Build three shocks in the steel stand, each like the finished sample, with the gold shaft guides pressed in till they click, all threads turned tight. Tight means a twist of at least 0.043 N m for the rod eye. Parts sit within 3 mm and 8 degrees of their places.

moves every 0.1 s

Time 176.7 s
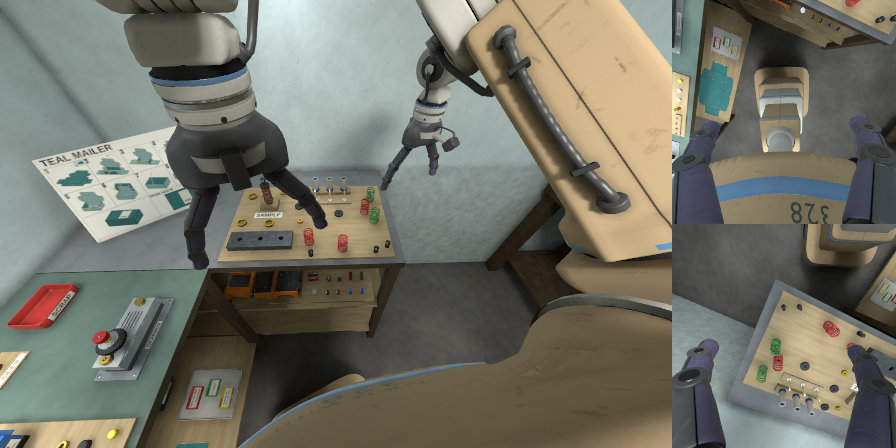C547 R546582366500600500409500459126t500426646i500574647e530499314 L477553294500600500591500542126t500575646i500426647e441479245 E475547

R500498498 L499499498
R499496498 L499496498
R499489498e501494502 L500489498e502491500
R499480498e500486503 L500481498e502482500
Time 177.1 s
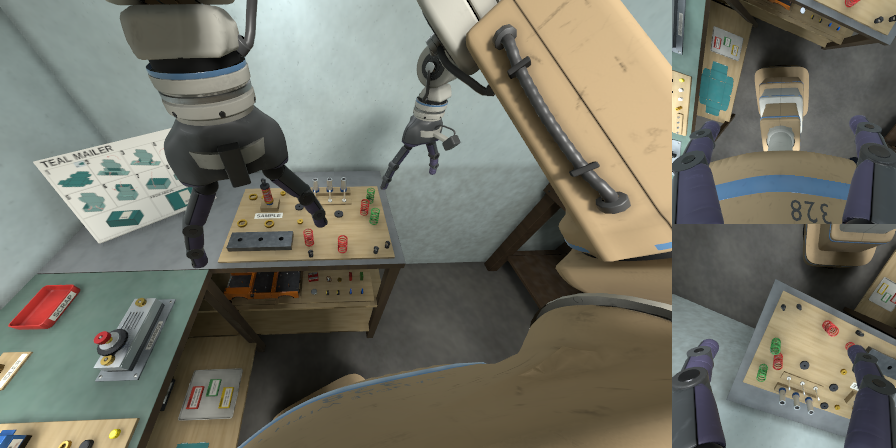C547 R546582366500600500409500459126t500426646i500574647e530501314 L477552294500600500591500541126t500575646i500426647e442480244 E475547

R500474498e500481503 L499475498e502477499
R500473497e501481503 L499474497e502477498
R500476498e501482503 L499476497e502479499
R500481498e500485504 L499481498e500481502
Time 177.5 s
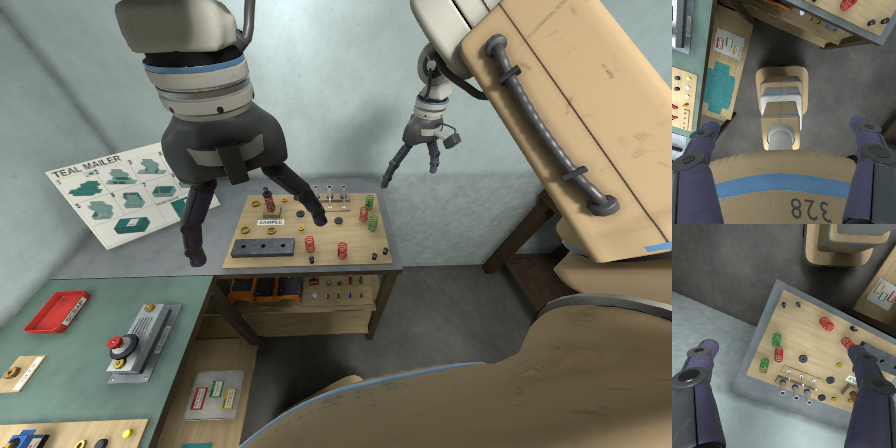C547 R546581367500600500409500459126t500426646i500574647e530501314 L477551294500600500591500542126t500575646i500426647e442479243 E475547

R499489498e499491504 L499489499e499486504
Re500498503
hold
hold
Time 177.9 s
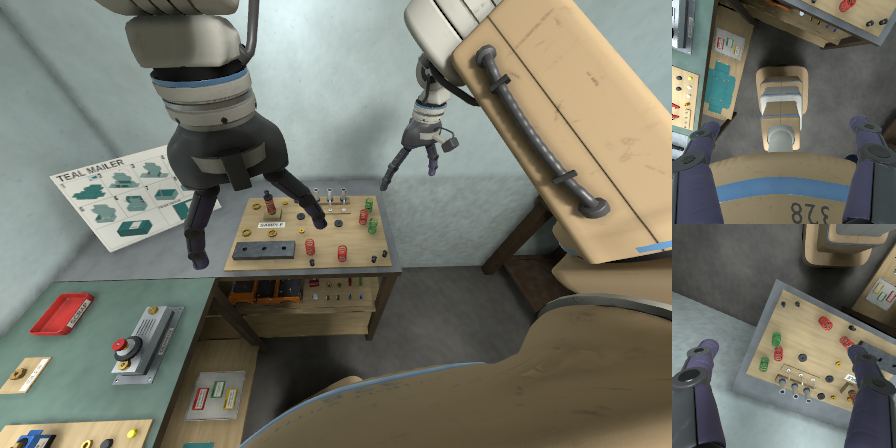C547 R546583366500600500409500459126t500426646i500574647e529502315 L477553294500600500591500541126t500575646i500426647e442478244 E475547

L500498497
hold
B501499504
B505498512
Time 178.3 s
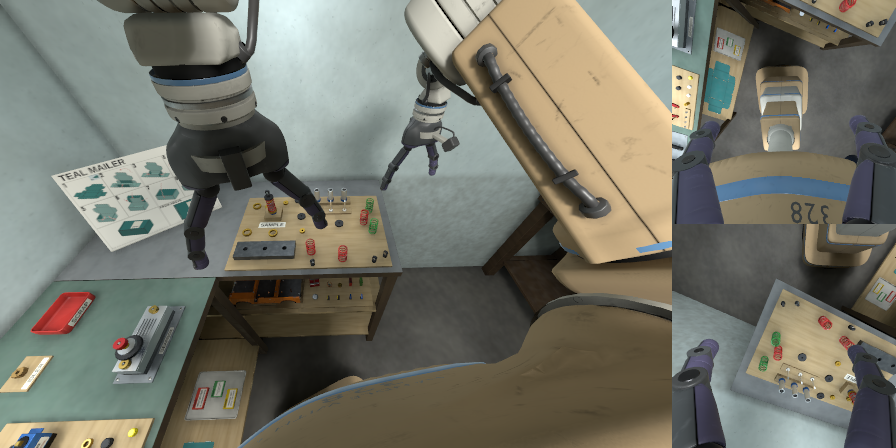C547 R546582367500600500409500459126t500426646i500574647e529502315 L477553294500600500591500542126t500575646i500426647e442478244 E475547

B510497523
B515495534
B519493545
B522492554
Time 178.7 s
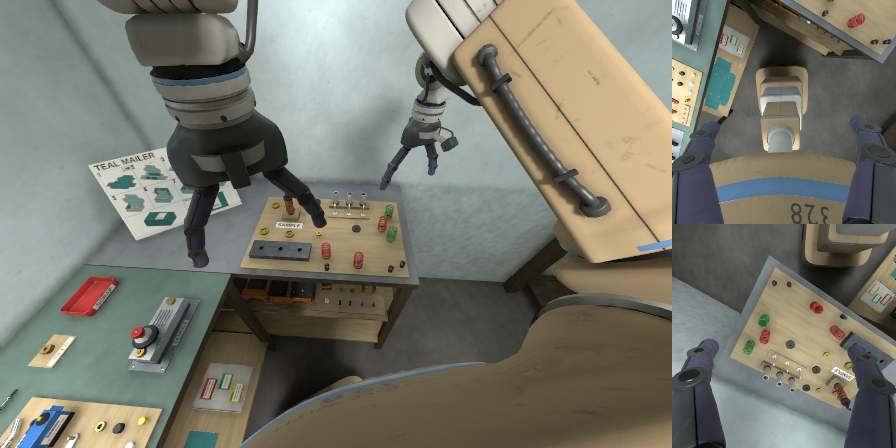C547 R545583367500600500409500459126t500426646i500574647e531502313 L477553294500600500591500542126t500575646i500426647e442478244 E475547

B525491561
B528491568
B532490575
B533489577
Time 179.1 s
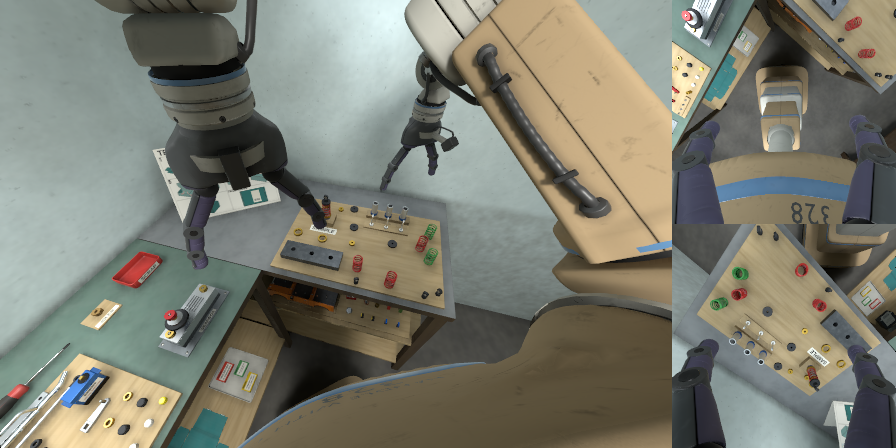C547 R545582367500600500409500459126t500426646i500574647e531502312 L477553294500600500591500541126t500575646i500426647e442478244 E475547

B534489580
B533490580
B533489580
B532489576
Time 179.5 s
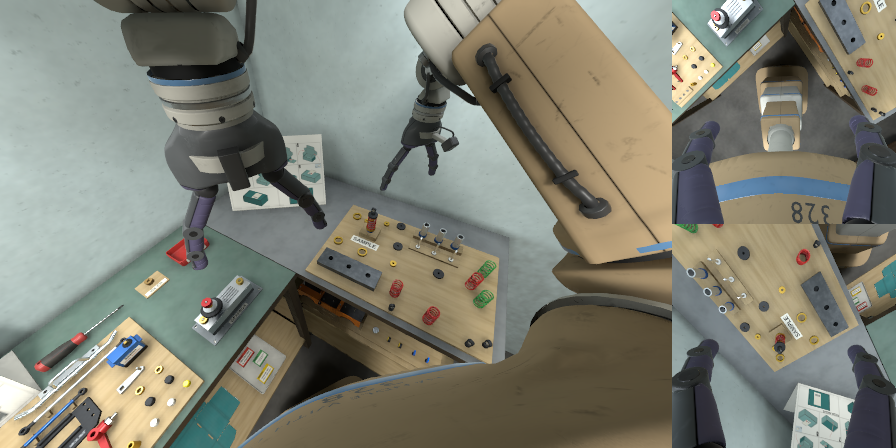C547 R545583366500600500409500459126t500426646i500574647e531502312 L477553294500600500591500541126t500575646i500426647e442478243 E475547

B530490571
B527492564
B523492556
B520493548
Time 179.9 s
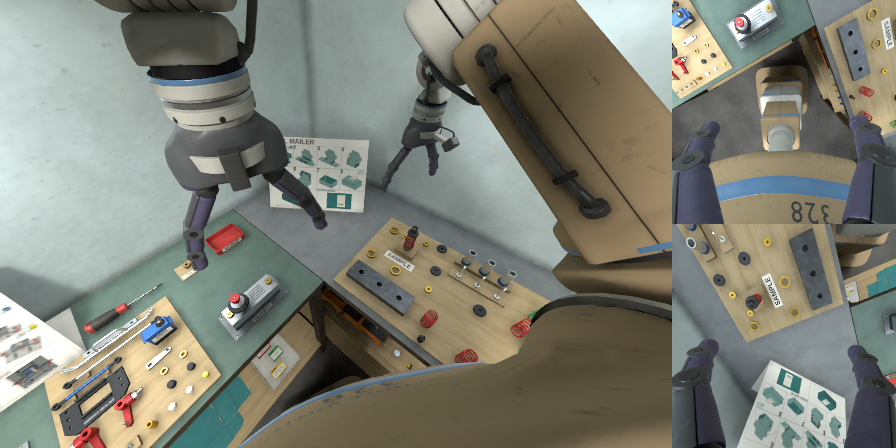C547 R546583366500600500409500459126t500426646i500574647e531502312 L477553293500600500591500541126t500575646i500426647e442478243 E475547

B516494539
B512496528
B507498516
hold
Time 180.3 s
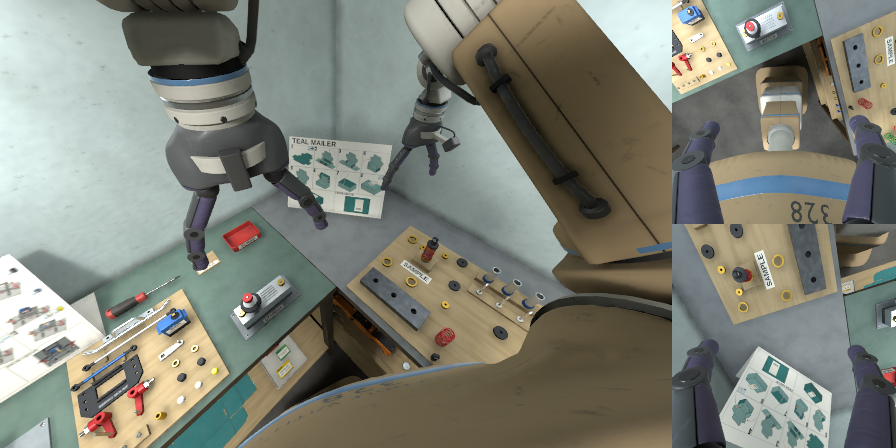C547 R546583366500600500409500459126t500426646i500574647e529502314 L477553293500600500591500541126t500575646i500426647e442478243 E475547

hold
hold
hold
hold
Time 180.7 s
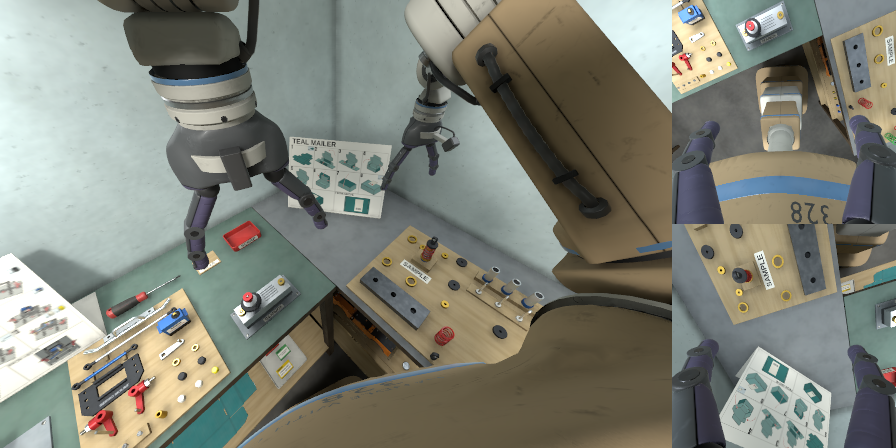C547 R546582367500600500409500459126t500426646i500574647e529502315 L477553294500600500591500542126t500575646i500426647e442478244 E475547

hold
hold
hold
hold
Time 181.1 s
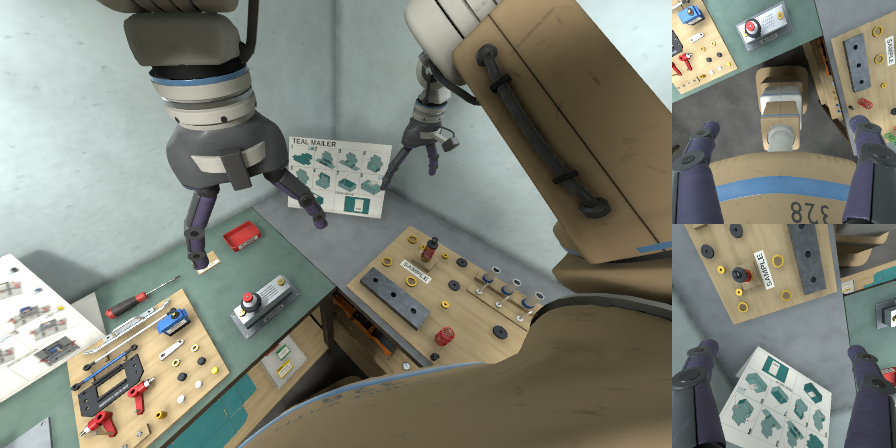C547 R546583366500600500409500459126t500426646i500574647e529502315 L477553294500600500591500541126t500575646i500426647e442478244 E475547

E488500
E462501
E429503
E400504
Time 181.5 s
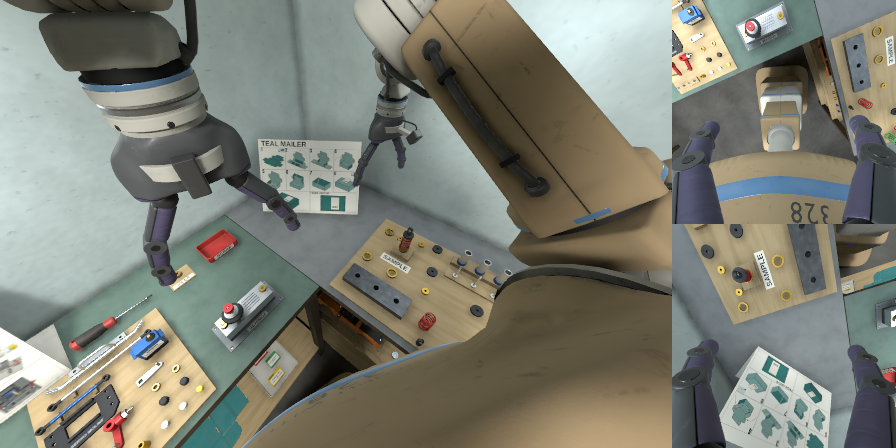C547 R520582373500600500418500443126t500426646i500574647e514502319 L466553289500600500582500557126t500575646i500426647e440478233 E465547

E384505
E386505
E407504
E442502
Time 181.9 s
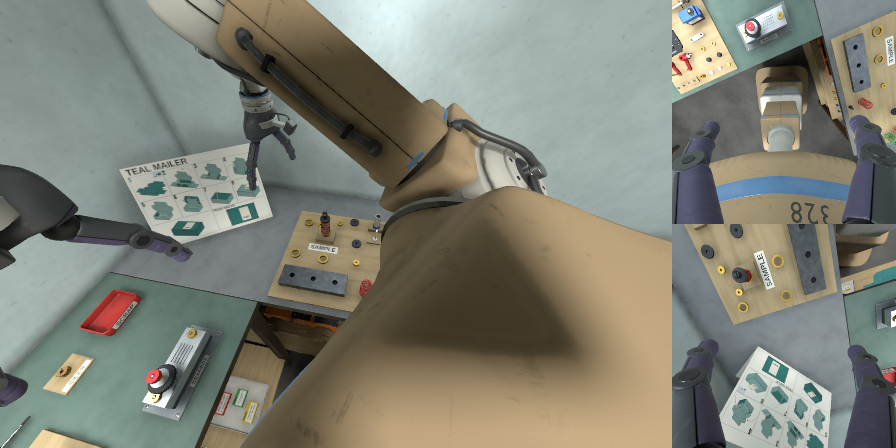C549 R455582368500600500451500413126t500426646i500574647e473501317 L443552269500600500548500587126t500575646i500426647e445477207 E439549

hold
hold
hold
hold
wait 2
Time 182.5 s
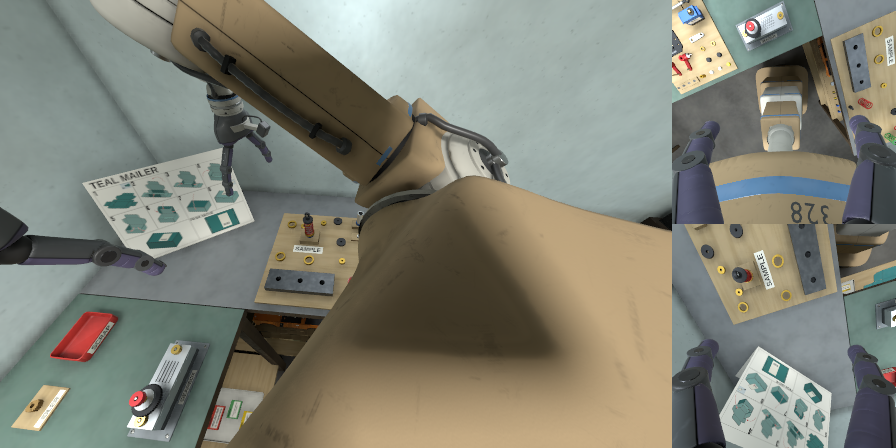C549 R447582365500600500457500410126t500426646i500574647e468501315 L441552265500600500543500590126t500575646i500426647e447477204 E435549

R505500500t500505500i500494500
R510501502t500512500i500488500e502499504
R515504504t500511500i500489500e503498505
R520508506500499500500t500509499i500490499e502501506
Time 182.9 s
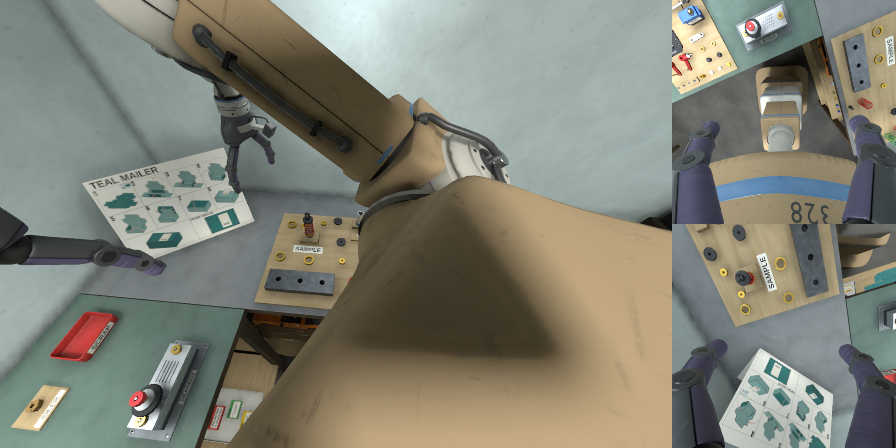C549 R450583366500600500457500410110t500436646i500563647e468501315 L441552265500600500543500590126t500575646i500426647e447477204 E435549

R525513508t500507500i500489500
R528517510500499500500t500506500i500489500
R529518511t500506500i500488500
R530519511501499500500t500506500i500489500
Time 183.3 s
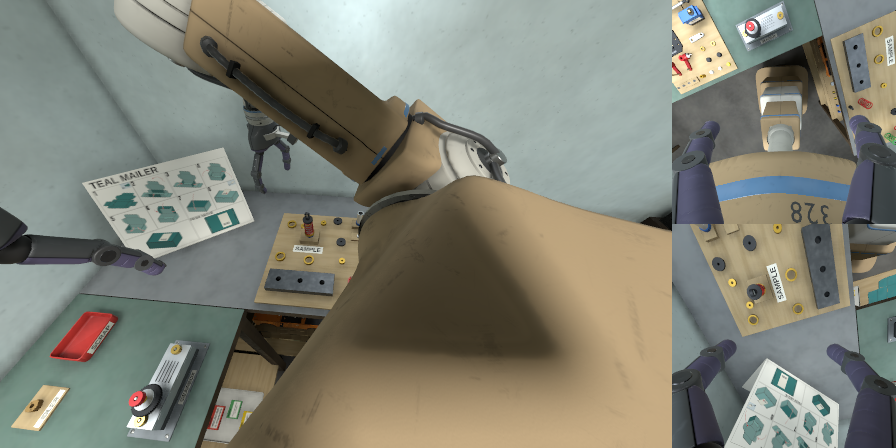C549 R460589371500600499458499409091t500444646i500552647e468504319 L441552265500600500543500590126t500575646i500426647e447477204 E435549

R531520511t500507500i500489500
R531520511500499499500t500508500i500488500
R530520511500499499500t500508500i500488500
R531520511500499500500t500508500i500488500
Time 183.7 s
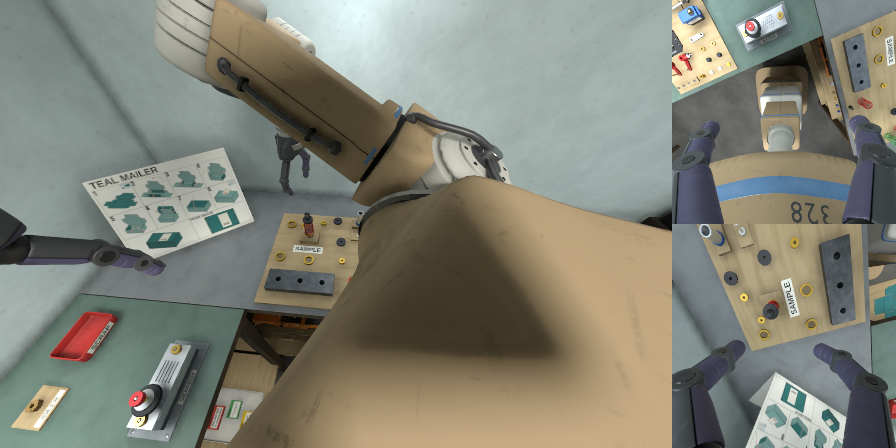C549 R474600377500600499460500409065t500454646i500536647e468509326 L441552265500600500543500590126t500575646i500426647e446477204 E435549

R530520511501499500500t500508500i500495500
R530520511501499500500t500510500i500495500
R530521511t500512500i500496500
R530521511500499500500t500501500i500497500
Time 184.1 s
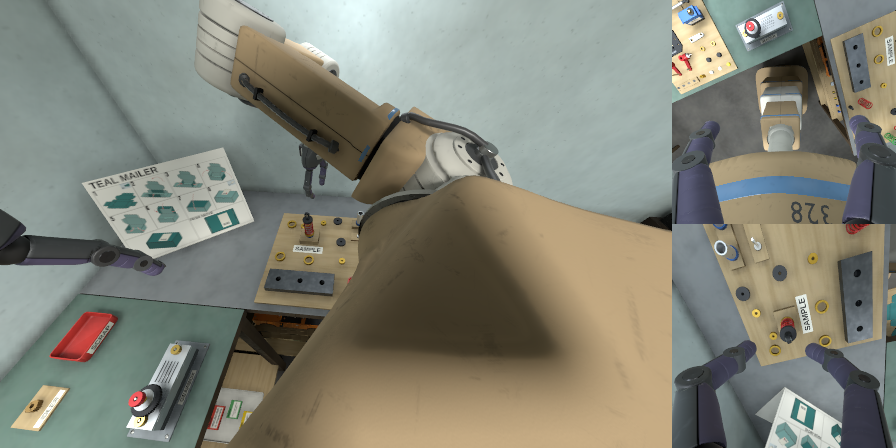C549 R485608381500600500461500408049t500464646i500529647e472516335 L441552265500600500543500590126t500575646i500426647e446477204 E435549

R530521511t500511497i500480494
R529520510501499500500t500505500i500499500
R530521510501499500500t500514497i500484495
R529521511t500500501i500509502
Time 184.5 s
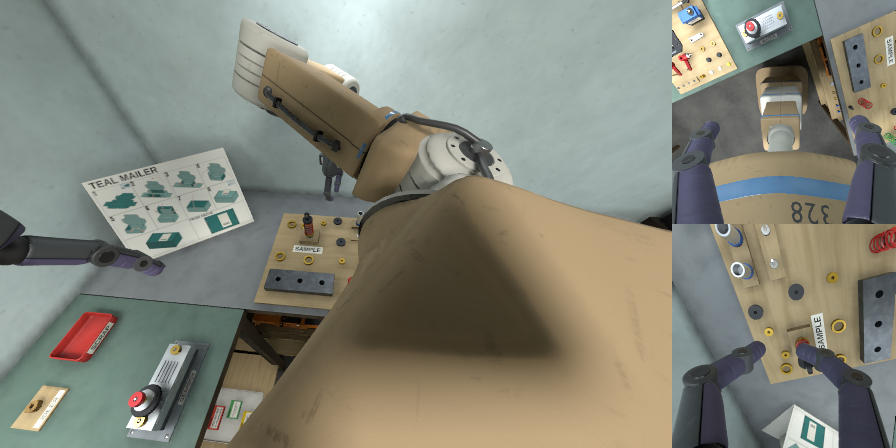C549 R500619387500600500463500407027t500475645i500519645e477524345 L441552265500600500543500590126t500575646i500426647e446477204 E435549

R529521511501499500500t500497501
R529522511
R529521510500499500500
R528521510
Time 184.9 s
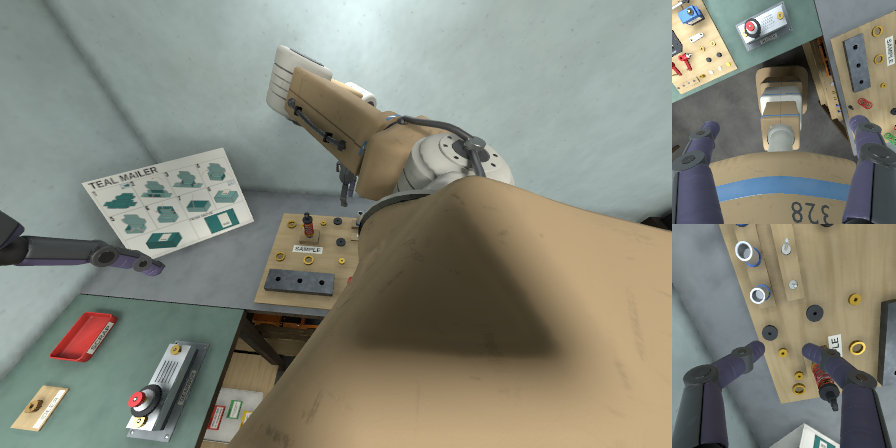C549 R512629393500600500464500407037t500473646i500526646e486532354 L441552265500600500543500590126t500575646i500426647e446477204 E435549

R526520509501499500500
R523518508
R519515507
R514512504
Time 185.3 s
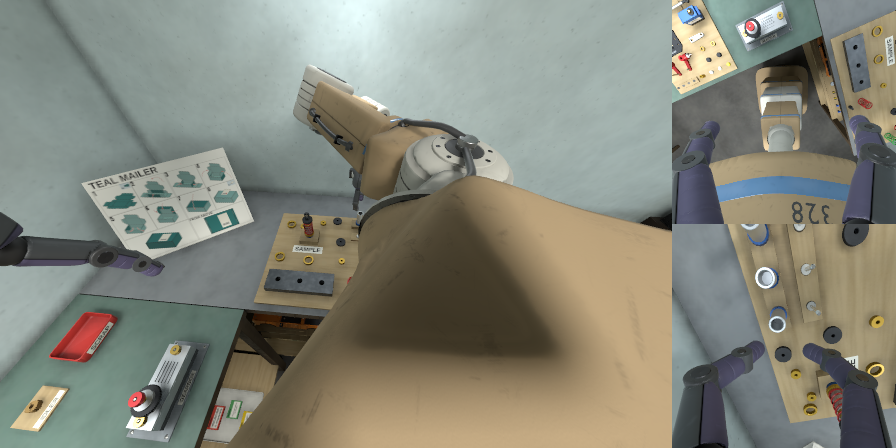C549 R521638397500600500465500406038t500472646i500527646e495539359 L441552265500600500543500590126t500575646i500426647e446477203 E435549

R510508502500499500500
R505505500
R503502499
hold
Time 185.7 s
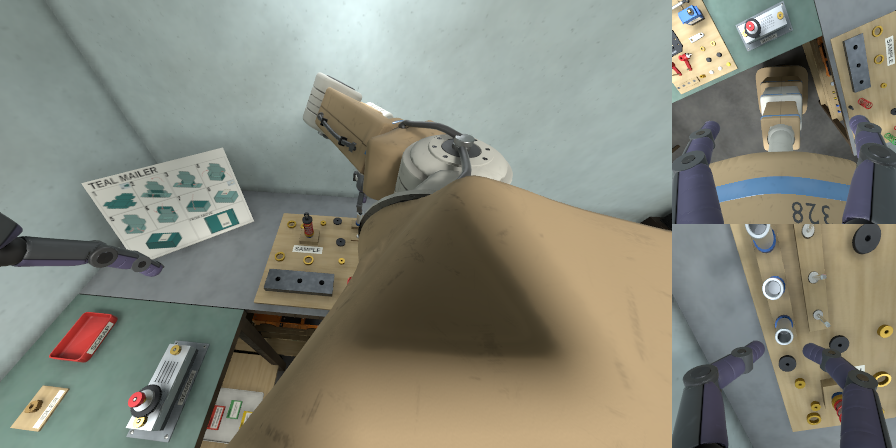C549 R524641398500600500465500406038t500472646i500527646e498542360 L441552265500600500543500590126t500575646i500426647e446477203 E435549

hold
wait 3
R500497497
R500496496
hold
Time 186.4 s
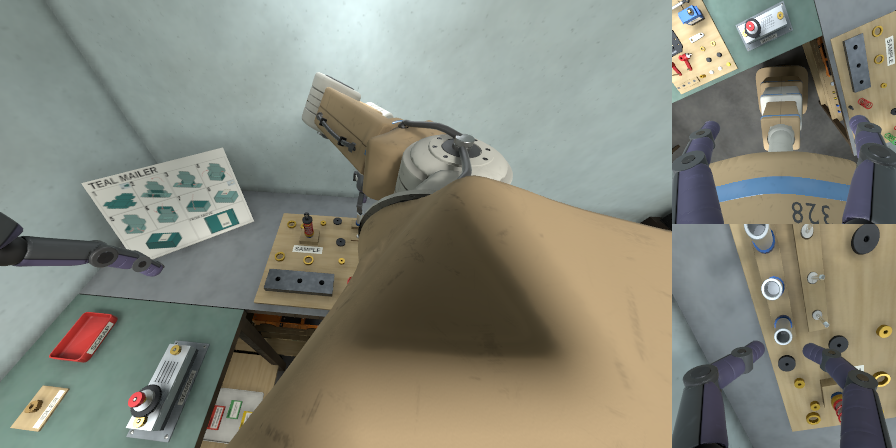C549 R524641397500600500465500406038t500472646i500527646e498542360 L441552265500600500543500590126t500575646i500426647e446477203 E435549

hold
hold
R501506499
R500514500
R499518500
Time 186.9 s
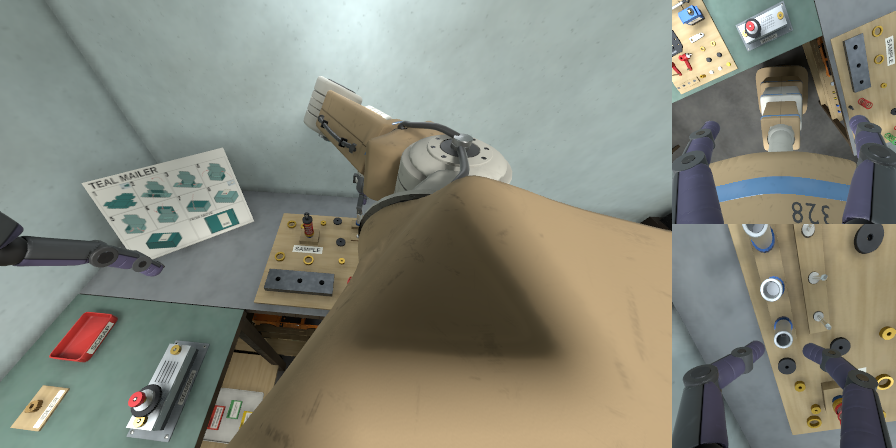C549 R524644398500600500465500406038t500472646i500527646e499544360 L441552265500600500543500590126t500575646i500426647e446477204 E435549

R499516500
R500513499
R501512498
R500510498
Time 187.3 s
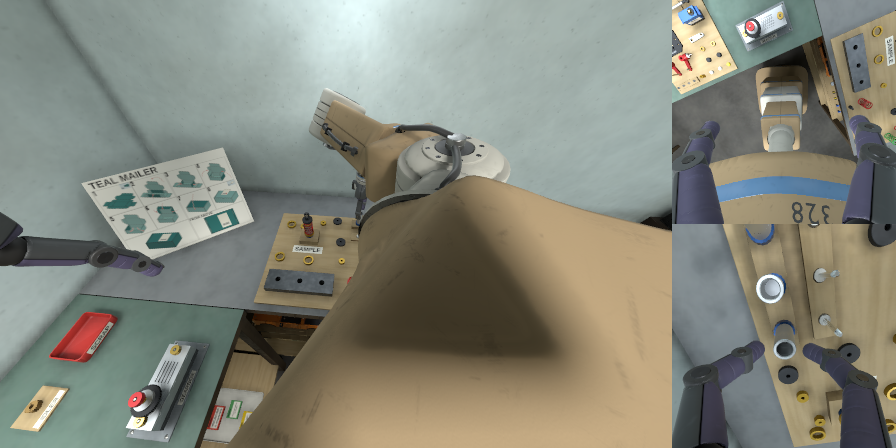C549 R524651398500600499465499406038t500472646i500527646e501549360 L441552265500600500543500590126t500575646i500426647e446477203 E435549

R500507499
R501503498
hold
R500498498
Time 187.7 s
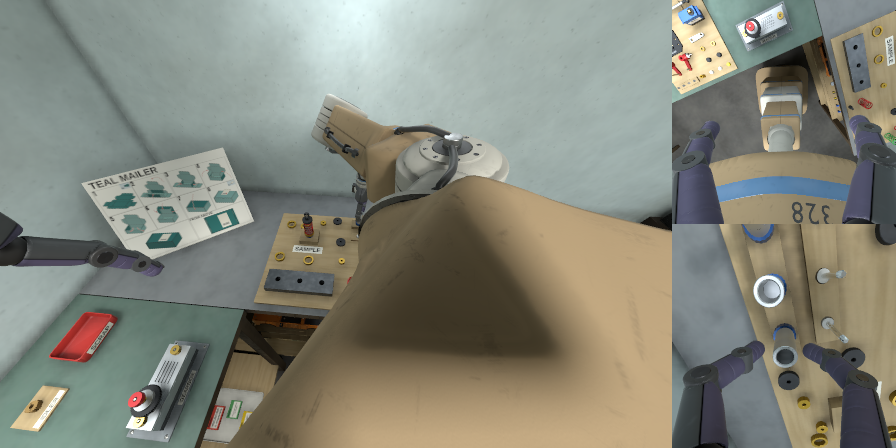C549 R524654398500600500465500406038t500472646i500527646e502551360 L441552265500600500543500590126t500575646i500426647e446477203 E435549

Rt500505500i500495500
hold
Rt500505500
Rt500505500i500495500
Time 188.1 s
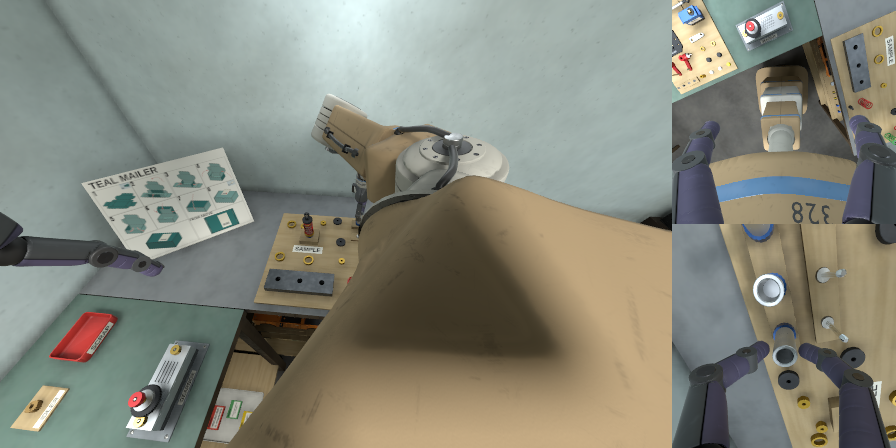C549 R524654398500600500465500406028t500478646i500522646e501551360 L441552265500600500543500590126t500575646i500426647e446477203 E435549

Rt500505500
Rt500505500i500496500
Rt500505500i500495500
Rt500502499i500497499
Rt500504498i500492497
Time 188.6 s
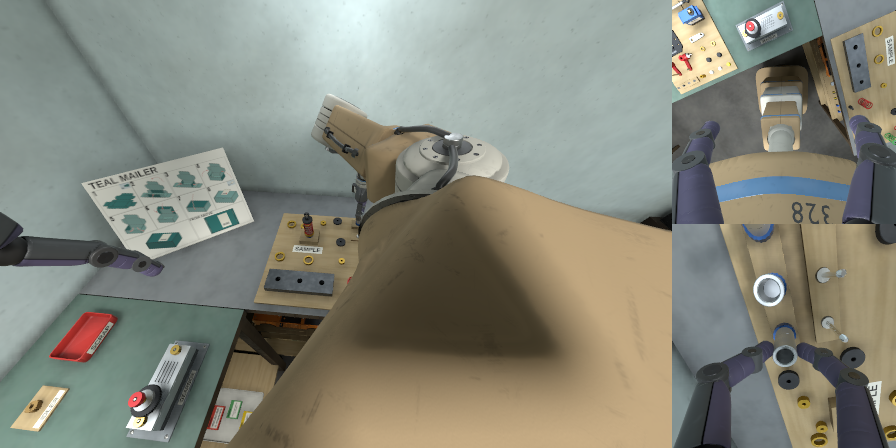C549 R524654398500600500465500406021t500482646i500519647e501551360 L441552265500600500543500590126t500575646i500426647e446477203 E435549

Rt500506497i500490496
hold
Rt500507498i500490497
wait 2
R500491498t500511496i500484494
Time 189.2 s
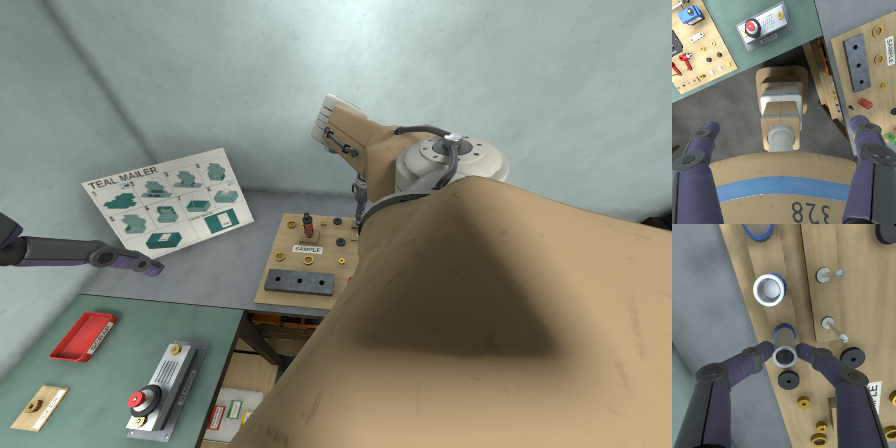C549 R524654398500600500465500406019t500483646i500518646e501551360 L441552265500600500543500590126t500575646i500426647e446477203 E435549

R500486498t500514494i500479491
R497485495t500515494i500479491
R492486491t500515494i500477491
R484488485t500516493i500477490
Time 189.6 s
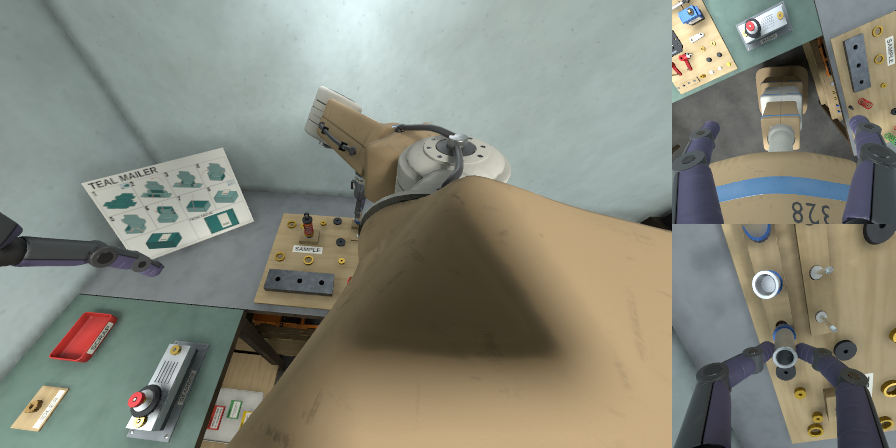C549 R522649397500600500465500406017t500484646i500518646e497547359 L441552265500600500543500590126t500575646i500426647e446477203 E435549

R477491479500499500500
R470493474500498500500
R467493471500498499500
R464493470500498500500
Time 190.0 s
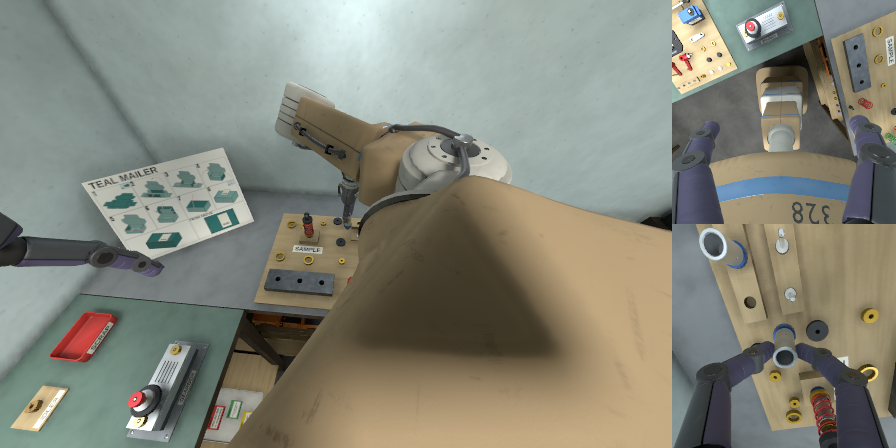C549 R511646388500600500467500406017t500484645i500518646e484543352 L441552265500600500543500590126t500575646i500426647e446477203 E435549

R464494470500498500500
R465495470500498500500
R465496470499498500500
R464496469499498500500
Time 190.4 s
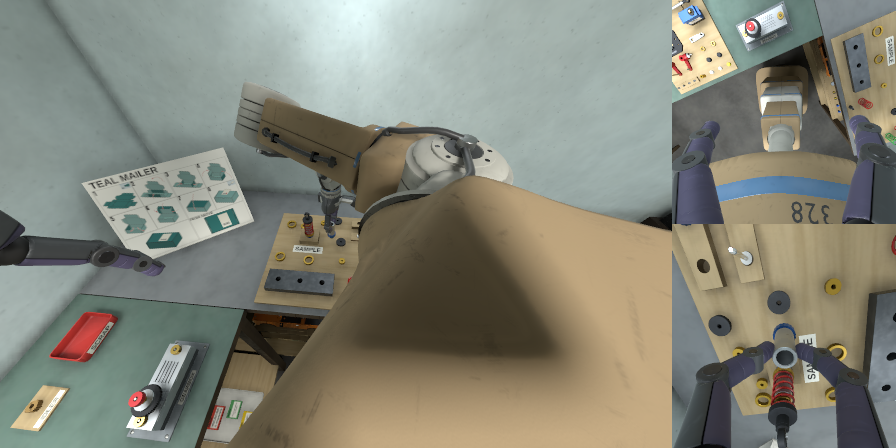C549 R496645377500600501470501405017t500484645i500518646e471539340 L441552265500600500543500590126t500575646i500426647e446477204 E435549

R464496469500498500500
R465497470500498500500
R465497470
R465497470499498500500
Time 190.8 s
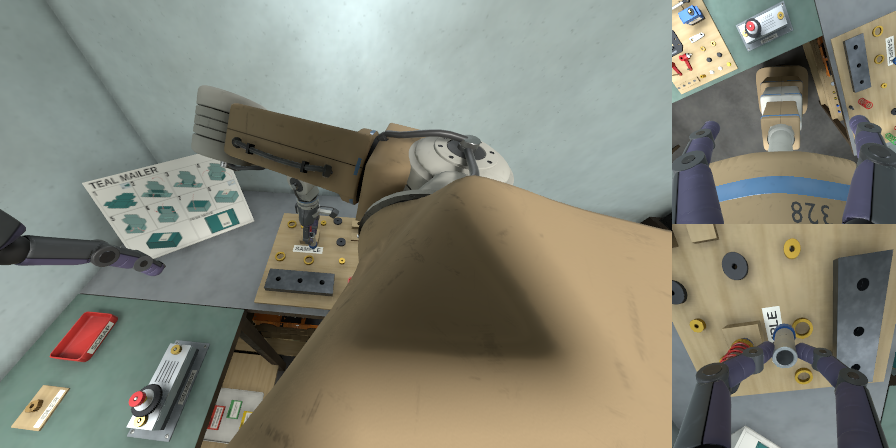C549 R479644363500600501473501404017t500484645i500518646e462536326 L441552265500600500543500590126t500575646i500426647e446477204 E435549

R465498470
R465499471500498500500
R465499471
R468500473500498501500
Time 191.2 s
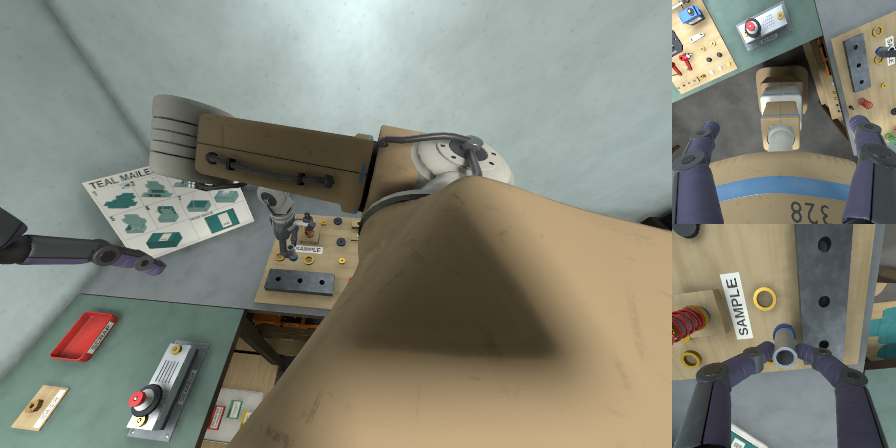C549 R465644352501600500475500403017t500484645i500518646e457535312 L441552265500600500543500590126t500575646i500426647e447477204 E435549

R475501478500498501500
R482502484
R490503490e499501496
R496501495e500499501
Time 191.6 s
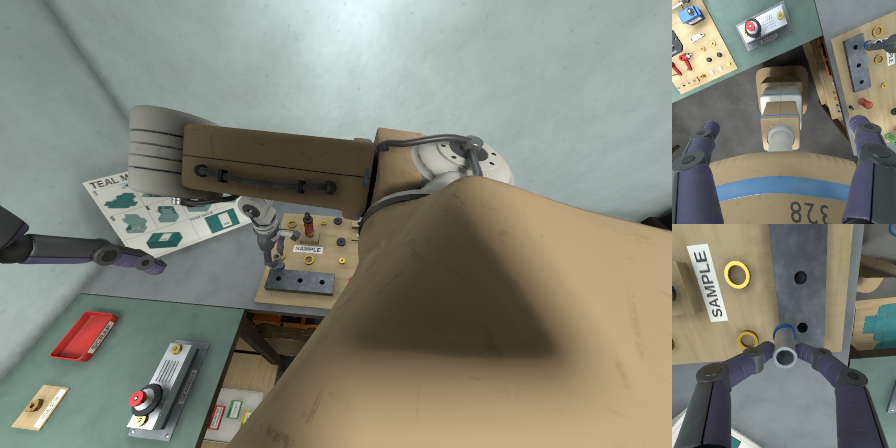C549 R455646344500600500477500403017t500484645i500518646e456535306 L441552265500600500543500590126t500575646i500426647e447478205 E435549

R499499497e500499501
Re500500501
hold
hold
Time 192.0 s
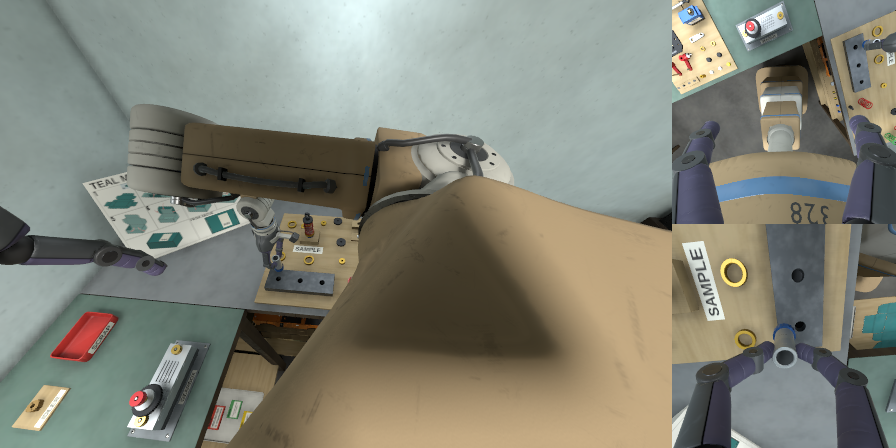C549 R454646344500600500477500403017t500484645i500518646e456535306 L441552265500600500543500590126t500575646i500426647e447478204 E435549

hold
hold
R501498500
hold
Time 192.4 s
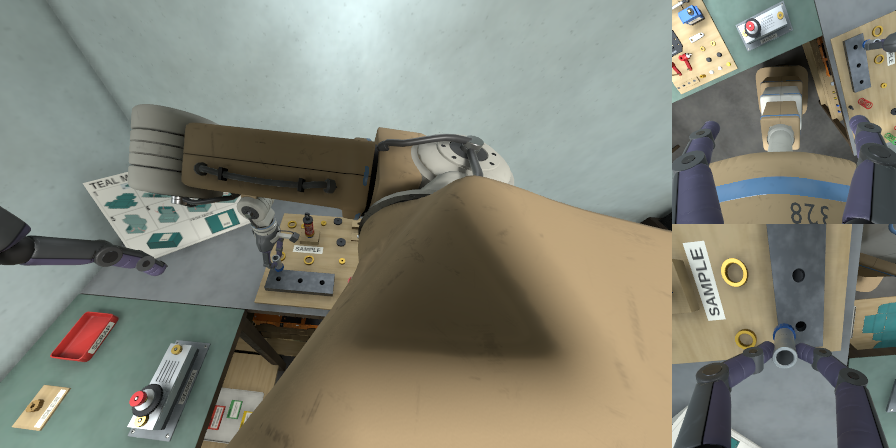C549 R454646344500600500477500403017t500484645i500518646e456535307 L441552265500600500543500590126t500575646i500426647e446478204 E435549

hold
hold
R501499497
R501499495e500499500
R500499494e500497500
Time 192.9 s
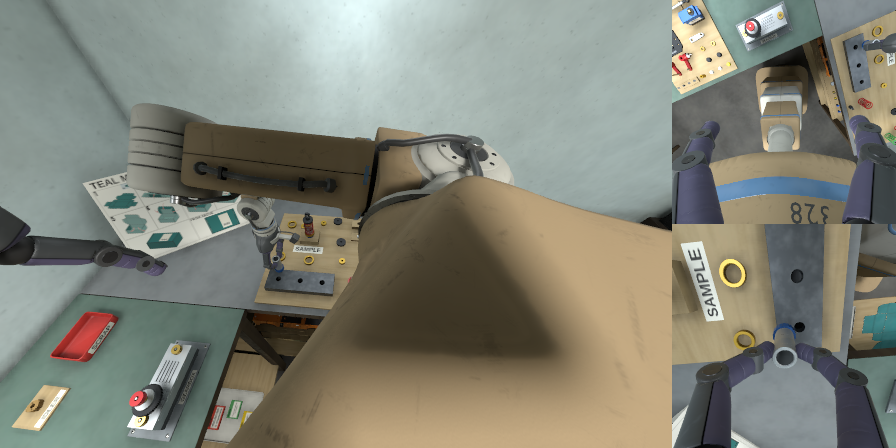C549 R454646343500600500477500403017t500484645i500518646e456535306 L441552265500600500543500590126t500575646i500426647e447478204 E435549

R500498494e500496500
R500499494e500498500
R500499494e500497500
R499499493e500498500
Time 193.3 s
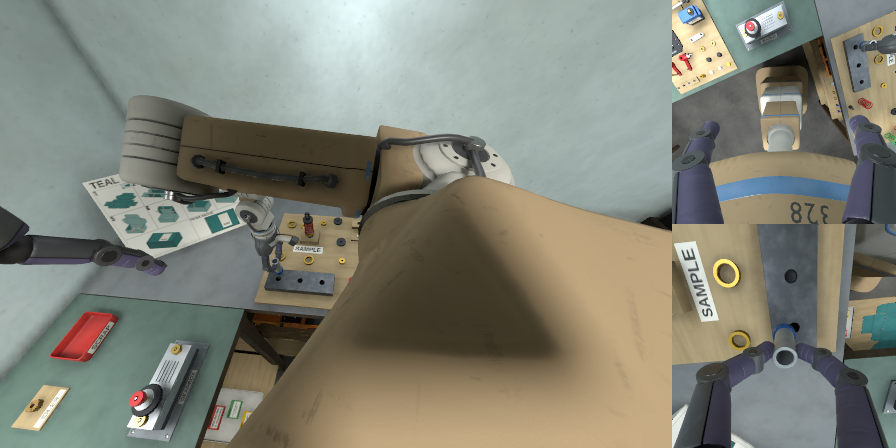C549 R454646341500600500477500403017t500484645i500518646e456533306 L441552265500600500543500590126t500575646i500426647e447478204 E435549

R500498494e500498499
R500499493e500496500
R500499493e501495503
R500498494e501495503
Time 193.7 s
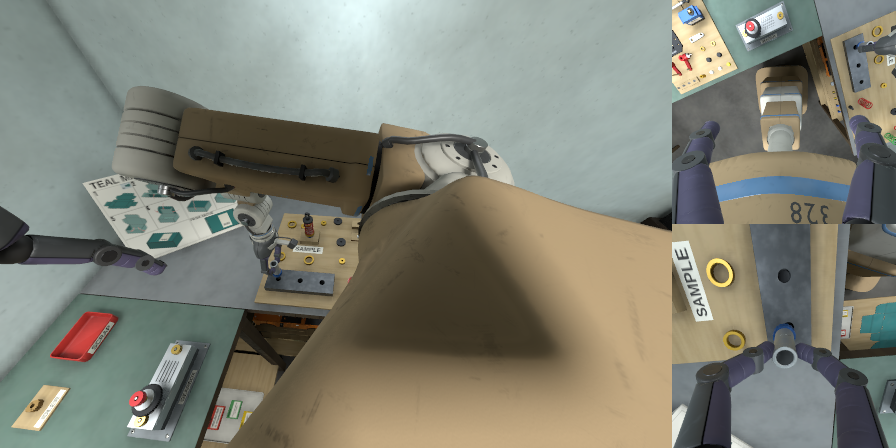C549 R454646339500600500477500403017t500484645i500518646e456531306 L441552265500600500543500590126t500575646i500426647e447477204 E435549

R500499494e500498500
R499500495e500499501
R500503497
R501503498
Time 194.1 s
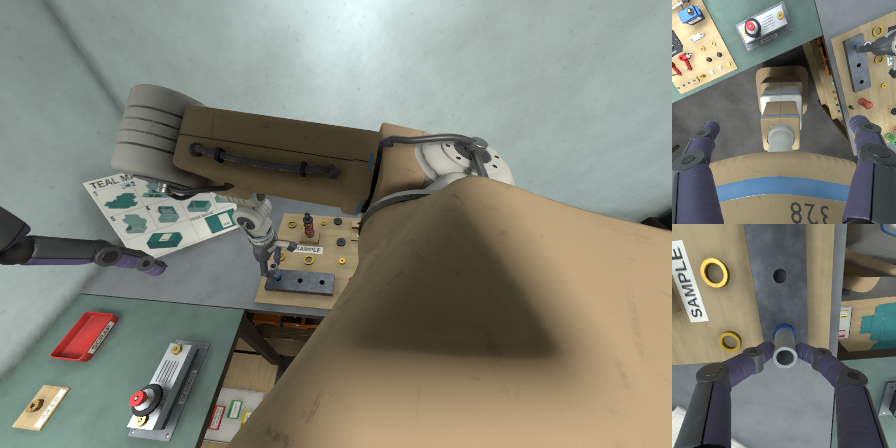C549 R453648338500600500477500403017t500484645i500518646e456531307 L441552265500600500543500590126t500575646i500426647e447478205 E435549

R501502498
R501501498
R501501498
R501501499
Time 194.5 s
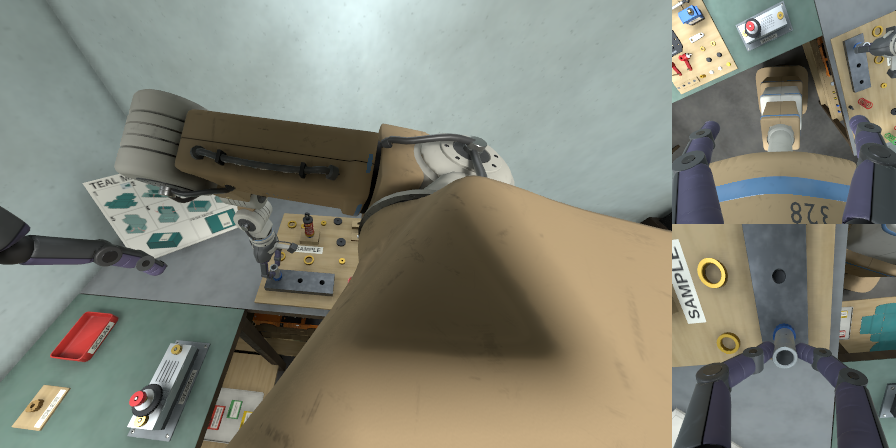C549 R453649337500600500477500403017t500484645i500518646e456532307 L441552265500600500543500590126t500575646i500426647e447478204 E435549

R501501499
R500501499
R500501498
R501501498
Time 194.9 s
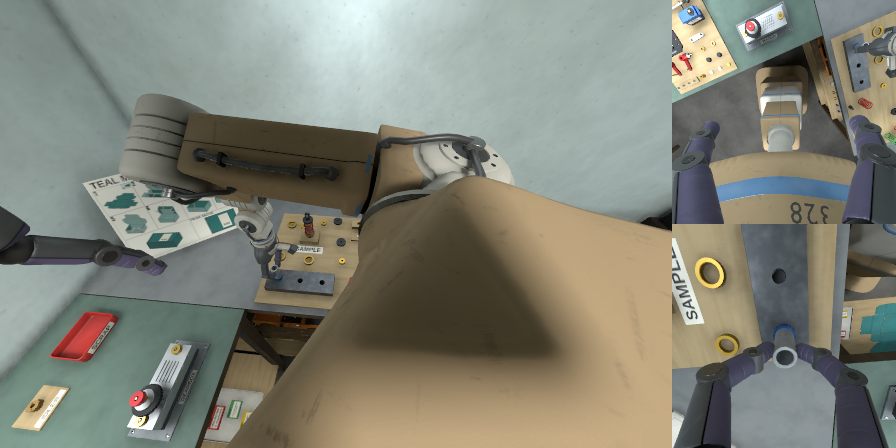C549 R453651337500600500477500403017t500484645i500518646e456533307 L441552265500600500543500590126t500575646i500426647e447478204 E435549

R501503499
R500504499
R501504499
R501502499
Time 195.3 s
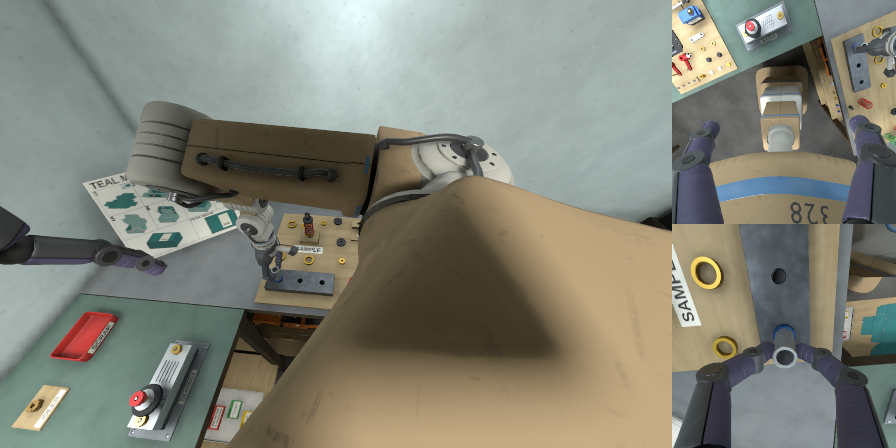C549 R454653338500600500477500403017t500484645i500518646e456535308 L441552265500600500543500590126t500575646i500426647e447478204 E435549

R500500499501500500500
hold
R501498499500500500500
R501498498
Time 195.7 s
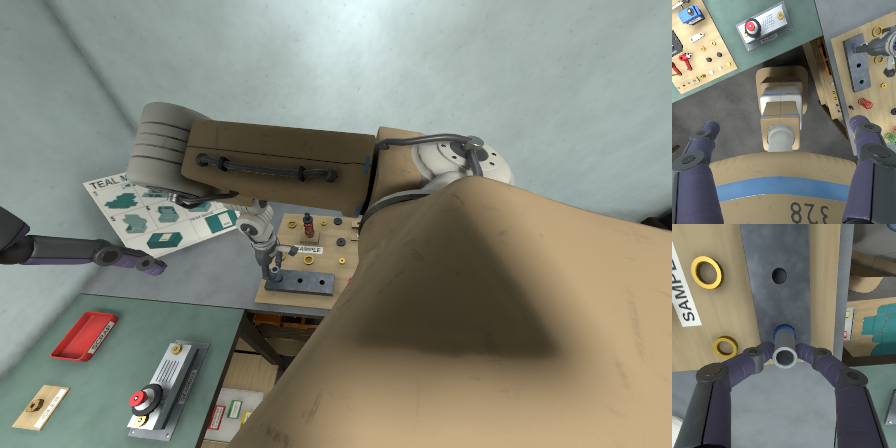C549 R453653338500600500477500403017t500484645i500518646e456535308 L441552265500600500543500590126t500575646i500426647e447478205 E435549

hold
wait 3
Rt500513495i500480492
Rt500506498i500491497
Rt500499500i500501500
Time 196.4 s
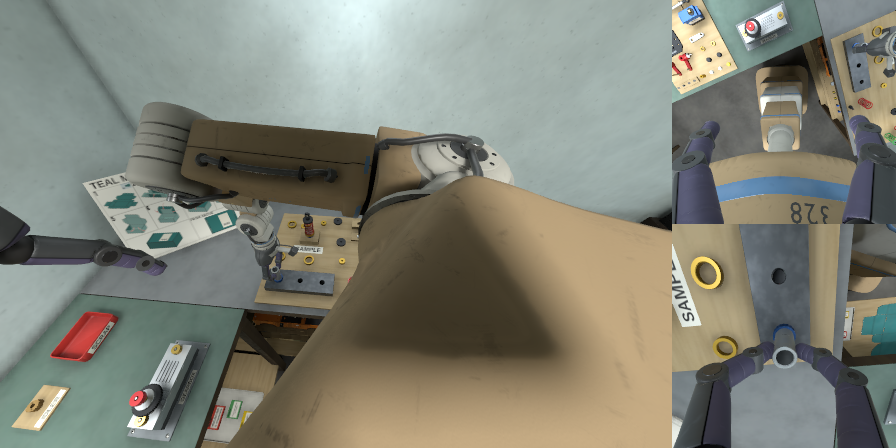C549 R453653338500600500477500403018t500483646i500518646e456535307 L441552265500600500543500590126t500575646i500426647e447478204 E435549

Rt500497500i500503500
Rt500496500i500504500
Rt500491500i500508500
hold
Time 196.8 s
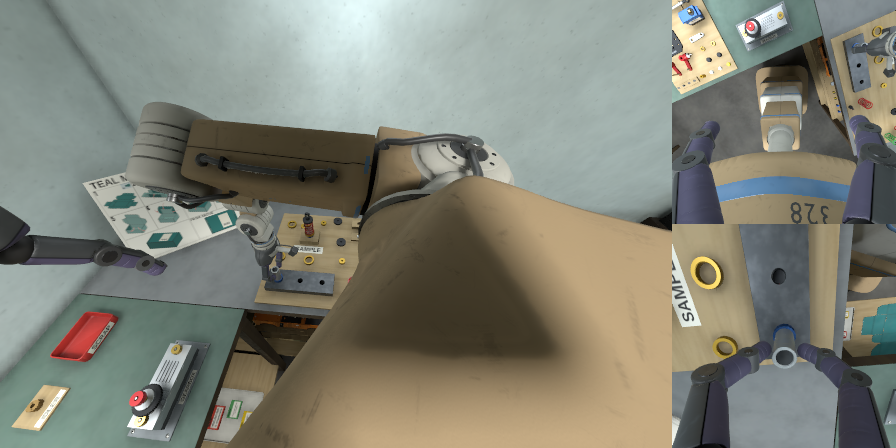C549 R453653338500600500477500403028t500478646i500523646e456535307 L441552265500600500543500590126t500575646i500426647e447478204 E435549

Ri500504500
hold
R500494499
R501487499
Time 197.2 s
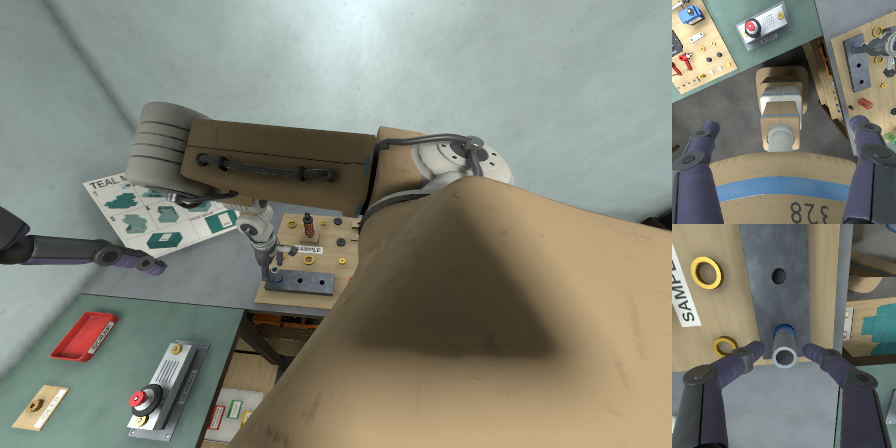C549 R453652338500600500477500403037t500472646i500527646e456535307 L441552265500600500543500590126t500575646i500426647e447478204 E435549

R503482500
R507481502
R515482509500500499500
R524484516500501499500
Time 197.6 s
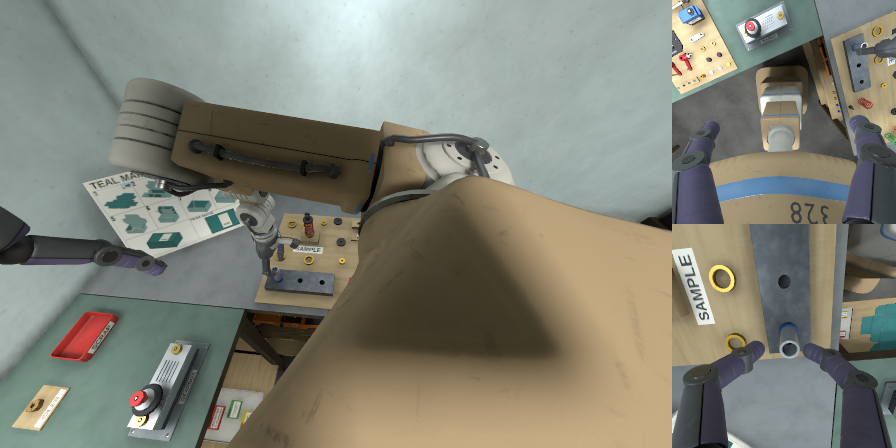C549 R455646339500600500477500403037t500472646i500527646e456529307 L441552265500600500543500590126t500575646i500426647e447478205 E435549

R533488522499501498500
R539490527500502498500
R542492528500502498500e507506526
R542493527499502498500e507512525
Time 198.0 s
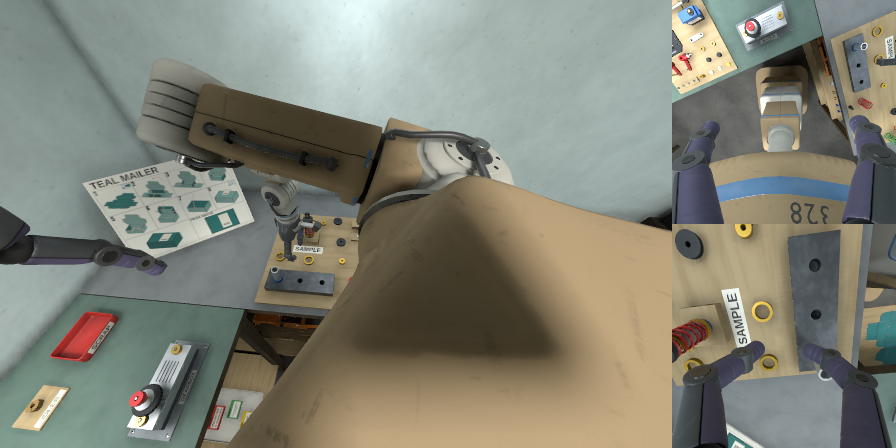C549 R472641351503600500475501403037t500472646i500527646e459528317 L441552265500600500543500590126t500575646i500426647e446478204 E435549

R542494527499502498500e507515524
R541496528500501498500e512511530
R542497528500501498500e516508534
R543497529500502498500
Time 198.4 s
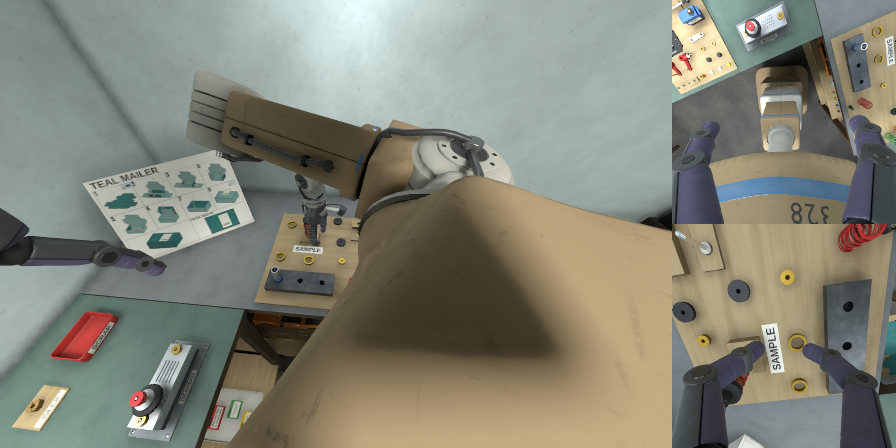C549 R490640363505600499473500404037t500472646i500527646e464533330 L441553265500600500543500590126t500575646i500426647e446478204 E435549

R542498528500502498500
R542499528500502498500
R542499528500502498500
R543500529500502497500
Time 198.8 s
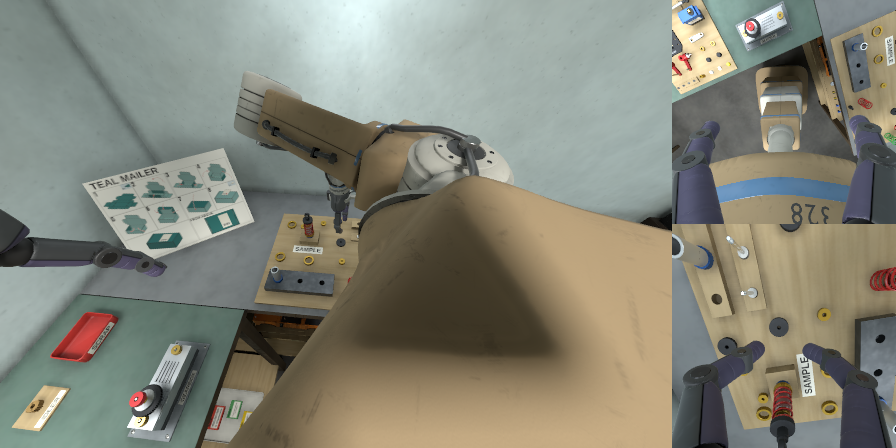C549 R508640376508600498470500405037t500472646i500527646e475537344 L441553265500600500543500590126t500575646i500426647e446478204 E435549

R541501528
R542502528500502498500
R541503527500502498500
R539505526500502498500
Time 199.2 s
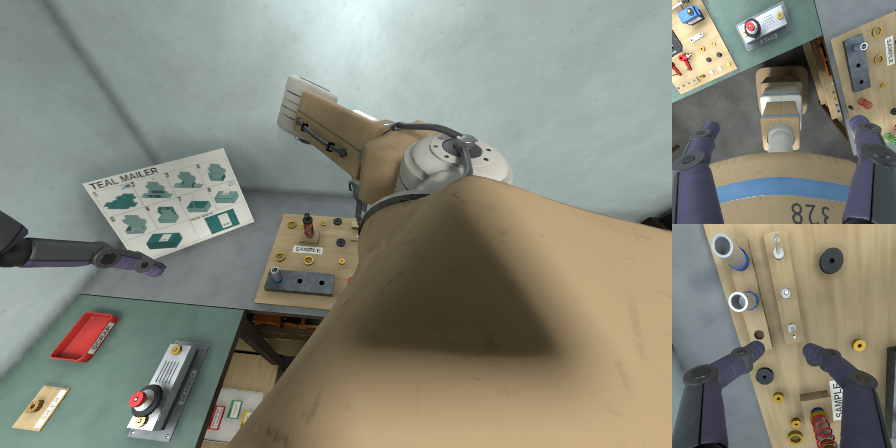C549 R526642388511599496467500406037t500472646i500527646e489542356 L441553265500600500543500590126t500575646i500426647e446478204 E435549

R533506522500501498500
R527506517500501499500
R517505510
R509505505
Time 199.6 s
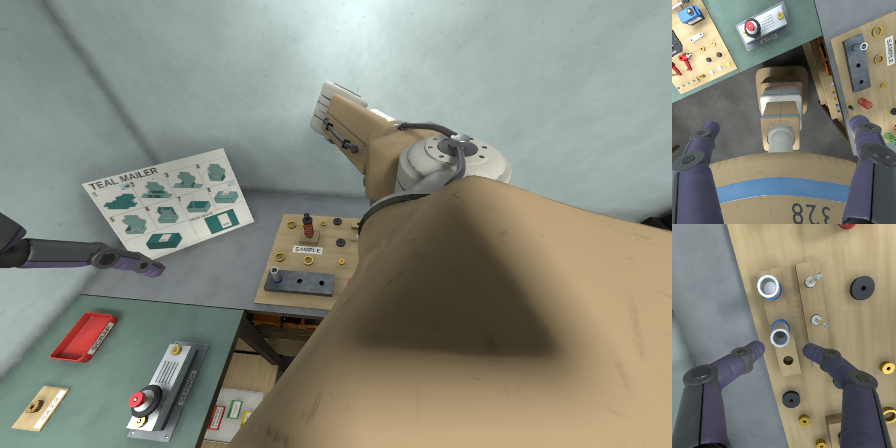C549 R536645396513599495466500406037t500472646i500527646e502546361 L441553265500600500543500590126t500575646i500426647e445478203 E435549

R504503501
hold
hold
hold
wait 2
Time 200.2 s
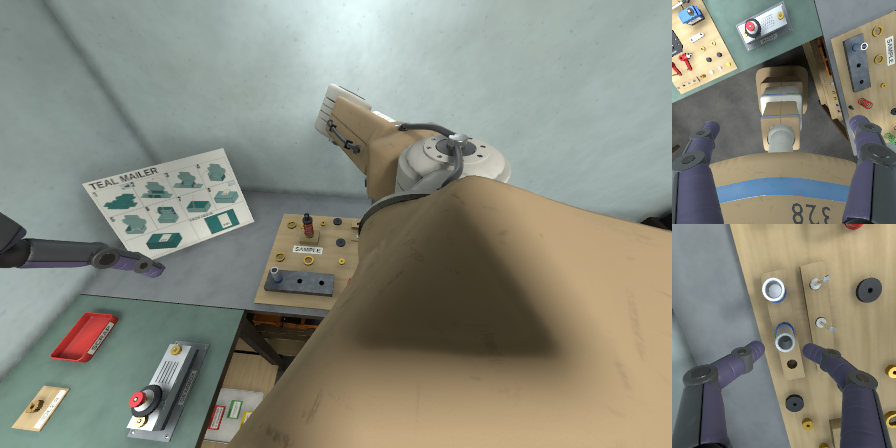C549 R538647397513599496466500406037t500472646i500527646e503547362 L441553265500600500543500590126t500575646i500426647e445478203 E435549

R500498497
hold
hold
hold
R501505498
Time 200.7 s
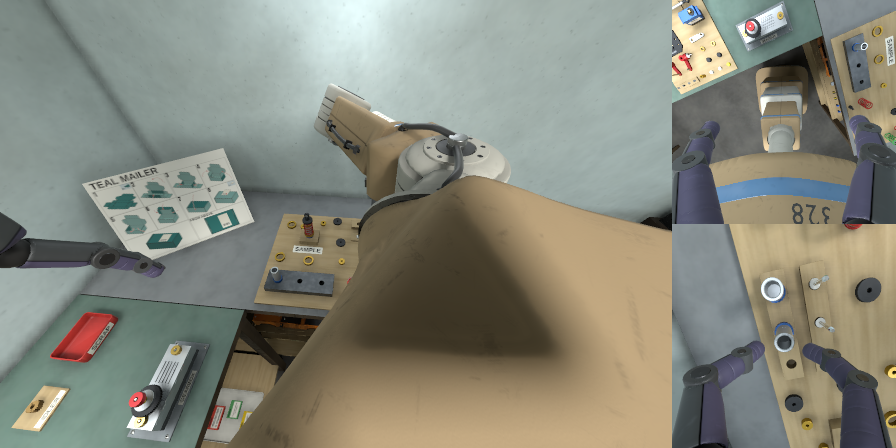C549 R538647397513599496466500406037t500472646i500527646e503547362 L441553265500600500543500590126t500575646i500426647e445478203 E435549

R501511497
R501513498
R501511498
R501509498
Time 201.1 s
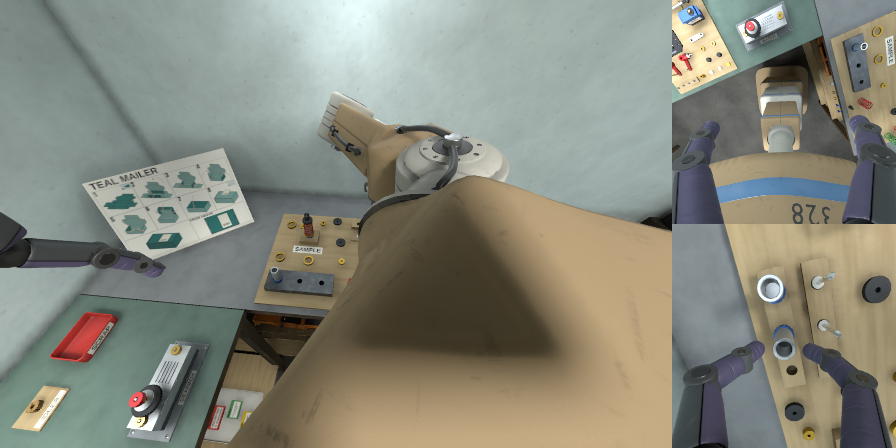C549 R538652396513599495466500406037t500472646i500527646e505551362 L441553265500600500543500590126t500575646i500426647e445478203 E435549

R501506498
R501502498
R500500498
hold
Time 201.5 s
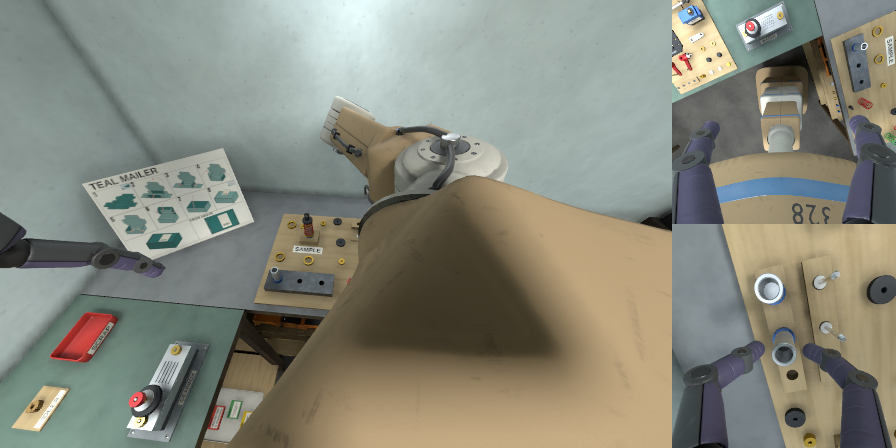C549 R538654396513599496466500406037t500472646i500527646e506552362 L441553265500600500543500590126t500575646i500426647e445478203 E435549

Rt500505500i500496500
hold
Rt500505500i500496500
Rt500505500i500496500
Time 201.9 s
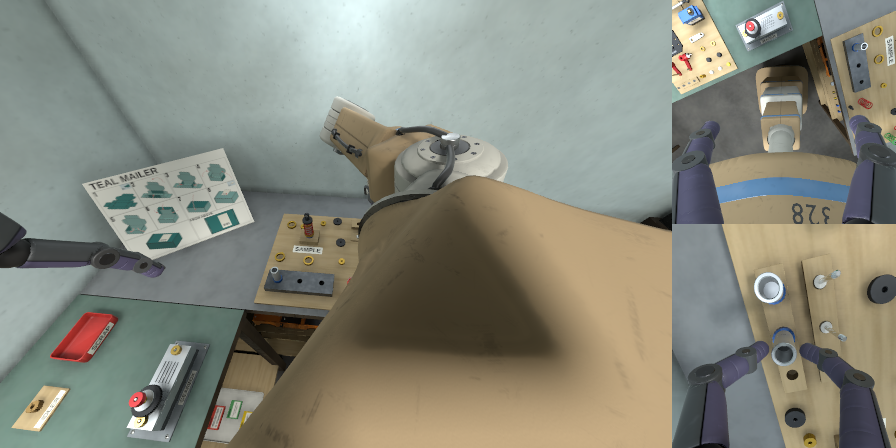C549 R538655396513599496466500406029t500477646i500523646e506552362 L441553265500600500543500590126t500575646i500426647e445478203 E435549

Rt500504500i500496500
Rt500504500i500496500
Rt500505500i500496500
Rt500499500i500499500
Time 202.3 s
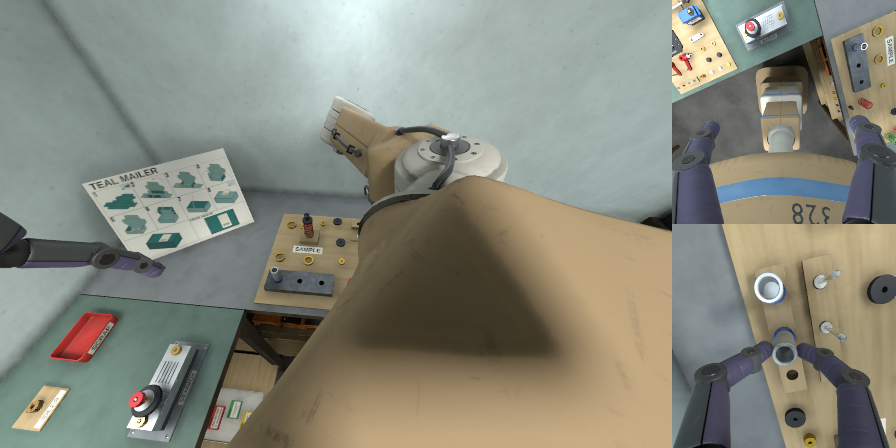C549 R538655397513599496466500406021t500482646i500520647e506552362 L441553265500600500543500590126t500575646i500426647e445478203 E435549

Rt500502499i500495499
Rt500506498i500490497
Rt500508497i500489496
Rt500509497i500489496
hold
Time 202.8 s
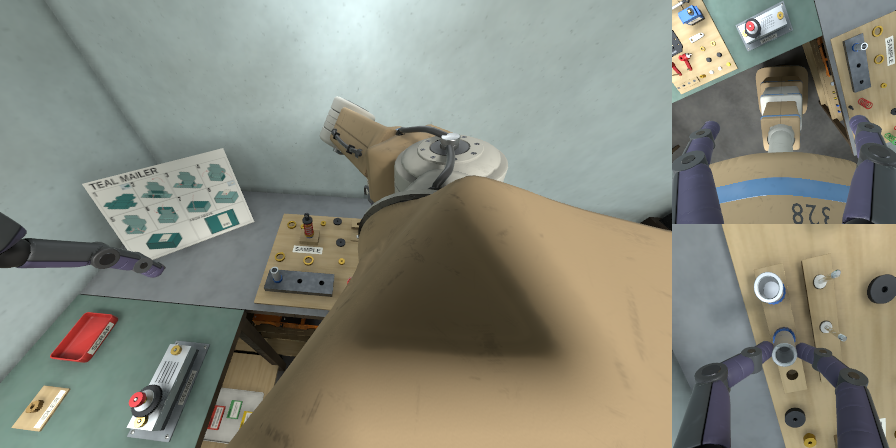C549 R538655396513599496466500406019t500482646i500518646e506552362 L441553265500600500543500590126t500575646i500426647e445478203 E435549

hold
R500491498t500512496i500483494
R500484498t500516493i500477490
R496477497
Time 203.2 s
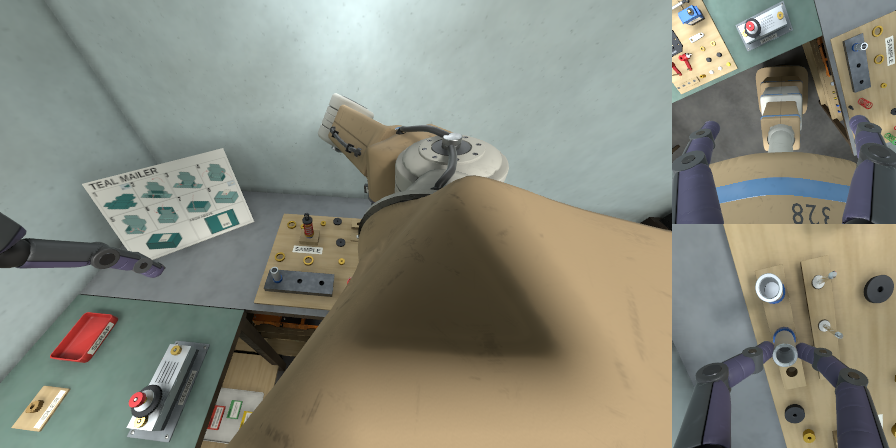C549 R538652396513599496466500406018t500483646i500518646e504550362 L441553265500600500543500590126t500575646i500426647e445478203 E435549

R490472496i500476490
R478472493
R468476490t500515494
R461481486
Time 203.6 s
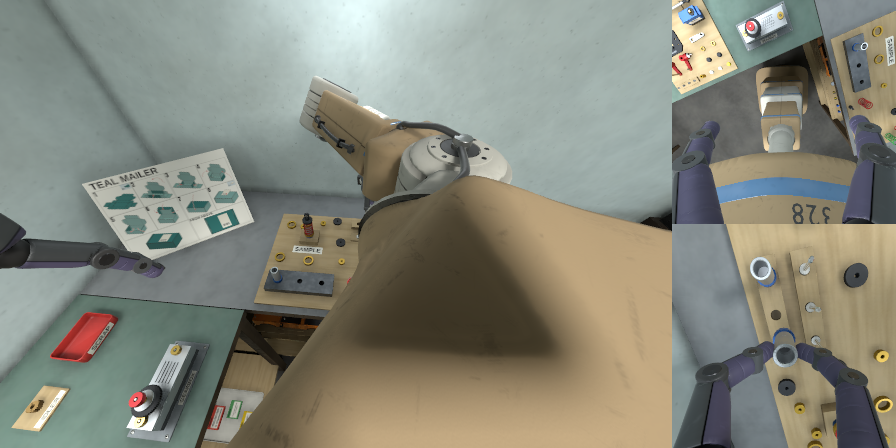C549 R529641394513599496466501406018t500484645i500518646e494542359 L440553265500600500543500590126t500575646i500426647e445478203 E435549

R459486482
R459491479
R460494477
R460497474
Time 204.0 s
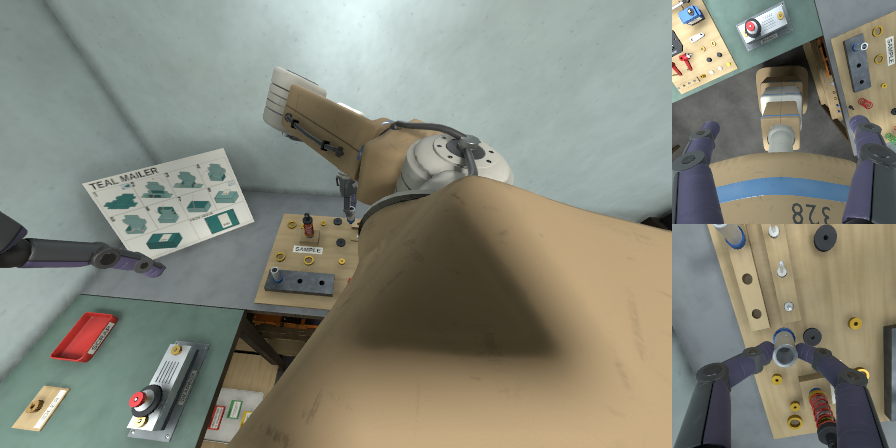C549 R512638387513599496466501406018t500483645i500518646e481537350 L441553265500600500543500590126t500575646i500426647e446478204 E435549

R461498473
R464500471
R466501469
R467502467499501500500
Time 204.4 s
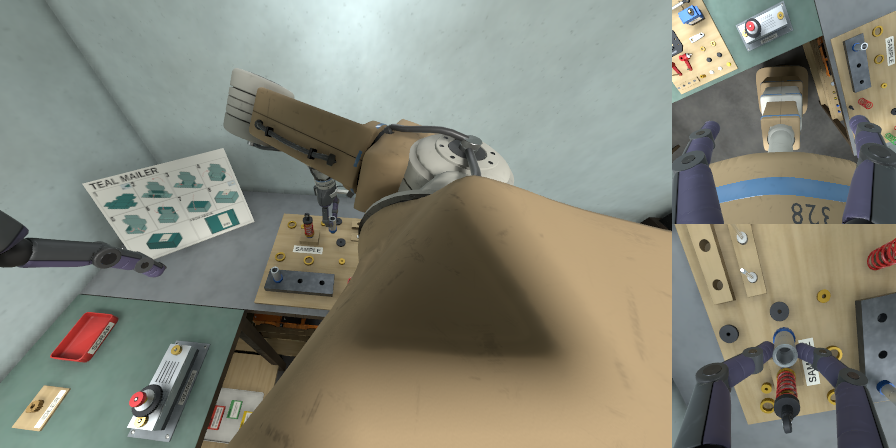C549 R495638375513599496466501406018t500483645i500518646e469535338 L441553265500600500543500590126t500575646i500426647e446478204 E435549

R469503465
R470505462
R472505461e484498469
R475506460e486499469
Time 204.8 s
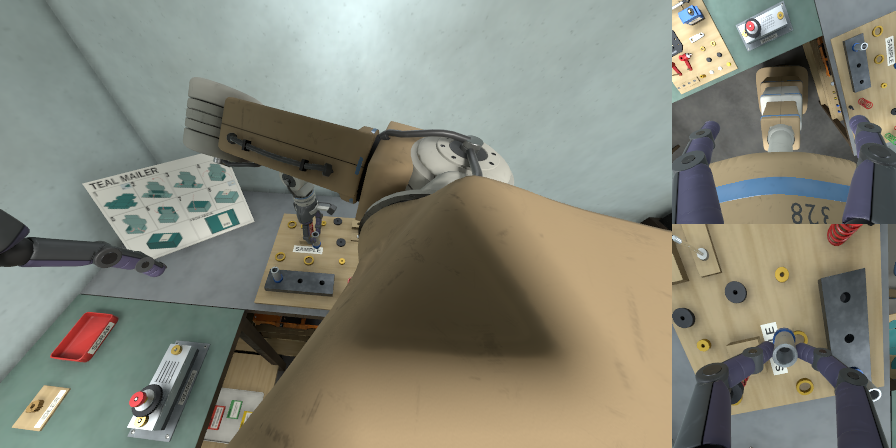C549 R482641360513599495465500406018t500483645i500518646e461534324 L441552265500600500543500590126t500575646i500426647e446478204 E435549

R479507461e487500469
R482507464e490502472
R486507469e492502476
R491506476e495503483
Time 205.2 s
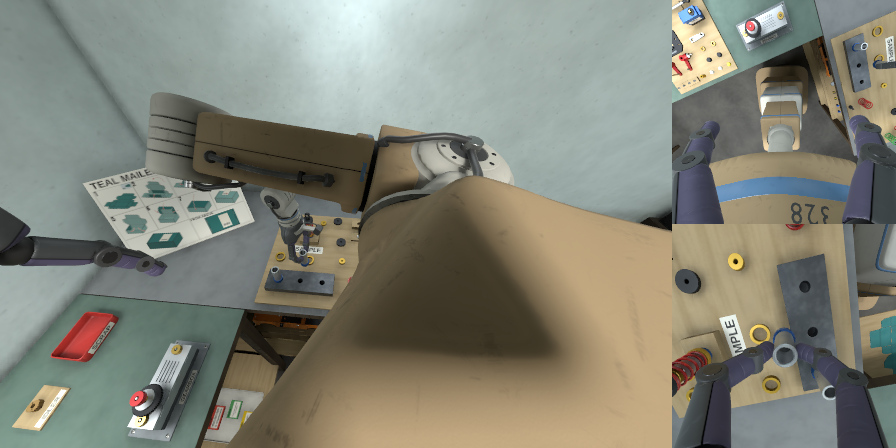C549 R474644346513599495465500406018t500483645i500518646e457534312 L441553265500600500543500590126t500575646i500426647e446478204 E435549

R496505485e498503492
R499502493e499501498
R500500497
hold
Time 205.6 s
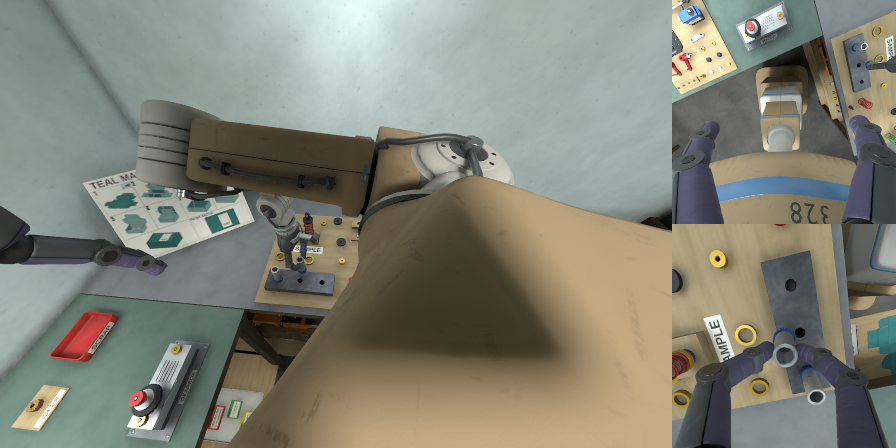C549 R473646342513599495465500406018t500483645i500518646e456535309 L441552265500600500543500590126t500575646i500426647e447478204 E435549

hold
hold
R500498497
R500499495
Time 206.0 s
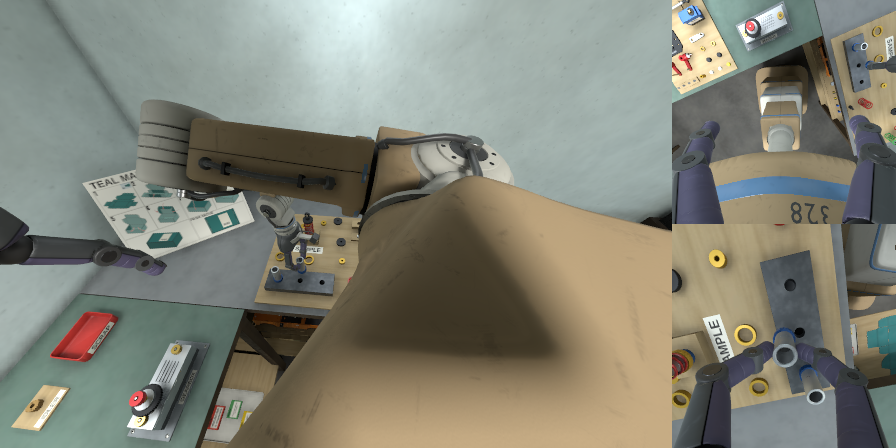C549 R472646342513599495465500406018t500483645i500518646e456535309 L441552265500600500543500590126t500575646i500426647e447478204 E435549

R500499494
R499499494
R499499494
R499499494
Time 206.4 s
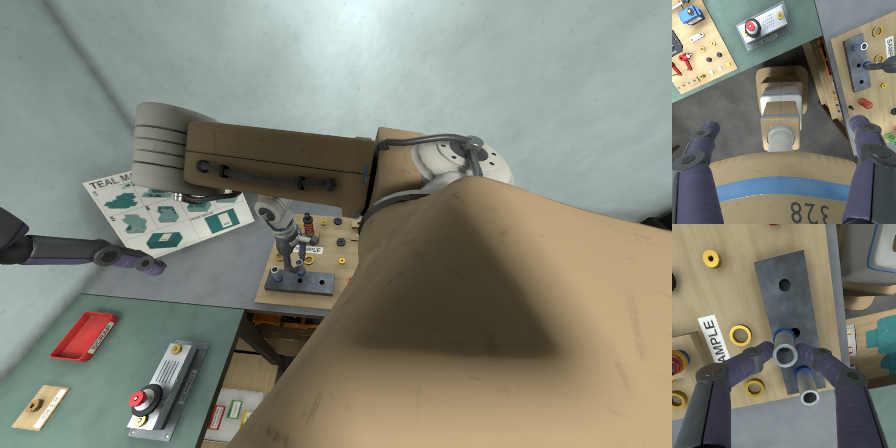C549 R472646340513599495465500406018t500483645i500518646e456535308 L441552265500600500543500590126t500575646i500426647e447478204 E435549

R499499494
R499499494
R500499494
R500499494e500497500
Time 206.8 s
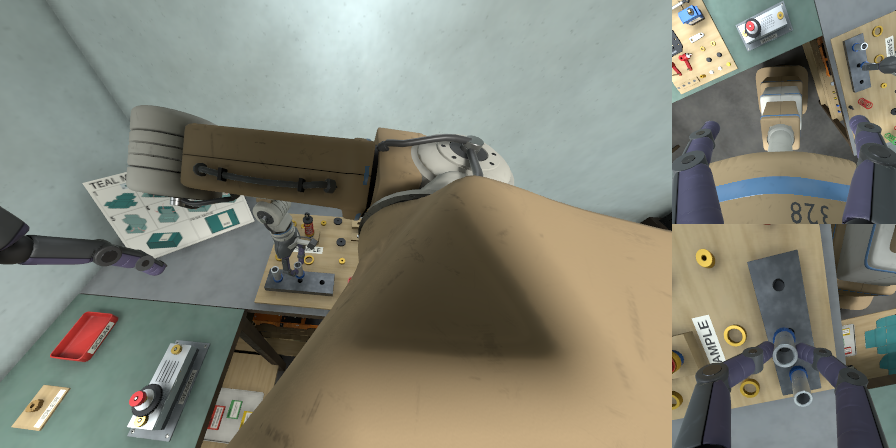C549 R471647338513599495465500406018t500483645i500518646e456535306 L441552265500600500543500590126t500575646i500426647e447478204 E435549

R499499493e500494501
R499499494e500496501
R500501496e500499502
R500503497e500502502
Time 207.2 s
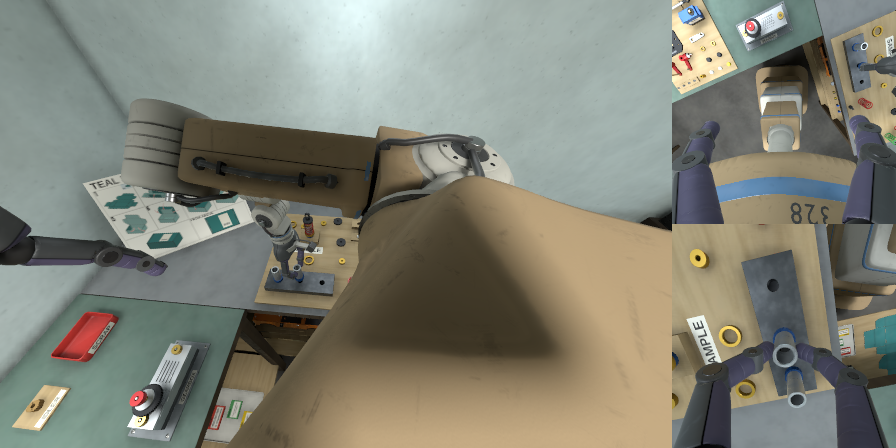C549 R471648336513599495465500406018t500483645i500518646e456534306 L441553265500600500543500590126t500575646i500426647e446478205 E435549

R501503498e499505499
R501501499
R501501499
R501501499
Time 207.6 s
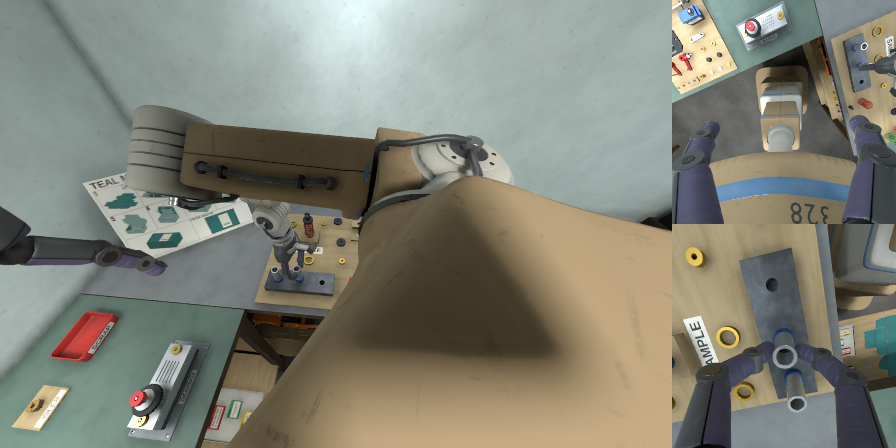C549 R471649336513599495465500406017t500484645i500517646e456535306 L441553265500600500543500590126t500575646i500426647e446478204 E435549

R500501499
R500501499
R501501498
R501501498
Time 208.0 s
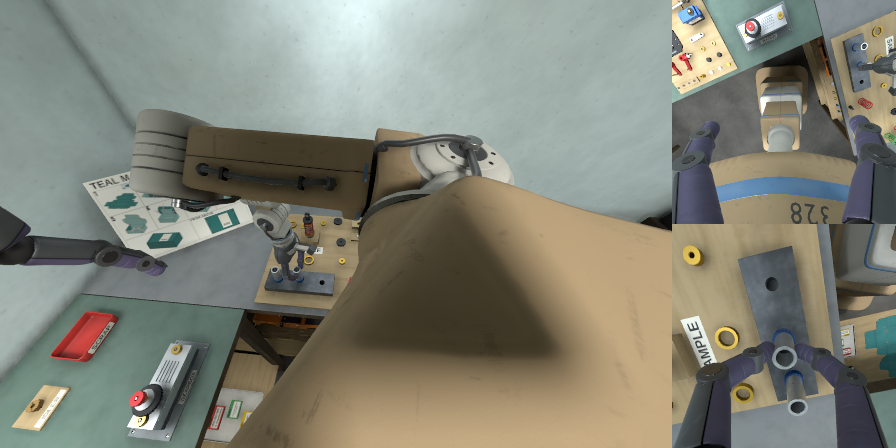C549 R471650336513599495465500406017t500484645i500517646e456536307 L441553265500600500543500590126t500575646i500426647e446478204 E435549

R501502499
R501503499
R501504499
R500504498
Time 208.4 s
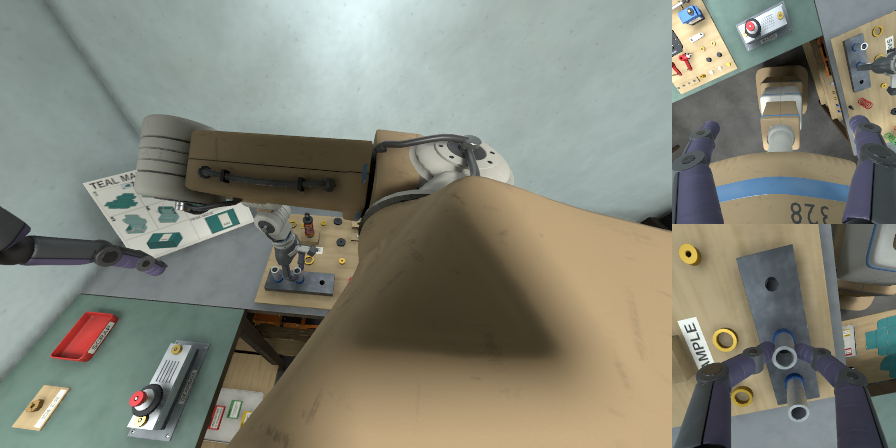C549 R471652336513599495465500406017t500484645i500517646e456538307 L441552265500600500543500590126t500575646i500426647e446478204 E435549

R500502498
hold
R500498499
hold
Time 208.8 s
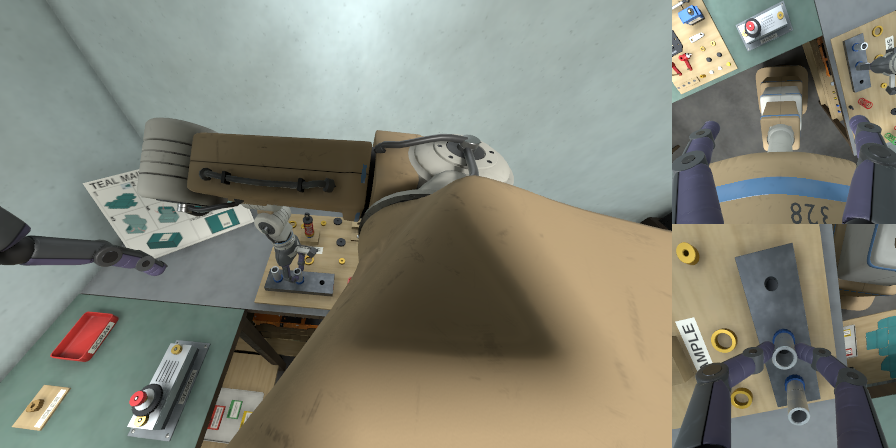C549 R471653336513599495465500406017t500484645i500517646e456539307 L441552265500600500543500590126t500575646i500426647e446478205 E435549

hold
R501499498
hold
hold
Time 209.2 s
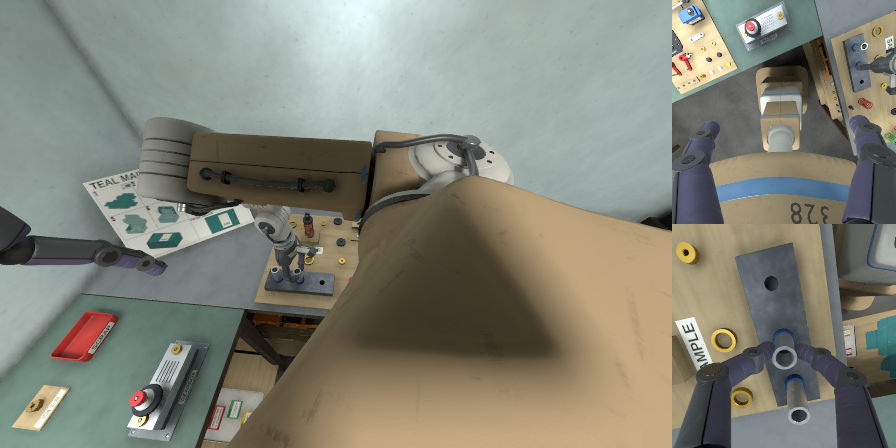C549 R471653336513599495465500406017t500484645i500517646e456539307 L441553265500600500543500590126t500575646i500426647e446478205 E435549

Rt500509497i500486495
Rt500502499i500497499
Rt500498500i500502500
Rt500497500i500504500
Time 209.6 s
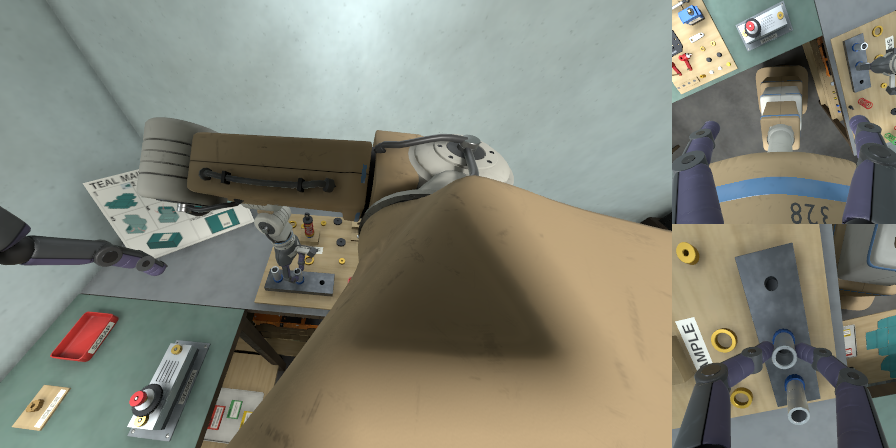C549 R471653336513599495465500406020t500482646i500518646e456539307 L441553265500600500543500590126t500575646i500426647e446478205 E435549

Rt500492500i500507500
Rt500490500i500509500
Rt500493500i500506500
Rt500498500
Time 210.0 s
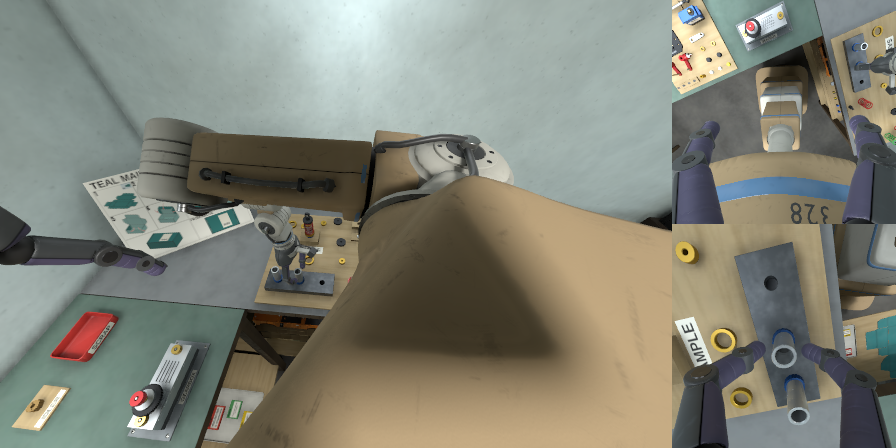C549 R471653336513599495465500406037t500472646i500526646e456539307 L441553265500600500543500590126t500575646i500426647e446478204 E435549

R501496499
R501490499
R502483500
R505478502
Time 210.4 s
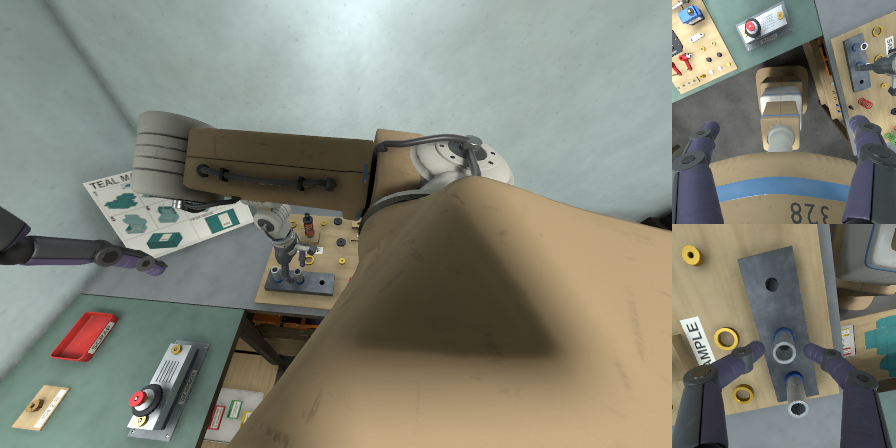C549 R471650336513599495465500406038t500473646i500527646e456536306 L441552265500600500543500590126t500575646i500426647e446478204 E435549

R513477507500500499500
R524478515
R534483523500500498500
R539488528
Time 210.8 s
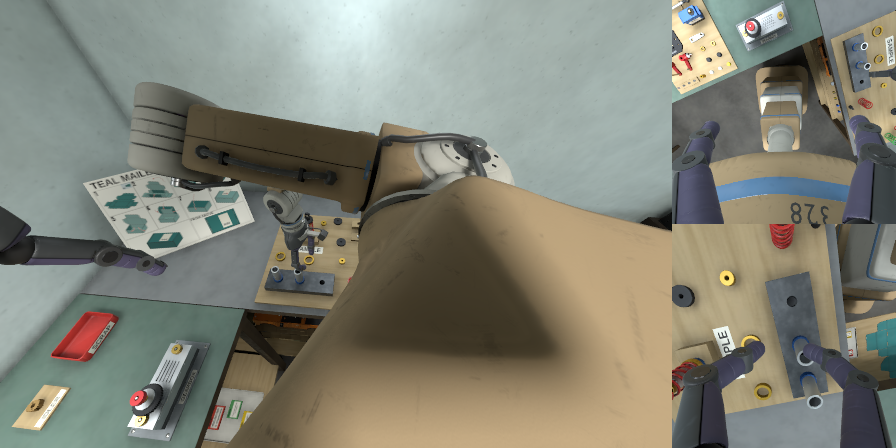C549 R480641343514599495465500406038t500473646i500527646e457531312 L441553265500600500543500590126t500575646i500426647e447478205 E435549

R542492530499500498500
R543494530499500498500
R543496530500500498500
R544497530500500498500
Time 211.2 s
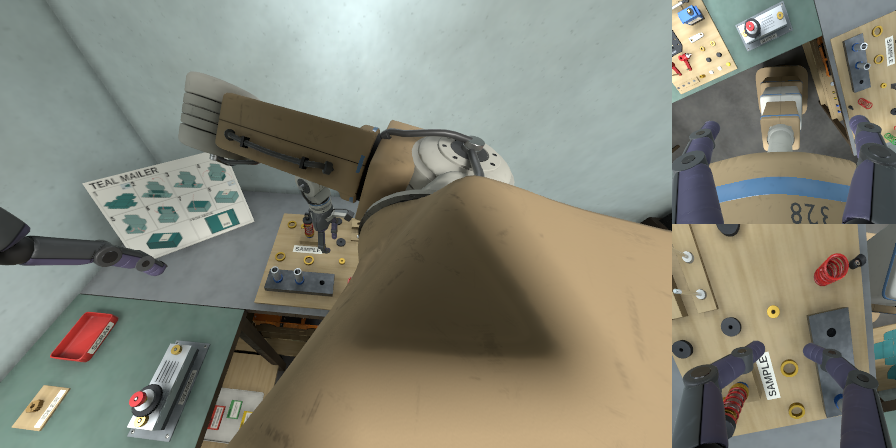C549 R498639356516598494465500406038t500473646i500527646e463533327 L441552265500600500543500590126t500575646i500426647e446478204 E435549

R544498530500500498500e522507538
R543500530500500498500e525508537
R543501530500500498500
R543501530500500498500
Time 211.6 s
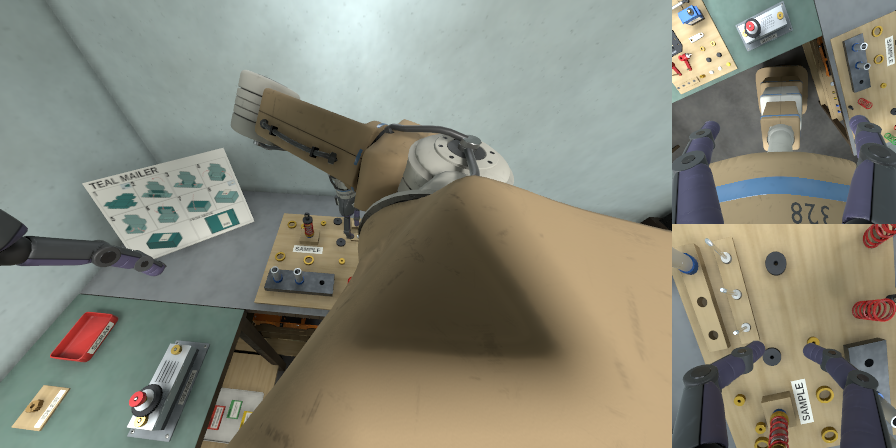C549 R517640369519598493465500406038t500473646i500527646e474537343 L441552265500600500543500590126t500575646i500426647e446478204 E435549

R543502530500500498500
R543503530500499498500
R543503530500499498500
R542504529500500498500
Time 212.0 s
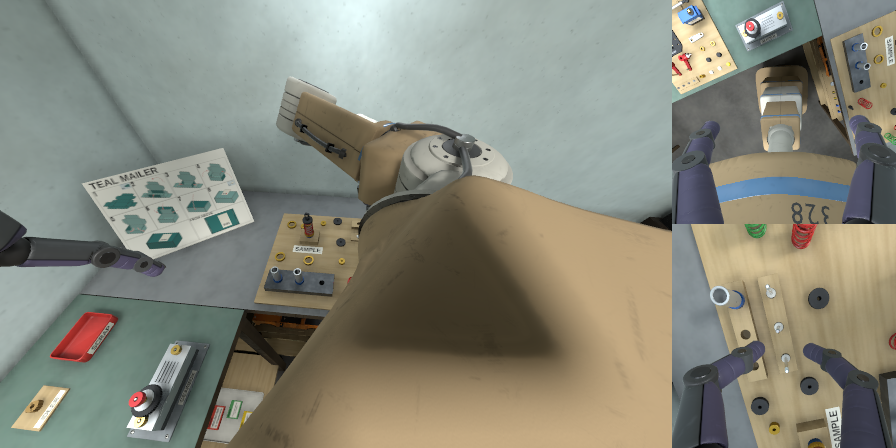C549 R535641382522597491466500406038t500473646i500527646e489542355 L441552265500600500543500590126t500575646i500426647e446477204 E435549

R541505528501500498500
R534506523501500498500
R528505518
R518505511
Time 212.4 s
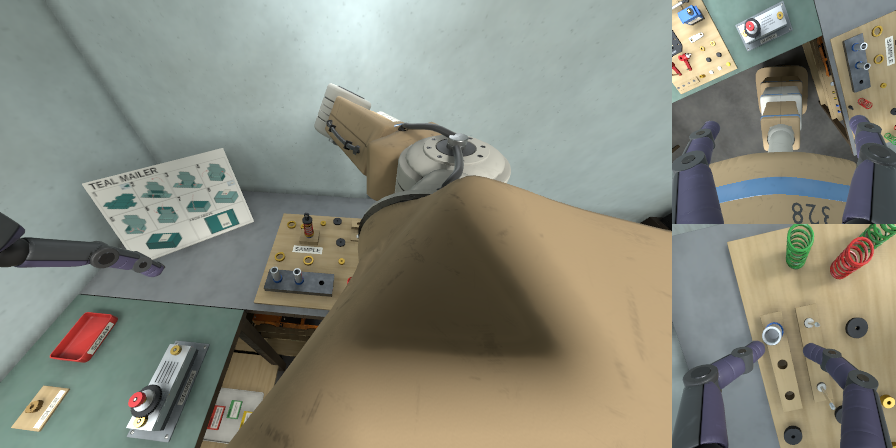C549 R550645393525597491465500406038t500473646i500527646e504547362 L441552265500600500543500590126t500575646i500426647e445477203 E435549

R509504506
R504501501
hold
hold
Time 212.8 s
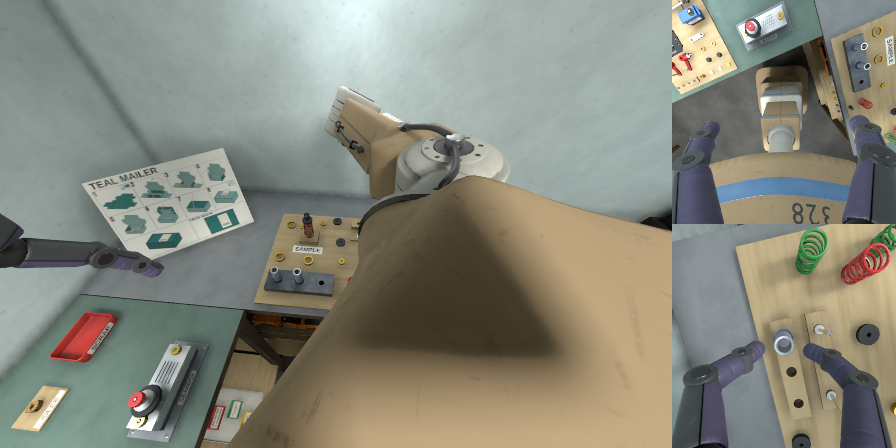C549 R553646395525597492465501406038t500473646i500527646e508548363 L440552265500600500543500590126t500575646i500426647e445477203 E435549

hold
R501505499
R501511499
R501513498
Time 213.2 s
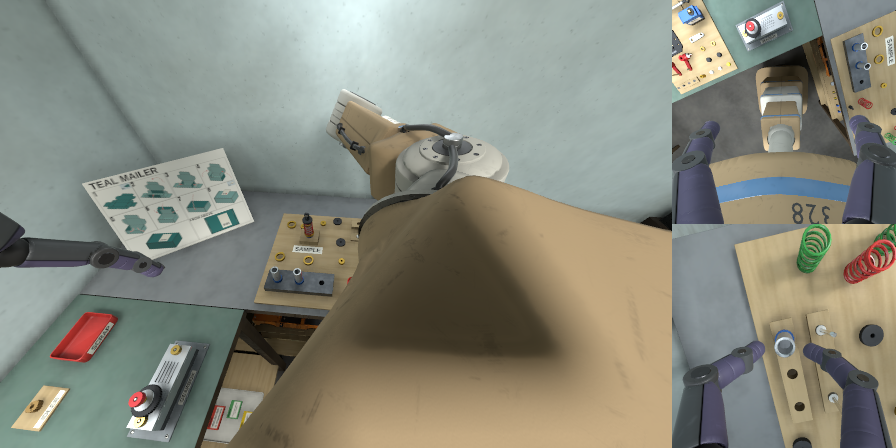C549 R553649395525597492465501406038t500473646i500527646e509550363 L441552265500600500543500590126t500575646i500426647e445477204 E435549

R501512498500500500500
R500509498
R500506498
R500503498
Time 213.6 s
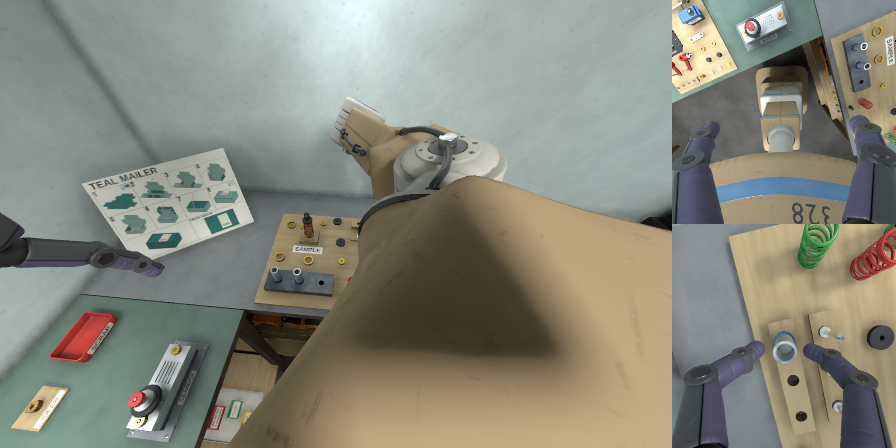C549 R553653395525596491465500406038t500473646i500527646e511553363 L440552265500600500543500590126t500575646i500426647e445477203 E435549

hold
hold
Rt500504500i500496500
hold
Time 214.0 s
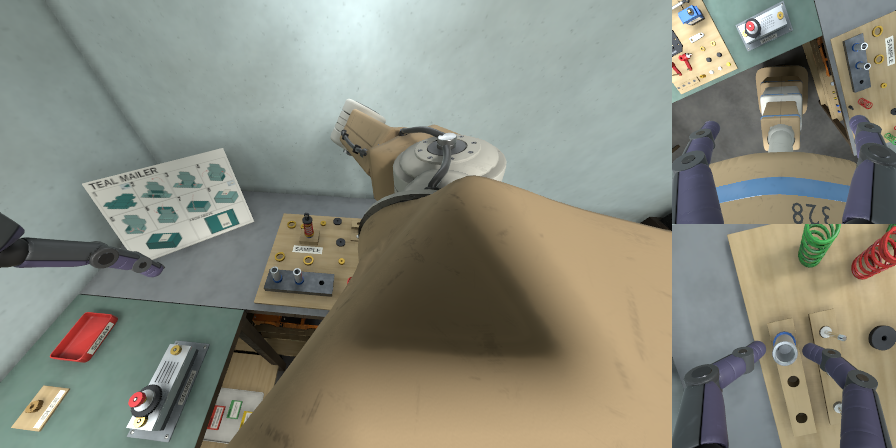C549 R553654395525597491465501406036t500474646i500526646e511554363 L440552265500600500543500590126t500575646i500426647e445477203 E435549

Rt500504500i500496500
Rt500504500i500496500
Rt500504500i500496500
Rt500504500i500496500
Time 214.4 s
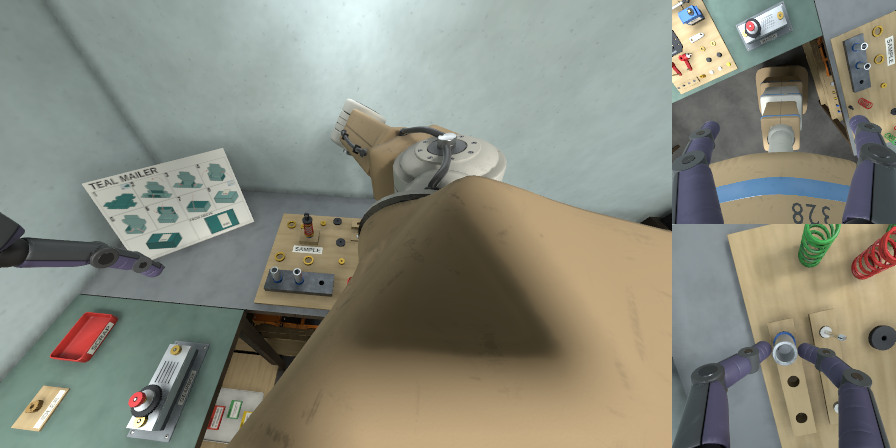C549 R553654395525597491465501406024t500480646i500521646e511554363 L440552265500600500543500590126t500575646i500426647e445477203 E435549

Rt500504500i500496500
Rt500504500i500496500
Rt500501500i500498500
Rt500504498i500493497
Rt500507497i500488496
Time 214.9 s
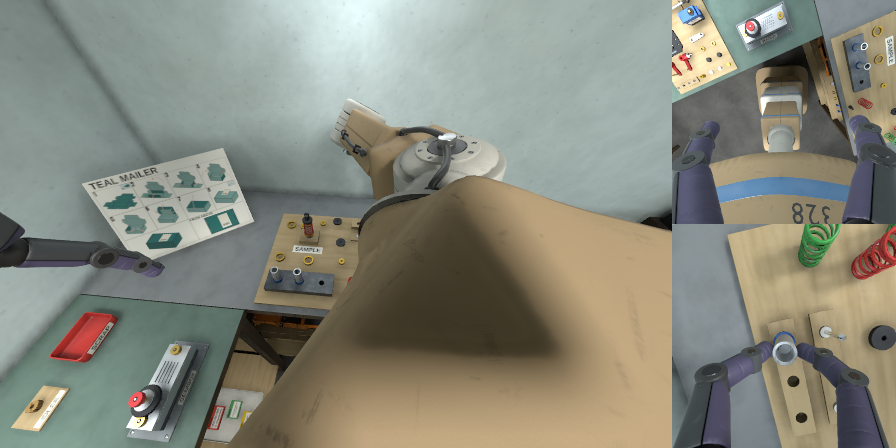C549 R553654395525597491465501406020t500482646i500519646e511554363 L440552265500600500543500590126t500575646i500426647e445477203 E435549

Ri500489496
Rt500507498
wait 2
R500491498t500511496i500483494
R500483498t500515494i500478491
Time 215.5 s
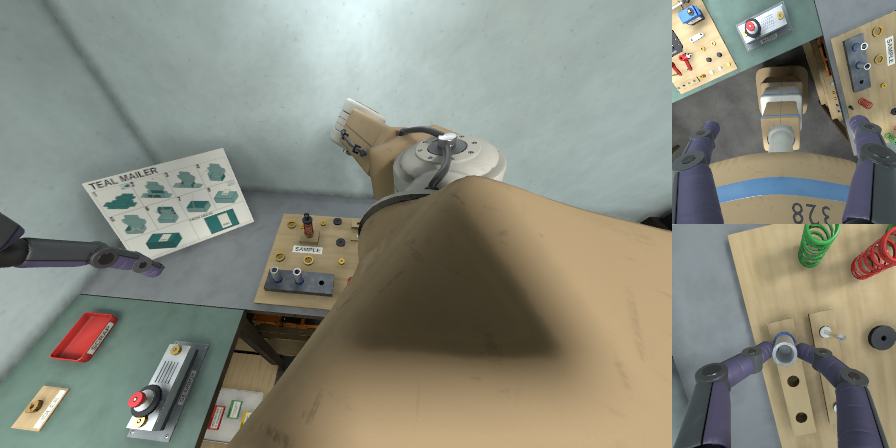C549 R553653395525597491465501406019t500483646i500518646e511553363 L440552265500600500543500590126t500575646i500426647e445477203 E435549

R498473496t500516493i500477490
R496465494t500514494i500481492
R489462488t500512496i500483494
R481463482t500513495i500480492
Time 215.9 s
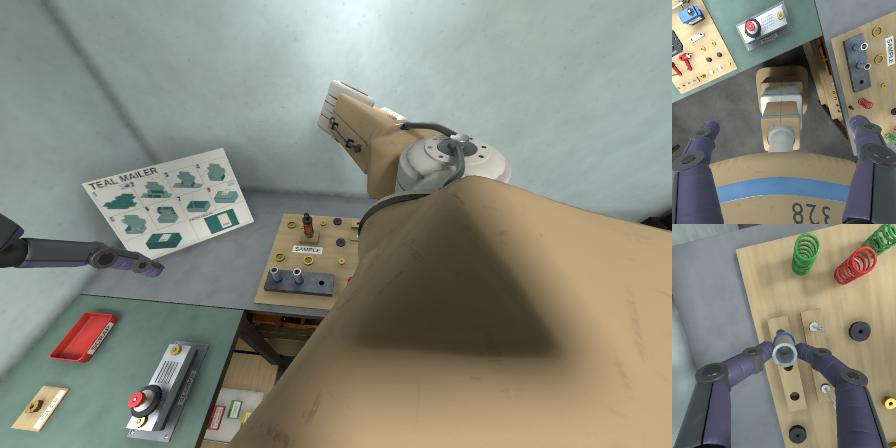C549 R550640393524597492465501406018t500483646i500518646e503544362 L440552265500600500543500590126t500575646i500426647e445477203 E435549

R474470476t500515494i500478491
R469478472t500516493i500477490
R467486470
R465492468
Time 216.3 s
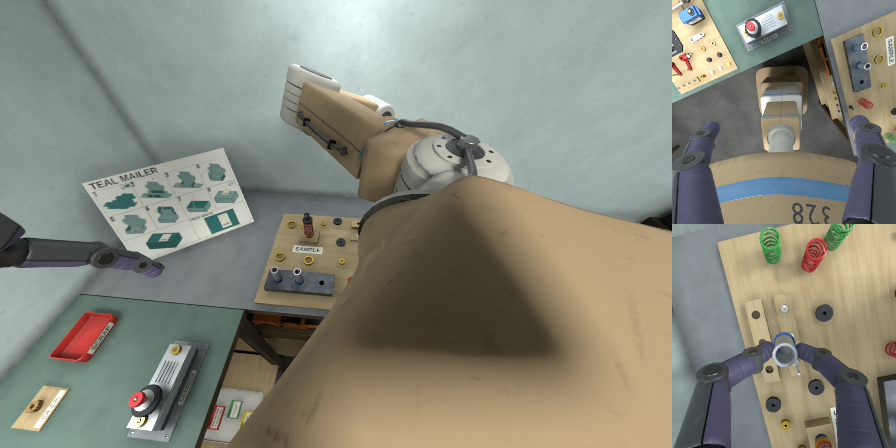C549 R538631383525597492465501406017t500483645i500517646e486537354 L441552265500600500543500590126t500575646i500426647e446477204 E435549

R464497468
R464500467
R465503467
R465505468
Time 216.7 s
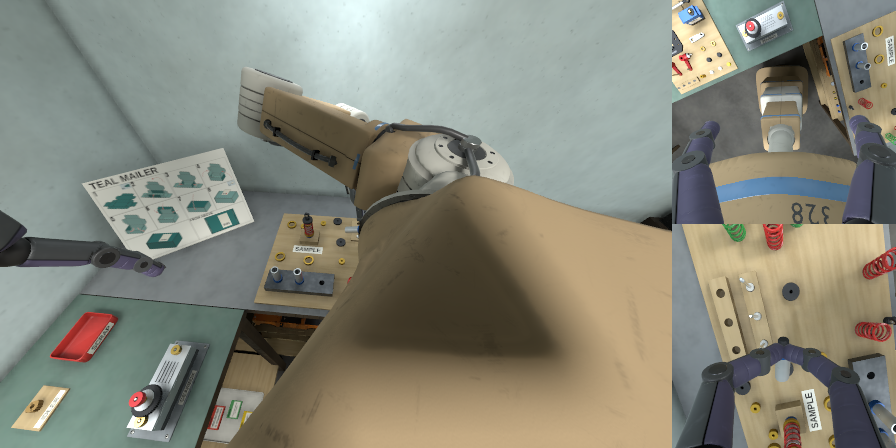C549 R522631369525597492465501406000t500493642i500505641e472535341 L441552265500600500543500590126t500575646i500426647e446478204 E435549

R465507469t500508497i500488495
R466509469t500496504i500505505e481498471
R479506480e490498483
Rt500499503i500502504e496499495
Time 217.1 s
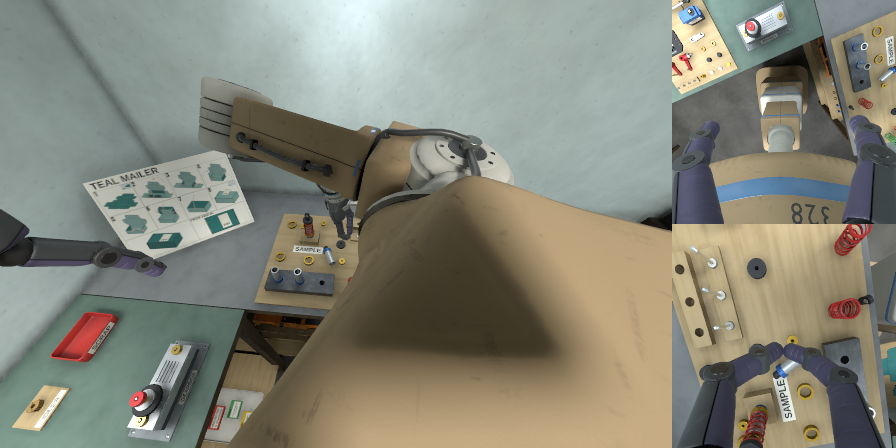C549 R510635359525597492465501406000t500491644i500507644e464535330 L441553265500600500543500590126t500575646i500426647e446478204 E435549

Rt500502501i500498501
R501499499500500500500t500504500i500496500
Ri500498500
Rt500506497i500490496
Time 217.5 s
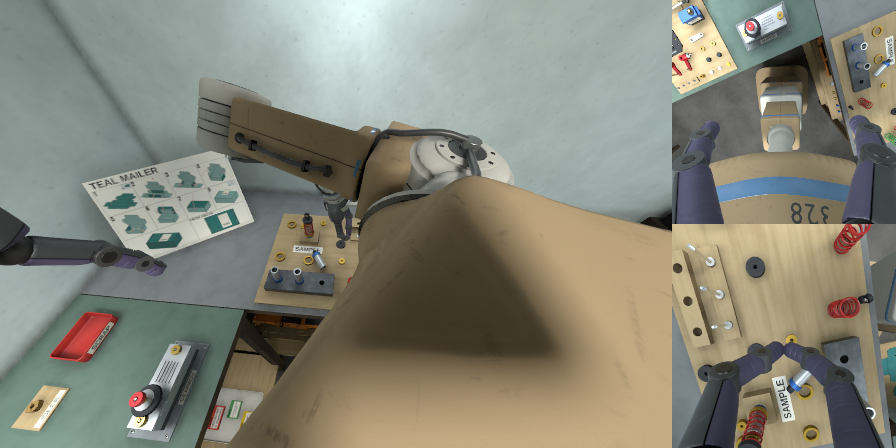C549 R509635358525596492465501406000t500492646i500507647e464535329 L441552265500600500543500590126t500575646i500426647e446478204 E435549

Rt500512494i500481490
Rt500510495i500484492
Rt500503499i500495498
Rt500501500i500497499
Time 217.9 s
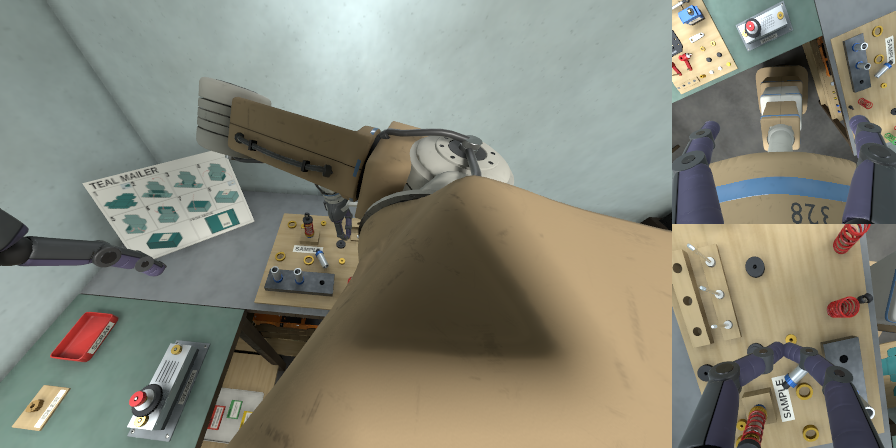C549 R509635358525596492465501406000t500494645i500505646e464535330 L441552265500600500543500590126t500575646i500426647e446478204 E435549

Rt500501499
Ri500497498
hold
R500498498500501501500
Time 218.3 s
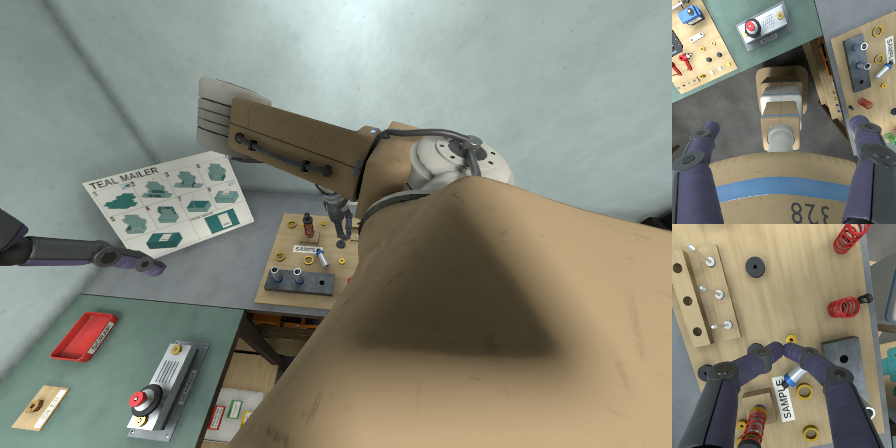C549 R509635358525596492465501406000t500492645i500506646e464535330 L441552265500600500543500590126t500575646i500426647e446478204 E435549

R499497498501503503500t500495500i500504500
R496498498503506506500t500485501i500515501
R493503498505510509500t500480501i500521501
R489508497506515513500
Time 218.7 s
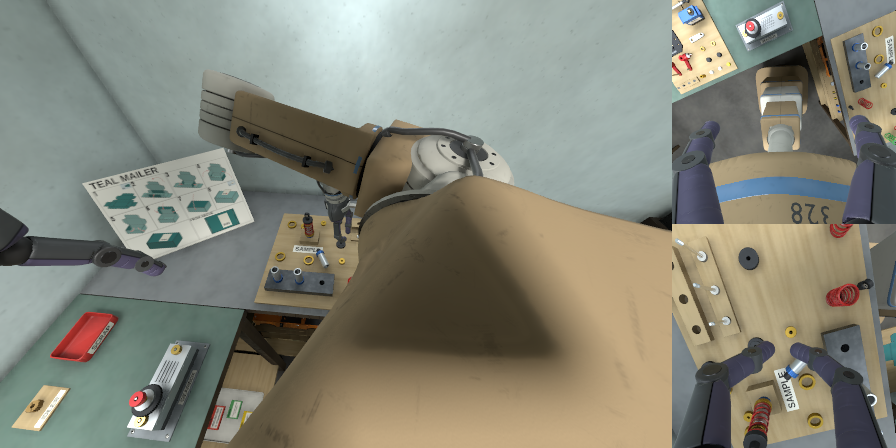C549 R507635358517598494457501410022t500479646i500518647e465533332 L441552265500600500543500590126t500575646i500426647e446478204 E435549

R485514496509518516500
R483518495511520518500t500498500
R482521494513521517500t500501500i500501500
R482523495515522516500t500501500e492534487
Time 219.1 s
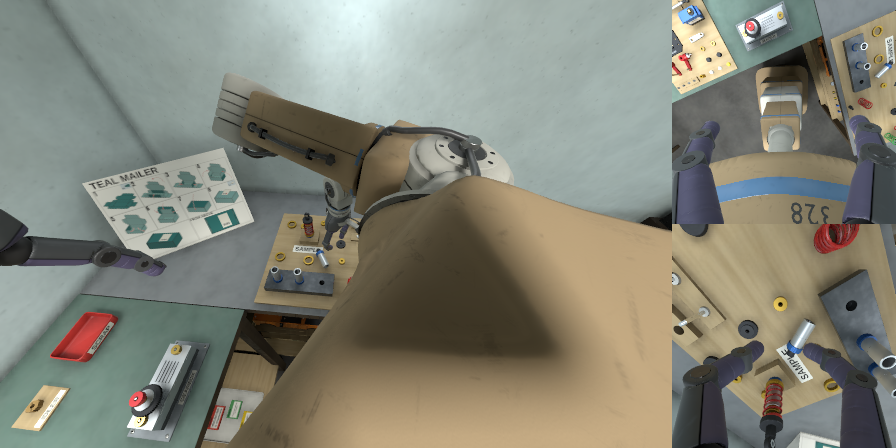C549 R499644357493599508433501426039t500472646i500527647e467537336 L441552265500600500543500590126t500575646i500426647e446478204 E435549

R482525495517521515500e483550464
R484525495517520513500e480550446
R486522494514517510500e484536442
R488518494512513508500
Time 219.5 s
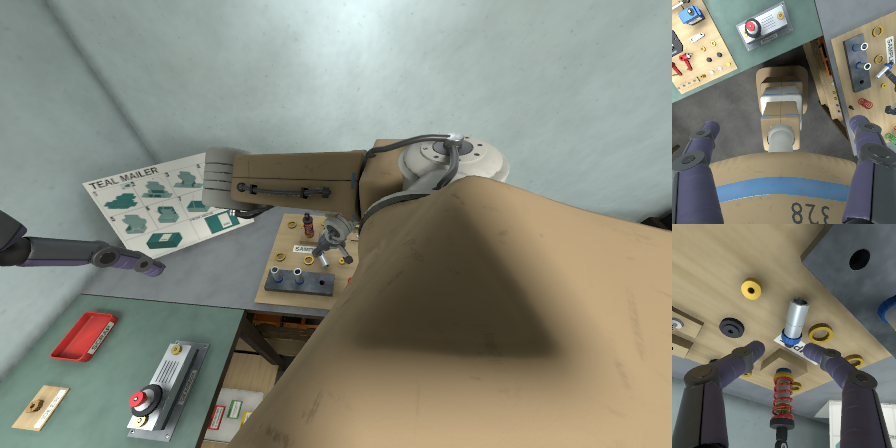C549 R492654357481592533414501449038t500473646i500527647e461555317 L441552265500600500543500590126t500575646i500426647e446478204 E435549

R492512496508508506500
R494507498505504504500
R498503500
hold
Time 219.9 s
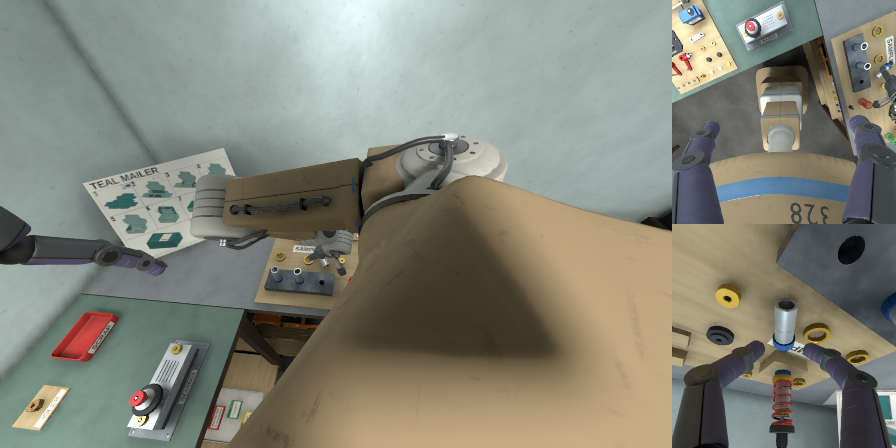C549 R489659356479589541410499455038t500473646i500527647e459559309 L441552265500600500543500590126t500575646i500426647e446478205 E435549

hold
hold
hold
hold
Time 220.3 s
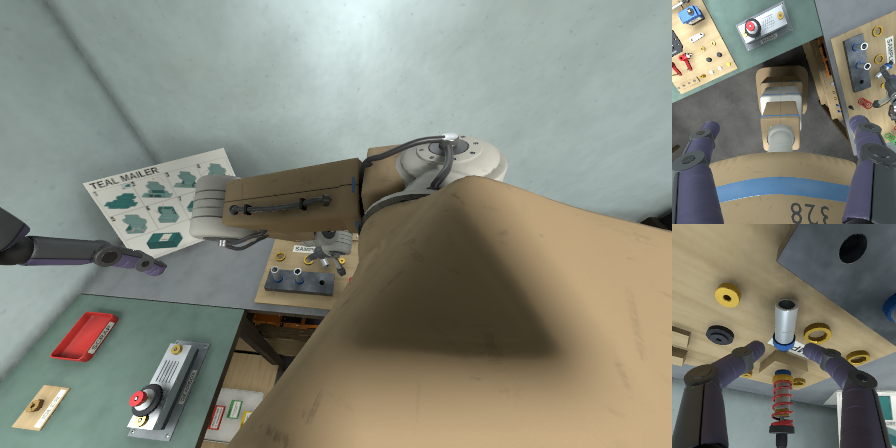C549 R489659357479588542410500455038t500473646i500527647e459559309 L441553265500600500543500590126t500575646i500426647e446478205 E435549

R501500499
R501502499501501500500
R500503499
R500504498
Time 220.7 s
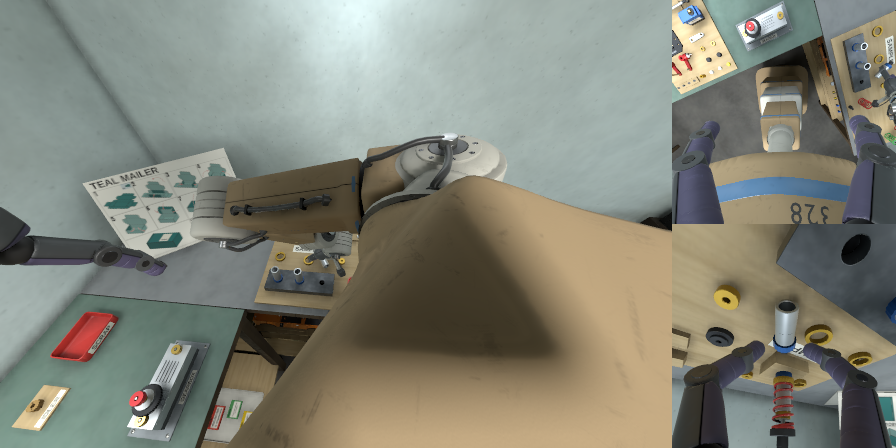C549 R489660357479588542410500456038t500473646i500527647e460560309 L441553265500600500543500590126t500575646i500426647e446478204 E435549

R500504498500501500500e501505496
R500504499e500505494
R501504499e500505495
R501503499
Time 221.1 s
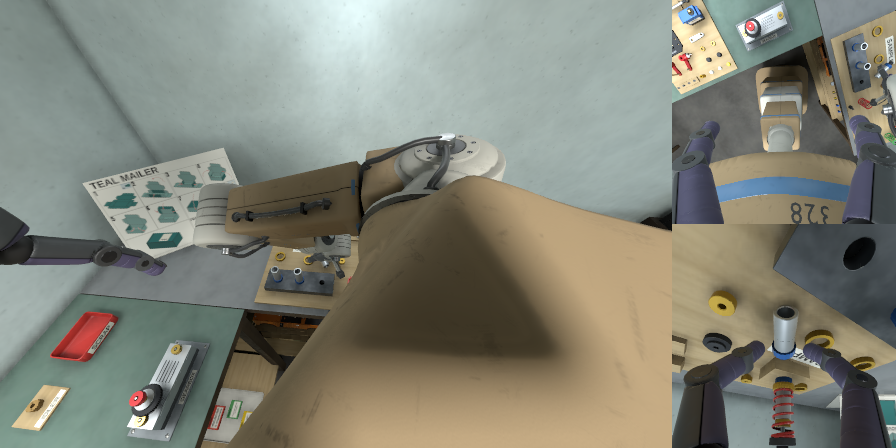C549 R489662357480588542410500457038t500473646i500527647e460562307 L441552265500600500543500590126t500575646i500426647e446478204 E435549

R500503498
R501504498
R501504499
R501504499
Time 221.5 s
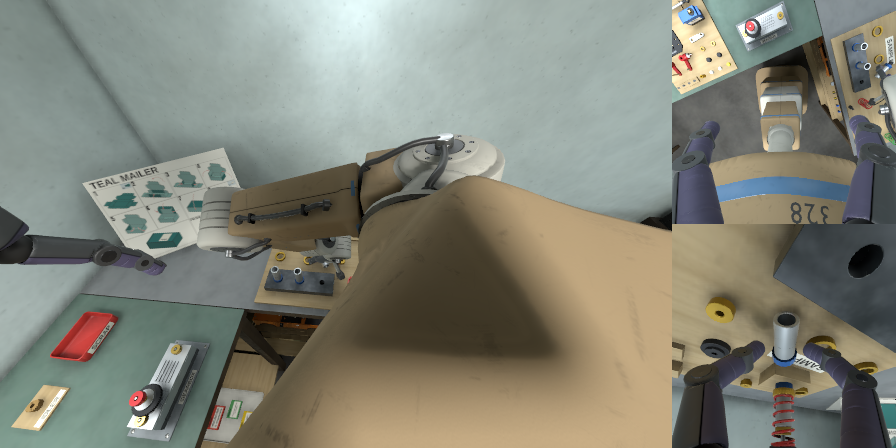C549 R489664357480588542410500457038t500473646i500527647e461564307 L441552265500600500543500590126t500575646i500426647e446478205 E435549

R500503498e501504496
R500503498e501505495
R501503499
R501502499
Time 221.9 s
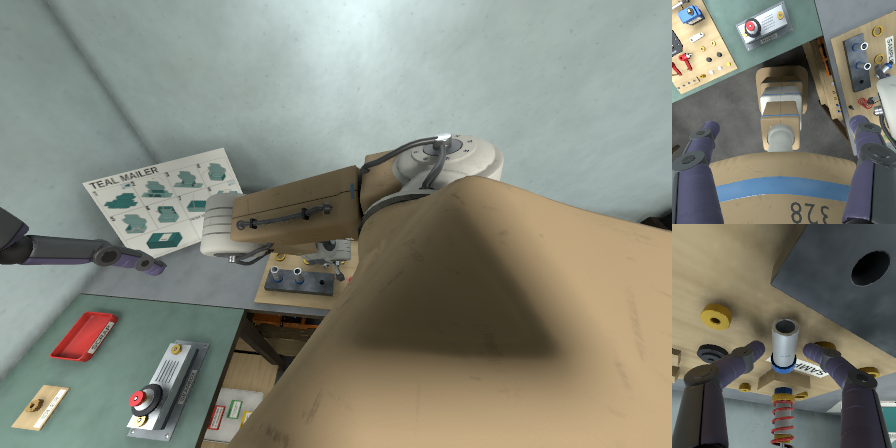C549 R489666357480588542410500457038t500473646i500527647e461566306 L441552265500600500543500590126t500575646i500426647e446478205 E435549

hold
R500500498
Rt500502500i500498500
Rt500505500i500494500
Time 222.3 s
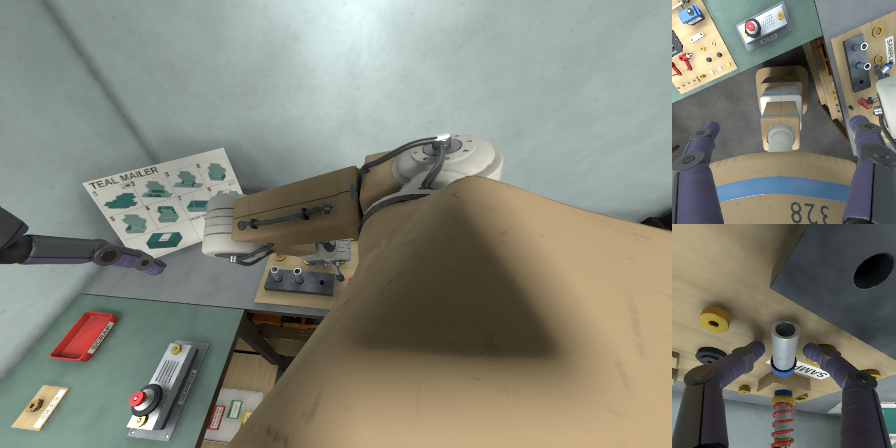C549 R489667357480588542410500457037t500473646i500527647e461566306 L441552265500600500543500590126t500575646i500426647e446478204 E435549

Rt500505500
Rt500505500i500494500
Rt500505500i500494500
Rt500505500i500494500
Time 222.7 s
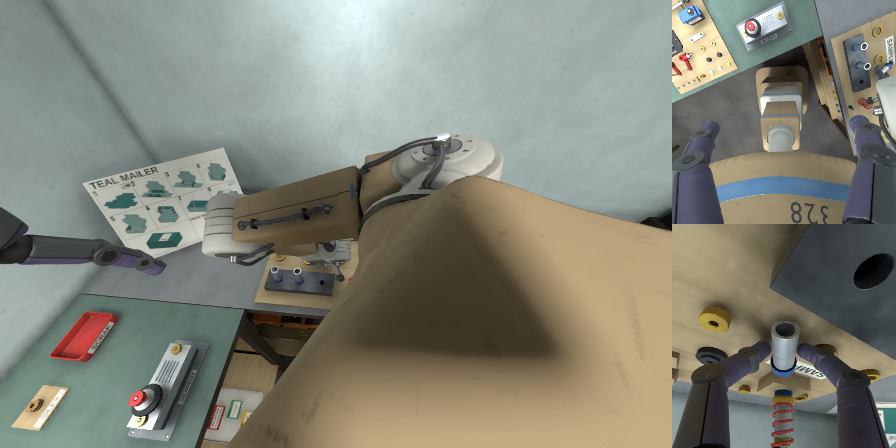C549 R489667357480588542410500457024t500480646i500520647e461566306 L441552265500600500543500590126t500575646i500426647e446478204 E435549

Rt500505500i500494500
Rt500502499i500496498
Rt500505497i500491496
Rt500507497i500489495
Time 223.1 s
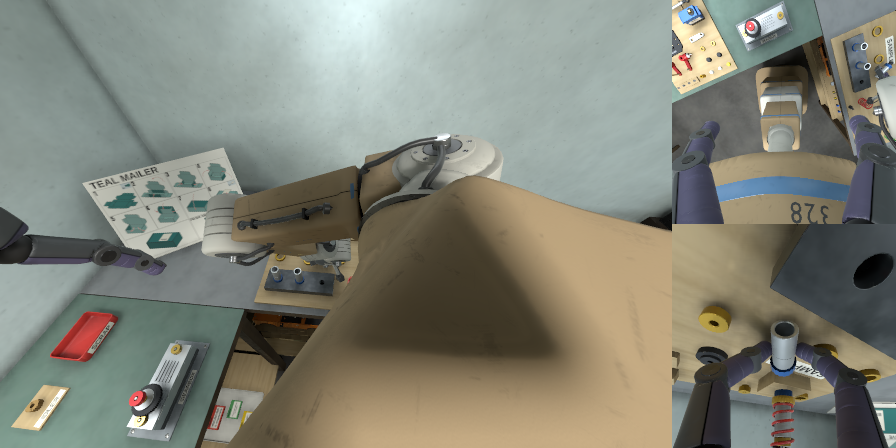C549 R489667357480588542410500457020t500481646i500518647e461566306 L441552265500600500543500590126t500575646i500426647e446478205 E435549

R501499499
Ri500491497
hold
hold
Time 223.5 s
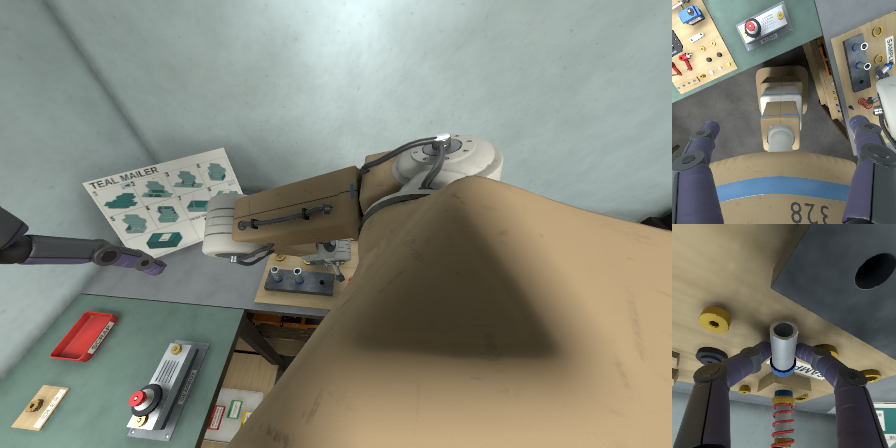C549 R489667357480588542410500457019t500481646i500517646e462566306 L441552265500600500543500590126t500575646i500426647e446478204 E435549

R500492499t500509497i500488496
R501487499t500514495i500481493
R501483498t500517493i500477490
R504481498500500499500
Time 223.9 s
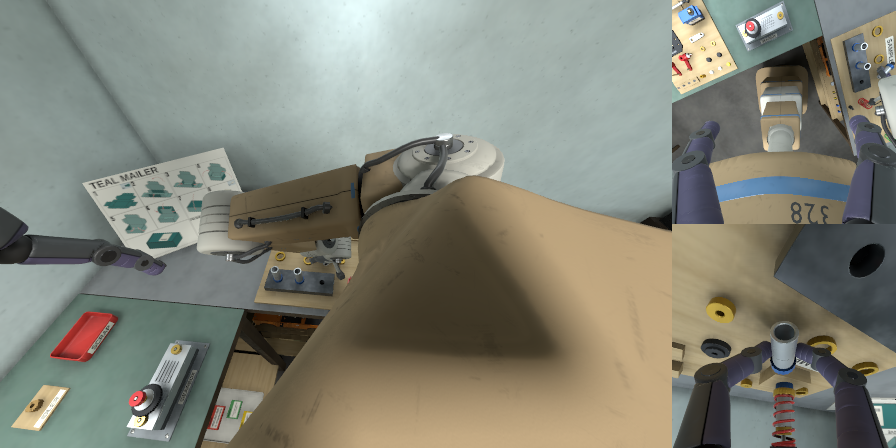C549 R489663357480588542410500457018t500482646i500517646e460563306 L441552265500600500543500590126t500575646i500426647e446478204 E435549

R510484498495497496500i500477490e498488512
R517489497489494493500e504493528
R523490496483491490500e511495543
R529490495478488488500
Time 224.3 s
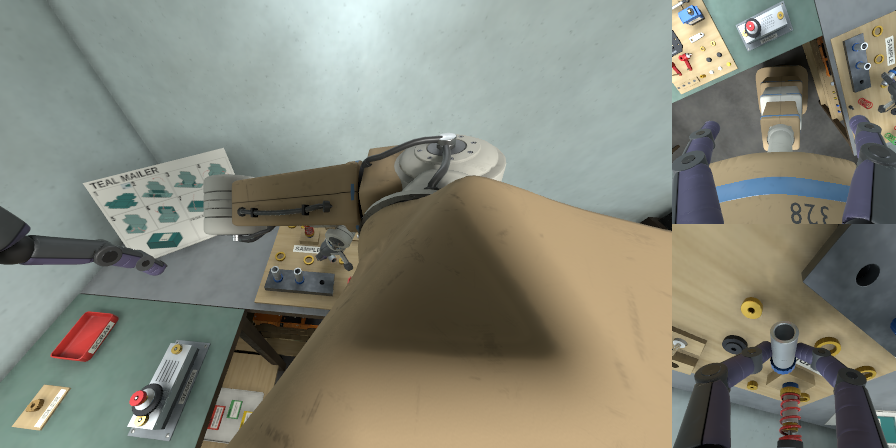C549 R496658356487595529413503450018t500482646i500517646e462560316 L441552265500600500543500590126t500575646i500426647e446478205 E435549

R533490493476487486500
R537491491475486484500
R539492491476486481500
R541492491477486479500
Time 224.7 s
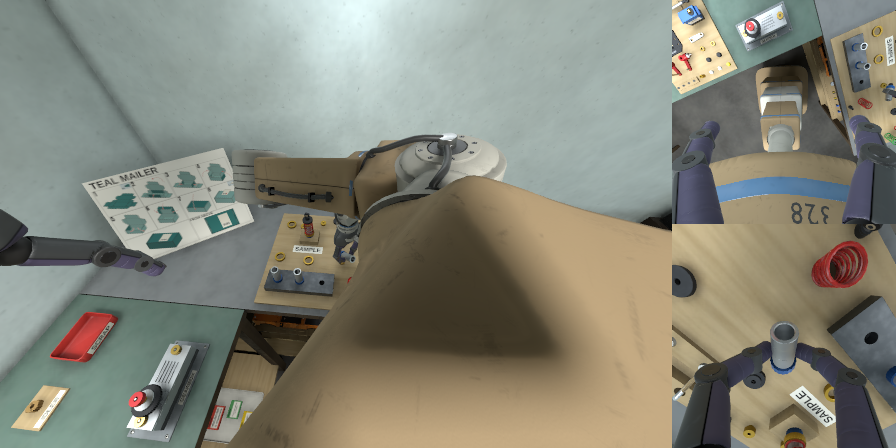C549 R511655351507600494425501434018t500482646i500517646e468559330 L441552265500600500543500590126t500575646i500426647e446478204 E435549

R542493491478486478500
R542494492479486477500
R542496492481486476500
R542497491483486475500
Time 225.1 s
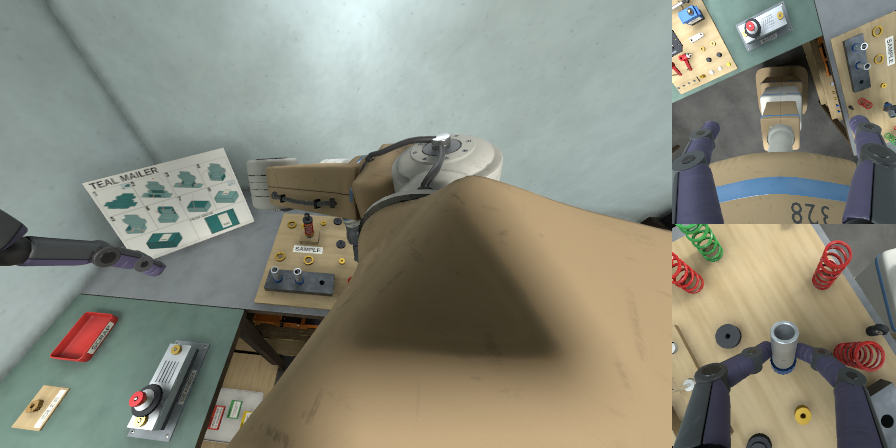C549 R529653348542585469441500420018t500482646i500517646e472566332 L441552265500600500543500590126t500575646i500426647e446478204 E435549

R539498490485486474500
R537499490486486474500
R532501491488488477500
R527502493491489480500
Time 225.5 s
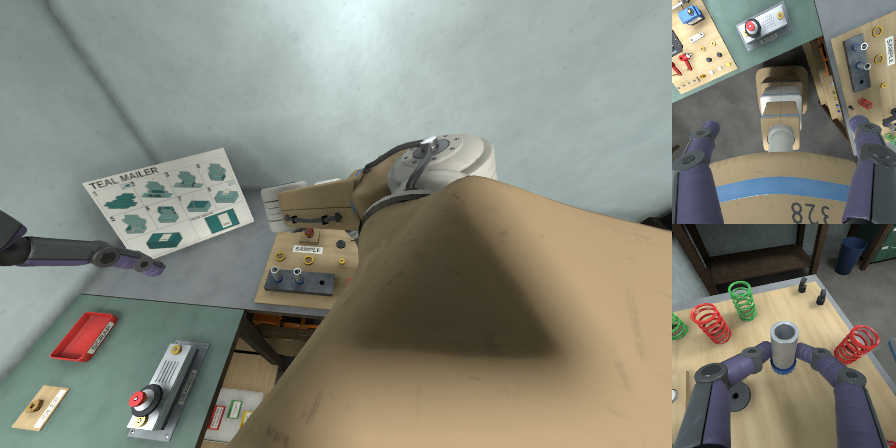C549 R546653344575557466458501409018t500482646i500517646e478578329 L441552265500600500543500590126t500575646i500426647e446478204 E435549

R519503495494492486500
R510503496497496492500
R505501497
hold
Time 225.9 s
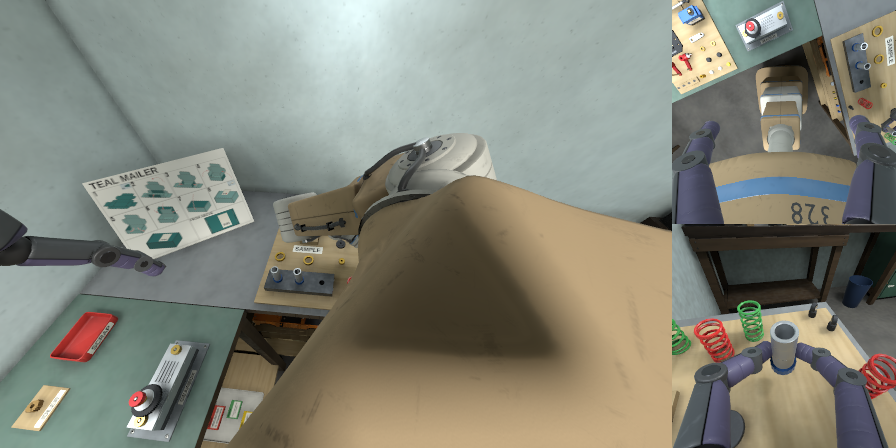C549 R551654343585543469465501406018t500482646i500517646e481583328 L441552265500600500543500590126t500575646i500426647e446478204 E435549

hold
hold
R500500499
R501502499
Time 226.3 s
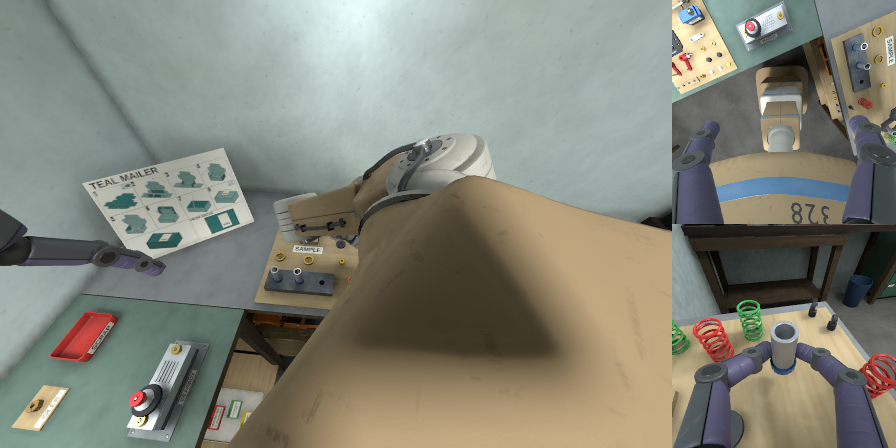C549 R551655343585543469465501406018t500482646i500517646e482583328 L441552265500600500543500590126t500575646i500426647e446478204 E435549

R501502498
R501502498500500501500
R500503498
R500503499
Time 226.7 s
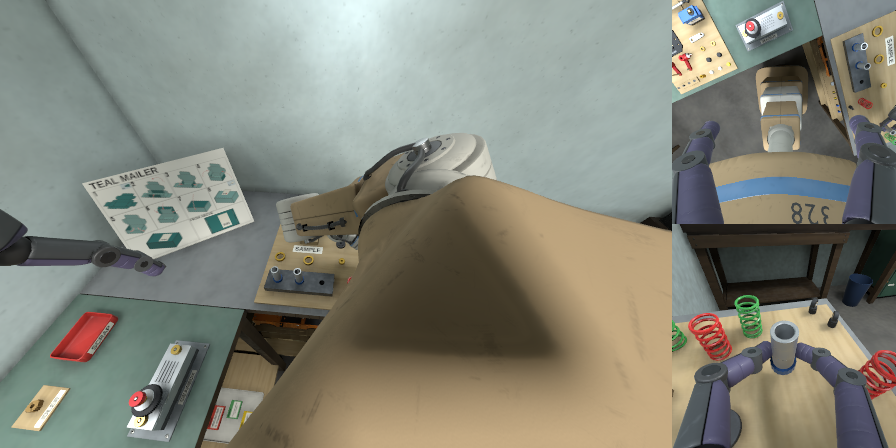C549 R551657343584544469465500406018t500482646i500517646e483584328 L441552265500600500543500590126t500575646i500426647e446478204 E435549

R501503499501500501500
R501503498
R501503498
R501502499
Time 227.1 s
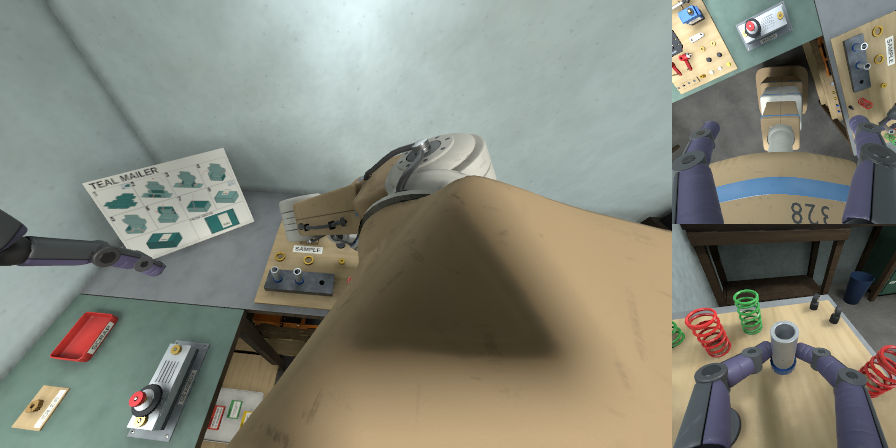C549 R552659343584545469465501406018t500482646i500517646e484584329 L441552265500600500543500590126t500575646i500426647e446478204 E435549

R500502499
R500502498
R501501498
R501501498
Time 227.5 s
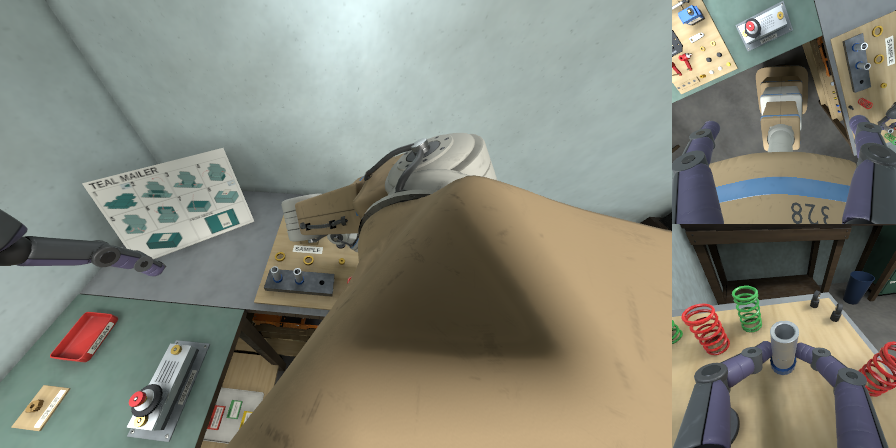C549 R552660343584545469465501406018t500482646i500517646e485585329 L441552265500600500543500590126t500575646i500426647e446478204 E435549

hold
R500500499
R500500499
R501498499
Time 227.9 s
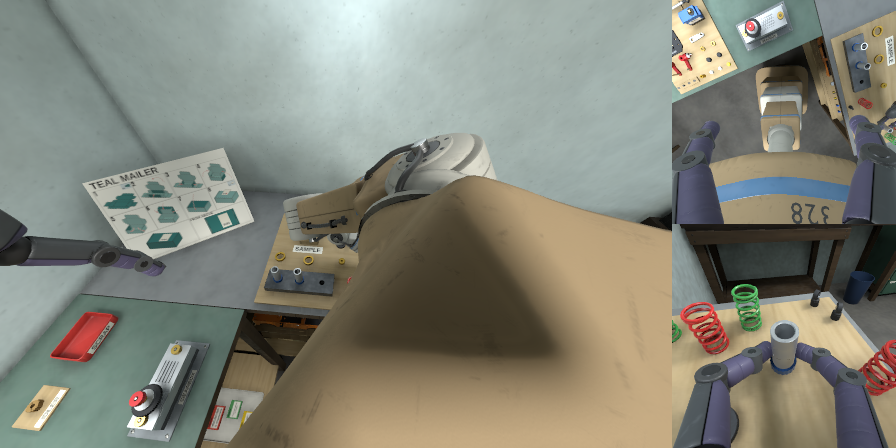C549 R552661343584544469465501406018t500482646i500517646e485585330 L441552265500600500543500590126t500575646i500426647e446478204 E435549

hold
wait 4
Rt500515494i500479491
Rt500507498i500490497
Rt500499500i500501500
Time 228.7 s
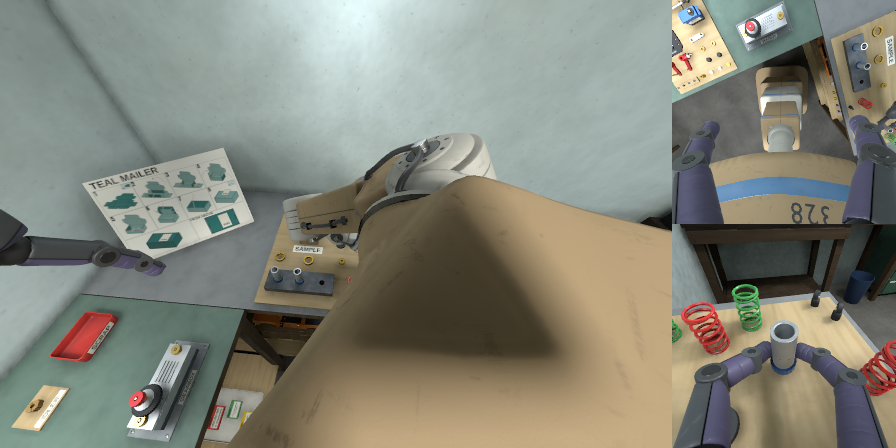C549 R552660343584545469465501406019t500482646i500517646e485585330 L441552265500600500543500590126t500575646i500426647e446478204 E435549

Rt500497500i500503500
Rt500496500i500504500
Rt500492500i500509500
hold
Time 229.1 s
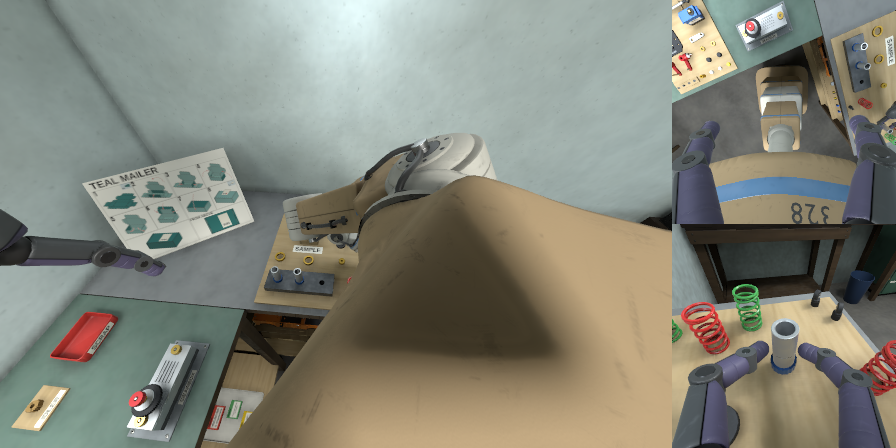C549 R552660343584545469465501406032t500475646i500524647e485585330 L441552265500600500543500590126t500575646i500426647e446478204 E435549

Ri500505500
hold
R501495498
R501490498
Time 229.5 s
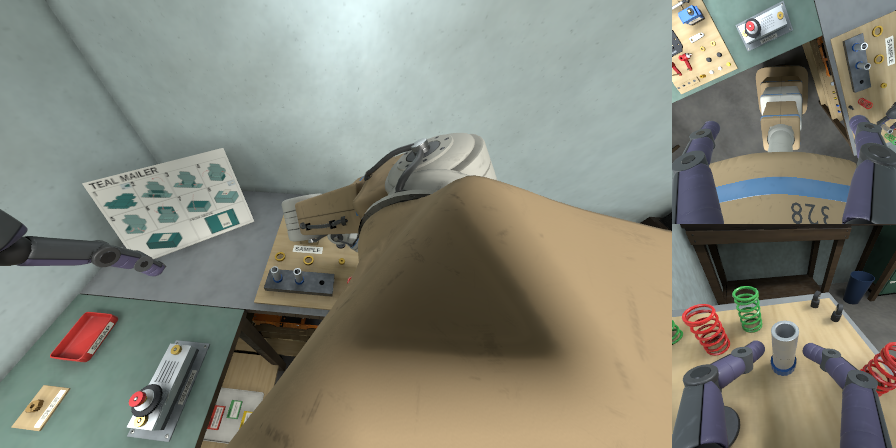C549 R552659343584545469465501406038t500472646i500527647e485585329 L441552265500600500543500590126t500575646i500426647e446478204 E435549

R500481498
R500472498
R500474497501498504500
R501481498503496509500
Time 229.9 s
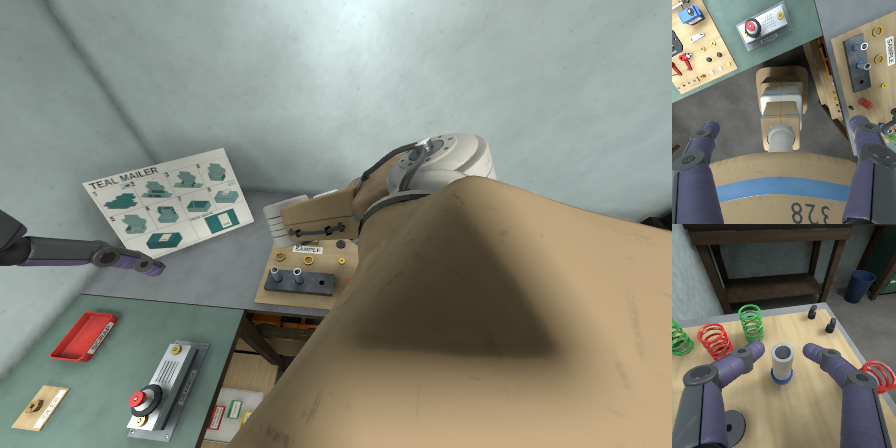C549 R551650343582549471467500406038t500472646i500527647e478582324 L441552265500600500543500590126t500575646i500426647e446478204 E435549

R502487498504494513500
R502491498504493515500
R501493498504493516500
R501495498504493515500
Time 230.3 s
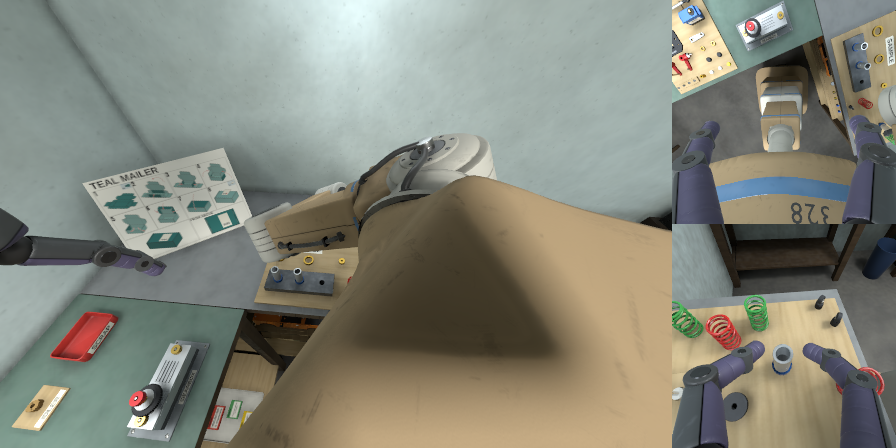C549 R552648343571568482476500403038t500472646i500527647e472580316 L441552265500600500543500590126t500575646i500426647e446478204 E435549

R502496498504493516500
R502496498503493517500
R502496498503493515500
R502497498502494513500
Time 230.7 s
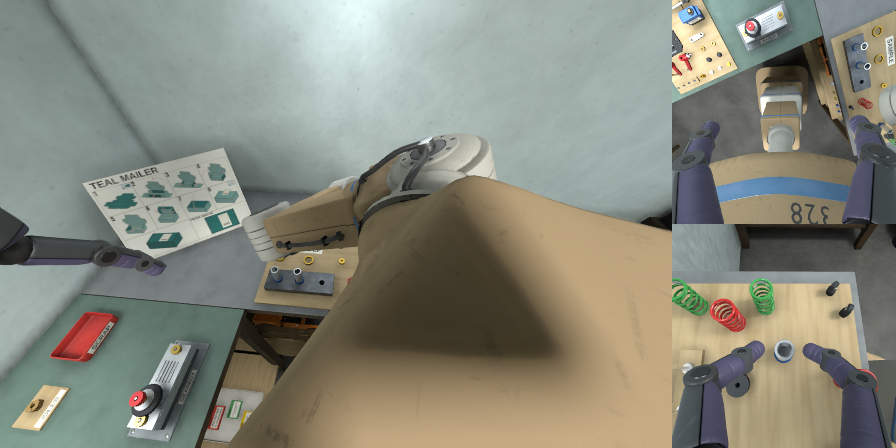C549 R552647343556583492487500401038t500472646i500527647e471579316 L441552265500600500543500590126t500575646i500426647e446478204 E435549

R501498498501496511500
R501498499501497508500
R501498499501498505500
R501498498
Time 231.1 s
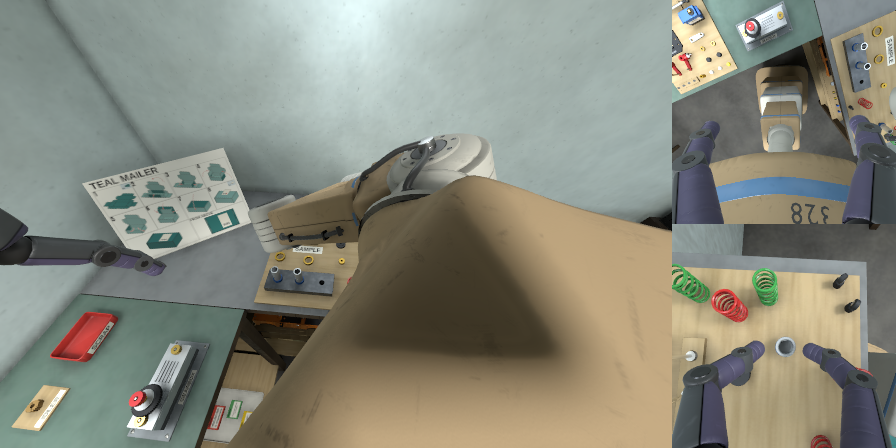C549 R552647343547588496491500400038t500472646i500527647e473578320 L441552265500600500543500590126t500575646i500426647e446478204 E435549

hold
hold
R502505498
R503512497
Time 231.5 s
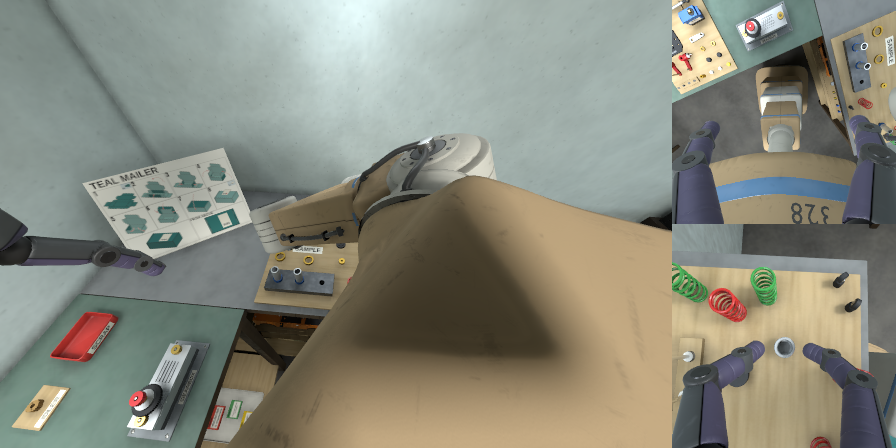C549 R552649343547588495491500400038t500472646i500527647e474579320 L441552265500600500543500590126t500575646i500426647e446478204 E435549

R503513497
R502511498
R501509498
R501506498
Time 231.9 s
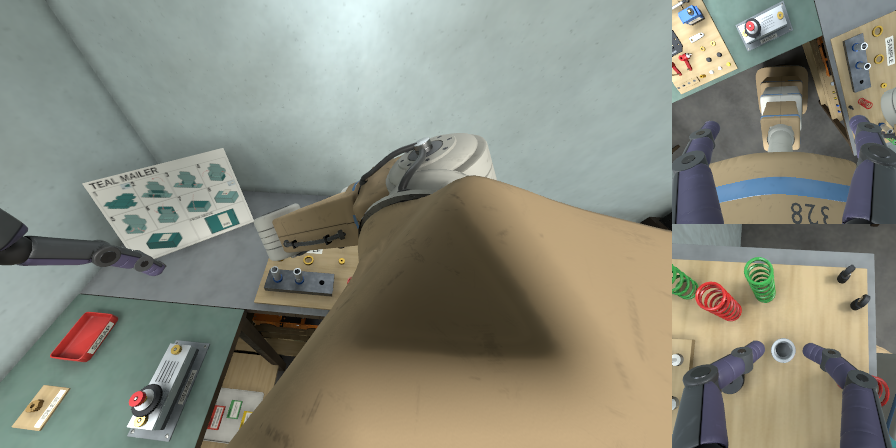C549 R553654342547588495490500400038t500472646i500527647e475582318 L441552265500600500543500590126t500575646i500426647e446478204 E435549

R501503498
hold
hold
Rt500505500i500495500
hold
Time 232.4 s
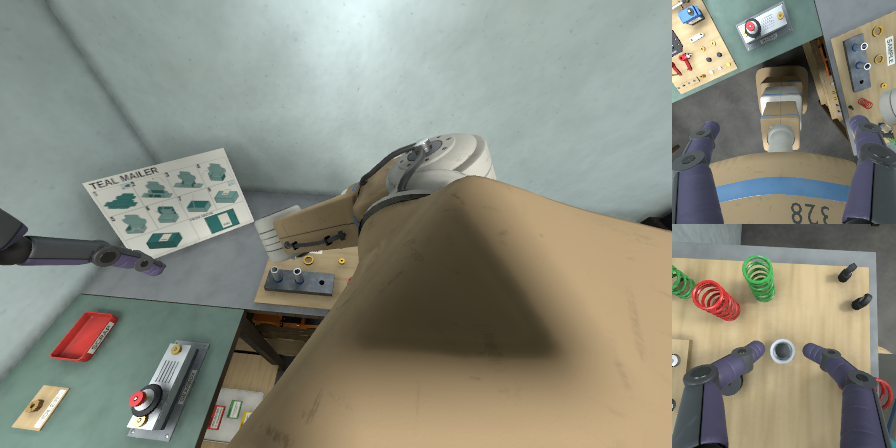C549 R553655342547588495491500400038t500473646i500527647e475583317 L441552265500600500543500590126t500575646i500426647e446478204 E435549

Rt500505500i500495500
Rt500505500i500495500
Rt500505500i500495500
Rt500505500i500495500
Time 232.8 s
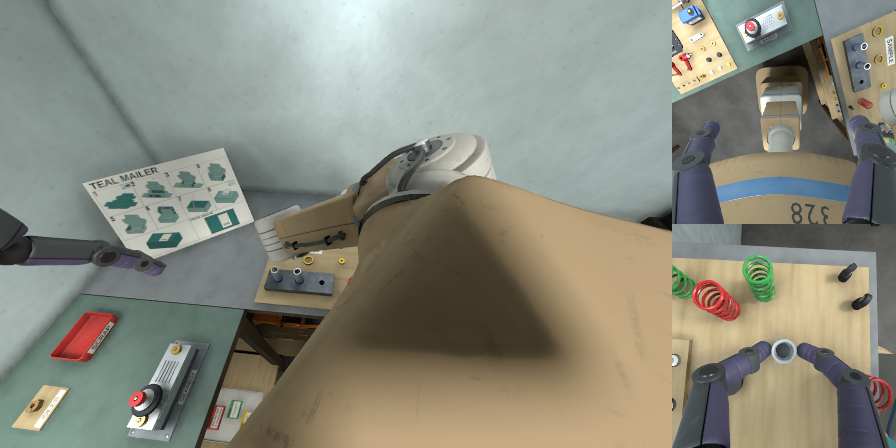C549 R553655342547588496491500400023t500480646i500520647e475583317 L441552265500600500543500590126t500575646i500426647e446478204 E435549

Rt500505500i500495500
Rt500502499i500496499
Rt500505498i500491497
Rt500507497i500488495
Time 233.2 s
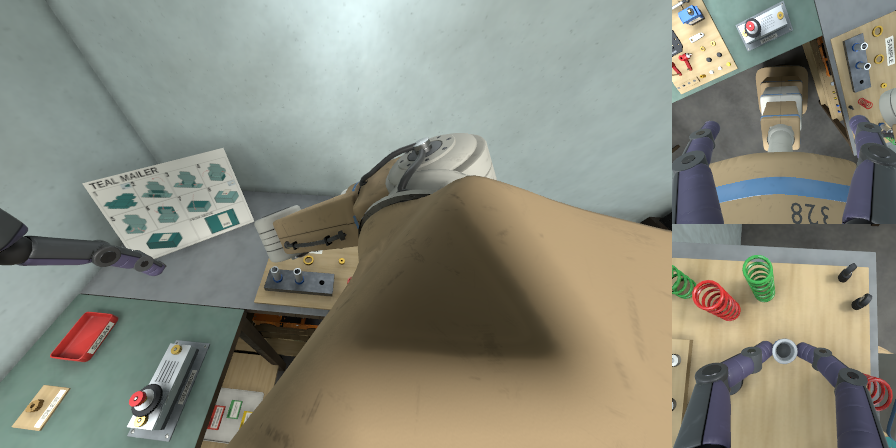C549 R553655342547588496491500400020t500482646i500518647e475583317 L441552265500600500543500590126t500575646i500426647e446478204 E435549

hold
Rt500508497i500488496
hold
hold
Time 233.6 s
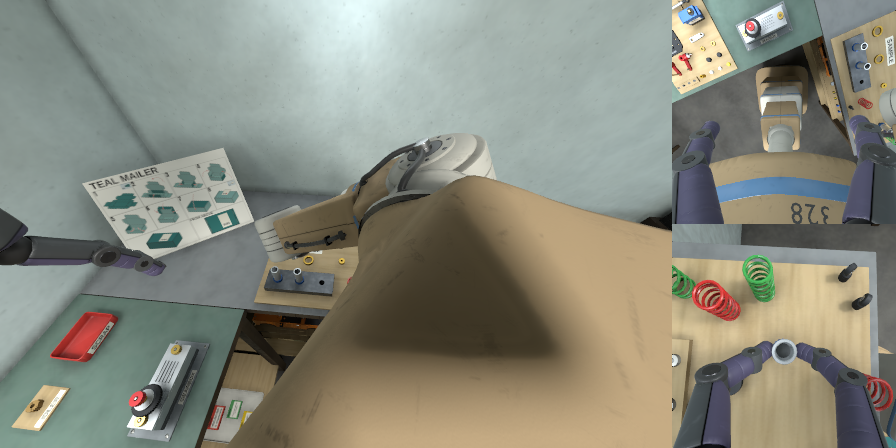C549 R553655342547588496491500400019t500482646i500518646e475583317 L441552265500600500543500590126t500575646i500426647e446478204 E435549

Rt500512495i500482493e497493507
R501498499t500516494i500476490e492480518
Rt500516493i500476489e491470527
Re494467530
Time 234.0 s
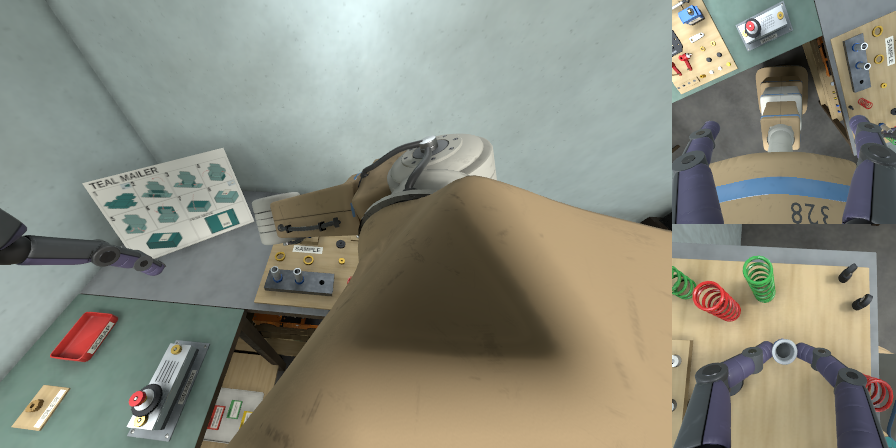C549 R553655342547588496491500400017t500483646i500517646e473576324 L441552265500600500543500590126t500575646i500426647e446478204 E435549

Re498466531
Re503467531
R500496498e506471527
R500491498
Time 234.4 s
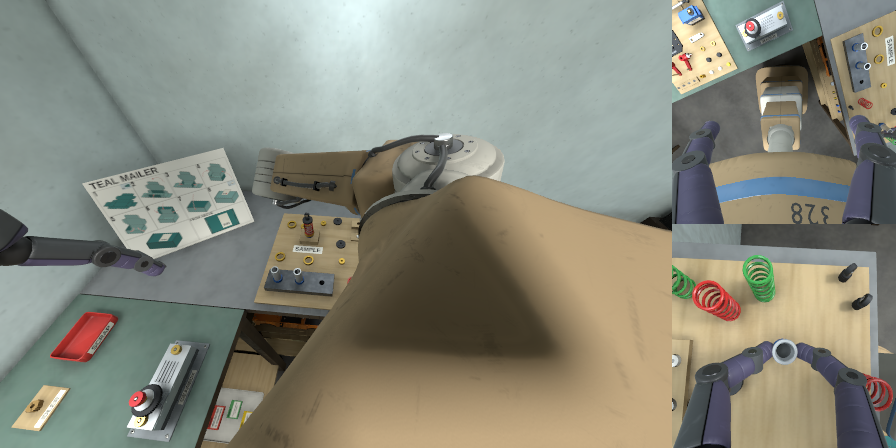C549 R553654342547588495491500400017t500483645i500517646e474562337 L441552265500600500543500590126t500575646i500426647e446478204 E435549

R499487499
R496485501
R491486504
R484488508
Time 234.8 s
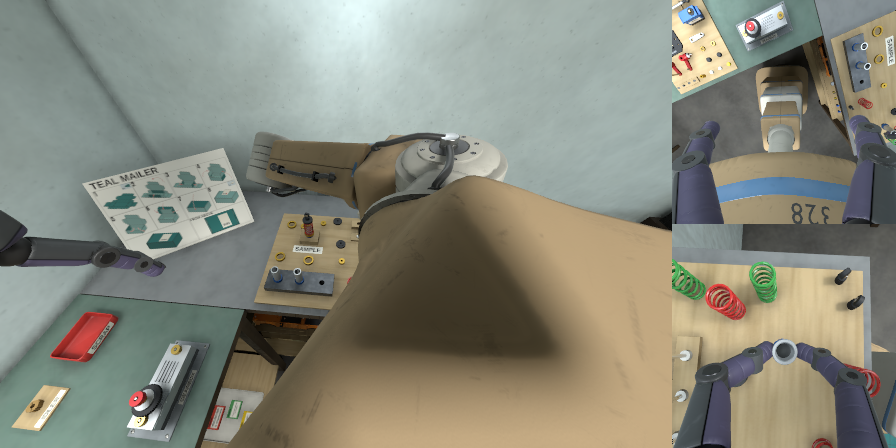C549 R551649343547588496491500400017t500483645i500517646e472557338 L441552265500600500543500590126t500575646i500426647e446478204 E435549

R475490511
R466490512
R461490509
R458491505
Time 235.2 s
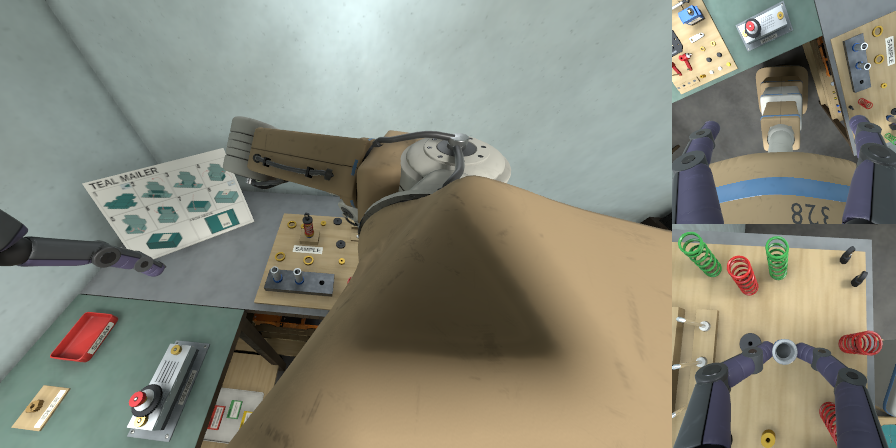C549 R537646348547588496491500400017t500483645i500517646e466548332 L441553265500600500543500590126t500575646i500426647e446478204 E435549

R456492500
R457493495
R457494490
R460495485
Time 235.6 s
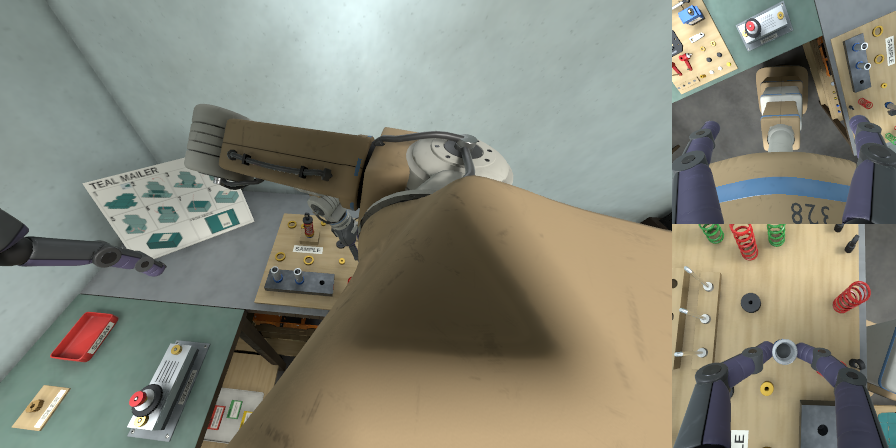C549 R519643347547588496491500400017t500483645i500517646e460540322 L441553265500600500543500590126t500575646i500426647e446478204 E435549

R460497481
R465499477
R469501474
R476503477
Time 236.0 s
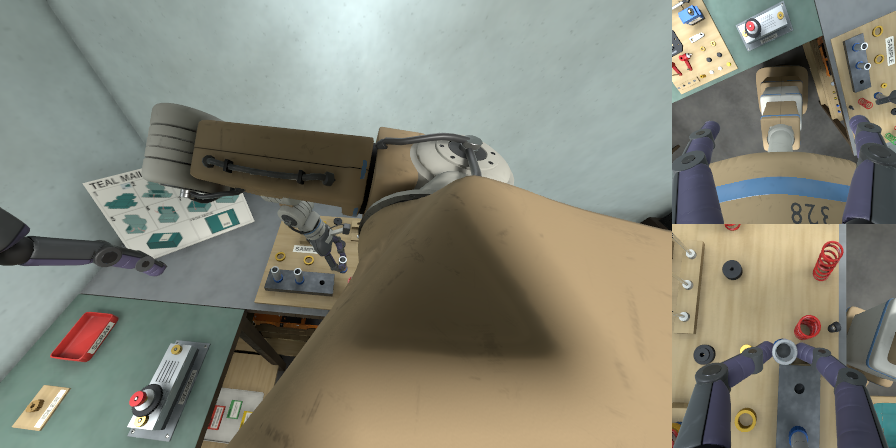C549 R503643339547588496491500400017t500483645i500517646e456536310 L441553265500600500543500590126t500575646i500426647e446478204 E435549

R483505481
R491506487
R496505493
hold
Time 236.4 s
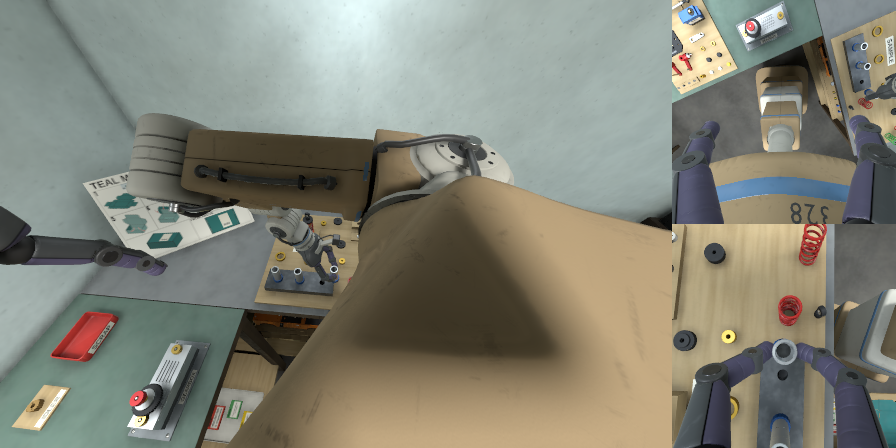C549 R498646333547588496491500400017t500483645i500517646e456537305 L441553265500600500543500590126t500575646i500426647e446478205 E435549

hold
hold
hold
hold
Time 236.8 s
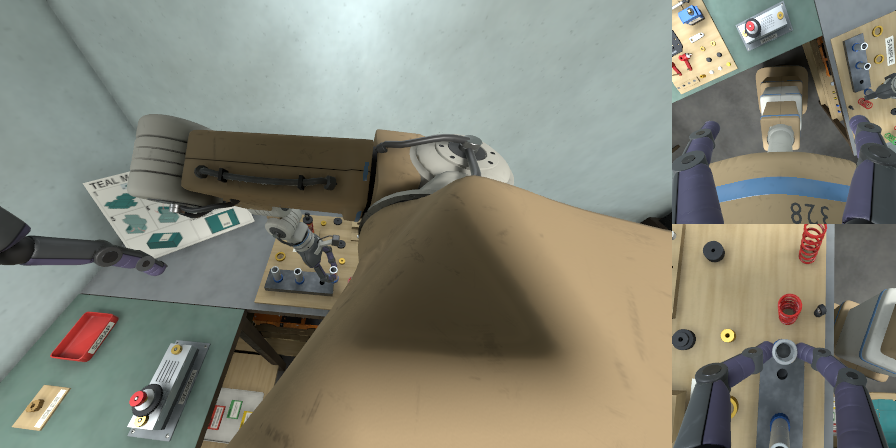C549 R498646333547588496491500400017t500483645i500517646e455537305 L441553265500600500543500590126t500575646i500426647e446478204 E435549

R499499499
R497499499500500501500
R496499499
R496498499
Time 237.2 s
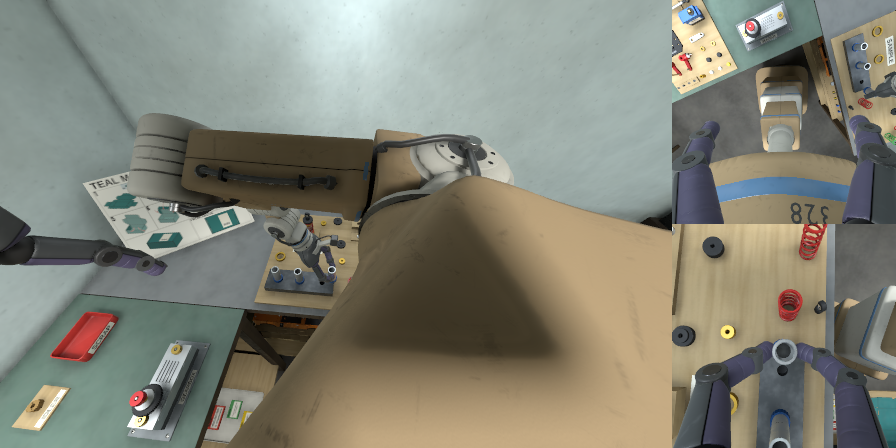C549 R496646333546589495491500400017t500483645i500517646e456537306 L441553265500600500543500590126t500575646i500426647e446478204 E435549

R496498499
R496499499
R496499499499500501500
R496499499
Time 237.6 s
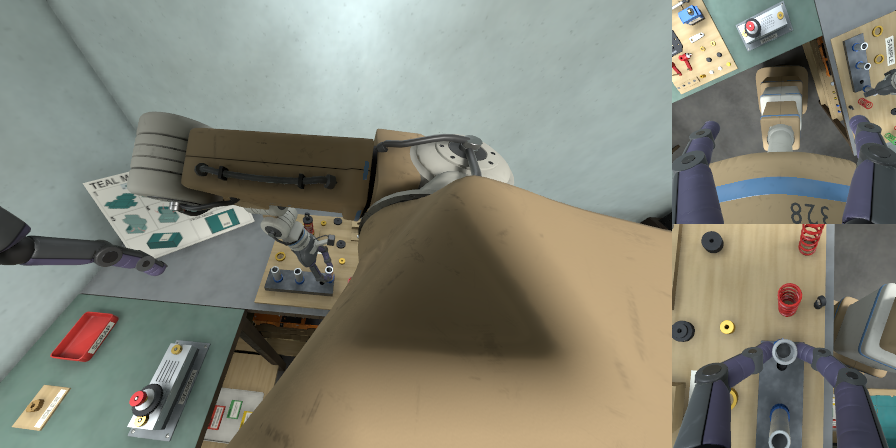C549 R494646334546589495491499400017t500483645i500517646e456537306 L441553265500600500543500590126t500575646i500426647e446478205 E435549

R496499499
R496499499
R496499499
R496499499500500501500
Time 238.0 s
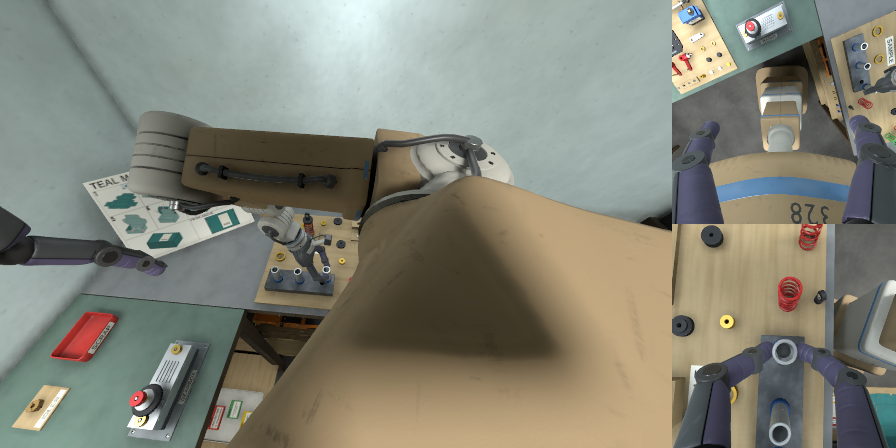C549 R492647334545589495491499400017t500483645i500517646e456537306 L441553265500600500543500590126t500575646i500426647e446478204 E435549

R496499499
R495498499
R496498499
R496499499500500501500
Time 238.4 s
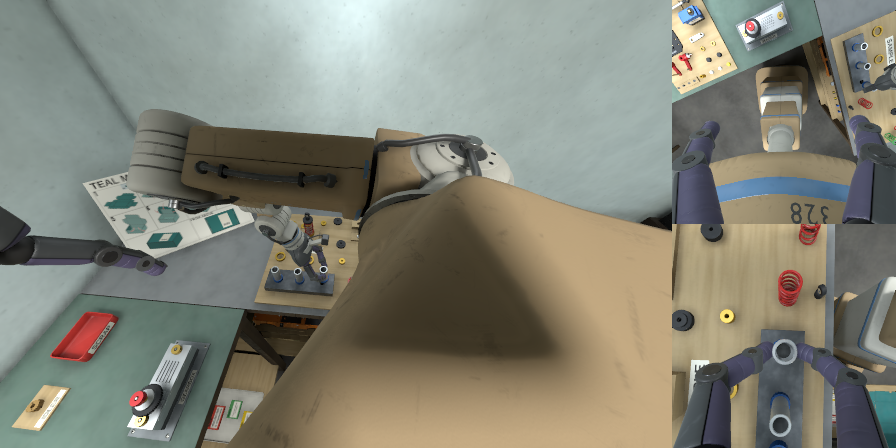C549 R490647334545589494491499400017t500483645i500517646e456536306 L441553265500600500543500590126t500575646i500426647e446478204 E435549

R496499499
R496499499
R497501499
R499503499
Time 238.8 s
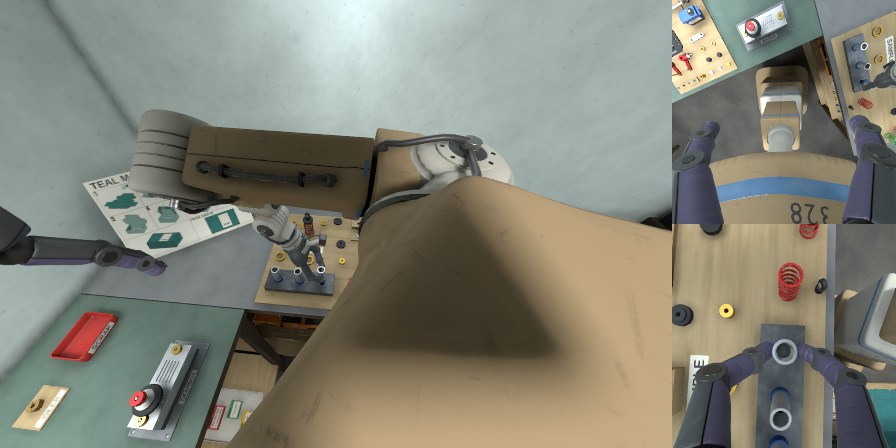C549 R488647334544590494491498400017t500483645i500517646e456537307 L441553265500600500543500590126t500575646i500426647e446478204 E435549

R500503499e500502506
R501502499
R501501498
R501501498
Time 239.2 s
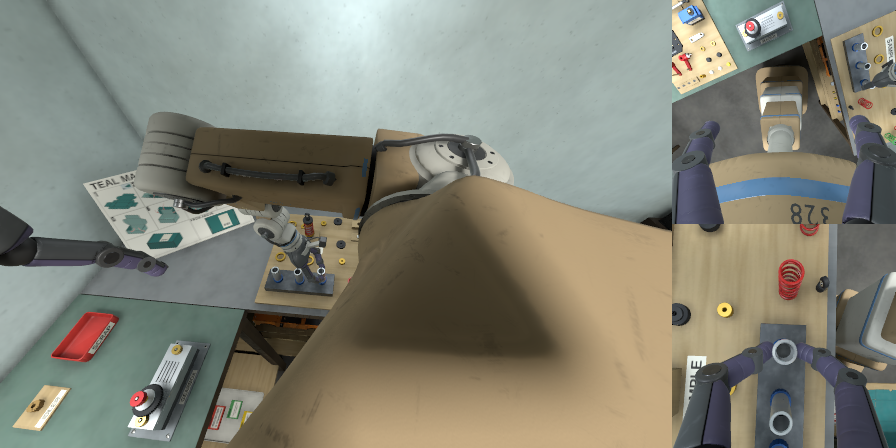C549 R488650334544590494490498400017t500483645i500517646e456538308 L441553265500600500543500590126t500575646i500426647e446478204 E435549

R500501498
R500501499
R501501499
R501501499
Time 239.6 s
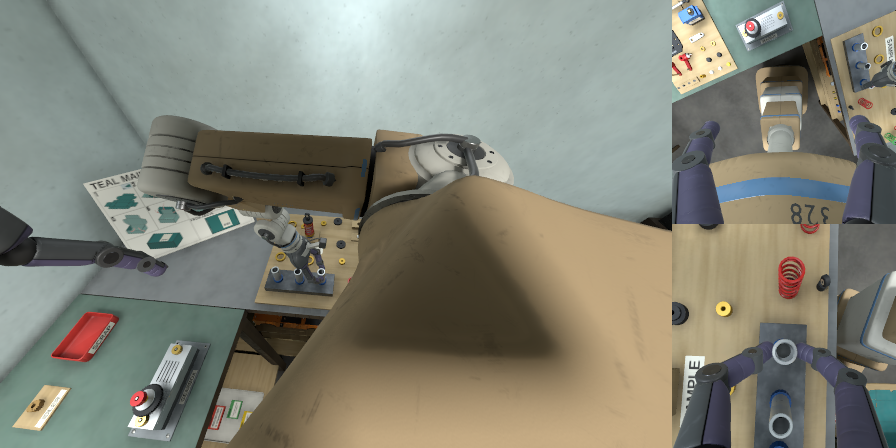C549 R488651334544590494491498400017t500483645i500517646e456539308 L441553265500600500543500590126t500575646i500426647e446478204 E435549

R501502499
R500503498
R500504498
R501504499
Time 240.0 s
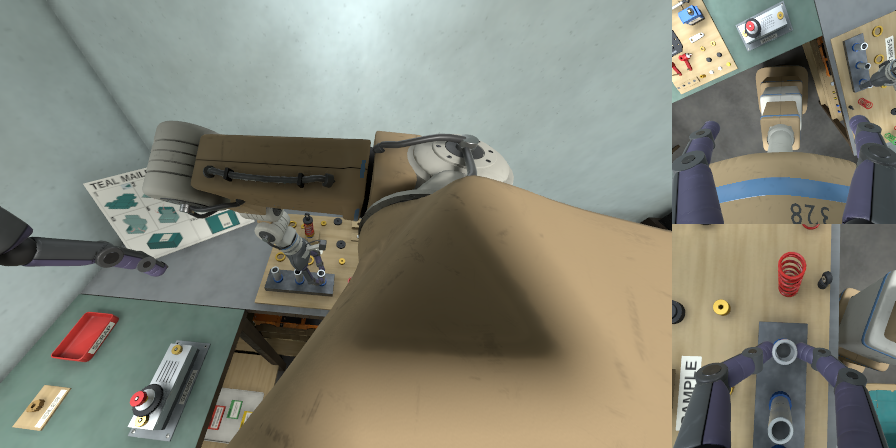C549 R488653334544590494491498400017t500483645i500517646e456540308 L441553265500600500543500590126t500575646i500426647e446478205 E435549

R501502499
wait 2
R501499498t500510496i500483493
Rt500502499i500496499
Rt500499500i500501500
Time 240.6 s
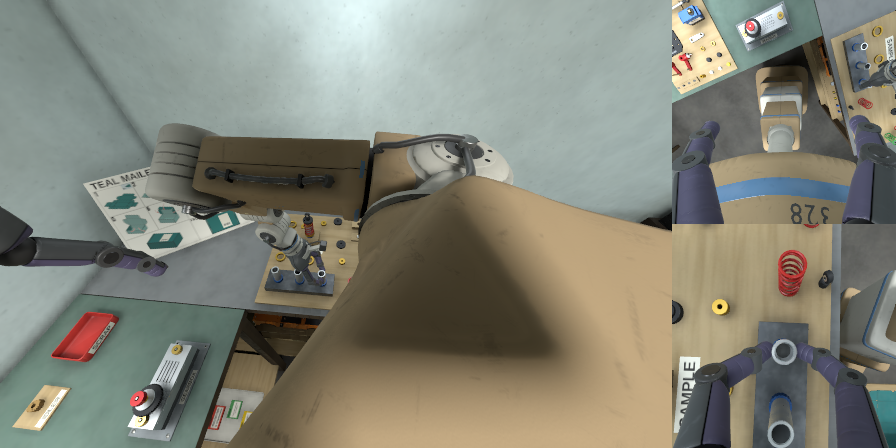C549 R488654334544590494491498400018t500482646i500517646e456541309 L441553265500600500543500590126t500575646i500426647e446478205 E435549

Rt500497500i500504500
Rt500494500i500507500
Rt500491500i500509500
Rt500493500i500506500
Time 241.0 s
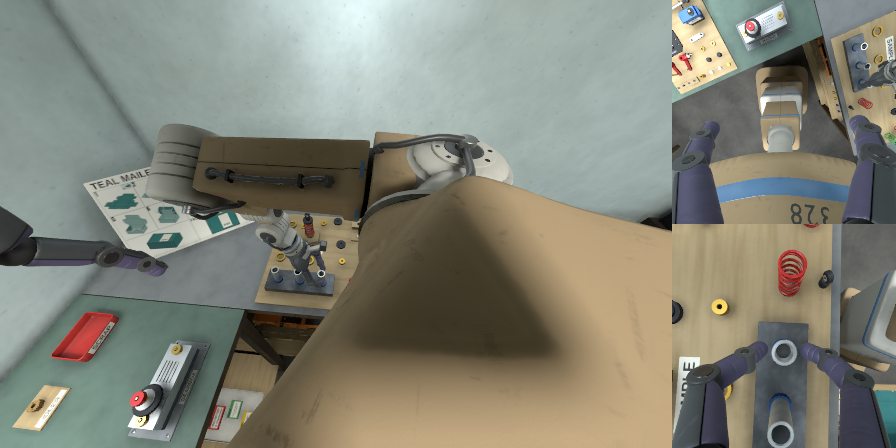C549 R488654334544590494491498400035t500474646i500525647e456541309 L441553265500600500543500590126t500575646i500426647e446478205 E435549

Rt500497500
R500497499
R500493499
R501488499
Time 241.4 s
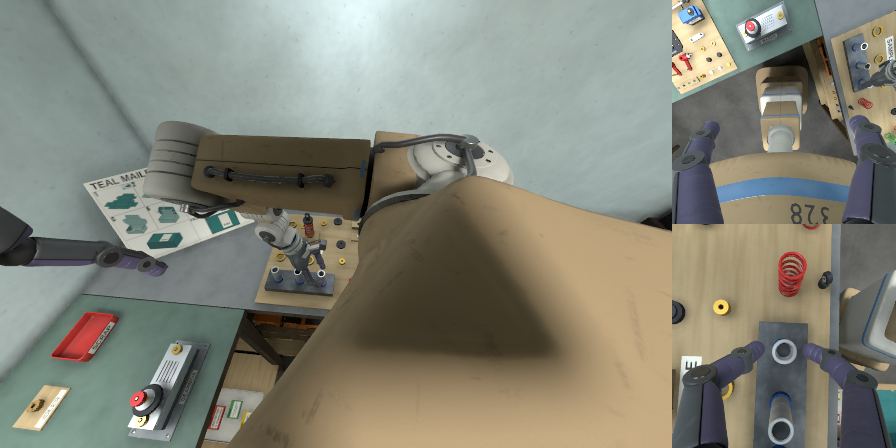C549 R488653334544590494491498400038t500473646i500527647e456541308 L441553265500600500543500590126t500575646i500426647e446478204 E435549

R501484498
R501483498
R501487499
R500491499499500500500
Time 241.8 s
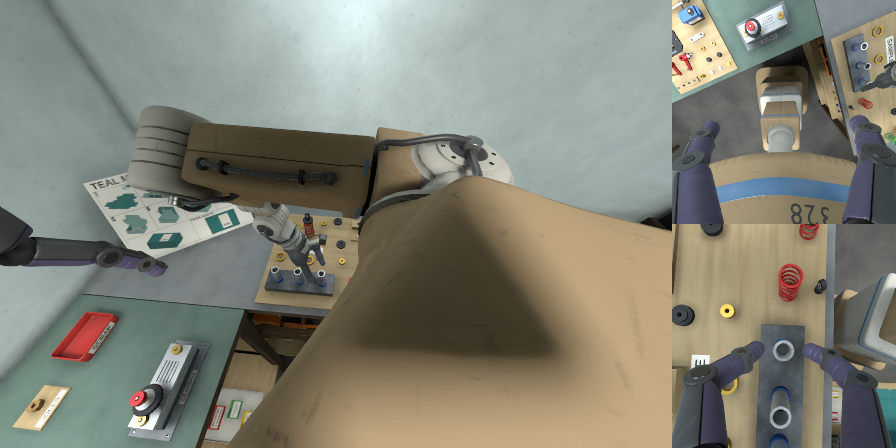C549 R488647334544590494491498400038t500473646i500527647e456536307 L441553265500600500543500590126t500575646i500426647e446478205 E435549

hold
R501498499500500500500
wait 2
Rt500499501i500501501
Rt500491503i500509502
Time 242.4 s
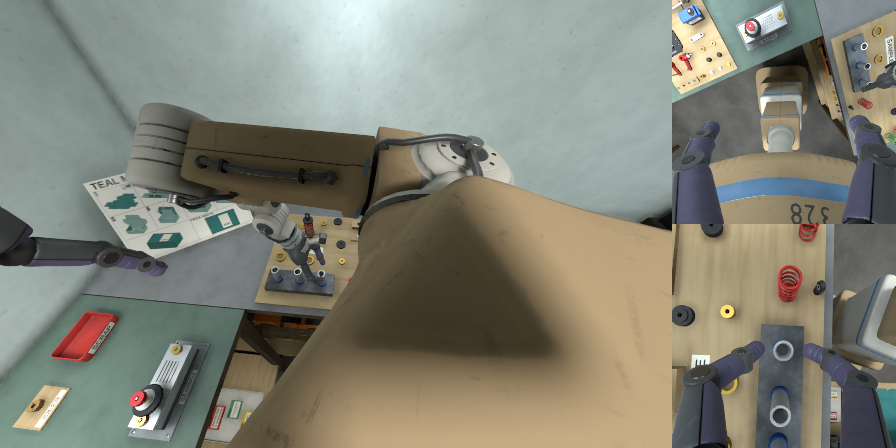C549 R488646334544590494491498400038t500472646i500527647e456535307 L441553265500600500543500590126t500575646i500426647e446478205 E435549

Rt500475505i500525504
Rt500462501i500538501
Rt500465497i500537497
Rt500478496
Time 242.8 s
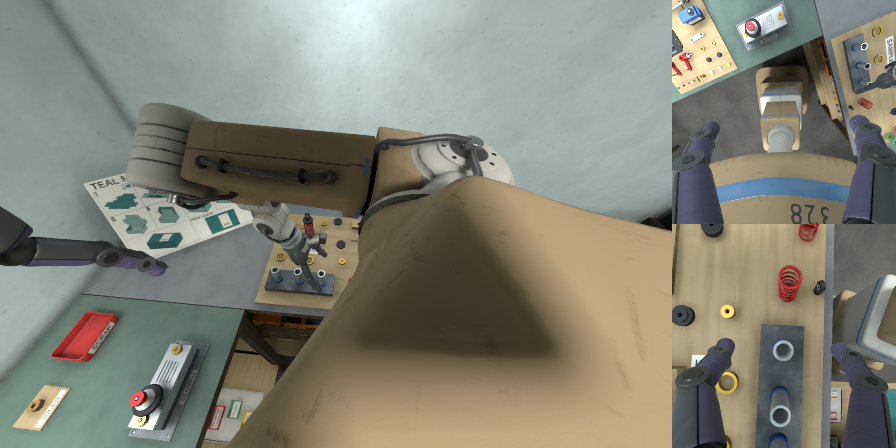C549 R488646334544590494491498400111t500435649i500563650e456535307 L441553265500600500543500590126t500575646i500426647e446478205 E435549

Rt500490497
hold
hold
R498496500500498501500t500508500i500492500
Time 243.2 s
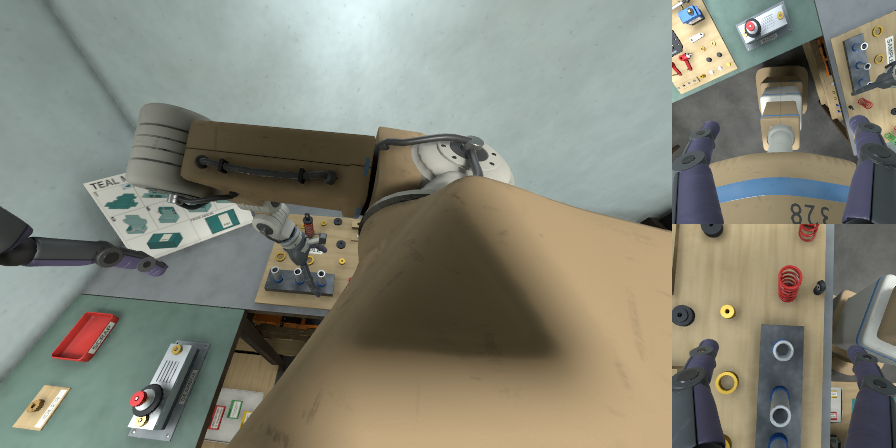C549 R488646334544590494491498400126t500425646i500573647e456535307 L441553265500600500543500590126t500575646i500426647e446478205 E435549

R496493502500496502500t500513500i500488500
R493492504501493503500t500512500i500489500
R490493506501490505500t500508499i500489499e500490497
R485494509500487507500t500506500i500489500e501489501
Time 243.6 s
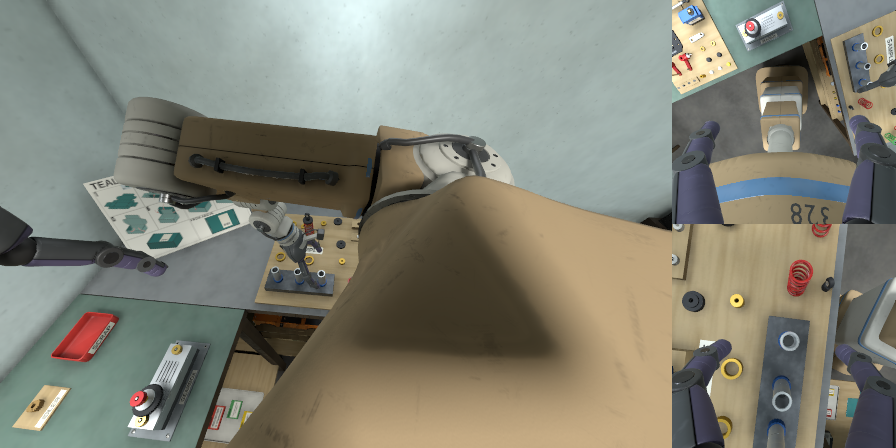C549 R485644337540592499501498400103t500440646i500559647e456532305 L441553265500600500543500590126t500575646i500426647e446478205 E435549

R482494511500485508500t500505500i500489500e501488501
R479496514499482509500t500506500i500488499e501493502
R476498516499481510500t500507500i500488496e501497504
R475499517498481510500t500508500i500488490
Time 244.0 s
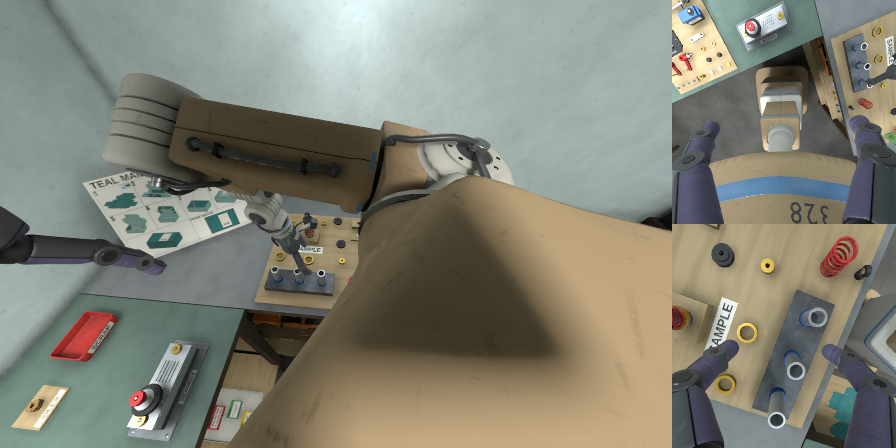C549 R476642343527596506526498403080t500447646i500544645e456529306 L441552265500600500543500590126t500575646i500426647e447478205 E435549

R474501518497480510500t500508500i500487485
R474505518497480509500t500508497i500496493
R474507519497481509500t500508493i500497493
R475510518496482509500t500508490i500498497e503517518
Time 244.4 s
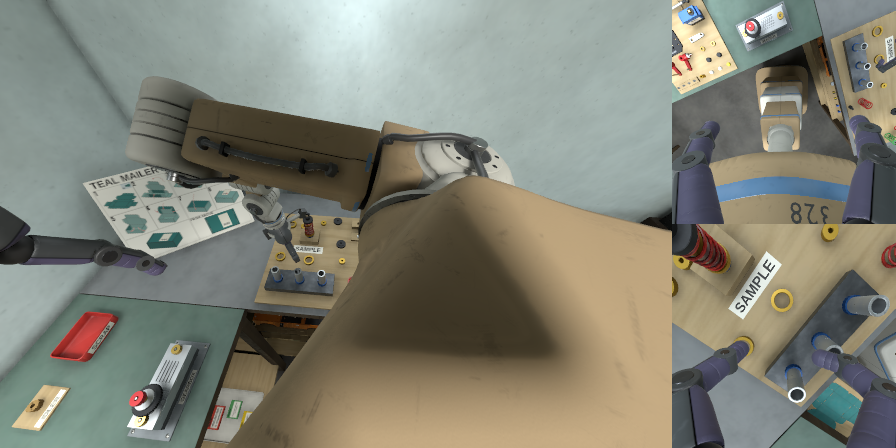C549 R464645352512599507553499415059t500458643i500534633e457531312 L441552265500600500543500590126t500575646i500426647e447478204 E435549

R477513517495483508500t500507491i500498497e504526518
R478518515495485507500e505534518
R481521513496488506500t500502496e508534517
R485523510498492504500t500502496e509533514
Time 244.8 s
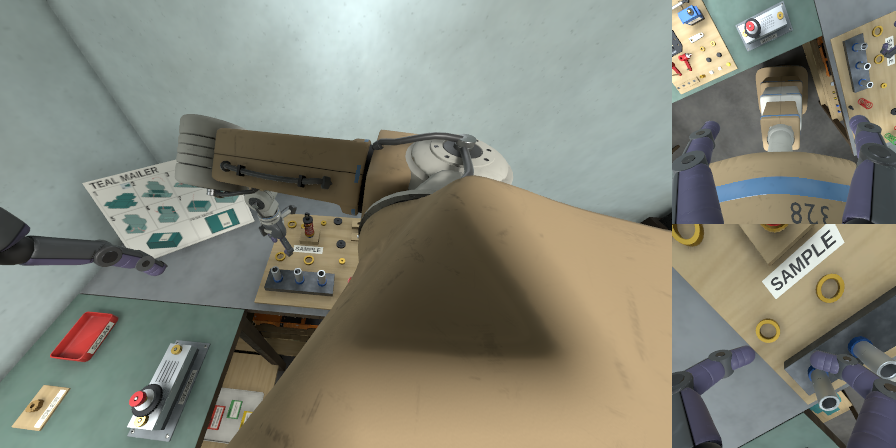C549 R454653359502600501571499429050t500465634i500531631e459544319 L441553265500600500543500590126t500575646i500426647e446478204 E435549

R489523507499496502500t500503497i500499500e510530512
R494522503t500502502i500495499e509528509
R497517501t500500501i500501500e508521506
R498513500t500500499i500501500e507516505
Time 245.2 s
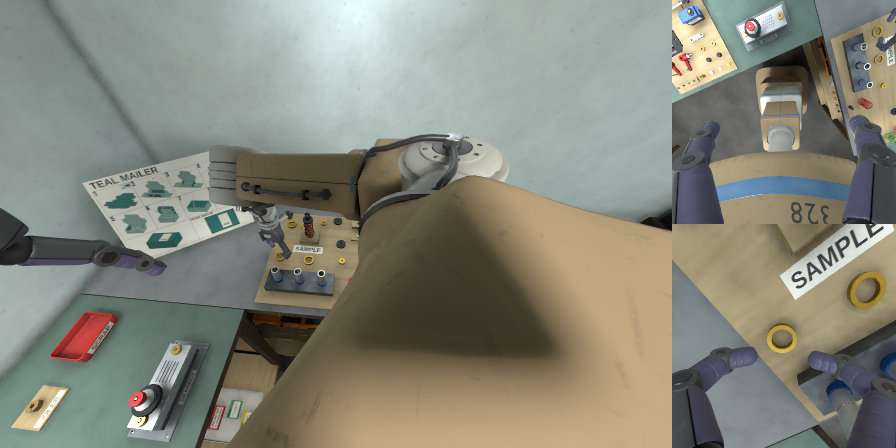C549 R450662361501600500573499432045t500467633i500529630e463555323 L441552265500600500543500590126t500575646i500426647e446477204 E435549

R499509499e506512503
R500505499t500501498e504509502
R501502499e503507501
R501501499
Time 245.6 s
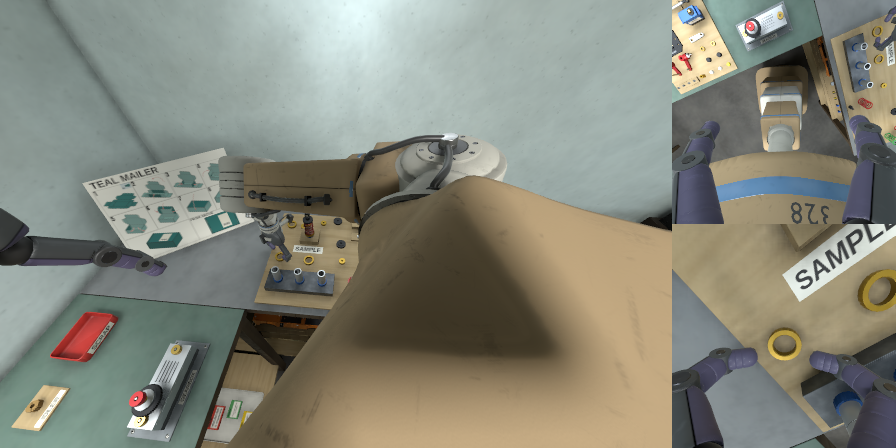C549 R450666362500600500573500432046t500468630i500531630e464559323 L441552265500600500543500590126t500575646i500426647e446478204 E435549

R501501498
hold
hold
hold
R501499498
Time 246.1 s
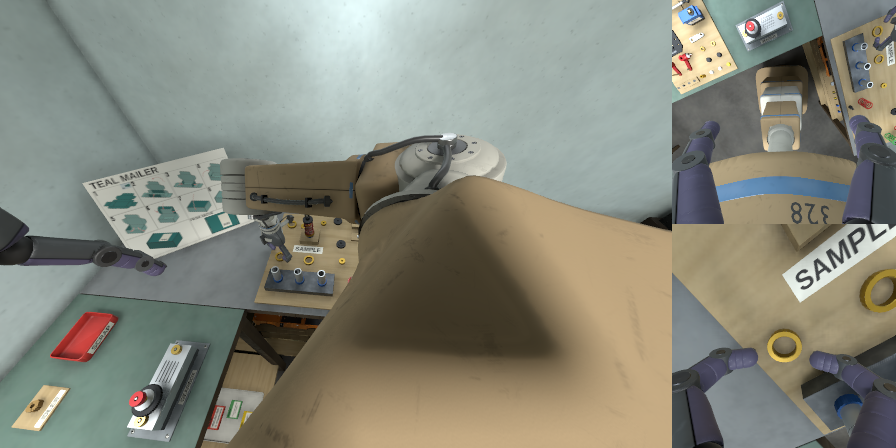C549 R450667362500600500573500432046t500468630i500531630e465559323 L441552265500600500543500590126t500575646i500426647e446478204 E435549

R501502498
R501504499
R502504499
R502504499
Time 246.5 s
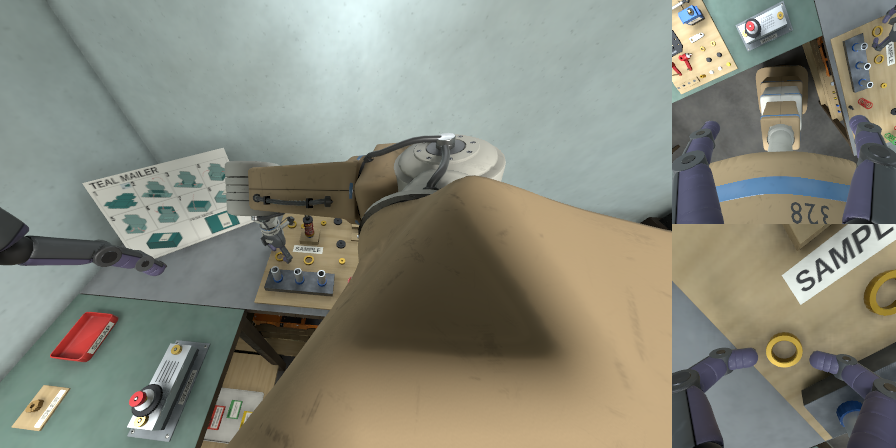C549 R450669362500600500573500432046t500468630i500531630e466561324 L441552265500600500543500590126t500575646i500426647e446478204 E435549

R501504498
R501503498
R500502498
R500501499
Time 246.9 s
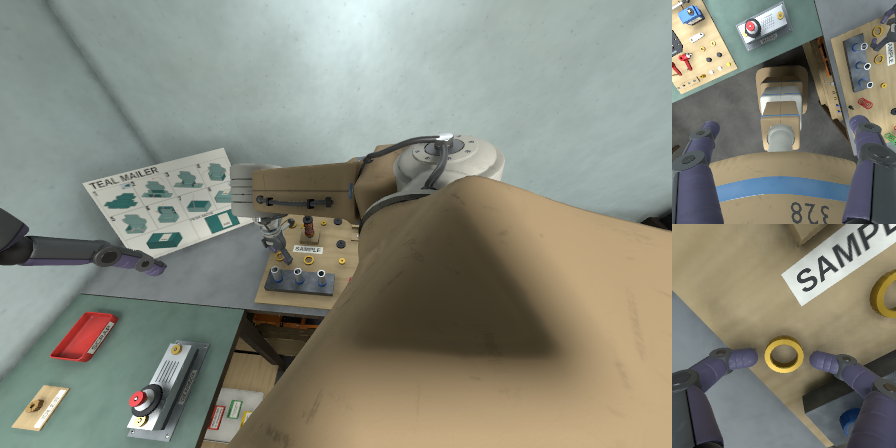C549 R450671362500600500573500432046t500468630i500531630e467563325 L441552265500600500543500590126t500575646i500426647e446478204 E435549

R501500499
R501500498
R501501498
hold
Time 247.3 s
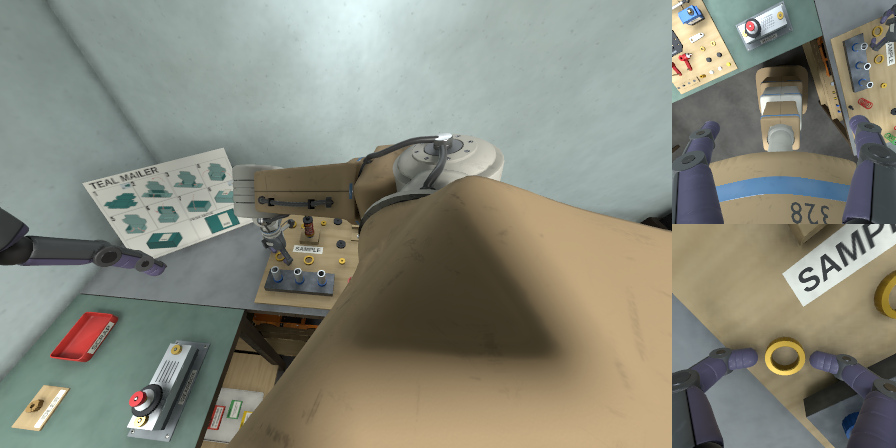C549 R450672362500600500573500432046t500468630i500531630e467564325 L441552265500600500543500590126t500575646i500426647e446478204 E435549

R502500499
R501498498
Ri500501501
R501498499
hold
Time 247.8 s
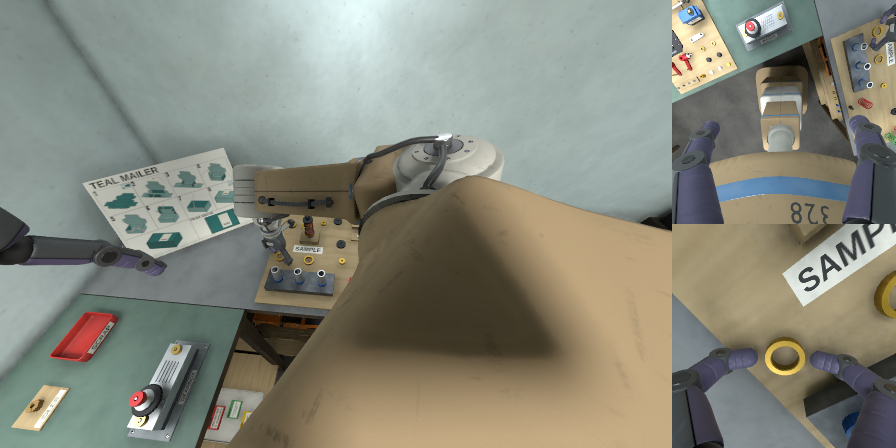C549 R450672362500600500573500432047t500468630i500531630e467564325 L441552265500600500543500590126t500575646i500426647e446478204 E435549

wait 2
R502499498
R502500498t500504500i500495500
hold
Rt500504500
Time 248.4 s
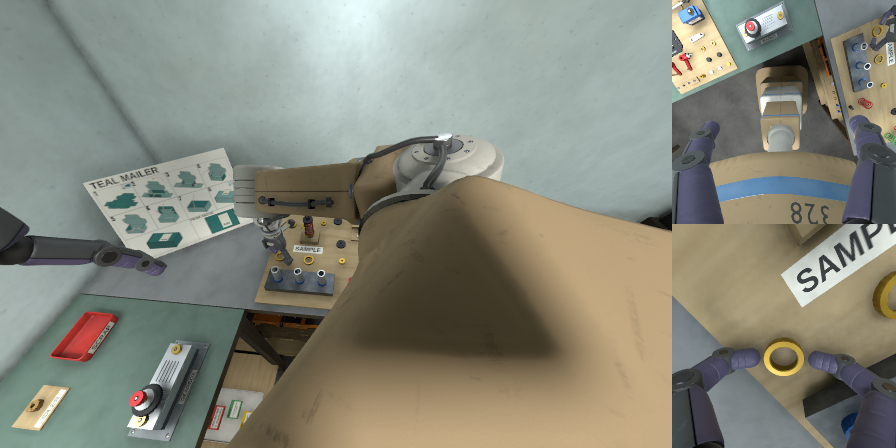C549 R450672362500600500573500432042t500471630i500530630e467564325 L441552265500600500543500590126t500575646i500426647e446478204 E435549

Rt500506500i500495500
hold
Ri500495500
Ri500495500
Rt500499500i500500501
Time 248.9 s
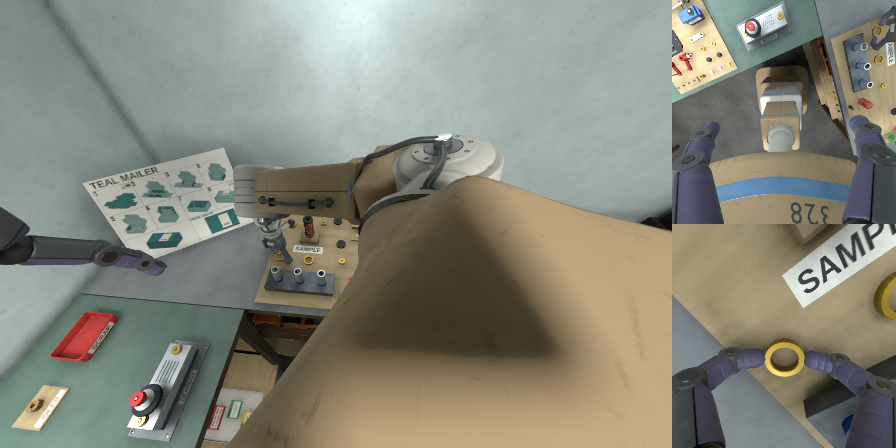C549 R450673362500600500573500432034t500475630i500525630e467564325 L441552265500600500543500590126t500575646i500426647e446478204 E435549

Ri500498499
Rt500502498i500495498
Rt500502499
Rt500504499i500495499
Ri500495499
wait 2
Rt500505499i500492498
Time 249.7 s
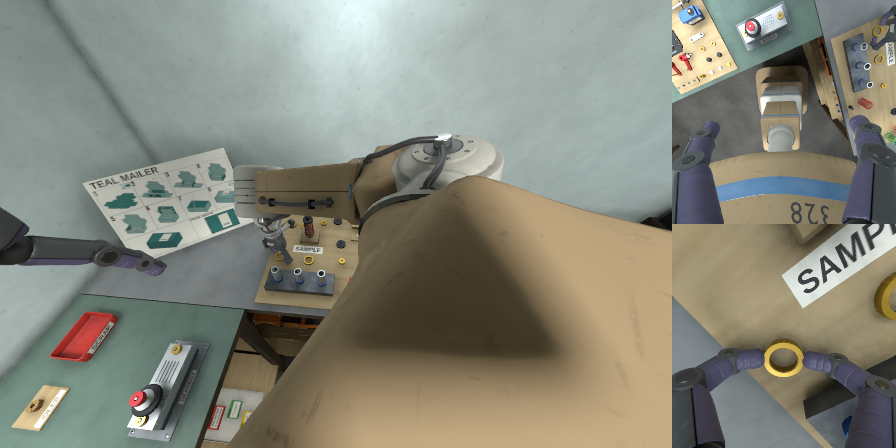C549 R450673362500600500573500432032t500475629i500524630e467564325 L441552265500600500543500590126t500575646i500426647e446478204 E435549

Rt500506498i500491497e502498504
Rt500507498i500490497
R501494498
R501485498
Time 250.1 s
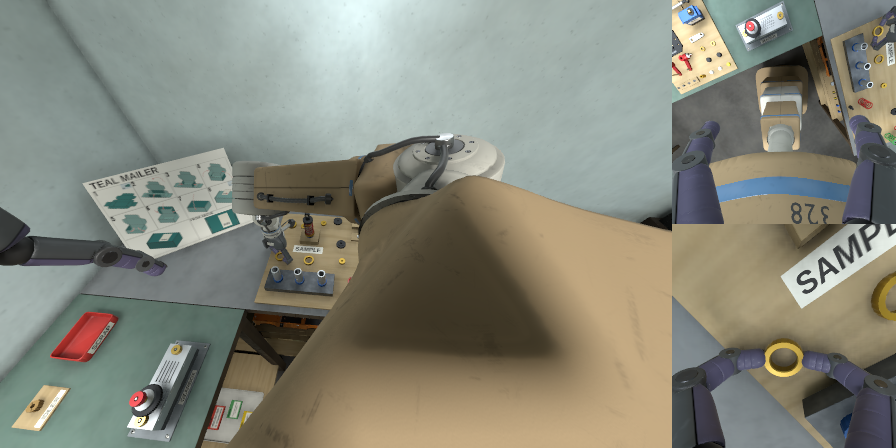C549 R450672362500600500573500432031t500476629i500523630e467563325 L441552265500600500543500590126t500575646i500426647e446478204 E435549

R500473496
R500464494
R499458489500504500500
R500457484500510500500
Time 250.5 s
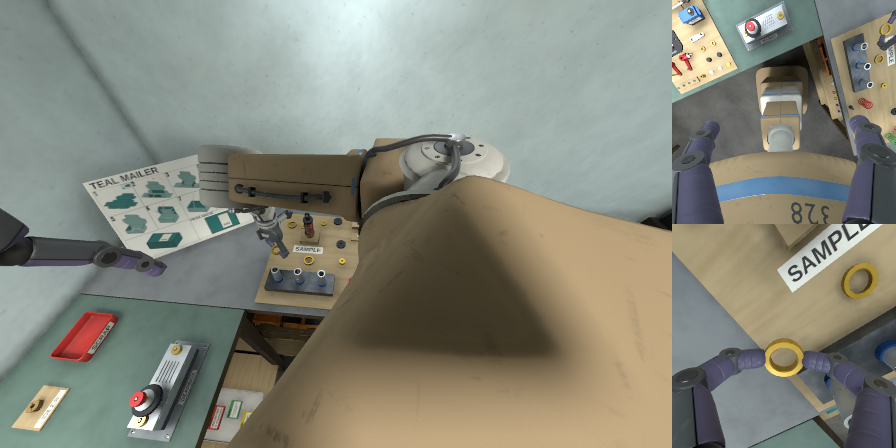C549 R450656359499600500570501429031t500476630i500523630e461552319 L441552265500600500543500590126t500575646i500426647e446478204 E435549

R500464479500514499500
R499474477500516499500
R499483477500518499500
R499490477499519500500
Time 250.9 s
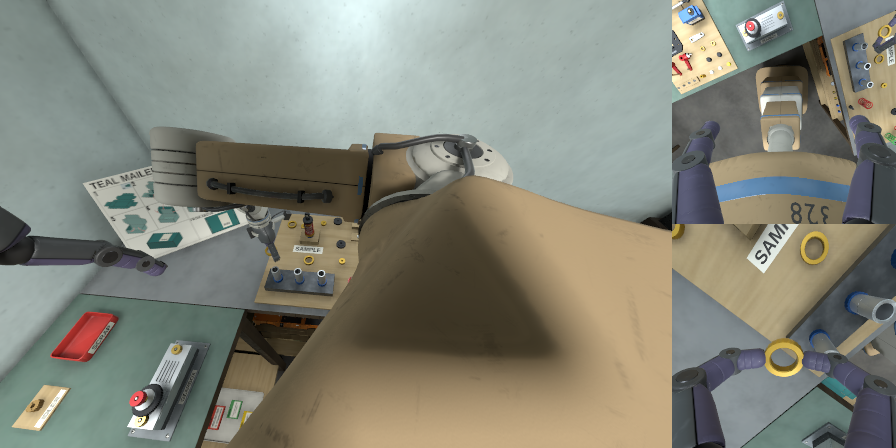C549 R449647351500600501553501415031t500476630i500523630e456541309 L441552265500600500543500590126t500575646i500426647e446478204 E435549

R499497479499517500500
R499501482500515500500e499491495
R500504486500512499500e500493501
R500504491500508500500
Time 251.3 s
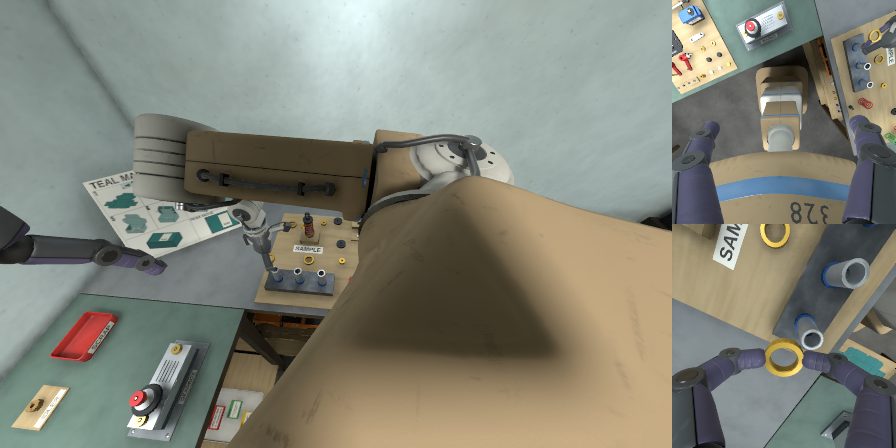C549 R448648344500600500532500405031t500476630i500523630e456537306 L441552265500600500543500590126t500575646i500426647e447478205 E435549

R500504494500504500500
hold
R501499498
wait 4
R502499497
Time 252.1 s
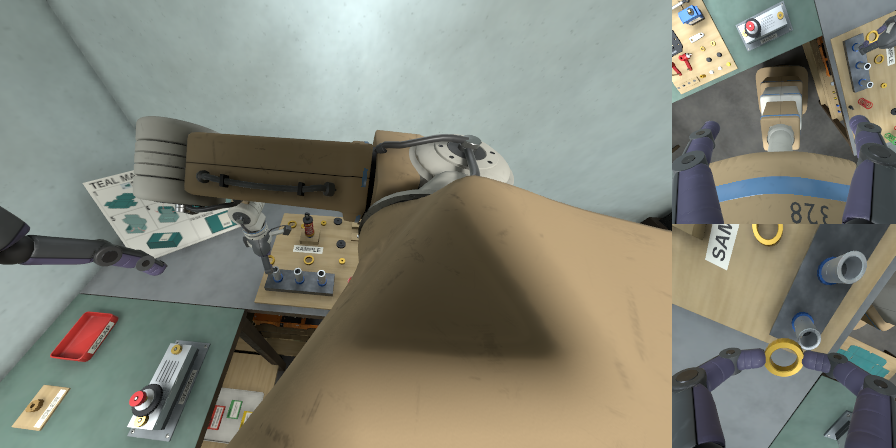C549 R448649343500600500530500405031t500476630i500523630e456537306 L441552265500600500543500590126t500575646i500426647e447478204 E435549

R504499496e500498502
R505499495e500496503
R504498495e500497501
R504499494e500498500
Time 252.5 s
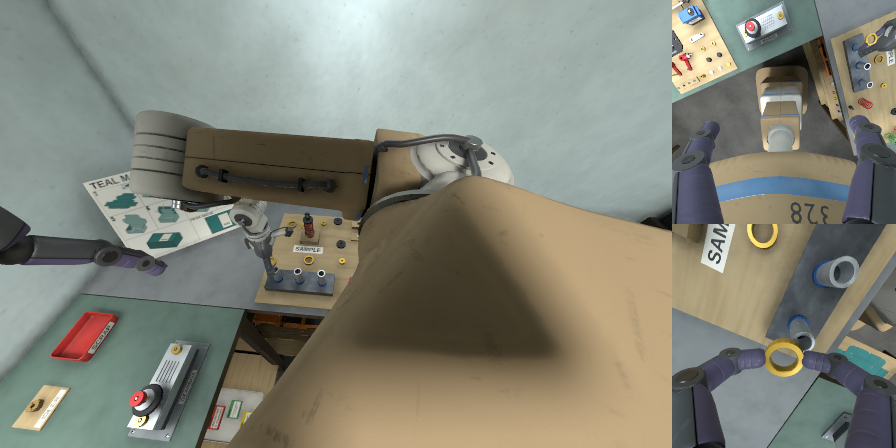C549 R450649341500600500530500405031t500476630i500523630e456536306 L441552265500600500543500590126t500575646i500426647e447478204 E435549

R504499494
R504499494
R504499495e500496502
R505499495e501495505
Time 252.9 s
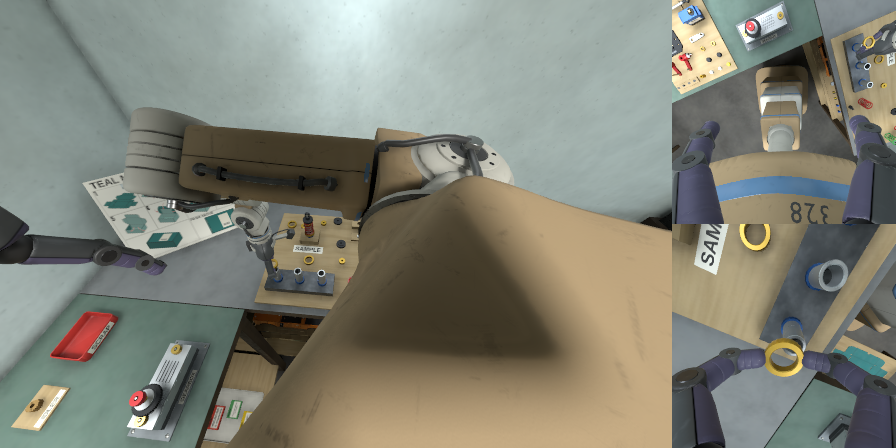C549 R451650340500600500530500405031t500476630i500523630e456535306 L441552265500600500543500590126t500575646i500426647e447478205 E435549

R505499495e501497504
R504499494
R504499495
R503501496
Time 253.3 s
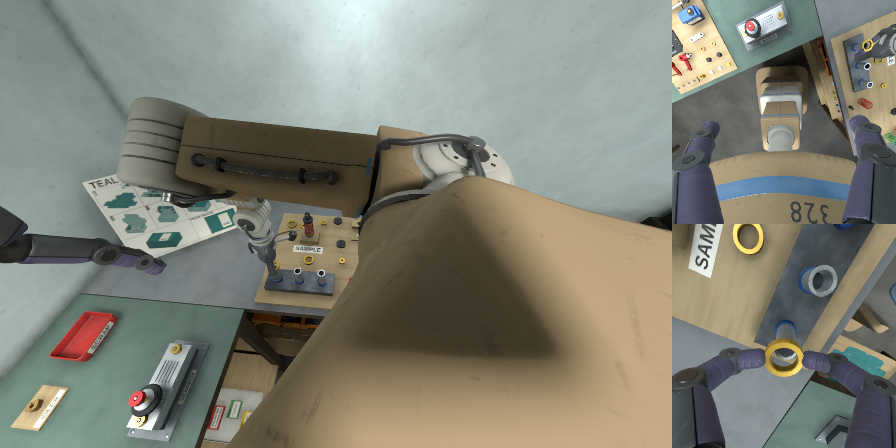C549 R453649338500600500530500405031t500476630i500523630e456533306 L441552265500600500543500590126t500575646i500426647e447477204 E435549

R501503497
R500503498
R501502499
R501501499
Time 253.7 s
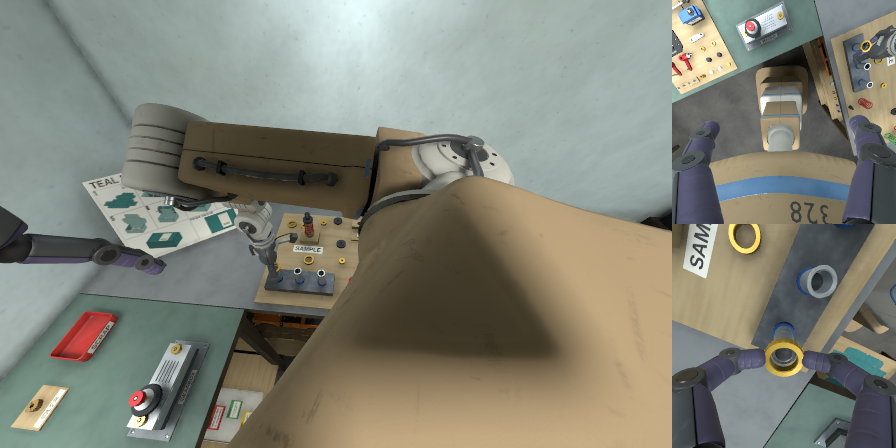C549 R453651338500600500530500405031t500476630i500523630e456535306 L441552265500600500543500590126t500575646i500426647e447478204 E435549

R501501499
R501501499
R500501499
R500501499
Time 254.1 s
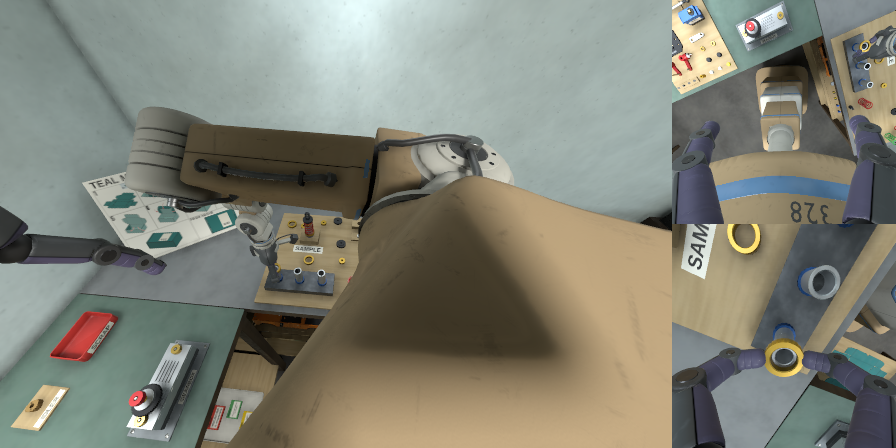C549 R453652338500600500530500405031t500476630i500523630e456536306 L441552265500600500543500590126t500575646i500426647e447477204 E435549

R501502498e500506499
R501503498e500507498
R501503499
R501504499
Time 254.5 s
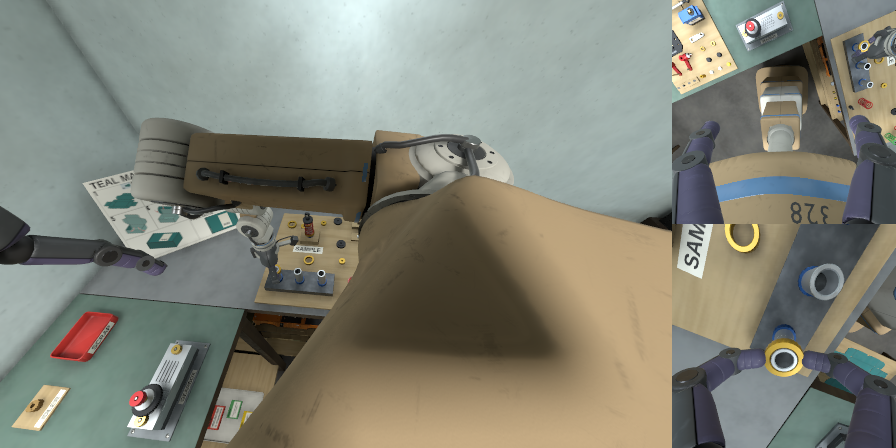C549 R453655338500600500530500405031t500476630i500523630e456538306 L441552265500600500543500590126t500575646i500426647e447478205 E435549

R501504499
R500504498
R500504498
R501504499
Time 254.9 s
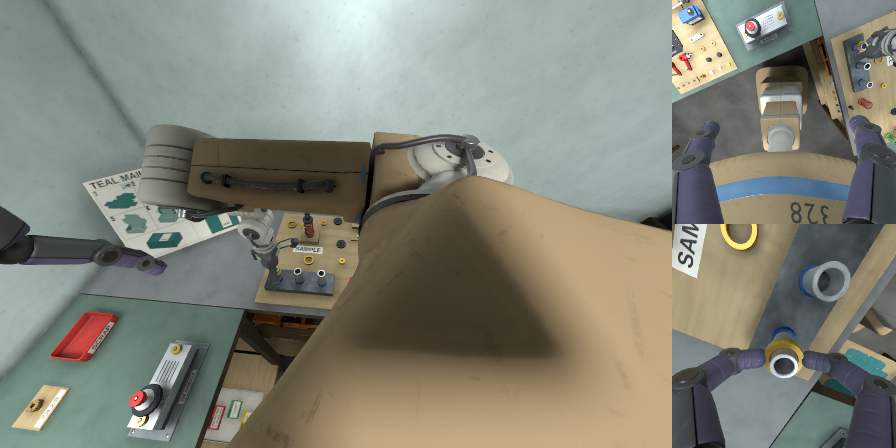C549 R453657338500600500530500405031t500476630i500523630e456541306 L441552265500600500543500590126t500575646i500426647e447478204 E435549

R501504499
R501504499
R501504499
R500504498
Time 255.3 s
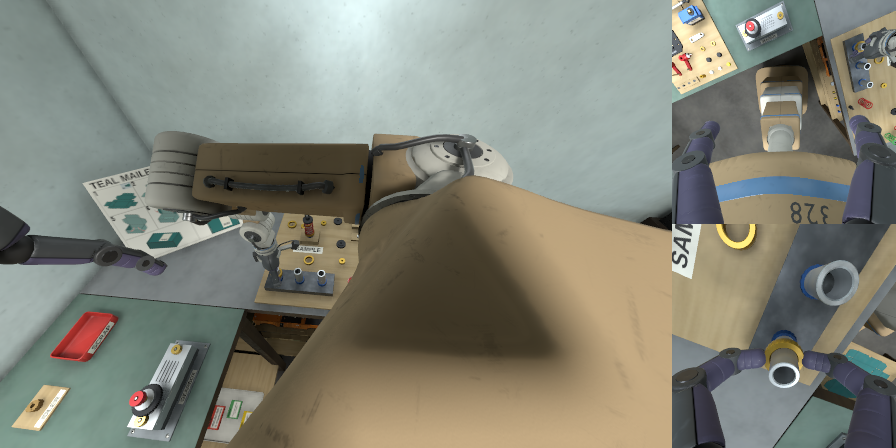C549 R453660338500600500530500405031t500476630i500523630e456543307 L441552265500600500543500590126t500575646i500426647e447478204 E435549

R500504498
R501503499
R501503499
R500504499
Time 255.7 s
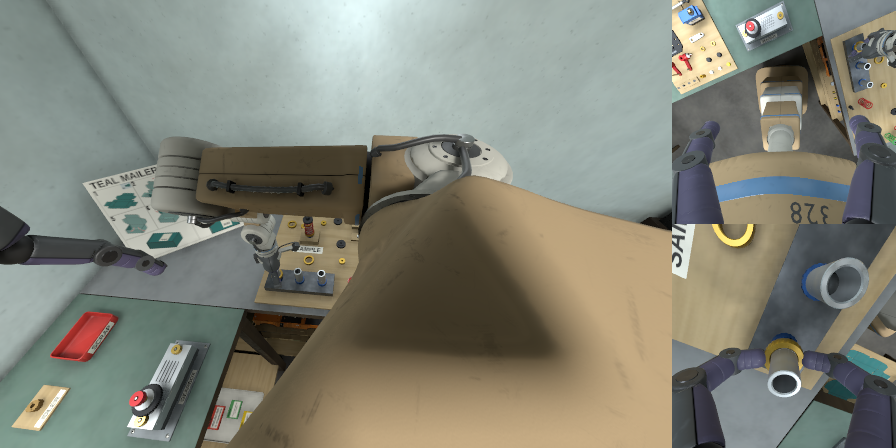C549 R453662338500600500530500405031t500476630i500523630e456545307 L441552265500600500543500590126t500575646i500426647e447478204 E435549

R500504498
R501504498
R501504499e501508499
R501502499e501508497
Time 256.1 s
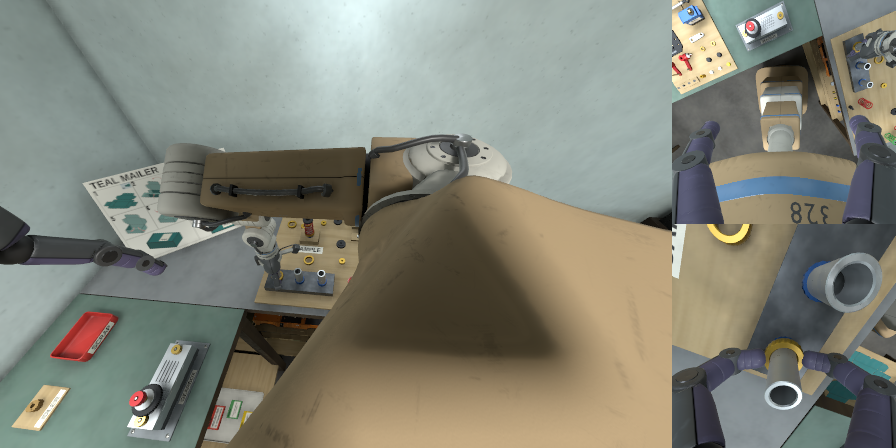C549 R453664338500600500530500405031t500476630i500523630e457547307 L441552265500600500543500590126t500575646i500426647e447478204 E435549

Re500506497
hold
R501499498
hold
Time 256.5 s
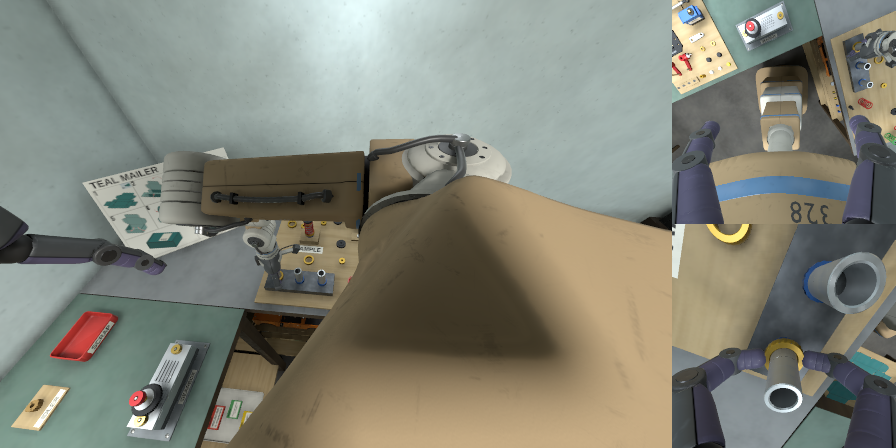C549 R453664338500600500530500405031t500476630i500523630e457548306 L441552265500600500543500590126t500575646i500426647e447478205 E435549

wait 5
Rt500503499i500494498
Rt500501500i500499500
Rt500498500i500502500
Rt500496500i500504500
Rt500493500i500507500
Rt500493500
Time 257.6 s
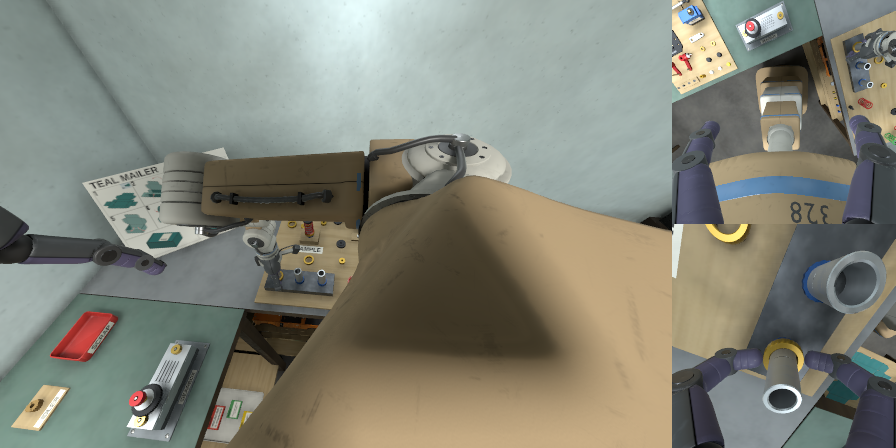C549 R453665338500600500530500405039t500471630i500527630e457548306 L441552265500600500543500590126t500575646i500426647e447478204 E435549

Rt500496500
Rt500499500
R500496499
R500493499
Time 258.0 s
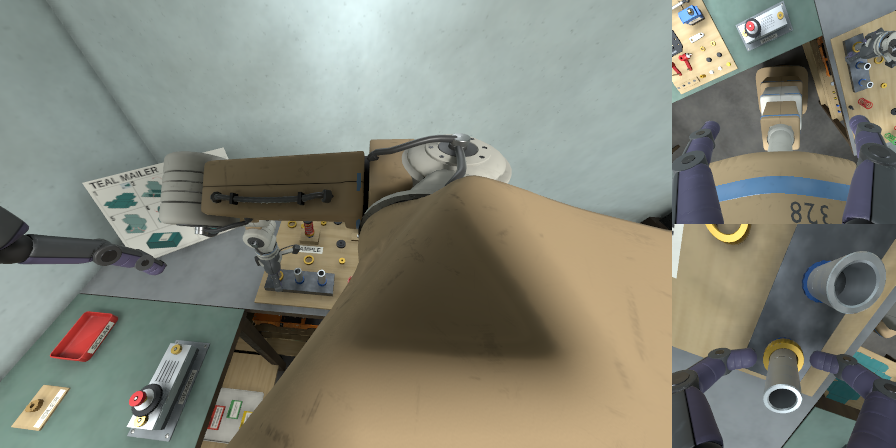C549 R453664338500600500530500405047t500468630i500531630e456548306 L441552265500600500543500590126t500575646i500426647e447478204 E435549

R501487499
R501480499e498484501
R501474499e499474502
R500470499e499472502
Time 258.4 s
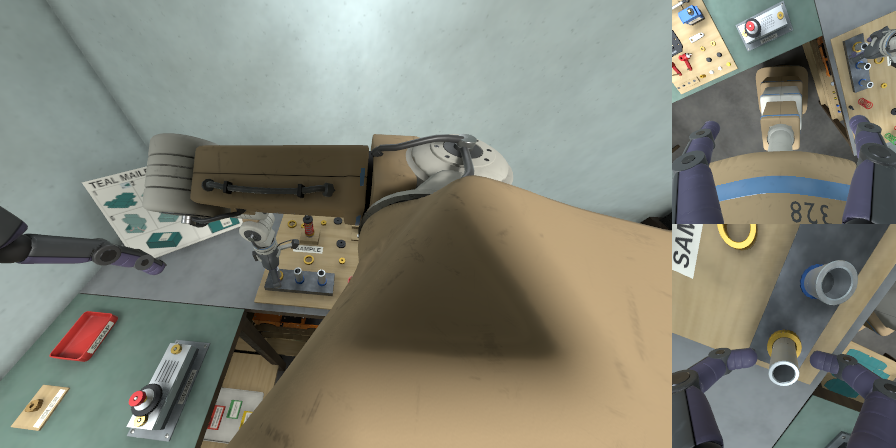C549 R453657338500600500530500405047t500468630i500531630e456541306 L441553265500600500543500590126t500575646i500426647e447478205 E435549

R497470503500498500500e500473503
R493476509500495499500e502483508
R488482518500488498500
R485489526501479497500
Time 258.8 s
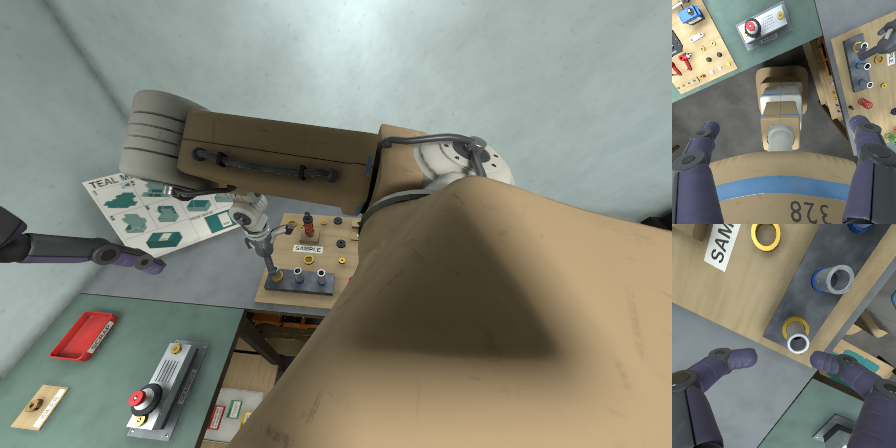C549 R450647342501600501538500408047t500468630i500531630e456532308 L441552265500600500543500590126t500575646i500426647e447477205 E435549

R485495532502473497500
R486500536503469497500
R490503537504468497500e504526518
R493506536504468497500e507529518
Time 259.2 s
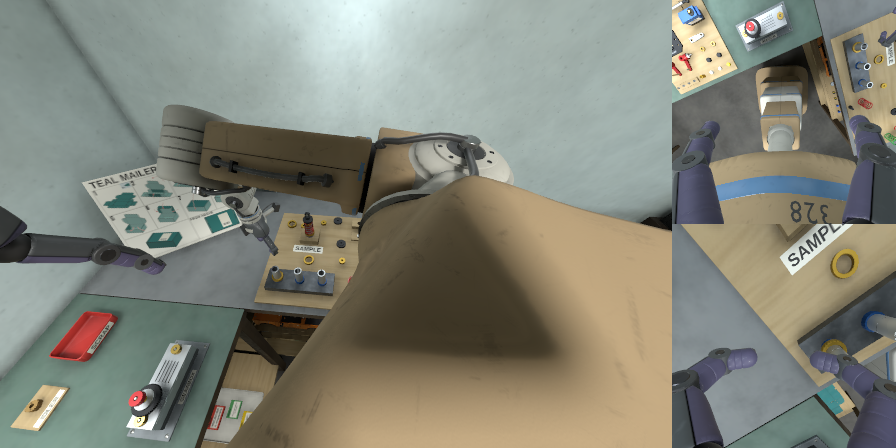C549 R444647358505600505574500433047t500468630i500531630e458540315 L441552265500600500543500590126t500575646i500426647e447477204 E435549

R497508535504468498500
R500509536505468499500
R503510536505468499500
R506511536505468499500
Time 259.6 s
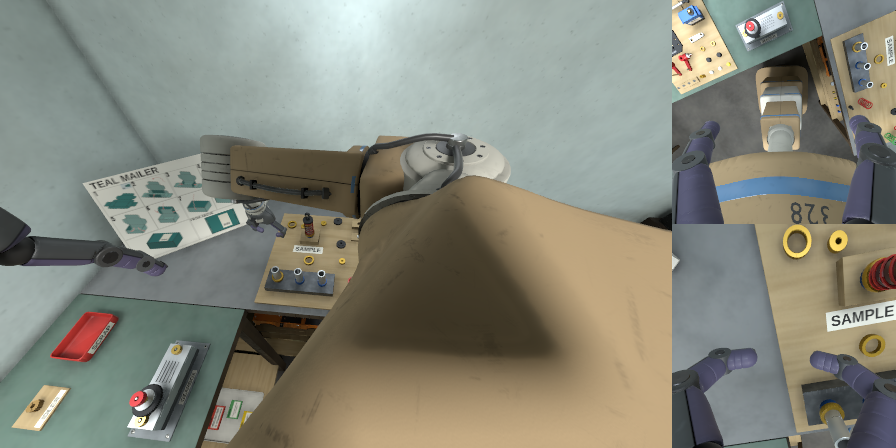C549 R444652374504599514597499475047t500468630i500531630e462551324 L441553265500600500543500590126t500575646i500426647e446478204 E435549

R510512535505469500500
R513514534505468501500
R516515533505468502500
R518516532505469502500
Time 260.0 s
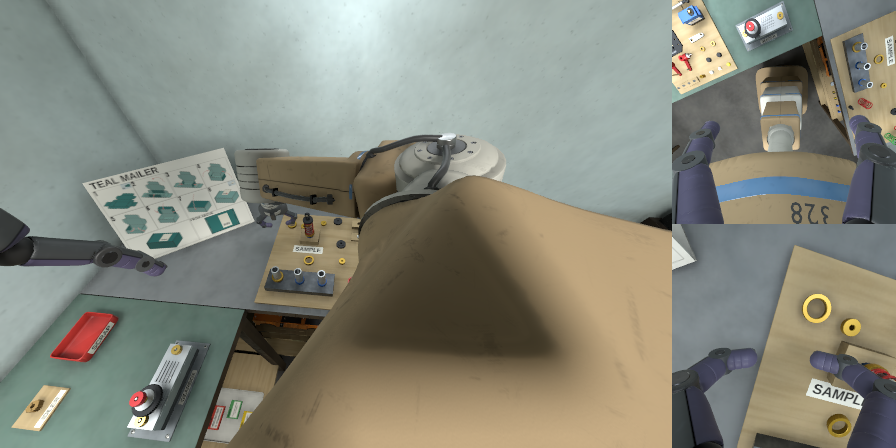C549 R448659389496598520598500521047t500468630i500531630e470560332 L441552265500600500543500590126t500575646i500426647e446478204 E435549

R518515527504473502500
R516514520503478502500
R513512513503485502500
R508508506
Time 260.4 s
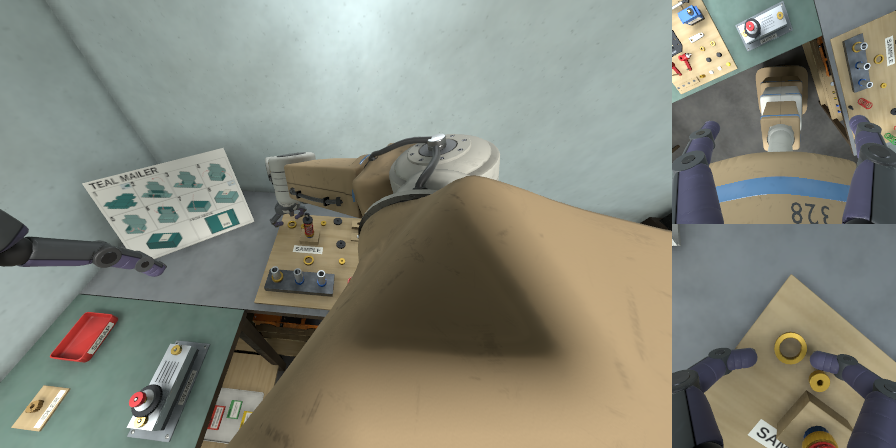C549 R454666399487597522585500552047t500468630i500531630e481568340 L441552265500600500543500590126t500575646i500426647e446478204 E435549

R504504501
R502500499500500501500
hold
R502497498500500500500
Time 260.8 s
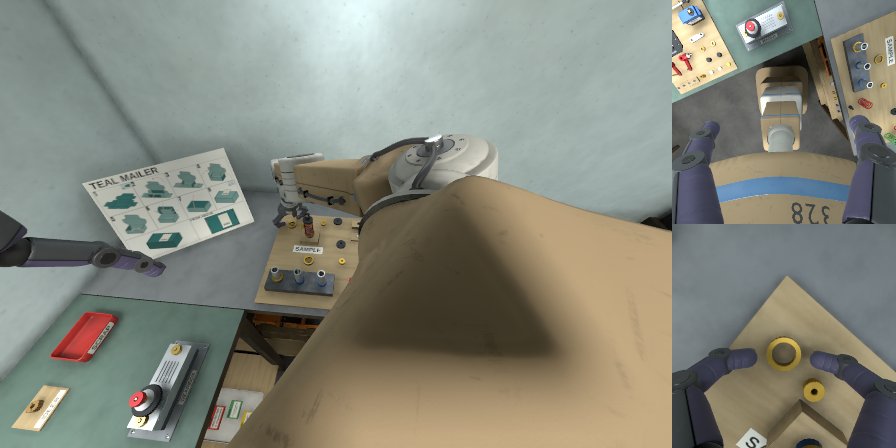C549 R455668401486597522585500553047t500468630i500531630e484569343 L441552265500600500543500590126t500575646i500426647e446478204 E435549

R502497497
hold
hold
R501498497
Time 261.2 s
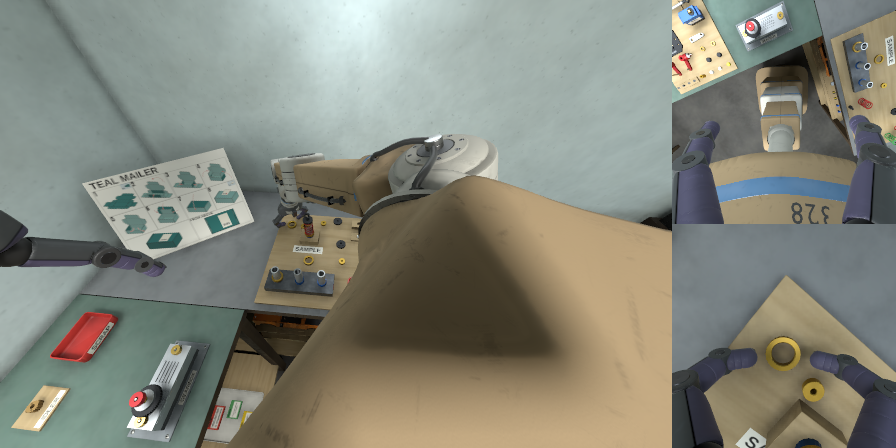C549 R455668401486597522585500553047t500468630i500531630e484569343 L441552265500600500543500590126t500575646i500426647e446478204 E435549

R502500496
R502502496
R501503496
R502503496
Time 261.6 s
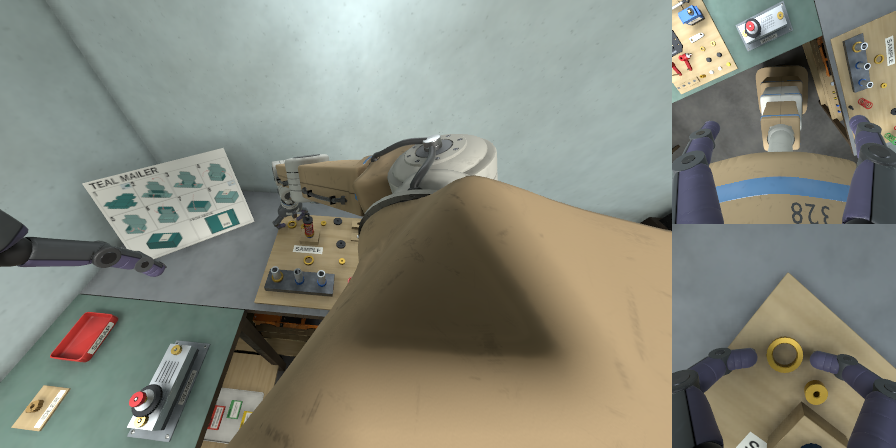C549 R455670400486597522585500553047t500468630i500531630e487571345 L441552265500600500543500590126t500575646i500426647e446478204 E435549

R503504496
R502503497
Re511505504
R501498497
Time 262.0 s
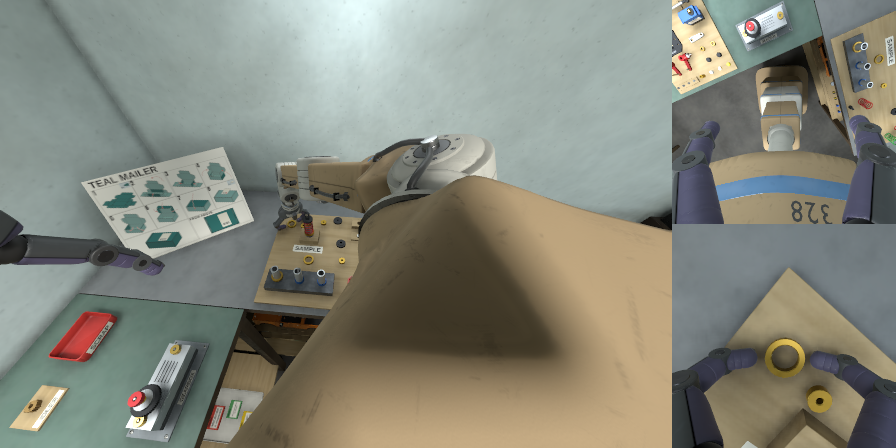C549 R455671400486597522585500553047t500468630i500531630e492573347 L441552265500600500543500590126t500575646i500426647e446477204 E435549

R502498496
R503500496
R502499497
R502496497i500500501
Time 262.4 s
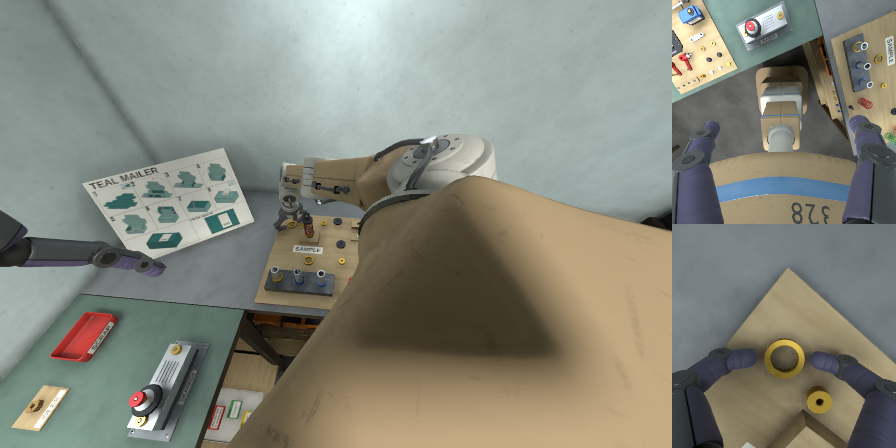C549 R455672401486597522585500553047t500468629i500531630e493574347 L441552265500600500543500590126t500575646i500426647e446478204 E435549

Rt500500501
hold
R501497496
hold
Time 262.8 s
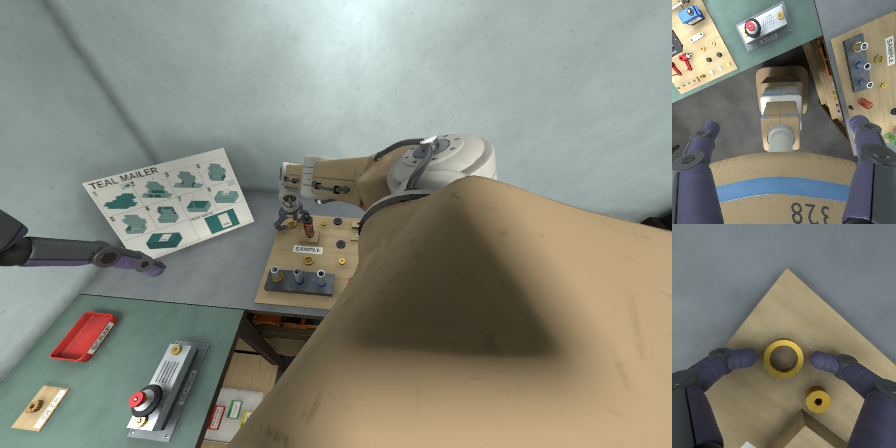C549 R455672400486597522585500553047t500468630i500531630e493573347 L441552265500600500543500590126t500575646i500426647e446478204 E435549

hold
R502498496
R502499496t500504500i500495500
hold
hold
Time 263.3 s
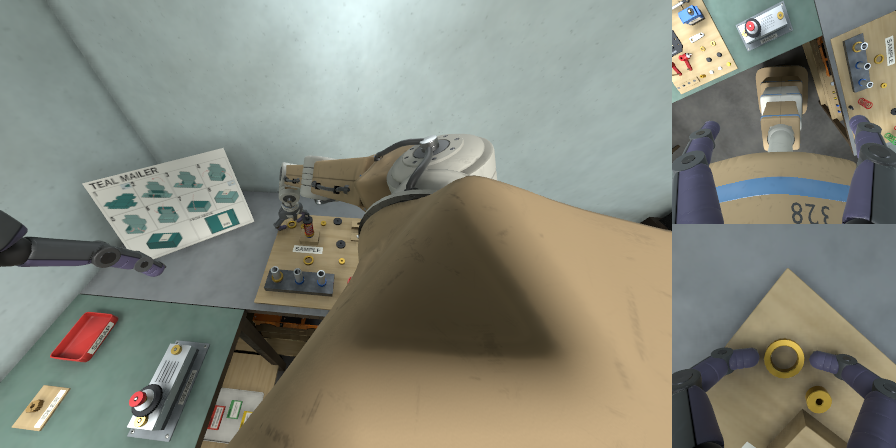C549 R455672401486597522585500553043t500470630i500530630e493574347 L441552265500600500543500590126t500575646i500426647e446478204 E435549

Rt500506500i500495500
Ri500495500
hold
Rt500502500i500495500
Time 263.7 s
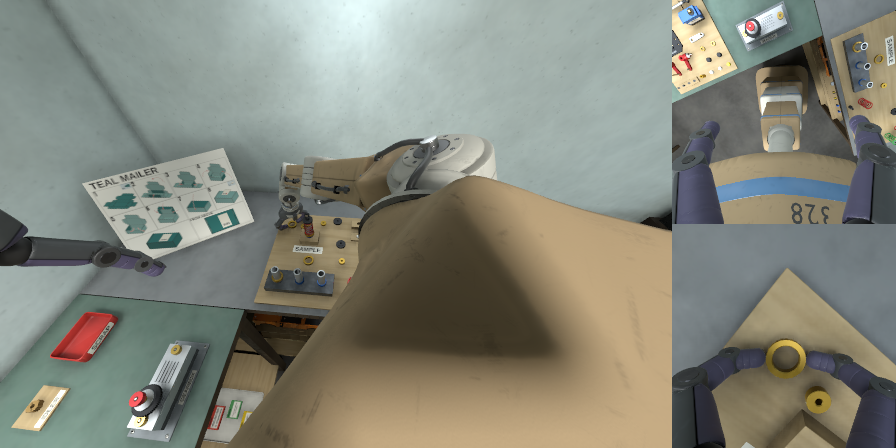C549 R455672401486597522585500553036t500475630i500528630e493574347 L441552265500600500543500590126t500575646i500426647e446478204 E435549

Rt500502500
Rt500497500i500500501
Rt500499499i500497499
Rt500501499i500494498
Rt500504499i500493498
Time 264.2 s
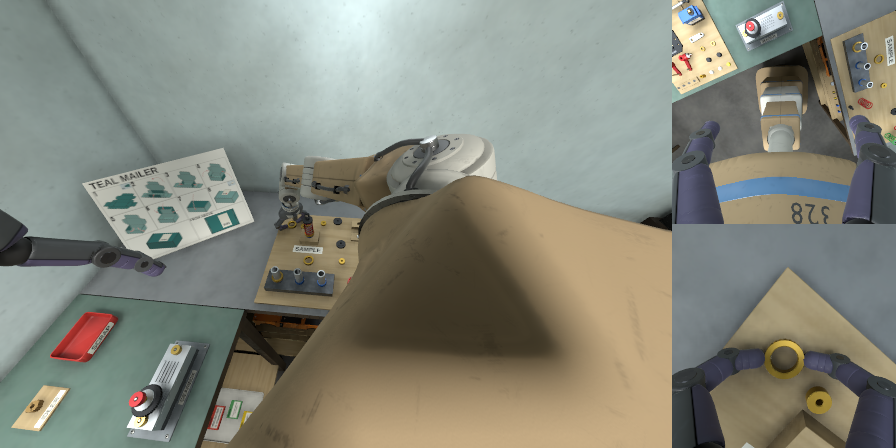C549 R455672400486597522585500553033t500475629i500525629e493574347 L441552265500600500543500590126t500575646i500426647e446478204 E435549

hold
hold
R502492494t500504499i500494499e481491493
R502483494t500506498i500491497e465483485
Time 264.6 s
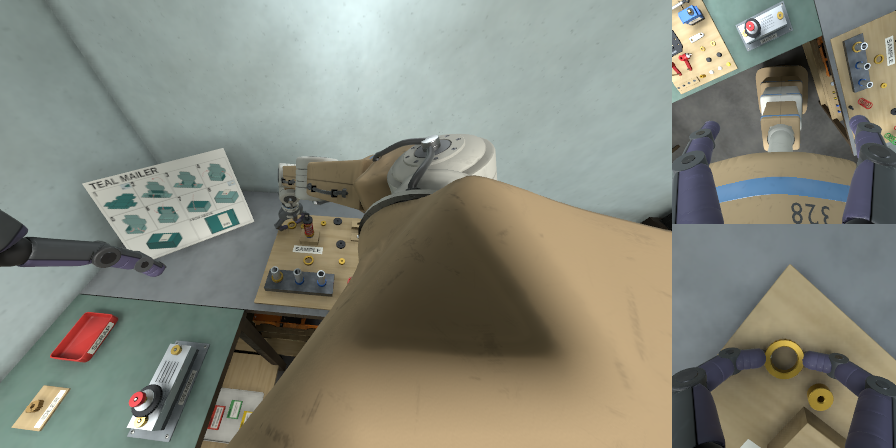C549 R455671399486597521584500553032t500476630i500524630e490573345 L441553265500600500543500590126t500575646i500426647e446478204 E435549

R497470492e456477476
R494464485500501500500i500491497
R492463476500510500500t500506498i500490497
R491467469500521499500
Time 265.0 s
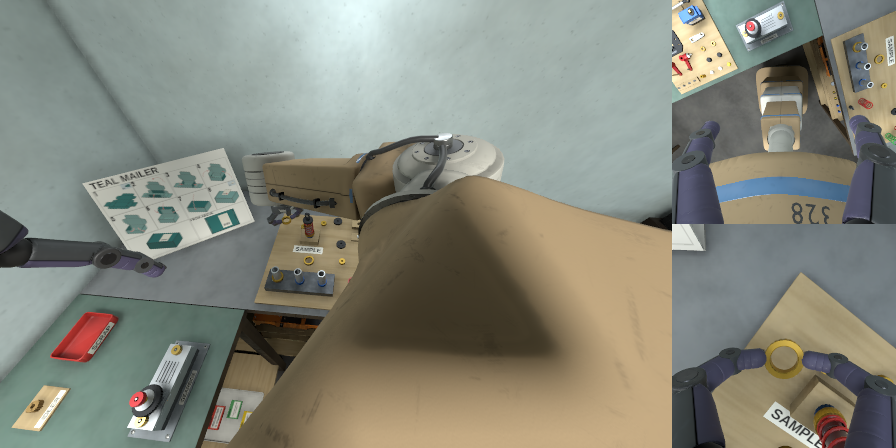C549 R452659395486596523587501549031t500476630i500524630e471562333 L441553265500600500543500590126t500575646i500426647e446478204 E435549

R491474465500528499500
R493480464500531499500
R495484465500533499500
R496488466499533499500
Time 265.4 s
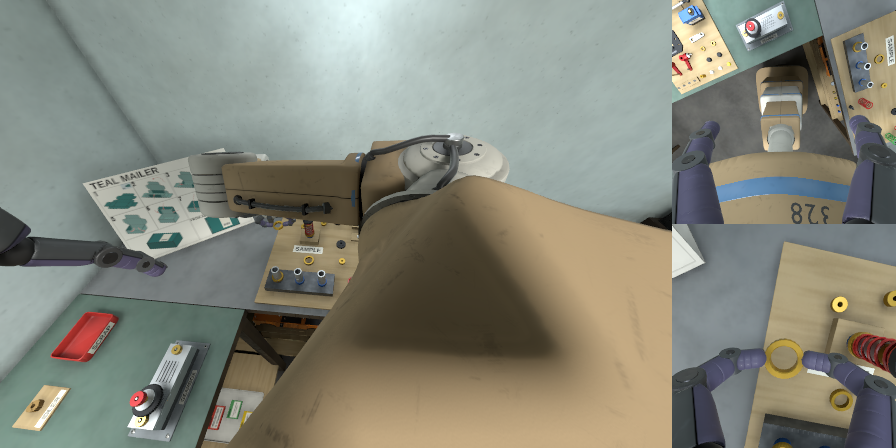C549 R449650379499596527600501501031t500476630i500523630e460552317 L441553265500600500543500590126t500575646i500426647e446478204 E435549

R498490468499532499500
R500491468499533499500
R503492469500533499500
R505494469500533499500
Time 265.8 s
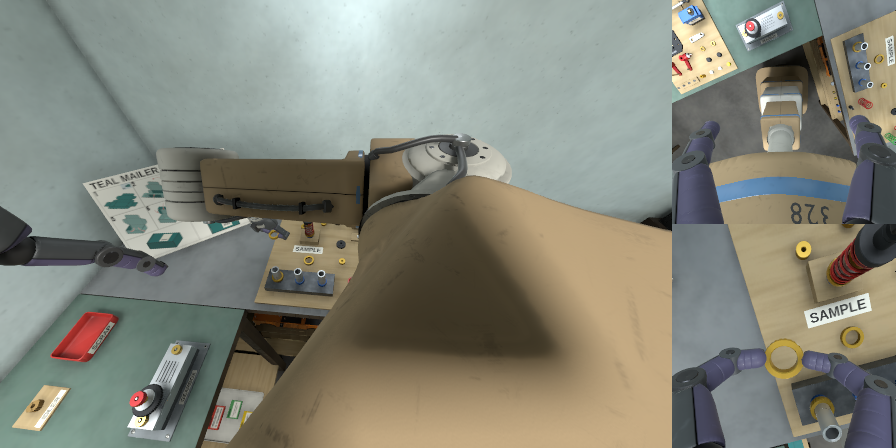C549 R449647366511597523589500454031t500476630i500523630e457546308 L441553265500600500543500590126t500575646i500426647e446478204 E435549

R506495470500532500500e497487495
R507496472500532500500e498486500
R509496473500532500500e499486502
R511497473499532500500e500490502
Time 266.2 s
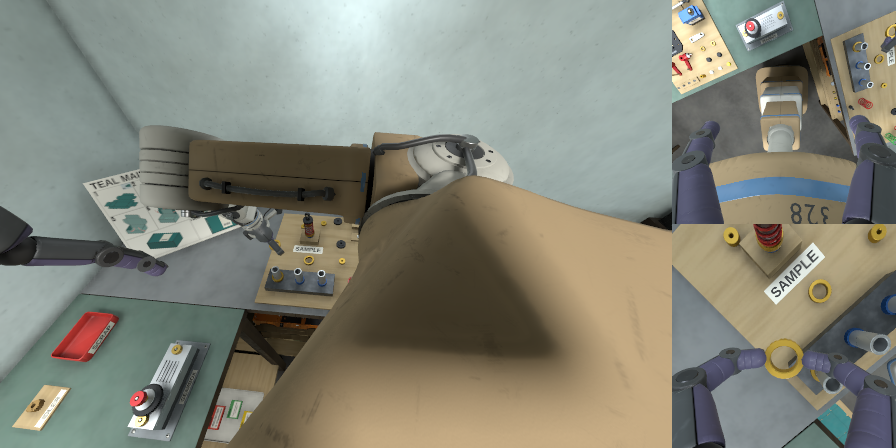C549 R452646355520597516558501419031t500476630i500523630e456540306 L441553265500600500543500590126t500575646i500426647e446478205 E435549

R512498473499533500500
R514500474500533500500
R516500475500532499500
R516500476499532500500
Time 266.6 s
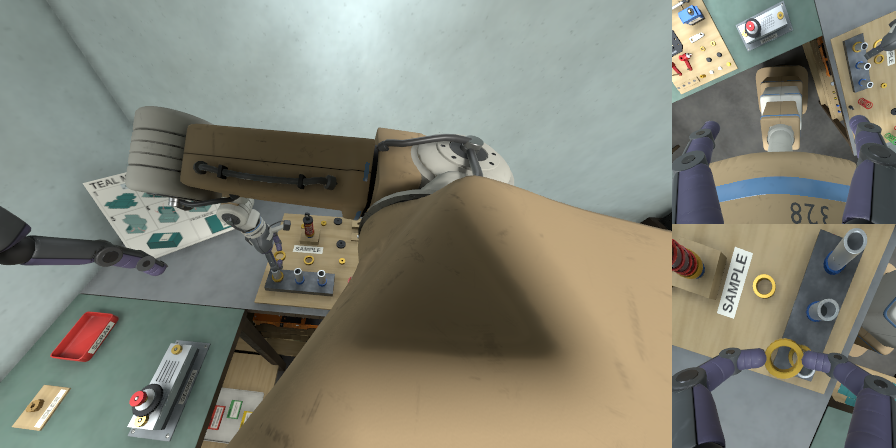C549 R458646344526597504514500401031t500476630i500523630e456535306 L441552265500600500543500590126t500575646i500426647e447478205 E435549

R516501479499530500500
R515502483500526500500e501500505
R512503488500518500500e501507501
R509503492500510500500i500492497e499507499
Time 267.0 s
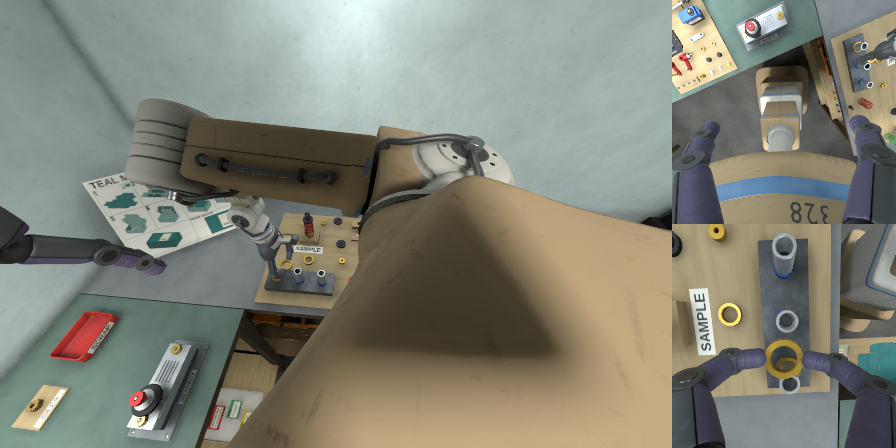C549 R463647338525597495482500402031t500476630i500523630e456534307 L441552265500600500543500590126t500575646i500426647e447478204 E435549

R505502495500505500500t500504498i500495498
Rt500503499i500497499
hold
Ri500496499
hold
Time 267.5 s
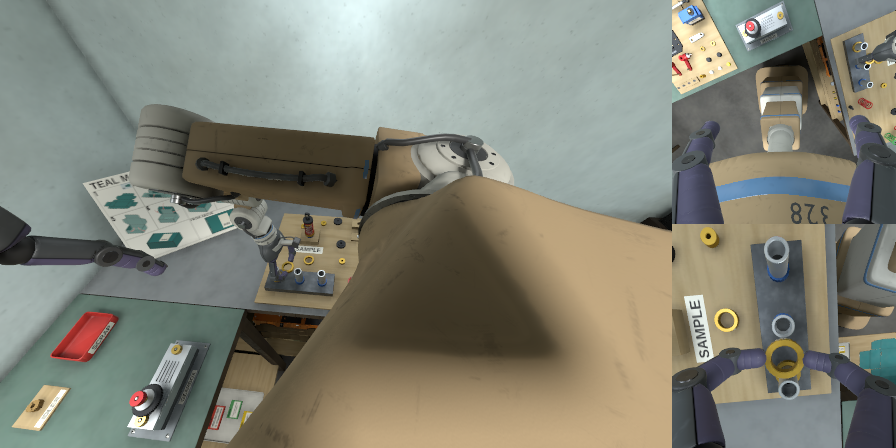C549 R464649337525597494477500403032t500476630i500525630e456536307 L441553265500600500543500590126t500575646i500426647e446478204 E435549

R503498498
R505499498
R506499498
R506499498
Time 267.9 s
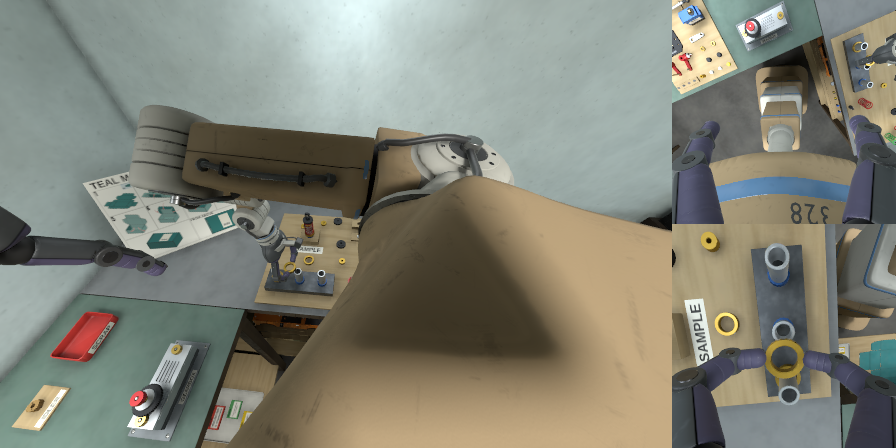C549 R466649337525597494478500403032t500476630i500525630e456536307 L441553265500600500543500590126t500575646i500426647e446478205 E435549

R506499498
R506499498
R507499498
R506499498
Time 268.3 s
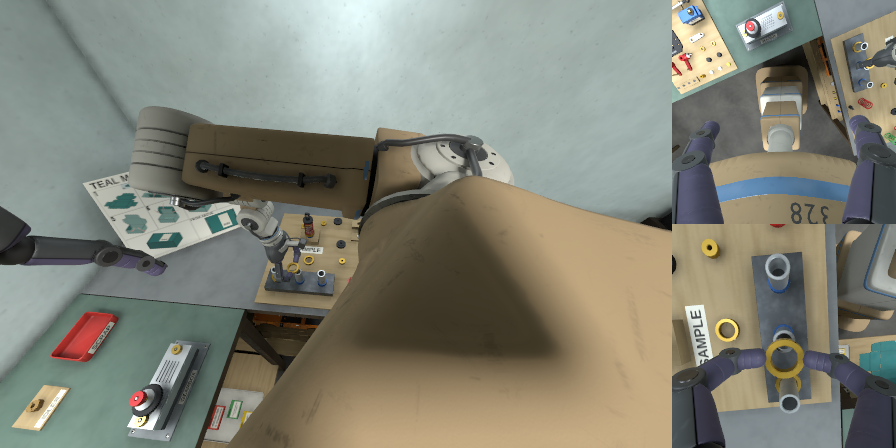C549 R469649336525597494478500403032t500476630i500525630e456536307 L441553265500600500543500590126t500575646i500426647e446478204 E435549

R506499498
R506499498
R506499498
R506500498
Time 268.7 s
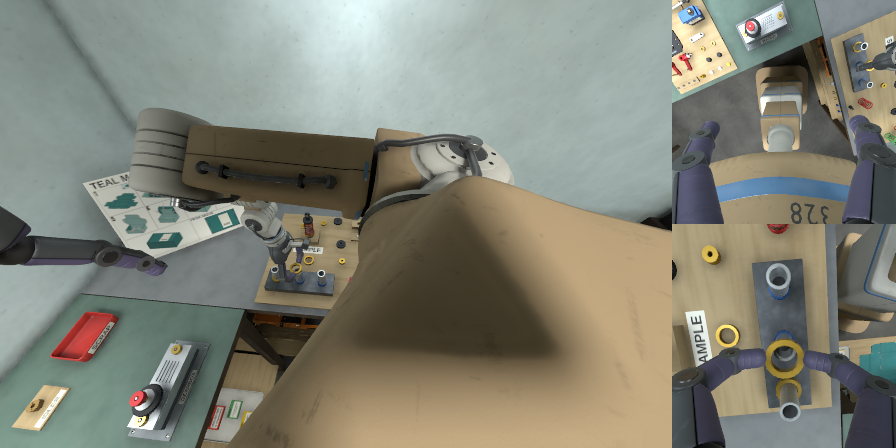C549 R471649336525597494478500403032t500476630i500525630e456536307 L441553265500600500543500590126t500575646i500426647e446478205 E435549

R504501498
R502503498
R501503498
R501502499
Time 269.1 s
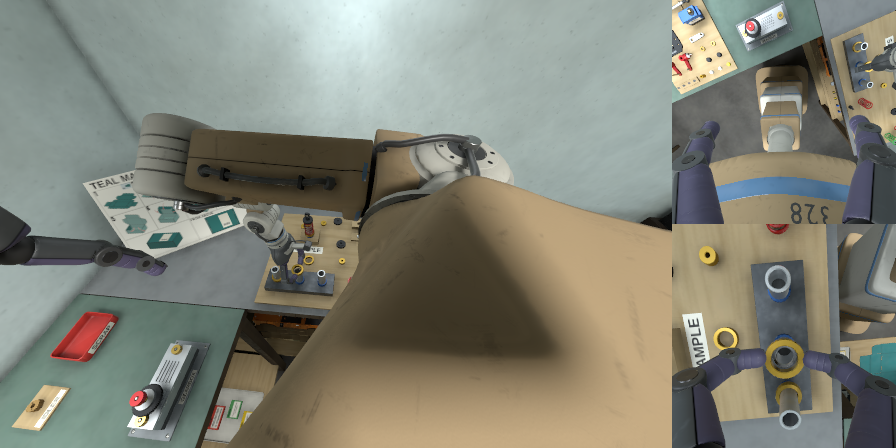C549 R471651336525597494478500403032t500476630i500525630e456537307 L441553265500600500543500590126t500575646i500426647e446478204 E435549

R500501499
R500501498
R501501498
R501501498
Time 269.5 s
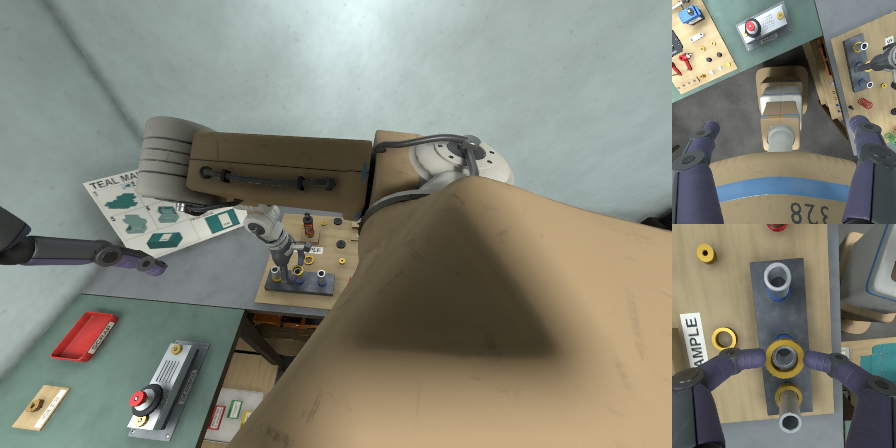C549 R471652336525597494478500403032t500476630i500525630e456538307 L441553265500600500543500590126t500575646i500426647e446478205 E435549

R501501499
R501502499
R501502499
R500503499
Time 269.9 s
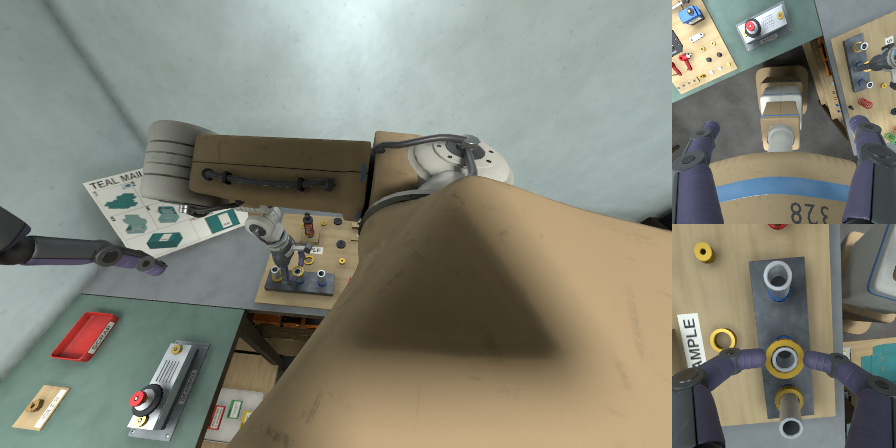C549 R472654336525597494478500403032t500476630i500525630e456540308 L441553265500600500543500590126t500575646i500426647e446478204 E435549

R500504498
R501504498
R501504499
R501504499
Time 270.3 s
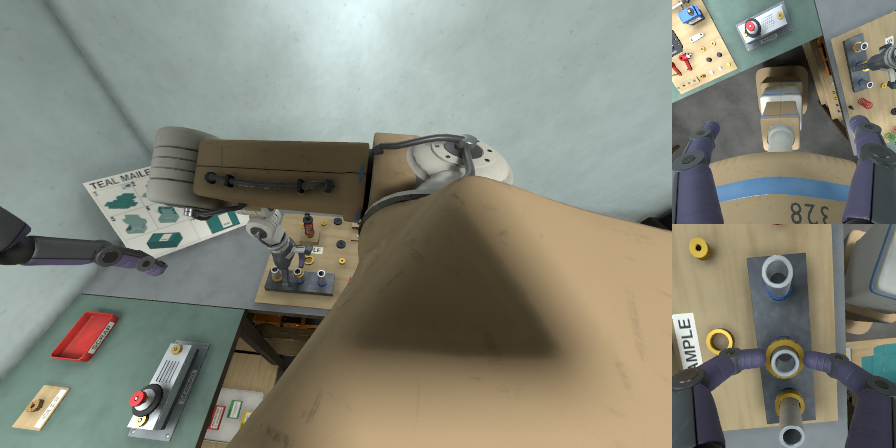C549 R471656336525597494478500403032t500476630i500525630e456542308 L441553265500600500543500590126t500575646i500426647e446478205 E435549

R500504498
R500504498
R501504499
R501504499
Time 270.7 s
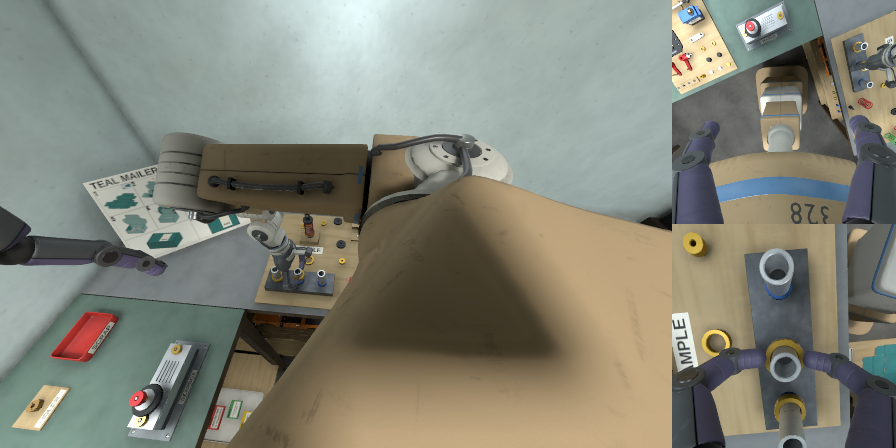C549 R471659336525597494478500403032t500476630i500525630e456544309 L441553265500600500543500590126t500575646i500426647e446478205 E435549

R500504499
R501504498
R501504498
R501504499
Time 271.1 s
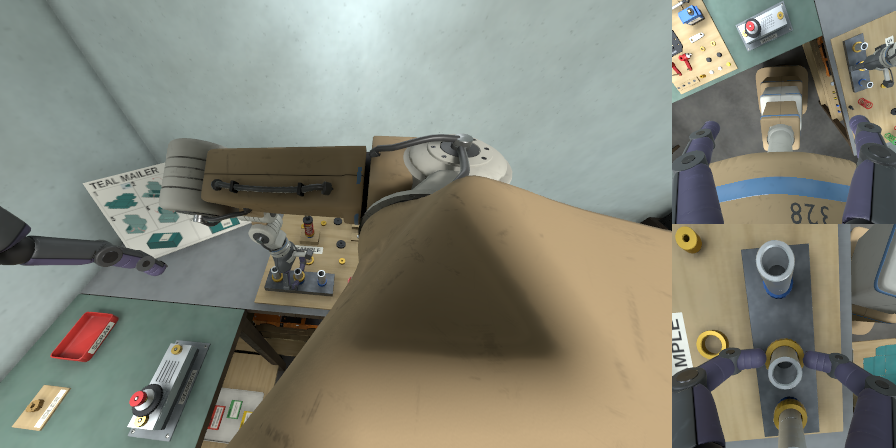C549 R471661336525597494478500403032t500476630i500525630e457546309 L441553265500600500543500590126t500575646i500426647e446478204 E435549

R500504499e501509498
R500504499e501510497
R501504498e501508499
R501504498
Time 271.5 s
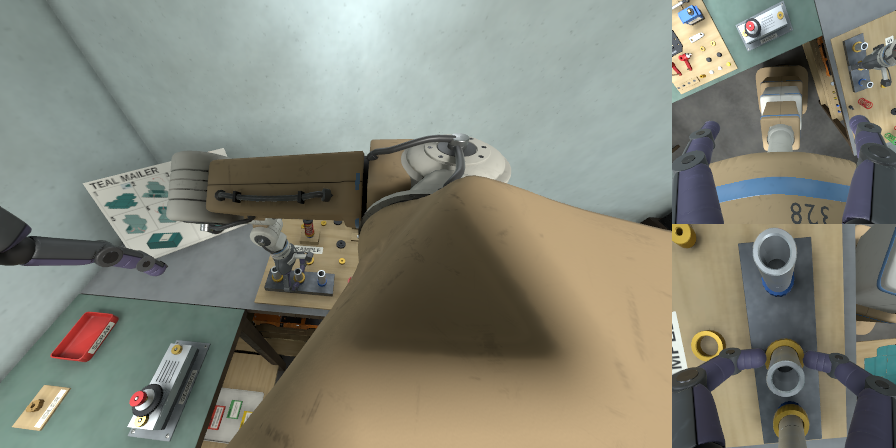C549 R471664336525597494478500403032t500476630i500525630e457549308 L441553265500600500543500590126t500575646i500426647e446478204 E435549

R501502499
R501500499
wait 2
Rt500501500i500497499
Rt500501500i500499500
Rt500498500i500502500
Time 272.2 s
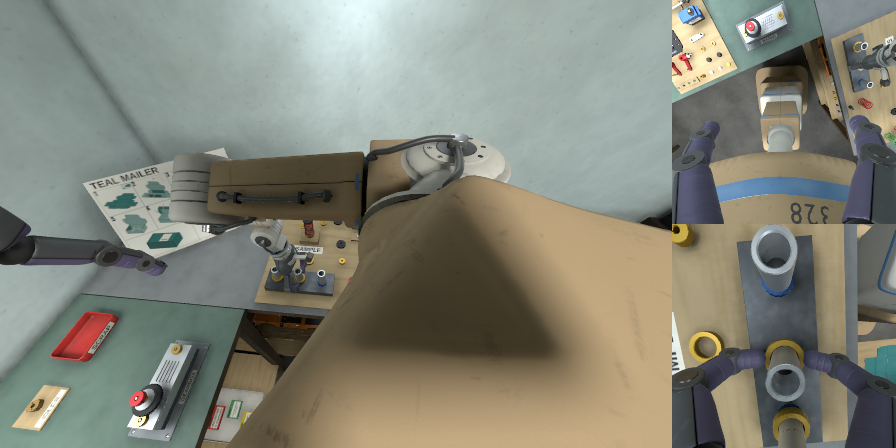C549 R471664336525597494478500403033t500476630i500525630e457550309 L441553265500600500543500590126t500575646i500426647e446478205 E435549

Rt500496500i500504500
Rt500492501i500507500
Rt500494500i500505500
hold
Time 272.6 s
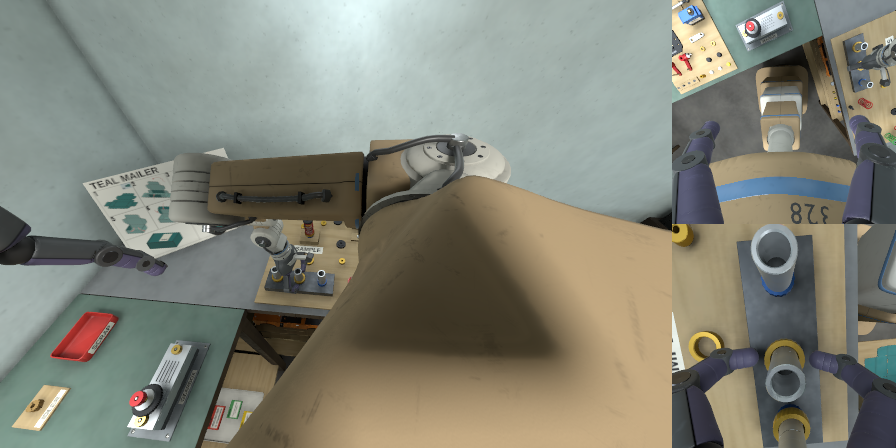C549 R471665336525597494478500403046t500468630i500531631e457550309 L441553265500600500543500590126t500575646i500426647e446478204 E435549

hold
R500497499
R500494499
R501488498
R501480498
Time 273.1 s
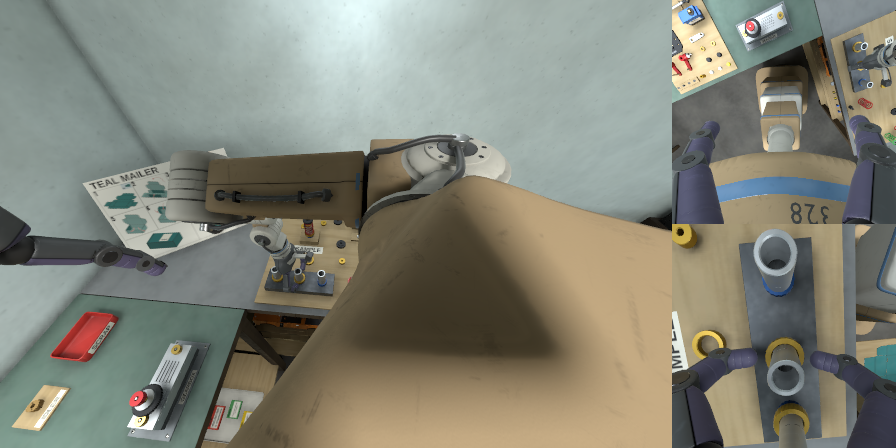C549 R471662336525597494478500403047t500468630i500531631e457548308 L441553265500600500543500590126t500575646i500426647e446478204 E435549

R501472499
R501466500e497473498
R501466502500503500500e498472502
R502474507500512502500e501478512
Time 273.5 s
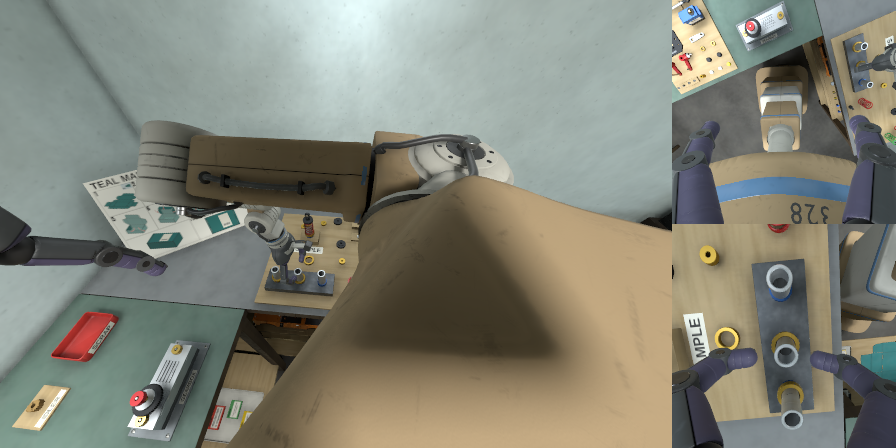C549 R471651336524597495477500403047t500468630i500531631e456537306 L441553265500600500543500590126t500575646i500426647e446478205 E435549

R504485513501521504500e504486522
R505495517502528505500e506494528
R506503519503531506500e506503527
R506509520505532506500e505514521
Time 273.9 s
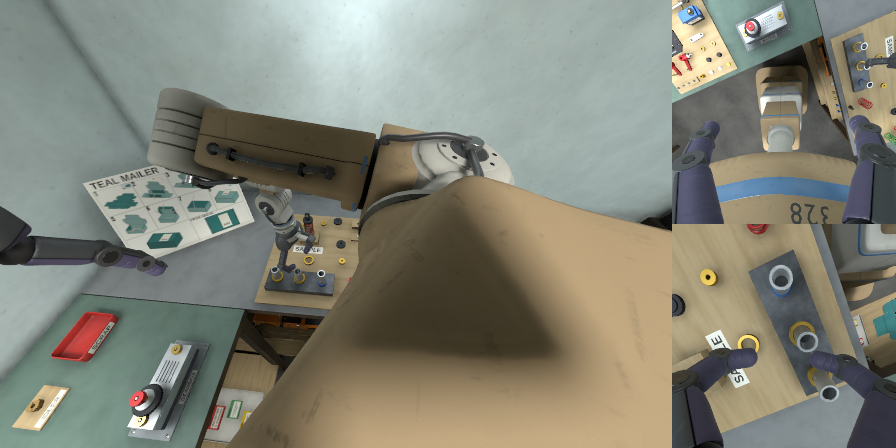C549 R473647343514598490442500419047t500468630i500531631e458535316 L441553265500600500543500590126t500575646i500426647e446478204 E435549

R505513519505532505500e506521515
R505517518506532504500e505525512
R504520517506531504500e505528507
R504524517507530504500e505532503
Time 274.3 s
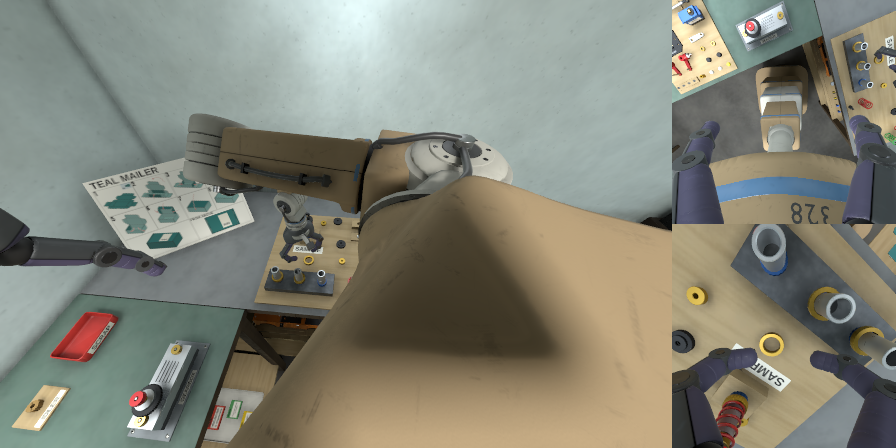C549 R474655352504600494411501454047t500468630i500531631e460545321 L441553265500600500543500590126t500575646i500426647e446478204 E435549

R504524514506526503500e506529503
R504524510505519502500
R502519505503512501500
R501512502
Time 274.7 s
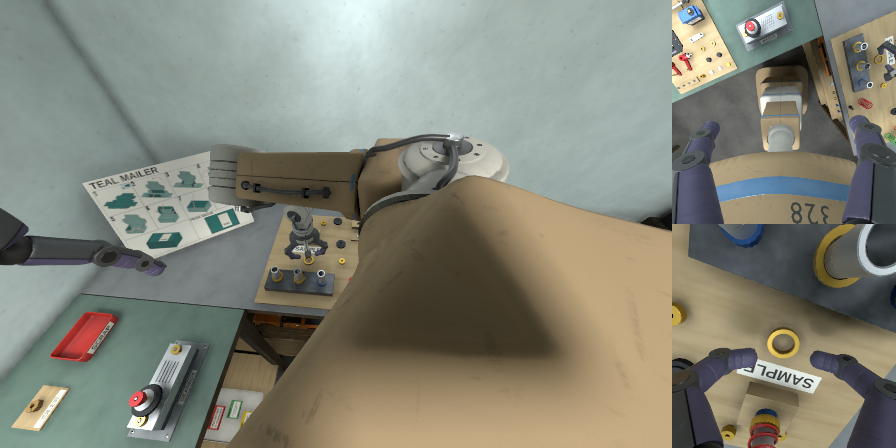C549 R475664357500600499402500480047t500468630i500531631e463554323 L441552265500600500543500590126t500575646i500426647e446478204 E435549

R501506500
hold
R500499498
hold
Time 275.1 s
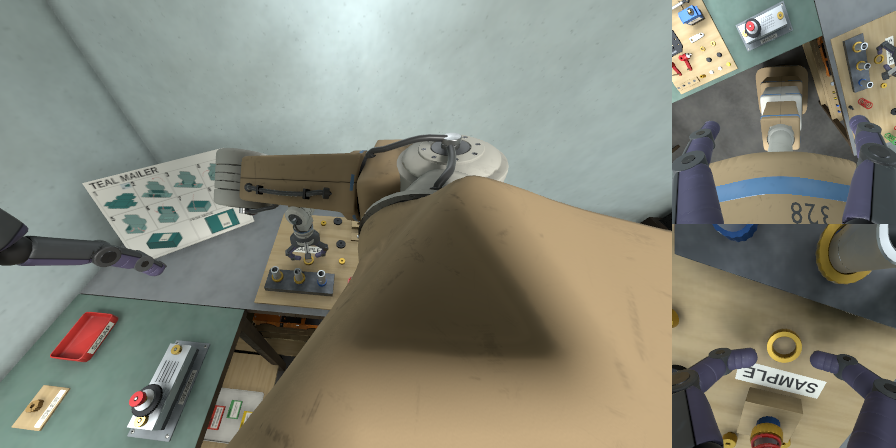C549 R476667358500600500401500483047t500468630i500531631e463556323 L441552265500600500543500590126t500575646i500426647e446478204 E435549

hold
R501499498
R501501498
R500503498
R500504498
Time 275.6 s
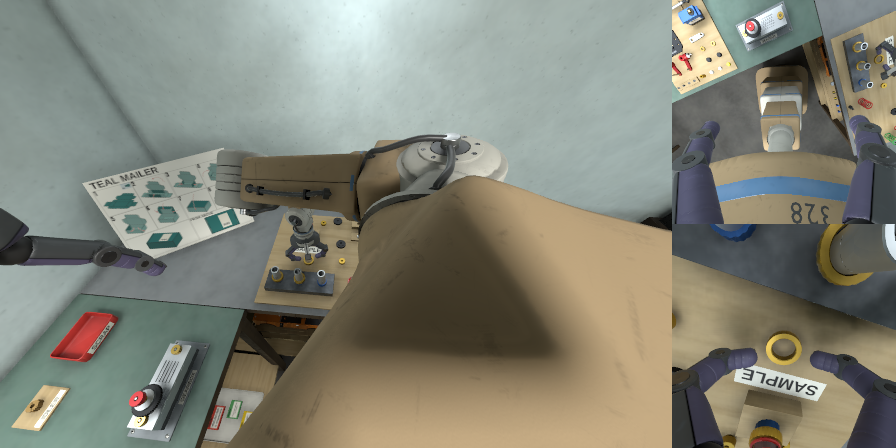C549 R476668357500600500401500483047t500468630i500531631e464557323 L441552265500600500543500590126t500575646i500426647e446478204 E435549

R501504498
R501504499
R501504499
R501503499
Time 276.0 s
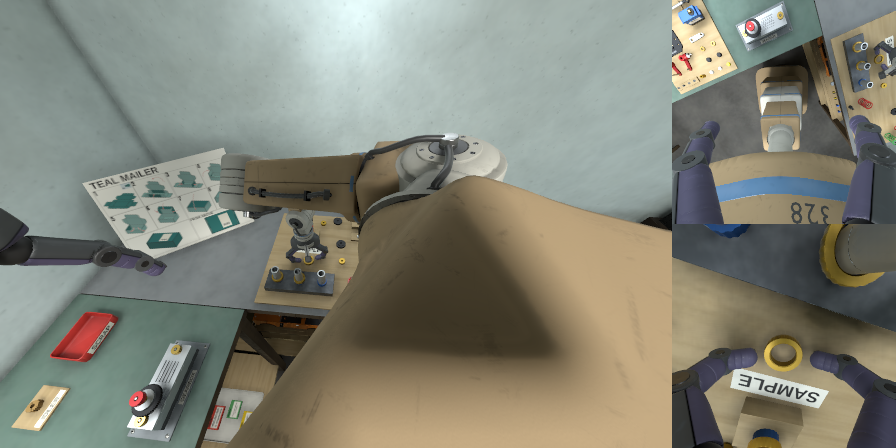C549 R476671357500600500401500483047t500468630i500531631e464559323 L441552265500600500543500590126t500575646i500426647e446478204 E435549

R501501499
R501501498
R500501498
hold
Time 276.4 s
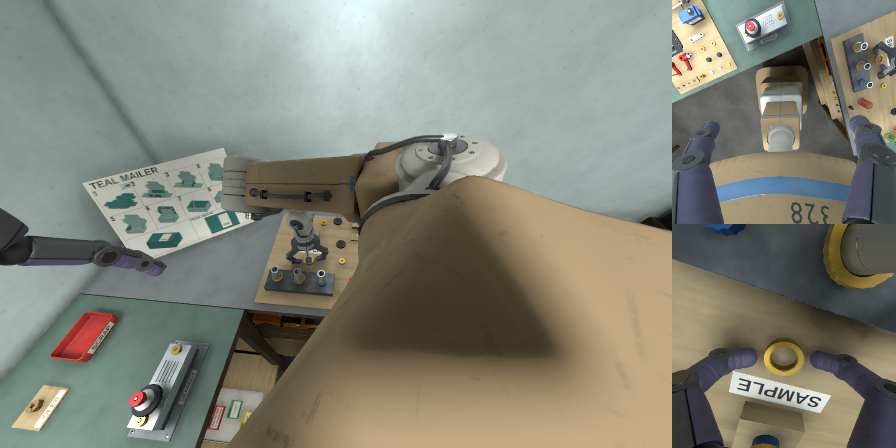C549 R475672357500600500401500483047t500468630i500531630e465560324 L441552265500600500543500590126t500575646i500426647e446478204 E435549

R501500499
R501501499
R501498499
Ri500501501
hold
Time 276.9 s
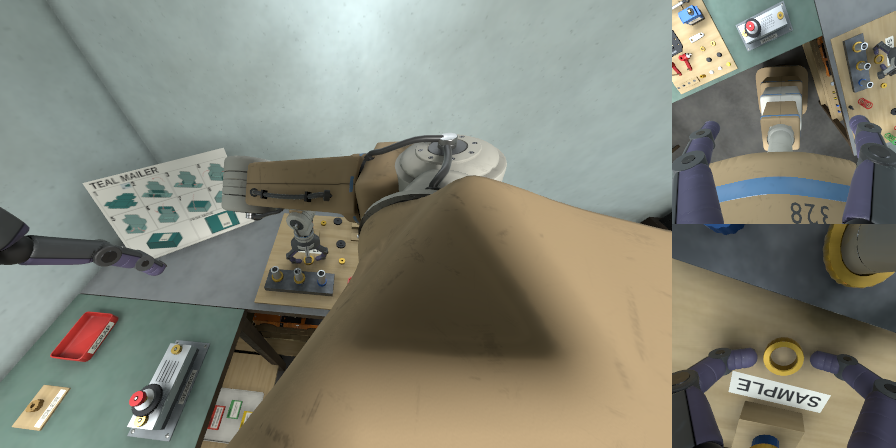C549 R475672358500600500401500483047t500468630i500531630e465560324 L441552265500600500543500590126t500575646i500426647e446478205 E435549

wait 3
R500500498
Rt500504500i500495501
R501500498
hold
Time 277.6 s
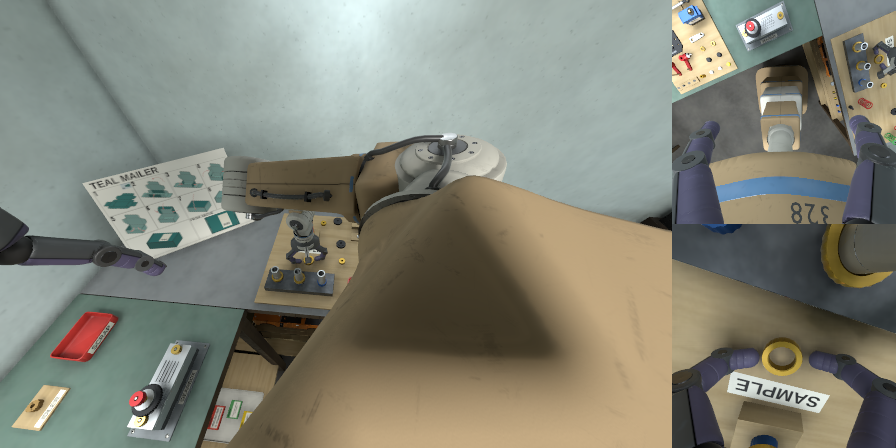C549 R475672357500600500402500483043t500470630i500530630e465560324 L441552265500600500543500590126t500575646i500426647e446478204 E435549

Rt500506500i500495500
Ri500495500
hold
Rt500502500i500495500
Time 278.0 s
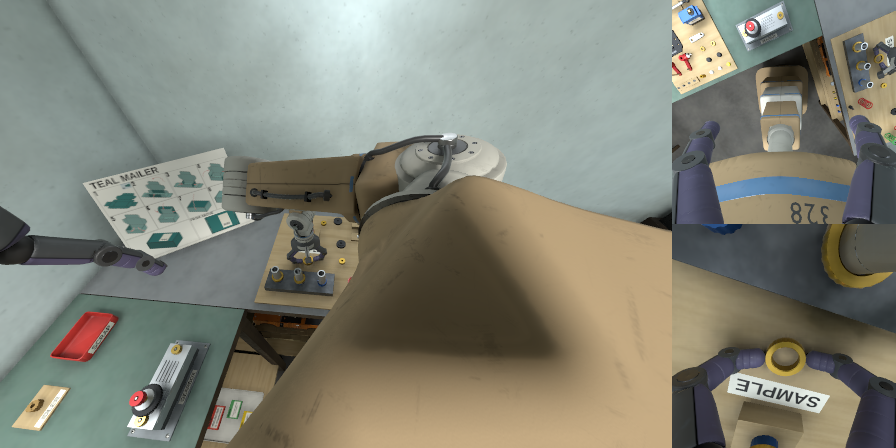C549 R475672357500600500401500483035t500475630i500527630e465560324 L441552265500600500543500590126t500575646i500426647e446478204 E435549

Rt500498500i500499500
Rt500499499i500496499
Rt500501499i500494498
Rt500502499
Rt500503499i500495499
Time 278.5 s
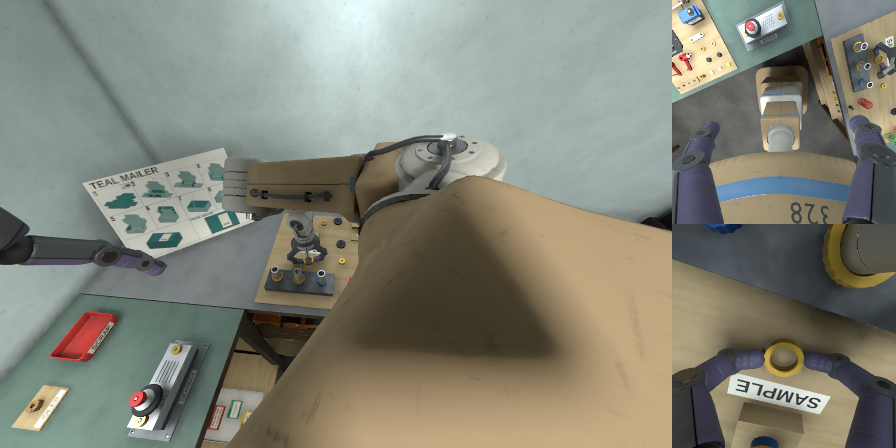C549 R475673357500600500401500483033t500475629i500525629e465560324 L441552265500600500543500590126t500575646i500426647e446478204 E435549

hold
Ri500495499
Rt500503500
R501498499t500504500i500494499
R501491499t500505499i500491498
R501483498t500505498i500490497
R501474495t500506498
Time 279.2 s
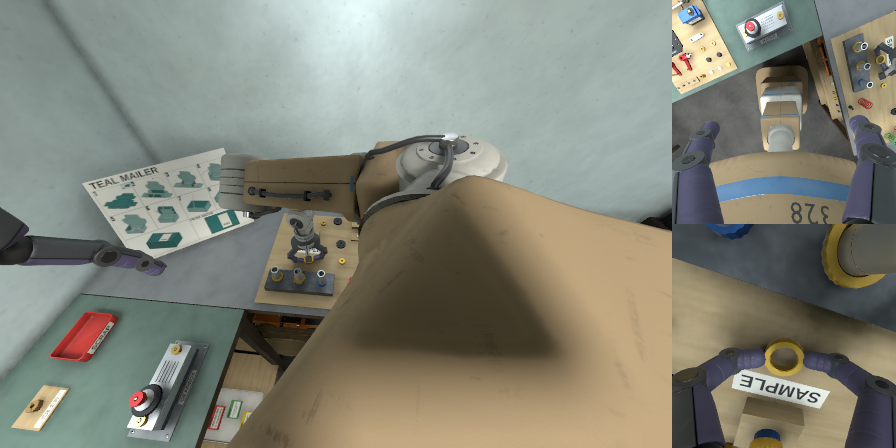C549 R476670357500600500401500483032t500476630i500524630e464558323 L441552265500600500543500590126t500575646i500426647e446478204 E435549

R503466492500499500500i500490497
R507462487500496500500t500507498
R511464483500493500500t500507497
R514468477500490500500
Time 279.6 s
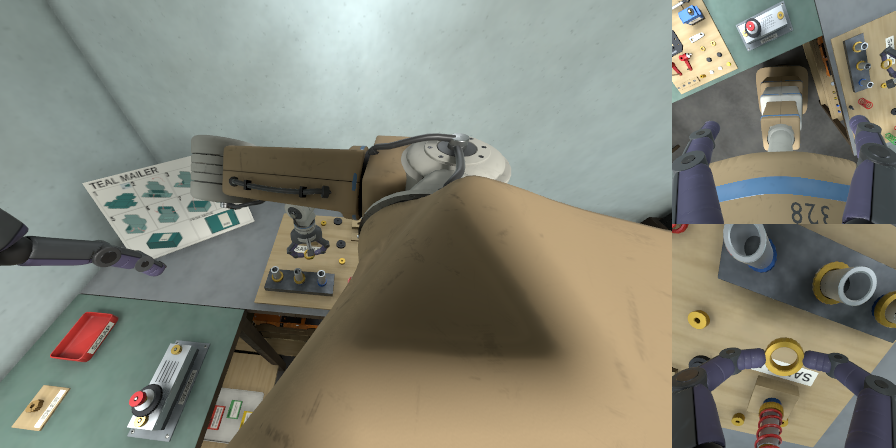C549 R478655352500600500403500477031t500476630i500524630e459547318 L441552265500600500543500590126t500575646i500426647e446478204 E435549

R516474473500489500500
R516483473500489499500
R515491475500490499500
R510499483499493500500
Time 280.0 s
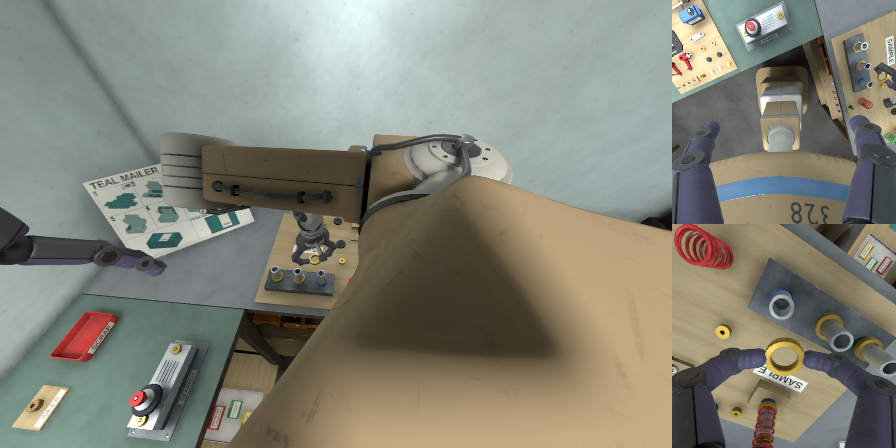C549 R485648342500600501407500462031t500476630i500524630e457543310 L441552265500600500543500590126t500575646i500426647e446478205 E435549

R506504490499495500500
hold
R501500498
hold
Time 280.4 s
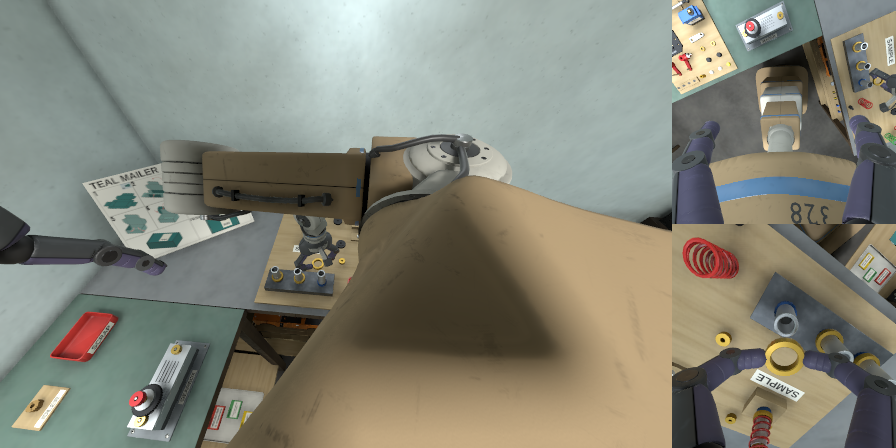C549 R486649340500600500409500458031t500476630i500524630e457545310 L441552265500600500543500590126t500575646i500426647e446478204 E435549

hold
R501498497
R502499496
R502499495
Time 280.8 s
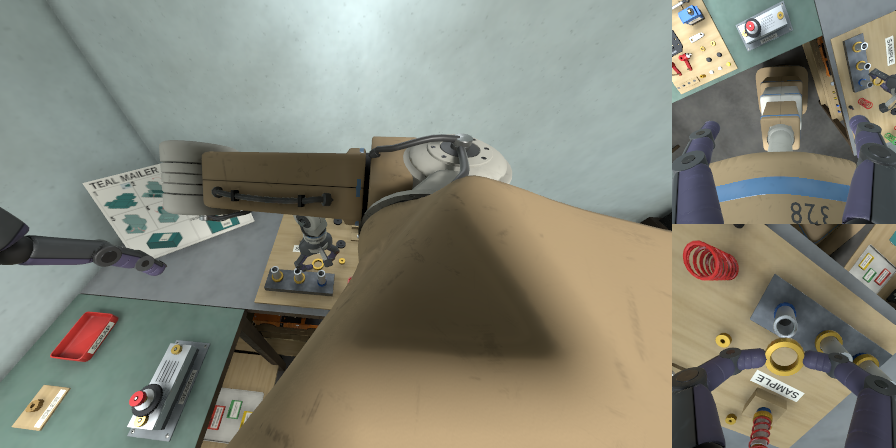C549 R486649339500600500409500458031t500476630i500524630e457545309 L441552265500600500543500590126t500575646i500426647e446478204 E435549

R502499494
R503499494
R503499494
R503499494
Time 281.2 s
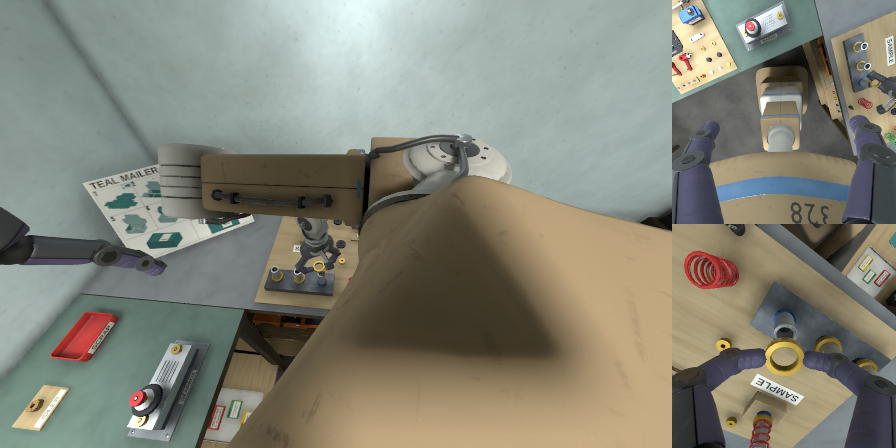C549 R487649337500600500409500458031t500476630i500524630e456545308 L441552265500600500543500590126t500575646i500426647e446478204 E435549

R502499494
R502499494
R503499494
R503499494
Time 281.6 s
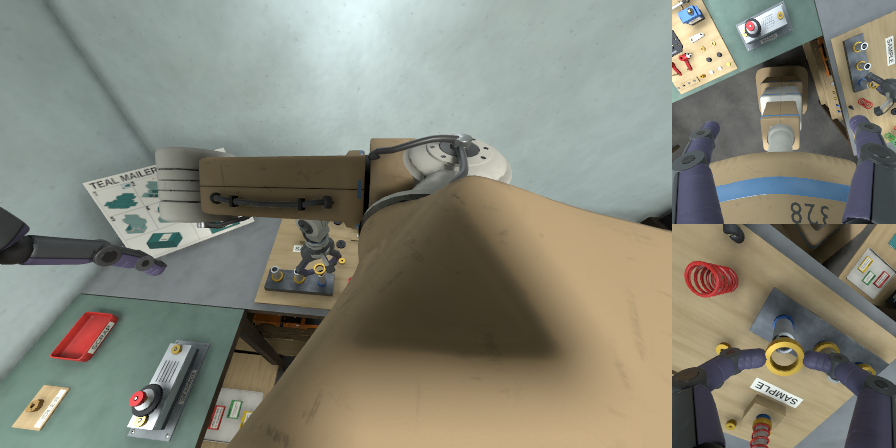C549 R488650335500600500409500458031t500476630i500524630e456546307 L441552265500600500543500590126t500575646i500426647e446478205 E435549

R503499494
R502500495
R501502497
R501503499
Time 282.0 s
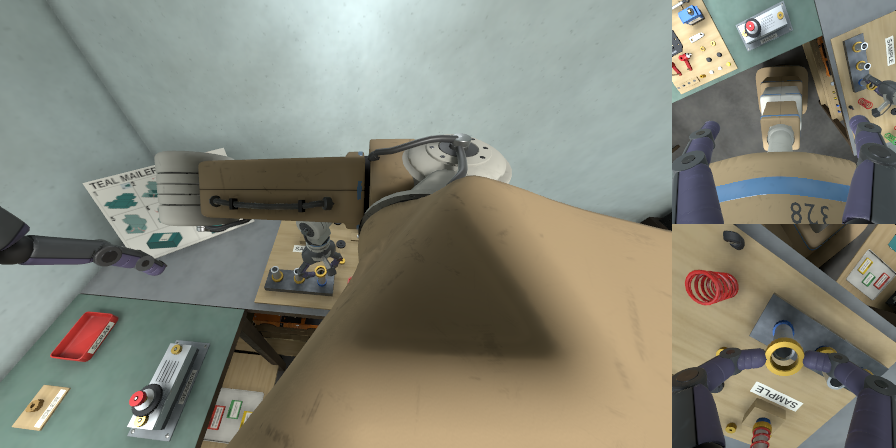C549 R488650334500600500409500458031t500476630i500524630e456547306 L441552265500600500543500590126t500575646i500426647e446478205 E435549

R501503499
R501502499
R500501499
R500501499
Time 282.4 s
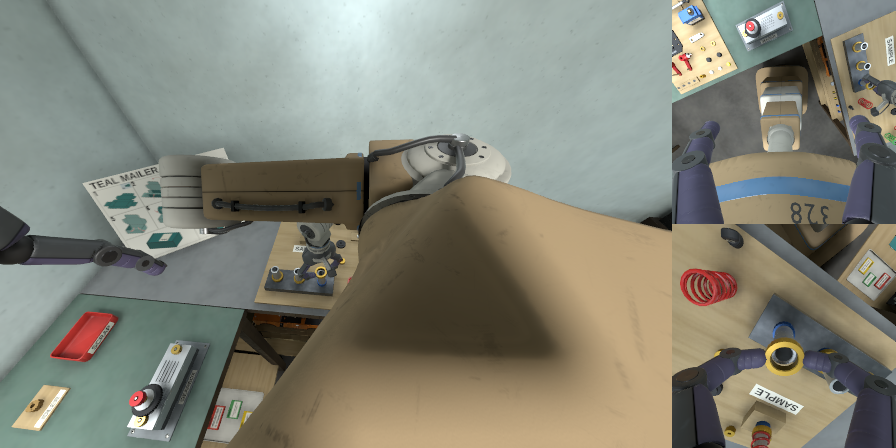C549 R488652334500600500409500458031t500476630i500524630e456548306 L441552265500600500543500590126t500575646i500426647e446478205 E435549

R501501498
R501502498
hold
R500502499t500506498i500489495
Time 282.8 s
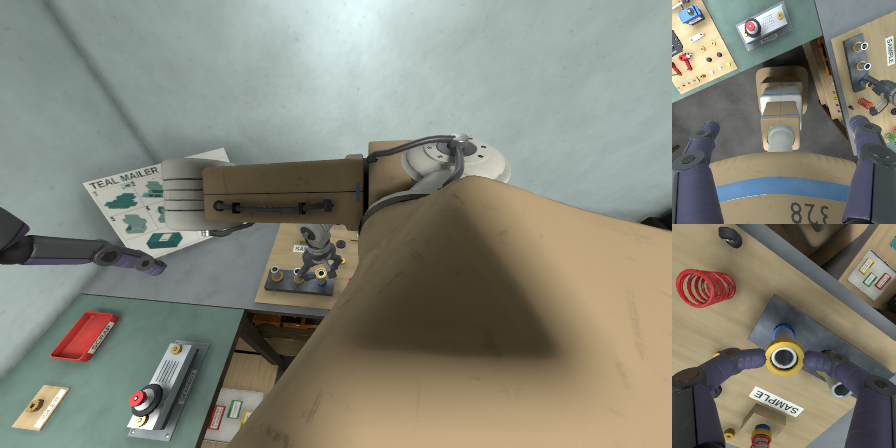C549 R489653334500600500409500458031t500476630i500524630e456549306 L441552265500600500543500590126t500575646i500426647e446478205 E435549

R500503499
R501504499
R501504499
R501504499
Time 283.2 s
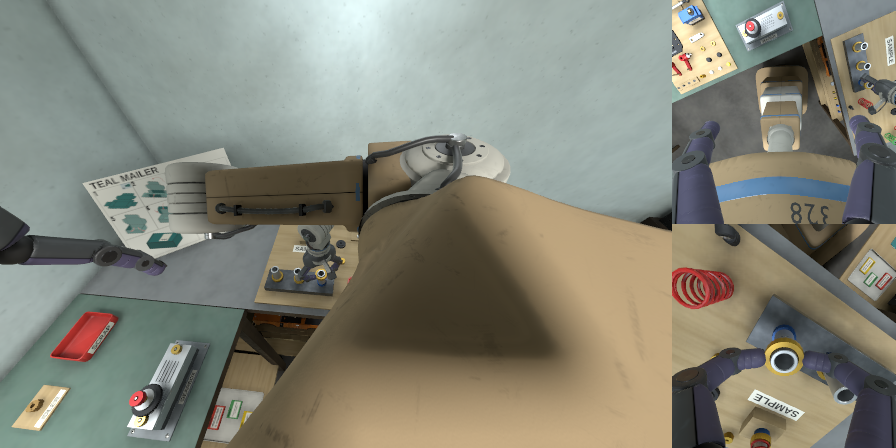C549 R489656334500600500409500458031t500476630i500524630e457551306 L441552265500600500543500590126t500575646i500426647e446478205 E435549

R501504498
R500504498
R500504499
R501504499
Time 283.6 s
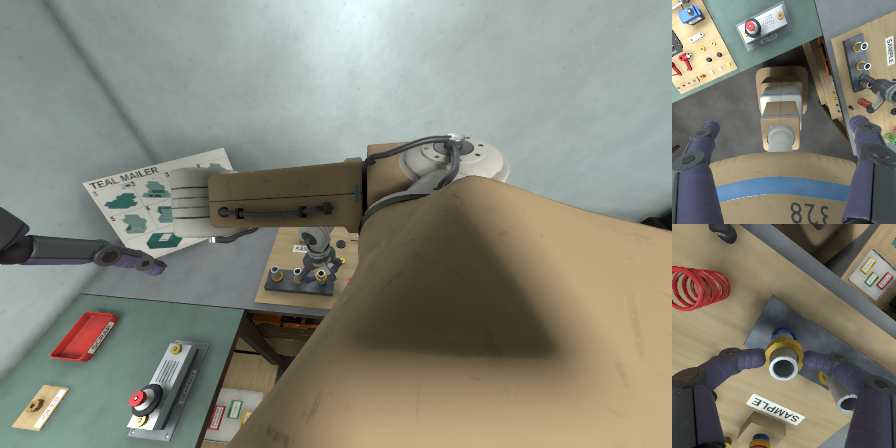C549 R488658334500600500409500458031t500476630i500524630e457553306 L441552265500600500543500590126t500575646i500426647e446478205 E435549

R501504498
R501504498
R500504499
R500504499
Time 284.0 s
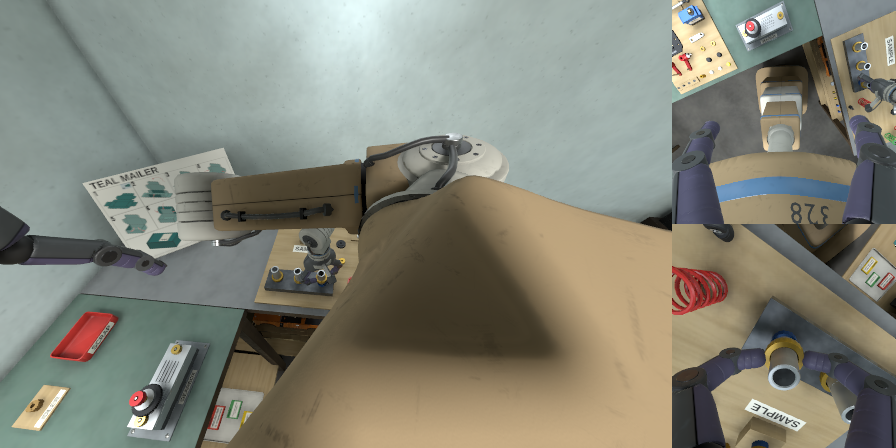C549 R488660334500600500409500458031t500476630i500524630e458554306 L441552265500600500543500590126t500575646i500426647e446478205 E435549

R501504499
R501504499
R501504499
R500504499
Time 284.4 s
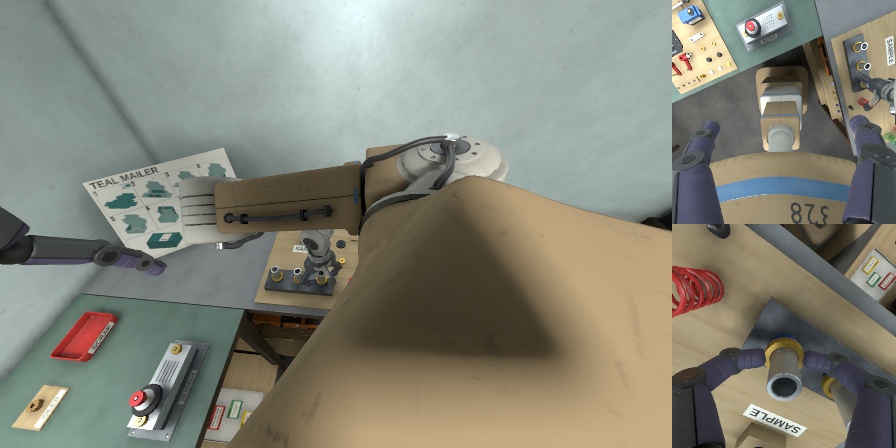C549 R489663334500600500409500458031t500476630i500524630e458556306 L441552265500600500543500590126t500575646i500426647e446478205 E435549

R500504499
R501503498
R501501498
hold
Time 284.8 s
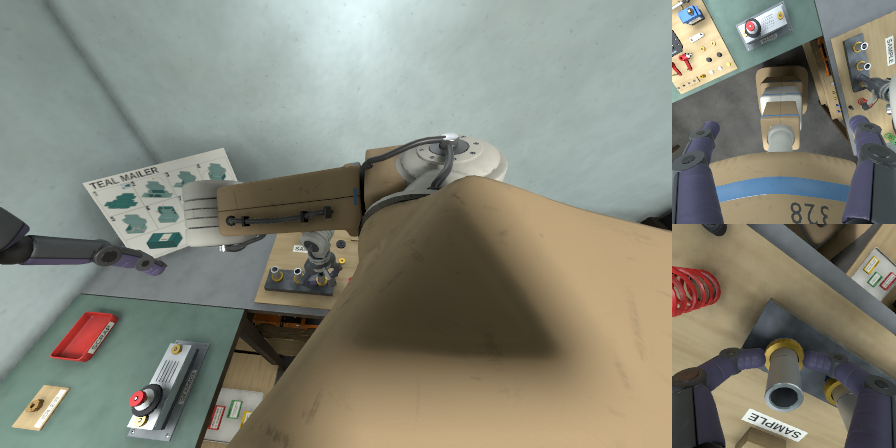C549 R488665334500600500409500458032t500476630i500524630e458558306 L441552265500600500543500590126t500575646i500426647e446478205 E435549

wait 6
Rt500504499i500494498
Rt500501500i500499500
Rt500498500i500501500
Rt500496500i500503500
Rt500493501i500506500
Rt500493500i500507500
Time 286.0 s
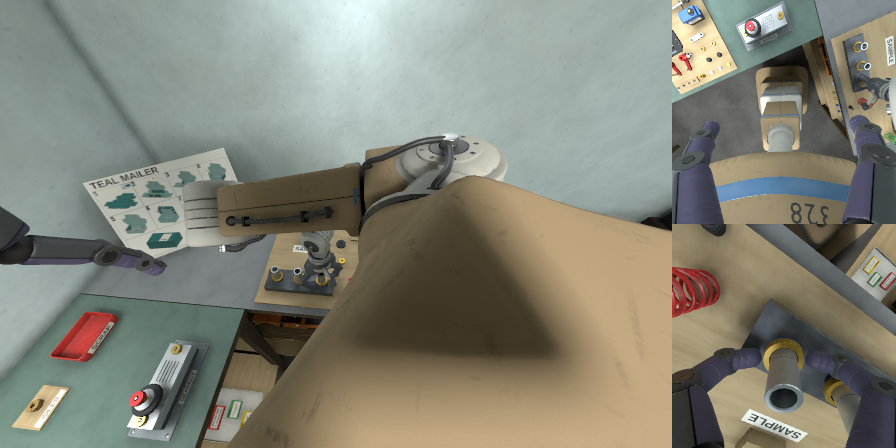C549 R488665334500600500409500458042t500470631i500529630e458558306 L441552265500600500543500590126t500575646i500426647e446478205 E435549

Rt500496499i500504500
Rt500499499
R501495499
R501490499
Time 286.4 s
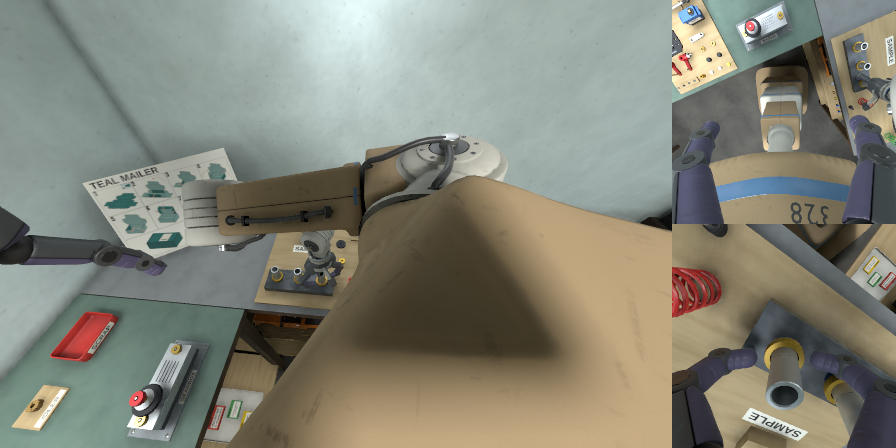C549 R489664334500600500409500458047t500468630i500531630e458557306 L441552265500600500543500590126t500575646i500426647e446478205 E435549

R500482499
R500473499
R500469498
R501470498e497473506
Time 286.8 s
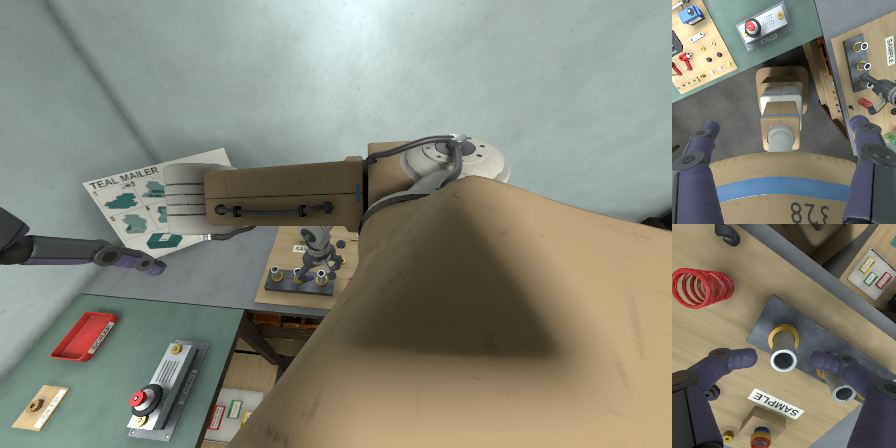C549 R488655334500600500409500458047t500468630i500531630e457550305 L441552265500600500543500590126t500575646i500426647e446478205 E435549

R501475499e498473509
R501483499e499481506
R501490499e500490503
hold
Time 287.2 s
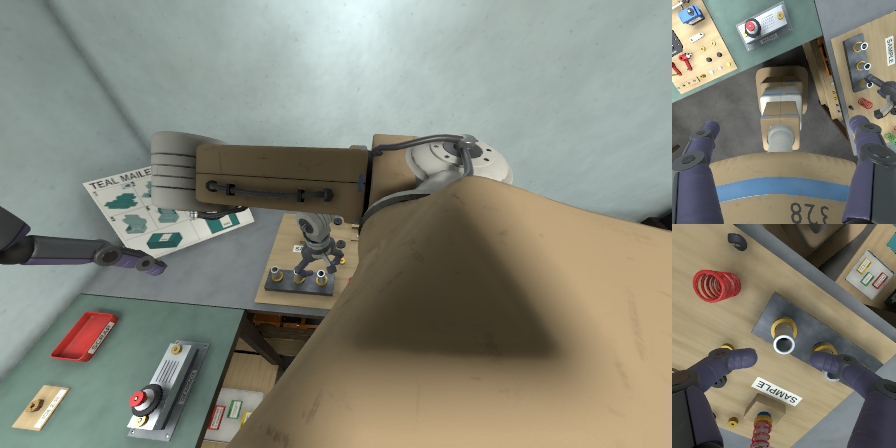C549 R488647334500600500409500458047t500468630i500531630e456542308 L441552265500600500543500590126t500575646i500426647e446478205 E435549

R501498498
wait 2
Rt500499502i500501502
Rt500493508i500508508
Rt500481514i500523515
Rt500466514i500534514
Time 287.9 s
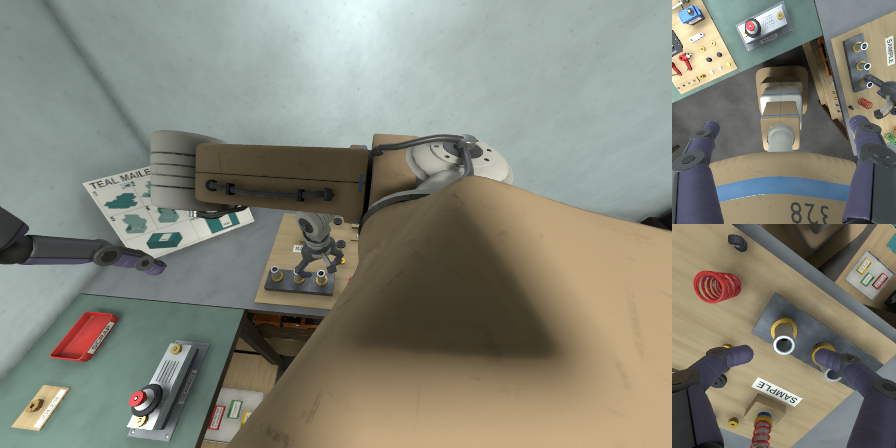C549 R489647334500600500409500458057t500463635i500537636e456542308 L441552265500600500543500590126t500575646i500426647e446478205 E435549

Rt500470508i500528508
Rt500480501i500520501
Rt500490499
hold
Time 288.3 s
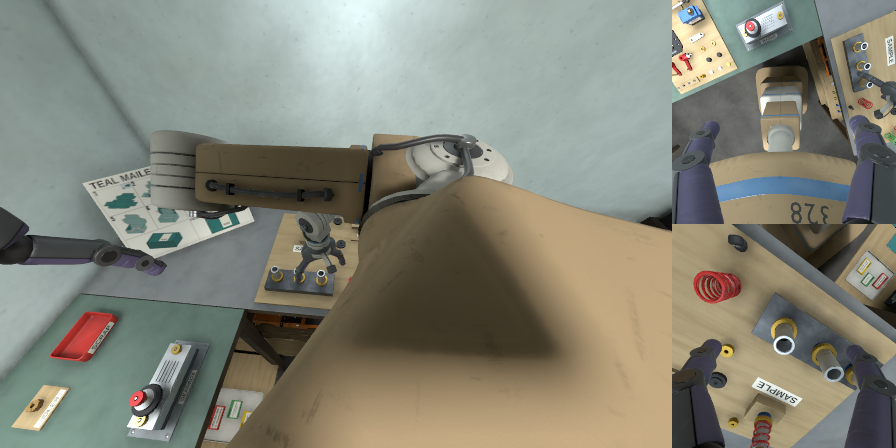C549 R489647334500600500409500458126t500426646i500574646e456542308 L441552265500600500543500590126t500575646i500426647e446478205 E435549

Rt500498500
R501498499t500510501i500489501
R502496500t500513500i500487500
R503495502t500511500i500488500
R504495505t500507499i500490499
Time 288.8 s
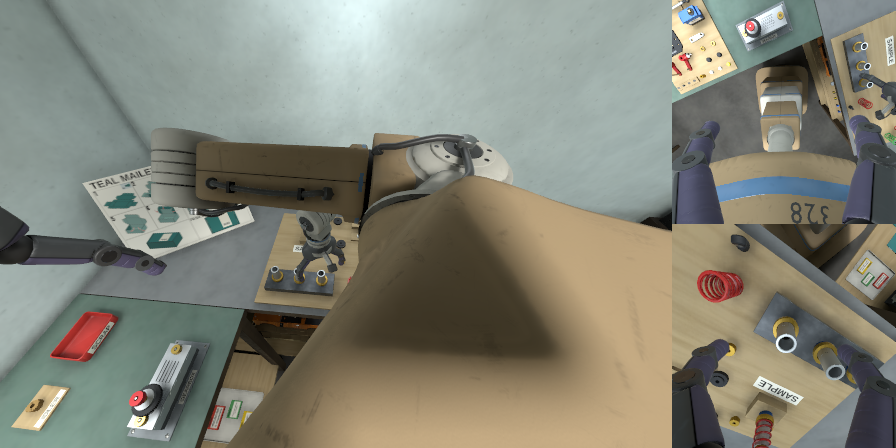C549 R489646335500600500409500458108t500437646i500562647e456541309 L441552265500600500543500590126t500575646i500426647e446478205 E435549

R505496507t500506500i500489500
R507496508499500500500t500505500i500488500
R508496510t500506500i500488500
R509496512499500499500t500507500i500488500
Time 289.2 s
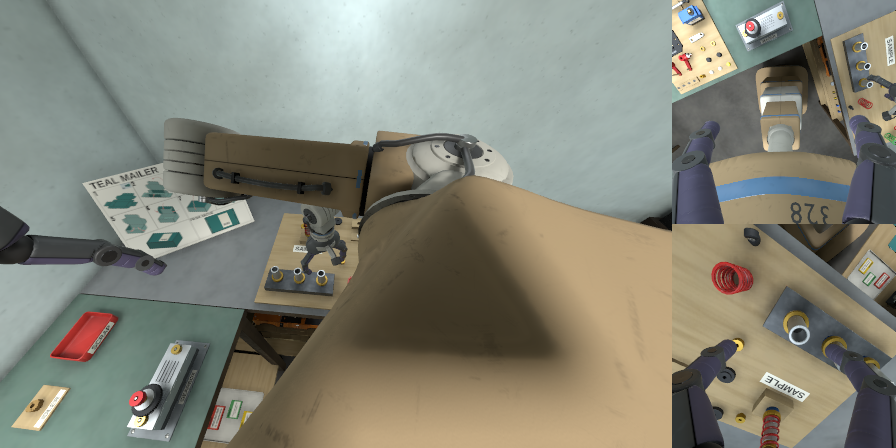C549 R492645339500600499409500458087t500445646i500548647e458541315 L441552265500600500543500590126t500575646i500426647e446478204 E435549

R511497514t500508500i500488500
R512497515499500499500t500508500i500488500
R512497516t500508500i500488500
R513498517499500500500t500508500i500488500
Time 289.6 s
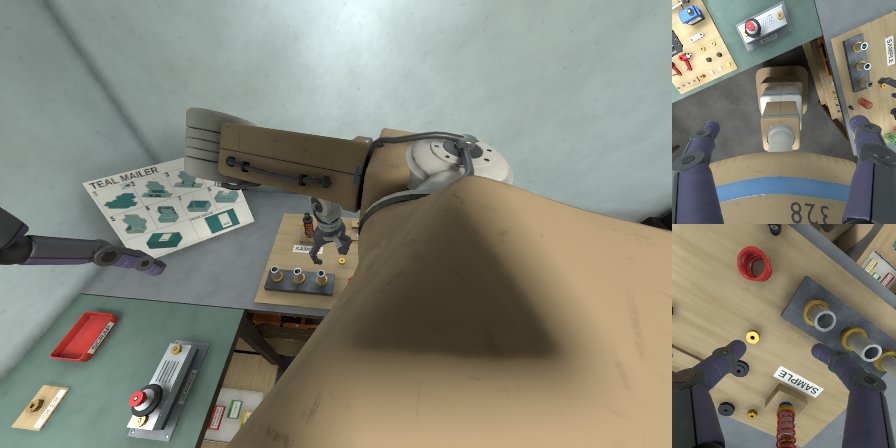C549 R496644345502600497409500458063t500455646i500534647e461541323 L441552265500600500543500590126t500575646i500426647e446478204 E435549

R514498518498500500500t500508500i500488500
R514498518t500511500i500488500
R513498518499500499500t500512500i500495500
R513498517499500499500t500512500i500495500
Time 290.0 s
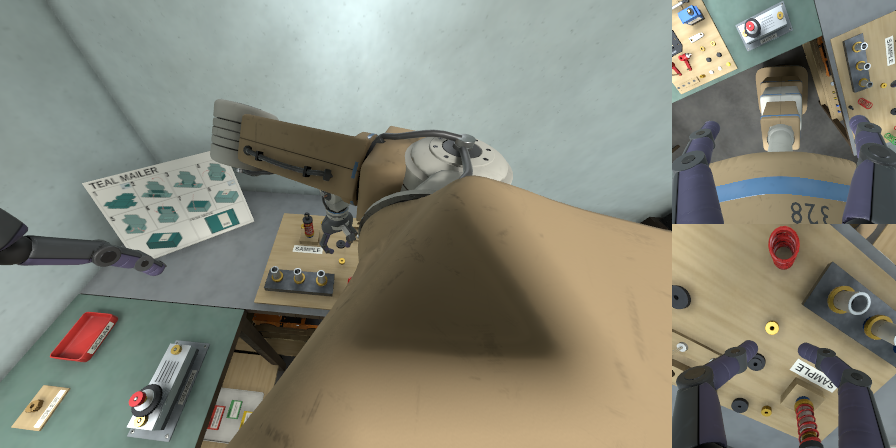C549 R502644353502600495409500458037t500468646i500521647e466542332 L441552265500600500543500590126t500575646i500426647e446478204 E435549

R513498518499500499500t500513500
R513499518t500502499i500495499
R513499518499500499500t500503500i500499500
R514499517t500503499i500497499
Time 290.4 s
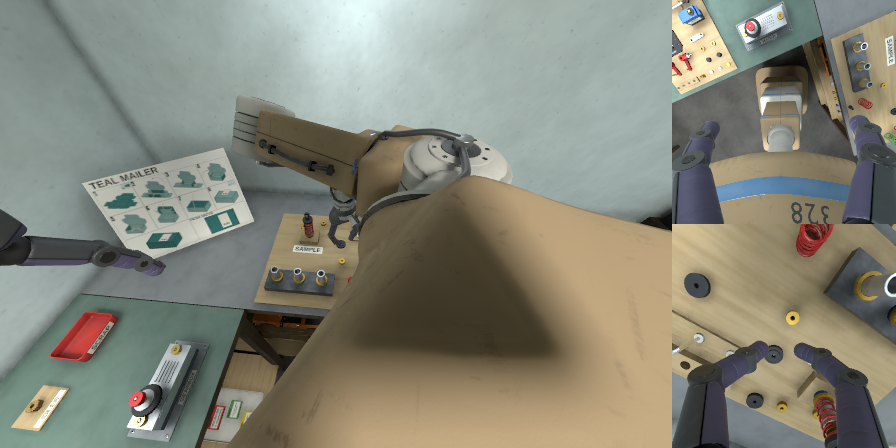C549 R507645362503600493409500458025t500476646i500518646e471543340 L441552265500600500543500590126t500575646i500426647e446478204 E435549

R514500517499500500500t500509498i500491497
R513500518499500500500t500501500i500499500
R513500518499500499500t500500501i500503501
R513500517t500499501
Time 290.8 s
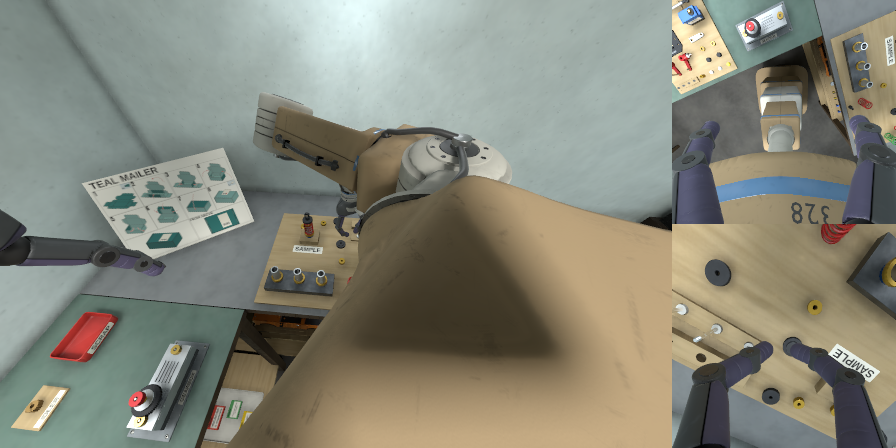C549 R512645369504600491409500458016t500481645i500514645e478545347 L441552265500600500543500590126t500575646i500426647e446478204 E435549

R513500516499500499500
R512500515
R511500515i500501500
R510501513500500500500
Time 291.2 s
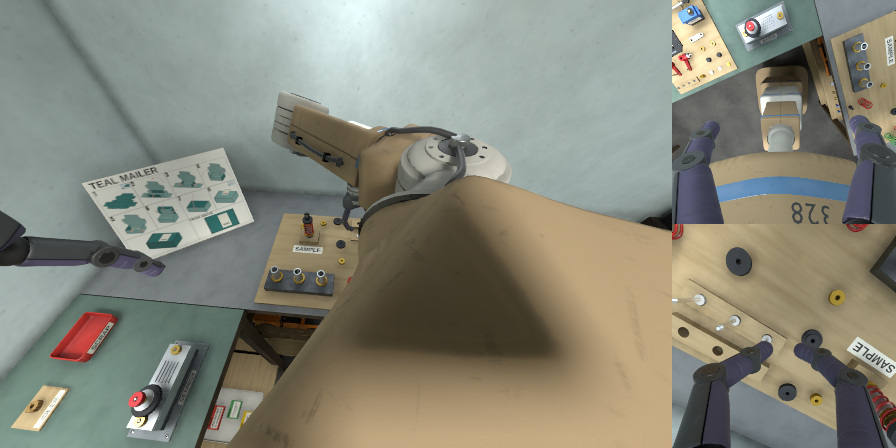C549 R518646377505599489409500458020t500481646i500518646e484546352 L441552265500600500543500590126t500575646i500426647e446478204 E435549

R509501511499500500500
R507501509
R506501507
R505501505500500499500
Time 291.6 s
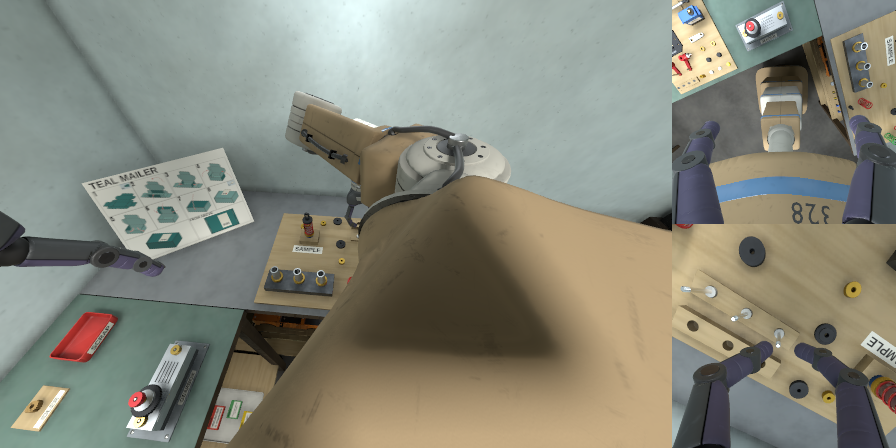C549 R521647382505599488409500458021t500481646i500518646e490547355 L441552265500600500543500590126t500575646i500426647e446477204 E435549

R504501503
R502501501
R501501500
hold
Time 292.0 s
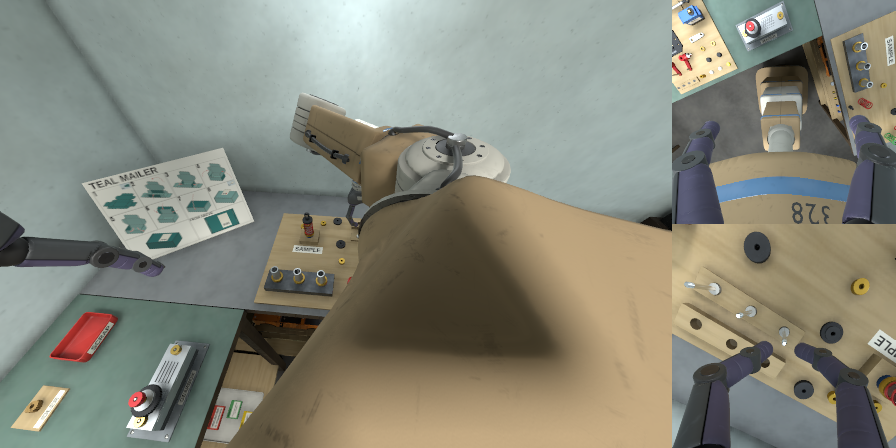C549 R522649383506599488409500458021t500481646i500518646e491548356 L441552265500600500543500590126t500575646i500426647e446477204 E435549

hold
hold
R501504498t500501500i500499500
R501510497t500504499i500494498
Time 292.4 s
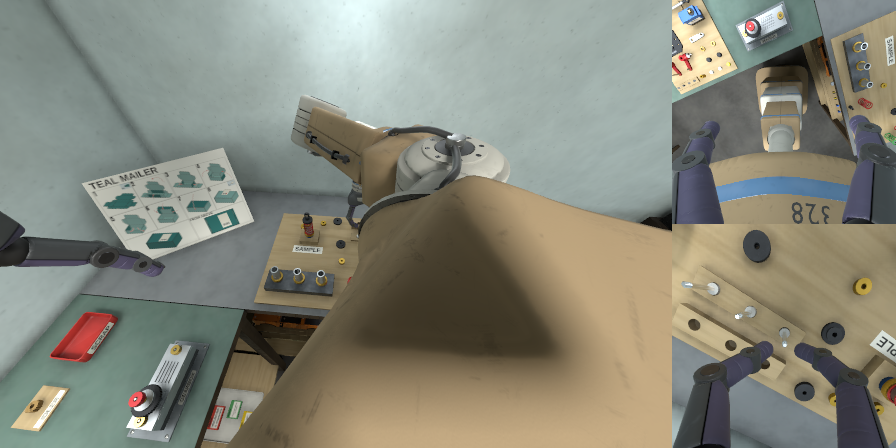C549 R522650383506599488409501458020t500481646i500518646e492549356 L441552265500600500543500590126t500575646i500426647e446478204 E435549

R500512498t500503500i500497500
R500510498t500503499i500496499
R501508498t500501500i500500501
R500506498t500502499i500497499
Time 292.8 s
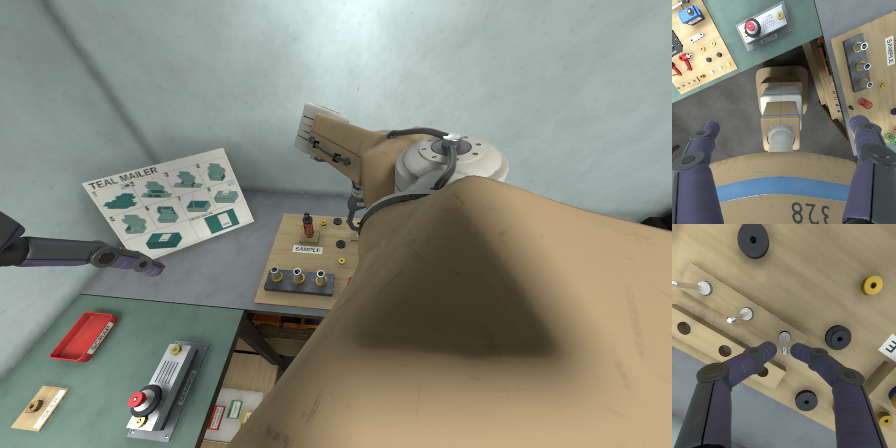C549 R522655383506599488409500458013t500485645i500514646e493552356 L441552265500600500543500590126t500575646i500426647e446478204 E435549

Rt500498501i500502501
Rt500502500i500496499
Rt500503500i500496499
Rt500500501i500501501
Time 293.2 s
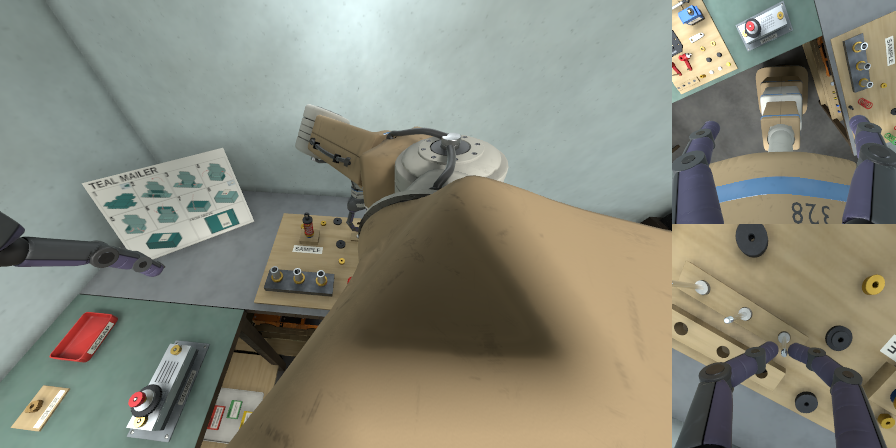C549 R522656383506599488409501458008t500487645i500511645e493553356 L441552265500600500543500590126t500575646i500426647e446477204 E435549

hold
R501498499
Rt500506500i500496500
Ri500495500
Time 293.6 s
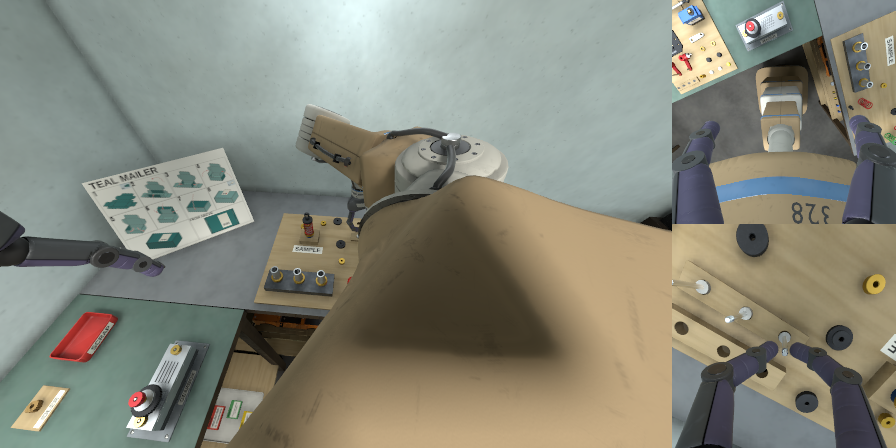C549 R522656383506599488409500458008t500488646i500512647e493553356 L441552265500600500543500590126t500575646i500426647e446477204 E435549

Rt500506500i500495500
Rt500506500i500495500
Rt500503498i500496498
Rt500504497i500493496
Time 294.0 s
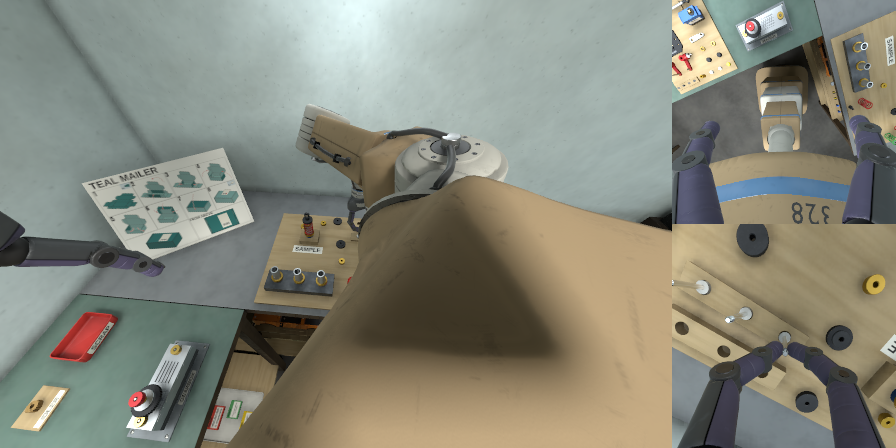C549 R522656383506599488409500458003t500491647i500510647e493553356 L441552265500600500543500590126t500575646i500426647e446478204 E435549

hold
Rt500506498i500492497
hold
hold
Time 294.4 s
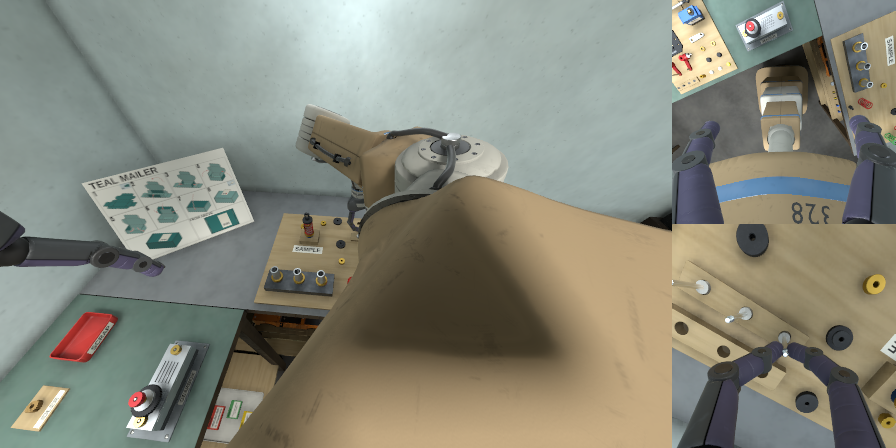C549 R522656383506599488409500458002t500492646i500510647e493553356 L441552265500600500543500590126t500575646i500426647e446478204 E435549

hold
R499493498t500507497i500489496
R497488497t500508497i500487495
R490485492
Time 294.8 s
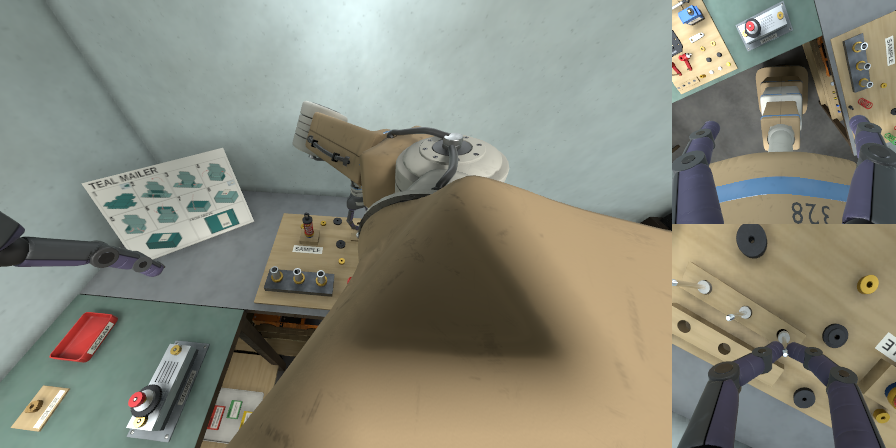C549 R521653383506599488409501458001t500492646i500509647e492552356 L441552265500600500543500590126t500575646i500426647e446477204 E435549

R483485487
R477486484t500509496
R473486482t500508497i500489496
R471486481t500505498i500492497
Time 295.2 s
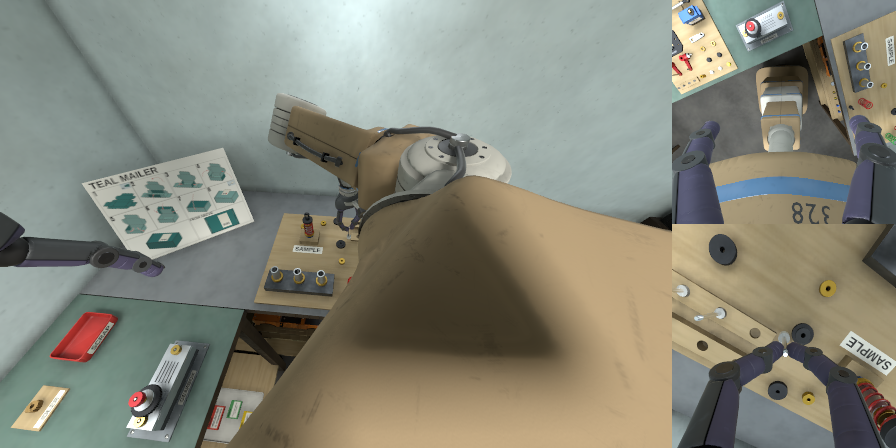C549 R510648376506599488409501458001t500492646i500510647e482546350 L441552265500600500543500590126t500575646i500426647e446478204 E435549

R471487481t500504498i500493497
R471488481
R471488481499500501500
R471488481
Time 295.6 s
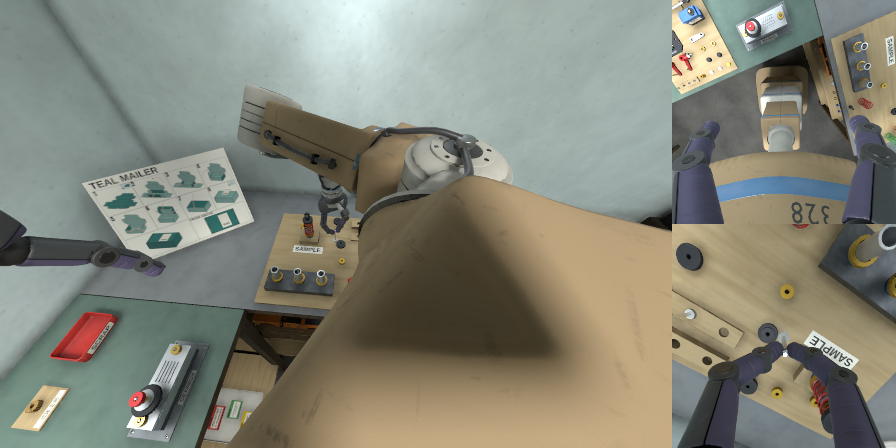C549 R498643369505599488409500458002t500491646i500510647e473541342 L441552265500600500543500590126t500575646i500426647e446478204 E435549

R471489481
R470489481
R471489480
R470489480
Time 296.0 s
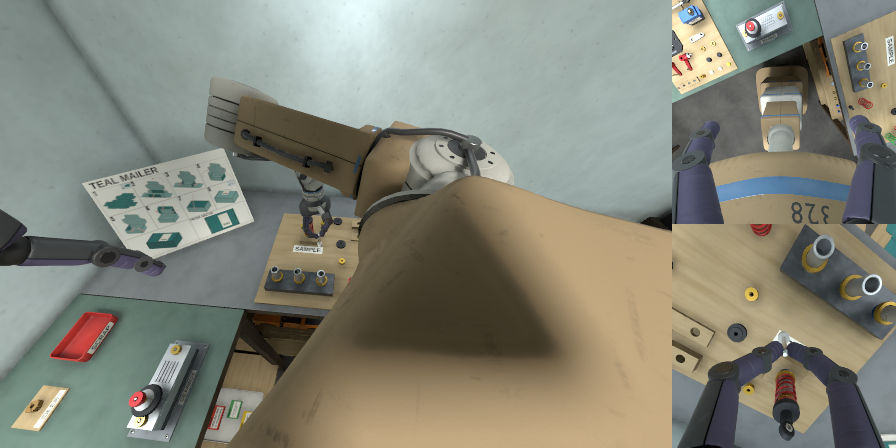C549 R486639363505599488409500458002t500491646i500510647e466535332 L441552265500600500543500590126t500575646i500426647e446478204 E435549

R471489481
R471489481
R471490481
R470491480
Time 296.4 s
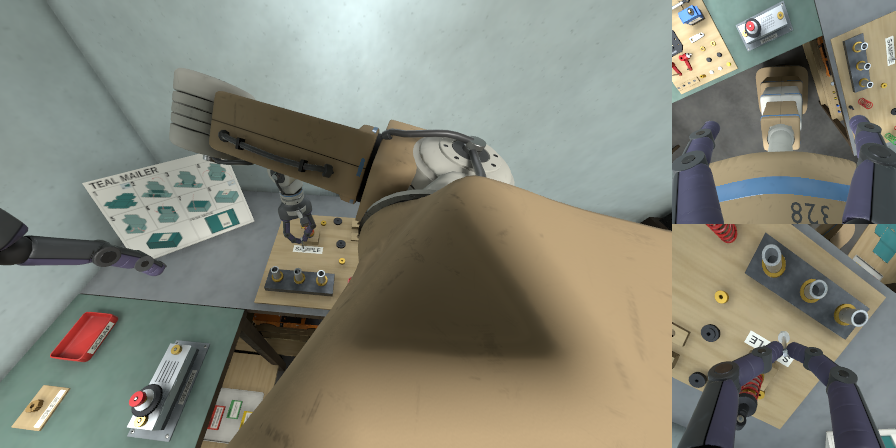C549 R472635354506599488409500458002t500491646i500510647e461531323 L441552265500600500543500590126t500575646i500426647e446478204 E435549

R470491481
R470491481
R471491481
R472492481
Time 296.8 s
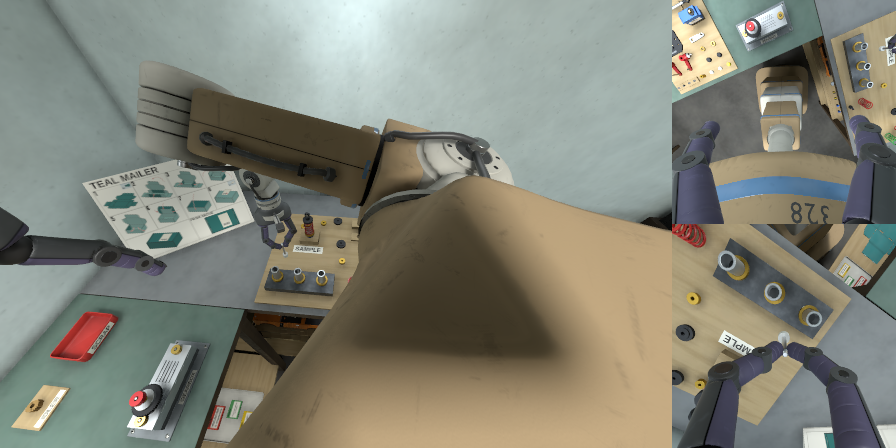C549 R459632347506599488409500458002t500491646i500510647e458527314 L441552265500600500543500590126t500575646i500426647e446478204 E435549

R474494482
R480497487
R487500491
R495500495
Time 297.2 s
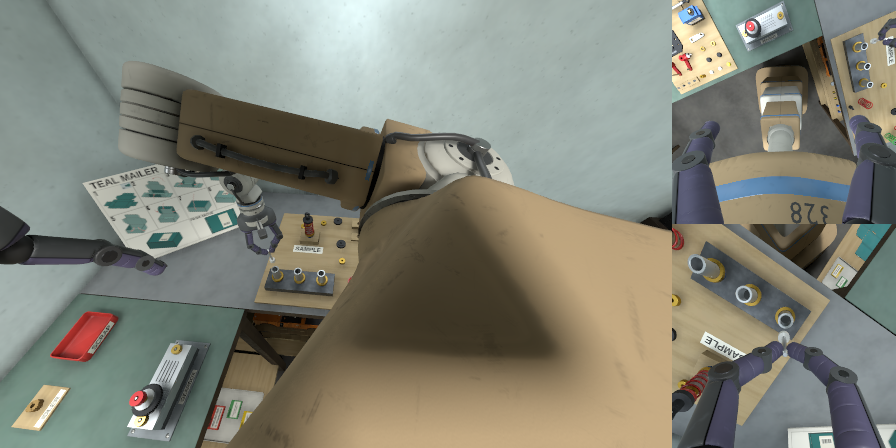C549 R451632342506599487409500458002t500491646i500510647e457527310 L441552265500600500543500590126t500575646i500426647e447478205 E435549

hold
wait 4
R501499499
hold
hold
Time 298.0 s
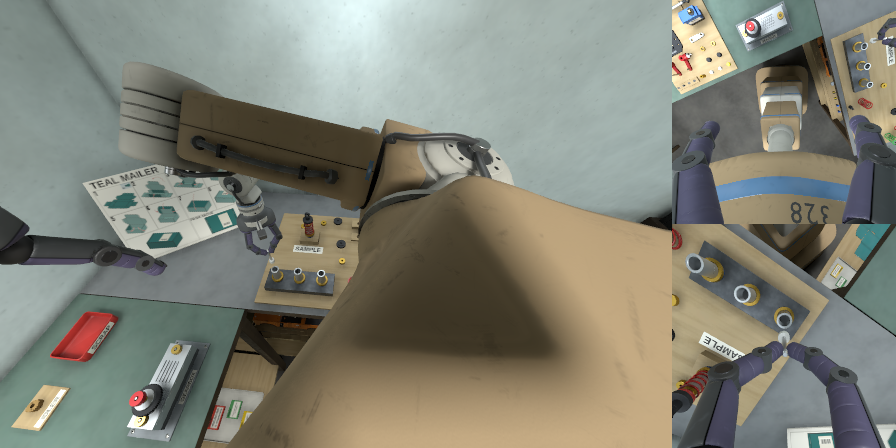C549 R451632342505599487409500458002t500491646i500510647e457527310 L441552265500600500543500590126t500575646i500426647e446478204 E435549

hold
R502498497
R502499496
R502499495
R503500494
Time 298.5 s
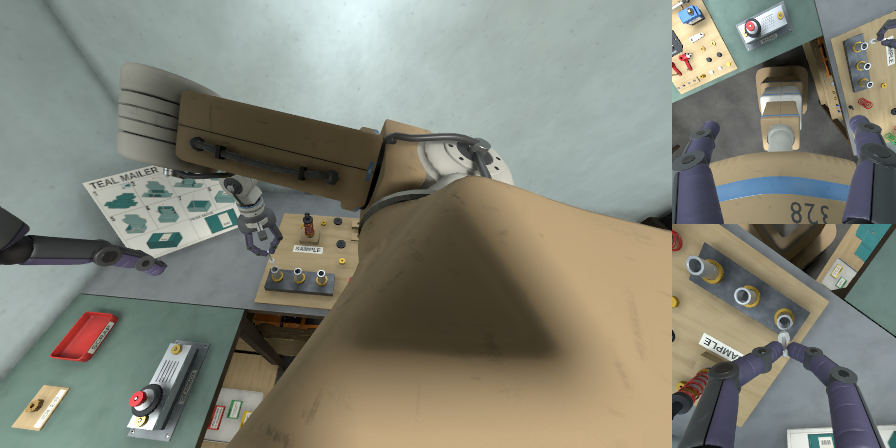C549 R451632341505599487409500458002t500491646i500510647e457527309 L441552265500600500543500590126t500575646i500426647e446478204 E435549

R503500494
R503499494
R502499494
R502499494
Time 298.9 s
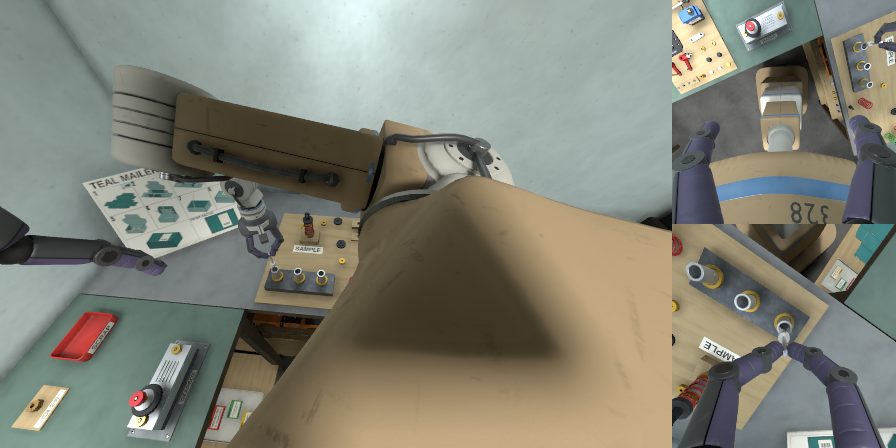C549 R452633339505599487409499458002t500491646i500510647e457527307 L441552265500600500543500590126t500575646i500426647e447478204 E435549

R503500494
R503500494
R502501495
R501502497
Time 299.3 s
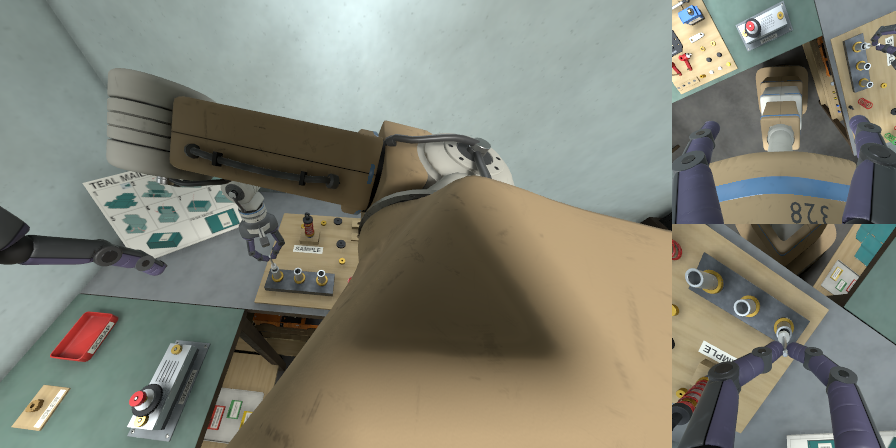C549 R453633338505599487409500458002t500491646i500510647e456527306 L441552265500600500543500590126t500575646i500426647e447478204 E435549

R501503498
R501502499
R501501499
R501501498
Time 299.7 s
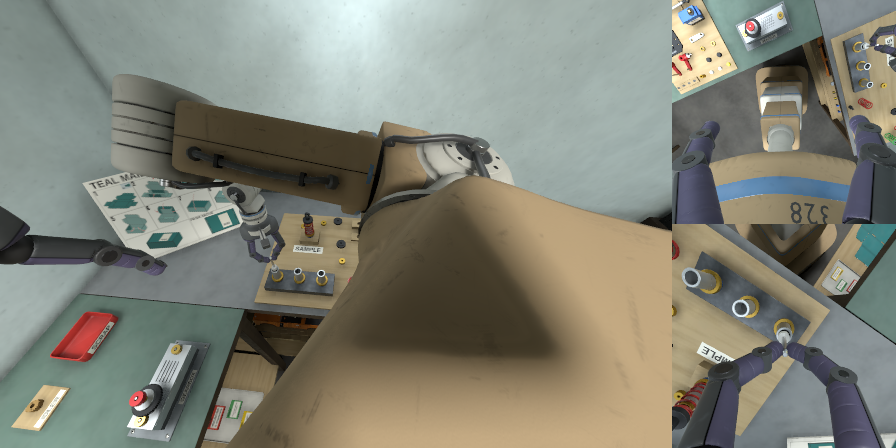C549 R453635338505599487409500458002t500491646i500510647e456528306 L441552265500600500543500590126t500575646i500426647e447478204 E435549

R501501498
R501501498
R501501499
R501502499
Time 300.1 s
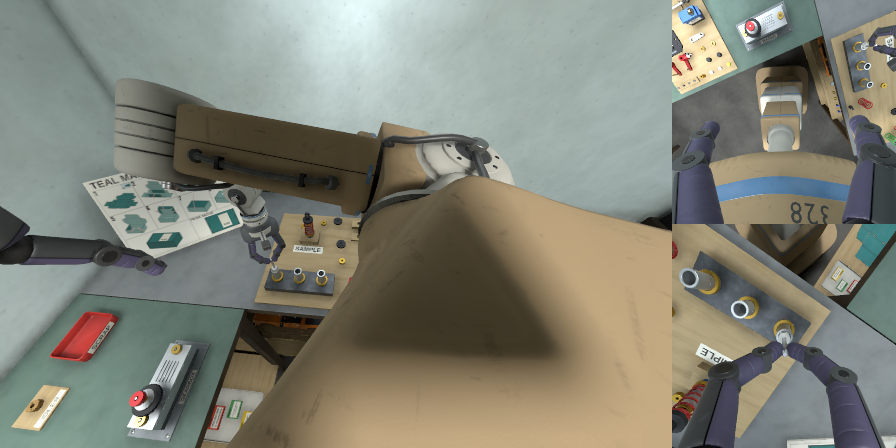C549 R453636338505599487409500458002t500491646i500510647e456529307 L441552265500600500543500590126t500575646i500426647e447478204 E435549

R500502499
R500503499
R501504499
R501504498
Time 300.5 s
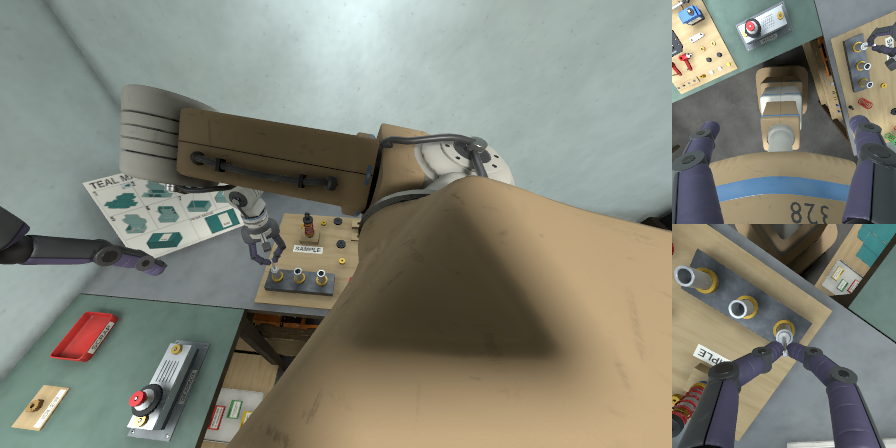C549 R453638338505599487409500458002t500491646i500510647e456531307 L441552265500600500543500590126t500575646i500426647e447478204 E435549

R501504498
R501504498
R501504499
R501504499
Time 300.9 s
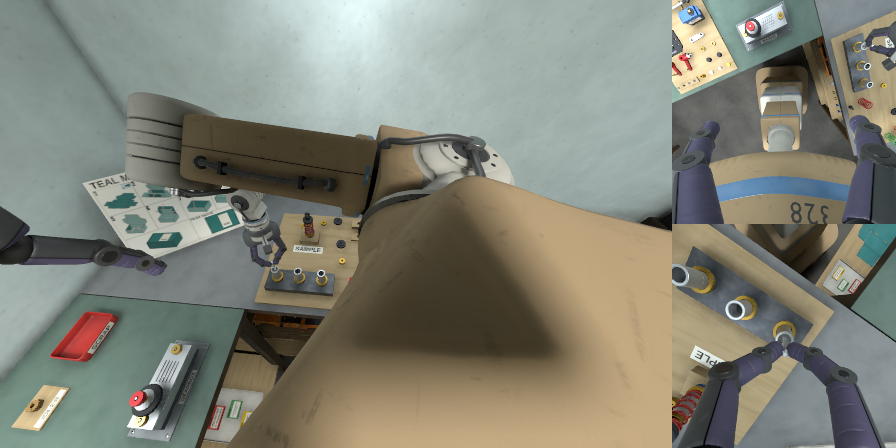C549 R453641338505599487409500458002t500491646i500510647e456533308 L441552265500600500543500590126t500575646i500426647e447478204 E435549

R501504498
R501504498
R500502498
R500500499
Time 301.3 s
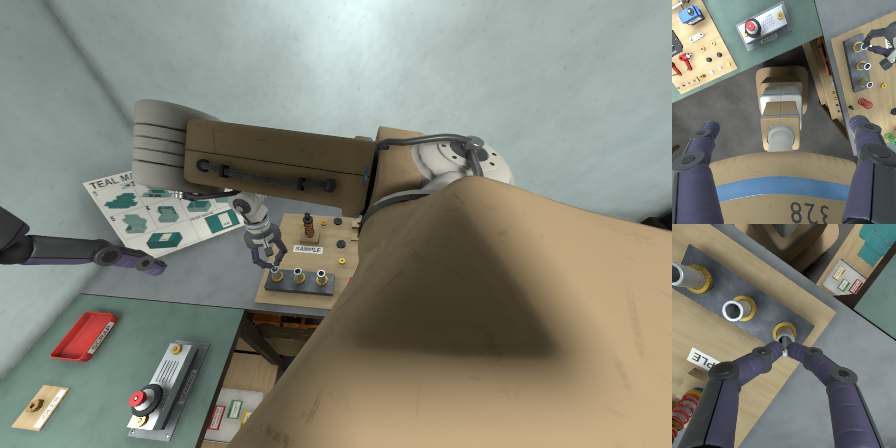C549 R453643338505599487409500458002t500491646i500510647e456534308 L441552265500600500543500590126t500575646i500426647e447478204 E435549

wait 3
Rt500502499i500496499
Rt500500499i500499500
Rt500498500i500502500
Rt500496500i500504500
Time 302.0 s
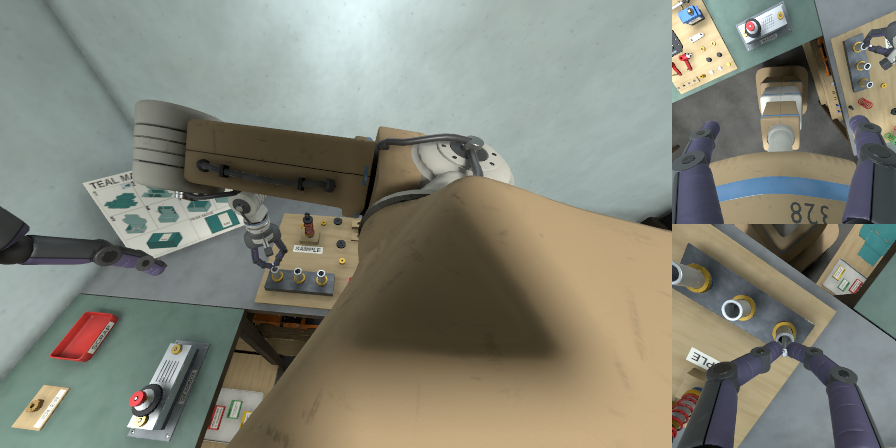C549 R453643338505599487409500458003t500490646i500510647e456534308 L441552265500600500543500590126t500575646i500426647e447478204 E435549

Rt500490500i500510500
Ri500508500
Rt500495500i500505500
hold
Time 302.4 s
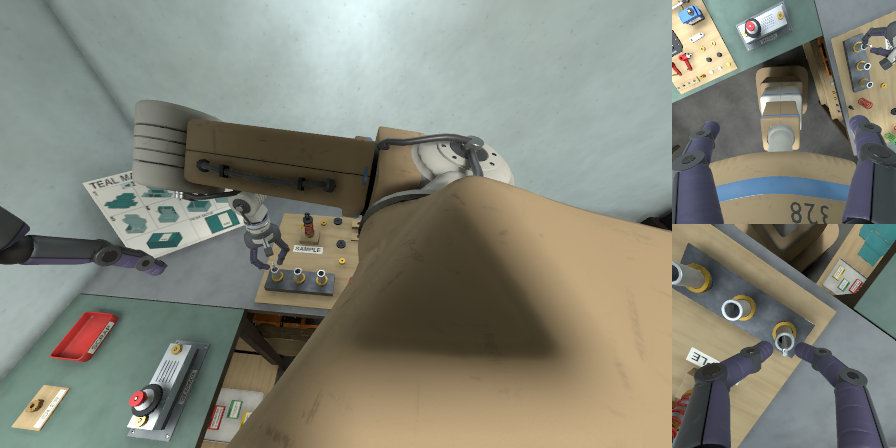C549 R453643338505599487409500458022t500481646i500519647e456534308 L441552265500600500543500590126t500575646i500426647e447478204 E435549

R501495498
R501489498
R503483500
R507479502
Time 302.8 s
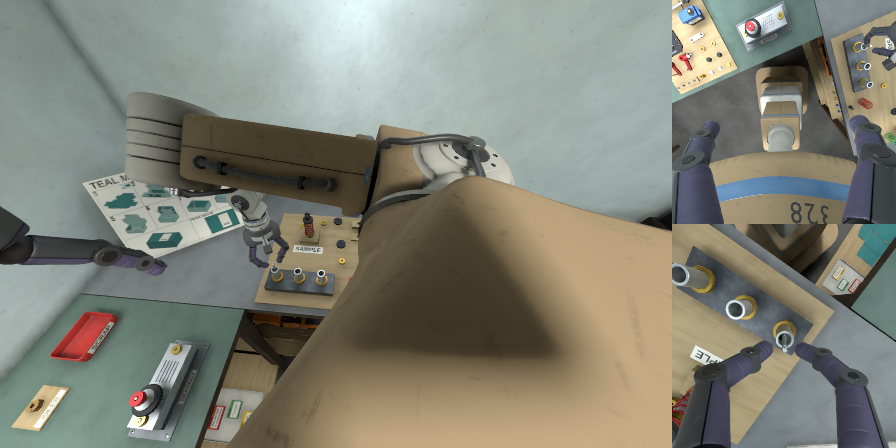C549 R454639338505599487409500458022t500481646i500519647e456532307 L441552265500600500543500590126t500575646i500426647e447478204 E435549

R515480506i500499500
R527484512499500499500
R536489518
R542495521498500499500
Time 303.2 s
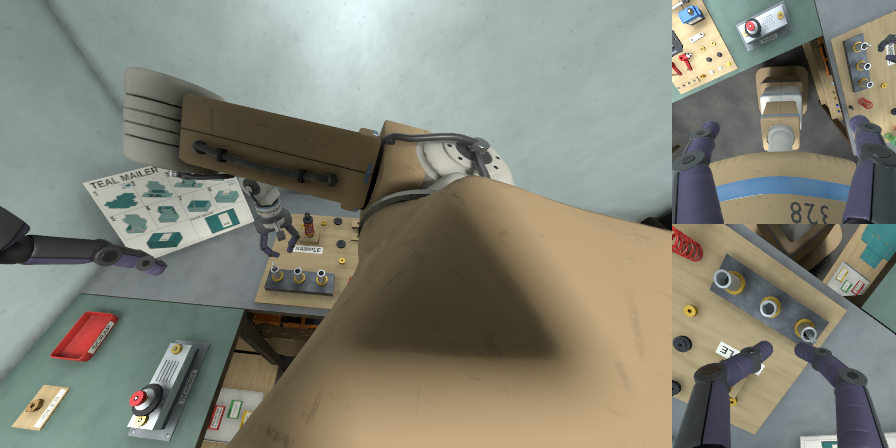C549 R461633342506599487409500458021t500481646i500518647e458528312 L441552265500600500543500590126t500575646i500426647e447478205 E435549

R545499523498500499500e510503534
R546501523498500499500
R546502523
R546504522499500499500
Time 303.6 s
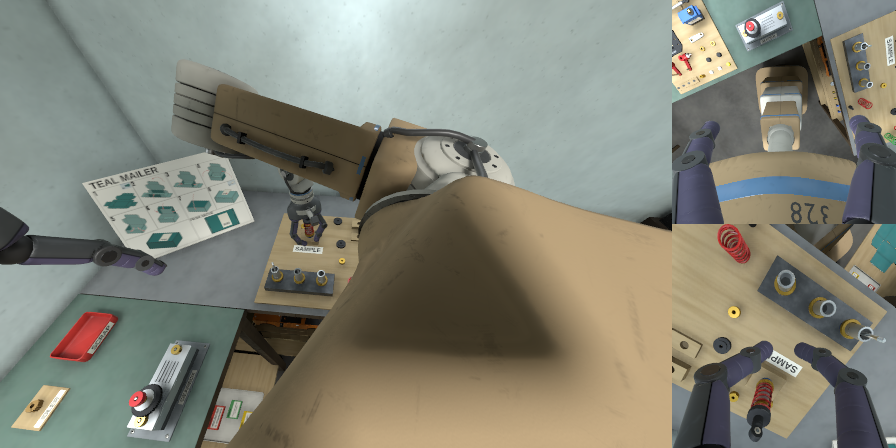C549 R483634353506598484409499458021t500481646i500518647e462530326 L441552265500600500543500590126t500575646i500426647e446478204 E435549

R545506522499500498500
R544506522499500498500
R544507522499500499500
R546508523499500499500
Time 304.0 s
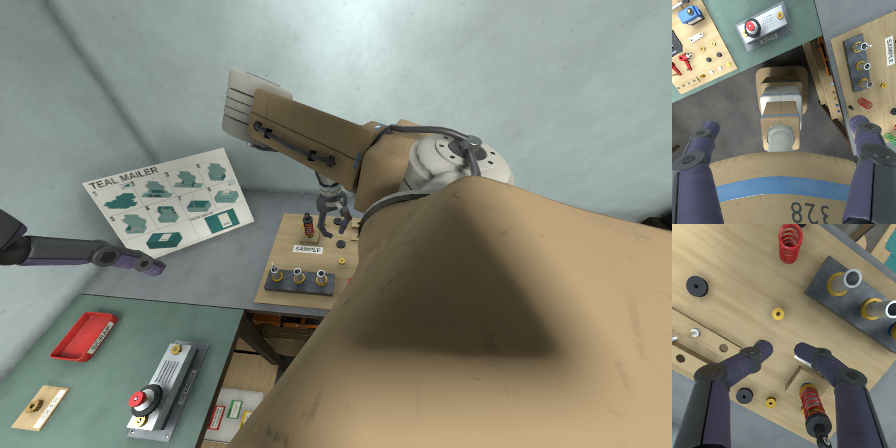C549 R502637363508598481409500459021t500481646i500518647e472536341 L441552265500600500543500590126t500575646i500426647e446478204 E435549

R546509523499500499500
R544510522499500499500
R543510521499500499500
R542510521499500499500
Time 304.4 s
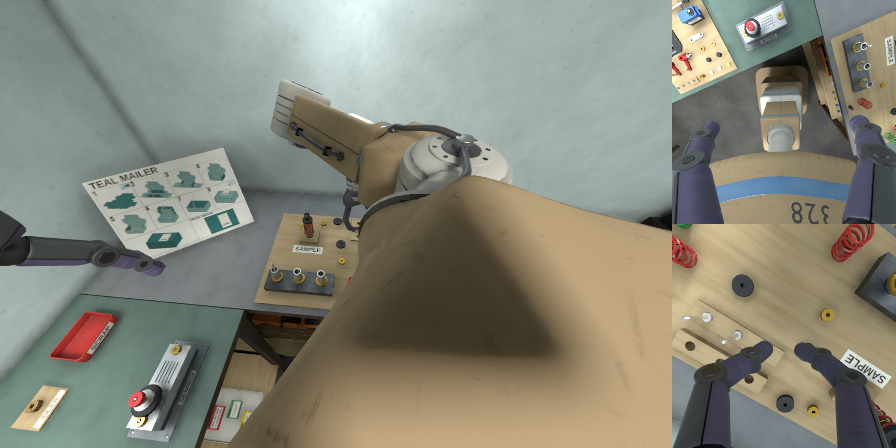C549 R521642373509597479409500459021t500481646i500518647e486543354 L441552265500600500543500590126t500575646i500426647e446477204 E435549

R539511519499500499500
R534511516499500499500
R525509512
R515506507
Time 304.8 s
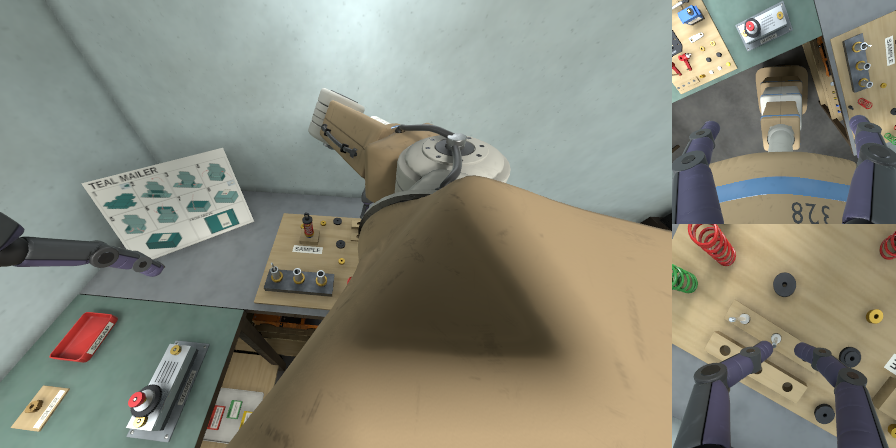C549 R535647381511597476409500459021t500481646i500518647e501548361 L441552265500600500543500590126t500575646i500426647e445477203 E435549

R508503503
hold
hold
hold
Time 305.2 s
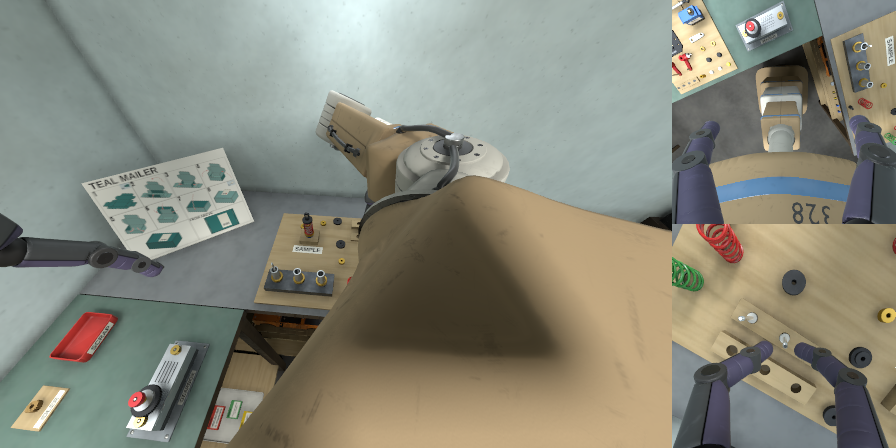C549 R537648382511597477409500459021t500481646i500518647e503549362 L440552265500600500543500590126t500575646i500426647e445477203 E435549

hold
hold
R500499498
R500499497
hold
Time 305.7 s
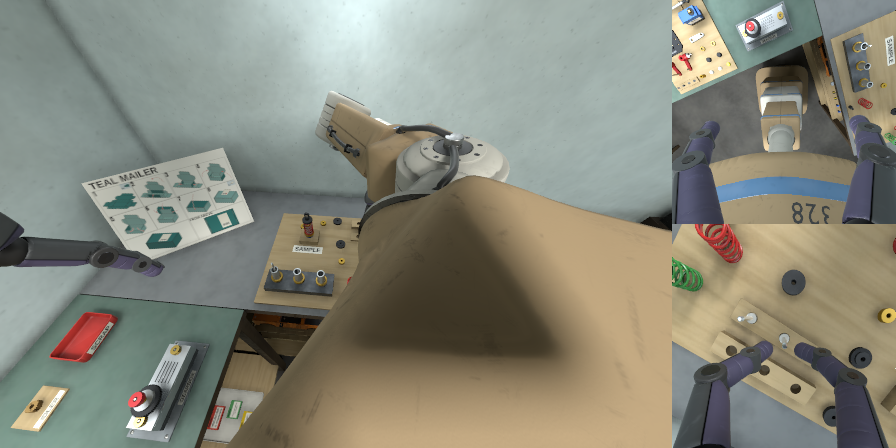C549 R537649382511597477409500459021t500481646i500518647e503549361 L441552265500600500543500590126t500575646i500426647e445477204 E435549

hold
hold
R500504498t500503499i500496499
R500510498t500506498i500492497
R500512499t500502499i500497499
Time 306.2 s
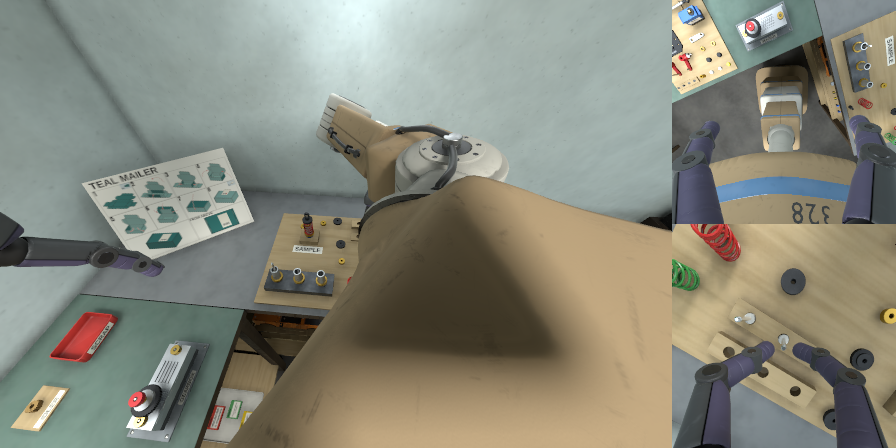C549 R537650382511597477409500458017t500482646i500516647e504551361 L441552265500600500543500590126t500575646i500426647e445477204 E435549

R500511499500500500500t500503499i500495498
R500508498t500500501i500500501
R501506498t500502499i500496499
Rt500502499
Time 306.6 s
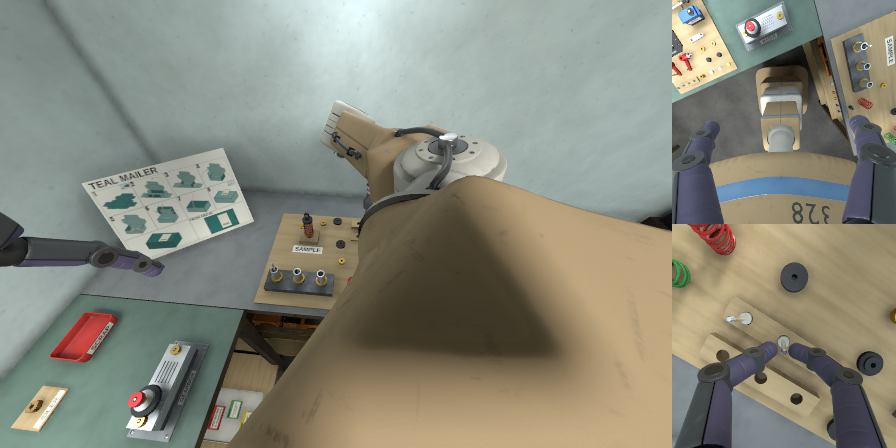C549 R537656382511597477409500459010t500485645i500512645e506554361 L441552265500600500543500590126t500575646i500426647e445477203 E435549

Rt500499501i500503501
R500498498
hold
Rt500504500i500497501
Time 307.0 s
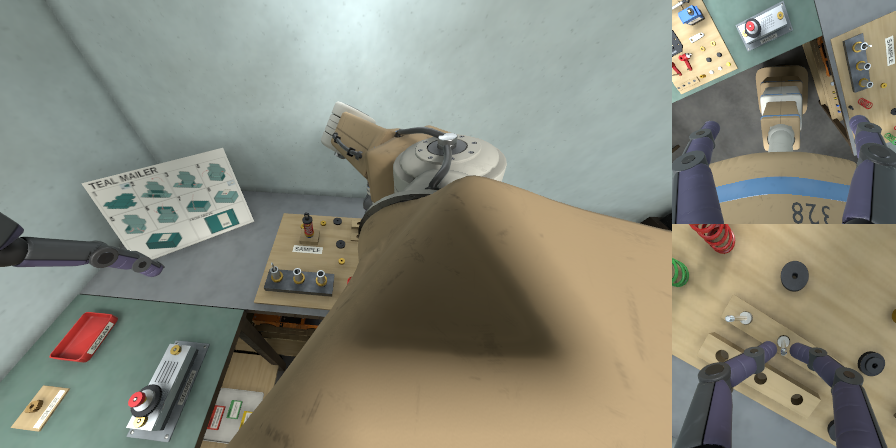C549 R537656382511597477409500459012t500485646i500513646e506554361 L441552265500600500543500590126t500575646i500426647e445477204 E435549

Rt500505500
Rt500505500i500495500
Rt500505500i500495500
Rt500505500i500495500
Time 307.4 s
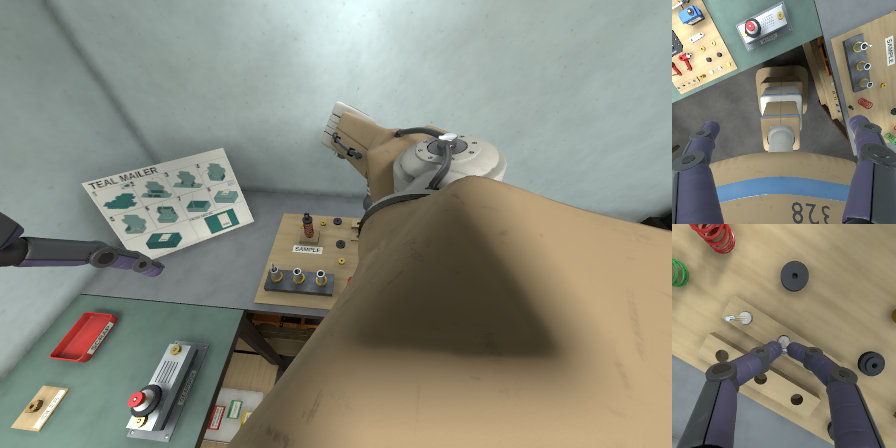C549 R537656382511597477409500459004t500490646i500510647e506554361 L441552265500600500543500590126t500575646i500426647e445477204 E435549

Rt500502499i500495498
Rt500503498i500492496
Ri500493496
Rt500507498i500492497
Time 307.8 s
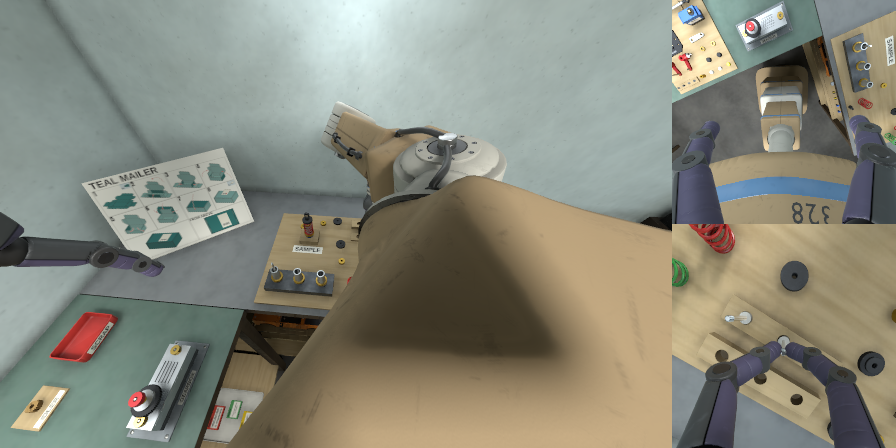C549 R536656382511597477409500459002t500490646i500509646e506554361 L441552265500600500543500590126t500575646i500426647e445478204 E435549

hold
hold
R500493497t500507497i500489496
R498488496t500508496i500486494
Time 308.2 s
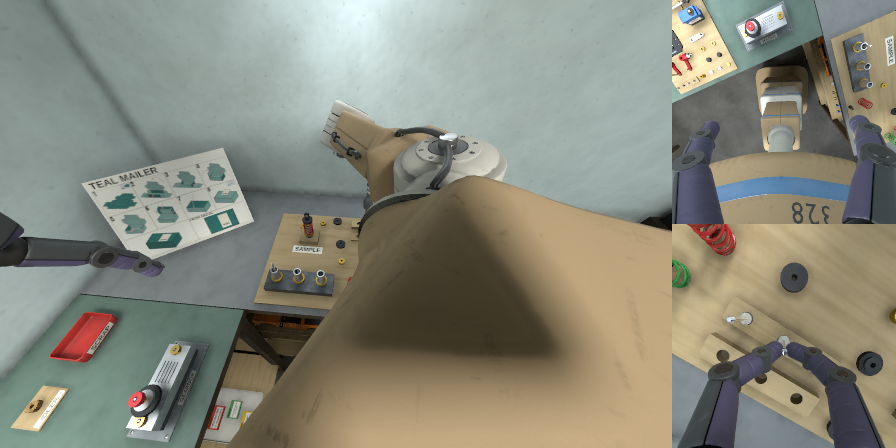C549 R536655381511597477409500458001t500491646i500509647e505554361 L441552265500600500543500590126t500575646i500426647e445478203 E435549

R490486492
R483486488
R477485484
R474486482
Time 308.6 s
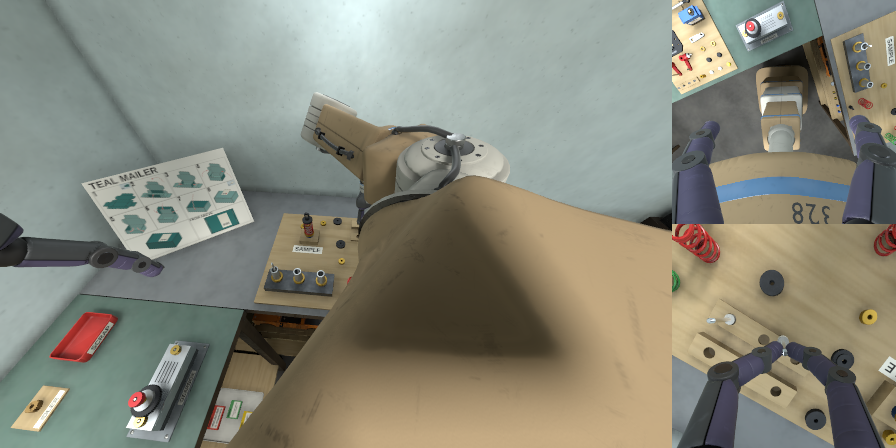C549 R528649377511597477409500458001t500491646i500509647e496549359 L440552265500600500543500590126t500575646i500426647e445477203 E435549

R472487481
R473487480
R473488480
R473488481
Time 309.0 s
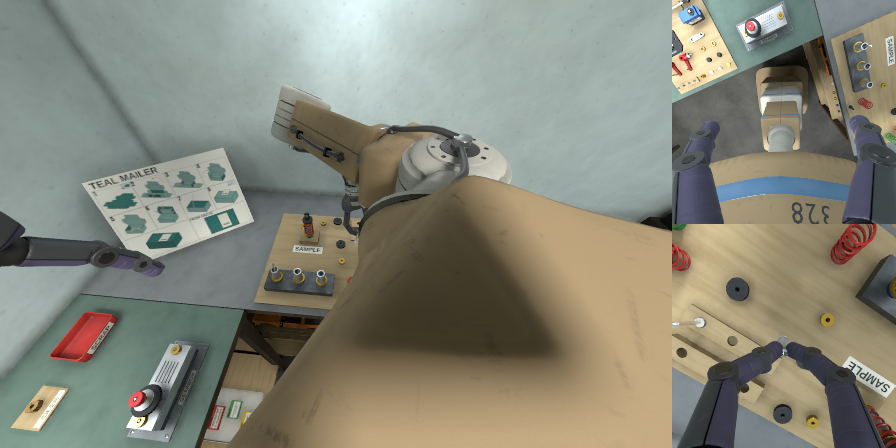C549 R516645369511597477409500459001t500491646i500509647e484544352 L441552265500600500543500590126t500575646i500426647e446477204 E435549

R472488481
R472489481
R471489480
R471489480
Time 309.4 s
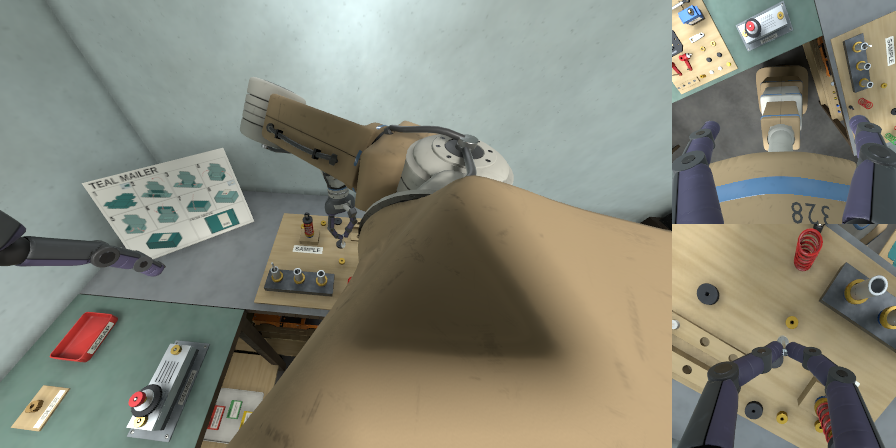C549 R506641363511597477409500458001t500491646i500509647e474539344 L441552265500600500543500590126t500575646i500426647e446478204 E435549

R471489480
R472489480
R473490481
R472490481
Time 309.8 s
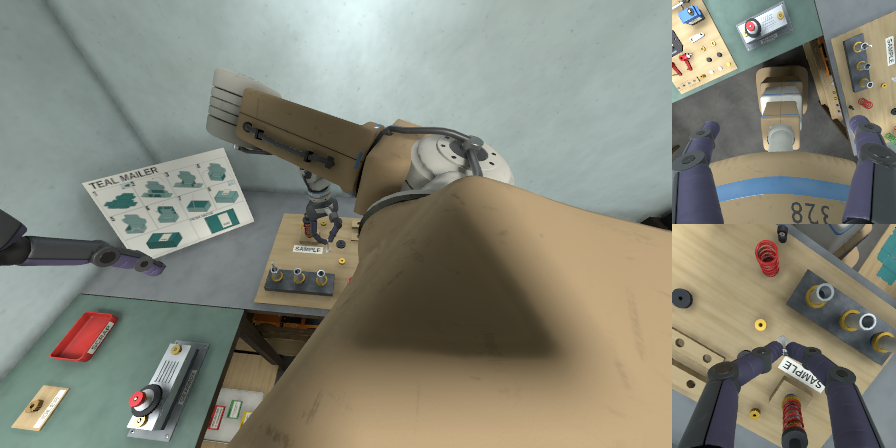C549 R492636354511597477409500458001t500491646i500509647e467534334 L441552265500600500543500590126t500575646i500426647e446478204 E435549

R471491481
R471491481
R472491480
R472491480499500500500
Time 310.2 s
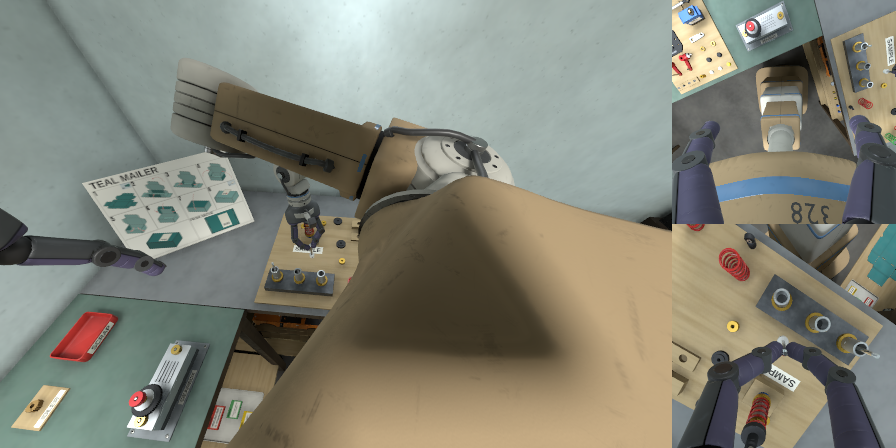C549 R479633347511597477409500458001t500491646i500509647e462529324 L441552265500600500543500590126t500575646i500426647e446478204 E435549

R473493480
R475495482
R481497487
R488499491
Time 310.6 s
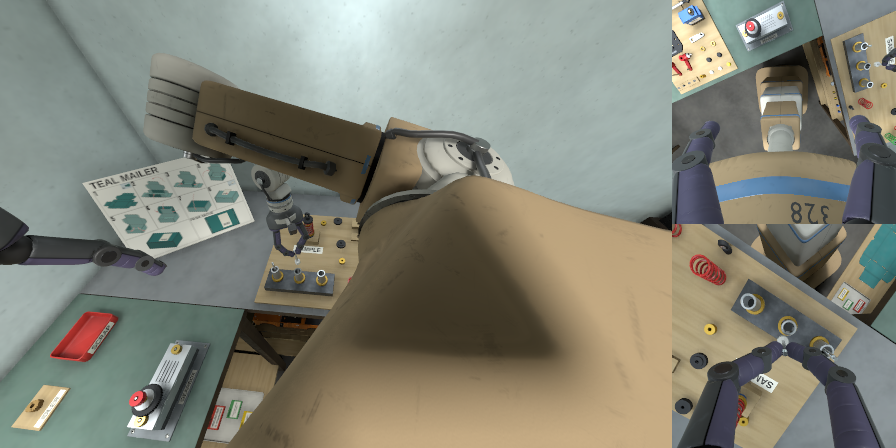C549 R470632341511596476409500458001t500491646i500509647e459527318 L441552265500600500543500590126t500575646i500426647e446478204 E435549

R495500495
hold
hold
hold
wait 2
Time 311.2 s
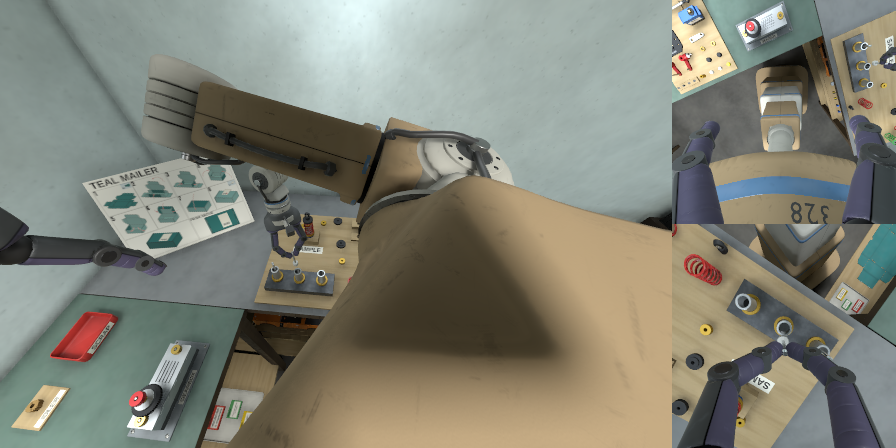C549 R469632340511596476409500458001t500491646i500509647e459527317 L441552265500600500543500590126t500575646i500426647e446478204 E435549

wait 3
R502499496
R503499494500500501500
R503499494
R503499494
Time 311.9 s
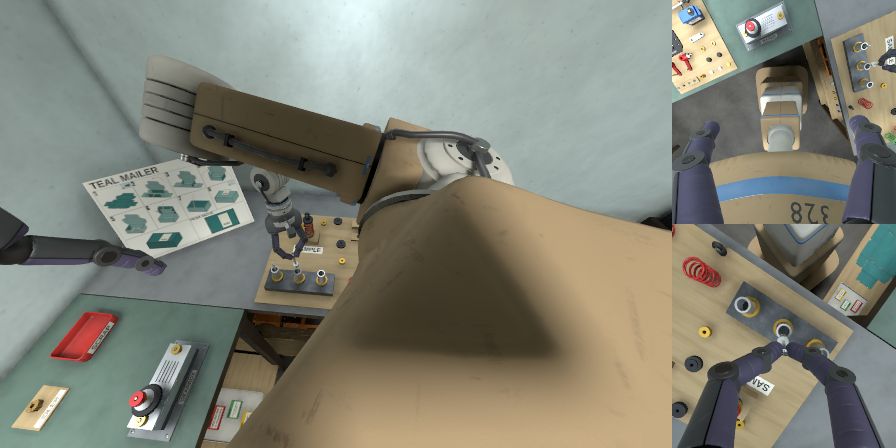C549 R469633339510597476409499458001t500491646i500509647e459527316 L441552265500600500543500590126t500575646i500426647e446478204 E435549

R503500494
R502500494500500501500
R502500494
R502500495
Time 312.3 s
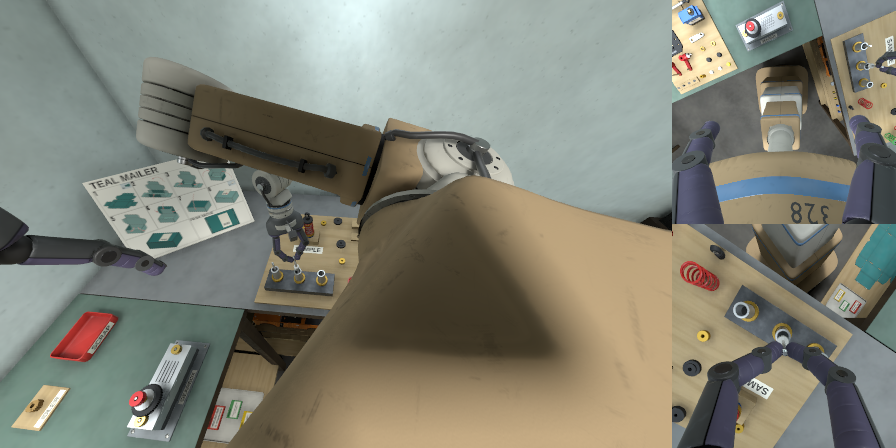C549 R470633337509597476409498459001t500491646i500509647e458527315 L441552265500600500543500590126t500575646i500426647e446478204 E435549

R502502497
R501503498
R501503499
R501502499
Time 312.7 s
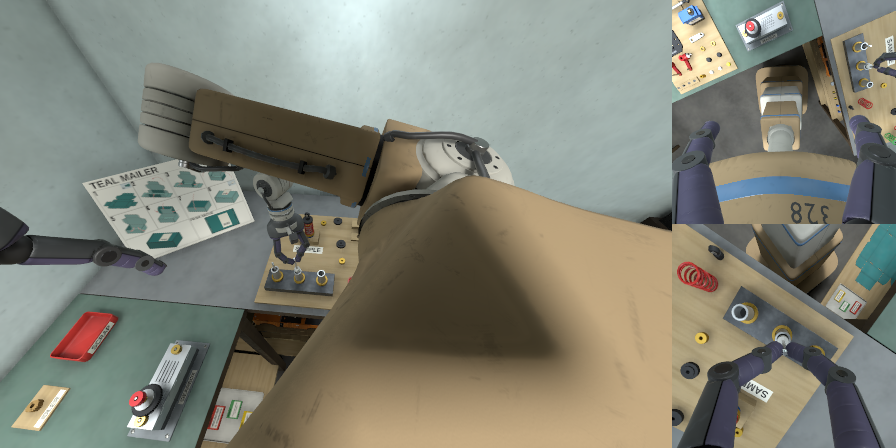C549 R470635336509597476409498458001t500491646i500509647e458528315 L441552265500600500543500590126t500575646i500426647e446478204 E435549

R501501499
R501501498
R501501498
R500501499
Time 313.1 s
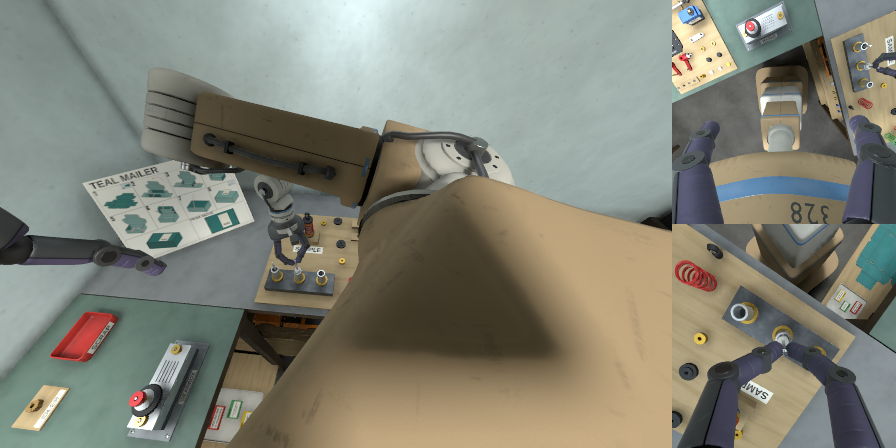C549 R470636336509597476409498458001t500491646i500509647e458529315 L441552265500600500543500590126t500575646i500426647e446478204 E435549

R500501499
R501502498
R501503498
R501504499
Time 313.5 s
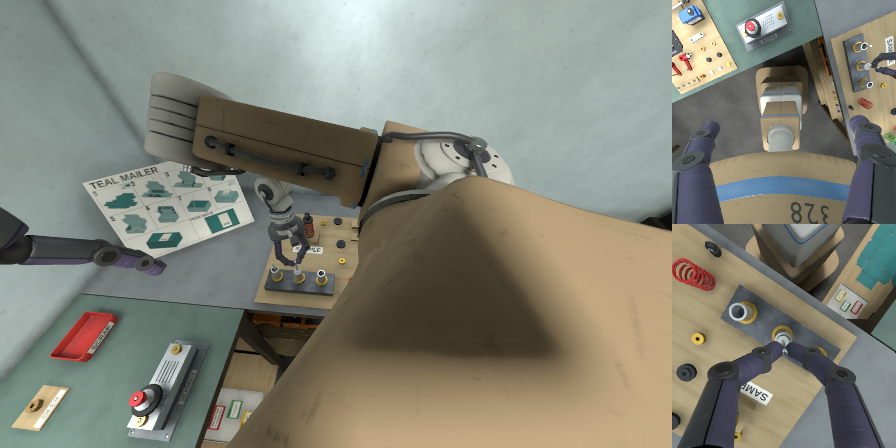C549 R470638336509597476409498458001t500491646i500509647e458531316 L441552265500600500543500590126t500575646i500426647e446478204 E435549

R501504499
R501504498
R500504498
R500504499
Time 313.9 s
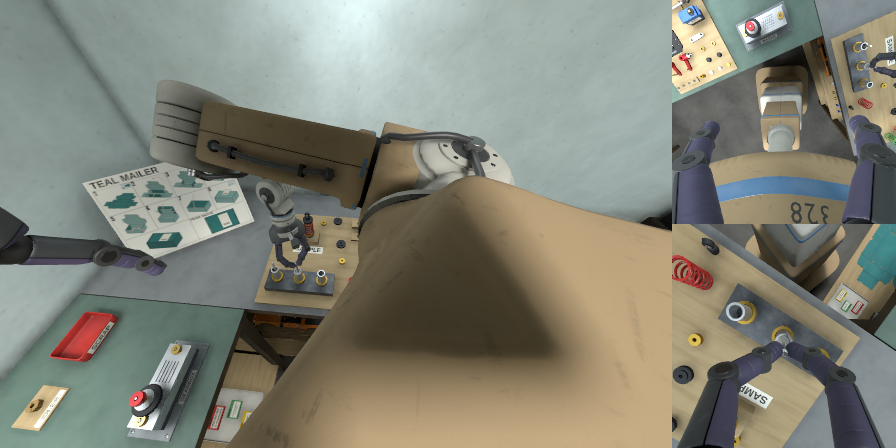C549 R470640336509597476409498458001t500491646i500509647e458532316 L441552265500600500543500590126t500575646i500426647e446478204 E435549

R501504499
R501504499
R501504498
R501503498
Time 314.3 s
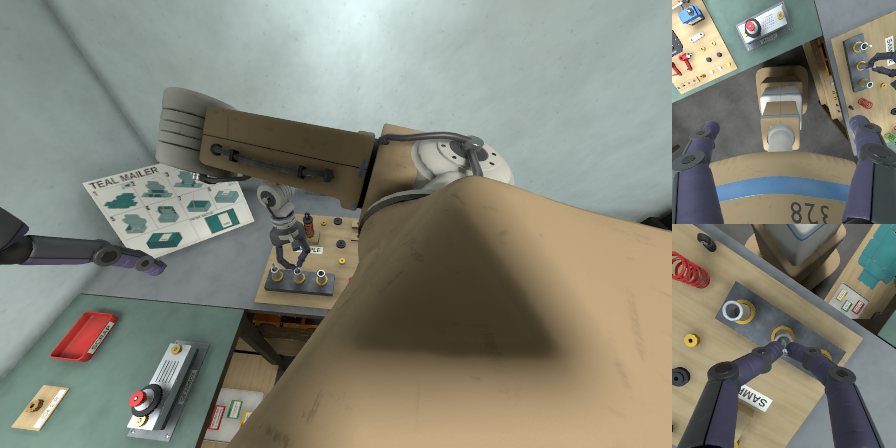C549 R470643336509597476409498458001t500491646i500509647e458534317 L441552265500600500543500590126t500575646i500426647e446478204 E435549

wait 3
Rt500504498i500493497
Rt500501500i500499500
Rt500498500i500502500
Rt500496500i500504500
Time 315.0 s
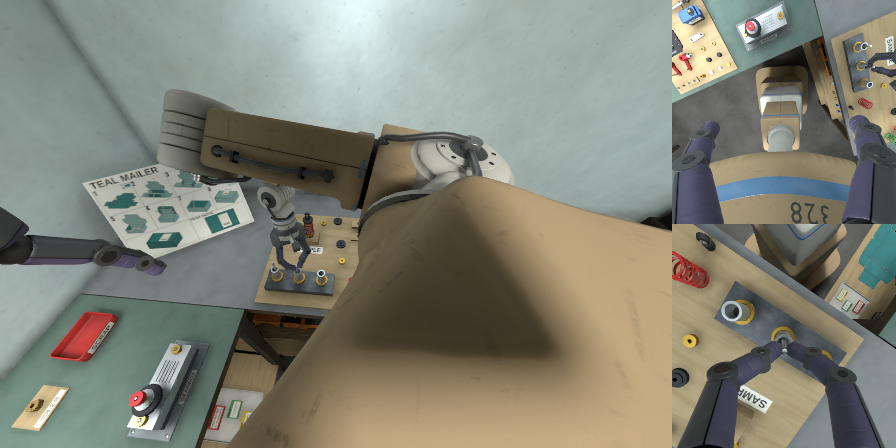C549 R470643336509597476409498458004t500490647i500510647e458535317 L441552265500600500543500590126t500575646i500426647e446478204 E435549

Rt500490499i500510499
hold
Rt500495500i500506500
Ri500502500
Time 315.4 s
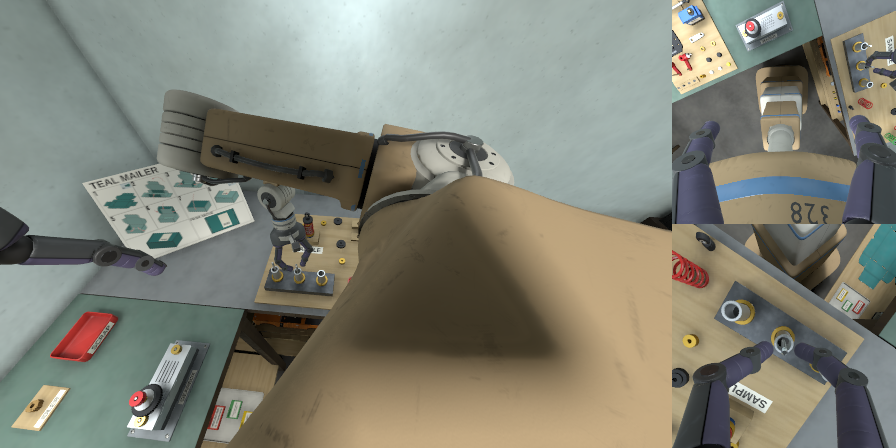C549 R470643336509597476409498458021t500481646i500519647e458535317 L441552265500600500543500590126t500575646i500426647e446478204 E435549

R500495499
R500489499
R503483499
R507479501
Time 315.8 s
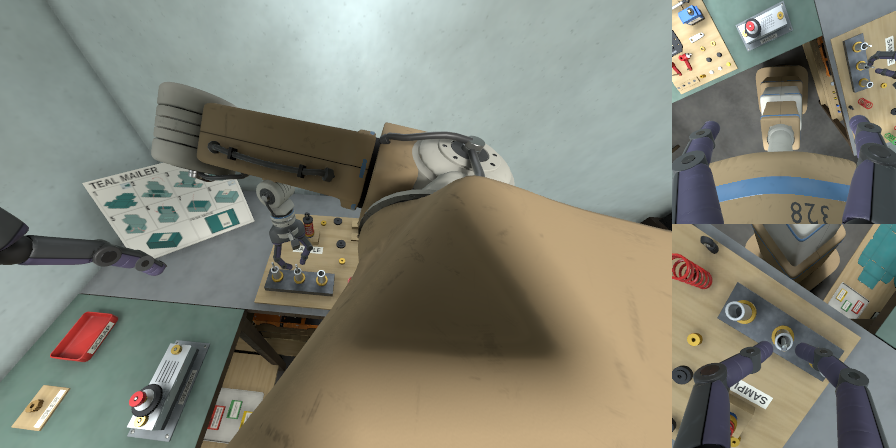C549 R471640337509597476409498458021t500481646i500519647e458532316 L441552265500600500543500590126t500575646i500426647e446478204 E435549

R514480506
R524483512
R534489517
R541494521
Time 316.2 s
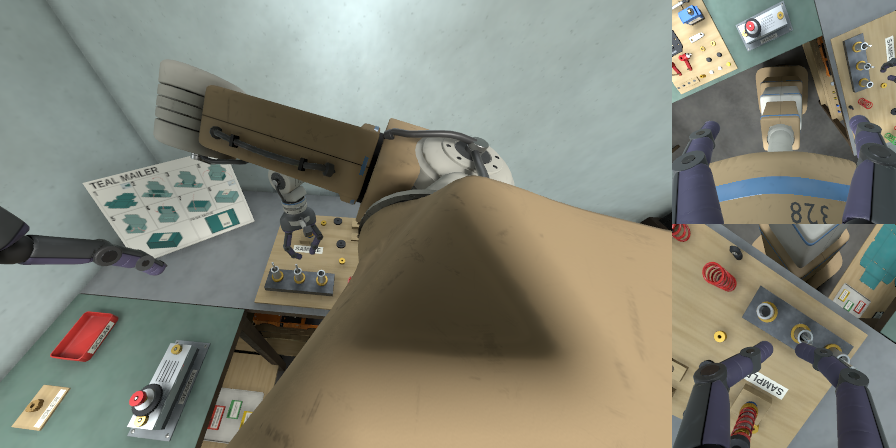C549 R480633342509597476409498458021t500481646i500519647e460528321 L441552265500600500543500590126t500575646i500426647e447478205 E435549

R544498523
R545501523
R544503522
R544504522501499499500
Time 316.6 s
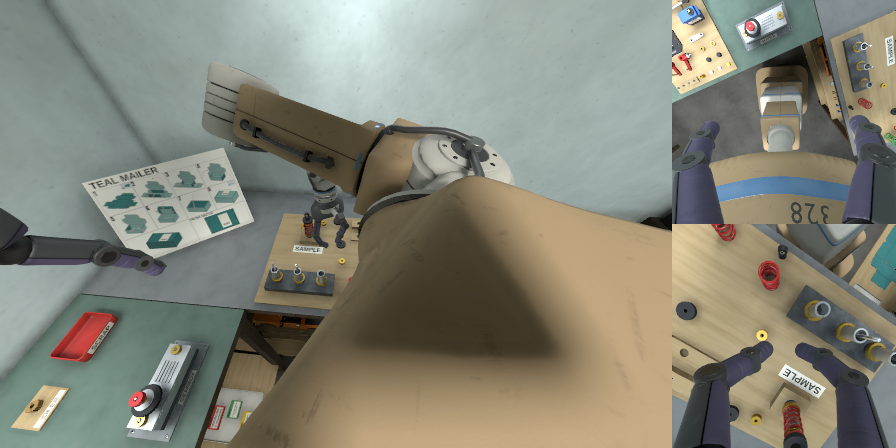C549 R499634352509597476409498458021t500481646i500519647e467532335 L441552265500600500543500590126t500575646i500426647e446478204 E435549

R544506522
R543507522
R544507523
R544508523
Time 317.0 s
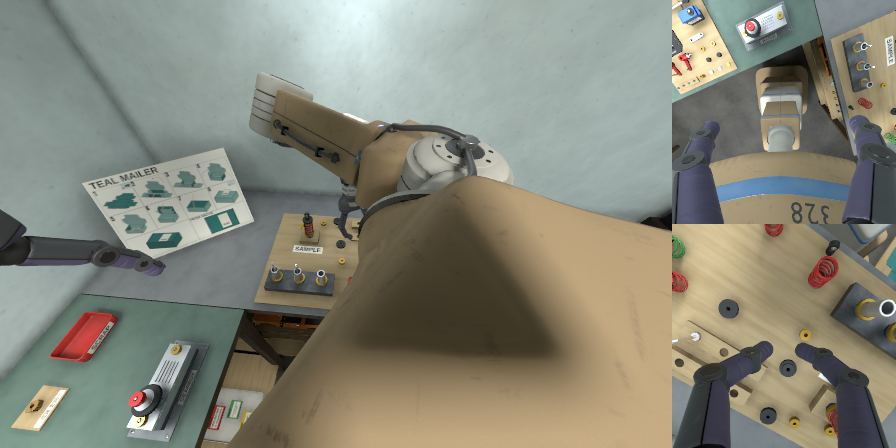C549 R518637362510597476409499458021t500481646i500519647e479539348 L441552265500600500543500590126t500575646i500426647e446478204 E435549

R544509522
R543509522
R543510522
R541511521501500499500
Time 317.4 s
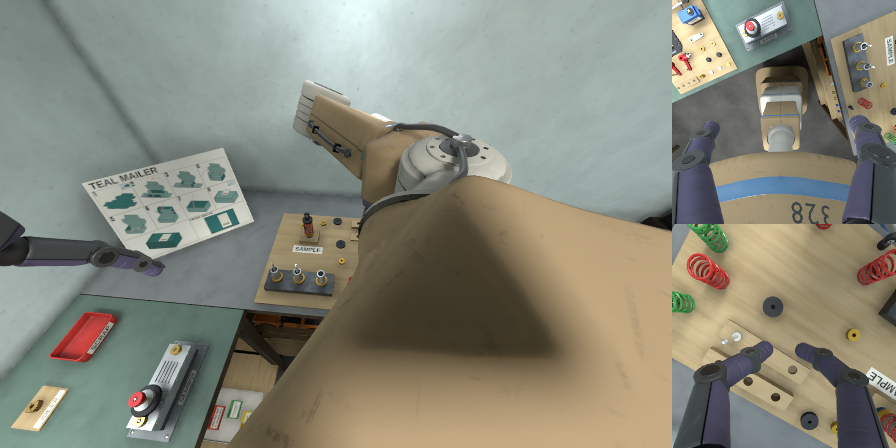C549 R534641371510596476409499458021t500481646i500519647e495545359 L441552265500600500543500590126t500575646i500426647e446477204 E435549

R539511519
R533510516
R524509512
R515507507
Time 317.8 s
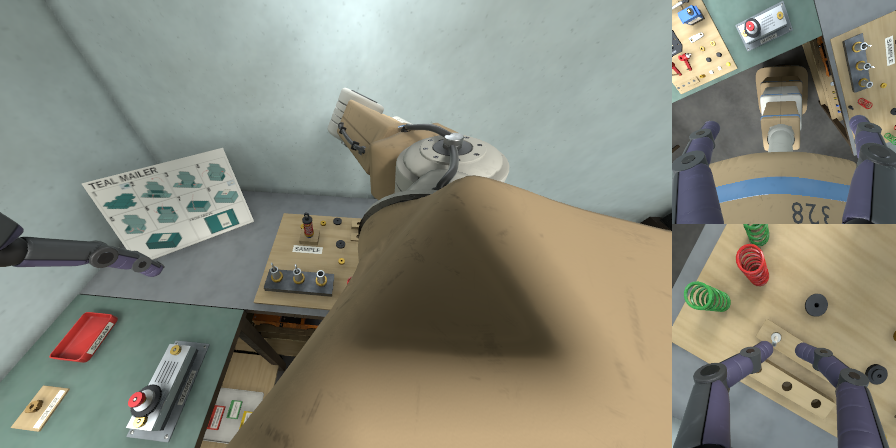C549 R550647379511596476409499458021t500481646i500519647e511549364 L440552265500600500543500590126t500575646i500426647e445477203 E435549

R507504503
R502501500501500500500
hold
hold
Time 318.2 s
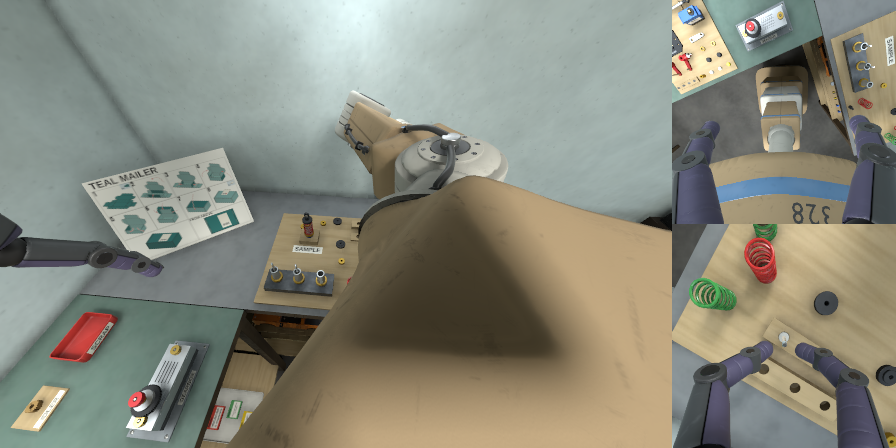C549 R551649381511597476409500458021t500481646i500519647e513550364 L440552265500600500543500590126t500575646i500426647e445478203 E435549

R501498498
R501501497t500502499i500498499
R501507497t500505499i500493498
R501510497t500501500i500498500
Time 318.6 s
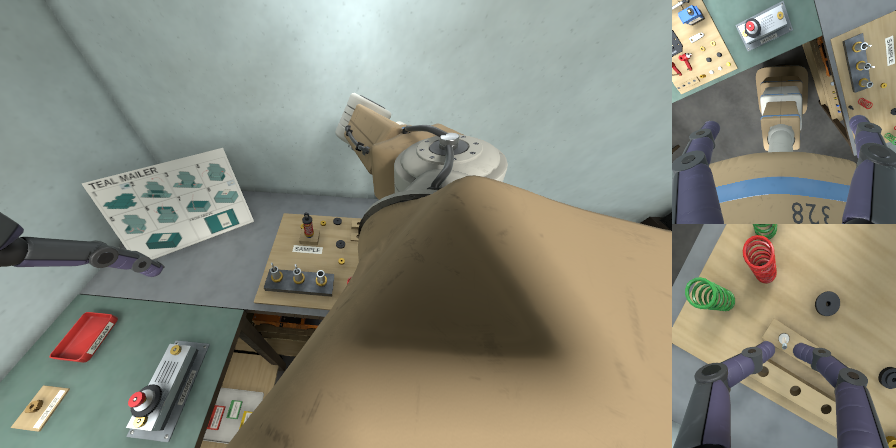C549 R552651381511597477409500458015t500484645i500515645e514551364 L440552265500600500543500590126t500575646i500426647e445478204 E435549

R501511497t500503499i500495499
R500509498t500501500i500500501
R500507498t500504499i500496499
R500504498t500500501i500499500
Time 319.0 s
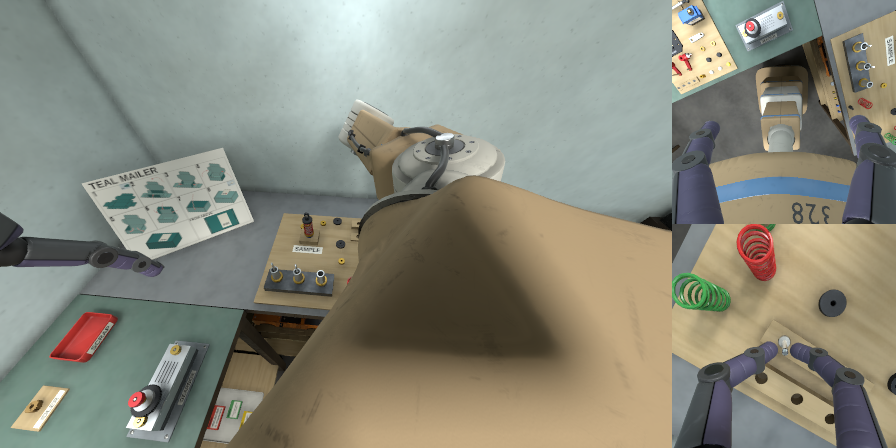C549 R552656380511597477409500458010t500486645i500513646e515554363 L440552265500600500543500590126t500575646i500426647e445478203 E435549

Rt500502500i500495499
Rt500498501i500502501
hold
hold
hold
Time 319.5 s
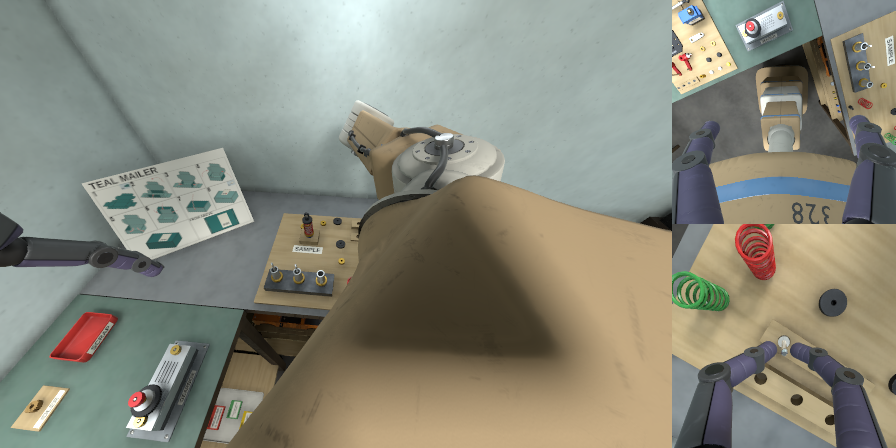C549 R552656380511597477409500458013t500485646i500514646e516555363 L440552265500600500543500590126t500575646i500426647e445478204 E435549

Rt500505500i500496500
hold
Rt500505500i500496500
Rt500505500i500496500
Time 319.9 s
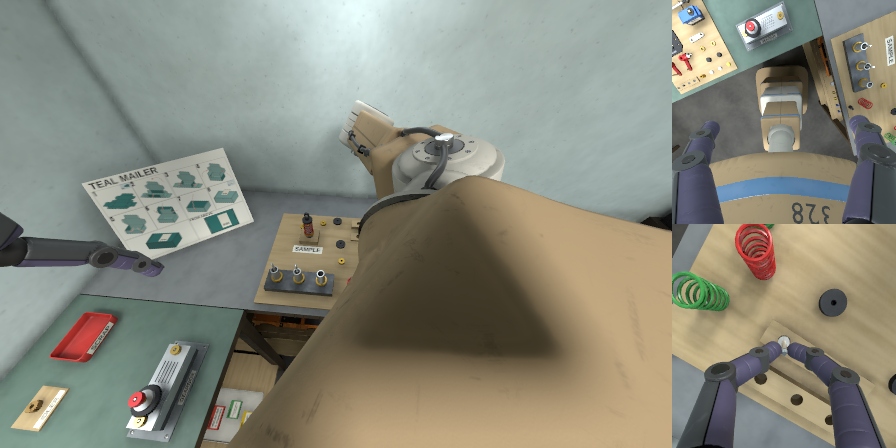C549 R552656380511597477409500458004t500490646i500511646e515555363 L440552265500600500543500590126t500575646i500426647e445478204 E435549

Rt500505500i500496500
Rt500502499i500497499
Rt500503498i500493497
hold
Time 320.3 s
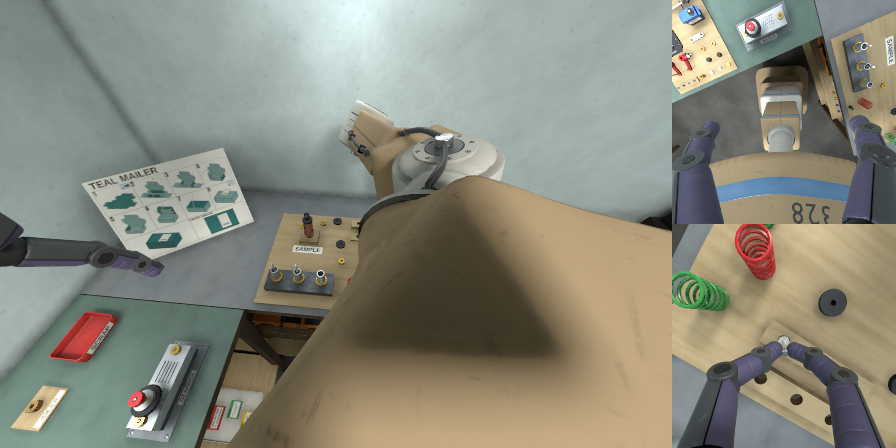C549 R551656380511597477409500458002t500491646i500510647e515555363 L440552265500600500543500590126t500575646i500426647e445478204 E435549

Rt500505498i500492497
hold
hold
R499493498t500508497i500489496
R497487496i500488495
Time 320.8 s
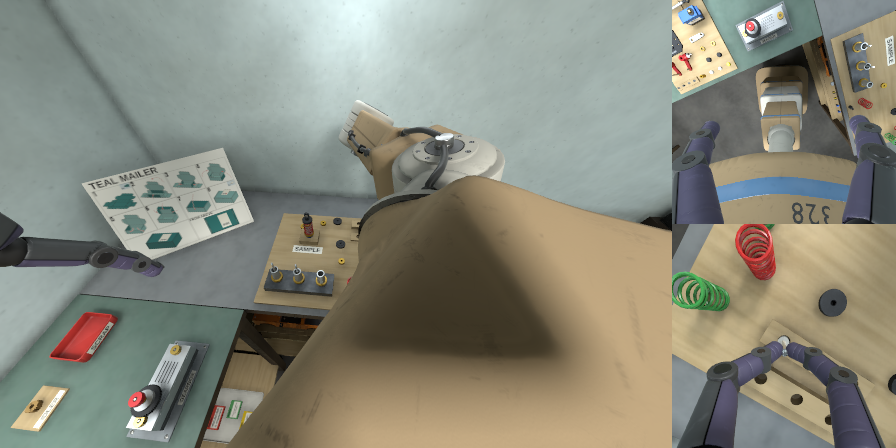C549 R551655380511597477409500458001t500491646i500509646e515554363 L440552265500600500543500590126t500575646i500426647e445478203 E435549

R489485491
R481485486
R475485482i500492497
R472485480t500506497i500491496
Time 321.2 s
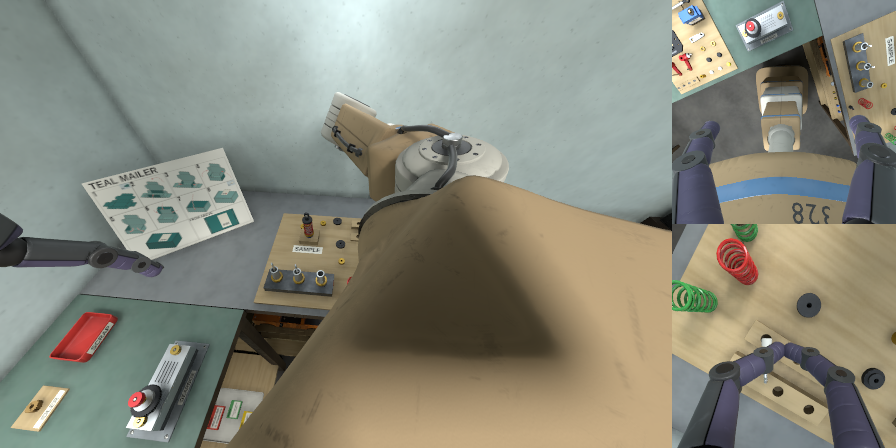C549 R544649376511597477409500458000t500494645i500506645e504550362 L440552265500600500543500590126t500575646i500426647e445478203 E435549

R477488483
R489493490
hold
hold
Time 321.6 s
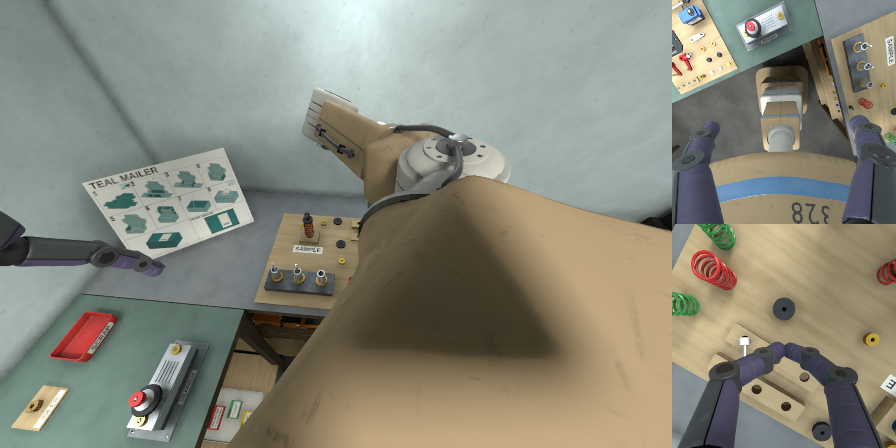C549 R538647372511597477409500458000t500494645i500506646e497547359 L441552265500600500543500590126t500575646i500426647e446478204 E435549

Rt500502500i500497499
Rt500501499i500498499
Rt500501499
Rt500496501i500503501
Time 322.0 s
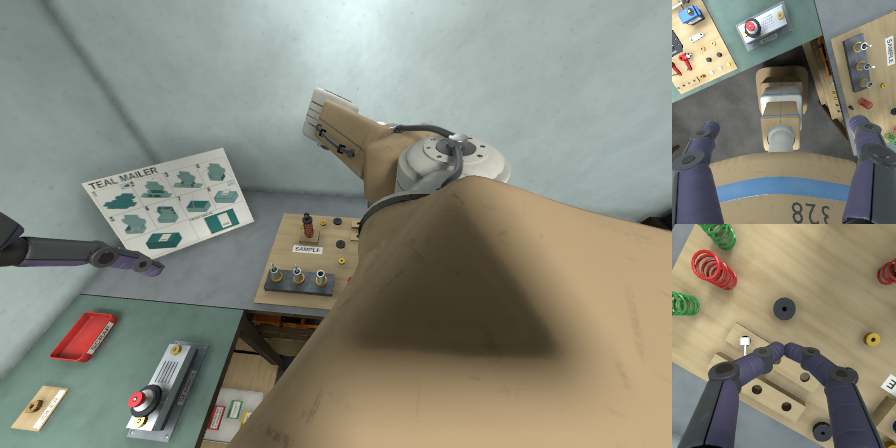C549 R538647372511597477409500458000t500493645i500507646e497547359 L441552265500600500543500590126t500575646i500426647e445478204 E435549

Rt500481506i500522507
Rt500459508i500543507
Rt500445501i500556500
Rt500459496i500538497
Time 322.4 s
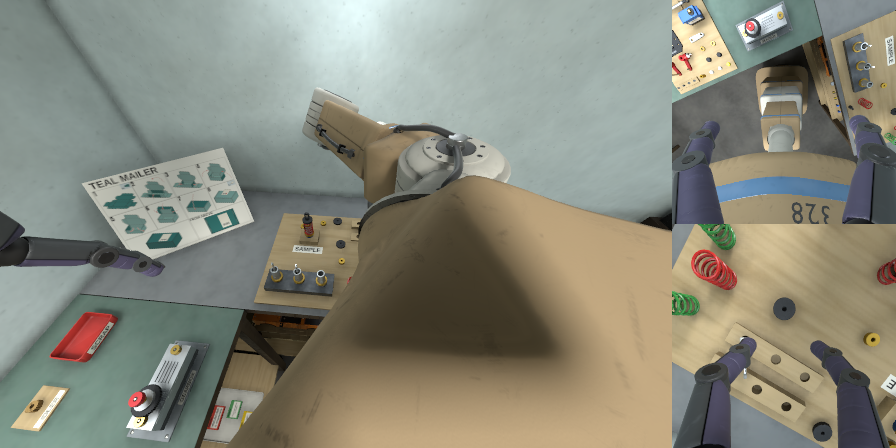C549 R538647372511597477409500458076t500453653i500545653e497547359 L441552265500600500543500590126t500575646i500426647e445478204 E435549

Rt500475494i500529494
Rt500487496i500515496
Ri500509497 L501499498
Rt500496498
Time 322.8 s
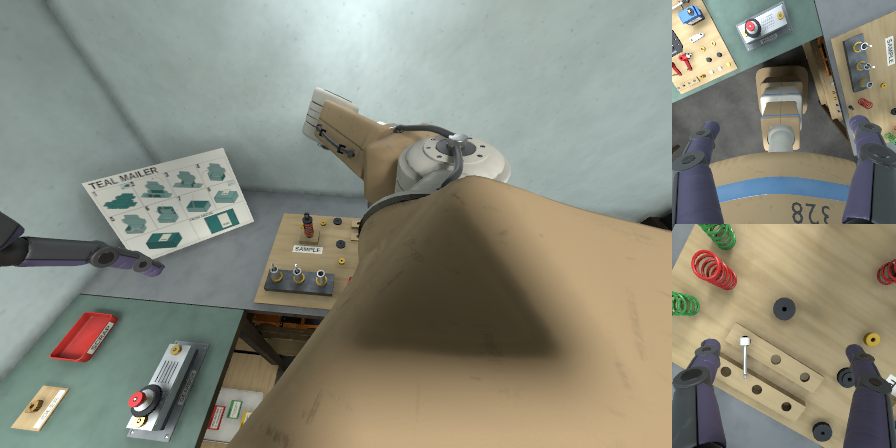C549 R538647372511597477409500458126t500426647i500573648e497547359 L441552265500600500543500590126t500575646i500426647e446478204 E435549

Rt500503499i500496499
R501497499501496500500t500512500i500489500
R502496499502491501500t500513500i500489500
R502496499502485502500t500511499i500490499
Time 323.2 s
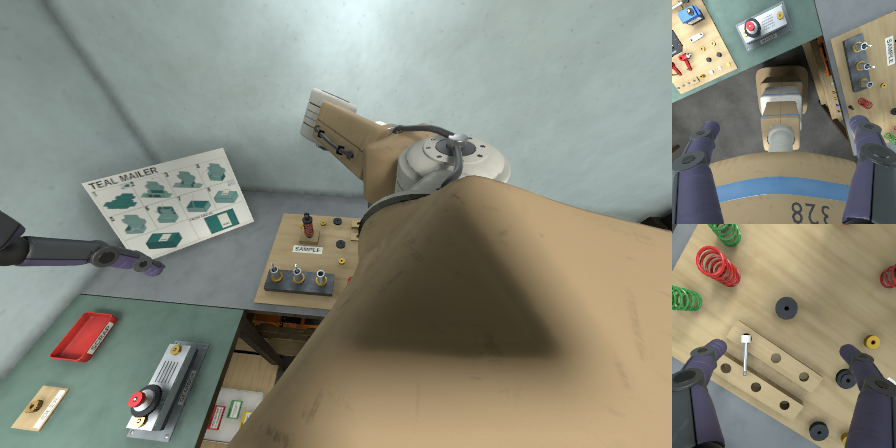C549 R538646372512597479412500452111t500436647i500564647e496547359 L441552265500600500543500590126t500575646i500426647e446478204 E435549

R503497499503479502500t500507499i500490499
R504499500504474502500t500505500i500489500
R505501500504472503500t500505500i500488500
R505501500503470504500t500506500i500488497
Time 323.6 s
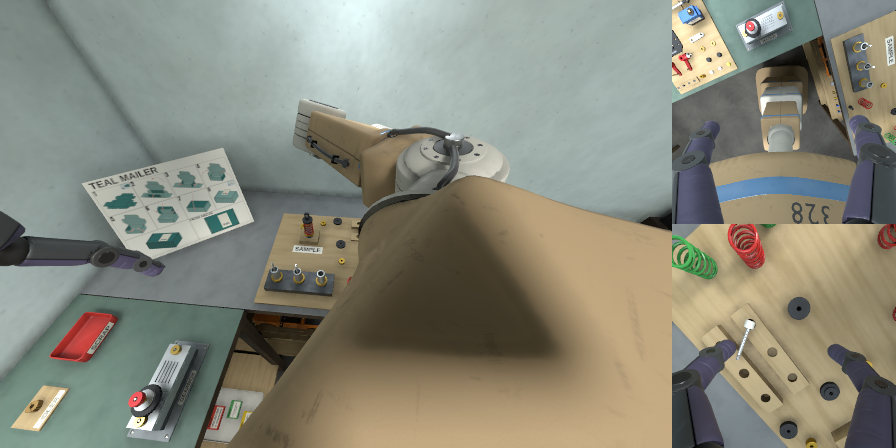C549 R540646373514598488434500425090t500444646i500551647e491551356 L441552265500600500543500590126t500575646i500426647e446478204 E435549

R505502500503469505500t500507500i500488493
R505502500503469505500t500508500i500487486
R506502501502469505500t500508498i500488487
R506503501501469505500t500508495i500489491
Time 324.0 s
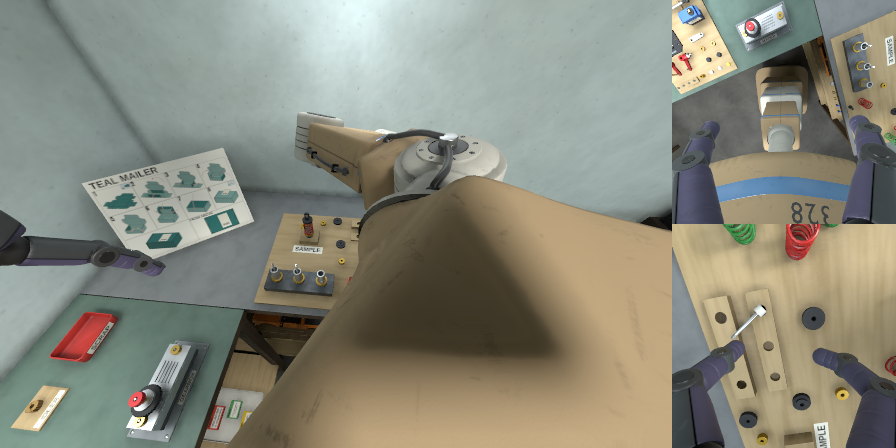C549 R542648374510599497475500403062t500454645i500533634e492555355 L441552265500600500543500590126t500575646i500426647e446478204 E435549

R506503501501470505500t500508492i500490497
R506503501500469506500t500511489i500494499e515506506
R506503501500469506500t500512489i500495500e518500509
R506504501499469505500t500509493e521496511
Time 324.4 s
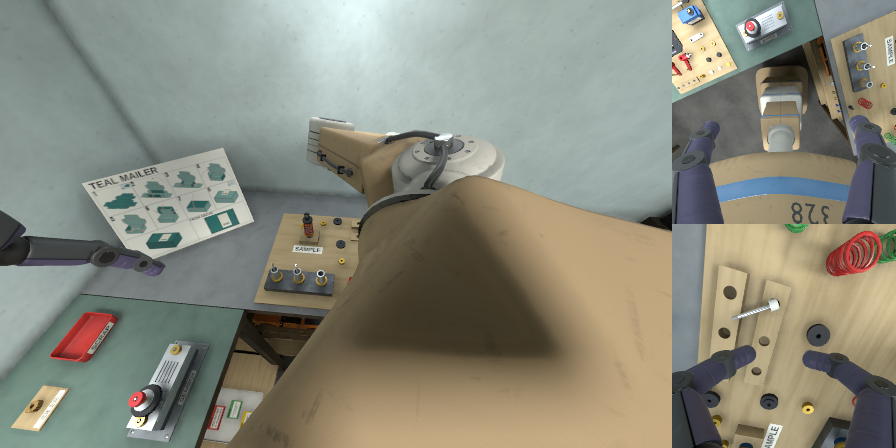C549 R544650375503600500520500402040t500468633i500524631e498558357 L441552265500600500543500590126t500575646i500426647e446478204 E435549

R506504501499470505500t500506497e521496510
R505504502498469505500t500505499e519501507
R505504501497469505500t500505500e520500507
R506504501497469504500e520501506
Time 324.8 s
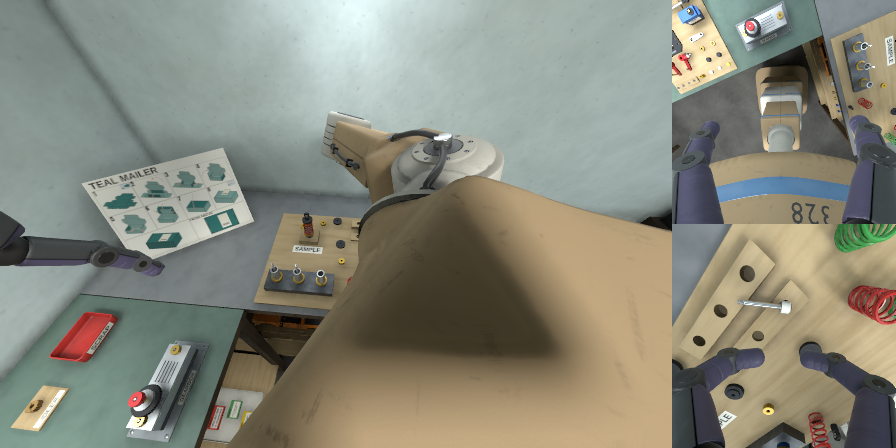C549 R546652376496600497561500421031t500475630i500522631e506557361 L441552265500600500543500590126t500575646i500426647e445478204 E435549

R506504502497469504500t500502500
R505504502496470503500
R505505502495470503500e516507501
R505505502495470502500e515502502
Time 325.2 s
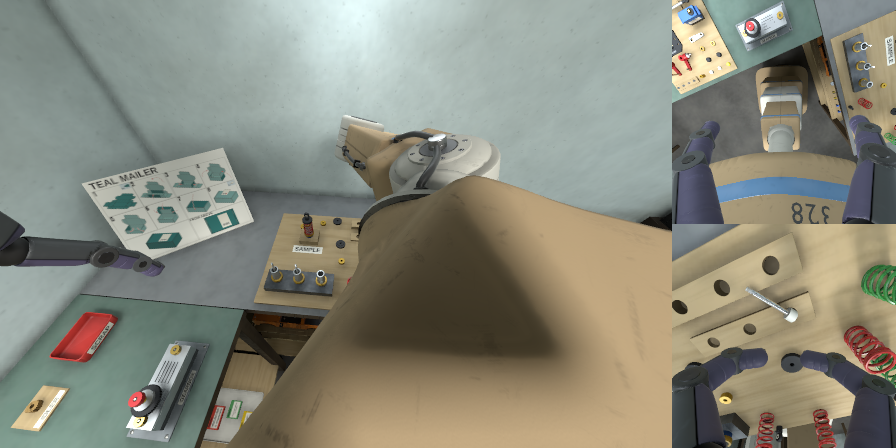C549 R548655377494599488590500456029t500477630i500522631e513560362 L440552265500600500543500590126t500575646i500426647e445478204 E435549

R505505502496469502500
R504505502496469501500
R504505501495470501500
R504506501495471500500
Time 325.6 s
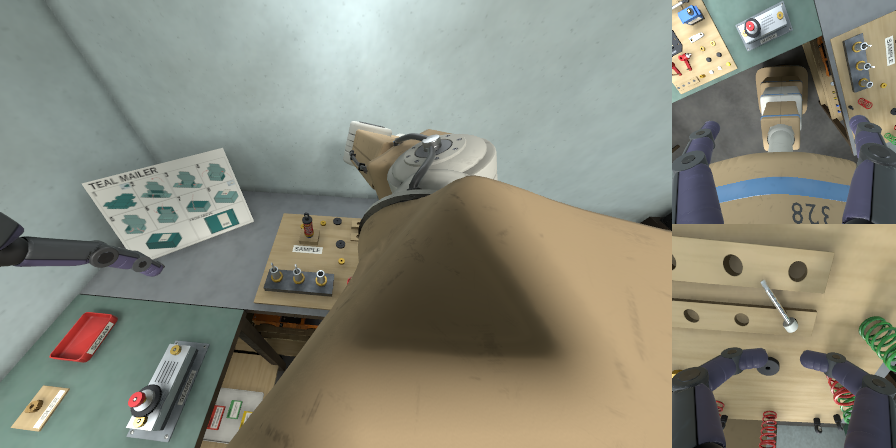C549 R550658379500598479600500500029t500477630i500522631e517563361 L440552265500600500543500590126t500575646i500426647e445478204 E435549

R504506501495471499500
R503505500496473499500
R502504500497478499500
R502504499498486499500
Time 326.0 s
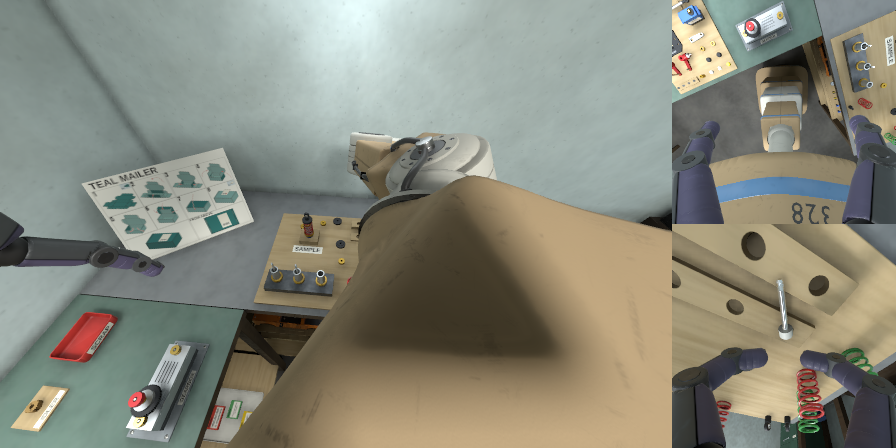C549 R551661380510596475593500538029t500477630i500522631e518567359 L440552265500600500543500590126t500575646i500426647e445478204 E435549

R502504499499491499500
R501502499
hold
hold
hold
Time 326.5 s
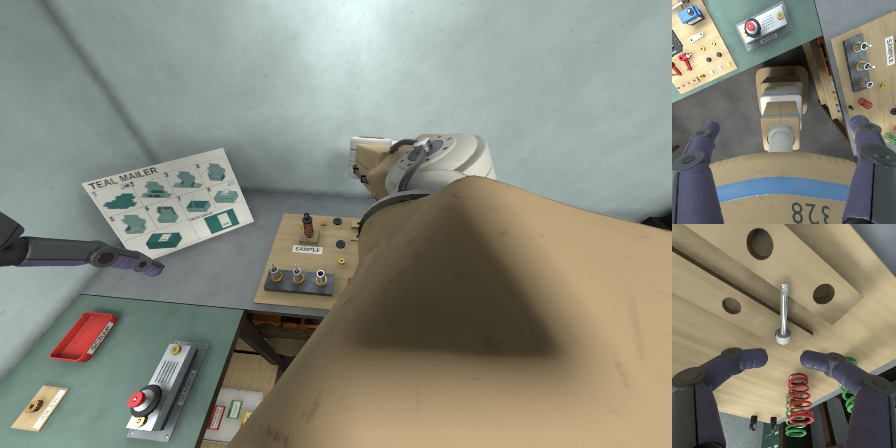C549 R552663380513596475589500545029t500477630i500522631e518568359 L440552265500600500543500590126t500575646i500426647e445478204 E435549

hold
R500498497
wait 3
R500499498
R500501498
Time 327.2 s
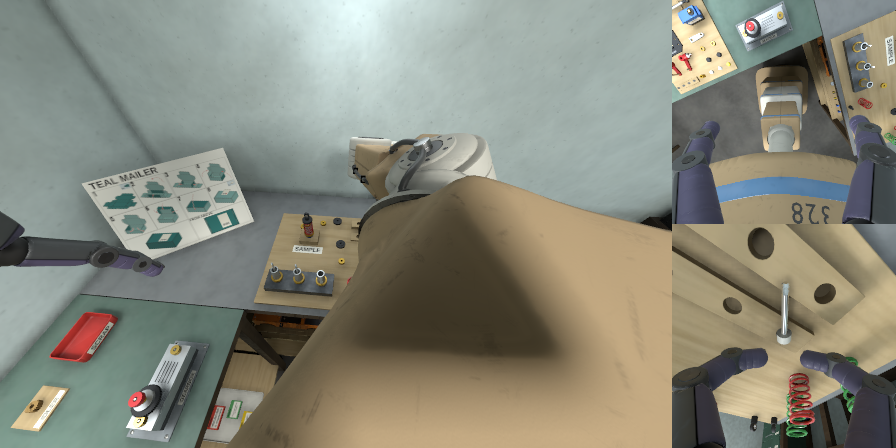C549 R552663380513596475589500545029t500477630i500522631e518569359 L440552265500600500543500590126t500575646i500426647e445478204 E435549

R500502498500499500500
R500503498
R499503498500499501500
R499503498
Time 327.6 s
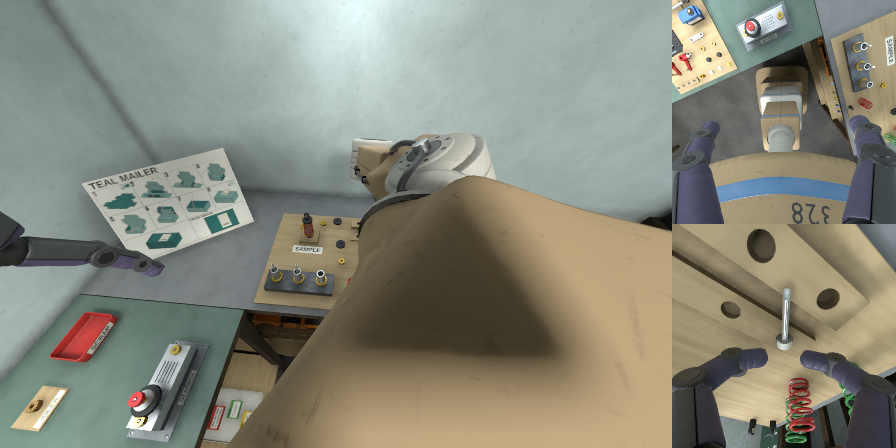C549 R551665380513596475589500546029t500477630i500522631e520570359 L441552265500600500543500590126t500575646i500426647e445478204 E435549

R500503498
R500503498
R500503498
R501503497
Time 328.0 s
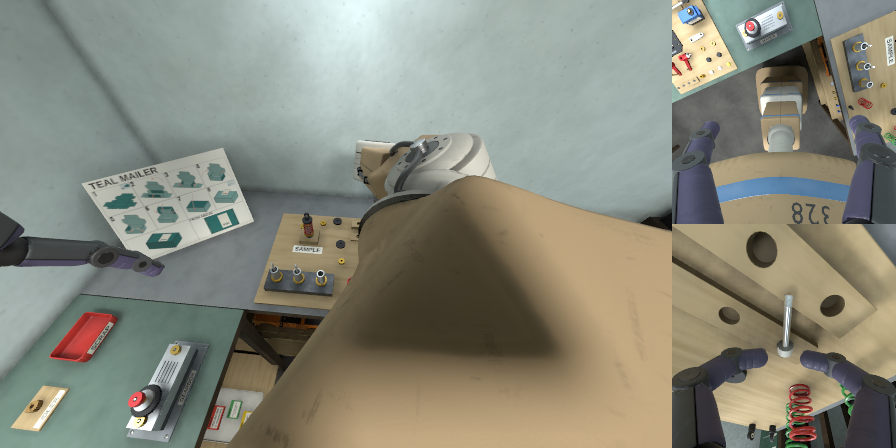C549 R551667380513596475589501546029t500477630i500522631e522571358 L440552265500600500543500590126t500575646i500426647e445478204 E435549

R501503497
R500503498
R500502498
R500501498
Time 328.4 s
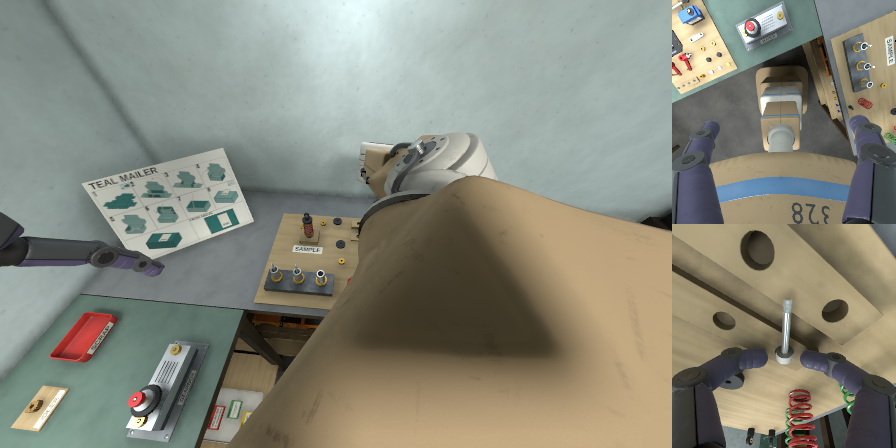C549 R551670380513596475589500546029t500477630i500522631e524572358 L440552265500600500543500590126t500575646i500426647e445478204 E435549

R500500497
R500497497
hold
hold
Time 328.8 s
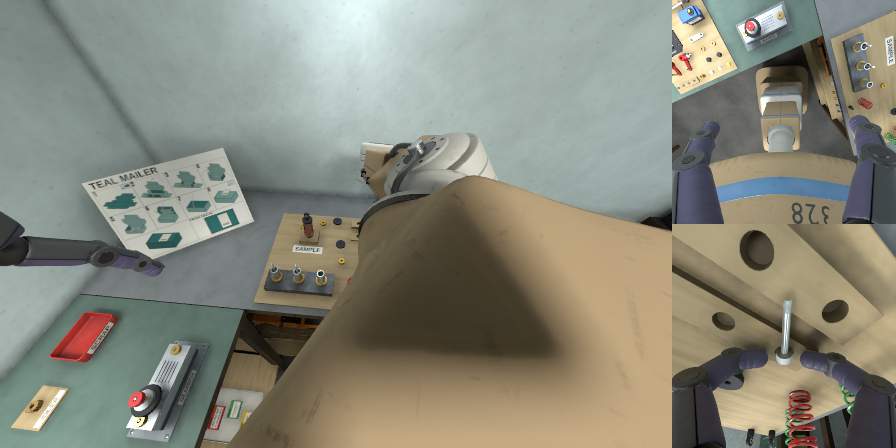C549 R551670380513596475589500546028t500477630i500522631e524572358 L440552265500600500543500590126t500575646i500426647e445478204 E435549

hold
hold
hold
Rt500503500i500496500
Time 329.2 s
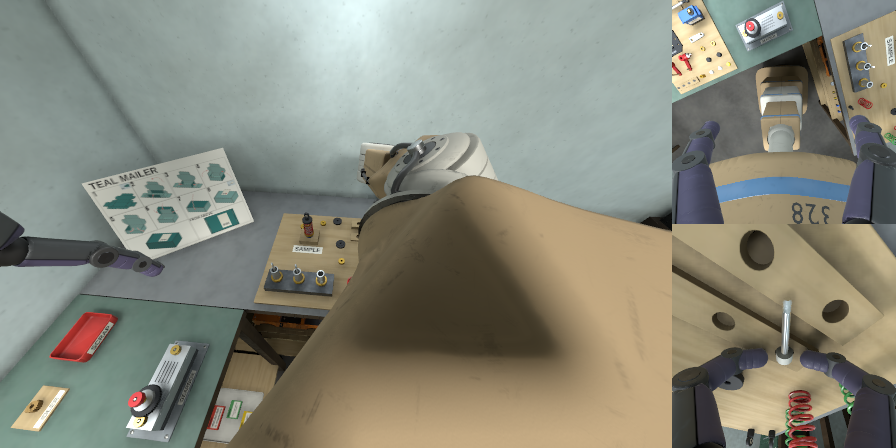C549 R551670380513596475589500546028t500477630i500522631e524572358 L440552265500600500543500590126t500575646i500426647e445478204 E435549

Rt500504500i500495500
Rt500504500i500495500
Rt500503500i500495500
Rt500503500i500495500
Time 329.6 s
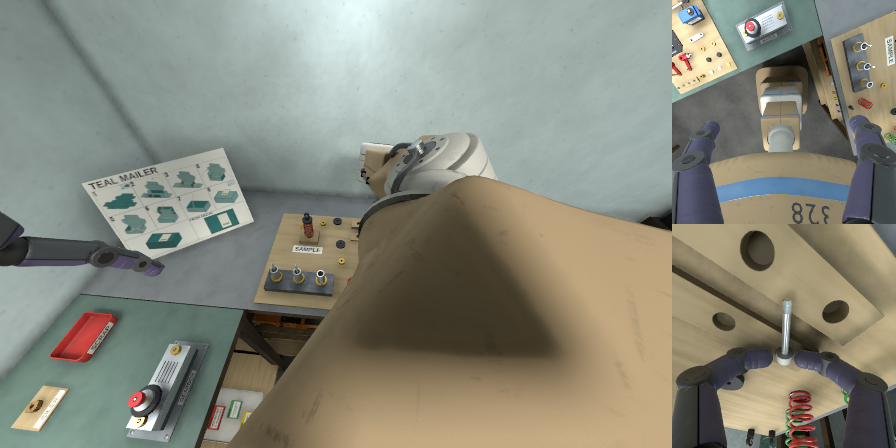C549 R551670380513596475589500546017t500482630i500516631e524572358 L440552265500600500543500590126t500575646i500426647e445478204 E435549

Rt500503500i500495500
Rt500503500i500495500
Rt500504500i500500499
Rt500504500
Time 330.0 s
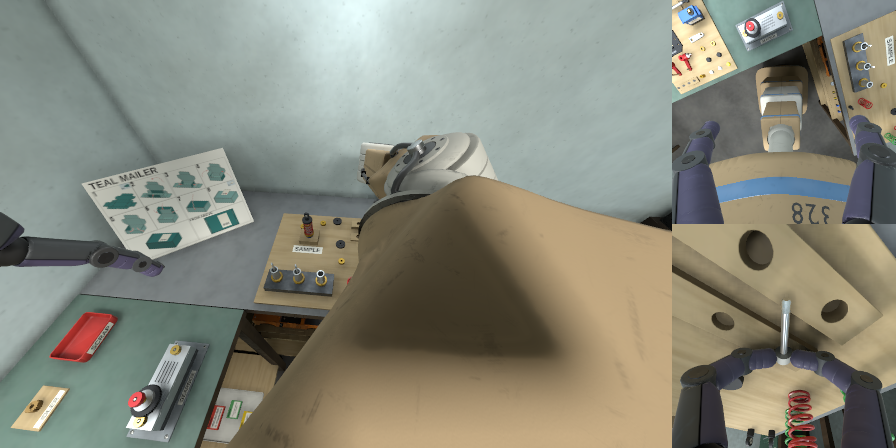C549 R551670380513596475589500546011t500486631i500514631e524572358 L440552265500600500543500590126t500575646i500426647e445478204 E435549

Rt500499499i500499499
Rt500500498i500494498
hold
Ri500496499
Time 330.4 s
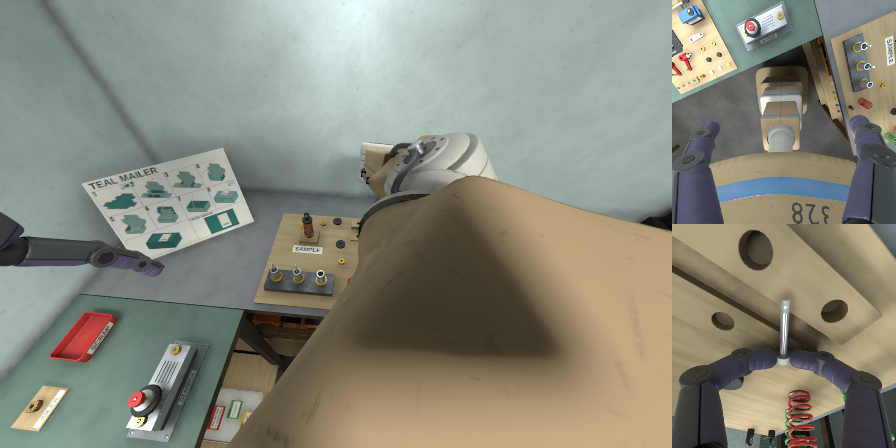C549 R551670380513596475589500546010t500486629i500513630e524572358 L440552265500600500543500590126t500575646i500426647e445478204 E435549

hold
Ri500496498
hold
Rt500502500i500495498
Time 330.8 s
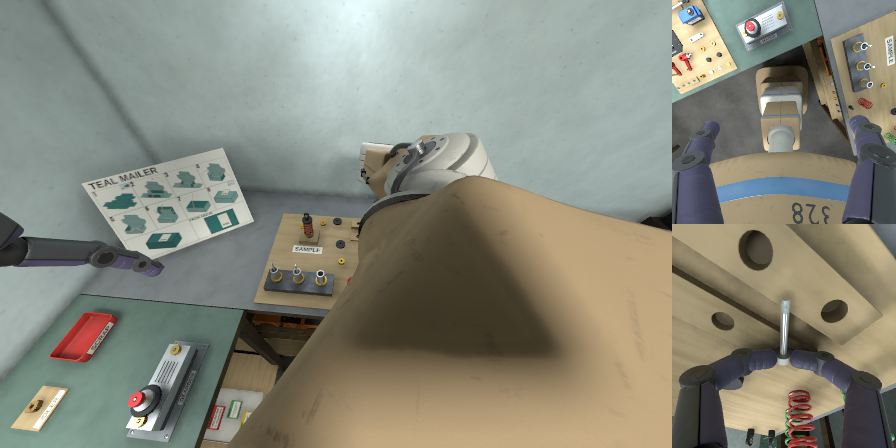C549 R551670380513596475589500546010t500486629i500513631e524572358 L440552265500600500543500590126t500575646i500426647e445478204 E435549

Rt500503499i500494497
R499494497t500504498i500491495
R500487497t500505497i500489494
R501478496t500506497
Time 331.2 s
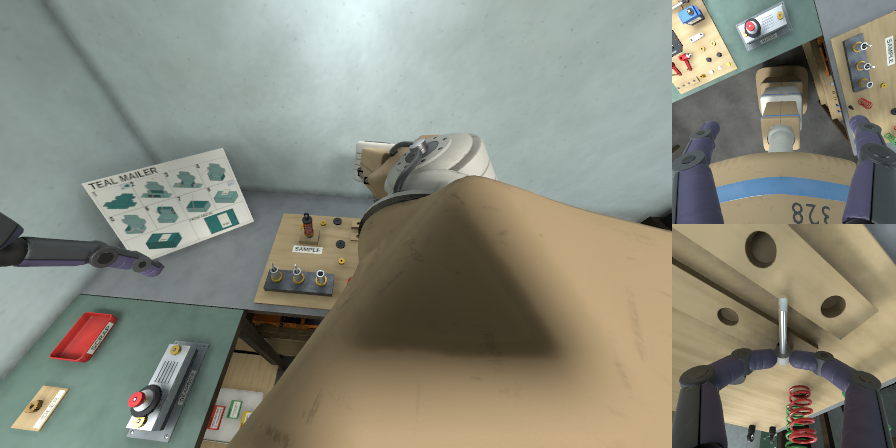C549 R551667380512596475589501546010t500486630i500512630e522571358 L440552265500600500543500590126t500575646i500426647e445478204 E435549

R502471495
R503472489504508501500e479485504
R505476483509518504500e479487501
R506483479513524505500
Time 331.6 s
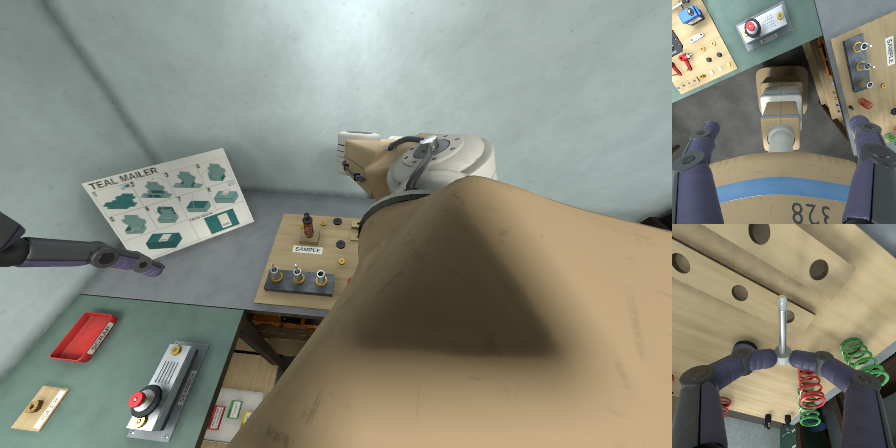C549 R552658377507598480594500535010t500486630i500512630e512566359 L441552265500600500543500590126t500575646i500426647e445478204 E435549

R508487479515527504500t500505497i500492496
R507491479516528502500t500503499i500495498
R506494478517529500500
R506495478516529498500t500503498i500494497
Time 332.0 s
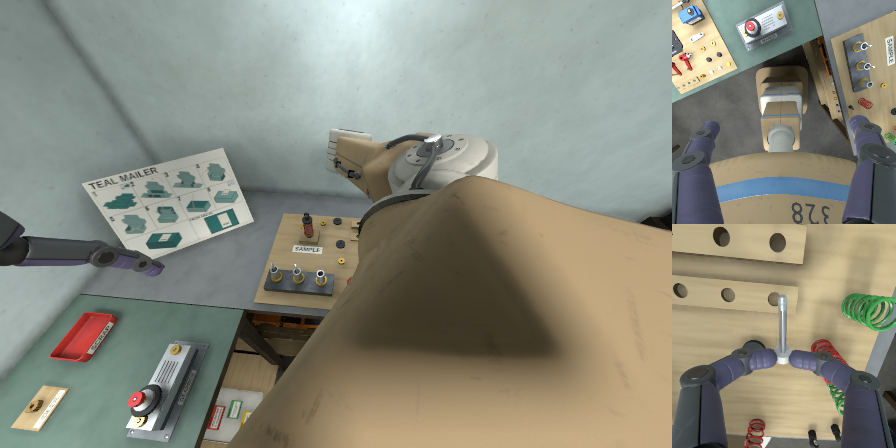C549 R555654368501600507599500489010t500486630i500512631e506564358 L440552265500600500543500590126t500575646i500426647e445478204 E435549

R505496479516528497500t500504497i500493496
R505498479516528495500t500505497i500492496
R505499479515528494500i500491495
R505499480514527492500t500506497i500490495
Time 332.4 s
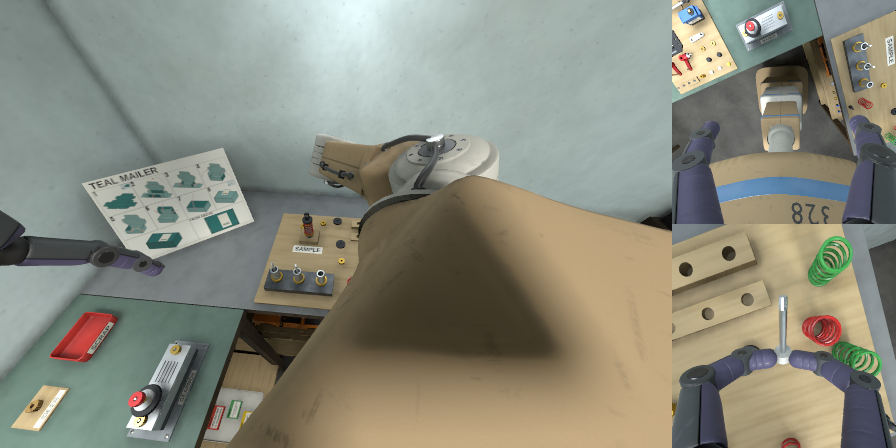C549 R557653360515595526586500450010t500486630i500512631e498566354 L440552265500600500543500590126t500575646i500426647e445478204 E435549

R504500480513527491500t500506496
R503500482511526490500i500490494
R503500484511525488500e453511446
R503501485511526486500e458515437
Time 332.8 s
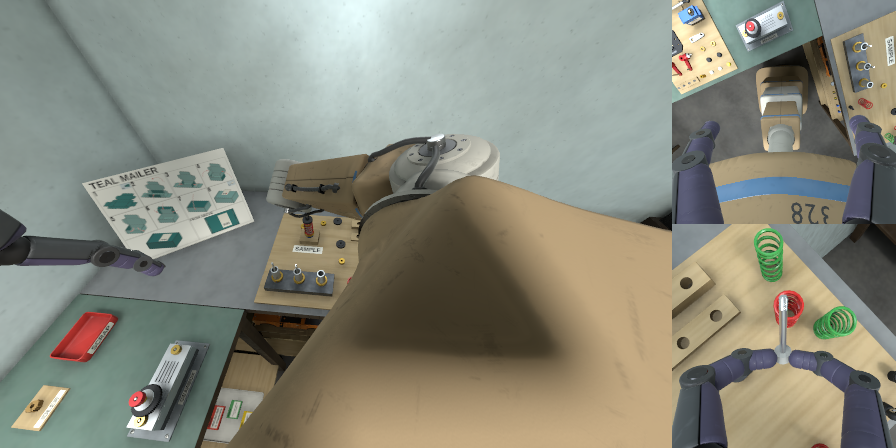C549 R559654353539587530562499421010t500486630i500512631e479571337 L441552265500600500543500590126t500575646i500426647e446478204 E435549

R503502485510527485500e469516438
R504504484509528483500e479513446
R504505484508529482500e490510461
R504506484506529482500e499510478
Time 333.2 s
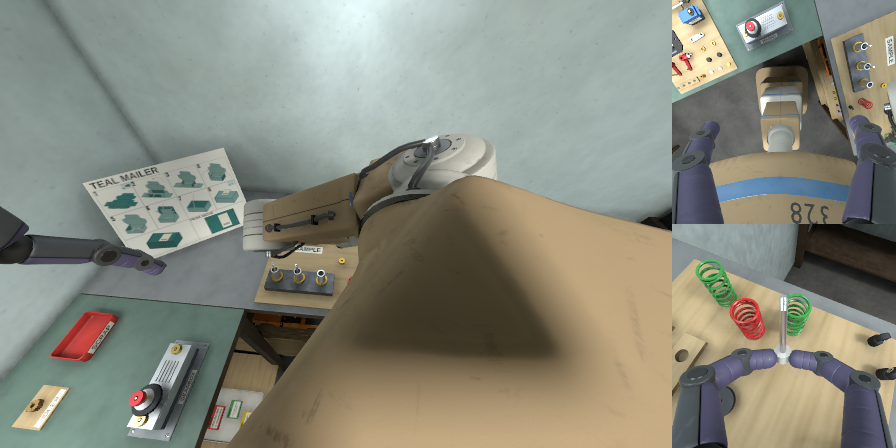C549 R561656346568571517524500403010t500486630i500512631e470577316 L441552265500600500543500590126t500575646i500426647e446478205 E435549

R503507484503529483500e506512493
R503509485501528483500e514515508
R504510485499528483500e523517522
R505511486498526484500e531518530
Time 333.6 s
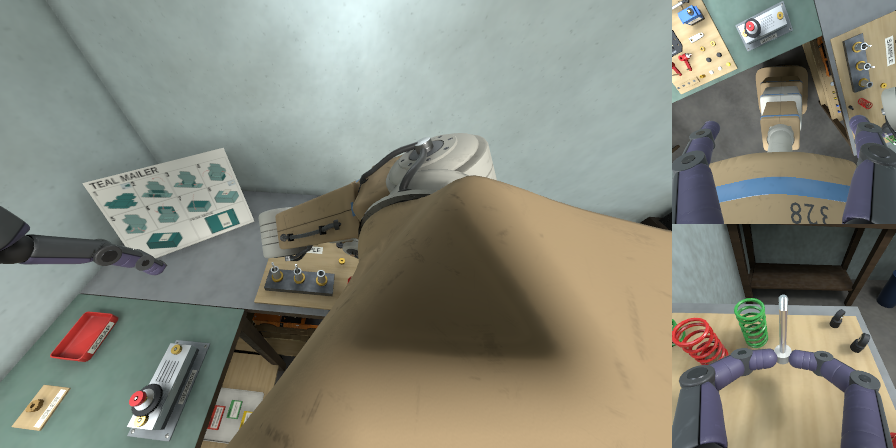C549 R563660339585551485483500401010t500486630i500512631e476583318 L441552265500600500543500590126t500575646i500426647e446478205 E435549

R505512488497521488500e535517532
R504512490498515492500e532514527
R502508494499507496500e521509515
R501505497t500505497i500493496e511505506
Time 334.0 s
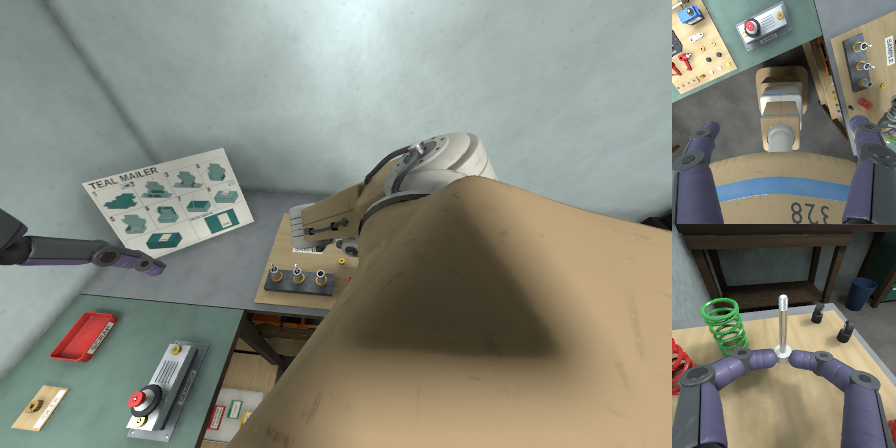C549 R564665335586541469466500406010t500486630i500512631e487589326 L441552265500600500543500590126t500575646i500426647e446478204 E435549

R500502498500501501500t500503499i500495498
hold
Rt500503498
hold
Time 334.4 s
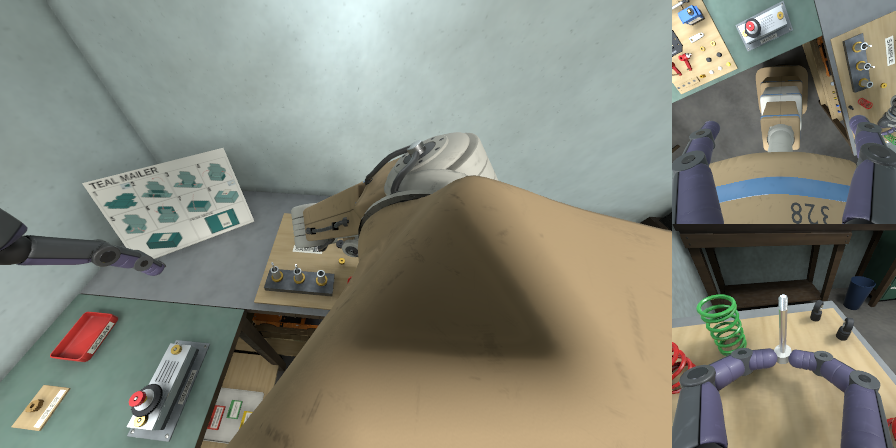C549 R564665336585542469465500406010t500486630i500512631e488589327 L441552265500600500543500590126t500575646i500426647e446478204 E435549

hold
hold
R501499499
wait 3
R501499499
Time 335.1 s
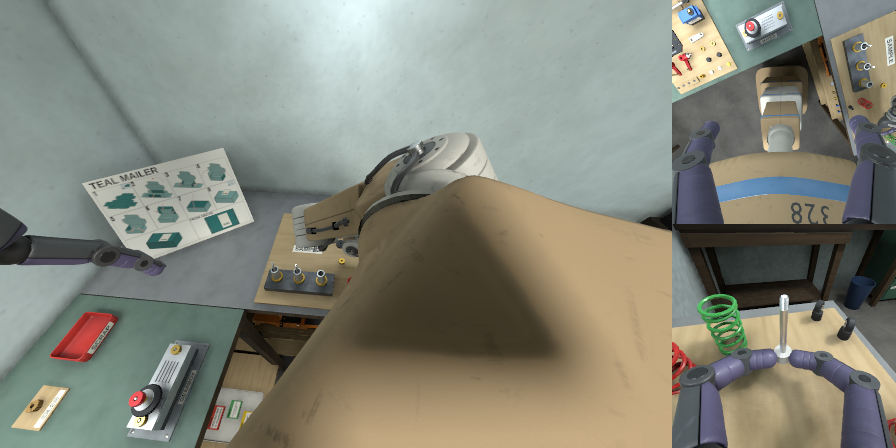C549 R564666336585542469465500406010t500486630i500512631e489589327 L441552265500600500543500590126t500575646i500426647e446478204 E435549

R501501499500500499500
R500503499500500498500
R500503498500500498500
R501503499500500498500
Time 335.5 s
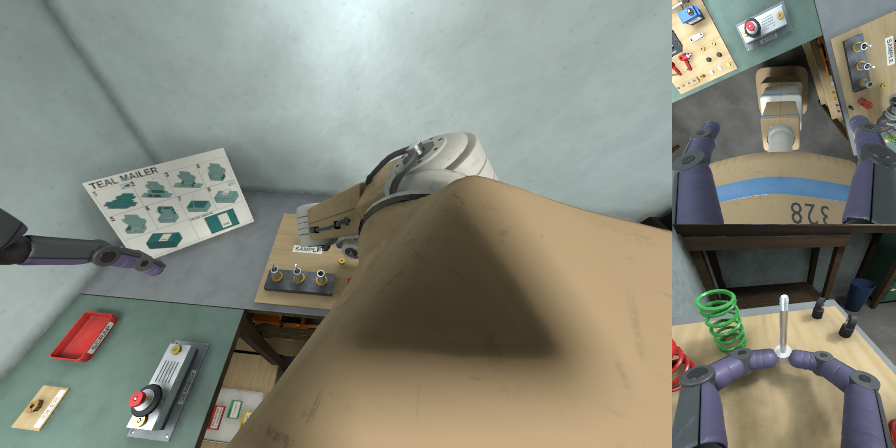C549 R564667336586540468465501406010t500486630i500512631e491590328 L441552265500600500543500590126t500575646i500426647e446478204 E435549

R501503499e510505502
R500503498500500499500
R500503498
R500503499
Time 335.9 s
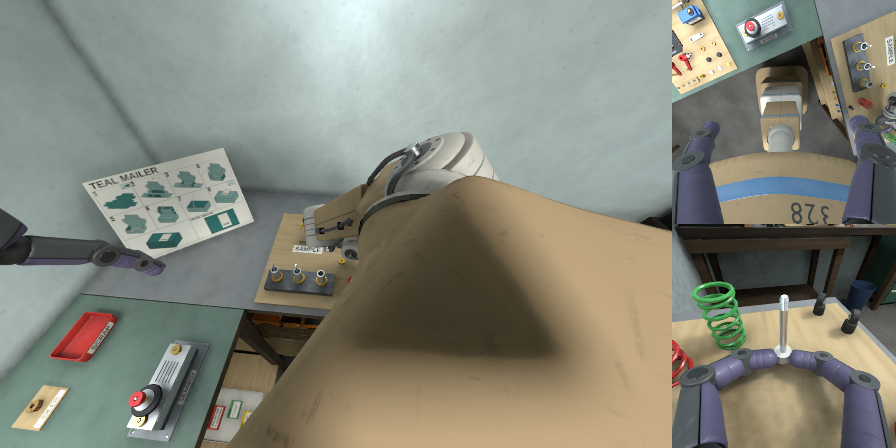C549 R564669336587538469466501406010t500486630i500512631e494592329 L441552265500600500543500590126t500575646i500426647e446478204 E435549

R501502498
R501501498
hold
R500500499
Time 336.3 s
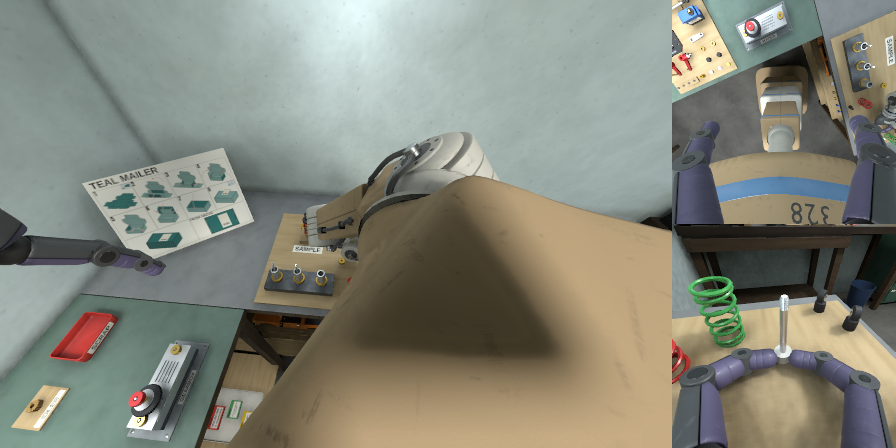C549 R564670336587538468465501406010t500486630i500512631e495592330 L441552265500600500543500590126t500575646i500426647e446478204 E435549

hold
R501500498
R501501498
hold
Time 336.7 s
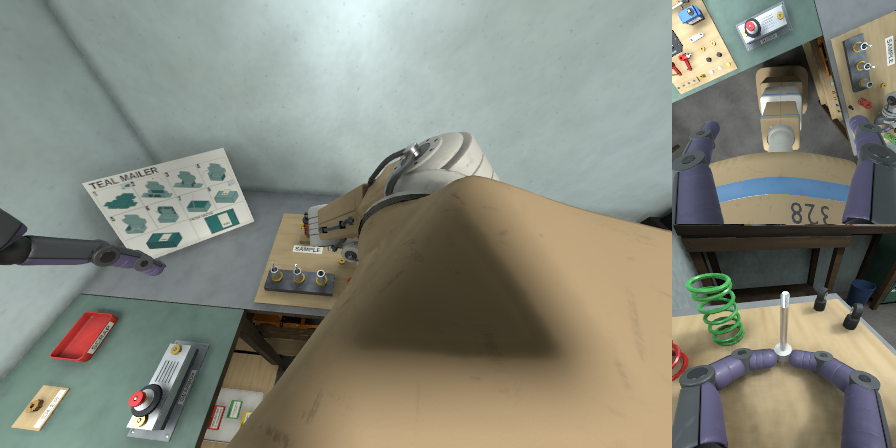C549 R564671336587538468465501406010t500486630i500512631e496593330 L441552265500600500543500590126t500575646i500426647e446478204 E435549

hold
Rt500504498i500493496
hold
hold
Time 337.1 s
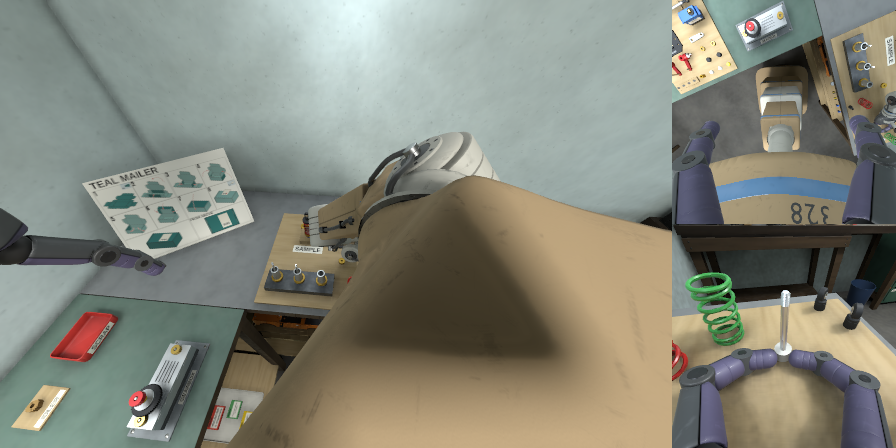C549 R564671336587538468465501406010t500486630i500512631e496593330 L441552265500600500543500590126t500575646i500426647e446478204 E435549

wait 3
Rt500502499i500496498
Rt500501500i500499500
Rt500498500i500502500
Rt500496500i500504500
Rt500491500i500510500
R500498499t500489501i500513500
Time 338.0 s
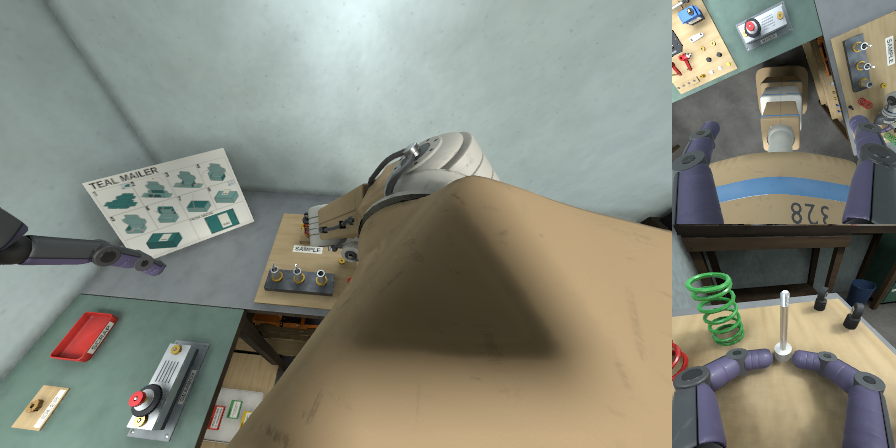C549 R564671336587538468465501406021t500480630i500517630e496593330 L441552265500600500543500590126t500575646i500426647e446478204 E435549

Rt500490500i500512500
Rt500493501i500509500
Rt500497500
Rt500497501i500502500
Rt500503500i500497500
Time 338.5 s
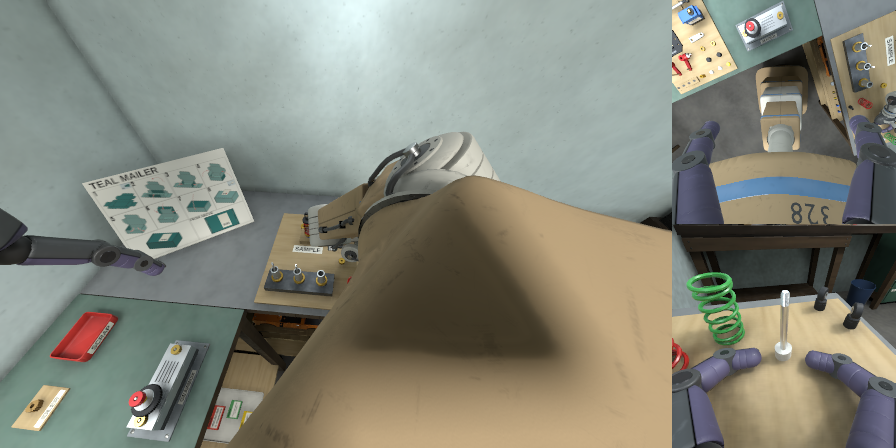C549 R564671336587538468465501406039t500471630i500527630e496593330 L441552265500600500543500590126t500575646i500426647e446478204 E435549

Rt500503499i500492499
Ri500491498
hold
R501497498t500501499
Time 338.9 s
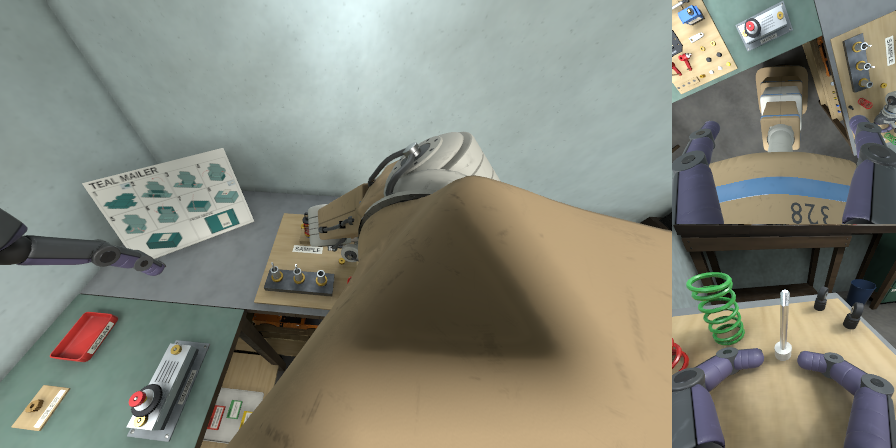C549 R564671336587538468465501406029t500474629i500519629e496593330 L441552265500600500543500590126t500575646i500426647e446478204 E435549

R501492498t500502499i500498499
R500486498t500503501i500504502
R500478498
R501472499500500499500
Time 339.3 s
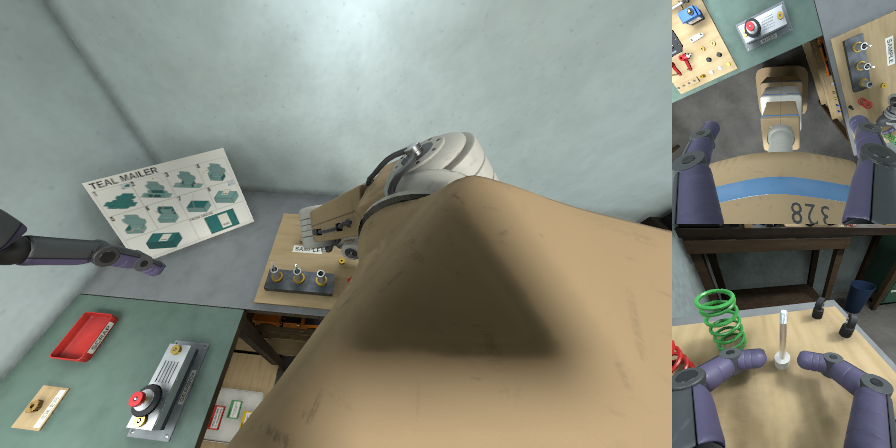C549 R564666336587539468465501406027t500477630i500520630e491591328 L441552265500600500543500590126t500575646i500426647e446478204 E435549

R501469499
R500470499
R500474498
R501480498
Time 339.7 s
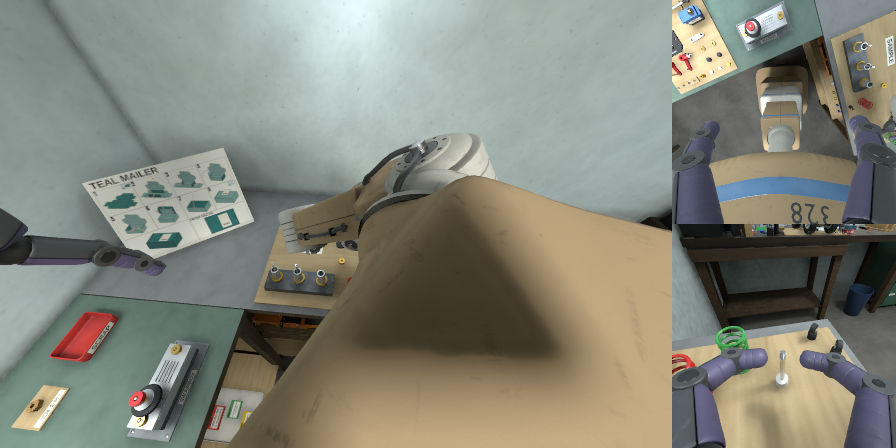C549 R564654336587538469465501406028t500477630i500522630e483587324 L441552265500600500543500590126t500575646i500426647e446478204 E435549

R501487498
R501492499
hold
hold
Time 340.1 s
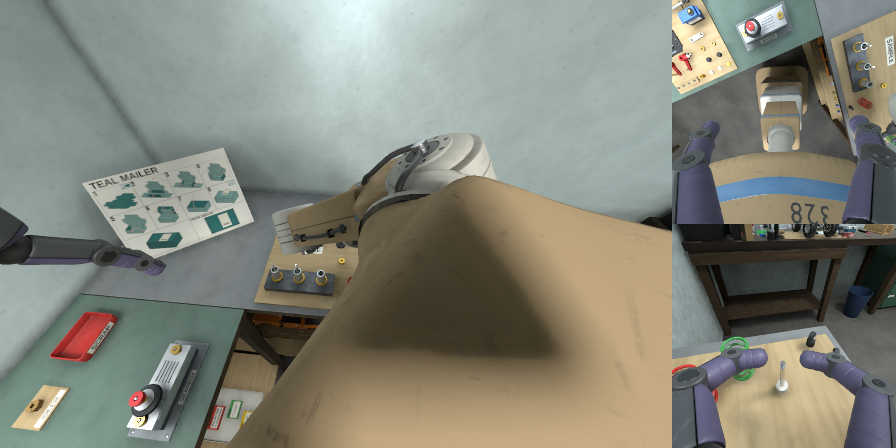C549 R564651336587538468465501406028t500477630i500522630e481586323 L441552265500600500543500590126t500575646i500426647e446478204 E435549

hold
Rt500499501i500502501
Rt500491508i500510509
Rt500474516i500528516
Rt500462515i500542515
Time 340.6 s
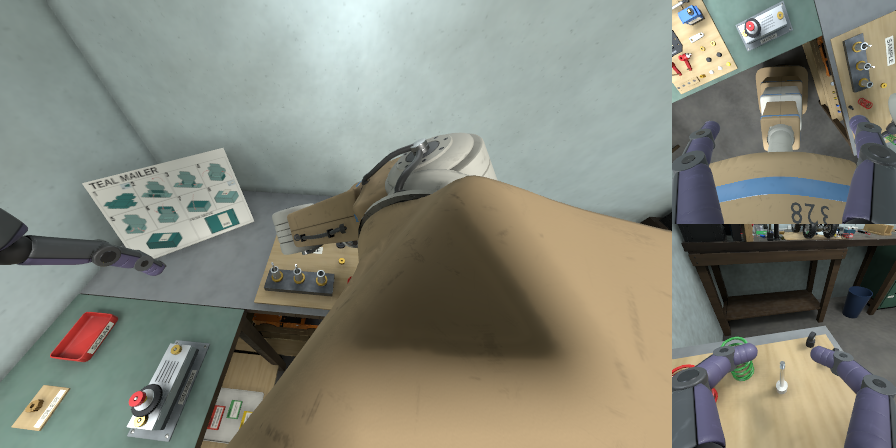C549 R564651336587538468465501406051t500466640i500534640e481586323 L441552265500600500543500590126t500575646i500426647e446478204 E435549

Rt500461507i500536507
hold
Rt500488498i500511498
hold
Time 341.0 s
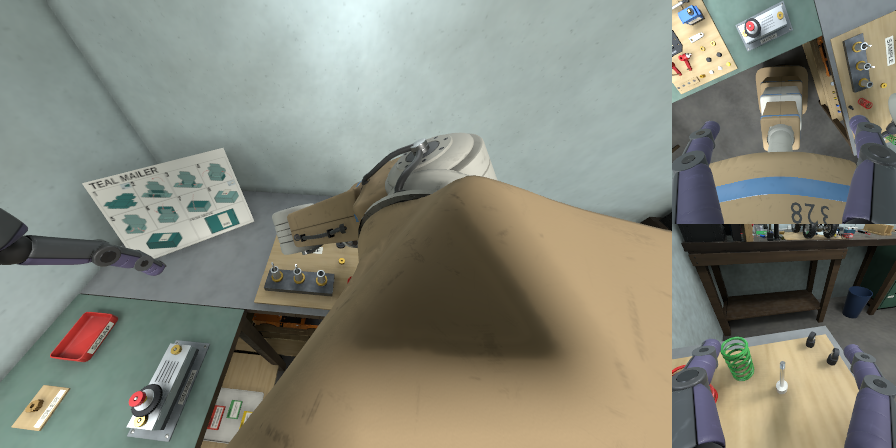C549 R564651336587538468465501406126t500427646i500571647e481586323 L441552265500600500543500590126t500575646i500426647e446478204 E435549

Rt500498499
Ri500502500
Rt500512500i500488500
R500498498500500501500t500513500
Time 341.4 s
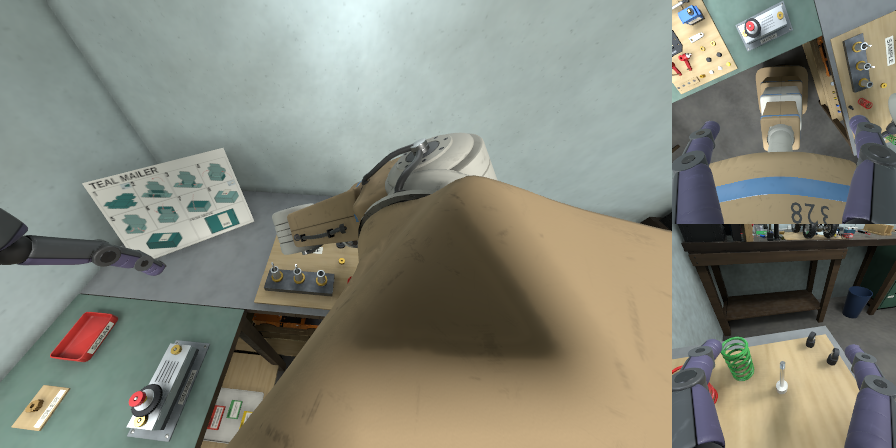C549 R564651336587538468465501406117t500433647i500566647e481586323 L441552265500600500543500590126t500575646i500426647e446478204 E435549

Rt500511500i500489500
R500498499501500502500t500507499i500490499
R500498499t500506500i500489500
R500498499501500502500t500505500i500489500
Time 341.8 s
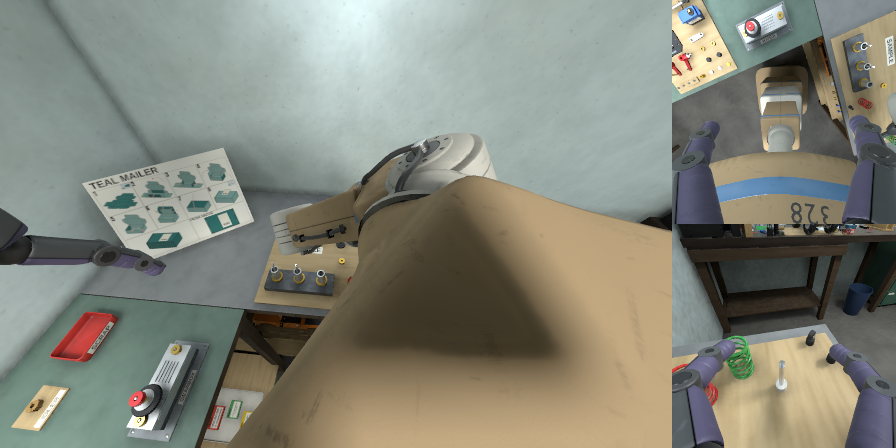C549 R564651336586540469465501406093t500443646i500553647e480586322 L441552265500600500543500590126t500575646i500426647e446478204 E435549

R501497499501500503500t500506500i500488500
R501497499501500503500t500507500i500488500
R500497499501500503500t500508500i500488500
R500498499501500503500t500508500i500488500
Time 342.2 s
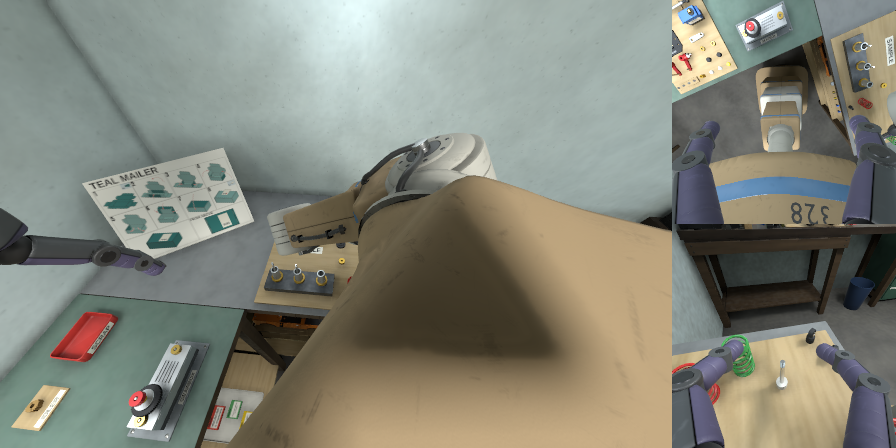C549 R564650336584544469465501406070t500452646i500539647e479585322 L441552265500600500543500590126t500575646i500426647e446478204 E435549

R500498498501500503500t500508500i500488500
R500498498502500504500t500508500i500488500
R501497499502500504500t500508500i500488500
R501497499501500504500t500512500i500488500
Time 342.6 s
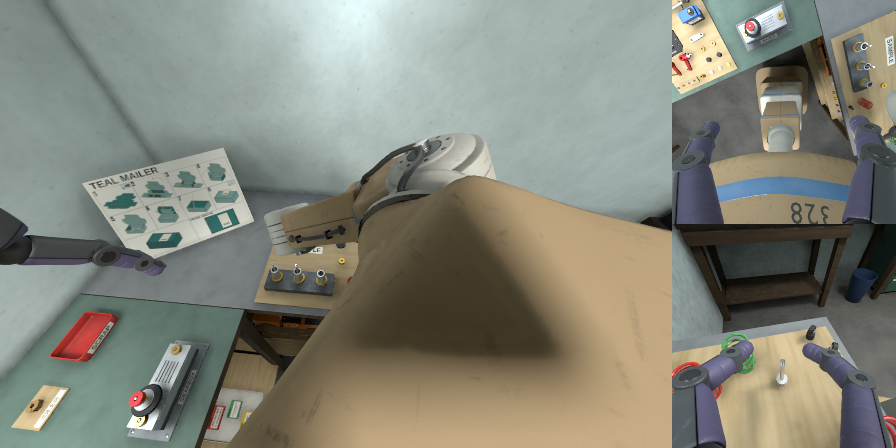C549 R564650336582550470465501406046t500462646i500525647e478584321 L441552265500600500543500590126t500575646i500426647e446478204 E435549

R500497499501500504500t500512500i500494500
R500497499502500505500t500512500i500496500
R500497499502500505500t500512500i500498500
R500497499502500505500t500502499i500493498
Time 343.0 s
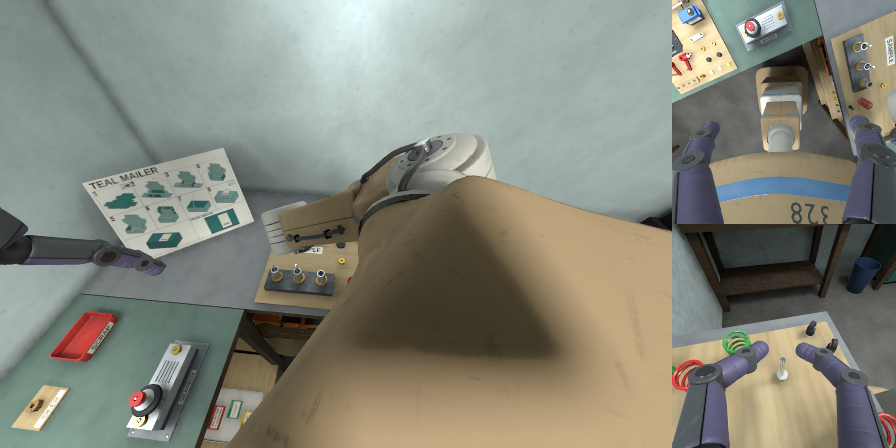C549 R564650336578556472465501406025t500478646i500519647e477583321 L441552265500600500543500590126t500575646i500426647e446478204 E435549

R500498499502500505500t500504500i500499500
R500498499502500505500t500503499i500496499
R501498499501500504500t500508498i500491497
R501497498501500504500t500502500i500502500
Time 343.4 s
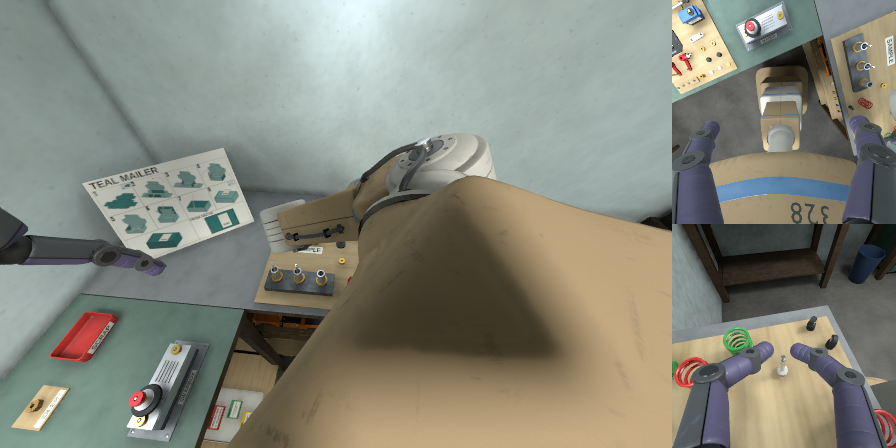C549 R563649336574561473465500406013t500483645i500512645e477582321 L441552265500600500543500590126t500575646i500426647e446478204 E435549

R500497499502500504500
R500498499502500504500
R500498499501500503500i500503501
R501498498501500503500
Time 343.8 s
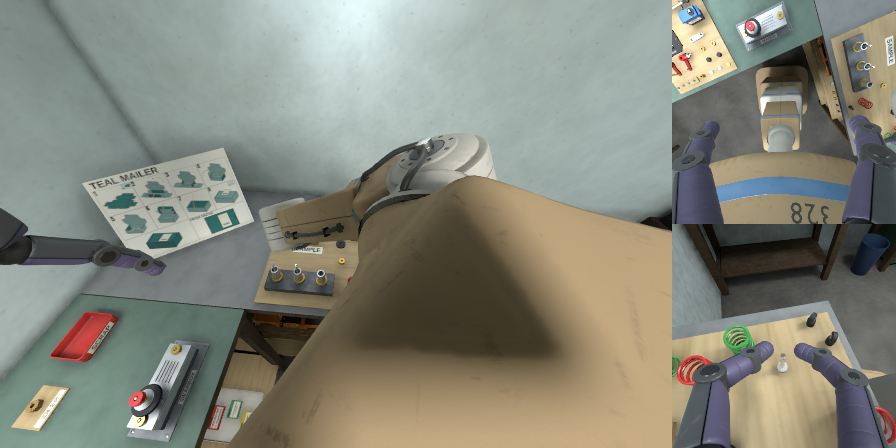C549 R563649337571566474465500406020t500481646i500518646e476581322 L441552265500600500543500590126t500575646i500426647e446478204 E435549

R501498499501500503500
R500498499501500503500
R500498499501500503500
hold
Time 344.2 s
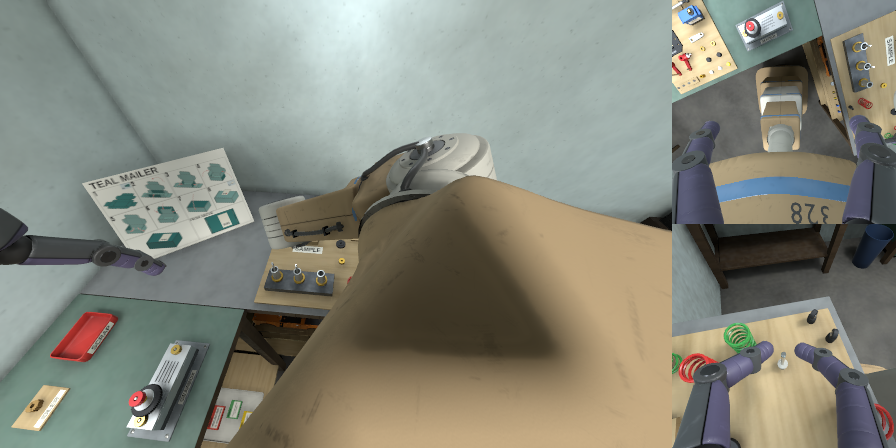C549 R563649337568569475465500406020t500481646i500518646e476581323 L441552265500600500543500590126t500575646i500426647e446478204 E435549

R501499498501500502500
hold
R500498498500500501500
R500498499500500501500
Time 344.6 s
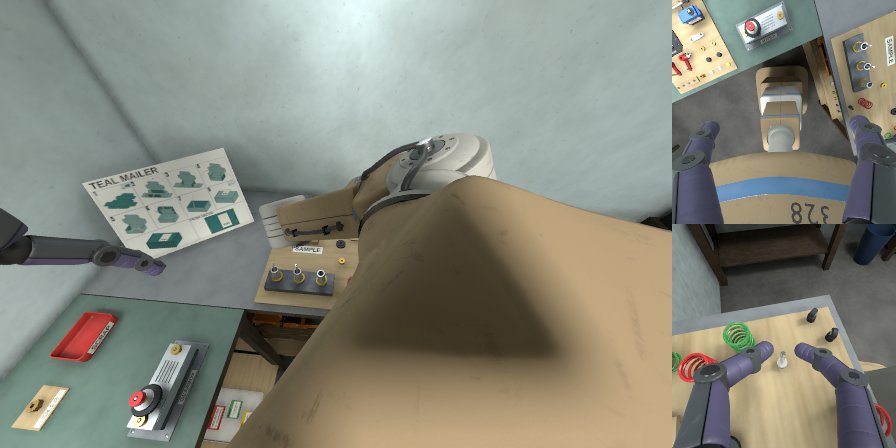C549 R563649337567570475465500406020t500481646i500518646e476581323 L441552265500600500543500590126t500575646i500426647e446478204 E435549

hold
hold
hold
R502505498t500501500i500498500
R503511498t500504499i500494498
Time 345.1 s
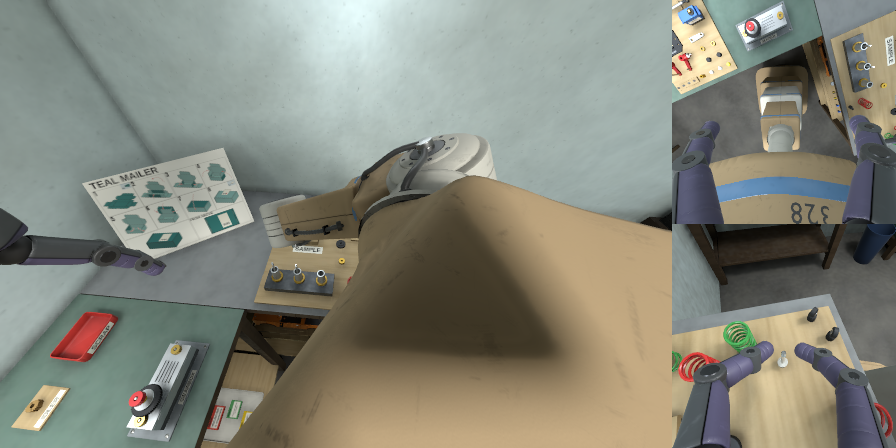C549 R563649337566571475465500406020t500481646i500518646e477581323 L441552265500600500543500590126t500575646i500426647e446478204 E435549

R503513498t500501500i500498500
R501511499t500504499i500494498
R501509499t500500501i500500501
R501506499t500503499i500496499
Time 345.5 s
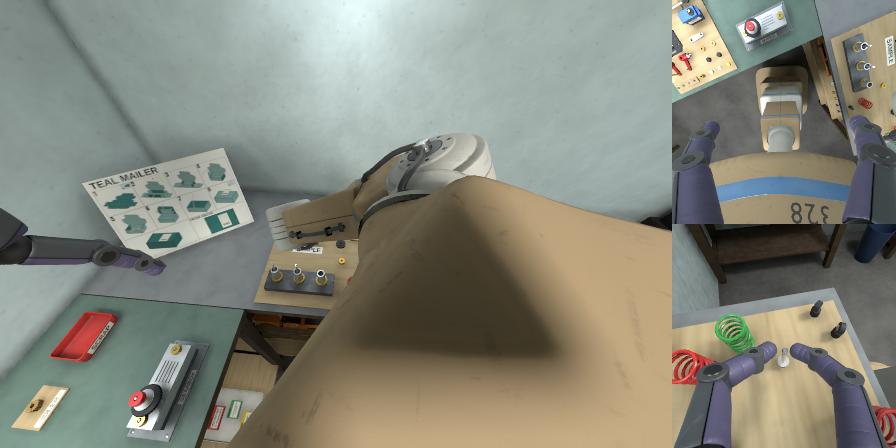C549 R564655337566571475465500406012t500485645i500513645e479583323 L441552265500600500543500590126t500575646i500426647e446478204 E435549

R500503499t500500501i500500501
Ri500502501
Rt500499501
hold
Rt500505500i500495500
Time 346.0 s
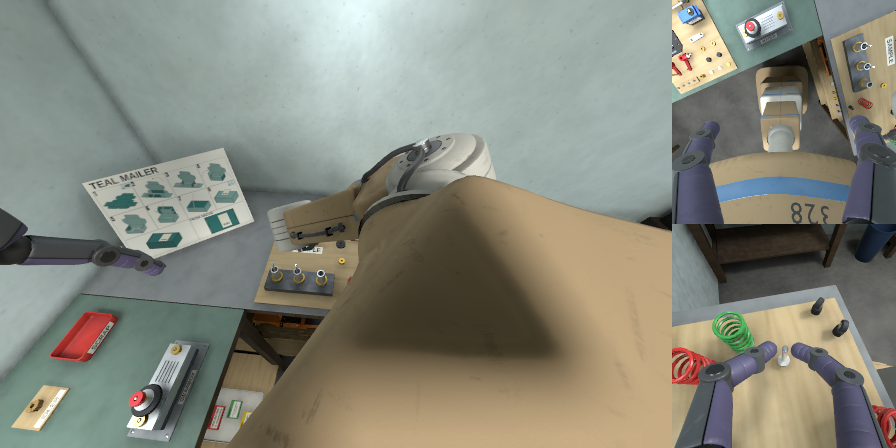C549 R564657337566571475465500406013t500485646i500515646e479584323 L441552265500600500543500590126t500575646i500426647e446478204 E435549

Ri500495500
Rt500505500i500495500
Rt500505500i500495500
Rt500503500i500498500
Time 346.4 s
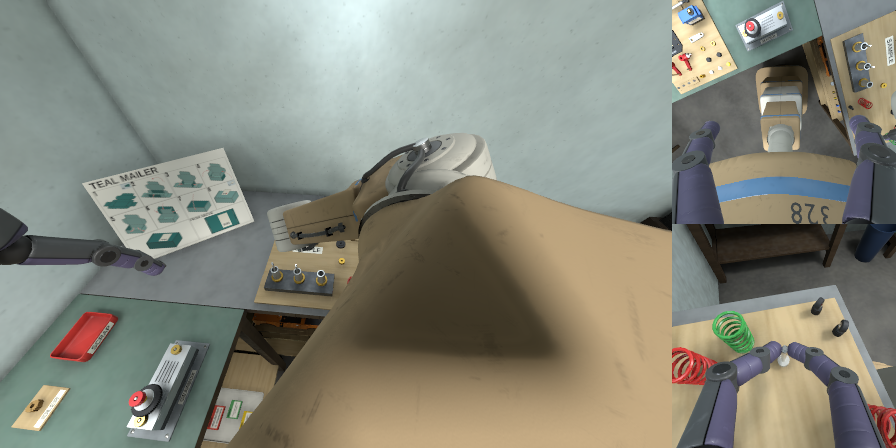C549 R564657337566571475465500406004t500490646i500510647e479584323 L441552265500600500543500590126t500575646i500426647e446478204 E435549

Rt500503498i500495497
Rt500504497i500492496
Rt500505498i500491497
Ri500493498
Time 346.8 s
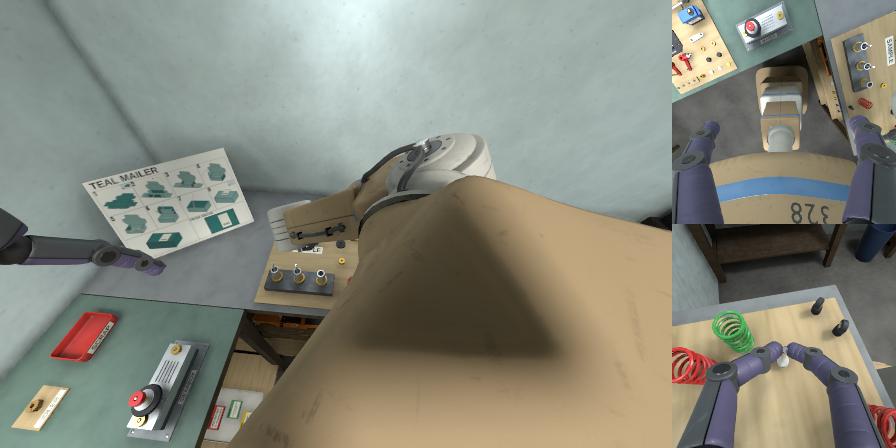C549 R564657337566571475465500406002t500491646i500509646e479584323 L441552265500600500543500590126t500575646i500426647e446478204 E435549

hold
Ri500493497
R501498498t500506497i500491496
R500493498t500508497i500488495
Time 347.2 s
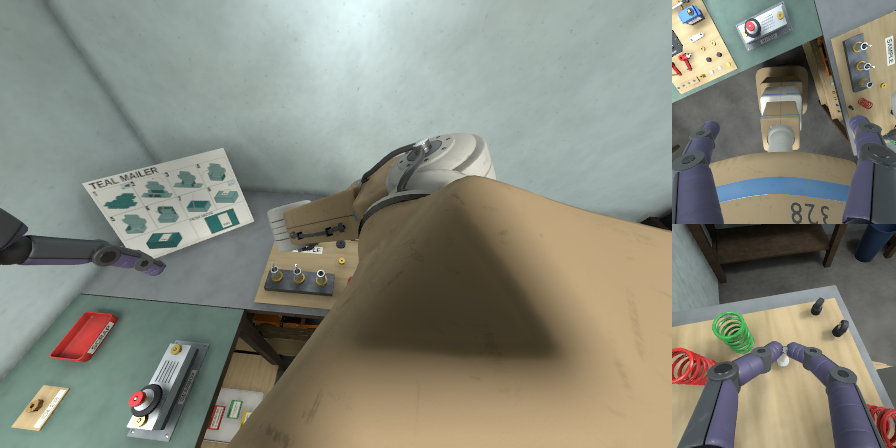C549 R564656336566571475465500406001t500491646i500509647e479584323 L441552265500600500543500590126t500575646i500426647e446478204 E435549

R497488498
R490486498t500508497
R482486498
R474485497
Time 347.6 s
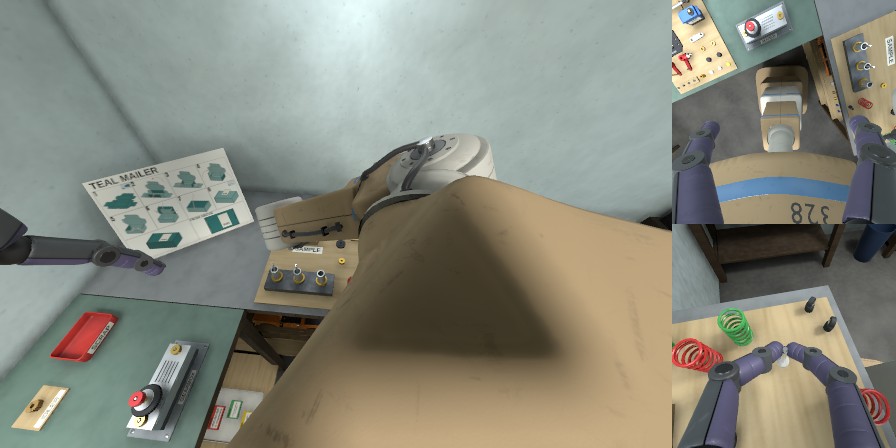C549 R558651336566571476465500406001t500492646i500509647e475580321 L441552265500600500543500590126t500575646i500426647e446478204 E435549

R471485496
R468486496
R469487497
R468487496
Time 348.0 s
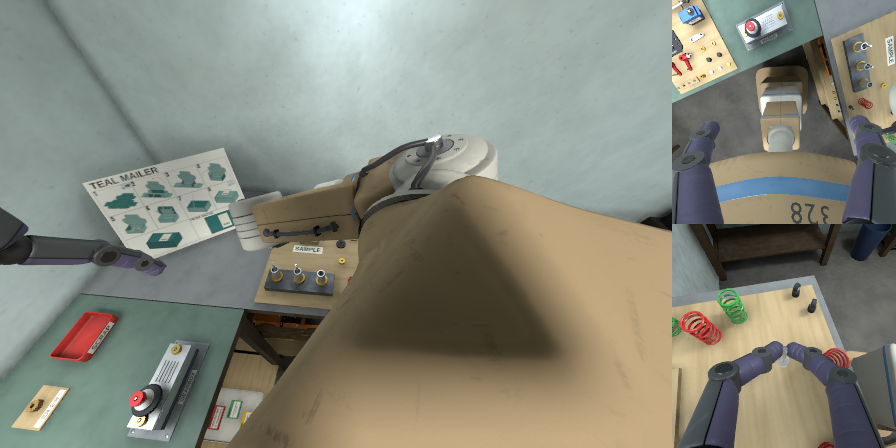C549 R544645335566571476466500406001t500492646i500509647e467572316 L441552265500600500543500590126t500575646i500426647e446478204 E435549

R468487496
R469488497
R469489496
R467488496
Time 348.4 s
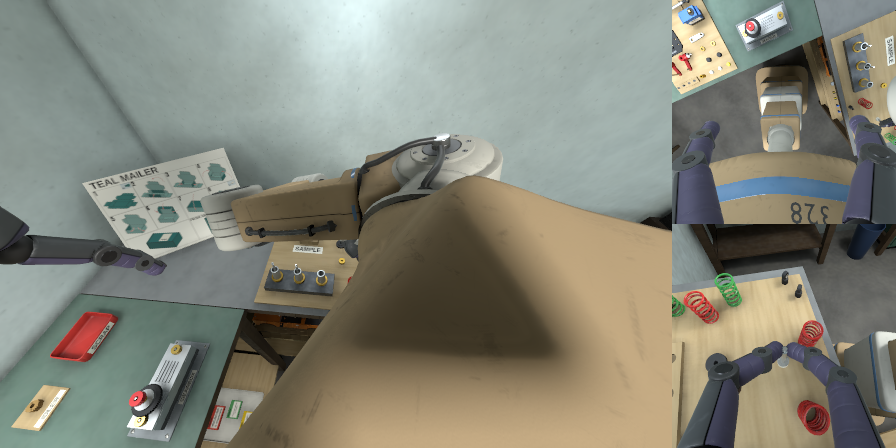C549 R530641334566571476465500406001t500492646i500509647e462564311 L441552265500600500543500590126t500575646i500426647e446478204 E435549

R468488497
R468489496
R467490496
R466490496
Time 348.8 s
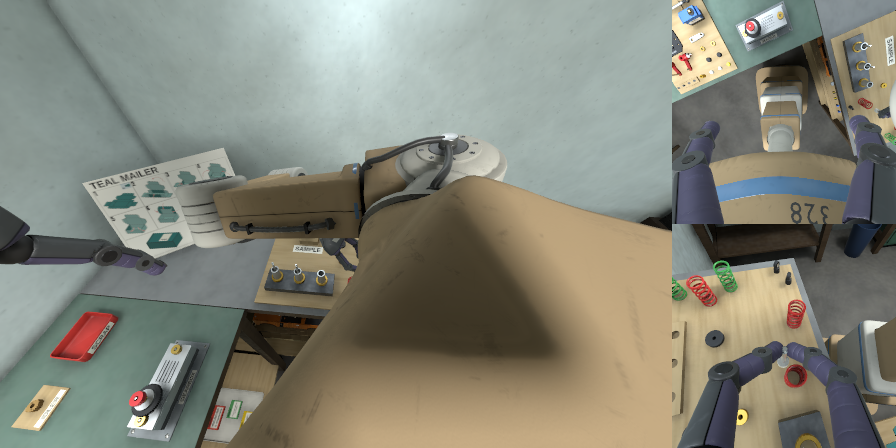C549 R516637334566571476466500406001t500492646i500509647e458556307 L441552265500600500543500590126t500575646i500426647e446478205 E435549

R467489496e495479500
R468490496e496476504
R468491497
R468492497
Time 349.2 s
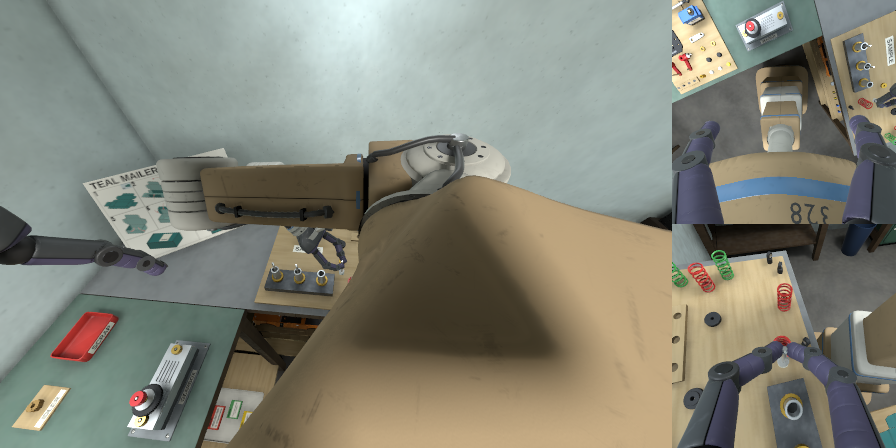C549 R502633333566571476466500406001t500492646i500509647e457548307 L441553265500600500543500590126t500575646i500426647e446478205 E435549

R471494497
R478497497
R487500497
hold
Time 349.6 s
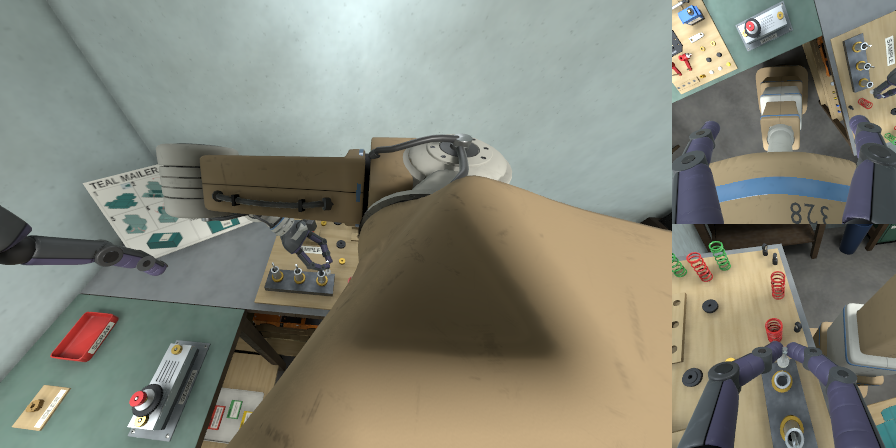C549 R493633332567571476465500406001t500492646i500509647e457545309 L441553265500600500543500590126t500575646i500426647e446478205 E435549

R499499498
hold
hold
hold
R499499500
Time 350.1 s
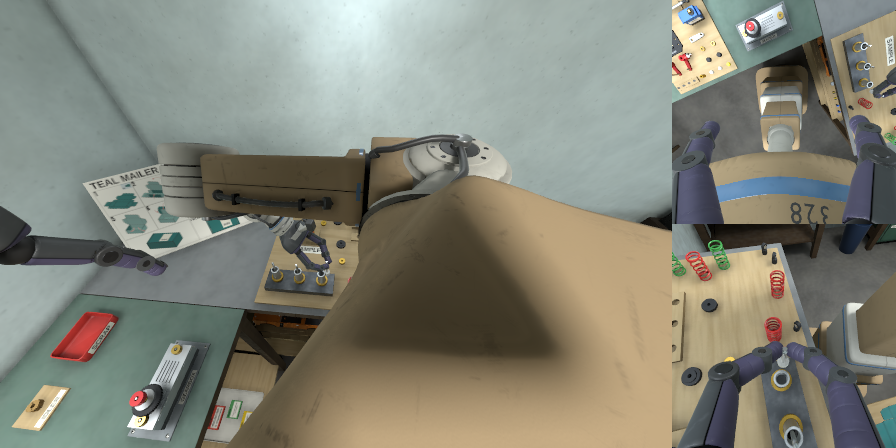C549 R493633332566571475465500406001t500492646i500509647e457545309 L441552265500600500543500590126t500575646i500426647e446478205 E435549

R497500500
R497500500
R497499500499500499500
R496499501
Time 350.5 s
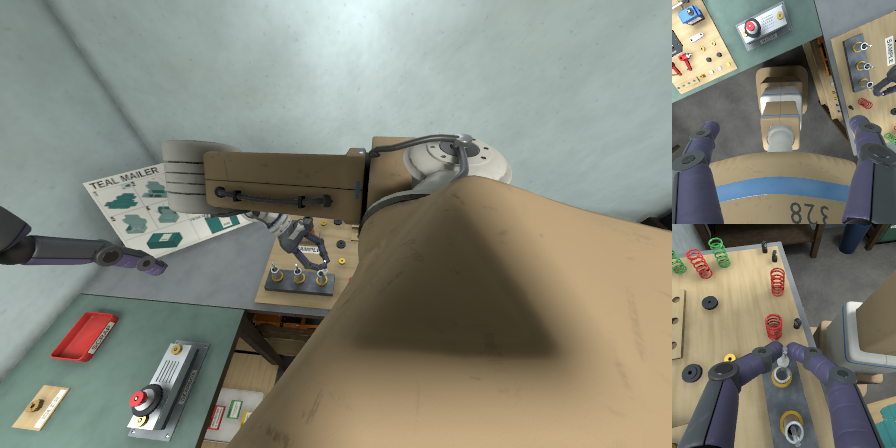C549 R491633333567570475465500406001t500492646i500509647e457545311 L441553265500600500543500590126t500575646i500426647e446478205 E435549

R496500501
R496500500500500499500
R496500500
R496499501
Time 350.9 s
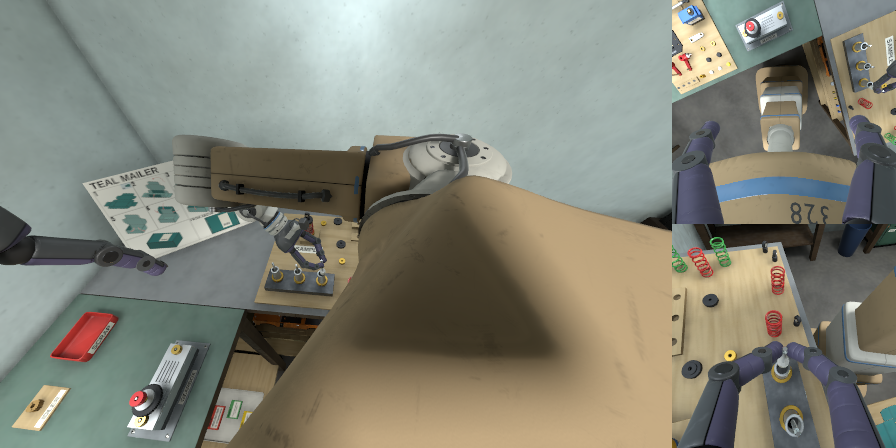C549 R489634334568569475466500406001t500492646i500509647e458545314 L441553265500600500543500590126t500575646i500426647e446478204 E435549

R497500500
R498502499499500500500
R500503499
R501503499
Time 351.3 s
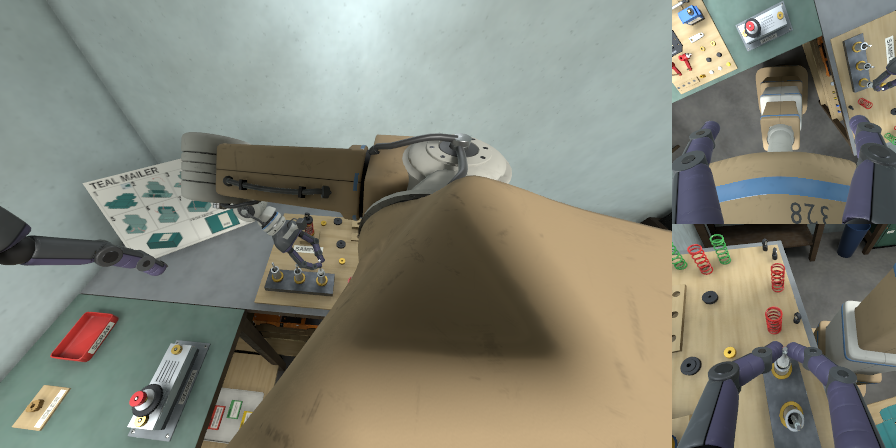C549 R488635335568569474465499406001t500492646i500509647e459546317 L441552265500600500543500590126t500575646i500426647e446478204 E435549

R501502498
R501501498
R501501498
R501501498
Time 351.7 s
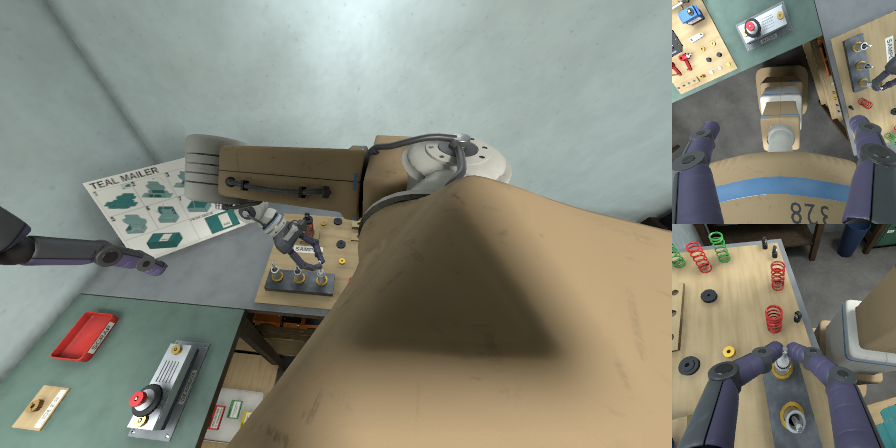C549 R488637334568569474465499406001t500492646i500509647e459547317 L441553265500600500543500590126t500575646i500426647e446478204 E435549

R501501498
R501501499
R501501499
R501502498
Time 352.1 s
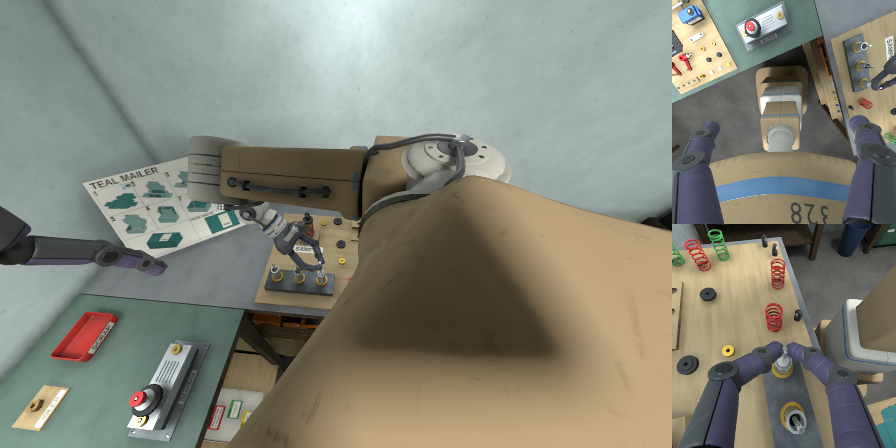C549 R488638335568569474465499406001t500492646i500509647e460548318 L441552265500600500543500590126t500575646i500426647e446478204 E435549

R501504498
R501504498
R502504498
R501504498
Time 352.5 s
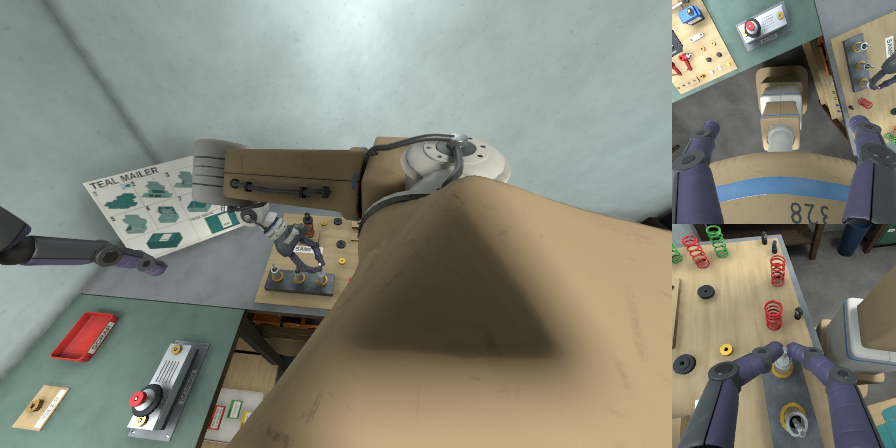C549 R488640334568569474465499406001t500492646i500509647e460550318 L441553265500600500543500590126t500575646i500426647e446478204 E435549

R501504499
R501504499
R501504498
R501504498
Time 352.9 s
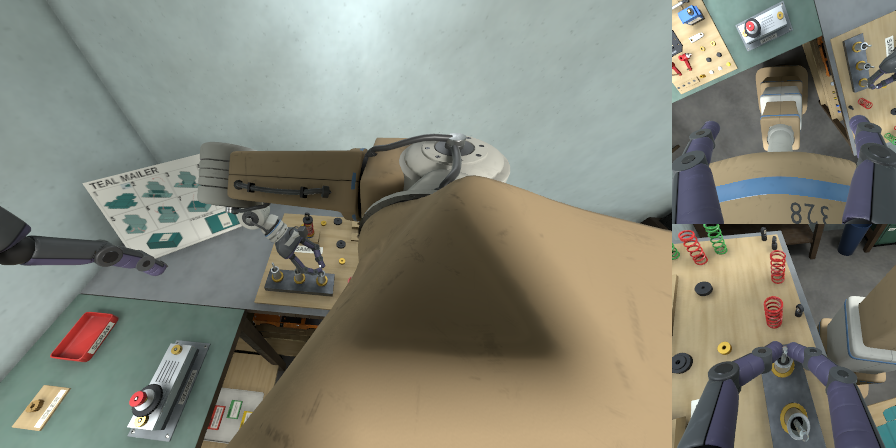C549 R488643334568569474465499406001t500492646i500509647e461552320 L441553265500600500543500590126t500575646i500426647e446478204 E435549

R501503498
hold
hold
R501499499
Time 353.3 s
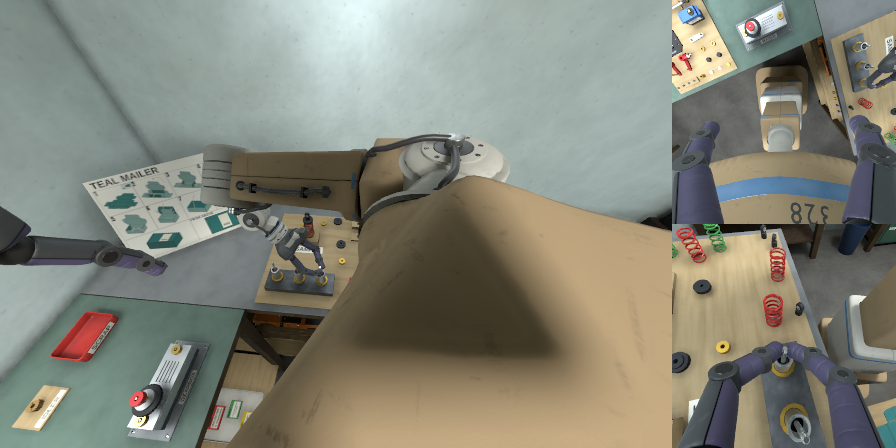C549 R488644334568569474465499406001t500492646i500509647e461553320 L441552265500600500543500590126t500575646i500426647e446478204 E435549

hold
hold
R501498498
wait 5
Rt500505498i500493497
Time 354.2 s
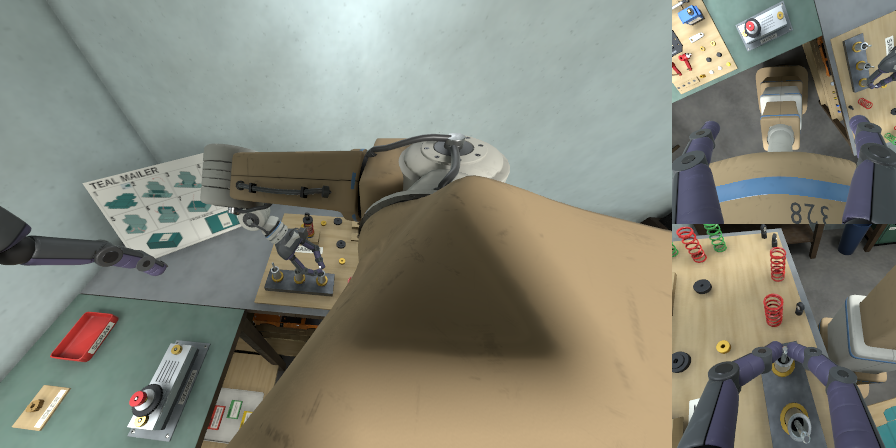C549 R488644335568569474465499406001t500492646i500509647e461553320 L441553265500600500543500590126t500575646i500426647e446478204 E435549

Rt500501500i500499500
Rt500498500i500502500
Rt500496500i500503500
Rt500491499i500507499
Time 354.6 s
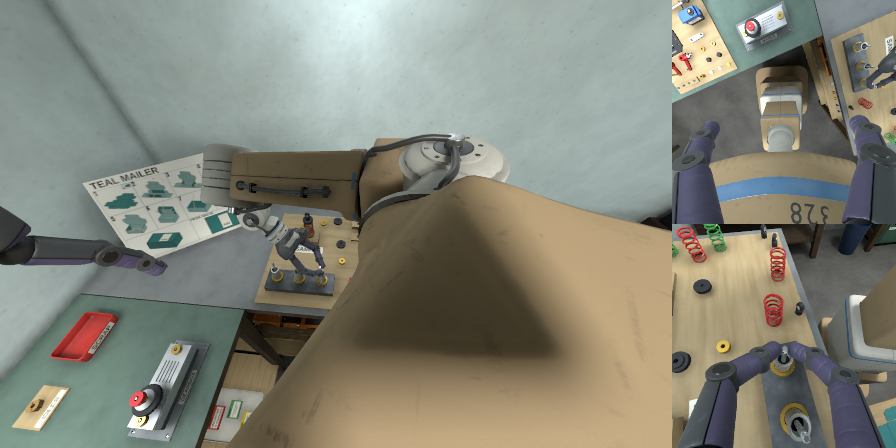C549 R488644335568569474465499406007t500488646i500512647e461553320 L441553265500600500543500590126t500575646i500426647e446478204 E435549

Rt500490500i500509500
Rt500494500i500506500
hold
R501496498
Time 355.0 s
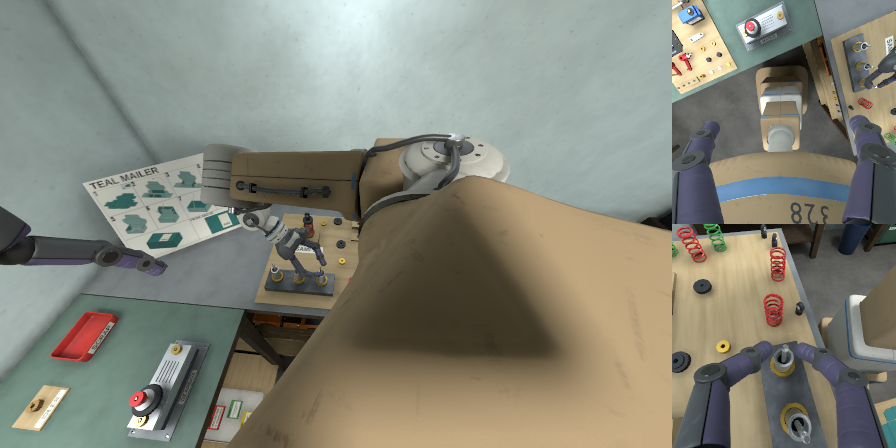C549 R488644334568569474465499406021t500481646i500519647e461553320 L441553265500600500543500590126t500575646i500426647e446478204 E435549

R501490498
R502484499t500492500i500508500
R503477501501501500500
R506476503502502502500
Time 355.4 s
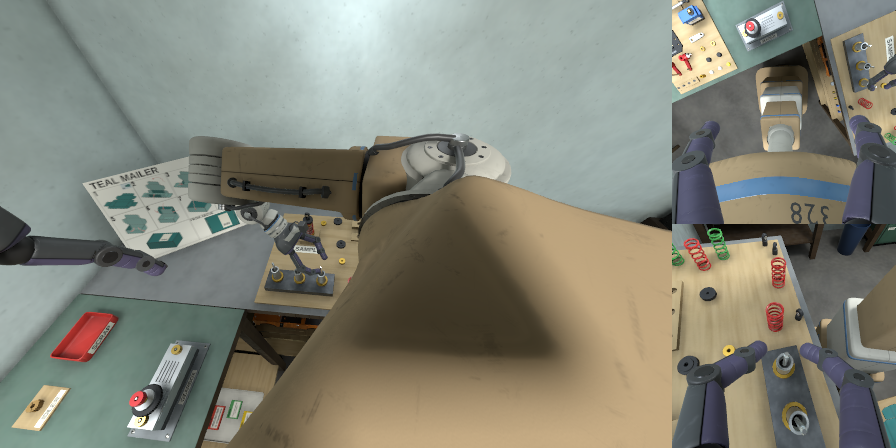C549 R488637335567570474464499407034t500474646i500525647e460548318 L441553265500600500543500590126t500575646i500426647e446478204 E435549

R510482507503503507500
R512491510504504511500
R514499513506505513500
R516505515507506514500
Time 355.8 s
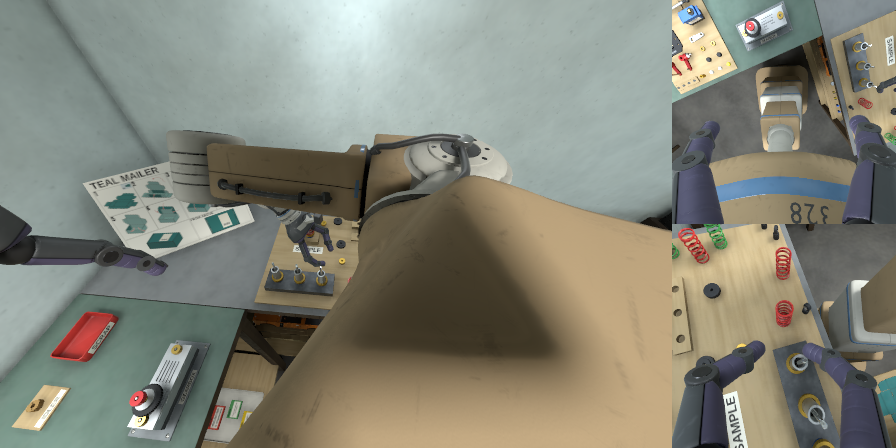C549 R493635341553581475458500409037t500473646i500527647e458543314 L441553265500600500543500590126t500575646i500426647e446478205 E435549

R516509516507506514500
R516512516508506514500
R516516515509506514500
R516520515509506514500
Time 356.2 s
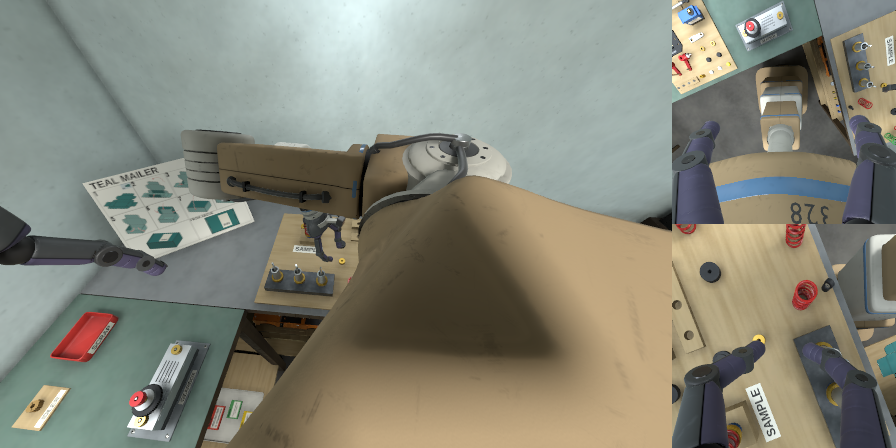C549 R498641347535592480451500413037t500473646i500527647e459545319 L441553265500600500543500590126t500575646i500426647e446478204 E435549

R516524514508506513500
R515526513508506513500
R514530512508506512500
R511529510507504509500
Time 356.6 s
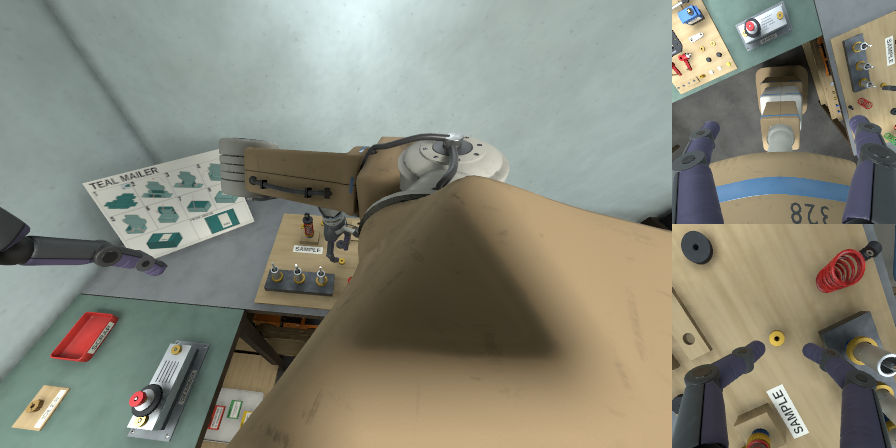C549 R504653354516598489443500418037t500473646i500527647e465553328 L441552265500600500543500590126t500575646i500426647e446478204 E435549

R506524505504502505500
R503517501
R502511499501500500500
R501505499
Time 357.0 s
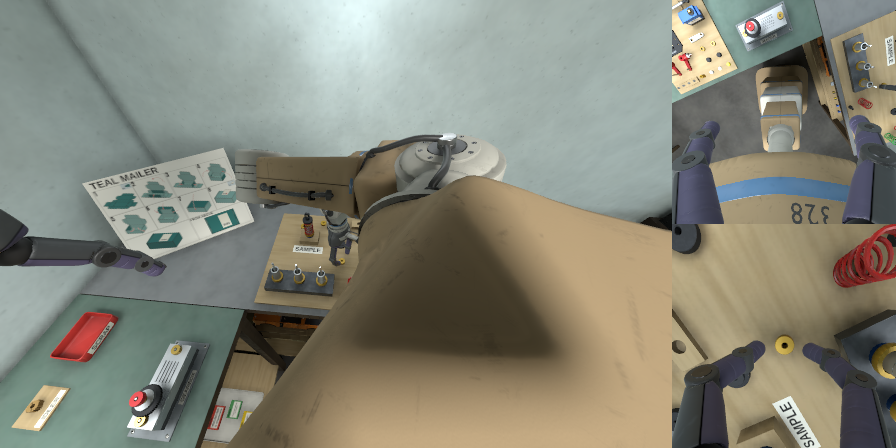C549 R506662356512599492442500419037t500473646i500527647e468559330 L441552265500600500543500590126t500575646i500426647e446478204 E435549

hold
hold
hold
R500500499
R499502499
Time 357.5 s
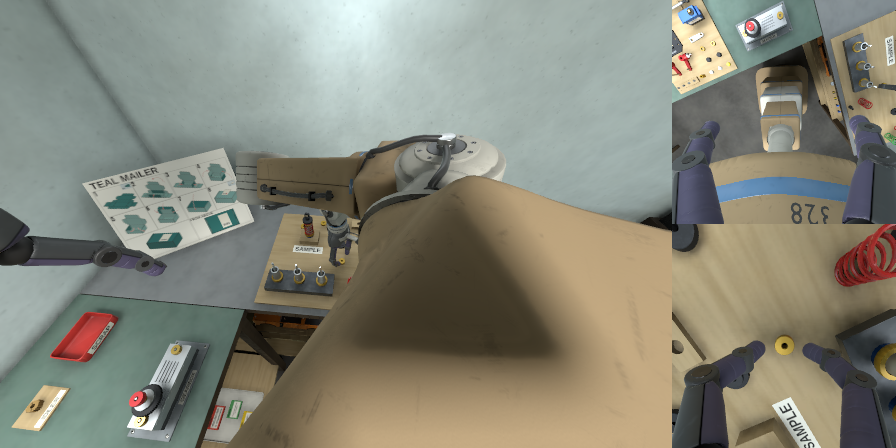C549 R505663356512599492442501418037t500473646i500527647e468560330 L441552265500600500543500590126t500575646i500426647e446478204 E435549

R499504499
R500504499
R500504499
R501504499
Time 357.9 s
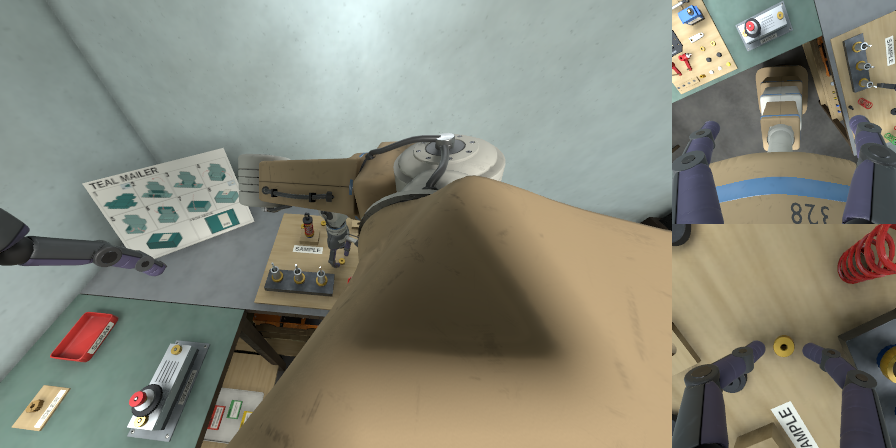C549 R505665356512599492442501418037t500473646i500527647e469562330 L441552265500600500543500590126t500575646i500426647e446478204 E435549

R501504499
R500504499
R500504498
R501502498
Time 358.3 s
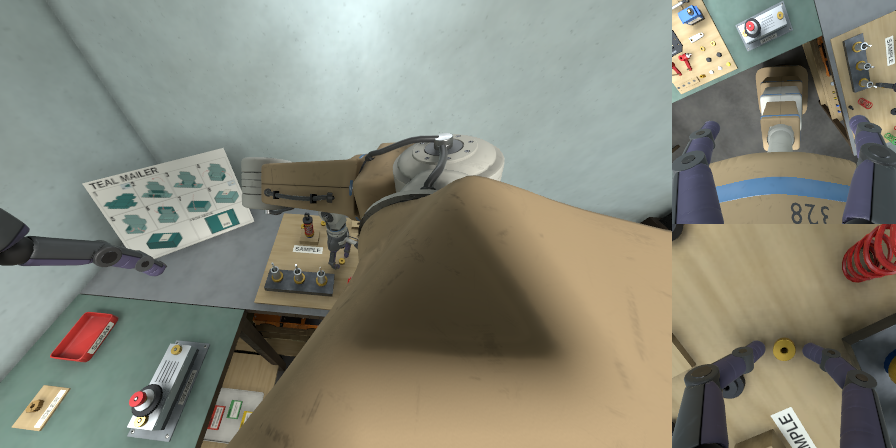C549 R505668356512599492442500419037t500473646i500527647e470563330 L441552265500600500543500590126t500575646i500426647e446478204 E435549

R501501499
R500501499
R501498499
R501498499
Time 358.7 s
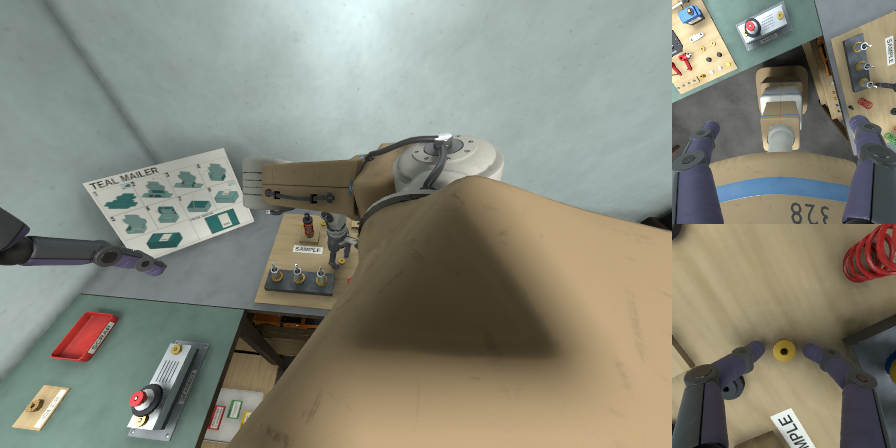C549 R505668356512599492442500418037t500473646i500527647e470564330 L441552265500600500543500590126t500575646i500426647e446478204 E435549

hold
hold
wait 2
R500498498
Rt500506500i500495500
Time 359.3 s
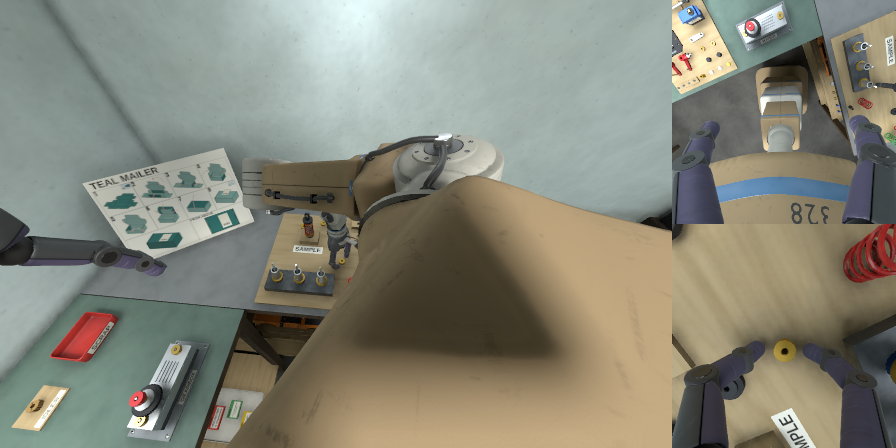C549 R505668356512599492442501418037t500473646i500527647e470563330 L441552265500600500543500590126t500575646i500426647e446478204 E435549

hold
Rt500506500i500495500
Rt500506500i500495500
Rt500506500i500495500
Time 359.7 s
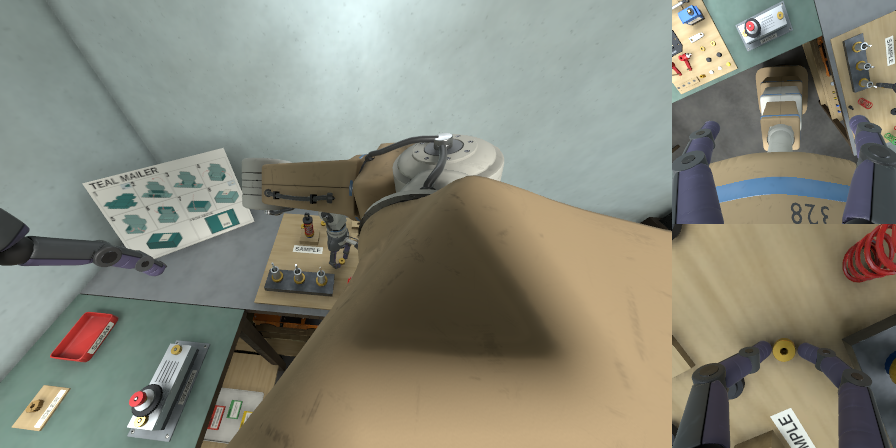C549 R505668356512599492442501418024t500480646i500521647e470563330 L441552265500600500543500590126t500575646i500426647e446478204 E435549

Rt500506500i500495500
Rt500506500i500495500
Rt500503498i500495498
Rt500505497i500490496
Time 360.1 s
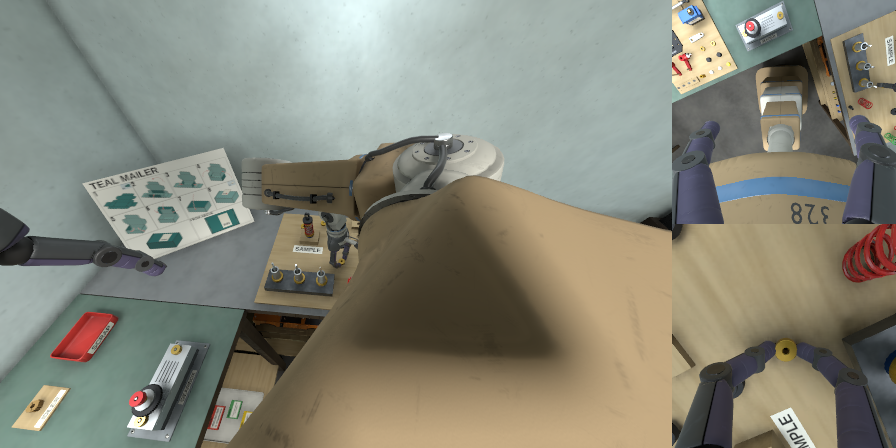C549 R505668356512599492442501418018t500484646i500519647e470563330 L441552265500600500543500590126t500575646i500426647e446478204 E435549

Rt500506497i500489496
Rt500507497
hold
hold
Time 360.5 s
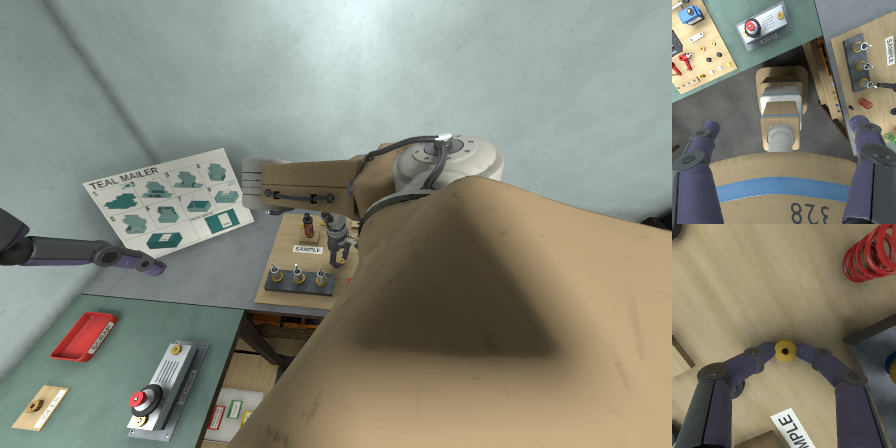C549 R505668356512599492442501418017t500484646i500518646e470563330 L441553265500600500543500590126t500575646i500426647e446478204 E435549

Rt500510497i500485495
Rt500512496i500482493e502493508
Re502487512
R500493499t500512495
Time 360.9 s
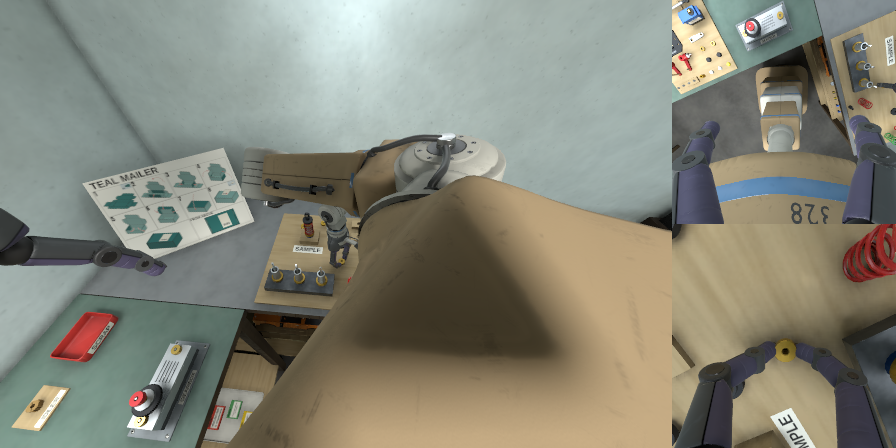C549 R505668356512599492442500418016t500485646i500518646e470561332 L441552265500600500543500590126t500575646i500426647e446478204 E435549

R500485498
R498476496
R496469494
R494466491
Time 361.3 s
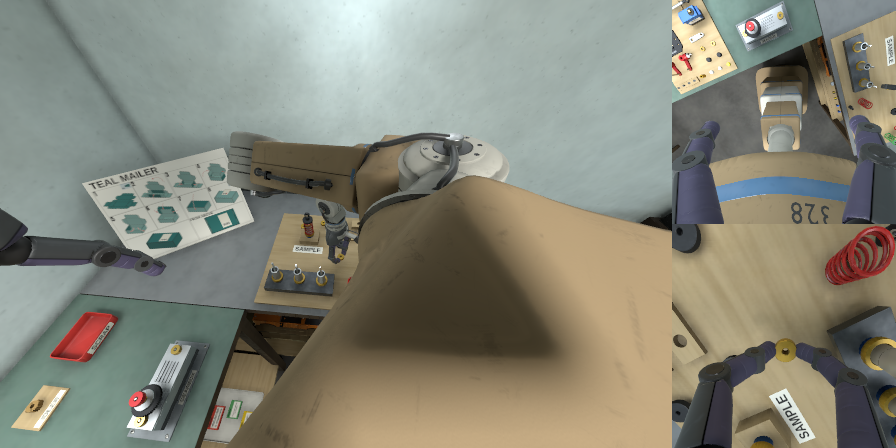C549 R504657354512599493442501418016t500485646i500518646e467553331 L441552265500600500543500590126t500575646i500426647e446478204 E435549

R492466490e490470493
R490467487e489471488
R488469485e489473484
R485471483e489474481
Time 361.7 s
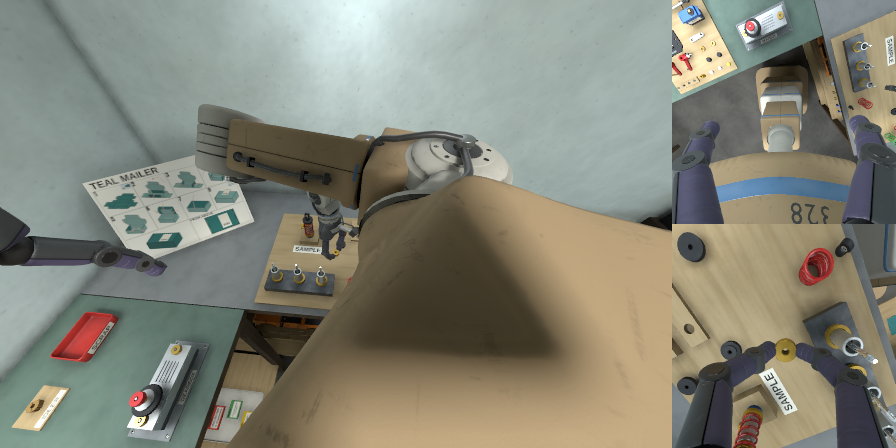C549 R499644349512599493442501418016t500485646i500518646e462541326 L441553265500600500543500590126t500575646i500426647e446478204 E435549

R483473481e490475477
R483475479e492480475
R482477478
R482484479
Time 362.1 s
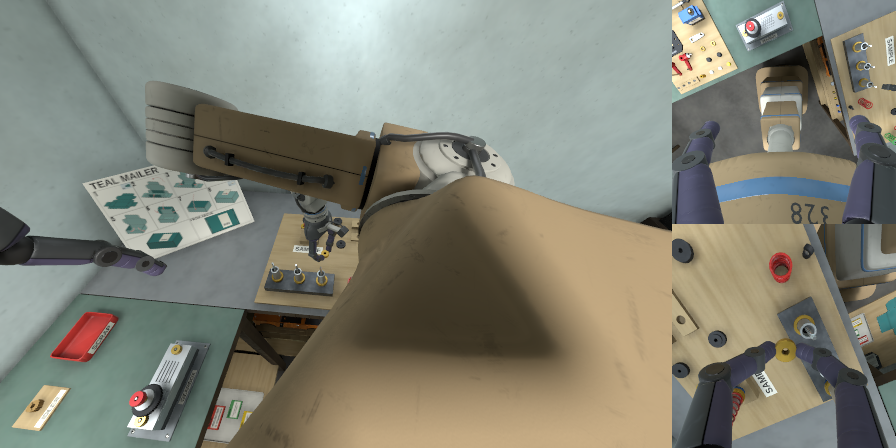C549 R491634341512599493442501418016t500485646i500518646e458531314 L441553265500600500543500590126t500575646i500426647e446478204 E435549

R483491480
R487498485
R493503490
R498504495499500501500
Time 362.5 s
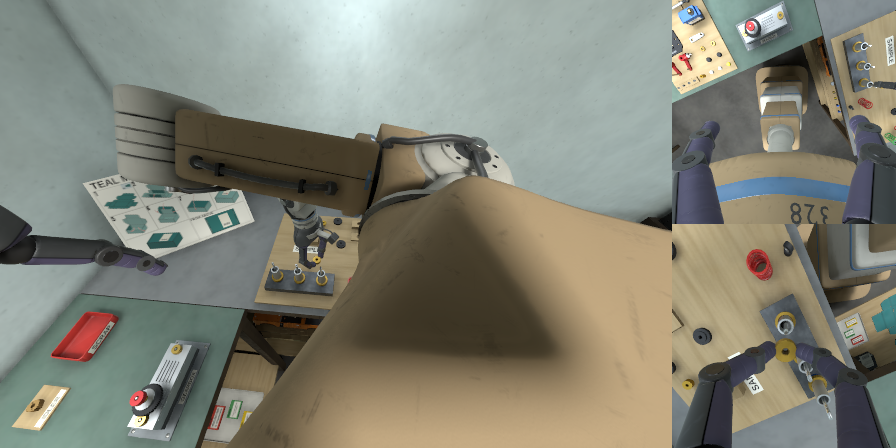C549 R486634336512599492442501418016t500485646i500518646e456530307 L441553266500600500543500590126t500575646i500426647e446478205 E435549

hold
hold
hold
hold
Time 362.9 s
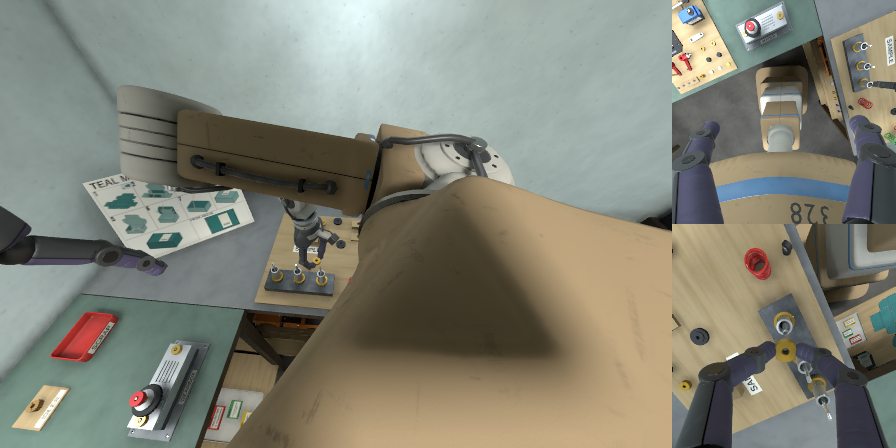C549 R486635336511599492442500418016t500485646i500518646e456530307 L441553265500600500543500590126t500575646i500426647e446478205 E435549

R501499498
R503500498
R505500497
R505500496
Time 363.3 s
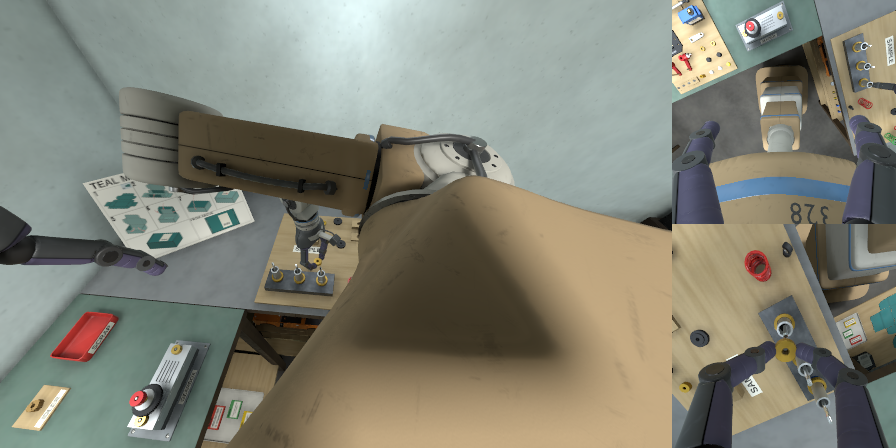C549 R487635335511599492442500418016t500485646i500518646e456531307 L441553265500600500543500590126t500575646i500426647e446478205 E435549

R505500496
R505500496
R504501497
R502503498
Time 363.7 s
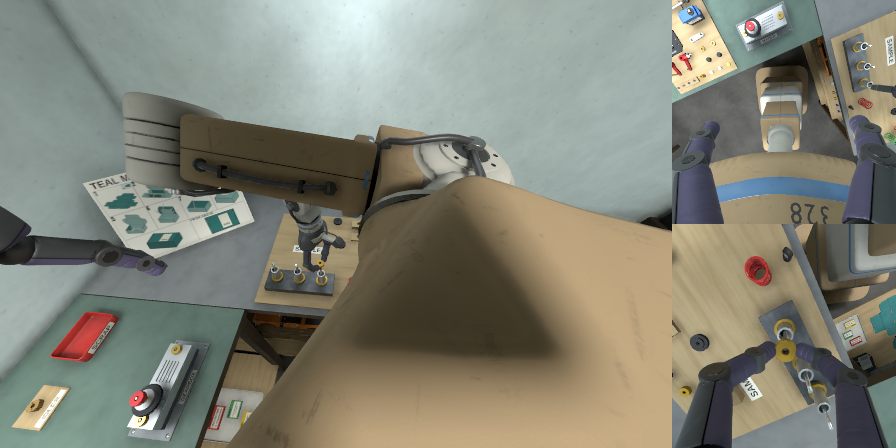C549 R489636335511599492442500418016t500485646i500518646e456532308 L441553265500600500543500590126t500575646i500426647e446478205 E435549

R501503498
R501502498
R500501499
R500501499
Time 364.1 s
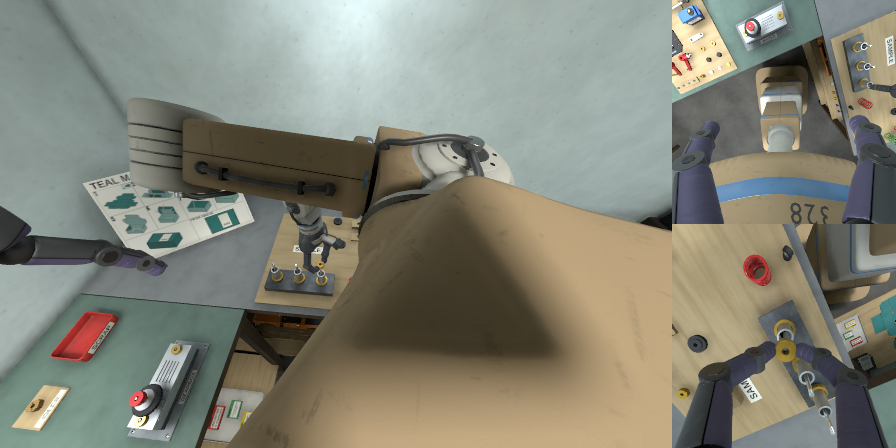C549 R489638335511599492442500418016t500485646i500518646e456533308 L441553265500600500543500590126t500575646i500426647e446478205 E435549

R501502498
R501502498
R501501499
R501501499
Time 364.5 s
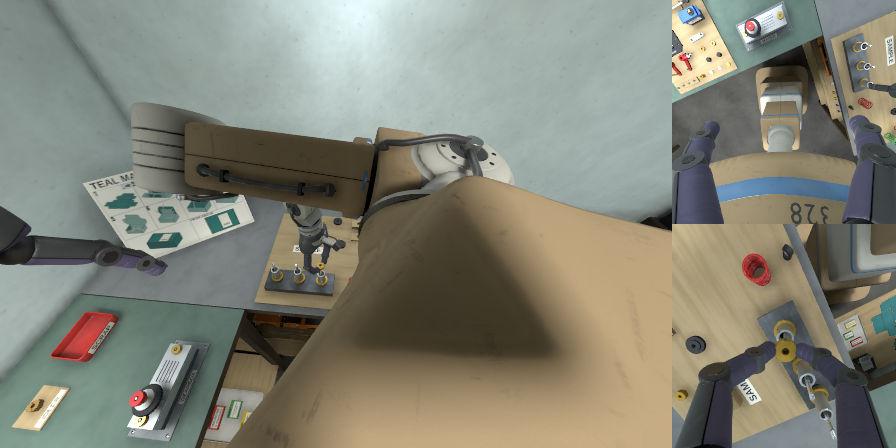C549 R489639335511599492442500418016t500485646i500518646e456534308 L441553265500600500543500590126t500575646i500426647e446478205 E435549

R500502499
R500503499
R501504498
R501504498
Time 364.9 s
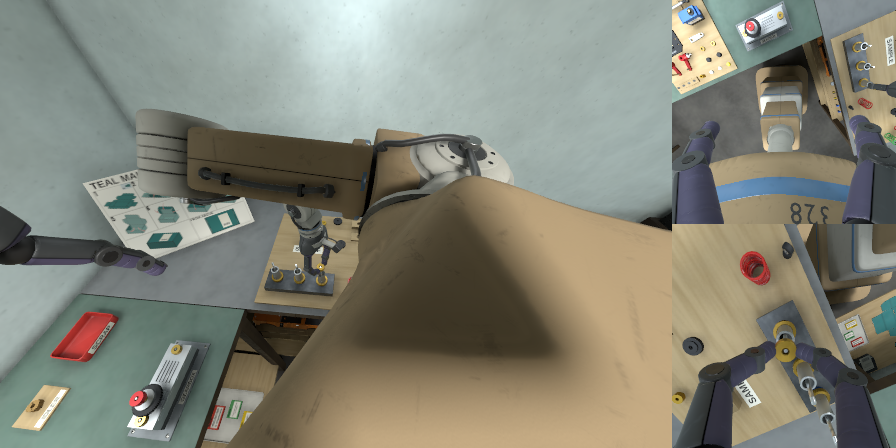C549 R489641334511599492442500419016t500485646i500518646e456536308 L441553265500600500543500590126t500575646i500426647e446478205 E435549

R501504499
R501504499
R501504499
R500504499
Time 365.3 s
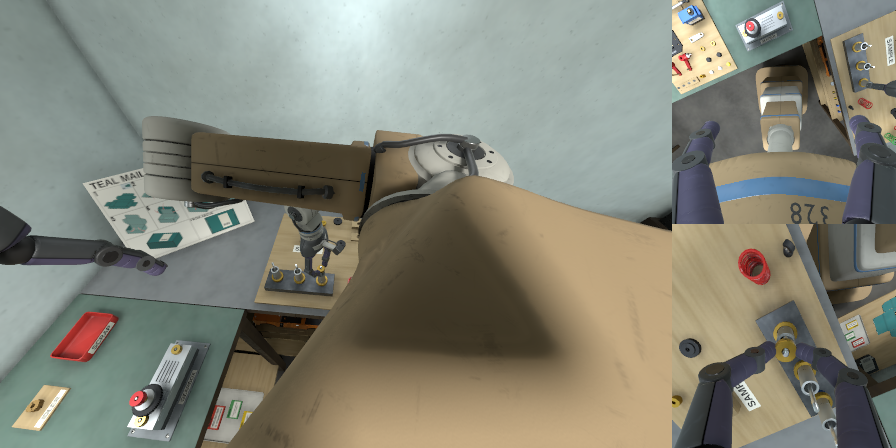C549 R489644335511599492442500418016t500485646i500518646e456538309 L441553265500600500543500590126t500575646i500426647e446478205 E435549

R500504498
R501504498
R501504498
R501504499
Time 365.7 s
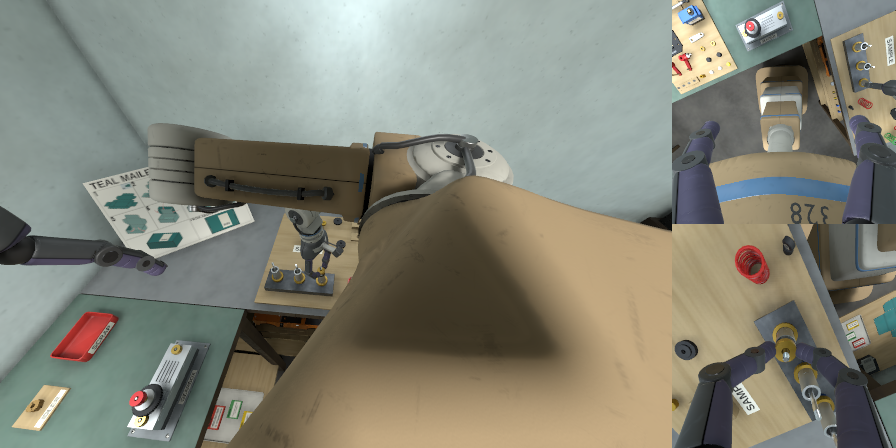C549 R489646335511599492442500418016t500485646i500518646e456540309 L441553265500600500543500590126t500575646i500426647e446478205 E435549

R500503499
R500502499
R501502498
R501502498
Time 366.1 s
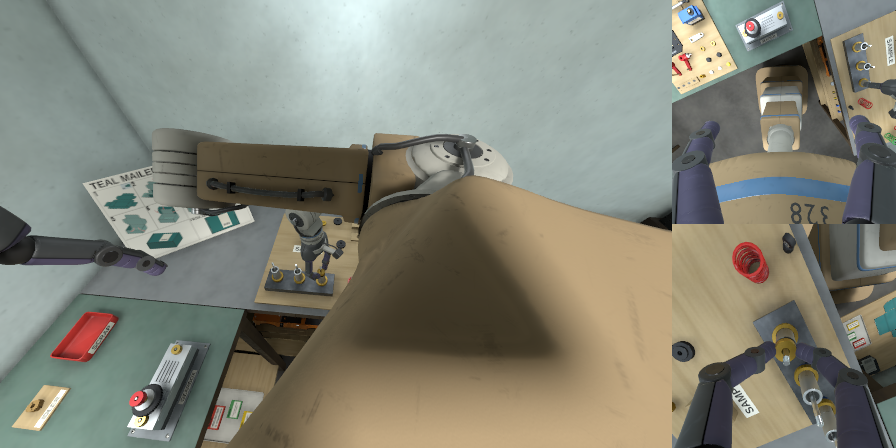C549 R489648334511599492442500418016t500485646i500518646e456541309 L441553265500600500543500590126t500575646i500426647e446478205 E435549

hold
hold
R501499499
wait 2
Rt500511496
Rt500505498i500491497
Rt500499500i500501500
Rt500498500i500502500
Rt500496500i500504500
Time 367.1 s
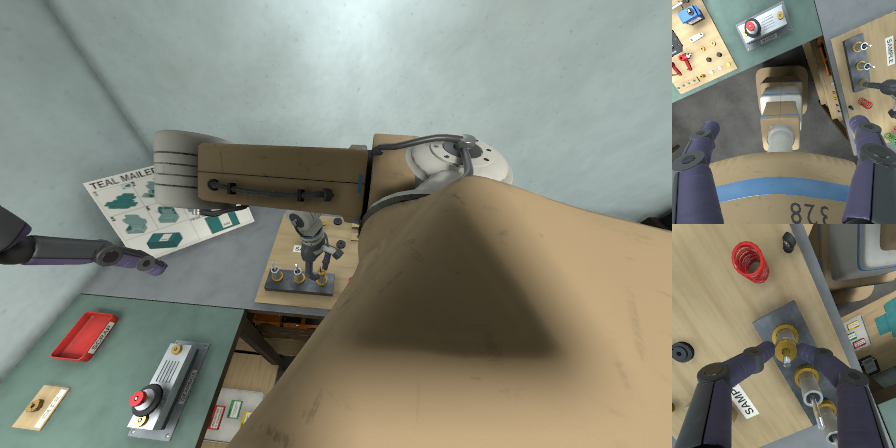C549 R489648335511599492442500418020t500483646i500520647e456542309 L441553265500600500543500590126t500575646i500426647e446478205 E435549

Rt500490500i500508500
hold
Rt500495500i500503500
hold
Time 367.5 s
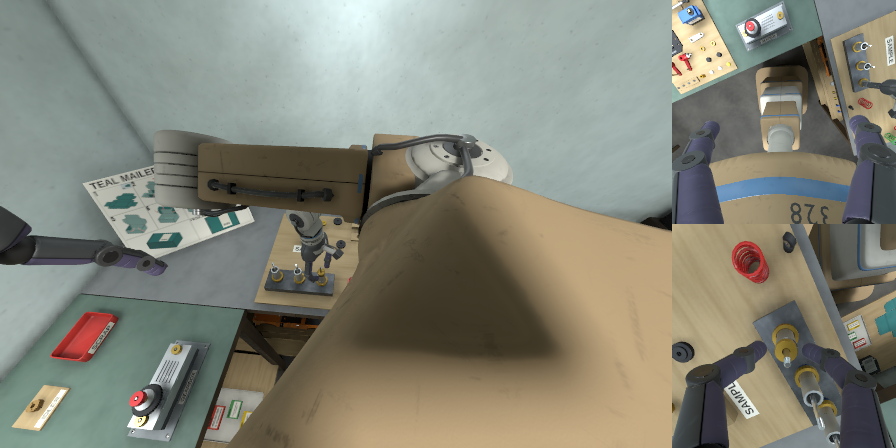C549 R489648335511599492442500418036t500474646i500526647e456542309 L441553265500600500543500590126t500575646i500426647e446478205 E435549

R500496499
R500491499
R500489498
R500490498
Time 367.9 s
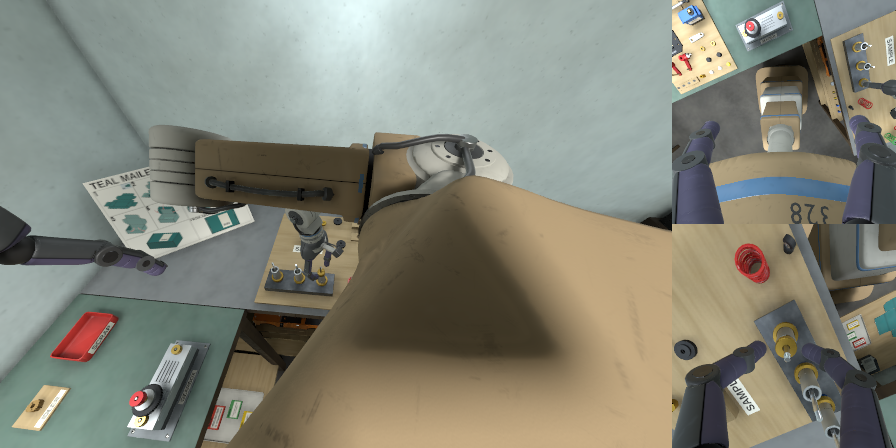C549 R489646335511599492442500418035t500474646i500526647e456540309 L441553265500600500543500590126t500575646i500426647e446478205 E435549

R500493498
hold
hold
R501499499t500507500i500493500
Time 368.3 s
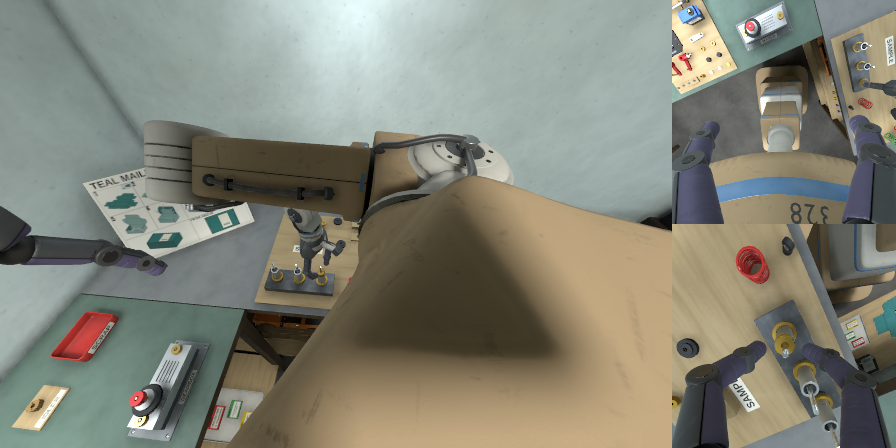C549 R488645335511599492442500418034t500474646i500526647e456539308 L441553265500600500543500590126t500575646i500426647e446478205 E435549

Rt500512500i500488500
Rt500512500i500488500
Rt500503499i500496499
Rt500506498i500490497
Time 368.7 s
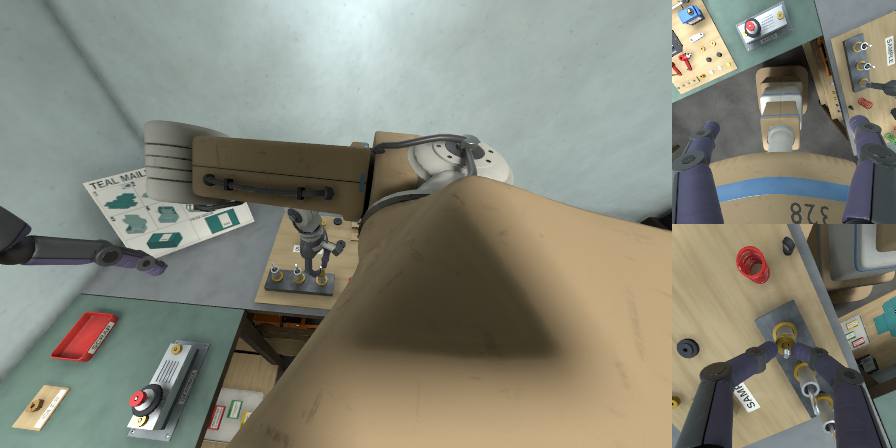C549 R489645335511599492442500418012t500485646i500515646e456539309 L441553265500600500543500590126t500575646i500426647e446478205 E435549

Rt500502499i500497499
Rt500506499i500492498
Rt500508497i500489495
Rt500509497i500488495
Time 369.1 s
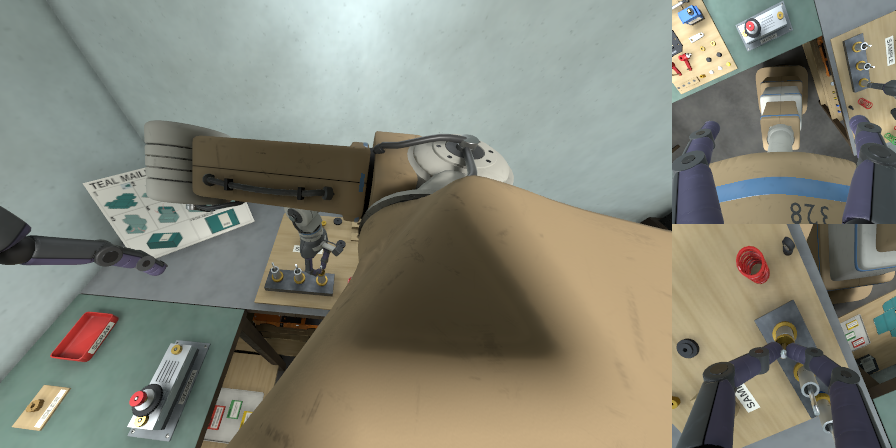C549 R489645335511599492442500418001t500491644i500509644e456539308 L441553265500600500543500590126t500575646i500426647e446478205 E435549

Rt500508497i500488495
hold
R501500499
R501502499t500508497
R501503498t500507497
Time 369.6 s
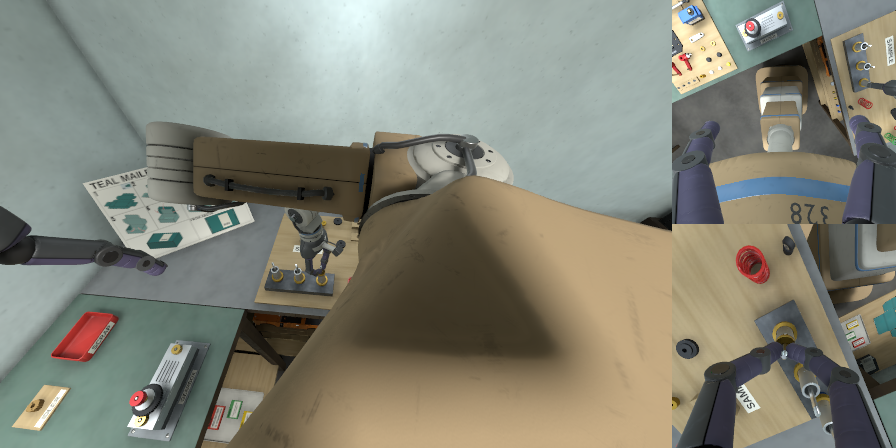C549 R489645335511599492442500419001t500491645i500509645e456539309 L441553265500600500543500590126t500575646i500426647e446478205 E435549

R501503498i500490496
R501503499t500506498i500491497
R501504499i500492497
R501505499
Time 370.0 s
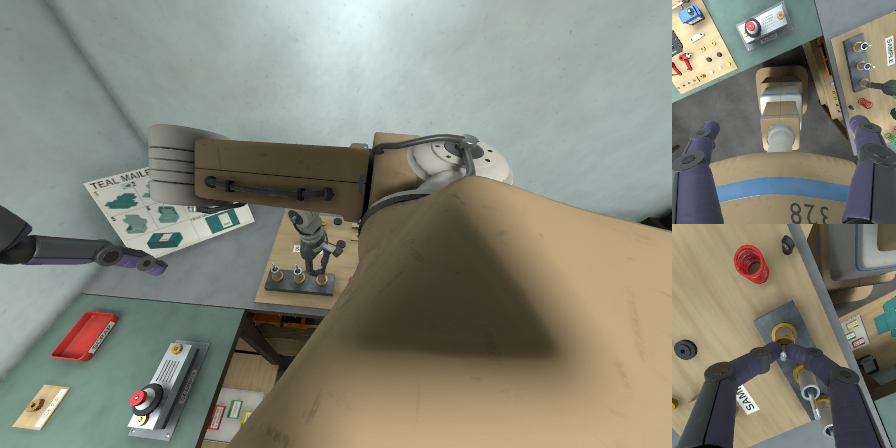C548 R489646335511599492442500419001t500491645i500508644e456540309 L441553266500600500543500590126t500575646i500426647e446478205 E435549

R501506500
R501507500t500508497i500489497
R501508499t500508496i500489496
R501509499
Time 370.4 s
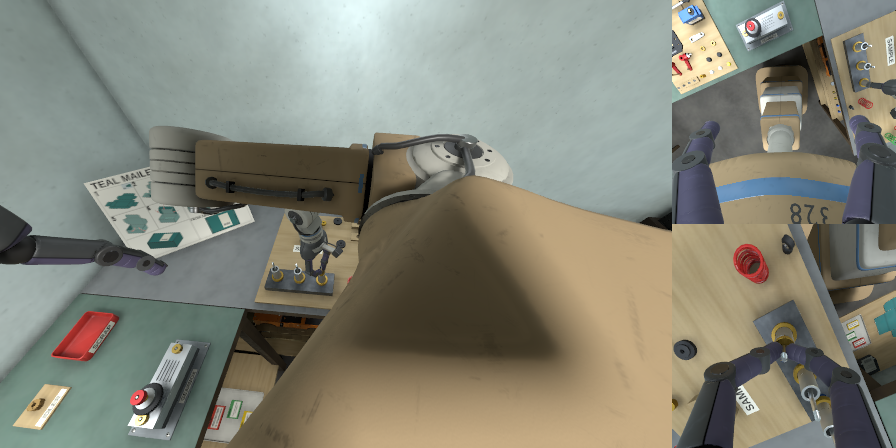C548 R488646335511599492442500419001t500491645i500508643e456541310 L441553266500600500543500590126t500575646i500426647e446478206 E435549

R501510500
R501510500500500500500
hold
hold
R501505500
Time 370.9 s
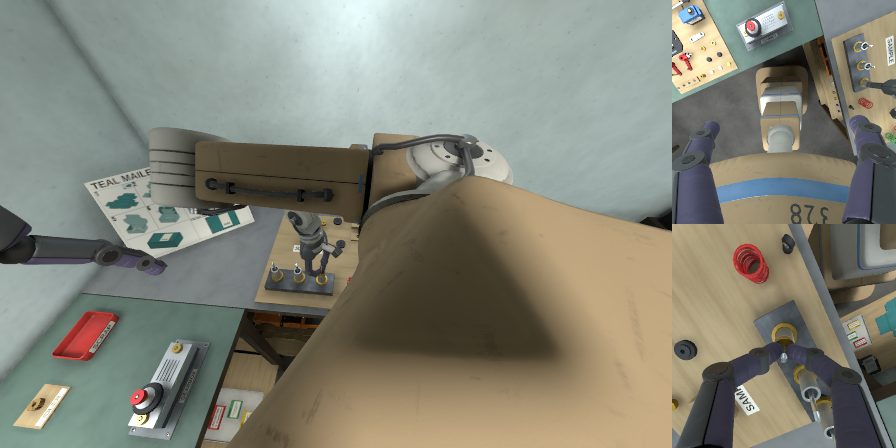C548 R488647335512599492442500419001t500491644i500508642e456541310 L441553266500600500543500590126t500575646i500426647e446478206 E435549

R501501500
R501496500
R502493499t500506498i500492498
R502494498t500502499i500497499
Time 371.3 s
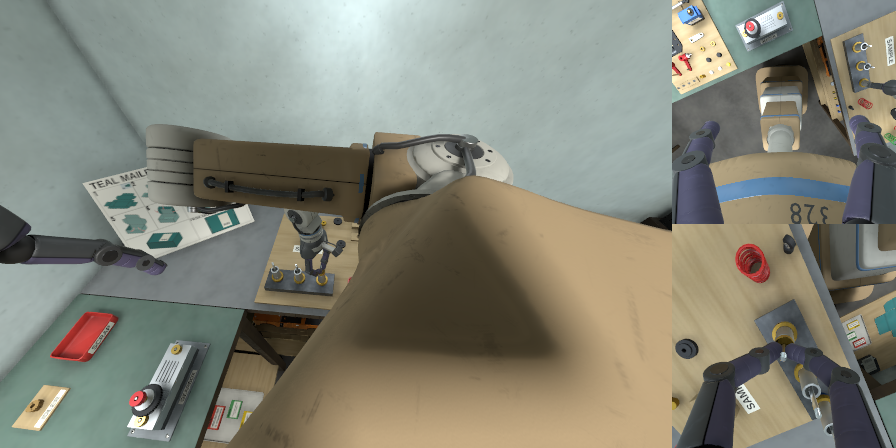C549 R488646335511599492442500418001t500490645i500508644e456540308 L441553266500600500543500590126t500575646i500426647e446478205 E435549

R501496498t500499499i500501499
Rt500497499i500503499
Rt500497499i500504499
Ri500503500
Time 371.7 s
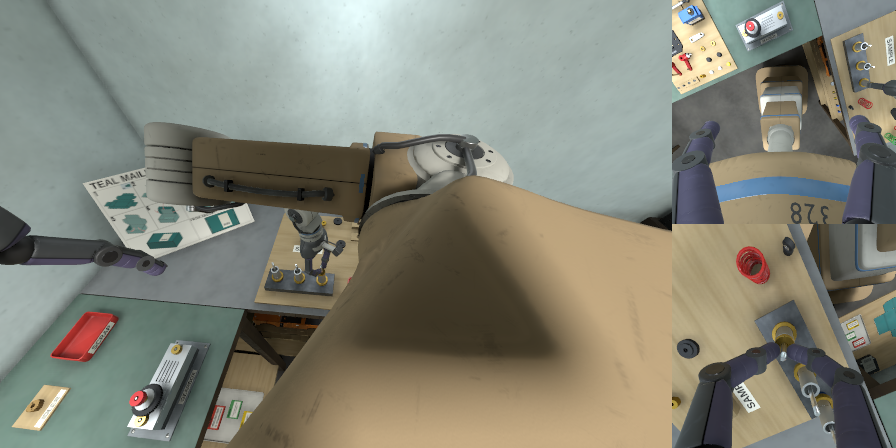C549 R489645335511599492442500418007t500487644i500511643e456539308 L441552265500600500543500590126t500575646i500426647e446478205 E435549

hold
Rt500496501i500503501
Rt500495502i500504503
Ri500505503
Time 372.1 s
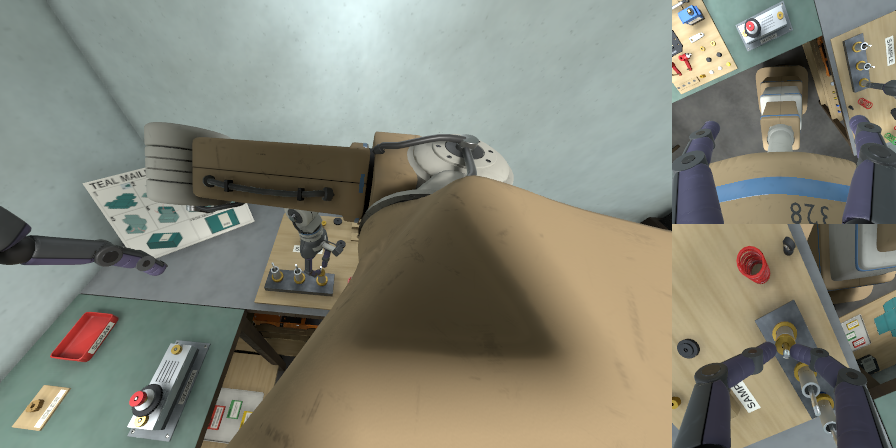C549 R489645335511599492442500419014t500483645i500514644e456539308 L441553265500600500543500590126t500575646i500426647e446478205 E435549

Ri500504502
Rt500499501
Rt500499500i500502500
R501497499t500499500
R501492499
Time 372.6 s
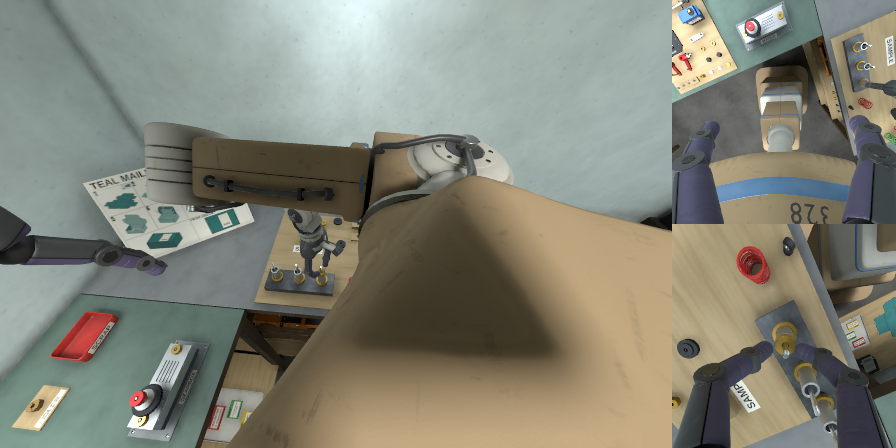C549 R489645335511599492442500418021t500481646i500519646e456539308 L441553265500600500543500590126t500575646i500426647e446478205 E435549

R500486499e500486500
R500480500
R501477504500499500500t500494500i500507500
R500481514500495500500t500493500i500508500
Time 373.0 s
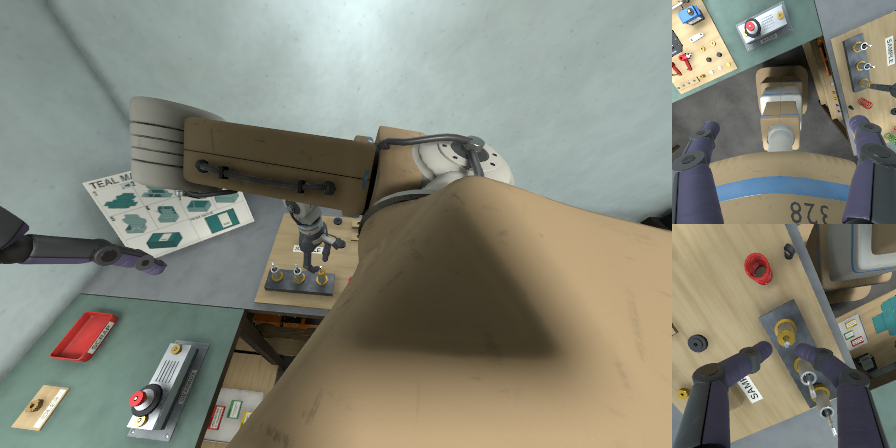C549 R489637336511599492443500418025t500479646i500520646e456532308 L441552265500600500543500590126t500575646i500426647e446478205 E435549

R500489525500490500500t500494500
R500499537500484500500
R500507544500480500500
R500512547500478500500
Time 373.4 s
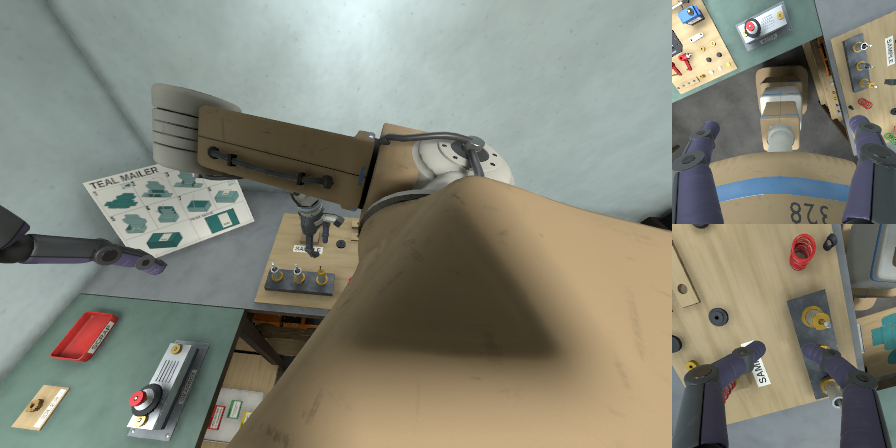C549 R488636348512599494457500410037t500473646i500527646e459533318 L441552266500600500543500590126t500575646i500426647e446478205 E435549

R500515548501477500500
R500518546501478500500
R499520546501478500500
R499521545501478501500
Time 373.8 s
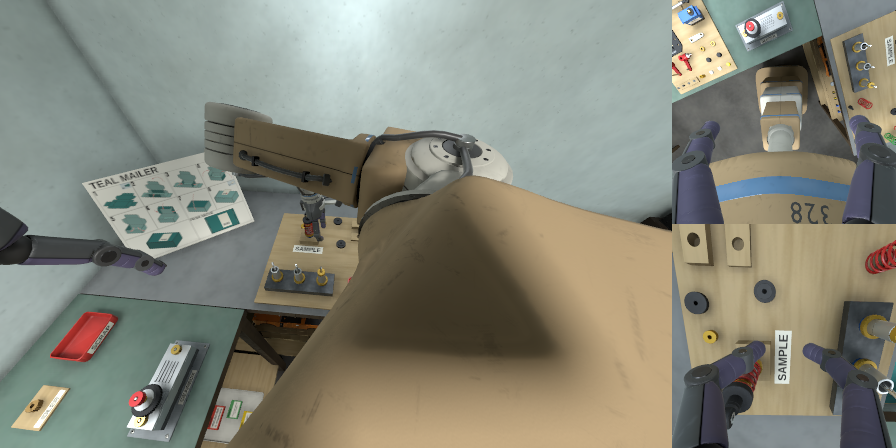C549 R488644371515599498493499400037t500473646i500527646e465543330 L441552265500600500543500590126t500575646i500426647e446478204 E435549

R500521545501478501500
R500523544501479501500
R500524541501479501500
R499522535501481501500
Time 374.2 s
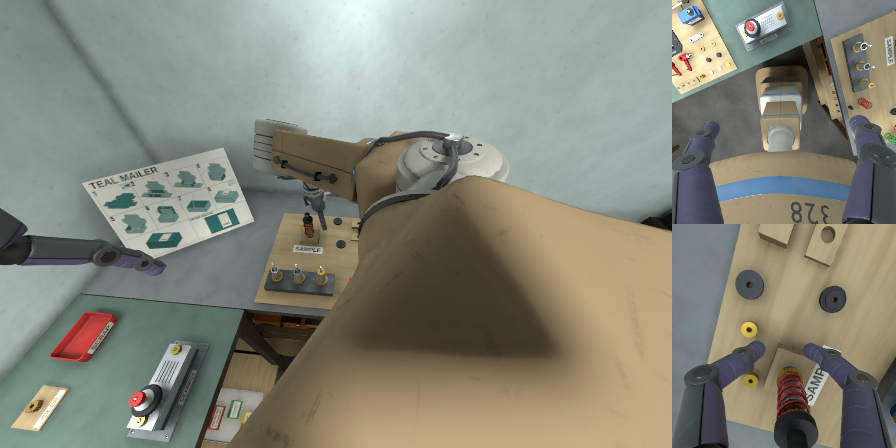C549 R488655391515599502525498403037t500473646i500527646e477554343 L441552265500600500543500590126t500575646i500426647e446477204 E435549

R499519528501484501500
R500514518501489501500
R500509509501494501500
R500503503
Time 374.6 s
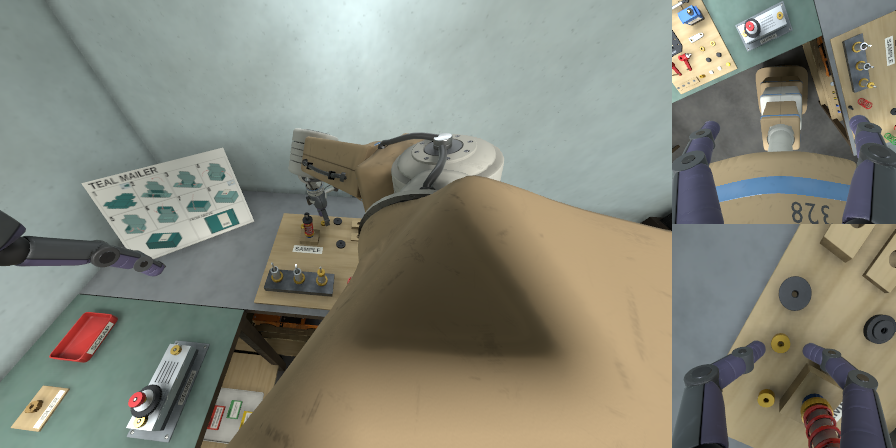C549 R488661399514599505541499409037t500473646i500527646e489562351 L441552265500600500543500590126t500575646i500426647e446477203 E435549

R500499499501500501500
R500498497
hold
hold
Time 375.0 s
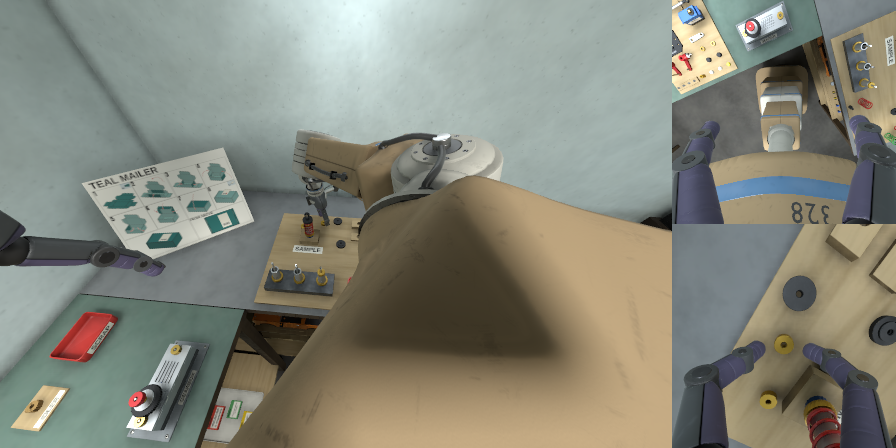C549 R488662401513599505542500409037t500473646i500527646e490562351 L441552265500600500543500590126t500575646i500426647e446477204 E435549

hold
hold
R501497496
hold
hold
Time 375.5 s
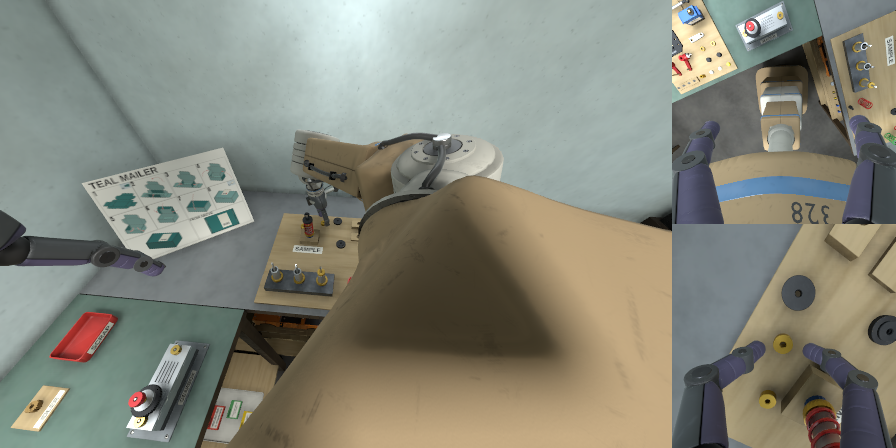C549 R488662400513599505542500409037t500473646i500527646e489562351 L441552265500600500543500590126t500575646i500426647e446477204 E435549

hold
hold
R502500497
R501502497
R501503498
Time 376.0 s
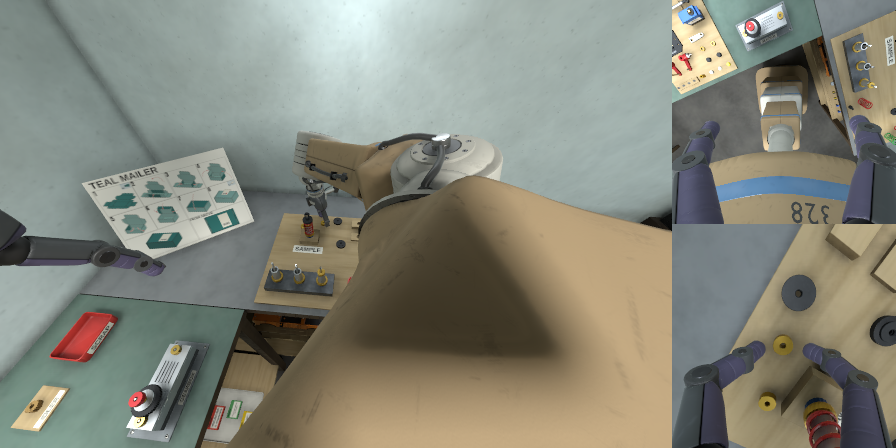C549 R488663400513599505542500409037t500473646i500527646e490563351 L441552265500600500543500590126t500575646i500426647e446477204 E435549

R501503498
R501503498
R501504497
R501504497
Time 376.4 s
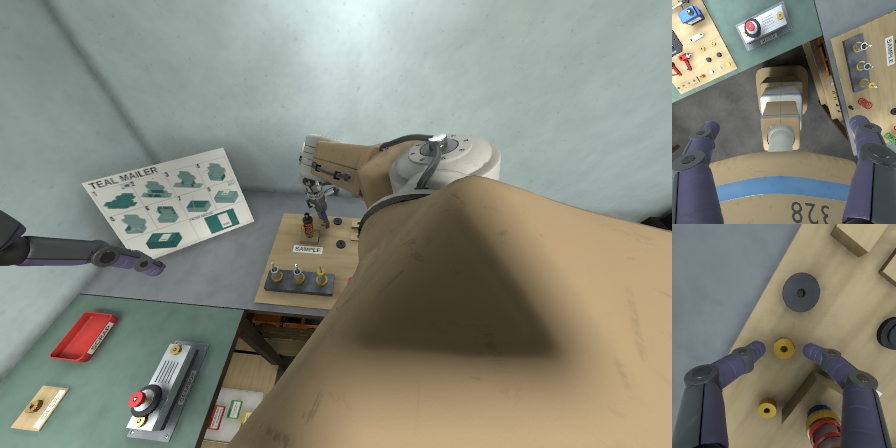C549 R487666400513599505542499409037t500473646i500527646e494565352 L441552265500600500543500590126t500575646i500426647e446477204 E435549

R501503497
R501501497
R501500497
R501500497
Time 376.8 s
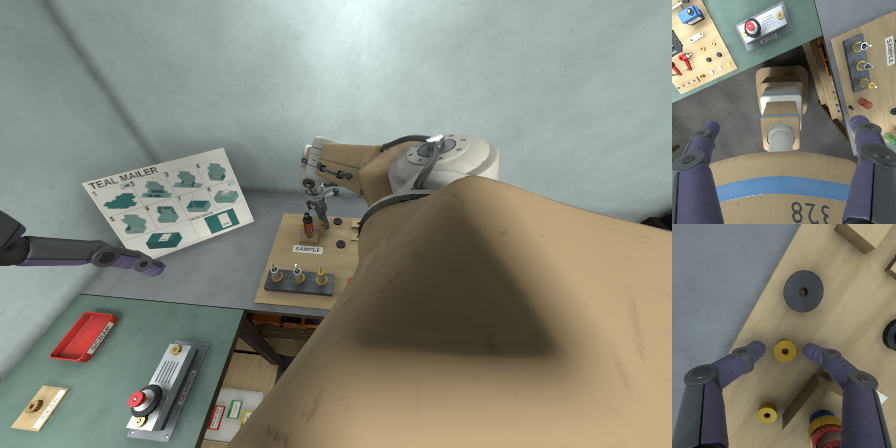C549 R487668401513599505542500409037t500473646i500527646e497567353 L441552265500600500543500590126t500575646i500426647e446477204 E435549

hold
R502497496
hold
hold
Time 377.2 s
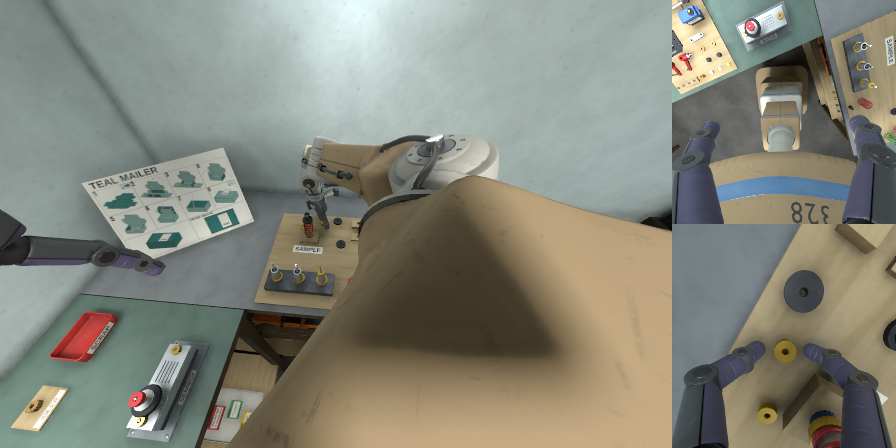C549 R487668401513599506542500409037t500473646i500527646e497567353 L441552265500600500543500590126t500575646i500426647e446478204 E435549

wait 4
Rt500504500i500496500
R502496496t500505500
Ri500496500
R501497497t500505500i500496500
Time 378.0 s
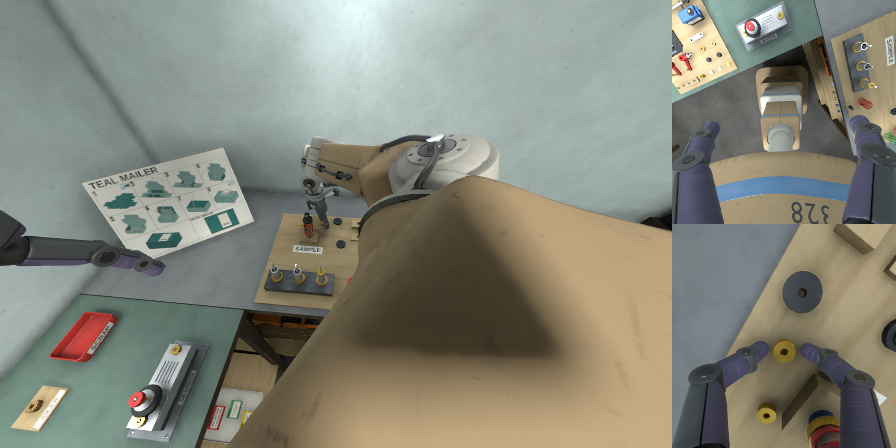C549 R487668400513599505542500409029t500478646i500523646e496567353 L441552265500600500543500590126t500575646i500426647e446477204 E435549

Rt500505500i500496500
Rt500505500i500496500
Rt500505500i500496500
Rt500505500i500496500
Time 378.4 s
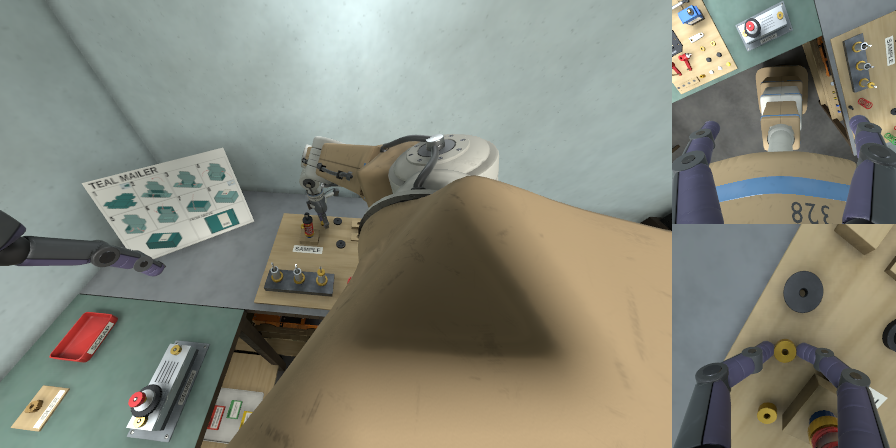C549 R487668401513599505542500409020t500483646i500520646e497567353 L441552265500600500543500590126t500575646i500426647e446477204 E435549

Rt500502499i500497499
Rt500504498i500492497
Rt500505497i500490496
Rt500507498
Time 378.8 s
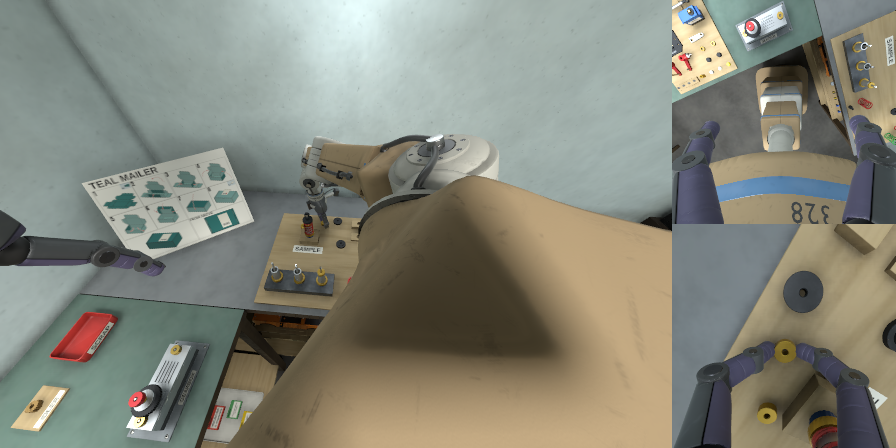C549 R487668401513599505542500409018t500484646i500518646e497567353 L441552265500600500543500590126t500575646i500426647e446477204 E435549

hold
Ri500491498
hold
hold
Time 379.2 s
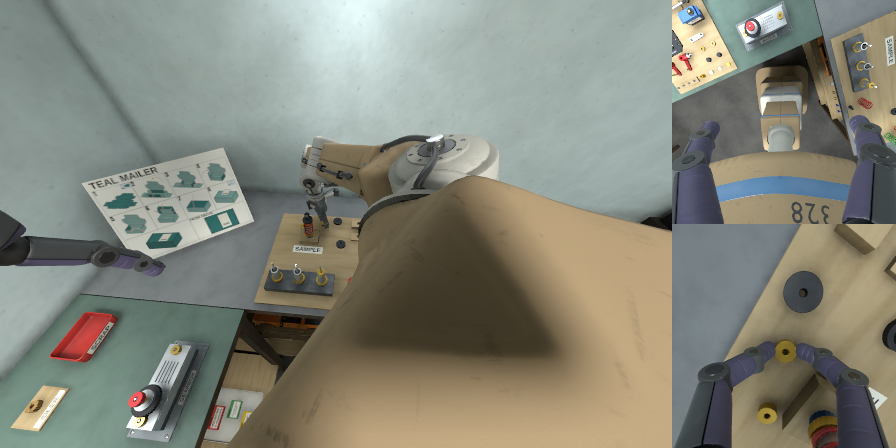C549 R487668401513599505542500409017t500484646i500518646e497567353 L441552265500600500543500590126t500575646i500426647e446477204 E435549

hold
R501496496
hold
hold
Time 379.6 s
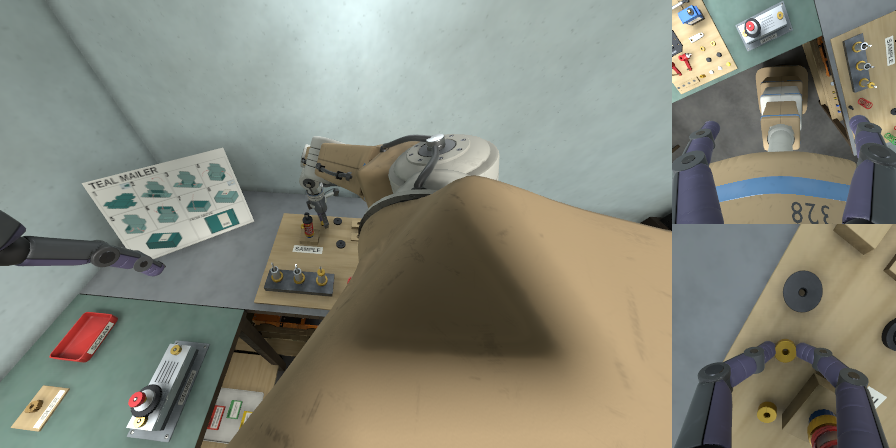C549 R487668400513599505542500409017t500484646i500518646e496567353 L441552265500600500543500590126t500575646i500426647e446477204 E435549

hold
Rt500509496i500486494
Rt500511495i500483493e494495499
Rt500512495i500482493
R501496496e493491499
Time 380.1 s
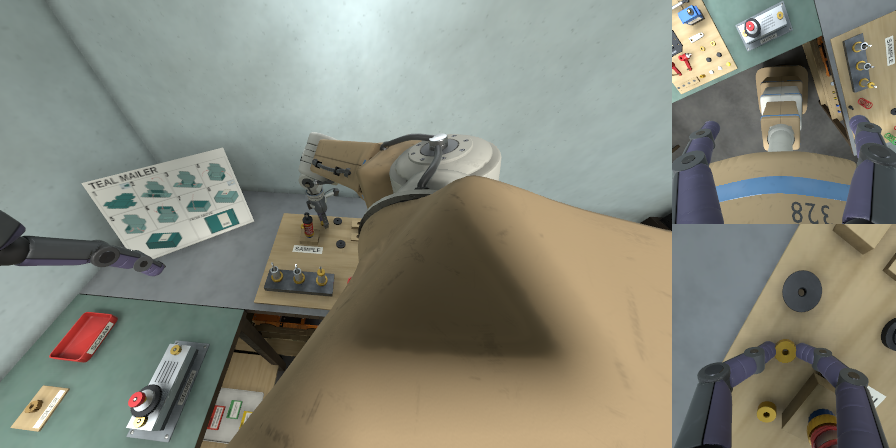C549 R487667400513599505542500409016t500485646i500518646e494565352 L441552265500600500543500590126t500575646i500426647e446477204 E435549

R502489496e489487499
R501479495e484483496
R501470493e478481492
R501464491
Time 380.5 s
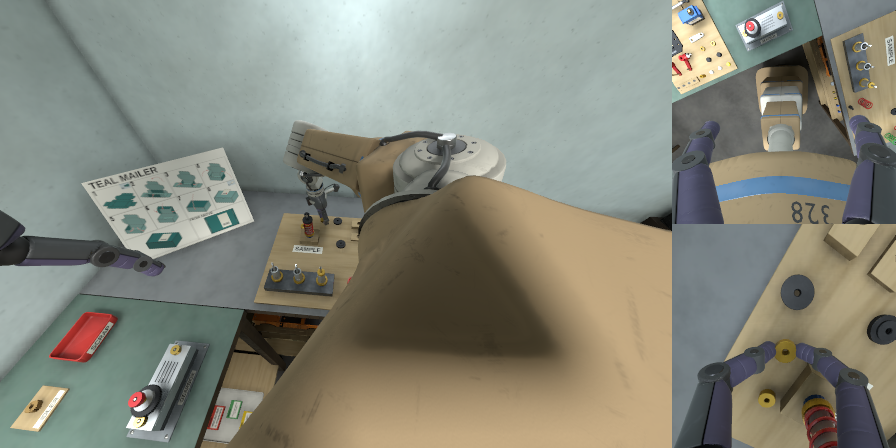C549 R487660399513599506542500409016t500485646i500518646e486557350 L441552265500600500543500590126t500575646i500426647e446477204 E435549

R502463487
R502464483
R501466479
R500468476
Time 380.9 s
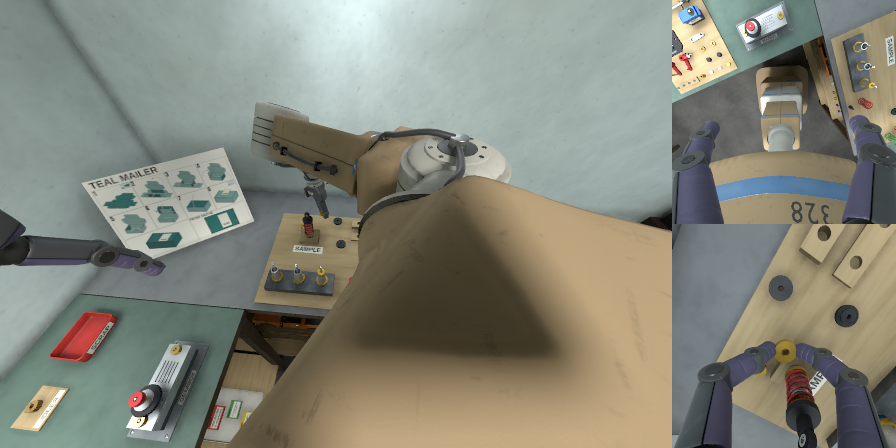C549 R488645393512599506542500409016t500485646i500518646e474546343 L441552265500600500543500590126t500575646i500426647e446477204 E435549

R499472474500502499500
R498474471500505500500
R496478469499507500500
R494479468499509499500
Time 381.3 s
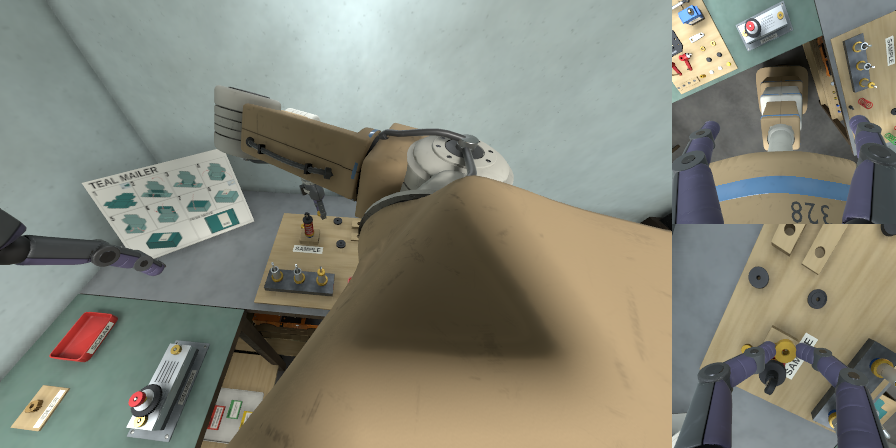C549 R487636384512599506537501407016t500485646i500518646e466537333 L441552265500600500543500590126t500575646i500426647e446477204 E435549

R491483467499510499500
R489486466499511500500
R487488466500511500500e491484476
R485490467500512500500e492482476
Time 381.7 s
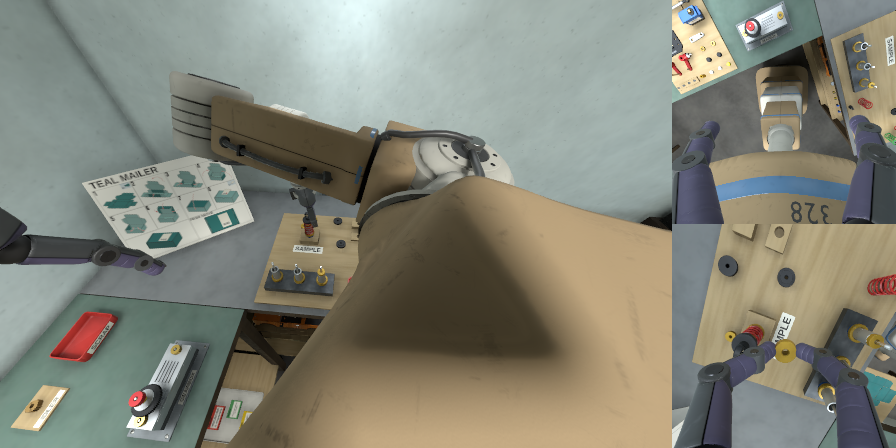C549 R481629368513599504521501402016t500485646i500518646e460530321 L441552265500600500543500590126t500575646i500426647e446478204 E435549

R483492468499513500500e493486477
R481494468499513500500e494490477
R480497469500513499500e496492479
R477499470500514500500e496494479
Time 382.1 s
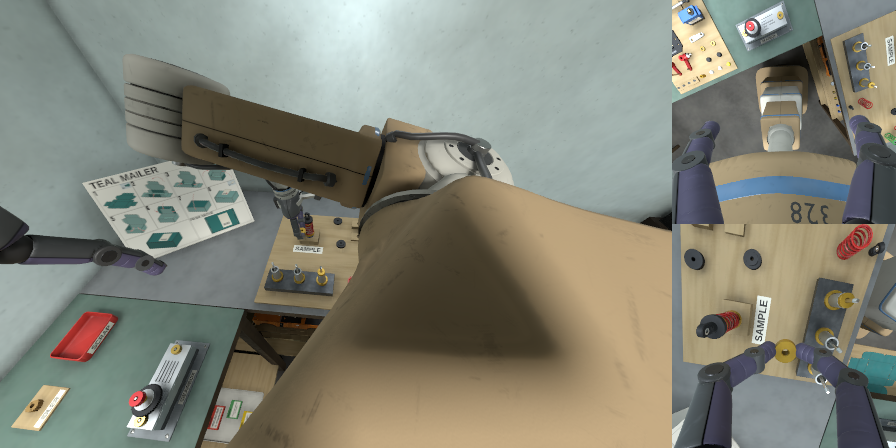C549 R473627356514599501502501400016t500485646i500518646e458525311 L441552265500600500543500590126t500575646i500426647e446478204 E435549

R475501472499514500500e498492485
R474502474499514500500e501487493
R473504475499514500500e503486500
R472505478500514501500e502491500
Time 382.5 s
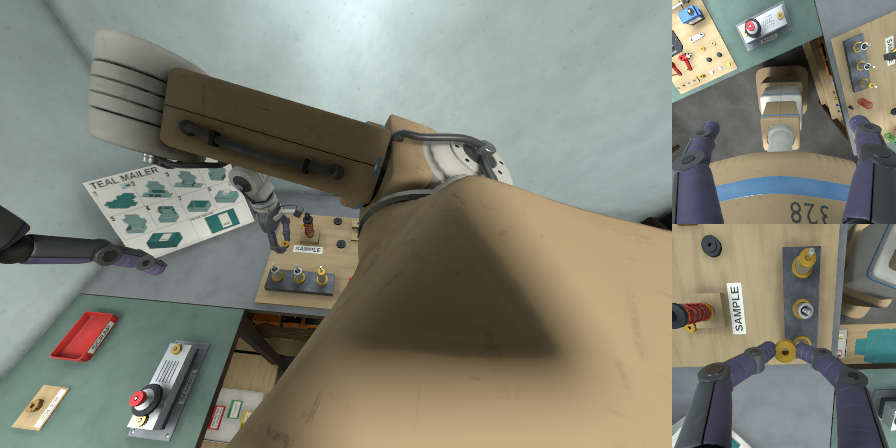C549 R462629345514599497481500402016t500485646i500518646e458520306 L441552265500600500543500590126t500575646i500426647e447478205 E435549

R473507481500513501500
R476509484500511500500
R483509489500507500500
R491508494
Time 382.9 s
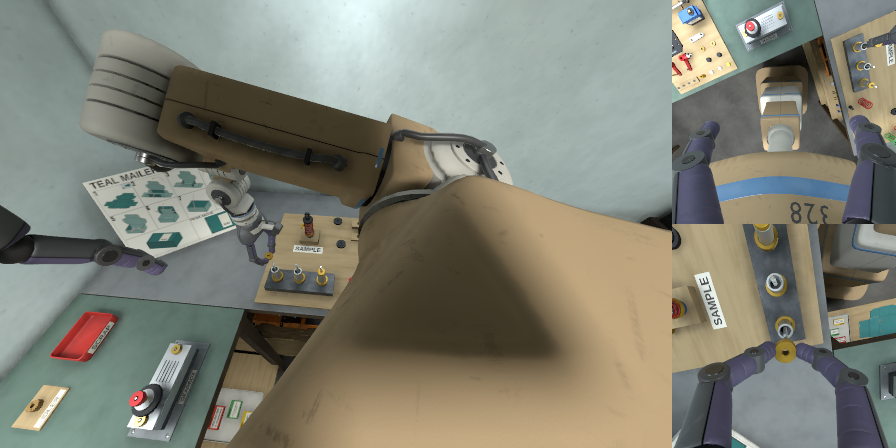C549 R452633338513599495466500406016t500485646i500518646e457522306 L441552265500600500543500590126t500575646i500426647e447478205 E435549

R497504497
R500500498500500501500
hold
hold
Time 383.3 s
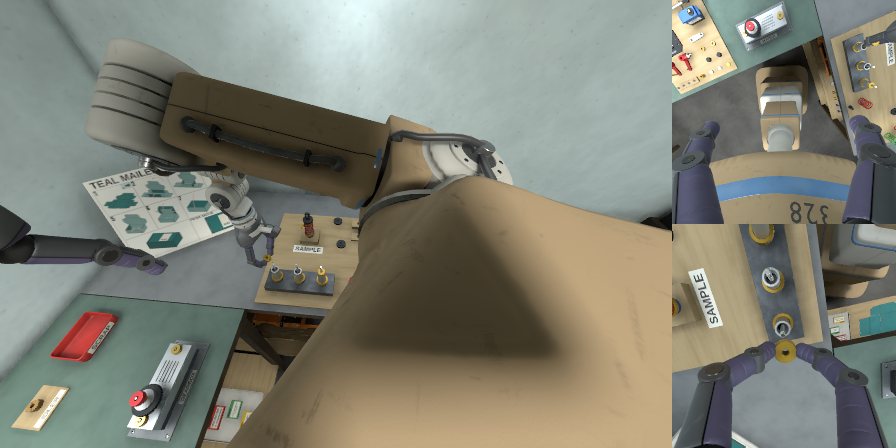C549 R451634338513599495465500406016t500485646i500518646e457523306 L441552265500600500543500590126t500575646i500426647e447478205 E435549

hold
hold
R500499499
R500500500
hold
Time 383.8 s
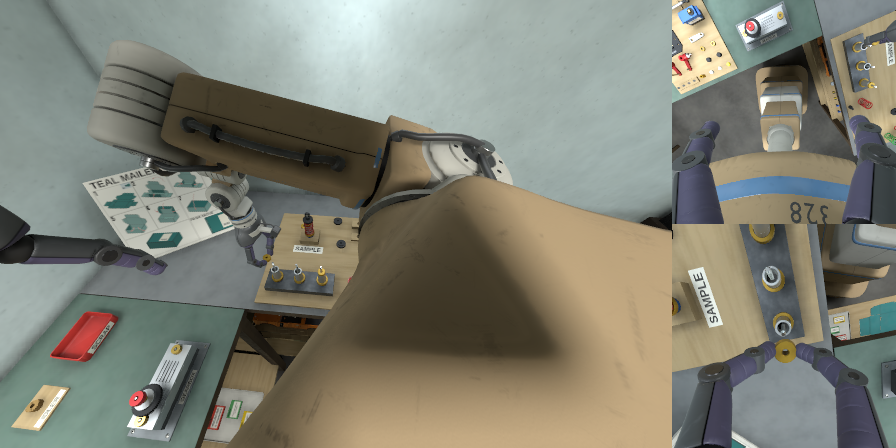C549 R450635338513599495465500406016t500485646i500518646e457523306 L441552265500600500543500590126t500575646i500426647e447478205 E435549

R501499500
R501498499
hold
R501498498
R503499498
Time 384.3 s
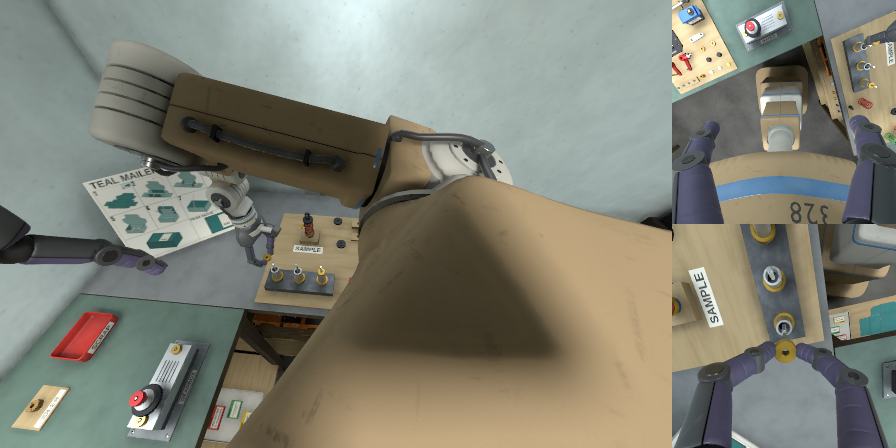C549 R450635339513599495465500406016t500485646i500518646e457523307 L441552265500600500543500590126t500575646i500426647e447478205 E435549

R504499498
R505500498
R505500498
R506500498
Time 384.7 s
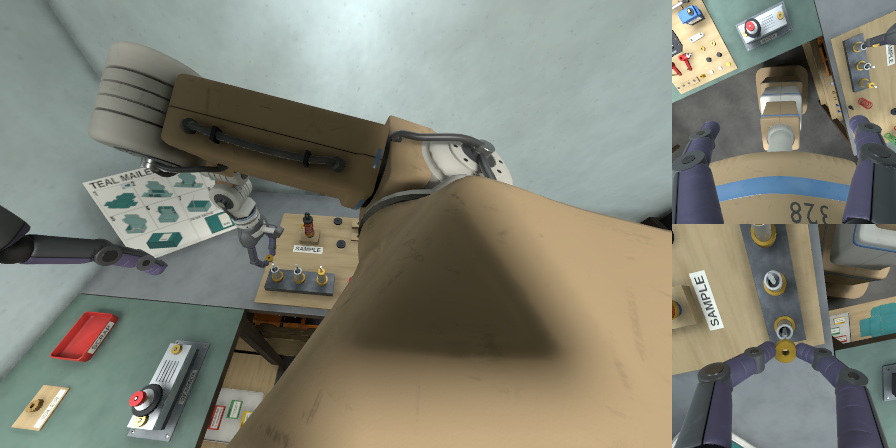C549 R452635338513599495465500406016t500485646i500518646e457523306 L441552265500600500543500590126t500575646i500426647e447478205 E435549

R505500498
R503501498
R501503498
R501503498
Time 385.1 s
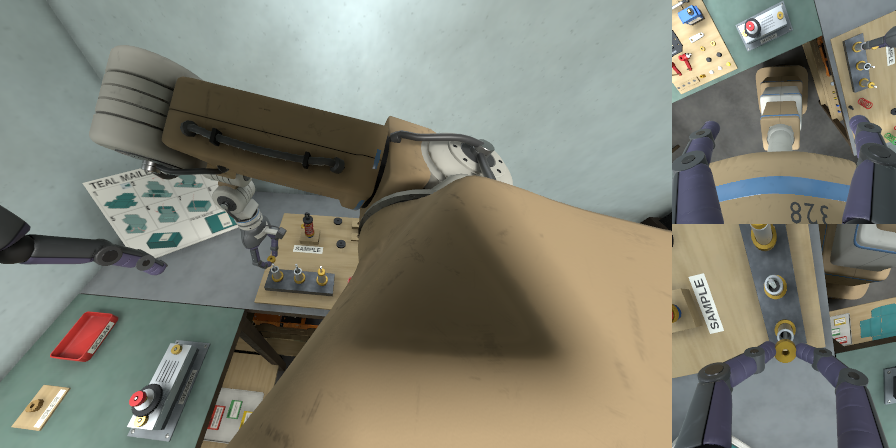C549 R453636338513599495465500406016t500485646i500518646e457524306 L441552265500600500543500590126t500575646i500426647e447478205 E435549

R501502498
R501501499
R500501499
R500501498
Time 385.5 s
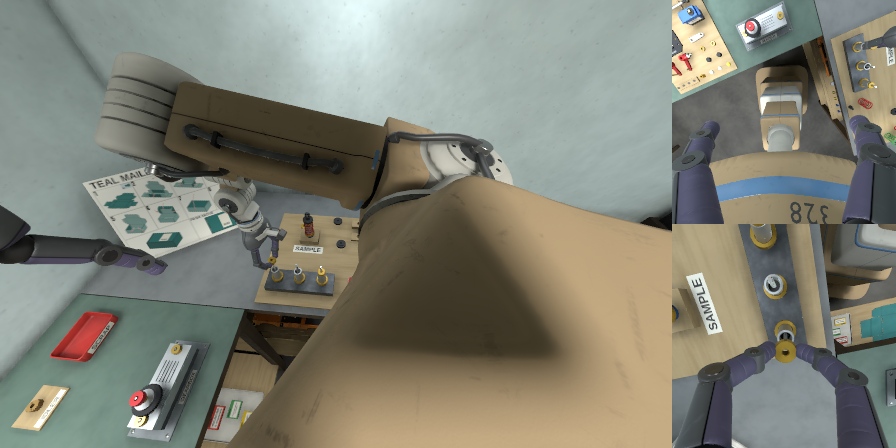C549 R453638338513599495465500406016t500485646i500518646e457525307 L441552265500600500543500590126t500575646i500426647e447478205 E435549

R501501498
R501501498
R501502499
R501503499
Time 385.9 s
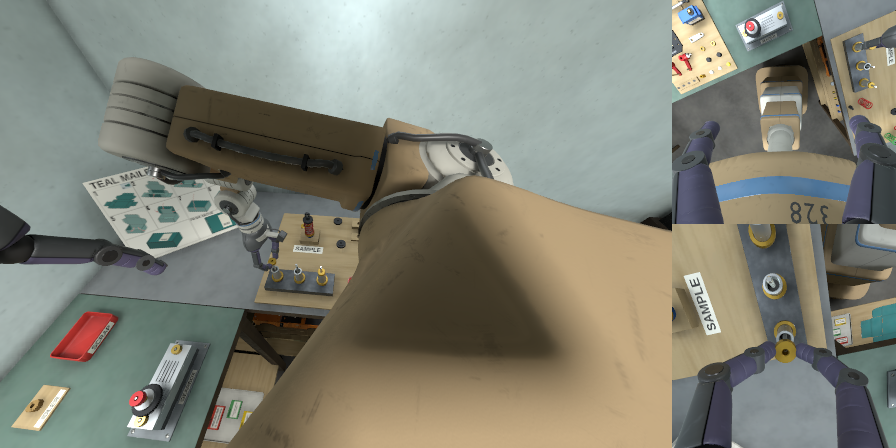C549 R453639338513599495465500406016t500485646i500518646e457526307 L441552265500600500543500590126t500575646i500426647e447478205 E435549

R501503499
R500504498
R500504498
R501504498
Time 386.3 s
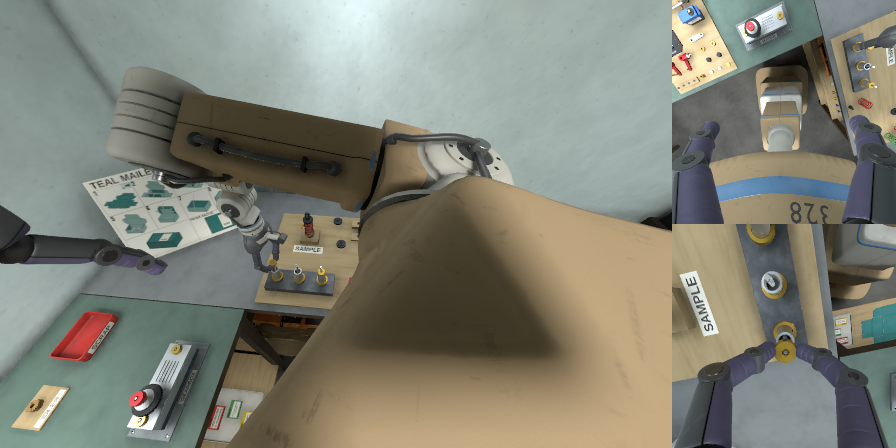C549 R453641338513599495465500406016t500485646i500518646e457528307 L441552265500600500543500590126t500575646i500426647e447478205 E435549

R501504499
R501504499
R501504498
R501504498e499509499
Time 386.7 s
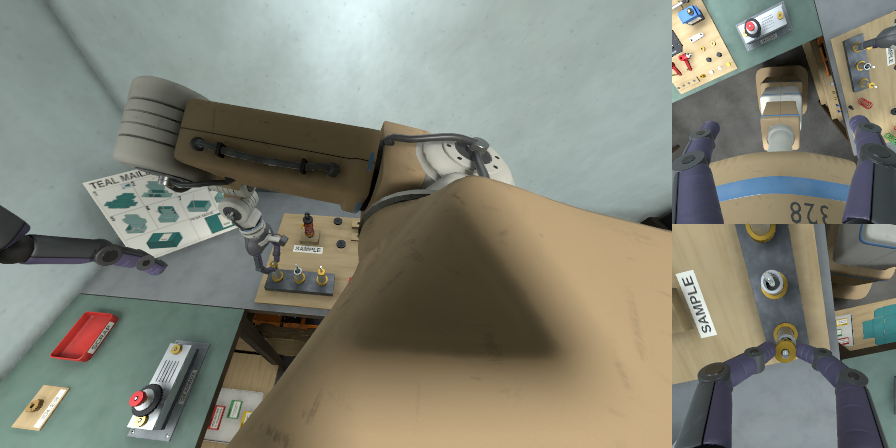C549 R453644338513599495465500406016t500485646i500518646e456530308 L441552265500600500543500590126t500575646i500426647e447478205 E435549

R500504499e499510499
R500504499
R501504498
R501502498
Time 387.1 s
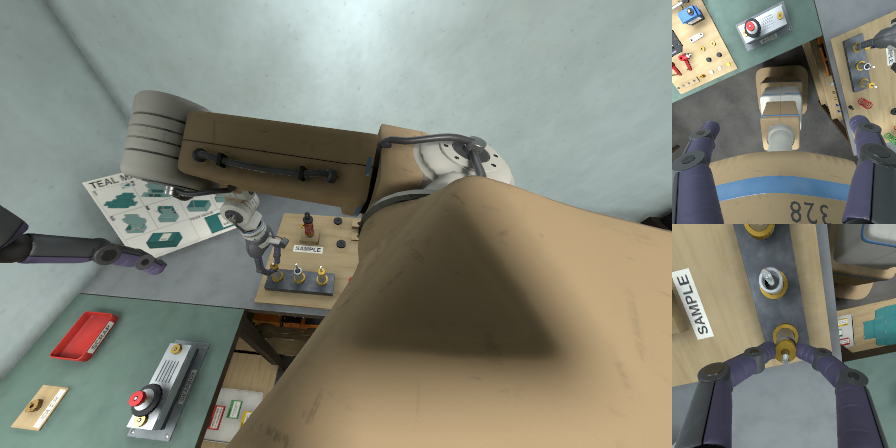C549 R453646338513599495465500406016t500485646i500518646e456533308 L441552265500600500543500590126t500575646i500426647e447478205 E435549

R501501499
R501501499
R501501498
R501501498
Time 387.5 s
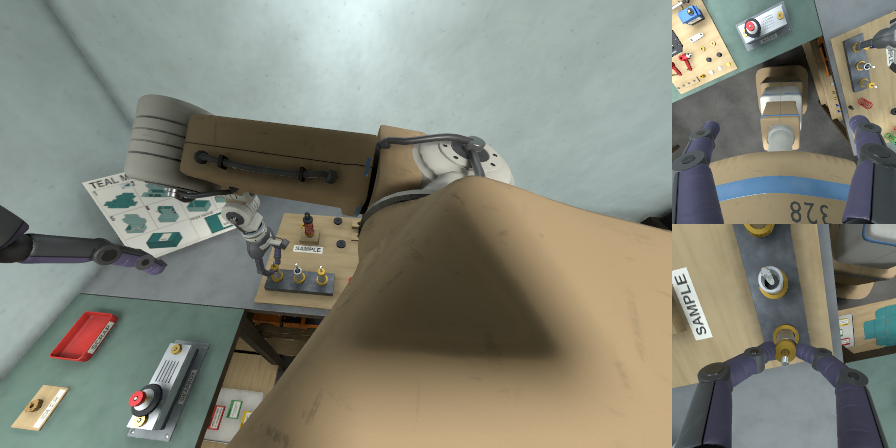C549 R453647338513599495465500406016t500485646i500518646e456534308 L441552265500600500543500590126t500575646i500426647e447478205 E435549

hold
hold
Rt500511496
Rt500505498i500492497
Rt500499500i500501500
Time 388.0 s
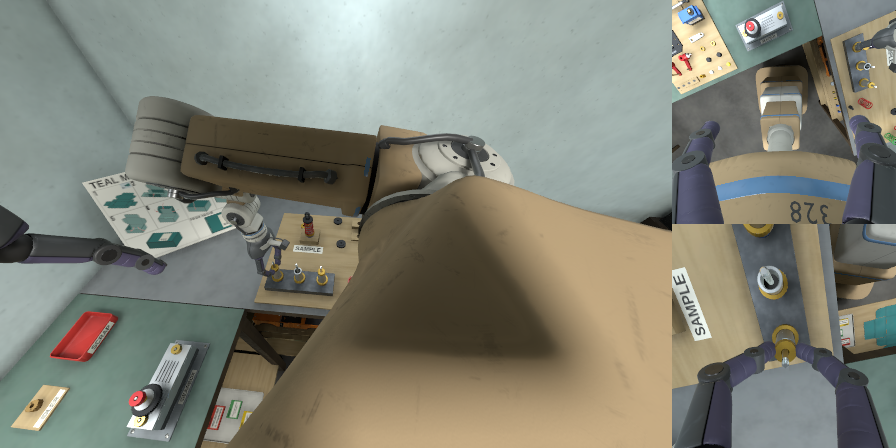C549 R453648338513599495465500406017t500484646i500518646e456534308 L441552265500600500543500590126t500575646i500426647e447478205 E435549

Rt500498500i500502500
Rt500496500i500504500
Rt500491500i500507500
hold
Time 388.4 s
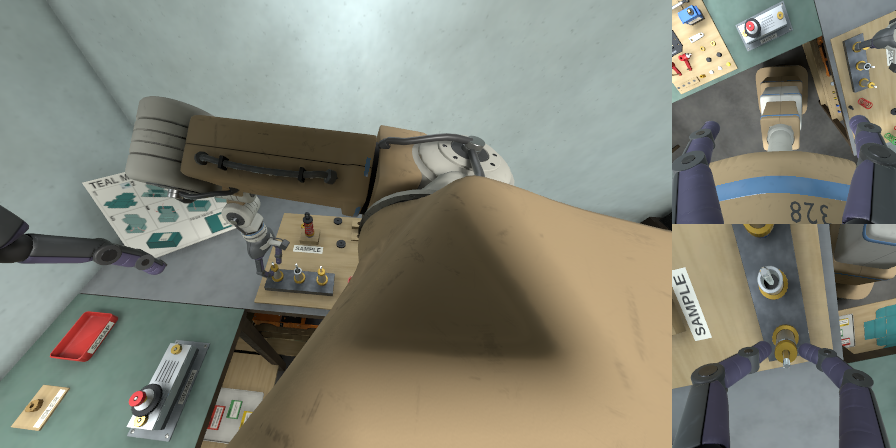C549 R453648338513599495465500406030t500477646i500524646e456534308 L441552265500600500543500590126t500575646i500426647e447478205 E435549

Ri500503500
hold
R500496499
R499492499
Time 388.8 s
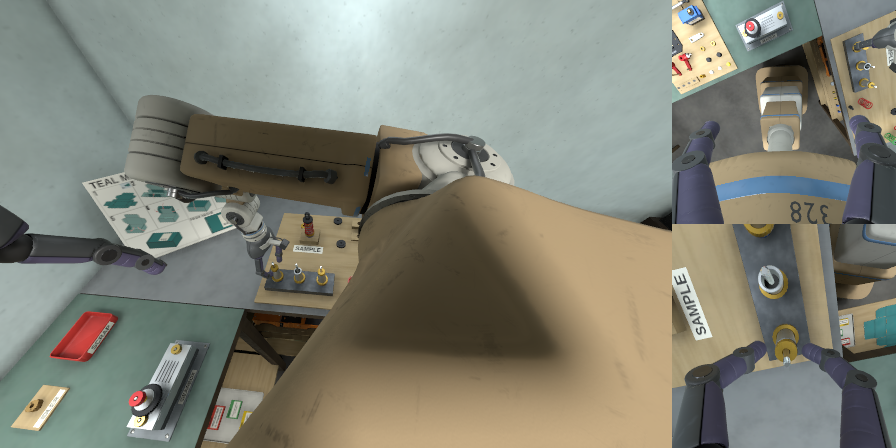C549 R453647338513599495465500406035t500474646i500526646e456534308 L441552265500600500543500590126t500575646i500426647e447478205 E435549

R500490499
R500490498
R500493498
hold
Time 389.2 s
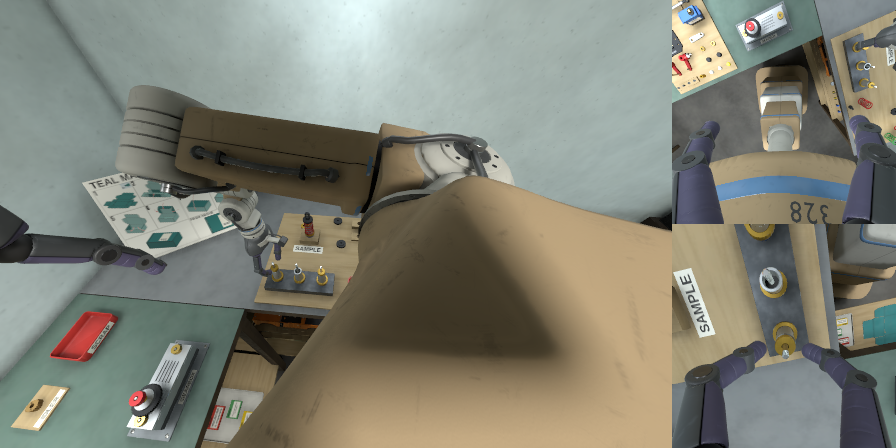C549 R453644338513599495465500406035t500474646i500526646e456531307 L441552265500600500543500590126t500575646i500426647e447478205 E435549

R501498499
Rt500507500i500493500
Rt500512500i500489500
Rt500512500i500489500
Rt500501500i500498500
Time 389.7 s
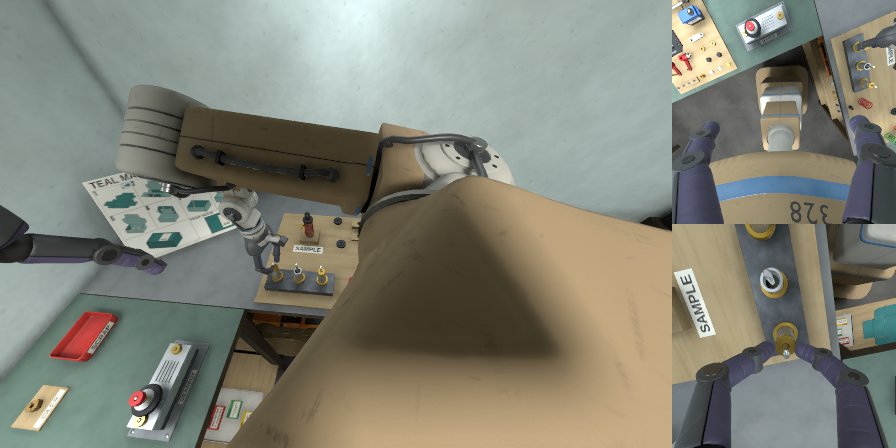C549 R453644338513599495465500406016t500485646i500517646e456531307 L441552265500600500543500590126t500575646i500426647e447478205 E435549

Rt500505498i500492497
Rt500502499i500498499
Rt500506499i500493498
Rt500508497i500489496
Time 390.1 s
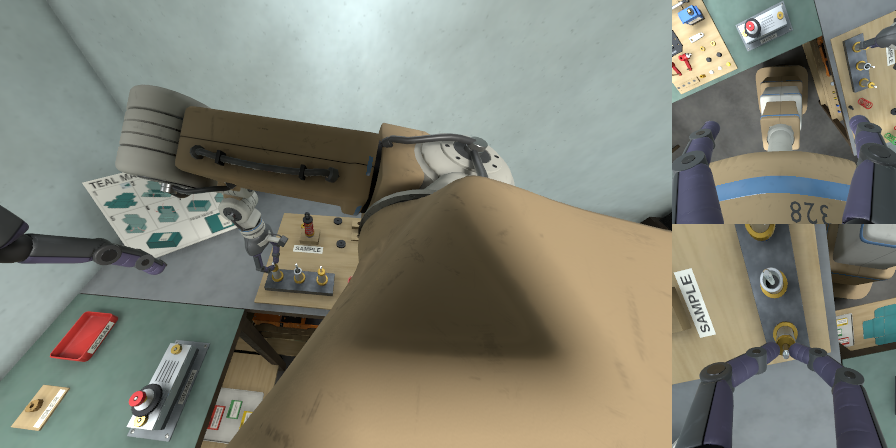C549 R453644338513599495465500406007t500488645i500512645e456531307 L441552265500600500543500590126t500575646i500426647e447478205 E435549

Rt500508497i500488495
Rt500498501i500503501
Rt500502500i500498500
Rt500506498i500492497
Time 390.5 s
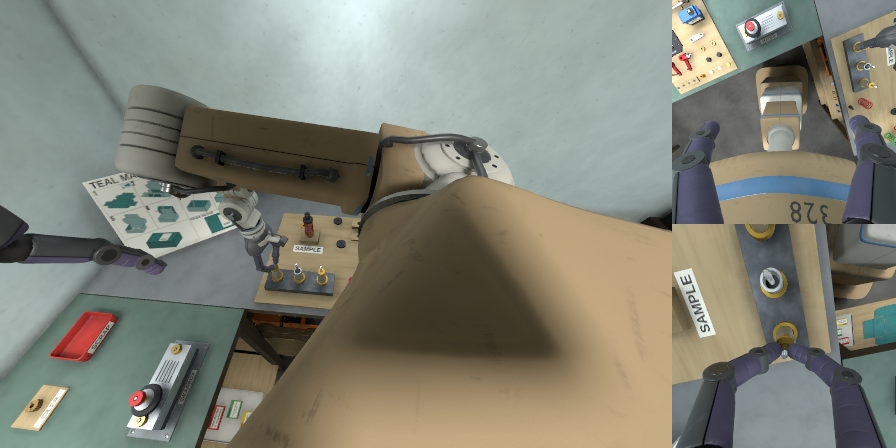C549 R453644338513599495465500406004t500490645i500511645e456531307 L441552265500600500543500590126t500575646i500426647e447478205 E435549

Rt500508496i500488495
R501500499t500508497i500488495
R501502499
R500502498
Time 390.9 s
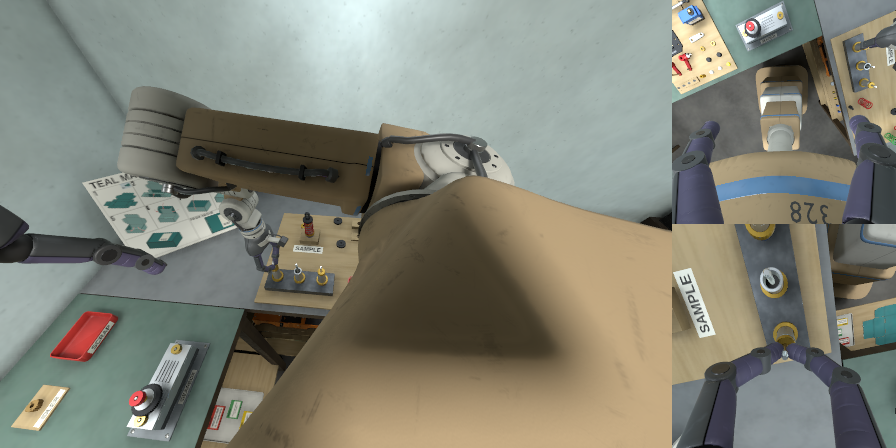C549 R453645338513599495465500406001t500492644i500509644e456532308 L441552265500600500543500590126t500575646i500426647e447478205 E435549

R501503498
R501504499
R501503499
R501504499
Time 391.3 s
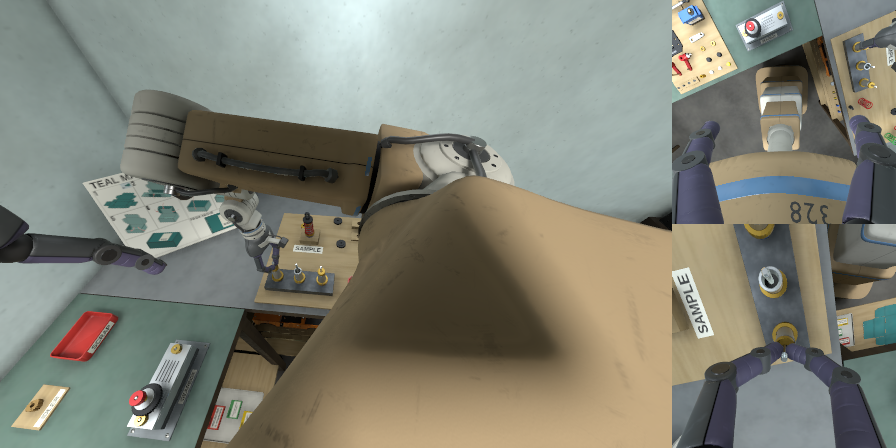C549 R453646339513599495465500406001t500491645i500509644e456532308 L441552266500600500543500590126t500575646i500426647e447478205 E435549

R501505499
R501507499
R501508499
R501508499
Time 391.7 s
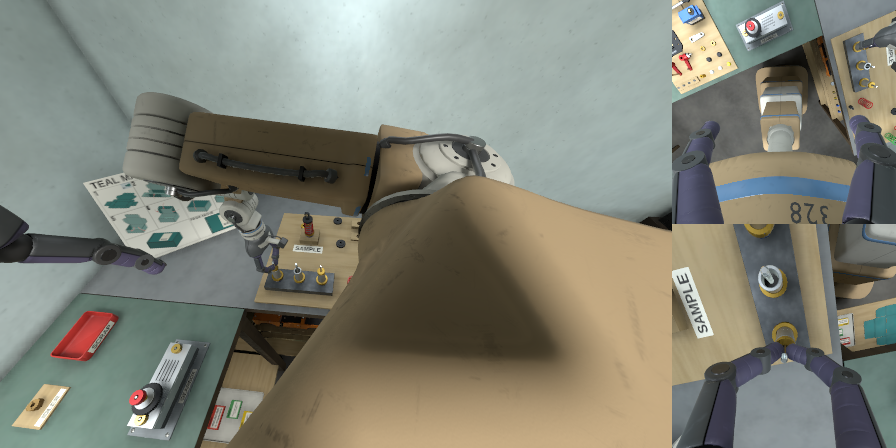C548 R452646339513599496465500406001t500492644i500509643e456533309 L441552266500600500543500590126t500575646i500426647e446478206 E435549

R501509499
hold
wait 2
R502505499
R502501499
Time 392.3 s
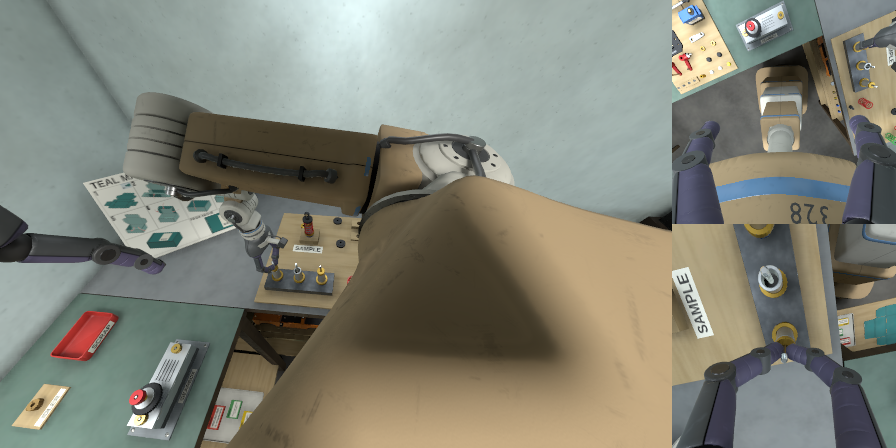C548 R452646339513599496465500406001t500492644i500509643e456533309 L441552266500600500543500590126t500575646i500426647e446478206 E435549

R501496499
R501493499t500505498i500492498
R502493498t500502499i500497499
Rt500499499i500501499
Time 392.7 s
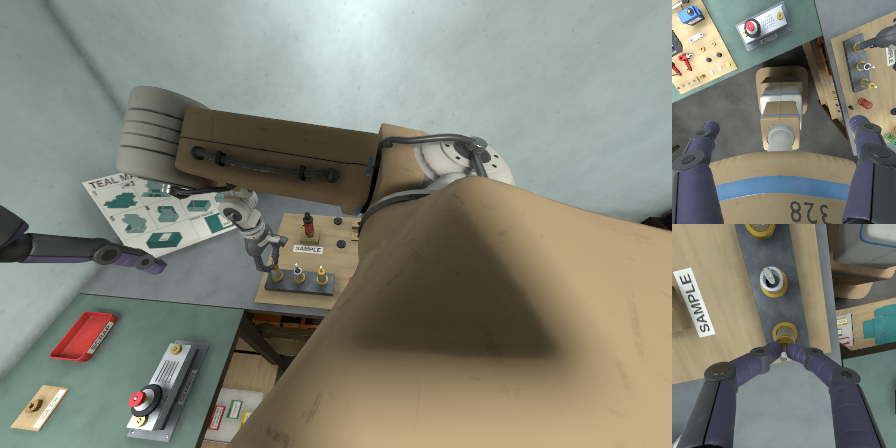C549 R453644338512599495465500406002t500490645i500509644e456531307 L441552265500600500543500590126t500575646i500426647e447478204 E435549

Rt500497499i500503499
Rt500497500i500504500
hold
Rt500497500
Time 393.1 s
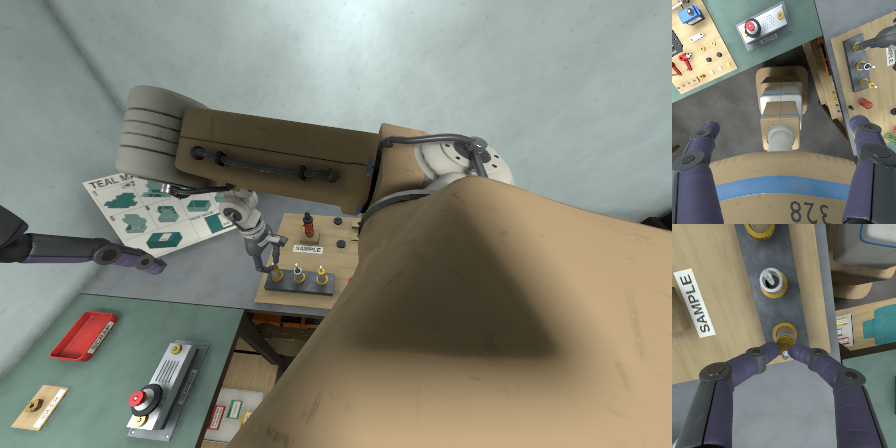C549 R453644338513599495465500406009t500487645i500513644e456531307 L441552265500600500543500590126t500575646i500426647e447478205 E435549

Rt500495500i500503501
Rt500495501i500504502
Rt500496501i500504502
Ri500504502
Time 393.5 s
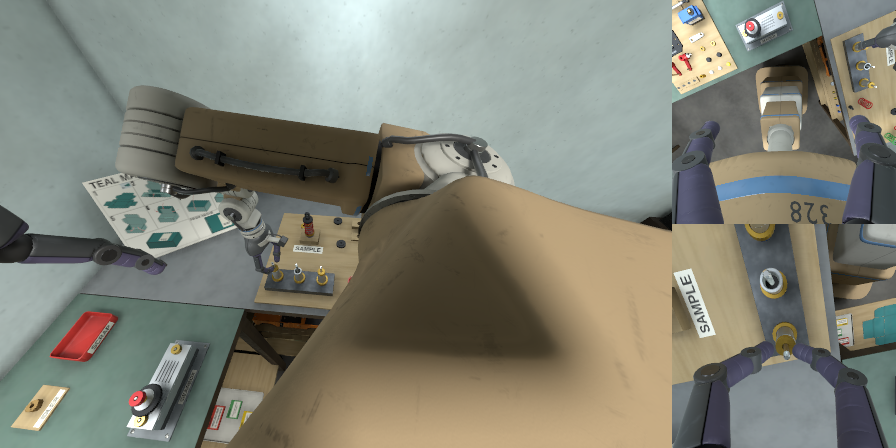C549 R453644338513599495465500406019t500481646i500517646e456531307 L441552265500600500543500590126t500575646i500426647e447478205 E435549

hold
hold
R500492499
R500485499
R499478501
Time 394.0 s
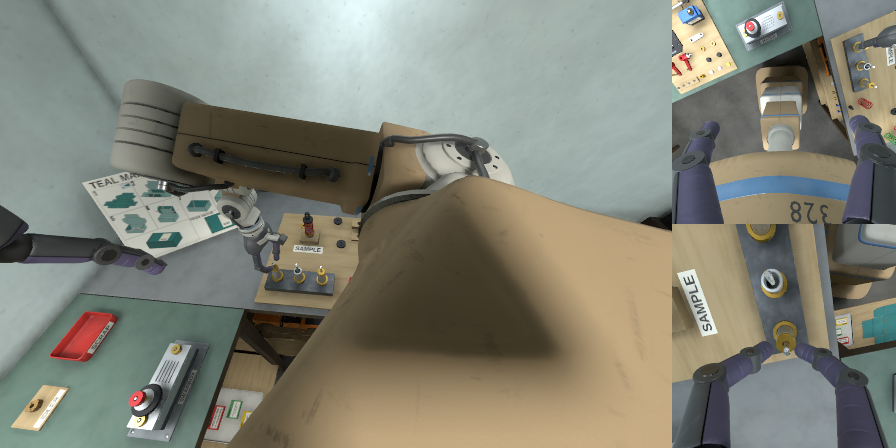C549 R453641338512599495465500406021t500481646i500518647e456529306 L441552265500600500543500590126t500575646i500426647e447478204 E435549

R498474504500498500500t500493500i500506500
R495474512500490500500t500492500i500508500
R492479519500480500500
R493485523500472500500
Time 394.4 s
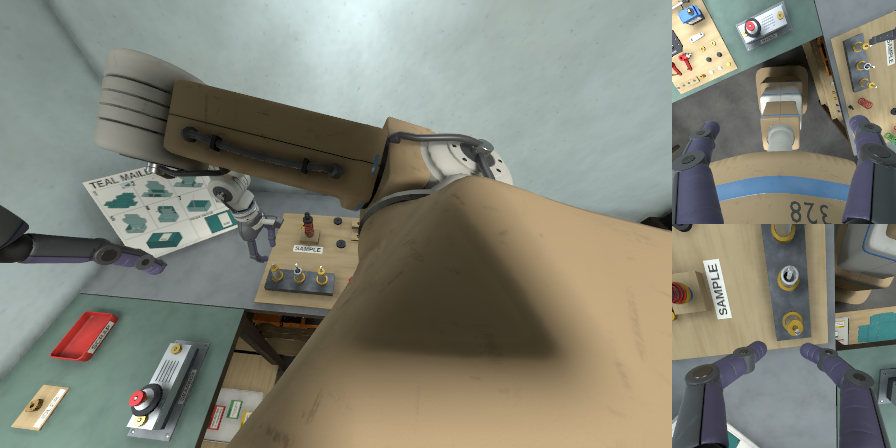C549 R451632344513599497479500402034t500474646i500525647e457524307 L441552265500600500543500590126t500575646i500426647e447478205 E435549

R494488524500468501500
R496491524500467501500
R497494524500467501500
R499496524500466501500
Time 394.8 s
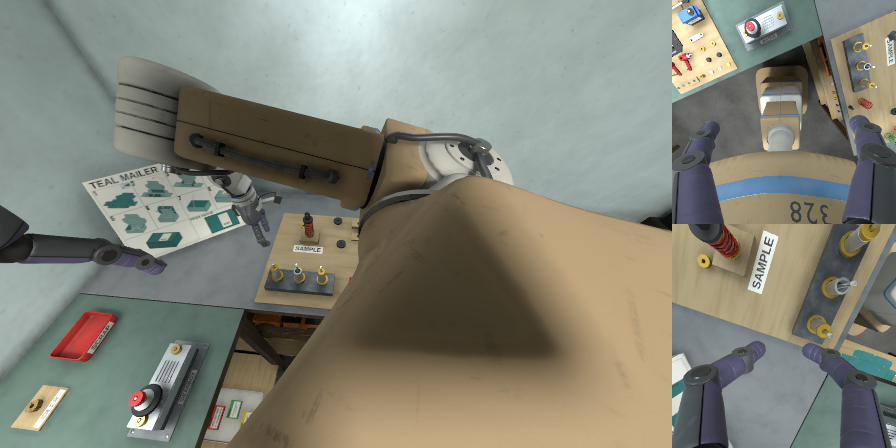C549 R448628355512599503527499404036t500473646i500526647e457526310 L441552265500600500543500590126t500575646i500426647e447478204 E435549

R501497524500466501500
R502498524500466501500
R503500523500466501500
R504501523500467501500
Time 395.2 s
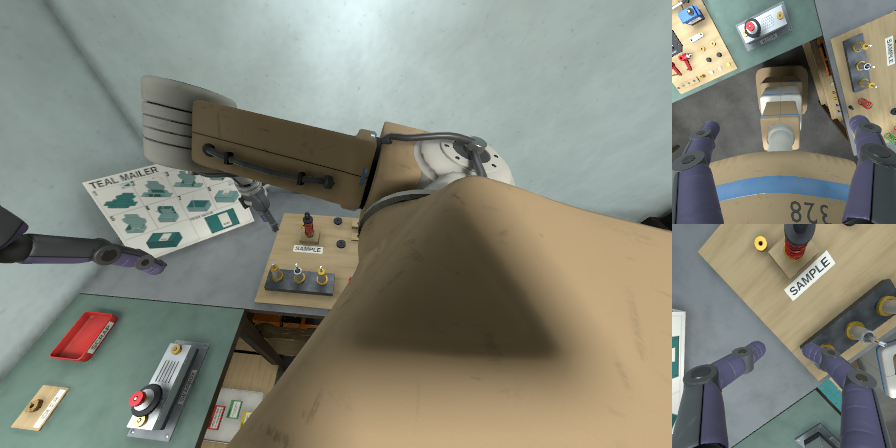C549 R449628366508599507570499429037t500473646i500526647e458531315 L441552265500600500543500590126t500575646i500426647e447478204 E435549

R507503523500468501500
R509505522499467501500
R510506523499466501500
R511507523500467501500
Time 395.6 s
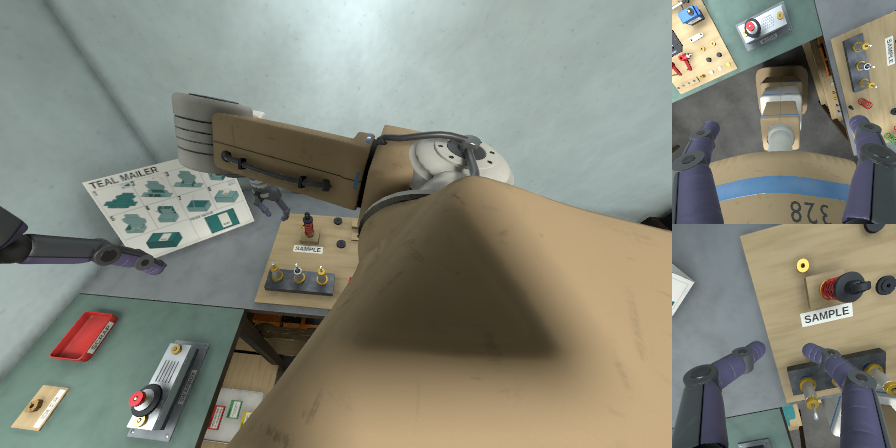C549 R452631376503600508595499470037t500473646i500526647e461536323 L441552265500600500543500590126t500575646i500426647e447478204 E435549

R513510523500468501500
R516514524499466500500
R519517524499467500500
R521524523500469500500
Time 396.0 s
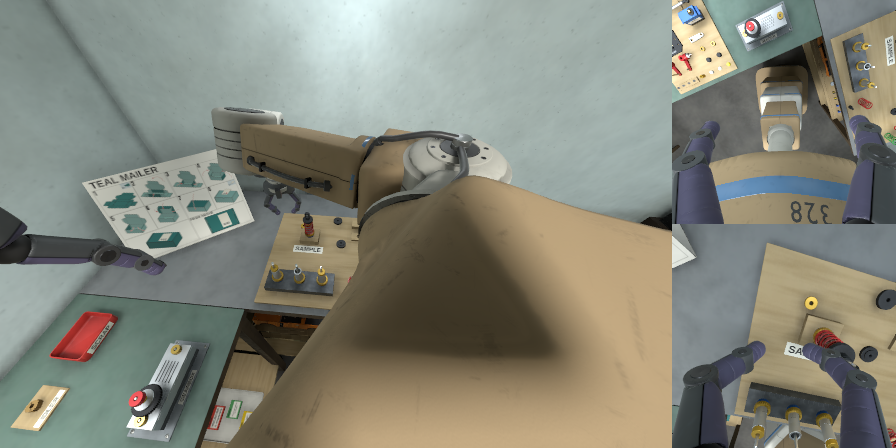C549 R458637387499600507598499518037t500473646i500526647e467544333 L441552265500600500543500590126t500575646i500426647e447477204 E435549

R523531522500473500500
R521534518500484501500
R518535513
R512532507
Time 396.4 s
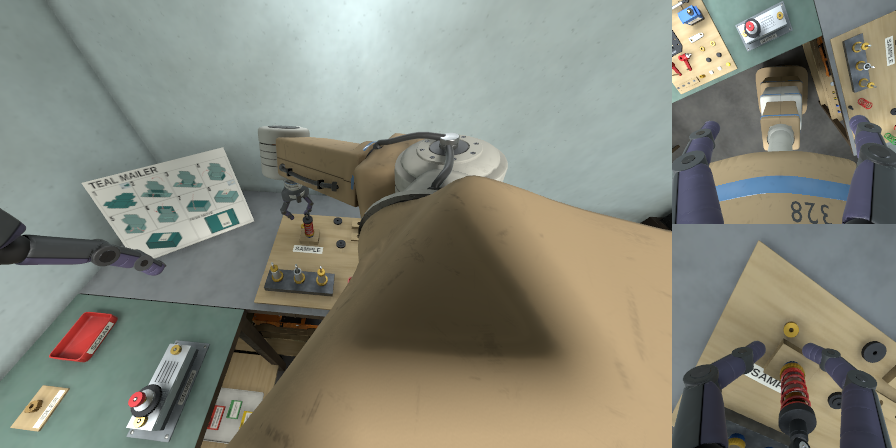C549 R466652395497600506590500543037t500473646i500526647e478556344 L441552265500600500543500590126t500575646i500426647e446477204 E435549

R506525502
R503514499
R502507498
R501503498
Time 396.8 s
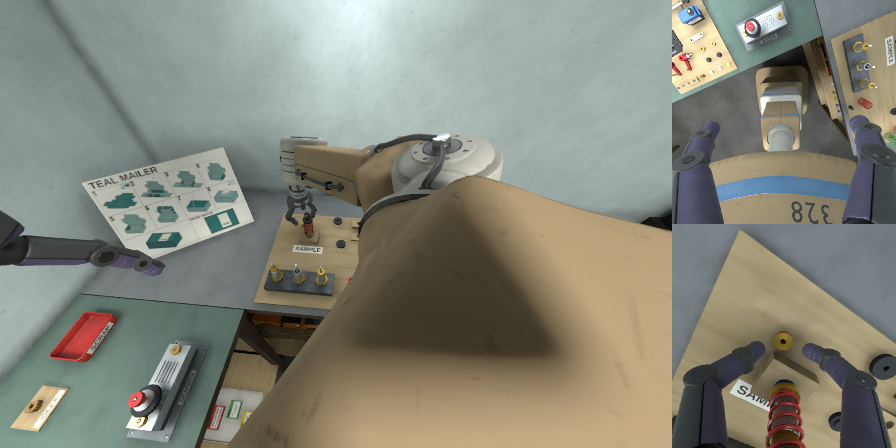C549 R468661396497600506591500542037t500473646i500526647e485562347 L441552265500600500543500590126t500575646i500426647e446477204 E435549

R501502498
hold
R502498497
hold
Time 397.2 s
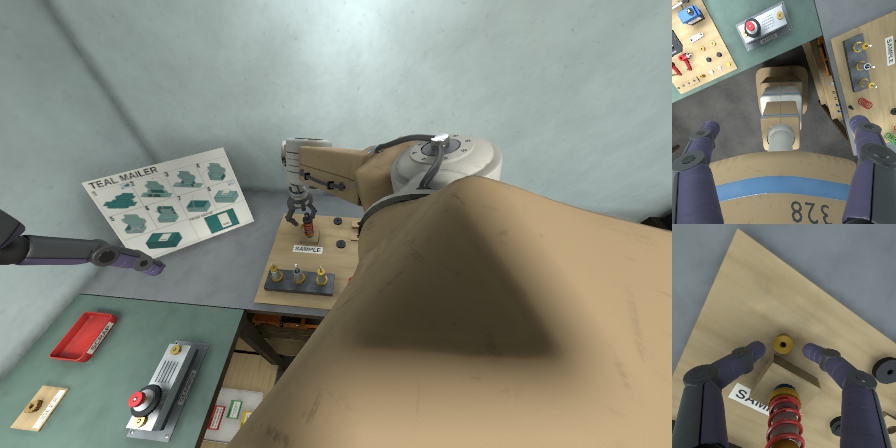C549 R468662397497600506591500542037t500473646i500526647e486563348 L441552265500600500543500590126t500575646i500426647e446477204 E435549

hold
hold
hold
R502497496
R502496496
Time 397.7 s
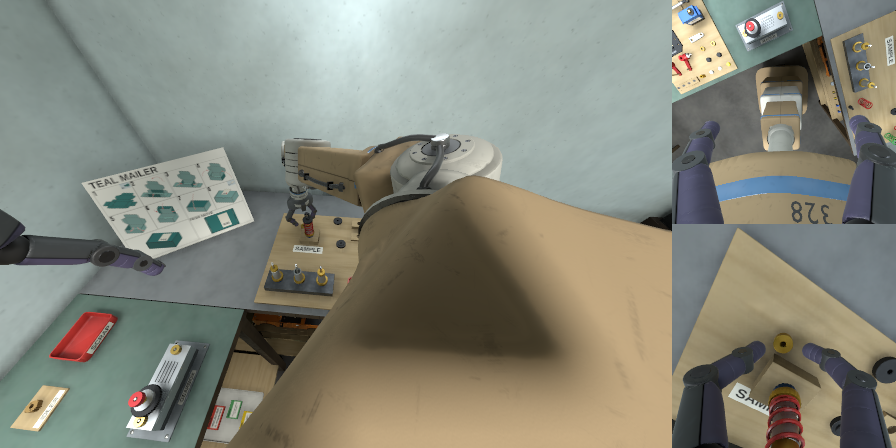C549 R468662396497600507591500542037t500473646i500526647e486563347 L441552265500600500543500590126t500575646i500426647e446477204 E435549

hold
R501497496
hold
hold
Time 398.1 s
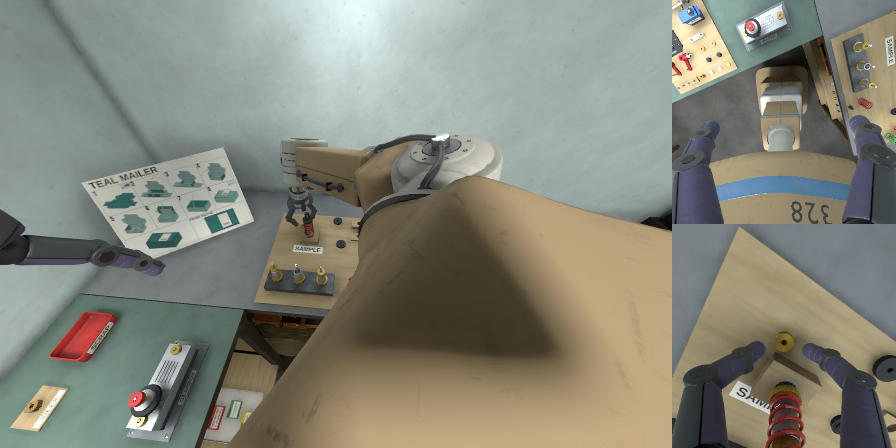C549 R468662396497600507591500542037t500473646i500526647e485563347 L441552265500600500543500590126t500575646i500426647e446477204 E435549

R502499497
R502501497
R501503497
R500503497
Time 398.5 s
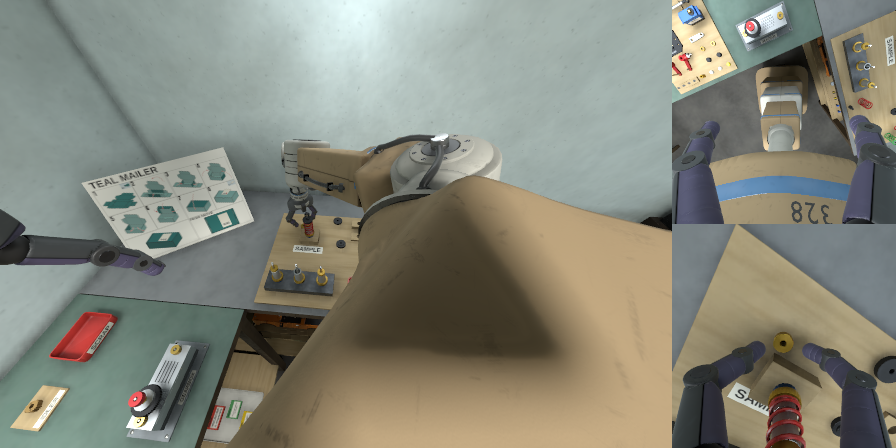C549 R468663396497600507591500542037t500473646i500526647e486564348 L441552265500600500543500590126t500575646i500426647e446477204 E435549

R501503497
R502503496
R502503496
R501503496
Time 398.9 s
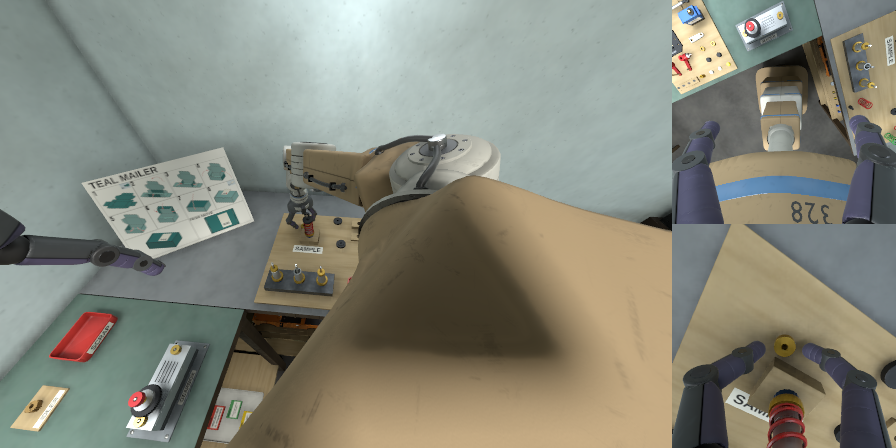C549 R468666396497600506591500542037t500473646i500526647e489566349 L441552265500600500543500590126t500575646i500426647e446477204 E435549

R502503497
R502501497
R501499497
R502499497
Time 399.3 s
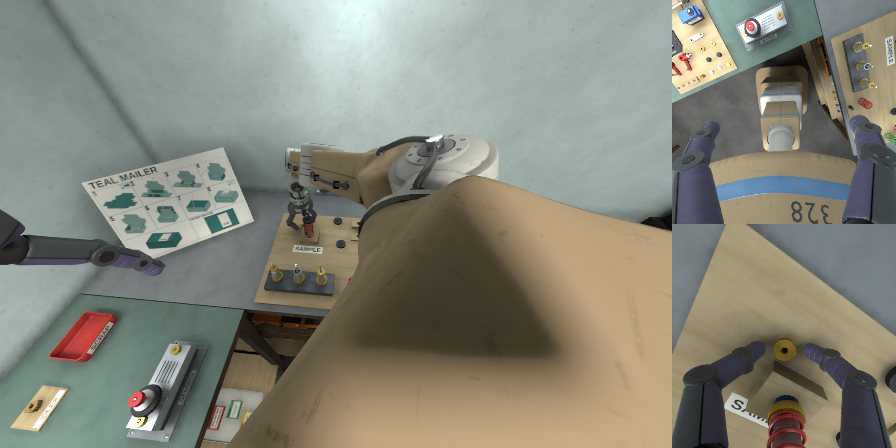C549 R467667396497600507591500542037t500473646i500526647e493568350 L441552265500600500543500590126t500575646i500426647e446477204 E435549

R502499497
R501499496
R502496496
hold
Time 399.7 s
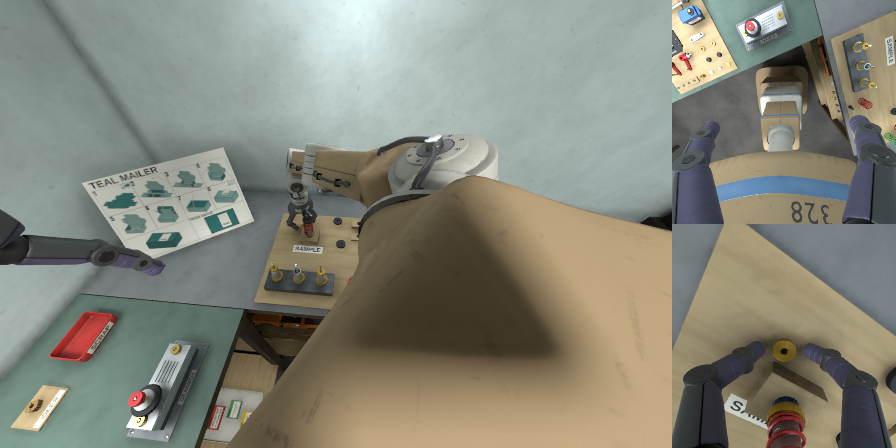C549 R467668396497600507591500542037t500473646i500527646e493568350 L441552265500600500543500590126t500575646i500426647e446477204 E435549

R501497497
hold
hold
hold
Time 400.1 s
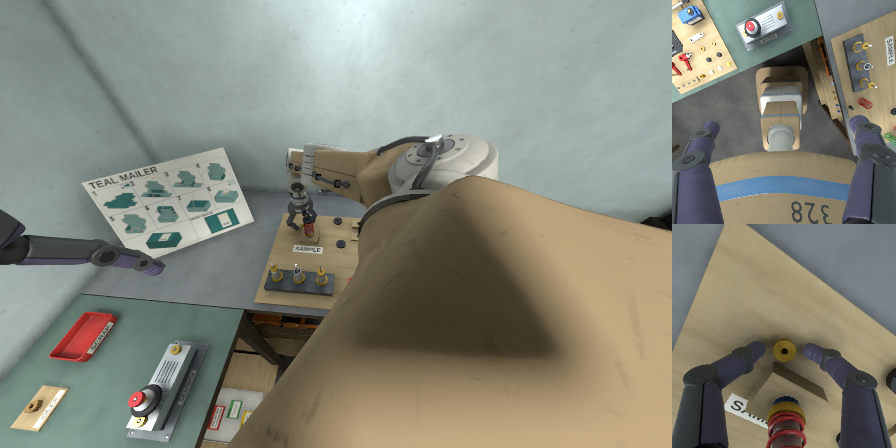C549 R467668396497600507591500542037t500473646i500527647e494568350 L441552265500600500543500590126t500575646i500426647e446477204 E435549

hold
Rt500504500i500495500
hold
Rt500504500i500495500
Rt500504500i500495500
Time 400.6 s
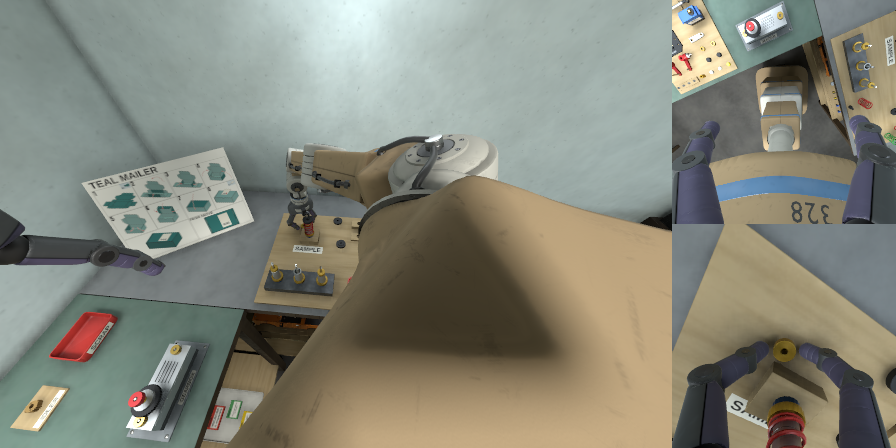C549 R467668396497600507591500542029t500477646i500523647e494568350 L441552265500600500543500590126t500575646i500426647e446477204 E435549

Rt500504500i500495500
Rt500504501i500495500
Rt500504501i500495500
Rt500504500i500495500
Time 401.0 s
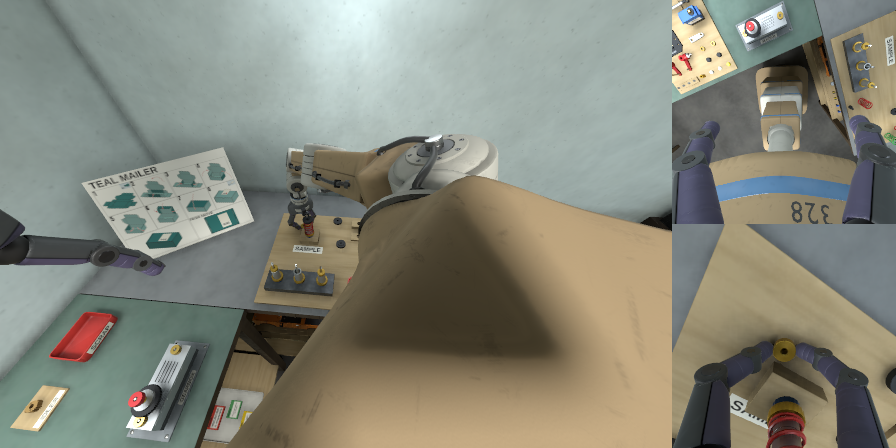C549 R467668396497600507591500542021t500481646i500519647e494568350 L441552265500600500543500590126t500575646i500426647e446477204 E435549

R502497496t500501500i500499500
Rt500504498i500494498
Rt500508497i500489496
hold
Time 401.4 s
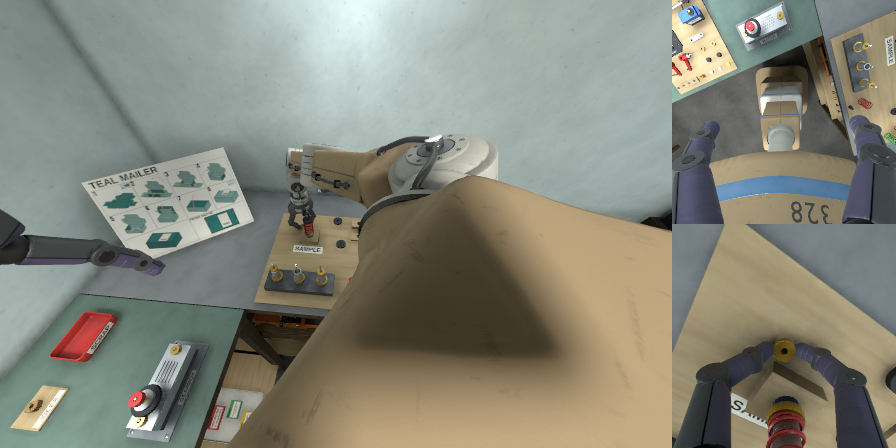C549 R468668396497600507591500542018t500483646i500517647e493568350 L441552265500600500543500590126t500575646i500426647e446477204 E435549

hold
hold
hold
Ri500489496
R502496496
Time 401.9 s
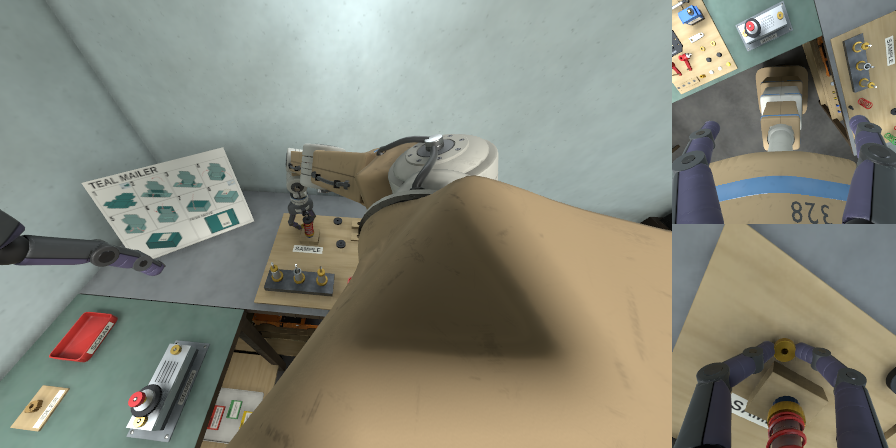C549 R468668396497600507591500542017t500483646i500517647e493568350 L441552265500600500543500590126t500575646i500426647e446477204 E435549

hold
hold
hold
Rt500510496i500485494
Rt500512496i500482493e496497499
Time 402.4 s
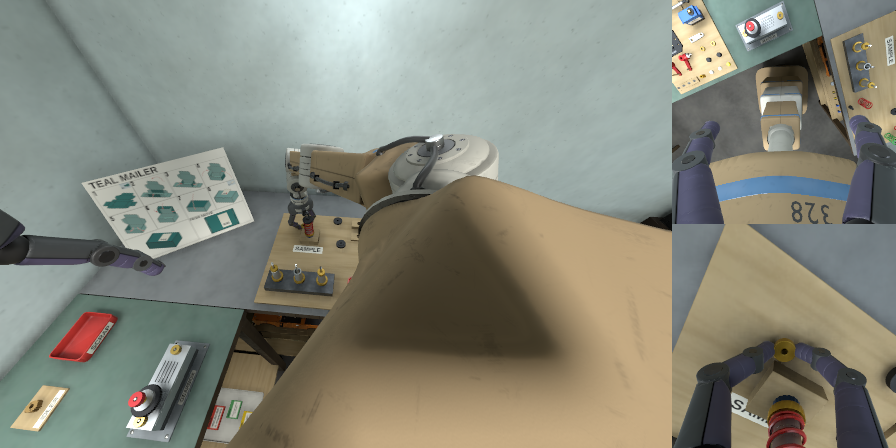C549 R468667396497600507591500542017t500484646i500517646e492568350 L441552265500600500543500590126t500575646i500426647e446477204 E435549

Rt500512495e492495498
Re493494498
R501492496
R501482496
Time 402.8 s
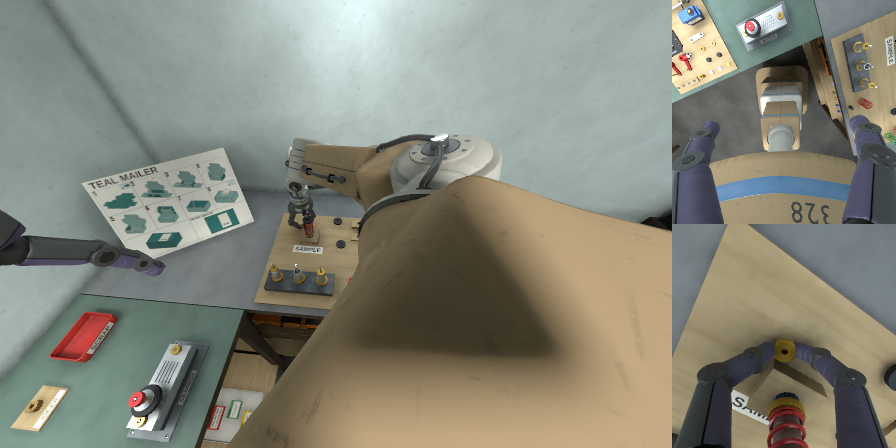C549 R468666395497600506591500542016t500484646i500517646e488565348 L441552265500600500543500590126t500575646i500426647e446477204 E435549

R500473495
R498466494
R496462492500500499500
R495463489
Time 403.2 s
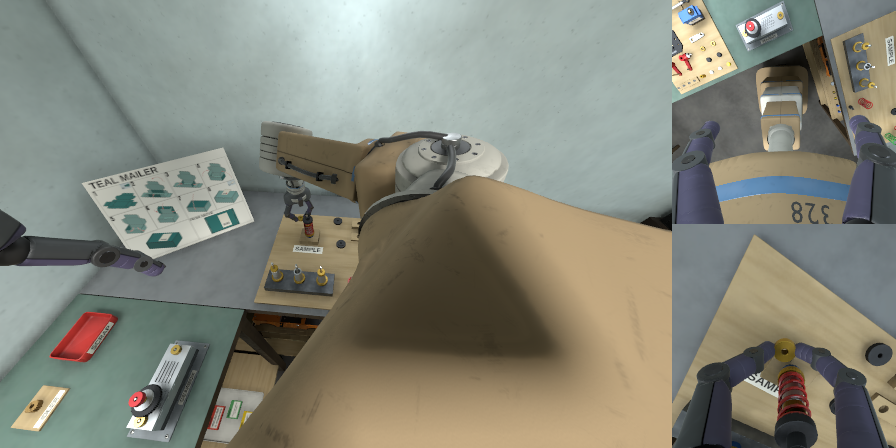C549 R466652394497600507591500543016t500484646i500517646e477554343 L441552265500600500543500590126t500575646i500426647e446477204 E435549

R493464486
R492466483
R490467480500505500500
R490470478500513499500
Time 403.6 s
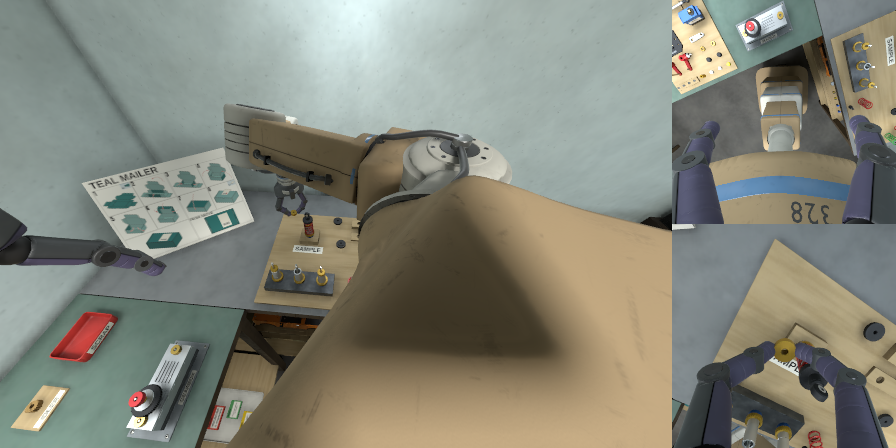C549 R462638387497600507593500538016t500484646i500517646e468544335 L441552265500600500543500590126t500575646i500426647e446477204 E435549

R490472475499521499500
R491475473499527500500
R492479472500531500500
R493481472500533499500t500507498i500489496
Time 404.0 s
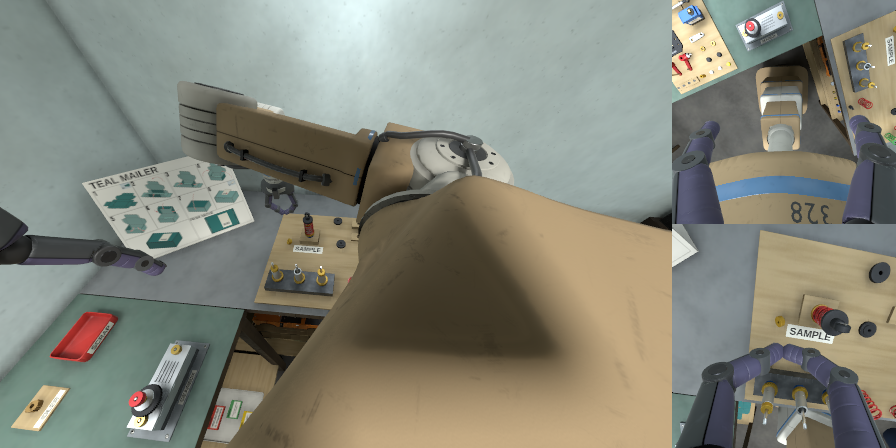C549 R458630378499600508600500503000t500492642i500505642e461533324 L441552265500600500543500590126t500575646i500426647e446478204 E435549

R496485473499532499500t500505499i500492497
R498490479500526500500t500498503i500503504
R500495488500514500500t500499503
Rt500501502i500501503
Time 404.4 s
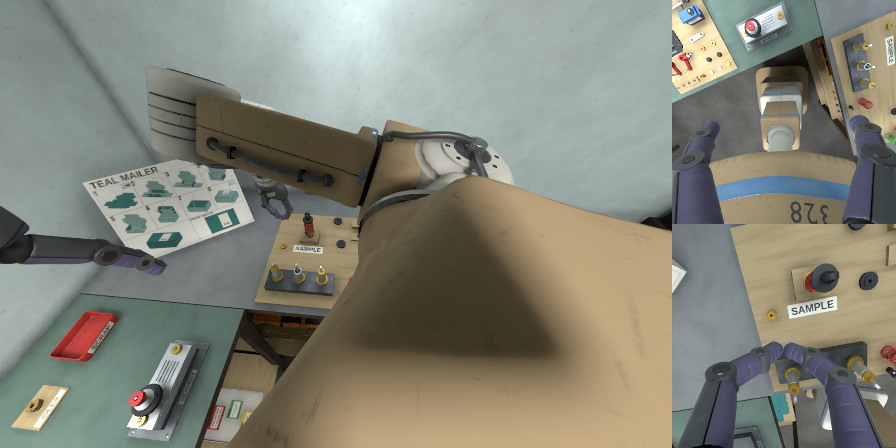C549 R457626370503600507594500467000t500491646i500508646e459528317 L441552265500600500543500590126t500575646i500426647e447478205 E435549

Rt500503501i500497501
R501498498500500500500t500501500i500499500
R501498498t500494501i500505501
Rt500479505i500523505
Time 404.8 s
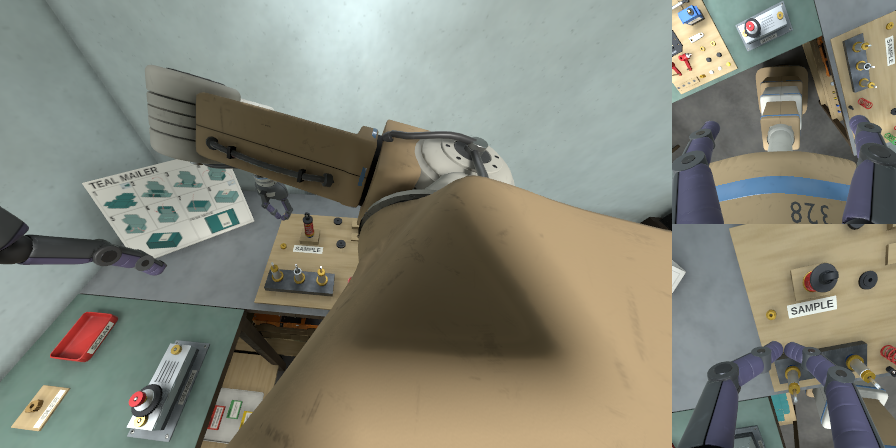C549 R457626369503600507594500467000t500491646i500508647e459528317 L441552265500600500543500590126t500575646i500426647e446478204 E435549

Rt500456506i500547505
Rt500448500i500552500
hold
Rt500477494i500527494
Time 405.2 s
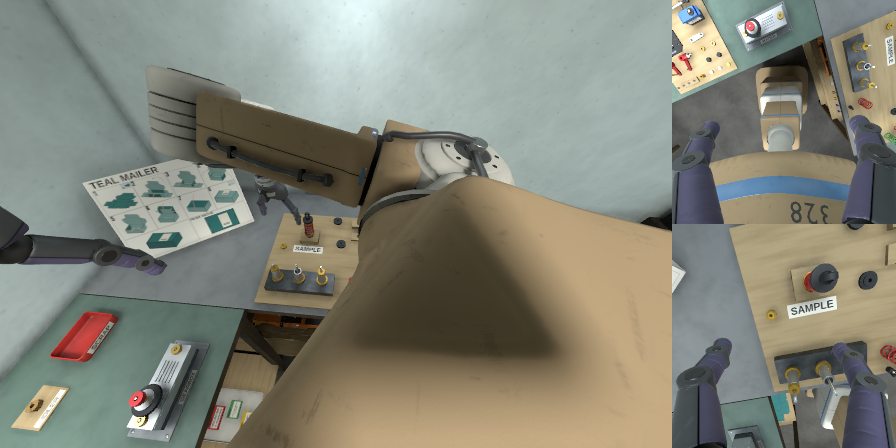C549 R457626370503600507594500467111t500435649i500562650e459528317 L441552265500600500543500590126t500575646i500426647e446478204 E435549

Rt500488496i500515496
hold
Rt500496499
hold
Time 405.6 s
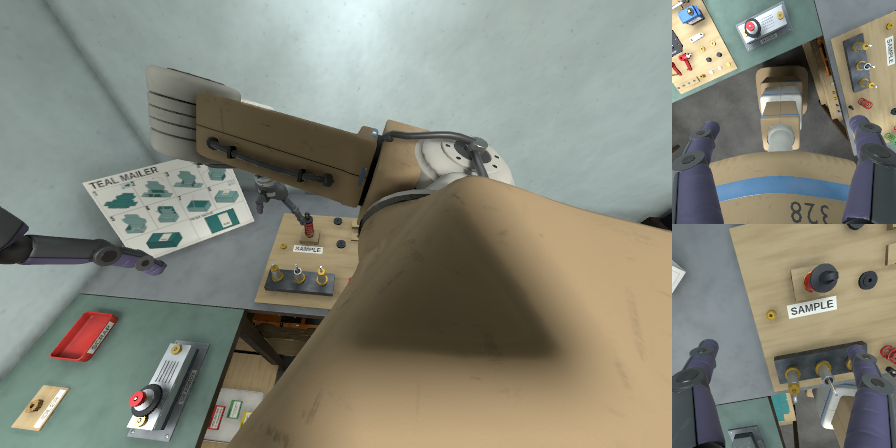C549 R457626370503600507594500467126t500425646i500574647e459528317 L441552265500600500543500590126t500575646i500426647e447478204 E435549

R500498498500501500500t500509500i500491499
R500498499499503501500t500513500i500488500
R500499500497507502500t500511499i500490499
R500501500495510502500t500508499i500489499
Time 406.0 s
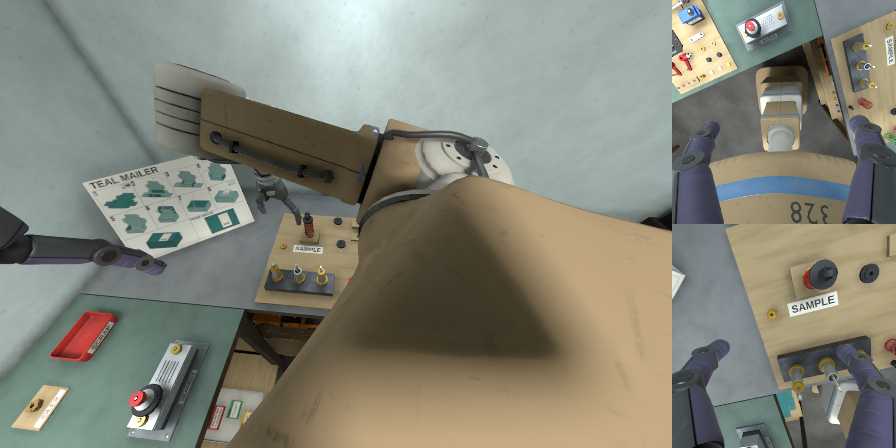C549 R457626370502600505593500462109t500437646i500562647e460528319 L441552265500600500543500590126t500575646i500426647e447478204 E435549

R499504500494513503500t500507500i500489500
R498506500493516504500t500506500i500488500
R498508500492519505500t500506500i500488499
R499509501492521506500t500507500i500488495
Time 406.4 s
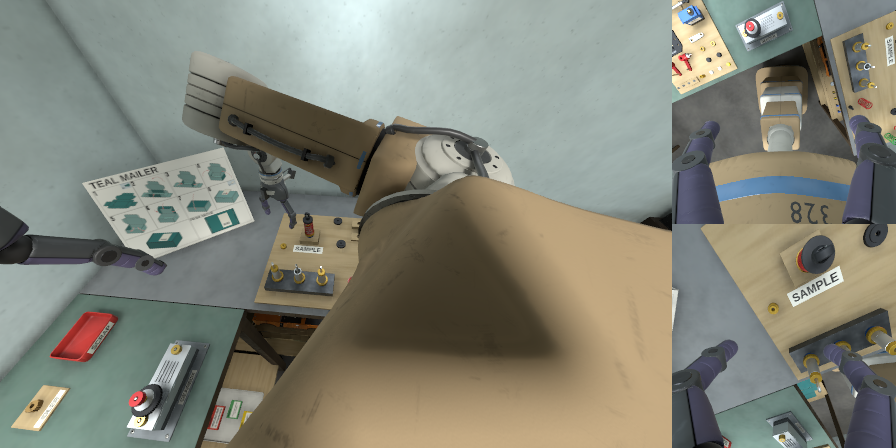C549 R456630370495600493579500439084t500446646i500546646e464528328 L441552265500600500543500590126t500575646i500426647e446478204 E435549

R499510501493521507500t500507500i500488489
R498511500493521508500t500508500i500487486e513511522
R498511500493521509500t500508497i500489489e511513518
R499513500494521509500t500509493i500490494
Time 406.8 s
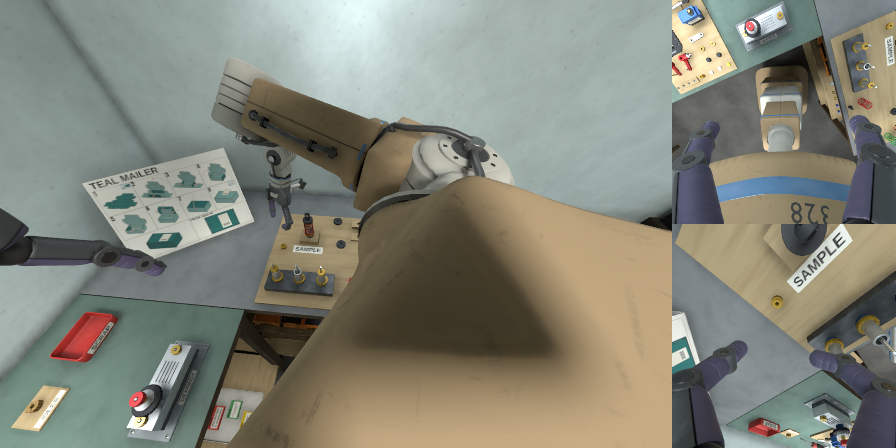C549 R454635371480597487556500417057t500457644i500530632e469532337 L441552265500600500543500590126t500575646i500426647e446477204 E435549

R499513500495521509500t500508490i500497498e509514513
R499513501496521510500t500512487i500496499e506519510
R499514500496521511500t500510491i500498500e505522505
R499515500497522511500t500508495e504523504
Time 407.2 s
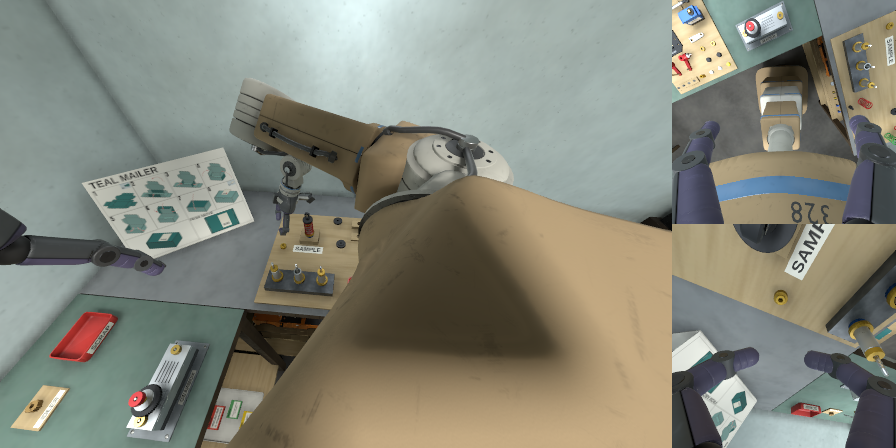C549 R453642372463592489527500404039t500470631i500526630e472539341 L441552265500600500543500590126t500575646i500426647e446478204 E435549

R498515500498522511500t500505499e503521502
R498515499499521511500t500495504i500496499e500522497
R499516499500521511500t500493503i500499500e498524493
R499517499501521511500t500503498e496527488
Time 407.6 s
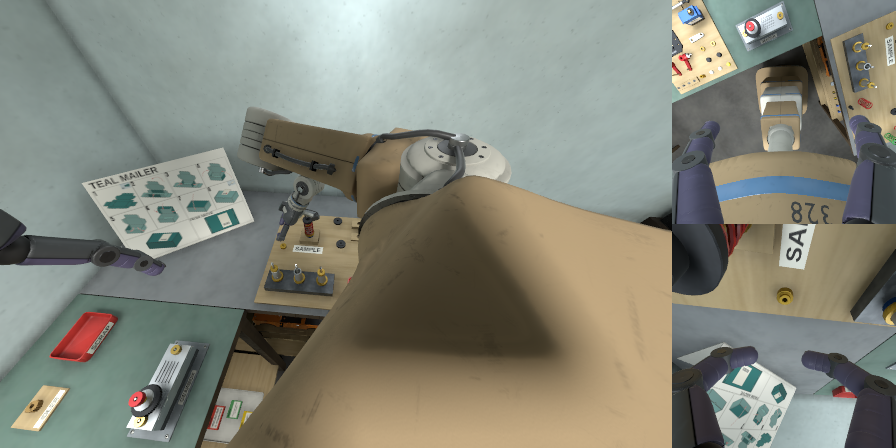C549 R451649373447585503495500400040t500467633i500524630e472548339 L441552265500600500543500590126t500575646i500426647e446478204 E435549

R498517499501521510500e495526485
R497518499502520510500i500501500e494524482
R498518499503519509500e494520482
R499517498503517508500e495517483
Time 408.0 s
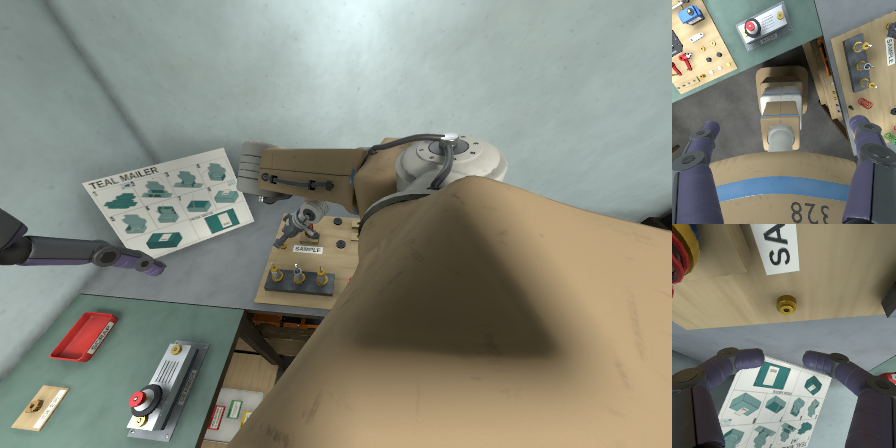C549 R450657374439577521467500406034t500474630i500525630e469558332 L441552265500600500543500590126t500575646i500426647e446477204 E435549

R499514498503513506500e497512488
R499512499502507504500e499509493
R500509499502503502500e501508496
R500506499e501506497
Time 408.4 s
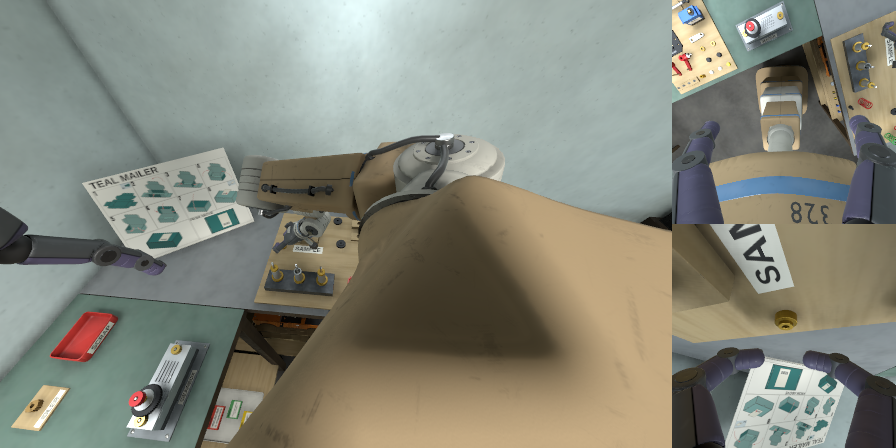C549 R449663374438573528458500409034t500474630i500525630e469563329 L441552265500600500543500590126t500575646i500426647e446478204 E435549

R500503499e500504497
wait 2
R501498498
hold
R501499499
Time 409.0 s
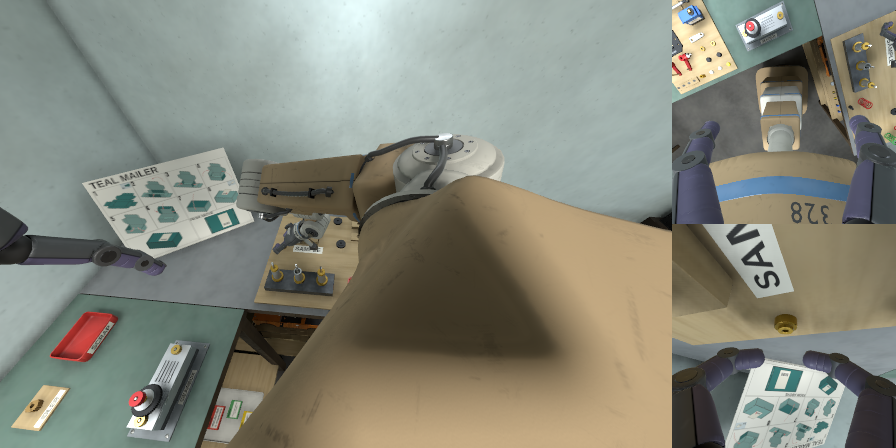C549 R449664374438573529458500409034t500474630i500525630e469564328 L441552265500600500543500590126t500575646i500426647e446478204 E435549

R500499500
R500499500
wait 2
R501498499
R501499499
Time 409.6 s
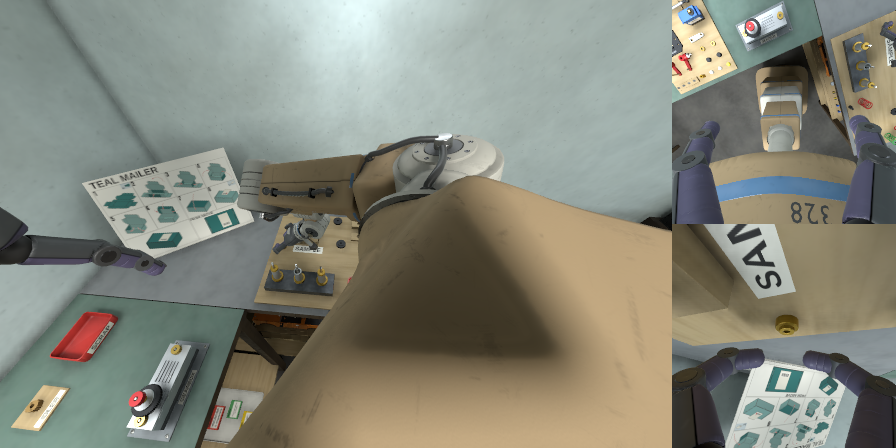C549 R449664374438573529458500409034t500474630i500525630e469565328 L441552265500600500543500590126t500575646i500426647e446478204 E435549

R502502498499501500500e500504497
R502504498e500505496
R501503498e501506496
R501503498e501506496
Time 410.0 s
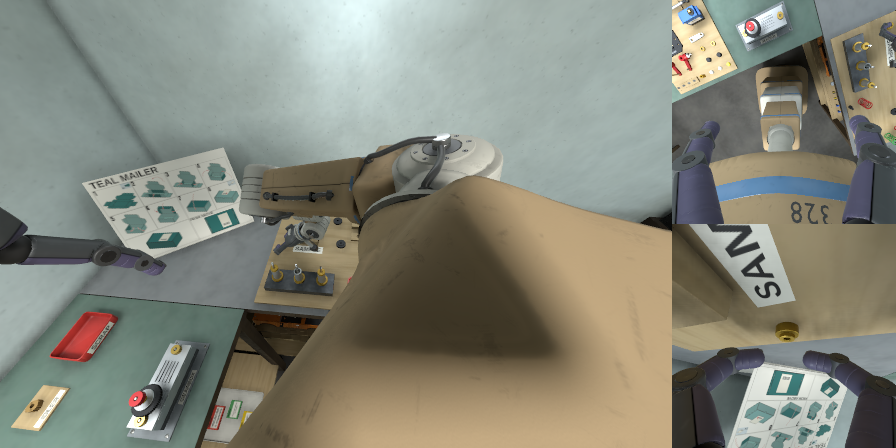C549 R449666374438573529457499410034t500474630i500525630e469567327 L441552265500600500543500590126t500575646i500426647e446478204 E435549

R501504497e501506496
R501504498e501506497
R501503498e501506497
R501504498e502506497
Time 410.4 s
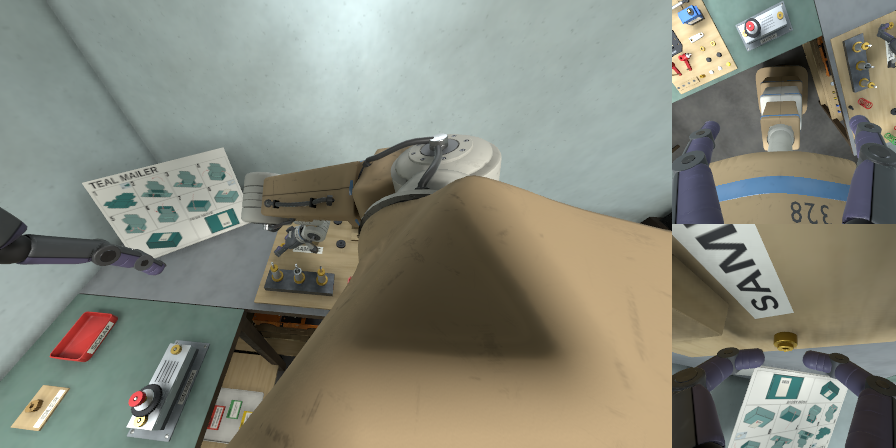C549 R450668374438573528458499409034t500474630i500525630e470569325 L441552265500600500543500590126t500575646i500426647e446478204 E435549

R500503499e502505497
R500503499e502506497
R501504498e502506497
R501503498e502505497
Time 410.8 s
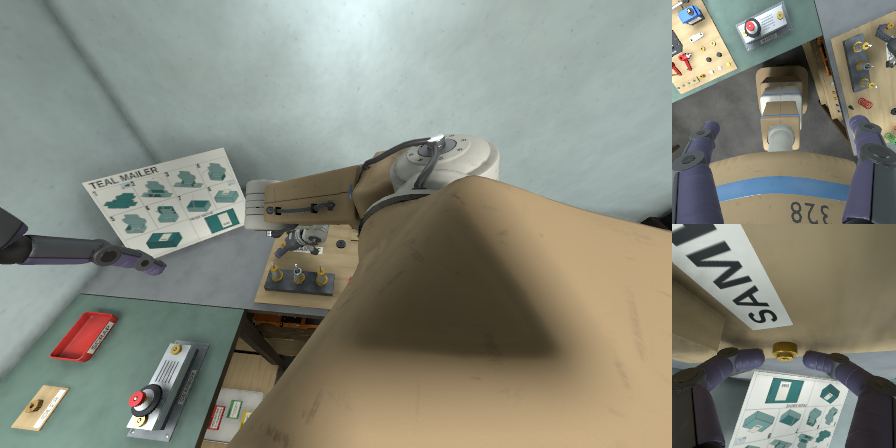C549 R450671374438573528458499409034t500474630i500525630e470572323 L441552265500600500543500590126t500575646i500426647e446478204 E435549

R501501499e501504497
R501501499e501504497
Re501504496
R501498499t500500501e501500502
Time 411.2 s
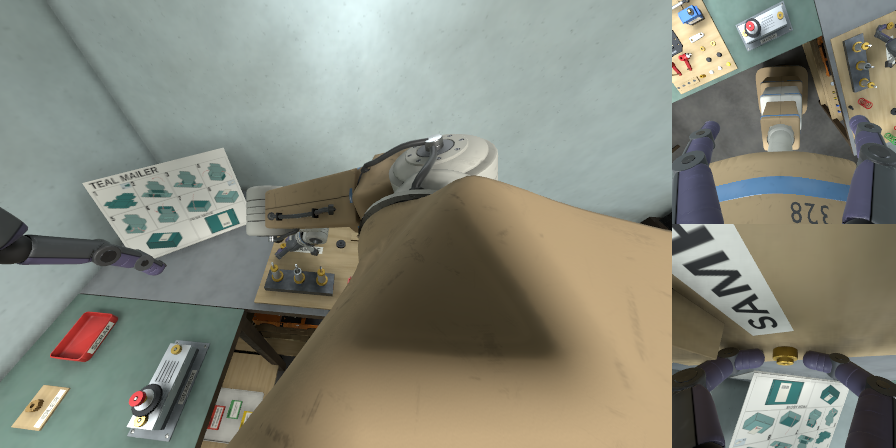C549 R450672374438573529458499409034t500474629i500525630e471574322 L441552265500600500543500590126t500575646i500426647e446478204 E435549

Rt500500501i500498500
Rt500502499i500494498
Rt500503499i500494498
R500498498t500503499
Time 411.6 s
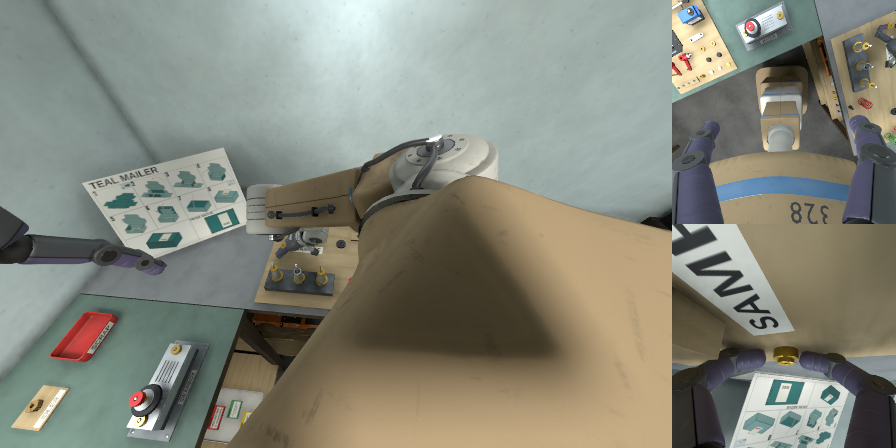C549 R450671374438573529458499409028t500476629i500520629e471573322 L441552265500600500543500590126t500575646i500426647e446478204 E435549

hold
Rt500497501i500506502
R501499499
Rt500504501i500497502e500503497
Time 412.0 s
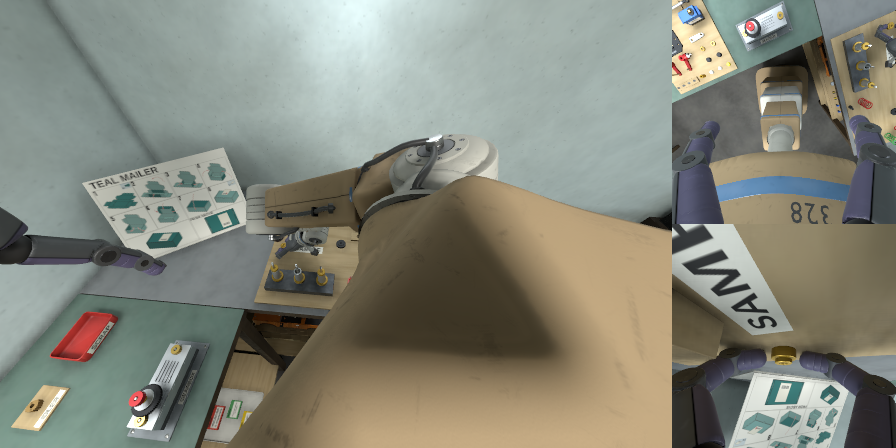C549 R450671374438573529458499409031t500476629i500523630e471573322 L441552265500600500543500590126t500575646i500426647e446478204 E435549

Rt500506501i500496501
hold
Rt500504500i500495500
Ri500495500
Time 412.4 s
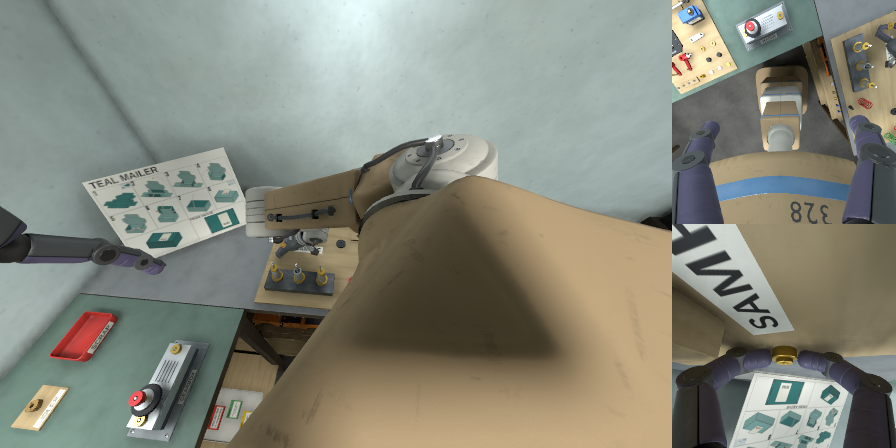C549 R450671374438573529458500409021t500481630i500519631e470573322 L441552265500600500543500590126t500575646i500426647e446478205 E435549

Ri500495500
Rt500498499i500498499
Rt500500499i500496498
Rt500502498i500494497
Ri500495498
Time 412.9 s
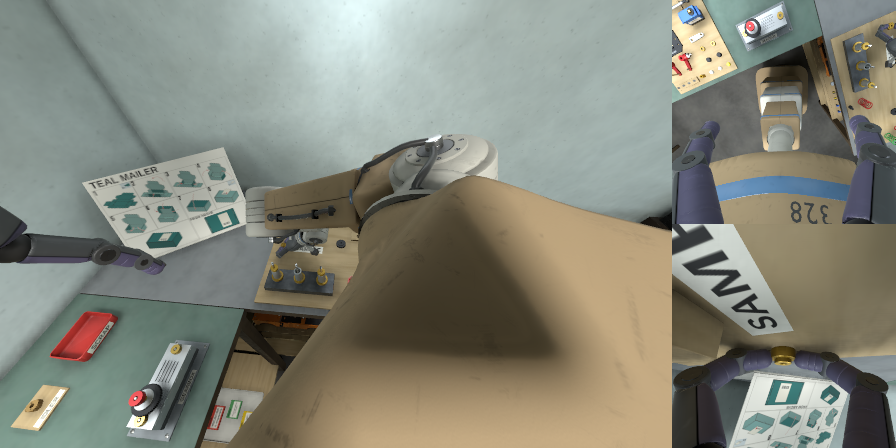C549 R450671374438573529458499409019t500481629i500517630e471573322 L441552265500600500543500590126t500575646i500426647e446478205 E435549

Rt500504499i500495498
hold
Ri500495498
Ri500493497
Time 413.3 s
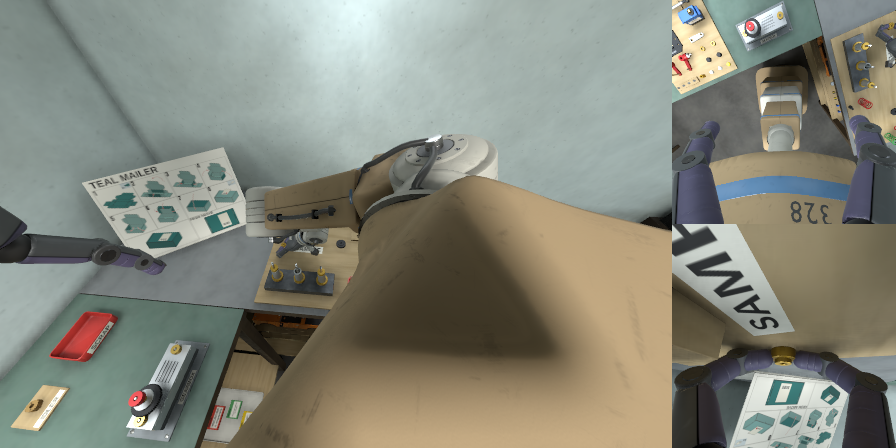C549 R450671374438573529458500409017t500482629i500516630e470573322 L441552265500600500543500590126t500575646i500426647e446478204 E435549

Rt500506498i500491496e502497506
Re503494511
R500497498500500500500i500491496e501493511
R500491498i500492497e498493505
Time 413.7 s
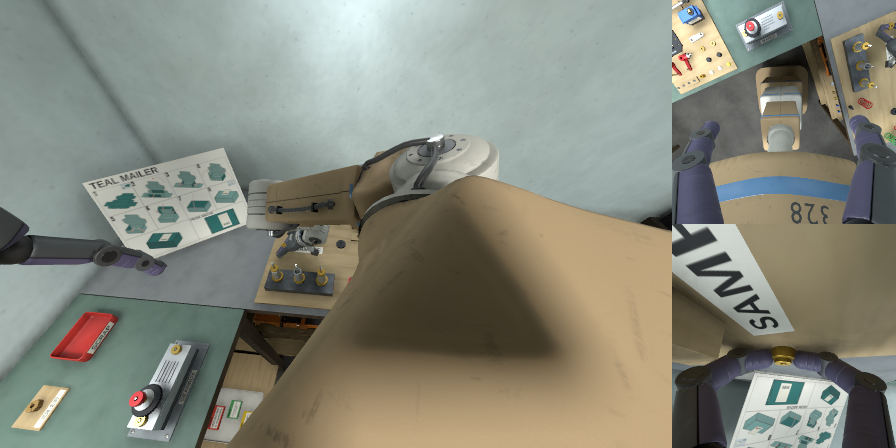C549 R450671374438573529458500409016t500482630i500516630e471572325 L441552265500600500543500590126t500575646i500426647e446478204 E435549

R500483498t500504498i500494498
R501474498t500502499i500496499
R502468496
R504465493t500503499i500494498
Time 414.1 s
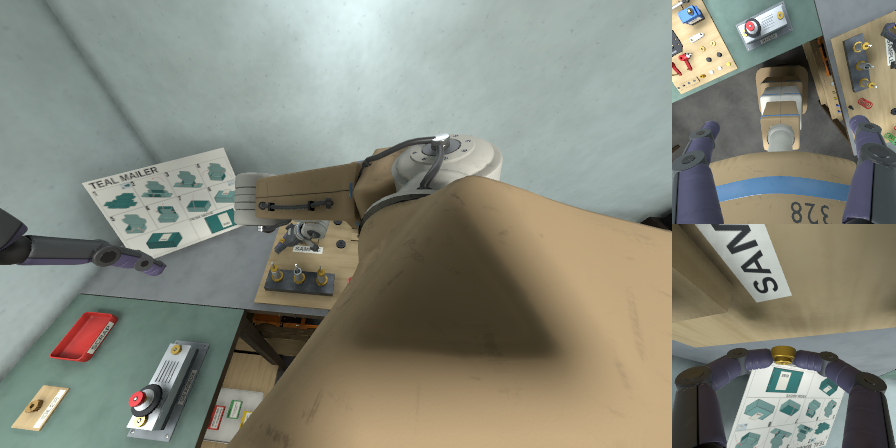C549 R450662373438573529457500410017t500482630i500516631e467566322 L441552265500600500543500590126t500575646i500426647e446478204 E435549

R506466489t500504498i500493497
R508468485t500505497i500492496
R511470482t500506497i500492496
R514472479i500491496e498508485
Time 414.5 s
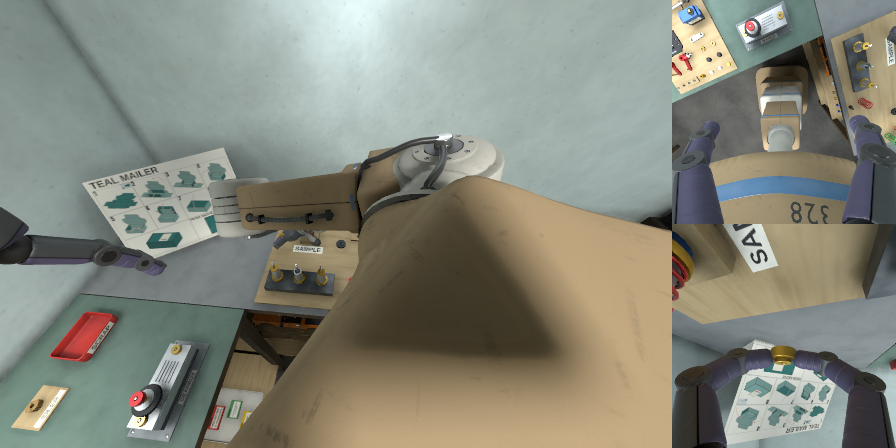C549 R454648367439573529457500410017t500482630i500516630e462563314 L441552265500600500543500590126t500575646i500426647e446478204 E435549

R518476480500500499500t500507497i500490495e503497509
R519479482e507468549
R515482482t500506497e516450570
R512481477497498498500e517449555
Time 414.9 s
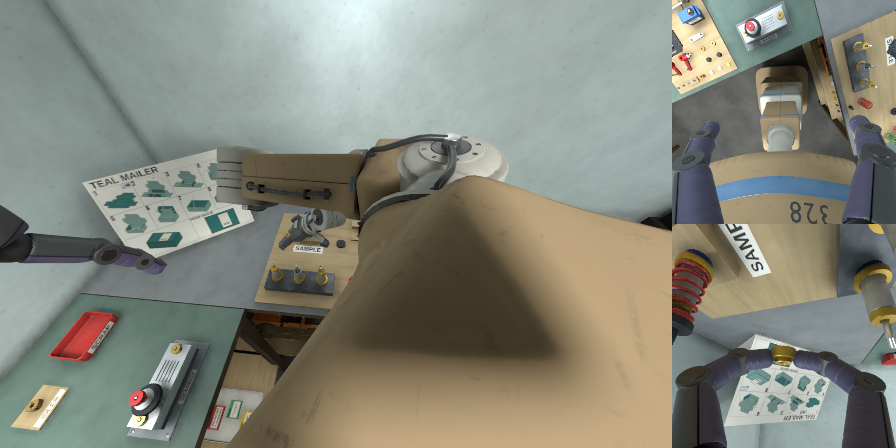C549 R461640360440574531456502410016t500483630i500516630e465552329 L441552266500600500543500590126t500575646i500426647e447478205 E435549

R515481475494497493500e510457526
R520482473493497489500e501461507
R523484474493497486500e493465491
R525485475492498483500e485469475
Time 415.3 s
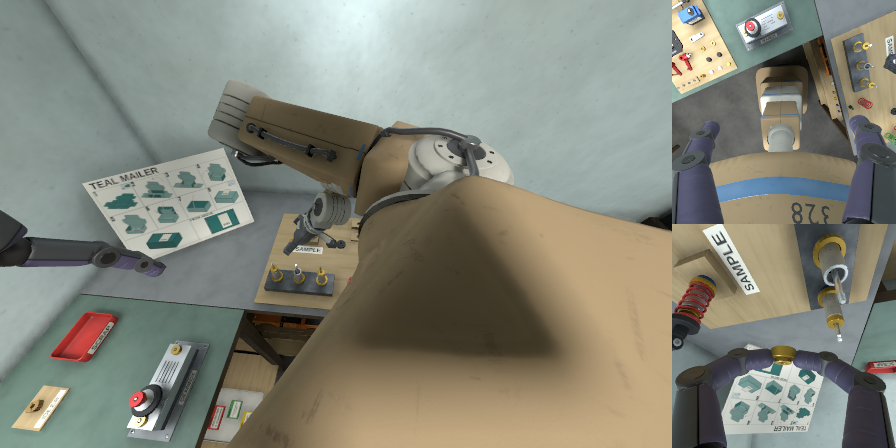C549 R468634350450584523459500409016t500483630i500516630e466536333 L441553265500600500543500590126t500575646i500426647e446478204 E435549

R527487478491498481500
R529488479491498480500
R530490481491498479500
R531491482491498478500e490484465
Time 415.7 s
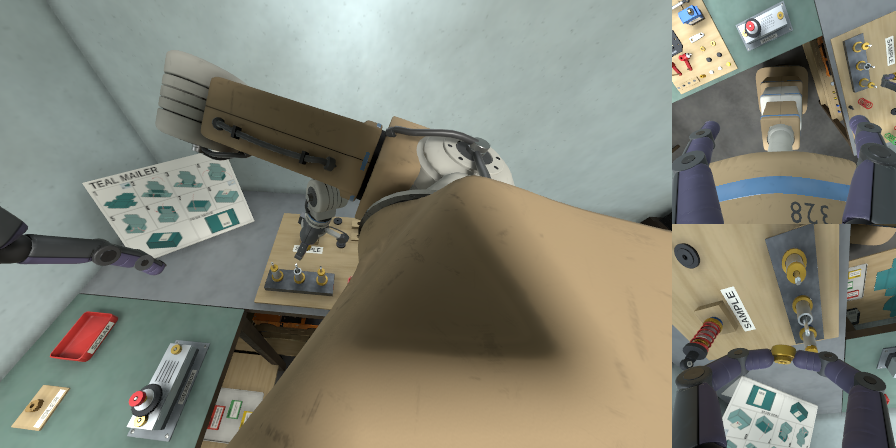C549 R480629341475596510462500408016t500483630i500516630e460526319 L441552265500600500543500590126t500575646i500426647e446478205 E435549

R531493483491498477500e491487466
R532494484491498476500e493494470
R533496486491498475500e495499476
R533498488491498475500e498497488
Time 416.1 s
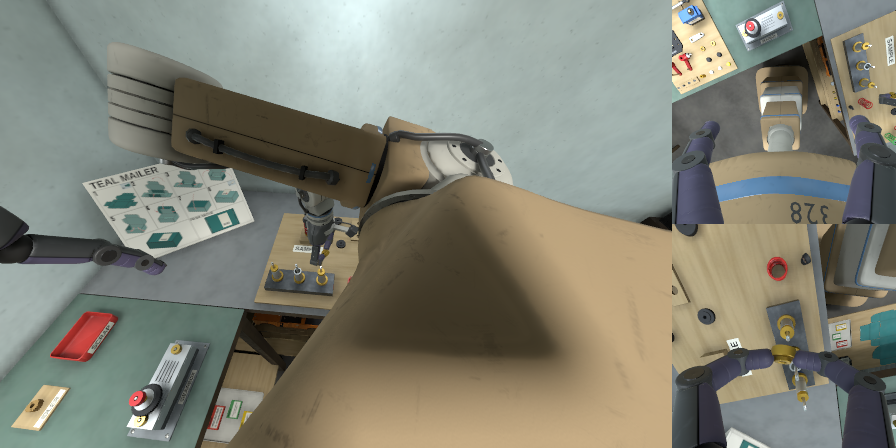C549 R494627334507600497464500407016t500483630i500516630e457523308 L441552265500600500543500590126t500575646i500426647e446478205 E435549

R534499489491498474500e500499496
R533500491492498475500e499506499
R534502492492498475500
R534503494493498476500
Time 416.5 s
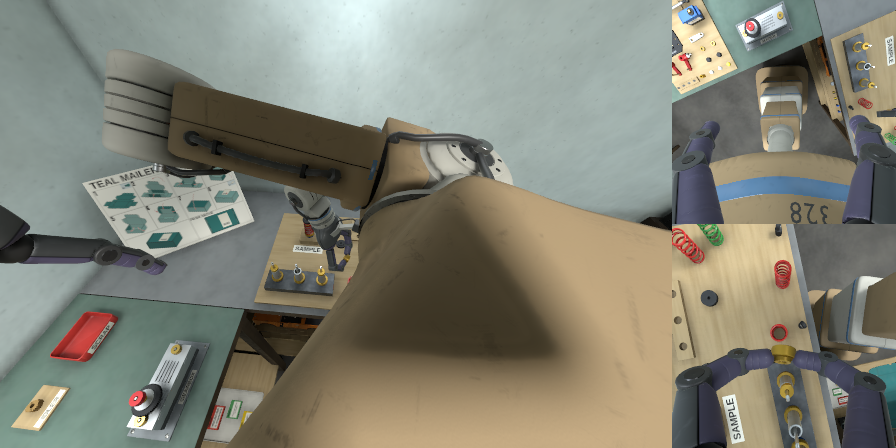C549 R509627330542590485466500406016t500483630i500516630e457525307 L441552265500600500543500590126t500575646i500426647e446478205 E435549

R534504495493498476500t500505498i500493497
R534506496493498477500t500503499i500496498
R535508498493498478500t500502499
R535510499494498479500
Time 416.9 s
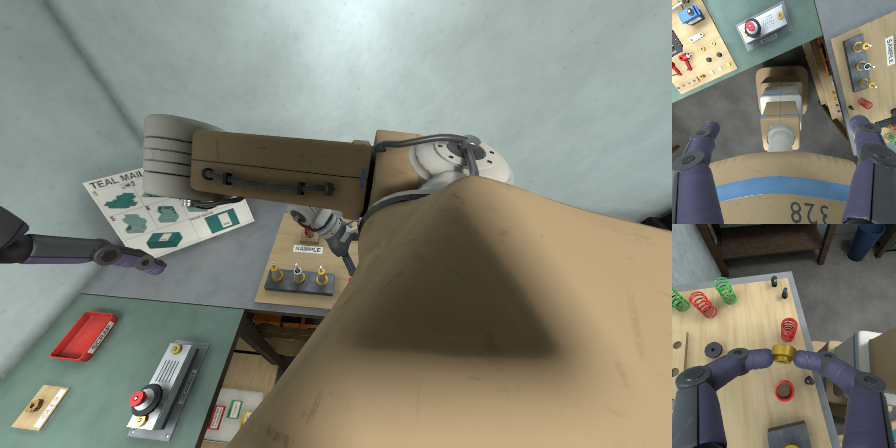C549 R524630329569568478469500405017t500483630i500516631e456540310 L441552265500600500543500590126t500575646i500426647e446478205 E435549

R534511500494498481500
R532512501495498482500
R532513503496498483500
R532514504496499486500
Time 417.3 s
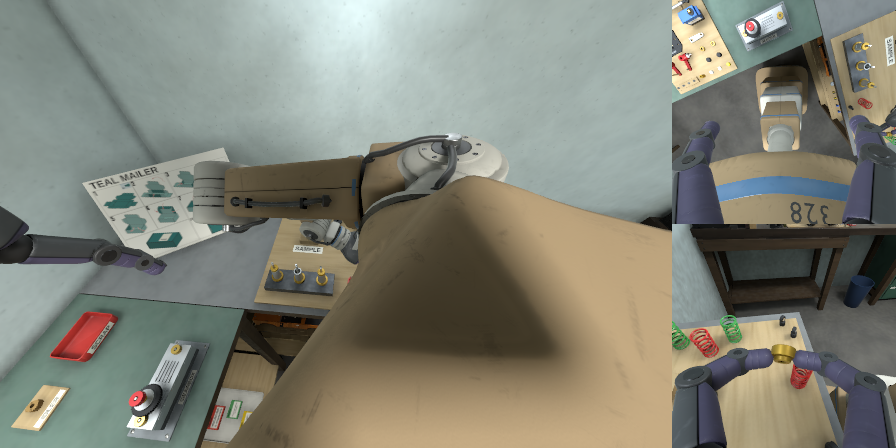C549 R538635329586545475472500404017t500482630i500516630e460558314 L441552265500600500543500590126t500575646i500426647e446478204 E435549

R531515505497499488500e519539511
R530517506498499492500e520537507
R530519507499499496500e521534507
R528520507t500504498i500495498e521529508
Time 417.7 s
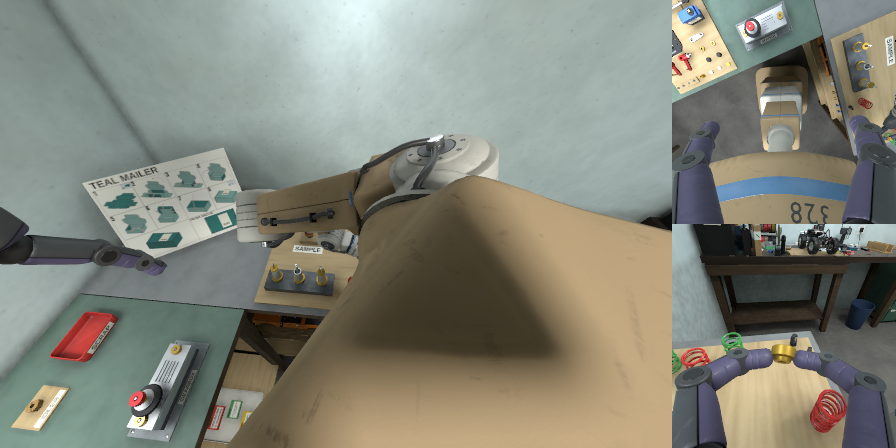C549 R551642332591532474472500404017t500482630i500516630e469574318 L441552265500600500543500590126t500575646i500426647e446478204 E435549

R525522507e522525510
R522524507e523522512
R520527507i500494497e526522512
R516528506t500505498i500493497e528521512
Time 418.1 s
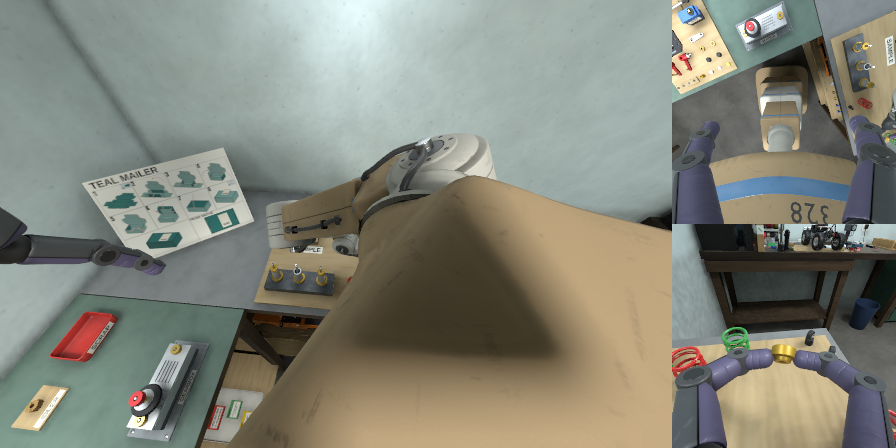C549 R561653336591532474473500404017t500482630i500516630e479584323 L441552265500600500543500590126t500575646i500426647e446478204 E435549

R512528505t500505497i500492496e528519511
R507522503t500506497i500491496e523514509
R504514500i500490495e515508506
R502508499t500505498i500492497e510505504
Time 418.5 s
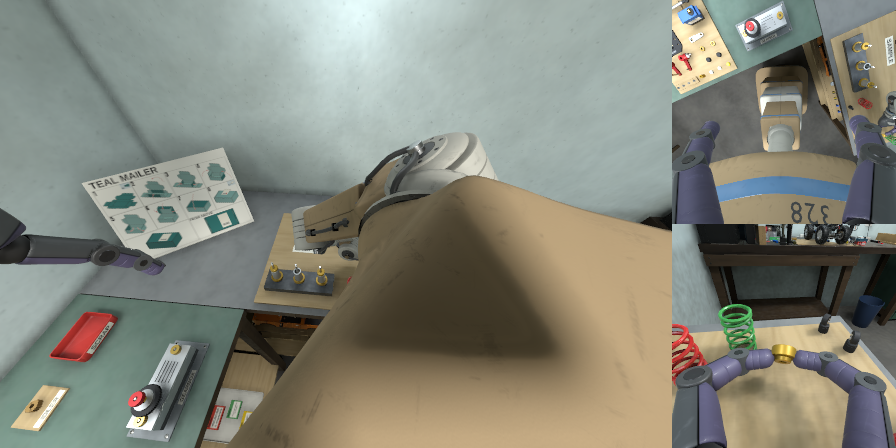C549 R564663338591532474473500404016t500483630i500516630e489590326 L441552265500600500543500590126t500575646i500426647e446478204 E435549

R501505499t500503499i500495498
R500503499t500502499i500496498
R501503499
hold
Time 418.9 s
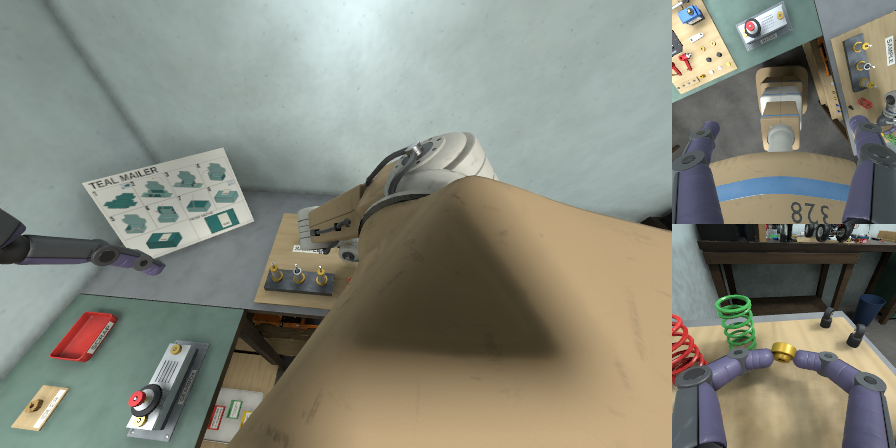C549 R565665338591532474473500404017t500482630i500516631e491591327 L441552265500600500543500590126t500575646i500426647e446478204 E435549

hold
R500499499
hold
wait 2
R500499498
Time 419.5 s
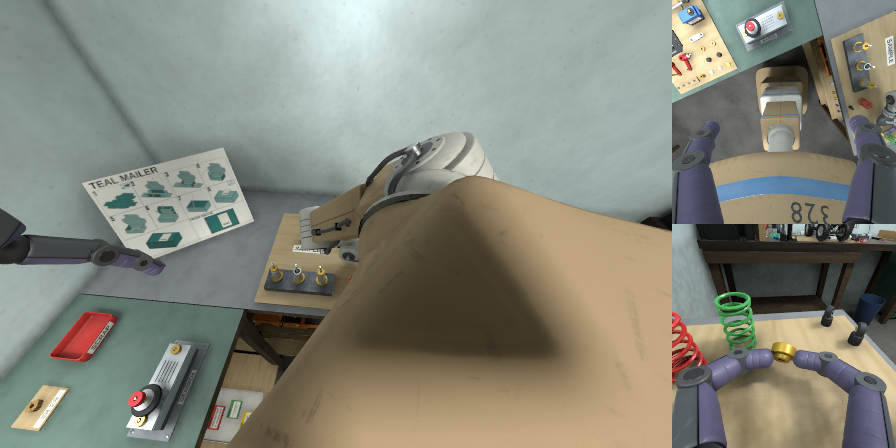C549 R565666338591532474473500404017t500482630i500516631e492592327 L441552265500600500543500590126t500575646i500426647e446478204 E435549

R500502498
R501503499
R501503499
R500504498
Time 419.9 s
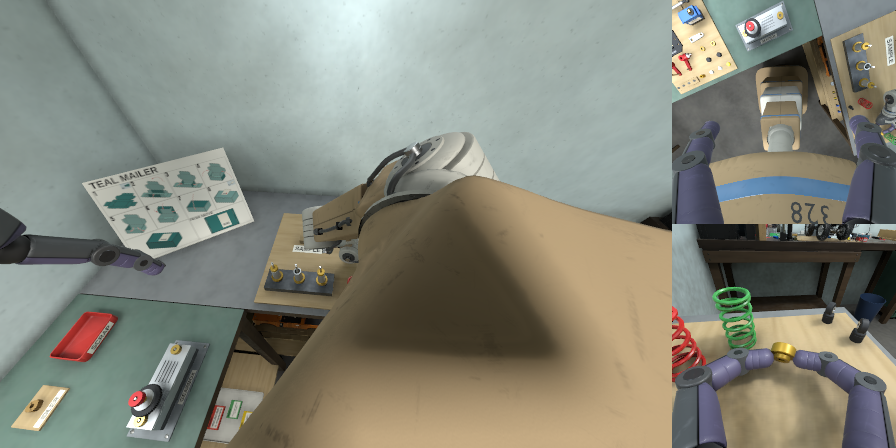C549 R565668338591532474473500404017t500482630i500516631e494592328 L441552265500600500543500590126t500575646i500426647e446478204 E435549

R501504498
R501503499
hold
R500500499
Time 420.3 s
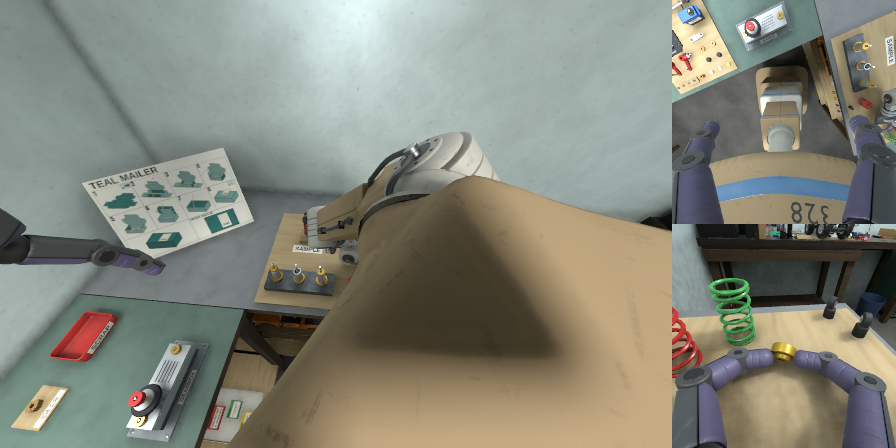C549 R565669338591532474473500404017t500482630i500516631e496593329 L441552265500600500543500590126t500575646i500426647e446478204 E435549

R500500498
R501500498
R501500498
R500500499
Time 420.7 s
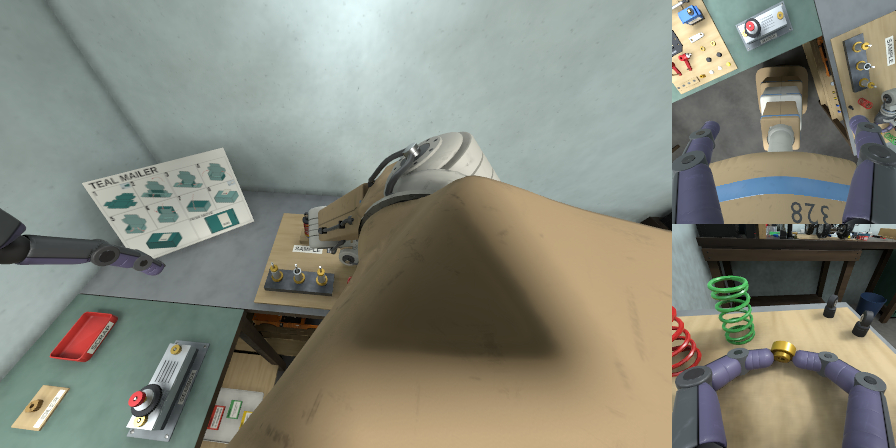C549 R565670338591532474473500404016t500482630i500515630e496593329 L441552265500600500543500590126t500575646i500426647e446478204 E435549

R500500499
R500500499t500504498i500496499
R500500499t500503498i500497499
R501498499t500501500i500498500
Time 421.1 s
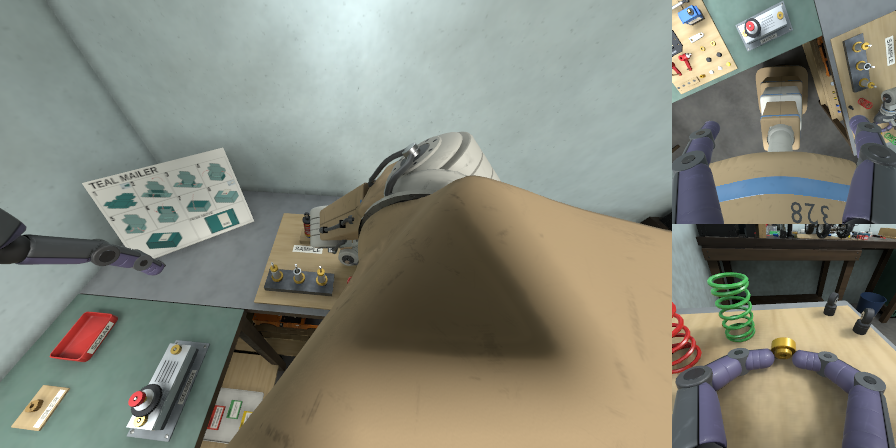C549 R564671338591532474473500404016t500483630i500515630e497593329 L441552265500600500543500590126t500575646i500426647e446478204 E435549

Rt500499500i500500499
Rt500497500i500502499
Rt500495500i500505500
Rt500489501i500510501
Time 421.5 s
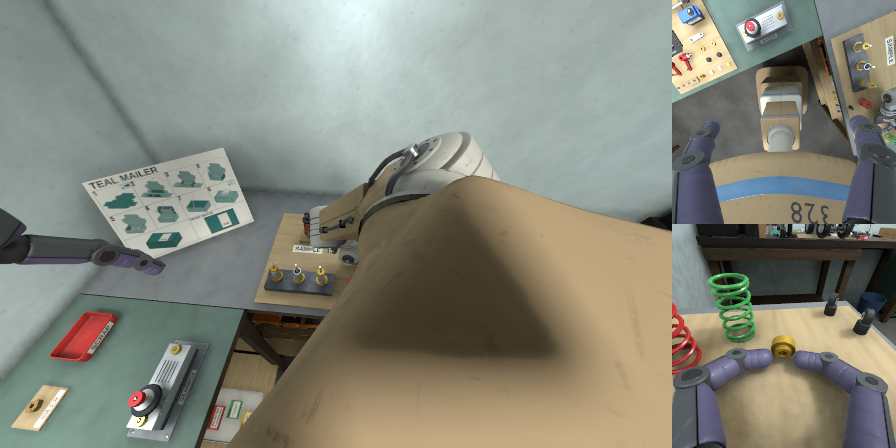C549 R565671338591532474473500404018t500481630i500516630e497593329 L441552265500600500543500590126t500575646i500426647e446478204 E435549

hold
Rt500494501i500506500
Ri500503500
Rt500495500
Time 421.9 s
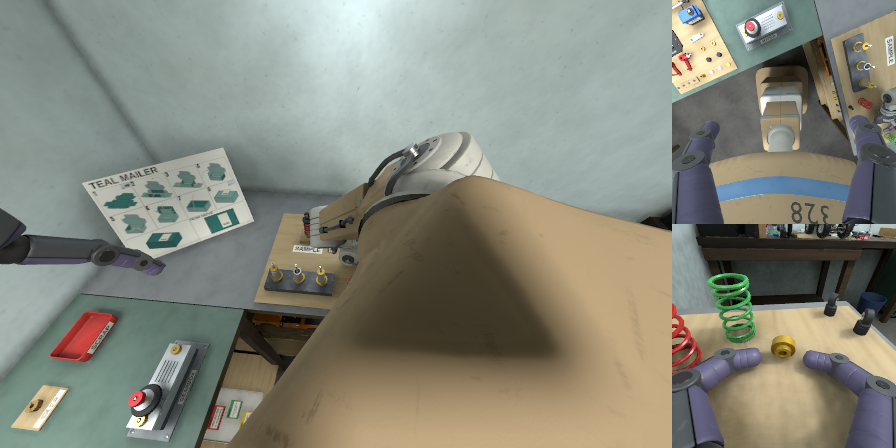C549 R565671338591532474473500404037t500472631i500525630e497593329 L441552265500600500543500590126t500575646i500426647e446478204 E435549

Rt500501499
R501498498500500501500t500503499
R501497497501499504500t500505499
R501496498502499507500t500502500
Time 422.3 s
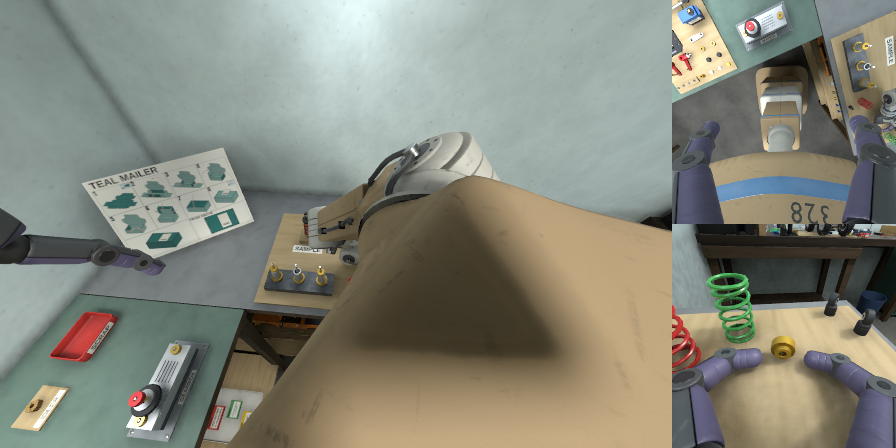C549 R565670338590535475473500404036t500473630i500526630e495593328 L441552265500600500543500590126t500575646i500426647e446478204 E435549

R501495498503499510500e483498484
R501495498503499512500e483499481
R501496498503498514500
R502496499504498515500
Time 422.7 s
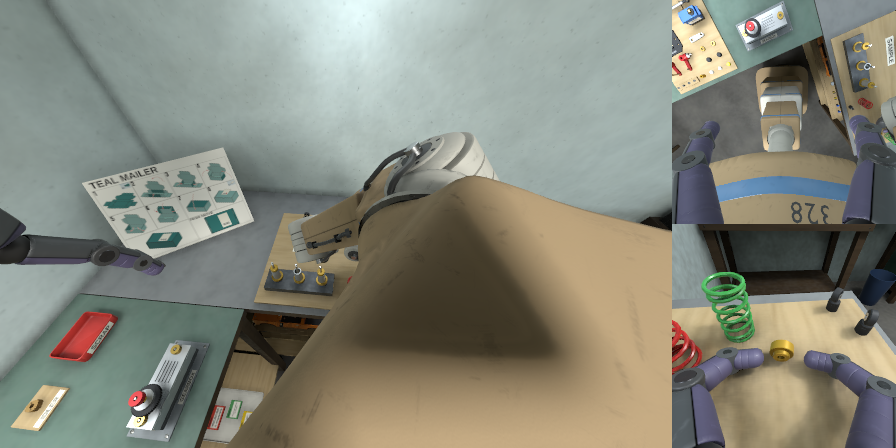C549 R565670338584550478475500403036t500474630i500526630e487592321 L441552265500600500543500590126t500575646i500426647e446478204 E435549

R502497499504498516500
R502498499504498516500
R502498499504498516500
R502497499504497517500
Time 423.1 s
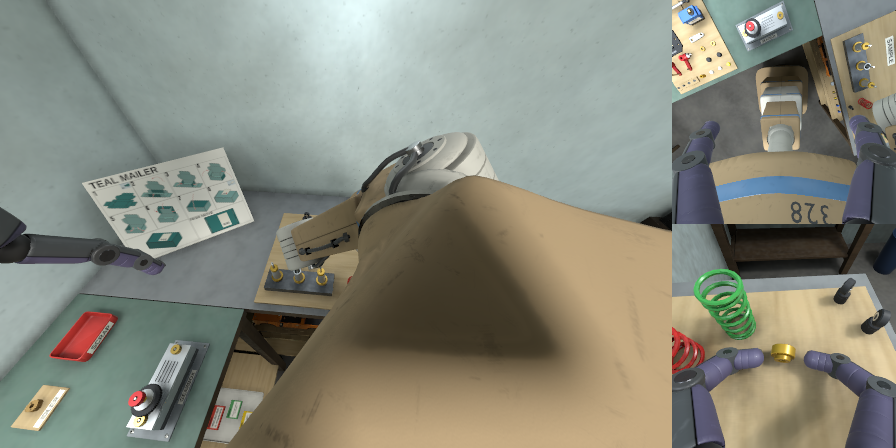C549 R565669338570570484478500402036t500474630i500526630e483591317 L441552265500600500543500590126t500575646i500426647e446478204 E435549

R502498498504497518500
R502498498504498518500
R503499499503499517500
R502499498503500517500
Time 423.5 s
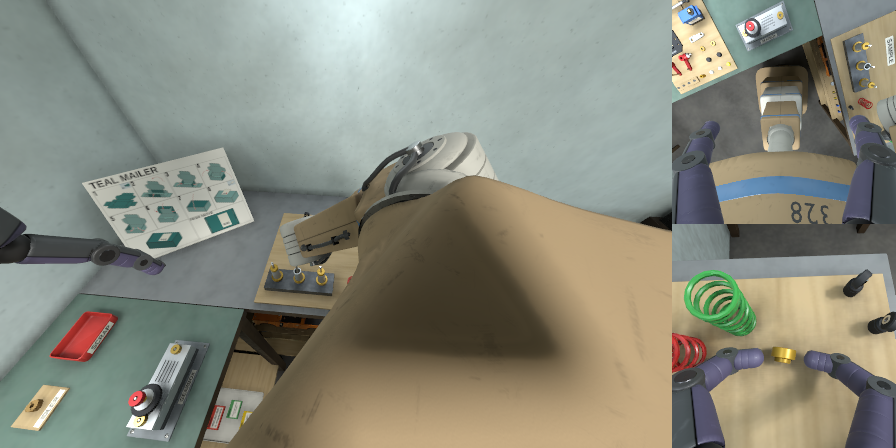C549 R565669338553584490481500402036t500474630i500526630e485591320 L441552265500600500543500590126t500575646i500426647e446478205 E435549

R502499498503500516500
R502500498503500515500
R502500498502500514500
R502500499502500513500
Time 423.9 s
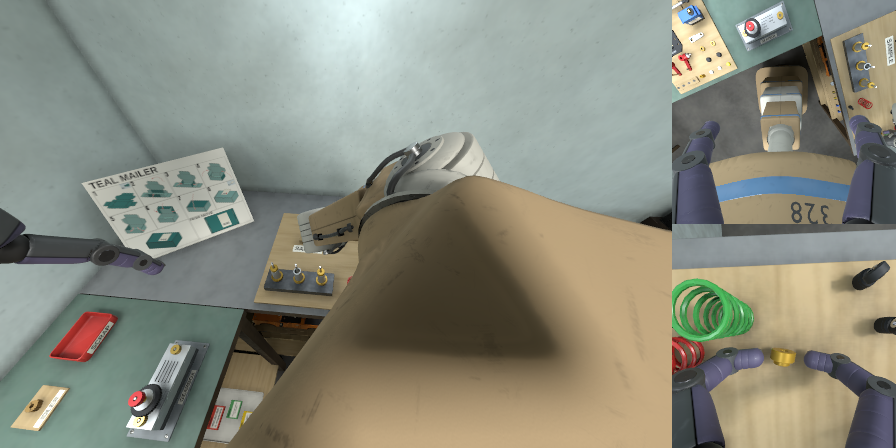C549 R565670338530595494482500402036t500474630i500526630e493592328 L441552265500600500543500590126t500575646i500426647e446478204 E435549

R502501499502500512500
R501501499502500510500
R501500499
hold
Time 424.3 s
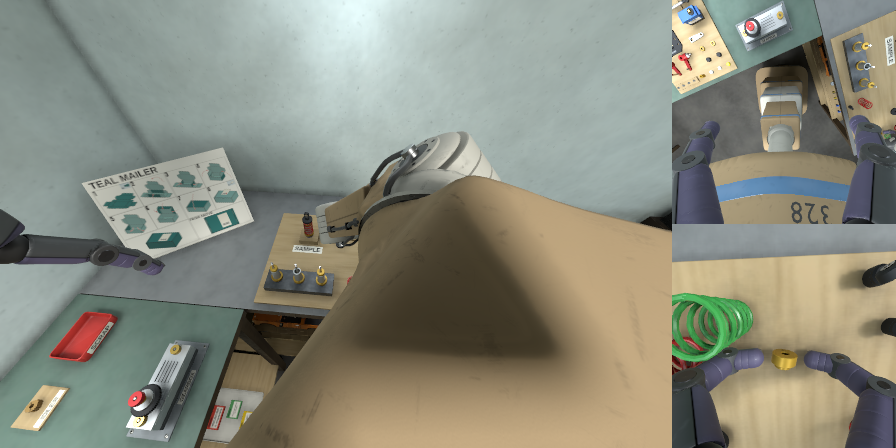C549 R565671338518598497482500402036t500474630i500526630e501593333 L441552265500600500543500590126t500575646i500426647e446478204 E435549

hold
Ri500499500
Rt500504500i500495500
hold
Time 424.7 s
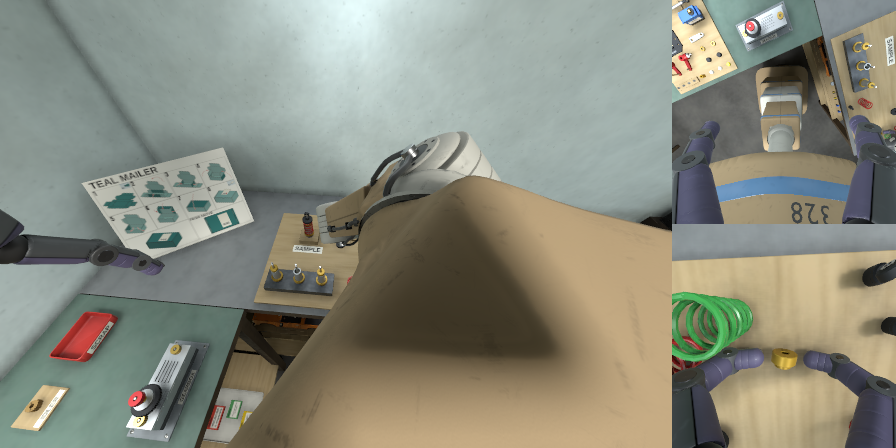C549 R565671338518598497482500402035t500474630i500525630e501593333 L440552265500600500543500590126t500575646i500426647e446478204 E435549

Rt500504500i500495500
Rt500503500i500495500
Ri500495500
Rt500503500i500495500
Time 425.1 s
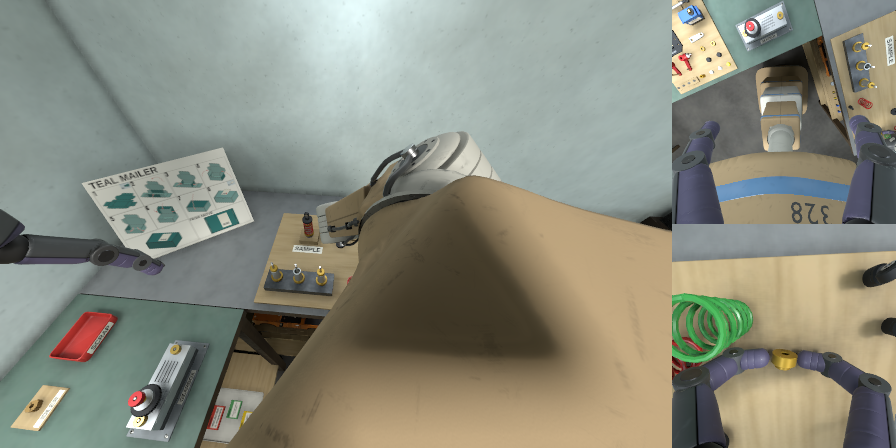C549 R565671338518598497482500402024t500479630i500519630e501593333 L441552265500600500543500590126t500575646i500426647e446478204 E435549

Rt500503500i500495500
Rt500504500i500495500
Rt500500499i500498499
Rt500502498i500495497
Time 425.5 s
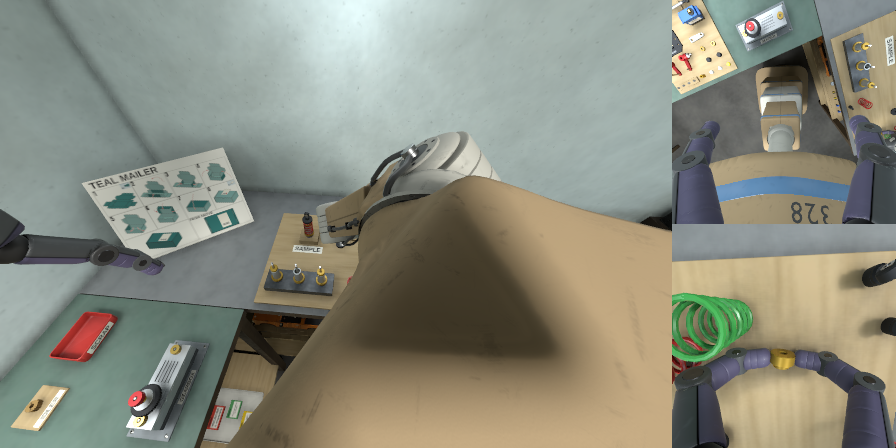C549 R565671338518598497482500402018t500481630i500516631e501593333 L441552265500600500543500590126t500575646i500426647e446478204 E435549

Ri500494496
Rt500505498i500493497
hold
Ri500494498
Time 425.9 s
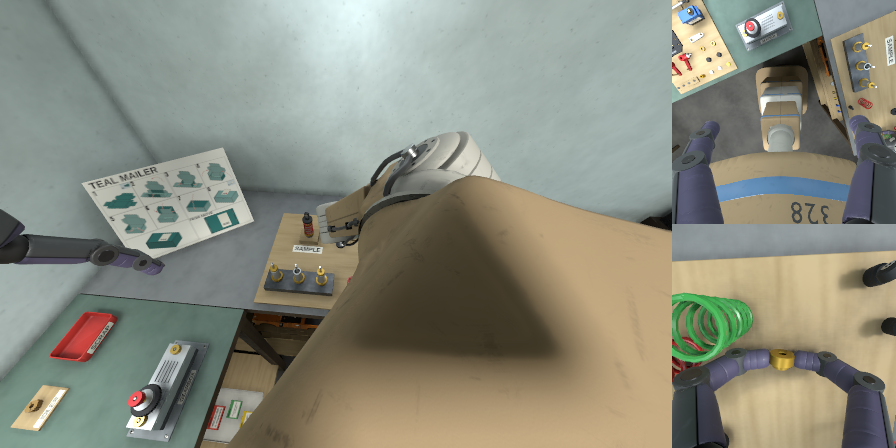C549 R565671338518598497482500402017t500481630i500515630e501593333 L441552265500600500543500590126t500575646i500426647e446478204 E435549

hold
hold
hold
R500499499
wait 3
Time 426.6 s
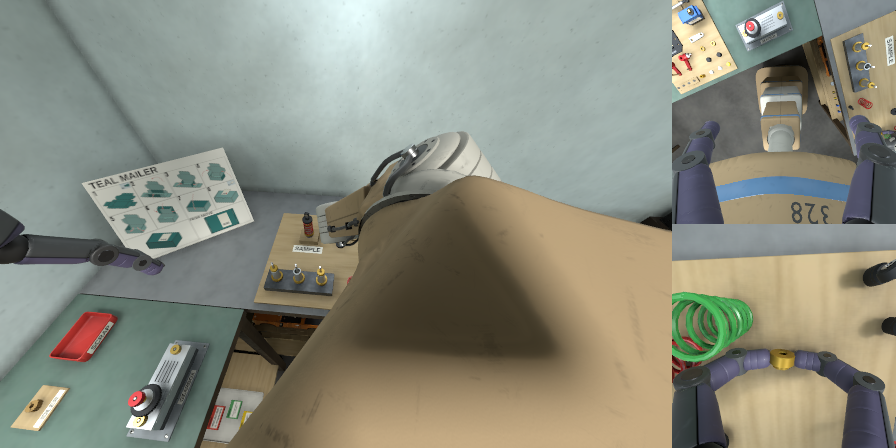C549 R565671338518598496482500402017t500481630i500515631e501593333 L441552265500600500543500590126t500575646i500426647e446478204 E435549

R500497499500501497500t500505498i500491495
R499494499499501493500t500506497i500490494
R498494499498501490500t500507497i500489494
R498495499498501488500i500489495
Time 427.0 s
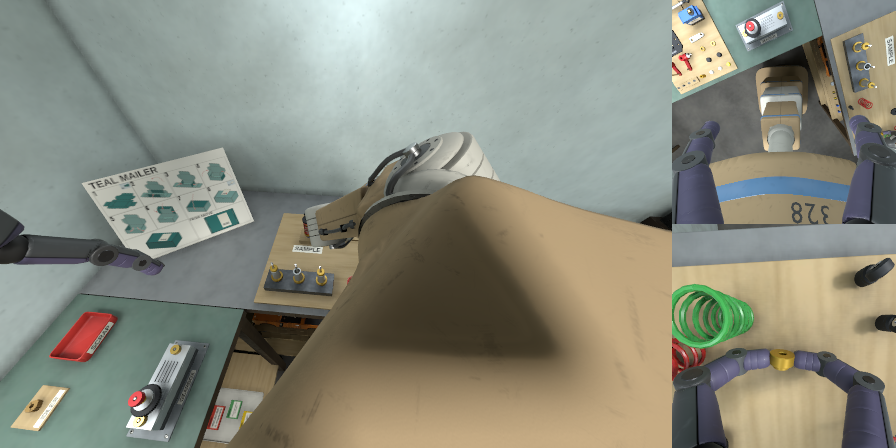C549 R565670338528596494480500402016t500481630i500514630e495592330 L440552265500600500543500590126t500575646i500426647e446478204 E435549

R498495499498501486500
R498495499497502485500
R497496500497501484500
R497498499497501483500
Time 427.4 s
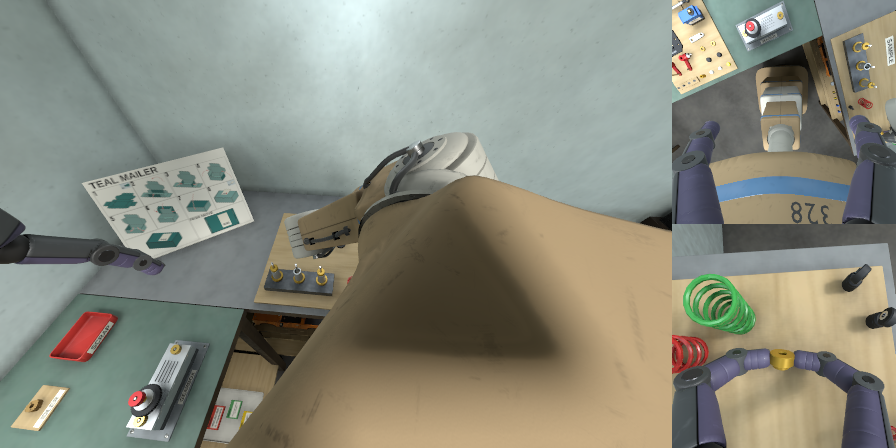C549 R565668338548587489478500402016t500481630i500514630e486590323 L441552265500600500543500590126t500575646i500426647e446478204 E435549

R496498499497501482500
R497498499496501482500
R497498499496502483500
R497498499496502483500
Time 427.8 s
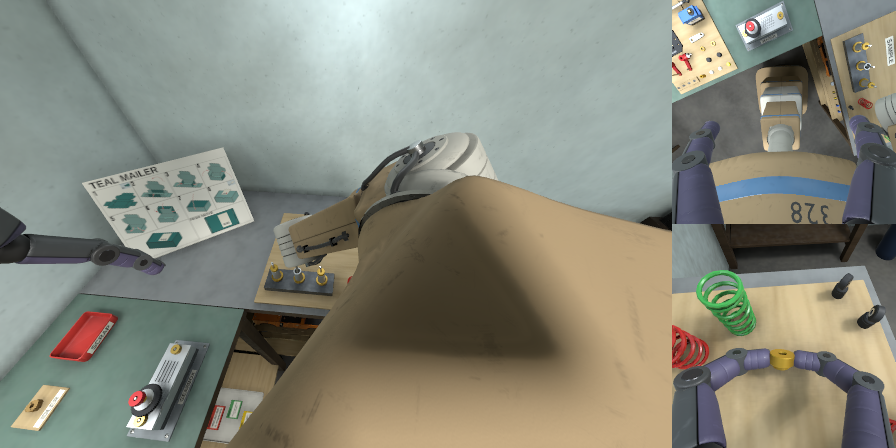C549 R564668338566574484476500403016t500481630i500514630e482590318 L441552265500600500543500590126t500575646i500426647e446478205 E435549

R497499499496501482500
R498499499496500483500
R498500499496500483500
R498500499496500484500
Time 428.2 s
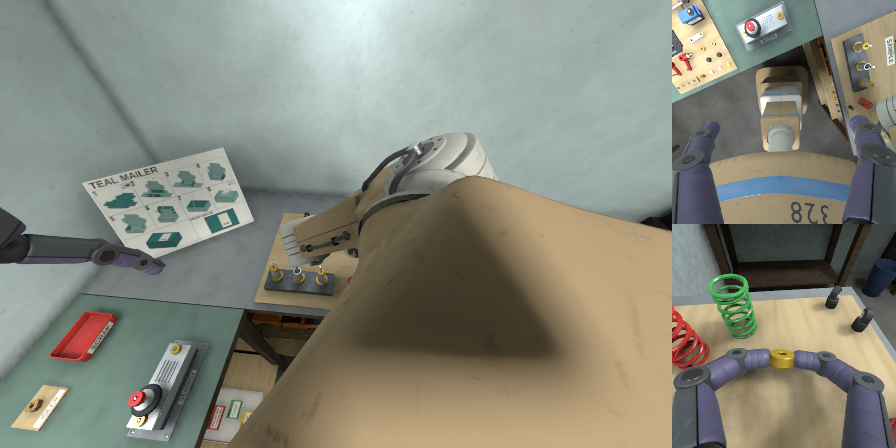C549 R563668338584551479475500403016t500481630i500514630e484591319 L441552265500600500543500590126t500575646i500426647e446478204 E435549

R498500499496500486500
R499501498497500488500
R499502498497500489500
R499502499498500491500
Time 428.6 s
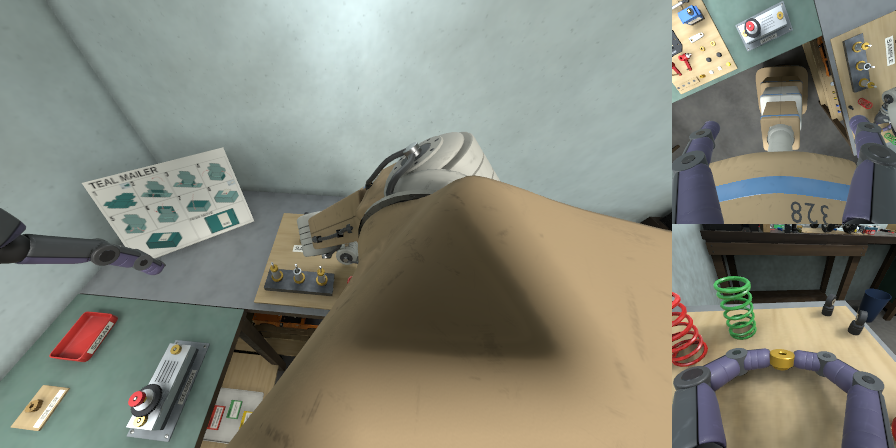C549 R562668338591534477476500403016t500481630i500514630e492593325 L441552265500600500543500590126t500575646i500426647e446478204 E435549

R499500500499500495500
hold
hold
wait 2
R501499499
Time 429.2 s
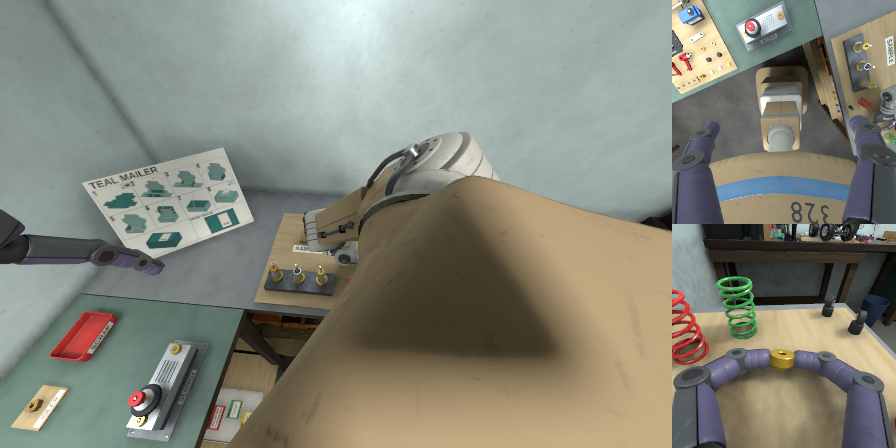C549 R562669339592531477476500403016t500481630i500514630e495593328 L441552265500600500543500590126t500575646i500426647e446478204 E435549

R501500499
hold
R501500498
R500500498
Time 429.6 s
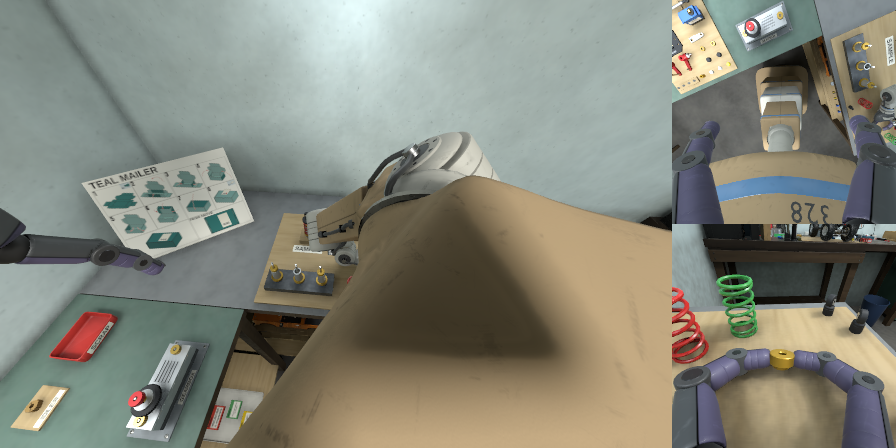C549 R562669338592531477476500403016t500481630i500514630e496594328 L441552265500600500543500590126t500575646i500426647e446478204 E435549

R500500499
R501500499
R501500499
Rt500505498i500492497
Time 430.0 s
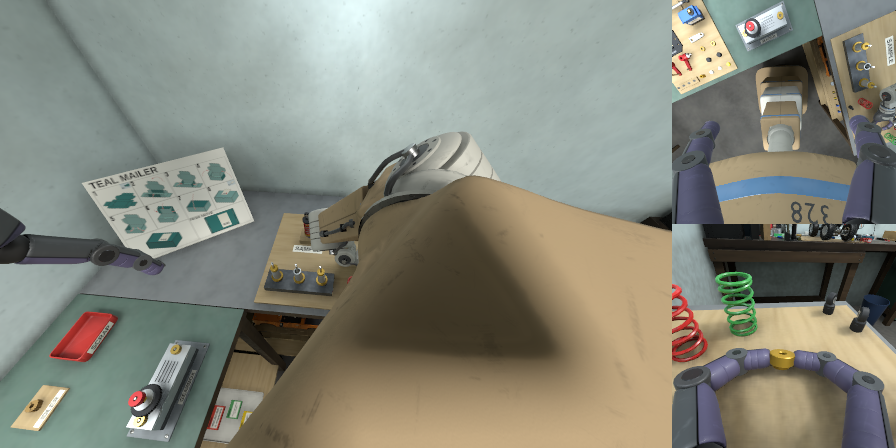C549 R562670339592531477476500403016t500481630i500514630e497594328 L441552265500600500543500590126t500575646i500426647e446478204 E435549

R501498498t500502499i500497499
Rt500499500i500501500
Rt500497500i500503500
Rt500495500i500505500
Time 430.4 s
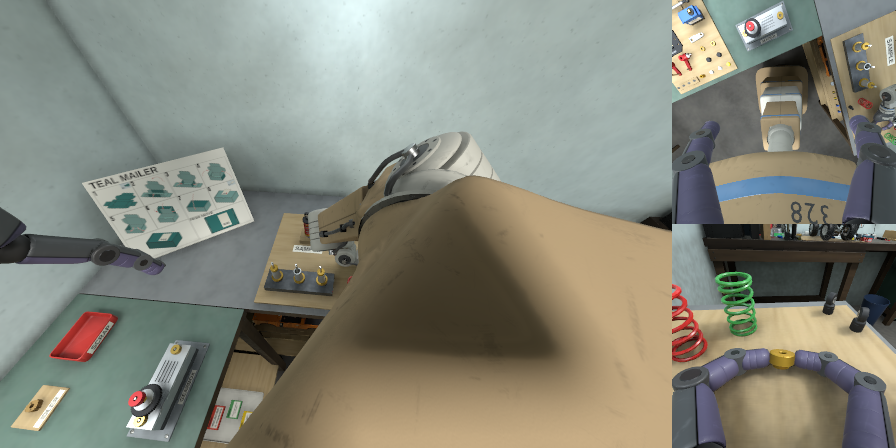C549 R562670339592532477476500403020t500480630i500516631e497594328 L441552265500600500543500590126t500575646i500426647e446478204 E435549

Rt500491501i500510500
Rt500495500i500508500
Rt500499500
hold
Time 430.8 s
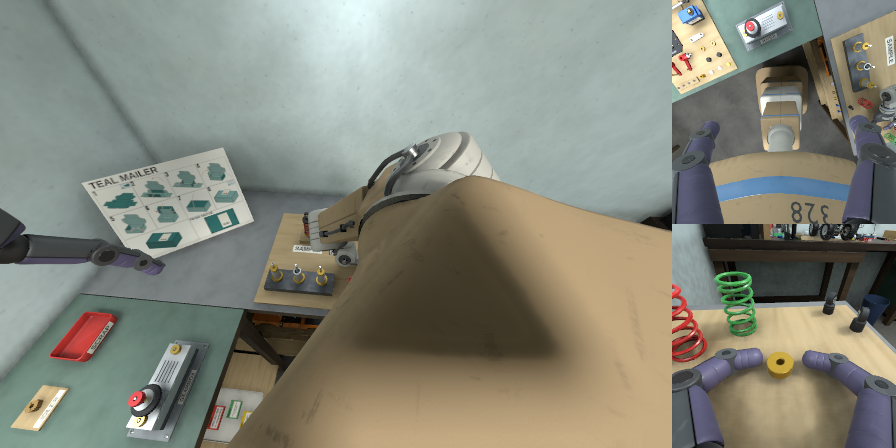C549 R562670338592531477476500403035t500473630i500525631e497594328 L441552265500600500543500590126t500575646i500426647e446478204 E435549

hold
R501493499
R501485499
R500476498
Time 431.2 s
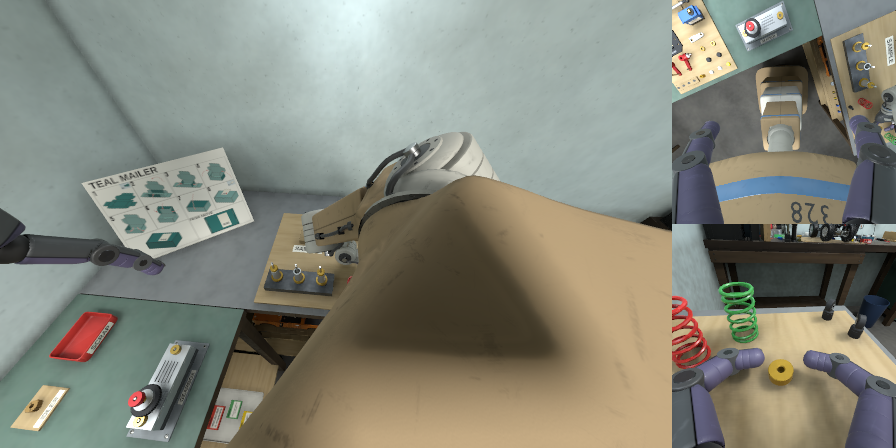C549 R562666338592532477476500403034t500474630i500525631e493593327 L441552265500600500543500590126t500575646i500426647e446478204 E435549

R500468498
R500465498
R500469498
R500477499
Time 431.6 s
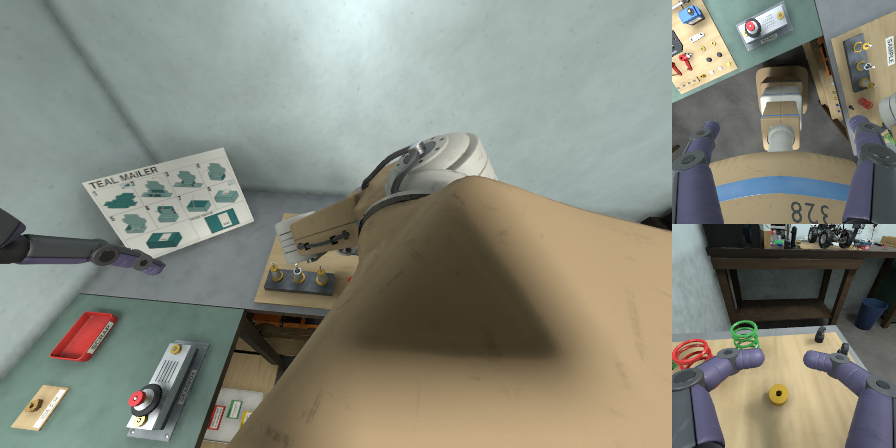C549 R562653339592532477476500403034t500474630i500525631e483589320 L441552265500600500543500590126t500575646i500426647e446478204 E435549

R501486499
R501492499
hold
hold
hold
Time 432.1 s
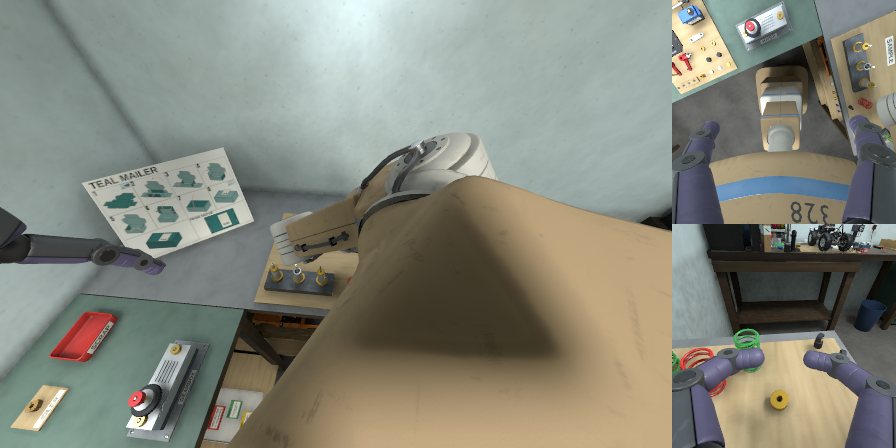C549 R562651339592532477476500403034t500474630i500525631e481588318 L441552265500600500543500590126t500575646i500426647e446478204 E435549

Rt500499501i500501501
Rt500491509i500509509
Rt500475516i500526516
Rt500460514i500539514
Rt500463506i500533507
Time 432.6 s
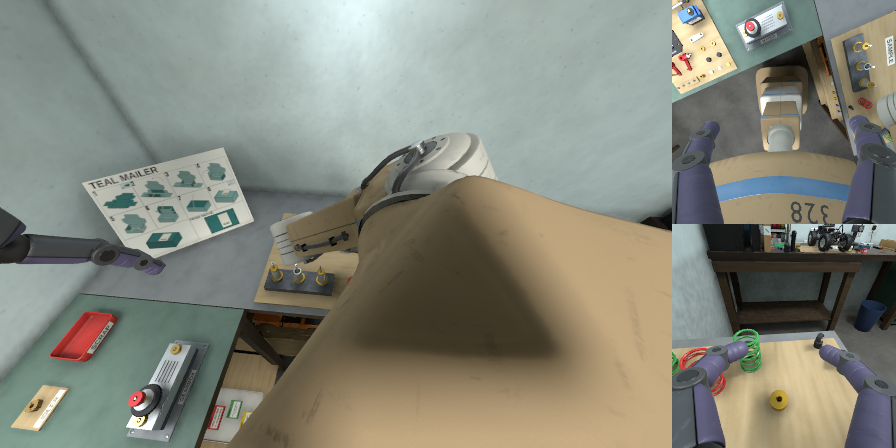C549 R562651339592531477476500403086t500448646i500551646e481588318 L441552265500600500543500590126t500575646i500426647e446478204 E435549

Rt500477500i500523500
Ri500511499
hold
hold
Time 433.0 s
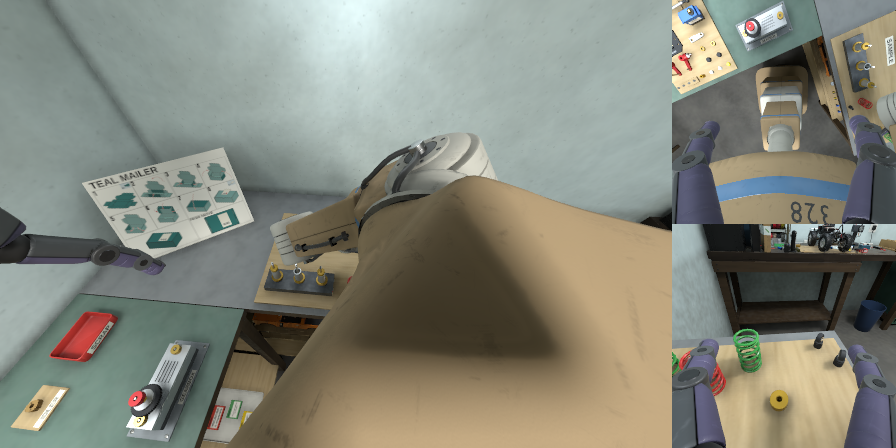C549 R562651339592531477476500403126t500425646i500574647e481588318 L441552265500600500543500590126t500575646i500426647e446478204 E435549

R501498499500500501500t500509500i500490500
R500498499501500503500t500512500i500488500
R500498498501499504500t500511499i500489499
R500498498502499505500t500508499i500490499
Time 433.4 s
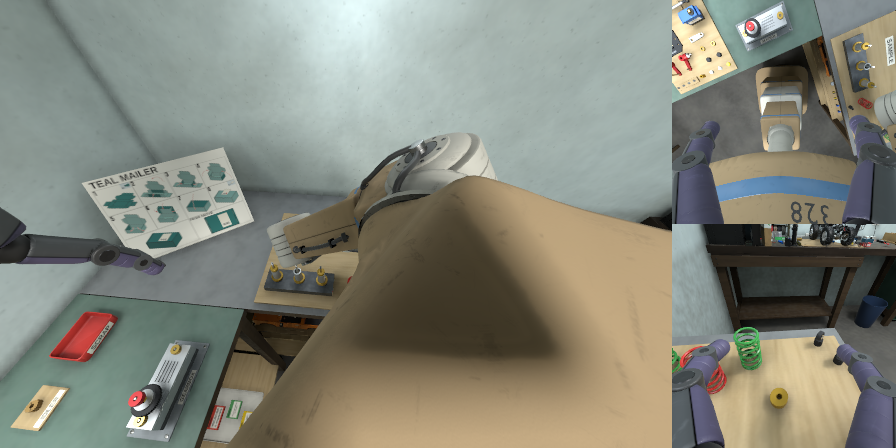C549 R562651338591536478476500403106t500438646i500561647e480588317 L441552265500600500543500590126t500575646i500426647e446478204 E435549

R500498499502499507500t500506500i500489500
R500499499502499508500t500505500i500488500
R500499499502498509500t500506500i500488500
R500499500502498510500t500507500i500488500
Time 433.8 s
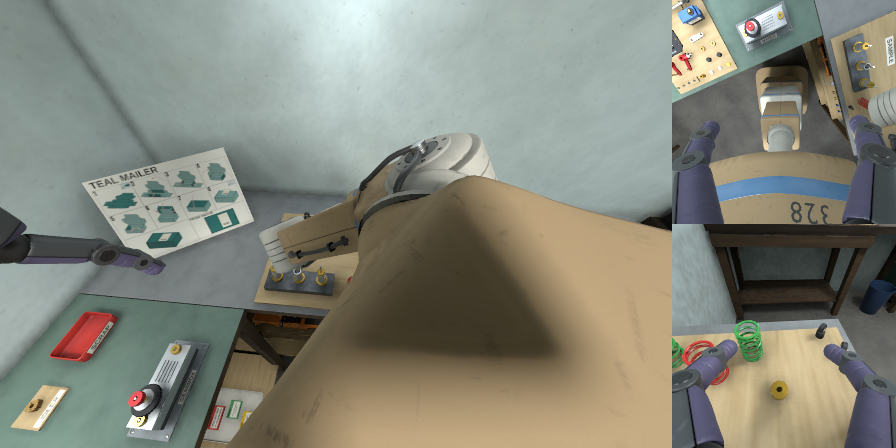C549 R561651339586547481478500402084t500446646i500547646e477587314 L441552265500600500543500590126t500575646i500426647e446478204 E435549

R499500499503498511500t500508500i500488500
R499501499503498512500t500508500i500488500
R500501499502498512500t500508500i500488500
R500501499502498513500t500508500i500489500
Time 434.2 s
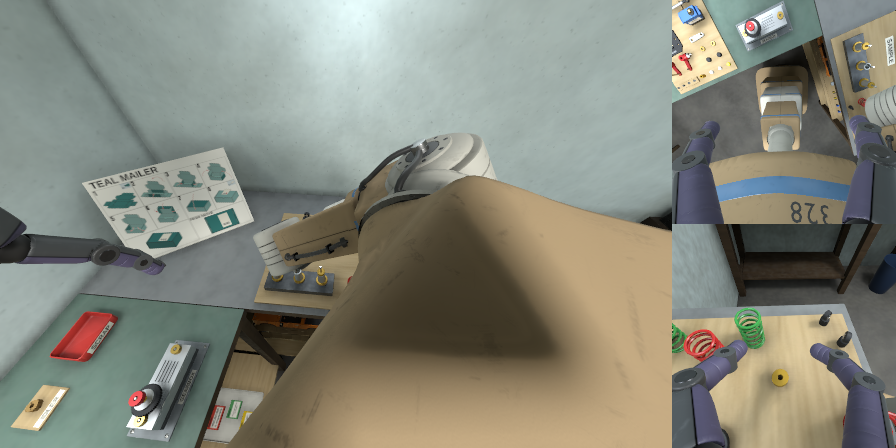C549 R561653339578560485481500402063t500455646i500534647e476586312 L441552265500600500543500590126t500575646i500426647e446478205 E435549

R500502499503498513500t500508500i500495500
R500502499503498514500t500511500i500495500
R500502499502498514500t500512500
R499502499502498514500t500501500i500497500
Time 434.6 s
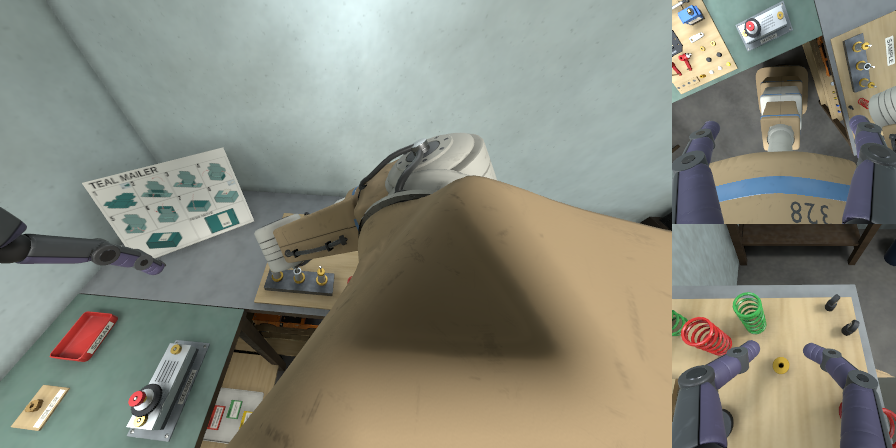C549 R560655340563577490484500401041t500469646i500527647e476585314 L441552265500600500543500590126t500575646i500426647e446478205 E435549

R499503499502498513500t500504499i500491498
R500503499502498513500i500498499
R500503499502498513500t500508498i500493498
R500503499502499513500t500501500i500502501
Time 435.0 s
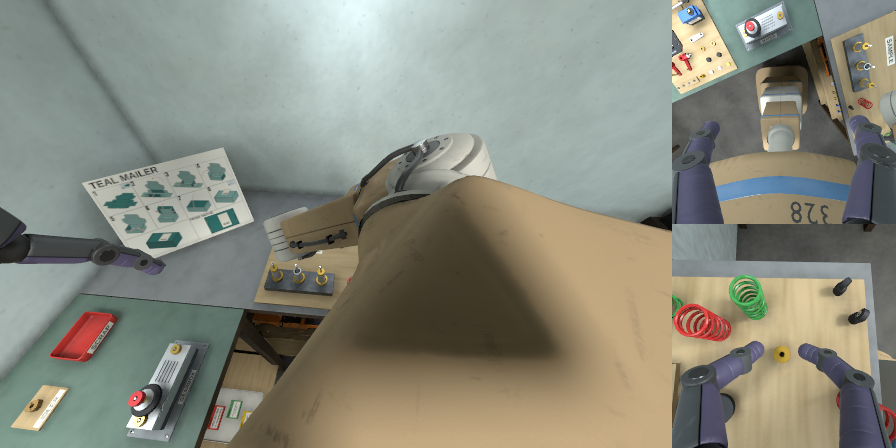C549 R559657340548588494487500401031t500473645i500521645e478585319 L441552265500600500543500590126t500575646i500426647e446478204 E435549

R501503500502499512500t500501501i500505501
R501504500501498511500
R500504498501498509500
R500503498501499508500
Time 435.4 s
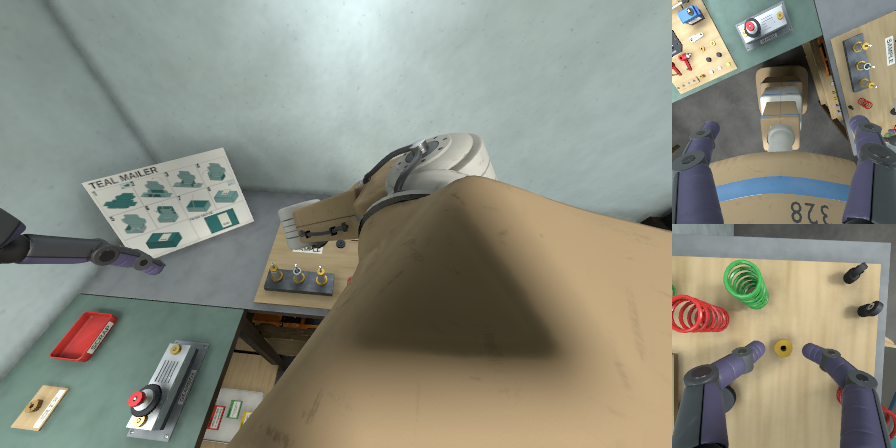C549 R558659340534594497490500401037t500473646i500526646e483586326 L441552265500600500543500590126t500575646i500426647e446478204 E435549

R500502499501499507500
R501502500501499507500
R500503499
R500503498500500503500
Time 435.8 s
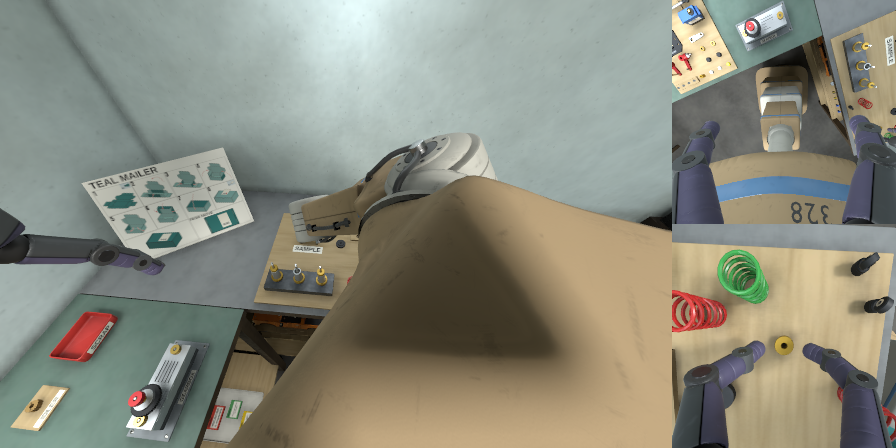C549 R558661340527596498491500400037t500473646i500527646e488587330 L441552265500600500543500590126t500575646i500426647e446478204 E435549

R500502498
R501501499
hold
hold
hold
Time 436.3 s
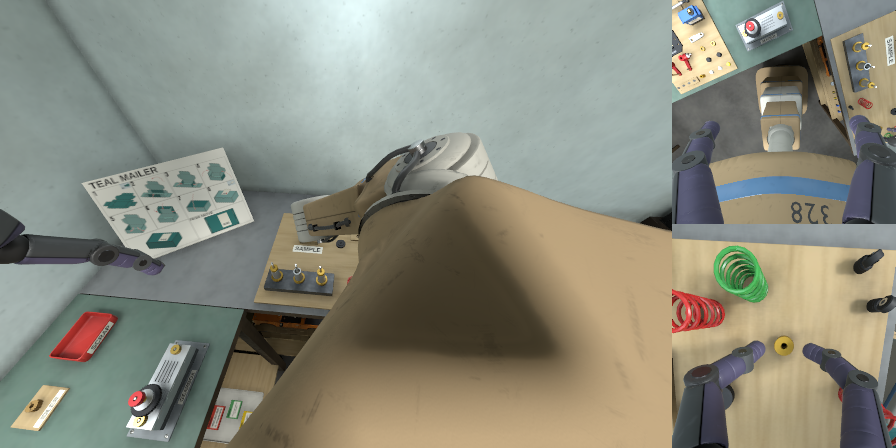C549 R558662340526597497491500400037t500473646i500527646e489587331 L441552265500600500543500590126t500575646i500426647e446478204 E435549

R501500499
R501503499
R500504498
R500504498
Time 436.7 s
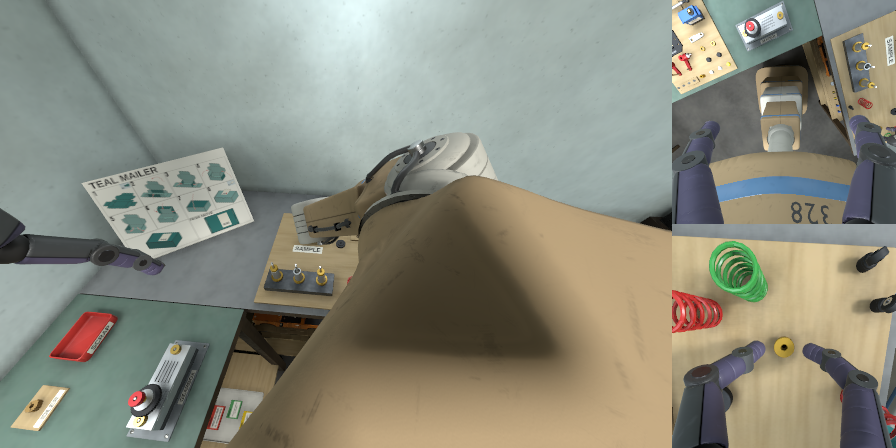C549 R558664340526597497491500400037t500473646i500527646e489588330 L441552265500600500543500590126t500575646i500426647e446478204 E435549

R501504499
R501504499
R500504499
R501504498
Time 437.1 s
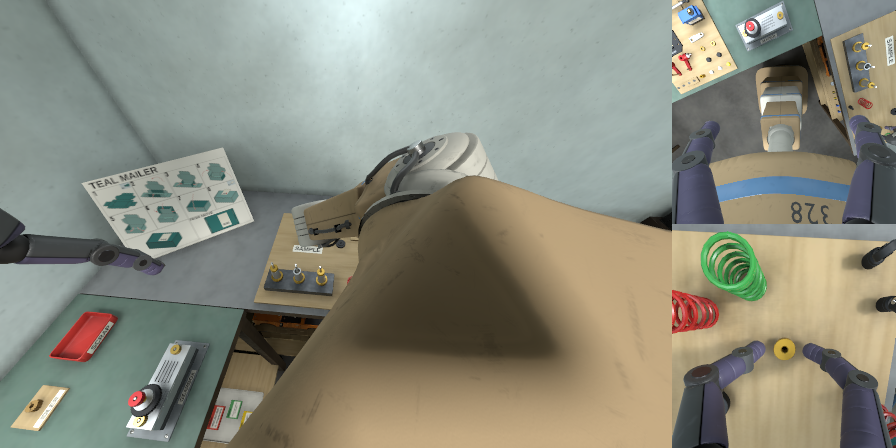C549 R558666340526597497491500400037t500473646i500527646e489589329 L441552265500600500543500590126t500575646i500426647e446478204 E435549

R501504498
R500503499
R500502499
R501501499
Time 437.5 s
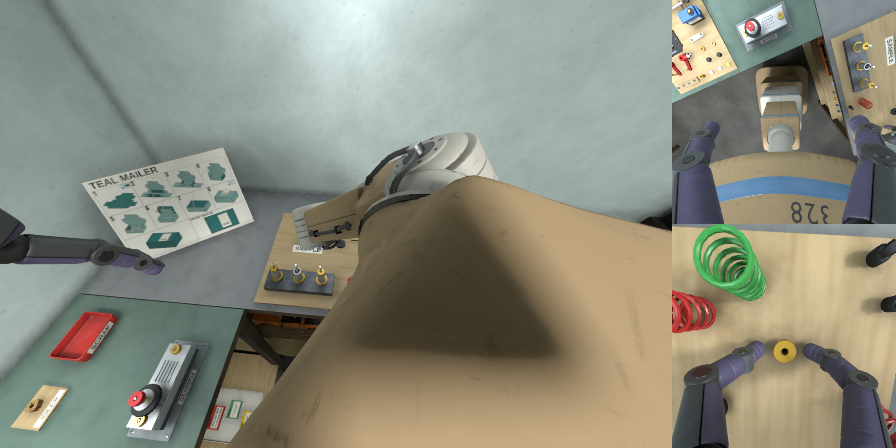C549 R558668340526597498491500400037t500473646i500527646e489590328 L441552265500600500543500590126t500575646i500426647e446478204 E435549

R500498499
hold
R501499499
hold
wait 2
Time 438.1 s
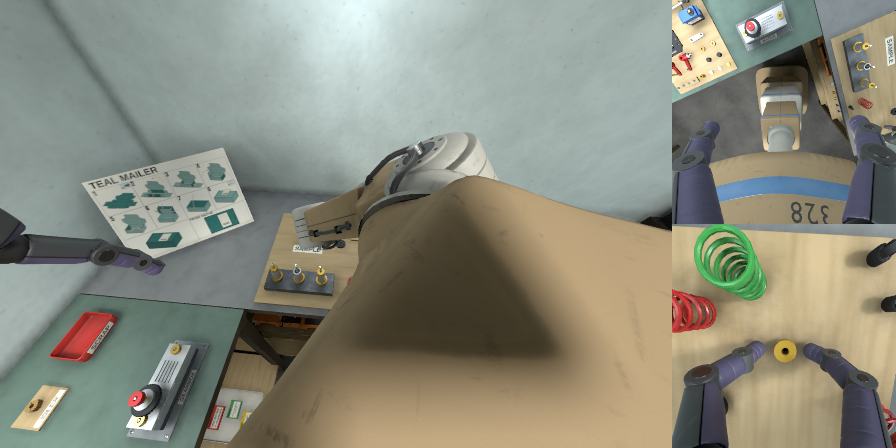C549 R558668340526597498491500400037t500473646i500527646e489590328 L441552265500600500543500590126t500575646i500426647e446478204 E435549

R501498498
Rt500505500i500496500
hold
Rt500505500i500496500
Rt500505500i500496500
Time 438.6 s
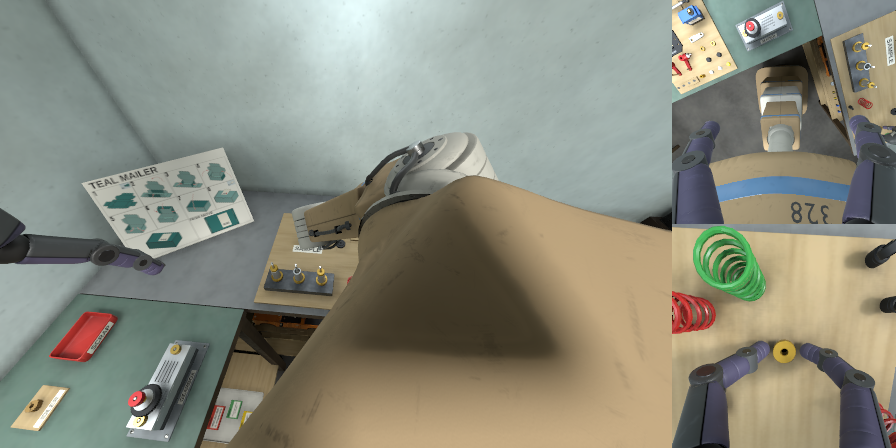C549 R558667340526597497491500400029t500478646i500523646e489590328 L441552265500600500543500590126t500575646i500426647e446478204 E435549

Rt500505500i500496500
Rt500505500i500496500
Rt500505500i500496500
Rt500505500i500496500
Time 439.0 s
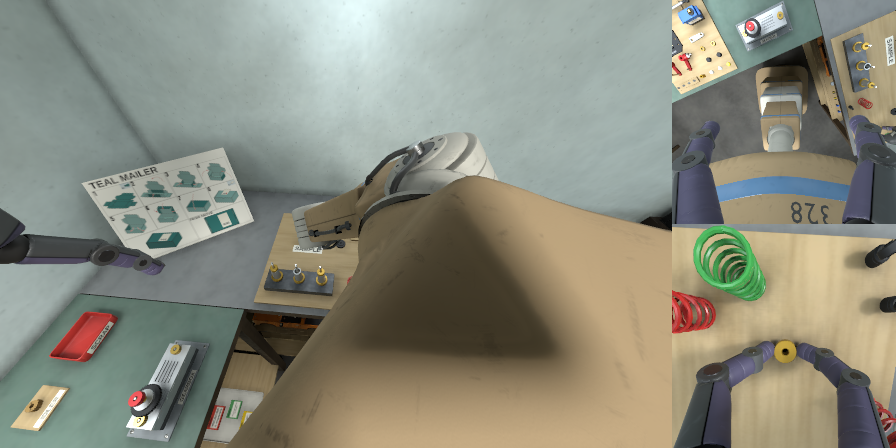C549 R558667340526597498491500400020t500483646i500520646e489590328 L441552265500600500543500590126t500575646i500426647e446478204 E435549

Rt500503499i500496499
Rt500505497i500491497
Rt500506497i500490496
Rt500507497i500489496
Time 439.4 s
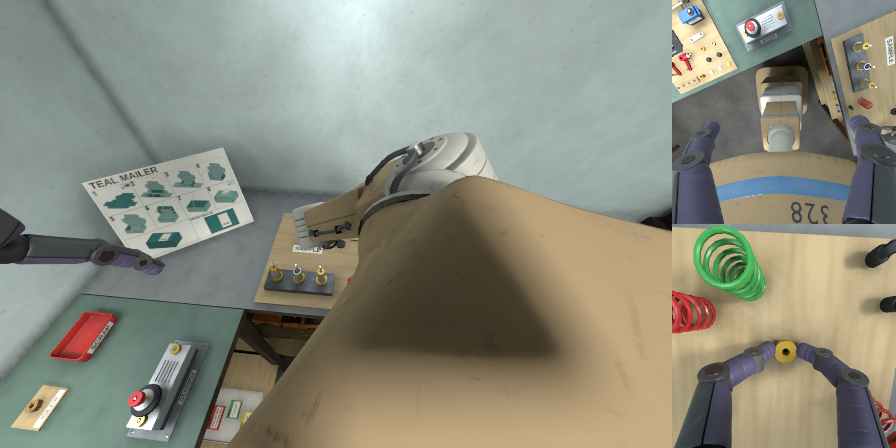C549 R558667340526597498491500400018t500484646i500519646e489590328 L441552265500600500543500590126t500575646i500426647e446478204 E435549

Ri500490497
Rt500505499i500493498
Rt500503499i500495499
Rt500504499i500493498
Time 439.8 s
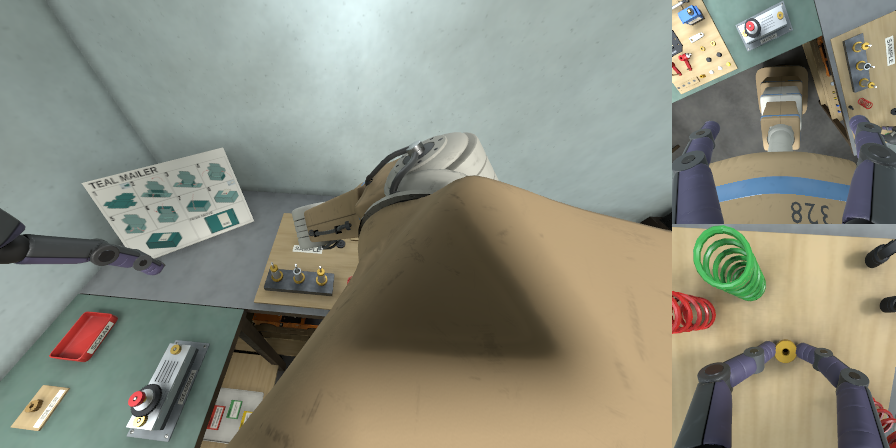C549 R558667340526597497491500400018t500484646i500519646e489590328 L441552265500600500543500590126t500575646i500426647e446478204 E435549

Rt500505498i500492497e497489512
Ri500491497e497479525
Rt500506498e499473531
Re502473530
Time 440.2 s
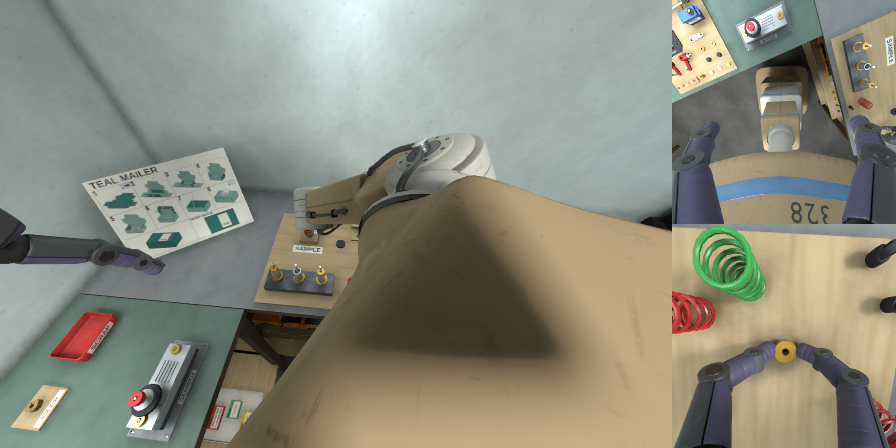C549 R558668340526597498491500400018t500484646i500519646e489583337 L441552265500600500543500590126t500575646i500426647e446478204 E435549

R498495499e501478521
R495489498e494488506
R489482497500501500500e485495492
R479479498500502500500e478490489
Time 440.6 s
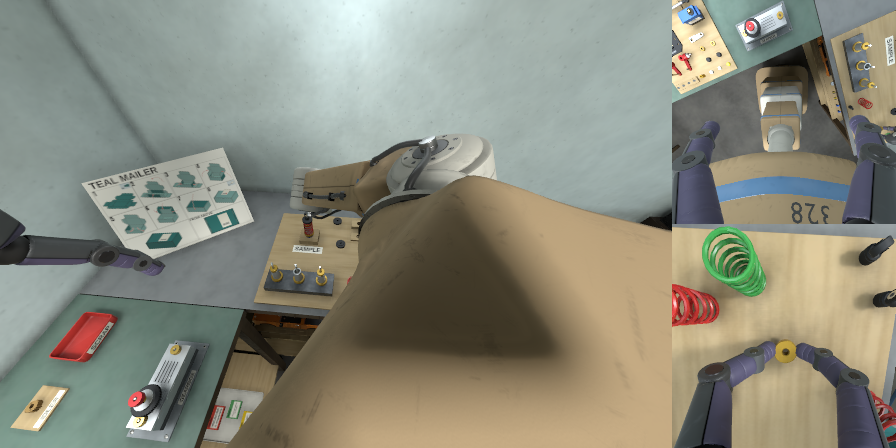C549 R556664340526597498490500400018t500484646i500519646e487577340 L441552265500600500543500590126t500575646i500426647e445478204 E435549

R472479498500503500500i500491497
R470480498500503500500t500507497i500489496
R470481498500503500500t500506498i500491497
R469481498500503500500t500505498
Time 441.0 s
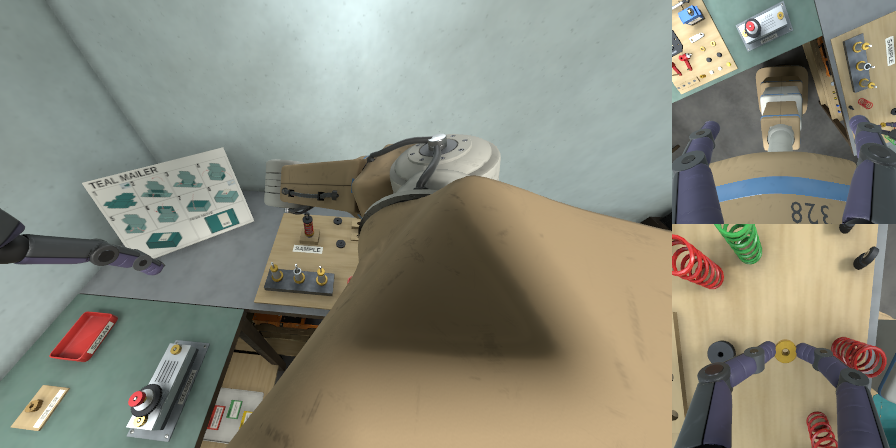C549 R545656340526597497487500401017t500485646i500519646e476567336 L441552265500600500543500590126t500575646i500426647e446478204 E435549

R468482498500503500500i500492498
R469483498500502500500
R468483498500502500500
R467483497500503500500
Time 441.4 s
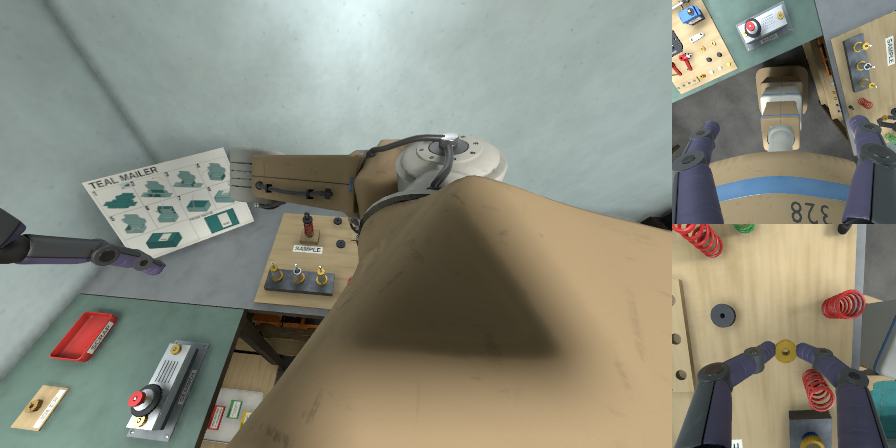C549 R529648340526597496482500402018t500484646i500519646e465556327 L441552265500600500543500590126t500575646i500426647e446478204 E435549

R468484497500503500500i500491497
R468484498500503501500
R467485498500503501500
R467485498500503500500e490474479
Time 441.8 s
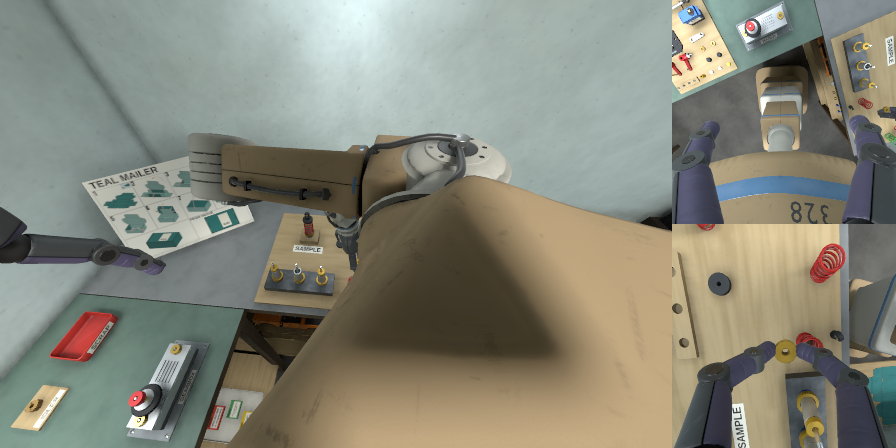C549 R515642339525597495478500403018t500484646i500519646e459546318 L441552265500600500543500590126t500575646i500426647e446478204 E435549

R467486498500503500500e493471484
R466486497e493474482
R467487497499502500500
R466487498500503500500
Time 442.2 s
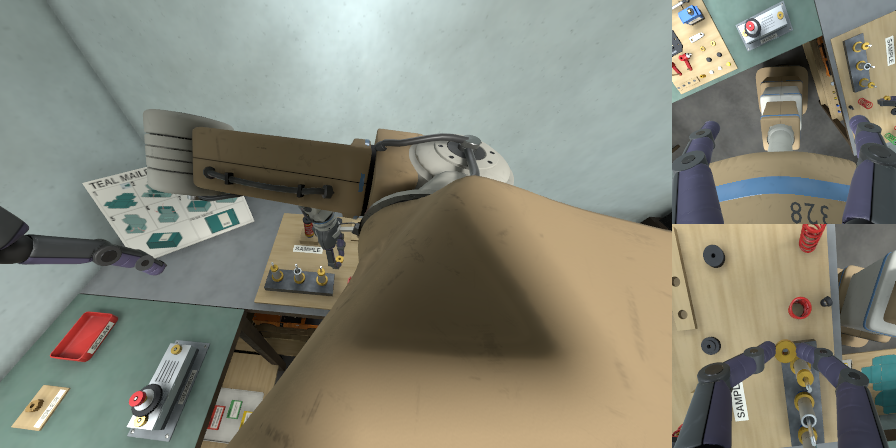C549 R501637339525597494474500403018t500484646i500519646e456536310 L441552265500600500543500590126t500575646i500426647e446478205 E435549

R466487498500503500500e500477490
R466488497500503500500e503470498
R466489497500503501500e504474500
R465490498500503501500e504480501
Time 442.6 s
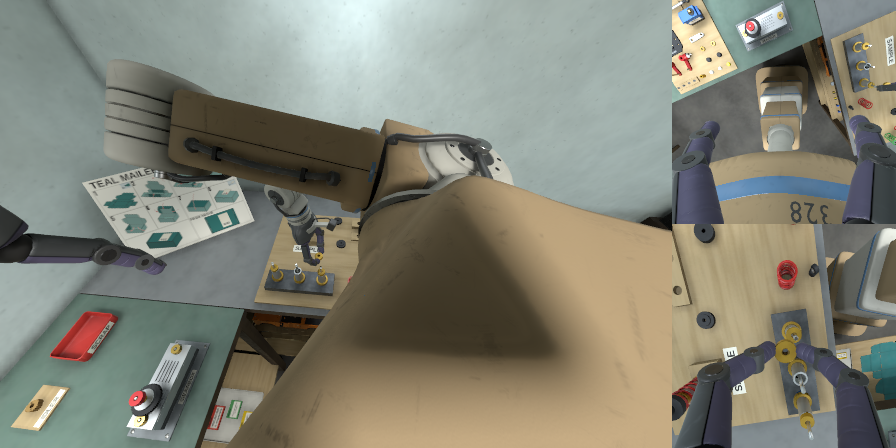C549 R486632338525597493470500405018t500484646i500519646e457525306 L441552265500600500543500590126t500575646i500426647e447478205 E435549

R464493497500503500500e502488498
R464495497500503500500e501495499
R469500497500503501500e500501501
R476506498e500505506
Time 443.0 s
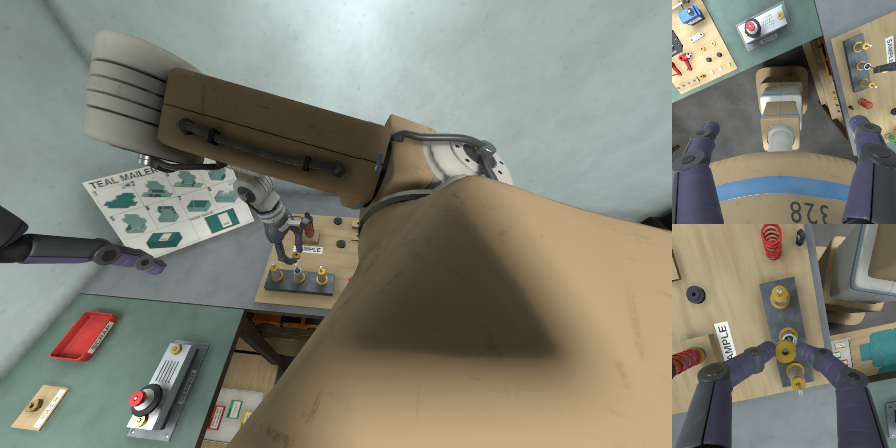C549 R471631338524597491466500406018t500484646i500519646e457521306 L441552265500600500543500590126t500575646i500426647e447478205 E435549

R485508498e499509505
R493507499e499508504
R499504499500500500500
hold
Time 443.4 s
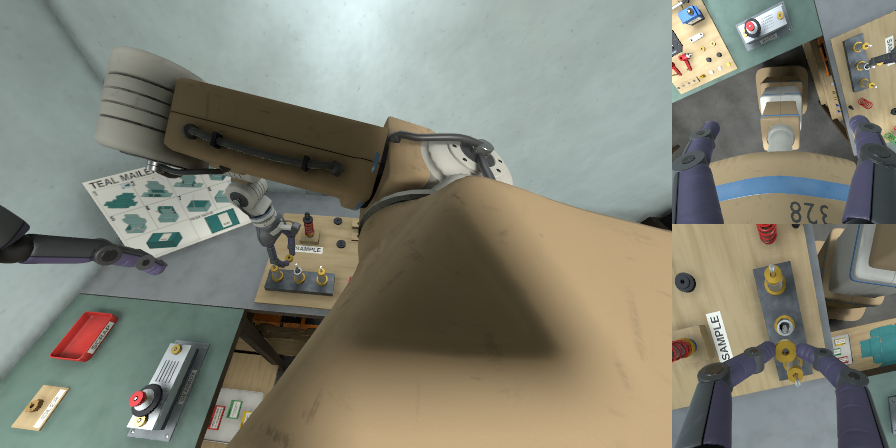C549 R466634338524597491465500406018t500484646i500519646e457524307 L441552265500600500543500590126t500575646i500426647e447478205 E435549

hold
hold
R502499498
R503499497
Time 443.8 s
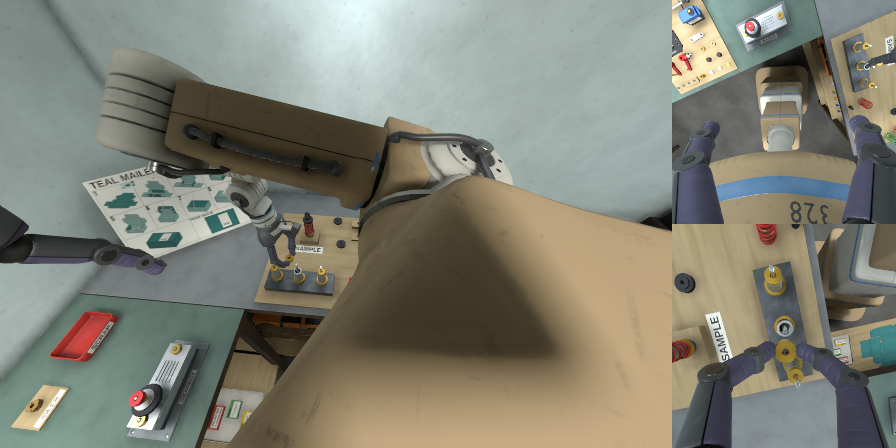C549 R467634338524597491465500406018t500484646i500519646e457524307 L441552265500600500543500590126t500575646i500426647e447478205 E435549

R504499497
R505499497
R505500497
R505500497
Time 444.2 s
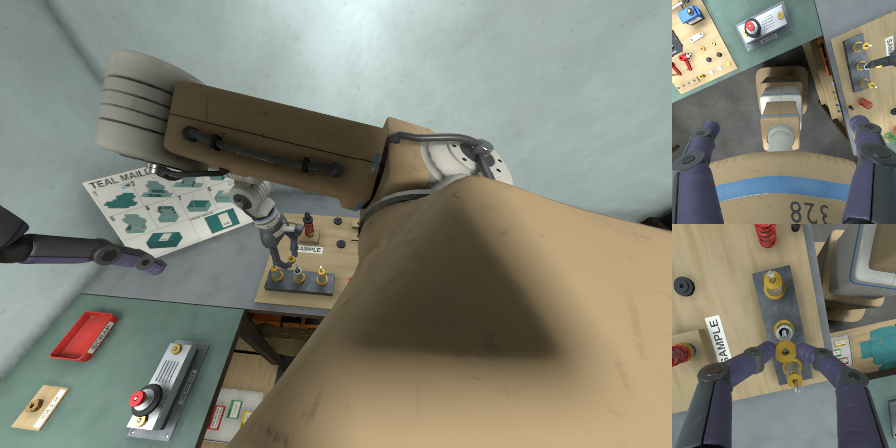C549 R468635337524597491465500406018t500484646i500519646e457524306 L441552265500600500543500590126t500575646i500426647e447478205 E435549

R505500497
R505499497
R505499497
R505499497
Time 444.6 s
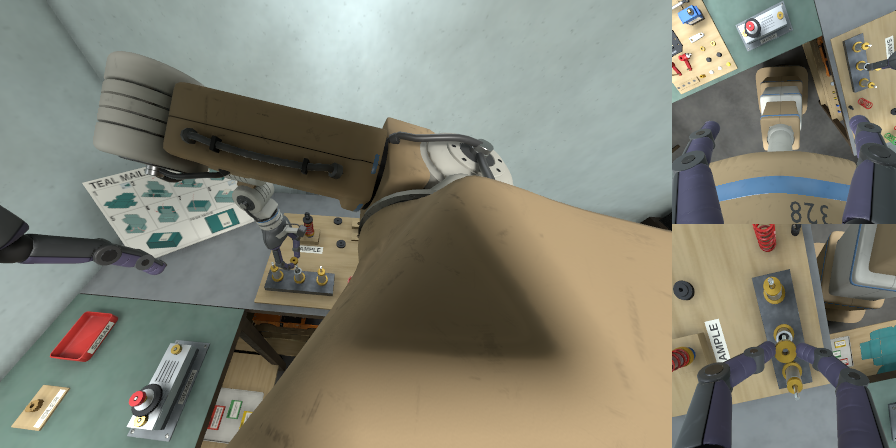C549 R470635336524597491465500406018t500484646i500519646e457525306 L441552265500600500543500590126t500575646i500426647e447478205 E435549

R504501497
R502503498
R501503499
R501502499
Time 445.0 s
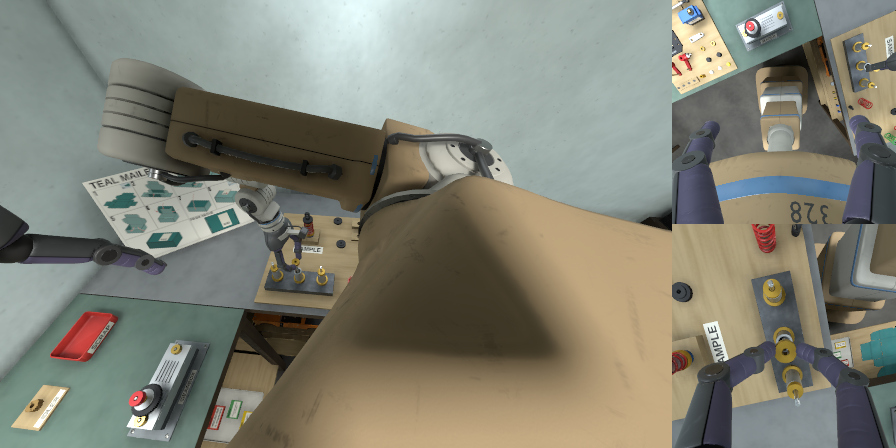C549 R471637336524597491465500406018t500484646i500519646e457526306 L441552265500600500543500590126t500575646i500426647e447478205 E435549

R500502499
R500501498
R501501498
R501501498
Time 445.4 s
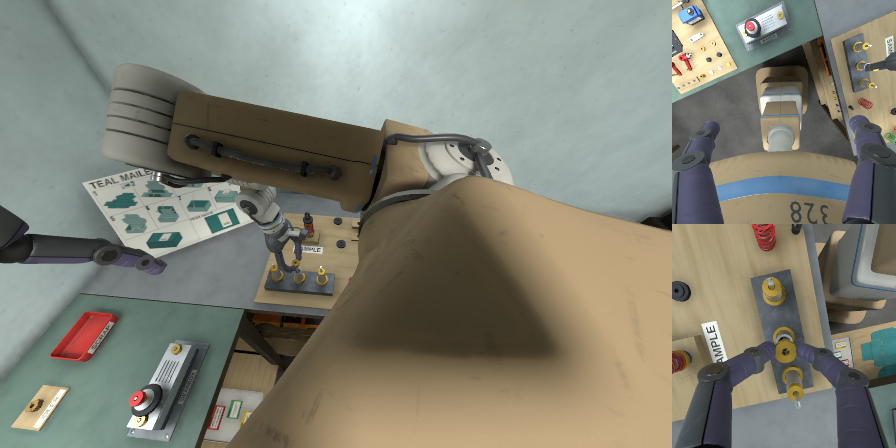C549 R471638336524597491465500406018t500484646i500519646e456527306 L441552265500600500543500590126t500575646i500426647e447478205 E435549

R501502499
R501502499
R501502498
R500502498
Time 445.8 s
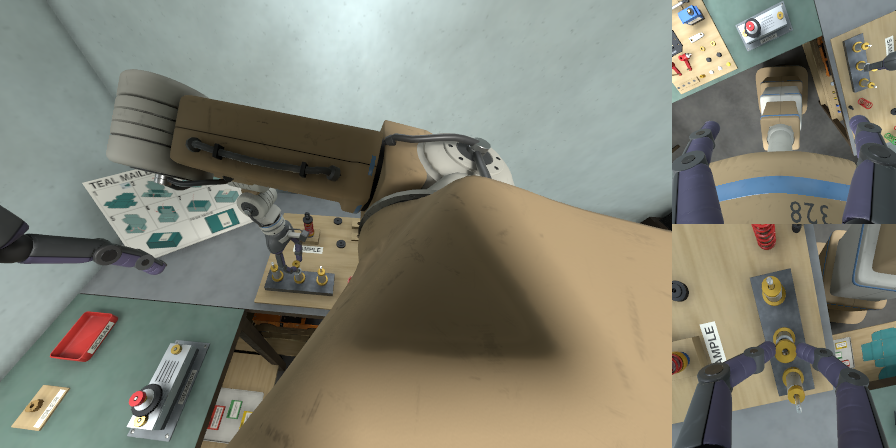C549 R471640336524597491465500406018t500484646i500519646e456528307 L441552265500600500543500590126t500575646i500426647e447478205 E435549

R500503498
R501504499
R501504499
R501504498
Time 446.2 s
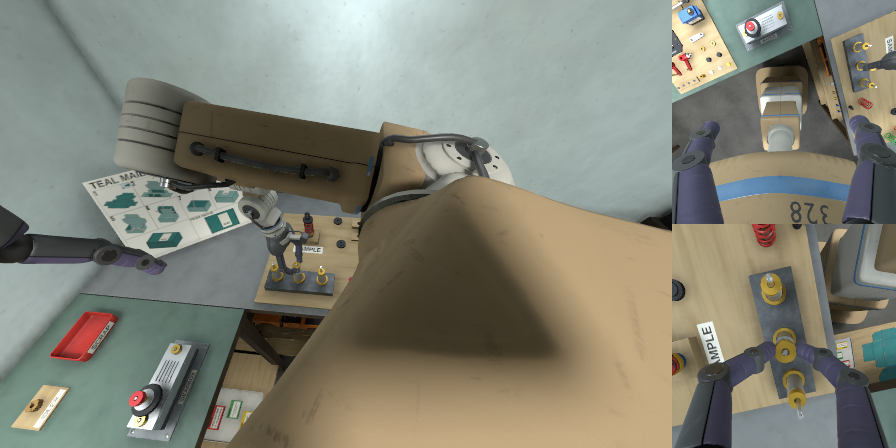C549 R471642336524597491465500406018t500484646i500519646e456530307 L441552265500600500543500590126t500575646i500426647e447478205 E435549

R500504498
R500504499
R501504499
R501504498
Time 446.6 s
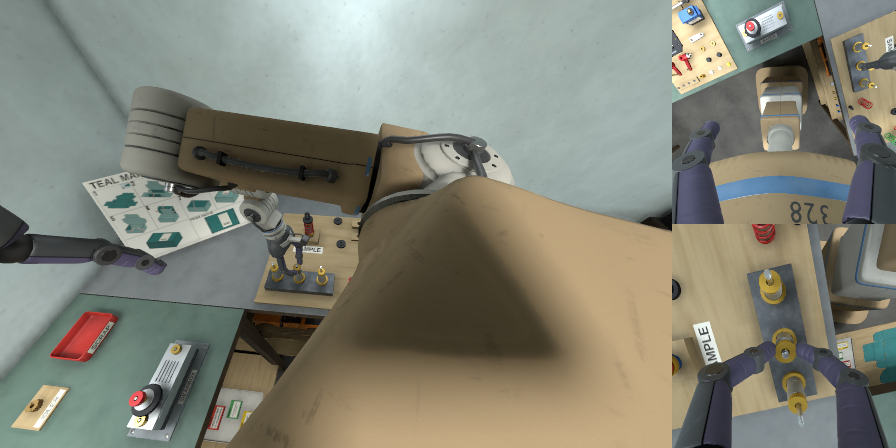C549 R471644336524597491465500406018t500484646i500519646e456532308 L441552265500600500543500590126t500575646i500426647e447478205 E435549

R501504498
R500504499
R500504499
R501503499
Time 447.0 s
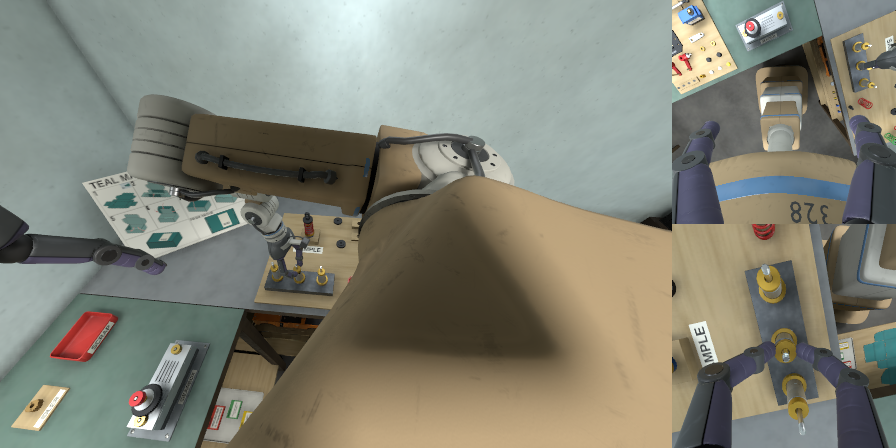C549 R471647336524597491465500406018t500484646i500519646e456534309 L441552265500600500543500590126t500575646i500426647e447478205 E435549

R501501498
R501501498
hold
R501500499
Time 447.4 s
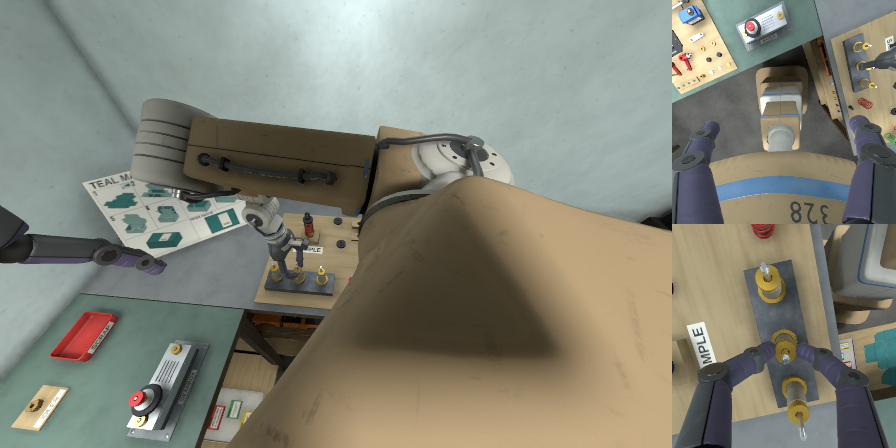C549 R471648336524597491465500406018t500484646i500519646e456535309 L441552265500600500543500590126t500575646i500426647e447478205 E435549

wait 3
Rt500502500i500495499
Rt500501500i500499500
Rt500498500i500502500
Rt500496500i500504500
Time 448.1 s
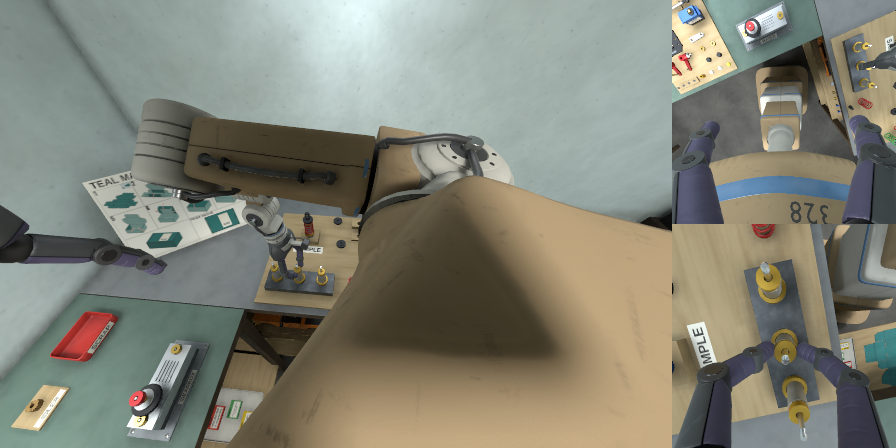C549 R471648336524597491465500406020t500483646i500520646e456535309 L441552265500600500543500590126t500575646i500426647e447478205 E435549

Rt500491500i500508500
Rt500492500i500506500
Ri500503500
hold
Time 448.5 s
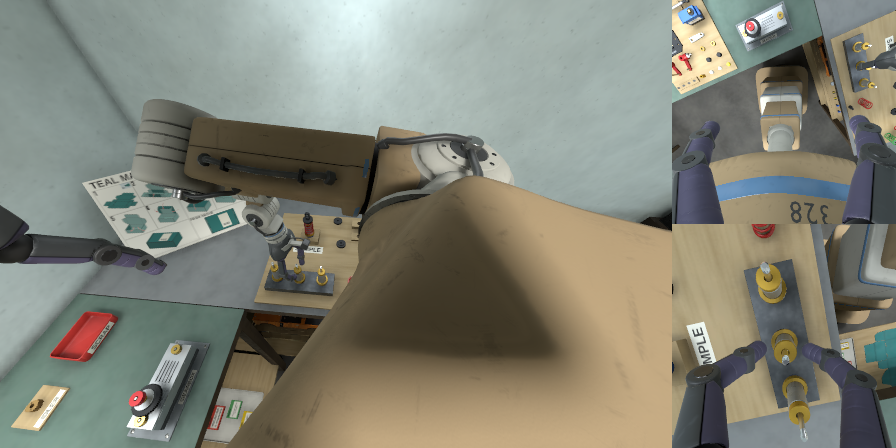C549 R471648336524597491465500406035t500474646i500526646e456535309 L441552265500600500543500590126t500575646i500426647e447478205 E435549

R500496498
R500492499
R500489499
R500490499
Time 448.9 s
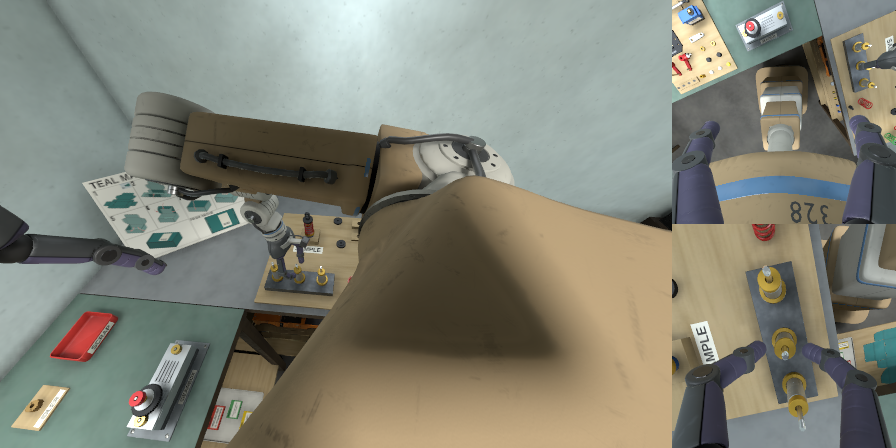C549 R471646336524597491465500406035t500474646i500526646e456533308 L441552265500600500543500590126t500575646i500426647e447478205 E435549

R500493499
hold
R501498498
Rt500506500i500494500
Rt500512500i500488500
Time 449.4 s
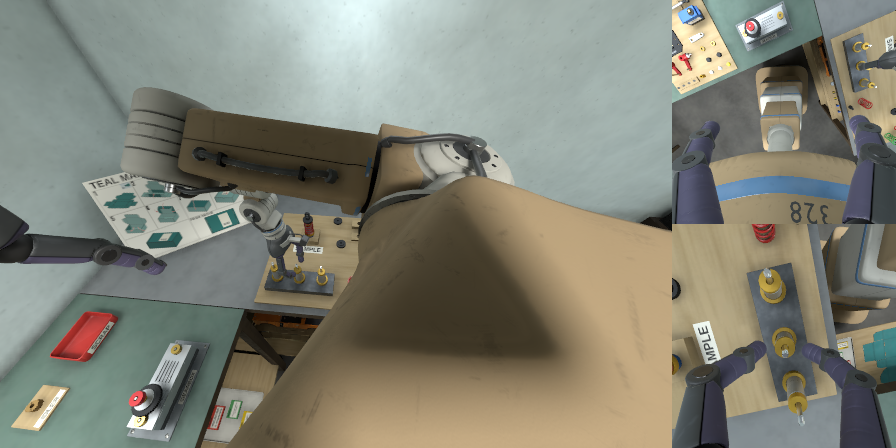C549 R471644336524597491465500406033t500475646i500525646e456532308 L441552265500600500543500590126t500575646i500426647e447478205 E435549

Rt500512500i500488500
Rt500502499i500497499
Rt500506498i500492497
Rt500502499i500498499
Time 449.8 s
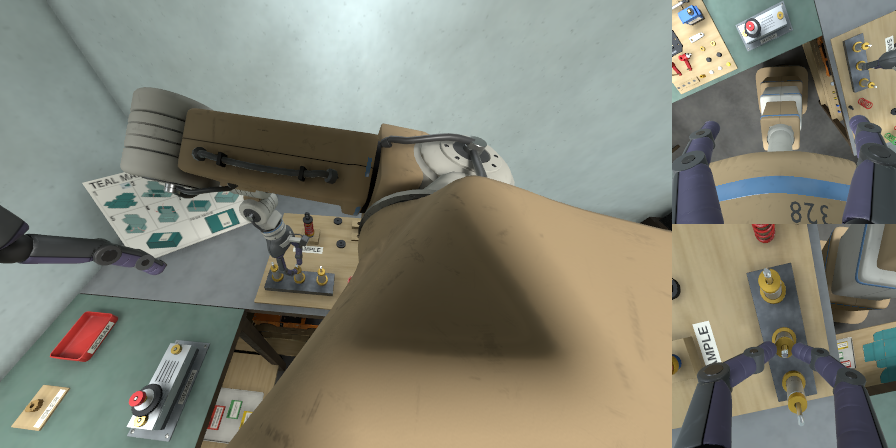C549 R470644336524597491465500406013t500485645i500515645e456532308 L441552265500600500543500590126t500575646i500426647e447478205 E435549

Rt500506498i500492498
Rt500508497i500489496
Rt500509497i500488495
Ri500490496
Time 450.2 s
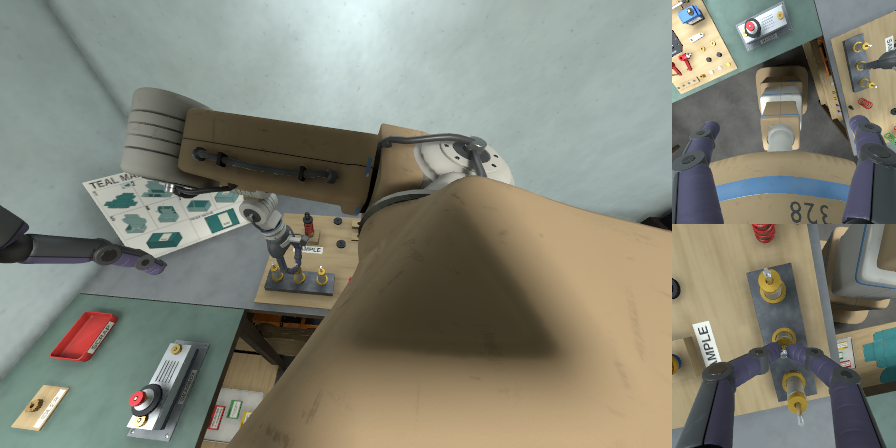C549 R471644336524597491465500406002t500491644i500509644e456532308 L441552265500600500543500590126t500575646i500426647e447478205 E435549

Ri500490496
R501500499i500489496
R501502499
R500502499t500507497
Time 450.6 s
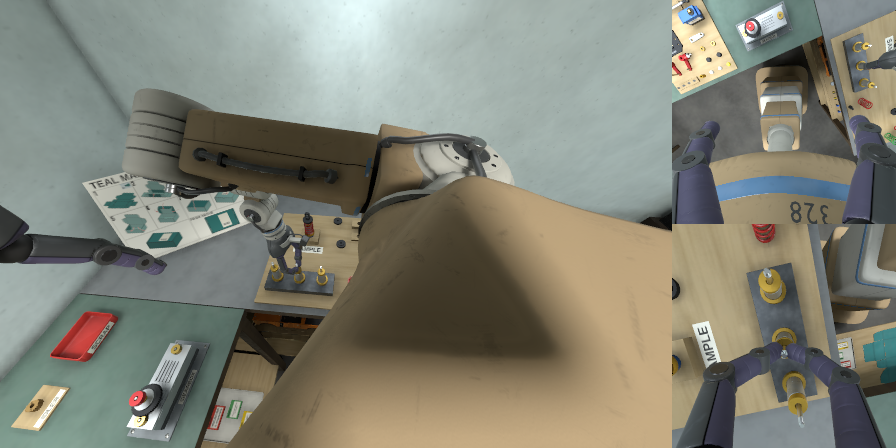C549 R471645336524597491465500406001t500491644i500509644e456532308 L441552265500600500543500590126t500575646i500426647e447478205 E435549

R500503499
R500503499
R501504498
R501506498
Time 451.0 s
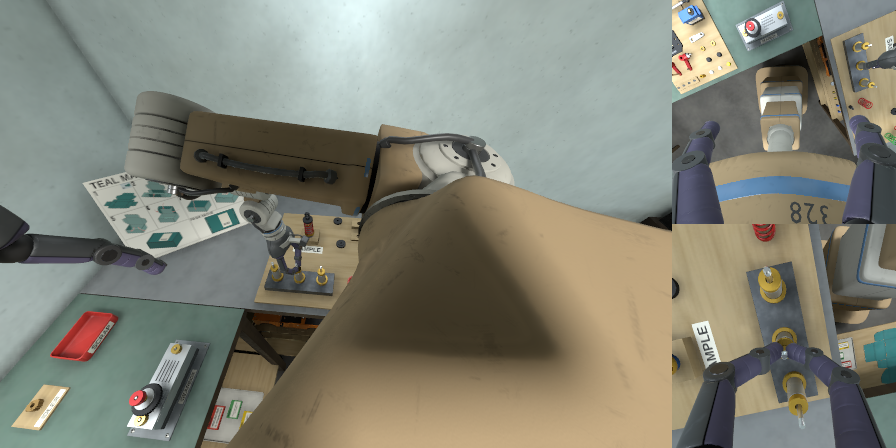C548 R470645337524597491465500406001t500491644i500509644e456533309 L441552266500600500543500590126t500575646i500426647e446478205 E435549

R501507498
R501508499
R501509499
R501510498
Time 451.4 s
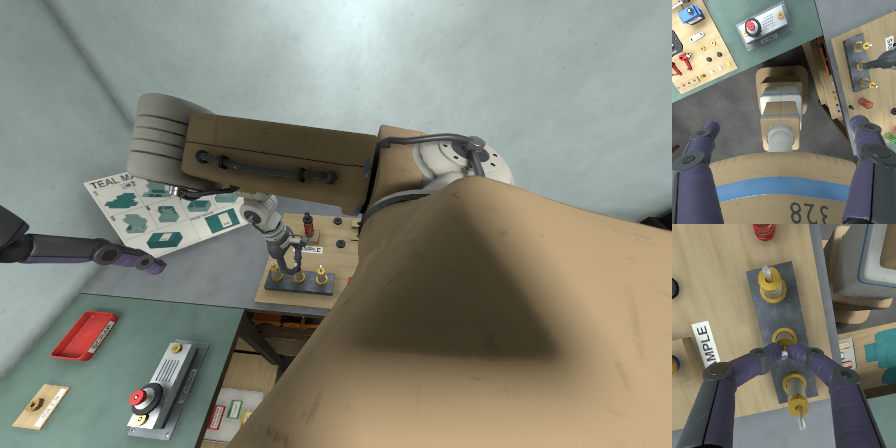C548 R470646337524597492465501406001t500492643i500509644e456533309 L441552266500600500543500590126t500575646i500426647e446478206 E435549

R501511498
hold
hold
hold
R501507498
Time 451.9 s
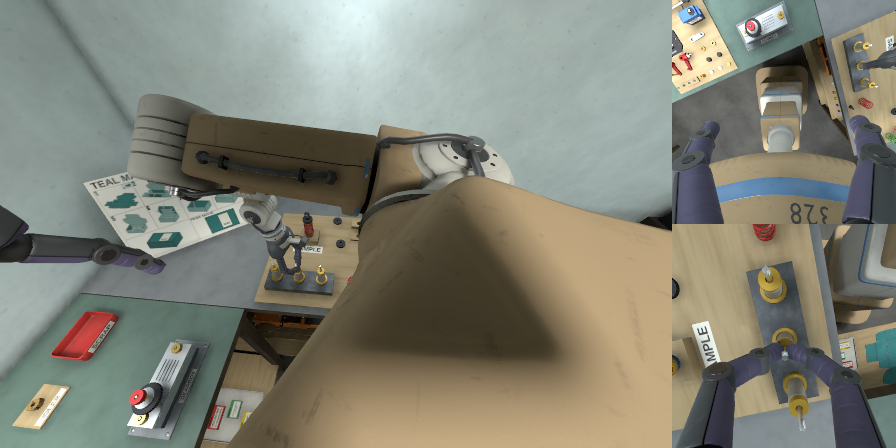C548 R470646337524597492465501406001t500492643i500509644e456534310 L441552266500600500543500590126t500575646i500426647e446478206 E435549

R501502498
R501498499
R501495499t500505499i500491497
R502495498t500502499i500497499
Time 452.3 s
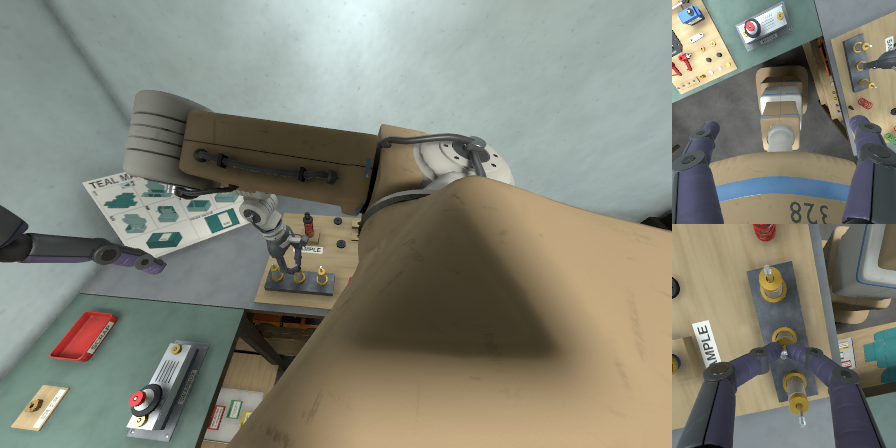C549 R470645336524597491465500406001t500491644i500509645e456533308 L441552266500600500543500590126t500575646i500426647e447478205 E435549

Rt500500499i500501500
R501497498t500497499i500503500
Rt500497499i500504499
hold
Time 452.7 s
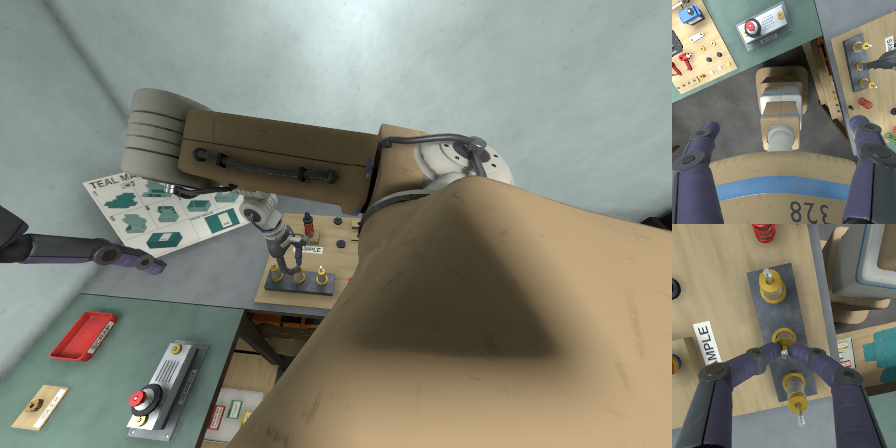C549 R471644336524597491465500406008t500488643i500512644e456532308 L441552265500600500543500590126t500575646i500426647e447478205 E435549

Rt500497501i500503501
Rt500495502i500504502
Rt500495502i500504502
Rt500496501i500504501
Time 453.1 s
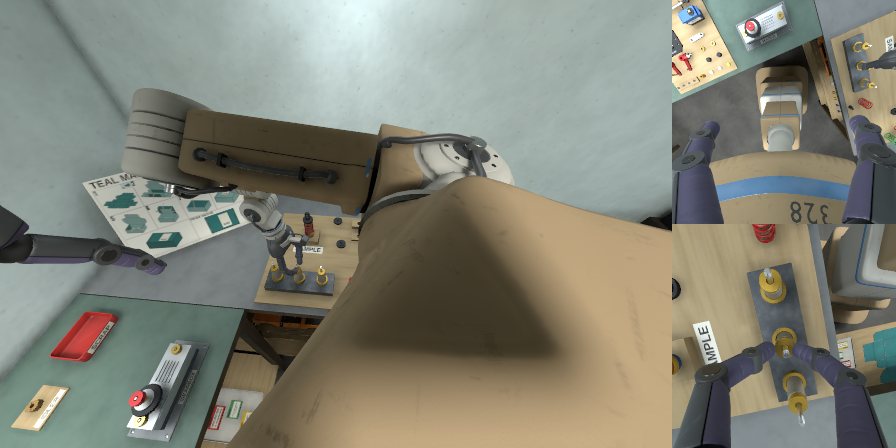C549 R471644336524597491465500406017t500483645i500516646e456532308 L441552265500600500543500590126t500575646i500426647e447478205 E435549

Rt500497501
hold
hold
R500493498
R501486499
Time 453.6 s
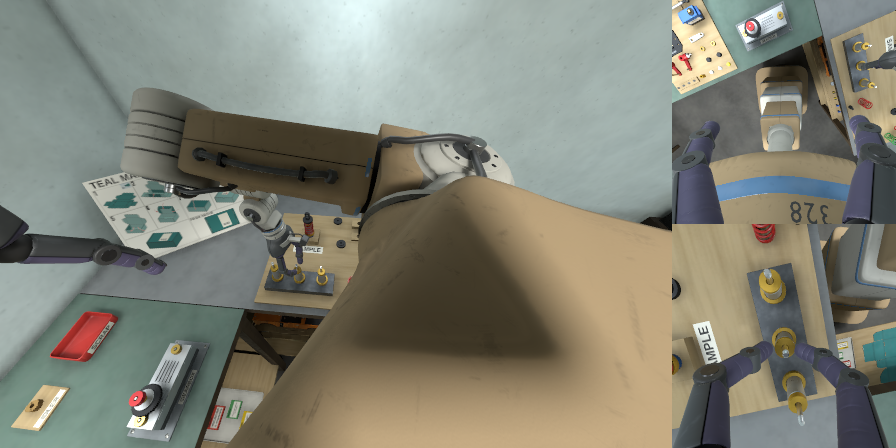C549 R470643336524597491465500406021t500481646i500518646e456531308 L441552265500600500543500590126t500575646i500426647e447478204 E435549

R503481499
R506480500t500494500i500507500
R516483503t500488500i500513500
R527488506500499499500
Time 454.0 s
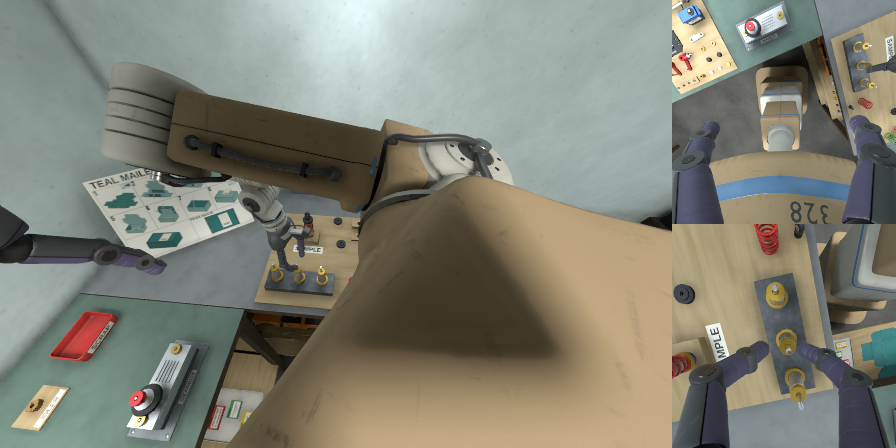C549 R474636337524597491465500406033t500475646i500524646e457526307 L441552265500600500543500590126t500575646i500426647e447478205 E435549

R538492508499498498500i500507500e503497513
R545495510499498498500
R549498512500498498500
R551500512500498498500
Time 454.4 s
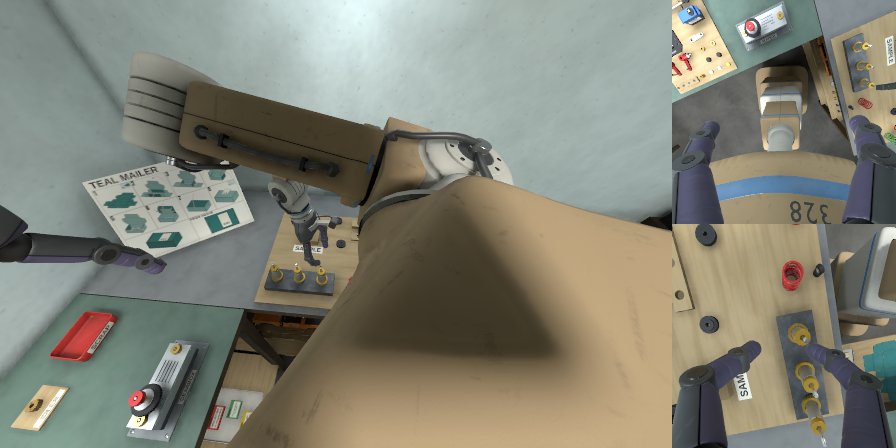C549 R489634341526596491468500405045t500469646i500531646e458526313 L441552265500600500543500590126t500575646i500426647e447478205 E435549

R550501511500498498500
R550502511500498498500
R551503512500498498500
R551504512499498498500
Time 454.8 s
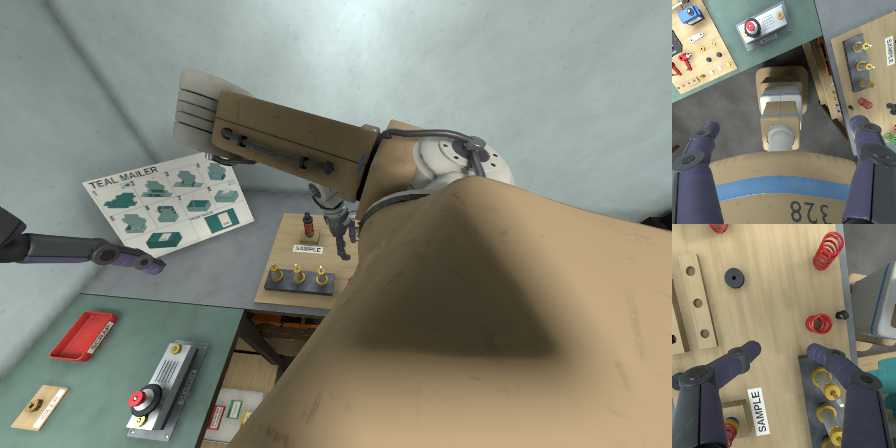C549 R513636347529595491471500404046t500469646i500531646e462532326 L441552265500600500543500590126t500575646i500426647e446478204 E435549

R551505512499498497500
R550506512
R548506511501498498500e525519532
R549507511500498498500e527517531
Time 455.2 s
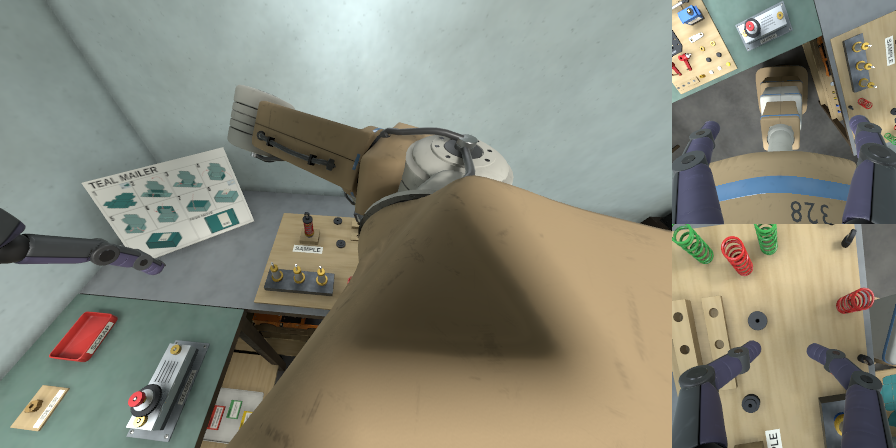C549 R534639353532594491473500404046t500469646i500531646e472541341 L441552265500600500543500590126t500575646i500426647e446477204 E435549

R550508511500498498500
R549509511500498498500
R548510511500498498500
R544511510501498498500
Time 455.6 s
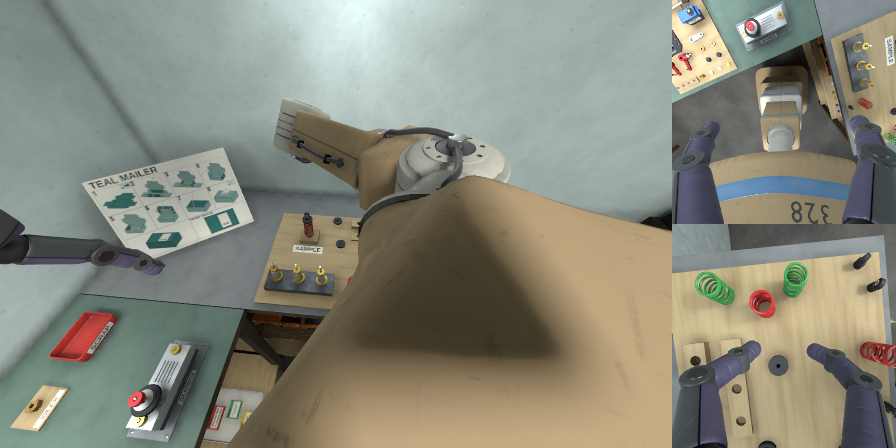C549 R555644358535593491476499403046t500469646i500531646e486550352 L441552265500600500543500590126t500575646i500426647e446478204 E435549

R538511509
R528510506500499499500
R517509503500499499500
R509506501
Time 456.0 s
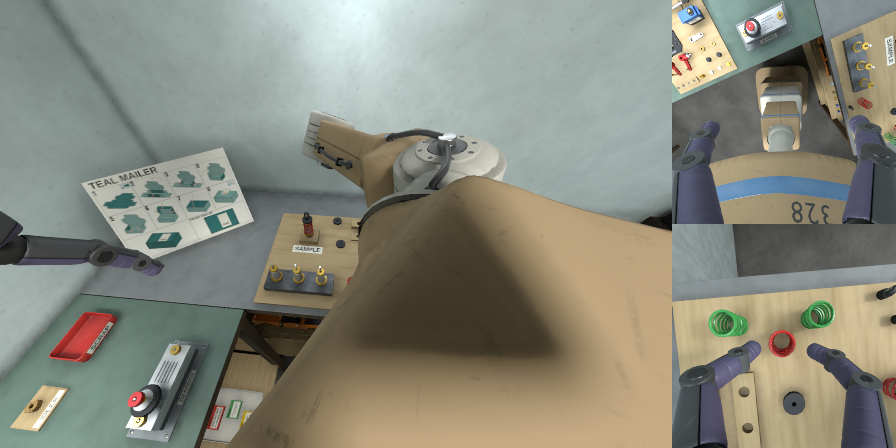C549 R568649361536593491477500403046t500469646i500531646e496556357 L441552265500600500543500590126t500575646i500426647e445478204 E435549

R503503499
R501500499
hold
hold
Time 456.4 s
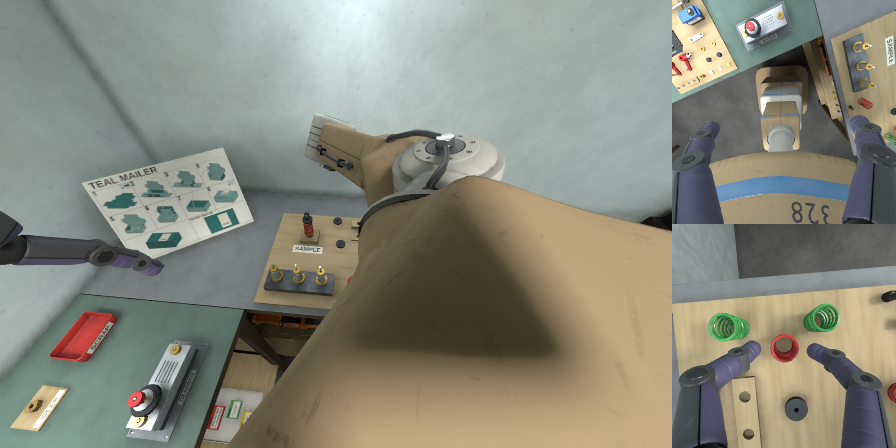C549 R569650362537593492478500403046t500469646i500531646e497557357 L441552265500600500543500590126t500575646i500426647e446478204 E435549

R501504498
R501510498
R500512498
R500510499
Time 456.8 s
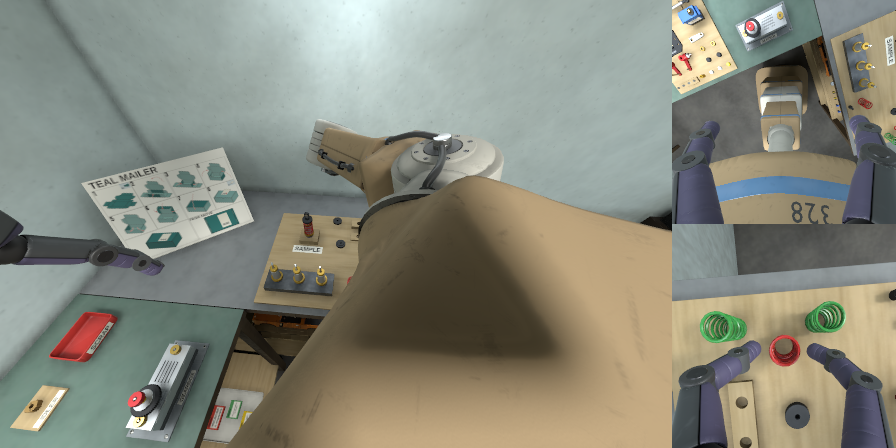C549 R569654361537593491478500403046t500469646i500531646e498560356 L441552265500600500543500590126t500575646i500426647e446478204 E435549

R500508499
R500506499
hold
hold
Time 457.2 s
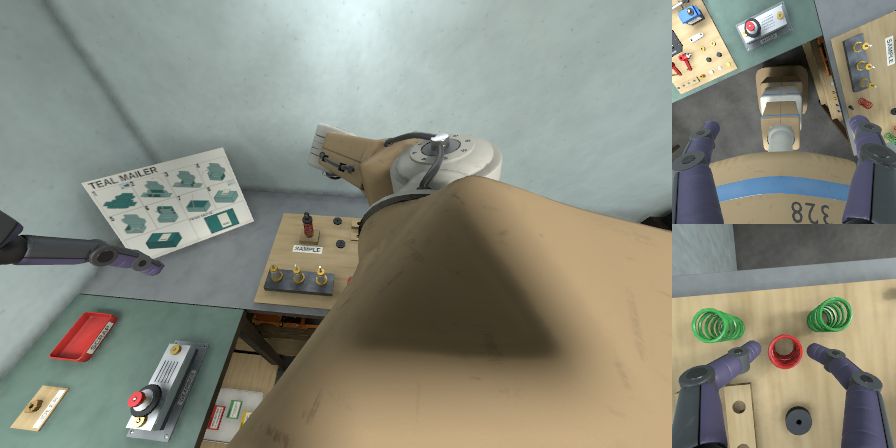C549 R569657362537593492478500403046t500469646i500531646e498562356 L441552265500600500543500590126t500575646i500426647e446478204 E435549

R501498498
Rt500505500i500496500
hold
Rt500505500i500495500
Rt500505500i500496500
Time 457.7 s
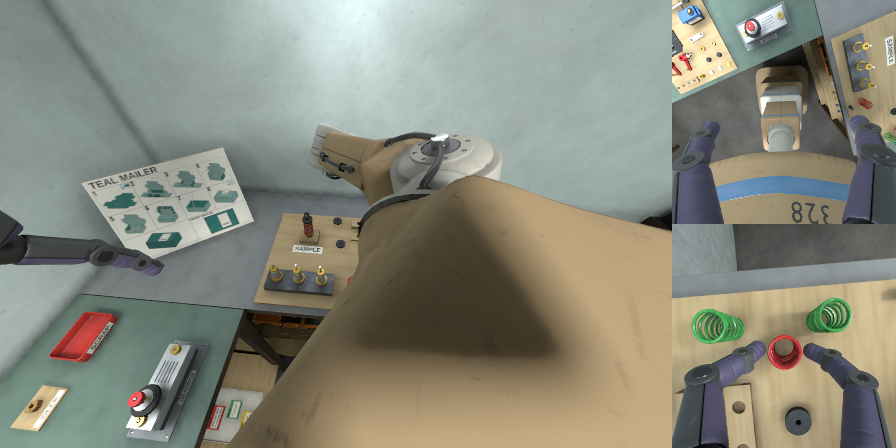C549 R569657361537593492478500403037t500474646i500527646e498562356 L441552265500600500543500590126t500575646i500426647e446478204 E435549

Rt500505500i500496500
Rt500505500i500496500
Rt500501500i500499500
Rt500503499i500495499
Rt500505498i500491498
R500499499
Rt500506498i500491497
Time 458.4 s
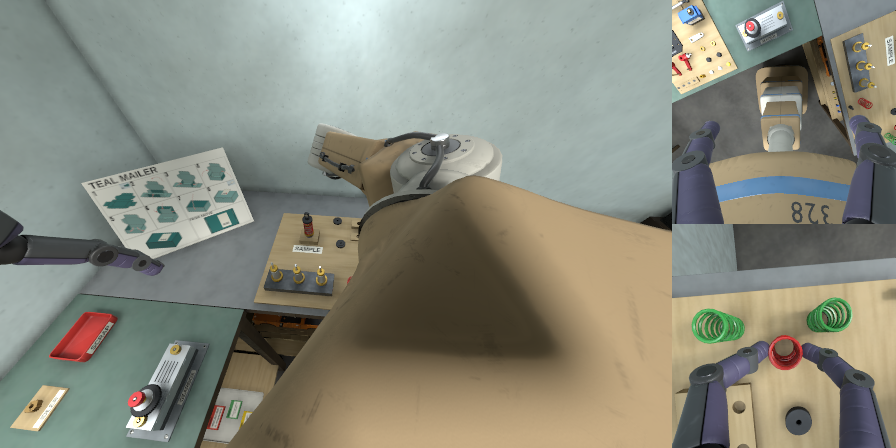C549 R569657362537593492478500403029t500478646i500524646e498562356 L441552265500600500543500590126t500575646i500426647e446478204 E435549

hold
Rt500507498
Ri500491498
hold
R499495498t500510497i500486496
R495490497t500511497i500484495
R487485496
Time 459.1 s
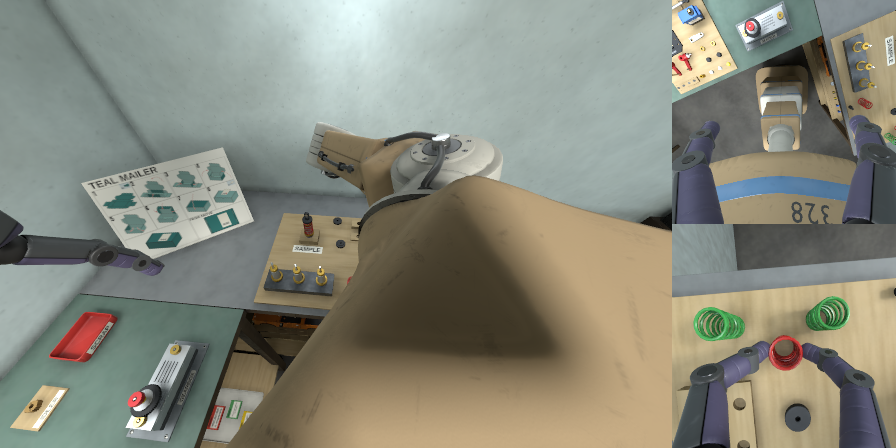C549 R568655361537593492478500403028t500479646i500523646e497561356 L441552265500600500543500590126t500575646i500426647e446478204 E435549

R477483494i500483495
R467482492
R462482491
R458482491
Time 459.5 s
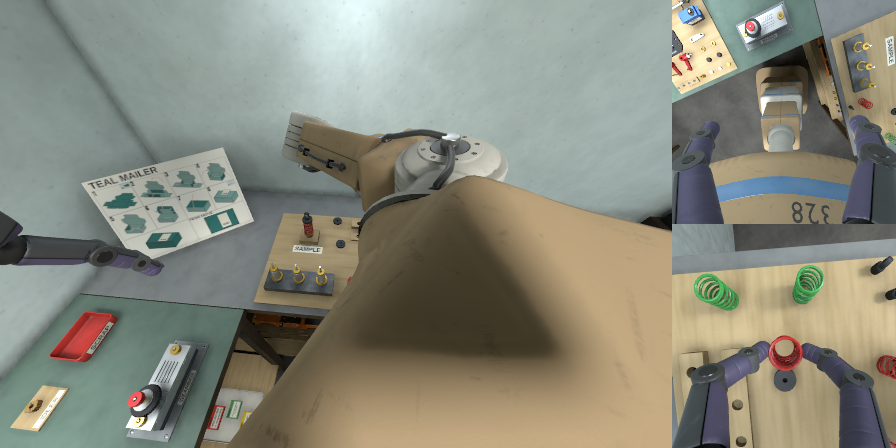C549 R554648359537593492478500403028t500479646i500523646e485553351 L440552265500600500543500590126t500575646i500426647e446478204 E435549

R457483491
R457484491
R455484490
R455485490e476474474
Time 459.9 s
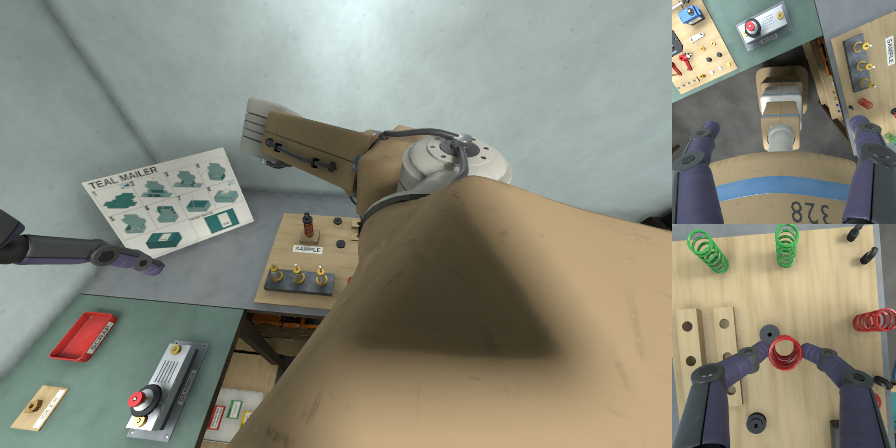C549 R535642356537593492478500402028t500479646i500523646e471544340 L441552265500600500543500590126t500575646i500426647e446478204 E435549

R457486490e480475474
R456486490
R456486490
R456486491
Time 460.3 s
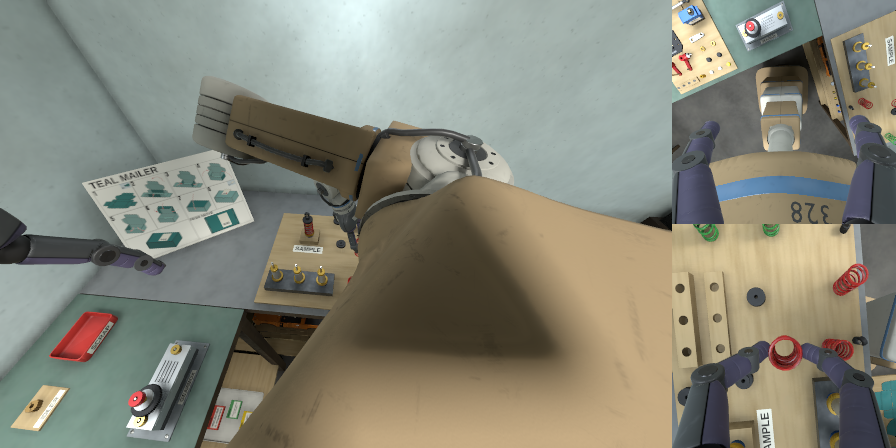C549 R517636352537593492478500403028t500479646i500523646e463534328 L441552265500600500543500590126t500575646i500426647e446478204 E435549

R455486490
R455487490
R455487490
R454488490
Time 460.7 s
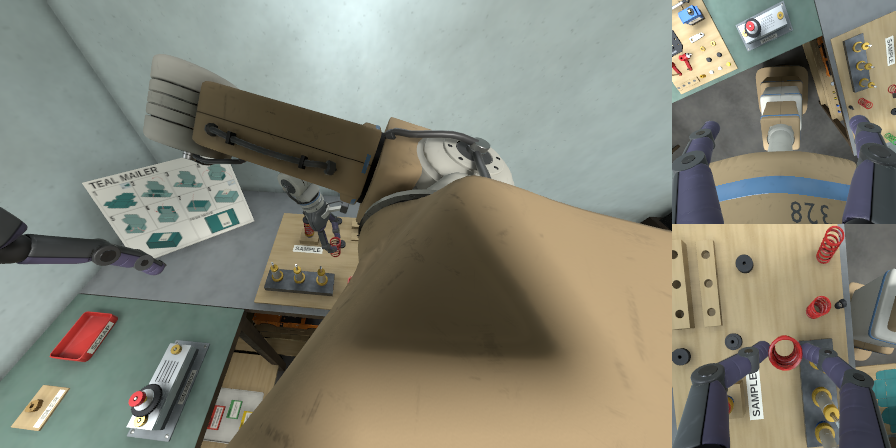C549 R497631349537593492478500403028t500479646i500523646e459526316 L441552265500600500543500590126t500575646i500426647e446478204 E435549

R456488491
R455488490
R455488490
R455489490
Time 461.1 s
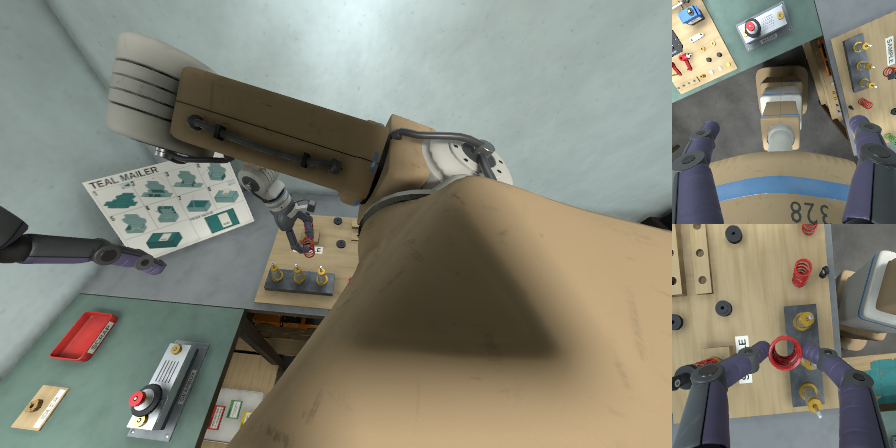C549 R477627345537593492478500403028t500479646i500523646e458521310 L441552265500600500543500590126t500575646i500426647e447478205 E435549

R454490490
R454490490e500501502
R455491490500500501500e499509504
R459494491e499514508
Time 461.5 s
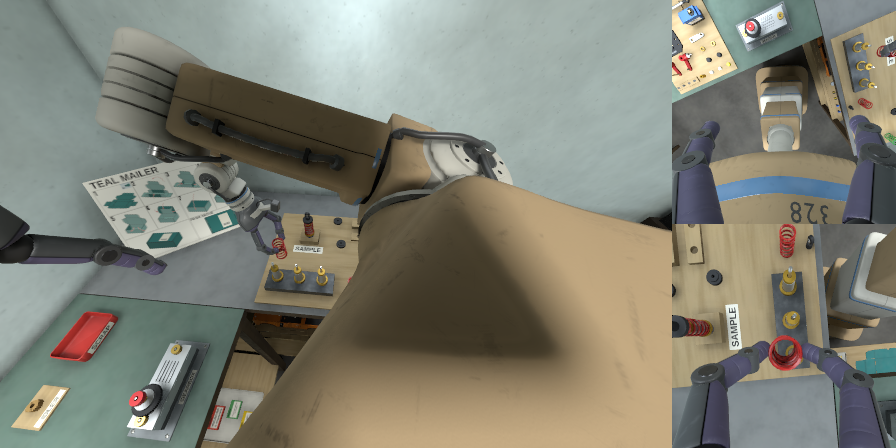C549 R457623342537593492478500403028t500479646i500523646e458522309 L441552265500600500543500590126t500575646i500426647e447478205 E435549

R465496492e500517512
R475499494e500515512
R485502496e501514512
R493502497
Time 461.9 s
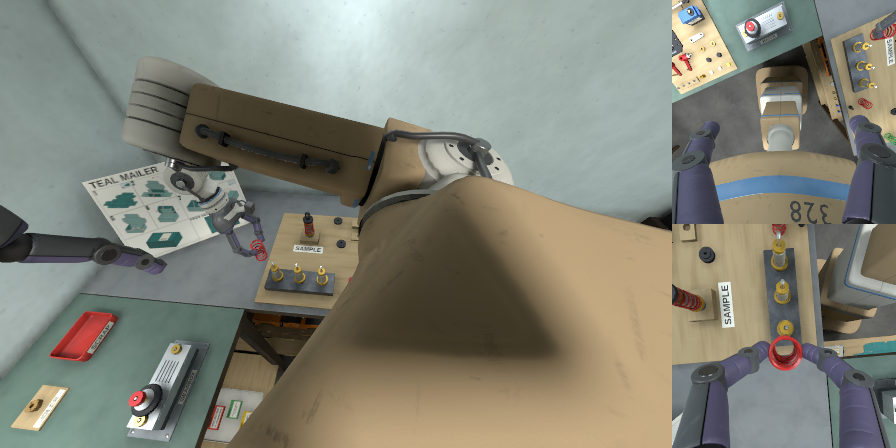C549 R445623340537593492478500402028t500479646i500523646e458527313 L441552265500600500543500590126t500575646i500426647e447478204 E435549

hold
R501499498
hold
hold
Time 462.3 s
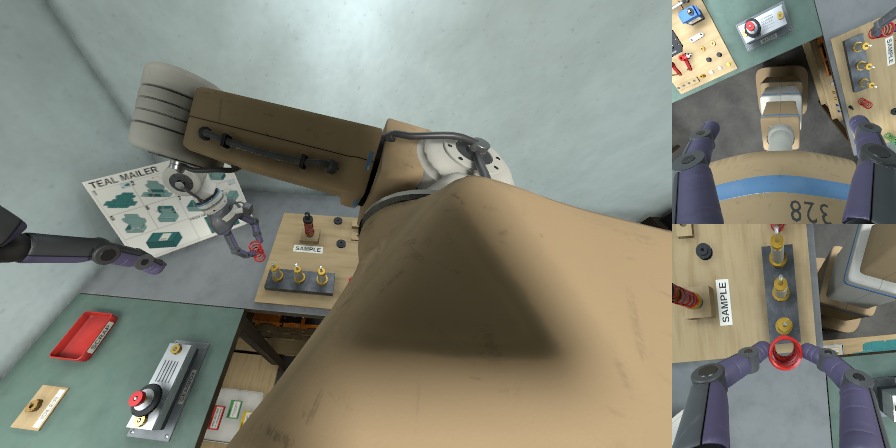C549 R445623340536593492478500403028t500479646i500523646e458528313 L441552265500600500543500590126t500575646i500426647e447477204 E435549

hold
hold
R502498498
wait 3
R502499498
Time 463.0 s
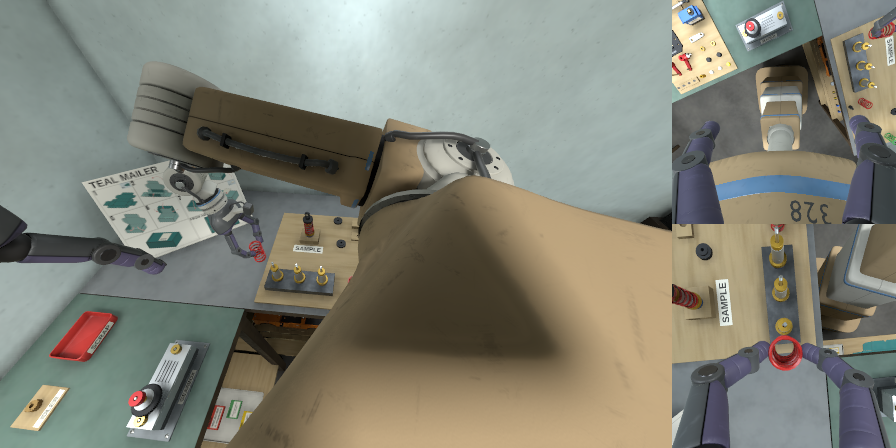C549 R445623340536593492478500403028t500479646i500523646e458528313 L441552265500600500543500590126t500575646i500426647e447478204 E435549

R504500497
R506500497
R506500497e498506497
R506500497e498507497
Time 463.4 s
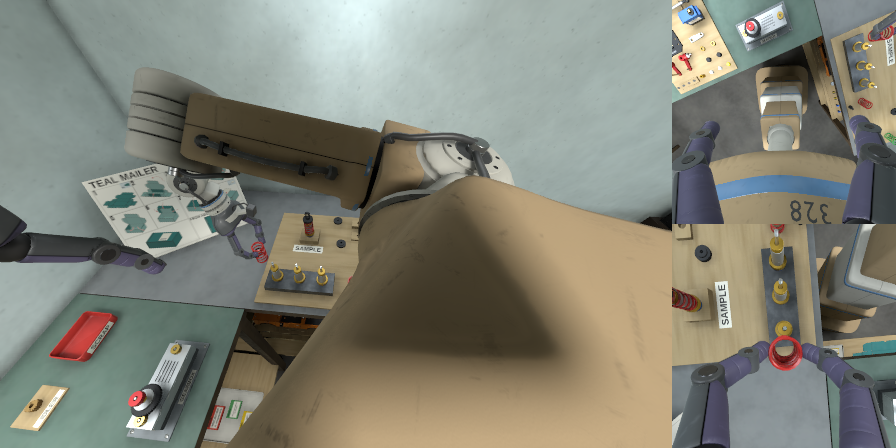C549 R447624339536593492478500403028t500479646i500523646e457528311 L441552265500600500543500590126t500575646i500426647e447477204 E435549

R506500497
R506500497
R506500497
R506500497
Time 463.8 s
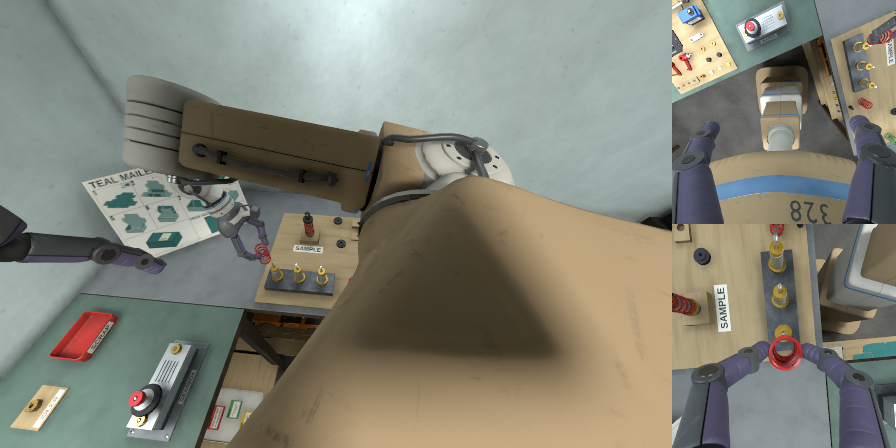C549 R449625339536593492478500403028t500479646i500523646e457529309 L441552265500600500543500590126t500575646i500426647e447477204 E435549

R506500498
R506500498
R506500497
R505500497
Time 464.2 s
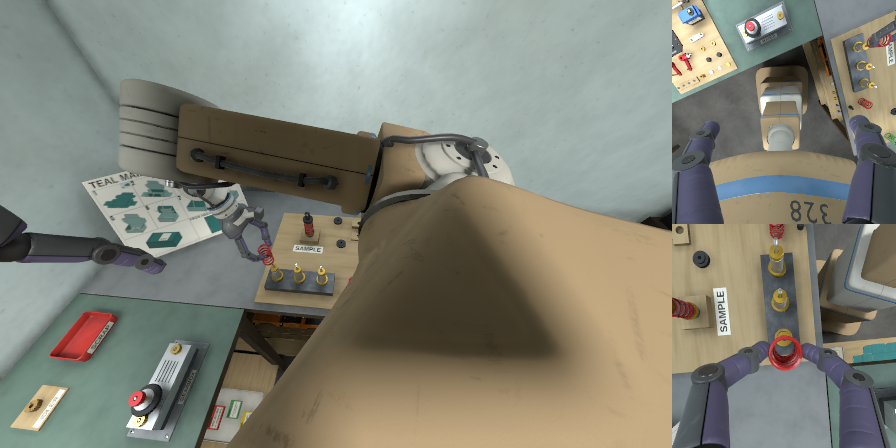C549 R451626338536593492478500403028t500479646i500523646e456529308 L441552265500600500543500590126t500575646i500426647e447478204 E435549

R505500497
R506500497
R506500497
R505501498
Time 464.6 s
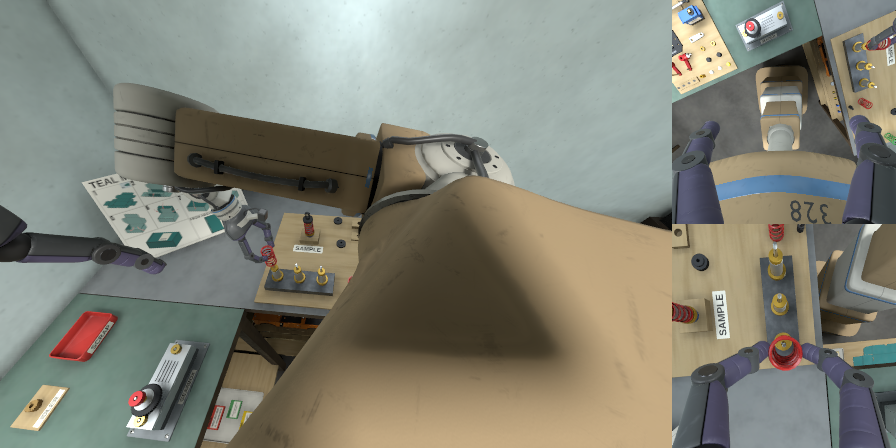C549 R453626338536593492478500403028t500479646i500523646e456530306 L441552265500600500543500590126t500575646i500426647e447478204 E435549

R503502498
R501504498
R501504498
R501504498
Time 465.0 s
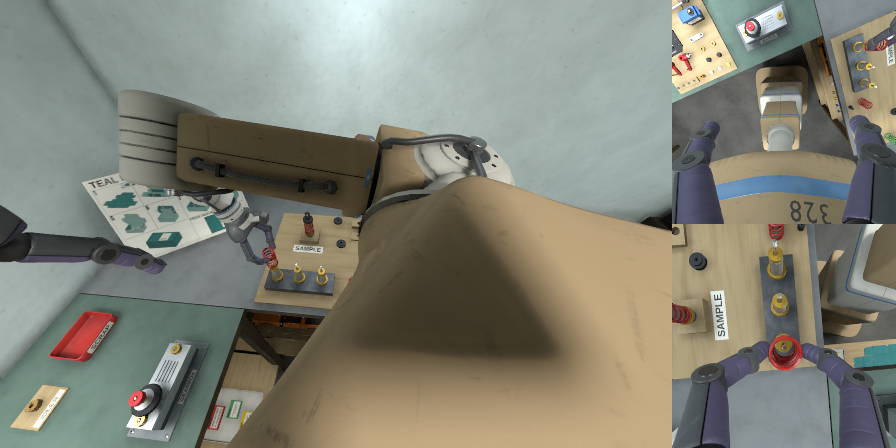C549 R453629338536593492478500403028t500479646i500523646e456531306 L441552265500600500543500590126t500575646i500426647e447478204 E435549

R501504498
R501504498
R501504499
R501504499
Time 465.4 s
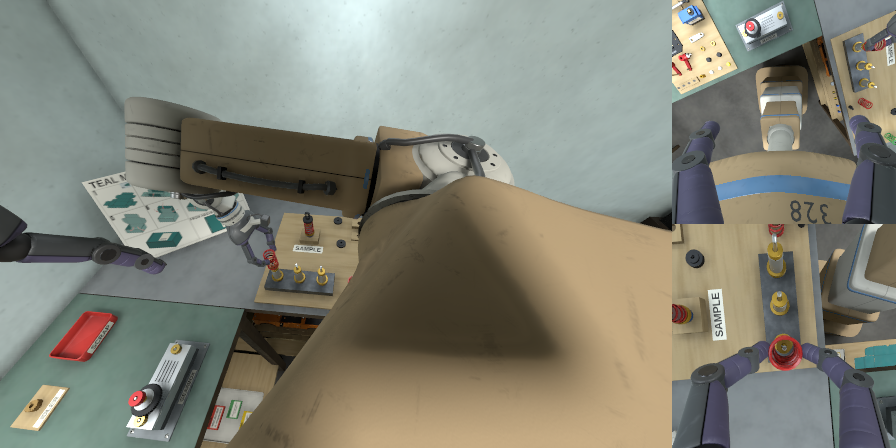C549 R453631338536593492478500403028t500479646i500523646e456533307 L441552265500600500543500590126t500575646i500426647e447478205 E435549

R501504498
R501504498
R501504499
R501503499
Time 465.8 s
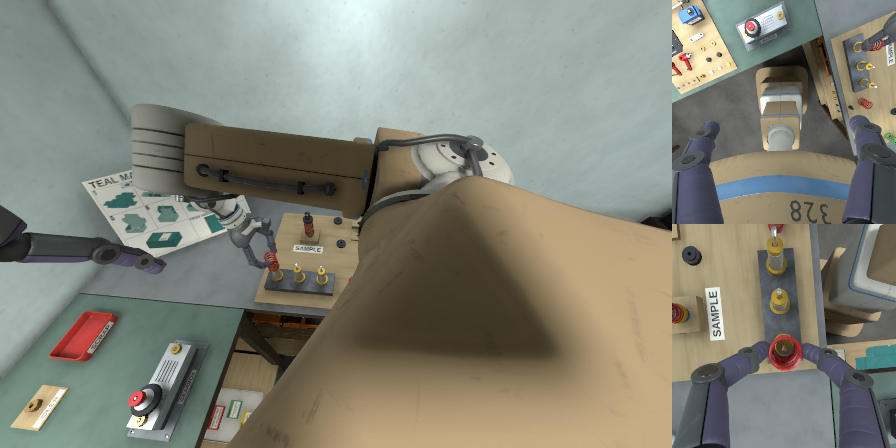C549 R453634338536593492478500403028t500479646i500523646e456535307 L441552265500600500543500590126t500575646i500426647e447477204 E435549

R501502498
R501501498
R501501498
R501501498
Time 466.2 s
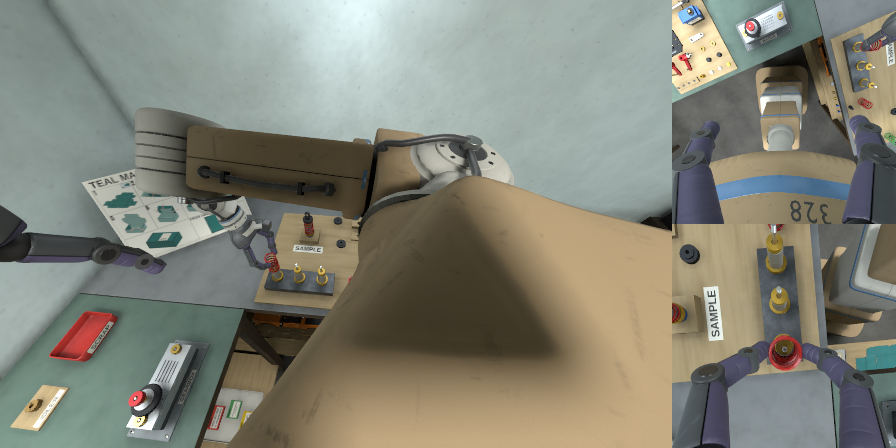C549 R453635338536593492478500403028t500479646i500523646e456536308 L441552265500600500543500590126t500575646i500426647e447477204 E435549

R501501498
R501501499
R501502499
R501504498
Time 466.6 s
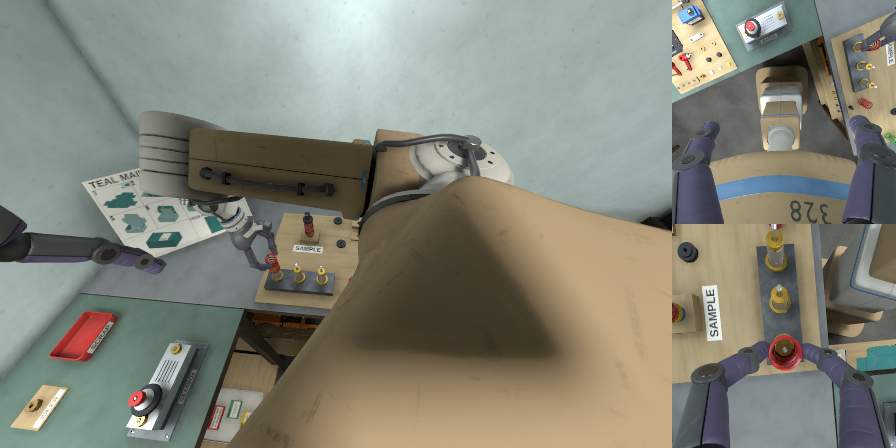C549 R453637338536593492478500403028t500479646i500523646e456537308 L441552265500600500543500590126t500575646i500426647e447477204 E435549

R501504498
R501504498
R501504498
R501504498
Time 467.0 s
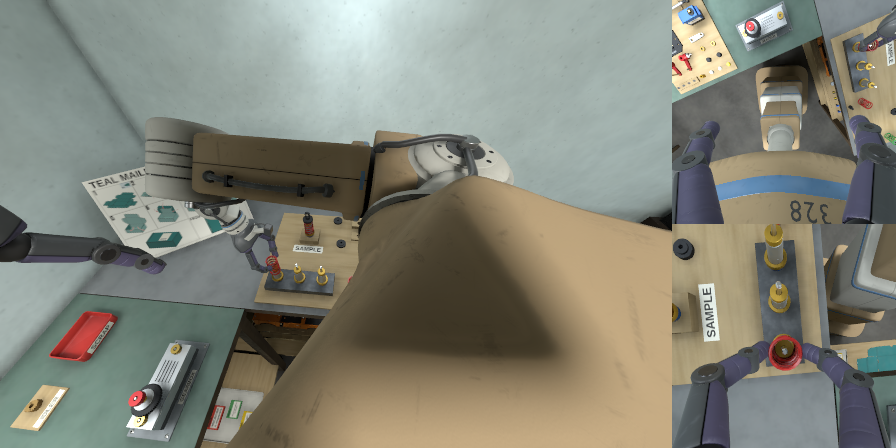C549 R453639338536593492478500403028t500479646i500523646e456539309 L441552265500600500543500590126t500575646i500426647e447478204 E435549

R501504499
R501504499
R501504498
R501503498
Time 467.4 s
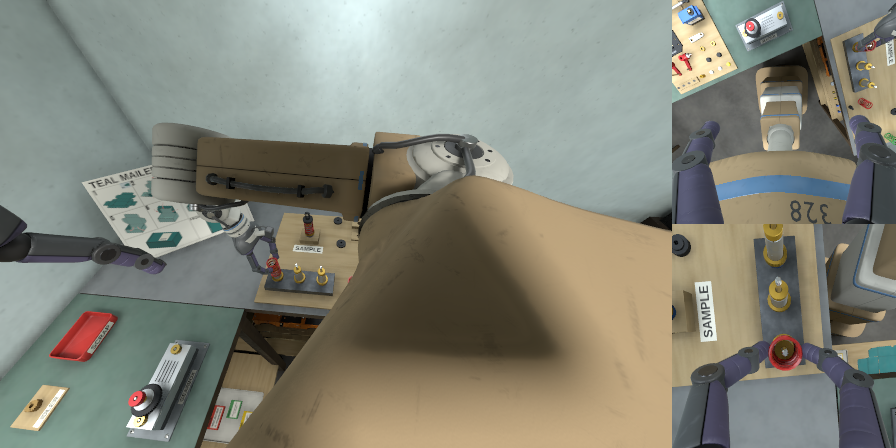C549 R453642338536593492478500402028t500479646i500523646e457540310 L441552265500600500543500590126t500575646i500426647e447477204 E435549

R501503499
R501504499
R501504499
R501504498
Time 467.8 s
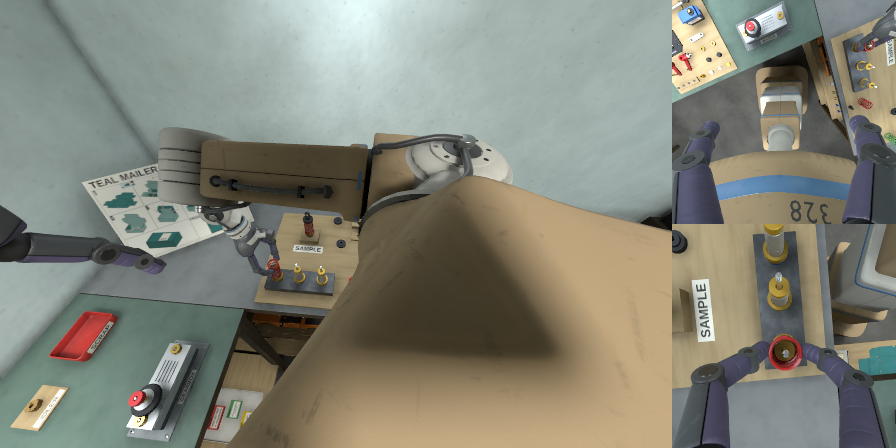C549 R453644338536593492478500403028t500479646i500523646e457542310 L441552265500600500543500590126t500575646i500426647e447477204 E435549

R501504498
R501504498
R501504498
R501503498
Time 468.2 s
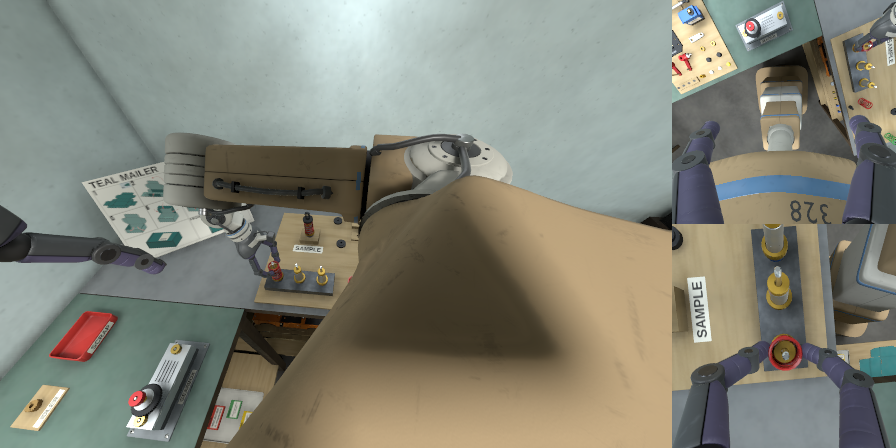C549 R453646338536593492478500403027t500479646i500523646e457544311 L441552265500600500543500590126t500575646i500426647e447477204 E435549

hold
R501498498
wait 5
Rt500507498i500489497
Rt500502499i500497499
Rt500498500i500501500
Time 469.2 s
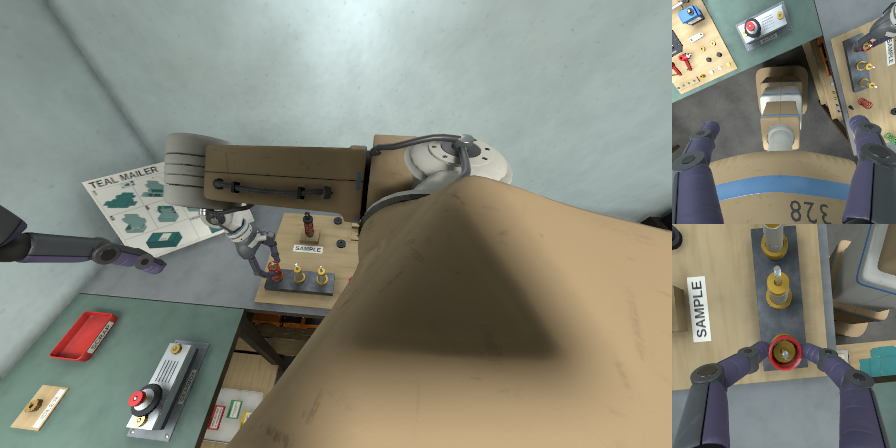C549 R453646338536593492478500403029t500478646i500523646e457544311 L441552265500600500543500590126t500575646i500426647e447478205 E435549

Rt500497500i500503500
Rt500492500i500506500
Rt500491500i500508500
Rt500494500i500505500
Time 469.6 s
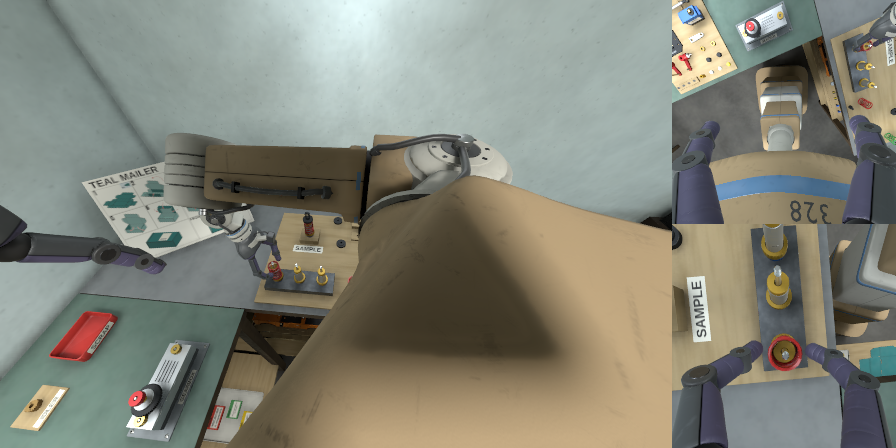C549 R453646338536593492478500403044t500469646i500530646e457544311 L441552265500600500543500590126t500575646i500426647e447478204 E435549

Ri500502500
hold
hold
Re500496506
R501496499
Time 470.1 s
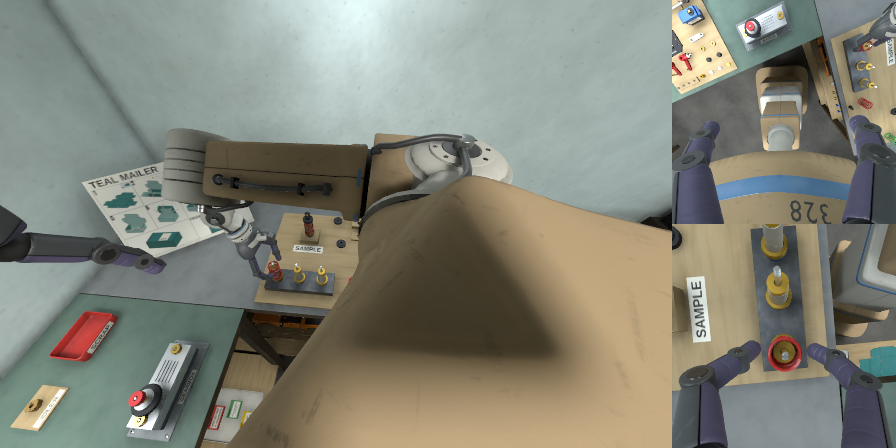C549 R453646338536593492478500403046t500468646i500531646e457543312 L441552265500600500543500590126t500575646i500426647e447478204 E435549

R501490499
R502483498
R501477498
R505475497
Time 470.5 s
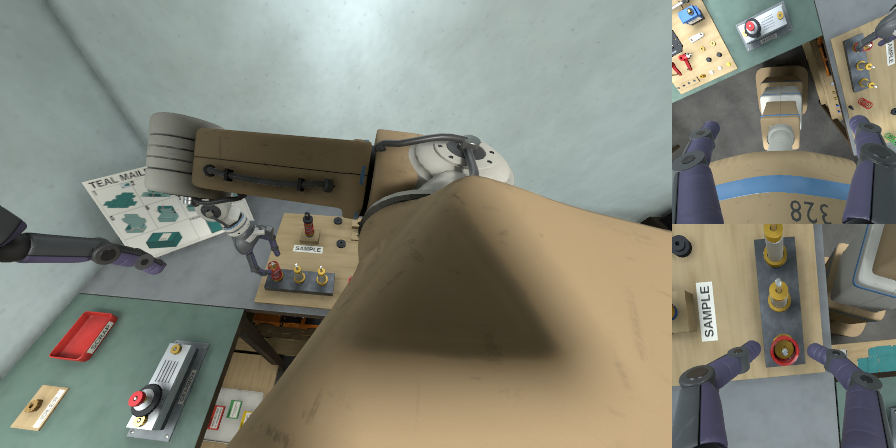C549 R453639338536593492478500402046t500468646i500531646e457538310 L441552265500600500543500590126t500575646i500426647e447477204 E435549

R513479496500502499500
R525485494500505499500
R537491492500508499500e501482496
R546495490499510498500e502482502
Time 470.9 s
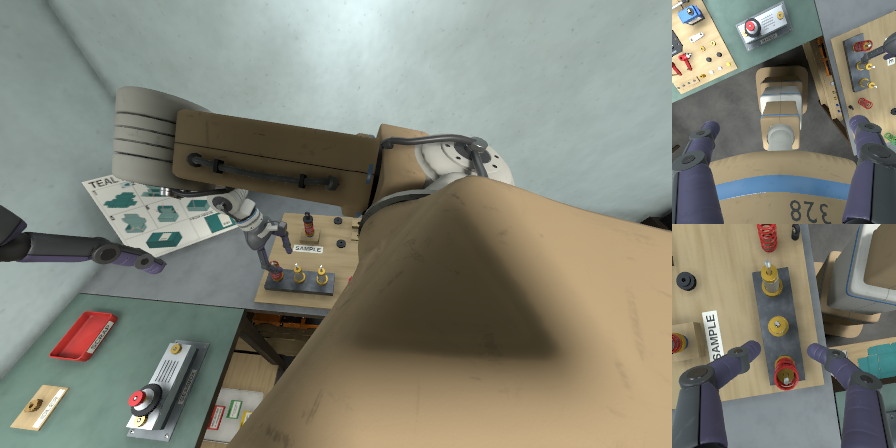C549 R465634335536593489469500405046t500468646i500531646e456530305 L441552265500600500543500590126t500575646i500426647e447477205 E435549

R551498489499510498500e502489504
R554500488499511498500e501498504
R553502488499511497500
R553504488499511497500
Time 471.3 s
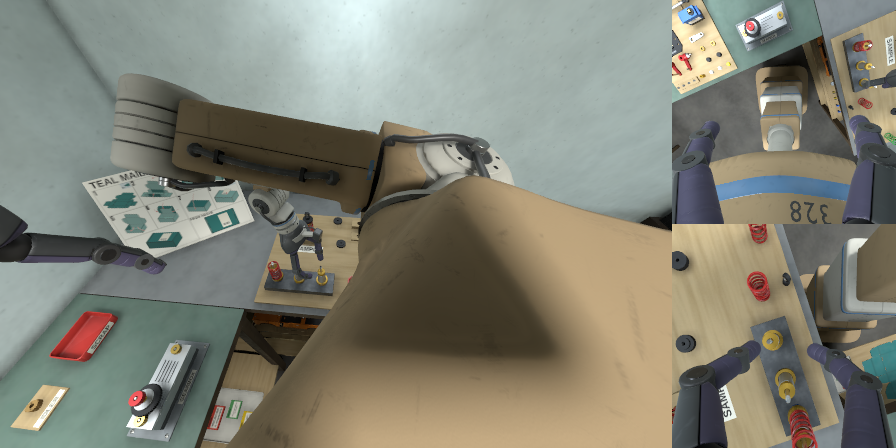C549 R487635331536591481454499411046t500468646i500531646e456529307 L441552265500600500543500590126t500575646i500426647e447478205 E435549

R552505489500511498500
R552506489500511498500
R552507489499511498500
R552508489499511498500
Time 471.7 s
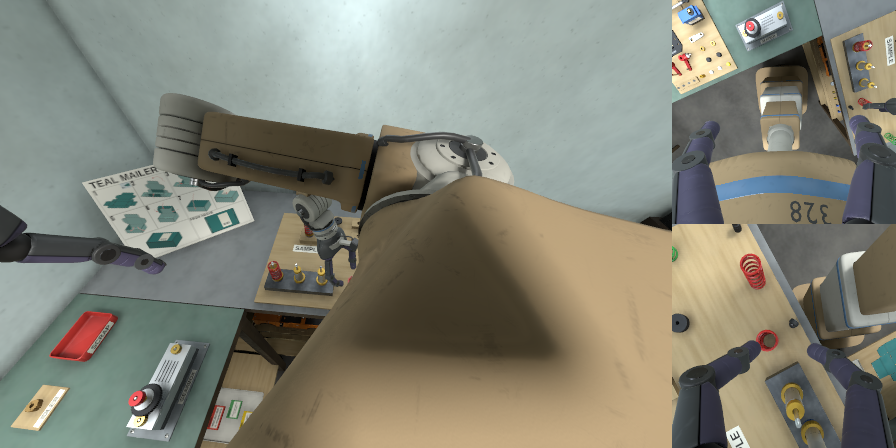C549 R510639326534590474440500420046t500468646i500531646e458535315 L441552265500600500543500590126t500575646i500426647e447478205 E435549

R552509489499510498500
R551511489499510498500e516536531
R550512489499511498500e521540531
R546512490499511499500e525536532
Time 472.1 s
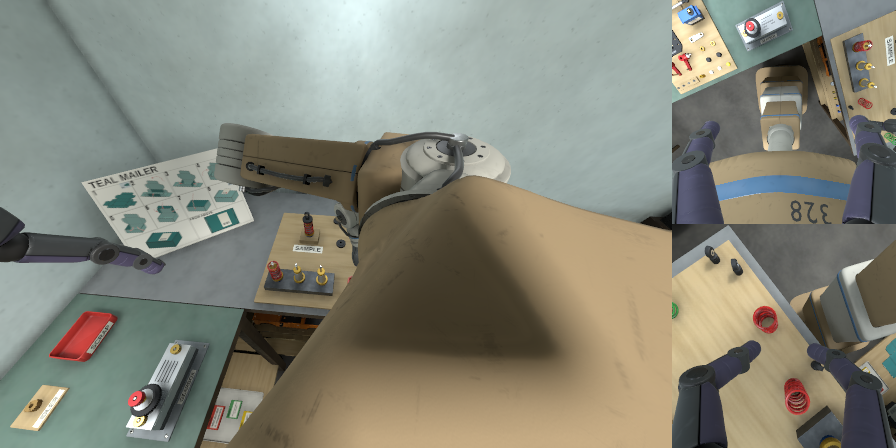C549 R528643322532589468430500429046t500468646i500531646e465549329 L441552265500600500543500590126t500575646i500426647e446478204 E435549

R538512492499509499500
R527512494500506499500e519526515
R515509496e510521502
R506506497e504514497
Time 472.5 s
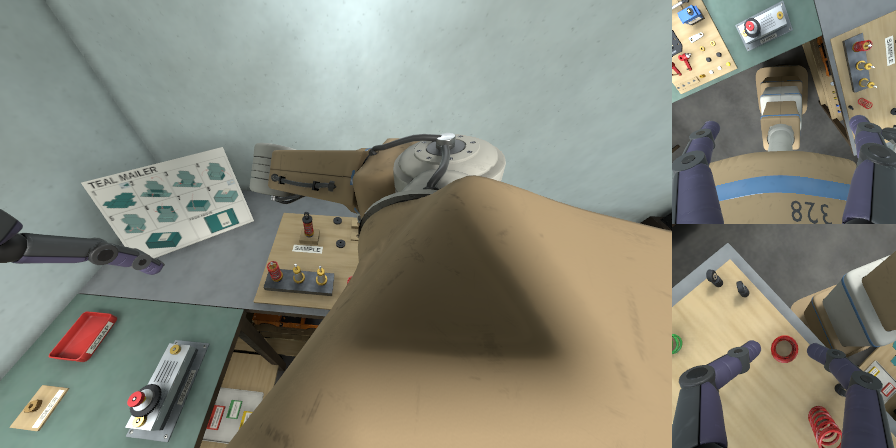C549 R540649320530588464423500436046t500468646i500531646e473561336 L441552265500600500543500590126t500575646i500426647e446478204 E435549

R502502498500500500500e501506498
hold
hold
hold
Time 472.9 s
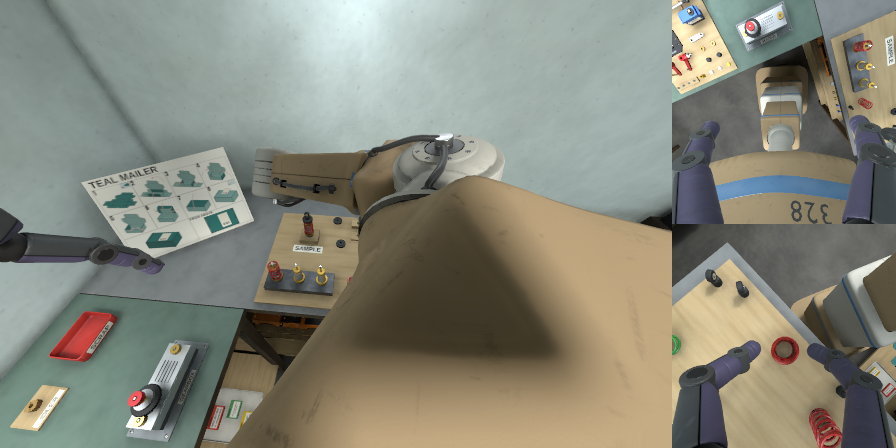C549 R541650320530588464423500436046t500468646i500531646e473563336 L441552265500600500543500590126t500575646i500426647e446478204 E435549

hold
R500499498
R499499499
hold
R500498499
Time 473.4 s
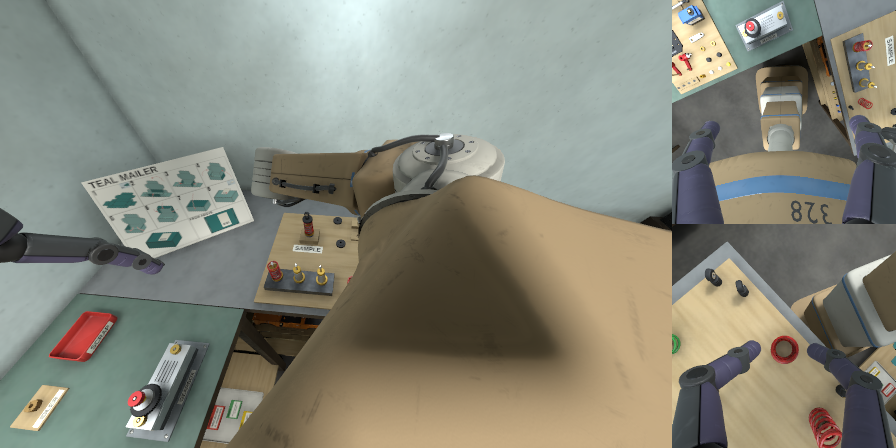C549 R540650320530588464423500436046t500468646i500531646e473563336 L441552265500600500543500590126t500575646i500426647e446477204 E435549

hold
hold
R500505498
R501510498e501512493
R501512498e502516491
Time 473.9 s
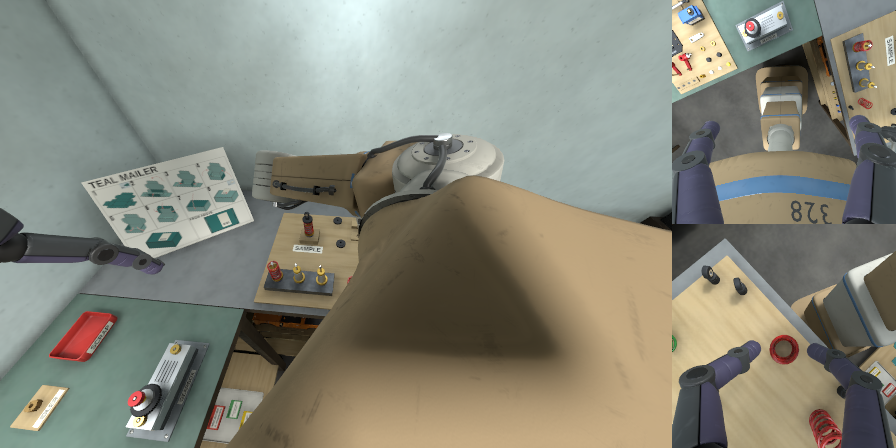C549 R540652320530588464423500436046t500468646i500531646e473565334 L441552265500600500543500590126t500575646i500426647e446478204 E435549

R500510498e502514492
R500508498e501511493
R501506498e501510493
hold
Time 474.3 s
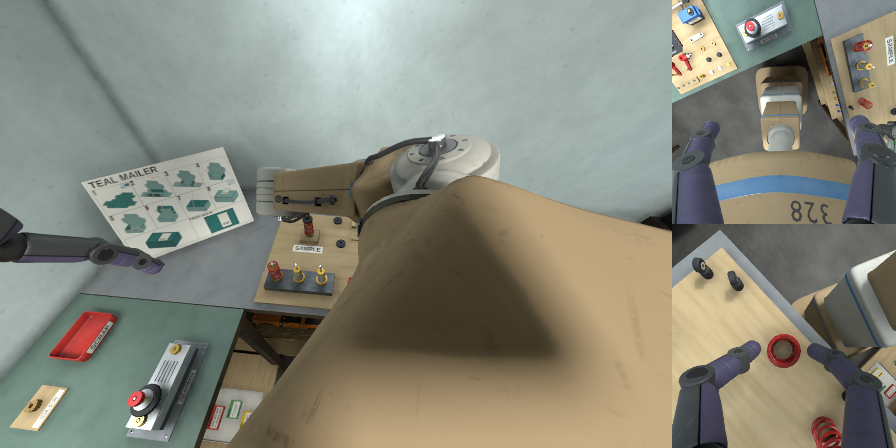C549 R540656320530588464423500436046t500468646i500531646e474570331 L441552265500600500543500590126t500575646i500426647e446478204 E435549

R501500499
hold
Rt500505500i500495500
hold
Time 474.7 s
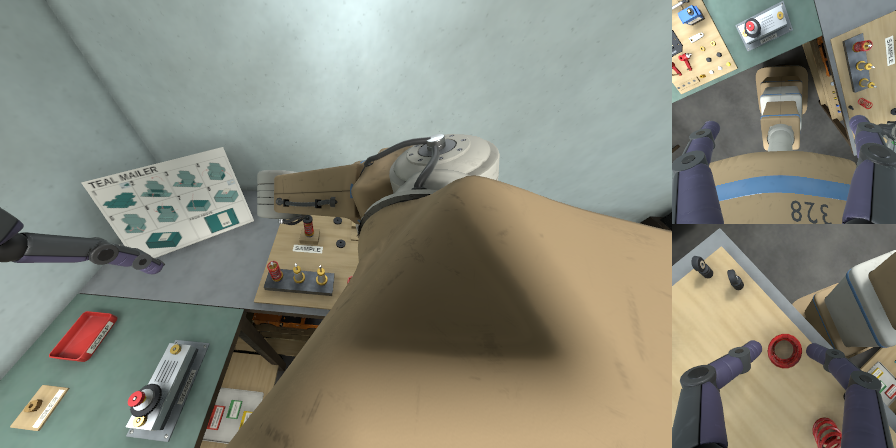C549 R540657320530588464423500436041t500471646i500529647e474571331 L441552265500600500543500590126t500575646i500426647e446478204 E435549

Rt500505500i500495500
Rt500505500i500495500
Rt500505500i500495500
Rt500505500i500495500
Rt500501500i500499500
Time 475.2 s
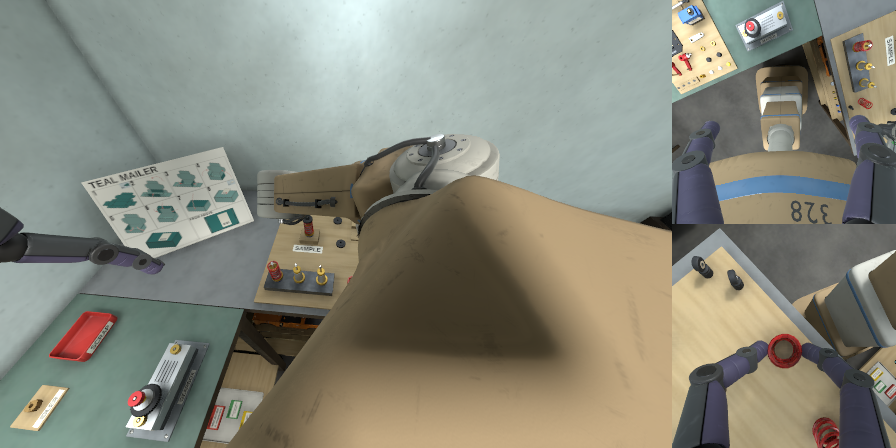C549 R540657320530588464423500436031t500477647i500524647e474571331 L441552265500600500543500590126t500575646i500426647e446478204 E435549

Rt500504498i500494498
Rt500507498i500490497
Rt500507498
Rt500507498i500490497
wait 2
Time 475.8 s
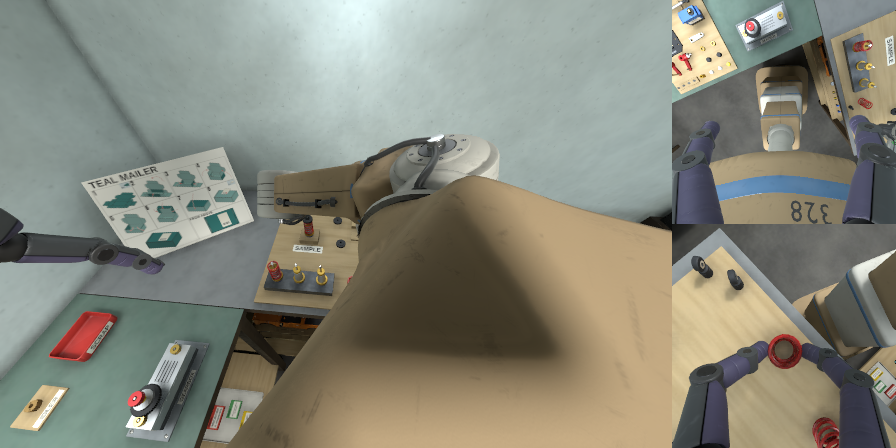C549 R540657320530588464423500436029t500478646i500523646e474571331 L441552265500600500543500590126t500575646i500426647e446478204 E435549

R498491498t500510497i500485496
R494482499t500511496i500484495
R485476500i500484495
R475473502i500484495
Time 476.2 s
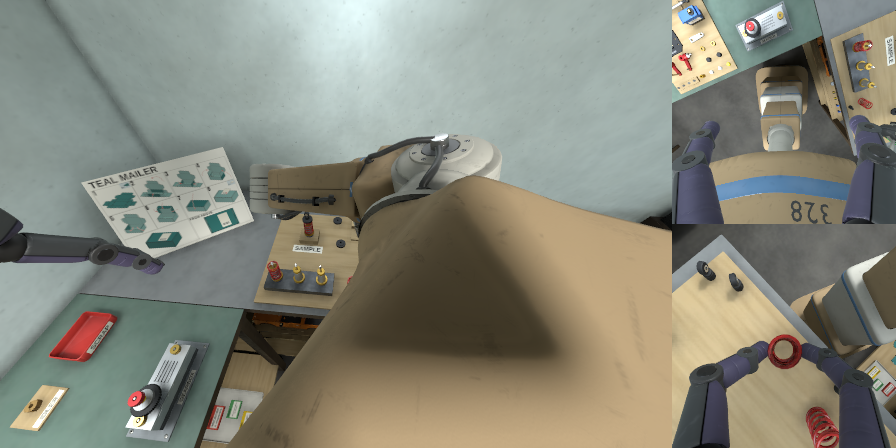C549 R537651320530588464423500436028t500478646i500523646e470566330 L441552265500600500543500590126t500575646i500426647e446477204 E435549

R467472503
R462473503
R460475503
R460476504
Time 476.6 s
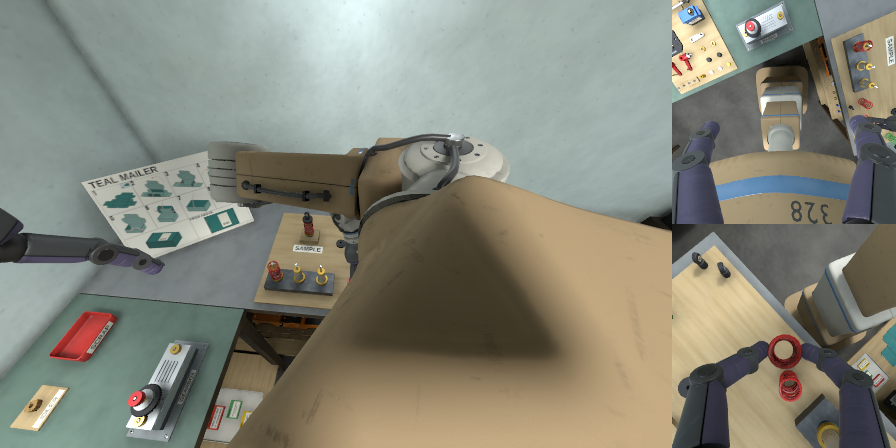C549 R521640322530588464423500436028t500478646i500523646e462550322 L441552265500600500543500590126t500575646i500426647e447478204 E435549

R459478504
R459479504
R457479503
R457481503
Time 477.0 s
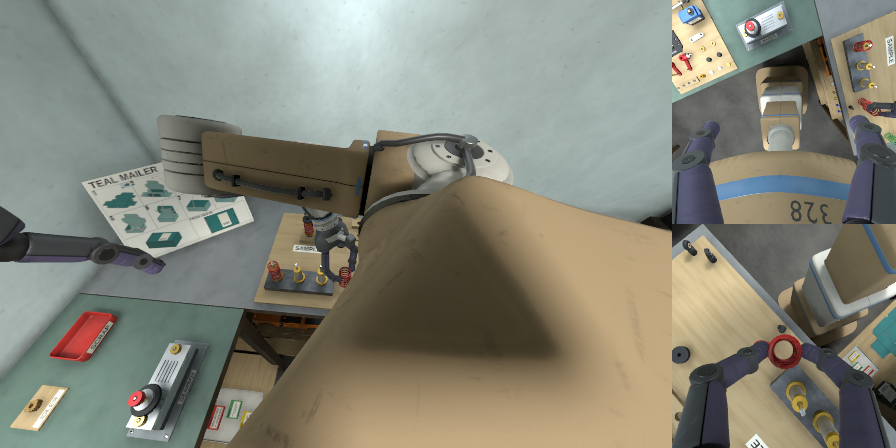C549 R503631324530588464423500436028t500478646i500523646e457537313 L441552265500600500543500590126t500575646i500426647e447478204 E435549

R457482504e500472493
R458483504e503471500
R461486504e503477502
R466490503
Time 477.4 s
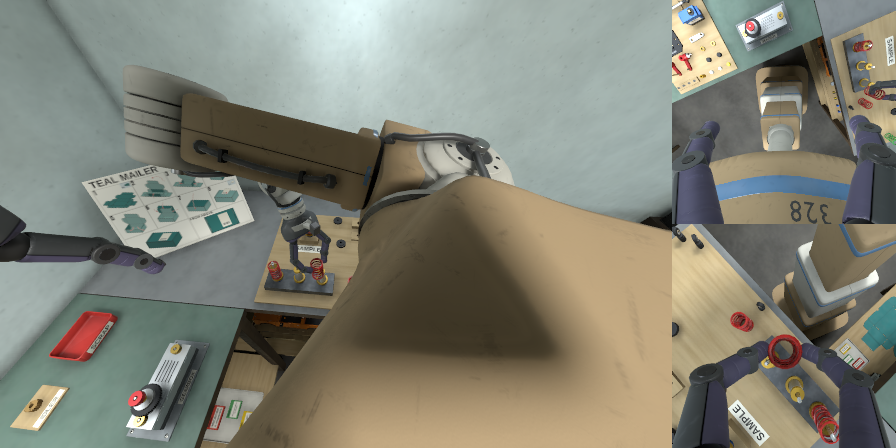C549 R485624327531588464423501436028t500478646i500523646e457526311 L441552265500600500543500590126t500575646i500426647e447478205 E435549

R477494501
R486498500
R494500499
hold
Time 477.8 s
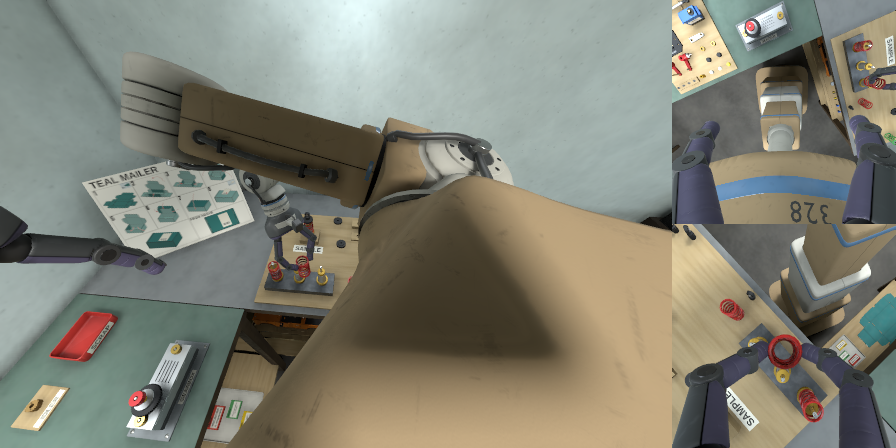C549 R478624328530588464423500436028t500478646i500523646e458525311 L441552265500600500543500590126t500575646i500426647e447478204 E435549

hold
R501498498500500501500
hold
hold
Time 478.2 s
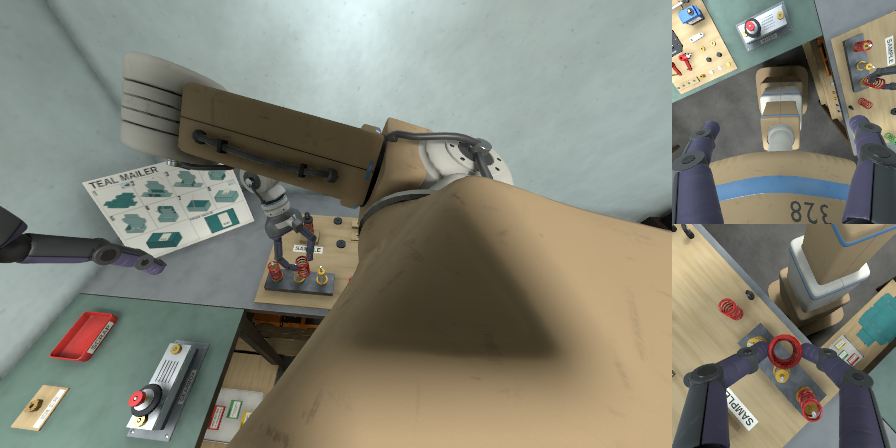C549 R478624328530588464423500436028t500478646i500523646e458525311 L441552265500600500543500590126t500575646i500426647e447478204 E435549

hold
R499499500
R498500502
R498500503
R497500503
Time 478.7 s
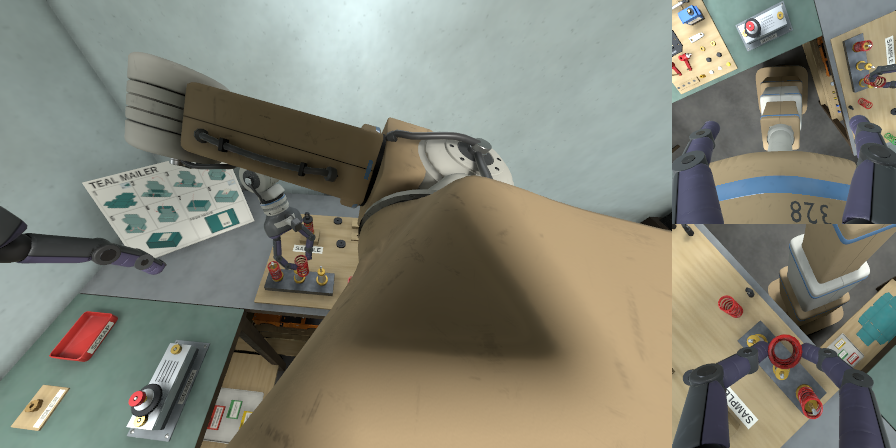C549 R477624329530588464423500436028t500478646i500523646e458525313 L441552265500600500543500590126t500575646i500426647e447478204 E435549

R497499502
R497499502
R498500502
R498500503
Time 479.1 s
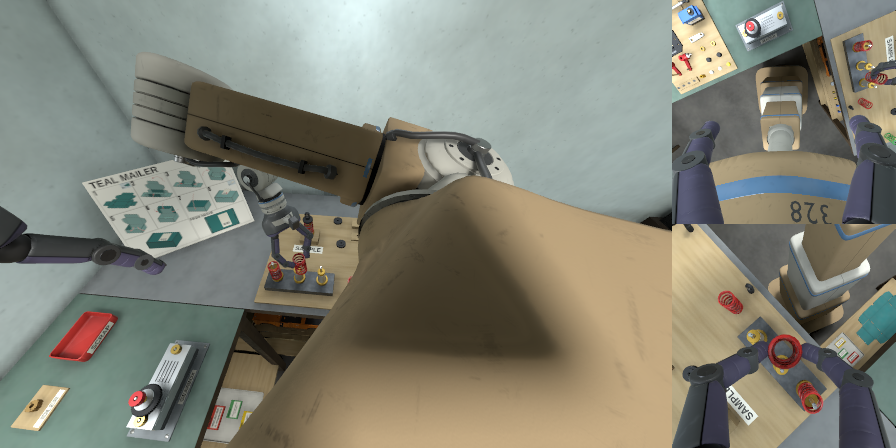C549 R475625330530588464423500436028t500478646i500523646e458526314 L441552265500600500543500590126t500575646i500426647e447478204 E435549

R497499503
R497499502
R497500502
R498500503
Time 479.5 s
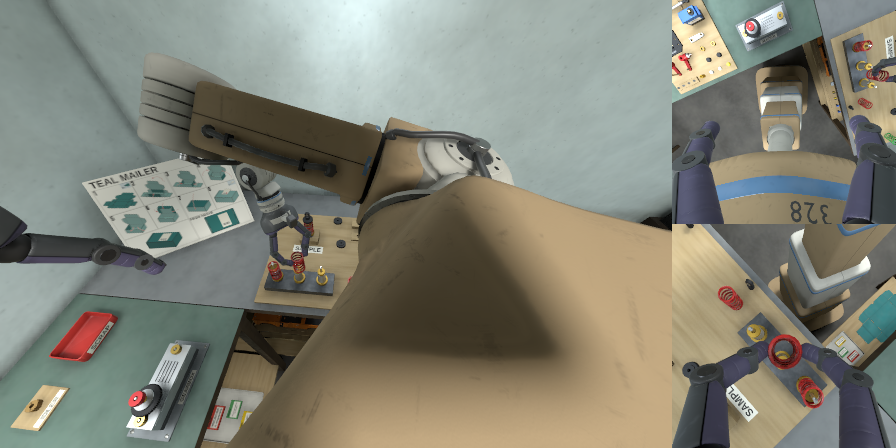C549 R474625332530588464423500436028t500478646i500523646e459526316 L441552265500600500543500590126t500575646i500426647e447478204 E435549

R498499503
R497499502
R497500502
R497500503
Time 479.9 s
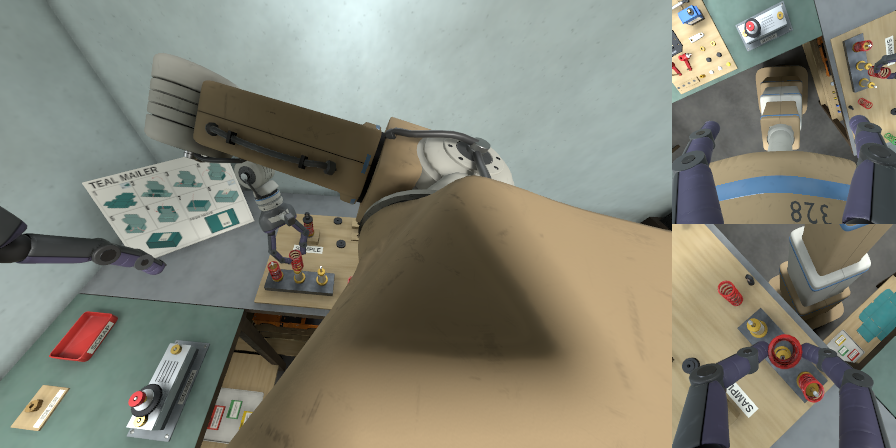C549 R472626334530588464423500436028t500478646i500523646e460527318 L441552265500600500543500590126t500575646i500426647e447478204 E435549

R498500503
R498499502
R497499502
R497500502
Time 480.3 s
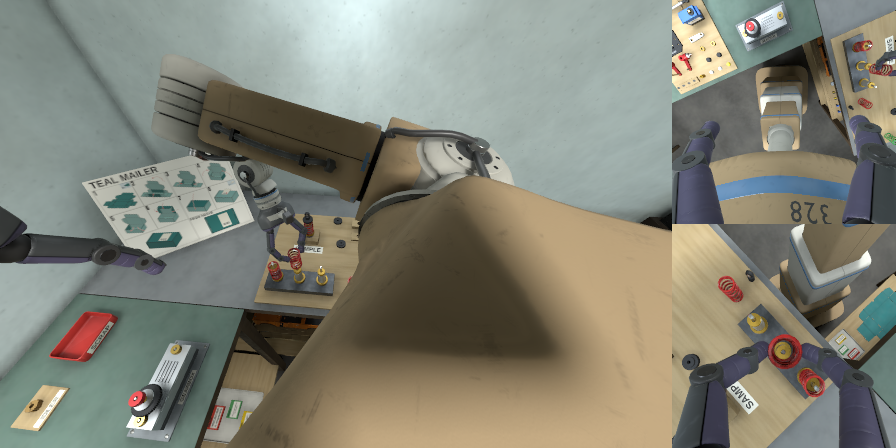C549 R471626336530588464423500436028t500478646i500523646e460528320 L441552265500600500543500590126t500575646i500426647e447478204 E435549

R499502501
R500503500
R501504498
R501504498
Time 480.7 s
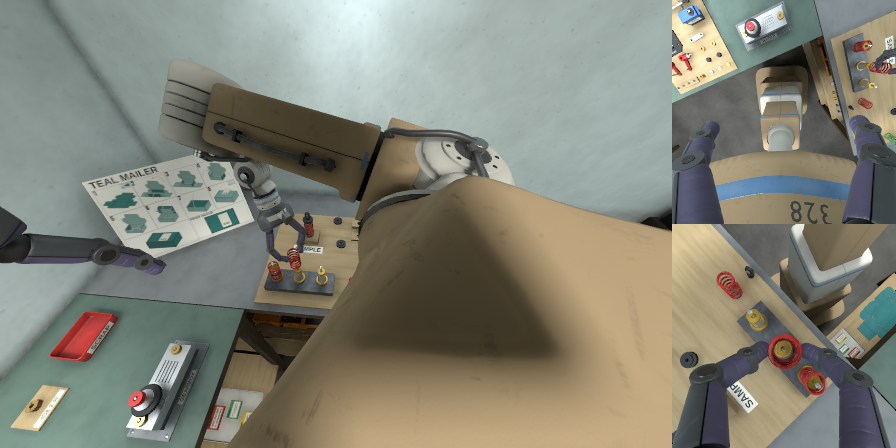C549 R470628336530588464423500436028t500478646i500523646e460529321 L441552265500600500543500590126t500575646i500426647e447478204 E435549

R501504498
R501504498
R501504498
R501504499
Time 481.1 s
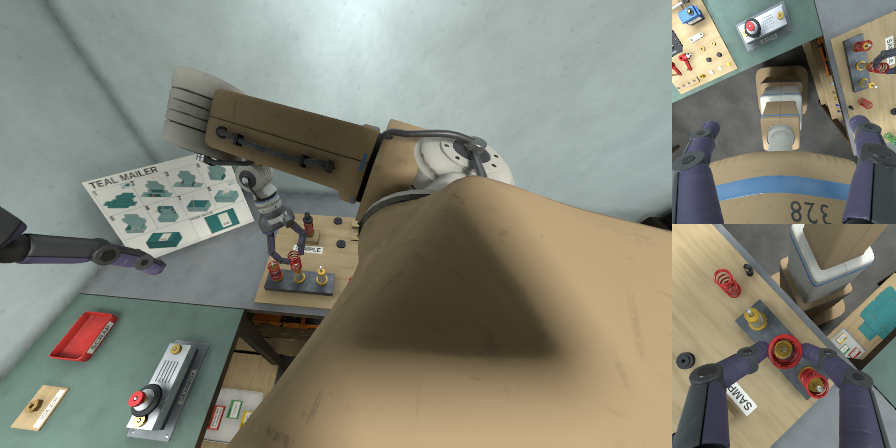C549 R470630336530588464423500436028t500478646i500523646e460531322 L441552265500600500543500590126t500575646i500426647e447478204 E435549

R501504499
R501504498
R501504498
R501503498
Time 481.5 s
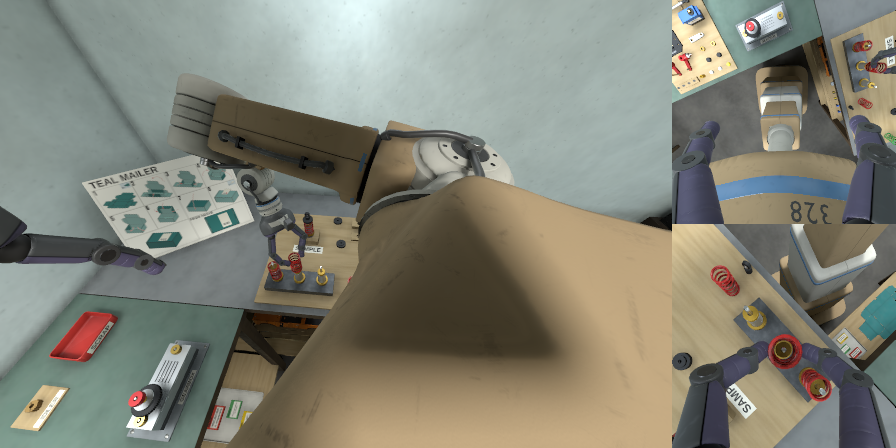C549 R470633336530588464423500436028t500478646i500523646e461533322 L441552265500600500543500590126t500575646i500426647e447478204 E435549

R501502499
R500502499
R500501498
R501501498
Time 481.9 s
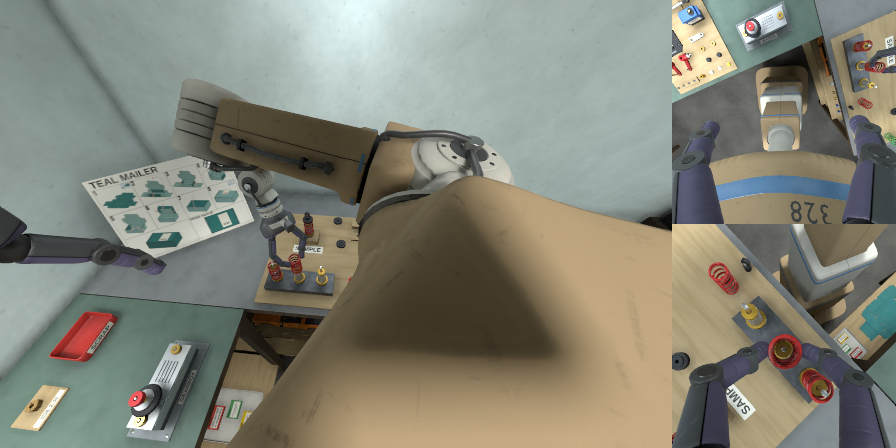C549 R470635336530588464423500436028t500478646i500523646e461534323 L441552265500600500543500590126t500575646i500426647e447478204 E435549

R501501498
R501501498
R501502499
R501504499
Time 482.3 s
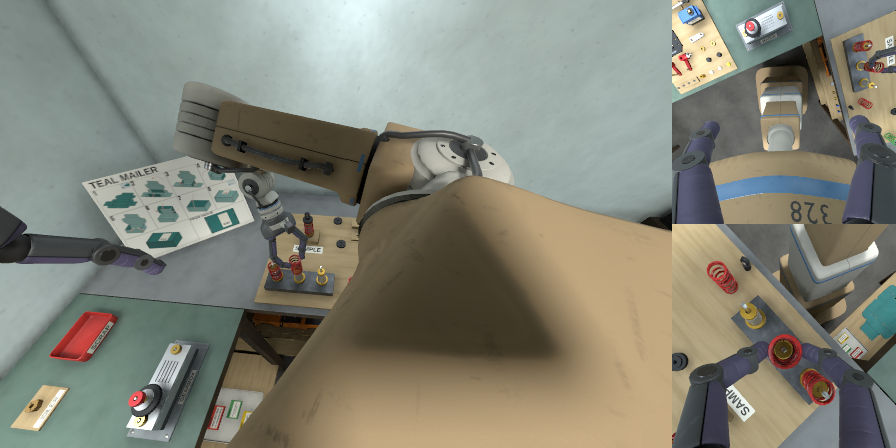C549 R470636336530588464423500436028t500478646i500523646e461535323 L441552265500600500543500590126t500575646i500426647e447478204 E435549

R501504498
R501504498
R500504498e500509501
R500504499e499513501
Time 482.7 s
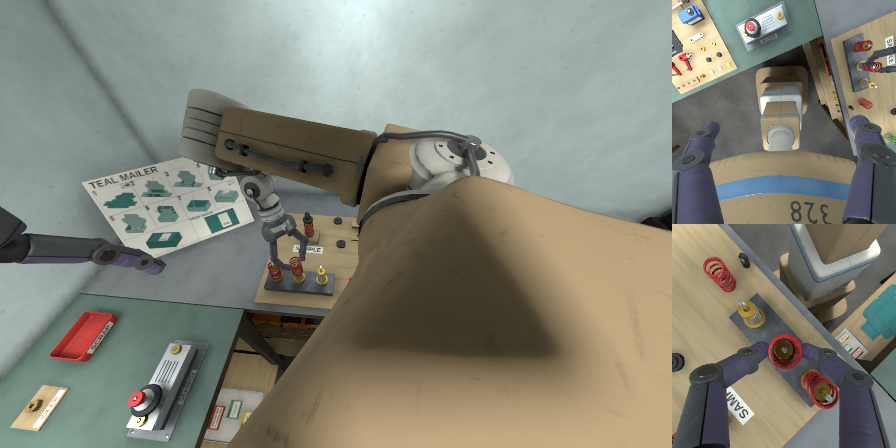C549 R470638336530588464423500436028t500478646i500523646e461537323 L441552265500600500543500590126t500575646i500426647e447477204 E435549

R501504498e501509501
R501503498
R501504498
R501504498
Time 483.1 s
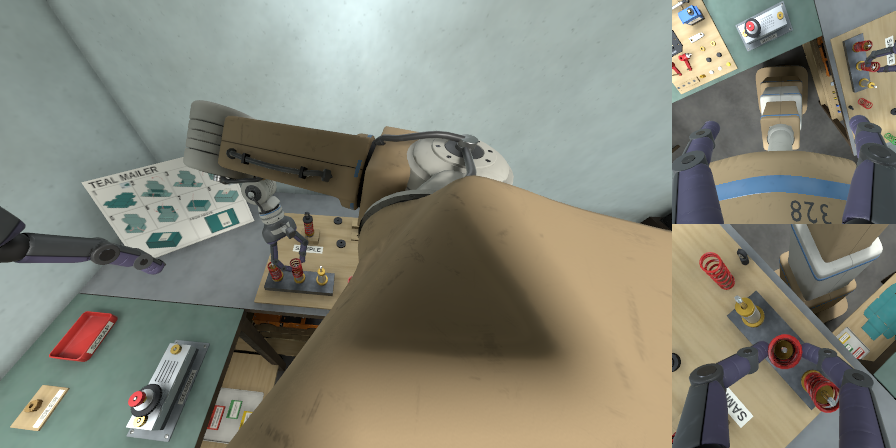C549 R470641336530588464423500436028t500478646i500523646e461540323 L441552265500600500543500590126t500575646i500426647e447477204 E435549

R501504499
R501504499
R501504499
R501504498
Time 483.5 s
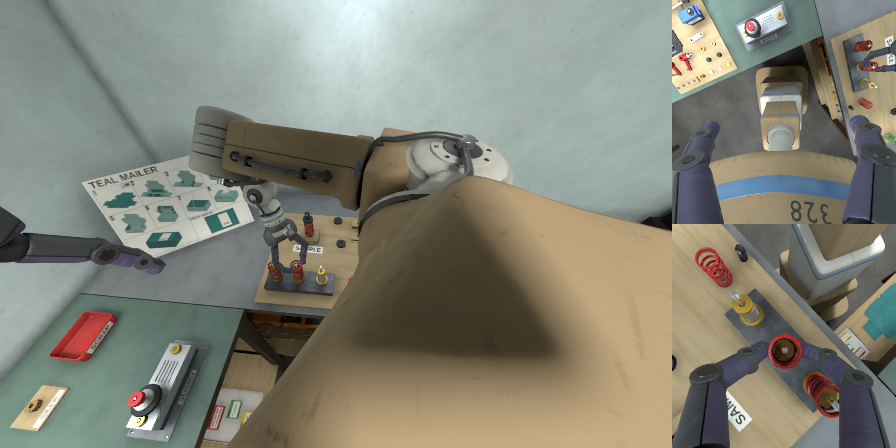C549 R470643336530588464423500436028t500478646i500523646e461542324 L441552265500600500543500590126t500575646i500426647e447477204 E435549

R501504498
R501503498
R501503498
R501504499
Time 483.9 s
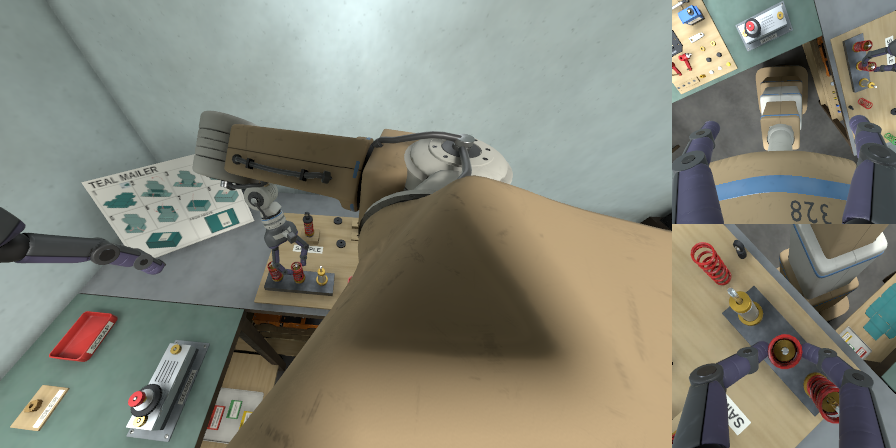C549 R470645336530588464423500436028t500478646i500523646e462544324 L441552265500600500543500590126t500575646i500426647e447477204 E435549

hold
R501500498
hold
R501499498
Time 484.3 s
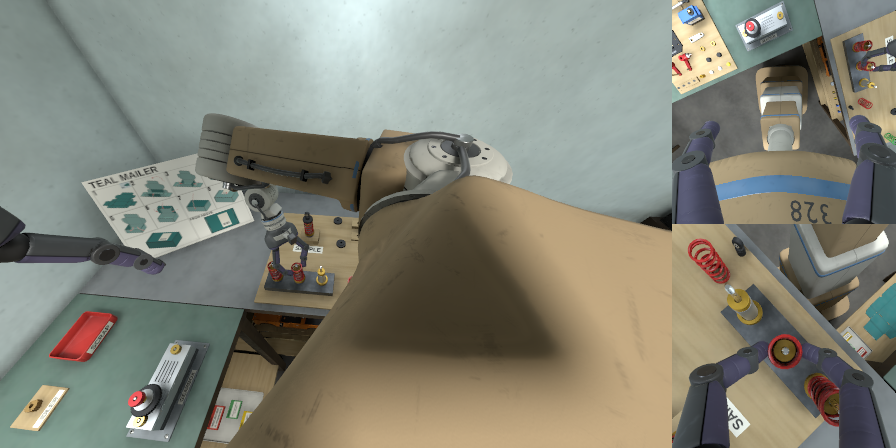C549 R470647336530588464423500436028t500478646i500523646e462545325 L441552265500600500543500590126t500575646i500426647e447477204 E435549

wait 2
Rt500505499i500491498
Rt500499500i500499500
Rt500498500i500502500
Rt500496500i500504500
Rt500492500i500508500
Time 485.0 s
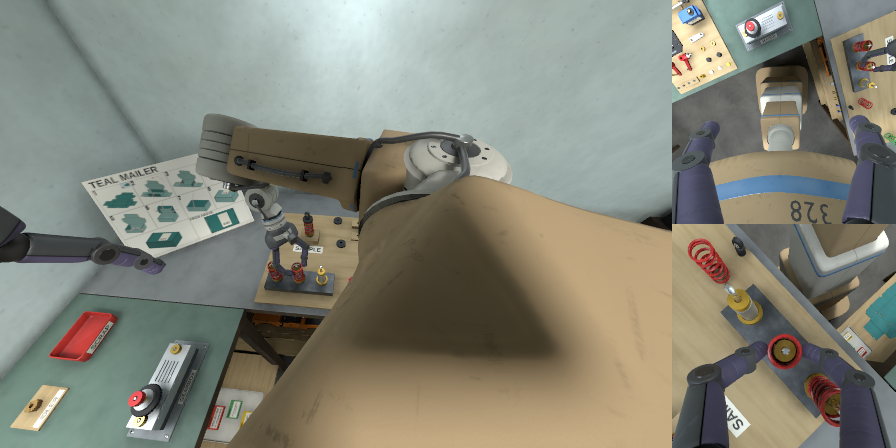C549 R470647337530588464423500436032t500476646i500524647e462545325 L441552265500600500543500590126t500575646i500426647e447478204 E435549

hold
Rt500496500i500504500
hold
R500496498
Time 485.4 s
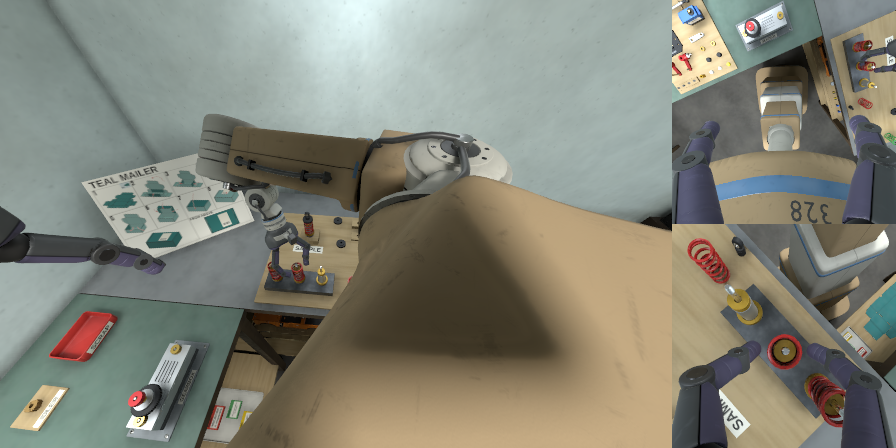C549 R470647336530588464423500436046t500469646i500531647e462545325 L441552265500600500543500590126t500575646i500426647e447477204 E435549

R500491498
R501484498
R501478498
R504476498
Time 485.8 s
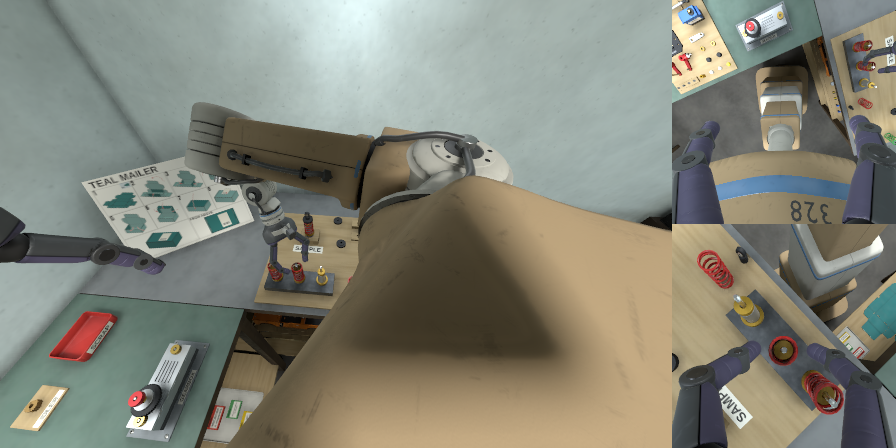C549 R470641336529589464423499436046t500469646i500531647e461540323 L441552265500600500543500590126t500575646i500426647e447477204 E435549

R510480498501500500500
R519486496502500501500
R529491494503500503500
R538496492504500504500
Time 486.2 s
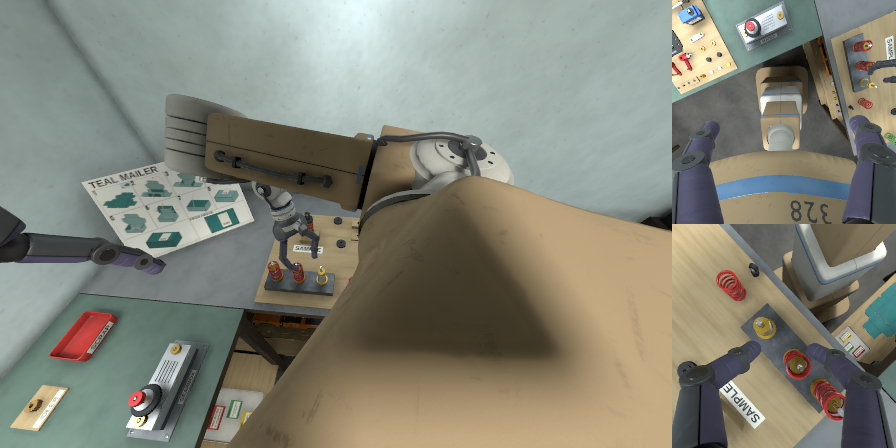C549 R480635335526591467423499436046t500469646i500531647e459536318 L441552265500600500543500590126t500575646i500426647e447477204 E435549

R546501492505500504500
R548506492506500504500
R550510492506500504500
R547513492506500503500
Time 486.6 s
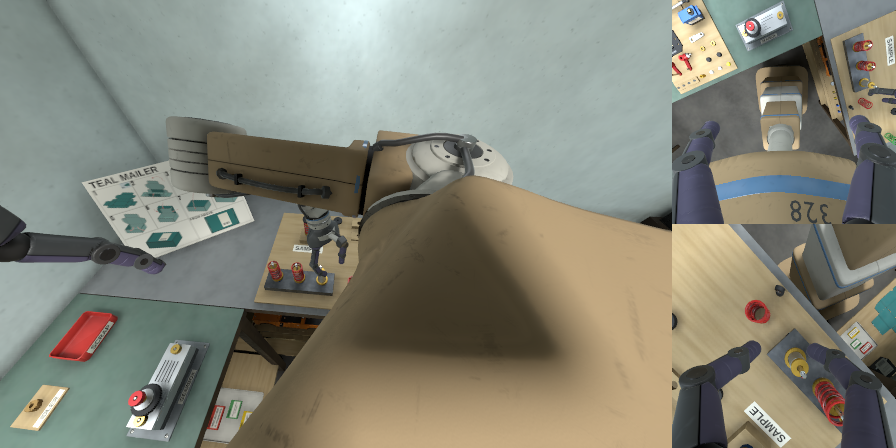C549 R500639332520595475423499436046t500469646i500531647e458540316 L441552265500600500543500590126t500575646i500426647e447478205 E435549

R541516493505500503500
R533517493504500503500
R523517495503500502500
R514515496
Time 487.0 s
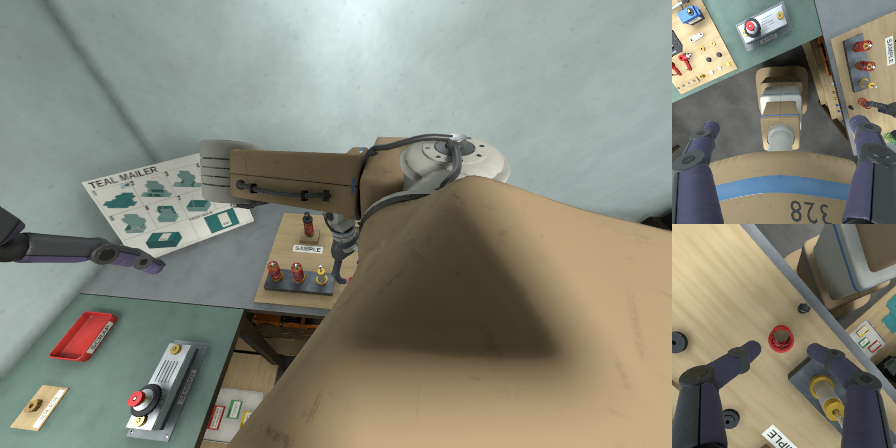C549 R512647330517596480423500436046t500469646i500531647e461550321 L441552265500600500543500590126t500575646i500426647e446478204 E435549

R506511497
R501505498
hold
hold
hold
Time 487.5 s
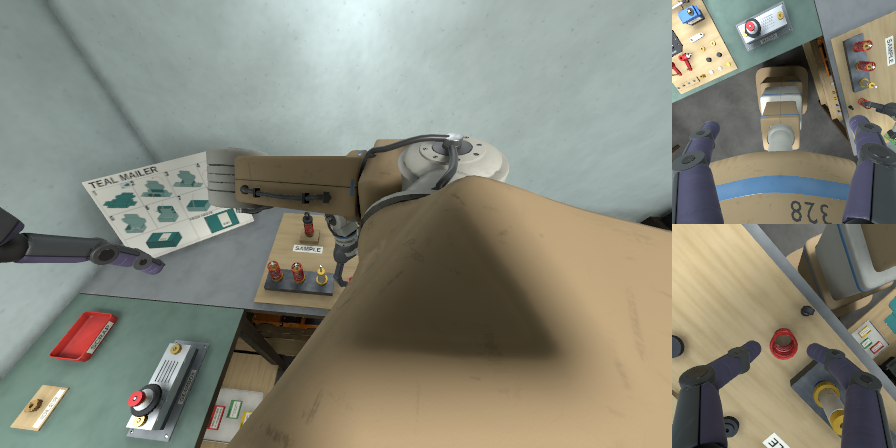C549 R513650330517596480423500436046t500469646i500531647e462554322 L441552265500600500543500590126t500575646i500426647e446478204 E435549

R501505499
R501510498
R501512498
R500510499
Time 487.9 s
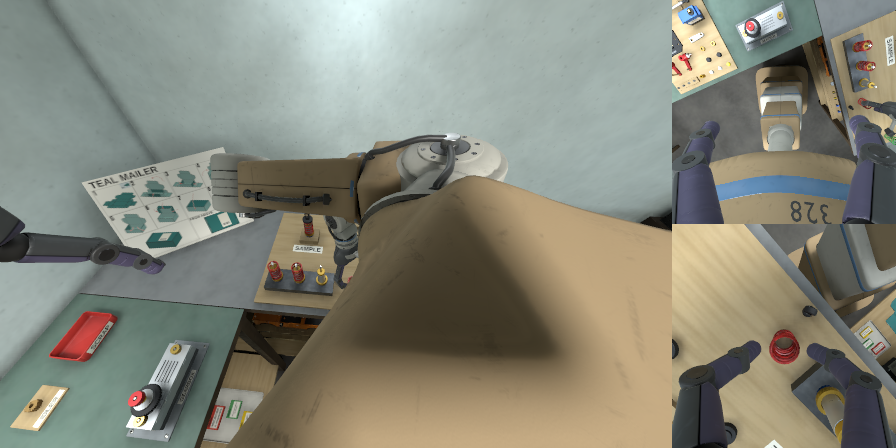C549 R513653330517596480423500436046t500469646i500531647e463557321 L441552265500600500543500590126t500575646i500426647e446478204 E435549

R501508499
R501506499
hold
hold
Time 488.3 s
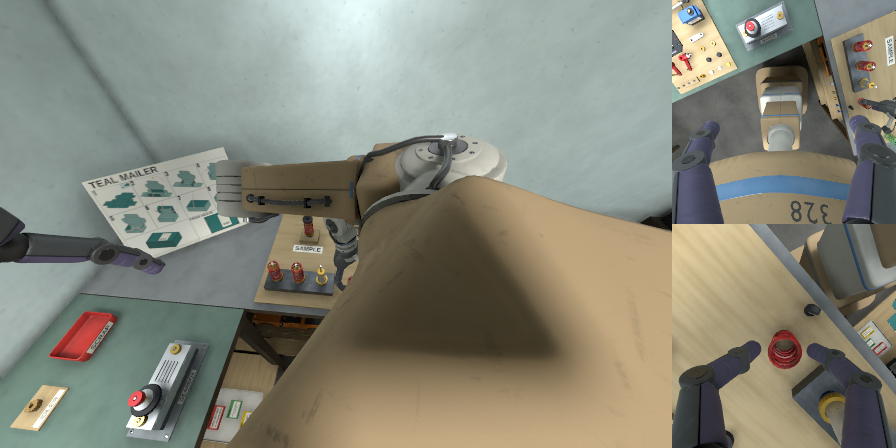C549 R513656330517596480423500436046t500469646i500531647e463559321 L441552265500600500543500590126t500575646i500426647e446478204 E435549

Rt500505500i500495500
hold
Rt500505500i500495500
Rt500505500i500495500
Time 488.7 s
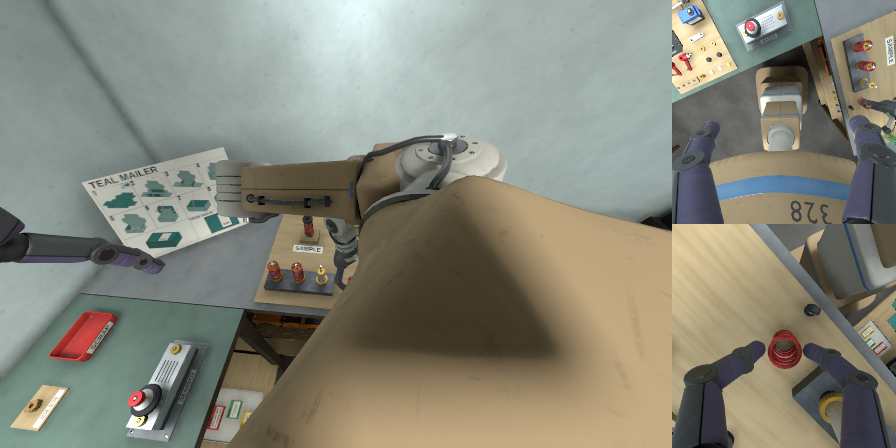C549 R513656330517596480423500436036t500474646i500526647e463559321 L441552265500600500543500590126t500575646i500426647e446478204 E435549

Rt500505500i500495500
Rt500505500i500495500
Rt500501500i500498500
Rt500504499i500494498
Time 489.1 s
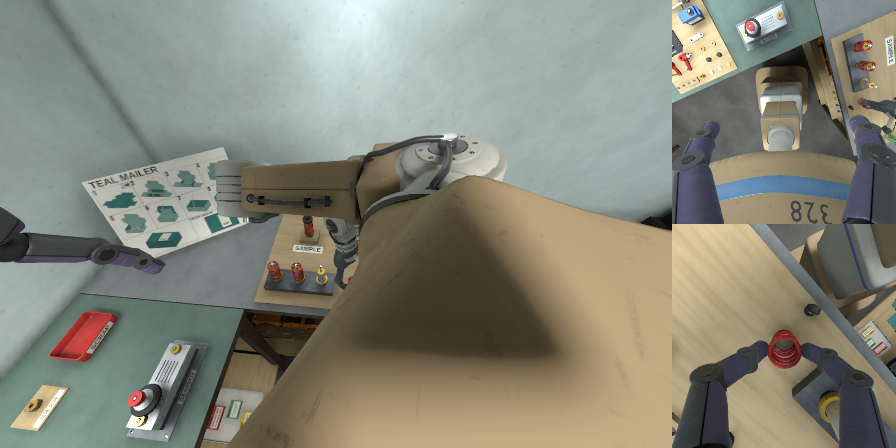C549 R513656330517597480423500436030t500477646i500524647e463559321 L441552265500600500543500590126t500575646i500426647e446478204 E435549

Rt500506498i500489497
Ri500490497
R501499498t500508498i500489497
hold
hold
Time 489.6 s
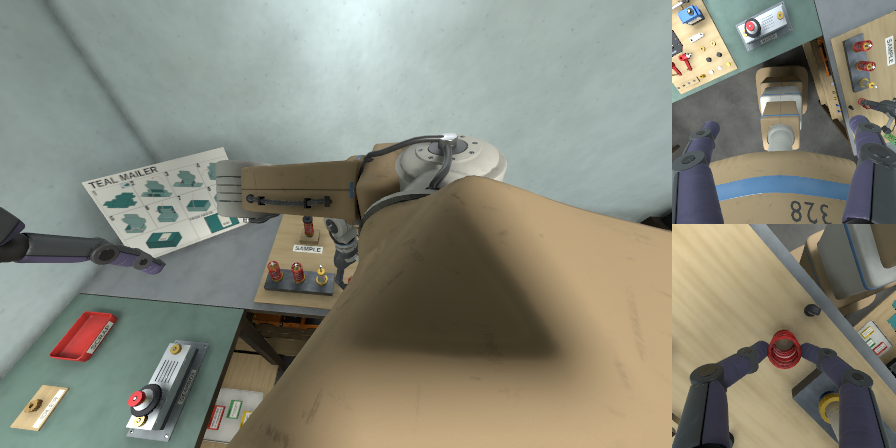C549 R513656330517597480423500436028t500478646i500523647e463559321 L441552265500600500543500590126t500575646i500426647e446478204 E435549

R498491500t500508497i500488496
R496483501t500511496i500484494
R490474504i500483494
R485468506t500511496
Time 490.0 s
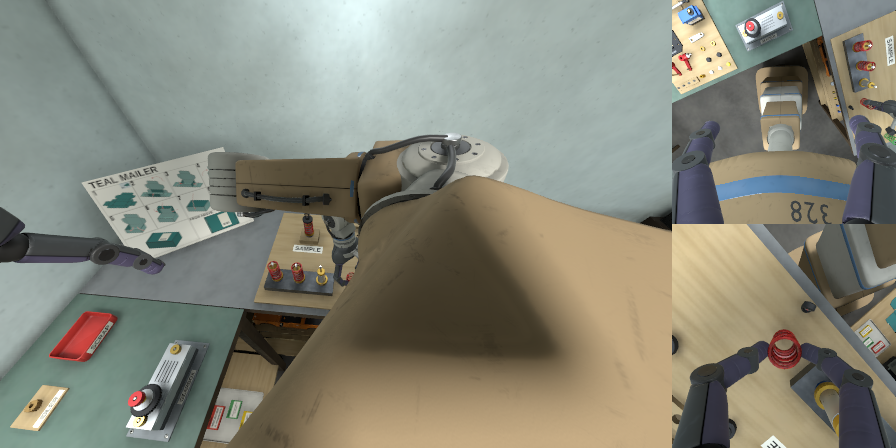C549 R511652331517597480423500436028t500478646i500523646e462554321 L441552265500600500543500590126t500575646i500426647e446478204 E435549

R480463508
R477461509
R476461510
R476462511500500500500
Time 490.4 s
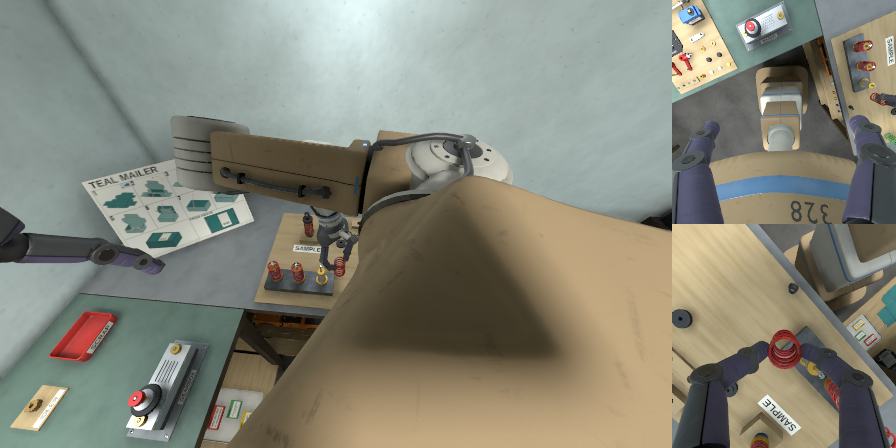C549 R501635336517597480423500436027t500478646i500522646e458539317 L441552265500600500543500590126t500575646i500426647e447478204 E435549

R478467510
R481473508
R487483505e501483498
R491491504
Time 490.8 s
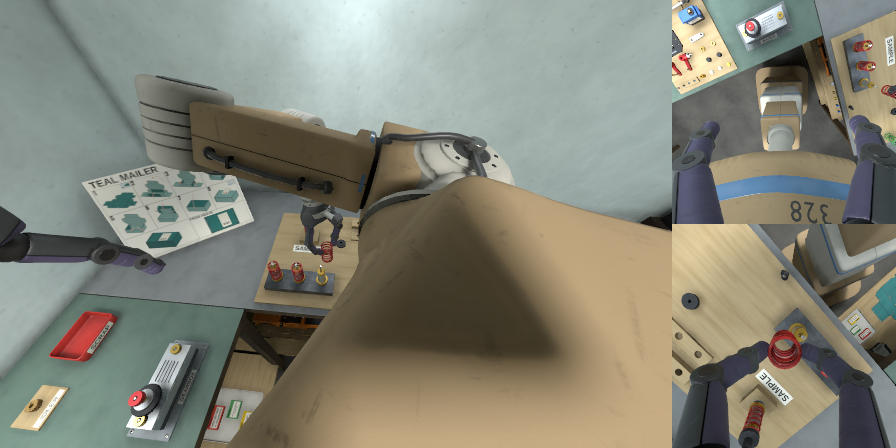C549 R493624340517597480423500436027t500479646i500522646e458528314 L441552265500600500543500590126t500575646i500426647e447478205 E435549

R496497501
hold
R500498498
hold
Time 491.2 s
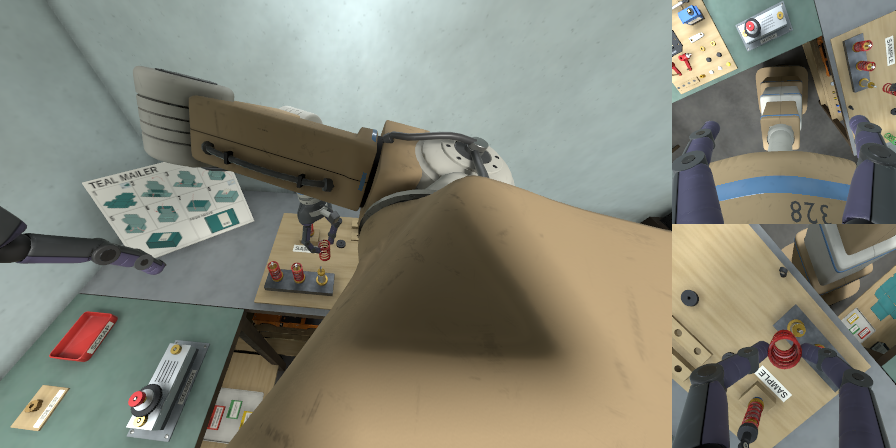C549 R492624341517597480423500436027t500478646i500522646e458527314 L441552265500600500543500590126t500575646i500426647e446478204 E435549

hold
hold
R500499498
R500500496
R499501494
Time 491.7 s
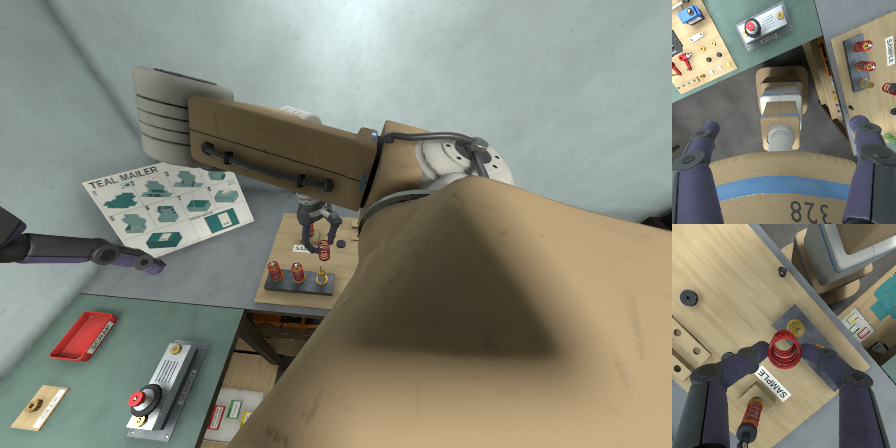C549 R491624340517597480423500436027t500479646i500522646e458528314 L441552265500600500543500590126t500575646i500426647e446478204 E435549

R499500494
R499500494
R499500494
R498500495
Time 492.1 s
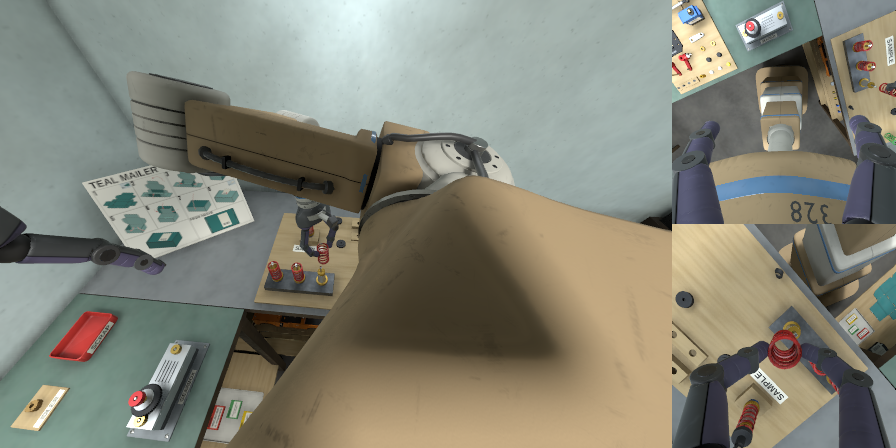C549 R490625338517597480423500436027t500479646i500522646e457528312 L441552265500600500543500590126t500575646i500426647e447478204 E435549

R498500495
R499500494
R499500494
R499501494
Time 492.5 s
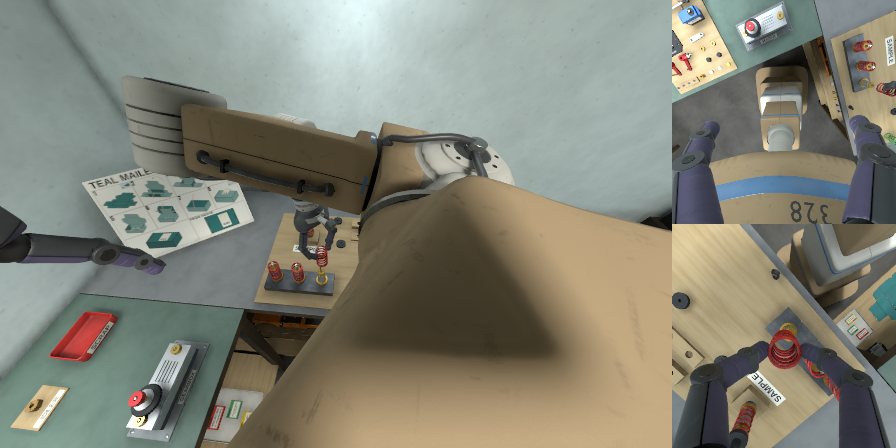C549 R490625337517597480423500436027t500479646i500522646e457528310 L441552265500600500543500590126t500575646i500426647e447478204 E435549

R499501494
R499500494
R498500494
R499501495
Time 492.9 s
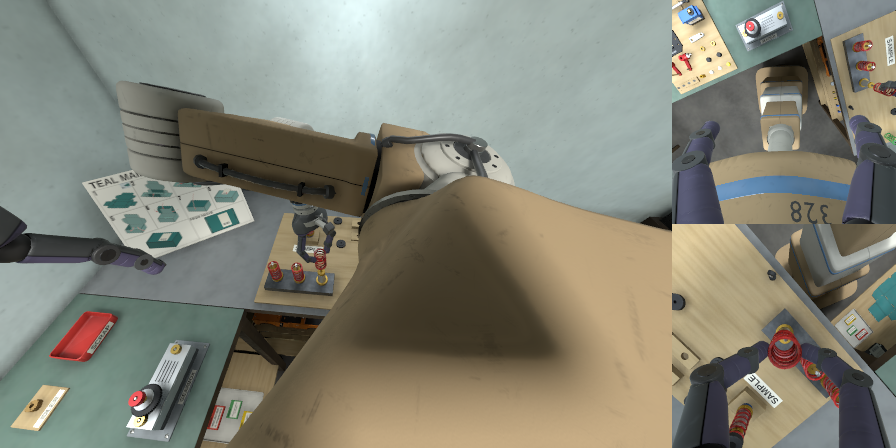C549 R489626335517597480423500436027t500479646i500522646e457529309 L441552265500600500543500590126t500575646i500426647e447478204 E435549

R500502497
R501503499
R501504499
R500504499
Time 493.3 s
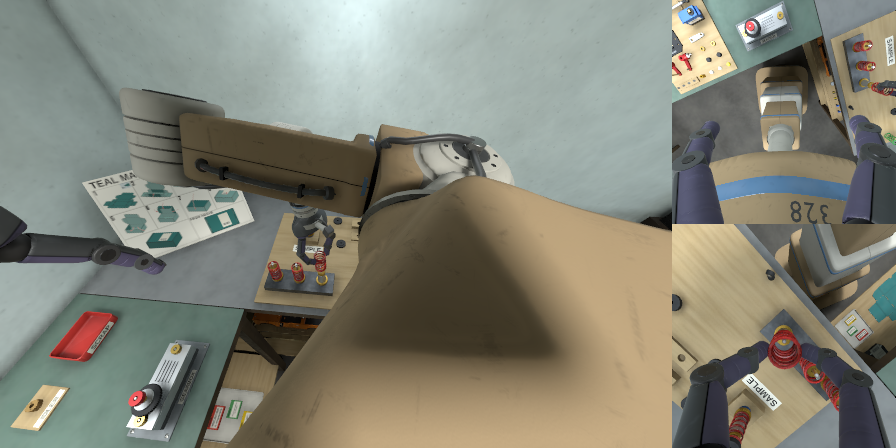C549 R489628334517597480423500436027t500479646i500522646e456531309 L441552265500600500543500590126t500575646i500426647e447478205 E435549

R500504499
R501504498
R501504498
R501504498
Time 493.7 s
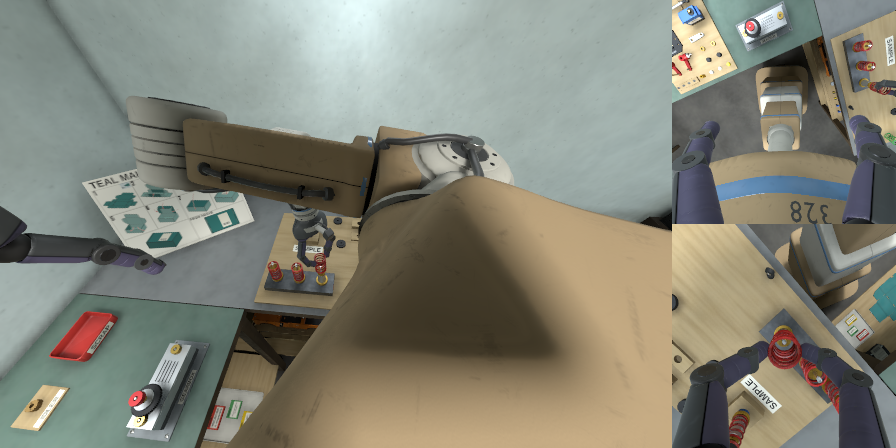C549 R489631334517597480423500436027t500479646i500522646e456533309 L441552265500600500543500590126t500575646i500426647e447478204 E435549

R500504498
R500504499
R501504499
R501504499
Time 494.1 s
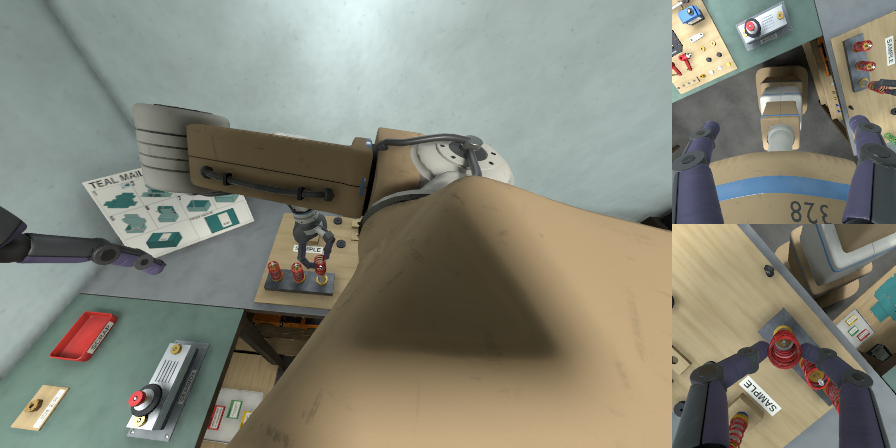C549 R488633335517597480423500436027t500479646i500522646e456534310 L441552265500600500543500590126t500575646i500426647e447478204 E435549

R501502498
R501501498
R501501498
R500501499
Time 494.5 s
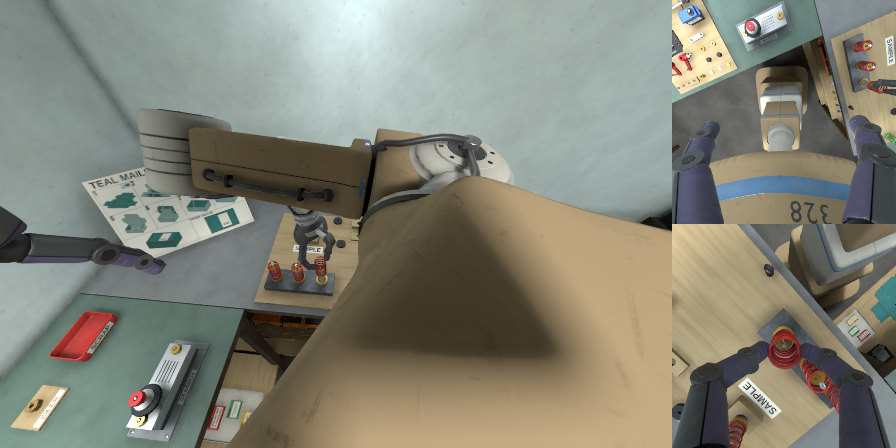C549 R489635334517597480423500436027t500479646i500522646e456536310 L441552265500600500543500590126t500575646i500426647e447478204 E435549

R500501499
R501502499
R501503498
R501504498
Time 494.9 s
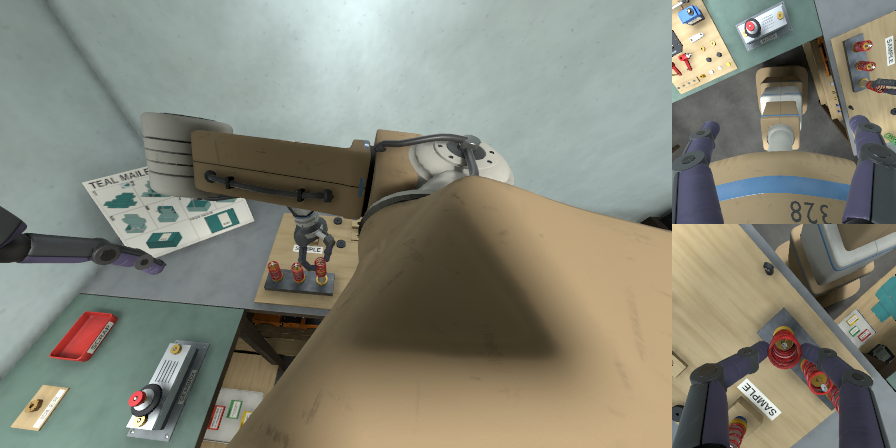C549 R488636334517597480423500436027t500479646i500522646e456537310 L441552265500600500543500590126t500575646i500426647e447478204 E435549

R501504499
R501504499
R500504499
R500504499
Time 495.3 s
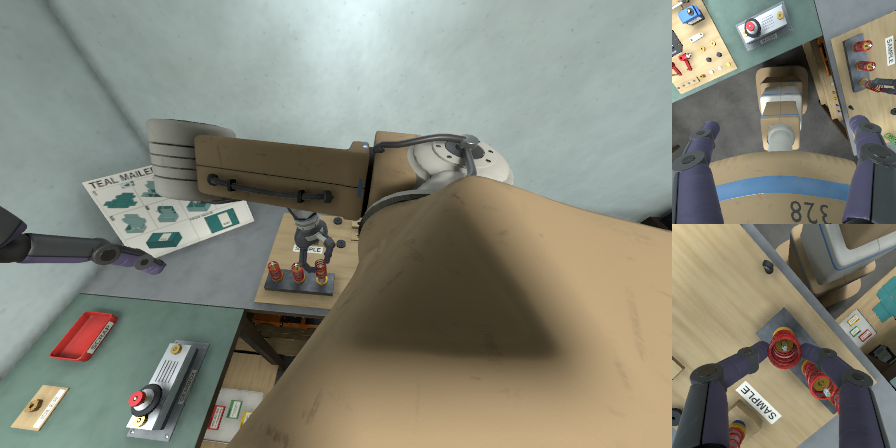C549 R488639334517597480423500436027t500479646i500522646e457539311 L441552265500600500543500590126t500575646i500426647e447478204 E435549

R500504498
R501504498
R501504498
R501504499
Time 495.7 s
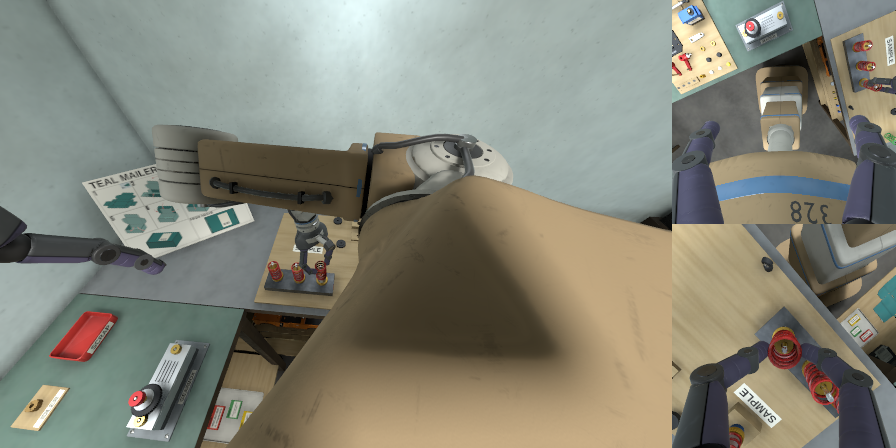C549 R488641334517597480423500436027t500478646i500522646e457541311 L441552265500600500543500590126t500575646i500426647e447478204 E435549

R500504499
R500504498
R501504498
R501503499
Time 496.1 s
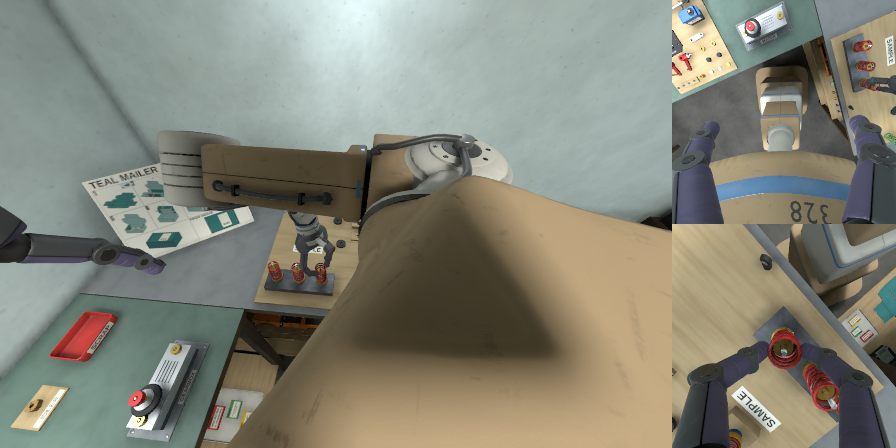C549 R488644334517597480423500436027t500479646i500522646e457542311 L441552265500600500543500590126t500575646i500426647e447478204 E435549

R501504499
R500504499
R501504499
R501503498
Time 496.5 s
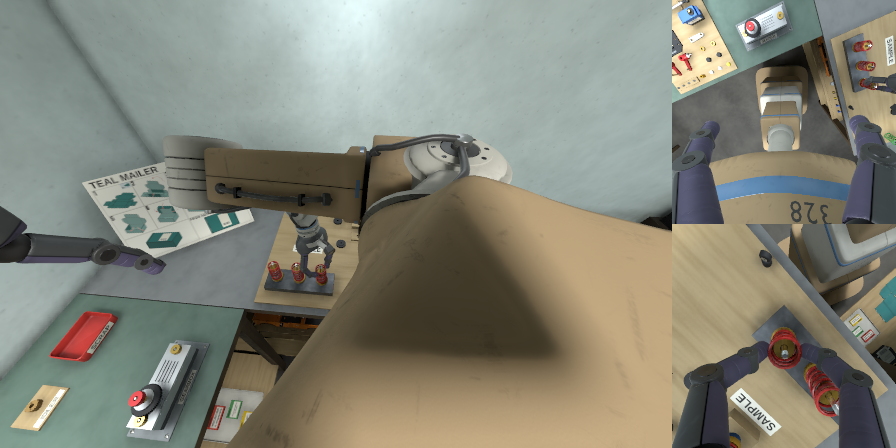C549 R488646335517597480423500436027t500479646i500522646e457544312 L441552265500600500543500590126t500575646i500426647e447478204 E435549

R500501498
R501498499
R501498499
hold
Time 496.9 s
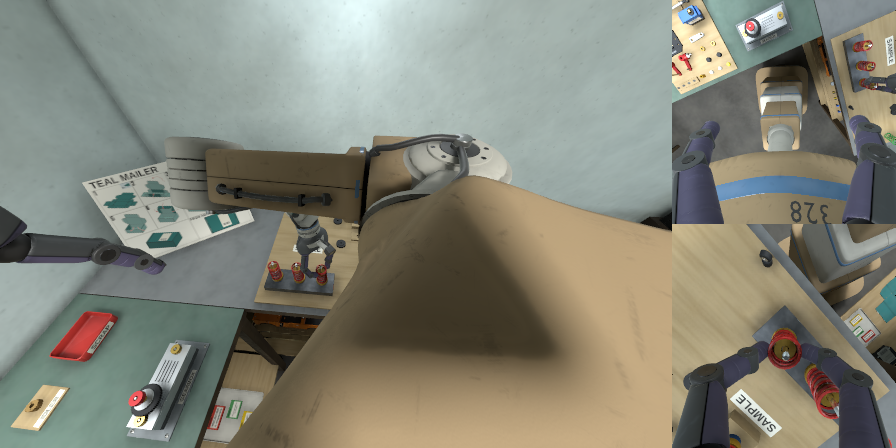C549 R489646335517597480423500436027t500478646i500522646e457545312 L441552265500600500543500590126t500575646i500426647e447478205 E435549

hold
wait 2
Ri500484495 L500499496
R500499498t500505499i500492498 L497499490
R500498498t500499500i500501500 L494499482
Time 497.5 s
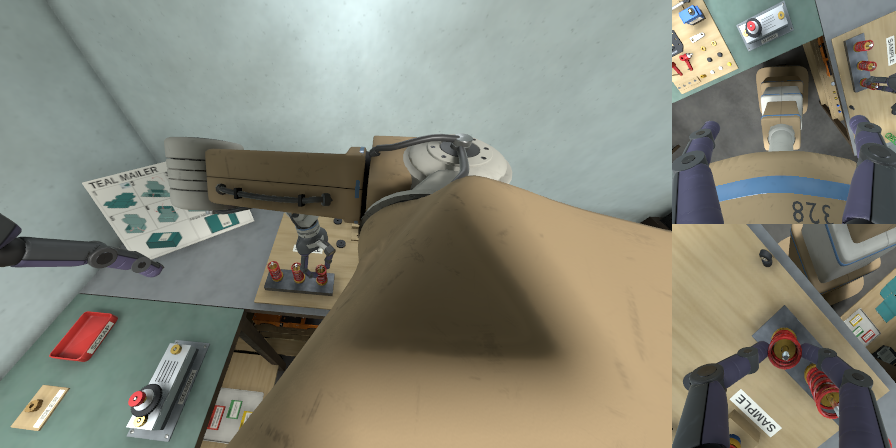C549 R488646335517597480423500436027t500478646i500523646e457545312 L441552265500600500543500590126t500575646i500426647e446477203 E435549

R500493498t500498500i500502500 L490499475
R501487498t500496500i500504500 L487499470
R501479499t500492500i500507500 L485499465
R501476500t500496500i500504500 L485498462
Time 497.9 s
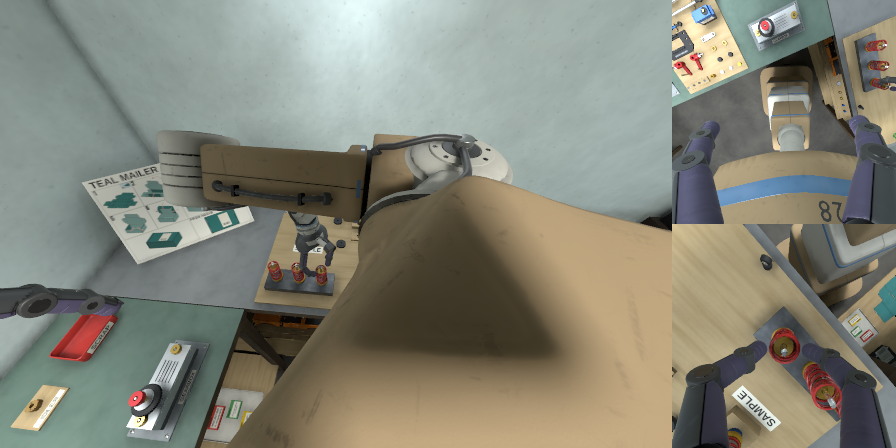C549 R488642334517597480423500436037t500473646i500527647e457541311 L435552252500600500543500590126t500575646i500426647e439475192 E435549

R502478507501500501500t500495500i500504500 L484498460
R505484516 L483499459
R507492529502500502500i500502500 L483499460
R509499539504500503500 L484499462
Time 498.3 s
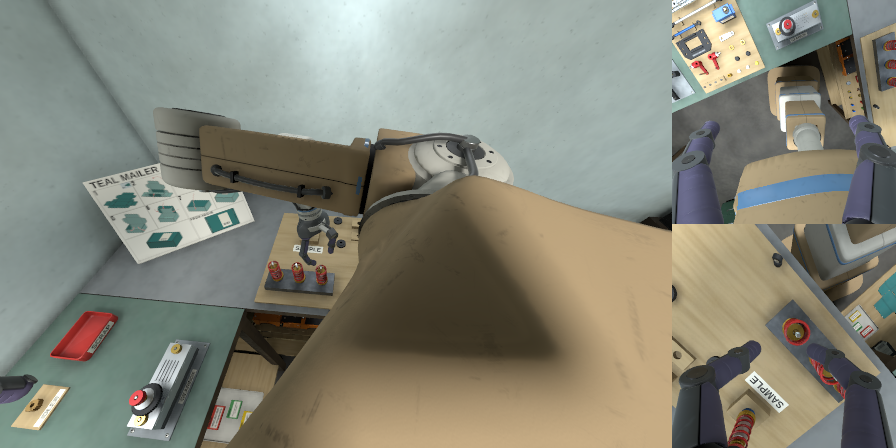C548 R490635342515597482423500436046t500469646i500531647e458537317 L427552236500600501543499590126t500575646i500426647e433473177 E435549

R510505546504500503500 L486499466
R511508549505500504500 L487499469
R512511549505500504500 L489499473e492505480
R511513549505500504500 L492499478
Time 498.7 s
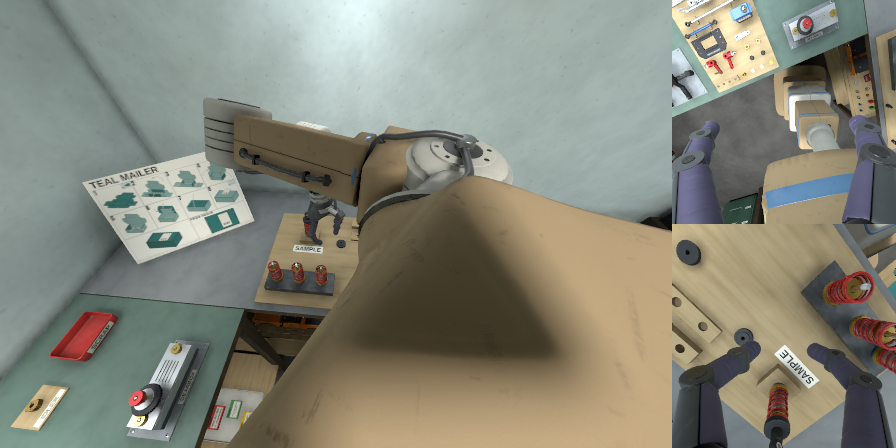C549 R494639362510599488423500436046t500468646i500531647e465541332 L421552223500600500543500590126t500575646i500426647e430474165 E435549

R511516549505500504500 L496499487
R511517548505500504500
R511519547505500504500
R510521546505500504500
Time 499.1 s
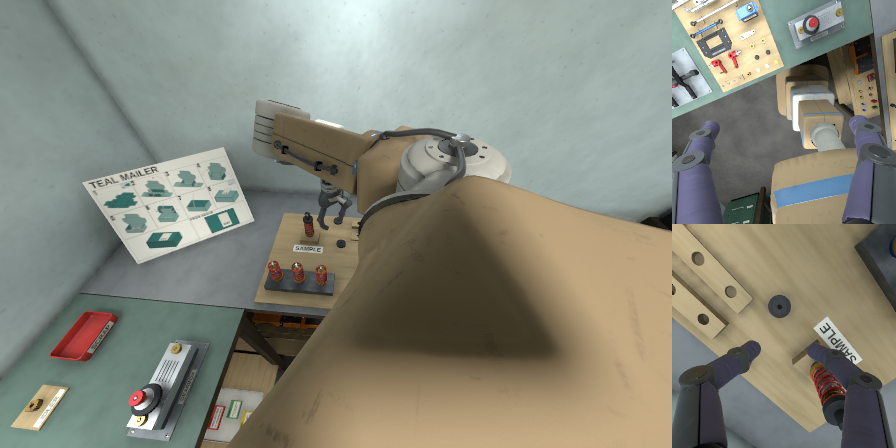C549 R498647384505600493423499436046t500468646i500531647e478547347 L420552220500600500543500590126t500575646i500426647e430475162 E435549

R509522542505500503500
R507522538505500503500
R506521529504500503500
R504519520503500503500
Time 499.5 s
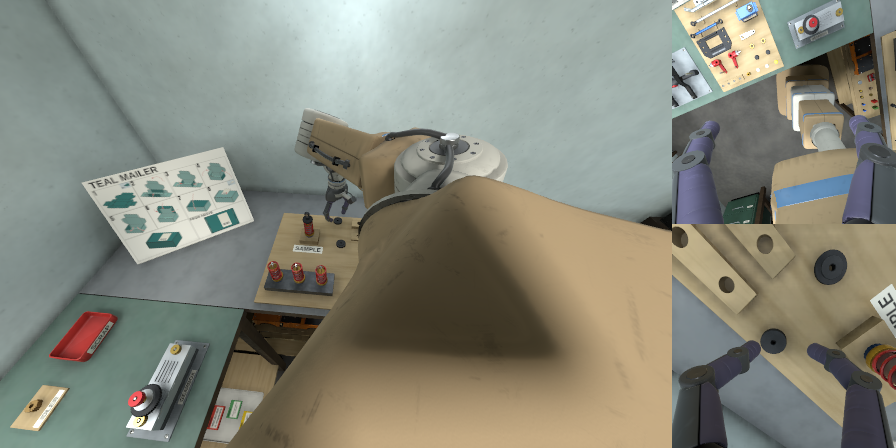C549 R502657400501600498423500436046t500468646i500531647e495556356 L420552220500600500543500590126t500575646i500426647e429475162 E435549

R502514511
R501508504
R500503499
R500499498501500500500
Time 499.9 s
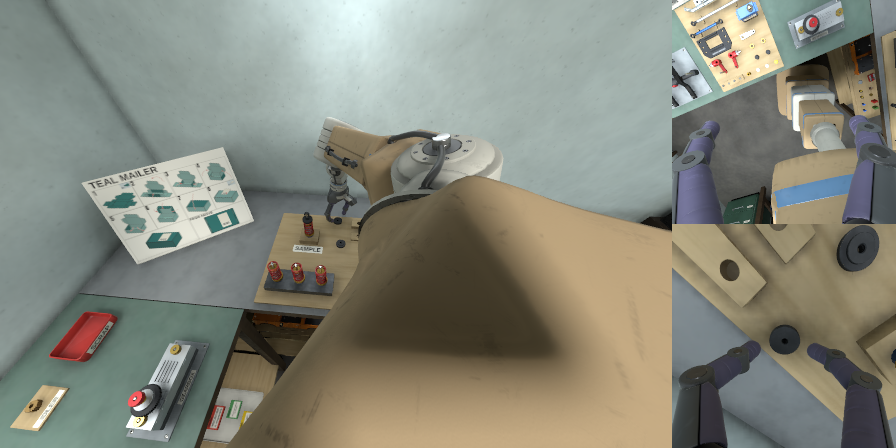C549 R502662404500600500423500436046t500468646i500531647e502560358 L420552220500600500543500590126t500575646i500426647e429475162 E435549

R500498498
hold
hold
hold
R501498497 L501499497
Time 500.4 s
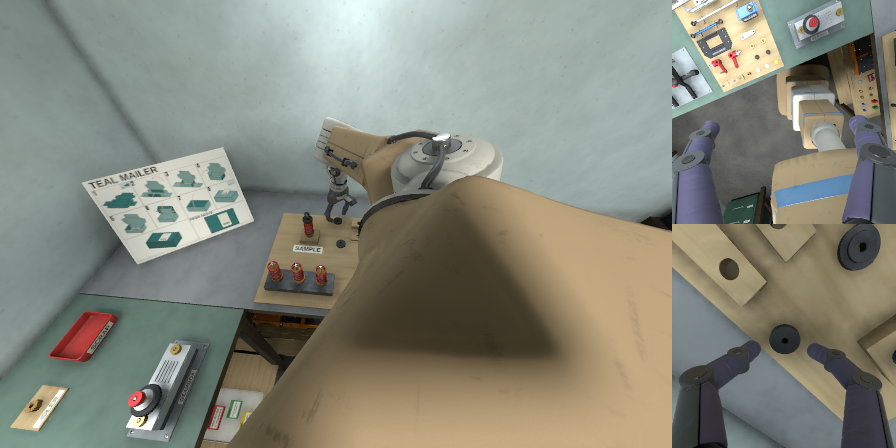C549 R502662404500600500423500436046t500468646i500531647e502560358 L420552220500600500543500590126t500575646i500426647e429475162 E435549

L501498496
R500497497
hold
hold
hold
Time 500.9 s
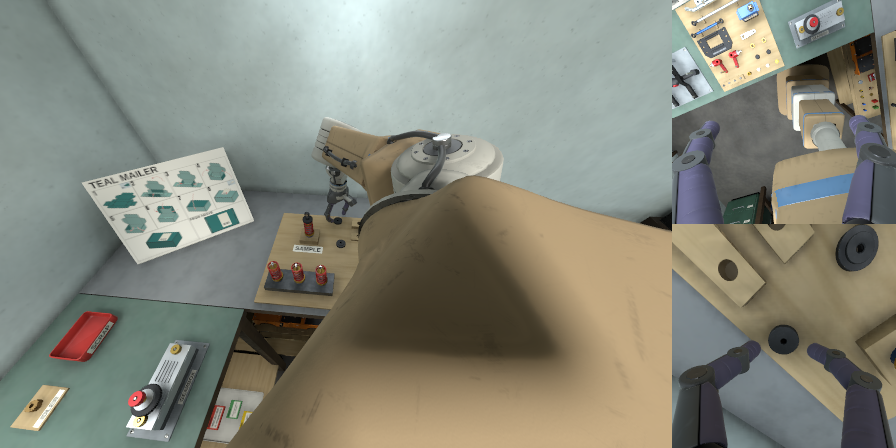C549 R502662403500600500423500436046t500468646i500531647e501560358 L420552220500600500543500590126t500575646i500426647e430475162 E435549

R501499498
R501501498
R501503498
R501503498
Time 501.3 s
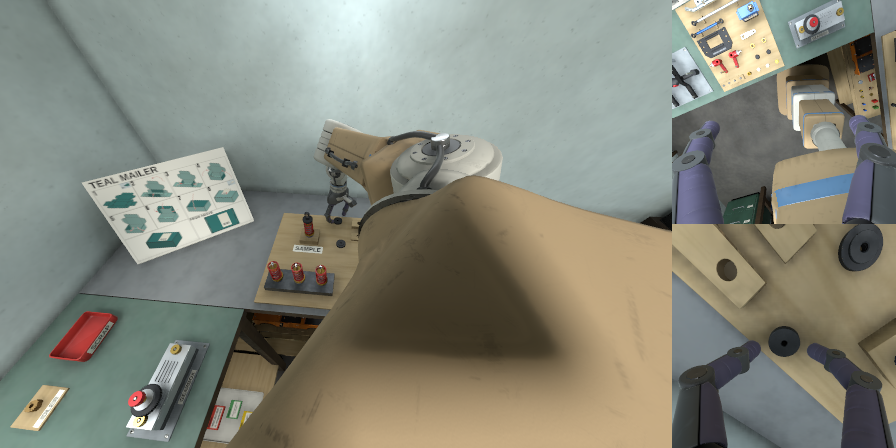C549 R502663403500600500423500436046t500468646i500531647e502561358 L420552220500600500543500590126t500575646i500426647e430475162 E435549

R501503498
R501504498e509509499
R501504498e510510499
R501504497e509509499
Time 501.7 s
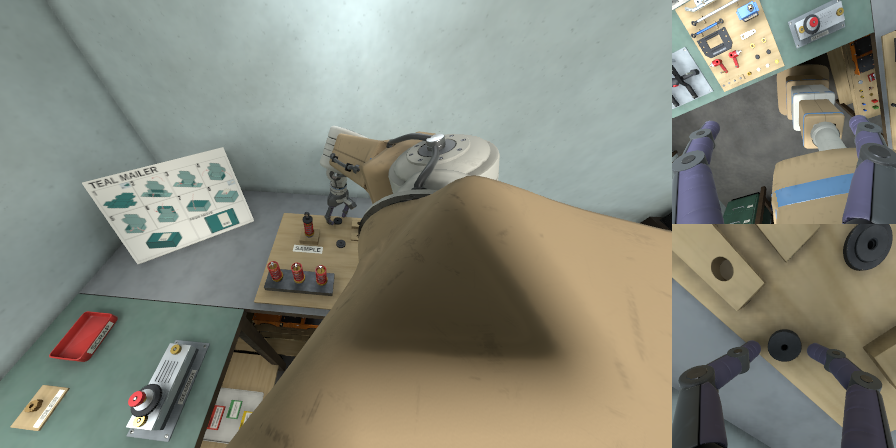C549 R502666404500600500423500436046t500468646i500531647e505564358 L420552220500600500543500590126t500575646i500426647e429475162 E435549

R501503497
R501502498
R500501498
hold
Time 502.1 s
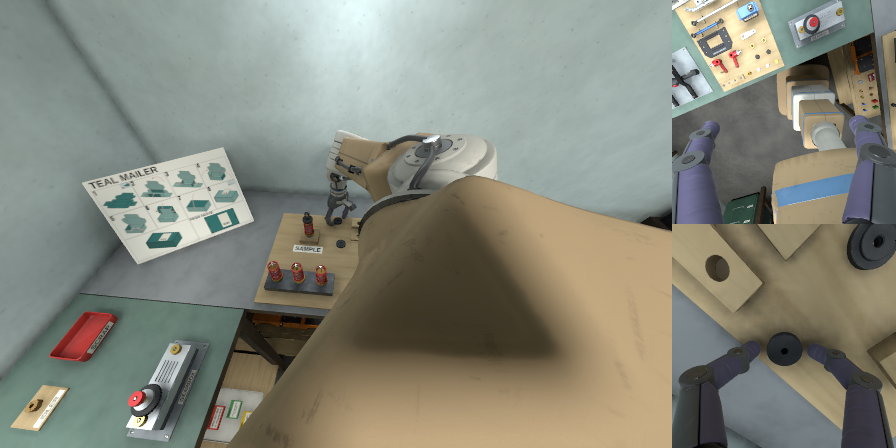C549 R502668404500600500423500436046t500468646i500531646e508566358 L420552220500600500543500590126t500575646i500426647e429475162 E435549

R501497498
hold
hold
R500498497
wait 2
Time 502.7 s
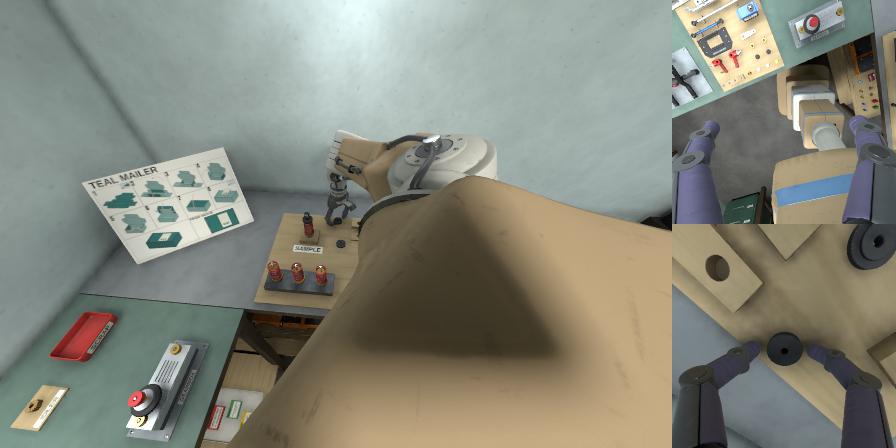C549 R502668404500600500423500436046t500468646i500531646e508566358 L420552220500600500543500590126t500575646i500426647e429475162 E435549

Rt500504500i500497500
Rt500505500i500495500
Rt500505500
Rt500505500i500495500
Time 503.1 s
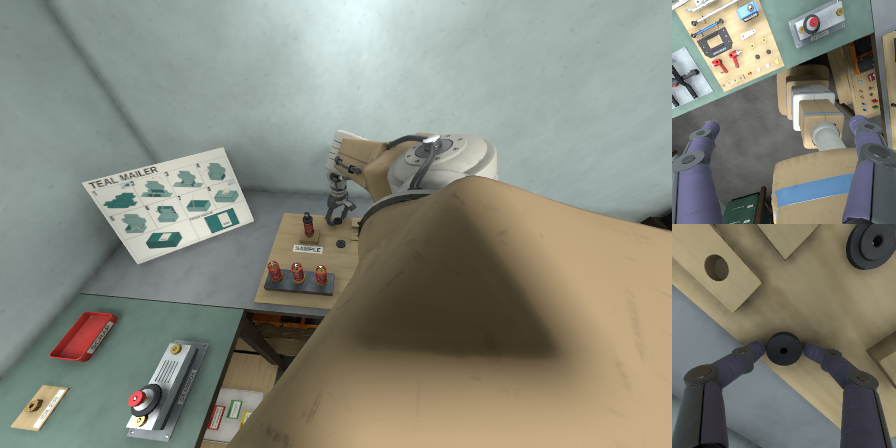C549 R502668403500600500423500436037t500474646i500527646e508566358 L420552220500600500543500590126t500575646i500426647e429475162 E435549

Rt500505500i500495500
Rt500505500i500495500
Rt500501500i500499500
Rt500503499i500495499
Rt500506498i500489497
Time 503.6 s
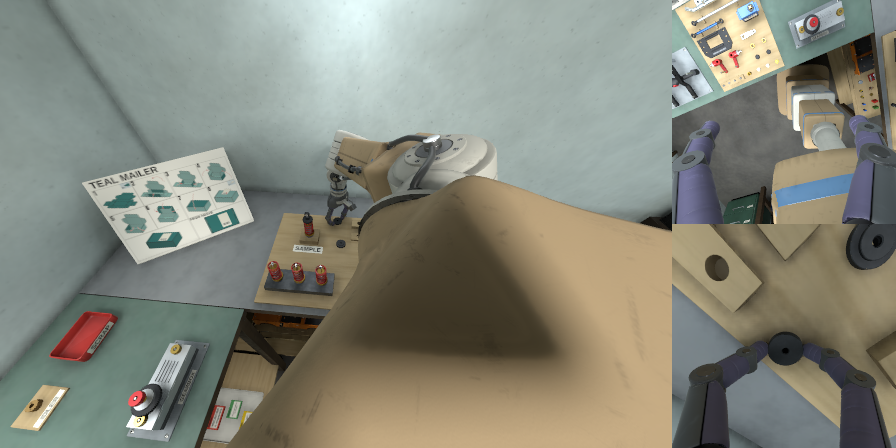C549 R502667404500600500423500436033t500477646i500526647e508566358 L420552220500600500543500590126t500575646i500426647e430475162 E435549

hold
Rt500507498i500489497
hold
hold
R500494493t500508498i500488497
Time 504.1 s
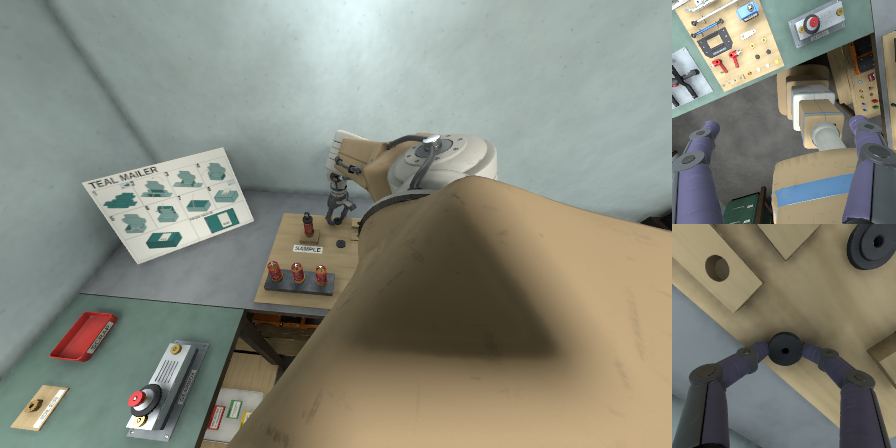C549 R502668404500600500423500436030t500477646i500524646e508566358 L420552220500600500543500590126t500575646i500426647e429475162 E435549

R499488490500501500500t500509497i500487496
R497482483500503500500i500486496
R495481477500504500500
R494480472500504500500
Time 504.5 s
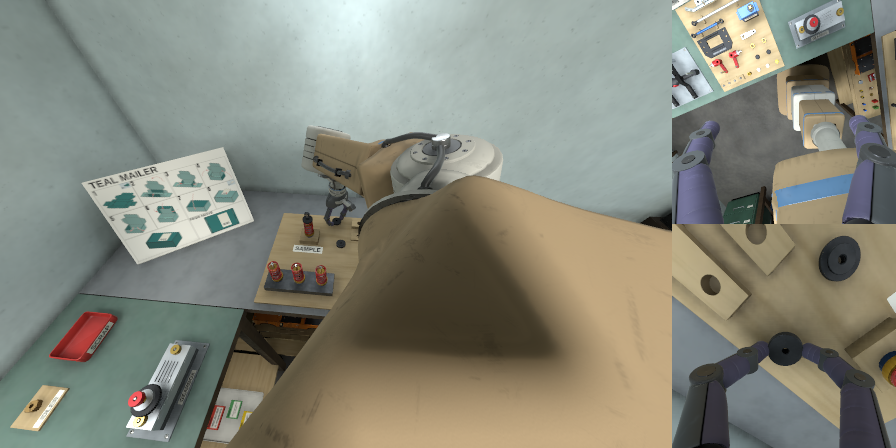C549 R501662398499600500421500439030t500478646i500524646e493561354 L420552219500600500543500590126t500575646i500426647e429475162 E435549

R495480470500504499500
R496481470500504499500
R495483470499504500500
R494483469499504500500
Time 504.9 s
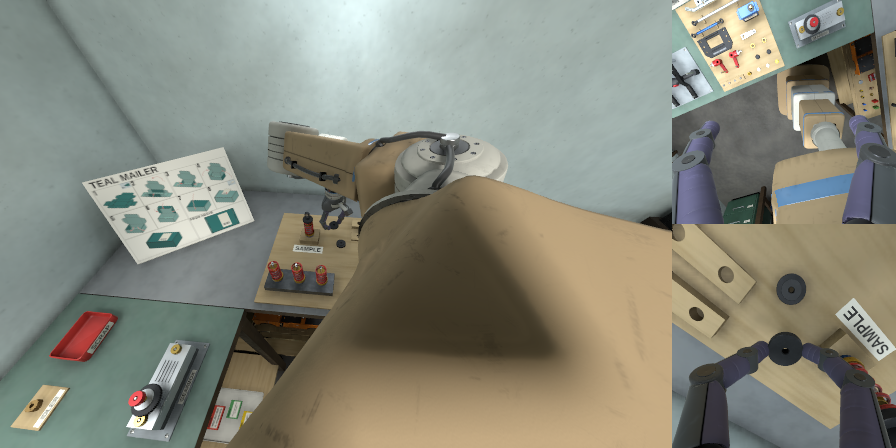C549 R498655386499600501418500443030t500478646i500524646e479554345 L420552220500600500543500590126t500575646i500426647e430475162 E435549

R494484469500504499500
R495484469500504499500e479492478
R494484469499504500500e480492476
R494484470499503500500e483491478
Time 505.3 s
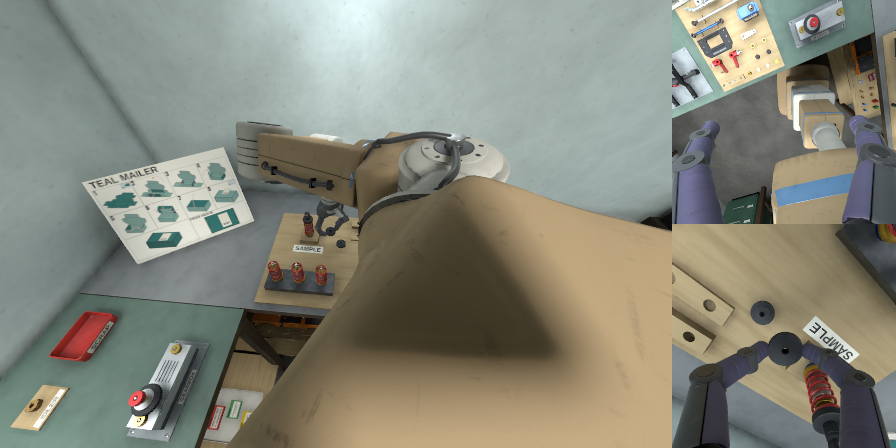C549 R496649375500600501415500448030t500478646i500524646e469550336 L420552220500600500543500590126t500575646i500426647e430475162 E435549

R494484469499503500500e484488478
R494485470499504500500
R494485470499504500500
R494486469500504500500
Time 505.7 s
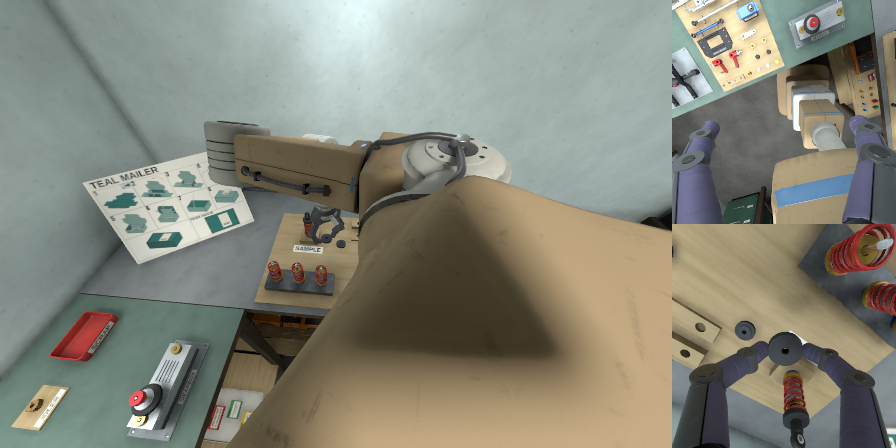C549 R492642361500600500412500453030t500478646i500524646e463545326 L420552220500600500543500590126t500575646i500426647e430475162 E435549

R494486468500504500500
R494486468499504499500
R494486469499504499500
R494488470500504500500e493486474
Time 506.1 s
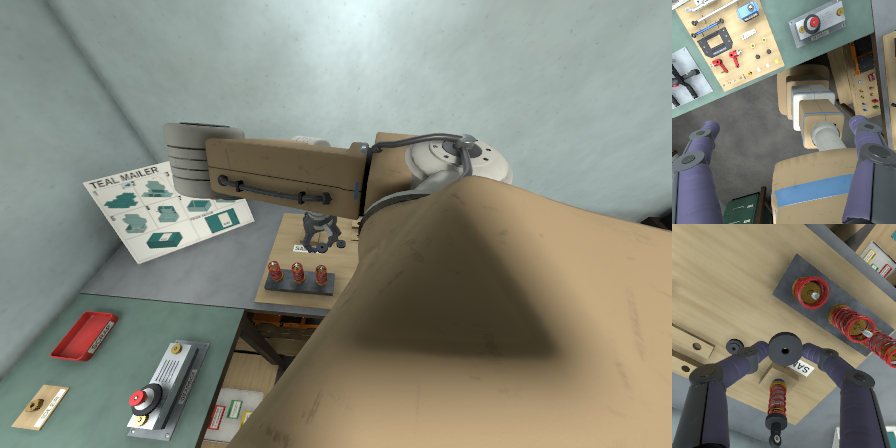C549 R489637348500600501409500458030t500478646i500524646e458541314 L420552220500600500543500590126t500575646i500426647e430475163 E435549

R495490473500504500500e495481480
R496494479499503500500e497482486
R498498486499502500500e499490493
hold
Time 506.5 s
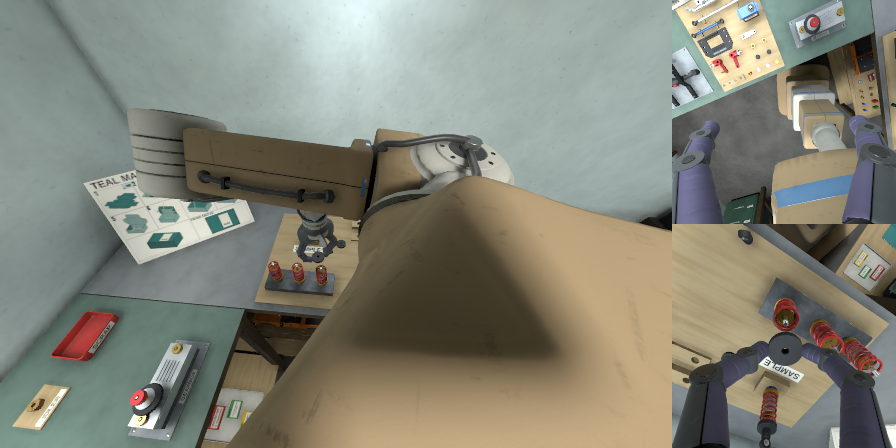C548 R487635339500600501407500462030t500478646i500524646e456534308 L420552220500600500543500590126t500575646i500426647e430475163 E435549

R501500498
hold
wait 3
R501499500
R501499501
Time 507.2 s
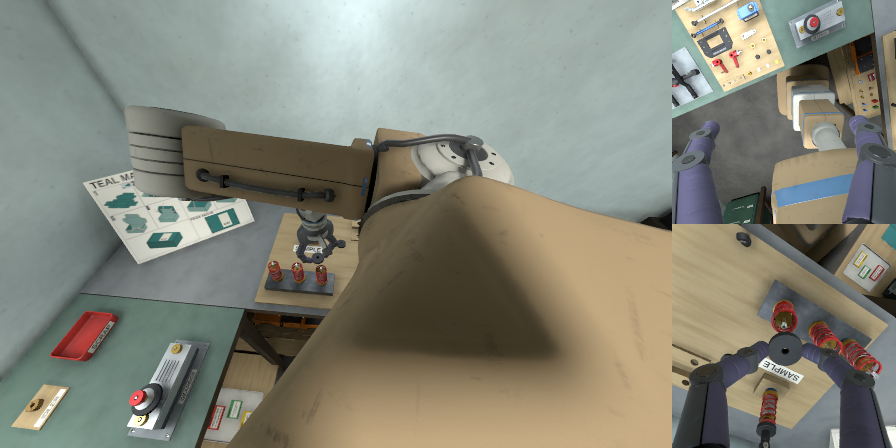C548 R487635338500600500407500463030t500478646i500524646e456534308 L420552220500600500543500590126t500575646i500426647e430475163 E435549

hold
hold
hold
R502499498
R503500496
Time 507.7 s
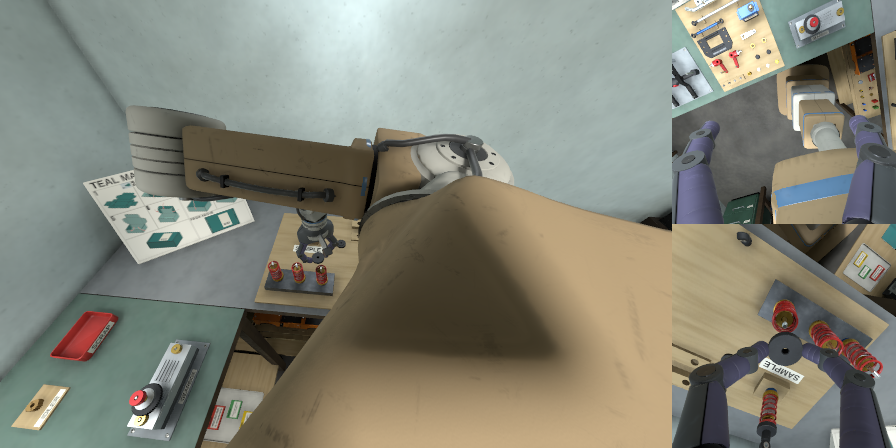C548 R487635338500600500407500463030t500478646i500524646e456534308 L420552220500600500543500590126t500575646i500426647e430475163 E435549

R503500495
R503500495
R504500495
R504500495e500497499
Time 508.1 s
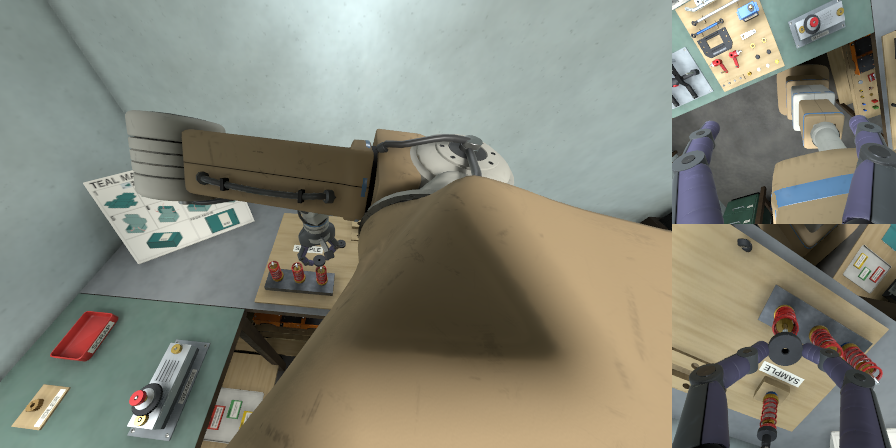C548 R488635336500600500407500463030t500478646i500524646e456535307 L420552220500600500543500590126t500575646i500426647e430475163 E435549

R503499495e501495502
R503499494e501494503
R503500496e500497500
R502503498e500502501
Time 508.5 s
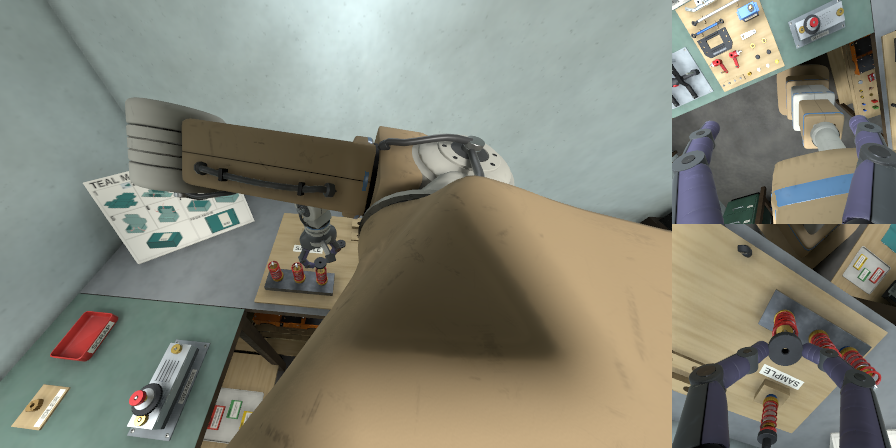C548 R489636335500600500407500463030t500478646i500524646e456533308 L420552220500600500543500590126t500575646i500426647e430475163 E435549

R502504499
R501503499
R501502499
R501502499
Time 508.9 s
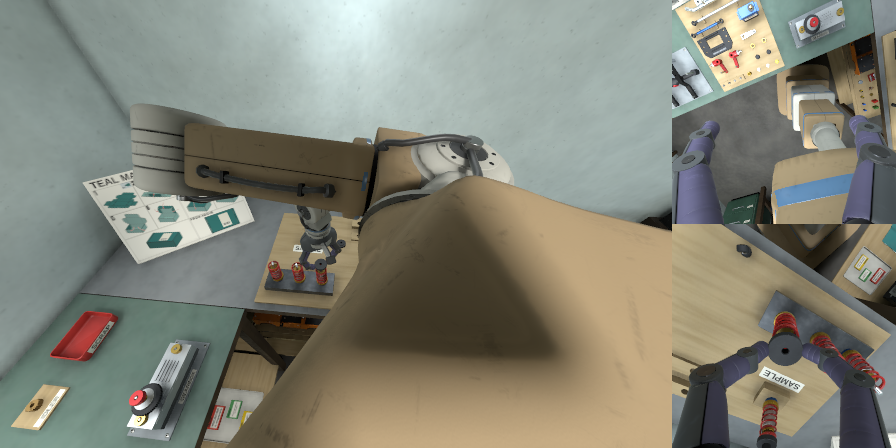C548 R489638335500600500407500463030t500478646i500524646e456534308 L420552220500600500543500590126t500575646i500426647e430475163 E435549

R501502500
R501501500
R501501499
R501502499
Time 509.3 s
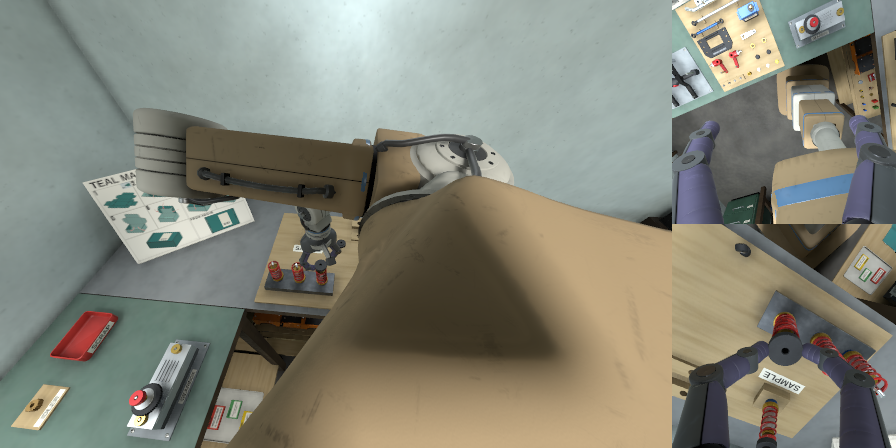C548 R489639335500600500407500463030t500478646i500524646e456535308 L420552220500600500543500590126t500575646i500426647e430475163 E435549

R501503499
R501503500
R501504500
R501504500
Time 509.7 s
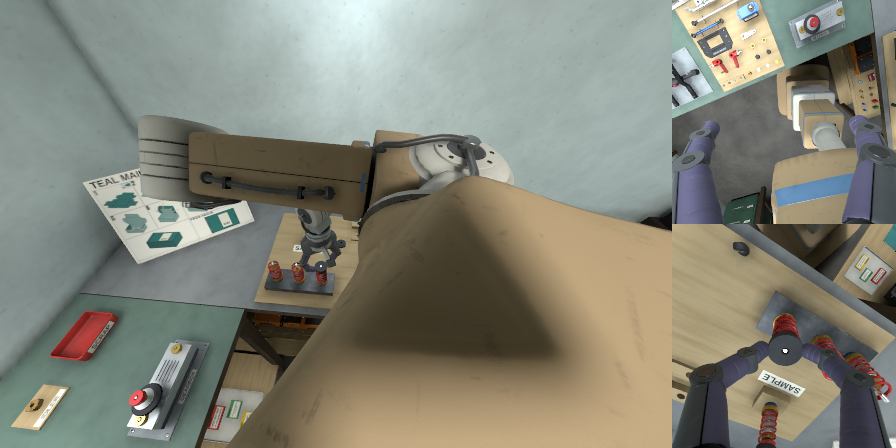C548 R489641335500600500407500463030t500478646i500524646e456537308 L420552220500600500543500590126t500575646i500426647e430475163 E435549

R501504499
R501503499
R502502499
R502501500
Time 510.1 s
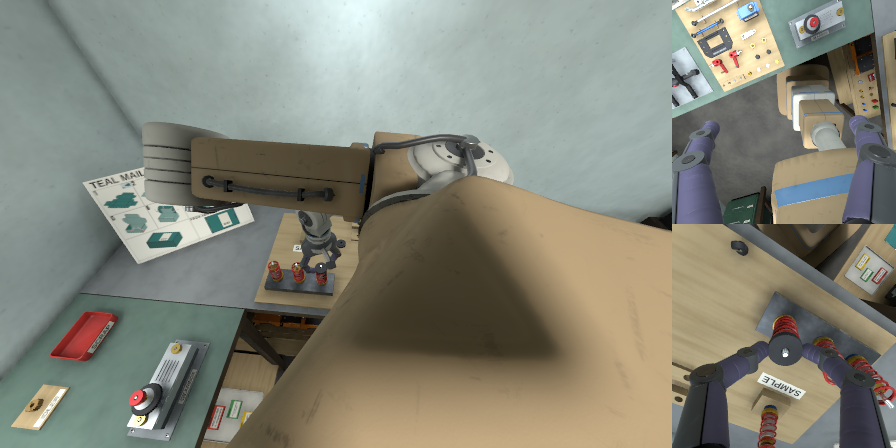C548 R489643335500600500407500463030t500478646i500524646e456539308 L420552220500600500543500590126t500575646i500426647e430475163 E435549

R501501500
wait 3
Rt500504499i500493498
Rt500501500i500499500
Rt500498500i500502500
Rt500496500i500504500
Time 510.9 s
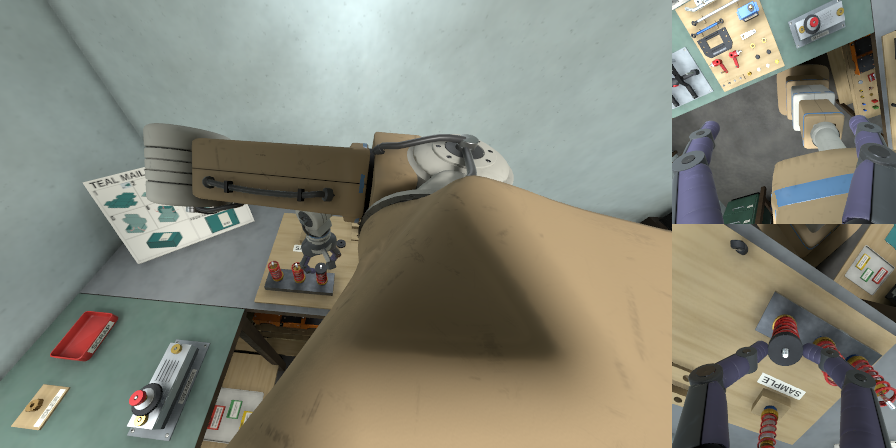C548 R489643335500600500407500463032t500477646i500526647e456539308 L420552220500600500543500590126t500575646i500426647e430475163 E435549

Rt500491500i500507500
hold
Ri500503500
Rt500499500
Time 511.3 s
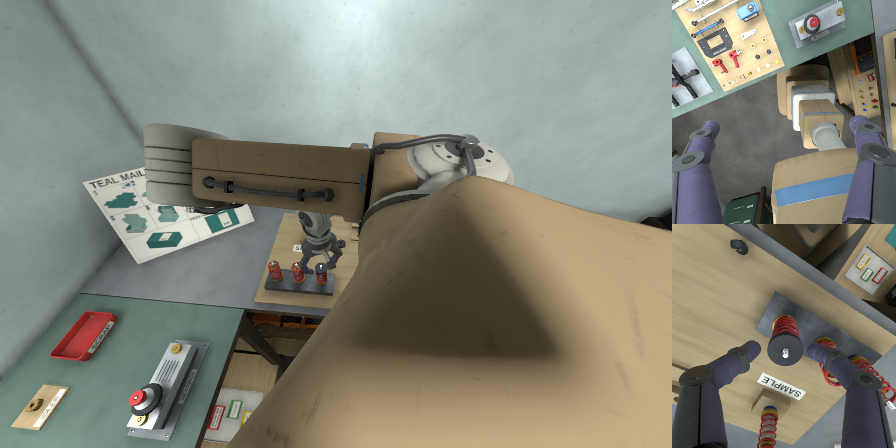C548 R489643335500600500407500463047t500468646i500532647e456539308 L420552220500600500543500590126t500575646i500426647e430475163 E435549

R501497499
R501492499
R501485499
R501479500
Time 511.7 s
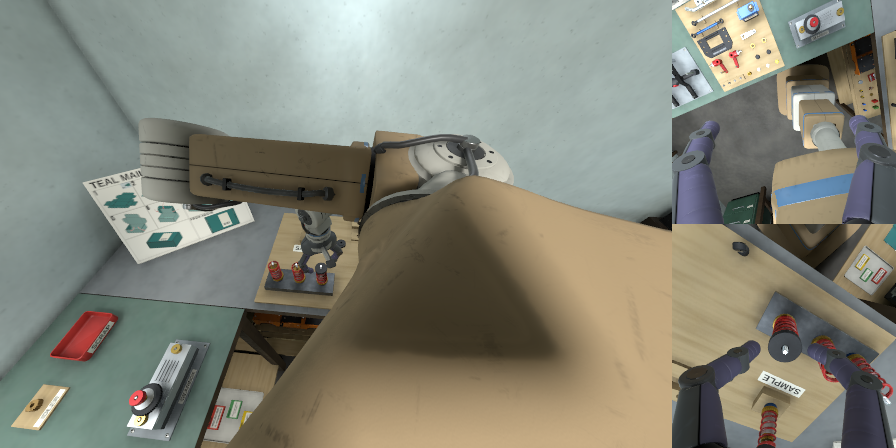C549 R489640335500600500407500463047t500468646i500532647e456537308 L420552220500600500543500590126t500575646i500426647e430475163 E435549

R501475500
R501474499
R501477499
R501483499
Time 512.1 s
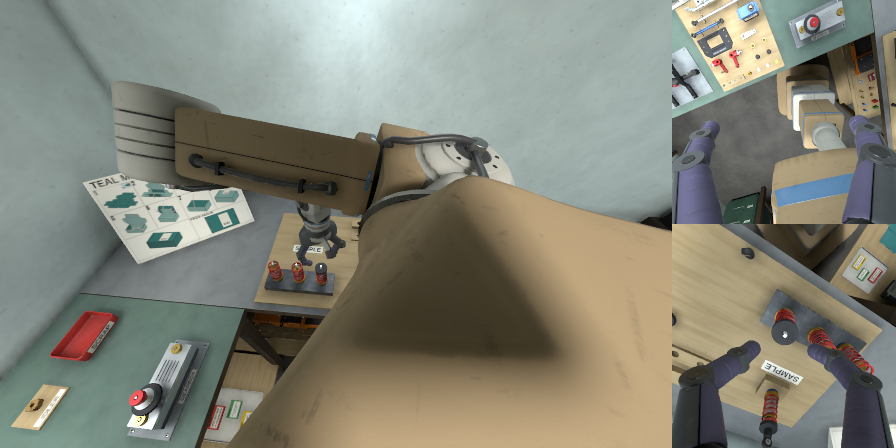C548 R489630335500600500407500463047t500468646i500532647e456528307 L420552220500600500543500590126t500575646i500426647e430475163 E435549

R501489500
R501495500
hold
hold
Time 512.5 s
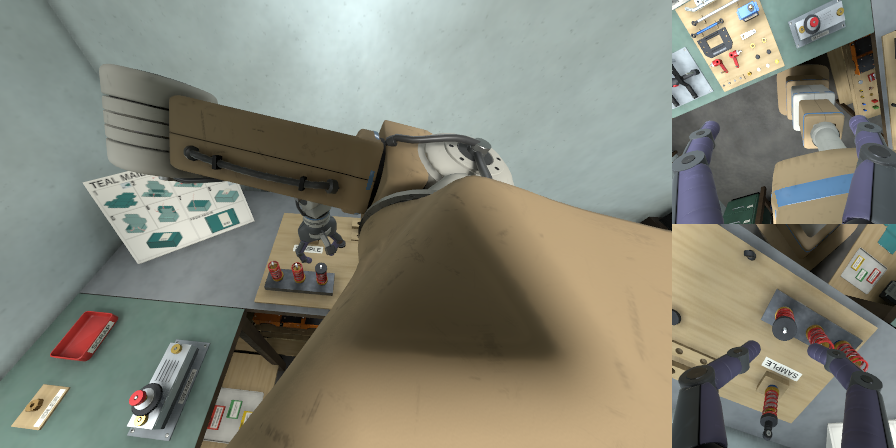C548 R489628335500600500407500463047t500468646i500532647e457526307 L420552220500600500543500590126t500575646i500426647e430475163 E435549

Re502492504
Re505485510
Re506482511
Re506484510
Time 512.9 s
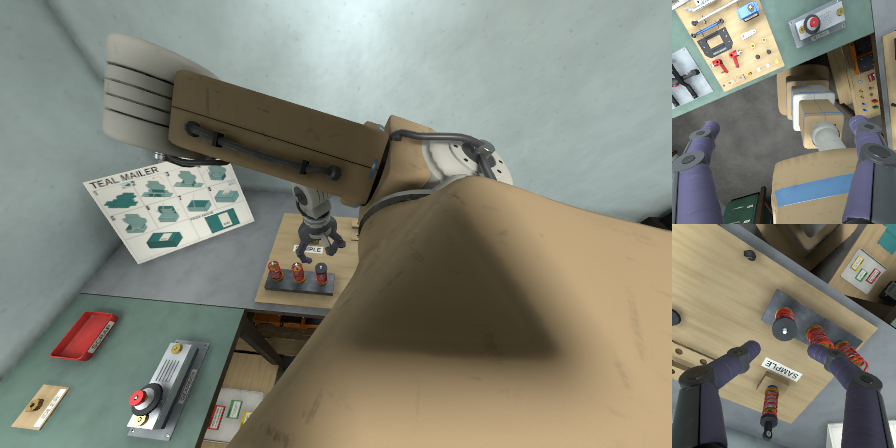C548 R489628335500600500407500463047t500468646i500532647e458521310 L420552220500600500543500590126t500575646i500426647e430475163 E435549

hold
hold
hold
B496503502
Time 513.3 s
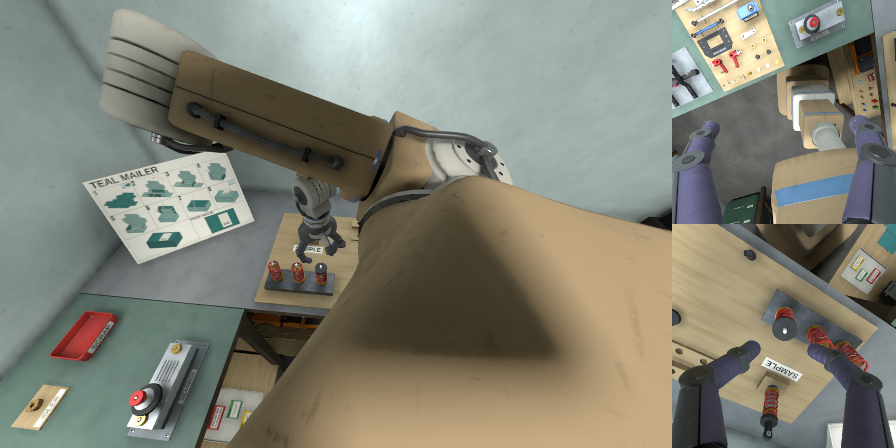C548 R489628335500600500407500463047t500468646i500532647e459519311 L420552220500600500543500590126t500575646i500426647e430475163 E435549

B487509506
B476517510
B466524514
B459528517
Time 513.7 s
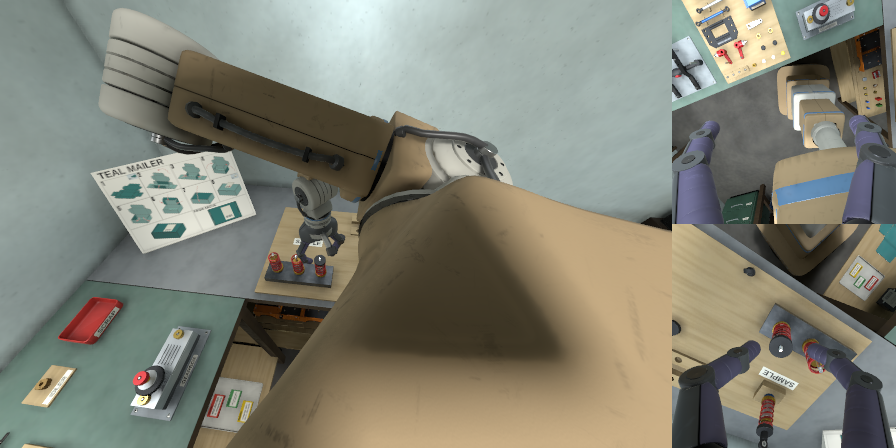C549 R490628333500600500407500463047t500468646i500532647e461518306 L421552219500600499543501590126t500575646i500426647e433475156 E435549

B455530519
R501499500 B456529519
B460527518
B467523514
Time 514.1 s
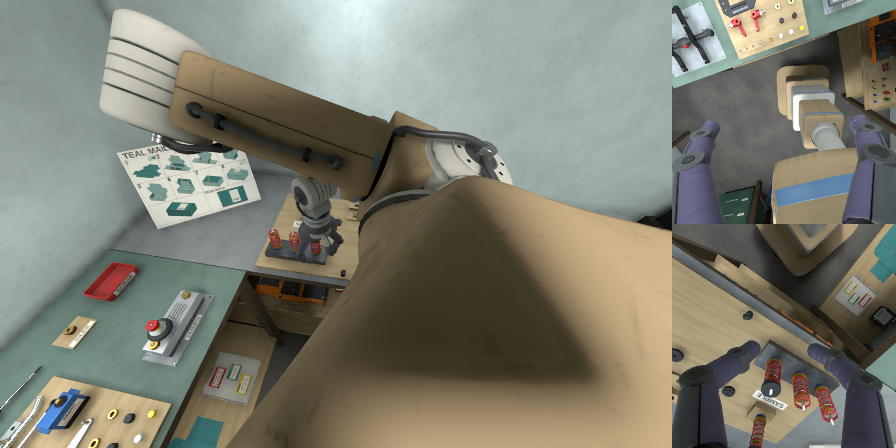C548 R489627335500600500407500463047t500468646i500532647e459519312 L420552220500600500543500590126t500575646i500426647e429475164 E435549

B478516509
B489508505
hold
hold
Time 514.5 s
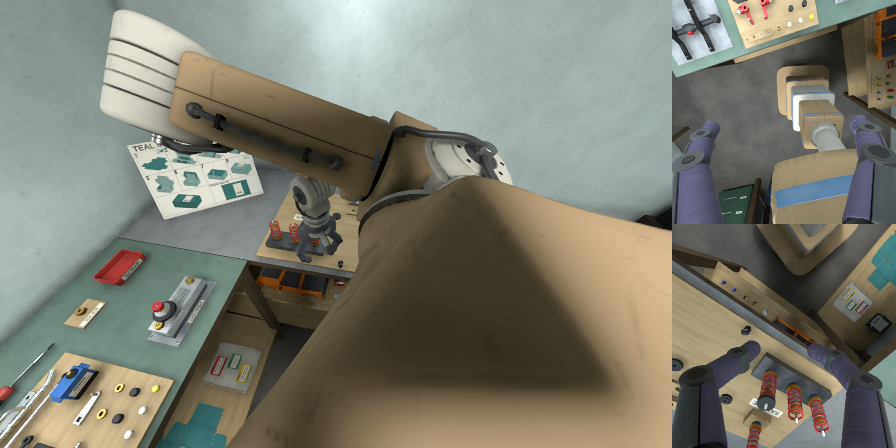C548 R488627336500600501407500463047t500468646i500532647e458519314 L419552221500600500543500590126t500575646i500426647e429475165 E435549

hold
hold
hold
hold
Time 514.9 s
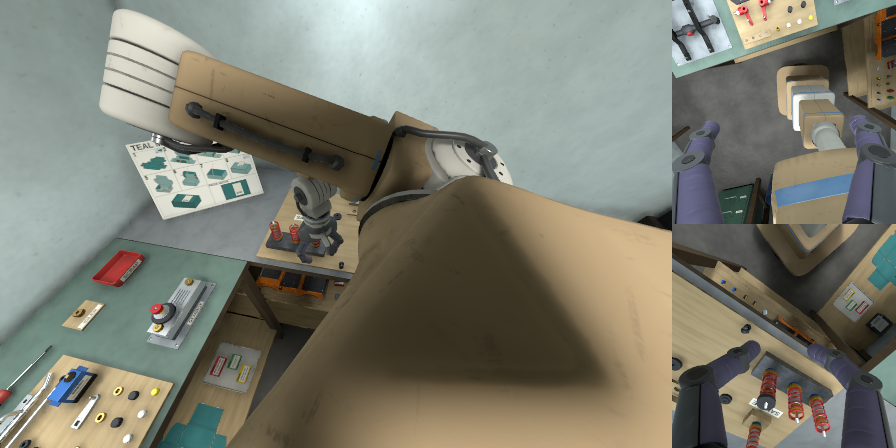C549 R489628335500600500407500463047t500468646i500532647e459519311 L420552220500600500543500590126t500575646i500426647e430475162 E435549

hold
hold
hold
R506499505
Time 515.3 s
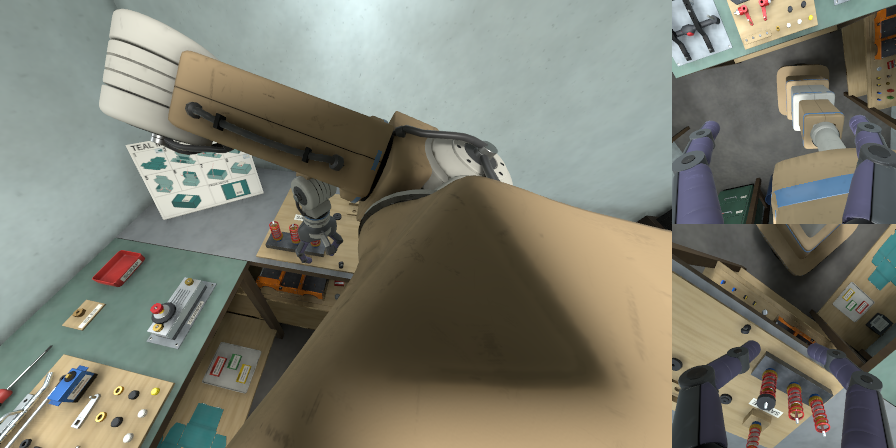C548 R489628335500600500407500463047t500468646i500532647e459519311 L420552220500600500543500590126t500575646i500426647e430475163 E435549

R511499510
R517502518500499500500
R522506525
R526510530500499500500
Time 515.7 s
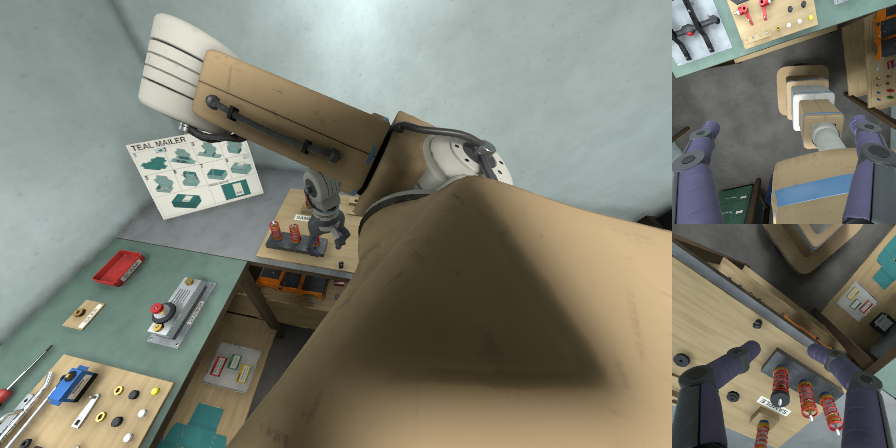C548 R495629342500600500408500462047t500468646i500532647e462521323 L420552220500600500543500590126t500575646i500426647e430475163 E435549

R530513534500499500500
R531514535500498500500
R531515535
R531516535501499500500
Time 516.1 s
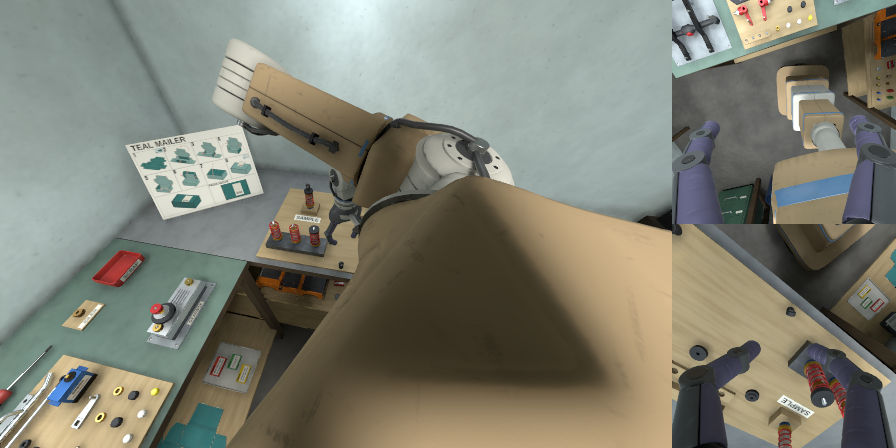C549 R508636357500600499408500460047t500468646i500532647e472529341 L420552220500600500543500590126t500575646i500426647e430475162 E435549

R531515534501499500500
R530516534e530517529
R529516533501499500500
R530517534501498500500
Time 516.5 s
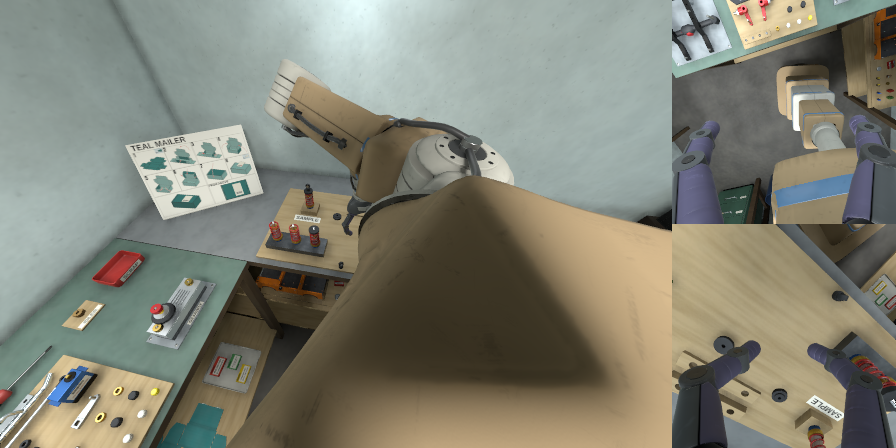C549 R521644372500600499409500458047t500468646i500532647e486537354 L420552220500600500543500590126t500575646i500426647e429475162 E435549

R529517533
R528517531501499500500
R528517531501499500500
R523515526
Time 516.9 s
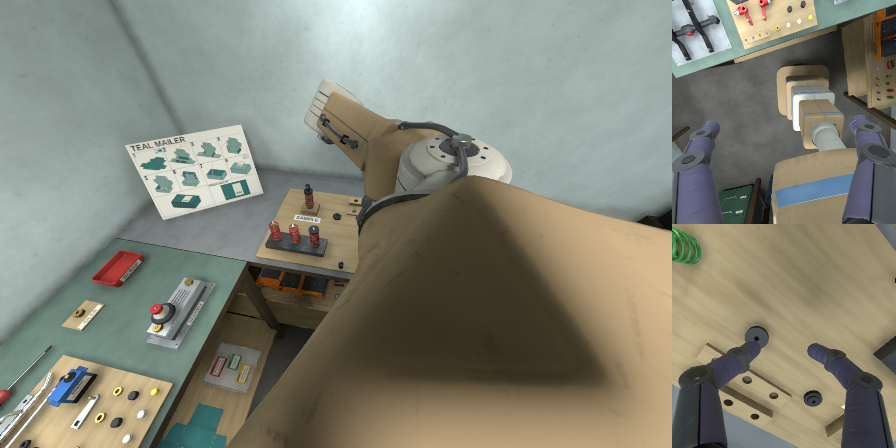C549 R533652386500600499410500456047t500468646i500532647e501546362 L420552220500600500543500590126t500575646i500426647e429475162 E435549

R518513521501499500500
R512510514
R507507507
R503503502
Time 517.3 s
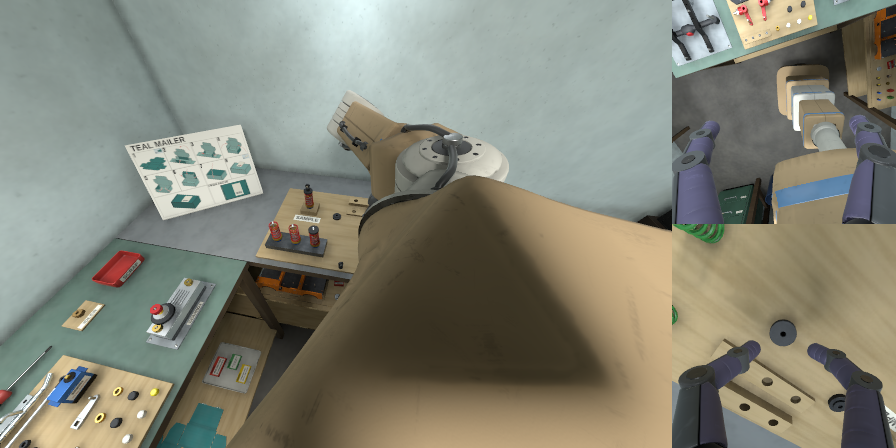C549 R538657393500600499410500456047t500468646i500532647e510551364 L419552219500600500543500590126t500575646i500426647e429475162 E435549

hold
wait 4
R500498498
hold
hold
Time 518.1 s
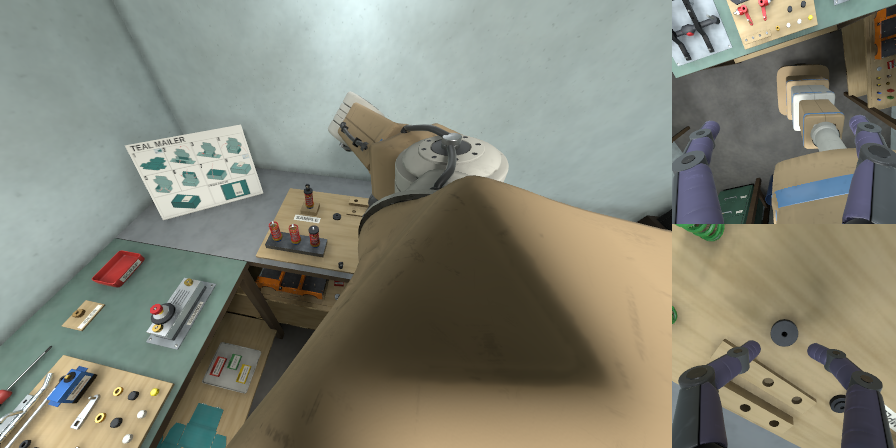C549 R538657393500600500410500456047t500468646i500532647e510551364 L420552220500600500543500590126t500575646i500426647e429475162 E435549

R501498498
hold
R501499498
R501501498
R501503498
R501504498
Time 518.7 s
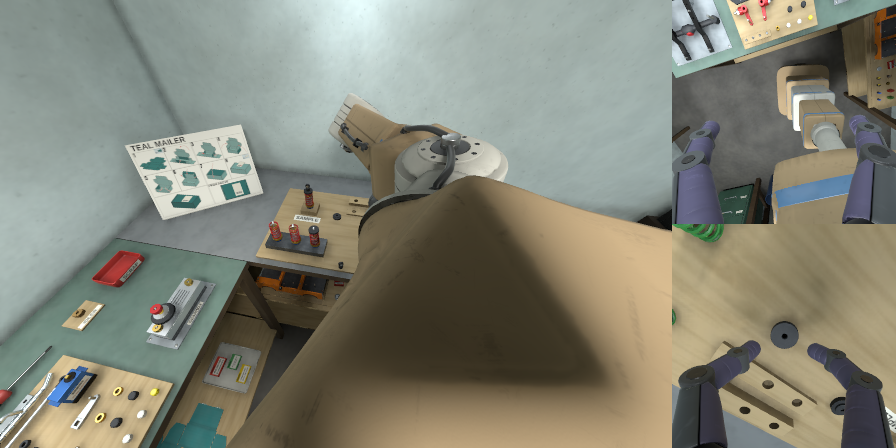C549 R539659393500600500410500456047t500468646i500532647e511552364 L420552220500600500543500590126t500575646i500426647e429475162 E435549

R500504498
R500504498
R500504498
R501504498e500509498
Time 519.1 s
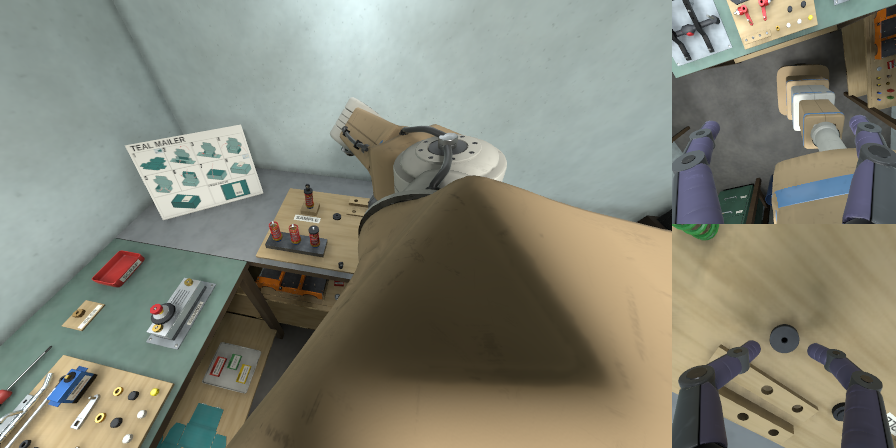C549 R539661393500600500410500456047t500468646i500532647e512554363 L420552220500600500543500590126t500575646i500426647e429475162 E435549

R501504498e499511497
R500503499e500510497
R500503499e500509497
R500504498e501509498
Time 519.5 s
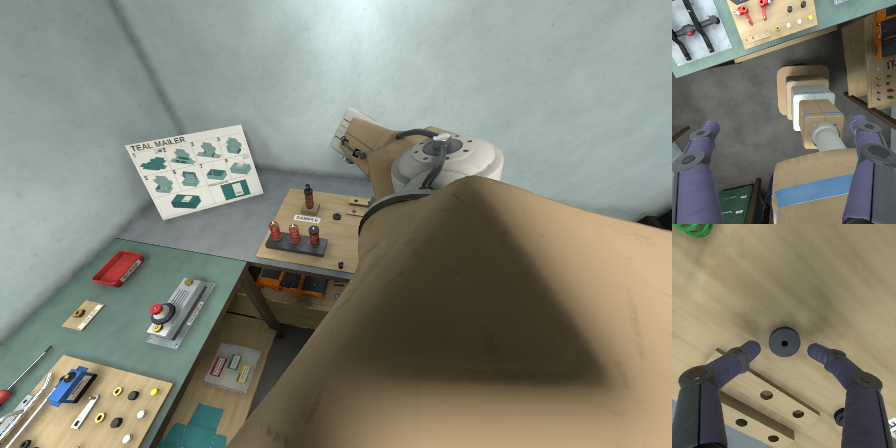C549 R539664393500600500410500456047t500468646i500532647e511558362 L420552220500600500543500590126t500575646i500426647e429475162 E435549

R501504498e501508498
R500504499e502508498
R500504499e501507497
R500503498e501508497
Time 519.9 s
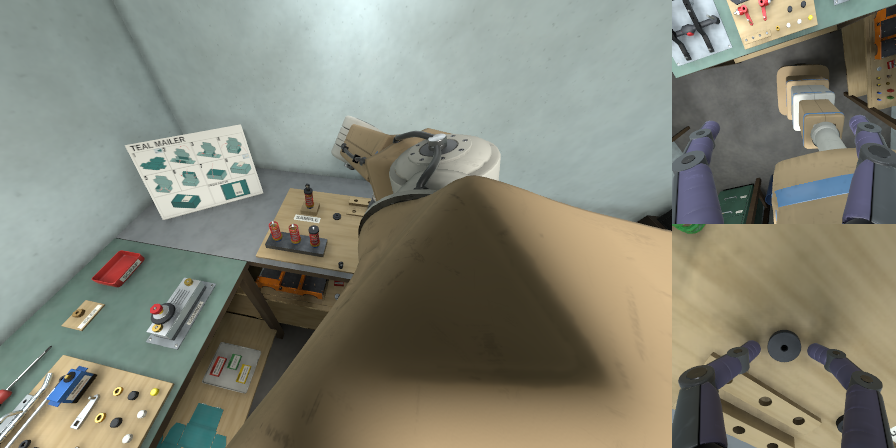C549 R539666393500600500410500456047t500468646i500532647e512561361 L420552220500600500543500590126t500575646i500426647e429475162 E435549

R501502498e501507497
R501502499e502506498
Re501506498
R500500498
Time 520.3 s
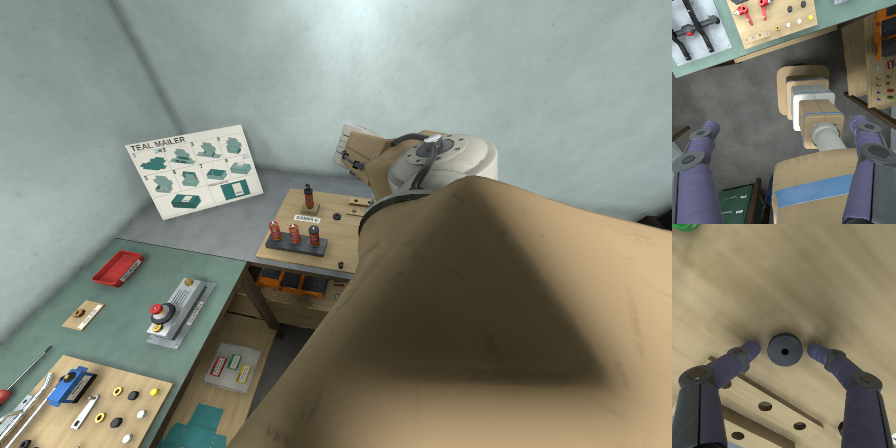C549 R539668393500600500410500456047t500468646i500532647e512564360 L420552220500600500543500590126t500575646i500426647e429475162 E435549

R500500498
R501501499e501506498
R501498499e501500500
hold
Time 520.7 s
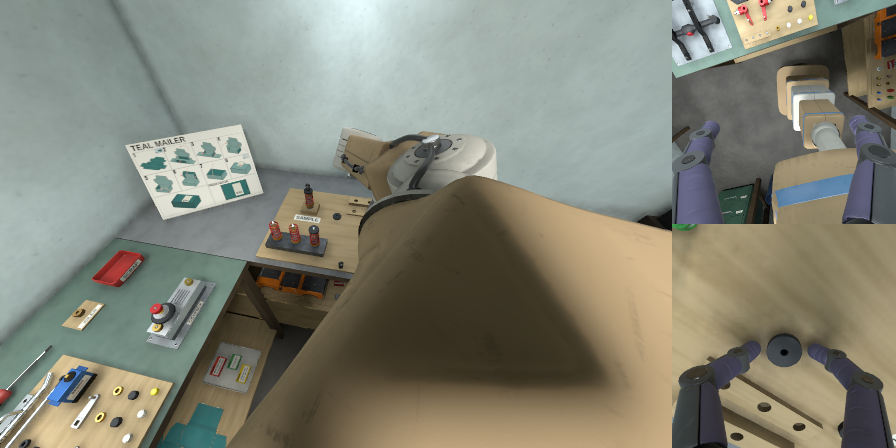C549 R539668393500600500410500456047t500468646i500532646e512565360 L420552220500600500543500590126t500575646i500426647e429475162 E435549

hold
hold
hold
hold
Rt500505500i500495500
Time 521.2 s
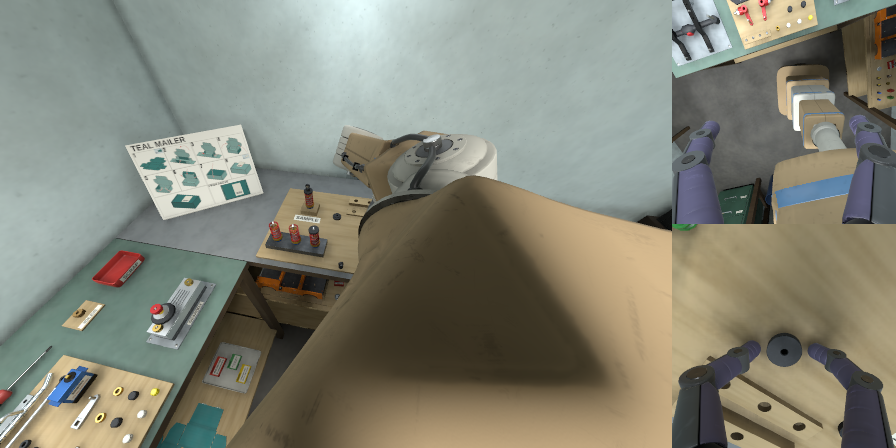C549 R539668393500600500410500456047t500468646i500532647e512564360 L420552220500600500543500590126t500575646i500426647e429475162 E435549

hold
Rt500505500i500495500
Rt500505500i500495500
Rt500505500i500495500
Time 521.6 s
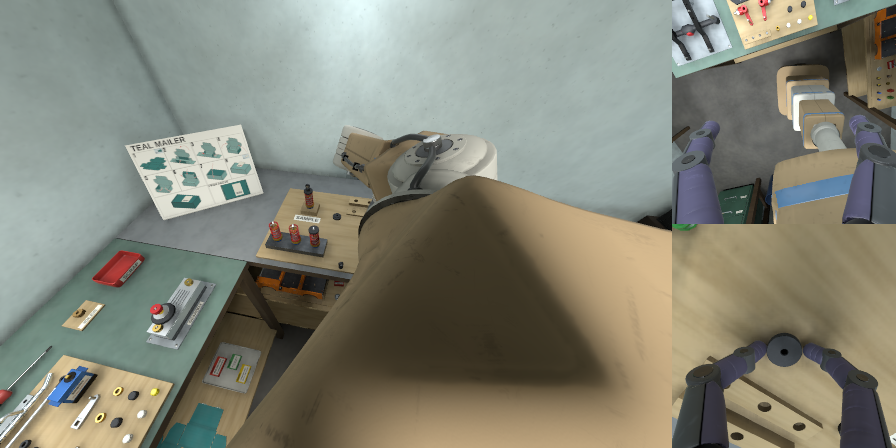C549 R539668393500600500410500456034t500476646i500526647e512564360 L420552220500600500543500590126t500575646i500426647e429475162 E435549

Rt500505500i500495500
Rt500501500i500499500
Rt500503499i500494499
Rt500506498i500489497
hold
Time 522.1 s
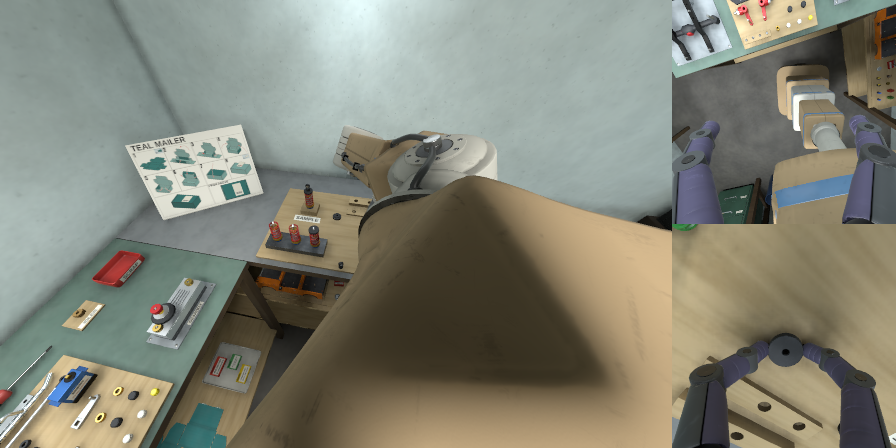C549 R539668393500600500410500456032t500477646i500526647e512564360 L420552220500600500543500590126t500575646i500426647e429475162 E435549

Rt500507498i500489497
hold
hold
R496493498t500508498i500488497
R491488497t500509497i500487496e486499497
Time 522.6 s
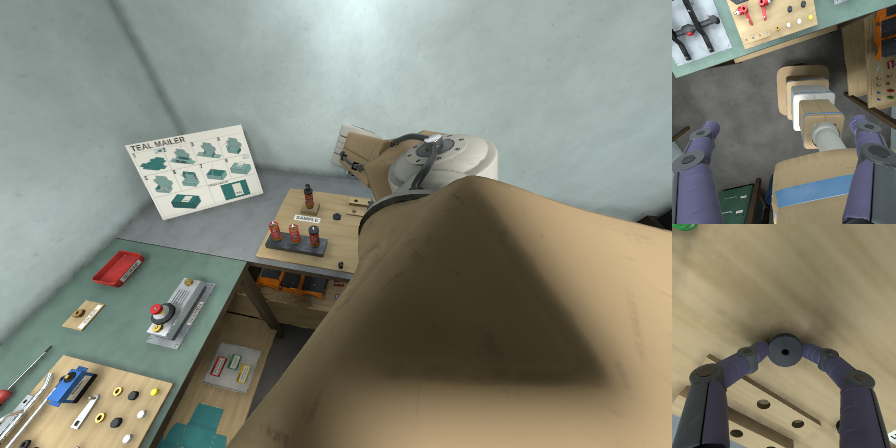C549 R537666393500600500410500456030t500478646i500524647e511564360 L420552220500600500543500590126t500575646i500426647e429475162 E435549

R482485496500499500500i500486496
R474484495500498500500
R470483495t500509497
R469483495500499500500
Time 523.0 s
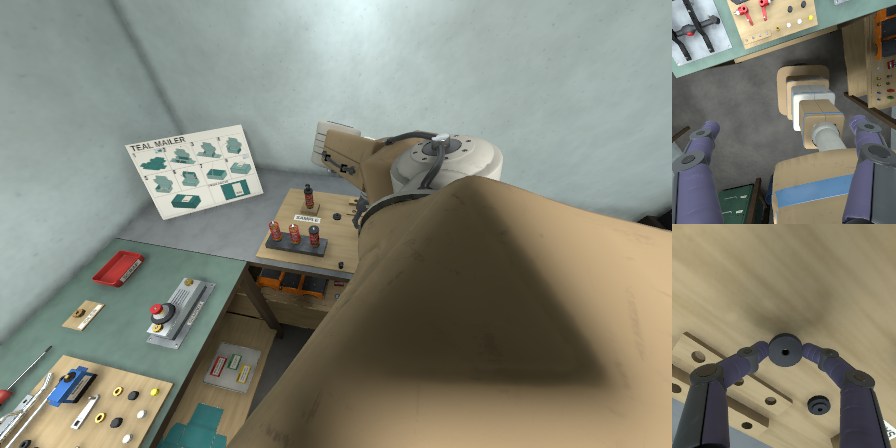C549 R528661392500600500411500454030t500478646i500524646e500560358 L420552220500600500543500590126t500575646i500426647e429475162 E435549

R469484495500498500500
R468485495
R468485494500499500500
R467485495500499500500
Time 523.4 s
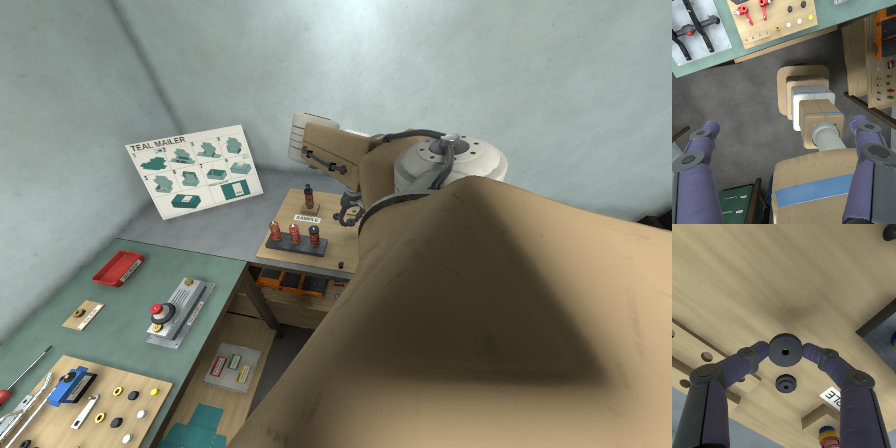C549 R513654390500600500412500452030t500478646i500524646e489555354 L420552220500600500543500590126t500575646i500426647e429475162 E435549

R467485495
R468486495500499500500
R468486494500498500500
R467486494
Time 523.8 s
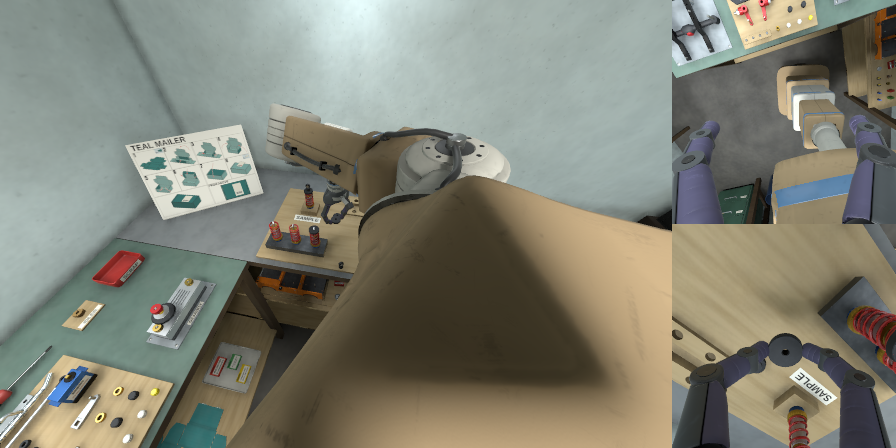C549 R499649388500600500413500450030t500478646i500524646e480549348 L420552220500600500543500590126t500575646i500426647e430475162 E435549

R467486495500499501500
R468486495500499501500
R468486494500498500500
R467486494
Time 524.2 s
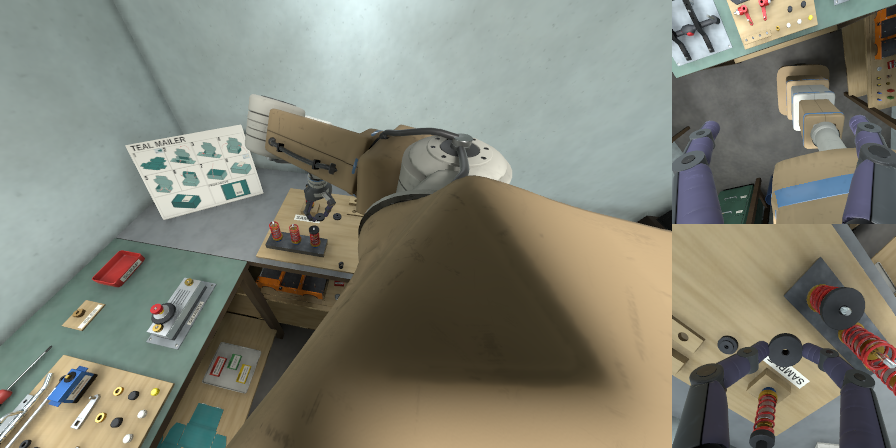C549 R484643387500600500414500449030t500478646i500524646e474544343 L420552220500600500543500590126t500575646i500426647e430475162 E435549

R467487495500499500500
R467488495500499500500
R468488494500498501500
R467488494
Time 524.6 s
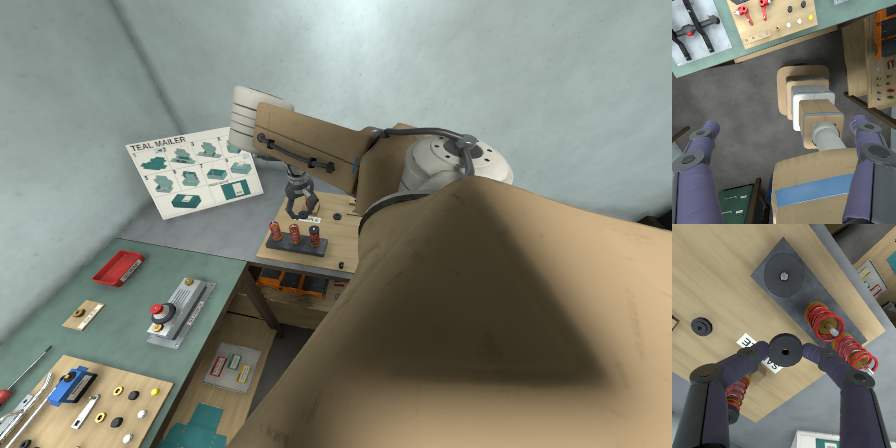C549 R470639385500600500415500447030t500478646i500524646e471540339 L420552220500600500543500590126t500575646i500426647e430475162 E435549

R466488494500499500500
R466488495500499500500
R468489495500498500500
R467490495
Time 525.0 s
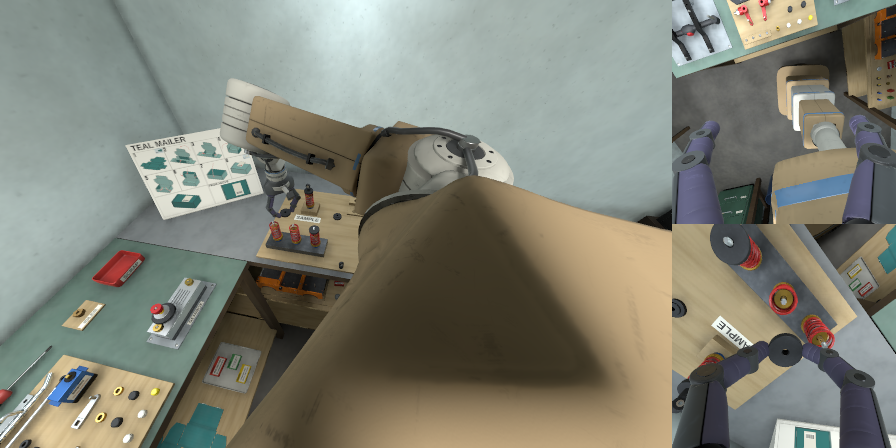C549 R455635384500600500416500445030t500478646i500524646e469537338 L420552220500600500543500590126t500575646i500426647e430475162 E435549

R468492494500499501500
R472495495501499501500
R481499496
R489502497
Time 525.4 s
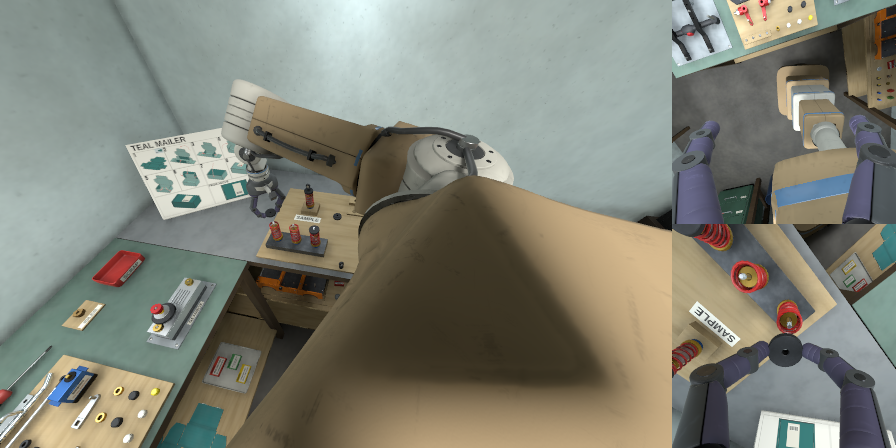C549 R445634383500600501417500444030t500478646i500524646e470538338 L420552220500600500543500590126t500575646i500426647e430475162 E435549

R496501498
hold
hold
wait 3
R502499497
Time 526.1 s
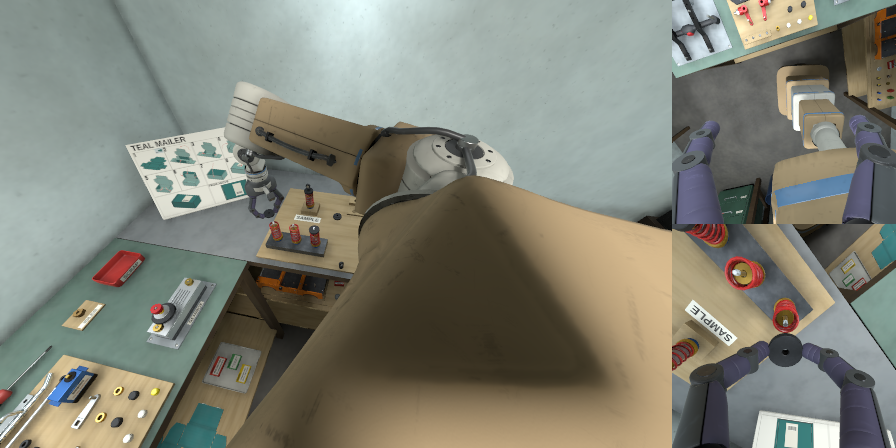C549 R444635383500600501417500444030t500478646i500524646e470539339 L420552220500600500543500590126t500575646i500426647e430475162 E435549

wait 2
R502498498
hold
R502498497
R503498496
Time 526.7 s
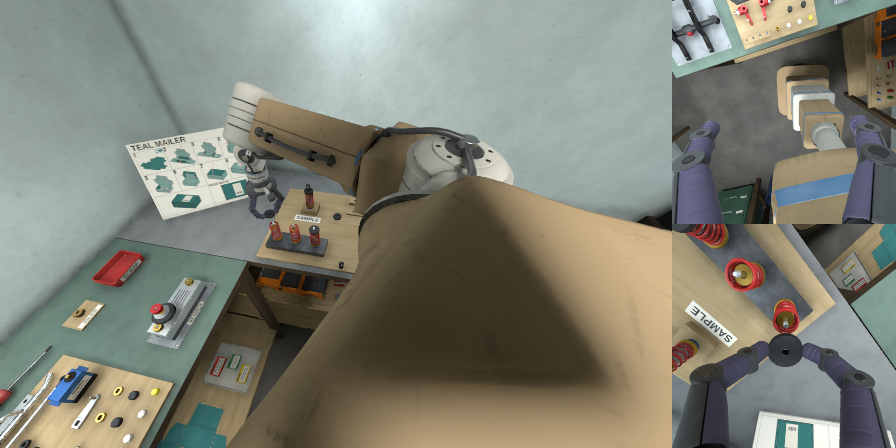C549 R444635382500600501417500444030t500478646i500524646e470539338 L420552220500600500543500590126t500575646i500426647e430475162 E435549

R504499495
R504499494
R504499494
R504498494
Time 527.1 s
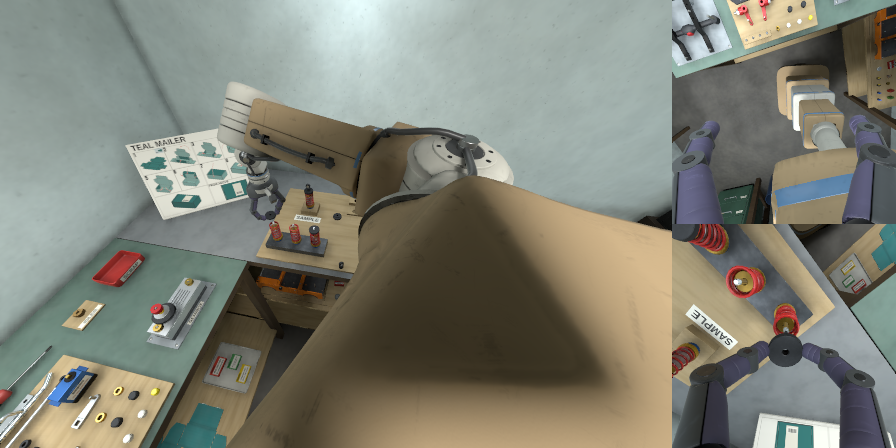C549 R445635381500600501417500444030t500478646i500524646e468538336 L420552220500600500543500590126t500575646i500426647e430475162 E435549

R504498494
R504499494
R504499495
R504499495
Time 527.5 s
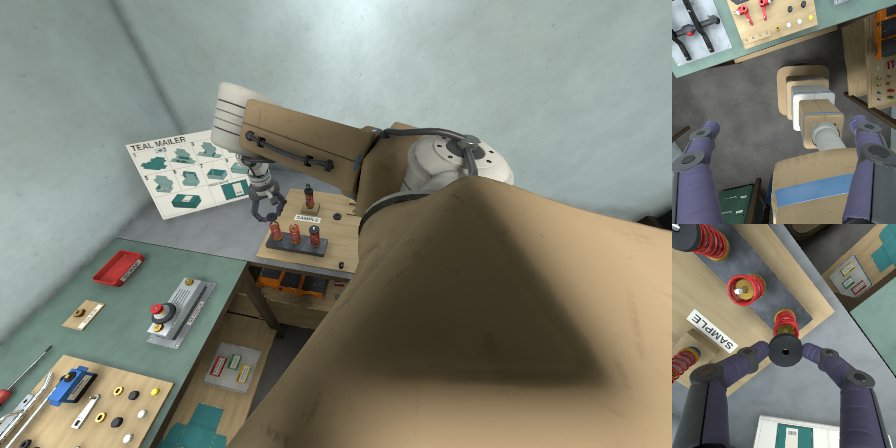C549 R447635379500600501417500444030t500478646i500524646e467538334 L420552220500600500543500590126t500575646i500426647e430475162 E435549

R503500496
R502502497
R501503498
R501502498
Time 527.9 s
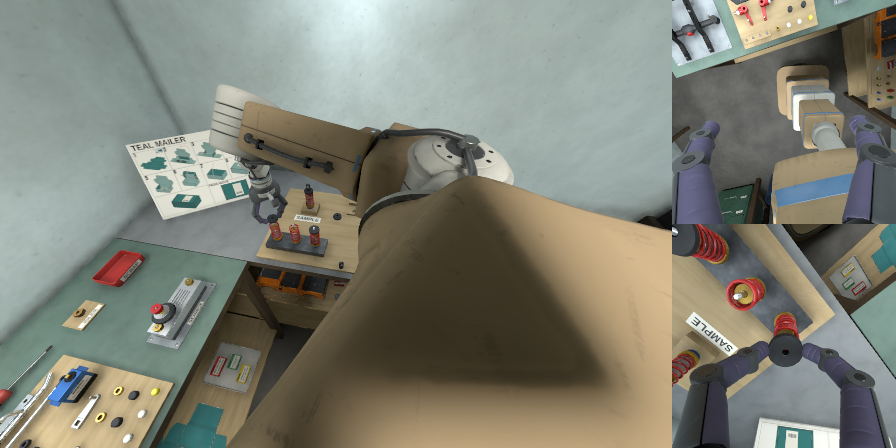C549 R447637378500600501417500444030t500478646i500524646e466538334 L420552220500600500543500590126t500575646i500426647e430475162 E435549

R501502498
R501502498
R502501499
R502501498
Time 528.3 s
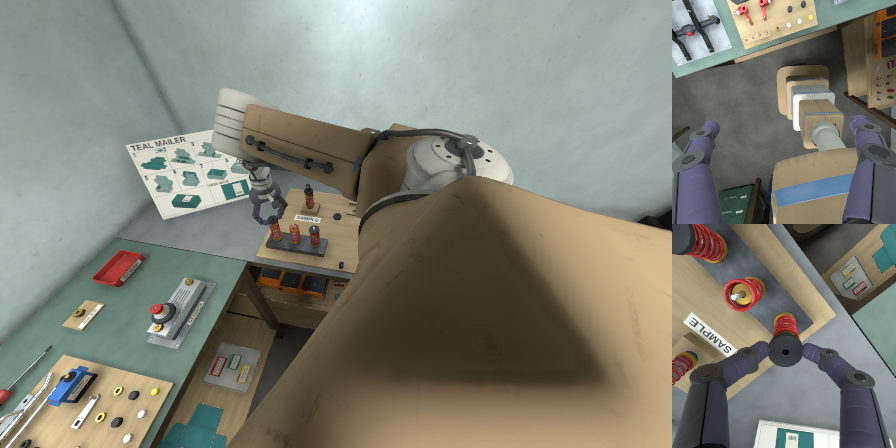C549 R447638378500600501417500444030t500478646i500524646e467539334 L420552220500600500543500590126t500575646i500426647e430475162 E435549

R501501498
R501501498
R501501499
R501503498
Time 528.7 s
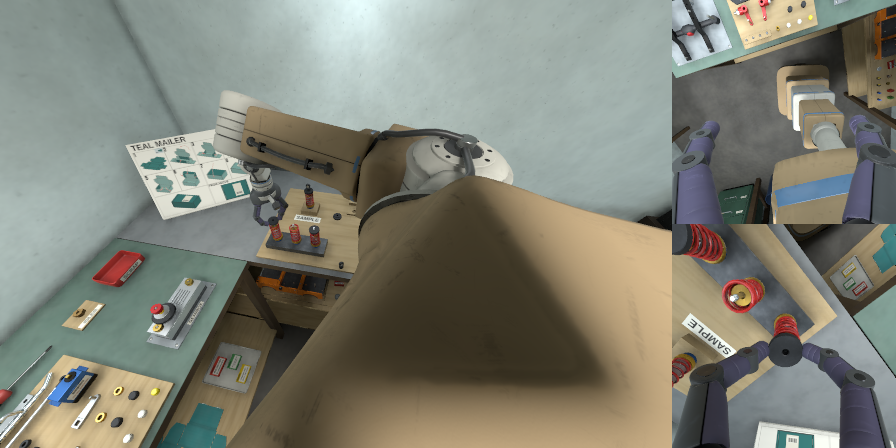C549 R447639378500600501417500444030t500478646i500524646e467540334 L420552220500600500543500590126t500575646i500426647e430475162 E435549

R501504498
R501504498
R501503499
R501502499
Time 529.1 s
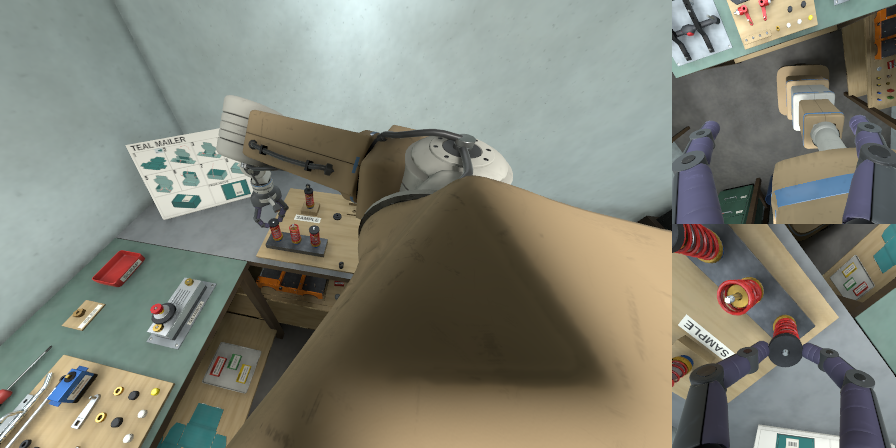C549 R447642378500600501417500444030t500478646i500524646e467542335 L420552220500600500543500590126t500575646i500426647e430475162 E435549

R501501499
R501501498
hold
R501500498
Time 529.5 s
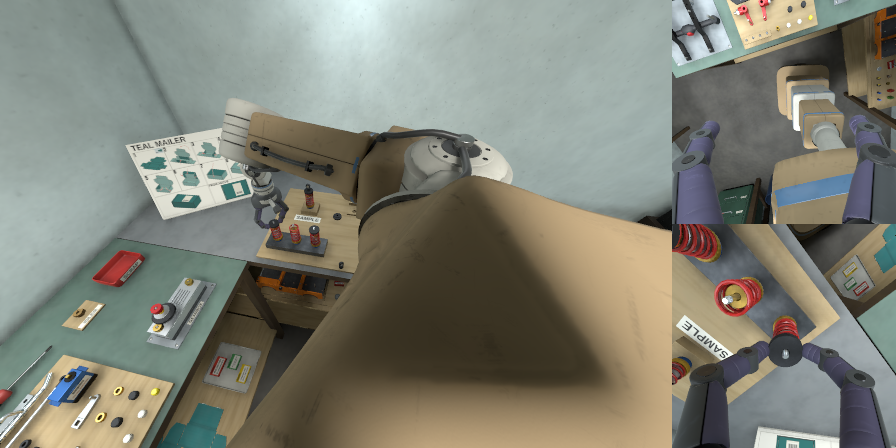C549 R447643378500600501417500444030t500478646i500524646e468543335 L420552220500600500543500590126t500575646i500426647e430475162 E435549

hold
hold
hold
Rt500504499i500493498
Rt500499500i500499500
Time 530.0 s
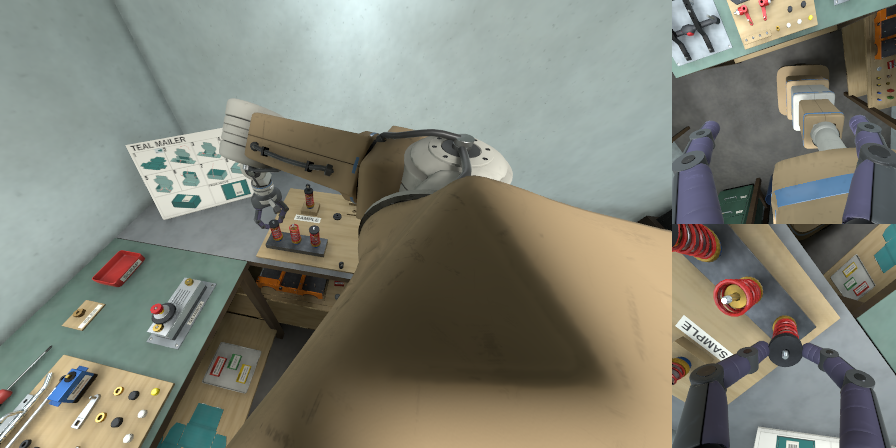C549 R447643378500600501417500444030t500478646i500525647e468543335 L420552220500600500543500590126t500575646i500426647e430475162 E435549

Rt500498500i500502500
Rt500496500i500504500
Rt500492500i500508500
Ri500506500
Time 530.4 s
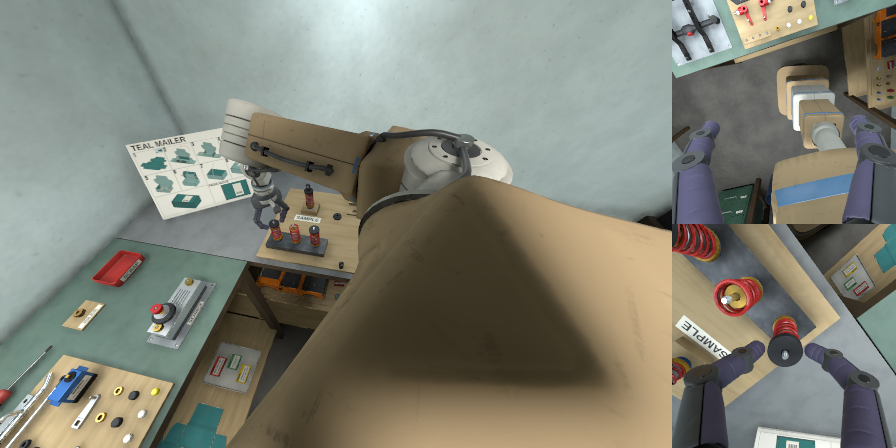C549 R447643378500600501417500444043t500471646i500530647e468543335 L420552220500600500543500590126t500575646i500426647e430475162 E435549

Ri500503500
hold
R502495498
R502490498
R501486499
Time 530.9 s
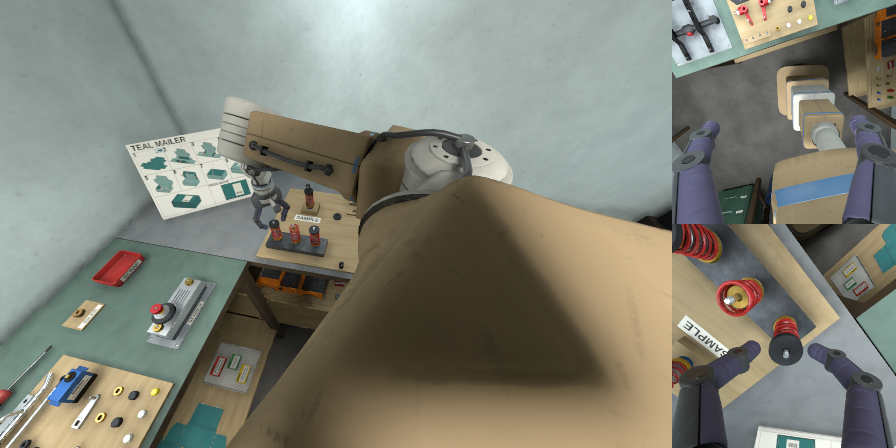C549 R447642378499600501417500444047t500468646i500532647e467542334 L420552220500600500543500590126t500575646i500426647e430475162 E435549

R501487499
R501491498
hold
R501497498
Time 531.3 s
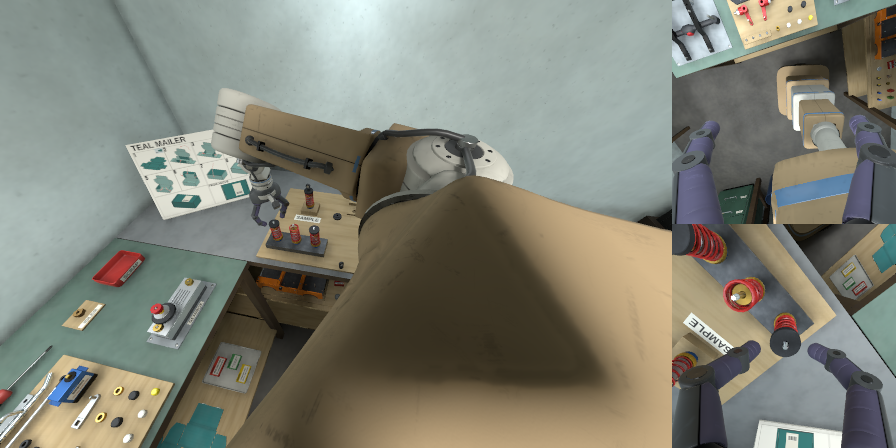C549 R447638378500600501417500444047t500468646i500532647e467539334 L420552220500600500543500590126t500575646i500426647e430475162 E435549

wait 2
Rt500498501i500502501
Rt500487503i500512503
Rt500472503i500527503
Rt500468500i500535499
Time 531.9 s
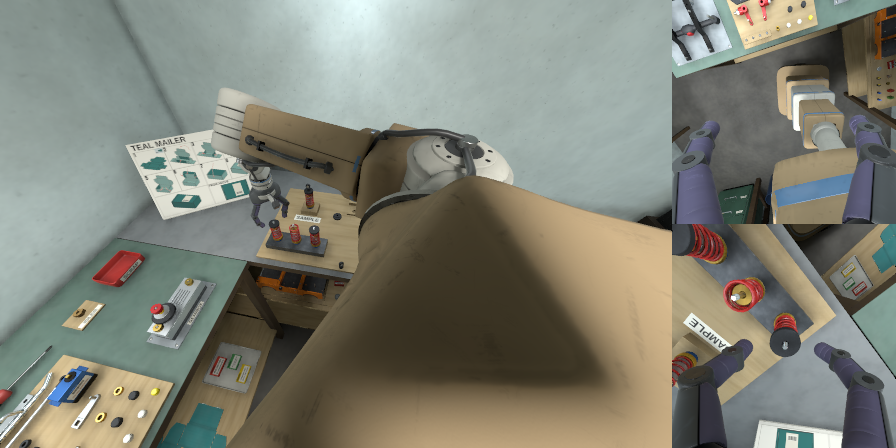C549 R447638378500600501417500444074t500454649i500544650e467539334 L420552220500600500543500590126t500575646i500426647e430475162 E435549

Rt500474497i500530496
Rt500483497i500518497
Ri500508498
Rt500497499
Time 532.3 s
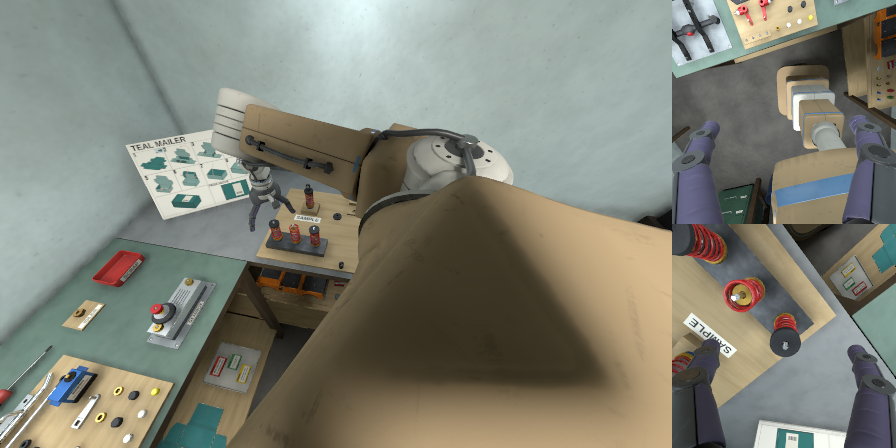C549 R447638378500600501417500444126t500427647i500574647e467539334 L420552220500600500543500590126t500575646i500426647e430475162 E435549

hold
R501497499t500512500i500488500
R501494499t500512500
R503491500t500511499i500489499
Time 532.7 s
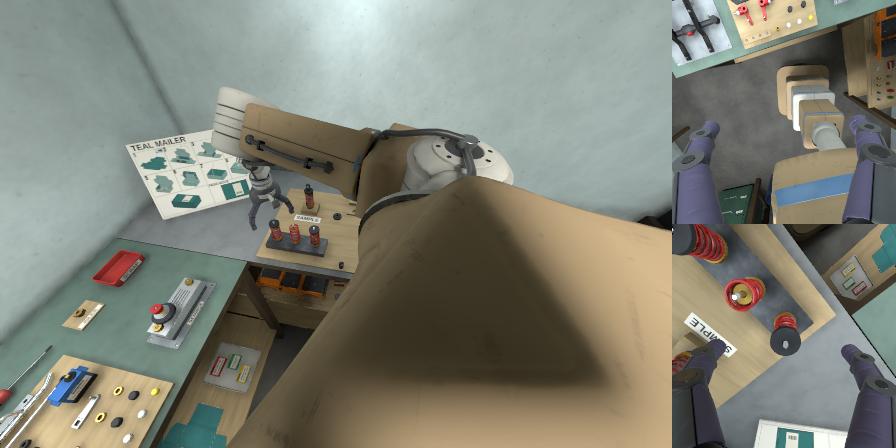C549 R447637378500600501417500444112t500435647i500564647e467539334 L420552220500600500543500590126t500575646i500426647e430475162 E435549

R506489501500499500500t500507499i500490499
R510490504501498501500t500505500i500489500
R515492507504496502500t500505500i500488500
R519497508506494504500t500506500i500487499
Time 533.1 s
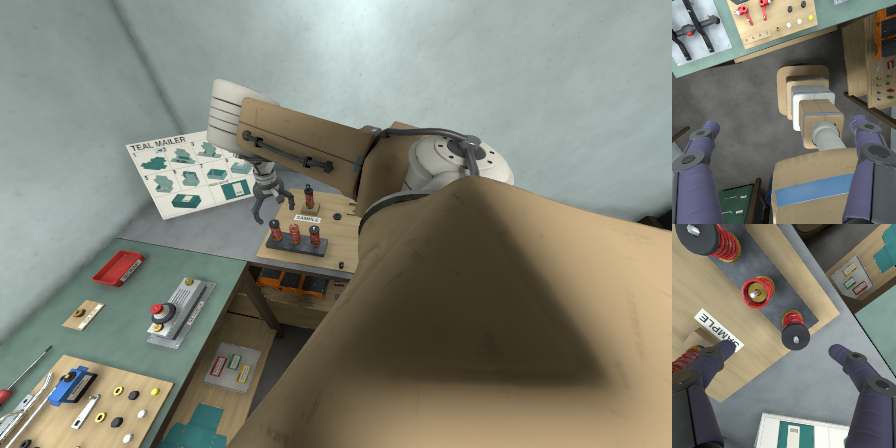C549 R451634381498600503419500442092t500443646i500552647e466536333 L420552220500600500543500590126t500575646i500426647e430475162 E435549

R522500511507493505500t500507500i500488494
R526504513507493506500t500508500i500487488
R528507515508492507500t500508500i500488486
R528509515508491507500t500508496i500496493
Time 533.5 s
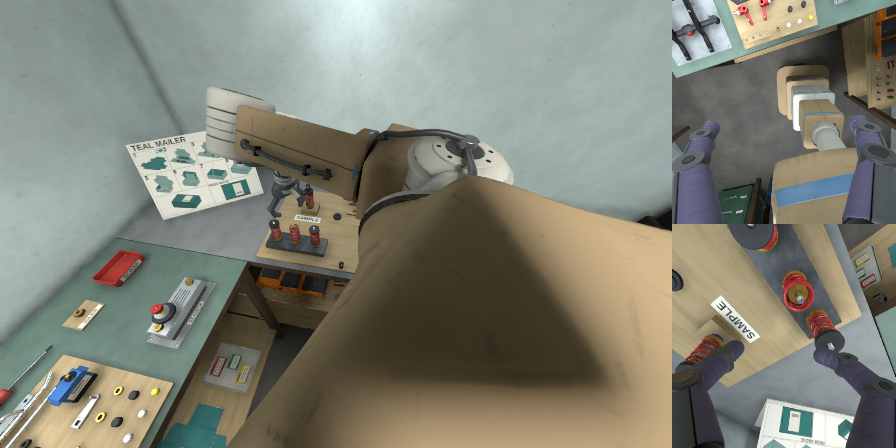C549 R459636386490599511425500434068t500452646i500536638e465538332 L420552220500600500543500590126t500575646i500426647e430475162 E435549

R528510515508491507500t500508492i500497495
R528511514508492508500t500509490i500499498e511521514
R528513514507492508500t500505493e515521518
R527513514507491508500t500503495
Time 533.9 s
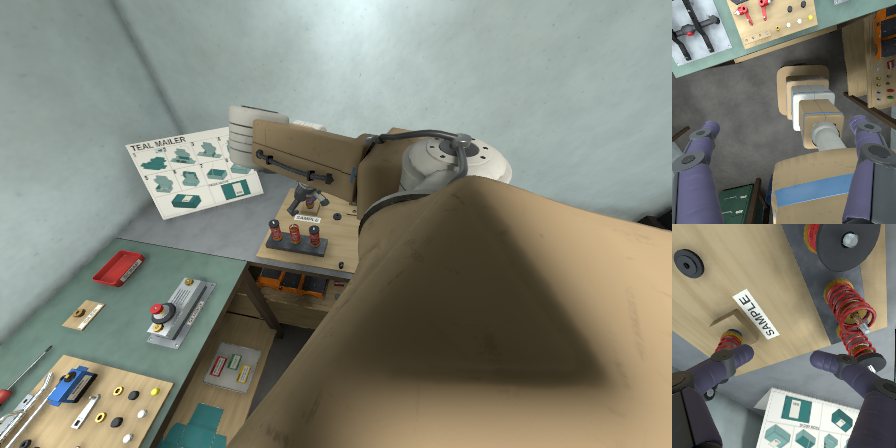C549 R472642394475595521435500424051t500464636i500531631e470546338 L420552220500600500543500590126t500575646i500426647e430475162 E435549

R527514514507491508500t500502496
R527515514506492509500t500503495
R526515514506492509500t500503499i500498499
R526515514506492509500t500502502i500495498
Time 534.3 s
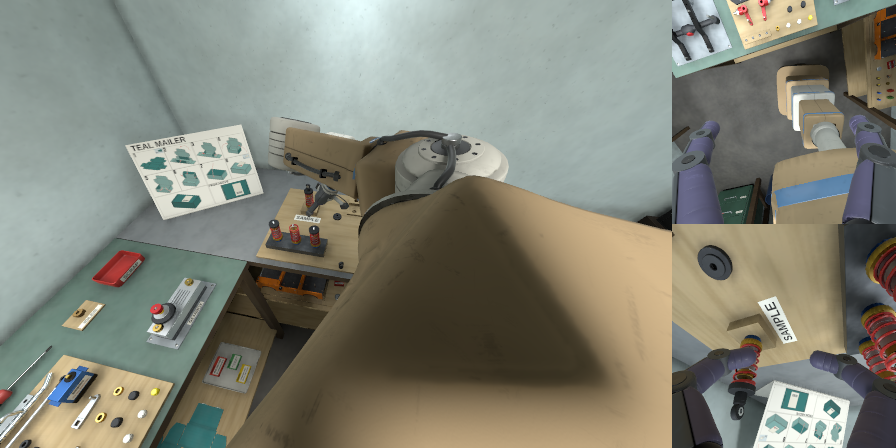C549 R481648400463589525444500417048t500466631i500531631e482555348 L420552220500600500543500590126t500575646i500426647e430475162 E435549

R526515513505492509500t500501499i500501500
R526516513505492509500t500500499
R524515513505492509500t500500498i500503501
R523514512505493509500e549528507
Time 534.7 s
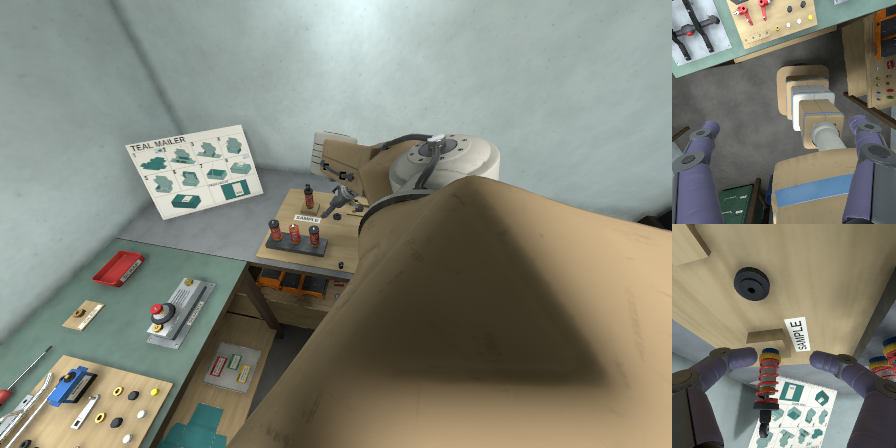C549 R492656407447581526456500410047t500468631i500531631e502566356 L420552220500600500543500590126t500575646i500426647e429475162 E435549

R520513510504493508500t500500499e547527502
R515512507503494507500e542522499
R512510505502496506500e537516497
R508507503502497504500
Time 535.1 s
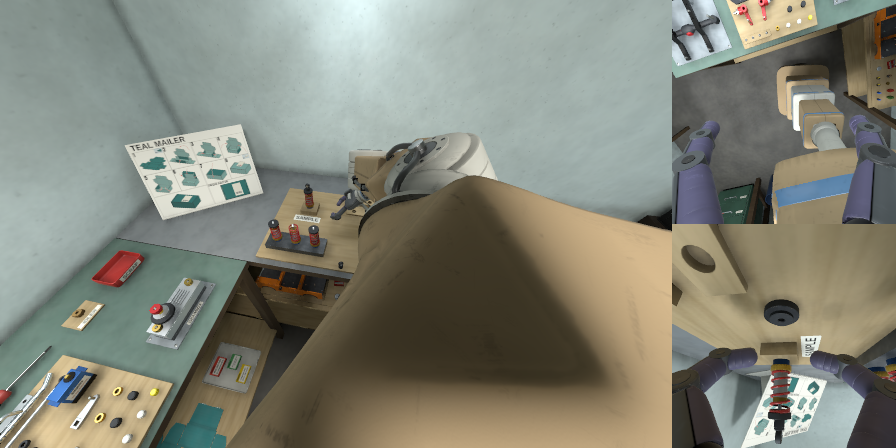C549 R499661411437574524464500407047t500468630i500531631e520575356 L420552220500600500543500590126t500575646i500426647e429475162 E435549

R504504501
R502502499
hold
hold
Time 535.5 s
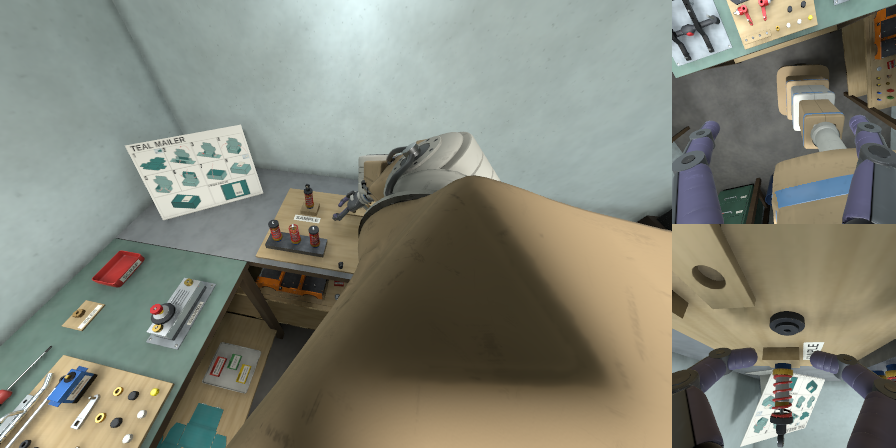C549 R500663411435572524465500406047t500468630i500531631e524577355 L419552220500600500543500590126t500575646i500426647e429475162 E435549

hold
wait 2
R499498499
hold
hold
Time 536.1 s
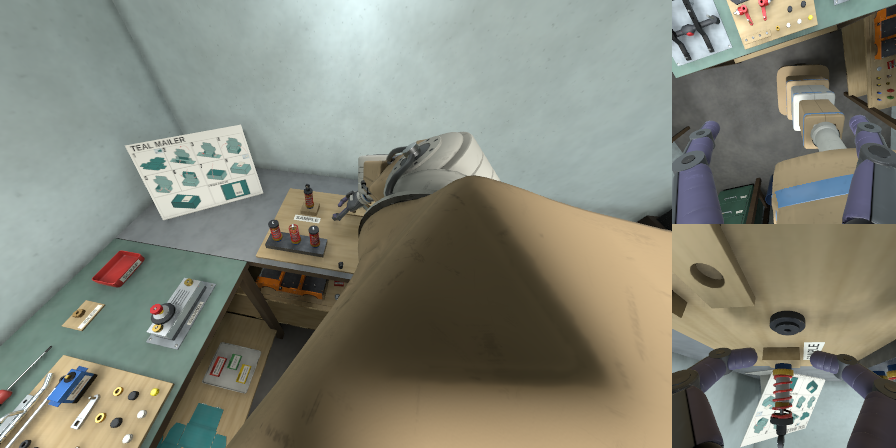C549 R500663412435572524465500406047t500468630i500531631e524577355 L420552220500600500543500590126t500575646i500426647e429475162 E435549

hold
R501499498500500501500
R501501497e499504497
R501502497500501501500
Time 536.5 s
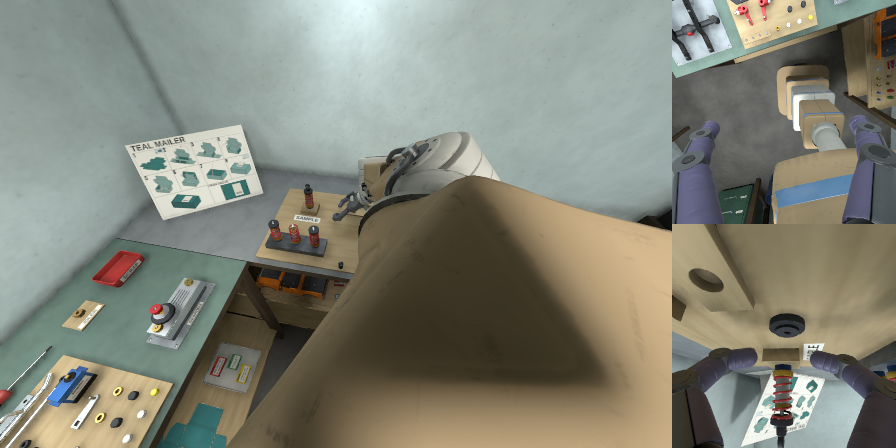C549 R500664411435572524465500406047t500468630i500531631e524578355 L420552220500600500543500590126t500575646i500426647e429475162 E435549

R500503497
R500504497
R501504497e499505497
R501503498e498505496
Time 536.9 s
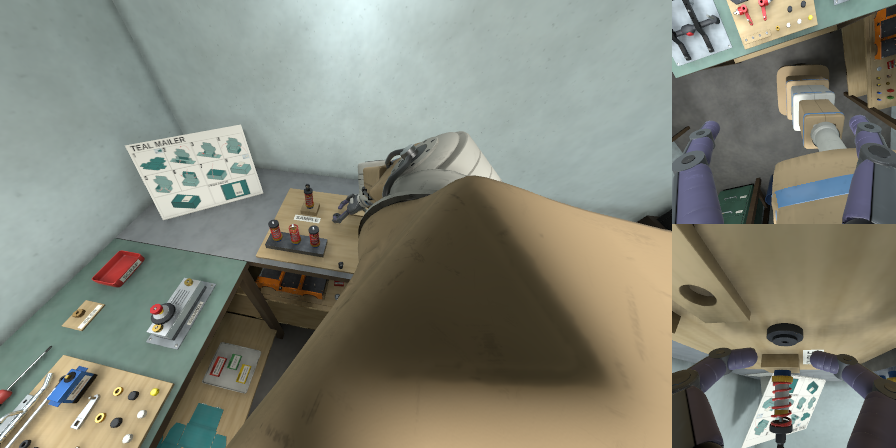C549 R500667411435572524465499406047t500468630i500531631e524579354 L420552220500600500543500590126t500575646i500426647e429475162 E435549

R500503498e500505497
R500503498e502504497
R501504498e502505497
R501503498e502504497
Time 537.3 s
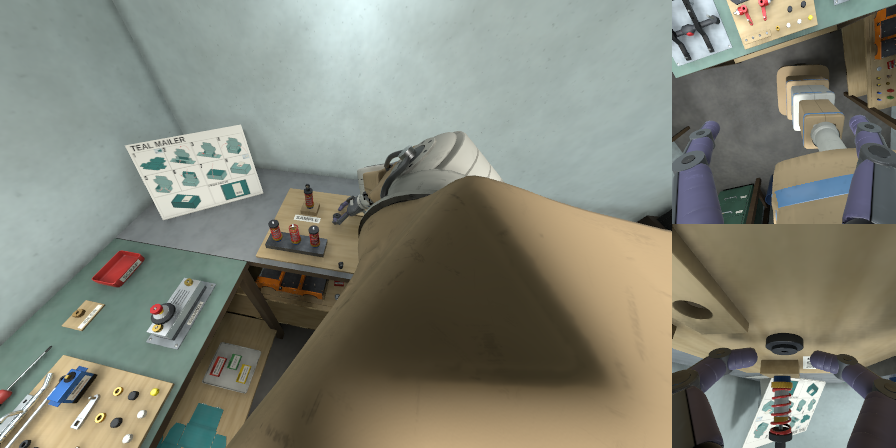C549 R500669411435572524465499406047t500468630i500531631e525581352 L420552220500600500543500590126t500575646i500426647e429475162 E435549

R500503498e503504497
R500503498e503503497
hold
R501500499
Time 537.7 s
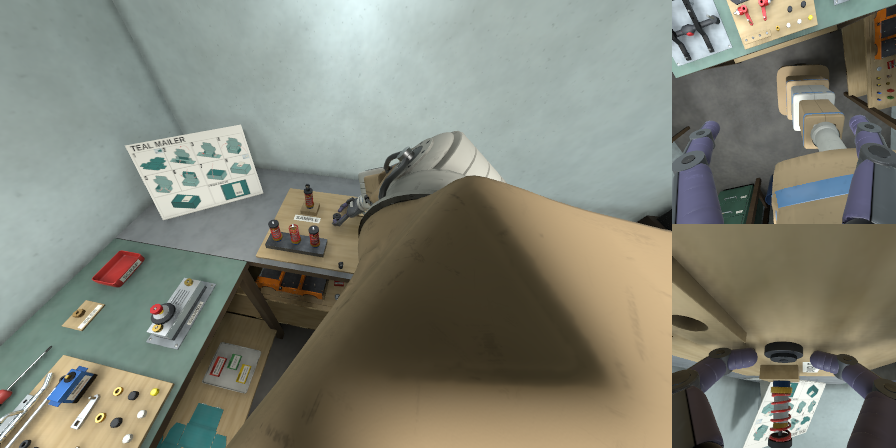C549 R500671411435572524465499406047t500468630i500531631e526583351 L420552220500600500543500590126t500575646i500426647e429475162 E435549

R501500499
R501500498
R500498498
hold
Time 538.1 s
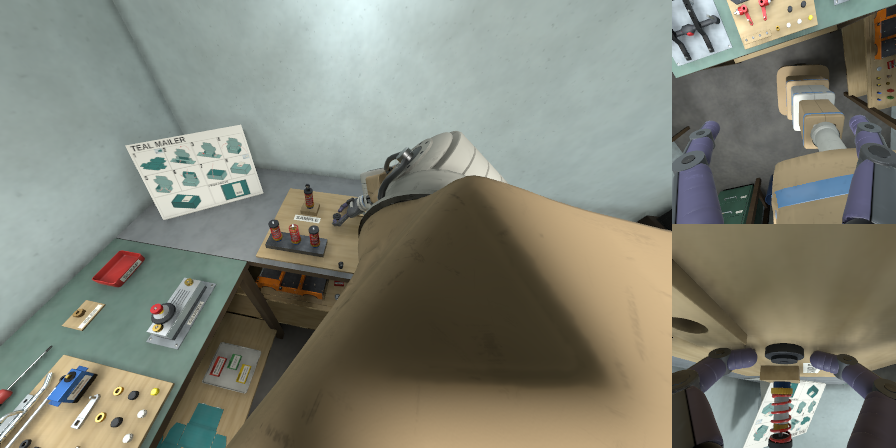C549 R500671411435572524465500406047t500468630i500531631e527583351 L420552220500600500543500590126t500575646i500426647e429475162 E435549

Rt500500501
R501497498
hold
hold
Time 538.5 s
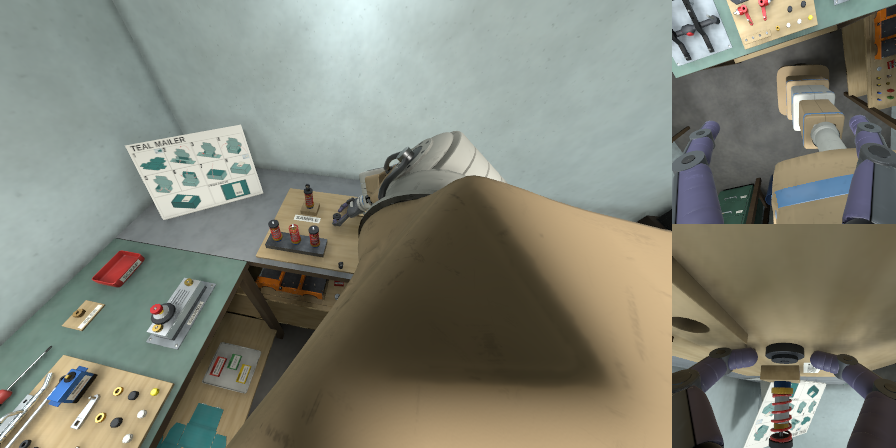C549 R500671411435572524465500406047t500468631i500532631e526583351 L420552220500600500543500590126t500575646i500426647e429475162 E435549

R500499498
Rt500504499i500495500
hold
Ri500495500
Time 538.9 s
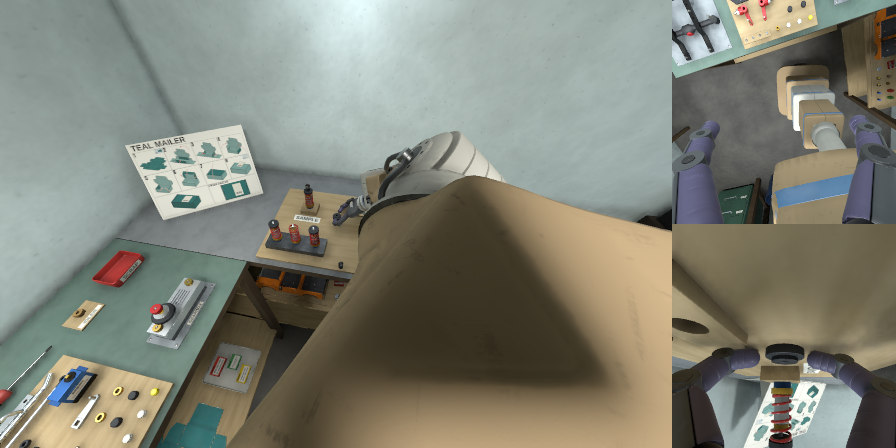C549 R500671411435572524465500406041t500471630i500528631e527583351 L420552220500600500543500590126t500575646i500426647e429475162 E435549

Rt500506500i500495500
Ri500495500
Rt500504500i500495500
Rt500502500i500495500
Rt500498500i500499500
Rt500500499i500496498
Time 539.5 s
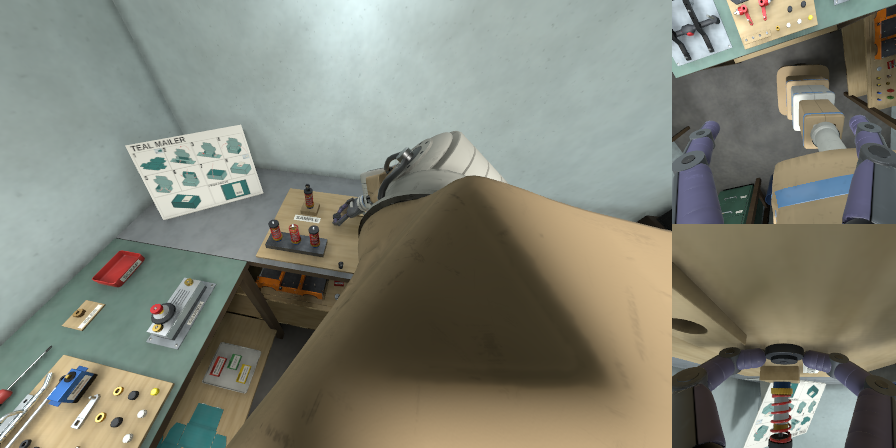C549 R500671411435572524465499406033t500475630i500525631e527583351 L420552220500600500543500590126t500575646i500426647e429475162 E435549

Rt500502498i500494497
hold
Rt500503500i500496500
Rt500501500i500498500
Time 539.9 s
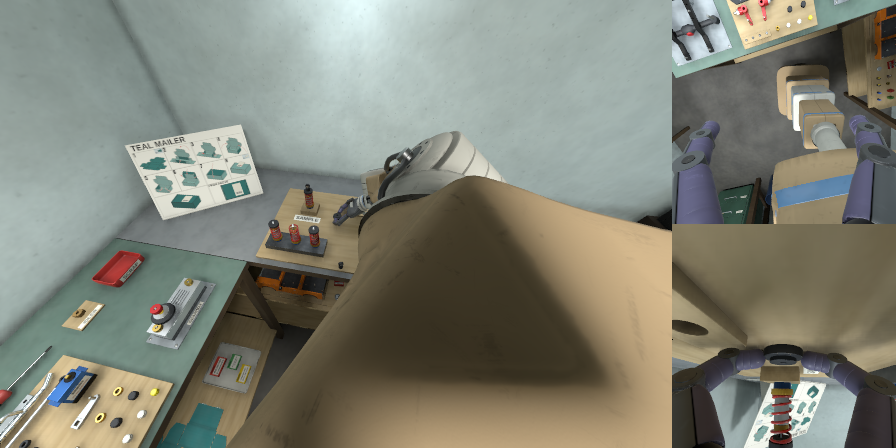C549 R500671411435572524465500406031t500475629i500523630e527583351 L420552220500600500543500590126t500575646i500426647e429475162 E435549

hold
hold
R500493498t500502500e490499500
R501486498e483496502
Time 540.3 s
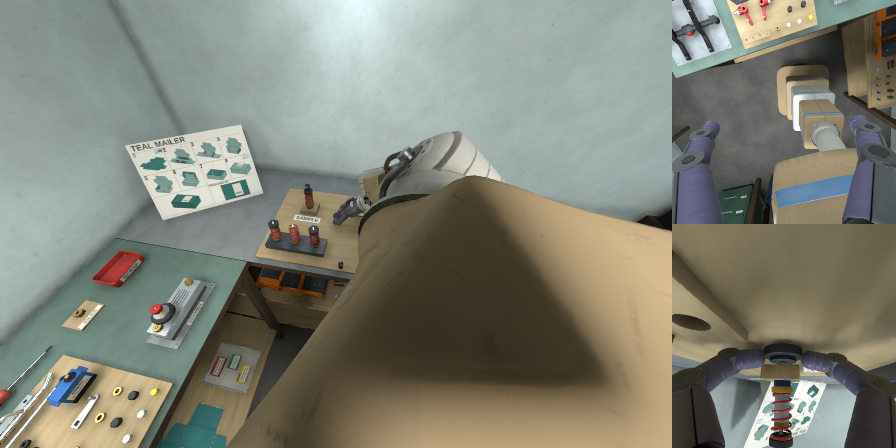C549 R500671411435572524465500406031t500475630i500523630e525583351 L420552220500600500543500590126t500575646i500426647e429475162 E435549

R501482497t500503499i500496499
R503481495499499498500
R509484490497498490500t500504499i500495499
R516488485494496482500i500494498
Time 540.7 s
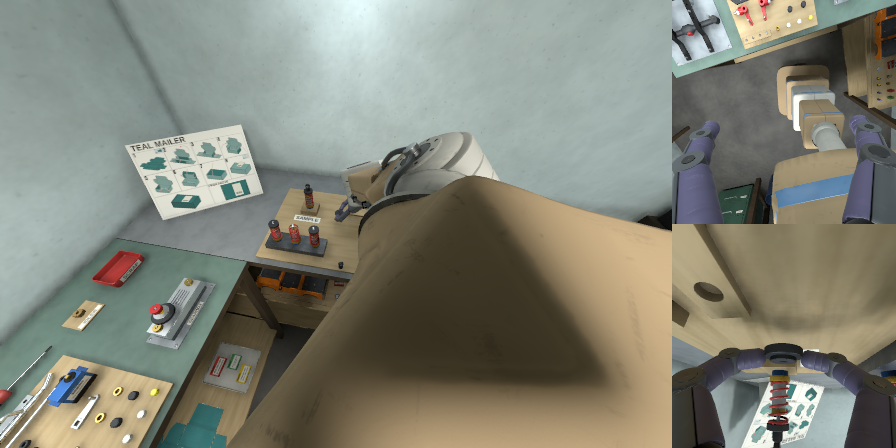C549 R502664409439576523465500406031t500476630i500523630e516580352 L420552220500600500543500590126t500575646i500426647e429475162 E435549

R521491482492495477500i500493498
R524493479491495474500t500504498i500492497
R525494478491495473500t500505498
R526495477492495474500
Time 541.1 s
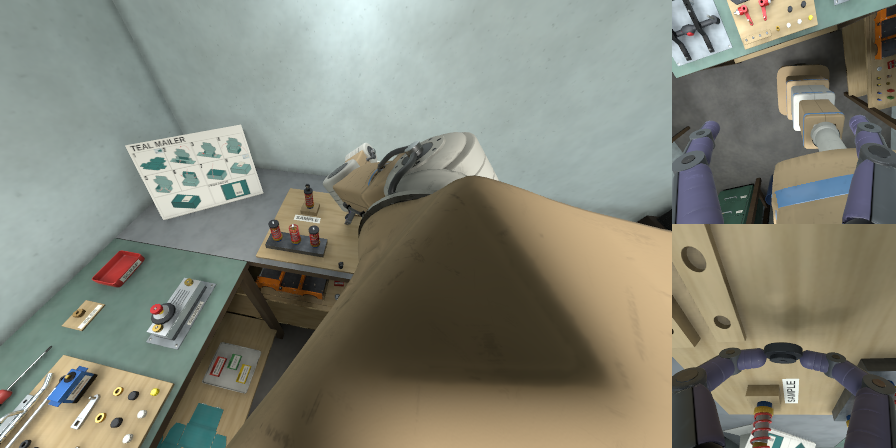C549 R514662400473596508473501404029t500476630i500522630e507580350 L420552220500600500543500590126t500575646i500426647e429475162 E435549

R527497477493494474500t500506498i500492497
R526498477493495474500e485502492
R527498476493495473500e481499492
R527498476494495473500e481501489
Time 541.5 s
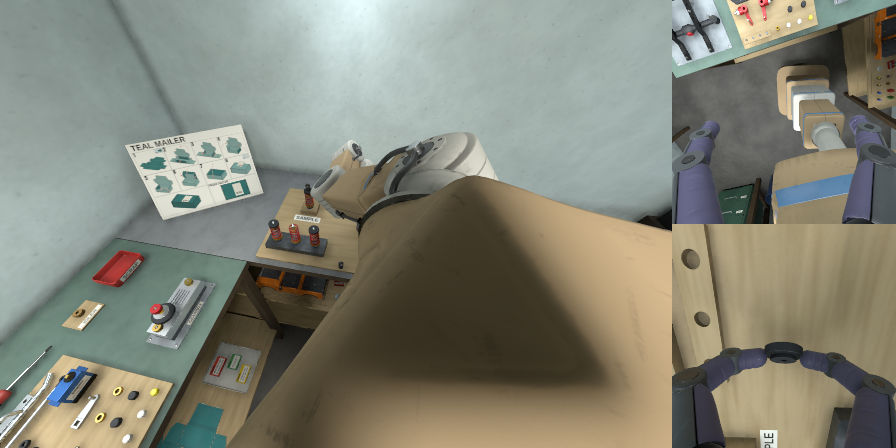C549 R525661391510600498480500402029t500476630i500522630e501581346 L420552220500600500543500590126t500575646i500426647e429475162 E435549

R527499476495495473500e482504486
R527500477495495473500e484505484
R527500477496495473500e485507483
R527501476497495473500e487509481
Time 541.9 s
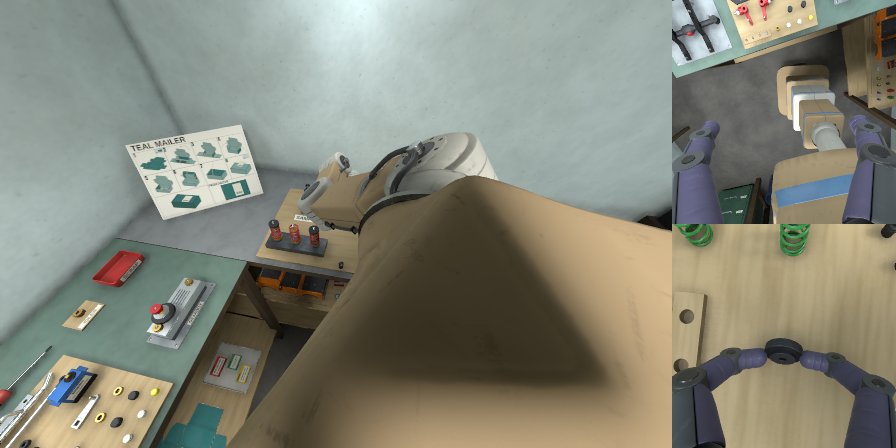C549 R536662383542591494486500401029t500476630i500522630e494584339 L420552220500600500543500590126t500575646i500426647e429475162 E435549

R527501476497495472500e490509482
R527502476497495472500e495509484
R528503476498495472500e500510487
R528504477499495472500e506510492
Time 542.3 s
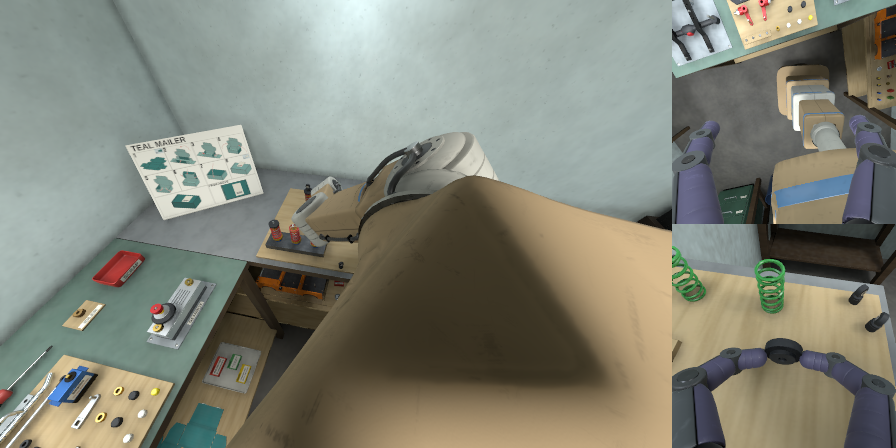C549 R548662374574568495493500400029t500476630i500522630e491588332 L420552220500600500543500590126t500575646i500426647e429475162 E435549

R526505477499495471500e517510502
R524506479499495473500e530508515
R518506485500495481500t500505498i500494498e532505517
R510503492501497489500t500503498i500496499e524503512
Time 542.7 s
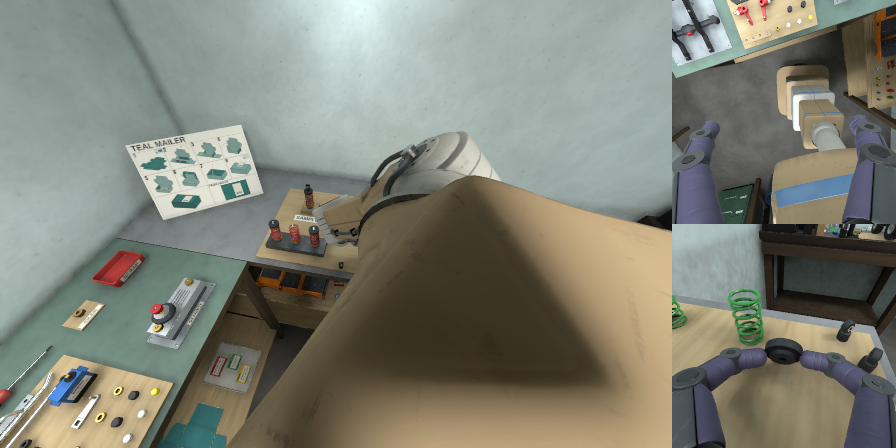C549 R558665365594535501501500400029t500476630i500522630e501592335 L420552220500600500543500590126t500575646i500426647e429475162 E435549

R505500495
hold
hold
hold
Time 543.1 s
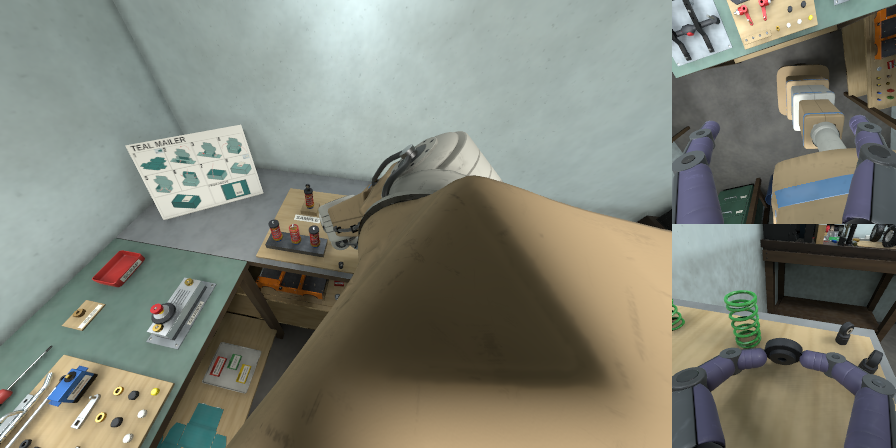C549 R559665365594533501501500400029t500476630i500522631e504592336 L420552220500600500543500590126t500575646i500426647e429475162 E435549

hold
R501500499t500502499i500497500
R501502499
R501503498t500503499i500497499
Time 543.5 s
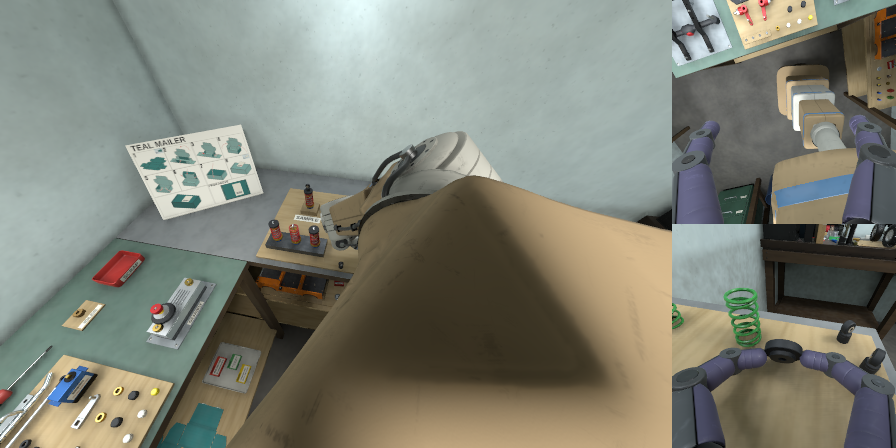C549 R559666365594533501501500400029t500476630i500522631e505592336 L420552220500600500543500590126t500575646i500426647e429475162 E435549

R500503498
R500502498
R501501498
R501501499
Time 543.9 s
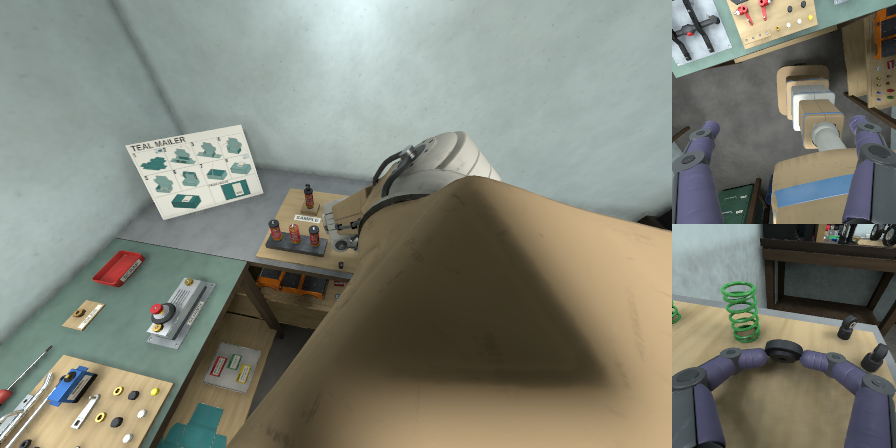C549 R559668365594533501501500400029t500476630i500522631e506593336 L420552220500600500543500590126t500575646i500426647e429475162 E435549

R501501499
R501500499
R500500498
R500500498
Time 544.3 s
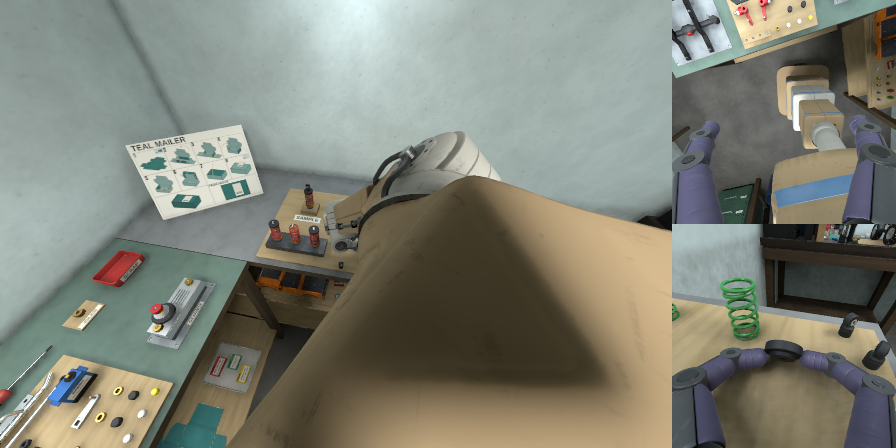C549 R559669365594533501501500400029t500476630i500522631e507593336 L420552220500600500543500590126t500575646i500426647e429475162 E435549

R501500499
R501500499
R501500498
R500500498
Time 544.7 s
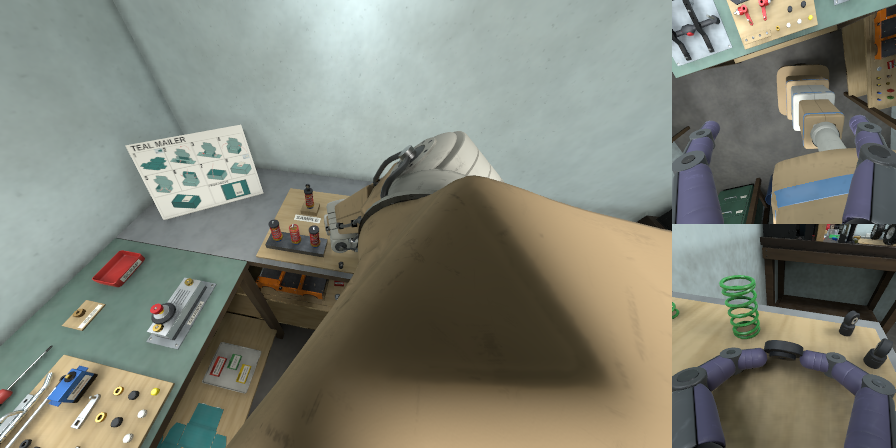C549 R559669365594533501501500400029t500476630i500522631e507593336 L420552220500600500543500590126t500575646i500426647e429475162 E435549

R498500499
R497500499
R497500498
R497501498
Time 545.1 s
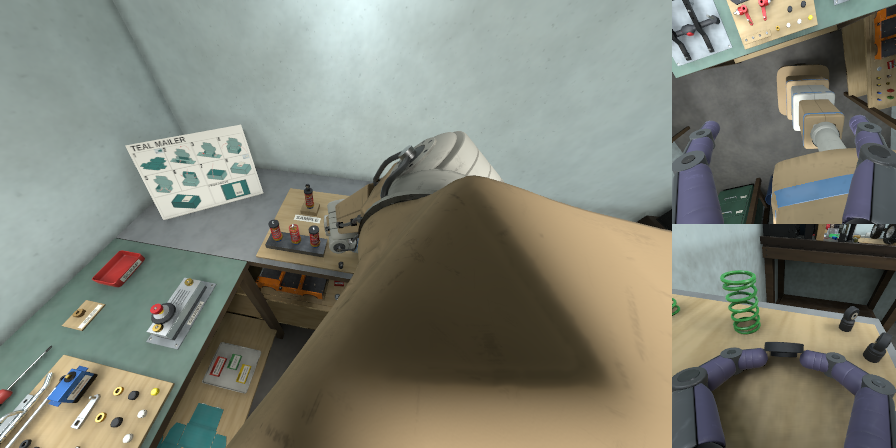C549 R557670365594533501501500400028t500477630i500522631e507594336 L420552220500600500543500590126t500575646i500426647e429475162 E435549

R498501498t500502499
Rt500501500i500499500
Rt500499500i500501500
Rt500496500i500503500
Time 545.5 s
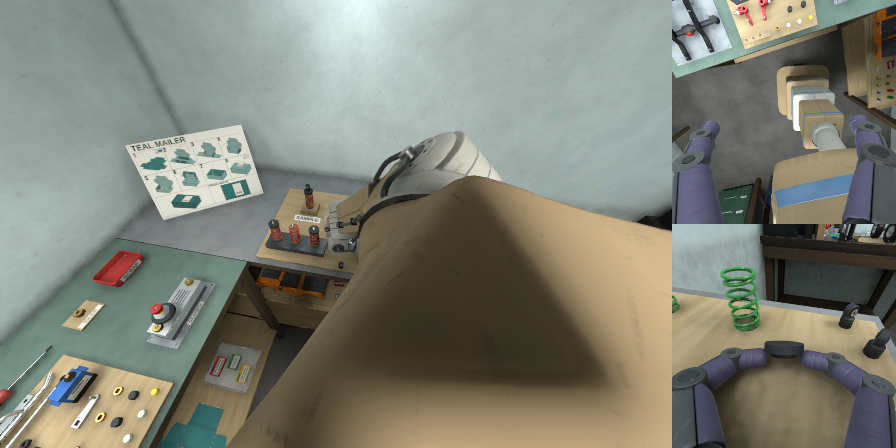C549 R557671365594533501501500400029t500477630i500522631e508594336 L420552220500600500543500590126t500575646i500426647e429475162 E435549

Rt500494500i500506500
Rt500489501i500511500
Rt500490501i500511500
Rt500492501
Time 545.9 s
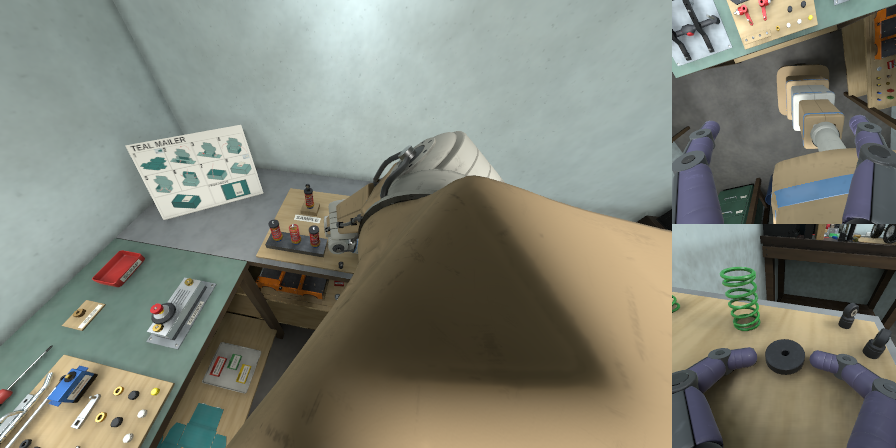C549 R557671365594533501501500400047t500467631i500531631e508594336 L420552220500600500543500590126t500575646i500426647e429475163 E435549

Rt500495500i500505499
Rt500499500i500500499
Rt500504500i500494499
Rt500506500i500492499
hold
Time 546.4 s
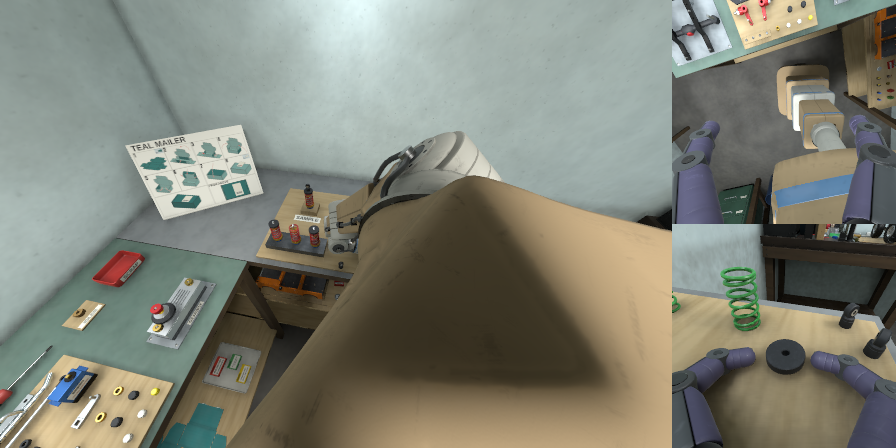C549 R557671365594533501501500400047t500467631i500530630e508594336 L420552220500600500543500590126t500575646i500426647e429475162 E435549

hold
Rt500499500i500503501
Rt500499500
hold
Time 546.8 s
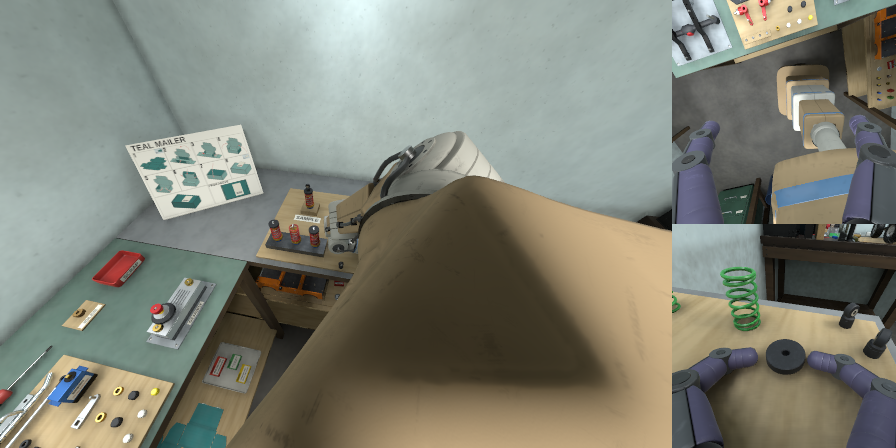C549 R557671365594533501501500400045t500468631i500530630e508594336 L420552220500600500543500590126t500575646i500426647e429475162 E435549

hold
R501492499
R501484499
R501477498t500500499
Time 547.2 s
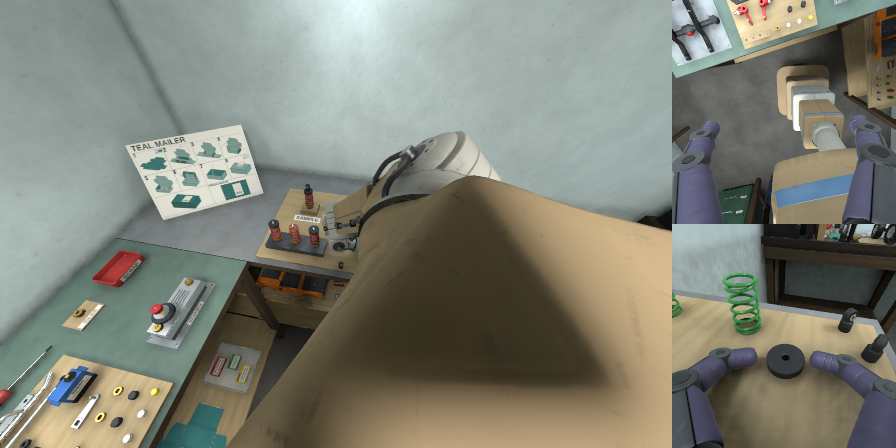C549 R557669365594533501501500400047t500468631i500531630e505593336 L420552220500600500543500590126t500575646i500426647e429475162 E435549

R501474497
R500477498
R501483498e484500488
R501490498e490500492
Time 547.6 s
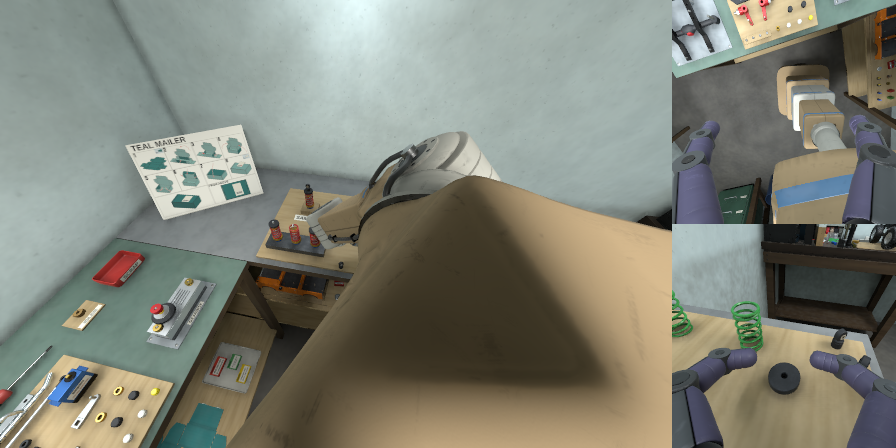C549 R557661365594533501501500400047t500468630i500531630e497592331 L420552220500600500543500590126t500575646i500426647e429475162 E435549

hold
hold
R502498499
Rt500500501
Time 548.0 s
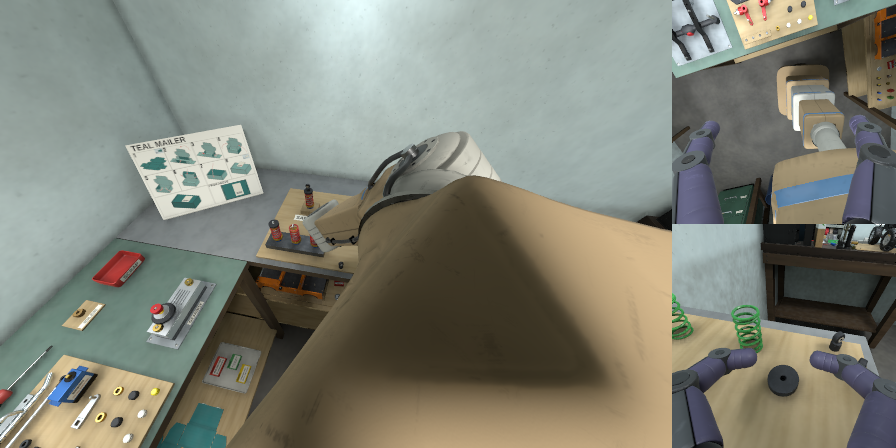C549 R557659365594533501501500400047t500468630i500531630e496592331 L420552220500600500543500590126t500575646i500426647e429475162 E435549

Rt500496506i500505506
Rt500487512i500519514
Rt500472516i500533516
Rt500466510i500535509
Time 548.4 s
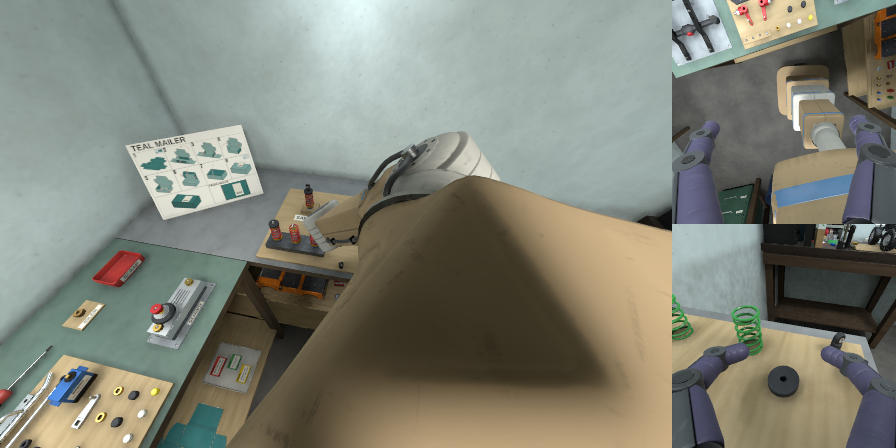C549 R557659365594533501501500400081t500453643i500551644e496592331 L420552220500600500543500590126t500575646i500426647e429475162 E435549

Rt500476504
hold
Rt500494499i500503500
hold
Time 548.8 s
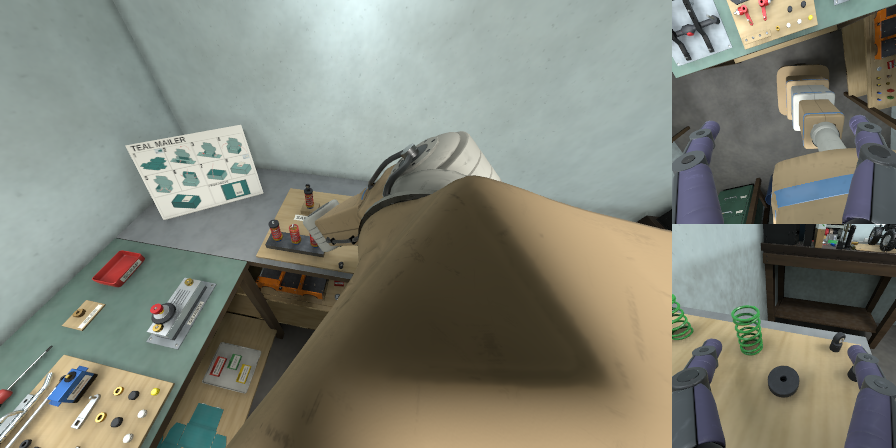C549 R557659365594533501501500400126t500428647i500574646e496592331 L420552220500600500543500590126t500575646i500426647e429475162 E435549

Rt500503499i500493500
R501498498500500502500t500512500i500488500
R501497498500500504500i500489500
R501497498500500507500t500510499i500489499
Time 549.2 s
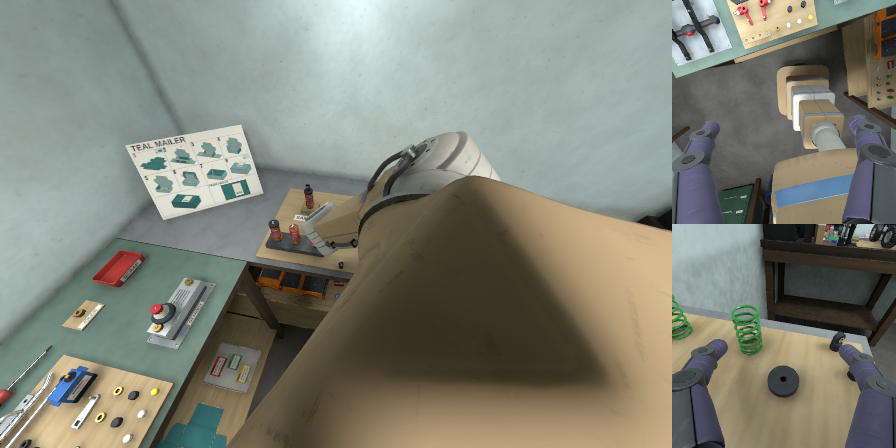C549 R557659365594535501501500400114t500434647i500565647e495593328 L420552220500600500543500590126t500575646i500426647e429475162 E435549

R500497498500500509500t500507500i500489500
R500498499500499510500t500505500i500489500e487502480
R500498499500499512500t500505500i500488500
R500498499500499514500t500506500i500488500
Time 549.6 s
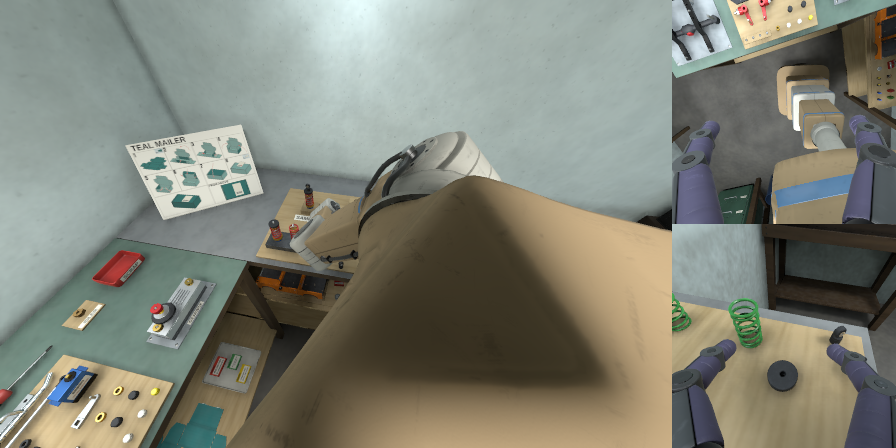C549 R557659365587550501501500400089t500444646i500550647e490595320 L420552220500600500543500590126t500575646i500426647e429475163 E435549

R501498499500499515500t500507500i500488500
R501498499500499516500t500508500i500488500
R501498498500499517500t500508500i500489500
R501499498500499517500t500508500i500495500
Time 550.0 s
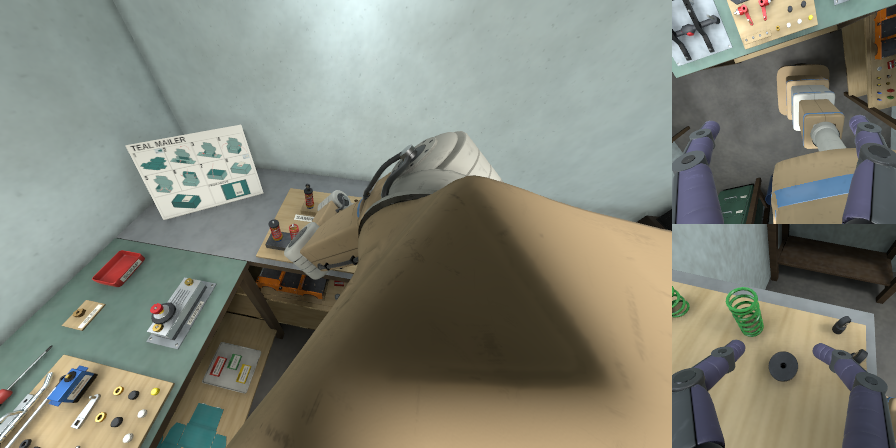C549 R556660365573568502503500400065t500454646i500535647e488595316 L420552220500600500543500590126t500575646i500426647e429475163 E435549

R501499499499499517500t500508500i500496500
R501499499499500518500t500510500
R502499499499500518500t500501499i500496499
R502499499499499518500t500503499i500492498e503491523
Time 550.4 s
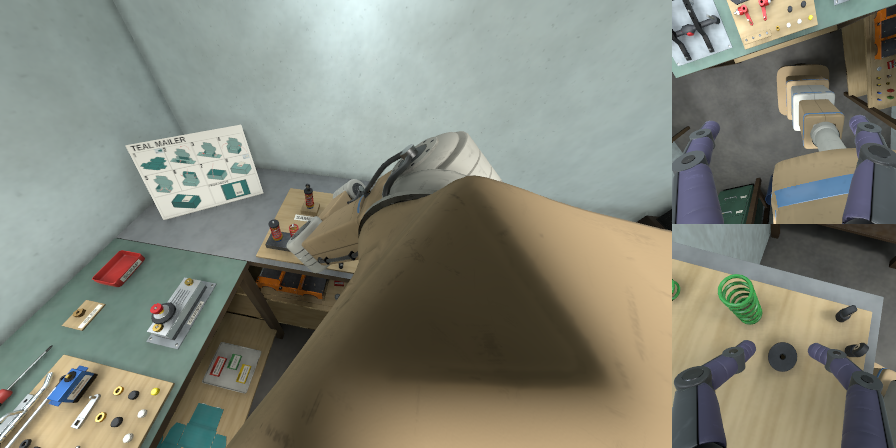C549 R556660364553585502504500400052t500463646i500532647e490594320 L420552220500600500543500590126t500575646i500426647e429475163 E435549

R502499499499499518500i500499500e503486529
R501500499499499517500t500506500i500496500e507485533
R501500499499499517500t500504501i500504501e512485534
R502499499499500517500t500502500i500499500e516484535
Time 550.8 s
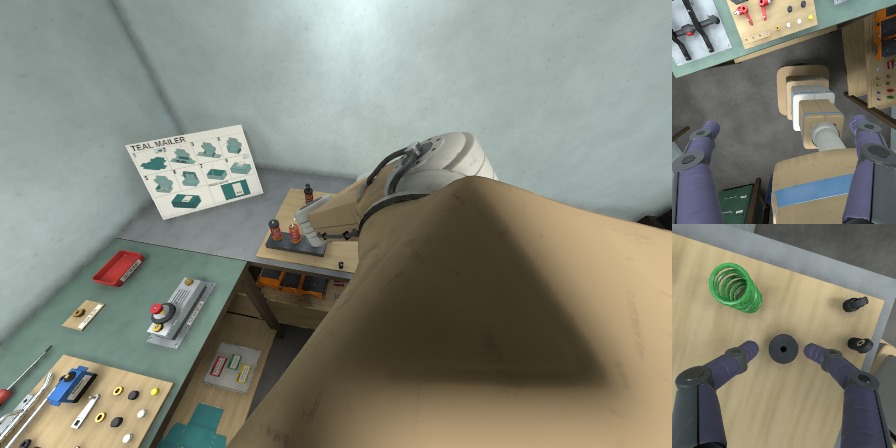C549 R556661365530595502506500400044t500467646i500528646e493588333 L420552220500600500543500590126t500575646i500426647e429475162 E435549

R501499498499500515500t500501500i500504500e519484533
R501500498499499513500e520484529
R501500499499499512500e520485525
R501499499499500510500
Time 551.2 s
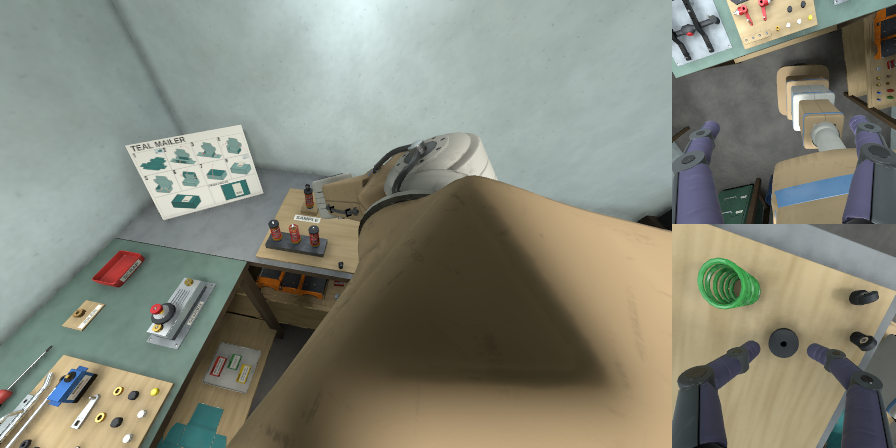C549 R555662364510599501506500400047t500468646i500531646e501582346 L420552220500600500543500590126t500575646i500426647e429475162 E435549

R501499498499500508500e518490516
R501499499500500506500
R500499499500500505500e510492510
Re505495506
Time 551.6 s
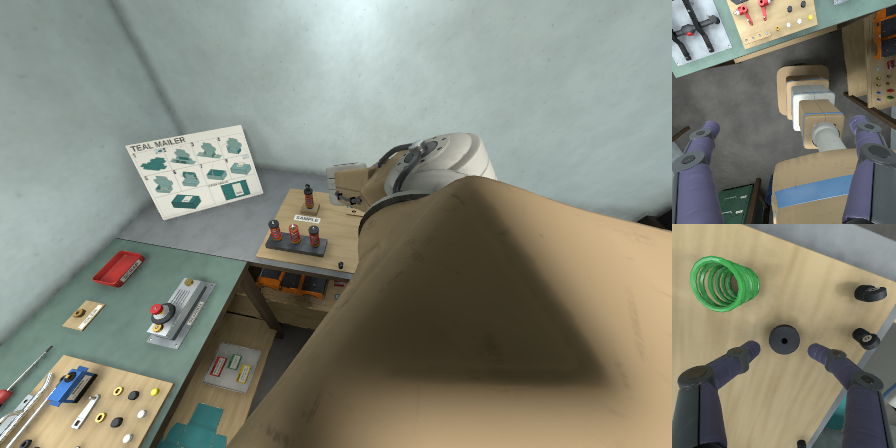C549 R555662364500600500506500400047t500468646i500532646e507579351 L420552220500600500543500590126t500575646i500426647e429475162 E435549

hold
hold
hold
R501501499
R502503499e501498502
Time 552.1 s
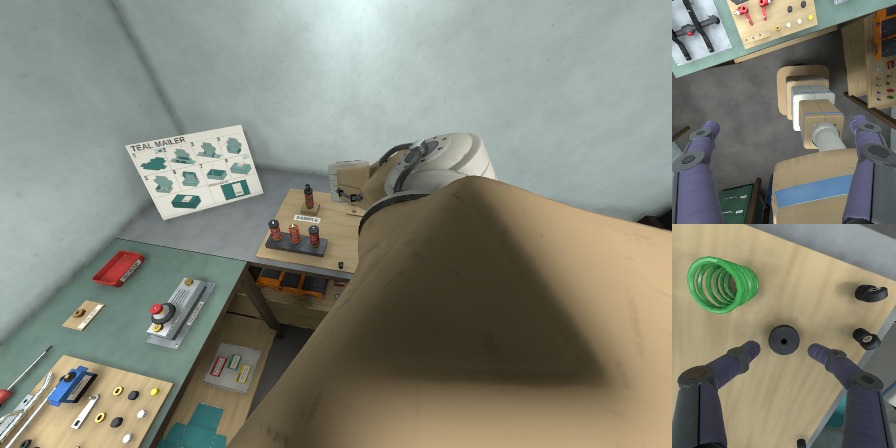C549 R555663364500600500506500400047t500468646i500532646e508578351 L420552220500600500543500590126t500575646i500426647e429475162 E435549

R502504499e501496503
R501504499e500496503
R501504499e500498502
R500504498
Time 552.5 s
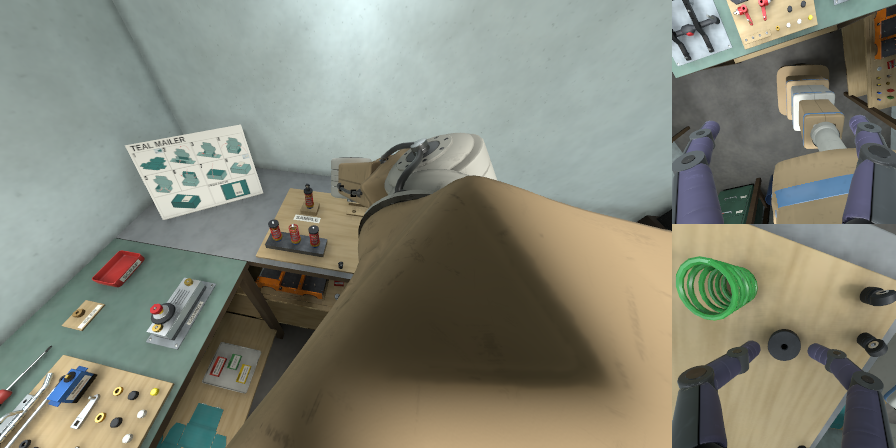C549 R556665364500600500506500400047t500468646i500532646e508577353 L420552220500600500543500590126t500575646i500426647e429475162 E435549

R500504499
R500504499
R501503498
R501501498
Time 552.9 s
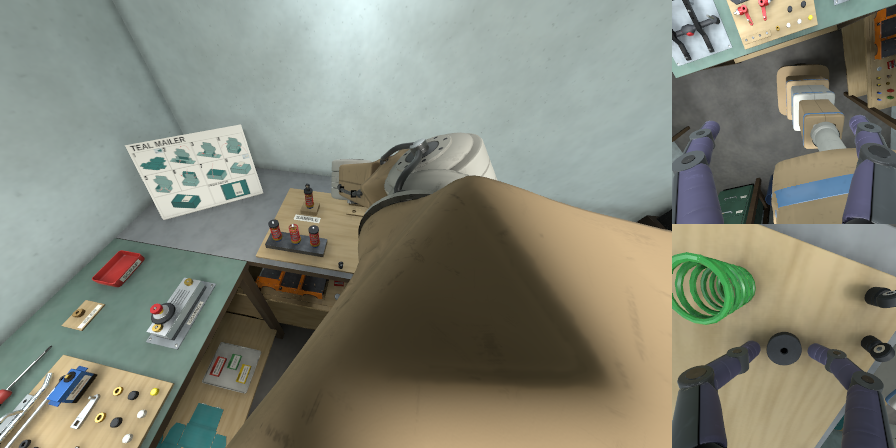C549 R556667364500600500506500400047t500468646i500532646e509578352 L420552220500600500543500590126t500575646i500426647e429475162 E435549

R501500499
R500501499
R500501499
R500498499
Ri500500501
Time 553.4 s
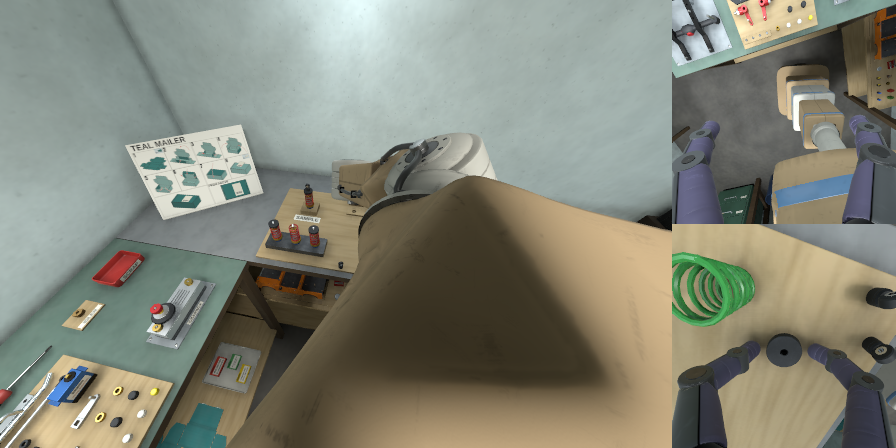C549 R556668365500600500506500400047t500468646i500532646e509578352 L420552220500600500543500590126t500575646i500426647e429475162 E435549

hold
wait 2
Ri500499500
Rt500501500i500498500
Rt500505500i500495500
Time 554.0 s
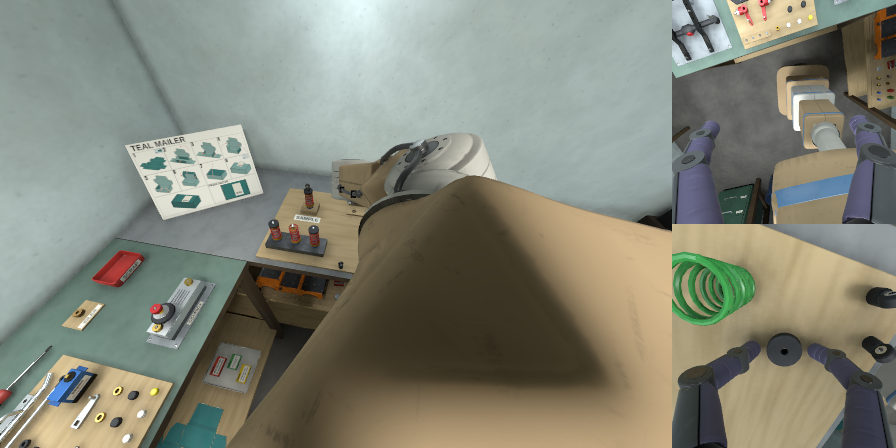C549 R556668365500600500506500400046t500469646i500532647e509578352 L420552220500600500543500590126t500575646i500426647e429475162 E435549

hold
Rt500505500i500495500
Rt500505500i500495500
Rt500504500i500495500
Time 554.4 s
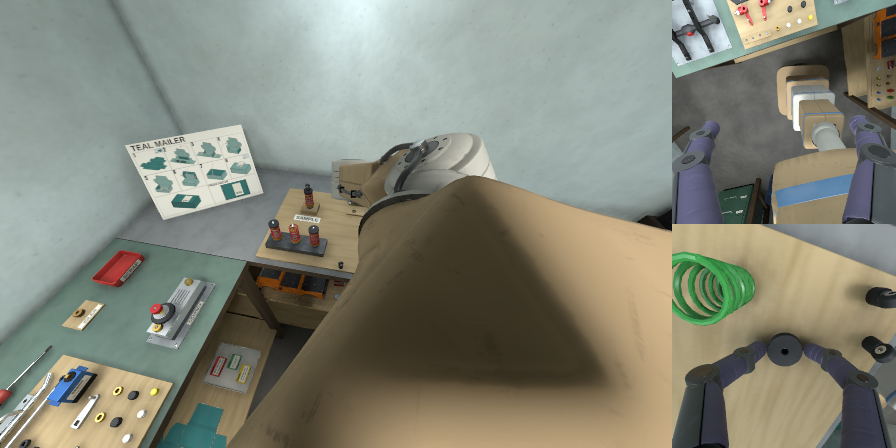C549 R556668365500600500506500400035t500475646i500527647e509578352 L420552220500600500543500590126t500575646i500426647e429475162 E435549

Rt500505500i500494500
Rt500505500
Rt500501500i500496499
Rt500504498i500490497
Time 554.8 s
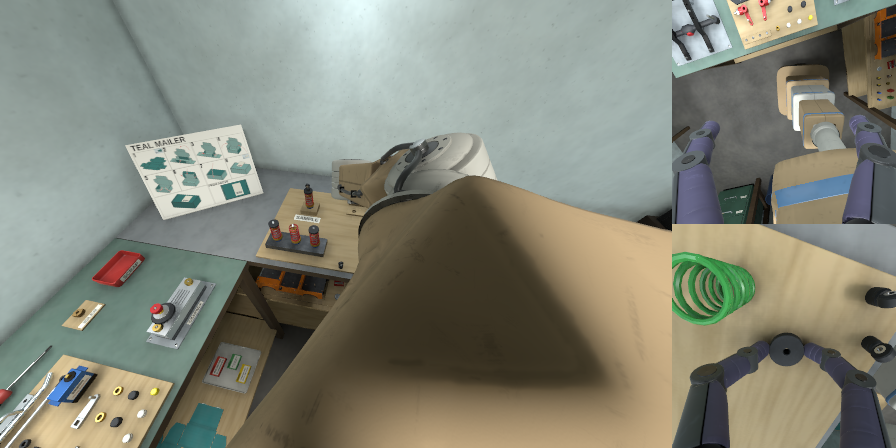C549 R556667365500600500506500400033t500477646i500527647e509578352 L420552220500600500543500590126t500575646i500426647e429475163 E435549

Rt500505498i500488496
Rt500506498
Rt500507498
Ri500490498
Rt500506498i500492498
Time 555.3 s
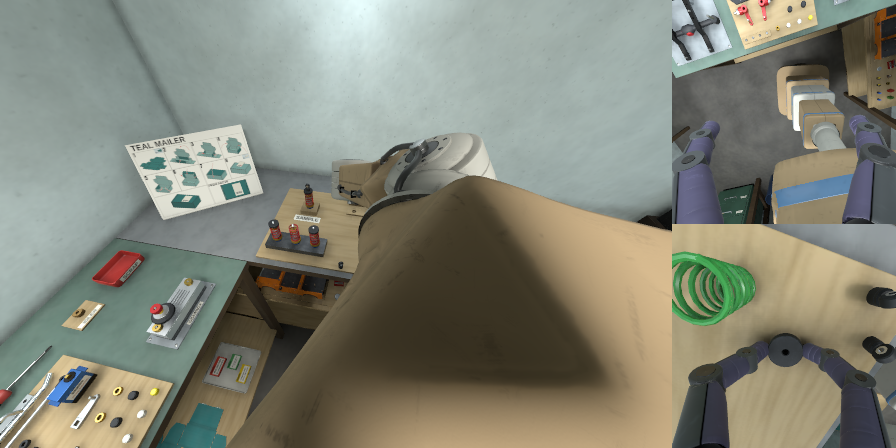C549 R555668365500600500506500400031t500477646i500525646e509578352 L420552220500600500543500590126t500575646i500426647e429475162 E435549

hold
R498495499t500507498i500489498
R495488499t500508498i500489497
R488483499e487482507
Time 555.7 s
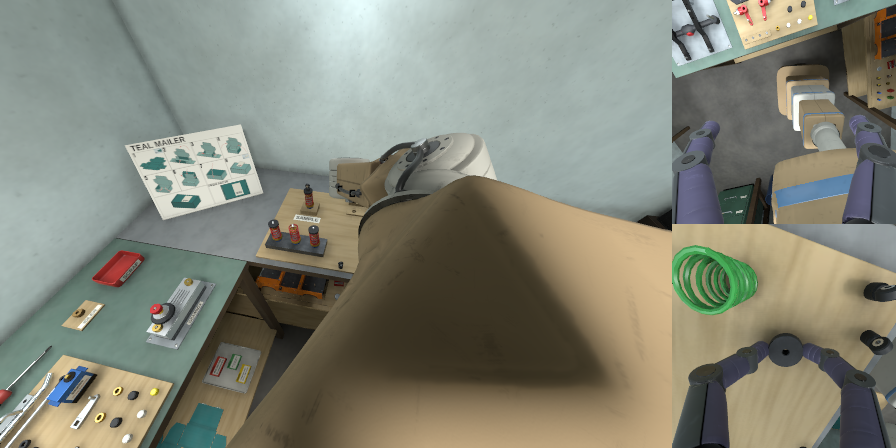C549 R554665365500600500506500400031t500478646i500525647e507577352 L419552220500600500543500590126t500575646i500426647e429475162 E435549

R479480500e480475508
R473480501i500488497e474472505
R471481502e474475501
R470481502
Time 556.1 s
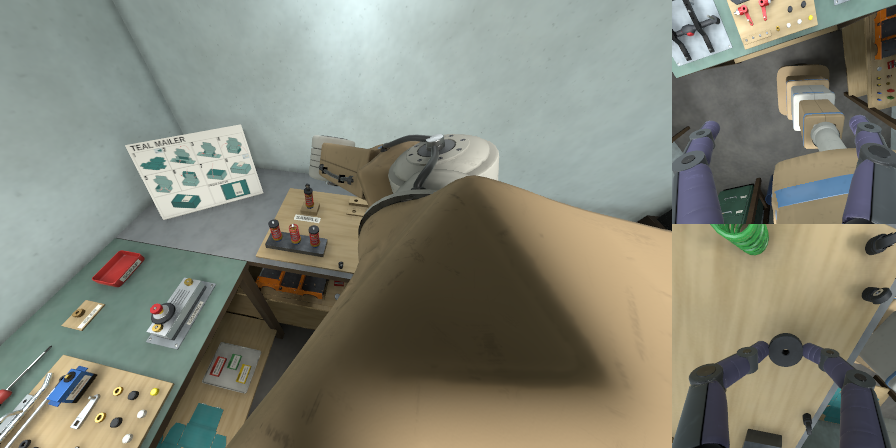C549 R542657366500600500506500400031t500478646i500525647e498566354 L420552220500600500543500590126t500575646i500426647e429475162 E435549

R469482501
R469483501e473478492
R469484502500499500500e476472494
R469484502
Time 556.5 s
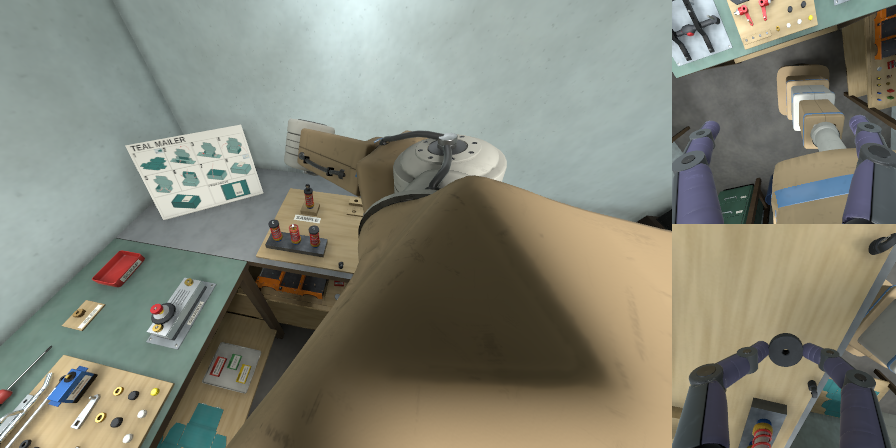C549 R529651367500600500507500400031t500478646i500525647e487556352 L420552220500600500543500590126t500575646i500426647e429475162 E435549

R468484502
R468484502
R468485501
R468486501
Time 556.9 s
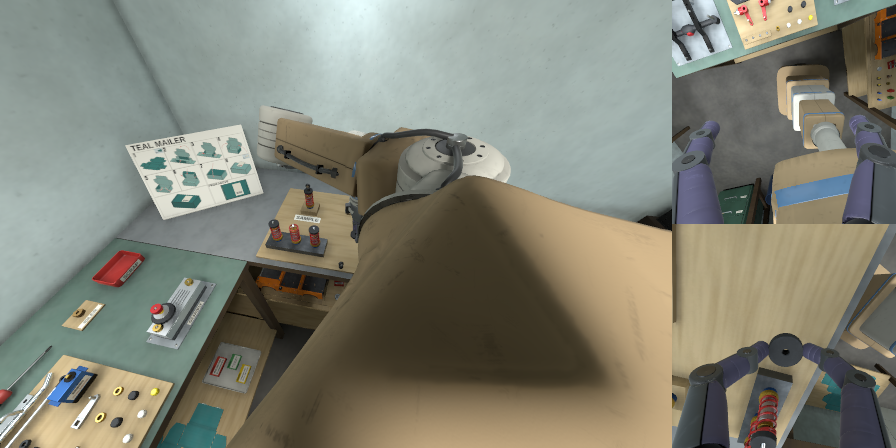C549 R515644368500600500507500400031t500478646i500525647e477549346 L420552220500600500543500590126t500575646i500426647e429475162 E435549

R468486502
R468486502
R467486502
R468487502
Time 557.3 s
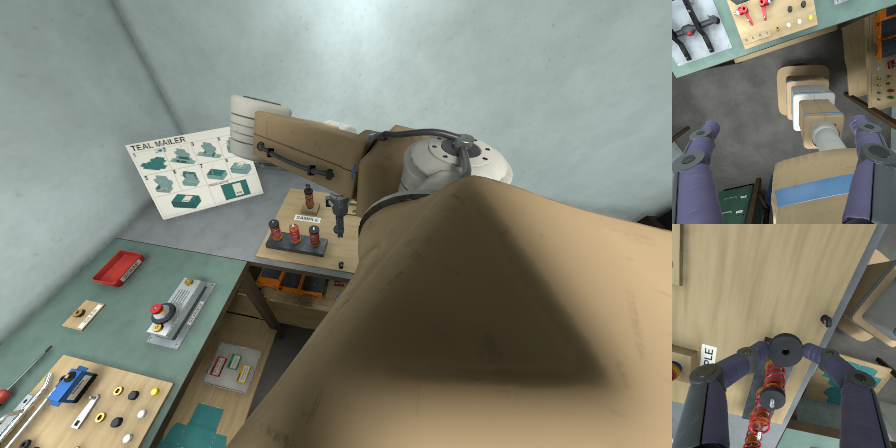C549 R501639370500600500507500400031t500478646i500525647e470542338 L420552220500600500543500590126t500575646i500426647e430475162 E435549

R469487501e488492484
R467487502
R467488502
R467489501
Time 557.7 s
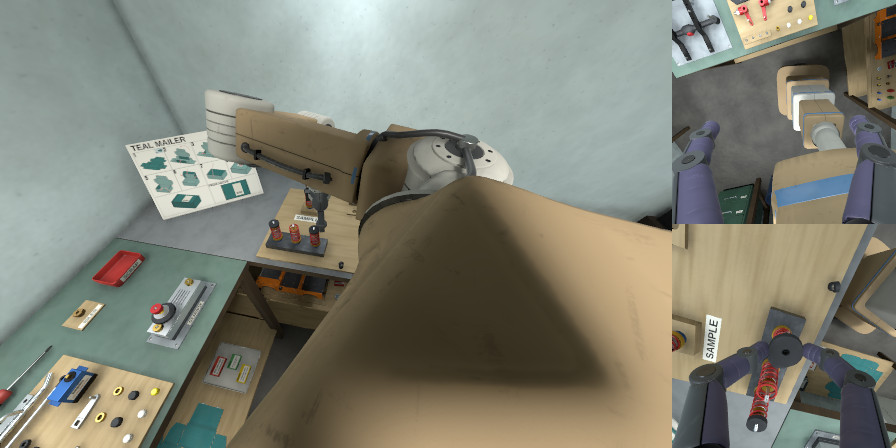C549 R487634372500600500507500400031t500478646i500525647e465538332 L420552220500600500543500590126t500575646i500426647e430475162 E435549

R467490501
R466490502
R466491502
R467494502
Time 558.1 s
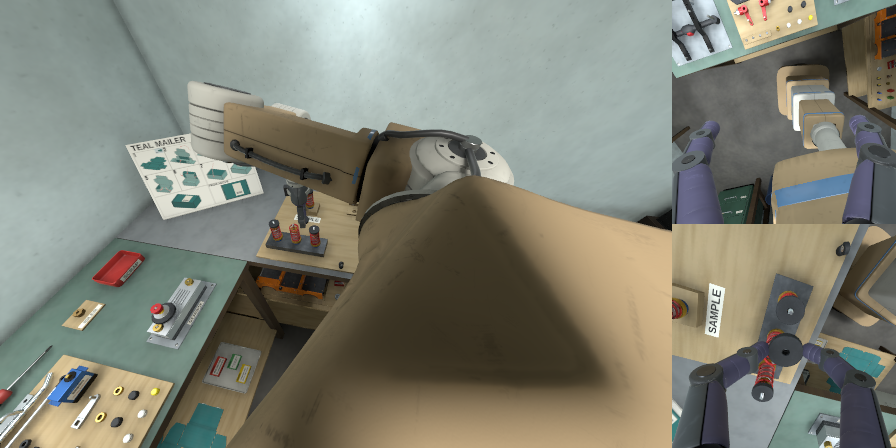C549 R472631373500600500507500400031t500478646i500525647e463534327 L420552220500600500543500590126t500575646i500426647e430475162 E435549

R467497502
R470501502
R477506501
R486508501
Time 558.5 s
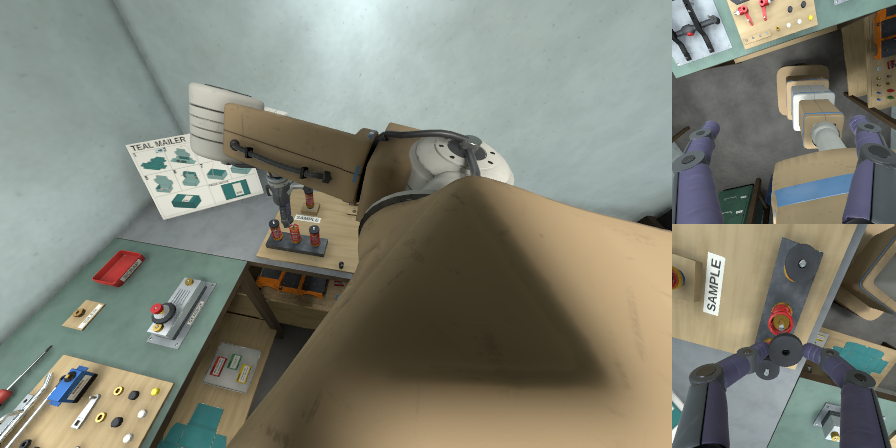C549 R460633374501600500507500400031t500478646i500525647e463535327 L420552220500600500543500590126t500575646i500426647e430475162 E435549

R494506500
R500503499
hold
hold
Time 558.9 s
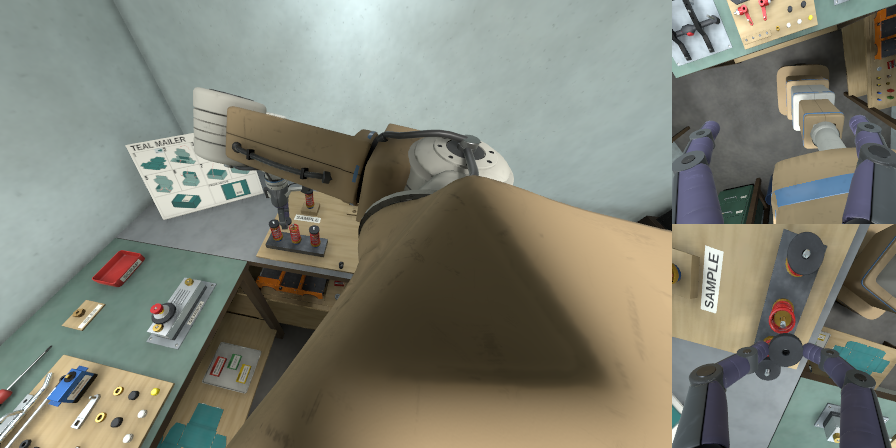C549 R459635374500600500507500400031t500478646i500525647e463536328 L420552220500600500543500590126t500575646i500426647e430475162 E435549

hold
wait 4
R502499499
R503499500
R505499500
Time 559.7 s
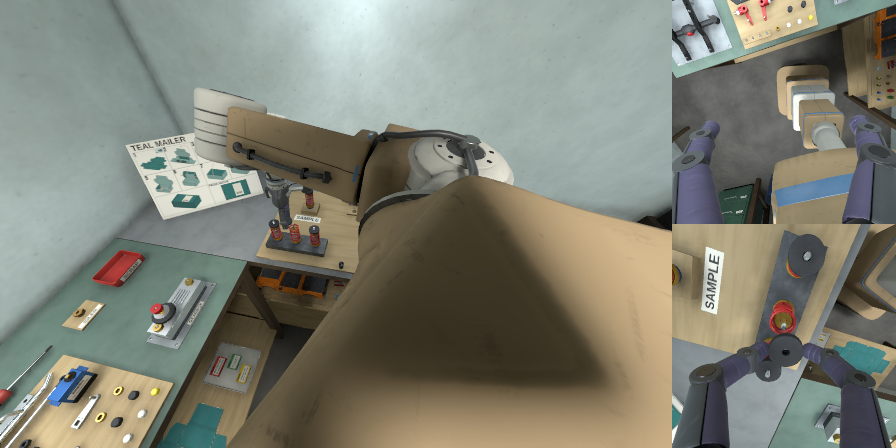C549 R460635375500600500507500400031t500478646i500525647e463537328 L420552220500600500543500590126t500575646i500426647e430475162 E435549

R506499500
R506499500
R505499500
R505499500
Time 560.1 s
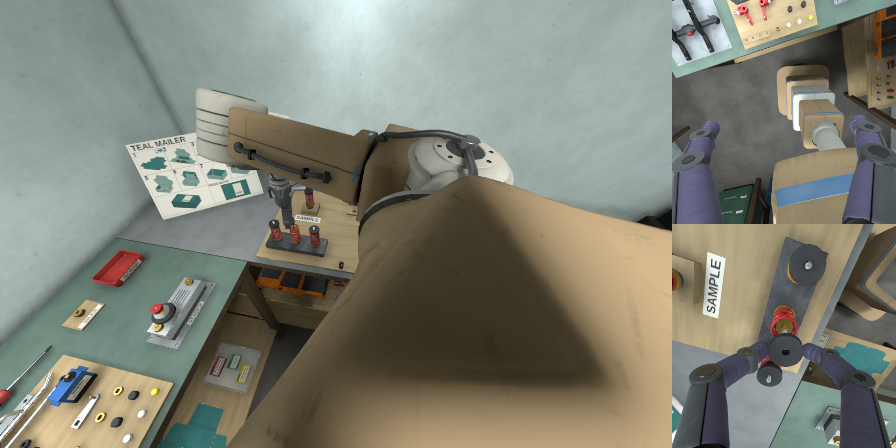C549 R462635375500600500507500400031t500478646i500525647e463537328 L420552220500600500543500590126t500575646i500426647e430475162 E435549

R505499500
R505499500
R506499499
R505500499
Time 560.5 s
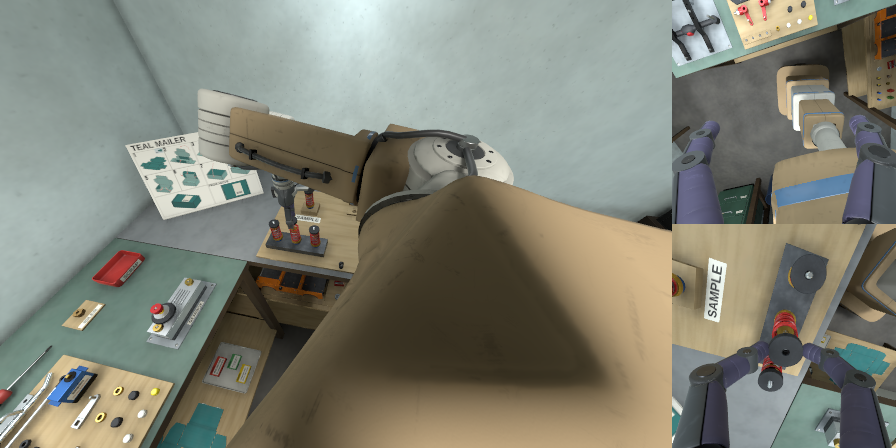C549 R464636376500600500507500400031t500478646i500525647e464537329 L420552220500600500543500590126t500575646i500426647e430475162 E435549

R503501499
R501503499
R501503499
R501502499
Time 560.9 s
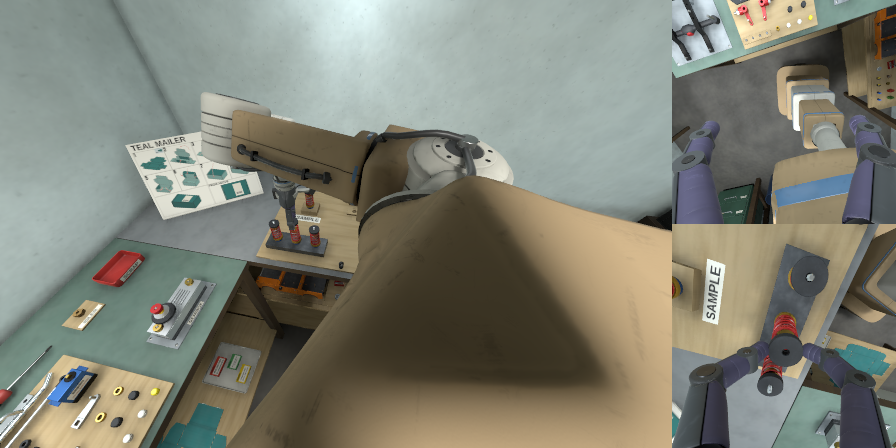C549 R464637376500600500507500400031t500478646i500525647e464538330 L420552220500600500543500590126t500575646i500426647e430475162 E435549

R501501499
R501501498
R501501498
R501501499
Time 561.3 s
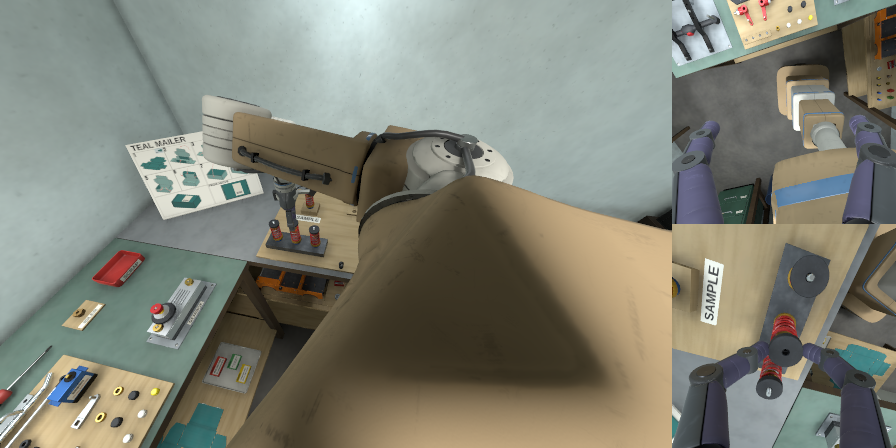C549 R464639376500600500507500400031t500478646i500525647e464539330 L420552220500600500543500590126t500575646i500426647e430475162 E435549

R501501499
R501501499
R501502499
R501504499
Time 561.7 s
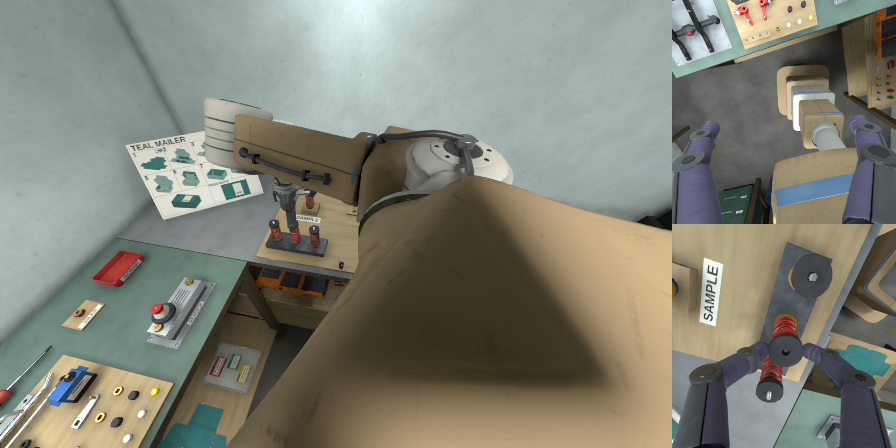C549 R464640376500600500507500400031t500478646i500525647e464540330 L420552220500600500543500590126t500575646i500426647e430475162 E435549

R501504498
R501504498
R500503498
R501502499
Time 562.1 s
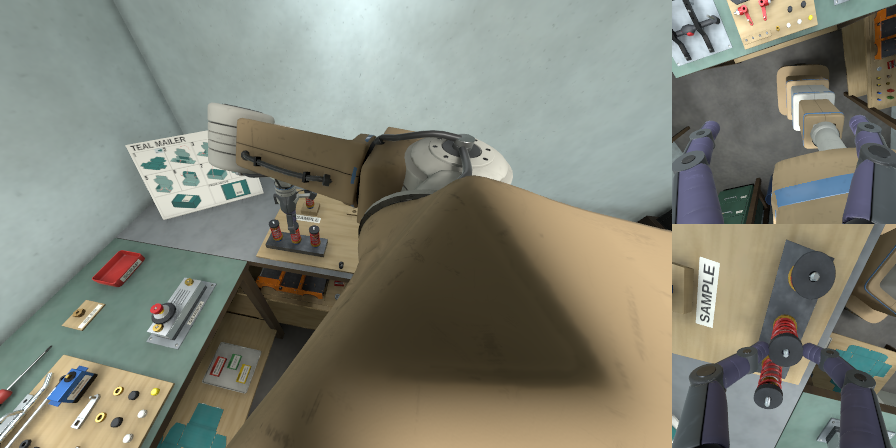C549 R464642376500600500507500400031t500478646i500525647e464542330 L420552220500600500543500590126t500575646i500426647e430475162 E435549

R501501499
R501500499
R501500499
hold
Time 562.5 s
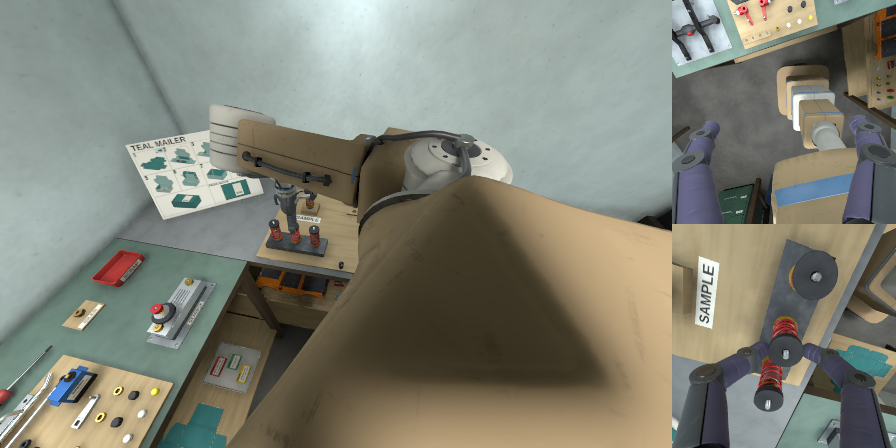C549 R464643376500600500507500400031t500478646i500525647e465542331 L420552220500600500543500590126t500575646i500426647e430475162 E435549

hold
Rt500506498i500492498
Rt500502500i500498500
Rt500499500i500501500
Rt500496500i500503500
Rt500493500i500505500
Rt500491500i500507500
Rt500494500i500503500
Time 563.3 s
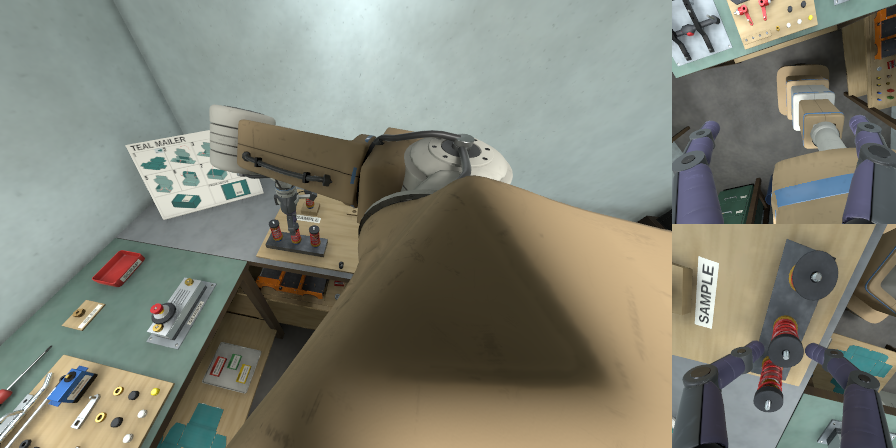C549 R464643376500600500507500400044t500470646i500530647e465543331 L420552220500600500543500590126t500575646i500426647e430475162 E435549

hold
R501497498
R501492498
R501486498t500505500i500495500
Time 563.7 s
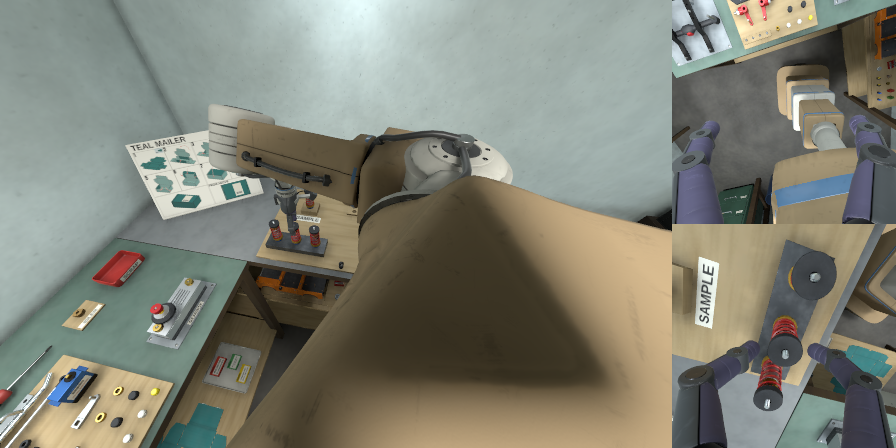C549 R464643376500600500507500400048t500468646i500532647e464542330 L420552220500600500543500590126t500575646i500426647e430475162 E435549

R504482497
R509481494500498500500t500505500i500495500
R518482488500496500500t500502500i500498500
R528486482499494500500t500504499i500494499
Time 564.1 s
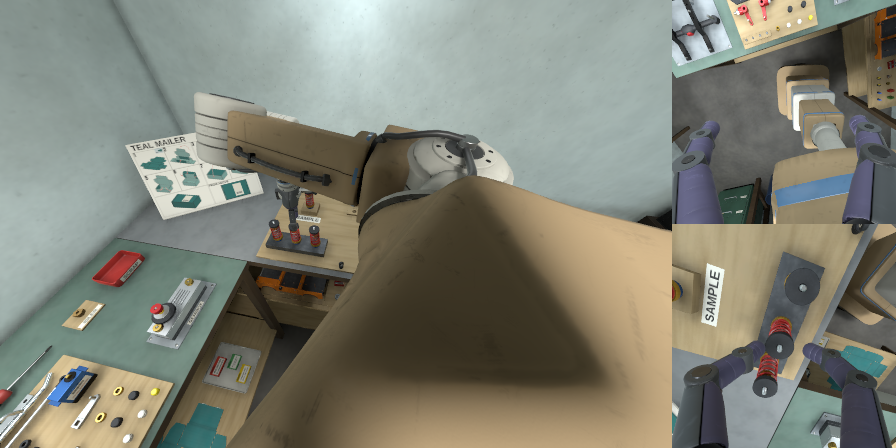C549 R468635373500600500510500400037t500473646i500527647e463537327 L420552220500600500543500590126t500575646i500426647e430475162 E435549

R537491477499492500500t500501500i500499500
R542496474500492500500t500504499i500495498
R543503473500492499500t500499500i500499500
R542509475500492499500t500503499i500495499e501510502
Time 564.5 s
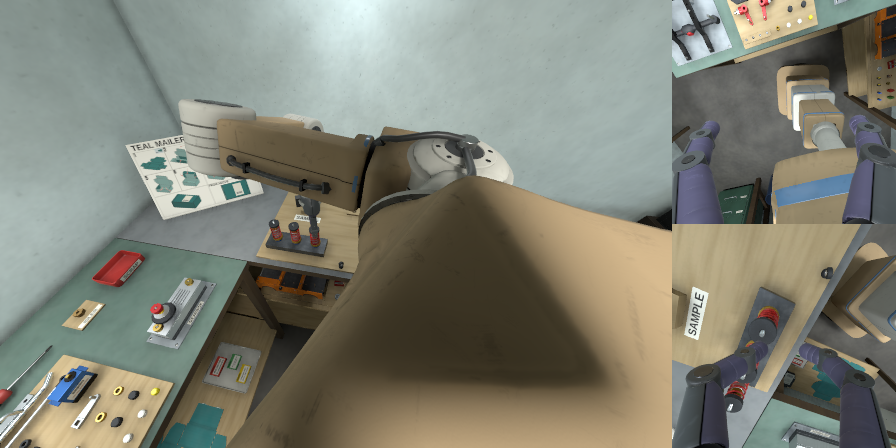C549 R484634363500600501521501402030t500476645i500522646e461538323 L420552220500600500543500590126t500575646i500426647e430475162 E435549

R541516475499492499500t500506499i500491498e504516507
R537522477499493500500t500508498i500488497
R533529480499495500500t500498501i500504501
R525533485500497500500
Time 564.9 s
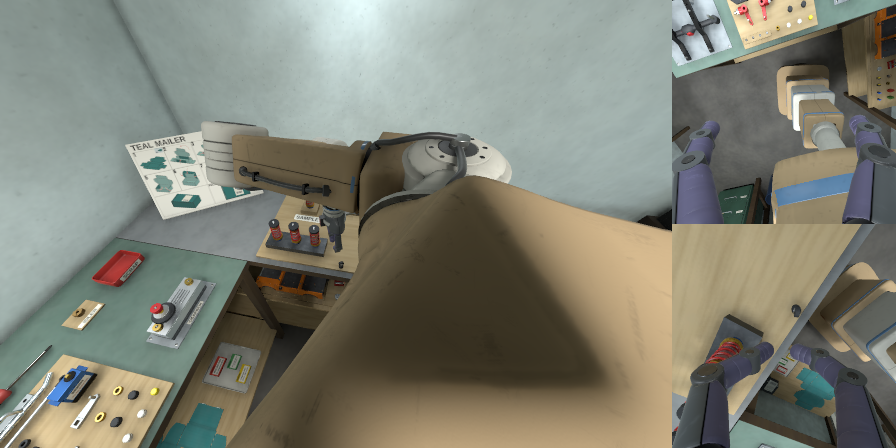C549 R500643354500600500531500405017t500481644i500515644e463548327 L420551220500600500543500590126t500575646i500426647e430475162 E435549

R515531490
R509526494i500504501
R504518497
R502510498
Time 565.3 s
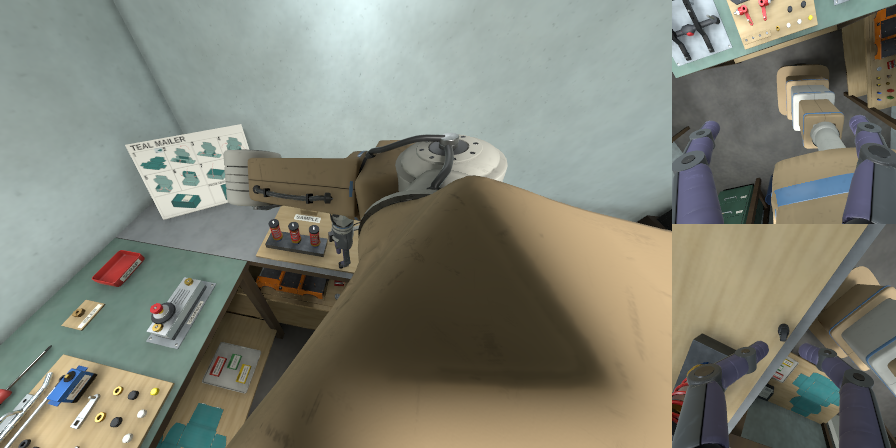C549 R504654351500600499532500405030t500476646i500523646e466558327 L420551220500600500543500590126t500575646i500426647e430475162 E435549

R501505499
R501503499
hold
R500499499500499500500
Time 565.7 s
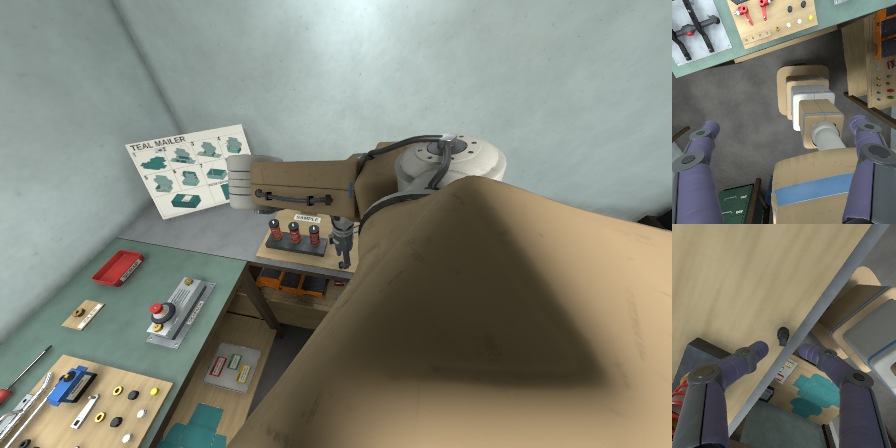C549 R504657351500600500532500405030t500476646i500523646e466560327 L420551220500600500543500590126t500575646i500426647e430475162 E435549

hold
hold
R501504500
R501510500
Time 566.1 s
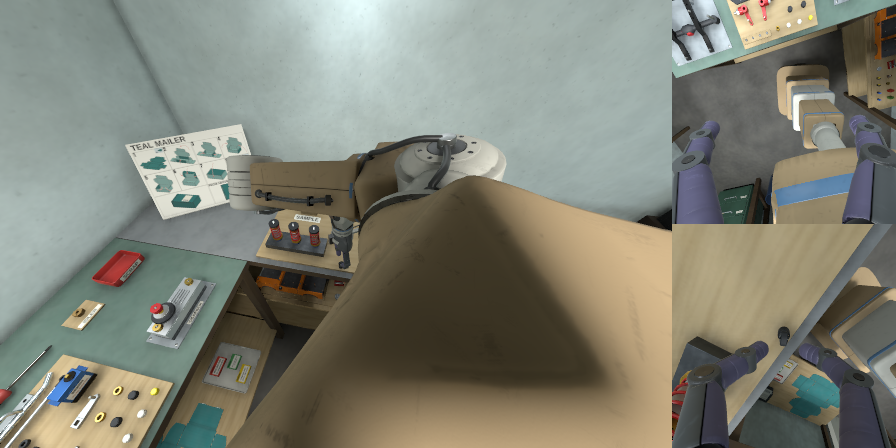C549 R504658351500600500533500405030t500476646i500523646e466560327 L420551220500600500543500590126t500575646i500426647e430475162 E435549

R501512499
R501510499
R501507499
R501506499
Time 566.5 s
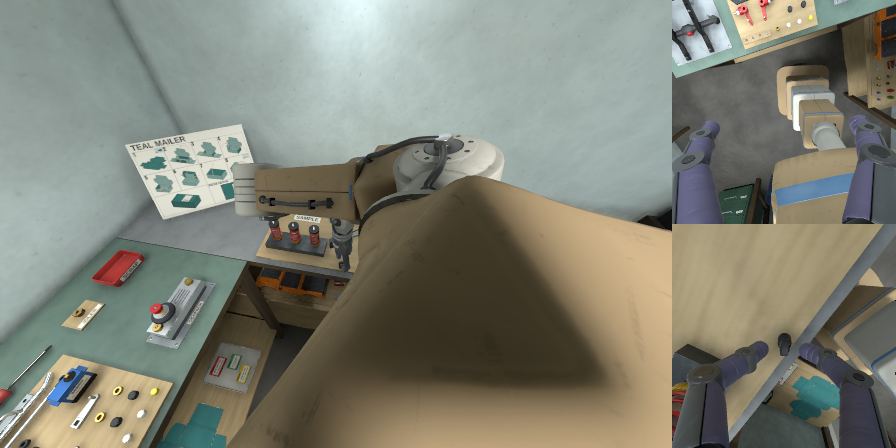C549 R504663351500600499533500405030t500476646i500523646e468564326 L420551220500600500543500590126t500575646i500426647e430475162 E435549

hold
hold
hold
Rt500504500i500496500
hold
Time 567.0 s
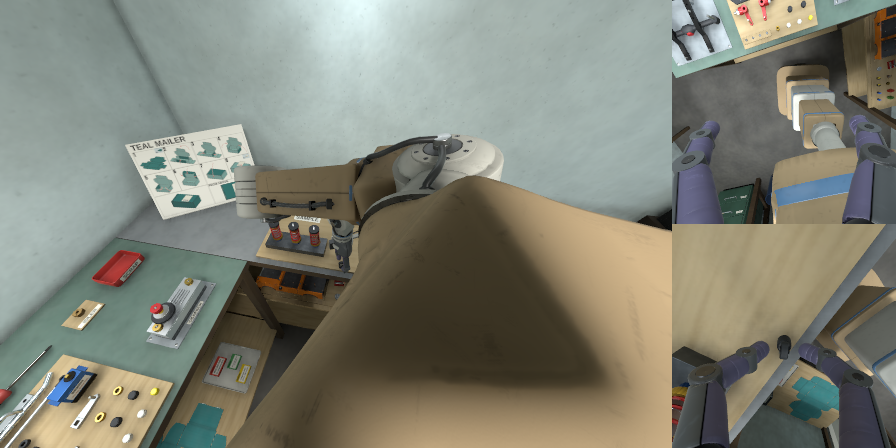C549 R504664351500600500533500405027t500478646i500521646e468564326 L420551220500600500543500590126t500575646i500426647e430475162 E435549

Rt500504500i500496500
Rt500504500i500496500
Rt500504500i500496500
Rt500504500i500496500
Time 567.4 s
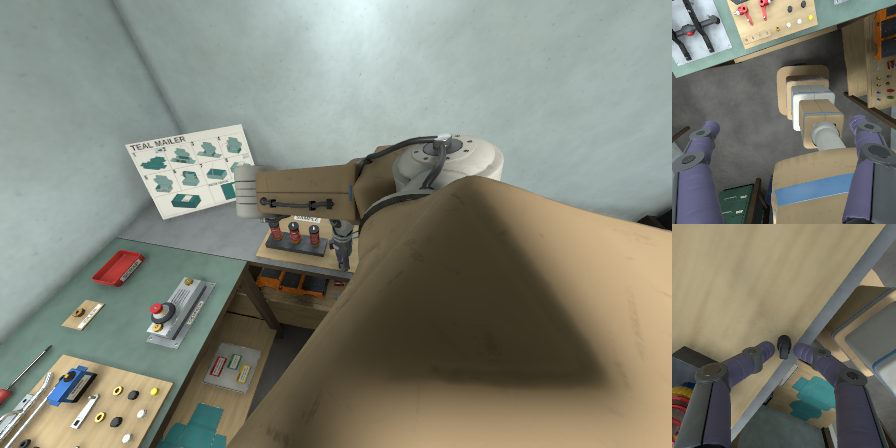C549 R504664351500600500533500405018t500483646i500517646e468564326 L420551220500600500543500590126t500575646i500426647e430475162 E435549

Rt500504500i500496500
Rt500504500i500496500
Rt500504500i500495500
Rt500504500i500495500
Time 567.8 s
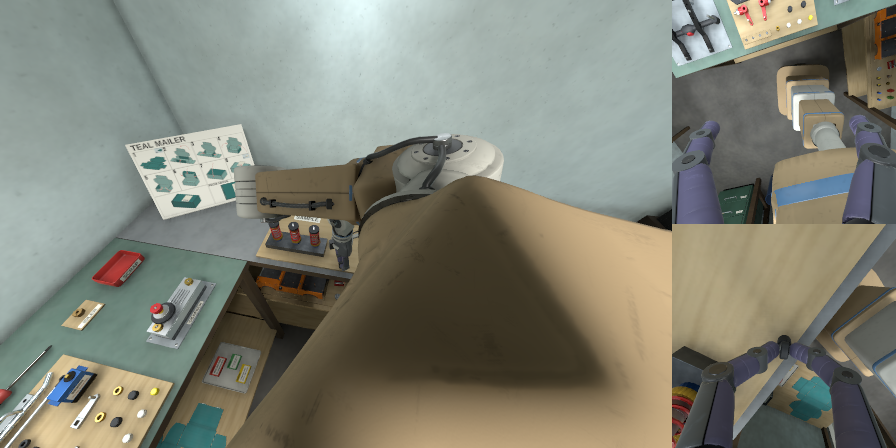C549 R504664351500600500533500405008t500488646i500513646e468564326 L420551220500600500543500590126t500575646i500426647e430475162 E435549

Rt500504500i500495500
Rt500502500i500498500
Rt500503499i500495498
Rt500506497i500490495
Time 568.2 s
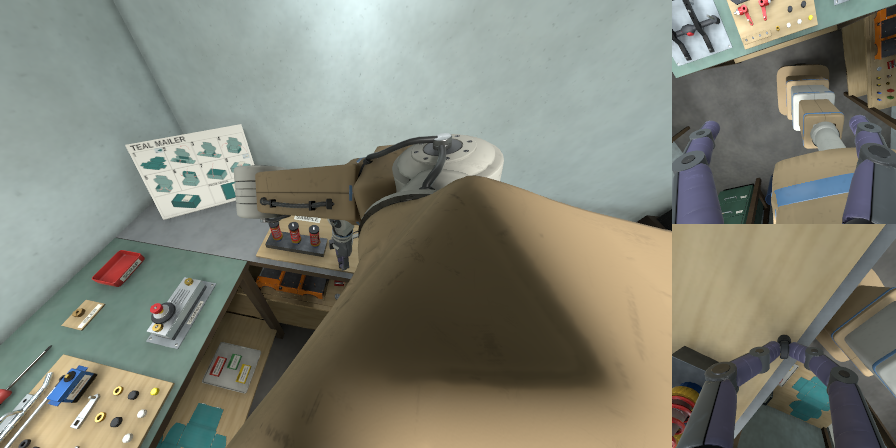C549 R504664351500600500533500405004t500490646i500510647e468564326 L420551220500600500543500590126t500575646i500426647e430475162 E435549

hold
Rt500507497i500490496
hold
hold
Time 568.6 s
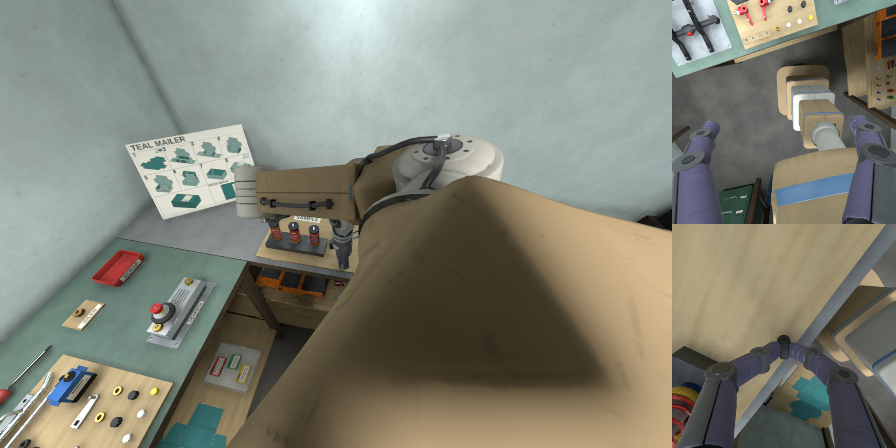C549 R504664351500600500533500405003t500490646i500510646e468564326 L420551220500600500543500590126t500575646i500426647e430475162 E435549

R497492498500499500500t500509496i500486494
R494486498500496500500t500511495i500483492
R489484497500487500500i500483492
R484485496500478500500t500511495
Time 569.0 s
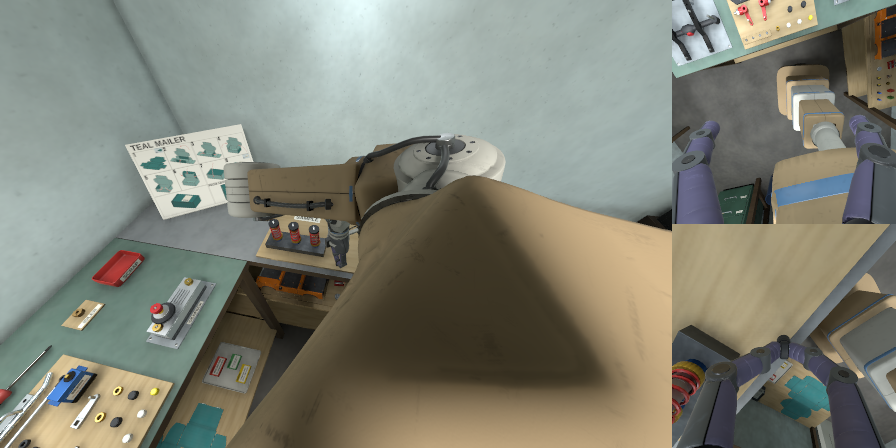C549 R500659351500600500545500411002t500491645i500509646e465561324 L420551220500600500543500590126t500575646i500426647e430475162 E435549

R480485497500471500500i500483492
R479485498500468500500
R478485499500467500500
R478485499500467500500
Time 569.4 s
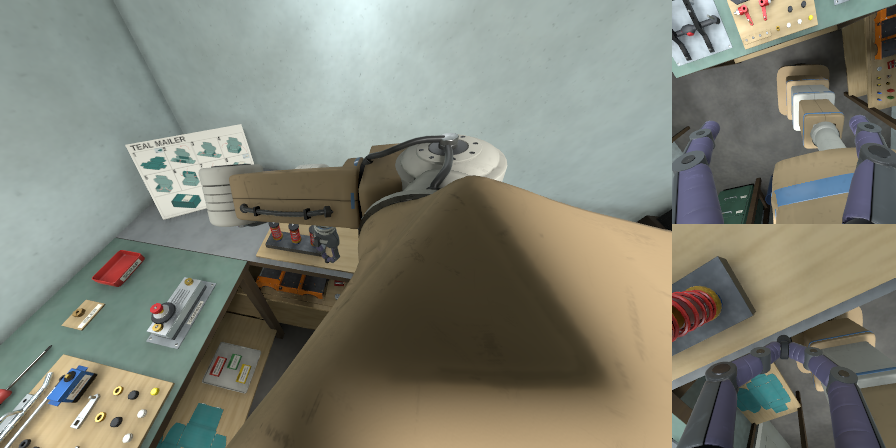C549 R492654350501600500577499436002t500491645i500509646e461557317 L420551220500600500543500590126t500575646i500426647e430475163 E435549

R478486501500468500500
R478487502500467500500
R479487503500467500500e496489493
R479487504500467501500e496482499
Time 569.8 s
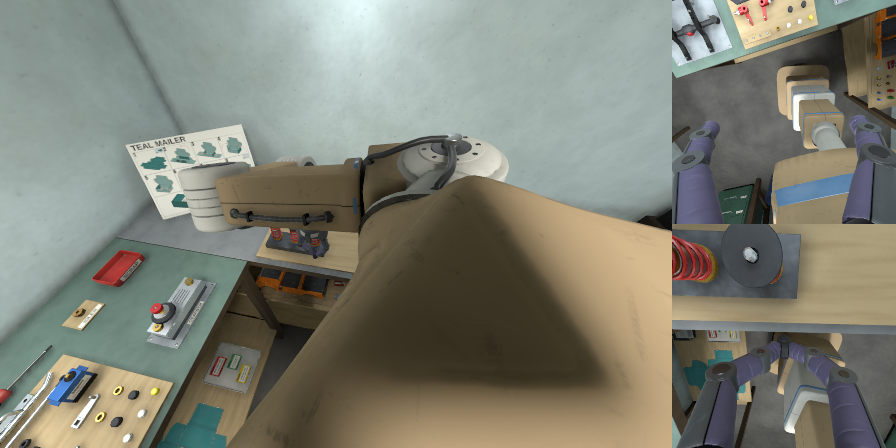C548 R482648352501600500599499486002t500491645i500509646e459554312 L420552220500600500543500590126t500575646i500426647e430475163 E435549

R480487506500467501500e497483501
R481488507500468500500
R480487507500467500500
R481488508500468500500e499491502
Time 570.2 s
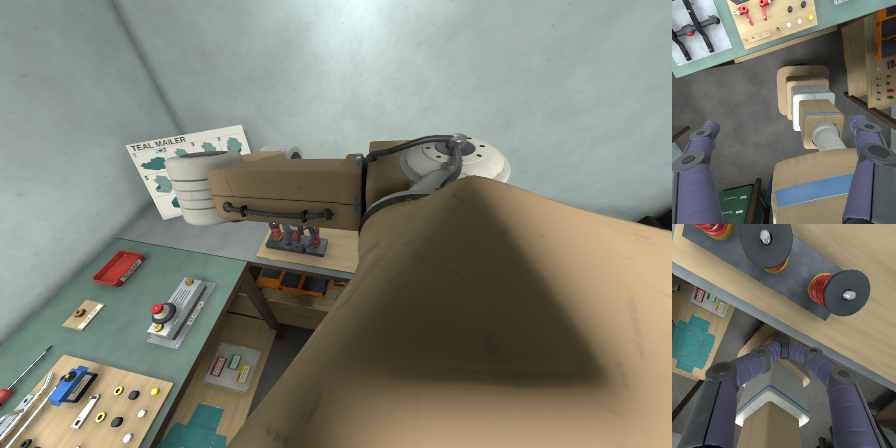C549 R474644355501600500596499528002t500491645i500509646e458549311 L420552220500600500543500590126t500575646i500426647e430475162 E435549

R482488509500468501500e499486504
R482488510500467501500e500489505
R482488511500467500500
R483489512500467500500
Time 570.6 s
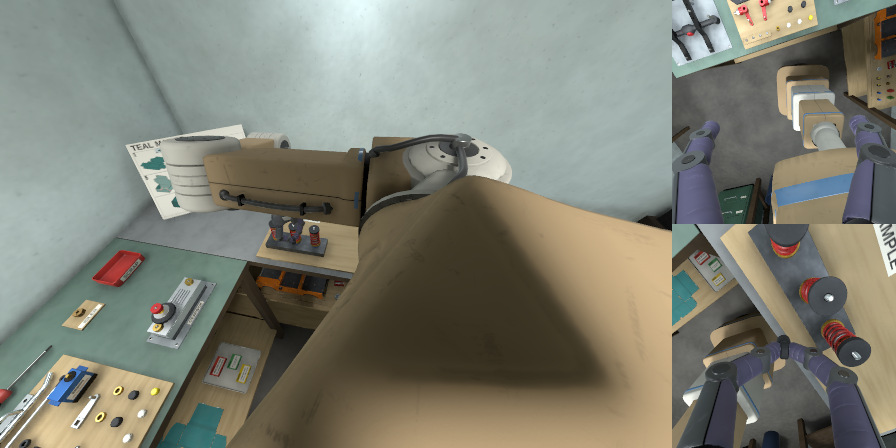C549 R465639360501600500568499573002t500491645i500509646e458544313 L420552220500600500543500590126t500575646i500426647e430475162 E435549

R484489513500467500500e502493512
R485489514500467500500e503492514
R485489515500467501500e505491514
R486490515500467501500e506492515
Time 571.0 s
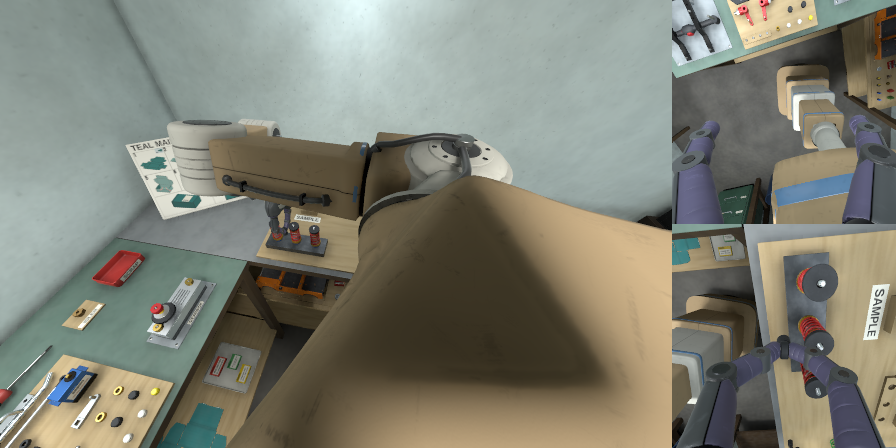C549 R459636365500600500531500595002t500491645i500509646e459541318 L420552220500600500543500590126t500575646i500426647e430475162 E435549

R486491516500467501500e506497518
R487491516500468500500e507501517
R489491517500468500500e509497520
R489492517500468501500e511497521
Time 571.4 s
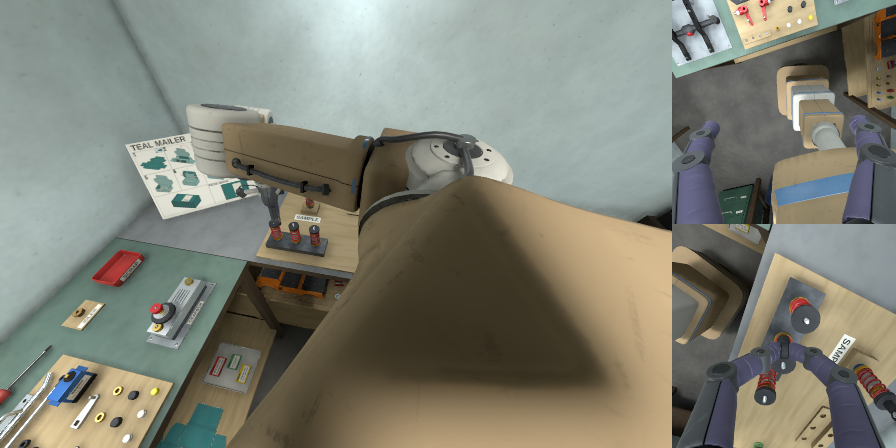C549 R453632373501600500482500598002t500491645i500509646e462539325 L420551220500600500543500590126t500575646i500426647e430475162 E435549

R491494515500471501500e510502521
R494496513501474500500e509502517
R497499509501482500500e508501514
R497499507500490501500e508500513 Le499501502
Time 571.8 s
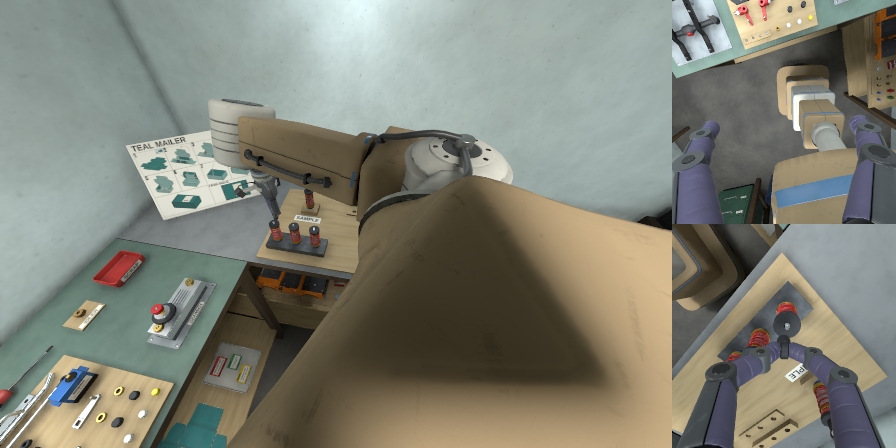C549 R449632379500600500446500584002t500491645i500509646e466541332 L420553220500600500543500590126t500575646i500426647e430475162 E435549

R499499503500496501500
hold
hold
hold
hold
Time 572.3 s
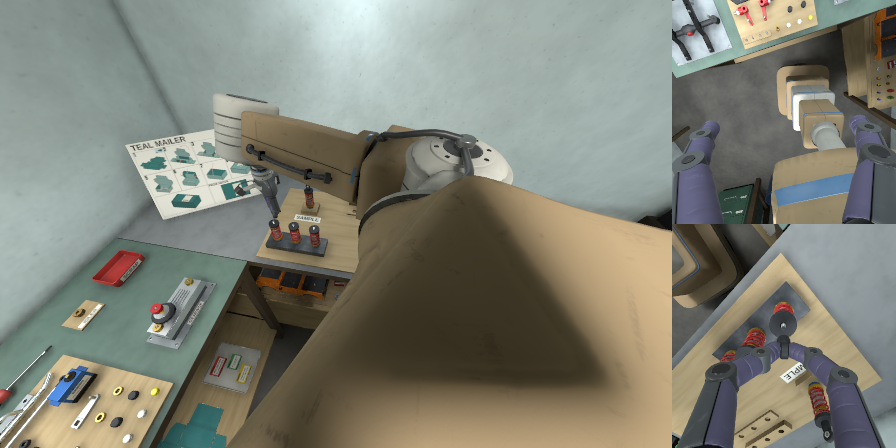C549 R449631380500600500445500583002t500491645i500509646e466540334 L420552220500600500543500590126t500575646i500426647e430475162 E435549

hold
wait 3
R500499497500500499500
R499499496501500499500
R498500495
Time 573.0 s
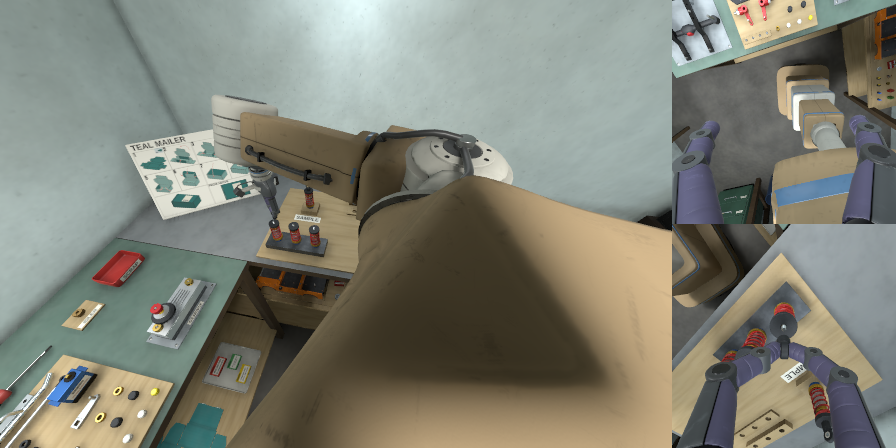C549 R448632380500600501445500583002t500491645i500509646e466540333 L420552220500600500543500590126t500575646i500426647e430475162 E435549

R497500494502499500500
R497500494
R498499495502500499500
R499500496
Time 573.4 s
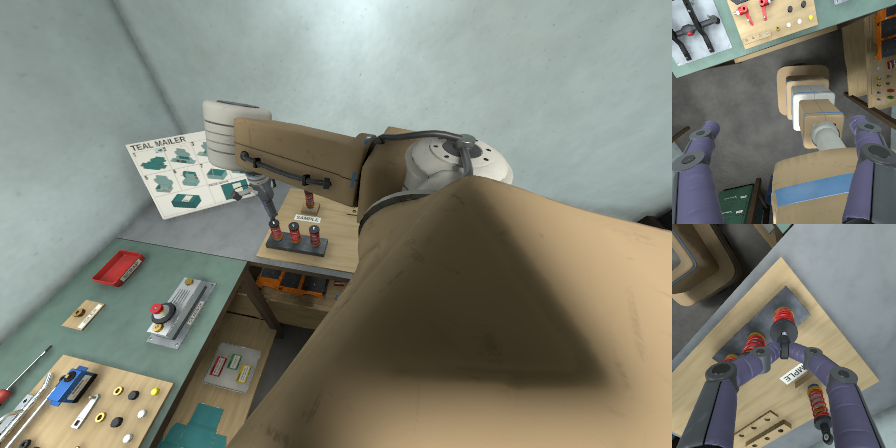C549 R447632378501600503444498583002t500491645i500509646e464540330 L420552220500600500543500590126t500575646i500426647e430475162 E435549

R500502497
R500503498
R501502499
R502501499
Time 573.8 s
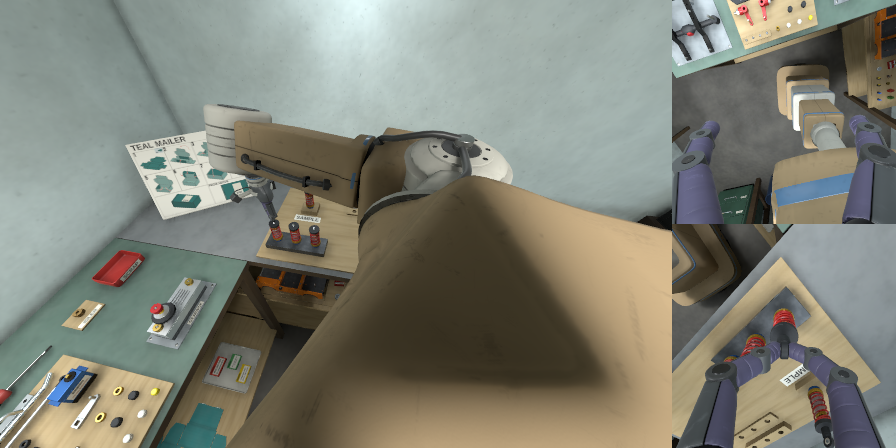C549 R446634378502600503444498583002t500491645i500509646e464541330 L420552220500600500543500590126t500575646i500426647e430475162 E435549

R502501499
R501501499
R501502498
hold
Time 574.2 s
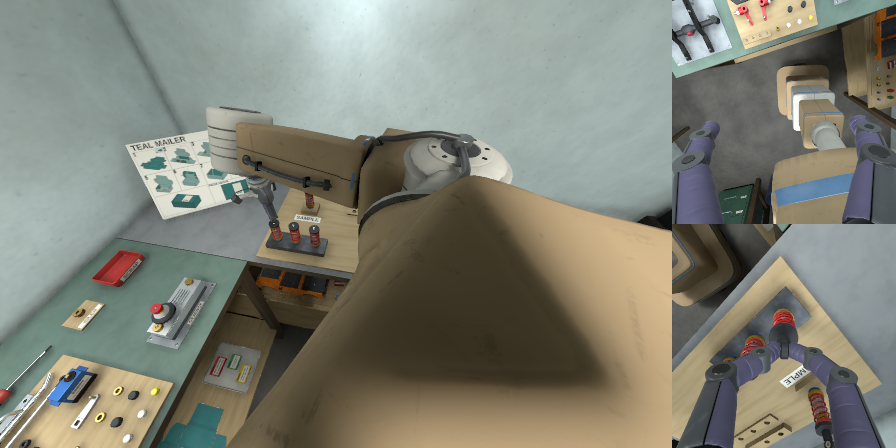C549 R446635378502600503444498583002t500491645i500509646e465542330 L420552220500600500543500590126t500575646i500426647e430475162 E435549

R501501498
hold
hold
R502498498
hold
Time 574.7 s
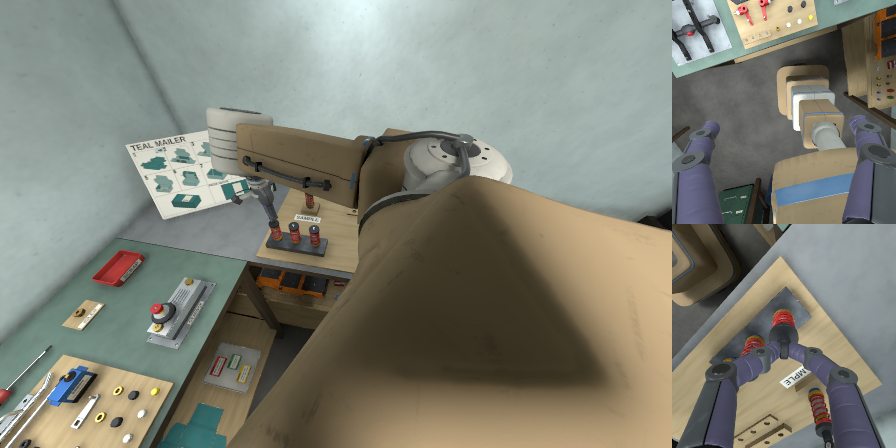C549 R446636378501600503444498583002t500491645i500509646e465543330 L420552220500600500543500590126t500575646i500426647e430475162 E435549

hold
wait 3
R501498499498500501500t500517492i500475487
R502499499496500501500t500520489i500471483
R502502499497500501500i500470482
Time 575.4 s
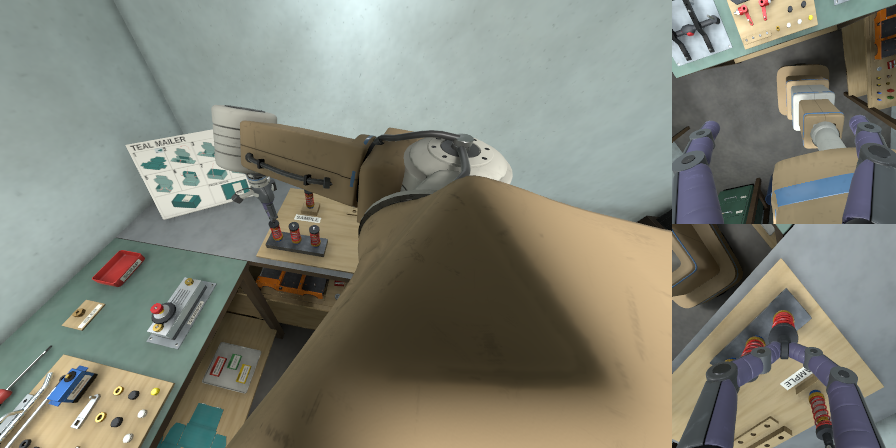C549 R446636378500600501444500583001t500491645i500509646e466543333 L420552220500600500543500590126t500575646i500426647e430475162 E435549

R502505499499503500500
R502505498500521500500
R502504497499541500500
R502504497499551500500
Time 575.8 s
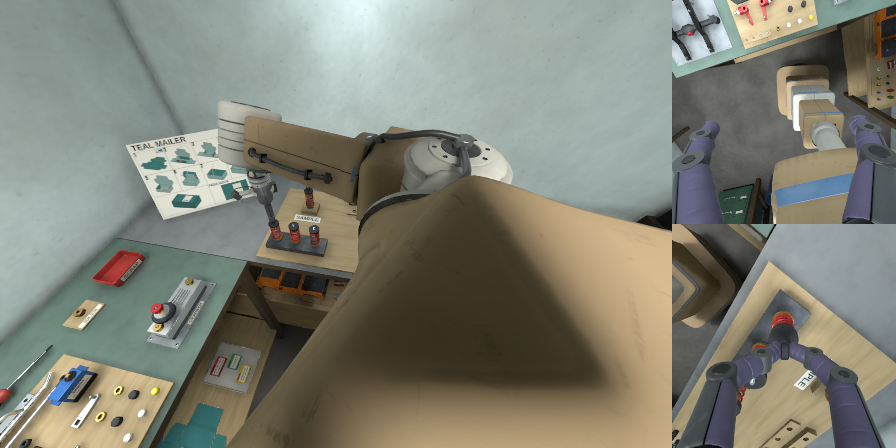C548 R446636379500600500471500596001t500492645i500510646e467542335 L420552220500600500543500590126t500575646i500426647e430475163 E435549

R503504498499553500500
R502504497499552500500
R502504497499553499500
R502504497499553499500e503504504
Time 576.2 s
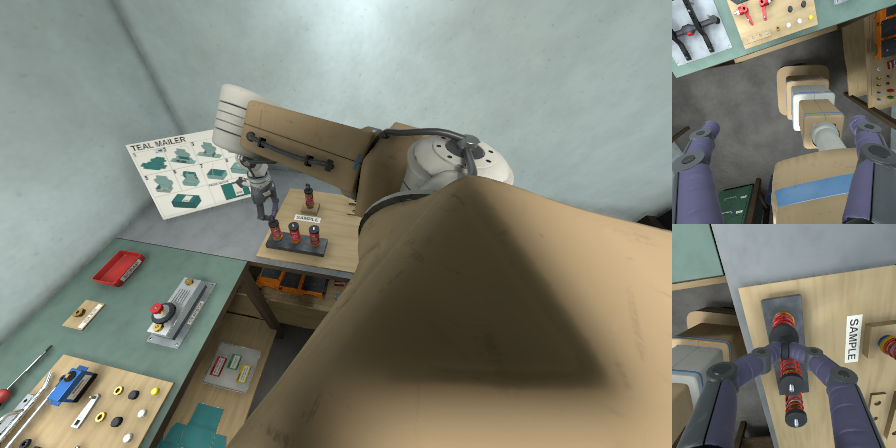C548 R446636379500600500537500593001t500492645i500510646e467538335 L420552220500600500543500590126t500575646i500426647e430475163 E435549

R502504497499553500500e502507502
R502504497500553500500e500505501
R501504497500552500500e501503501
R501504497499552501500e502505502
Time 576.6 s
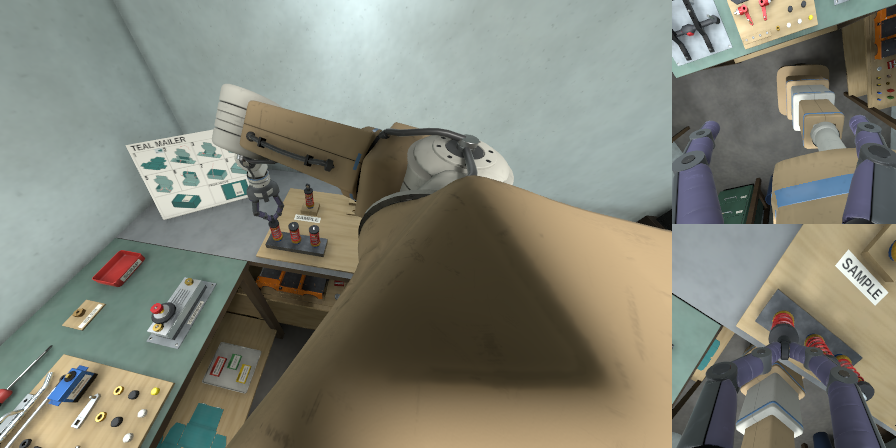C548 R446636379501600501595499532001t500492645i500510646e467538335 L420552220500600500543500590126t500575646i500426647e429475163 E435549

R502504498499552501500e503506502
R502504498500552500500e501505501
R501504498500553500500e501504502
R501504498500554500500e502504502
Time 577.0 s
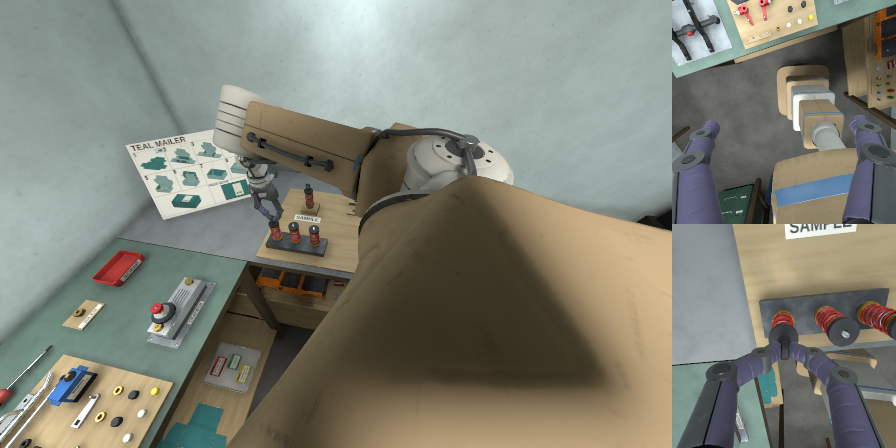C548 R446636379501600500591499458001t500492645i500510646e467539335 L420552220500600500543500590126t500575646i500426647e430475163 E435549

R501504498500553501500e501502502
R501504499500552501500e502505501
R501504499500553500500e502505502
R502504499500553500500e501504501
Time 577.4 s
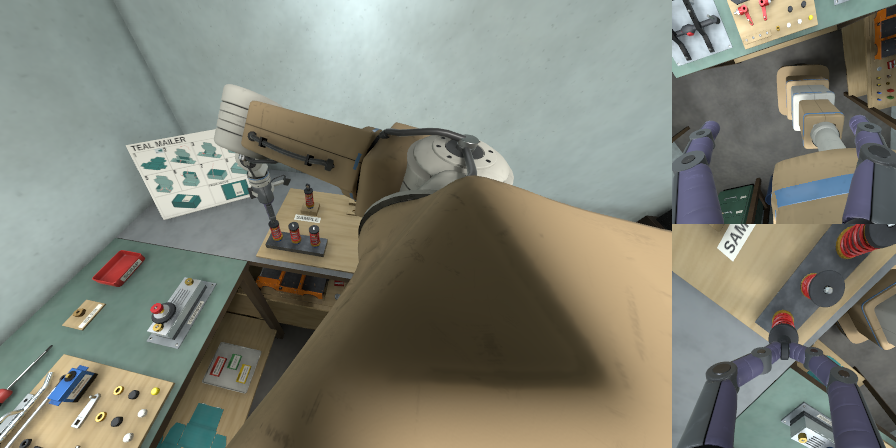C548 R446636379501600499536499407001t500492645i500509646e467539336 L420551220500600500543500590126t500575646i500426647e430475163 E435549

R502504499501553500500e500504499
R502504499501552500500e500504499
R502504499500552500500e501504501
R502504499500553500500e501504501 Le499500501
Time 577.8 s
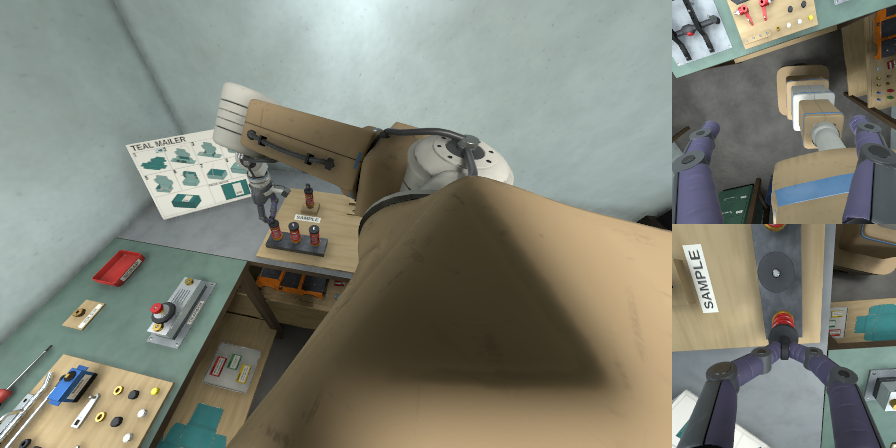C548 R446635379500600499461499408001t500492645i500509646e467538336 L420551220500600500543500590126t500575646i500426647e430475163 E435549

R502504499500553500500
R502504499501553499500
R502503499501550499500
R502503499500531499500
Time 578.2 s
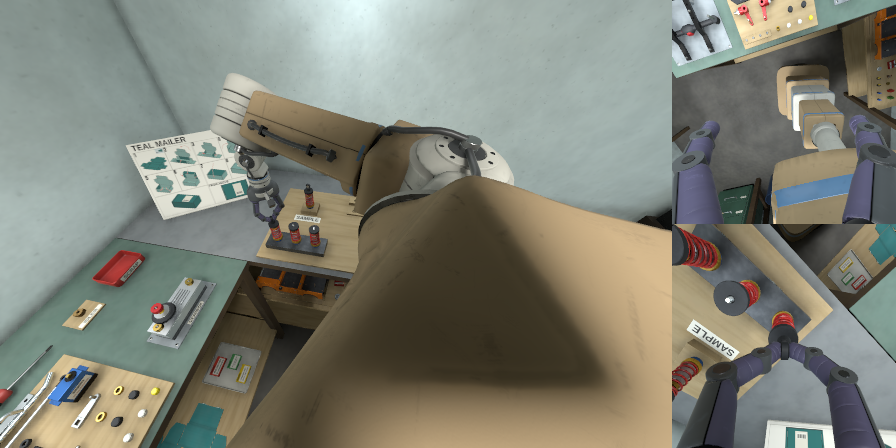C548 R446636379500600500409500459001t500492645i500509646e468536336 L420552220500600500543500590126t500575646i500426647e430475163 E435549

R503504499500512500500
hold
hold
R502500499t500514493i500477488
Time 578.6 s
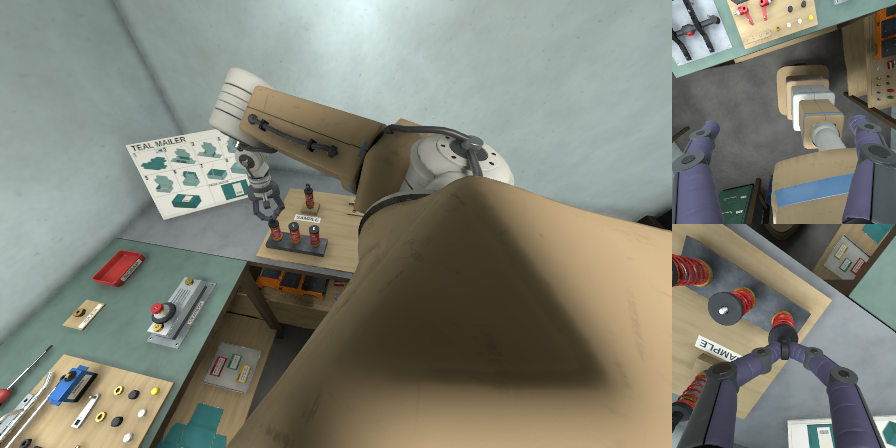C548 R446636379499600500405499469001t500492645i500509646e468535337 L420552220500600500543500590126t500575646i500426647e430475163 E435549

R503498499t500505498i500492497
R502497499t500499500i500501500
Rt500497500i500503500
Rt500495500i500505500
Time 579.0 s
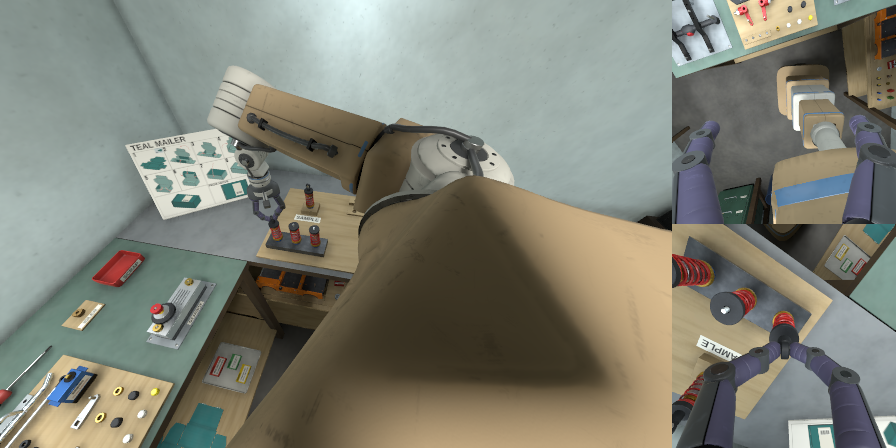C549 R446636378500600500405500469006t500489645i500512646e468534336 L420552220500600500543500590126t500575646i500426647e430475162 E435549

R502498498500497500500t500486500i500513500
R501498498500478500500
R501498499500458500500t500492500i500507500
R501498498500448500500t500498501
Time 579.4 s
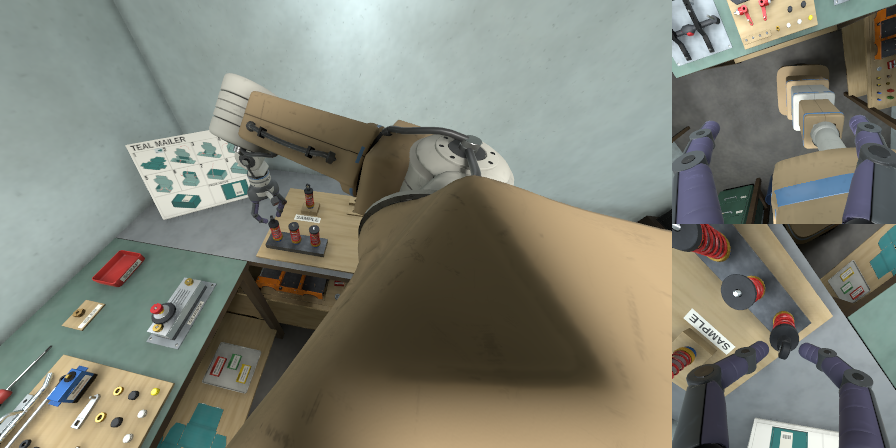C549 R446636378500600499425500434030t500476645i500523647e468536335 L420552220500600500543500590126t500575646i500426647e430475162 E435549

R501499498500448500500
R501499498500447500500
R501498499500446501500
R502498498500447501500
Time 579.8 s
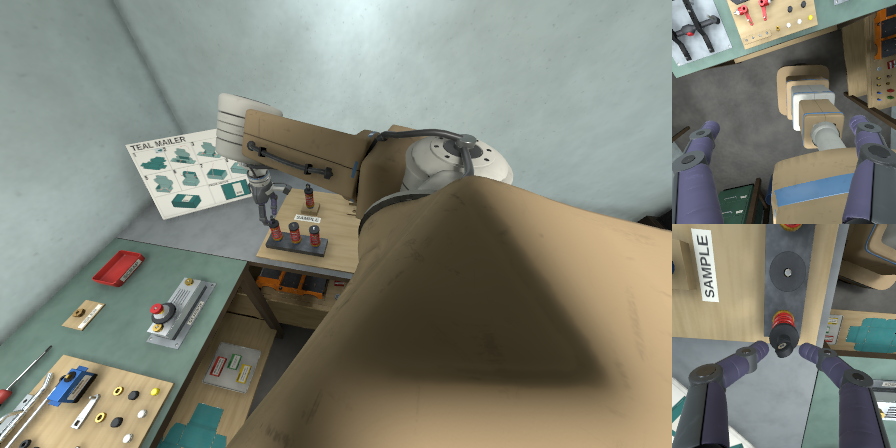C549 R446636378500600499484499401030t500477646i500523647e467541334 L420552220500600500543500590126t500575646i500426647e430475162 E435549

R502499498500447500500
R501499498500447500500
R501499498500447500500
R501498498500448500500e502503500
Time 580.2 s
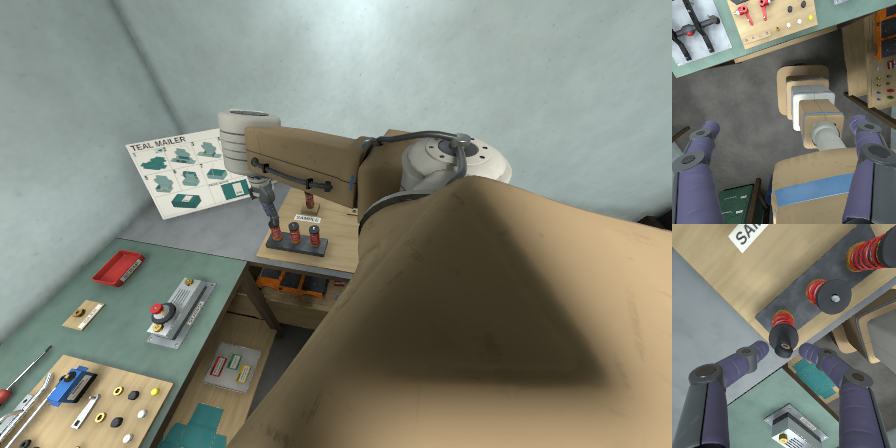C549 R446636378500600500559499419030t500477646i500523647e467545334 L420552220500600500543500590126t500575646i500426647e430475162 E435549

R502498498500448501500
R502497499500447501500e501500502
R502498498500446500500e502499501
R501498498500447500500
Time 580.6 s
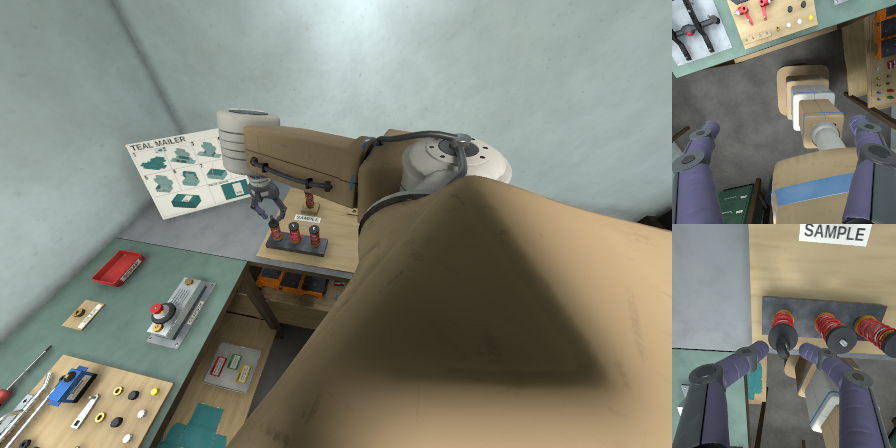C549 R446636378500600500600500493030t500477646i500523647e467545333 L420552220500600500543500590126t500575646i500426647e430475162 E435549

R501499498500450500500e502502502
R501499499500468500500
R501498499500489501500
R502498498
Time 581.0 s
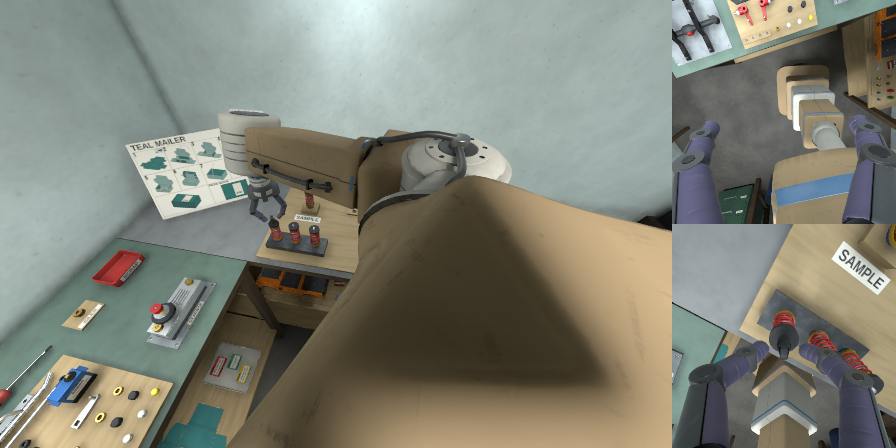C549 R446636378500600500595500531030t500477646i500523647e467545334 L420552220500600500543500590126t500575646i500426647e430475162 E435549

Rt500506500i500495500
hold
Rt500506500i500495500
Rt500506500i500495500
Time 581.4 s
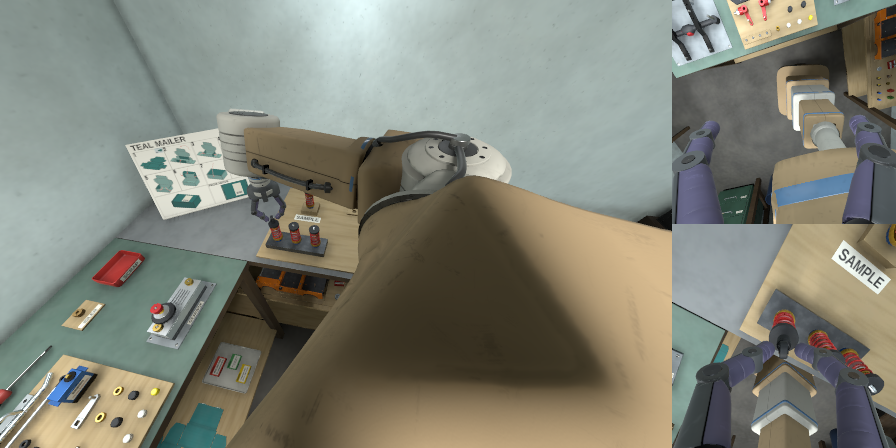C549 R446636378500600500595500531018t500483646i500518647e467545333 L420552220500600500543500590126t500575646i500426647e430475162 E435549

Rt500506500i500495500
Rt500506500i500495500
Rt500506500i500495500
Rt500506500i500495500
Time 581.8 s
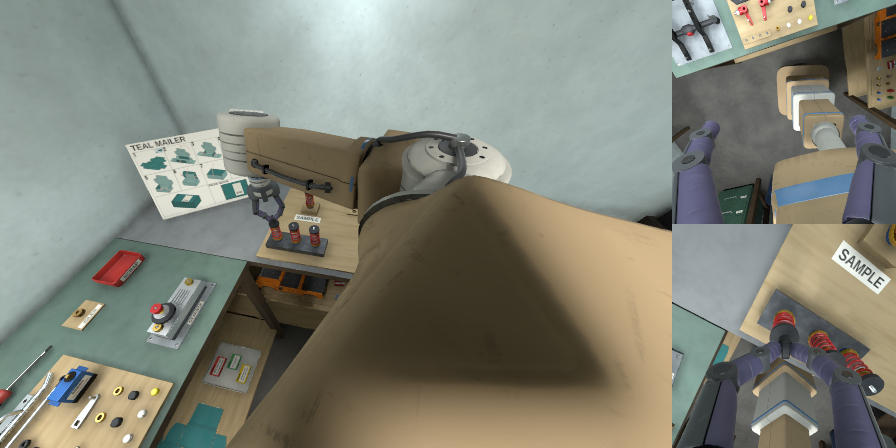C549 R446636378500600500595500531005t500490647i500512647e467545333 L420552220500600500543500590126t500575646i500426647e430475162 E435549

Rt500506500i500495500
Rt500505497i500493497
Rt500512493i500481490
Rt500519489i500471483
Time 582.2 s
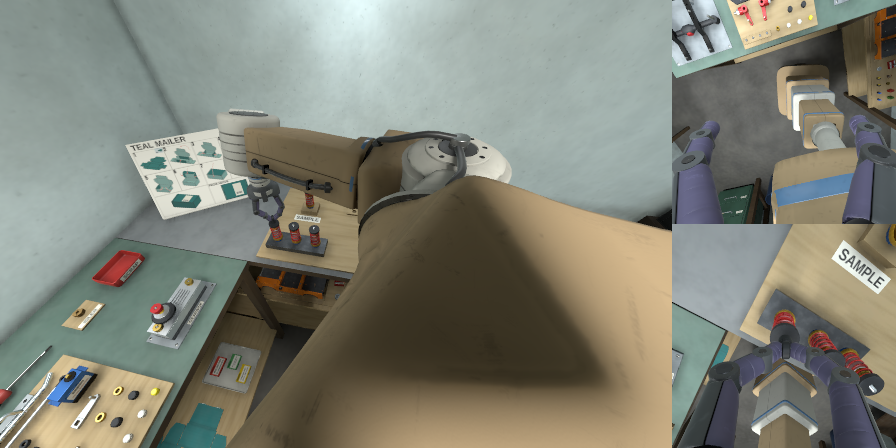C549 R446636378500600500595500531002t500492646i500511646e467545333 L420552220500600500543500590126t500575646i500426647e430475162 E435549

Rt500520488i500470482
R501502498t500520488
R501505498500503500500t500520489
R502505498500521500500
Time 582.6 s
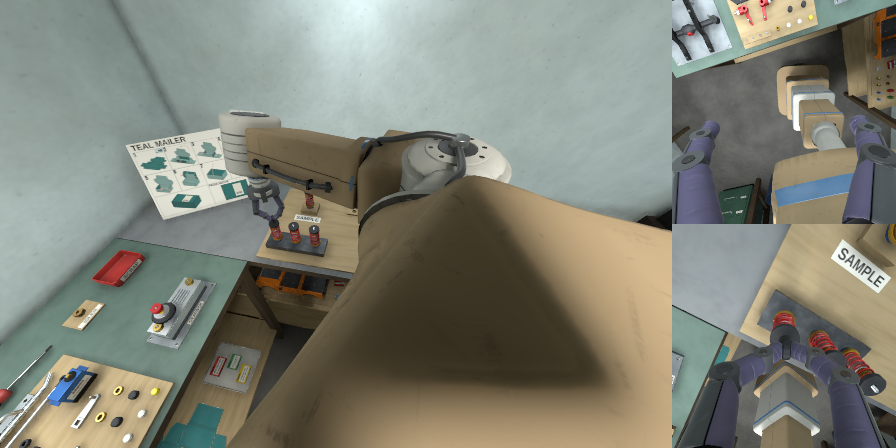C548 R446636379500600500597500526001t500493645i500511646e467545334 L420552220500600500543500590126t500575646i500426647e430475163 E435549

R502504498500540500500
R501504499500550500500
R502504499500552500500
R502504498500551500500
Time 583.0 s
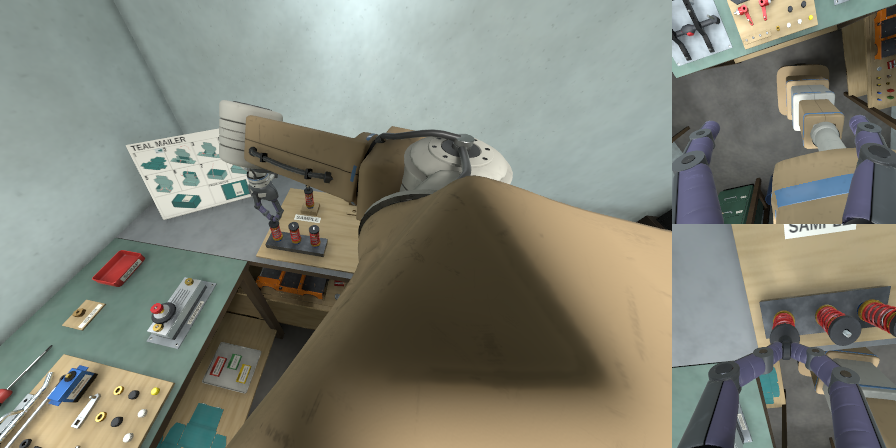C548 R446636379501600500594500465001t500494645i500511646e467542335 L420552220500600500543500590126t500575646i500426647e430475163 E435549

R502504498500553501500
R502504498500553501500
R502504498500553500500
R502504498500553500500e501502502
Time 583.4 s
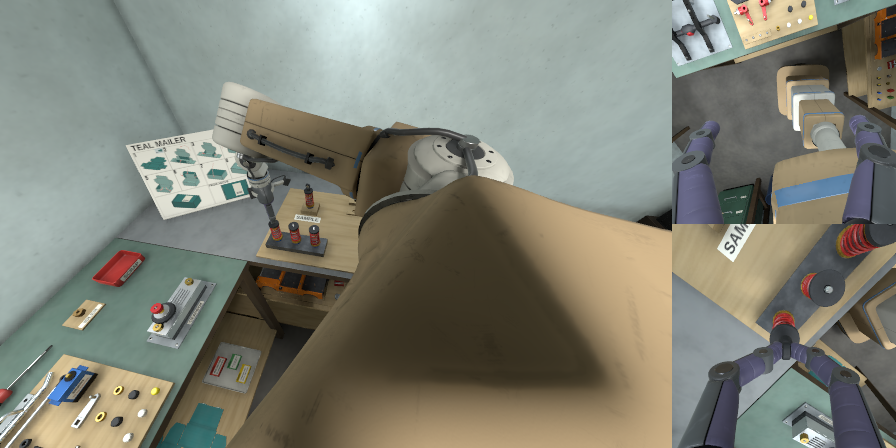C548 R446636379500600500534500406001t500494645i500511646e467538336 L420552220500600500543500590126t500575646i500426647e430475163 E435549

R502504499500552500500e501507501
R502504499500551500500e501506501
R502504498500553500500e501504500
R502504498500553500500e500506501
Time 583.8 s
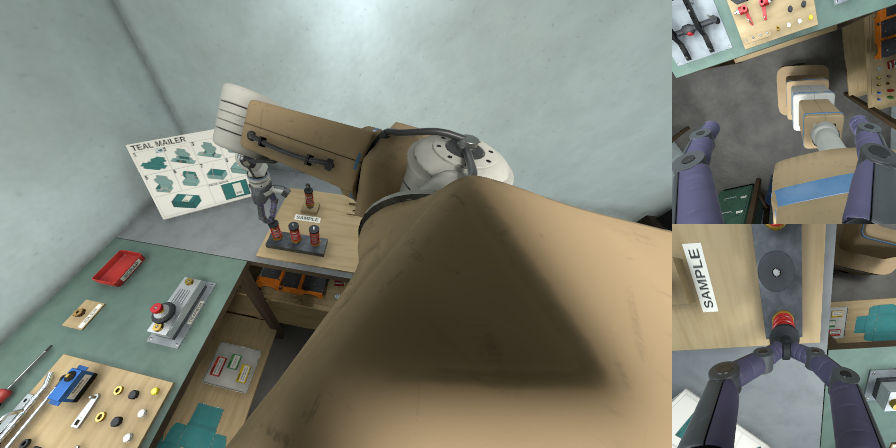C548 R446636379500600500461500408001t500494645i500511646e467539336 L420551220500600500543500590126t500575646i500426647e430475163 E435549

R502504499500553500500e501504502
R502504499500552499500
R503504499500552499500
R503504499500553500500
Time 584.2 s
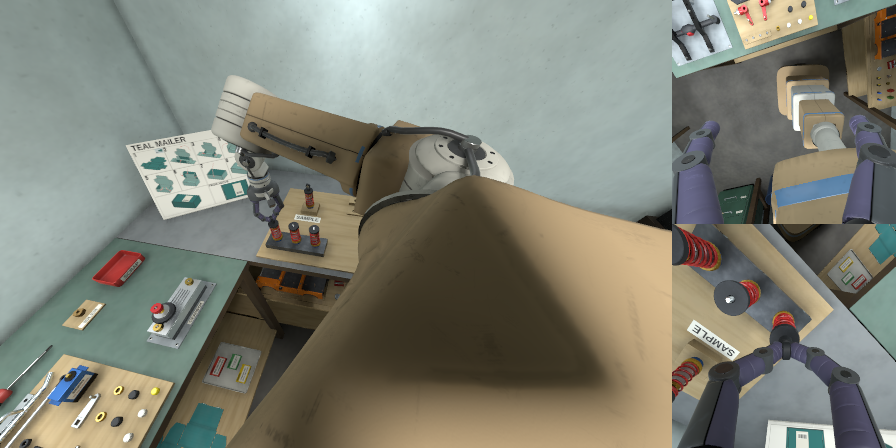C548 R446636379500600500408500460001t500493645i500511646e468537336 L420552220500600500543500590126t500575646i500426647e430475163 E435549

R502504498500548500500
R502504498500531499500
R503504498500513499500
hold
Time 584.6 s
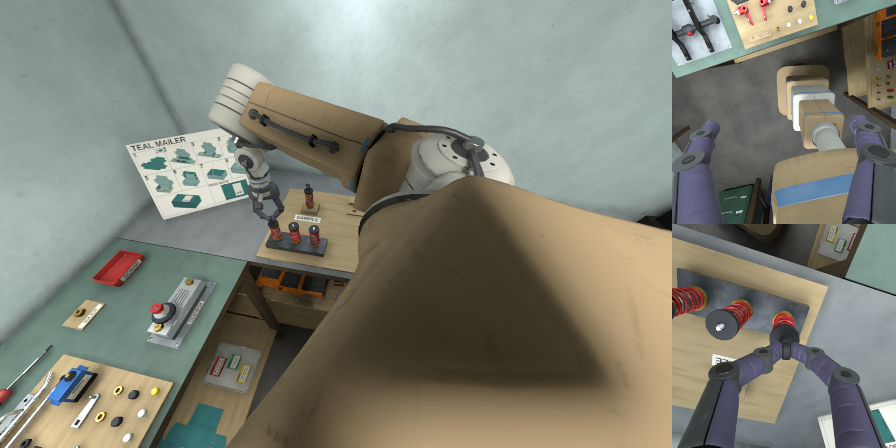C548 R446636379500600500400500496001t500494645i500511646e468534337 L420552220500600500543500590126t500575646i500426647e430475163 E435549

hold
R502500499t500514493i500476488
R502498499t500505498i500491497
R502497499t500499500i500501500
Rt500497500i500503500
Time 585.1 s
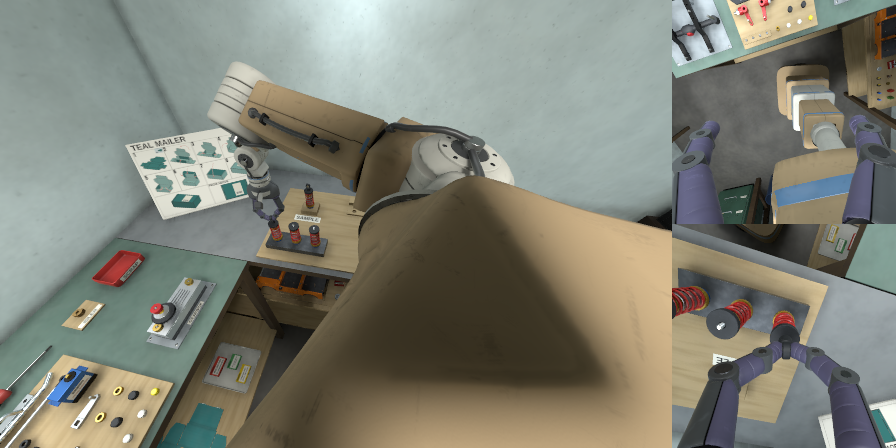C549 R446636378500600500400500496003t500492646i500512647e469533336 L420552220500600500543500590126t500575646i500426647e430475162 E435549

Rt500496500i500505500
R502498497500496500500t500485500i500513500
R501498498500477500500t500485500i500510500
R501498499500456500500t500490500i500506500
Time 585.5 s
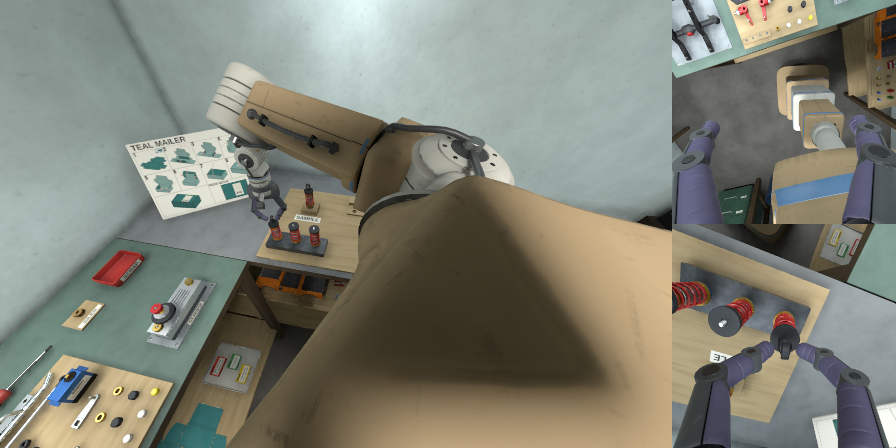C549 R446636378500600500401500483026t500479646i500522647e468534336 L420552220500600500543500590126t500575646i500426647e430475162 E435549

R501499499500446500500t500497500
R501499498500444500500
R501498498500443500500
R501498498500444500500
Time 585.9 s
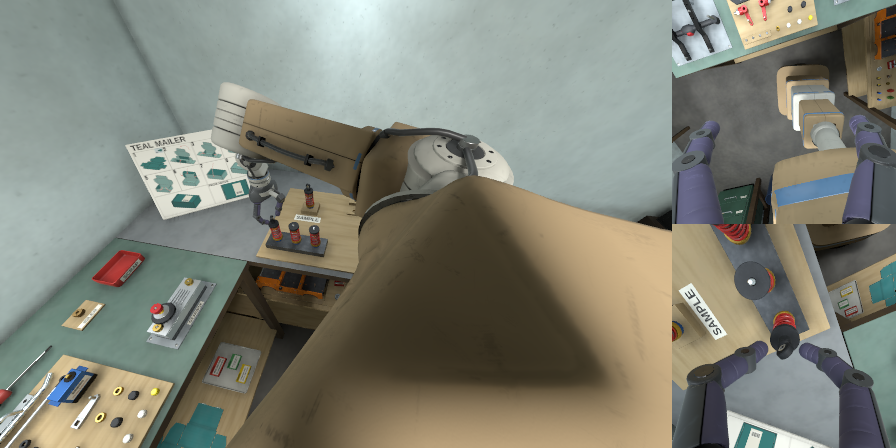C549 R446636378501600500445500416031t500476646i500523647e467539334 L420552220500600500543500590126t500575646i500426647e430475162 E435549

R501498498500445501500
R502499498500444501500
R502499498500444500500
R501498498500444500500
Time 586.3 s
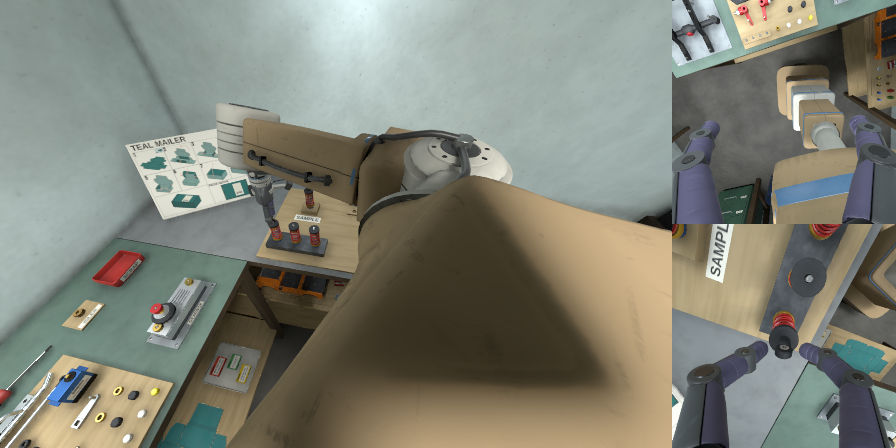C549 R446636378500600500523500403031t500476646i500523647e466543333 L420552220500600500543500590126t500575646i500426647e430475162 E435549

R501498498500443500500
R501499498500443500500e502503503
R501498498500443500500
R502498499500445500500e502500503
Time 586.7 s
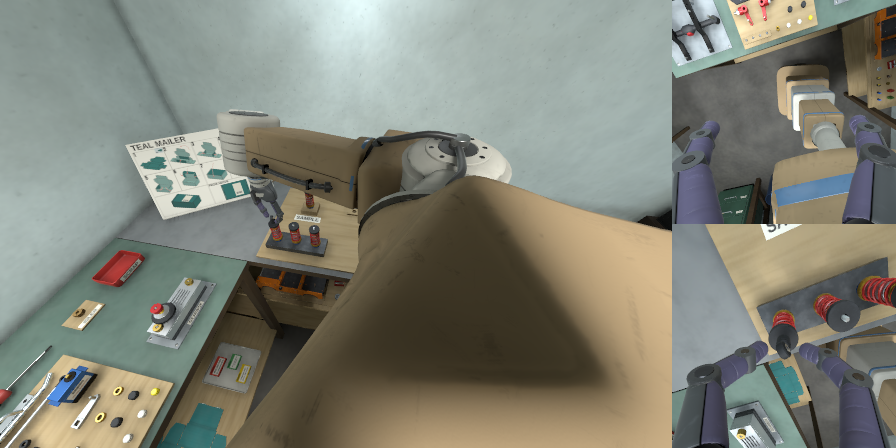C549 R446636378500600500588500453031t500476646i500523647e467545333 L420552220500600500543500590126t500575646i500426647e430475162 E435549

R502498498500445500500e501499503
R501498498500445501500e501499502
R501498498500444501500e501500502
R501498498500443500500
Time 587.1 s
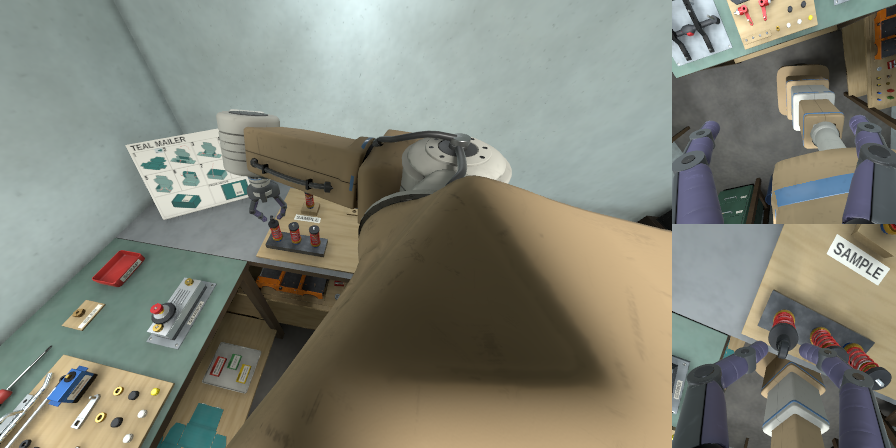C549 R446636378500600500595500532031t500476646i500523647e467545333 L420552220500600500543500590126t500575646i500426647e430475162 E435549

R502498498500444500500e502500502
R502499498500444500500
R501498499500443500500e502500504
R501499498500443500500e502500502
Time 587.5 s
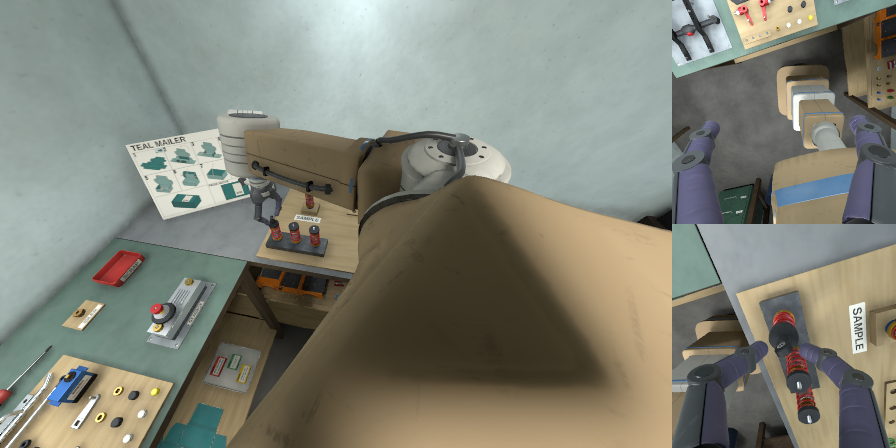C549 R446636378501600500540500592031t500476646i500523647e467545333 L420552220500600500543500590126t500575646i500426647e430475162 E435549

R502498498500445501500e500500503
R502498498500444500500e501500502
R501498498500443500500
R501498498500443500500e501501504
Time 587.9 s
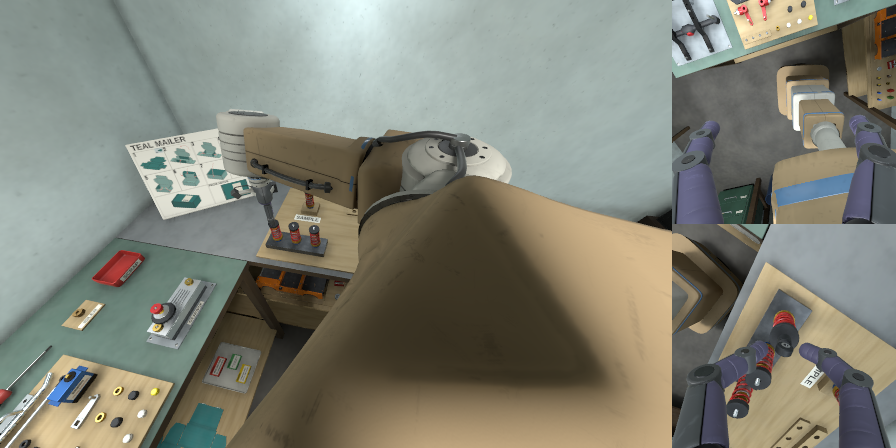C549 R446636378500600500460500592031t500476646i500523647e467545333 L420552220500600500543500590126t500575646i500426647e430475162 E435549

R502499498500444500500e501499503
R501498498500448500500
R501498498500466500500
hold
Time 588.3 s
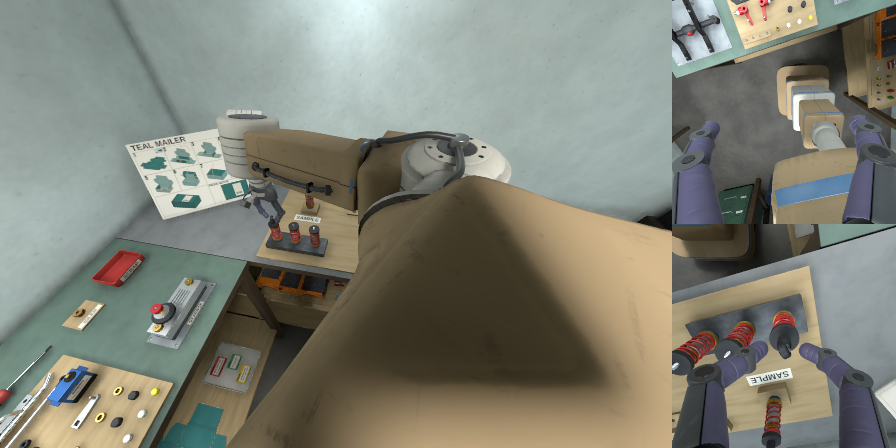C549 R446636378500600500412500547031t500476646i500523647e467546333 L420552220500600500543500590126t500575646i500426647e430475162 E435549

hold
Rt500505500i500495500
hold
Rt500505500i500495500
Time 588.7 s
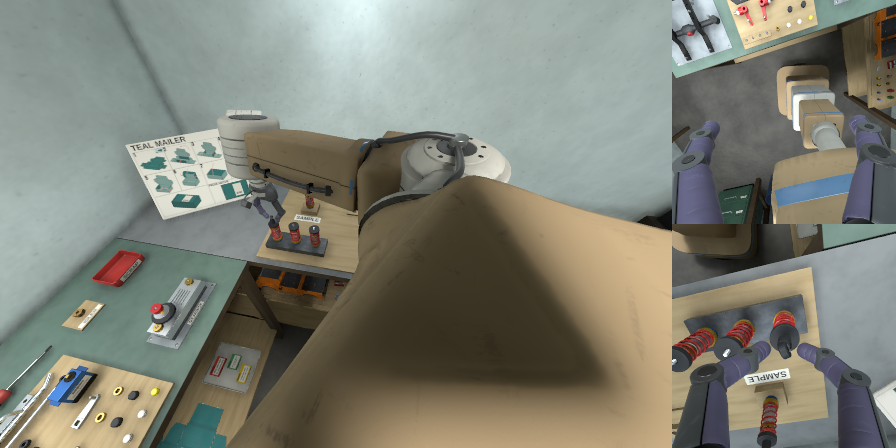C549 R446636378500600500410500543024t500480646i500520647e467546333 L420552220500600500543500590126t500575646i500426647e430475162 E435549

Rt500505500i500495500
Rt500504500i500495500
Rt500505500i500495500
Rt500505500i500495500
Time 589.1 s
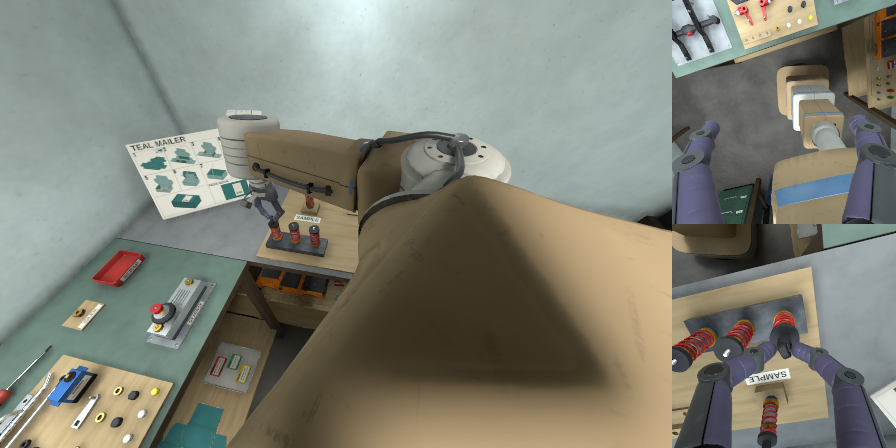C549 R446636378500600500410500543013t500485646i500514647e467546333 L420552220500600500543500590126t500575646i500426647e430475162 E435549

Rt500505500i500495500
Rt500505500i500495500
Rt500501500i500498500
Rt500507496i500488494
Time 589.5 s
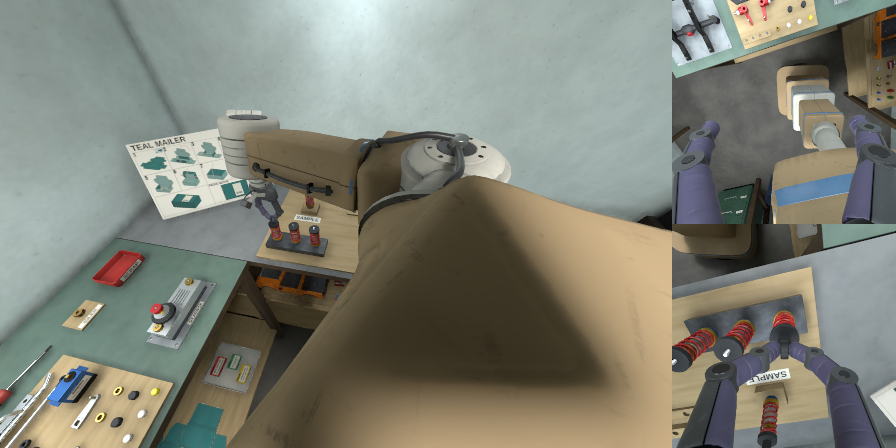C549 R446636378500600500410500543005t500489646i500511647e467546333 L420552220500600500543500590126t500575646i500426647e430475162 E435549

Rt500514492i500477487
R502499498t500520489i500471482
R502502498t500519490i500472484
R502505498500503500500
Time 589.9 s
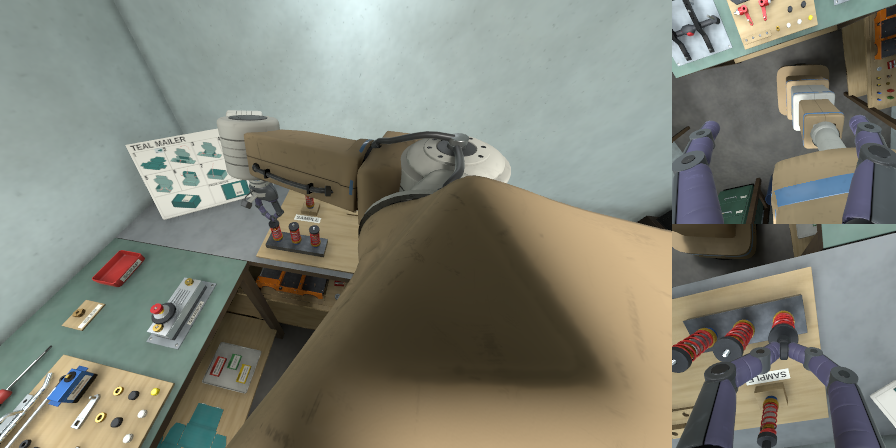C549 R446636378500600500410500543001t500491645i500509646e467546333 L420552220500600500543500590126t500575646i500426647e430475162 E435549

R502504498500521500500
R503504498500541500500
R503504498499552500500
R503504498499553499500e503492506
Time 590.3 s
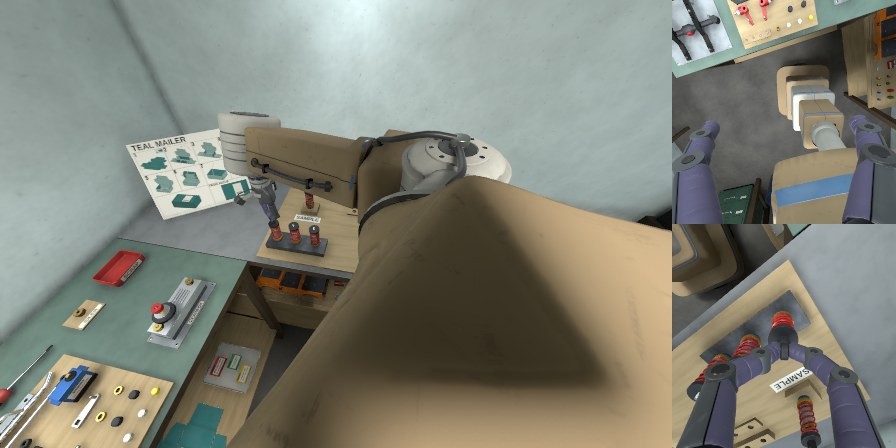C548 R446637379499600500441499581001t500492644i500509646e467545334 L420552220500600500543500590126t500575646i500426647e430475163 E435549

R503504498499553499500
R503504497499554500500
R503504497500553500500
R502504497499553499500
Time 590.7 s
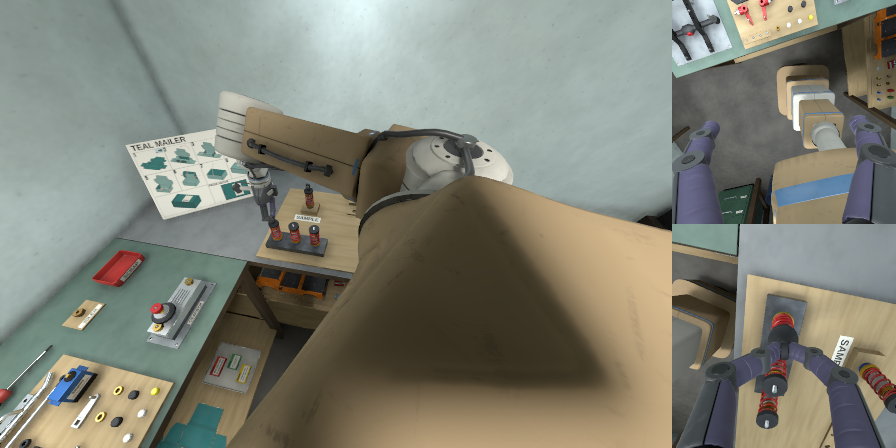C548 R446637379500600501515499599001t500491644i500509646e467540335 L420552220500600500543500590126t500575646i500426647e430475163 E435549

R502504497499553500500e502502504
R502504498499554500500e503505503
R502504497499553500500e502505502
R501503497499554500500e502506503
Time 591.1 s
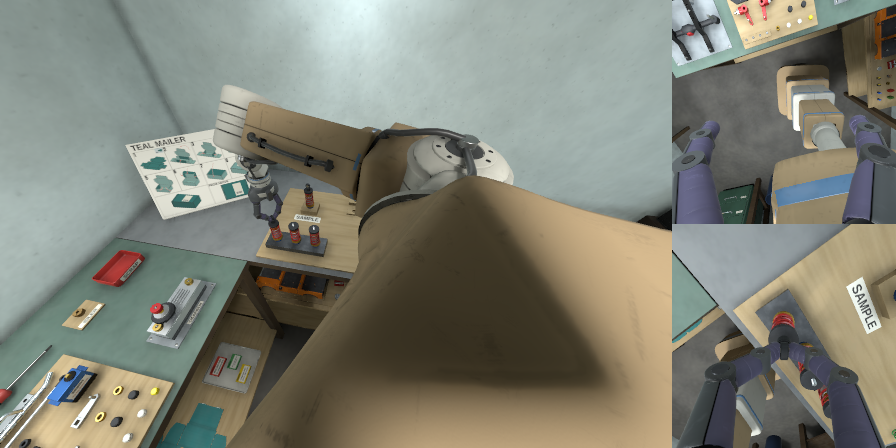C548 R446636379500600500579500561001t500491645i500509646e467539335 L420551220500600500543500590126t500575646i500426647e430475163 E435549

R501503498500554500500
R501504498500554500500e502503502
R502504498500554501500e501504501
R502503498500554501500e500504502
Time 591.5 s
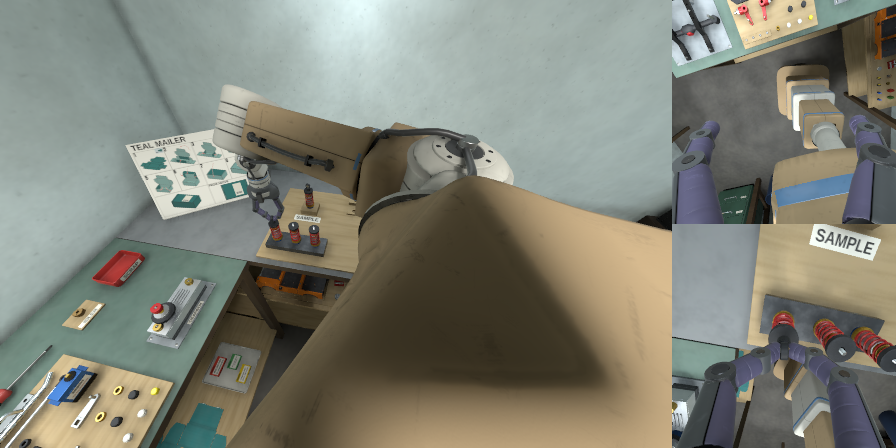C548 R446637379501600500599500487001t500491645i500509646e467539335 L420552220500600500543500590126t500575646i500426647e429475163 E435549

R501503498500554501500e501505501
R501503498500553500500 Le500501501
R501503499500554500500e502503503
R501503499500553501500e502503502
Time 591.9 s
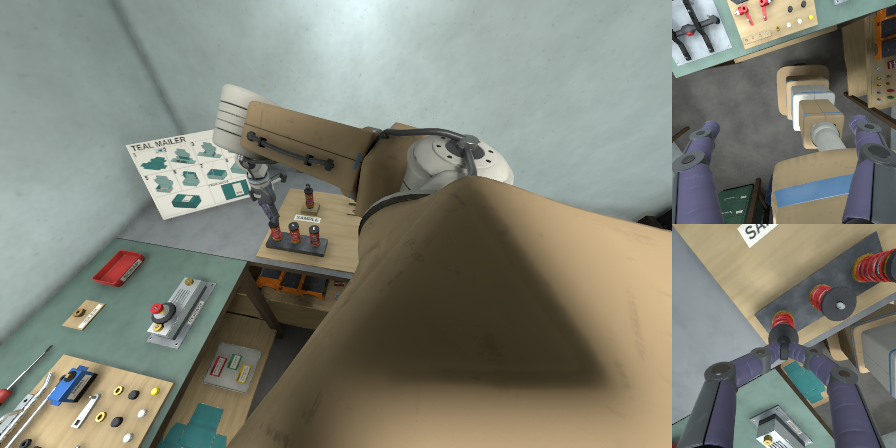C548 R446637379501600500561499420001t500491645i500509646e467539335 L420552220500600500543500590126t500575646i500426647e430475163 E435549

R502503499500553501500e501505502
R502503499500553500500
R502503499500553500500e501504501
R502503499500554500500e501506501
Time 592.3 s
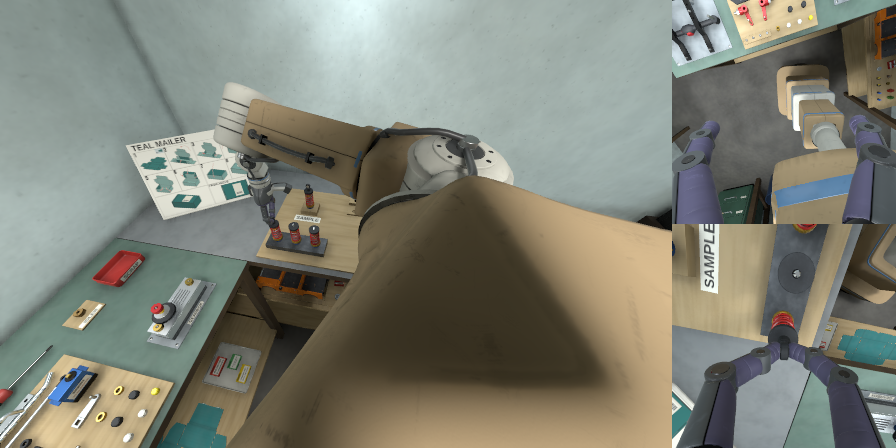C548 R446637378500600499488499401001t500491645i500509646e467539336 L420552220500600500543500590126t500575646i500426647e430475163 E435549

R502503499501553500500e499505499
R502503499501553500500
R502503499500554500500
R502503499500554500500
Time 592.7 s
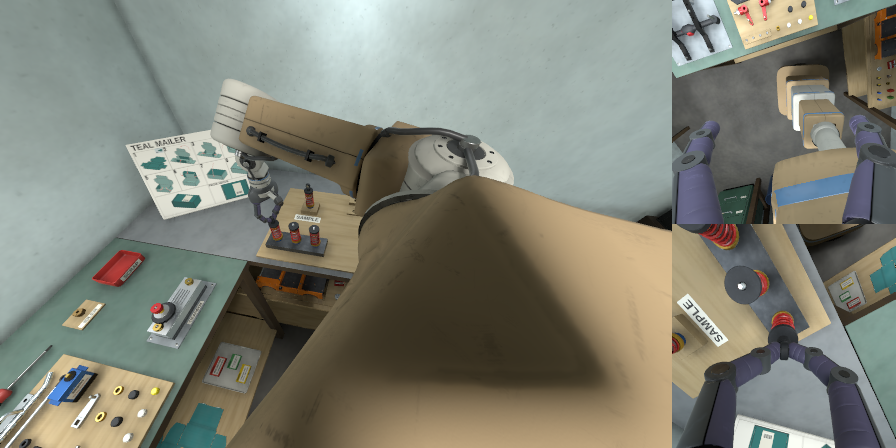C548 R446637378499600500422499437001t500491645i500509646e468537336 L420552220500600500543500590126t500575646i500426647e430475163 E435549

R503503499500554499500
R502503499500551499500
R502503499500532499500
R503503499
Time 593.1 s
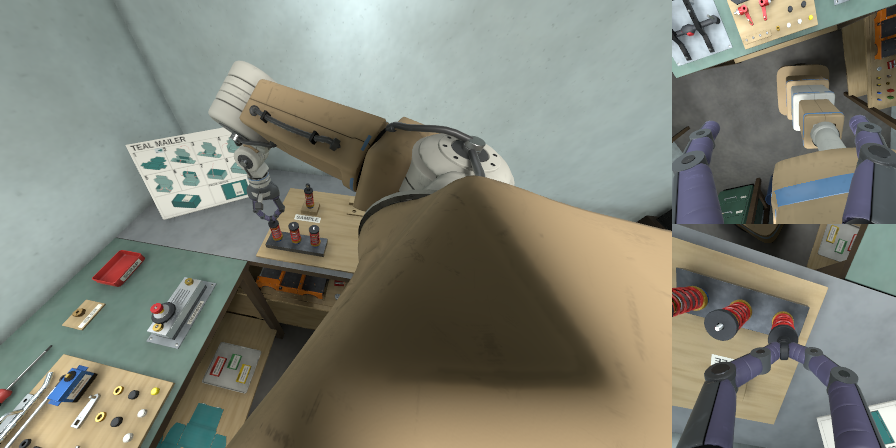C548 R446637379500600500400500498001t500491645i500509646e469533338 L420551220500600500543500590126t500575646i500426647e430475163 E435549

hold
R503503499500501500500i500471483
hold
hold
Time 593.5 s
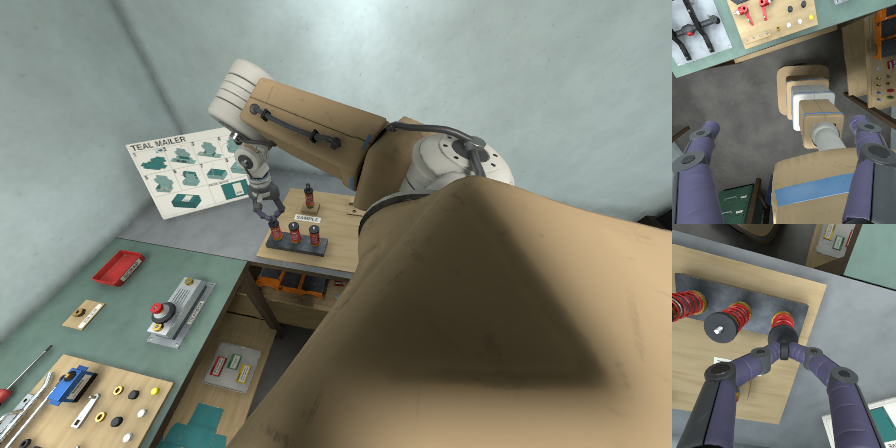C548 R446637379499600500400499500001t500491644i500509646e469533338 L420552220500600500543500590126t500575646i500426647e430475163 E435549

R503500499t500513494i500478488
R503497499t500505498i500492497
R502497499t500499500i500501500
Rt500497500i500503500
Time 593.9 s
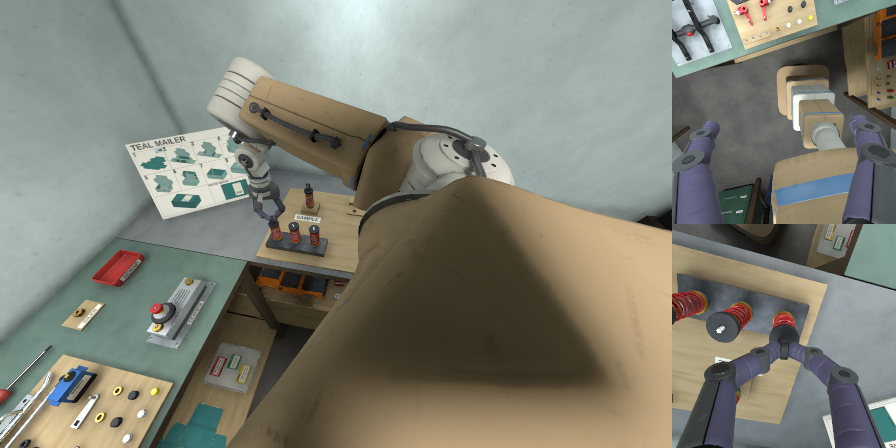C549 R446636378500600500400500500003t500490645i500510646e469532337 L420551220500600500543500590126t500575646i500426647e430475162 E435549

R501497498t500495500i500505500
R501497498500496500500t500487500i500513500
R501498498500477500500t500489501
R501499499500456500500i500508501
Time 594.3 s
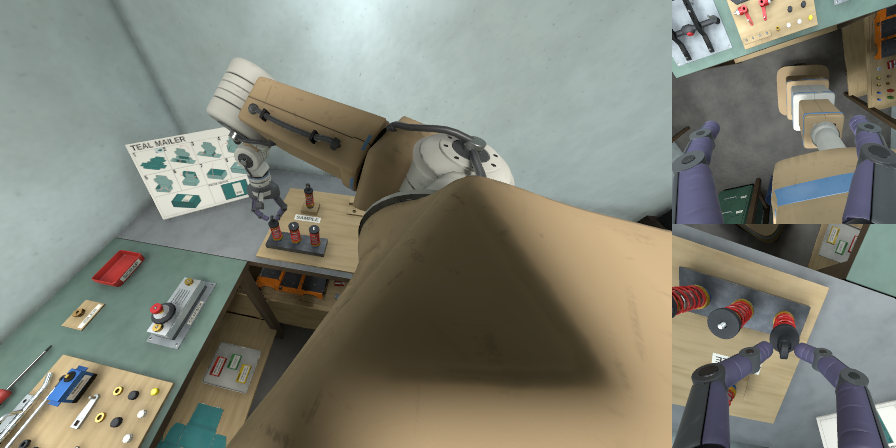C549 R446636378500600500401500487025t500479645i500520646e469533337 L420551220500600500543500590126t500575646i500426647e430475162 E435549

R501498499500446500500
R502498498500445500500
R501499498500445500500
R501499498500443500500
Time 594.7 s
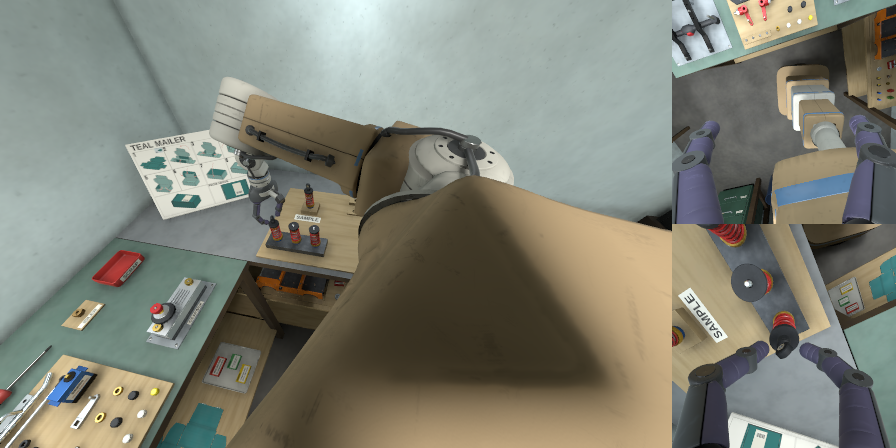C549 R446636378500600500442500419030t500477646i500523647e467537335 L420551220500600500543500590126t500575646i500426647e430475162 E435549

R502498498500444500500
R501498498500444500500
R501498498500445501500
R502499498500445500500
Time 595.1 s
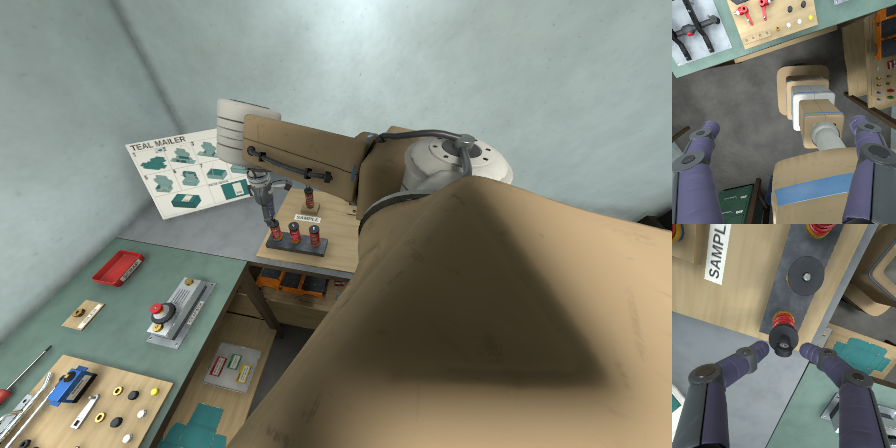C549 R446636378500600500520500402030t500477646i500523647e467542333 L420551220500600500543500590126t500575646i500426647e430475162 E435549

R501499498500445500500
R501499498500444500500e502506502
R502498498500443500500
R501498499500444501500e502501503
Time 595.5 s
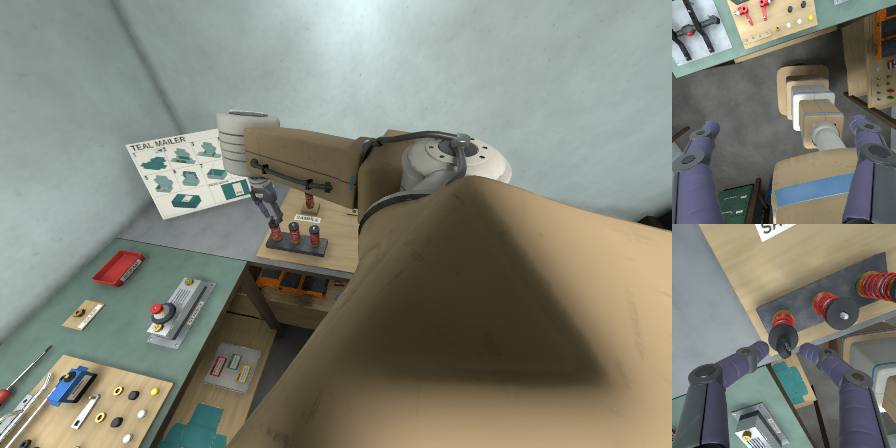C549 R446636378500600500586500449030t500477646i500523647e467545333 L420552220500600500543500590126t500575646i500426647e430475162 E435549

R502498498500444500500
R502498499500444500500e502499503
R501499498500444500500
R501498499500444500500e502500503
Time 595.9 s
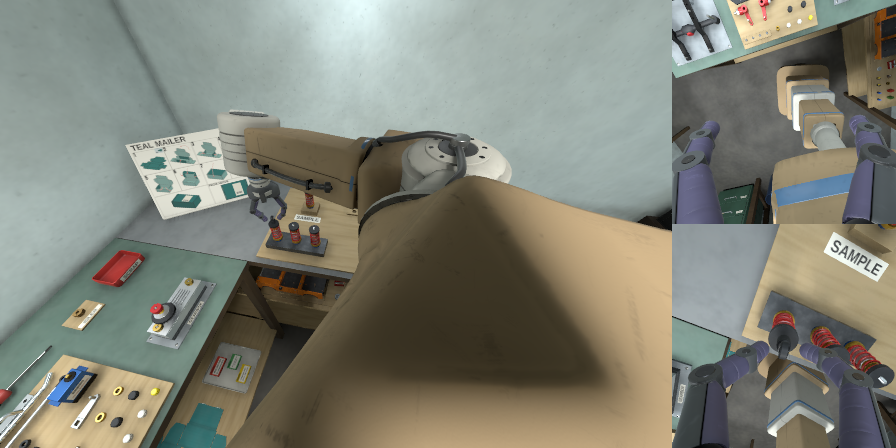C549 R446636378500600500596500528030t500477646i500523647e467545333 L420552220500600500543500590126t500575646i500426647e430475162 E435549

R501498498500444500500
R501498498500444501500e501499502
R502499497500443500500e500498502
R502498498500444500500e501499503
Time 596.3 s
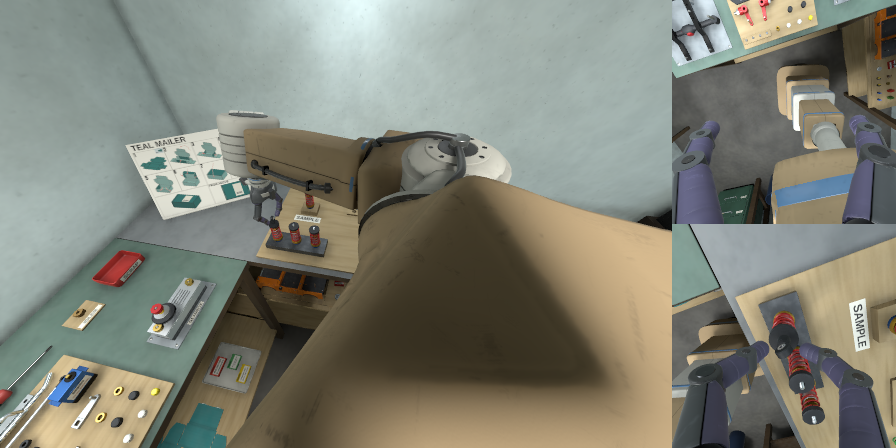C549 R446637378500600500545500589030t500477646i500523647e467545333 L420552220500600500543500590126t500575646i500426647e430475162 E435549

R501498498500443500500
R501498499500444500500e502501504
R502498498500444500500e501498503
R502498498500444500500e501499503
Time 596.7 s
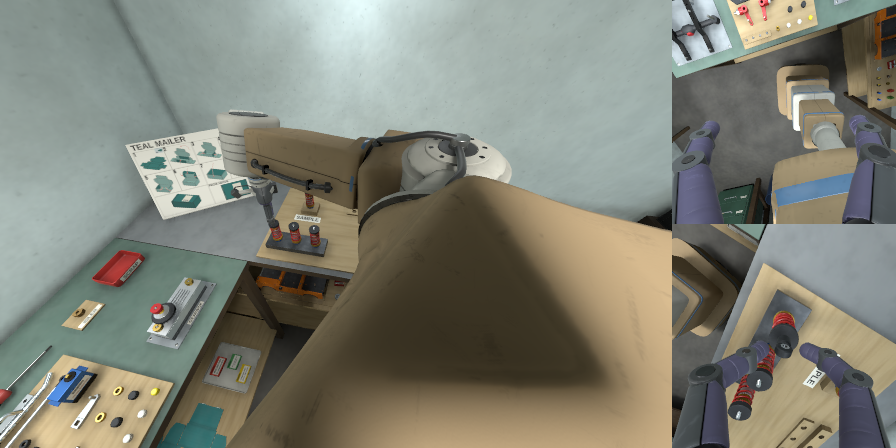C549 R446636378500600500463500593030t500477646i500523647e467545333 L420552220500600500543500590126t500575646i500426647e430475162 E435549

R501498498500445500500e502501502
R501498498500447500500
R502498498500467500500
hold
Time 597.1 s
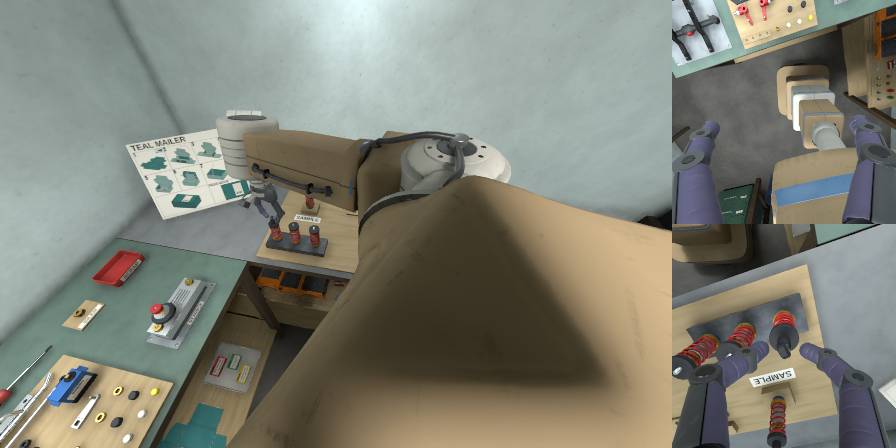C549 R446636378500600500412500548030t500477646i500523647e467546333 L420552220500600500543500590126t500575646i500426647e430475162 E435549

hold
Rt500505500i500494500
hold
R501498499500500500500t500505500i500494499
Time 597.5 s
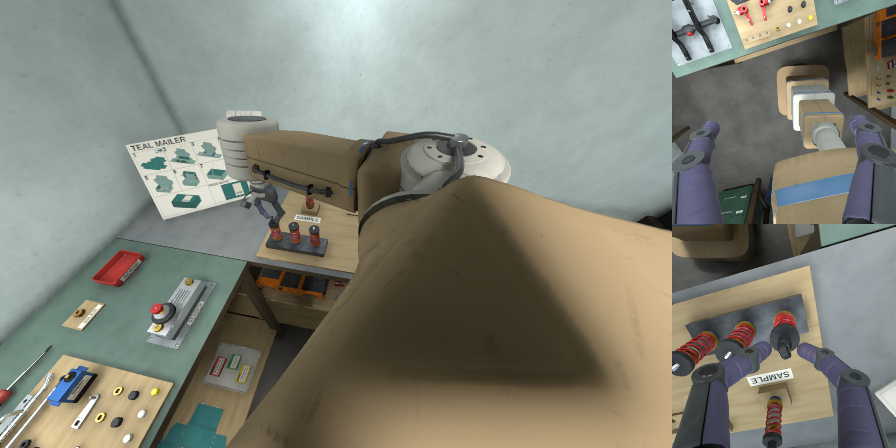C549 R446636378500600500412500547023t500481646i500520647e467546333 L420552220500600500543500590126t500575646i500426647e430475162 E435549

Rt500505500i500494499
Rt500505500i500494500
Rt500505500
Rt500505500i500495500
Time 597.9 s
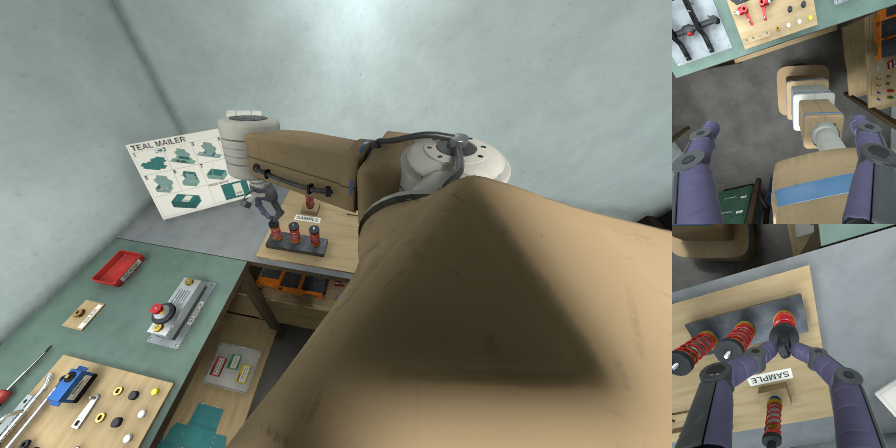C549 R446636378500600500412500547010t500486646i500513647e467546333 L420552220500600500543500590126t500575646i500426647e430475162 E435549

Rt500505500i500495500
Rt500505500i500494500
Rt500503499i500495498
Rt500510494i500483491
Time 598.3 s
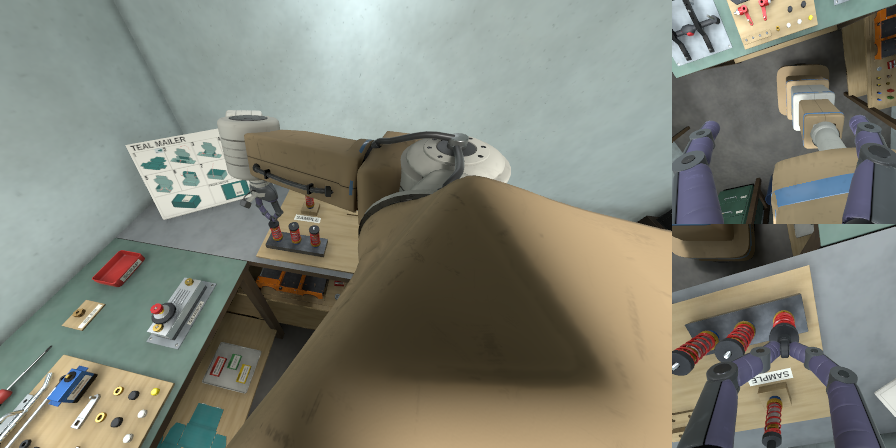C549 R446636378500600500412500547004t500490647i500511648e467546333 L420552220500600500543500590126t500575646i500426647e430475162 E435549

Rt500518490i500473484
R502499498t500520488i500471482
R502502498t500520489i500471483
R502505498500504500500
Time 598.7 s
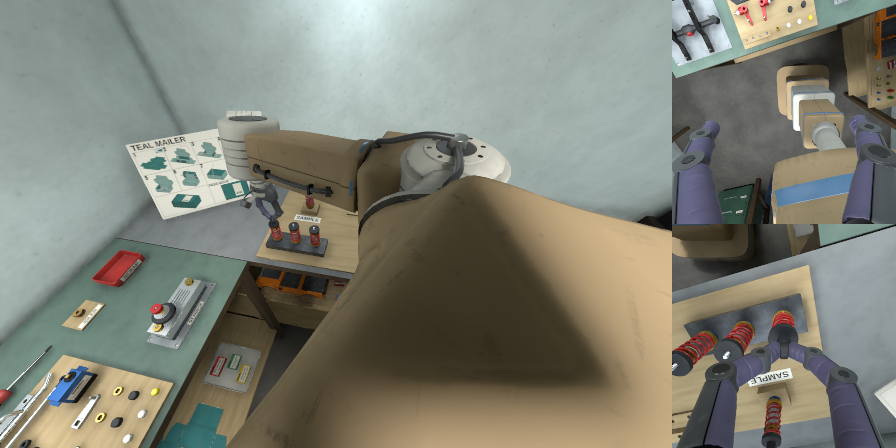C549 R446636378500600500412500547001t500491645i500509646e467547333 L420552220500600500543500590126t500575646i500426647e430475162 E435549

R502505497500522500500t500519490e502498504
R503504497499541500500e502494505
R503504497499551499500e502494506
R502504498499553499500
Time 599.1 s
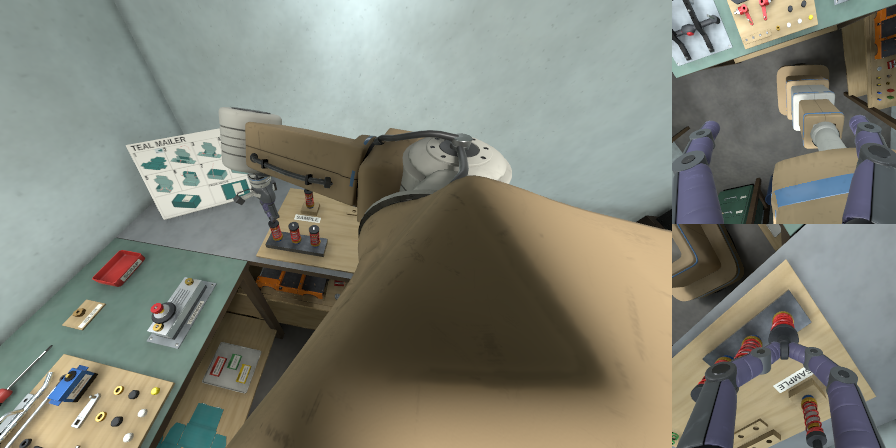C548 R446637379500600500445500583001t500492645i500509646e467544334 L420552220500600500543500590126t500575646i500426647e429475163 E435549

R502504498499553500500
R503504498499554500500
R503504497499554499500
R502504497500553499500
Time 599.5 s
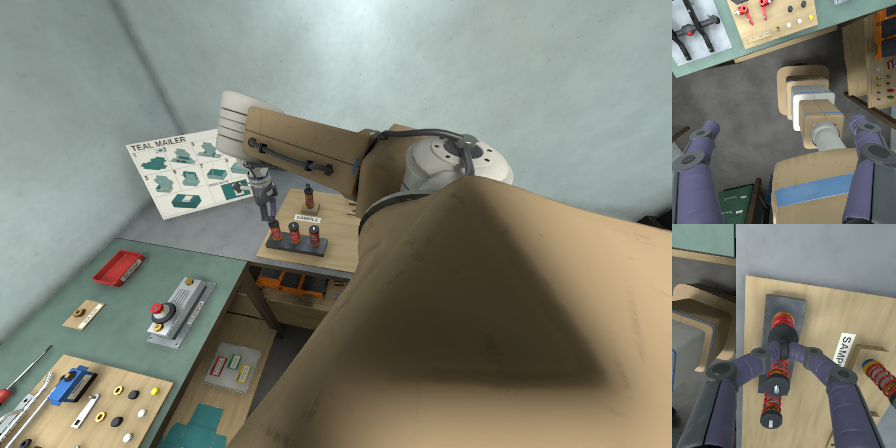C548 R446637379500600500510500600001t500492645i500509646e467540335 L420552220500600500543500590126t500575646i500426647e429475163 E435549

R502504497500553500500e500502501
R502504497499554500500e502505503
R502504497499553500500e502505504
R502504497499554501500e502504502
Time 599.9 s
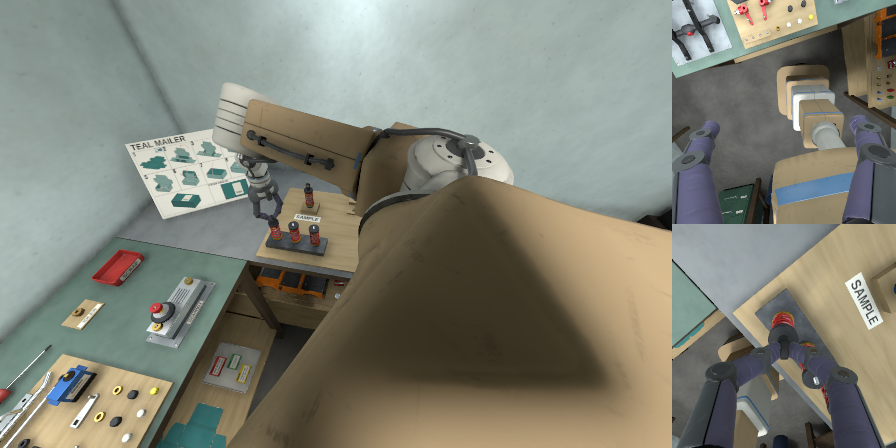C548 R446636379501600500583499556001t500492645i500509646e467538335 L420551220500600500543500590126t500575646i500426647e430475163 E435549

R501504498500553501500e501505501
R501504498500554500500e501506502
R501504498499553500500e503504504
R501504498499554501500e503504503
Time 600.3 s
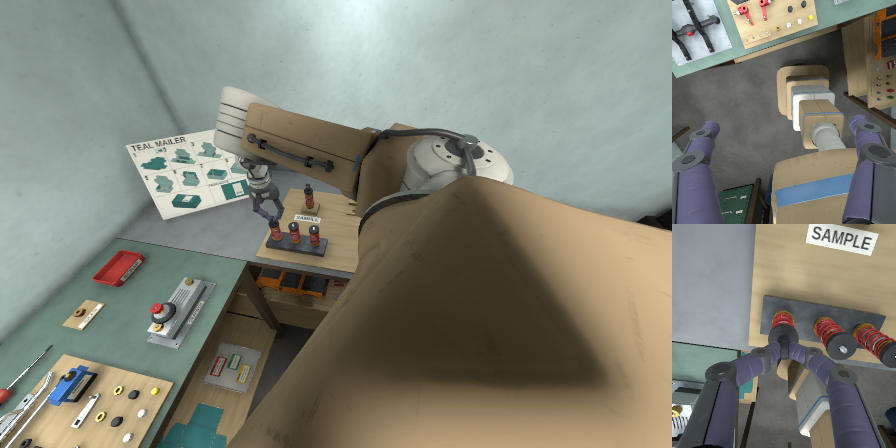C548 R446636379501600500598499483001t500492645i500509646e467539336 L420551220500600500543500590126t500575646i500426647e430475163 E435549

R501504498500554501500e501504500
R501504499500554500500e502504502
R501504499500554500500e502504502
R501504499500553500500e502504502
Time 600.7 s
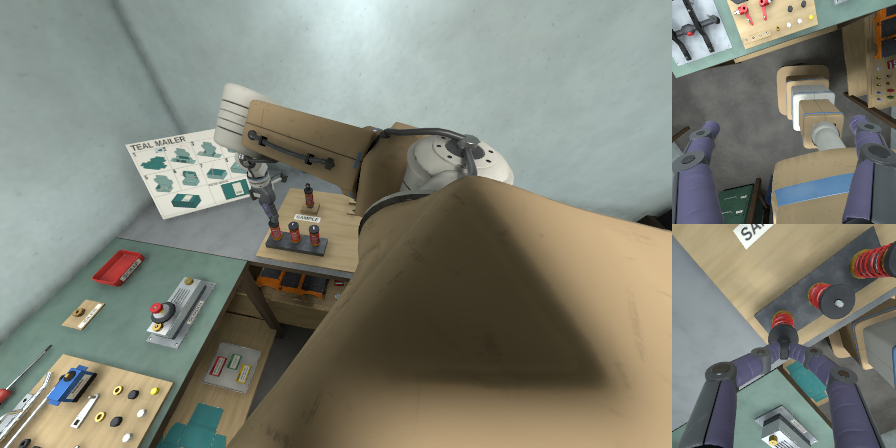C548 R446636379501600500557499418001t500492645i500509646e467539336 L420551220500600500543500590126t500575646i500426647e430475163 E435549

R502504499501553501500e499504499
R502503499501553500500e500504499
R502504499500554500500e502505501
R502504499500554500500e502505501
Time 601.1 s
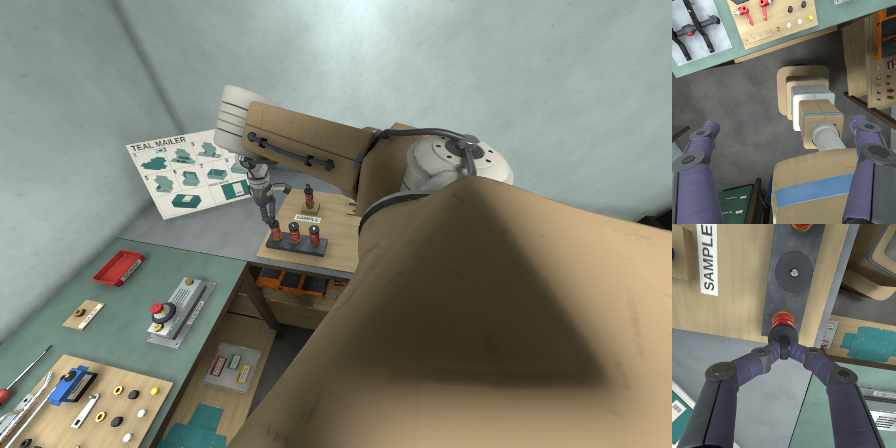C548 R446637378500600500484500401001t500492645i500509646e467539336 L420552220500600500543500590126t500575646i500426647e430475163 E435549

R502503499500554500500e501504502
R502503499500554500500e501505501
R503504499500553500500
R503503499501554499500
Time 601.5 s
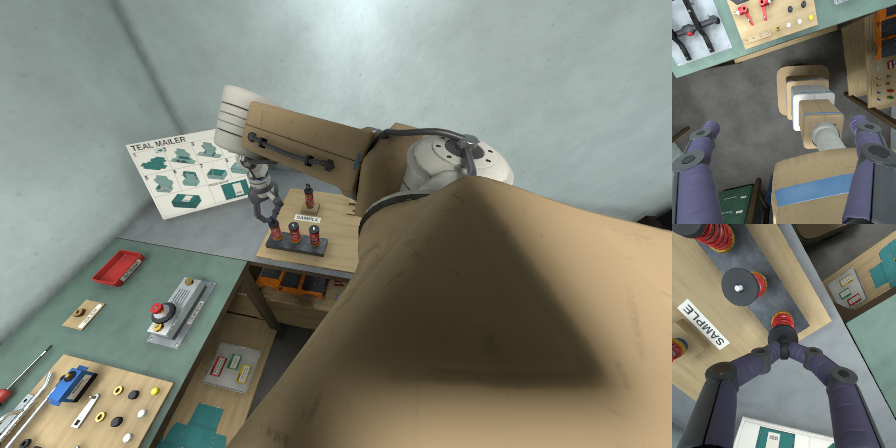C548 R446637378499600500419499441001t500492645i500509646e467539336 L420552220500600500543500590126t500575646i500426647e430475163 E435549

R503503499500554499500
R502503499500550499500
R503503499500532500500
R503503499500512500500
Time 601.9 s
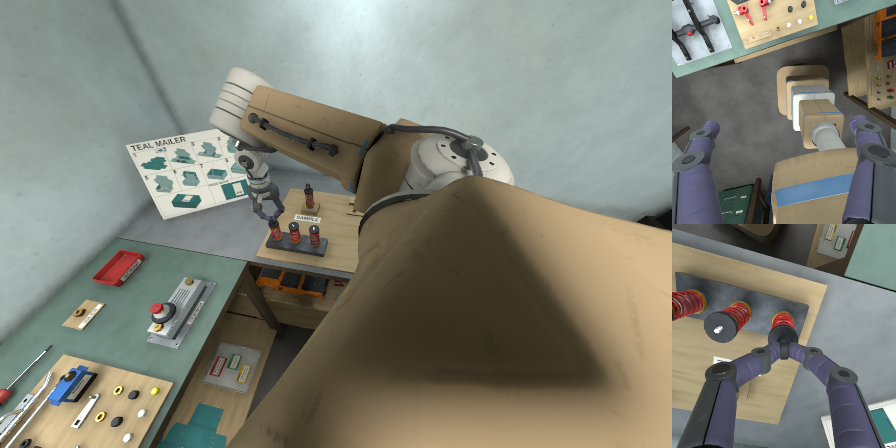C548 R446637379500600500400500502001t500492645i500509646e468535337 L420552220500600500543500590126t500575646i500426647e430475163 E435549

hold
hold
R503500498t500514493i500477487
R503498498t500505498i500492497
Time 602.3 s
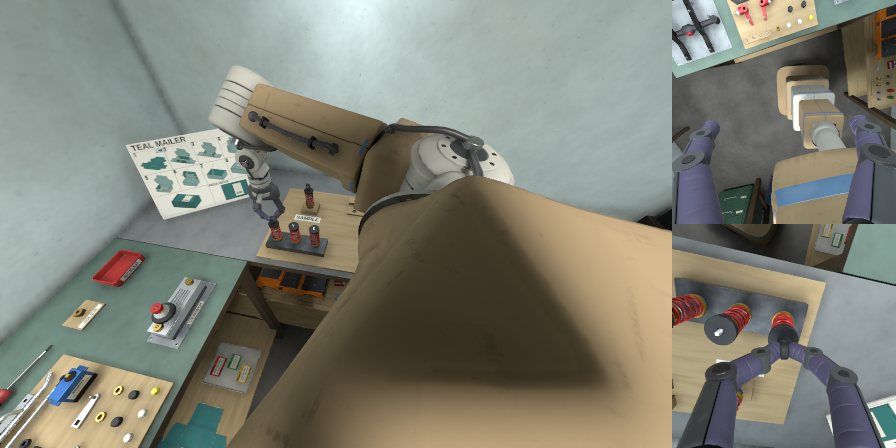C548 R446637378499600500400499504001t500491645i500509646e468534337 L420552220500600500543500590126t500575646i500426647e430475163 E435549

R502497499t500499500i500501500
Rt500497500i500503500
Rt500495500i500505500
R501498498500497500500t500487500i500513500
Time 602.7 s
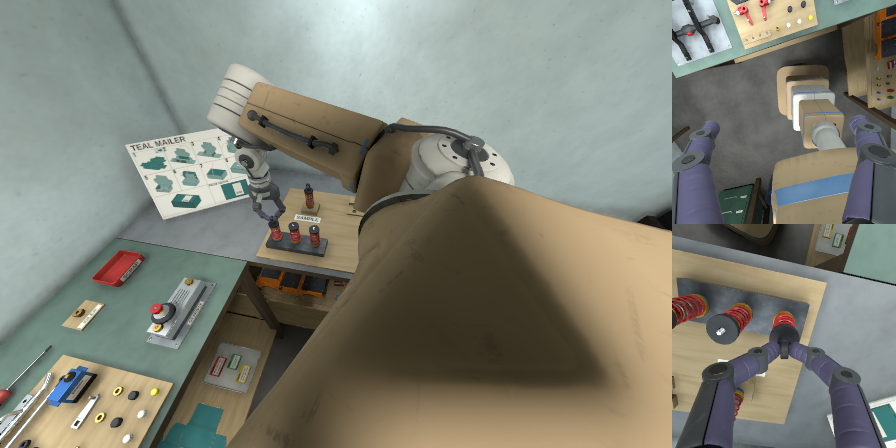C549 R446636378500600500400500504008t500488645i500512646e468534336 L420552220500600500543500590126t500575646i500426647e430475162 E435549

R501498498500479500500
R501498498500458500500i500508500
R501498498500448500500
R501499498500446500500t500500501
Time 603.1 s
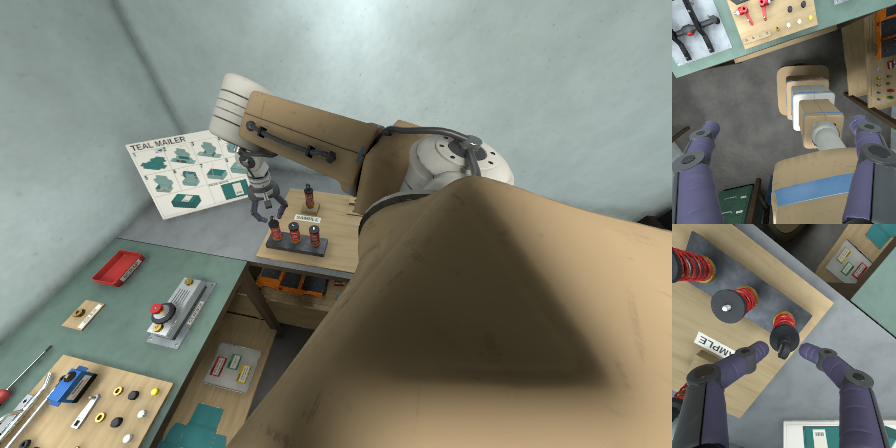C549 R446636378500600500410500456030t500477645i500523646e467537335 L420552220500600500543500590126t500575646i500426647e430475162 E435549

R501498499500447500500
R502498499500448500500
R501499498500448500500
R501499498500446500500
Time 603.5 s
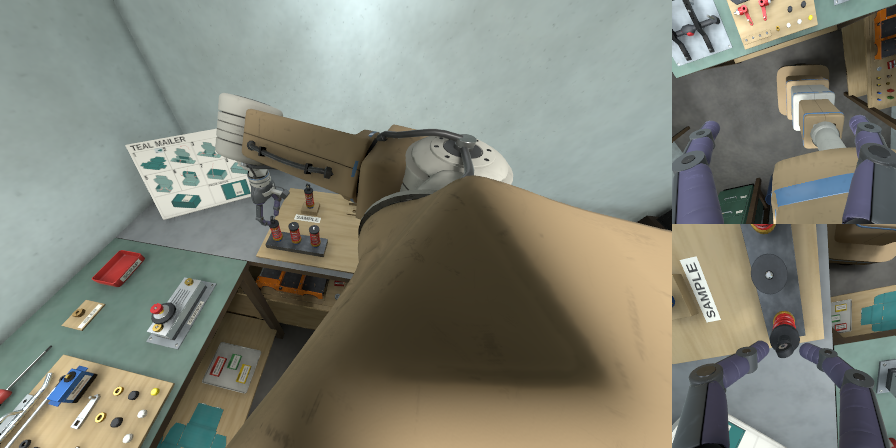C549 R446636378500600500459500409030t500477646i500523646e467541334 L420552220500600500543500590126t500575646i500426647e430475162 E435549

R501498498500447500500
R502498498500448501500
R502498498500448501500
R501499498500448500500e502504503
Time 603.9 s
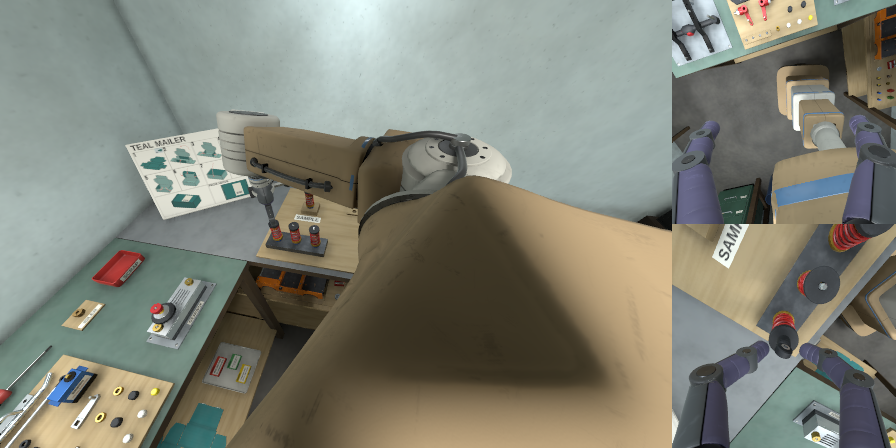C549 R446636378500600500544500410030t500477646i500523646e467545333 L420552220500600500543500590126t500575646i500426647e430475162 E435549

R501498498500446500500
R501498499500447500500e503500502
R501499498500448500500
R501498498500446500500e501499503
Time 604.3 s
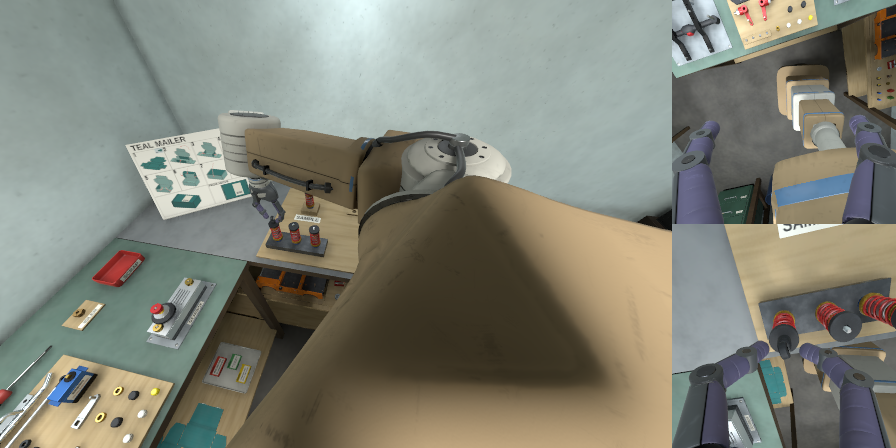C549 R446636378500600500595500468030t500477646i500523646e467546333 L420552220500600500543500590126t500575646i500426647e430475162 E435549

R502498498500447500500
R502498498500448501500e500500503
R502499498500446501500
R501498498500447500500e502501502
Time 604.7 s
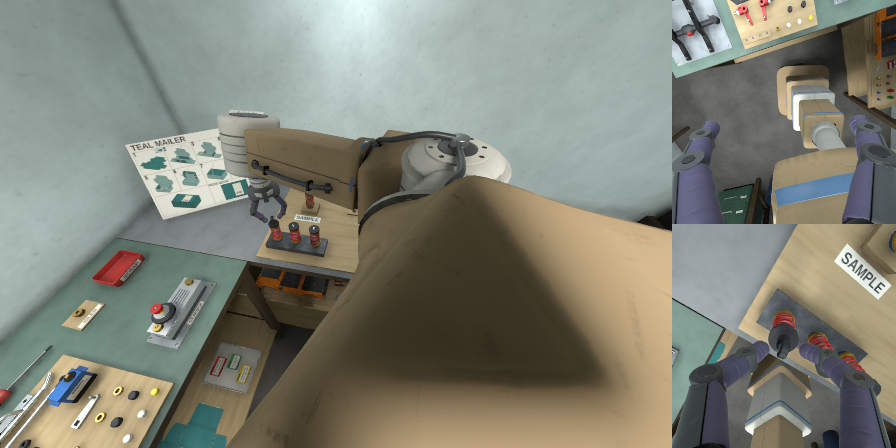C549 R446636378500600500590500545030t500477646i500523646e467546333 L420551220500600500543500590126t500575646i500426647e430475162 E435549

R501498498500447500500e502497503
R501498499500447500500
R502498498500446500500e501501503
R502498498500447500500e501499502
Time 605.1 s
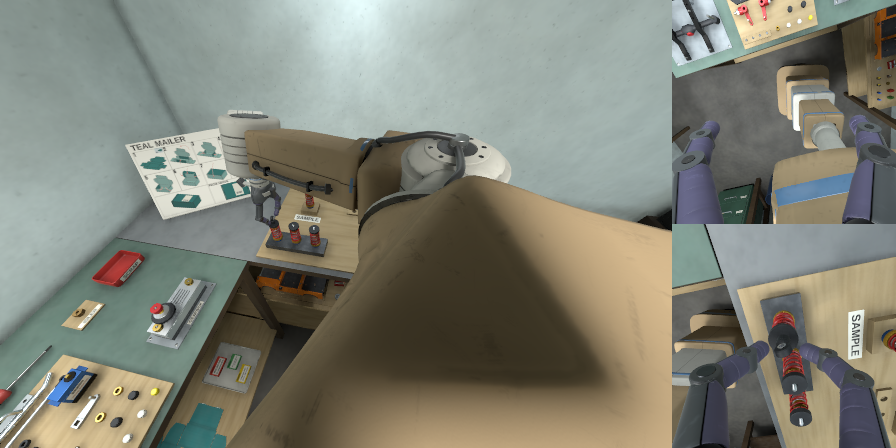C549 R446636378500600500541500591030t500477646i500523646e467546333 L420551220500600500543500590126t500575646i500426647e430475162 E435549

R501498498500446501500e501500503
R501498498500448500500e502501503
R501498498500447500500e502501503
R502499498500447500500e501501503
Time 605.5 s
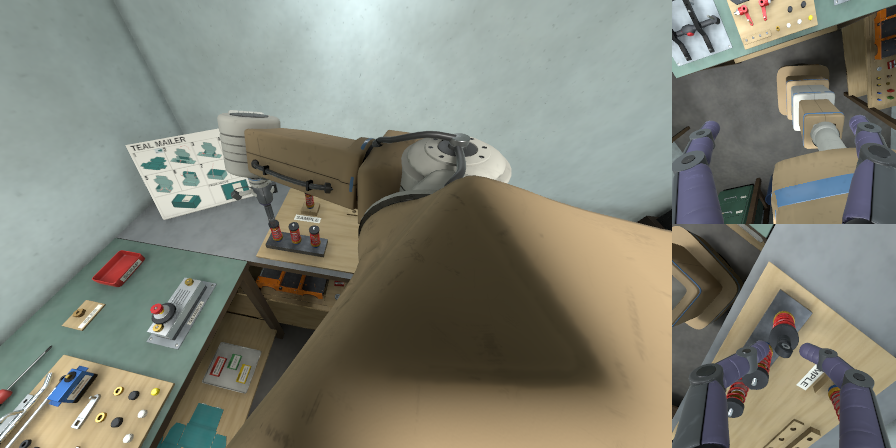C549 R446636378500600500455500589030t500477646i500523646e467545333 L420552220500600500543500590126t500575646i500426647e430475162 E435549

R502498498500448500500e501499502
R501498498500451500500
R501498498500468500500
hold
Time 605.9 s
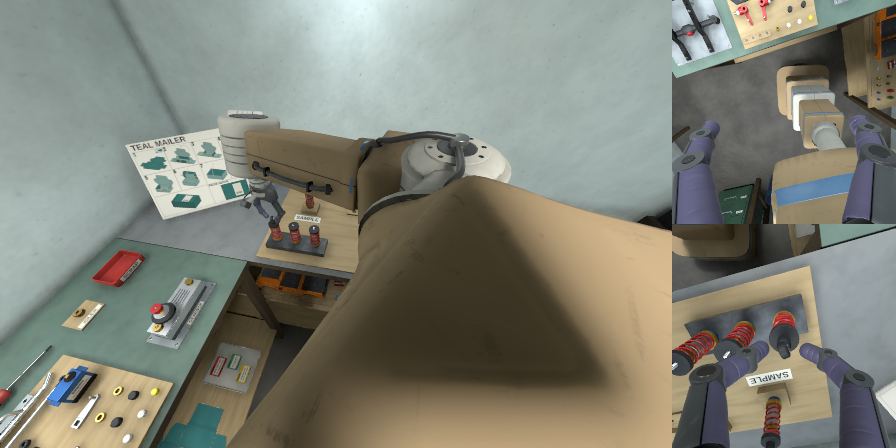C549 R446636378500600500410500544030t500477646i500523646e467546333 L420552220500600500543500590126t500575646i500426647e430475162 E435549

R502498498500498500500
Rt500506500i500496500
hold
Rt500506500i500496500
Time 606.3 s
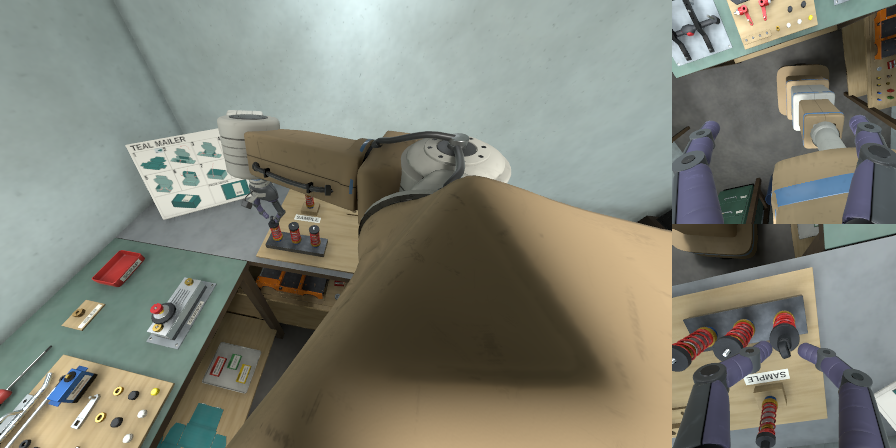C549 R446636378500600500409500542023t500481646i500521646e467546333 L420552220500600500543500590126t500575646i500426647e430475162 E435549

Rt500506500i500496500
Rt500506500i500496500
Rt500506500i500496500
Rt500506500i500496500
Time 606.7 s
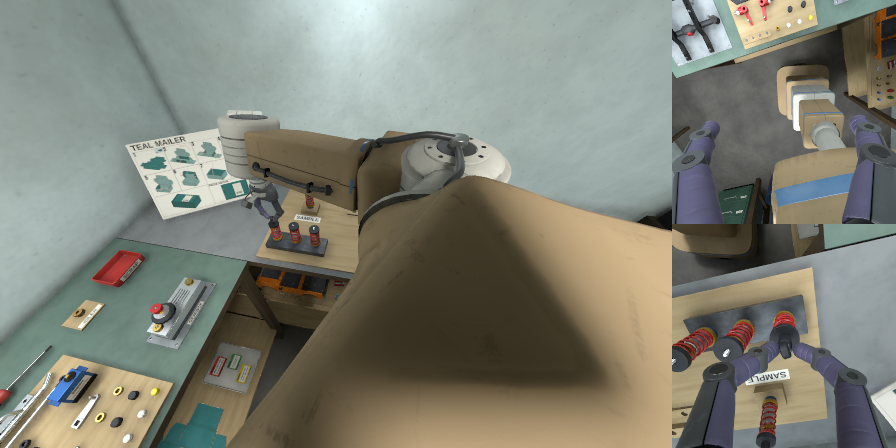C549 R446636378500600500409500542011t500489646i500516646e467546333 L420552220500600500543500590126t500575646i500426647e430475162 E435549

Rt500506500i500496500
Rt500501499i500495500
Rt500505498i500494498
Rt500512494i500482492
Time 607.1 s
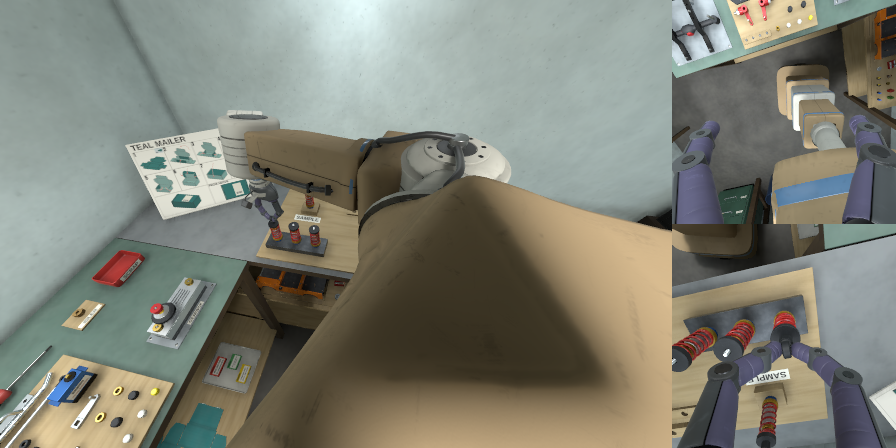C549 R446636378500600500409500542005t500492646i500513647e467546333 L420552220500600500543500590126t500575646i500426647e430475162 E435549

Rt500520489i500474485
R501499498t500517490i500475486
R501503498t500517491i500475487
R502507498
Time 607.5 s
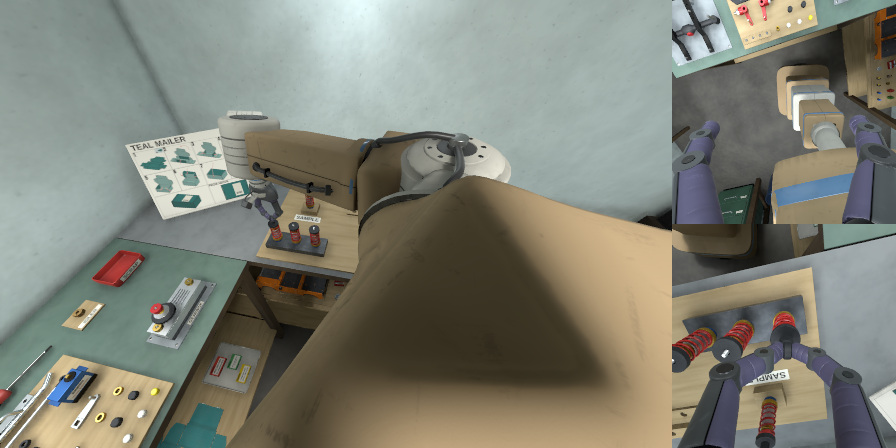C549 R446637378500600500409500542001t500494645i500512646e467546333 L420552220500600500543500590126t500575646i500426647e430475162 E435549

R502507498t500517491i500474486
Rt500519490i500471484
Rt500519489
hold
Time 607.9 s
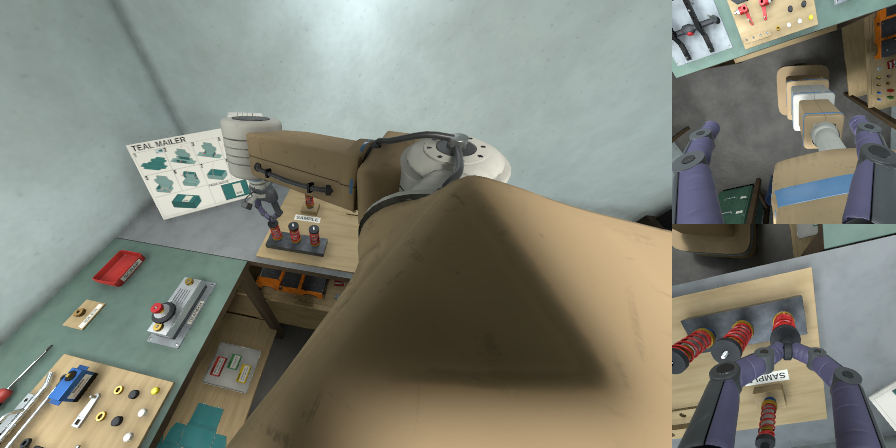C548 R446637379500600500409500542001t500495645i500512646e467547335 L420552220500600500543500590126t500575646i500426647e429475163 E435549

R502506499499504500500
R503506498499522500500
R503506498500541499500
R503506498500551499500e500494502
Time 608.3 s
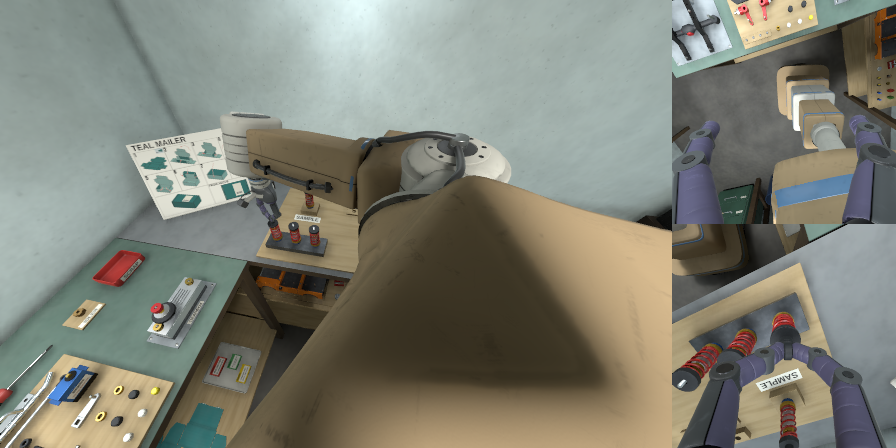C548 R446637379500600500426499567001t500495644i500512646e467546334 L420552220500600500543500590126t500575646i500426647e429475163 E435549

R503506499499553499500e503492506
R503506499499553500500e503494506
R503506499499554500500e503495506
R503506498499554500500e503497503
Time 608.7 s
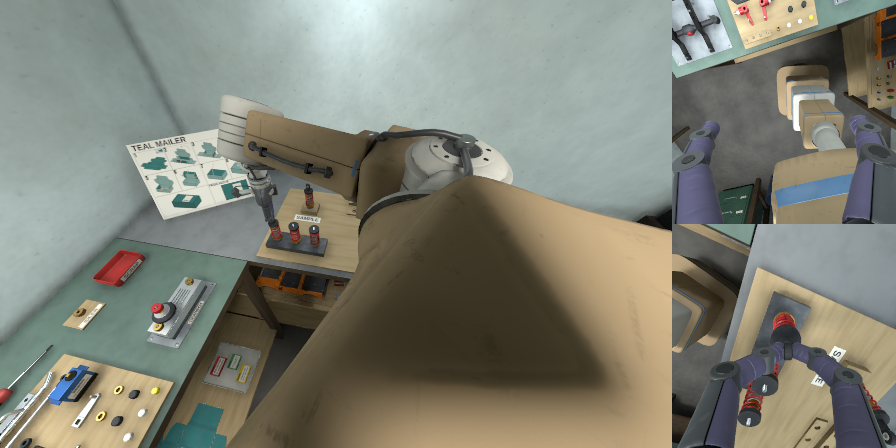C548 R446637379500600500495500600001t500495644i500512646e467541336 L420552220500600500543500590126t500575646i500426647e429475163 E435549

R503506498499553500500e502502502
R503506499499554499500e503505504
R503506499499553499500e504506503
R503506499499554500500e503506503
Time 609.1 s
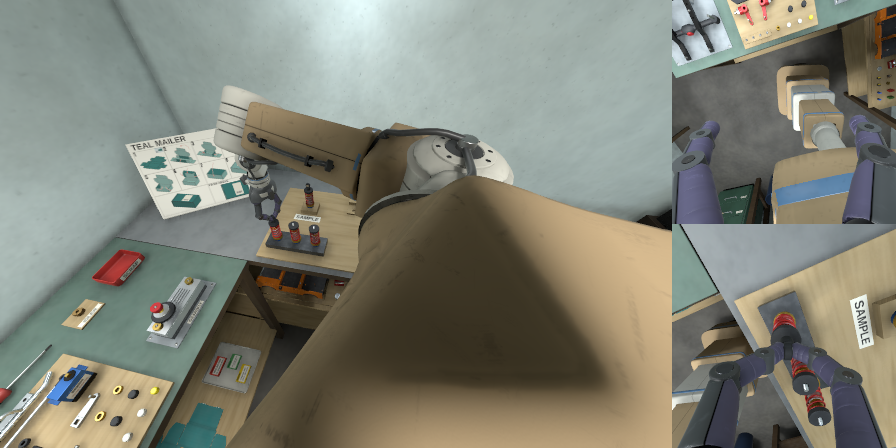C548 R446637379500600500566499575001t500495644i500513646e467539336 L420551220500600500543500590126t500575646i500426647e430475163 E435549

R503506498499554500500e503505503
R503506498499553500500e503505503
R503506498500554500500e501505502
R503506498500553501500e500506501
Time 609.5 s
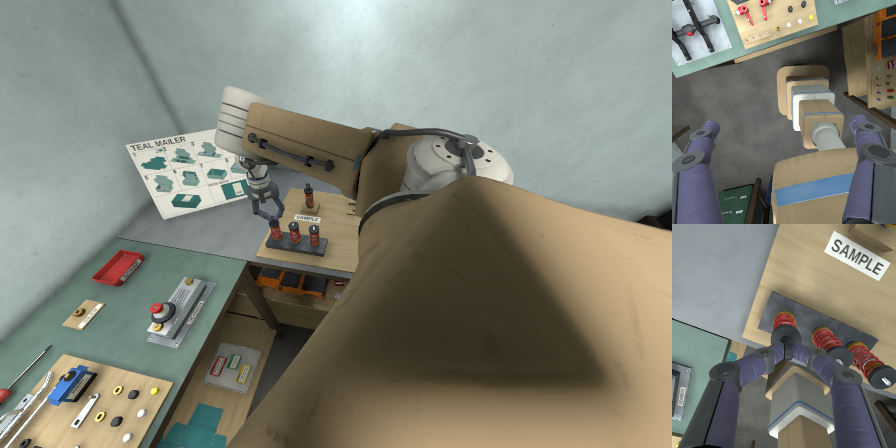C548 R446637379501600500600499507001t500495644i500513646e467540336 L420552220500600500543500590126t500575646i500426647e429475163 E435549

R503506498500554501500e501507501
R502506498499554501500e502505503 Le501501501
R502506499499554500500e503505504
R503506498500554500500e502505502 Le501502501
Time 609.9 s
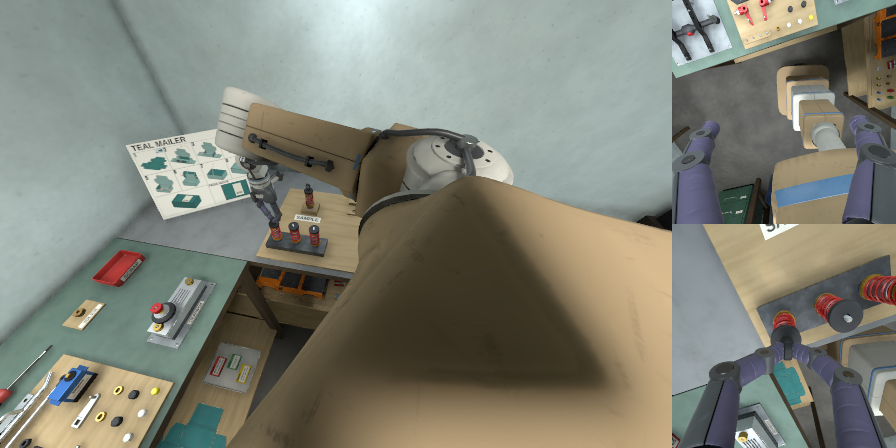C548 R446637379500600500576500435001t500495644i500513646e467539336 L420551220500600500543500590126t500575646i500426647e430475163 E435549

R503506498500553500500e501504502
R502507499500553501500e502506501
R502507499500555501500e501508501
R502506498500553500500e501506500
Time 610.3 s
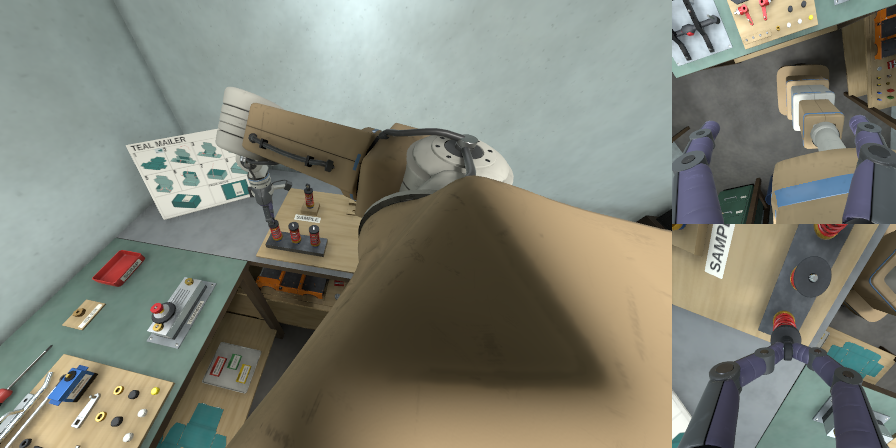C548 R446637379500600500518500402001t500495644i500513646e467540336 L420552220500600500543500590126t500575646i500426647e429475163 E435549

R503506499500553500500e501505500
R503507499500554500500e501505501
R502507499500554499500e502504502
R502506499500553499500e502501503
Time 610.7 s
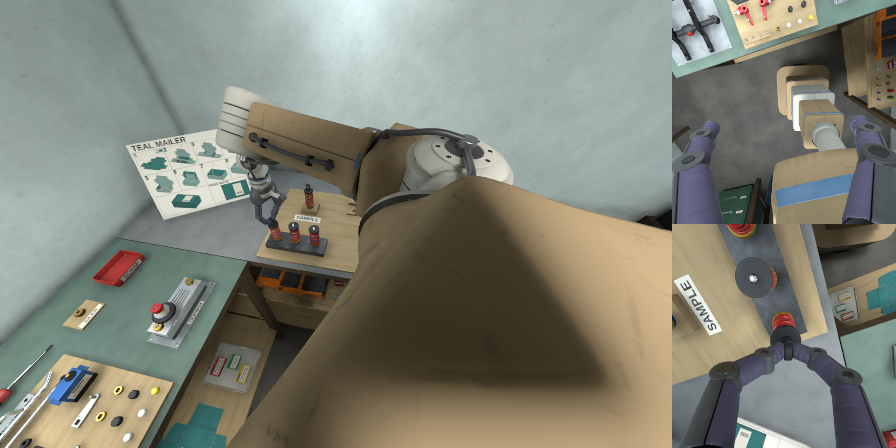C548 R446637379500600500435500424001t500495644i500513646e468539337 L420551220500600500543500590126t500575646i500426647e429475163 E435549

R503506499500553500500
R502507499501554500500
R502507499500551499500
R503506498500533499500
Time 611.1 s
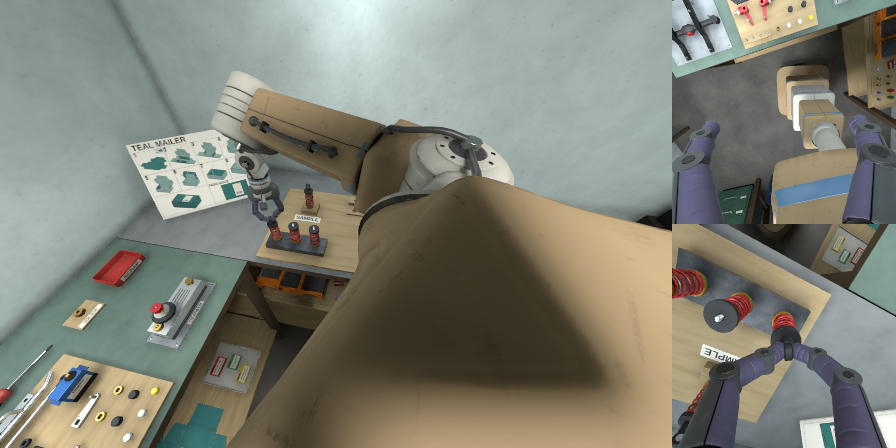C548 R445637379499600500402499480001t500495644i500513645e468536338 L420552220500600500543500590126t500575646i500426647e429475163 E435549

hold
hold
R501499500500499500500
hold
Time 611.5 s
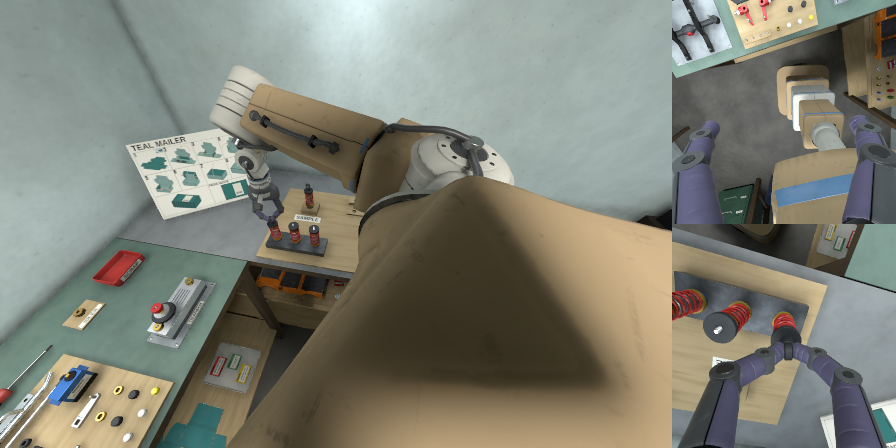C548 R446637379499600500400499498001t500495644i500513646e468534337 L420552220500600500543500590126t500575646i500426647e429475163 E435549

hold
hold
hold
R503505498
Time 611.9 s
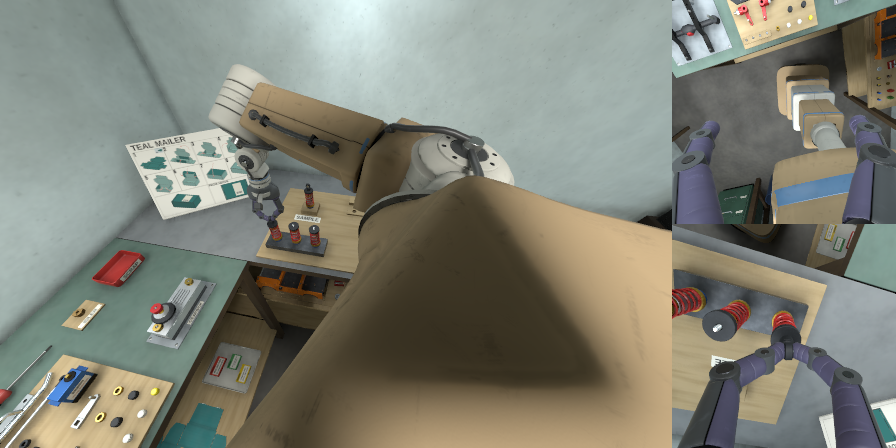C549 R446637379499600500400499498001t500495644i500513646e469534337 L420551220500600500543500590126t500575646i500426647e430475162 E435549

R504509498500501499500
R504509498500505499500
R504508498499509499500
R503508498499507499500
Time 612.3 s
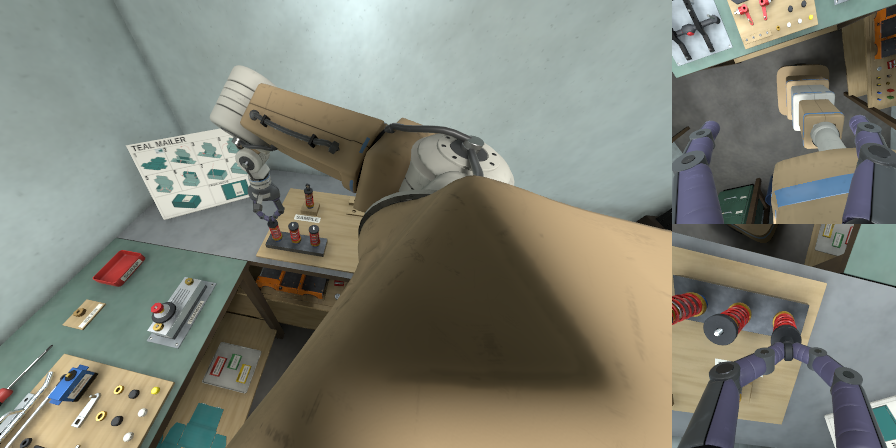C548 R446637379499600500400499504001t500495644i500513646e469535338 L420552220500600500543500590126t500575646i500426647e429475163 E435549

hold
hold
hold
R503503499
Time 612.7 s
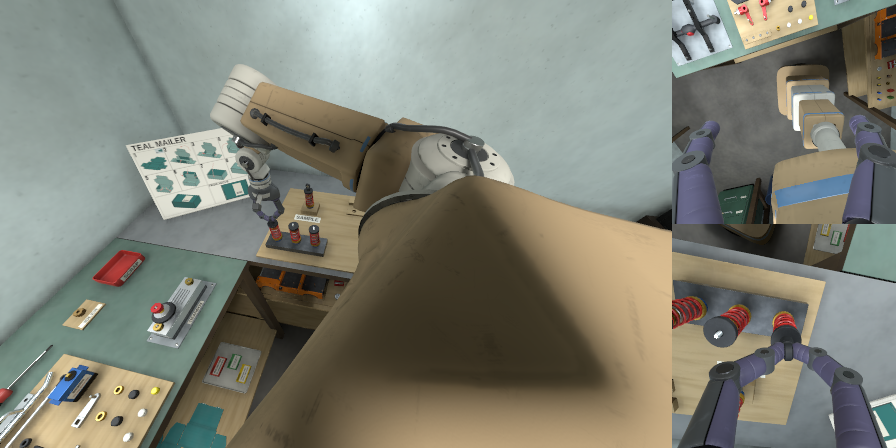C548 R446637379499600500400499506001t500495644i500513645e469534338 L420552220500600500543500590126t500575646i500426647e429475163 E435549

R503498499t500514493i500477489
R503498499t500505498i500492497
Rt500499500i500501500
Rt500497500i500503500
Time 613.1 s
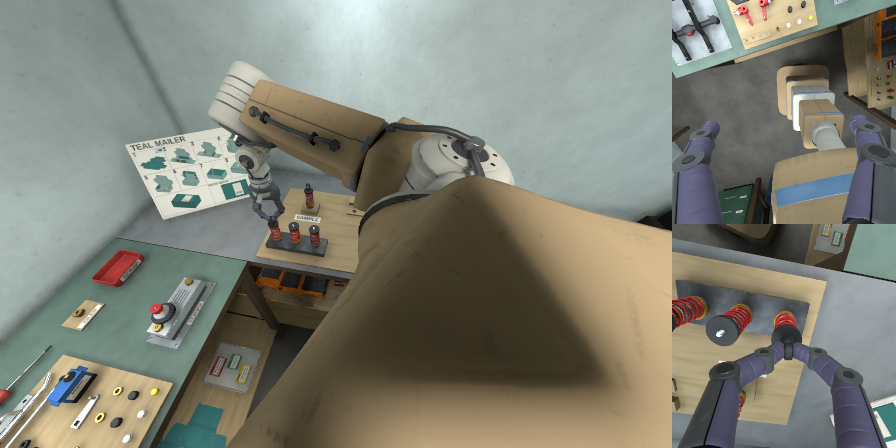C549 R447637378500600500400500507003t500494645i500514646e469533337 L420551220500600500543500590126t500575646i500426647e430475162 E435549

Rt500495500i500505500
Rt500483500i500513500
Rt500484501i500511500
Rt500489501i500505500
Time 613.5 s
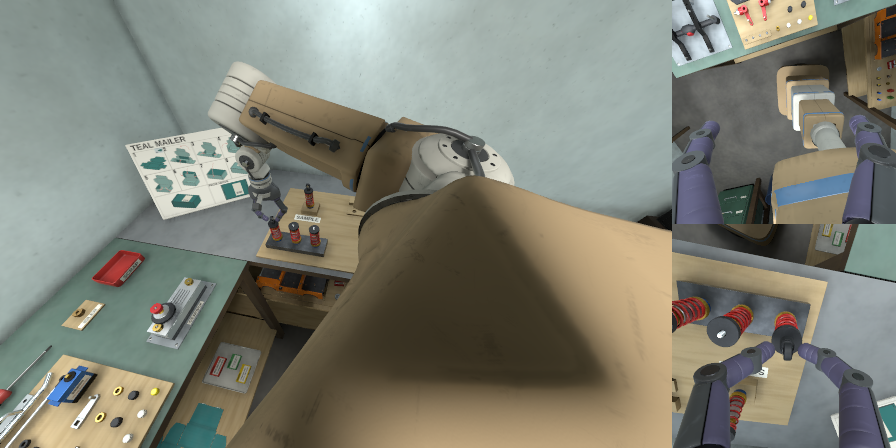C549 R447637378500600500400500507028t500480645i500524646e469534337 L420551220500600500543500590126t500575646i500426647e430475162 E435549

hold
R501498498i500498501
hold
hold
hold
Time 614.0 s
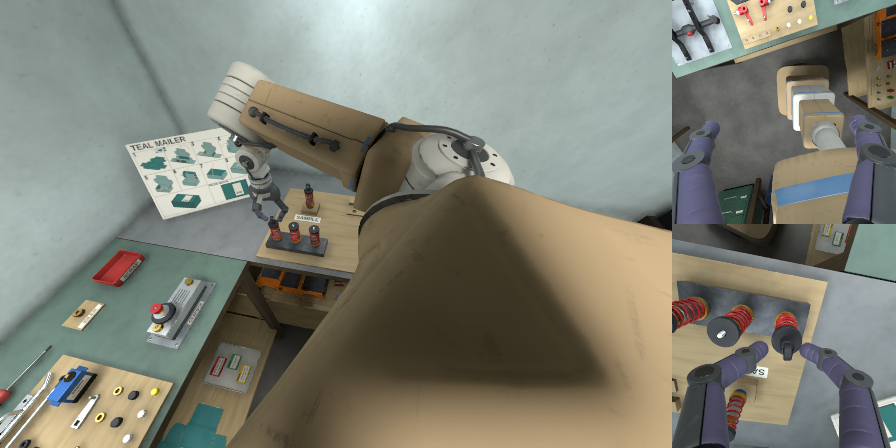C549 R447637378500600500400500507031t500476646i500523647e469533337 L420551220500600500543500590126t500575646i500426647e430475162 E435549

R501497499500498500500
R501497499500495500500
R501496498500492500500
R501495498500489500500
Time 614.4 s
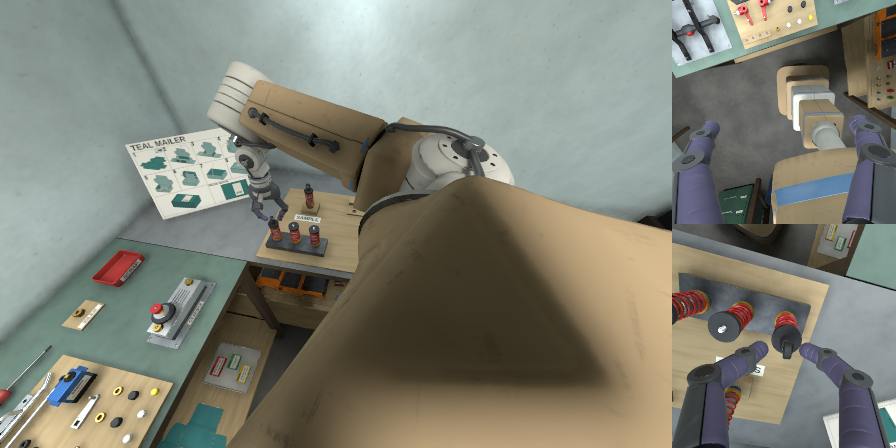C549 R447636378500600500400500498031t500476646i500523647e469533336 L420551220500600500543500590126t500575646i500426647e430475162 E435549

R501493498500484500500
R501492498501478500500
R501491498501476500500
R502490498500476500500
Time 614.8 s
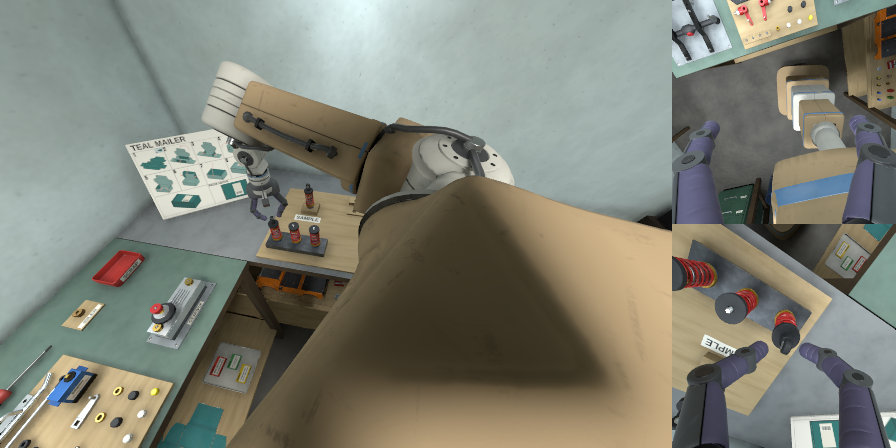C549 R447633378500600501406500467031t500476646i500523647e467533335 L420551220500600500543500590126t500575646i500426647e430475162 E435549

R508487497500485500500
R515484494
R527486490
R539491486
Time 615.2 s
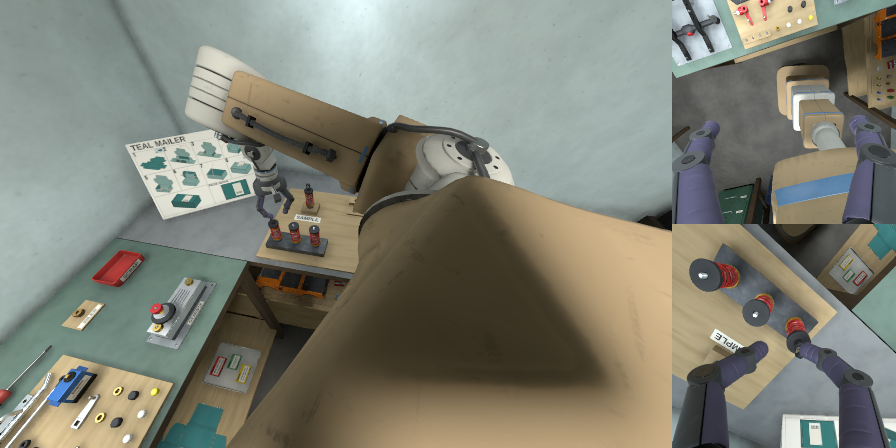C549 R455628376500600501409500458031t500476646i500523647e465528330 L420552220500600500543500590126t500575646i500426647e430475162 E435549

R546497484
R550501484
R551504483
R550506483
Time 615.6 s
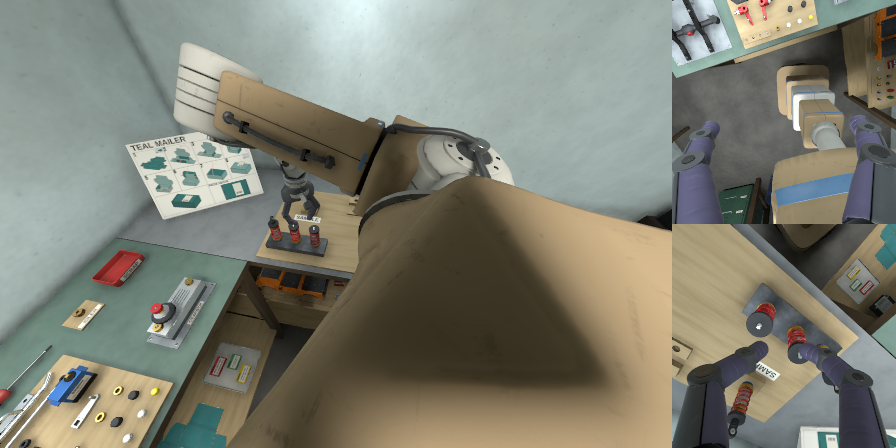C549 R473629370499600501409500458031t500476646i500523647e463526327 L420552220500600500543500590126t500575646i500426647e430475162 E435549

R550508484
R551509484
R550510483
R550510483499499499500
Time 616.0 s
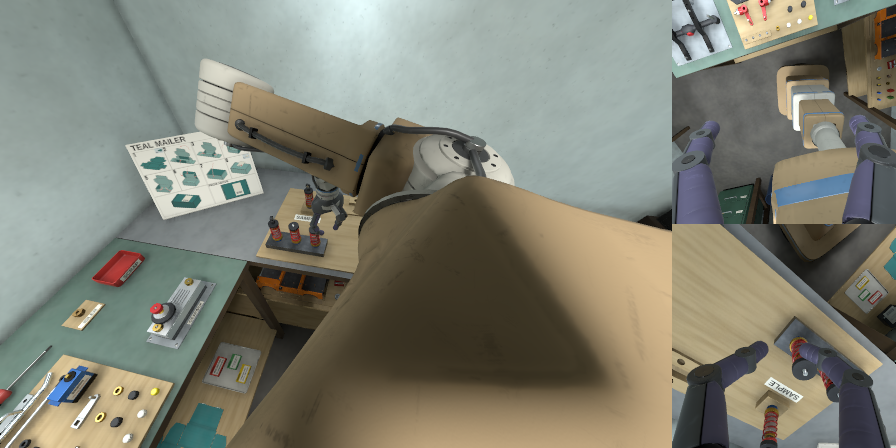C549 R497634362500600501409500458031t500476646i500523647e465530332 L420552220500600500543500590126t500575646i500426647e430475162 E435549

R550511483499495499500
R549511484500490500500
R550512484500488500500
R550513483500487500500
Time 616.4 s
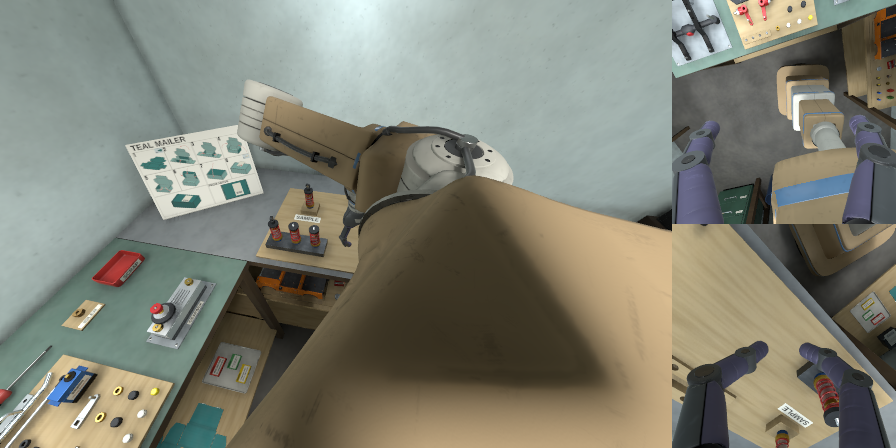C549 R518640355500600500416500446031t500476646i500523647e473539343 L420552220500600500543500590126t500575646i500426647e430475162 E435549

R549513483500486500500
R548513484500486500500
R549515484500486499500
R548516484500486499500
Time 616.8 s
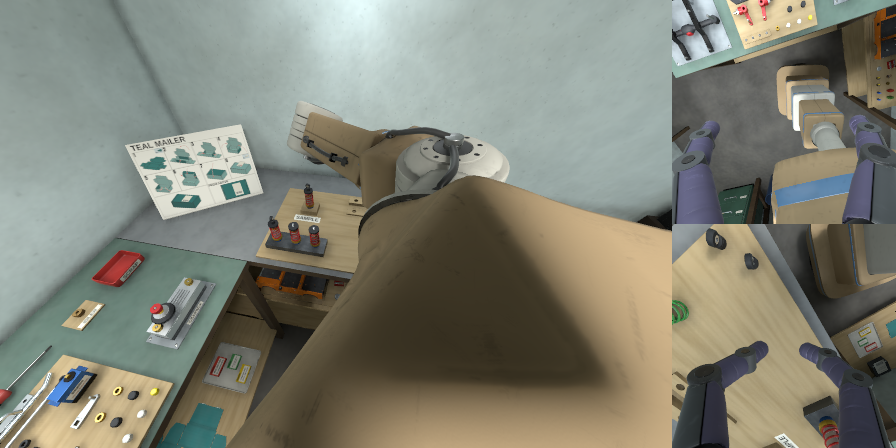C549 R538647349500600500428500430031t500476646i500523647e490551355 L420551220500600500543500590126t500575646i500426647e429475162 E435549

R546516484500486500500
R545516484500487500500
R537515487500489500500
R529514489500491500500
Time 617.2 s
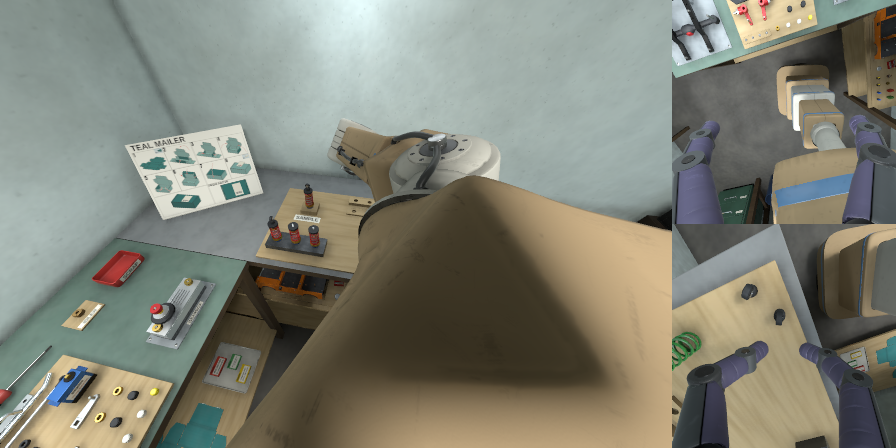C549 R555654343500600500442500419031t500476646i500523647e509562360 L420551220500600500543500590126t500575646i500426647e429475162 E435549

R518511493500494500500
R509507496
R504503497
hold
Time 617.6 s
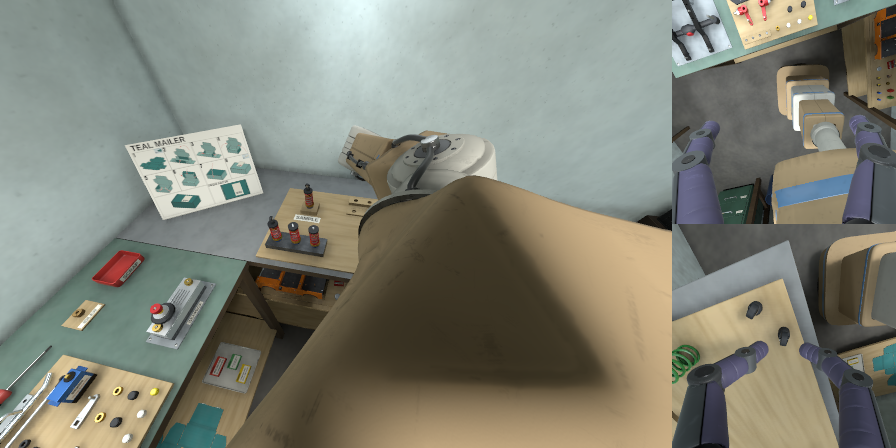C549 R559657342500600500445500417031t500476646i500523647e515565360 L419552220500600500543500590126t500575646i500426647e429475162 E435549

hold
hold
R501505499
R501511499
R500512499
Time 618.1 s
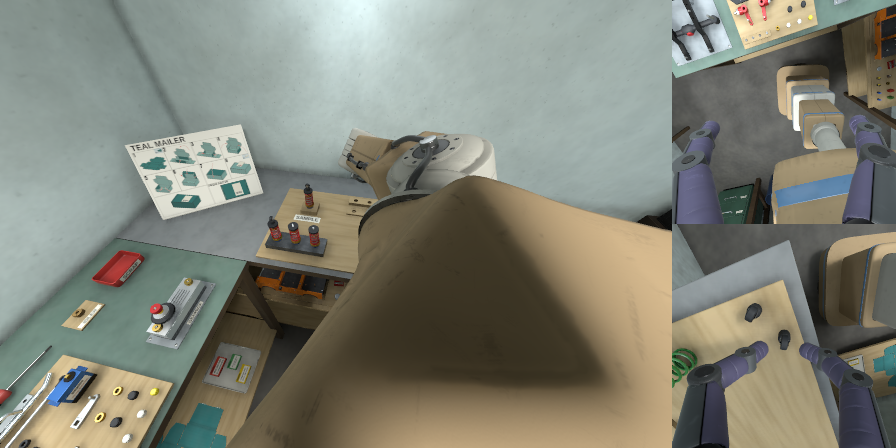C549 R559660342500600500445500417031t500476646i500523647e515567360 L419552220500600500543500590126t500575646i500426647e429475162 E435549

R500510499
R500508499
R501506498
R501503498
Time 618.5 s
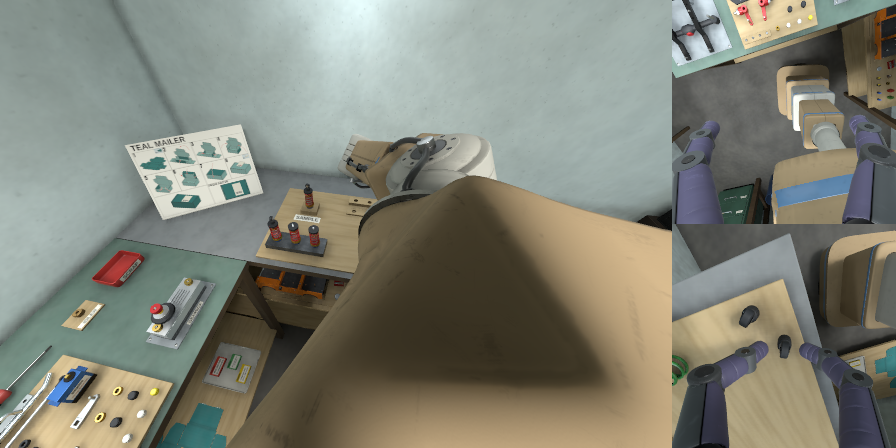C549 R559664342500600500445500417031t500476646i500523647e515570358 L419552220500600500543500590126t500575646i500426647e429475162 E435549

hold
hold
Rt500504500i500494499
hold
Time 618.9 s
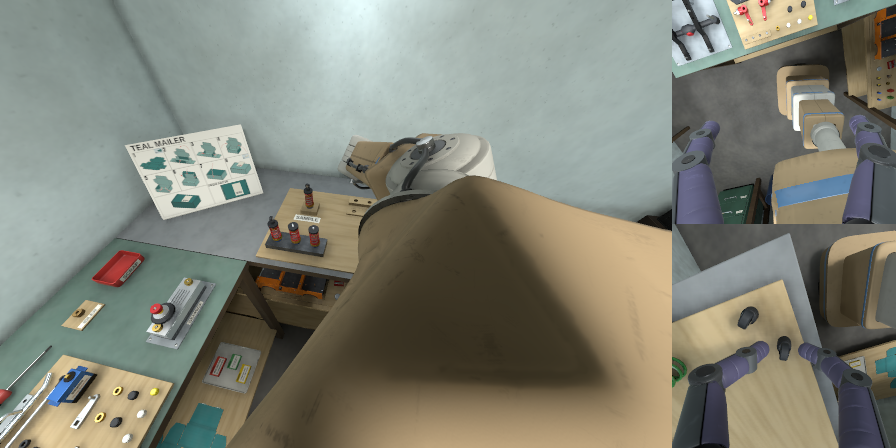C549 R559665342500600500445500417026t500478646i500521647e515570358 L419552220500600500543500590126t500575646i500426647e429475162 E435549

Rt500504500i500494500
Rt500504500i500495500
Rt500504500i500496500
Rt500504500i500495500
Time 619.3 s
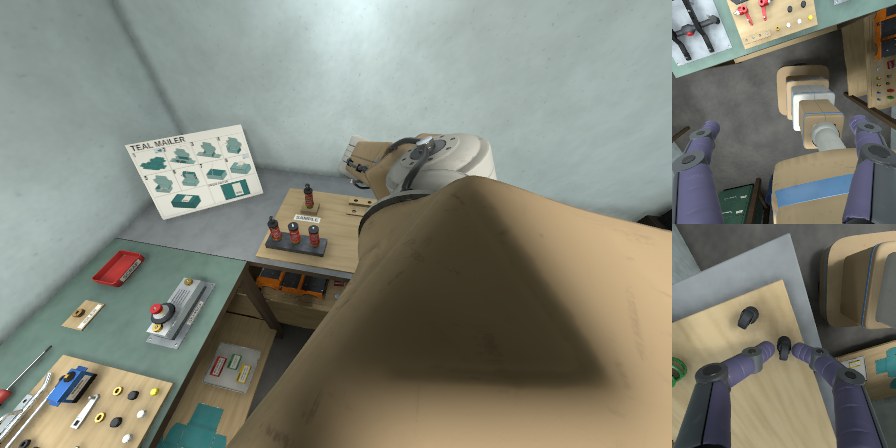C549 R559665342500600500445500417015t500483646i500515646e515570358 L419552220500600500543500590126t500575646i500426647e429475162 E435549

Rt500504500i500495500
Rt500504500i500495500
Rt500504500i500495500
Rt500504500i500495500
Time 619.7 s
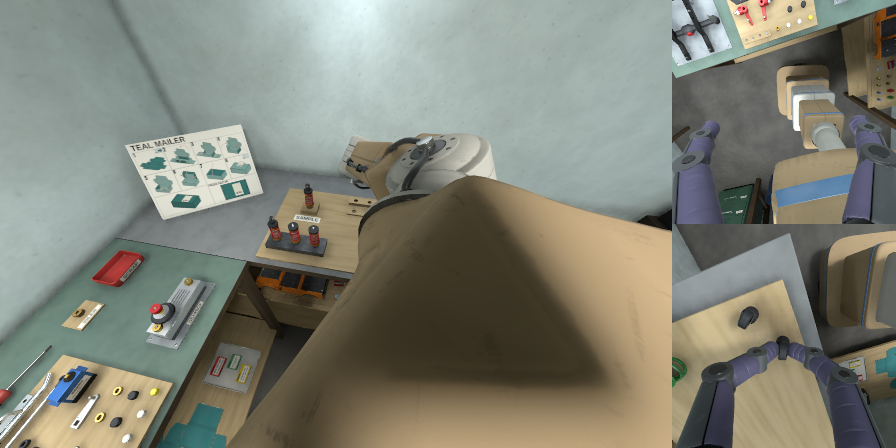C549 R559665342500600500445500417006t500488646i500510647e515570358 L419552220500600500543500590126t500575646i500426647e429475162 E435549

Rt500502500i500498500
Rt500503499i500495498
Rt500505497i500491495
hold
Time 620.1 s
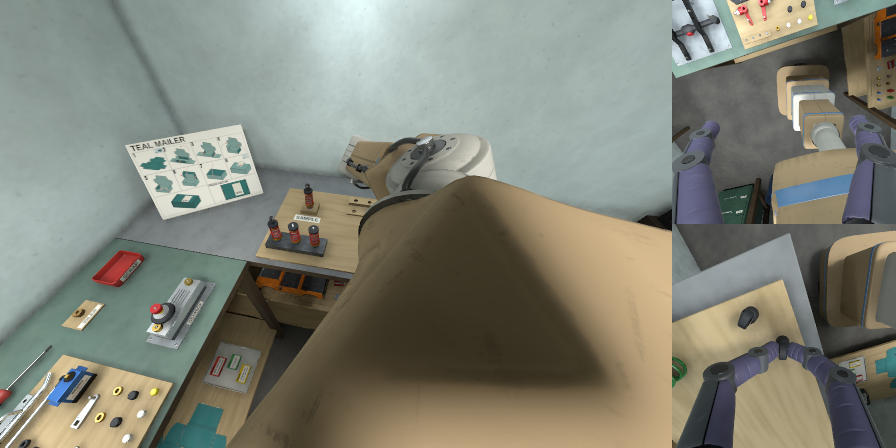C549 R559665342500600500445500417003t500488646i500508646e515570358 L419552220500600500543500590126t500575646i500426647e429475162 E435549

Rt500506497i500491496
Rt500507498
hold
hold
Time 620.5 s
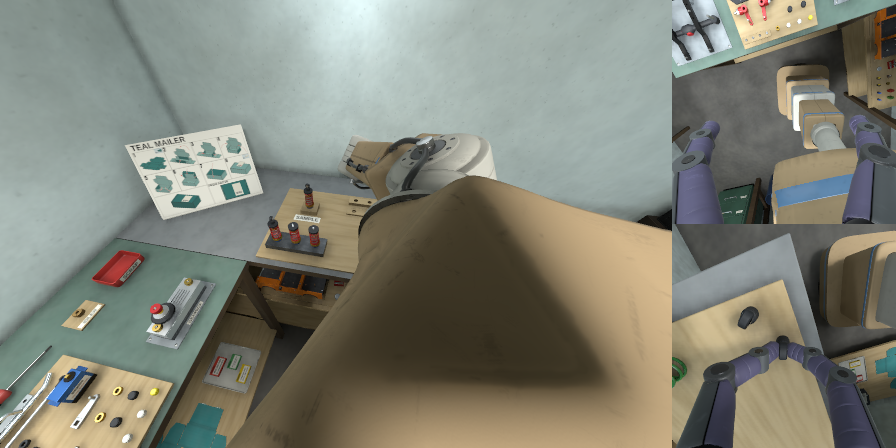C549 R559664342500600500445500417003t500489646i500508646e515570358 L419552220500600500543500590126t500575646i500426647e429475162 E435549

Ri500490496
hold
hold
R500498499
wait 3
R497491500t500510496i500485494
R493484501500498500500t500512495i500483492
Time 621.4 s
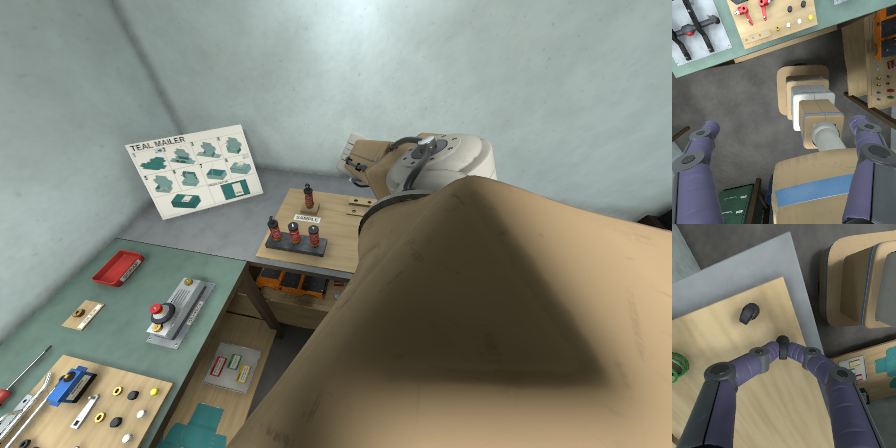C549 R558662342500600500445500417002t500490646i500508647e514569359 L419551220500600500543500590126t500575646i500426647e429475162 E435549

R487481503500489500500i500482492
R482481505501478500500i500482491
R479482507501470500500
R477484507500467500500
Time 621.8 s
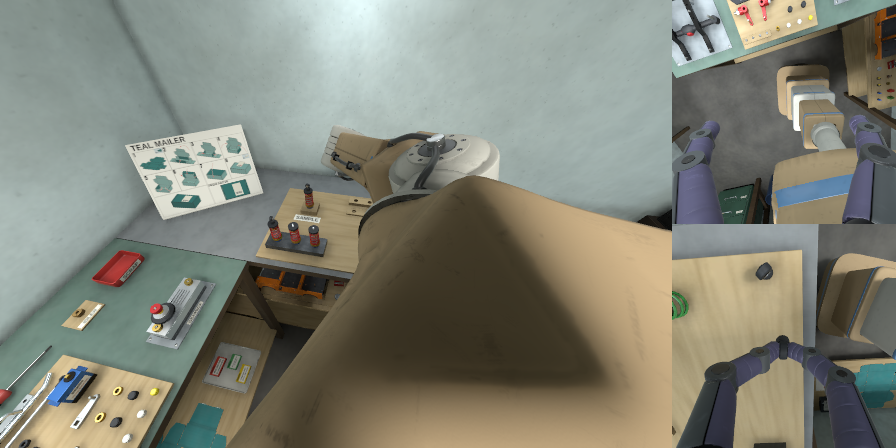C549 R550655345501600501476501403002t500490646i500508647e506564359 L419552220500600500543500590126t500575646i500426647e429475162 E435549

R476485508500467500500e473482496
R476485508500467500500e474479496
R475485508500466500500
R475486508500466500500
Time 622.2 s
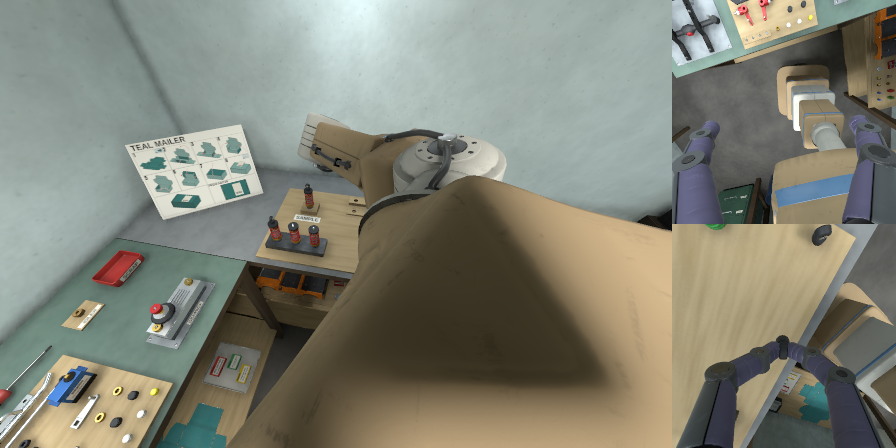C549 R539649349501600500525500403002t500490646i500508647e494557356 L420552220500600500543500590126t500575646i500426647e429475162 E435549

R475487508500467500500
R474487508500467500500
R475488508500467500500
R474488508500466501500
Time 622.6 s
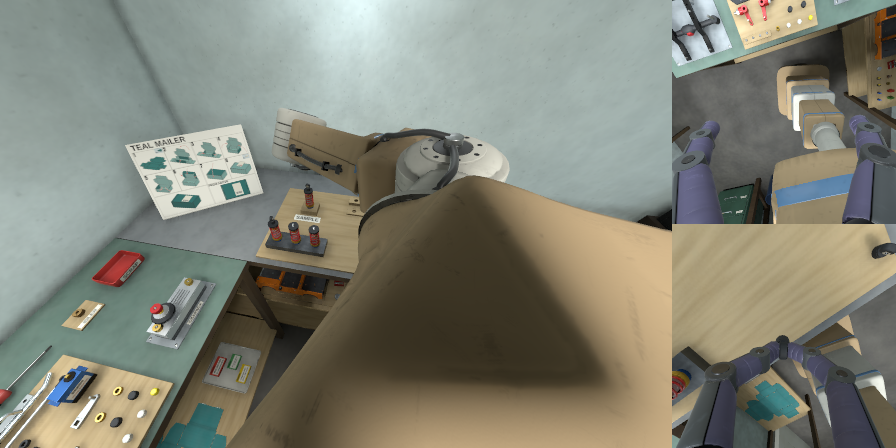C549 R528644354501600500569500427002t500490646i500508647e483552350 L420552220500600500543500590126t500575646i500426647e429475162 E435549

R474488508500466501500
R475488508500467500500
R475489508501467500500
R474489509501467500500
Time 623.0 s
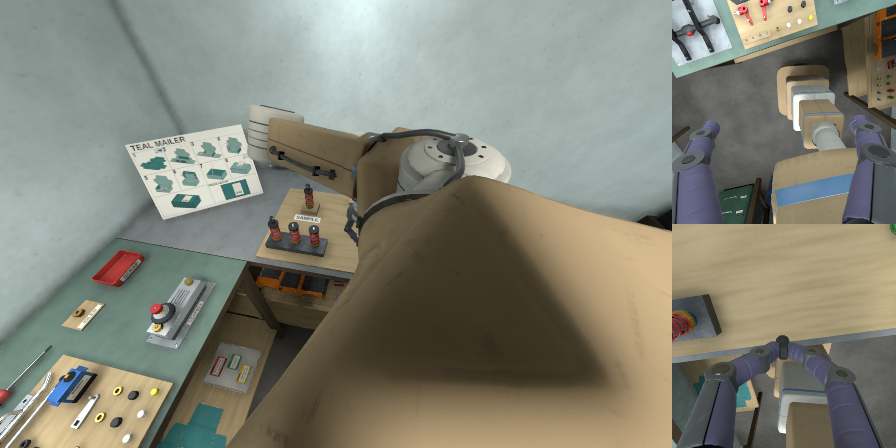C549 R517640358500600501595500469002t500490646i500508647e474547343 L420552220500600500543500590126t500575646i500426647e429475162 E435549

R474489509500467500500
R474490508500467500500
R474490508500466500500e490482488
R475490508500467500500e491481489
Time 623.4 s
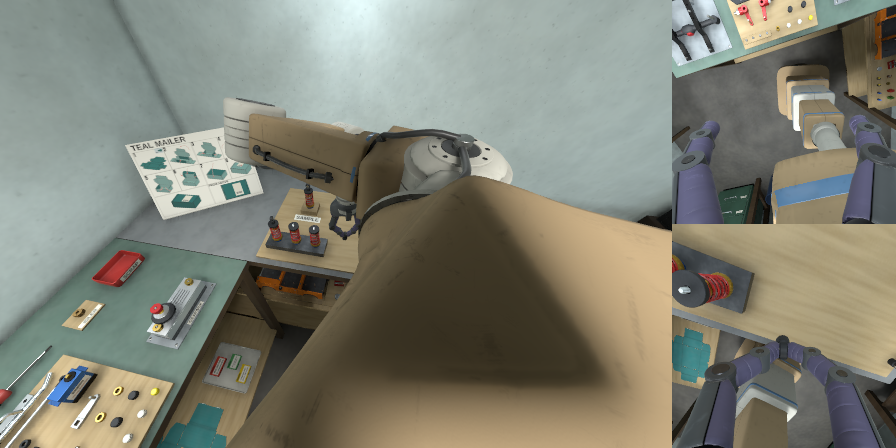C549 R506636362500600500598500518002t500490646i500508647e468542336 L420552220500600500543500590126t500575646i500426647e430475162 E435549

R474490509500467500500e491485488
R475491508500467500500e491493486
R475491508500467500500
R475490508500467501500
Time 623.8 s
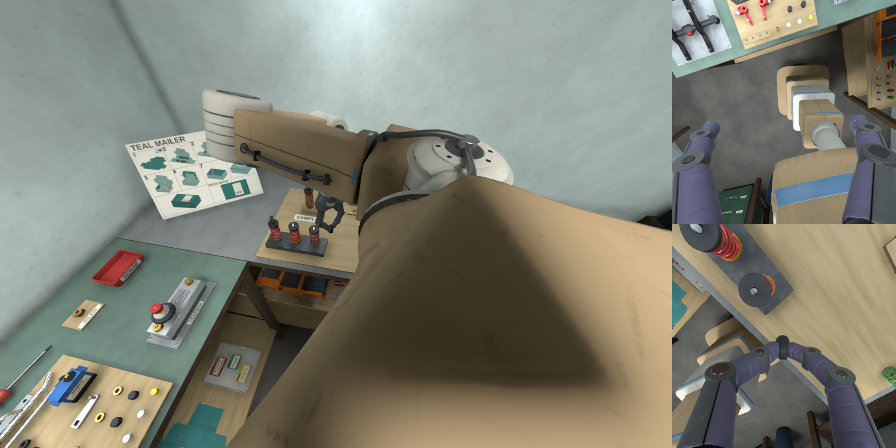C549 R495633366500600500578499563002t500490646i500508647e465538331 L420551220500600500543500590126t500575646i500426647e430475162 E435549

R475492508500467501500
R476492508501467500500
R475493508501468500500
R475493508500467500500
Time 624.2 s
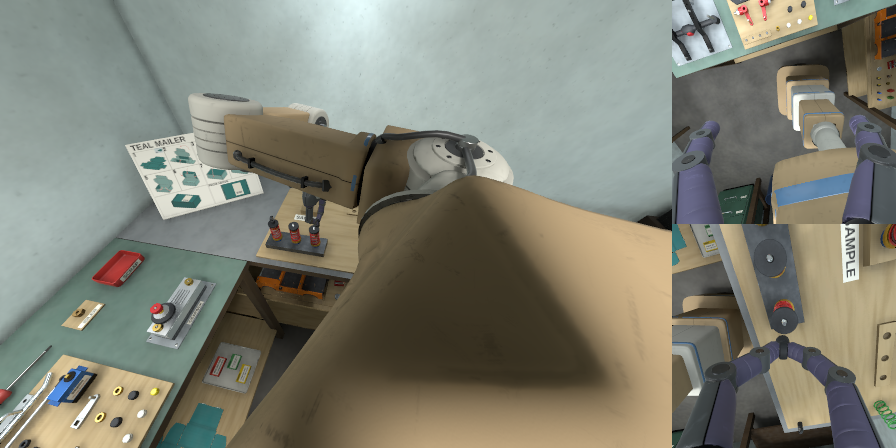C549 R484630370500600501539499592002t500490646i500508647e463537327 L420551220500600500543500590126t500575646i500426647e430475162 E435549

R476494508500467500500e500493499
R476495508500466500500e500490501
R476496508500467501500e500495502
R478498507500469501500
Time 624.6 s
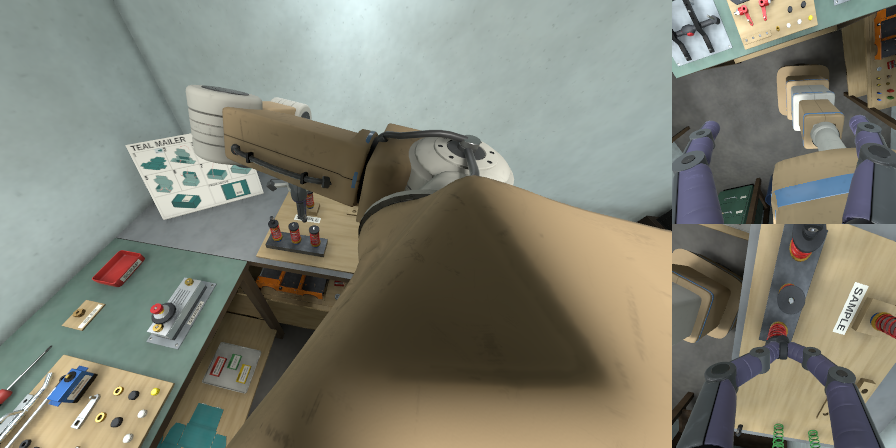C549 R473629374500600500491500600002t500490646i500508647e463535327 L420552220500600500543500590126t500575646i500426647e430475162 E435549

R481500506500474500500
R484502505501481500500
R490504503501491501500
R495505501500497501500
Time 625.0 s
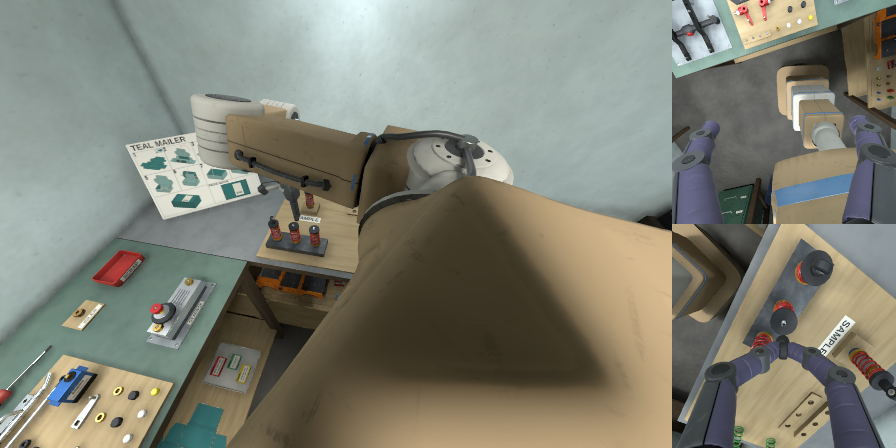C549 R467631376500600501468499595002t500490646i500508647e463537328 L420552220500600500543500590126t500575646i500426647e430475162 E435549

hold
hold
hold
hold
hold
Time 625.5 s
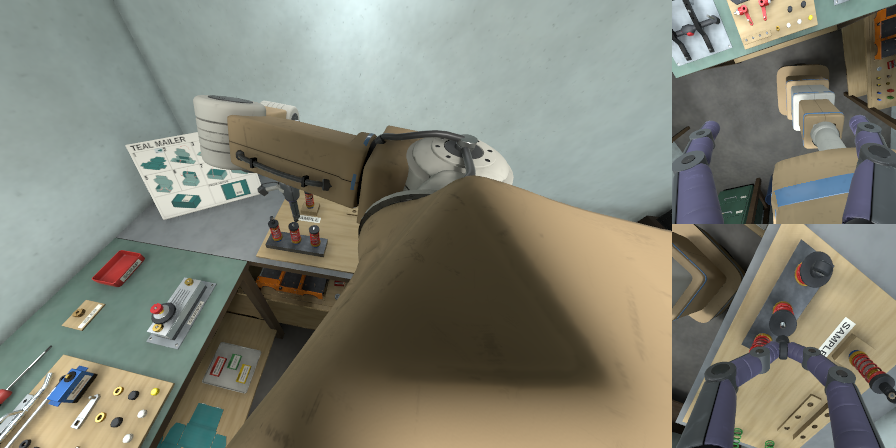C549 R467631377500600500468500595002t500490646i500508647e463538328 L420552220500600500543500590126t500575646i500426647e430475162 E435549

R499499498501500499500
R497500497
R496500496501500499500
R495500496
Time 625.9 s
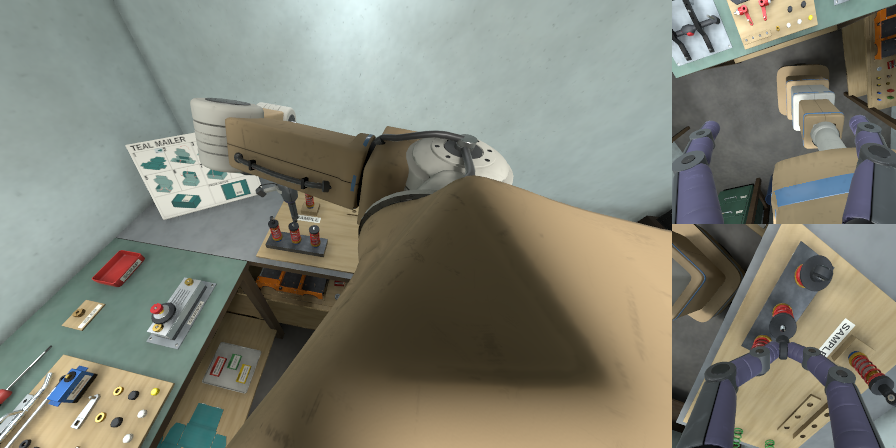C549 R465632376501600501468499595002t500490646i500508647e463538327 L420552220500600500543500590126t500575646i500426647e430475162 E435549

R496500496502500499500
R497501497
R498502498
R500503498
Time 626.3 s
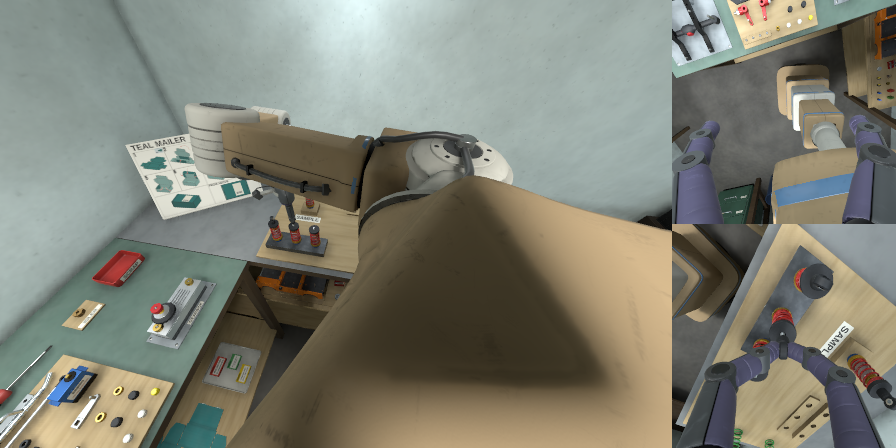C549 R463633375502600503468498595002t500490646i500508647e462539325 L420552220500600500543500590126t500575646i500426647e430475162 E435549

R501503499
R501502499
R501501499
R501501499
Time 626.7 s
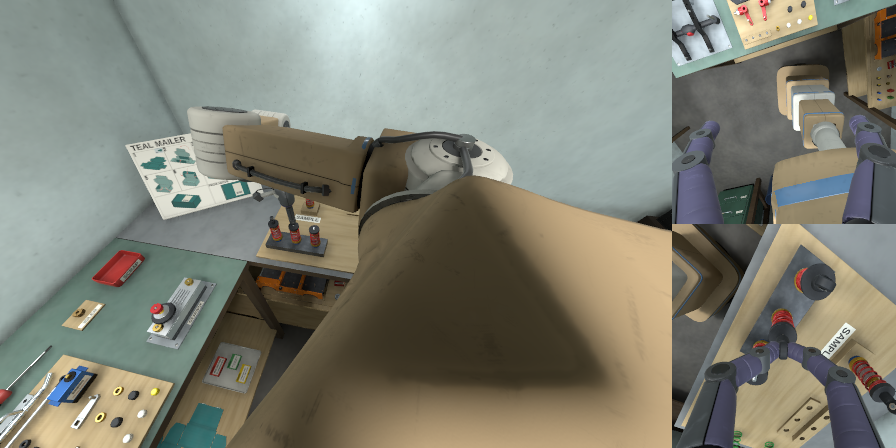C549 R463634375502600503468498595002t500490646i500508647e462540325 L420552220500600500543500590126t500575646i500426647e430475162 E435549

R501501499
R501501499
R501501498
R501501498
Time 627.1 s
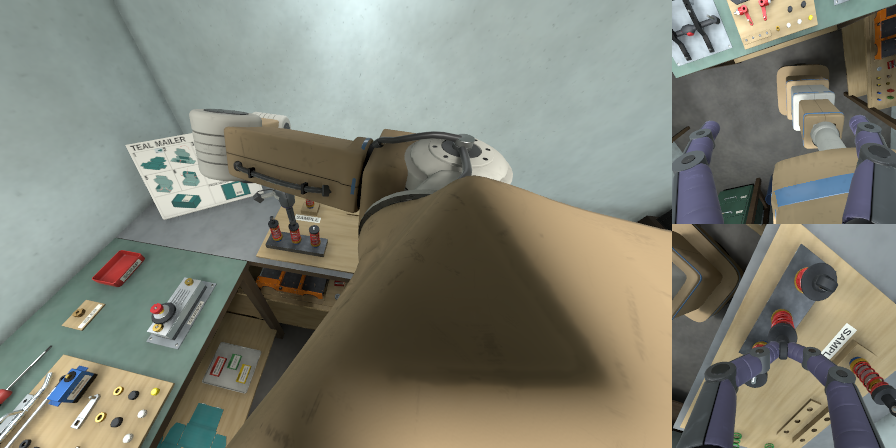C549 R463636375502600503468498595002t500490646i500508647e462541325 L420552220500600500543500590126t500575646i500426647e430475162 E435549

hold
hold
R501498499498500501500t500517491i500475486
R502498499497500502500t500520489i500471482
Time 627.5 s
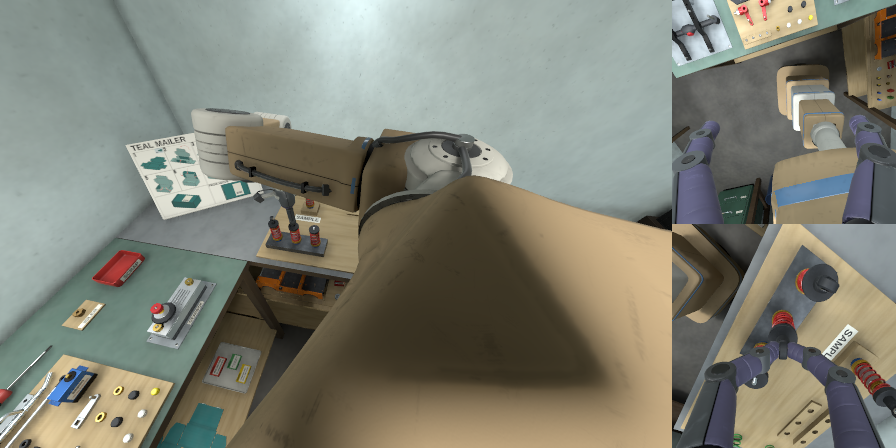C549 R463636375501600501468499595001t500490645i500508646e462541326 L420552220500600500543500590126t500575646i500426647e430475162 E435549

R502502499i500470482
R501505498499504501500
R501505498499521500500
R501504498499541500500
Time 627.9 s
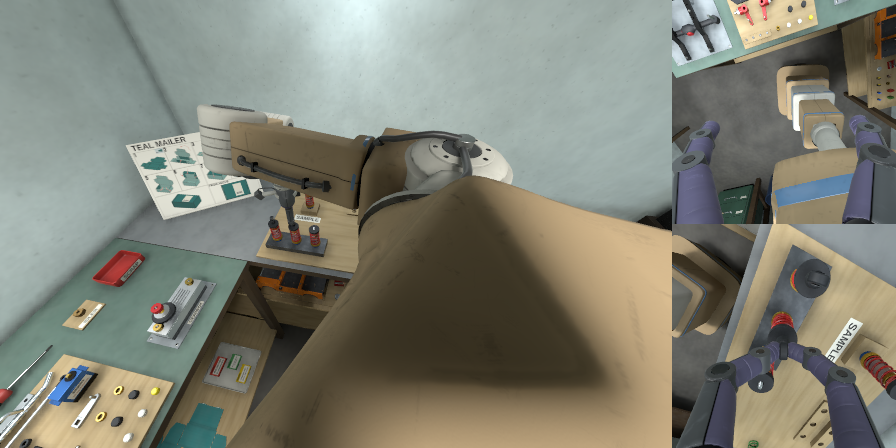C548 R463636376500600501488499599001t500491645i500508646e463541329 L420552220500600500543500590126t500575646i500426647e430475163 E435549

R502504498499550500500e503491507
R502504498499552500500e503489508
R501504498499553500500e504489508
R501504498500554500500
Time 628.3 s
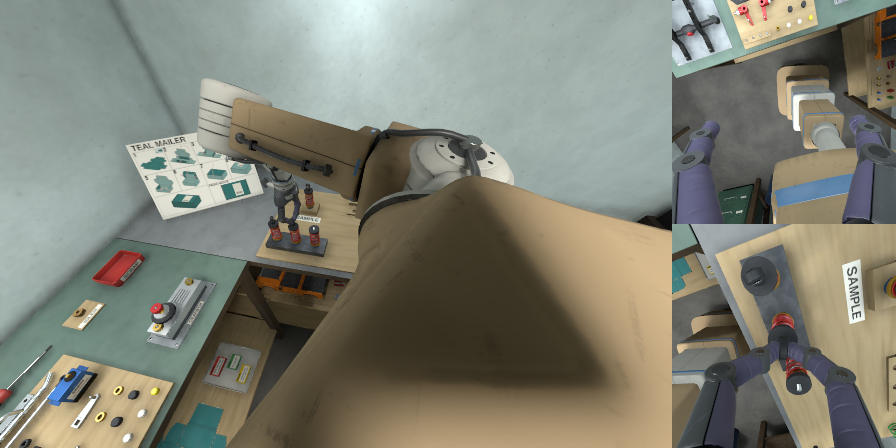C548 R463636376500600501560500580001t500491645i500508646e464535331 L420552220500600500543500590126t500575646i500426647e429475163 E435549

R501504498500553500500
R501504498499553501500e502497505
R501504498499553501500e501501503
R500504498499553501500e502504503
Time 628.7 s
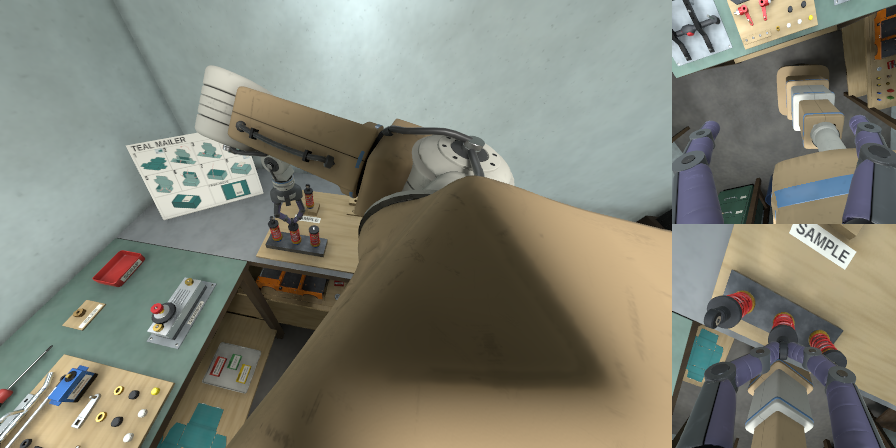C548 R464636376500600501599500515001t500491645i500508646e465532332 L420552220500600500543500590126t500575646i500426647e429475163 E435549

R500504498499553501500e501505502
R500504498500553501500e501502502
R500504499500553501500e500502501
R501504500500553501500e500504501
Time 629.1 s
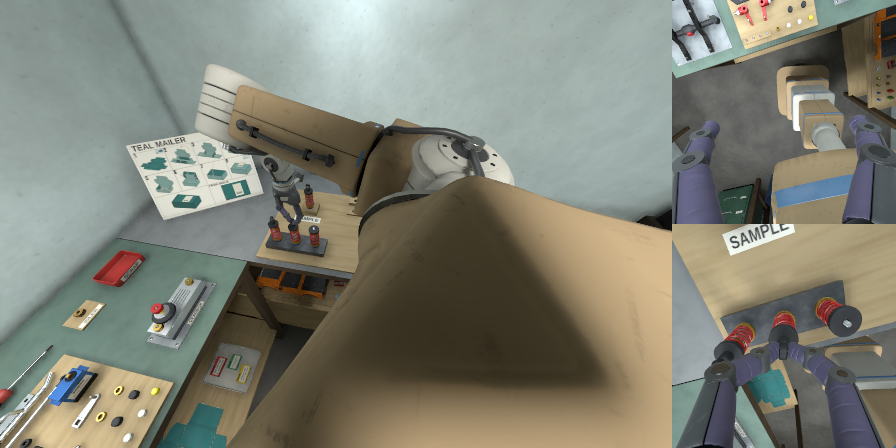C548 R463636375500600500581500442001t500491645i500508646e465532332 L420552220500600500543500590126t500575646i500426647e429475163 E435549

R501504500500553501500e501504502
R500504500500553501500e501504502
R501504500500554500500e500504501
R501504500500553500500e500503501
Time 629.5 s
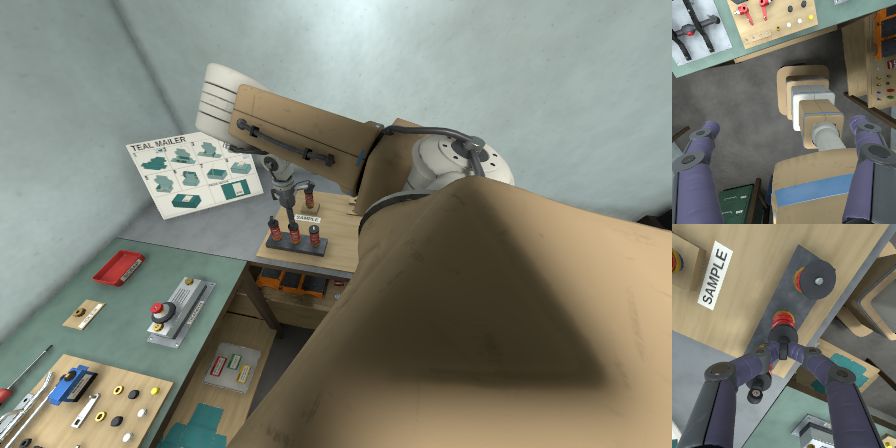C548 R463636375500600499518499402001t500491645i500508646e465532333 L420552220500600500543500590126t500575646i500426647e429475163 E435549

R501504500501552500500e500504500
R501504500501554500500e499504499
R502504500501553500500e500504500
R502504501501553500500e500502501
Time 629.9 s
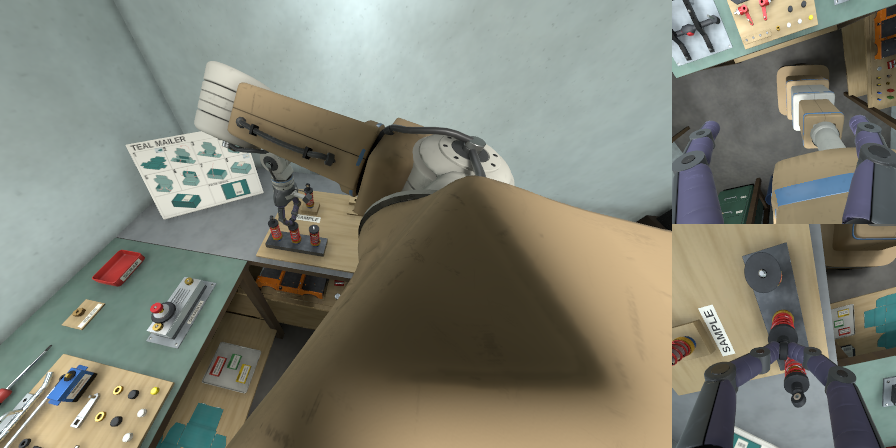C548 R463636375500600500452500412001t500491645i500508646e465532332 L420551220500600500543500590126t500575646i500426647e430475163 E435549

R502504500500554500500e500505501
R502504500500554500500e500502501
R502504500501552500500
R502503500501549500500
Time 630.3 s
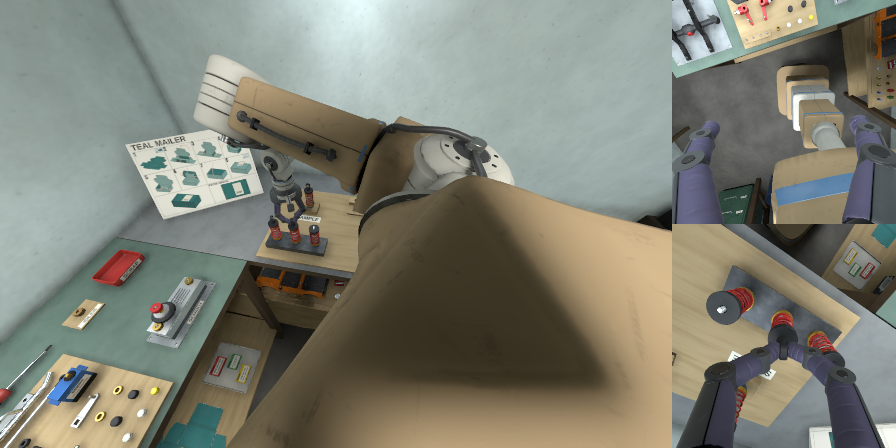C548 R463636375500600500402500480001t500491645i500508646e466530333 L420551220500600500543500590126t500575646i500426647e430475163 E435549

R502503500500532500500
hold
hold
Ri500469481
Rt500514493i500476487
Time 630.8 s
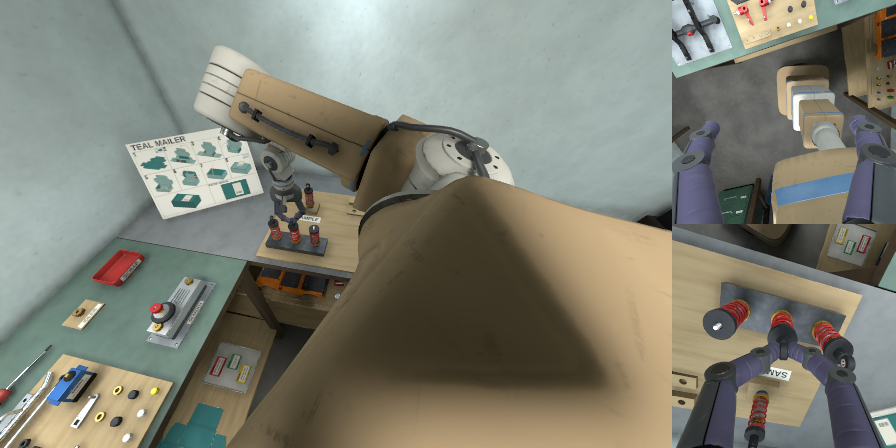C548 R463636375499600500400499498001t500491645i500508646e467529334 L420551220500600500543500590126t500575646i500426647e430475163 E435549

R503500499t500505498i500491496
R503498499500501499500t500499500i500501500
R502498500t500497500i500503500
Rt500496500i500505500
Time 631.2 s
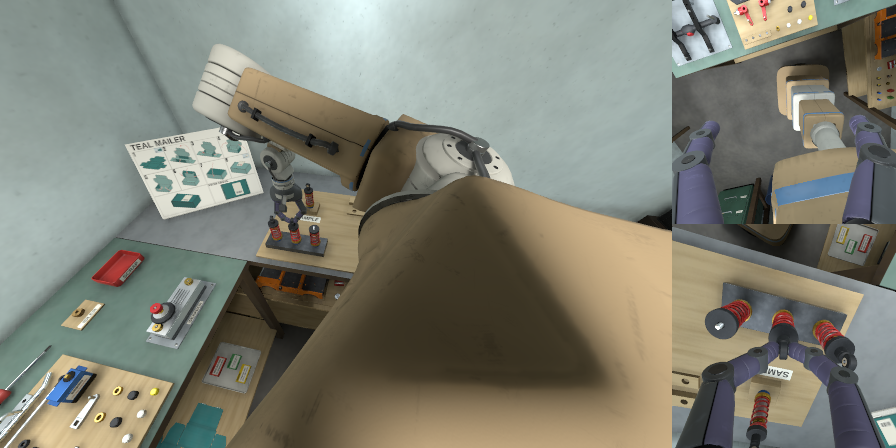C549 R463636375500600500400500499006t500488645i500511647e467528333 L420551220500600500543500590126t500575646i500426647e430475162 E435549

R502498499t500486500i500515500
R502497498500496500500i500513500
R501497498500478500500t500493500i500509500
R500498499500458500500i500503500
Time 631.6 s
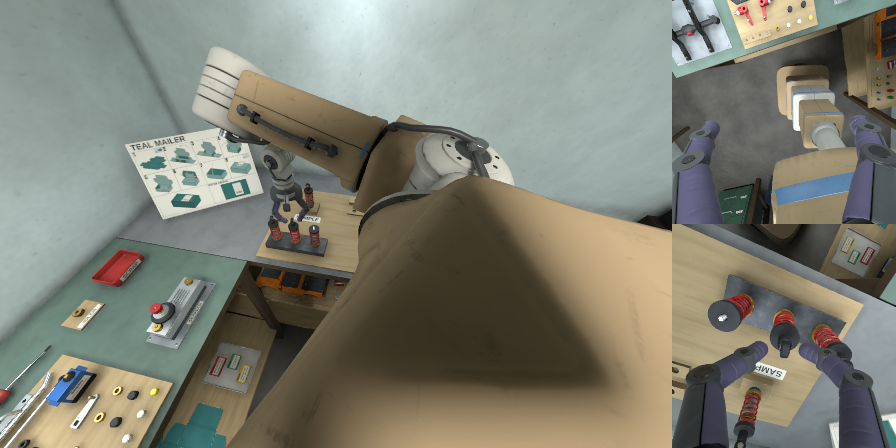C549 R464635375500600500403500477031t500476645i500523647e466529333 L420551220500600500543500590126t500575646i500426647e430475162 E435549

R500499499500448500500
R501499498500448500500
R501499498500447500500
R501498499500448500500
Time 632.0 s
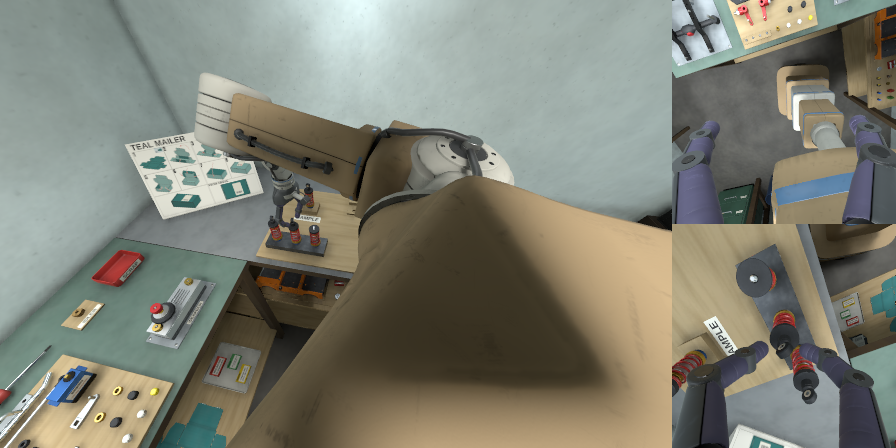C549 R464635375500600500446500416030t500476646i500523647e464534330 L420551220500600500543500590126t500575646i500426647e430475162 E435549

R501498499500447500500
R501499499500446500500
R501499498500447501500
R501498499500447501500
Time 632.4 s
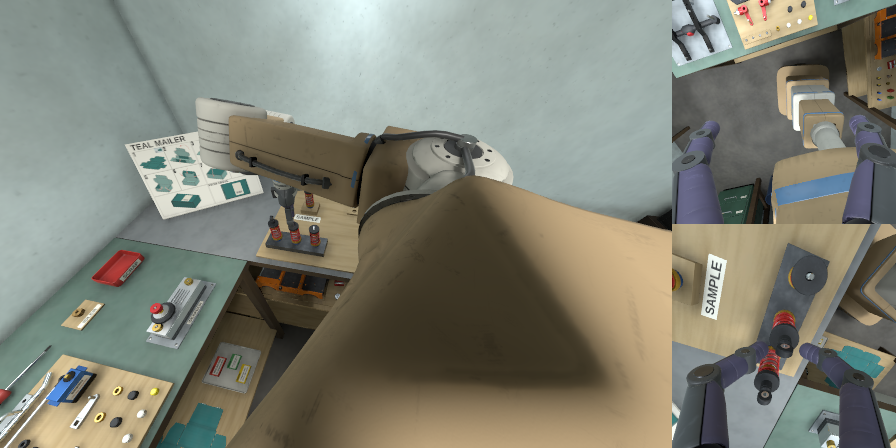C549 R464635375500600500512500401030t500476646i500523647e463539328 L420551220500600500543500590126t500575646i500426647e430475162 E435549

R501498499500446500500
R501499499500447500500e501506498
R501499499500446500500e501502500
R501499499501447500500e500498500
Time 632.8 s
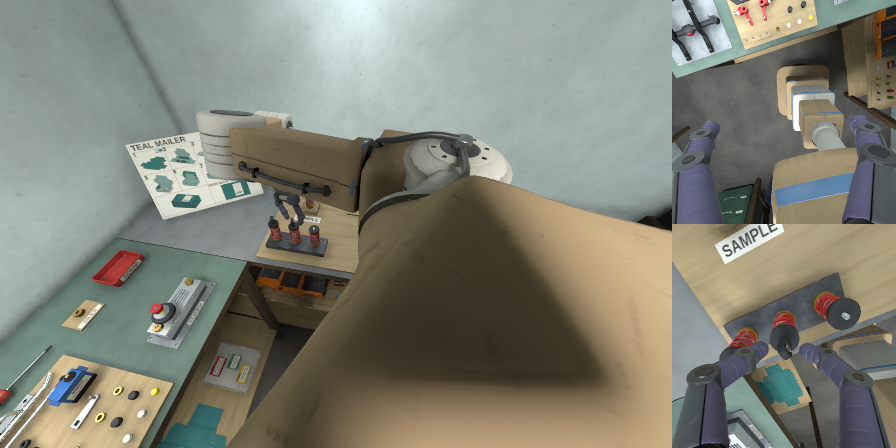C549 R464636375500600500585500447030t500476646i500523647e463542327 L420551220500600500543500590126t500575646i500426647e430475162 E435549

R501498498500447500500
R501498498500450500500e500500502
R501499499500469500500
R501498499
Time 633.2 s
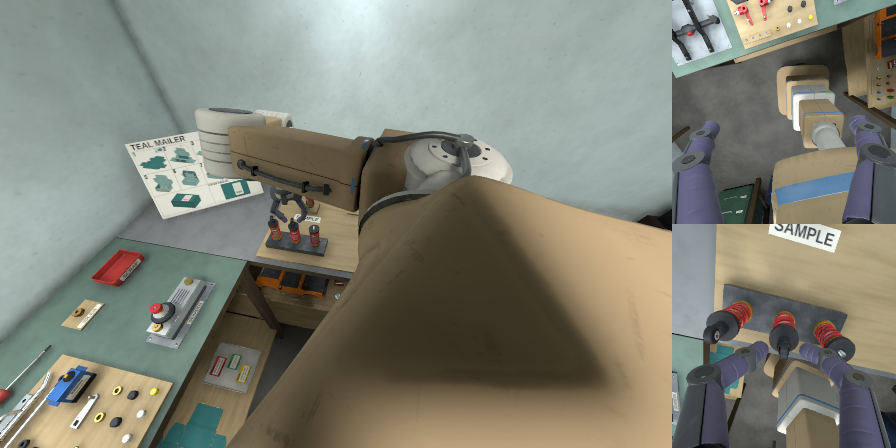C549 R464635375500600500600500501030t500476646i500523647e463541327 L420551220500600500543500590126t500575646i500426647e430475162 E435549

hold
Rt500504500i500495500
hold
Rt500504501i500495500
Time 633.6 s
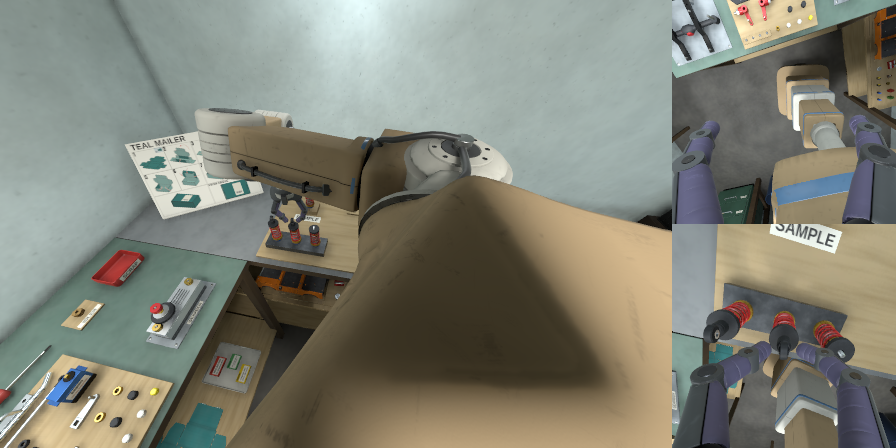C549 R464635375500600500600500501023t500480646i500519647e463541327 L420551220500600500543500590126t500575646i500426647e430475162 E435549

Rt500504501i500495500
Rt500504500i500495500
Rt500506500i500495500
Rt500506500i500495500
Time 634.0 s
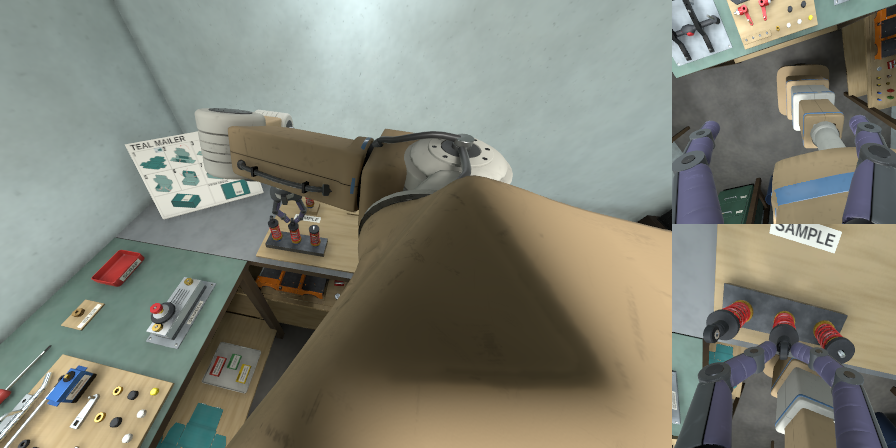C549 R464635375500600500600500501012t500486646i500514647e463542327 L420551220500600500543500590126t500575646i500426647e430475162 E435549

Rt500505500i500495500
Rt500505500i500495500
Rt500505500i500495500
Rt500504499i500495498
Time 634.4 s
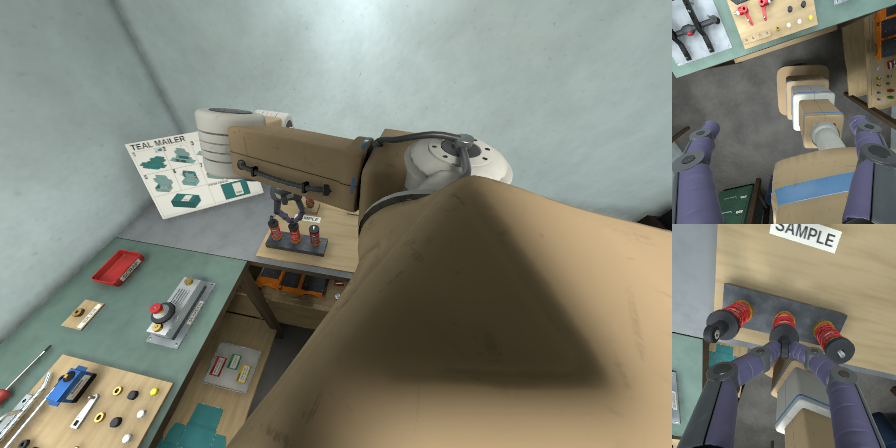C549 R464635375500600500600500501004t500490647i500511648e463542327 L420551220500600500543500590126t500575646i500426647e430475162 E435549

Rt500511494i500483491
Rt500518490i500472484
Rt500520488i500470481
R501499499t500520489i500470482
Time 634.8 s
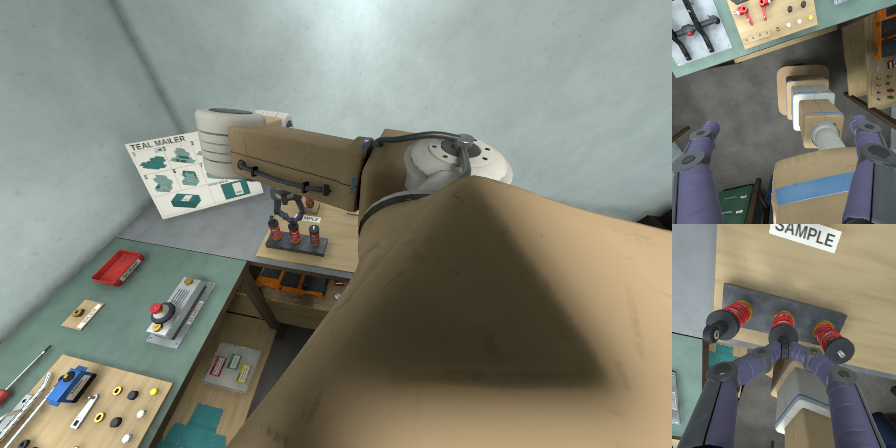C549 R464635375500600500600500501001t500492645i500509646e463542327 L420551220500600500543500590126t500575646i500426647e430475162 E435549

R501502499
R500505499500503501500i500469482
R500505498500520501500i500470482
R501505499500539500500
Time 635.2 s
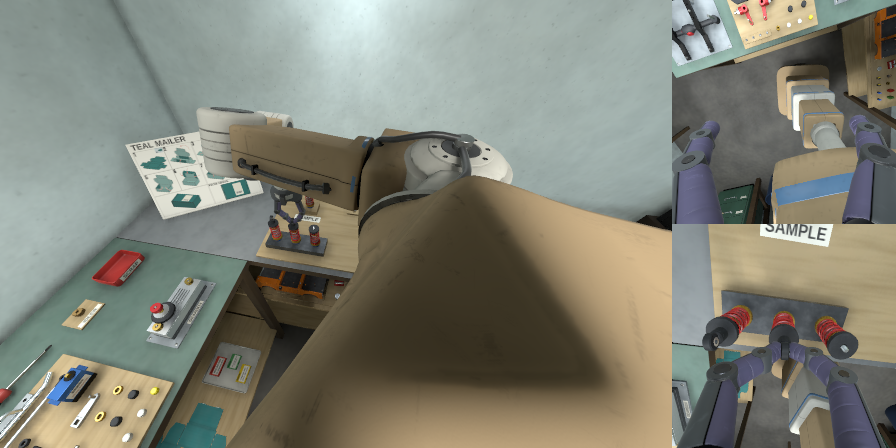C548 R463636376500600500598500481001t500492645i500510646e463541328 L420551220500600500543500590126t500575646i500426647e430475163 E435549

R501505499500550500500
R500504499500551501500
R501504500500551501500
R501504500500551501500e503489508
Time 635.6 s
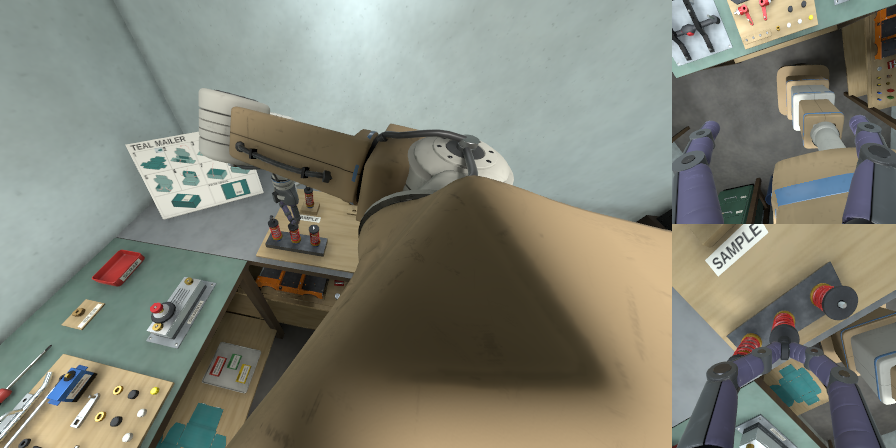C548 R463636376500600500559500420001t500492645i500510646e464537330 L420551220500600500543500590126t500575646i500426647e430475163 E435549

R501504499500551500500
R501504500500551500500
R501504500500552500500
R502504500501552500500e502498503
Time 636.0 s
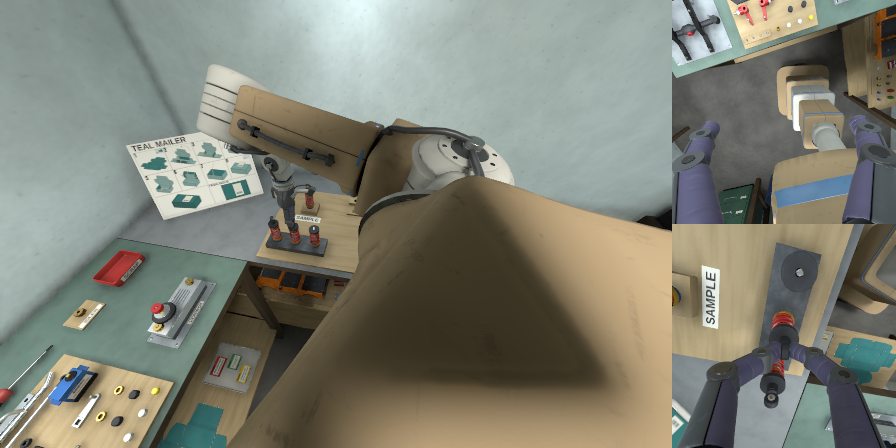C548 R463637376500600499489499401001t500492645i500510646e465533333 L420552220500600500543500590126t500575646i500426647e429475163 E435549

R501504500501551500500e499504499
R501504500501551500500e499505499
R502504500500552500500e500504501
R502504500500551500500e499505500
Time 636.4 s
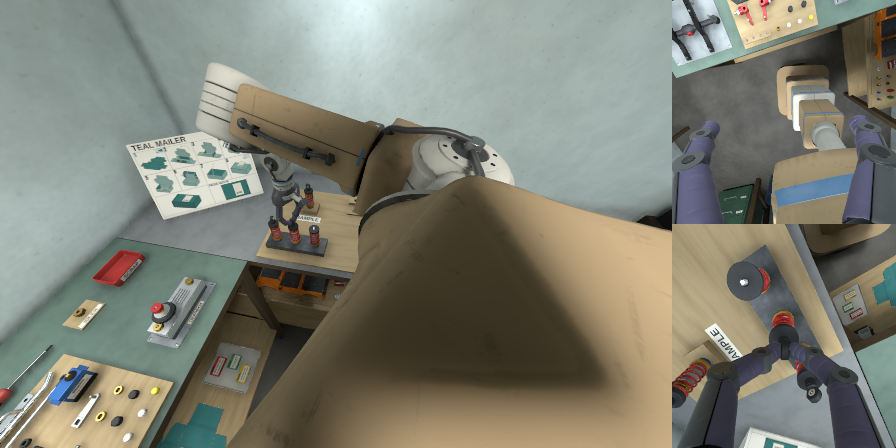C548 R463636375500600500425500434001t500492645i500510646e466532333 L420552220500600500543500590126t500575646i500426647e429475163 E435549

R502504500501551500500e500503500
R502504500501552500500
R503504500500553500500
R502504500500548500500
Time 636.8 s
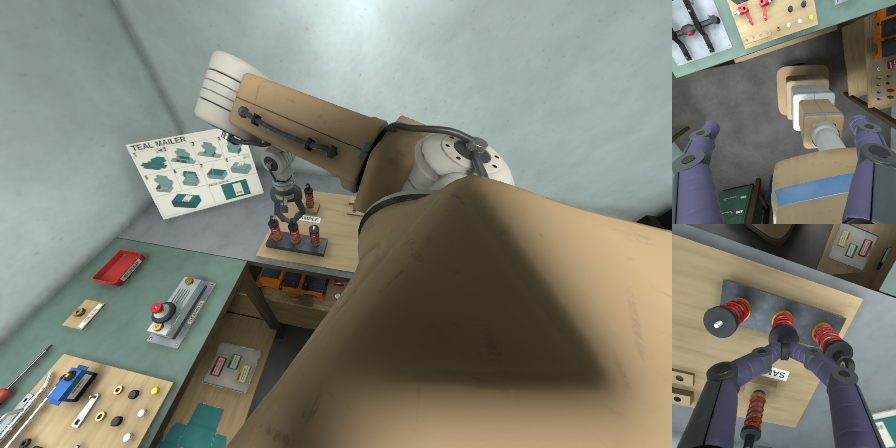C548 R463636376499600500400499504001t500492645i500510646e466530334 L420551220500600500543500590126t500575646i500426647e430475163 E435549

R502504500500531500500
R502504499500511499500
R503504499
hold
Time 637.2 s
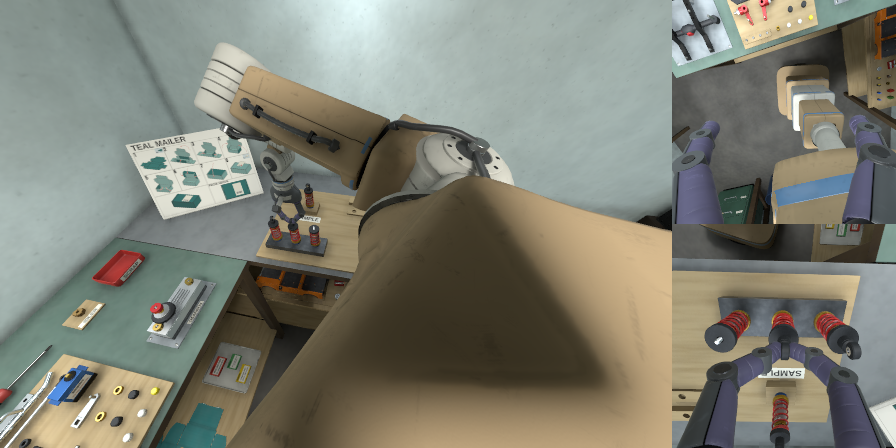C548 R463636376500600501402499521001t500492645i500510646e467528335 L420551220500600500543500590126t500575646i500426647e430475163 E435549

R503503499t500514493i500476487
R503500499t500505498i500491497
R502498500t500499500i500501500
R502497500t500497500i500503500
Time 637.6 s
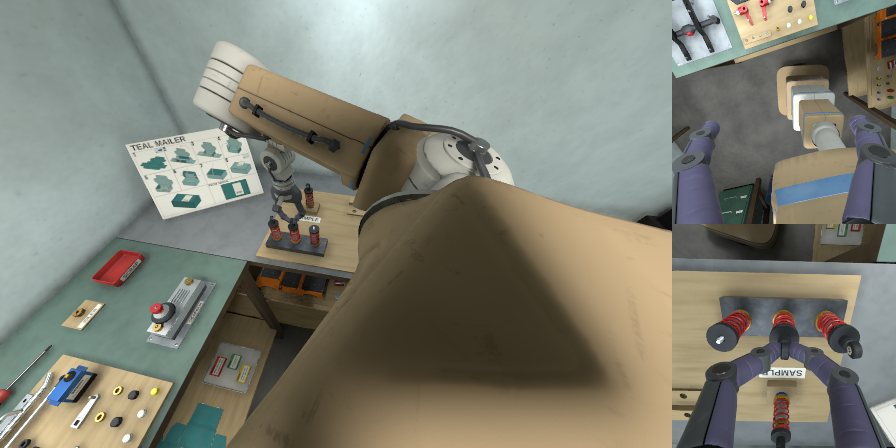C549 R463636375500600500402500521003t500491646i500510646e467528334 L420551220500600500543500590126t500575646i500426647e430475163 E435549

Rt500496500i500505500
Rt500486500i500513500
R501498498500497500500
R500498498500479500500t500492500i500507500
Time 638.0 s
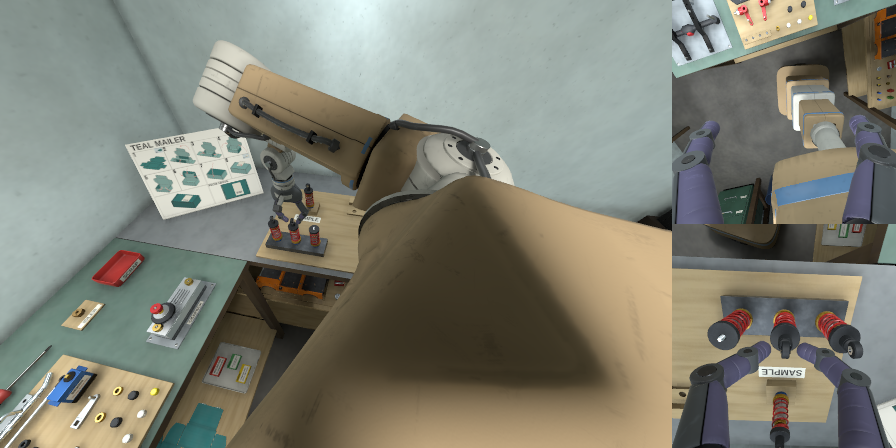C549 R464636375500600500401500516028t500477646i500522646e467527334 L420551220500600500543500590126t500575646i500426647e430475162 E435549

R500498499500459500500
R501499499500450500500
R501499498500449500500
R501499498500447500500
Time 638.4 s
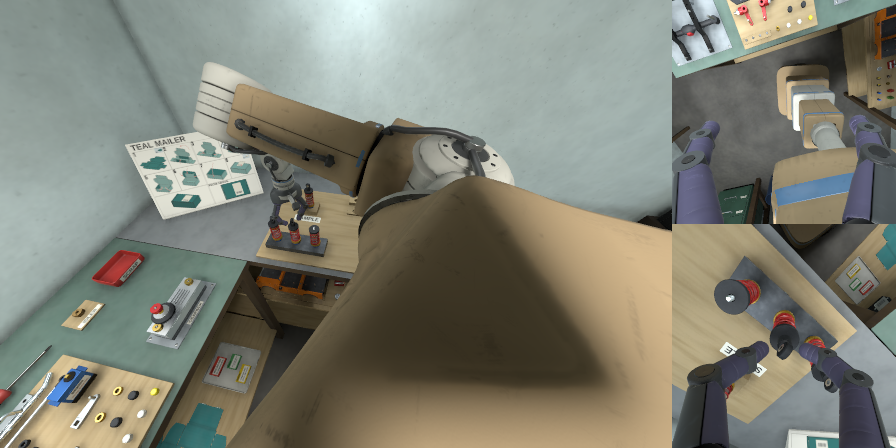C549 R464636375500600500416500446029t500477646i500523646e465532331 L420551220500600500543500590126t500575646i500426647e430475162 E435549

R501498499500448500500
R501498499500448500500
R501499499500448500500
R501499499500447500500
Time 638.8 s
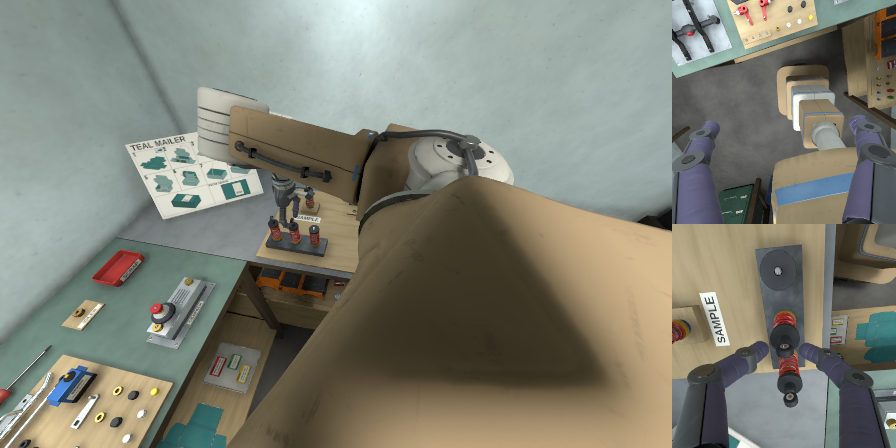C549 R464636375500600500477500403029t500477646i500523646e464537329 L420551220500600500543500590126t500575646i500426647e430475162 E435549

R501498498500447500500
R501498498500447500500
R501498499500448500500
R501499499500448500500e500507501
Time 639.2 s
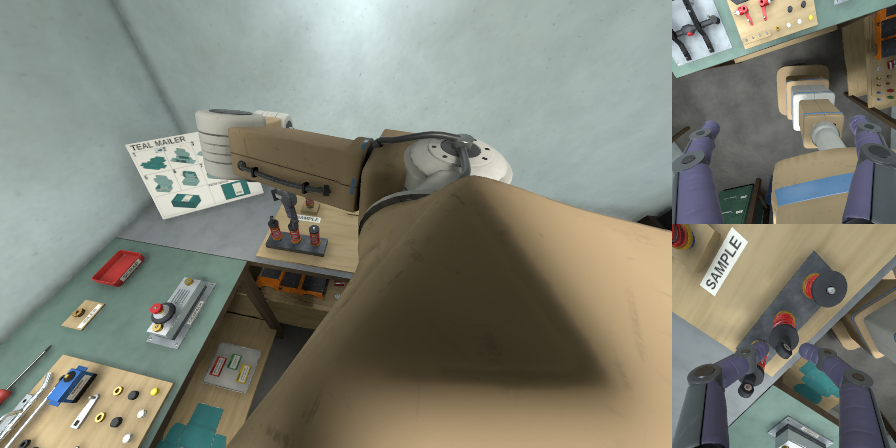C549 R464635375500600500553500415029t500477646i500523646e463542327 L420551220500600500543500590126t500575646i500426647e430475162 E435549

R501499499500448500500e501501500
R501498499500447500500e501498501
R501498499500447500500
R501499498500448501500e500502502
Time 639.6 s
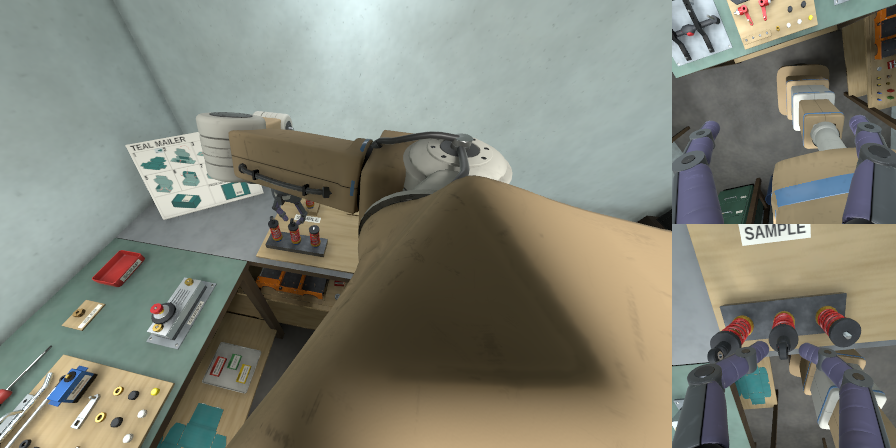C549 R464636375500600500597500477029t500477646i500523646e463543327 L420552220500600500543500590126t500575646i500426647e430475162 E435549

R501499498500447501500e501499501
R501498499500449500500e501499502
R501498499500447500500e501500501
R501499499500447500500e501500500
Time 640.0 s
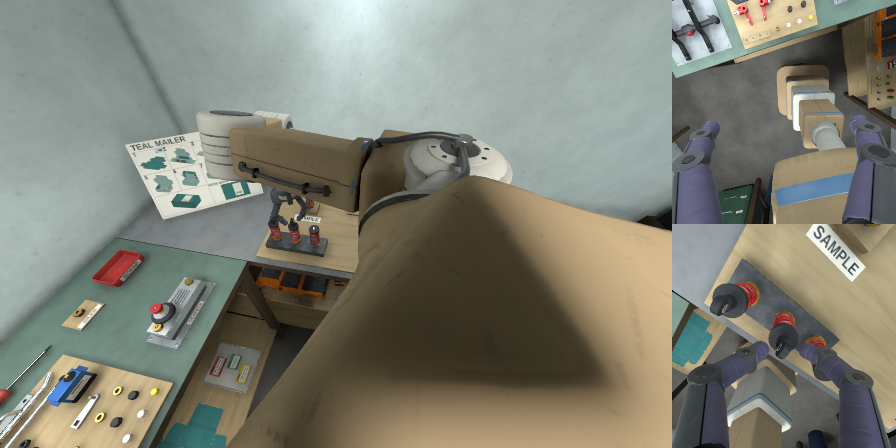C549 R464636375500600500586500551029t500477646i500523646e463542327 L420551220500600500543500590126t500575646i500426647e430475162 E435549

R501498499501447500500e500498500
R501498498500447500500
R501499498500447500500e500501502
R501499499500448500500
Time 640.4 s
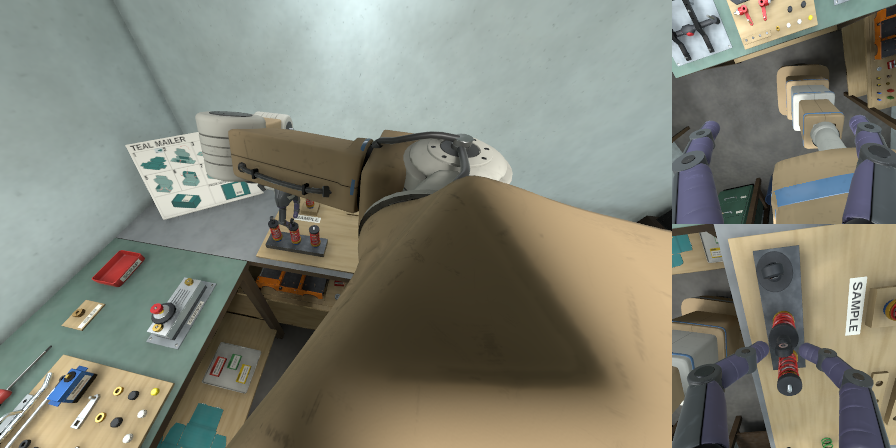C549 R464636375500600500525500597029t500477646i500523646e463542327 L420551220500600500543500590126t500575646i500426647e430474162 E435549

R501498499500448500500e501499500
R501498499500448500500e501498503
R501498499500448500500e501500502
R501499498500448500500
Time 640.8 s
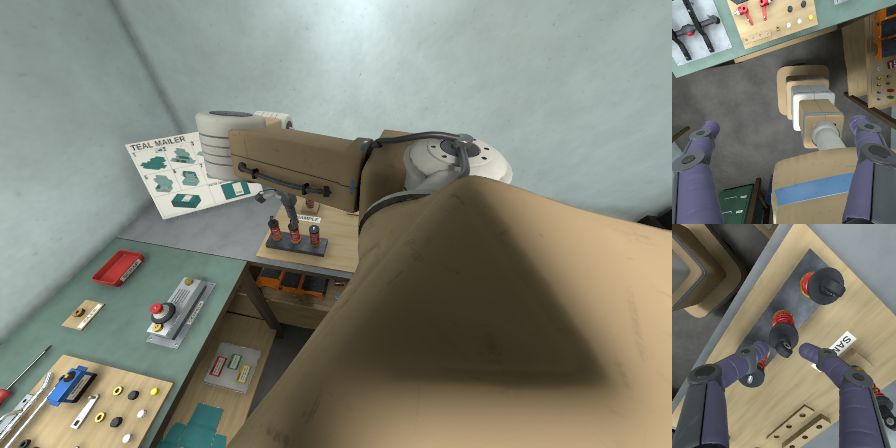C549 R464636375500600500451500587029t500477646i500523646e463543327 L420552220500600500543500590126t500575646i500426647e430475162 E435549

R501498498500451500500
R501499499500469500500
R501498499500488500500
hold
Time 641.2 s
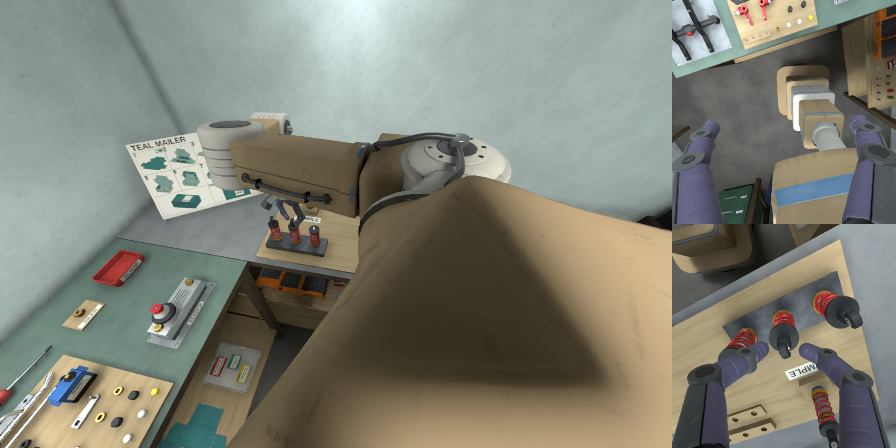C549 R464636375500600500422500562029t500477646i500523646e463546326 L420552220500600500543500590126t500575646i500426647e430475162 E435549

Rt500504500i500495500
hold
Rt500504500i500495500
Rt500504500i500495500
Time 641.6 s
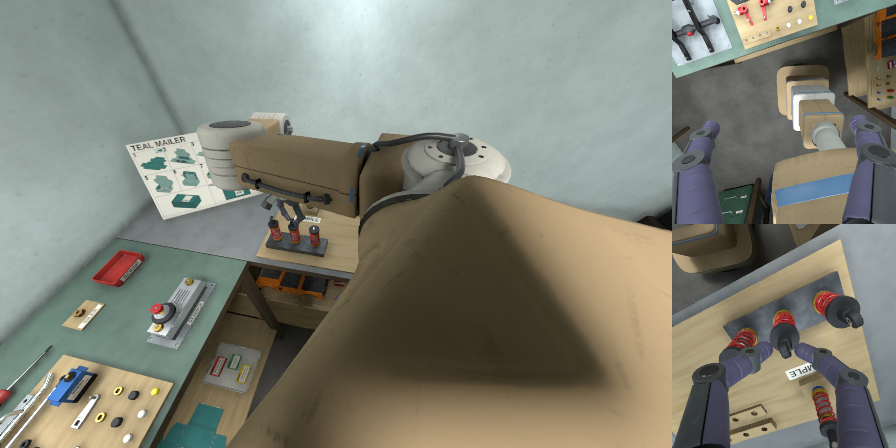C549 R464636375500600500422500562020t500481646i500518647e463546326 L420552220500600500543500590126t500575646i500426647e430475162 E435549

Rt500504500i500495500
Rt500504500i500495500
Rt500504500i500495500
Rt500504500i500495500
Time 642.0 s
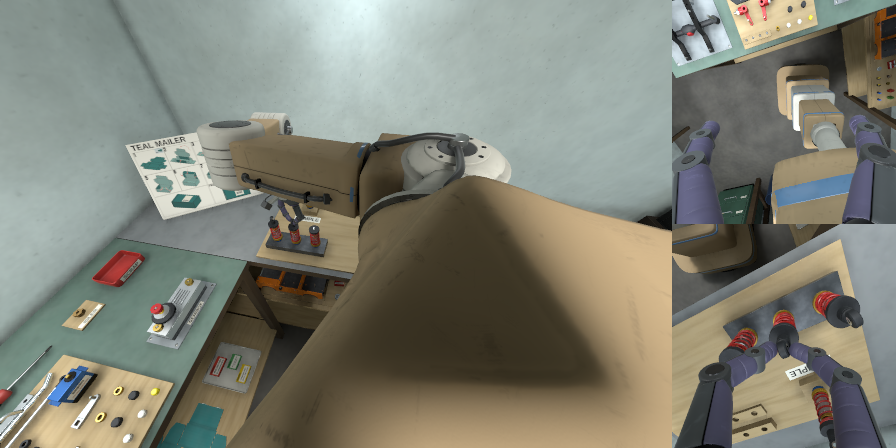C549 R464636375500600500422500563009t500486646i500512647e463546326 L420552220500600500543500590126t500575646i500426647e430475162 E435549

Rt500504500i500495500
Rt500504500i500498500
Rt500499500i500498499
Rt500507497i500487494
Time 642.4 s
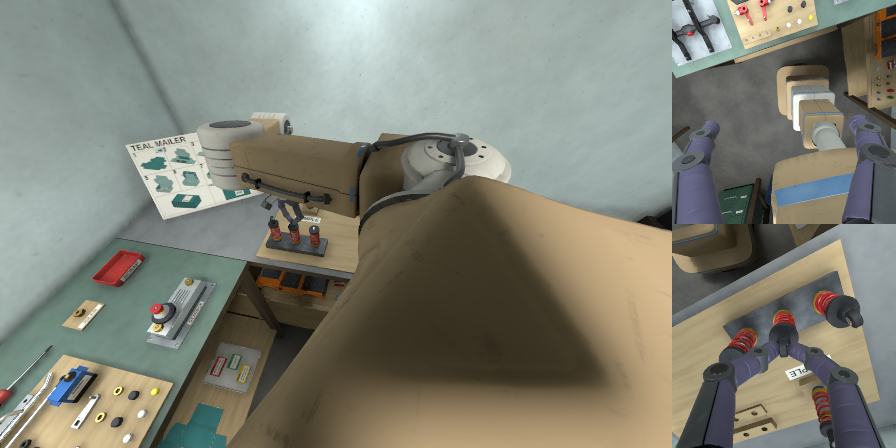C549 R464636375500600500422500563006t500488646i500510647e463546326 L420552220500600500543500590126t500575646i500426647e430475162 E435549

Rt500515492i500476487
Rt500521489i500471483
R501499499t500514493i500479489
R501502499t500507497i500488495
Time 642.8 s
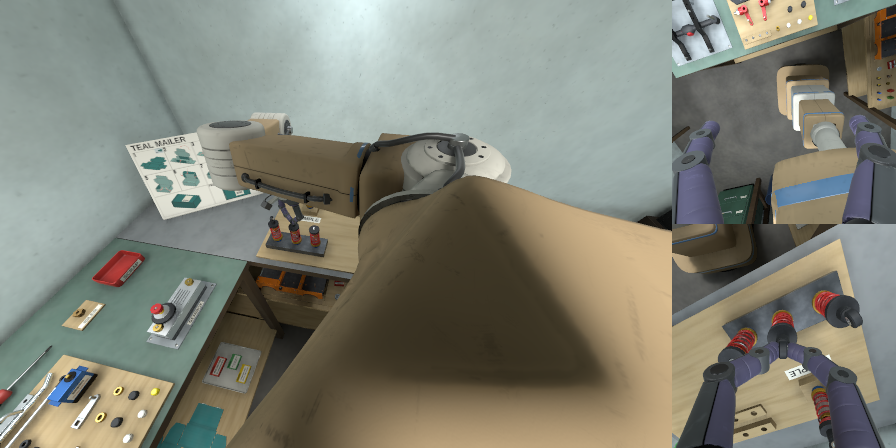C549 R464636375500600500422500563002t500490645i500508646e463546326 L420552220500600500543500590126t500575646i500426647e430475162 E435549

R501505498500504500500
R501504498500522500500t500508497i500486494
R501504498500541500500t500511495i500483492e501492505
R501504499500551500500t500513494i500480490
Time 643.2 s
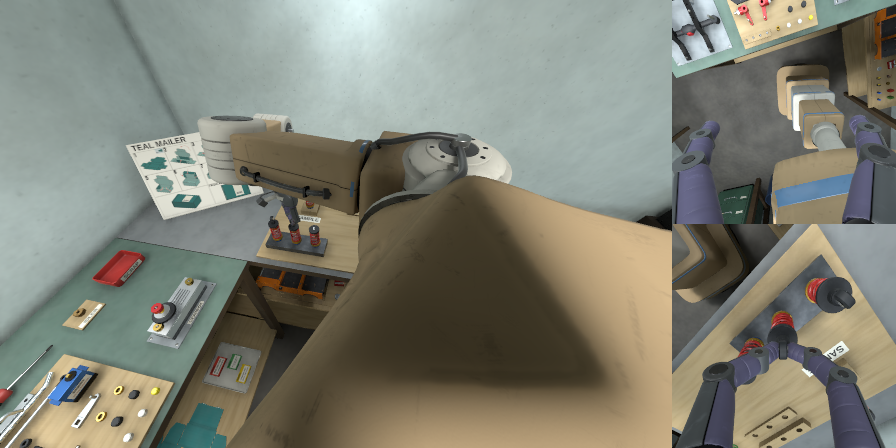C548 R463637376500600501453499588002t500490645i500508646e463544328 L420552220500600500543500590126t500575646i500426647e429475163 E435549

R501503499499553500500t500515493i500477488
R501503498499553501500t500516492i500475486
R501503498500553501500t500518491i500472484
R501503498500554500500e502489506
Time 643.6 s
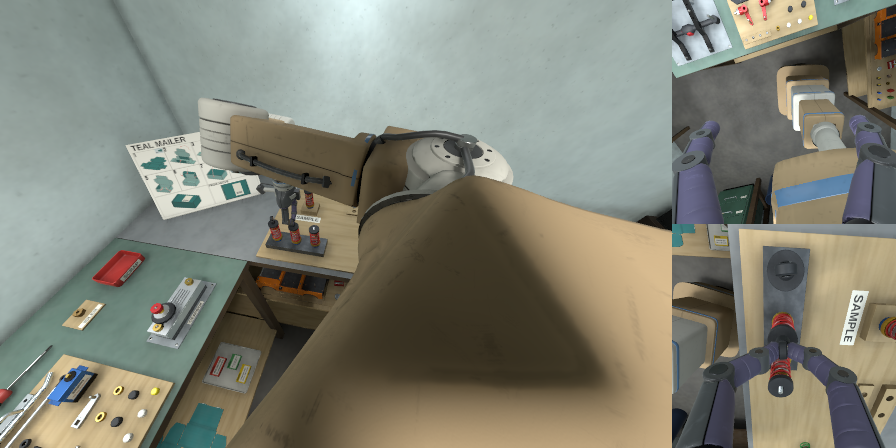C548 R463637376500600501519499598001t500490645i500508646e463539329 L420552220500600500543500590126t500575646i500426647e429475163 E435549

R501503498499553500500
R500503499500553500500
R500503499500554500500
R500503498500553501500
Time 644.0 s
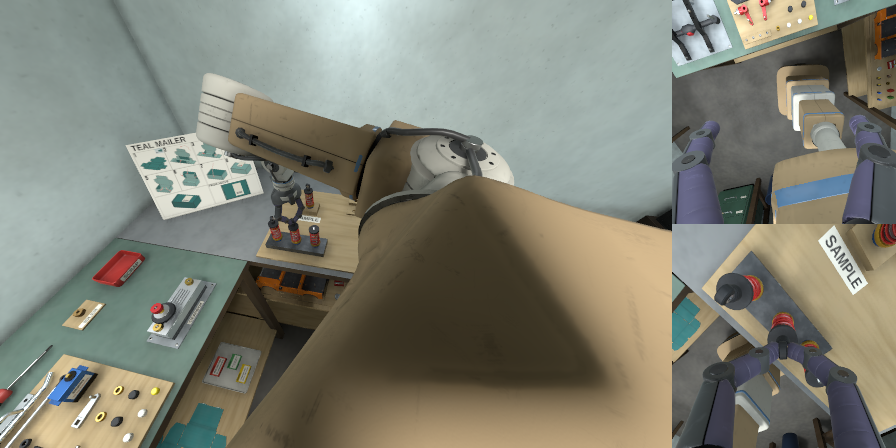C548 R464637376501600501588499548001t500490645i500508646e464534331 L420552220500600500543500590126t500575646i500426647e429475163 E435549

R500503498500554501500
R500503499500553501500e502501503
R500503499500554501500e501508501
R500503499500554501500
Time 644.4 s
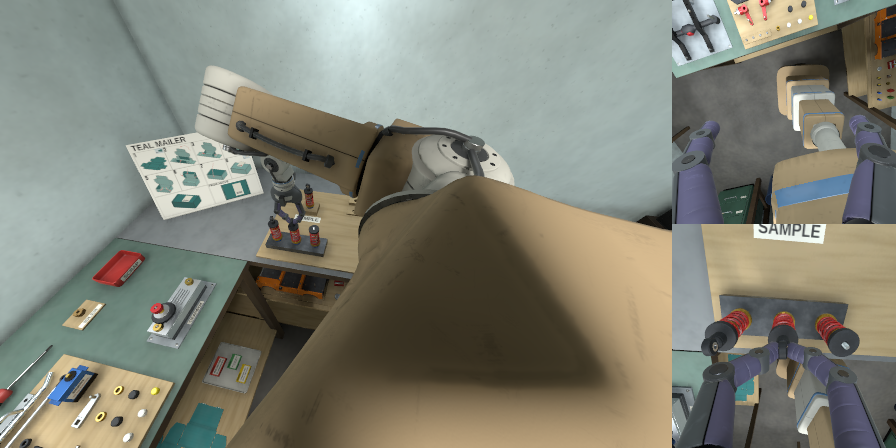C548 R464637375501600500597500474002t500490645i500508646e465533332 L420552220500600500543500590126t500575646i500426647e429475163 E435549

R500503499500554501500e501502502
R500503499500554501500e500506500
R500503500500553501500
R501503500500553501500e501504502
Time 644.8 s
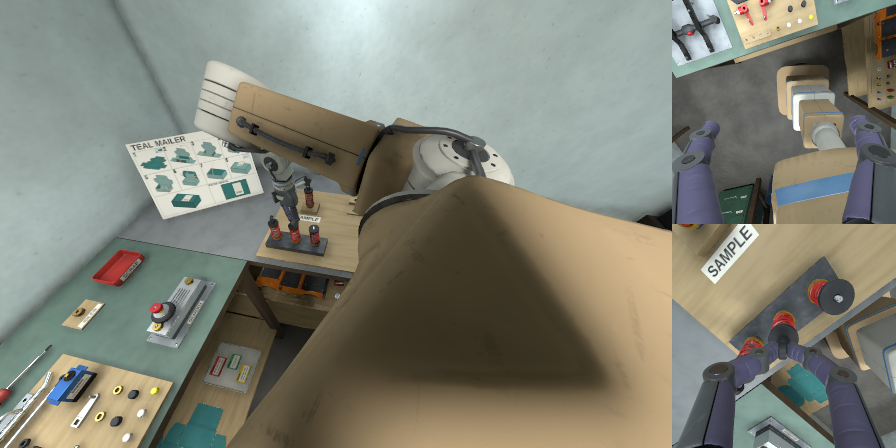C548 R463636375500600500550500413002t500490645i500508646e465532333 L420551220500600500543500590126t500575646i500426647e430475163 E435549

R501503500500554501500e499504500
R501503500500553500500e500503501
R501503500500554500500e500503501
R501503500501554500500e500504500
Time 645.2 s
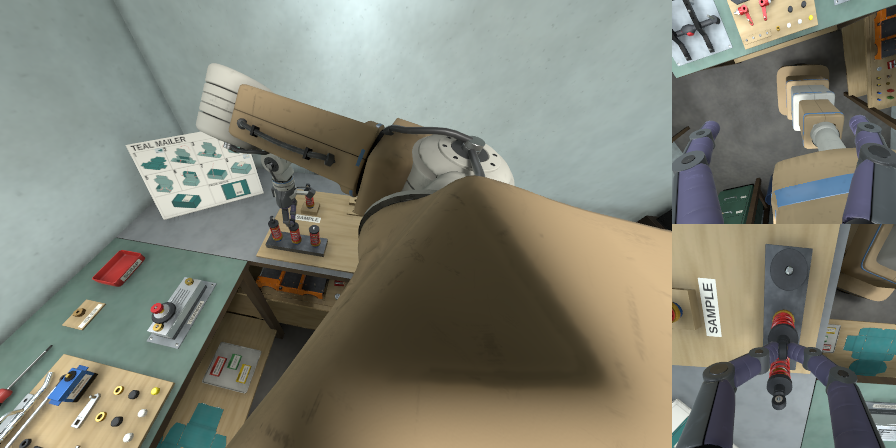C548 R463637375500600500475500403002t500490645i500508646e466532333 L420552220500600500543500590126t500575646i500426647e429475163 E435549

R502503500501554500500e499504499
R502503500500554500500e500504501
R502503500500553500500e500504501
R502503500500553500500
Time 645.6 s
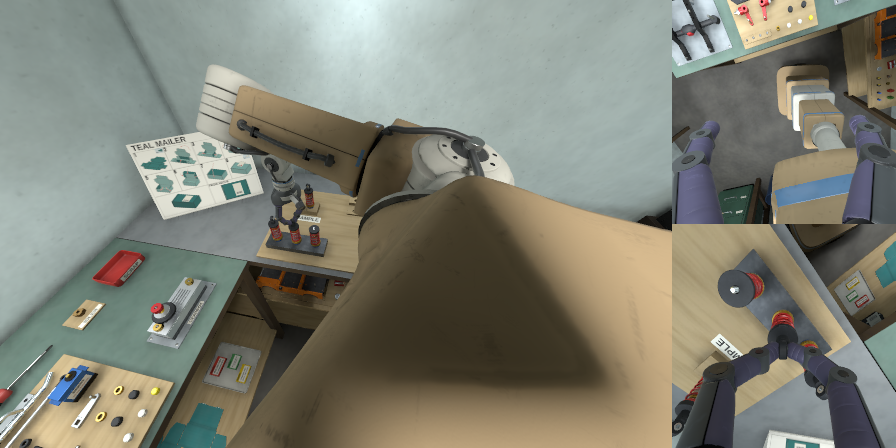C548 R463637375500600500414500449001t500490645i500508646e466533332 L420552220500600500543500590126t500575646i500426647e429475163 E435549

R502503500500554500500
R502503499500554500500
R502503499500551500500
R502503499500532500500e502500503
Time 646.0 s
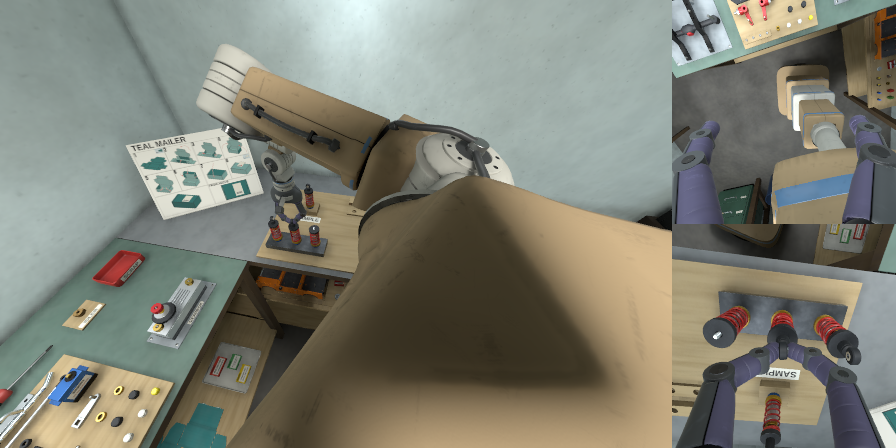C548 R463637376499600500402499518001t500490645i500508646e468528335 L420552220500600500543500590126t500575646i500426647e429475163 E435549

hold
R502503498500503499500
hold
hold
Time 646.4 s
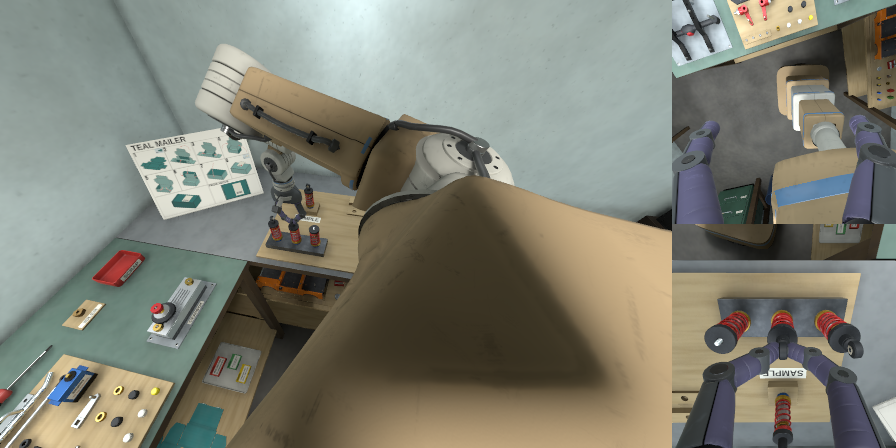C548 R463637376500600501403500524001t500490644i500508646e467528335 L420552220500600500543500590126t500575646i500426647e430475163 E435549

R502499499t500514493i500478488
R502497499t500505498i500492497
R502497499t500499500i500501500
Rt500497500i500503500
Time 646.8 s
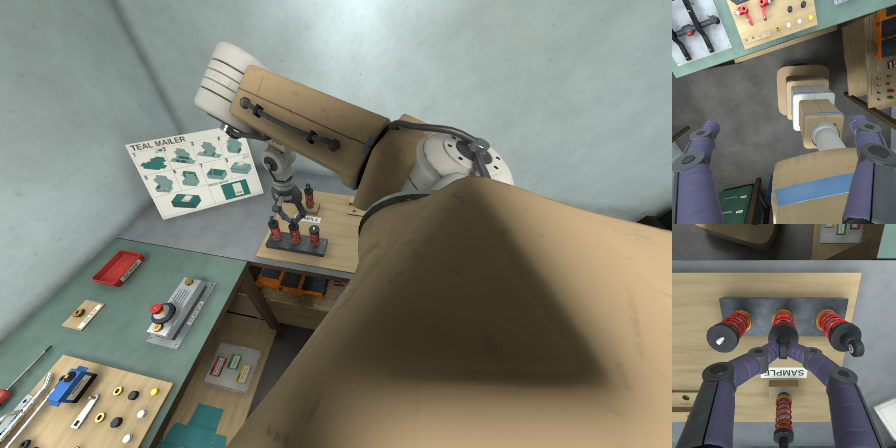C549 R464636375500600500403500524004t500489645i500510646e467528334 L420552220500600500543500590126t500575646i500426647e430475162 E435549

Rt500495500i500505500
R500497498500496500500t500487500i500514500
R500498498500478500500t500490501i500512500
R501498499500459500500
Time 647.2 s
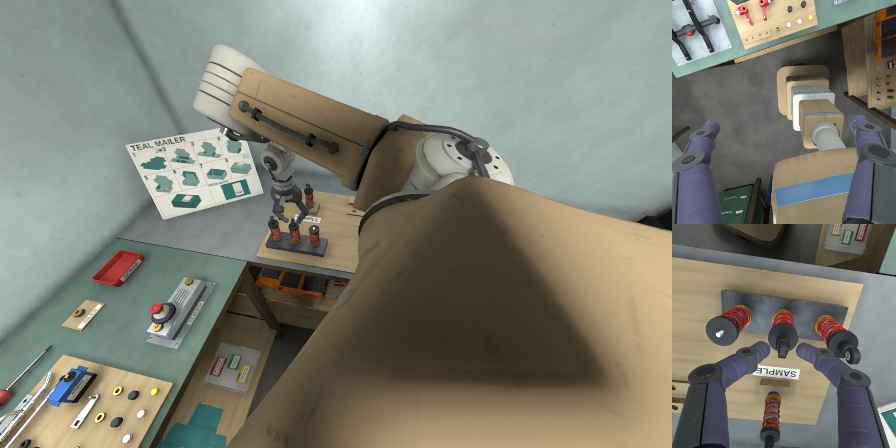C549 R464636375500600500400500503027t500477645i500521646e467528334 L420551220500600500543500590126t500575646i500426647e430475162 E435549

R501499499500449500500
R501498499500447500500
R501499498500447500500
R501499499500447500500
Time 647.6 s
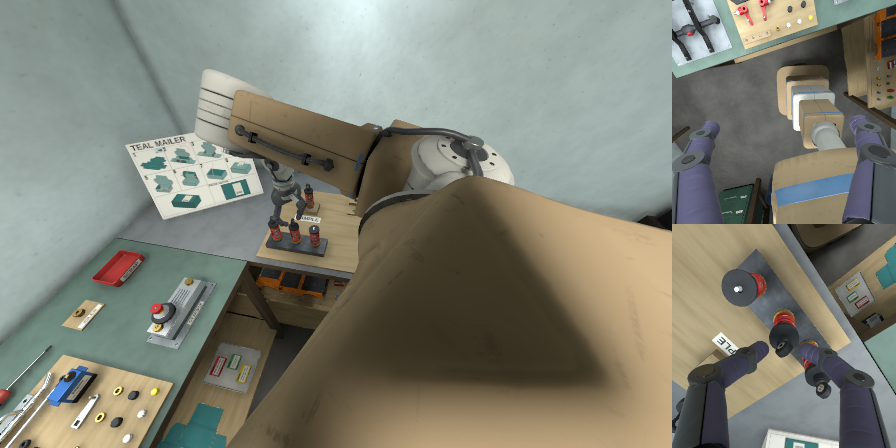C549 R464636375500600500427500431030t500477646i500523646e465533331 L420552220500600500543500590126t500575646i500426647e430475162 E435549

R501498499500447500500
R501498498500448500500
R501499498500448500500
R501499499500448500500
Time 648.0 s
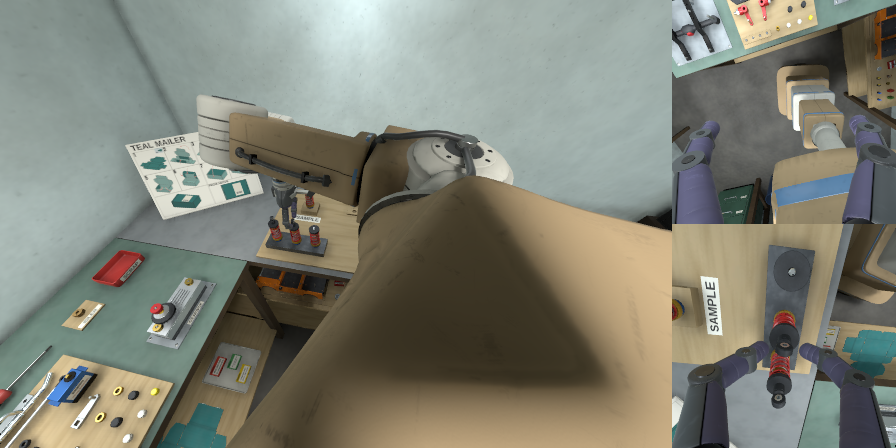C549 R464636375500600500496500400030t500477646i500523646e463538328 L420552220500600500543500590126t500575646i500426647e430475162 E435549

R501499499500448500500
R501498499500447501500
R501498499500447500500e500506500
R501499499500447500500
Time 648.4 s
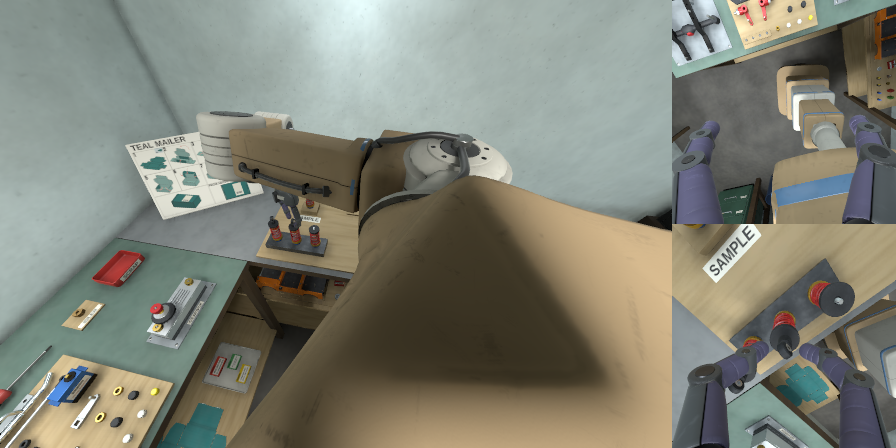C549 R464636375500600500567500426030t500477646i500523646e463543327 L420551220500600500543500590126t500575646i500426647e430475162 E435549

R500498499500448500500e501498501
R501498498500447500500
R501498499500448501500e501500501
R501499499500447501500e501499502
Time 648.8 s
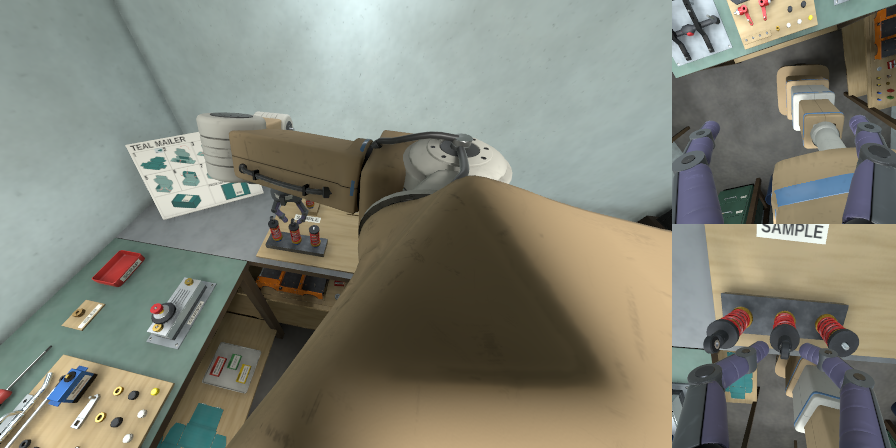C549 R464636375500600500599500485030t500477646i500523646e463543327 L420552220500600500543500590126t500575646i500426647e430475162 E435549

R501498499500448500500e501498501
R501498498501447500500e499500501
R501499498500447500500
R501499498500446500500e501500500
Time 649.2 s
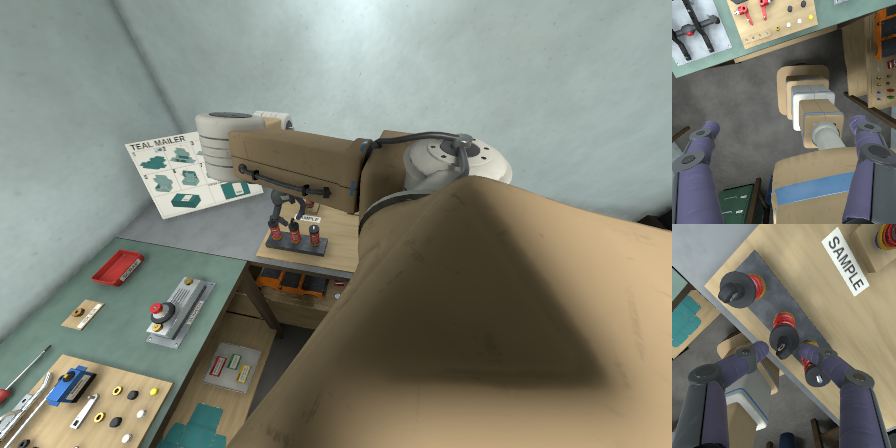C549 R464636375500600500574500567030t500477646i500523646e463543327 L420551220500600500543500590126t500575646i500426647e430475162 E435549

R501498499500448500500e501498503
R501498500500448500500e501499503
R501499499500448500500e501500501
R501498499500447500500e501500500
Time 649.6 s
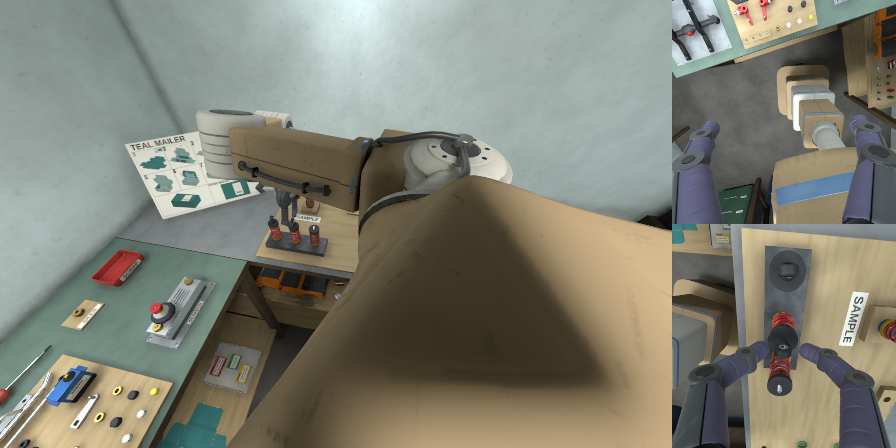C549 R464636375500600500507500600030t500477646i500523646e463542327 L420551220500600500543500590126t500575646i500426647e430475162 E435549

R501498498500447500500e500502500
R501499498500447500500e500503501
R501498499500448500500
R501498499500451500500
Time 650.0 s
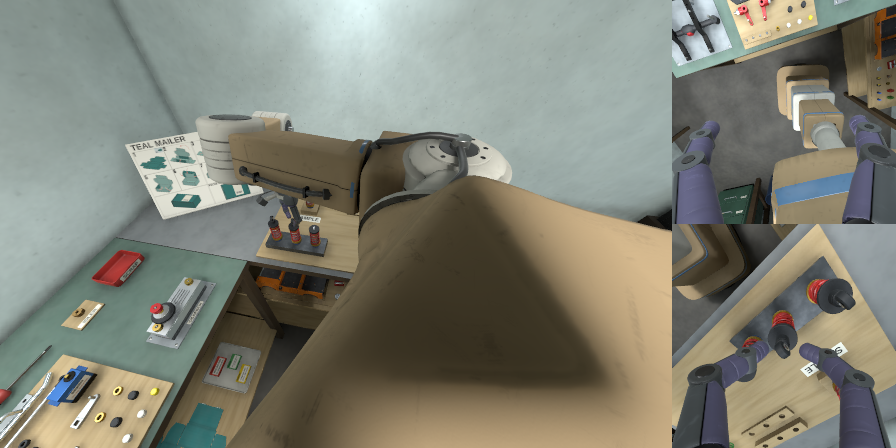C549 R464636375500600500435500576030t500477646i500523646e463543327 L420551220500600500543500590126t500575646i500426647e430475162 E435549

R501499498500469500500
hold
R501498499500498500500
Rt500504500i500496500
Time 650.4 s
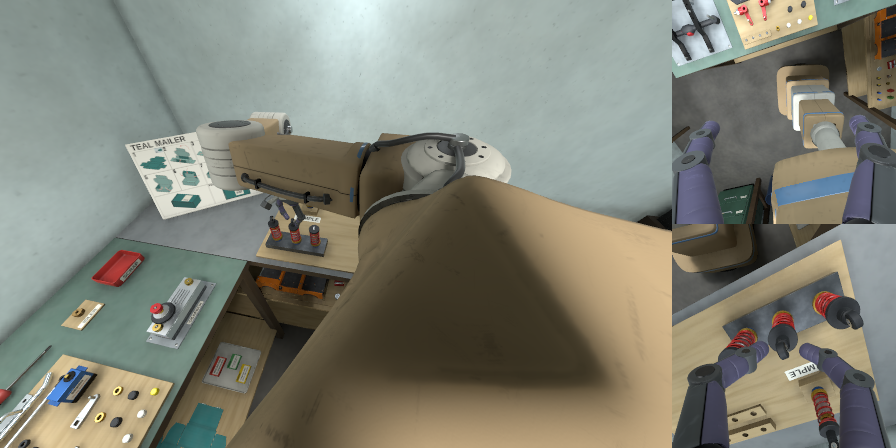C549 R464636375500600500421500562030t500477646i500523646e463545326 L420551220500600500543500590126t500575646i500426647e430475162 E435549

hold
Rt500504500
Rt500504500i500496500
Rt500504500
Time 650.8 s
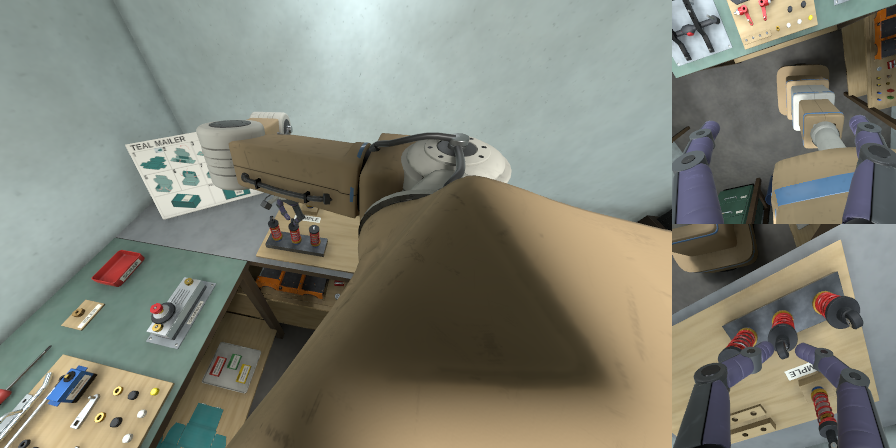C549 R464636375500600500422500562019t500483646i500518646e463545326 L420551220500600500543500590126t500575646i500426647e430475162 E435549

Rt500504500i500496500
Rt500504500i500496500
Rt500504500i500496500
Rt500504500i500496500
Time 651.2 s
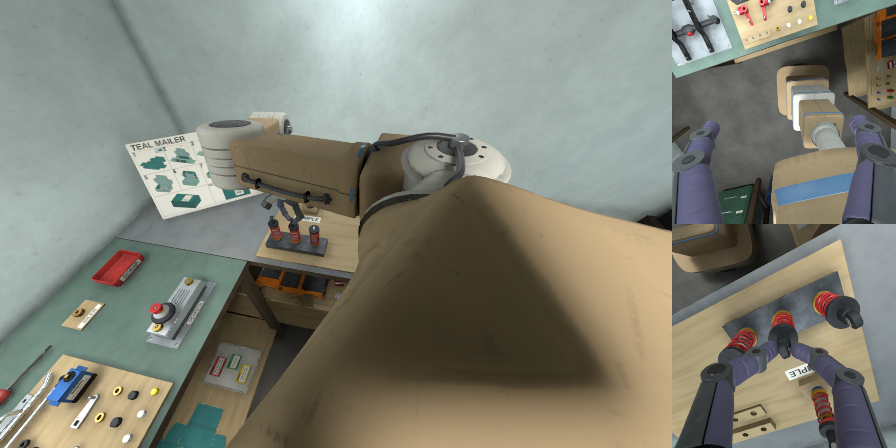C549 R464636375500600500422500562011t500487646i500514646e463545326 L420551220500600500543500590126t500575646i500426647e430475162 E435549

Rt500505500i500496500
Rt500499500i500496500
Rt500504498i500494498
Rt500512494i500483492
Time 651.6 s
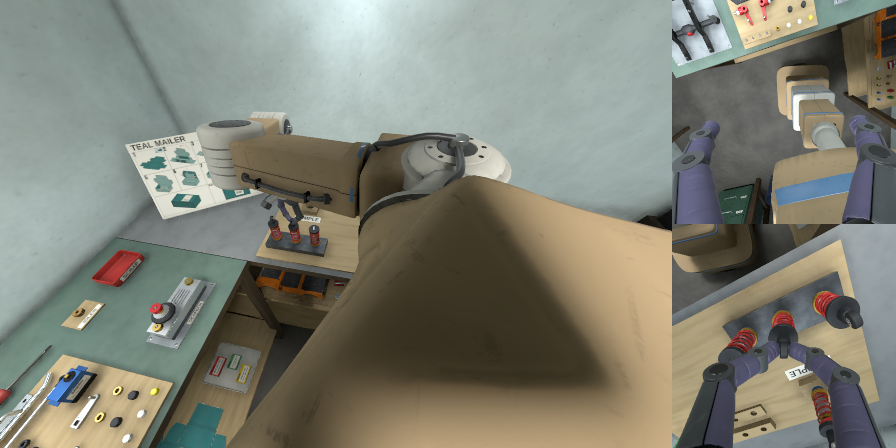C549 R464636375500600500422500562004t500489645i500510646e463545326 L420551220500600500543500590126t500575646i500426647e430475162 E435549

Rt500521490i500473485
R501499499t500520490i500473484
R501502499
R502506498500504500500i500472484
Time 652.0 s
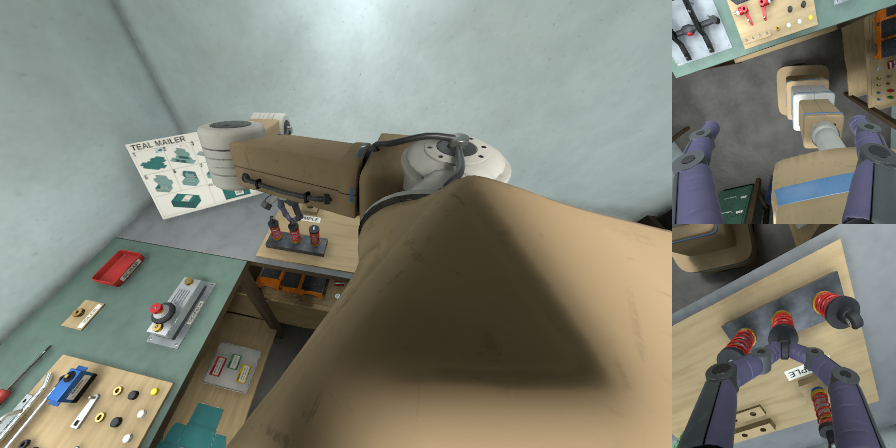C549 R464636375500600500422500562001t500492645i500510645e463546326 L420551220500600500543500590126t500575646i500426647e430475162 E435549

R502505498500522500500i500473485
R501504498500541500500e501492504
R501504499499551500500
R501504499499554500500
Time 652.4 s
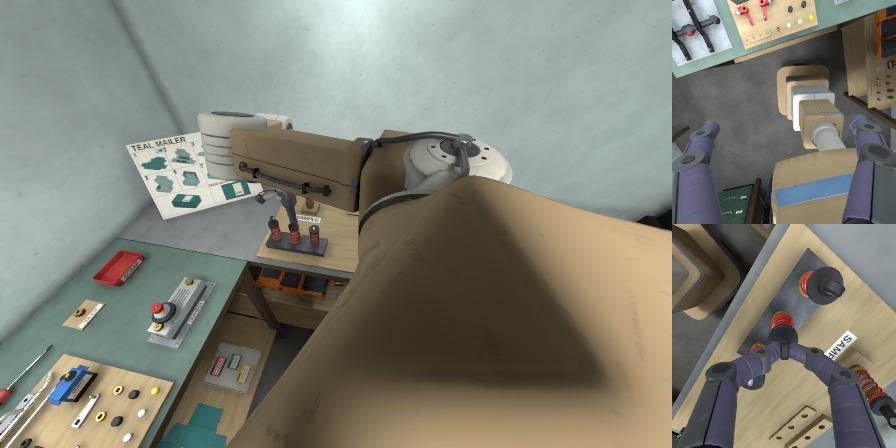C548 R463637376500600501470499595001t500492645i500510645e463543328 L420552220500600500543500590126t500575646i500426647e429475163 E435549

R501504499499553500500
R501504498500553500500
R501504498500553500500e502490506
R501504498499554501500e503489509
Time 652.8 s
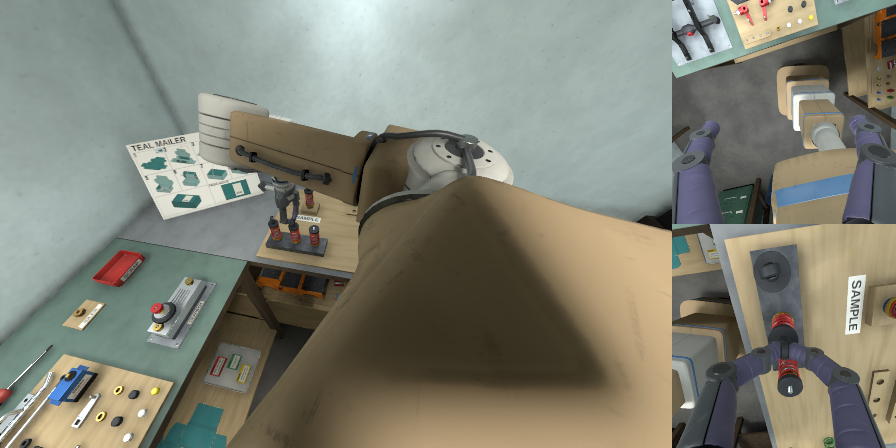C548 R463637376500600501545499589001t500492645i500510645e463538329 L420552220500600500543500590126t500575646i500426647e429475163 E435549

R501504499499554501500e504491509
R501504499499554501500e504491508
R501504498499553500500e504494507
R501504498499553500500e503499505
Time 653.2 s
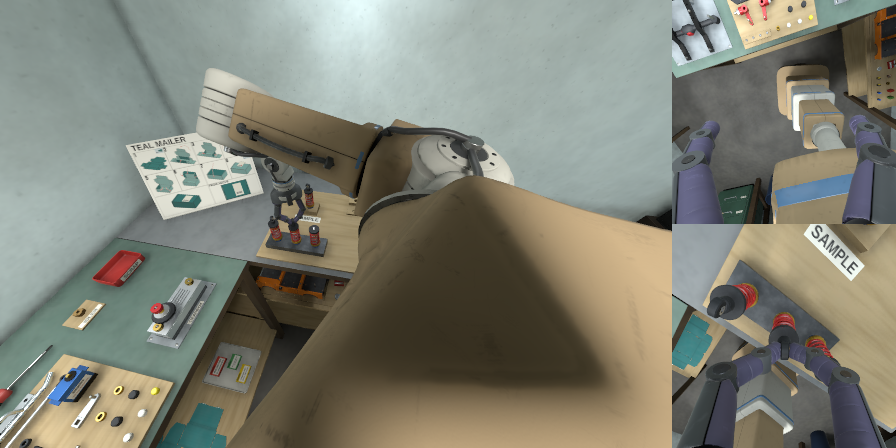C548 R464637376501600500595499532001t500492645i500510645e465533332 L420552220500600500543500590126t500575646i500426647e429475163 E435549

R501504499500553501500e500503501
R500504499500554501500e500503501
R500503499500554501500e500502501
R501503499500554501500e501502502
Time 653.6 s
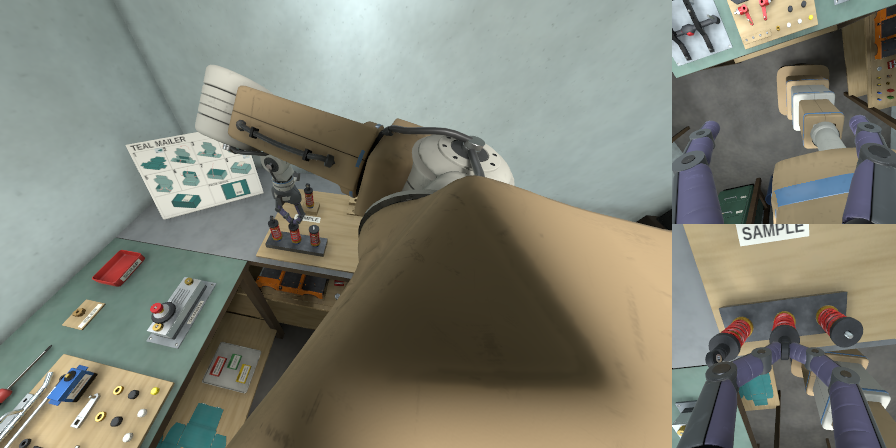C548 R463637376500600501589500455001t500492645i500510645e465533332 L420552220500600500543500590126t500575646i500426647e429475163 E435549

R501503499500553501500e501501502
R500503499500553501500e501502502
R500503499500554501500e501506501
R500503499500554501500
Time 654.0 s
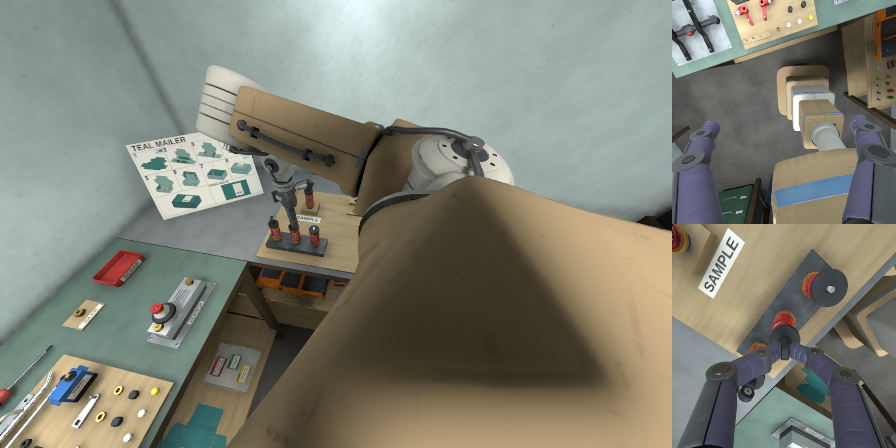C548 R463637376500600500532500405001t500492645i500510646e465532332 L420551220500600500543500590126t500575646i500426647e429474163 E435549

R501503499500554500500e500502501
R501503499500553500500e499507499
R501503500500554500500e498506499
R501503499500553501500e500503501
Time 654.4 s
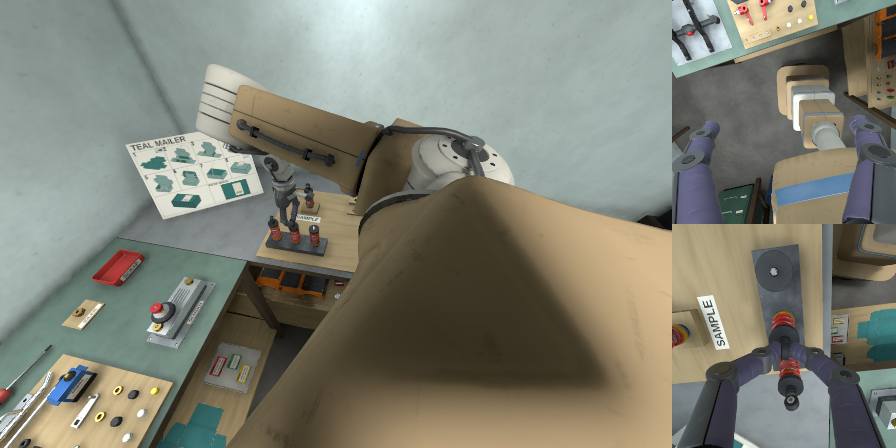C548 R463637375500600500465500406001t500492645i500510646e465532332 L420551220500600500543500590126t500575646i500426647e429475163 E435549

R501503499501552501500e501503501
R501503499501553500500e500503500
R501503499500553500500e500503501 Le501500501
R501503500500554500500
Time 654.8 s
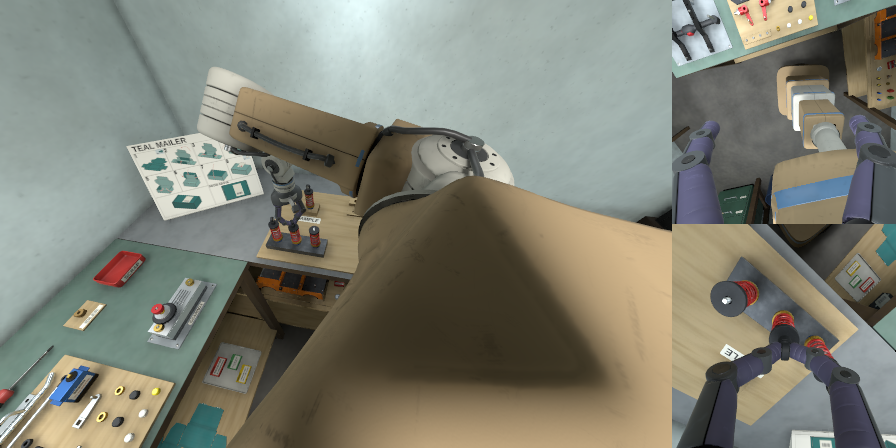C548 R463637376500600500406500466001t500492644i500510645e465532333 L420552220500600500543500590126t500575646i500426647e429474163 E435549

R501503499500554500500
R501503500500550500500
R502503499500532500500
R501503499500512500500
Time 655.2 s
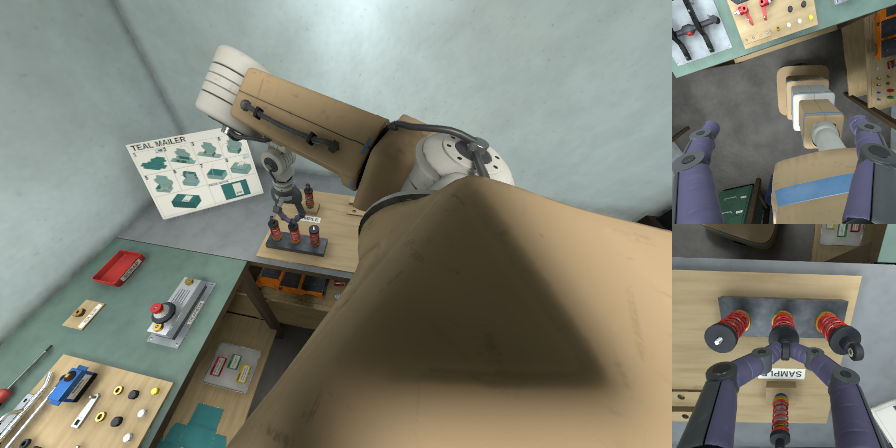C548 R463637376499600500402499521001t500493644i500510646e467529335 L420551220500600500543500590126t500575646i500426647e430475163 E435549

hold
hold
R502500499t500513493i500478489
R502497499t500505498i500492497
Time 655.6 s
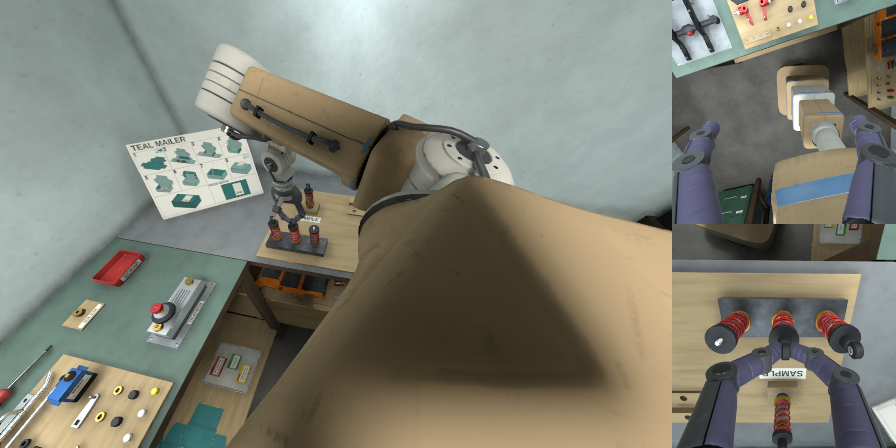C548 R463637376499600500403499523001t500493644i500510646e467528335 L420552220500600500543500590126t500575646i500426647e430475163 E435549

R502497499t500499500i500501500
Rt500497500i500503500
R501497498t500495500i500505500
R500497498500497500500t500486500i500512500
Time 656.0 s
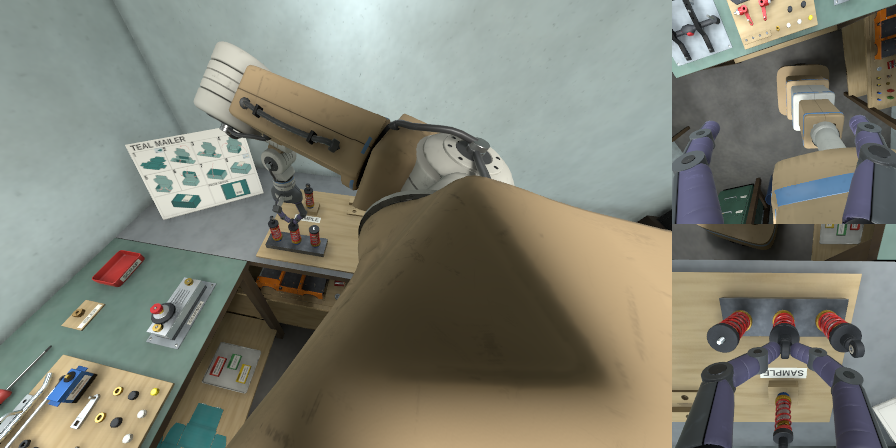C549 R464636375500600500403500522010t500488645i500514646e467528334 L420551220500600500543500590126t500575646i500426647e430475162 E435549

R500498499500479500500t500487501i500510500
R501499499500459500500t500492501
R501499498500449500500i500502501
R500498499500446500500
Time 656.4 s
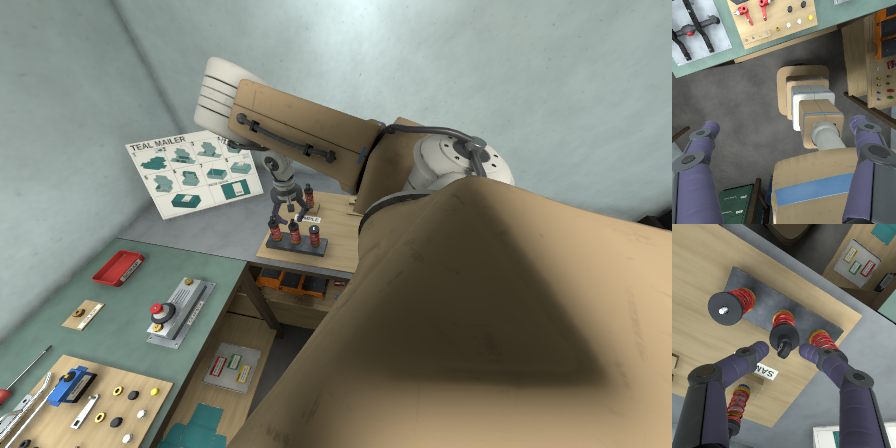C549 R464636375500600500407500464029t500477646i500523646e466531332 L420551220500600500543500590126t500575646i500426647e430475162 E435549

R501498499500448500500
R501499499500447500500
R501499498500448500500
R501499498500448500500
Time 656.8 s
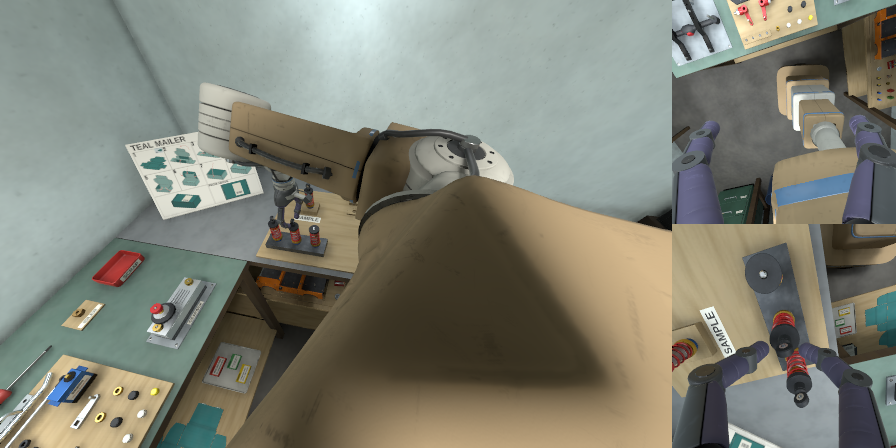C549 R464636375500600500459500409029t500477646i500523647e464536330 L420551220500600500543500590126t500575646i500426647e430475162 E435549

R501498499501448500500
R501498499501447500500
R501499499500447500500
R501499499500447500500
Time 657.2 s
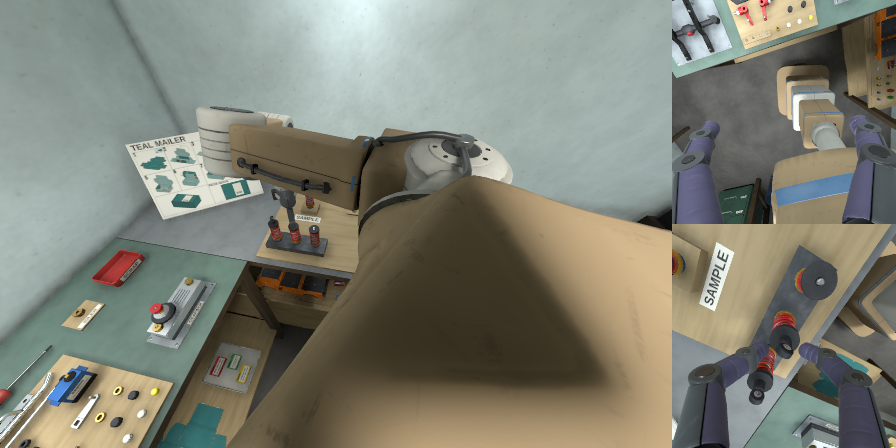C549 R464636375500600500535500406029t500477646i500523647e463541328 L420551220500600500543500590126t500575646i500426647e430475162 E435549

R501498499500448500500e500506500
R501498498500447500500
R501498499500447500500e501498501
R501499499500447500500
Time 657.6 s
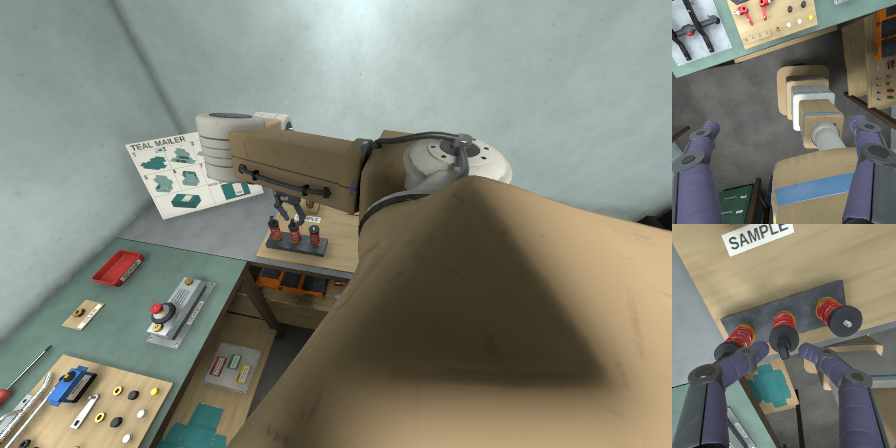C549 R464636375500600500590500457029t500477646i500523647e463543327 L420551220500600500543500590126t500575646i500426647e430475162 E435549

R501498499500447500500e501498501
R501499498500447500500e500498503
R501498499500447500500
R501498499500447500500e501501500
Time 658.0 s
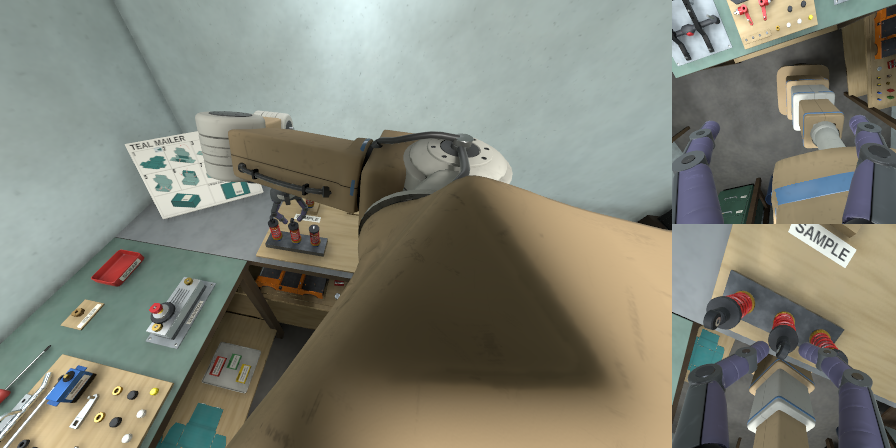C549 R464636375500600500594500533029t500477646i500523647e463543327 L420551220500600500543500590126t500575646i500426647e430475162 E435549

R500498498500447500500
R501499499500447500500e501498502
R501499498500447500500
R501498499500447500500e501498501
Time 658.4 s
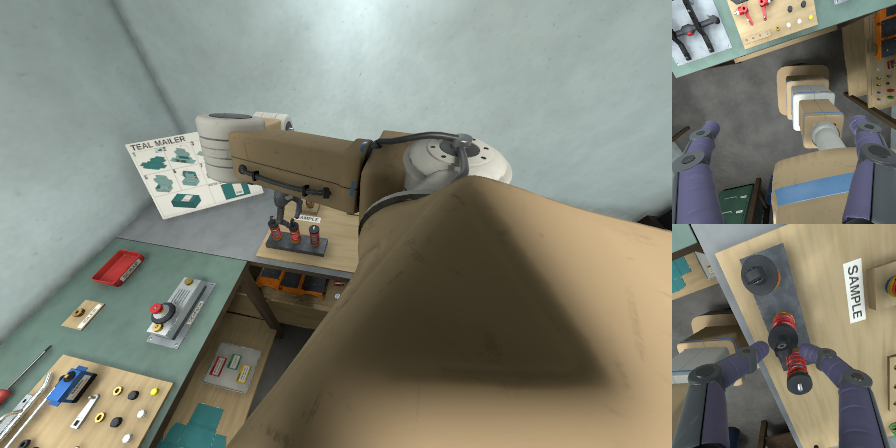C549 R464636375500600500544500590029t500477646i500523647e463543327 L420551220500600500543500590126t500575646i500426647e430475162 E435549

R501498499500448500500e501497503
R501498499500448500500e501499501
R501499498500447500500e500502502
R500498499500448500500
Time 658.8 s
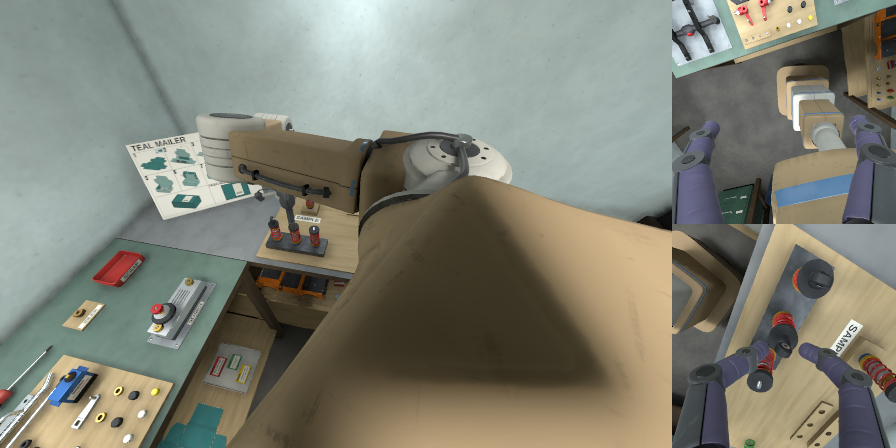C549 R464636375500600500468500595029t500477646i500523647e463543327 L420552220500600500543500590126t500575646i500426647e430475162 E435549

R501499499500448500500e501506500
R501498498500451500500
R501498498500469500500
R501499499
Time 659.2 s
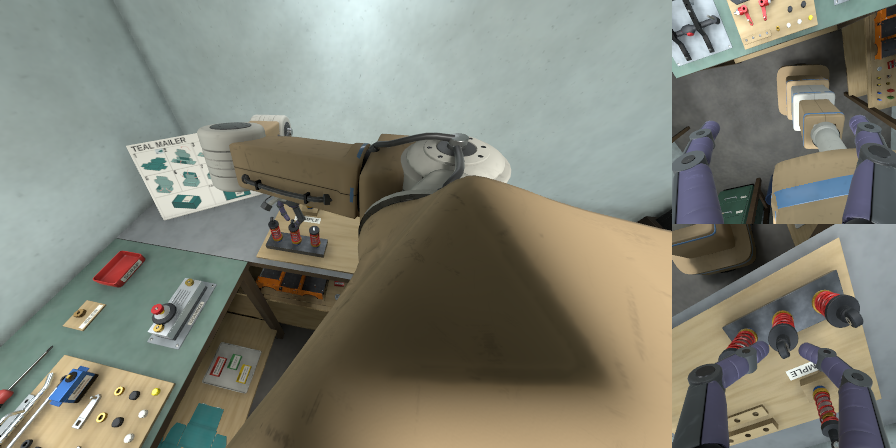C549 R464637375500600500423500564029t500477646i500523647e463546326 L420552220500600500543500590126t500575646i500426647e429475162 E435549

hold
Rt500504500i500494500
hold
R501498498500500500500t500505500i500494499
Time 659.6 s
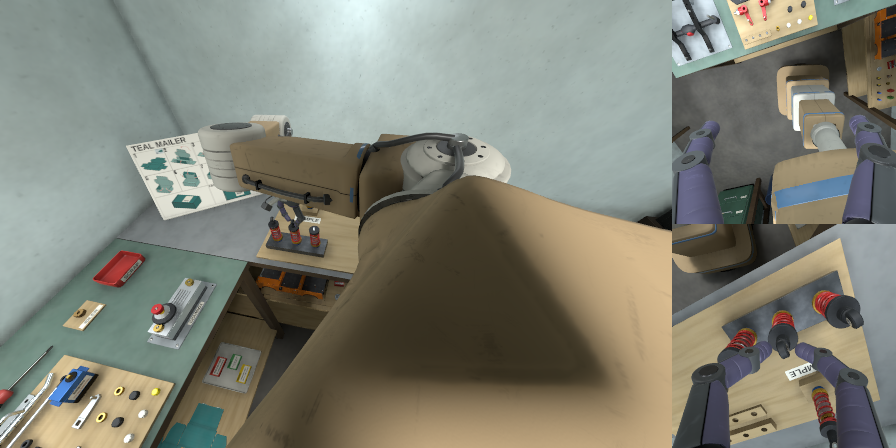C549 R464637375500600500422500563021t500480646i500518647e463546326 L420552220500600500543500590126t500575646i500426647e429475162 E435549

Rt500504500i500494499
R501498499t500504500i500495500
Rt500504500i500496500
Rt500504500i500496500
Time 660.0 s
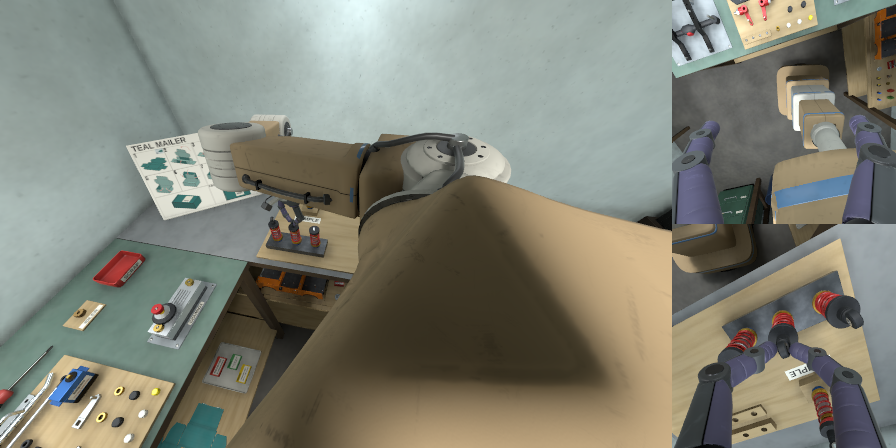C549 R464637375500600500422500563011t500486646i500513647e463546326 L420552220500600500543500590126t500575646i500426647e429475162 E435549

Rt500504500i500495500
Rt500505500i500495500
Rt500501500i500499500
Rt500507496i500488494
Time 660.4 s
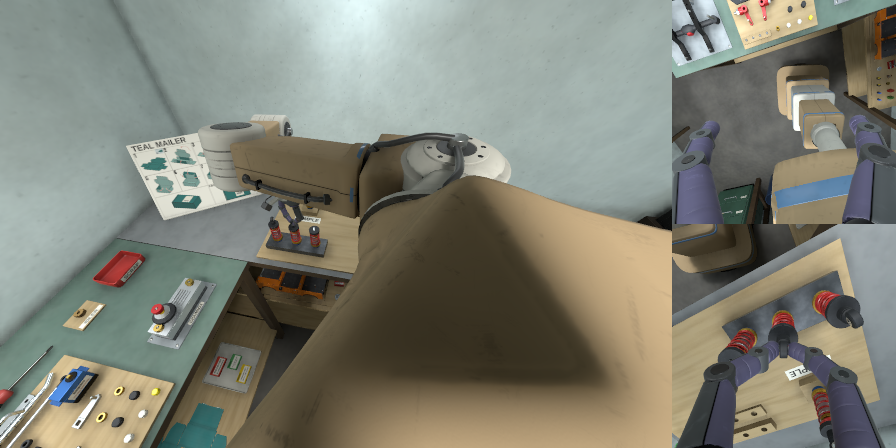C549 R464637375500600500422500563005t500488646i500510647e463546326 L420552220500600500543500590126t500575646i500426647e429475162 E435549

Rt500514492i500478487
R501499498t500520489i500471482
R501504498i500473484
R501508498t500518491
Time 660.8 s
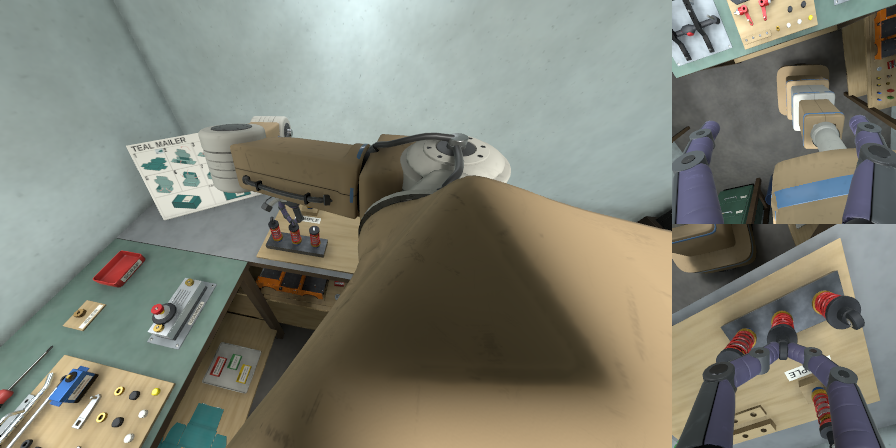C549 R464638375500600501422499563001t500491644i500508645e463547326 L420552220500600500543500590126t500575646i500426647e429475162 E435549

R502506498i500472484
hold
hold
hold
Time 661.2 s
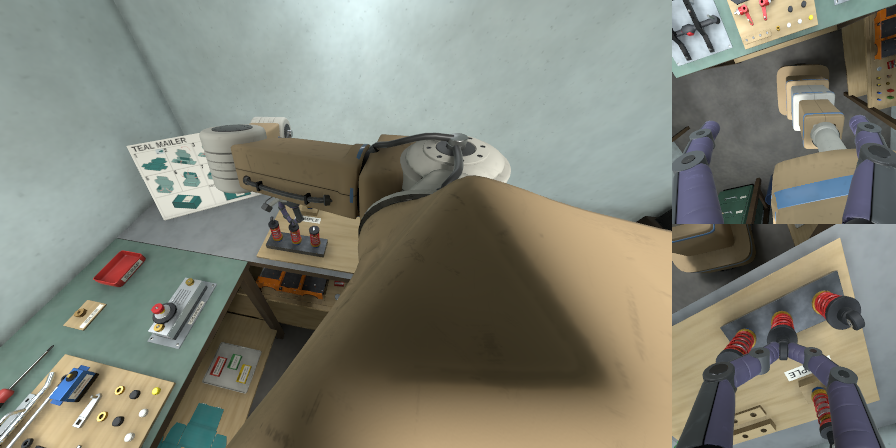C548 R463638376500600501422499563001t500491644i500508645e463547327 L420553220500600500543500590126t500575646i500426647e429475163 E435549

hold
R502506499499505500500
R502507499499514500500
R502507498499531500500
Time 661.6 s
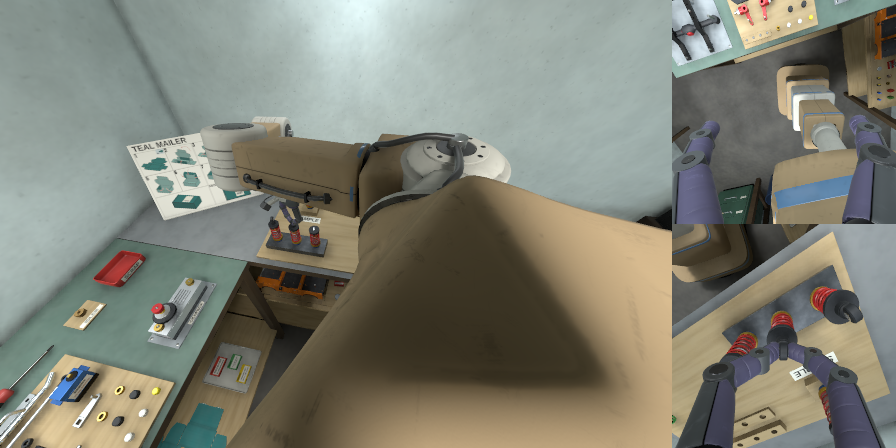C548 R463638376499600501432499574001t500491644i500508645e463547328 L420553220500600500543500590126t500575646i500426647e429475163 E435549

R502506498499546500500
R501507498499554500500e501492505
R501507498499556500500e502490506
R502506498499556500500e503490507
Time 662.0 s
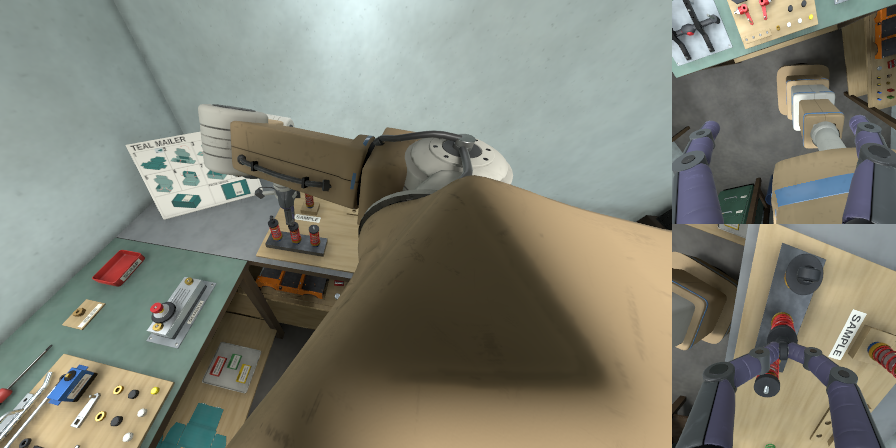C548 R463637376500600501504499600001t500491644i500508645e463541329 L420552220500600500543500590126t500575646i500426647e429475163 E435549

R501507498499557500500
R501507498499556500500
R501507498499557500500
R501507498499555501500
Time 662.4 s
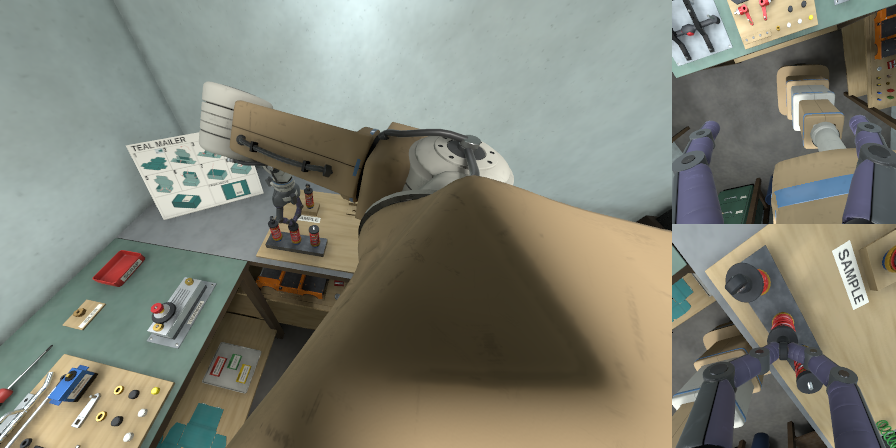C548 R463637376500600501576499565001t500491644i500508645e464536331 L420552220500600500543500590126t500575646i500426647e429475163 E435549

R501507498499556501500
R500507498499556501500
R500507498499556501500e501502503
R500506498500556501500e499506499
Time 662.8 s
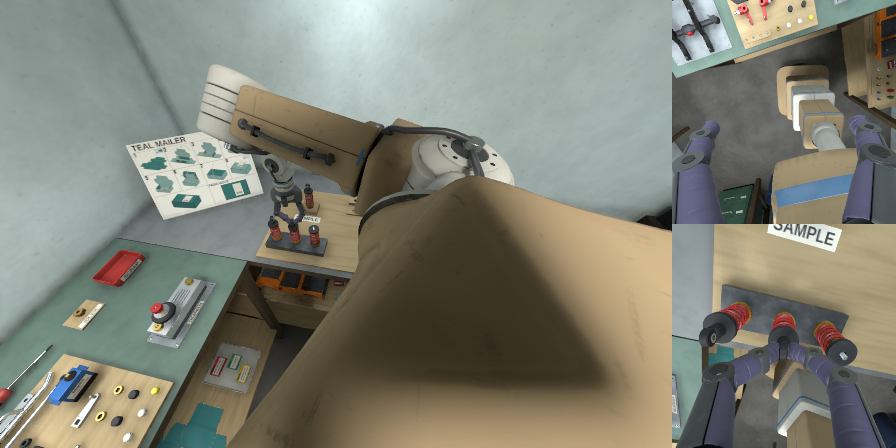C548 R463637376500600501599500489002t500491644i500509645e465533333 L420552220500600500543500590126t500575646i500426647e429475163 E435549

R500507499500556500500e499506500
R500507499500555501500e501505502
R500507499500555501500e500506501
R501507500500557501500e500507501
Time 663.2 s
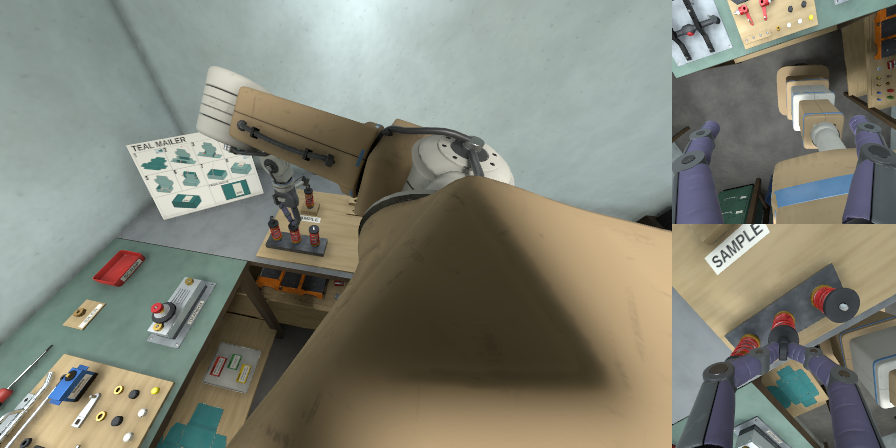C548 R463637376501600500560500420002t500490644i500509645e465533333 L420552220500600500543500590126t500575646i500426647e429475164 E435549

R501507500500557501500e502505503
R501507500500556501500e502505503
R501507500500555501500e500506501
R501507500500556500500e499507500
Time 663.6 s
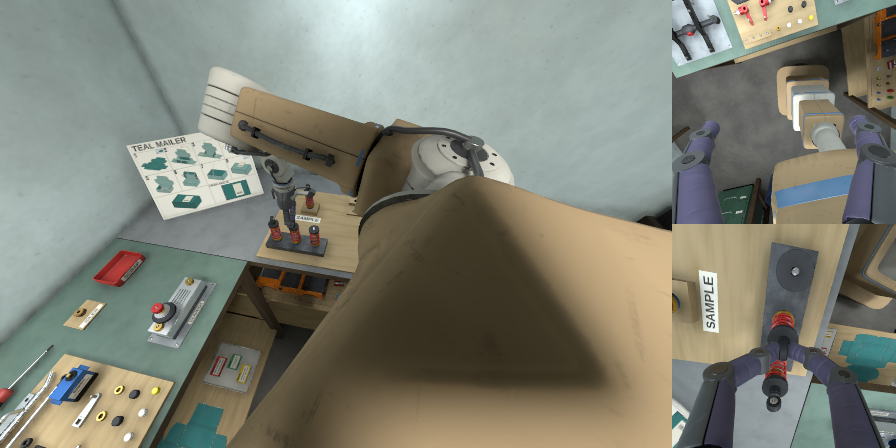C548 R463638376500600500483500401002t500491644i500509645e465533333 L420552220500600500543500590126t500575646i500426647e429475164 E435549

R501507500500556500500e500505501
R502507501501556500500e501506501
R502507500501556500500e499506499
R502507500500556500500e500505501
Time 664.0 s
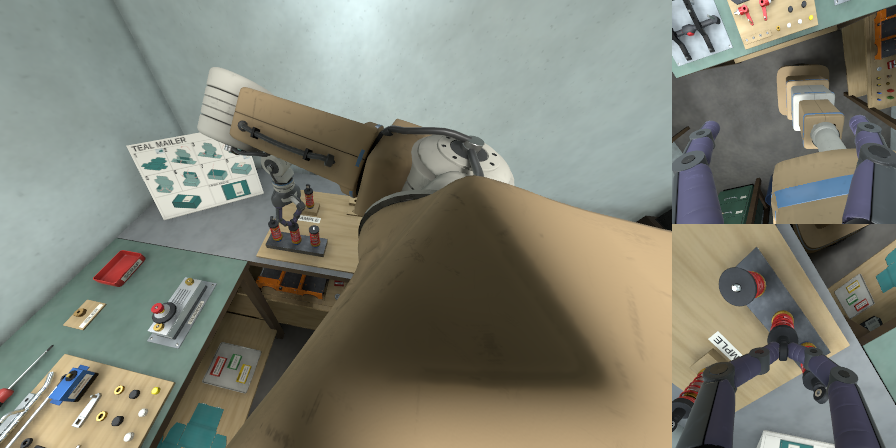C548 R463638376500600500423500437001t500491644i500509645e465533333 L420552220500600500543500590126t500575646i500426647e429475163 E435549

R502507500500557500500
R502507500500556500500
R502507500500552500500
R503506500500535500500
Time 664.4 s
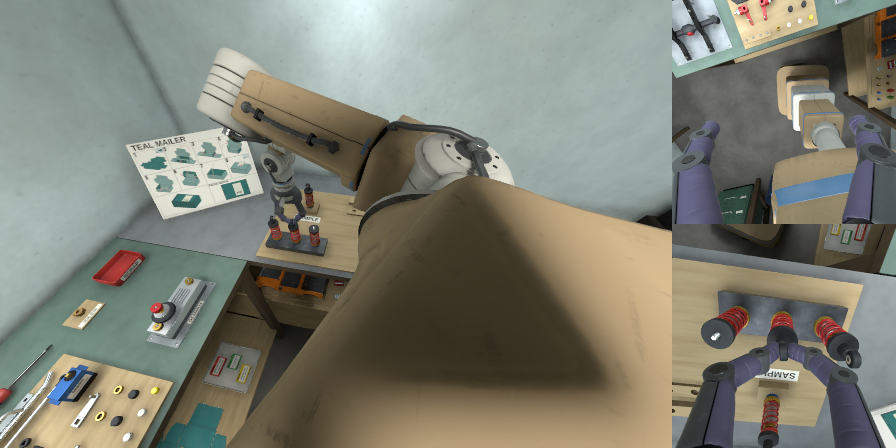C548 R463637376499600500402499518001t500491644i500508645e467529335 L420551220500600500543500590126t500575646i500426647e429475163 E435549

Rt500516492i500474486
R501499500500499500500t500512495i500480490
R501499500t500508497i500486494
hold
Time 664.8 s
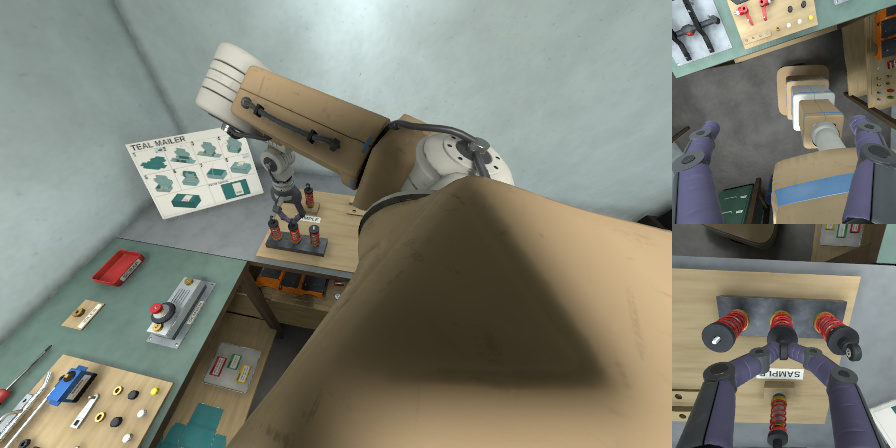C549 R463637375499600500402499520002t500490645i500509646e468528335 L420551220500600500543500590126t500575646i500426647e430475163 E435549

hold
Rt500509496i500485493
Rt500510495i500483492
R502505499t500511495i500482491
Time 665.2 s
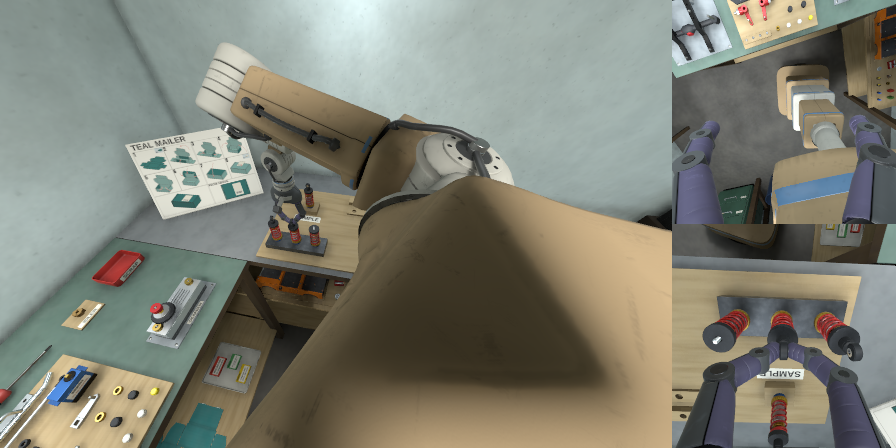C548 R463637376499600500402499520002t500490645i500508645e468528335 L420551220500600500543500590126t500575646i500426647e430475163 E435549

R503509499t500512495i500481491
R503509498500505499500
R503509498499510499500
R503509499499508499500t500510496i500484493
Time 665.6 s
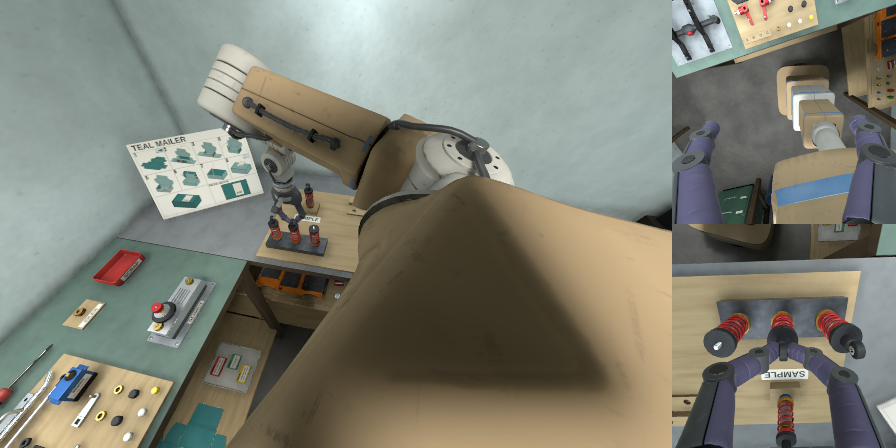C548 R463637376499600501404499528002t500490645i500508645e468529336 L420551220500600500543500590126t500575646i500426647e430475164 E435549

R503509500499504500500t500506498i500490496
Rt500503499i500494498
hold
Ri500494499
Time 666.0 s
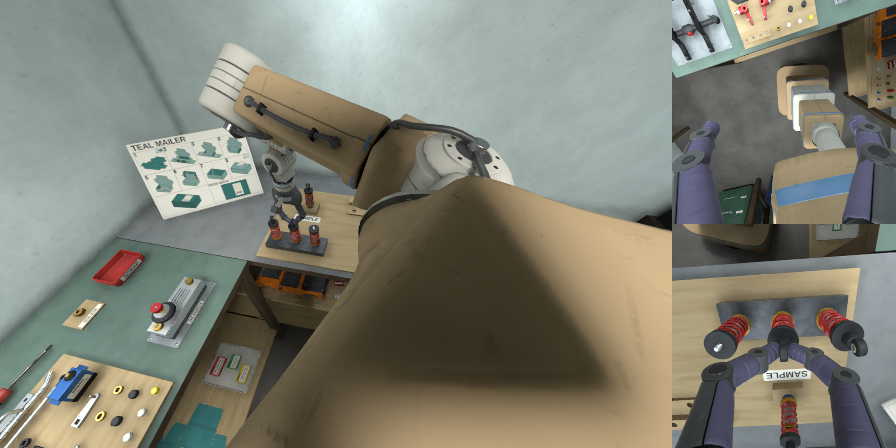C548 R463638376499600500405499530003t500490644i500509645e468528336 L420551220500600500543500590126t500575646i500426647e429475163 E435549

R502503499t500501500i500497500
R502498499t500499500i500501500
R502497499t500497500i500503500
Rt500496500i500505500
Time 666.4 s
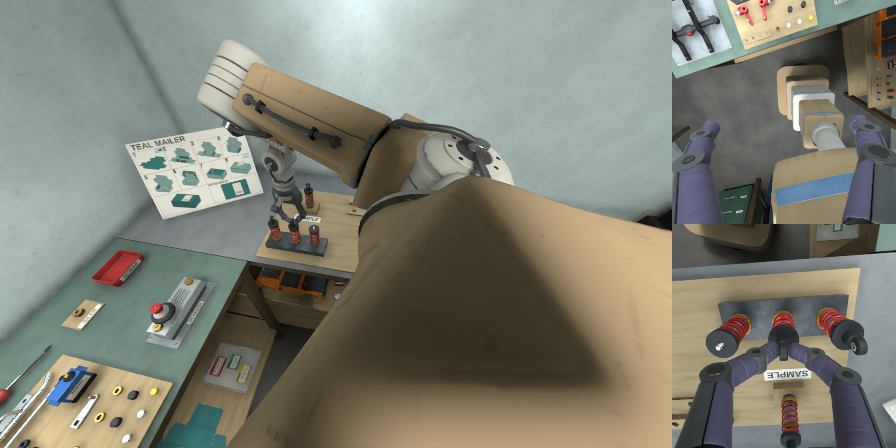C549 R464637375500600500405500530007t500487644i500511645e468527335 L420551220500600500543500590126t500575646i500426647e430475162 E435549

Rt500489501i500511501
R501497498501498500500i500511501
R501497498501482500500t500493501i500508501
R500498499500462500500
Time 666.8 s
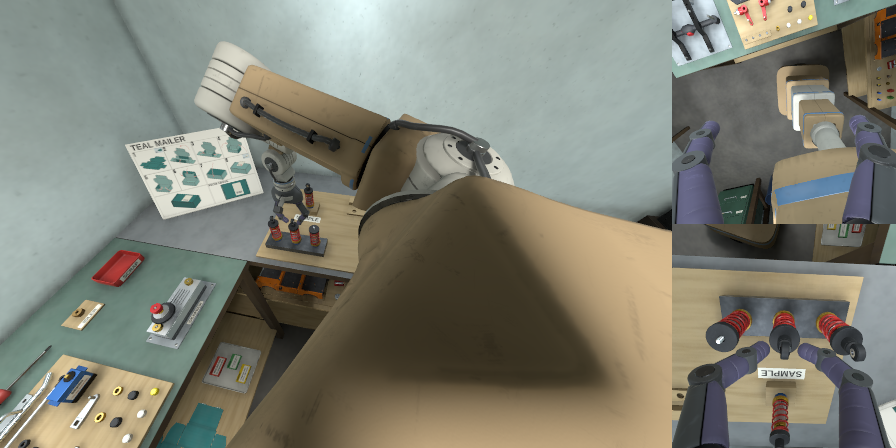C549 R464637375500600500401500512028t500477645i500522646e467528334 L420551220500600500543500590126t500575646i500426647e430475162 E435549

R500499499500451500500
R501499499500447500500
R501499499500446500500
R501499499500447500500
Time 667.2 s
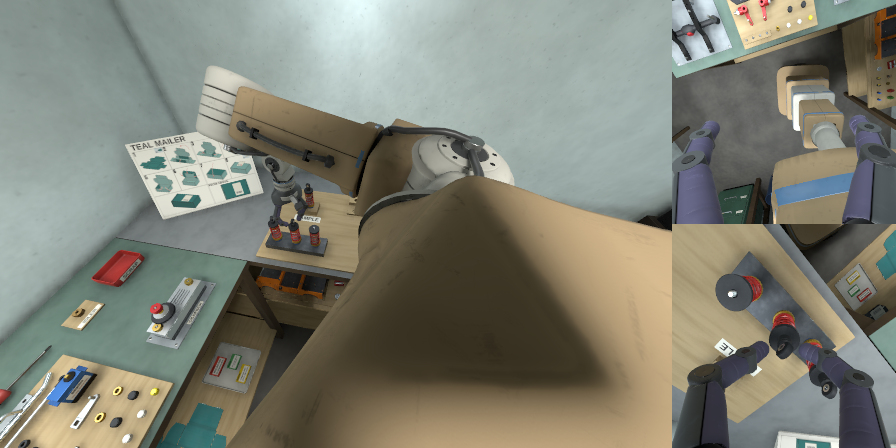C549 R464637375500600500416500446029t500477646i500523646e465533332 L420551220500600500543500590126t500575646i500426647e430475162 E435549

R501498498500448500500
R501498498500447500500
R501499499500447500500
R501499499500447500500
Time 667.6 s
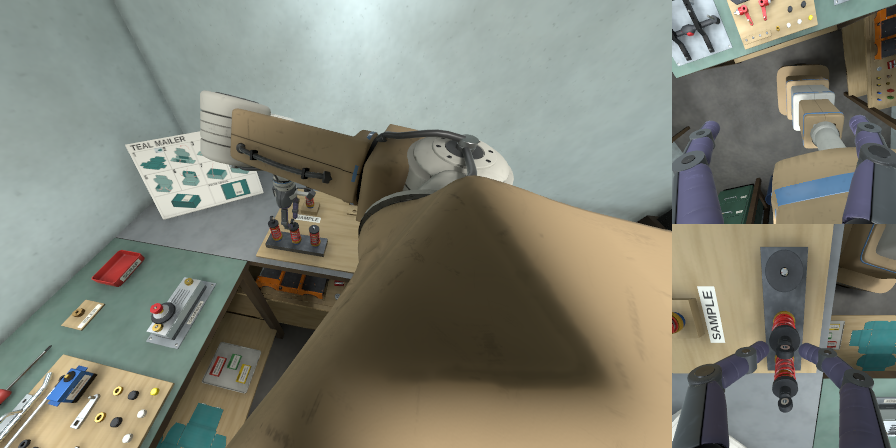C549 R464637375500600500487500401029t500477646i500523646e464538330 L420551220500600500543500590126t500575646i500426647e430475162 E435549

R501498499501446500500
R501498499501447501500
R501499499500446500500
R501499498500447500500e500507500
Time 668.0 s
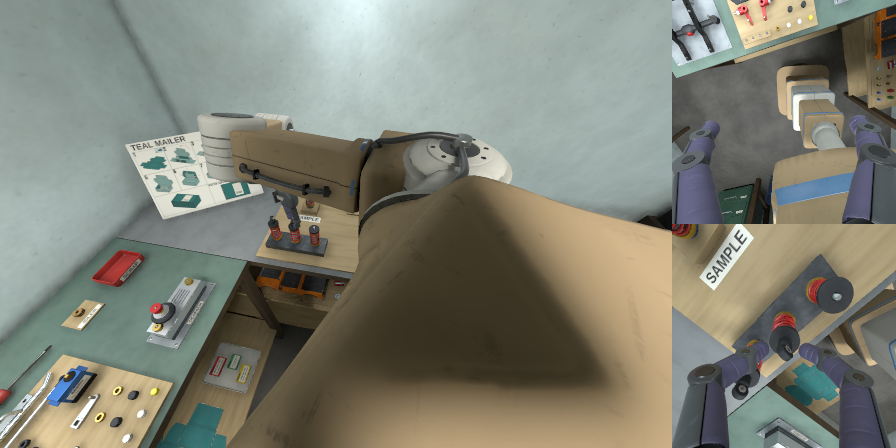C549 R464637375500600500561500421029t500477646i500523646e463543327 L420551220500600500543500590126t500575646i500426647e430475162 E435549

R501499498500446500500e500503501
R501498499500449500500e501497502
R501498499500465500500
R501498499500485500500
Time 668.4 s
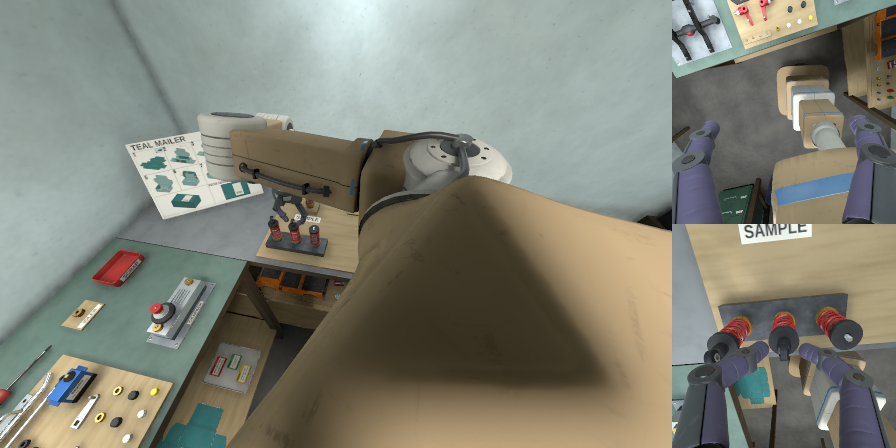C549 R464637375500600500595500470029t500477646i500523646e463543327 L420551220500600500543500590126t500575646i500426647e430475162 E435549

hold
Rt500503500i500498500
Rt500504500i500496500
Rt500504500
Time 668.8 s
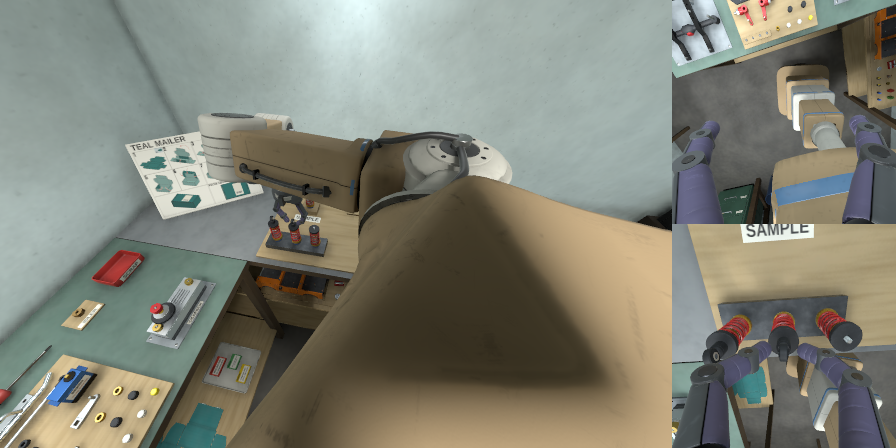C549 R464637375500600500595500470025t500479646i500521646e463543327 L420551220500600500543500590126t500575646i500426647e430475162 E435549

Rt500504500i500496500
Rt500504500i500496500
Rt500504500i500496500
Rt500504500i500496500
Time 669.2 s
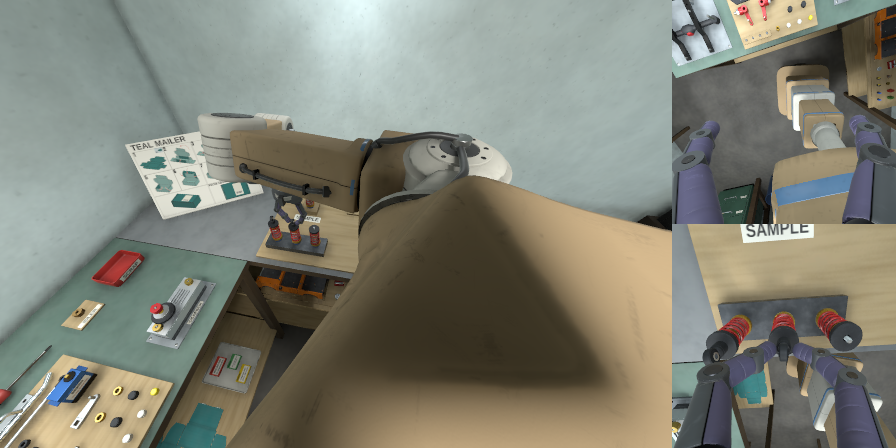C549 R464637375500600500595500470014t500485646i500516646e463543327 L420551220500600500543500590126t500575646i500426647e430475162 E435549

Rt500504500i500496500
Rt500504500i500496500
Rt500504500i500496500
Rt500504500i500496500
Rt500501499i500498499
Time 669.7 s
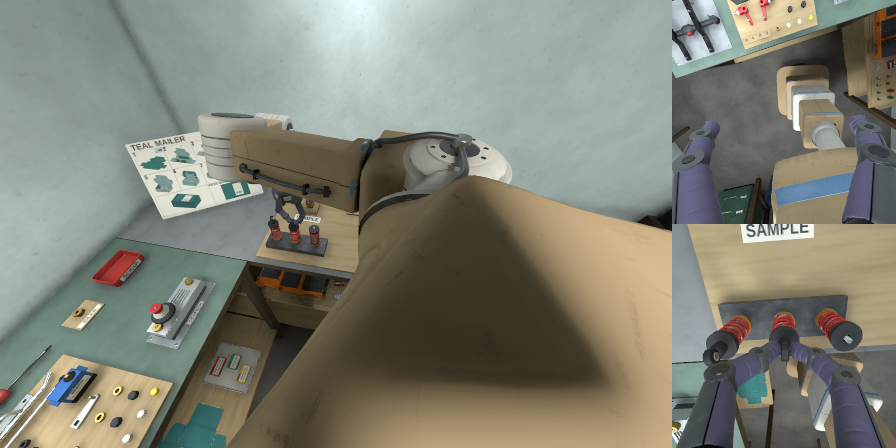C549 R464637375500600500595500470006t500489646i500512647e463543327 L420551220500600500543500590126t500575646i500426647e430475162 E435549

Rt500504498i500492497
R501503499t500506498i500491497
R501507499t500506498
R501507498
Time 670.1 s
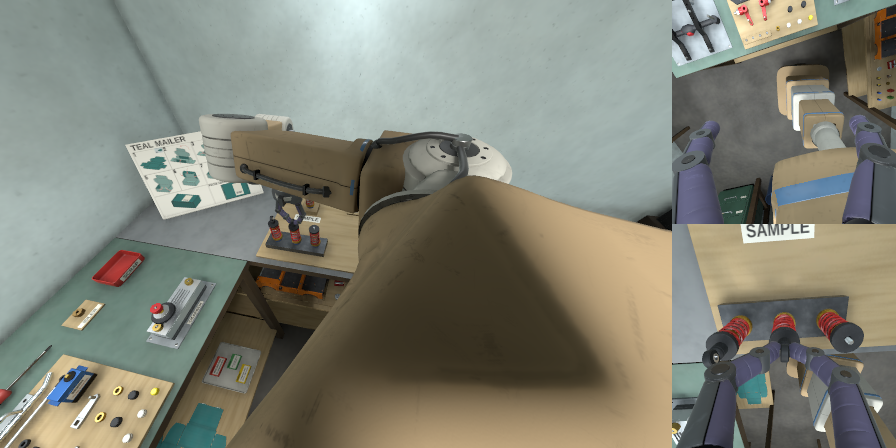C548 R464638376500600500595500470004t500490645i500511646e463544328 L420551220500600500543500590126t500575646i500426647e430475163 E435549

R501507498
hold
hold
R502507499500520500500
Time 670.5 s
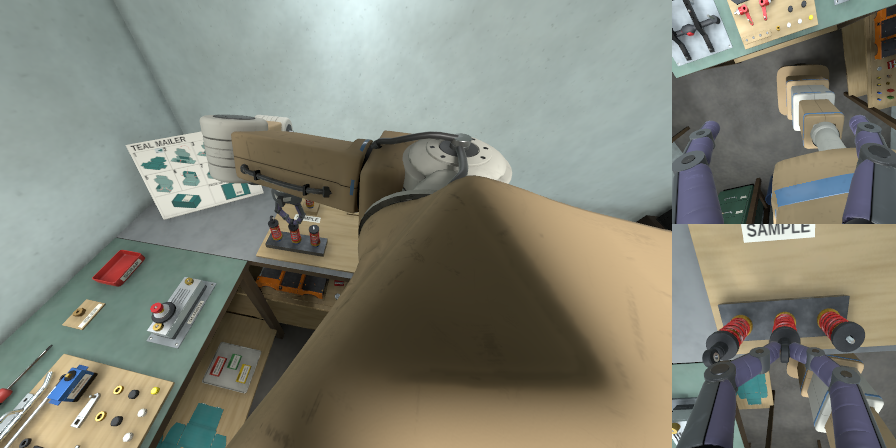C548 R463638376500600500595500470004t500490645i500511646e463544329 L420551220500600500543500590126t500575646i500426647e430475163 E435549

R502507499500541501500
R502506498499549501500
R502507499499550500500
R502507499500551500500
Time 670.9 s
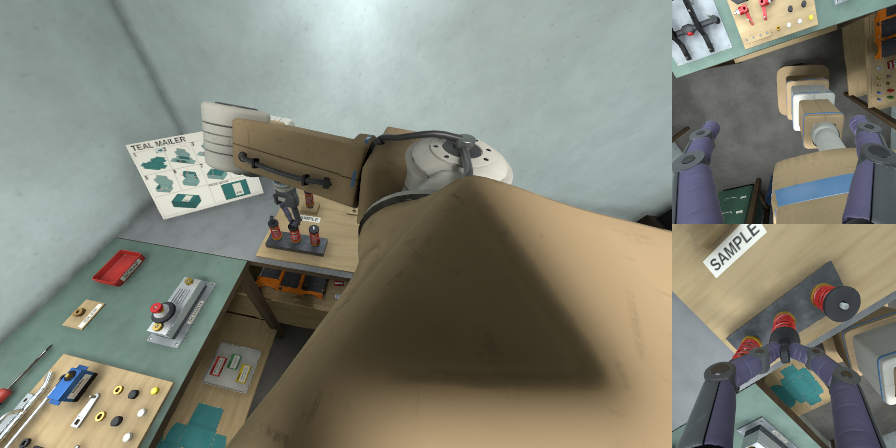C548 R463638376500600500558500419004t500490645i500511645e464540330 L420551220500600500543500590126t500575646i500426647e429475163 E435549

R501507499500548500500
R501506499500537500500
R501507499499525500500
R501500500500489500500
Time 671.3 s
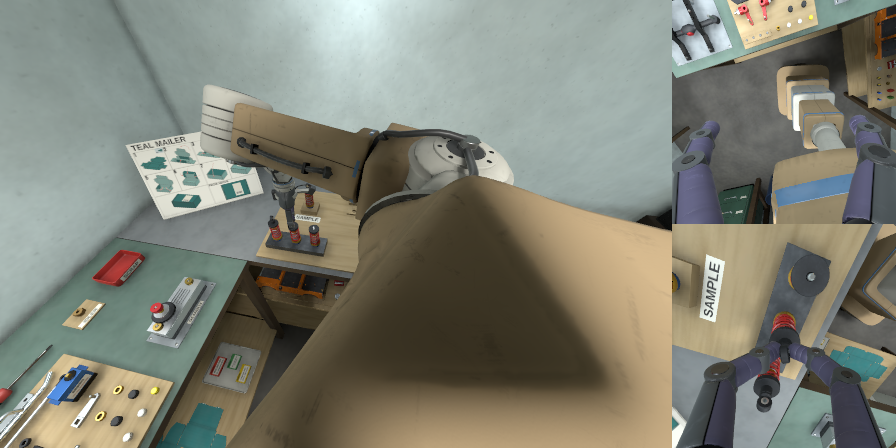C548 R463638376500600500507500400004t500490645i500511645e464537332 L420551220500600500543500590126t500575646i500426647e429475163 E435549

R501499501
R501501500
hold
hold
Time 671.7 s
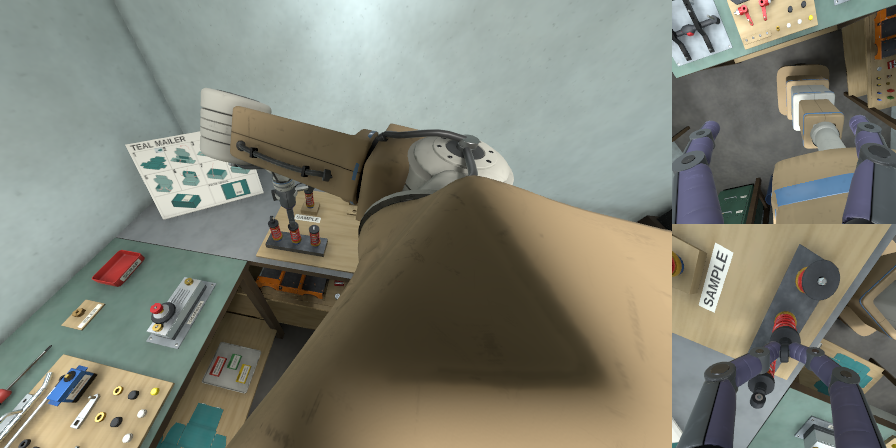C548 R464637376500600500524500403004t500490645i500511646e464537330 L420551220500600500543500590126t500575646i500426647e430475163 E435549

R502505498500500501500
R502508498500502501500
R502507498500514500500
R501507499499524500500
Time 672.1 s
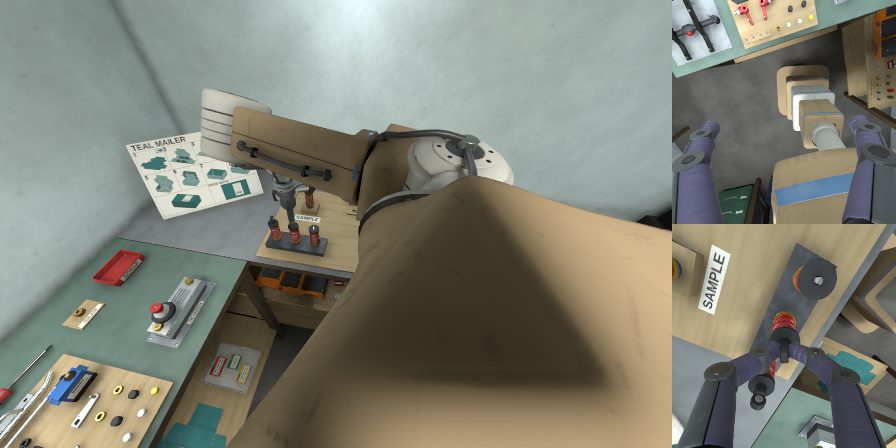C548 R464638376500600501517501401004t500490645i500510645e464537331 L420551220500600500543500590126t500575646i500426647e429475163 E435549

R501507499499519500500
hold
R501507499500502500500
hold
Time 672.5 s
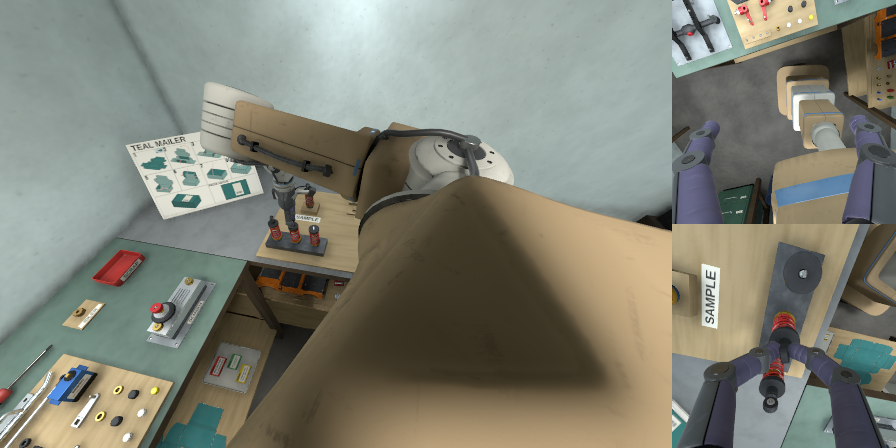C548 R463638376500600500500500400004t500490645i500511645e464536332 L420551220500600500543500590126t500575646i500426647e429475163 E435549

hold
R502502499
R502497499t500504499i500494499
R502497499t500501499i500498499
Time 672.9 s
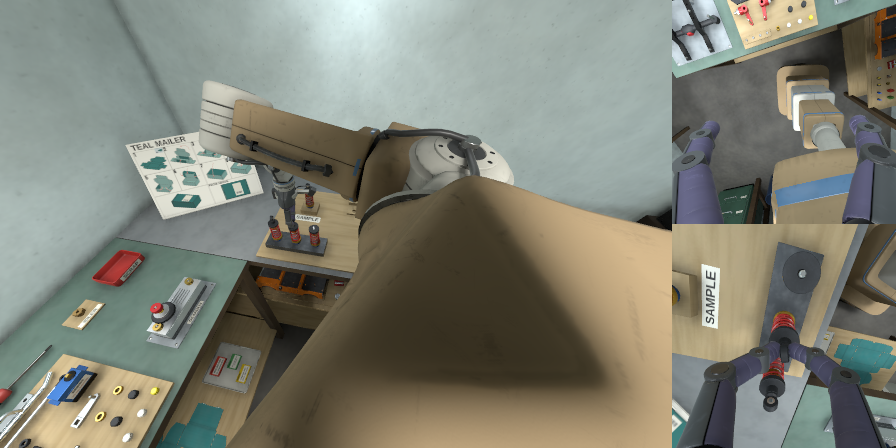C548 R464637375500600500500500400005t500490646i500511646e464536331 L420551220500600500543500590126t500575646i500426647e430475163 E435549

Rt500499500i500501500
Rt500497500i500503500
Rt500495500i500505500
Rt500487500i500513500
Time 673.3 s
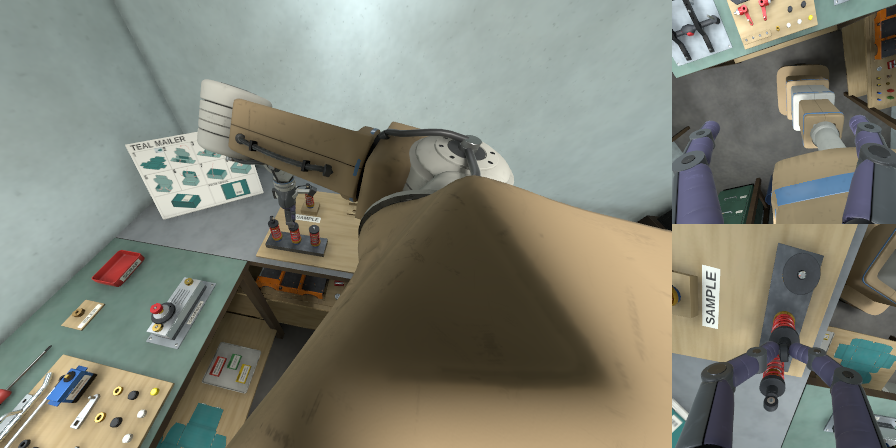C549 R464637375500600500500500400010t500486646i500513646e464535330 L420551220500600500543500590126t500575646i500426647e430475162 E435549

Rt500490500i500510500
hold
hold
hold
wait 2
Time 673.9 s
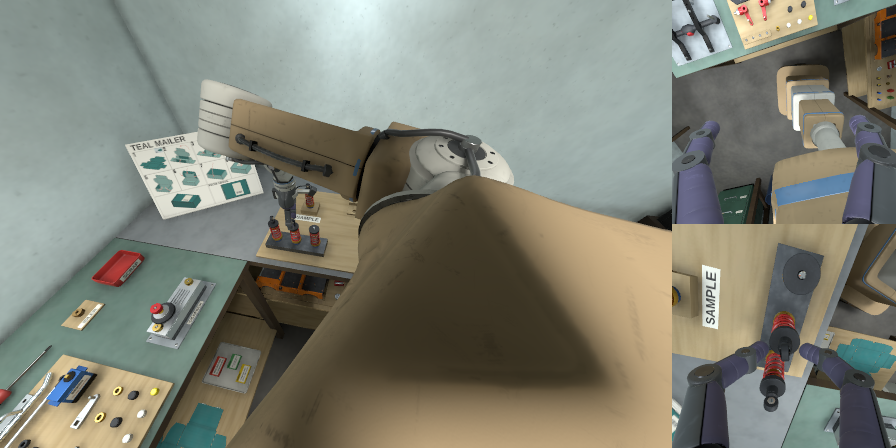C549 R464637375500600500500500400030t500476646i500523646e464535330 L420551220500600500543500590126t500575646i500426647e430475162 E435549

R500492499
R501486499
R504484498
R510485496500499500500
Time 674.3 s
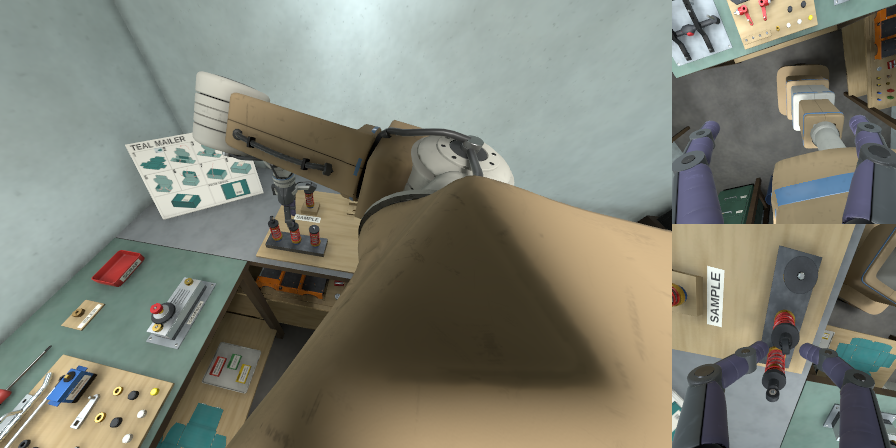C549 R465633375500600500499500400030t500476646i500523646e464533329 L420551220500600500543500590126t500575646i500426647e430475162 E435549

R519488493500492500500
R529493491500485500500
R539499488500479500500
R545503486500475500500
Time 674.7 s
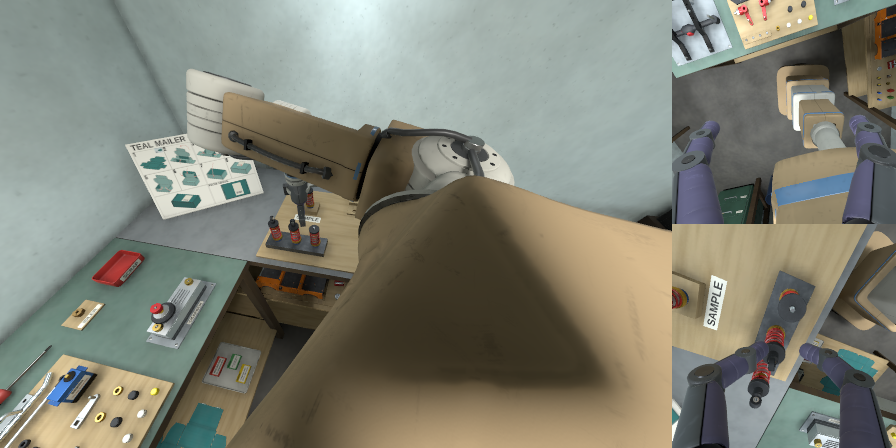C549 R476630372499600500519500402030t500476646i500523646e463532328 L420551220500600500543500590126t500575646i500426647e430475162 E435549

R549505486500473500500
R549507486500474499500e505513511
R550509486500474499500
R549509486500474499500
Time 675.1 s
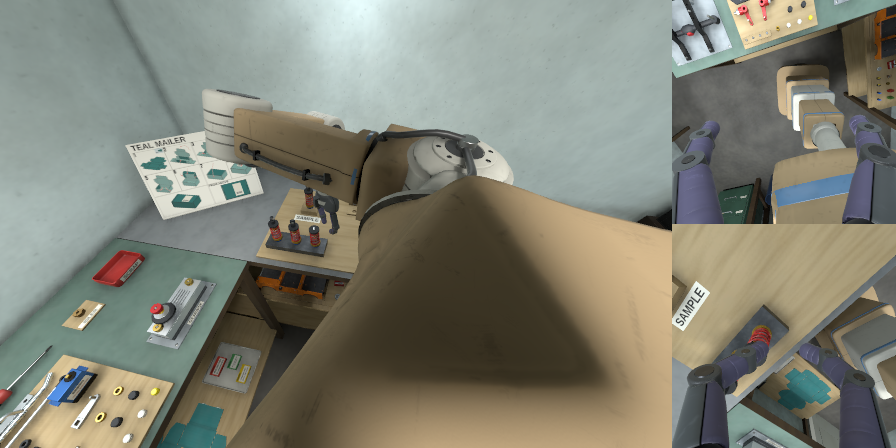C549 R496634366499600500554501416030t500476646i500523646e465539332 L420552220500600500543500590126t500575646i500426647e429475162 E435549

R549510486500474500500e515513523
R548510486500474500500e521509528
R548511485500474500500e526513529
R548511486500474499500e528510529
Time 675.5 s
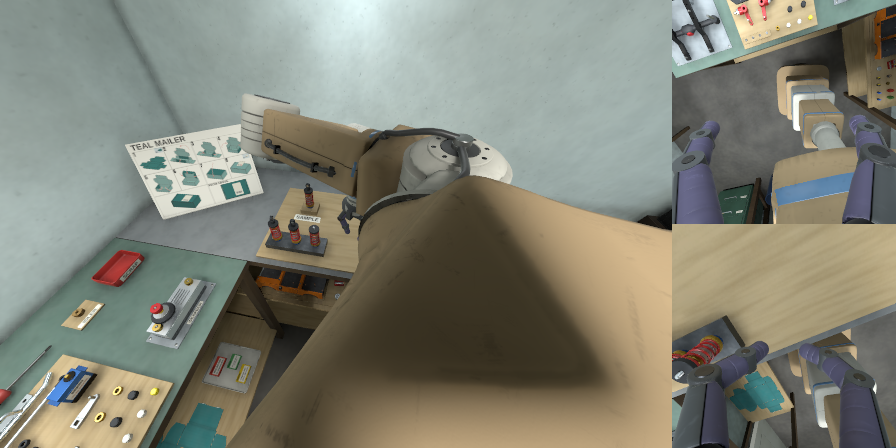C549 R517639360499600500581501442030t500476646i500523646e474544344 L420551220500600500543500590126t500575646i500426647e430475162 E435549

R547511486500474499500e533511529
R548511485500474500500e537519527
R548512485500474500500e542518526
R548513486500474500500e546513525
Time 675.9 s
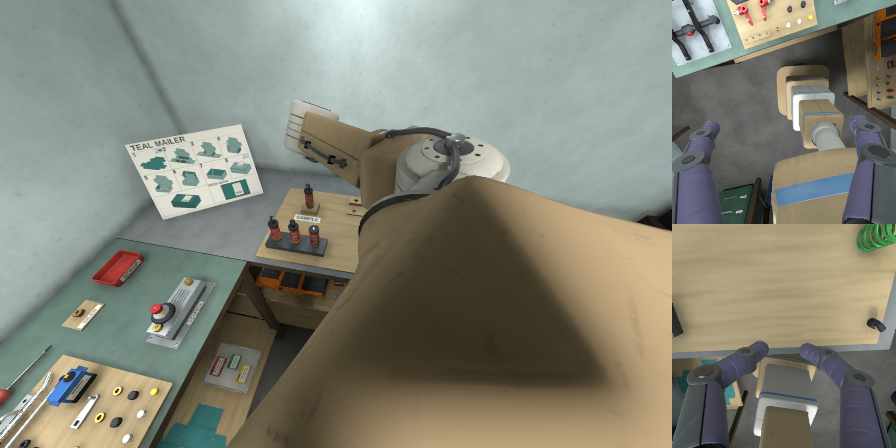C549 R537644355500600500597501476030t500476646i500523646e491550356 L420551220500600500543500590126t500575646i500426647e429475162 E435549

R546513486500474500500
R546513486500473500500
R546513486500473499500e548515510
R545514487500473499500e550509508
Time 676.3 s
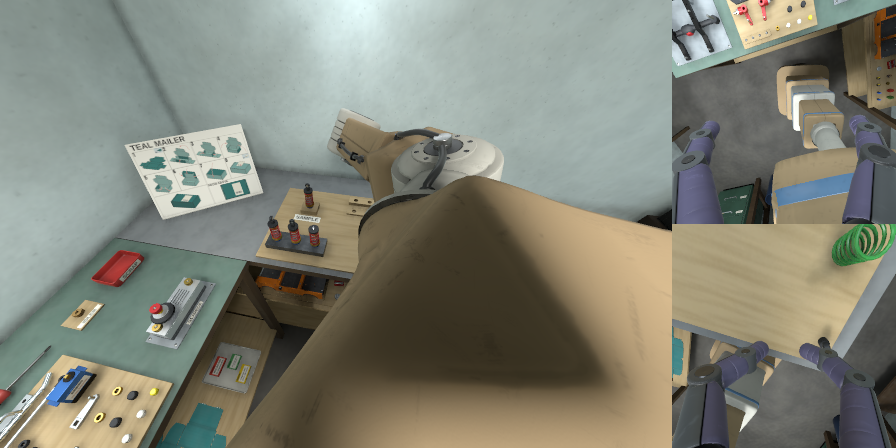C549 R556651349500600500599500515030t500476646i500523646e512557363 L420551220500600500543500590126t500575646i500426647e429475162 E435549

R537513489500476500500
R530511491500480500500
R521508493500487500500
R512505495500493500500
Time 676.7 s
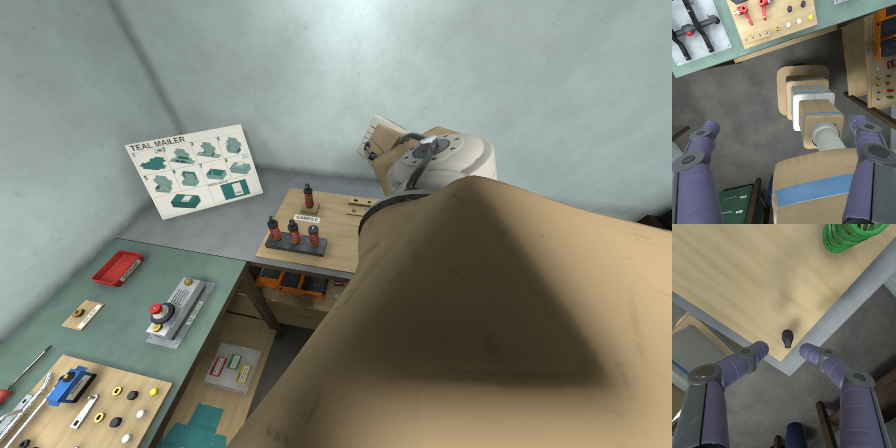C549 R569657346499600500591501543030t500476646i500523646e526562363 L419551220500600500543500590126t500575646i500426647e429475162 E435549

R505502497
hold
hold
hold
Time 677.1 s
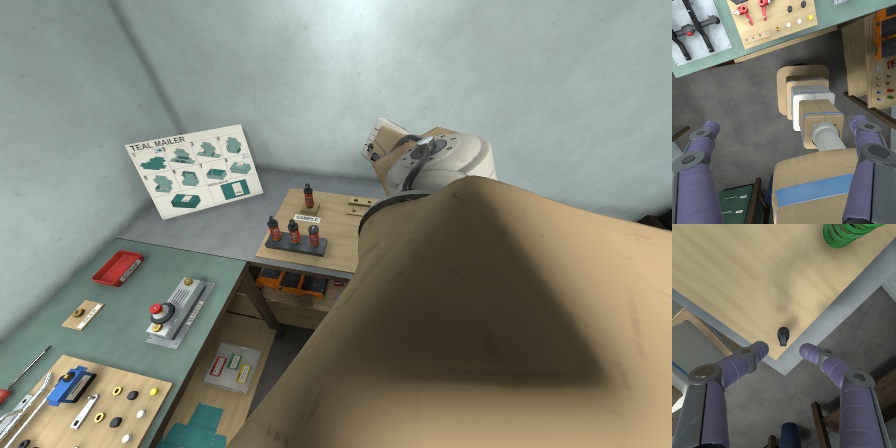C549 R571657345500600500590500545030t500476646i500523646e528563363 L419551220500600500543500590126t500575646i500426647e429475162 E435549

R501504500e494512495
R500510499e489524490
R499512497e490524489
R499510498e493518491
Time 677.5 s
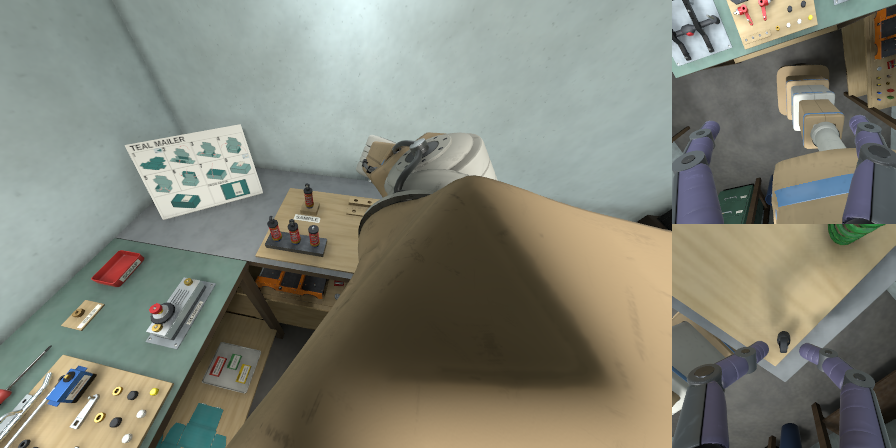C549 R570661345500600500590501545030t500476646i500523646e525570359 L419551220500600500543500590126t500575646i500426647e429475162 E435549

R500508498e495514492
R501506498e496511494
R501503499
R500500499
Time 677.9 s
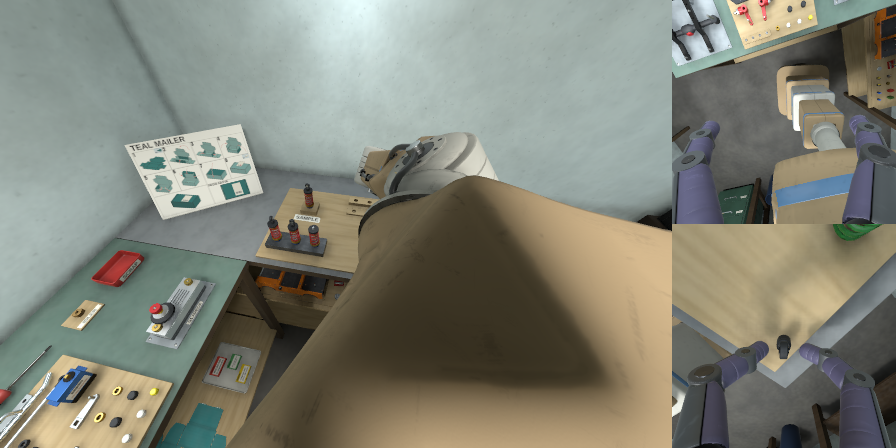C549 R570664345500600500590501544030t500476646i500523646e524574357 L419551220500600500543500590126t500575646i500426647e429475162 E435549

hold
Rt500504500i500496500
hold
Rt500504500
Rt500504500i500496500
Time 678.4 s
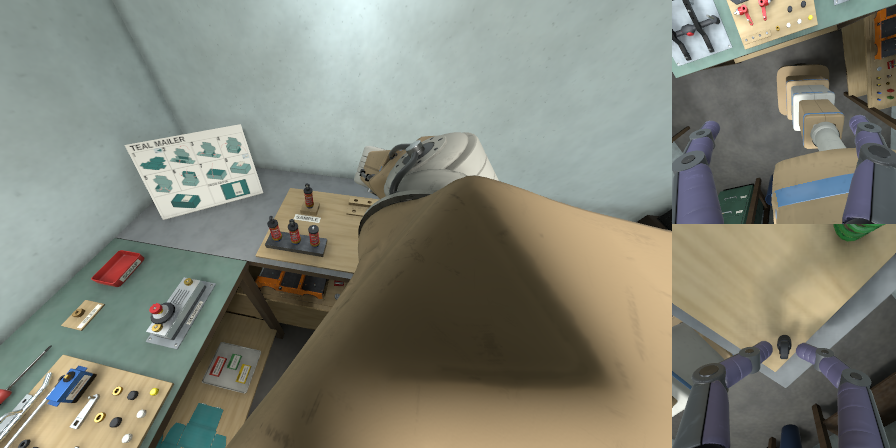C549 R570664345500600500590500544022t500481646i500520646e524574357 L419551220500600500543500590126t500575646i500426647e429475162 E435549

Rt500504500
Rt500504500i500496500
Rt500504500i500496500
Rt500504500i500496500
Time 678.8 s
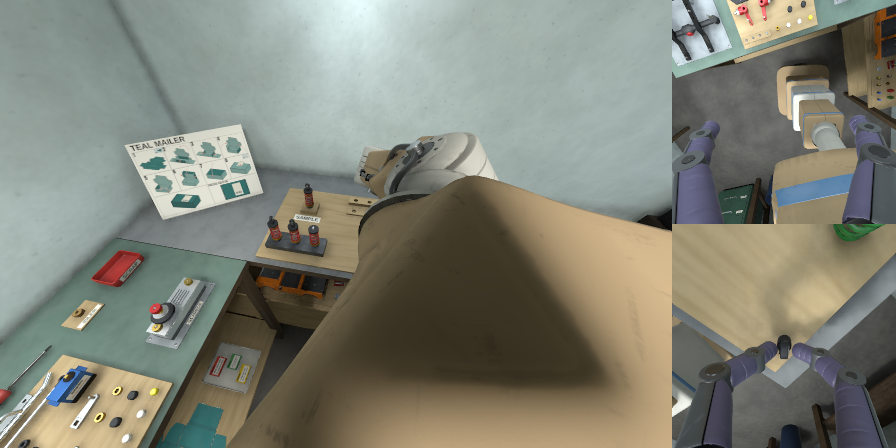C549 R570664345500600500590500544013t500486646i500515646e524574357 L419551220500600500543500590126t500575646i500426647e429475162 E435549

Rt500504500i500496500
Rt500504500i500496500
Rt500504500i500496500
Rt500504500i500496500
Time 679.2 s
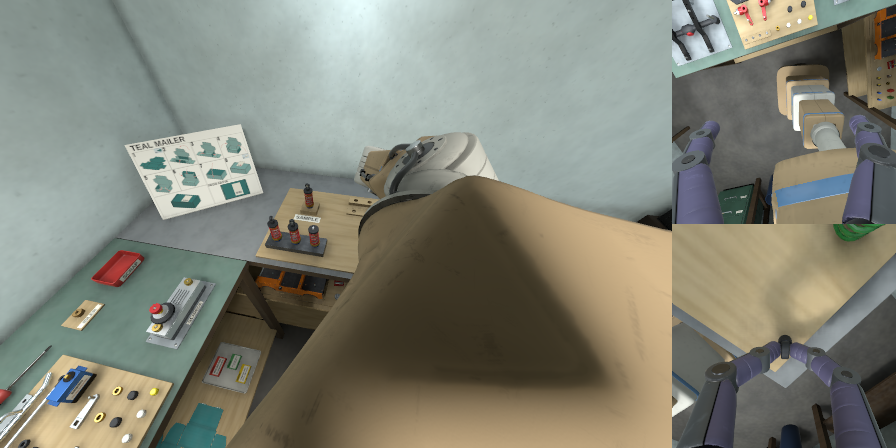C549 R570664345500600500590500544005t500490646i500512647e524574357 L419551220500600500543500590126t500575646i500426647e429475162 E435549

Rt500501499i500498499
Rt500504498i500493497
Rt500505497i500491496
hold
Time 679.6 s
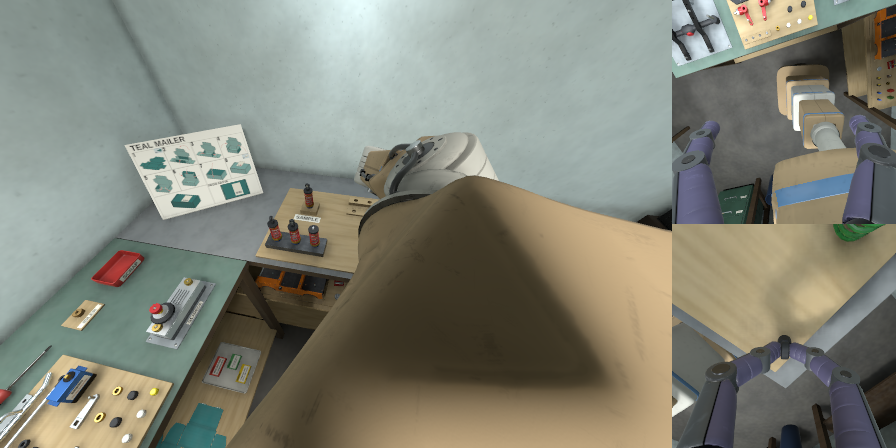C549 R570664345500600500590500544003t500491646i500511646e524574357 L419551220500600500543500590126t500575646i500426647e429475162 E435549

Rt500506498
hold
hold
R497494500500499500500t500508496i500487494
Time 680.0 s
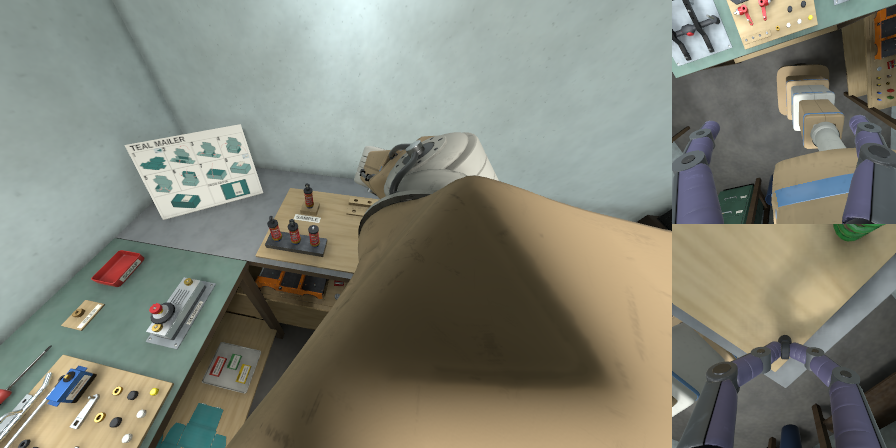C549 R570664345500600500590500545003t500491646i500511646e524574357 L419551220500600500543500590126t500575646i500426647e429475162 E435549

R492489502501497500500t500510495i500484493
R484486504501492500500t500511495e484484507
R476484506500486500500i500484493e476480507
R468483508500483500500e468478505
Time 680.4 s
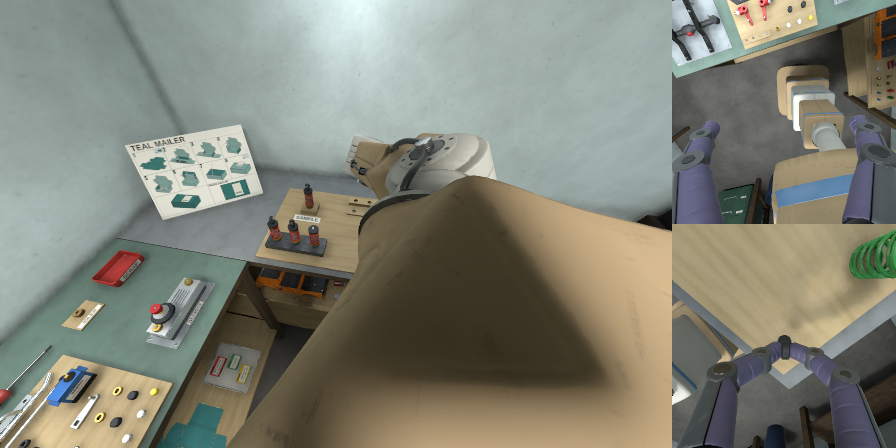C549 R562658348500600500582500558002t500492645i500510646e517569359 L419551220500600500543500590126t500575646i500426647e429475162 E435549

R462482510500481500500e462474503
R462482510500481500500e459477498
R461482510500481500500e456482491
R461482511500481500500e457483487
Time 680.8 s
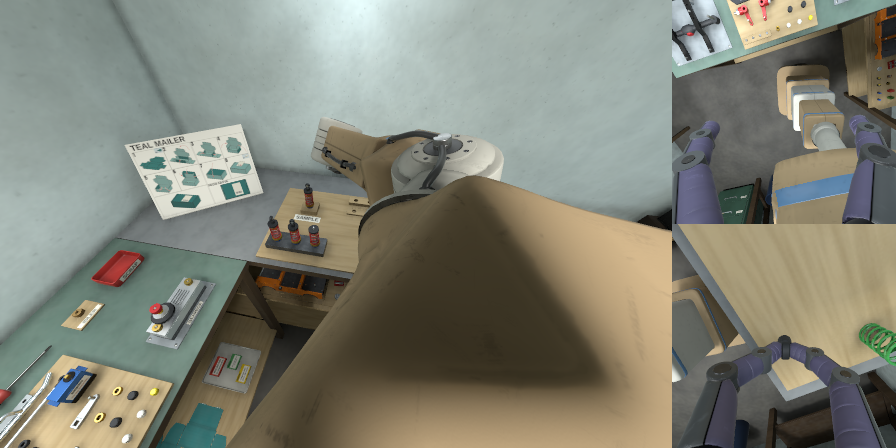C549 R545651353500600500562500578002t500492645i500510646e500559358 L420551220500600500543500590126t500575646i500426647e429475162 E435549

R460483511500482500500e459481484
R460484511500482500500
R461483511500482500500
R460483511500481500500
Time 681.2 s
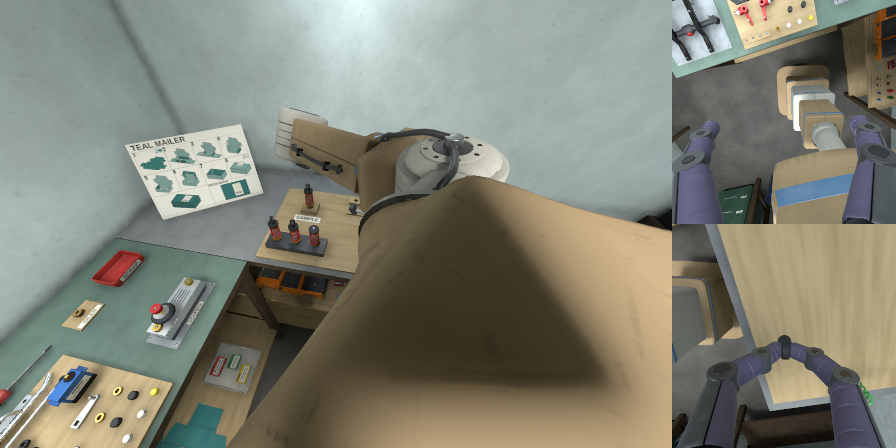C549 R528644359501600500539500592002t500492645i500510646e483551351 L420551220500600500543500590126t500575646i500426647e429475162 E435549

R460484511500481500500
R459485511500482501500
R460485511500482501500
R460485511500481500500
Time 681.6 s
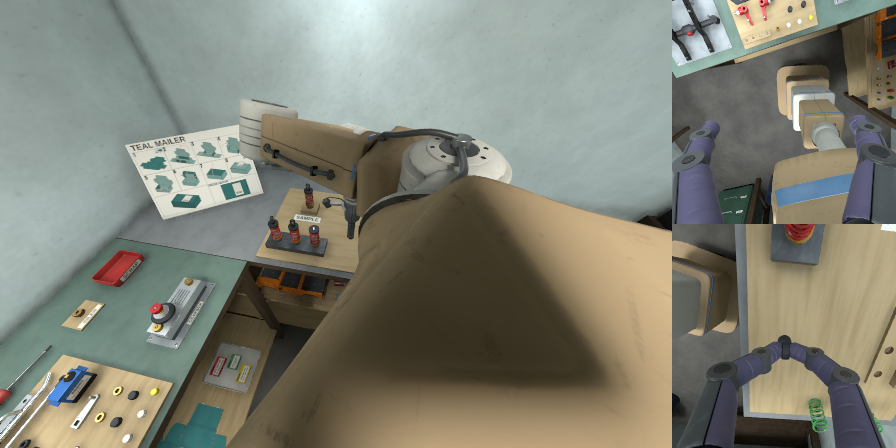C549 R510638364500600500512500599002t500492645i500510646e472544341 L420551220500600500543500590126t500575646i500426647e429475162 E435549

R460485511500481500500
R458485511501480500500
R459486511501480500500
R465488510500482501500e493490489
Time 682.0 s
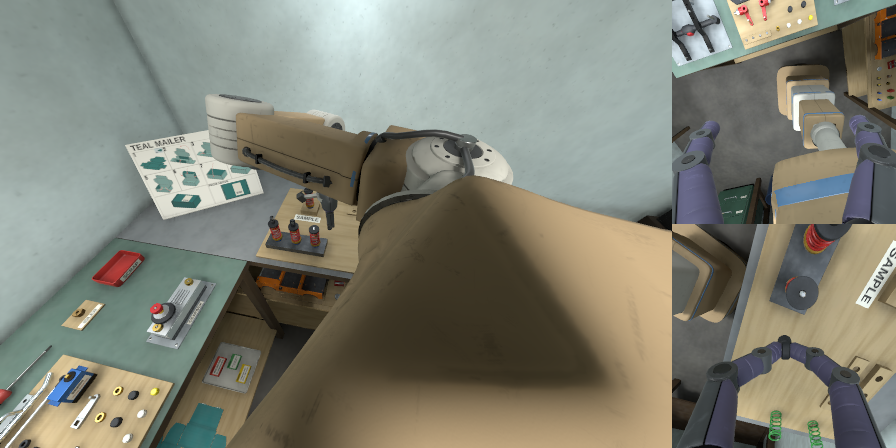C549 R493633370501600500482500598002t500492645i500510646e465539332 L420551220500600500543500590126t500575646i500426647e430475162 E435549

R470491508500483501500e495490493
R480496505500489500500
R487498503500493500500
R494500501
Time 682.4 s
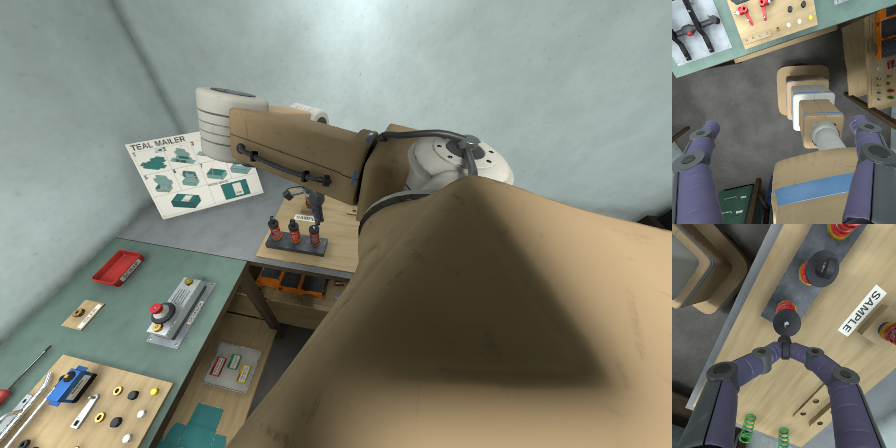C549 R484631372501600500468500595002t500492645i500510646e464536330 L420551220500600500543500590126t500575646i500426647e430475162 E435549

hold
hold
hold
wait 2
R499498498501500500500
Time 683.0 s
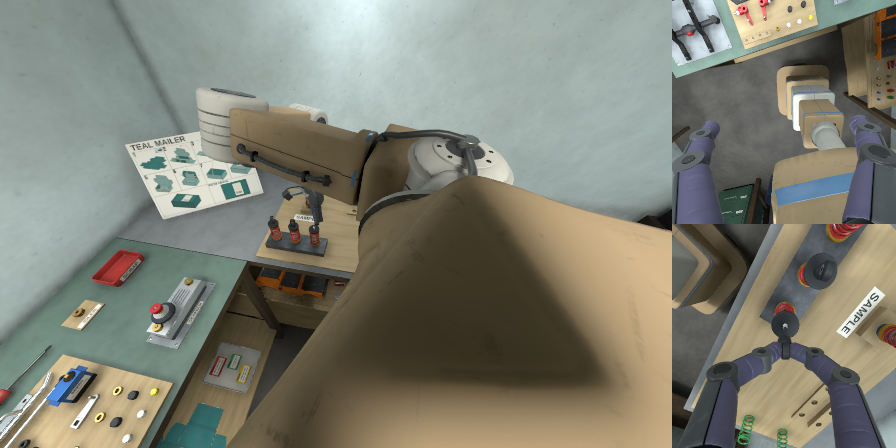C549 R484631372501600500468500595002t500492645i500510646e464536330 L420551220500600500543500590126t500575646i500426647e430475162 E435549

R497499497
R496499496502500500500
R496499496502500499500
R497499497502500499500t500509496i500483492
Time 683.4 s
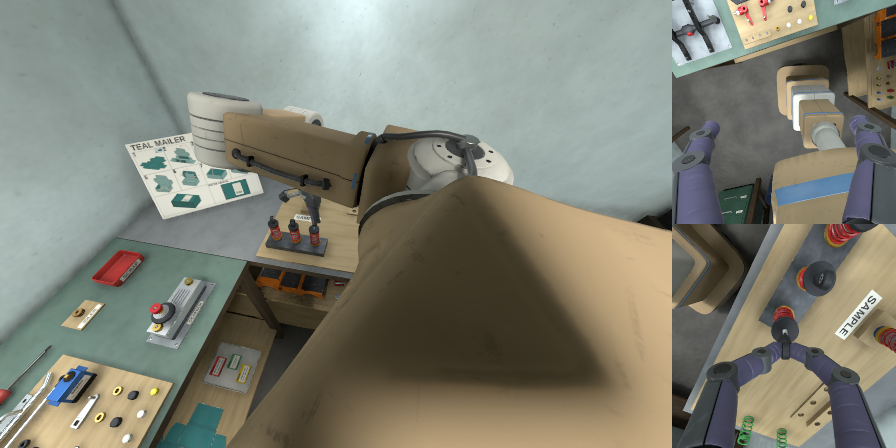C549 R482632371501600503468498595002t500492645i500510646e462537327 L420551220500600500543500590126t500575646i500426647e430475162 E435549

R497500498
R498502498
R500503498
R501503499
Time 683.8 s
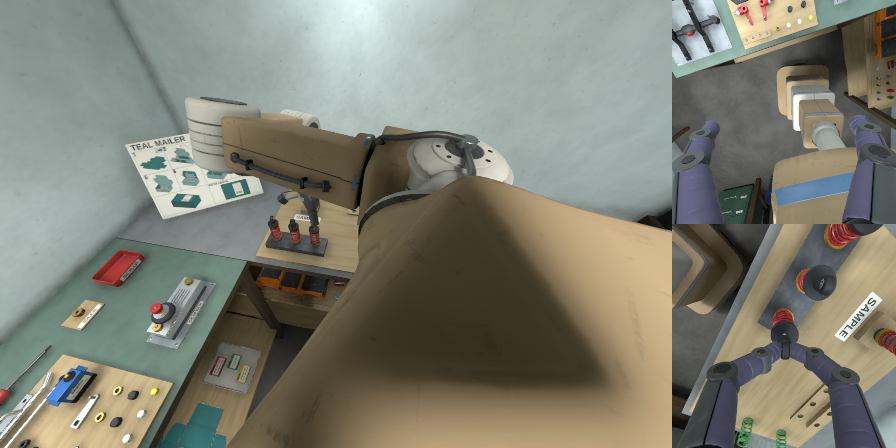C549 R481633371502600503468497595002t500492645i500510646e462538326 L420551220500600500543500590126t500575646i500426647e430475162 E435549

R501502499
R500501499
R500501499
R501502498
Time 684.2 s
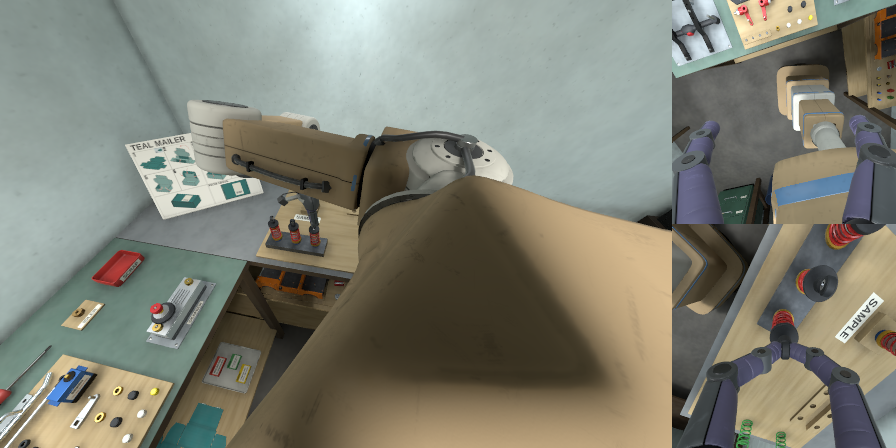C549 R481634371501600503468497595002t500492645i500510646e462539326 L420551220500600500543500590126t500575646i500426647e430475162 E435549

hold
R501501499
hold
R501500499
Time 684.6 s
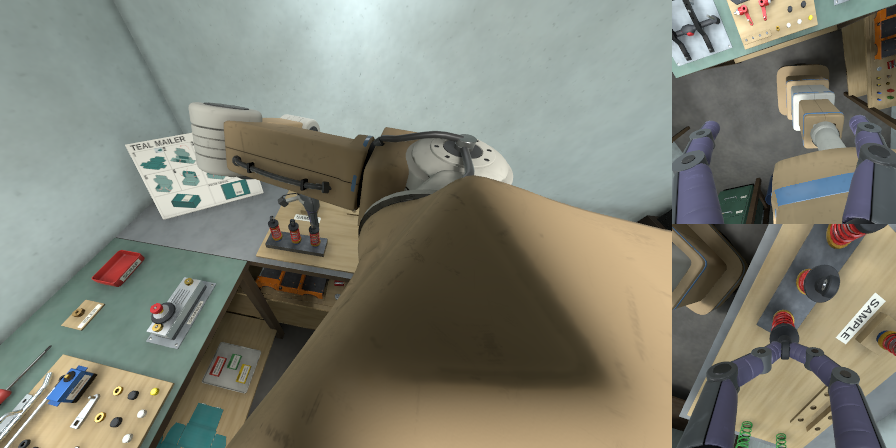C549 R481635371501600503468497595002t500492645i500510646e462539326 L420551220500600500543500590126t500575646i500426647e430475162 E435549

hold
hold
R501498499499500501500t500512494i500480490
R501498500497500501500t500518490i500472484
R501501500t500519490i500471483
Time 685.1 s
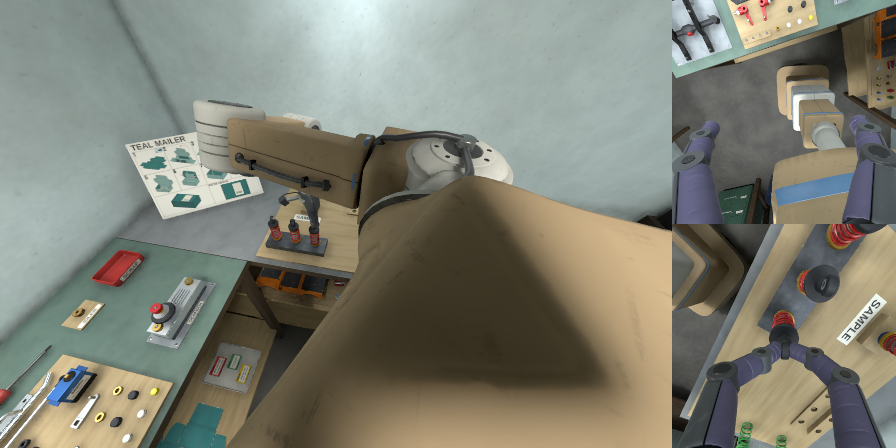C549 R481635371501600501468499595001t500492645i500510646e463539327 L420551220500600500543500590126t500575646i500426647e430475162 E435549

R501505499499504501500
R501504498499523501500
R501504498499543500500
R501504499500554500500e502491505
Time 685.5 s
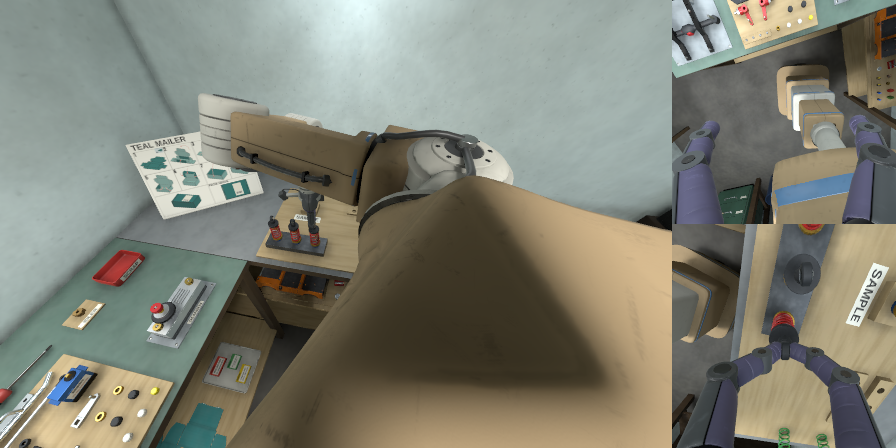C548 R481636372500600501509499600001t500492645i500510646e464538330 L420551220500600500543500590126t500575646i500426647e430475163 E435549

R501504499500557500500e503489506
R501503498499556500500e504490507
R501503498499556500500
R501503498500556501500
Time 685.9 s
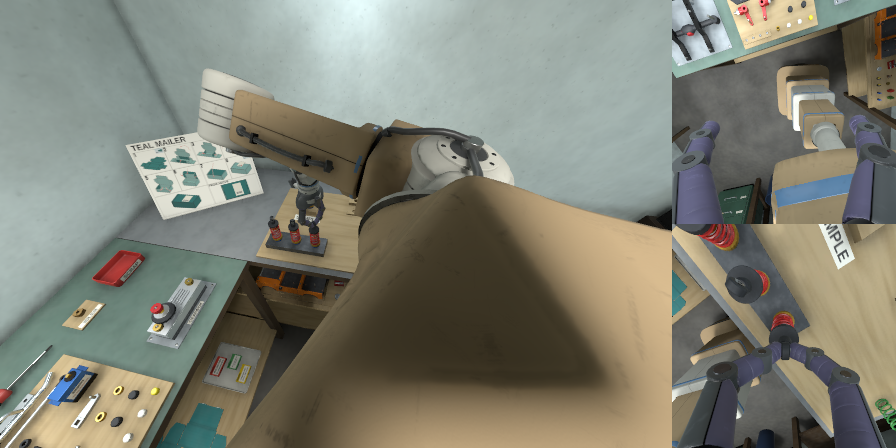C548 R481636372501600501579499561001t500493645i500510646e465533332 L420552220500600500543500590126t500575646i500426647e429475163 E435549

R501503498500556501500
R501503498500556501500e507490509
R501503498500557500500
R501503498500557500500e504496505
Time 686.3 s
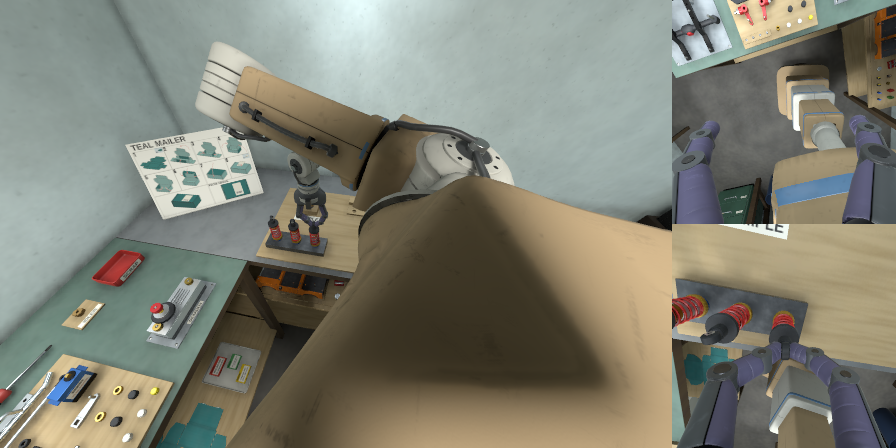C548 R481636372501600501599499484001t500492645i500510646e467528334 L420551220500600500543500590126t500575646i500426647e430475163 E435549

R501503499500557501500e501501502
R500503499500556501500e500505501
R501503499500557501500
R501503499500557501500e500502501
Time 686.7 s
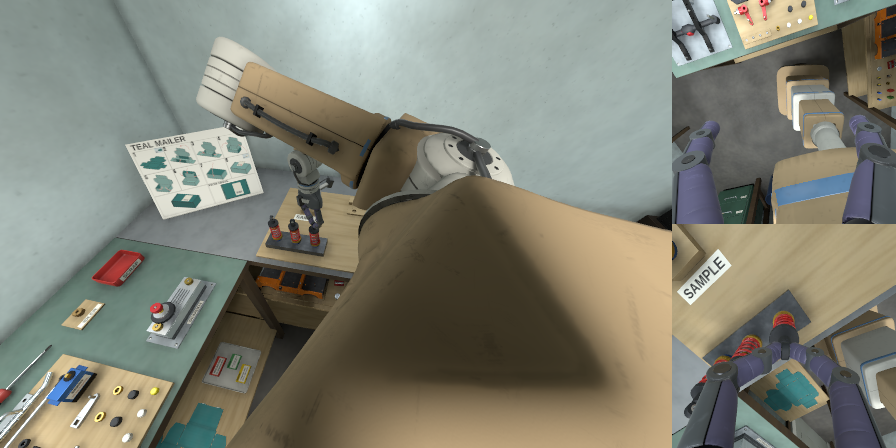C548 R481636372500600500555500416001t500492645i500510646e468527335 L420551220500600500543500590126t500575646i500426647e430475163 E435549

R501503499500556501500e498507499
R500503499500556500500
R500503499500557500500e500504501
R501503499501557500500
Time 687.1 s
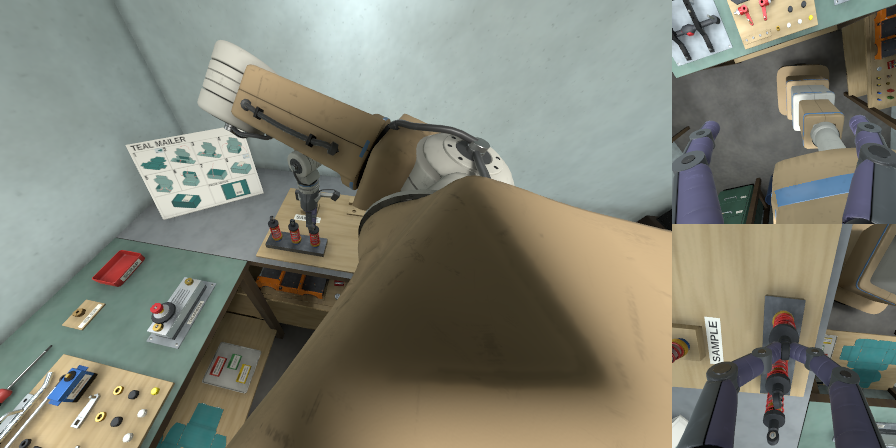C548 R481636372501600500487500401001t500492645i500510646e468527335 L420551220500600500543500590126t500575646i500426647e429475163 E435549

R501503499501557500500e498504498
R501503499501557500500
R501503499500556500500e500504501
R501503499500556501500e499506500
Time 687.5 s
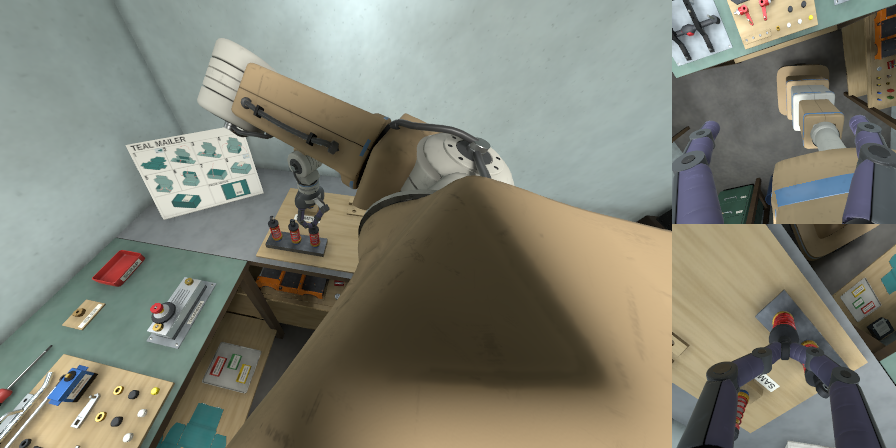C548 R481636372500600500413500451001t500492645i500510646e468527335 L420552220500600500543500590126t500575646i500426647e429475163 E435549

R502503499501556500500e498504498
R502503499501557500500
R501503499500552500500
R501503499500533500500
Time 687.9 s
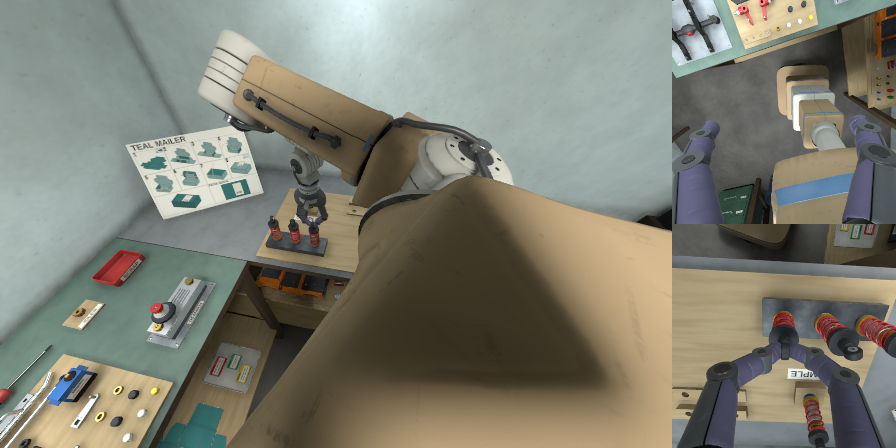C548 R481636372500600500403500525001t500492645i500510646e469525336 L420551220500600500543500590126t500575646i500426647e430475163 E435549

R502503499500513500500
R502503499
hold
R501502499t500513493i500477488
R501500499t500505498i500492497
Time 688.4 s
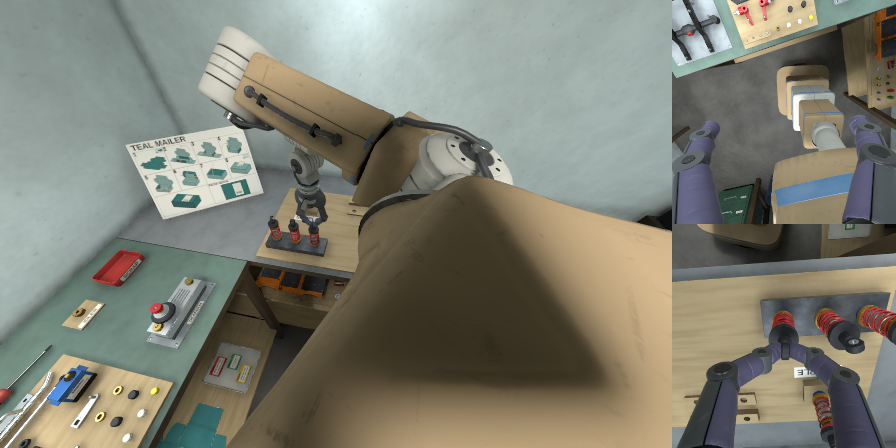C548 R481636372500600501405499530001t500492645i500510646e469525337 L420551220500600500543500590126t500575646i500426647e430475163 E435549

R502497499t500499500i500501500
R502497499t500497500i500503500
Rt500495500i500505500
Rt500486500i500513500
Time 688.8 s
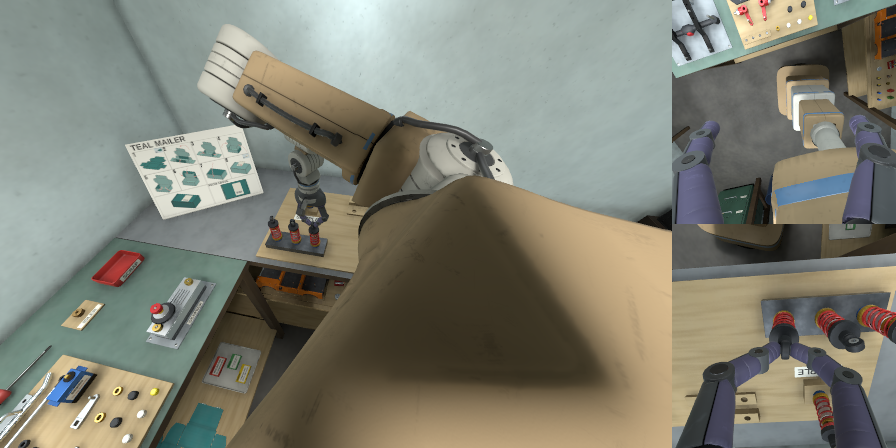C549 R481636371500600500405500530006t500490645i500512646e469524336 L420551220500600500543500590126t500575646i500426647e430475162 E435549

R501497499500496499500t500487501i500510501
R501497499500478499500t500492501
R500498499500459500500
R500499498500450501500
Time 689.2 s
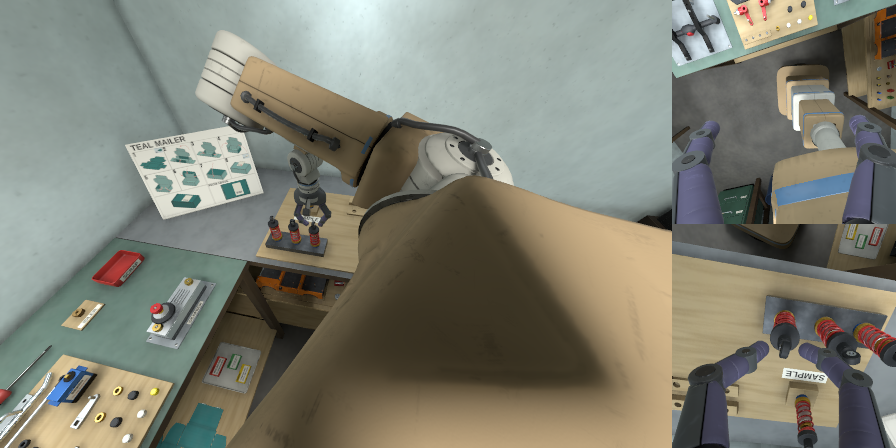C549 R481635371501600500400501499029t500477646i500523647e468526335 L420551220500600500543500590126t500575646i500426647e430475162 E435549

R501499498500447500500
R501499498500446500500
R501499499500447500500
R501498499500447500500
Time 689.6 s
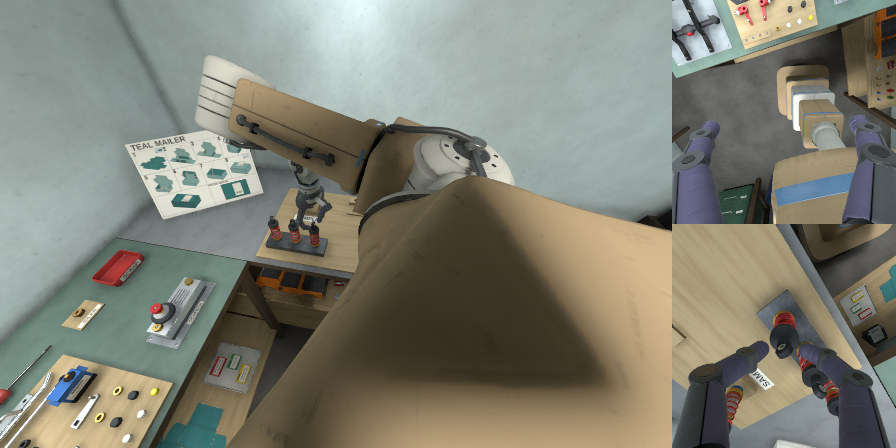C549 R481636371500600500430500429029t500477646i500523647e466531332 L420551220500600500543500590126t500575646i500426647e430475162 E435549

R501498499500447500500
R501499499500447500500
R500499499500447500500
R501498499500447500500
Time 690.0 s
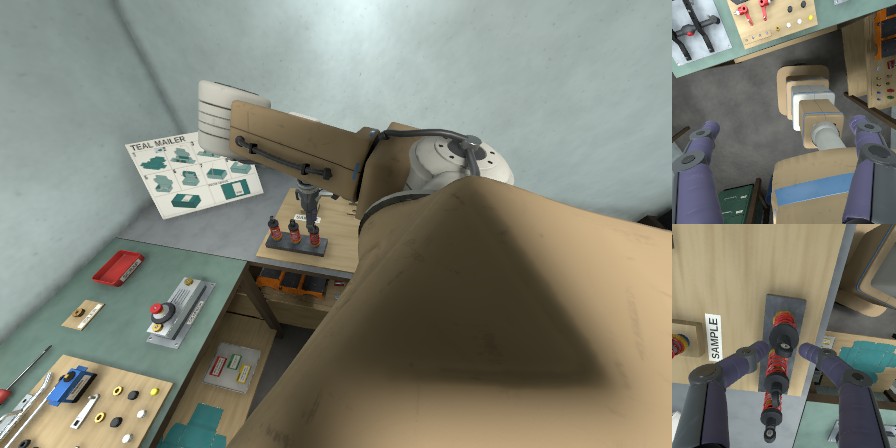C549 R481635371500600500501500400029t500477646i500523647e464536330 L420551220500600500543500590126t500575646i500426647e430475162 E435549

R501498498500447500500
R501499498500446500500
R501499499500447500500e499508497
R501498499500447500500
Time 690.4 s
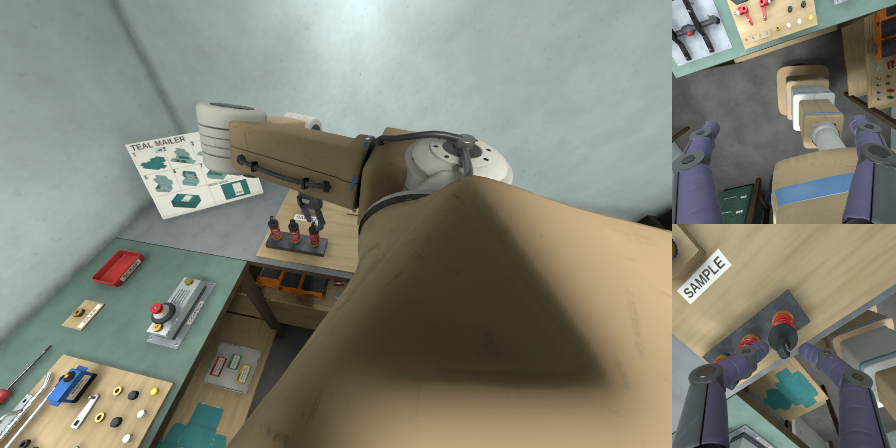C549 R481636371501600500564500423029t500477646i500523647e463540328 L420551220500600500543500590126t500575646i500426647e430475162 E435549

R501498499500450500500
R501499499500469500500
hold
hold
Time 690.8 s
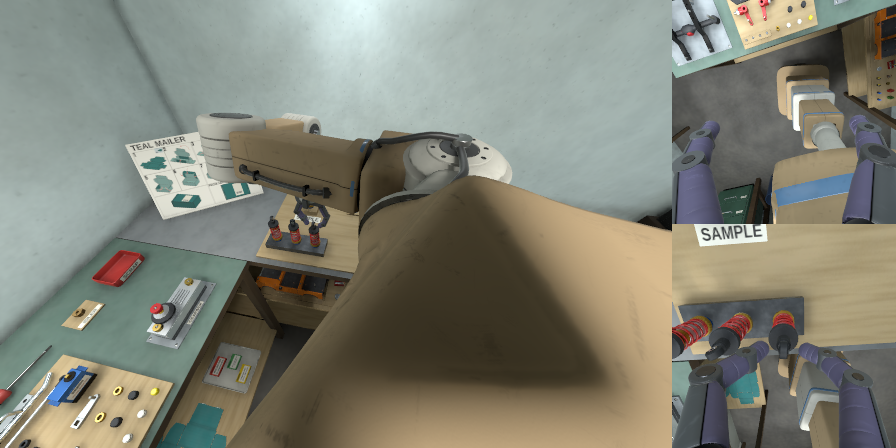C549 R481636371501600500596500470029t500477646i500523647e463543327 L420551220500600500543500590126t500575646i500426647e430475162 E435549

Rt500505500i500495500
hold
Rt500505500i500495500
Rt500505500i500495500
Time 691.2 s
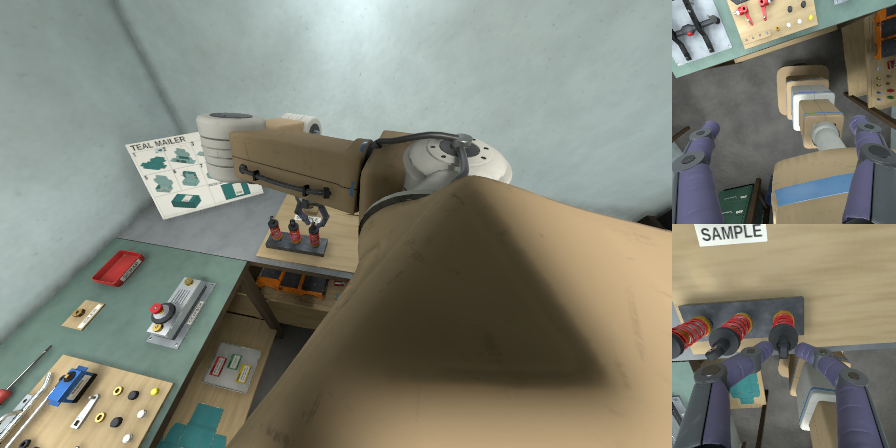C549 R481636371500600500595500470020t500482646i500518647e463543327 L420551220500600500543500590126t500575646i500426647e430475162 E435549

Rt500505500i500495500
Rt500505500i500495500
Rt500505500i500494500
Rt500505500i500494500
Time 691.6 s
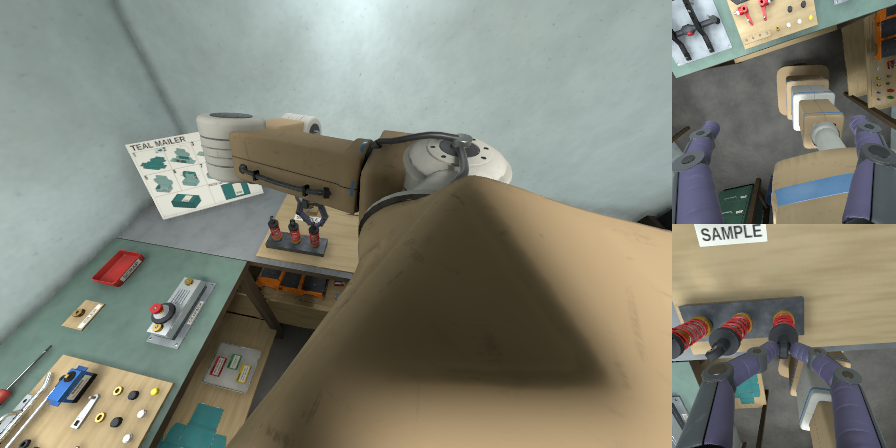C549 R481636371500600500595500470008t500488646i500513647e463543327 L420551220500600500543500590126t500575646i500426647e430475162 E435549

Rt500505500i500494500
Rt500501499i500498499
Rt500509495i500487493
Rt500516491i500476486
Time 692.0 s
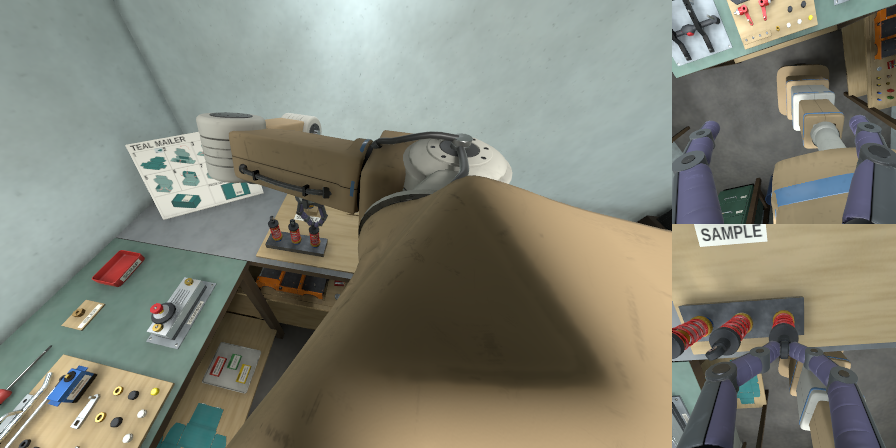C549 R481636371500600500595500470003t500490646i500510647e463543327 L420551220500600500543500590126t500575646i500426647e430475162 E435549

Rt500521489i500470482
R500502499
R500505499500503500500
R501505498500522501500t500519490
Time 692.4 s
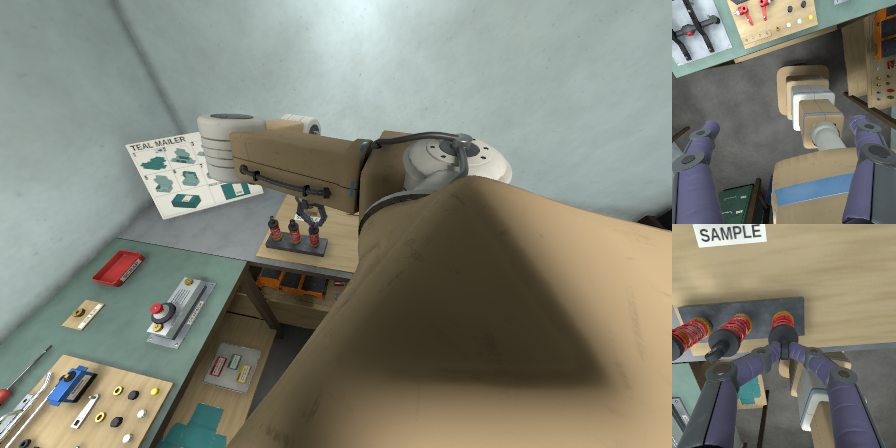C549 R481636371501600500595499469001t500492645i500509646e463543327 L420551220500600500543500590126t500575646i500426647e430475162 E435549

R501504498500543501500
R501504499500555500500
R501504499500558500500
R501504499500556500500
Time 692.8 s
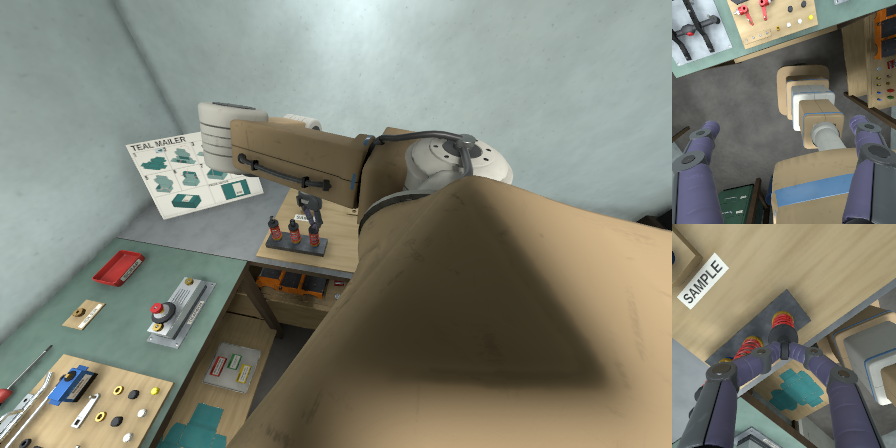C548 R481636372501600500551500414001t500492645i500509646e463540329 L420552220500600500543500590126t500575646i500426647e429475163 E435549

R501504499501557501500e502489505
R501504499501558500500e504489506
R501504499500557500500e504489507
R502504500500556500500e504490507
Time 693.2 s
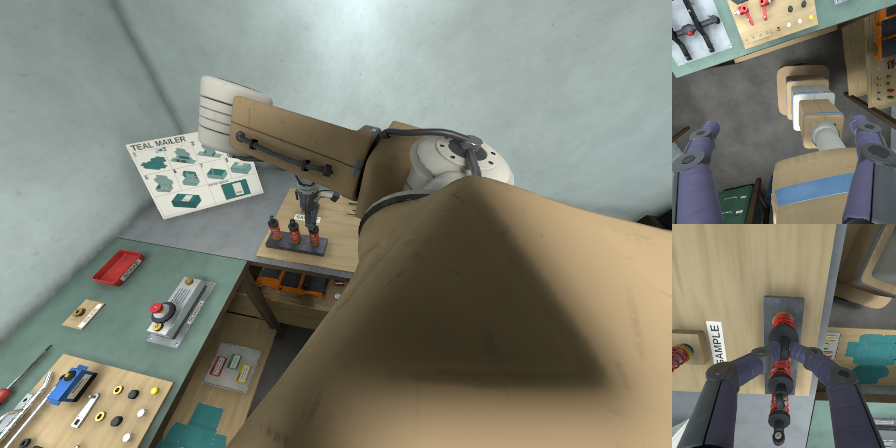C548 R481636372500600500471500404001t500492645i500509646e465534332 L420552220500600500543500590126t500575646i500426647e429475163 E435549

R502504500500557500500
R502504499500557500500
R502504499501557500500
R502504499501557500500
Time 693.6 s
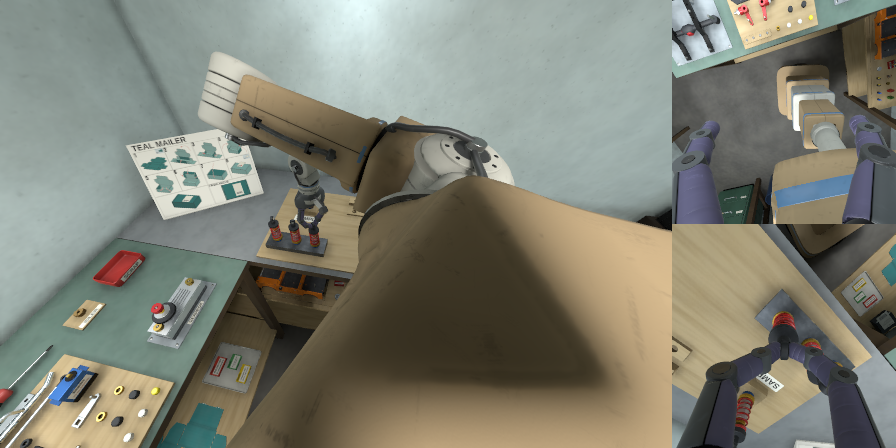C548 R481637372500600500410500457001t500492645i500509646e467529335 L420552220500600500543500590126t500575646i500426647e429475163 E435549

R502504499500556500500
R502504499500557500500
R502503499500554500500
R503503499499534499500
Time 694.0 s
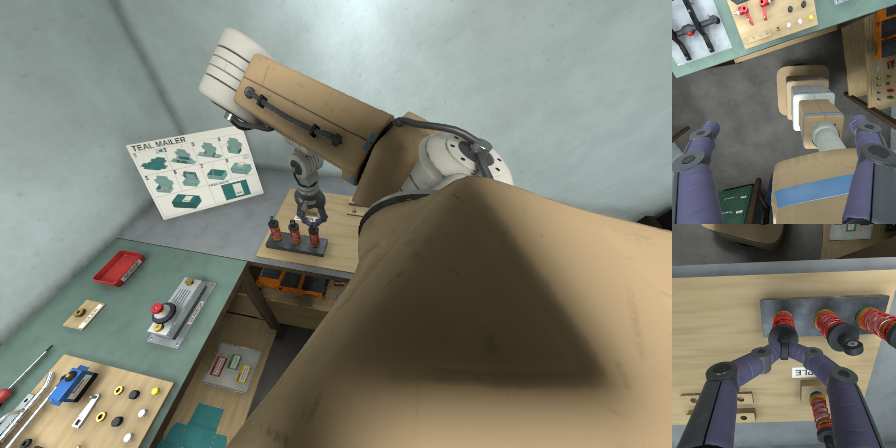C548 R481637372499600501406499535001t500492645i500509646e470524337 L420552220500600500543500590126t500575646i500426647e429475163 E435549

hold
hold
hold
R502500498t500510496i500484493
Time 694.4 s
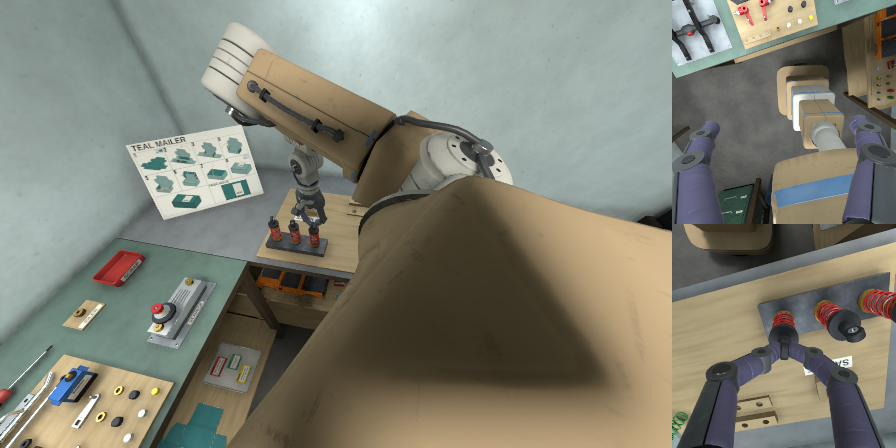C548 R481637372500600500411500546001t500492645i500509646e470524338 L420552220500600500543500590126t500575646i500426647e429475163 E435549

R502497498t500499500i500499500
Rt500498500i500502500
Rt500496500i500504500
Rt500490500i500511500
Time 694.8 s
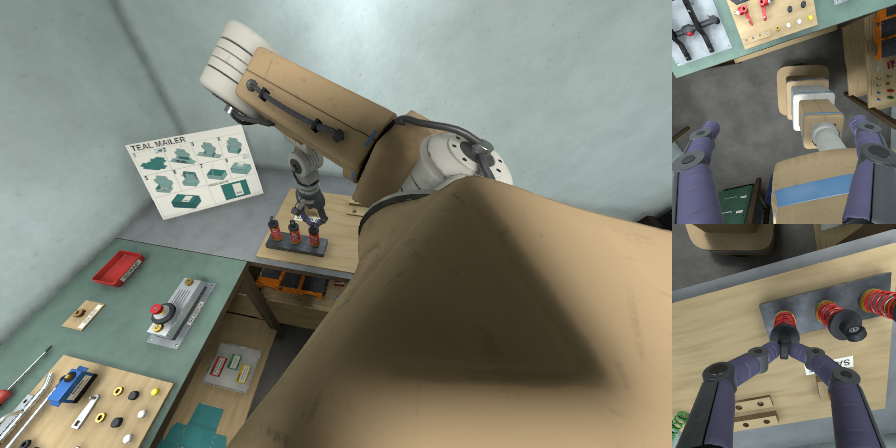C549 R481636371500600500411500546008t500488646i500512646e470523337 L420552220500600500543500590126t500575646i500426647e429475162 E435549

R501497498501497500500t500487500i500514500
R501497499500479500500t500491500i500509500
R500498499500459500500
R501499499500449500500
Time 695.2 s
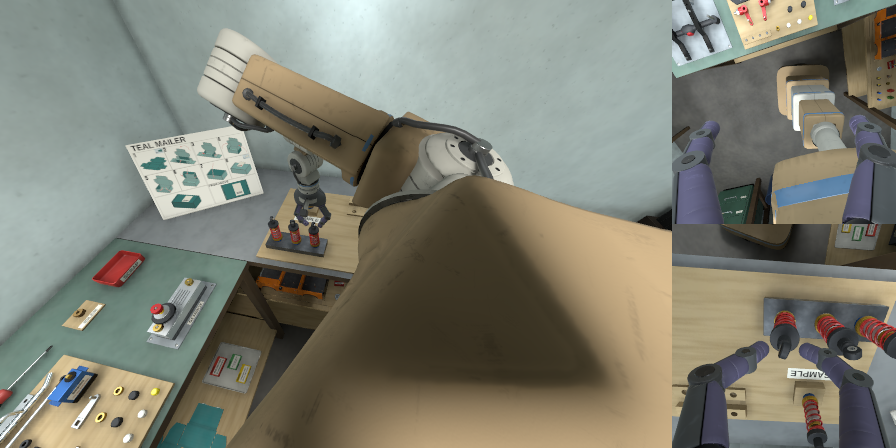C549 R481636371500600500400500508029t500477646i500523646e469525336 L420552220500600500543500590126t500575646i500426647e429475162 E435549

R501499499500448500500
R501499499500447500500
R501498499500447500500
R501498498500447500500
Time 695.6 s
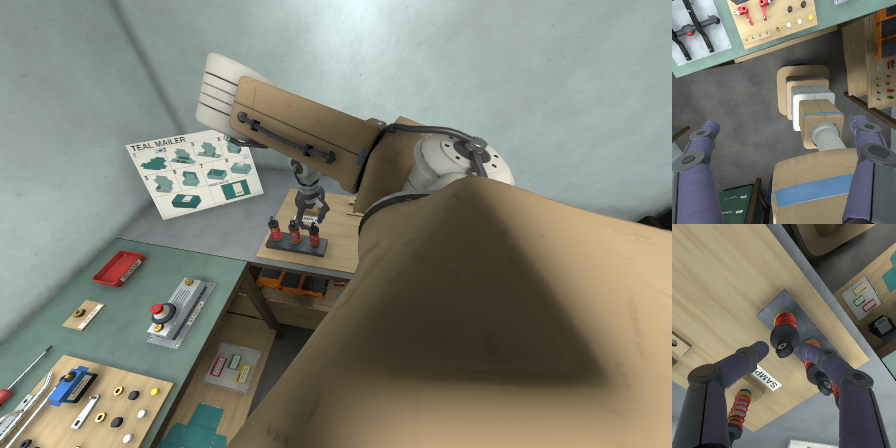C549 R481636371500600500423500436030t500477646i500523646e466530333 L420552220500600500543500590126t500575646i500426647e429475162 E435549

R501499498500447500500
R500499499500448500500
R501499499500448500500
R501498499500447500500e497508496
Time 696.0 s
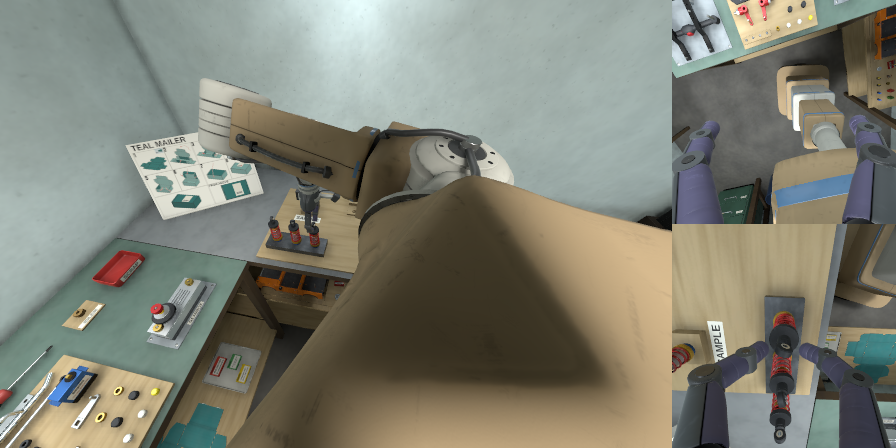C549 R481636371500600500491500400030t500477646i500523646e464535330 L420552220500600500543500590126t500575646i500426647e429475162 E435549

R501498498500447500500
R501498498500448500500
R501499499500447500500
R501499499500448500500
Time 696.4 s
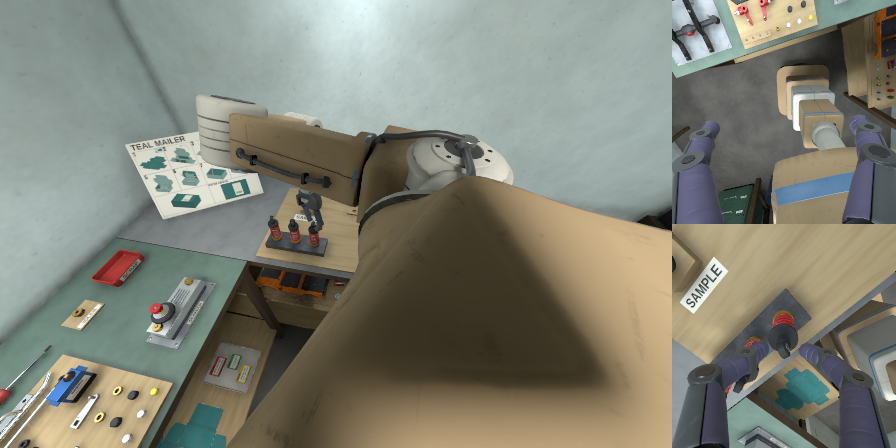C549 R481635371500600500555500417030t500477646i500523646e463538329 L420551220500600500543500590126t500575646i500426647e430475162 E435549

R501499499500447500500
R501499499500448500500
R501498499500447500500e500503500
R501498499500448500500e500499500
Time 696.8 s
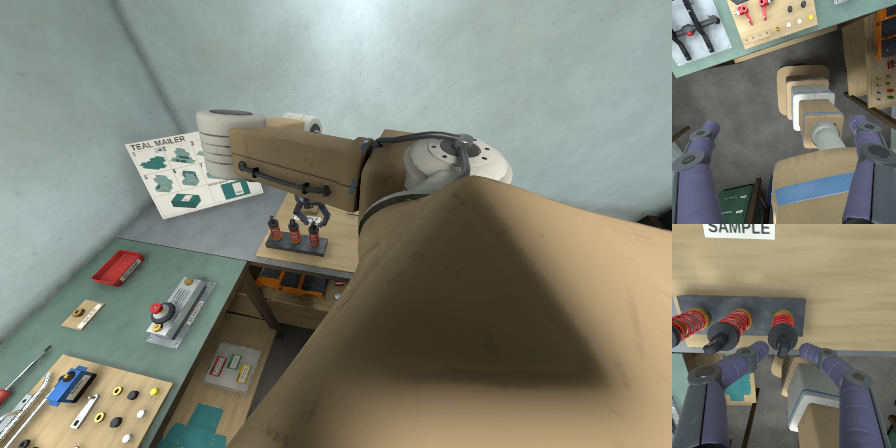C549 R481635371500600500598500479030t500477646i500523646e463542327 L420551220500600500543500590126t500575646i500426647e430475162 E435549

R501498499500447500500e500501500
R501499498500448500500e500500500
R500499499500448500500
R501498499500448500500e500499500
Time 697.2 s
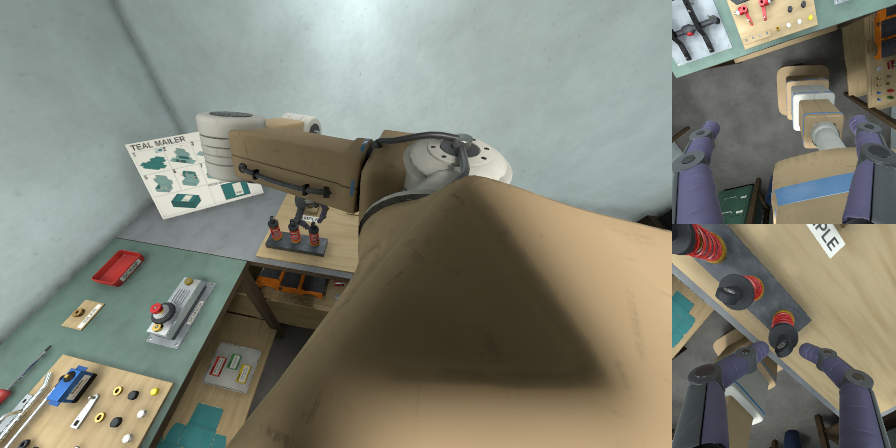C549 R481636371501600500578499562030t500477646i500523646e463543327 L420551220500600500543500590126t500575646i500426647e430475162 E435549

R501498499500448500500e500498500
R501498499500448500500e500499500
R501499499500447500500e501499502
R501499498500447500500
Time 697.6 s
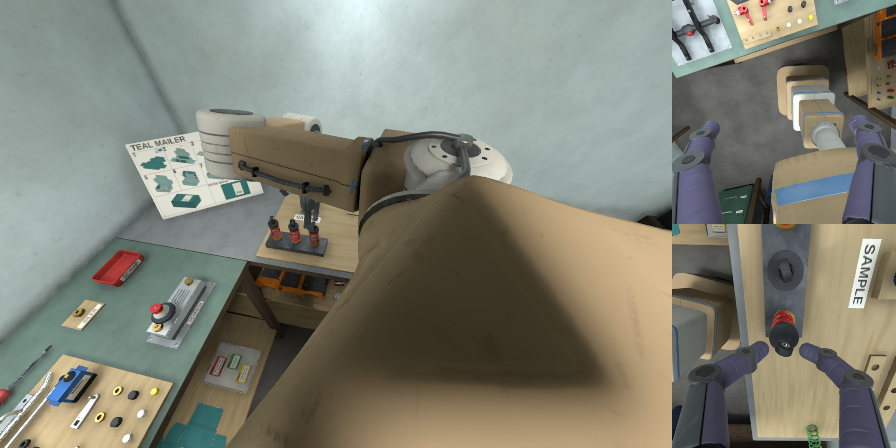C549 R481636371500600500512500599030t500477646i500523646e463542327 L420552220500600500543500590126t500575646i500426647e430475162 E435549

R501499499500448500500e500498499
R500499499500448500500
R500498499500451500500
R501498498500469500500
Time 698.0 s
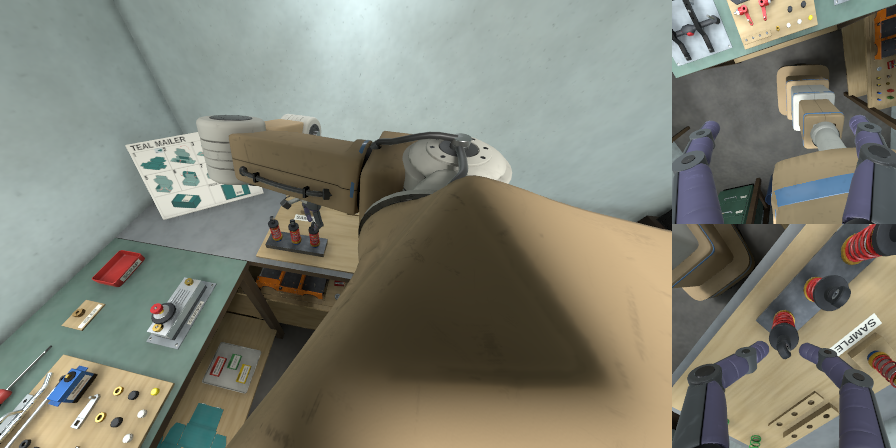C549 R481636371500600501449499586030t500477646i500523646e463544327 L420552220500600500543500590126t500575646i500426647e430475162 E435549

R501498498500488500500
hold
Rt500504500i500495500
hold
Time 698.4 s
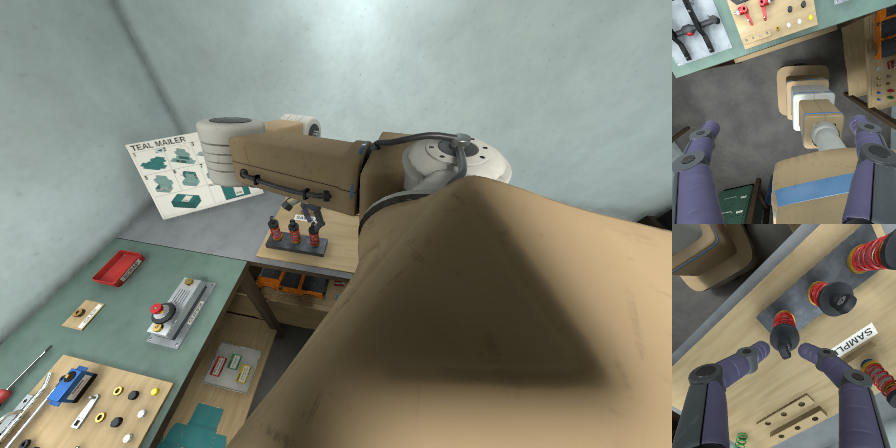C549 R481636371500600501441500580025t500479646i500521647e463544327 L420552220500600500543500590126t500575646i500426647e430475162 E435549

Rt500504500i500495500
Rt500504500i500495500
Rt500504500i500495500
Rt500504500i500495500
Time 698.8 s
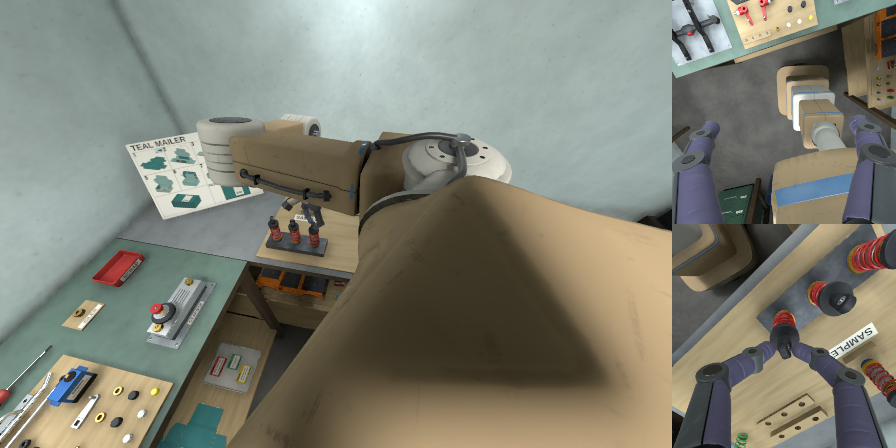C549 R481636371500600500441500581015t500484646i500515647e463544327 L420552220500600500543500590126t500575646i500426647e430475162 E435549

Rt500504500i500495500
Rt500504500i500495500
Rt500504500i500495500
Rt500504500i500499500
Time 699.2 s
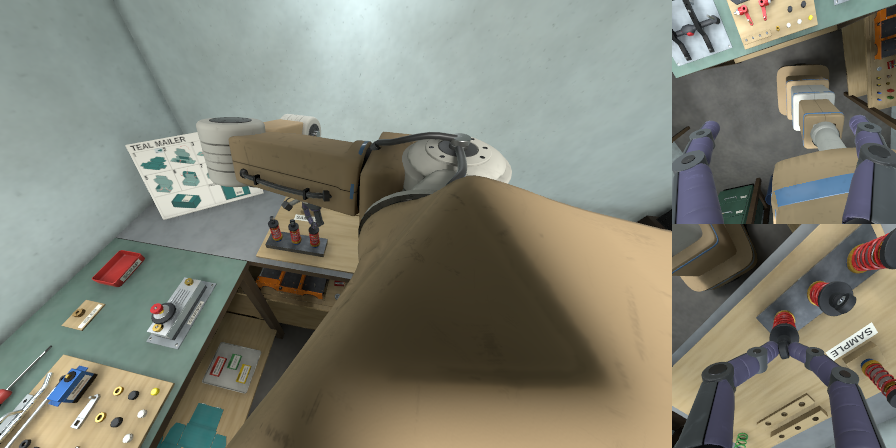C549 R481636371500600501441500581007t500488646i500511647e463544327 L420552220500600500543500590126t500575646i500426647e430475162 E435549

Rt500504498i500493497
Rt500510495i500482491
Rt500517491i500472484
Rt500513494i500479489
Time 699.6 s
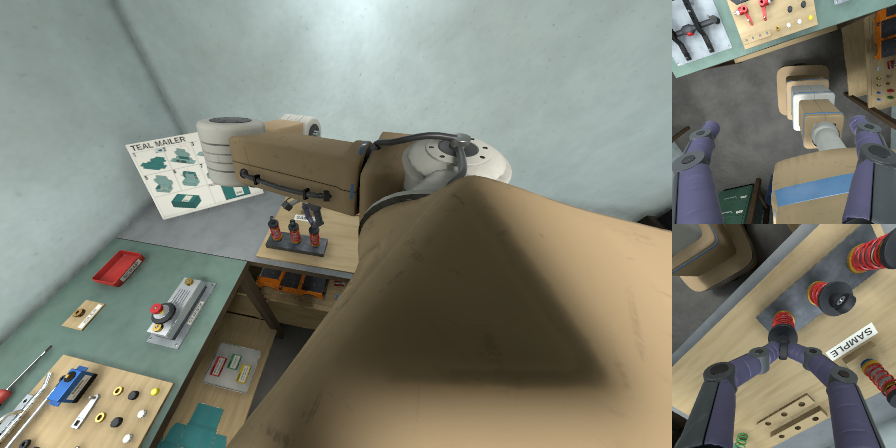C549 R481636371500600501441499581002t500490645i500509646e463544327 L420552220500600500543500590126t500575646i500426647e430475162 E435549

R501499499t500506497i500488495
R501502499
R501505499500504500500
R501504498500522500500t500507497
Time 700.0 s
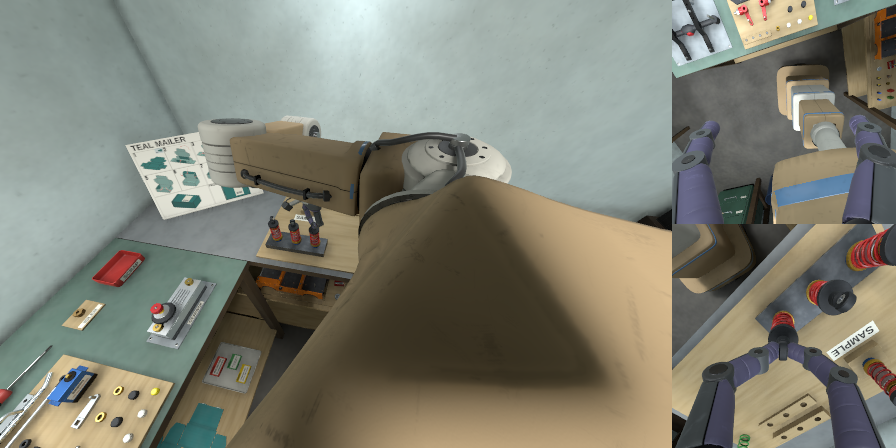C548 R481637372500600501446499584002t500490645i500508646e463545327 L420552220500600500543500590126t500575646i500426647e429475163 E435549

R501503498500541500500t500509496i500486493e501493504
R501503499499551500500t500511495i500483491
R501503499499553500500t500513494i500480490
R502503498500552500500t500515493i500477488
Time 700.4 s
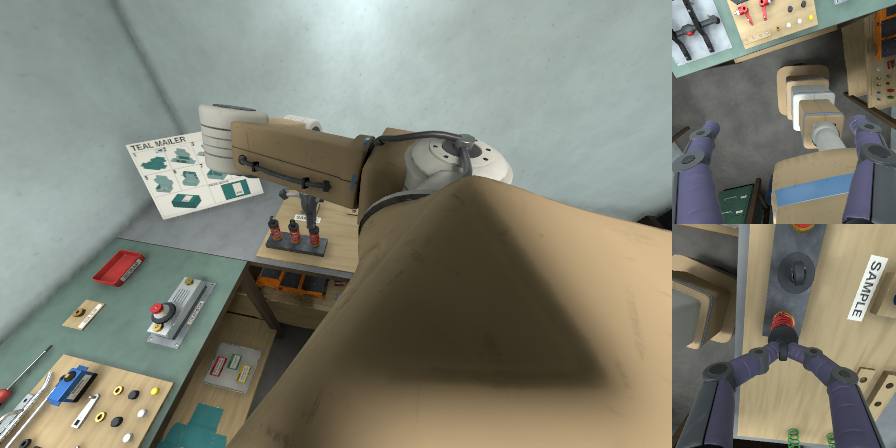C548 R481637372500600500506500600002t500490644i500509645e463541329 L420552220500600500543500590126t500575646i500426647e429475163 E435549

R502503498500553500500t500516492i500474486e502490506
R501503498500553500500t500517491i500473484
R500502498500554500500
R501503498500553500500t500517492
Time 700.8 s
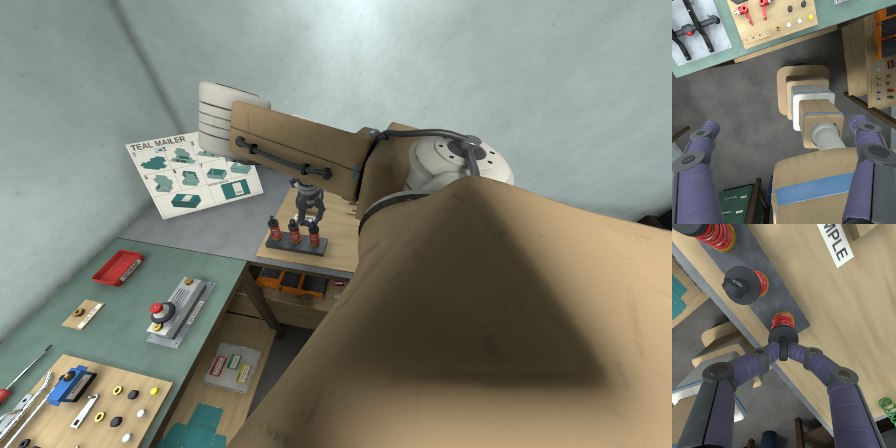C548 R481636372501600501580499559002t500491644i500509645e464536330 L420551220500600500543500590126t500575646i500426647e430475163 E435549

R501503498500553501500
R500502498500553501500e507489510
R500503498499554501500
R500503499500554501500
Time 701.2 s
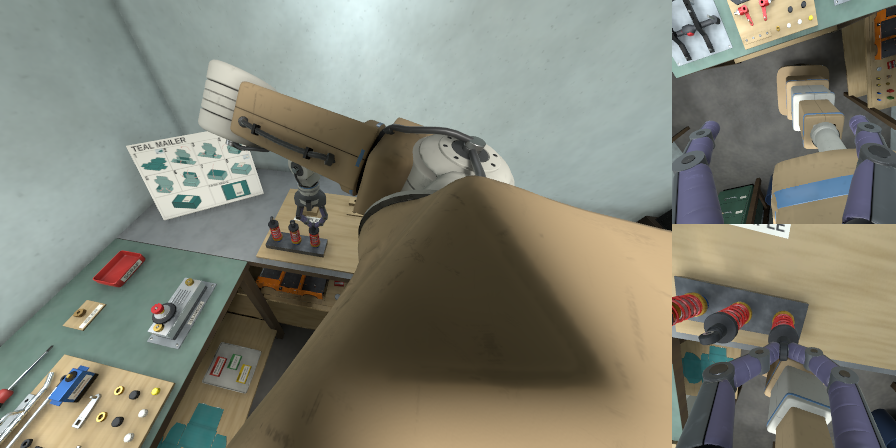C548 R481637372501600500599500487002t500491644i500509645e466531333 L420552220500600500543500590126t500575646i500426647e429475163 E435549

R500502499500554501500
R500502499500554501500
R500503499500553500500e501500501
R501503499500553500500e499505499
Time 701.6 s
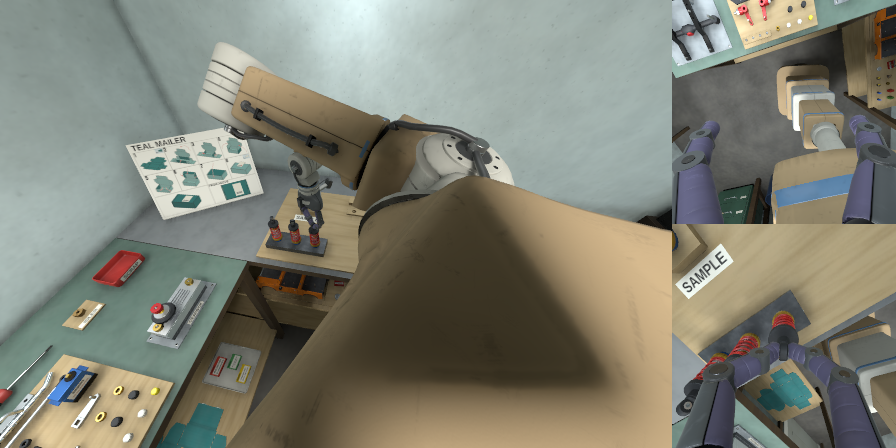C548 R481637372501600500561500421002t500491644i500509645e468527335 L420551220500600500543500590126t500575646i500426647e429475163 E435549

R501502499500553501500
R501502500500554501500e499505500
R501502500500555500500
R500502499501553500500e499504499
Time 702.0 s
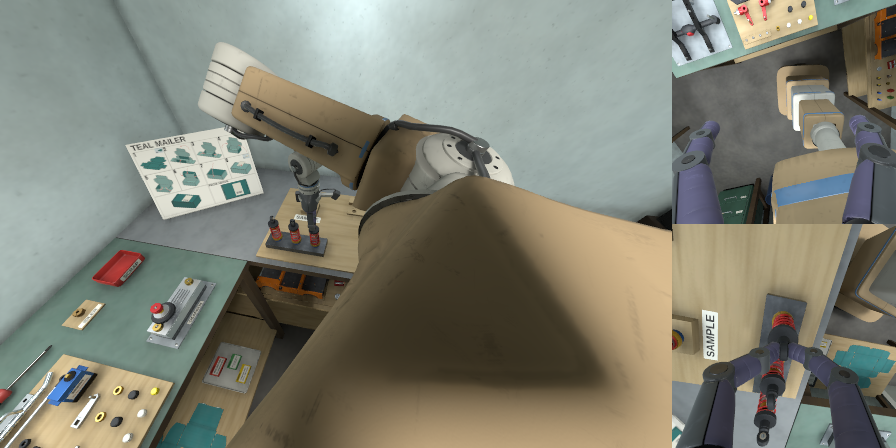C548 R481637371500600500487500401002t500491644i500509645e468528335 L420551220500600500543500590126t500575646i500426647e430475163 E435549

R501502499501553500500
R501502499501553500500e499503499
R501502500500553500500e500504501
R501502500500554500500e500504501
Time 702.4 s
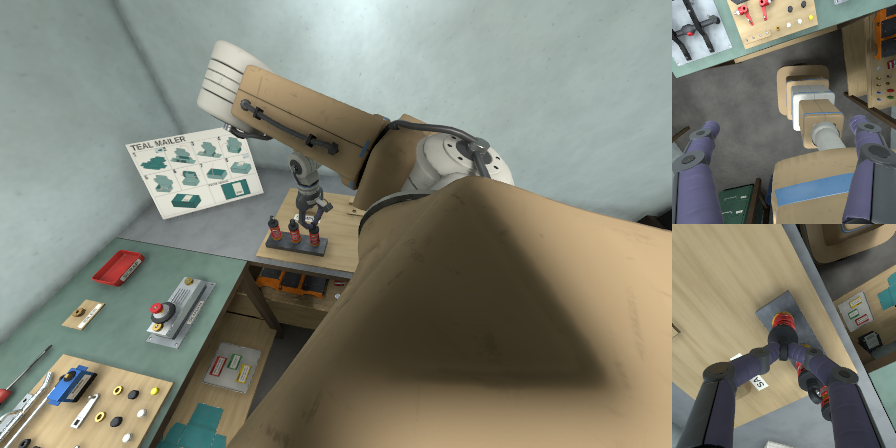C548 R481637371500600500421500438001t500491644i500509645e468527335 L420551220500600500543500590126t500575646i500426647e430475163 E435549

R502502500501554500500e500505501
R502502499501553500500e498504498
R502502499500554500500
R502502499500553500500
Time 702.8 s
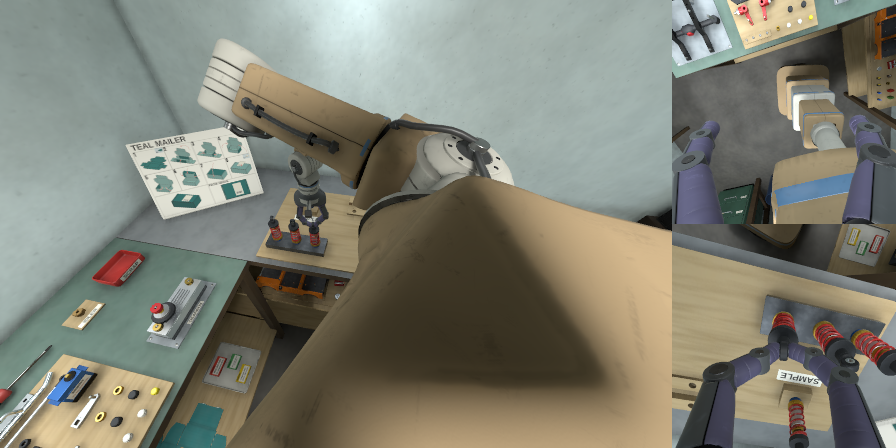C548 R481637371500600500400500501001t500491644i500509645e468527335 L420551220500600500543500590126t500575646i500426647e430475163 E435549

R502502499500550500500
R502502499500533500500
hold
hold
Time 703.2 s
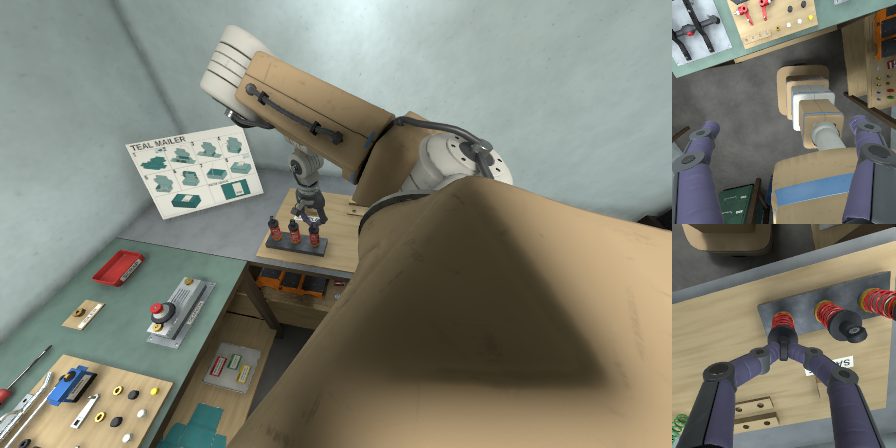C548 R481637371500600500412499547001t500491644i500509645e470524337 L420551220500600500543500590126t500575646i500426647e430475163 E435549

hold
R502499499t500508496i500485493
R502496499t500499500i500499500
R502496499t500498500i500502500
Rt500497500i500505500
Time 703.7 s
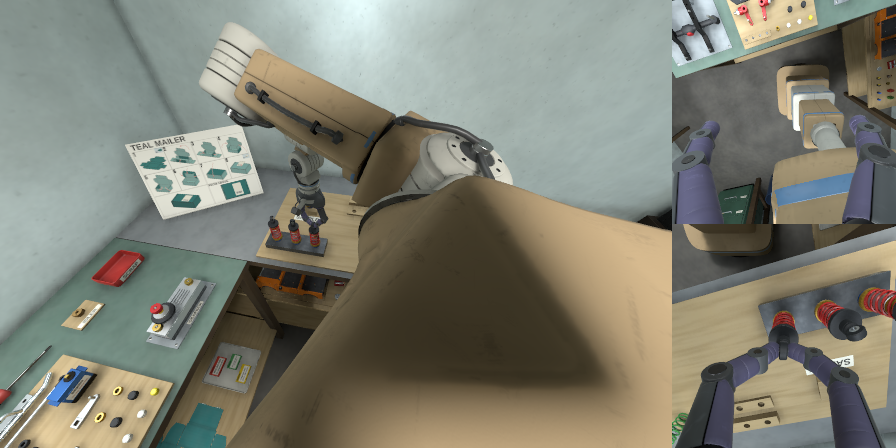C549 R481636371500600500412500547005t500488645i500510646e470524337 L420551220500600500543500590126t500575646i500426647e430475162 E435549

Rt500490500i500512500
R500498498500497500500t500488501i500512501
R500498499500479500500t500492501
R501498499500459500500
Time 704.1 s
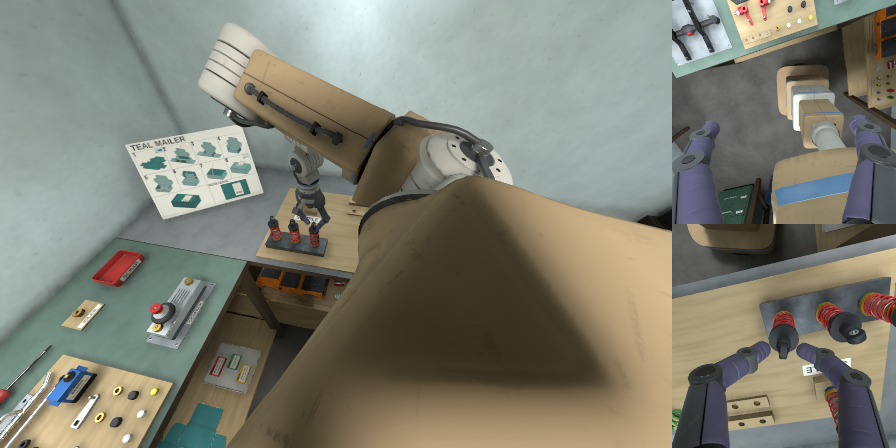C549 R481636371500600500410500543025t500478645i500520646e469524336 L420551220500600500543500590126t500575646i500426647e430475162 E435549

R501499499500449500500
R501499498500447500500
R501498498500447500500
R501498499500447500500t500499500
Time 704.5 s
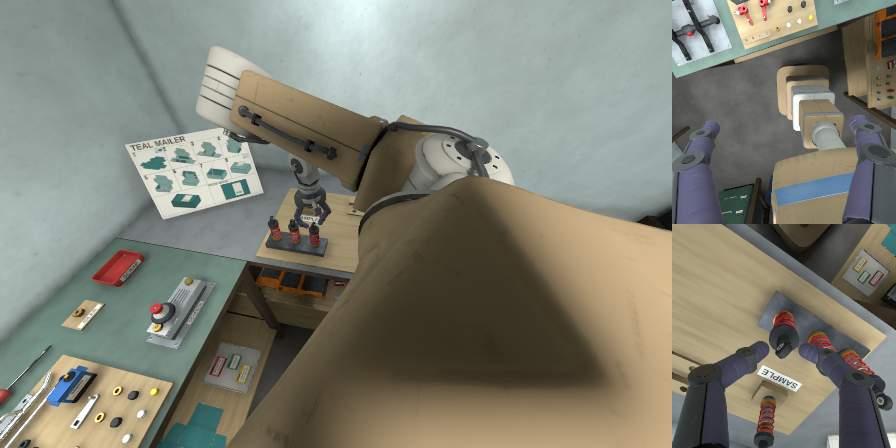C549 R481636371500600500405500470029t500477646i500523646e467529333 L420551220500600500543500590126t500575646i500426647e430475162 E435549

R501499499500448500500
R500499498500447500500
R500498499500447500500
R501498499500448500500
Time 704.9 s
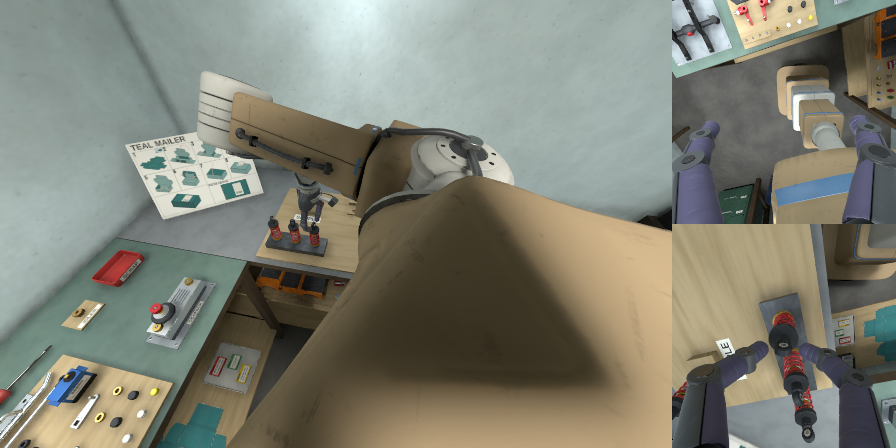C549 R481636371500600500462500408030t500476646i500523646e465534331 L420551220500600500543500590126t500575646i500426647e430475162 E435549

R501499499500448500500
R501499499500447500500
R501499498500446500500e498508496
R501498498500448500500
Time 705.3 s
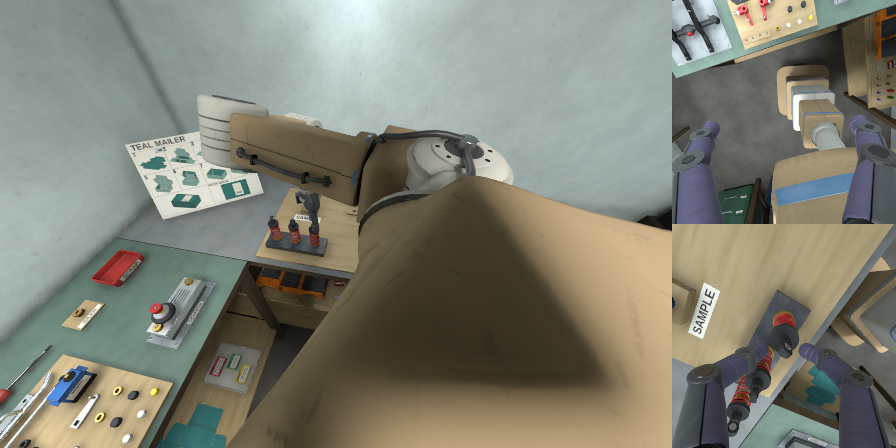C549 R481636371501600500537500407030t500476646i500523646e463538329 L420551220500600500543500590126t500575646i500426647e430475162 E435549

R501498499500447500500
R501498499500448500500
R501499499500447500500
R501499498500447500500e500501500
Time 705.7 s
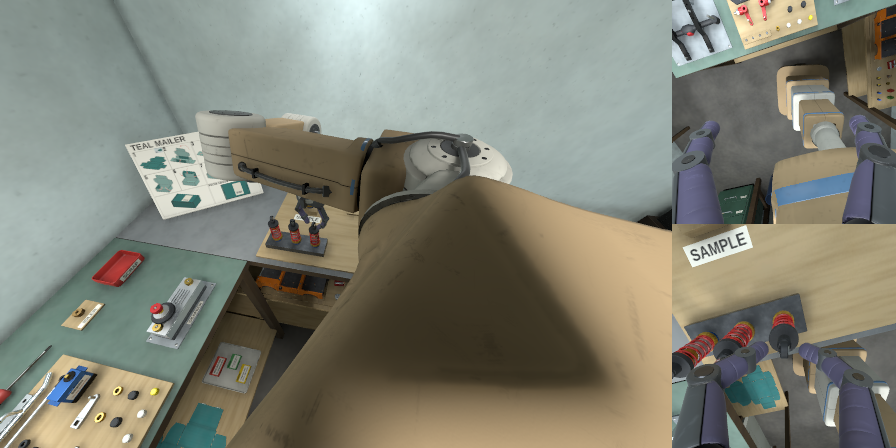C549 R481636371501600500592499460030t500476646i500523646e463543327 L420551220500600500543500590126t500575646i500426647e430475162 E435549

R500499499500447500500
R501498499500449500500e501499503
R501498499500447500500
R501498499500447500500e500498501
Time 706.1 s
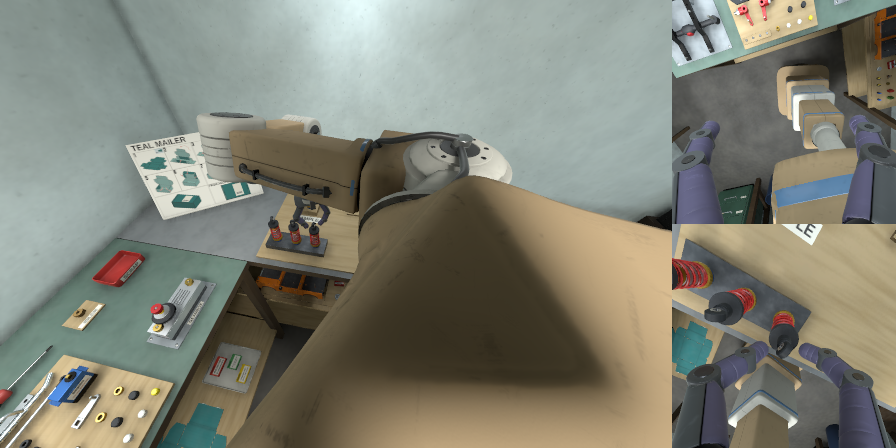C549 R481636371500600500596499527030t500476646i500523646e463543327 L420552220500600500543500590126t500575646i500426647e429475162 E435549

R501499498500448500500e500498501
R501498498499447500500e501500502
R500498499500447500500e500499500
R501499499500446500500e500499500
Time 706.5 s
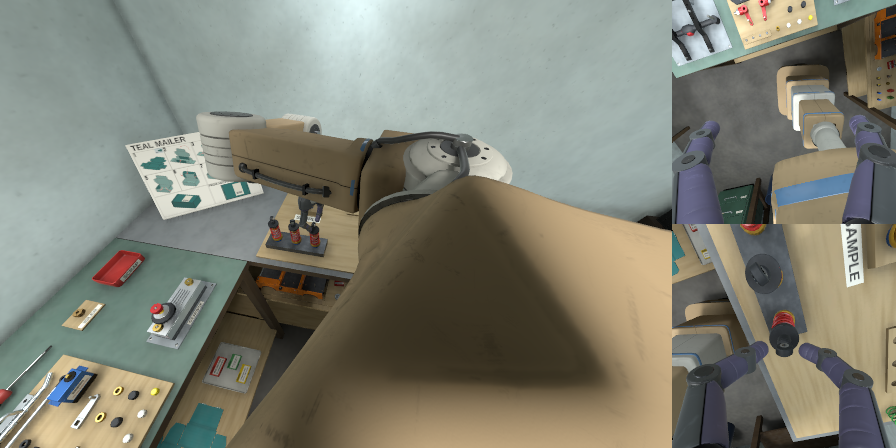C549 R481636371500600500542500591030t500476646i500523646e463542327 L420551220500600500543500590126t500575646i500426647e430475162 E435549

R501499499500446500500e500499500
R501498499500447500500
R501498499500448500500e500505499
R501498499500450500500
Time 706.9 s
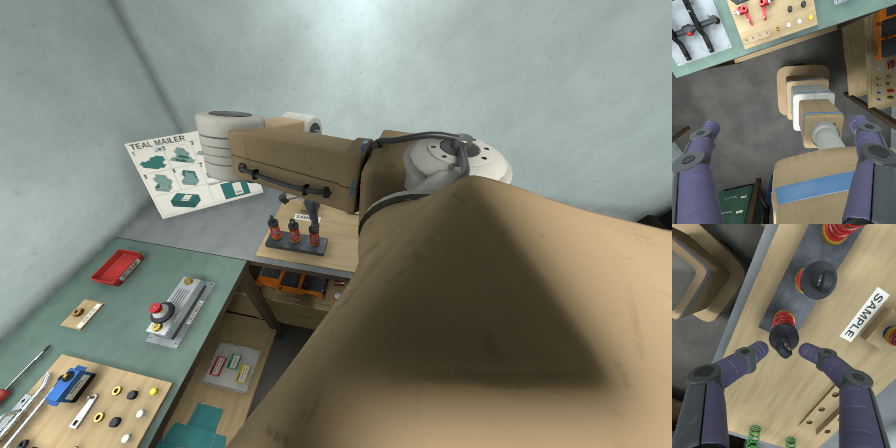C549 R481635371500600501465500594030t500476646i500523646e463543327 L420551220500600500543500590126t500575646i500426647e430475162 E435549

R500499499500469500500e500501499
R501499498500488499500
R501498499
Rt500504500i500495500
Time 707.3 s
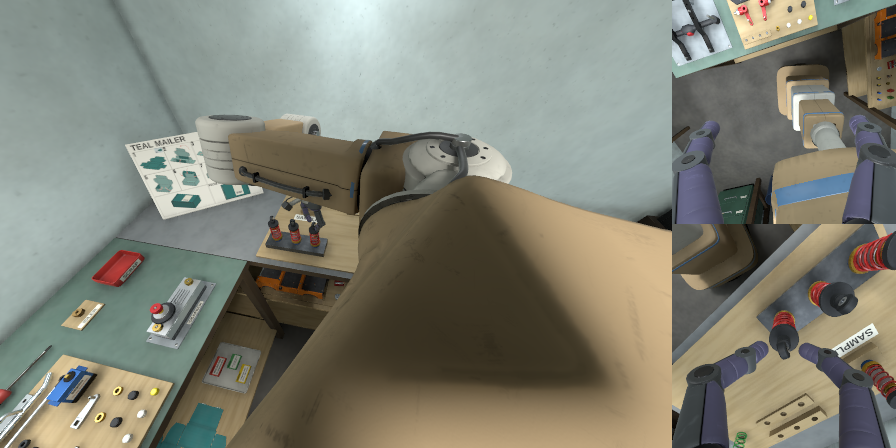C549 R481636371501600500440500580030t500476646i500523646e463544327 L420551220500600500543500590126t500575646i500426647e430475162 E435549

hold
Rt500504500i500495500
Rt500504500i500495500
Rt500504500i500495500
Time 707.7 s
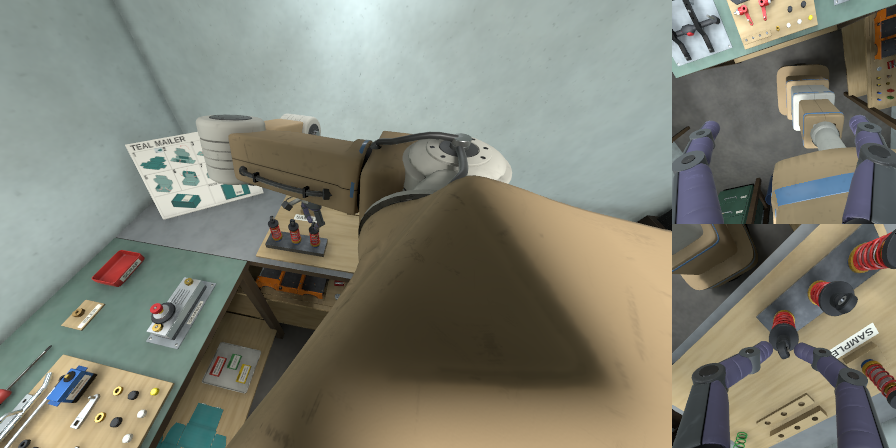C549 R481636371501600500440500580021t500481646i500518647e463544327 L420551220500600500543500590126t500575646i500426647e430475162 E435549

Rt500504500i500495500
Rt500504500i500495500
Rt500504500i500495500
Rt500504501i500495500
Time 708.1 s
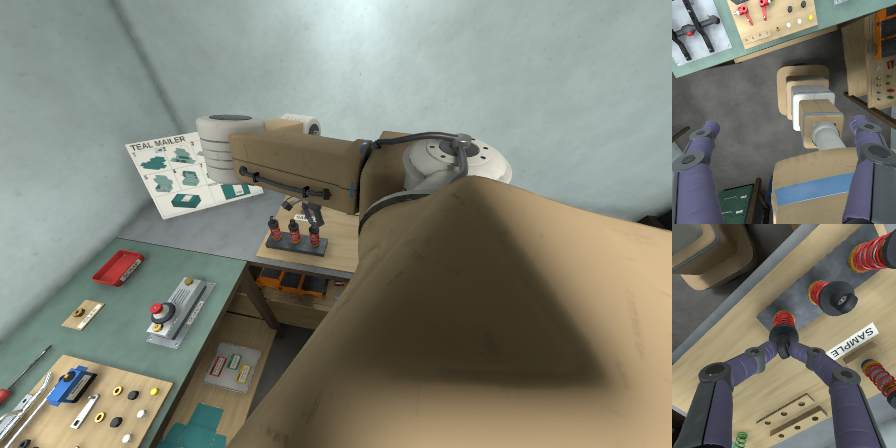C549 R481636371501600500440500580009t500486646i500512647e463544327 L420551220500600500543500590126t500575646i500426647e430475162 E435549

Rt500504501i500495500
Rt500503498i500494497
Rt500510494i500482491
Rt500517490i500473484
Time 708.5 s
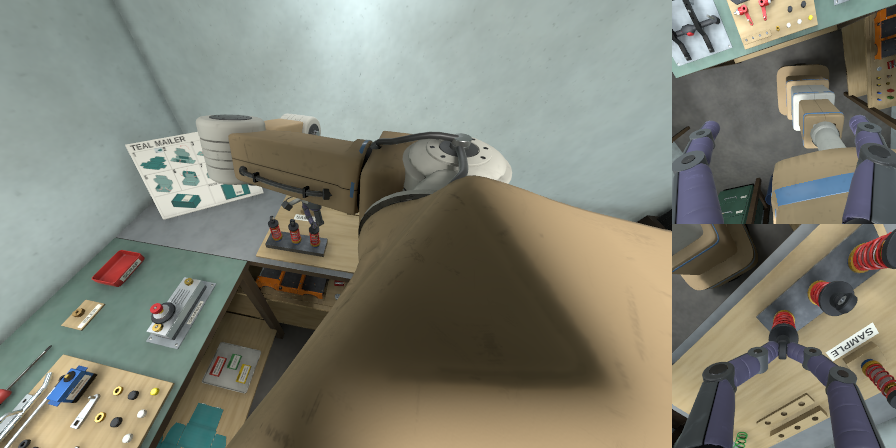C549 R481636371501600500440500580003t500488645i500508646e463544327 L420551220500600500543500590126t500575646i500426647e430475162 E435549

Rt500519490i500473484
R501499498t500519490i500472483
R501502498
R501505498500504500500
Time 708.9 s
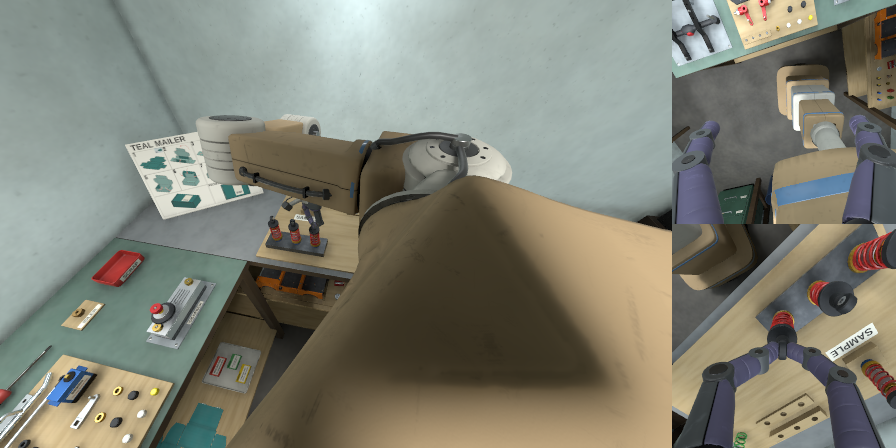C549 R481636371500600501440500580002t500490645i500508646e463544327 L420551220500600500543500590126t500575646i500426647e430475162 E435549

R502504498500522500500
R502504498499541500500
R501504498499551500500e502492505
R501503498499553501500e503489507
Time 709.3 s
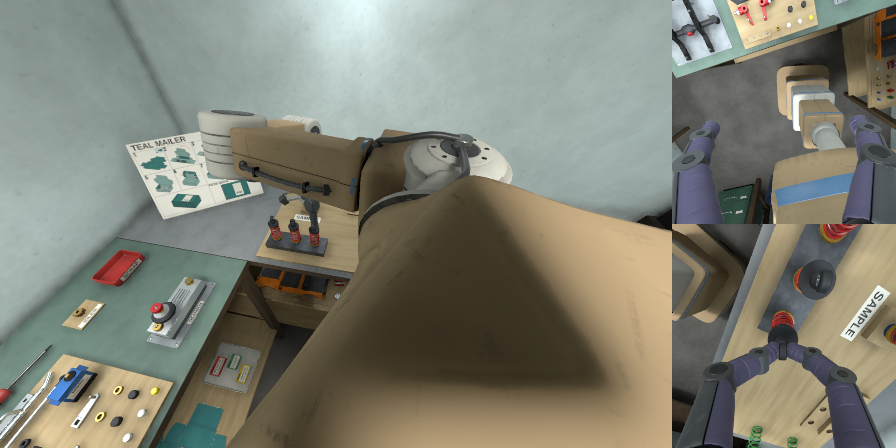C548 R481637372501600501476499597001t500490644i500508646e463542328 L420551220500600500543500590126t500575646i500426647e430475163 E435549

R501503498499553501500
R501503498499554500500
R501503497500553500500
R501503497500554500500e503490505
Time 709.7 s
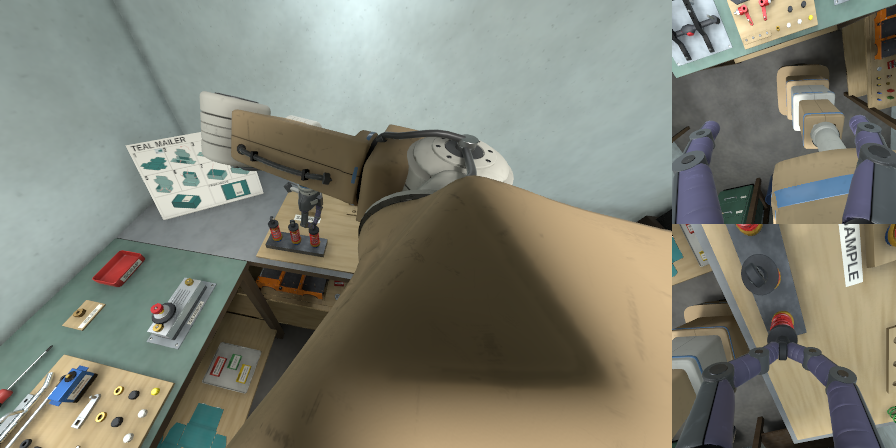C548 R481637372500600501551499586001t500490644i500508646e464538330 L420552220500600500543500590126t500575646i500426647e429475163 E435549

R500503498499553501500
R500503498499554501500
R500503498500553501500
R500503498500553501500e505490507
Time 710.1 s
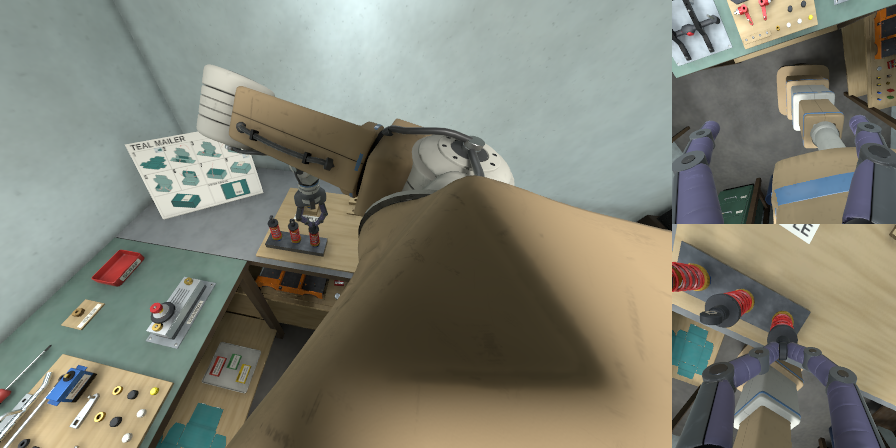C548 R481636372501600501599499515001t500490644i500508646e465532332 L420551220500600500543500590126t500575646i500426647e430475163 E435549

R499503499500553501500
R499503499500554501500
R500503499500553501500e502499503
R500503499500553501500
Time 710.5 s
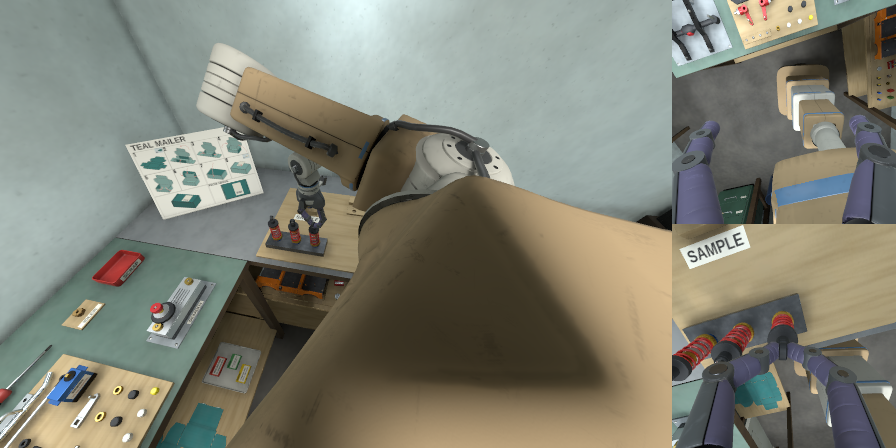C548 R481637372501600501581500442001t500490644i500508646e467528335 L420551220500600500543500590126t500575646i500426647e429475163 E435549

R500503500500553501500e500503501
R500503500500553501500
R500503500501553501500e501503502
R500503500501554500500e498504498
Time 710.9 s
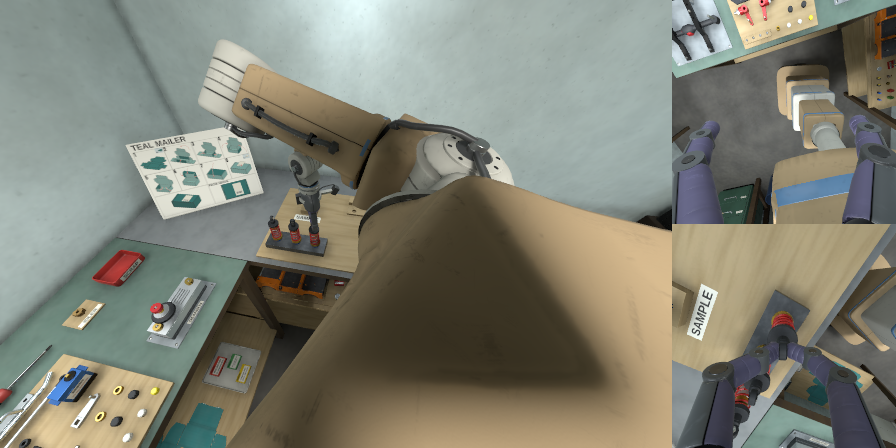C548 R481637371500600500517500401001t500490644i500508646e468527335 L420551220500600500543500590126t500575646i500426647e429475163 E435549

R501503500501553500500e498505498
R501503500501553501500e500505501
R501503501500553501500e500503501
R501503501500554500500e500505501
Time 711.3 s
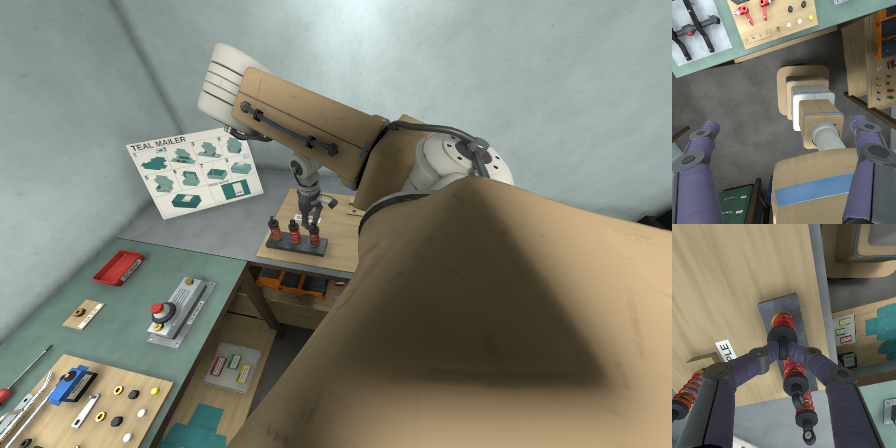C548 R481637371500600500444500417001t500490644i500508646e468528335 L420551220500600500543500590126t500575646i500426647e430475163 E435549

R502503500500554500500
R502503500501553500500e499502499
R502503500501554500500
R502503500500553499500
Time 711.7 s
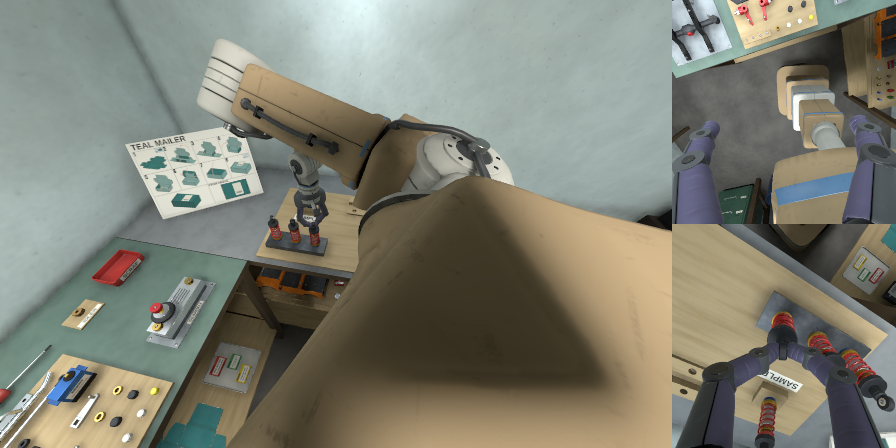C548 R481636371500600500402500481001t500490644i500508646e468527335 L420551220500600500543500590126t500575646i500426647e430475163 E435549

R502503500500554500500
R503503499500549500500
R503502499500532500500
R502502499500512499500
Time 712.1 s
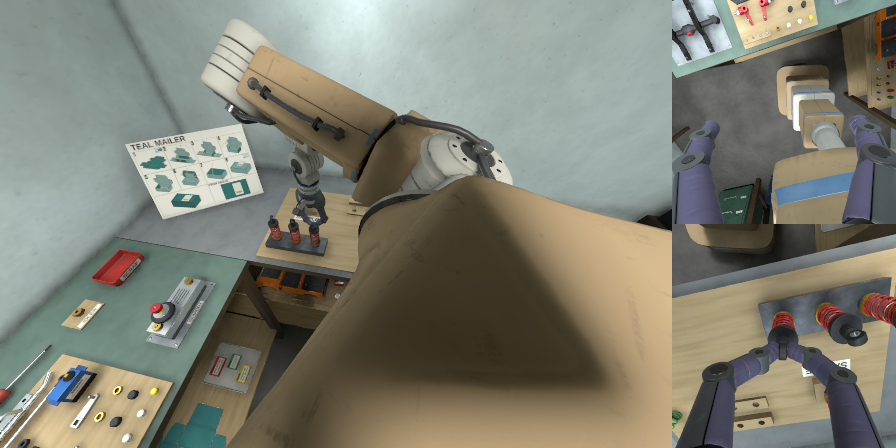C548 R481636371499600501411499545001t500490644i500508646e471523338 L420551220500600500543500590126t500575646i500426647e430475163 E435549

hold
hold
R502499499t500513494i500478488
R502497499t500505498i500492497
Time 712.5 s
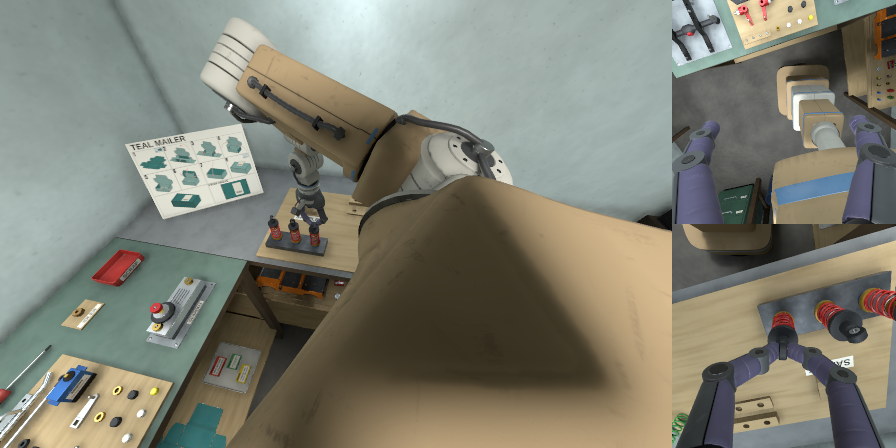C548 R481636371500600501412500547001t500490644i500508646e471523338 L420551220500600500543500590126t500575646i500426647e430475163 E435549

R502497499t500499500i500501500
R501497499t500497500i500503500
Rt500495500i500505500
R500497498500496500500t500487500i500514500
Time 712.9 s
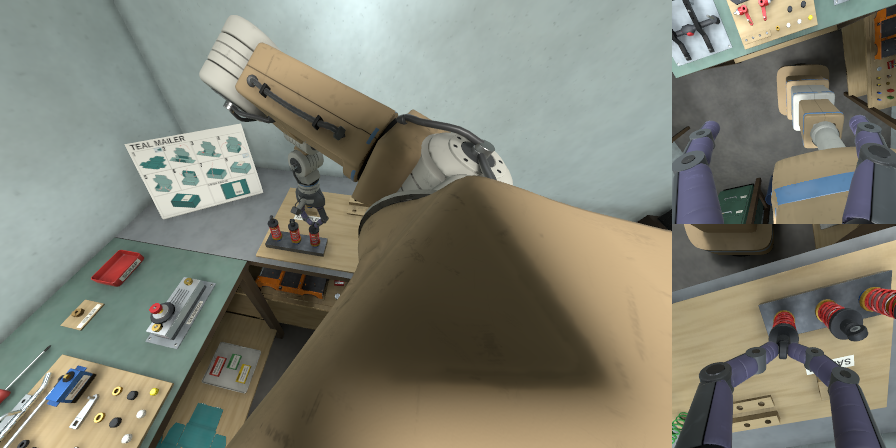C549 R481636371500600500412500547008t500486645i500511646e471522337 L420551220500600500543500590126t500575646i500426647e430475162 E435549

R501498498500478500500t500490501
R501499499500459500500t500494501i500509501
R500499499500450500500
R500498499500448500500i500501500
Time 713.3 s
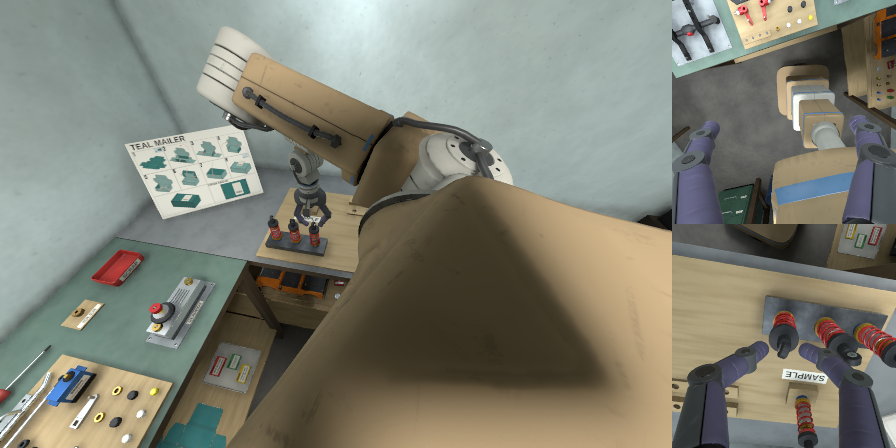C549 R481636371500600500400500509029t500477646i500523647e469525335 L420551220500600500543500590126t500575646i500426647e430475162 E435549

R500498498500447500500
R501499498500447500500
R501499499500448500500
R501498499500447500500
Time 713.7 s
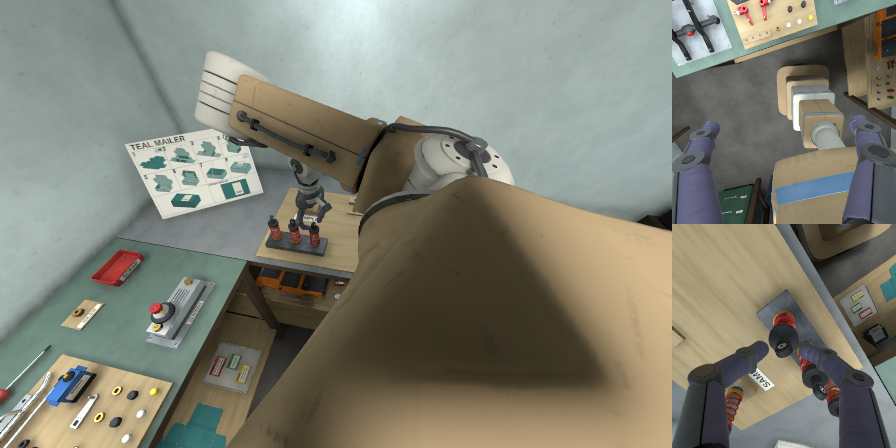C549 R481636371500600500429500429030t500476646i500523646e466530332 L420551220500600500543500590126t500575646i500426647e430475162 E435549

R501498499500447500500
R501499499500448500500
R501499499500448500500
R501498499500447500500
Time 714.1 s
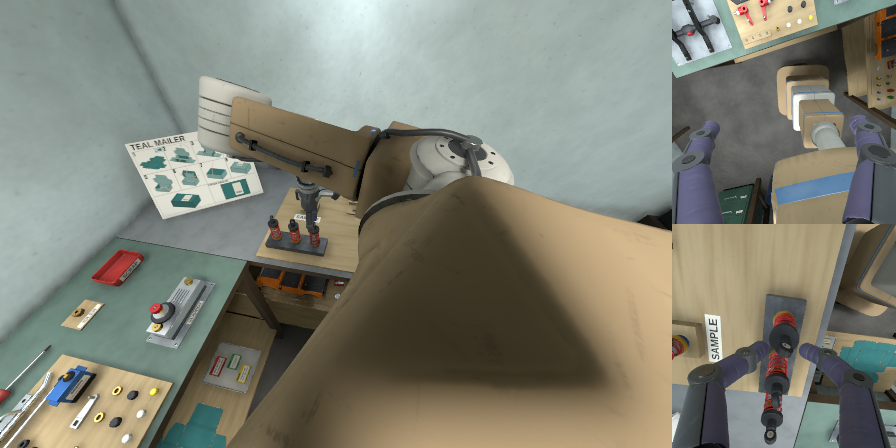C549 R481636371500600500490500401030t500476646i500523646e464535330 L420551220500600500543500590126t500575646i500426647e430475162 E435549

R501498498500448500500
R501499498500447500500
R501499499500448500500
R501499499500448500500
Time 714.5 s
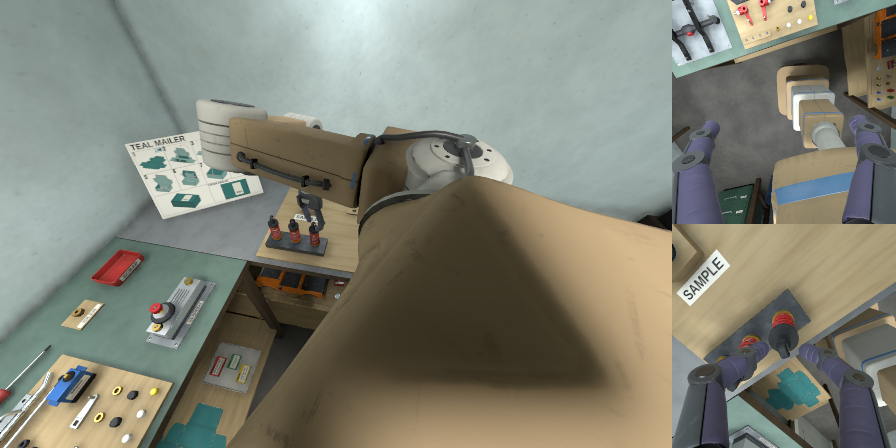C549 R481636371500600500562500422030t500476646i500523646e463540328 L420551220500600500543500590126t500575646i500426647e430475162 E435549

R501499499500447500500
R501498499500447500500e500501499
R500498499500448500500
R500498499500447500500e500498500
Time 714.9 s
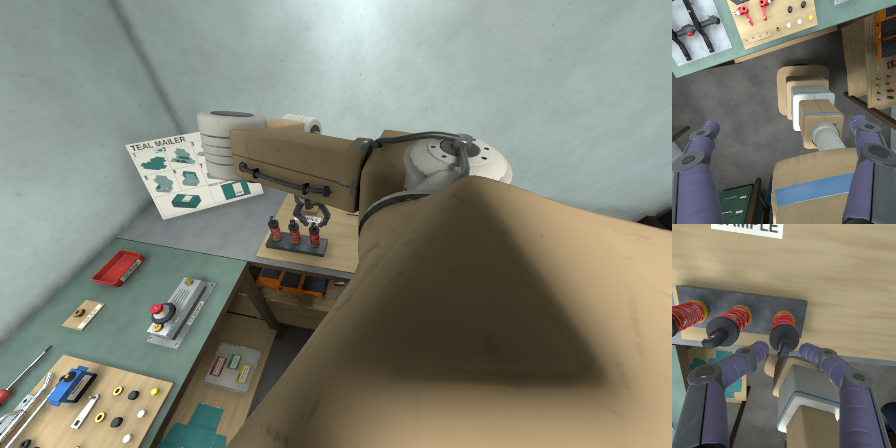C549 R481636371500600500600500498030t500476646i500523646e463543327 L420552220500600500543500590126t500575646i500426647e429475162 E435549

R501499498500448500500e500498501
R501498499500447500500
R501498499500448500500e500499500
R501499499500447500500
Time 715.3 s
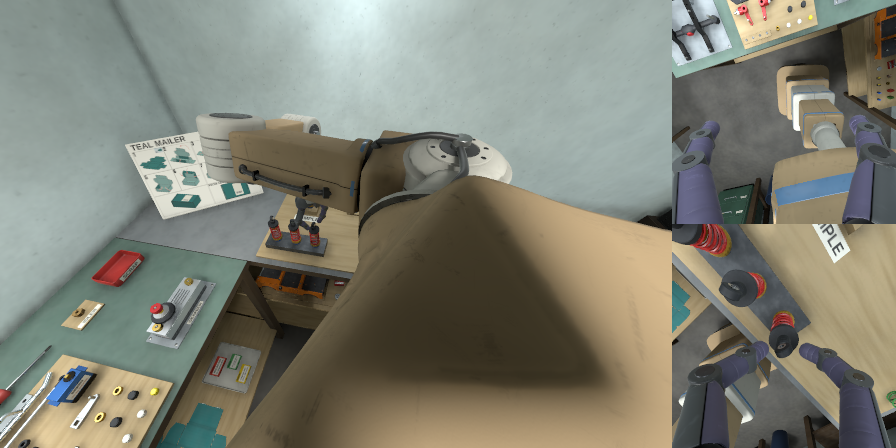C549 R481636371501600500579499561030t500476646i500523646e463542327 L420551220500600500543500590126t500575646i500426647e430475162 E435549

R501499499500448500500e500498500
R501499498500447500500
R501498499500447500500e501499502
R501498499500447500500e501499502
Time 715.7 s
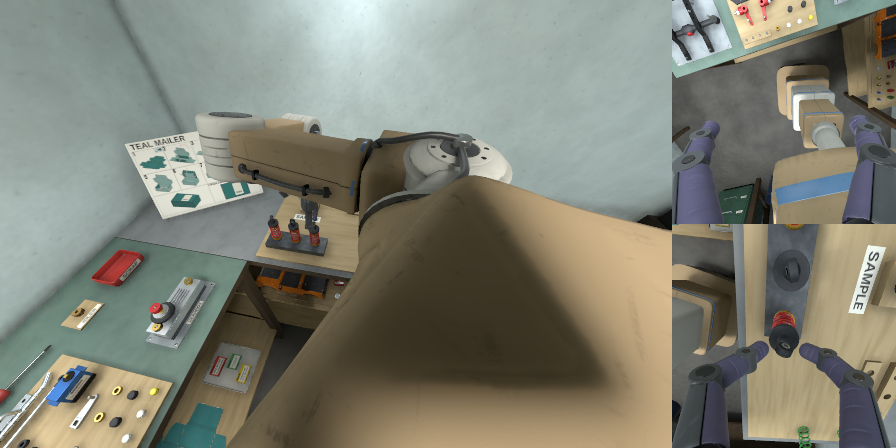C549 R481636371500600501505499600030t500476646i500523646e463543327 L420551220500600500543500590126t500575646i500426647e430475162 E435549

R500498499500447500500
R501499498500451499500
R501498498500469500500
R501498499500488500500
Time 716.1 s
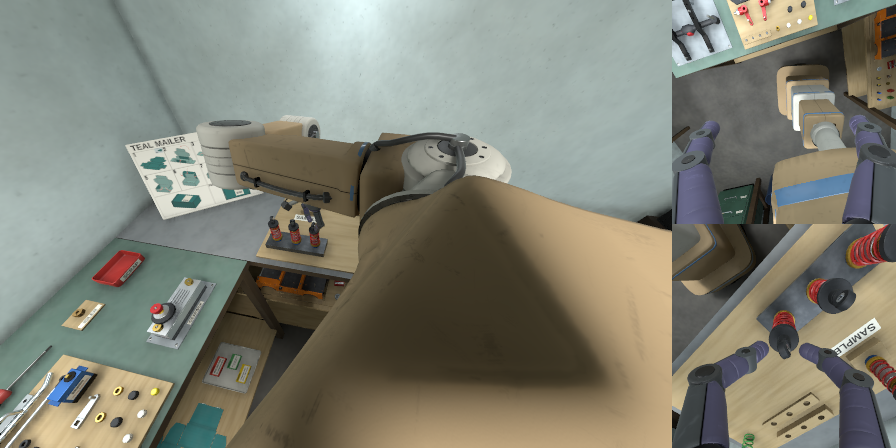C549 R481636371500600501443500582030t500476646i500523646e463545326 L420552220500600500543500590126t500575646i500426647e429475162 E435549

hold
R501499499t500505500i500496500
hold
Rt500505500i500496500
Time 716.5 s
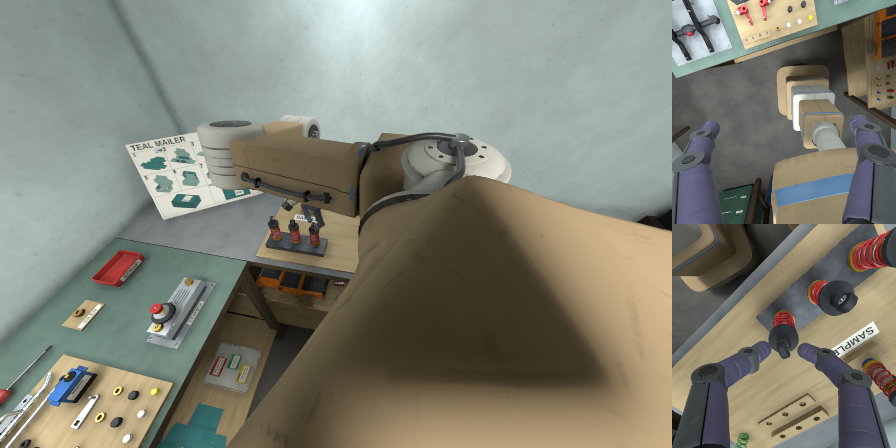C549 R481636371500600501441500581024t500480646i500521646e463545326 L420552220500600500543500590126t500575646i500426647e429475162 E435549

Rt500505500i500496500
Rt500505500i500496500
Rt500505500i500496500
Rt500505500i500496500
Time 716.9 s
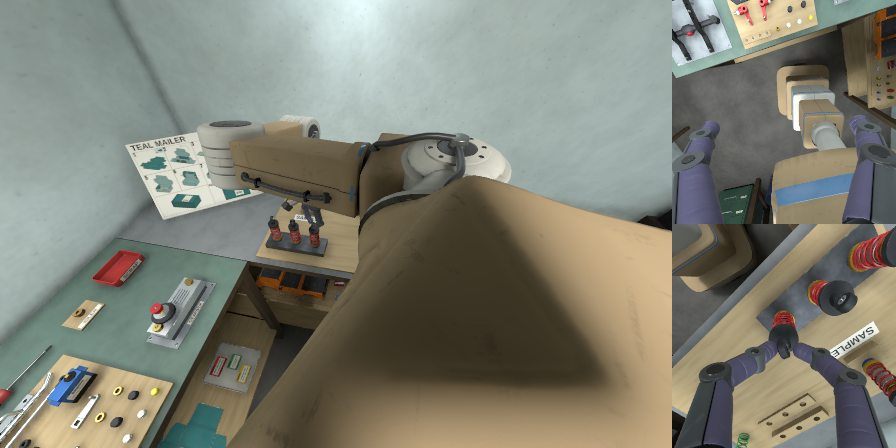C549 R481636371500600501442500581015t500485646i500517646e463545326 L420552220500600500543500590126t500575646i500426647e429475162 E435549

Rt500505500i500496500
Rt500505500i500496500
Rt500501500i500495500
Rt500504498i500493497
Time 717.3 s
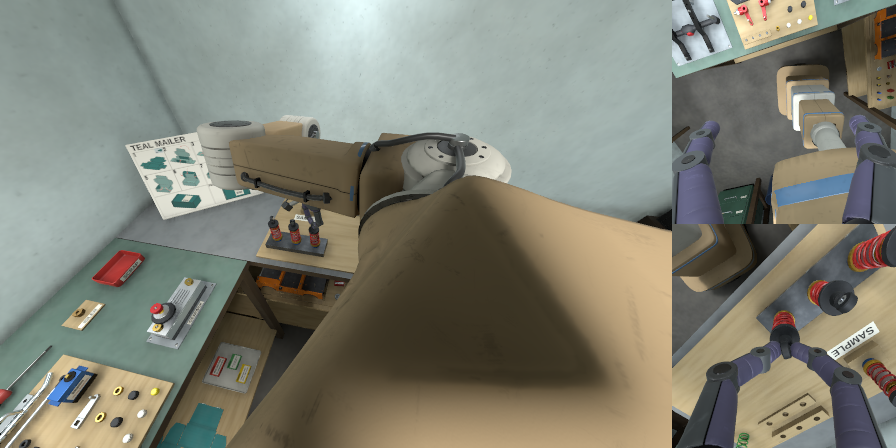C549 R481636371500600501442500581007t500490646i500513647e463545326 L420552220500600500543500590126t500575646i500426647e429475162 E435549

Rt500512494i500482492
Rt500518490i500476486
Rt500511495i500485493
R501499499t500507497i500489495
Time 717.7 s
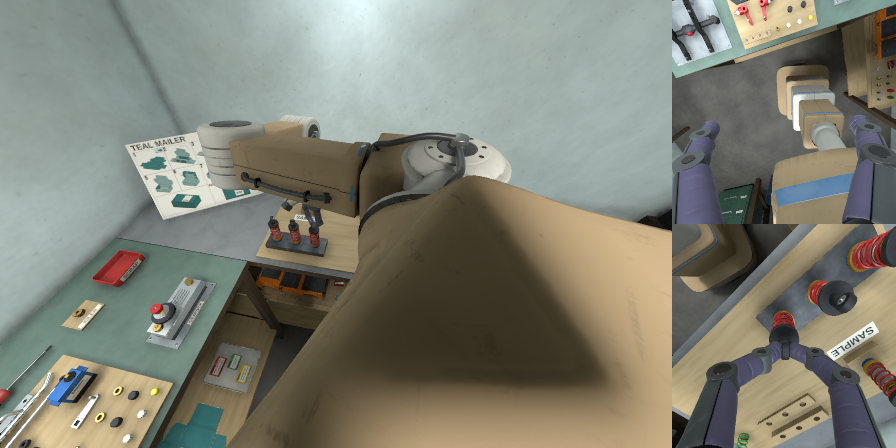C549 R481636371500600501442500581002t500492645i500510646e463545326 L420552220500600500543500590126t500575646i500426647e429475162 E435549

R501503498
R501507498
R501506498t500509496i500487494
R501505499t500510495i500484493
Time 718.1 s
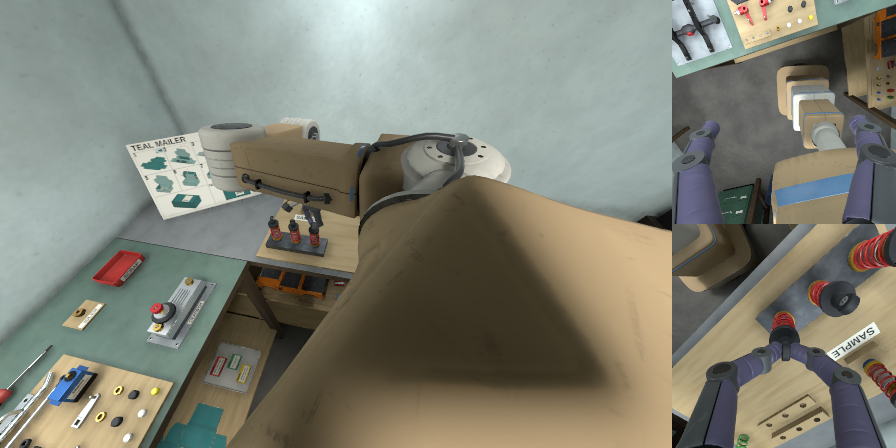C548 R481637372500600501442499581002t500492645i500511645e463546327 L420552220500600500543500590126t500575646i500426647e429475163 E435549

R501505499499500500500t500512494i500481491
Rt500514493i500478490
Rt500516492i500476488
R502505499499501500500t500518491i500473486
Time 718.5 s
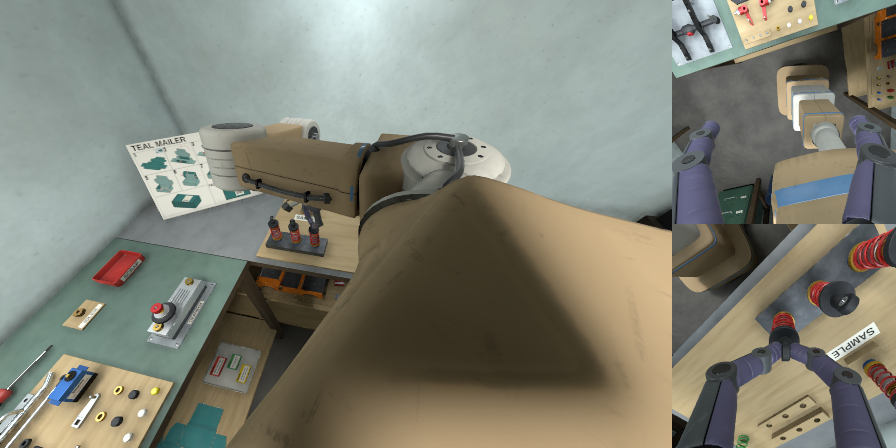C548 R481637372500600501442499581002t500492645i500511645e463546327 L420552220500600500543500590126t500575646i500426647e429475163 E435549

R502506499499506500500e501499502
R502506499500516500500
R502506499500534500500t500518490i500473485
R501507499499549500500
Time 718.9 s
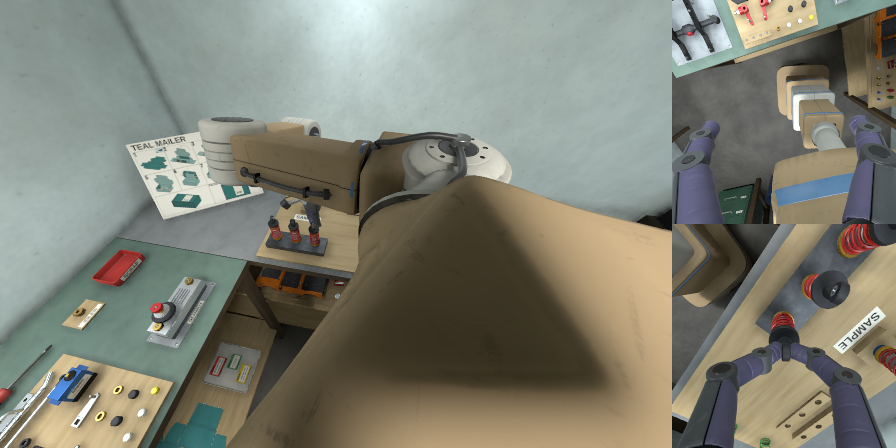C548 R481637372500600501464499593002t500493644i500511645e463544328 L420551220500600500543500590126t500575646i500426647e429475163 E435549

R501507499499555500500
R502506499499556500500e503491507
R502506499499557500500e503491507
R502506498499558501500e504491507 Le501500501
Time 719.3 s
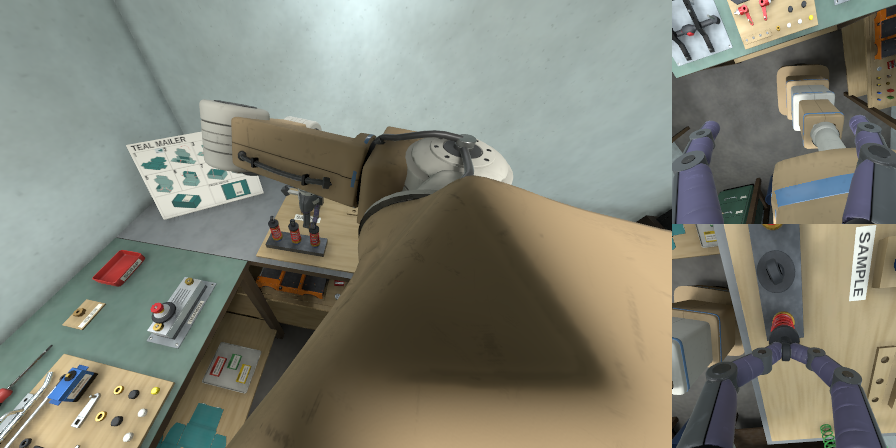C548 R481637372501600501543499590001t500493644i500511644e464539330 L420551220500600500543500590126t500575646i500426647e430475163 E435549

R502506498499557501500e504491507 Le500498500
R501506499499556500500e505490509
R501506499499556500500
R501506498500556501500
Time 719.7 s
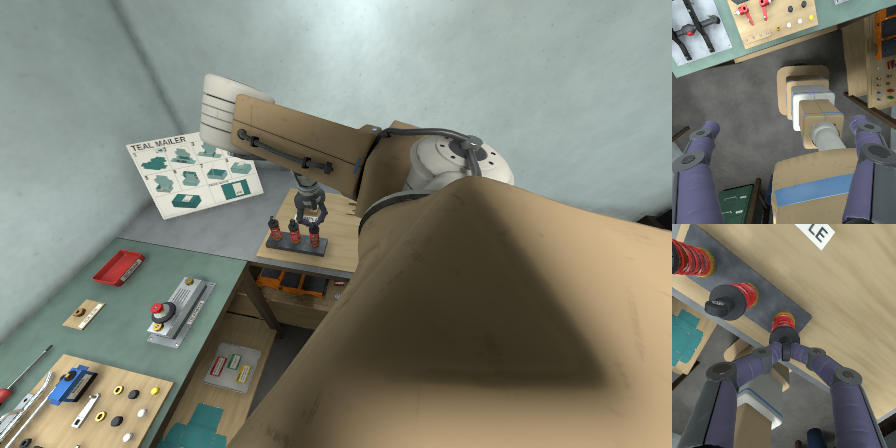C548 R481637372501600501592499540002t500493644i500511645e465534333 L420552220500600500543500590126t500575646i500426647e430475163 E435549

R502506498500557501500
R501506498500556501500
R501506498499556501500
R501507498499557501500e504499506
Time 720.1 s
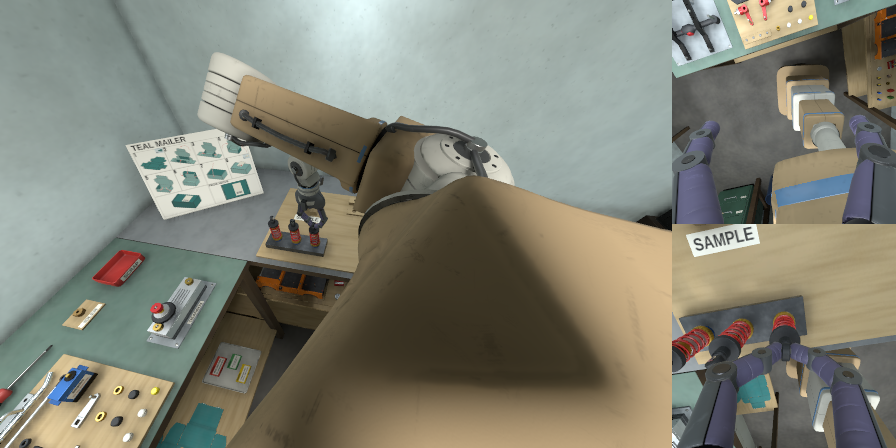C548 R481637372500600501587500451002t500493644i500511645e467529335 L420552220500600500543500590126t500575646i500426647e430475163 E435549

R501507499500557500500e500505501
R501506499500557500500e500506501
R501506498500556501500e500507501
R501506498500556501500t500514493i500477489e500506501
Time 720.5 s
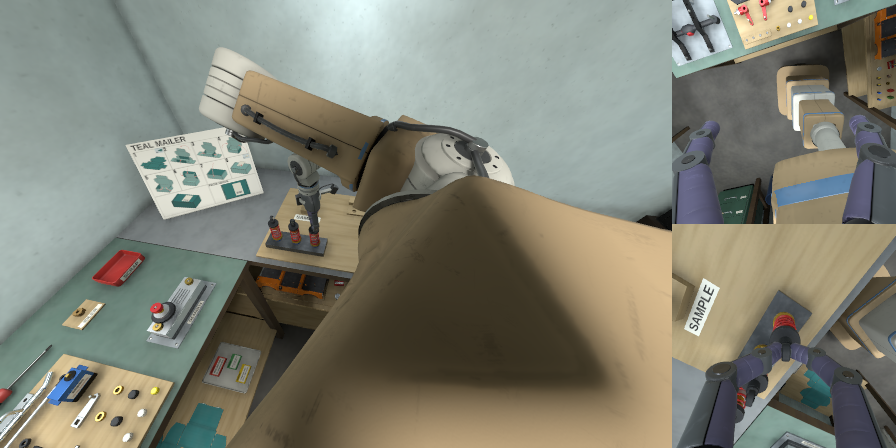C548 R481637372501600500523500403002t500493644i500511644e467529335 L420551220500600500543500590126t500575646i500426647e430475163 E435549

R501506499500556501500t500510495i500483493e499505500
R501506499500557500500t500506498i500489497e500504501
R501506499500556500500t500503499i500495499e500504501
R501506499500555500500e500506501
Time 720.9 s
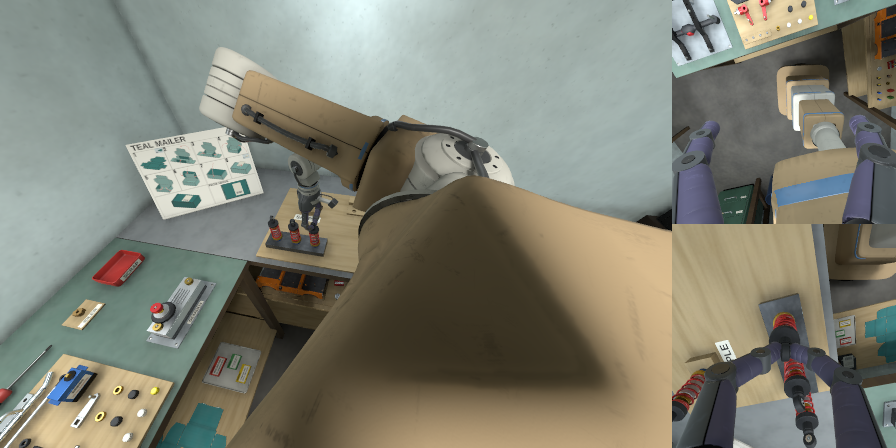C548 R481637372500600500453500412003t500492644i500511644e467529335 L420551220500600500543500590126t500575646i500426647e430475163 E435549

R501506498500556500500e500505501
R501506498500556500500e500505501
R501506499500556500500e501502502
R501506499500557500500
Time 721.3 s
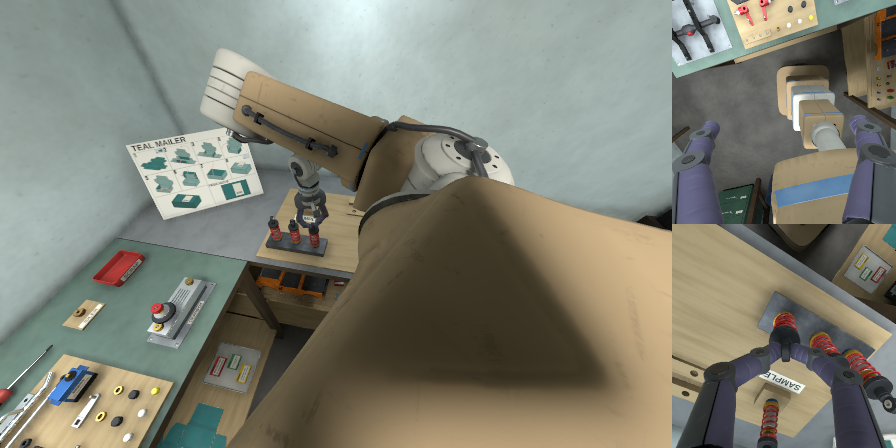C548 R481638372501600500401501483003t500491644i500511644e468529336 L420552220500600500543500590126t500575646i500426647e429475163 E435549

R501506499500556501500
R501506499500551501500
R501506499500529500500
hold
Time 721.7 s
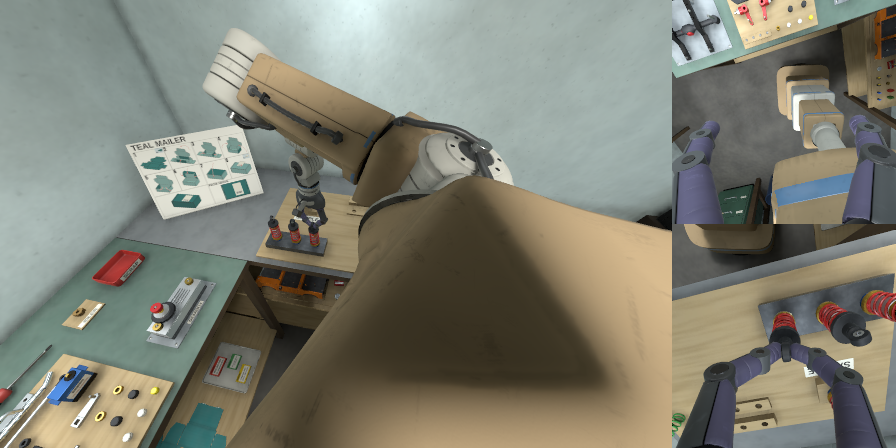C548 R481638372500600501411500547003t500492644i500512645e470525338 L420551220500600500543500590126t500575646i500426647e430475163 E435549

R501499500500499500500
hold
hold
Ri500494498
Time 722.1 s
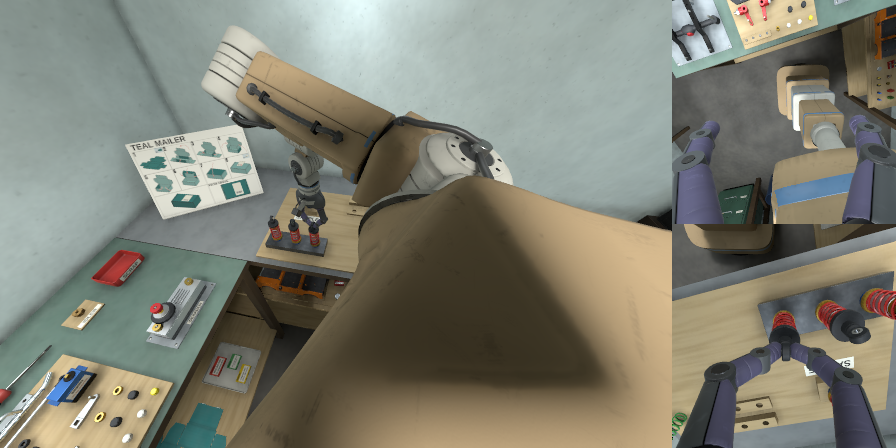C549 R481637372500600501411500546004t500491644i500512645e470524337 L420551220500600500543500590126t500575646i500426647e430475163 E435549

R501501499t500504499
hold
R501505498
R500509498499501500500
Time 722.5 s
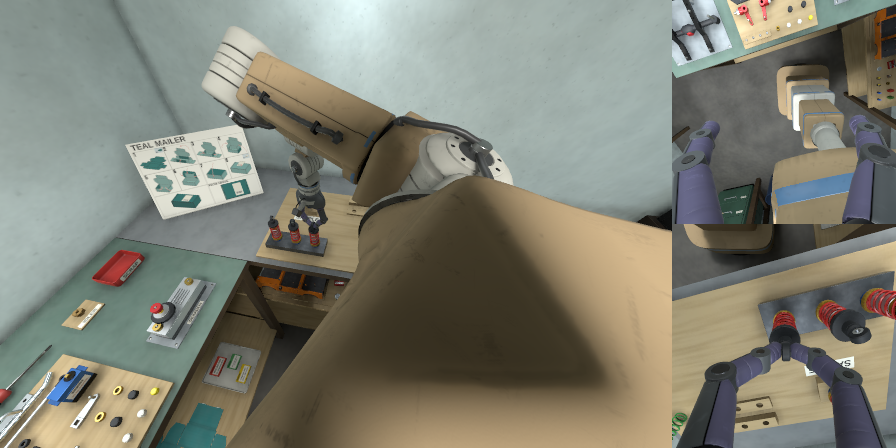C548 R481638372500600501411500546003t500492644i500512645e470525338 L420551220500600500543500590126t500575646i500426647e430475163 E435549

R500509498499504500500
R500508498499507500500
R500508499500506501500
hold
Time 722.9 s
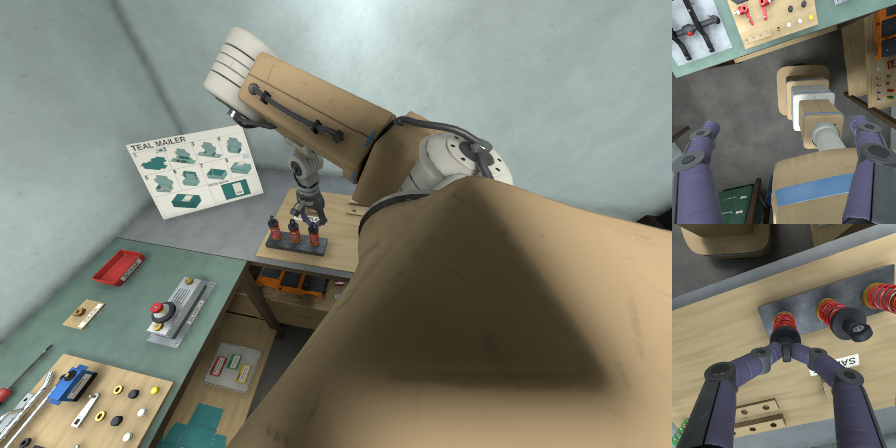C548 R481638372500600500415500552004t500492644i500512644e470525339 L420551220500600500543500590126t500575646i500426647e429475164 E435549

hold
R501502499499500500500
R501496499t500502500i500495499
R501496499t500501500i500498500
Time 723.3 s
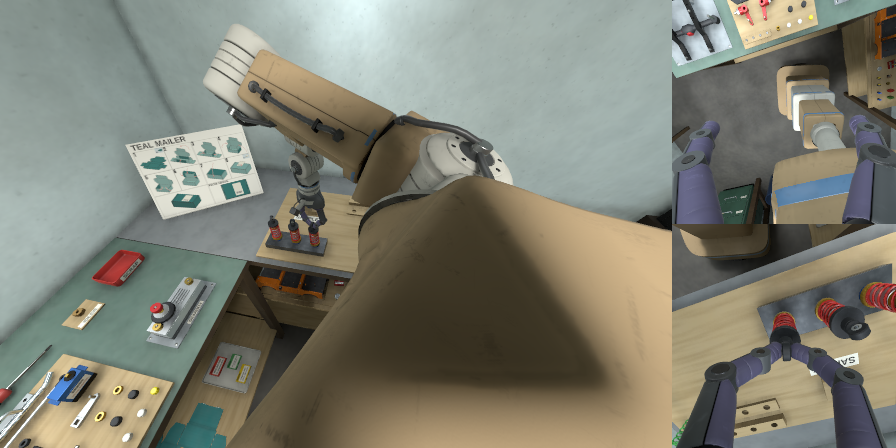C548 R481637372500600500415500552004t500492644i500512645e470524338 L420551220500600500543500590126t500575646i500426647e430475163 E435549

Rt500499499i500501499
R501498498t500497499i500503499
Rt500495499i500505499
Rt500487501i500510501
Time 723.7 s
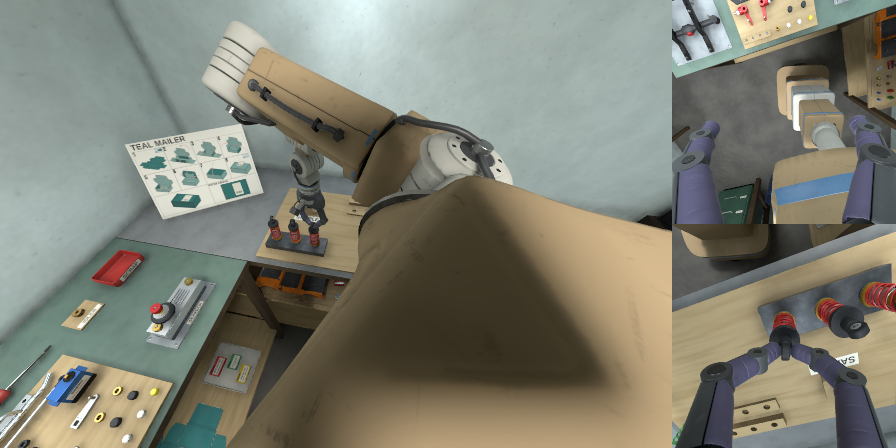C549 R481637371500600500415500552008t500489644i500514644e471524338 L420551220500600500543500590126t500575646i500426647e430475162 E435549

Ri500507502
Rt500492502i500505502
hold
hold
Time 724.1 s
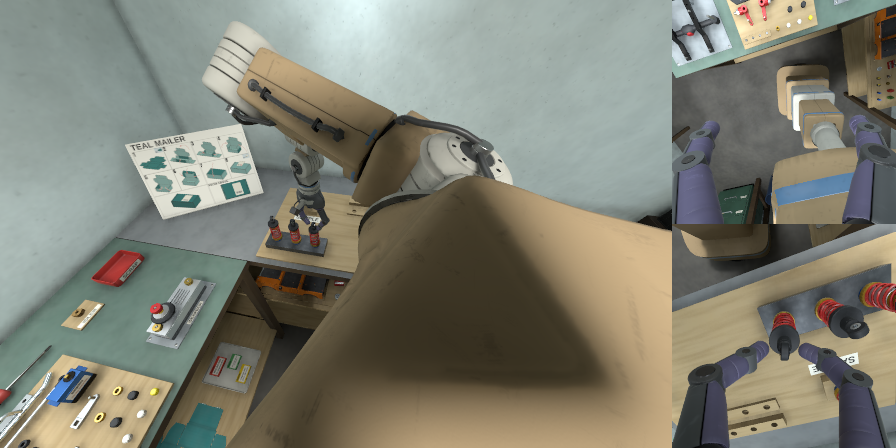C549 R481637371500600500415500552029t500477646i500522646e471524338 L420551220500600500543500590126t500575646i500426647e430475162 E435549

R501498499500479500500t500499500i500501500
R501498499500457500500
R501499499501447500500
R500499499501446500500
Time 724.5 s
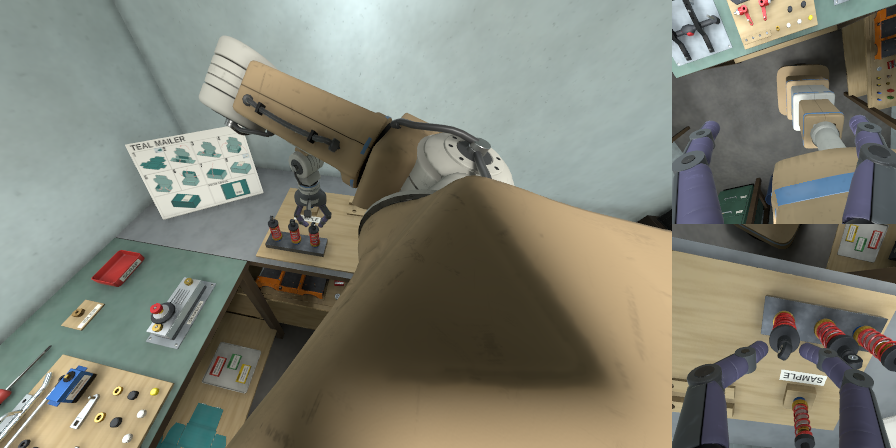C549 R481637371500600500400500506031t500476646i500523646e469527336 L420551220500600500543500590126t500575646i500426647e430475162 E435549

R501499498500446500500
R501498498500447500500
R501498499500447500500
R501499499500447500500
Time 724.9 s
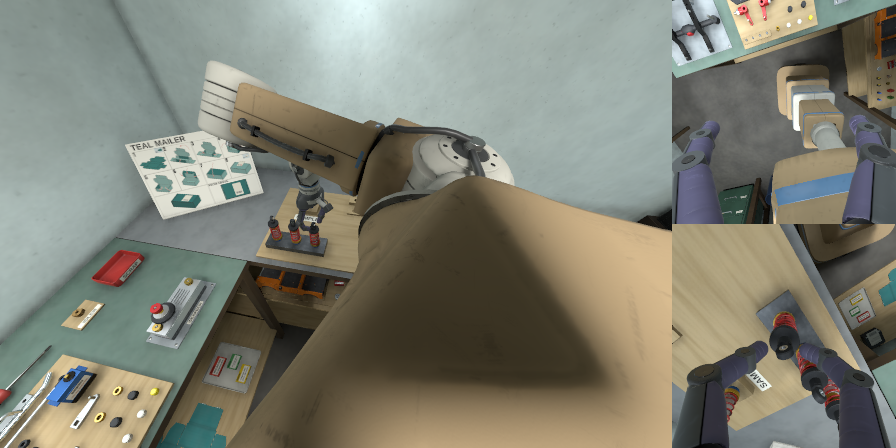C549 R481637371500600500433500426031t500476646i500523646e466531333 L420551220500600500543500590126t500575646i500426647e430475162 E435549

R500499499500446500500
R501499499500448500500
R501499498500447500500
R501498498500447501500
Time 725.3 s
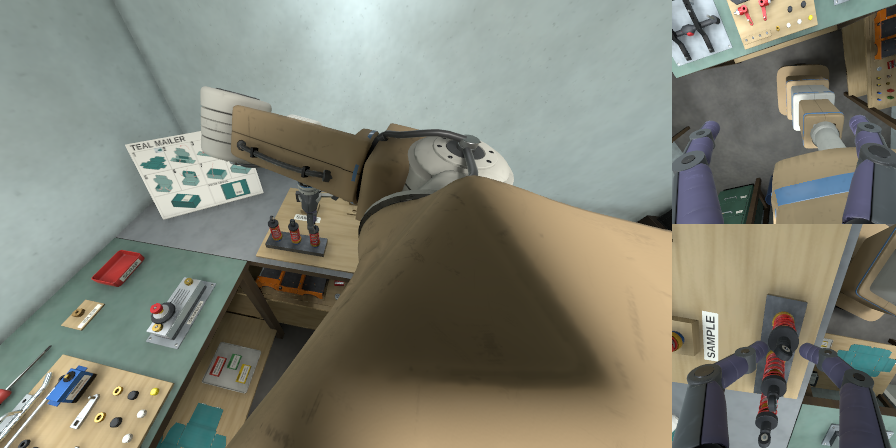C549 R481637371500600500495500400031t500476646i500523646e464537330 L420551220500600500543500590126t500575646i500426647e430475162 E435549

R501498499500447501500
R501499499500447500500
R500499499501447500500e498509496
R501498499501450500500
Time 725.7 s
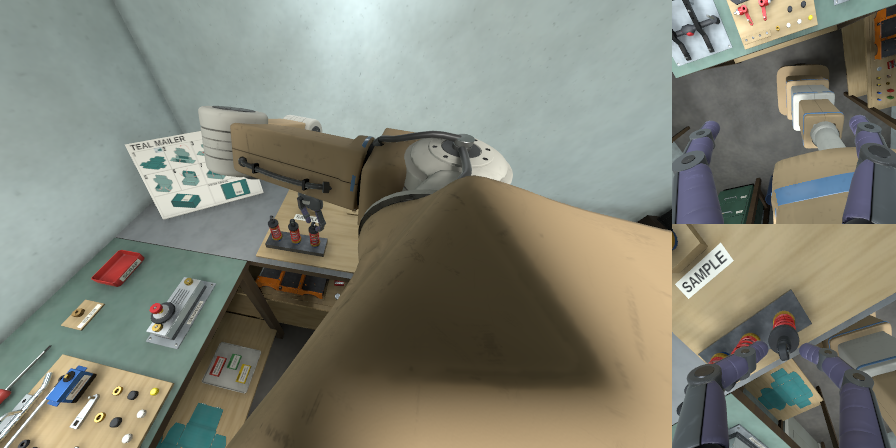C549 R481637371500600500574500433031t500476646i500523646e463541328 L420551220500600500543500590126t500575646i500426647e430474162 E435549

R501498499500470500500
R501499499500488500500
hold
Rt500505500i500495500
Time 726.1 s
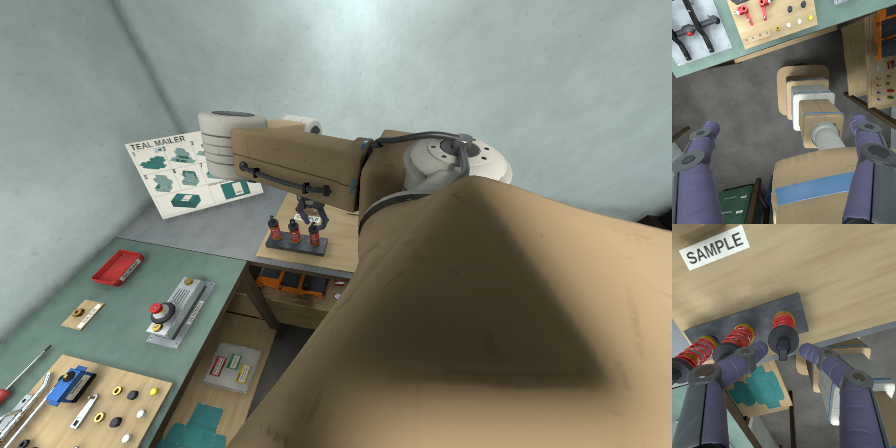C549 R481637371500600500585500448031t500476646i500523646e463543328 L420551220500600500543500590126t500575646i500426647e430474162 E435549

hold
Rt500505500i500495500
Rt500505500i500495500
Rt500505500i500495500
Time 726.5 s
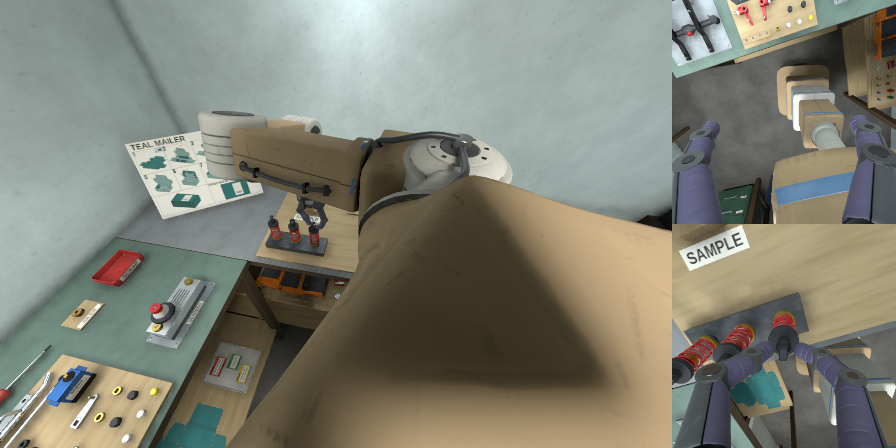C549 R481637371500600500585500448019t500482646i500518646e463543328 L420551220500600500543500590126t500575646i500426647e430474162 E435549

Rt500505500i500495500
Rt500505500i500495500
Rt500505500i500495500
Rt500505500i500495500
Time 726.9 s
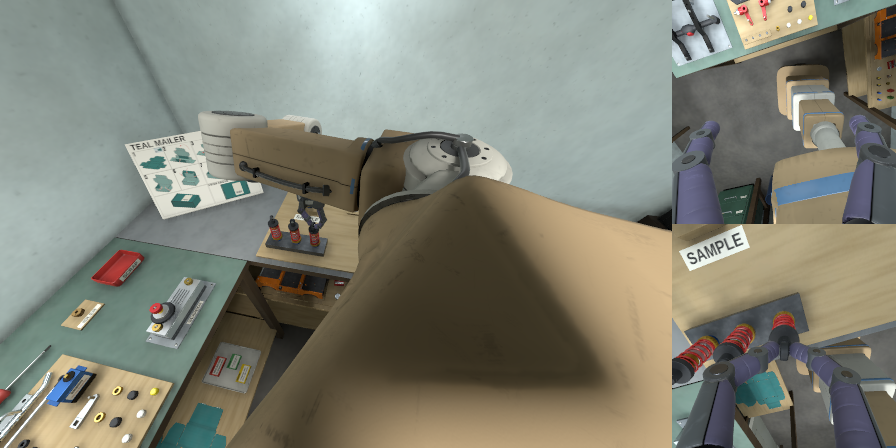C549 R481637371500600500585500448007t500489647i500512647e463543328 L420551220500600500543500590126t500575646i500426647e430474162 E435549

Rt500504498i500493497
Rt500504497i500492496
R501504499t500507497i500490496
R501508499
R501507498
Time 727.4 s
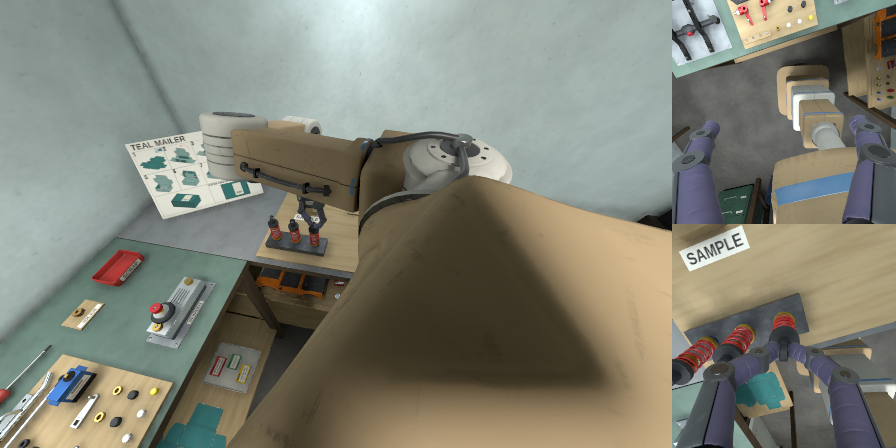C548 R481637372500600500585500448004t500489645i500510646e463543328 L420551220500600500543500590126t500575646i500426647e430475163 E435549

hold
hold
hold
R501506499499521500500
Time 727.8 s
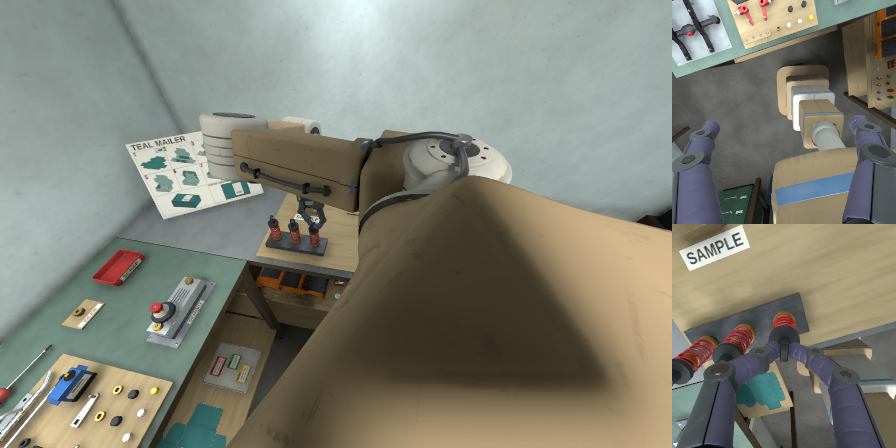C548 R481637372500600501585500448004t500490645i500510645e463543329 L420551220500600500543500590126t500575646i500426647e430475163 E435549

R502506499499541500500
R502507499500549500500
R502507499500550500500
R501507499499550500500
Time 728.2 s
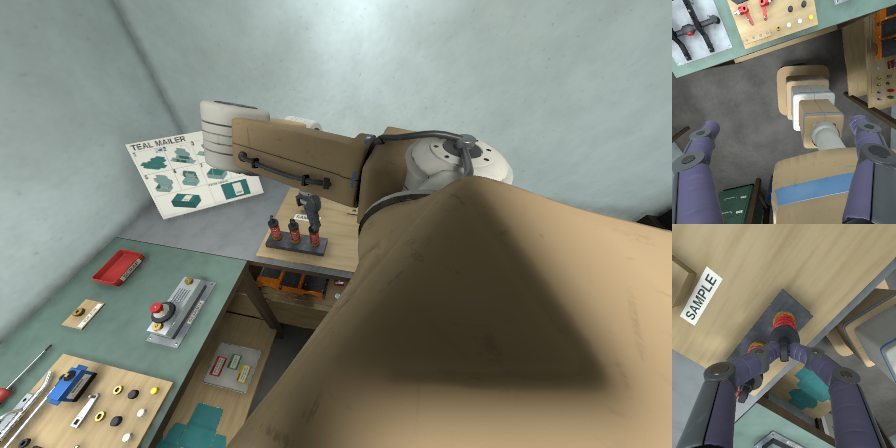C548 R481637372500600501536501407004t500490645i500511645e464540330 L420551220500600500543500590126t500575646i500426647e430475163 E435549

R501499500500485500500
hold
R502501500
hold
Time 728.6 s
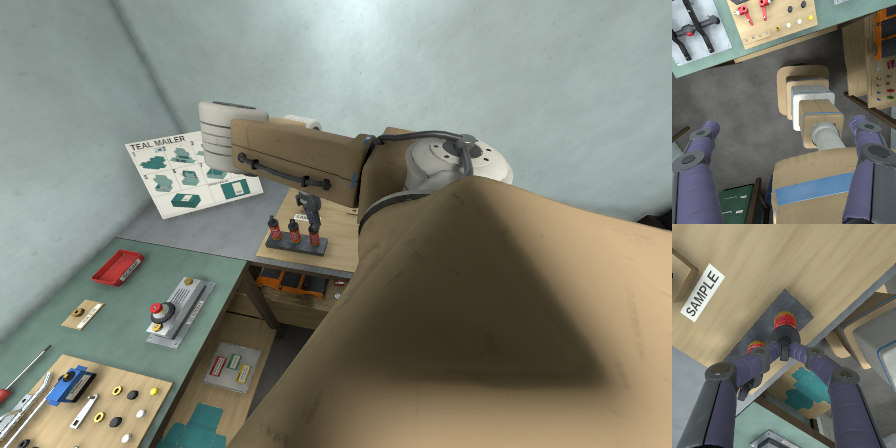C549 R481637372500600500548500412004t500490646i500511646e463540329 L420551220500600500543500590126t500575646i500426647e430474163 E435549

hold
R502504498
R502507498500502500500
R502507498499514500500
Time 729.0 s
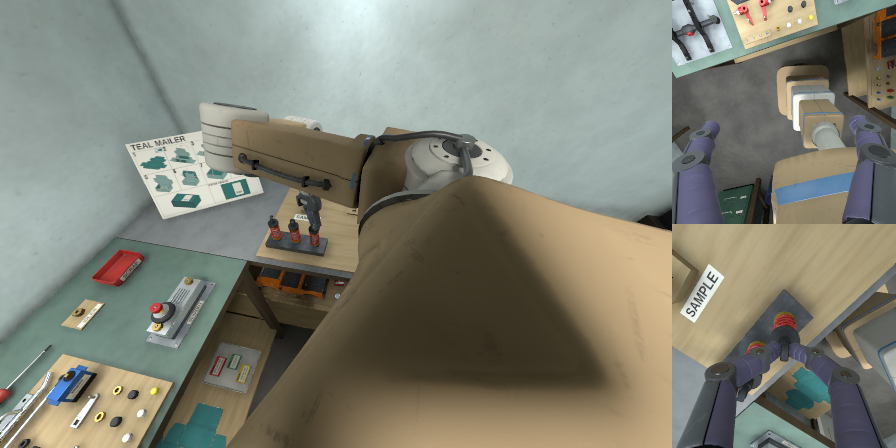C548 R481637372500600501547501412004t500490645i500511646e463541329 L420551220500600500543500590126t500575646i500426647e430475163 E435549

R502507498499524500500
R502507499500519500500
hold
hold
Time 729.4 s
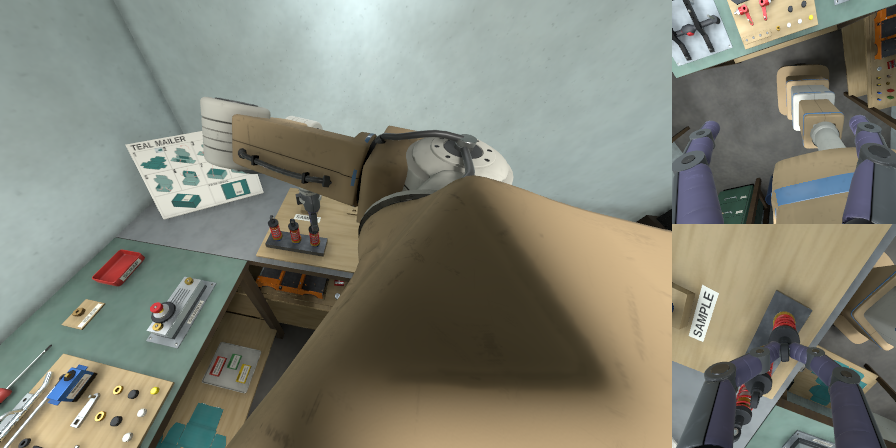C548 R481637372500600501525501403004t500490645i500511646e464539330 L420551220500600500543500590126t500575646i500426647e430475163 E435549

hold
R501501499
R502497499t500504499i500493498
R502497499t500502499i500498499
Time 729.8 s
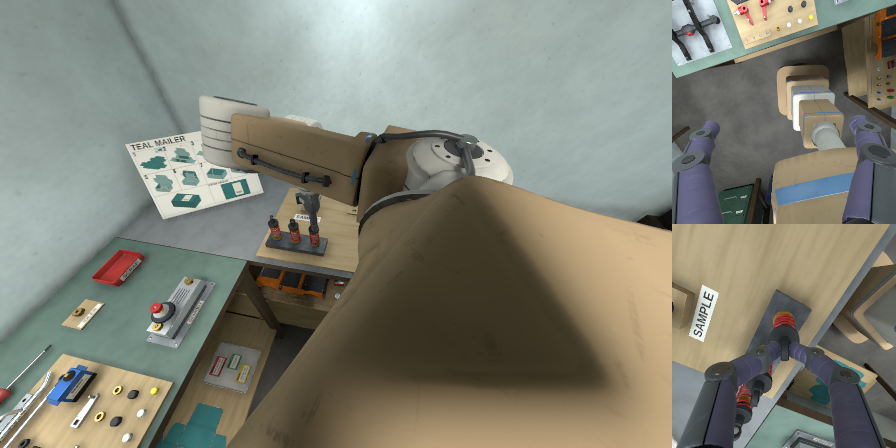C548 R481637372500600500525500403004t500490646i500511646e464539330 L420551220500600500543500590126t500575646i500426647e430475163 E435549

Rt500499500i500501500
Rt500497500i500503500
Rt500495500i500505500
Rt500486500i500512500
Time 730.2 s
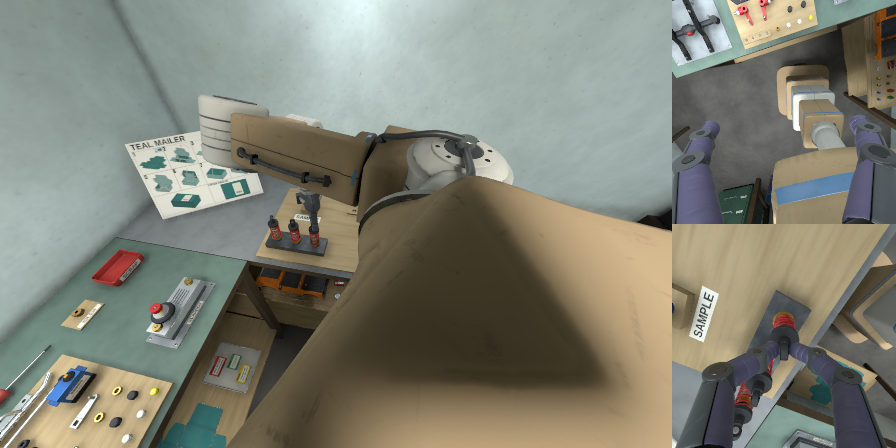C549 R482636371500600500524500403010t500487646i500514646e464539329 L420551220500600500543500590126t500575646i500426647e430474162 E435549

Rt500489500i500510500
hold
hold
hold
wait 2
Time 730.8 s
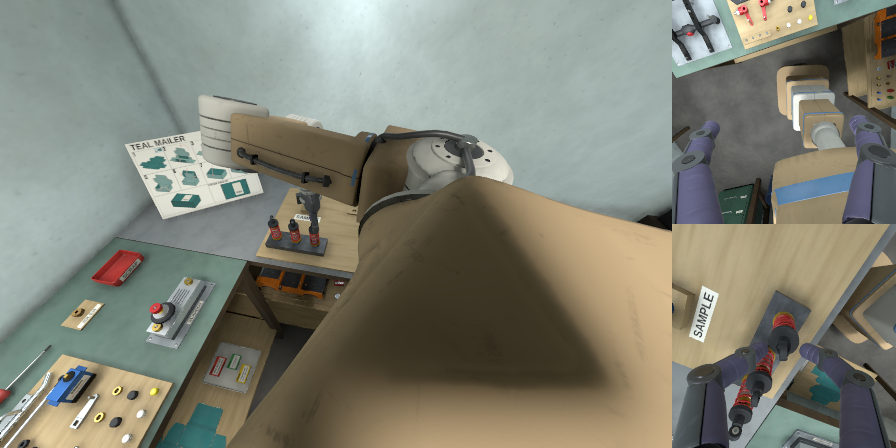C549 R482637371500600500524500403031t500476646i500523646e464539329 L420551220500600500543500590126t500575646i500426647e430474162 E435549

R501493499
R500487499t500493500i500507500
R500481500t500485500i500515500
R500477502t500487500
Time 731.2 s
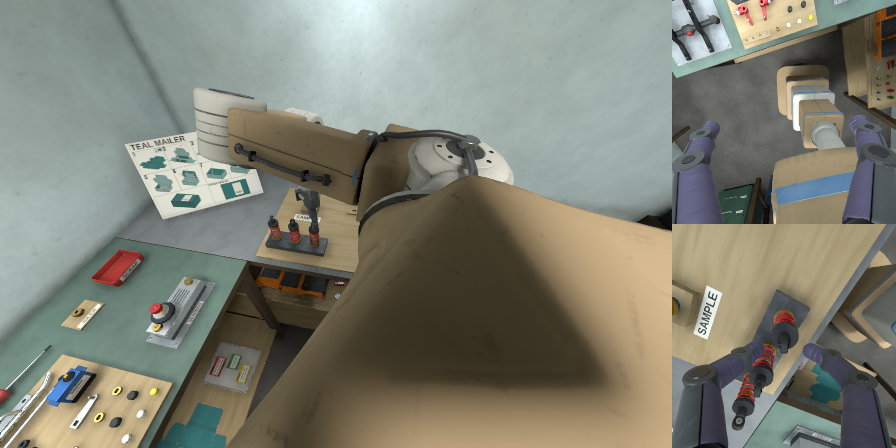C549 R481633371500600500524500403038t500472646i500527646e463535328 L420551220500600500543500590126t500575646i500426647e430474162 E435549

R499472507
R499468510499500500500
R499468511e507476507
R499472511e508476507
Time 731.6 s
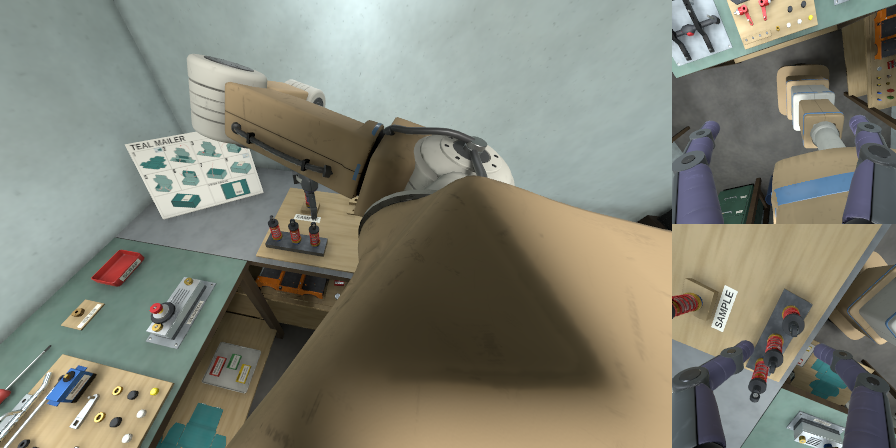C549 R481621375500600500524500403060t500462646i500538646e465527330 L420551220500600500543500590126t500575646i500426647e430475162 E435549

R499480508e507480505
R499487506e506487505
R500494502
hold
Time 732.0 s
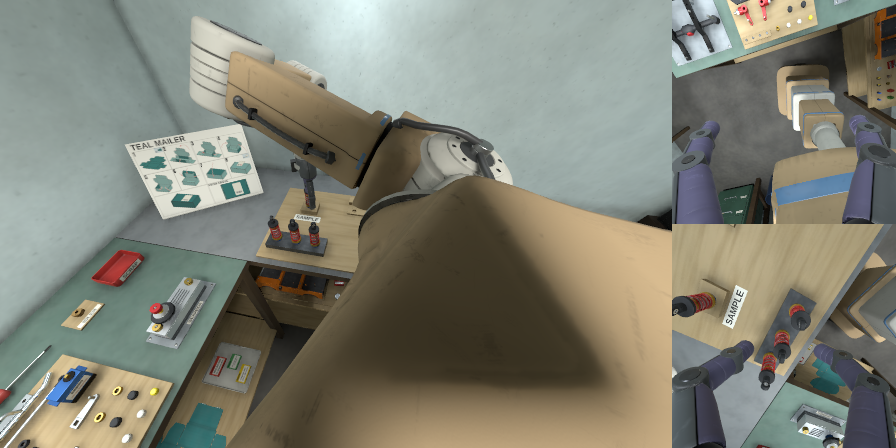C549 R480614379500600500524500403060t500462646i500538646e468521332 L420551220500600500543500590126t500575646i500426647e430475162 E435549

hold
hold
hold
hold
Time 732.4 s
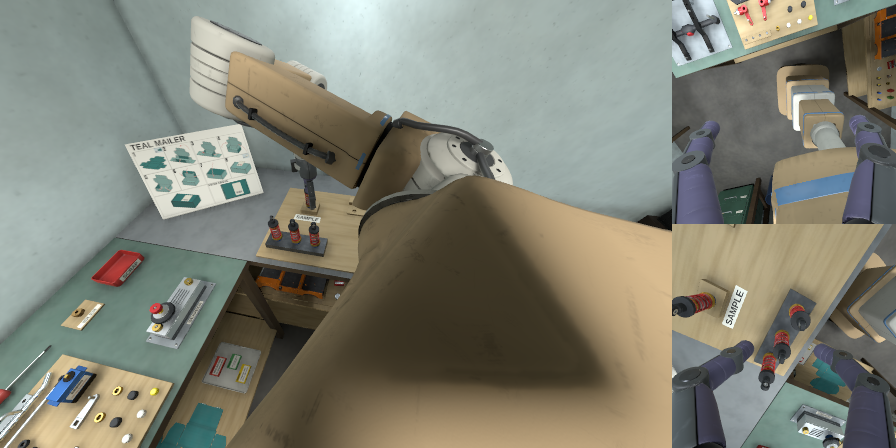C549 R480614379500600500524500403060t500462646i500538646e468521332 L420551220500600500543500590126t500575646i500426647e430474162 E435549

hold
hold
hold
hold
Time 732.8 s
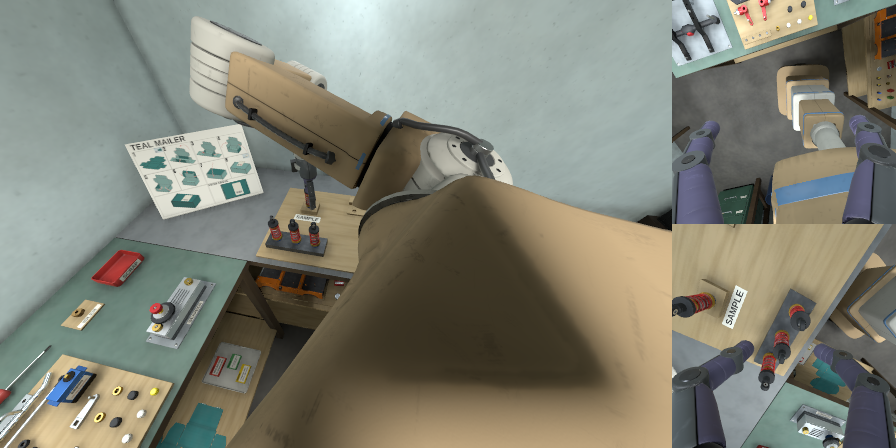C549 R480615379500600500524500403060t500462646i500538646e468521332 L420551220500600500543500590126t500575646i500426647e430474162 E435549

done
